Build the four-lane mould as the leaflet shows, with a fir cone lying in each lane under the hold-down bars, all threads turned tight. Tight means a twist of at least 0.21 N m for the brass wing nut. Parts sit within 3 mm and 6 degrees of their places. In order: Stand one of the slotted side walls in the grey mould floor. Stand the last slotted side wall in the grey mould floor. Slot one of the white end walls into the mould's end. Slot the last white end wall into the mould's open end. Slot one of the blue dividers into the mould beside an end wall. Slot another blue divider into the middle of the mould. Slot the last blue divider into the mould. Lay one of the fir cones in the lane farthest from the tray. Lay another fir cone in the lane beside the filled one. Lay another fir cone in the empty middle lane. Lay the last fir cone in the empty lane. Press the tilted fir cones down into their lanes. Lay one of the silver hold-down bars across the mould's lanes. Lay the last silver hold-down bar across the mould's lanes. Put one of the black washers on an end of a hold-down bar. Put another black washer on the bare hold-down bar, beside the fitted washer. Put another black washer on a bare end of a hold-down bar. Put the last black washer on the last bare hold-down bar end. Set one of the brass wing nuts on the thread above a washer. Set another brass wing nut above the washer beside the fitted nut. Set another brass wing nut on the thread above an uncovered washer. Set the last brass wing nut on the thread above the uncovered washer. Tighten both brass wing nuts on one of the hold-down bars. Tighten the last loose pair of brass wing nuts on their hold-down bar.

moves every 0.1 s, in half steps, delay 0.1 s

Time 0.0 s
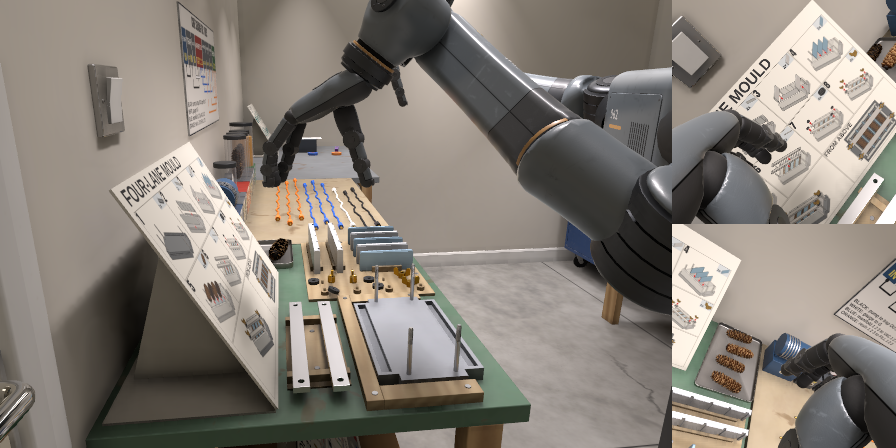C516 R522510494500600500402500522096t517487622i529606624m506607625r482607621e599504549 L498532402501600500598499479096t517513622i529394623m506393625r482393621e567532334

hold
B500500502
B501500508
B501500518
B502500528
R500500496 L500500496 B502500536
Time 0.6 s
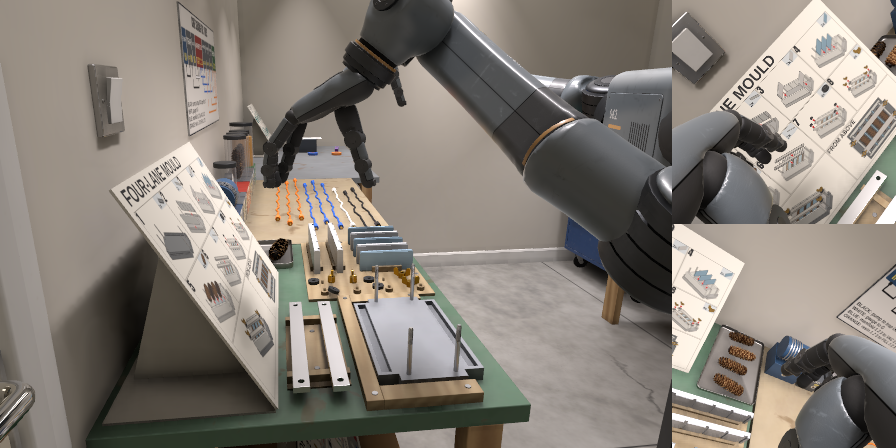C516 R520510490500600500402500518096t517487622i529606624m506607625r482607621e593504546 L499532397501600500598499482096t517513622i529394623m506393625r482393621e571532330

B503500543
L501500497 B504500551
R499500498 B504500557
B504500563
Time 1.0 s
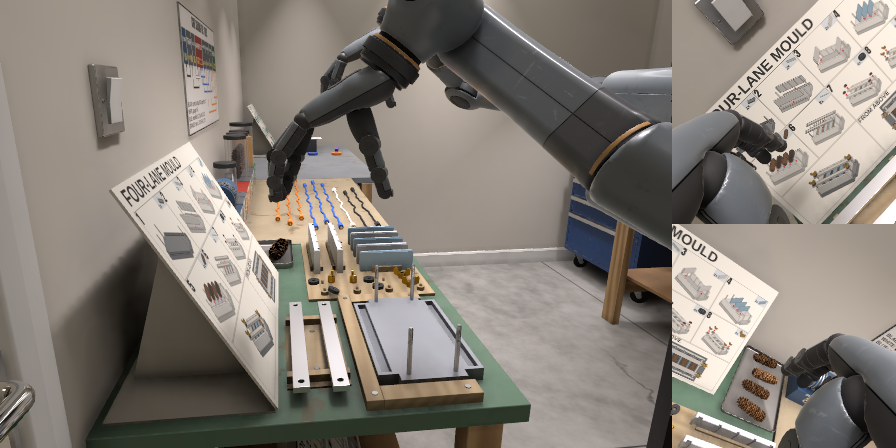C516 R513510475500600500400500507096t517487622i529606624m506607625r482607621e581504540 L503532380501600500600499494096t517513622i529394623m506393625r482393621e581532323

L501500497 B505500568
R501498497 L503500496 B505500573
R501498497 B506500578
B506500581
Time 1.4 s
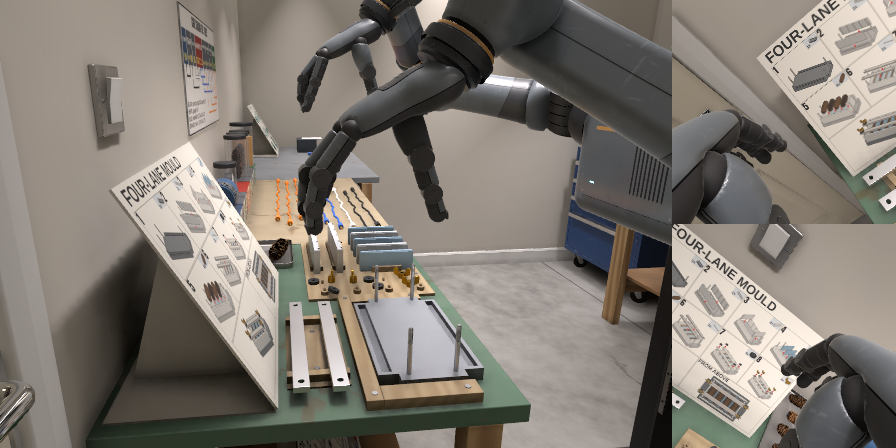C516 R505510447500600500401500487096t517487622i529606624m506607625r482607621e558504524 L514532351501600500599499513096t517513622i529394623m506393625r482393621e602532311

B506500583
B506501584
B506501584
B506501584
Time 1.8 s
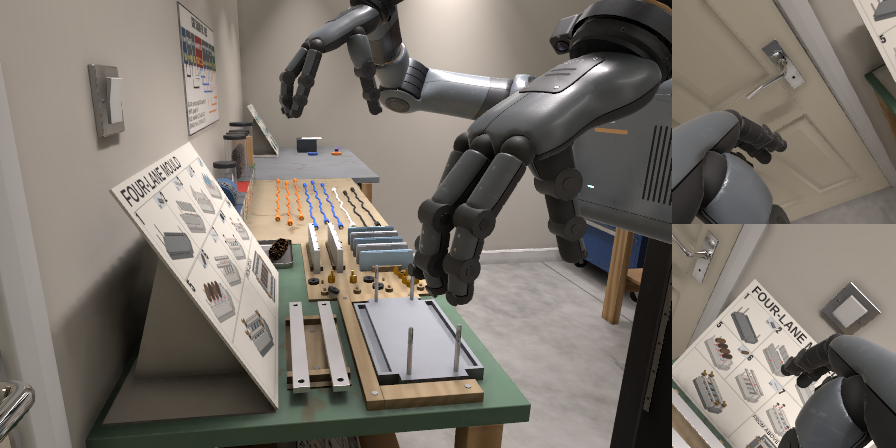C516 R503510411500600500407500464096t517487622i529606624m506607625r482607621e536503499 L535532321501600500593499537096t517513622i529394623m506393625r482393621e630532303

B506501583
B506501580
B505501575
B505501570
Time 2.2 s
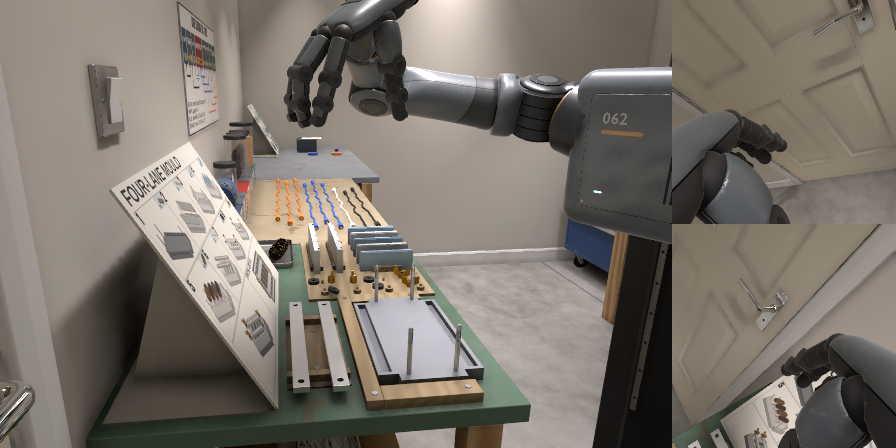C516 R510510376500600500419500442096t517487622i529606624m506607625r482607621e521503469 L563532296501600500581499559096t517513622i529394623m506393625r482393621e660532302

B505501566
B504501560
B503500553
R499500503 B503500545
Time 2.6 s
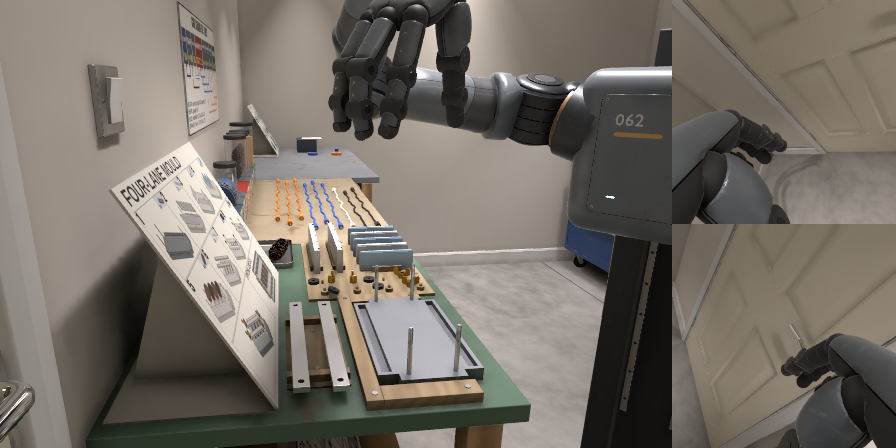C516 R522510349500600500432500427096t517487622i529606624m506607625r482607621e514503443 L590532282500600501568499574096t517513622i529394623m506393625r482393621e684532307

L499498503 B503500538
B502500530
L496500502 B501500522
R499500503 B501500513
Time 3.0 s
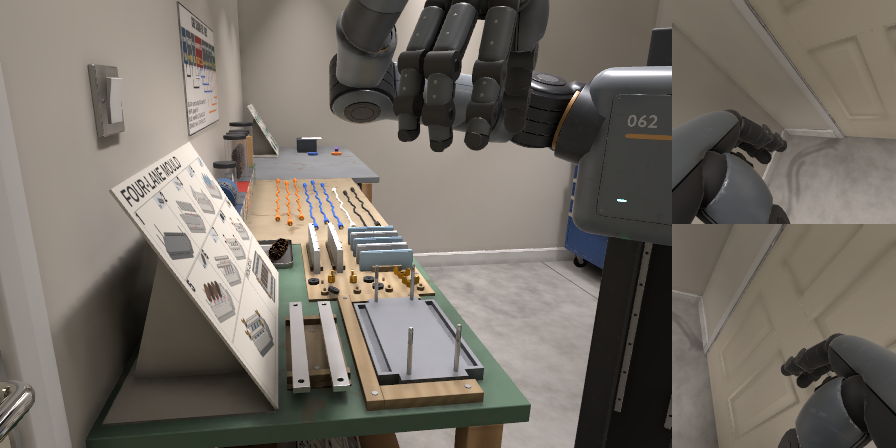C516 R532510335500600500441500419096t517487622i529606624m506607625r482607621e512503427 L607532276500600501559499581096t517513622i529394623m506393625r482393621e697532312

R497498504 L496498502 B499500504
B490500495
R499500503 B475501486
L504496507 B460501478
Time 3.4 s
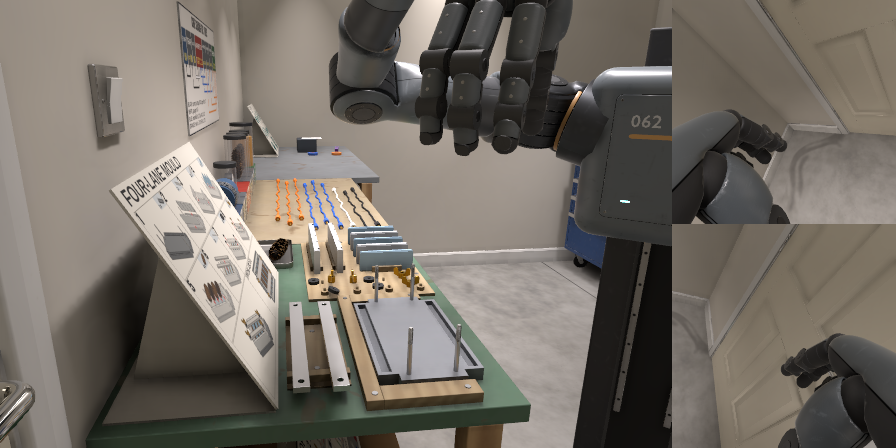C516 R534510334500600500443500418096t517487622i529606623m506607625r482607621e513503426 L610533276500600501557499582096t517513622i529394623m506393625r482393621e699532314

B451501476
R509492516 B450501476
L505496504 B457501478
R496504493 B469501484
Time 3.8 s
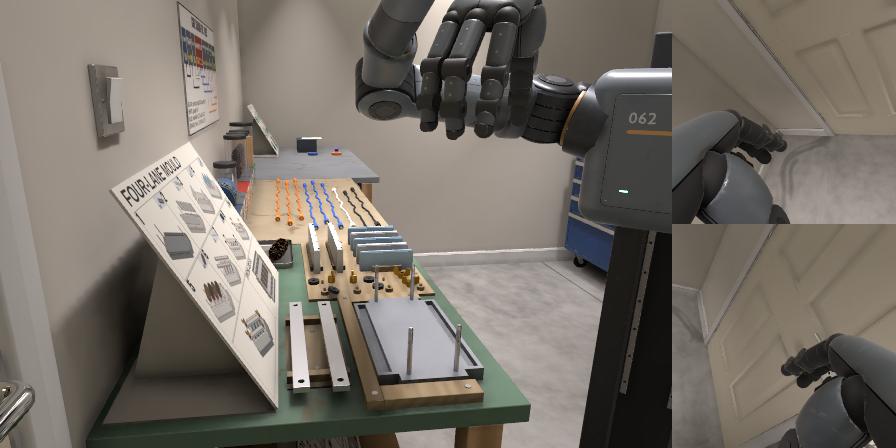C516 R541509362499600499436499423096t517487622i529606623m506607625r482607621e528504456 L612531298500600500563500577096t517513622i529394623m506393625r482393621e703532328

B486500494
L494506489 B497500494
B502500482
L499502498 B501500464
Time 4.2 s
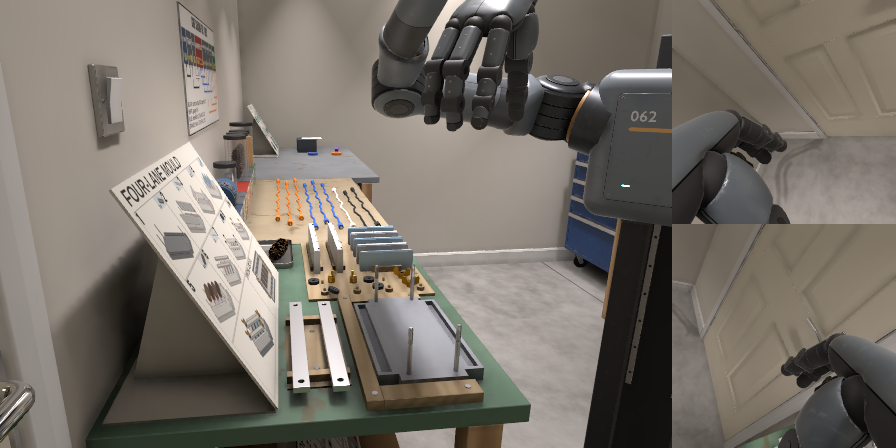C516 R541510368500600500434500425096t517487622i529606623m506607625r482607621e530504462 L611532302500600500565499576096t517513622i529394623m506393625r482393621e702532329

B501500449
R497498511 L496496509 B501500438
L496498505 B501500431
B501500427
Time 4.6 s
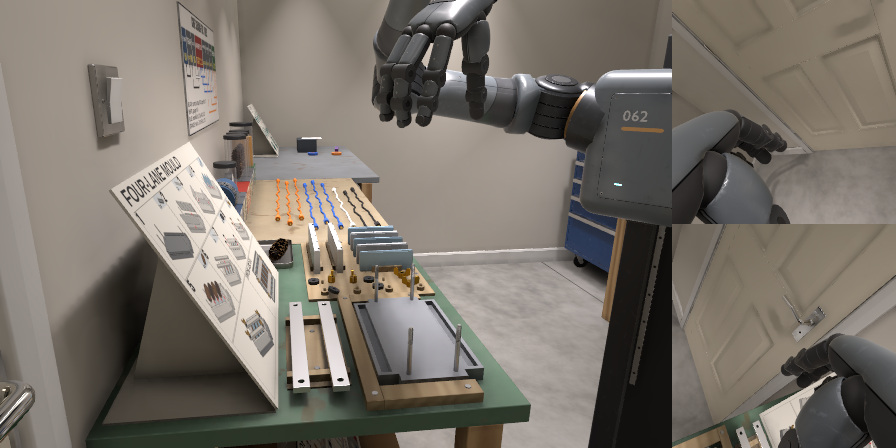C516 R530510387500600500423499436096t517487622i529606623m506607625r482607621e534503484 L588532311500600500576500565096t517513622i529394623m506393625r482393621e680532323

L500500500 B501500426
B502500427
B501500431
B501500439
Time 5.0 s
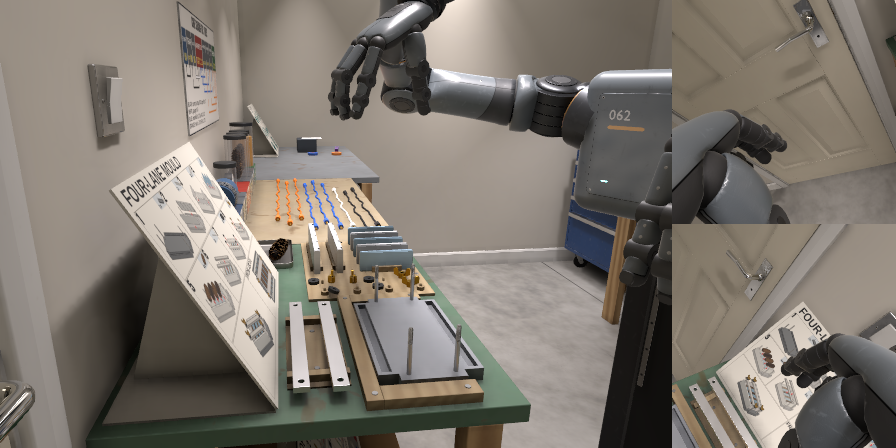C516 R520510412500600500412500452096t517487622i529606623m506607625r482607621e541504504 L562532327501600500587499549096t517513622i529394623m506393625r482393621e658532321

B501500450
L503500496 B501500463
L503500494 B500500478
R502500495
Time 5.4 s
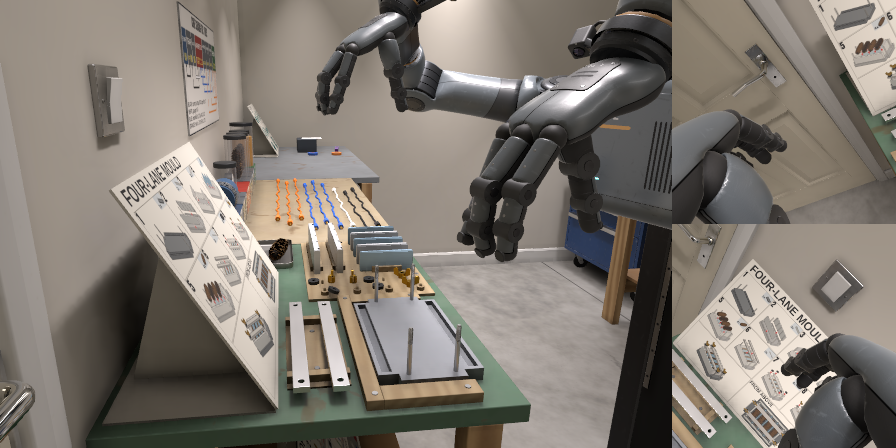C516 R515510434500600500406500466096t517487622i529606623m506607625r482607621e551504521 L543532344501600500594499535096t517513622i529394623m506393625r482393621e638532322

L504500495
hold
hold
L499500503
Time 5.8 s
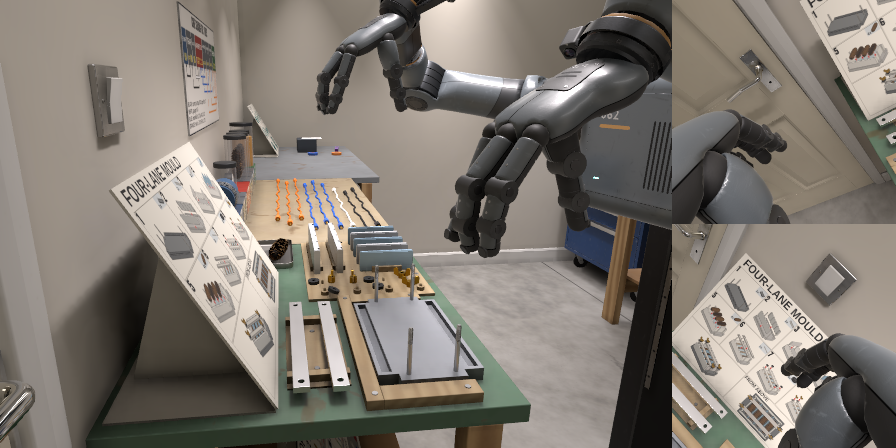C516 R515510436500600500405500467096t517487622i529606623m506607625r482607621e551504522 L543532344501600500594499533096t517513622i529394623m506393625r482393621e637532322

hold
hold
hold
hold
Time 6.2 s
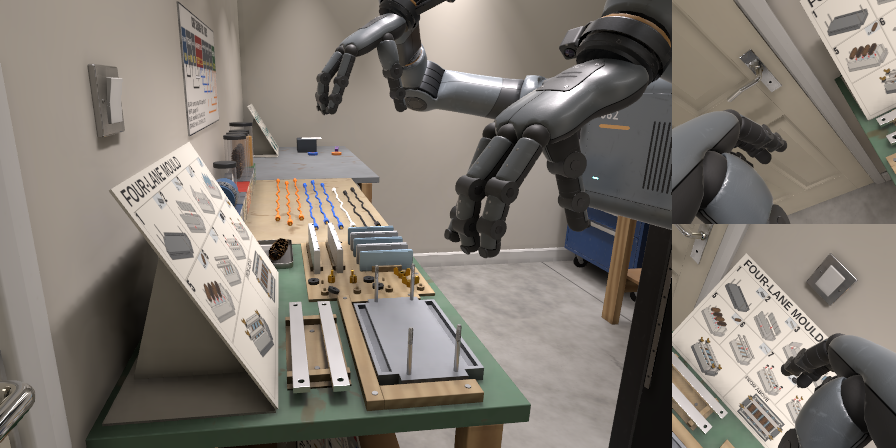C516 R515510436500600500406500467096t517487622i529606623m506607625r482607621e551504522 L543532344501600500594499533096t517513622i529394623m506393625r482393621e637532322

R502500499497500499500
R505502497494502497500
R510502493487502493500e503500505
R516502487480504488500e506504515
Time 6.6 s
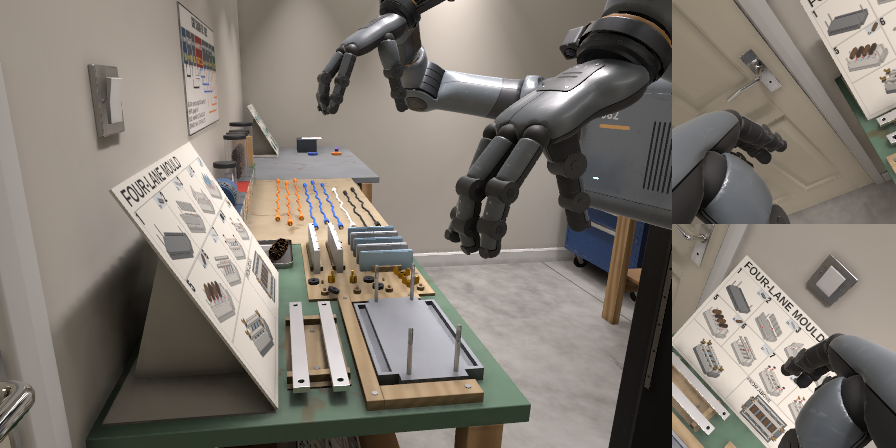C516 R515510435501600498405500468096t517487622i529606623m506607625r482607621e551504522 L543532344501600500594499533096t517513622i529394623m506393625r482393621e637532322

R523502483475504484500e508504519
R528500480468506479500e511506524
R532496476462510473500e512508527
R537488476456514465500e515504528
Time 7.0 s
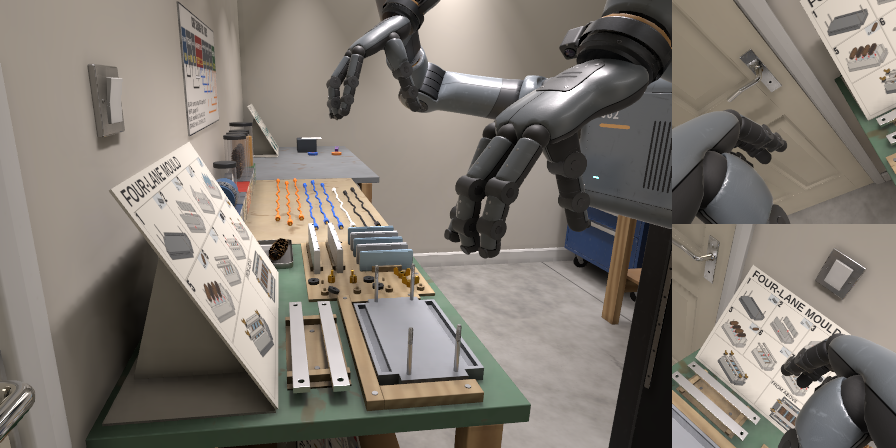C516 R520510431512597480405505470096t517487622i529606623m506607625r482607621e553505526 L543532344501600500594499533096t517513622i529394623m506393625r482393621e637532322

R540480474450516459500e518508533
R545470474447520452500e520506532
R545458478444524442500e523504535
R541446483443528433500e525508539
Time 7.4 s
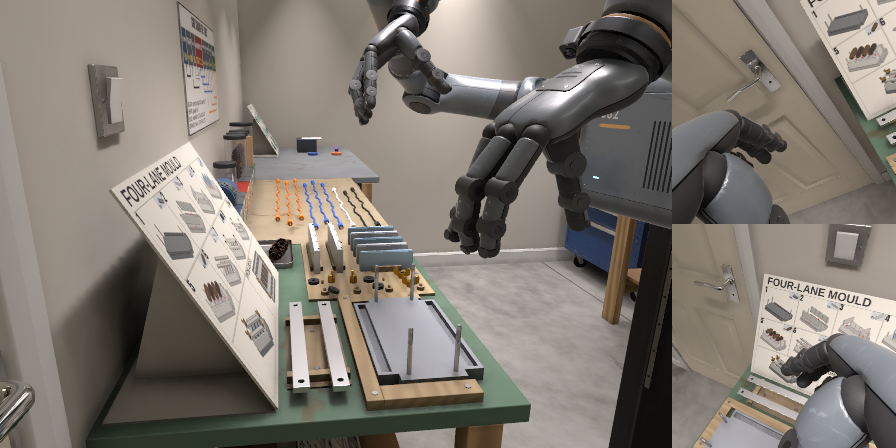C516 R531504423537572441407529477096t517487622i529606623m506607625r482607621e558506535 L543532344501600500594499533096t517513622i529394623m506393625r482393621e637532322

R532434487440532423500e529506541
R519422494440536414500e531504540
R503414505440538405500e536498542
R485414515439538396500e536498537
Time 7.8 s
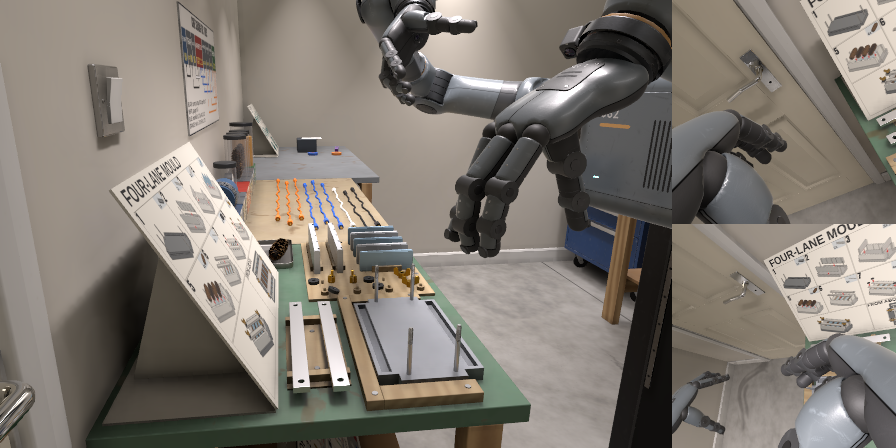C516 R537490420545522413426564478096t517487622i529606623m506607625r482607621e562506541 L543532344501600500594499533096t517513622i529394623m506393625r482393621e637532322

R464416526440540389500e539496538
R442424540442542384500e542490536
R424440553442544379500e542488532
R408460561441544373500e543490534
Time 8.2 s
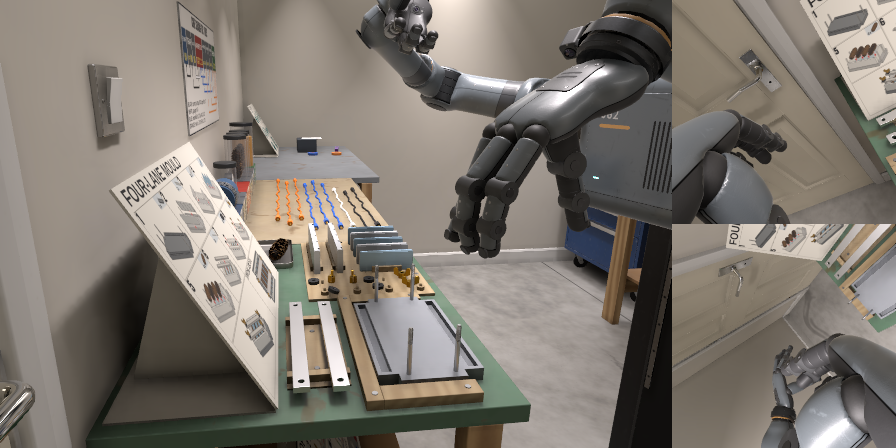C516 R529470425507458409483589458096t517487622i529606623m506607625r482607621e571505549 L543532344501600500594499533096t517513622i529394623m506393625r482393621e637532322

R398484571441544373500e542484527
R392510581439544374500e542480523
R394538587439546374500
R402564592437550375500
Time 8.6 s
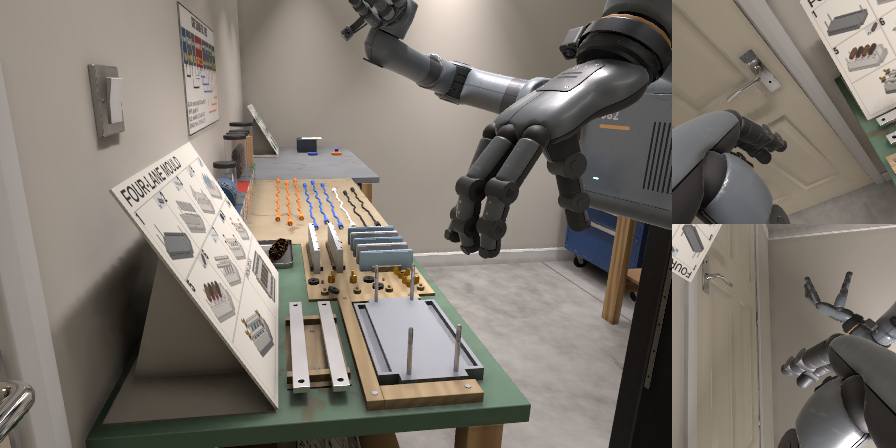C516 R505465441434453441535551421096t517487622i529606623m506607625r482607621e580501555 L543532344501600500594499533096t517513622i529394623m506393625r482393621e637532322

R416582593438552381500
R430600594439554387500
R450610593443556394500
R472618590447560401500
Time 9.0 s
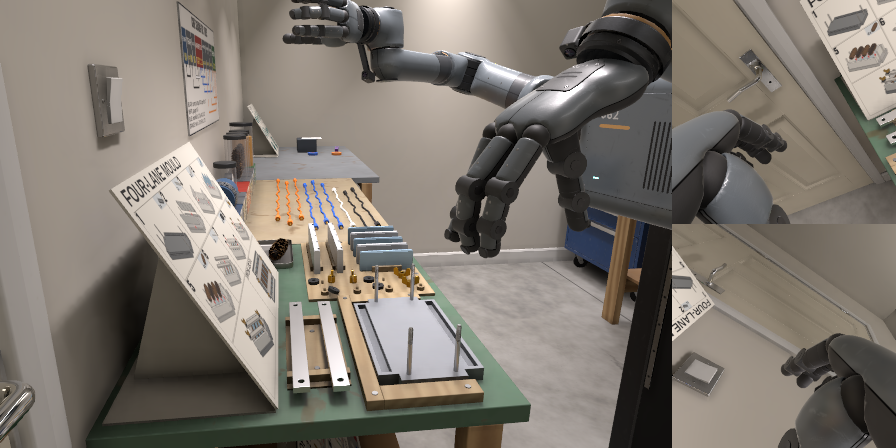C516 R485484462403515482515482403096t517487622i529606623m506607625r482607621e588496558 L543532344501600500594499533096t517513622i529394623m506393625r482393621e637532322

R490620587449562409500
R507616580454562418500
R520608571460560426500
R528600564467558434500
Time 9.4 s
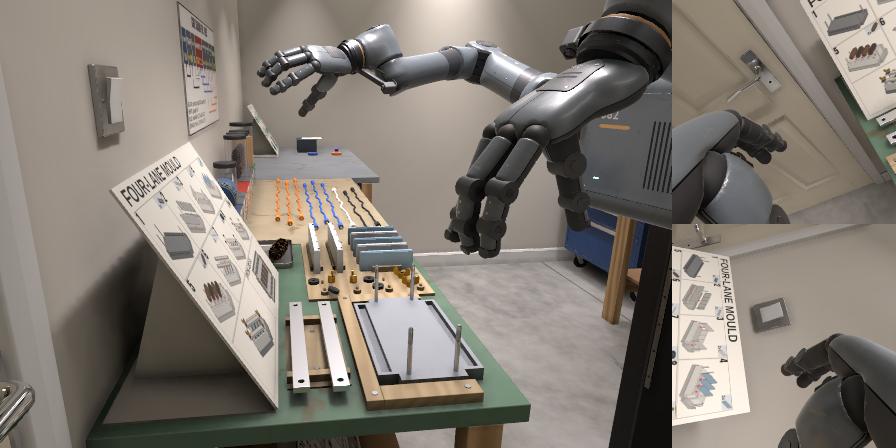C516 R482512481431573502452457423096t517487622i529606623m506607625r482607621e594489558 L543532344501600500594499533096t517513622i529394623m506393625r482393621e637532322

R536592558473556442500
R539578552478552451500e514476492
R539564543482546458500e513476491
R539554534487540464500
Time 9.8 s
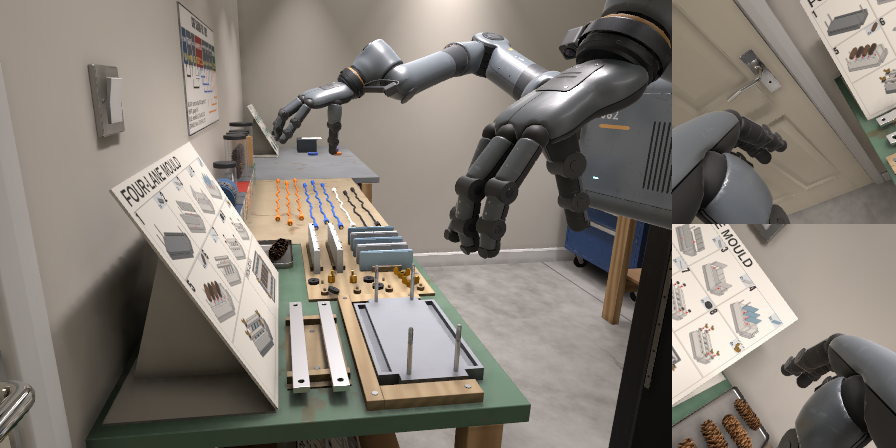C516 R491532494471596504412475460096t517487622i529606623m506607625r482607621e598484557 L543532344501600500594499533096t517513622i529394623m506393625r482393621e637532322

R532540526492532473500
R524528519494524481500
R517520514496514488500
R510510506499506494500
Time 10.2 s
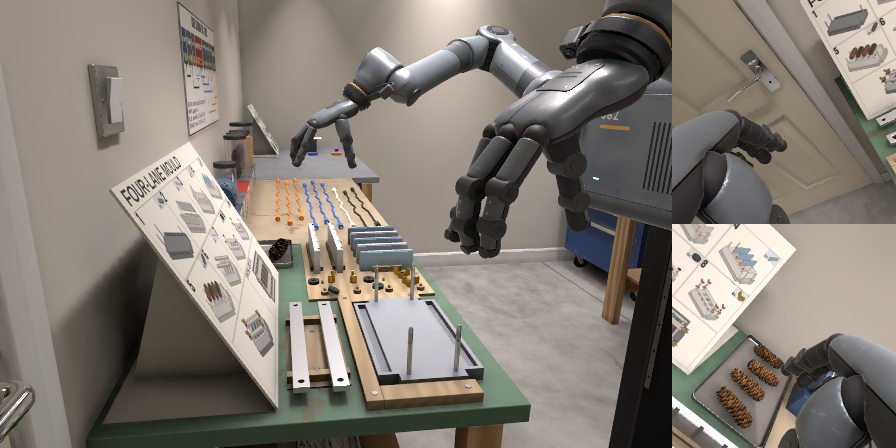C516 R498542500493600500401493486096t517487622i529606623m506607625r482607621e599482556 L543532344501600500594499533096t517513622i529394623m506393625r482393621e637532322

hold
hold
R498498501500500500500
hold
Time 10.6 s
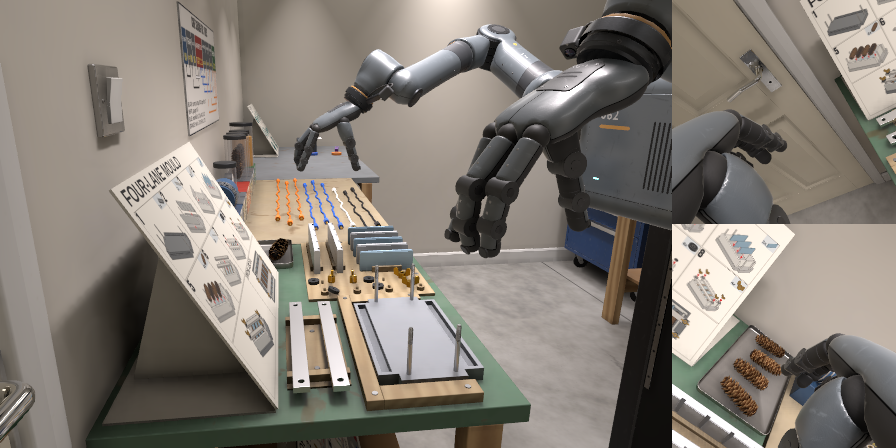C516 R500543501496600500401496488096t517487622i529606623m506607625r482607621e600481556 L543532344501600500594499533096t517513622i529394623m506393625r482393621e637532322

hold
Rr501494501
Rr503467498
Rr505439475
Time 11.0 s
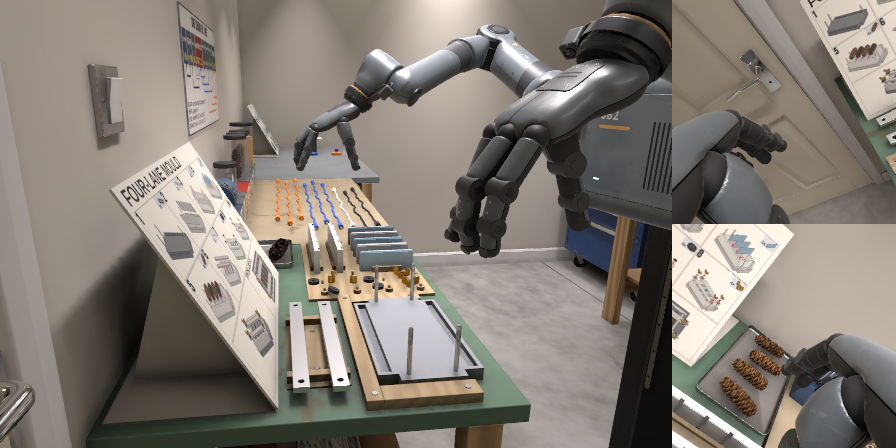C516 R499543501496600500401496488096t517487622i529606623m506607625r482603622e600481556 L543532344501600500594499533096t517513622i529394623m506393625r482393621e637532322

Rr504444454
Rr502469451
Rr500491472
hold
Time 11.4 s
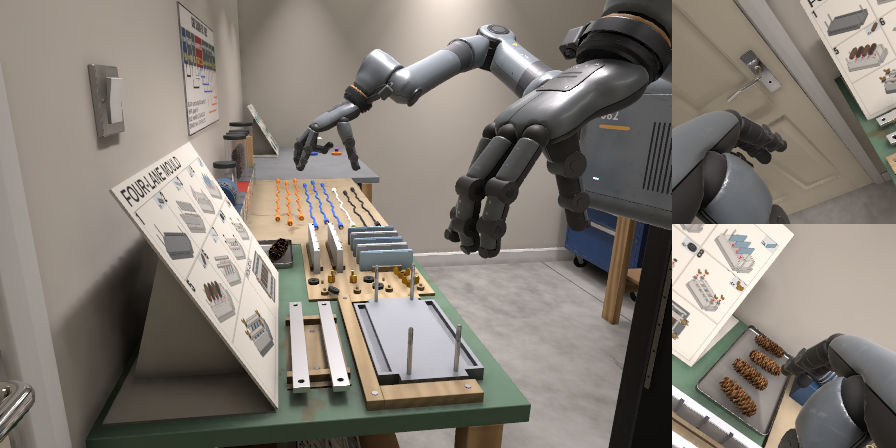C516 R499543501496600500401496488096t517487622i529606623m506607625r487541572e600481556 L543532344501600500594499533096t517513622i529394623m506393625r482393621e637532322

Rr500500495
hold
Lm500512501r501507501
Rr500500499 Lm500543489r503532498
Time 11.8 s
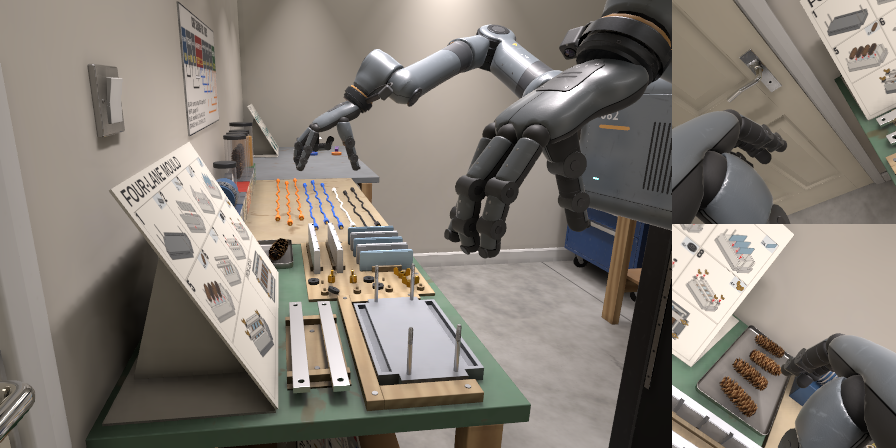C516 R499543501496600500401496488096t517487622i529606623m506607625r487541567e600481556 L543532344501600500594499533096t517513622i529394623m506395625r482394621e637532322

Li500501500m500559465r505561475
Lm500545456r504557450
Lm500521465r502533453
hold
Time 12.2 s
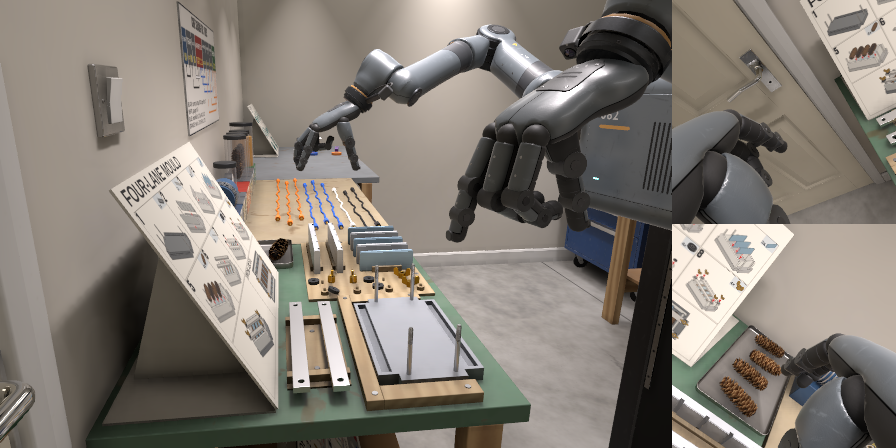C516 R499543501496600500401496488096t517487622i529606623m506607625r487540567e600481556 L543532344501600500594499533072t517513622i529395624m506453587r487458586e637532322

Lm500502493r500502492
Lm500501495r500500495
Lr500499496
Re498512508
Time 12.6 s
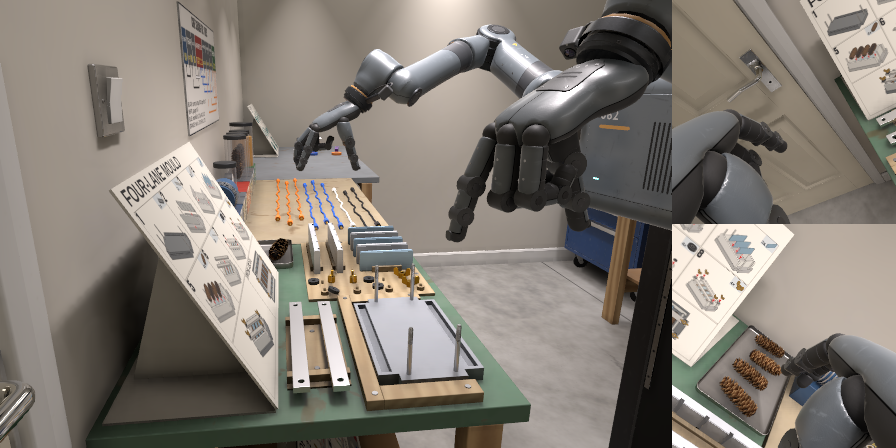C516 R499543501496600500401496488096t517487622i529606623m506607625r487540567e600481556 L543532344501600500594499533071t517513622i529395624m506456576r487461569e637532322

Re496522514
Re497522511
Re498518508
hold
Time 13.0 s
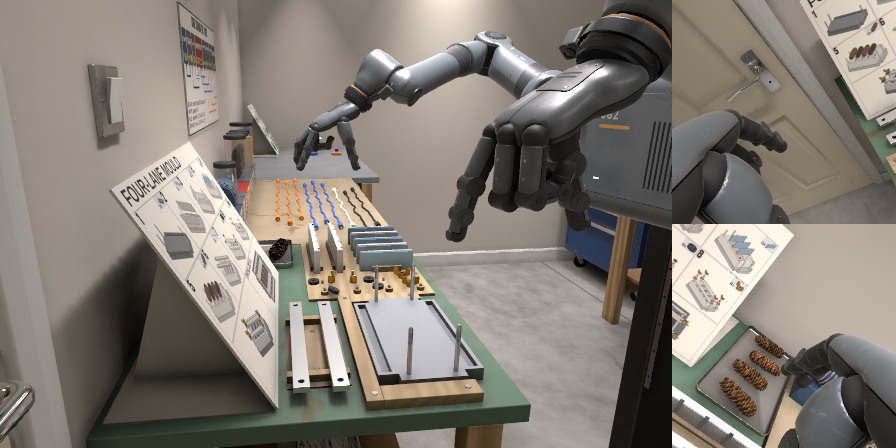C516 R499543501496600500401496488096t517487622i529606623m506607625r487540567e599486558 L543532344501600500594499533071t517513622i529395624m506456575r487460567e637532322

Re497512506
hold
Re498514505
hold
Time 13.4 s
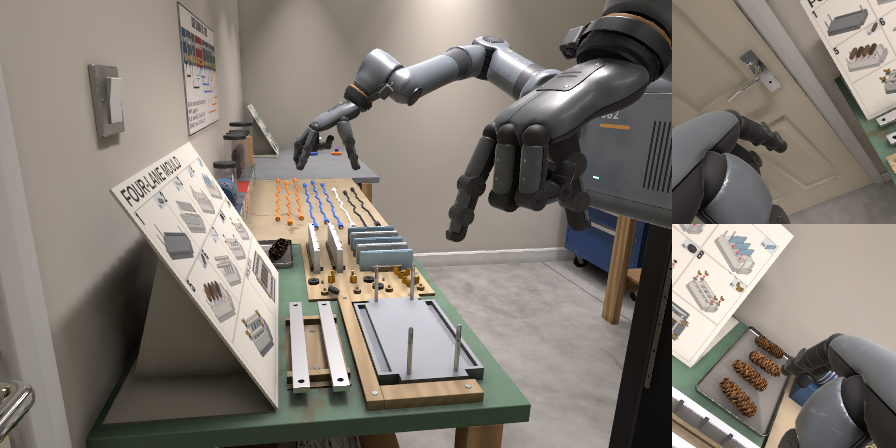C516 R499543501496600500401496488096t517487622i529606623m506607625r487540567e599487559 L543532344501600500594499533071t517513622i529395624m506456575r487460567e637532322

hold
Re497510504
hold
hold
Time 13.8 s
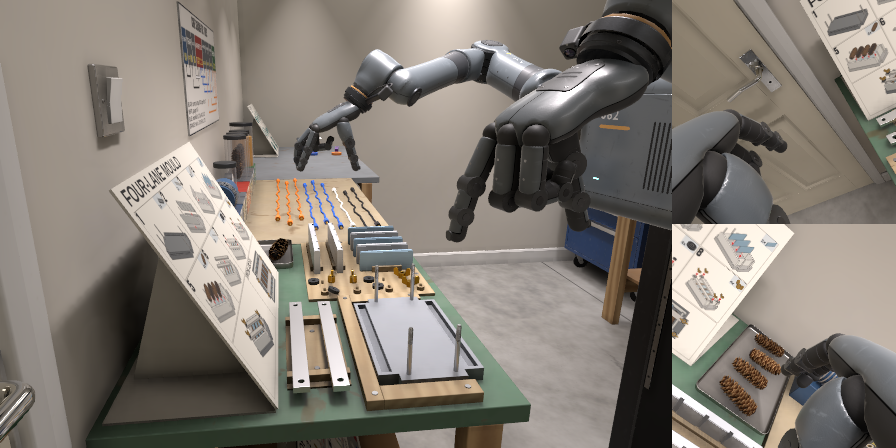C516 R499543501496600500401496488096t517487622i529606623m506607625r487540567e598489560 L543532344501600500594499533071t517513622i529395624m506456575r487460567e637532322

Re497510504
hold
R501498497
Re500510504
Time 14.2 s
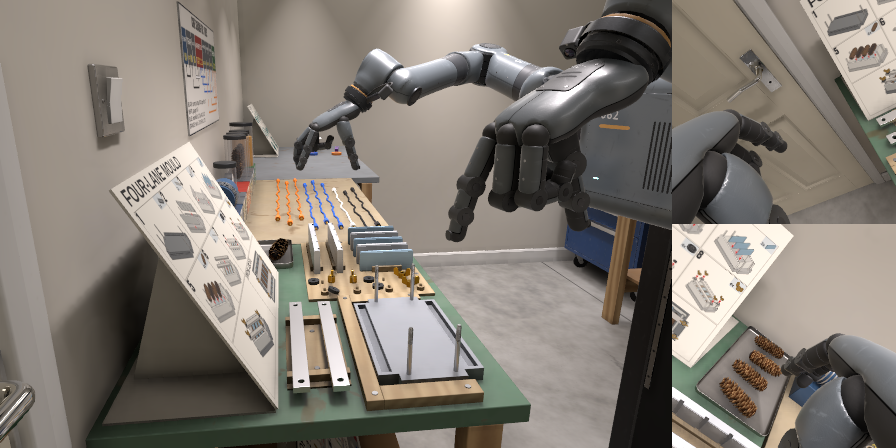C516 R499543501496600500401496488096t517487622i529606623m506607625r487540567e598491560 L543532344501600500594499533071t517513622i529395624m506456575r487460567e637532322

hold
hold
Re497512504
R500500500
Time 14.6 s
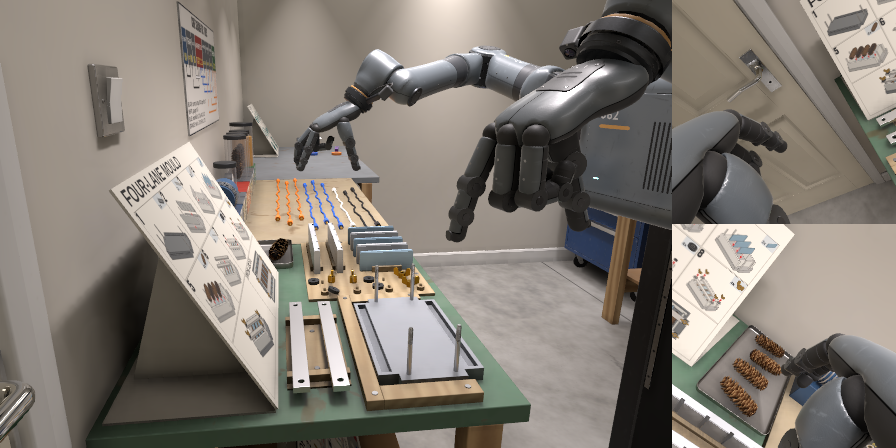C516 R500543501496600500401496488096t517487622i529606623m506607625r487540567e598492561 L543532344501600500594499533071t517513622i529395624m506456575r487460567e637532322

hold
Re499512503
hold
R499498498e497518504
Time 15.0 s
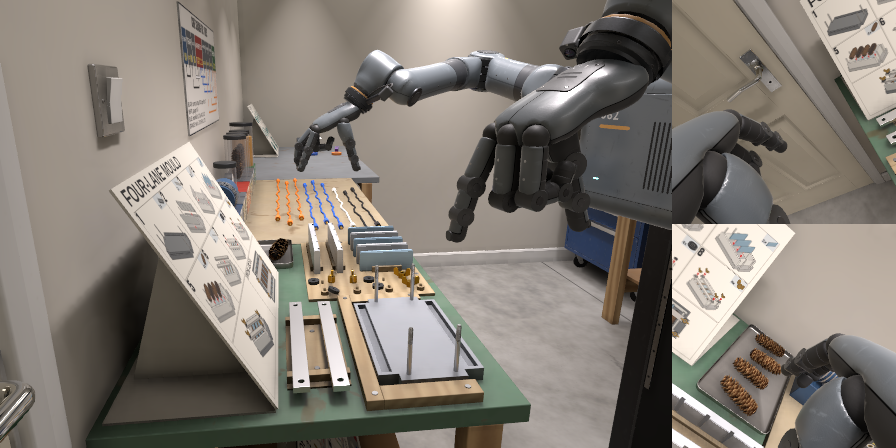C516 R499543501496600500401496488096t517487622i529606623m506607625r487540567e598494561 L543532344501600500594499533071t517513622i529395624m506456575r487460567e637532322

Re496518502
hold
hold
hold
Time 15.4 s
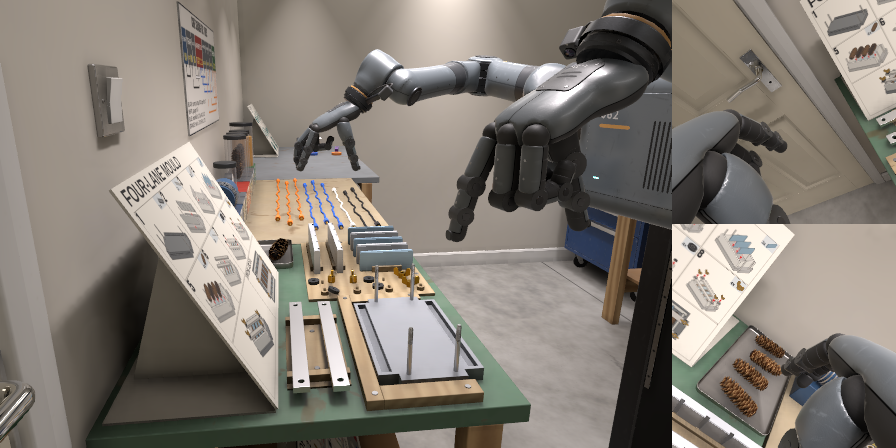C516 R499543501496600500401496488096t517487622i529606623m506607625r487540567e597497561 L543532344501600500594499533071t517513622i529395624m506456575r487460567e637532322

hold
R499504498t500505501i500496501m500495500 L503514494500524500500t500495501i499510501
R498510496t500510502i499490501m500489500 L505528488500548500500t500490502i499515502
R498512492t500513502i499489501m500488500 L507534483500558500500t500490501i499515501
R497512490t500512501i499488500m500488500 L505534484501560502500t500488500i499513500
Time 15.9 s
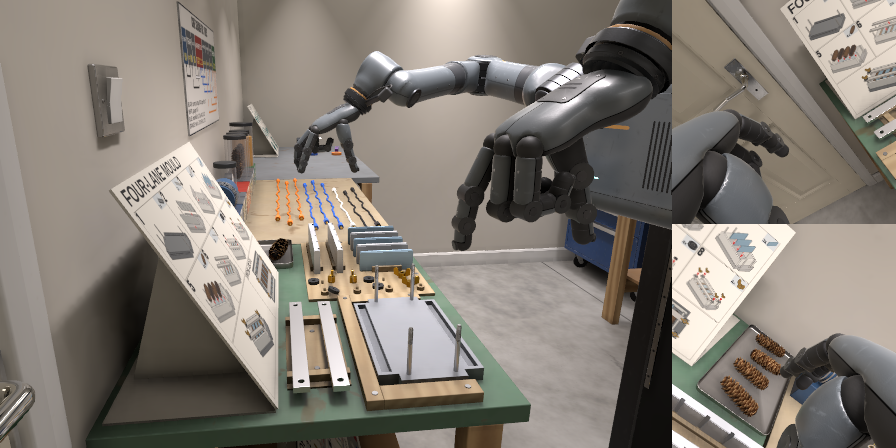C516 R499544501496600500401496488095t517491623i529601625m506602625r487540567e597497561 L543535343501600500599499517062t517508623i528404625m506456575r487460567e640534322

R494516494i499489500m500488500 L505534484501558502500t500488500i499511500
R494518494i499488500m500488500 L504532486500558500500t500487500i499512500
R494518494i499488500m500488500 L504532486498558501500t500486500i499512500
R495520491t500502498i499488500m500488500 L505532484498558501500t500488500i499512500
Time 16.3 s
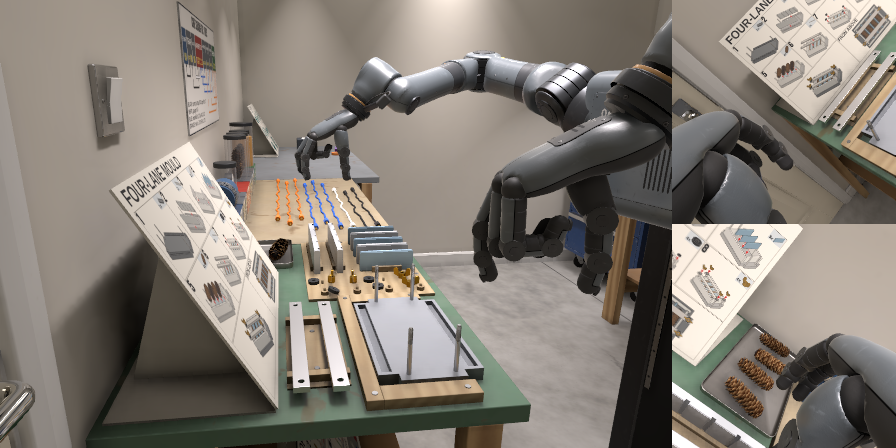C516 R498548499496600500401496488066t517504626i527586625m506587625r487540567e595494560 L544543340501600500596500473039t517494623i527419625m506456575r487460567e644538322

R494522489t500508499i499488500m500488500 L505534484500558500500t500490500i499512500
R493522490t500510500i499488500m500488500 L504530486500554500500t500492500i499511500
R493524490t500511500i499494500m500495500 L502518492500534500500t500492500i500506500
R492526489498500501500t500512500i500495500m500495500e485492492 L501506497t500491500i500504500
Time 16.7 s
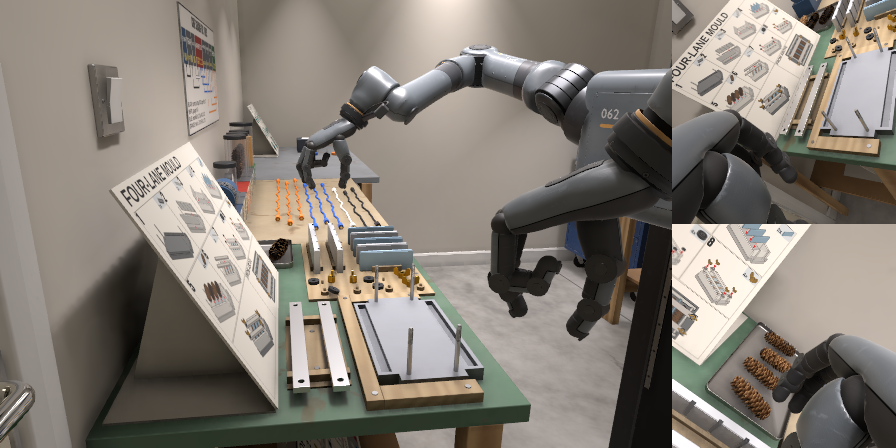C516 R497552497496600500401496488045t517510624i526571625m506572625r487540567e592491558 L545550337500600500576500436019t517480624i525434625m506456575r487460567e642540323

R493526490t500511500m500497500e483498493 Lt500498500i500505499
R494526489t500511500 Lt501486496i499517494m500500498r500500498
R493524488t500509498i500495498m500494498r500500499 Lt500497500i500499500m500499500r500500499
R492524489t500501500i500500499m500499500r500499500 Lt499497500m500500501
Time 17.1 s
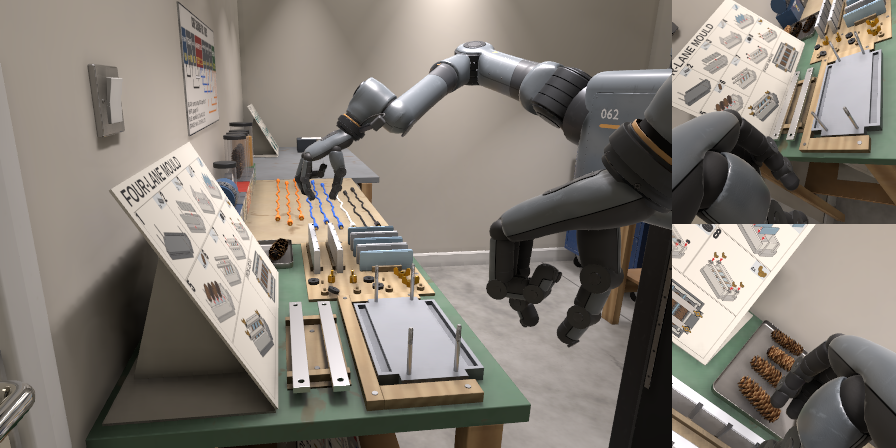C516 R495558495496600500401496488027t517523624i525566625m506567625r487540567e589490556 L545550336500600500573500431007t517473623i524443624m506456574r487460567e641540324

R493524490t500503500i500499500m500499500r500499500 Lt500497500i500499500m500500501
R495522491t501514497i500495499m500495498r500500498 Lt499500501i500497501r500500501
R495522491t500501500i500501501m500502500r500501500e485506494 Lt500501501
R493520492
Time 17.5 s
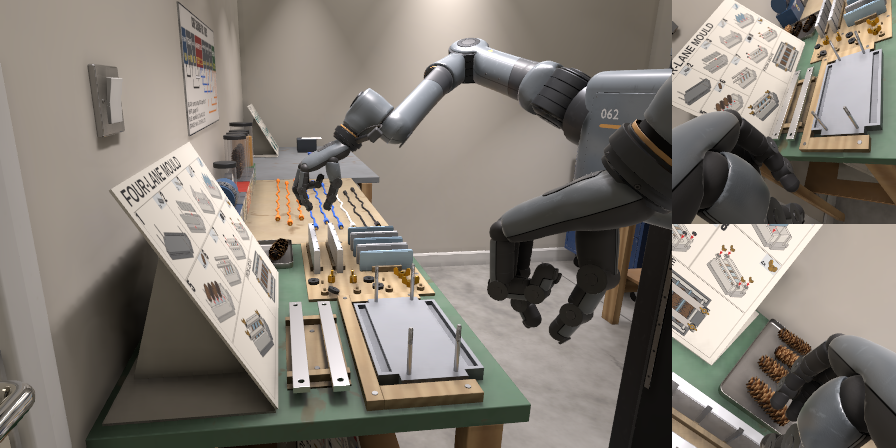C516 R494563492496600500401496488018t517530623i525564624m506564624r487540566e585489554 L545551336500600500573500432002t517467623i524443624m506456575r487460566e641540324

R493518492 Lt500501500
R495514491i500502500
R496514493
R497514495e489510497
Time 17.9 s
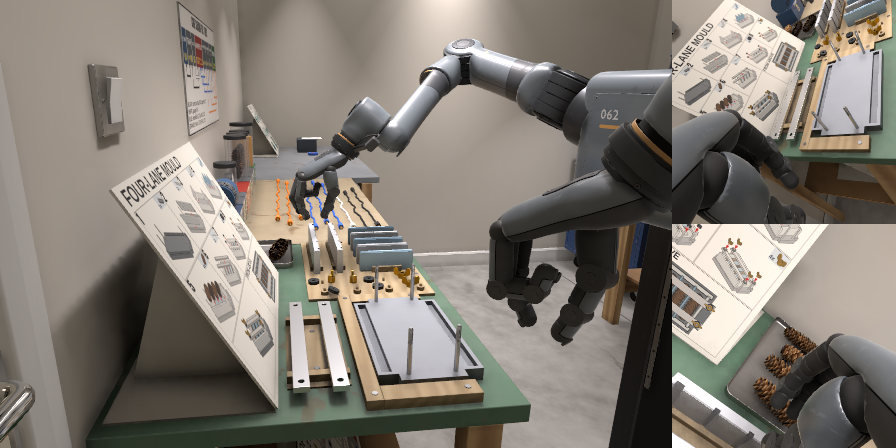C516 R492567490496600499401496488022t517528623i525566625m506566624r487541567e582489553 L545551336500600500573500432006t517469624i525438625m506456575r487460567e641540324

R497512495
R496512497
R495508496
R498508496
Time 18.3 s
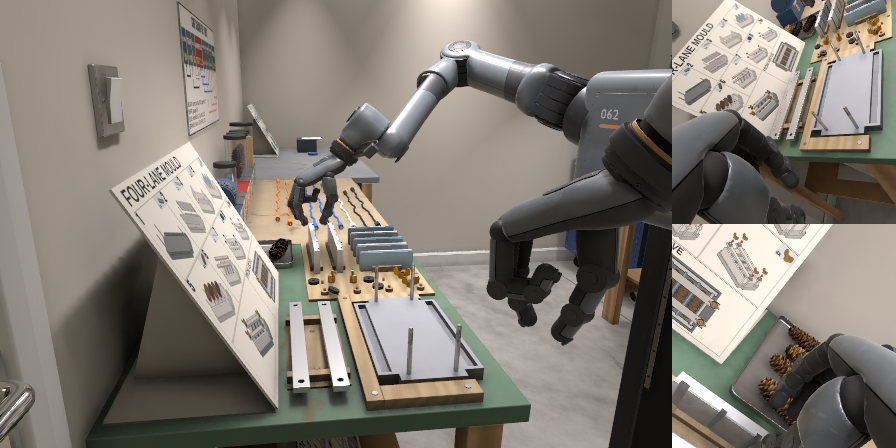C516 R491570489495600499401495488023t517527623i525566625m506567624r487541567e580491552 L545550336500600500573500432006t517469623i525438625m506456575r487460567e641540324

hold
hold
hold
R505520502
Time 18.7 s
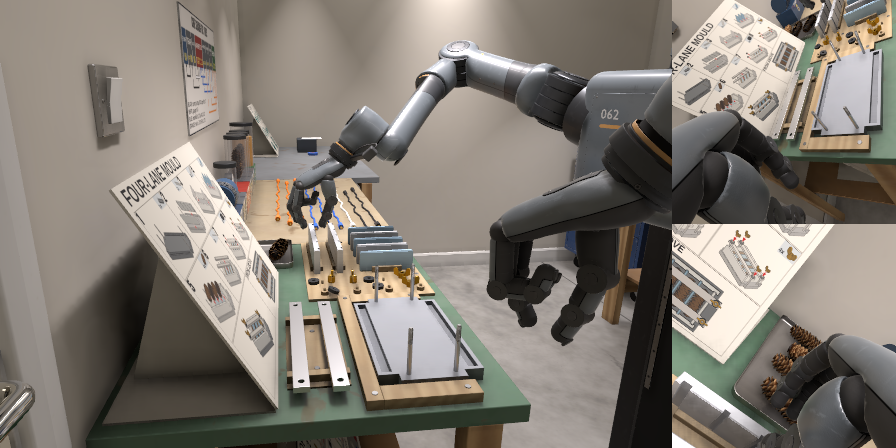C516 R491571489496600499401495488023t517527623i525566625m506567624r487541567e579491551 L545551336500600500573500432006t517469623i525438625m506456575r487460567e641540324

R508540502
R505546504499502498500
R501538502
R500522500500500500500
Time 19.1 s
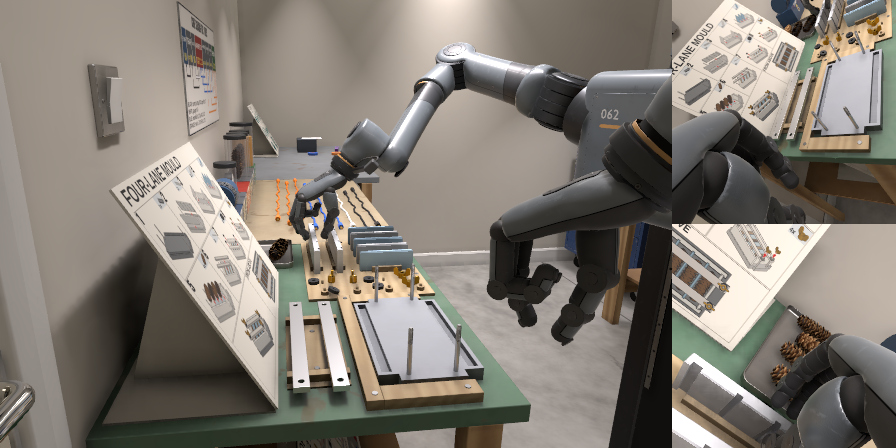C516 R492578489496600499401496489023t517527623i525566625m506567624r487541567e578492551 L545551336500600500573500432006t517469623i525438625m506456575r487460567e641540324

hold
hold
Rt500502500i500498500m500498500
R500500500t500505500i500496500m500496500
Ri500496500
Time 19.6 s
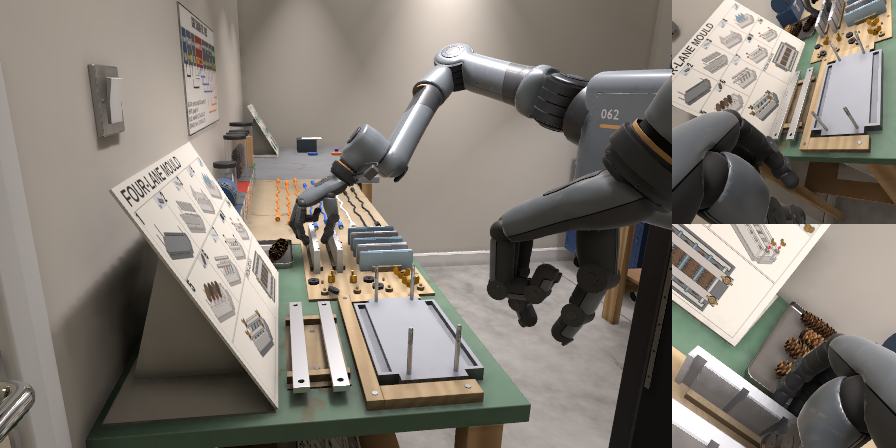C516 R492580489496600499401496489022t517527623i525566625m506566624r487541567e576493550 L546550336500600500573500432006t517469623i525438625m506456575r487460567e641540324

Rt500504500i500495500m500496500
Rt500504500i500495500m500496500
Ri500495500m500496500
Rt500504500i500495500m500496500
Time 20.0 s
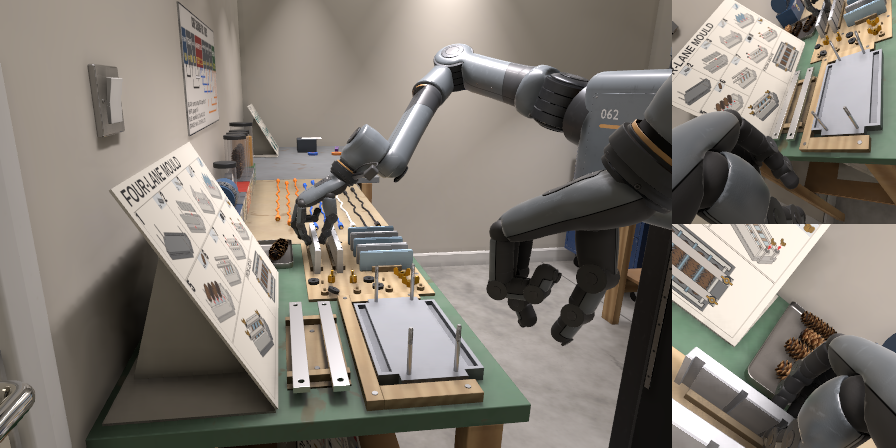C516 R492580489496600499401496489011t517533623i525560625m506561624r487541567e576493550 L546551336500600500573500432006t517469623i525438625m506456575r487460567e641540324

Rt500499500i500500499m500495500
Rt500504499i500497499m500499499
Rt501512496i500494498m500497498r500500498
Rt502520493i499491497m500494496r500500497
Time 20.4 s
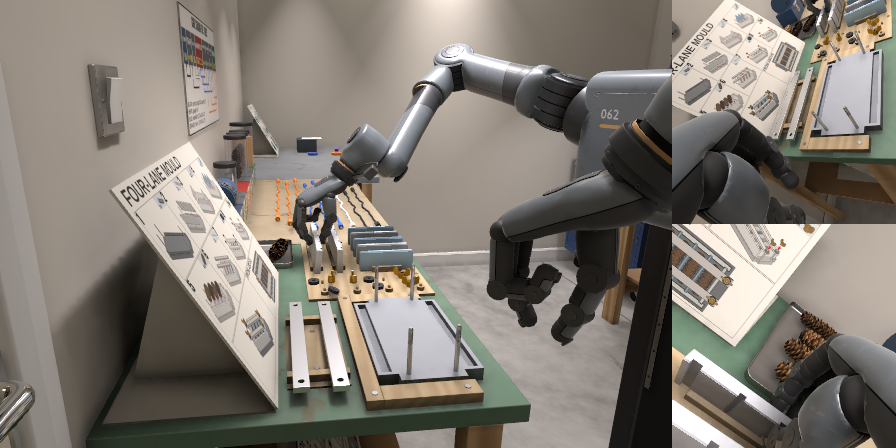C516 R492580489496600499401496489009t517532624i525559624m506558625r487541567e576493550 L546551336500600500573500432006t517469623i525438625m506456575r487460567e641540324

Rt502519493i499490496m500492496
Rr500500497
Rr500500497
hold
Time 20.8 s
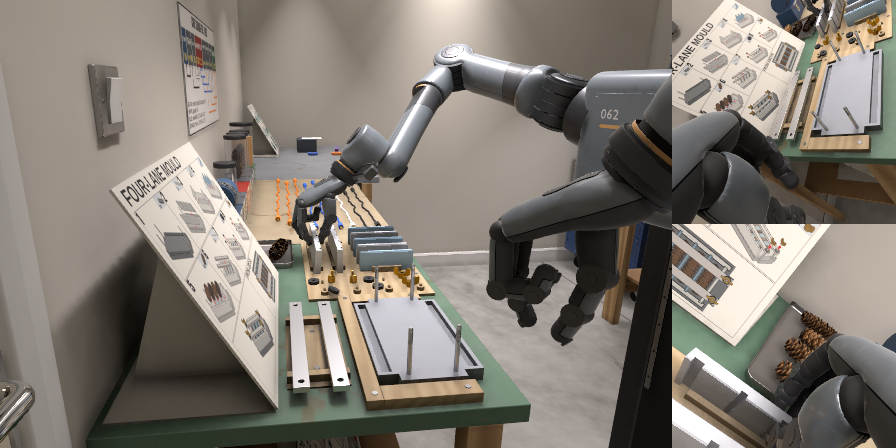C516 R492580489496600499401496489006t517536623i524558624m506558624r487541563e576493550 L545551336500600500573500432006t517469623i525438625m506456575r487460567e641540324

Rr500500497
hold
R502494499
R502466499r500501497
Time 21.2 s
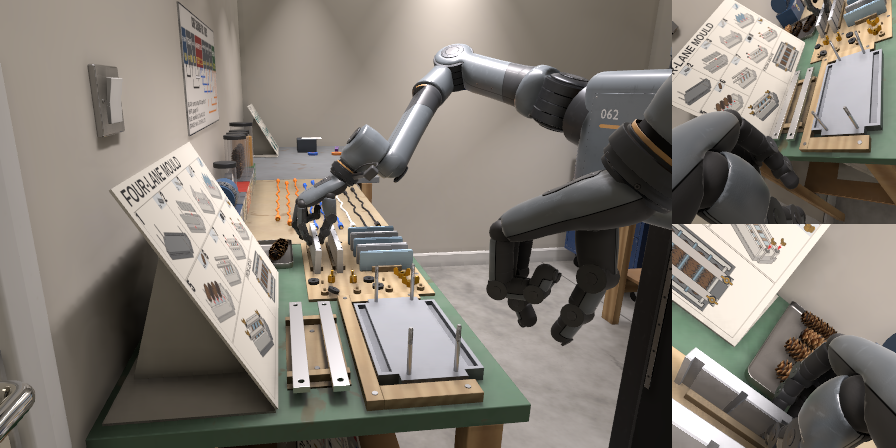C516 R492580489496600499401496489006t517536623i525558624m506558624r487541560e576493550 L545551336500600500573500432006t517469623i525438625m506456575r487460567e641540324

R501434497
R504414491
R507414476
R516436437
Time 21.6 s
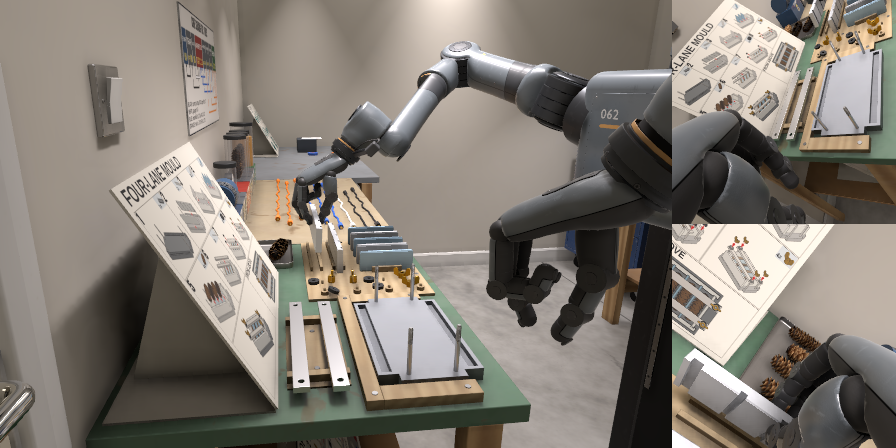C516 R493566488496600499401496489006t517536623i524558624m506558624r487542557e580491552 L546550336500600500573500432006t517469623i525438625m506456575r487460567e641540324

R524464401
R529486382e445476448
R532496374
R535498375
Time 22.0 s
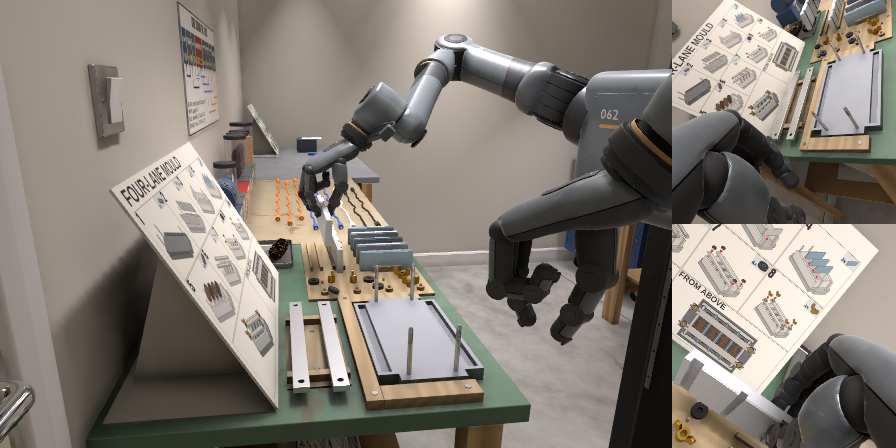C516 R498560467496600499401496489006t517536623i524558624m506558624r487542557e574487546 L545551336500600500573500432006t517469623i525438625m506456575r487460567e641540324

R536500374
R535500375e442484409
R533498375e449482401
R532496374e455488395
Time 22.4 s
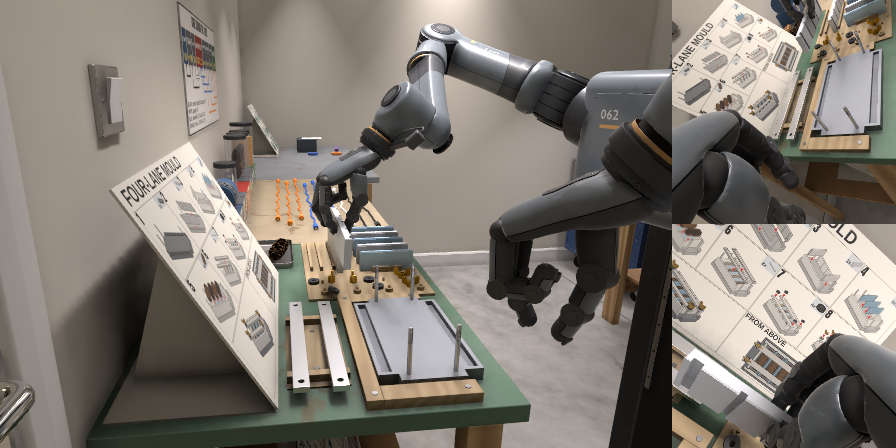C516 R507560436496600499401496489006t517536623i524558624m506558624r487542557e558483523 L545550336500600500573500432006t517469623i525438625m506456575r487460567e641540324

R533498375e463492393
R534500377
R532506383
R526528409
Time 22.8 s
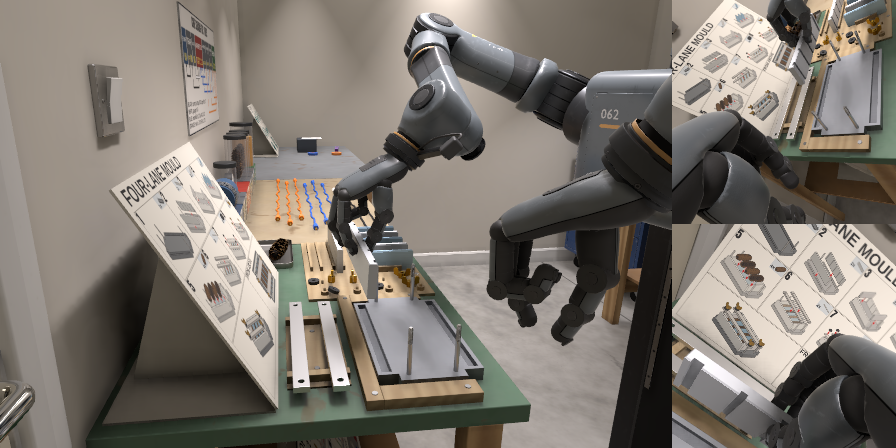C516 R514560410496600499401496489006t517536623i524558624m506558624r487542557e551483499 L546551336500600500573500432006t517470623i525438625m506456575r487460567e641540324

R519548438e488524431
R509558470e491526457
R502554492e491526480
R500534500
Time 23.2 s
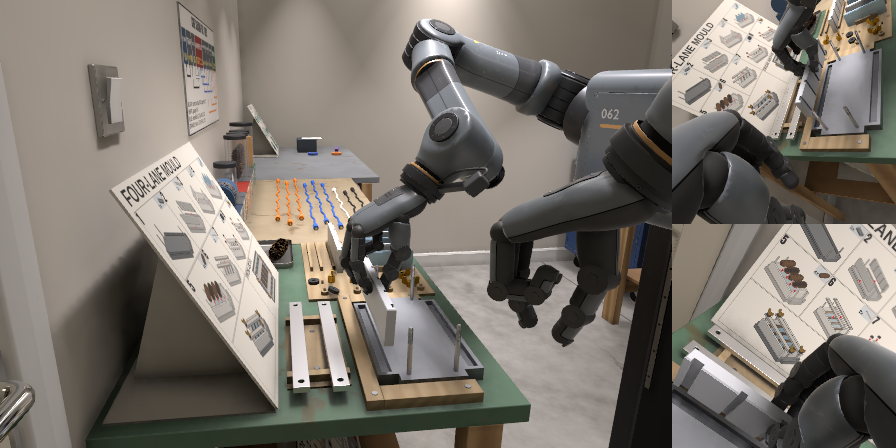C516 R517570401496600500401496489006t517536623i524558624m506558624r487542557e550487490 L546551336500600500573500432006t517469623i525438625m506456575r487460567e641540324

hold
hold
hold
hold
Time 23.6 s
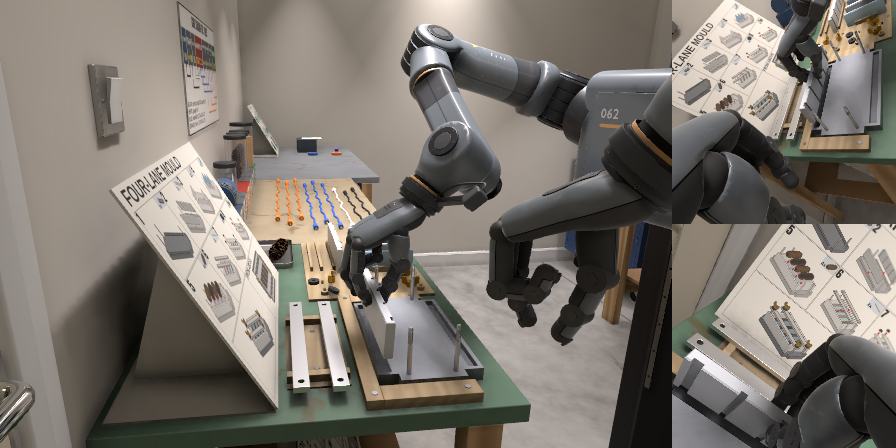C516 R517573401496600499401496489006t517536623i524558624m506558624r487542557e549489489 L545551336500600500573500432006t517469623i525438625m506456575r487460567e641540324

R499500503
R496502502504500495500
R494504501508502489500
R495504498507502492500
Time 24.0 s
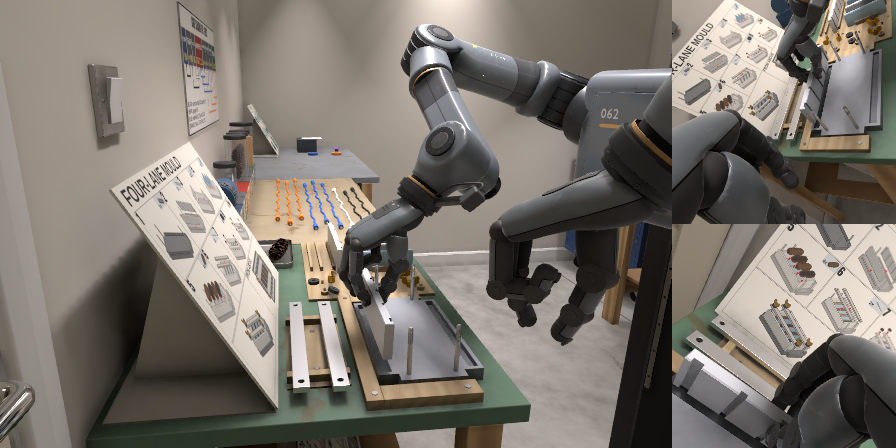C516 R516573401498600501401499489006t517536623i524558624m506558624r487542557e549489488 L545551336500600500573500432006t517469623i525438625m506456575r487460567e641540324

R499506498
R500508500
R501508502
R501508502
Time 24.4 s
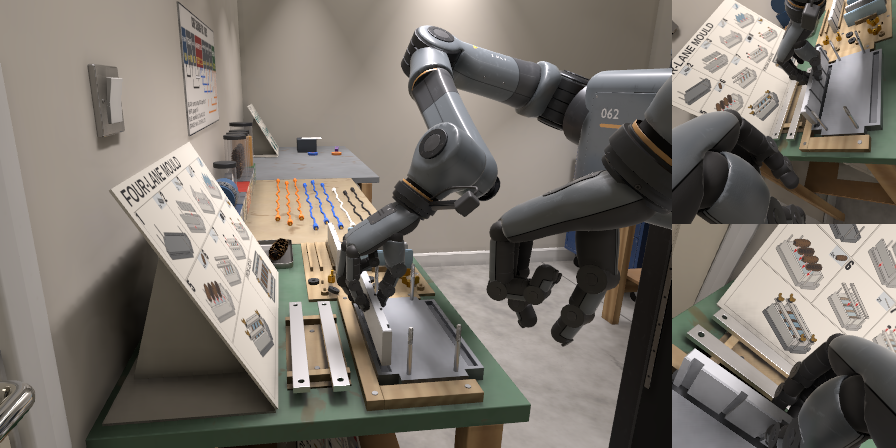C516 R516575401501600503401501490006t517536623i524558624m506558624r487542557e549490487 L545551336500600500573500432006t517469623i525438625m506456575r487460567e641540324

R500510500502500499500
R500510500t503517494m500492496r500501499
R502508499
R502504495
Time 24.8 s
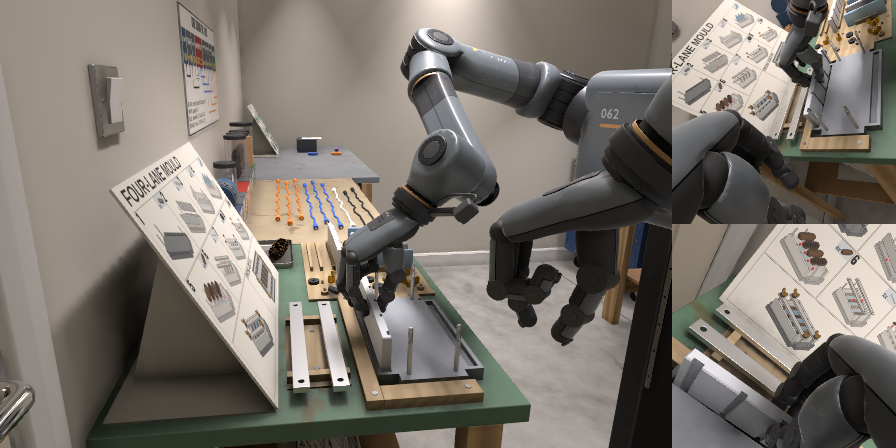C516 R516577401501600504401502490006t517536623i524558624m506558624r486543556e548492486 L545551336500600500573500432006t517469623i525438625m506456575r487460567e641540324

R501502493
R500502496498500501500
R500506500496500500500
R500506504496500500500
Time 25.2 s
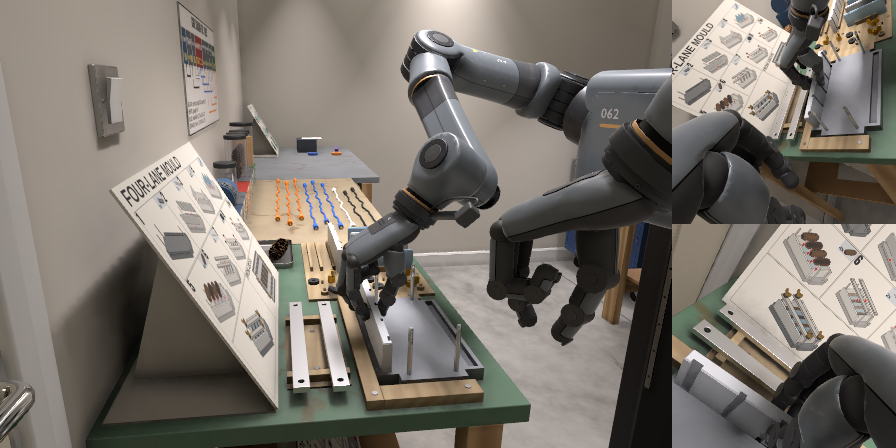C516 R516578400501600503401501490006t517536623i524558624m506558624r486543556e548492485 L545551336500600500573500432006t517469623i525438625m506456575r487460567e641540324

R500506504496500500500
R500506504496500500500
R500506504
R499502503497500499500
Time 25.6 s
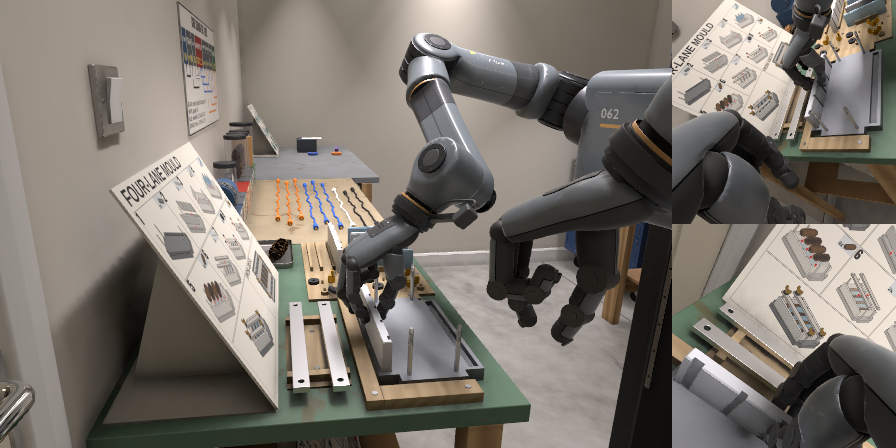C516 R516579401501600500401501489006t517536623i524558624m506558624r486543556e548493487 L545551336500600500573500432006t517469623i525438625m506456575r487460567e641540324

hold
hold
Rt502513496i499492498m500494498
Rt501504499i500497499m500498499
Rt500499500i500501500m500501500
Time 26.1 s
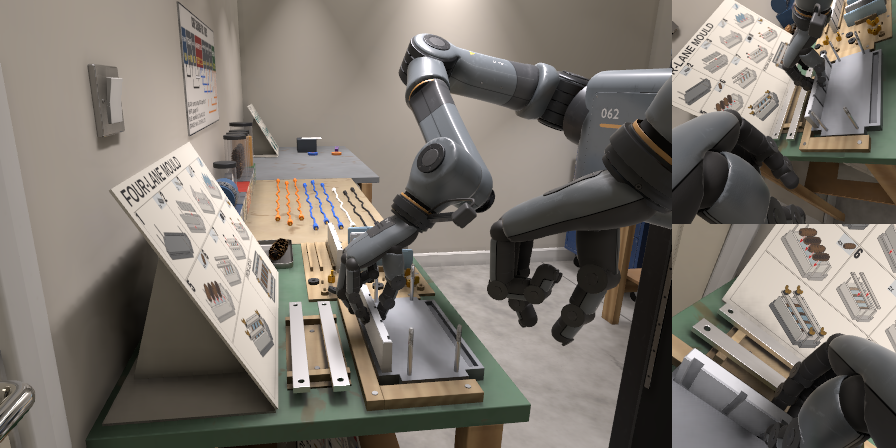C516 R516579401502600499401501489006t517535623i524558625m506558624r486543556e548494488 L546551336500600500573500432006t517469623i525438625m506456575r487460567e641540324

Rt500499500m500501500
Rt500499500i500502500m500502500
Rt500498500i500502500m500502500
Rt500495500i501506500m500505500r500499502
Rt500494500m500505500r500499505
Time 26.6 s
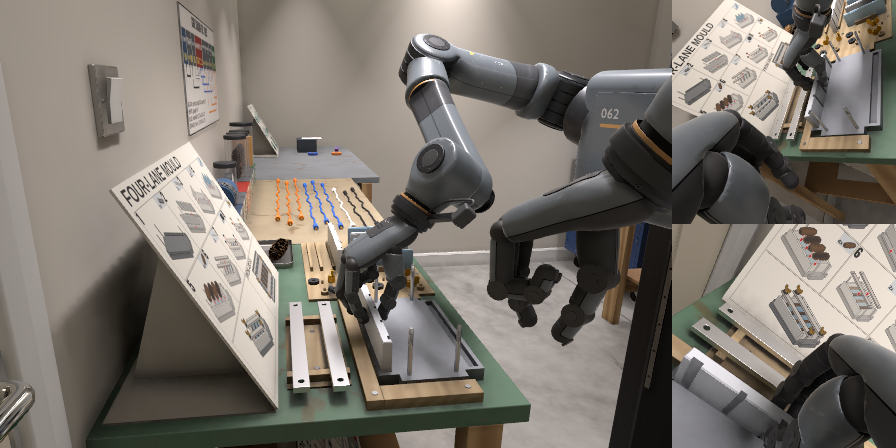C516 R516580401502600499401502490012t517532623i525561625m506561624r486543556e548494488 L546551336500600500573500432006t517469623i525438625m506456575r487460567e641540324

Rt500496500r500497506
Ri500502500r500498506
R500486500r500499505
R501458502r500500504e508472507
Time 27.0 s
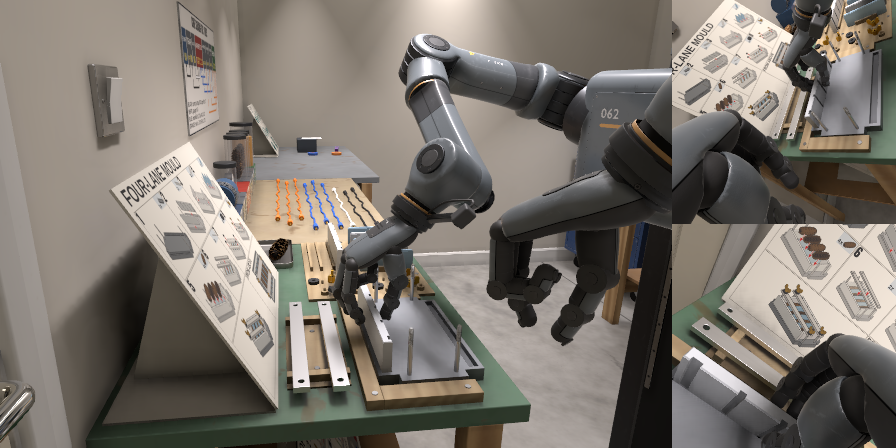C516 R516580401502600499401502490021t517528623i525566625m506566624r487540562e548494488 L545551336500600500573500432006t517469623i525438625m506456575r487460567e641540324

R498436517e512458526
R494438549501500502500r500500502e512460552
R491454580e513470579
R486476605e517482600
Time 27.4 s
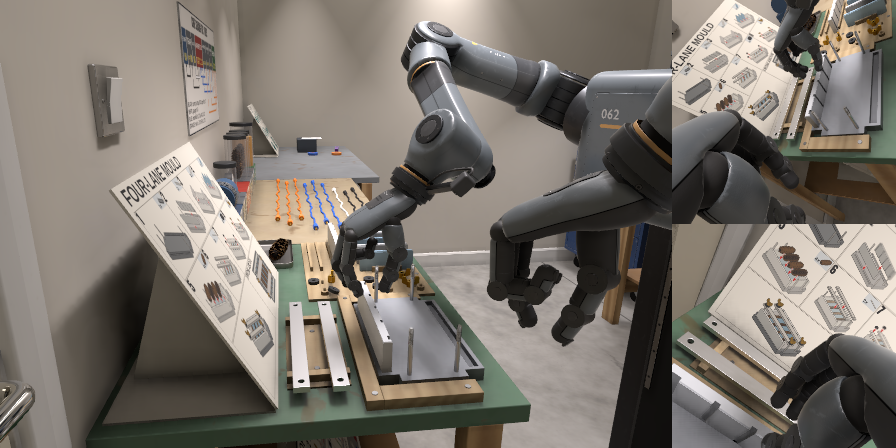C516 R515569405501600499401501489022t517528623i525566625m506566624r487540566e549487494 L546551336500600500573500432006t517469623i525438625m506456575r487460567e641540324

R484494618501500502500e523492606
R485500619e531498608
R487502619501500502500e540500603
R485502619
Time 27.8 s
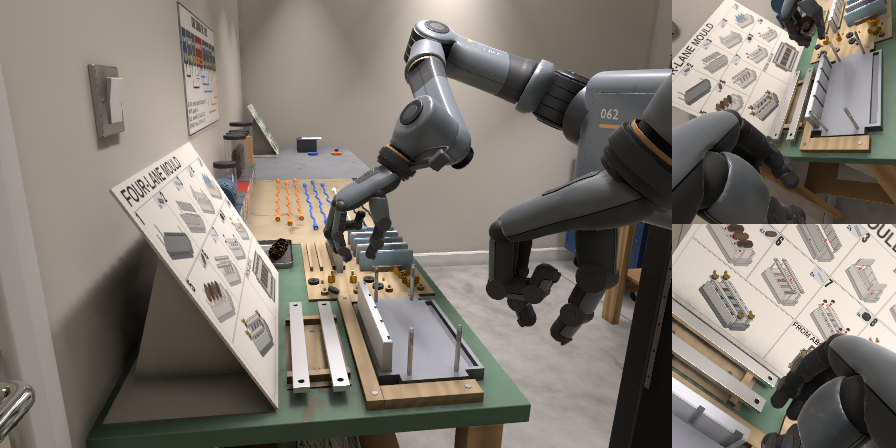C516 R511566433499600499401499489022t517528623i525566625m506566624r487540567e557484522 L545551336500600500573500432006t517470623i525438625m506456575r487460567e641540324

R485500619501500502500
R486500621501500502500
R487500619
R485500619501500502500
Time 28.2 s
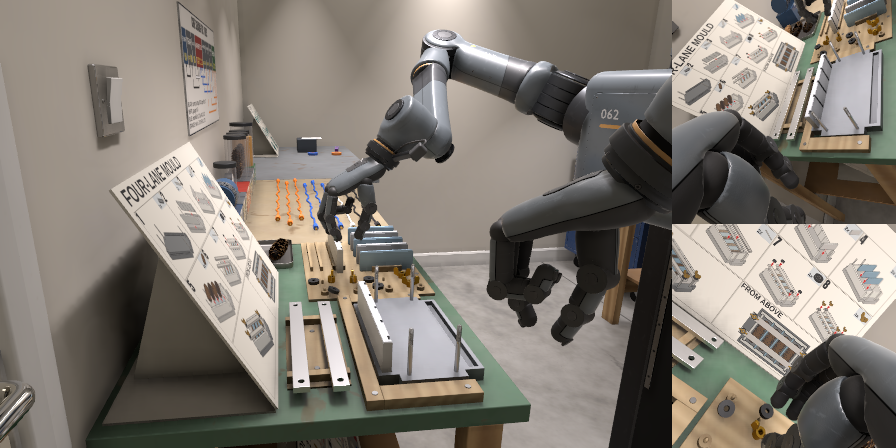C516 R508566455498600499401498489022t517528623i525566625m506566624r487540567e566487538 L545551336500600500573500432006t517470623i525438625m506456575r487460567e641540324

R486500617
R486500612501500502500
R487508598
R491524568501500502500
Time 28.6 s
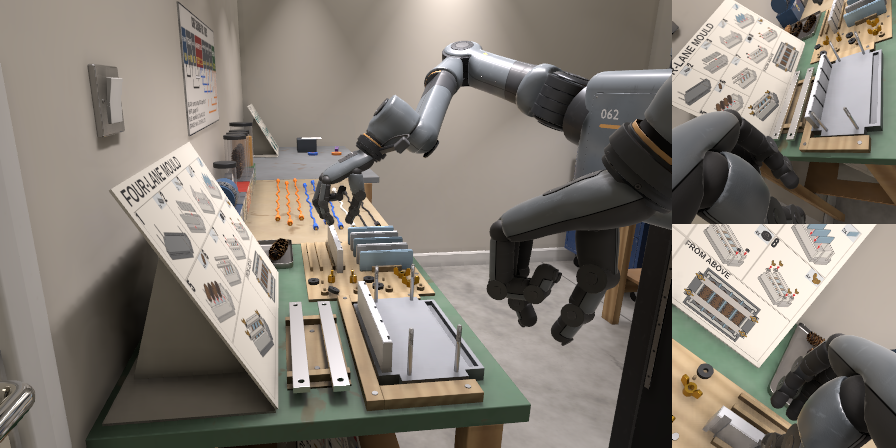C516 R505566480496600500401496489022t517528623i525566625m506566624r487540567e583491554 L546550336500600500573500432006t517470623i525438625m506456575r487460567e641540324

R497530536
R499520514
hold
hold
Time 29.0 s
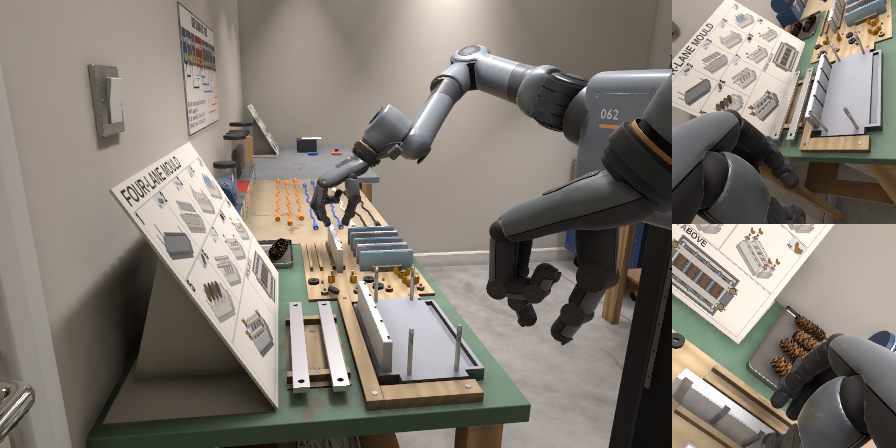C516 R503571490496600500401496489022t517528623i525566625m506566624r487540567e588493557 L545551336500600500573500432006t517469623i525438625m506456575r487460567e641540324

R500498500
R500506500
R497528499
R497544499498500501500
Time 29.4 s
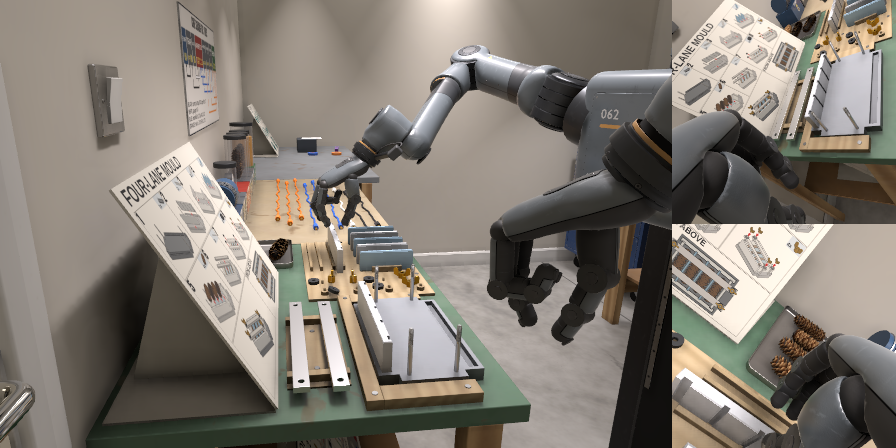C516 R503572490496600500401496489022t517528623i525566625m506566624r487540567e587493557 L546550336500600500573500432006t517469623i525438625m506456575r487460567e641540324

R499544498 L500500500
R500534500
R502518499
R502504499
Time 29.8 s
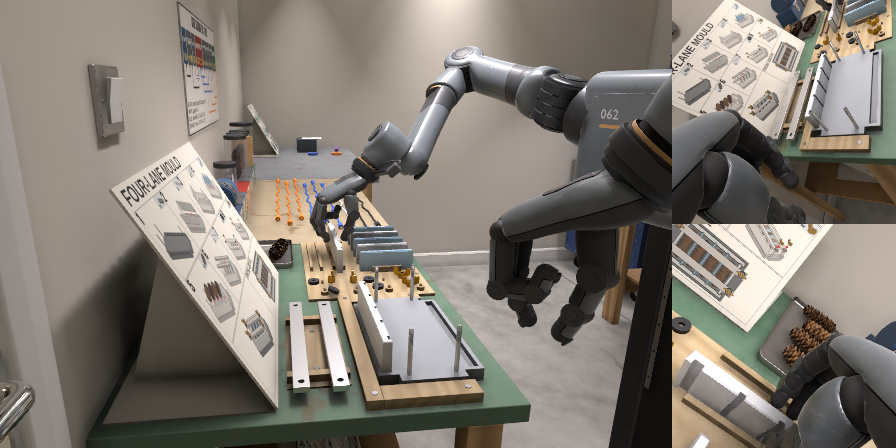C516 R503580490495600499401495489022t517528623i525566625m506566624r487540567e584494556 L545551336500600500573500432006t517469623i525438625m506456575r487460567e641540324

hold
Rt500504500i500496500m500497500
Rm500496500
Rt500504500i500495500
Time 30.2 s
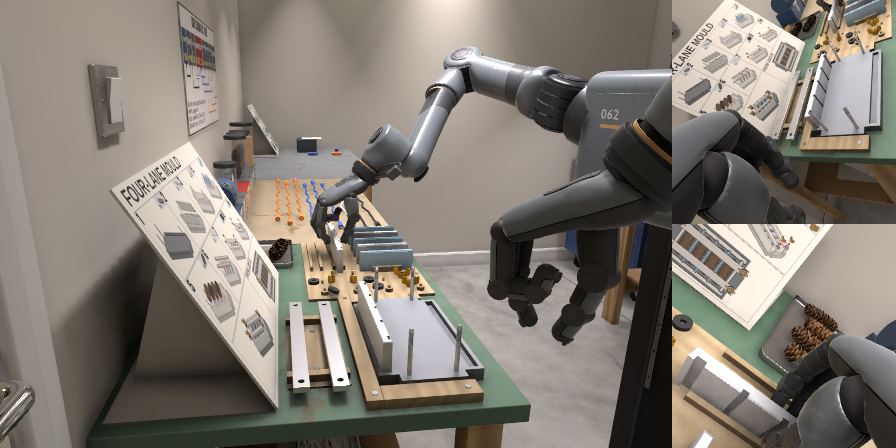C516 R503580490495600499401495489019t517529623i525564625m506564624r487540567e584494556 L546550336500600500573500432006t517469623i525438625m506456575r487460567e641540324

Rt500504500i500495500m500496500
Ri500495500m500496500
Rt500503500i500495500m500496500
Rt500499500i500499500m500496500
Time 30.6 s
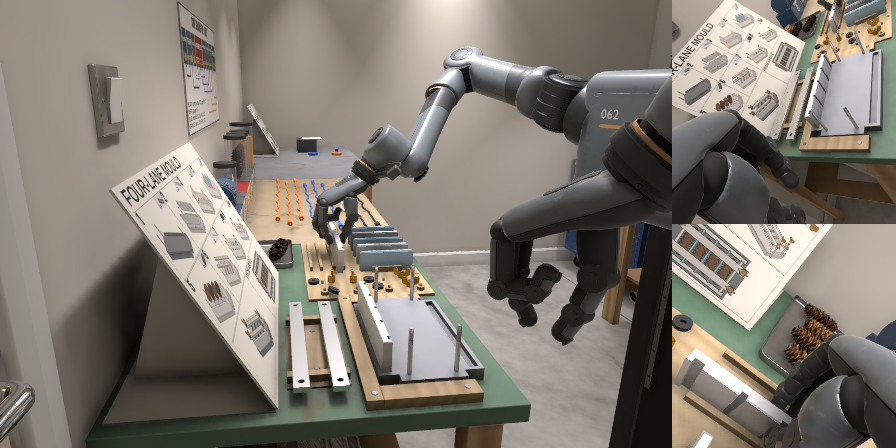C516 R503580490495600499401495489010t517533623i525559625m506560624r487540567e584494556 L546550336500600500573500432006t517469623i525438625m506456575r487460567e641540324

Rt500501500i500498500m500501500
Rt501509497i500495498m500498498r500500498
Rt502517494i499492497m500495497r500500497
Rt502520493i499490496m500492496
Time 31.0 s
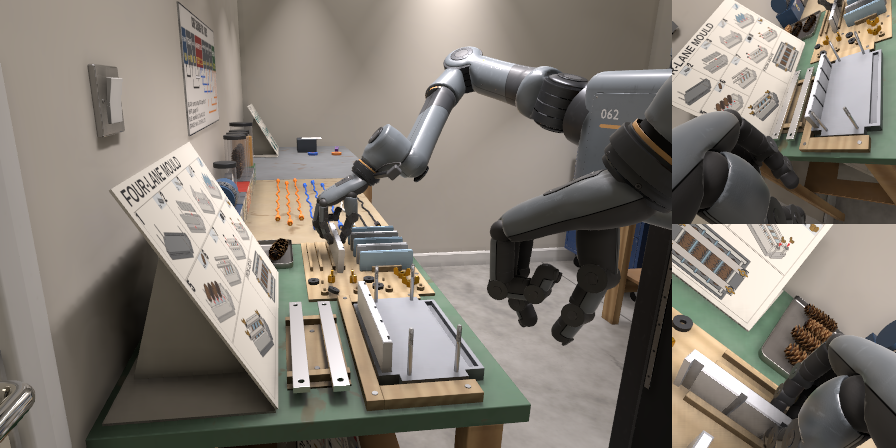C516 R503580490495600499401495489008t517534623i524558625m506559624r487540566e584494556 L546550336500600500573500432006t517470623i525438625m506456575r487460567e641540324

Rt502518494m500492497r500500497
Rr500500497
Rr500500497
Rr500500497
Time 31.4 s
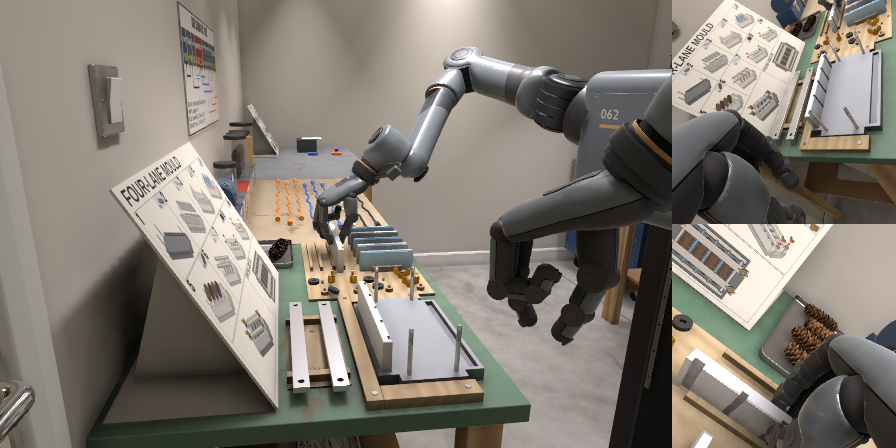C516 R503580490495600499401495489006t517535623i524558625m506558624r487540562e584494556 L546550336500600500573500432006t517469623i525438625m506456575r487460567e641540324

R500486500
R500456500r500501497
R503426496
R508408489
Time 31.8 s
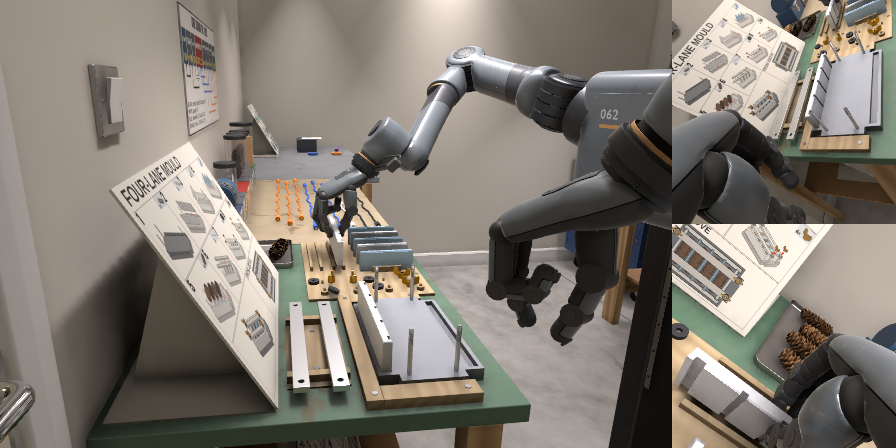C516 R503574490495600499401495489006t517535623i524558625m506558624r487541559e586494556 L545551336500600500573500432006t517469623i525438625m506456575r487460567e641540324

R511416478502490499500r500501499
R514446467501466497500
R519472456499444498500
R523488446500434500500r500501499
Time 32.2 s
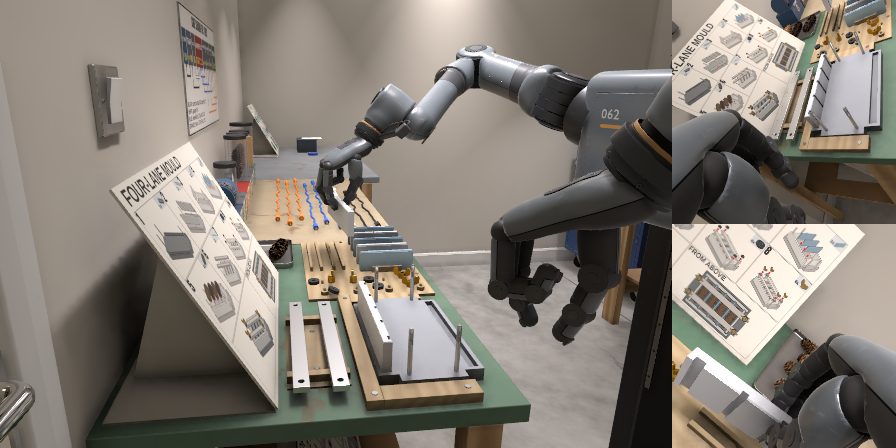C516 R506559483496600498406496467006t517535623i524558625m506558624r487542557e591492558 L546551336500600500573500432006t517470623i525438625m506456575r487460567e641540324

R527496440500432500500
R531498435498432501500
R530498434498430501500
R530500434500430500500
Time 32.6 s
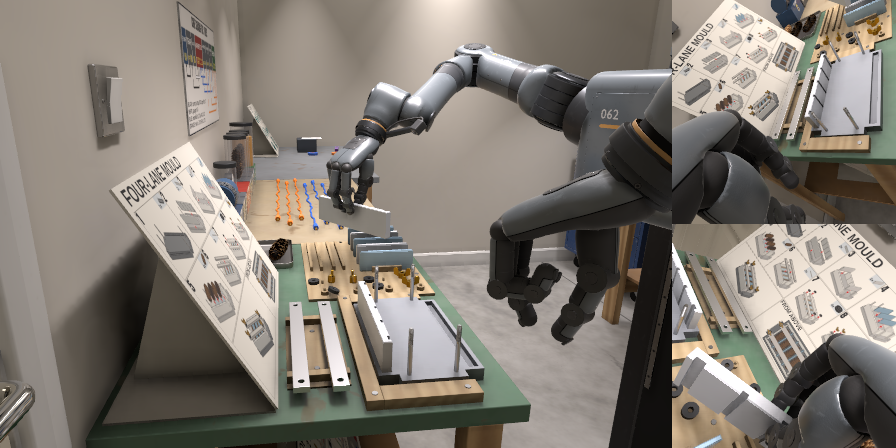C516 R512559471497600497429495429006t517535623i524558625m506558624r486543557e589491557 L546550336500600500573500432006t517469623i525438625m506456575r487460567e641540324

R529500436499432498500e455476467
R529500436499432498500e449476460
R528498435500432500500
R530500434500430500500
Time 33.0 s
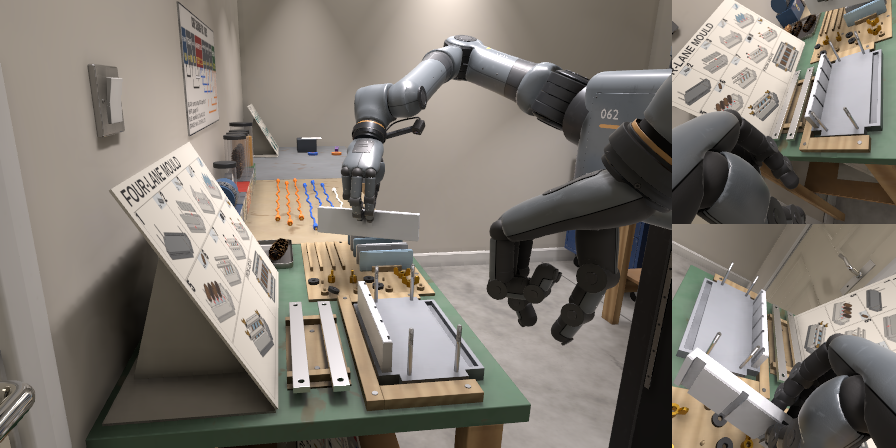C516 R519559458499600496473496404006t517535623i524558625m506558624r486543557e580487550 L546550336500600500573500432006t517469623i525438625m506456575r487460567e641540324

R532498433500430500500
R532500433499430498500
R530500434499432498500
R531500435499432498500e440510428
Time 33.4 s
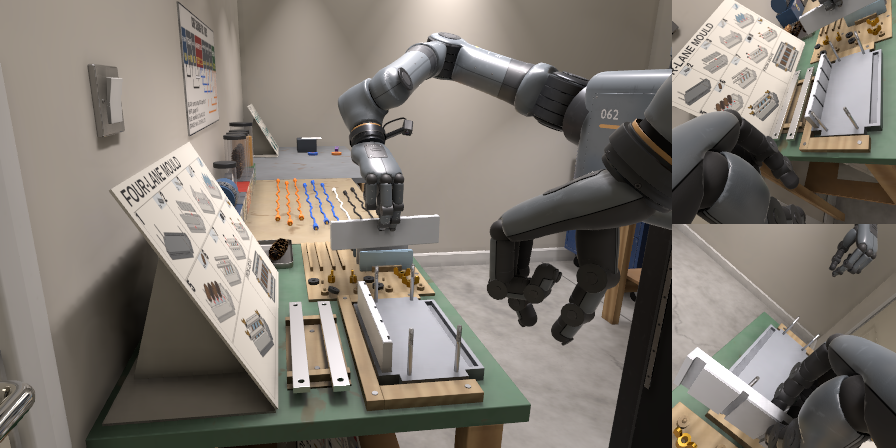C516 R526559443501600496525496403006t517535623i524558625m506558624r486543557e567487539 L546550336500600500573500432006t517469623i525438625m506456575r487460567e641540324

R531498435500432500500e444512421
R530498434500432500500e447516415
R530500434500432500500e453518409
R530500434500432500500e458520402
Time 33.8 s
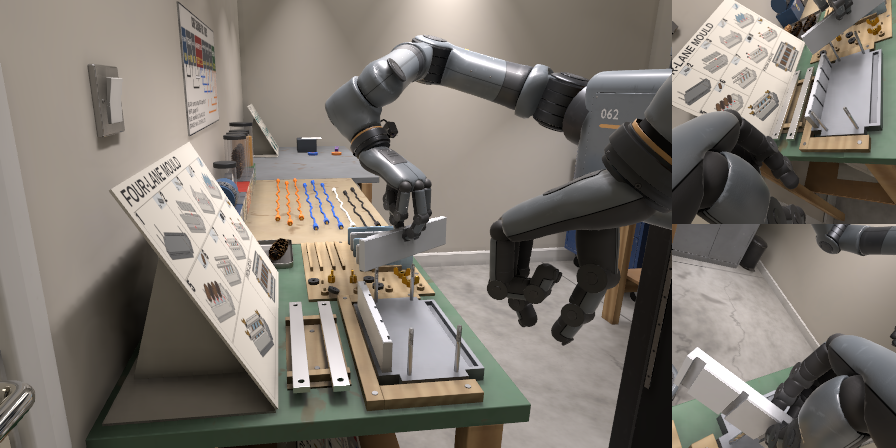C516 R532559429503600497569496428006t517535623i524558625m506558624r486543557e555490522 L546550336500600500573500432006t517470623i525438625m506456575r487460567e641540324

R531500435500432500500e467520397
R531500435500432500500e476520392
R529500436500432500500e485524392
R525502446500432500500e496518395
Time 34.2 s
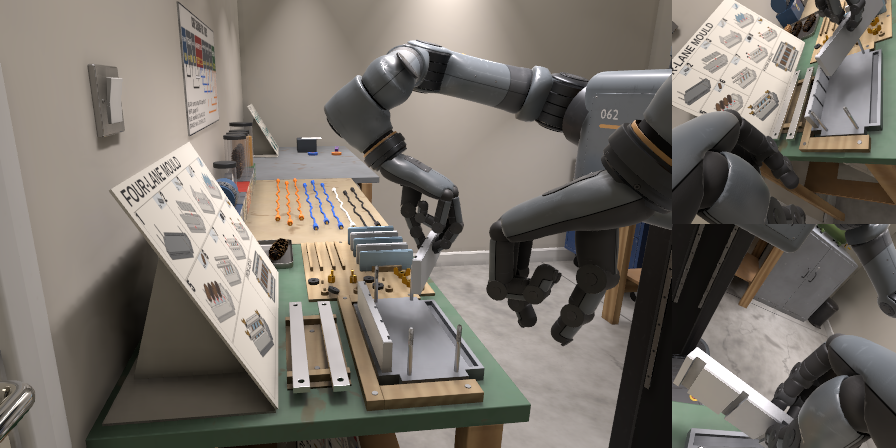C516 R539559415505600499596495471006t517535623i524558625m506558624r486543557e548494500 L545551336500600500573500432006t517469623i525438625m506456575r487460567e641540324

R522514456500440500500
R519532460498460501500
R516550466498478501500
R508558482
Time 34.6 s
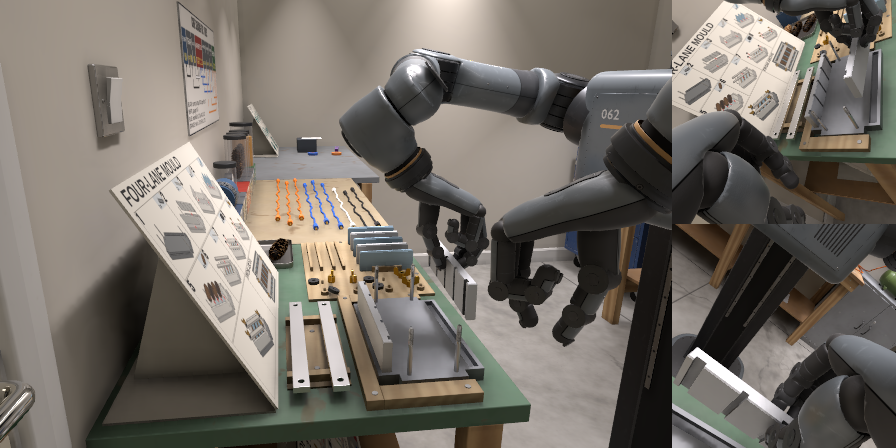C516 R544564405505600500600495509006t517535623i524558625m506558624r486543557e547500481 L546551336500600500573500432006t517469623i525438625m506456575r487460567e641540324

R503550496e500518487
R501526502e499504494
R501506502e499502503
Rt503516494i499489496
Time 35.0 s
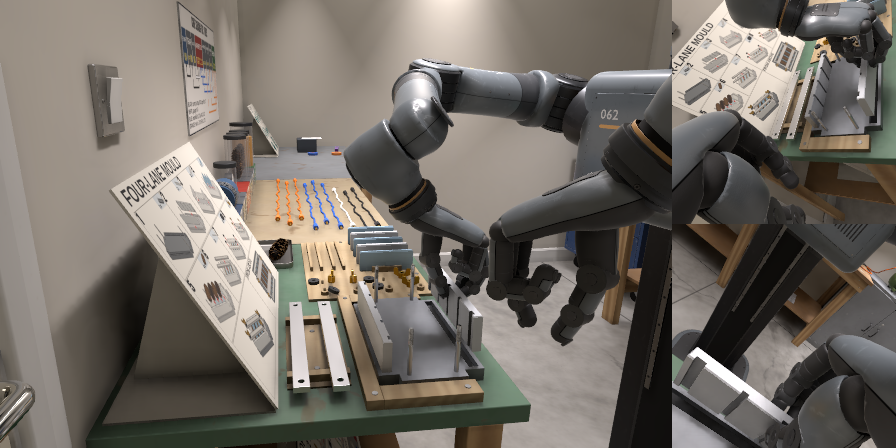C516 R544572404505600501599495511006t517535623i524558625m506558624r486543557e548504476 L545551336500600500573500432006t517469623i525438625m506456575r487460567e641540323

hold
R500500500499498503500
R498504501496498505500
R498508501492498507500
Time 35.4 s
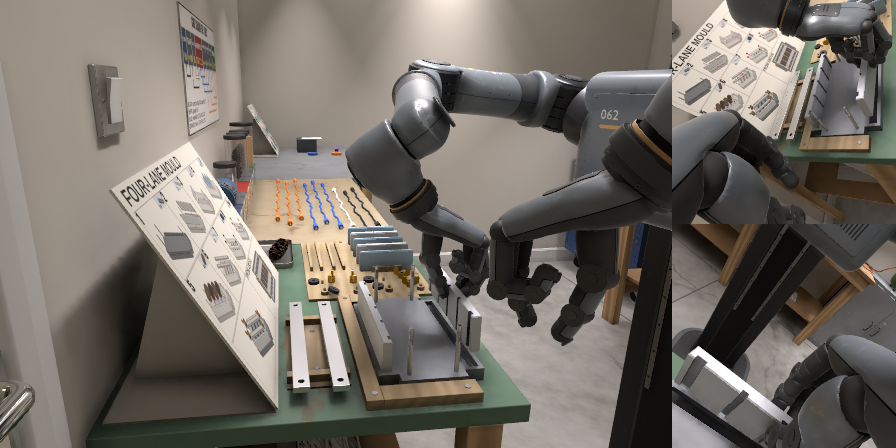C516 R544573404503600500599497511006t517535623i524558625m506558624r486543557e547504477 L545551336500600500573500432006t517469623i525438625m506456575r487460567e641540323

R499508503491498505500
R501508502
R498508501
R500510500
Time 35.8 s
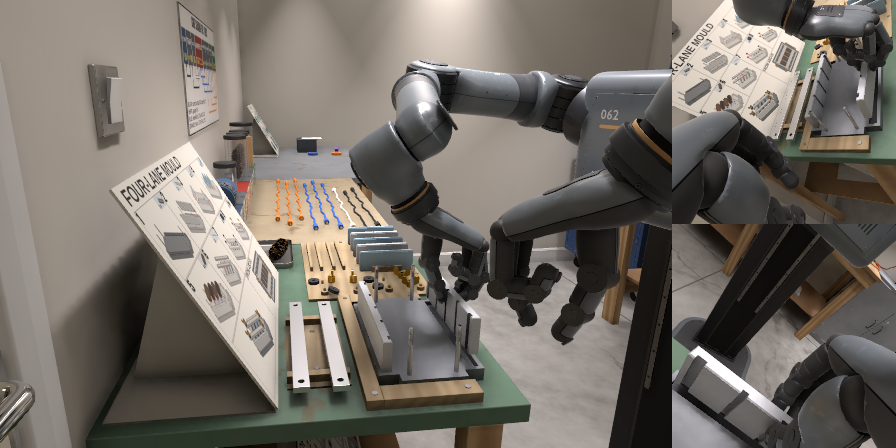C516 R544575404501600495599500512006t517535623i524558625m506558624r486543557e547504479 L546550336500600500573500432006t517469623i525438625m506456575r487460567e641540323

R500510500
R501508502
R501508502498500501500
R501508502
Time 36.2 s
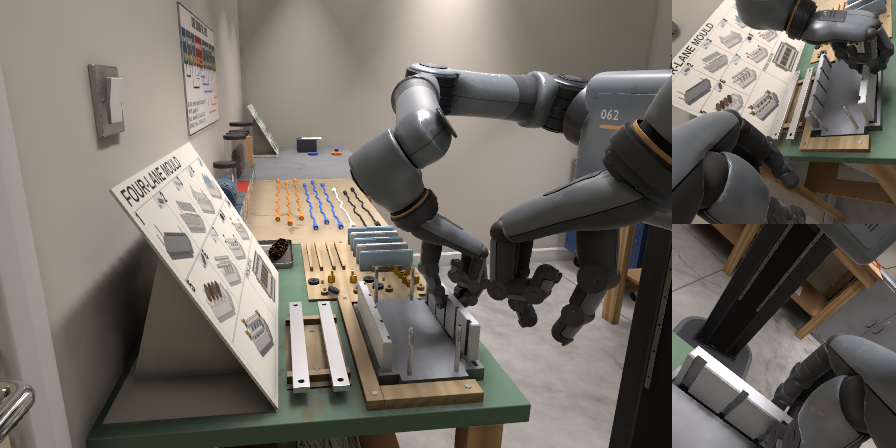C516 R544577404501600495599500512006t517535623i524558625m506558624r486543557e547506479 L546551336500600500573500432006t517469623i525438625m506456575r487460567e641540323

R500506504
R499502507
R500502504502500499500
R500506500504500500500
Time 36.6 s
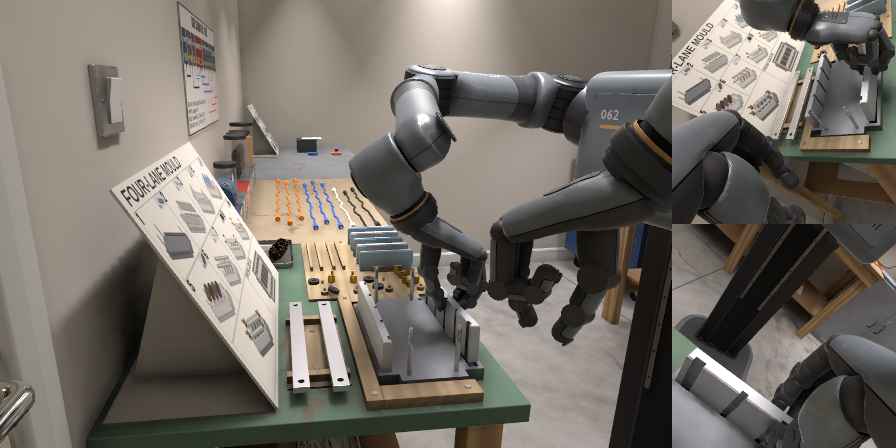C516 R544578405501600494599500513006t517535623i524558625m506558624r486543557e547506480 L546551336500600500573500432006t517469623i525438625m506456575r487460567e641540323

R501508497504500500500
R501506497504500500500
R499504498504500500500
R501504497503500501500
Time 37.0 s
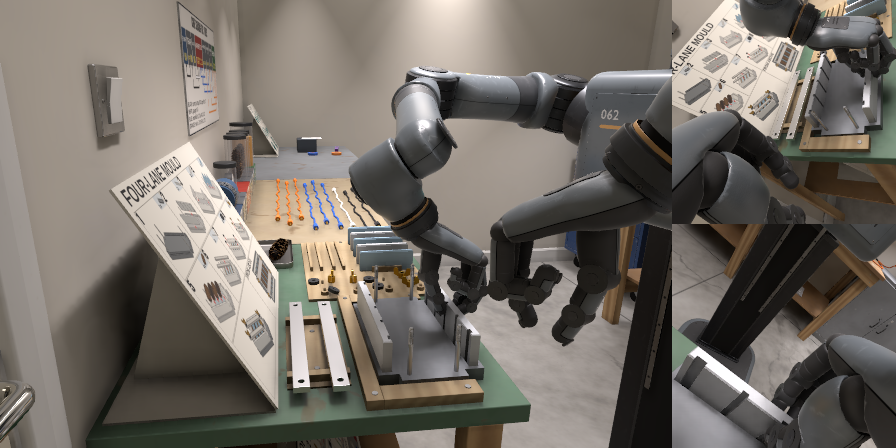C516 R544579404501600498599499513006t517535623i524558625m506558624r486543557e547507478 L546551336500600500573500432006t517469623i525438625m506456575r487460567e641540323

R502504499
hold
hold
R500500500t502512496i499492497m500495497
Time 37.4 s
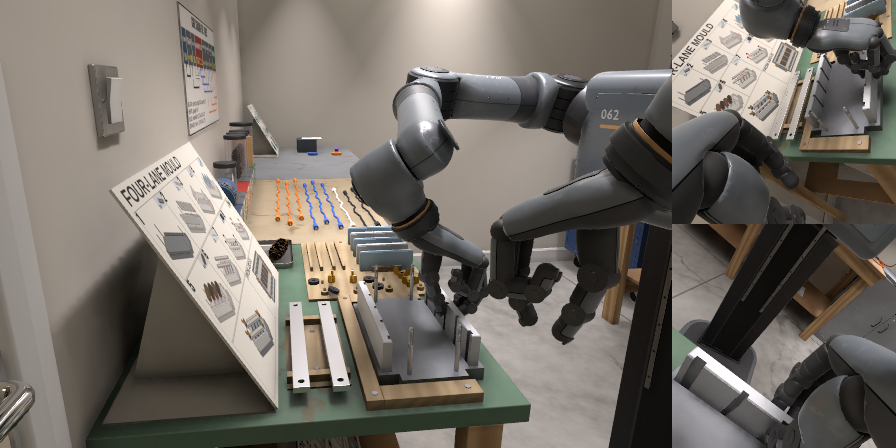C516 R544580404501600499599500513006t517535623i524558625m506558624r486543557e547508477 L546550336500600500573500432006t517470623i525438625m506456575r487460567e641540323

R500498500t501504499i500497499m500498499e502490499
R500498500t500499500i500501500m500501500e502490499
Rt500499500i500501500m500501500e501494497
Rt500499500i500502500m500502500
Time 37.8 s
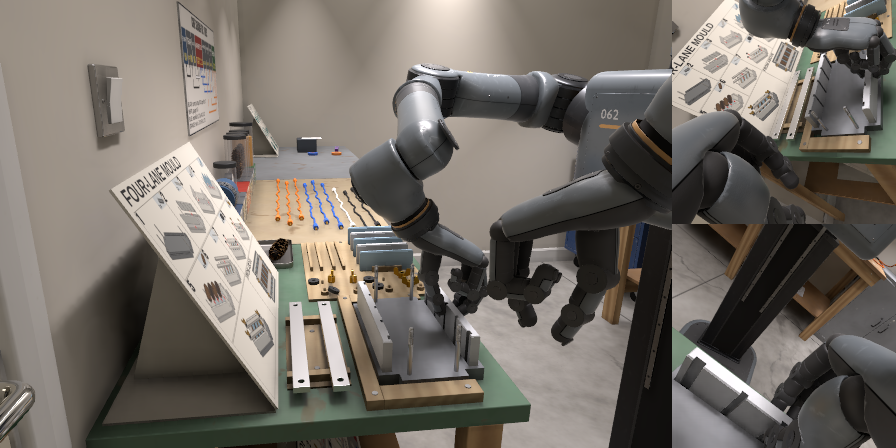C516 R544579404501600499599500513009t517533623i525559625m506559624r486543557e547506477 L546551336500600500573500432006t517470623i525438625m506456575r487460567e641540324

Rt500498500i500502500m500503500
Rt500495500i501507500m500506500r500499502
Rt500494500r500499505
R501480502m500504501r500499505
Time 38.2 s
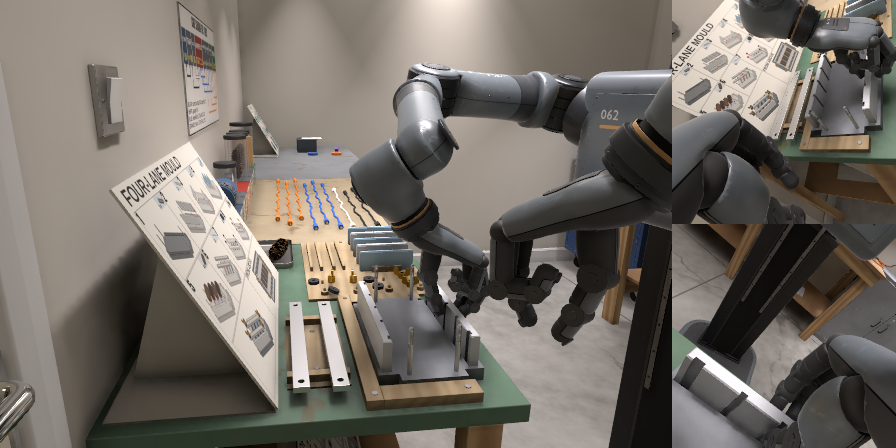C516 R544579404501600499599499513017t517530623i525563625m506563624r487542558e547506477 L546550336500600500573500432006t517469623i525438625m506456575r487460567e641540323

R500450504t500499501r500499506
R496436518500508500500t500502501i500499500m500500501r500499505
R492446541502522499500t500502500m500499500r500499504
R488464566502540499500e496468593
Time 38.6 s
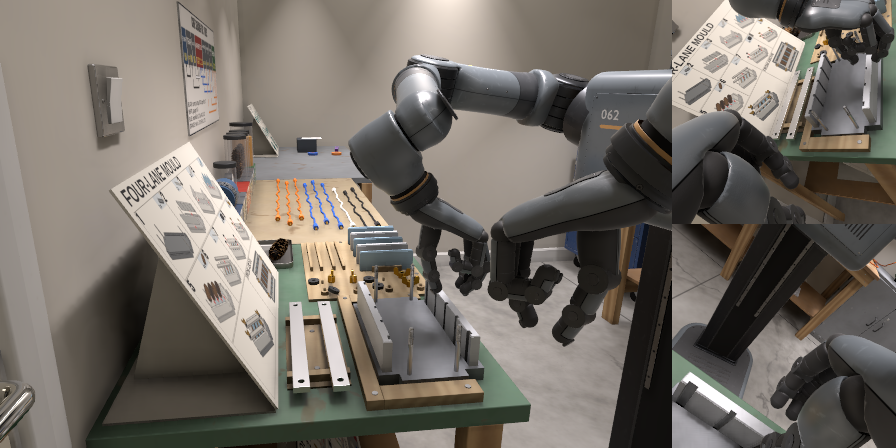C516 R544569407500600499600500508021t517528624i525566625m506566625r487540565e547502480 L546551336500600500573500432006t517470623i525438625m506456575r487460567e641540323

R482484589499554498500r500500501e502470622
R477496605499562498500r500500501e515474637
R478500610500564496500e530482640
R478500610500564496500e544482633
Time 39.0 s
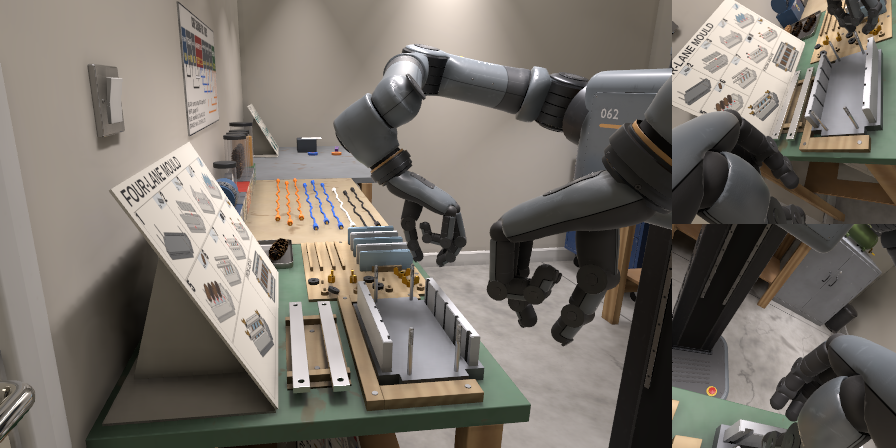C516 R539566426500600498595499468020t517529623i525565625m506565625r487540566e548496505 L545551336500600500573500432006t517470623i525438625m506456575r487460567e641540324

R479500609501564497500e558480623
R479500609501566497500e571482619
R479498609499564498500
R478500610499564498500
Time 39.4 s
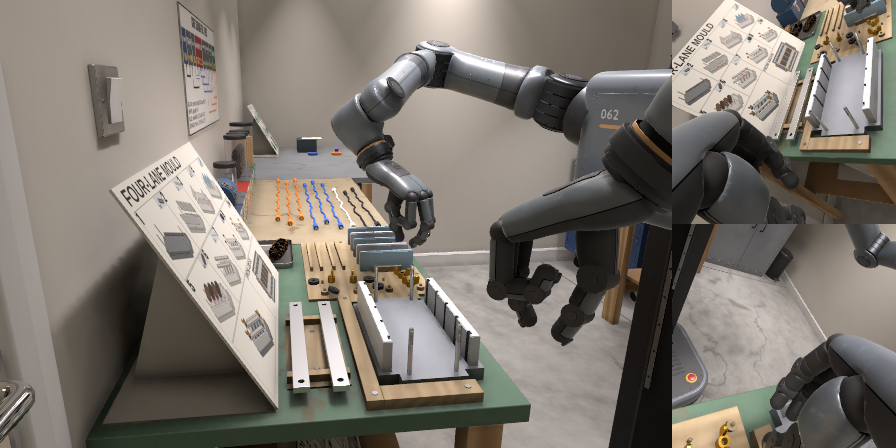C516 R534566453501600497564497423020t517529623i525565625m506565625r487540567e564491538 L546550336500600500573500432006t517469623i525438625m506456575r487460567e641540324

R478500610501564497500
R478502603501564497500
R480502590501562497500
R487514568502548499500
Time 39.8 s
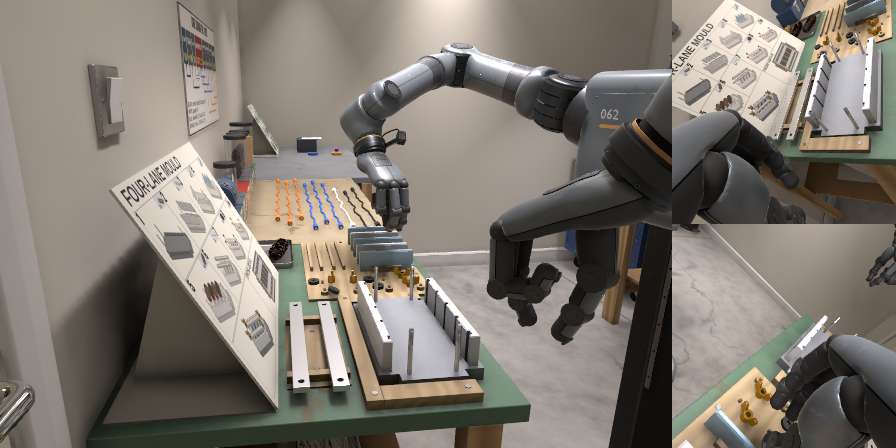C516 R529566472501600496527496404020t517529623i525565625m506565625r487540567e578491551 L546550337500600500573500432006t517469623i525438625m506456575r487460567e641540324

R492534545500524500500
R494538523
R496520509
hold
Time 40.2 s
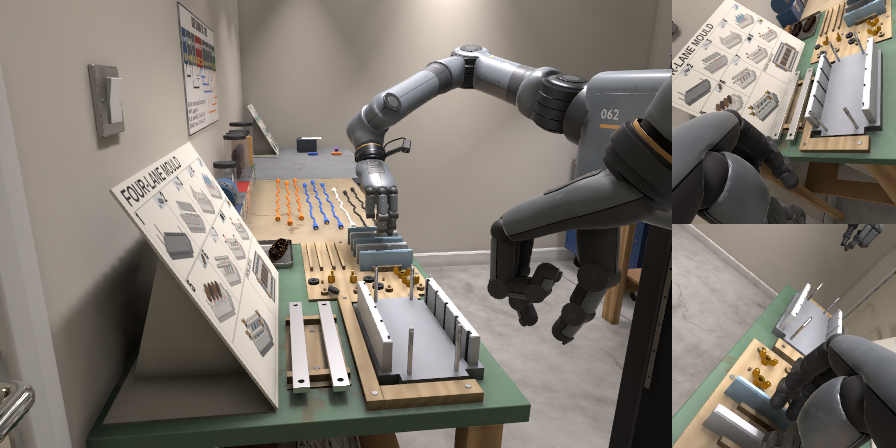C516 R528572481501600495511495401020t517529623i525565625m506565625r487540567e586492556 L546550336500600500573500432006t517469623i525438625m506456575r487460567e641540324

hold
hold
R500500500
R497504499
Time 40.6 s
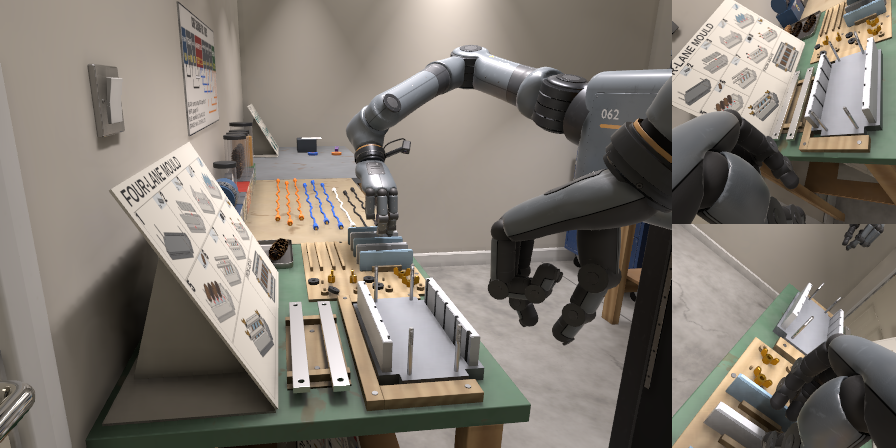C516 R528572481501600496511496401020t517529623i525565625m506565625r487540567e586492556 L546550336500600500573500432006t517470623i525438625m506456575r487460567e641540324

R496522500
R496538502
R498542501
R500536500
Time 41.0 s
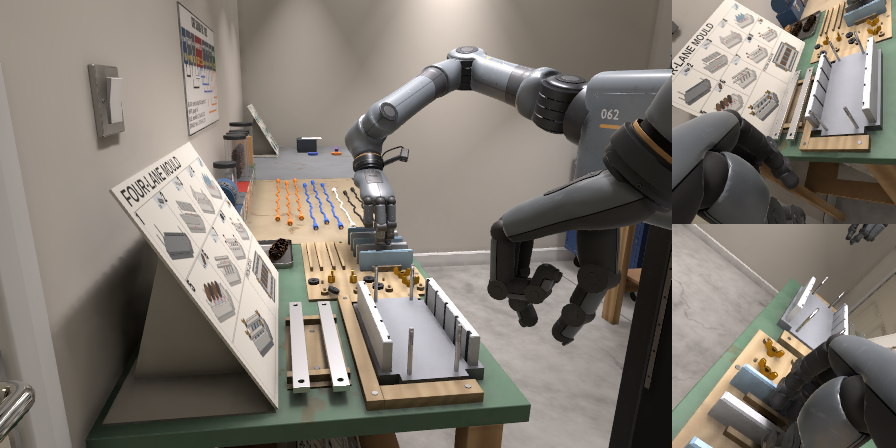C516 R527578481501600496511496401020t517529623i525565625m506565625r487540567e584493555 L546550336500600500573500432006t517469623i525438625m506456575r487460567e641540324

R500520500501500502500
R500506500
hold
Rt500502500i500497500m500497500
Rt500504500i499495500m500495500
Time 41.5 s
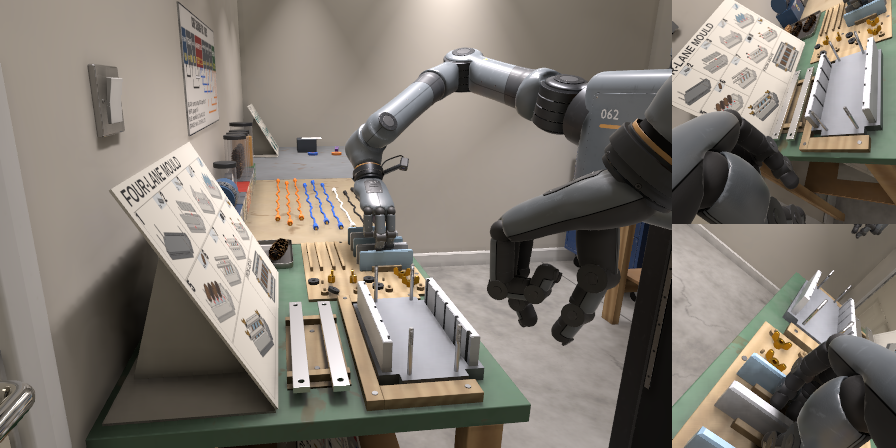C516 R527582481501600496511496401020t517529623i525565625m506565625r487540567e582494555 L546550336500600500573500432006t517469623i525438625m506456575r487460567e641540324

Ri499494500m500495500
Rt500504500i499494500m500495500
Rt500504500i499494500m500495500
Ri499494500m500495500
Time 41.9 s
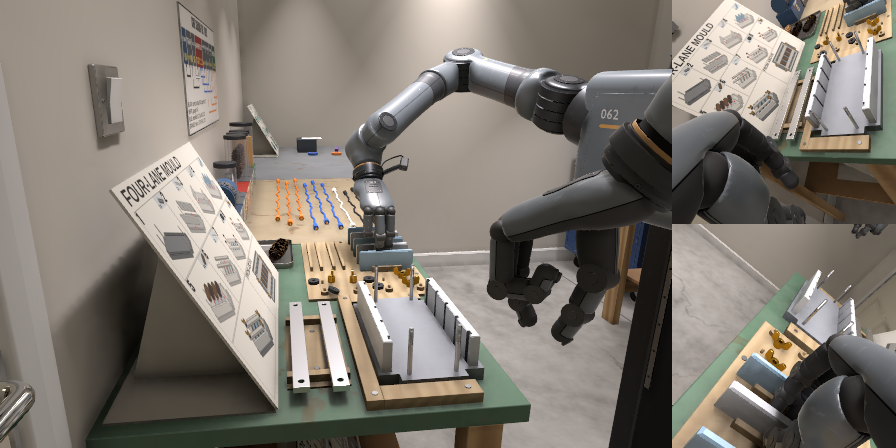C516 R527582481501600496511496401009t517533623i524558625m506559625r487540567e582494555 L546550336500600500573500432006t517469623i525438625m506456575r487460567e641540324

Rt500499500i500498499m500494499
Rt500504499i500497499m500498499
Rt501512496i500494497m500496497r500500498
Rt502520493i499491497m500494496r500500497
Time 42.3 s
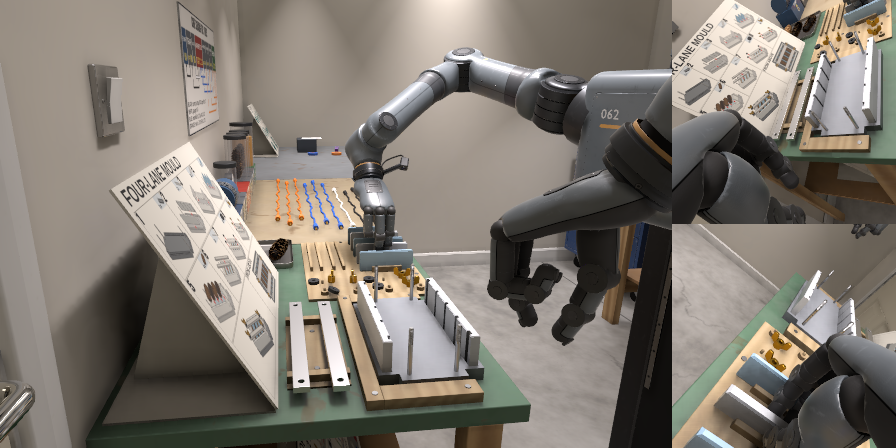C516 R527581481501600496511496401007t517532624i524556625m506555625r487540567e583494555 L546550336500600500573500432006t517470623i525438625m506456575r487460567e641540324

Rt503520493i499490496m500492496
Rr500500497
Rr500500497
hold
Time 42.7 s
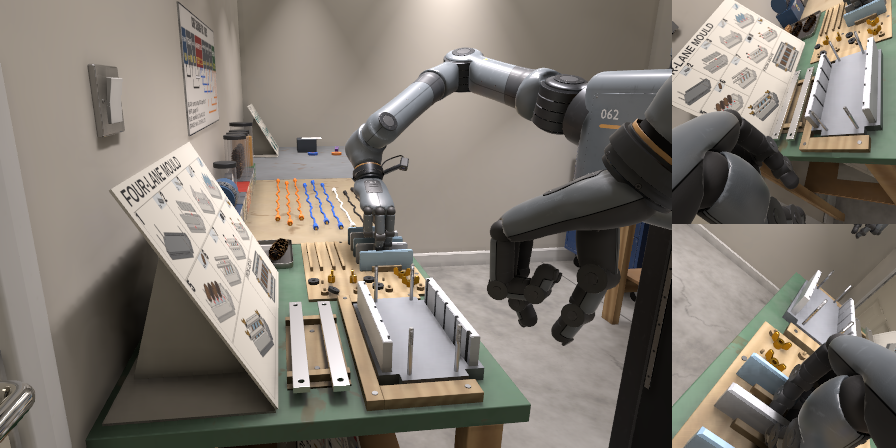C516 R527582481501600496511496401004t517535623i524555625m506556624r487540563e582494555 L546550336500600500573500432006t517470623i525438625m506456575r487460567e641540324

Rr500500497
R501494502
R501466502
R499436498r500501498
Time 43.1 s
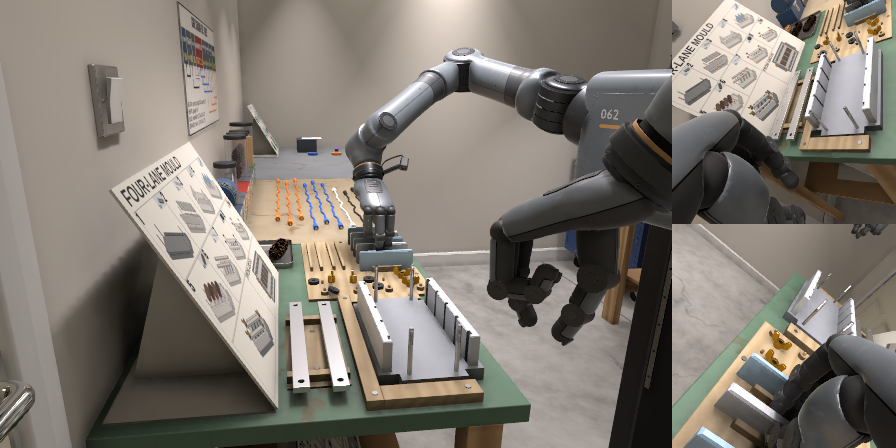C516 R527581481501600496511496401004t517535623i524555625m506556624r487540560e583494555 L546551336500600500573500432006t517469623i525438625m506456575r487460567e641540324

R501416490
R503414476
R502436437r500501498
R503464401e454484470
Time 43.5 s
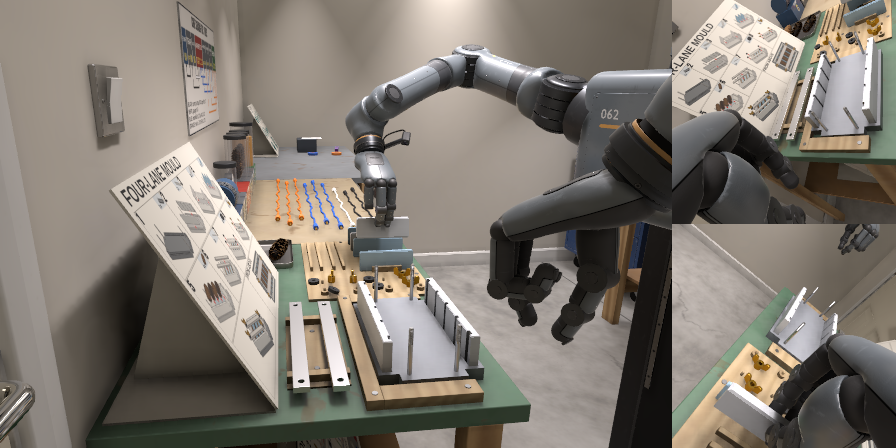C516 R527565479500600496511496401004t517535623i524555625m506556624r487541558e587492556 L546550336500600500573500432006t517469623i525438625m506456575r487460567e641540324

R502484378e435486456
R501492372e428490446
R508498371e427490437
R508496371
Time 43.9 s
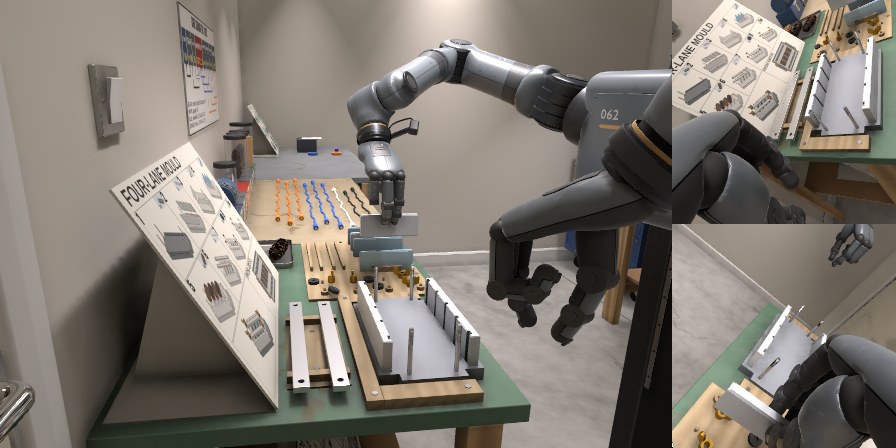C516 R528560451501600497511497401004t517535623i524555625m506556624r487542556e570488544 L545551336500600500573500432006t517470623i525438625m506456575r487460567e641540324

R506498372
R505498370e437490409
R504498368e444488401
R505496370e451492397
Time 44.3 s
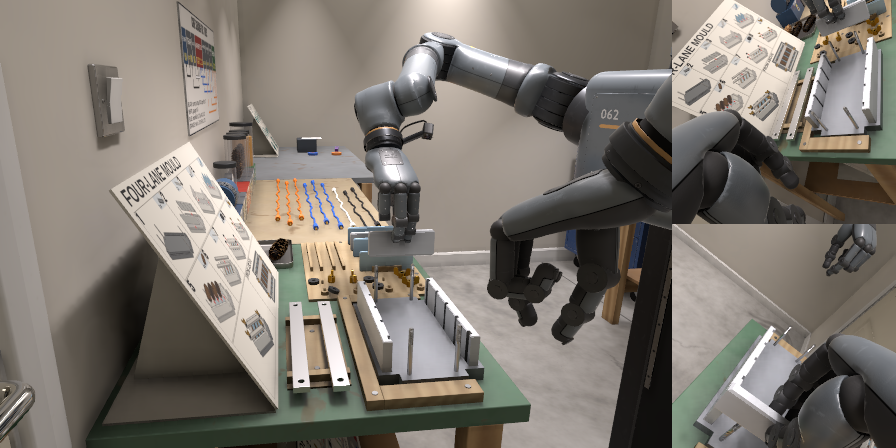C516 R530559427501600497511497401004t517535623i524555625m506556624r487542556e560487530 L546550336500600500573500432006t517469623i525438625m506456575r487460567e641540324

R505496370e460496392
R504498373e470500389
R504502373e478506387
R503508383e486510394
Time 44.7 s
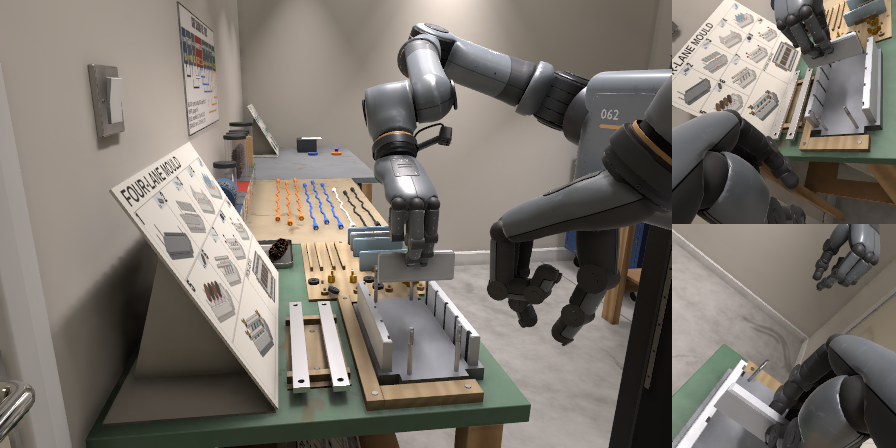C516 R531559400501600497511497401004t517535623i524555625m506556624r487542556e551486506 L546551336500600500573500432006t517470623i525438625m506456575r487460567e641540323

R502530419
R501546461
R499536489
hold
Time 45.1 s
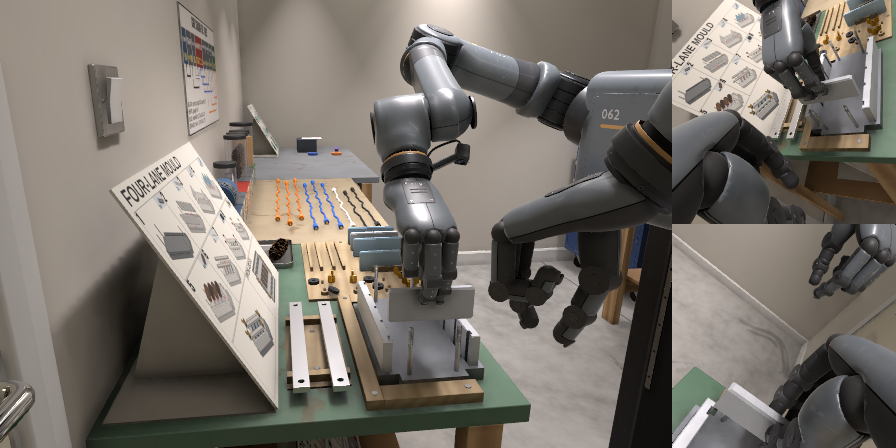C516 R532564381501600497511497401004t517535623i524555625m506556624r487542556e549490489 L546551336500600500573500432006t517469623i525438625m506456575r487460567e641540324

hold
hold
hold
R501504497503500501500
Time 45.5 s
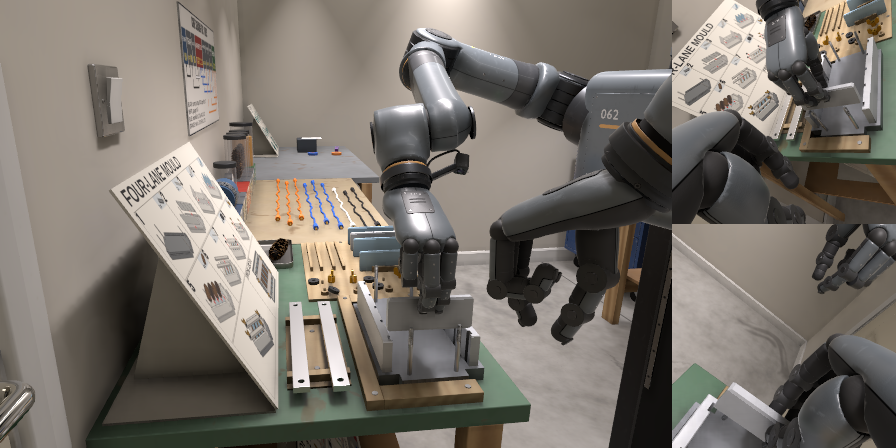C516 R532566381501600496511496401004t517535623i524555625m506556624r487542556e548490489 L546550336500600500573500432006t517470623i525438625m506456575r487460567e641540324

R503506496507500501500
R503508496
R502508499
R500510500
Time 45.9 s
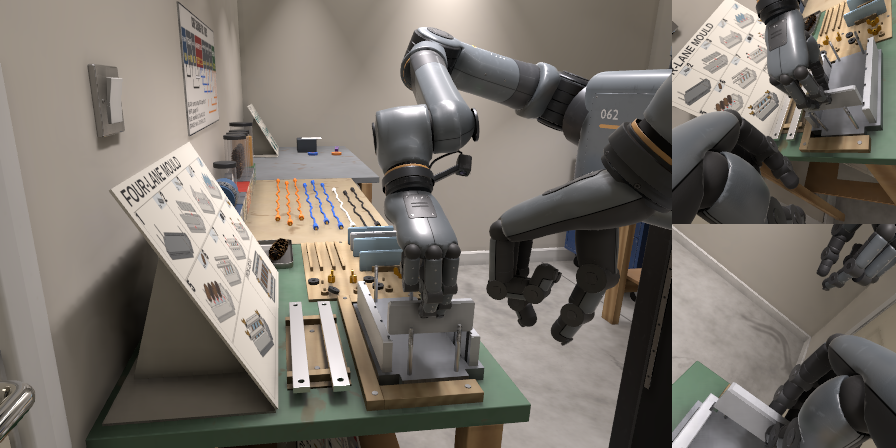C516 R532567381500600499511499401004t517535623i524555625m506556624r487542556e549490486 L546551336500600500573500432006t517469623i525438625m506456575r487460567e641540324

R500510500
R500510500
R500510500
R500510500
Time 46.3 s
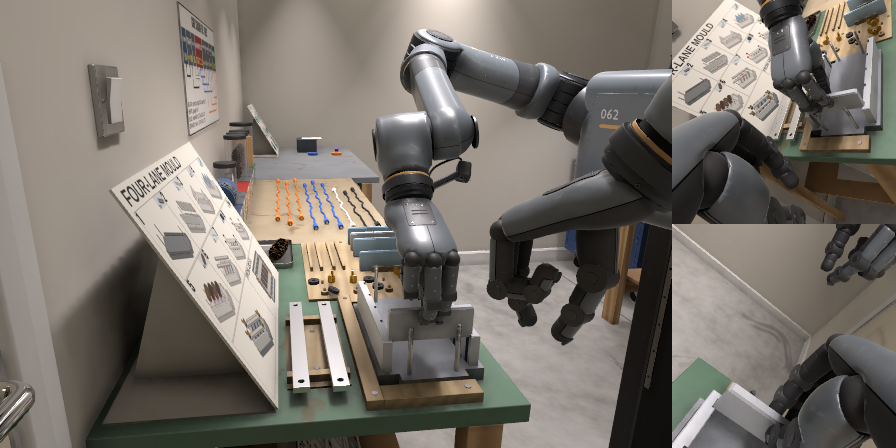C516 R532569381500600499511499401004t517535623i524555625m506556624r487542556e548491486 L546550336500600500573500432006t517469623i525438625m506456575r487460567e641540324

R500510500
R500510500
R500510500
R500510500
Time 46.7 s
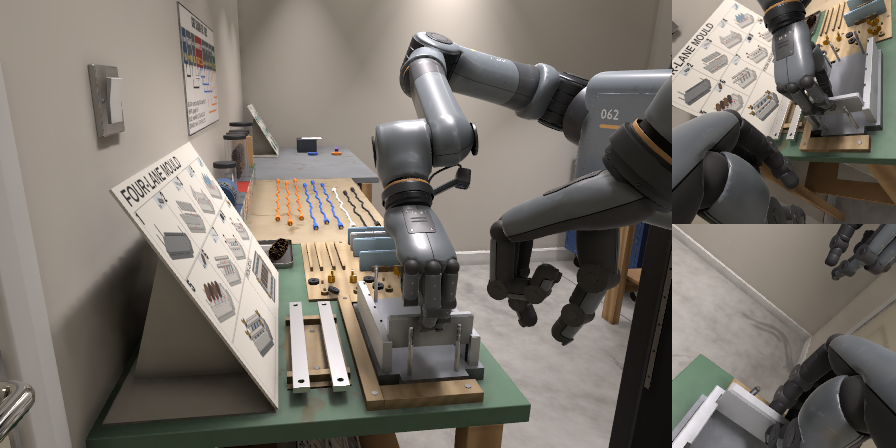C516 R532572381500600499511499401004t517535623i524555625m506556624r487542556e548493486 L546550336500600500573500432006t517469623i525438625m506456575r487460567e641540324

R500510500
R500510500
R500512500
R500512500
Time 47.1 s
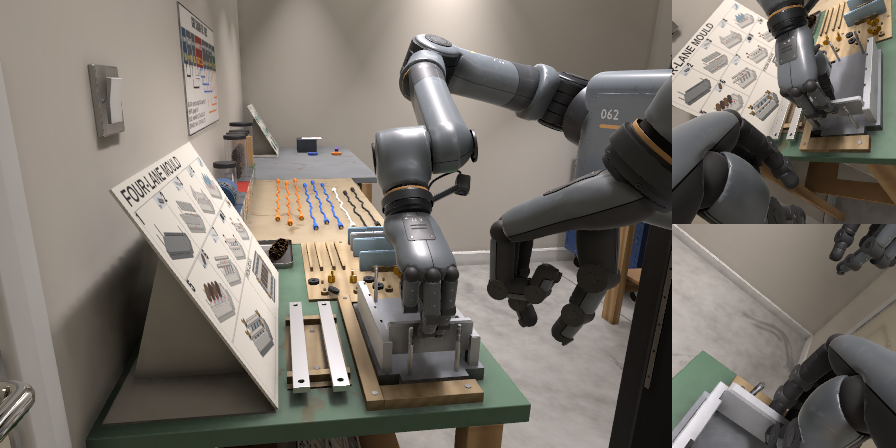C516 R532574381500600499511499401004t517535623i524555625m506556624r487542556e548494485 L546550336500600500573500432006t517469623i525438625m506456575r487460567e641540324

R500510500e500500496
R500510500e501498493
R502510499
R503510501
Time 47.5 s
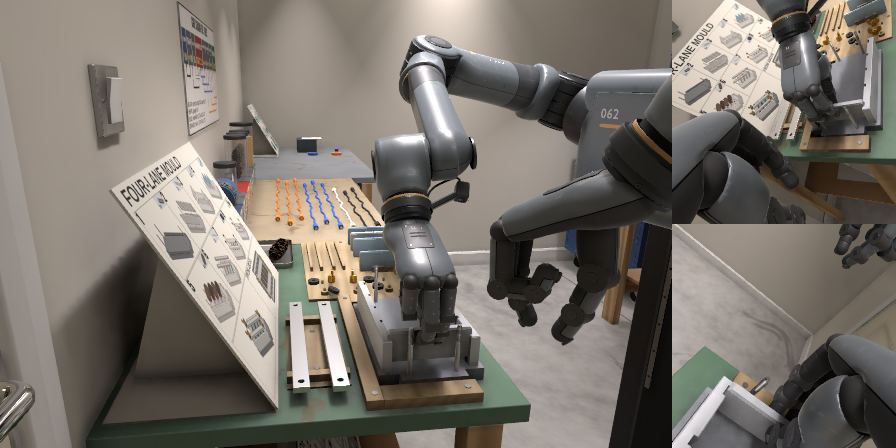C516 R532576381500600499511499401004t517535623i524555625m506556624r487542556e548494484 L546550336500600500573500432006t517469623i525438625m506456575r487460567e641540324

R500510500
R500512500
R500510500
hold
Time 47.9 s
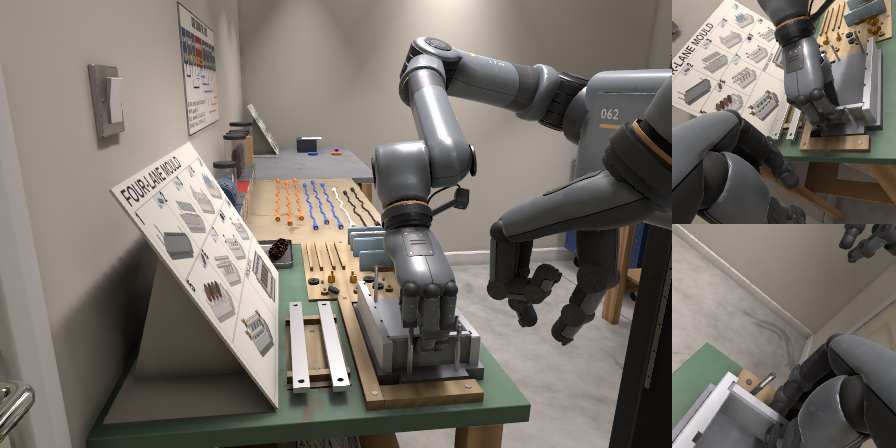C516 R532579381500600499511499401004t517535623i524555625m506556624r487542556e548495484 L546550336500600500573500432006t517469623i525438625m506456575r487460567e641540324

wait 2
R500502500t501510497i500495498m500496498
R502500499500500500500t500501500i500500501m500499500
R500498500t500499500i500501500m500501500
Rt500499500i500502500m500502500
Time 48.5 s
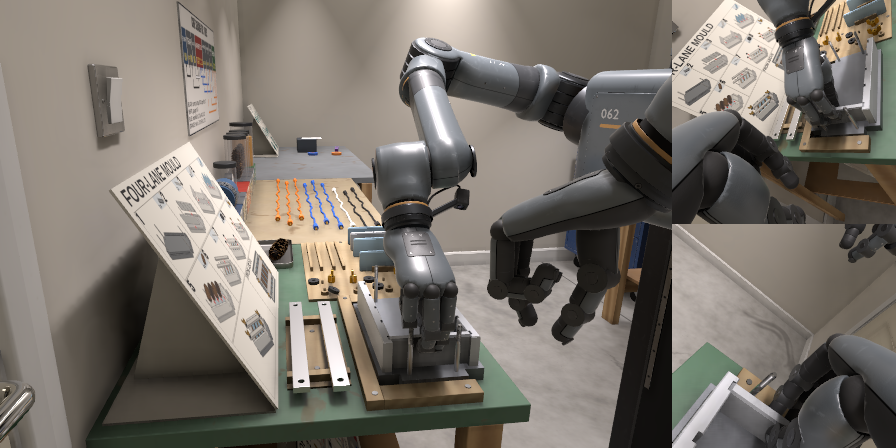C516 R532579381500600499511499401005t516534623i524556625m506556624r487542556e548495484 L546550336500600500573500432006t517469623i525438625m506456575r487460567e641540324

Rt500498499i500502499m500502499
Rt500498500i500503500m500503500
Rt500494500i501508500m500507500r500499504
Rt500495500r500499505
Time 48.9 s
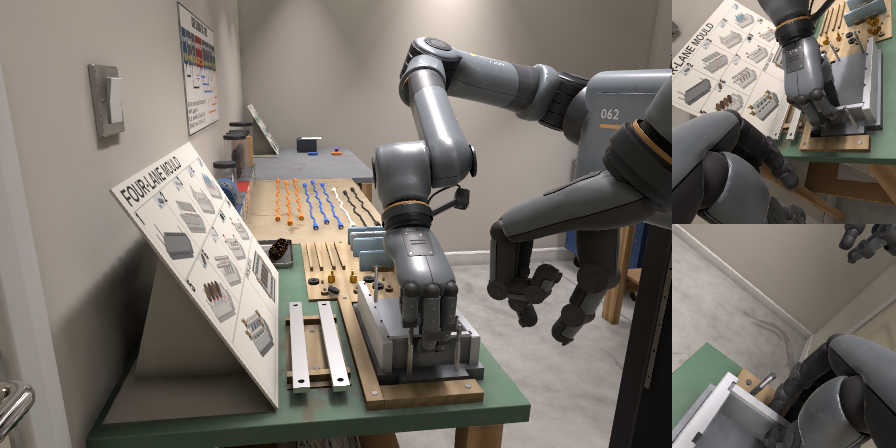C516 R532578381500600499511499401010t516532623i524558625m506558624r487542556e548495484 L546550336500600500573500432006t517469623i525438625m506456575r487460567e641540324

R501486502t500498500r500500507
R502454504r500499506
R500436525r500499505
R497446565e508464569
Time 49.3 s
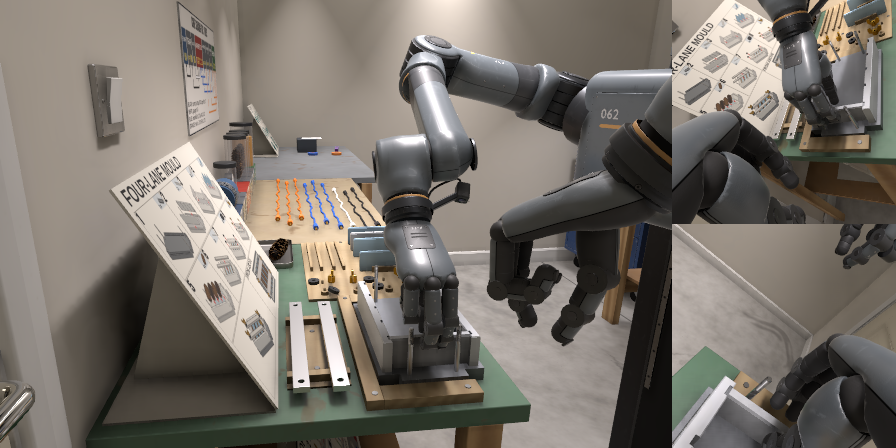C516 R532574381500600499511499401020t516528623i525565625m506564624r487541563e548493485 L545551336500600500573500432006t517470623i525438625m506456575r487460567e641540324

R494468599e512468594
R493486617499500498500e517480607
R494496624
R495500625
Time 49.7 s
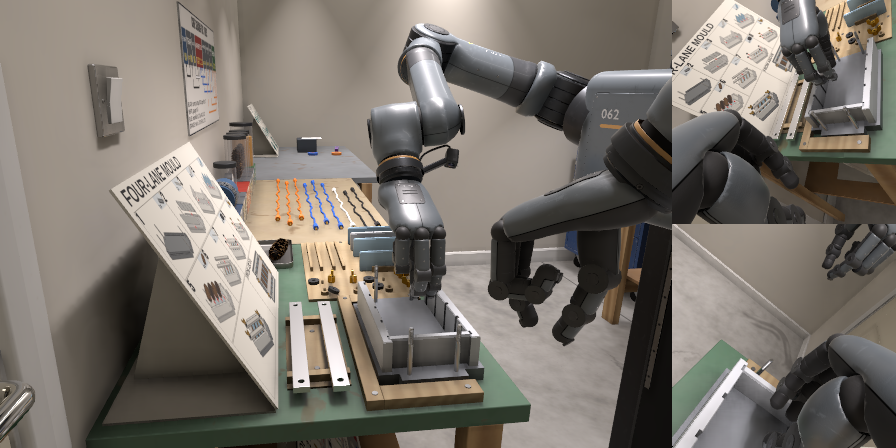C516 R531566399500600498511498401020t516529623i525565625m506565624r487540566e550487504 L546550336500600500573500432006t517470623i525438625m506456575r487460567e641540324

R496502627500500500500
R496502627e547506604
R494502628e554508596
R493502626e559512589
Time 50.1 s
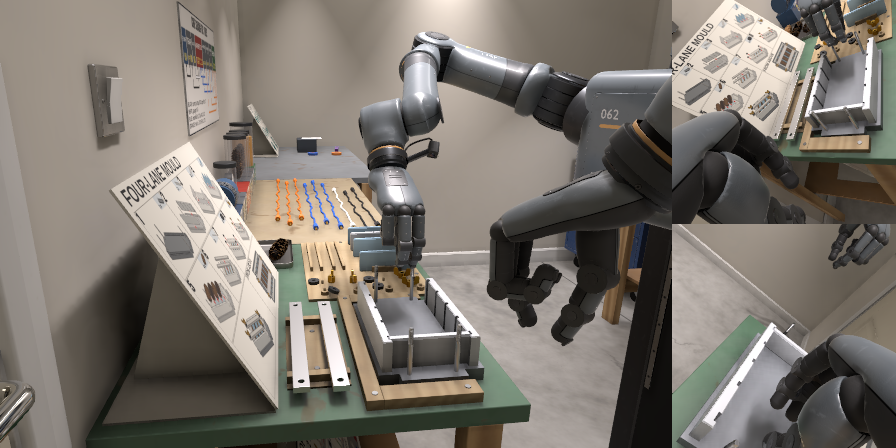C516 R529566426499600497511497401020t516529623i525565625m506565624r487540566e558488528 L546550336500600500573500432006t517469623i525438625m506456575r487460567e641540324

R493502626501500497500e566510580
R493500626e570506571
R495500625499498498500e570508562
R494502628e571508555
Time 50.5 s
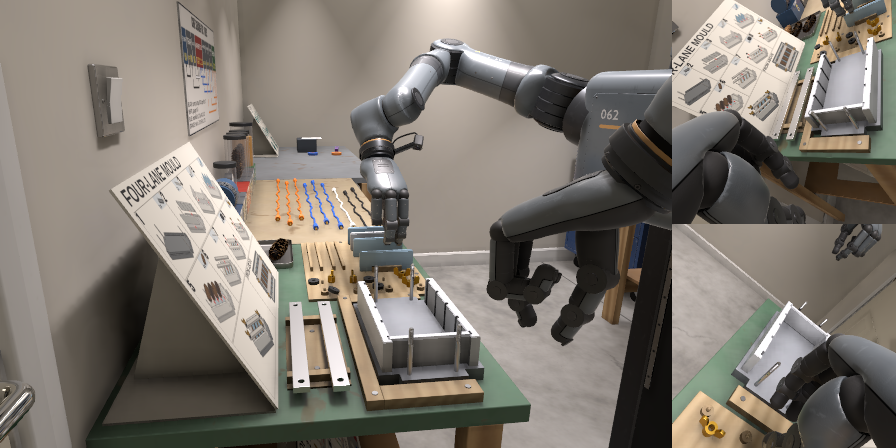C516 R528566453499600497510497401020t516529623i525565625m506565624r487540566e572490546 L546551336500600500573500432006t517470623i525438625m506456575r487460567e641540324

R494502628e568506545
R493500626
R492502625
R493504622499500498500
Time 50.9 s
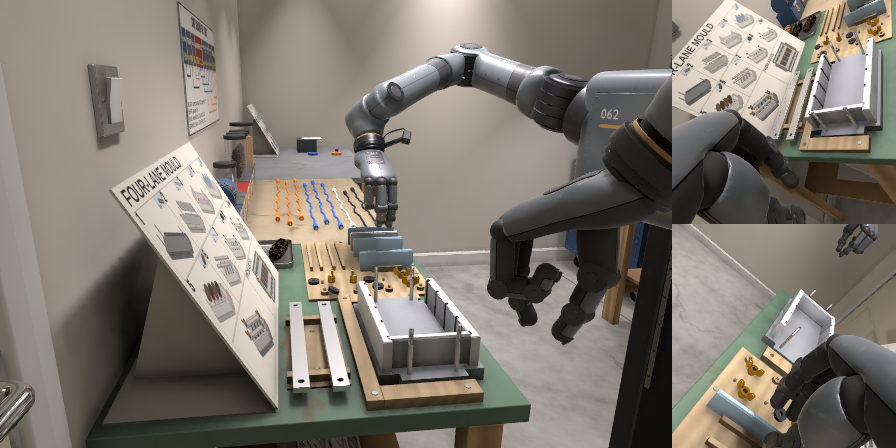C516 R526566480500600496511496401020t516529623i525565625m506565624r487540566e587491556 L546550336500600500573500432006t517470623i525438625m506456575r487460567e641540324

R496516602
R497536565
R497540531
R499524510
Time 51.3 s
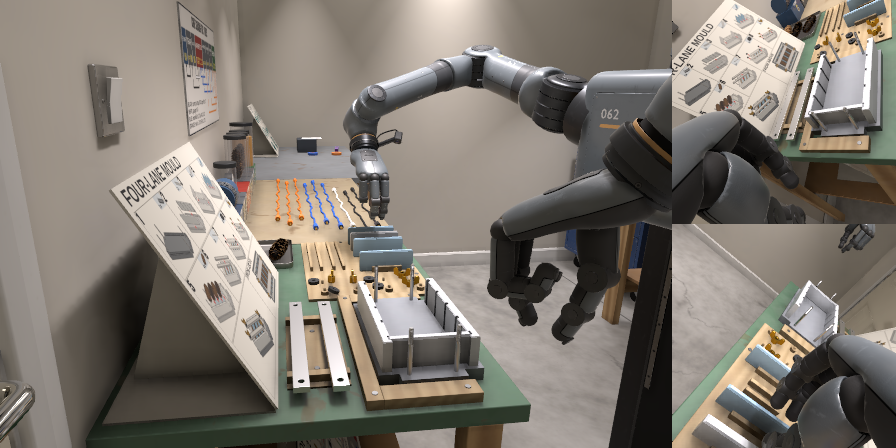C516 R525570501500600494511495401020t516529623i525565625m506565624r487540566e594492559 L546550337500600500573500432006t517470623i525438625m506456575r487460567e641540324

hold
hold
hold
R498518501
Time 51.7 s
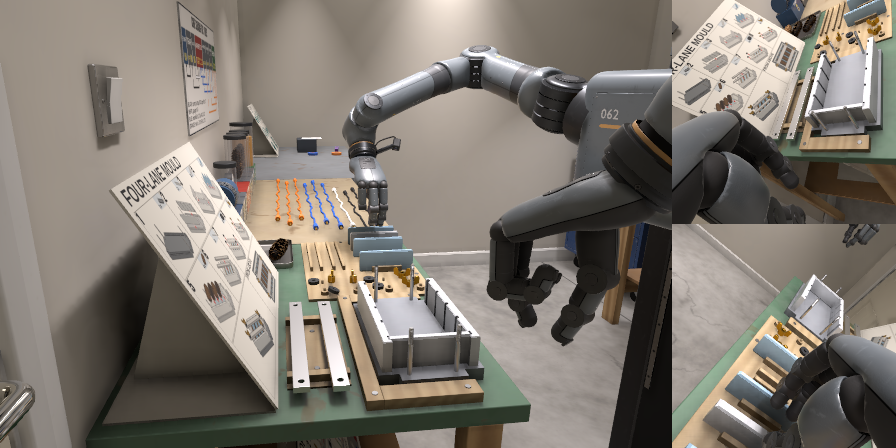C516 R525573502500600495511495401020t516529623i525565625m506565624r487540566e593492559 L546551336500600500573500432006t517470623i525438625m506456575r487460567e641540324

R496538500
R497542499502500499500
R498534501
R500518500
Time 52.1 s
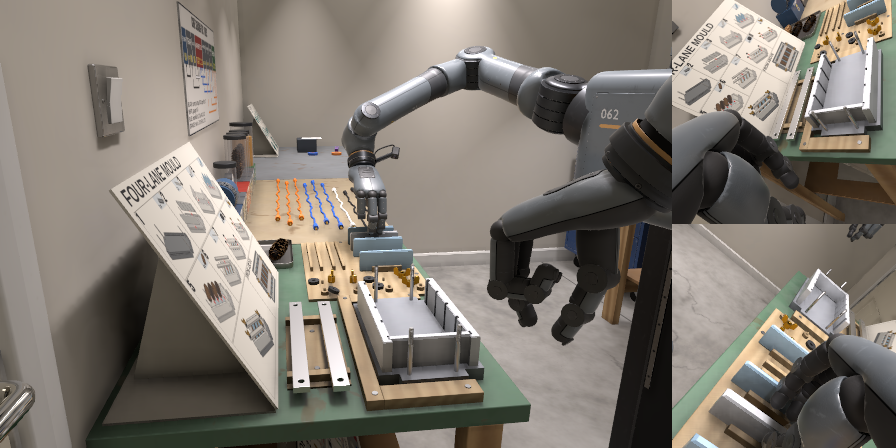C516 R525579502501600496511496401020t516529623i525565625m506565624r487540566e590493558 L545551336500600500573500432006t517469623i525438625m506456575r487460567e641540324

hold
R502500499
Rt500502500i500496500m500498500
Rt500504500i499494500m500495500
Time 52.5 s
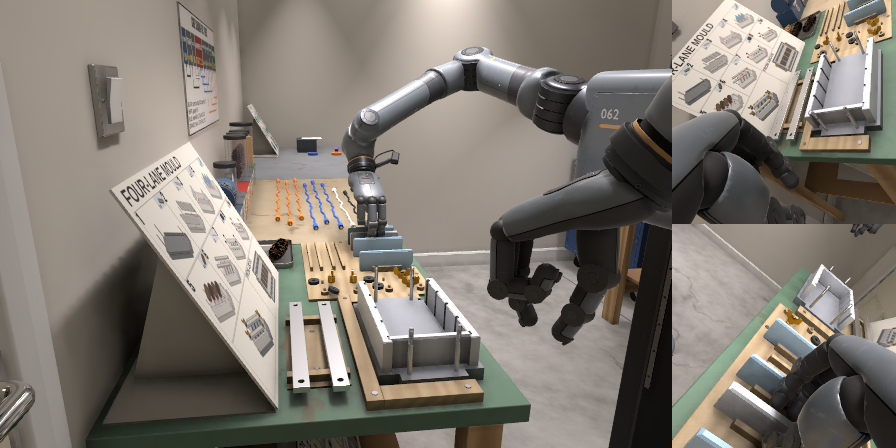C516 R525581502501600496511496401020t516529623i525565625m506565624r487540566e589493558 L546550336500600500573500432006t517469623i525438625m506456575r487460567e641540324

hold
Rt500504500i499494499m500495500
Rt500503500i499494499m500495500
Rt500503500i499495500m500495500
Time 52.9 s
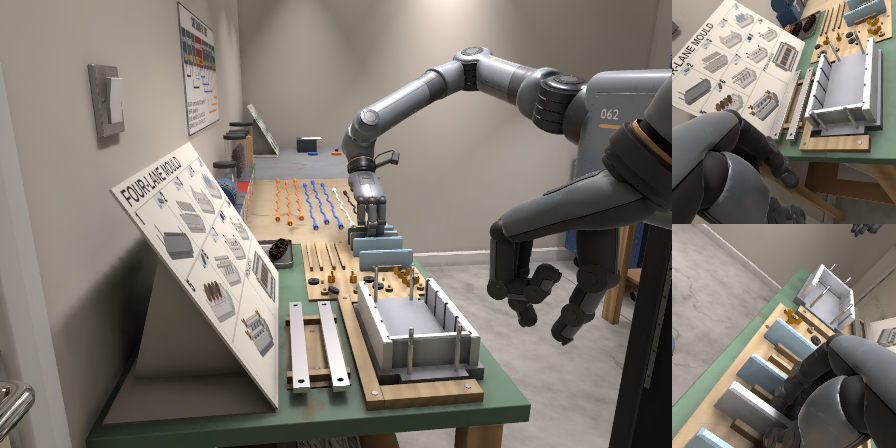C516 R525581502501600496511496401009t516533623i524558625m506559624r487540566e589493558 L546550336500600500573500432006t517470623i525438625m506456575r487460567e641540324

Rt500499500i500501500m500495500
Rt501501500i500499500m500499500
Rt501509497i500496498m500497498r500500499
Rt502517494i499492497m500494496r500500497
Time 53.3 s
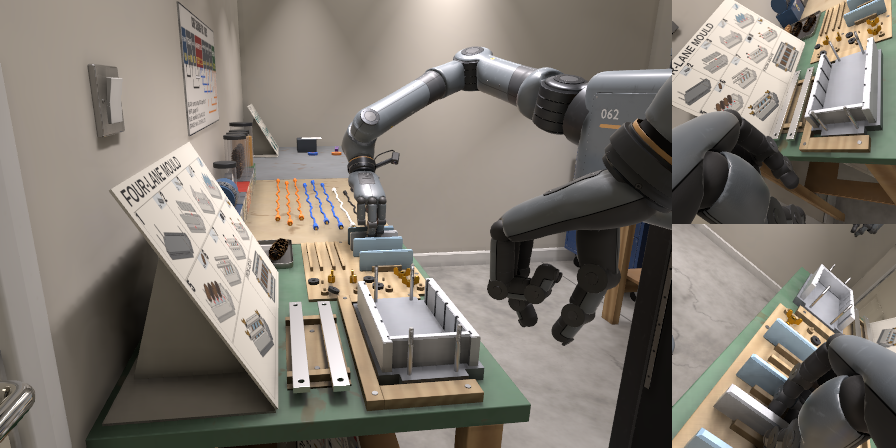C516 R525581502501600496511496401008t516532624i524557625m506556625r487540566e589493558 L546550336500600500573500432006t517469623i525438625m506456575r487460567e641540324

Rt502520493i499491496m500492495
Rr500500497
Rm500492496r500500497
Rt502517494i499491497
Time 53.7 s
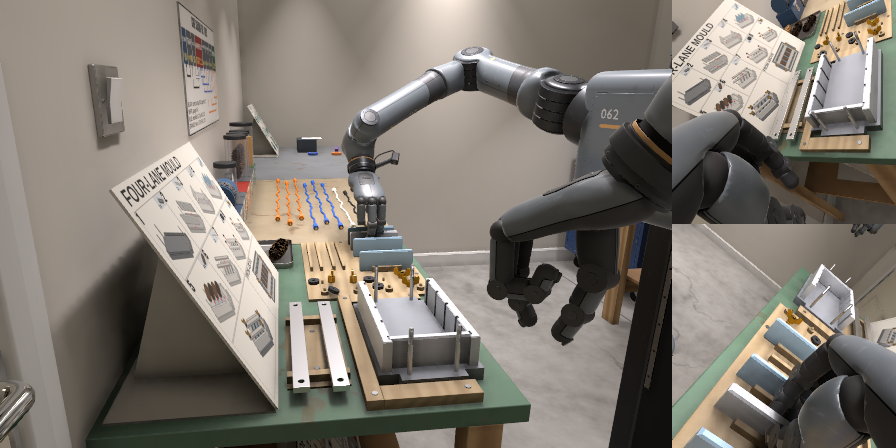C516 R525582502501600496511496401004t516535623i524556624m506556624r487540563e589493558 L546551336500600500573500432006t517470623i525438625m506456575r487460567e641540324

Rr500500497
R500494500
R500470500r500501497
R500440500
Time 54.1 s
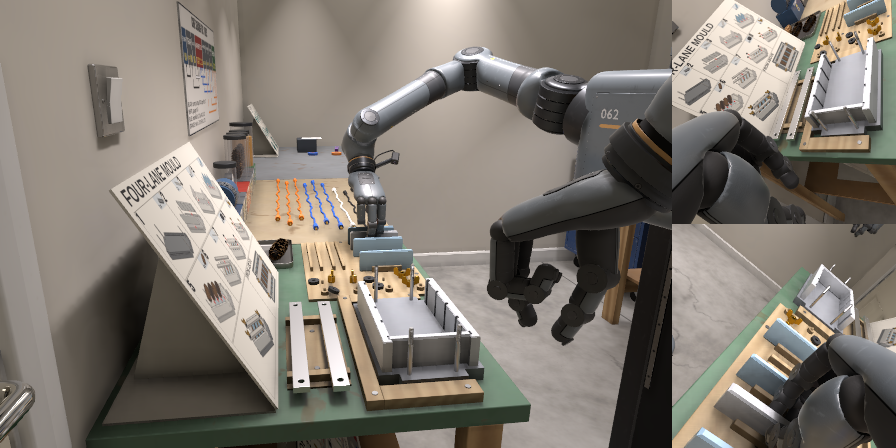C516 R525581502501600496511496401004t516535623i524556624m506556624r487540560e590493558 L546550336500600500573500432006t517469623i525438625m506456575r487460567e641540324

R500420496
R502418483r500501499
R502434449
R500454416
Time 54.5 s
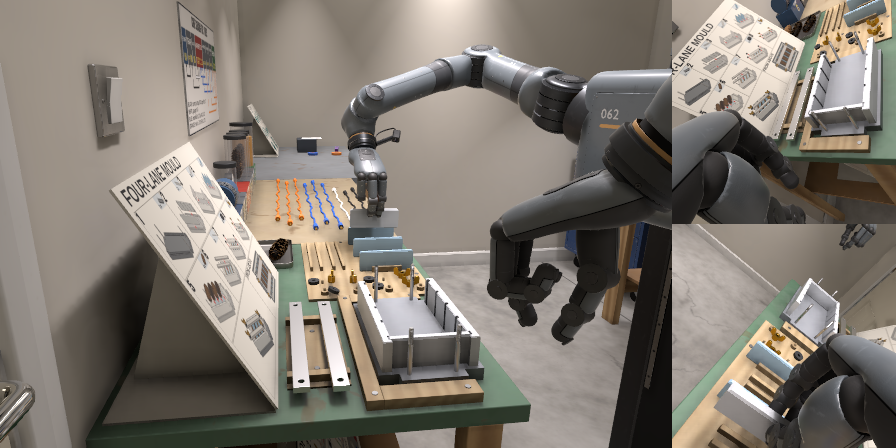C516 R525566500500600496511496401004t516535623i524556624m506556624r487541558e595492560 L546550336500600500573500432006t517469623i525438625m506456575r487460567e641540324

R500476391r500501499
R503492383
R503496380e442490468
R504496377
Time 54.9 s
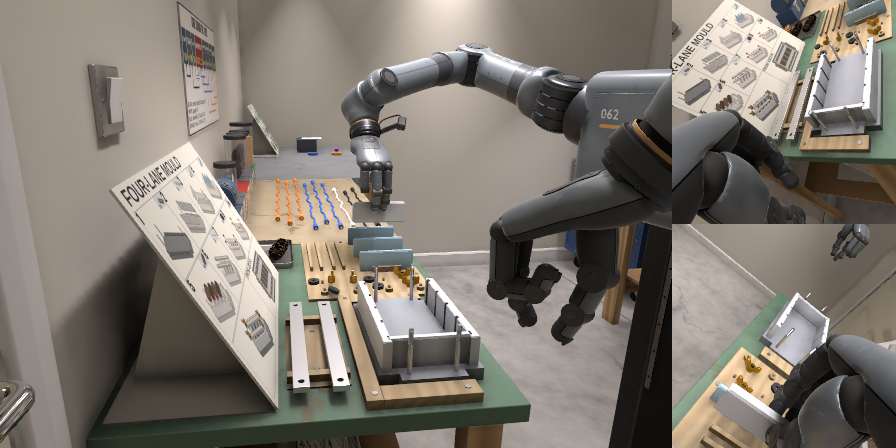C516 R525560476501600496511496401004t516535623i524556624m506556624r486543557e584491554 L546551336500600500573500432006t517470623i525438625m506456575r487460567e641540324

R502496378
R503498380
R502496378e434488438
R502498378
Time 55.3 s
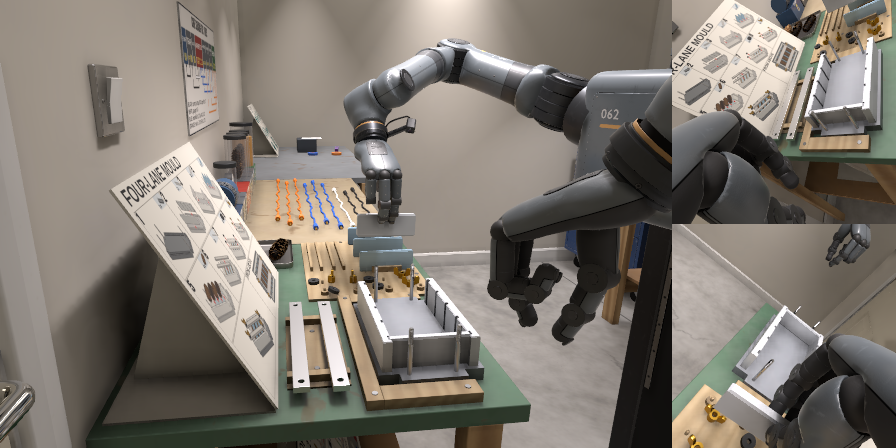C516 R526559450501600497511496401004t516535623i524556624m506556624r486543556e569488542 L546550336500600500573500432006t517469623i525438625m506456575r487460567e641540324

R503502383
R502510394
R500530429e462502443
R500544466e477506467
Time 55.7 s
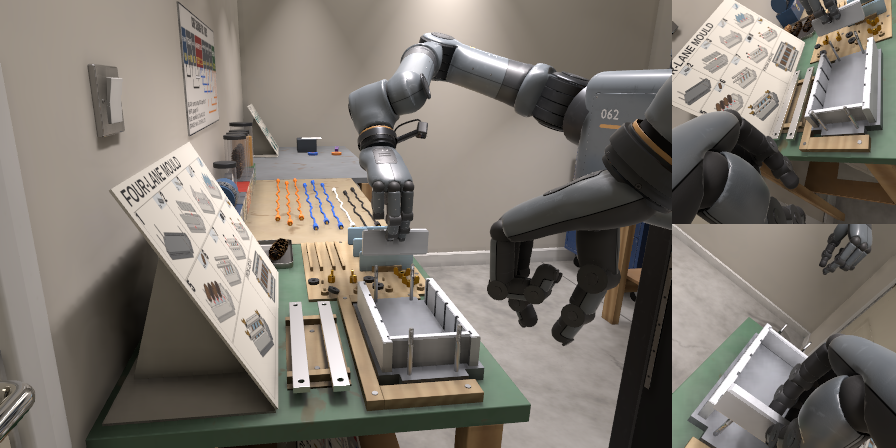C516 R527559428501600497511496401004t516535623i524556624m506556624r486543556e560488530 L546551336500600500573500432006t517470623i525438625m506456575r487460567e641540324

R500532491
R500512500
hold
R500500500
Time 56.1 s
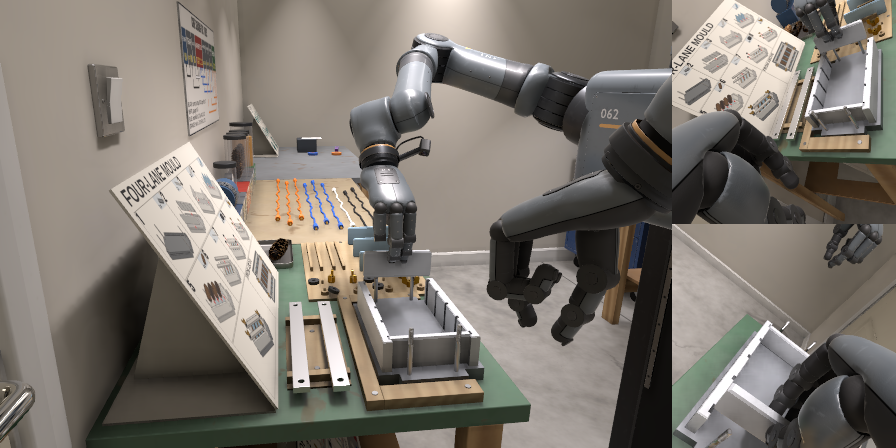C516 R527566424501600496511496401004t516535623i524556624m506556624r486543556e557489525 L546550337500600500573500432006t517469623i525438625m506456575r487460567e641540324

hold
R499504498503498501500
R501506497506498499500
R501508497
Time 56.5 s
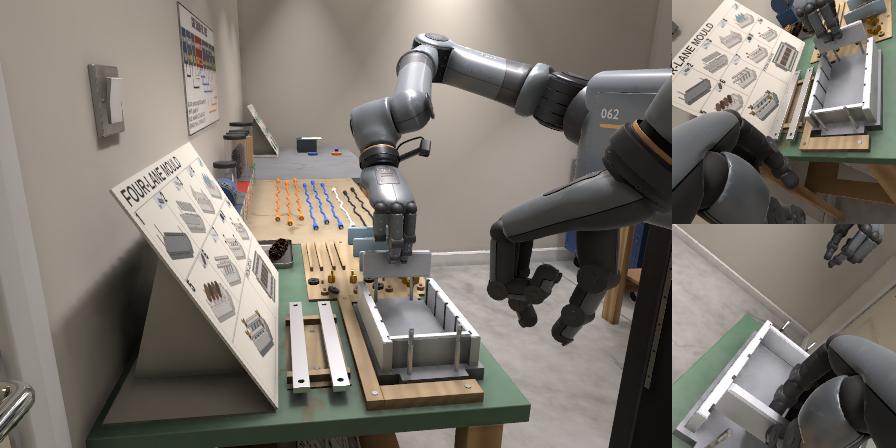C516 R527566424501600497512497401004t516535623i524556624m506556624r486543556e556489525 L546551336500600500573500432006t517469623i525438625m506456575r487460567e641540324

R502508499
R500510500
R501510502
R501510502
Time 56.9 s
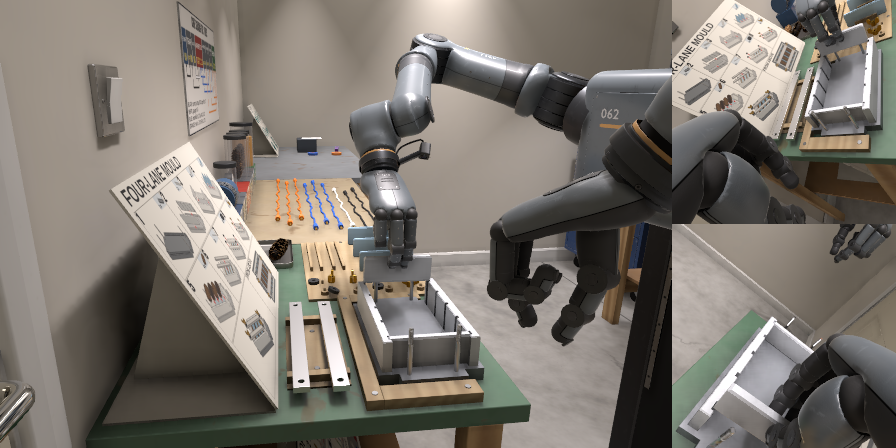C516 R527568423501600499512499401004t516535623i524556624m506556624r486543556e555489524 L546551336500600500573500432006t517469623i525438625m506456575r487460567e641540324

R500510500
R500510500
R500510500
R500510500
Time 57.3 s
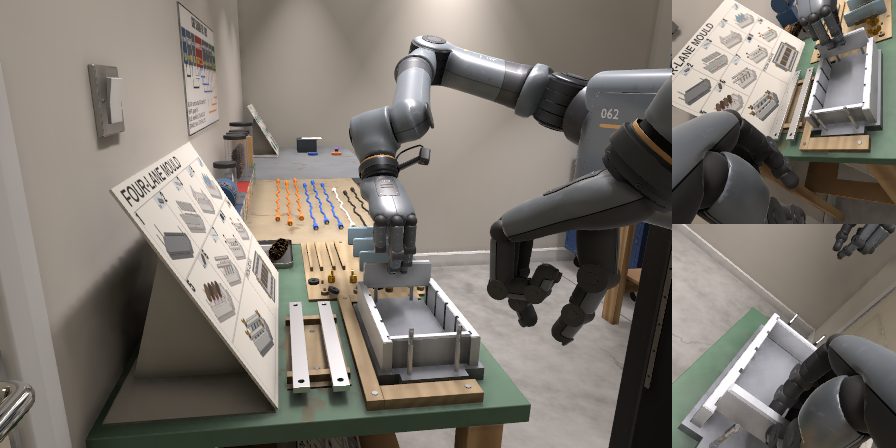C516 R527570423501600499512498401004t516535623i524556624m506556624r486543556e555490523 L546551336500600500573500432006t517469623i525438625m506456575r487460567e641540324

R500512500
R500510500
R500510500
R500510500
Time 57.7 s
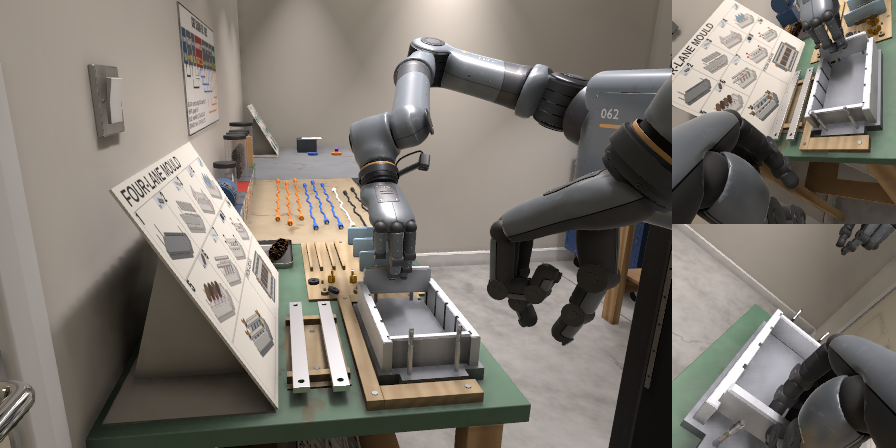C516 R527573423501600499512499401004t516535623i524556624m506556624r486543556e554491523 L546550336500600500573500432006t517469623i525438625m506456575r487460567e641540324

R500510500
R500510500
R500510500
R500510500
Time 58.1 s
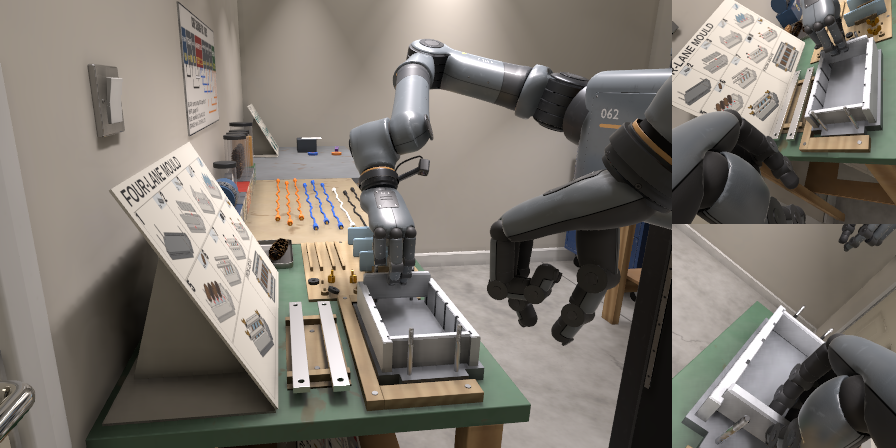C516 R527575423501600499512498401004t516535623i524556624m506556624r486543556e554492523 L546550336500600500573500432006t517469623i525438625m506456575r487460567e641540324

R501510502
R501510502
R500510500e498496492
R500510500e498496492
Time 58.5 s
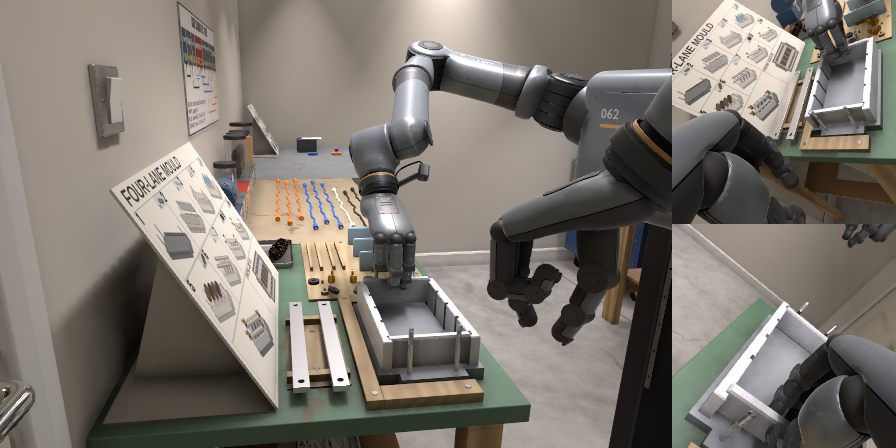C516 R527578423501600499512498401004t516535623i524556624m506556624r486543556e553493522 L546551336500600500573500432006t517469623i525438625m506456575r487460567e641540324

R500508500e499502498
hold
R501504502
hold
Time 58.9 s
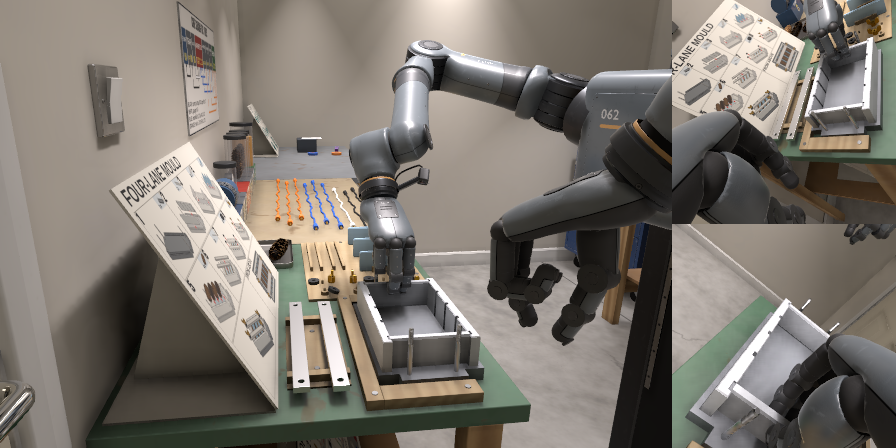C516 R527579423501600498512498401004t516535623i524556624m506556624r486543556e553493521 L546550336500600500573500432006t517469623i525438625m506456575r487460567e641540323

Ri499490496
Rt502513496i499492497m500494497
R500502500t501504499i500497499m500498499
R498500501t500499500i500501500m500501500
Rt500499500i500502500
R500500500t500499500i500502500m500502500
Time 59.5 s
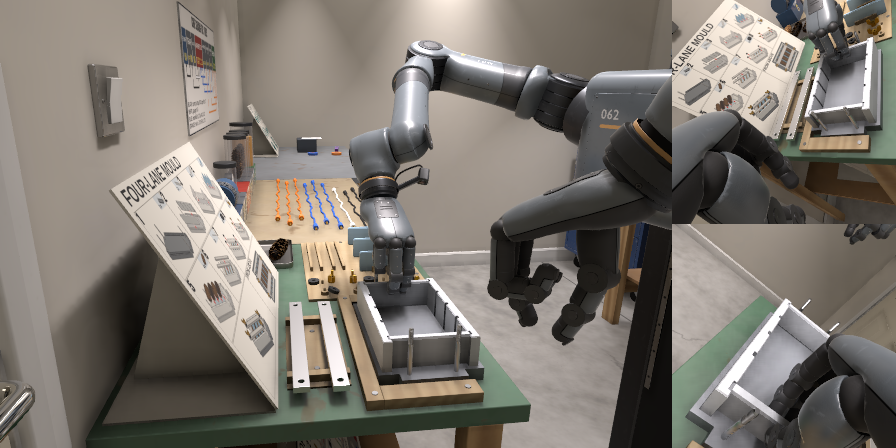C516 R527578423501600499512498401006t517534623i524556625m506556624r486543556e553493521 L546550336500600500573500432006t517469623i525438625m506456575r487460567e641540323

Rt500498500i500502500m500502500
Rt500495500i501507500m500507500r500499502
Rt500494500r500499505
Rt500497500r500497506
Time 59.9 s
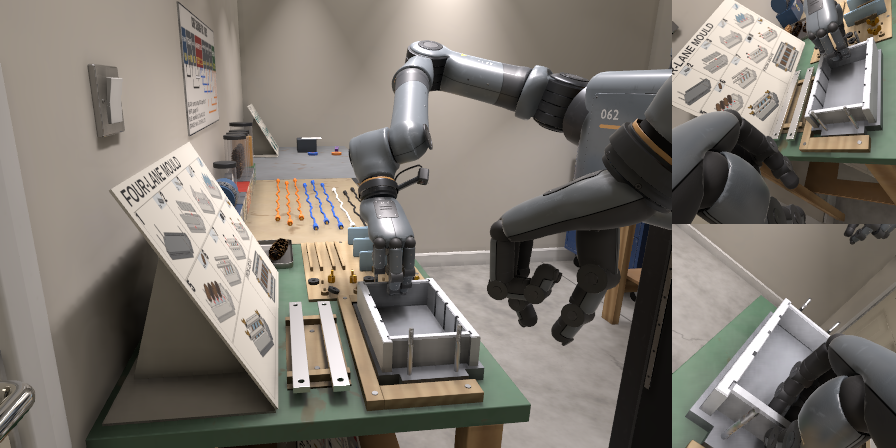C516 R527579423501600499512498401012t516532623i525560625m506560624r486543557e553493521 L546550336500600500573500432006t517469623i525438625m506456575r487460567e641540323

R500488500r500498506
R499460503r500499505
R500440516t501502500r500500504
R503442548498500501500t501507499i500497499m500497499r500501501
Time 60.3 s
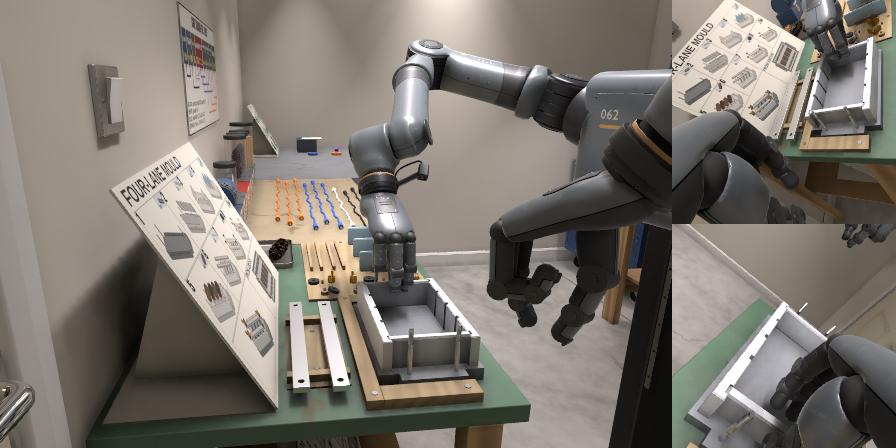C516 R527573424501600498512498401019t516528623i525565625m506564624r487540565e555491524 L545551336500600500573500432006t517469623i525438625m506456575r487460567e641540323

R504460580t501500500i500501500m500501500r500500501e546486568
R503480603498500501500t500506499i500497499m500497499r500500499e555494577
R504494614t500498501i500501501m500500501r500500501e562502578
R505502618499500498500t500503500i500499500m500498500e568508575
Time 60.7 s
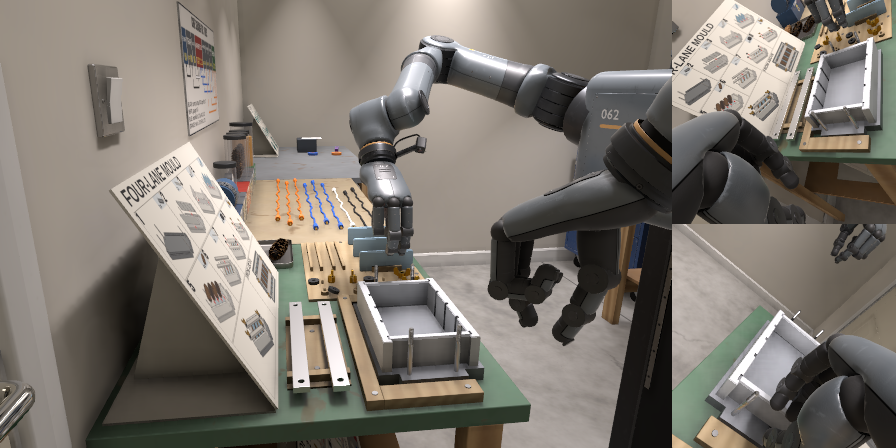C516 R527566441500600497512497401014t517533623i525563624m506563624r487540566e567489541 L546550336500600500573500432006t517470623i525438625m506456575r487460567e641540324

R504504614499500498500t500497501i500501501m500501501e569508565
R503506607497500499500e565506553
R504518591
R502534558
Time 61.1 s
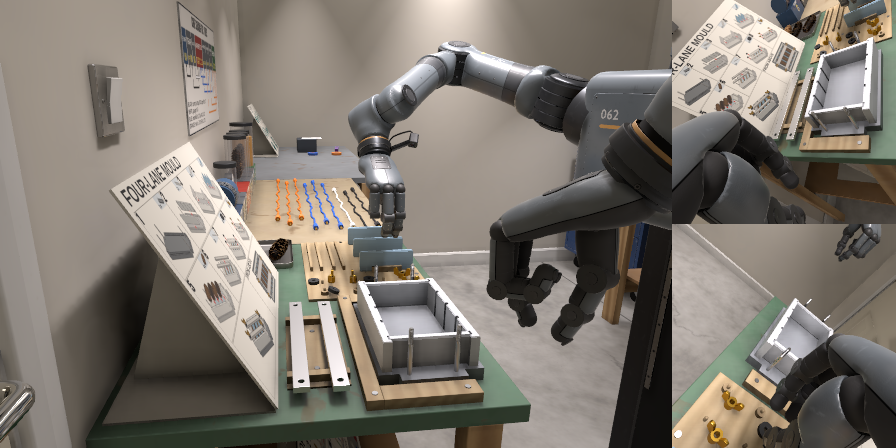C516 R528566463500600495512495401015t517532623i525564625m506563625r487540566e578491551 L546550336500600500573500432006t517469623i525438625m506456575r487460567e641540324

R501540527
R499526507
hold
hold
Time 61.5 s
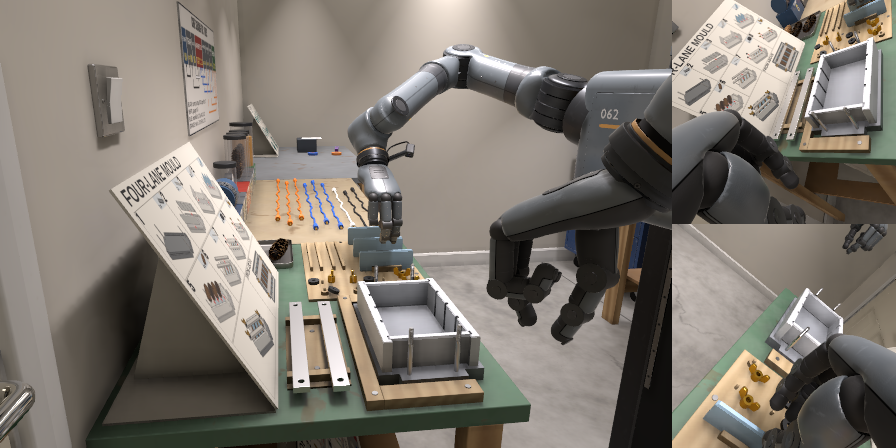C516 R528573470500600495512495401016t517531624i525564625m506563625r487540567e581492553 L545551336500600500573500432006t517469623i525438625m506456575r487460567e641540324

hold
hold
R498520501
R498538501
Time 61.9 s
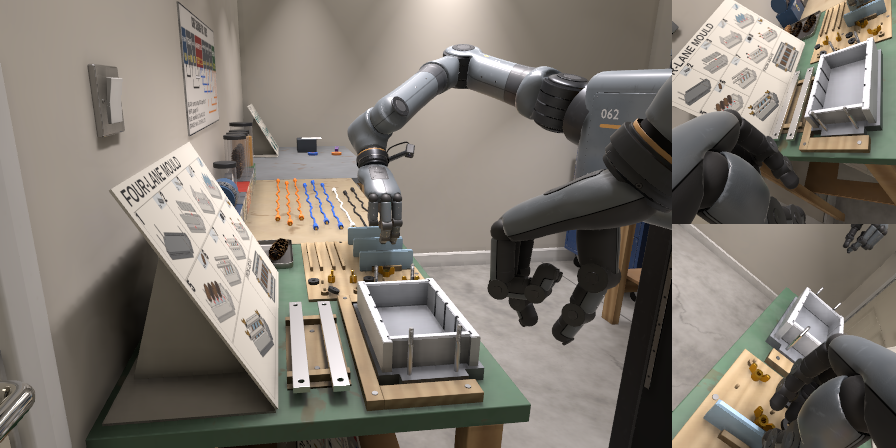C516 R528573471500600495512495401016t517531624i525564625m506563625r487540567e581492553 L546550336500600500573500432006t517470623i525438625m506456575r487460567e641540324

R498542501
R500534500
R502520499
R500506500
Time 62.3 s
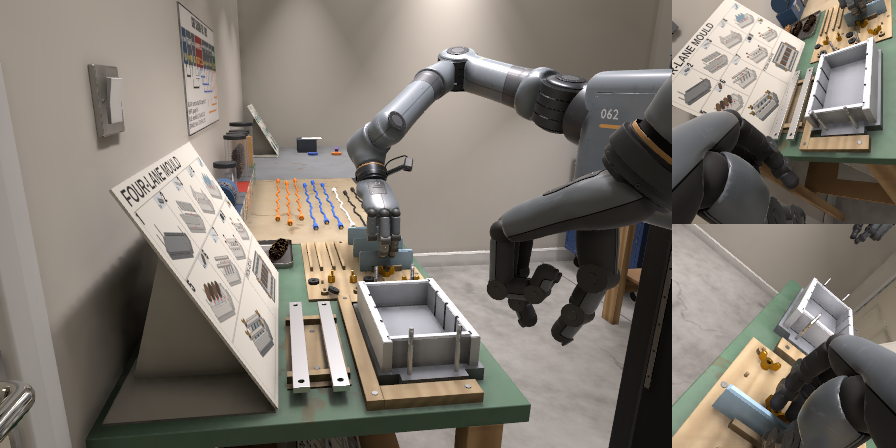C516 R528581471501600495512495401016t517531624i525564625m506563625r487540567e578494552 L546551336500600500573500432006t517469623i525438625m506456575r487460567e641540324

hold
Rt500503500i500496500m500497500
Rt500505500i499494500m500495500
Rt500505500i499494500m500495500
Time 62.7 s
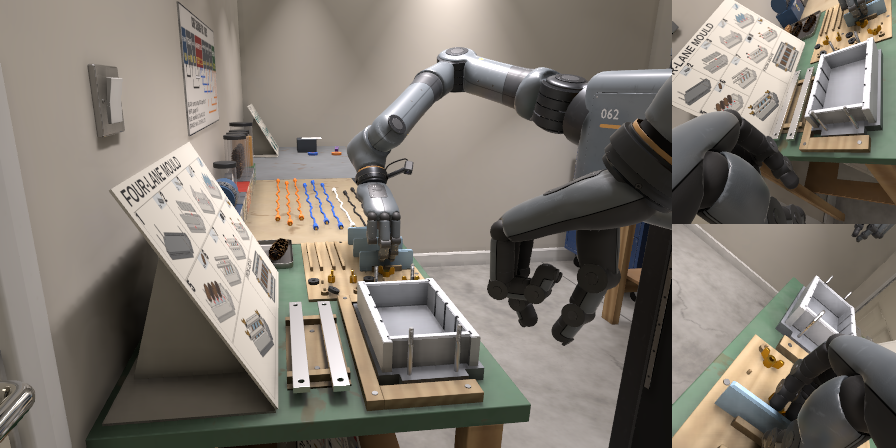C516 R528582471500600495512495401012t517533624i525561625m506561625r487540567e578494552 L546550336500600500573500432006t517470623i525438625m506456575r487460567e641540324

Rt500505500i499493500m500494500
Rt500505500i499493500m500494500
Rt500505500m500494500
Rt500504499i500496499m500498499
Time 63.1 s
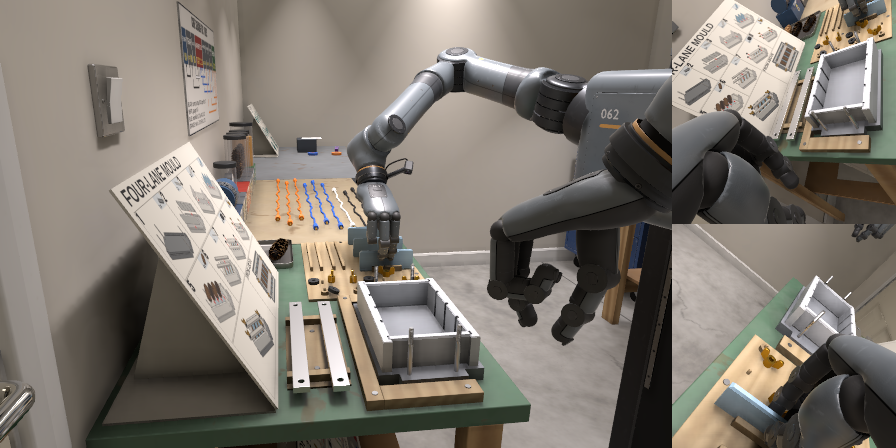C516 R528582471500600495512495401003t517536624i524555626m506556625r487540567e578494552 L546550336500600500573500432006t517469623i525438625m506456575r487460567e641540324

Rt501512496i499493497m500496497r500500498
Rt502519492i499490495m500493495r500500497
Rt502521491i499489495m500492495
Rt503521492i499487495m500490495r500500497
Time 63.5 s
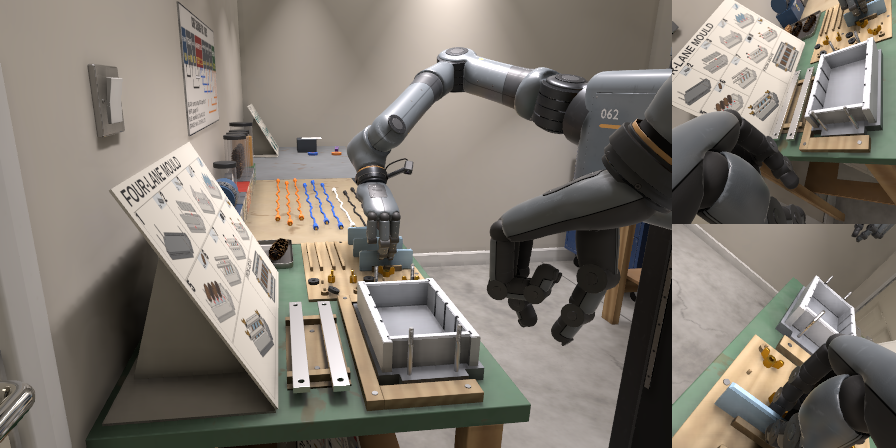C516 R528582471500600495512495401001t517538623i524555625m506555624r487540564e578494552 L546551336500600500573500432006t517469623i525438625m506456575r487460567e641540324

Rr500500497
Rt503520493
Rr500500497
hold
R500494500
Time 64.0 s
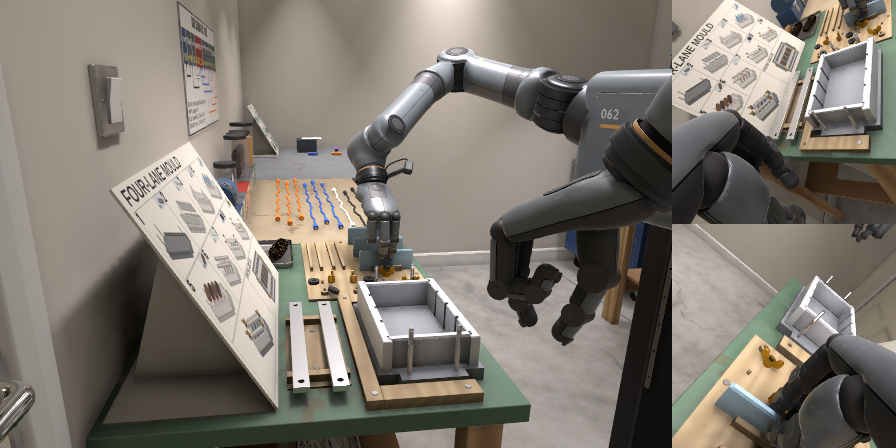C516 R528582470500600495512495401000t517538624i524554625m506555624r487540561e577494552 L546550336500600500573500432006t517469623i525438625m506456575r487460567e641540324

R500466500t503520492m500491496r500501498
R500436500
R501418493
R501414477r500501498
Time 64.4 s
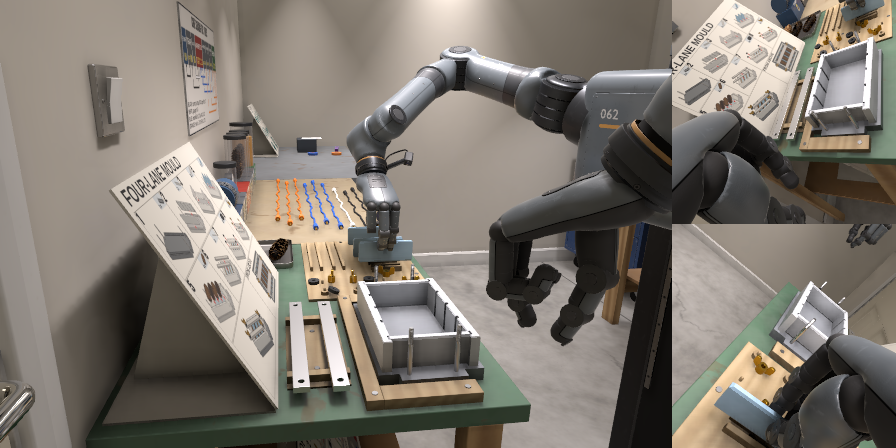C516 R528575471500600495512495401000t517538624i524555625m506555625r487541558e580493553 L545551336500600500573500432006t517469623i525438625m506456575r487460567e641540324

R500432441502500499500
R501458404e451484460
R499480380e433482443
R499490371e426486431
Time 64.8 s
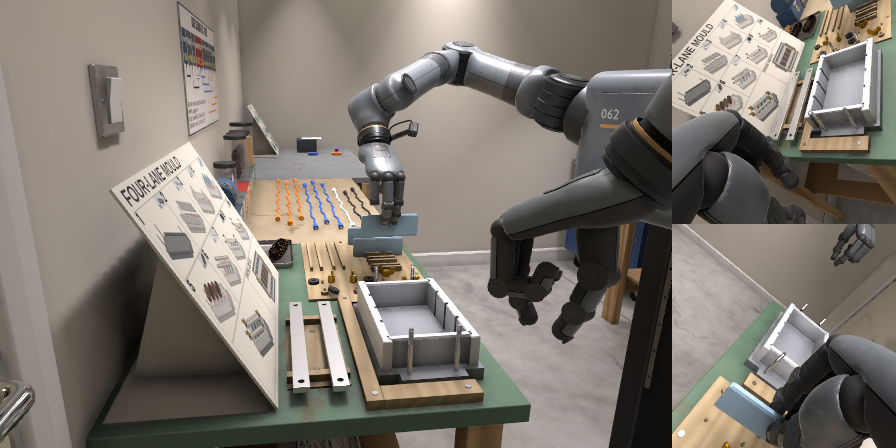C516 R528560456500600496512496401000t517538624i524555625m506555625r486542556e573489546 L546550337500600500573500432006t517469623i525438625m506456575r487460567e641540324

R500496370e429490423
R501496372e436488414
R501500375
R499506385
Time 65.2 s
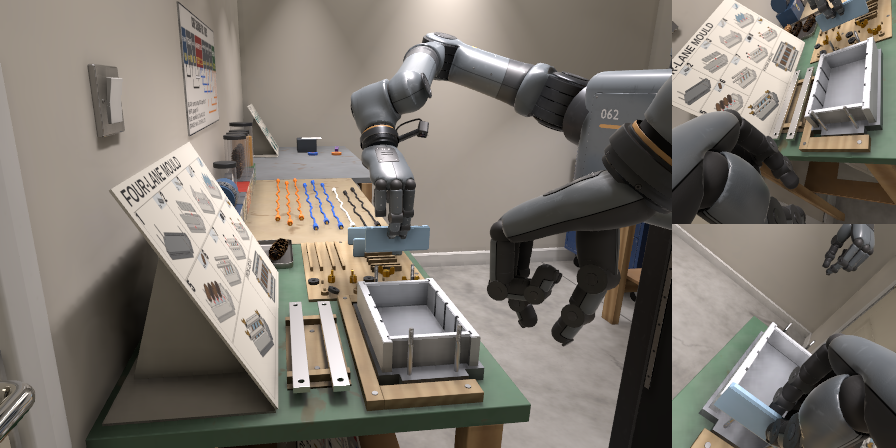C516 R528559431501600497512497401000t517538624i524555625m506555625r486542556e561487532 L546551336500600500573500432006t517469623i525438625m506456575r487460567e641540324

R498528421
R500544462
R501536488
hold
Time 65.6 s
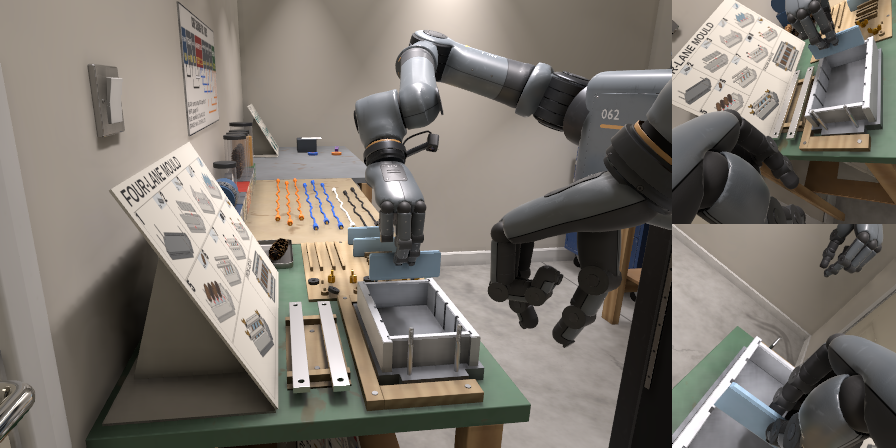C516 R529564413501600497512497401000t517538624i524555625m506555625r486542556e553489518 L546551336500600500573500432006t517470623i525438625m506456575r487460567e641540324

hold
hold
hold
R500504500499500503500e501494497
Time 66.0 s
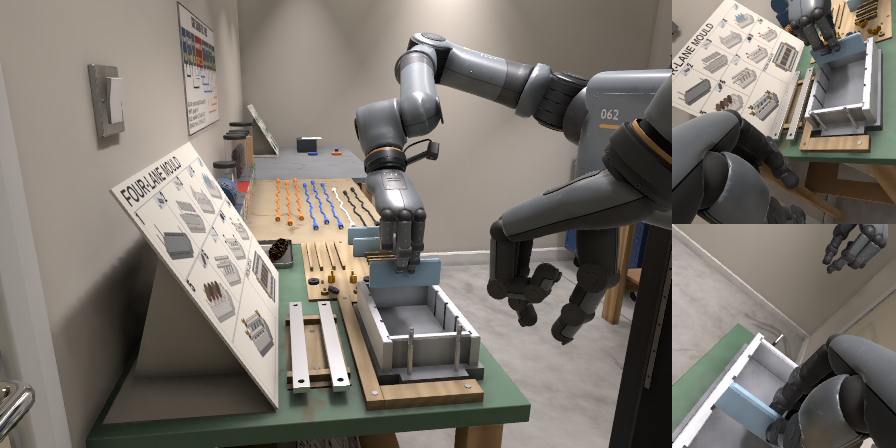C516 R528566413500600496512496401000t517538624i524555625m506555625r486542556e553489517 L546550336500600500573500432006t517469623i525438625m506456575r487460567e641540324

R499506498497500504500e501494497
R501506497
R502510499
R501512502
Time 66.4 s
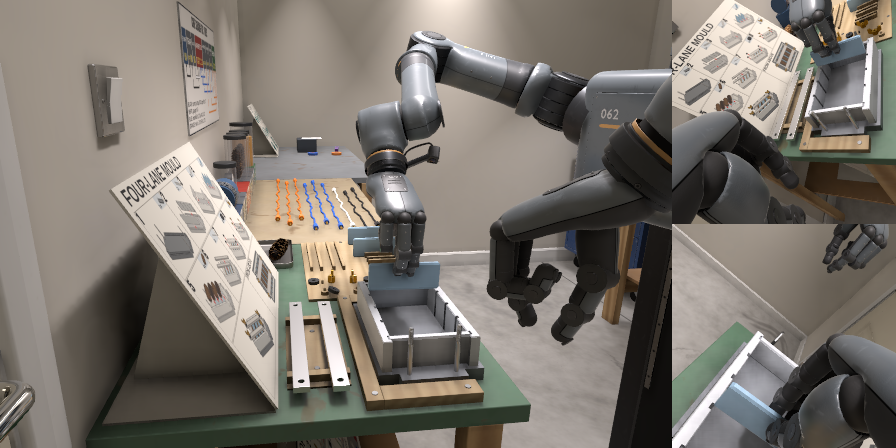C516 R528567413499600495512495401000t517538624i524555625m506555625r486542556e553489517 L546550336500600500573500432006t517470623i525438625m506456575r487460567e641540324

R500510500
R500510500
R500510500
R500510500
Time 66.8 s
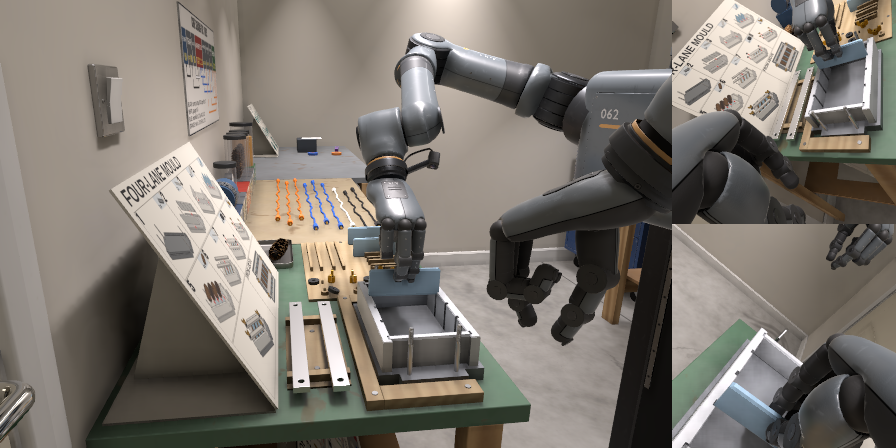C516 R528570413499600495512495401000t517538624i524555625m506555625r486542556e552490516 L546551336500600500573500432006t517470623i525438625m506456575r487460567e641540324

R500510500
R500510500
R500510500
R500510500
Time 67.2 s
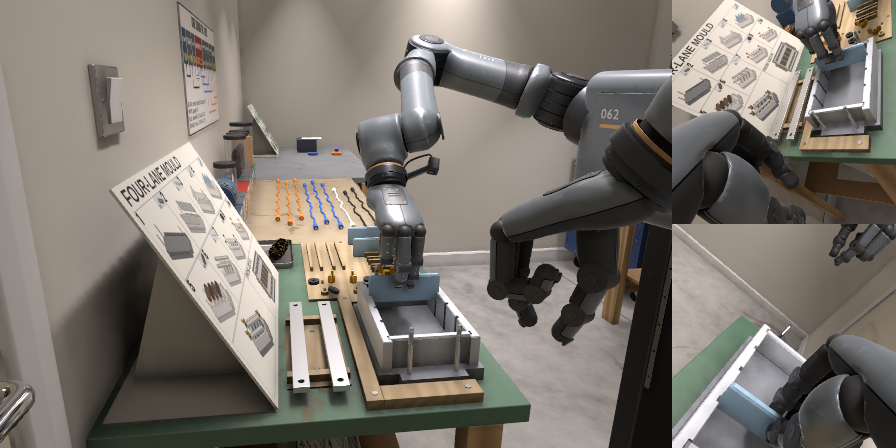C516 R528571413499600495512495401000t517538624i524555625m506555625r486542556e552491516 L546550336500600500573500432006t517469623i525438625m506456575r487460567e641540324

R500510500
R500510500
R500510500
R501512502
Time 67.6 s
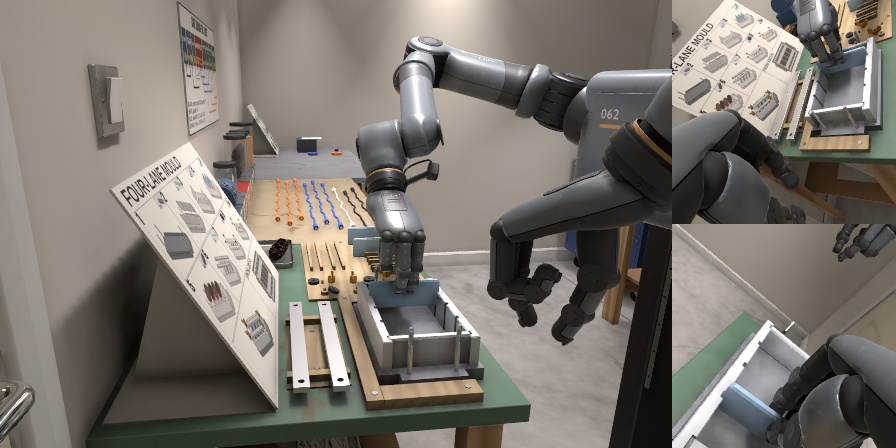C516 R528574413499600495512495401000t517538624i524555625m506555625r486542556e552492516 L546550336500600500573500432006t517470623i525438625m506456575r487460567e641540324

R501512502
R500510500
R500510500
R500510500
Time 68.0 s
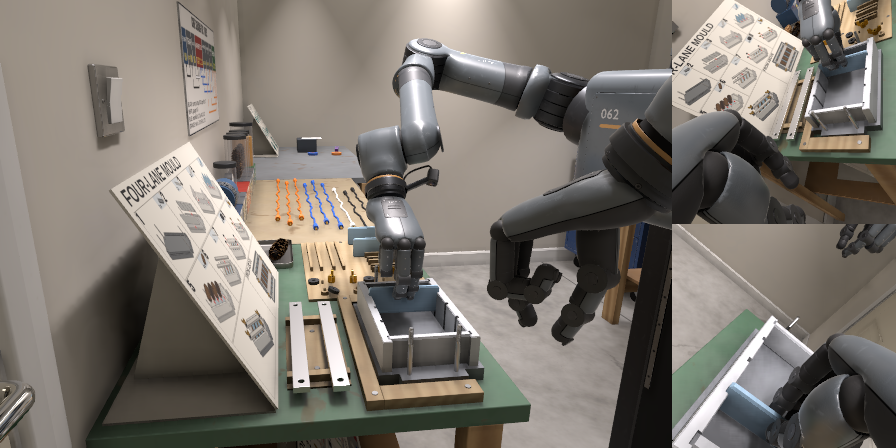C516 R528576413499600495512495401000t517538624i524555625m506555625r486542556e551493515 L546550336500600500573500432006t517470623i525438625m506456575r487460567e641540324

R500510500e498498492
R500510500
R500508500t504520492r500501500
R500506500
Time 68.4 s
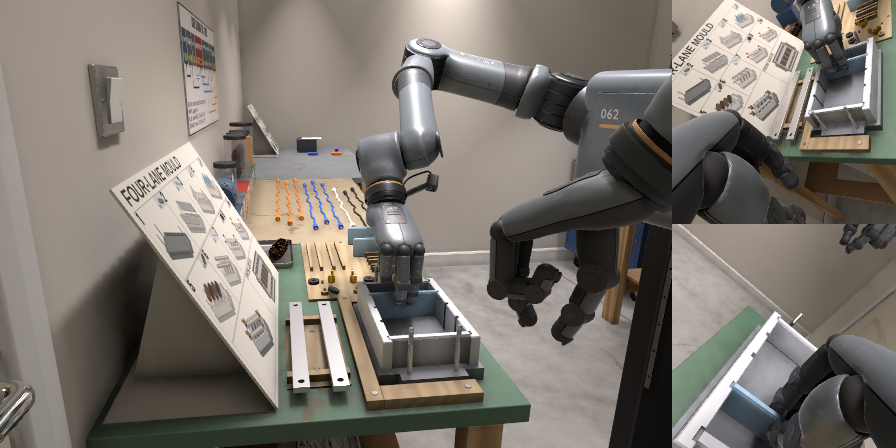C516 R528578413499600495512495401000t517538624i524554625m506555625r486542556e551493514 L546550336500600500573500432006t517470623i525438625m506456575r487460567e641540324

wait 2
Rt502510497i499493498m500495498
R501502502t499500500i500500501m500499500
Rt500499500i500501500m500501500
Rt500499500i500502500m500502500
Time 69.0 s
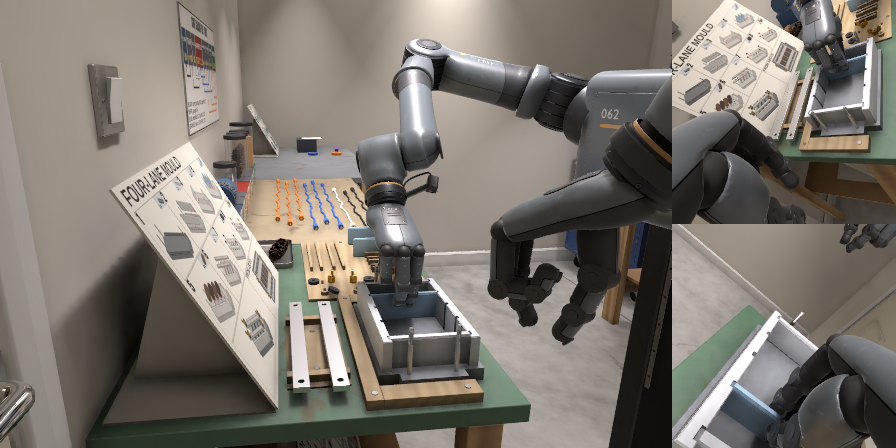C516 R528579413499600495512495401002t517537624i524555626m506555625r486543556e551493514 L546550336500600500573500432006t517469623i525438625m506456575r487460567e641540324

Rt500499500i500504500m500503500
R500502500t500498500i500503500m500503500
Rt500493499i501508499m500507499r500498504
Rt500495500i501506499r500497506
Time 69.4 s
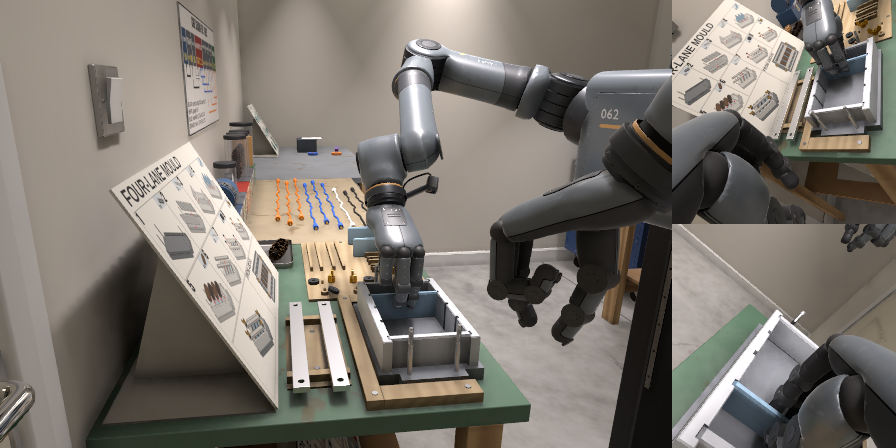C516 R528579413499600495512495401008t517534624i525559626m506559625r486543556e551493514 L546551336500600500573500432006t517469623i525438625m506456575r487460567e641540324

R501482502t500497500m500504500r500498507
R500450504i500501499r500499506
R500436525r500500504
R499444562r500500503
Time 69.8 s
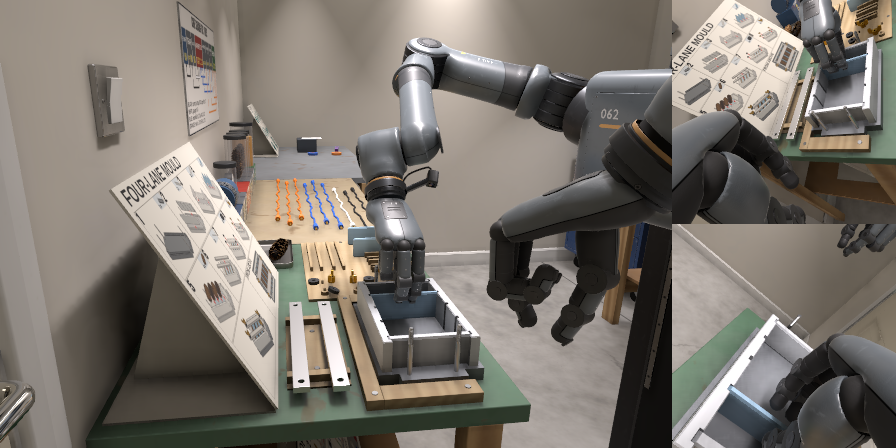C516 R528575413499600495512495401017t517530624i525564625m506564625r487540564e552492516 L545551336500600500573500432006t517470623i525438625m506456575r487460567e641540324

R497464595e544490581
R496484614e551498586
R498496622501500497500e557506585
R499502624e564506581
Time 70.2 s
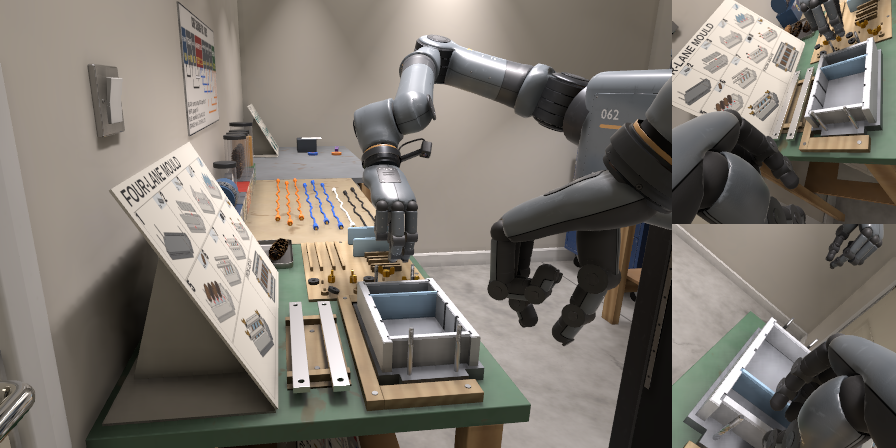C516 R527566431498600494512495401017t517530624i525563624m506564625r487540566e560489532 L546550336500600500573500432006t517470623i525438625m506456575r487460567e641540324

R499502624e565508570
R497500624e568506563
R497502624
R497502624
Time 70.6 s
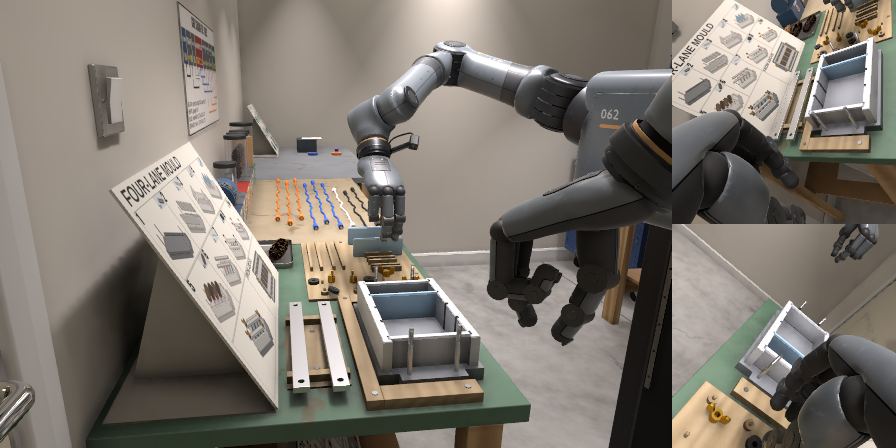C516 R527566457499600494511495401017t517530624i525563624m506564625r487540566e575491548 L546550336500600500573500432006t517470623i525438625m506456575r487460567e641540324

R496502623503500496500
R497506617
R497518595
R499538557
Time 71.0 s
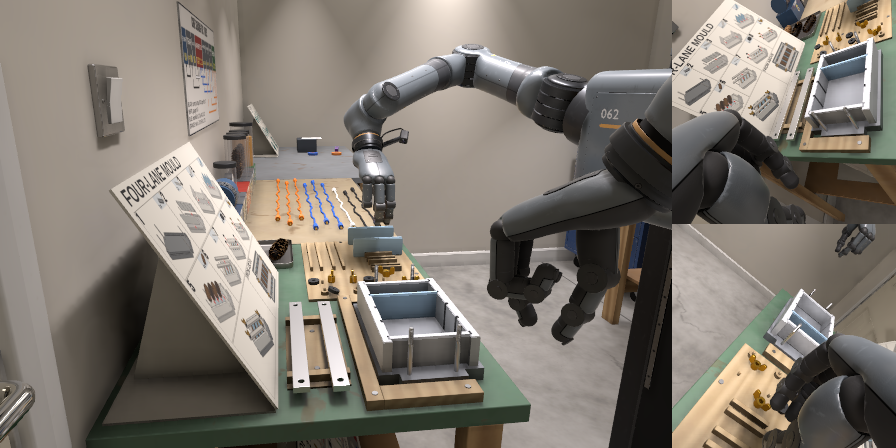C516 R526567483500600495511495401017t517530624i525563624m506564625r487540566e588492557 L546550336500600500573500432006t517470623i525438625m506456575r487460567e641540324

R499540528
hold
R498504501
hold
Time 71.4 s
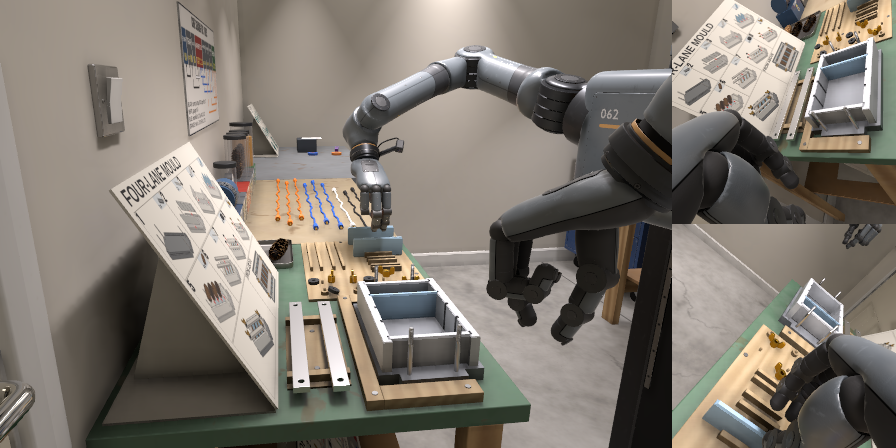C516 R526573491501600495511495401017t517530624i525563624m506564625r487540566e590492558 L545551336500600500573500432006t517469623i525438625m506456575r487460567e641540324

hold
R501520502
R501538502
R501542502
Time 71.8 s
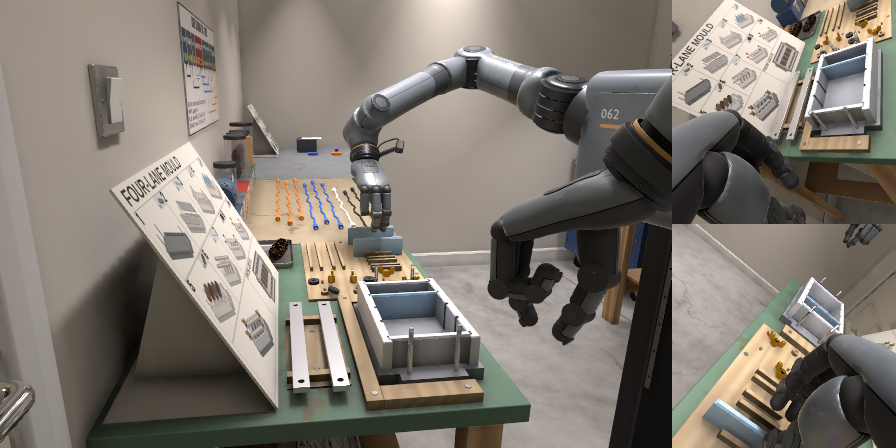C516 R526574491501600496511496401017t517530624i525563624m506564625r487540566e589493558 L546550336500600500573500432006t517469623i525438625m506456575r487460567e641540324

R500534500
R500520500
R500506500
hold
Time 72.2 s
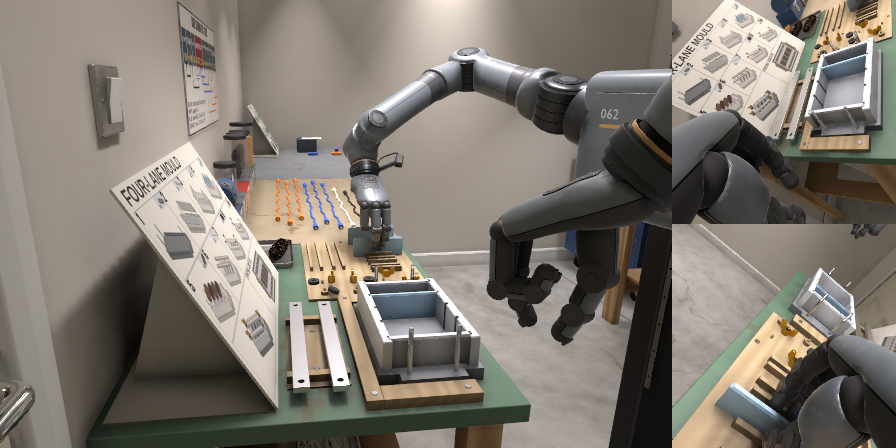C516 R526582491501600496511496401017t517530624i525563624m506564625r487540566e586494557 L546550336500600500573500432006t517469623i525438625m506456575r487460567e641540324

Rt500504500i500499501m500497500
Rt500506500i500497501m500494500
Rt500506500i500496501
Rt500506500i499494500m500494500
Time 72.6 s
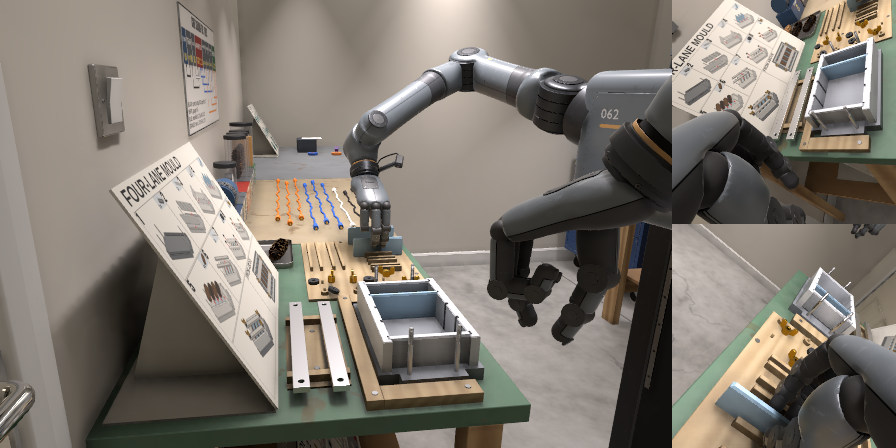C516 R526582491501600496511496401009t517535624i525561625m506559625r487540566e586494557 L546550336500600500573500432006t517470623i525438625m506456575r487460567e641540324

Rt500505500i499493500m500494500
Rt500506499i499493499m500494499
Rt500503499i500497499m500498499
Rt501510496i500496498m500496497r500500499
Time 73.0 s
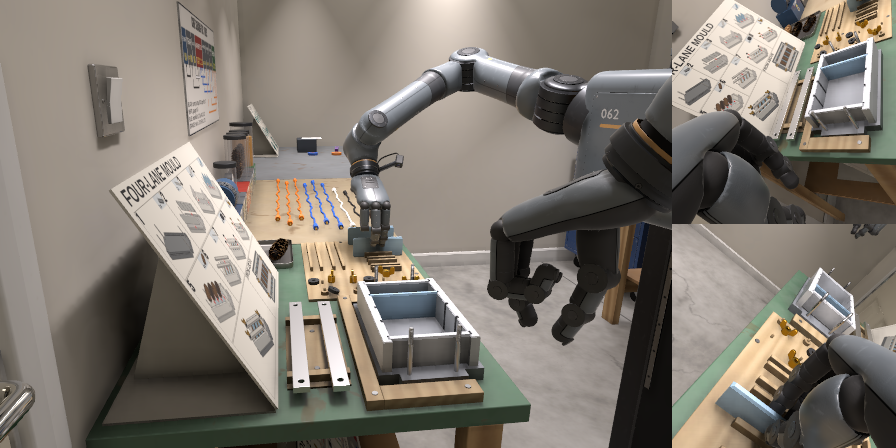C516 R526582491501600496511496401003t516537624i524556625m506556626r487540566e586494557 L546550336500600500573500432006t517470623i525438625m506456575r487460567e641540324

Rt502518493i499493497m500493496r500500497
Rt503522491i499490496m500490495
Rt503520492r500500497
Rr500500497
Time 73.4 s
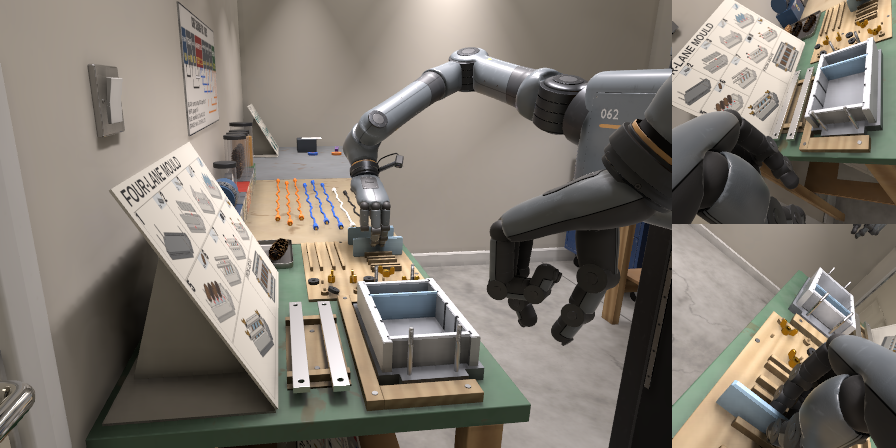C516 R526582491501600496511496401001t516539623i524556625m506556625r487540563e586494557 L546550336500600500573500432006t517470623i525438625m506456575r487460567e641540324

hold
Rr500500497
hold
R500494500r500500497
R500466500
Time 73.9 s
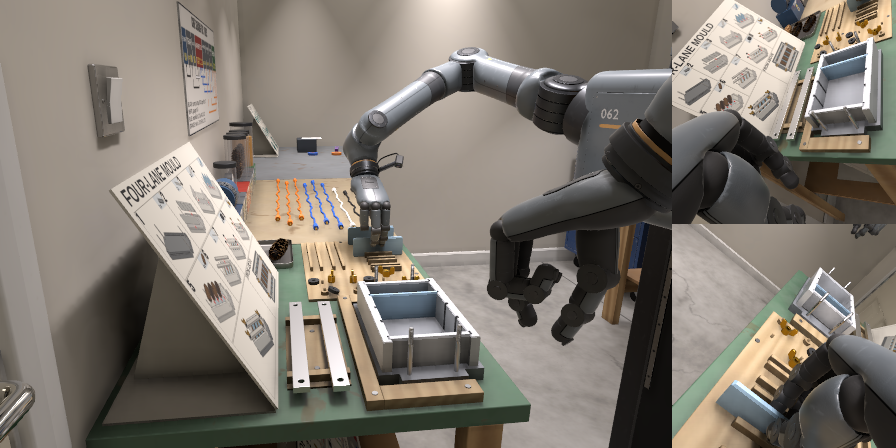C516 R526582491501600496511496401001t516539623i524556625m506556625r487540560e586494557 L546550336500600500573500432006t517469623i525438625m506456575r487460567e641540324

R499434498
R501414490r500501499
R504412473
R503434435
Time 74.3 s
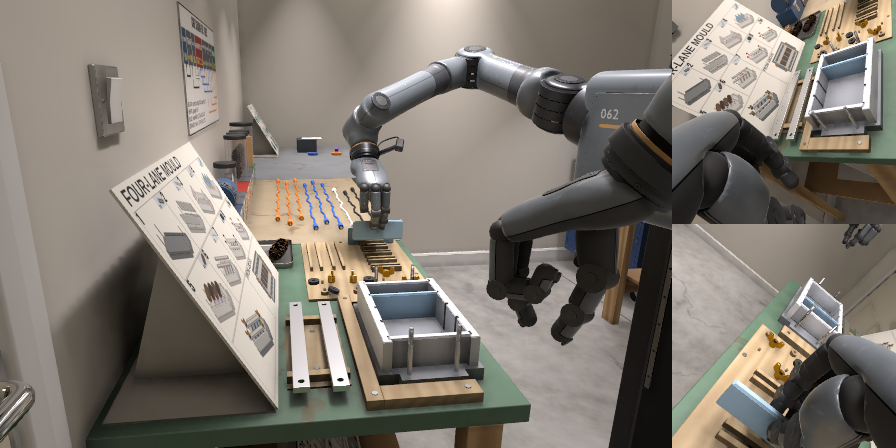C516 R526567490500600496511496401000t516539623i524556625m506556625r487541558e591492558 L546550336500600500573500432006t517470623i525438625m506456575r487460567e641540324

R503464396r500501499
R502484374e438492465
R501494368
R505496366
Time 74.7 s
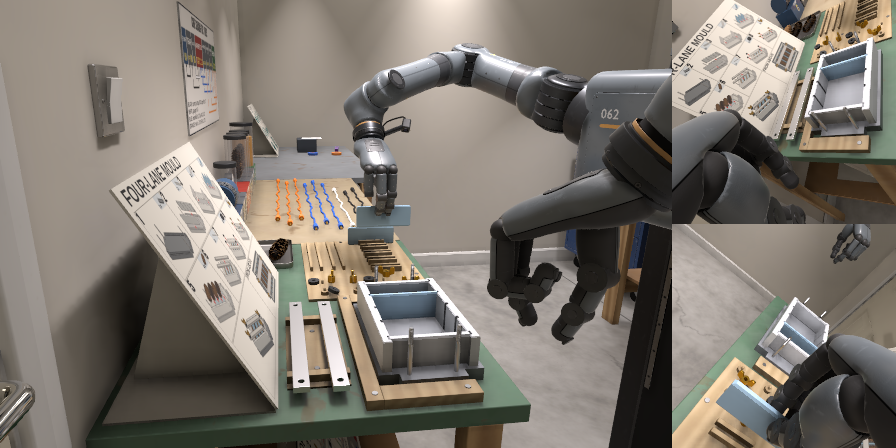C516 R527560471501600496511496401000t516539623i524556625m506555625r487542557e584491554 L546550336500600500573500432006t517470623i525438625m506456575r487460567e641540324

R507498369
R506496367e428490430
R504498368e429490418
R503498367e435488410
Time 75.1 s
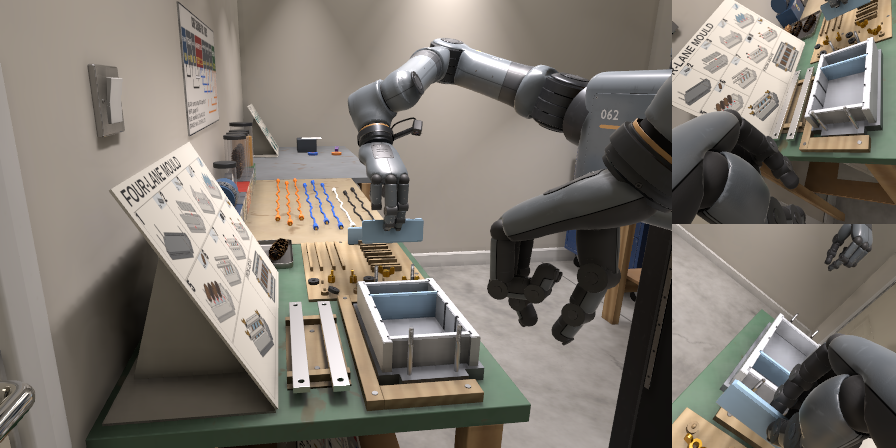C516 R528559443501600496511496401000t516539623i524556625m506555625r487542557e567489541 L546550336500600500573500432006t517470623i525438625m506456575r487460567e641540323

R503498367e441488400
R505500370499500503500
R503508380
R503528417
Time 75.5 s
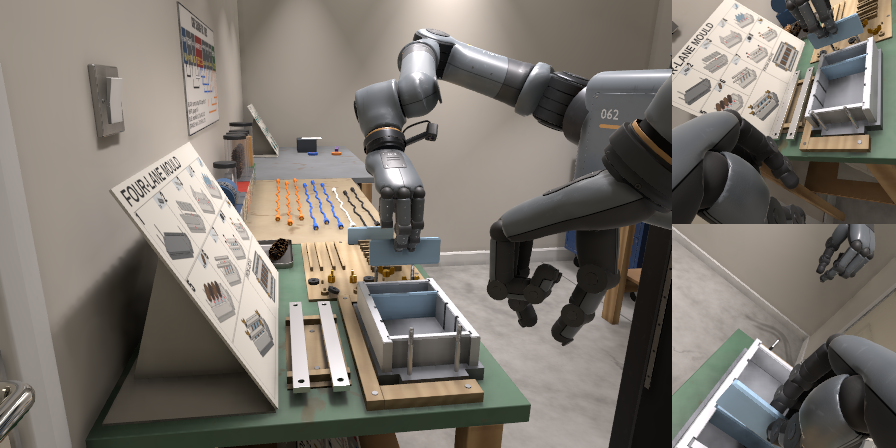C516 R529559414501600497512497401000t516539623i524556625m506555625r487542557e555487519 L546550336500600500573500432006t517470623i525438625m506456575r487460567e641540324

R500546459
R498536488
R497514499
hold
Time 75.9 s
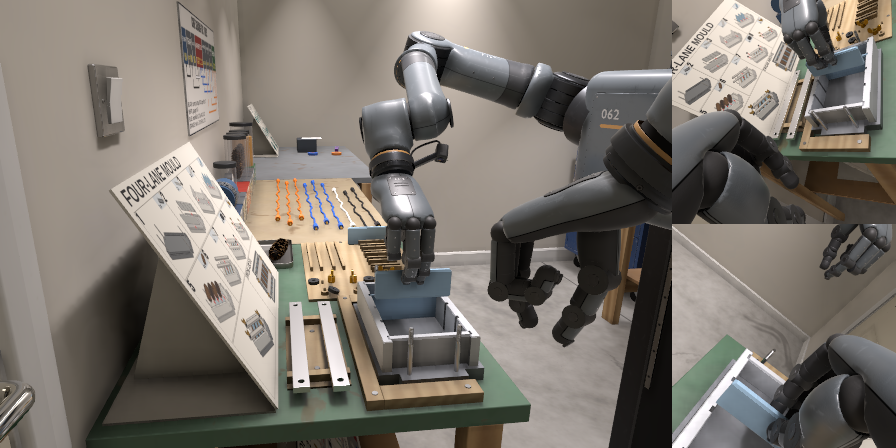C516 R530566402501600496512496401000t516539623i524556625m506555625r487542557e550490508 L546551336500600500573500432006t517470623i525438625m506456575r487460567e641540324

hold
R500500500498498501500
R500504500497494499500e499502498
R501506502496492500500e497508499
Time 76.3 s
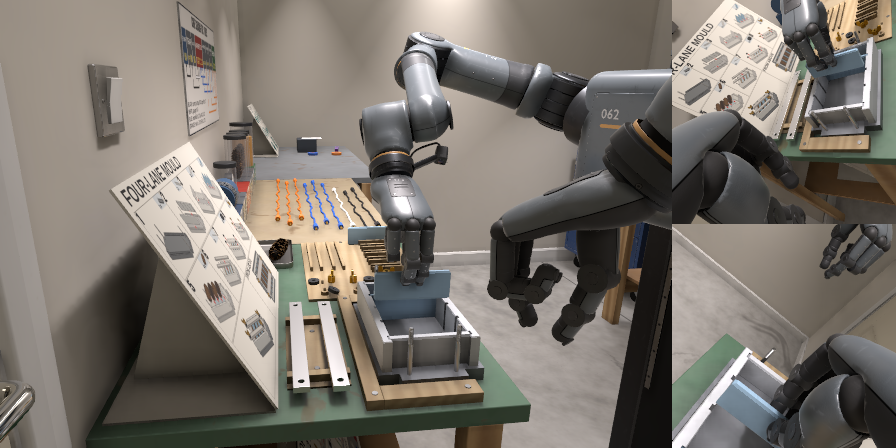C516 R529566402500600495513495401000t516539623i524556625m506555625r487542557e550490508 L546551336500600500573500432006t517470623i525438625m506456575r487460567e641540324

R502508499496494502500
R502510499
R502510499500498500500
R500510500
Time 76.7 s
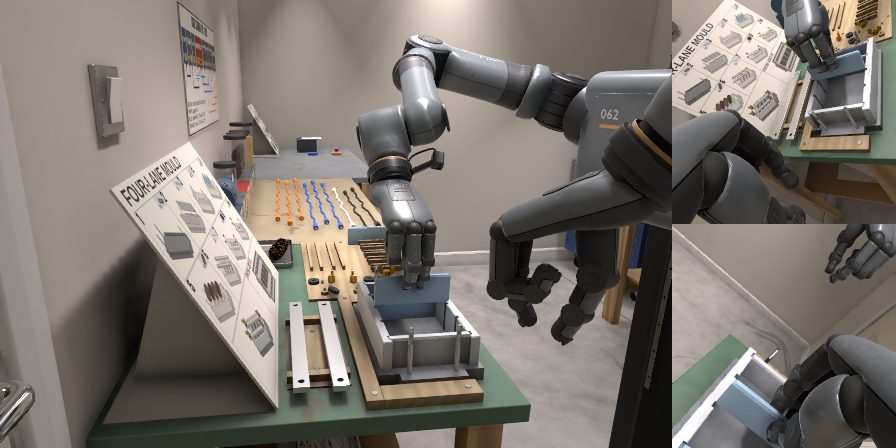C516 R530568402500600493516494402000t516539623i524556625m506555625r487542557e550492509 L546550336500600500573500432006t517470623i525438625m506456575r487460567e641540324

R498510501
R499510503
R501510502
R500512500
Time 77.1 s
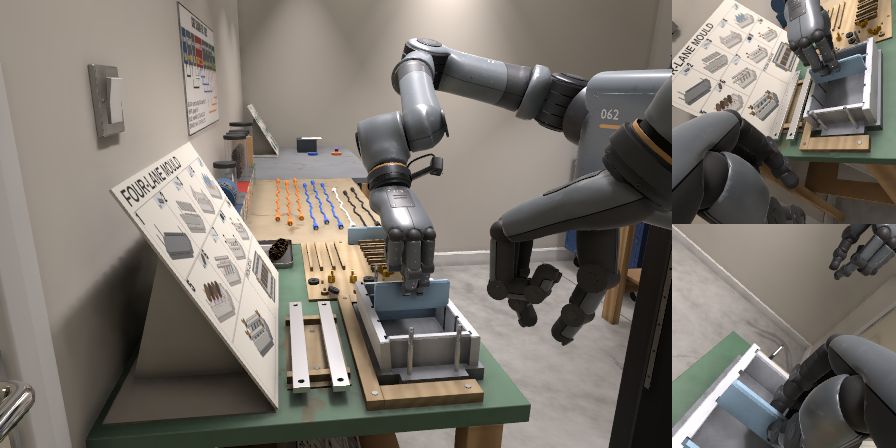C516 R530570402500600493517494402000t516539623i524556625m506555625r487542557e549493508 L546550336500600500573500432006t517470623i525438625m506456575r487460567e641540324

R500512500
R500510500
R500510500
R500510500
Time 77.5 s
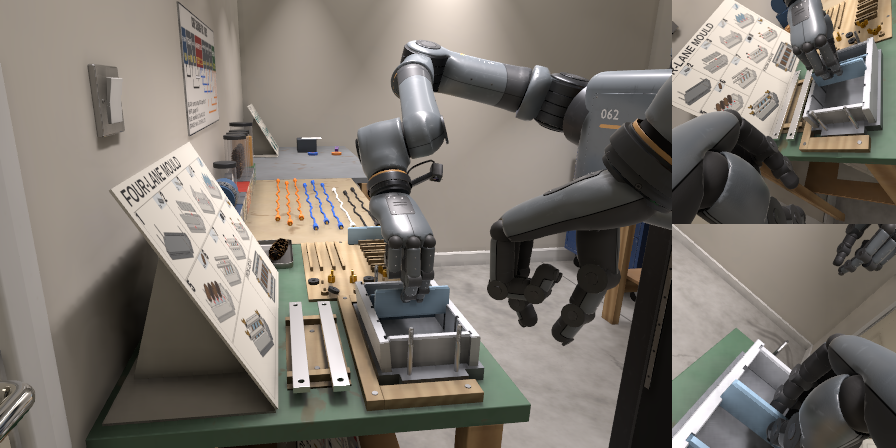C516 R530572402500600494517494402000t516539623i524556625m506556625r487542557e549494508 L546550336500600500573500432006t517470623i525438625m506456575r487460567e641540324

R500510500
R500510500
R498512501
R498512501
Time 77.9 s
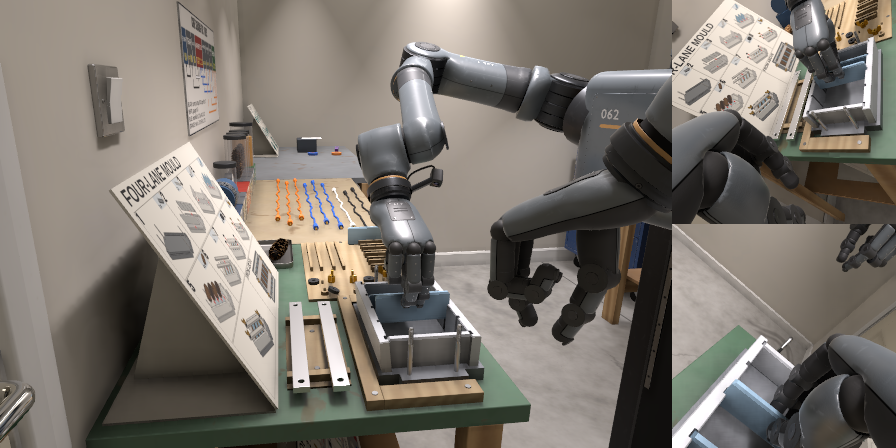C516 R530574402500600494517494402000t516539623i524556625m506556625r487542557e548495508 L546550336500600500573500432006t517470623i525438625m506456575r487460567e641540324

R498512501
R498512501
R498512501
R498512501
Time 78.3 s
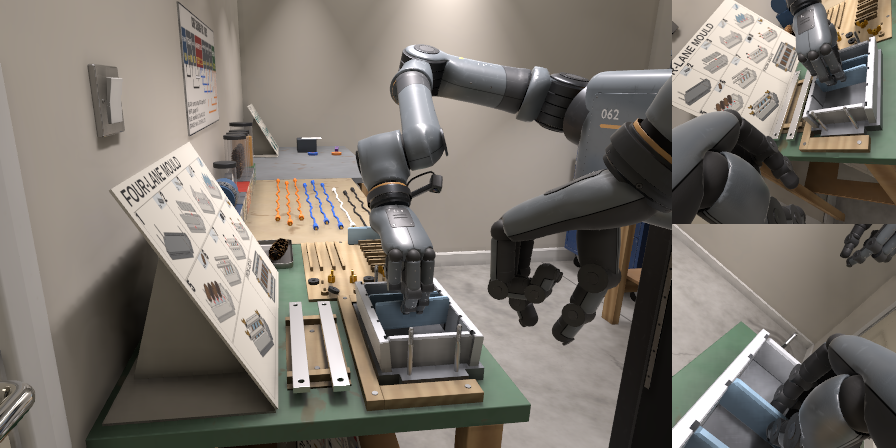C516 R530577402500600493517494402000t517539623i524556625m506556625r487542557e548496507 L546550336500600500573500432006t517470623i525438625m506456575r487460567e641540324

R500512500
R500514500
hold
R500500500
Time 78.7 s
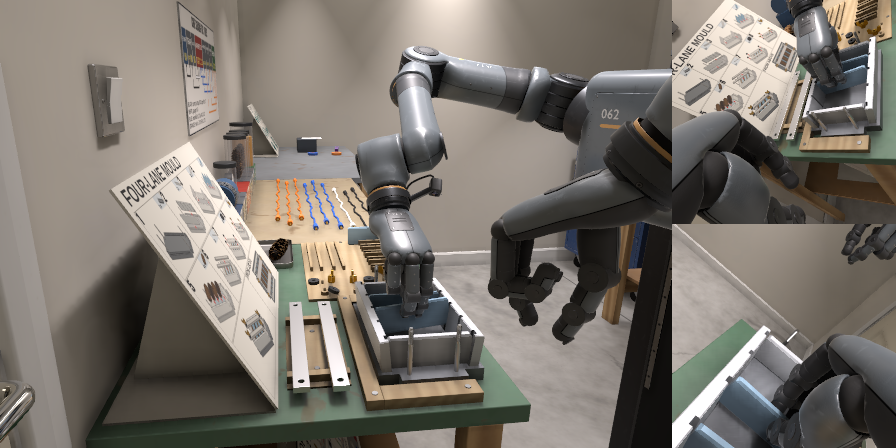C516 R530578402500600493517493402000t517539623i524556625m506556625r487542557e548497507 L546550337500600500573500432006t517469623i525438625m506456575r487460567e641540324

hold
hold
hold
hold
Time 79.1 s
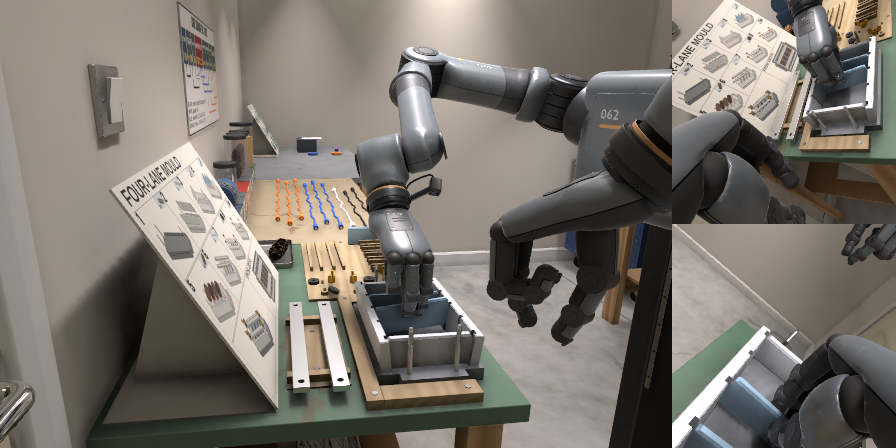C516 R530578402500600493517494402000t517539623i524556625m506556625r487542557e548497507 L546551336500600500573500432006t517470623i525438625m506456575r487460567e641540324

hold
R500502500
R500506500502500499500
R500508500
R500512500
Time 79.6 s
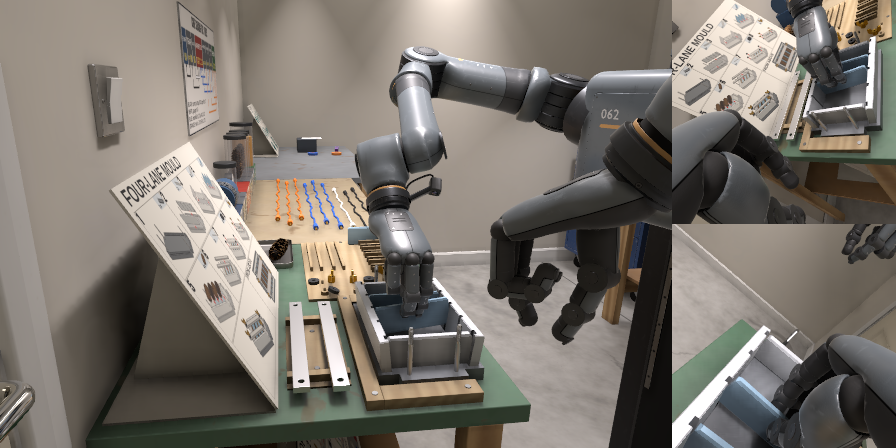C516 R530578402501600494517494402000t517539623i524556625m506556625r487542557e548497507 L546550336500600500573500432006t517470623i525438625m506456575r487460567e641540324

R500514500
R499500498500500500500
R500500500
hold
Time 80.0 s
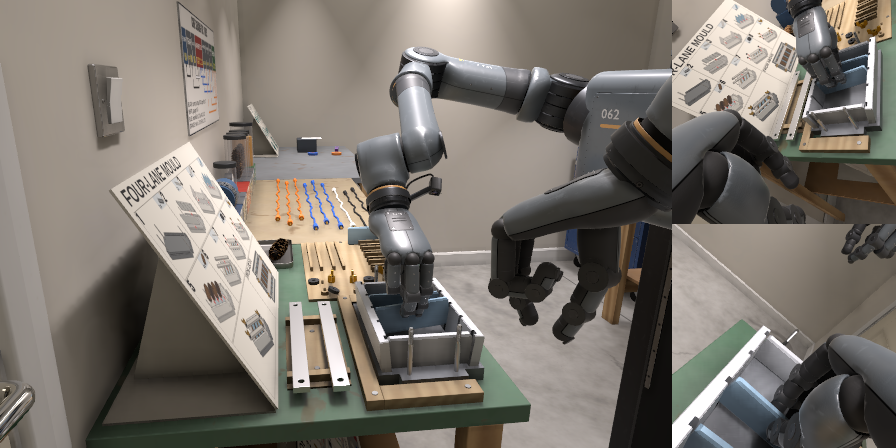C516 R530578402501600494517494402000t517539623i524556625m506556625r487542557e548497507 L546550336500600500573500432006t517469623i525438625m506456575r487460567e641540324

R500502500
Rt503518493m500489494r500501500
hold
R500502500
R501492502502500499500
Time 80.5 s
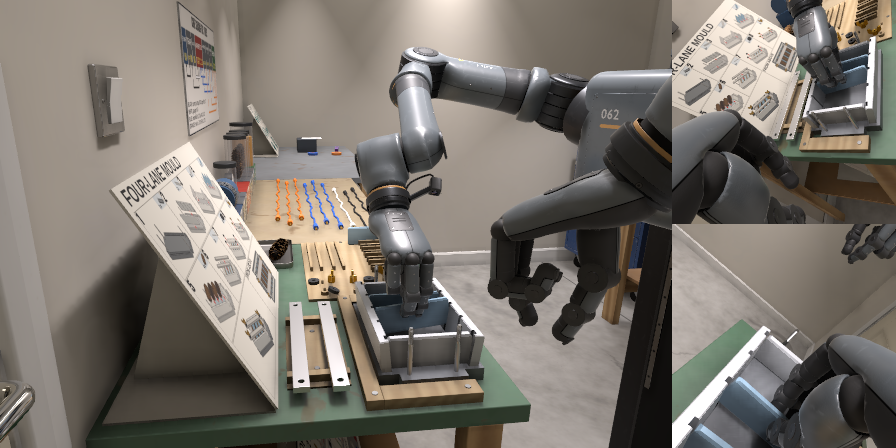C516 R530578402501600494517494402000t517539623i524556625m506555625r486543557e548497507 L546550336500600500573500432006t517470623i525438625m506456575r487460567e641540324

R501476502
R502464499
R502460499
R502462499
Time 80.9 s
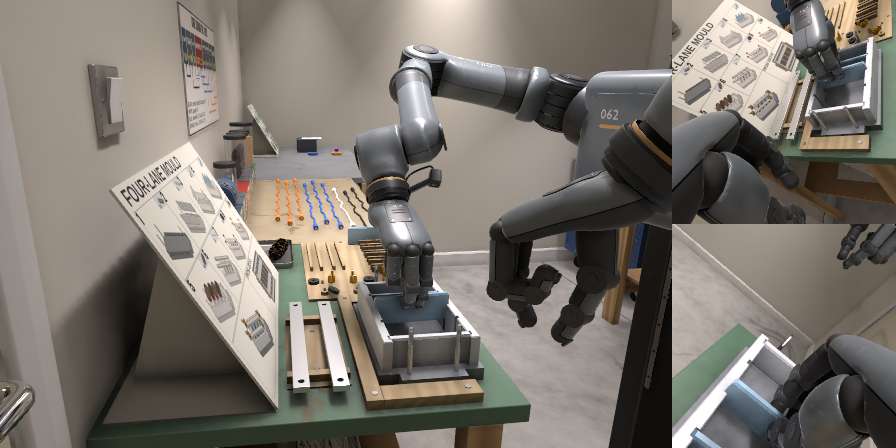C516 R530574402501600495517495402000t517539623i524556625m506555625r486543557e548496508 L545551336500600500573500432006t517470623i525438625m506456575r487460567e641540324

R500462500
R500474500
Re504486498
R500498500
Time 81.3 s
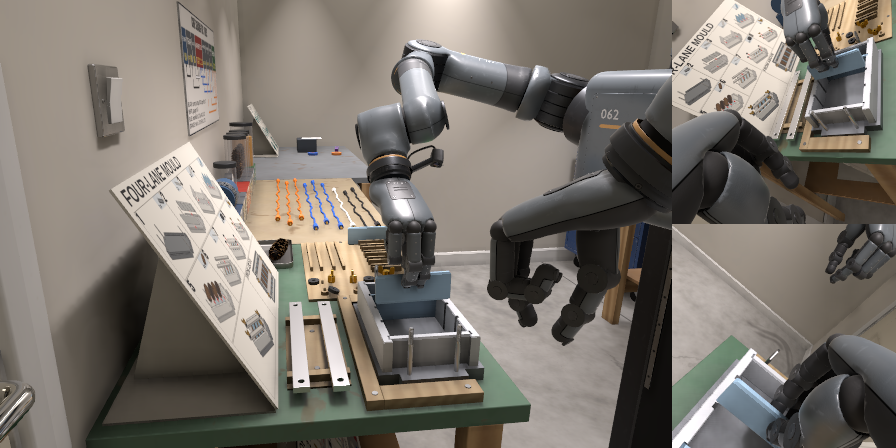C516 R530566402501600495517494402000t517539623i524556625m506555625r486543557e549493509 L546550336500600500573500432006t517469623i525438625m506456575r487460567e641540324

hold
hold
R500502500499500503500
R498504501497498504500
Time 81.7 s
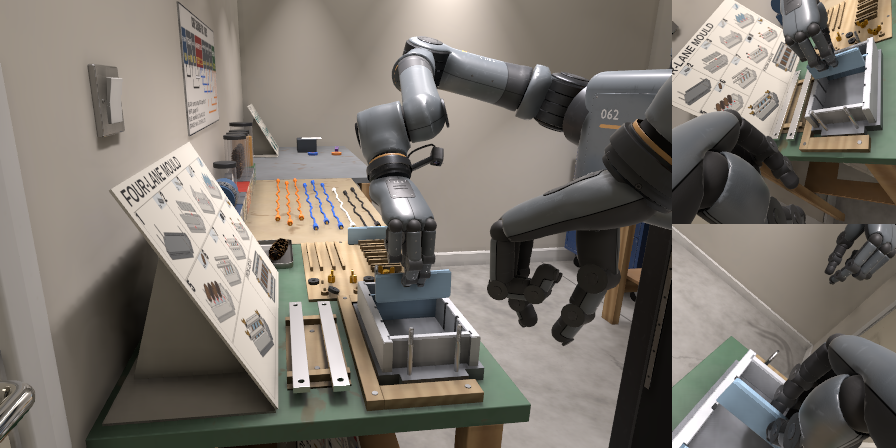C516 R530566402501600495517495402000t517539623i524556625m506555625r486543557e550492509 L546550336500600500573500432006t517470623i525438625m506456575r487460567e641540324

R498506501497498504500
R500510500
R502512499
R500512500
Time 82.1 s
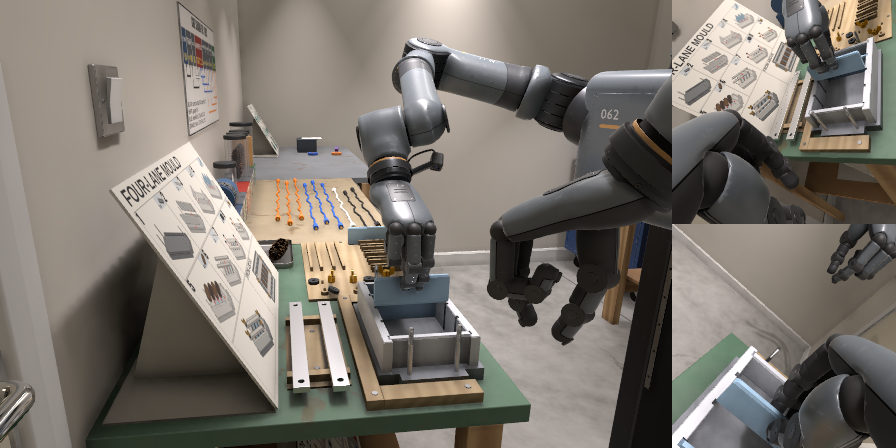C516 R529568402499600493518494402000t517539623i524556625m506555625r486543557e549493509 L546550336500600500573500432006t517469623i525438625m506456575r487460567e641540323

R500510500
R500510500
R500512500
R500512500
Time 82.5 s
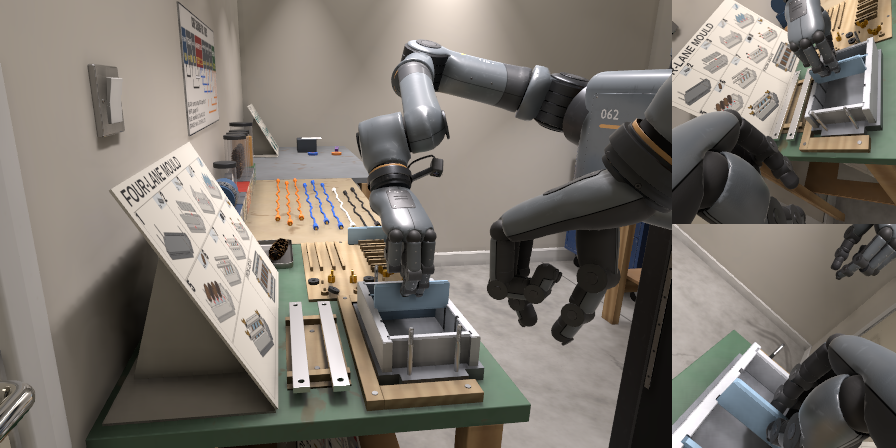C516 R529570402499600493518494402000t517539623i524556625m506555625r486543557e549494509 L546550336500600500573500432006t517470623i525438625m506456575r487460567e641540324

R500510500
R500510500
R500510500
R500510500
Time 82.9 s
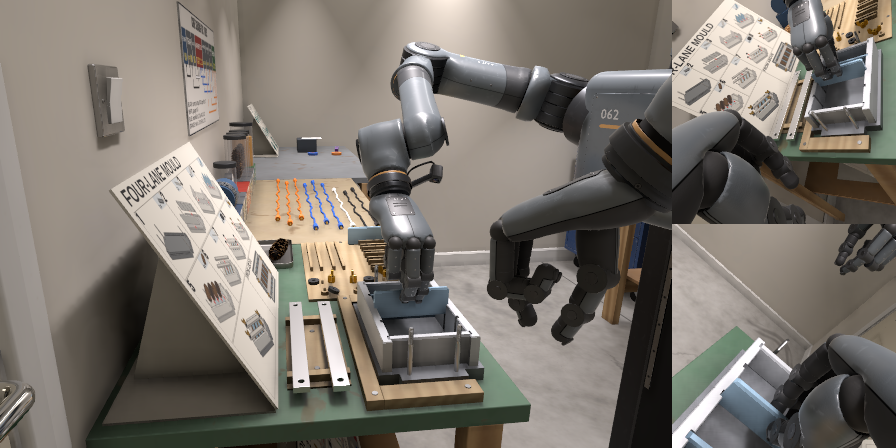C516 R529573402499600493518494402000t517539623i524556625m506555625r486543557e549495508 L546550336500600500573500432006t517469623i525438625m506456575r487460567e641540324

R500510500
R500510500
R502510499
R502510499
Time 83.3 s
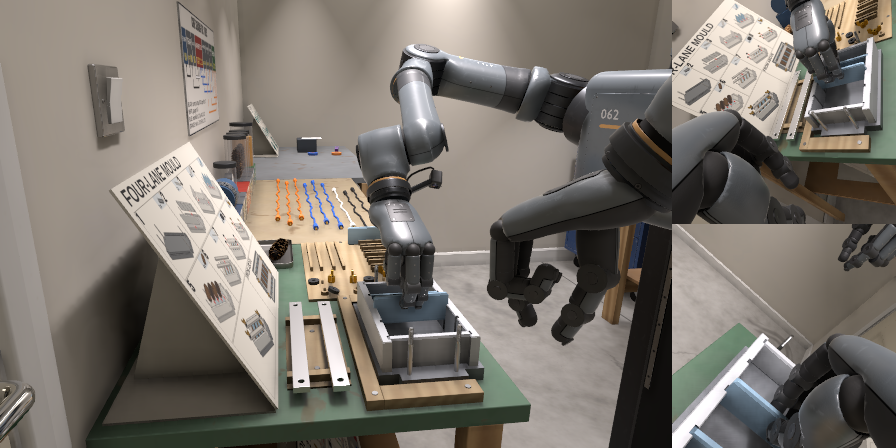C516 R529575402499600493518494402000t517539623i524556625m506555625r486543557e548496508 L546550336500600500573500432006t517470623i525438625m506456575r487460567e641540324

R502510499
R500512500
R499512498
R499512498
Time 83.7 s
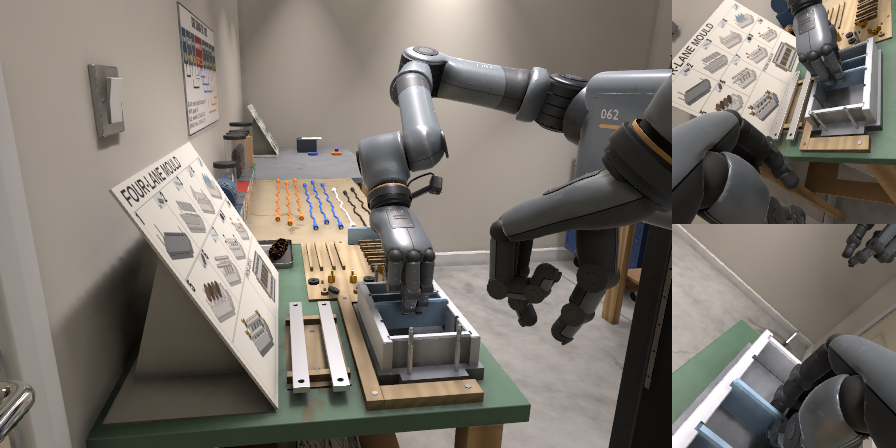C516 R529577402499600493518494402000t517539623i524556625m506555624r486543557e548497508 L546550336500600500573500432006t517470623i525438625m506456575r487460567e641540324

R500510500
R500510500
R500508500
Rt501518493i499489496m500491495
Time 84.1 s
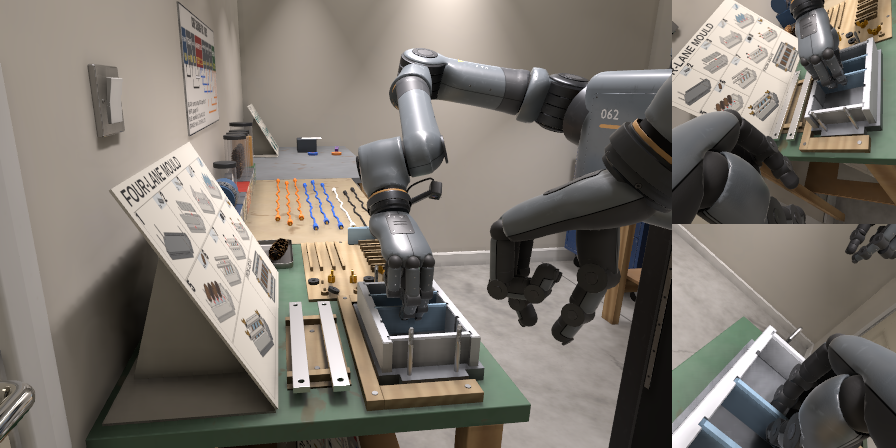C516 R529579402499600493518494402000t517539623i524556625m506555624r486543557e548498507 L546550336500600500573500432006t517470623i525438625m506456575r487460567e641540324

R500506500
hold
Rt502517494i499491496m500492496
R500502500t501508498i500496499m500496499
R500498500500500500500t500499500i500501500m500501500
R500498500i500501500
R500498500t500499500i500502500m500502500
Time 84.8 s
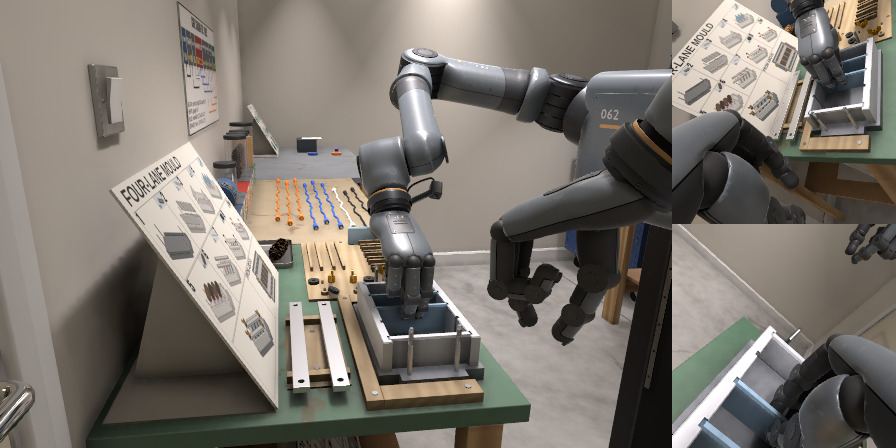C516 R529579402499600493518494402003t516537624i524557625m506556625r486543557e548498507 L546551336500600500573500432006t517469623i525438625m506456575r487460567e641540324

Rt500498500i500502500m500502500
Rt500497500i500504500m500504500
Rt500493500i501505500m500506500r500498504
Rt500495500r500499505
R500490500r500499505
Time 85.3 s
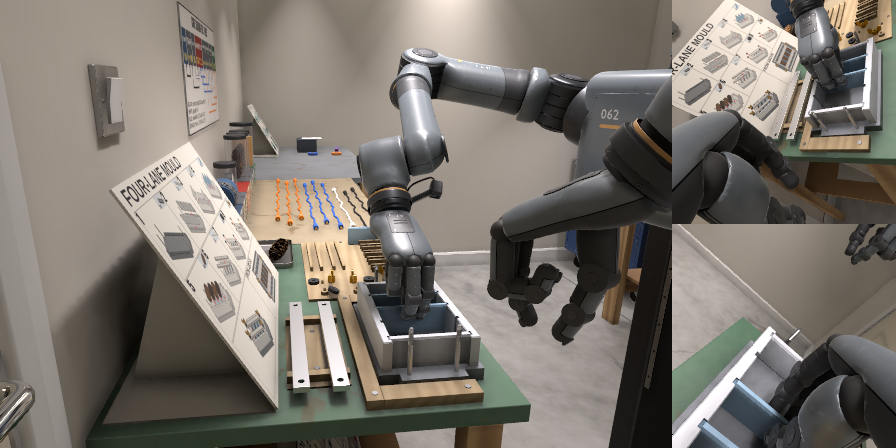C516 R529578402499600493518493402011t516533624i525561625m506560625r486543557e548498507 L546550336500600500573500432006t517470623i525438625m506456575r487460567e641540324

R500460504r500499505e507476510
R499438519r500499505
R499442557500502500500r500499504
R497462595
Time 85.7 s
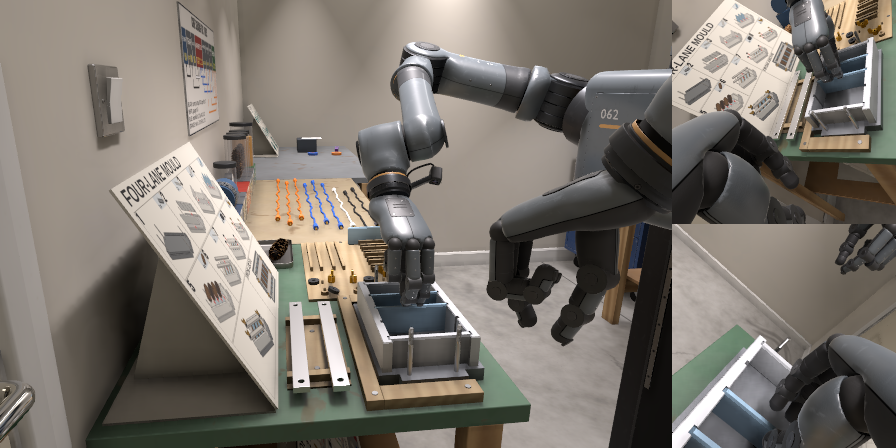C516 R529571404498600493518493402017t516530624i525563625m506563625r487541564e549494510 L546551336500600500573500432006t517470623i525438625m506456575r487460567e641540324

R494484619e543494597
R493496626502502499500e551496595
R495502625e556504590
R495502625e561506583
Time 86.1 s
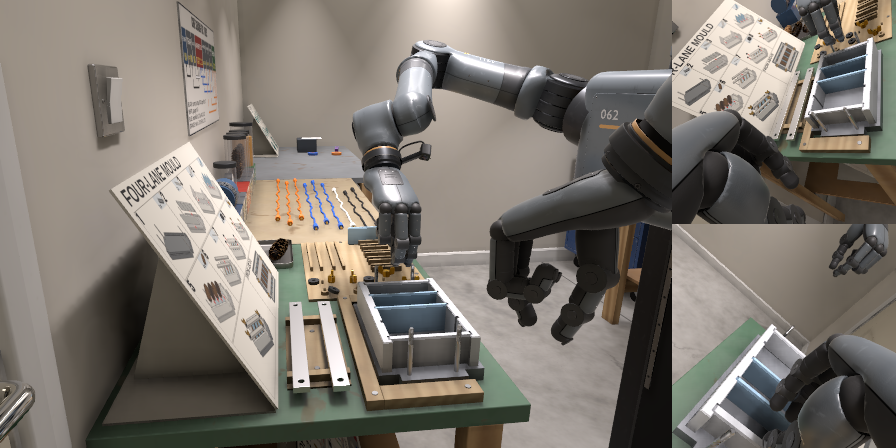C516 R528566430498600493515493401017t516530624i525563625m506563625r487540566e561492535 L545550337500600500573500432006t517469623i525438625m506456575r487460567e641540324

R496502627503502496500e568500575
R495500630e569498565
R495500630
R494502628502502499500
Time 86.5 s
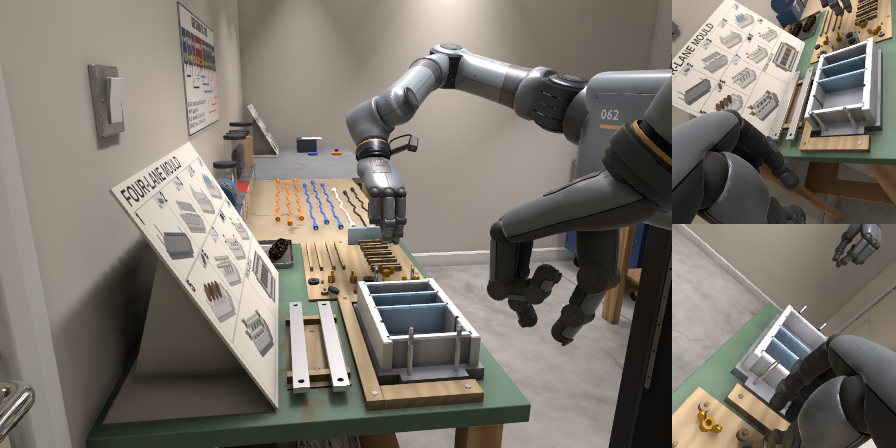C516 R526566454499600493514494401017t516530624i525563625m506563625r487540566e572492547 L546551336500600500573500432006t517470623i525438625m506456575r487460567e641540324

R494502628
R494500628503502496500
R492500629
R493502626504502498500
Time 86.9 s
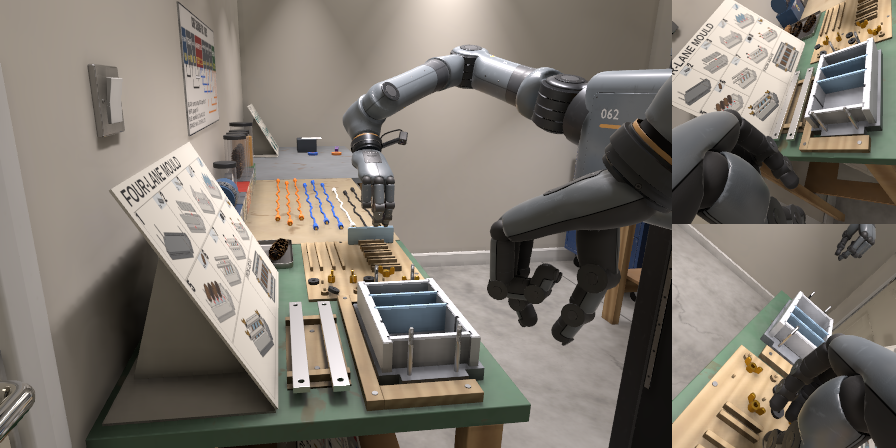C516 R525566481499600494513494401017t516530624i525563625m506563625r487540566e587492557 L546550336500600500573500432006t517470623i525438625m506456575r487460567e641540324

R494504624
R495510609
R495530575
R497542540
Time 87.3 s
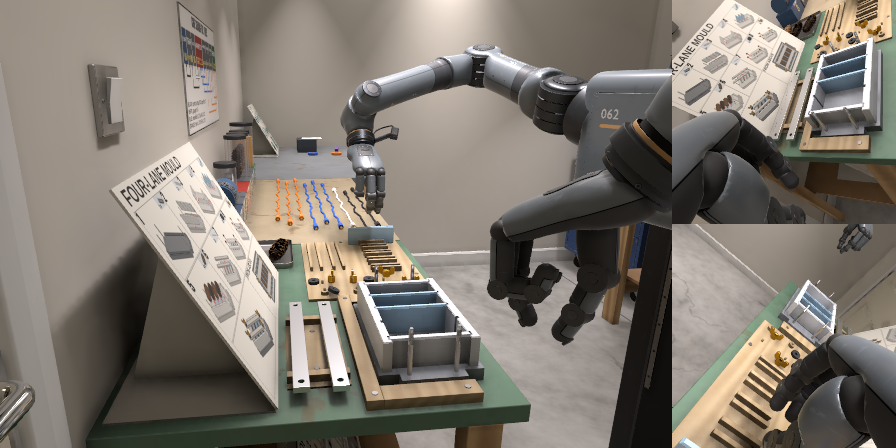C516 R524567507499600495512495401017t516530624i525563625m506563625r487540566e596492560 L546550336500600500573500432006t517470623i525438625m506456575r487460567e641540324

R499528514
R500508504502502499500
hold
hold
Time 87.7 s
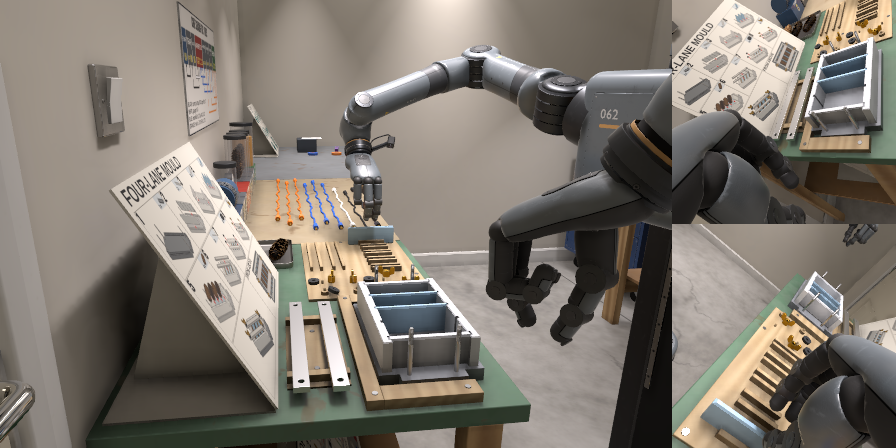C516 R523573512500600495511495401017t516530624i525563625m506563625r487540566e595492560 L545551336500600500573500432006t517470623i525438625m506456575r487460567e641540324

hold
R500520500500498500500
R500540500
R500544500
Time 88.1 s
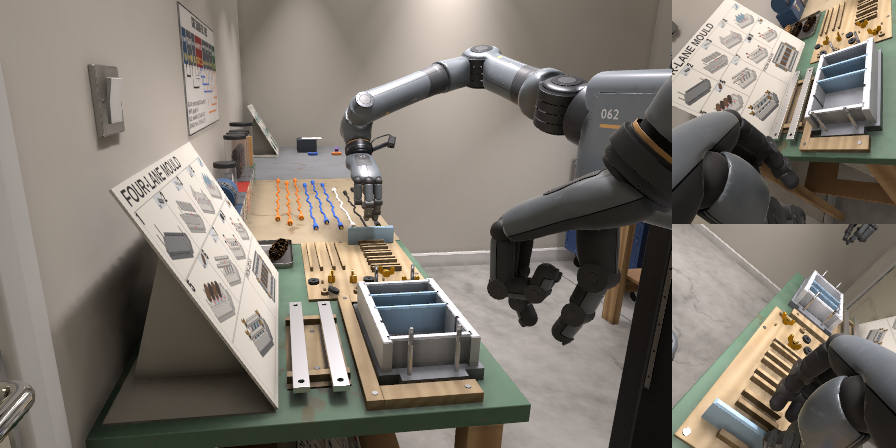C516 R523574512500600496511496401017t516530624i525563625m506563625r487540566e594492560 L546550336500600500573500432006t517470623i525438625m506456575r487460567e641540324

R498536501
R500520500
hold
hold
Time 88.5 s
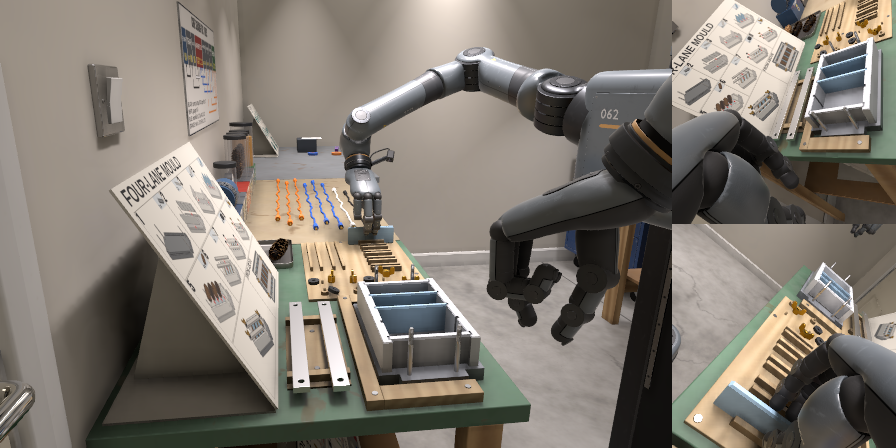C516 R523582512500600495512495401017t516530624i525563625m506563625r487540566e591494559 L545550336500600500573500432006t517470623i525438625m506456575r487460567e641540324

Rt501504500i500496500m500497500
Rt501506500i499494500m500495500
Ri499494500m500495500
Rt500505500i499493500m500494500
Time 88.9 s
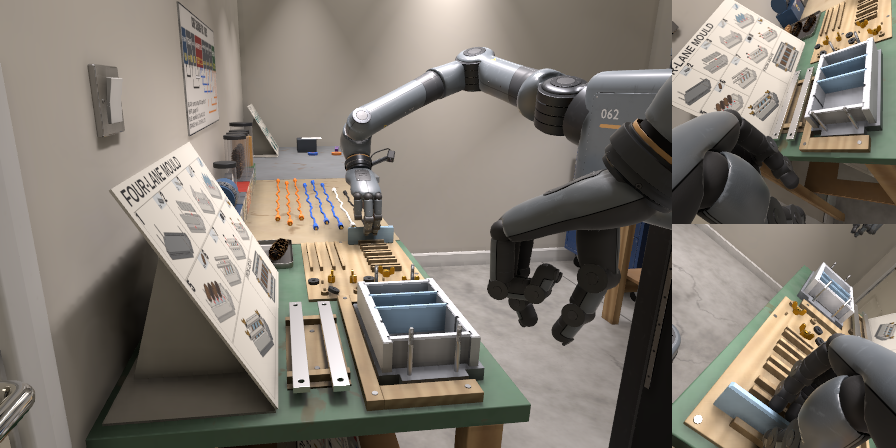C516 R523581512500600496512496401011t517533624i525560625m506561625r487540566e591494559 L546550336500600500573500432006t517470623i525438625m506456575r487460567e641540324

Rt500505500i499493500m500494500
Rt500505500i500496500m500494500
Rt500504499i500495498m500498499
Rt501512496i499493497m500496497r500500498
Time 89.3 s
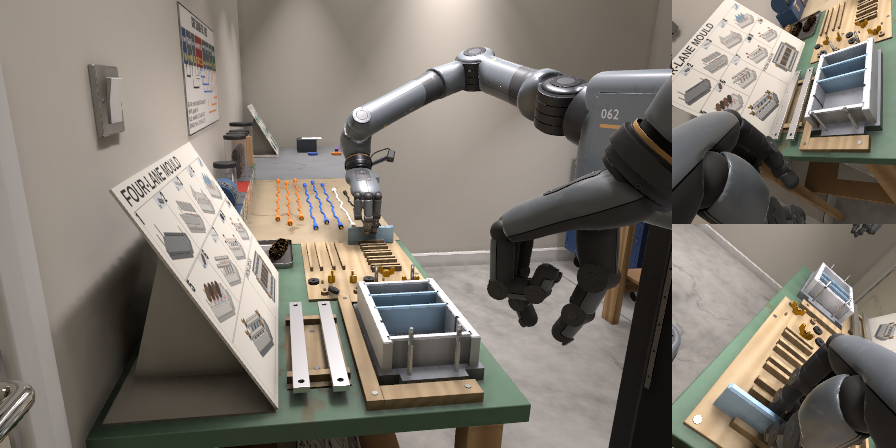C516 R523581512500600495512495401003t517536625i524555626m506555626r487540566e591494559 L546550336500600500573500432006t517470623i525438625m506456575r487460567e641540324

Rt502519492i499489495m500493495r500500497
Rt503521491i499489495m500491495
R500500500t503521491i499487495r500500497
Rt503521492m500491496r500500497
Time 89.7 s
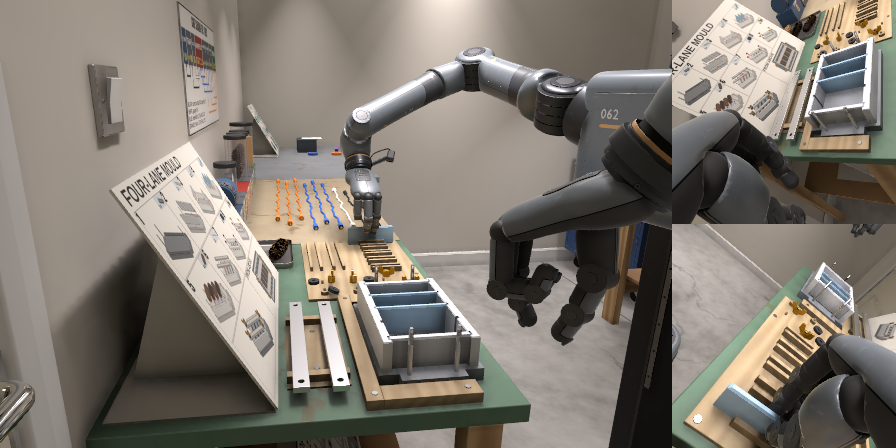C516 R523581512500600495512495401001t517537624i524554625m506555624r487540564e591494559 L546551336500600500573500432006t517470623i525438625m506456575r487460567e641540324

hold
Rr500500497
hold
R501494502
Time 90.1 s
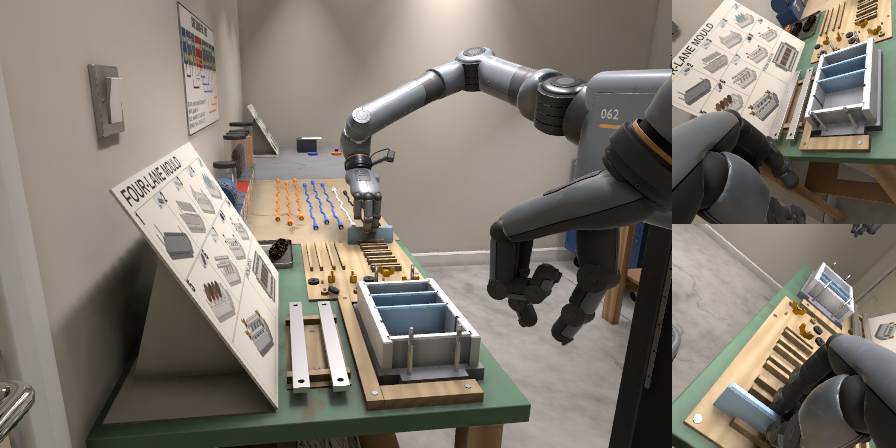C516 R523582512500600495512495401000t517537624i524554625m506555624r487540561e591494559 L546550336500600500573500432006t517470623i525438625m506456575r487460567e641540324

R501468502r500501498
R499440498
R501420493
R502418478r500501498
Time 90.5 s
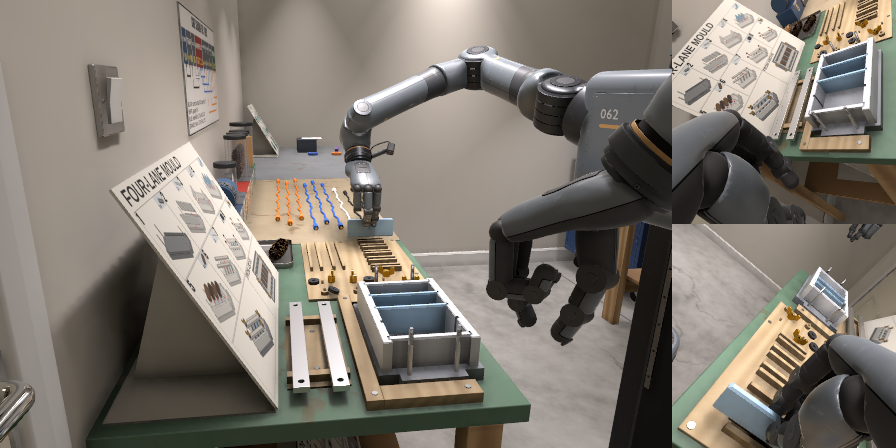C516 R523575512500600496512496401000t517537624i524554625m506555624r487541558e594492559 L545551336500600500573500432006t517470623i525438625m506456575r487460567e641540324

R505436445
R503458410
R504480389
R505492379
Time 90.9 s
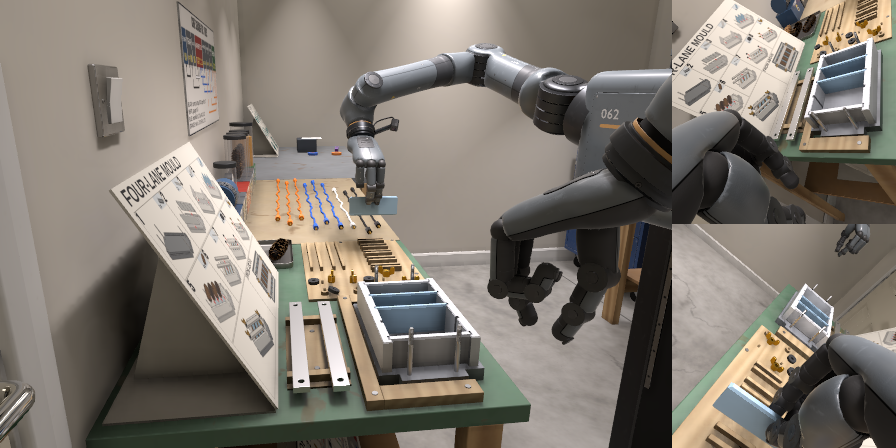C516 R524561501500600496512496401000t517537624i524554625m506555624r486542556e595491560 L546550337500600500573500432006t517470623i525438625m506456575r487460567e641540324

R508498375
R508498375e445498473
R508498375
R506496376
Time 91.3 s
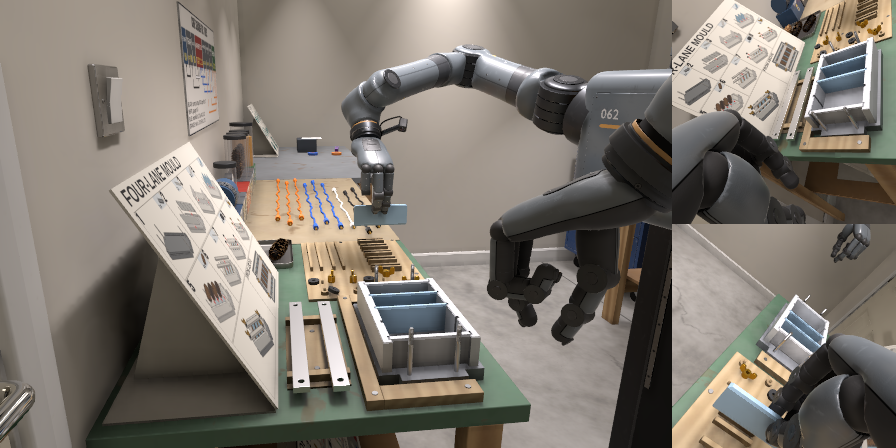C516 R525560475501600496512496401000t517537624i524554625m506555624r486542556e585492555 L546550336500600500573500432006t517470623i525438625m506456575r487460567e641540324

R506500376
R506498376e429498440
R507498378e432494432
R506498376e434494424
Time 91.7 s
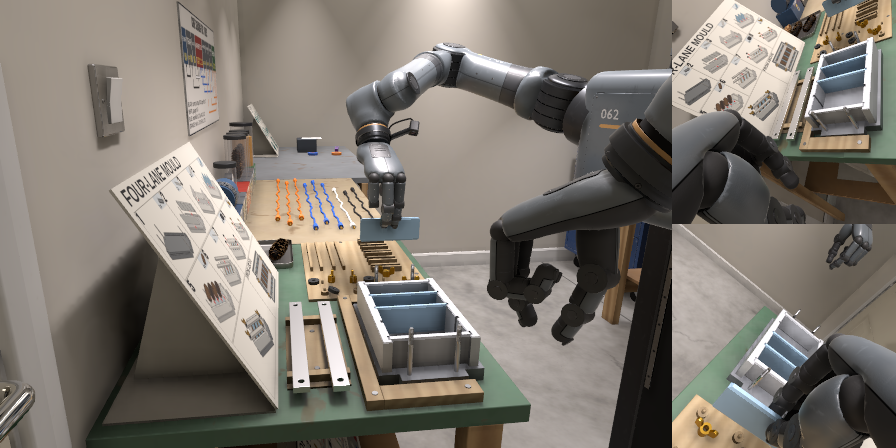C516 R527560448501600496512496401000t517537624i524554625m506555624r486542556e570491544 L546550336500600500573500432006t517470623i525438625m506456575r487460567e641540324

R506498376e436498416
R506498376e444494410
R504498377498500501500e450496404
R504500377e457500398
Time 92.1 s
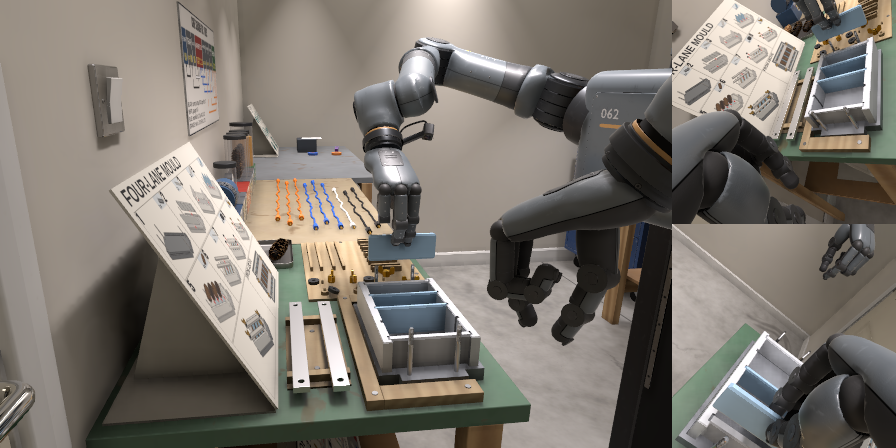C516 R529559422501600496512496401000t517538624i524554625m506555624r486542556e557490527 L546551336500600500573500432006t517470623i525438625m506456575r487460567e641540324

R504504382e465502398
R505510391e475504402
R502530428e483514430
R500546466e490516460
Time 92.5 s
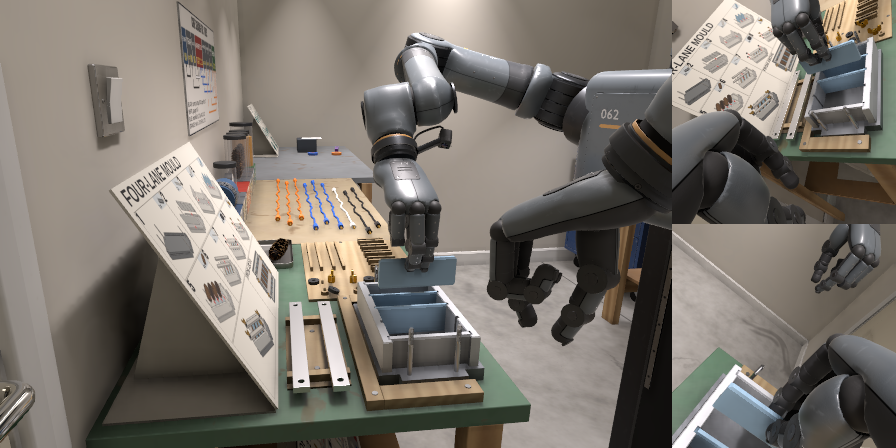C516 R531560396501600496512496401000t517538624i524554625m506555624r486542556e549490505 L546551336500600500573500432006t517470623i525438625m506456575r487460567e641540324

R498534492e495512487
R498512501
hold
R500500500
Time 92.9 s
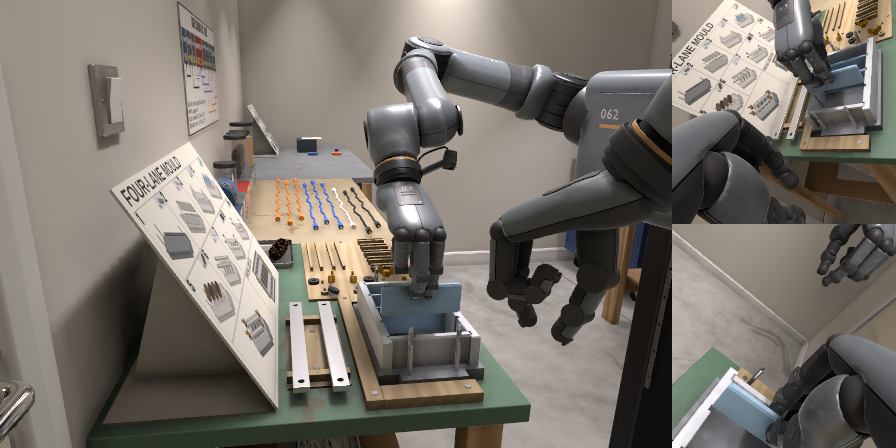C516 R531566392501600495512495401000t517538624i524554625m506555624r486542556e548493500 L545550336500600500573500432006t517470623i525438625m506456575r487460567e641540324

hold
R499502498
R499506498497500499500
R499510498
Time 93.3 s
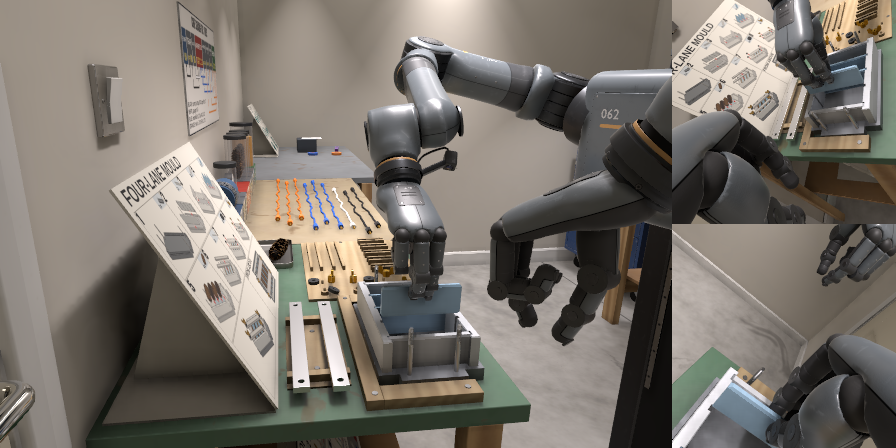C516 R531566391500600495512495401000t517538624i524554625m506555624r486542556e548493500 L546551336500600500573500432006t517470623i525438625m506456575r487460567e641540324

R500510500
R500510500
R500510500
R500510500
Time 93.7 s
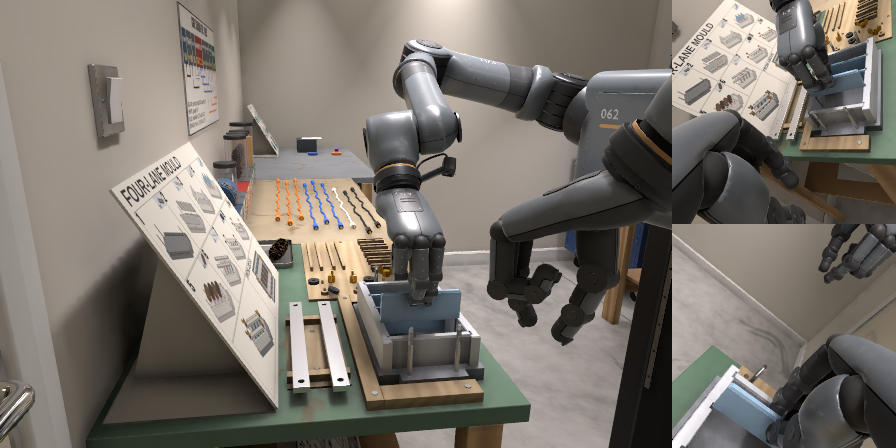C516 R530568391501600494512494401000t517538624i524554625m506555624r486542556e547494500 L546551336500600500573500432006t517470623i525438625m506456575r487460567e641540324

R500510500
R500510500
R500510500
R500510500
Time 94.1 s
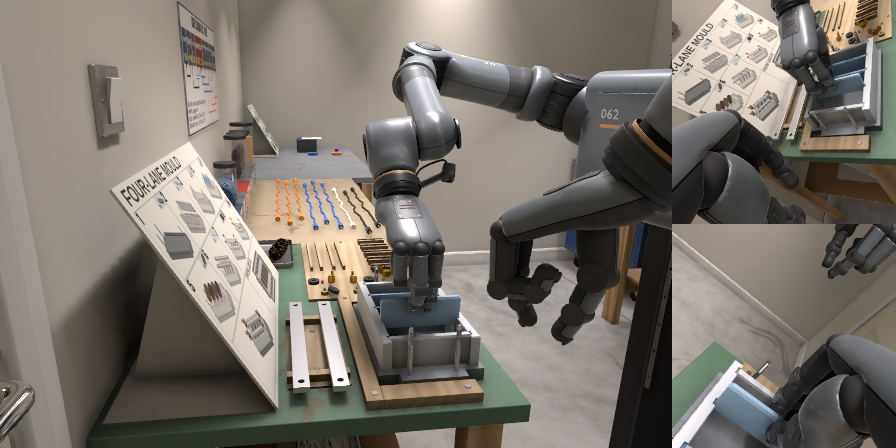C516 R530571391501600494512494401000t517538624i524554625m506555625r486542556e547496499 L546550336500600500573500432006t517470623i525438625m506456575r487460567e641540324

R500510500
R500510500
R500510500
R500512500
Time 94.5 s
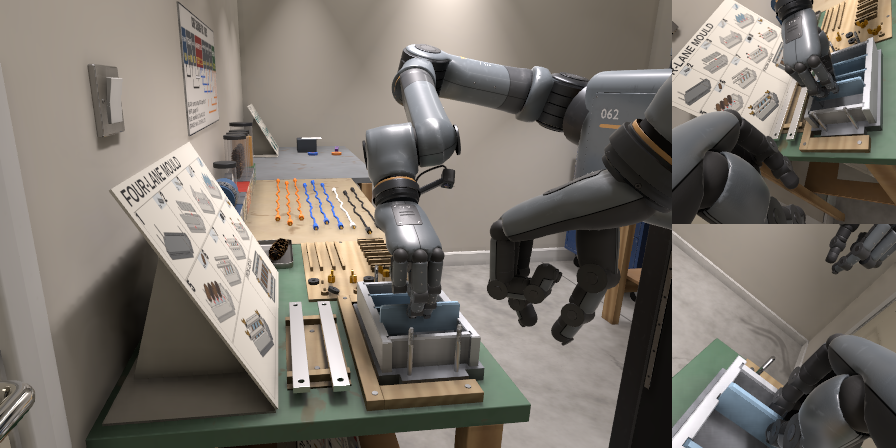C516 R530573391501600494512494401000t517538624i524554625m506555625r486542556e547497499 L546550336500600500573500432006t517469623i525438625m506456575r487460567e641540324

R502512499
R501512497
R499510498
R500510500
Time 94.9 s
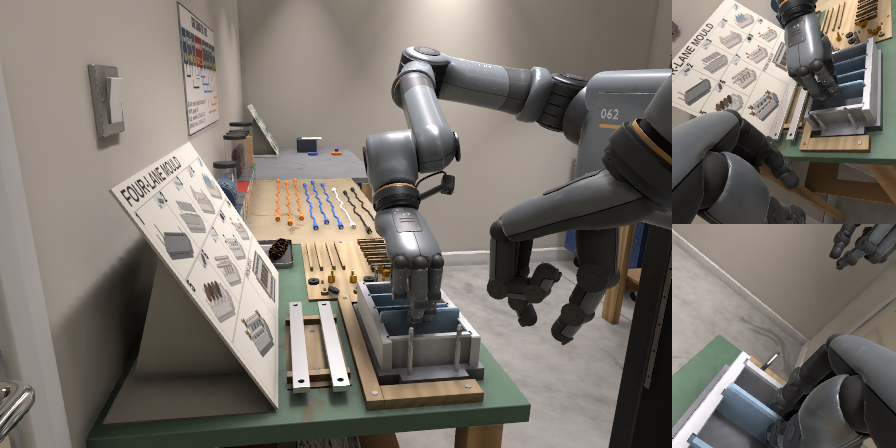C516 R530575391501600494512494401000t517537624i524554625m506554624r486542556e547498498 L546550337500600500573500432006t517470623i525438625m506456575r487460567e641540324

R500510500
R499512498
R499510498e500500496
R500510500e499500494
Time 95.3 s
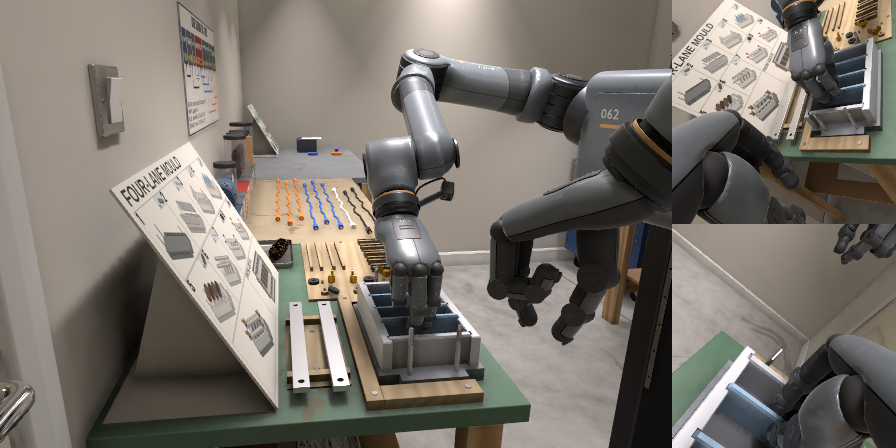C516 R530578391501600494512494401000t517537624i524554625m506554624r486542556e546499498 L546550336500600500573500432006t517470623i525438625m506456575r487460567e641540324

R499510498e500502496
Re499502494
R499500498
hold
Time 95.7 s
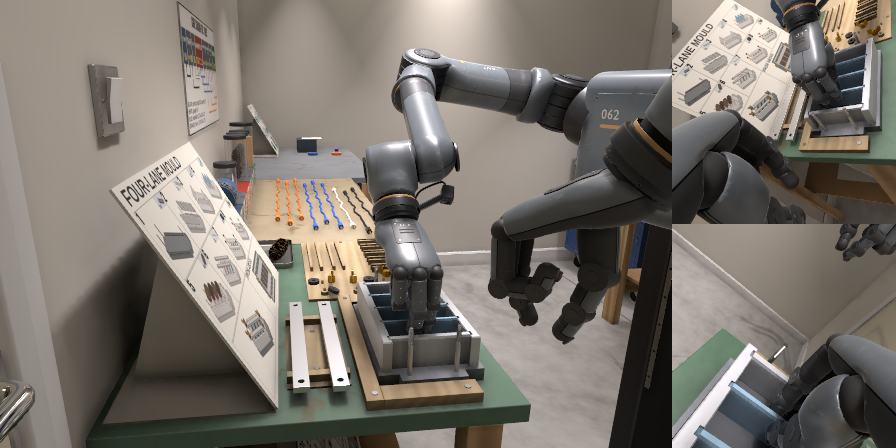C516 R530578391501600494512494401000t517537624i524554625m506554624r486542556e546498497 L546550337500600500573500432006t517469623i525438625m506456575r487460567e641540324

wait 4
Rt504519493i499489496m500493497r500501500
R499500498t502509497i500495498m500497498
Rt500499500i500501500m500501500r500499500
Rr500499500
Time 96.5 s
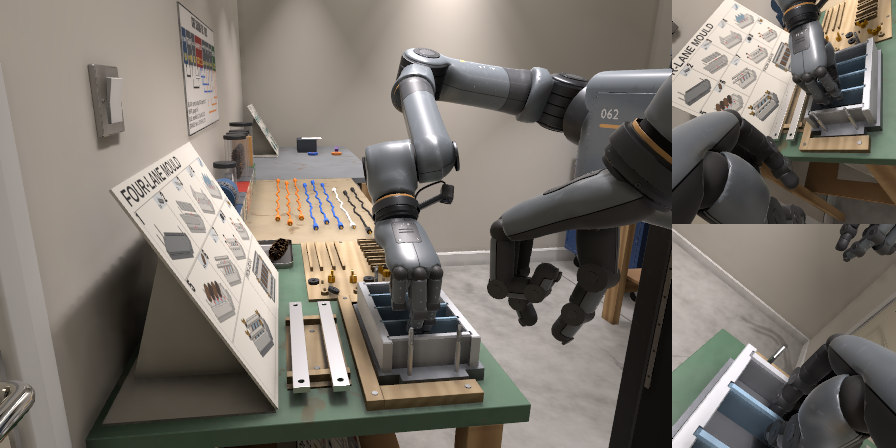C516 R530578391501600494512494401002t517536624i524554625m506555624r486543556e546498497 L546550336500600500573500432006t517470623i525438625m506456575r487460567e641540324

R500500500t500499500i500502500m500502500
Rt500499500i500502500m500502500
R500500500t500497500i500504500m500504500
Rt500493499i501508499m500507500r500499505
Rt500494499r500498507
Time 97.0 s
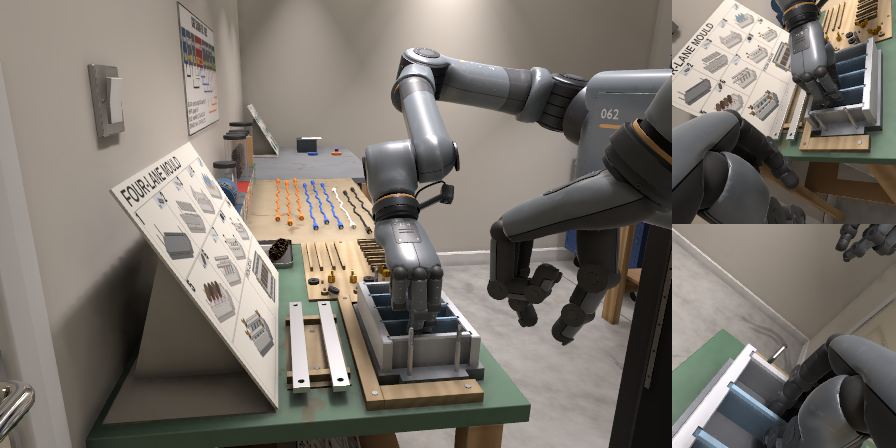C516 R530578391501600494512494401009t517533624i524558625m506558624r487542556e546498497 L546550336500600500573500432006t517470623i525438625m506456575r487460567e641540324

Rt500498500r500499508
R499486503t500501500r500500506
R497454506
R488434525500504500500t500496500i500505500m500505500r500500502
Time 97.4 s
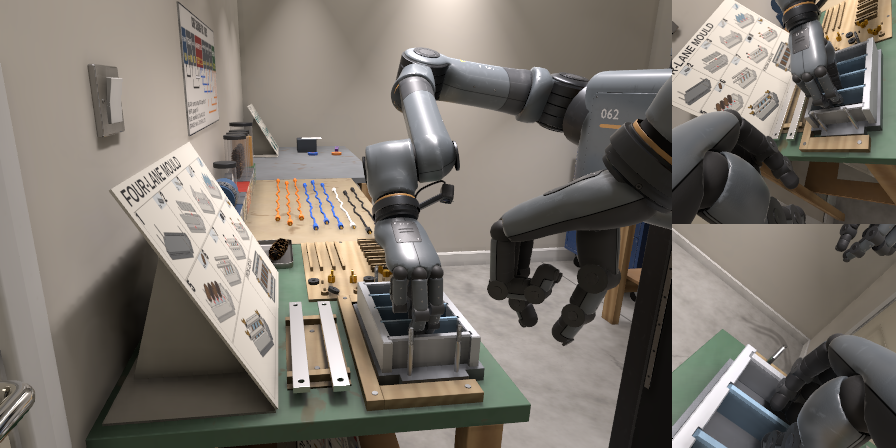C516 R530576391501600494512494401018t517529624i525564624m506563624r487540565e547497499 L546551336500600500573500432006t517470623i525438625m506456575r487460567e641540324

R471446561497518499500t500490500i501510500m500511500
R455468593495532498500t500490500i501510500e526466586
R444488612495538498500t500493500m500507500e534470593
R441498618495538498500e540478590
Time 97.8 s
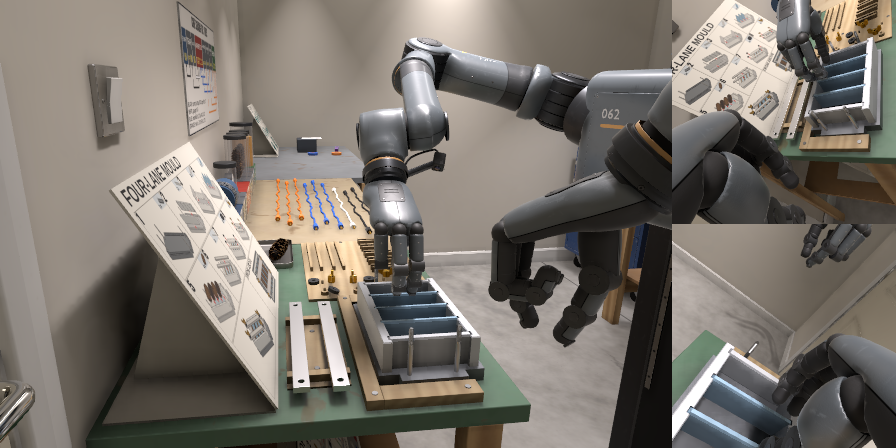C516 R524567403500600492499492400034t517522624i526572624m506572624r487540566e550492511 L546551336500600500573500432006t517470623i525438625m506456575r487460567e641540324

R439500619496538500500e544484585
R439500619494538501500e546492582
R442500620494538501500e547500575
R440502621495540498500e548504567
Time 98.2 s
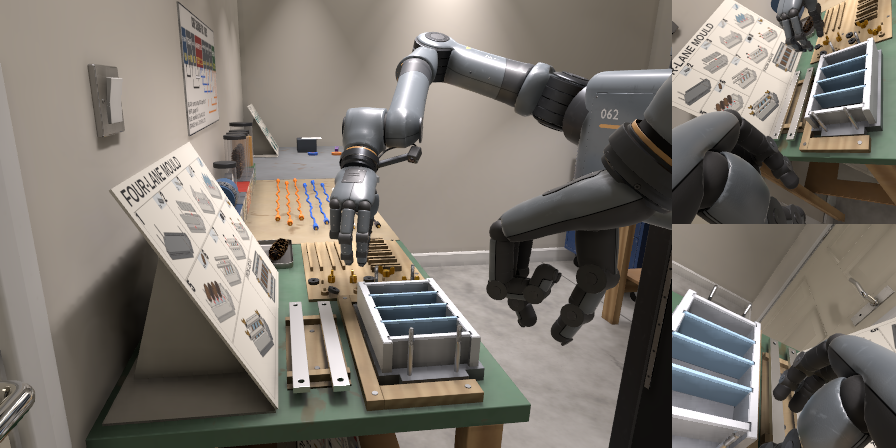C516 R509566431497599487468486406039t517519624i526575624m506575625r487540566e562488534 L546550336500600500573500432006t517470623i525438625m506456575r487460567e641540324

R440502621495540498500e547506558
R439502622496538500500e546506552
R439500619496538500500e542508543
R436500617494542501500e534508534
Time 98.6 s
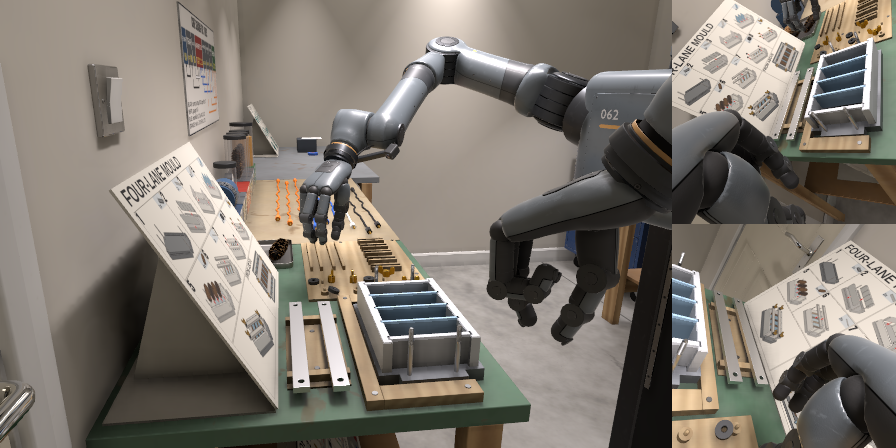C516 R496566457493598484442483420039t517519624i526575624m506575625r487540566e571490545 L546550336500600500573500432006t517470623i525438625m506456575r487460567e641540324

R427500612493544499500
R415500603493544499500
R404502591495540498500
R392500579495536498500
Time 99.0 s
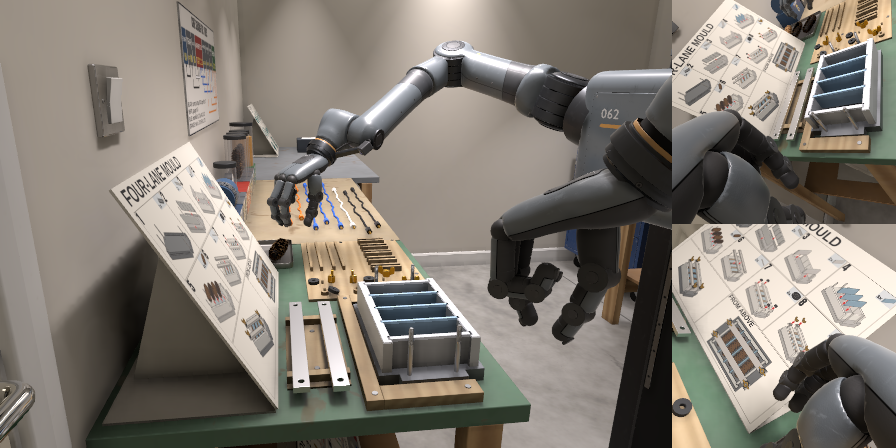C516 R479566480488598481420480444039t517519624i526575624m506575625r487540566e573492547 L546550337500600500573500432006t517470623i525438625m506456575r487460567e641540324

R384498567492536498500
R384502558492536498500e443516449
R385510553492538498500e440522439
R405522542495532498500
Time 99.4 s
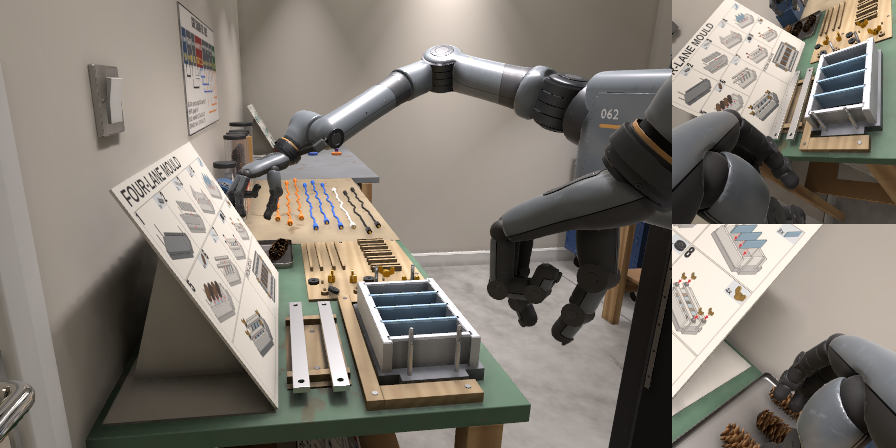C516 R458567493486597479409479465039t517519624i526575624m506575625r487540566e565494541 L546550336500600500573500432006t517470623i525438625m506456575r487460567e641540324

R441544525497518499500
R472548511
R490530503
hold
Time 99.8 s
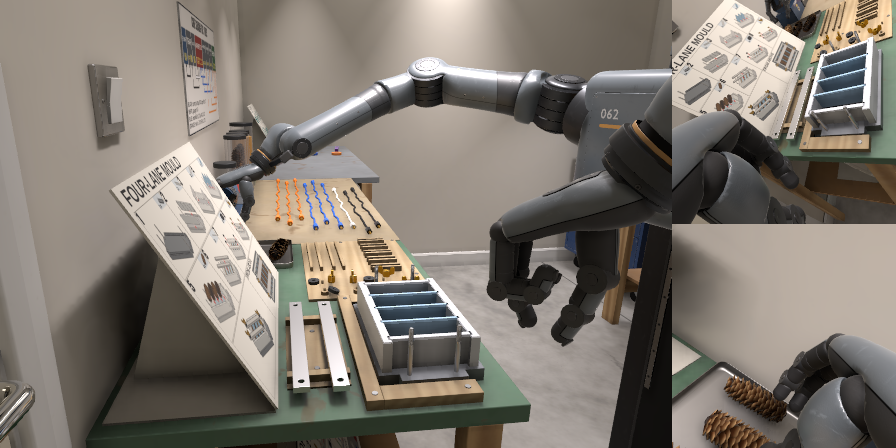C516 R443575499485596478404480480039t517519624i526575624m506575625r487540566e556503532 L545551336500600500573500432006t517470623i525438625m506456575r487460567e641540324

R502498499501500502500
hold
hold
R497526499501504502500
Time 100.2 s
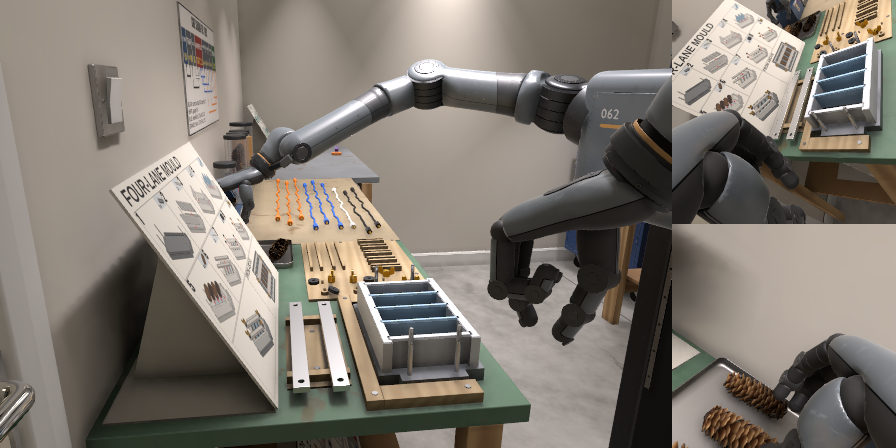C516 R444575499484596478404479480039t517519624i526575624m506575625r487540566e557503532 L546550336500600500573500432006t517470623i525438625m506456575r487460567e641540324

R497548499501506502500
R497554499
R498546501
R501528502
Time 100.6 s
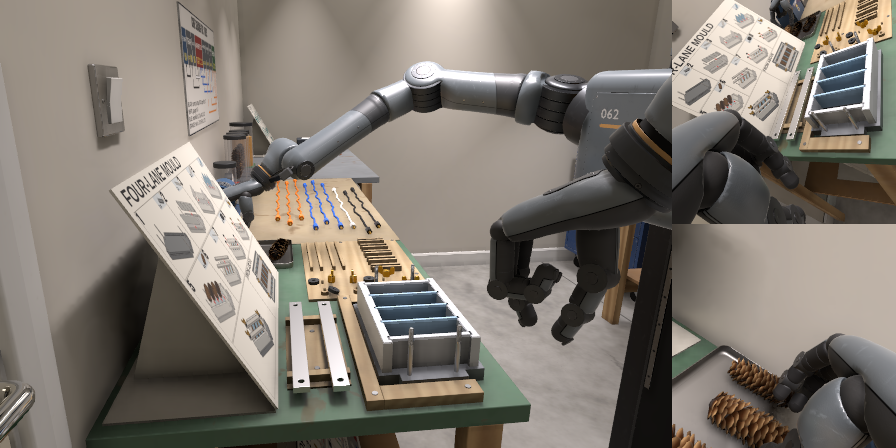C516 R443583499483596479404479482039t517519624i526575624m506575625r487540566e555505529 L546551336500600500573500432006t517470623i525438625m506456575r487460567e641540324

hold
hold
R500500500t500504500i500498500m500497500
Rt500506500i500496500m500495500
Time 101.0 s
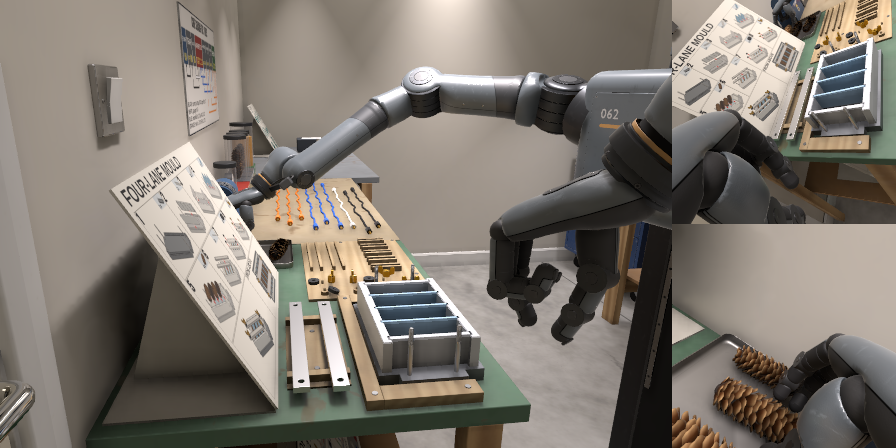C516 R443586499483596479404479482039t517519624i526575624m506575625r487540566e554507529 L546550336500600500573500432006t517470623i525438625m506456575r487460567e641540324

Rm500495500
Rt500505500i500496500m500495500
Rt500504500i500496500m500495500
Rt500504500i500496500m500495500
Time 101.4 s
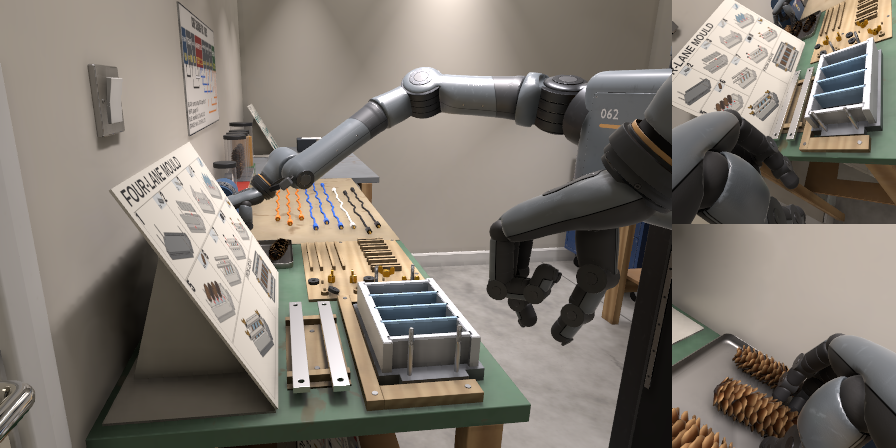C516 R443587499483596479404479482029t517525624i526571624m506569625r487540566e554507529 L546551336500600500573500432006t517470623i525438625m506456575r487460567e641540324

Rt500500499i500501500m500499500
Rt500505499i500499500m500499499r500500499
Rt500507498m500498498r500500497
hold
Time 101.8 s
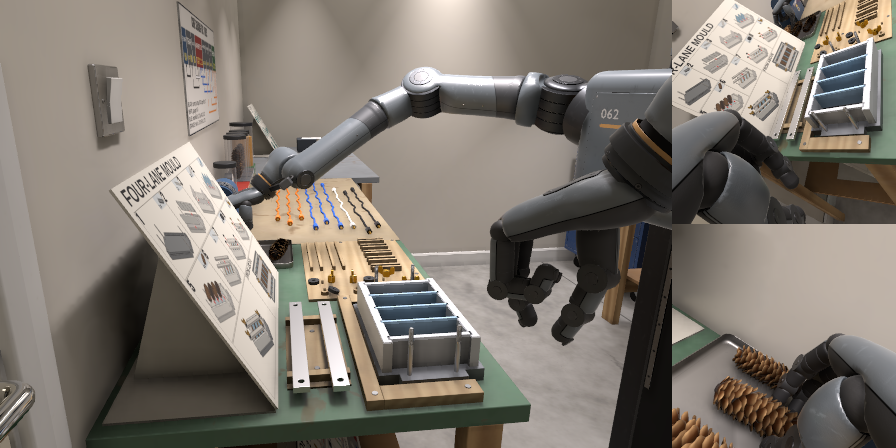C516 R443586499483596479404479482027t517525623i526570625m506568625r487540566e554507529 L546550336500600500573500432006t517470623i525438625m506456575r487460567e641540324

Ri500497499m500496499r500500497
Rr500500497
hold
R500494500r500500497
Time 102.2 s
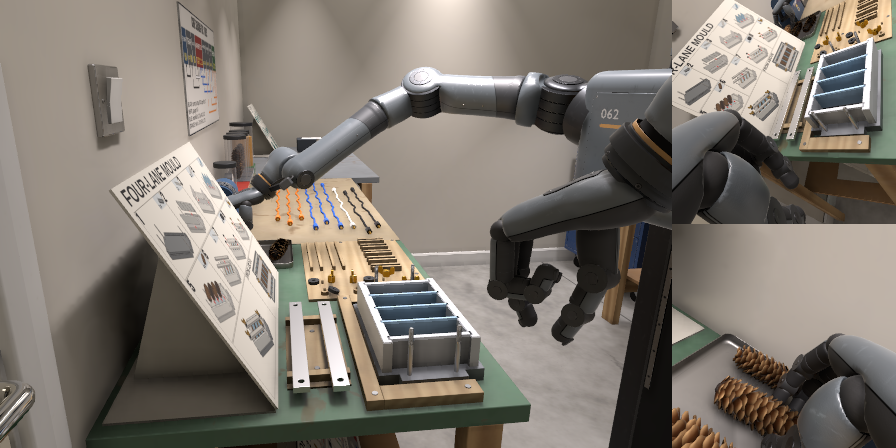C516 R443586499483596479404479482026t517527623i526569624m506568624r487540563e554507529 L546550336500600500573500432006t517470623i525438625m506456575r487460567e641540324

R500466500
R500434500e512460509
R500414500t501506499r500501498
R503410496
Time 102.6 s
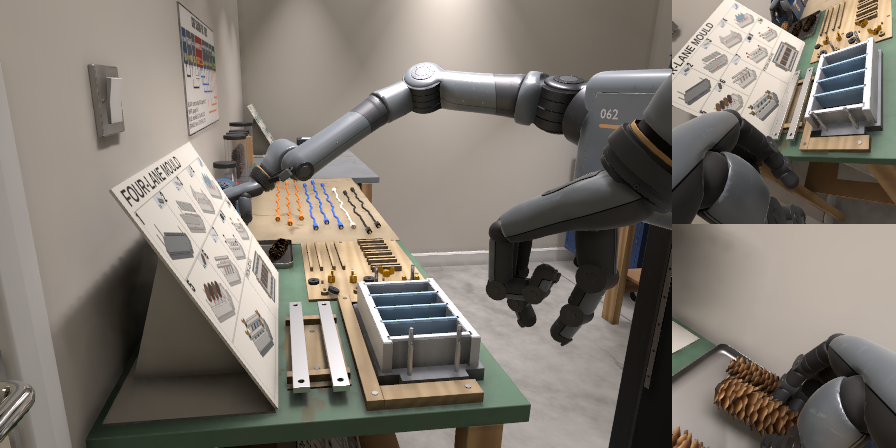C516 R443580499482596479404479482026t517526623i526569624m506568625r487540560e555503530 L545551336500600500573500432006t517470623i525438625m506456575r487460567e641540324

R510410485
R522414472502498499500
R543442445508484507500
R563472418516466517500
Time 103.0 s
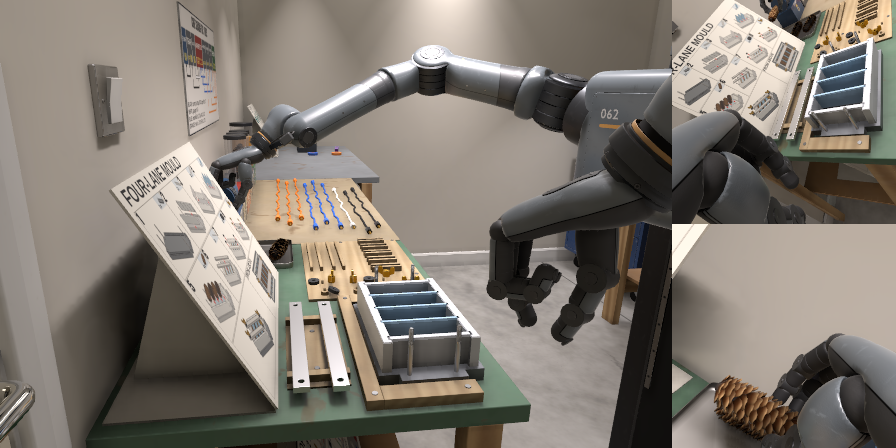C516 R445561496482596480404479481026t517526623i526569624m506568625r487541558e560494533 L545551336500600500573500432006t517470623i525438625m506456575r487460567e641540324

R578492401517460518500
R583500394515460519500
R583504394514462517500
R583504394514462517500
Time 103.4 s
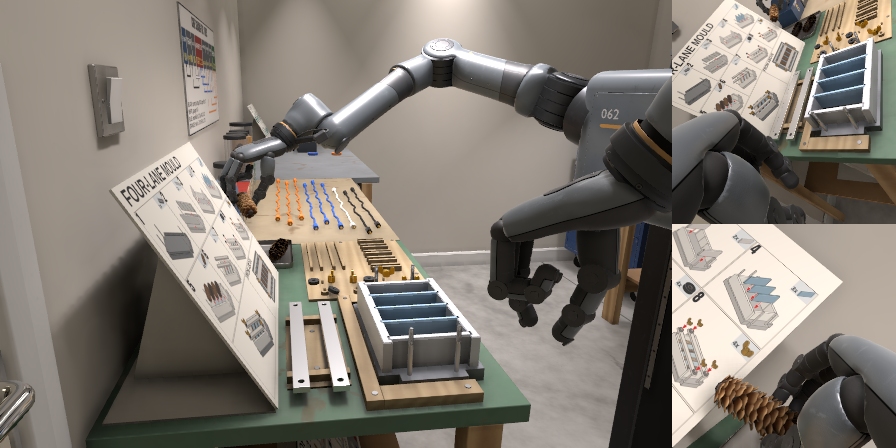C516 R460556477474596486416470455026t517526623i526569624m506568625r487541558e566492540 L546550336500600500573500432006t517470623i525438625m506456575r487460567e641540324

R581502393514462517500
R581502393516462517500
R582502395516462517500
R582502395516462517500
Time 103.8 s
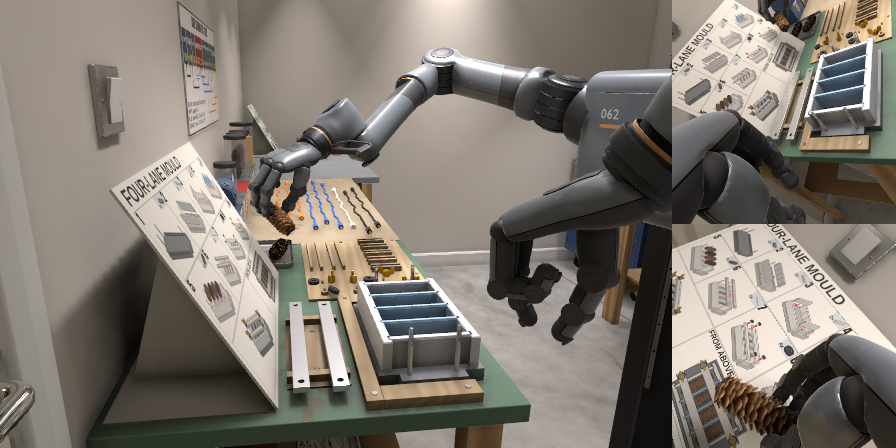C516 R480557452464592489439467428026t517526623i526569624m506568625r487541558e566496542 L546550336500600500573500432006t517470623i525438625m506456575r487460567e641540324

R582502395516462517500e477500474
R582500395514462517500e473496467
R581500397514464517500
R583500396516464517500
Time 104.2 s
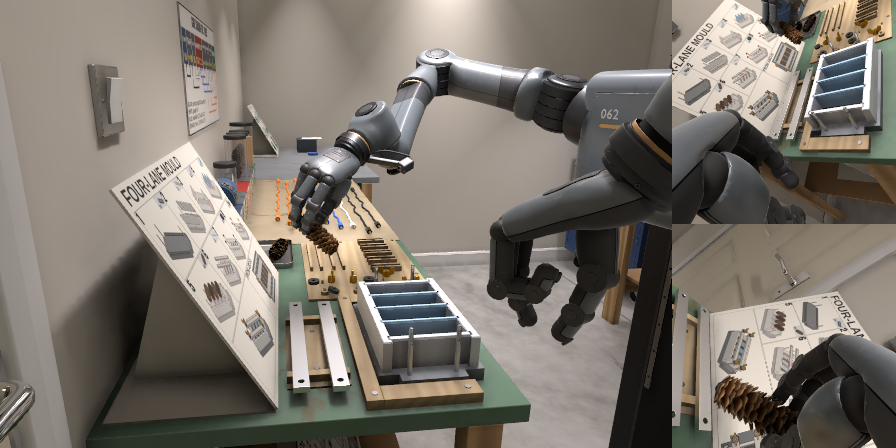C516 R495557432456589488462470413026t517526623i526569624m506568625r487541558e562496537 L546550336500600500573500432006t517470623i525438625m506456575r487460567e641540324

R581500397516462517500
R580500395516462517500
R581500397514462517500e468484424
R581500397515464519500e472476415
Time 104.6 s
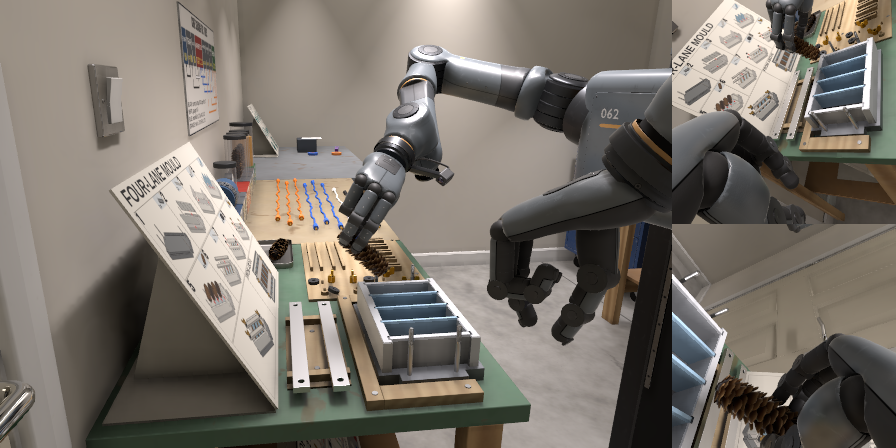C516 R515557407447583485495479402026t517526623i526569624m506568625r487541558e553493521 L546550336500600500573500432006t517470623i525438625m506456575r487460567e641540324

R574506405514466517500
R564514420515468515500
R543530449509480509500
R520544478
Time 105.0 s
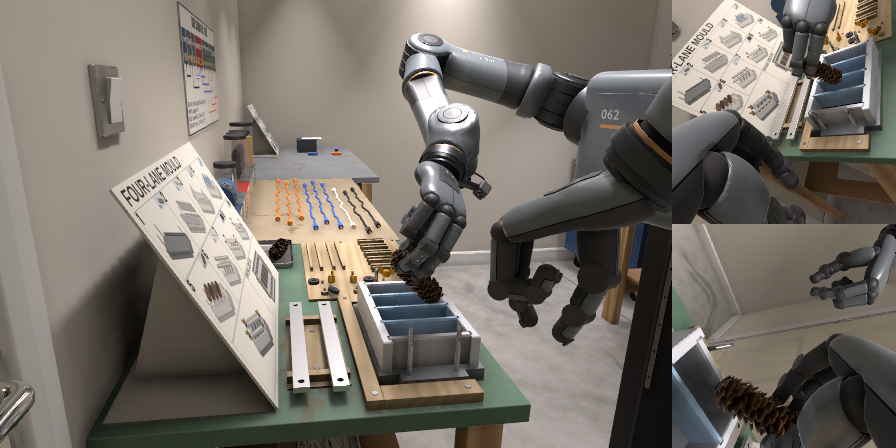C516 R528558390441579480519490402026t517526623i526569624m506568625r487541558e550491507 L546551336500600500573500432006t517470623i525438625m506456575r487460567e641540323

R504550495
R498546501
R500544500
R500540500
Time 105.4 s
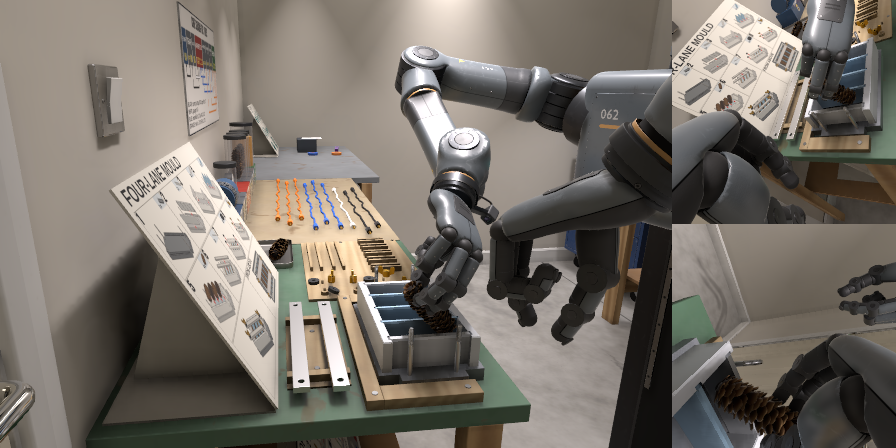C516 R531568387441578480522491403026t517526623i526569624m506568625r487541558e547499503 L545550336500600500573500432006t517470623i525438625m506456575r487460567e641540324

R501526502
R501510502
hold
hold
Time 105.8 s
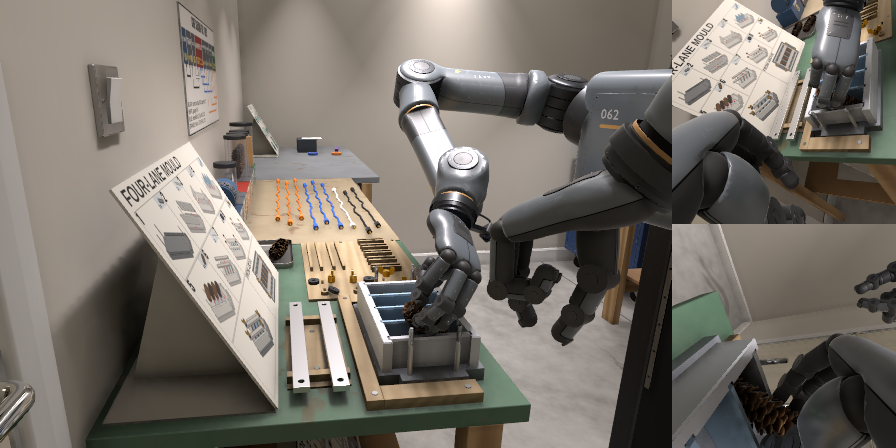C516 R531574387441578479522491403026t517526623i526569624m506568625r487541558e546504503 L546551336500600500573500432006t517470623i525438625m506456575r487460567e641540324

Rt500504499i500498500m500497499r500501500
Rt500501500i500499500m500499500r500501500
Rt500499500i500501500m500501500r500499500
Rt500499500i500502500m500502500r500499500
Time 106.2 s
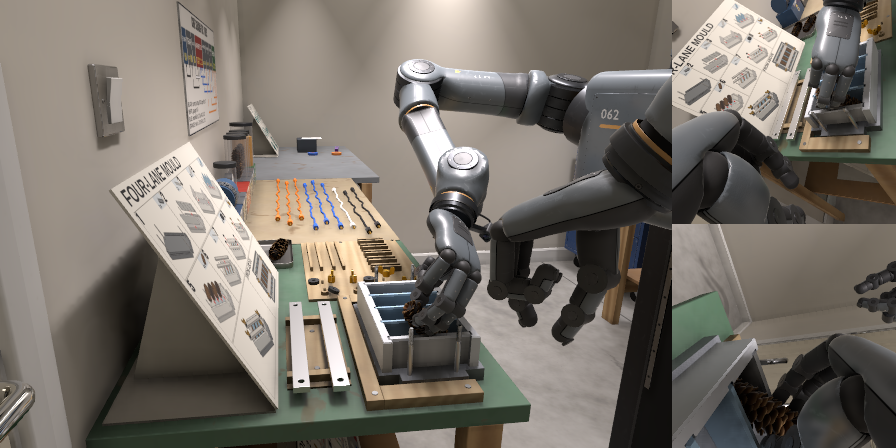C516 R531574387441578479522491403026t517526623i526569624m506568625r487542558e546504503 L546551336500600500573500432006t517470623i525438625m506456575r487460567e641540324

Rt500498500i500503500m500502500
Rt500498500i500503500m500503500
Ri500503500m500502500
hold
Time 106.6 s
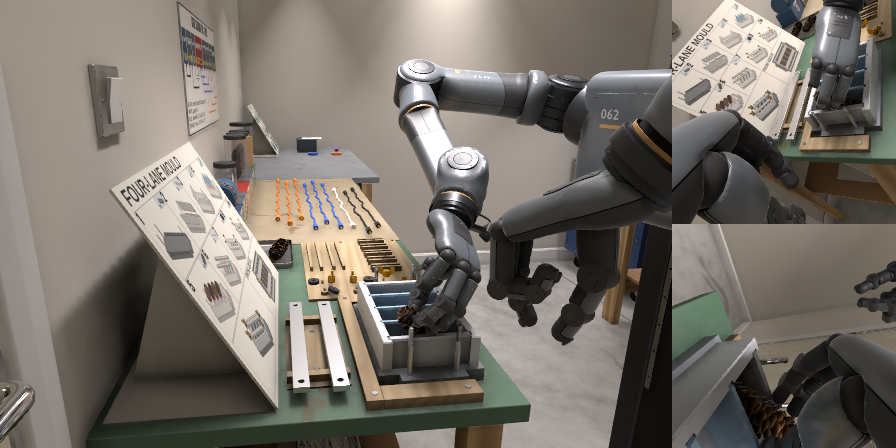C516 R531574387441578479522491403030t517524623i526571624m506570625r487541558e546504503 L546550336500600500573500432006t517470623i525438625m506456575r487460567e641540324

Ri500502500
Rt500499500
Ri500499500m500501500r500499504
Rt500498500r500499506
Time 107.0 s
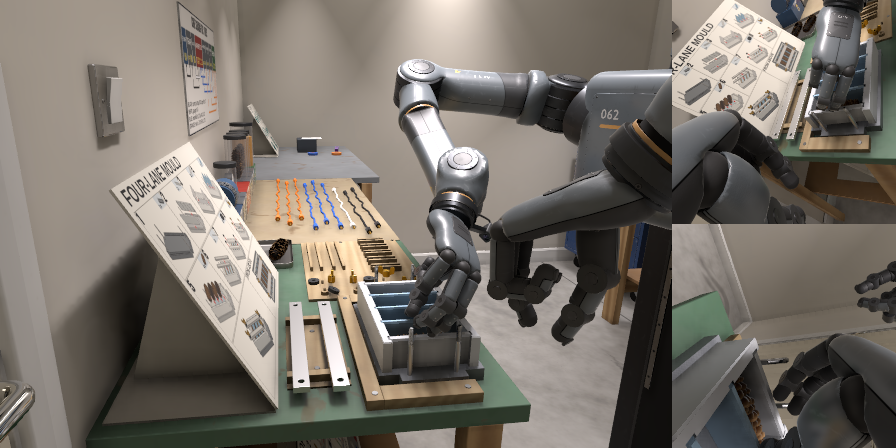C516 R531574387441578480522491403033t517523623i526574624m506571625r487541558e546504503 L546551336500600500573500432006t517470623i525438625m506456575r487460567e641540323

hold
R500494500r500500505
R497466506e506466506
R492440518499502498500t500498500i500502500m500502500e512444523
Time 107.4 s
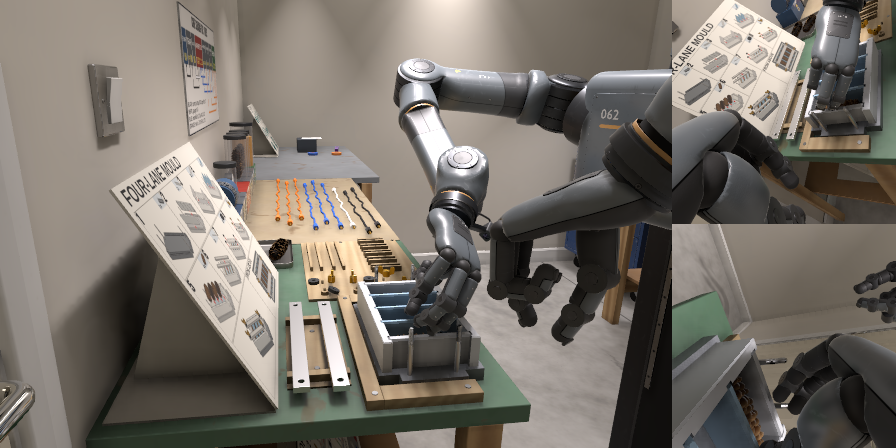C516 R531573387441578480522491403035t517521623i526572624m506572625r487540565e546504503 L546551336500600500573500432006t517470623i525438625m506456575r487460567e641540324

R479448545493518492500e516462546
R464476576490534485500
R449494600485542481500
R442502611484546479500
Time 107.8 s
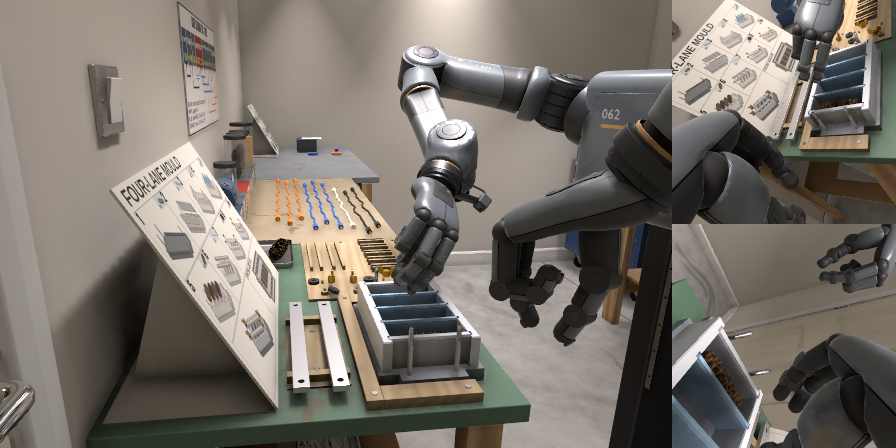C516 R523564402445582485500482402038t517520623i526574624m506574625r487540566e551498518 L546551336500600500573500432006t517470623i525438625m506456575r487460567e641540324

R441502614487546480500e539504588
R443502613487546480500e543496575
R443502613487546480500
R443504613487546480500
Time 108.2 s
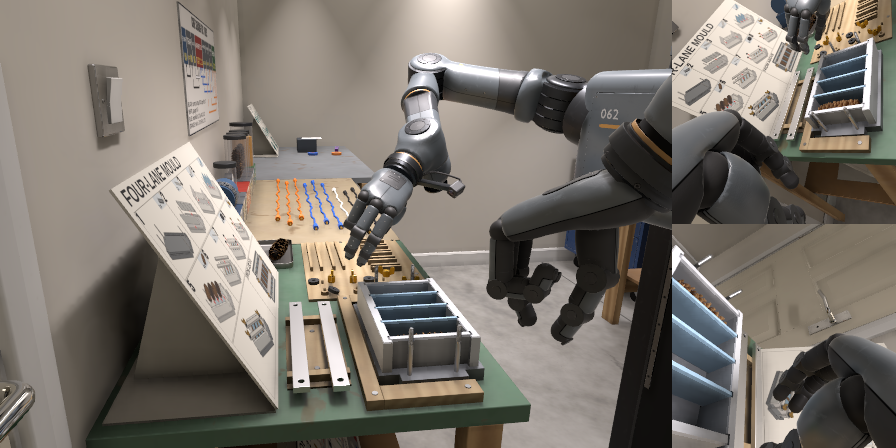C516 R512565424454588493468476409038t517520623i526574624m506574625r487540566e557499532 L546550336500600500573500432006t517470623i525438625m506456575r487460567e641540324

R441502614487546480500
R442502615487546480500
R442502615485548481500
R443502613485548481500e539484529
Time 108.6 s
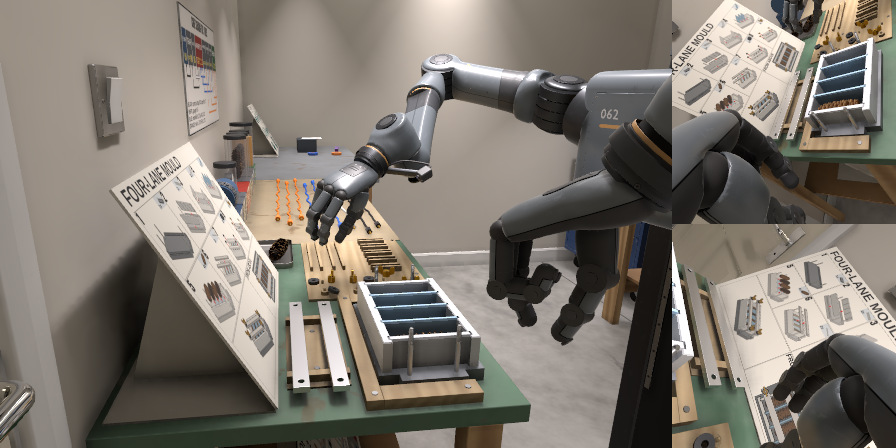C516 R498565452468595497432474432038t517520623i526574624m506574625r487540566e570498547 L546550336500600500573500432006t517470623i525438625m506456575r487460567e641540324

R442502611486548478500e533482523
R439500610486548478500
R433502604487546475500
R424502595488542474500
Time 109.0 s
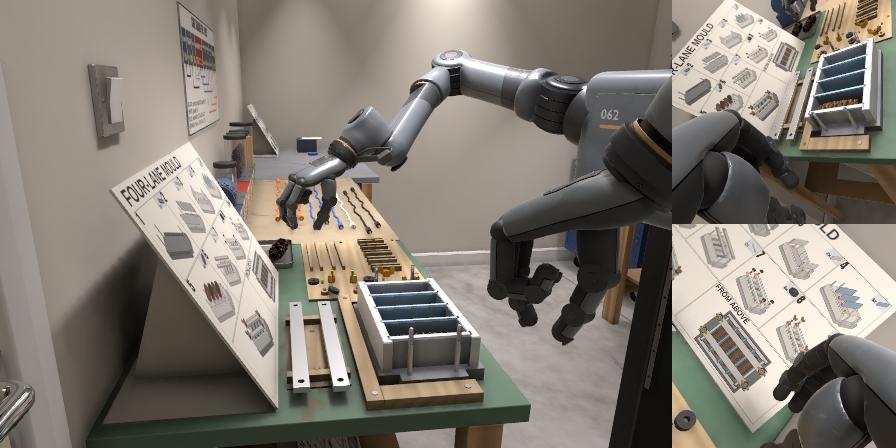C516 R485566475484598494409483463038t517520623i526574624m506574625r487540566e575496550 L546550336500600500573500432006t517470623i525438625m506456575r487460567e641540323

R410500585489536472500
R400502579489532467500
R402510567488532465500
R413520554490530469500
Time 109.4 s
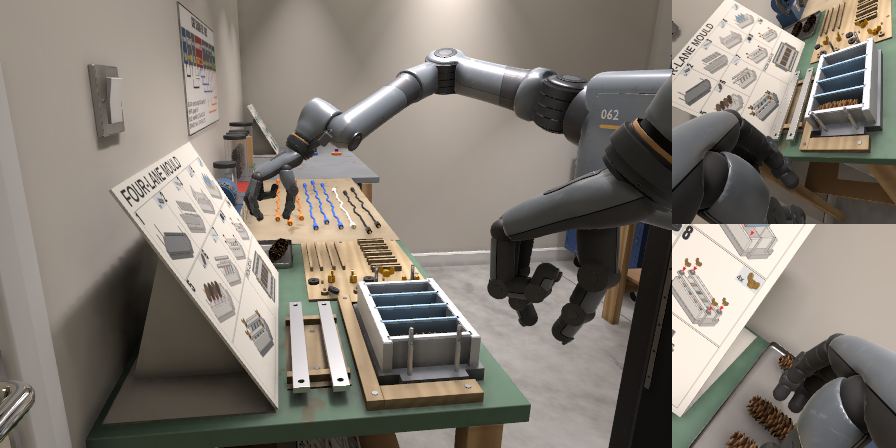C516 R465567492505599487401504488038t517520623i526574624m506574625r487540566e565496541 L546550336500600500573500432006t517470623i525438625m506456575r487460567e641540323

R445536532494518481500e451520447
R474548514e471518468
R491534505
hold
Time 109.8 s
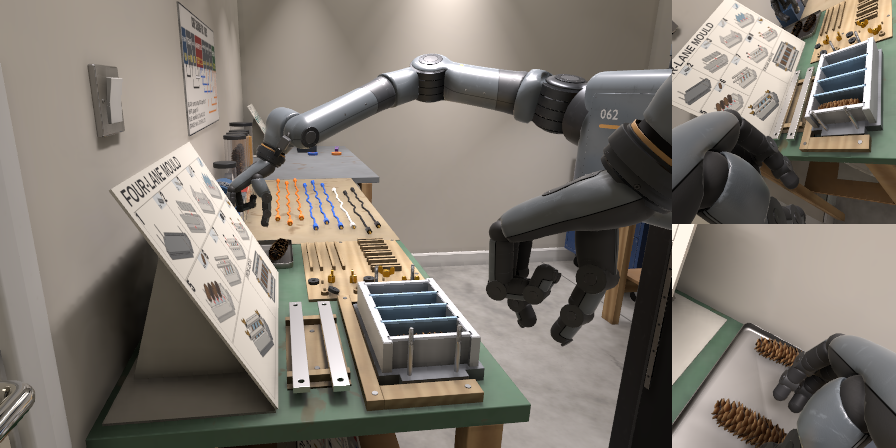C516 R458575496513598483401513495038t517520623i526574624m506574625r487540566e559499534 L545551336500600500573500432006t517470623i525438625m506456575r487460567e641540324

hold
hold
R498524501
R496548502501502502500
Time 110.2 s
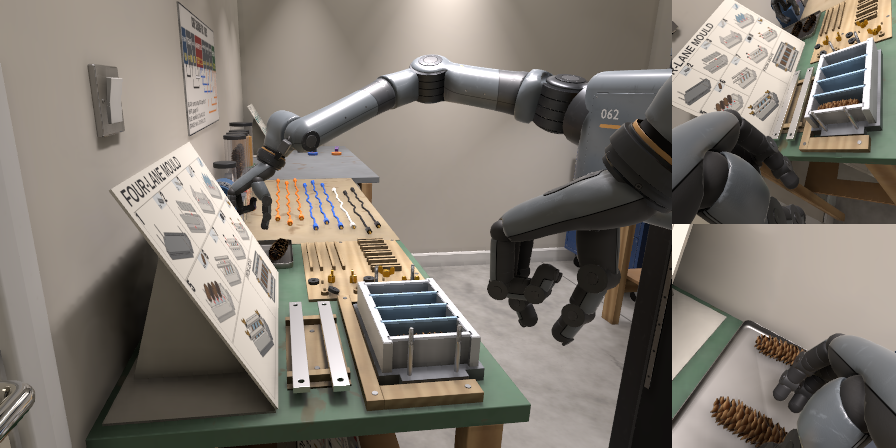C516 R458577496513598483401512496038t517520623i526574624m506574625r487540566e558501533 L546550336500600500573500432006t517470623i525438625m506456575r487460567e641540324

R496556502
R498548501
R501526502
R502508499
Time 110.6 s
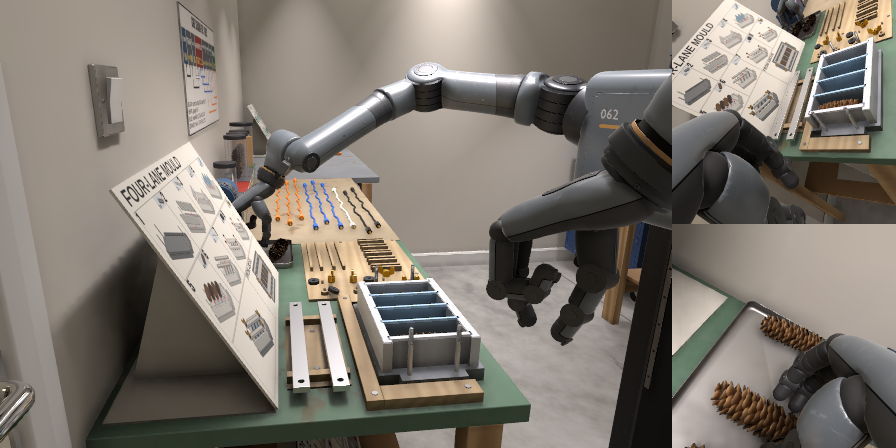C516 R457586497512598484401512496038t517520623i526574624m506574625r487540566e556504532 L545551336500600500573500432006t517470623i525438625m506456575r487460567e641540324

hold
Rt500503500i500498500m500497499
Rt500505500i500496500m500495499
Rm500495500
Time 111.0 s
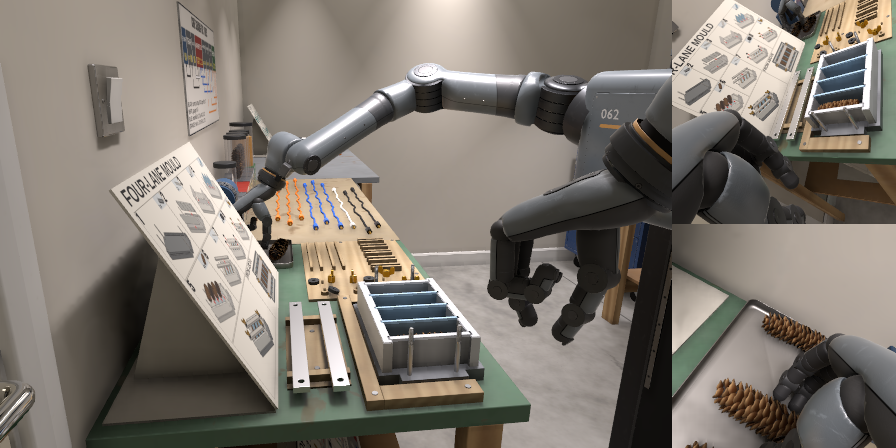C516 R457587496512598484401511496036t517521623i526573624m506573624r487540566e556505532 L546550336500600500573500432006t517470623i525438625m506456575r487460567e641540324

Rt500504500i500496500m500496500
Rt500503500i500497500m500496500
Rt500500501i500496500m500495500
Rt500501500i500501500m500501500
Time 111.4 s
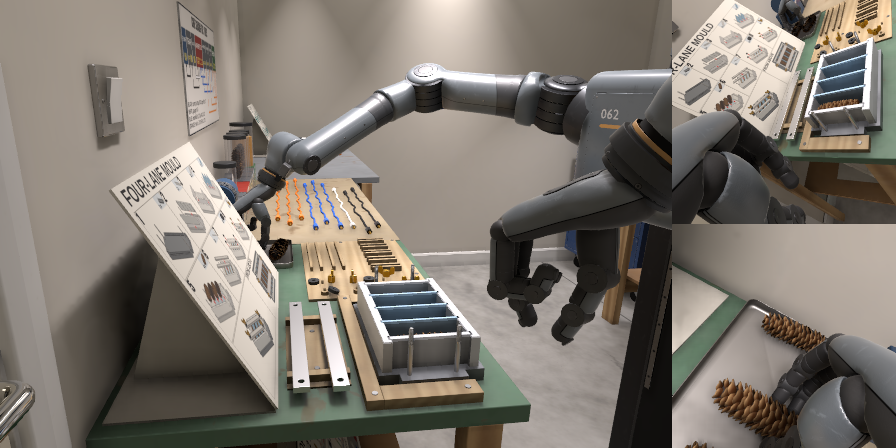C516 R457586496512598484401511496028t517524624i526570624m506568624r487540566e556505532 L546550336500600500573500432006t517470623i525438625m506456575r487460567e641540324

Rt500505499i500499500m500500499r500500499
Rt501508498m500500499r500500497
Ri500497499m500497499
Rm500496500r500500497
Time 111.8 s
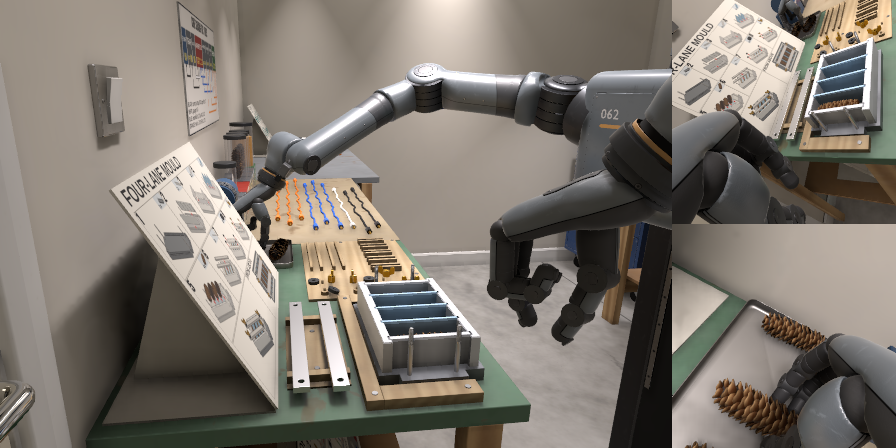C516 R457586496512598484401511496027t517526623i526570625m506569624r487540564e556505532 L546550336500600500573500432006t517470623i525438625m506456575r487460567e641540324

Ri500496499r500500497
hold
R500494500m500497499r500500497
R500466500
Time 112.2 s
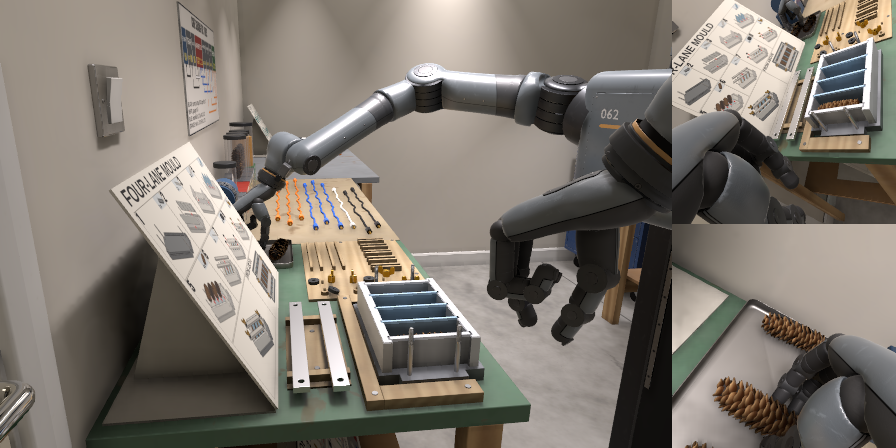C516 R457586496512598484401511496026t517525623i526569624m506567625r487540561e556505532 L546550336500600500573500432006t517470623i525438625m506456575r487460567e641540324

R500434500
R500414500t500506499r500501498
R502412499e513464507
R508408489e513462507
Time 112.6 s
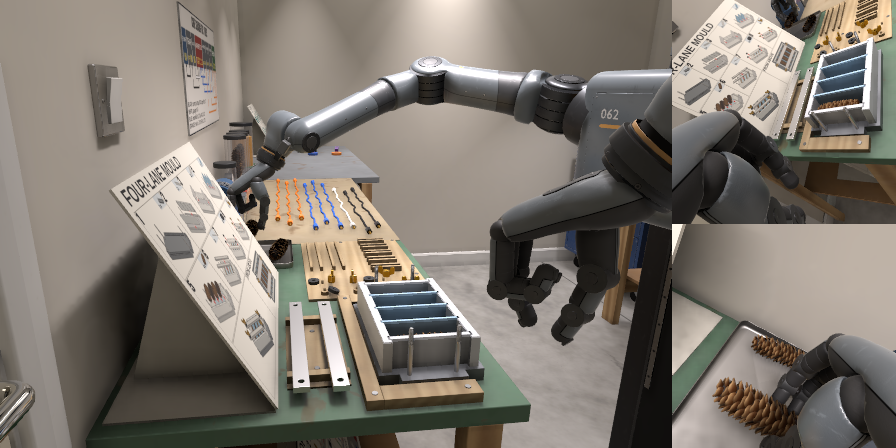C516 R457570497511598484401511497026t517525623i526569624m506567624r487541558e559498534 L546550336500600500573500432006t517470623i525438625m506456575r487460567e641540324

R518416474500496500500e517466511
R535440451506480511500e526472522
R554468428511460521500e532480530
R570488407512452527500e530488529
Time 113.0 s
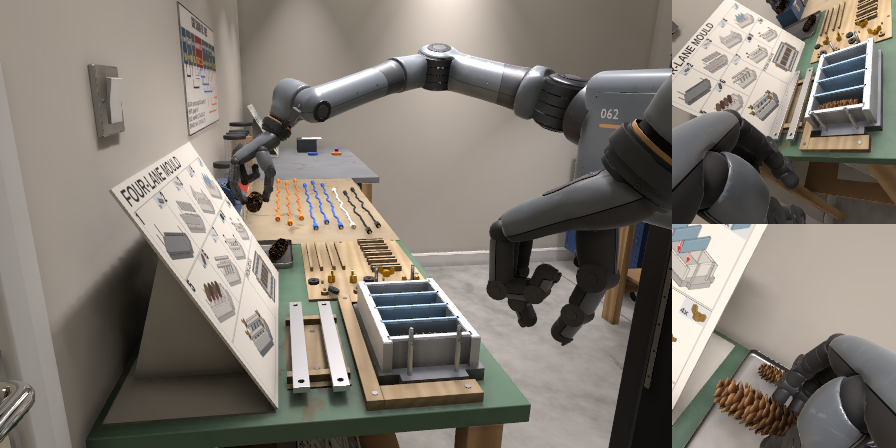C516 R462557489507599488401506487026t517525623i526569624m506567624r487541558e563493537 L545551336500600500573500432006t517470623i525438625m506456575r487460567e641540324

R578496396512450527500
R580500391512448527500
R579502394512450527500
R579502394512450526500
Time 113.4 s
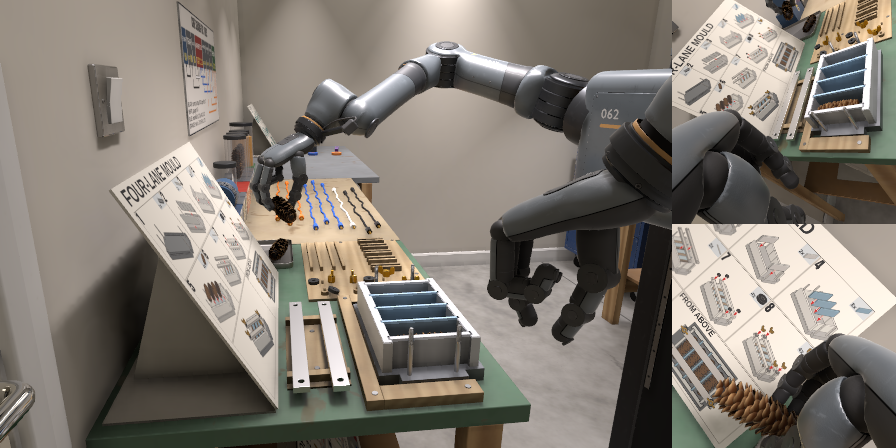C516 R479556468489599497414489451026t517525623i526569624m506567624r487541558e568492543 L546550336500600500573500432006t517470623i525438625m506456575r487460567e641540324

R582502395512450526500
R582502395512450527500e486504487
R581502393512450527500
R579500394512450527500
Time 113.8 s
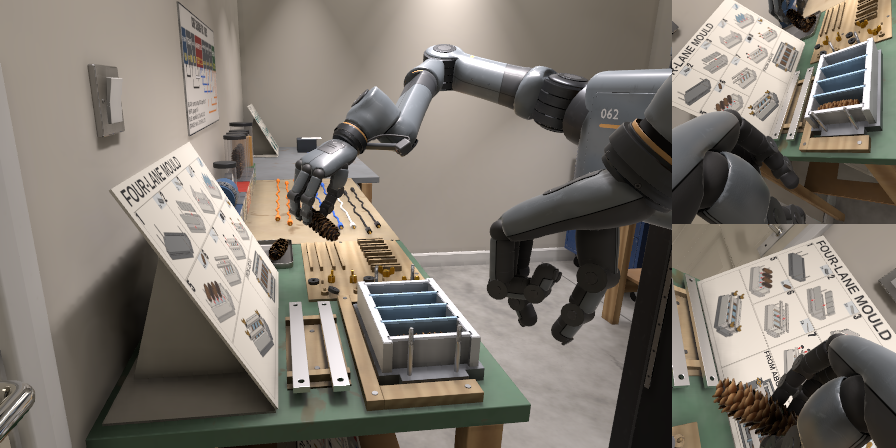C516 R495556445469595499441480422026t517525623i526569624m506567624r487541558e567493542 L546550336500600500573500432006t517470623i525438625m506456575r487460567e641540324

R580502395514450526500
R579500398512450527500
R581502397512450527500e463504449
R579502398512450527500e462498439
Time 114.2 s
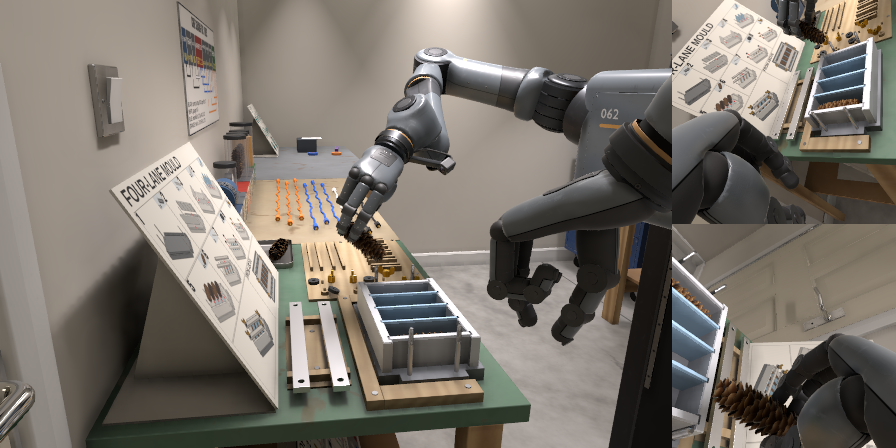C516 R512556422451587494478480405026t517525623i526569624m506567624r487541558e560495535 L546551336500600500573500432006t517470623i525438625m506456575r487460567e641540324

R576502400512450527500
R570508410512454526500
R556516427511460521500
R536530453507476512500
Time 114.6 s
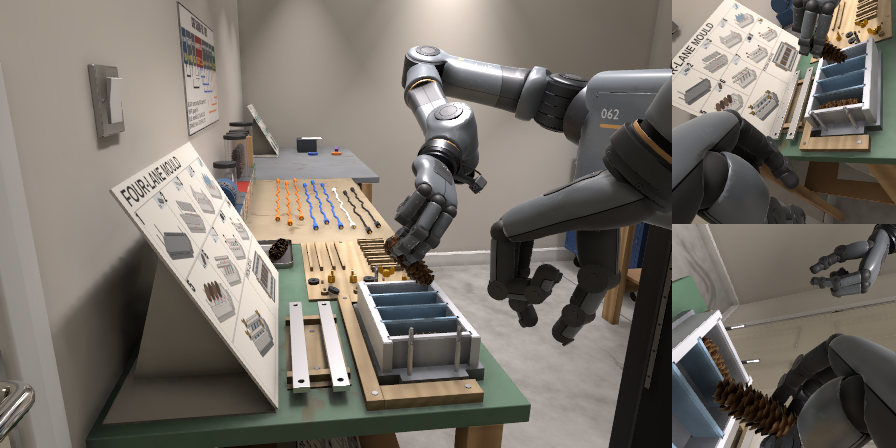C516 R528558402439577482515489402026t517525623i526569624m506567624r487541558e553496522 L546551336500600500573500432006t517470623i525438625m506456575r487460567e641540324

R516544480
R504550495
R500546500
R500544500
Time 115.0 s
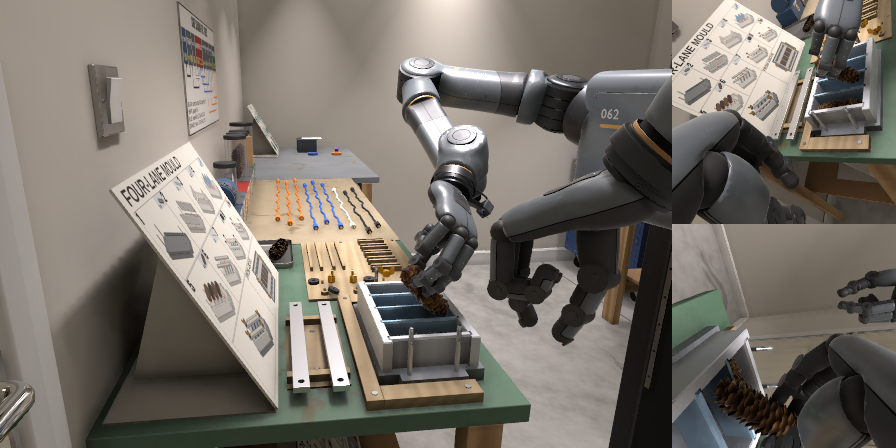C516 R531567397437575479522492403026t517525623i526569624m506567624r487541558e549502515 L546550336500600500573500432006t517470623i525438625m506456575r487460567e641540324

R503540501
R501526502
hold
hold
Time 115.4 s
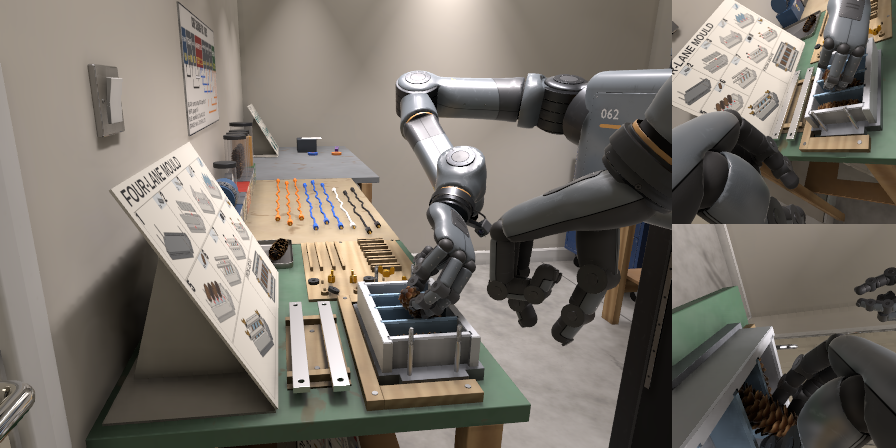C516 R531573397437575479522492403026t517525623i526569624m506567624r487541558e548509515 L546551336500600500573500432006t517470623i525438625m506456575r487460567e641540324

hold
Rt500503499i500499500m500499499
Rt501500500i500499500m500499500
Rt500499500i500501500m500501500
Rt500498500i500502500m500502500
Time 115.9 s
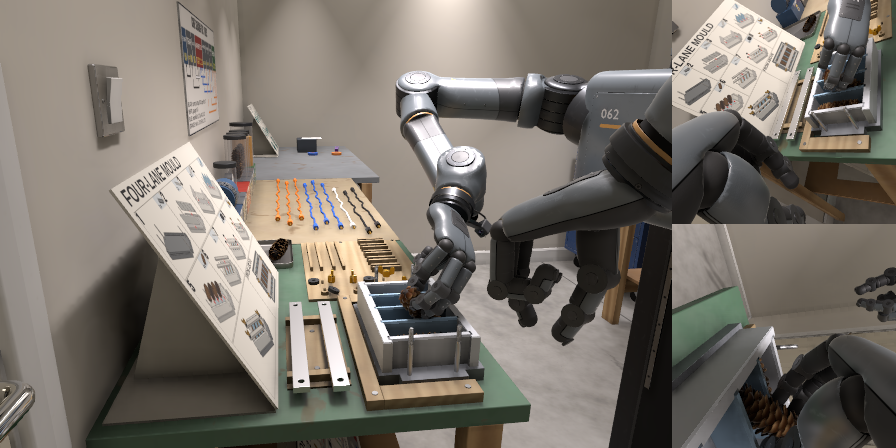C516 R531573397437575479522492403028t517524623i526569624m506568624r487541558e548509515 L546551336500600500573500432006t517470623i525438625m506456575r487460567e641540324

Rt500498500i500503500m500503500
hold
Rt500498500m500503500r500499504
Rr500499506
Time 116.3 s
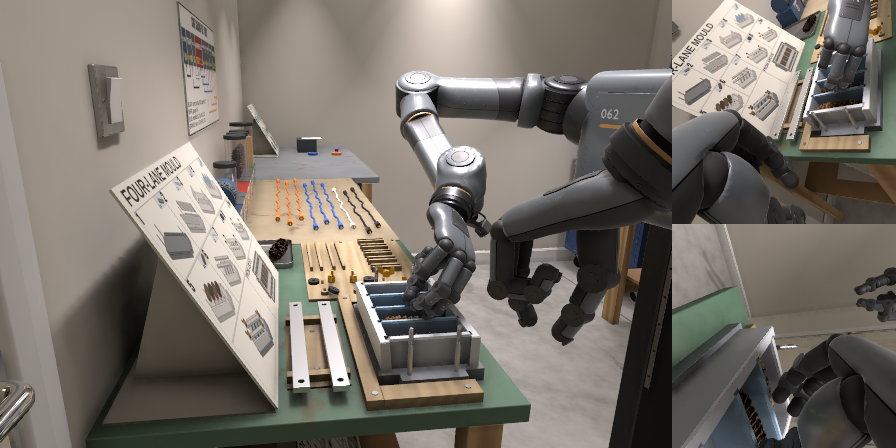C516 R531573397437575479522492403032t517522623i526572624m506570624r487541558e548509515 L546550336500600500573500432006t517470623i525438625m506456575r487460567e641540324

R500500500
Rr500500505
hold
hold
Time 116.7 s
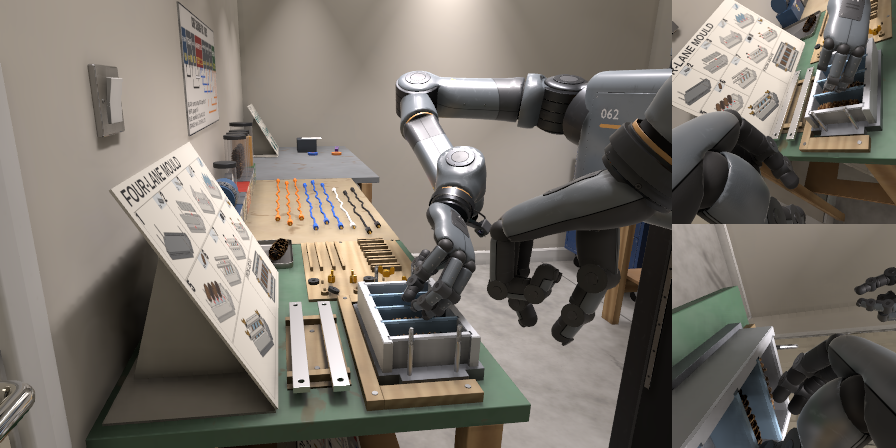C516 R531573397437575479522492403035t517521623i526572624m506572624r487540564e548509515 L546550336500600500573500432006t517470623i525438625m506456575r487460567e641540324

R495466507r500500501e506466506
R487436518499504498500t500498500i500502500m500502500e512440523
R471444543495524491500e519454535
R456476569494546485500m500502500
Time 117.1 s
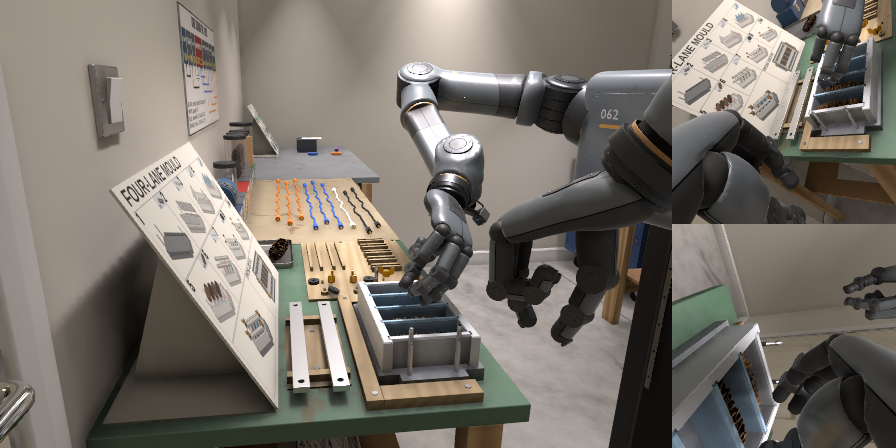C516 R530567399437575480521491403035t517521623i526573624m506573624r487540566e549503517 L545551336500600500573500432006t517470623i525438625m506456575r487460567e641540324

R440494591494558481500
R431500603492564477500
R426502608490566478500
R426502608491566480500e528486544
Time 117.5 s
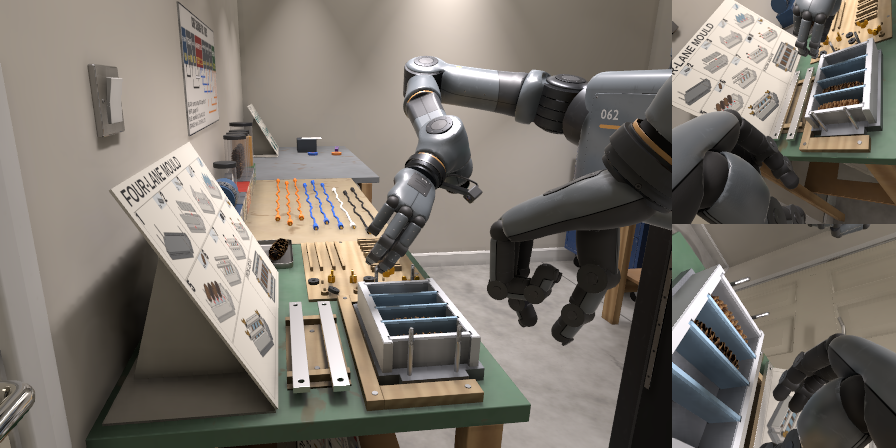C516 R518564418445583499480486403039t517519623i526574624m506574624r487540566e555501528 L545550336500600500573500432006t517470623i525438625m506456575r487460567e641540323

R426502611493566479500
R425502609493566479500
R424504612493566479500
R424502612493566479500
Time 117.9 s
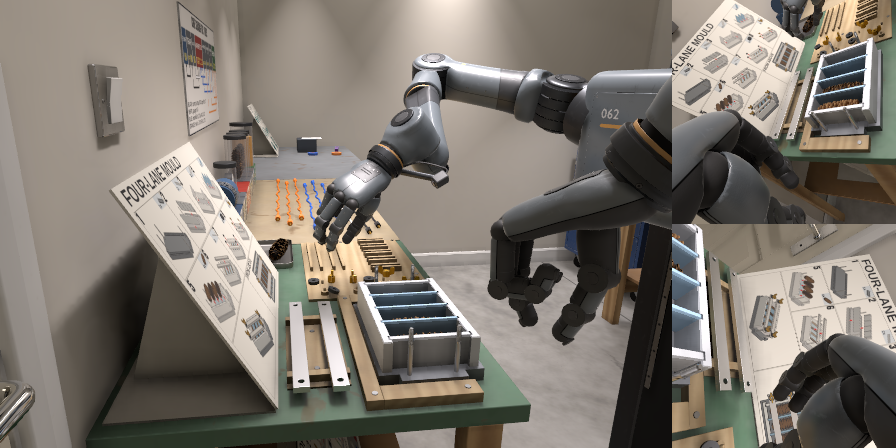C516 R502565442463592516435487425039t517519623i526574624m506575624r487540566e561499536 L546550336500600500573500432006t517470623i525438625m506456575r487460567e641540324

R424500612493566479500e509490509
R426502611493566479500e503490501
R424502612491564480500e496494493
R426504611491564480500e492498489
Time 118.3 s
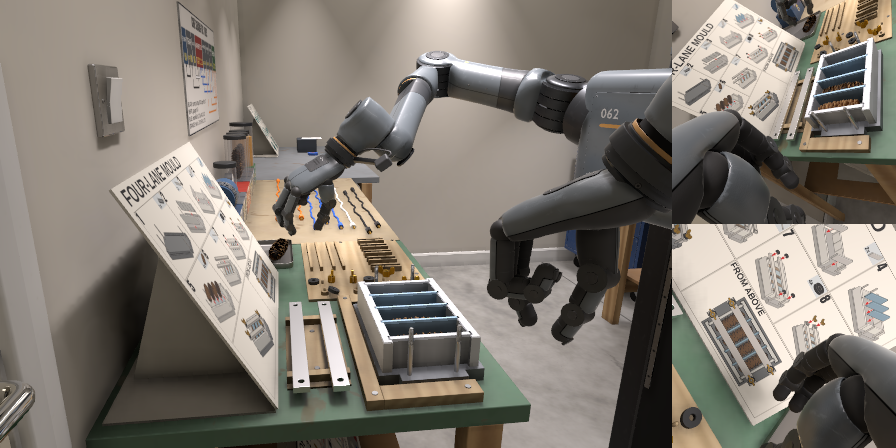C516 R487566466489597522406497466039t517519623i526574624m506575624r487540566e563497539 L546550336500600500573500432006t517470623i525438625m506456575r487460567e641540324

R438510595494558481500e485502481
R450518572496548484500
R469536544498526492500
R485550522
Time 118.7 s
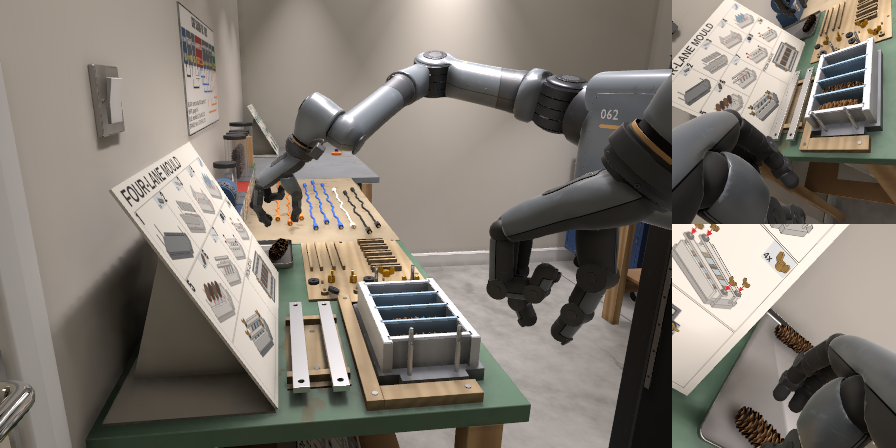C516 R474568486512598516401511508039t517519623i526574624m506575624r487540566e560497535 L545550337500600500573500432006t517470623i525438625m506456575r487460567e641540324

R496538509
R499512503501500502500
hold
hold
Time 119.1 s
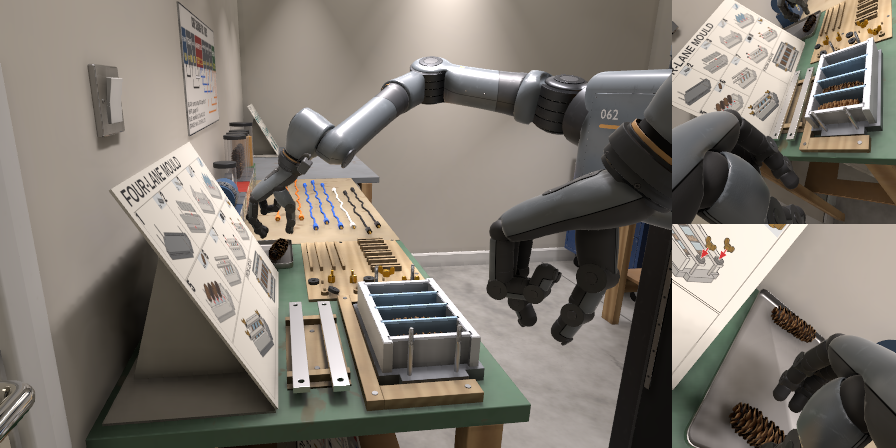C516 R472575489514598515401512511039t517519623i526574624m506575624r487540566e559500534 L545550336500600500573500432006t517470623i525438625m506456575r487460567e641540324

hold
hold
R497526499
R497550499
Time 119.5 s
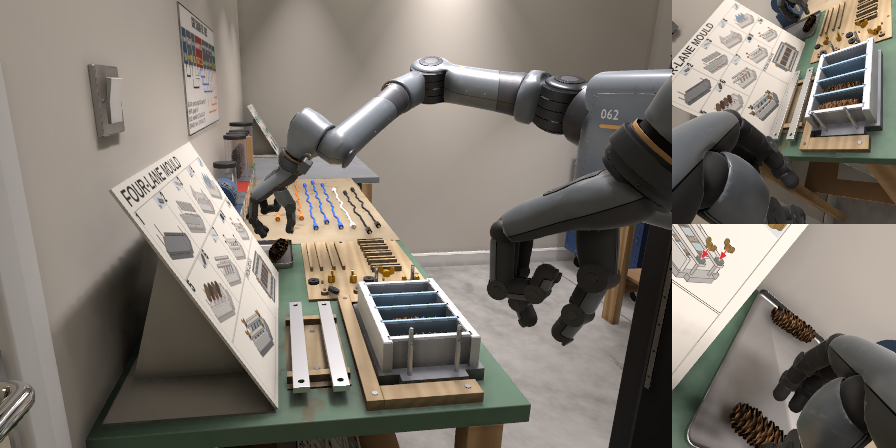C516 R472575489513598516401512511039t517519623i526574624m506575624r487540566e559500535 L546550336500600500573500432006t517470623i525438625m506456575r487460567e641540324

R497556499
R500546500500498500500
R502526499
hold
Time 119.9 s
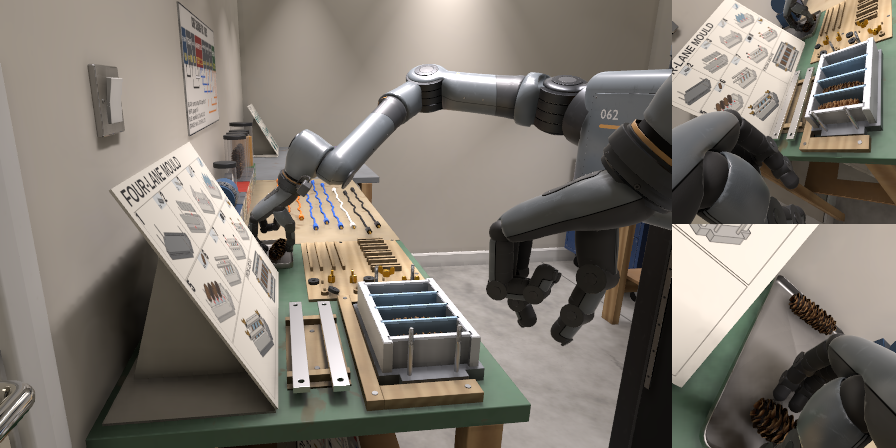C516 R471586489514598516401512511039t517519623i526574624m506575624r487540566e557505533 L545551336500600500573500432006t517470623i525438625m506456575r487460567e641540324

R500500500
Rt500503500i500498500m500497500
Rt500505500i500496500m500495500
hold
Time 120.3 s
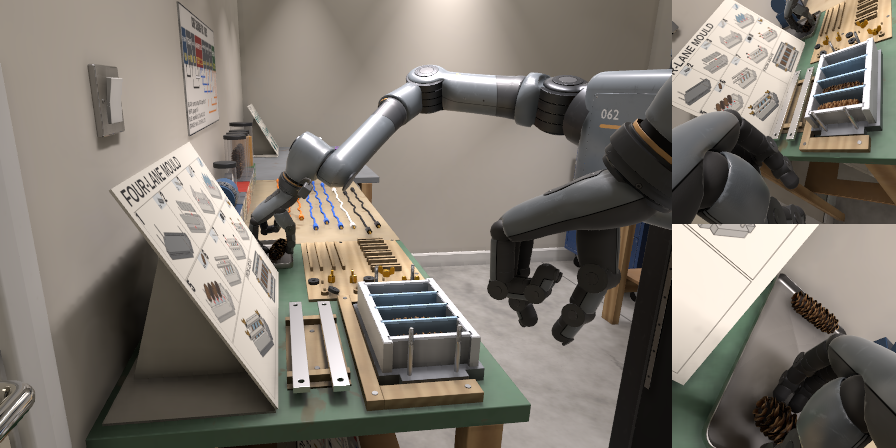C516 R471586489514598516401512510037t517520623i526573624m506573624r487540566e557505533 L546550336500600500573500432006t517470623i525438625m506456575r487460567e641540324

Rt500505500i500496500m500495500
Rt500504500i500496500m500495500
Rt500501500i500496500m500498500
Rt500499500i500496500m500501500
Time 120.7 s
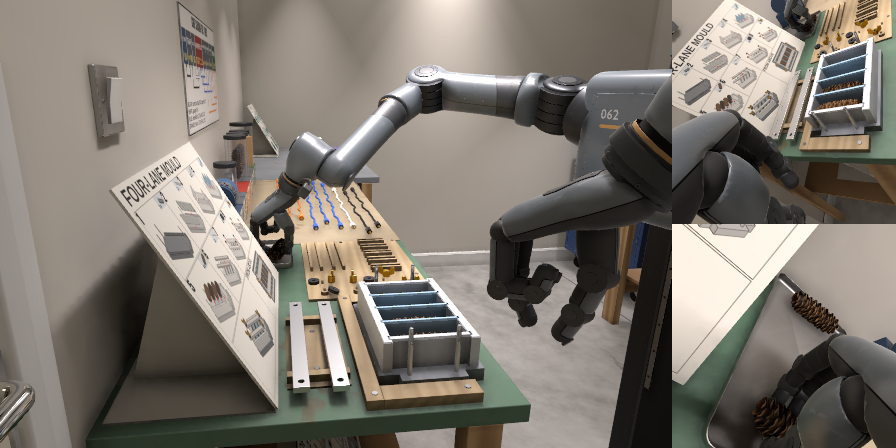C516 R471587489514598516401512510028t517524624i525568624m506568625r487540566e557505533 L546550336500600500573500432006t517470623i525438625m506456575r487460567e641540323

Ri500496500
Rt500505499i500501500m500497499
Rt501509499i500500499m500495499r500500497
hold
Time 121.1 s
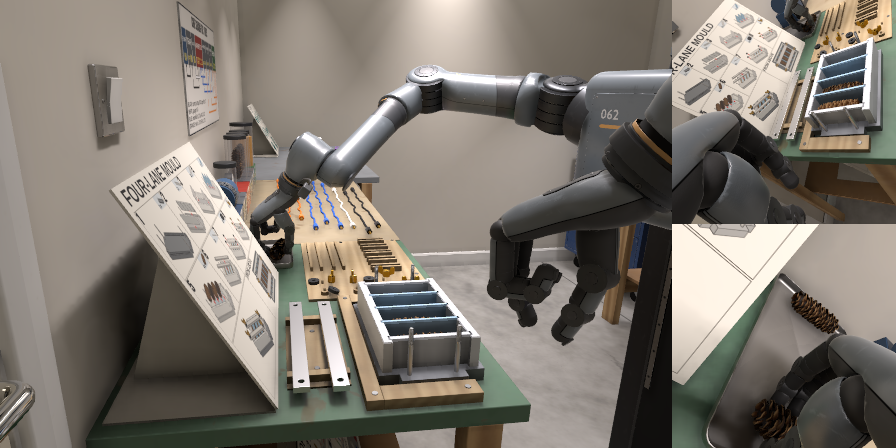C516 R471587489514598516401512510027t517524624i525567625m506568625r487540566e557505533 L546550336500600500573500432006t517470623i525438625m506456575r487460567e641540323

Ri500498500r500500497
Ri500497500r500500497
Rr500500497
Rr500500497
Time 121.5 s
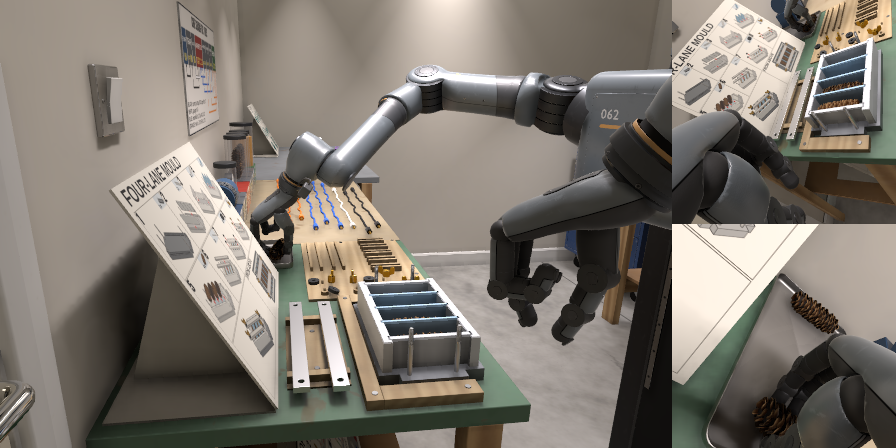C516 R471586489514598516401512510026t517525624i525567625m506568625r487540562e557505533 L546550336500600500573500432006t517470623i525438625m506456575r487460567e641540324

R500494500
R500468500r500501498
R500438500e507470505
R500420500
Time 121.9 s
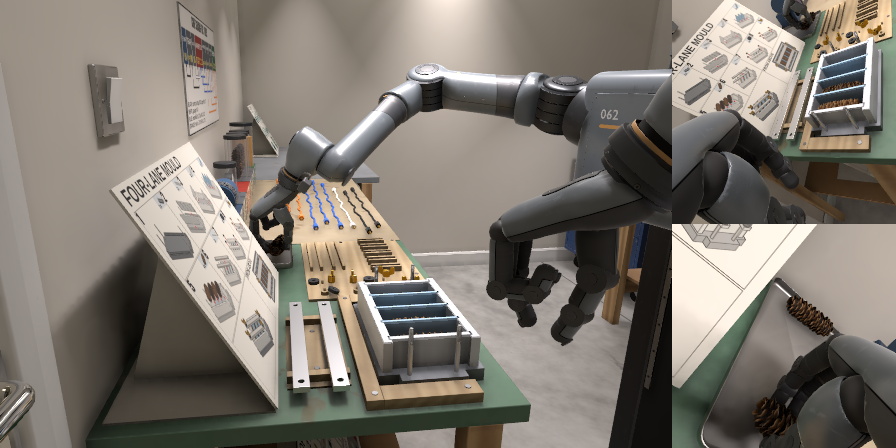C516 R471582489514598516401512511026t517525624i525567625m506568625r487541559e557504533 L545551336500600500573500432006t517470623i525438625m506456575r487460567e641540324

R502414499r500501499
R505414493
R511416483499498498500
R526438463490482494500
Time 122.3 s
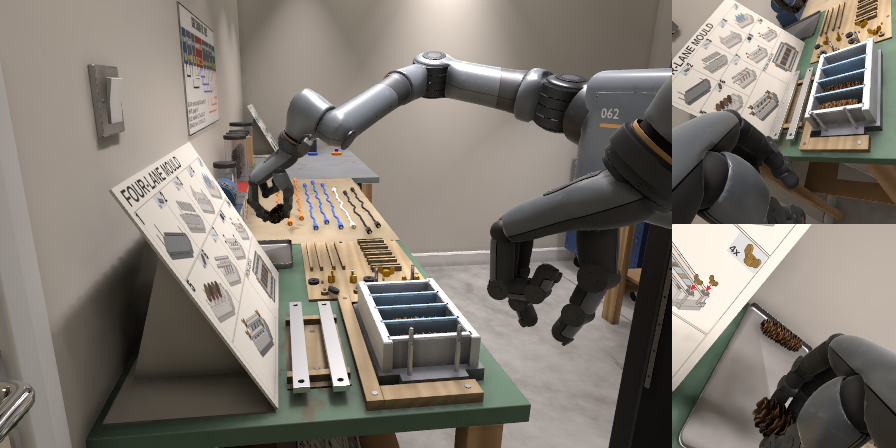C516 R472564488513598516401512510026t517525624i525567625m506568625r487542558e560498535 L546551336500600500573500432006t517470623i525438625m506456575r487460567e641540324

R539462442476466490500
R552482424468454488500e518488517
R562494409466448487500e514492513
R566500403465448485500e506500506
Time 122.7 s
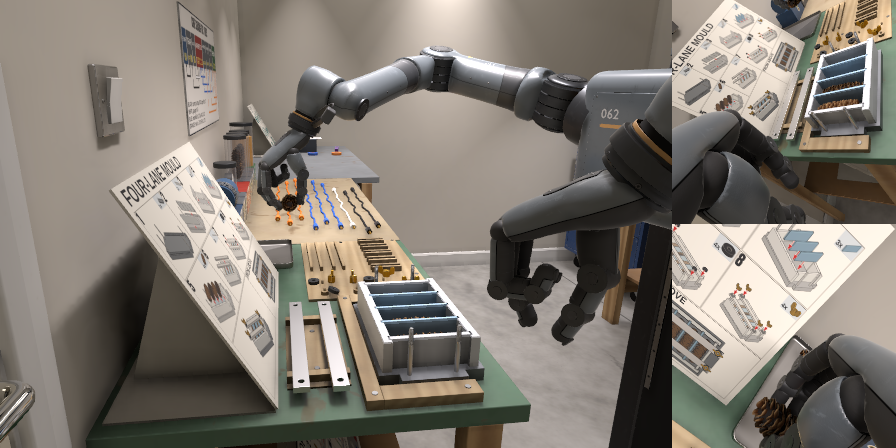C516 R482557474518598503403518481026t517525624i525567625m506568625r487542558e563494538 L546551336500600500573500432006t517470623i525438625m506456575r487460567e641540324

R567502400464448483500e497506499
R566502399465448485500
R567500398463448486500
R567502400462448484500
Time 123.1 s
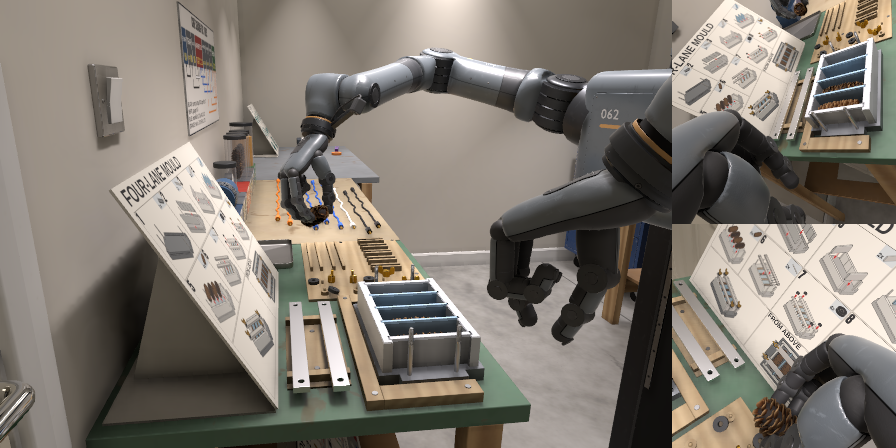C516 R497557452530595488421518442026t517525624i525567625m506568625r487542558e563495539 L546550336500600500573500432006t517470623i525438625m506456575r487460567e641540324

R566502399462446484500
R565502397465446485500e464540458
R565504397465448485500e461546448
R567504396464448483500e460558438
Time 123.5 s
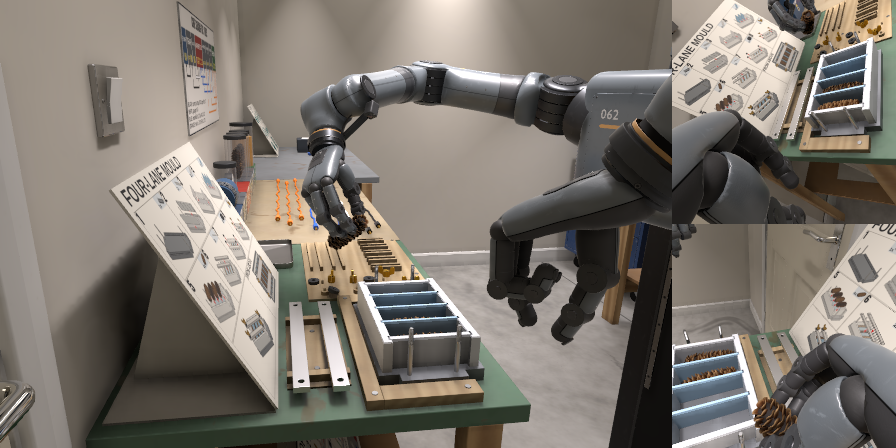C516 R513556428549585480456504410026t517525624i525567625m506568625r487542558e555504529 L546550336500600500573500432006t517470623i525438625m506456575r487460567e641540323

R566504399464448483500e460566426
R555512413468456488500e468562424
R542524434474466489500t499506498
R525536462485480494500
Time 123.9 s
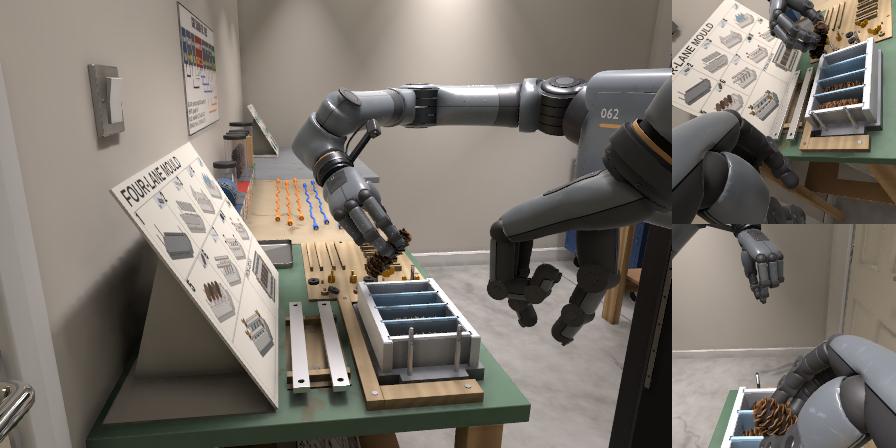C516 R525558411562576480485487402026t517525624i525567625m506568625r487542558e549514517 L546551336500600500573500432006t517470623i525438625m506456575r487460567e641540324

R511542483
R504546498499500498500
R503544501
R500544500
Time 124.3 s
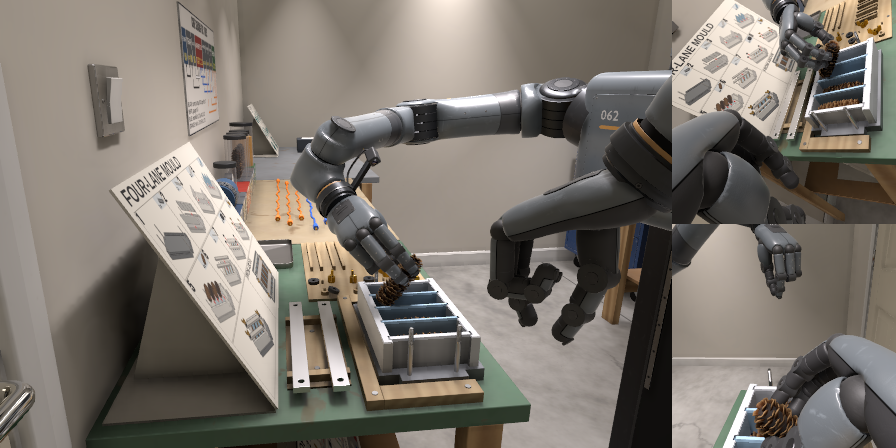C516 R527567407566573481490483402026t516525623i525567625m506568625r487542558e548522511 L546550336500600500573500432006t517470623i525438625m506456575r487460567e641540323

R500540500
R500524500
Rt501506499
R501502502501500502500t501505500i500499500
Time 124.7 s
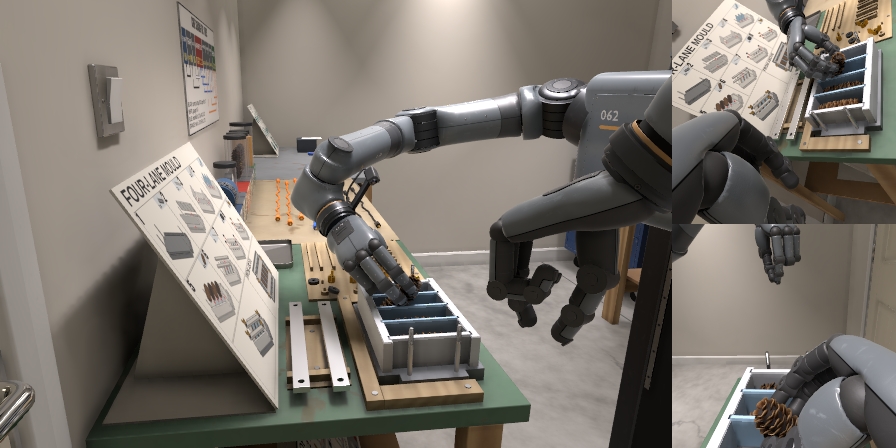C516 R527573407566573480490483402026t516525623i525567625m506568625r487542558e548526510 L546551336500600500573500432006t517470623i525438625m506456575r487460567e641540323

Rt501504500m500497499r500500501
hold
Rt500503499m500498499
R500500500t499501500i500499500m500499500r500500499
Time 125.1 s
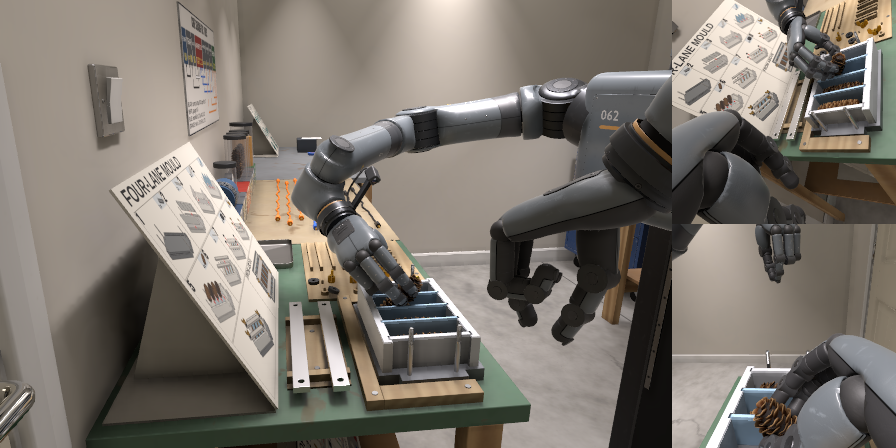C516 R527573407565573481490483402026t518525624i525567625m506568625r487542559e548526510 L546550336500600500573500432006t517470623i525438625m506456575r487460567e641540323

Rt499499500i500501500m500501500r500500499
Rt500498500i500502500m500502500
Rt500498500i500502500m500503500
Rt500497500i500503500m500503500
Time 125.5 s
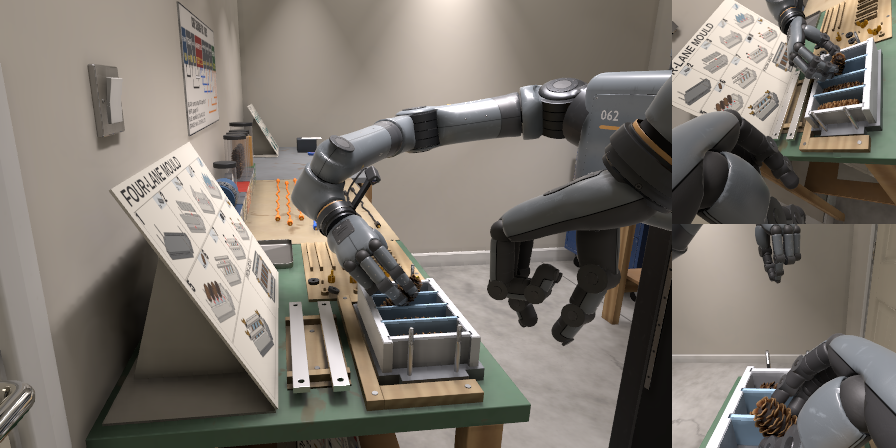C516 R527573407565573481490483402030t518524624i526569625m506570625r487542558e548526510 L546551336500600500573500432006t517470623i525438625m506456575r487460567e641540323

Rt499496500
Rt499496500
Rt499496500
Rt499496500
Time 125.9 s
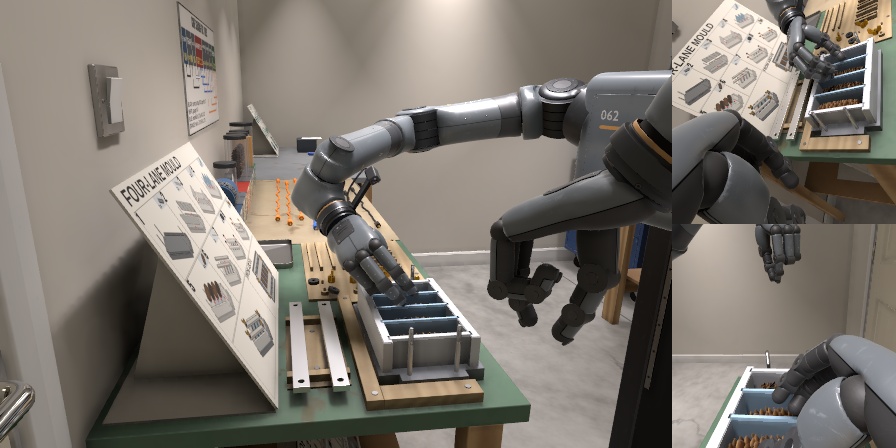C516 R527573407565573481490483402034t517521624i526571625m506572625r487542558e548526510 L546550336500600500573500432006t517470623i525438625m506456575r487460567e641540323

Rt499500500i500501500r500499503
Rt500501500r500499505
Rt500502500r500499506
Rr500499505
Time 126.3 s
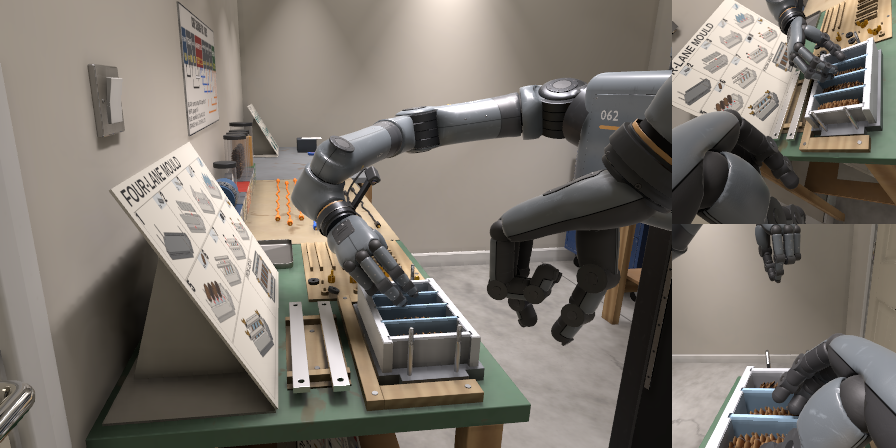C516 R527574407565573481490483402036t517520624i526572625m506572625r487541562e548526510 L546550336500600500573500432006t517470623i525438625m506456575r487460567e641540323

hold
R499488503r500500502e498486501
R495458507
R486440524502506504500r500500501
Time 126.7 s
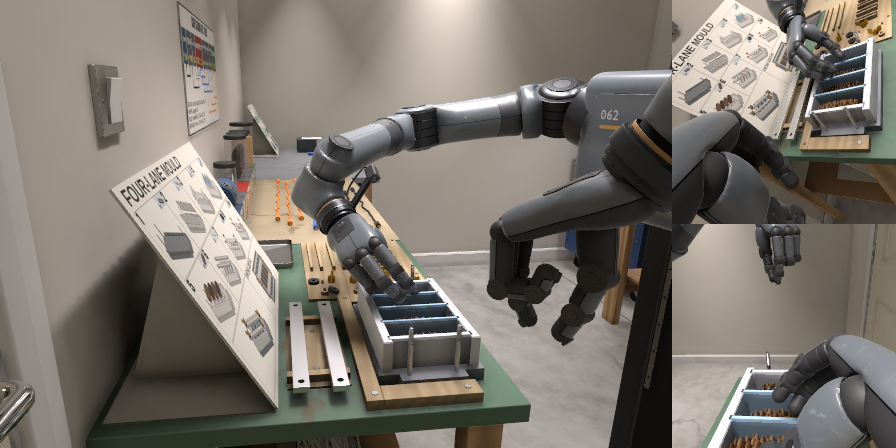C516 R527572408565573481490483402035t517521624i526572625m506572625r487540566e548525510 L545550336500600500573500432006t517470623i525438625m506456575r487460567e641540323

R470456557505520509500
R454480588507532517500e530456593
R445496605508538519500e538452595
R441500609510538518500
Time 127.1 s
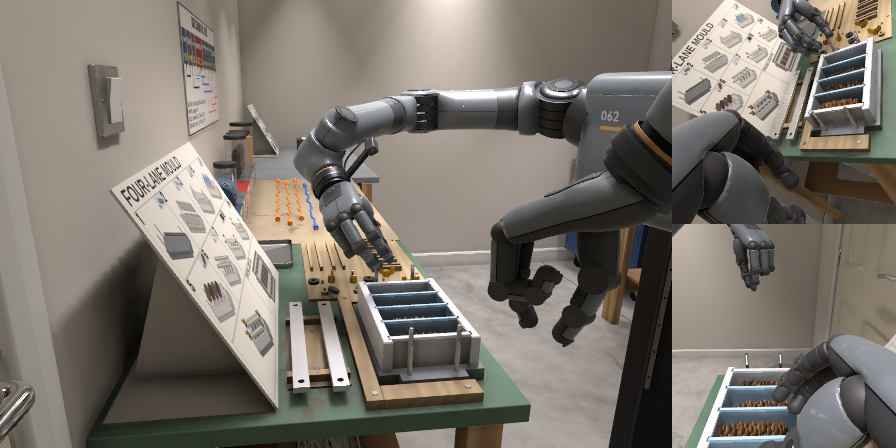C516 R517564424552581472471485405035t517521624i526572625m506572625r487540567e553515528 L546551336500600500573500432006t517470623i525438625m506456575r487460567e641540323

R441502609510538519500
R443504608510538519500
R441502609510538519500
R441504609510538519500e552462549
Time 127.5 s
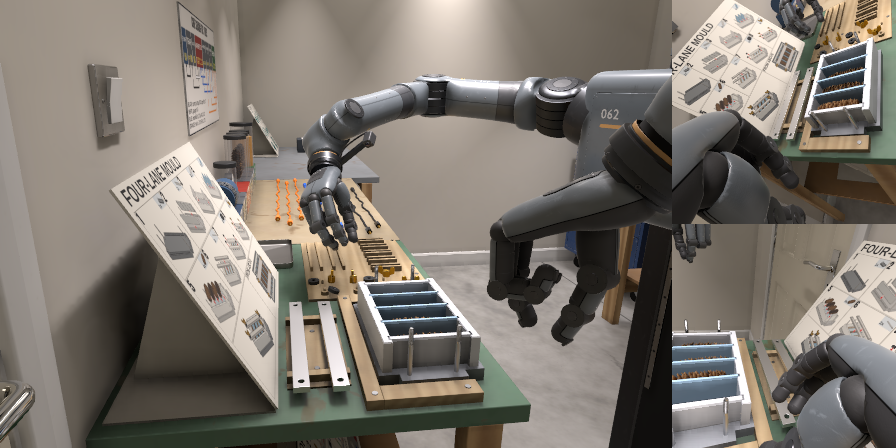C516 R503565447531589466447486416035t517521624i526572625m506572625r487540567e564507543 L546551336500600500573500432006t517470623i525438625m506456575r487460567e641540324

R440504607510538519500
R438502604509540520500
R432504601511544521500
R421504590511544524500
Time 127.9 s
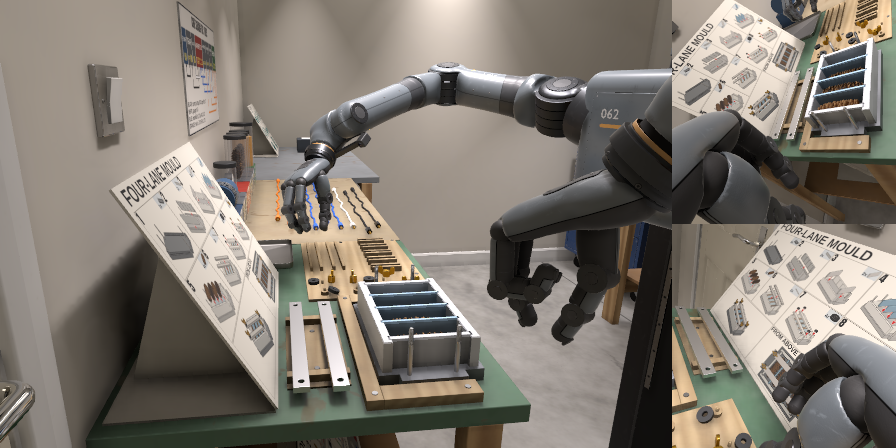C516 R488566470507594467427482435035t517521624i526572625m506572625r487540567e574501551 L546550336500600500573500432006t517470623i525438625m506456575r487460567e641540324

R408502574507540526500
R400502559505534527500
R403502539505528527500
R406502524504526525500e472554486
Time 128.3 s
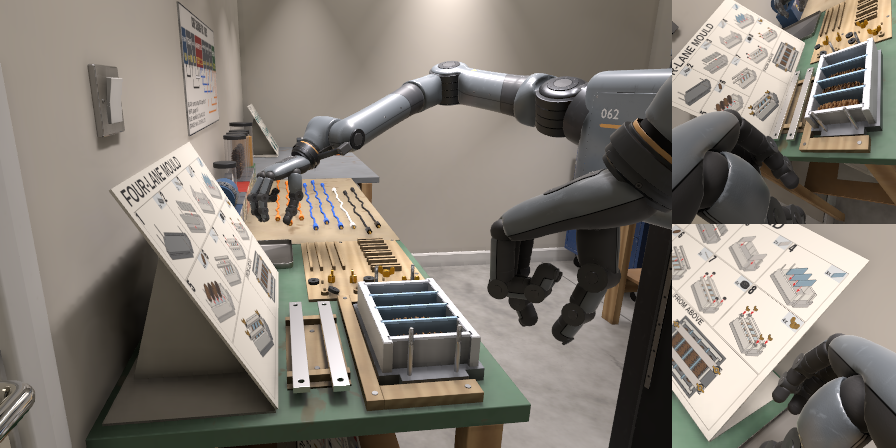C516 R470566483484594472417471452035t517521624i526572625m506572625r487540567e573502551 L546550336500600500573500432006t517470623i525438625m506456575r487460567e641540324

R399502516503526526500e468588483
R386502521503532530500
R384506522504534532500
R391512520504536532500
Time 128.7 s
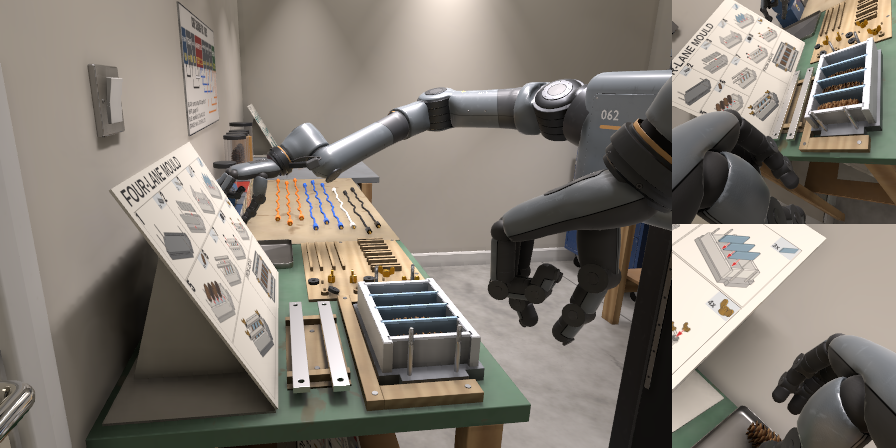C516 R447566487461590479416456468035t517521624i526572625m506573625r487540567e567517546 L546550336500600500573500432006t517470623i525438625m506456575r487460567e641540323

R421532518501526522500
R457552512499514512500
R482542505
hold
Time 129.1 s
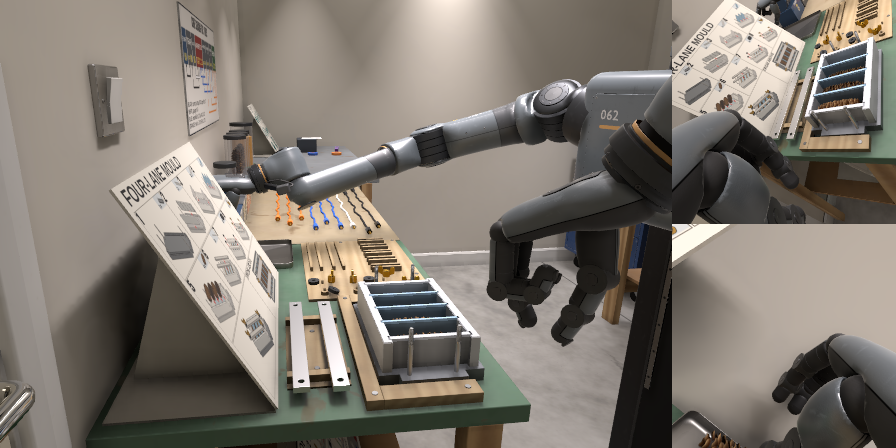C516 R432573490447584487418446480035t517521624i526573625m506573625r487540567e561538534 L545551336500600500573500432006t517470623i525438625m506456575r487460567e641540323

hold
hold
R499526498502504499500
R500550500501506497500
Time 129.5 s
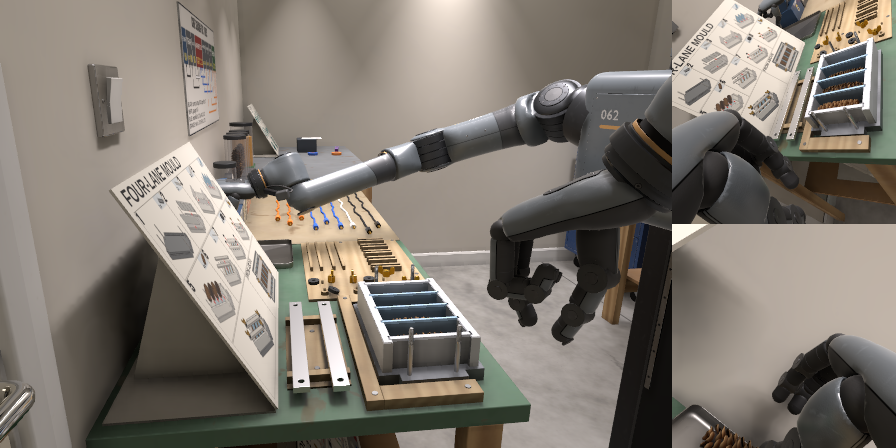C516 R432574490446584487419445481035t517521624i526573625m506573625r487540567e561540532 L546550336500600500573500432006t517470623i525438625m506456575r487460567e641540323

R500556500
R500546500500502500500
R502526499
hold
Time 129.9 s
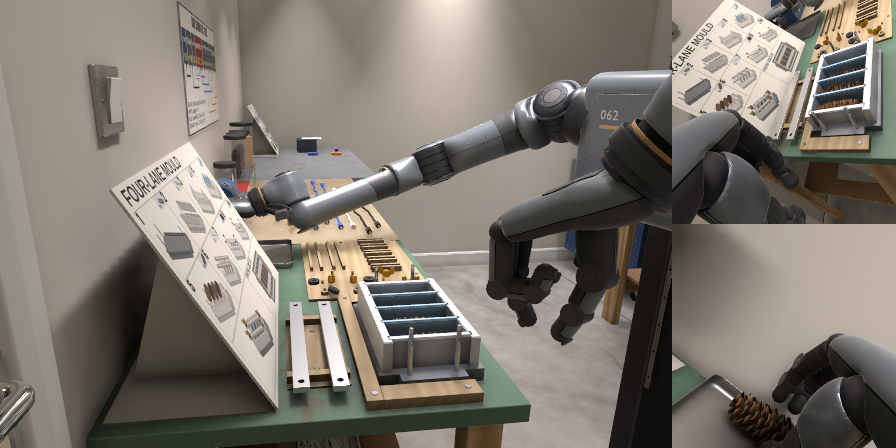C516 R432585490447584489418446483034t517522623i526573625m506573625r487540567e562547527 L545551336500600500573500432006t517470623i525438625m506456575r487460567e641540323

hold
Rt500501501i500496500m500496500
R498502501t500503501i499494500m500494500
Rt500504500i499494499
Rt500505500i499494500m500494500
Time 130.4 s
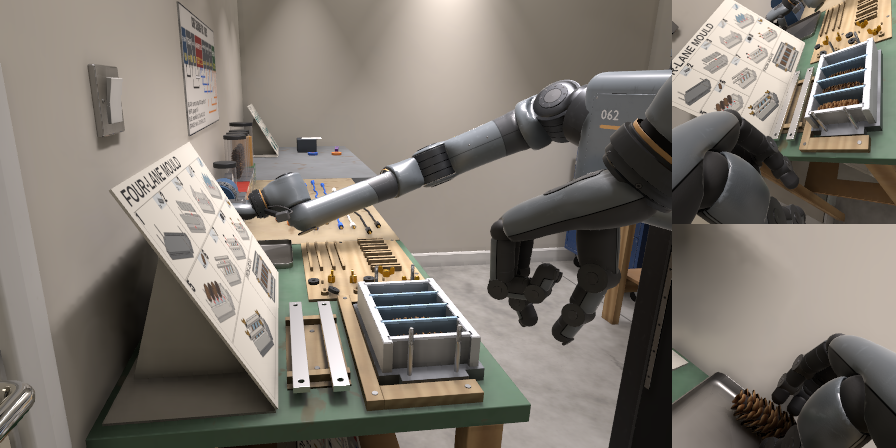C516 R432585490447584489418446483029t517524624i526569625m506570625r487540567e562548527 L546550336500600500573500432006t517470623i525438625m506456575r487460567e641540323

Rt500505500i500499500m500500499
Rt500502499i500499500m500498499
Rt500505498i500497499m500496498r500500499
Rt501508497i500494498m500493498r500500497
Rt501510497
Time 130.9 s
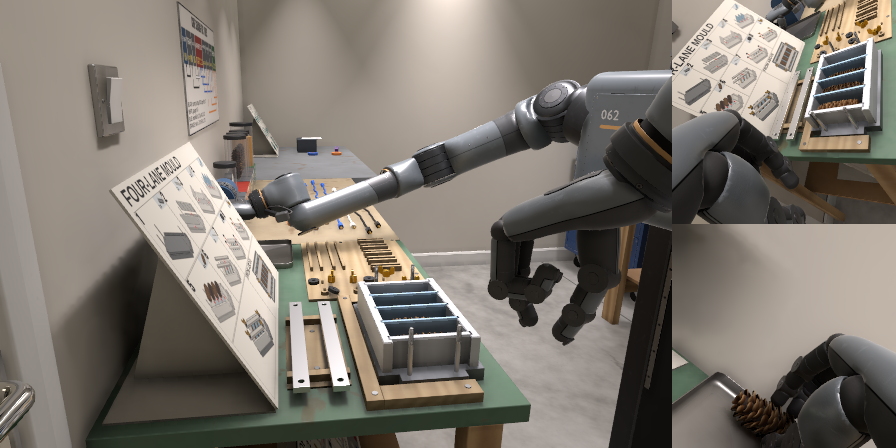C516 R432585490447584489418446483024t517527624i525567625m506568625r487540566e562548527 L546550336500600500573500432006t517470623i525438625m506456575r487460567e641540323

Rt501509498r500500497
Rr500500497
Rr500500497
Rr500500497
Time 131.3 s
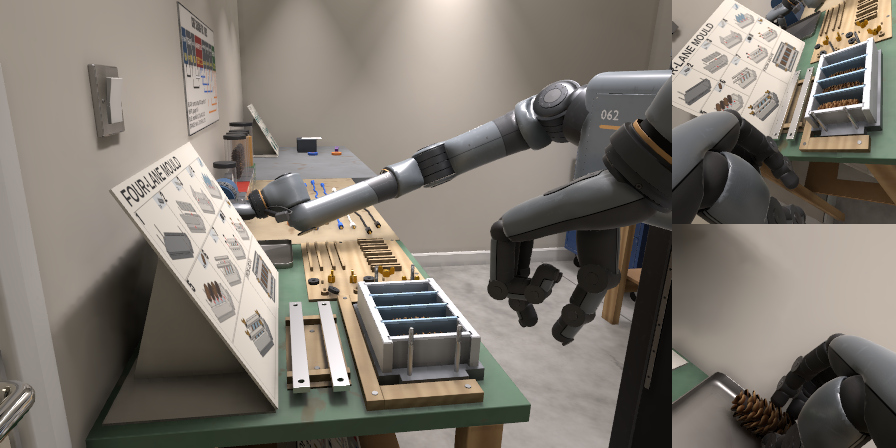C516 R432585490447584489418446483023t517527623i525566624m506567624r487540563e562548527 L546550336500600500573500432006t517470623i525438625m506456575r487460567e641540323

R503500501
R517498498r500501497
R532496496
R542496493
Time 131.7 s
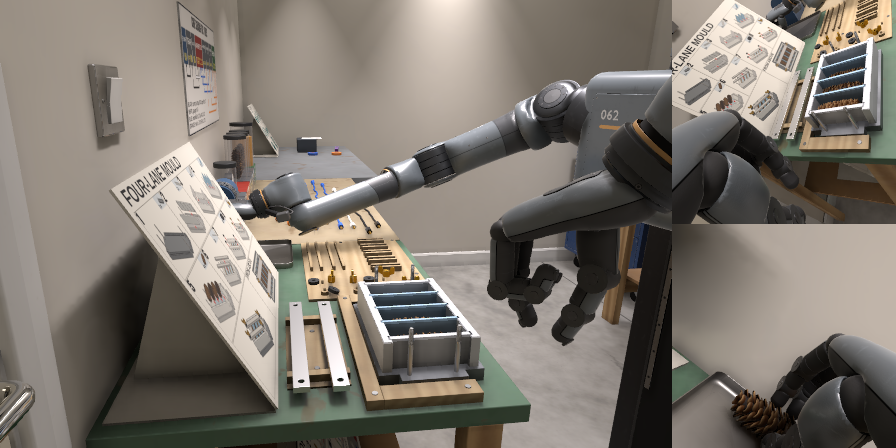C516 R434585489447584489418446483023t517527623i525566624m506566624r487541559e564549530 L545551336500600500573500432006t517470623i525438625m506456575r487460567e641540323

R542498493r500501498
R541502492
R536504494t500507498i500497499m500497499r500501499
R521502498t500502500i500499500m500499500r500500501
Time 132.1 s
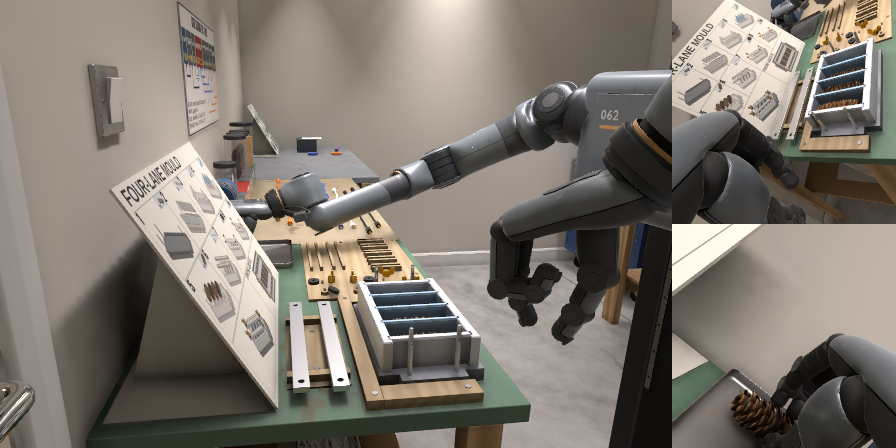C516 R442585488447584489418446483022t517527623i525566624m506566624r487542557e569551535 L546550336500600500573500432006t517470623i525438625m506456575r487460567e641540324

Rt500499500i500501500m500501500r500499501
Rt500499500i500501500m500501500r500499501
Rt500498500i500502500m500502500
Rt500498500i500503500m500503500
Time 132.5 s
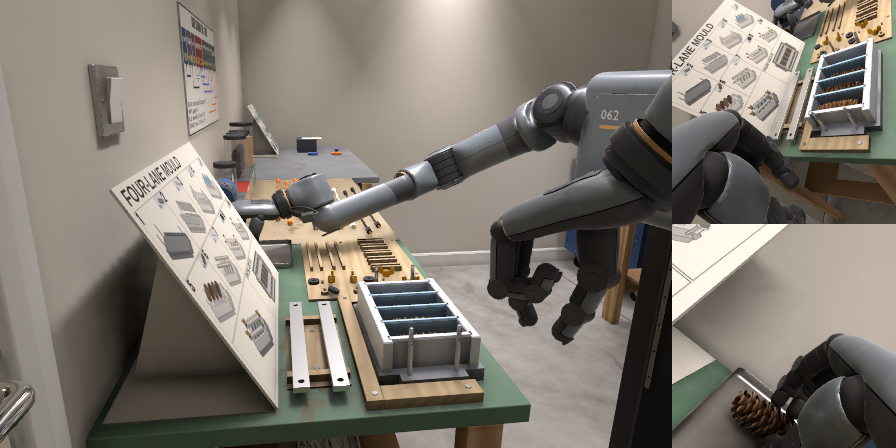C516 R445585488447584489418446483025t517526623i525567624m506567625r487541558e571552537 L546550336500600500573500432006t517470623i525438625m506456575r487460567e641540323

Rt500494500i501506500m500507500r500500502
Rt500494500r500499505
R502500499t500494500m500504500r500499506
Rt500494500i500502500r500499506
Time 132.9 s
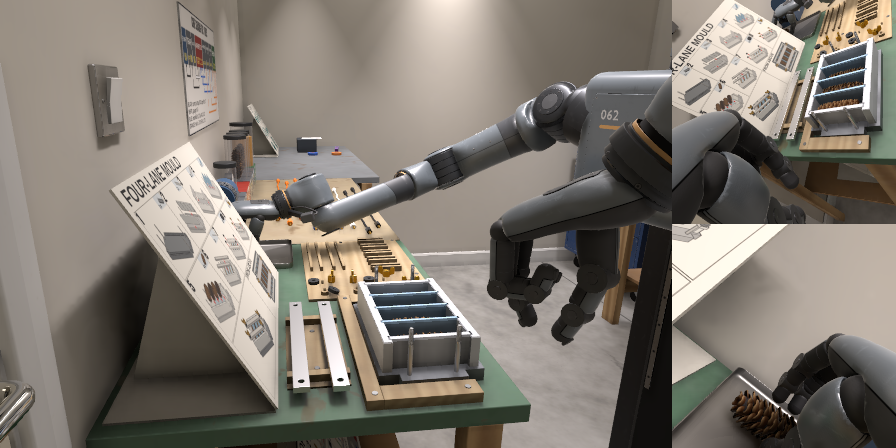C516 R445585488447584489418446483034t517523623i526573624m506573625r487541560e571552537 L546550336500600500573500432006t517470623i525438625m506456575r487460567e641540323

Rr500500504
Rt500494501r500500503
hold
Rt500494501
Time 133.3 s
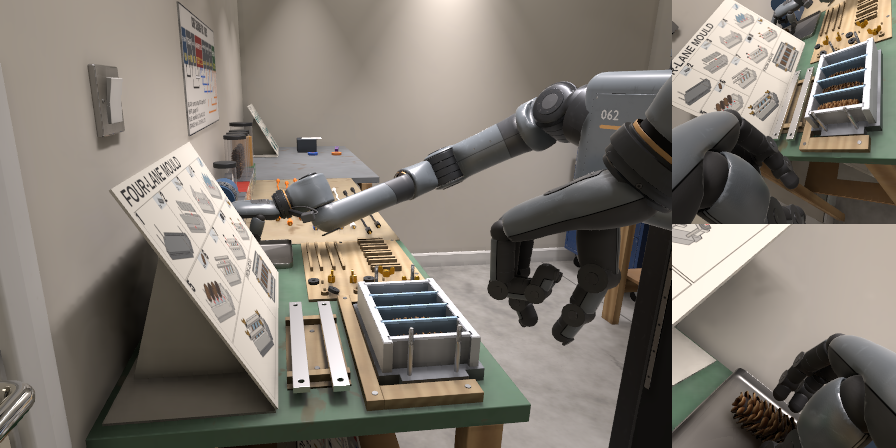C516 R445585488447584489418446483038t517520623i526574624m506575625r487540566e571552537 L546550336500600500573500432006t517470623i525438625m506456575r487460567e641540323

hold
R500500500t500494501
R500478500
R499454498502500499500t500494501e489458517
R495450491509502484500t501500500e466420514
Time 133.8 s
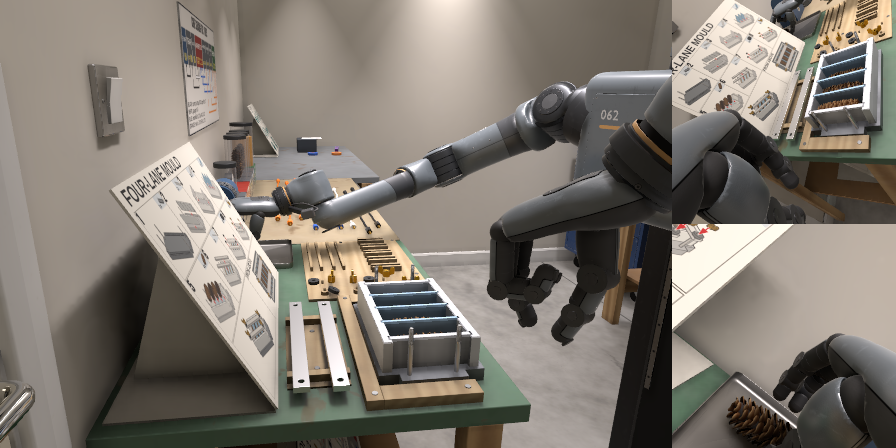C516 R445582488447584489417446483043t517515624i526574624m506575625r487540567e571551538 L545551336500600500573500432006t517470623i525438625m506456575r487460567e641540323

R492466486516504466500t500503499
R492482486522506456500t500504499
R493492483526504452500
R492494481527504449500
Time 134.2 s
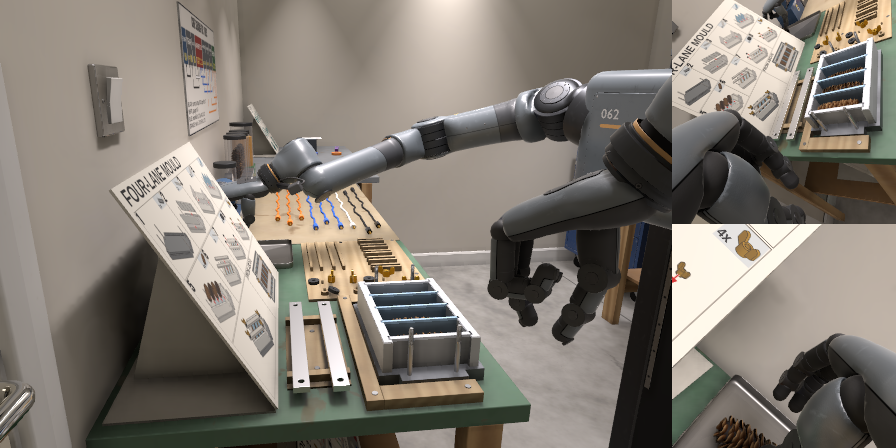C516 R444576485473596505405475480040t517518623i526575624m506575625r487540567e559530534 L546551336500600500573500432006t517470623i525438625m506456575r487460567e641540324

R493494479524504453500t500501500
R499496485515502469500
R501498493
hold
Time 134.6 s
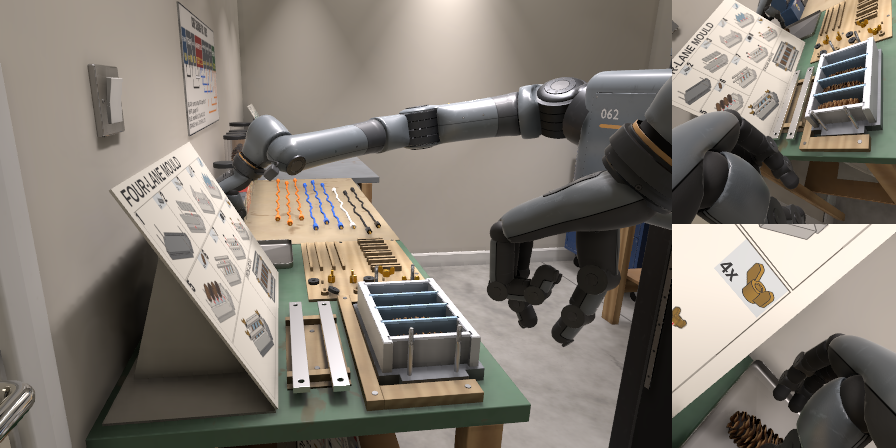C516 R444575483496599517402500480039t517519623i526575624m506575625r487540567e551526521 L545551336500600500573500432006t517470623i525438625m506456575r487460567e641540324

hold
hold
hold
R499524498502500499500
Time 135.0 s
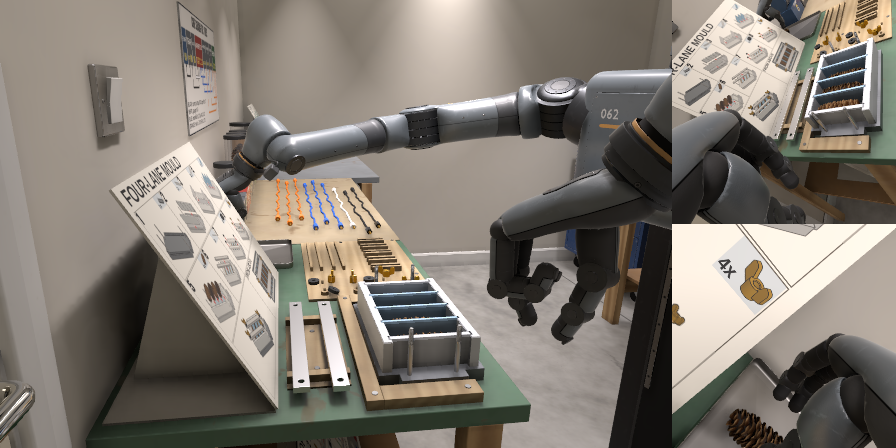C516 R444575483496599517402500480039t517519623i526575624m506575625r487540567e551526521 L546550336500600500573500432006t517470623i525438625m506456575r487460567e641540324

R498548501502498499500
R498556501
R500546500
R500526500
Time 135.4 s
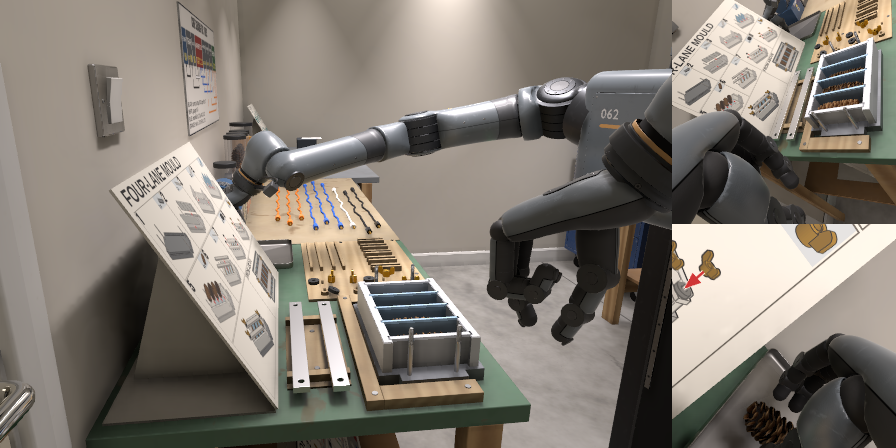C516 R444585483497598517402500479039t517519623i526575624m506575625r487540567e551529519 L545550336500600500573500432006t517470623i525438625m506456575r487460567e641540324

hold
hold
Rt500502500i500498500m500497500
Rt500505500i500496500m500495500
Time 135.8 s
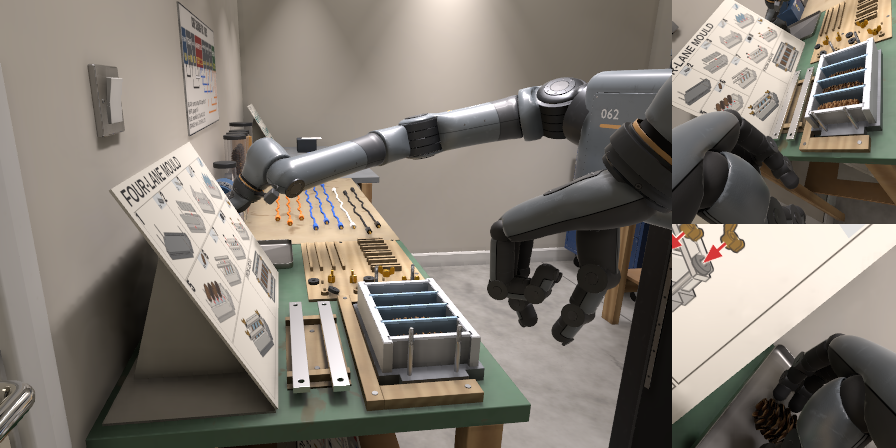C516 R444587483496598517402500479039t517519623i526574624m506574625r487540567e551531518 L546550336500600500573500432006t517470623i525438625m506456575r487460567e641540324

Rm500495500
Rt500504500i500496500m500495500
Rt500504500i500496500m500495500
Ri500496500m500497500
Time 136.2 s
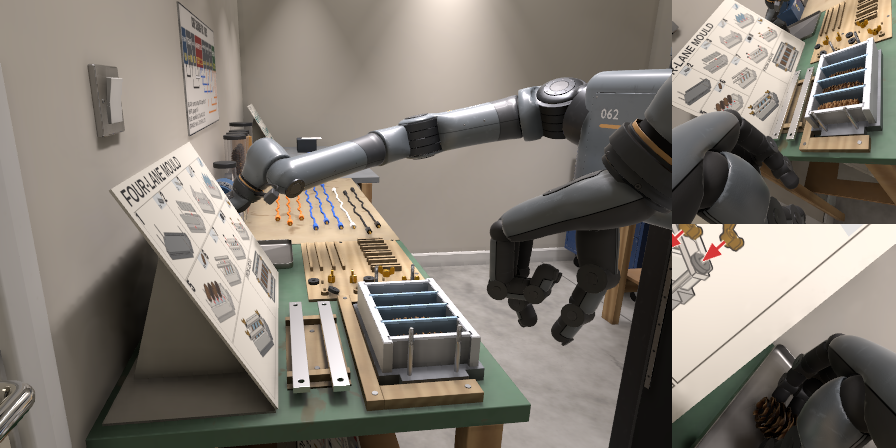C516 R444587483496598517402500479029t517523624i526569624m506569625r487540567e551531518 L546550336500600500573500432006t517470623i525438625m506456575r487460567e641540324

Rt500499500i500496500m500500499
Rt500501500i500501500m500498499
Rt500505499i500499500m500496499r500500499
Rt500509498m500495499r500500497
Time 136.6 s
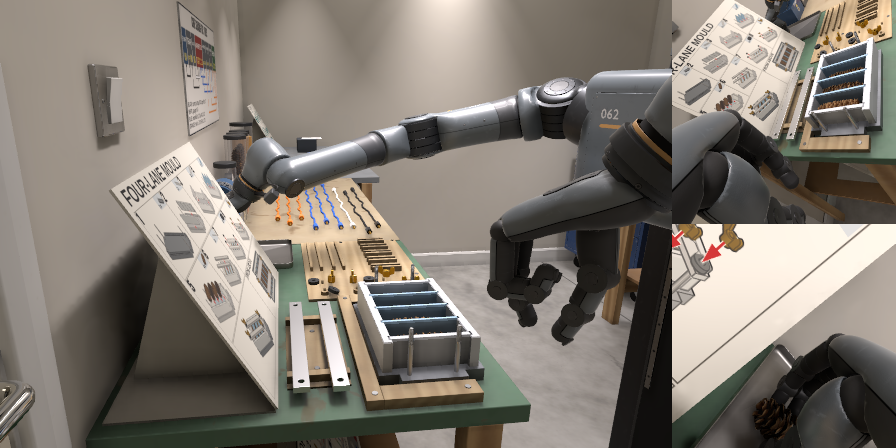C516 R444587483496598517402500479028t517523624i525568625m506568625r487540566e551531518 L546550336500600500573500432006t517470623i525438625m506456575r487460567e641540324

Ri500498499m500496499
Ri500497499r500500497
Rm500495499r500500497
Rr500500497
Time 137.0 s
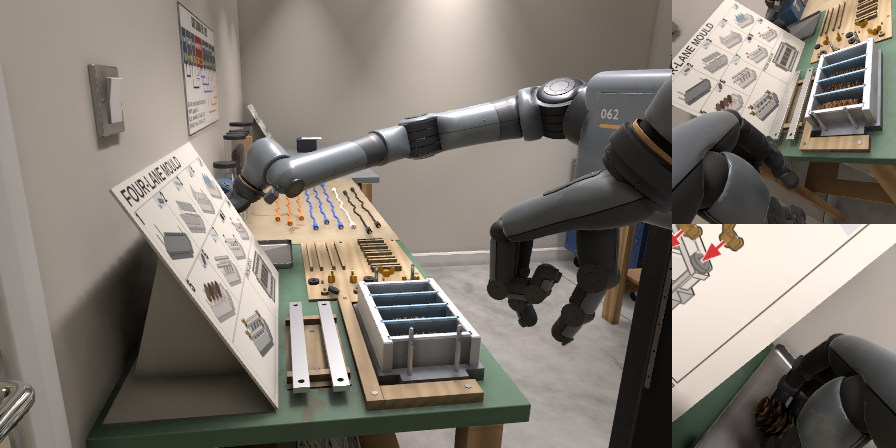C516 R444587483496598517402500479027t517525623i525568624m506568625r487540563e551531518 L546550336500600500573500432006t517470623i525438625m506456575r487460567e641540324

Rr500500497
R502494499
R502466499
R500436500r500501498
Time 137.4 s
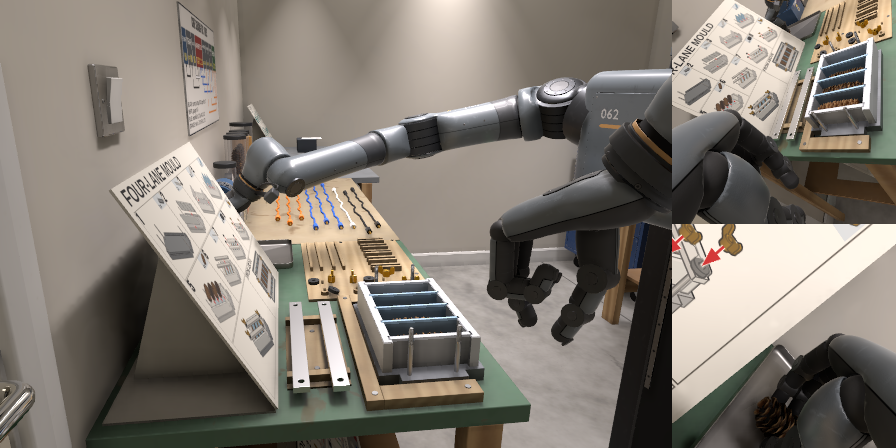C516 R444586483497598518402500479027t517524623i525567624m506568625r487540560e551531518 L545551336500600500573500432006t517470623i525438625m506456575r487460567e641540324

R500416500e497460511
R502408499
R512408498499498498500
R530414497498494496500
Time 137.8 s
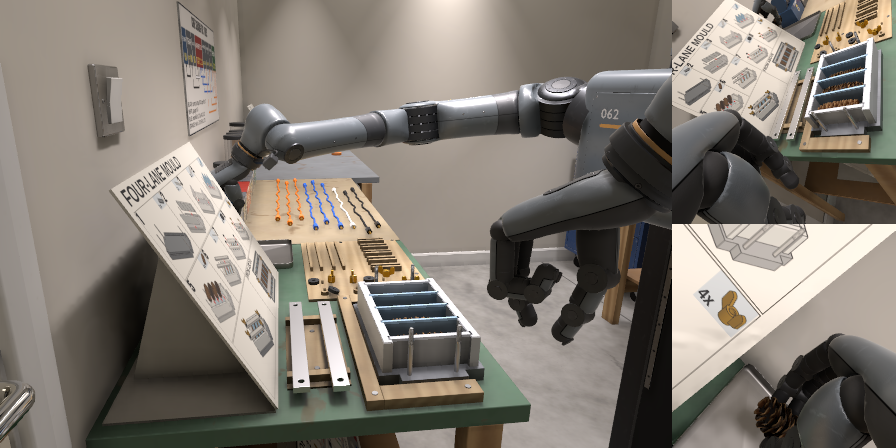C516 R444568483496598517402500479027t517524623i525567624m506568625r487541558e551523521 L546550336500600500573500432006t517470623i525438625m506456575r487460567e641540324

R566440496492480486500
R601468493487462475500
R621488489485456472500e542476573
R626496480485456472500
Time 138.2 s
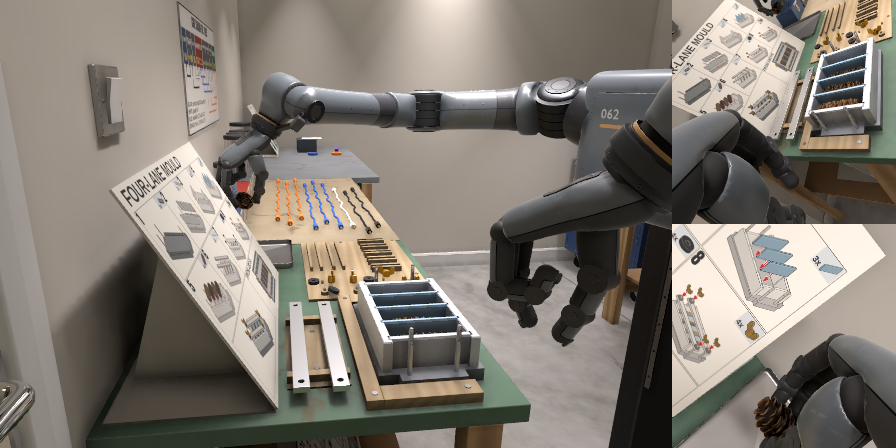C516 R464557481506599510410510457027t517524623i525567624m506568625r487541558e558516536 L546550336500600500573500432006t517470623i525438625m506456575r487460567e641540324

R621500462482458471500
R611502445478458471500
R599502426471456472500
R586502410467456472500
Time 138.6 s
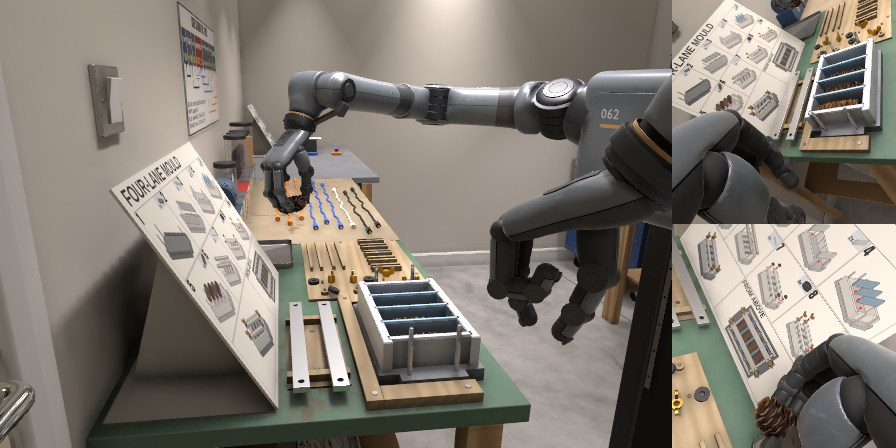C516 R489557470523597500431516429027t517524623i525567624m506568625r487541558e564515543 L546550336500600500573500432006t517470623i525438625m506456575r487460567e641540324

R577502399465460473500
R573502395466462475500e477530469
R571502391467464477500
R570502390467464477500
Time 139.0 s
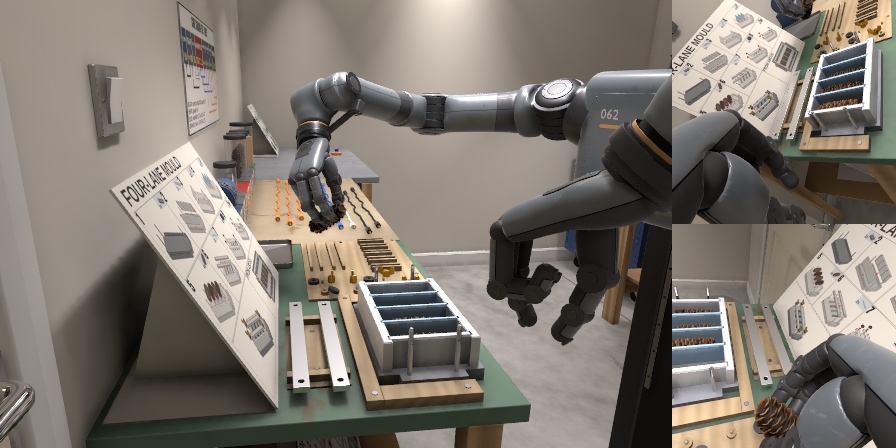C516 R504556451539591488454509411027t517524623i525567624m506568625r487541558e561520539 L546551336500600500573500432006t517470623i525438625m506456575r487460567e641540324

R571502391467464477500
R568502395467464477500t501507499m500495498r500501500
R562508400468466479500e477548433
R554518414472470481500e483544434
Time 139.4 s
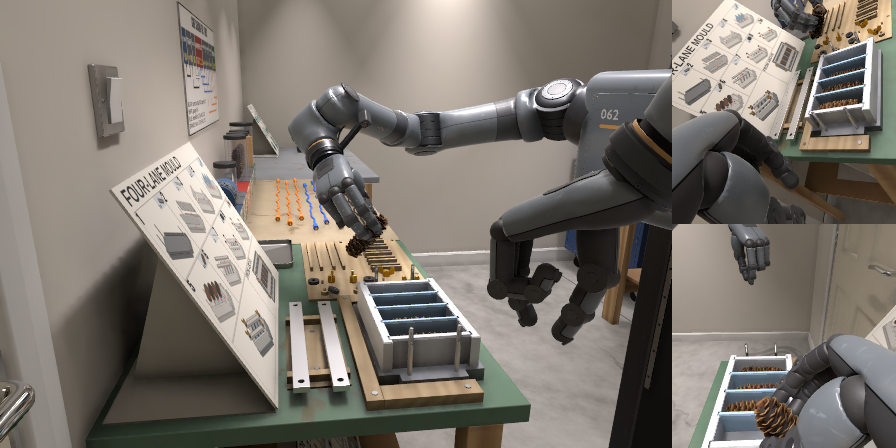C516 R521557425560578481483490402027t517524623i525567624m506567625r487542558e554533524 L546550336500600500573500432006t517470623i525438625m506456575r487460567e641540324

R536532444483482489500
R518546474
R506548494
R501546502
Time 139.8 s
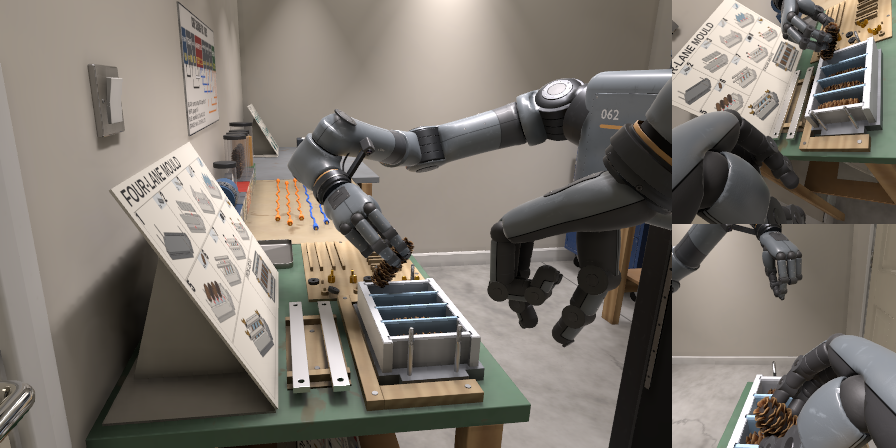C516 R526564417565573481491483402027t517524623i525567624m506567625r487542558e553538517 L546551336500600500573500432006t517470623i525438625m506456575r487460567e641540324

R501546502
R500542500
R500524500
R500508500
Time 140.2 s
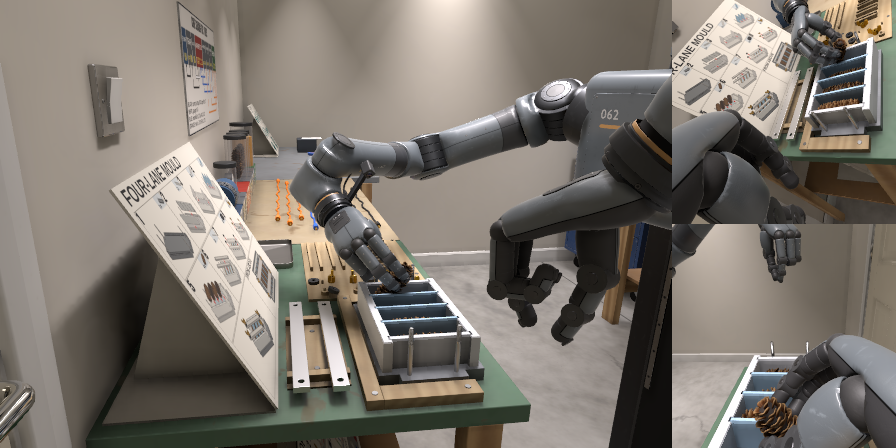C516 R526573418565573481490483402027t517524623i525567624m506567625r487542558e555542517 L545551336500600500573500432006t517470623i525438625m506456575r487460567e641540324

Rt500506499i500499500m500496499
Rt500505499m500497499
Rt500504499r500500501
Rt500501500i500499500m500499500r500500501
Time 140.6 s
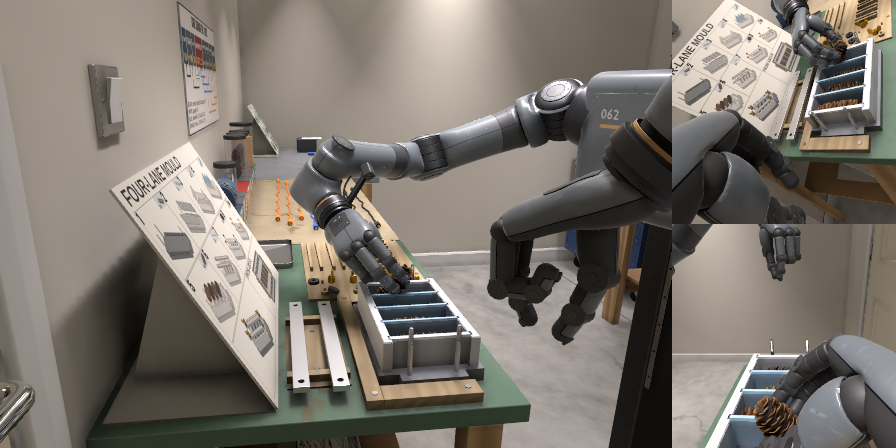C516 R526573418565573481490483402027t518524623i525568624m506568625r487542558e555543517 L546550336500600500573500432006t517470623i525438625m506456575r487460567e641540324

Rt500499500i500500499m500501500r500500499
Rt500499500i500501500r500500499
Rt500498500i500502500m500502500
Rt500497500i500503500m500503500
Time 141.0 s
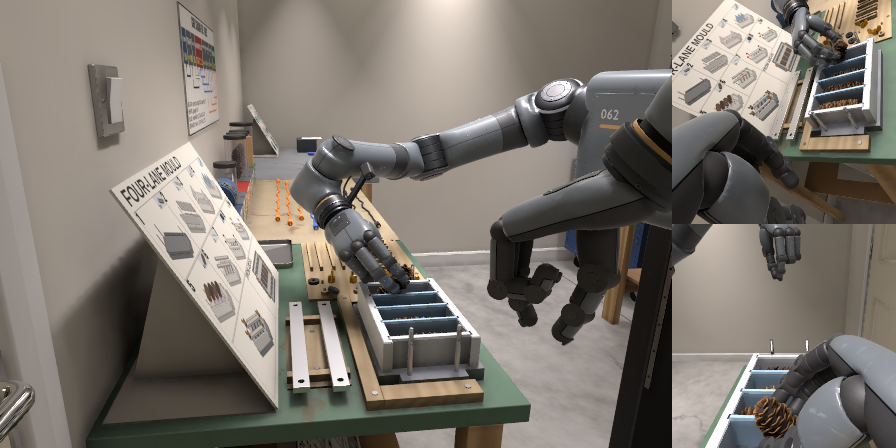C516 R526573418565573481490483402029t518523624i525569624m506569625r487542558e555543517 L546550336500600500573500432006t517470623i525438625m506456575r487460567e641540324

hold
Rt499497500
Rt499497500
Rt499497500
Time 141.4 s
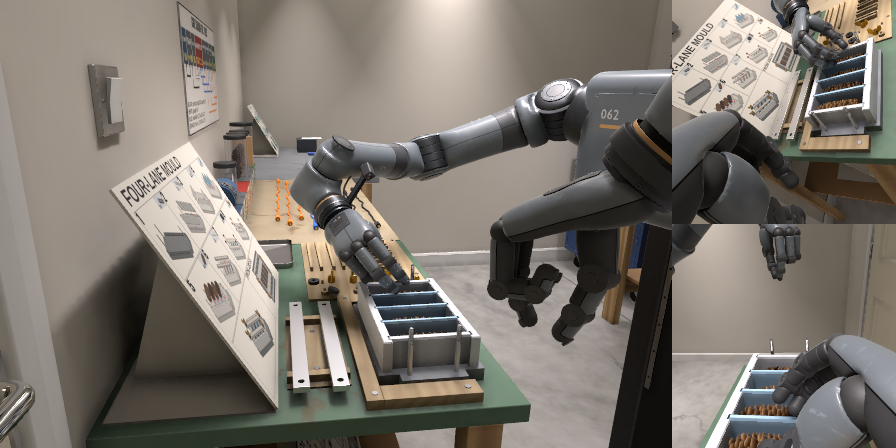C516 R526573418565573481490483402033t518521623i526571624m506571625r487542558e555543517 L546550336500600500573500432006t517470623i525438625m506456575r487460567e641540324

Rt499497500
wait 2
R497464499t498497500
R495432496501502502500
R490432490518510513500t499501500m500502499r500499503e484446509
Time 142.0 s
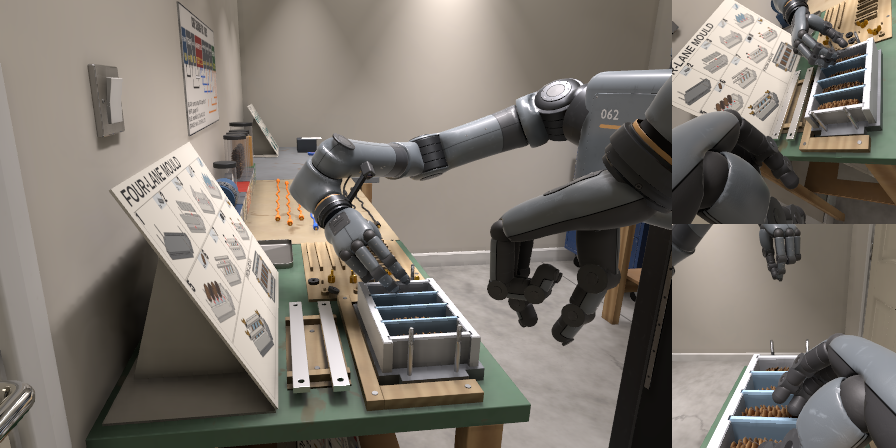C516 R526571417565573481490483402036t517519623i526571624m506571625r487542558e554542517 L546551336500600500573500432006t517470623i525438625m506456575r487460567e641540324

R484456483537522523500i500501501m500501500r500499505e481430508
R479470477547528532500t500503501m500501500r500499505
R477478474550530534500t500502500r500499505
R474480473550532534500r500499504
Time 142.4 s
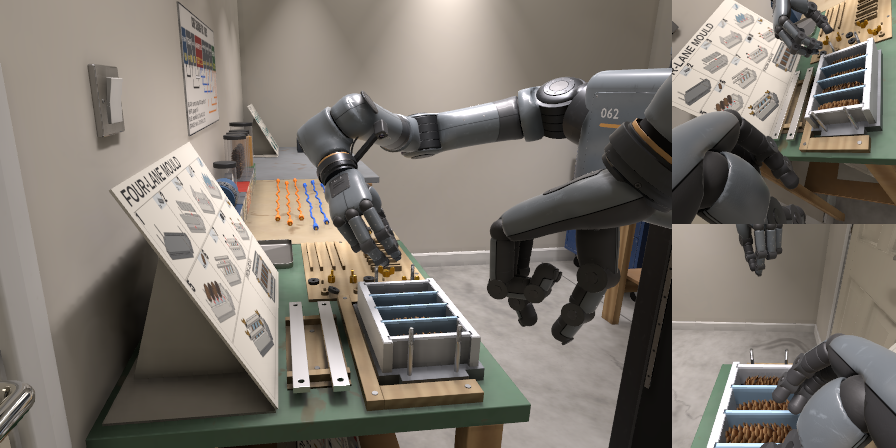C516 R522560415551585491478503403036t517520623i526572625m506573625r487541562e550529517 L546550336500600500573500432006t517470623i525438625m506456575r487460567e641540324

R473480471551532536500
R473482471551530536500r500500502
R475482470549530535500
R485490481530520522500
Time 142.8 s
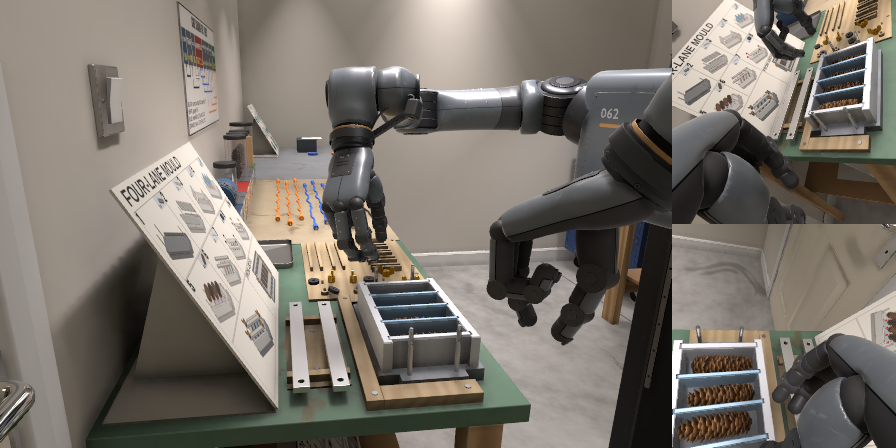C516 R516557410529594516452528417035t517521623i526572625m506573625r487540566e546515506 L546550336500600500573500432006t517470623i525438625m506456575r487460567e641540324

R494496494512506509500
hold
hold
hold
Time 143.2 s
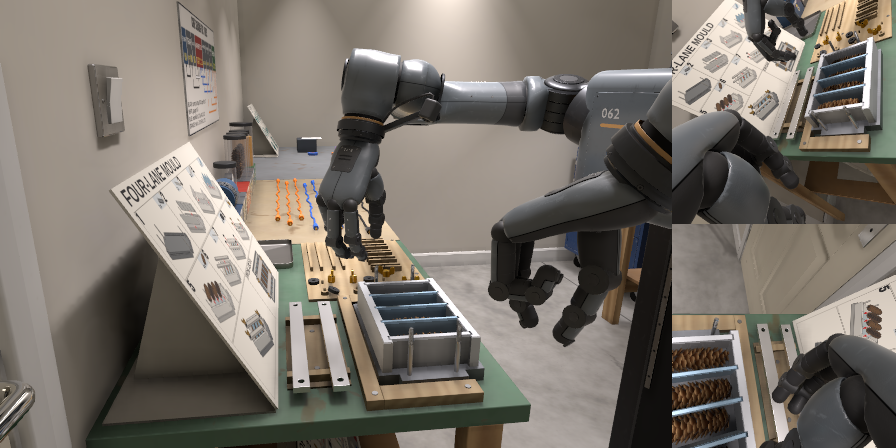C516 R513555407521594527442534426035t517521623i526572625m506573625r487540567e545511499 L546551336500600500573500432006t517470623i525438625m506456575r487460567e641540324

hold
R501502497
R502502499
hold
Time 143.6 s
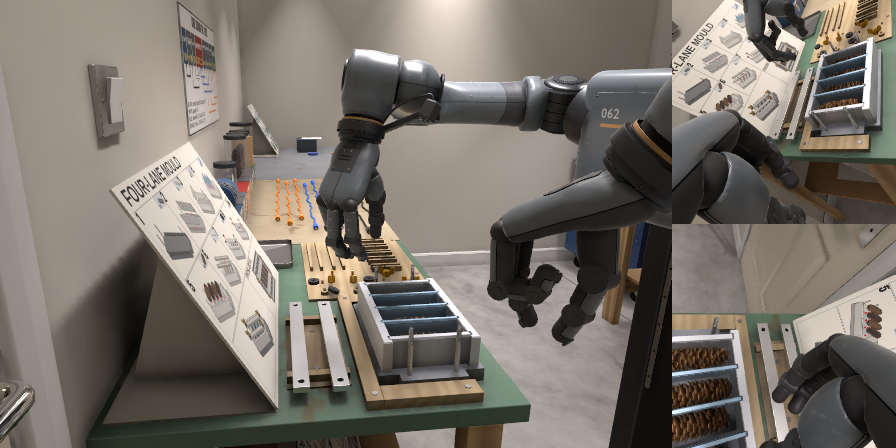C516 R513555407521594527442534426035t517521623i526572625m506573625r487540567e545512499 L546551336500600500573500432006t517470623i525438625m506456575r487460567e641540324

hold
hold
Ri500501500
Rt515505501i501512500m500505501r500500501
R500500500t540525493i503530498m500526503r500499515
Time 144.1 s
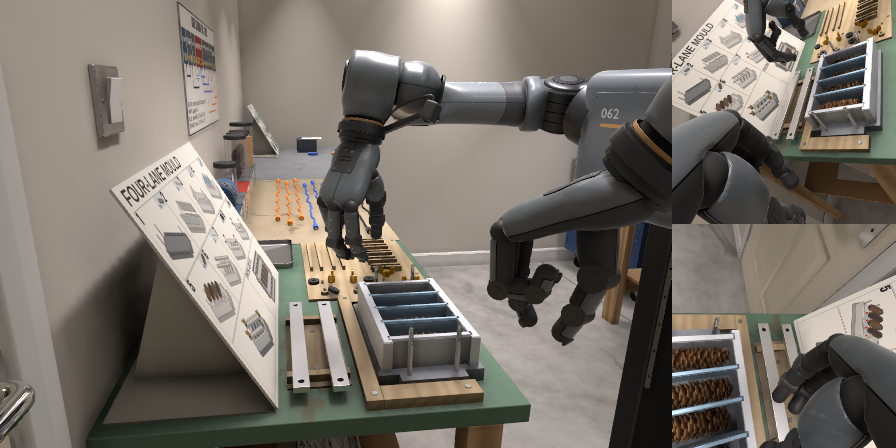C516 R514555407521594527442534426036t519522624i526575625m506574625r487540567e545512499 L546551336500600500573500432006t517470623i525438625m506456575r487460567e641540324

Rt552546478i505552485m500551498r499526546
Rt538561461i506556473m500564483r494577546
Rt503562456i504537478m500550478r492597518
Rt485542470i502515488m500527482r493577488
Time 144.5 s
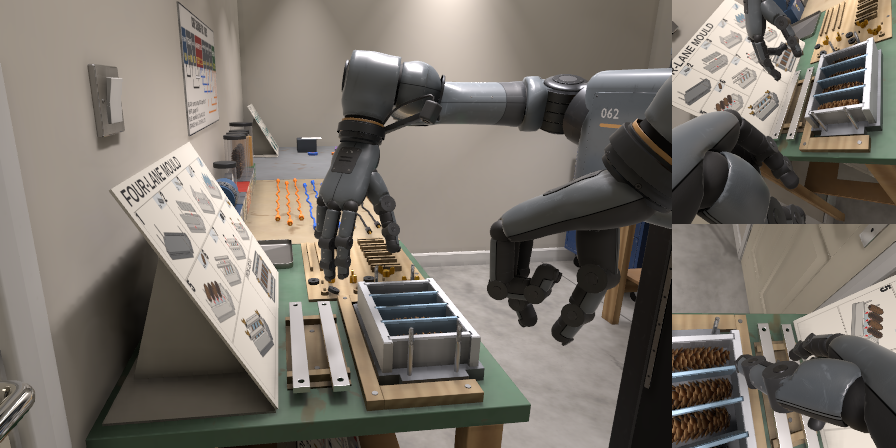C516 R514556407521594527442534426043t575572596i532631608m506632619r484585621e545512499 L546550336500600500573500432006t517470623i525438625m506456575r487460567e641540324

Rt489516489i501506494m500510491
Rt494502501i500500501m500498501
Rt496492510i499494506m500453520r502479513
Rt489486515i498479517m500405502r507424512
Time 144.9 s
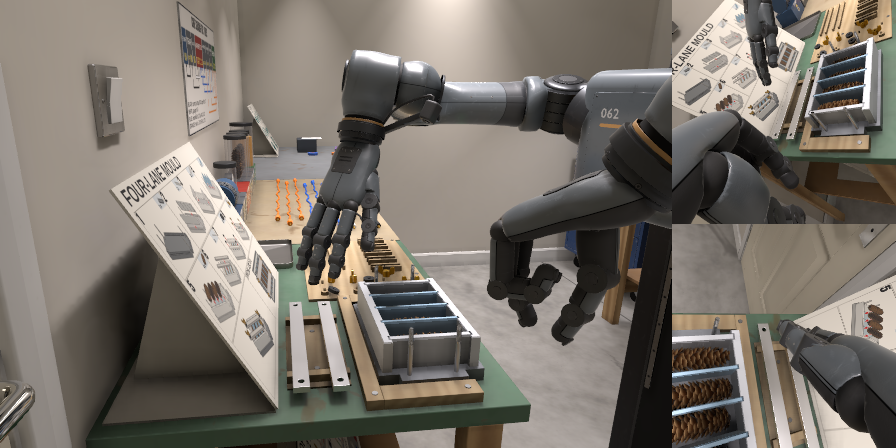C516 R514556407521594526442534426023t560599579i533638602m506637614r479636605e545512499 L546550336500600500573500432006t517470623i525438625m506456575r487460567e641540324

Rt480481515i498479515m500401457r508400475
Rt480484510i498484510m500441442r506426442
Rt486489505i499490505m500484457
Rt494495501i499492504
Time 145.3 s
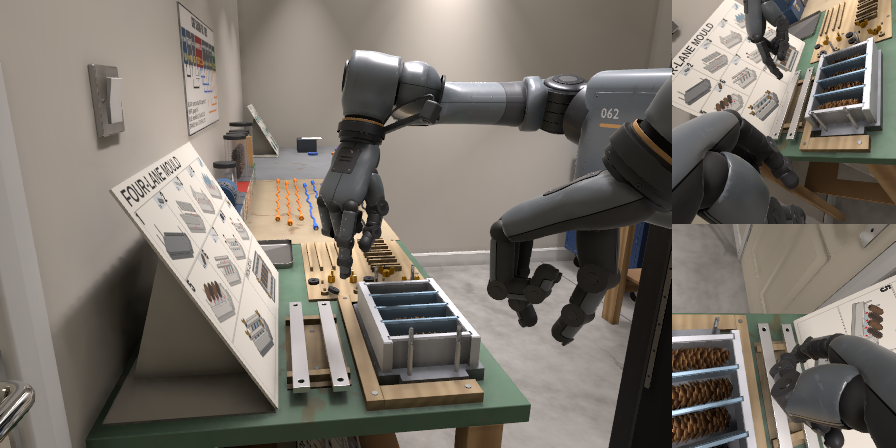C516 R514556407521594527442534426000t540581594i530617617m506541574r487537573e545512499 L546550336500600500573500432006t517470623i525438625m506456575r487460567e641540324

Rt497498500m500500495
R504502500500504500500t498500499m500500497r500500498
R522516495495522507500t498499501
R544534492491542516500t499500500
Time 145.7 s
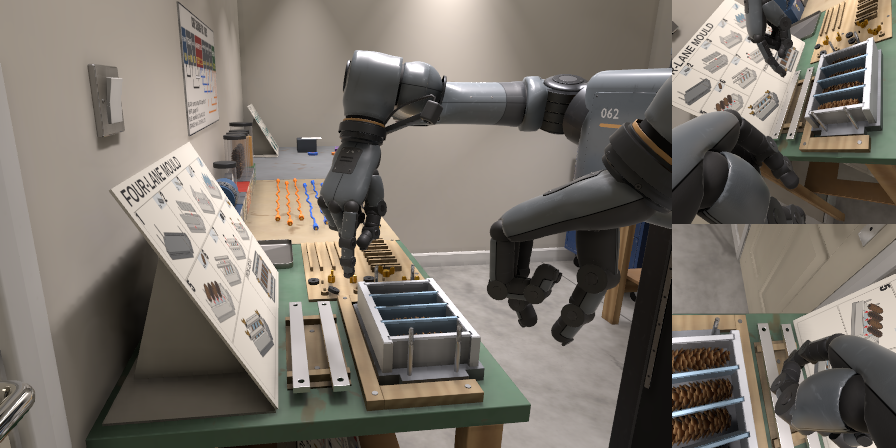C516 R514556407521594525440533427000t536578594i530611620m506541565r487538560e545512499 L546551336500600500573500432006t517470623i525438625m506456575r487460567e641540324

R556542490489552522500e503514523
R558544489489556522500
R559544487487556523500
R559546487489556522500
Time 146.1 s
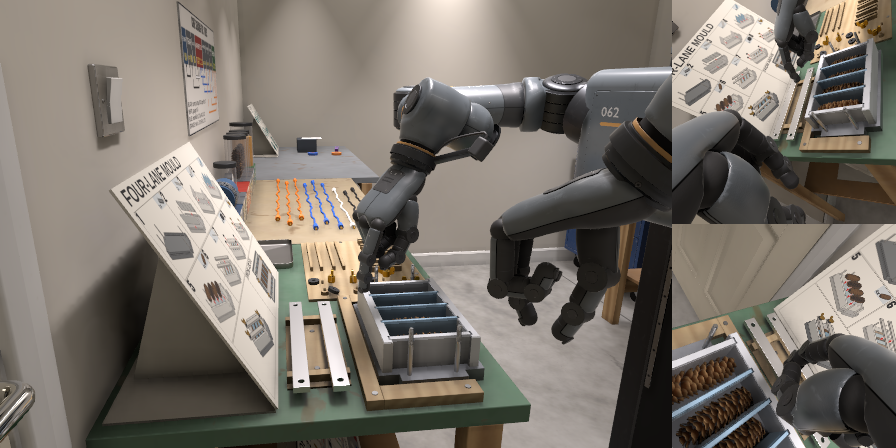C516 R525565405513599510413516454000t535578594i530610620m506540564r487538559e546515503 L546550336500600500573500432006t517470623i525438625m506456575r487460567e641539324

R554542487488552520500
R546538489489544517500
R528536494494526510500e500520475
R512534498499510503500
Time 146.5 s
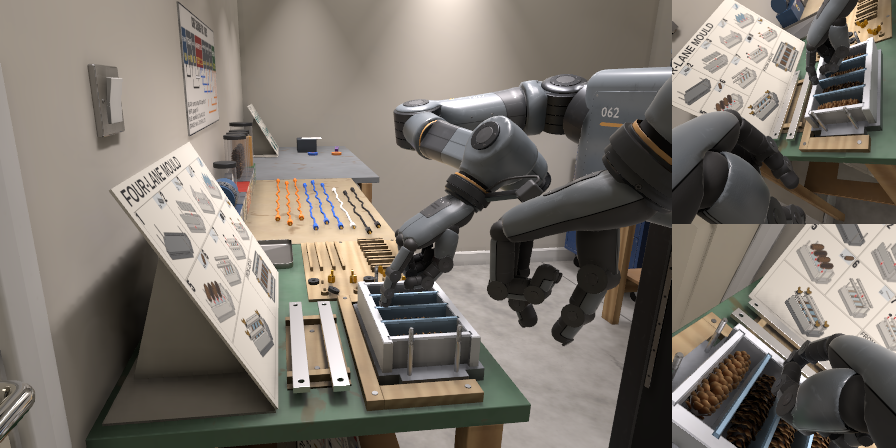C516 R536574402501600499401501486000t535578594i530610620m506540564r487538559e546523497 L546551336500600500573500432006t517470623i525438625m506456575r487460567e641539324

R500530500
R500524500
R503516501
R504506500
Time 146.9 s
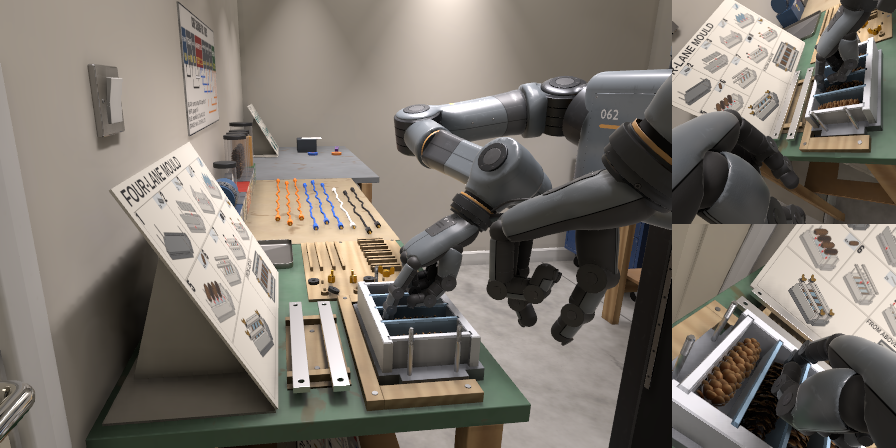C516 R536580401500600499401500488000t535578594i530612620m506540564r487538559e546526495 L546550336500600500573500432006t517470623i525438625m506456575r487460567e641540324

Ri500497501
R504500498
R504492498i500495502
R502480499
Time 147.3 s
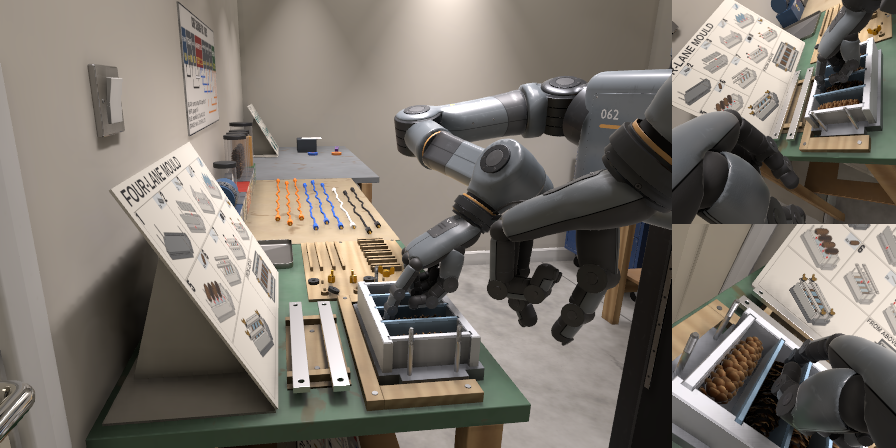C516 R537580401500600499401500488000t535578594i530612620m506540564r487538559e546526495 L546551336500600500573500432006t517470623i525438625m506456575r487460567e641540324

R500472500
R501470497i500499500
R501480477i500501500
R500492454i500502499
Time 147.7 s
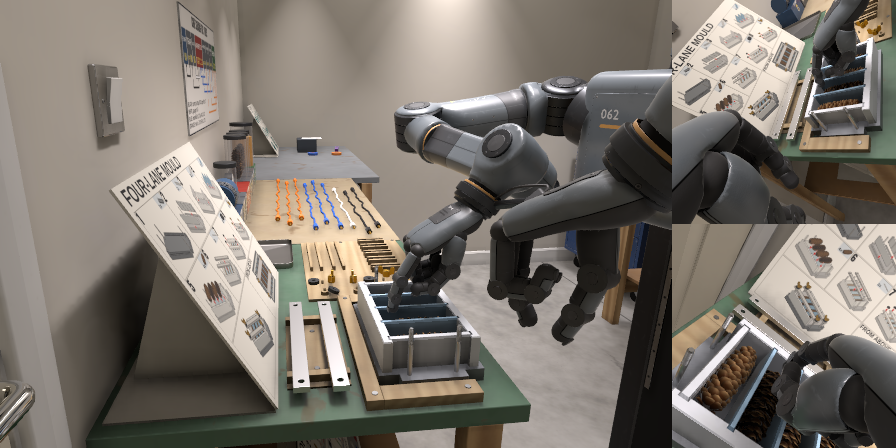C516 R537574400501600499401500488000t535578594i529608621m506540564r487538559e546524495 L546550336500600500573500432006t517470623i525438625m506456575r487460567e641540324

R498500446
R499502453e503494455
R501512472
R501524493
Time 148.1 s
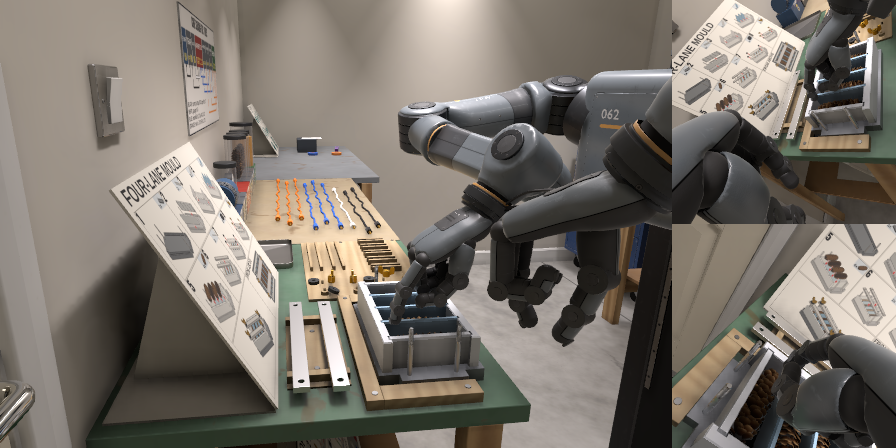C516 R537575390501600500401501488000t535578594i530610620m506540564r487538559e546523484 L546551336500600500573500432006t517470623i525438625m506456575r487460567e641540324

R501530502
R501526502
R503514501
R506506503i500499501
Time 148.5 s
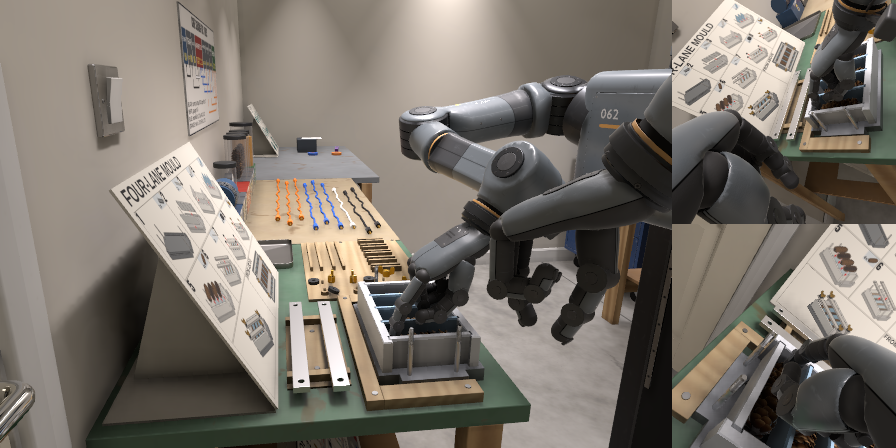C516 R537580390500600499401500488000t535578594i530612620m506540564r487538559e547526484 L546550336500600500573500432006t517470623i525438625m506456575r487460567e641540324

R506504506
R505500504
R504492503i500495502
R503482501
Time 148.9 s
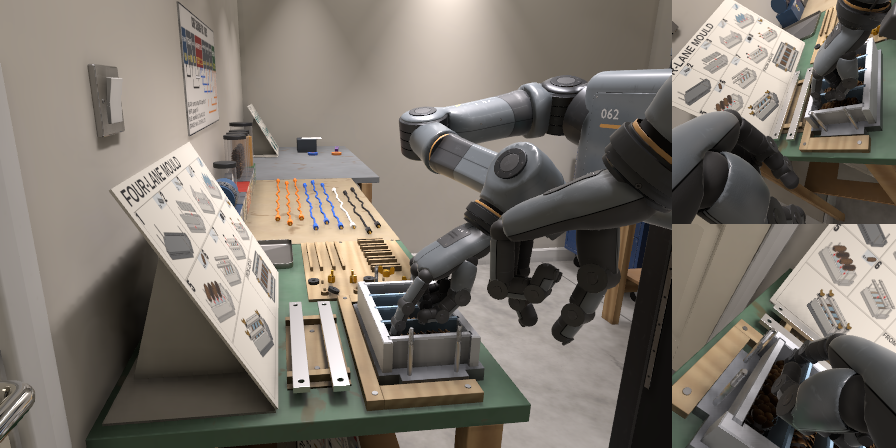C516 R538579391500600499401500488000t535578594i530613620m506540564r487538559e547526484 L546550336500600500573500432006t517470623i525438625m506456575r487460567e641540324

R500472500i500496501
R505470504500502500500i500499500
R522480520501514502500i500501500
R541494537501530506500e500496496
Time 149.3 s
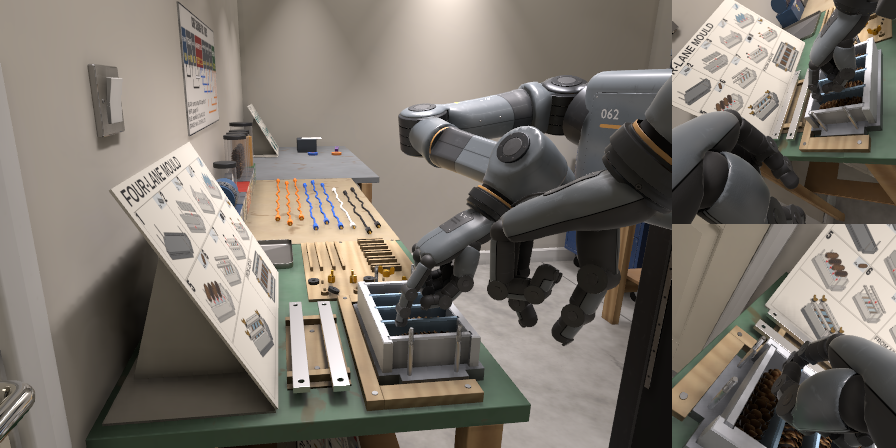C516 R540574392500600499400500493000t535578594i529609621m506540564r487538559e547525485 L546551336500600500573500432006t517470623i525438625m506456575r487460567e641540324

R555502552502540508500e499482489
R563504557502544508500e498462483
R555504552501540506500e498460480
R542504541503532505500e500474484
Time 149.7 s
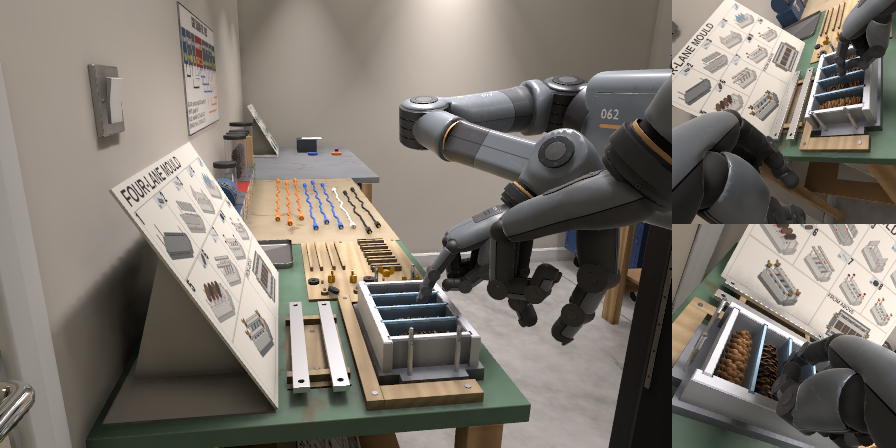C516 R552575403494600500403494522000t535578594i529610621m506540564r487538559e546519482 L546550336500600500573500432006t517470623i525438625m506456575r487460567e641540324

R524516523503518501500e501480486
R508528507e501476486
R501530502e501482486
R500522500e501484488
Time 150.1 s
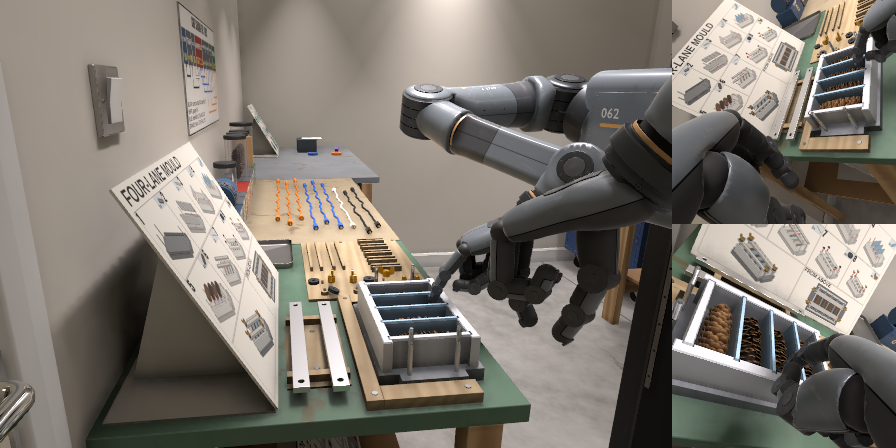C516 R555579406494600501405493529000t535578594i529610621m506540564r487538559e546515480 L546551336500600500573500432006t517470623i525438625m506456575r487460567e641540324

R498512501e499486494
R495506503500500500500i500501499e499480498
R491504505e500480500 Le502496499
R490502503e502480499
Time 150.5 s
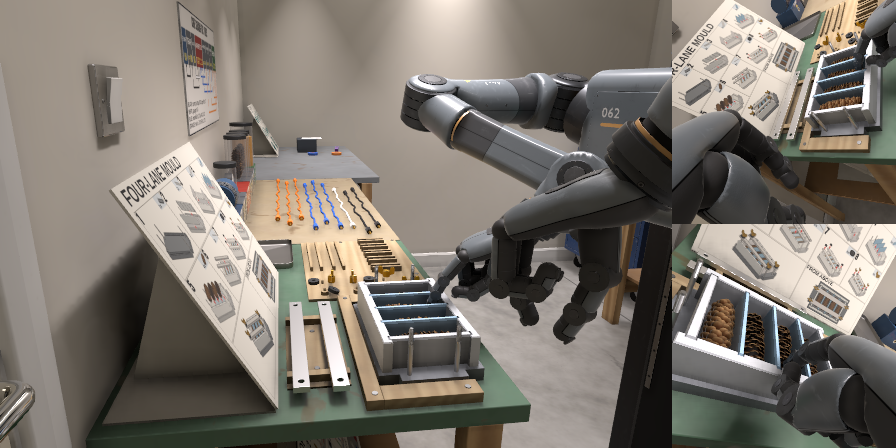C516 R554580407492600501405492529000t535578594i530611620m506540564r487538559e547510479 L546550336500600500573500432006t517470623i525438625m506456575r487460567e641539324

R495494503i500499500e501480502
R498484501i500498501e500474504
R500472500e503472501
R500468504e504462503
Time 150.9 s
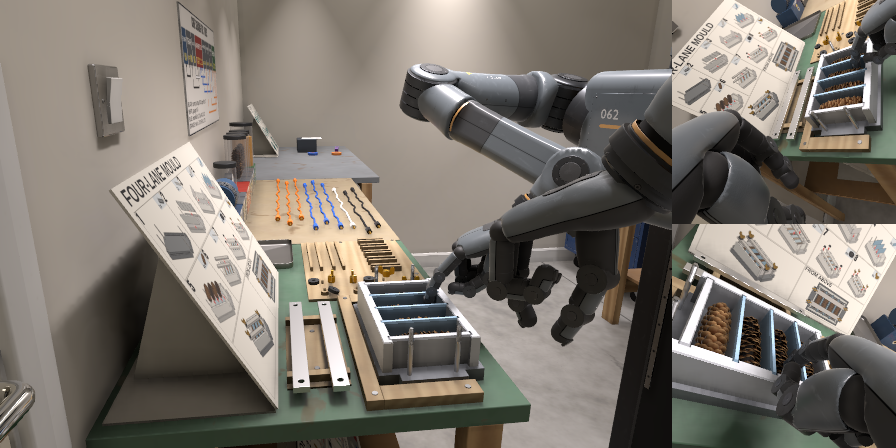C516 R553578407493600501405493529000t535578594i530610620m506540564r487538559e547507479 L545551336500600500573500432006t517470623i525438625m506456575r487460567e641539323

R501480522e503458514
R502494542e499470532
R502500549e497486540
R500502546
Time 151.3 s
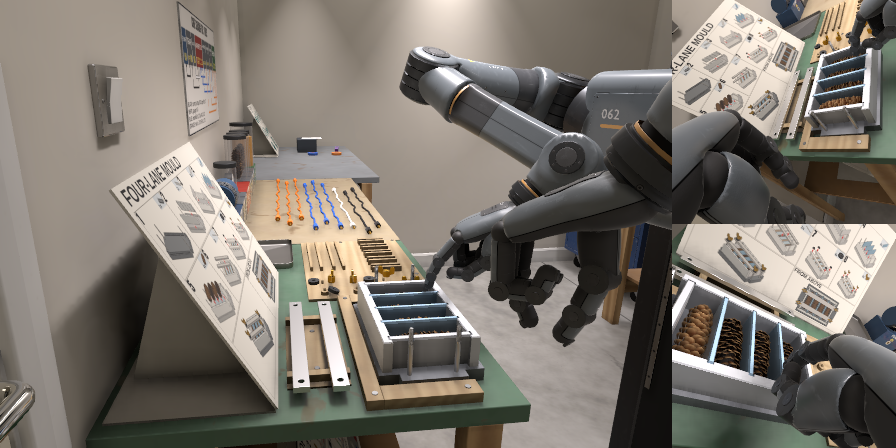C516 R554575413493600501405493529000t535578594i529610621m506540564r487538559e547499482 L546551336500600500573500432006t517470623i525438625m506456575r487460567e641540323

R501514527
R500526509
R501528497
R499524498
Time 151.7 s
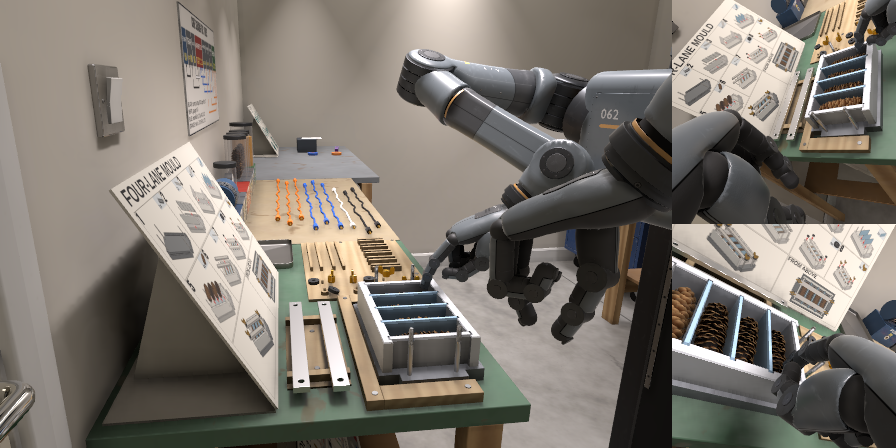C516 R554578418493600501405493529000t535578594i529610621m506540564r487538559e546500487 L546550336500600500573500432006t517470623i525438625m506456575r487460567e641540323

R498514501
R496504502
R494502501
R493500499
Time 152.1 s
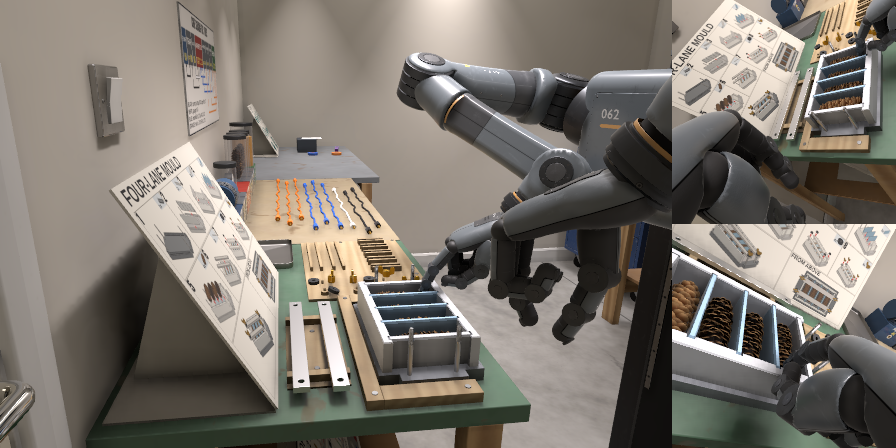C516 R553581417493600501405493529000t535578594i530610621m506540564r487538559e546502486 L546550336500600500573500432006t517470623i525438625m506456575r487460567e641539323

R496494500
R496484502
R498472501
R500470500
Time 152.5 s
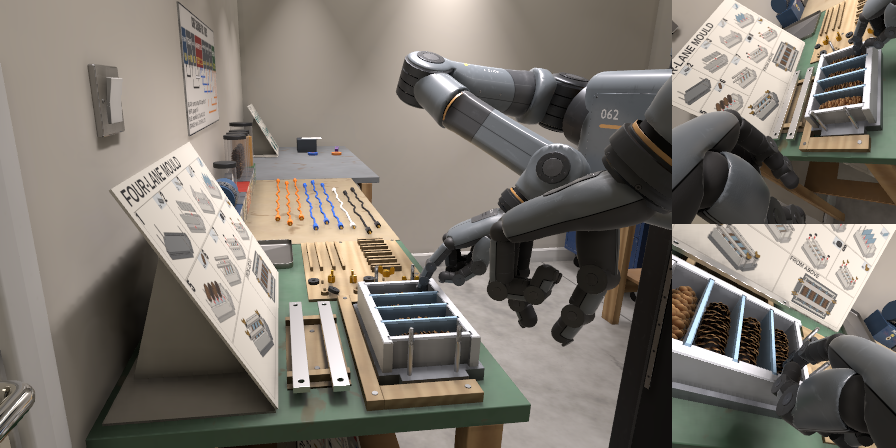C516 R552578417493600501405493529000t535578594i529610621m506540564r487538559e546501487 L545551336500600500573500432006t517470623i525438625m506456575r487460567e641540323

R502480499
hold
hold
hold
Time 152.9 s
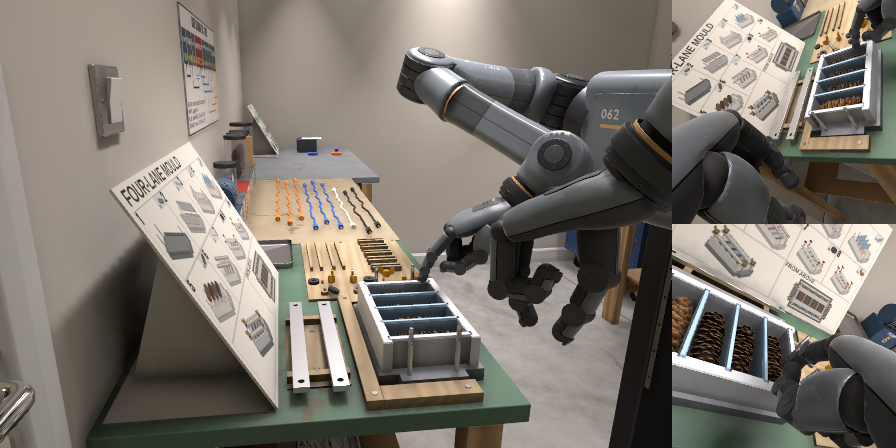C516 R552575417494600501405493529000t535578594i529610621m506540564r487538559e546499488 L546550336500600500573500432006t517470623i525438625m506456575r487460567e641539323

hold
hold
R499498503
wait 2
R500500500
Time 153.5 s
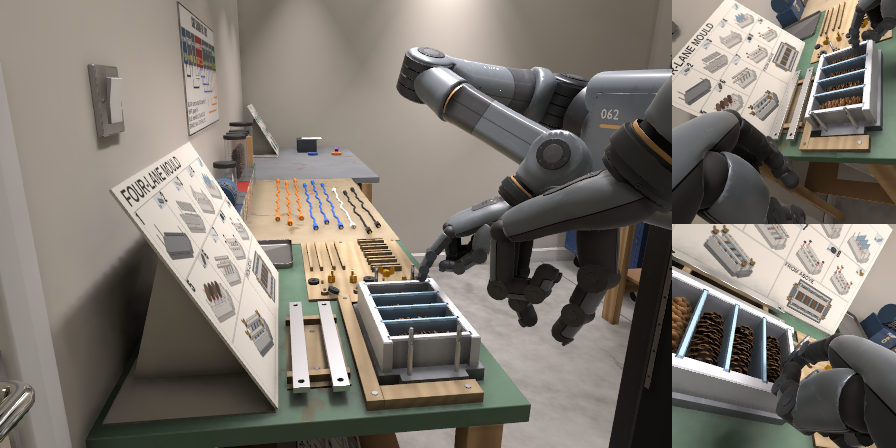C516 R552575418494600501405493529000t535578594i529610621m506540564r487538559e546499489 L546550336500600500573500432006t517470623i525438625m506456575r487460567e641539323

hold
R497494499
R487468498500498500500e505476509
R474444494501492497500
R461450491502470487500
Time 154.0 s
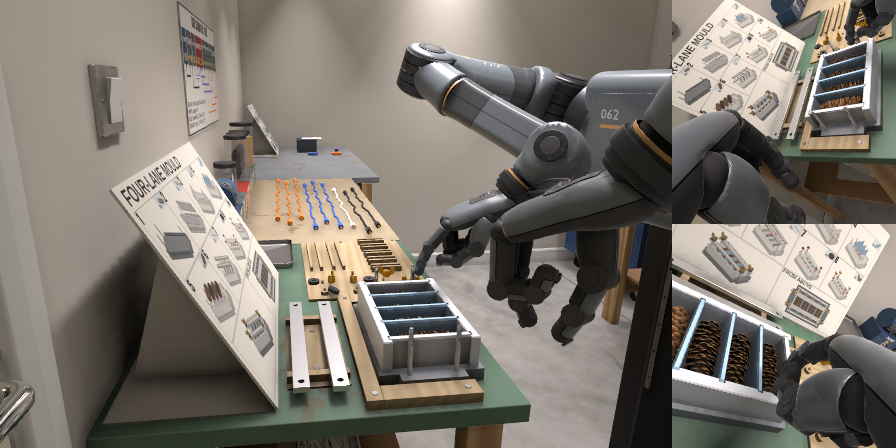C516 R550570417494600501404493528000t535578594i529610621m506540564r487538559e547497490 L546551336500600500573500432006t517470623i525438625m506456575r487460567e641540323

R449470489506446481500
R435478485508436477500
R427480483507434476500e509488554
R424478482506434477500
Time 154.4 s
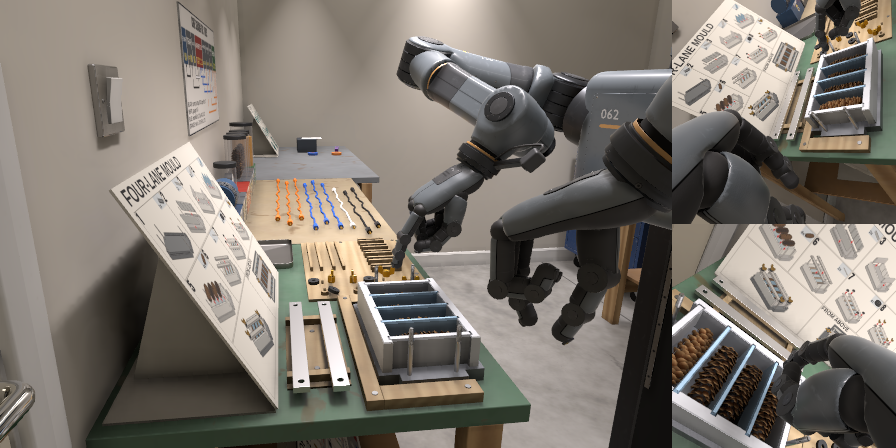C516 R539563414507600507401507490000t535578594i529610621m506540564r487538559e548493501 L546550337500600500573500432006t517470623i525438625m506456575r487460567e641540323

R425478479506436477500
R425478479506436477500
R425478479504436478500
R431482482505440479500
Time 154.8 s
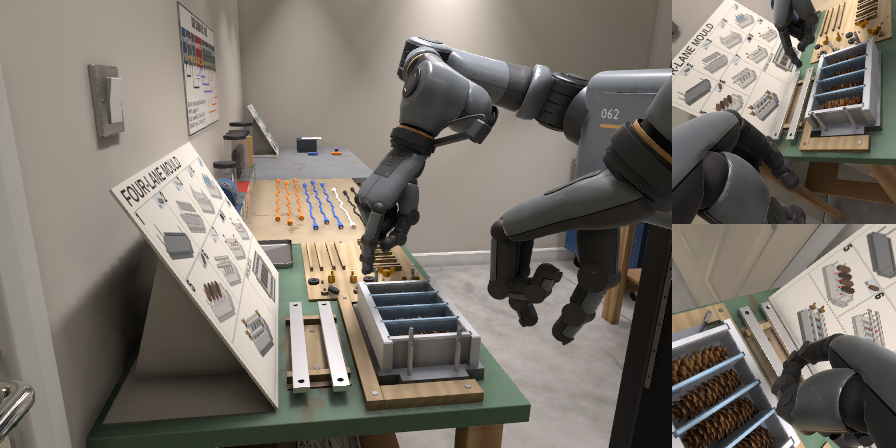C516 R523558410518597518419525447000t535578594i529610621m506540564r487538559e549492505 L546550336500600500573500432006t517470623i525438625m506456575r487460567e641539323

R441486484504450482500
R467490490501470490500
R489496497
R501498502500498500500
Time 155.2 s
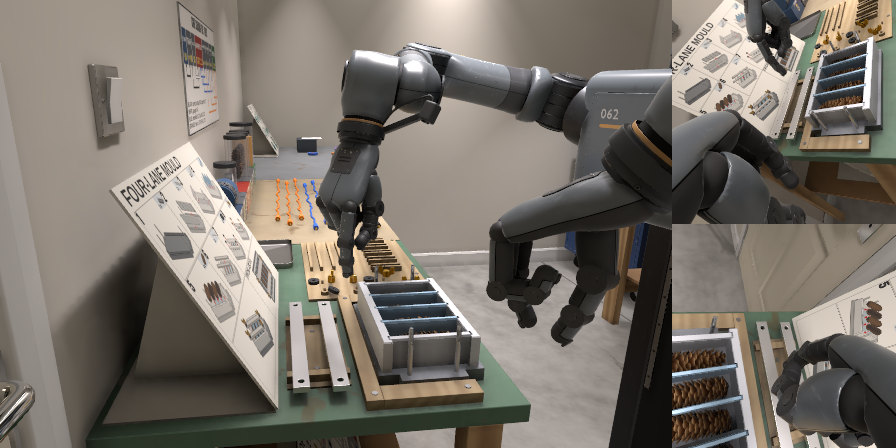C516 R513556407522594527442534427000t535578594i529610621m506540564r487538559e547495499 L545551336500600500573500432006t517470623i525438625m506456575r487460567e641539323

hold
R500500500
R504504498499504503500
R527512499498522508500
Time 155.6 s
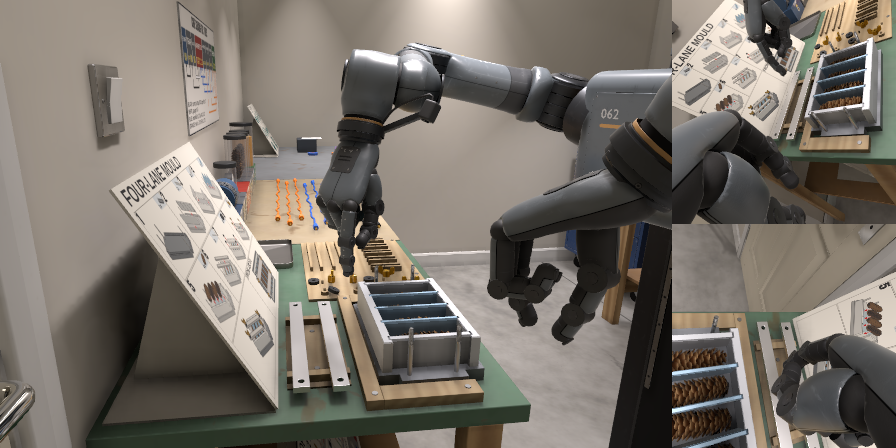C516 R513556408521594527441534427000t535578594i529610621m506540564r487538559e547496499 L546550336500600500573500432006t517470623i525438625m506456575r487460567e641539323

R550522500497540515500e507482521
R566528501494550519500e507480517
R572530500493554520500
R572532500495558521500
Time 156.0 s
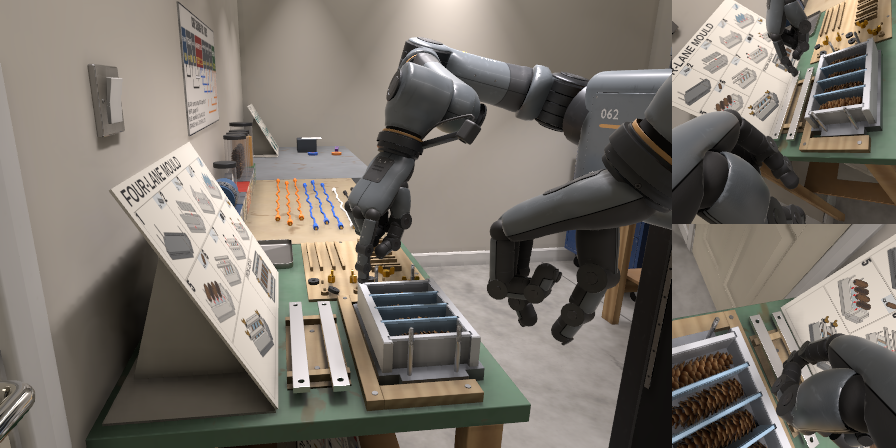C516 R524561407517597518419524446000t535578594i529610621m506540564r487538559e548493502 L546550336500600500573500432006t517470623i525438625m506456575r487460567e641539323

R570532499495558521500
R569532497494556519500
R572532495494556519500
R572532498495556521500e499510426
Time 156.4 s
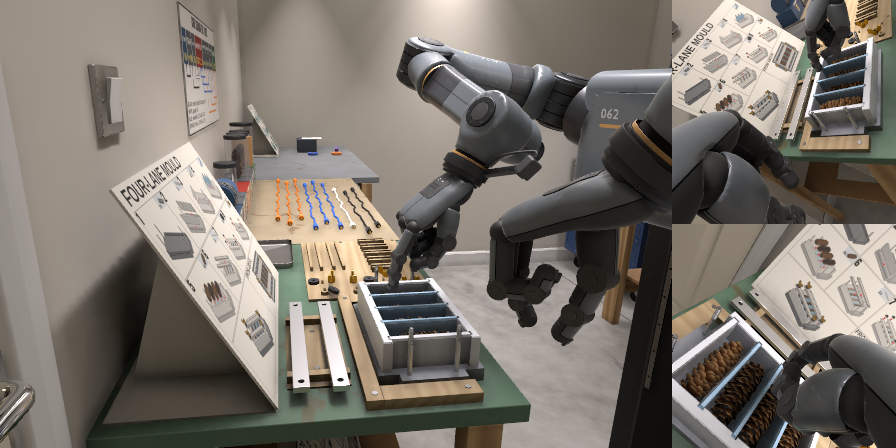C516 R539568407508599508402509484000t535578594i529610621m506540564r487538559e548493497 L546551336500600500573500432006t517470623i525438625m506456575r487460567e641539323

R569532497495556521500
R562530496496550518500
R553526497497542515500
R531528499498526508500
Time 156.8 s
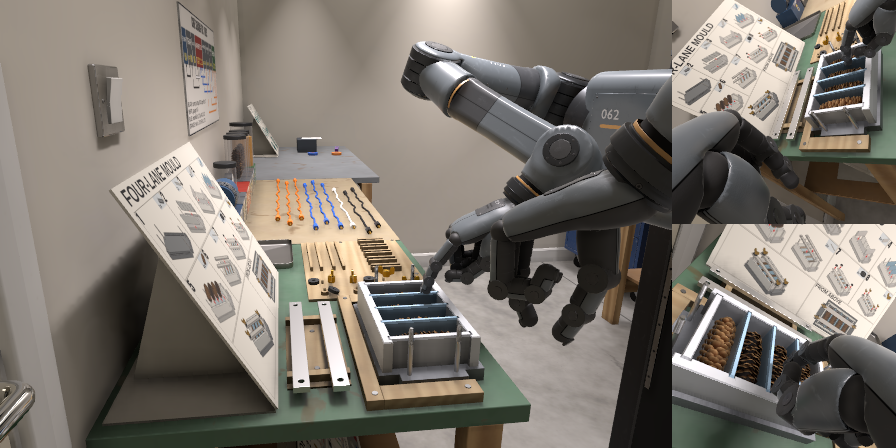C516 R553574406495600503403495522000t535578594i529610621m506540564r487538559e548497481 L546550336500600500573500432006t517470623i525438625m506456575r487460567e641540323

R512530501
R501530502
R498526501
R498516501
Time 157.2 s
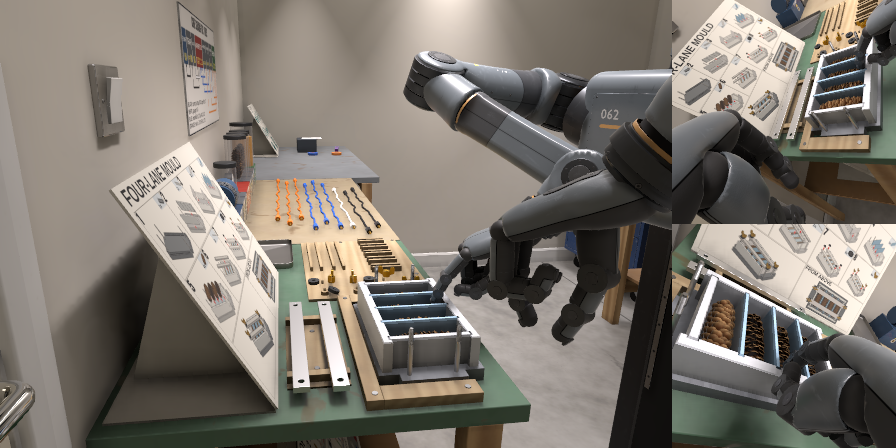C516 R555580406493600502405493530000t535578594i529610621m506540564r487538559e548502475 L546550336500600500573500432006t517470623i525438625m506456575r487460567e641540323

R496508502
R494506506
R492504507
R493494504e499490507
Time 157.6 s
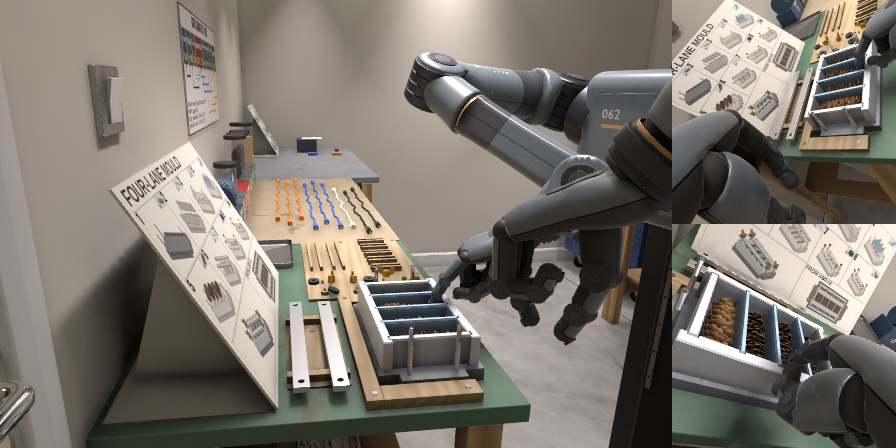C516 R555581407492600502405491530000t535578594i530610621m506540564r487538559e548502475 L546550336500600500573500432006t517470623i525438625m506456575r487460567e641540323

R495484503e501484506
R497474499
R499470503
R499478523
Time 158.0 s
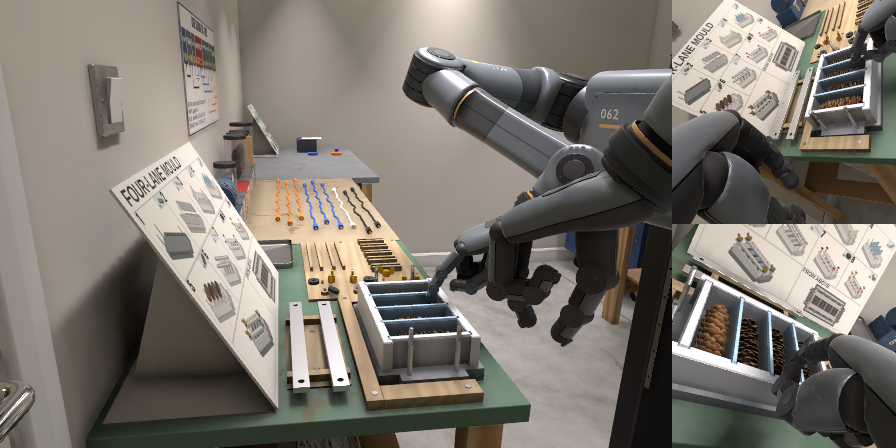C516 R554577407493600502405493530000t535578594i529610621m506540564r487538559e548500476 L545551336500600500573500432006t517470623i525438625m506456575r487460567e641539323

R496492543
R494500549
R494502544
R496514527
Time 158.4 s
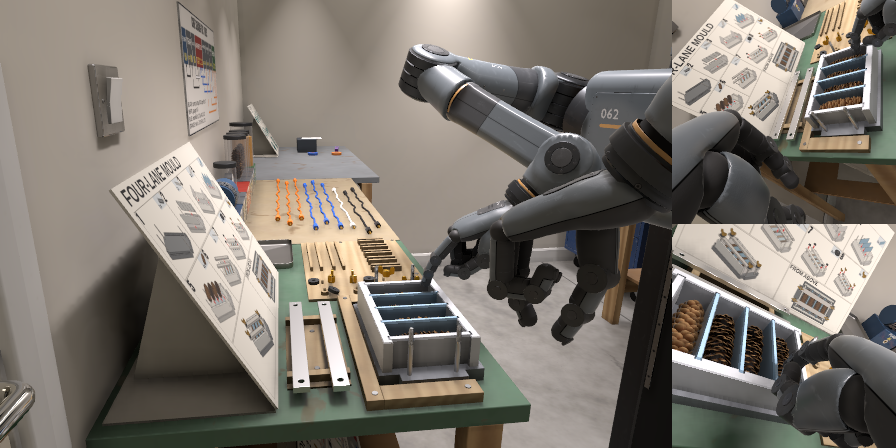C516 R553575415493600502405493530000t535578594i529610621m506540564r487538559e547498484 L545550336500600500573500432006t517470623i525438625m506456575r487460567e641539323

R500526509
R502528499e501510486
R499524498
hold
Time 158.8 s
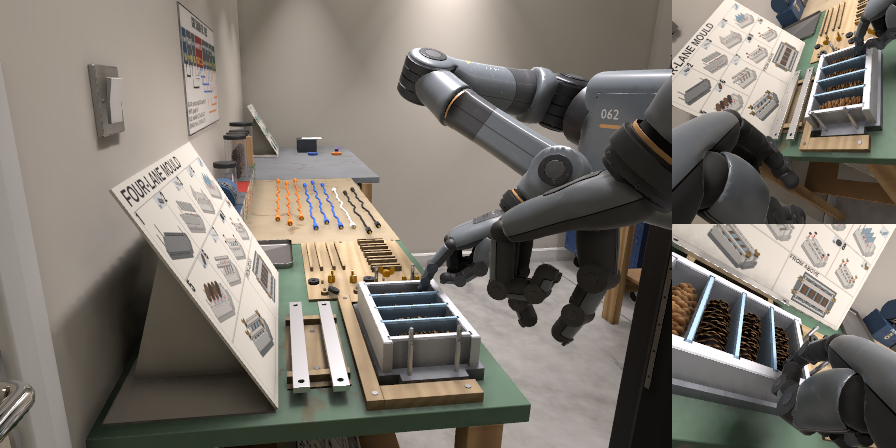C516 R553580417493600502405493530000t535578594i529610621m506540564r487538559e547499486 L546551336500600500573500432006t517470623i525438625m506456575r487460567e641540323

R499506503
hold
R496504500
R497494499
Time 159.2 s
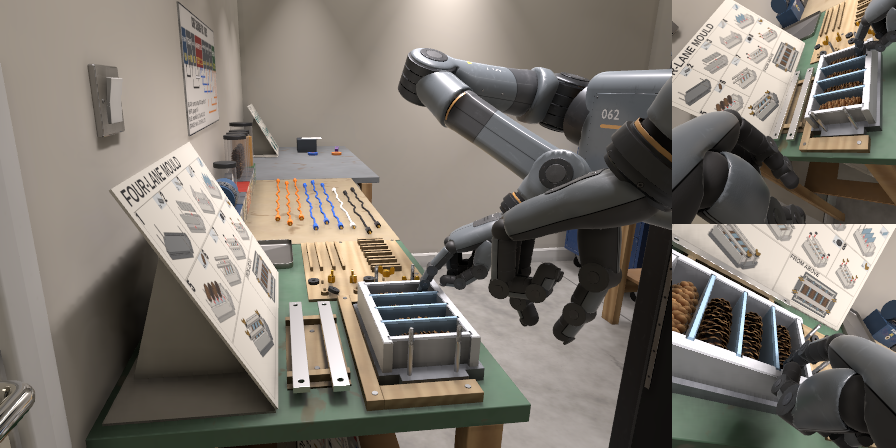C516 R553581417492600502405492530000t535578594i530610621m506540564r487538559e547500485 L546550336500600500573500432006t517470623i525438625m506456575r487460567e641540323

R498484501
R498474501
R500472500
R502480499
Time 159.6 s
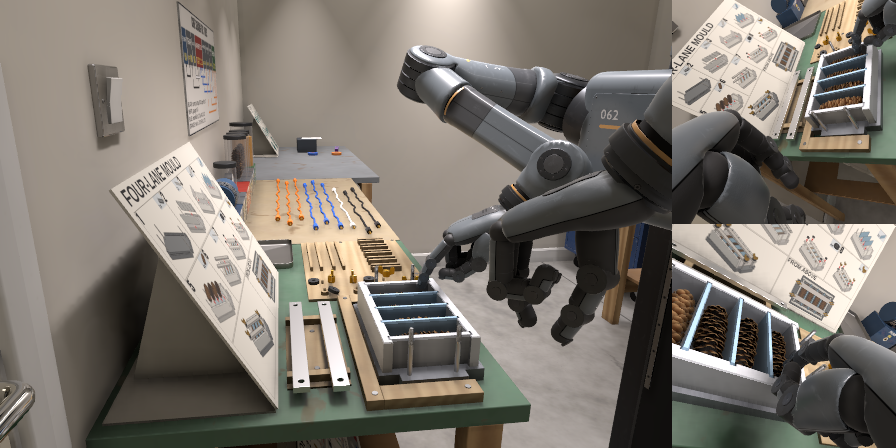C516 R552577417493600502405493530000t535578594i529610621m506540564r487538559e547498487 L545551336500600500573500432006t517470623i525438625m506456575r487460567e641540323

hold
hold
hold
R487468498500498500500
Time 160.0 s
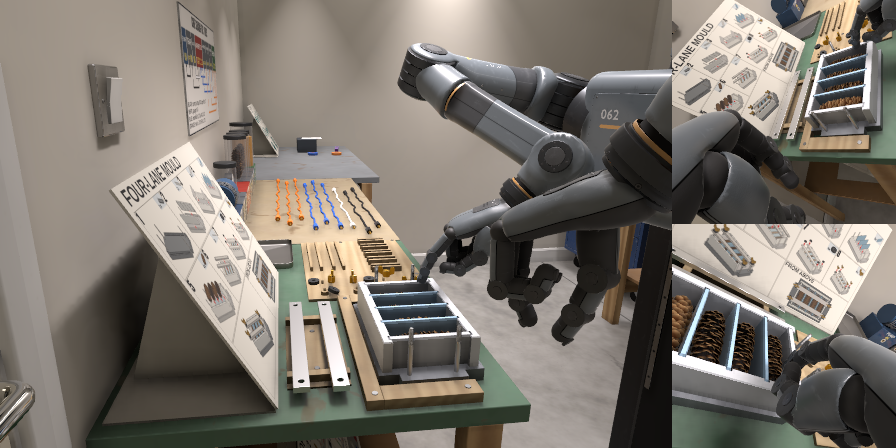C516 R552575417493600502405493530000t535578594i529610621m506540564r487538559e547497487 L546551336500600500573500432006t517470623i525438625m506456575r487460567e641540323

R474440494501490497500
R459446491503468489500e507464551
R447468490506448481500e507476564
R434478488506436477500e508490569
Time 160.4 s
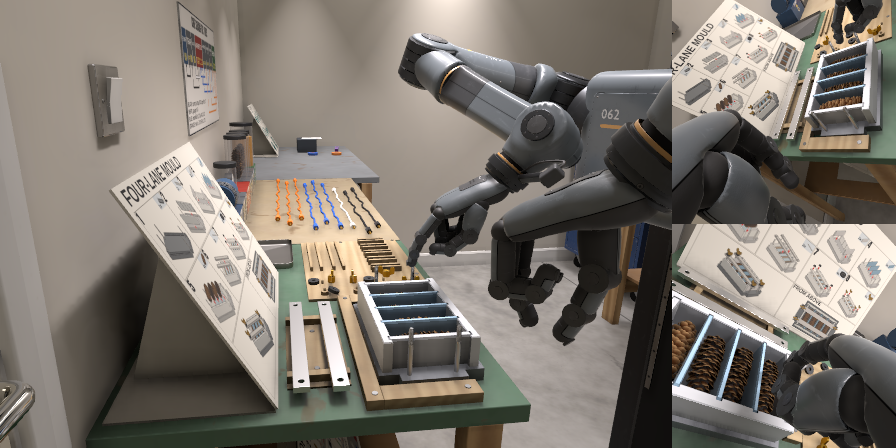C516 R546566415498600504401498514000t535578594i529610621m506540564r487538559e548492493 L546550336500600500573500432006t517470623i525438625m506456575r487460567e641539323

R428480484507434476500e507496560
R423476480506434477500e507498542
R423476480506434477500e503502523
R423478480506434477500e498506505
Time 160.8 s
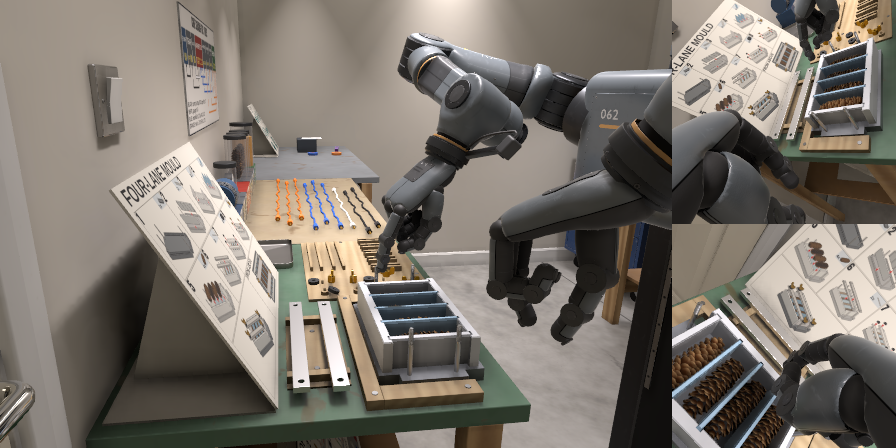C516 R531561412512598512407516467000t535578594i529610621m506540564r487538559e549491504 L546550336500600500573500432006t517470623i525438625m506456575r487460567e641540323

R424480482506436477500e495510487
R431480482504442478500
R441482484503450480500
R465490489501468490500
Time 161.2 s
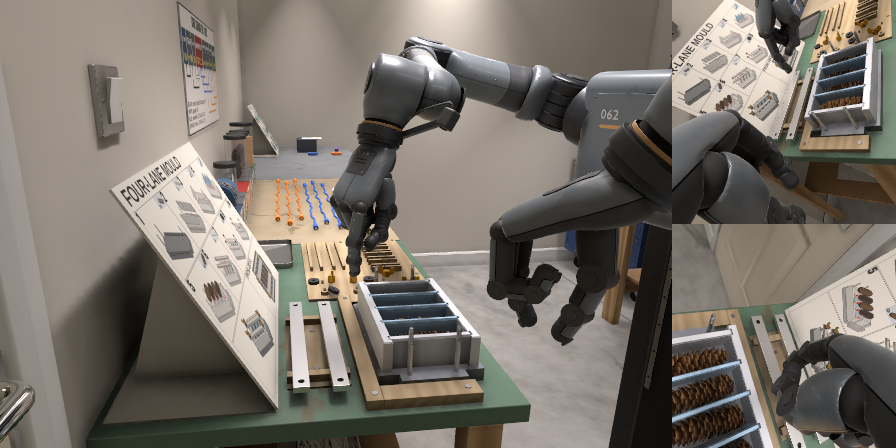C516 R516556409521595524434532432000t535578594i529610621m506540564r487538559e548493502 L545551336500600500573500432006t517470623i525438625m506456575r487460567e641540323

hold
hold
hold
hold
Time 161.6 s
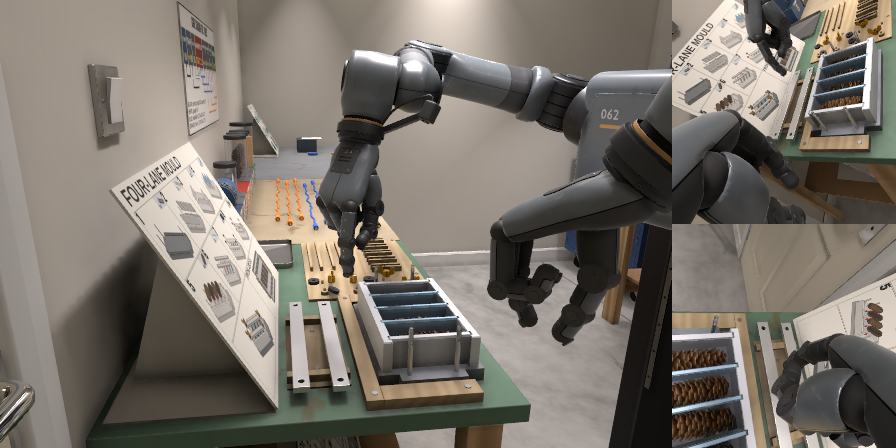C516 R513556408521594527442534426000t535578594i529610621m506540564r487538559e547494499 L546550336500600500573500432006t517470623i525438625m506456575r487460567e641540323

Rt500493508m500499504
Rt497474522i500499501m500502525r500500501
Rt490438531i500497502m500527552r500501504
Rt486430523i499495503m500559554r500501505
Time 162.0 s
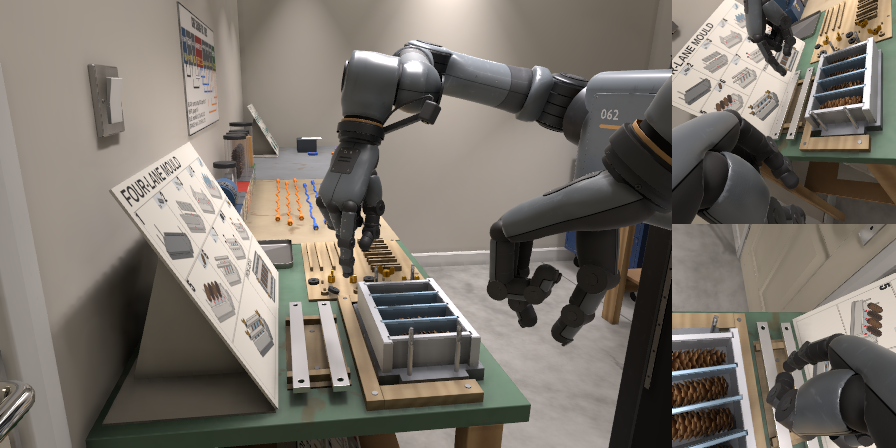C516 R513556408521594527442534426000t534564609i529609621m506539579r487538560e547494499 L546551336500600500573500432006t517470623i525438625m506456575r487460567e641540323

Rt486441509i499494503m500557535
Rt490466498i500498501m500537509r500502504
Rt494479495i500501500m500519499
Rm500511499
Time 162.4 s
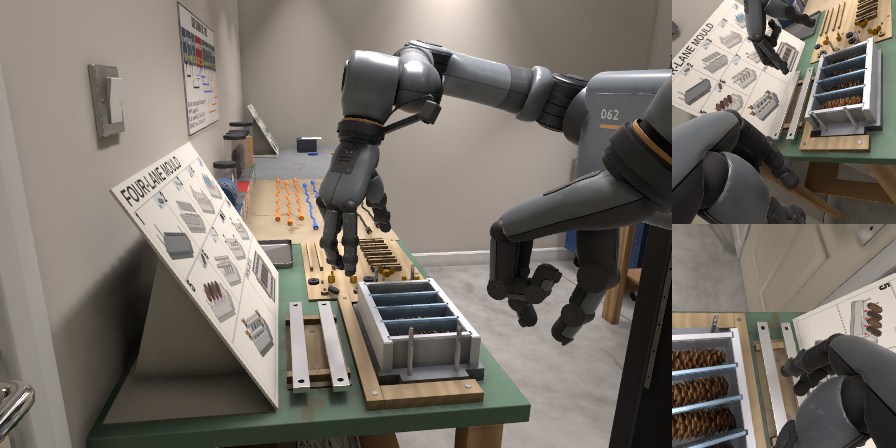C516 R513556408521594527442534426088t519496625i529604624m506598625r487539565e547494499 L546551336500600500573500432006t517470623i525438625m506456575r487460567e641540323

hold
hold
hold
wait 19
R495504498499506503500t500512502i499495502m500495500
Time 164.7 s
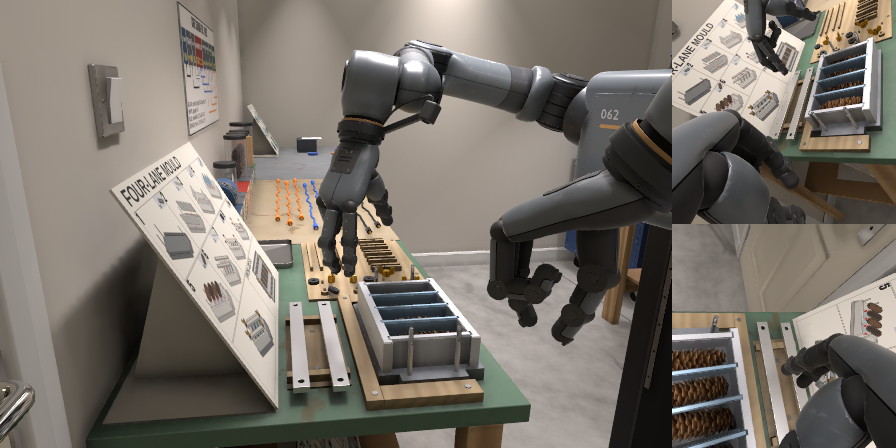C516 R513556408521594527442534426096t517487622i529606623m506607625r487540566e547494499 L546550336500600500573500432006t517470623i525438625m506456575r487460567e641540323

R488510495497512506500t500518502i499489502m500489500
R483516493495516507500t500517501i499488501m500488500
R479518491494518510500t500511500i499489500m500488500
R479520491494520510500t500511500i499491499m500488500
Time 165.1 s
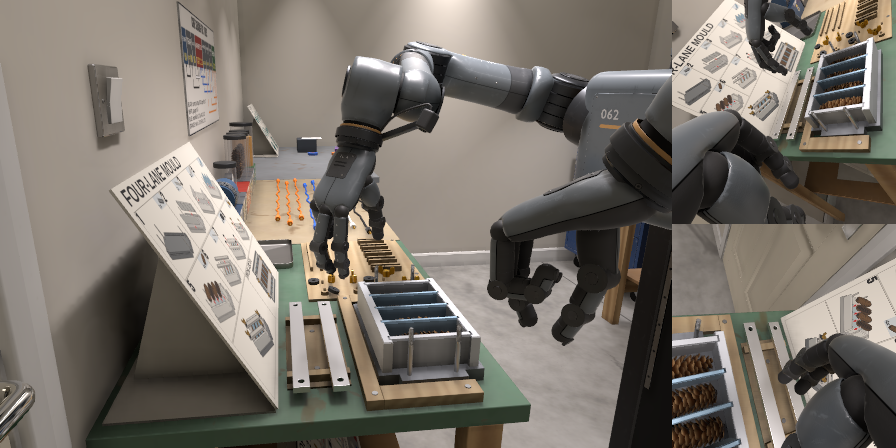C516 R510558406519596523434530431074t517504624i528594625m506596625r487540566e547495499 L546550336500600500573500432006t517470623i525438625m506456575r487460567e641540323

R479520491494522510500t500514500i499489500m500488500
R479522491495522512500t500517500i499489500m500488500
R479520491495520512500i499488500m500488500e499504494
R477520492494520510500i499489500m500488500e499506494
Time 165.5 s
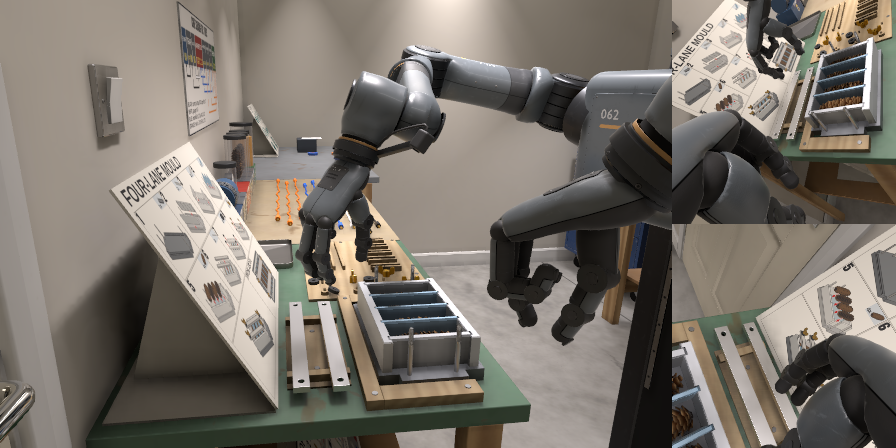C516 R506563404514598516422521441045t517520624i527581625m506581625r487540566e547497497 L546550336500600500573500432006t517470623i525438625m506456575r487460567e641540323

R477520492492522511500t500501500i499489500m500489500e498508492
R479522491493522513500t500501500i499495500m500495500e498508488
R479520491495522512500t500499500i500499500m500499500
R476520490494520510500t500505499i500498499m500498499r500500499
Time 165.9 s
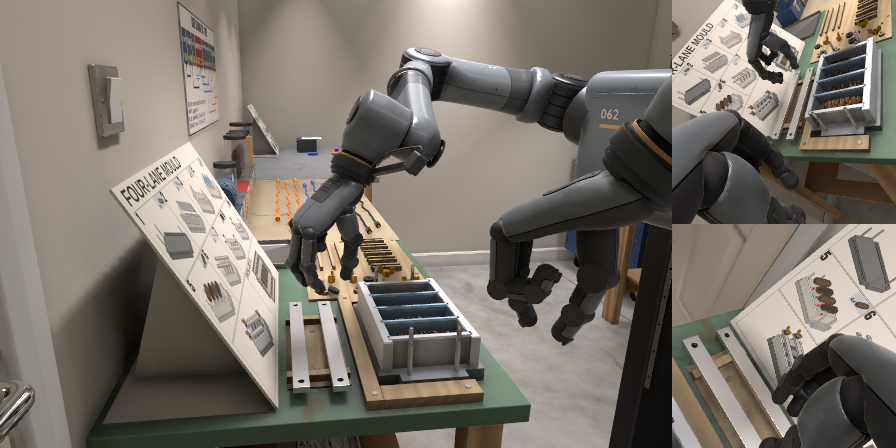C516 R501567402509599509412512454030t517524624i526571625m506570625r487540566e546498495 L546551336500600500573500432006t517470623i525438625m506456575r487460567e641539323

R478520489494520510500t500501500i500498500m500498500r500500501
R479520491495522512500t500503499m500498499r500501500
R479522491495522512500t500505499i500497500m500497499r500500498
R477522492495520512500t500499500i500499500m500501500r500500501
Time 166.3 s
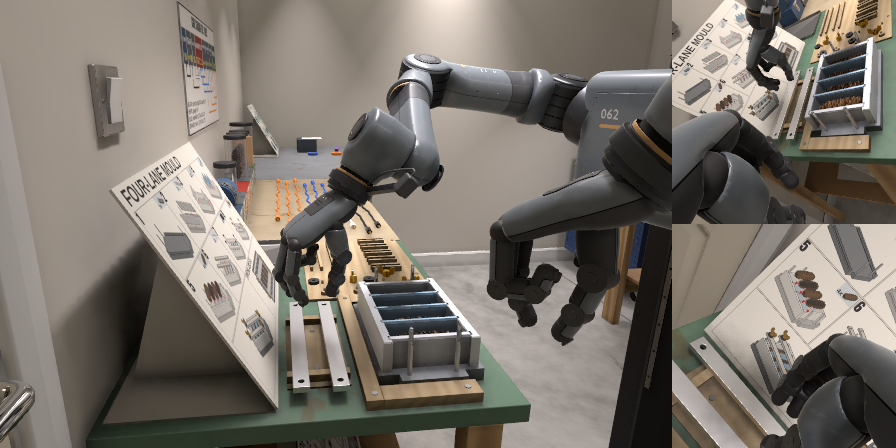C516 R496571399502600505405504468025t517527623i526569625m506568624r487541567e546501491 L546550336500600500573500432006t517470623i525438625m506456575r487460567e641539323

R479518491494520510500m500501501r500500501
R482516492494518510500r500500501
R485516494496516509500
R488514495497512506500
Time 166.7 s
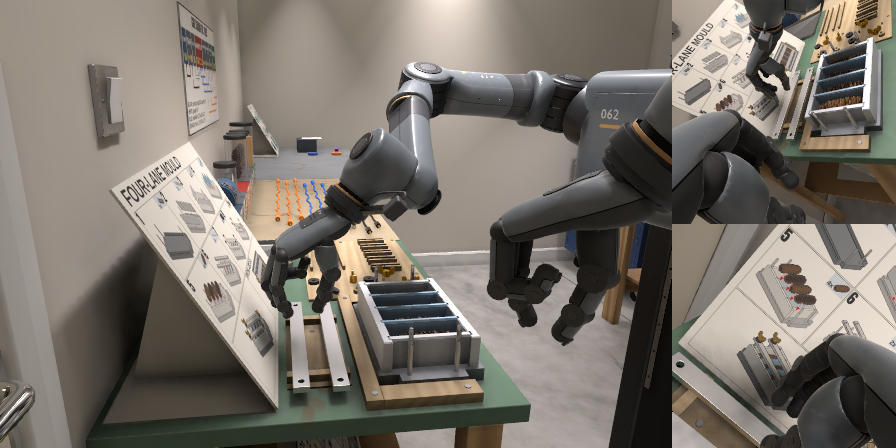C516 R491575397495600500402496482026t517526623i525568625m506569625r487540567e546506487 L546551336500600500573500432006t517470623i525438625m506456575r487460567e641539323

R491508496497510506500
R494504497
hold
hold
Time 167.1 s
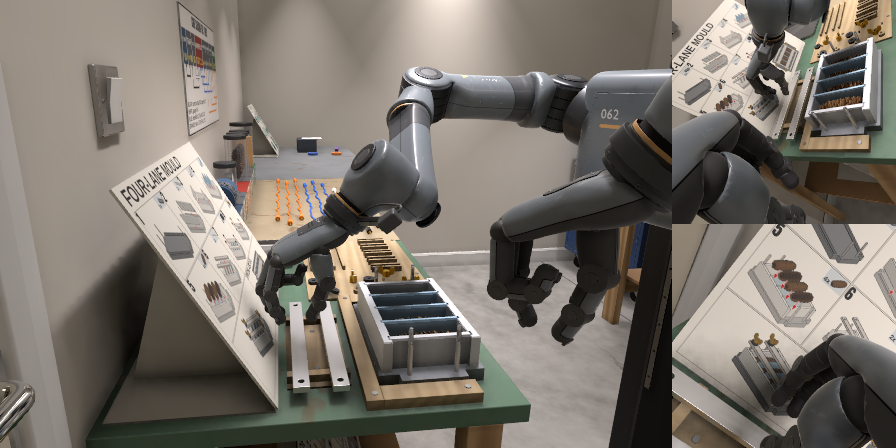C516 R489577396492600499401492488026t517525623i525568625m506569625r487540567e546508485 L546551336500600500573500432006t517470623i525438625m506456575r487460567e641539323

hold
R503520505
R502540508
R501546506499502498500e499518498
R499536503e501510493
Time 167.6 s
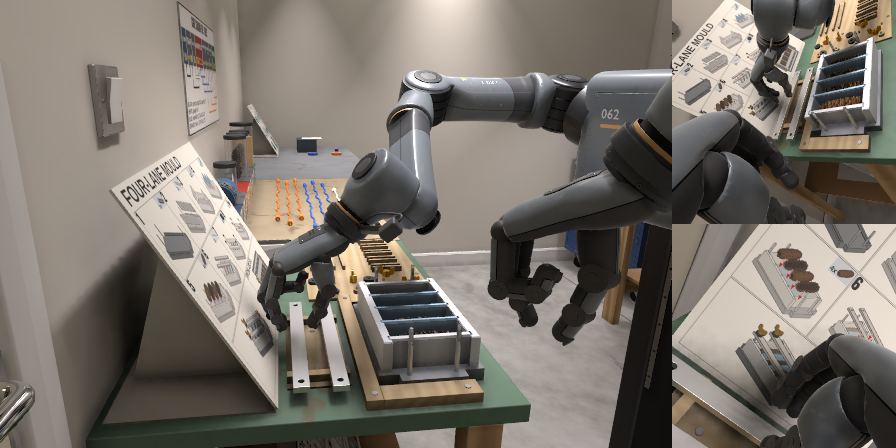C516 R489583397492600499401492488026t517525623i525568625m506569625r487540567e546511484 L546550336500600500573500432006t517470623i525438625m506456575r487460567e641539323

R503522501500500500500e498508496
hold
R500502500
Rt500503500i500497500m500497500
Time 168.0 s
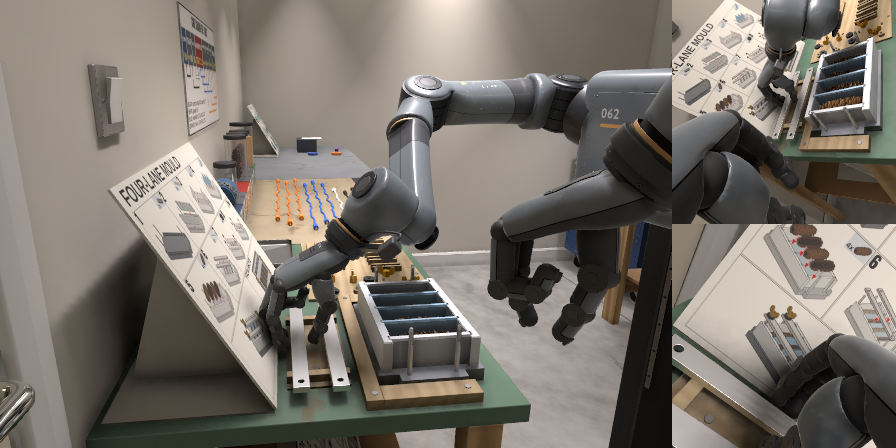C516 R490586397492600499401492489026t517525623i525568625m506568625r487540567e546512484 L546550336500600500573500432006t517470623i525438625m506456575r487460567e641539323

Rt500505500i500495500m500495500
Ri500495500m500495500
Rt500504500i499495500m500495500
Rt500499500i499494500m500499500
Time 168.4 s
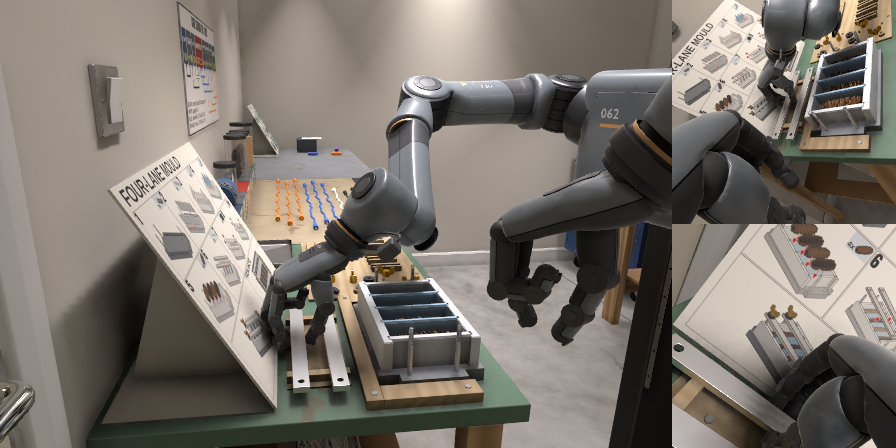C516 R489587397492600499401492489018t517529623i525564625m506564625r487540567e546512484 L546551336500600500573500432006t517470623i525438625m506456575r487460567e641539323

Rt500503499i500498499m500498499
Rt501512497i500495498m500495497r500500498
Rt502520494i499493497m500492496r500500497
Rt502520494i499492497
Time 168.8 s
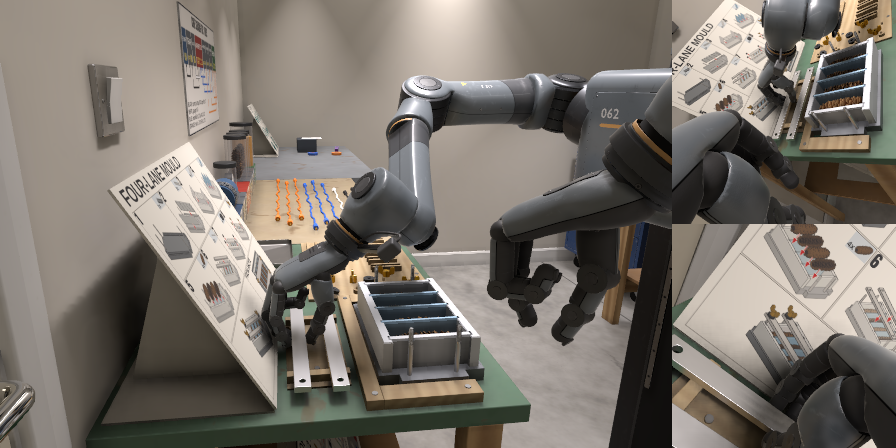C516 R489587397492600499401492489015t517530623i525562625m506562624r487540565e546512484 L546551336500600500573500432006t517470623i525438625m506456575r487460567e641539323

Ri499491497m500491497r500500497
Rr500500497
hold
Rr500500497
R500492500
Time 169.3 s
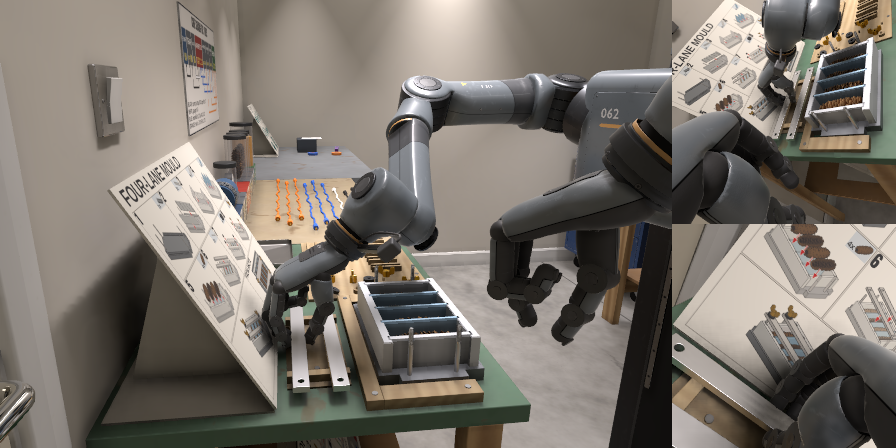C516 R489587397492600499401492489015t517531623i525562624m506562624r487540561e546512484 L546550336500600500573500432006t517470623i525438625m506456575r487460567e641539323

R500464500
R503432501r500501498
R513412502
R530410504e503446523
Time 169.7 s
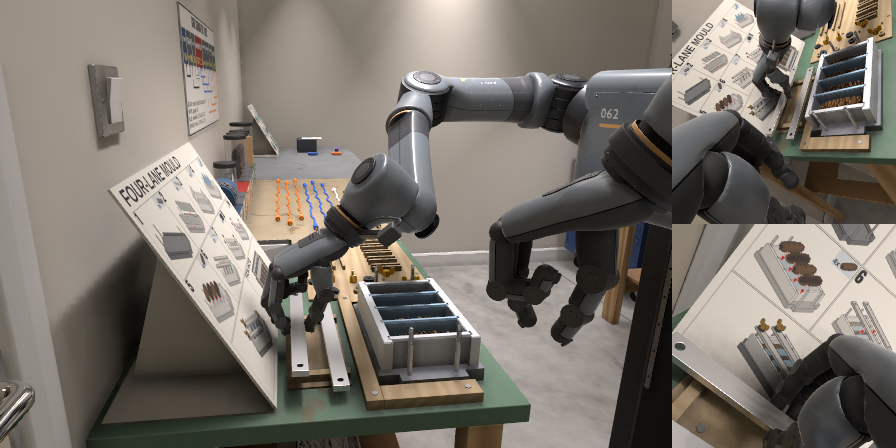C516 R490579397492600499401492489015t517531623i525562624m506562624r487541559e546509485 L545551336500600500573500432006t517470623i525438625m506456575r487460567e641539323

R568428509r500501498e505448529
R604452512e505460534
R621470514e505468531
R619484515e505476522
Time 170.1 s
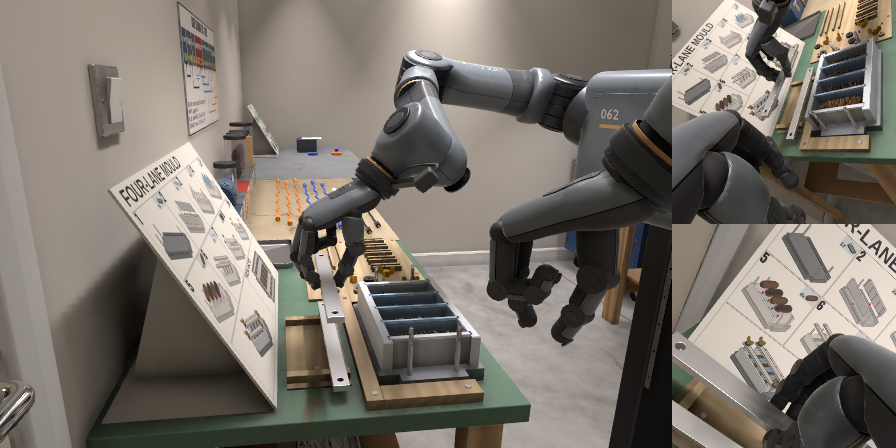C516 R503565399492600498401492489015t517531623i525562624m506562624r487542557e546499492 L545551336500600500573500432006t517470623i525438625m506456575r487460567e641539323

R585516511
R546540505
R519538501
hold
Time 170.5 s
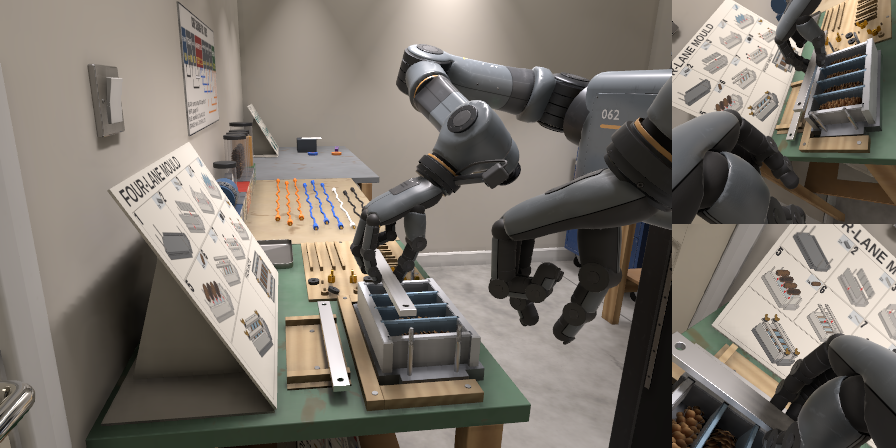C516 R521566402492600499401492489015t517531623i525562624m506562624r486542556e546498494 L546550336500600500573500432006t517470623i525438625m506456575r487460567e641540323

hold
hold
R501500502
R501502502502498499500
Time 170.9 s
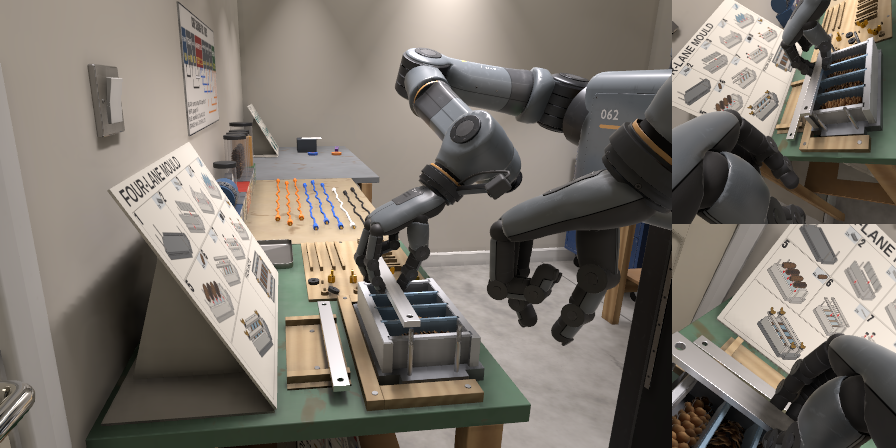C516 R522568401492600499401492489015t517531623i525562624m506562624r486542556e546499494 L546550336500600500573500432006t517470623i525438625m506456575r487460567e641540323

R502506504504496498500
R504508503
R503510501
R500510500
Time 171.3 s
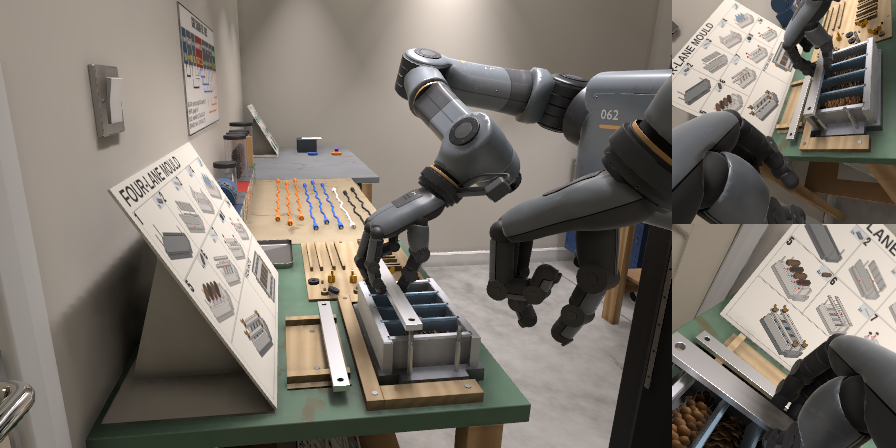C516 R522569402493600500401493487015t517531623i525562624m506562624r486542556e546499494 L546551336500600500573500432006t517470623i525438625m506456575r487460567e641540323

R500510500
R500510500
R500510500
R500510500
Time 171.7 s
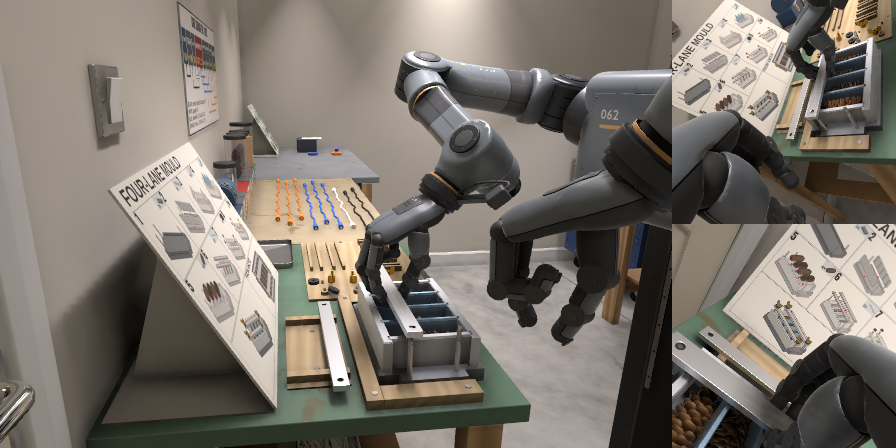C516 R522572402493600500401493487015t517531623i525562624m506562624r486542556e546500494 L546551336500600500573500432006t517470623i525438625m506456575r487460567e641540323

R500508500
R501506502
hold
hold
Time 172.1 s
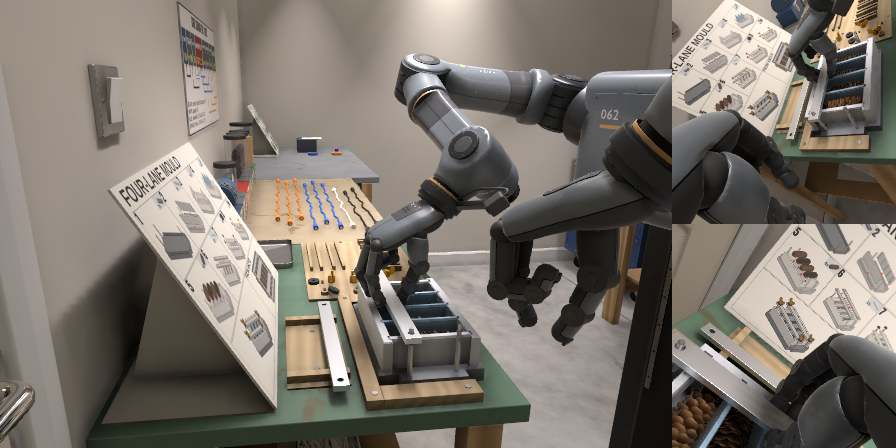C516 R522574402493600500401493487015t517531623i525562624m506562624r486542556e546502493 L546551336500600500573500432006t517470623i525438625m506456575r487460567e641540323

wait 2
Rt501511497i500494498m500494498
R500498500t500502500i500499500m500499500
Rt500499500i500501500m500501500
Rt500499500i500502500m500502500
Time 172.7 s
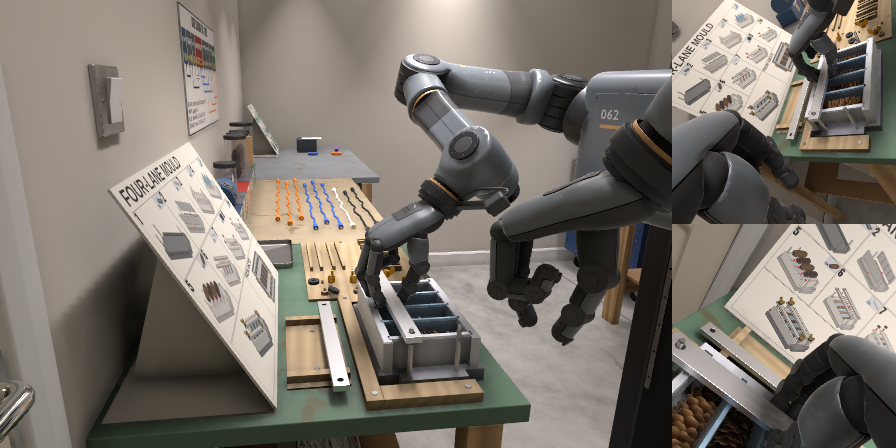C516 R522574402493600500401493487016t517530623i525562625m506562625r486542556e546501494 L546551336500600500573500432006t517470623i525438625m506456575r487460567e641540323

Rt500498500i500502500
Rt500498500i500503500m500502500
Rt500496500i500505500m500505500r500499503
Rr500498506
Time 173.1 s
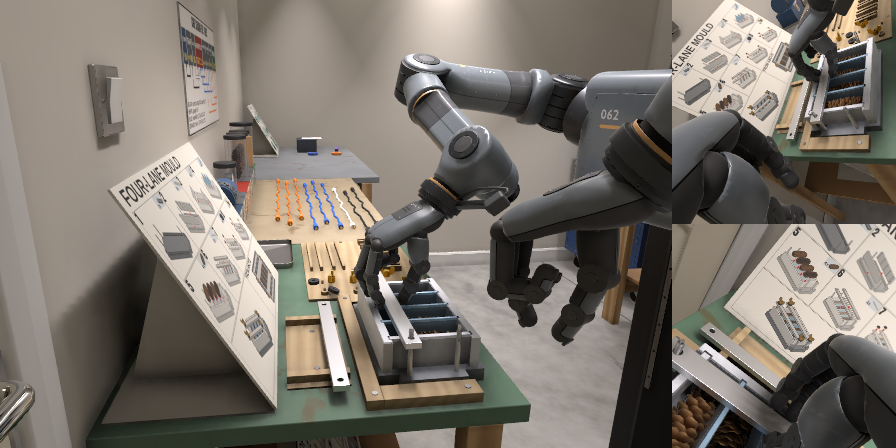C516 R522574402493600500401493487020t516528624i525565625m506564625r486542556e546501494 L546550336500600500573500432006t517470623i525438625m506456575r487460567e641540323

R499482498r500498507
R495452498r500499506
R470446496i500499500r500500505
R427468487500502496500i500499500e501488490
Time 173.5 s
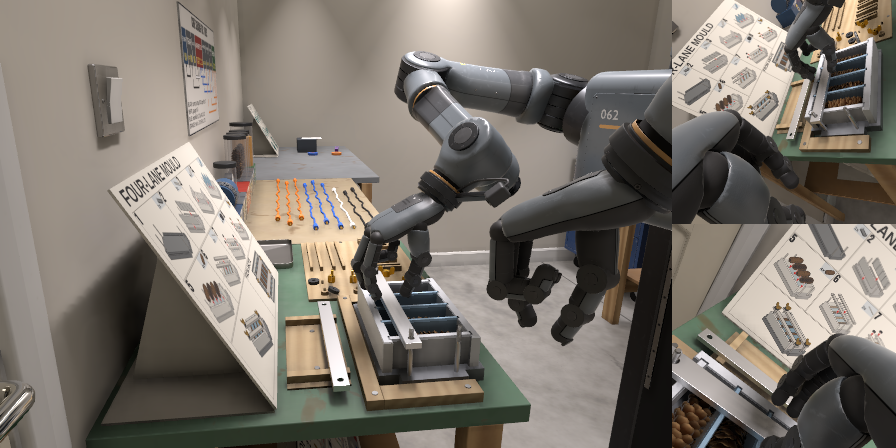C516 R522569402493600500401493487027t516525623i526569625m506569625r487540563e546500494 L545551336500600500573500432006t517470623i525438625m506456575r487460567e641540323

R405502483501502493500e498506476
R409534483499502494500e496524472
R438554490
R469558497499500498500
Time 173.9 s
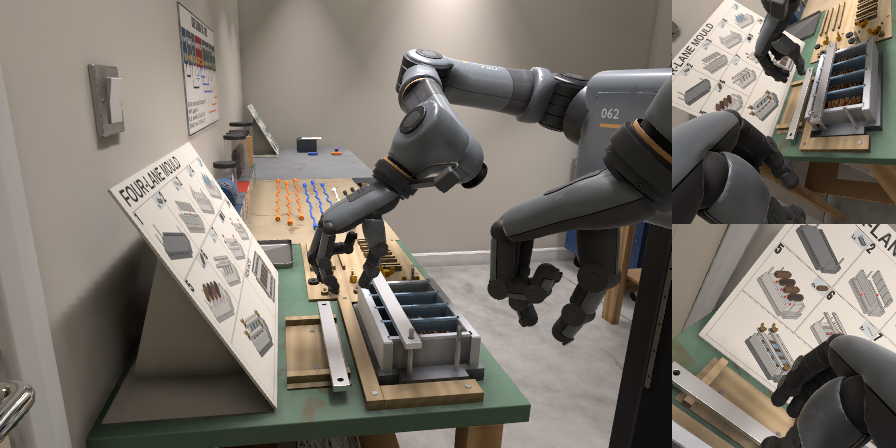C516 R505568398497600501401497488027t516525623i525568625m506569625r487540566e546500490 L546551336500600500573500432006t517470623i525438625m506456575r487460567e641539323

R490544499
R499522498
R500506500
hold
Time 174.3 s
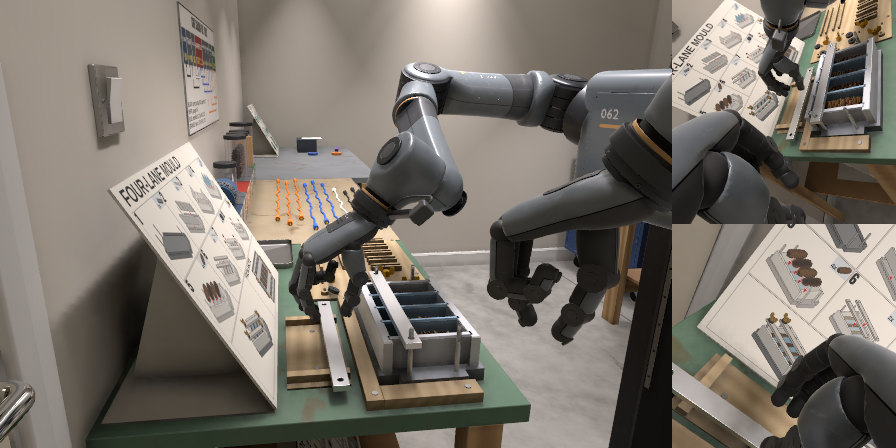C516 R501577398498600500401498488027t516525623i525568625m506569625r487540567e546506488 L546550336500600500573500432006t517470623i525438625m506456575r487460567e641539323

hold
R501520502
R501542502
R501548502500502500500
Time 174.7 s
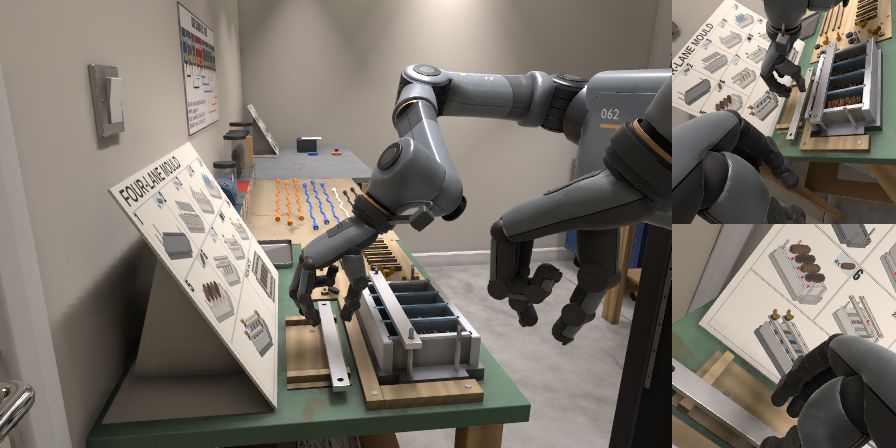C516 R501581398498600500401498488027t516525623i525568625m506569625r487540567e545508487 L546550336500600500573500432006t517470623i525438625m506456575r487460567e641539323

R500538500e500514496
R500520500
hold
hold
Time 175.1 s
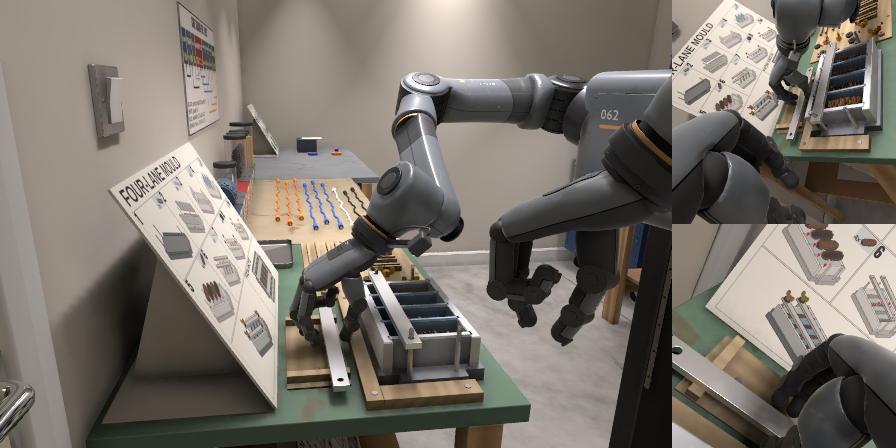C516 R501586398498600500401498489027t516525623i525568625m506569625r487540567e545510486 L546551336500600500573500432006t517470623i525438625m506456575r487460567e641540323

Rt500504500i500495500m500494500
hold
Rt500504500i500495500m500494500
Rt500504500i500495500m500494499
Rt500499500i500495500m500499499
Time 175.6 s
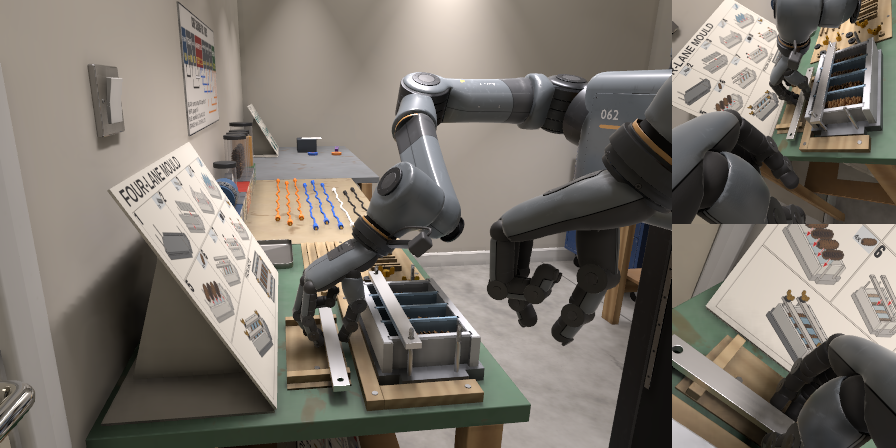C516 R501586398498600500401498489019t517528623i525564625m506564625r487540567e545511486 L546550336500600500573500432006t517470623i525438625m506456575r487460567e641540323

Rt501504499i500498499m500497499
Rt501512497i500496498m500495498r500500498
Rt502520494i499493497m500492497r500500497
Rt502520494i499492497m500492496
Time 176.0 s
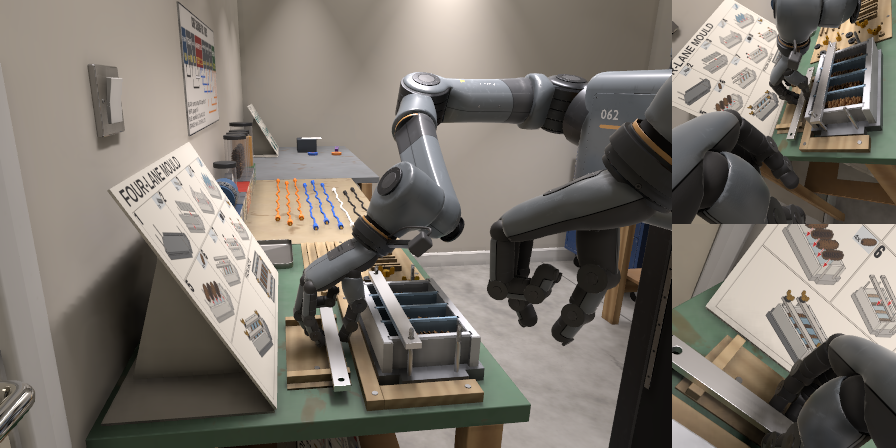C516 R501586398498600500401498489016t517529623i525562624m506562625r487540566e545510486 L546551336500600500573500432006t517470623i525438625m506456575r487460567e641540323

Ri499490497m500490496r500500497
Rr500500497
hold
Rr500500497
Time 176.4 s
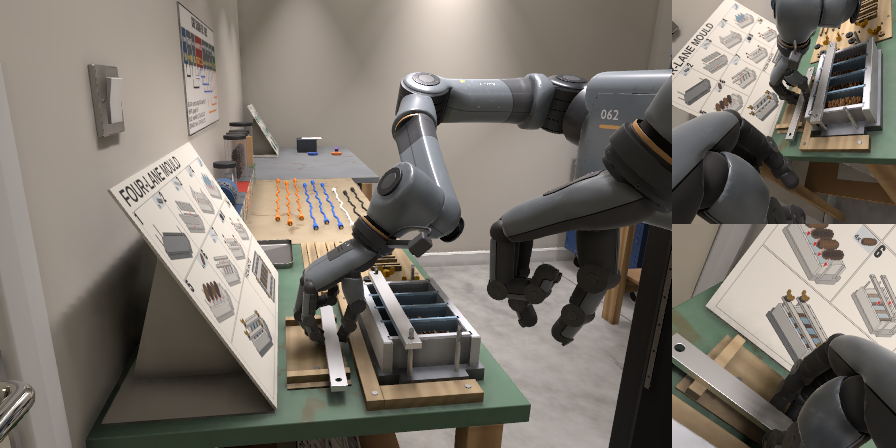C516 R501586398498600500401498489015t517530623i525562624m506561624r487540562e545511486 L546551336500600500573500432006t517470623i525438625m506456575r487460567e641540323

R500484500
R500456500
R503430501t502519494r500501498
R510418501e503454514
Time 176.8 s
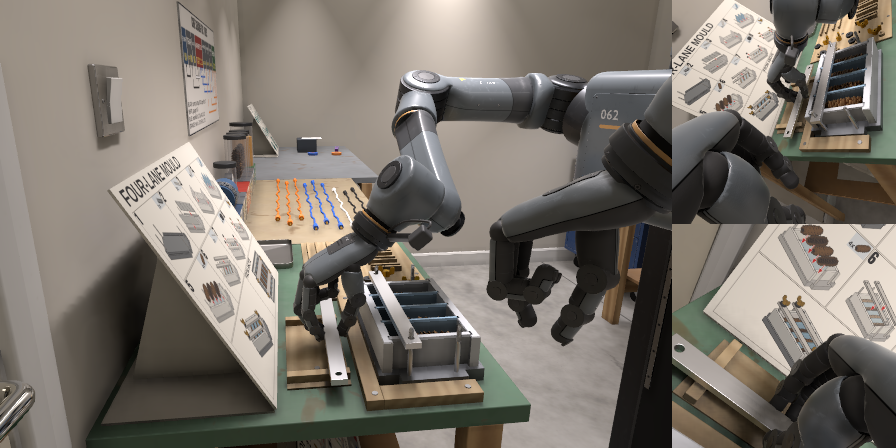C516 R501583398498600500401498489015t517530623i525561624m506561624r487540559e545509487 L545551336500600500573500432006t517470623i525438625m506456575r487460567e641540323

R531422503e504454520
R561434508r500501498e505456527
R589454513500500500500e505466527
R606468515e505474522
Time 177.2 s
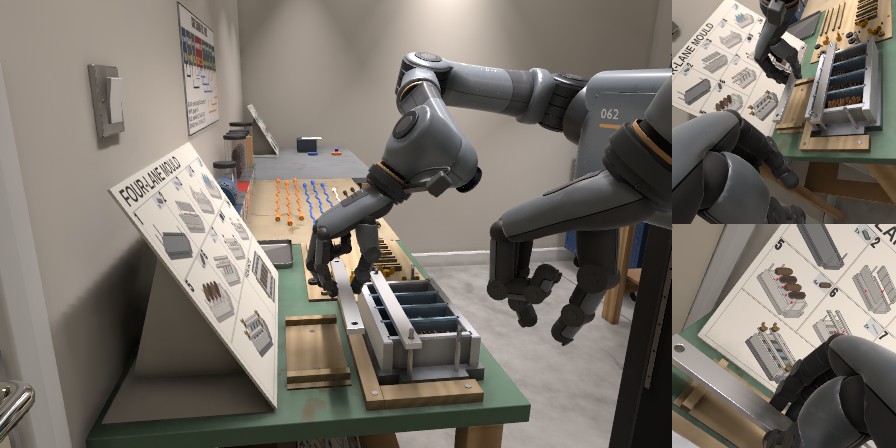C516 R508567399498600500401498489015t517530623i525561624m506561624r487541558e546500491 L546551336500600500573500432006t517470623i525438625m506456575r487460567e641539323

R611482515e504480516
R608492514e504484507
R585510513
R549532507
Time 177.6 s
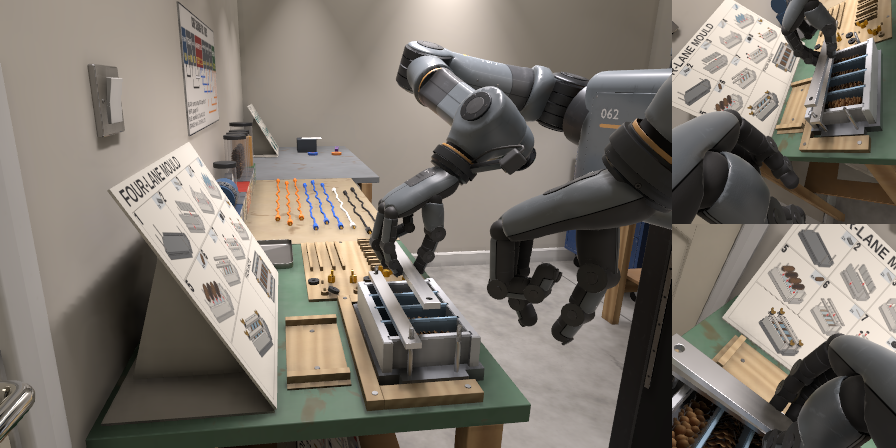C516 R530562402497600499401497489015t517530623i525561624m506561624r487542556e547495495 L546550336500600500573500432006t517470623i525438625m506456575r487460567e641540323

R520538503
R505522502
hold
hold
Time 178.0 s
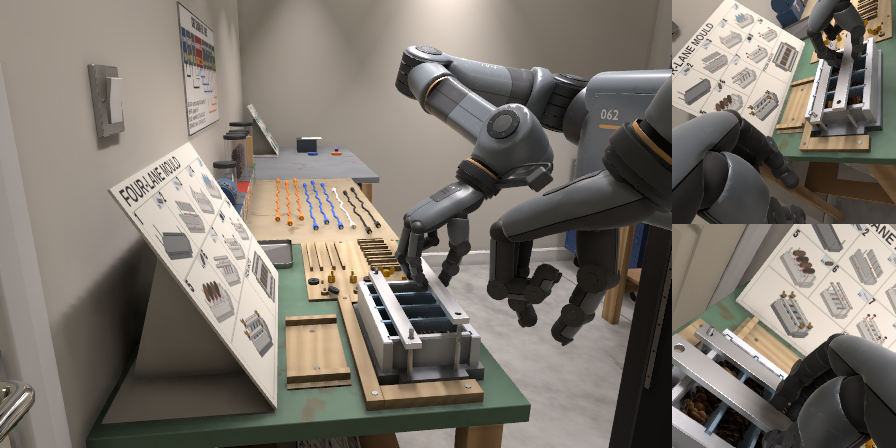C516 R537568403498600500401498489015t517530623i525561624m506561624r487542556e547498494 L545551336500600500573500432006t517470623i525438625m506456575r487460567e641540323

hold
R502502499500496500500
R502506499501494502500
R502508499
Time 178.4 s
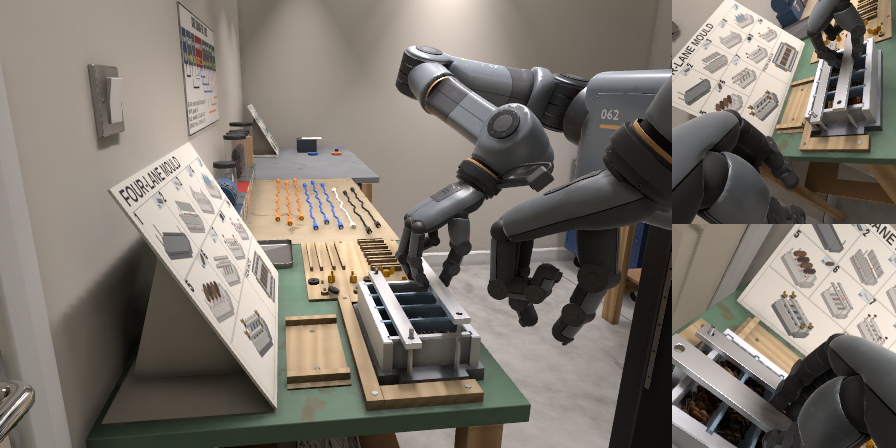C516 R537568403498600500401498488015t517530623i525561624m506561624r487542556e547498494 L546550336500600500573500432006t517470623i525438625m506456575r487460567e641540323

R502508499
R500508500
R500510500
R501510502
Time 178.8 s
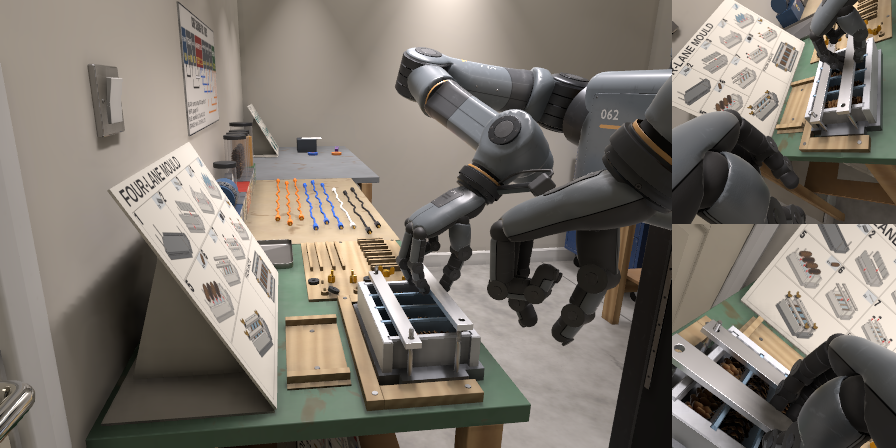C516 R537570403497600500401497486015t517530623i525561624m506561624r487542556e546499494 L546551336500600500573500432006t517470623i525438625m506456575r487460567e641540323

R501512502
R500508500
R500506500
R500508500
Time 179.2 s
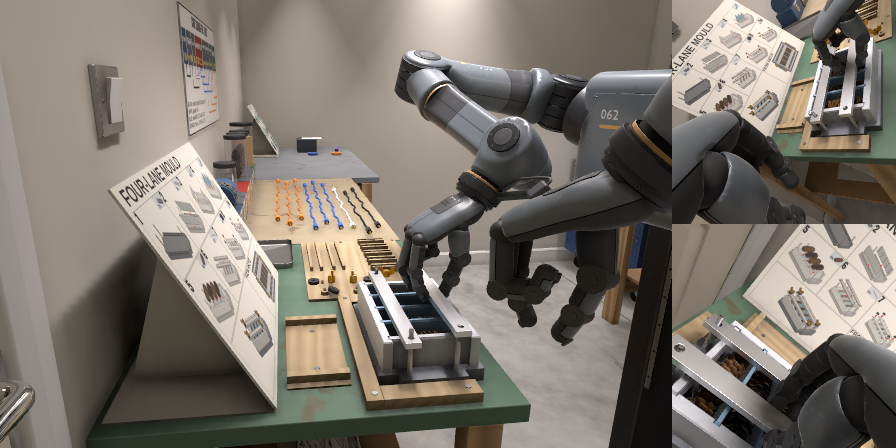C516 R537572403497600500401497486015t516530623i525561624m506561625r487542556e546500494 L545551336500600500573500432006t517470623i525438625m506456575r487460567e641540323

R500508500
hold
Rm500492497r500501500
hold
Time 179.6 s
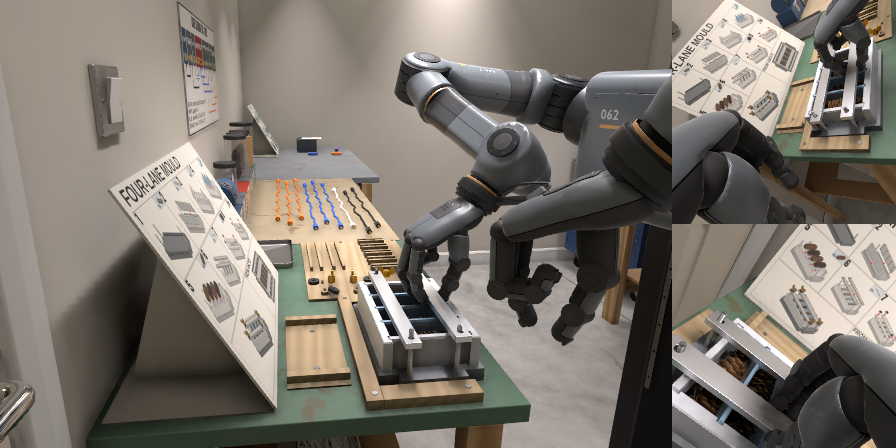C516 R537574403497600500401497486015t516530623i525561624m506561625r487542556e546501493 L546551336500600500573500432006t517470623i525438625m506456575r487460567e641540323

hold
Rt501510497i500495498m500496498
Rt500499500i500499500m500499500r500499500
Ri500501500m500501500
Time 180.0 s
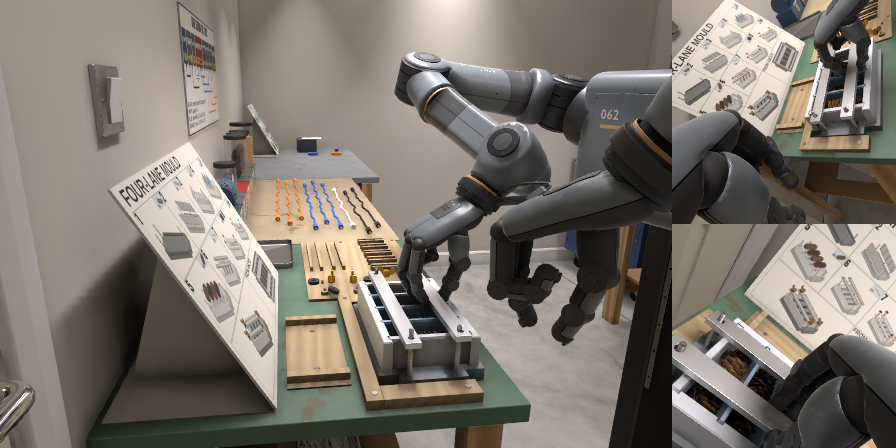C516 R537574403497600500401497486016t516529623i525562624m506562625r486543556e546501493 L546551336500600500573500432006t517470623i525438625m506456575r487460567e641540323

Rt500499500i500502500m500502500
Rt500499500i500502500m500502500
Rt500498500i500503500m500503500
Rt500496500i500505500m500506500r500499504
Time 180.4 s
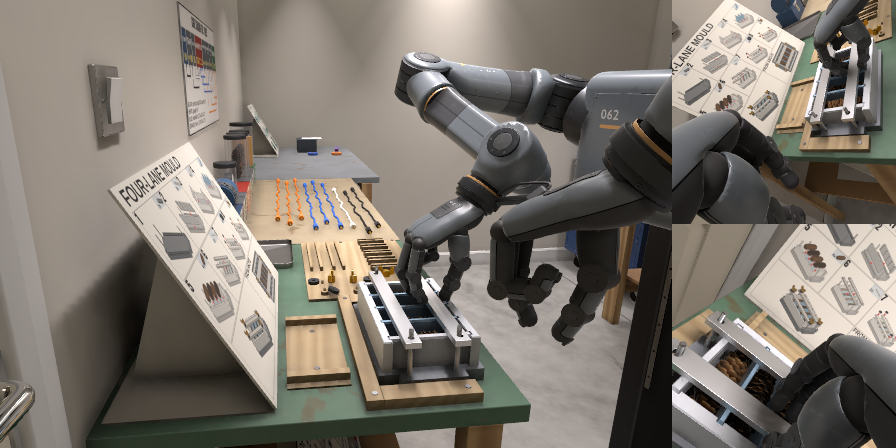C516 R537573403497600500401497486019t516528623i525564625m506564625r487542556e546501493 L546550336500600500573500432006t517470623i525438625m506456575r487460567e641540323

Rr500499505
Rr500500507
R499486503r500499506
R498454505i500501500r500499505
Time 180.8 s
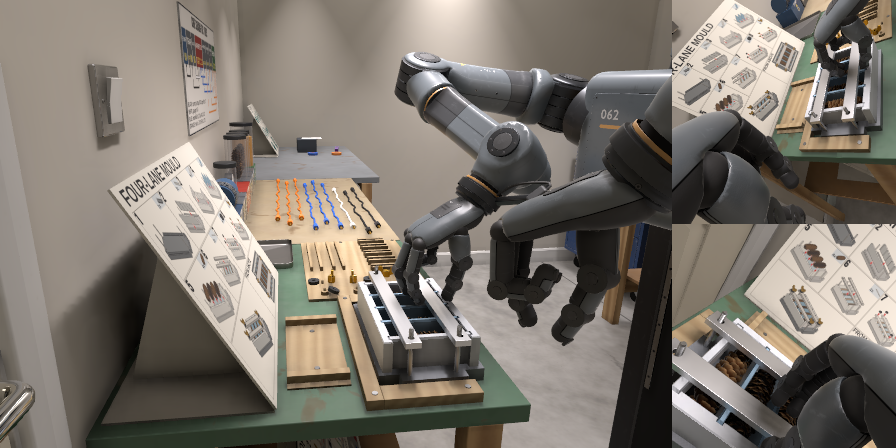C516 R537572403497600500401497486028t516524623i525568625m506569625r487541563e546500494 L546551336500600500573500432006t517470623i525438625m506456575r487460567e641540323

R489438522500492500500
R470450555502474499500e515468587
R453472585502460499500r500500501e527478631
R441488605499452498500e546488648
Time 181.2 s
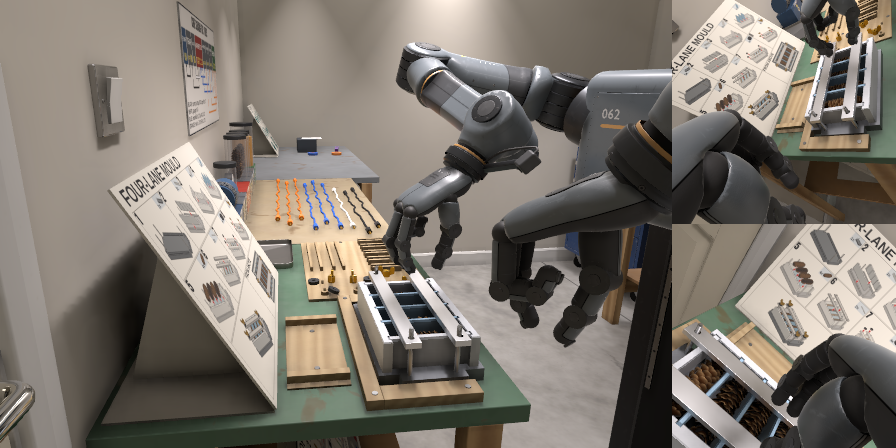C516 R533563411497600501404497474028t516524623i526569625m506569625r487540566e548495503 L546551336500600500573500432006t517470623i525438625m506456575r487460567e641539323

R436496614499448498500
R436496614501448497500
R437496611501448497500
R441494605499450498500
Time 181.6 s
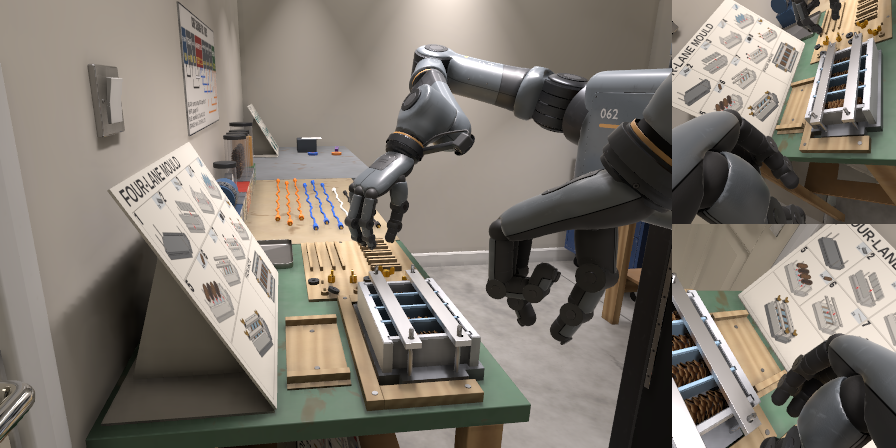C516 R519562435499600500420499440029t516524623i526569625m506569625r487540567e560494533 L545550337500600500573500432006t517470623i525438625m506456575r487460567e641539323

R442494604502452499500
R443496601502454499500
R444496594502456499500
R458496573500464500500
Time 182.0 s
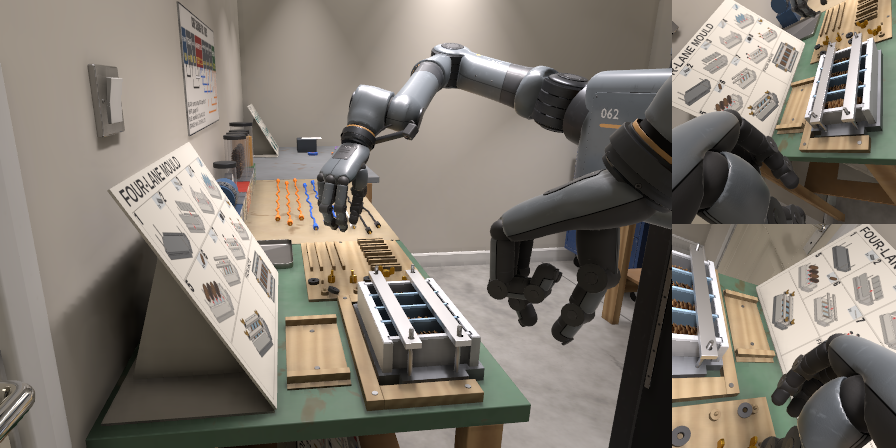C516 R506561457499600500445500416029t516524623i526569625m506569625r487540567e572492546 L546550336500600500573500432006t517470623i525438625m506456575r487460567e641539323

R471498552500472500500e503496501
R486498528502484499500
hold
hold
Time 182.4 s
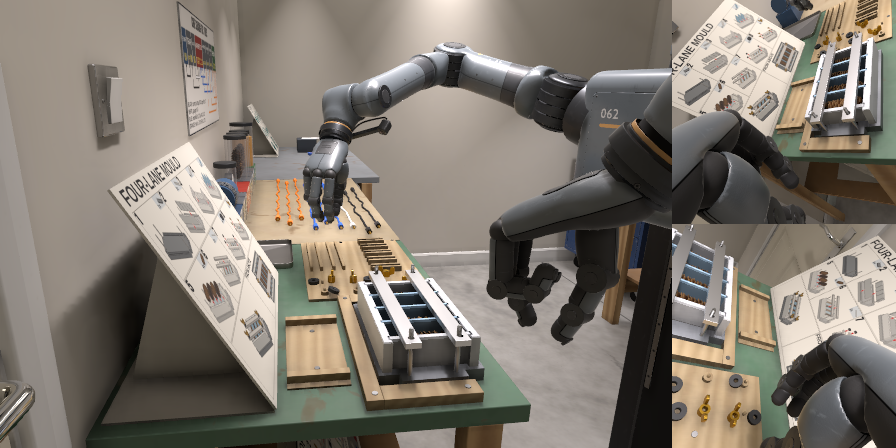C516 R501560466499600500460500408029t516524623i526569625m506569625r487540567e573491547 L546550336500600500573500432006t517470623i525438625m506456575r487460567e641539323

hold
hold
Rt500496501i500505501m500496497
Rt500485502i501517503m500483486
Rt500473501i502528501m500476470
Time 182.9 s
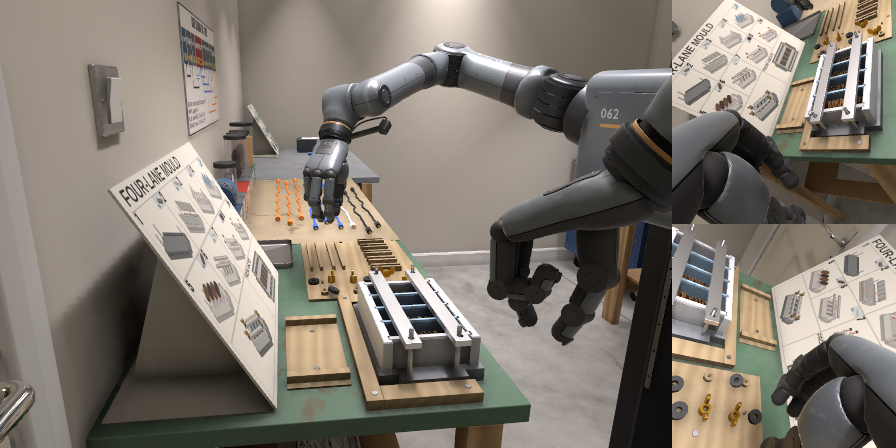C516 R501560466500600500460500408031t516522624i526572625m506567623r487540567e573491547 L546550336500600500573500432006t517470623i525438625m506456575r487460567e641539323

Rt501469498i503529498m500481459
Rt501477496i502520496m500492469
Rm500498481
Rm500499492
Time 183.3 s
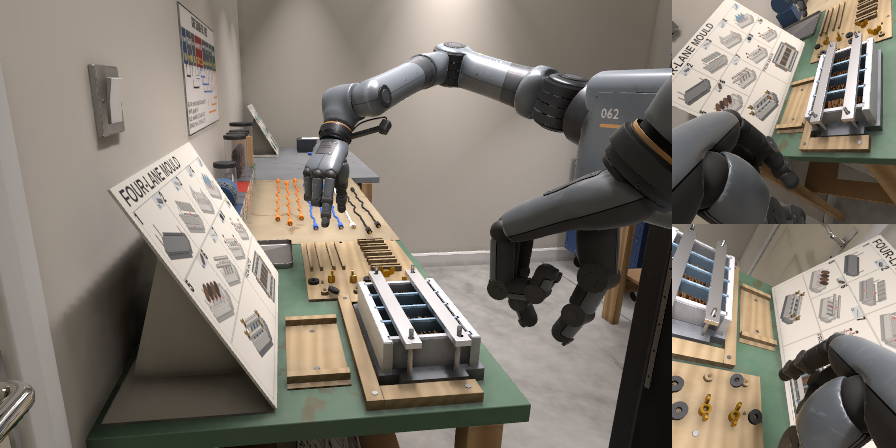C516 R501560466500600500460500408067t517491623i529604624m506545581r487540567e573491547 L546550336500600500573500432006t517470623i525438625m506456575r487460567e641539323

hold
Rt500499500m500500498
hold
hold
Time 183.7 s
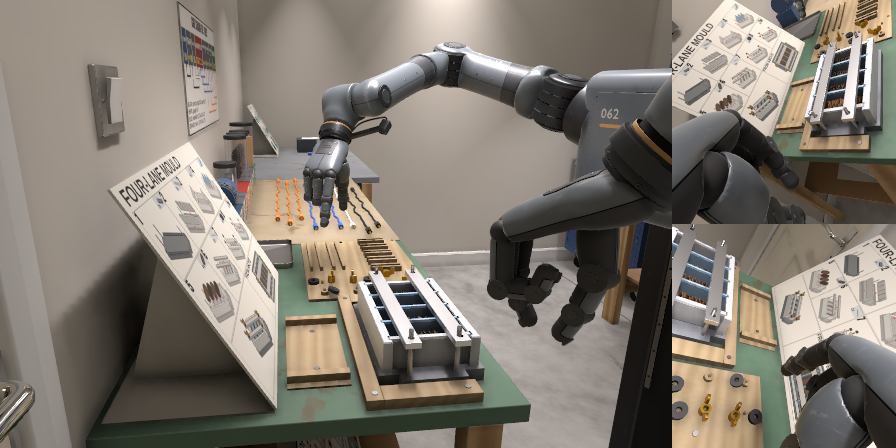C516 R501560466500600500460500408071t517487622i529606624m506544575r487540567e573491547 L546550336500600500573500432006t517470623i525438625m506456575r487460567e641539323

hold
R498506496t500503501i499492502
R494510494500498500500t500508502i499487502
R493514492500496500500t500511502i499485500
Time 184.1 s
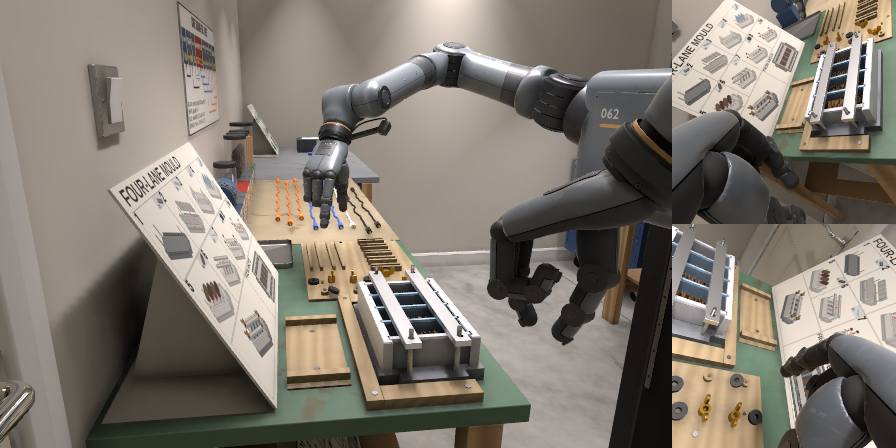C516 R500561465500600501461500408065t517490623i528598625m506544575r487540567e572492547 L546550336500600500573500432006t517470623i525438625m506456575r487460567e641539323

R493514492t500510501i499489496
R493516490498496501500t500510498i500490490
R493518490498496501500t500510493i499489485
R492522489500496500500t500511488i499489488
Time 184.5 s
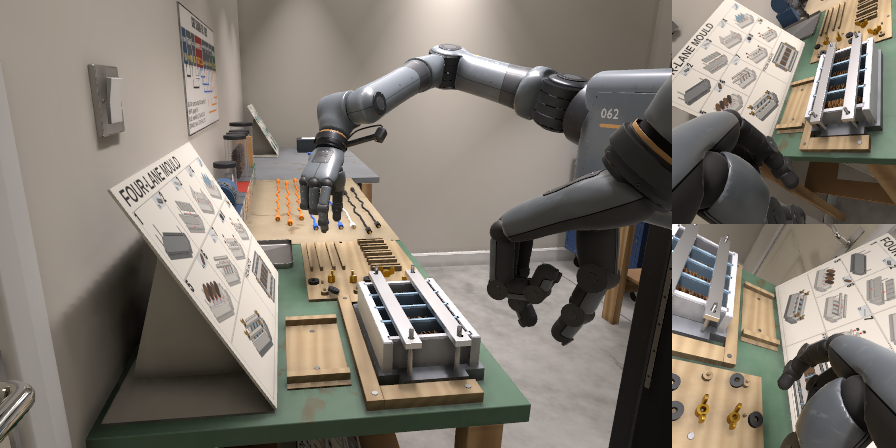C516 R499564464499600500463500407045t517502623i527584619m506544575r487540567e570493545 L546550336500600500573500432006t517470623i525438625m506456575r487460567e641539323

R489522488500496500500t500512485i499490493
R489524488500494500500t500510489i499490498
R488526486500494500500t500510495i500495500
R490526485500496500500t500510499i500495500
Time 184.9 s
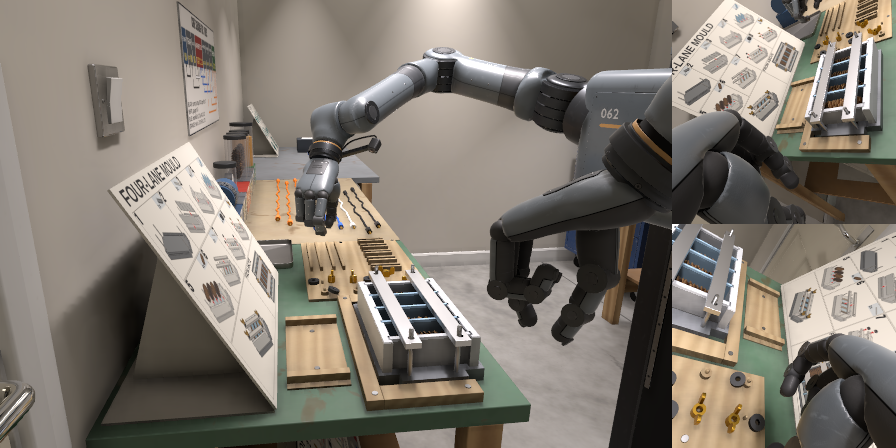C516 R497569461500600500467500406024t517517608i526570609m506544575r487540567e566495542 L546550336500600500573500432006t517470623i525438625m506456575r487460567e641539323

R488524486500496500500t500503499i500498499
R489524488500494500500t500499500i500498500
R490522490500494500500t500501500
R492520489498496501500t500503500
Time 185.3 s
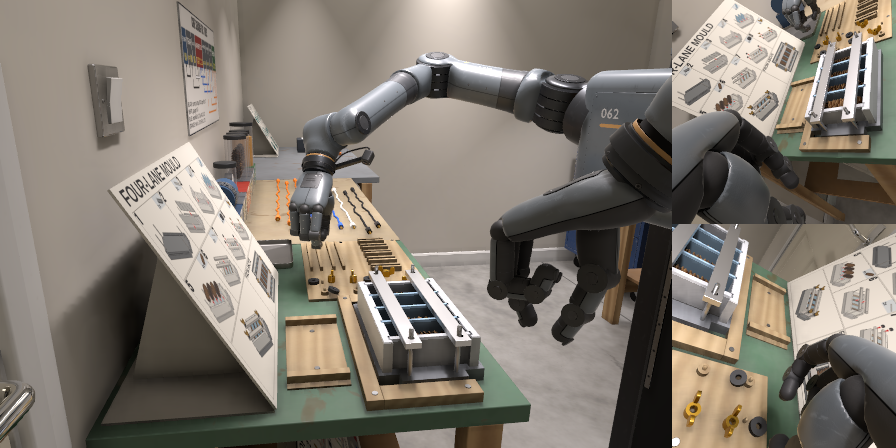C516 R494575458500600500470500405018t517521607i526567609m506544575r487540567e562498538 L546550336500600500573500432006t517470623i525438625m506456575r487460567e641539323

R494518489498496501500t500503500
R493516490t500504499i499495498m500500499r500500499e487504484
R493516492500498500500t500501500i500499500m500500501r500501500
R492512493500498500500t500501500i500501500m500500501r500500501
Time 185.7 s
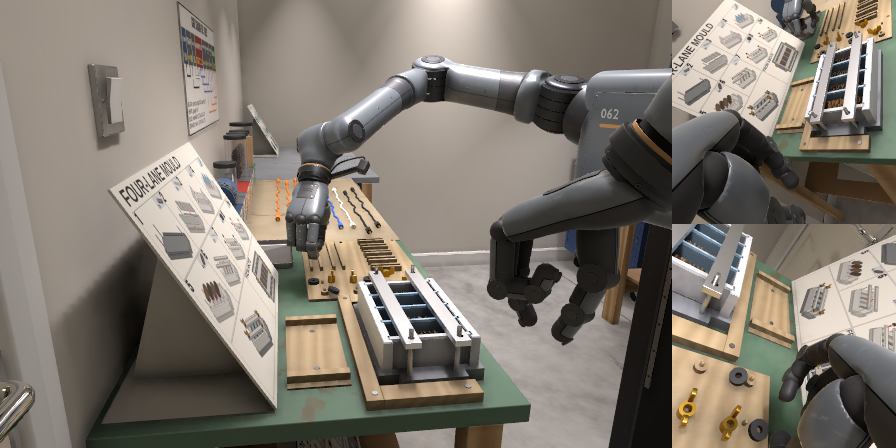C516 R493579456500600499473499404012t517525607i526565608m506544574r487540566e560500536 L546550336500600500573500432006t517470623i525438625m506456575r487460567e641539323

R494512494500496500500r500500501
R495510496
R498508496m500500499
hold
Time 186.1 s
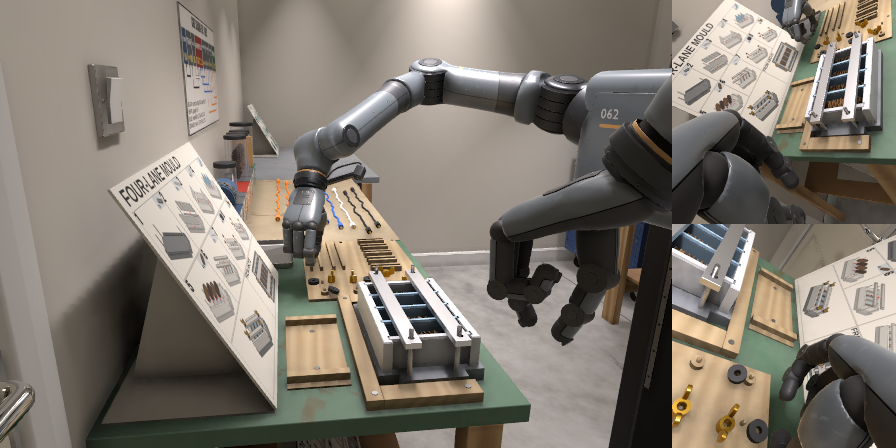C516 R491581455500600499475499403013t517526607i526567609m506544576r487540567e558501533 L546550336500600500573500432006t517470623i525438625m506456575r487460567e641539323

hold
R500500500
hold
R500504500
R500520500
R500536500503498501500
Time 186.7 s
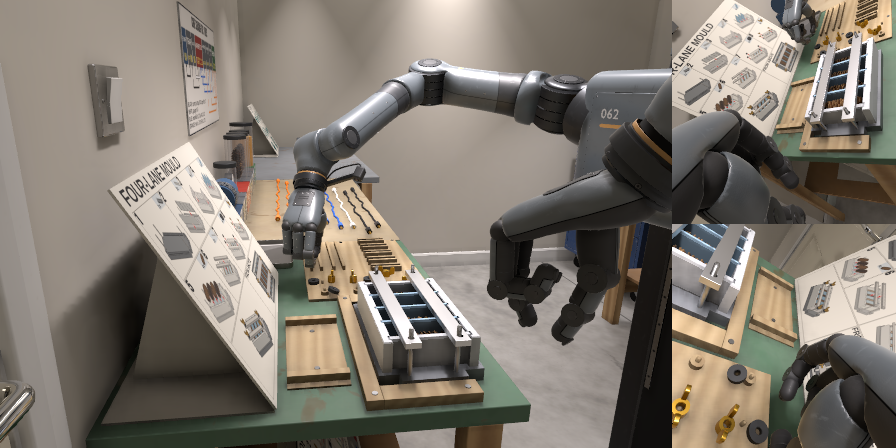C516 R491582454500600499474499403013t517526607i526567609m506544575r487540567e557502533 L546550336500600500573500432006t517470623i525438625m506456575r487460567e641539323

R498538501
R498532501
R500524500
R503516501
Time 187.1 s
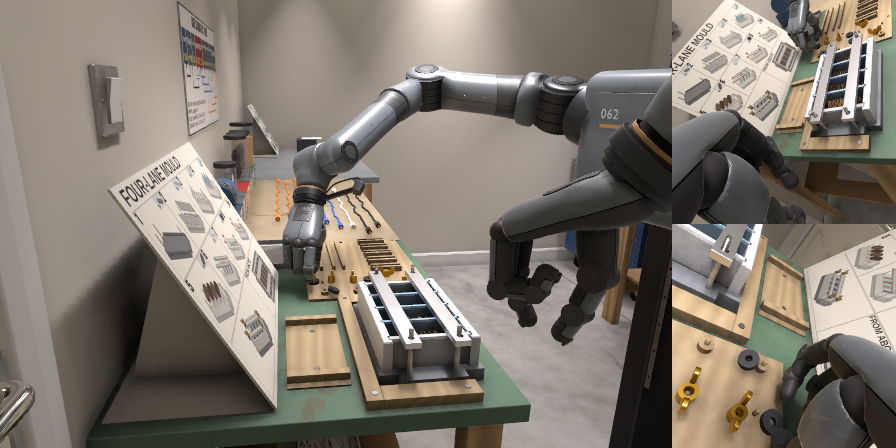C516 R491589454500600501475501403013t517526607i526567609m506544575r487540567e556505532 L545551336500600500573500432006t517470623i525438625m506456575r487460567e641539323

R503508501
R500502500
hold
Rt500505500i500495500
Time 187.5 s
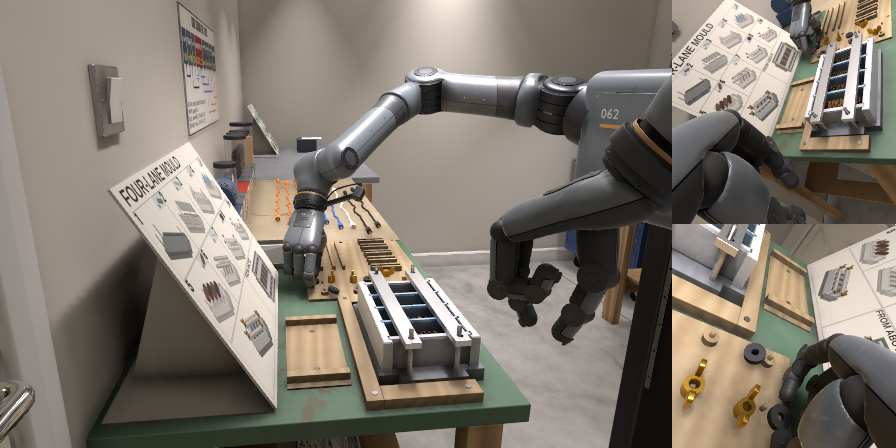C516 R491592455500600501475500403013t517526607i526567609m506544575r487540567e556506531 L546550336500600500573500432006t517470623i525438625m506456575r487460567e641539323

hold
hold
Ri500495500
Ri500495500
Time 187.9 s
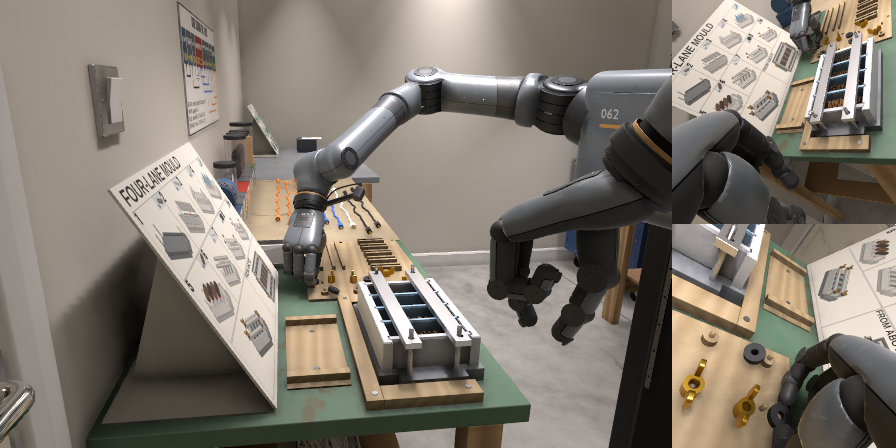C516 R491592454500600501475500403007t517530608i525563609m506544575r487540567e556506531 L546550336500600500573500432006t517470623i525438625m506456575r487460567e641539323

Rt500497500i500499500
Rt500500499i500499499m500500499r500500498
Rt501502498i500499498m500500497r500500497
Rt501504498i500496498
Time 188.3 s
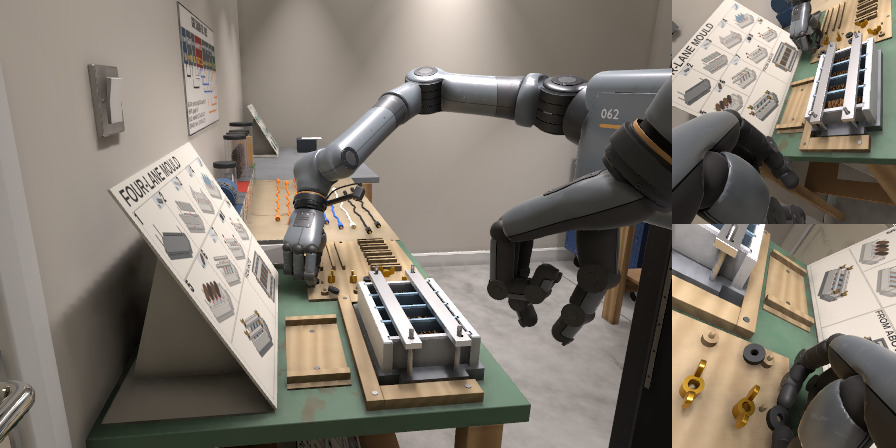C516 R491591454500600501475500403007t517529607i525560609m506544574r487540566e556506531 L546550336500600500573500432006t517470623i525438625m506456575r487460567e641539323

Rt500503499m500500497r500500497
Rm500500497r500500497
Rt500504500i500496499m500500497r500500497
Rt500505499i499495498m500500497r500500497
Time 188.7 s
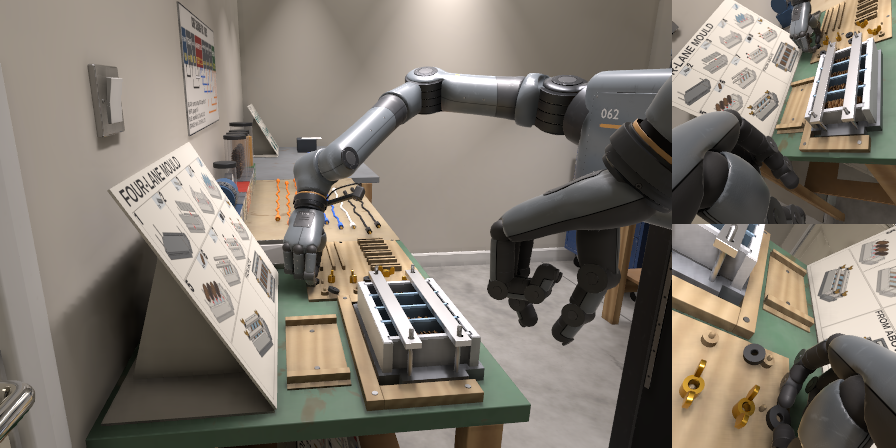C516 R491591454500600501475500403006t517530607i525560608m506544570r487540562e556506531 L546550336500600500573500432006t517470623i525438625m506456575r487460567e641539323

R500498500m500500497r500500497
R500490500
R500480500i500494497m500500497r500501498
R500470500e504484503
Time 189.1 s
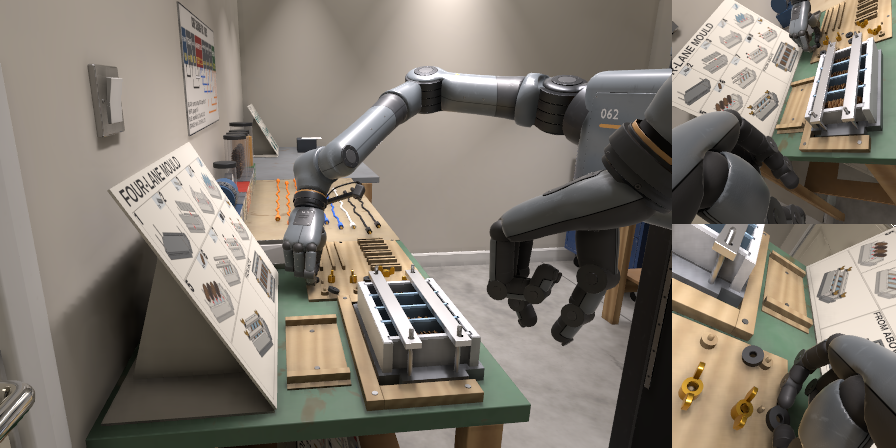C516 R491589454500600501475500403005t517530607i525560609m506544566r487541559e556505532 L545551336500600500573500432006t517470623i525438625m506456575r487460567e641539323

R500456500e507476505
R500436500t501506498m500501498r500501498e512470509
R506424490e511470508
R516420475e509470504
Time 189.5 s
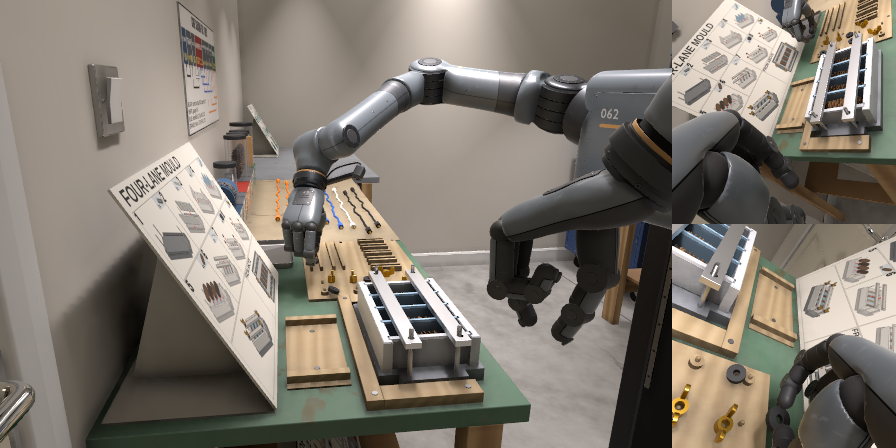C516 R492577454499600500475500403006t517530608i525559609m506545564r487542557e558499533 L546551336500600500573500432006t517470623i525438625m506456575r487460567e641539323

R532438446500498500500e503470494
R550468416500496500500e490480478
R562494396e483482464
R565502392499496498500e478484455
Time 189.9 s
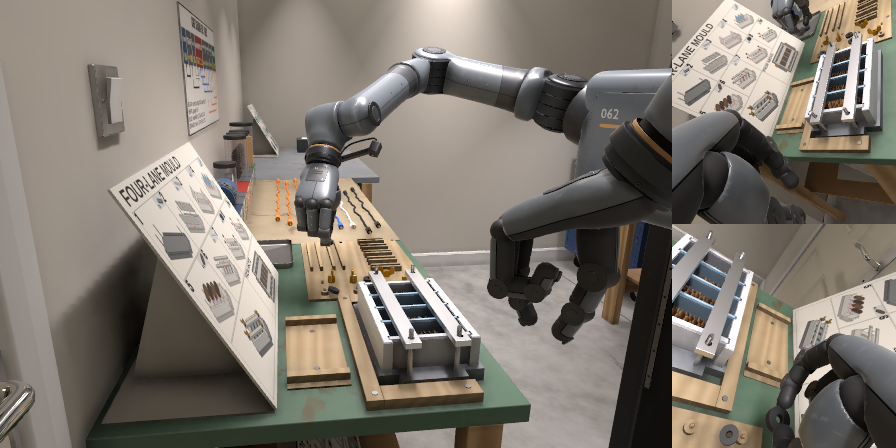C516 R500568441499600501477500403006t517530608i525559609m506545563r487542556e558495532 L546550336500600500573500432006t517470623i525438625m506456575r487460567e641539323

R565500392499494498500e477486449
R566500394e477490444
R566498394498496501500e477490437
R566500394498496501500e480488429
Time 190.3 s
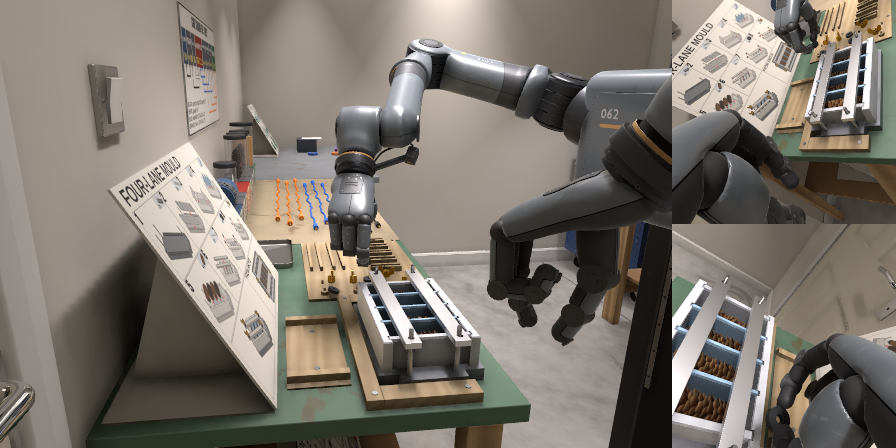C516 R514569418500600501480501402006t517530608i525559609m506545563r487542556e553492520 L546551336500600500573500432006t517470623i525438625m506456575r487460567e641539323

R565500392498496501500e481490422
R565500392500496500500e484494420
R564498395498496501500e488496415
R562500400498496501500e494500417
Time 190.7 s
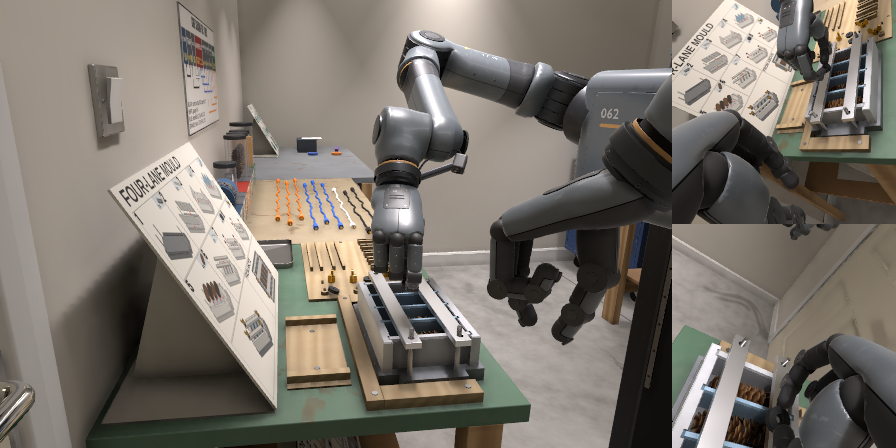C516 R528569395500600501483501401006t517530608i525559609m506545563r487542556e549490504 L546550336500600500573500432006t517470623i525438625m506456575r487460567e641539323

R551500413498496501500e497506427
R540504435e499508444
R525506462e500508466
Re500504487
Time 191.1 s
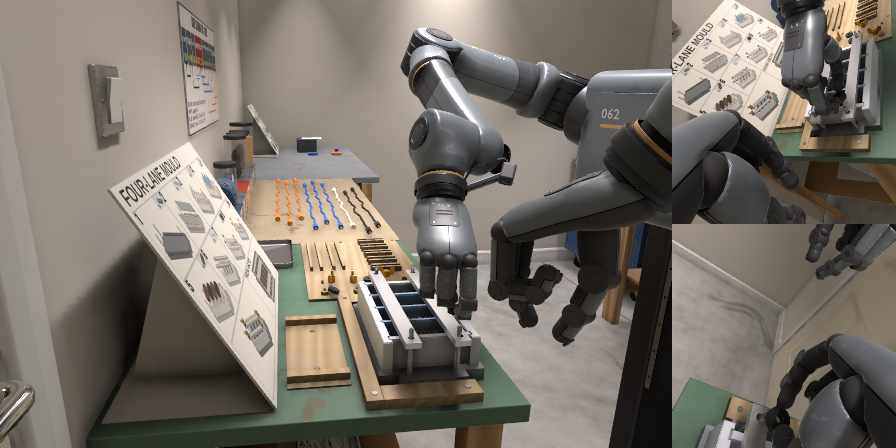C516 R539569377500600501485500401006t517530608i525559609m506545563r487542556e548491486 L546551336500600500573500432006t517470623i525438625m506456575r487460567e641539323

hold
R499500503
hold
R499502498502498499500
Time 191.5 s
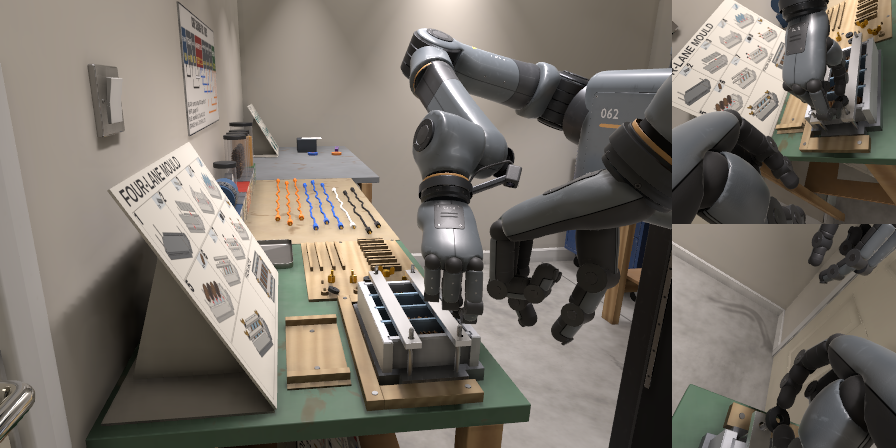C516 R539569377500600500485500401006t517530608i525559609m506545563r487542556e548491486 L546550336500600500573500432006t517470623i525438625m506456575r487460567e641539323

R498504496507498501500
R500506496508498502500
R499508498
R500510500
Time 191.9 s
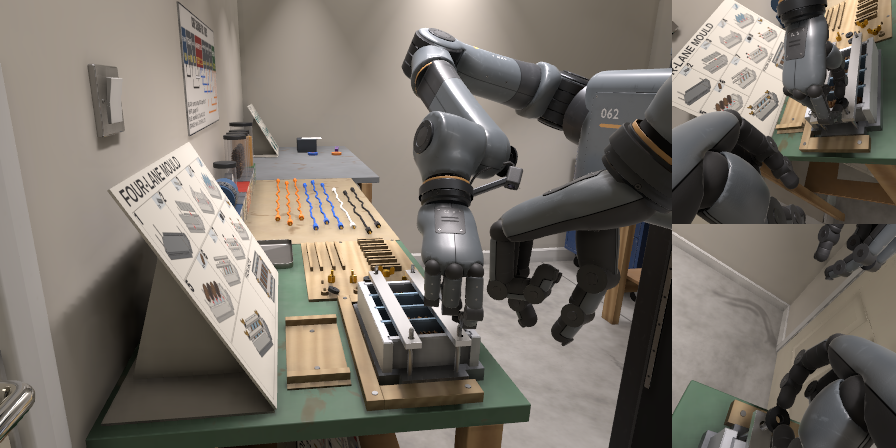C516 R539571377499600504486504401006t517530608i525559609m506545563r487542556e549491484 L546551336500600500573500432006t517470623i525438625m506456575r487460567e641539323

R500510500
R500510500
R500512500
R500512500
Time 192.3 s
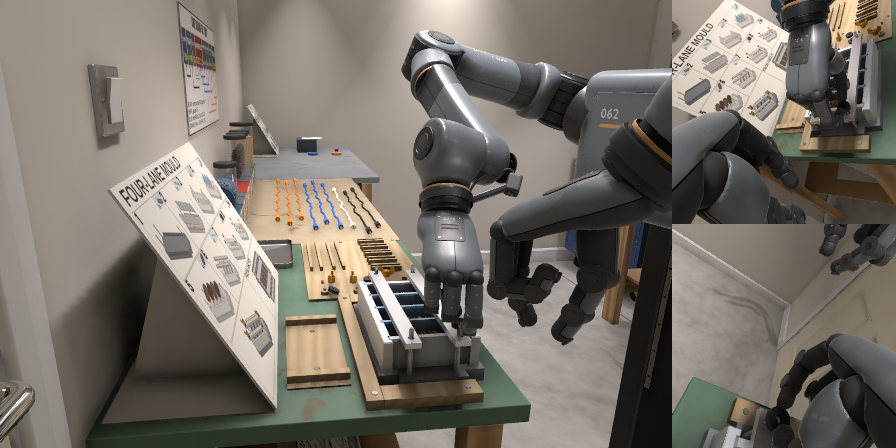C516 R539573377499600504486504401006t517530608i525559609m506545563r487542556e548492483 L546550336500600500573500432006t517470623i525438625m506456575r487460567e641539323

R500510500
R500506500
R500504500
hold
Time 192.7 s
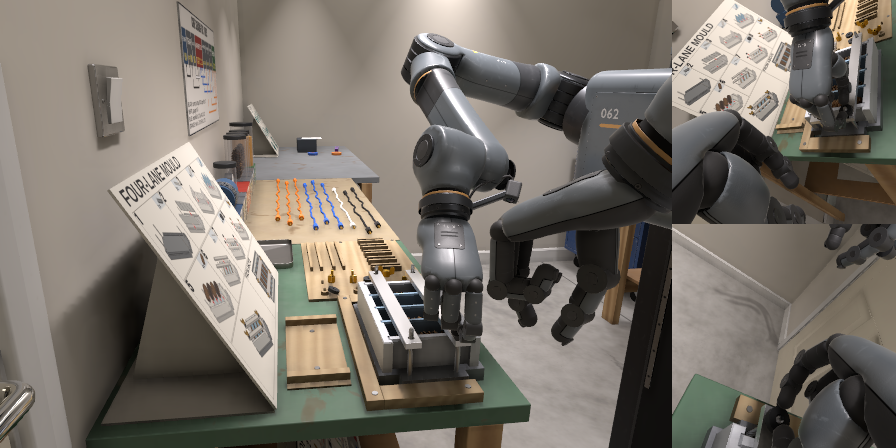C516 R539575377499600504486504401006t517530608i525559609m506545563r487542556e548493483 L546550336500600500573500432006t517470623i525438625m506456575r487460567e641539323

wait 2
R500498500t501503499i500497499
R500496500t500500499i500499500
Rt500499500i500501500
Rt500498500i500502500
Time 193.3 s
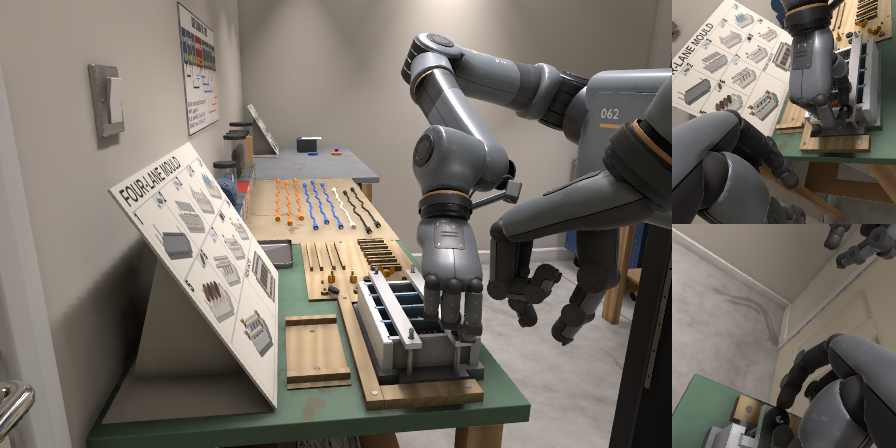C516 R539575377499600504486504401006t517529608i525559609m506545563r487542556e548494483 L546551336500600500573500432006t517470623i525438625m506456575r487460567e641539323

Rt500497500i500503500
Rt500496500i500506500m500499505r500499504
Rt500498500m500498507r500499505
R500488500i500504500m500498507r500499505
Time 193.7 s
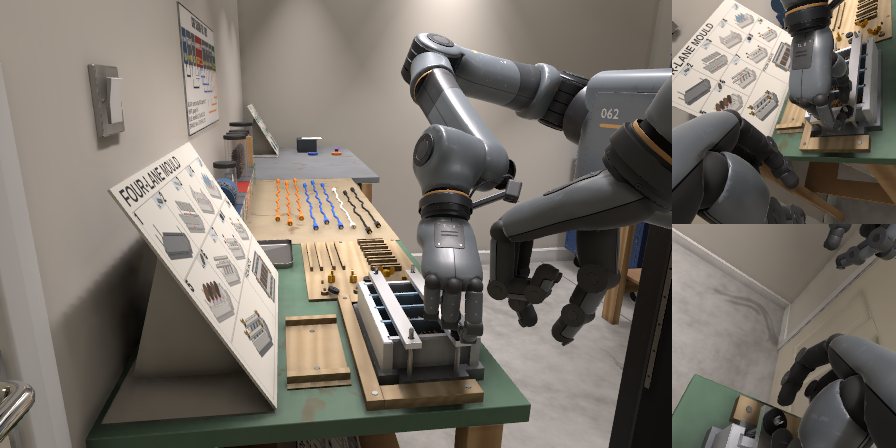C516 R539575377499600504486504401011t517526607i525564609m506544566r487541558e548493483 L546550336500600500573500432006t517470623i525438625m506456575r487460567e641539323

R500458500m500500506r500499506
R501430502m500501505r500499505
R501420502
R501420502r500500502e512464509
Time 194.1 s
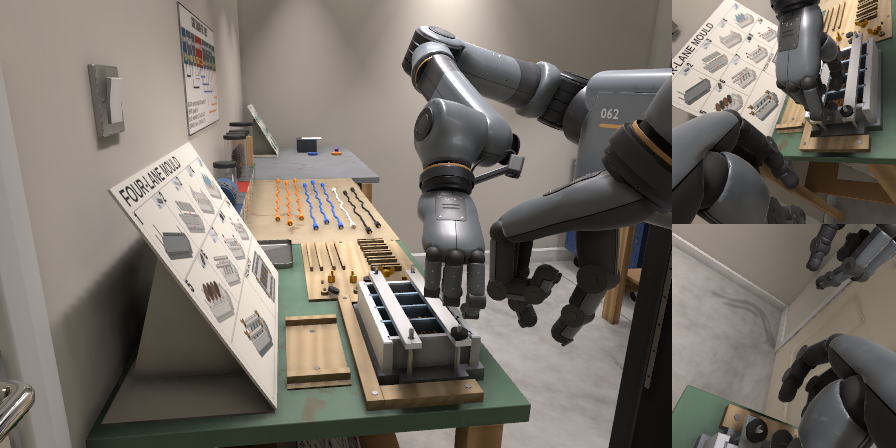C516 R539564377499600504486504401013t517526608i526566609m506544574r487540565e549490485 L546551336500600500573500432006t517470623i525438625m506456575r487460567e641539323

R500426500e512466505
R499444498
R500472500
hold
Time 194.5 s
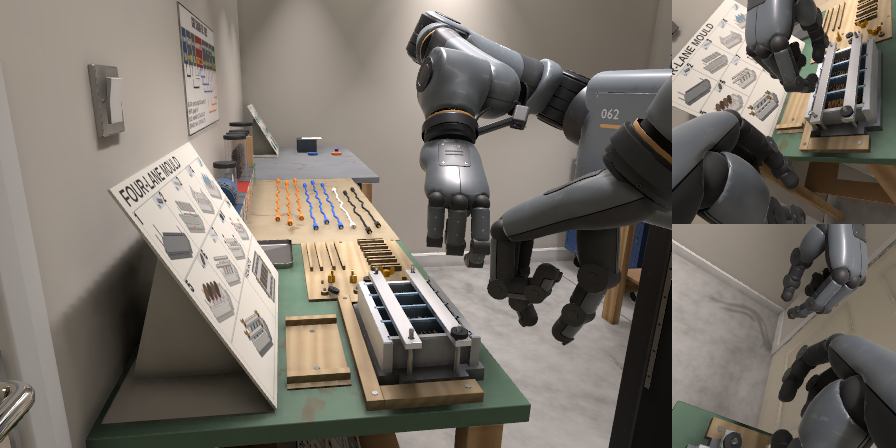C516 R539550377499600504486504401013t517526608i526566609m506544575r487540567e551483487 L546550336500600500573500432006t517470623i525438625m506456575r487460567e641539323

R500500500
hold
hold
R504500503499500498500
R508500507498500496500e494512510
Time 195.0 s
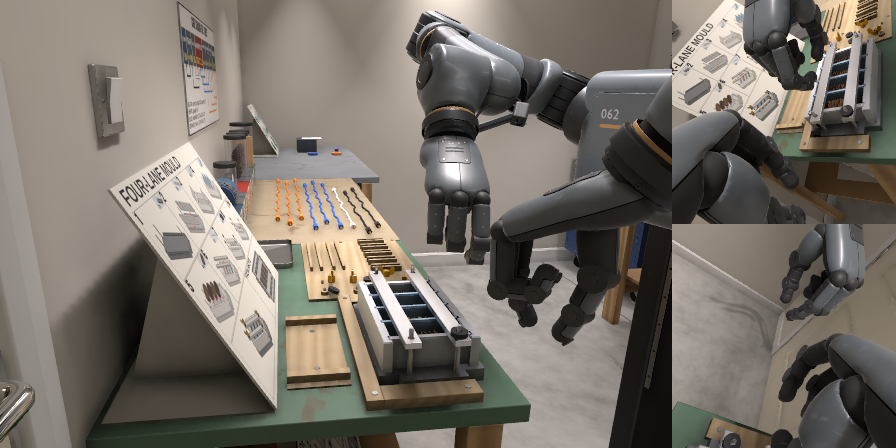C516 R539550377499600504486504401013t517526608i526566609m506544575r487540567e551483487 L546551336500600500573500432006t517470623i525438625m506456575r487460567e641539323

R513500511499500494500e489526517
R515500515497500490500e485540526
R516496521494500489500e483550536
R513492529493502488500e485554549
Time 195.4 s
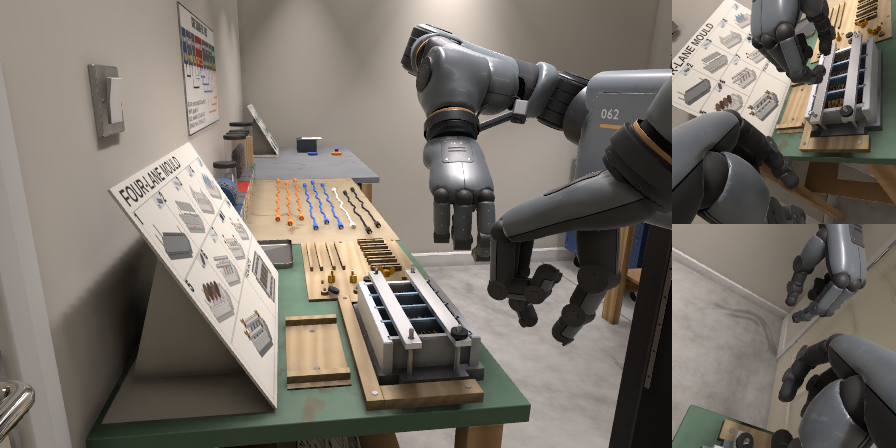C516 R542550379505600502487503401013t517526608i526566609m506544575r487540567e549488491 L546551336500600500573500432006t517470623i525438625m506456575r487460567e641539323

R506488540493504488500e488562554
R497484549493506488500e493566563
R488482559493510492500e500572571
R479482570494514494500e507572571
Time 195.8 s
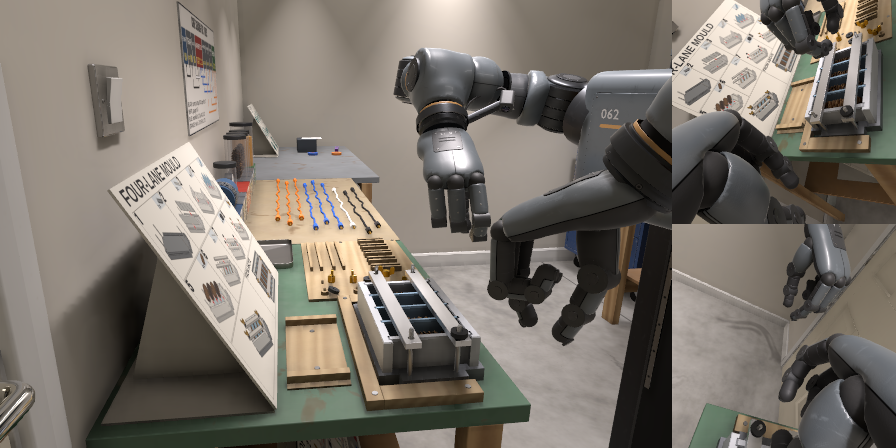C516 R543547388513599496483498401013t517526608i526566609m506544575r487540567e546501502 L546550336500600500573500432006t517470623i525438625m506456575r487460567e641539323

R471484581496516497500e513570575
R465486591498518501500e525566575
R464490597499520503500e531560574
R464492601503522505500e536548571
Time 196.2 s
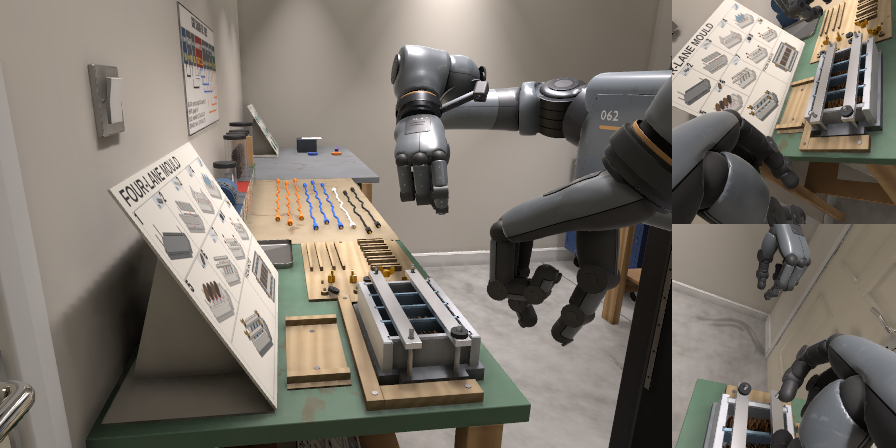C516 R536544406512599491470495405013t517526608i526566609m506544575r487540567e549516519 L546550336500600500573500432006t517470623i525438625m506456575r487460567e641540323

R467496604507522508500e540542565
R472498599508522507500e539532556
R476500590511520508500e538518554
R482500580511518508500e534514543
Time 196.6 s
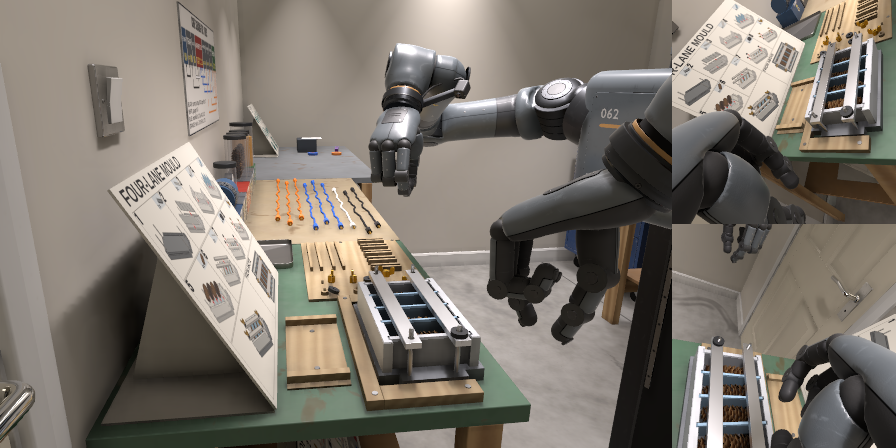C516 R529543428506600493455496411013t517526608i526566609m506544575r487540567e558526534 L546550336500600500573500432006t517470623i525438625m506456575r487460567e641539323

R488500566510516506500e528514530
R494500551509512504500e522506524
R497500533506506503500e515504515
R497498515504504503500e506500506
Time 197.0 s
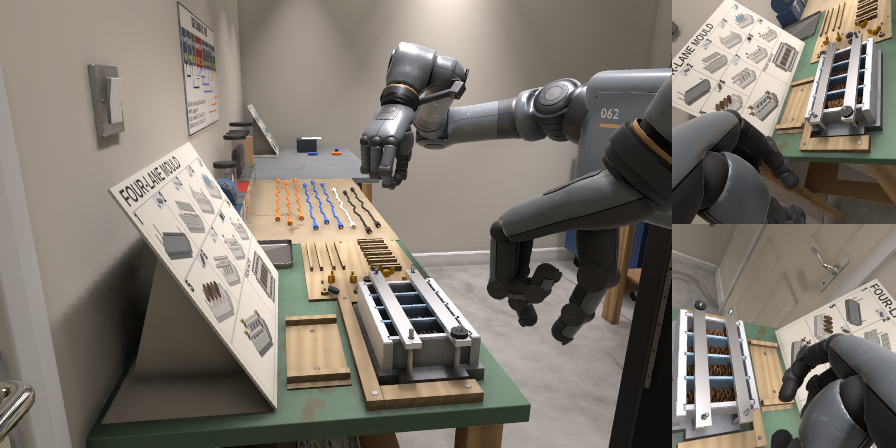C516 R526543441501600499446499416013t517526608i526566609m506544575r487540567e565528542 L546550336500600500573500432006t517470623i525438625m506456575r487460567e641539323

R499500503
R500500500
hold
hold
R485530501501498506500i500501500
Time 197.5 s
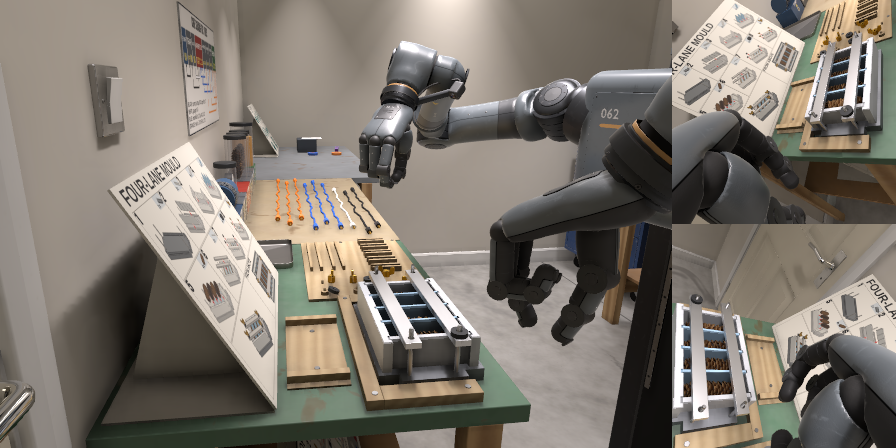C516 R526543442500600500445500417013t517526608i526566609m506544575r487540567e566528543 L546551336500600500573500432006t517470623i525438625m506456575r487460567e641539323

R464566501501494515500
R448594501502494521500
R440608503502494524500
R439612501501492527500
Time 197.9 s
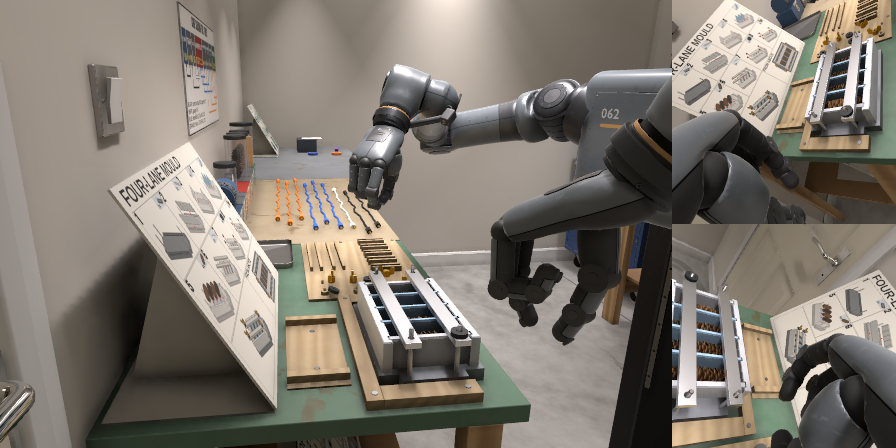C516 R519555442491600501447496415013t517526608i526567609m506544575r487540567e568533544 L546550336500600500573500432006t517470623i525438625m506456575r487460567e641539323

R442608502501492527500
R454588502502494521500
R467566502502496517500
R482534501
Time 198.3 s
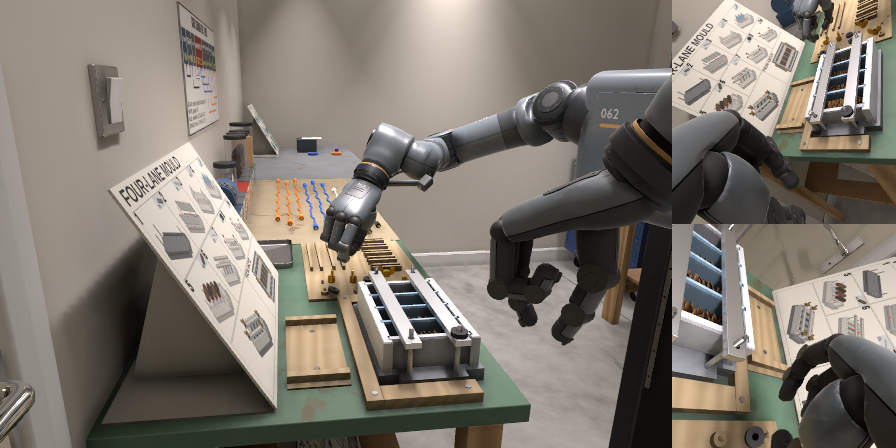C516 R505578443473596501454488412013t517526608i526567609m506544575r487540567e571544542 L546550336500600500573500432006t517470623i525438625m506456575r487460567e641539323

R494512501
hold
hold
R490516499503500505500
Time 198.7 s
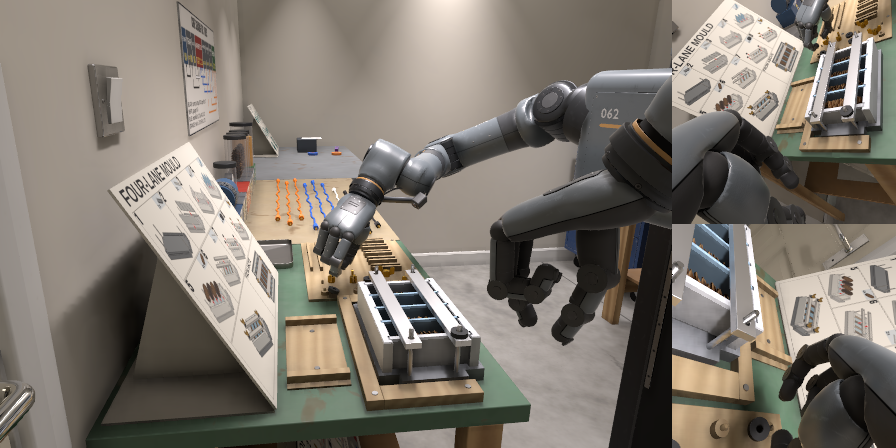C516 R503581443470595501455487412013t517526608i526567609m506544575r487540567e572545542 L546550336500600500573500432006t517470623i525438625m506456575r487460567e641539323

R481532499505500509500
R486536499
R493532499
R498526501
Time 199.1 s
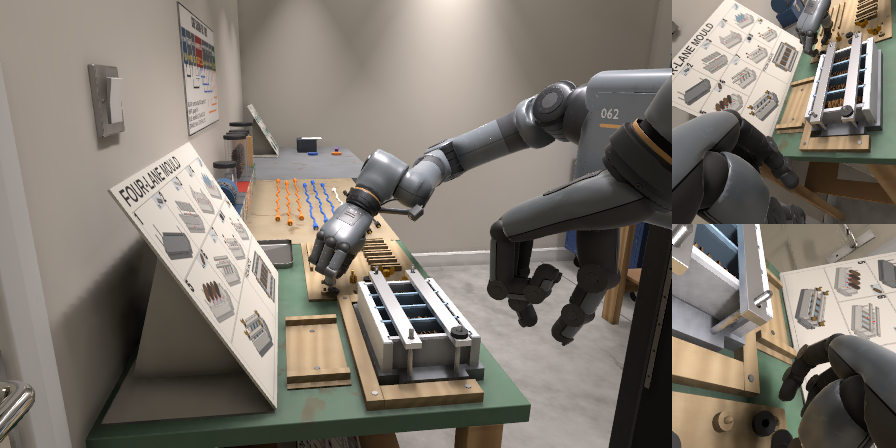C516 R501586443467594503455487412013t517526608i526567609m506544575r487540567e572548540 L546551336500600500573500432006t517470623i525438625m506456575r487460567e641539323

R501518502
hold
R500502500
hold
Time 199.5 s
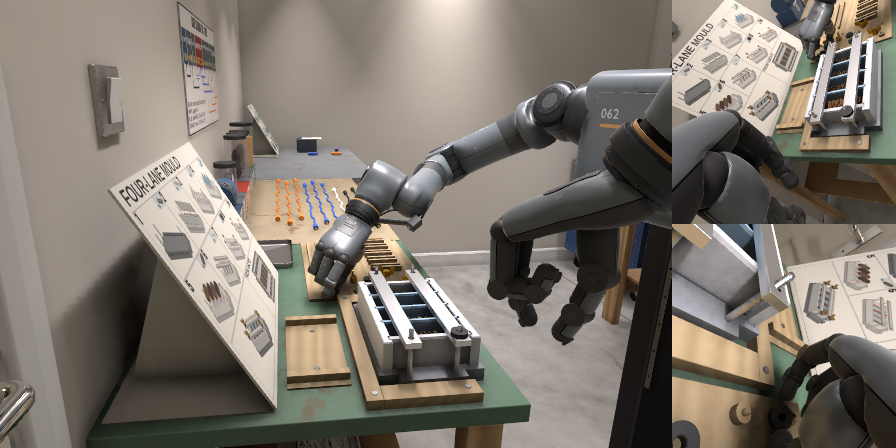C516 R500590443467594503455487412013t517526608i526567609m506544575r487540567e573550540 L546550336500600500573500432006t517470623i525438625m506456575r487460567e641539323

Rt501505500i500495500
hold
Ri499495500
Rt500502500i500495500
Ri500495500
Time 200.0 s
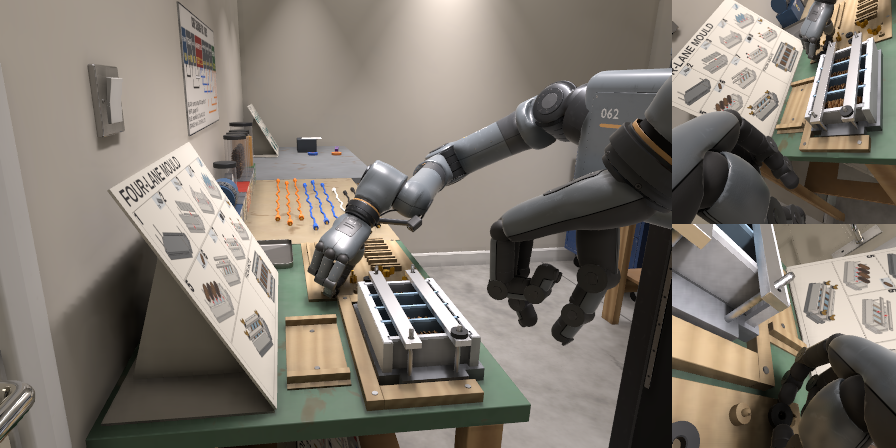C516 R500590443466594503455487412007t517530608i525563609m506544575r487540567e573550540 L546550336500600500573500432006t517470623i525438625m506456575r487460567e641539323

Rt500498499i500499499
Rt501501498i500498498m500500498r500500498
R500502500m500500497r500500497
Rt501504499i500496499
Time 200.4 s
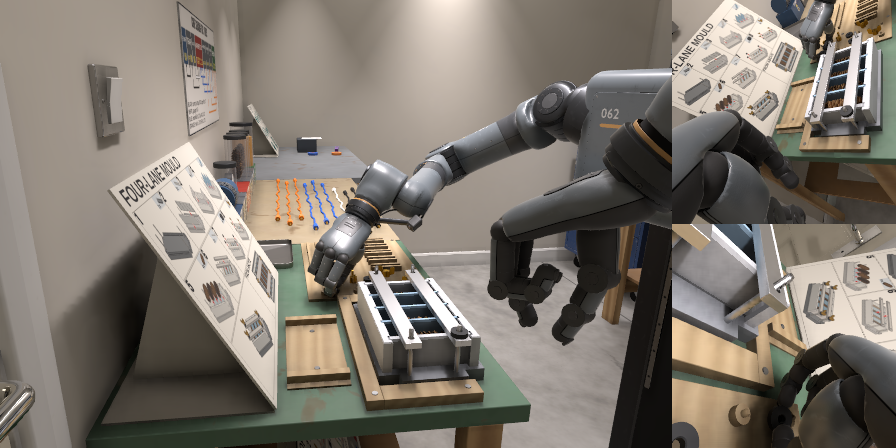C516 R500590443466594503455487412006t518530607i525560608m506544574r487540566e573550540 L546550336500600500573500432006t517470623i525438625m506456575r487460567e641539323

Rt500504499m500500497r500500497
Rt500505499i499495499m500500497r500500497
Rm500500497
Rt501506498i500495498m500500497r500500497
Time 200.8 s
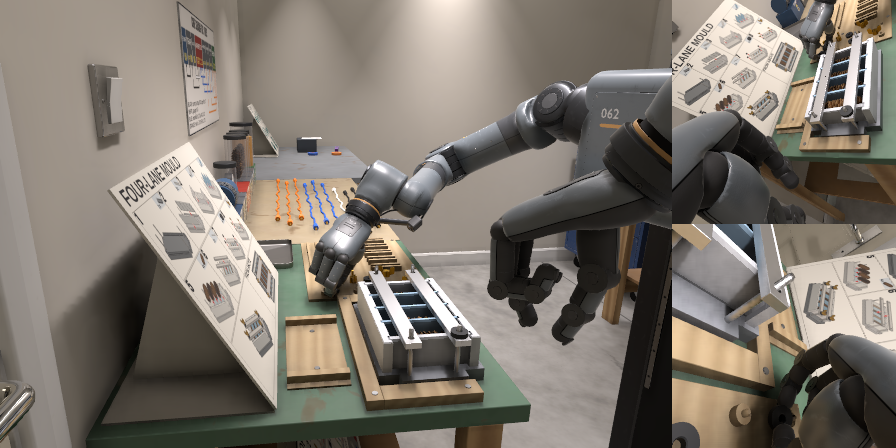C516 R500590443466594503455487412005t517530607i525559608m506544570r487540562e573550540 L546550336500600500573500432006t517470623i525438625m506456575r487460567e641539323

R500496500m500500497
R500488500m500500497r500501497
R500478500
R500468500m500500497r500501498
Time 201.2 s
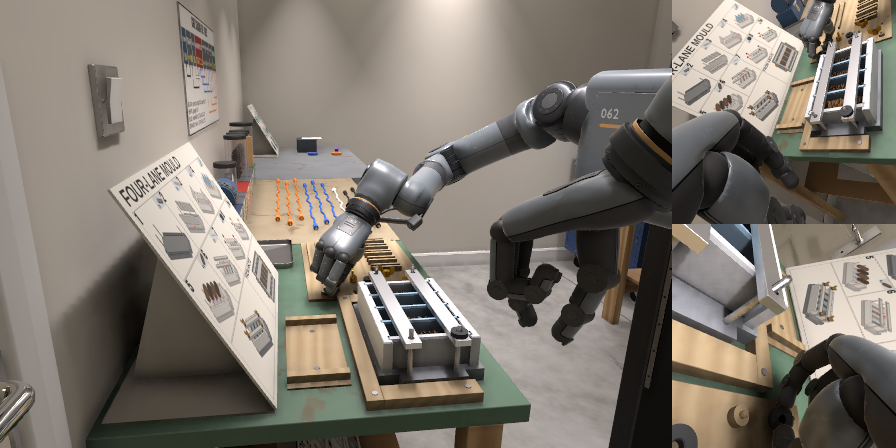C516 R500589443466594503455487412005t517530608i525558608m506544567r487540559e572550540 L546551336500600500573500432006t517470623i525438625m506456575r487460567e641539323

R500452500
R500432500
R506424481501496497500m500501499r500501499
R517432448502492492500
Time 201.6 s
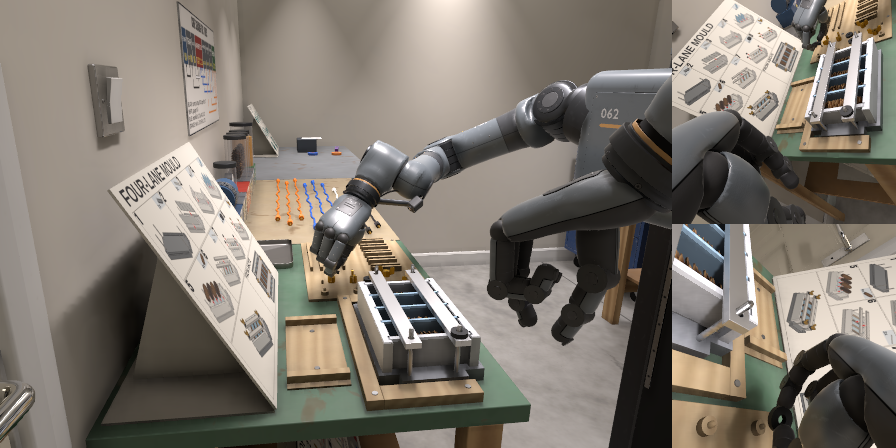C516 R500579443466594503455487412005t517530608i525558608m506544564r487541557e570545541 L546550336500600500573500432006t517470623i525438625m506456575r487460567e641539323

R527452415506488485500
R534480391508486482500
R538494377507484480500
R539498374507482480500
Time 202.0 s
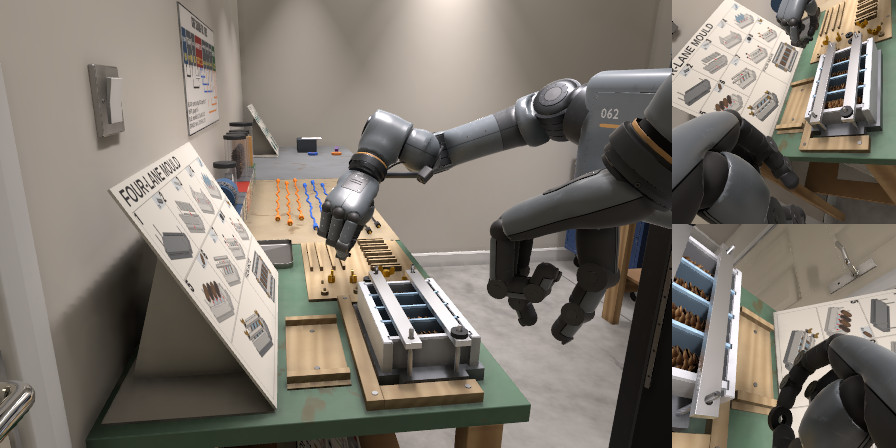C516 R506569427475597505461494408005t517530608i525558608m506545563r486542557e560543528 L546550336500600500573500432006t517470623i525438625m506456575r487460567e641539323

R540498376507482480500
R542498375507484480500
R540498376507484480500
R539498379507484480500
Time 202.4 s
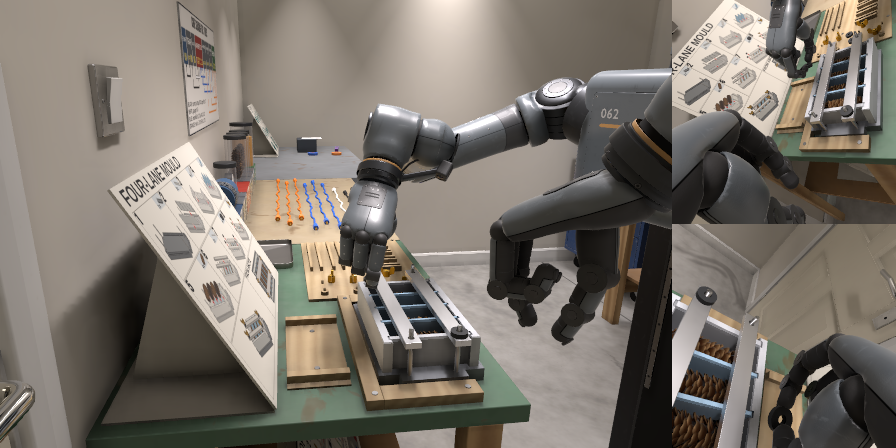C516 R515569400489599509473506404005t517530608i525558608m506545563r486542557e551541503 L546550336500600500573500432006t517470623i525438625m506456575r487460567e641539323

R533502398505486484500
R524504423502490487500
R514506454501494493500
R506504481
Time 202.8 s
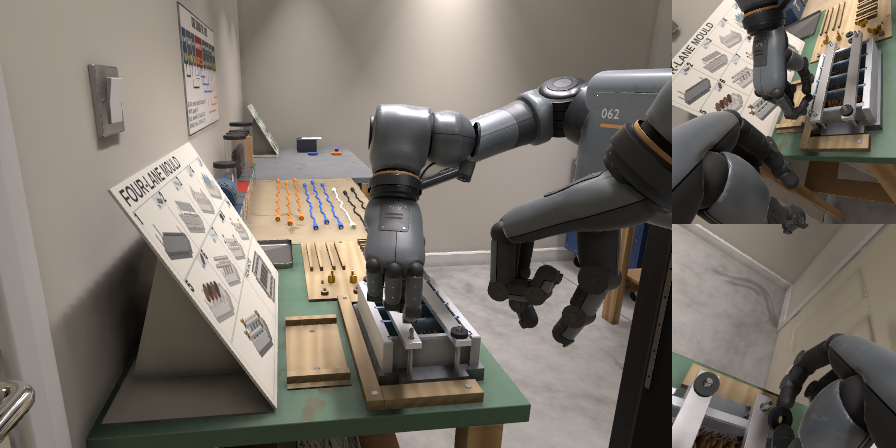C516 R523569378501599514485514402005t517530608i525558608m506545563r486542557e551537479 L546551336500600500573500432006t517470623i525438625m506456575r487460567e641539323

hold
hold
hold
hold
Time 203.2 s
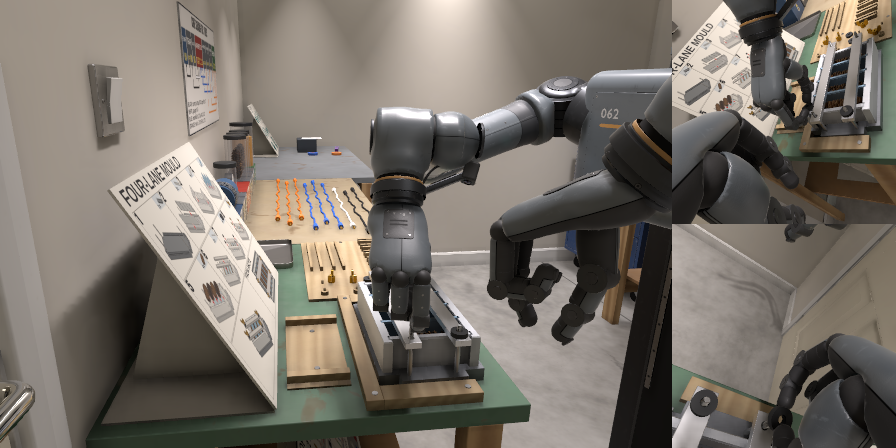C516 R524570375502599514486514402005t517530608i525558608m506545563r486542557e551536477 L546550336500600500573500432006t517470623i525438625m506456575r487460567e641539323

hold
R500502500504500500500
R502504499506500499500
R504508498504500500500
R502510499
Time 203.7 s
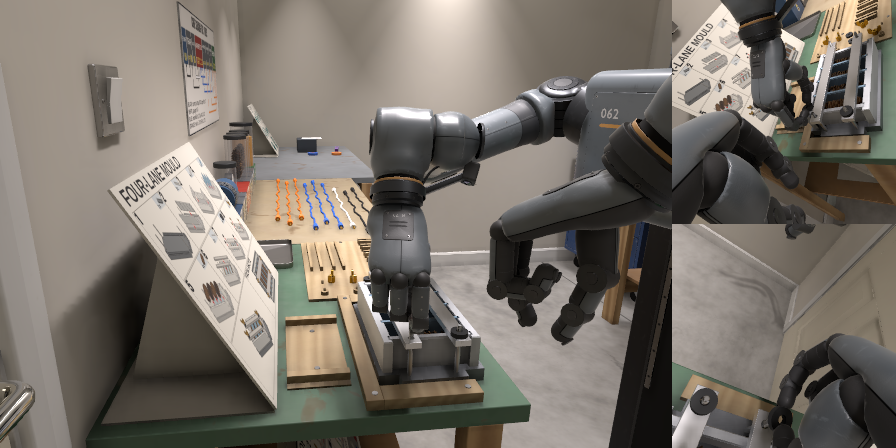C516 R524570375502599516486516402005t517530608i525558608m506545563r486542557e551536476 L546550336500600500573500432006t517470623i525438625m506456575r487460567e641539323

R500510500
R501510502
R501512502
R500510500
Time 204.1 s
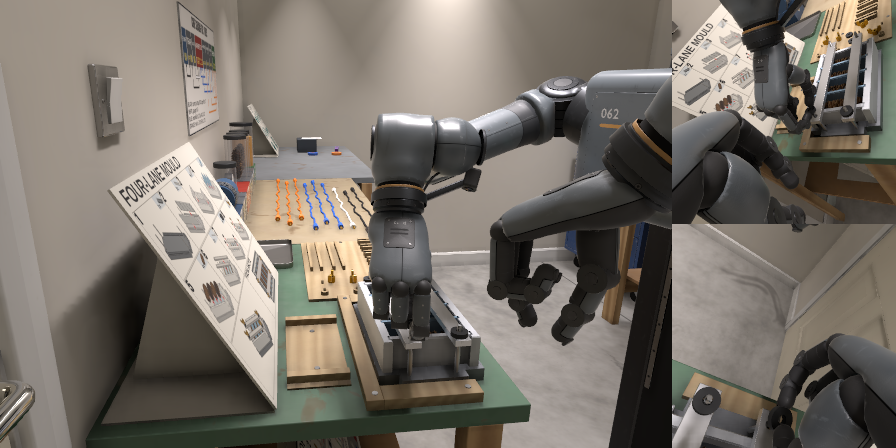C516 R524573375502599516486517402005t517530608i525558608m506545563r486542557e552537475 L546550336500600500573500432006t517470623i525438625m506456575r487460567e641539323

R500510500
R502510499
hold
hold
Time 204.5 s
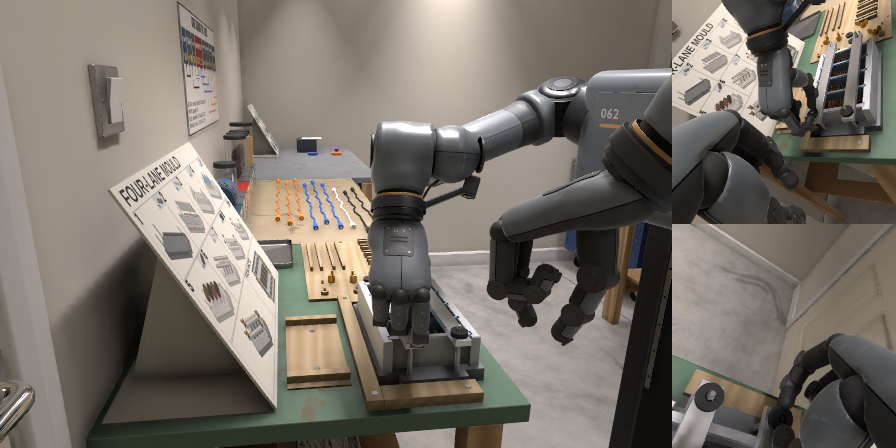C516 R524575375502599516486517402005t516530608i525558608m506545563r486542557e552538475 L546551336500600500573500432006t517470623i525438625m506456575r487460567e641539323

R500500500502500499500t501504498i500497499
Rt501501500i500499500
Rt500499500i500501500
Rt500499500
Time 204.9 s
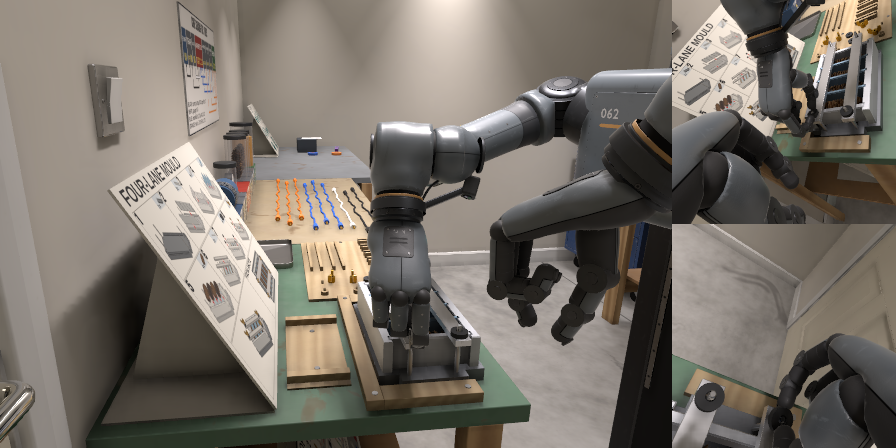C516 R524575375502598517486517403005t516530608i525558608m506545563r486542557e552537475 L546551336500600500573500432006t517470623i525438625m506456575r487460567e641539323

Rt500498500i500502500
Rt500497500i500503500
Rt500495500i500506500m500500502r500499502
Rt501498500i501506501m500499505r500499505
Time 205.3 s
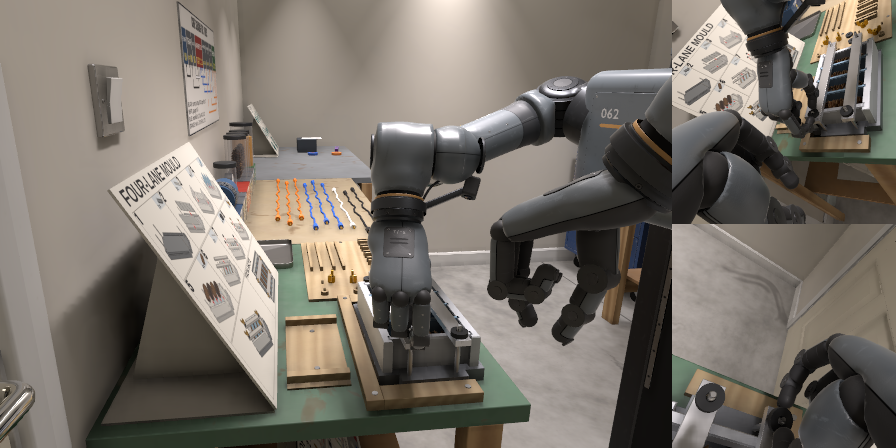C516 R524575375502598517486517403009t516527608i525560608m506545563r486542557e552537475 L546551336500600500573500432006t517470623i525438625m506456575r487460567e641539323

Rm500500506r500498506
R501494502t501501500m500500506r500499506
R500466504i500501500m500500506r500499505
R500442516498502501500i500501500m500499505r500500504
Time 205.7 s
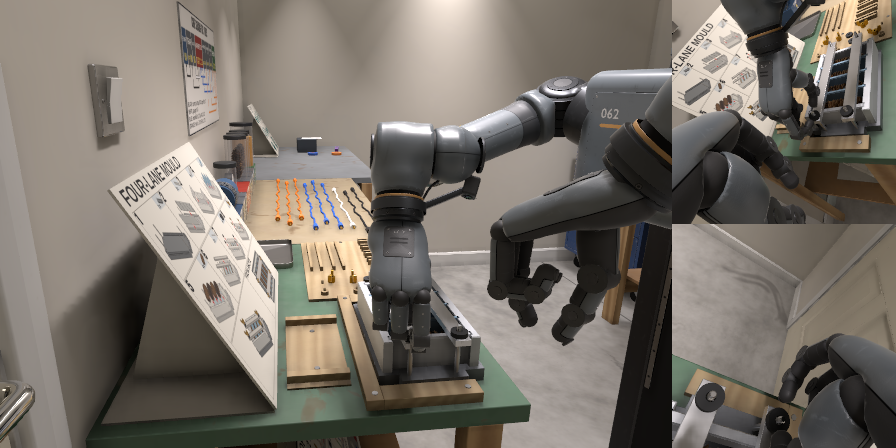C516 R524574375502598517486517403013t517525608i526566609m506545569r487540563e552537475 L546551336500600500573500432006t517470623i525438625m506456575r487460567e641539323

R498452556496512502500i500501500
R496478598495524503500m500500502
R495496621493530504500m500500501
R495506625492530502500
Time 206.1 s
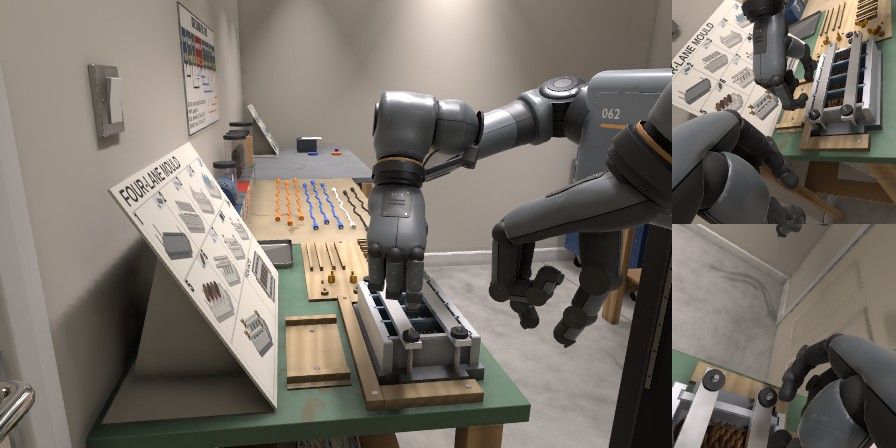C516 R524565389502599513474513404013t517526608i526567609m506544574r487540566e550540494 L546551336500600500573500432006t517470623i525438625m506456575r487460567e641539323

R496510627494530501500
R498510626495530503500
R498508626495530503500
R497508624495532503500
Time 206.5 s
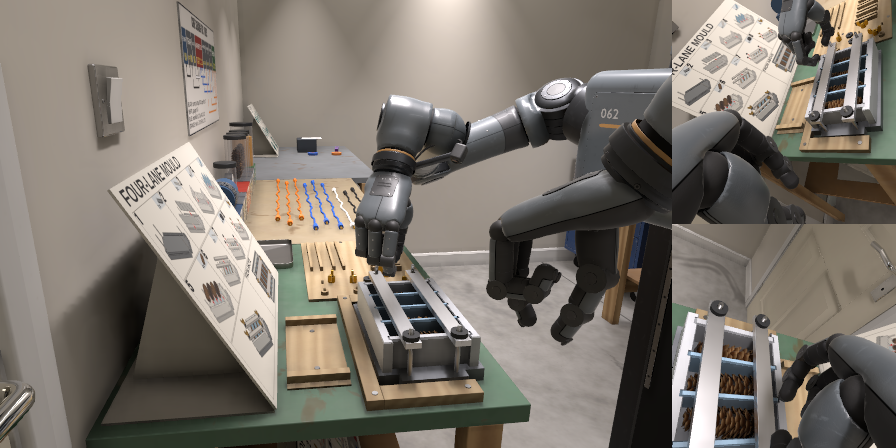C516 R522567413501600508456507411013t517526608i526567609m506544575r487540566e555544514 L545551336500600500573500432006t517470623i525438625m506456575r487460567e641539323

R495510625493532504500
R497514620493530504500e572488609
R500532600496524500500
R499548573497518499500
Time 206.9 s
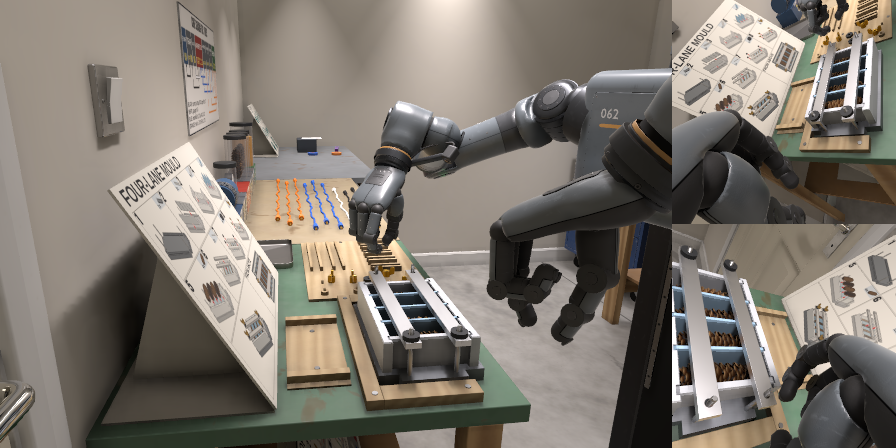C516 R521569439499600501436501423013t517526608i526567609m506544575r487540566e569544539 L546551336500600500573500432006t517470623i525438625m506456575r487460567e641539323

R500558541
R498554517
R499534503
R500512500501500502500
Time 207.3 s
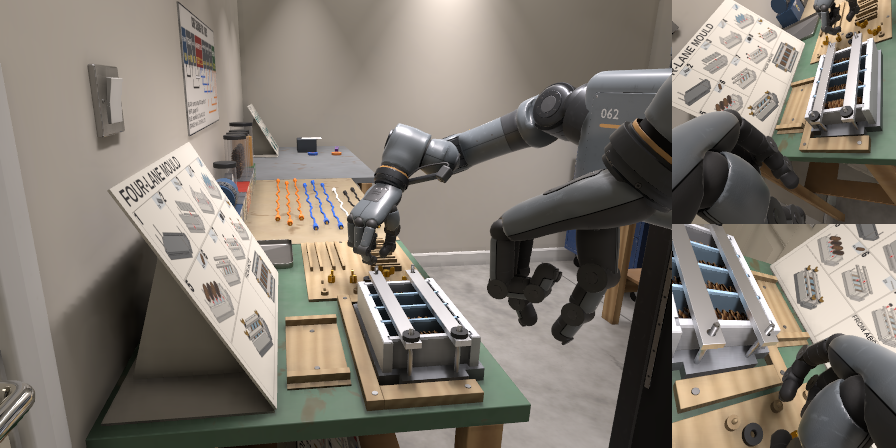C516 R521580449500600500430500428013t517526608i526567609m506544575r487540566e578546548 L546550336500600500573500432006t517470623i525438625m506456575r487460567e641539323

hold
hold
R500520500500502500500
R500538500501502497500
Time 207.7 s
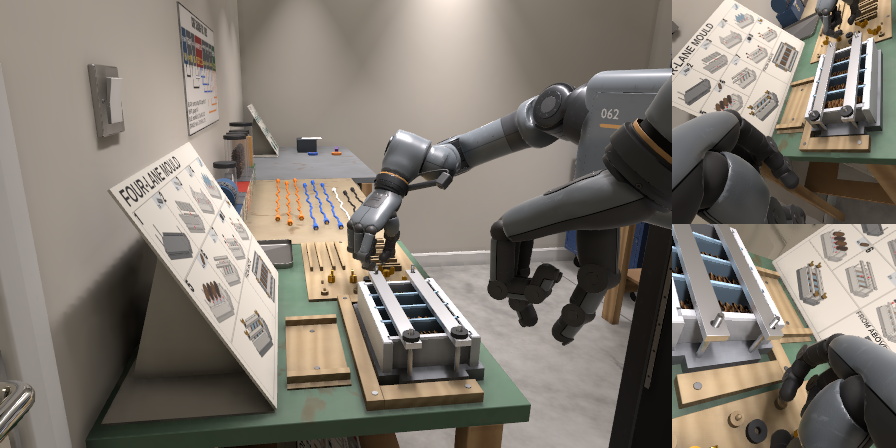C516 R521581449499600500430499428013t517526608i526567609m506544575r487540566e578546547 L546550336500600500573500432006t517470623i525438625m506456575r487460567e641539323

R502540499
R501534502
R501524502
R500518500
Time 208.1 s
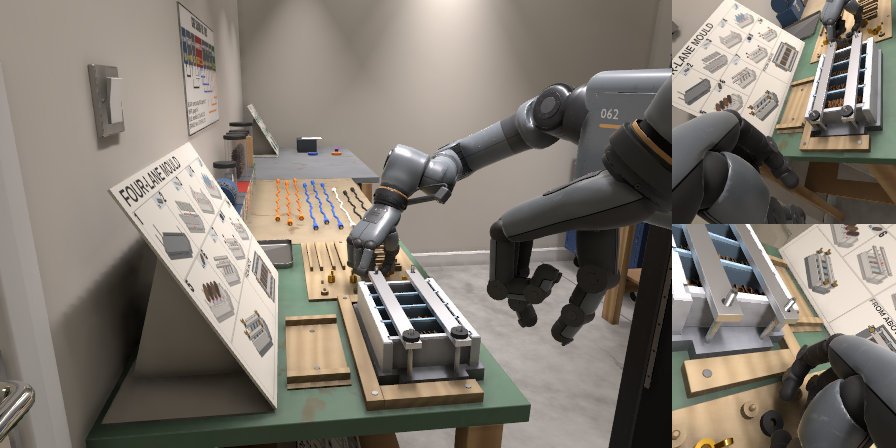C516 R521590450501600500430501429013t517526608i526567609m506544575r487540566e580550547 L546551336500600500573500432006t517470623i525438625m506456575r487460567e641539323

hold
hold
hold
Rt500505500i499495500
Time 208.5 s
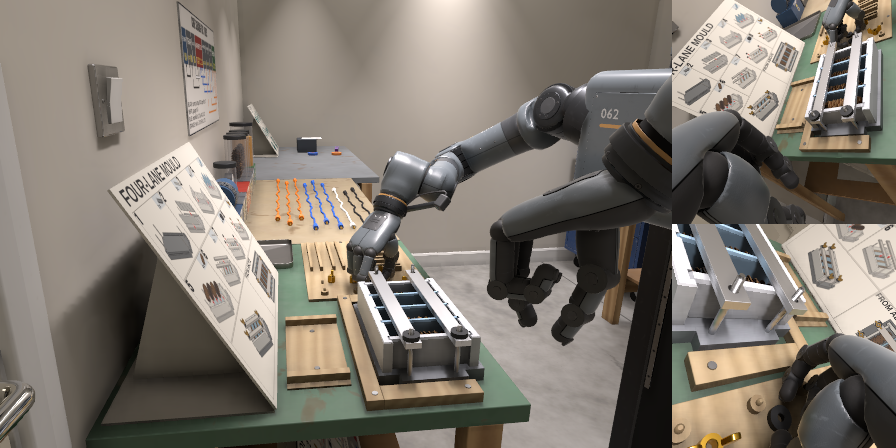C516 R521591449500600500430501429013t517526608i526567609m506544575r487540566e580550547 L546551336500600500573500432006t517470623i525438625m506456575r487460567e641539323

hold
hold
Rt500502500i499495500
Ri499495500
Rt500497500i500499500
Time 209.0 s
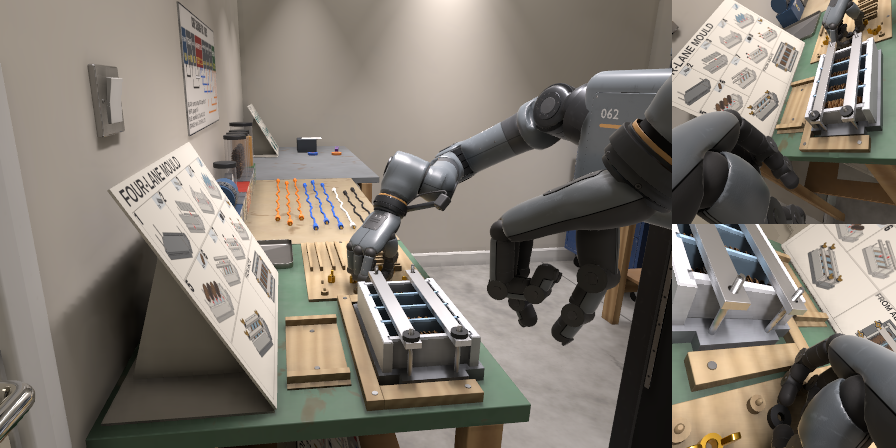C516 R521591449500600500430500429006t517530608i525560609m506544575r487540566e580550547 L546550336500600500573500432006t517470623i525438625m506456575r487460567e641539323

Rt501500498i500499498m500500499r500500499
Rt501502498i500498498m500500497r500500497
Rt501504498i500496498
Rt500504499m500500497r500500497
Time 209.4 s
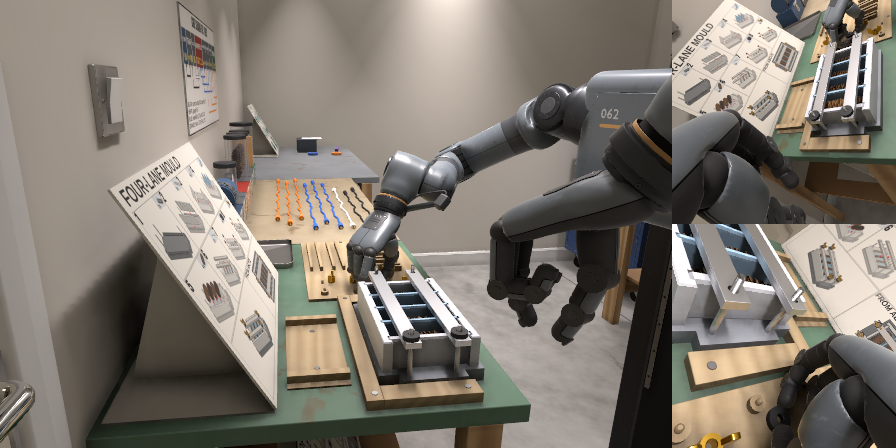C516 R521591449500600500430501429006t518529607i525560608m506544573r487540565e580550547 L546550336500600500573500432006t517470623i525438625m506456575r487460567e641539323

Rt500504499i500495498m500500497r500500497
Rt500505499m500500497
Ri499494498m500500497r500500497
R500498500m500500497r500500497
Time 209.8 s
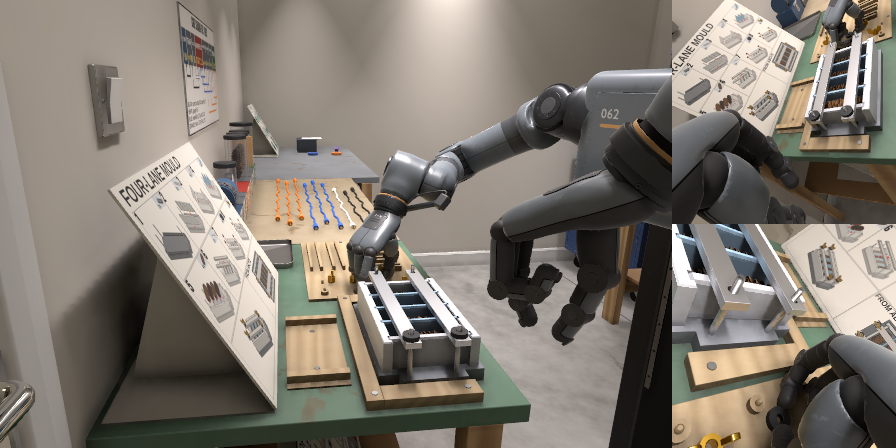C516 R521591449500600500430501429006t517529607i525560609m506544569r487540561e580550547 L546550336500600500573500432006t517470623i525438625m506456575r487460567e641539323

R500490500
R500482500t501506498m500500497r500501498
R500474500
R500462500
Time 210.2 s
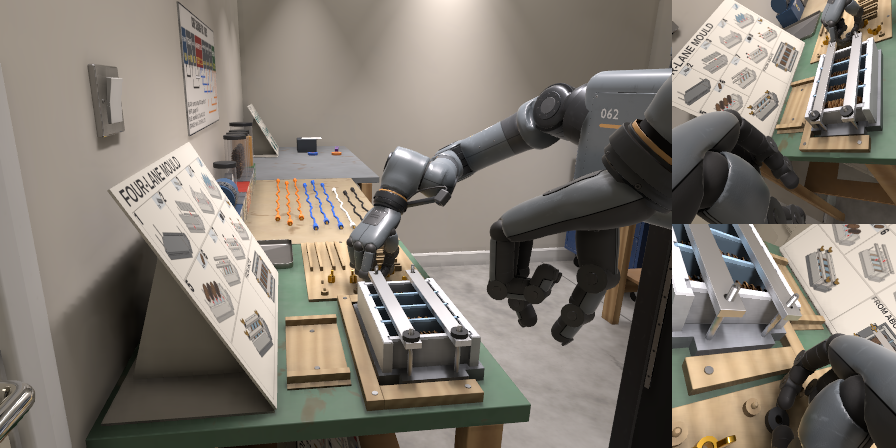C516 R521589449500600500430501429006t517529608i525559609m506544566r487541558e580549547 L546551336500600500573500432006t517470623i525438625m506456575r487460567e641539323

R500442500t501507497m500501498r500501499
R500428496
R499422485500496500500
R496436468500482500500
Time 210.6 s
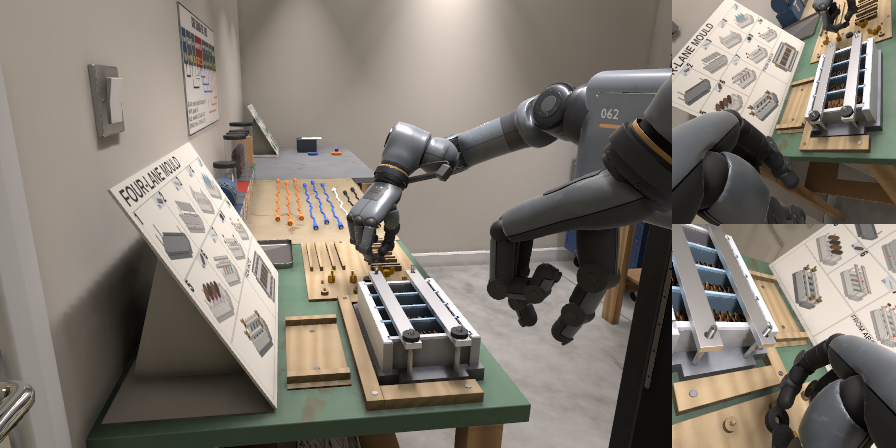C516 R521576449500600500430500429006t517529608i525559609m506545564r487542557e577545547 L546550336500600500573500432006t517470623i525438625m506456575r487460567e641539323

R492462452500460500500
R490484439500444500500
R488494431497438499500
R491500432497442499500
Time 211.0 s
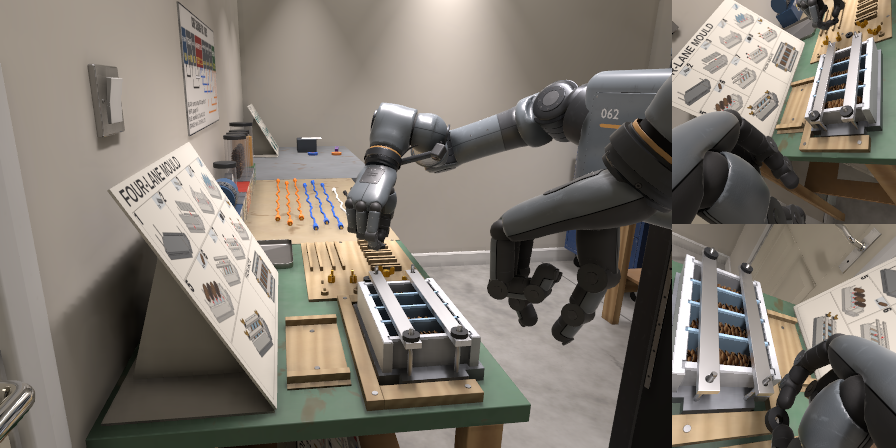C516 R519568438500600501456501410006t517529608i525559609m506545564r487542557e568542540 L546550336500600500573500432006t517470623i525438625m506456575r487460567e641539323

R493504440498452501500
R494506460498468501500
R498504483500486500500
hold
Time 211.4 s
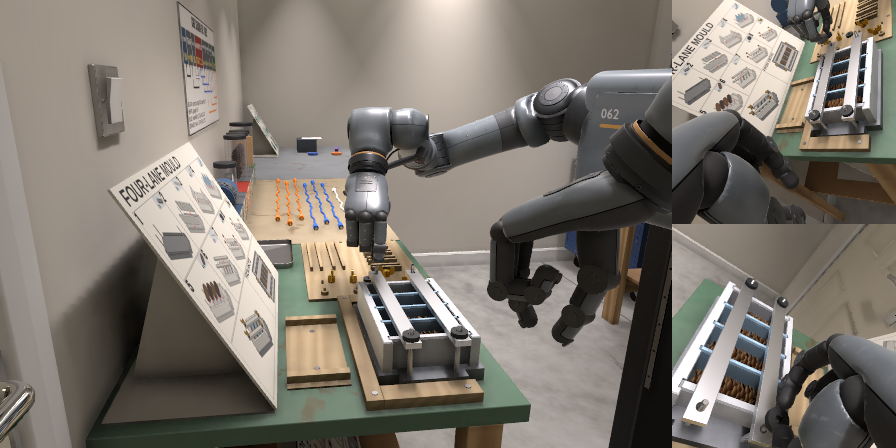C516 R518569427500600500485500401006t517529608i525559609m506545564r487542557e560543528 L546551336500600500573500432006t517470623i525438625m506456575r487460567e641539323

hold
hold
R500502500501500502500
R499504498505500502500
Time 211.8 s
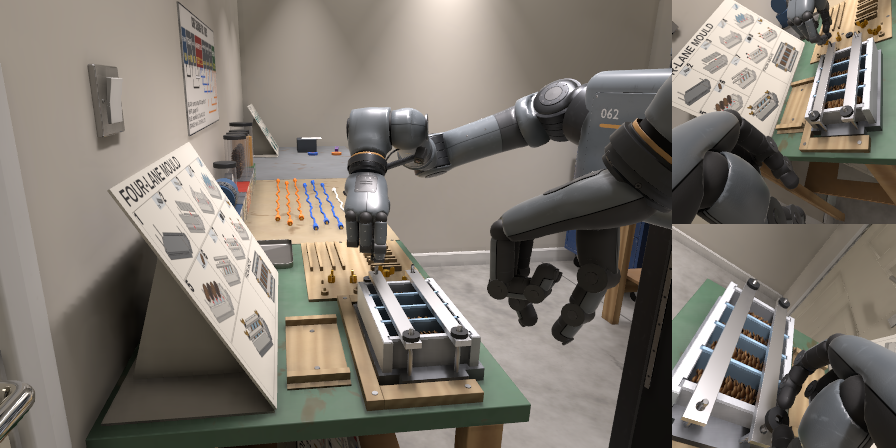C516 R518569427500600500485500401006t517529608i525559609m506545564r487542557e560543528 L546550336500600500573500432006t517470623i525438625m506456575r487460567e641539323

R499506498505500502500
R499508498
R498510501503500501500
R499510503
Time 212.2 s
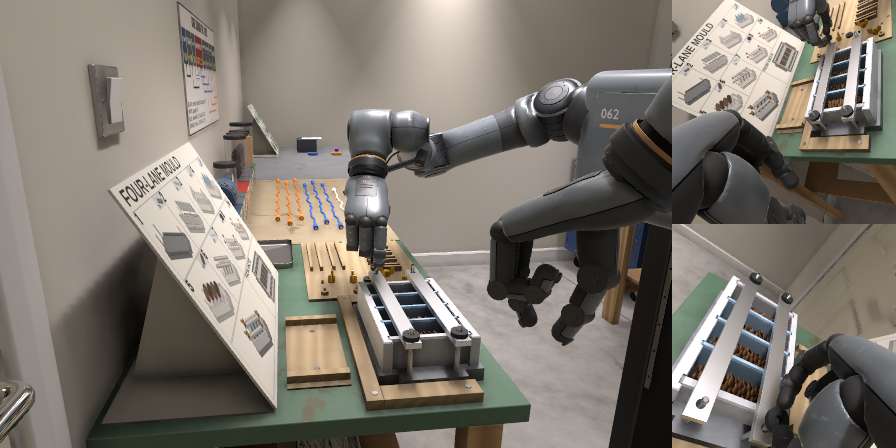C516 R518571427499600504485503401006t517529608i525559609m506545564r487542557e559543527 L546550336500600500573500432006t517470623i525438625m506456575r487460567e641539323

R501508502
R500510500
R500510500
R500510500
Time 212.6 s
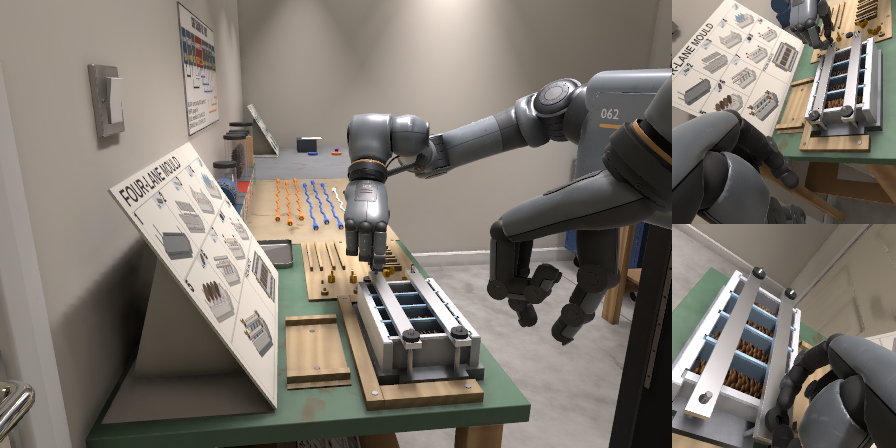C516 R518573427499600504485504401006t517530608i525559609m506545564r487542557e560543527 L546550336500600500573500432006t517470623i525438625m506456575r487460567e641539323

R500506500
R500504500
hold
hold
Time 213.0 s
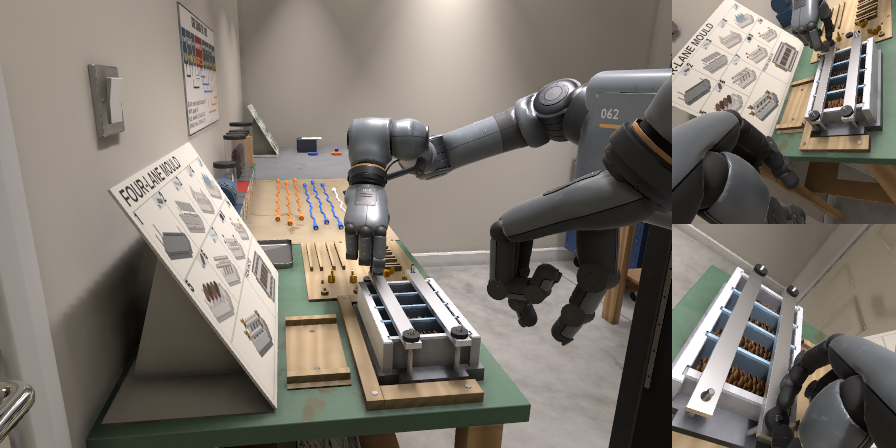C516 R518574427499600504485504401006t517530608i525559609m506545564r487542557e560544527 L546550336500600500573500432006t517470623i525438625m506456575r487460567e641539323

hold
R501498502t501503499i500497499
Rt500499500i500499500
R500498500i500501500
Rt500498500i500502500
Rt500497500i500504500m500500501
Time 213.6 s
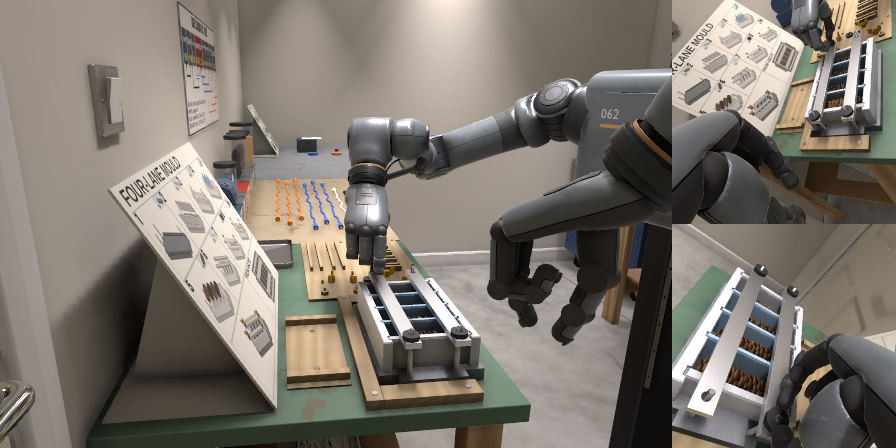C516 R518574427499600504485504401006t517529608i525559609m506545564r487542557e560544527 L546550336500600500573500432006t517470623i525438625m506456575r487460567e641539323

Rt500496500i501507500m500499505r500499504
Rt500498500m500498507r500498506
Rm500499508r500498507
R501494502m500500506r500499505
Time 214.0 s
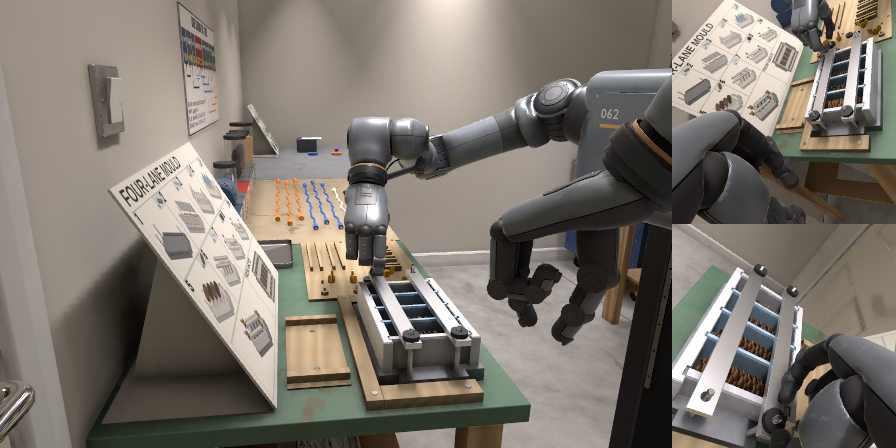C516 R518574427499600504485504401012t517526608i526565609m506544568r487541560e560544527 L546550336500600500573500432006t517470623i525438625m506456575r487460567e641539323

R501470506r500500504
R500448516m500500502
R501460552497494499500m500500501
R500488589496486497500
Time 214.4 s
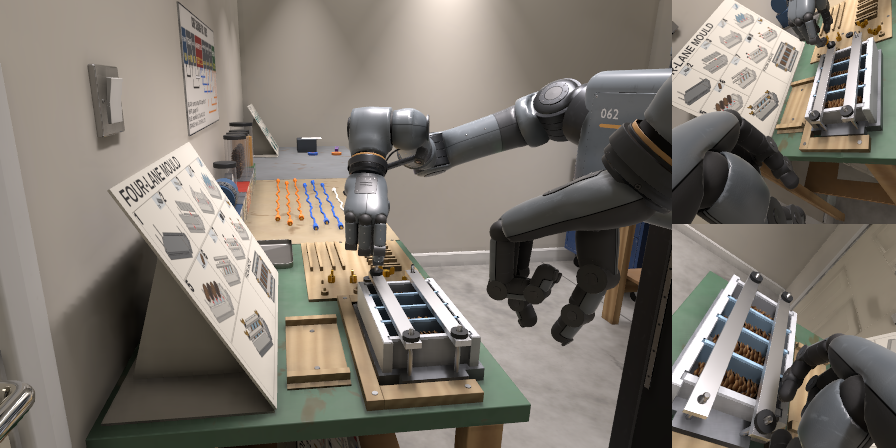C516 R518568428498600504485504401013t517526608i526567609m506544574r487540566e559542528 L546551336500600500573500432006t517470623i525438625m506456575r487460567e641539323

R500510609496482497500
R501522606495482498500
R499540582496486497500
R500554555
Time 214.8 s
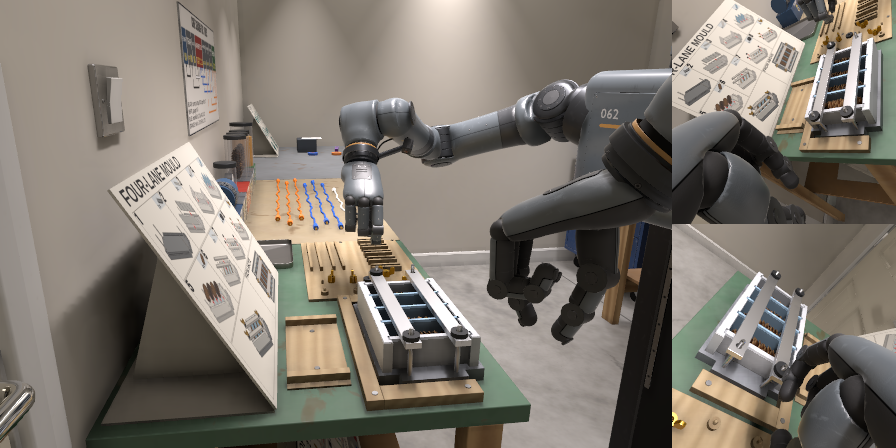C516 R517570451499600500498500400013t517526608i526567609m506544574r487540567e571539545 L546550337500600500573500432006t517470623i525438625m506456575r487460567e641539323

R500558530501496497500
R499552512
R499530503
R501510502
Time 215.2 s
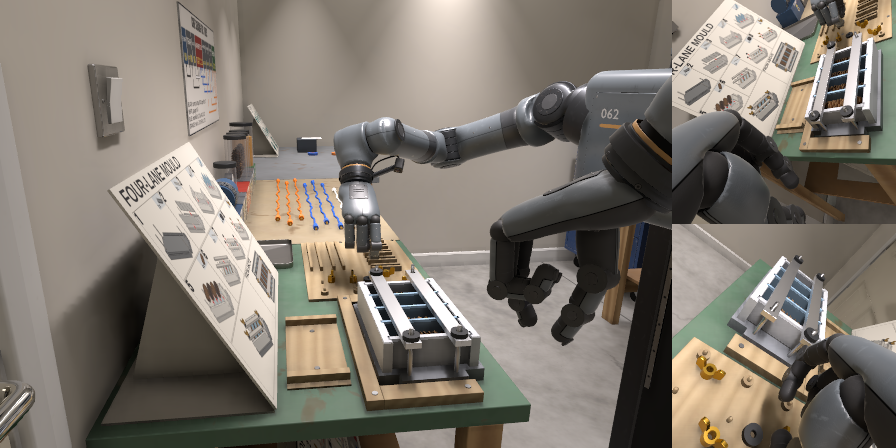C516 R517580456500600500501500400013t517526608i526567609m506544574r487540567e574541546 L546551336500600500573500432006t517470623i525438625m506456575r487460567e641539323

hold
hold
R499518498501500502500
R499538498
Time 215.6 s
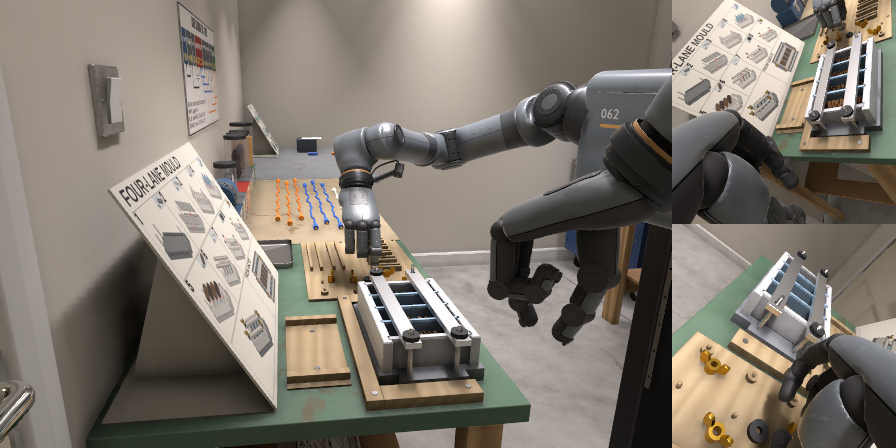C516 R517582457500600500500500400013t517526608i526567609m506544574r487540567e574542546 L546550336500600500573500432006t517470623i525438625m506456575r487460567e641539323

R502542499
R502532499
R500524500
R500518500
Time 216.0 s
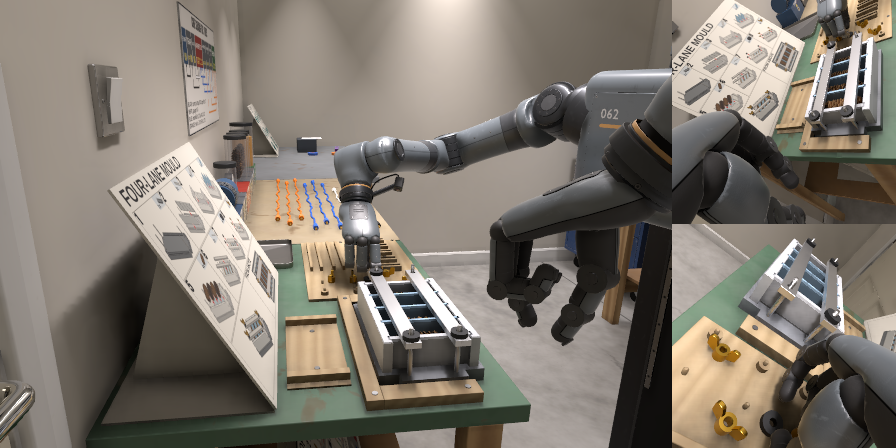C516 R517589456500600500501500400013t517526608i526567609m506544574r487540567e575545546 L546550336500600500573500432006t517470623i525438625m506456575r487460567e641539323

R500510500
hold
hold
Rt500505500i500494500
hold
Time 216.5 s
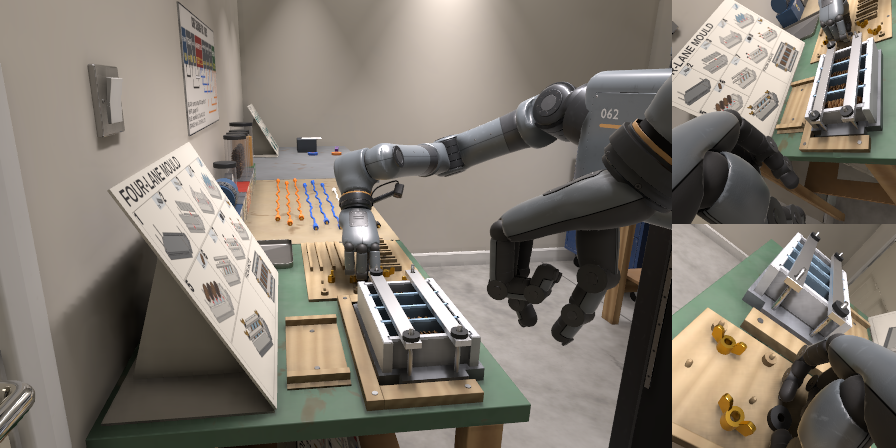C516 R517591456500600500501500400013t517526608i526567609m506544574r487540567e575546545 L546550336500600500573500432006t517470623i525438625m506456575r487460567e641539323

Ri500494500
Ri499494499
Rt500499499i500498498
Rt501501498i500497497m500500498r500500498
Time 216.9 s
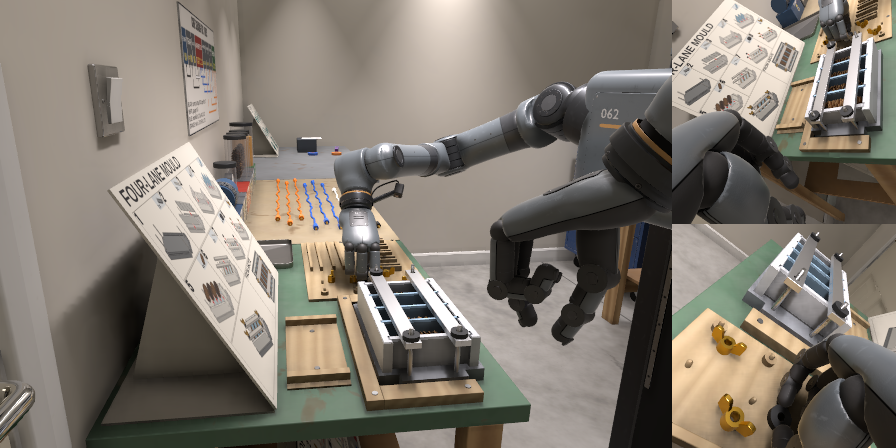C516 R517591456500600500501500400006t517529608i525561610m506544574r487540567e575545545 L546550336500600500573500432006t517470623i525438625m506456575r487460567e641539323

Ri500498498m500500497r500500497
Rt501504499i500497499
Rt500504499i499495499m500500497r500500497
Rt500505498m500500497r500500497
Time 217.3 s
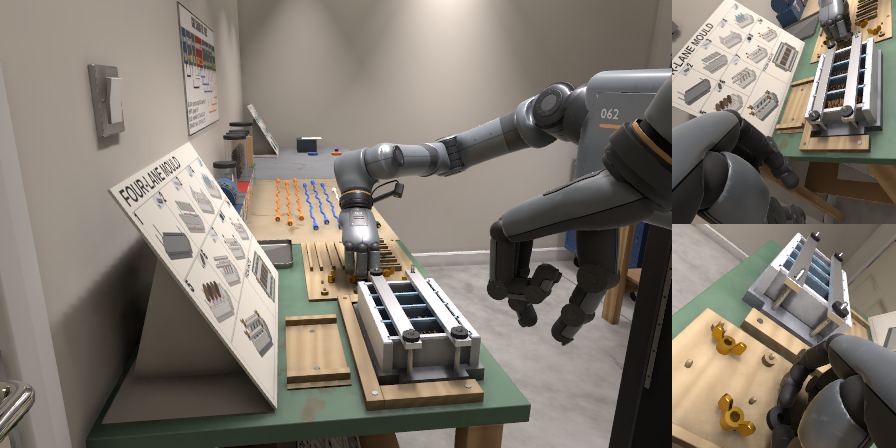C516 R517591456500600500501500400006t518529607i525560608m506544572r487540564e575545545 L546550336500600500573500432006t517470623i525438625m506456575r487460567e641539323

Rm500500497
R500498500i500495498m500500497r500500497
R500490500
R500482500m500500497r500500497
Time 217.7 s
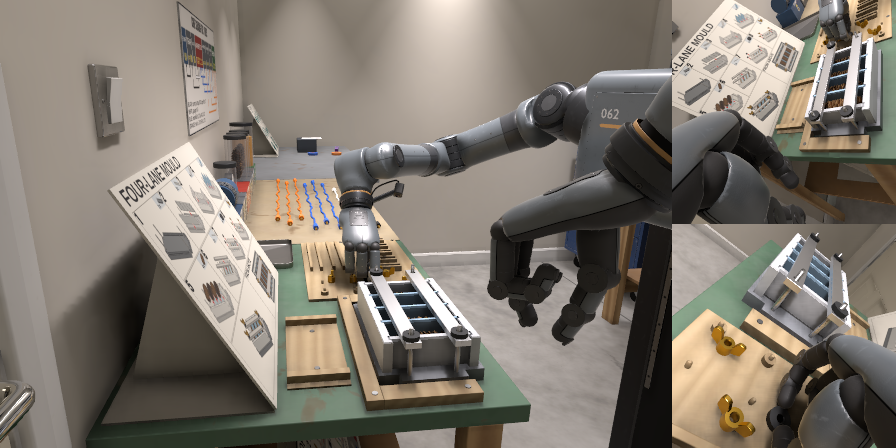C516 R517591456500600500501500400006t517529607i525560609m506544568r487540561e575545545 L546550336500600500573500432006t517470623i525438625m506456575r487460567e641539323

R500476500
R500462500
R500444500t501505498m500501498r500501499
R503430496
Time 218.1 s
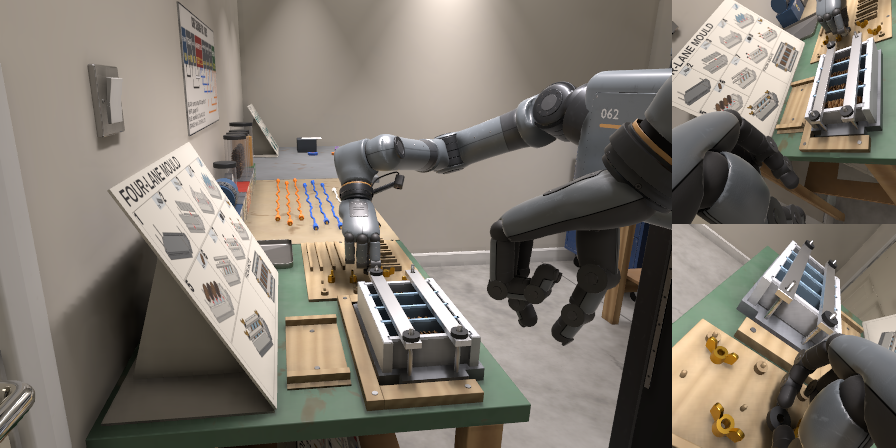C516 R517584456500600500500500400006t517529607i525560609m506544565r487540558e574542546 L546550336500600500573500432006t517470623i525438625m506456575r487460567e641539323

R507422487
R519434464500504500500r500501499
R536460433500510500500
R549482410500516500500
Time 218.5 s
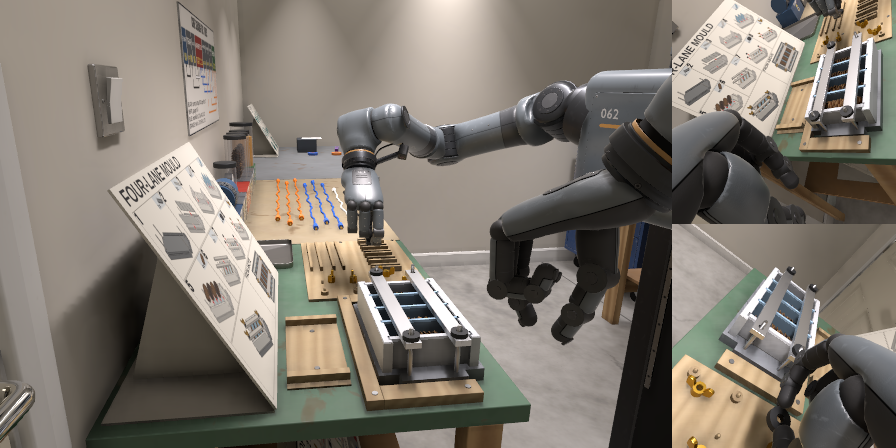C516 R519571453499600500499500400007t517529607i525560609m506545564r487541557e572539545 L546550336500600500573500432006t517470623i525438625m506456575r487460567e641539323

R552492403500516500500
R547500415499514498500
R536506435499510498500
R524506460498506501500
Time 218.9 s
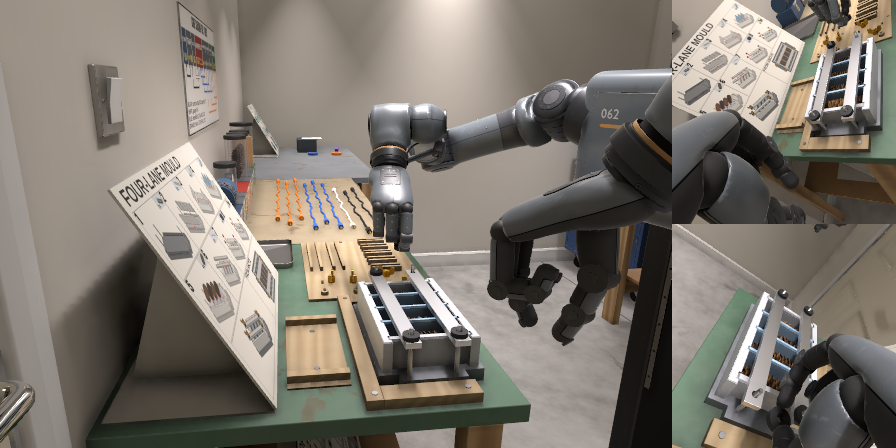C516 R530568434500600501488501401007t517529607i525560609m506545564r487542557e566542537 L546551336500600500573500432006t517470623i525438625m506456575r487460567e641539323

hold
R504502498
hold
R500500500
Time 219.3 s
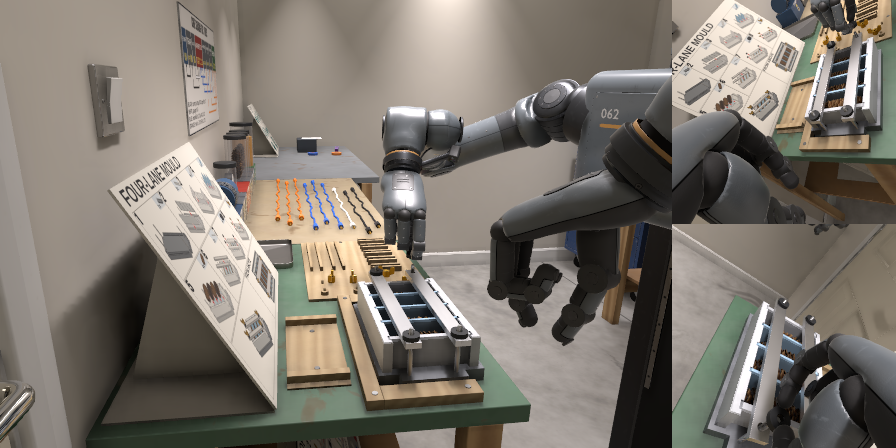C516 R533569429500600500486500401007t517529607i525560609m506545564r487542557e565544534 L546550336500600500573500432006t517470623i525438625m506456575r487460567e641539323

R500500500
R500504500499500498500
R500508500
R500510500497500499500
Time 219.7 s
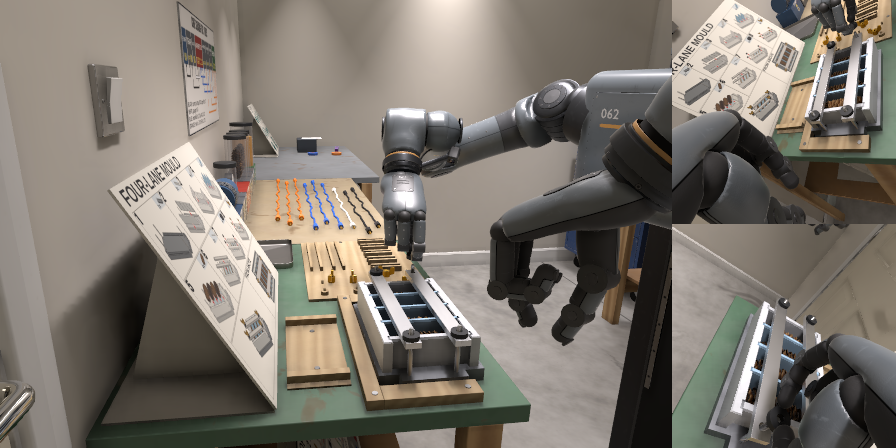C516 R533570429500600500486500401007t517529607i525560609m506545564r487542557e565544534 L546551336500600500573500432006t517470623i525438625m506456575r487460567e641539323

R500510500
R500510500
R502512499
R503512501
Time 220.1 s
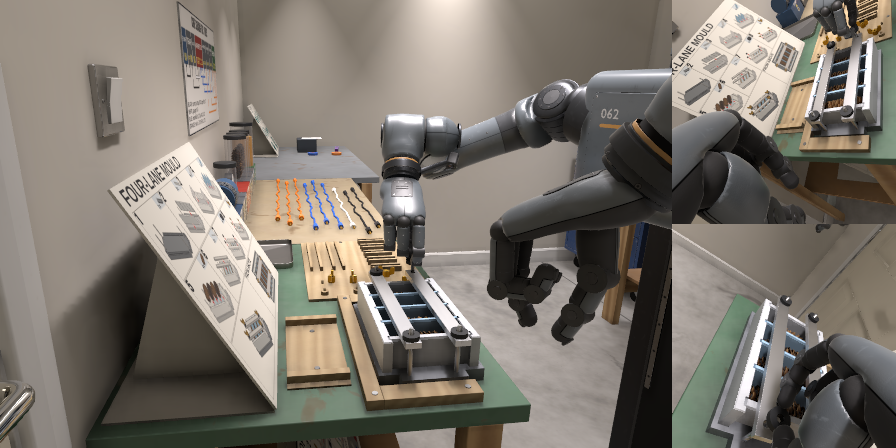C516 R533572429500600499486499401007t517529607i525560609m506545564r487542557e566545535 L546550336500600500573500432006t517470623i525438625m506456575r487460567e641539323

R501510502
R498510501
R500508500
R500504500
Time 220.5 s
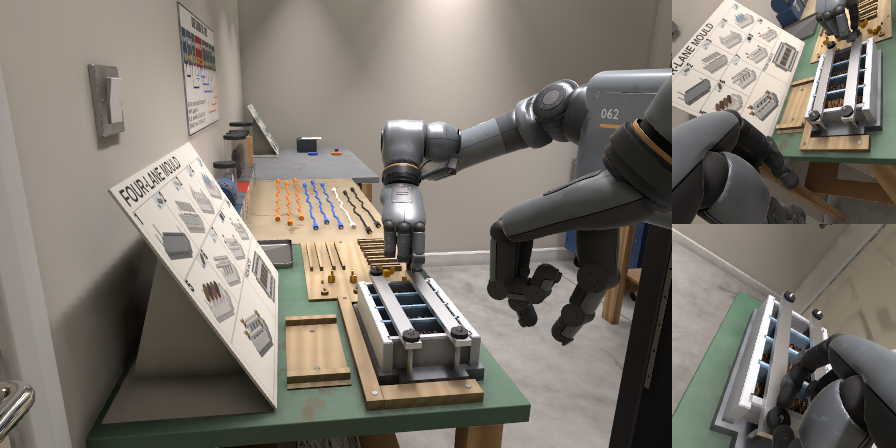C516 R533575429501600499486499401007t517529607i525560609m506545564r487542557e566546535 L546550336500600500573500432006t517470623i525438625m506456575r487460567e641539323

hold
hold
R500498500t501504499r500501500
Rt500501499i500498499r500501500
Rt500499500i500501500r500499500
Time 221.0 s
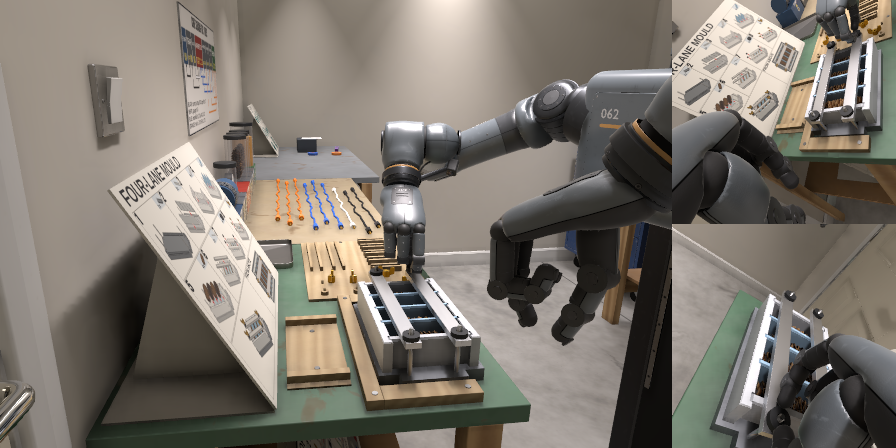C516 R533575429500600499486499401007t517529608i525560609m506545564r486542557e566546535 L546550336500600500573500432006t517470623i525438625m506456575r487460567e641539323

Ri500502500r500499500
Rt500497500i500503500
Rt500496500i500506500m500499504r500499503
Rt500498500m500499507r500499505
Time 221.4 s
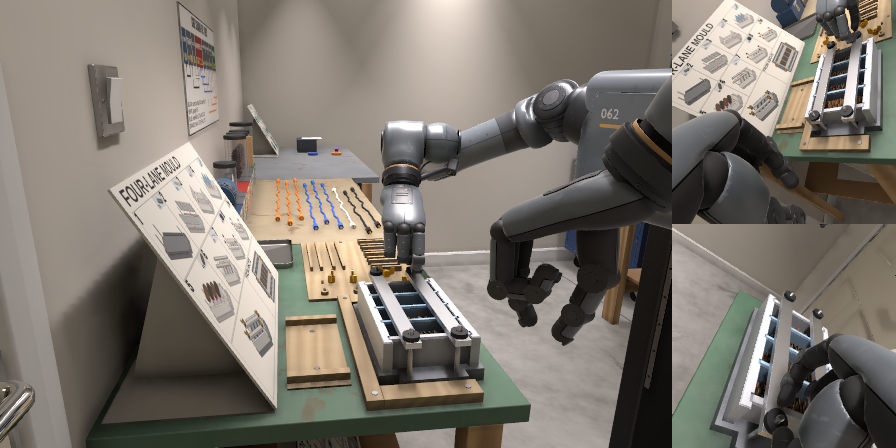C516 R533575429500600499486499401010t517527607i525562609m506545564r487542557e566546535 L546550336500600500573500432006t517470623i525438625m506456575r487460567e641539323

Rm500499507r500499505
R501486502m500500506r500499506
R501454502m500500504r500500505
R498436508502492499500t500496500i500504500r500500504
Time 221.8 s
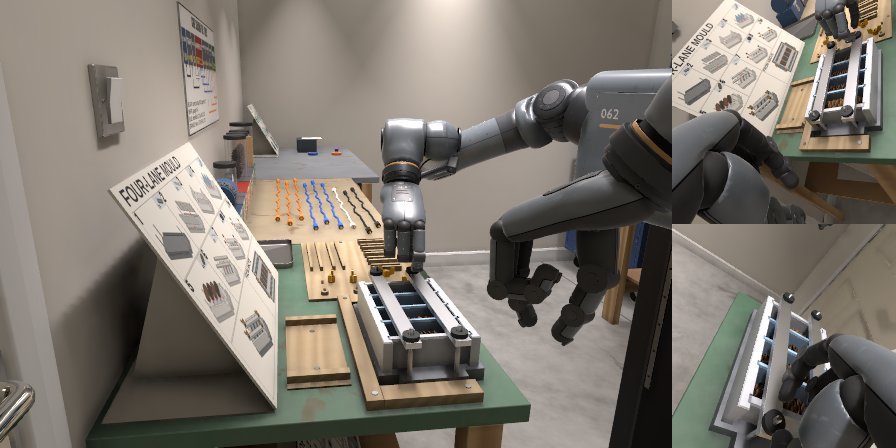C516 R533572429501600499486499401013t517526607i526567609m506543572r487540564e566546535 L546551336500600500573500432006t517470623i525438625m506456575r487460567e641539323

R497448524502474499500t500492502i501508500m500500502
R494470540500454500500t501492501
R490488553500440500500
R489500560500434500500t500499499
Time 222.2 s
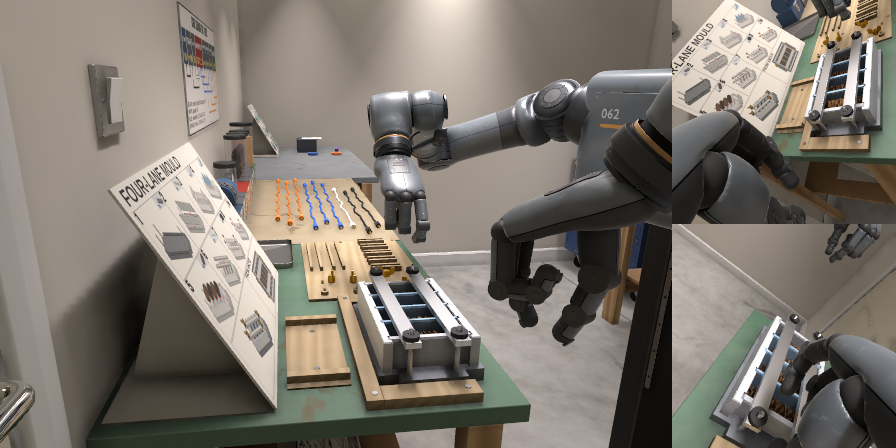C516 R532563435500600499510499400024t517518609i526574609m506543575r487540566e564540536 L546550336500600500573500432006t517470623i525438625m506456575r487460567e641539323

R489506560500432500500t500500499
R491508559500432500500
R489508560502432499500
R490508558502432499500
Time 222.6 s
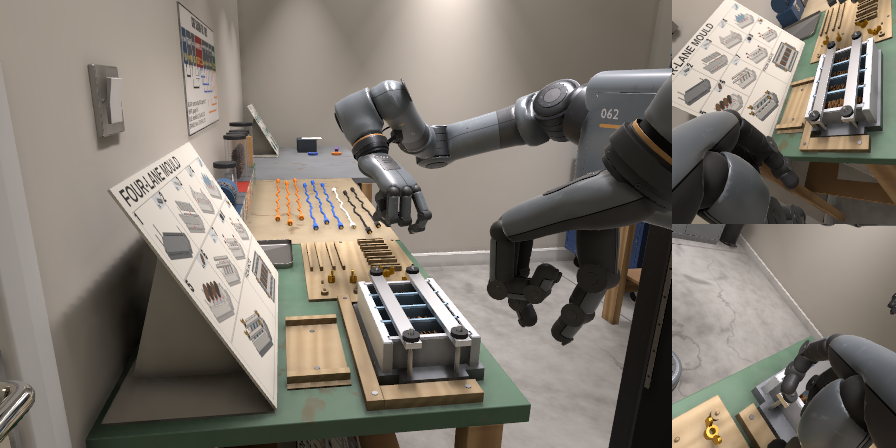C516 R529564450500600499561500421025t517518607i526575609m506543575r487540566e563539535 L546550336500600500573500432006t517470623i525438625m506456575r487460567e641539323

R493510549502432499500e480486479
R493520542503438501500e481468490
R494538540501456502500e492466507
R496554534500476500500e504488512
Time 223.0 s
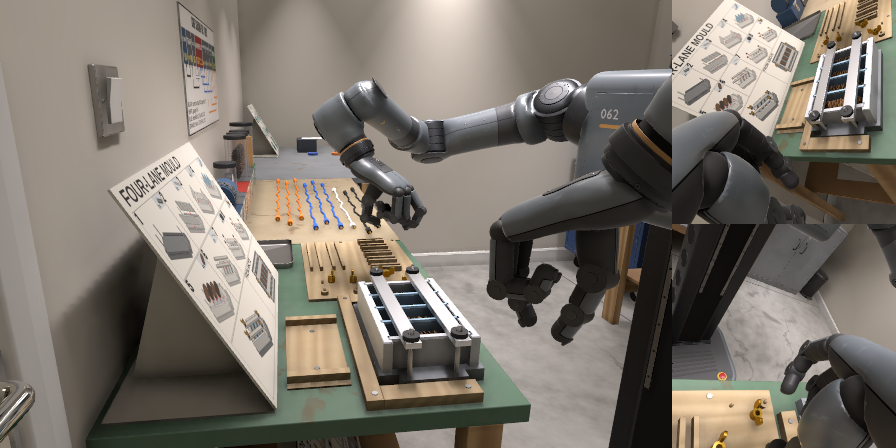C516 R528569459499600499589501454025t517518607i526575609m506543575r487540566e560534534 L546551336500600500573500432006t517470623i525438625m506456575r487460567e641540323

R498560522502490499500e507510505
R499550510
R499526503
R502508499
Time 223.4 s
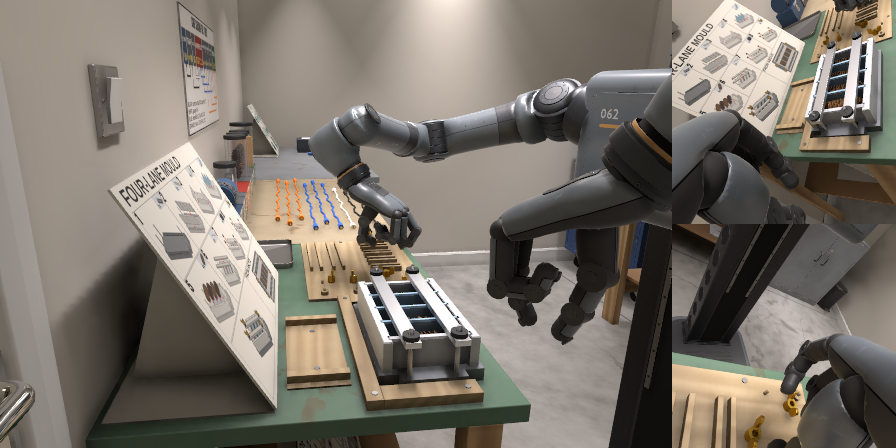C516 R527578462500600500591500458025t517518607i526575609m506543575r487540566e561535535 L546550336500600500573500432006t517470623i525438625m506456575r487460567e641539323

R502500499
hold
R500506500
R499524498500502500500
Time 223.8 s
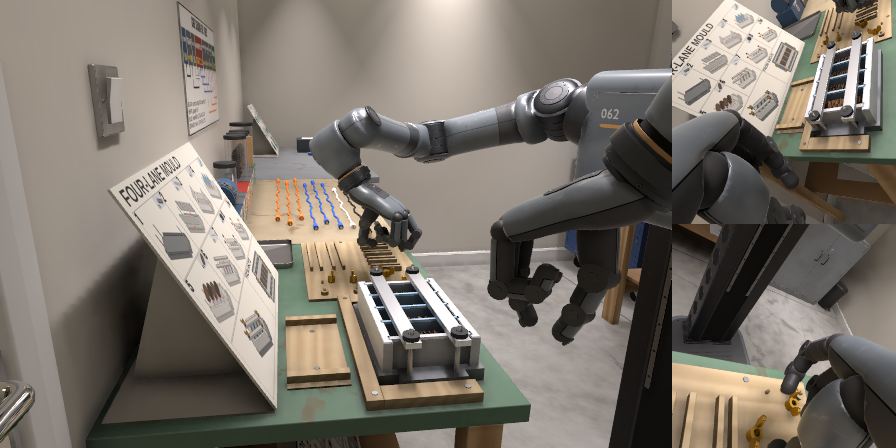C516 R527579462499600500591501458025t517518607i526575609m506543575r487540566e561536535 L546550336500600500573500432006t517470623i525438625m506456575r487460567e641539323

R499538498499502498500
R499538498
R500530500
R500522500
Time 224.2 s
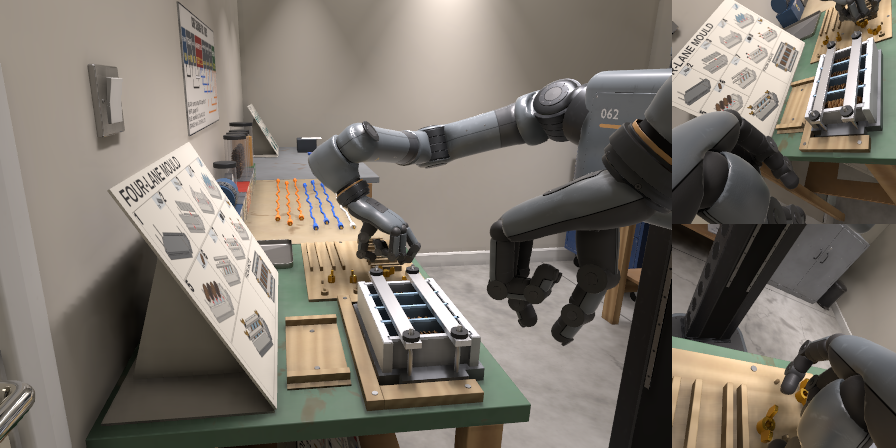C516 R527587462500600500590500457025t517518607i526575609m506543575r487540566e562539534 L546551336500600500573500432006t517470623i525438625m506456575r487460567e641539323

R502514499
hold
hold
Rt500502500i500498500
Rt500505500i500495500
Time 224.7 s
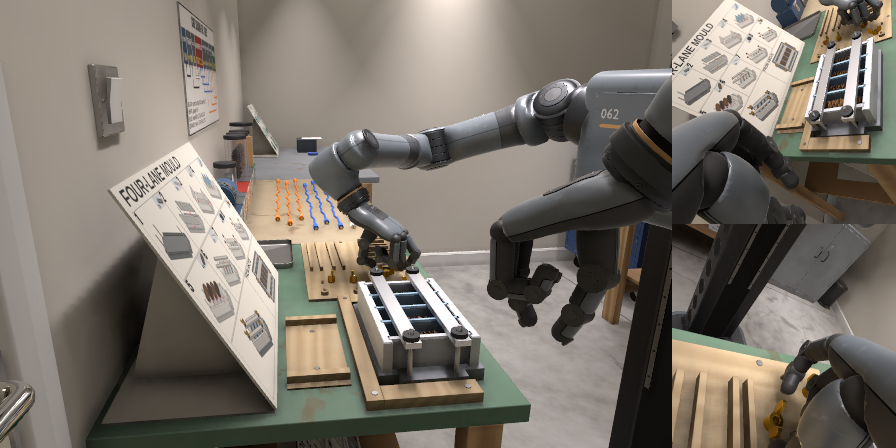C516 R527588461500600500590500457025t517518607i526575609m506543575r487540566e562540534 L546550336500600500573500432006t517470623i525438625m506456575r487460567e641539323

hold
Ri500495500
Rt500502500i500495500
Ri500495500
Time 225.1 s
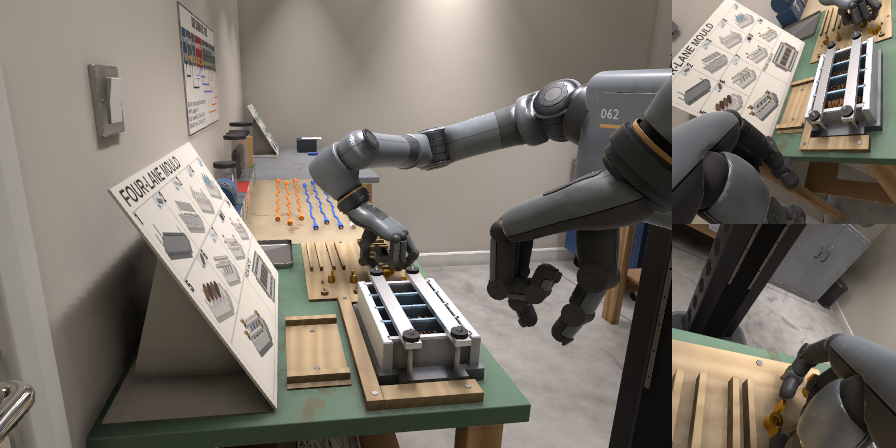C516 R527588461500600500590500457017t517523607i526569609m506543575r487540566e562540534 L546550336500600500573500432006t517470623i525438625m506456575r487460567e641539323

Rt500502500i500495500
Rt500499500i500499499
Rt500502499i500498498m500500499r500500499
Ri500497498m500500497r500500497
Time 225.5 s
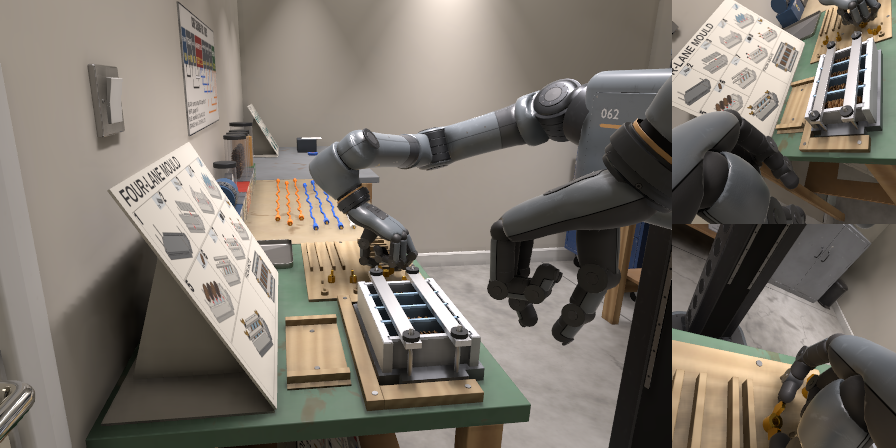C516 R527588461500600500590500457015t517523608i526566609m506543575r487540566e562540534 L546550336500600500573500432006t517470623i525438625m506456575r487460567e641539323

Rt501504499i500496499
Ri500495499m500500497r500500497
Rt501505499i500494498m500500497r500500497
Ri499493497m500500497
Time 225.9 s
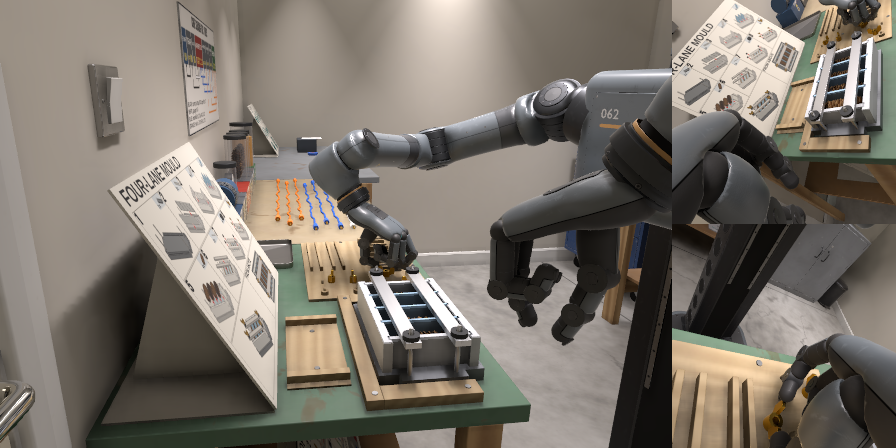C516 R527588461500600500590500457014t517524608i526566609m506544571r487540563e562540534 L546550336500600500573500432006t517470623i525438625m506456575r487460567e641539323

Rm500500497r500500497
hold
R500496500m500500497r500501497
R500486500
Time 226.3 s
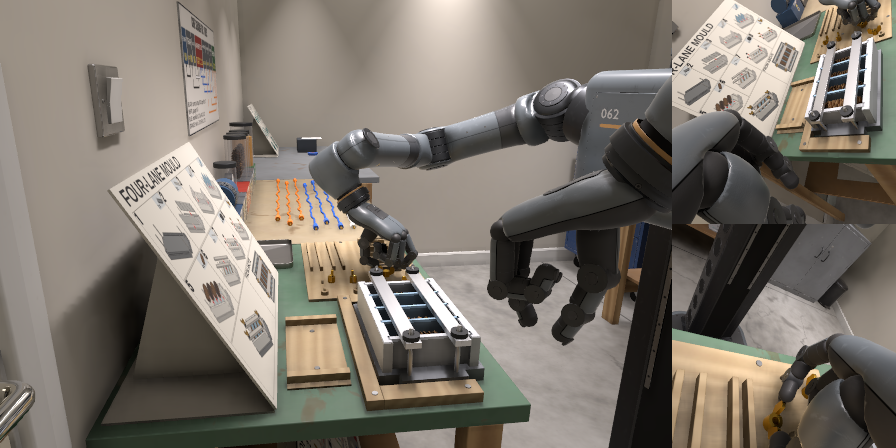C516 R527588461500600500590500457014t517524608i526566609m506544568r487540560e562540534 L546550336500600500573500432006t517470623i525438625m506456575r487460567e641539323

R500474500
R500464500m500500497r500501498
R500444500
R502424499
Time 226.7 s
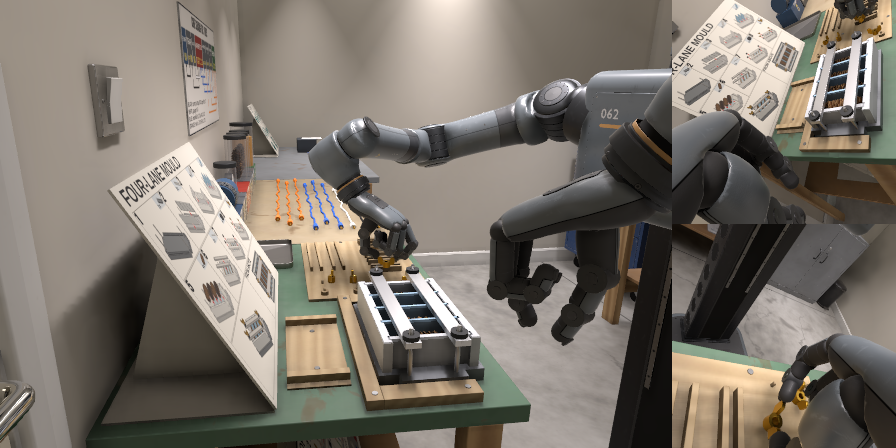C516 R527582461500600500590500457014t517524608i526566609m506544565r487542557e562538534 L546550336500600500573500432006t517470623i525438625m506456575r487460567e641539323

R504422473500504500500m500501499r500501500
R508434439502506499500e473482467
R513460402502510499500e465494444
R515486381500512500500e465504430
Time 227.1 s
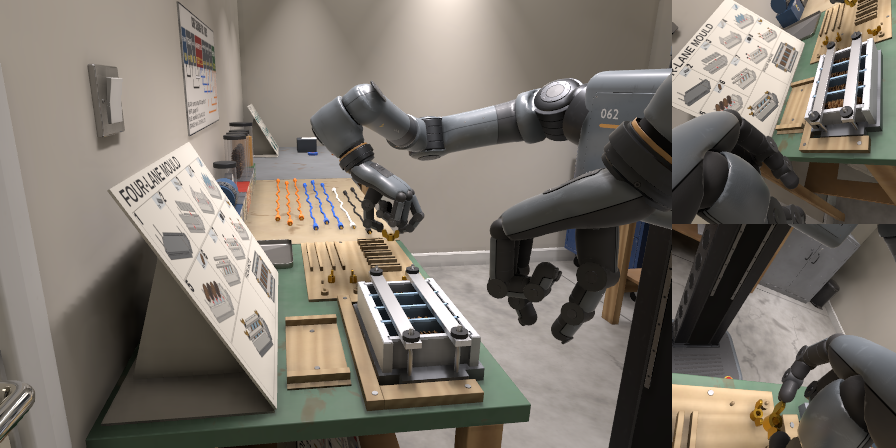C516 R528566453500600500589500454015t517524608i526566609m506544563r486543557e558533531 L546550337500600500573500432006t517470623i525438625m506456575r487460567e641539323

R518498370500514500500
R519500367498514501500
R517500368498514501500
R517502368498514501500
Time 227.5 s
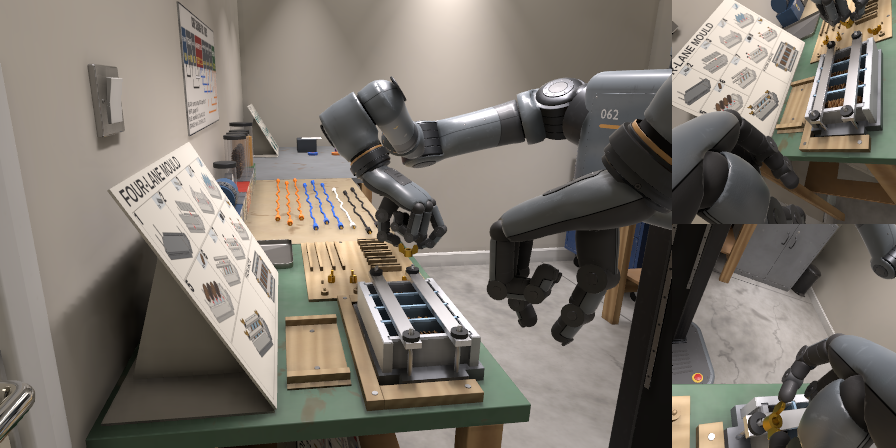C516 R533566425500600501584500445015t517524608i526566609m506545563r486543557e551535514 L546550336500600500573500432006t517470623i525438625m506456575r487460567e641539323

R517502368498514501500
R519502367498514501500
R518500370498514501500e499482401
R517500375498514501500
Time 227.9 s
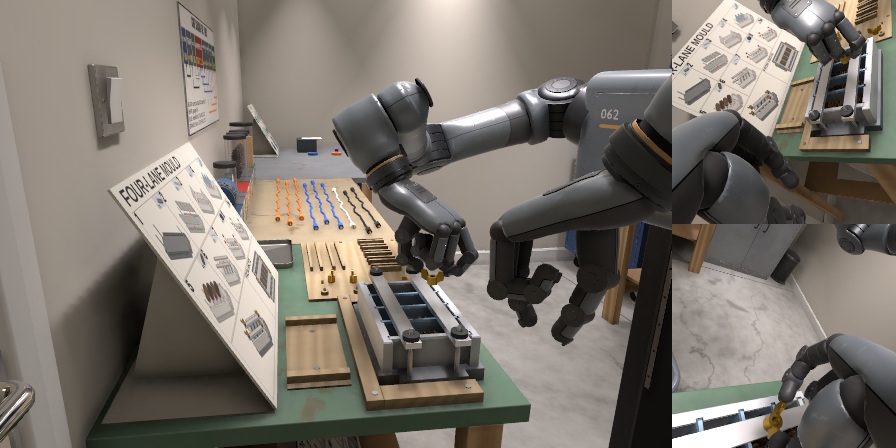C516 R537566397501600501578500437015t517524608i526566609m506545563r486543557e548535492 L546551336500600500573500432006t517470623i525438625m506456575r487460567e641539323

R513504398499512503500
R510510426497508504500
R505506459496506502500
hold
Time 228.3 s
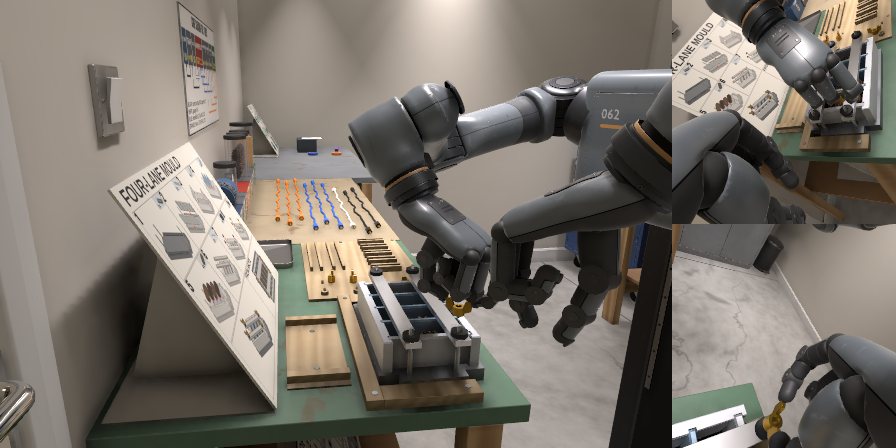C516 R540567377500600501573500432015t517524608i526566609m506545563r486543557e550531474 L546551336500600500573500432006t517470623i525438625m506456575r487460567e641539323

R498502501
hold
hold
hold
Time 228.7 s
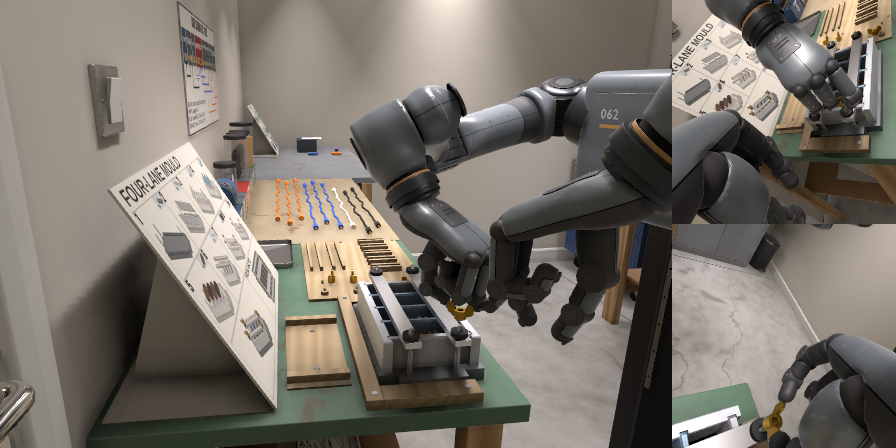C516 R540567376500600500572500431015t517524608i526566609m506545563r486543557e551531472 L546550336500600500573500432006t517470623i525438625m506456575r487460567e641539323

R499500498
R501502497503498501500
R503506496
R501508497
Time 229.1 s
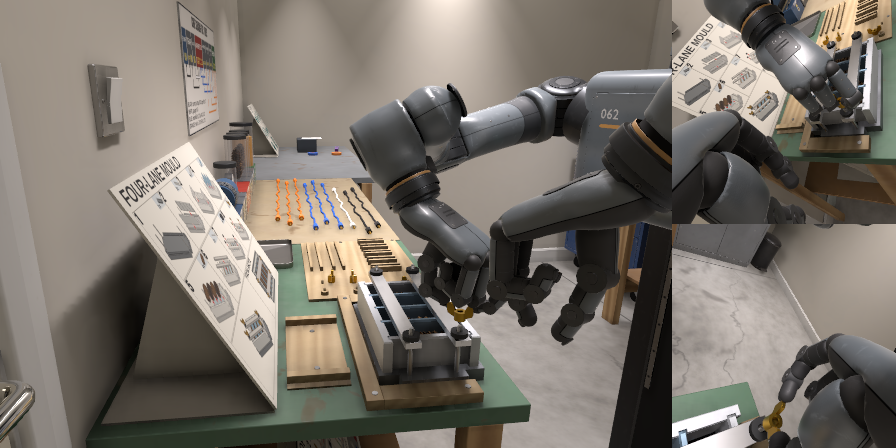C516 R540567376500600501573501432015t517524608i526566609m506545563r486543557e551531472 L546550336500600500573500432006t517470623i525438625m506456575r487460567e641539323

R500508500
R500508500
R500510500
R500510500
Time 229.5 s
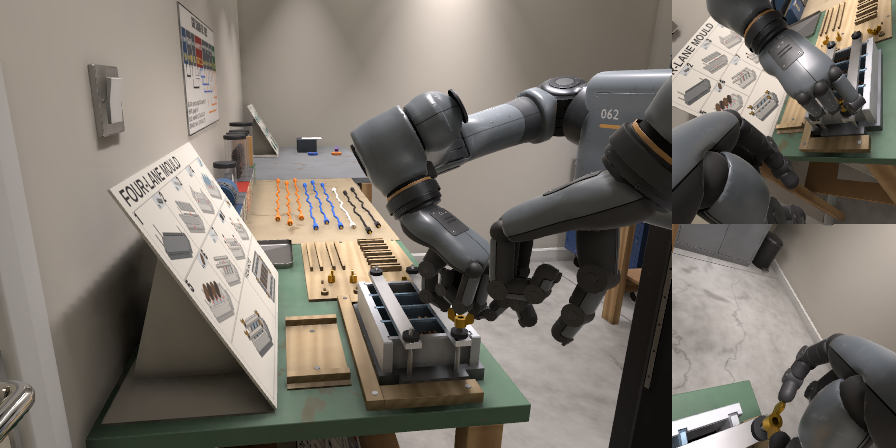C516 R540569376500600501573501432015t517524608i526566609m506545563r486543557e551531471 L546550336500600500573500432006t517470623i525438625m506456575r487460567e641539323

R500508500
hold
R500500500
hold
hold
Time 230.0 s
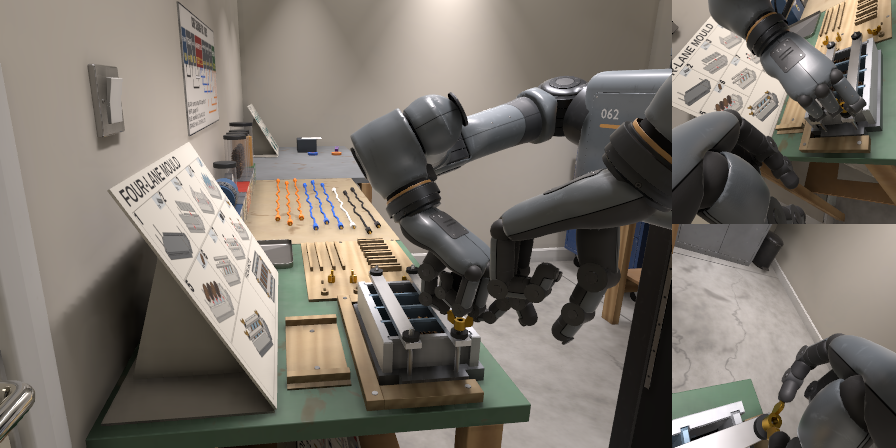C516 R540570376500600501573501432015t518524608i526566609m506545563r486543557e551532471 L546550336500600500573500432006t517470623i525438625m506456575r487460567e641539323

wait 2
Rt500502499i500497499
R500498500t501500500i500499500
Rt500499500i500501500
Rt500498500i500502500
Rt500497500i501503500
Rt500494500i501507500m500499503r500499503
Rt500496500m500499507r500499505
Rt500498499m500499509r500499505
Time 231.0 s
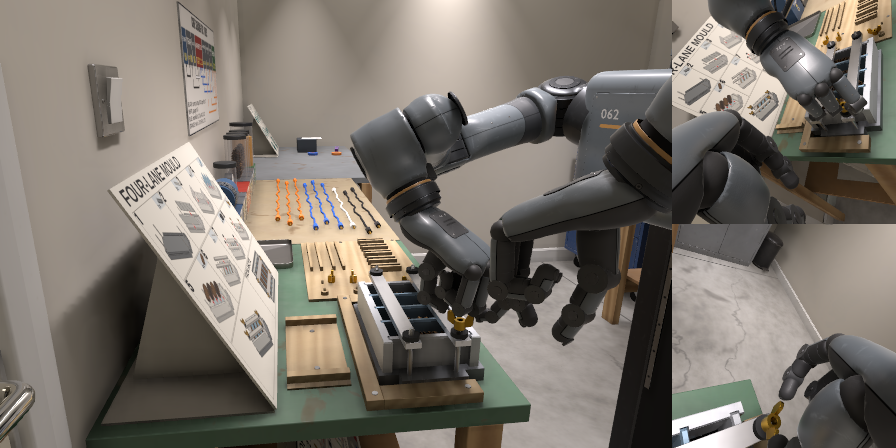C516 R540570376500600501573501432022t518519608i526571609m506544565r487542558e551532471 L546550336500600500573500432006t517470623i525438625m506456575r487460567e641539323

R501494502m500500506r500499505
R500468509m500501505r500499505
R499446523500498500500i500501500r500499504
R499458562500486500500m500500502
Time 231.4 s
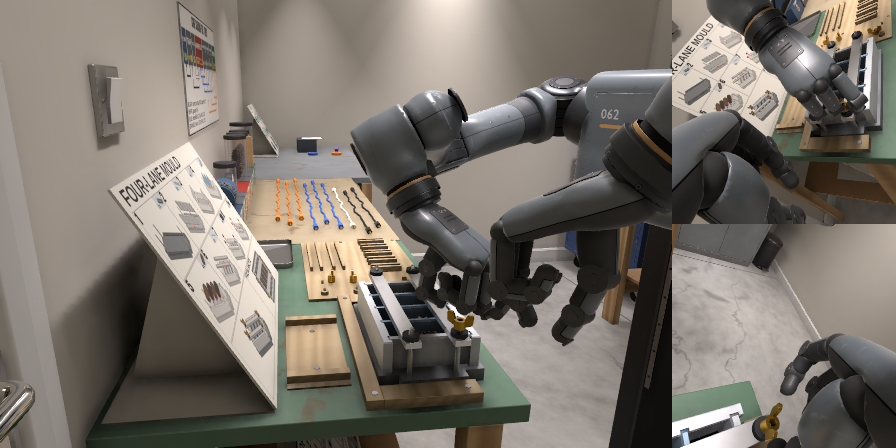C516 R540565377500600501573501432024t518518608i526574609m506544573r487541565e550530473 L546551336500600500573500432006t517470623i525438625m506456575r487460567e641539323

R498484601500474500500
R497502620499470498500
R495506625499470498500e495516591
R497508624502470499500e499506591
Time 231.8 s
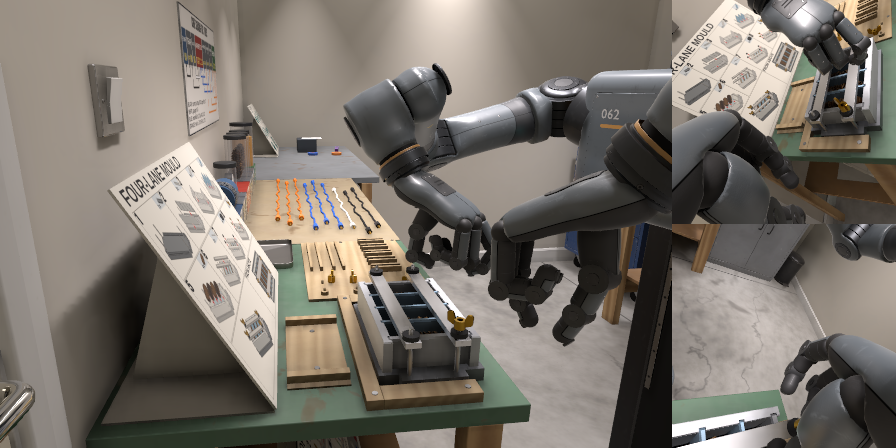C516 R539562395499600500583501444024t518518608i526574609m506544575r487540566e548533486 L546551336500600500573500432006t517470623i525438625m506456575r487460567e641540323

R499510624502472499500
R499508624501472497500
R497510624501470497500e513490586
R496512623502468499500e513464586
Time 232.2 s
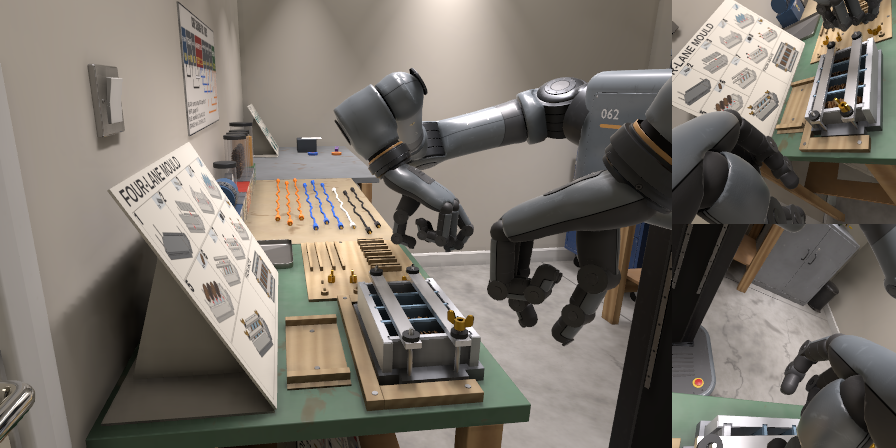C516 R538563421499600499592501462024t518518608i526574609m506544575r487540566e549535506 L546551336500600500573500432006t517470623i525438625m506456575r487460567e641540323

R497518617502468499500e516458580
R501534590501476497500e519480560
R501554561
R499560532
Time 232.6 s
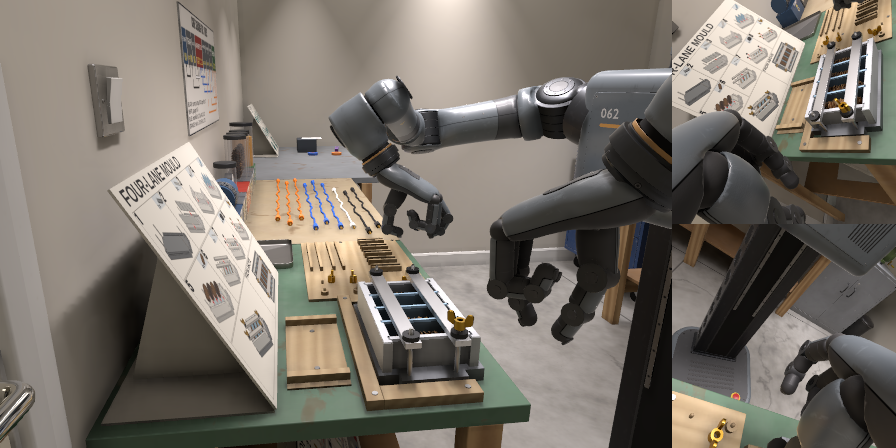C516 R537568445499600499598501482024t518518608i526574609m506544575r487540566e553529523 L546550336500600500573500432006t517470623i525438625m506456575r487460567e641539323

R499554512502498499500
R501532502
hold
R500500500
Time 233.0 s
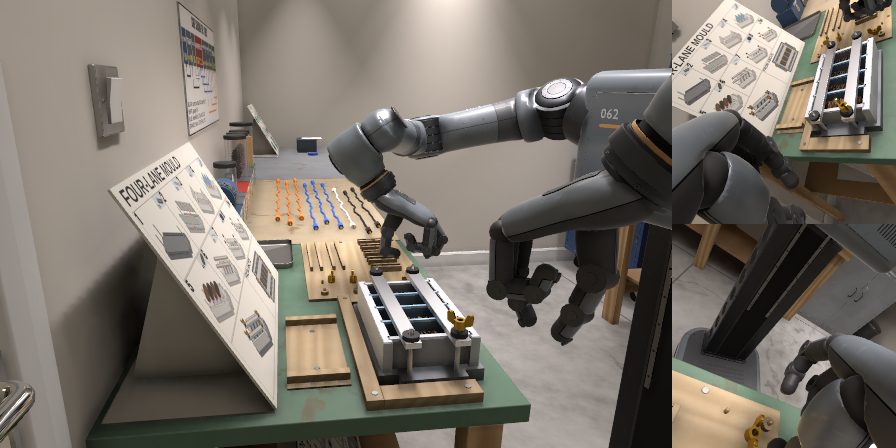C516 R537578449500600500599500484024t518518608i526574609m506544575r487540566e555532526 L545551336500600500573500432006t517470623i525438625m506456575r487460567e641539323

hold
R500504500
R500520500
R502536499
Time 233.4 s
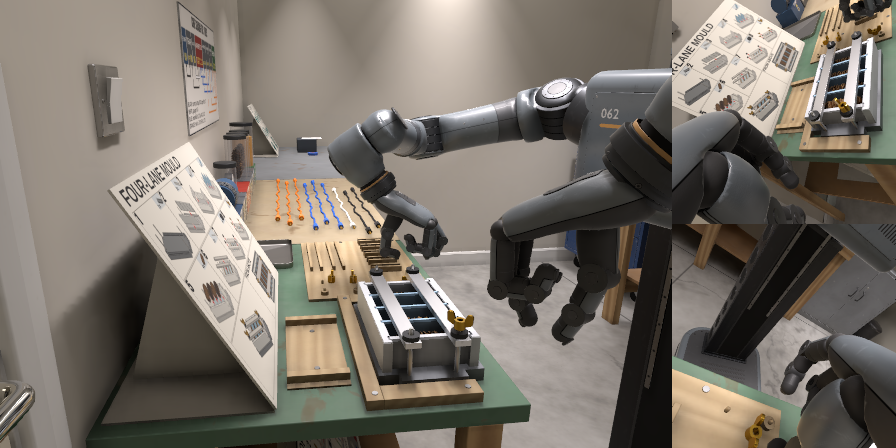C516 R537579449500600500599500484024t518518608i526574609m506544575r487540566e555532526 L546550336500600500573500432006t517470623i525438625m506456575r487460567e641539323

R500538500
R501534502
R501524502
R502518499
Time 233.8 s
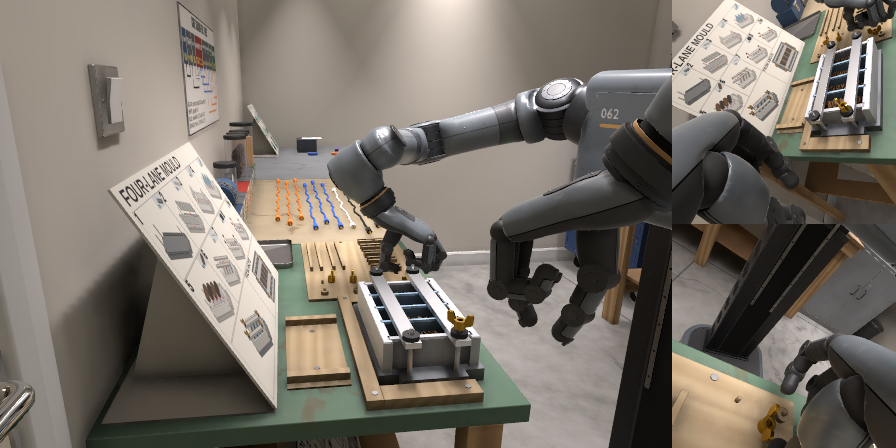C516 R537586449500600500599500484024t518518608i526574609m506544575r487540566e556536525 L546550336500600500573500432006t517470623i525438625m506456575r487460567e641539323

hold
hold
hold
Rt500505500i500495500
hold
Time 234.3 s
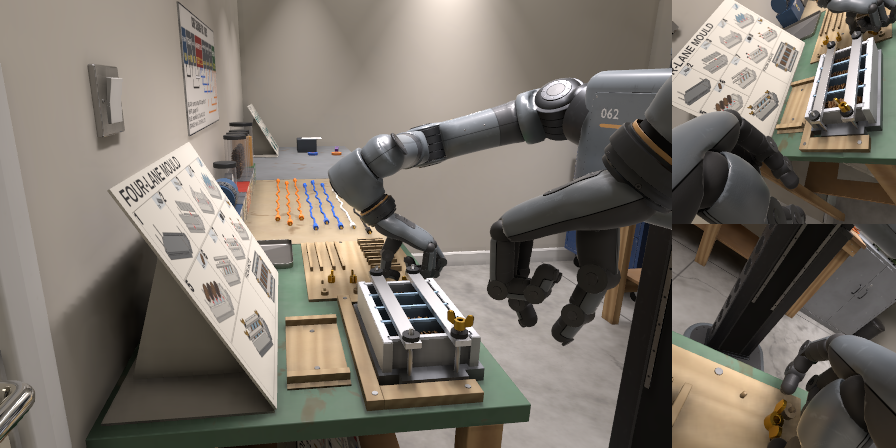C516 R537589449500600500599500484024t518518608i526574609m506544575r487540566e556537525 L546550336500600500573500432006t517470623i525438625m506456575r487460567e641539323

Ri500495500
Ri500495500
Rt500501500i500495500
Rt499502500i499494500
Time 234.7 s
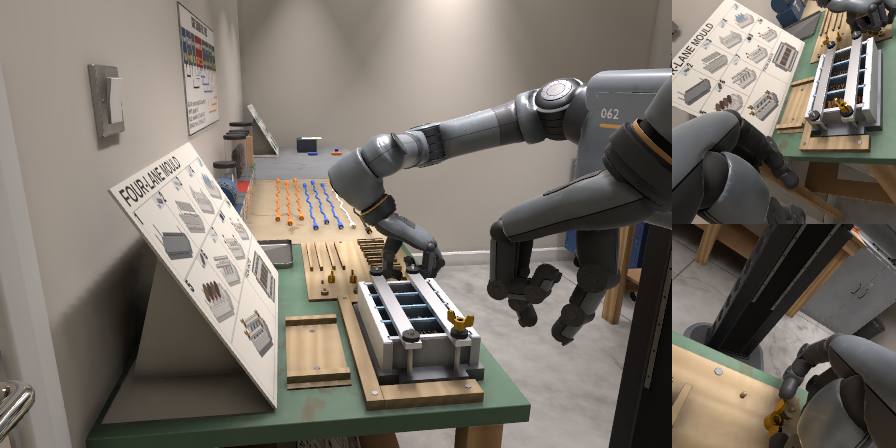C516 R537589449500600500599500484016t518523608i526569609m506544575r487540566e556537525 L546550336500600500573500432006t517470623i525438625m506456575r487460567e641539323

Rt500499500i500499499
Rt500502499i500498498m500500499r500500499
Ri500498498m500500497r500500497
Rt501504499i500496499
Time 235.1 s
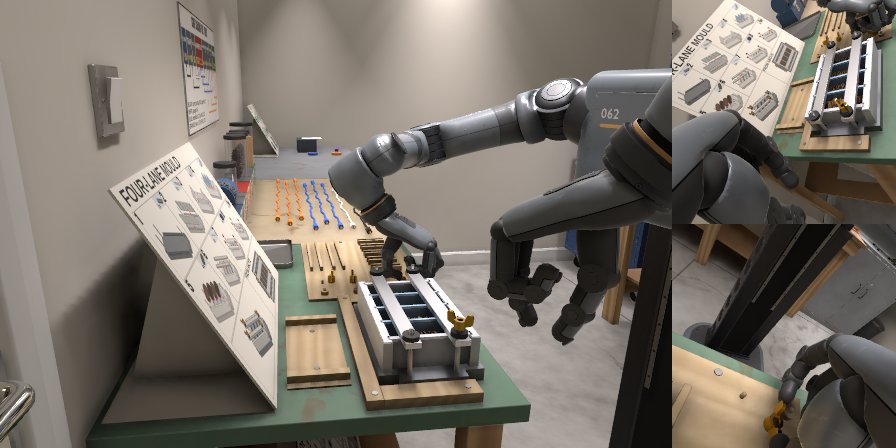C516 R537588449500600500599500484015t517523608i526566609m506544574r487541566e556537525 L546550336500600500573500432006t517470623i525438625m506456575r487460567e641539323

Ri500495499m500500497r500500497
Rt501504499m500500497r500500497
Rt500505499i499494498m500500497
R500498500t500505498m500500497r500500497
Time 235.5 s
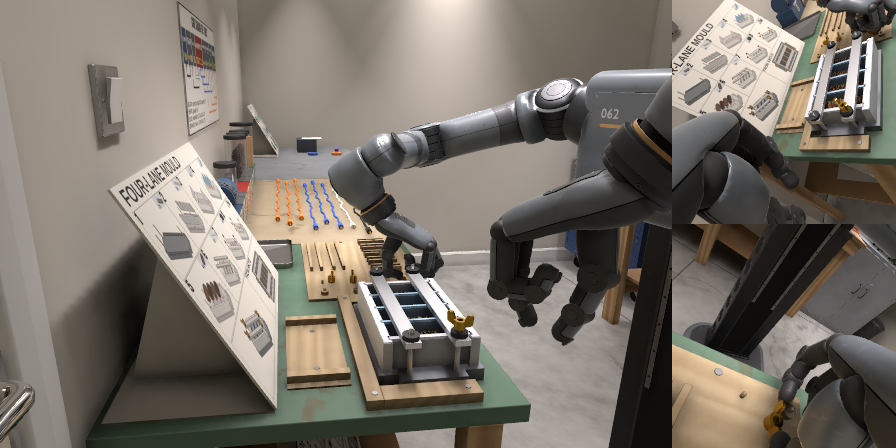C516 R537588449500600500599500484014t518524608i526566609m506544570r487541562e556537525 L546550336500600500573500432006t517470623i525438625m506456575r487460567e641539323

R500490500
R500478500t501505498m500500497r500501497
R501470502
R501454502
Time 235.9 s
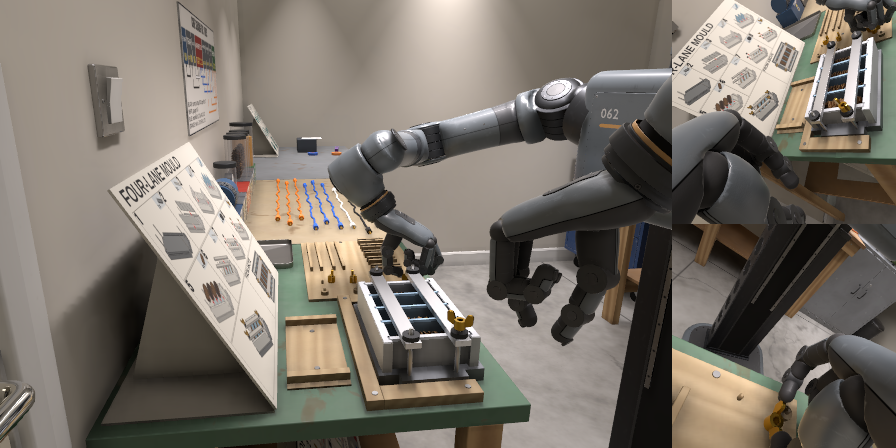C516 R537586449500600500599500484014t517524608i526566609m506544567r487541559e556536525 L546551336500600500573500432006t517470623i525438625m506456575r487460567e641539323

R500432500m500501498r500501498e491464505
R497416490e486460496
R496414475e482464480
R489430447500512500500e477456465
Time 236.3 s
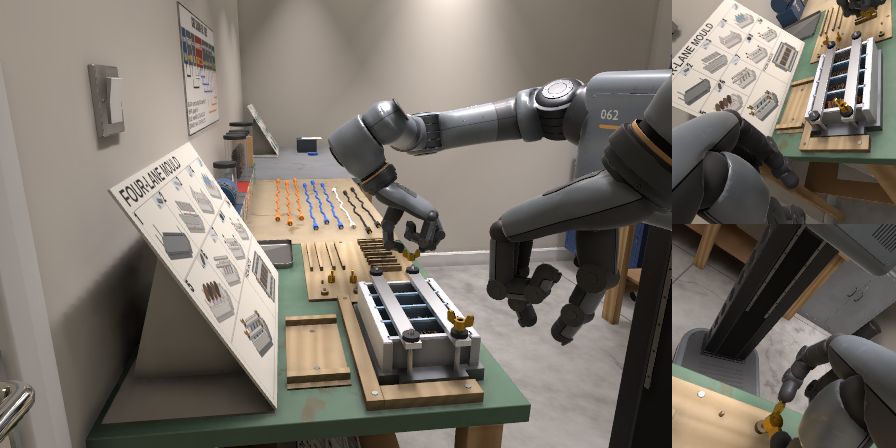C516 R537573448500600500599500484014t517524608i526566609m506545565r487542557e554530525 L546551336500600500573500432006t517470623i525438625m506456575r487460567e641540323

R484460411500536500500e474472448
R480486388500550500500e476496435
R477498378500550500500e479502427
R476500372500548500500e483510418
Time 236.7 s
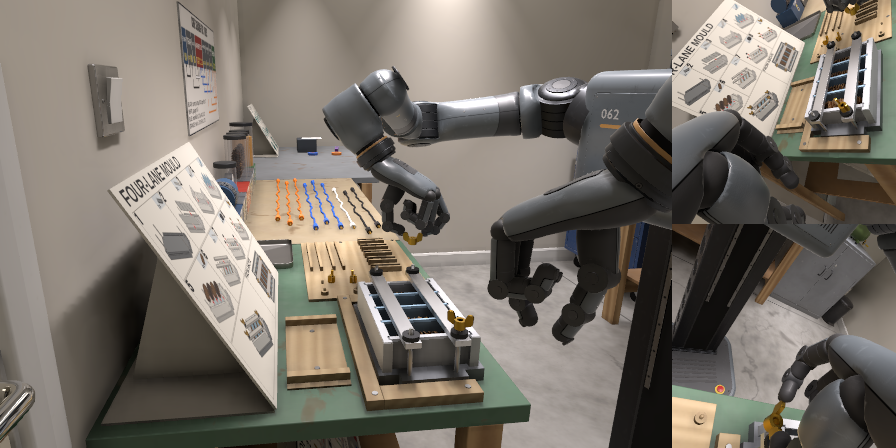C516 R534563431500600500593500463014t517524608i526566610m506545564r486542556e549524515 L546550336500600500573500432006t517470623i525438625m506456575r487460567e641539323

R476502372498548501500
R476502372498546501500
R476502372499546503500
R477500374497546504500
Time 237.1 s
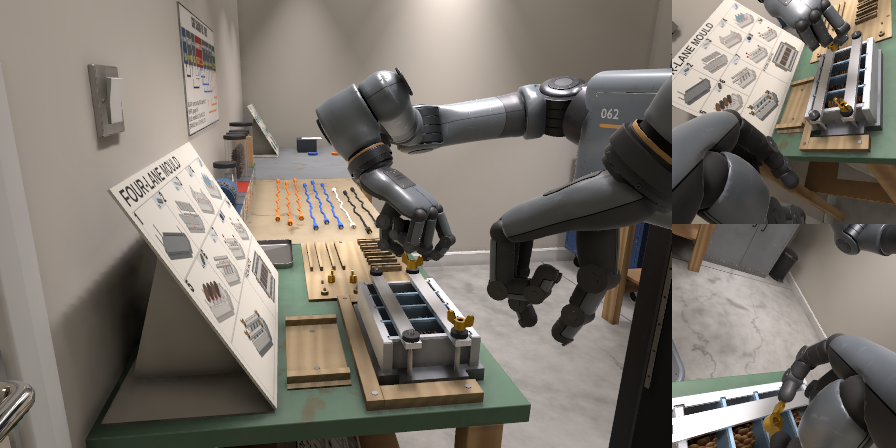C516 R529563404501600501575500434015t517524608i526566610m506545564r486542556e546525496 L546551336500600500573500432006t517470623i525438625m506456575r487460567e641539323

R477500378497546504500
R482510399498538501500
R489526433498526501500e510498456
R494528467497514504500
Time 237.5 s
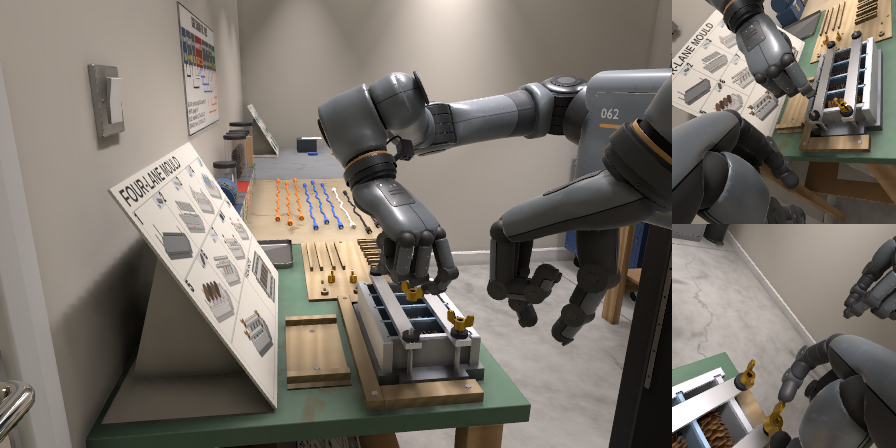C516 R525563379501600501551501414015t517524608i526566610m506545564r486542556e548524477 L546551336500600500573500432006t517470623i525438625m506456575r487460567e641539323

R496516488
hold
hold
hold
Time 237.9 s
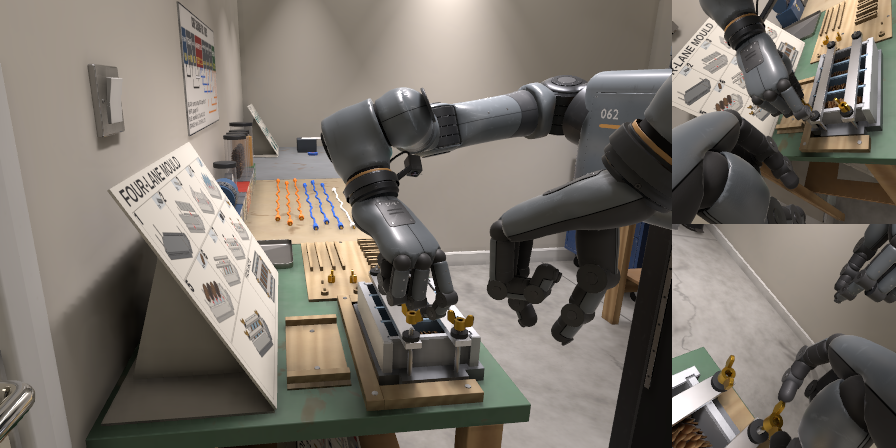C516 R524567374500600500545500411015t517524608i526566610m506545564r486542556e549524474 L546550336500600500573500432006t517470623i525438625m506456575r487460567e641539323

R499502503499500498500
R499504503494500494500
R499508503493500492500
R499510503
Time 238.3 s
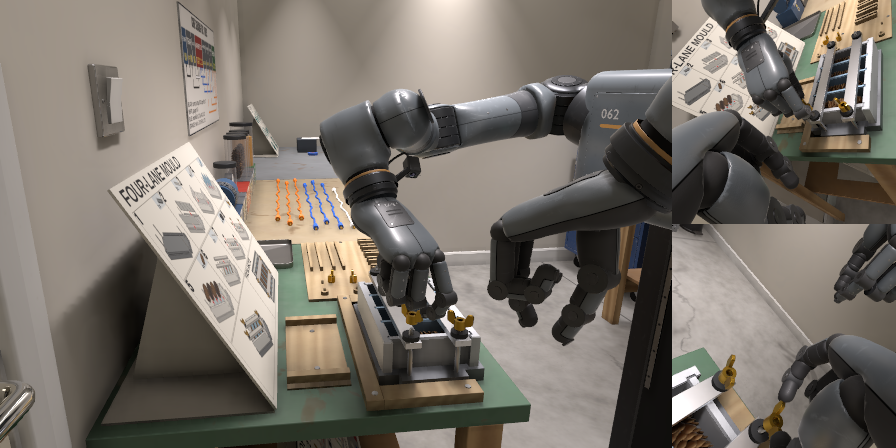C516 R524567374502600499545498411015t517524608i526566610m506545564r486542556e549525475 L546550336500600500573500432006t517470623i525438625m506456575r487460567e641539323

R500508500
R500508500
R500508500
R501508502
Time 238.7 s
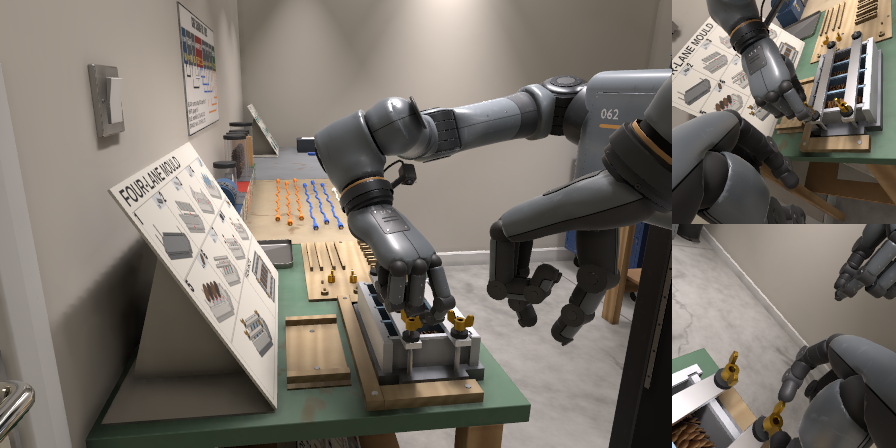C516 R524569375504600497545496411015t517524608i526566610m506545564r486542556e549526475 L546551336500600500573500432006t517470623i525438625m506456575r487460567e641539323

R501508502
hold
hold
R500504500502500499500t501502499i500496498
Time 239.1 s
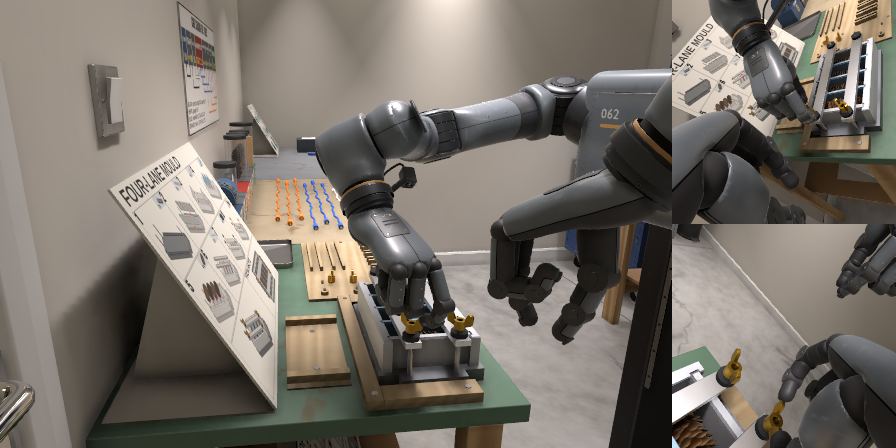C516 R524570375503600497545496411015t517525608i526567610m506545564r486542556e549527475 L546550336500600500573500432006t517470623i525438625m506456575r487460567e641539323

R500502500t500500501i500499500
Rt500499500i500501500
Rt500498500i500502500
Rt500497500i500503500
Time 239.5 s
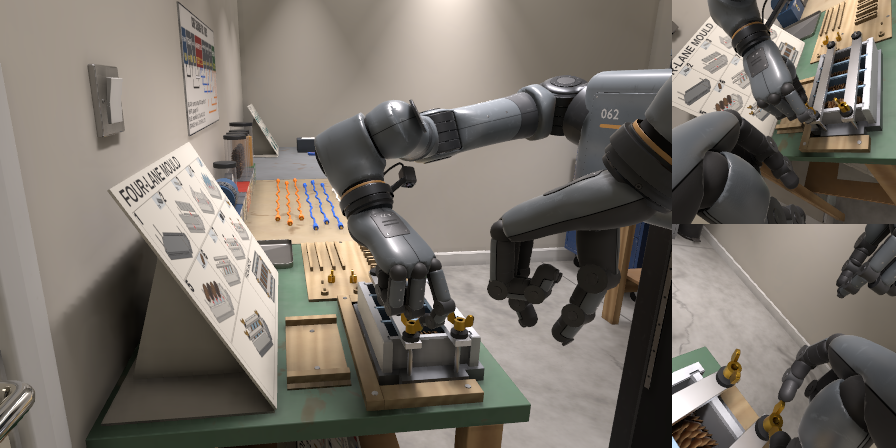C516 R524570375504600498545496411015t517524608i526567610m506545564r486542556e549526475 L546551336500600500573500432006t517470623i525438625m506456575r487460567e641539323

Rt500496500i500504500
Rt500494500i501506500m500499504r500499504
Rt500497500m500500506r500498506
Rm500500506r500498507
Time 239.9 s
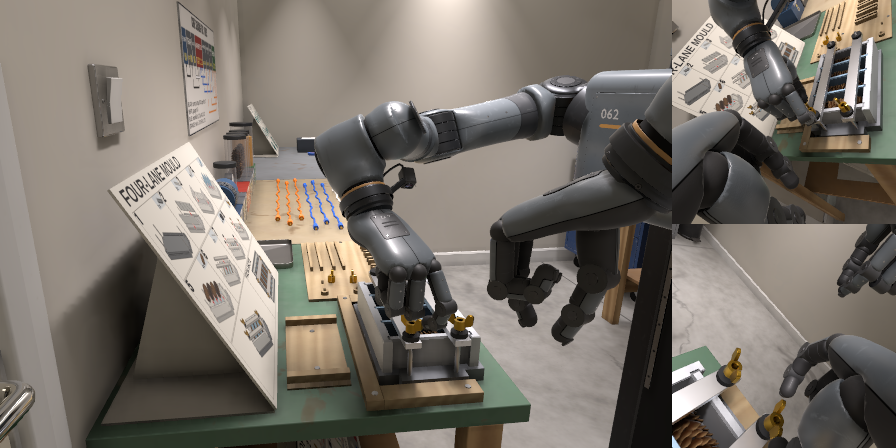C516 R524570375504600498545496411023t517519608i526572610m506544566r487542558e549527475 L546551336500600500573500432006t517470623i525438625m506456575r487460567e641539323

R499488503i500501499m500500506r500499506
R498458508m500499505r500500504
R492444527500506500500r500500503
R482460567501516502500
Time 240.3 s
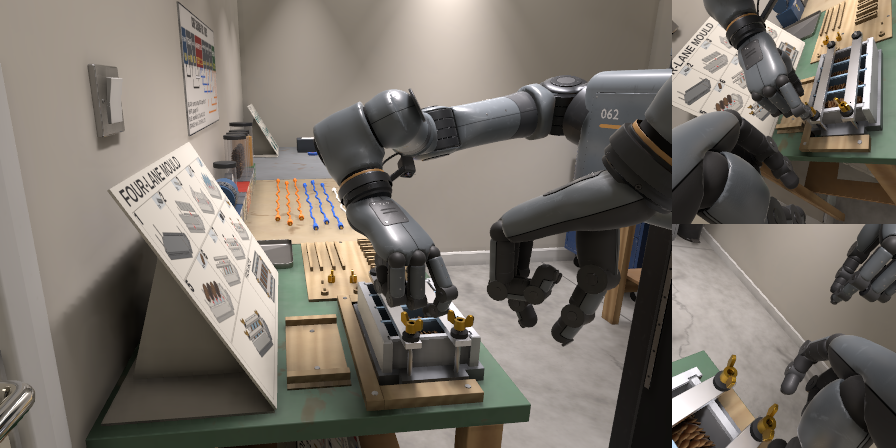C516 R524563377504600498544496410024t517518608i526574609m506543574r487540566e548524478 L546551336500600500573500432006t517470623i525438625m506456575r487460567e641539323

R471486602501526502500e487502614
R466500618502530499500e496504623
R466506618502530499500e507502619
R467508616503528501500e517502611
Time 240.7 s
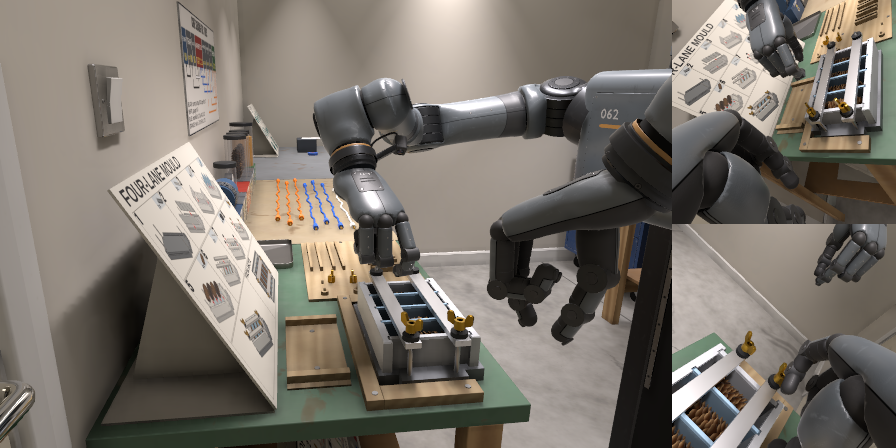C516 R517562397502600498527497404024t517518608i526574609m506543575r487540566e546525497 L545550337500600500573500432006t517470623i525438625m506456575r487460567e641540323

R467508616503528501500e523494606
R467508616502528499500
R466506618502528499500
R466506618503528501500
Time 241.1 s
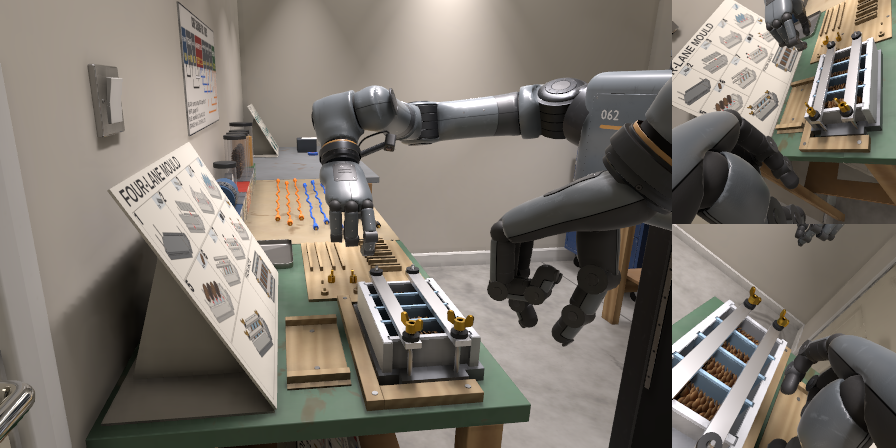C516 R510564422501600498506498400024t517518608i526574609m506543575r487540566e551524520 L546551336500600500573500432006t517470623i525438625m506456575r487460567e641540323

R467508616503530501500
R468512613503534501500
R472522599503530501500e544474560
R478542573503518501500e533492539
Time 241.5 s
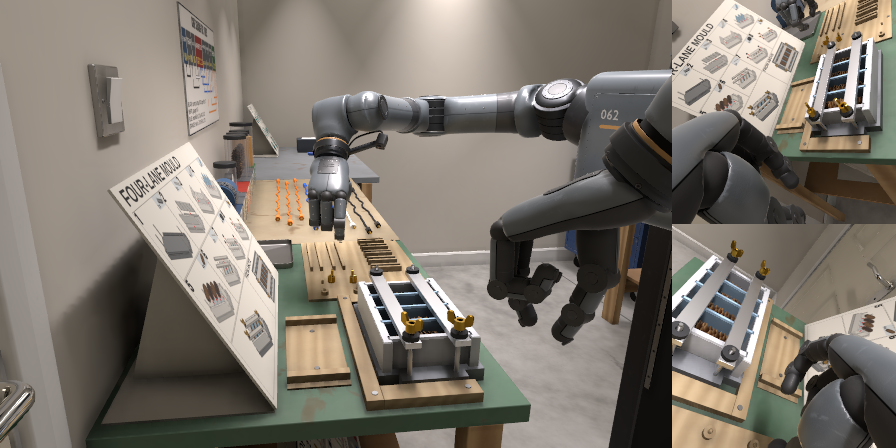C516 R502566447500600499482499402024t517518608i526574609m506543575r487540566e560521538 L546550336500600500573500432006t517470623i525438625m506456575r487460567e641540323

R487556543e516510517
R494560519500500500500e504518503
R497548506
R500526500
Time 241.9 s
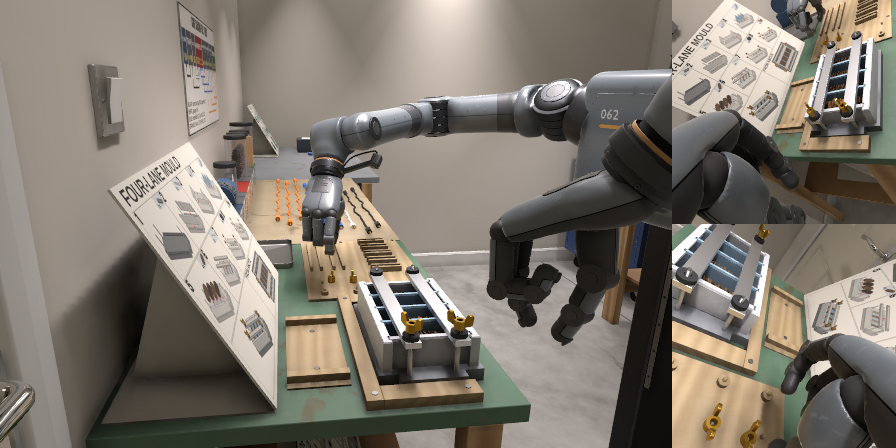C516 R500577455500600500477500403024t517518608i526574609m506543575r487540566e565521544 L545551336500600500573500432006t517470623i525438625m506456575r487460567e641540323

hold
hold
hold
R500524500
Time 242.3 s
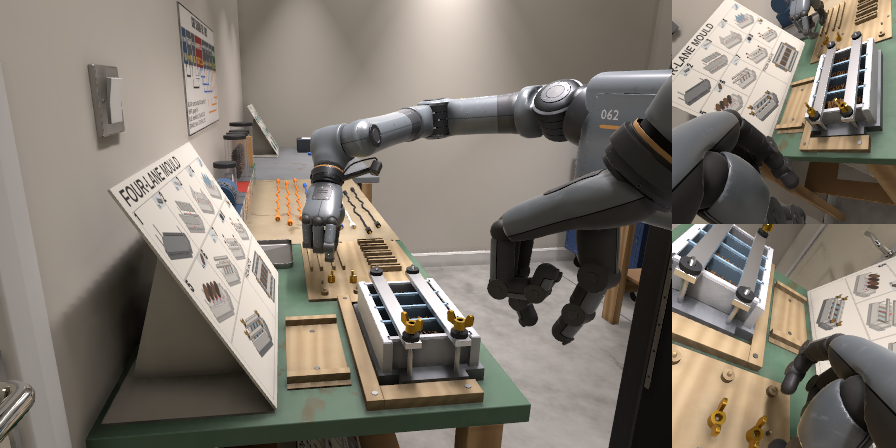C516 R500579455500600500477500403024t517518608i526574609m506543575r487540566e565523543 L546550336500600500573500432006t517470623i525438625m506456575r487460567e641540323

R499548503
R499550503502498499500
R499532503
R500516500
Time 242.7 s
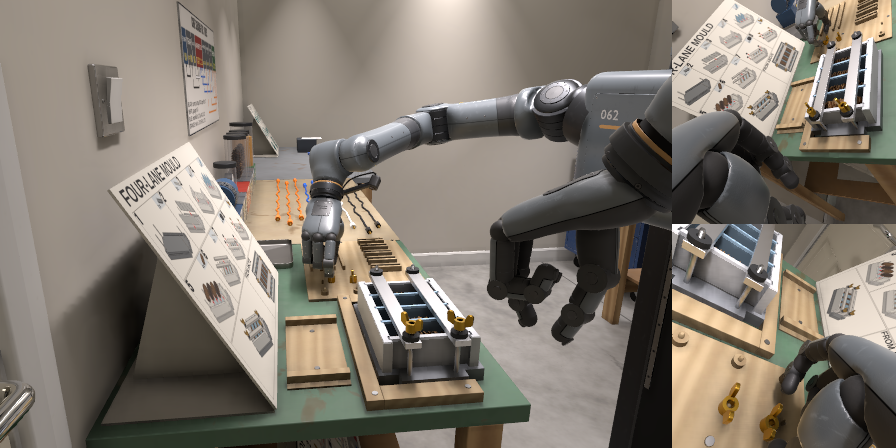C516 R500587456500600500478500402024t517518608i526574609m506543575r487540566e565526543 L546550336500600500573500432006t517470623i525438625m506456575r487460567e641540323

hold
hold
Rt500503499i500497500
Rt500505499i499495500
Rt500505500
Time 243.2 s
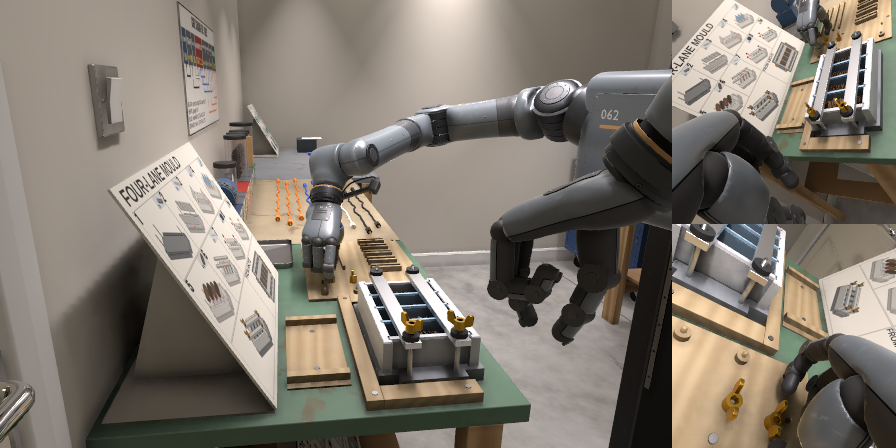C516 R500588456500600501478500402023t517519608i526574609m506543575r487540566e564527542 L546550336500600500573500432006t517470623i525438625m506456575r487460567e641540323

Ri499495500
Ri499495500
Rt500501500i499495500
Rt500498500i500499500
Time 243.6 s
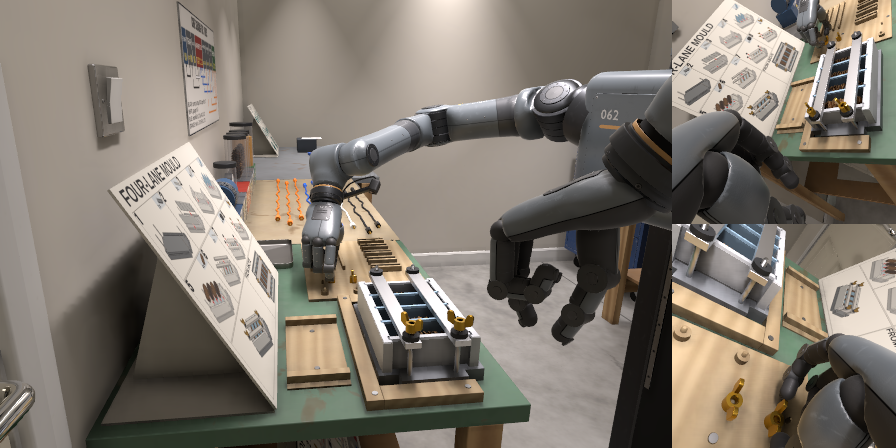C516 R500588456500600501478500402015t517523608i526567609m506543575r487540566e564527542 L546550336500600500573500432006t517470623i525438625m506456575r487460567e641540323

Rt501501499i500499499m500500499r500500499
Rt501503499i500498499m500500497r500500497
Rt501505499i500496499
Rt500504499m500500497r500500497
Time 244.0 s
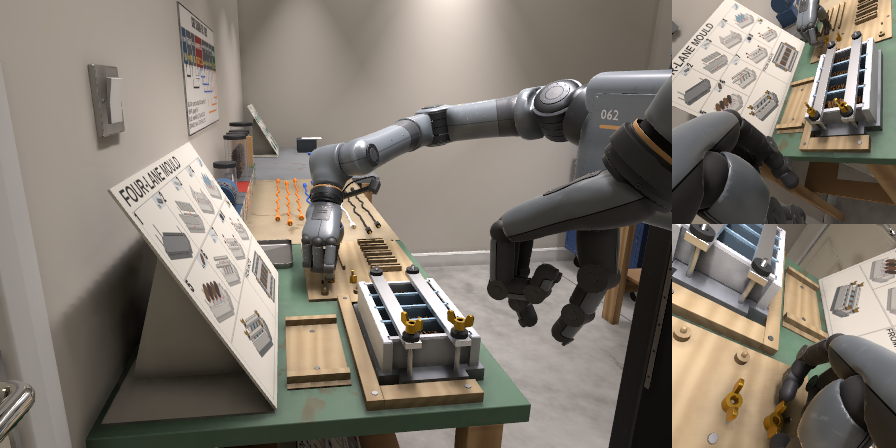C516 R500588456500600501478501402015t517523607i526566609m506543573r487540565e564527542 L546550336500600500573500432006t517470623i525438625m506456575r487460567e641540323

R502500499i500495499m500500497r500500497
Rm500500497
R500500500m500500497r500501498
R500492500t501504499i500494498m500500497r500501498
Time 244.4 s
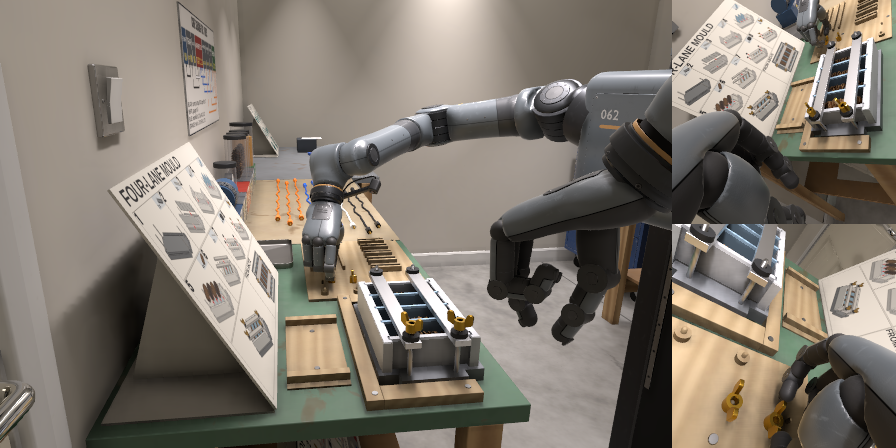C516 R500588456500600501478500402014t517524608i526566609m506543569r487540561e564527542 L546550336500600500573500432006t517470623i525438625m506456575r487460567e641540323

R500484500
R500472500t501505498i500494497m500500497r500501497
R500462500
R500442500
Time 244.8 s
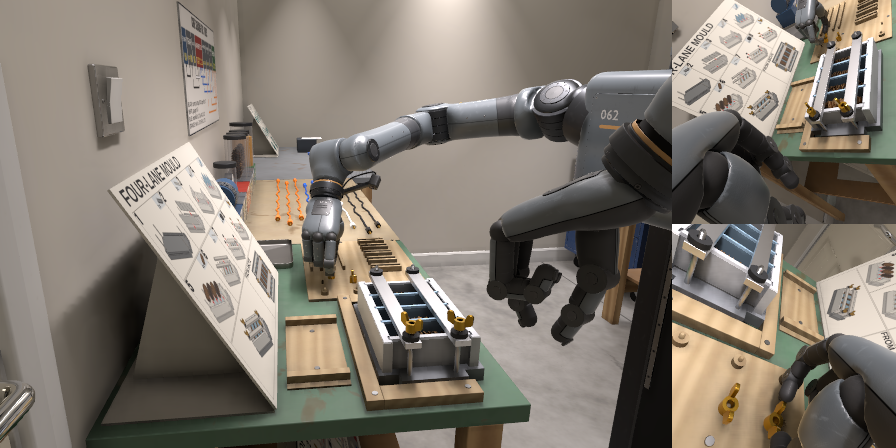C516 R500585456500600501478500402014t517524608i526566609m506544566r487541559e565525543 L546551336500600500573500432006t517470623i525438625m506456575r487460567e641540323

R501424497m500501498r500501498
R509414486500498500500e495464498
R520418469500490500500
R537444439500470500500
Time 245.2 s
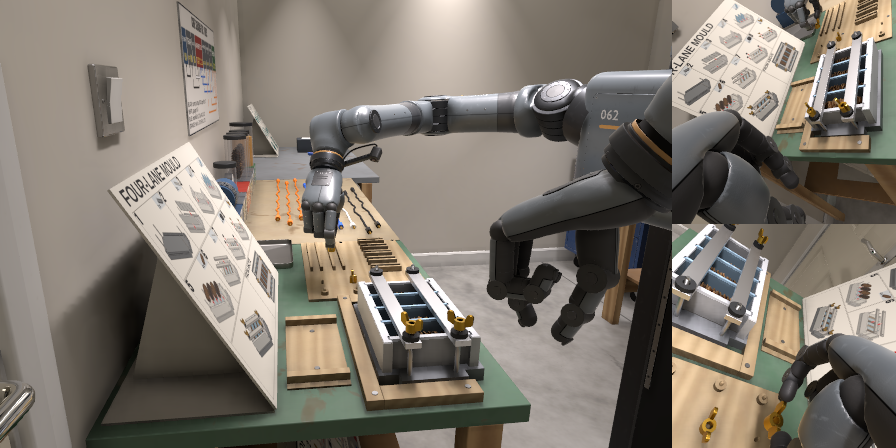C516 R501568454500600500480500402014t517525608i526566609m506544564r486543556e564518543 L546550336500600500573500432006t517470623i525438625m506456575r487460567e641540323

R555474409499450498500
R562494396499444498500
R559500400499450498500
R546516425500464500500e471516445
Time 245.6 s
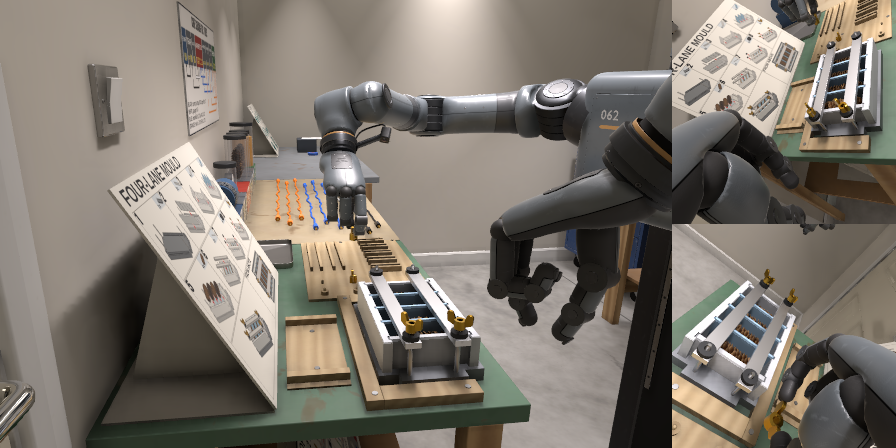C516 R513563435500600500514500401014t517525608i526566609m506545563r486543556e555523530 L545551336500600500573500432006t517470623i525438625m506456575r487460567e641540323

R529526457498478501500
R514520483497490499500
R504508495
R498502501500500500500
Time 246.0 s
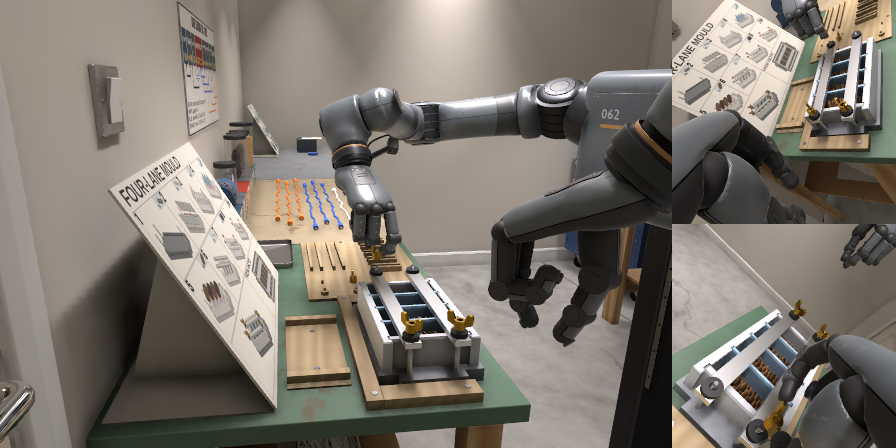C516 R518566426500600500529500404014t517525608i526566609m506545563r486543556e553525525 L546551336500600500573500432006t517470623i525438625m506456575r487460567e641540323

hold
hold
R503502501506500499500
R503506501512500501500
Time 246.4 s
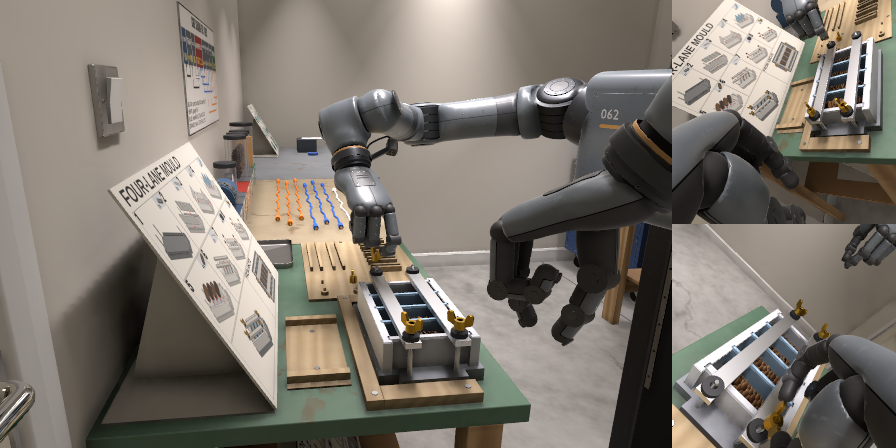C516 R518567426500600500529500404014t517525608i526566609m506545563r486543556e553525525 L546551336500600500573500432006t517470623i525438625m506456575r487460567e641540323

R500508500
R500508500
R500510500
R500510500
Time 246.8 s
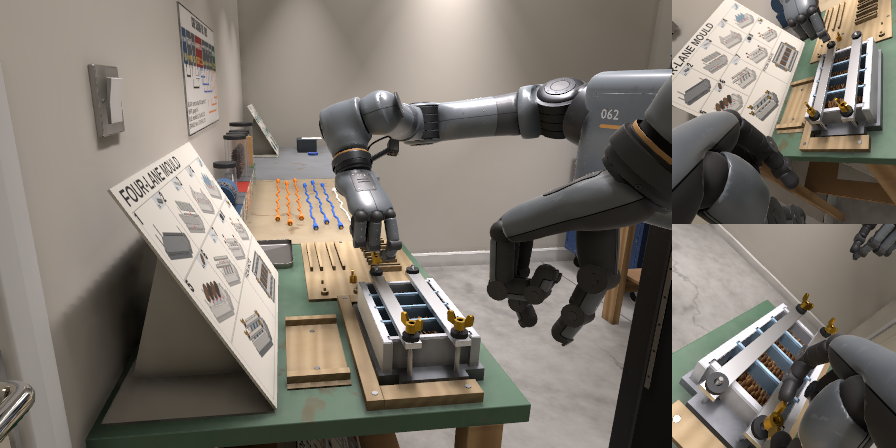C516 R518568427500600505529505404014t517525608i526566609m506545563r486543556e552525524 L546551336500600500573500432006t517470623i525438625m506456575r487460567e641540323

R500510500
R500508500
R500506500
hold
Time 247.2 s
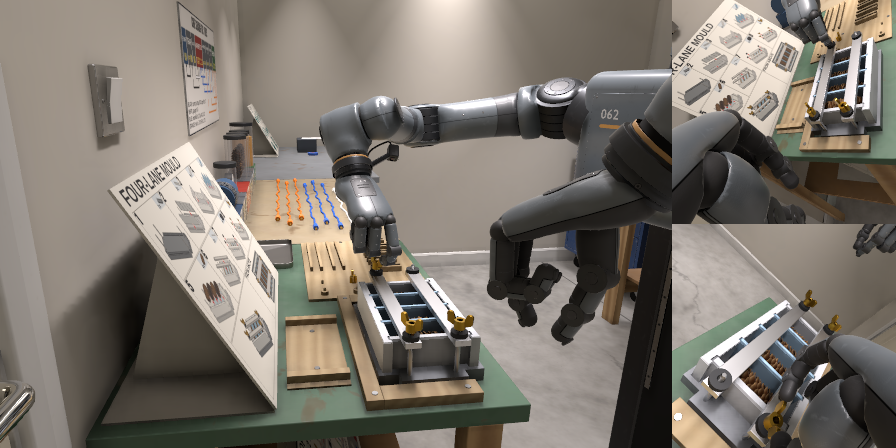C516 R518570427500600505529505404014t517524608i526566609m506545563r486543556e552526524 L546550336500600500573500432006t517470623i525438625m506456575r487460567e641540323

hold
R500502500t501503498i500495498
R500500500t500501500i500498500
Rt500499500i500501500
Rt500498500
Rt500497500i500503500
Rt500497500i500503500
Rt500495500i500506500m500500502r500499502
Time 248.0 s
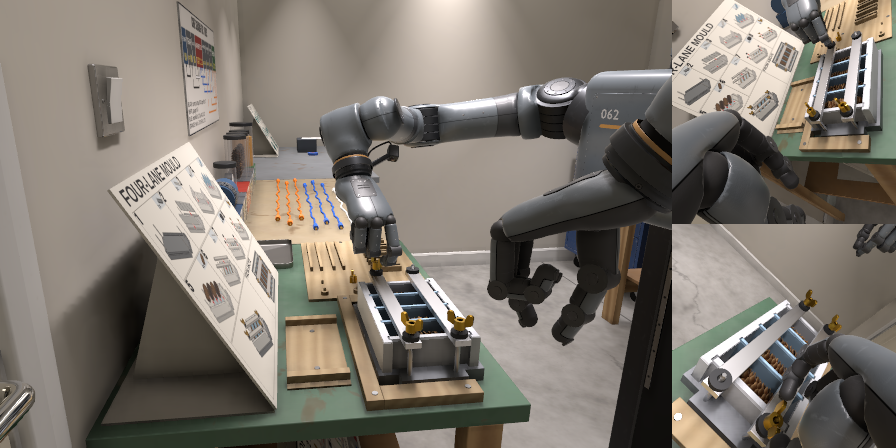C516 R518570427500600505529505404019t517522608i526569609m506545563r486543556e552526524 L546551336500600500573500432006t517470623i525438625m506456575r487460567e641540323

Rm500500506r500499505
Rr500497506
R500480504t501500500m500500506r500498506 L497504520
R497450511i500501500m500500505r500499505 L493510549
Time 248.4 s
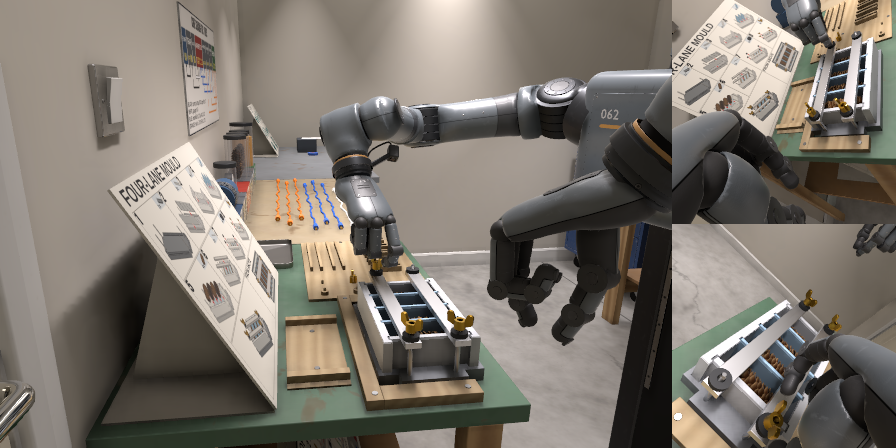C516 R518570427500600505529505404025t517518608i526574609m506544569r487540561e552526524 L546551337500600500573500432006t517470623i525438625m506456575r487460567e641540323

R489450538500512500500m500499505r500500504 L489516581
R479478575497532499500 L485520603
R474504603496546500500m500500502 L484522618
R471520611494550501500t500499500e566468594 L483520616
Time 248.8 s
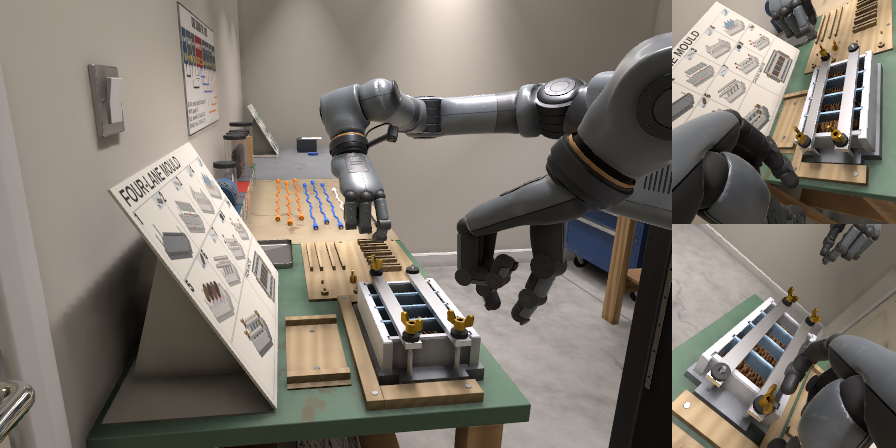C516 R515563437500600504513504401024t517519608i526574609m506543574r487540566e556522531 L543555355500600500573500432006t517470623i525438625m506456575r487460567e639543325

R474536591496540500500e555476568 L486518596
R482552560497524499500 L491514571
R492560532500510500500 L495512541
R496558514 L497504515
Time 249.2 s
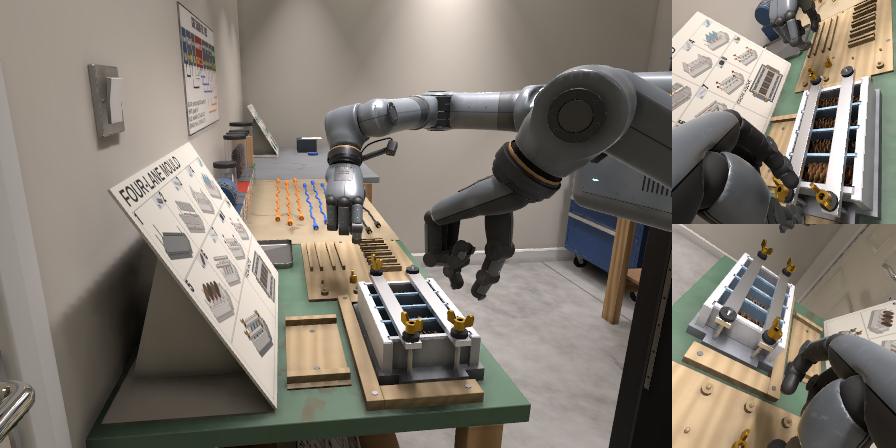C516 R510572455501600500488500401025t517518608i526574609m506544575r487540566e567518546 L540558374500600499573500432006t517470623i525438625m506456575r487460567e632547329

R500542504
hold
hold
hold
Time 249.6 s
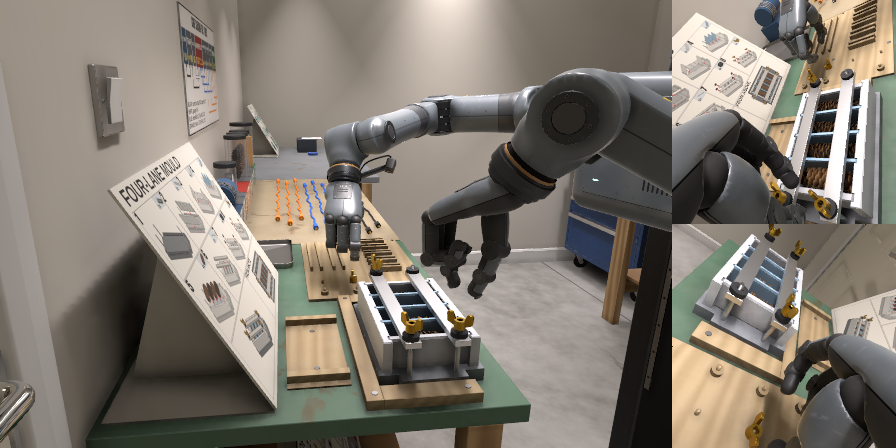C516 R510578456500600501488501401025t517518608i526574609m506544575r487540566e568521547 L539558375500600500573500432006t517470623i525438625m506456575r487460567e631547329

R499504498
R499520498498498501500 L500500500500502500500
R501536497
R502540499
R500534500
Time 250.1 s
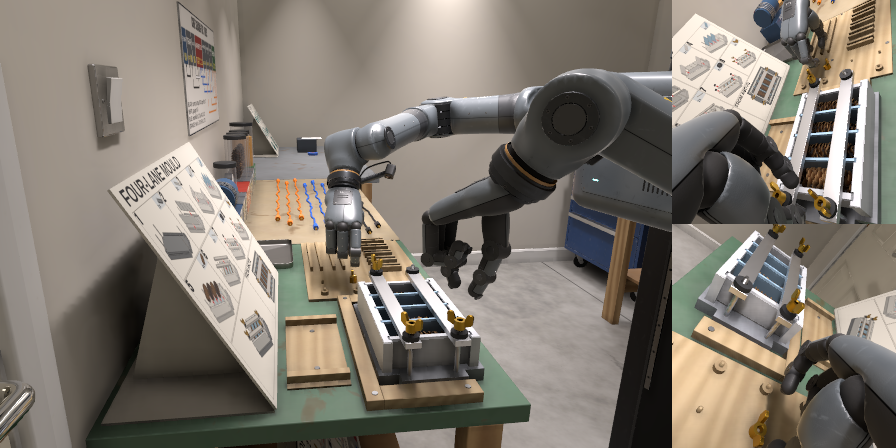C516 R510582455500600500489500401025t517518608i526574609m506544575r487540566e567523546 L539558375500600500572500431006t517470623i525438625m506456575r487460567e631547329

R500524500
R502518499
hold
hold
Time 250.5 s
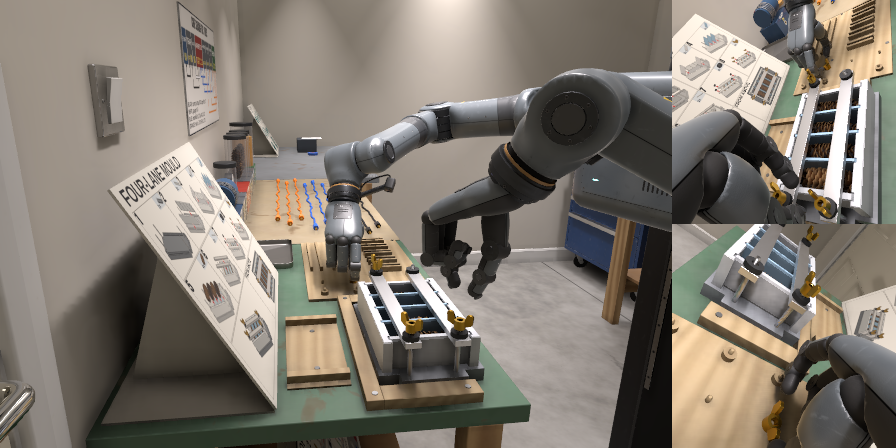C516 R510589455500600500489500401025t517518608i526574609m506544575r487540566e567525546 L539558375500600500572500431006t517470623i525438625m506456575r487460567e631547329

hold
Rt500505500i500495500
hold
Ri500495500
Rt500503500i500495500
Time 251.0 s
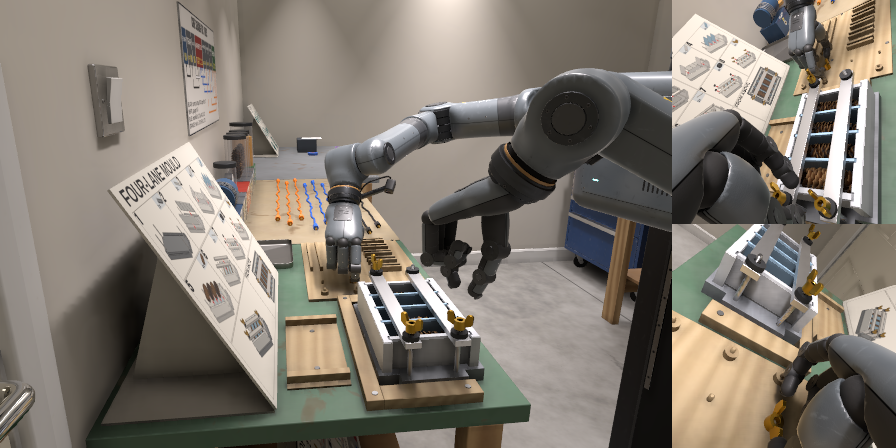C516 R510589455500600500489500401019t517522608i526570609m506544575r487540566e567525546 L539558375500600500572500431006t517470623i525438625m506456575r487460567e631547329

Ri500495500
Rt500502500i500495500
Rt500499499i500499499
Rt500502498i500497498m500500498r500500499
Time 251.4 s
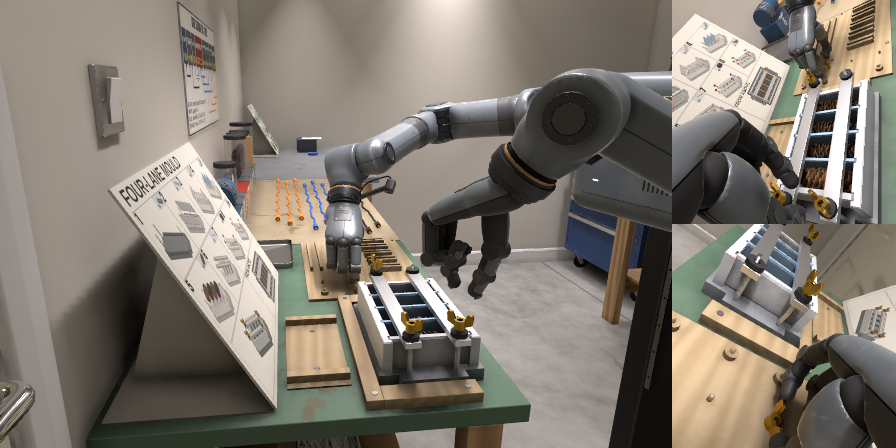C516 R510588455500600500489500401016t517523608i526566610m506544575r487540566e567525546 L539558375500600500572500431006t517470623i525438625m506456575r487460567e631547329

Rt501504498i500496497m500500497r500500497
Rt501503499i500498499
Rt501503499i500496499m500500497r500500497
Rt500503499i499494498m500500497r500500497
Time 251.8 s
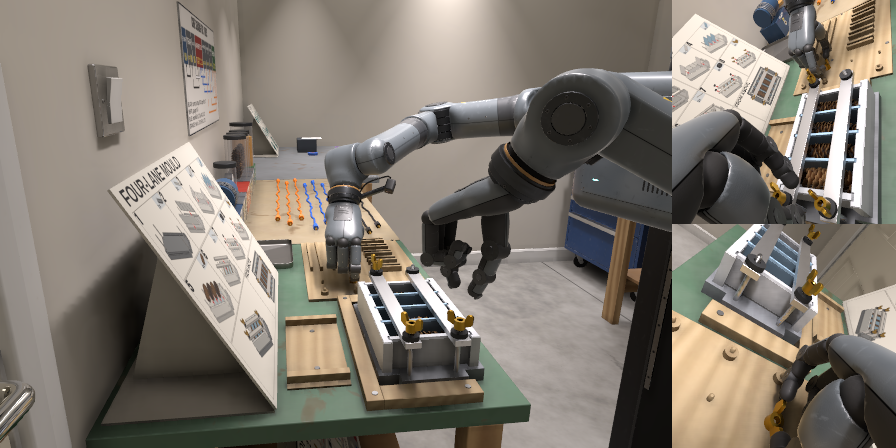C516 R510588455500600500489500401015t518524607i526566609m506544572r487540564e567525546 L539558375500600500572500431006t517470623i525438625m506456575r487460567e631547329

Rt500504499i499493498m500500497
Rm500500497r500500497
hold
R500498500m500500497r500501497
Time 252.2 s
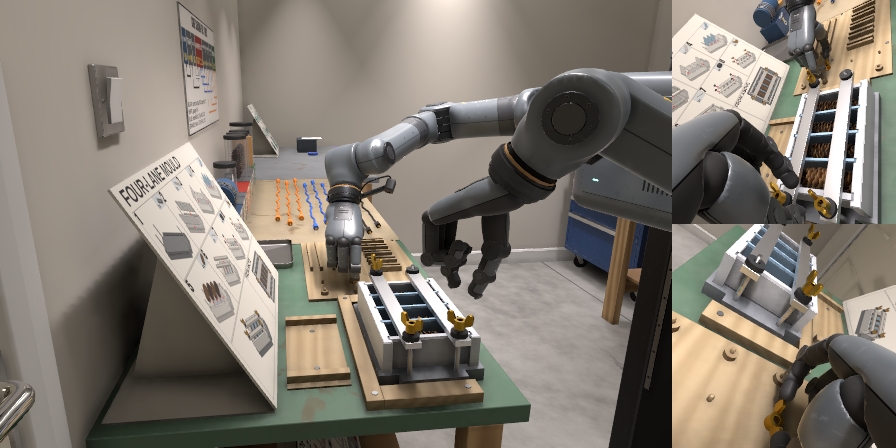C516 R510588455500600500489500401014t517524608i526566609m506544569r487540561e567525546 L539558375500600500572500431006t517470623i525438625m506456575r487460567e631547329

R498490501
R498478501m500500497r500501498
R500468500
R501452497
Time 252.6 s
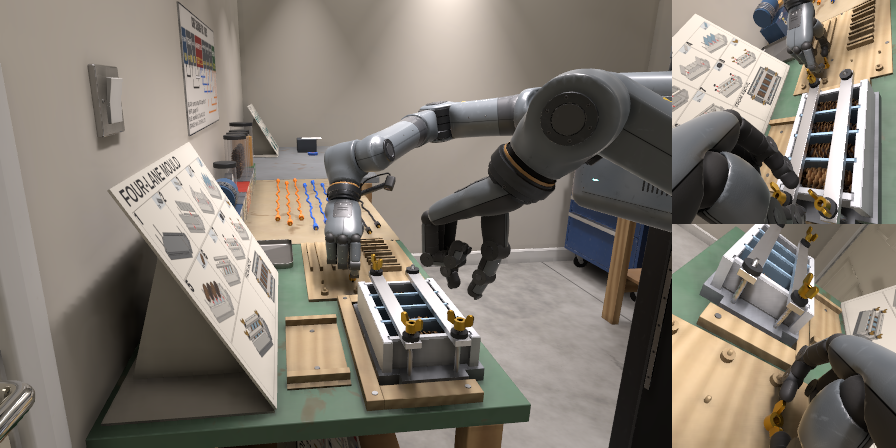C516 R510586455500600500489500401014t517524608i526566609m506544566r487541558e568524546 L539558375500600500572500431006t517470623i525438625m506456575r487460567e631547329

R501432497m500501499r500501499
R505418493500498500500e498462501
R516414483500496500500
R534428459500488500500
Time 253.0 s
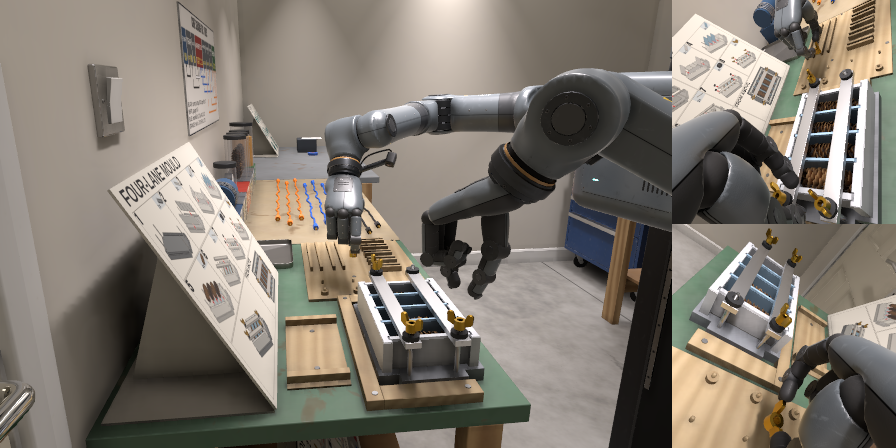C516 R510573454500600500489500401015t517524608i526566609m506545564r487542557e568519547 L539558375500600500572500431006t517470623i525438625m506456575r487460567e631547329

R560460429502474499500
R574484410502468499500
R578496405500466500500
R568508420500472500500
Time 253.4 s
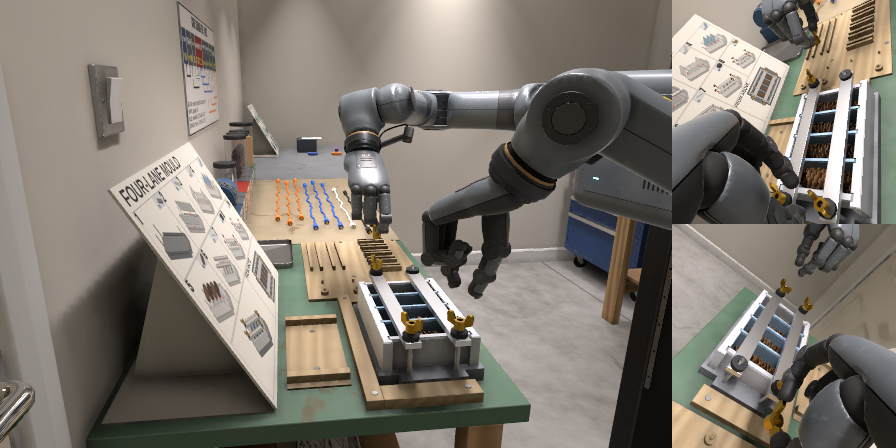C516 R522563441500600500505501400015t517524608i526566609m506545564r487542556e563518542 L539558375500600500572500431006t517470623i525438625m506456575r487460567e632547329

R547522445499482498500
R526526472499490498500
R510514490
hold
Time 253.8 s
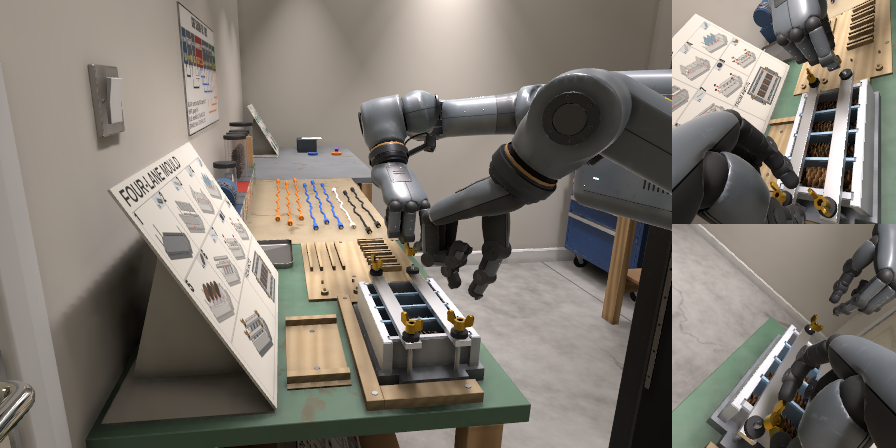C516 R533566428500600501520501402015t517524608i526566609m506545564r487542556e558523534 L540558375500600500572500431006t517470623i525438625m506456575r487460567e632547329

hold
hold
R500502500501500502500
R503504501503500505500
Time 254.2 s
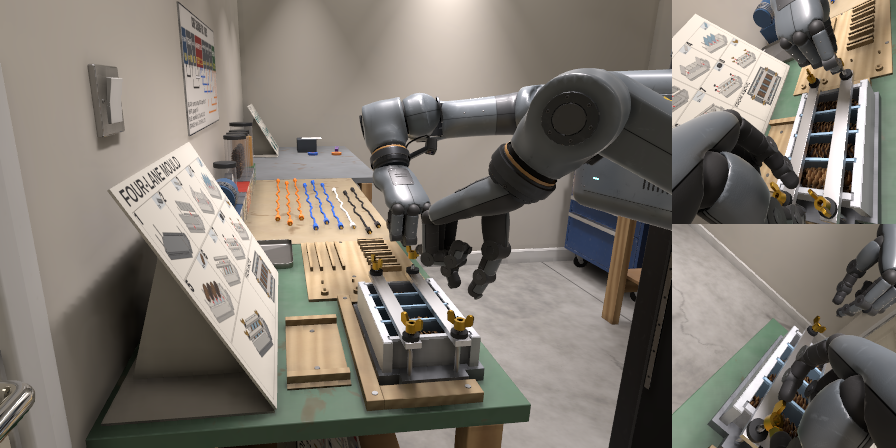C516 R533567428500600500521500402015t517524608i526566609m506545564r487542556e558524534 L539558375500600500572500431006t517470623i525438625m506456575r487460567e632547329

R504506500503500505500
R503508501
R500510500501500502500
R500512500
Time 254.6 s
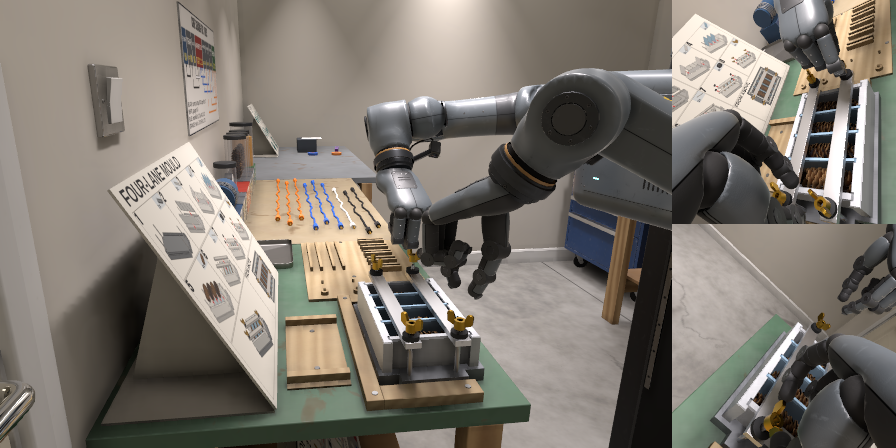C516 R533568428497600502521503402015t517524608i526566609m506545564r487542556e558524534 L539558375500600500572500431006t517470623i525438625m506456575r487460567e632547329

R500512500
R500510500
R500508500
hold
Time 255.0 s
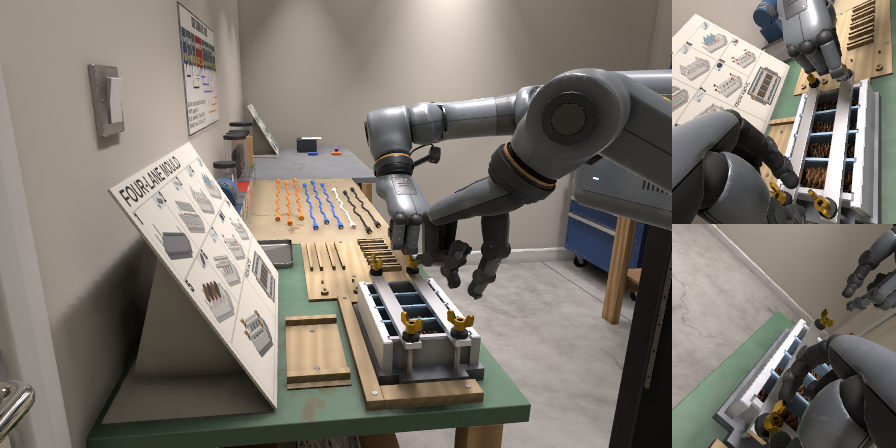C516 R533570428497600502521503402015t517524608i526566609m506545564r487542556e558525534 L539558375500600500572500431006t517470623i525438625m506456575r487460567e632547329

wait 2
R500504500t501502499i500497499
R500502500t500500501i500499500
Rt500499500i500501500
Rt500498500i500502500
Rt500497500i500503500
Rt500496500i500503500
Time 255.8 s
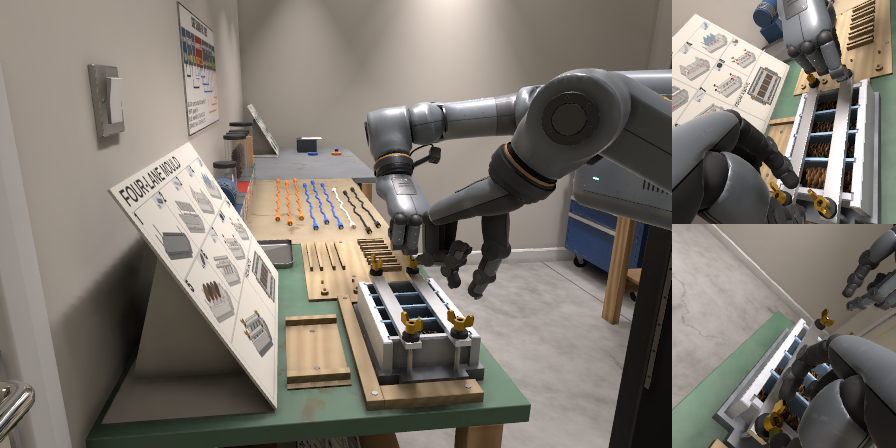C516 R533570428497600502521503402017t517523608i526568609m506545564r487542556e558525534 L539558375500600500572500431006t517470623i525438625m506456575r487460567e632547329

Rt500494500i500506500m500499504r500499504
Rt500497500m500500506r500499505
Rm500500506r500500506
R500490500m500500506r500499506
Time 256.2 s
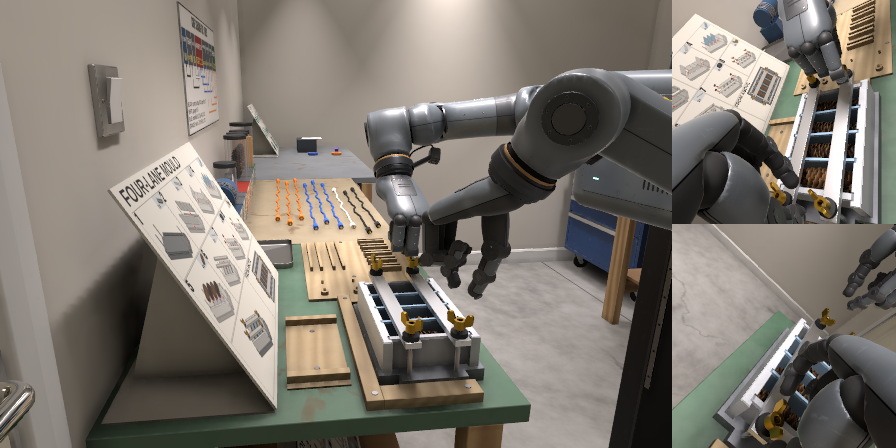C516 R533571428497600502521503402025t517518608i526574610m506544568r487541560e558525534 L539558375500600500572500431006t517470623i525438625m506456575r487460567e632547329

R500468500m500499505r500499505
R500458500m500499504
R502472499
Rr500500501
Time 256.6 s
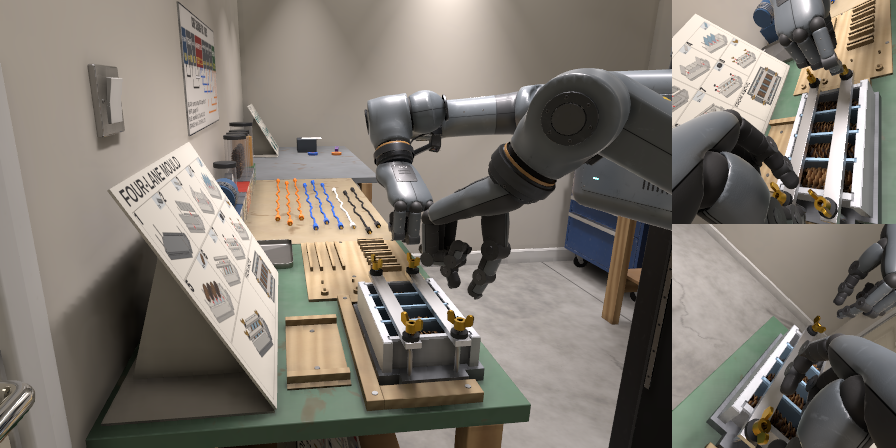C516 R533564428496600502521503402024t517518608i526574610m506543574r487540566e557523534 L539558375500600500572500431006t517470623i525438625m506456575r487460567e632547329

hold
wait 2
R501500502t500497505i500506507
Rt500488513i501517514
Rt500476514i502526513
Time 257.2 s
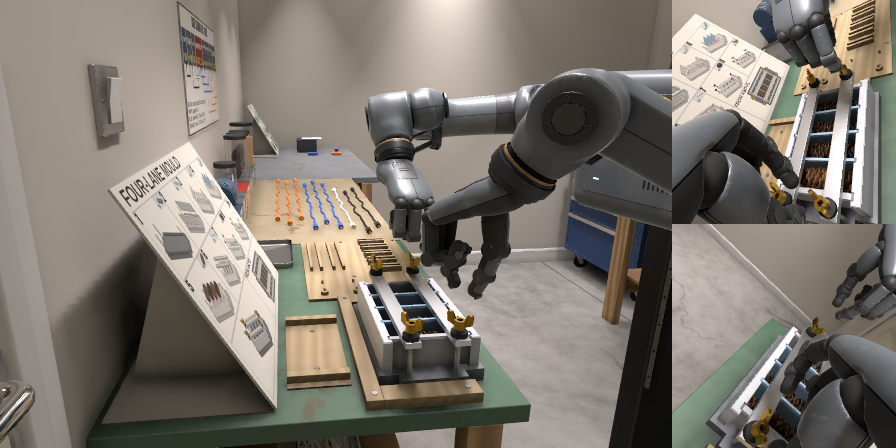C516 R533564428497600502521503402028t517516611i527578614m506543574r487540567e558523534 L539558375500600500572500431006t517470623i525438625m506456575r487460567e632547329

Rt501474508i502521507
hold
Ri501505499
Rt500496499
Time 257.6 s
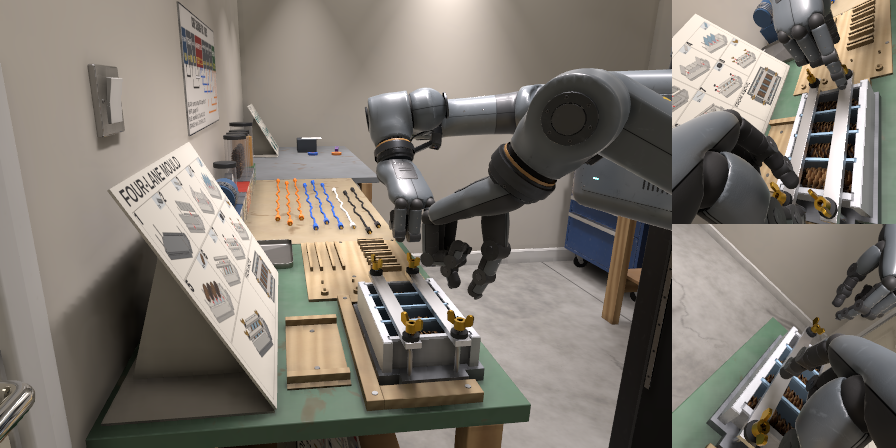C516 R533564428497600502521503402066t517491622i529603624m506543574r487540567e558523534 L539558375500600500572500431006t517470623i525438625m506456575r487460567e632547329

hold
Ri500501500
Rt500506502i500496502 L500500500500496500500
R500498500496494497500t500514502i499487502 L500500500500470500500
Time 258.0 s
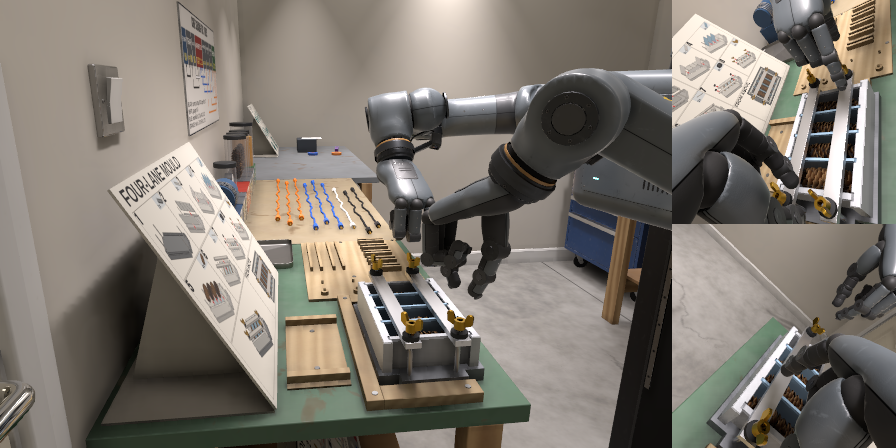C516 R533564428497600502521503402071t517487622i529605623m506543574r487540567e558523534 L539558375500600500572500431006t517470623i525438625m506456575r487460567e632547329

R500496500494484494500t500518502i499485501 L503502501502436499500
R498496501497480495500i499489500 L506506503502416499500
R500496500499480498500t499511500i499491500 L507510505500410500500
R500496500500480500500t500512500i499489500 L506516506500410500500
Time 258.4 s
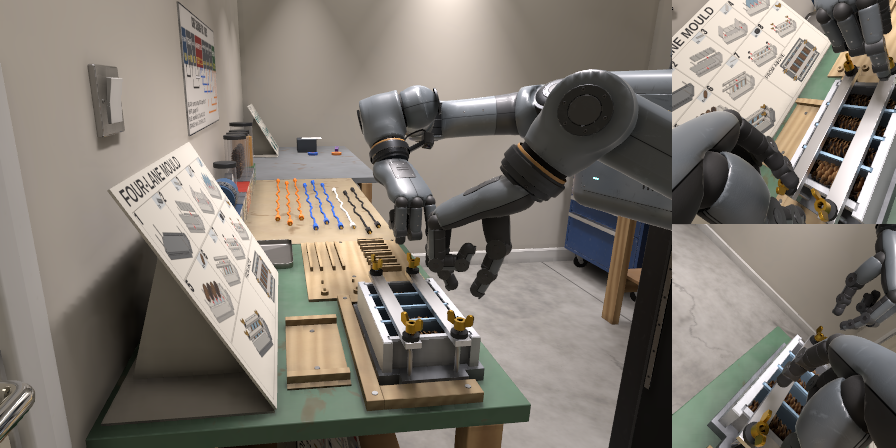C516 R533564428499600500530500405046t517504624i528590625m506543574r487540567e557524533 L540559375501600501594500465006t517470623i525438625m506456575r487460567e635548329

R500498500500478500500t500513500i499490500 L505520504500410500500
R499498498500478500500t500511500i499490500 L505520504500410500500
R499496498500480500500t500508500i499489500 L504518503499412498500
R500496500500480500500t500506500i499487500 L501512502497442499500
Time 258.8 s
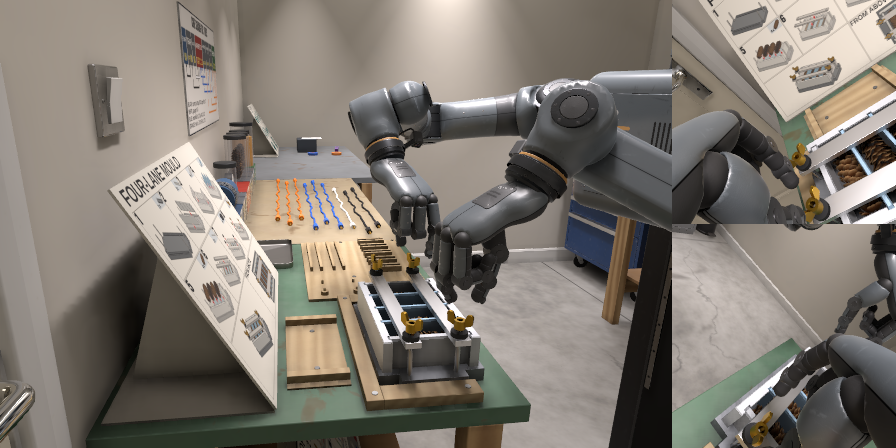C516 R533563428499600500545500410027t517518624i526579625m506543574r487540567e555525530 L541563376500600501595500531006t517470623i525438625m506456575r487460567e631552332

R500496500500478500500t500508500i499487500 L501504502497476499500
R502496499502478499500t500509500i500493500
R502498499502480499500t500503499i500495499
R502500499500480500500t501513496i499485495m500500498r500500498e492494486
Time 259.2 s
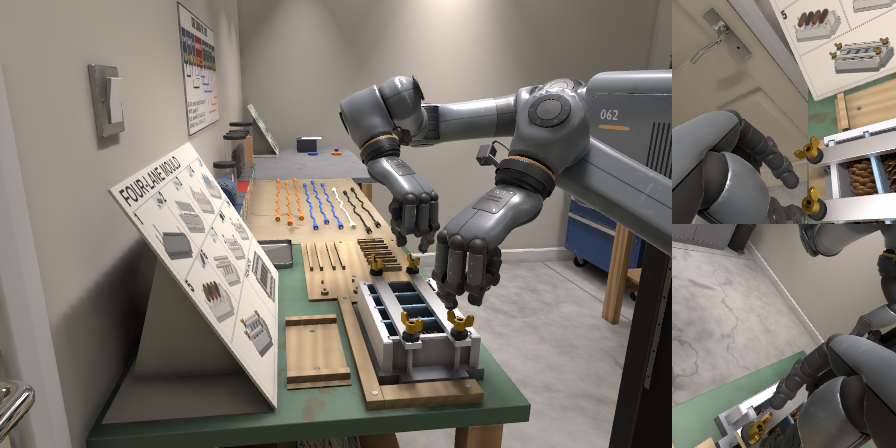C516 R533563428500600500558500419011t517526624i525564626m506543574r487540567e553525526 L541564376500600500584500555006t517470623i525438625m506456575r487460567e626554336

R500498500500480500500t500502500i500499500m500500501r500500501
R500498500500480500500t500508498i499492497m500500499r500500499
R502500499500478500500t501514496i499489495m500500497r500500497
R501500497500478500500t499497501i500505501m500500501r500500501
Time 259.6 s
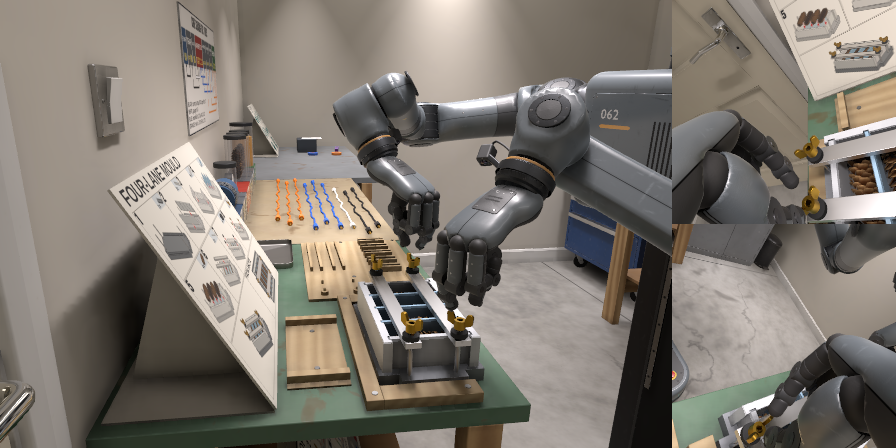C516 R533562428500600500571500430000t517535622i524555623m506543574r487540566e551525521 L541564376500600500584500555006t517470623i525438625m506456575r487460567e626554336

R501500497500480500500r500500501 L500500500
R500502500500480500500r500500502
R501502502500480500500t500496501
R500500500500478500500
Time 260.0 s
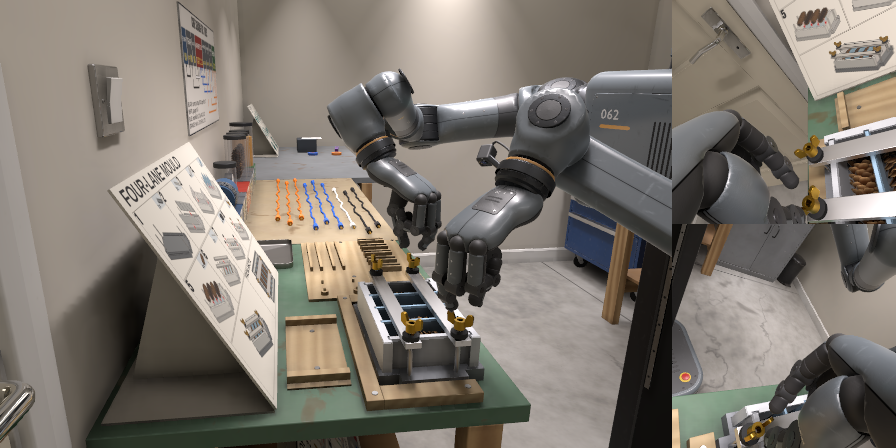C516 R534563428500600499580500440004t516532623i525561625m506543575r487540566e550526518 L541564376500600500584500555006t517470623i525438625m506456575r487460567e626554336

R500500500500478500500
R500502500500480500500
R502504499500480500500
R500502500502486499500
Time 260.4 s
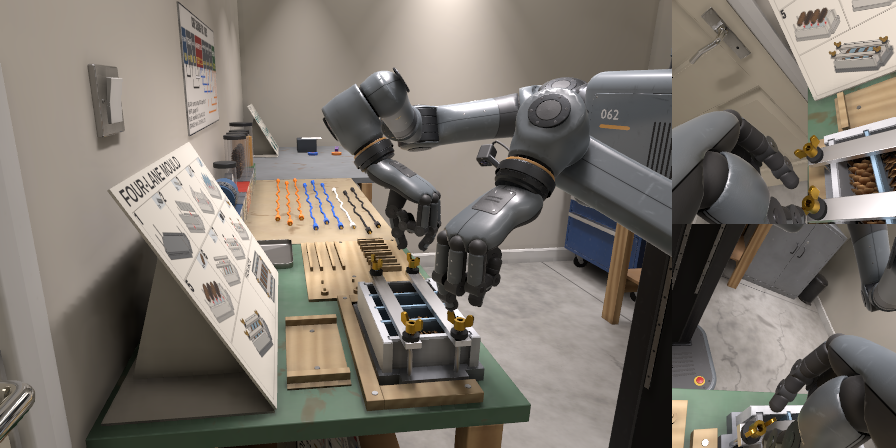C516 R534563428500600499589500454006t517530624i525562625m506543575r487540566e549526514 L541564376500600500584500555006t517470623i525438625m506456575r487460567e625554336

hold
hold
hold
R503514501498470501500 L501516502500470500500
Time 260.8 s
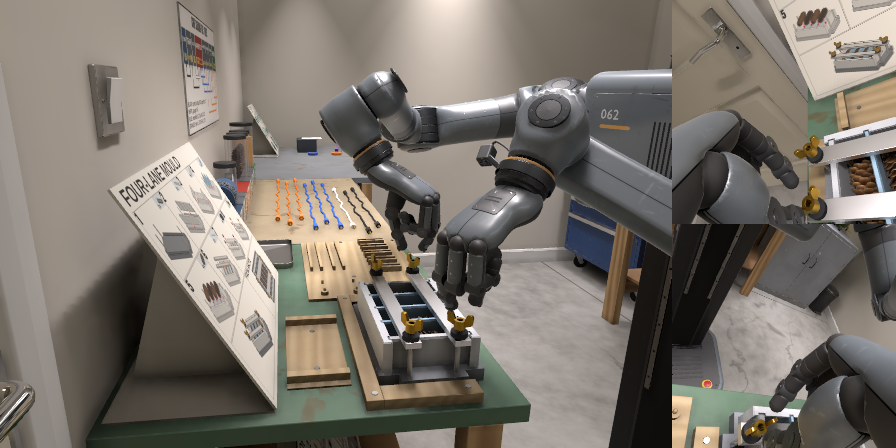C516 R534563428500600500591500459006t517530624i525562625m506543575r487540566e549526512 L541564376500600500584500555006t517470623i525438625m506456575r487460567e626554336

R504530500499438503500e490500453 L502532504500440500500e467508527
R504534498501444502500e488484457 L498534505501444502500e464440483
R499520498500510500500e499484510 L497520499500508500500e508396434
R500506500500574500500e515498565 L501506493500572500500
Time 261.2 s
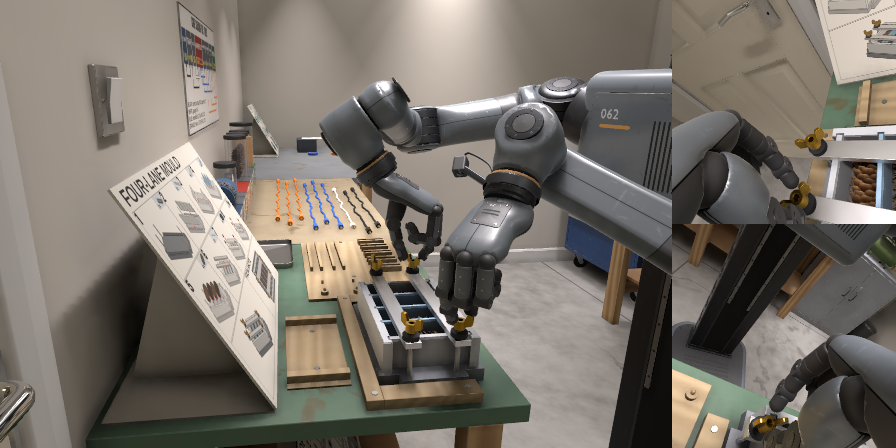C516 R534568428500600500599500489006t517530624i525562625m506543575r487540566e547525506 L541569377499600500564500577006t517470623i525438625m506456575r487460567e620550337

R502498504501604502500 L504498500502604499500
R500498504500612500500 L501496502500612500500
R495498503500612500500 L496498500501612502500
R495500503500612500500 L496500500501612502500
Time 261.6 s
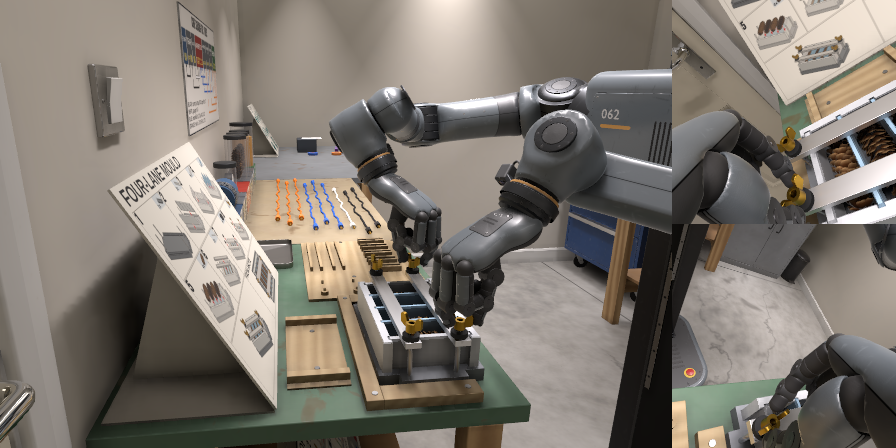C516 R534569428499600501572501431006t516530624i525563625m506543575r487540566e551525522 L541570376501600500597499524007t517470623i525437625m506456575r487460567e634537324

R497500504498606501500 L496498502501606502500
R498500505498602501500i500499500 L496498502501602502500i500501499
R500500504498598501500e530510538 L496498505503600501500i500502499
R502500504498596501500e523542522 L496498505503598501500
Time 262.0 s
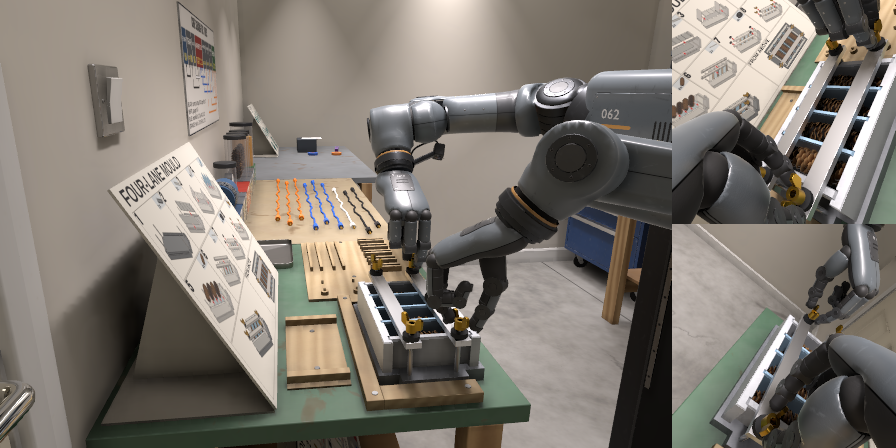C516 R533569429499600502502502400007t516530624i525563625m506543575r487540566e559520537 L540570376501600499585498448007t517470623i525437625m506456575r487460567e639530321

R502502504498600501500 L497498504503600501500
R502502504498606501500i500499500 L498498505501604502500
R504500503501608502500t501501500 L500498504500608500500i500502499
R503500501501610502500 L500498504500610500500t500499500
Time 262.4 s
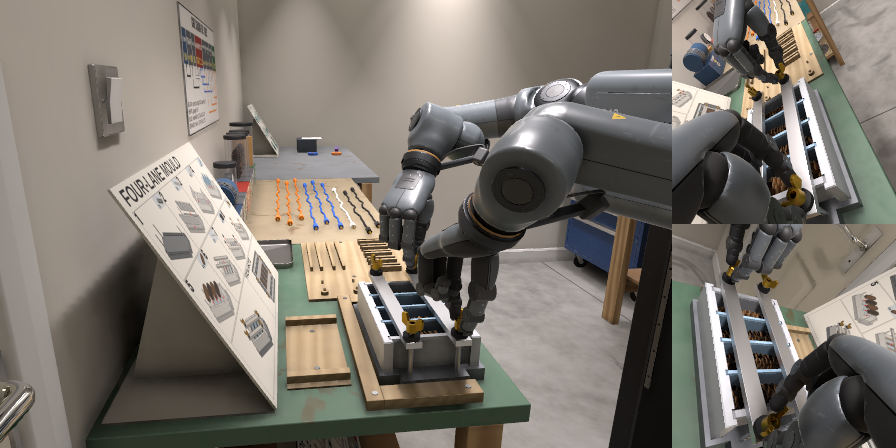C516 R533569430501600501434501425007t516530624i525563625m506543575r487540566e562529538 L540570377500600500527500404008t517470624i525437625m506456575r487460567e627531325

R503500501501610502500t502501500i500498500e458534414 L500500504500610500500i500502500e411484555
R504500500503612501500e457522400 L502500504498610501500t500497500i500502500e417470552
R504500500504606500500e457494398 L504500503497604499500t501491498i500507498m500500498r500500498e428448548
R505500497504594500500i500499499e452428415 L503500501497594499500t501485496i499512496m500500497r500500497e442446545
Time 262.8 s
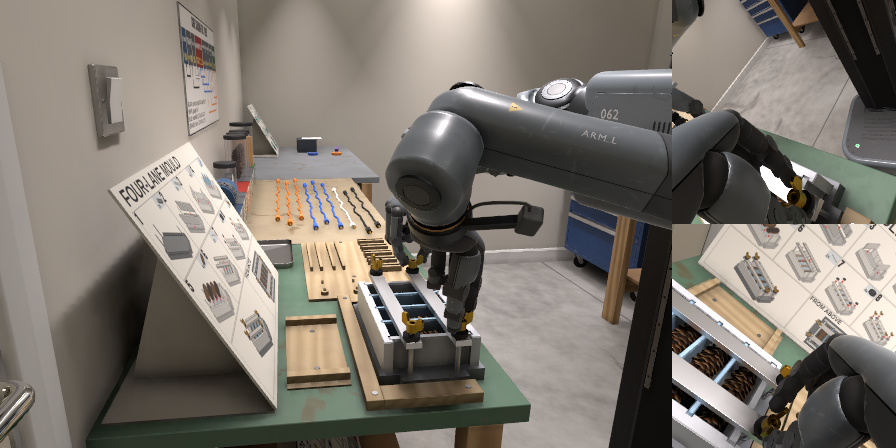C516 R534569430501600499400501497006t516530624i525562625m506543575r487540566e554536522 L540570378500600501448501415007t517471624i525438625m506456575r487460567e608528336

R504494498503572501500i500500499e458376439 L503496501498572501500t500489497i499508497m500500497
R498482501503500501500i500501500e483392502 L502486499498498501500t500494498i500505498m500500497r500500497e503484496
R496472502502430499500t502501499e514434563 L499474498498426501500t500496499i500502499m500500497r500500497e537484459
R499472503502396499500e530458597 L498472496498396501500t500499500i500501500m500500497
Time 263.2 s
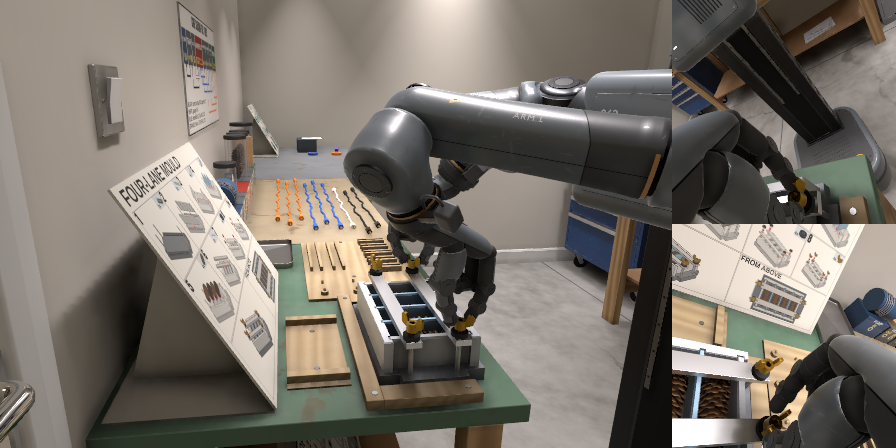C516 R534568429500600499407500537006t517530624i525561624m506543575r487540566e547518512 L540569378500600501418501442000t517465623i525441624m506456571r487460564e601521341

R499480503500390500500e544464603 L500480496500390500500t500503501i500498501m500500497r500499498
R496490500499388498500t499499500 L499490494502386499500t500507501i501495502m500500505r500500505
R496496497499390498500 L499498494502388499500t500506501
R496498497499394498500t499499501 L499500494501394502500m500500506e591478453
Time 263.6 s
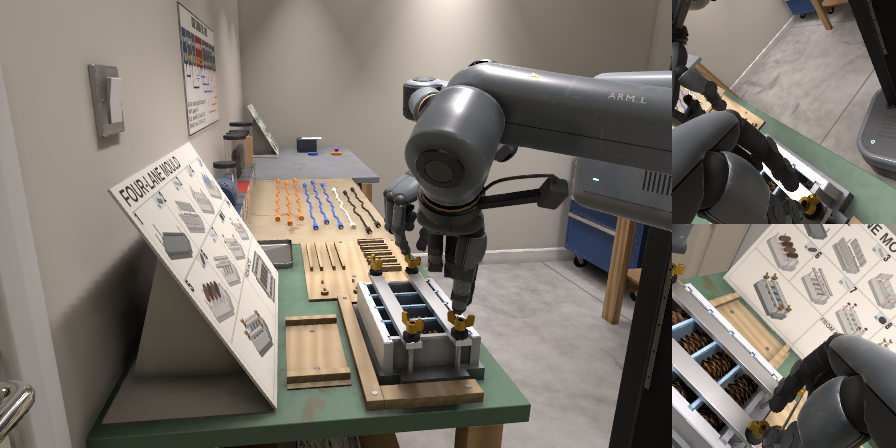C516 R534564430500600501408501460005t518531623i525562625m506543575r487540566e555510531 L540565378501600499483500401001t517466623i525441624m506456569r487459562e616519329

R497500499497398499500 L502500495501396502500
R497500499497404499500 L503500496501402502500
R497500499499410498500 L504504498501408502500
R495498496499410498500 L504502498501410502500
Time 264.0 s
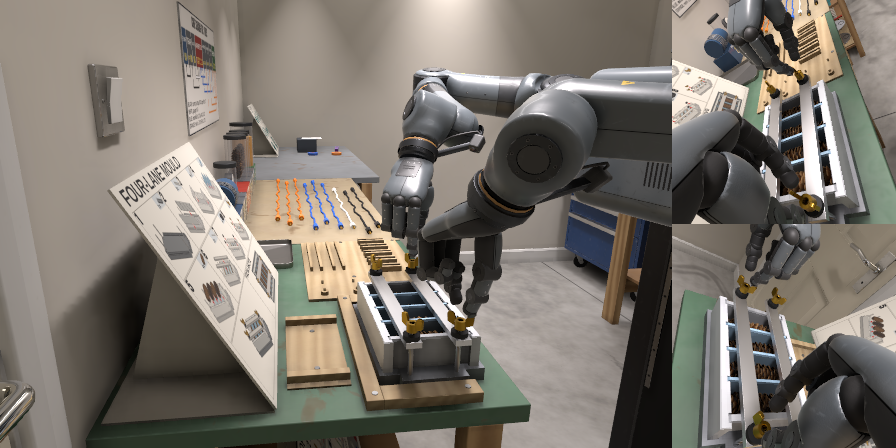C516 R534564429500600501461501408006t517530624i525562625m506543575r487540566e561505539 L540565376501600499556499417006t517469623i525438625m506456575r487460567e632514321

R499498494499408498500e476516468 L504500500503410501500
R502498495497408499500 L504500503502410504500e516530496
R504496495499400498500 L505500502501402502500e496554502
R504496495499392498500e456538426 L504498500501394502500
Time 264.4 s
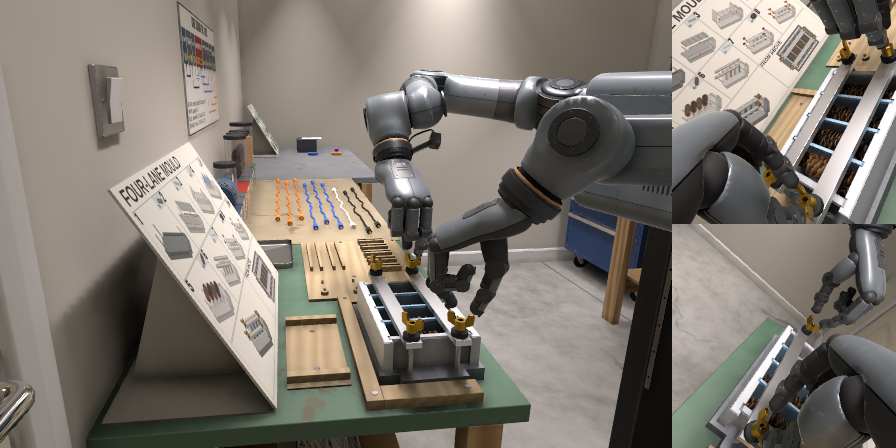C516 R533564429498600501526501403006t517530624i525562625m506543575r487540566e557507534 L540565376502600500595499469006t517470624i525438625m506456575r487460567e639514320

R504500495500388496500 L503500501499388503500e441540521
R504504495501388497500 L502504504498390501500
R504518495501390497500 L502518504498392501500e413526538
R506534499501404497500 L505536504498406501500
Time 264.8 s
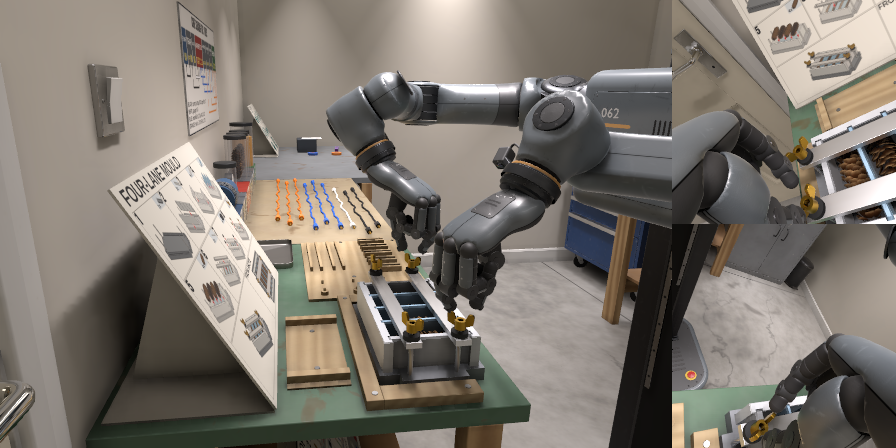C516 R533564428498600499587501451006t517530624i525562625m506543575r487540566e549513516 L541565376500600501588499547006t517470624i525438625m506456575r487460567e629523323

R504526498502478499500 L501526502498480501500
R500508500502560499500e511494551 L500510500497562499500
R502498504500602500500 L502500499498602501500
R502496504500610500500 L503498501500612500500
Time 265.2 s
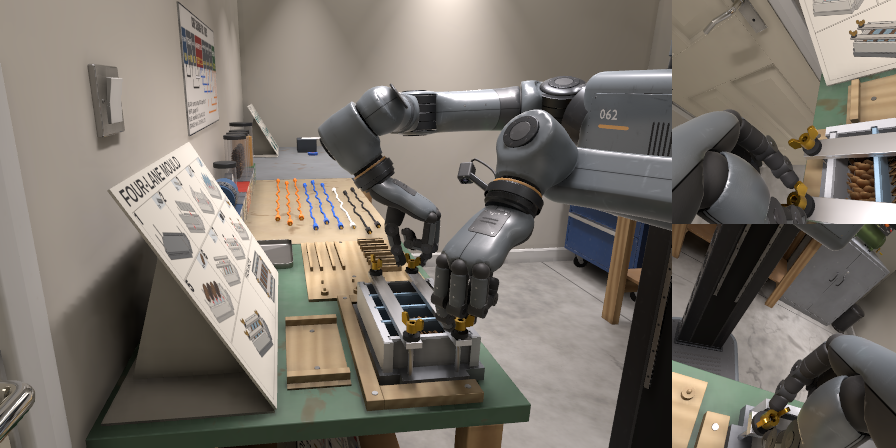C516 R533570428499600500594501467006t517530624i525562625m506543575r487540566e547517512 L541570376500600500579500562007t517470624i525438625m506456575r487460567e624526325

R498498501500612500500 L498498501500614500500
R496500502499610498500e540466578 L496498500501610502500
R497500504499600498500 L496498500502602504500t499499500
R500500504498594501500t500501499 L496498500502594504500
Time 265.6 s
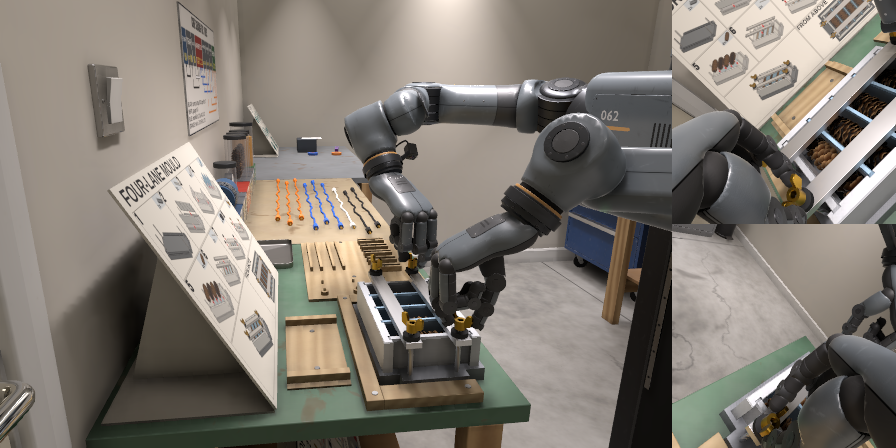C516 R533569428499600501541502409007t517530624i525562625m506543575r487540566e555512530 L540570376502600499599498485008t517470624i525437625m506456575r487460567e638518320

R499500503498588501500 L496500502503588501500
R501500502498584501500e521508530 L496498502503586501500t499498500
R501500502500584500500t501501500e510538515 L497498504501586502500i500502500
R502500504500592500500i500499499 L497498504500592500500i500502499
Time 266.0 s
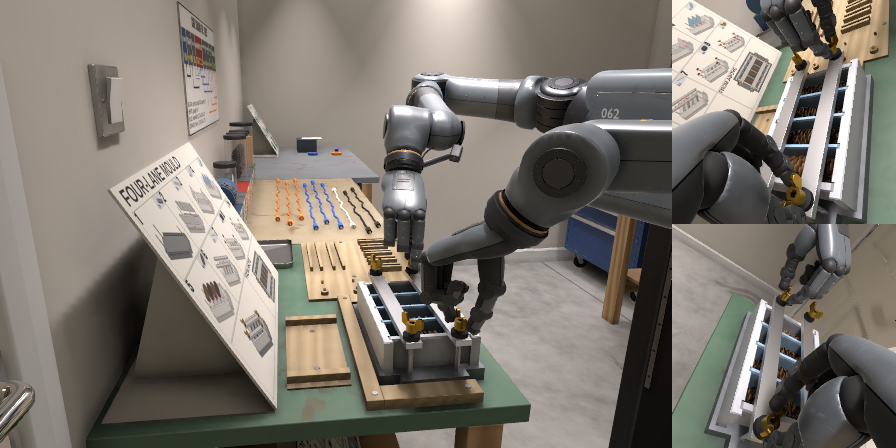C516 R533569429500600501476501403007t516530623i525563625m506543575r487540566e561509539 L540570376501600500568499427007t517470624i525437625m506456575r487460567e635515320

R504500503501600502500 L498498505500600500500
R503500501501608502500t502501500 L500498504500606500500t500499499i500503499
R503500501501610502500i500500499 L502500504500608500500
R503498501501610502500t502505499i500496499m500500499e453536414 L503500505499610498500e409496558
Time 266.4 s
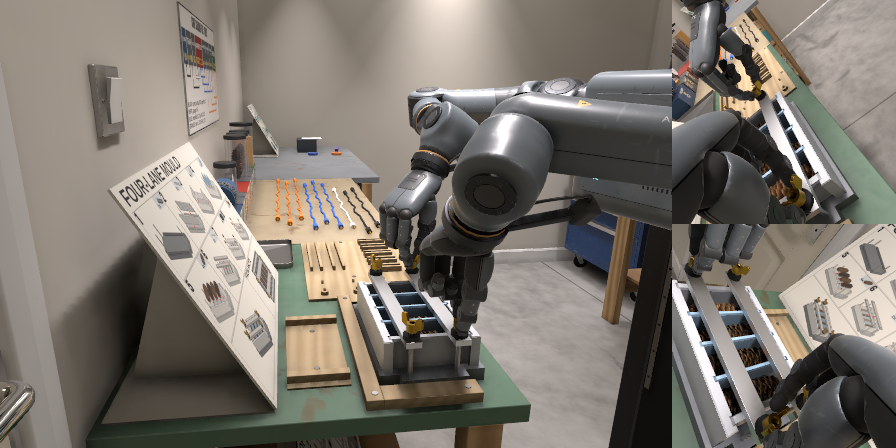C516 R534569430501600501418501443006t516530623i525562624m506543575r487540566e558518535 L540570377500600500503500400007t516470624i525437625m506456575r487460567e621521326

R504498500503610501500t501511497i499490497m500500497r500500497 L502500504497610499500
R504500500503610501500t502518494i499484494e457498391 L504500503497610499500e427484562
R505498497504604500500t503519493i499483493m500500497r500500497e463454397 L505500502497604499500
R502488499505538502500t503513496i499488496m500500497r500500497e482440455 L502490499497536499500
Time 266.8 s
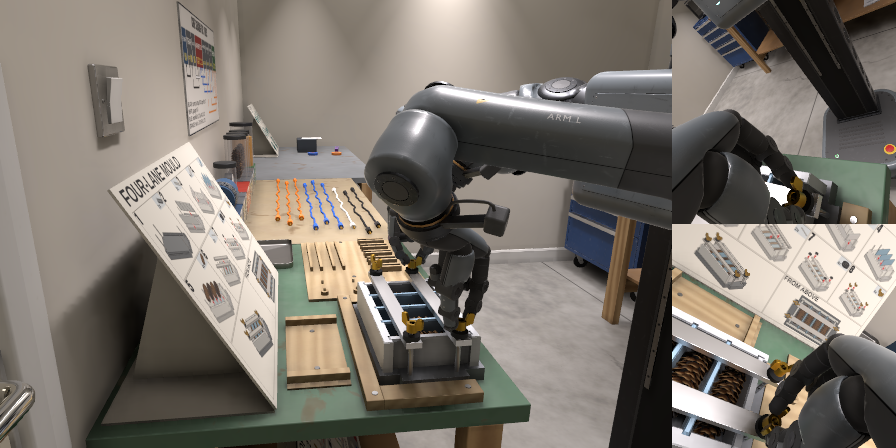C516 R534569430501600498405502530000t515535622i525558623m506543573r487540564e548519512 L540570378500600501423500437006t517470623i525439625m506456575r487460567e601519341

R498476501503452501500t504507498i500493498m500500497r500500497e508448539 L499478498497450499500i500501500
R500474500502402499500t502500500i500500501m500500497r500500497e527460588 L498474496498402501500i500499500
R500476500502392499500t501489503i501510503m500500503r500500502e539466597 L500478496500392500500t500500501
R497486499500390500500i501510503m500500506r500500506e549472594 L500486496502390499500e584484436
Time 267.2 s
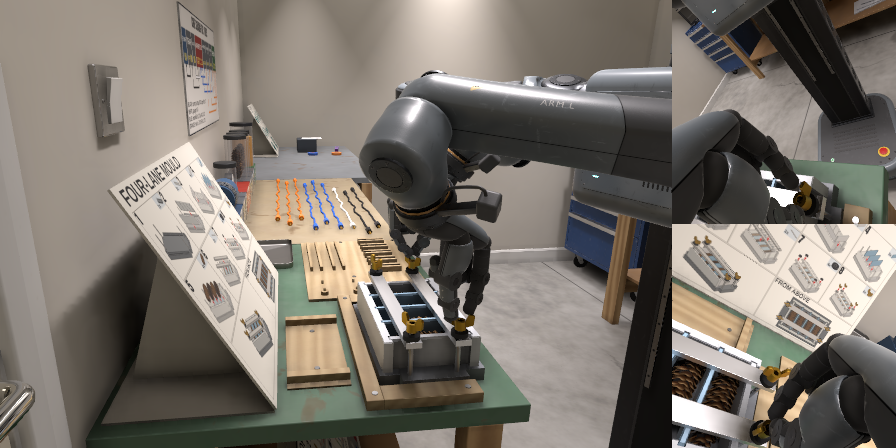C516 R534566430501600500400501506000t517541621i524552622m506544569r487540561e550512520 L540567378500600499441500419005t517469623i525439625m506456575r487460567e606518336

R496496500500390500500e551478586 L499496494503388501500t500501500
R497498499499392498500 L500498496501390502500
R497498499499396498500 L503500496501396502500
R496498497497402499500 L503502496503402501500
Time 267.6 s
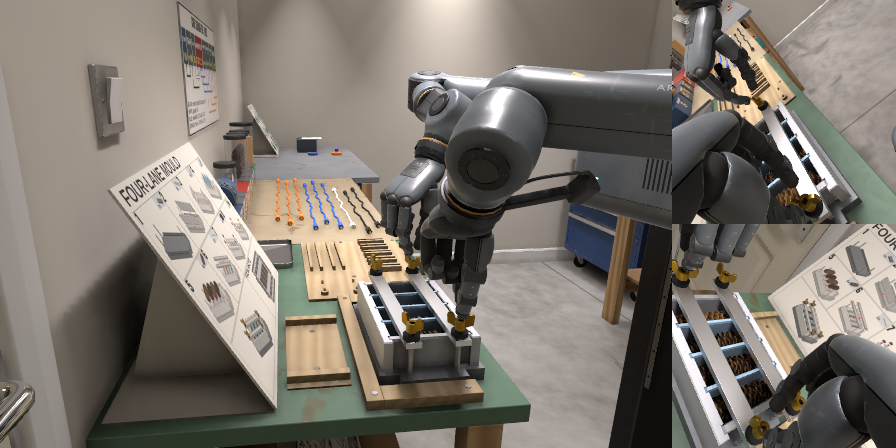C516 R534564429500600502427501432005t517531623i525562625m506543575r487540566e559507536 L539565377501600499517499402006t516469624i525438625m506456575r487460567e624513325

R496498497497410499500 L503502496503410501500
R496500497499414498500 L502500499501414502500
R496500497499414498500 L503500501501414502500
R500498496499414498500e472526465 L504500503501414502500e525512491
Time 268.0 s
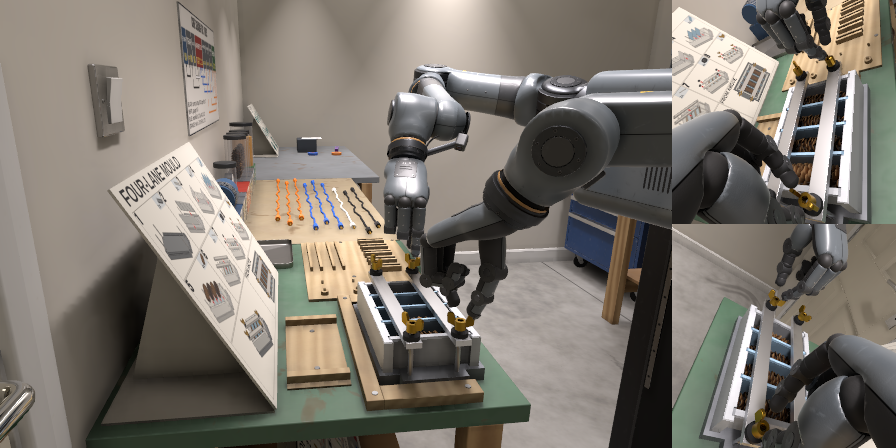C516 R533564429499600502486501401006t517531623i525562625m506544575r487540567e561503538 L540565376501600499576499435007t516470623i525438625m506456575r487460567e637508320

R503498494499408498500 L505500502501408502500e505546497
R504498495500398496500 L503500501501400502500
R504498495501390497500 L503502501501392502500
R504500495501388497500 L504502503498390501500
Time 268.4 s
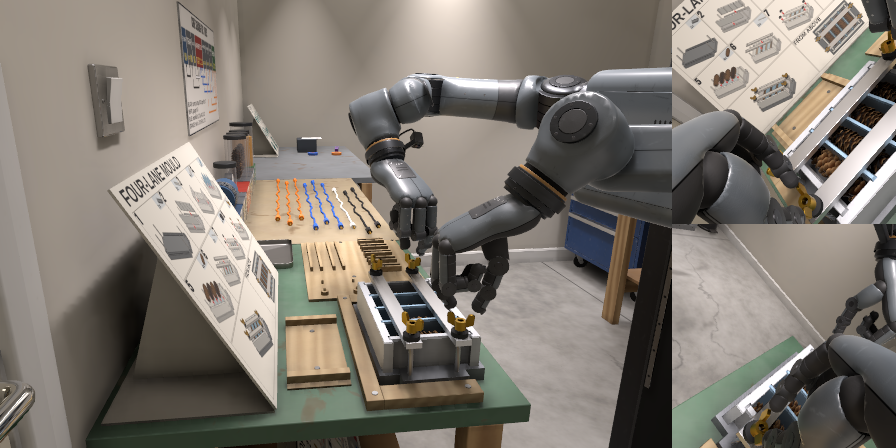C516 R533564428498600500552501415006t517531623i525562625m506544575r487540567e554509528 L541565376501600501600499498007t516470623i525438625m506456575r487460567e638514320

R504498498501412497500 L504498503498414501500
R502498499501456497500 L501498502498458501500
R503498501
hold
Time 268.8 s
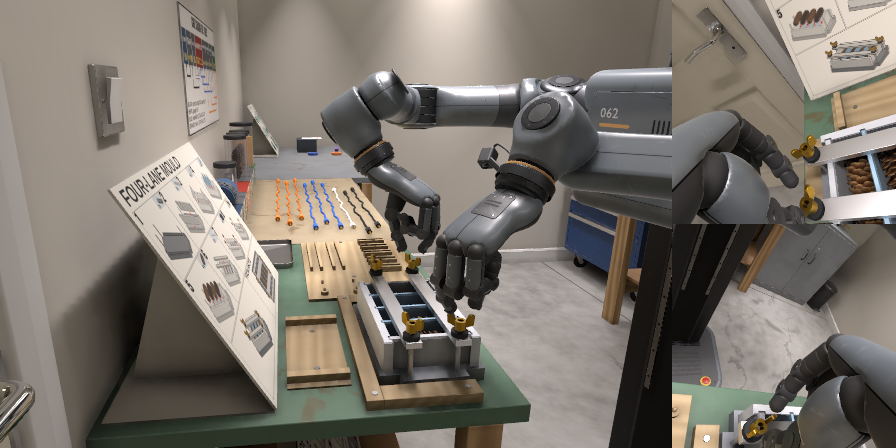C516 R534564428500600499591500459006t517531623i525562625m506544575r487540567e548515514 L541565376500600501584500555007t516470623i525438625m506456575r487460567e627521324

hold
hold
hold
hold
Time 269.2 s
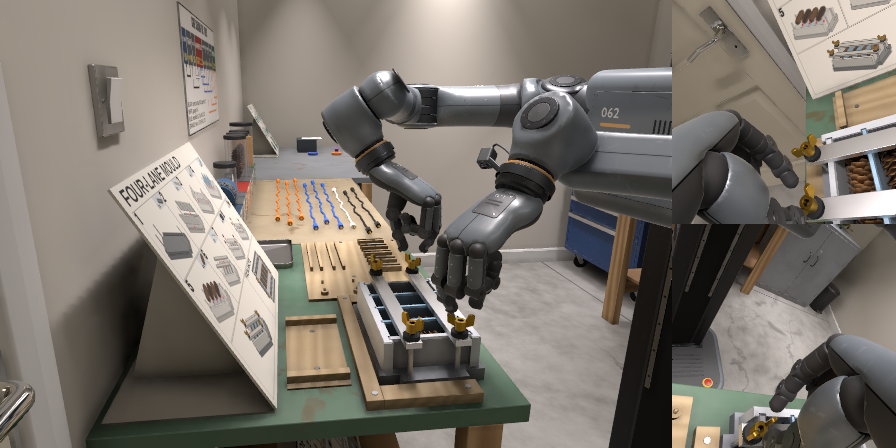C516 R534564428500600500591500459006t517531623i525562625m506544575r487540567e548514514 L541565376500600500584500554007t516470623i525438625m506456575r487460567e627521324

R500500500
hold
hold
R502520499500456500500e491508462 L501520502500454500500e460514519
R503538501500426500500e486518437 L502536504500424500500
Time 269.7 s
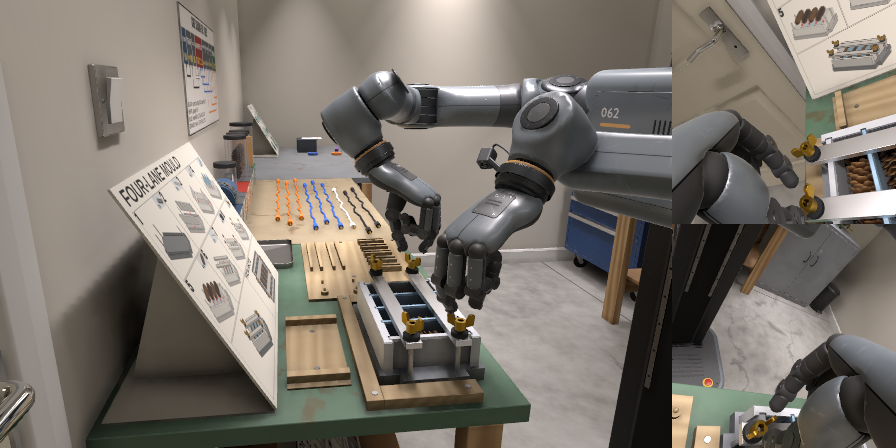C516 R534564428500600500591500459006t517531623i525562625m506544575r487540567e548515514 L541565376500600500584500554007t516470623i525438625m506456575r487460567e627521324

R499530498499482498500e496514480 L496528502498482501500
R496512497500562500500e512500552 L495510498497562499500
R501498502501602502500e523490585 L503500501498602501500
R502496504500610500500 L503496501501610502500
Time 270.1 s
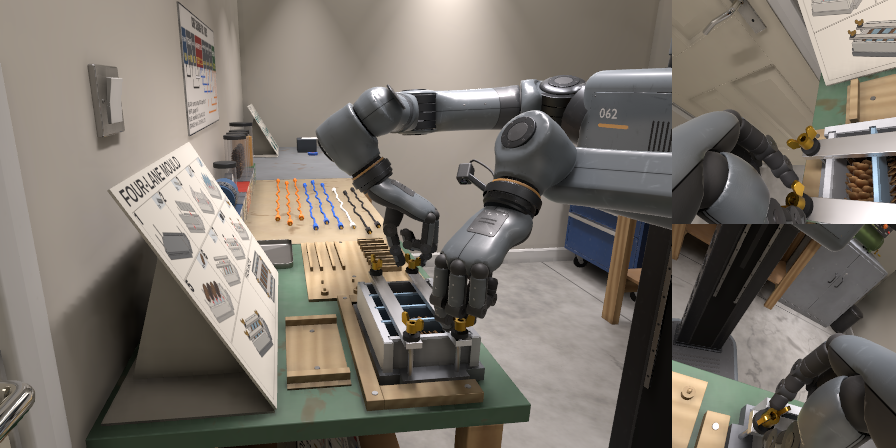C516 R533570427500600500594500467006t517531623i525563625m506544575r487540567e547517511 L540571376501600500579500562007t516471623i525438625m506456575r487460567e624522325

R496498502500610500500i500499500e538472591 L499496498501610502500t500499500e550476482
R495502503500606500500 L496498500501608502500e551462484
R496500505498598501500 L496498500502598504500i500503500
R498498505498590501500 L497496499501590502500
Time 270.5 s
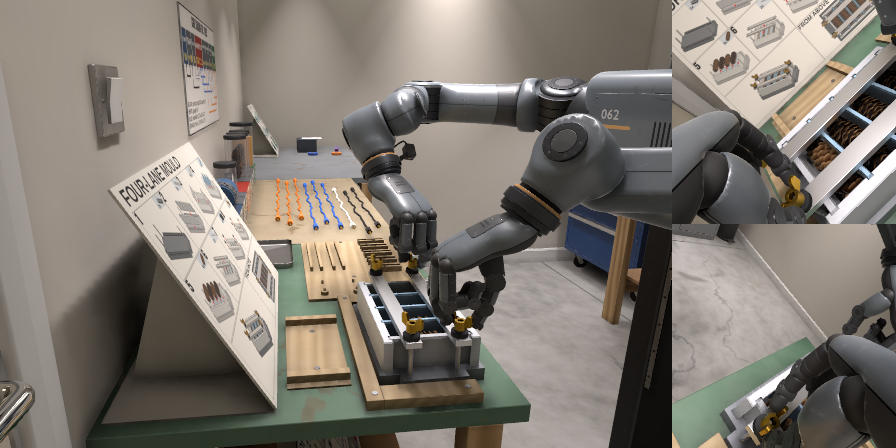C516 R533570428500600502542502409006t517530623i525563625m506544575r487540567e554511530 L540570376501600499599499487008t517470623i525436625m506456575r487460567e638515320

R500500504498586501500 L497498499501586502500i500503500
R499500503498584501500i500498500e522506529 L496498500503584501500t500499500i500504499
R501500502498584501500e515540524 L496498502502584499500
R501502502501592502500 L496498505500592500500i500504499
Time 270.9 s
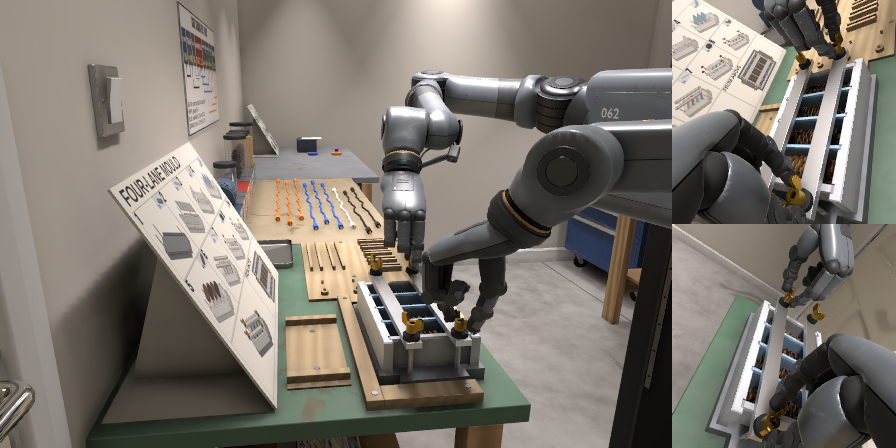C516 R533569429500600501479501402007t517530623i525563625m506544575r487540567e560508538 L540570376500600500571500430007t517470624i525436626m506456575r487460567e636511320

R502502504501602502500e489570483 L498498505500602500500
R501500502501608502500i500498499 L500498504500610500500i500503499
R501500502500612500500 L500498504500612500500i500503499
R503498501501612502500e454536416 L500500504499610498500
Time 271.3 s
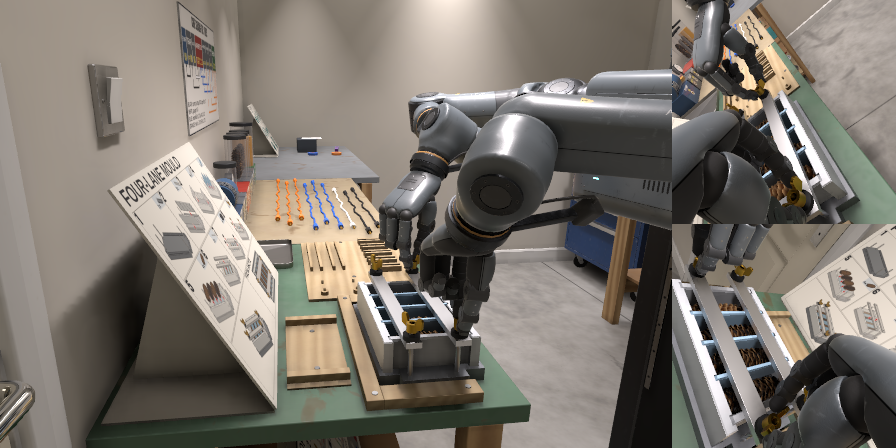C516 R533569430501600500419501441006t516530623i525562625m506544575r487540567e559521536 L540570377499600500505500400007t517470624i525438625m506456575r487460567e621518326

R504498500504612503500t501502500e453526400 L502500504497610499500t499498500
R504500500503610501500e457502396 L504500503497610499500
R506500499503606501500e462466396 L504500503497608499500e435484560
R502488499505544502500i500501500e478438451 L500490500497546499500i500501499
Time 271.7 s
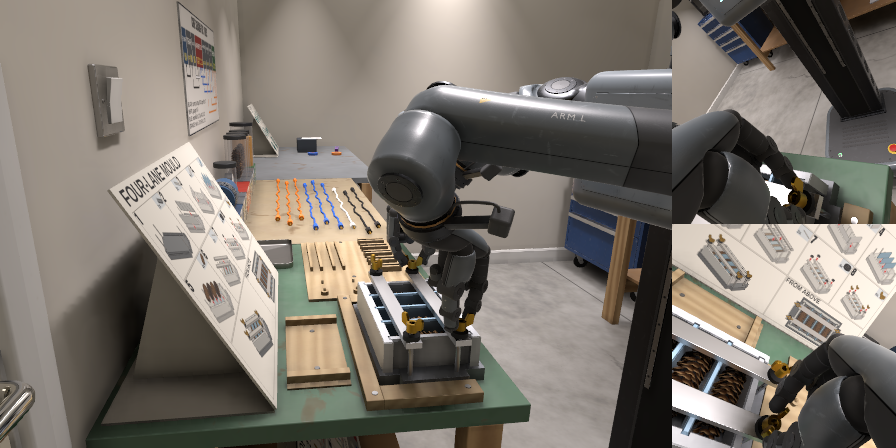C516 R534569430501600498402501519006t516530624i525561625m506544575r487540567e550526517 L540570378500600501431501428007t517470624i525439625m506456575r487460567e604520338

R497476499504458500500t502502500e502436529 L499478498497458499500
R498472501502406499500e523448585 L501474497497404499500t500498499i500499500
R501476502500392500500e541464601 L501476497499390498500t500500499
R498484501500388500500t500501500e550470596 L497482495500388500500t500501500i500498501
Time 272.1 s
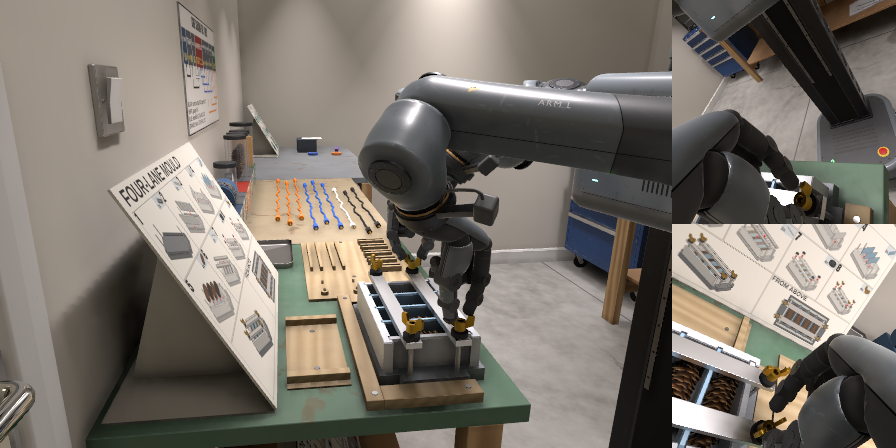C516 R534566430500600500400500508005t517531624i525562625m506544575r487540567e550514519 L540567378500600500439500421004t516468624i525440624m506456575r487460567e605517336

R496498500499388498500t499499500e552474588 L499496494500390500500
R495500498499392498500 L499500494503392501500
R496500497497396499500 L502502495503396501500
R498498496497402499500 L503500496501400502500
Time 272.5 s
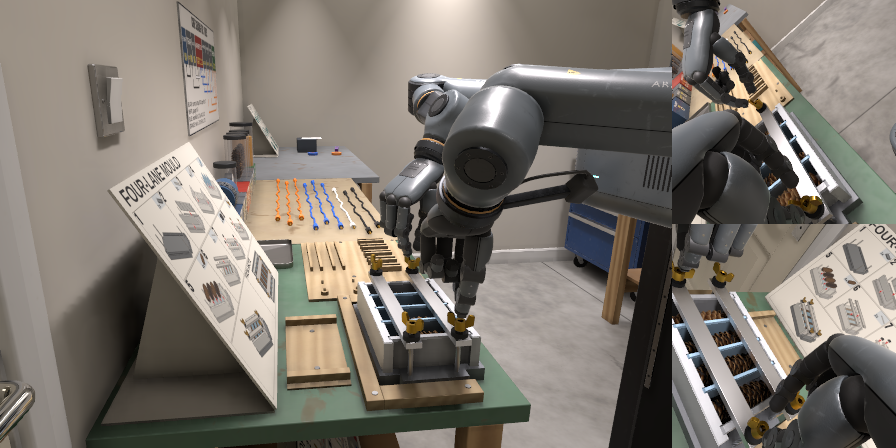C516 R533564430500600501425501434005t517531624i525562625m506544575r487540567e559508537 L539565377500600500515499401006t516469624i525438625m506456575r487460567e623512325

R496498497497408499500 L503500496501408502500
R496498497499414498500 L504500498501414502500
R498498496499416498500 L503502501501416502500
R500498496499414498500e473530467 L504500503501416502500e524508494
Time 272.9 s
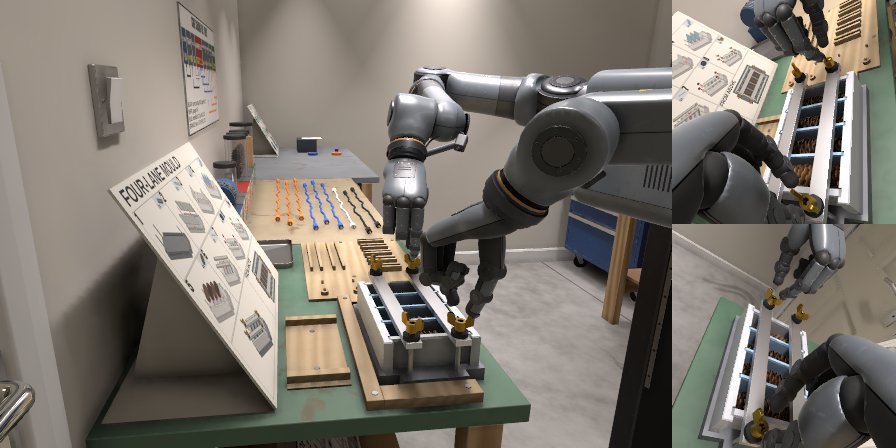C516 R533564429499600501484501401006t517530624i525562625m506544575r487540567e561505538 L540565376501600499575499433006t516469624i525438625m506456575r487460567e636507320

R502498495499412498500 L504500503501412502500e507532496
R504500495499404498500 L503500501501404502500
R504498495499396498500 L503500501501398502500
R504500495501392497500 L503500501500394500500
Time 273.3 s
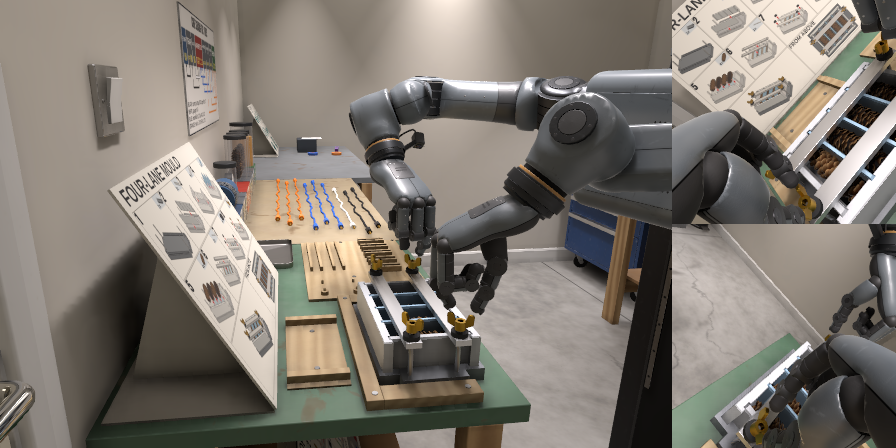C516 R533564428499600500548501412006t517530624i525562625m506544575r487540567e554511529 L541565376501600500600499494006t516469624i525438625m506456575r487460567e638511320

R503506496501390497500 L503506501500390500500
R504524498501390497500e473510403 L501524502497392499500e407528539
R504534500502416499500e482504428 L502534504497418499500e423522539
R502522499502498499500e499508494 L501522502496498500500e495510503
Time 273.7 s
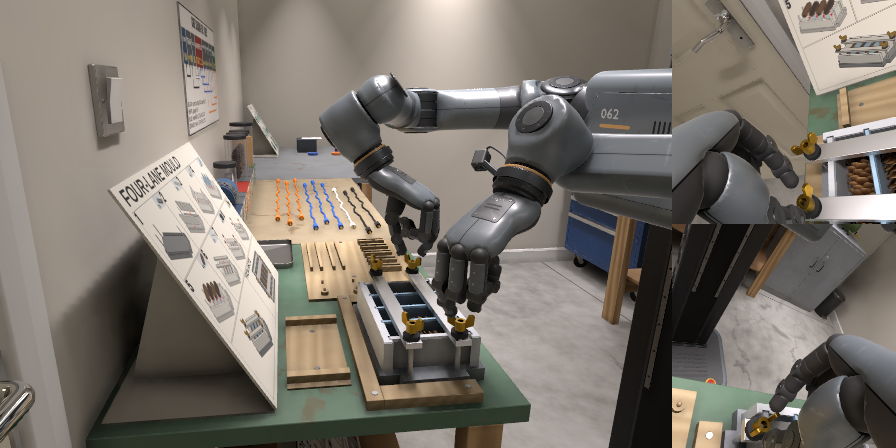C516 R534567428500600499596500473006t517530624i525562625m506544575r487540567e547516510 L541567376500600501574499567006t516469624i525438625m506456575r487460567e623518325

R500508500502572499500e515506562 L500508500498572501500
R500498504501604502500 L500498500498606501500
R499498503501610502500 L500496500499612503500
R496498500500608500500 L497498499501608502500
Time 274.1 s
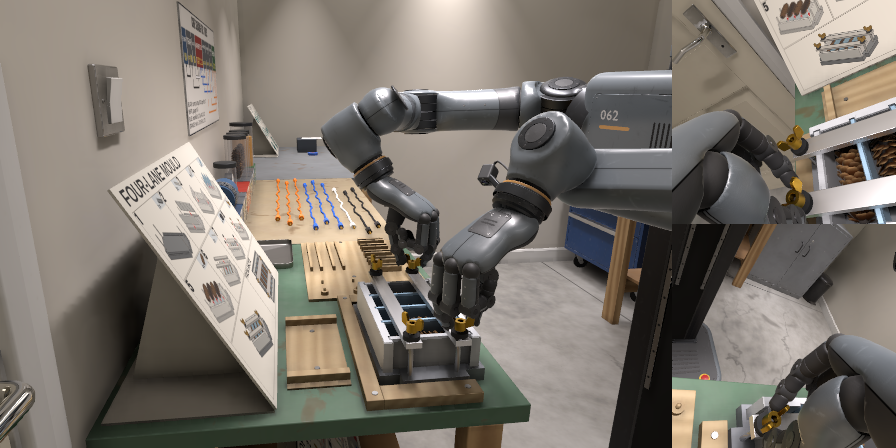C516 R534570428499600500583501445006t517530624i525562625m506544575r487540567e549517518 L541570376501600500591500541007t517470624i525437625m506456575r487460567e629518322

R496500502499604498500 L496498500501604502500
R497500504498594501500e538464561 L496498500501596502500e517464498
R497500504498588501500 L496498500501590502500i500502500
R499500503498584501500i500499501 L496498500501586502500i500503499
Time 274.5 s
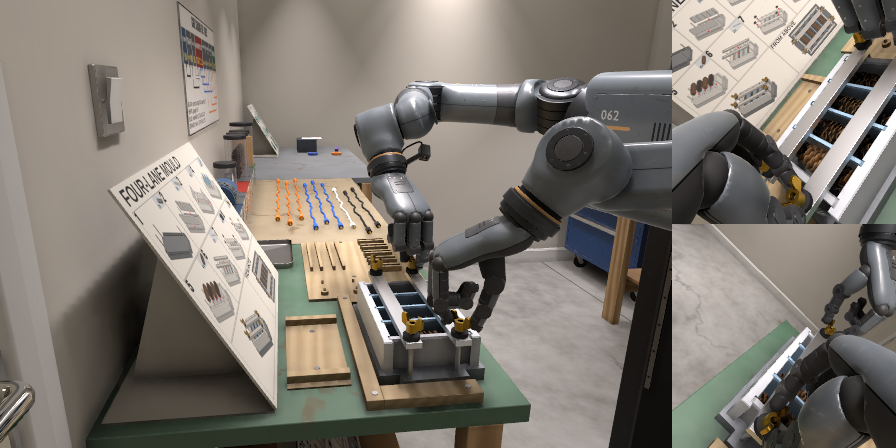C516 R533570429500600501522501402006t516530624i525562625m506544575r487540567e557511534 L540570376501600499594499467007t517470624i525436625m506456575r487460567e638511320

R501500502500584500500e520510528 L496498502501586502500
R501500502500586500500e512548518 L496498502501586502500t500499499e456524510
R501502502498592501500 L496498505500594500500i500503499
R501502502499600503500i500500499 L498498505500602500500
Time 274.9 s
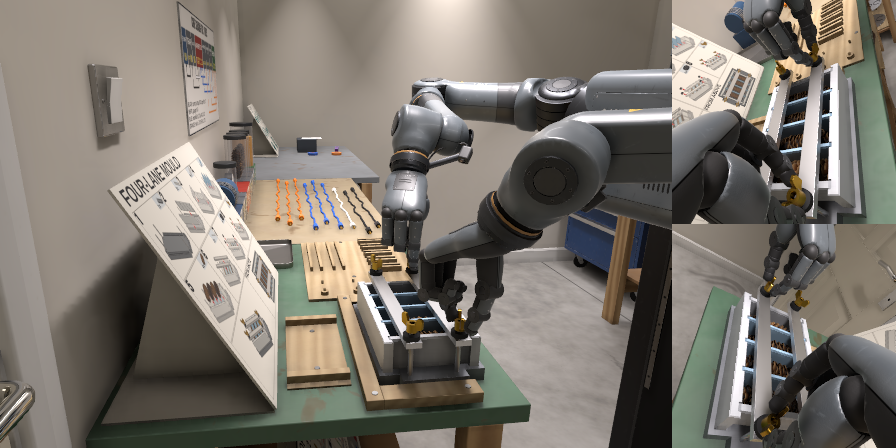C516 R533569429500600501461501408006t516530624i525562626m506544575r487540567e561513540 L540570377500600499557500418007t517470624i525437625m506456575r487460567e633511321

R501500502501606502500 L498498505500606500500
R501500502500610500500t501501500 L500498504500608500500i500503500
R503500501503610501500t502501500e452534412 L502498504500612500500e411512557
R503500501503612501500e452520394 L503498505499612498500
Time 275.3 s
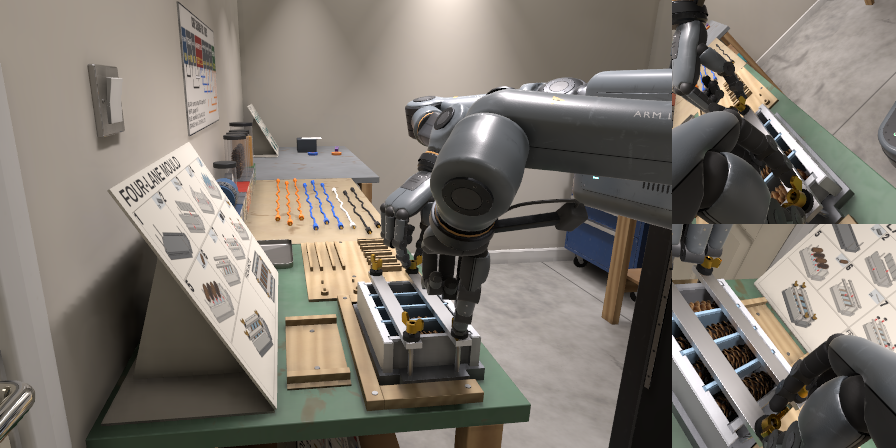C516 R534569430501600499408500461007t516530624i525562625m506544575r487540567e556523532 L540570378499600500484500401007t517470623i525438625m506456575r487460567e616519329

R504500500503610501500e456492394 L502500504497610499500
R504498498504604500500e463466397 L504498503497606499500t500498500i500502499
R502488499505538502500e482448458 L501488502499538498500e478504523
R497476499503452501500t502502499e508448539 L497476499500452500500
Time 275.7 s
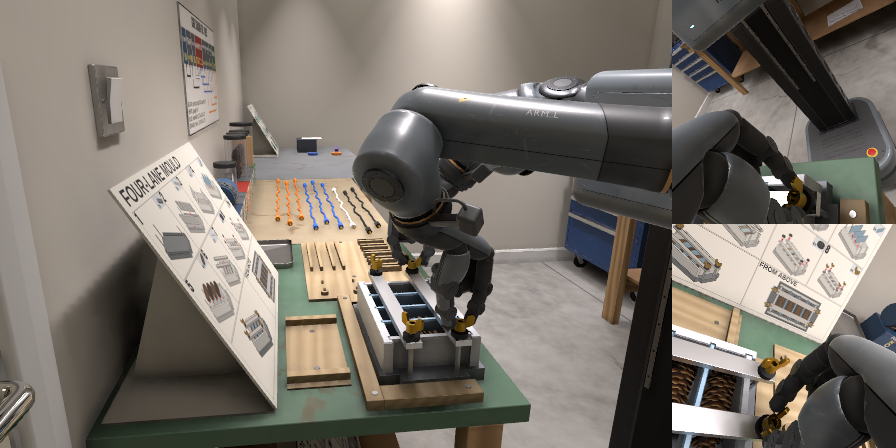C516 R534570430500600498408501538007t516530624i525562625m506544575r487540567e548522512 L540570378500600500418500443007t517470623i525439625m506456575r487460567e601519341

R496472502502404499500e525456589 L499474498500404500500i500499500
R498476501502390499500e539464602 L501476497500392500500t500501500
R498488501500388500500t499500500e550468596 L498486496500390500500
R497496499499388498500 L497494495502390499500i500499500
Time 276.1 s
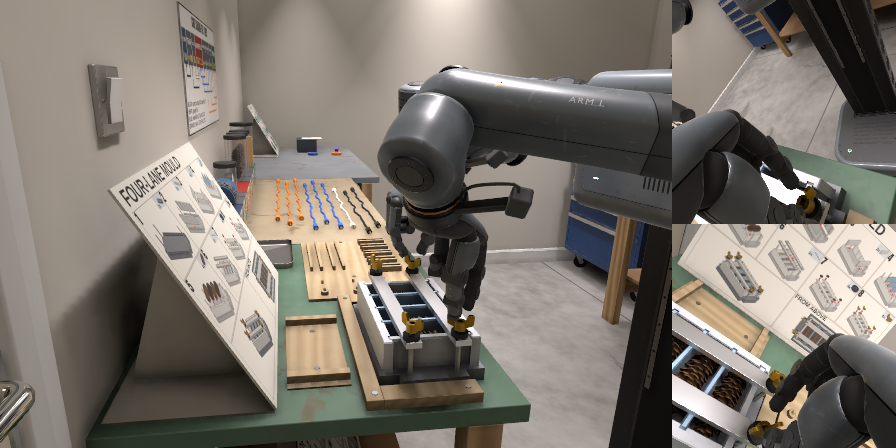C516 R534565430500600500401500486005t518532623i525562625m506544575r487540567e552513525 L540566378500600500459500409005t517469623i525439624m506456575r487460567e610518333

R497500499499392498500t499499501 L500500496503392501500
R496500497497398499500 L503500496501396502500
R496498497497404499500 L503500496501404502500
R496498497497410499500 L503500496501412502500
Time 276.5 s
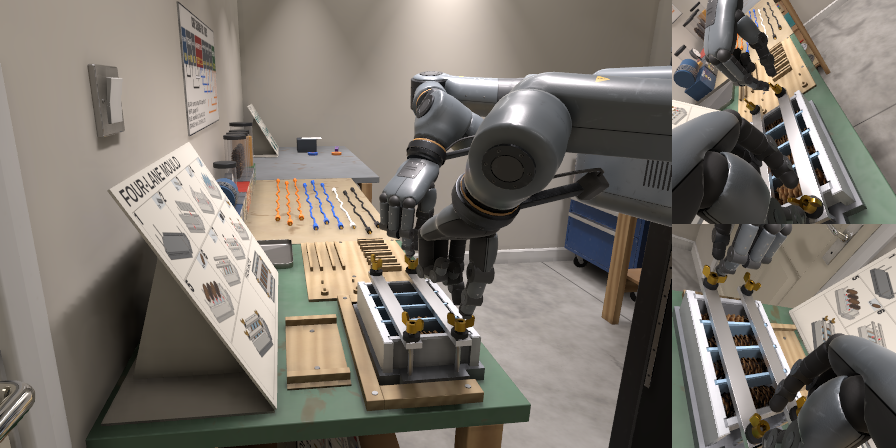C516 R533564429500600501441501419006t517531624i525562625m506544575r487540567e561507539 L540565377501600499536499407006t517470623i525438624m506456575r487460567e628513323

R496500497499412498500 L502502499501414502500
R497500495499414498500 L503502501501414502500
R499498494499412498500e471536463 L504500503501414502500e525516491
R502498495499406498500 L505500502501408502500e504550498
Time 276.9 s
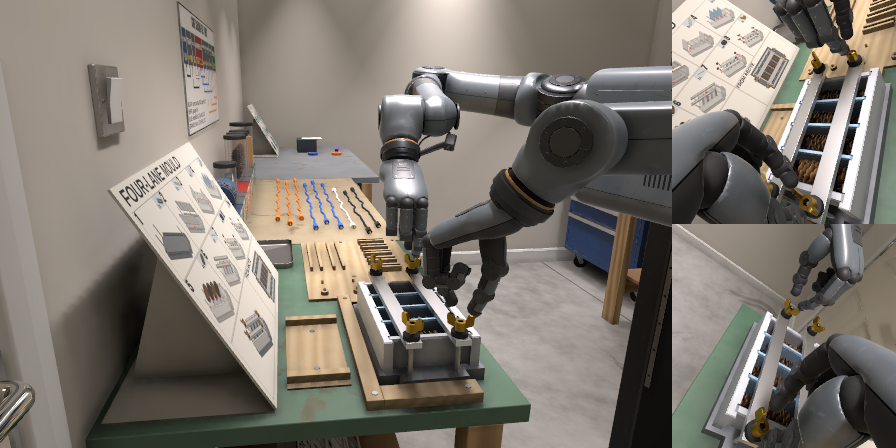C516 R533565429499600501502501400006t517531624i525562625m506544575r487540567e559505537 L540565376501600499585499448006t517470623i525438624m506456575r487460567e638509320

R503498496498398496500 L503502501501400502500
R504496495499392498500 L502500499499394503500
R504500495501388497500e459524406 L503500501498390501500
R504500495501412497500 L504498503498414501500
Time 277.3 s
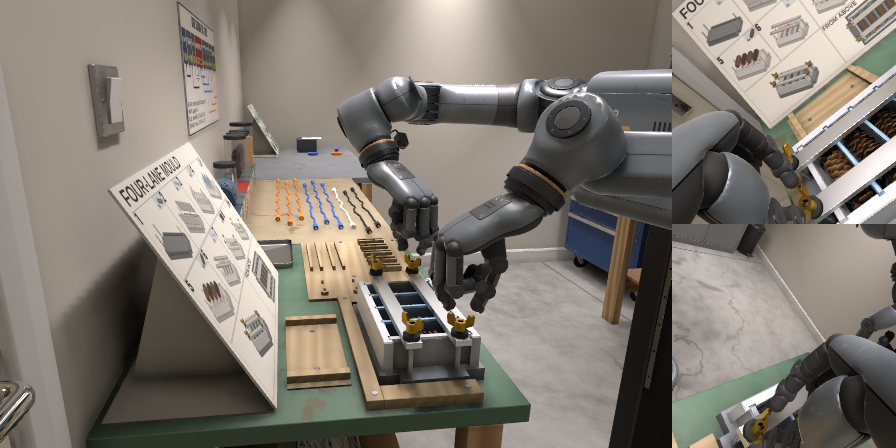C516 R533564428499600499568501427006t517531624i525562625m506544575r487540567e552514524 L541565376500600501598500518006t517470623i525438624m506456575r487460567e635519321

R503498496501456497500 L501498502498458501500
R503498501 L501500502497488499500
hold
L501498502
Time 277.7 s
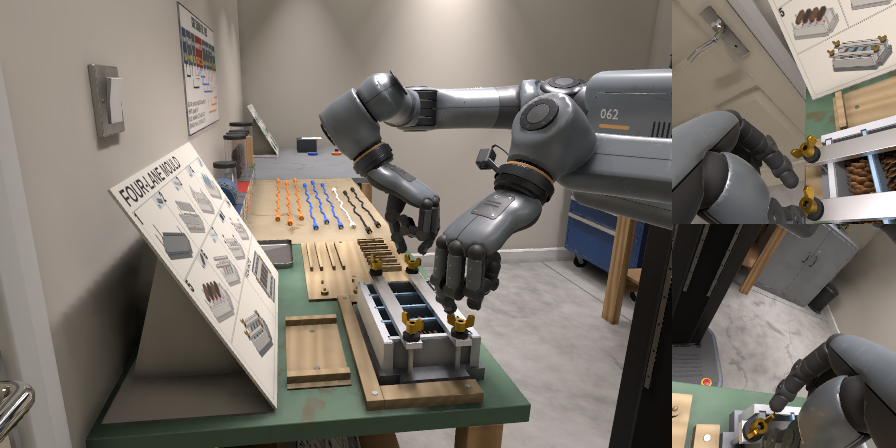C516 R534564428500600500591500459006t517531624i525562625m506544575r487540567e548516514 L541565376500600500584500555006t517470623i525438624m506456575r487460567e626522324

hold
R499504498500492500500 L500504500500494500500
R502520499500454500500 L503520501500456500500
R504534500500428500500 L503536501502432499500
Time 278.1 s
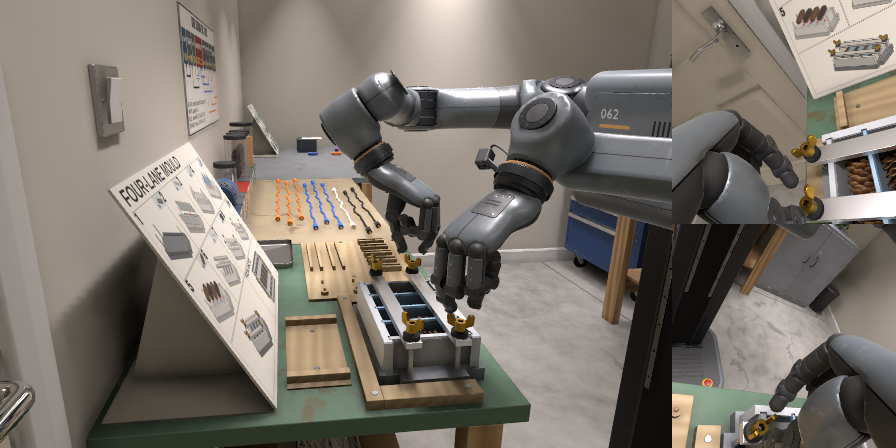C516 R534564428500600500592500461006t517531624i525562625m506544575r487540567e548516513 L541565376500600500583500556006t517470623i525438624m506456575r487460567e626523324

R501528497502486499500e497506486 L497528499500488500500
R497512499503562501500 L496512497499562498500e549480473
R499498503501602502500 L502498499500600500500e582456458
R500496504498610501500 L503494501499610503500
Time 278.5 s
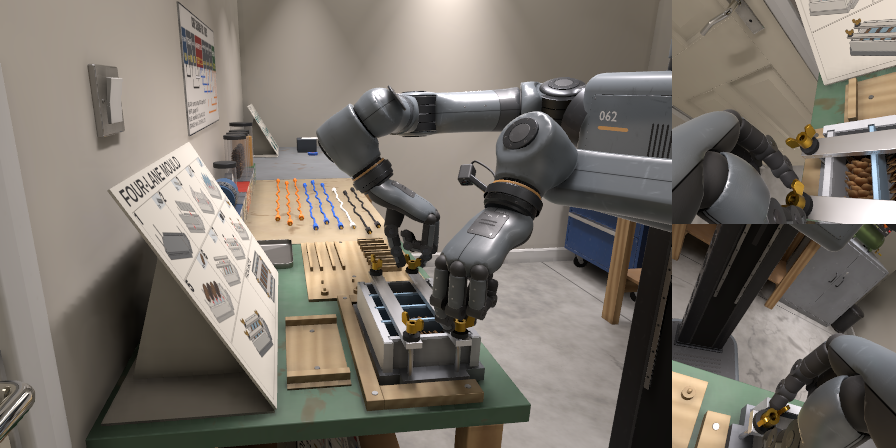C516 R533570427500600501594500467006t517531624i525563625m506544575r487540567e547517511 L540571376501600500579499561007t517470623i525438624m506456575r487460567e624526325

R497500504500612500500 L498498501501612502500
R495500503500608500500 L496500500501610502500t499499500i500502500e546454484
R497502504498602501500i500499500 L496498500501604502500
R498500505498592501500 L497498499501592502500i500502500
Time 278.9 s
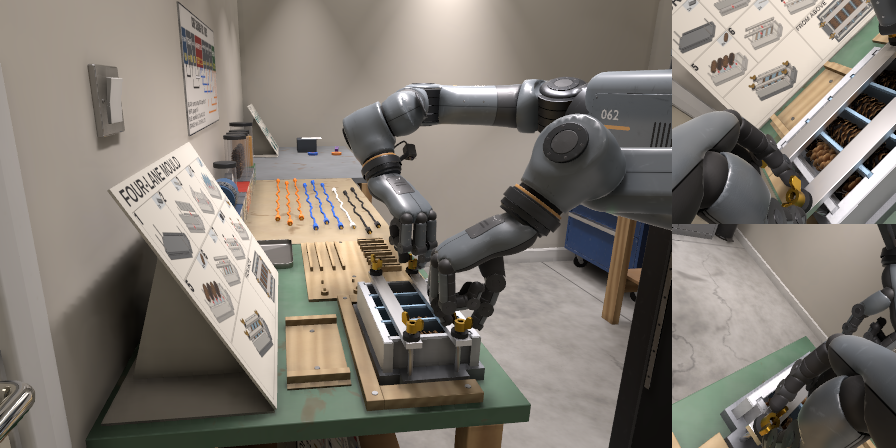C516 R533570428500600502541502409006t517531624i525563625m506544575r487540567e555513530 L540571376501600499599499484008t517470623i525436625m506456575r487460567e638516320

R497500504498588501500 L496498500501588502500
R499500503500584500500 L496498500501586502500t500499500i500503499
R501500502500584500500e511518517 L496498502502586499500i500504499
R501500502498590501500 L497498504502590499500
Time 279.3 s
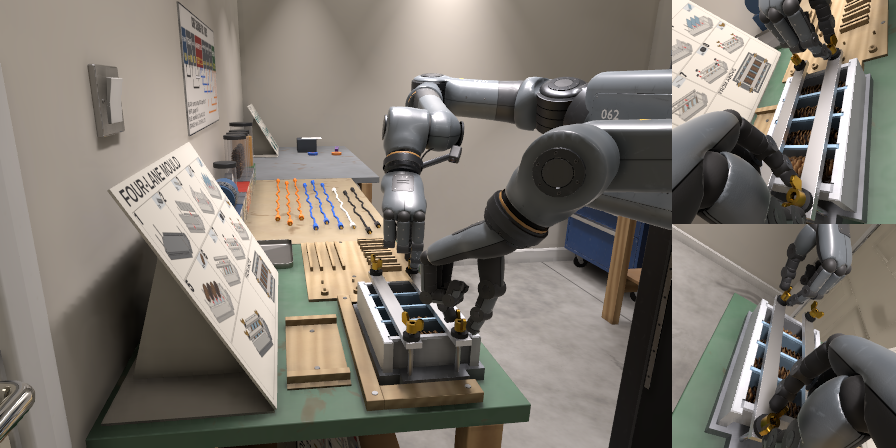C516 R533569429500600501476501403006t517531624i525563625m506544575r487540567e560509539 L540570376500600499568499427008t517470624i525436625m506456575r487460567e635513320

R501500502498598501500i500499500 L498498505500596500500
R501500502501604502500 L500498504500602500500e416520538
R503500501501608502500t501500499e460536438 L500498504500608500500i500503499
R503500501501608502500 L502498504500610500500
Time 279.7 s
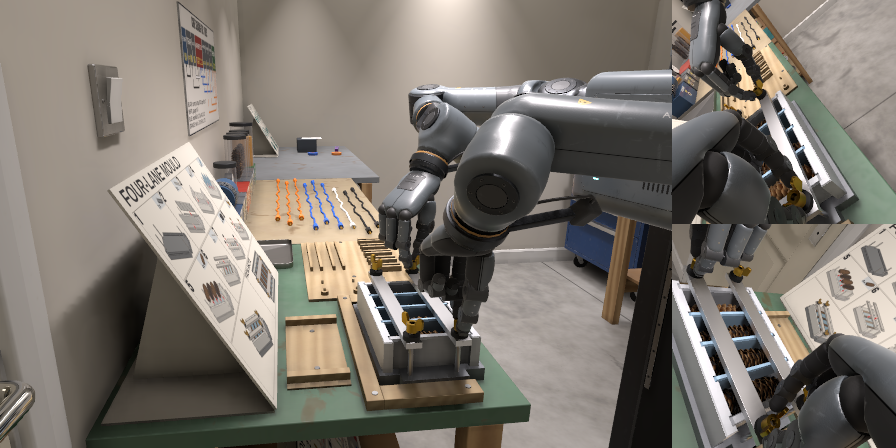C516 R533569430501600500419501442006t516530624i525562625m506544575r487540567e558516536 L540570377500600500504500400007t517470624i525438625m506456575r487460567e621518326

R503500501503610501500 L502500504499610498500t499498500
R504500500503612501500e458520393 L504502503497610499500i500502500e422496562
R505498497504608500500e463482393 L503500501497608499500e437484559
R504488498504546500500t502502500e480458447 L502490499497546499500i500501500
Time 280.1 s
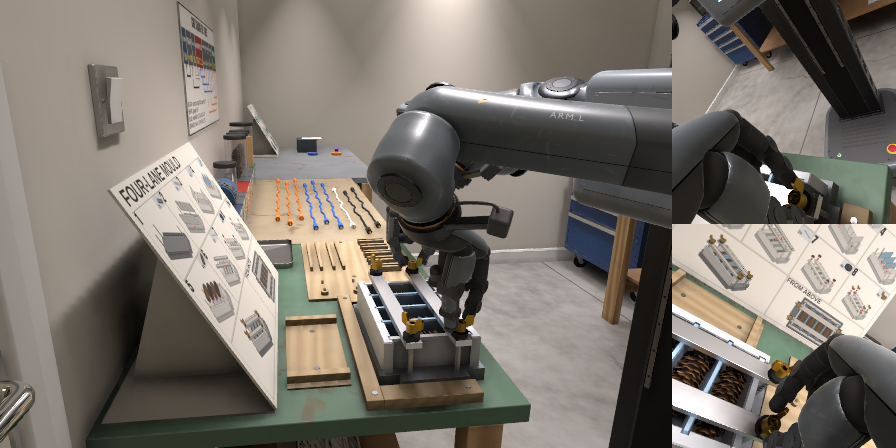C516 R534570430501600498402501519007t516530623i525562625m506544575r487540567e550523518 L540570378499600501431500428006t517470624i525439624m506456575r487460567e604519338

R499476498503458501500e506454528 L499478498497458499500i500501500e520482478
R498474501500406500500e527460588 L499474498498406501500i500499500
R498476501500392500500e539466602 L501476497500390500500t501500500
R498486501500390500500e549468594 L500486496502388499500t501501500
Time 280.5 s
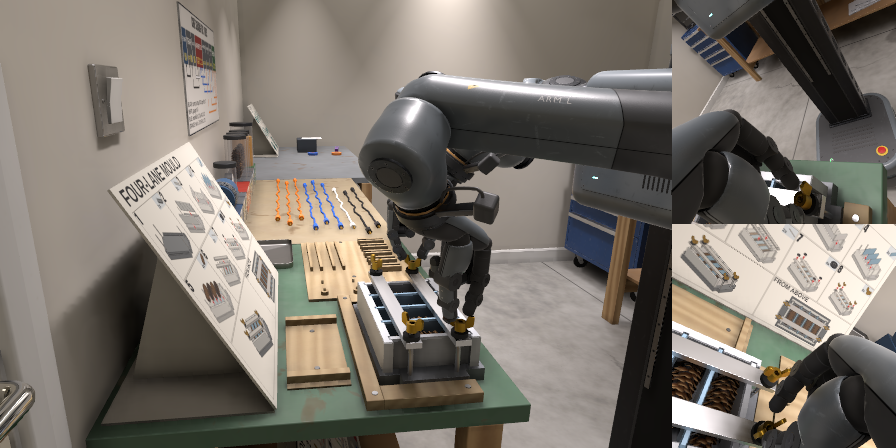C516 R534566429500600499400500507005t517531623i525562625m506544575r487540567e550514520 L540567378499600500439499421004t516469624i525440625m506456575r487460567e605515336

R495494498500388500500t499500500 L497492495502388499500i500499500
R496500497499390498500t499499500 L499500494502392499500
R497500499499396498500 L500500496501396502500
R497498499497402499500 L503500496501402502500
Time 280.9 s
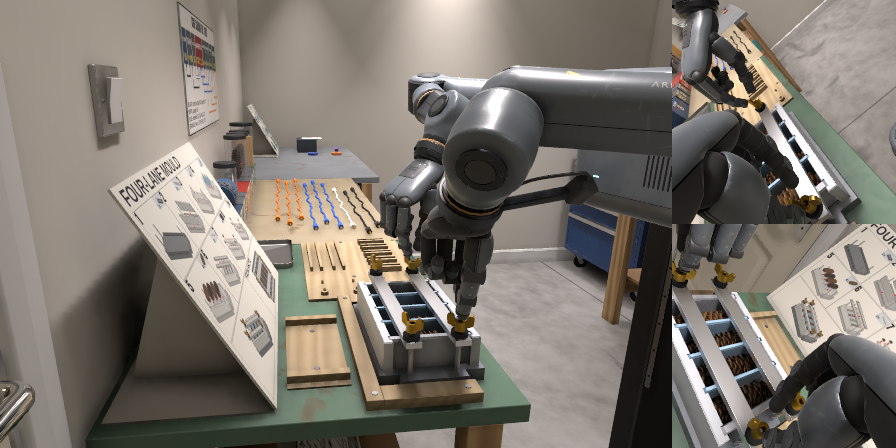C516 R533564429500600501426501433005t517531623i525562625m506544575r487540567e559508537 L540565377501600499515499401006t517469624i525438625m506456575r487460567e623512325

R496498497497410499500 L504500498501408502500
R495498496497414499500 L504500498501414502500
R497500495499416498500 L502500499503416501500e539476492
R499498494499416498500e473530467 L503500501503416501500e526506493
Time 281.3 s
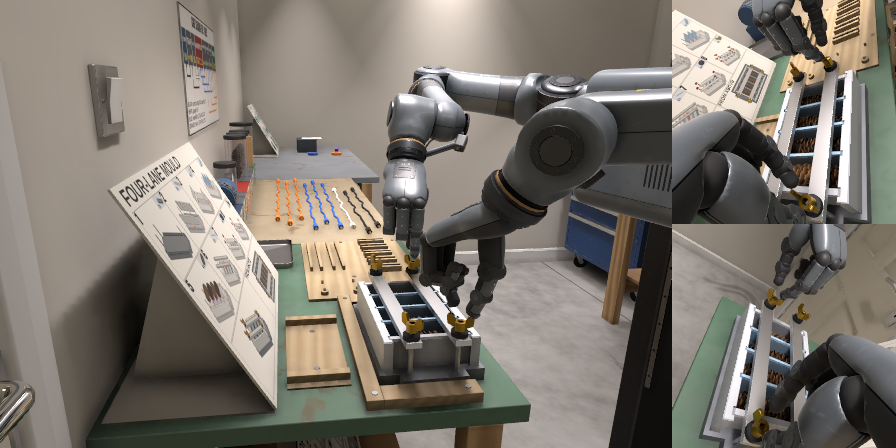C516 R533565429500600501485501401006t517530623i525562625m506544575r487540567e560504538 L540565376501600499574498433006t517469624i525438625m506456575r487460567e636506321

R503498496499410498500 L504498503501412502500e509542495
R504498495499402498500 L504500503499402503500e487562498
R504498495501394497500 L503500501499394503500
R504498495501388497500i500501500 L502500499501390502500
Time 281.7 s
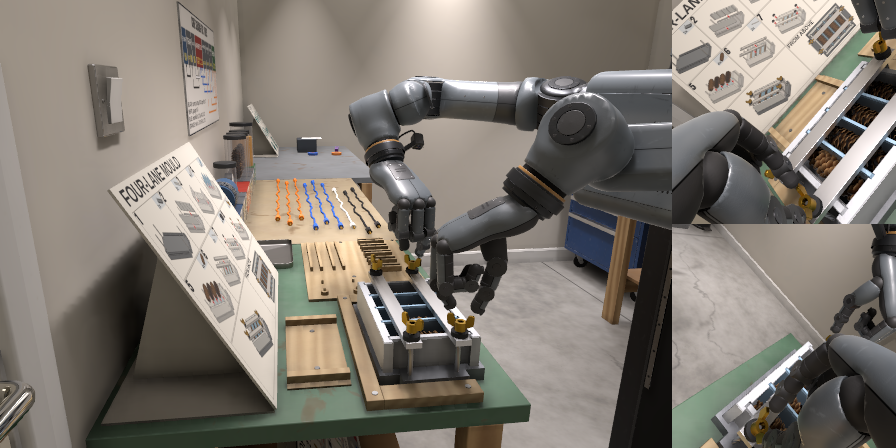C516 R533565428499600500549501413006t517530623i525562625m506544575r487540567e554511529 L541565376501600500600499493006t517469624i525438625m506456575r487460567e638512320

R504508495501388497500 L503508501500390500500e417534531
R504526498501390497500e471512400 L504526503497390499500e406526541
R504534500502426499500e484506432 L502534504497426499500e432518534
R502520499502508499500e501510502 L498522501497508499500e505508497
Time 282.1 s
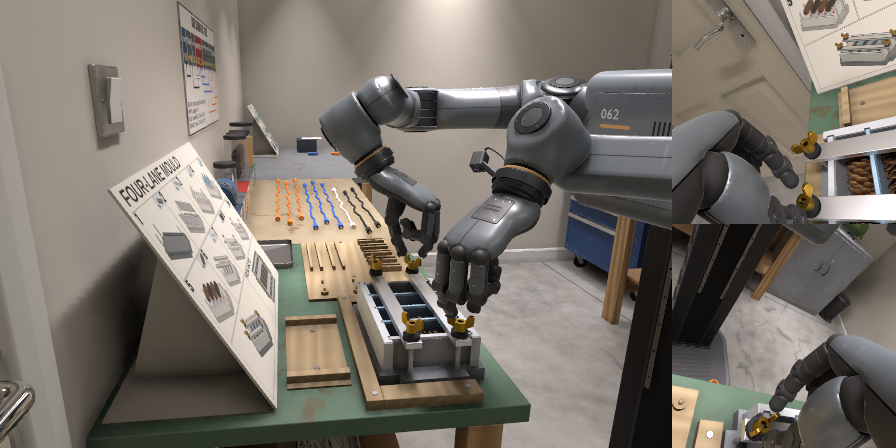C516 R534567428500600499597500476006t517530623i525563625m506544575r487540567e547516509 L541568376500600501573499568006t517469624i525438625m506456575r487460567e622520325

R500506500502578499500 L500506500498578501500
R499498503501606502500 L503496501498606501500
R499498503501608502500i500499500 L500496500499610503500
R496498502500606500500 L496500500501610502500
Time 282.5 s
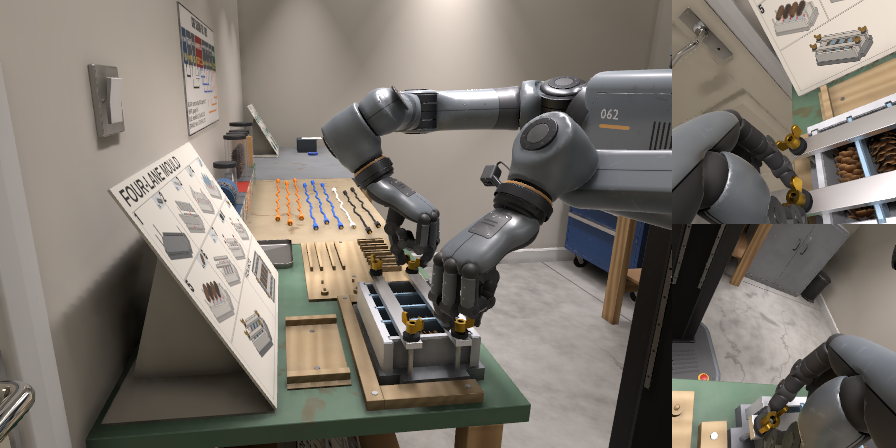C516 R533570428499600501576501435007t517530623i525563625m506544575r487540567e551516523 L541570376501600499596499529007t517470624i525436625m506456575r487460567e634517321

R496500502499602498500 L496498500501604502500
R497500504498594501500e538462561 L496498502501594502500
R497500504498588501500i500499499 L496498502501588502500i500502500
R497500504498586501500 L496498500500586500500t499499499
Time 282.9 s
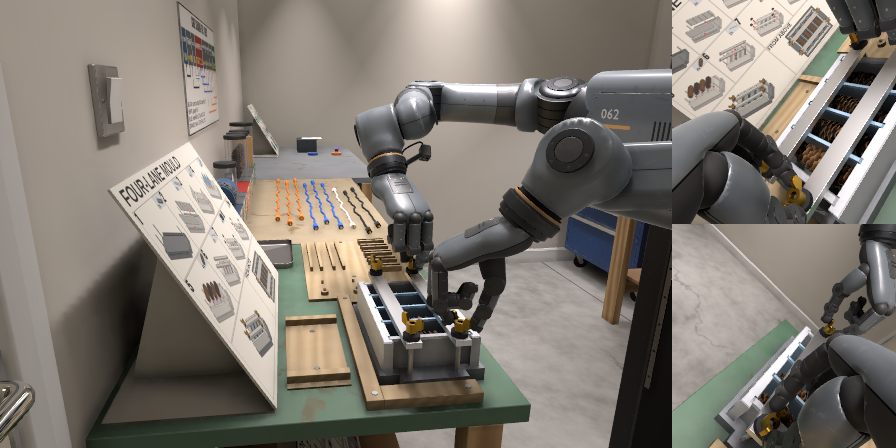C516 R533570428500600501521501402006t517530623i525562625m506544575r487540567e557511534 L540571376501600499593499464007t517470624i525437625m506456575r487460567e639512320

R499502503500584500500e519512526 L496498500500584500500
R501500502500586500500 L497498504502586499500i500503499
R501500502498594501500 L497498504500594500500t499499500
R502500504499604503500e488574482 L498498505500604500500
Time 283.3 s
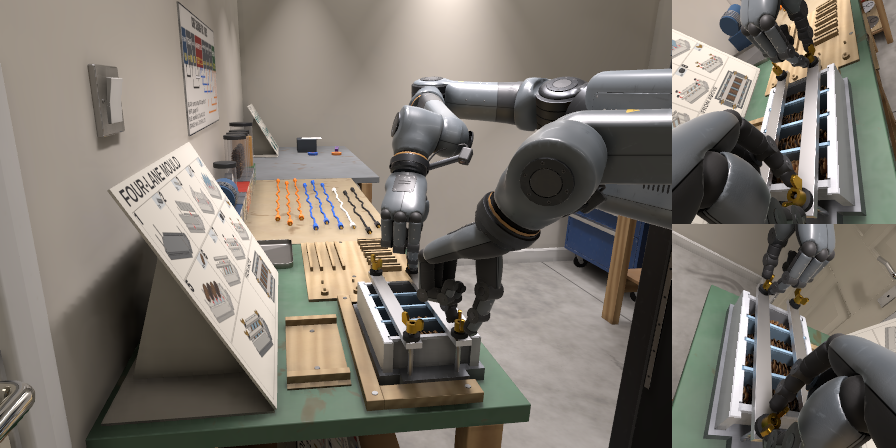C516 R533570429501600501459502409006t516530623i525562625m506544575r487540567e561511539 L540571377500600499554499416007t517470623i525437625m506456575r487460567e632513321

R502500504501610502500i500499500 L500498504500610500500
R501500502500612500500 L500500504499610498500i500502499
R502498499501610502500t501501501e453530409 L502500504499610498500e412510561
R504498500503610501500e456518397 L504500503497610499500
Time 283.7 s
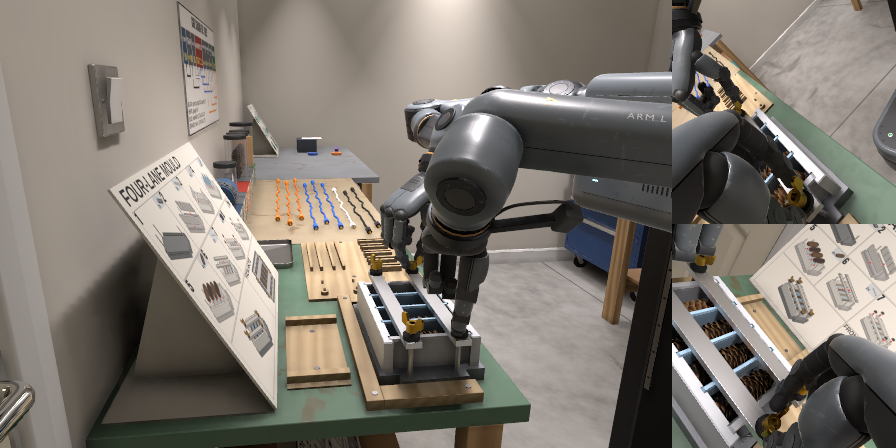C516 R533570430501600499407501464007t516529623i525562625m506544575r487540567e556524531 L540570378499600500479500402007t517471624i525438625m506456575r487460567e615520329

R504498500503610501500t502502500e457488391 L504500503497610499500t500498500
R504498498504596500500t502503500i500501501e464458404 L503498501497596499500
R500486500505520502500t502502500e486444474 L502486499497522499500t500497499i500501500e487506514
R497474499503438501500t503502500e510444552 L499476498497438499500e533504469
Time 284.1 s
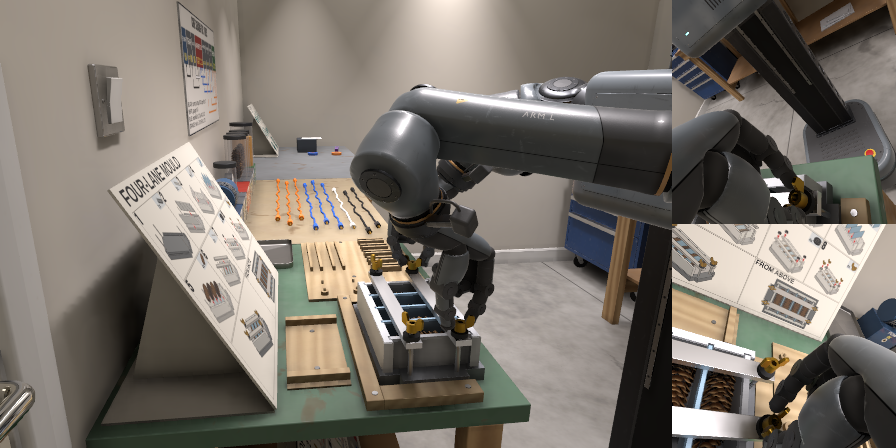C516 R534570430500600498408501540006t516530624i525562625m506544575r487540567e548523511 L540570379500600502416501445007t517471624i525439624m506456575r487460567e600520341

R498472501502400499500 L501474497497398499500i500499500e559498445
R498478501500392500500t502502499 L501478497499392498500t500501500e572492440
R497490499500388500500t499500499i500500499 L499490494500390500500i500499501e583490439
R496498500499388498500 L498498492500388500500e588482444
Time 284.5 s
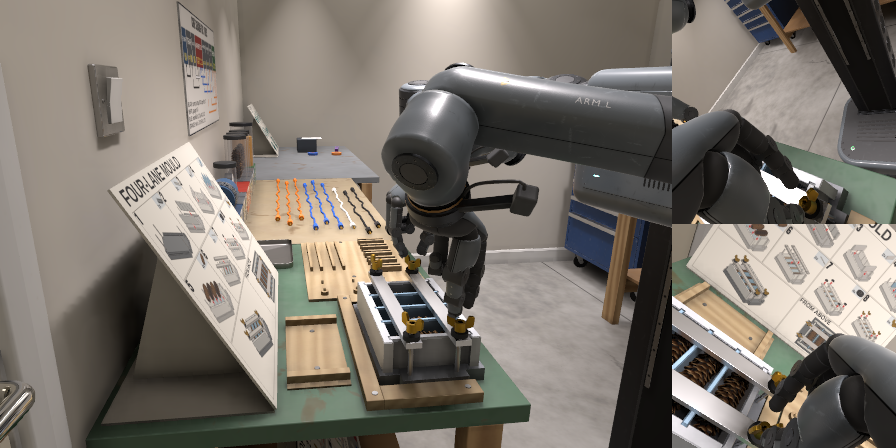C516 R534564430500600500404500472005t519532624i525563626m506544575r487540567e555511531 L540565378500600500471500404005t517468623i525438624m506456575r487460567e615519329

R497500499499392498500 L499500494502392499500
R496496497497398499500t499499500 L503498496503398501500
R496498497497404499500 L503500496501404502500
R496498497497412499500 L503502496501412502500
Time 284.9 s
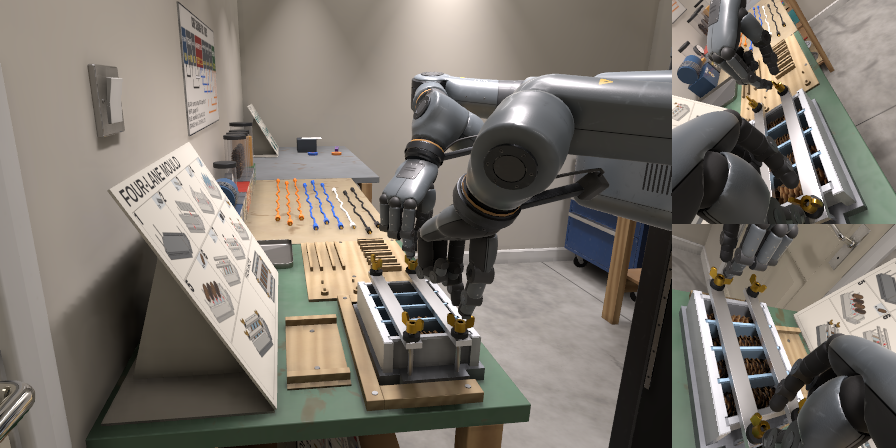C516 R533565429500600501445501417005t517531623i525563625m506544575r487540567e561507539 L539565377501600499539499408006t517469623i525438625m506456575r487460567e629515323

R496500497499416498500 L504502498500416500500
R497498495499414498500 L504502500500414500500
R500498496499412498500 L503500501501412502500e519520494
R504498495499406498500 L504502500501406502500
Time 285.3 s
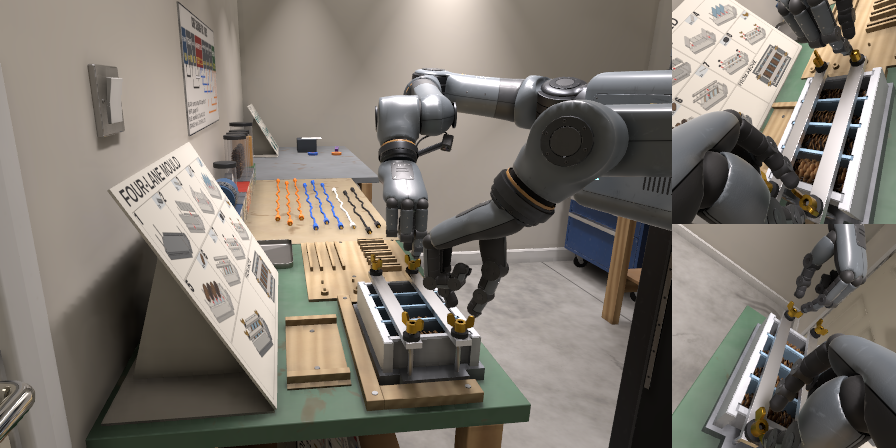C516 R533565429499600501506501400006t517531623i525563625m506544575r487540567e559506536 L540565376501600499587498450006t517469623i525438625m506456575r487460567e638511320

R503498494501396497500 L504502500500396500500e474552507
R503498494501390497500 L503500501498392501500
R503500496501390497500 L502500499498392501500
R504498498501422497500 L500498500498422501500
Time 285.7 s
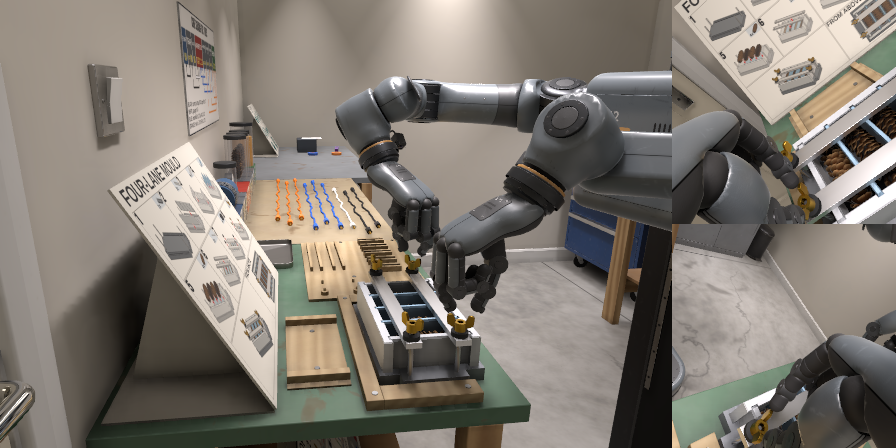C516 R533564428499600500572501430006t517531623i525563625m506544575r487540567e551513522 L541565376501600501598499522006t517469623i525438625m506456575r487460567e634520321

R504498498501464497500 L501498502496464502500
L504498503
hold
hold
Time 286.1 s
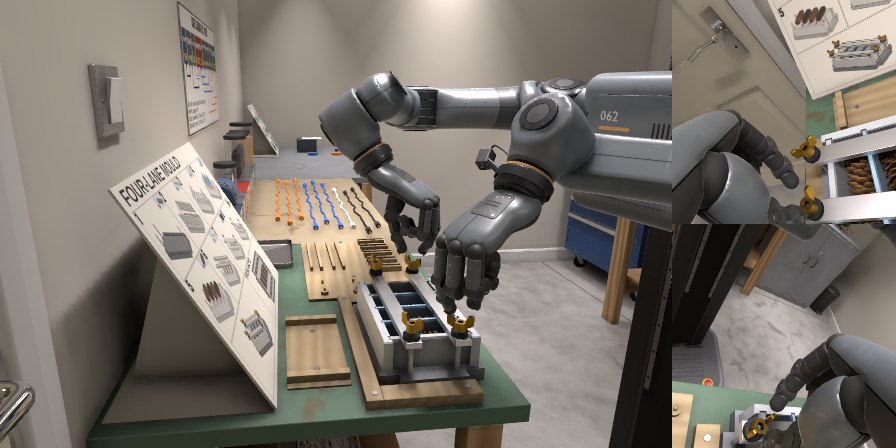C516 R534564428500600500592500460006t517531623i525563625m506544575r487540567e548515513 L541565376500600500584500555006t517469623i525438625m506456575r487460567e626524324

hold
R501520502500456500500e492508464 L500522500501456497500
R504536503500426500500e487516439 L503538501501426497500
R499530498500482500500e497512481 L498532501500482500500
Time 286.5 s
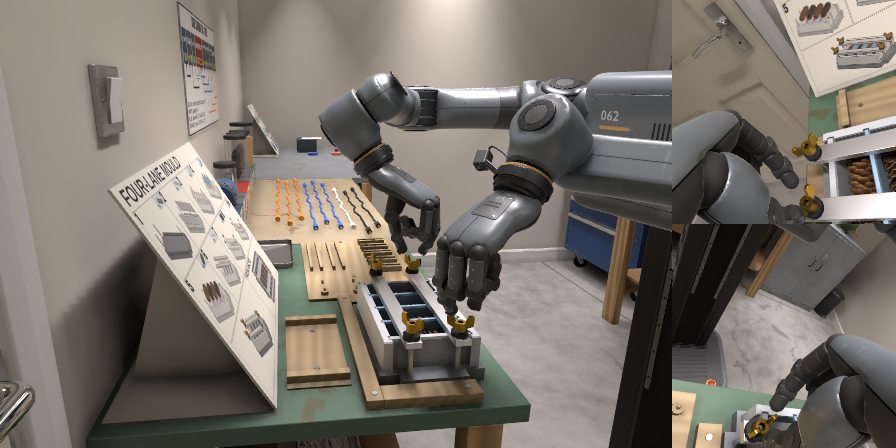C516 R534566428500600500596500471006t517531623i525563625m506544575r487540567e547516510 L541566376500600500577500564006t517469623i525438625m506456575r487460567e623525326

R496514500501562502500e511498551 L496514497500562500500
R499500503501602502500e523486590 L502498499500602500500
R502496504500612500500i500499500 L503494501498610501500
R496498502500612500500i500499500 L497498499501610502500
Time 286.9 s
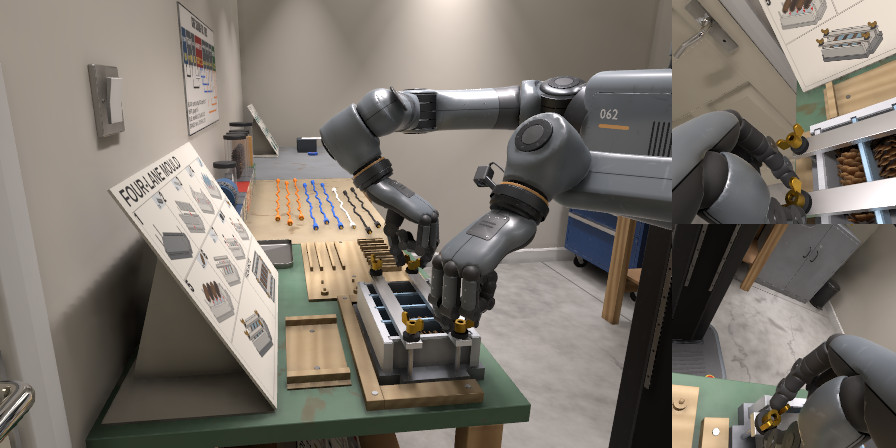C516 R533570428499600501586501449006t517531623i525563625m506544575r487540567e549516516 L541571376502600500590499544007t517470623i525437626m506456575r487460567e629524323

R495500503500610500500 L495500498501610502500i500502499
R496500505498602501500i500498500 L496498500501602502500e525452491
R498500505498592501500 L496496500501594502500i500502499
R498500505498588501500 L496498500503588501500i500503499
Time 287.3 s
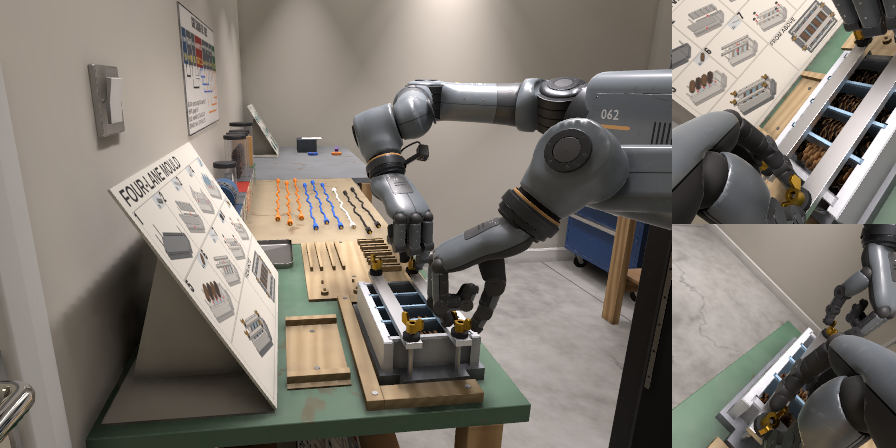C516 R533570429500600501515501401006t517530623i525563625m506544575r487540567e558509536 L540571376501600498591498459008t517470623i525436625m506456575r487460567e638514320

R499502503498584501500i500498500e520504525 L496498500503586501500
R501502502498586501500e513546520 L496498502501586502500i500503499
R502502504500594500500e502576504 L497496504500594500500t500499501i500503499e472510506
R502500504500604500500 L498498505500604500500i500504499e426534531
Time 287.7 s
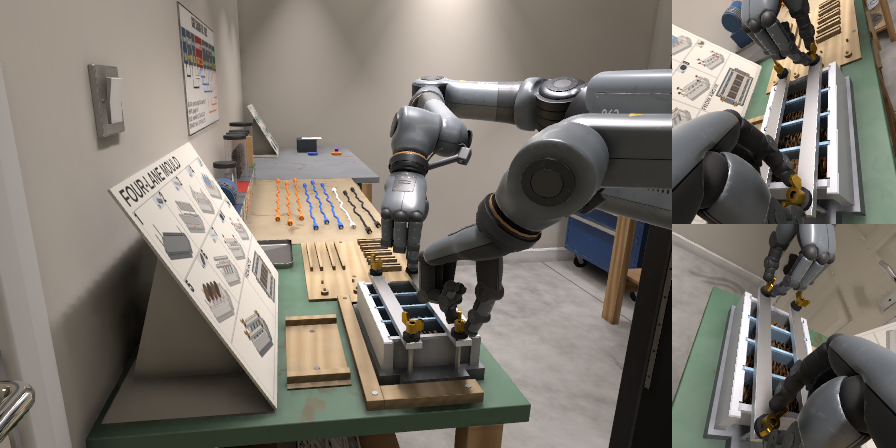C516 R533570429500600501461501408006t516530623i525562625m506544575r487540567e561512540 L540571377500600499556499417007t517470623i525437625m506456575r487460567e633515321

R501500502501610502500 L498498505499610498500t500499500
R501500502501612502500 L502502504499612498500
R501500502503612501500e454538411 L501500502499610498500e410496556
R503500501503612501500t502501500e453524396 L502500504497610499500
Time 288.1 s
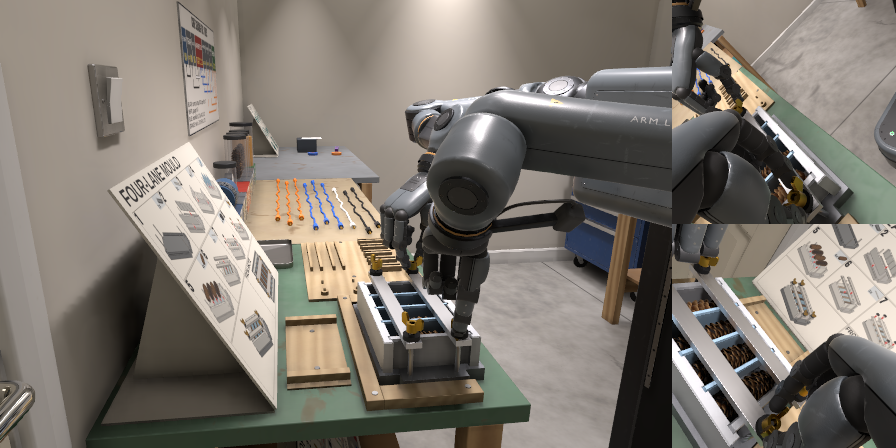C516 R533570430501600499407501462006t516530623i525562625m506544575r487540567e557525532 L540571378499600500480500402006t517470624i525438625m506456575r487460567e616521329

R504500500504612500500e455496392 L504500503497612499500
R504498500504600500500i500500499e461454403 L503500501497600499500i500501500e444488555
R502486499505528502500e481434465 L499488498497528499500t499498499
R497474499503444501500i500501500e508440544 L498476496497444499500
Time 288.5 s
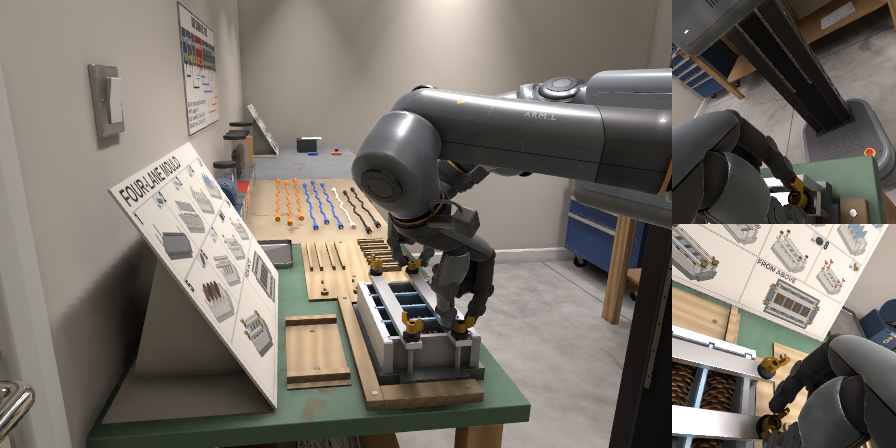C516 R534570430501600498408501540006t516530623i525561625m506544575r487540567e548524512 L540571379499600501416500445007t517470624i525439624m506456575r487460567e601519341

R498472501502400499500t502502500e528452590 L501474497498400501500
R499478503500390500500e543460602 L501478497500390500500t500501500i500499500
R498488501500390500500t500501500 L500488496500388500500
R495496498499390498500t499500500 L497496495500388500500e586478444
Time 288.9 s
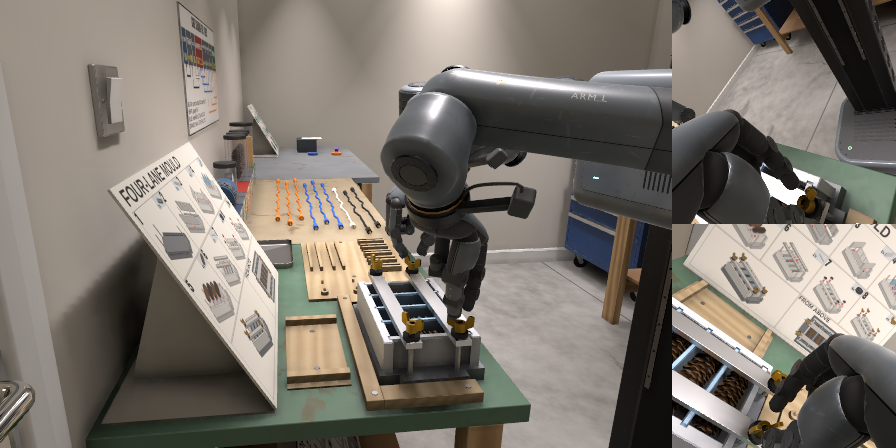C516 R534565430500600500401500483005t518531623i525562625m506544575r487540567e552513526 L540566378499600499459499409005t516469623i525439625m506456575r487460567e610516332

R496500497499392498500t499499500 L499500494502392499500
R496498497497398499500 L502500495503396501500
R497498499497404499500 L503500496501402502500
R496498497497410499500 L503500496501410502500
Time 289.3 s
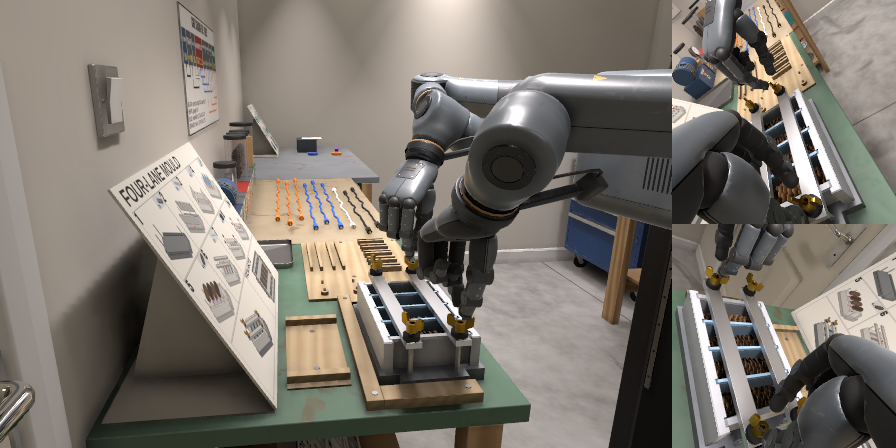C516 R533565429500600501442501418006t517531623i525562625m506544575r487540567e561508539 L540566377501600499537498407006t517470623i525438625m506456575r487460567e628511323

R496500497499414498500 L501500497501414502500
R497500495499414498500 L503500501501414502500
R502498495499412498500e470530462 L504500503501414502500e521512493
R503498494499406498500 L504500503501410502500e506534494
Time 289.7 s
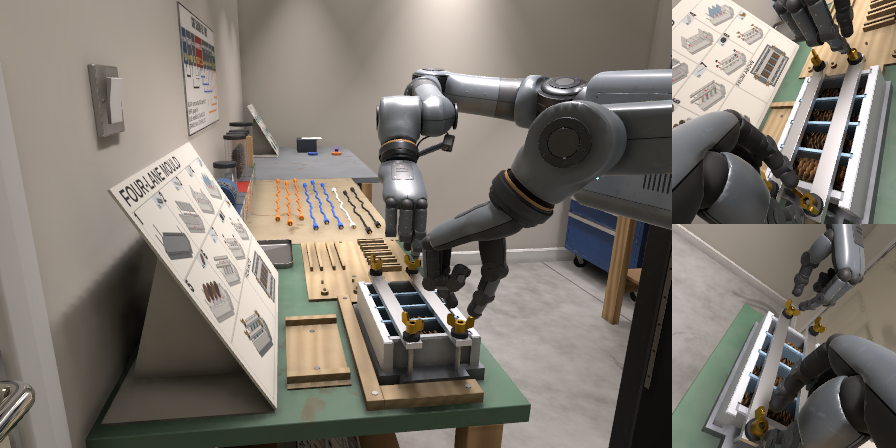C516 R532565429499600501503501400006t517530624i525562625m506544575r487540567e559506536 L540565376502600499586498449006t517470623i525438625m506456575r487460567e638507320

R504500495499400498500 L504500500501400502500
R504498495501394497500 L503500501499394503500
R505498497501392497500 L501500502498392501500
R505510497501390497500e466518403 L502510504498390501500e417532531
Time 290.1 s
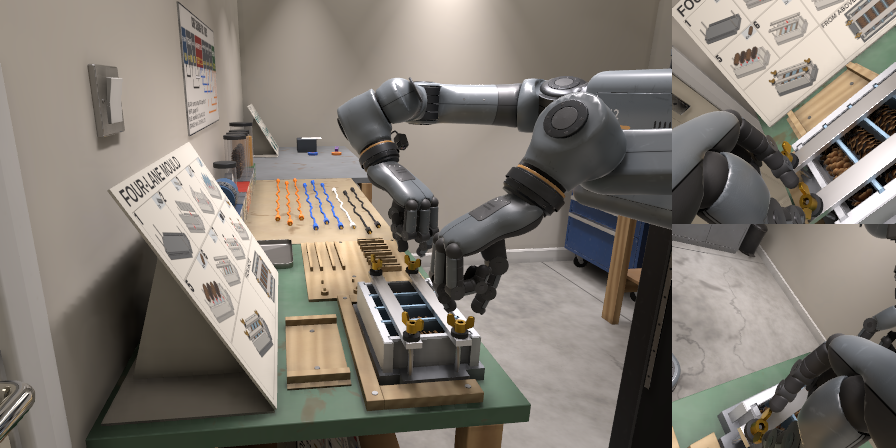C516 R533565428499600500569501427006t517530624i525562625m506544575r487540567e551514524 L541565376502600500598498518006t517470623i525438625m506456575r487460567e634514321

R504530498501390497500e474508401 L504530503498392501500e411534541
R504532498502438499500 L502534504498440501500e445530529
R501518497502526499500 L498518501498526501500e517502493
R501504502503588501500e517510570 L500504500498586501500e567478468
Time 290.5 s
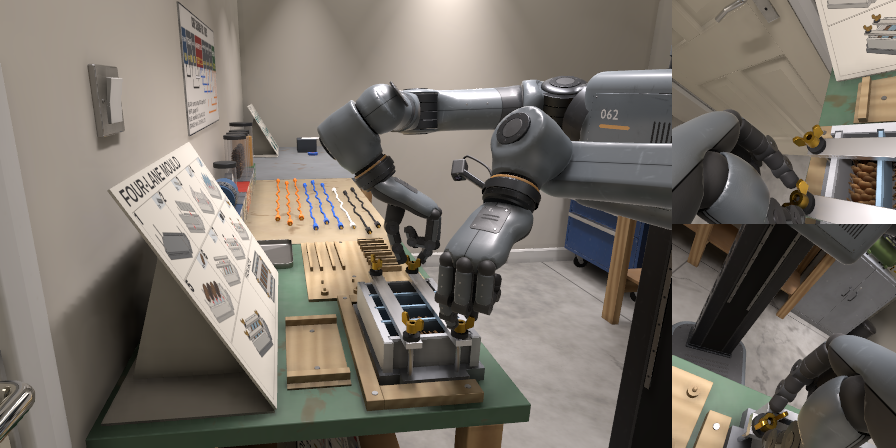C516 R534569428500600499599500487006t517530624i525562625m506544575r487540567e546517507 L541570376501600501566499576006t517470623i525438625m506456575r487460567e619521327

R500498504502608499500 L503496501498608501500
R497498504500608500500e535488595 L500498500500610500500t500499500
R495500503500606500500 L496498500501608502500
R496500502500600500500 L496498500502602504500e536458492
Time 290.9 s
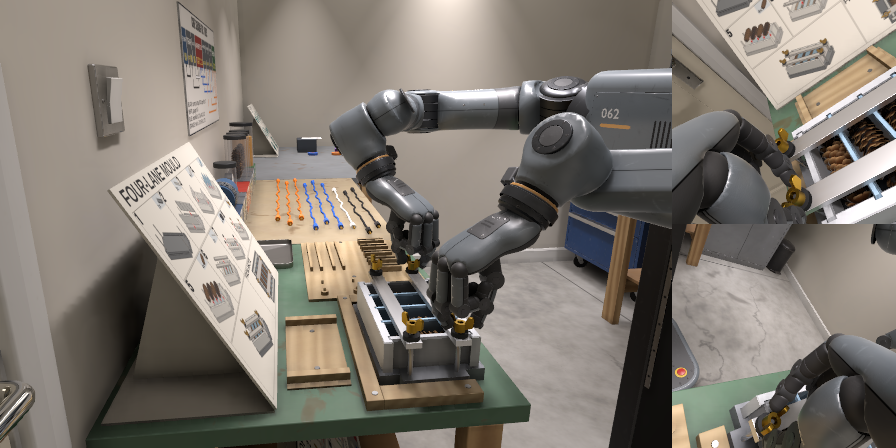C516 R533570428500600501566501425007t517530624i525563625m506544575r487540567e551516524 L541571376502600499599498515008t517470623i525436625m506456575r487460567e634515321

R497500504498594501500 L498498501501594502500i500502500
R497500504498588501500i500499500e532470546 L496498500501588502500
R499500503500584500500 L496498500501586502500t499499500
R501500502500584500500e518518524 L496498502500584500500i500503499
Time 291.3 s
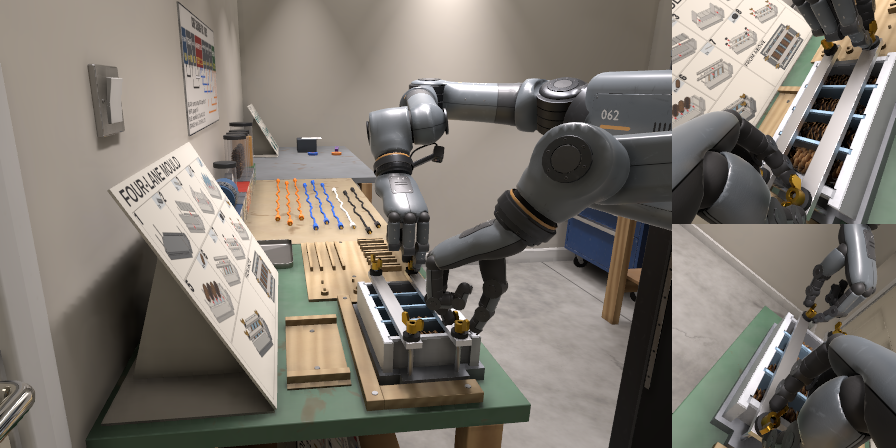C516 R533570429500600501502501400007t517530624i525563625m506544575r487540567e559510537 L540571376501600498585498447008t517470623i525436626m506456575r487460567e637508320

R501500502498586501500 L497500504500586500500i500503499e450532513
R499500503499594503500 L498498505502594499500
R501500502501602502500e482546476 L500498504502602499500i500503499
R501500502501608502500t501501500i500499499 L500500504499608498500t500498500
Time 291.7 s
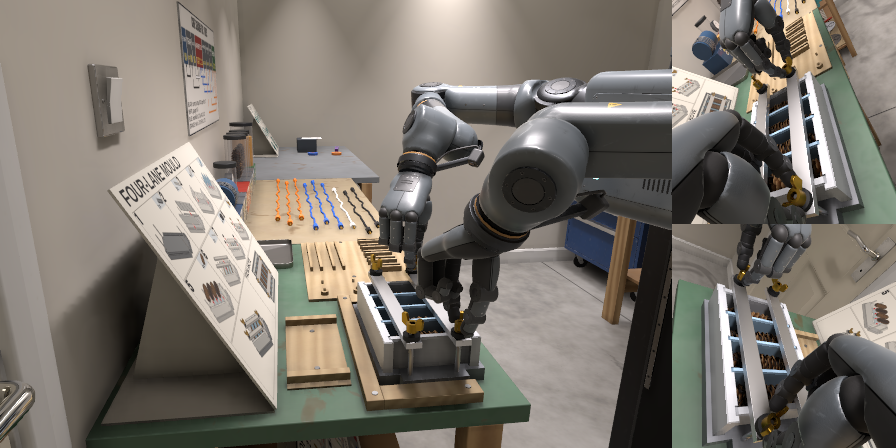C516 R533570430501600501441501419007t516530624i525562625m506544575r487540567e561515539 L540571377500600499535499406007t517470624i525437625m506456575r487460567e628513323

R501500502501610502500 L500500504497610499500
R501500502501612502500 L502500504497610499500e415510557
R503500501503612501500t502502500e456528397 L504500503497610499500
R504500500503610501500e458486393 L504500503497610499500
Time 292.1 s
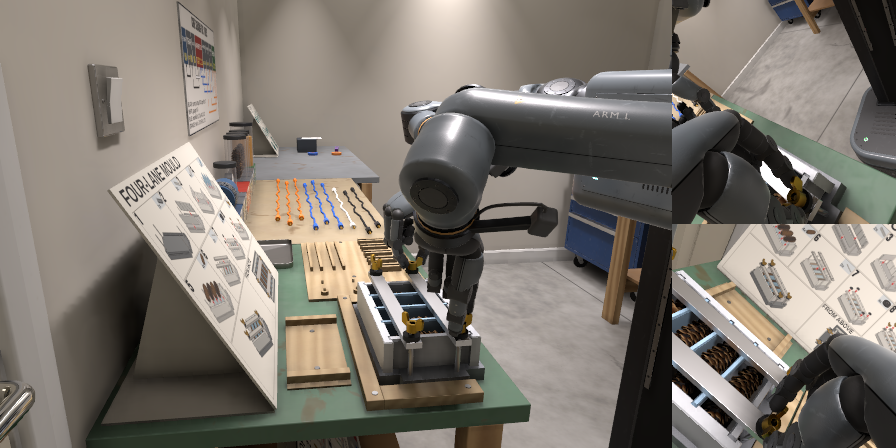C516 R534570430501600499401501486007t515529624i525562624m506544575r487540567e553525526 L540571378499600500457499410007t517470624i525438625m506456575r487460567e610518333

R504496500504590500500t504503500e467456413 L503496501497590499500e448490551
R500484500504512500500e489446483 L500486500497512499500i500502500
R496474502503434501500t506503500i500499500e512448555 L499476498497432499500
R496470502500398500500e532456594 L500472496500396500500e562482442
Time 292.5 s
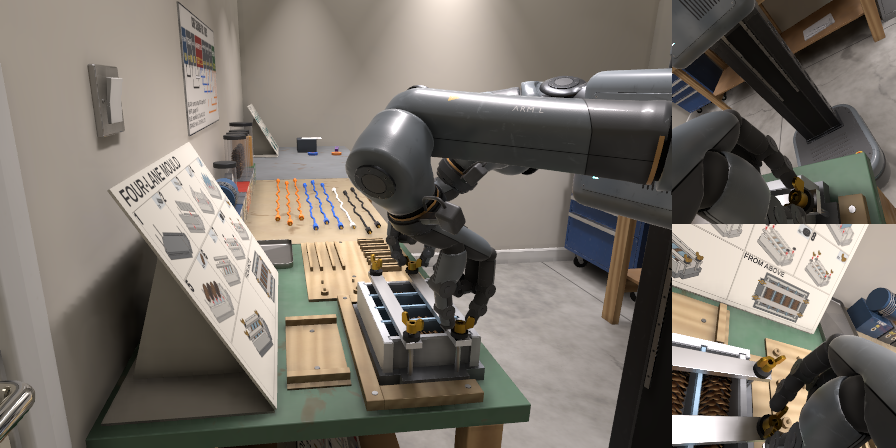C516 R534569430501600499407501536007t514529624i525562624m506544575r487540567e548519512 L540570378499600500418500442006t517470624i525439625m506456575r487460567e601516341

R497476499500390500500t504503499e544466599 L500478496500388500500t500501500i500499500e575478437
R496488497500390500500t500500499i500501501e549470592 L499490494500388500500t500501500i500498500e585480438
R497500499499390498500t498499500e548474576 L499500494502390499500e589480450
R497500499499394498500 L500500496503392501500
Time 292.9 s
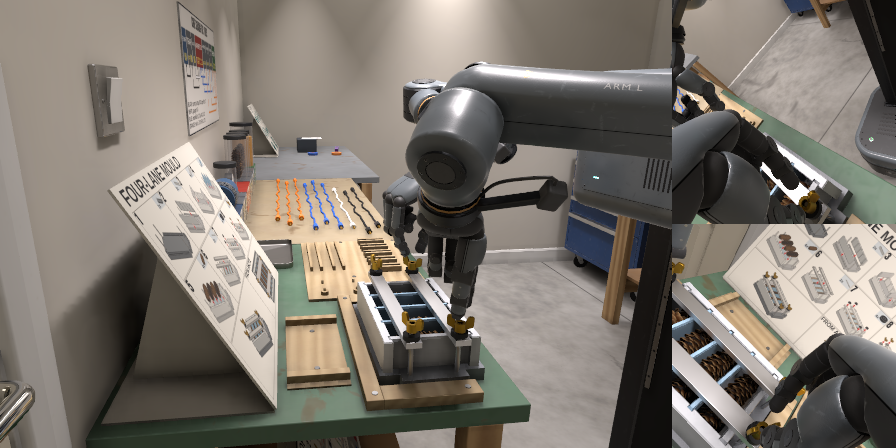C516 R533565430500600500408500460004t520532623i525562625m506544575r487540567e555511532 L540565378500600498483498402005t517469624i525439625m506456575r487460567e615513329

R497498499497398499500 L501498497501396502500
R496498497497404499500t499499500 L503500496501404502500
R494498497497410499500 L503500496501410502500
R495498496497414499500 L504500498503414501500
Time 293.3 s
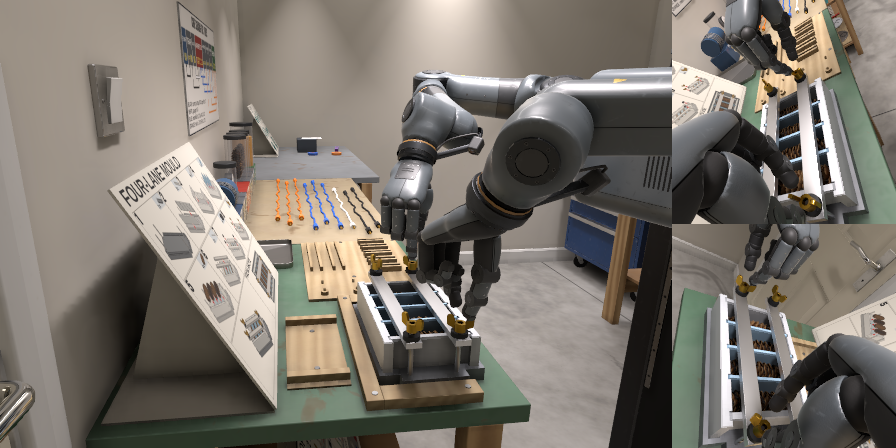C516 R533565429500600501460501408006t517531624i525563625m506544575r487540567e561506539 L540565376501600498555498416006t517469624i525438625m506456575r487460567e632507322

R497498495499416498500 L503500501504416503500
R502498495499416498500e470534462 L504500503502416504500e521520493
R504498495499406498500 L505500504501408502500e501548497
R503498496499396498500 L504500503500398500500
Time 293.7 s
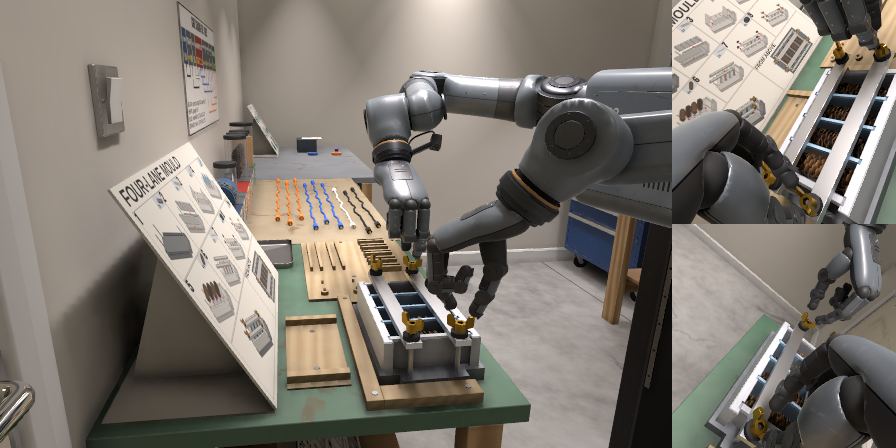C516 R533565429499600501521501402006t517530623i525563625m506544575r487540567e557508534 L540566376501600499594498465006t517469624i525438625m506456575r487460567e639506320

R503496496499392498500 L503500501500392500500
R503498496501390497500e461518407 L503498501499390503500
R505514497501388497500e466504400 L504514503498390501500
R505532497502392499500e475506404 L502532504498392501500
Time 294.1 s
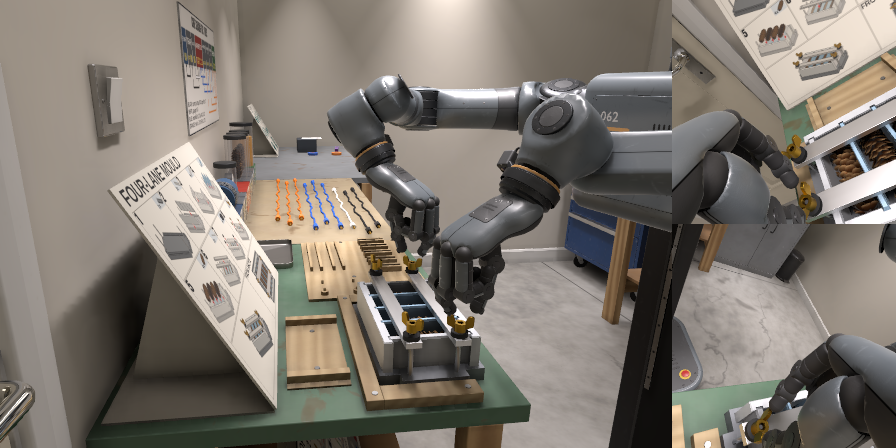C516 R533565428499600500584501445006t517530623i525563625m506544575r487540567e549516518 L541566376502600501591498541006t517469624i525438625m506456575r487460567e630514322

R504532498502452499500e491508457 L501532502498450501500
R499516498502532499500i500500499e506512524 L498514501498530501500
R499502503503584501500i500499499 L501502502498578501500
R498498501501598502500 L501496502499592503500
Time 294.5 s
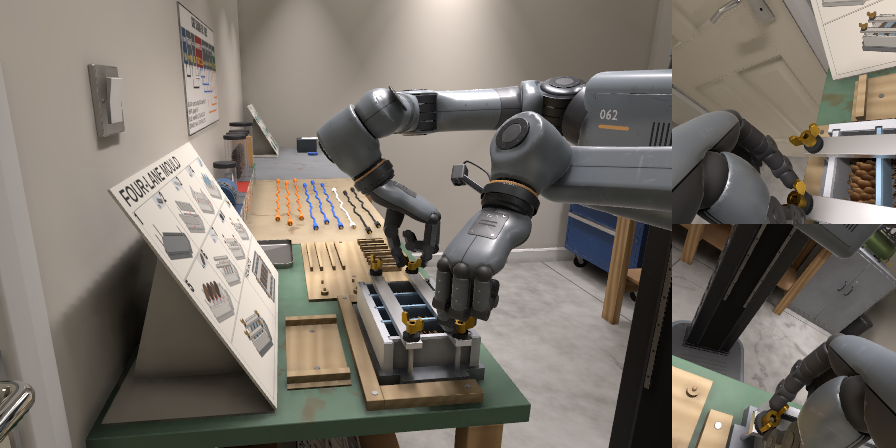C516 R533570428500600500597500475007t517530623i525564625m506544575r487540567e547517509 L541571376501600501573499568007t517470624i525438625m506456575r487460567e622519326

R497498499500598500500t502501500 L499498498501594502500
R495498498498598501500t504502500 L497500499501594502500i500501500
R496498497497570499500t505503500i500498500e526478556 L497498499501566502500
R496498497497532499500t506503500 L497498499501528502500t499499499i500502500
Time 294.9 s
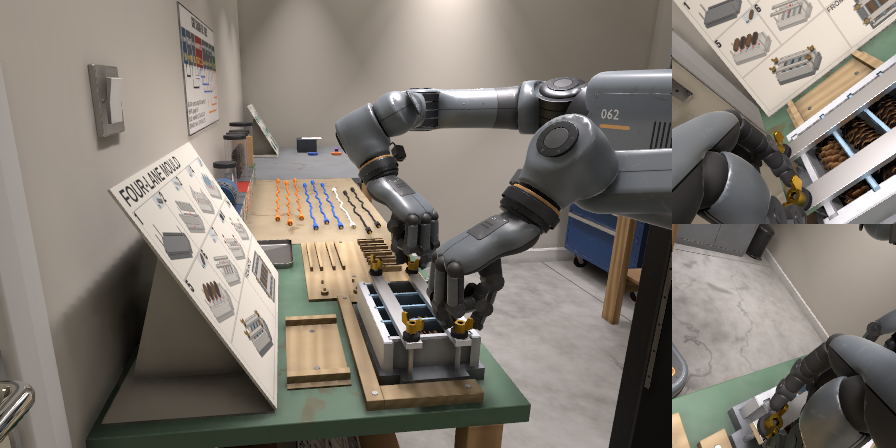C516 R534570429500600502556501417008t513528623i525563625m506544575r487540567e553516527 L541571376501600499600499507008t517470624i525437625m506456575r487460567e635514320

R495498496t508504500i500498500 L497500499503508501500
Rt510505500 Li500503499
Rt510506499i500498499
Rt511507499 Lt499497500i500503499
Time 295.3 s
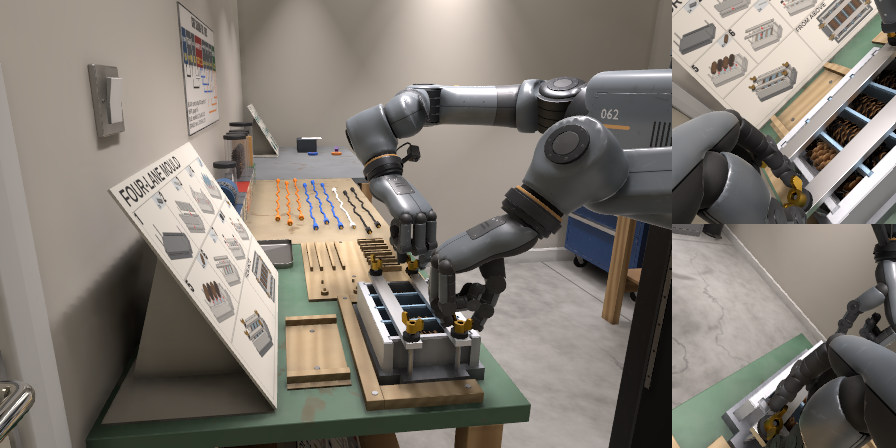C516 R534570429501600500545500411009t512527624i525562625m506544575r487540567e554514530 L540571376500600500600500494008t517471623i525437625m506456575r487460567e637513320

hold
Rt511508499
R496498497500514500500t505505499i500498499 L500500500500512500500
R496498497501534502500t505518495i499486495m500500498r500500498 L500500500500532500500
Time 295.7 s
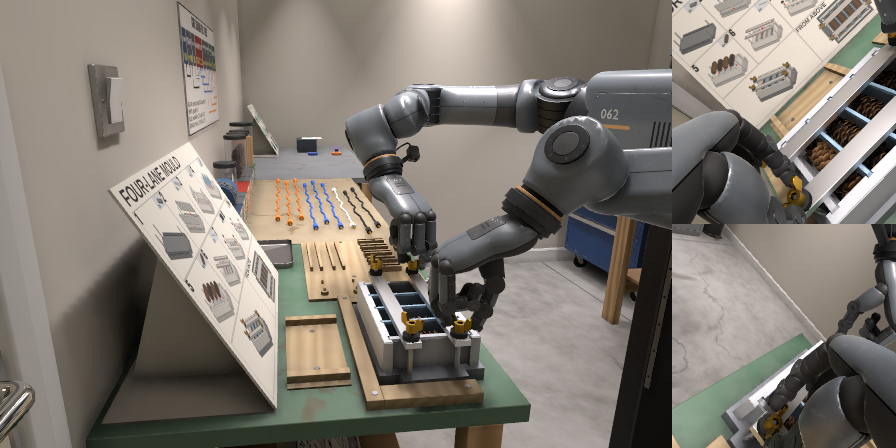C516 R533570429501600500545500411009t514528624i525563625m506544575r487540567e554514530 L540571376500600500600500494007t517470624i525437625m506456575r487460567e637513320

R496498497501548502500t506531489i498473488m500500497r500500497 L500498500500548500500
R495498498499554503500t509540482i497465481 L500498500501552502500i500504499
R493498499499556503500t511538483m500500497r500500497 L498500501500552500500
R492498502499556503500t512529487i498472484m500500497r500500497 L498500501500554500500
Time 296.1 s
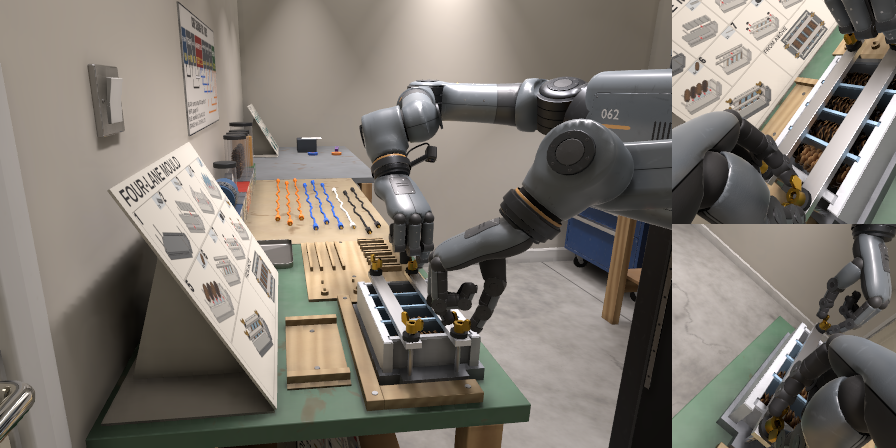C516 R534570429501600501517501402000t508538621i524556623m506544573r487540564e557512535 L540571376500600500594500465007t517469624i525436625m506456575r487460567e639511320

R490500503500556500500t512518492i498481489m500500497 L496500500500554500500t499498499i499506499
R489500506500556500500t513513495i499487493m500500497r500500497 L496502500499554498500
R488500507500556500500t513505499i500495498m500500497 L494502501499554498500
R489502508502556499500t514501502i500501501m500500497r500500497 L496504502499554498500i499507498
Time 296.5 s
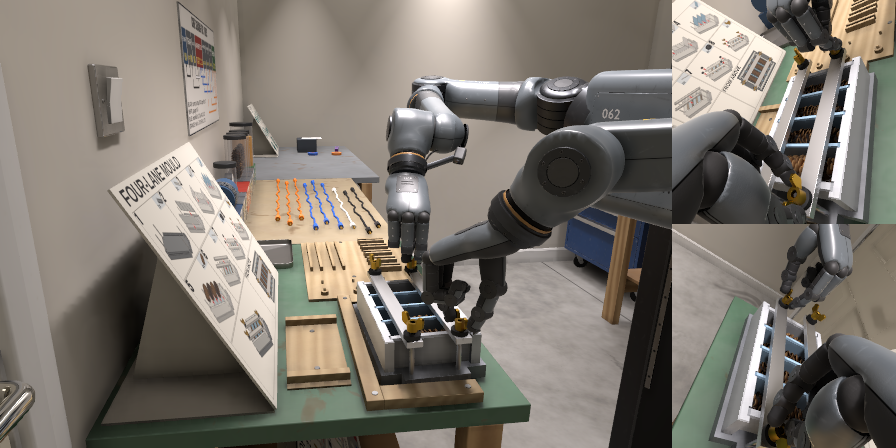C516 R535570428500600500478500402000t504547617i523545619m506544570r487540561e560510539 L540570376500600499573500431007t517469624i525436626m506456575r487460567e636510320

R491500509503556501500t514497503i501508504m500500497r500501497e499504498 L496502502500552500500
R498502505502556499500t508493504i501511506m500500497e494512494 L496500502500554500500
R501504502500554500500t505491504i501511505m500500497r500501499 L498500501500554500500t497495499i499506498
R502504499502554499500t505489504i501512505m500500499 L501498502499554498500e458514516
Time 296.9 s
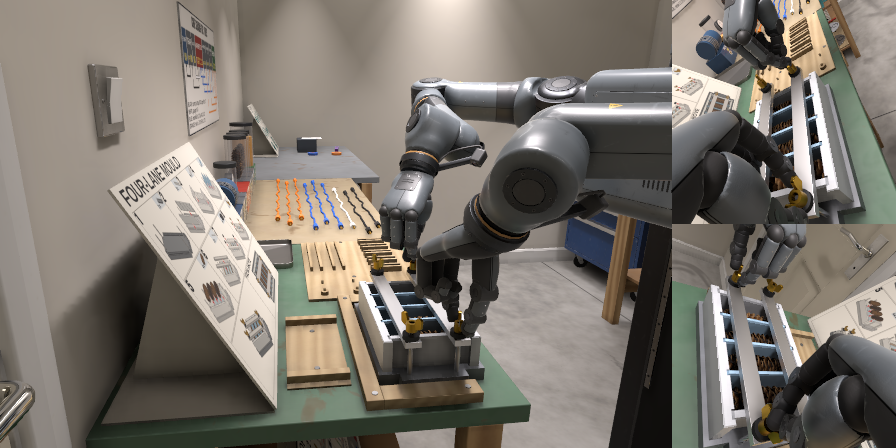C516 R533569429500600500441500419000t512549618i523543618m506545566r487541557e561512539 L539571377500600500541500409009t518472624i525438625m506456575r487460567e629513322

R502504499503554501500i501513505m500500501r500500502 L501500502499554498500t497494499
R501504502503554501500t504488504i501513505m500499503r500500503 L500500504499554498500
R501504502503552501500m500499504r500500504 L500500504500554500500t496492498
R503504501503552501500i501513506m500499504r500499504 L502500504500554500500t496491498
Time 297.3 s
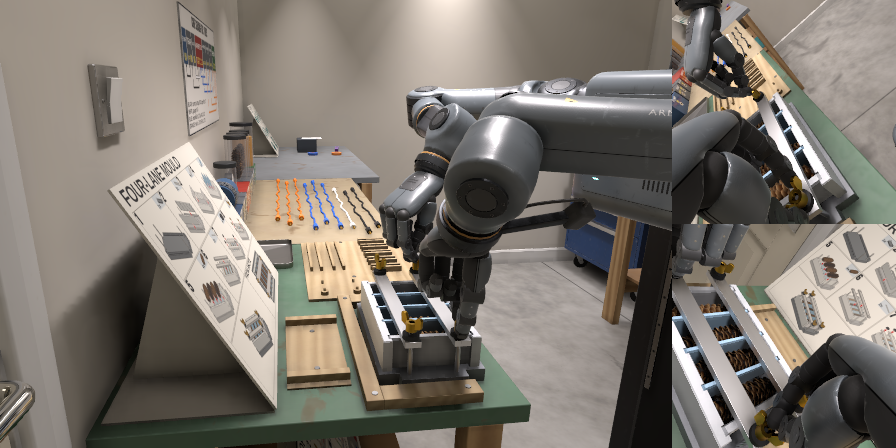C516 R533569429501600499412500452000t513547619i523544619m506544567r487541559e556518533 L539571378500600500498500400010t518473624i525438625m506456575r487460567e618517328

R503504501503554501500t504488505m500500503e476516456 L502500504499554498500e453500527
R503504501503554501500m500500503r500499502 L502500504497556499500t495490497
R503502501503546501500t502486504i501514505m500500505r500500504 L504500503498548501500t495489497
R504502503503532501500t503486504i501514505r500500504 L504500503500534500500i499507497
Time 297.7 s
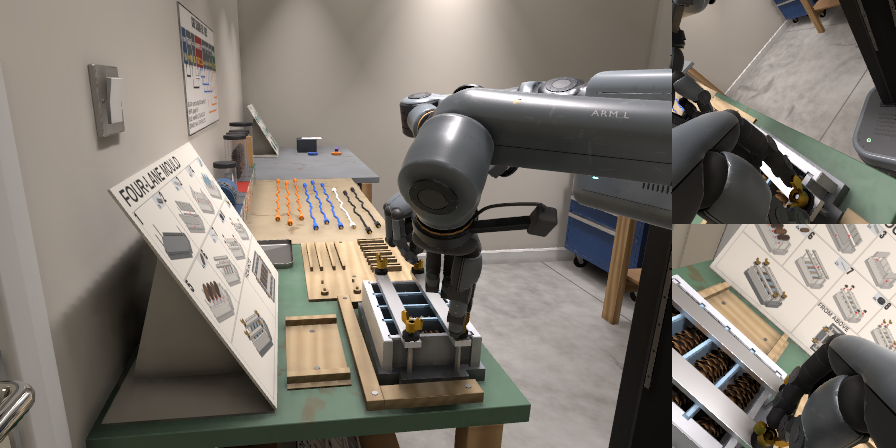C516 R533570429500600499401500485000t513548619i523545620m506543571r487540563e553520526 L539571378500600500464500407010t519473624i525437625m506456575r487460567e611517332

L504500503499516498500t494488497i499508497
Lt498491498
R504502500502500499500t503491503 Lt501494499
Rt503490503 Lt502498500
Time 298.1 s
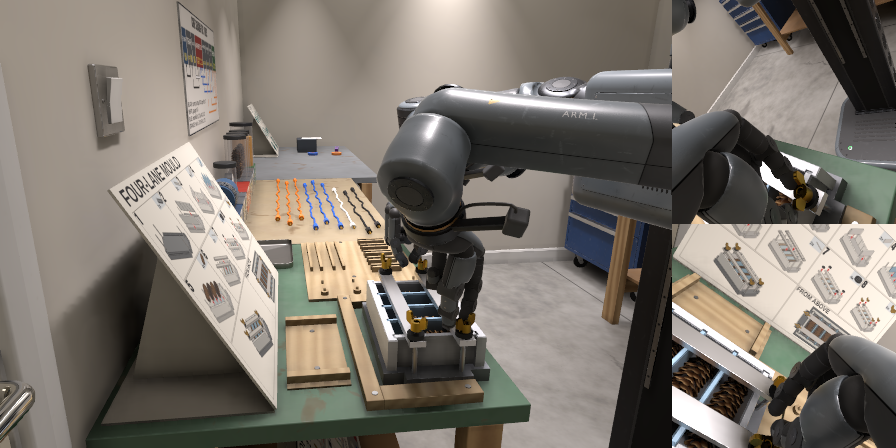C516 R533570430500600499400500499000t515541621i525559625m506543575r487540567e551522522 L540571379500600500450500413000t512464622i525440624m506456575r487460567e608518334

Rt503488503 Lt503501500i500503499
R502500499500500500500t503487503 L502500499t504503501i500502500
Rt503486503 Lt504504501
Rt502486503 Lt504505501i500501500
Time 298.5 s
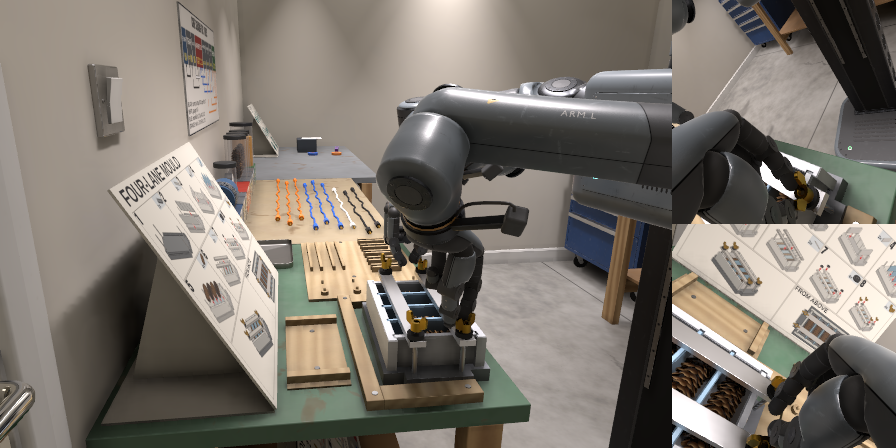C516 R533569430500600499400500500000t517539622i525559625m506543575r487540567e551522522 L539571379500600500450500413000t514463622i525441624m506456575r487460567e608518335

Rt501486503 Lt503505501i500499500
Rt501486503 Lt503506502i500499501
R507500496t501482503i500503500 L503498494t503506502i500497501
R505496497t501481503 L503494496t503507502i500497501
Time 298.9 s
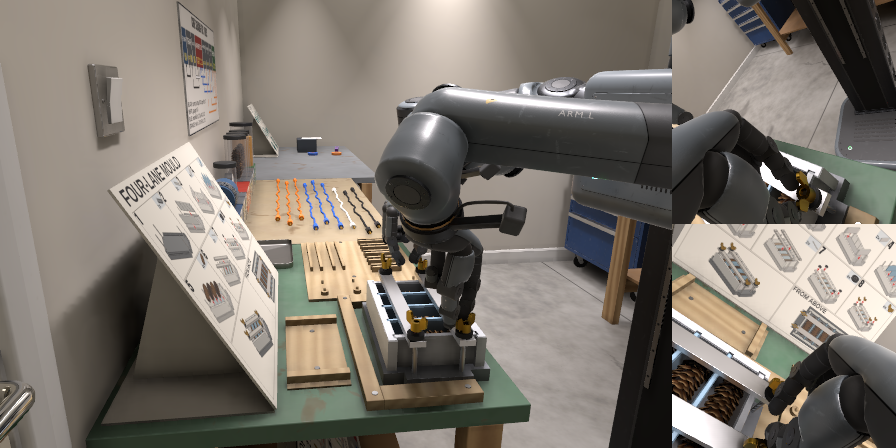C516 R532569430499600499400499500000t518536623i525559625m506543575r487540567e551522522 L539571380500600500450500413001t516466623i525440624m506456575r487460567e607518335

R504488498t500480502 L501486497
R504476498t500481502 L502472499t504505501
R506470499502486499500 L504466498500492500500t503502500
R507478501502448499500t498494501 L504476500501472502500t500499500
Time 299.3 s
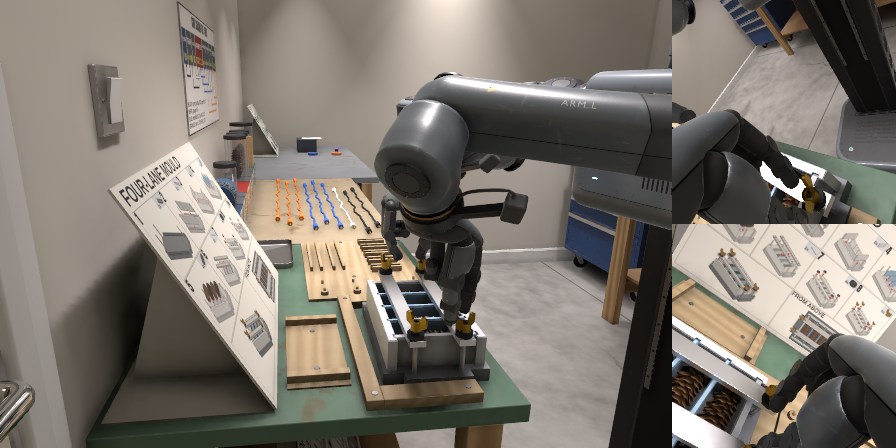C516 R532566430500600499400500499016t519521625i525562625m506543575r487540567e551521522 L539567379500600500451500413009t519472624i525438625m506456575r487460567e607517335

R505490502502412499500t498509499 L503490501501452502500t498497499
R505498502502398499500t499513498e544466576 L500498500502444499500e545490469
R506498499500396500500t500511498 L501498497502444499500
R510498497498396501500t500506499 L503498494500444500500t499499500
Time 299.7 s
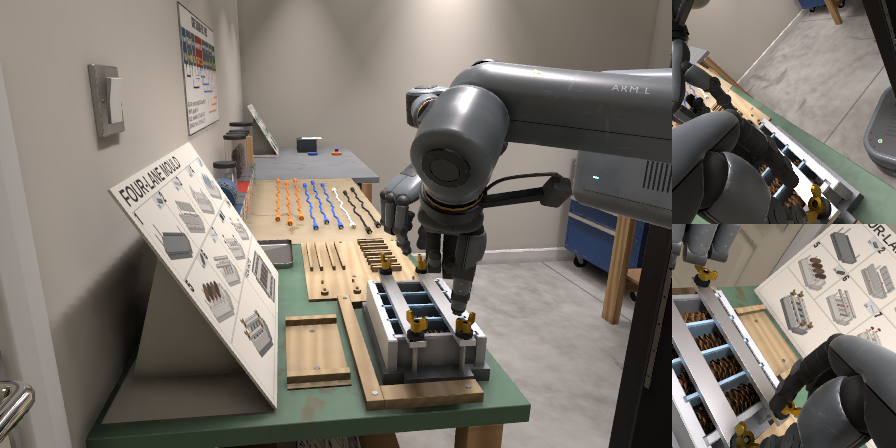C516 R534564430500600502426501433008t517528624i525562625m506543575r487540567e559513537 L540564379500600500488500401006t517470623i525438625m506456575r487460567e617514328

R510496497497398499500 L505498493500444500500
R509496495497402499500 L505500493503448501500
R508498493497406499500 L505500493503450501500
R511500494499406498500 L505500493500448500500e548476483
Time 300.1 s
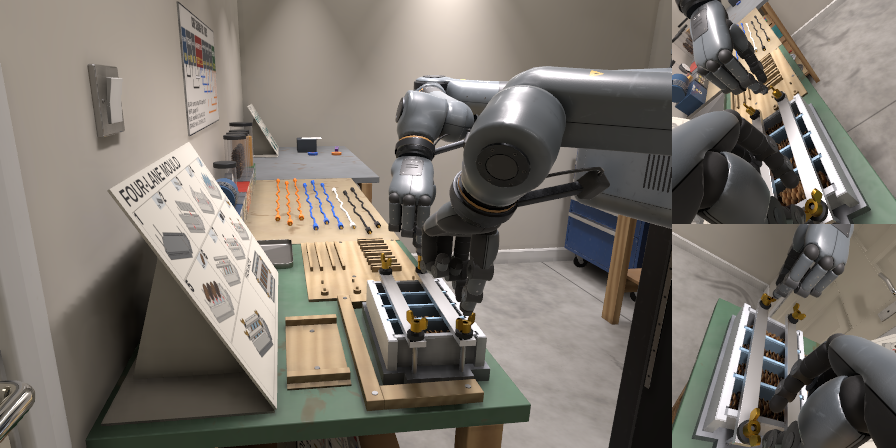C516 R536563429499600501480501402006t517530623i525562625m506543575r487540567e562509540 L540564378500600500523500403006t517469624i525438625m506456575r487460567e625513324

R511500494499402498500 L505502493500446500500
R511500494499398498500e460524442 L503502494500446500500
R511500494499394498500e456526431 L504500495500444500500
R509500495499394498500e458526418 L503502496501444502500e523490497
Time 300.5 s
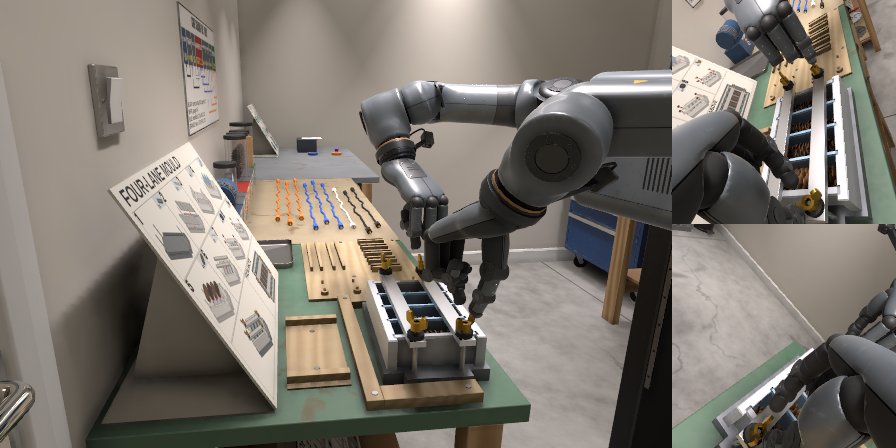C516 R538564428499600500558501419006t517530623i525562625m506543575r487540567e554514529 L541564376500600499564499423006t517469624i525438625m506456575r487460567e636507321

R507502496499394498500e461522412 L504504498501444502500
R503500496500424500500e474512430 L502502499503460501500
R502502499502466499500
R501500502502492499500 L501498502500496500500
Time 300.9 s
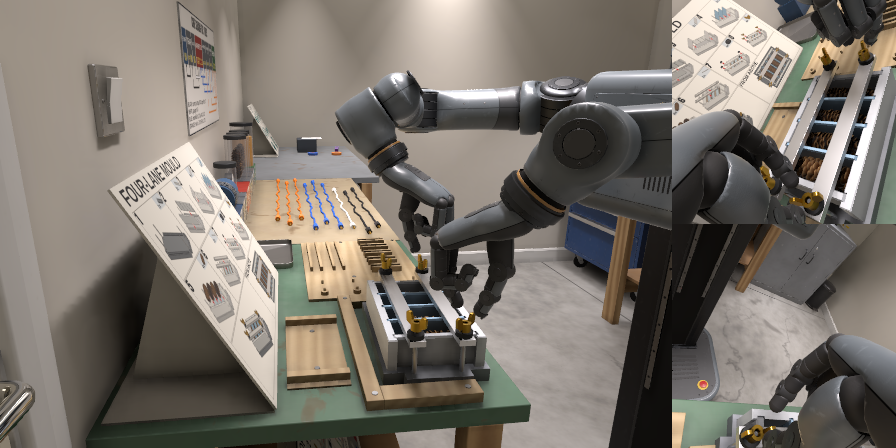C516 R539564427499600499591500459006t517530623i525562625m506543575r487540567e549517517 L541565375500600501583501444006t517469624i525438625m506456575r487460567e640506320

hold
L499500503
hold
L501500497
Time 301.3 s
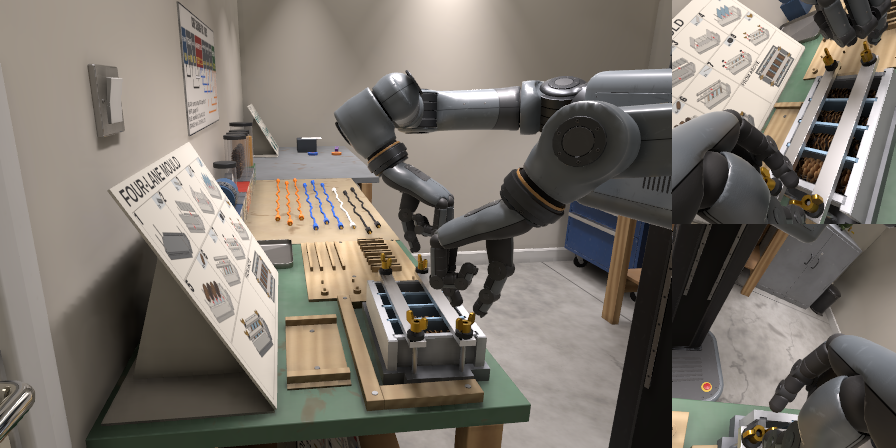C516 R539564428500600500592500460006t517530623i525562625m506543575r487540567e548517516 L541565376500600500583500445006t517469624i525438625m506456575r487460567e640506320

hold
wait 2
R500498500
hold
hold
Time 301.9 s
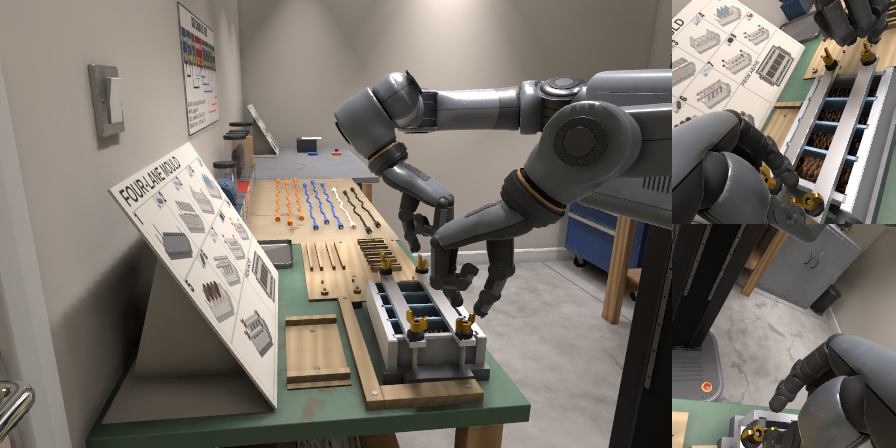C516 R539564428500600500592500460006t517530623i525562625m506543575r487540567e548517516 L542565376500600500583500445006t517469624i525438625m506456575r487460567e640506320

R496510502500482500500 L501512502499474498500
R495522503500464500500 L502522504499448498500
R496528502500458500500 L502528504500438500500
R500526500502462499500 L503526501501442502500
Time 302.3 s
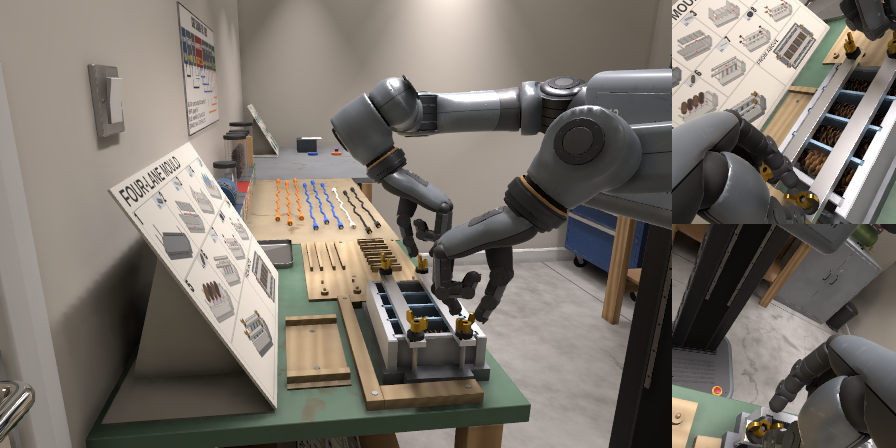C516 R538568428500600499598500480006t517530623i525562625m506543575r487540567e547519510 L542569376501600500596499472006t517469624i525438625m506456575r487460567e640509320

R500516500502476499500 L503518501501464502500
R500506500 L500506500
R496500500 L498500501500498500500
R493500499 L498500501
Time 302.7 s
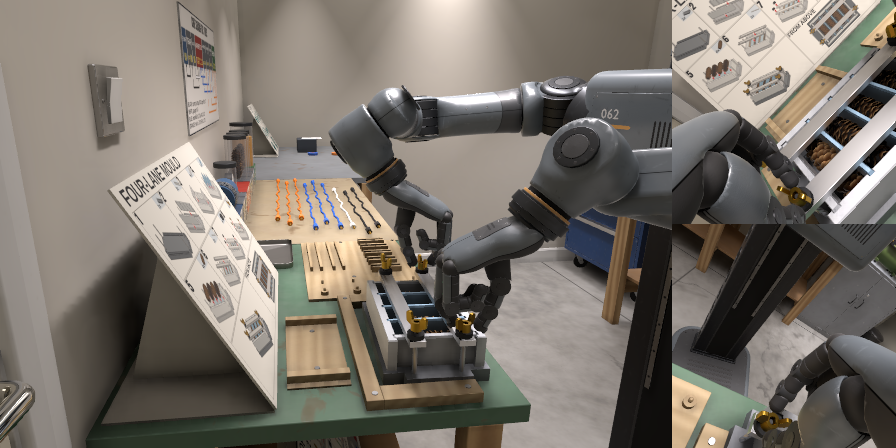C516 R538570428500600500600500490006t517530623i525562625m506543575r487540567e547521507 L542571376500600500599500488006t517469624i525438625m506456575r487460567e640511320

R490500499 L496500500
R487500498 L494500501
R486500499 L494500501
R486500499 L496500500
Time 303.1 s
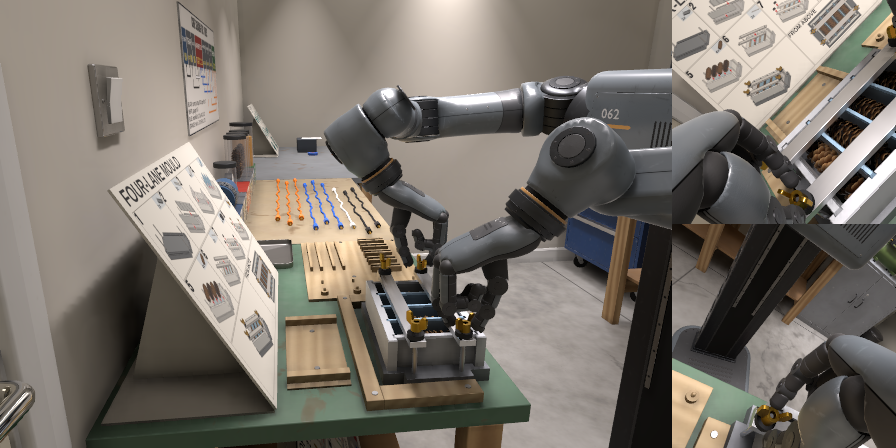C516 R536570428500600500600500490007t517530623i525565625m506543575r487540567e546521506 L541571376500600500599500488006t517469624i525438625m506456575r487460567e639511320

R490500499i500497499 L496500500
R493500499i500496499 L497500499
hold
Ri500495499
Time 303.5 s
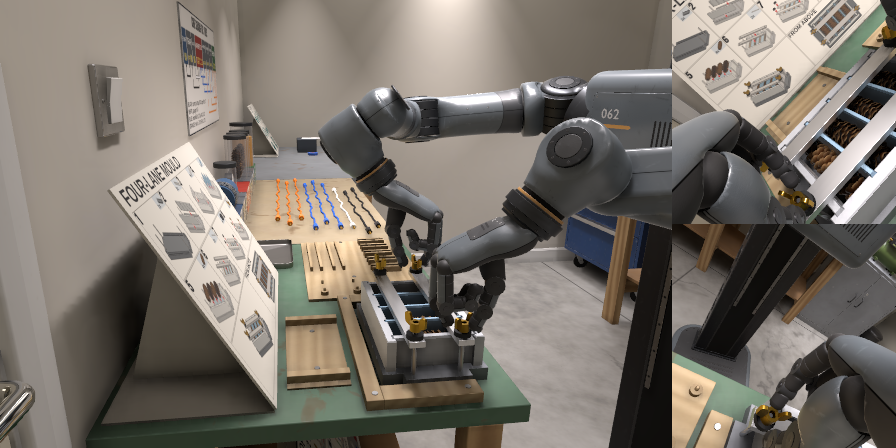C516 R534570428500600500600500490007t517530624i525564625m506543575r487540567e546521505 L540571376500600500599500488006t517470624i525438625m506456575r487460567e638512320

hold
Ri500495499
hold
hold
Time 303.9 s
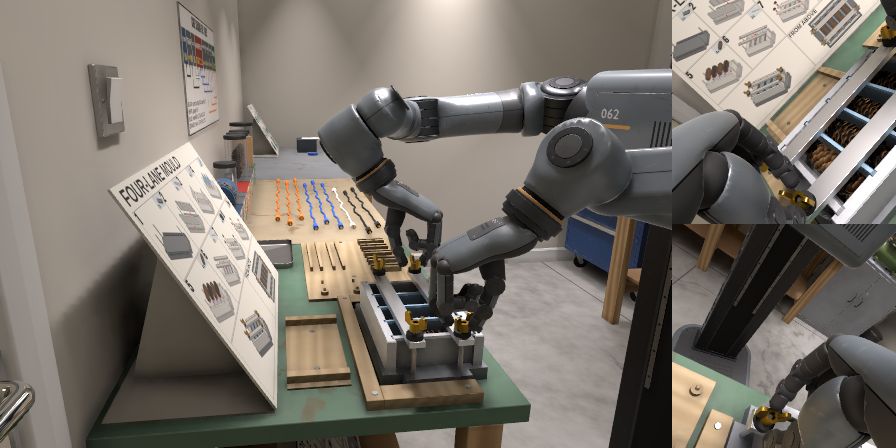C516 R534570428500600500600500490006t517530624i525563625m506543575r487540567e546521505 L540571376500600500599500488006t517470624i525438625m506456575r487460567e638512320

R495500498i500496499 L496500500
R492500498499500503500 L493500499
R492500498i500496499 L492500498499498498500
R495500498 L493500499
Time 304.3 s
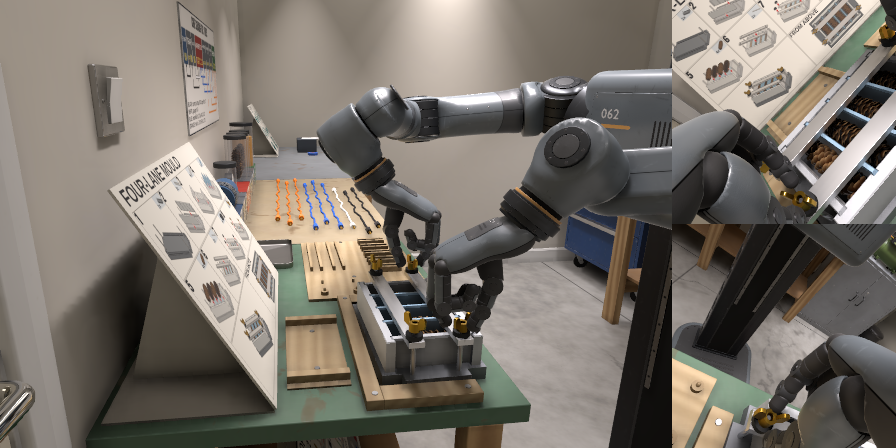C516 R533570427499600500600501490006t517530624i525562625m506543575r487540567e546521505 L539571376500600500599500488007t517470624i525438625m506456575r487460567e638512320

R496502500
R496502500500506500500 L498500501500506500500
R498502501500540500500e506492536 L501500502500536500500e508482498
R501502502500576500500 L501500502500568500500
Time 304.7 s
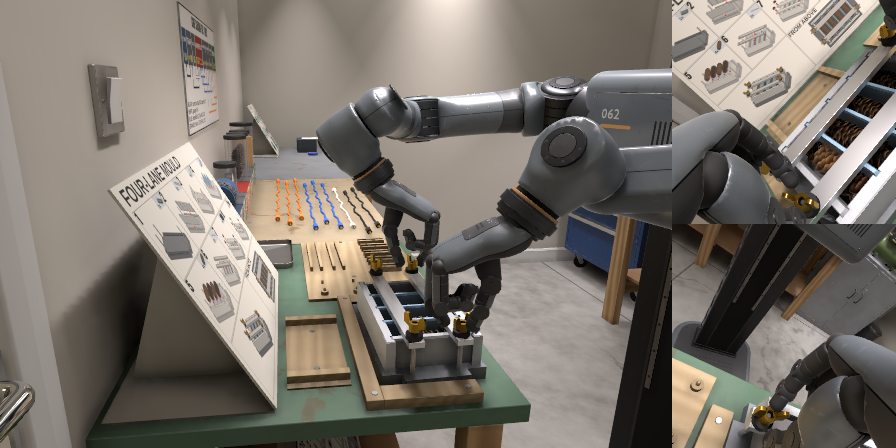C516 R533570427499600500599501485006t517530624i525563625m506543575r487540567e546521505 L539571376501600500599499484007t516471624i525438625m506456575r487460567e637512320

R501502506500592500500 L502500504498582501500
R502500508500590500500 L503500505499584503500
R503498505499558498500 L500498504500584500500
R503500501497524499500i500499500 L498498501500586500500
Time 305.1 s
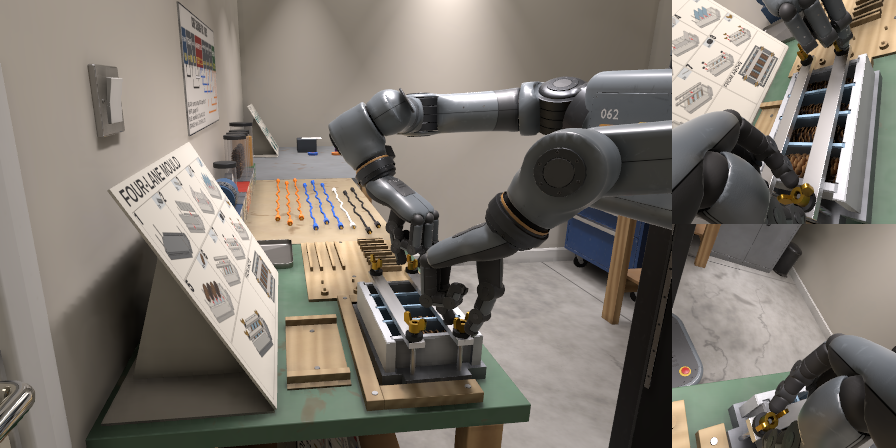C516 R533570428499600501572501431005t517530624i525560624m506543575r487540567e550519520 L540571377500600499573499431006t517470624i525438625m506456575r487460567e636508320

Re503490510 L498500501502588499500
Ri500501500 L499500503502584499500e439526522
Ri500501500 L500498504502556499500
Ri500501500
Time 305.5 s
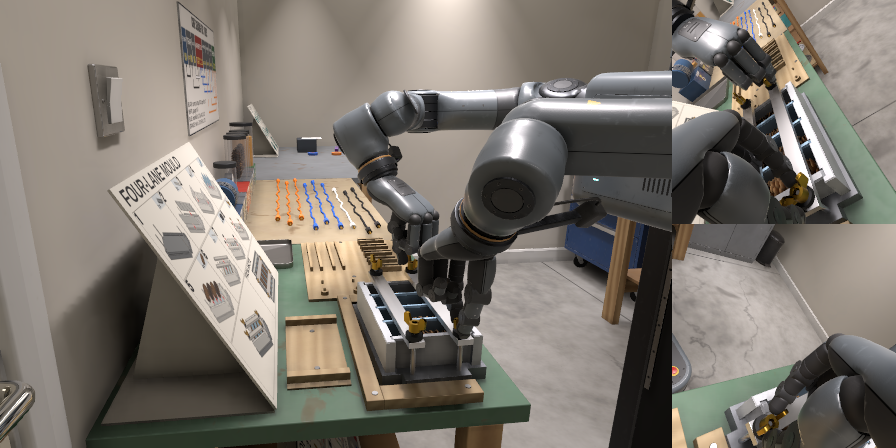C516 R533570428499600500568500427005t517530624i525560624m506543575r487540567e551517524 L539571377499600500520500402006t517470624i525438625m506456575r487460567e626513324

Ri500501500 L504502500499504498500
L502500499
Ri500501500
L500500500500502500500t500498500i500501500
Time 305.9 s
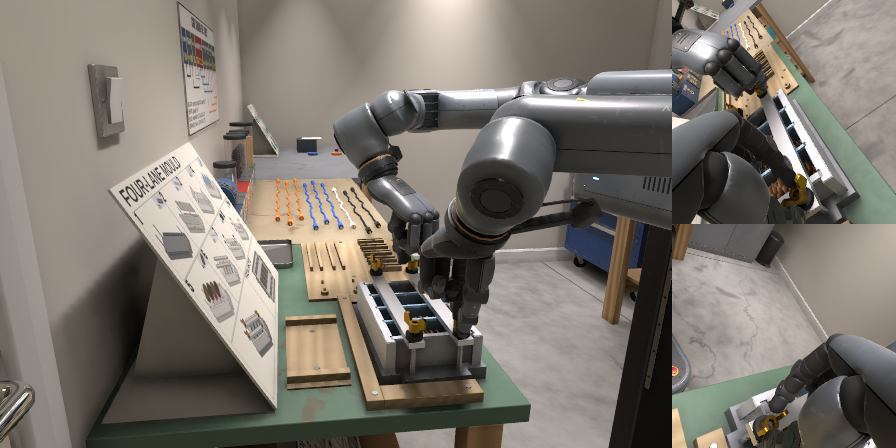C516 R534570428499600500568500427005t517530624i525561624m506543575r487540567e551517524 L540571377500600500516500401006t517470624i525438625m506456575r487460567e623513325

L501500502498520501500t501493498i500507498m500500499
L501500502498542501500t502482494i499518493m500500497r500500497
L499500503499552498500t503473489i498527487
L499500503499554498500t503473488i498528486m500500497r500500497
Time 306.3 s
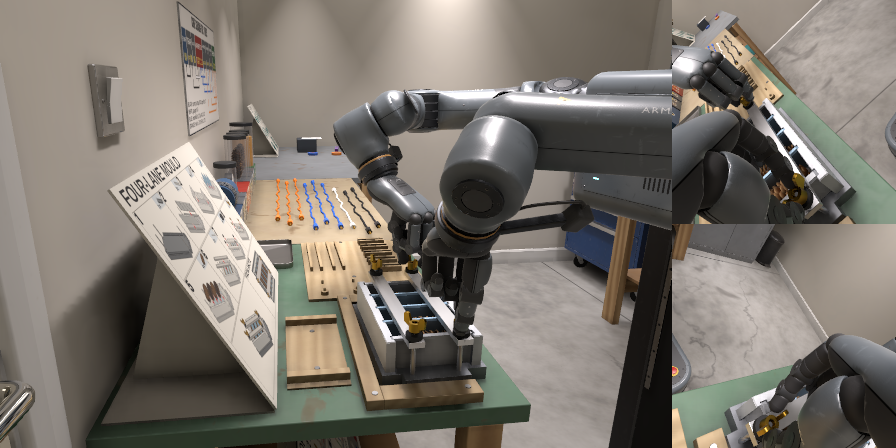C516 R534570428499600500568500427006t517530624i525562624m506543575r487540567e551517524 L540571378499600500495500400003t518467623i525439625m506456573r487460565e620515326

L500500504500556500500t502471487i497529485m500500497r500500497
L502500504500556500500m500500497r500500497
L504500503500544500500t499472488i498528486m500500497r500500497
L504500503497530499500t498474489i498527487m500500497r500500497
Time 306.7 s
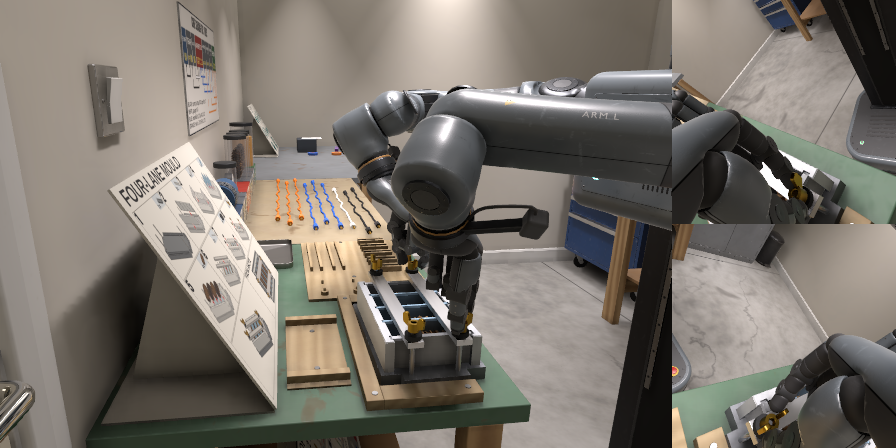C516 R533570428499600500568500427006t517530624i525562625m506543575r487540567e551517524 L539571378499600501458500409002t521466623i525440624m506456569r487460561e611518332

L503500501497522499500t497475489i498525488m500500497
L503500501500522500500t496476490i498523489m500500497r500499497
L502500499500496500500m500500497
hold
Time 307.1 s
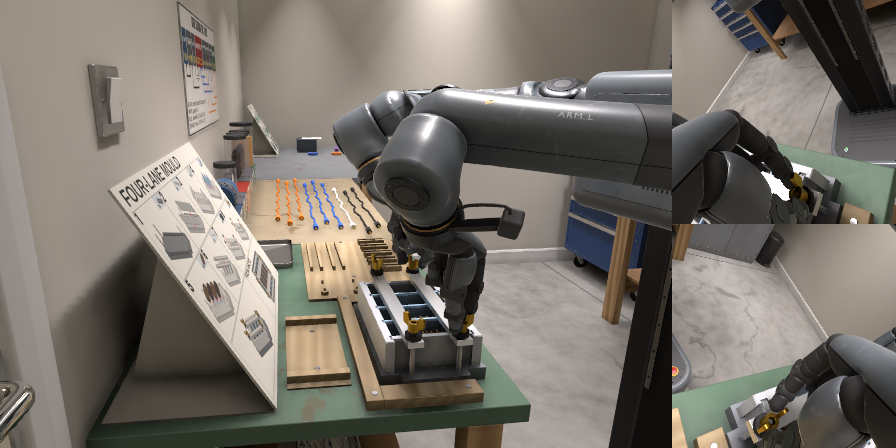C516 R533570428499600500568500427006t517530624i525562625m506543575r487540567e551517524 L539571378500600500449500414003t521467623i525440624m506456565r487459558e608518335

Lm500499498r500499499
Ri500500501 L501500502500502500500
hold
R500500500500508500500t500503500i500497500 Lt496477491i498522490r500499500
R500500500500528500500t500507499i499493498m500500499
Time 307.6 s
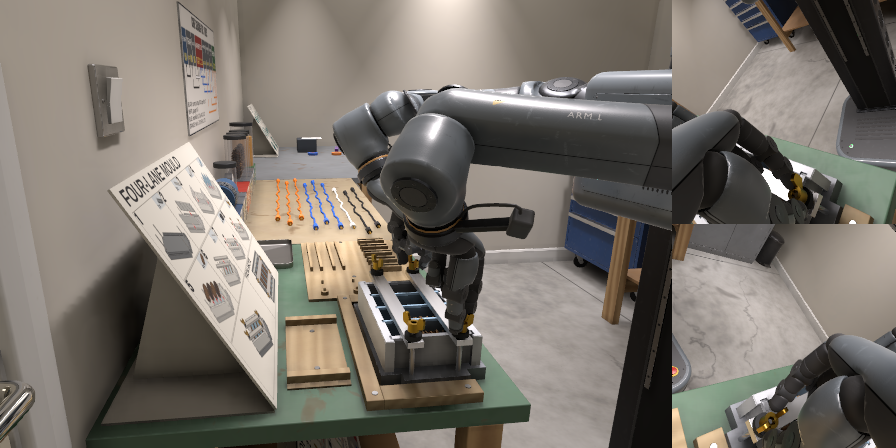C516 R533570428499600500569500427006t517530623i525563625m506543575r487540567e551517524 L540571378499600500452500412003t520467623i525440624m506455563r487458557e608518334

R499500503500546500500t502517495i499483494m500500497r500500497
R498500501500552500500t502519494i498480492 Lt495478491i498522491
R498500501500554500500t503517495i498482493m500500497r500500497 Li498521491
R497500499501554502500t505514496i499485494m500500497r500500497 L500500500
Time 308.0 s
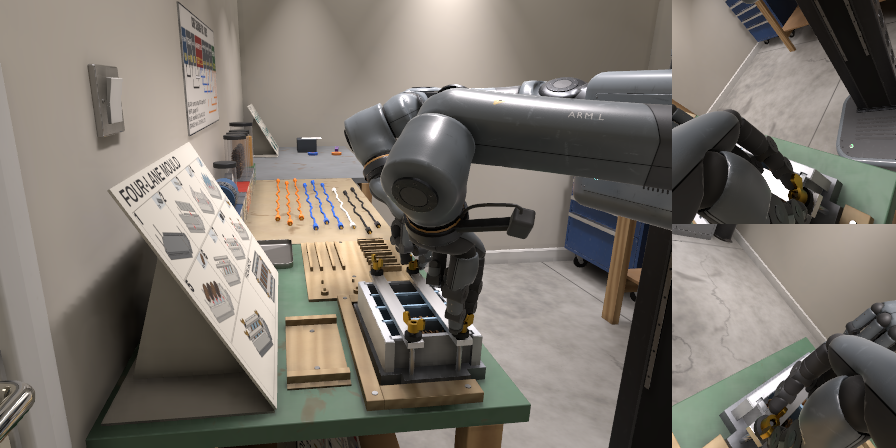C516 R534570428500600501545501411001t514535623i525560625m506543573r487540564e554515530 L540571378499600500452500412003t520467623i525440624m506455563r486457557e608518334

R496500500499554503500t506510497i499489496m500500497r500500497 Lt495479492i499519492
R496500500498554501500t507504499i499495498m500500497r500500497 Lt494480492
R496498500498550501500m500500497r500500497 Lt494480493i499518493
R496498502500536500500m500500497r500501498 Lt494481493i499517493
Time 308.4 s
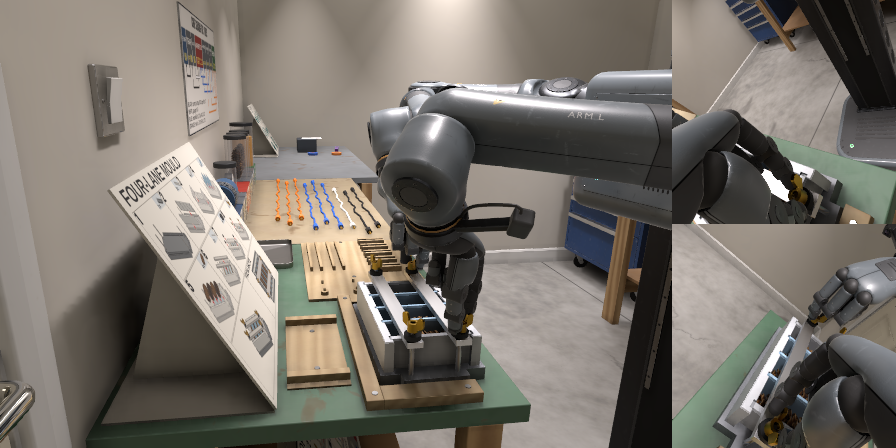C516 R534570428500600501508501400000t508535622i525558624m506543569r487540561e558512536 L540571378499600500452500412004t519467623i525440624m506455563r486457557e608518334

R496498502500526500500t510505500m500501498
R500500500500494500500i500495498r500501499 L500500500500500500500
Ri500496499m500501499
hold
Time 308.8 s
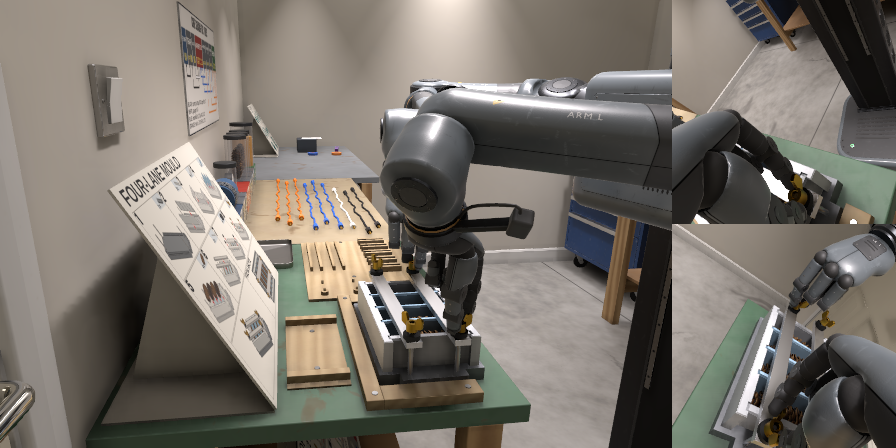C516 R534570429501600501496501400000t507536622i524557624m506544566r487541559e559512537 L539571378499600500453500412004t519468623i525440625m506455563r486457557e608518334

hold
hold
R492502502498466501500t508505500 L504500500500466500500t495487496i499511496
R488500502498430501500t508502500i500499499m500499503r500500502 L509498500499430498500t499497499i500503499
R490492499496426502500t506497501i500503500m500500506r500499505 L508488498501426497500t502501500i500498500
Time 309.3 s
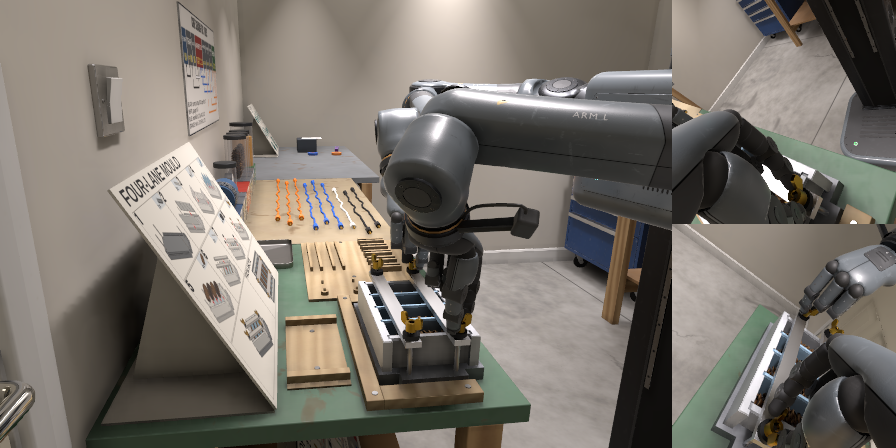C516 R534570429500600501509501400000t509535622i524558624m506545565r487542558e558512536 L539571378499600500463499407003t517468623i525441624m506455563r486457557e611518332

R495482498498436501500t506494501i501504500m500500506r500499508 L503478496502438499500t503502500i500497500e554474466
R497472499498442501500t504494501m500500506 L501474497501444502500
R499472498499444498500t502497500m500500504 L501474497501442502500t500501500i500499500m500500502r500501501
R495478496499454498500r500500501 L496482497502428499500m500501505r500501505
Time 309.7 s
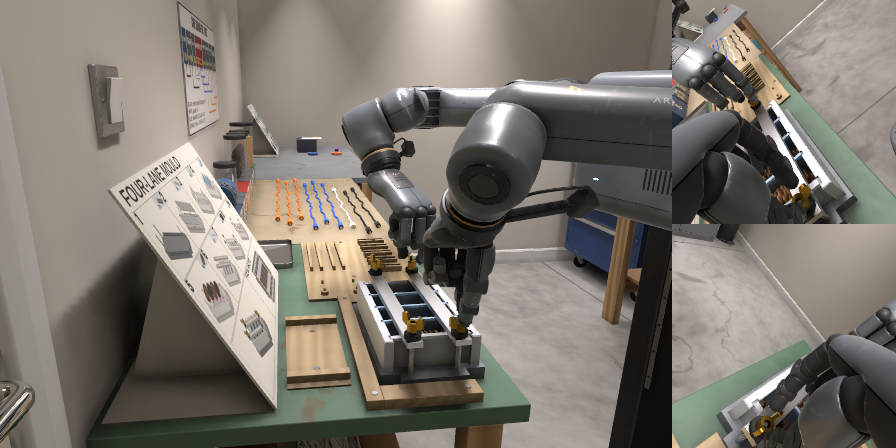C516 R533567429499600499555500417006t516531623i525563625m506544572r487540566e553516528 L540567378500600499511499401006t518469623i525439624m506455563r486457557e623514325

R485486494500466500500t500501500i500499500m500500501 L491488496502410499500t499500501i500500501m500502507r500503507
R472490495502474499500 L482492496501406502500m500501507r500502507
R463492495502476499500e482498450 L476492497501408502500m500500506r500501505
R459494495500476500500e485494451 L470492496500410500500m500499504e510490497
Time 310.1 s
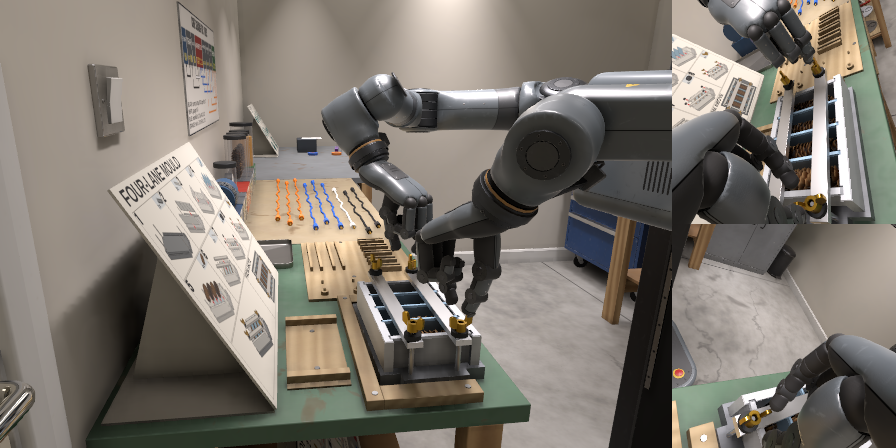C516 R529563427500600499578499437006t517530623i525562625m506544575r487541567e549517516 L538564377501600499572499431006t517469624i525438625m506457571r487460564e634508321

R456498494501476502500 L468494495500410500500e488498504
R462500493501476502500 L468498495501408502500i500499500m500500501r500500501
R472504495500474500500 L468500495499402503500m500500501
R483502498500480500500 L472502495498400501500
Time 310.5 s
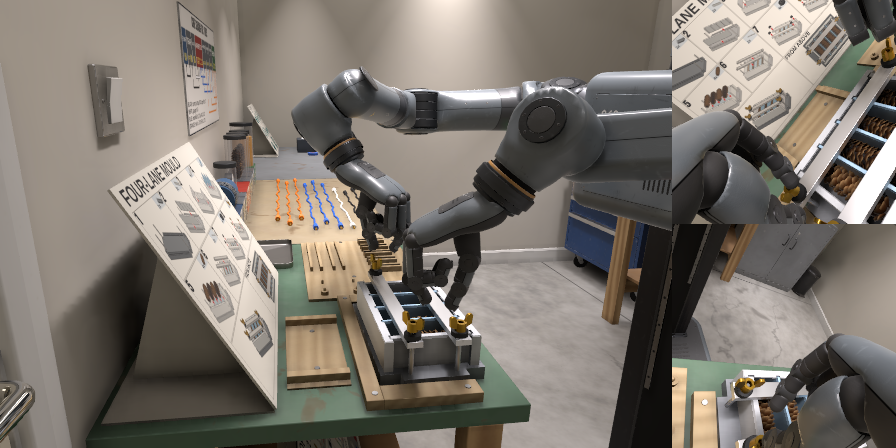C516 R521563426500600500587500450006t517531623i525562625m506544575r487541567e547517508 L532563376501600501599499484006t517469624i525438625m506456574r487460566e632508322

R493502499 L479504495498400501500
L487502498498422501500
L495500498496460500500
L499500498
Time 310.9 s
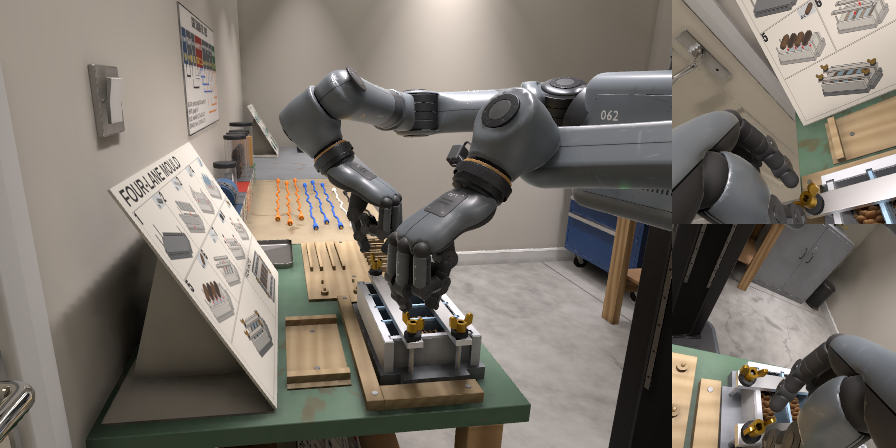C516 R518563426500600500591500458006t517531623i525562625m506544575r487541567e546518504 L527564375500600501587499549006t517469624i525437625m506456575r487460567e619513327

hold
L499500498500500500500
L500500500
R499504503500492500500 L501504502500492500500
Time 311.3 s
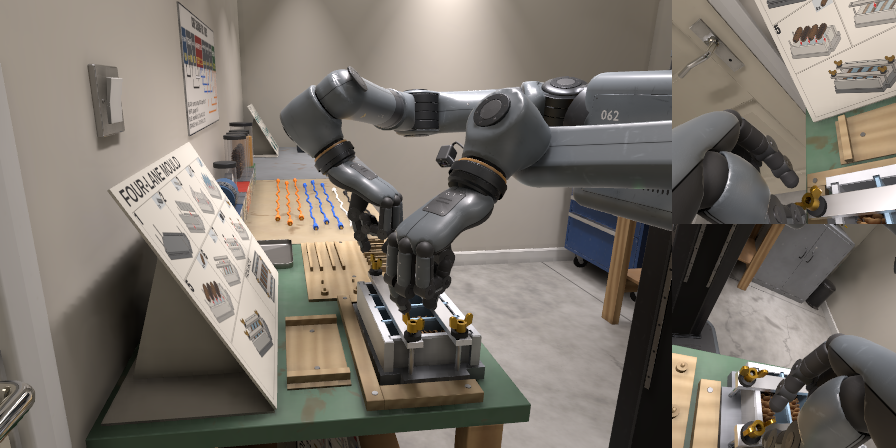C516 R519563426500600500591500458006t517531623i525562625m506544575r487541567e546518504 L527564375500600500585500553006t517469624i525437625m506456575r487460567e618513328

R502520504500452500500 L499522503500454500500e462508523
R504536503500426500500 L496540502500428500500
R500530500500482500500e501506488 L494532501500484500500
R497514499501562502500e504502554 L495514498500562500500
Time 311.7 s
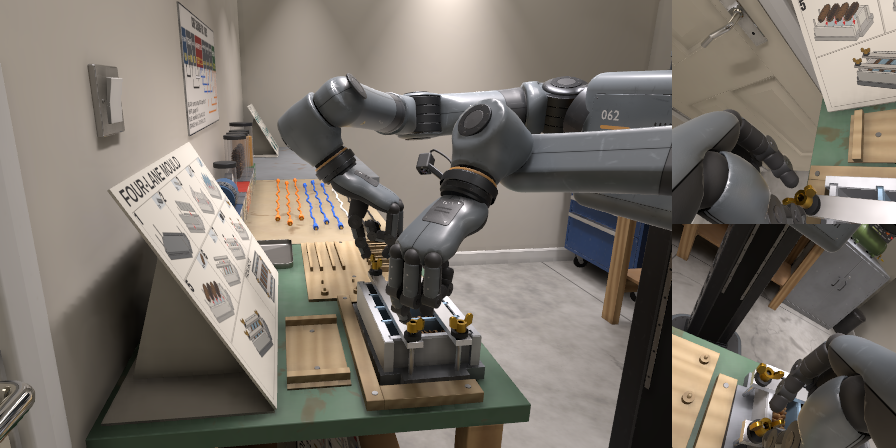C516 R519567427500600499599500486006t517531623i525562625m506544575r487541567e545519497 L527568375500600500566500575006t517469624i525437625m506456575r487460567e611516332

R500500504501602502500e513498595 L502498499498602501500
R501496506500610500500 L503496501499612503500t500499499
R497498504500608500500 L498498501501608502500
R495502503500606500500e533478596 L495500498501606502500e537468485
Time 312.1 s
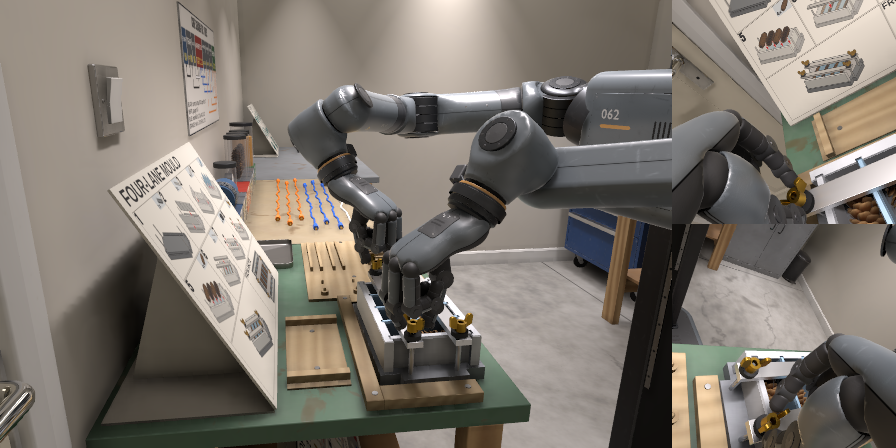C516 R519569427499600500574501433006t517531623i525562625m506544575r487541567e548519513 L526570375501600500597499525006t517469624i525437625m506456575r487460567e622513325

R497502504497598499500 L495498498501598502500i500501500
R498500505498590501500 L496496500501588502500
R497500504498584501500 L496496500501584502500t499500500
R499500503498582501500i500499500 L495498503501582502500i500502499
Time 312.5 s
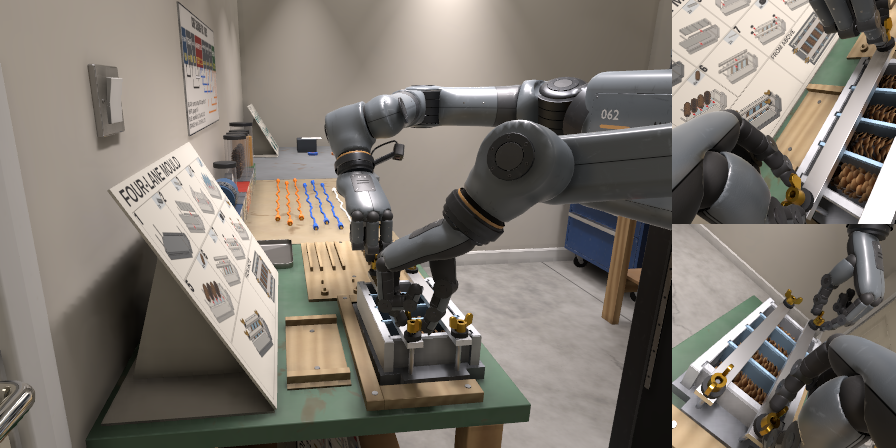C516 R518569428500600501511501401007t517530623i525563625m506544575r487541567e554514529 L526570375501600499589499455007t517469623i525436626m506456575r487460567e626508324

R499500503498584501500 L495498503500582500500e463548515
R501500502500588500500 L497498504500588500500i500502499
R501502502500592500500 L499500503502592499500
R501502502500596500500 L498498505500598500500
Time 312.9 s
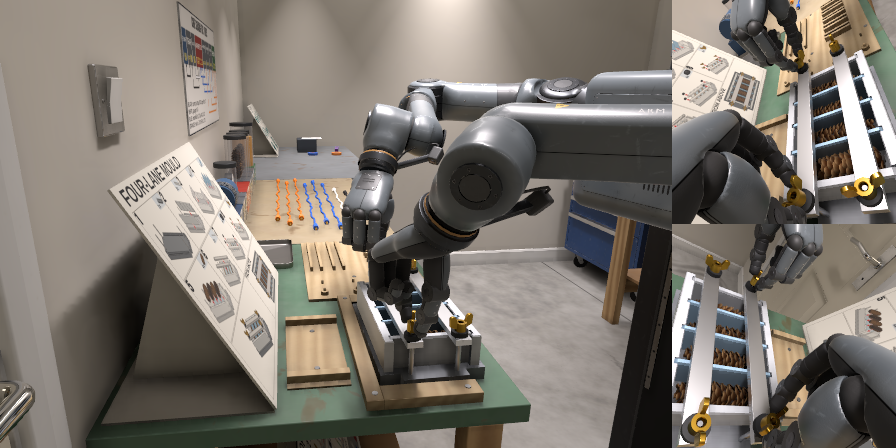C516 R518569428500600501451501413006t517530623i525562625m506544575r487541567e558512535 L525570375500600499546499411007t517470624i525437625m506456575r487460567e618515327

R502500504501604502500 L500498504499604498500t499499500i500502499
R502500504501608502500 L502500504499608498500e414496581
R503500501501610502500 L502500504497610499500t499498500
R503500501503608501500 L502500504497608499500i500501500
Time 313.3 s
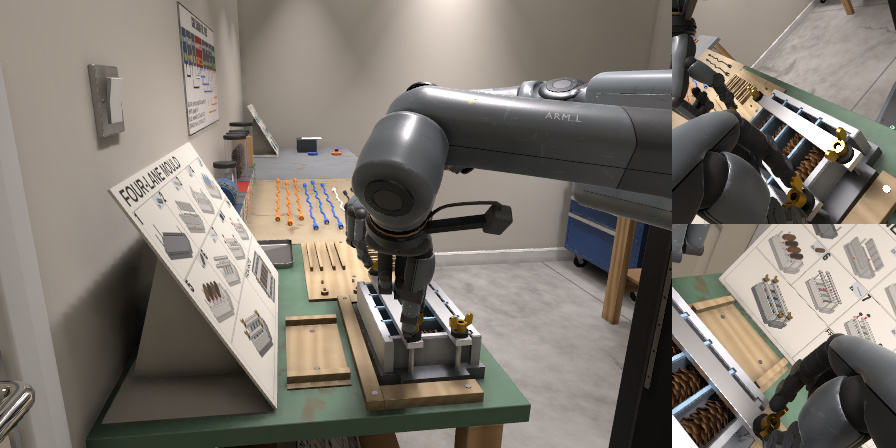C516 R519569429501600500405501470007t516530624i525562625m506544575r487541567e553518528 L525570376500600501473501404007t517470624i525438624m506456575r487460567e601519340

R504500500503602501500t501501500e468524403 L504500503497602499500t501494499i500504499m500500499r500500499
R504498498503584501500e475498420 L504498503497584499500t501490497i499508498m500500497r500500497e461478567
R502486499503512501500 L500486500497512499500t501489497e492470511
R497474499502436499500t502502500 L498474496497436499500t501492498i500505499m500500497r500500497e526476452
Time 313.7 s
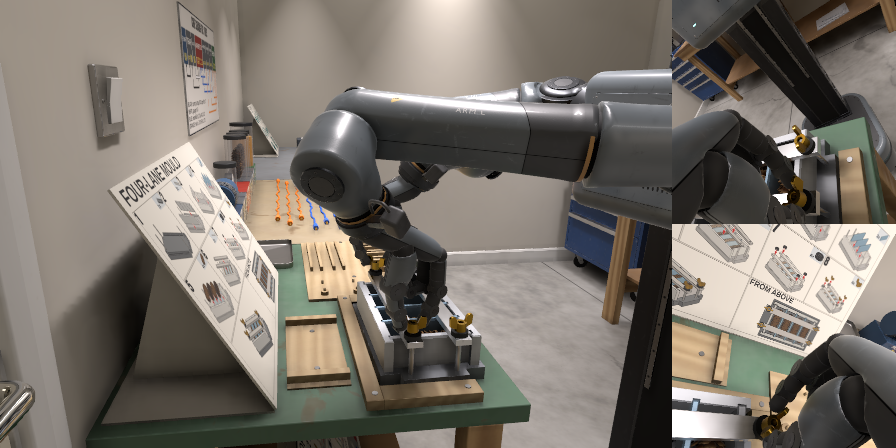C516 R519569429500600499409500541007t516530624i525562625m506544575r487541567e547521510 L526570377500600502416501446004t517468624i525440624m506456574r487460565e589516357

R498474501502398499500 L500472496497398499500t500497499i500503499m500500497r500500497e551484418
R500480500502390499500t501501500 L501478497499388498500t499501500i500499500m500500497r500500497e569486408
R497488499500390500500e539472586 L500486496502388499500t499508502i500494502m500500504r500500504
R496496500499390498500t499499500e539472568 L499494494502390499500
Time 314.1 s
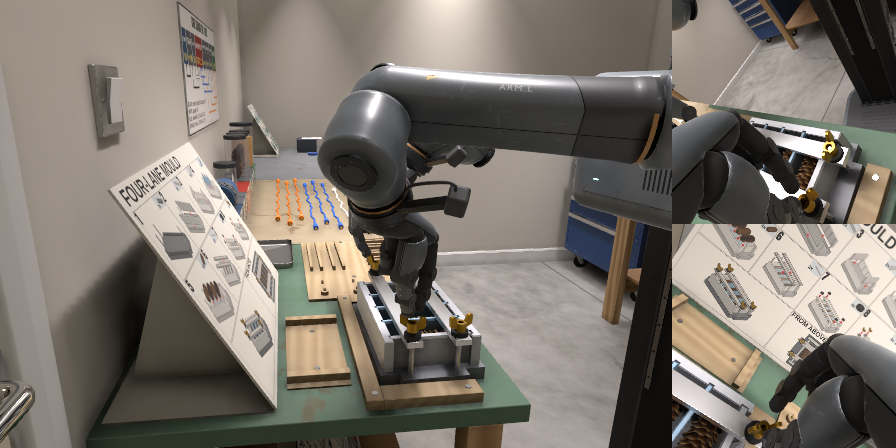C516 R519564428500600501402500481005t518531624i525562625m506544575r487541567e552515525 L525565377500600499462499408000t517462622i524444623m506456570r487460562e598512344

R497498499497394499500 L501500493502394499500
R496498497497400499500 L503500496501400502500
R496498497497406499500 L503498496501406502500
R498498496497412499500 L503500496501412502500
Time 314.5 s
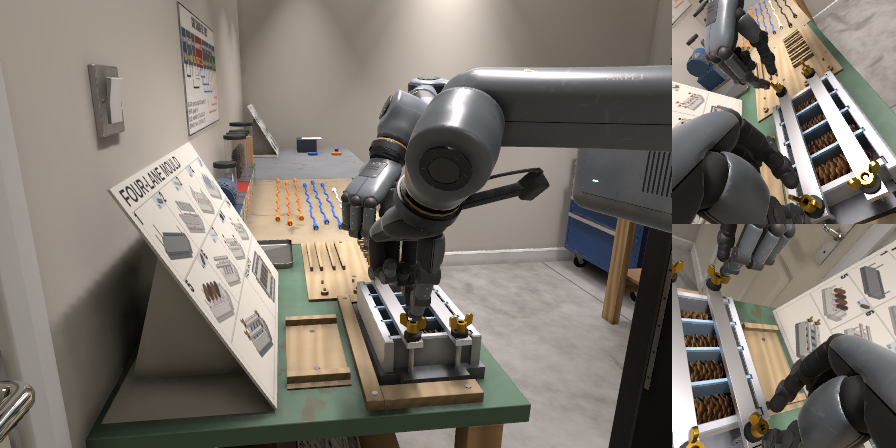C516 R518564428499600501451501413006t517530624i525562625m506544575r487541567e558509535 L525565376501600499545499411006t517469624i525438625m506456575r487460566e619506327

R498498496499416498500 L503502496501414502500
R500498496498418496500e476504463 L504500498501416502500
R502498495498420496500 L503498501503420501500
R502498495499418498500 L504500503501418502500e513518491
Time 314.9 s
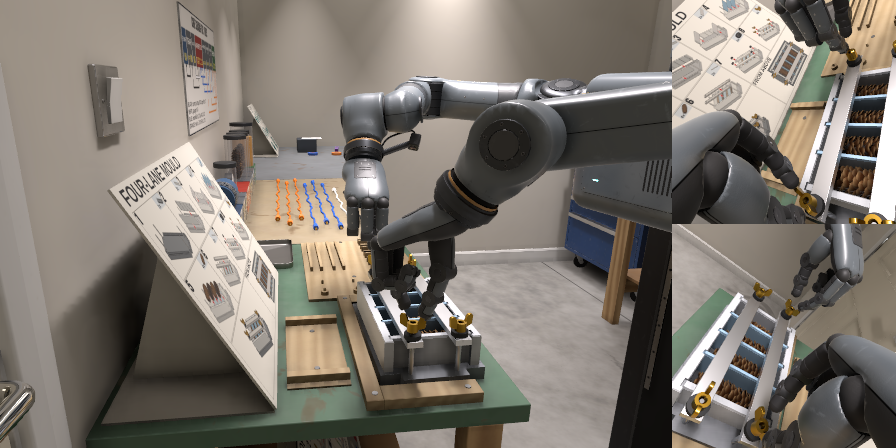C516 R518564428499600501503501400006t517530624i525562625m506544575r487541567e555510531 L525565375501600499585499448006t517469624i525438625m506456575r487460567e625501325

R502500495499408498500 L506504503501408502500e497550495
R502498495499398498500e466520412 L503500501501400502500
R504498495499392498500 L500498500498394501500
R504504498502390499500 L503504501498390501500
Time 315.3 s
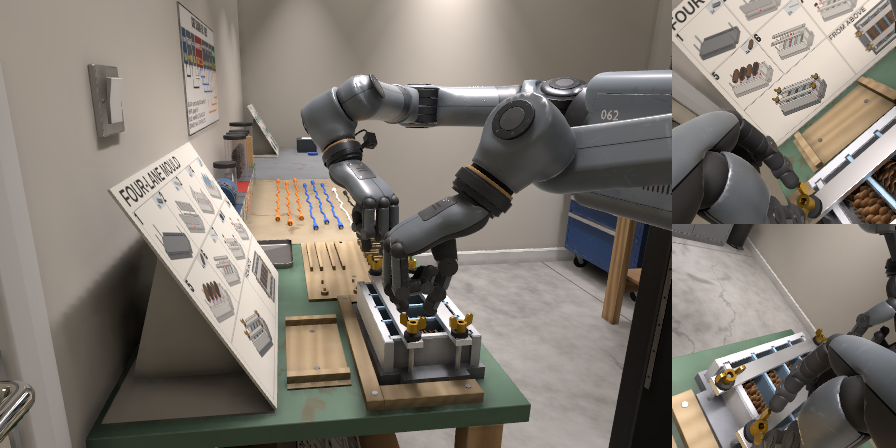C516 R518564427499600499565500424006t517530624i525562625m506544575r487541567e549515517 L526565375501600501599499512006t517469624i525438625m506456575r487460567e625506325

R504524500502392499500e483510393 L504522503498390501500
R504534498502418499500 L502534504497418499500
R501524497503498501500 L499524503497500499500
R498508501503574501500 L500508500498574501500e551492468
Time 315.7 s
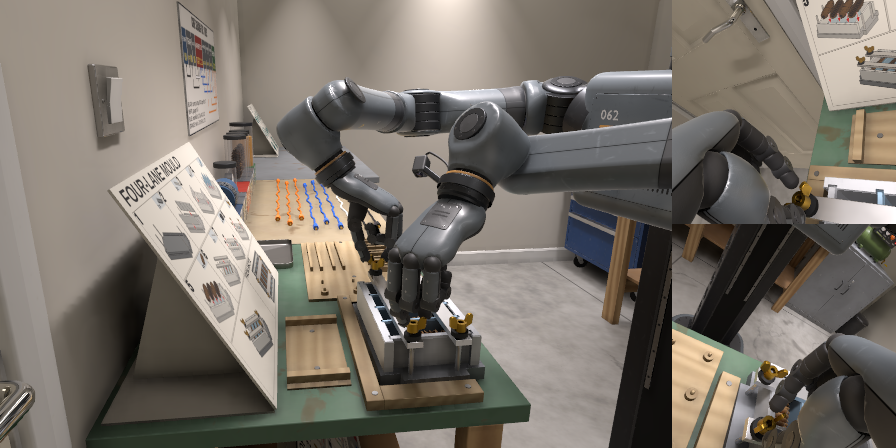C516 R519568427500600499599499487006t517530624i525562625m506544575r487541567e545517497 L527569375500600501565499576006t517469624i525438625m506456575r487460567e611511332

R500498504503606501500 L502498499498604501500e572480457
R500496504500610500500 L500496500499610503500
R496498502500606500500 L495498498501606502500
R496500502500600500500t501501500 L496498500501600502500
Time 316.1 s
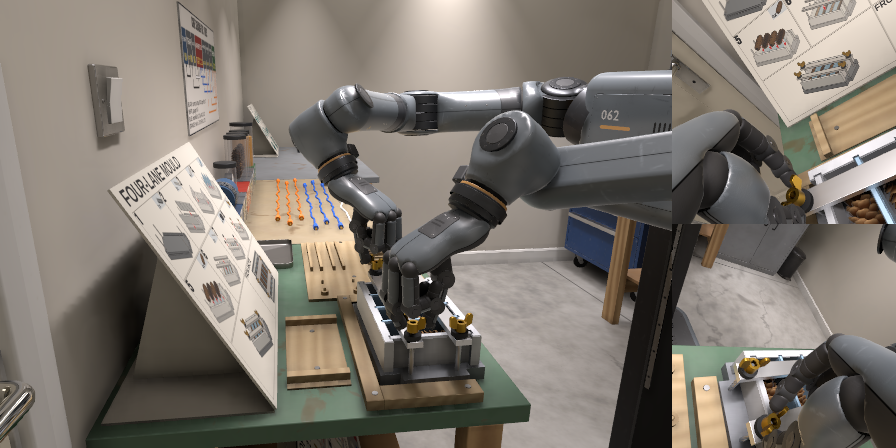C516 R518569427499600501565501424007t516530624i525563625m506544575r487541567e549517519 L526570375501600499599499512007t517470624i525437625m506456575r487460567e625508324

R496498502498590501500 L496496500501590502500
R497500504498584501500 L496498500501582502500
R497500504498580501500 L496498500501578502500
R499500503498578501500 L496498502500578500500
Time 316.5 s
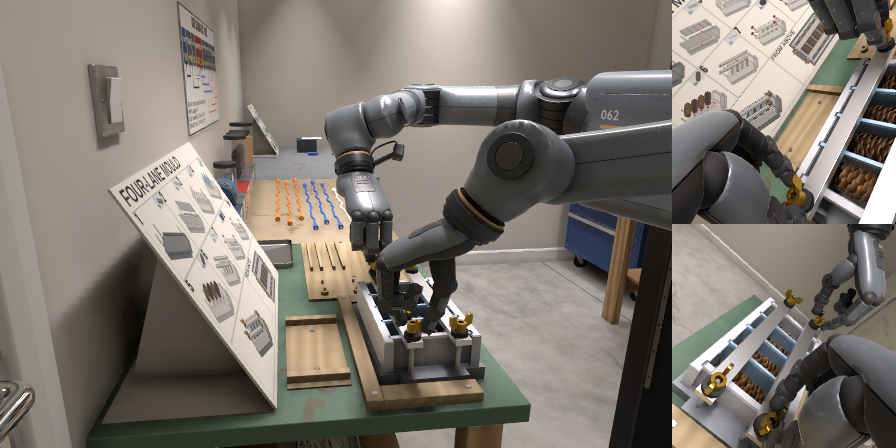C516 R518569428500600501504501400006t517531624i525563625m506544575r487541567e555512531 L525570375500600500586499450007t517470624i525437625m506456575r487460567e625506324

R499500503500580500500e517484527 L496498502500582500500i500502499
R499500503500584500500 L497498504500584500500
R501500502498588501500e502506504 L498498505500588500500
R502500504498592501500 L500500504500592500500t499498499
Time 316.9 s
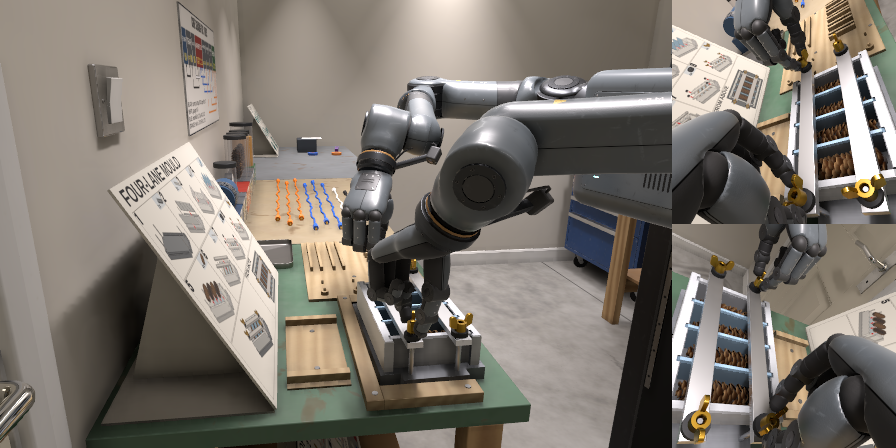C516 R518569428500600501454501411006t517530624i525562625m506544575r487541567e557511535 L525570375500600500549500413008t517470624i525437625m506456575r487460567e618510327

R502500504501600502500 L500500504499600498500
R501500502501606502500 L500500504497606499500
R503500501501610502500e461524423 L502500504497610499500
R503500501501610502500 L504500503497610499500
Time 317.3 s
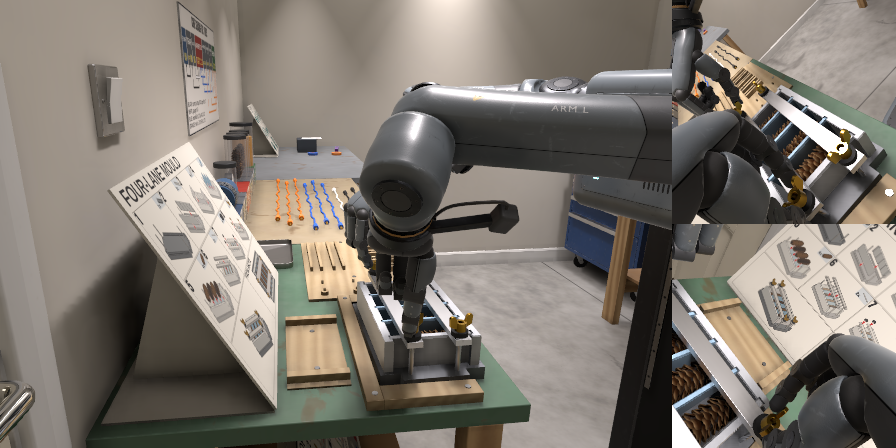C516 R519569429500600500407500464006t516530624i525562625m506544575r487541567e554516529 L525570376499600501479500402007t517470624i525438625m506456575r487460567e603516339

R504500500503610501500e465514401 L504500503497610499500e433492595
R504498498502596499500e471476409 L504498503495596498500e451478578
R502486499502520499500t501501499 L502486499495520498500t500498499
R498474501502438499500e514454551 L501476497497440499500e524480455
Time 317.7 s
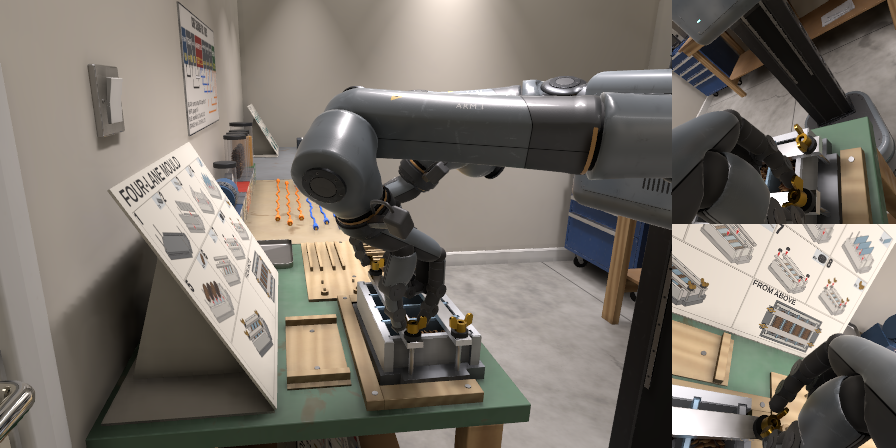C516 R519569428500600499409500541007t516529624i525562625m506544575r487541567e547514511 L525570377500600501415500447007t517470623i525438625m506456575r487460567e589514357

R498472501502398499500e530468586 L502474495499400498500e554480419
R500478500500390500500e538476591 L502478495499390498500t500501501i500499501e568492411
R497490499500390500500 L499488494500388500500e584498407
R496498497499390498500t500500501 L499496494500388500500i500499500e589488416
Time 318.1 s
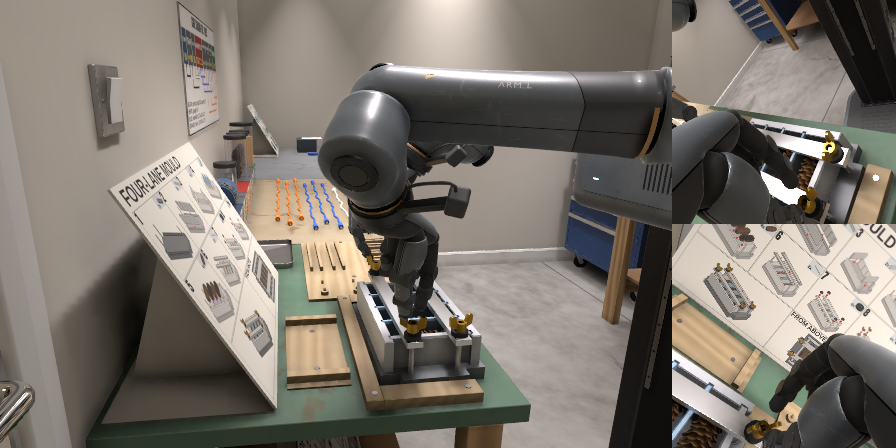C516 R519564429500600501402500481006t517531623i525562625m506544575r487541567e552509525 L525565377500600500461500408005t517468623i525438625m506456575r487460567e598511344

R496498497497396499500 L502500495502396499500
R497498499497404499500 L503502496503404501500
R496498497497410499500 L503500496501410502500e566464462
R496498497499414498500 L503500496500412500500
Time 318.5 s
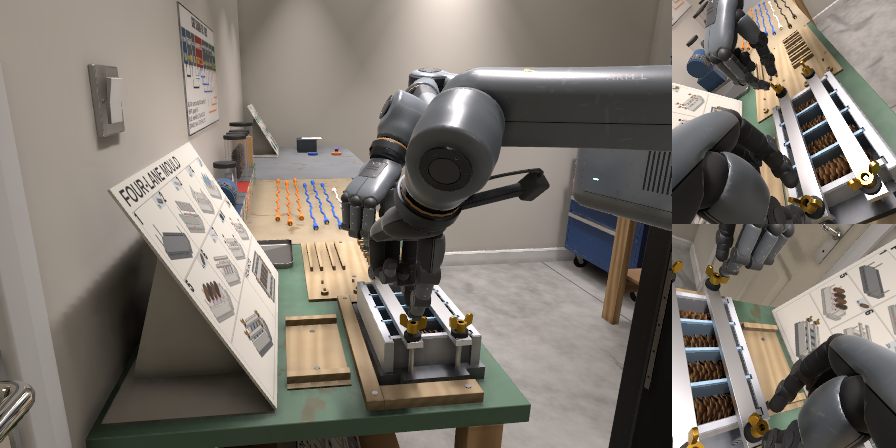C516 R518564428499600501443501418006t517531624i525562625m506544575r487541567e558505535 L525565376500600500537499407007t517469624i525438625m506456575r487460567e615508329

R497498495499416498500 L503502496500414500500
R499498494497418499500e477530469 L504502498501418502500
R502498495496420497500 L504500500501422502500
R503500496498418496500 L506500503501420502500e514520492
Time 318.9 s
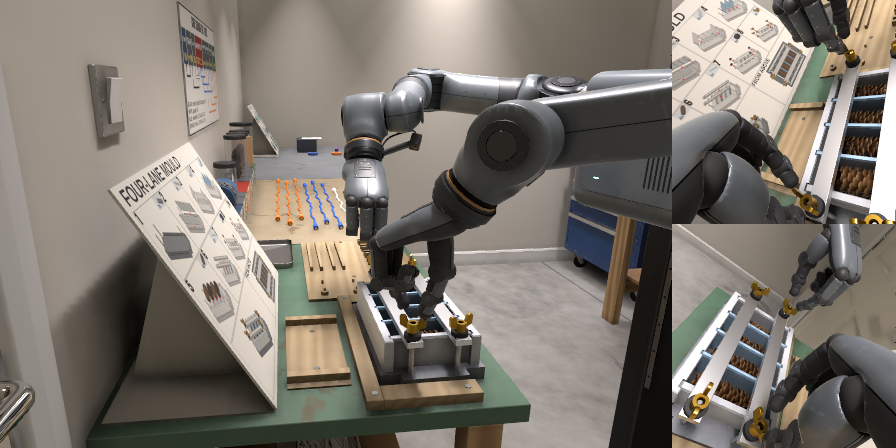C516 R518564427498600501501501400006t517531624i525562625m506544575r487541567e555507531 L525565375501600499585499447007t517469624i525438625m506456575r487460567e625500325

R503500496499408498500e466528429 L505502502501410502500e502550492
R502498495502398499500 L504502498500398500500
R503496494500392500500 L502498499498392501500
R505502497501402497500 L503500501498402501500
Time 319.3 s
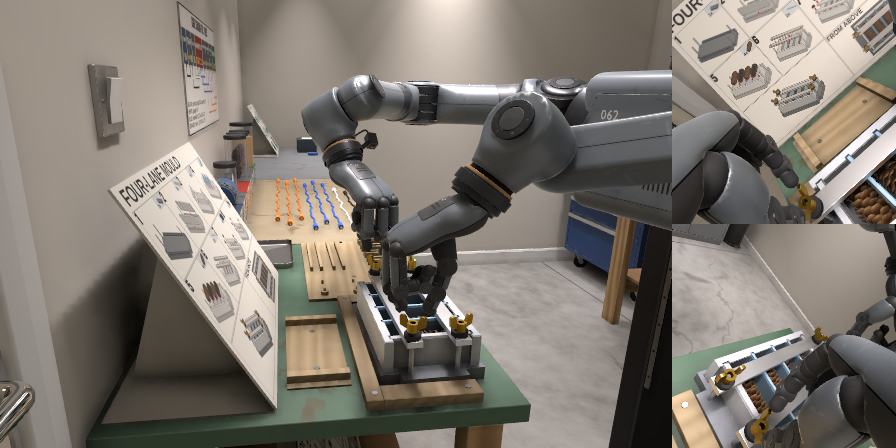C516 R518564427499600499564500423006t517531624i525562625m506544575r487541567e549513517 L526565375501600501599499511007t517469624i525438625m506456575r487460567e625505325

R502498499502440499500 L502498504498440501500
R502498499502478499500 L501498502498478501500
R503498501
Re500494500
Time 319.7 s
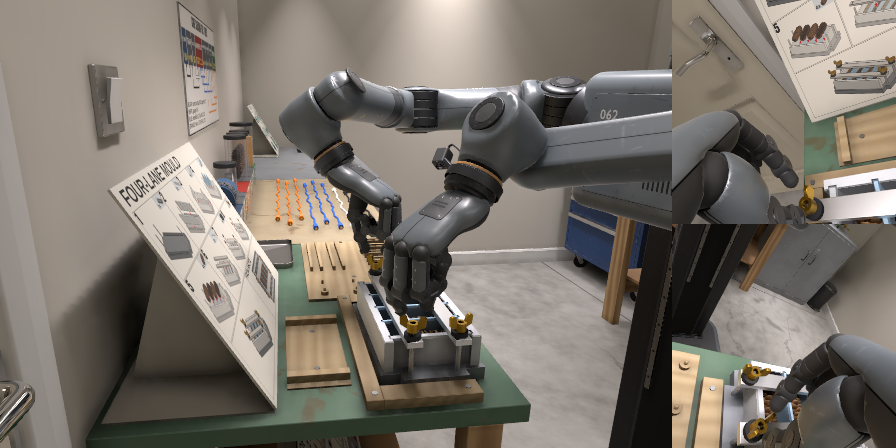C516 R519564426500600499592499460006t517531624i525562625m506544575r487541567e546516504 L526565375500600501584500555007t517469624i525438625m506456575r487460567e617508328

hold
hold
hold
hold
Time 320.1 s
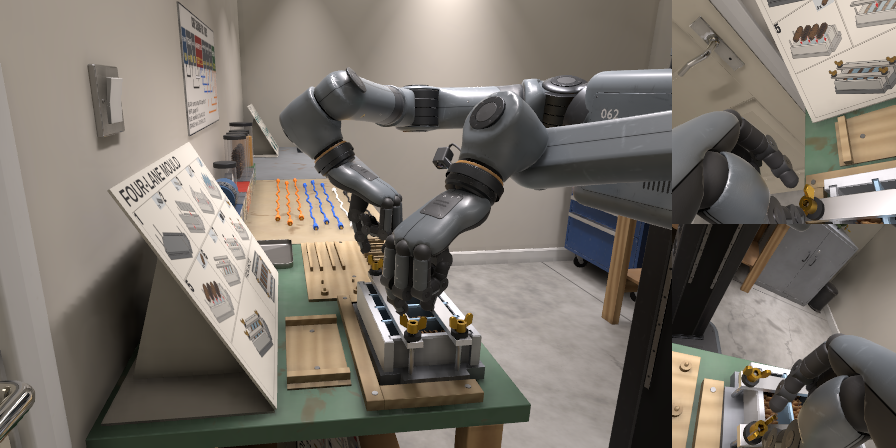C516 R519564426500600499592499460006t517531624i525562625m506544575r487541567e546515504 L526565375500600500584500554007t517469624i525438625m506456575r487460567e617507328

hold
L503498501
hold
hold
R500504500501494502500 L500504500500492500500
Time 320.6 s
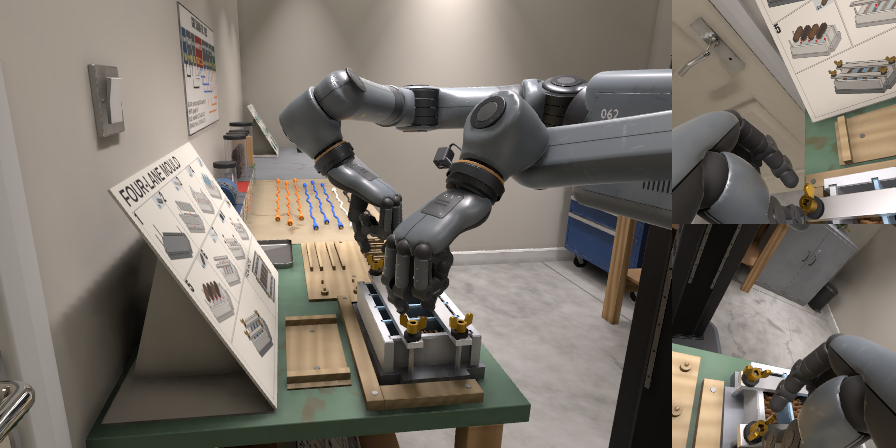C516 R519564427500600500592499460006t517531624i525562625m506544575r487541567e546515504 L527565375500600500584500554007t517469624i525438625m506456575r487460567e617507328

R503520501501456502500 L500522500499456498500e464510522
R504536500500430500500 L500538500499430498500e443518538
R501530497500486500500 L497530499498486501500e485508510
R497514499501564502500e505500556 L497512499498562501500e542496473
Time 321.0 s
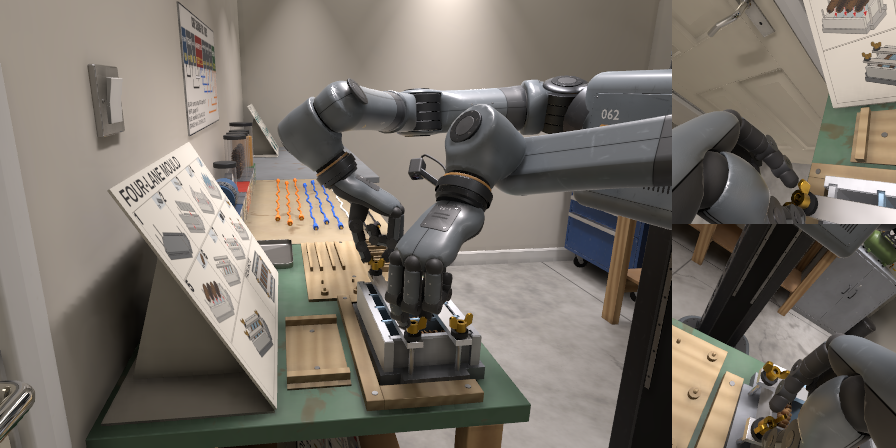C516 R519569426500600500599500488006t517531624i525562625m506544575r487541567e545517497 L527570375500600500565500576007t517469624i525438625m506456575r487460567e611509332

R499498503501602502500e511492592 L502498499500600500500e571488455
R502496504500610500500 L503496501500610500500
R496498502500608500500e527482601 L499498498501610502500
R496500502500606500500 L495500498501606502500i500502500e536468487
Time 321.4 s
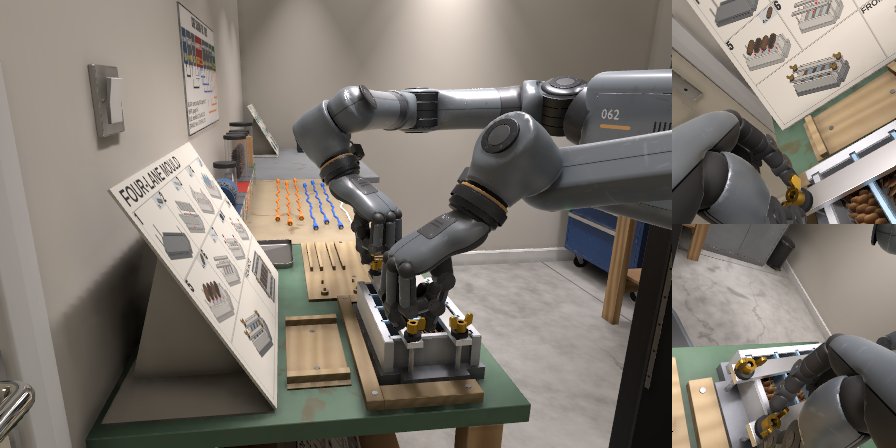C516 R519569427499600501566502425007t516530624i525562625m506544575r487541567e548516513 L526570375501600499599499515008t517470624i525436625m506456575r487460567e621508326

R499500503498594501500t501501499 L497498499501594502500i500503500
R498500505498584501500 L497496499501584502500t500499499
R497500504498578501500 L496498500501578502500
R499500503498576501500 L494498501501576502500i500504499e479520507
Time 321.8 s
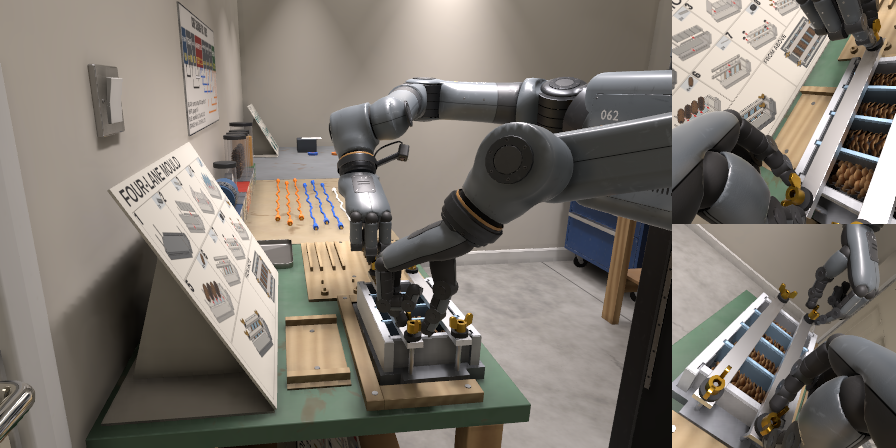C516 R518569428500600502505502400006t517531623i525563625m506544575r487541567e554511528 L526571375501600499587499450008t517470624i525436626m506456575r487460567e626503325

R501500502498576501500 L496496502501578502500
R501500502500580500500e510524519 L499498503500582500500i500503499
R502500504500590500500e503554510 L500498504500590500500t499498500i500503499
R502500504498598501500t500500501 L498498505500596500500
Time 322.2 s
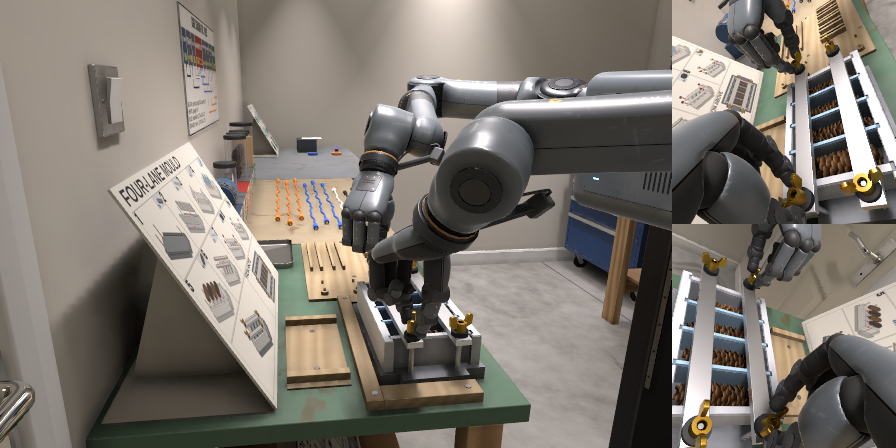C516 R518569428501600502449502414006t517530623i525562625m506544575r487541567e557510534 L525570375499600499544500410007t517470623i525437625m506456575r487460567e619508327

R504500503501604502500 L500498504499604498500
R503500501501608502500 L502500504499610498500t500498500
R503500501501610502500t501500500e463522427 L502500504497610499500t500498500
R503500501503612501500t502501500e460510410 L502500504498610501500t500498500e423498594
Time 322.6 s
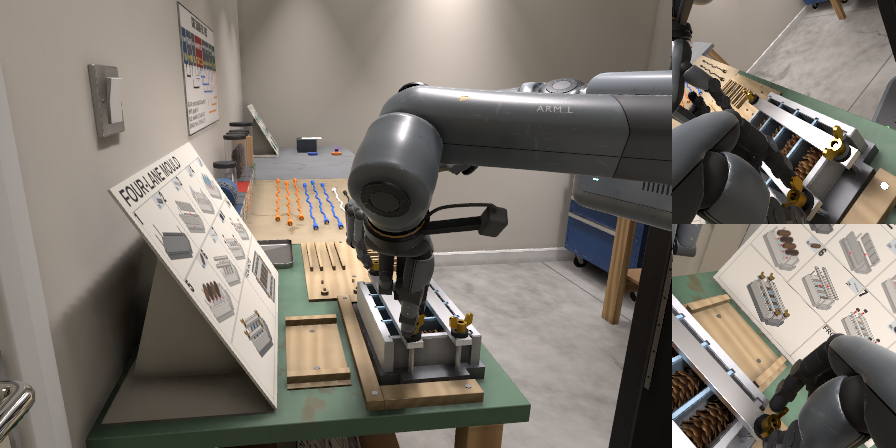C516 R519569428501600499403501474007t516530624i525562625m506544575r487541567e554519529 L525570376499600501469501405006t517470624i525438625m506456575r487460567e602515339

R504500500504612500500e464506399 L503500501498610501500
R506498499504596500500e473504408 L504498500496596500500
R502486499503520501500t502502499 L502488499495520498500
R497476499502440499500 L498476496496438500500
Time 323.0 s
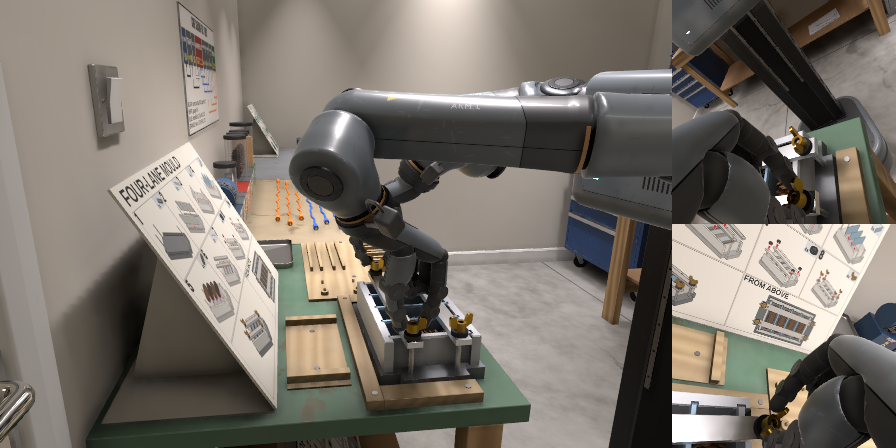C516 R519568428501600499407501537007t516530624i525562625m506544575r487541567e547520511 L525569377500600502418501443006t517469624i525439624m506456575r487460567e589515356

R498472501502400499500e526464586 L500472496498398501500i500499500e554486419
R500478500500390500500e535466590 L500478496500390500500t500501500e567484409
R498490501500390500500t499500500e540474583 L499488494500388500500e579486410
R496498500499390498500t499499500e538478566 L499498494502388499500i500499500e587484417
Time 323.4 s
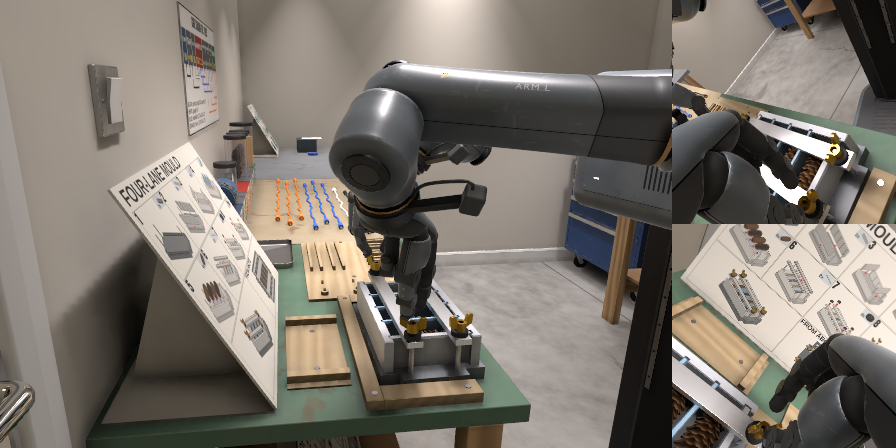C516 R519564428500600501407501462005t518531623i525562625m506544575r487541567e554513529 L525565376500600499481499402005t517469624i525439624m506456575r487460567e603512339

R496500497499394498500 L499500494503394501500
R497500499497400499500 L502500495501400502500
R499498498497406499500 L503500496501406502500
R498498496497412499500 L503500496501410502500
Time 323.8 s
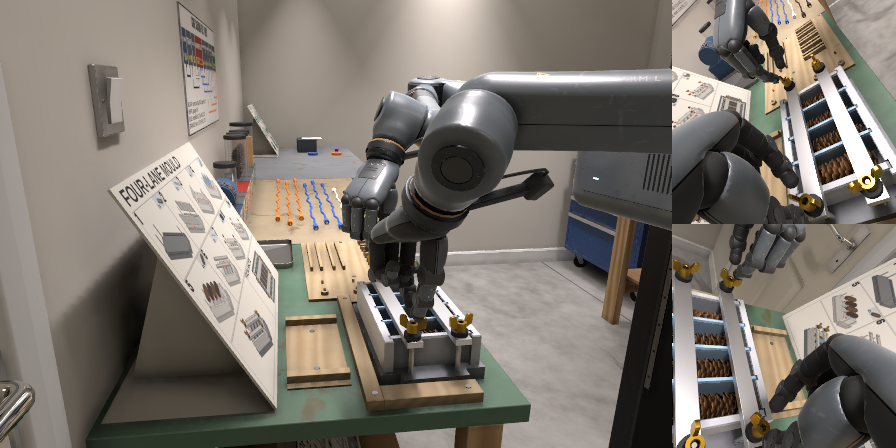C516 R518564428500600502450501413006t517531623i525562625m506544575r487541567e558510535 L525565375500600499545499411006t517469624i525438624m506456575r487460567e616509329

R498500496499416498500 L503500496501414502500
R500498496499420498500 L503500501501418502500
R502498495498420496500 L504500503501422502500
R502498495498416496500 L504500503501418502500e513522491
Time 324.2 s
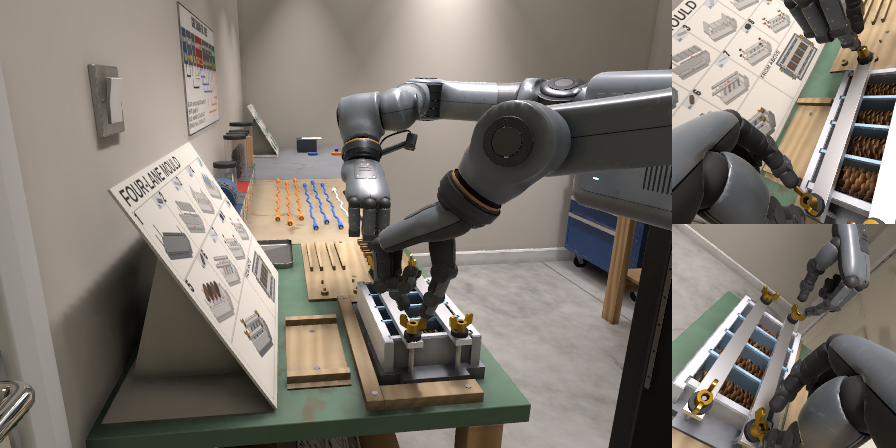C516 R518564427499600501510501400006t517530623i525562625m506544575r487541567e555511531 L525565375501600499589499455006t517469624i525438624m506456575r487460567e626502325

R503500496501408497500 L504500503501408502500e497544495
R503500496502398499500 L504502500501398502500
R504500495502392499500 L503500501498394501500
R505504497501390497500 L502506504498392501500e432512534
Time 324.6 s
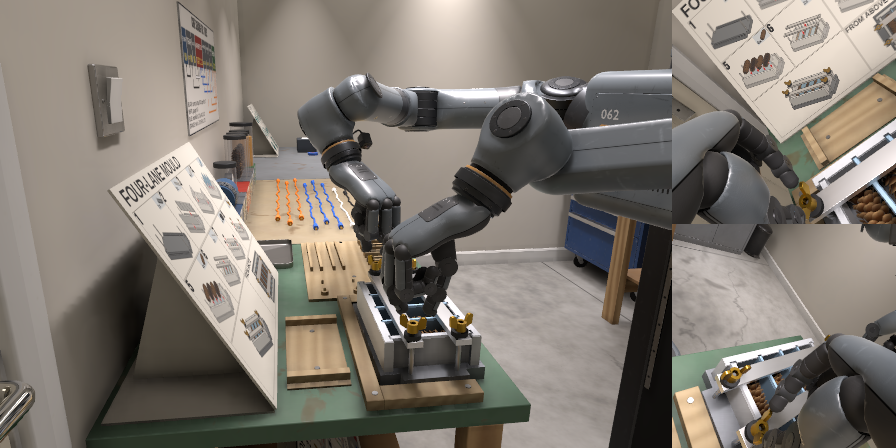C516 R518564427499600500572501430006t517530623i525562625m506544575r487541567e549516517 L526565374501600500597499523006t517469624i525438624m506456575r487460567e625508324

R504524500501390497500 L502524504498392501500
R504534500502418499500 L504534503497418499500
R502524499503498501500e500504496 L501524502497498499500
R498508501503572501500 L500508500498572501500
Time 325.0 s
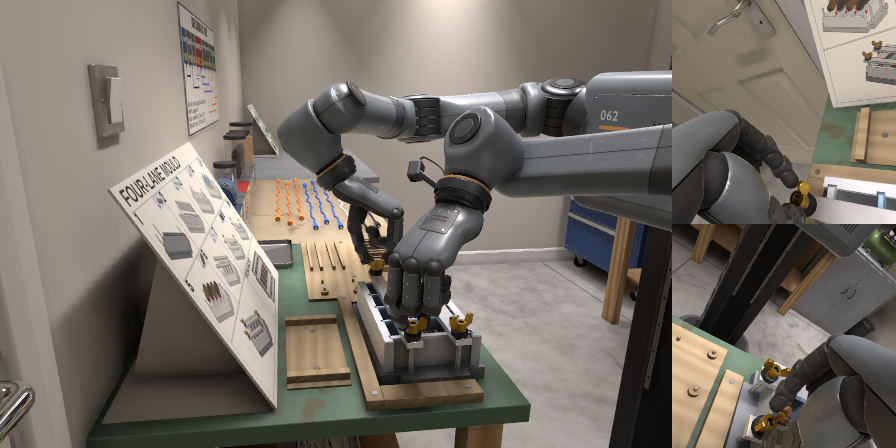C516 R519569426500600499599500486006t517530623i525562625m506544575r487541567e545520497 L526570375500600500565500576006t517469624i525438624m506456575r487460567e611513332

R500498504503604501500 L502498499500606500500
R499498503500610500500 L500498500500610500500e569482463
R496500502500606500500 L497500499501606502500
R496500502499600498500 L497498499501602502500i500501500
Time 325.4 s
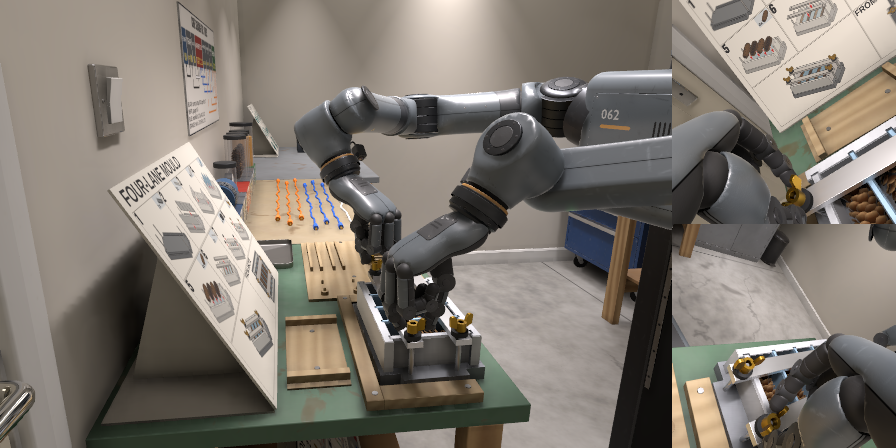C516 R518569427499600501564501423007t516530623i525562625m506544575r487541567e548520514 L526571375501600499599499512008t517470624i525437625m506456575r487460567e622511325

R499500503497592499500 L497498499501594502500
R499500503498584501500 L496498500501584502500i500502500
R499500503500580500500 L496498500501580502500t500499499
R499500503500580500500 L496498502501580502500
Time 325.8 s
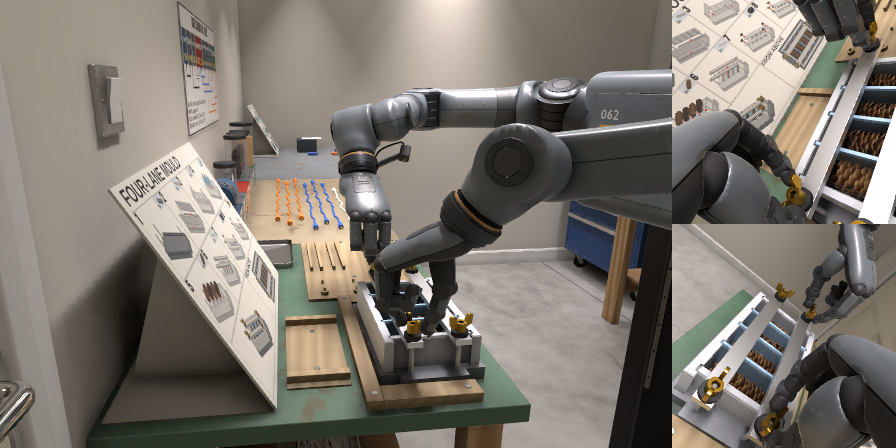C516 R518569427500600501503501400007t516530623i525562625m506544575r487541567e554516529 L526571375501600499586499448008t517470624i525436625m506456575r487460567e626507324

R501500502500580500500t501501501e517500527 L496498502501580502500i500503500e465532515
R502500504500584500500 L497498504500584500500t499498500
R502500504500590500500 L498500505500592500500
R501502502501596502500t501501500 L500500504500596500500i500503499
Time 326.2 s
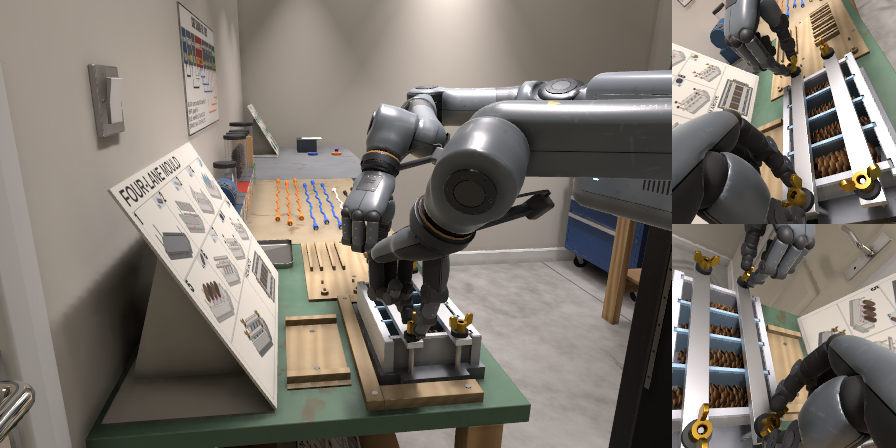C516 R518569428501600501438501422006t516530624i525562625m506544575r487541567e558516535 L525570376499600500532500405008t517470624i525437626m506456575r487460567e615514329

R503502501501604502500 L500500504498604501500
R503502501501608502500 L500500504497608499500e411506580
R503502501501610502500t501501499 L502500504497610499500i500502499e414492590
R503500501503612501500 L503500501497610499500
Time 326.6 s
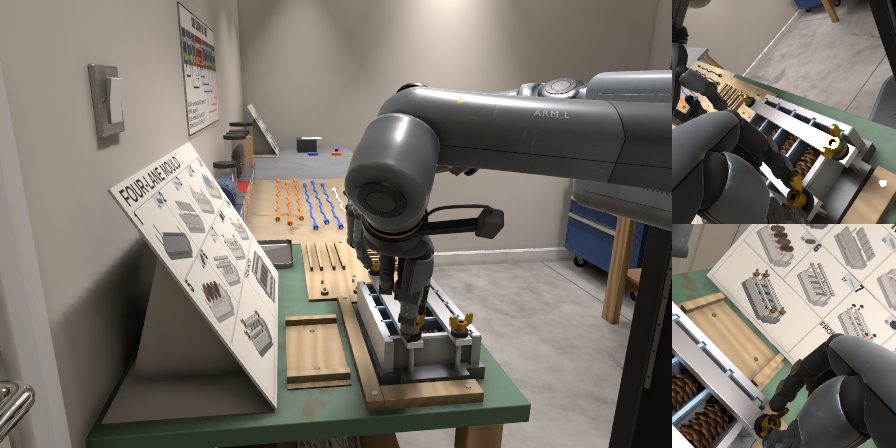C516 R519569428501600499402501478007t516530624i525562625m506544575r487541567e554521528 L525570377499600501465501406007t516470624i525438625m506456575r487460567e602517340

R504500500503610501500e466510400 L503500501496610500500t500498499
R504496500504584500500e474484423 L503496501496584500500e459488568
R500484500504502500500t502502500 L502484499496502497500
R497474499502428499500e514462560 L499474498496426497500t500498500e531486444
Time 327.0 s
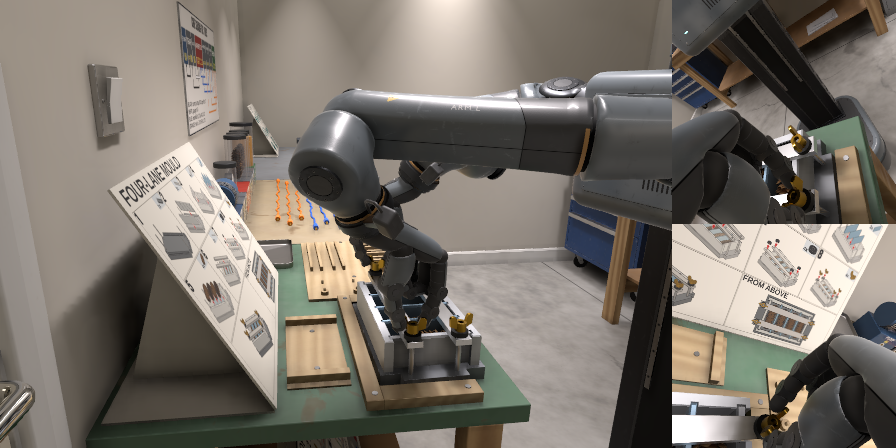C516 R519569428501600499409501541007t516530623i525562625m506544575r487541567e548523511 L525570377499600502416500446006t517470623i525439625m506456575r487460567e589516357

R498474501500396500500e528460590 L500474496497394499500i500500499e557486412
R500480500500390500500e534468588 L500480496500390500500t500501500i500499500e570488406
R497490499500388500500t499499500e537478580 L499490494502388499500e581490411
R496498500499390498500e534478563 L499496494502390499500t500501500e590482422
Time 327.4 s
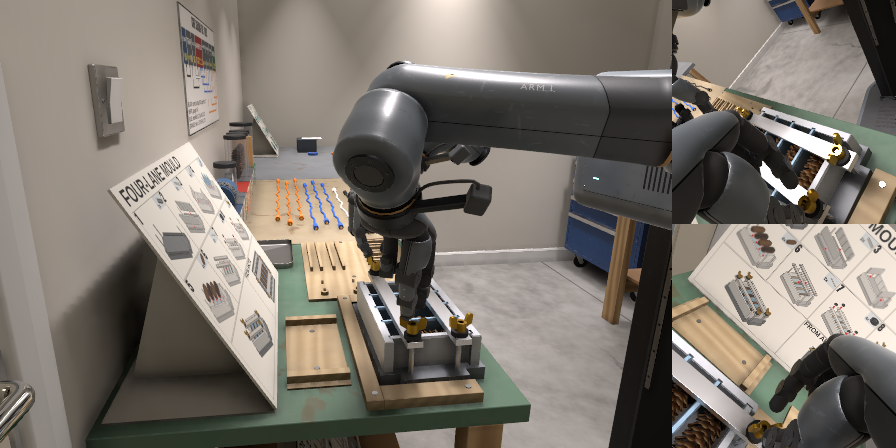C516 R519564428500600501405501468005t518532623i525562625m506544575r487541567e552516526 L525565377500600500475500403005t517469623i525439624m506456575r487460567e599513342

R496500500499396498500 L501500493503394501500i500499501
R497498499497402499500 L503500496501400502500
R498498496497408499500 L503500496501406502500
R496498497499414498500 L503500496501412502500
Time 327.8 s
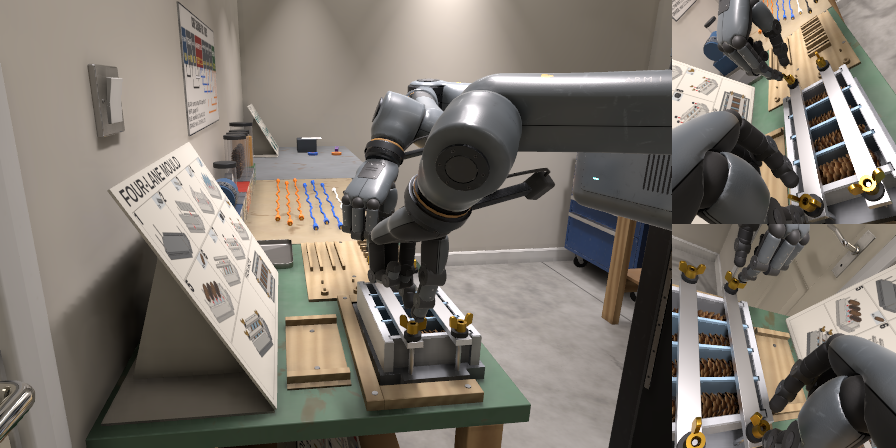C516 R518564428500600501453501412006t517531624i525562625m506544575r487541567e558512535 L525565375500600499548499413006t516469623i525437625m506456575r487460567e617508328

R498500496499416498500 L504502498503416501500e542464484
R500498496499418498500 L503500501503420501500
R502498495499420498500 L504498503501422502500e520504491
R503498496499416498500 L505500502501416502500e510536493
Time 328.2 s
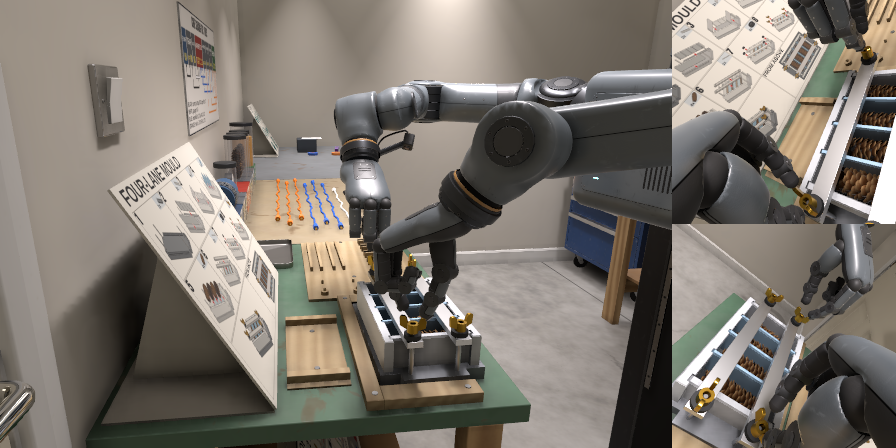C516 R518564427499600501513501401006t517531624i525562625m506544575r487541567e555512530 L525565375501600500590499457006t516469623i525437625m506456575r487460567e626502325

R503498496499406498500 L504502500500406500500
R502498495501396497500e466516407 L502500499498396501500
R503500496501392497500e469500396 L501500502498392501500e446522522
R504500498502410499500 L502500504499412503500
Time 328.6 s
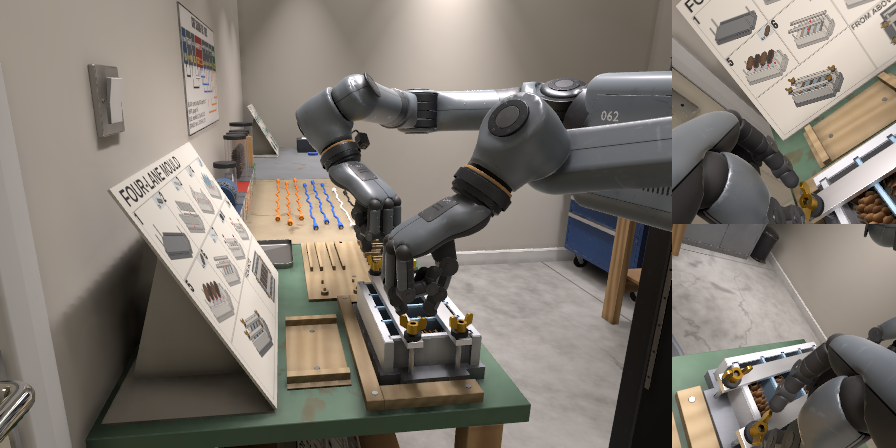C516 R518564427499600500575501433006t517531624i525562625m506544575r487541567e548517516 L526565374501600500596499527006t516469623i525437625m506456575r487460567e624507325

R504500498502452499500 L503500501498454501500
hold
hold
R501500502
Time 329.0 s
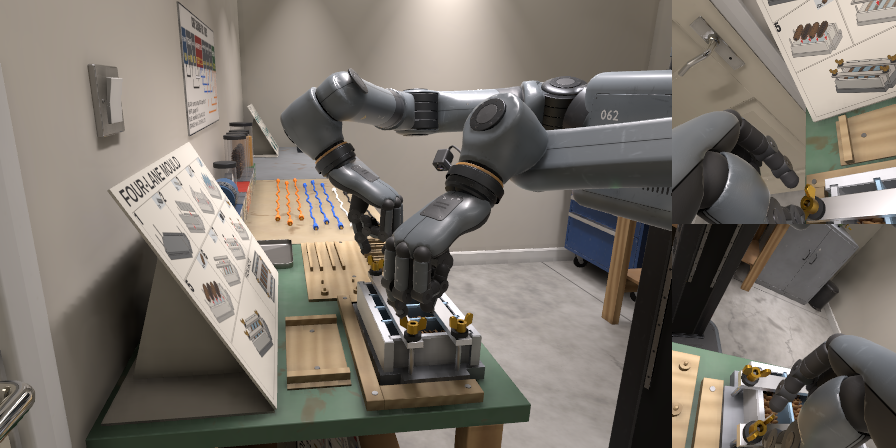C516 R519564426500600500592500460006t517531624i525562625m506544575r487541567e546517504 L527565375500600500584500554006t516469623i525437625m506456575r487460567e617510328

L500500500500500500500
hold
R500502500 L500500500
R500500500
R500500500
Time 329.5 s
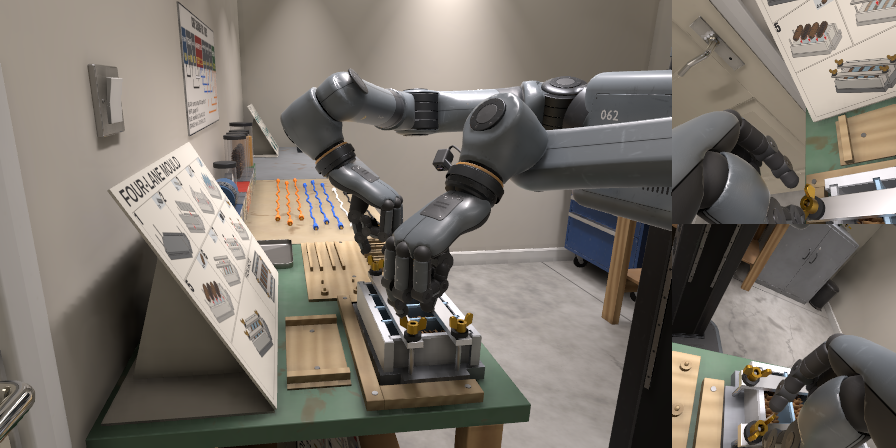C516 R519564426500600500591500459006t517531624i525562625m506544575r487541567e546517504 L527565375500600500584500554006t516469623i525437625m506456575r487460567e617510328

hold
hold
R502520499498456501500e496500463 L501520502502454499500
R503536501498426501500 L502538504502424499500
R499528498500482500500 L499532503499482498500
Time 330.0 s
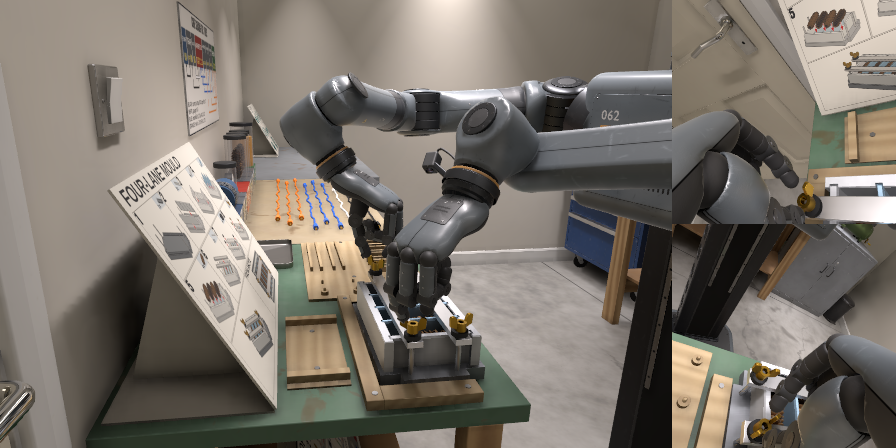C516 R519567426499600499598501479006t517531624i525562625m506544575r487541567e545517501 L527568375500600501571499571006t516469623i525437625m506456575r487460567e614511330

R496510500502562499500 L497512499497562499500e541492471
R500500504500602500500 L500498500498602501500e569480456
R500496504500610500500 L503494501501610502500
R496498502500608500500 L499498498501610502500
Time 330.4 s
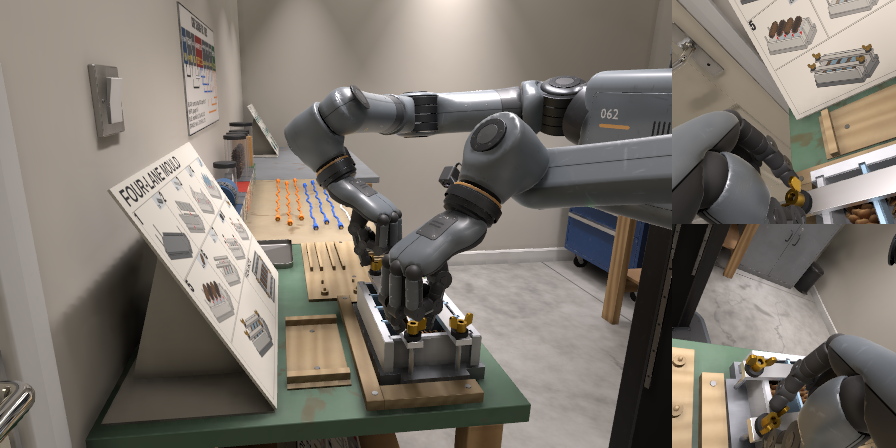C516 R519569427499600501573501432007t516530624i525562625m506544575r487541567e548518513 L526571375501600499597499526008t517470623i525435626m506456575r487460567e622511326

R496500500500604500500e530476593 L495500498501606502500i500503499e539470484
R497500504498596501500 L496498500501596502500
R498500505498584501500 L496496500501584502500i500503499
R497500504498580501500 L496496500501580502500i500503499
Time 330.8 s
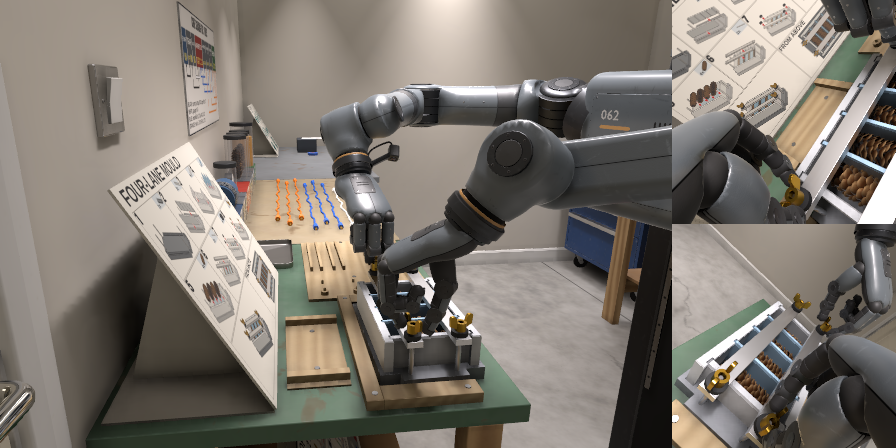C516 R518570427500600501512501401007t517530624i525563625m506544575r487541567e554513529 L526571375501600498590499456008t517470623i525436625m506456575r487460567e626506324

R499500503500580500500 L496498500501580502500
R502500504500580500500 L496498502500582500500t500499500i500503499e466540514
R501500502498584501500 L497498504500584500500i500503499
R501502502498590501500 L500498504502590499500
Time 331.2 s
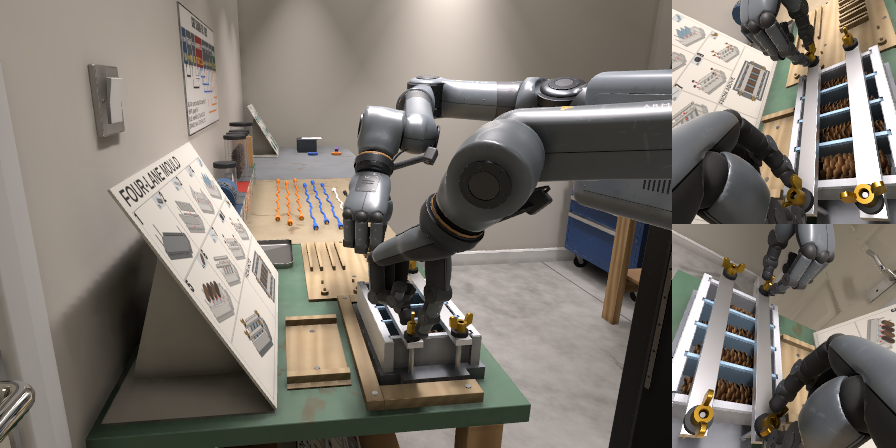C516 R518569428500600501454501411007t516530624i525562625m506544575r487541567e557510535 L525571375500600499549499413007t517470624i525438625m506456575r487460567e619512327

R502502504500596500500 L500498504500596500500
R502500504501602502500 L500500504499602498500
R503500501501608502500t501501500 L500500504497608499500
R503500501503612501500 L502500504497610499500e417490586
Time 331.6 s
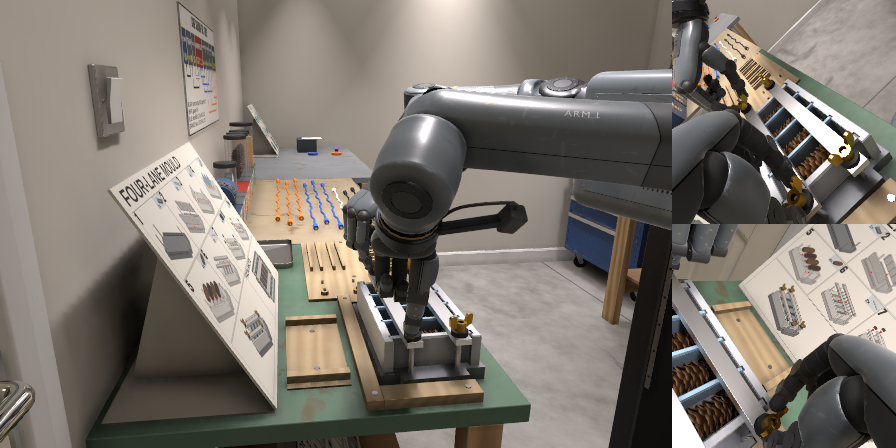C516 R519569428500600500410500457007t516530624i525562625m506544575r487541567e555514532 L525571376499600500487500401007t517470624i525438625m506456575r487460567e607517335

R503500501503612501500t502501500 L504500503497610499500t499498500
R504500500503612501500e465516398 L503498501497610499500
R504496498503590501500e475488416 L503496501497590499500i500501500
R502484499504510500500 L500486500496510500500
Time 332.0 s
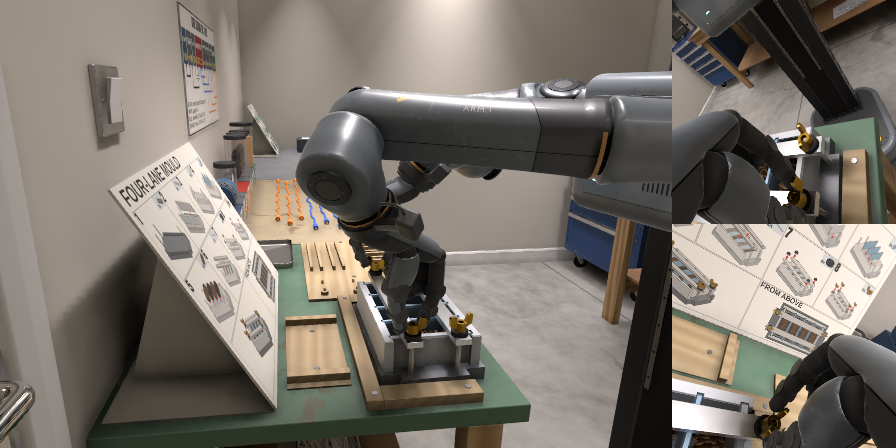C516 R519569428500600499406501535007t516530624i525562625m506544575r487541567e548521514 L526570377499600502420501440007t517470624i525439624m506456575r487460567e591516353

R499474498502432499500t502502500 L499476498496432500500
R498474501502396499500e527466588 L500472496497396499500i500499500e555488416
R498480501500390500500e537466589 L500478496500390500500t501500500e567486409
R497490499500390500500t499500500e539472581 L499490494502388499500e582488412
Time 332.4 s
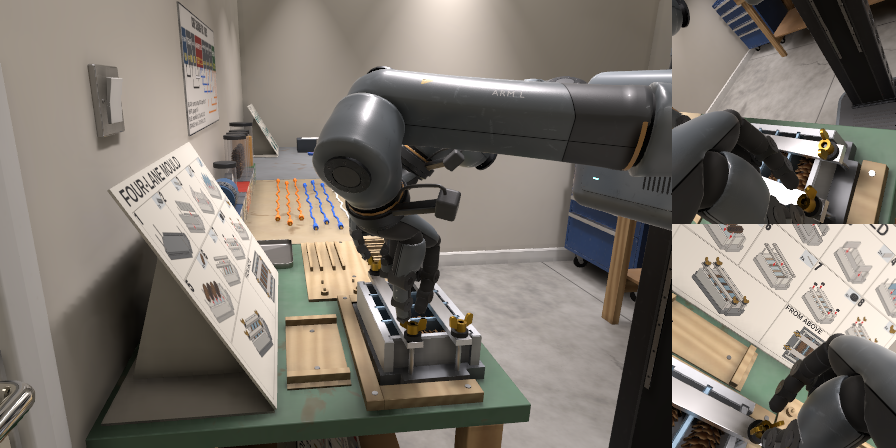C516 R519565428500600501401500489005t518531624i525562625m506544575r487541567e550515520 L525566377499600499455499411005t516469624i525439624m506456575r487460567e595514347

R497498499499390498500t499499500 L499498494502390499500
R497498499499396498500 L501500493502396499500t500501500
R496498500497402499500 L502500495501400502500e576474447
R496498497497406499500 L503500496501406502500
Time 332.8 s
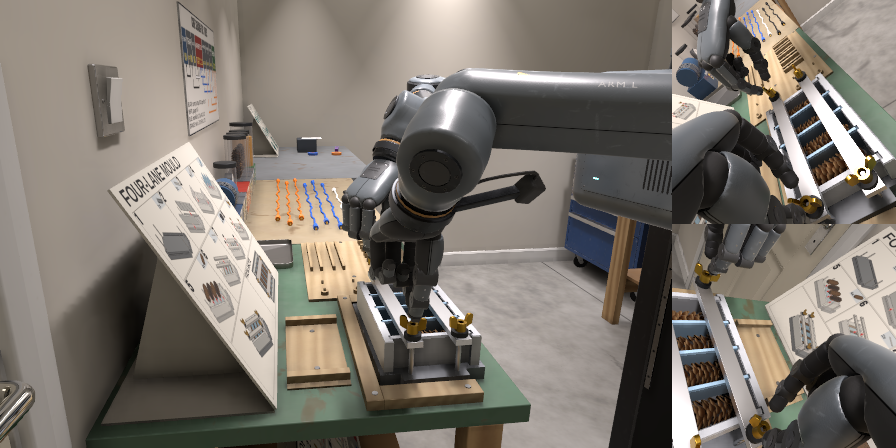C516 R518565428500600502444501417006t517530624i525562625m506544575r487541567e558509535 L525565376501600499539499408006t517469624i525438624m506456575r487460567e616510329

R496498497499412498500 L503500496501412502500
R496498497499416498500 L503502496501414502500
R500500496499416498500e478504464 L504502498501416502500
R502498495499416498500 L505500502501418502500e522502490
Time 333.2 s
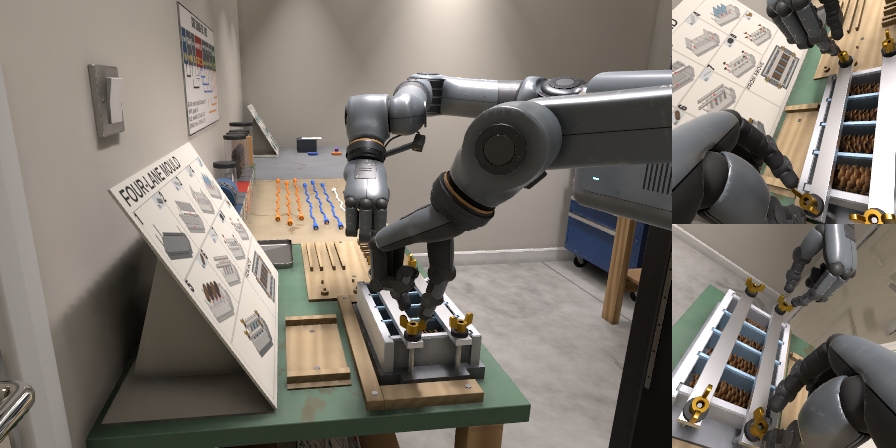C516 R518564428499600501496501400006t517530624i525562625m506544575r487541567e556508532 L525565375501600499582499443006t517470624i525438624m506456575r487460567e624505325

R502496495499412498500 L505500502501414502500e508530493
R502498495499404498500 L503500501501404502500
R504502495501396497500 L503502501500398500500
R504500495501392497500 L503500501498392501500
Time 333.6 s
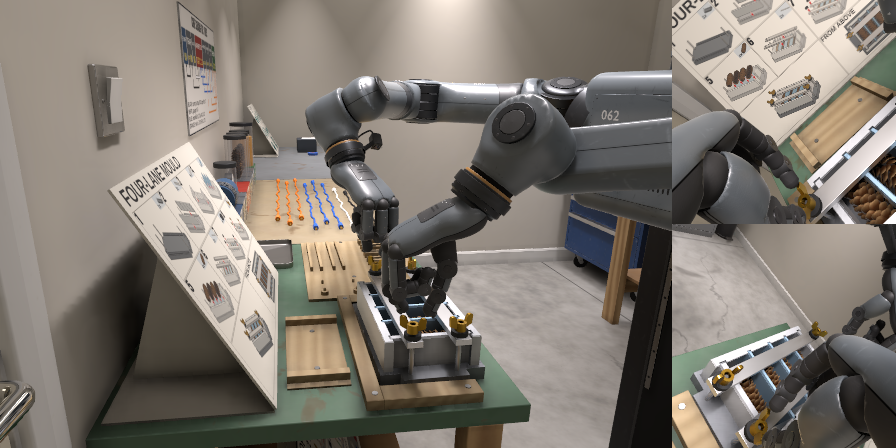C516 R518564427498600500560501420006t517530624i525562625m506544575r487541567e550512521 L526565375501600500600499507006t517470624i525438624m506456575r487460567e626508324

R505508497501390497500e477516394 L504510503498390501500
R506526499502390499500e485512397 L504528503498392501500
R504534500502432499500 L501534502497432499500
R500522500502516499500 L500520500497516499500e506502494
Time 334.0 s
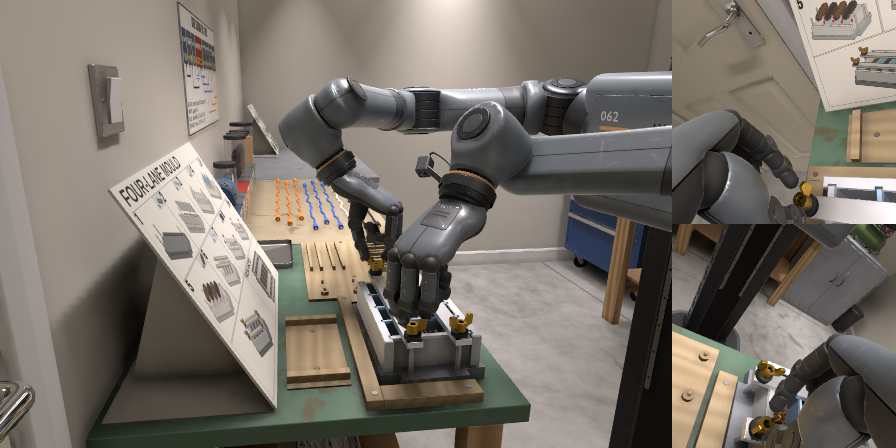C516 R519568426499600499599500485006t517530624i525562625m506544575r487541567e545516500 L527569375500600501567499574006t517470624i525438624m506456575r487460567e613514330

R498506501503582501500e508508570 L500504500498582501500e555482463
R500498504503608501500 L503498501498608501500
R499498503500610500500 L500500500498610501500
R496498500499604498500 L496500500501608502500i500501500
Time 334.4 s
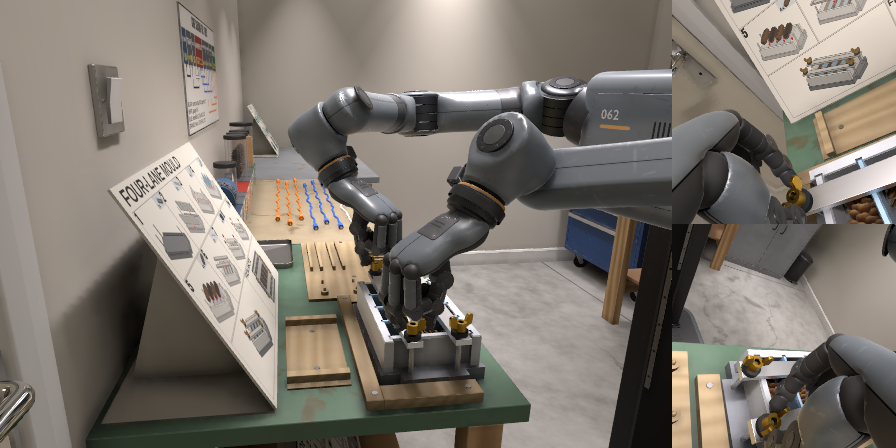C516 R519570427499600501575501433007t516530624i525562625m506544575r487541567e547518510 L526570375501600499596499528008t517470624i525437625m506456575r487460567e620513326

R496500502499598498500e531474583 L496500500501600502500t500499499
R497500504498590501500 L498498501501592502500
R498500505499584503500 L498498501501586502500
R499500503500582500500 L496500500500582500500t499499500i500502500
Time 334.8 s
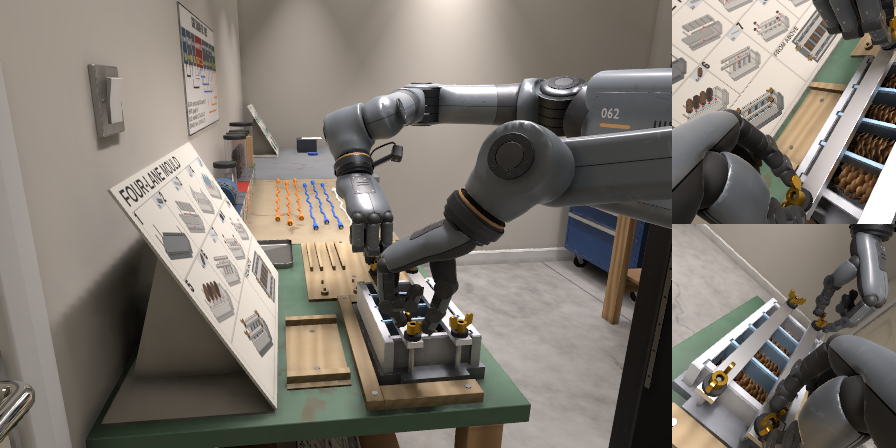C516 R518570427499600501514501401007t517530624i525562625m506544575r487541567e553513527 L526571375501600499591499458007t517470623i525436625m506456575r487460567e626509324

R499500503500582500500 L495500503500580500500i500503500e466526514
R499500503498582501500e515480519 L497498504500582500500
R501500502498584501500 L499500503500584500500
R501500502498588501500 L499500503500590500500i500502499
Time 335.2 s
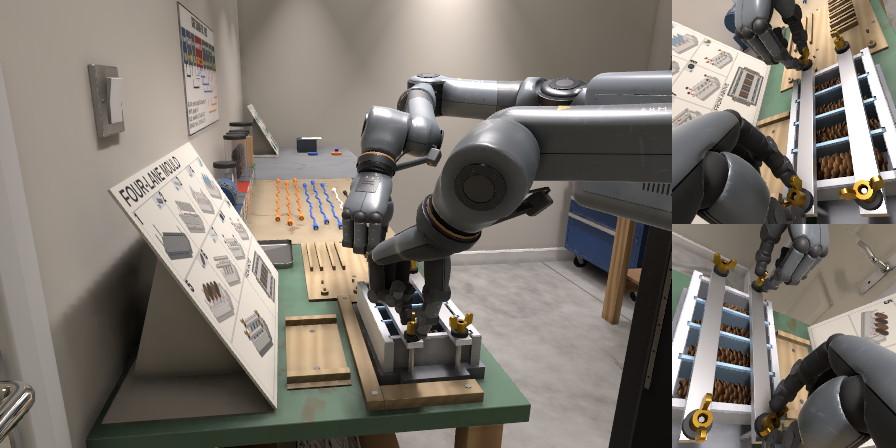C516 R518570428500600501455501411007t517530624i525562625m506544575r487541567e557509534 L525571375500600499551499414007t517470624i525437625m506456575r487460567e620512326

R501500502500594500500 L499500503500594500500t500498500
R501500502500602500500t501501500 L500500504499602498500e420514566
R503500501501608502500 L502500504497608499500e414498581
R503500501501612502500 L502500504497612499500
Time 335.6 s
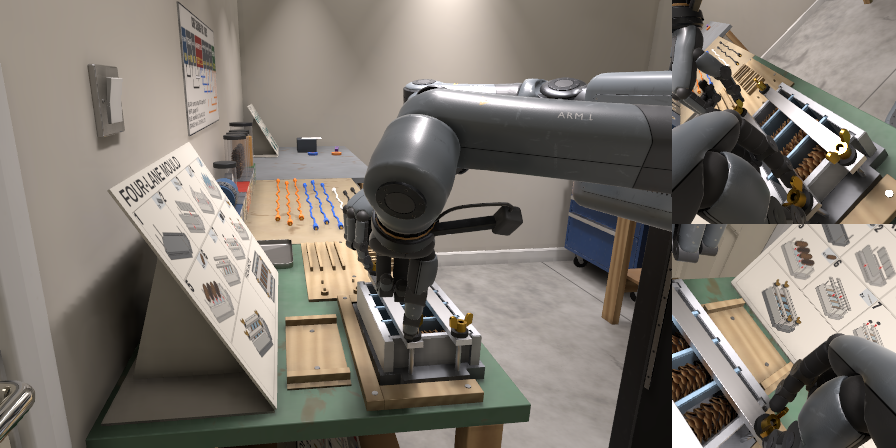C516 R518570428501600500407501463007t516530624i525562625m506544575r487541567e555512530 L525570376499600500481500402007t517470624i525438625m506456575r487460567e606518336

R503500501503610501500t501502499 L502502504497610499500e428488594
R504500500504610500500e467526397 L504502503496610500500
R504494498504570500500t502503499e481502431 L503494501495568498500
R499480498503484501500 L500482500496484497500
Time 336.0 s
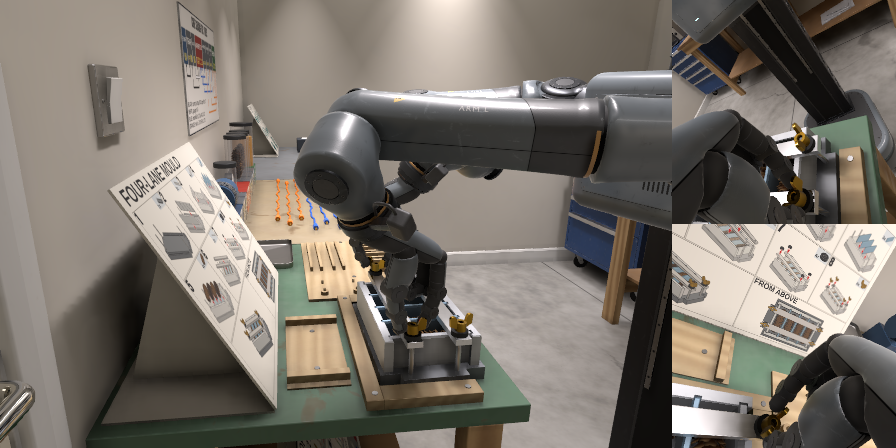C516 R519569428500600499408501539007t516530623i525562625m506544575r487541567e548518513 L525570377499600502417500444007t517470624i525439625m506456575r487460567e590516355

R498474501500418500500 L501474497497418499500t499498499
R500474500500394500500 L502474495498394501500i500499500
R499484498500390500500t500501500e538470587 L499482494500388500500t500501500e572492406
R497494499499390498500t499499501 L499492494502388499500e582488412
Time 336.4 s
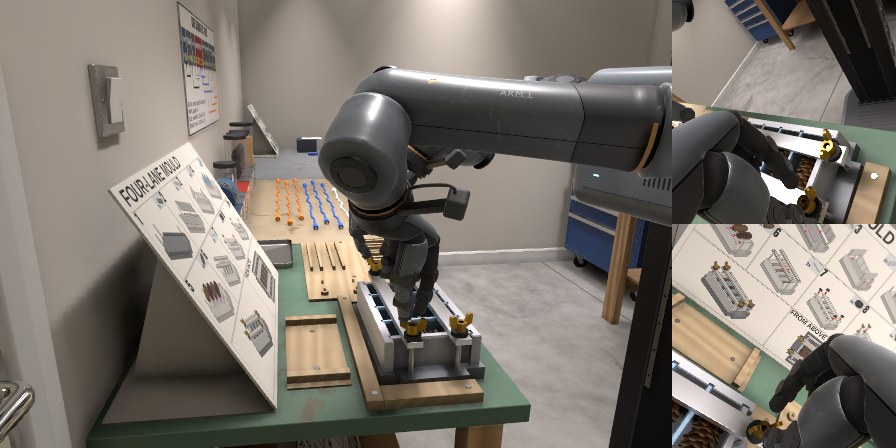C516 R519565428500600500401500484005t518532623i525562625m506544575r487541567e551513522 L525566377499600499459499409004t516468623i525439624m506456575r487460567e596514346

R496498500499392498500 L499496494502390499500e586484424
R497496499499400498500 L502498495503398501500
R496496497497406499500 L503500496503406501500
R496498497497410499500 L504502495500410500500e563466466
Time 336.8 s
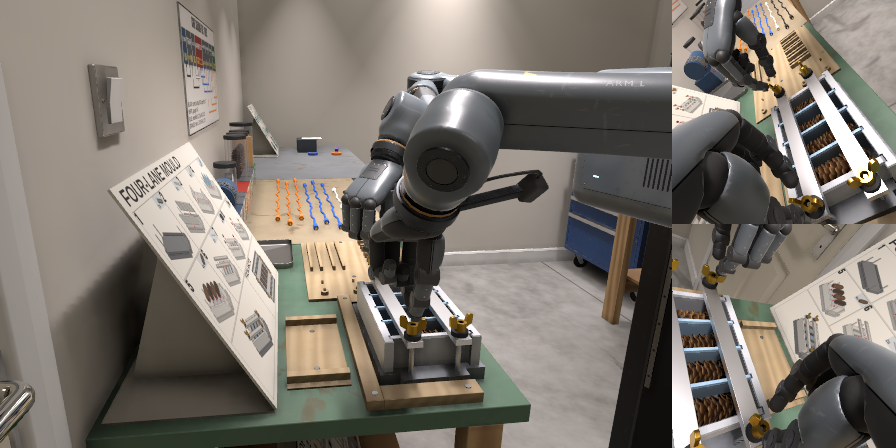C516 R518564428500600502440501420006t517531624i525562625m506544575r487541567e557507534 L525565376500600499535499406006t517469623i525438625m506456575r487460567e613511330

R496500497499414498500 L503500496500414500500
R496500497499416498500 L504500498501416502500
R500498496499416498500e477534467 L504500500501416502500
R503498494499416498500 L505500502501418502500e521514489
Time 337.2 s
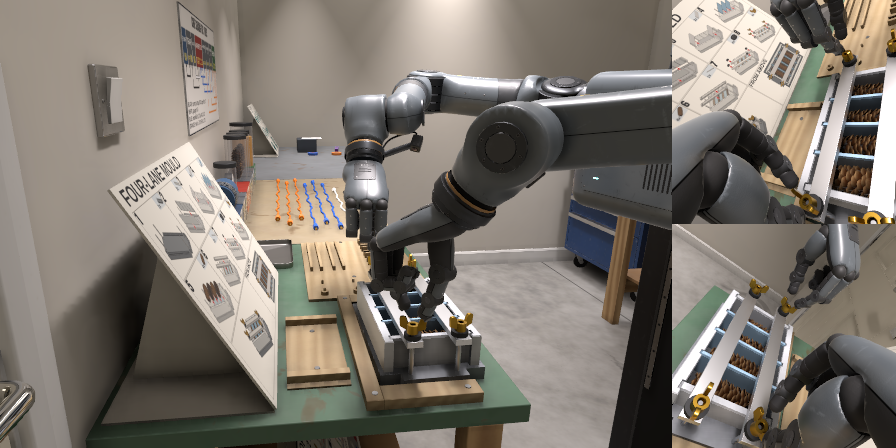C516 R518565428499600501499501400006t517531624i525562625m506544575r487541567e556507532 L525565375501600499584498446006t517469623i525438625m506456575r487460567e624504325

R503498494499410498500e468542440 L503500501501412502500e507540492
R502498495499402498500 L503502501501404502500
R504504498500396496500 L503504501500396500500
R503498496501392497500e470508394 L501498502498392501500
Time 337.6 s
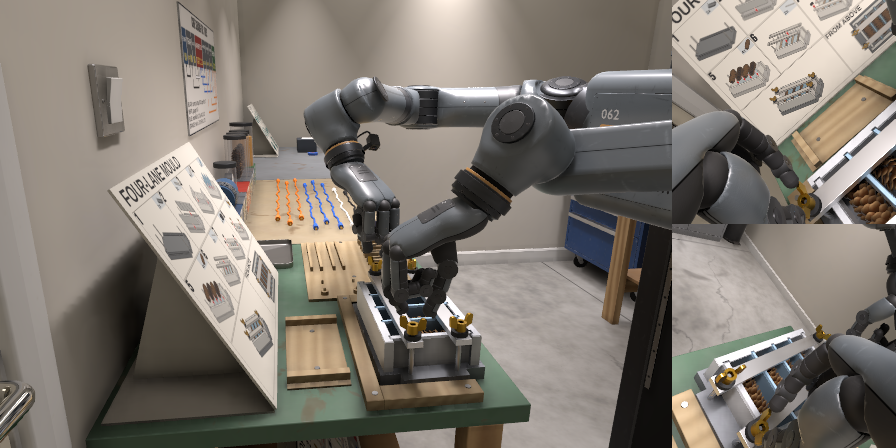C516 R518565427498600500563501422006t517531624i525562625m506544575r487541567e550515520 L526566375501600501599499511006t517469623i525438625m506456575r487460567e626509324

R505498497501418497500e481494419 L503498501498418501500
R504498498501462497500 L503498501498462501500
R503498501502490499500
R503498501
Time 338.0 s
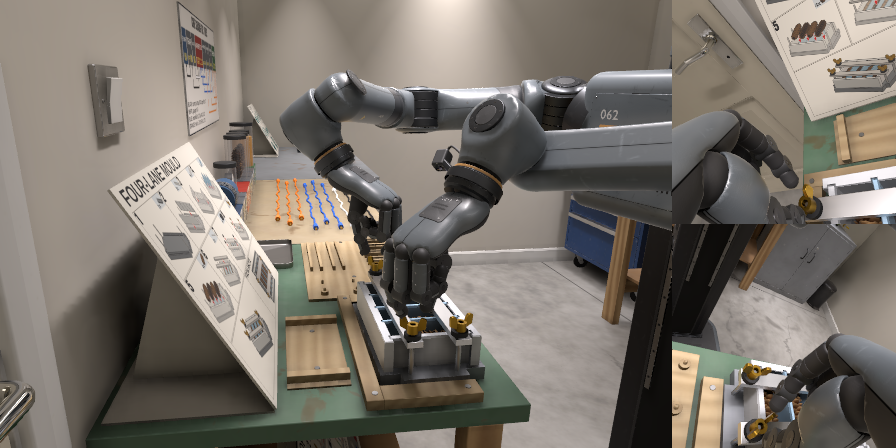C516 R519565426500600499591500459006t517531624i525562625m506544575r487541567e546516505 L526565375500600501584499555006t517469623i525438625m506456575r487460567e617512328

hold
R500500500500500500500
hold
R500500500 L500502500
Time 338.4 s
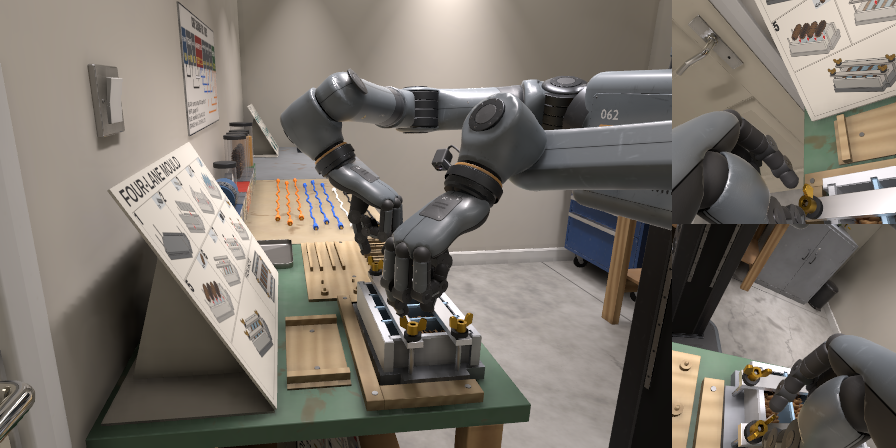C516 R519564426500600500591500459006t517531624i525562625m506544575r487541567e546516504 L526565375501600500584499555006t517469623i525438625m506456575r487460567e617512328

hold
L500500500
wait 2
R503520501500456500500 L503520501500454500500
R504538500500426500500e496512434 L503536501498424501500e442524536
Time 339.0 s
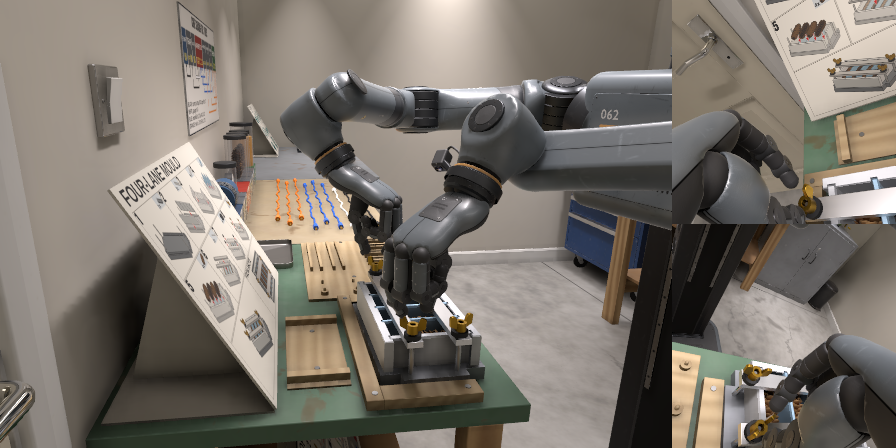C516 R519564426500600500591500459006t517531624i525562625m506544575r487541567e546516504 L526566375501600500584499554006t517469623i525438625m506456575r487460567e617512328

R501530497500482500500e498506480 L498530501498482501500e486510508
R495510498503562501500e505500552 L496510497500562500500e542490468
R499500503501602502500e513500591 L502500499500602500500e574480456
R502496504498610501500 L503496501499610503500
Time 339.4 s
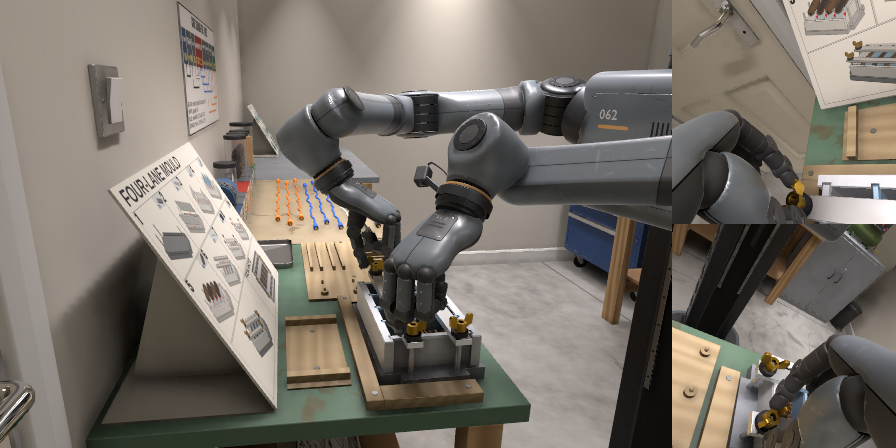C516 R518570426499600501590501457006t517531624i525563625m506544575r487541567e546518507 L526571375501600500585499553007t517470624i525438625m506456575r487460567e618513327

R498498501498608501500e528480603 L499498498501608502500
R496500502499606498500 L495500498501606502500i500502500e539472484
R497500504499596498500t501500499 L496498500501596502500t500499500
R500500504498586501500 L497498499501586502500i500502500
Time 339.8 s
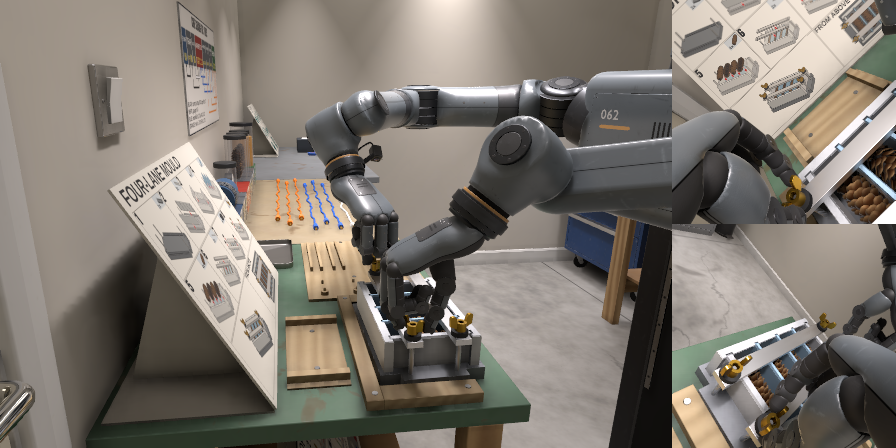C516 R518570427500600501542501409006t516530624i525562625m506544575r487541567e551514522 L526571375501600499599499487008t517470624i525436625m506456575r487460567e626509324

R499500503498580501500 L496498500501580502500
R499500503500580500500 L496500500501580502500i500503499
R501500502500580500500 L496498502500580500500e465542515
R501500502498582501500e511536521 L497498504500584500500t499498499i500503499
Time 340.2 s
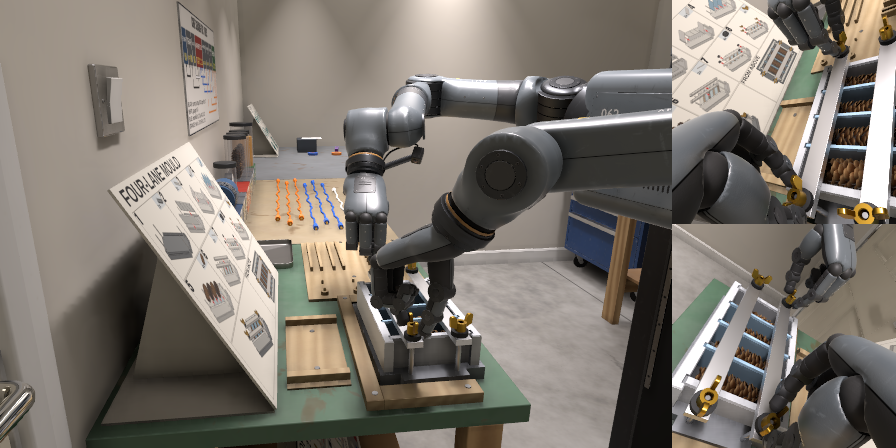C516 R518570428500600501482501402007t517530623i525562625m506544575r487541567e556509532 L525571375500600499573500432008t517470624i525437625m506456575r487460567e623508325

R501500502500592500500t501501501 L499500503502594499500
R502500504501600502500t501501500i500498499 L500500504499600498500
R504500503501606502500t501506499i499493498m500500499r500500499 L500500504499606498500
R503500501501608502500t501510497i499490497m500500497r500500497 L502500504499608498500
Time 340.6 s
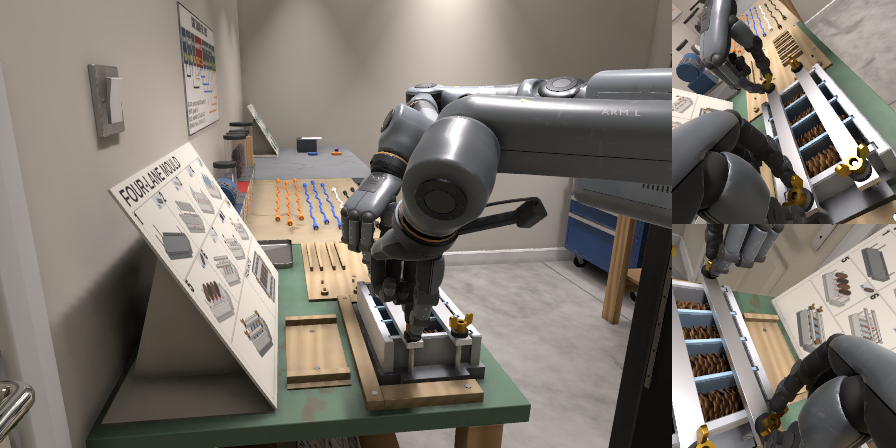C516 R518570428501600501425501434007t516530624i525562625m506544575r487541567e557515533 L525571376499600500514500401006t517470623i525438625m506456575r487460567e611516332

R503500501501612502500t501508498i499492498 L502500504499610498500e417496590
R503500501503608501500t502505499i500495499m500500497r500500497e462518409 L502500504497608499500
R504500500503604501500t502502500i500498500m500500497r500500497e467508404 L504500503497604499500
R504498500504590500500t502501500i500499500m500500497e475502416 L505498502497588499500t499499500e458488570
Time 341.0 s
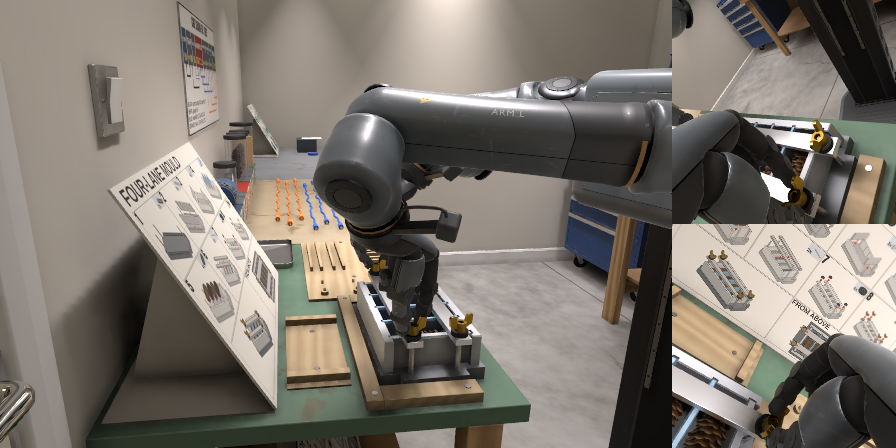C516 R519570428501600499400501508002t515533623i525558624m506544572r487541564e550521519 L525571377499600501439501421006t517469623i525438625m506456575r487460567e594517349

R502488499504522500500m500500497r500501498 L502488499497520499500i500501500
R500476500502442499500m500500499 L499476498497442499500e525482454
R498472501500400500500t501500500i500502500m500500501r500500501 L500474496497400499500t500499500e551486418
R498478501500390500500t501498501i501505501m500500506r500499505 L502478495499390498500t501500500i500499500e567490409
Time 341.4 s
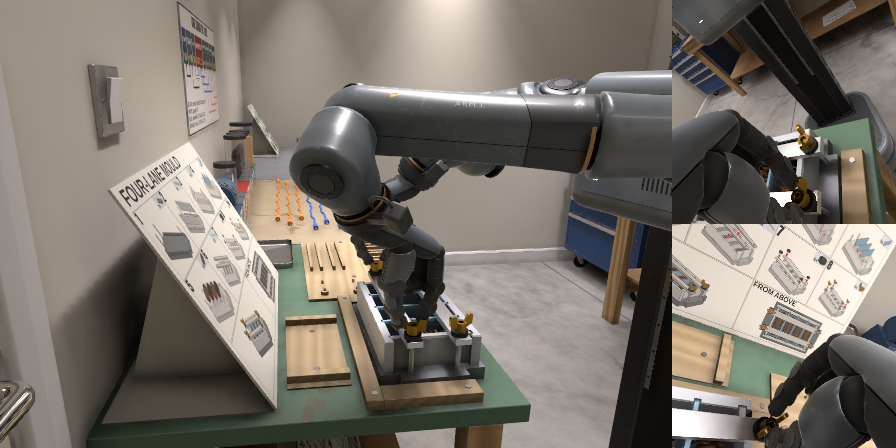C516 R519567428500600499401500514001t517533623i524557624m506544568r487541561e550517520 L525568377500600500434500425005t516469623i525439625m506456575r487460567e594514349

R497488499502388499500 L500486496502388499500e578490408
R496496497499390498500m500500505r500499504 L499496494502388499500e589486416
R497500499499396498500t500499500r500500502 L502500495502394499500t500501500
R497498499497402499500 L503500496503400501500e581472445
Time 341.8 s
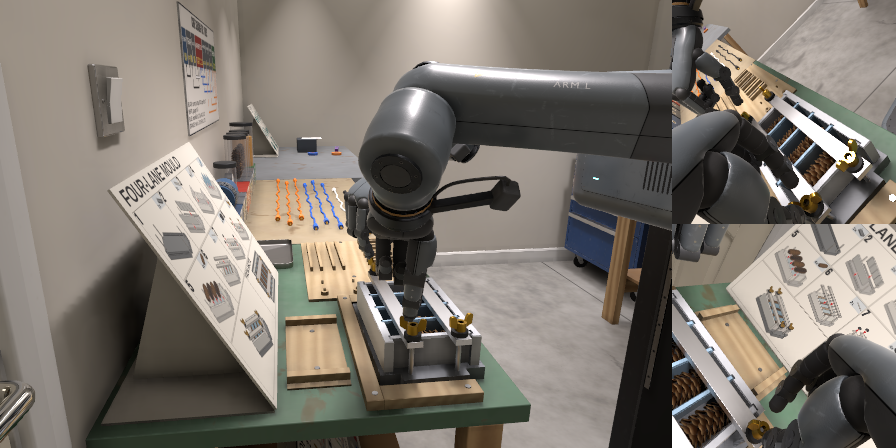C516 R519565428500600501416501445006t517531624i525562625m506544574r487540566e555513532 L525565376500600499500499400006t517469623i525438625m506456575r487460567e607512335

R497500499497406499500 L503500496503406501500
R496500497499412498500 L503500496501410502500
R496498497499416498500 L502500499501414502500
R500498496499418498500 L504500500503418501500
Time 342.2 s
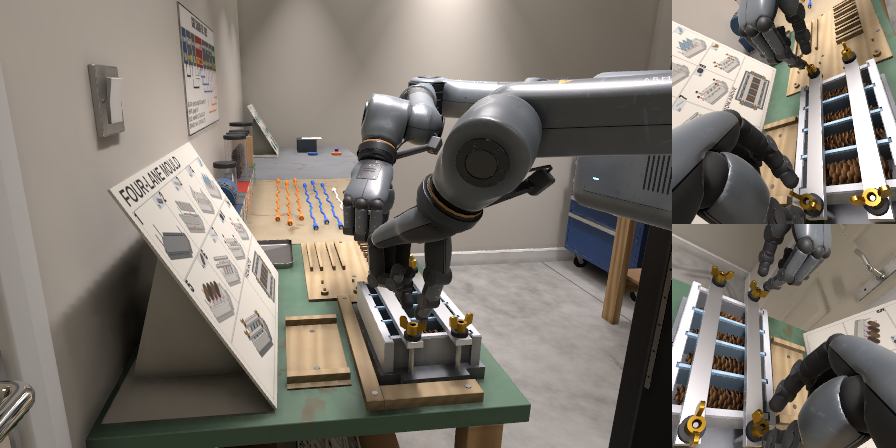C516 R518565428499600501478501402006t517530624i525562625m506544575r487540567e556510533 L525565375501600499571499429007t517470623i525438625m506456575r487460567e624503325

R502498495498420496500 L505500502503422501500e525492491
R502500495498416496500 L504500503501418502500e513528491
R503500496499408498500 L503502501500408500500
R503500496500398500500 L502502499500398500500
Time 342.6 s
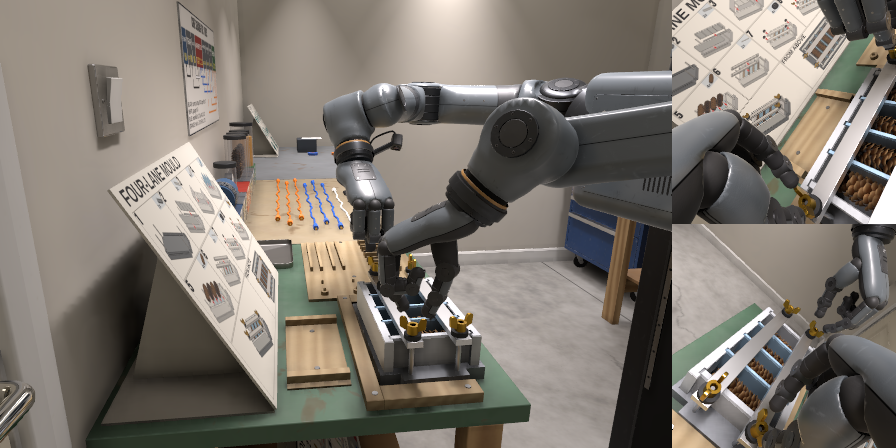C516 R518565427499600500531500405006t517530624i525562625m506544575r487540567e552514526 L526565375501600500597499474007t517470623i525438625m506456575r487460567e627504324

R504500495501394497500 L503500501498394501500
R505504497501390497500 L504504503498392501500
R505520497502390499500 L504522503498392501500
R504534498502410499500 L502534504498410501500
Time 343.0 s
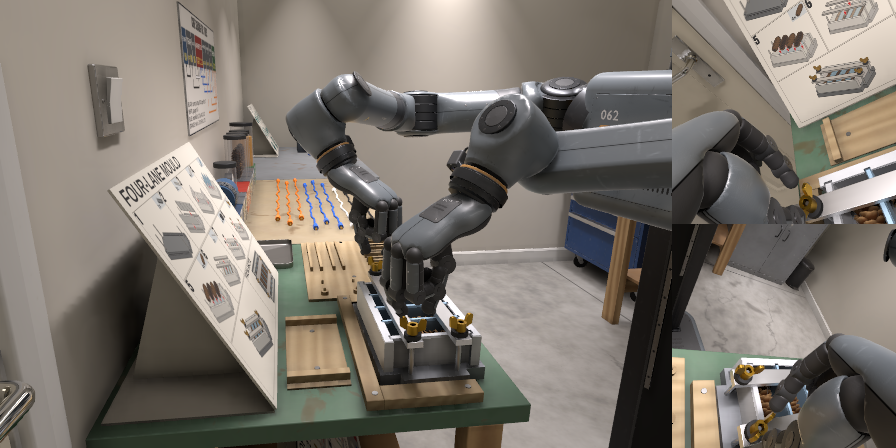C516 R519565426499600499593500462006t517530624i525562625m506544575r487540567e546520501 L527566375500600501582499557007t517470623i525438625m506456575r487460567e614511330

R502526499504490498500e500504487 L501526502497488499500e484510509
R499510503503568501500 L499510498497568499500e543488474
R500498504503604501500e516508596 L502498499498604501500e571484459
R502496504500610500500 L503496501500610500500t500499500
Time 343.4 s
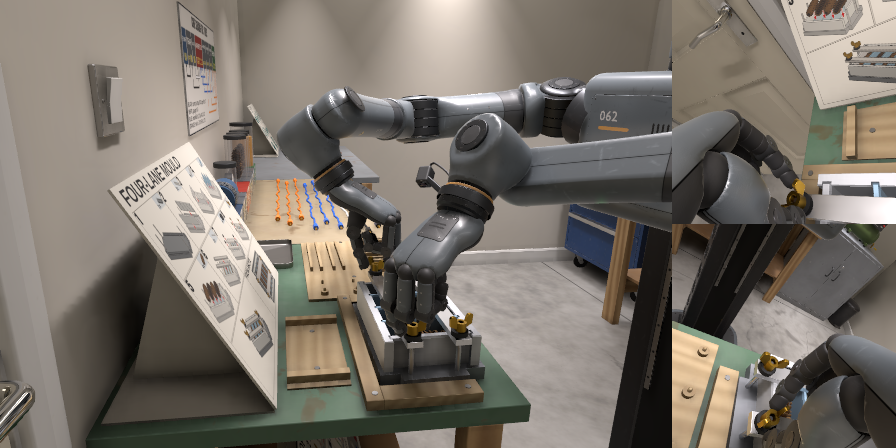C516 R518570426499600500594501465007t517530624i525563625m506544575r487540567e546520503 L526571375500600500580500560007t517470623i525438625m506456575r487460567e615512329

R496500502500608500500 L497498499500608500500
R496500502500600500500i500499500 L495500498501602502500e535478485
R497498504497592499500t501501500 L496498500502594504500
R500500504497584499500t500501500 L496498500501584502500i500502500
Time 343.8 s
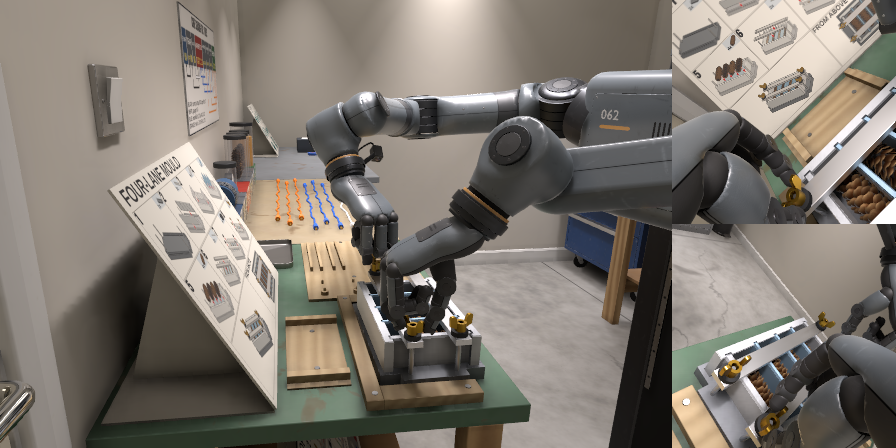C516 R518570427499600501534501406007t517530624i525563625m506544575r487540567e553519526 L526571375501600499598499478008t517470624i525436625m506456575r487460567e626507324

R499502503500580500500i500499499 L496498500500580500500i500503500
R499502503500580500500 L496498500500580500500
R502500504500580500500 L496498502501582502500t500498500e466538514
R502500504500584500500i500499500 L497498504501584502500t499498500i500503499
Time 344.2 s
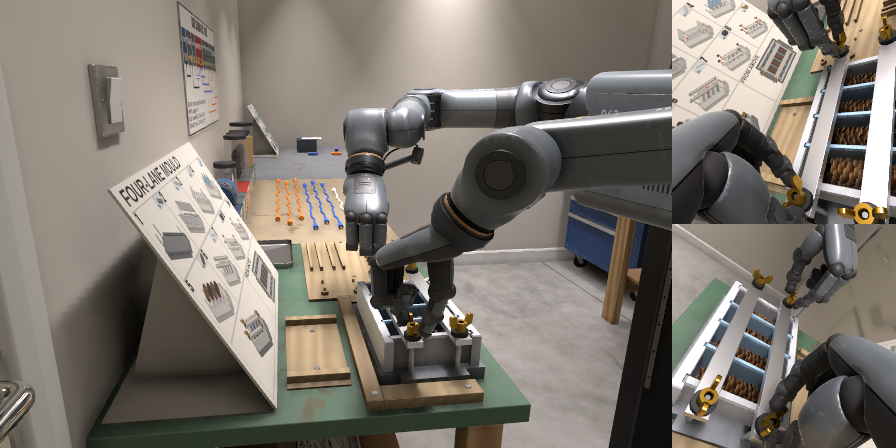C516 R518570428500600501482501402007t516530624i525563625m506544575r487540567e556516533 L525571375500600499573499432008t517470624i525437625m506456575r487460567e623508325

R501500502500592500500i500498500 L499500503500592500500
R501500502501600502500t502501500 L500500504499598498500
R502500504501606502500t502501499 L500500504499606498500
R504500503501610502500 L500500504499610498500i500502499e412506582
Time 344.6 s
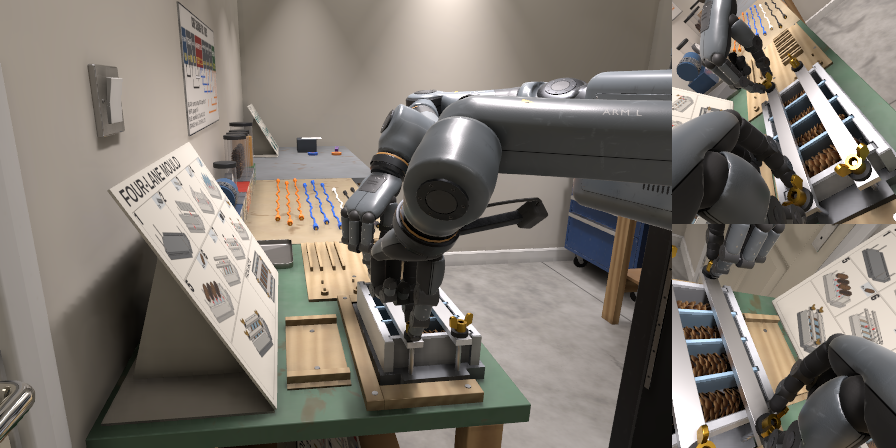C516 R518570428501600501425501434007t516530624i525562625m506544575r487540567e557519534 L525571376499600500515500401007t517470624i525438625m506456575r487460567e611516332

R503500501501612502500 L502500504499612498500t500498499e413490592
R504500500503610501500 L504500503497610499500
R506500499504610500500t502502500e465512398 L504500503496610500500
R504494498504584500500e474480423 L503496501496582497500
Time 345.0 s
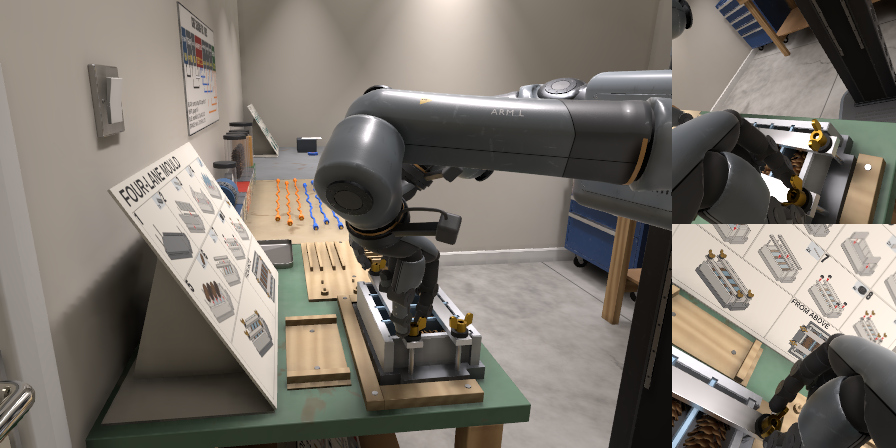C516 R519570429501600499400501509007t516530623i525562625m506544575r487540567e550526519 L525571377499600502438501421007t517470624i525438625m506456575r487460567e594517349

R502484499503504501500t503502500 L502484499496502497500e495482507
R498474501502428499500 L501474497497428499500
R498470501502396499500e527462588 L503470496497396499500
R499480498500390500500i500501500e534460588 L502478495500388500500t500501500i500500501
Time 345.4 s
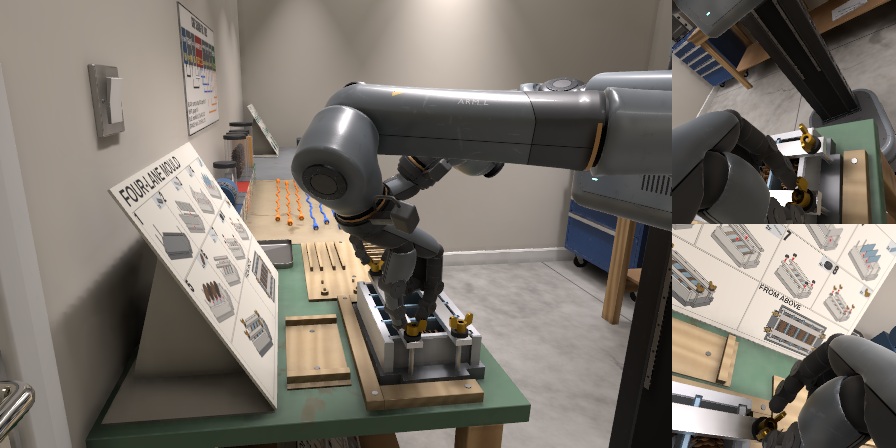C516 R519566429501600500400501508005t518531623i525561625m506544575r487540567e550519521 L525567377500600500439500421005t517468623i525439624m506456575r487460567e595513347

R496492497499390498500t499500500 L499490494502388499500i500499501
R496498500499392498500 L499500494504390498500i500498500e590486422
R496500500497396499500t498499500 L500500496503396501500i500499500
R497500499497402499500 L504498498501402502500
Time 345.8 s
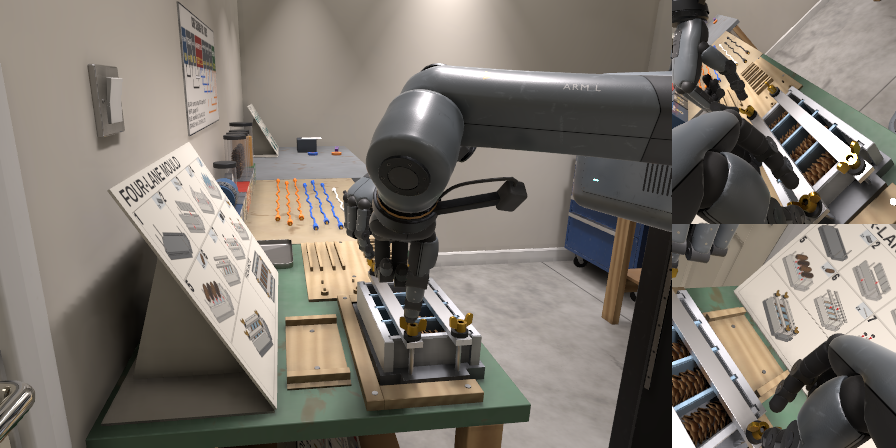C516 R518565428500600501419501441005t518531623i525562625m506544575r487540567e556514532 L525566376500600499506499400006t517469623i525439625m506456575r487460567e608512334

R499500498497408499500 L505500497503408501500
R496498497499412498500 L503500496503410501500e555460475
R497500495499416498500 L503502496500414500500
R500500496499420498500 L503500501501418502500
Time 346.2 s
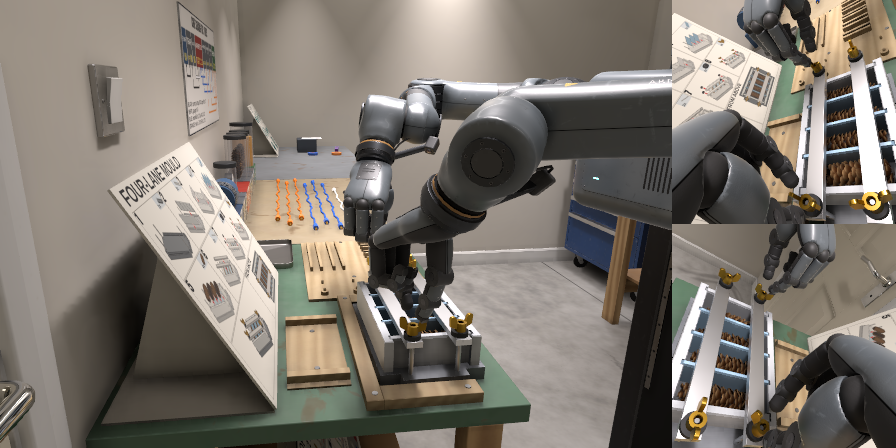C516 R518565428499600501483501401006t517530623i525562625m506544575r487540567e556511532 L525566375501600499574499433006t517469623i525438625m506456575r487460567e624503325

R503498496499422498500 L504500503503422501500e522508490
R503498496499414498500 L504500503501416502500e510542490
R502498495501404497500 L504502500500406500500
R502498495501396497500 L503500501501396502500
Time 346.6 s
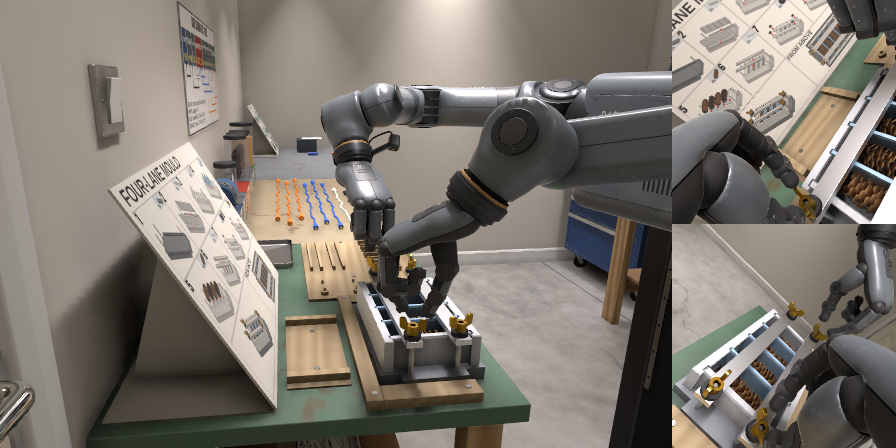C516 R518565427499600500535500406006t517530623i525562625m506544575r487540567e552515525 L526566375501600500598499479006t517469623i525438625m506456575r487460567e627506324

R505502497501392497500e471508400 L503500501498392501500
R506510499502390499500e476496392 L502508504498390501500
R504528500502392499500e486504394 L502528504498392501500
R504534500502412499500e493512415 L503534501497428499500
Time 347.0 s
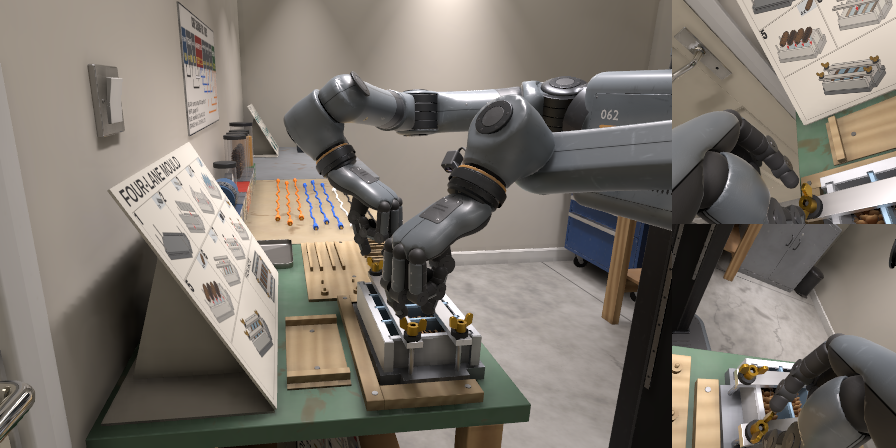C516 R519565426499600499591500459006t517530623i525562625m506544575r487540567e546517505 L526566375500600501584500555006t517469623i525438625m506456575r487460567e617511328

R502520499503452501500e499508455 L500522500497500499500
R502506499503504501500e500502500 L500506500497556499500
R502498499501556502500e501506545 L502496499498576501500
R499498503501586502500 L502498499500580500500
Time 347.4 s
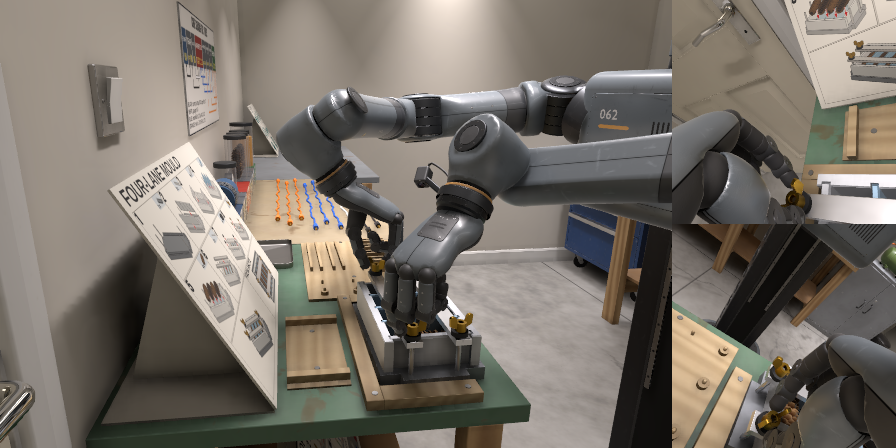C516 R519570426500600499600500494006t517530623i525562625m506544575r487540567e545519495 L526571375500600500577500564007t517470623i525438625m506456575r487460567e614513330

R496500505500598500500 L497498499500582500500e550486475
R496500502499580498500 L497498499501568502500t499499500
R498498501499542498500t502500501 L500498500501536502500
Ri500498500 Lt498498500i500502499
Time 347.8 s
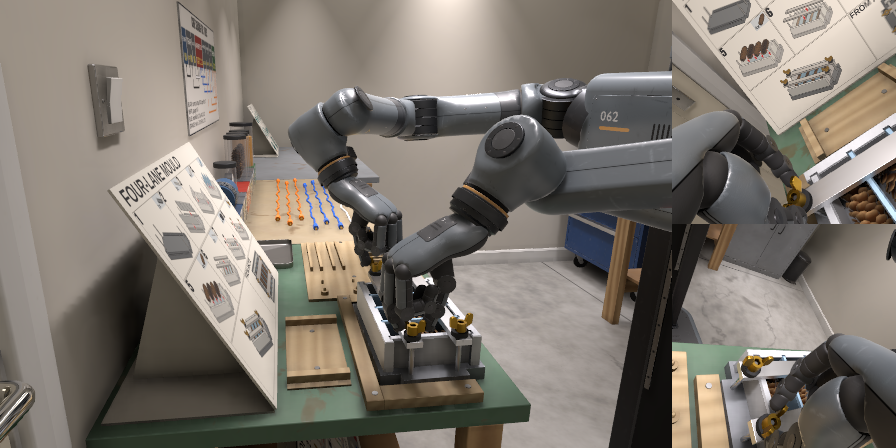C516 R519570427499600500578501437007t515531623i525563625m506544575r487540567e547520511 L526571375500600500599500514008t518470623i525437625m506456575r487460567e624511324

R499500498500504500500
R500500500500502500500t504500500
hold
R497500499500510500500t503505499i500495499 Li500503499
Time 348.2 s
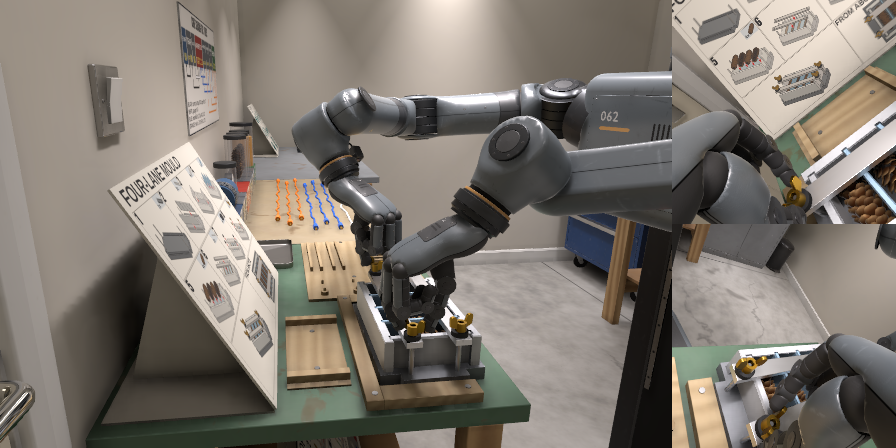C516 R519570427500600500574500433007t515530624i525563625m506544575r487540567e548520513 L526571375500600500600500510008t517470624i525437625m506456575r487460567e625510324

R498500501500532500500t503515496i499486495m500500498r500500498
R498500501500548500500t503525491i498476490m500500497r500500497
R498500501500554500500t505529488i498472486
R498500501498554501500t505523491i498477489m500500497r500500497
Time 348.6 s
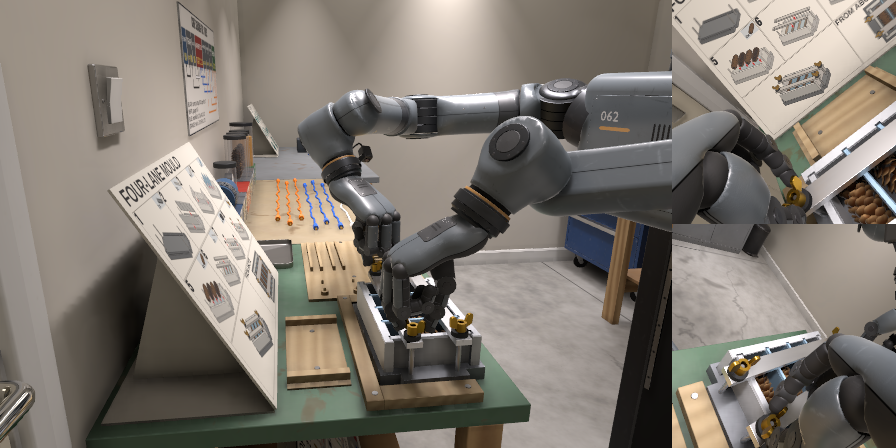C516 R519570427500600501559500420000t514535623i525559624m506544573r487540565e549520518 L526571375500600500600500510007t517470624i525437625m506456575r487460567e625510324

R497500499499554503500t506516495i498484493m500500497r500500497 Li500504500
R496500500500554500500t506510497i499487494m500500497 L497500499500502500500
R494500501500554500500t507508497i499489495m500500497r500500497 Lt498498500
R495500503500556500500t507503499i500494497m500500497 Li499505499
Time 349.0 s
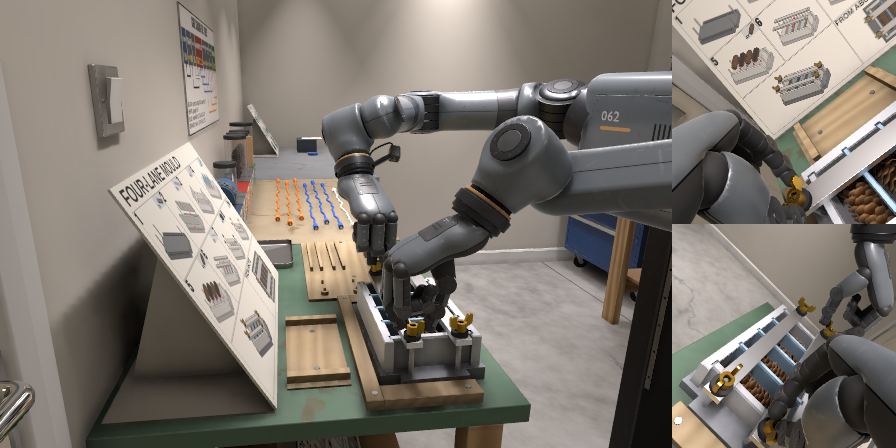C516 R519570427500600501520501402000t511543620i524554623m506544569r487540561e554517529 L526571375499600500600501509007t517470624i525437626m506456575r487460567e625510324

R496502502500556500500t507500501i500497499m500500497r500500497 L500500500i500504498
R497500504498554501500t507497502i500499500m500500497
R497500504498554501500t506496502i500501501m500500497r500501498
R497502504500554500500t506495502i500502501m500500499r500502500 Lt499497499
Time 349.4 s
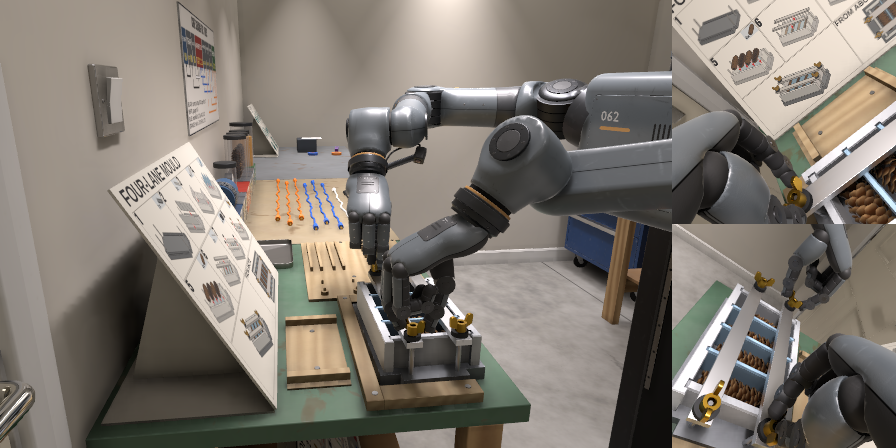C516 R519570427500600501485501401000t511542620i524555623m506544566r487540558e556515533 L526571375500600500600500509007t517470624i525437625m506456575r487460567e625510324

R497502504500556500500t506494502i500503501m500500502r500501501
R500502504500556500500t506493503m500500503r500500503
R500502504500556500500i500504501m500500504r500499503 Lt498498499i500505499
R499502503501556502500t507492503m500500504r500499503
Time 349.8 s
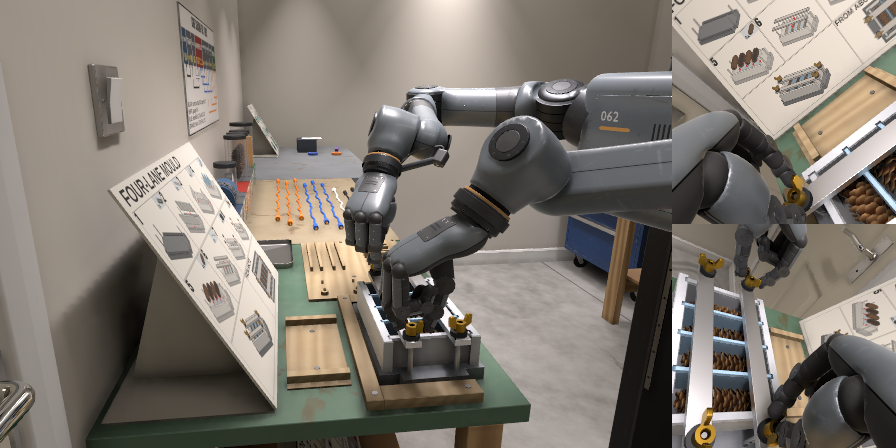C516 R519570427501600501449501414000t510542620i524555623m506544567r487542559e557516535 L526571375500600500600500509006t517469624i525437625m506456575r487460567e625510324

R499502503501556502500r500499503 Lt498498499
R499502503500556500500i500505501m500500503r500500503
R500502504500556500500
R502502504501550502500
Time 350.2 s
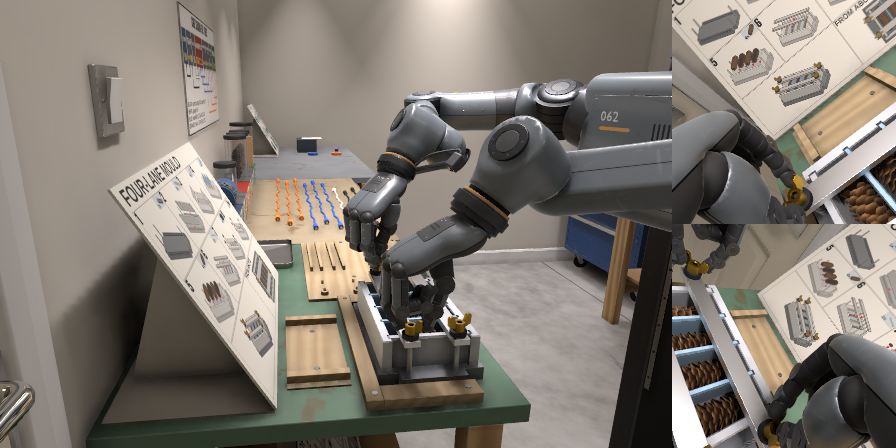C516 R519570427501600500419501441000t508542620i524554623m506544571r487540563e556519532 L526571375500600500600500509006t517469624i525438625m506456575r487460567e624510324

R501502502501536502500m500500501r500500501 Lt497499499
R501500502500524500500t509491503
R501500502500496500500m500500501 L501500502
hold
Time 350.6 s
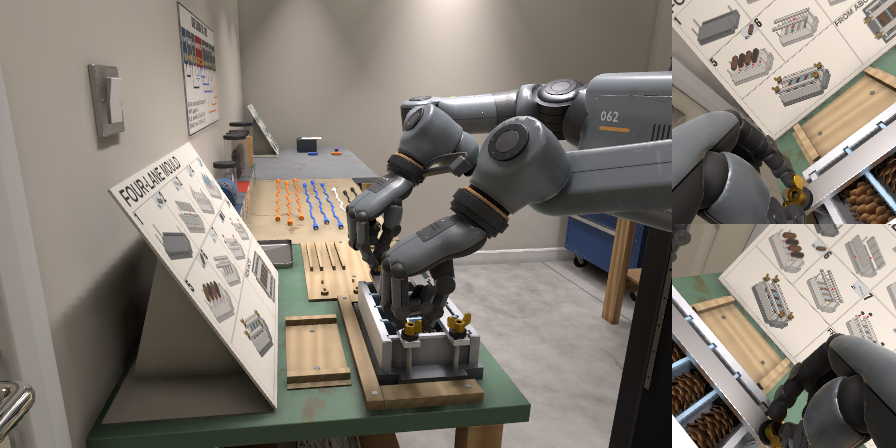C516 R519570427501600500407501464000t507542620i524554623m506544572r487541564e554522528 L526571375499600500600501509006t517469623i525438625m506456575r487460567e624510324

hold
hold
hold
L502498499500504500500t500494499i499508498
L500498500500522500500t502481494i498520492m500500498r500500498
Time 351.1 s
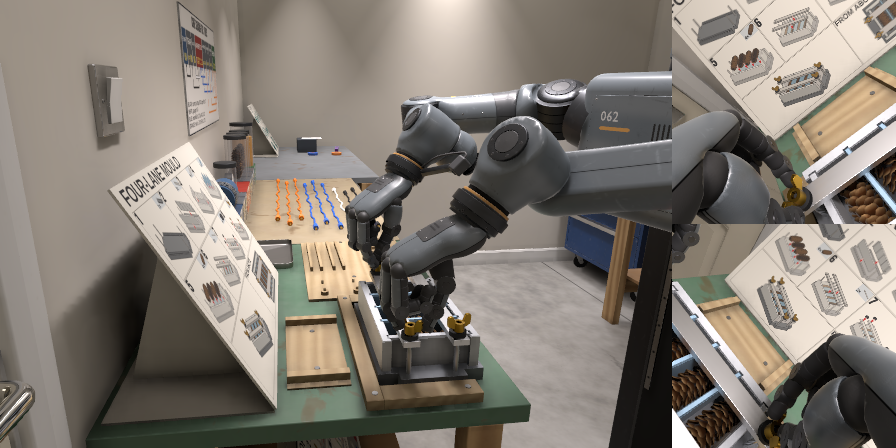C516 R519570427501600501409501459000t508542620i524554623m506544573r487541565e554521529 L526571375500600500600500509007t516470623i525438625m506456575r487460567e624511324

L498500501500542500500t504469487i497532484m500500497r500500497
Rr500500501 L498498501500552500500t504465484i497535480
L498498501500554500500i497534480m500500497r500500497
L498496501501554502500t502471486i497532482m500500497r500500497
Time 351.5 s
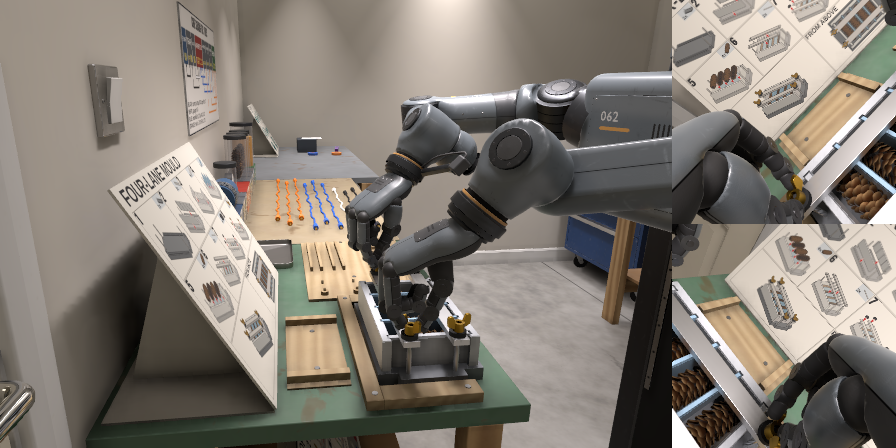C516 R519570427501600501409501459000t508541620i524554623m506544573r487541565e554521528 L525571375500600500599500484000t518465622i525441624m506456572r487460564e626509324

L498496501501554502500t503474488i498529484m500500497
L497496499498554501500t503477490i498526487m500500497r500500497
L498498501498556501500t502480492i498523489m500500497
L498498501500556500500t501483494i498521491m500500497r500499497
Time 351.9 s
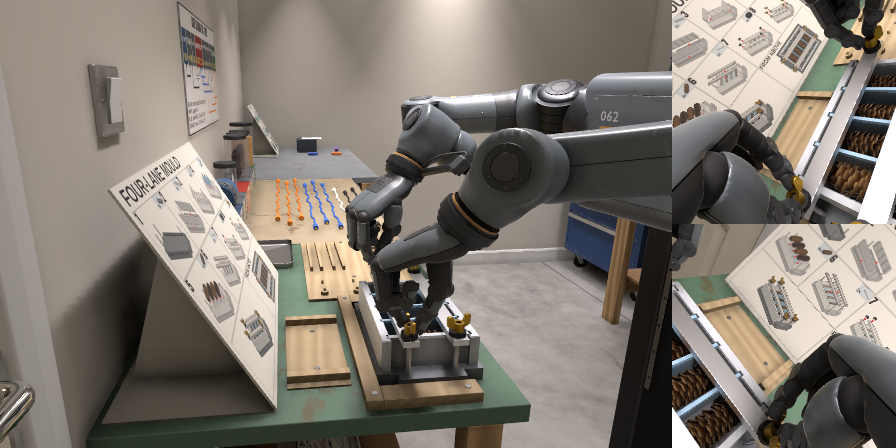C516 R519570427501600501409501459000t508541620i524554623m506544573r487541565e554521529 L525571375500600500585500448000t517464622i525441624m506456569r487460561e625508324

L499498503500556500500t500485495i498519492m500500497
L499498503500554500500t500486495i499517493m500500497r500499498
L499498503500554500500t499488496i499516494r500499498
L499498503500554500500t499489496i499514494m500499498
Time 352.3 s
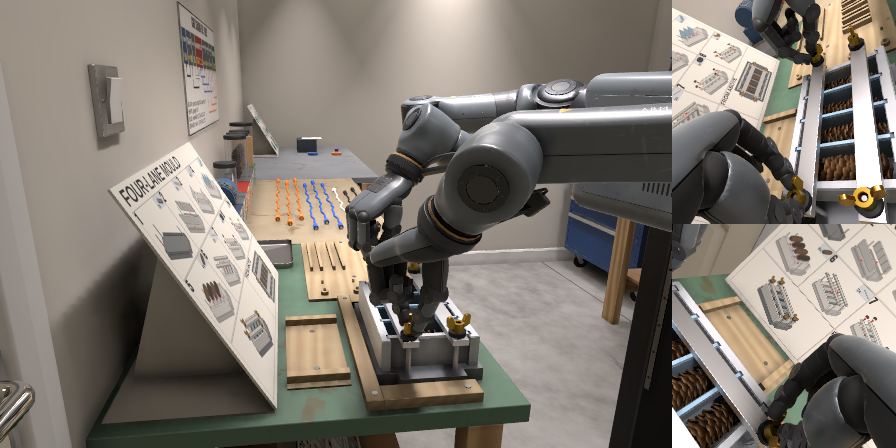C516 R519570427501600501409501459000t508541620i524554623m506544573r487541565e554521529 L524571376500600500554500416000t518465622i525441624m506456564r487459558e618513327

L500498504500554500500i499514495r500499499
L500498504500556500500t499490497i499513495
L500498504500556500500t499488496i499515494
L500498504498554501500t499486495i499516493
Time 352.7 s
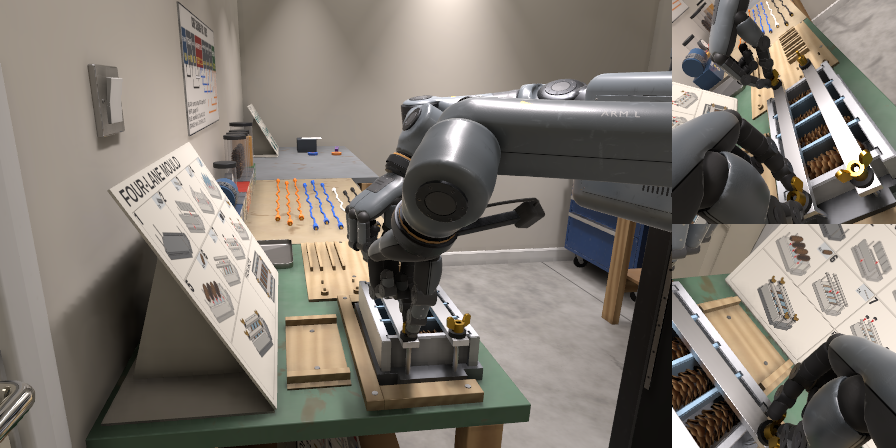C516 R519570427501600501409502459000t508541620i524554623m506544573r487541565e554521528 L524571376500600501517501402002t518466623i525441625m506455563r486458556e610517333

L500498504497554499500
L500498504499554498500
L503498505500554500500t499484494i499517493
L503498505498554501500t498482493i498518492
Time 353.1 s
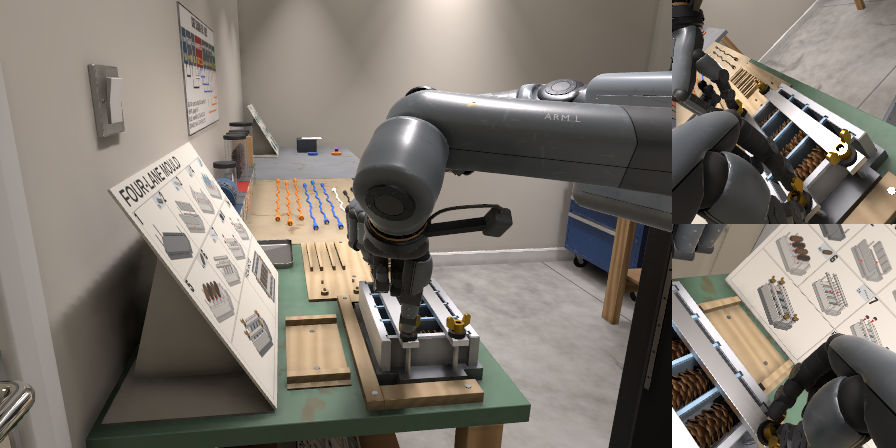C516 R519570427501600501409502458000t508541620i524554623m506544573r487541565e554521528 L524571377500600501483501401002t518467623i525442624m506455563r486458556e603518339

L503498505498554501500t498480493
L503498505497554499500
L503498505497554499500
L502498504500542500500
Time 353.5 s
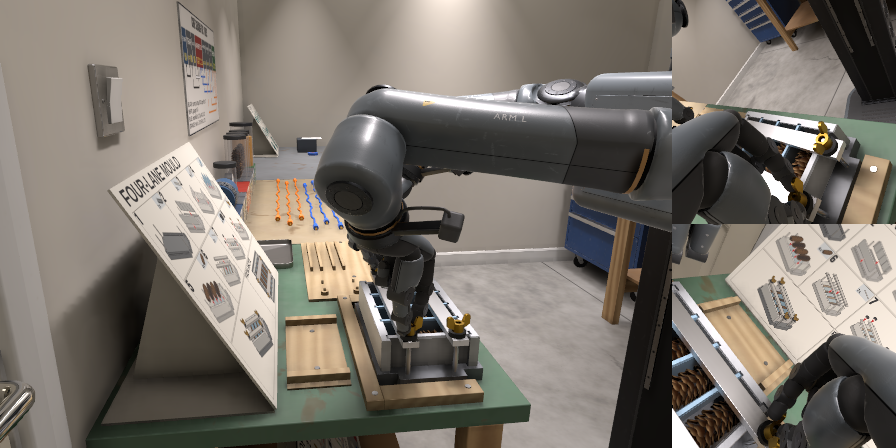C516 R519570427501600501409502459000t508541620i524554623m506544573r487541565e554521528 L524571377500600501447501415003t519467623i525442624m506455563r486458556e595519348

L502498504500528500500t496481493i499517493
L501500502498520501500
L501500502498518501500t495482493i499516493
L503500501497520499500
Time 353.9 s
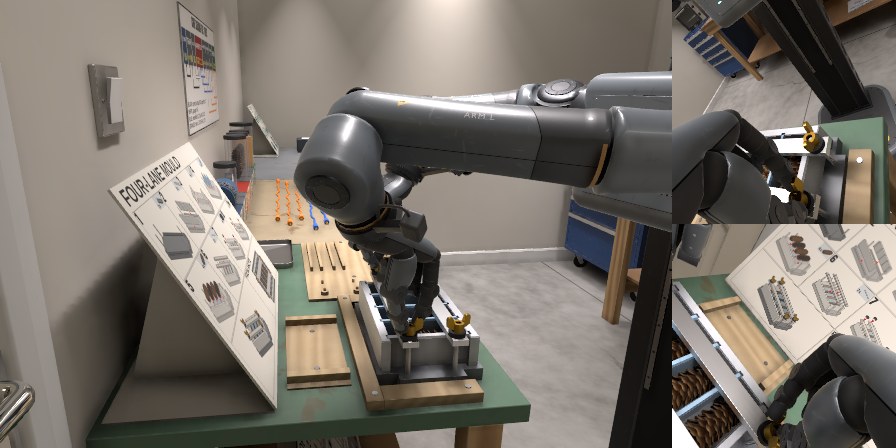C516 R519570427501600501409502458000t508541620i524554623m506544573r487541565e554521528 L525571377500600501429501429003t520467623i525442624m506455563r486458556e591519354

L501500502497520499500t494483494i499515494
L501500502498520501500
L503500501498520501500t494482493i499516493
L503500501498520501500t493482493
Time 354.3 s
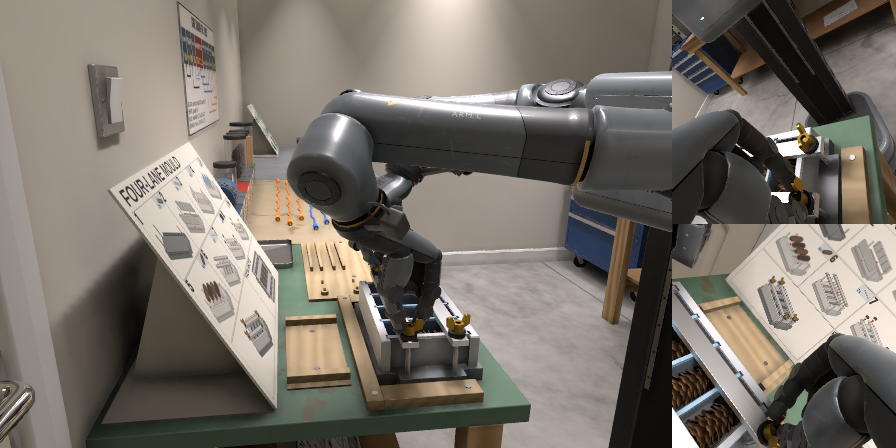C516 R519570427501600501409502458000t508541620i524554623m506544573r487541565e554521528 L525571378500600501421501439003t520468623i525441624m506455563r486458556e589518357

L501500502500520500500
R501500502500500500500 L501500502500494500500
hold
hold
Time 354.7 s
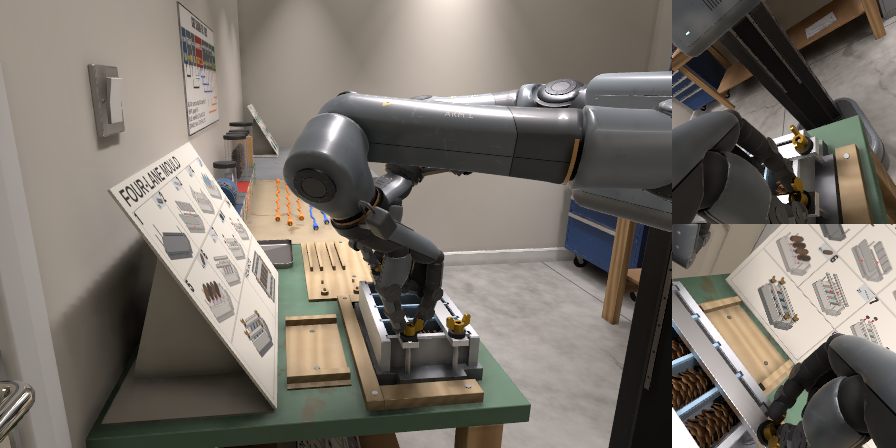C516 R519570427502600502409502458000t508541620i524554623m506544573r487541565e554521528 L525571377500600501419501442003t519467623i525442624m506455563r486458556e589519358

L501498502
hold
R499500503498482501500i501507502m500500501 L502498499498482501500t496491497i499508497e508490482
R495502507495444503500t508491503i500508502 L504498498498444501500t500501500i500501500e530486445
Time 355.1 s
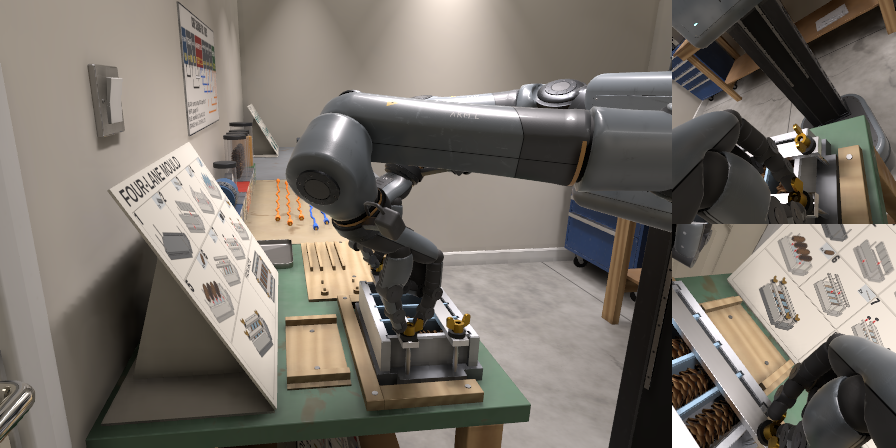C516 R519570427502600502409502458000t508541620i524554623m506544573r487541565e554521528 L525571377500600501419501441003t518467623i525442624m506455563r486458556e589519358

R495496507495426503500t508490503i501509502m500500502r500499501 L504492495497426499500i500499500
R497488506496432502500t505491502 L503482496499432498500t501502500i500498500
R495480503498442501500t504489503i501507502e508466514 L498476496502440499500t501501500
R498474501498444501500t503491502i500504501 L499476498503442501500i500497500m500501503r500501503e547494448
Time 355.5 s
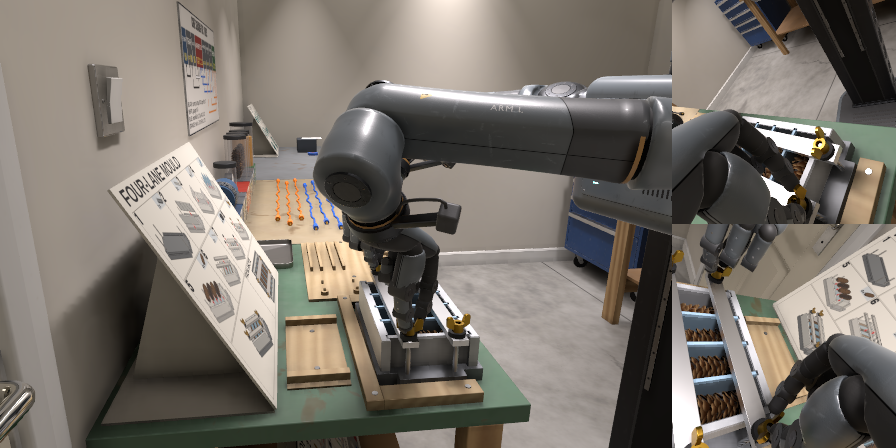C516 R518568428500600500441500419004t516533623i525562625m506544575r487540566e558516536 L525569377501600499457499410005t518469623i525441624m506455563r486458556e598516343

R501456502498456501500t501493500i501506500 L504460495501456502500t500505501i501492501m500500506r500501505
R505432504497478499500t500491500i501509500 L509436491500478500500t499511501i501487501m500500506r500501505
R519418526t499491500i501509500 L523420476t499511501i501488501m500500506r500501506
R539422560t499494500 L551424452t499508500m500500505r500501505
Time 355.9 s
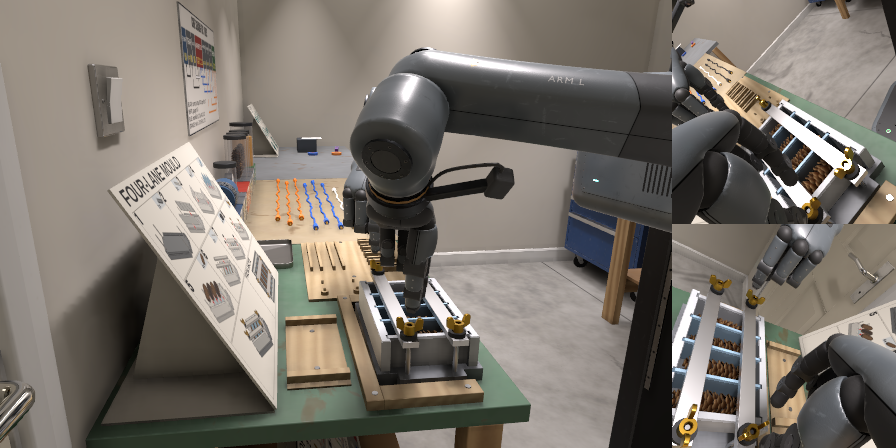C516 R519557429500600499463499407018t517523624i526570625m506544575r487540566e560509538 L526558375500600499482500402016t517476624i526431625m506455569r487459561e605512336

R551438573 L565438440m500501505r500501504
R549456565502500499500 L561454444
R533476544 L539474463r500500501e536482478
R510492519 L514494483m500500501r500500501
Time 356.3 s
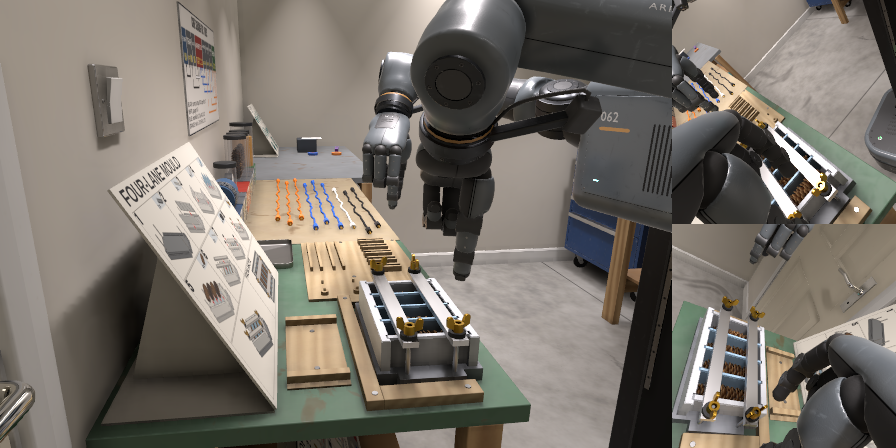C516 R528546442499600499463499407024t517519624i526574625m506544575r487540566e571501548 L537546365500600499482499402024t517481624i526426625m506456574r487460566e615509329

hold
hold
hold
hold
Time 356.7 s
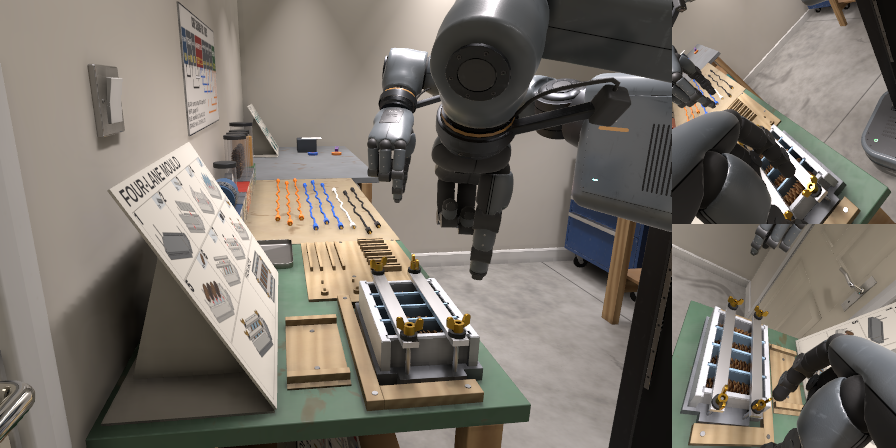C516 R529545444500600499463499407024t517519624i526574625m506544575r487540566e573500550 L539546363501600500482500402024t517481624i526426625m506456575r487460567e617507328

L502498499
R501498502 L502498499
R501498502
hold
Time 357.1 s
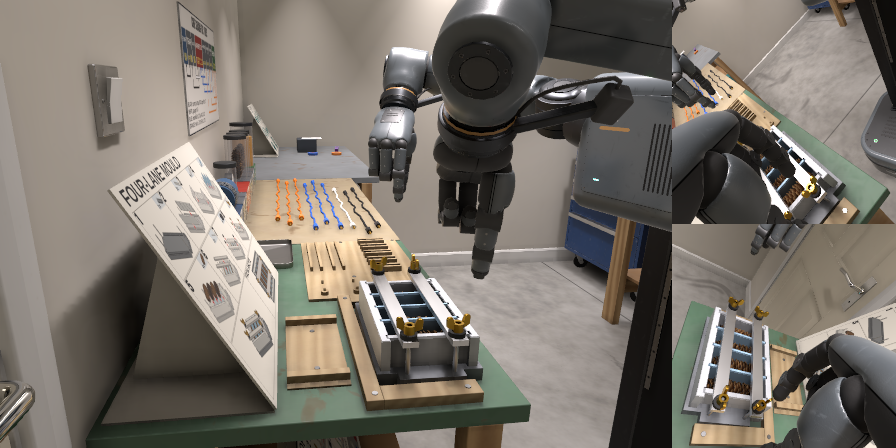C516 R529544444500600499463500407024t517519624i526574625m506544575r487540566e573500550 L539545363500600499482500402024t517481624i526426625m506456575r487460567e617507328

L501498502
hold
hold
L500500500
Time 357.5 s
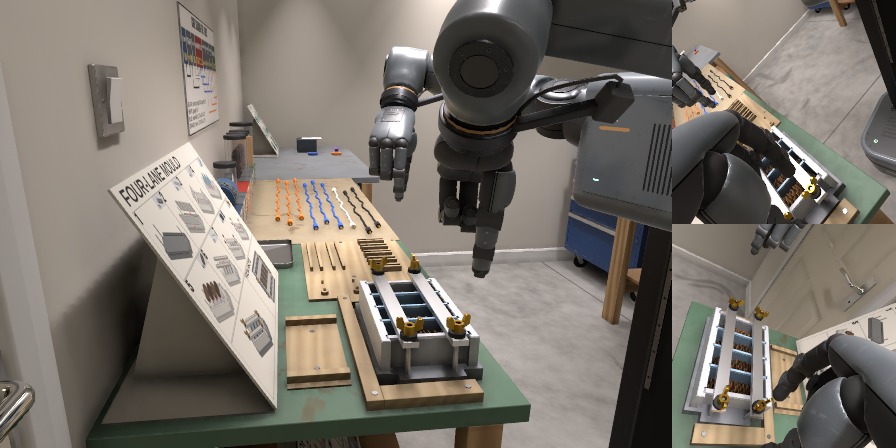C516 R529544444500600499463500407024t517519624i526574625m506544575r487540566e573499550 L540545363500600500482500402024t517481624i526426625m506456575r487460567e617507328

hold
hold
hold
hold
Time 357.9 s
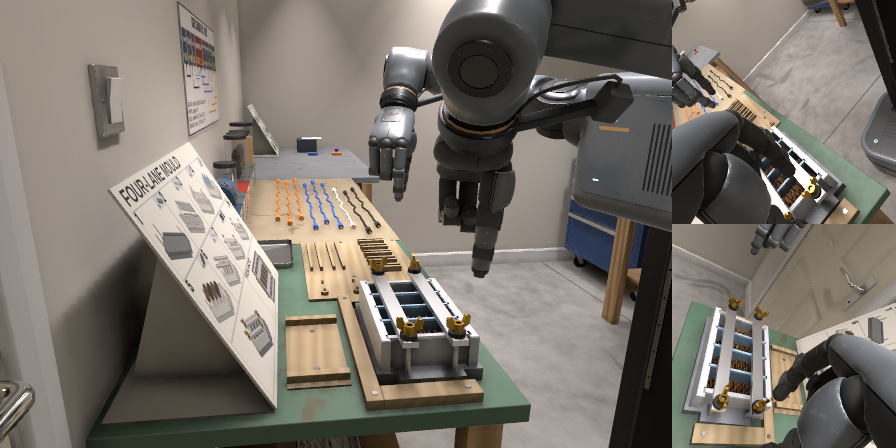C516 R529544444500600499463500407024t517519624i526574625m506544575r487540566e573499550 L540545363500600500482500402024t517481624i526426625m506456575r487460567e617507328

hold
hold
hold
hold
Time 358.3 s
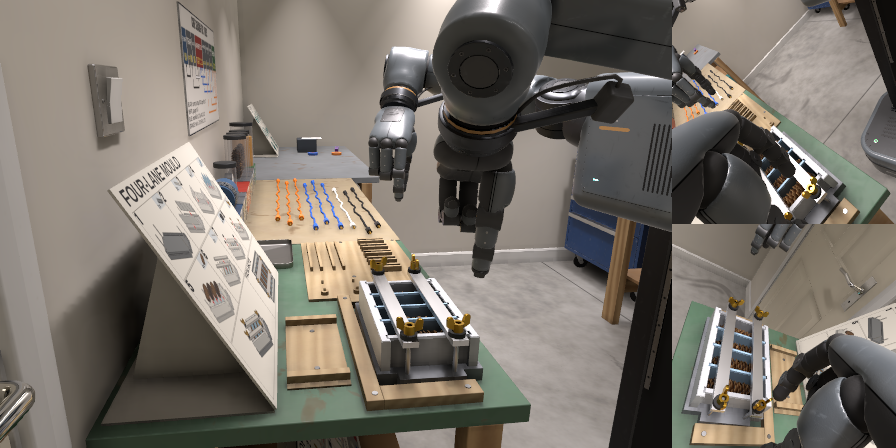C516 R529544444500600499463500407024t517519624i526574625m506544575r487540566e573499550 L540545363500600500482500402024t517481624i526426625m506456575r487460567e617507328

done
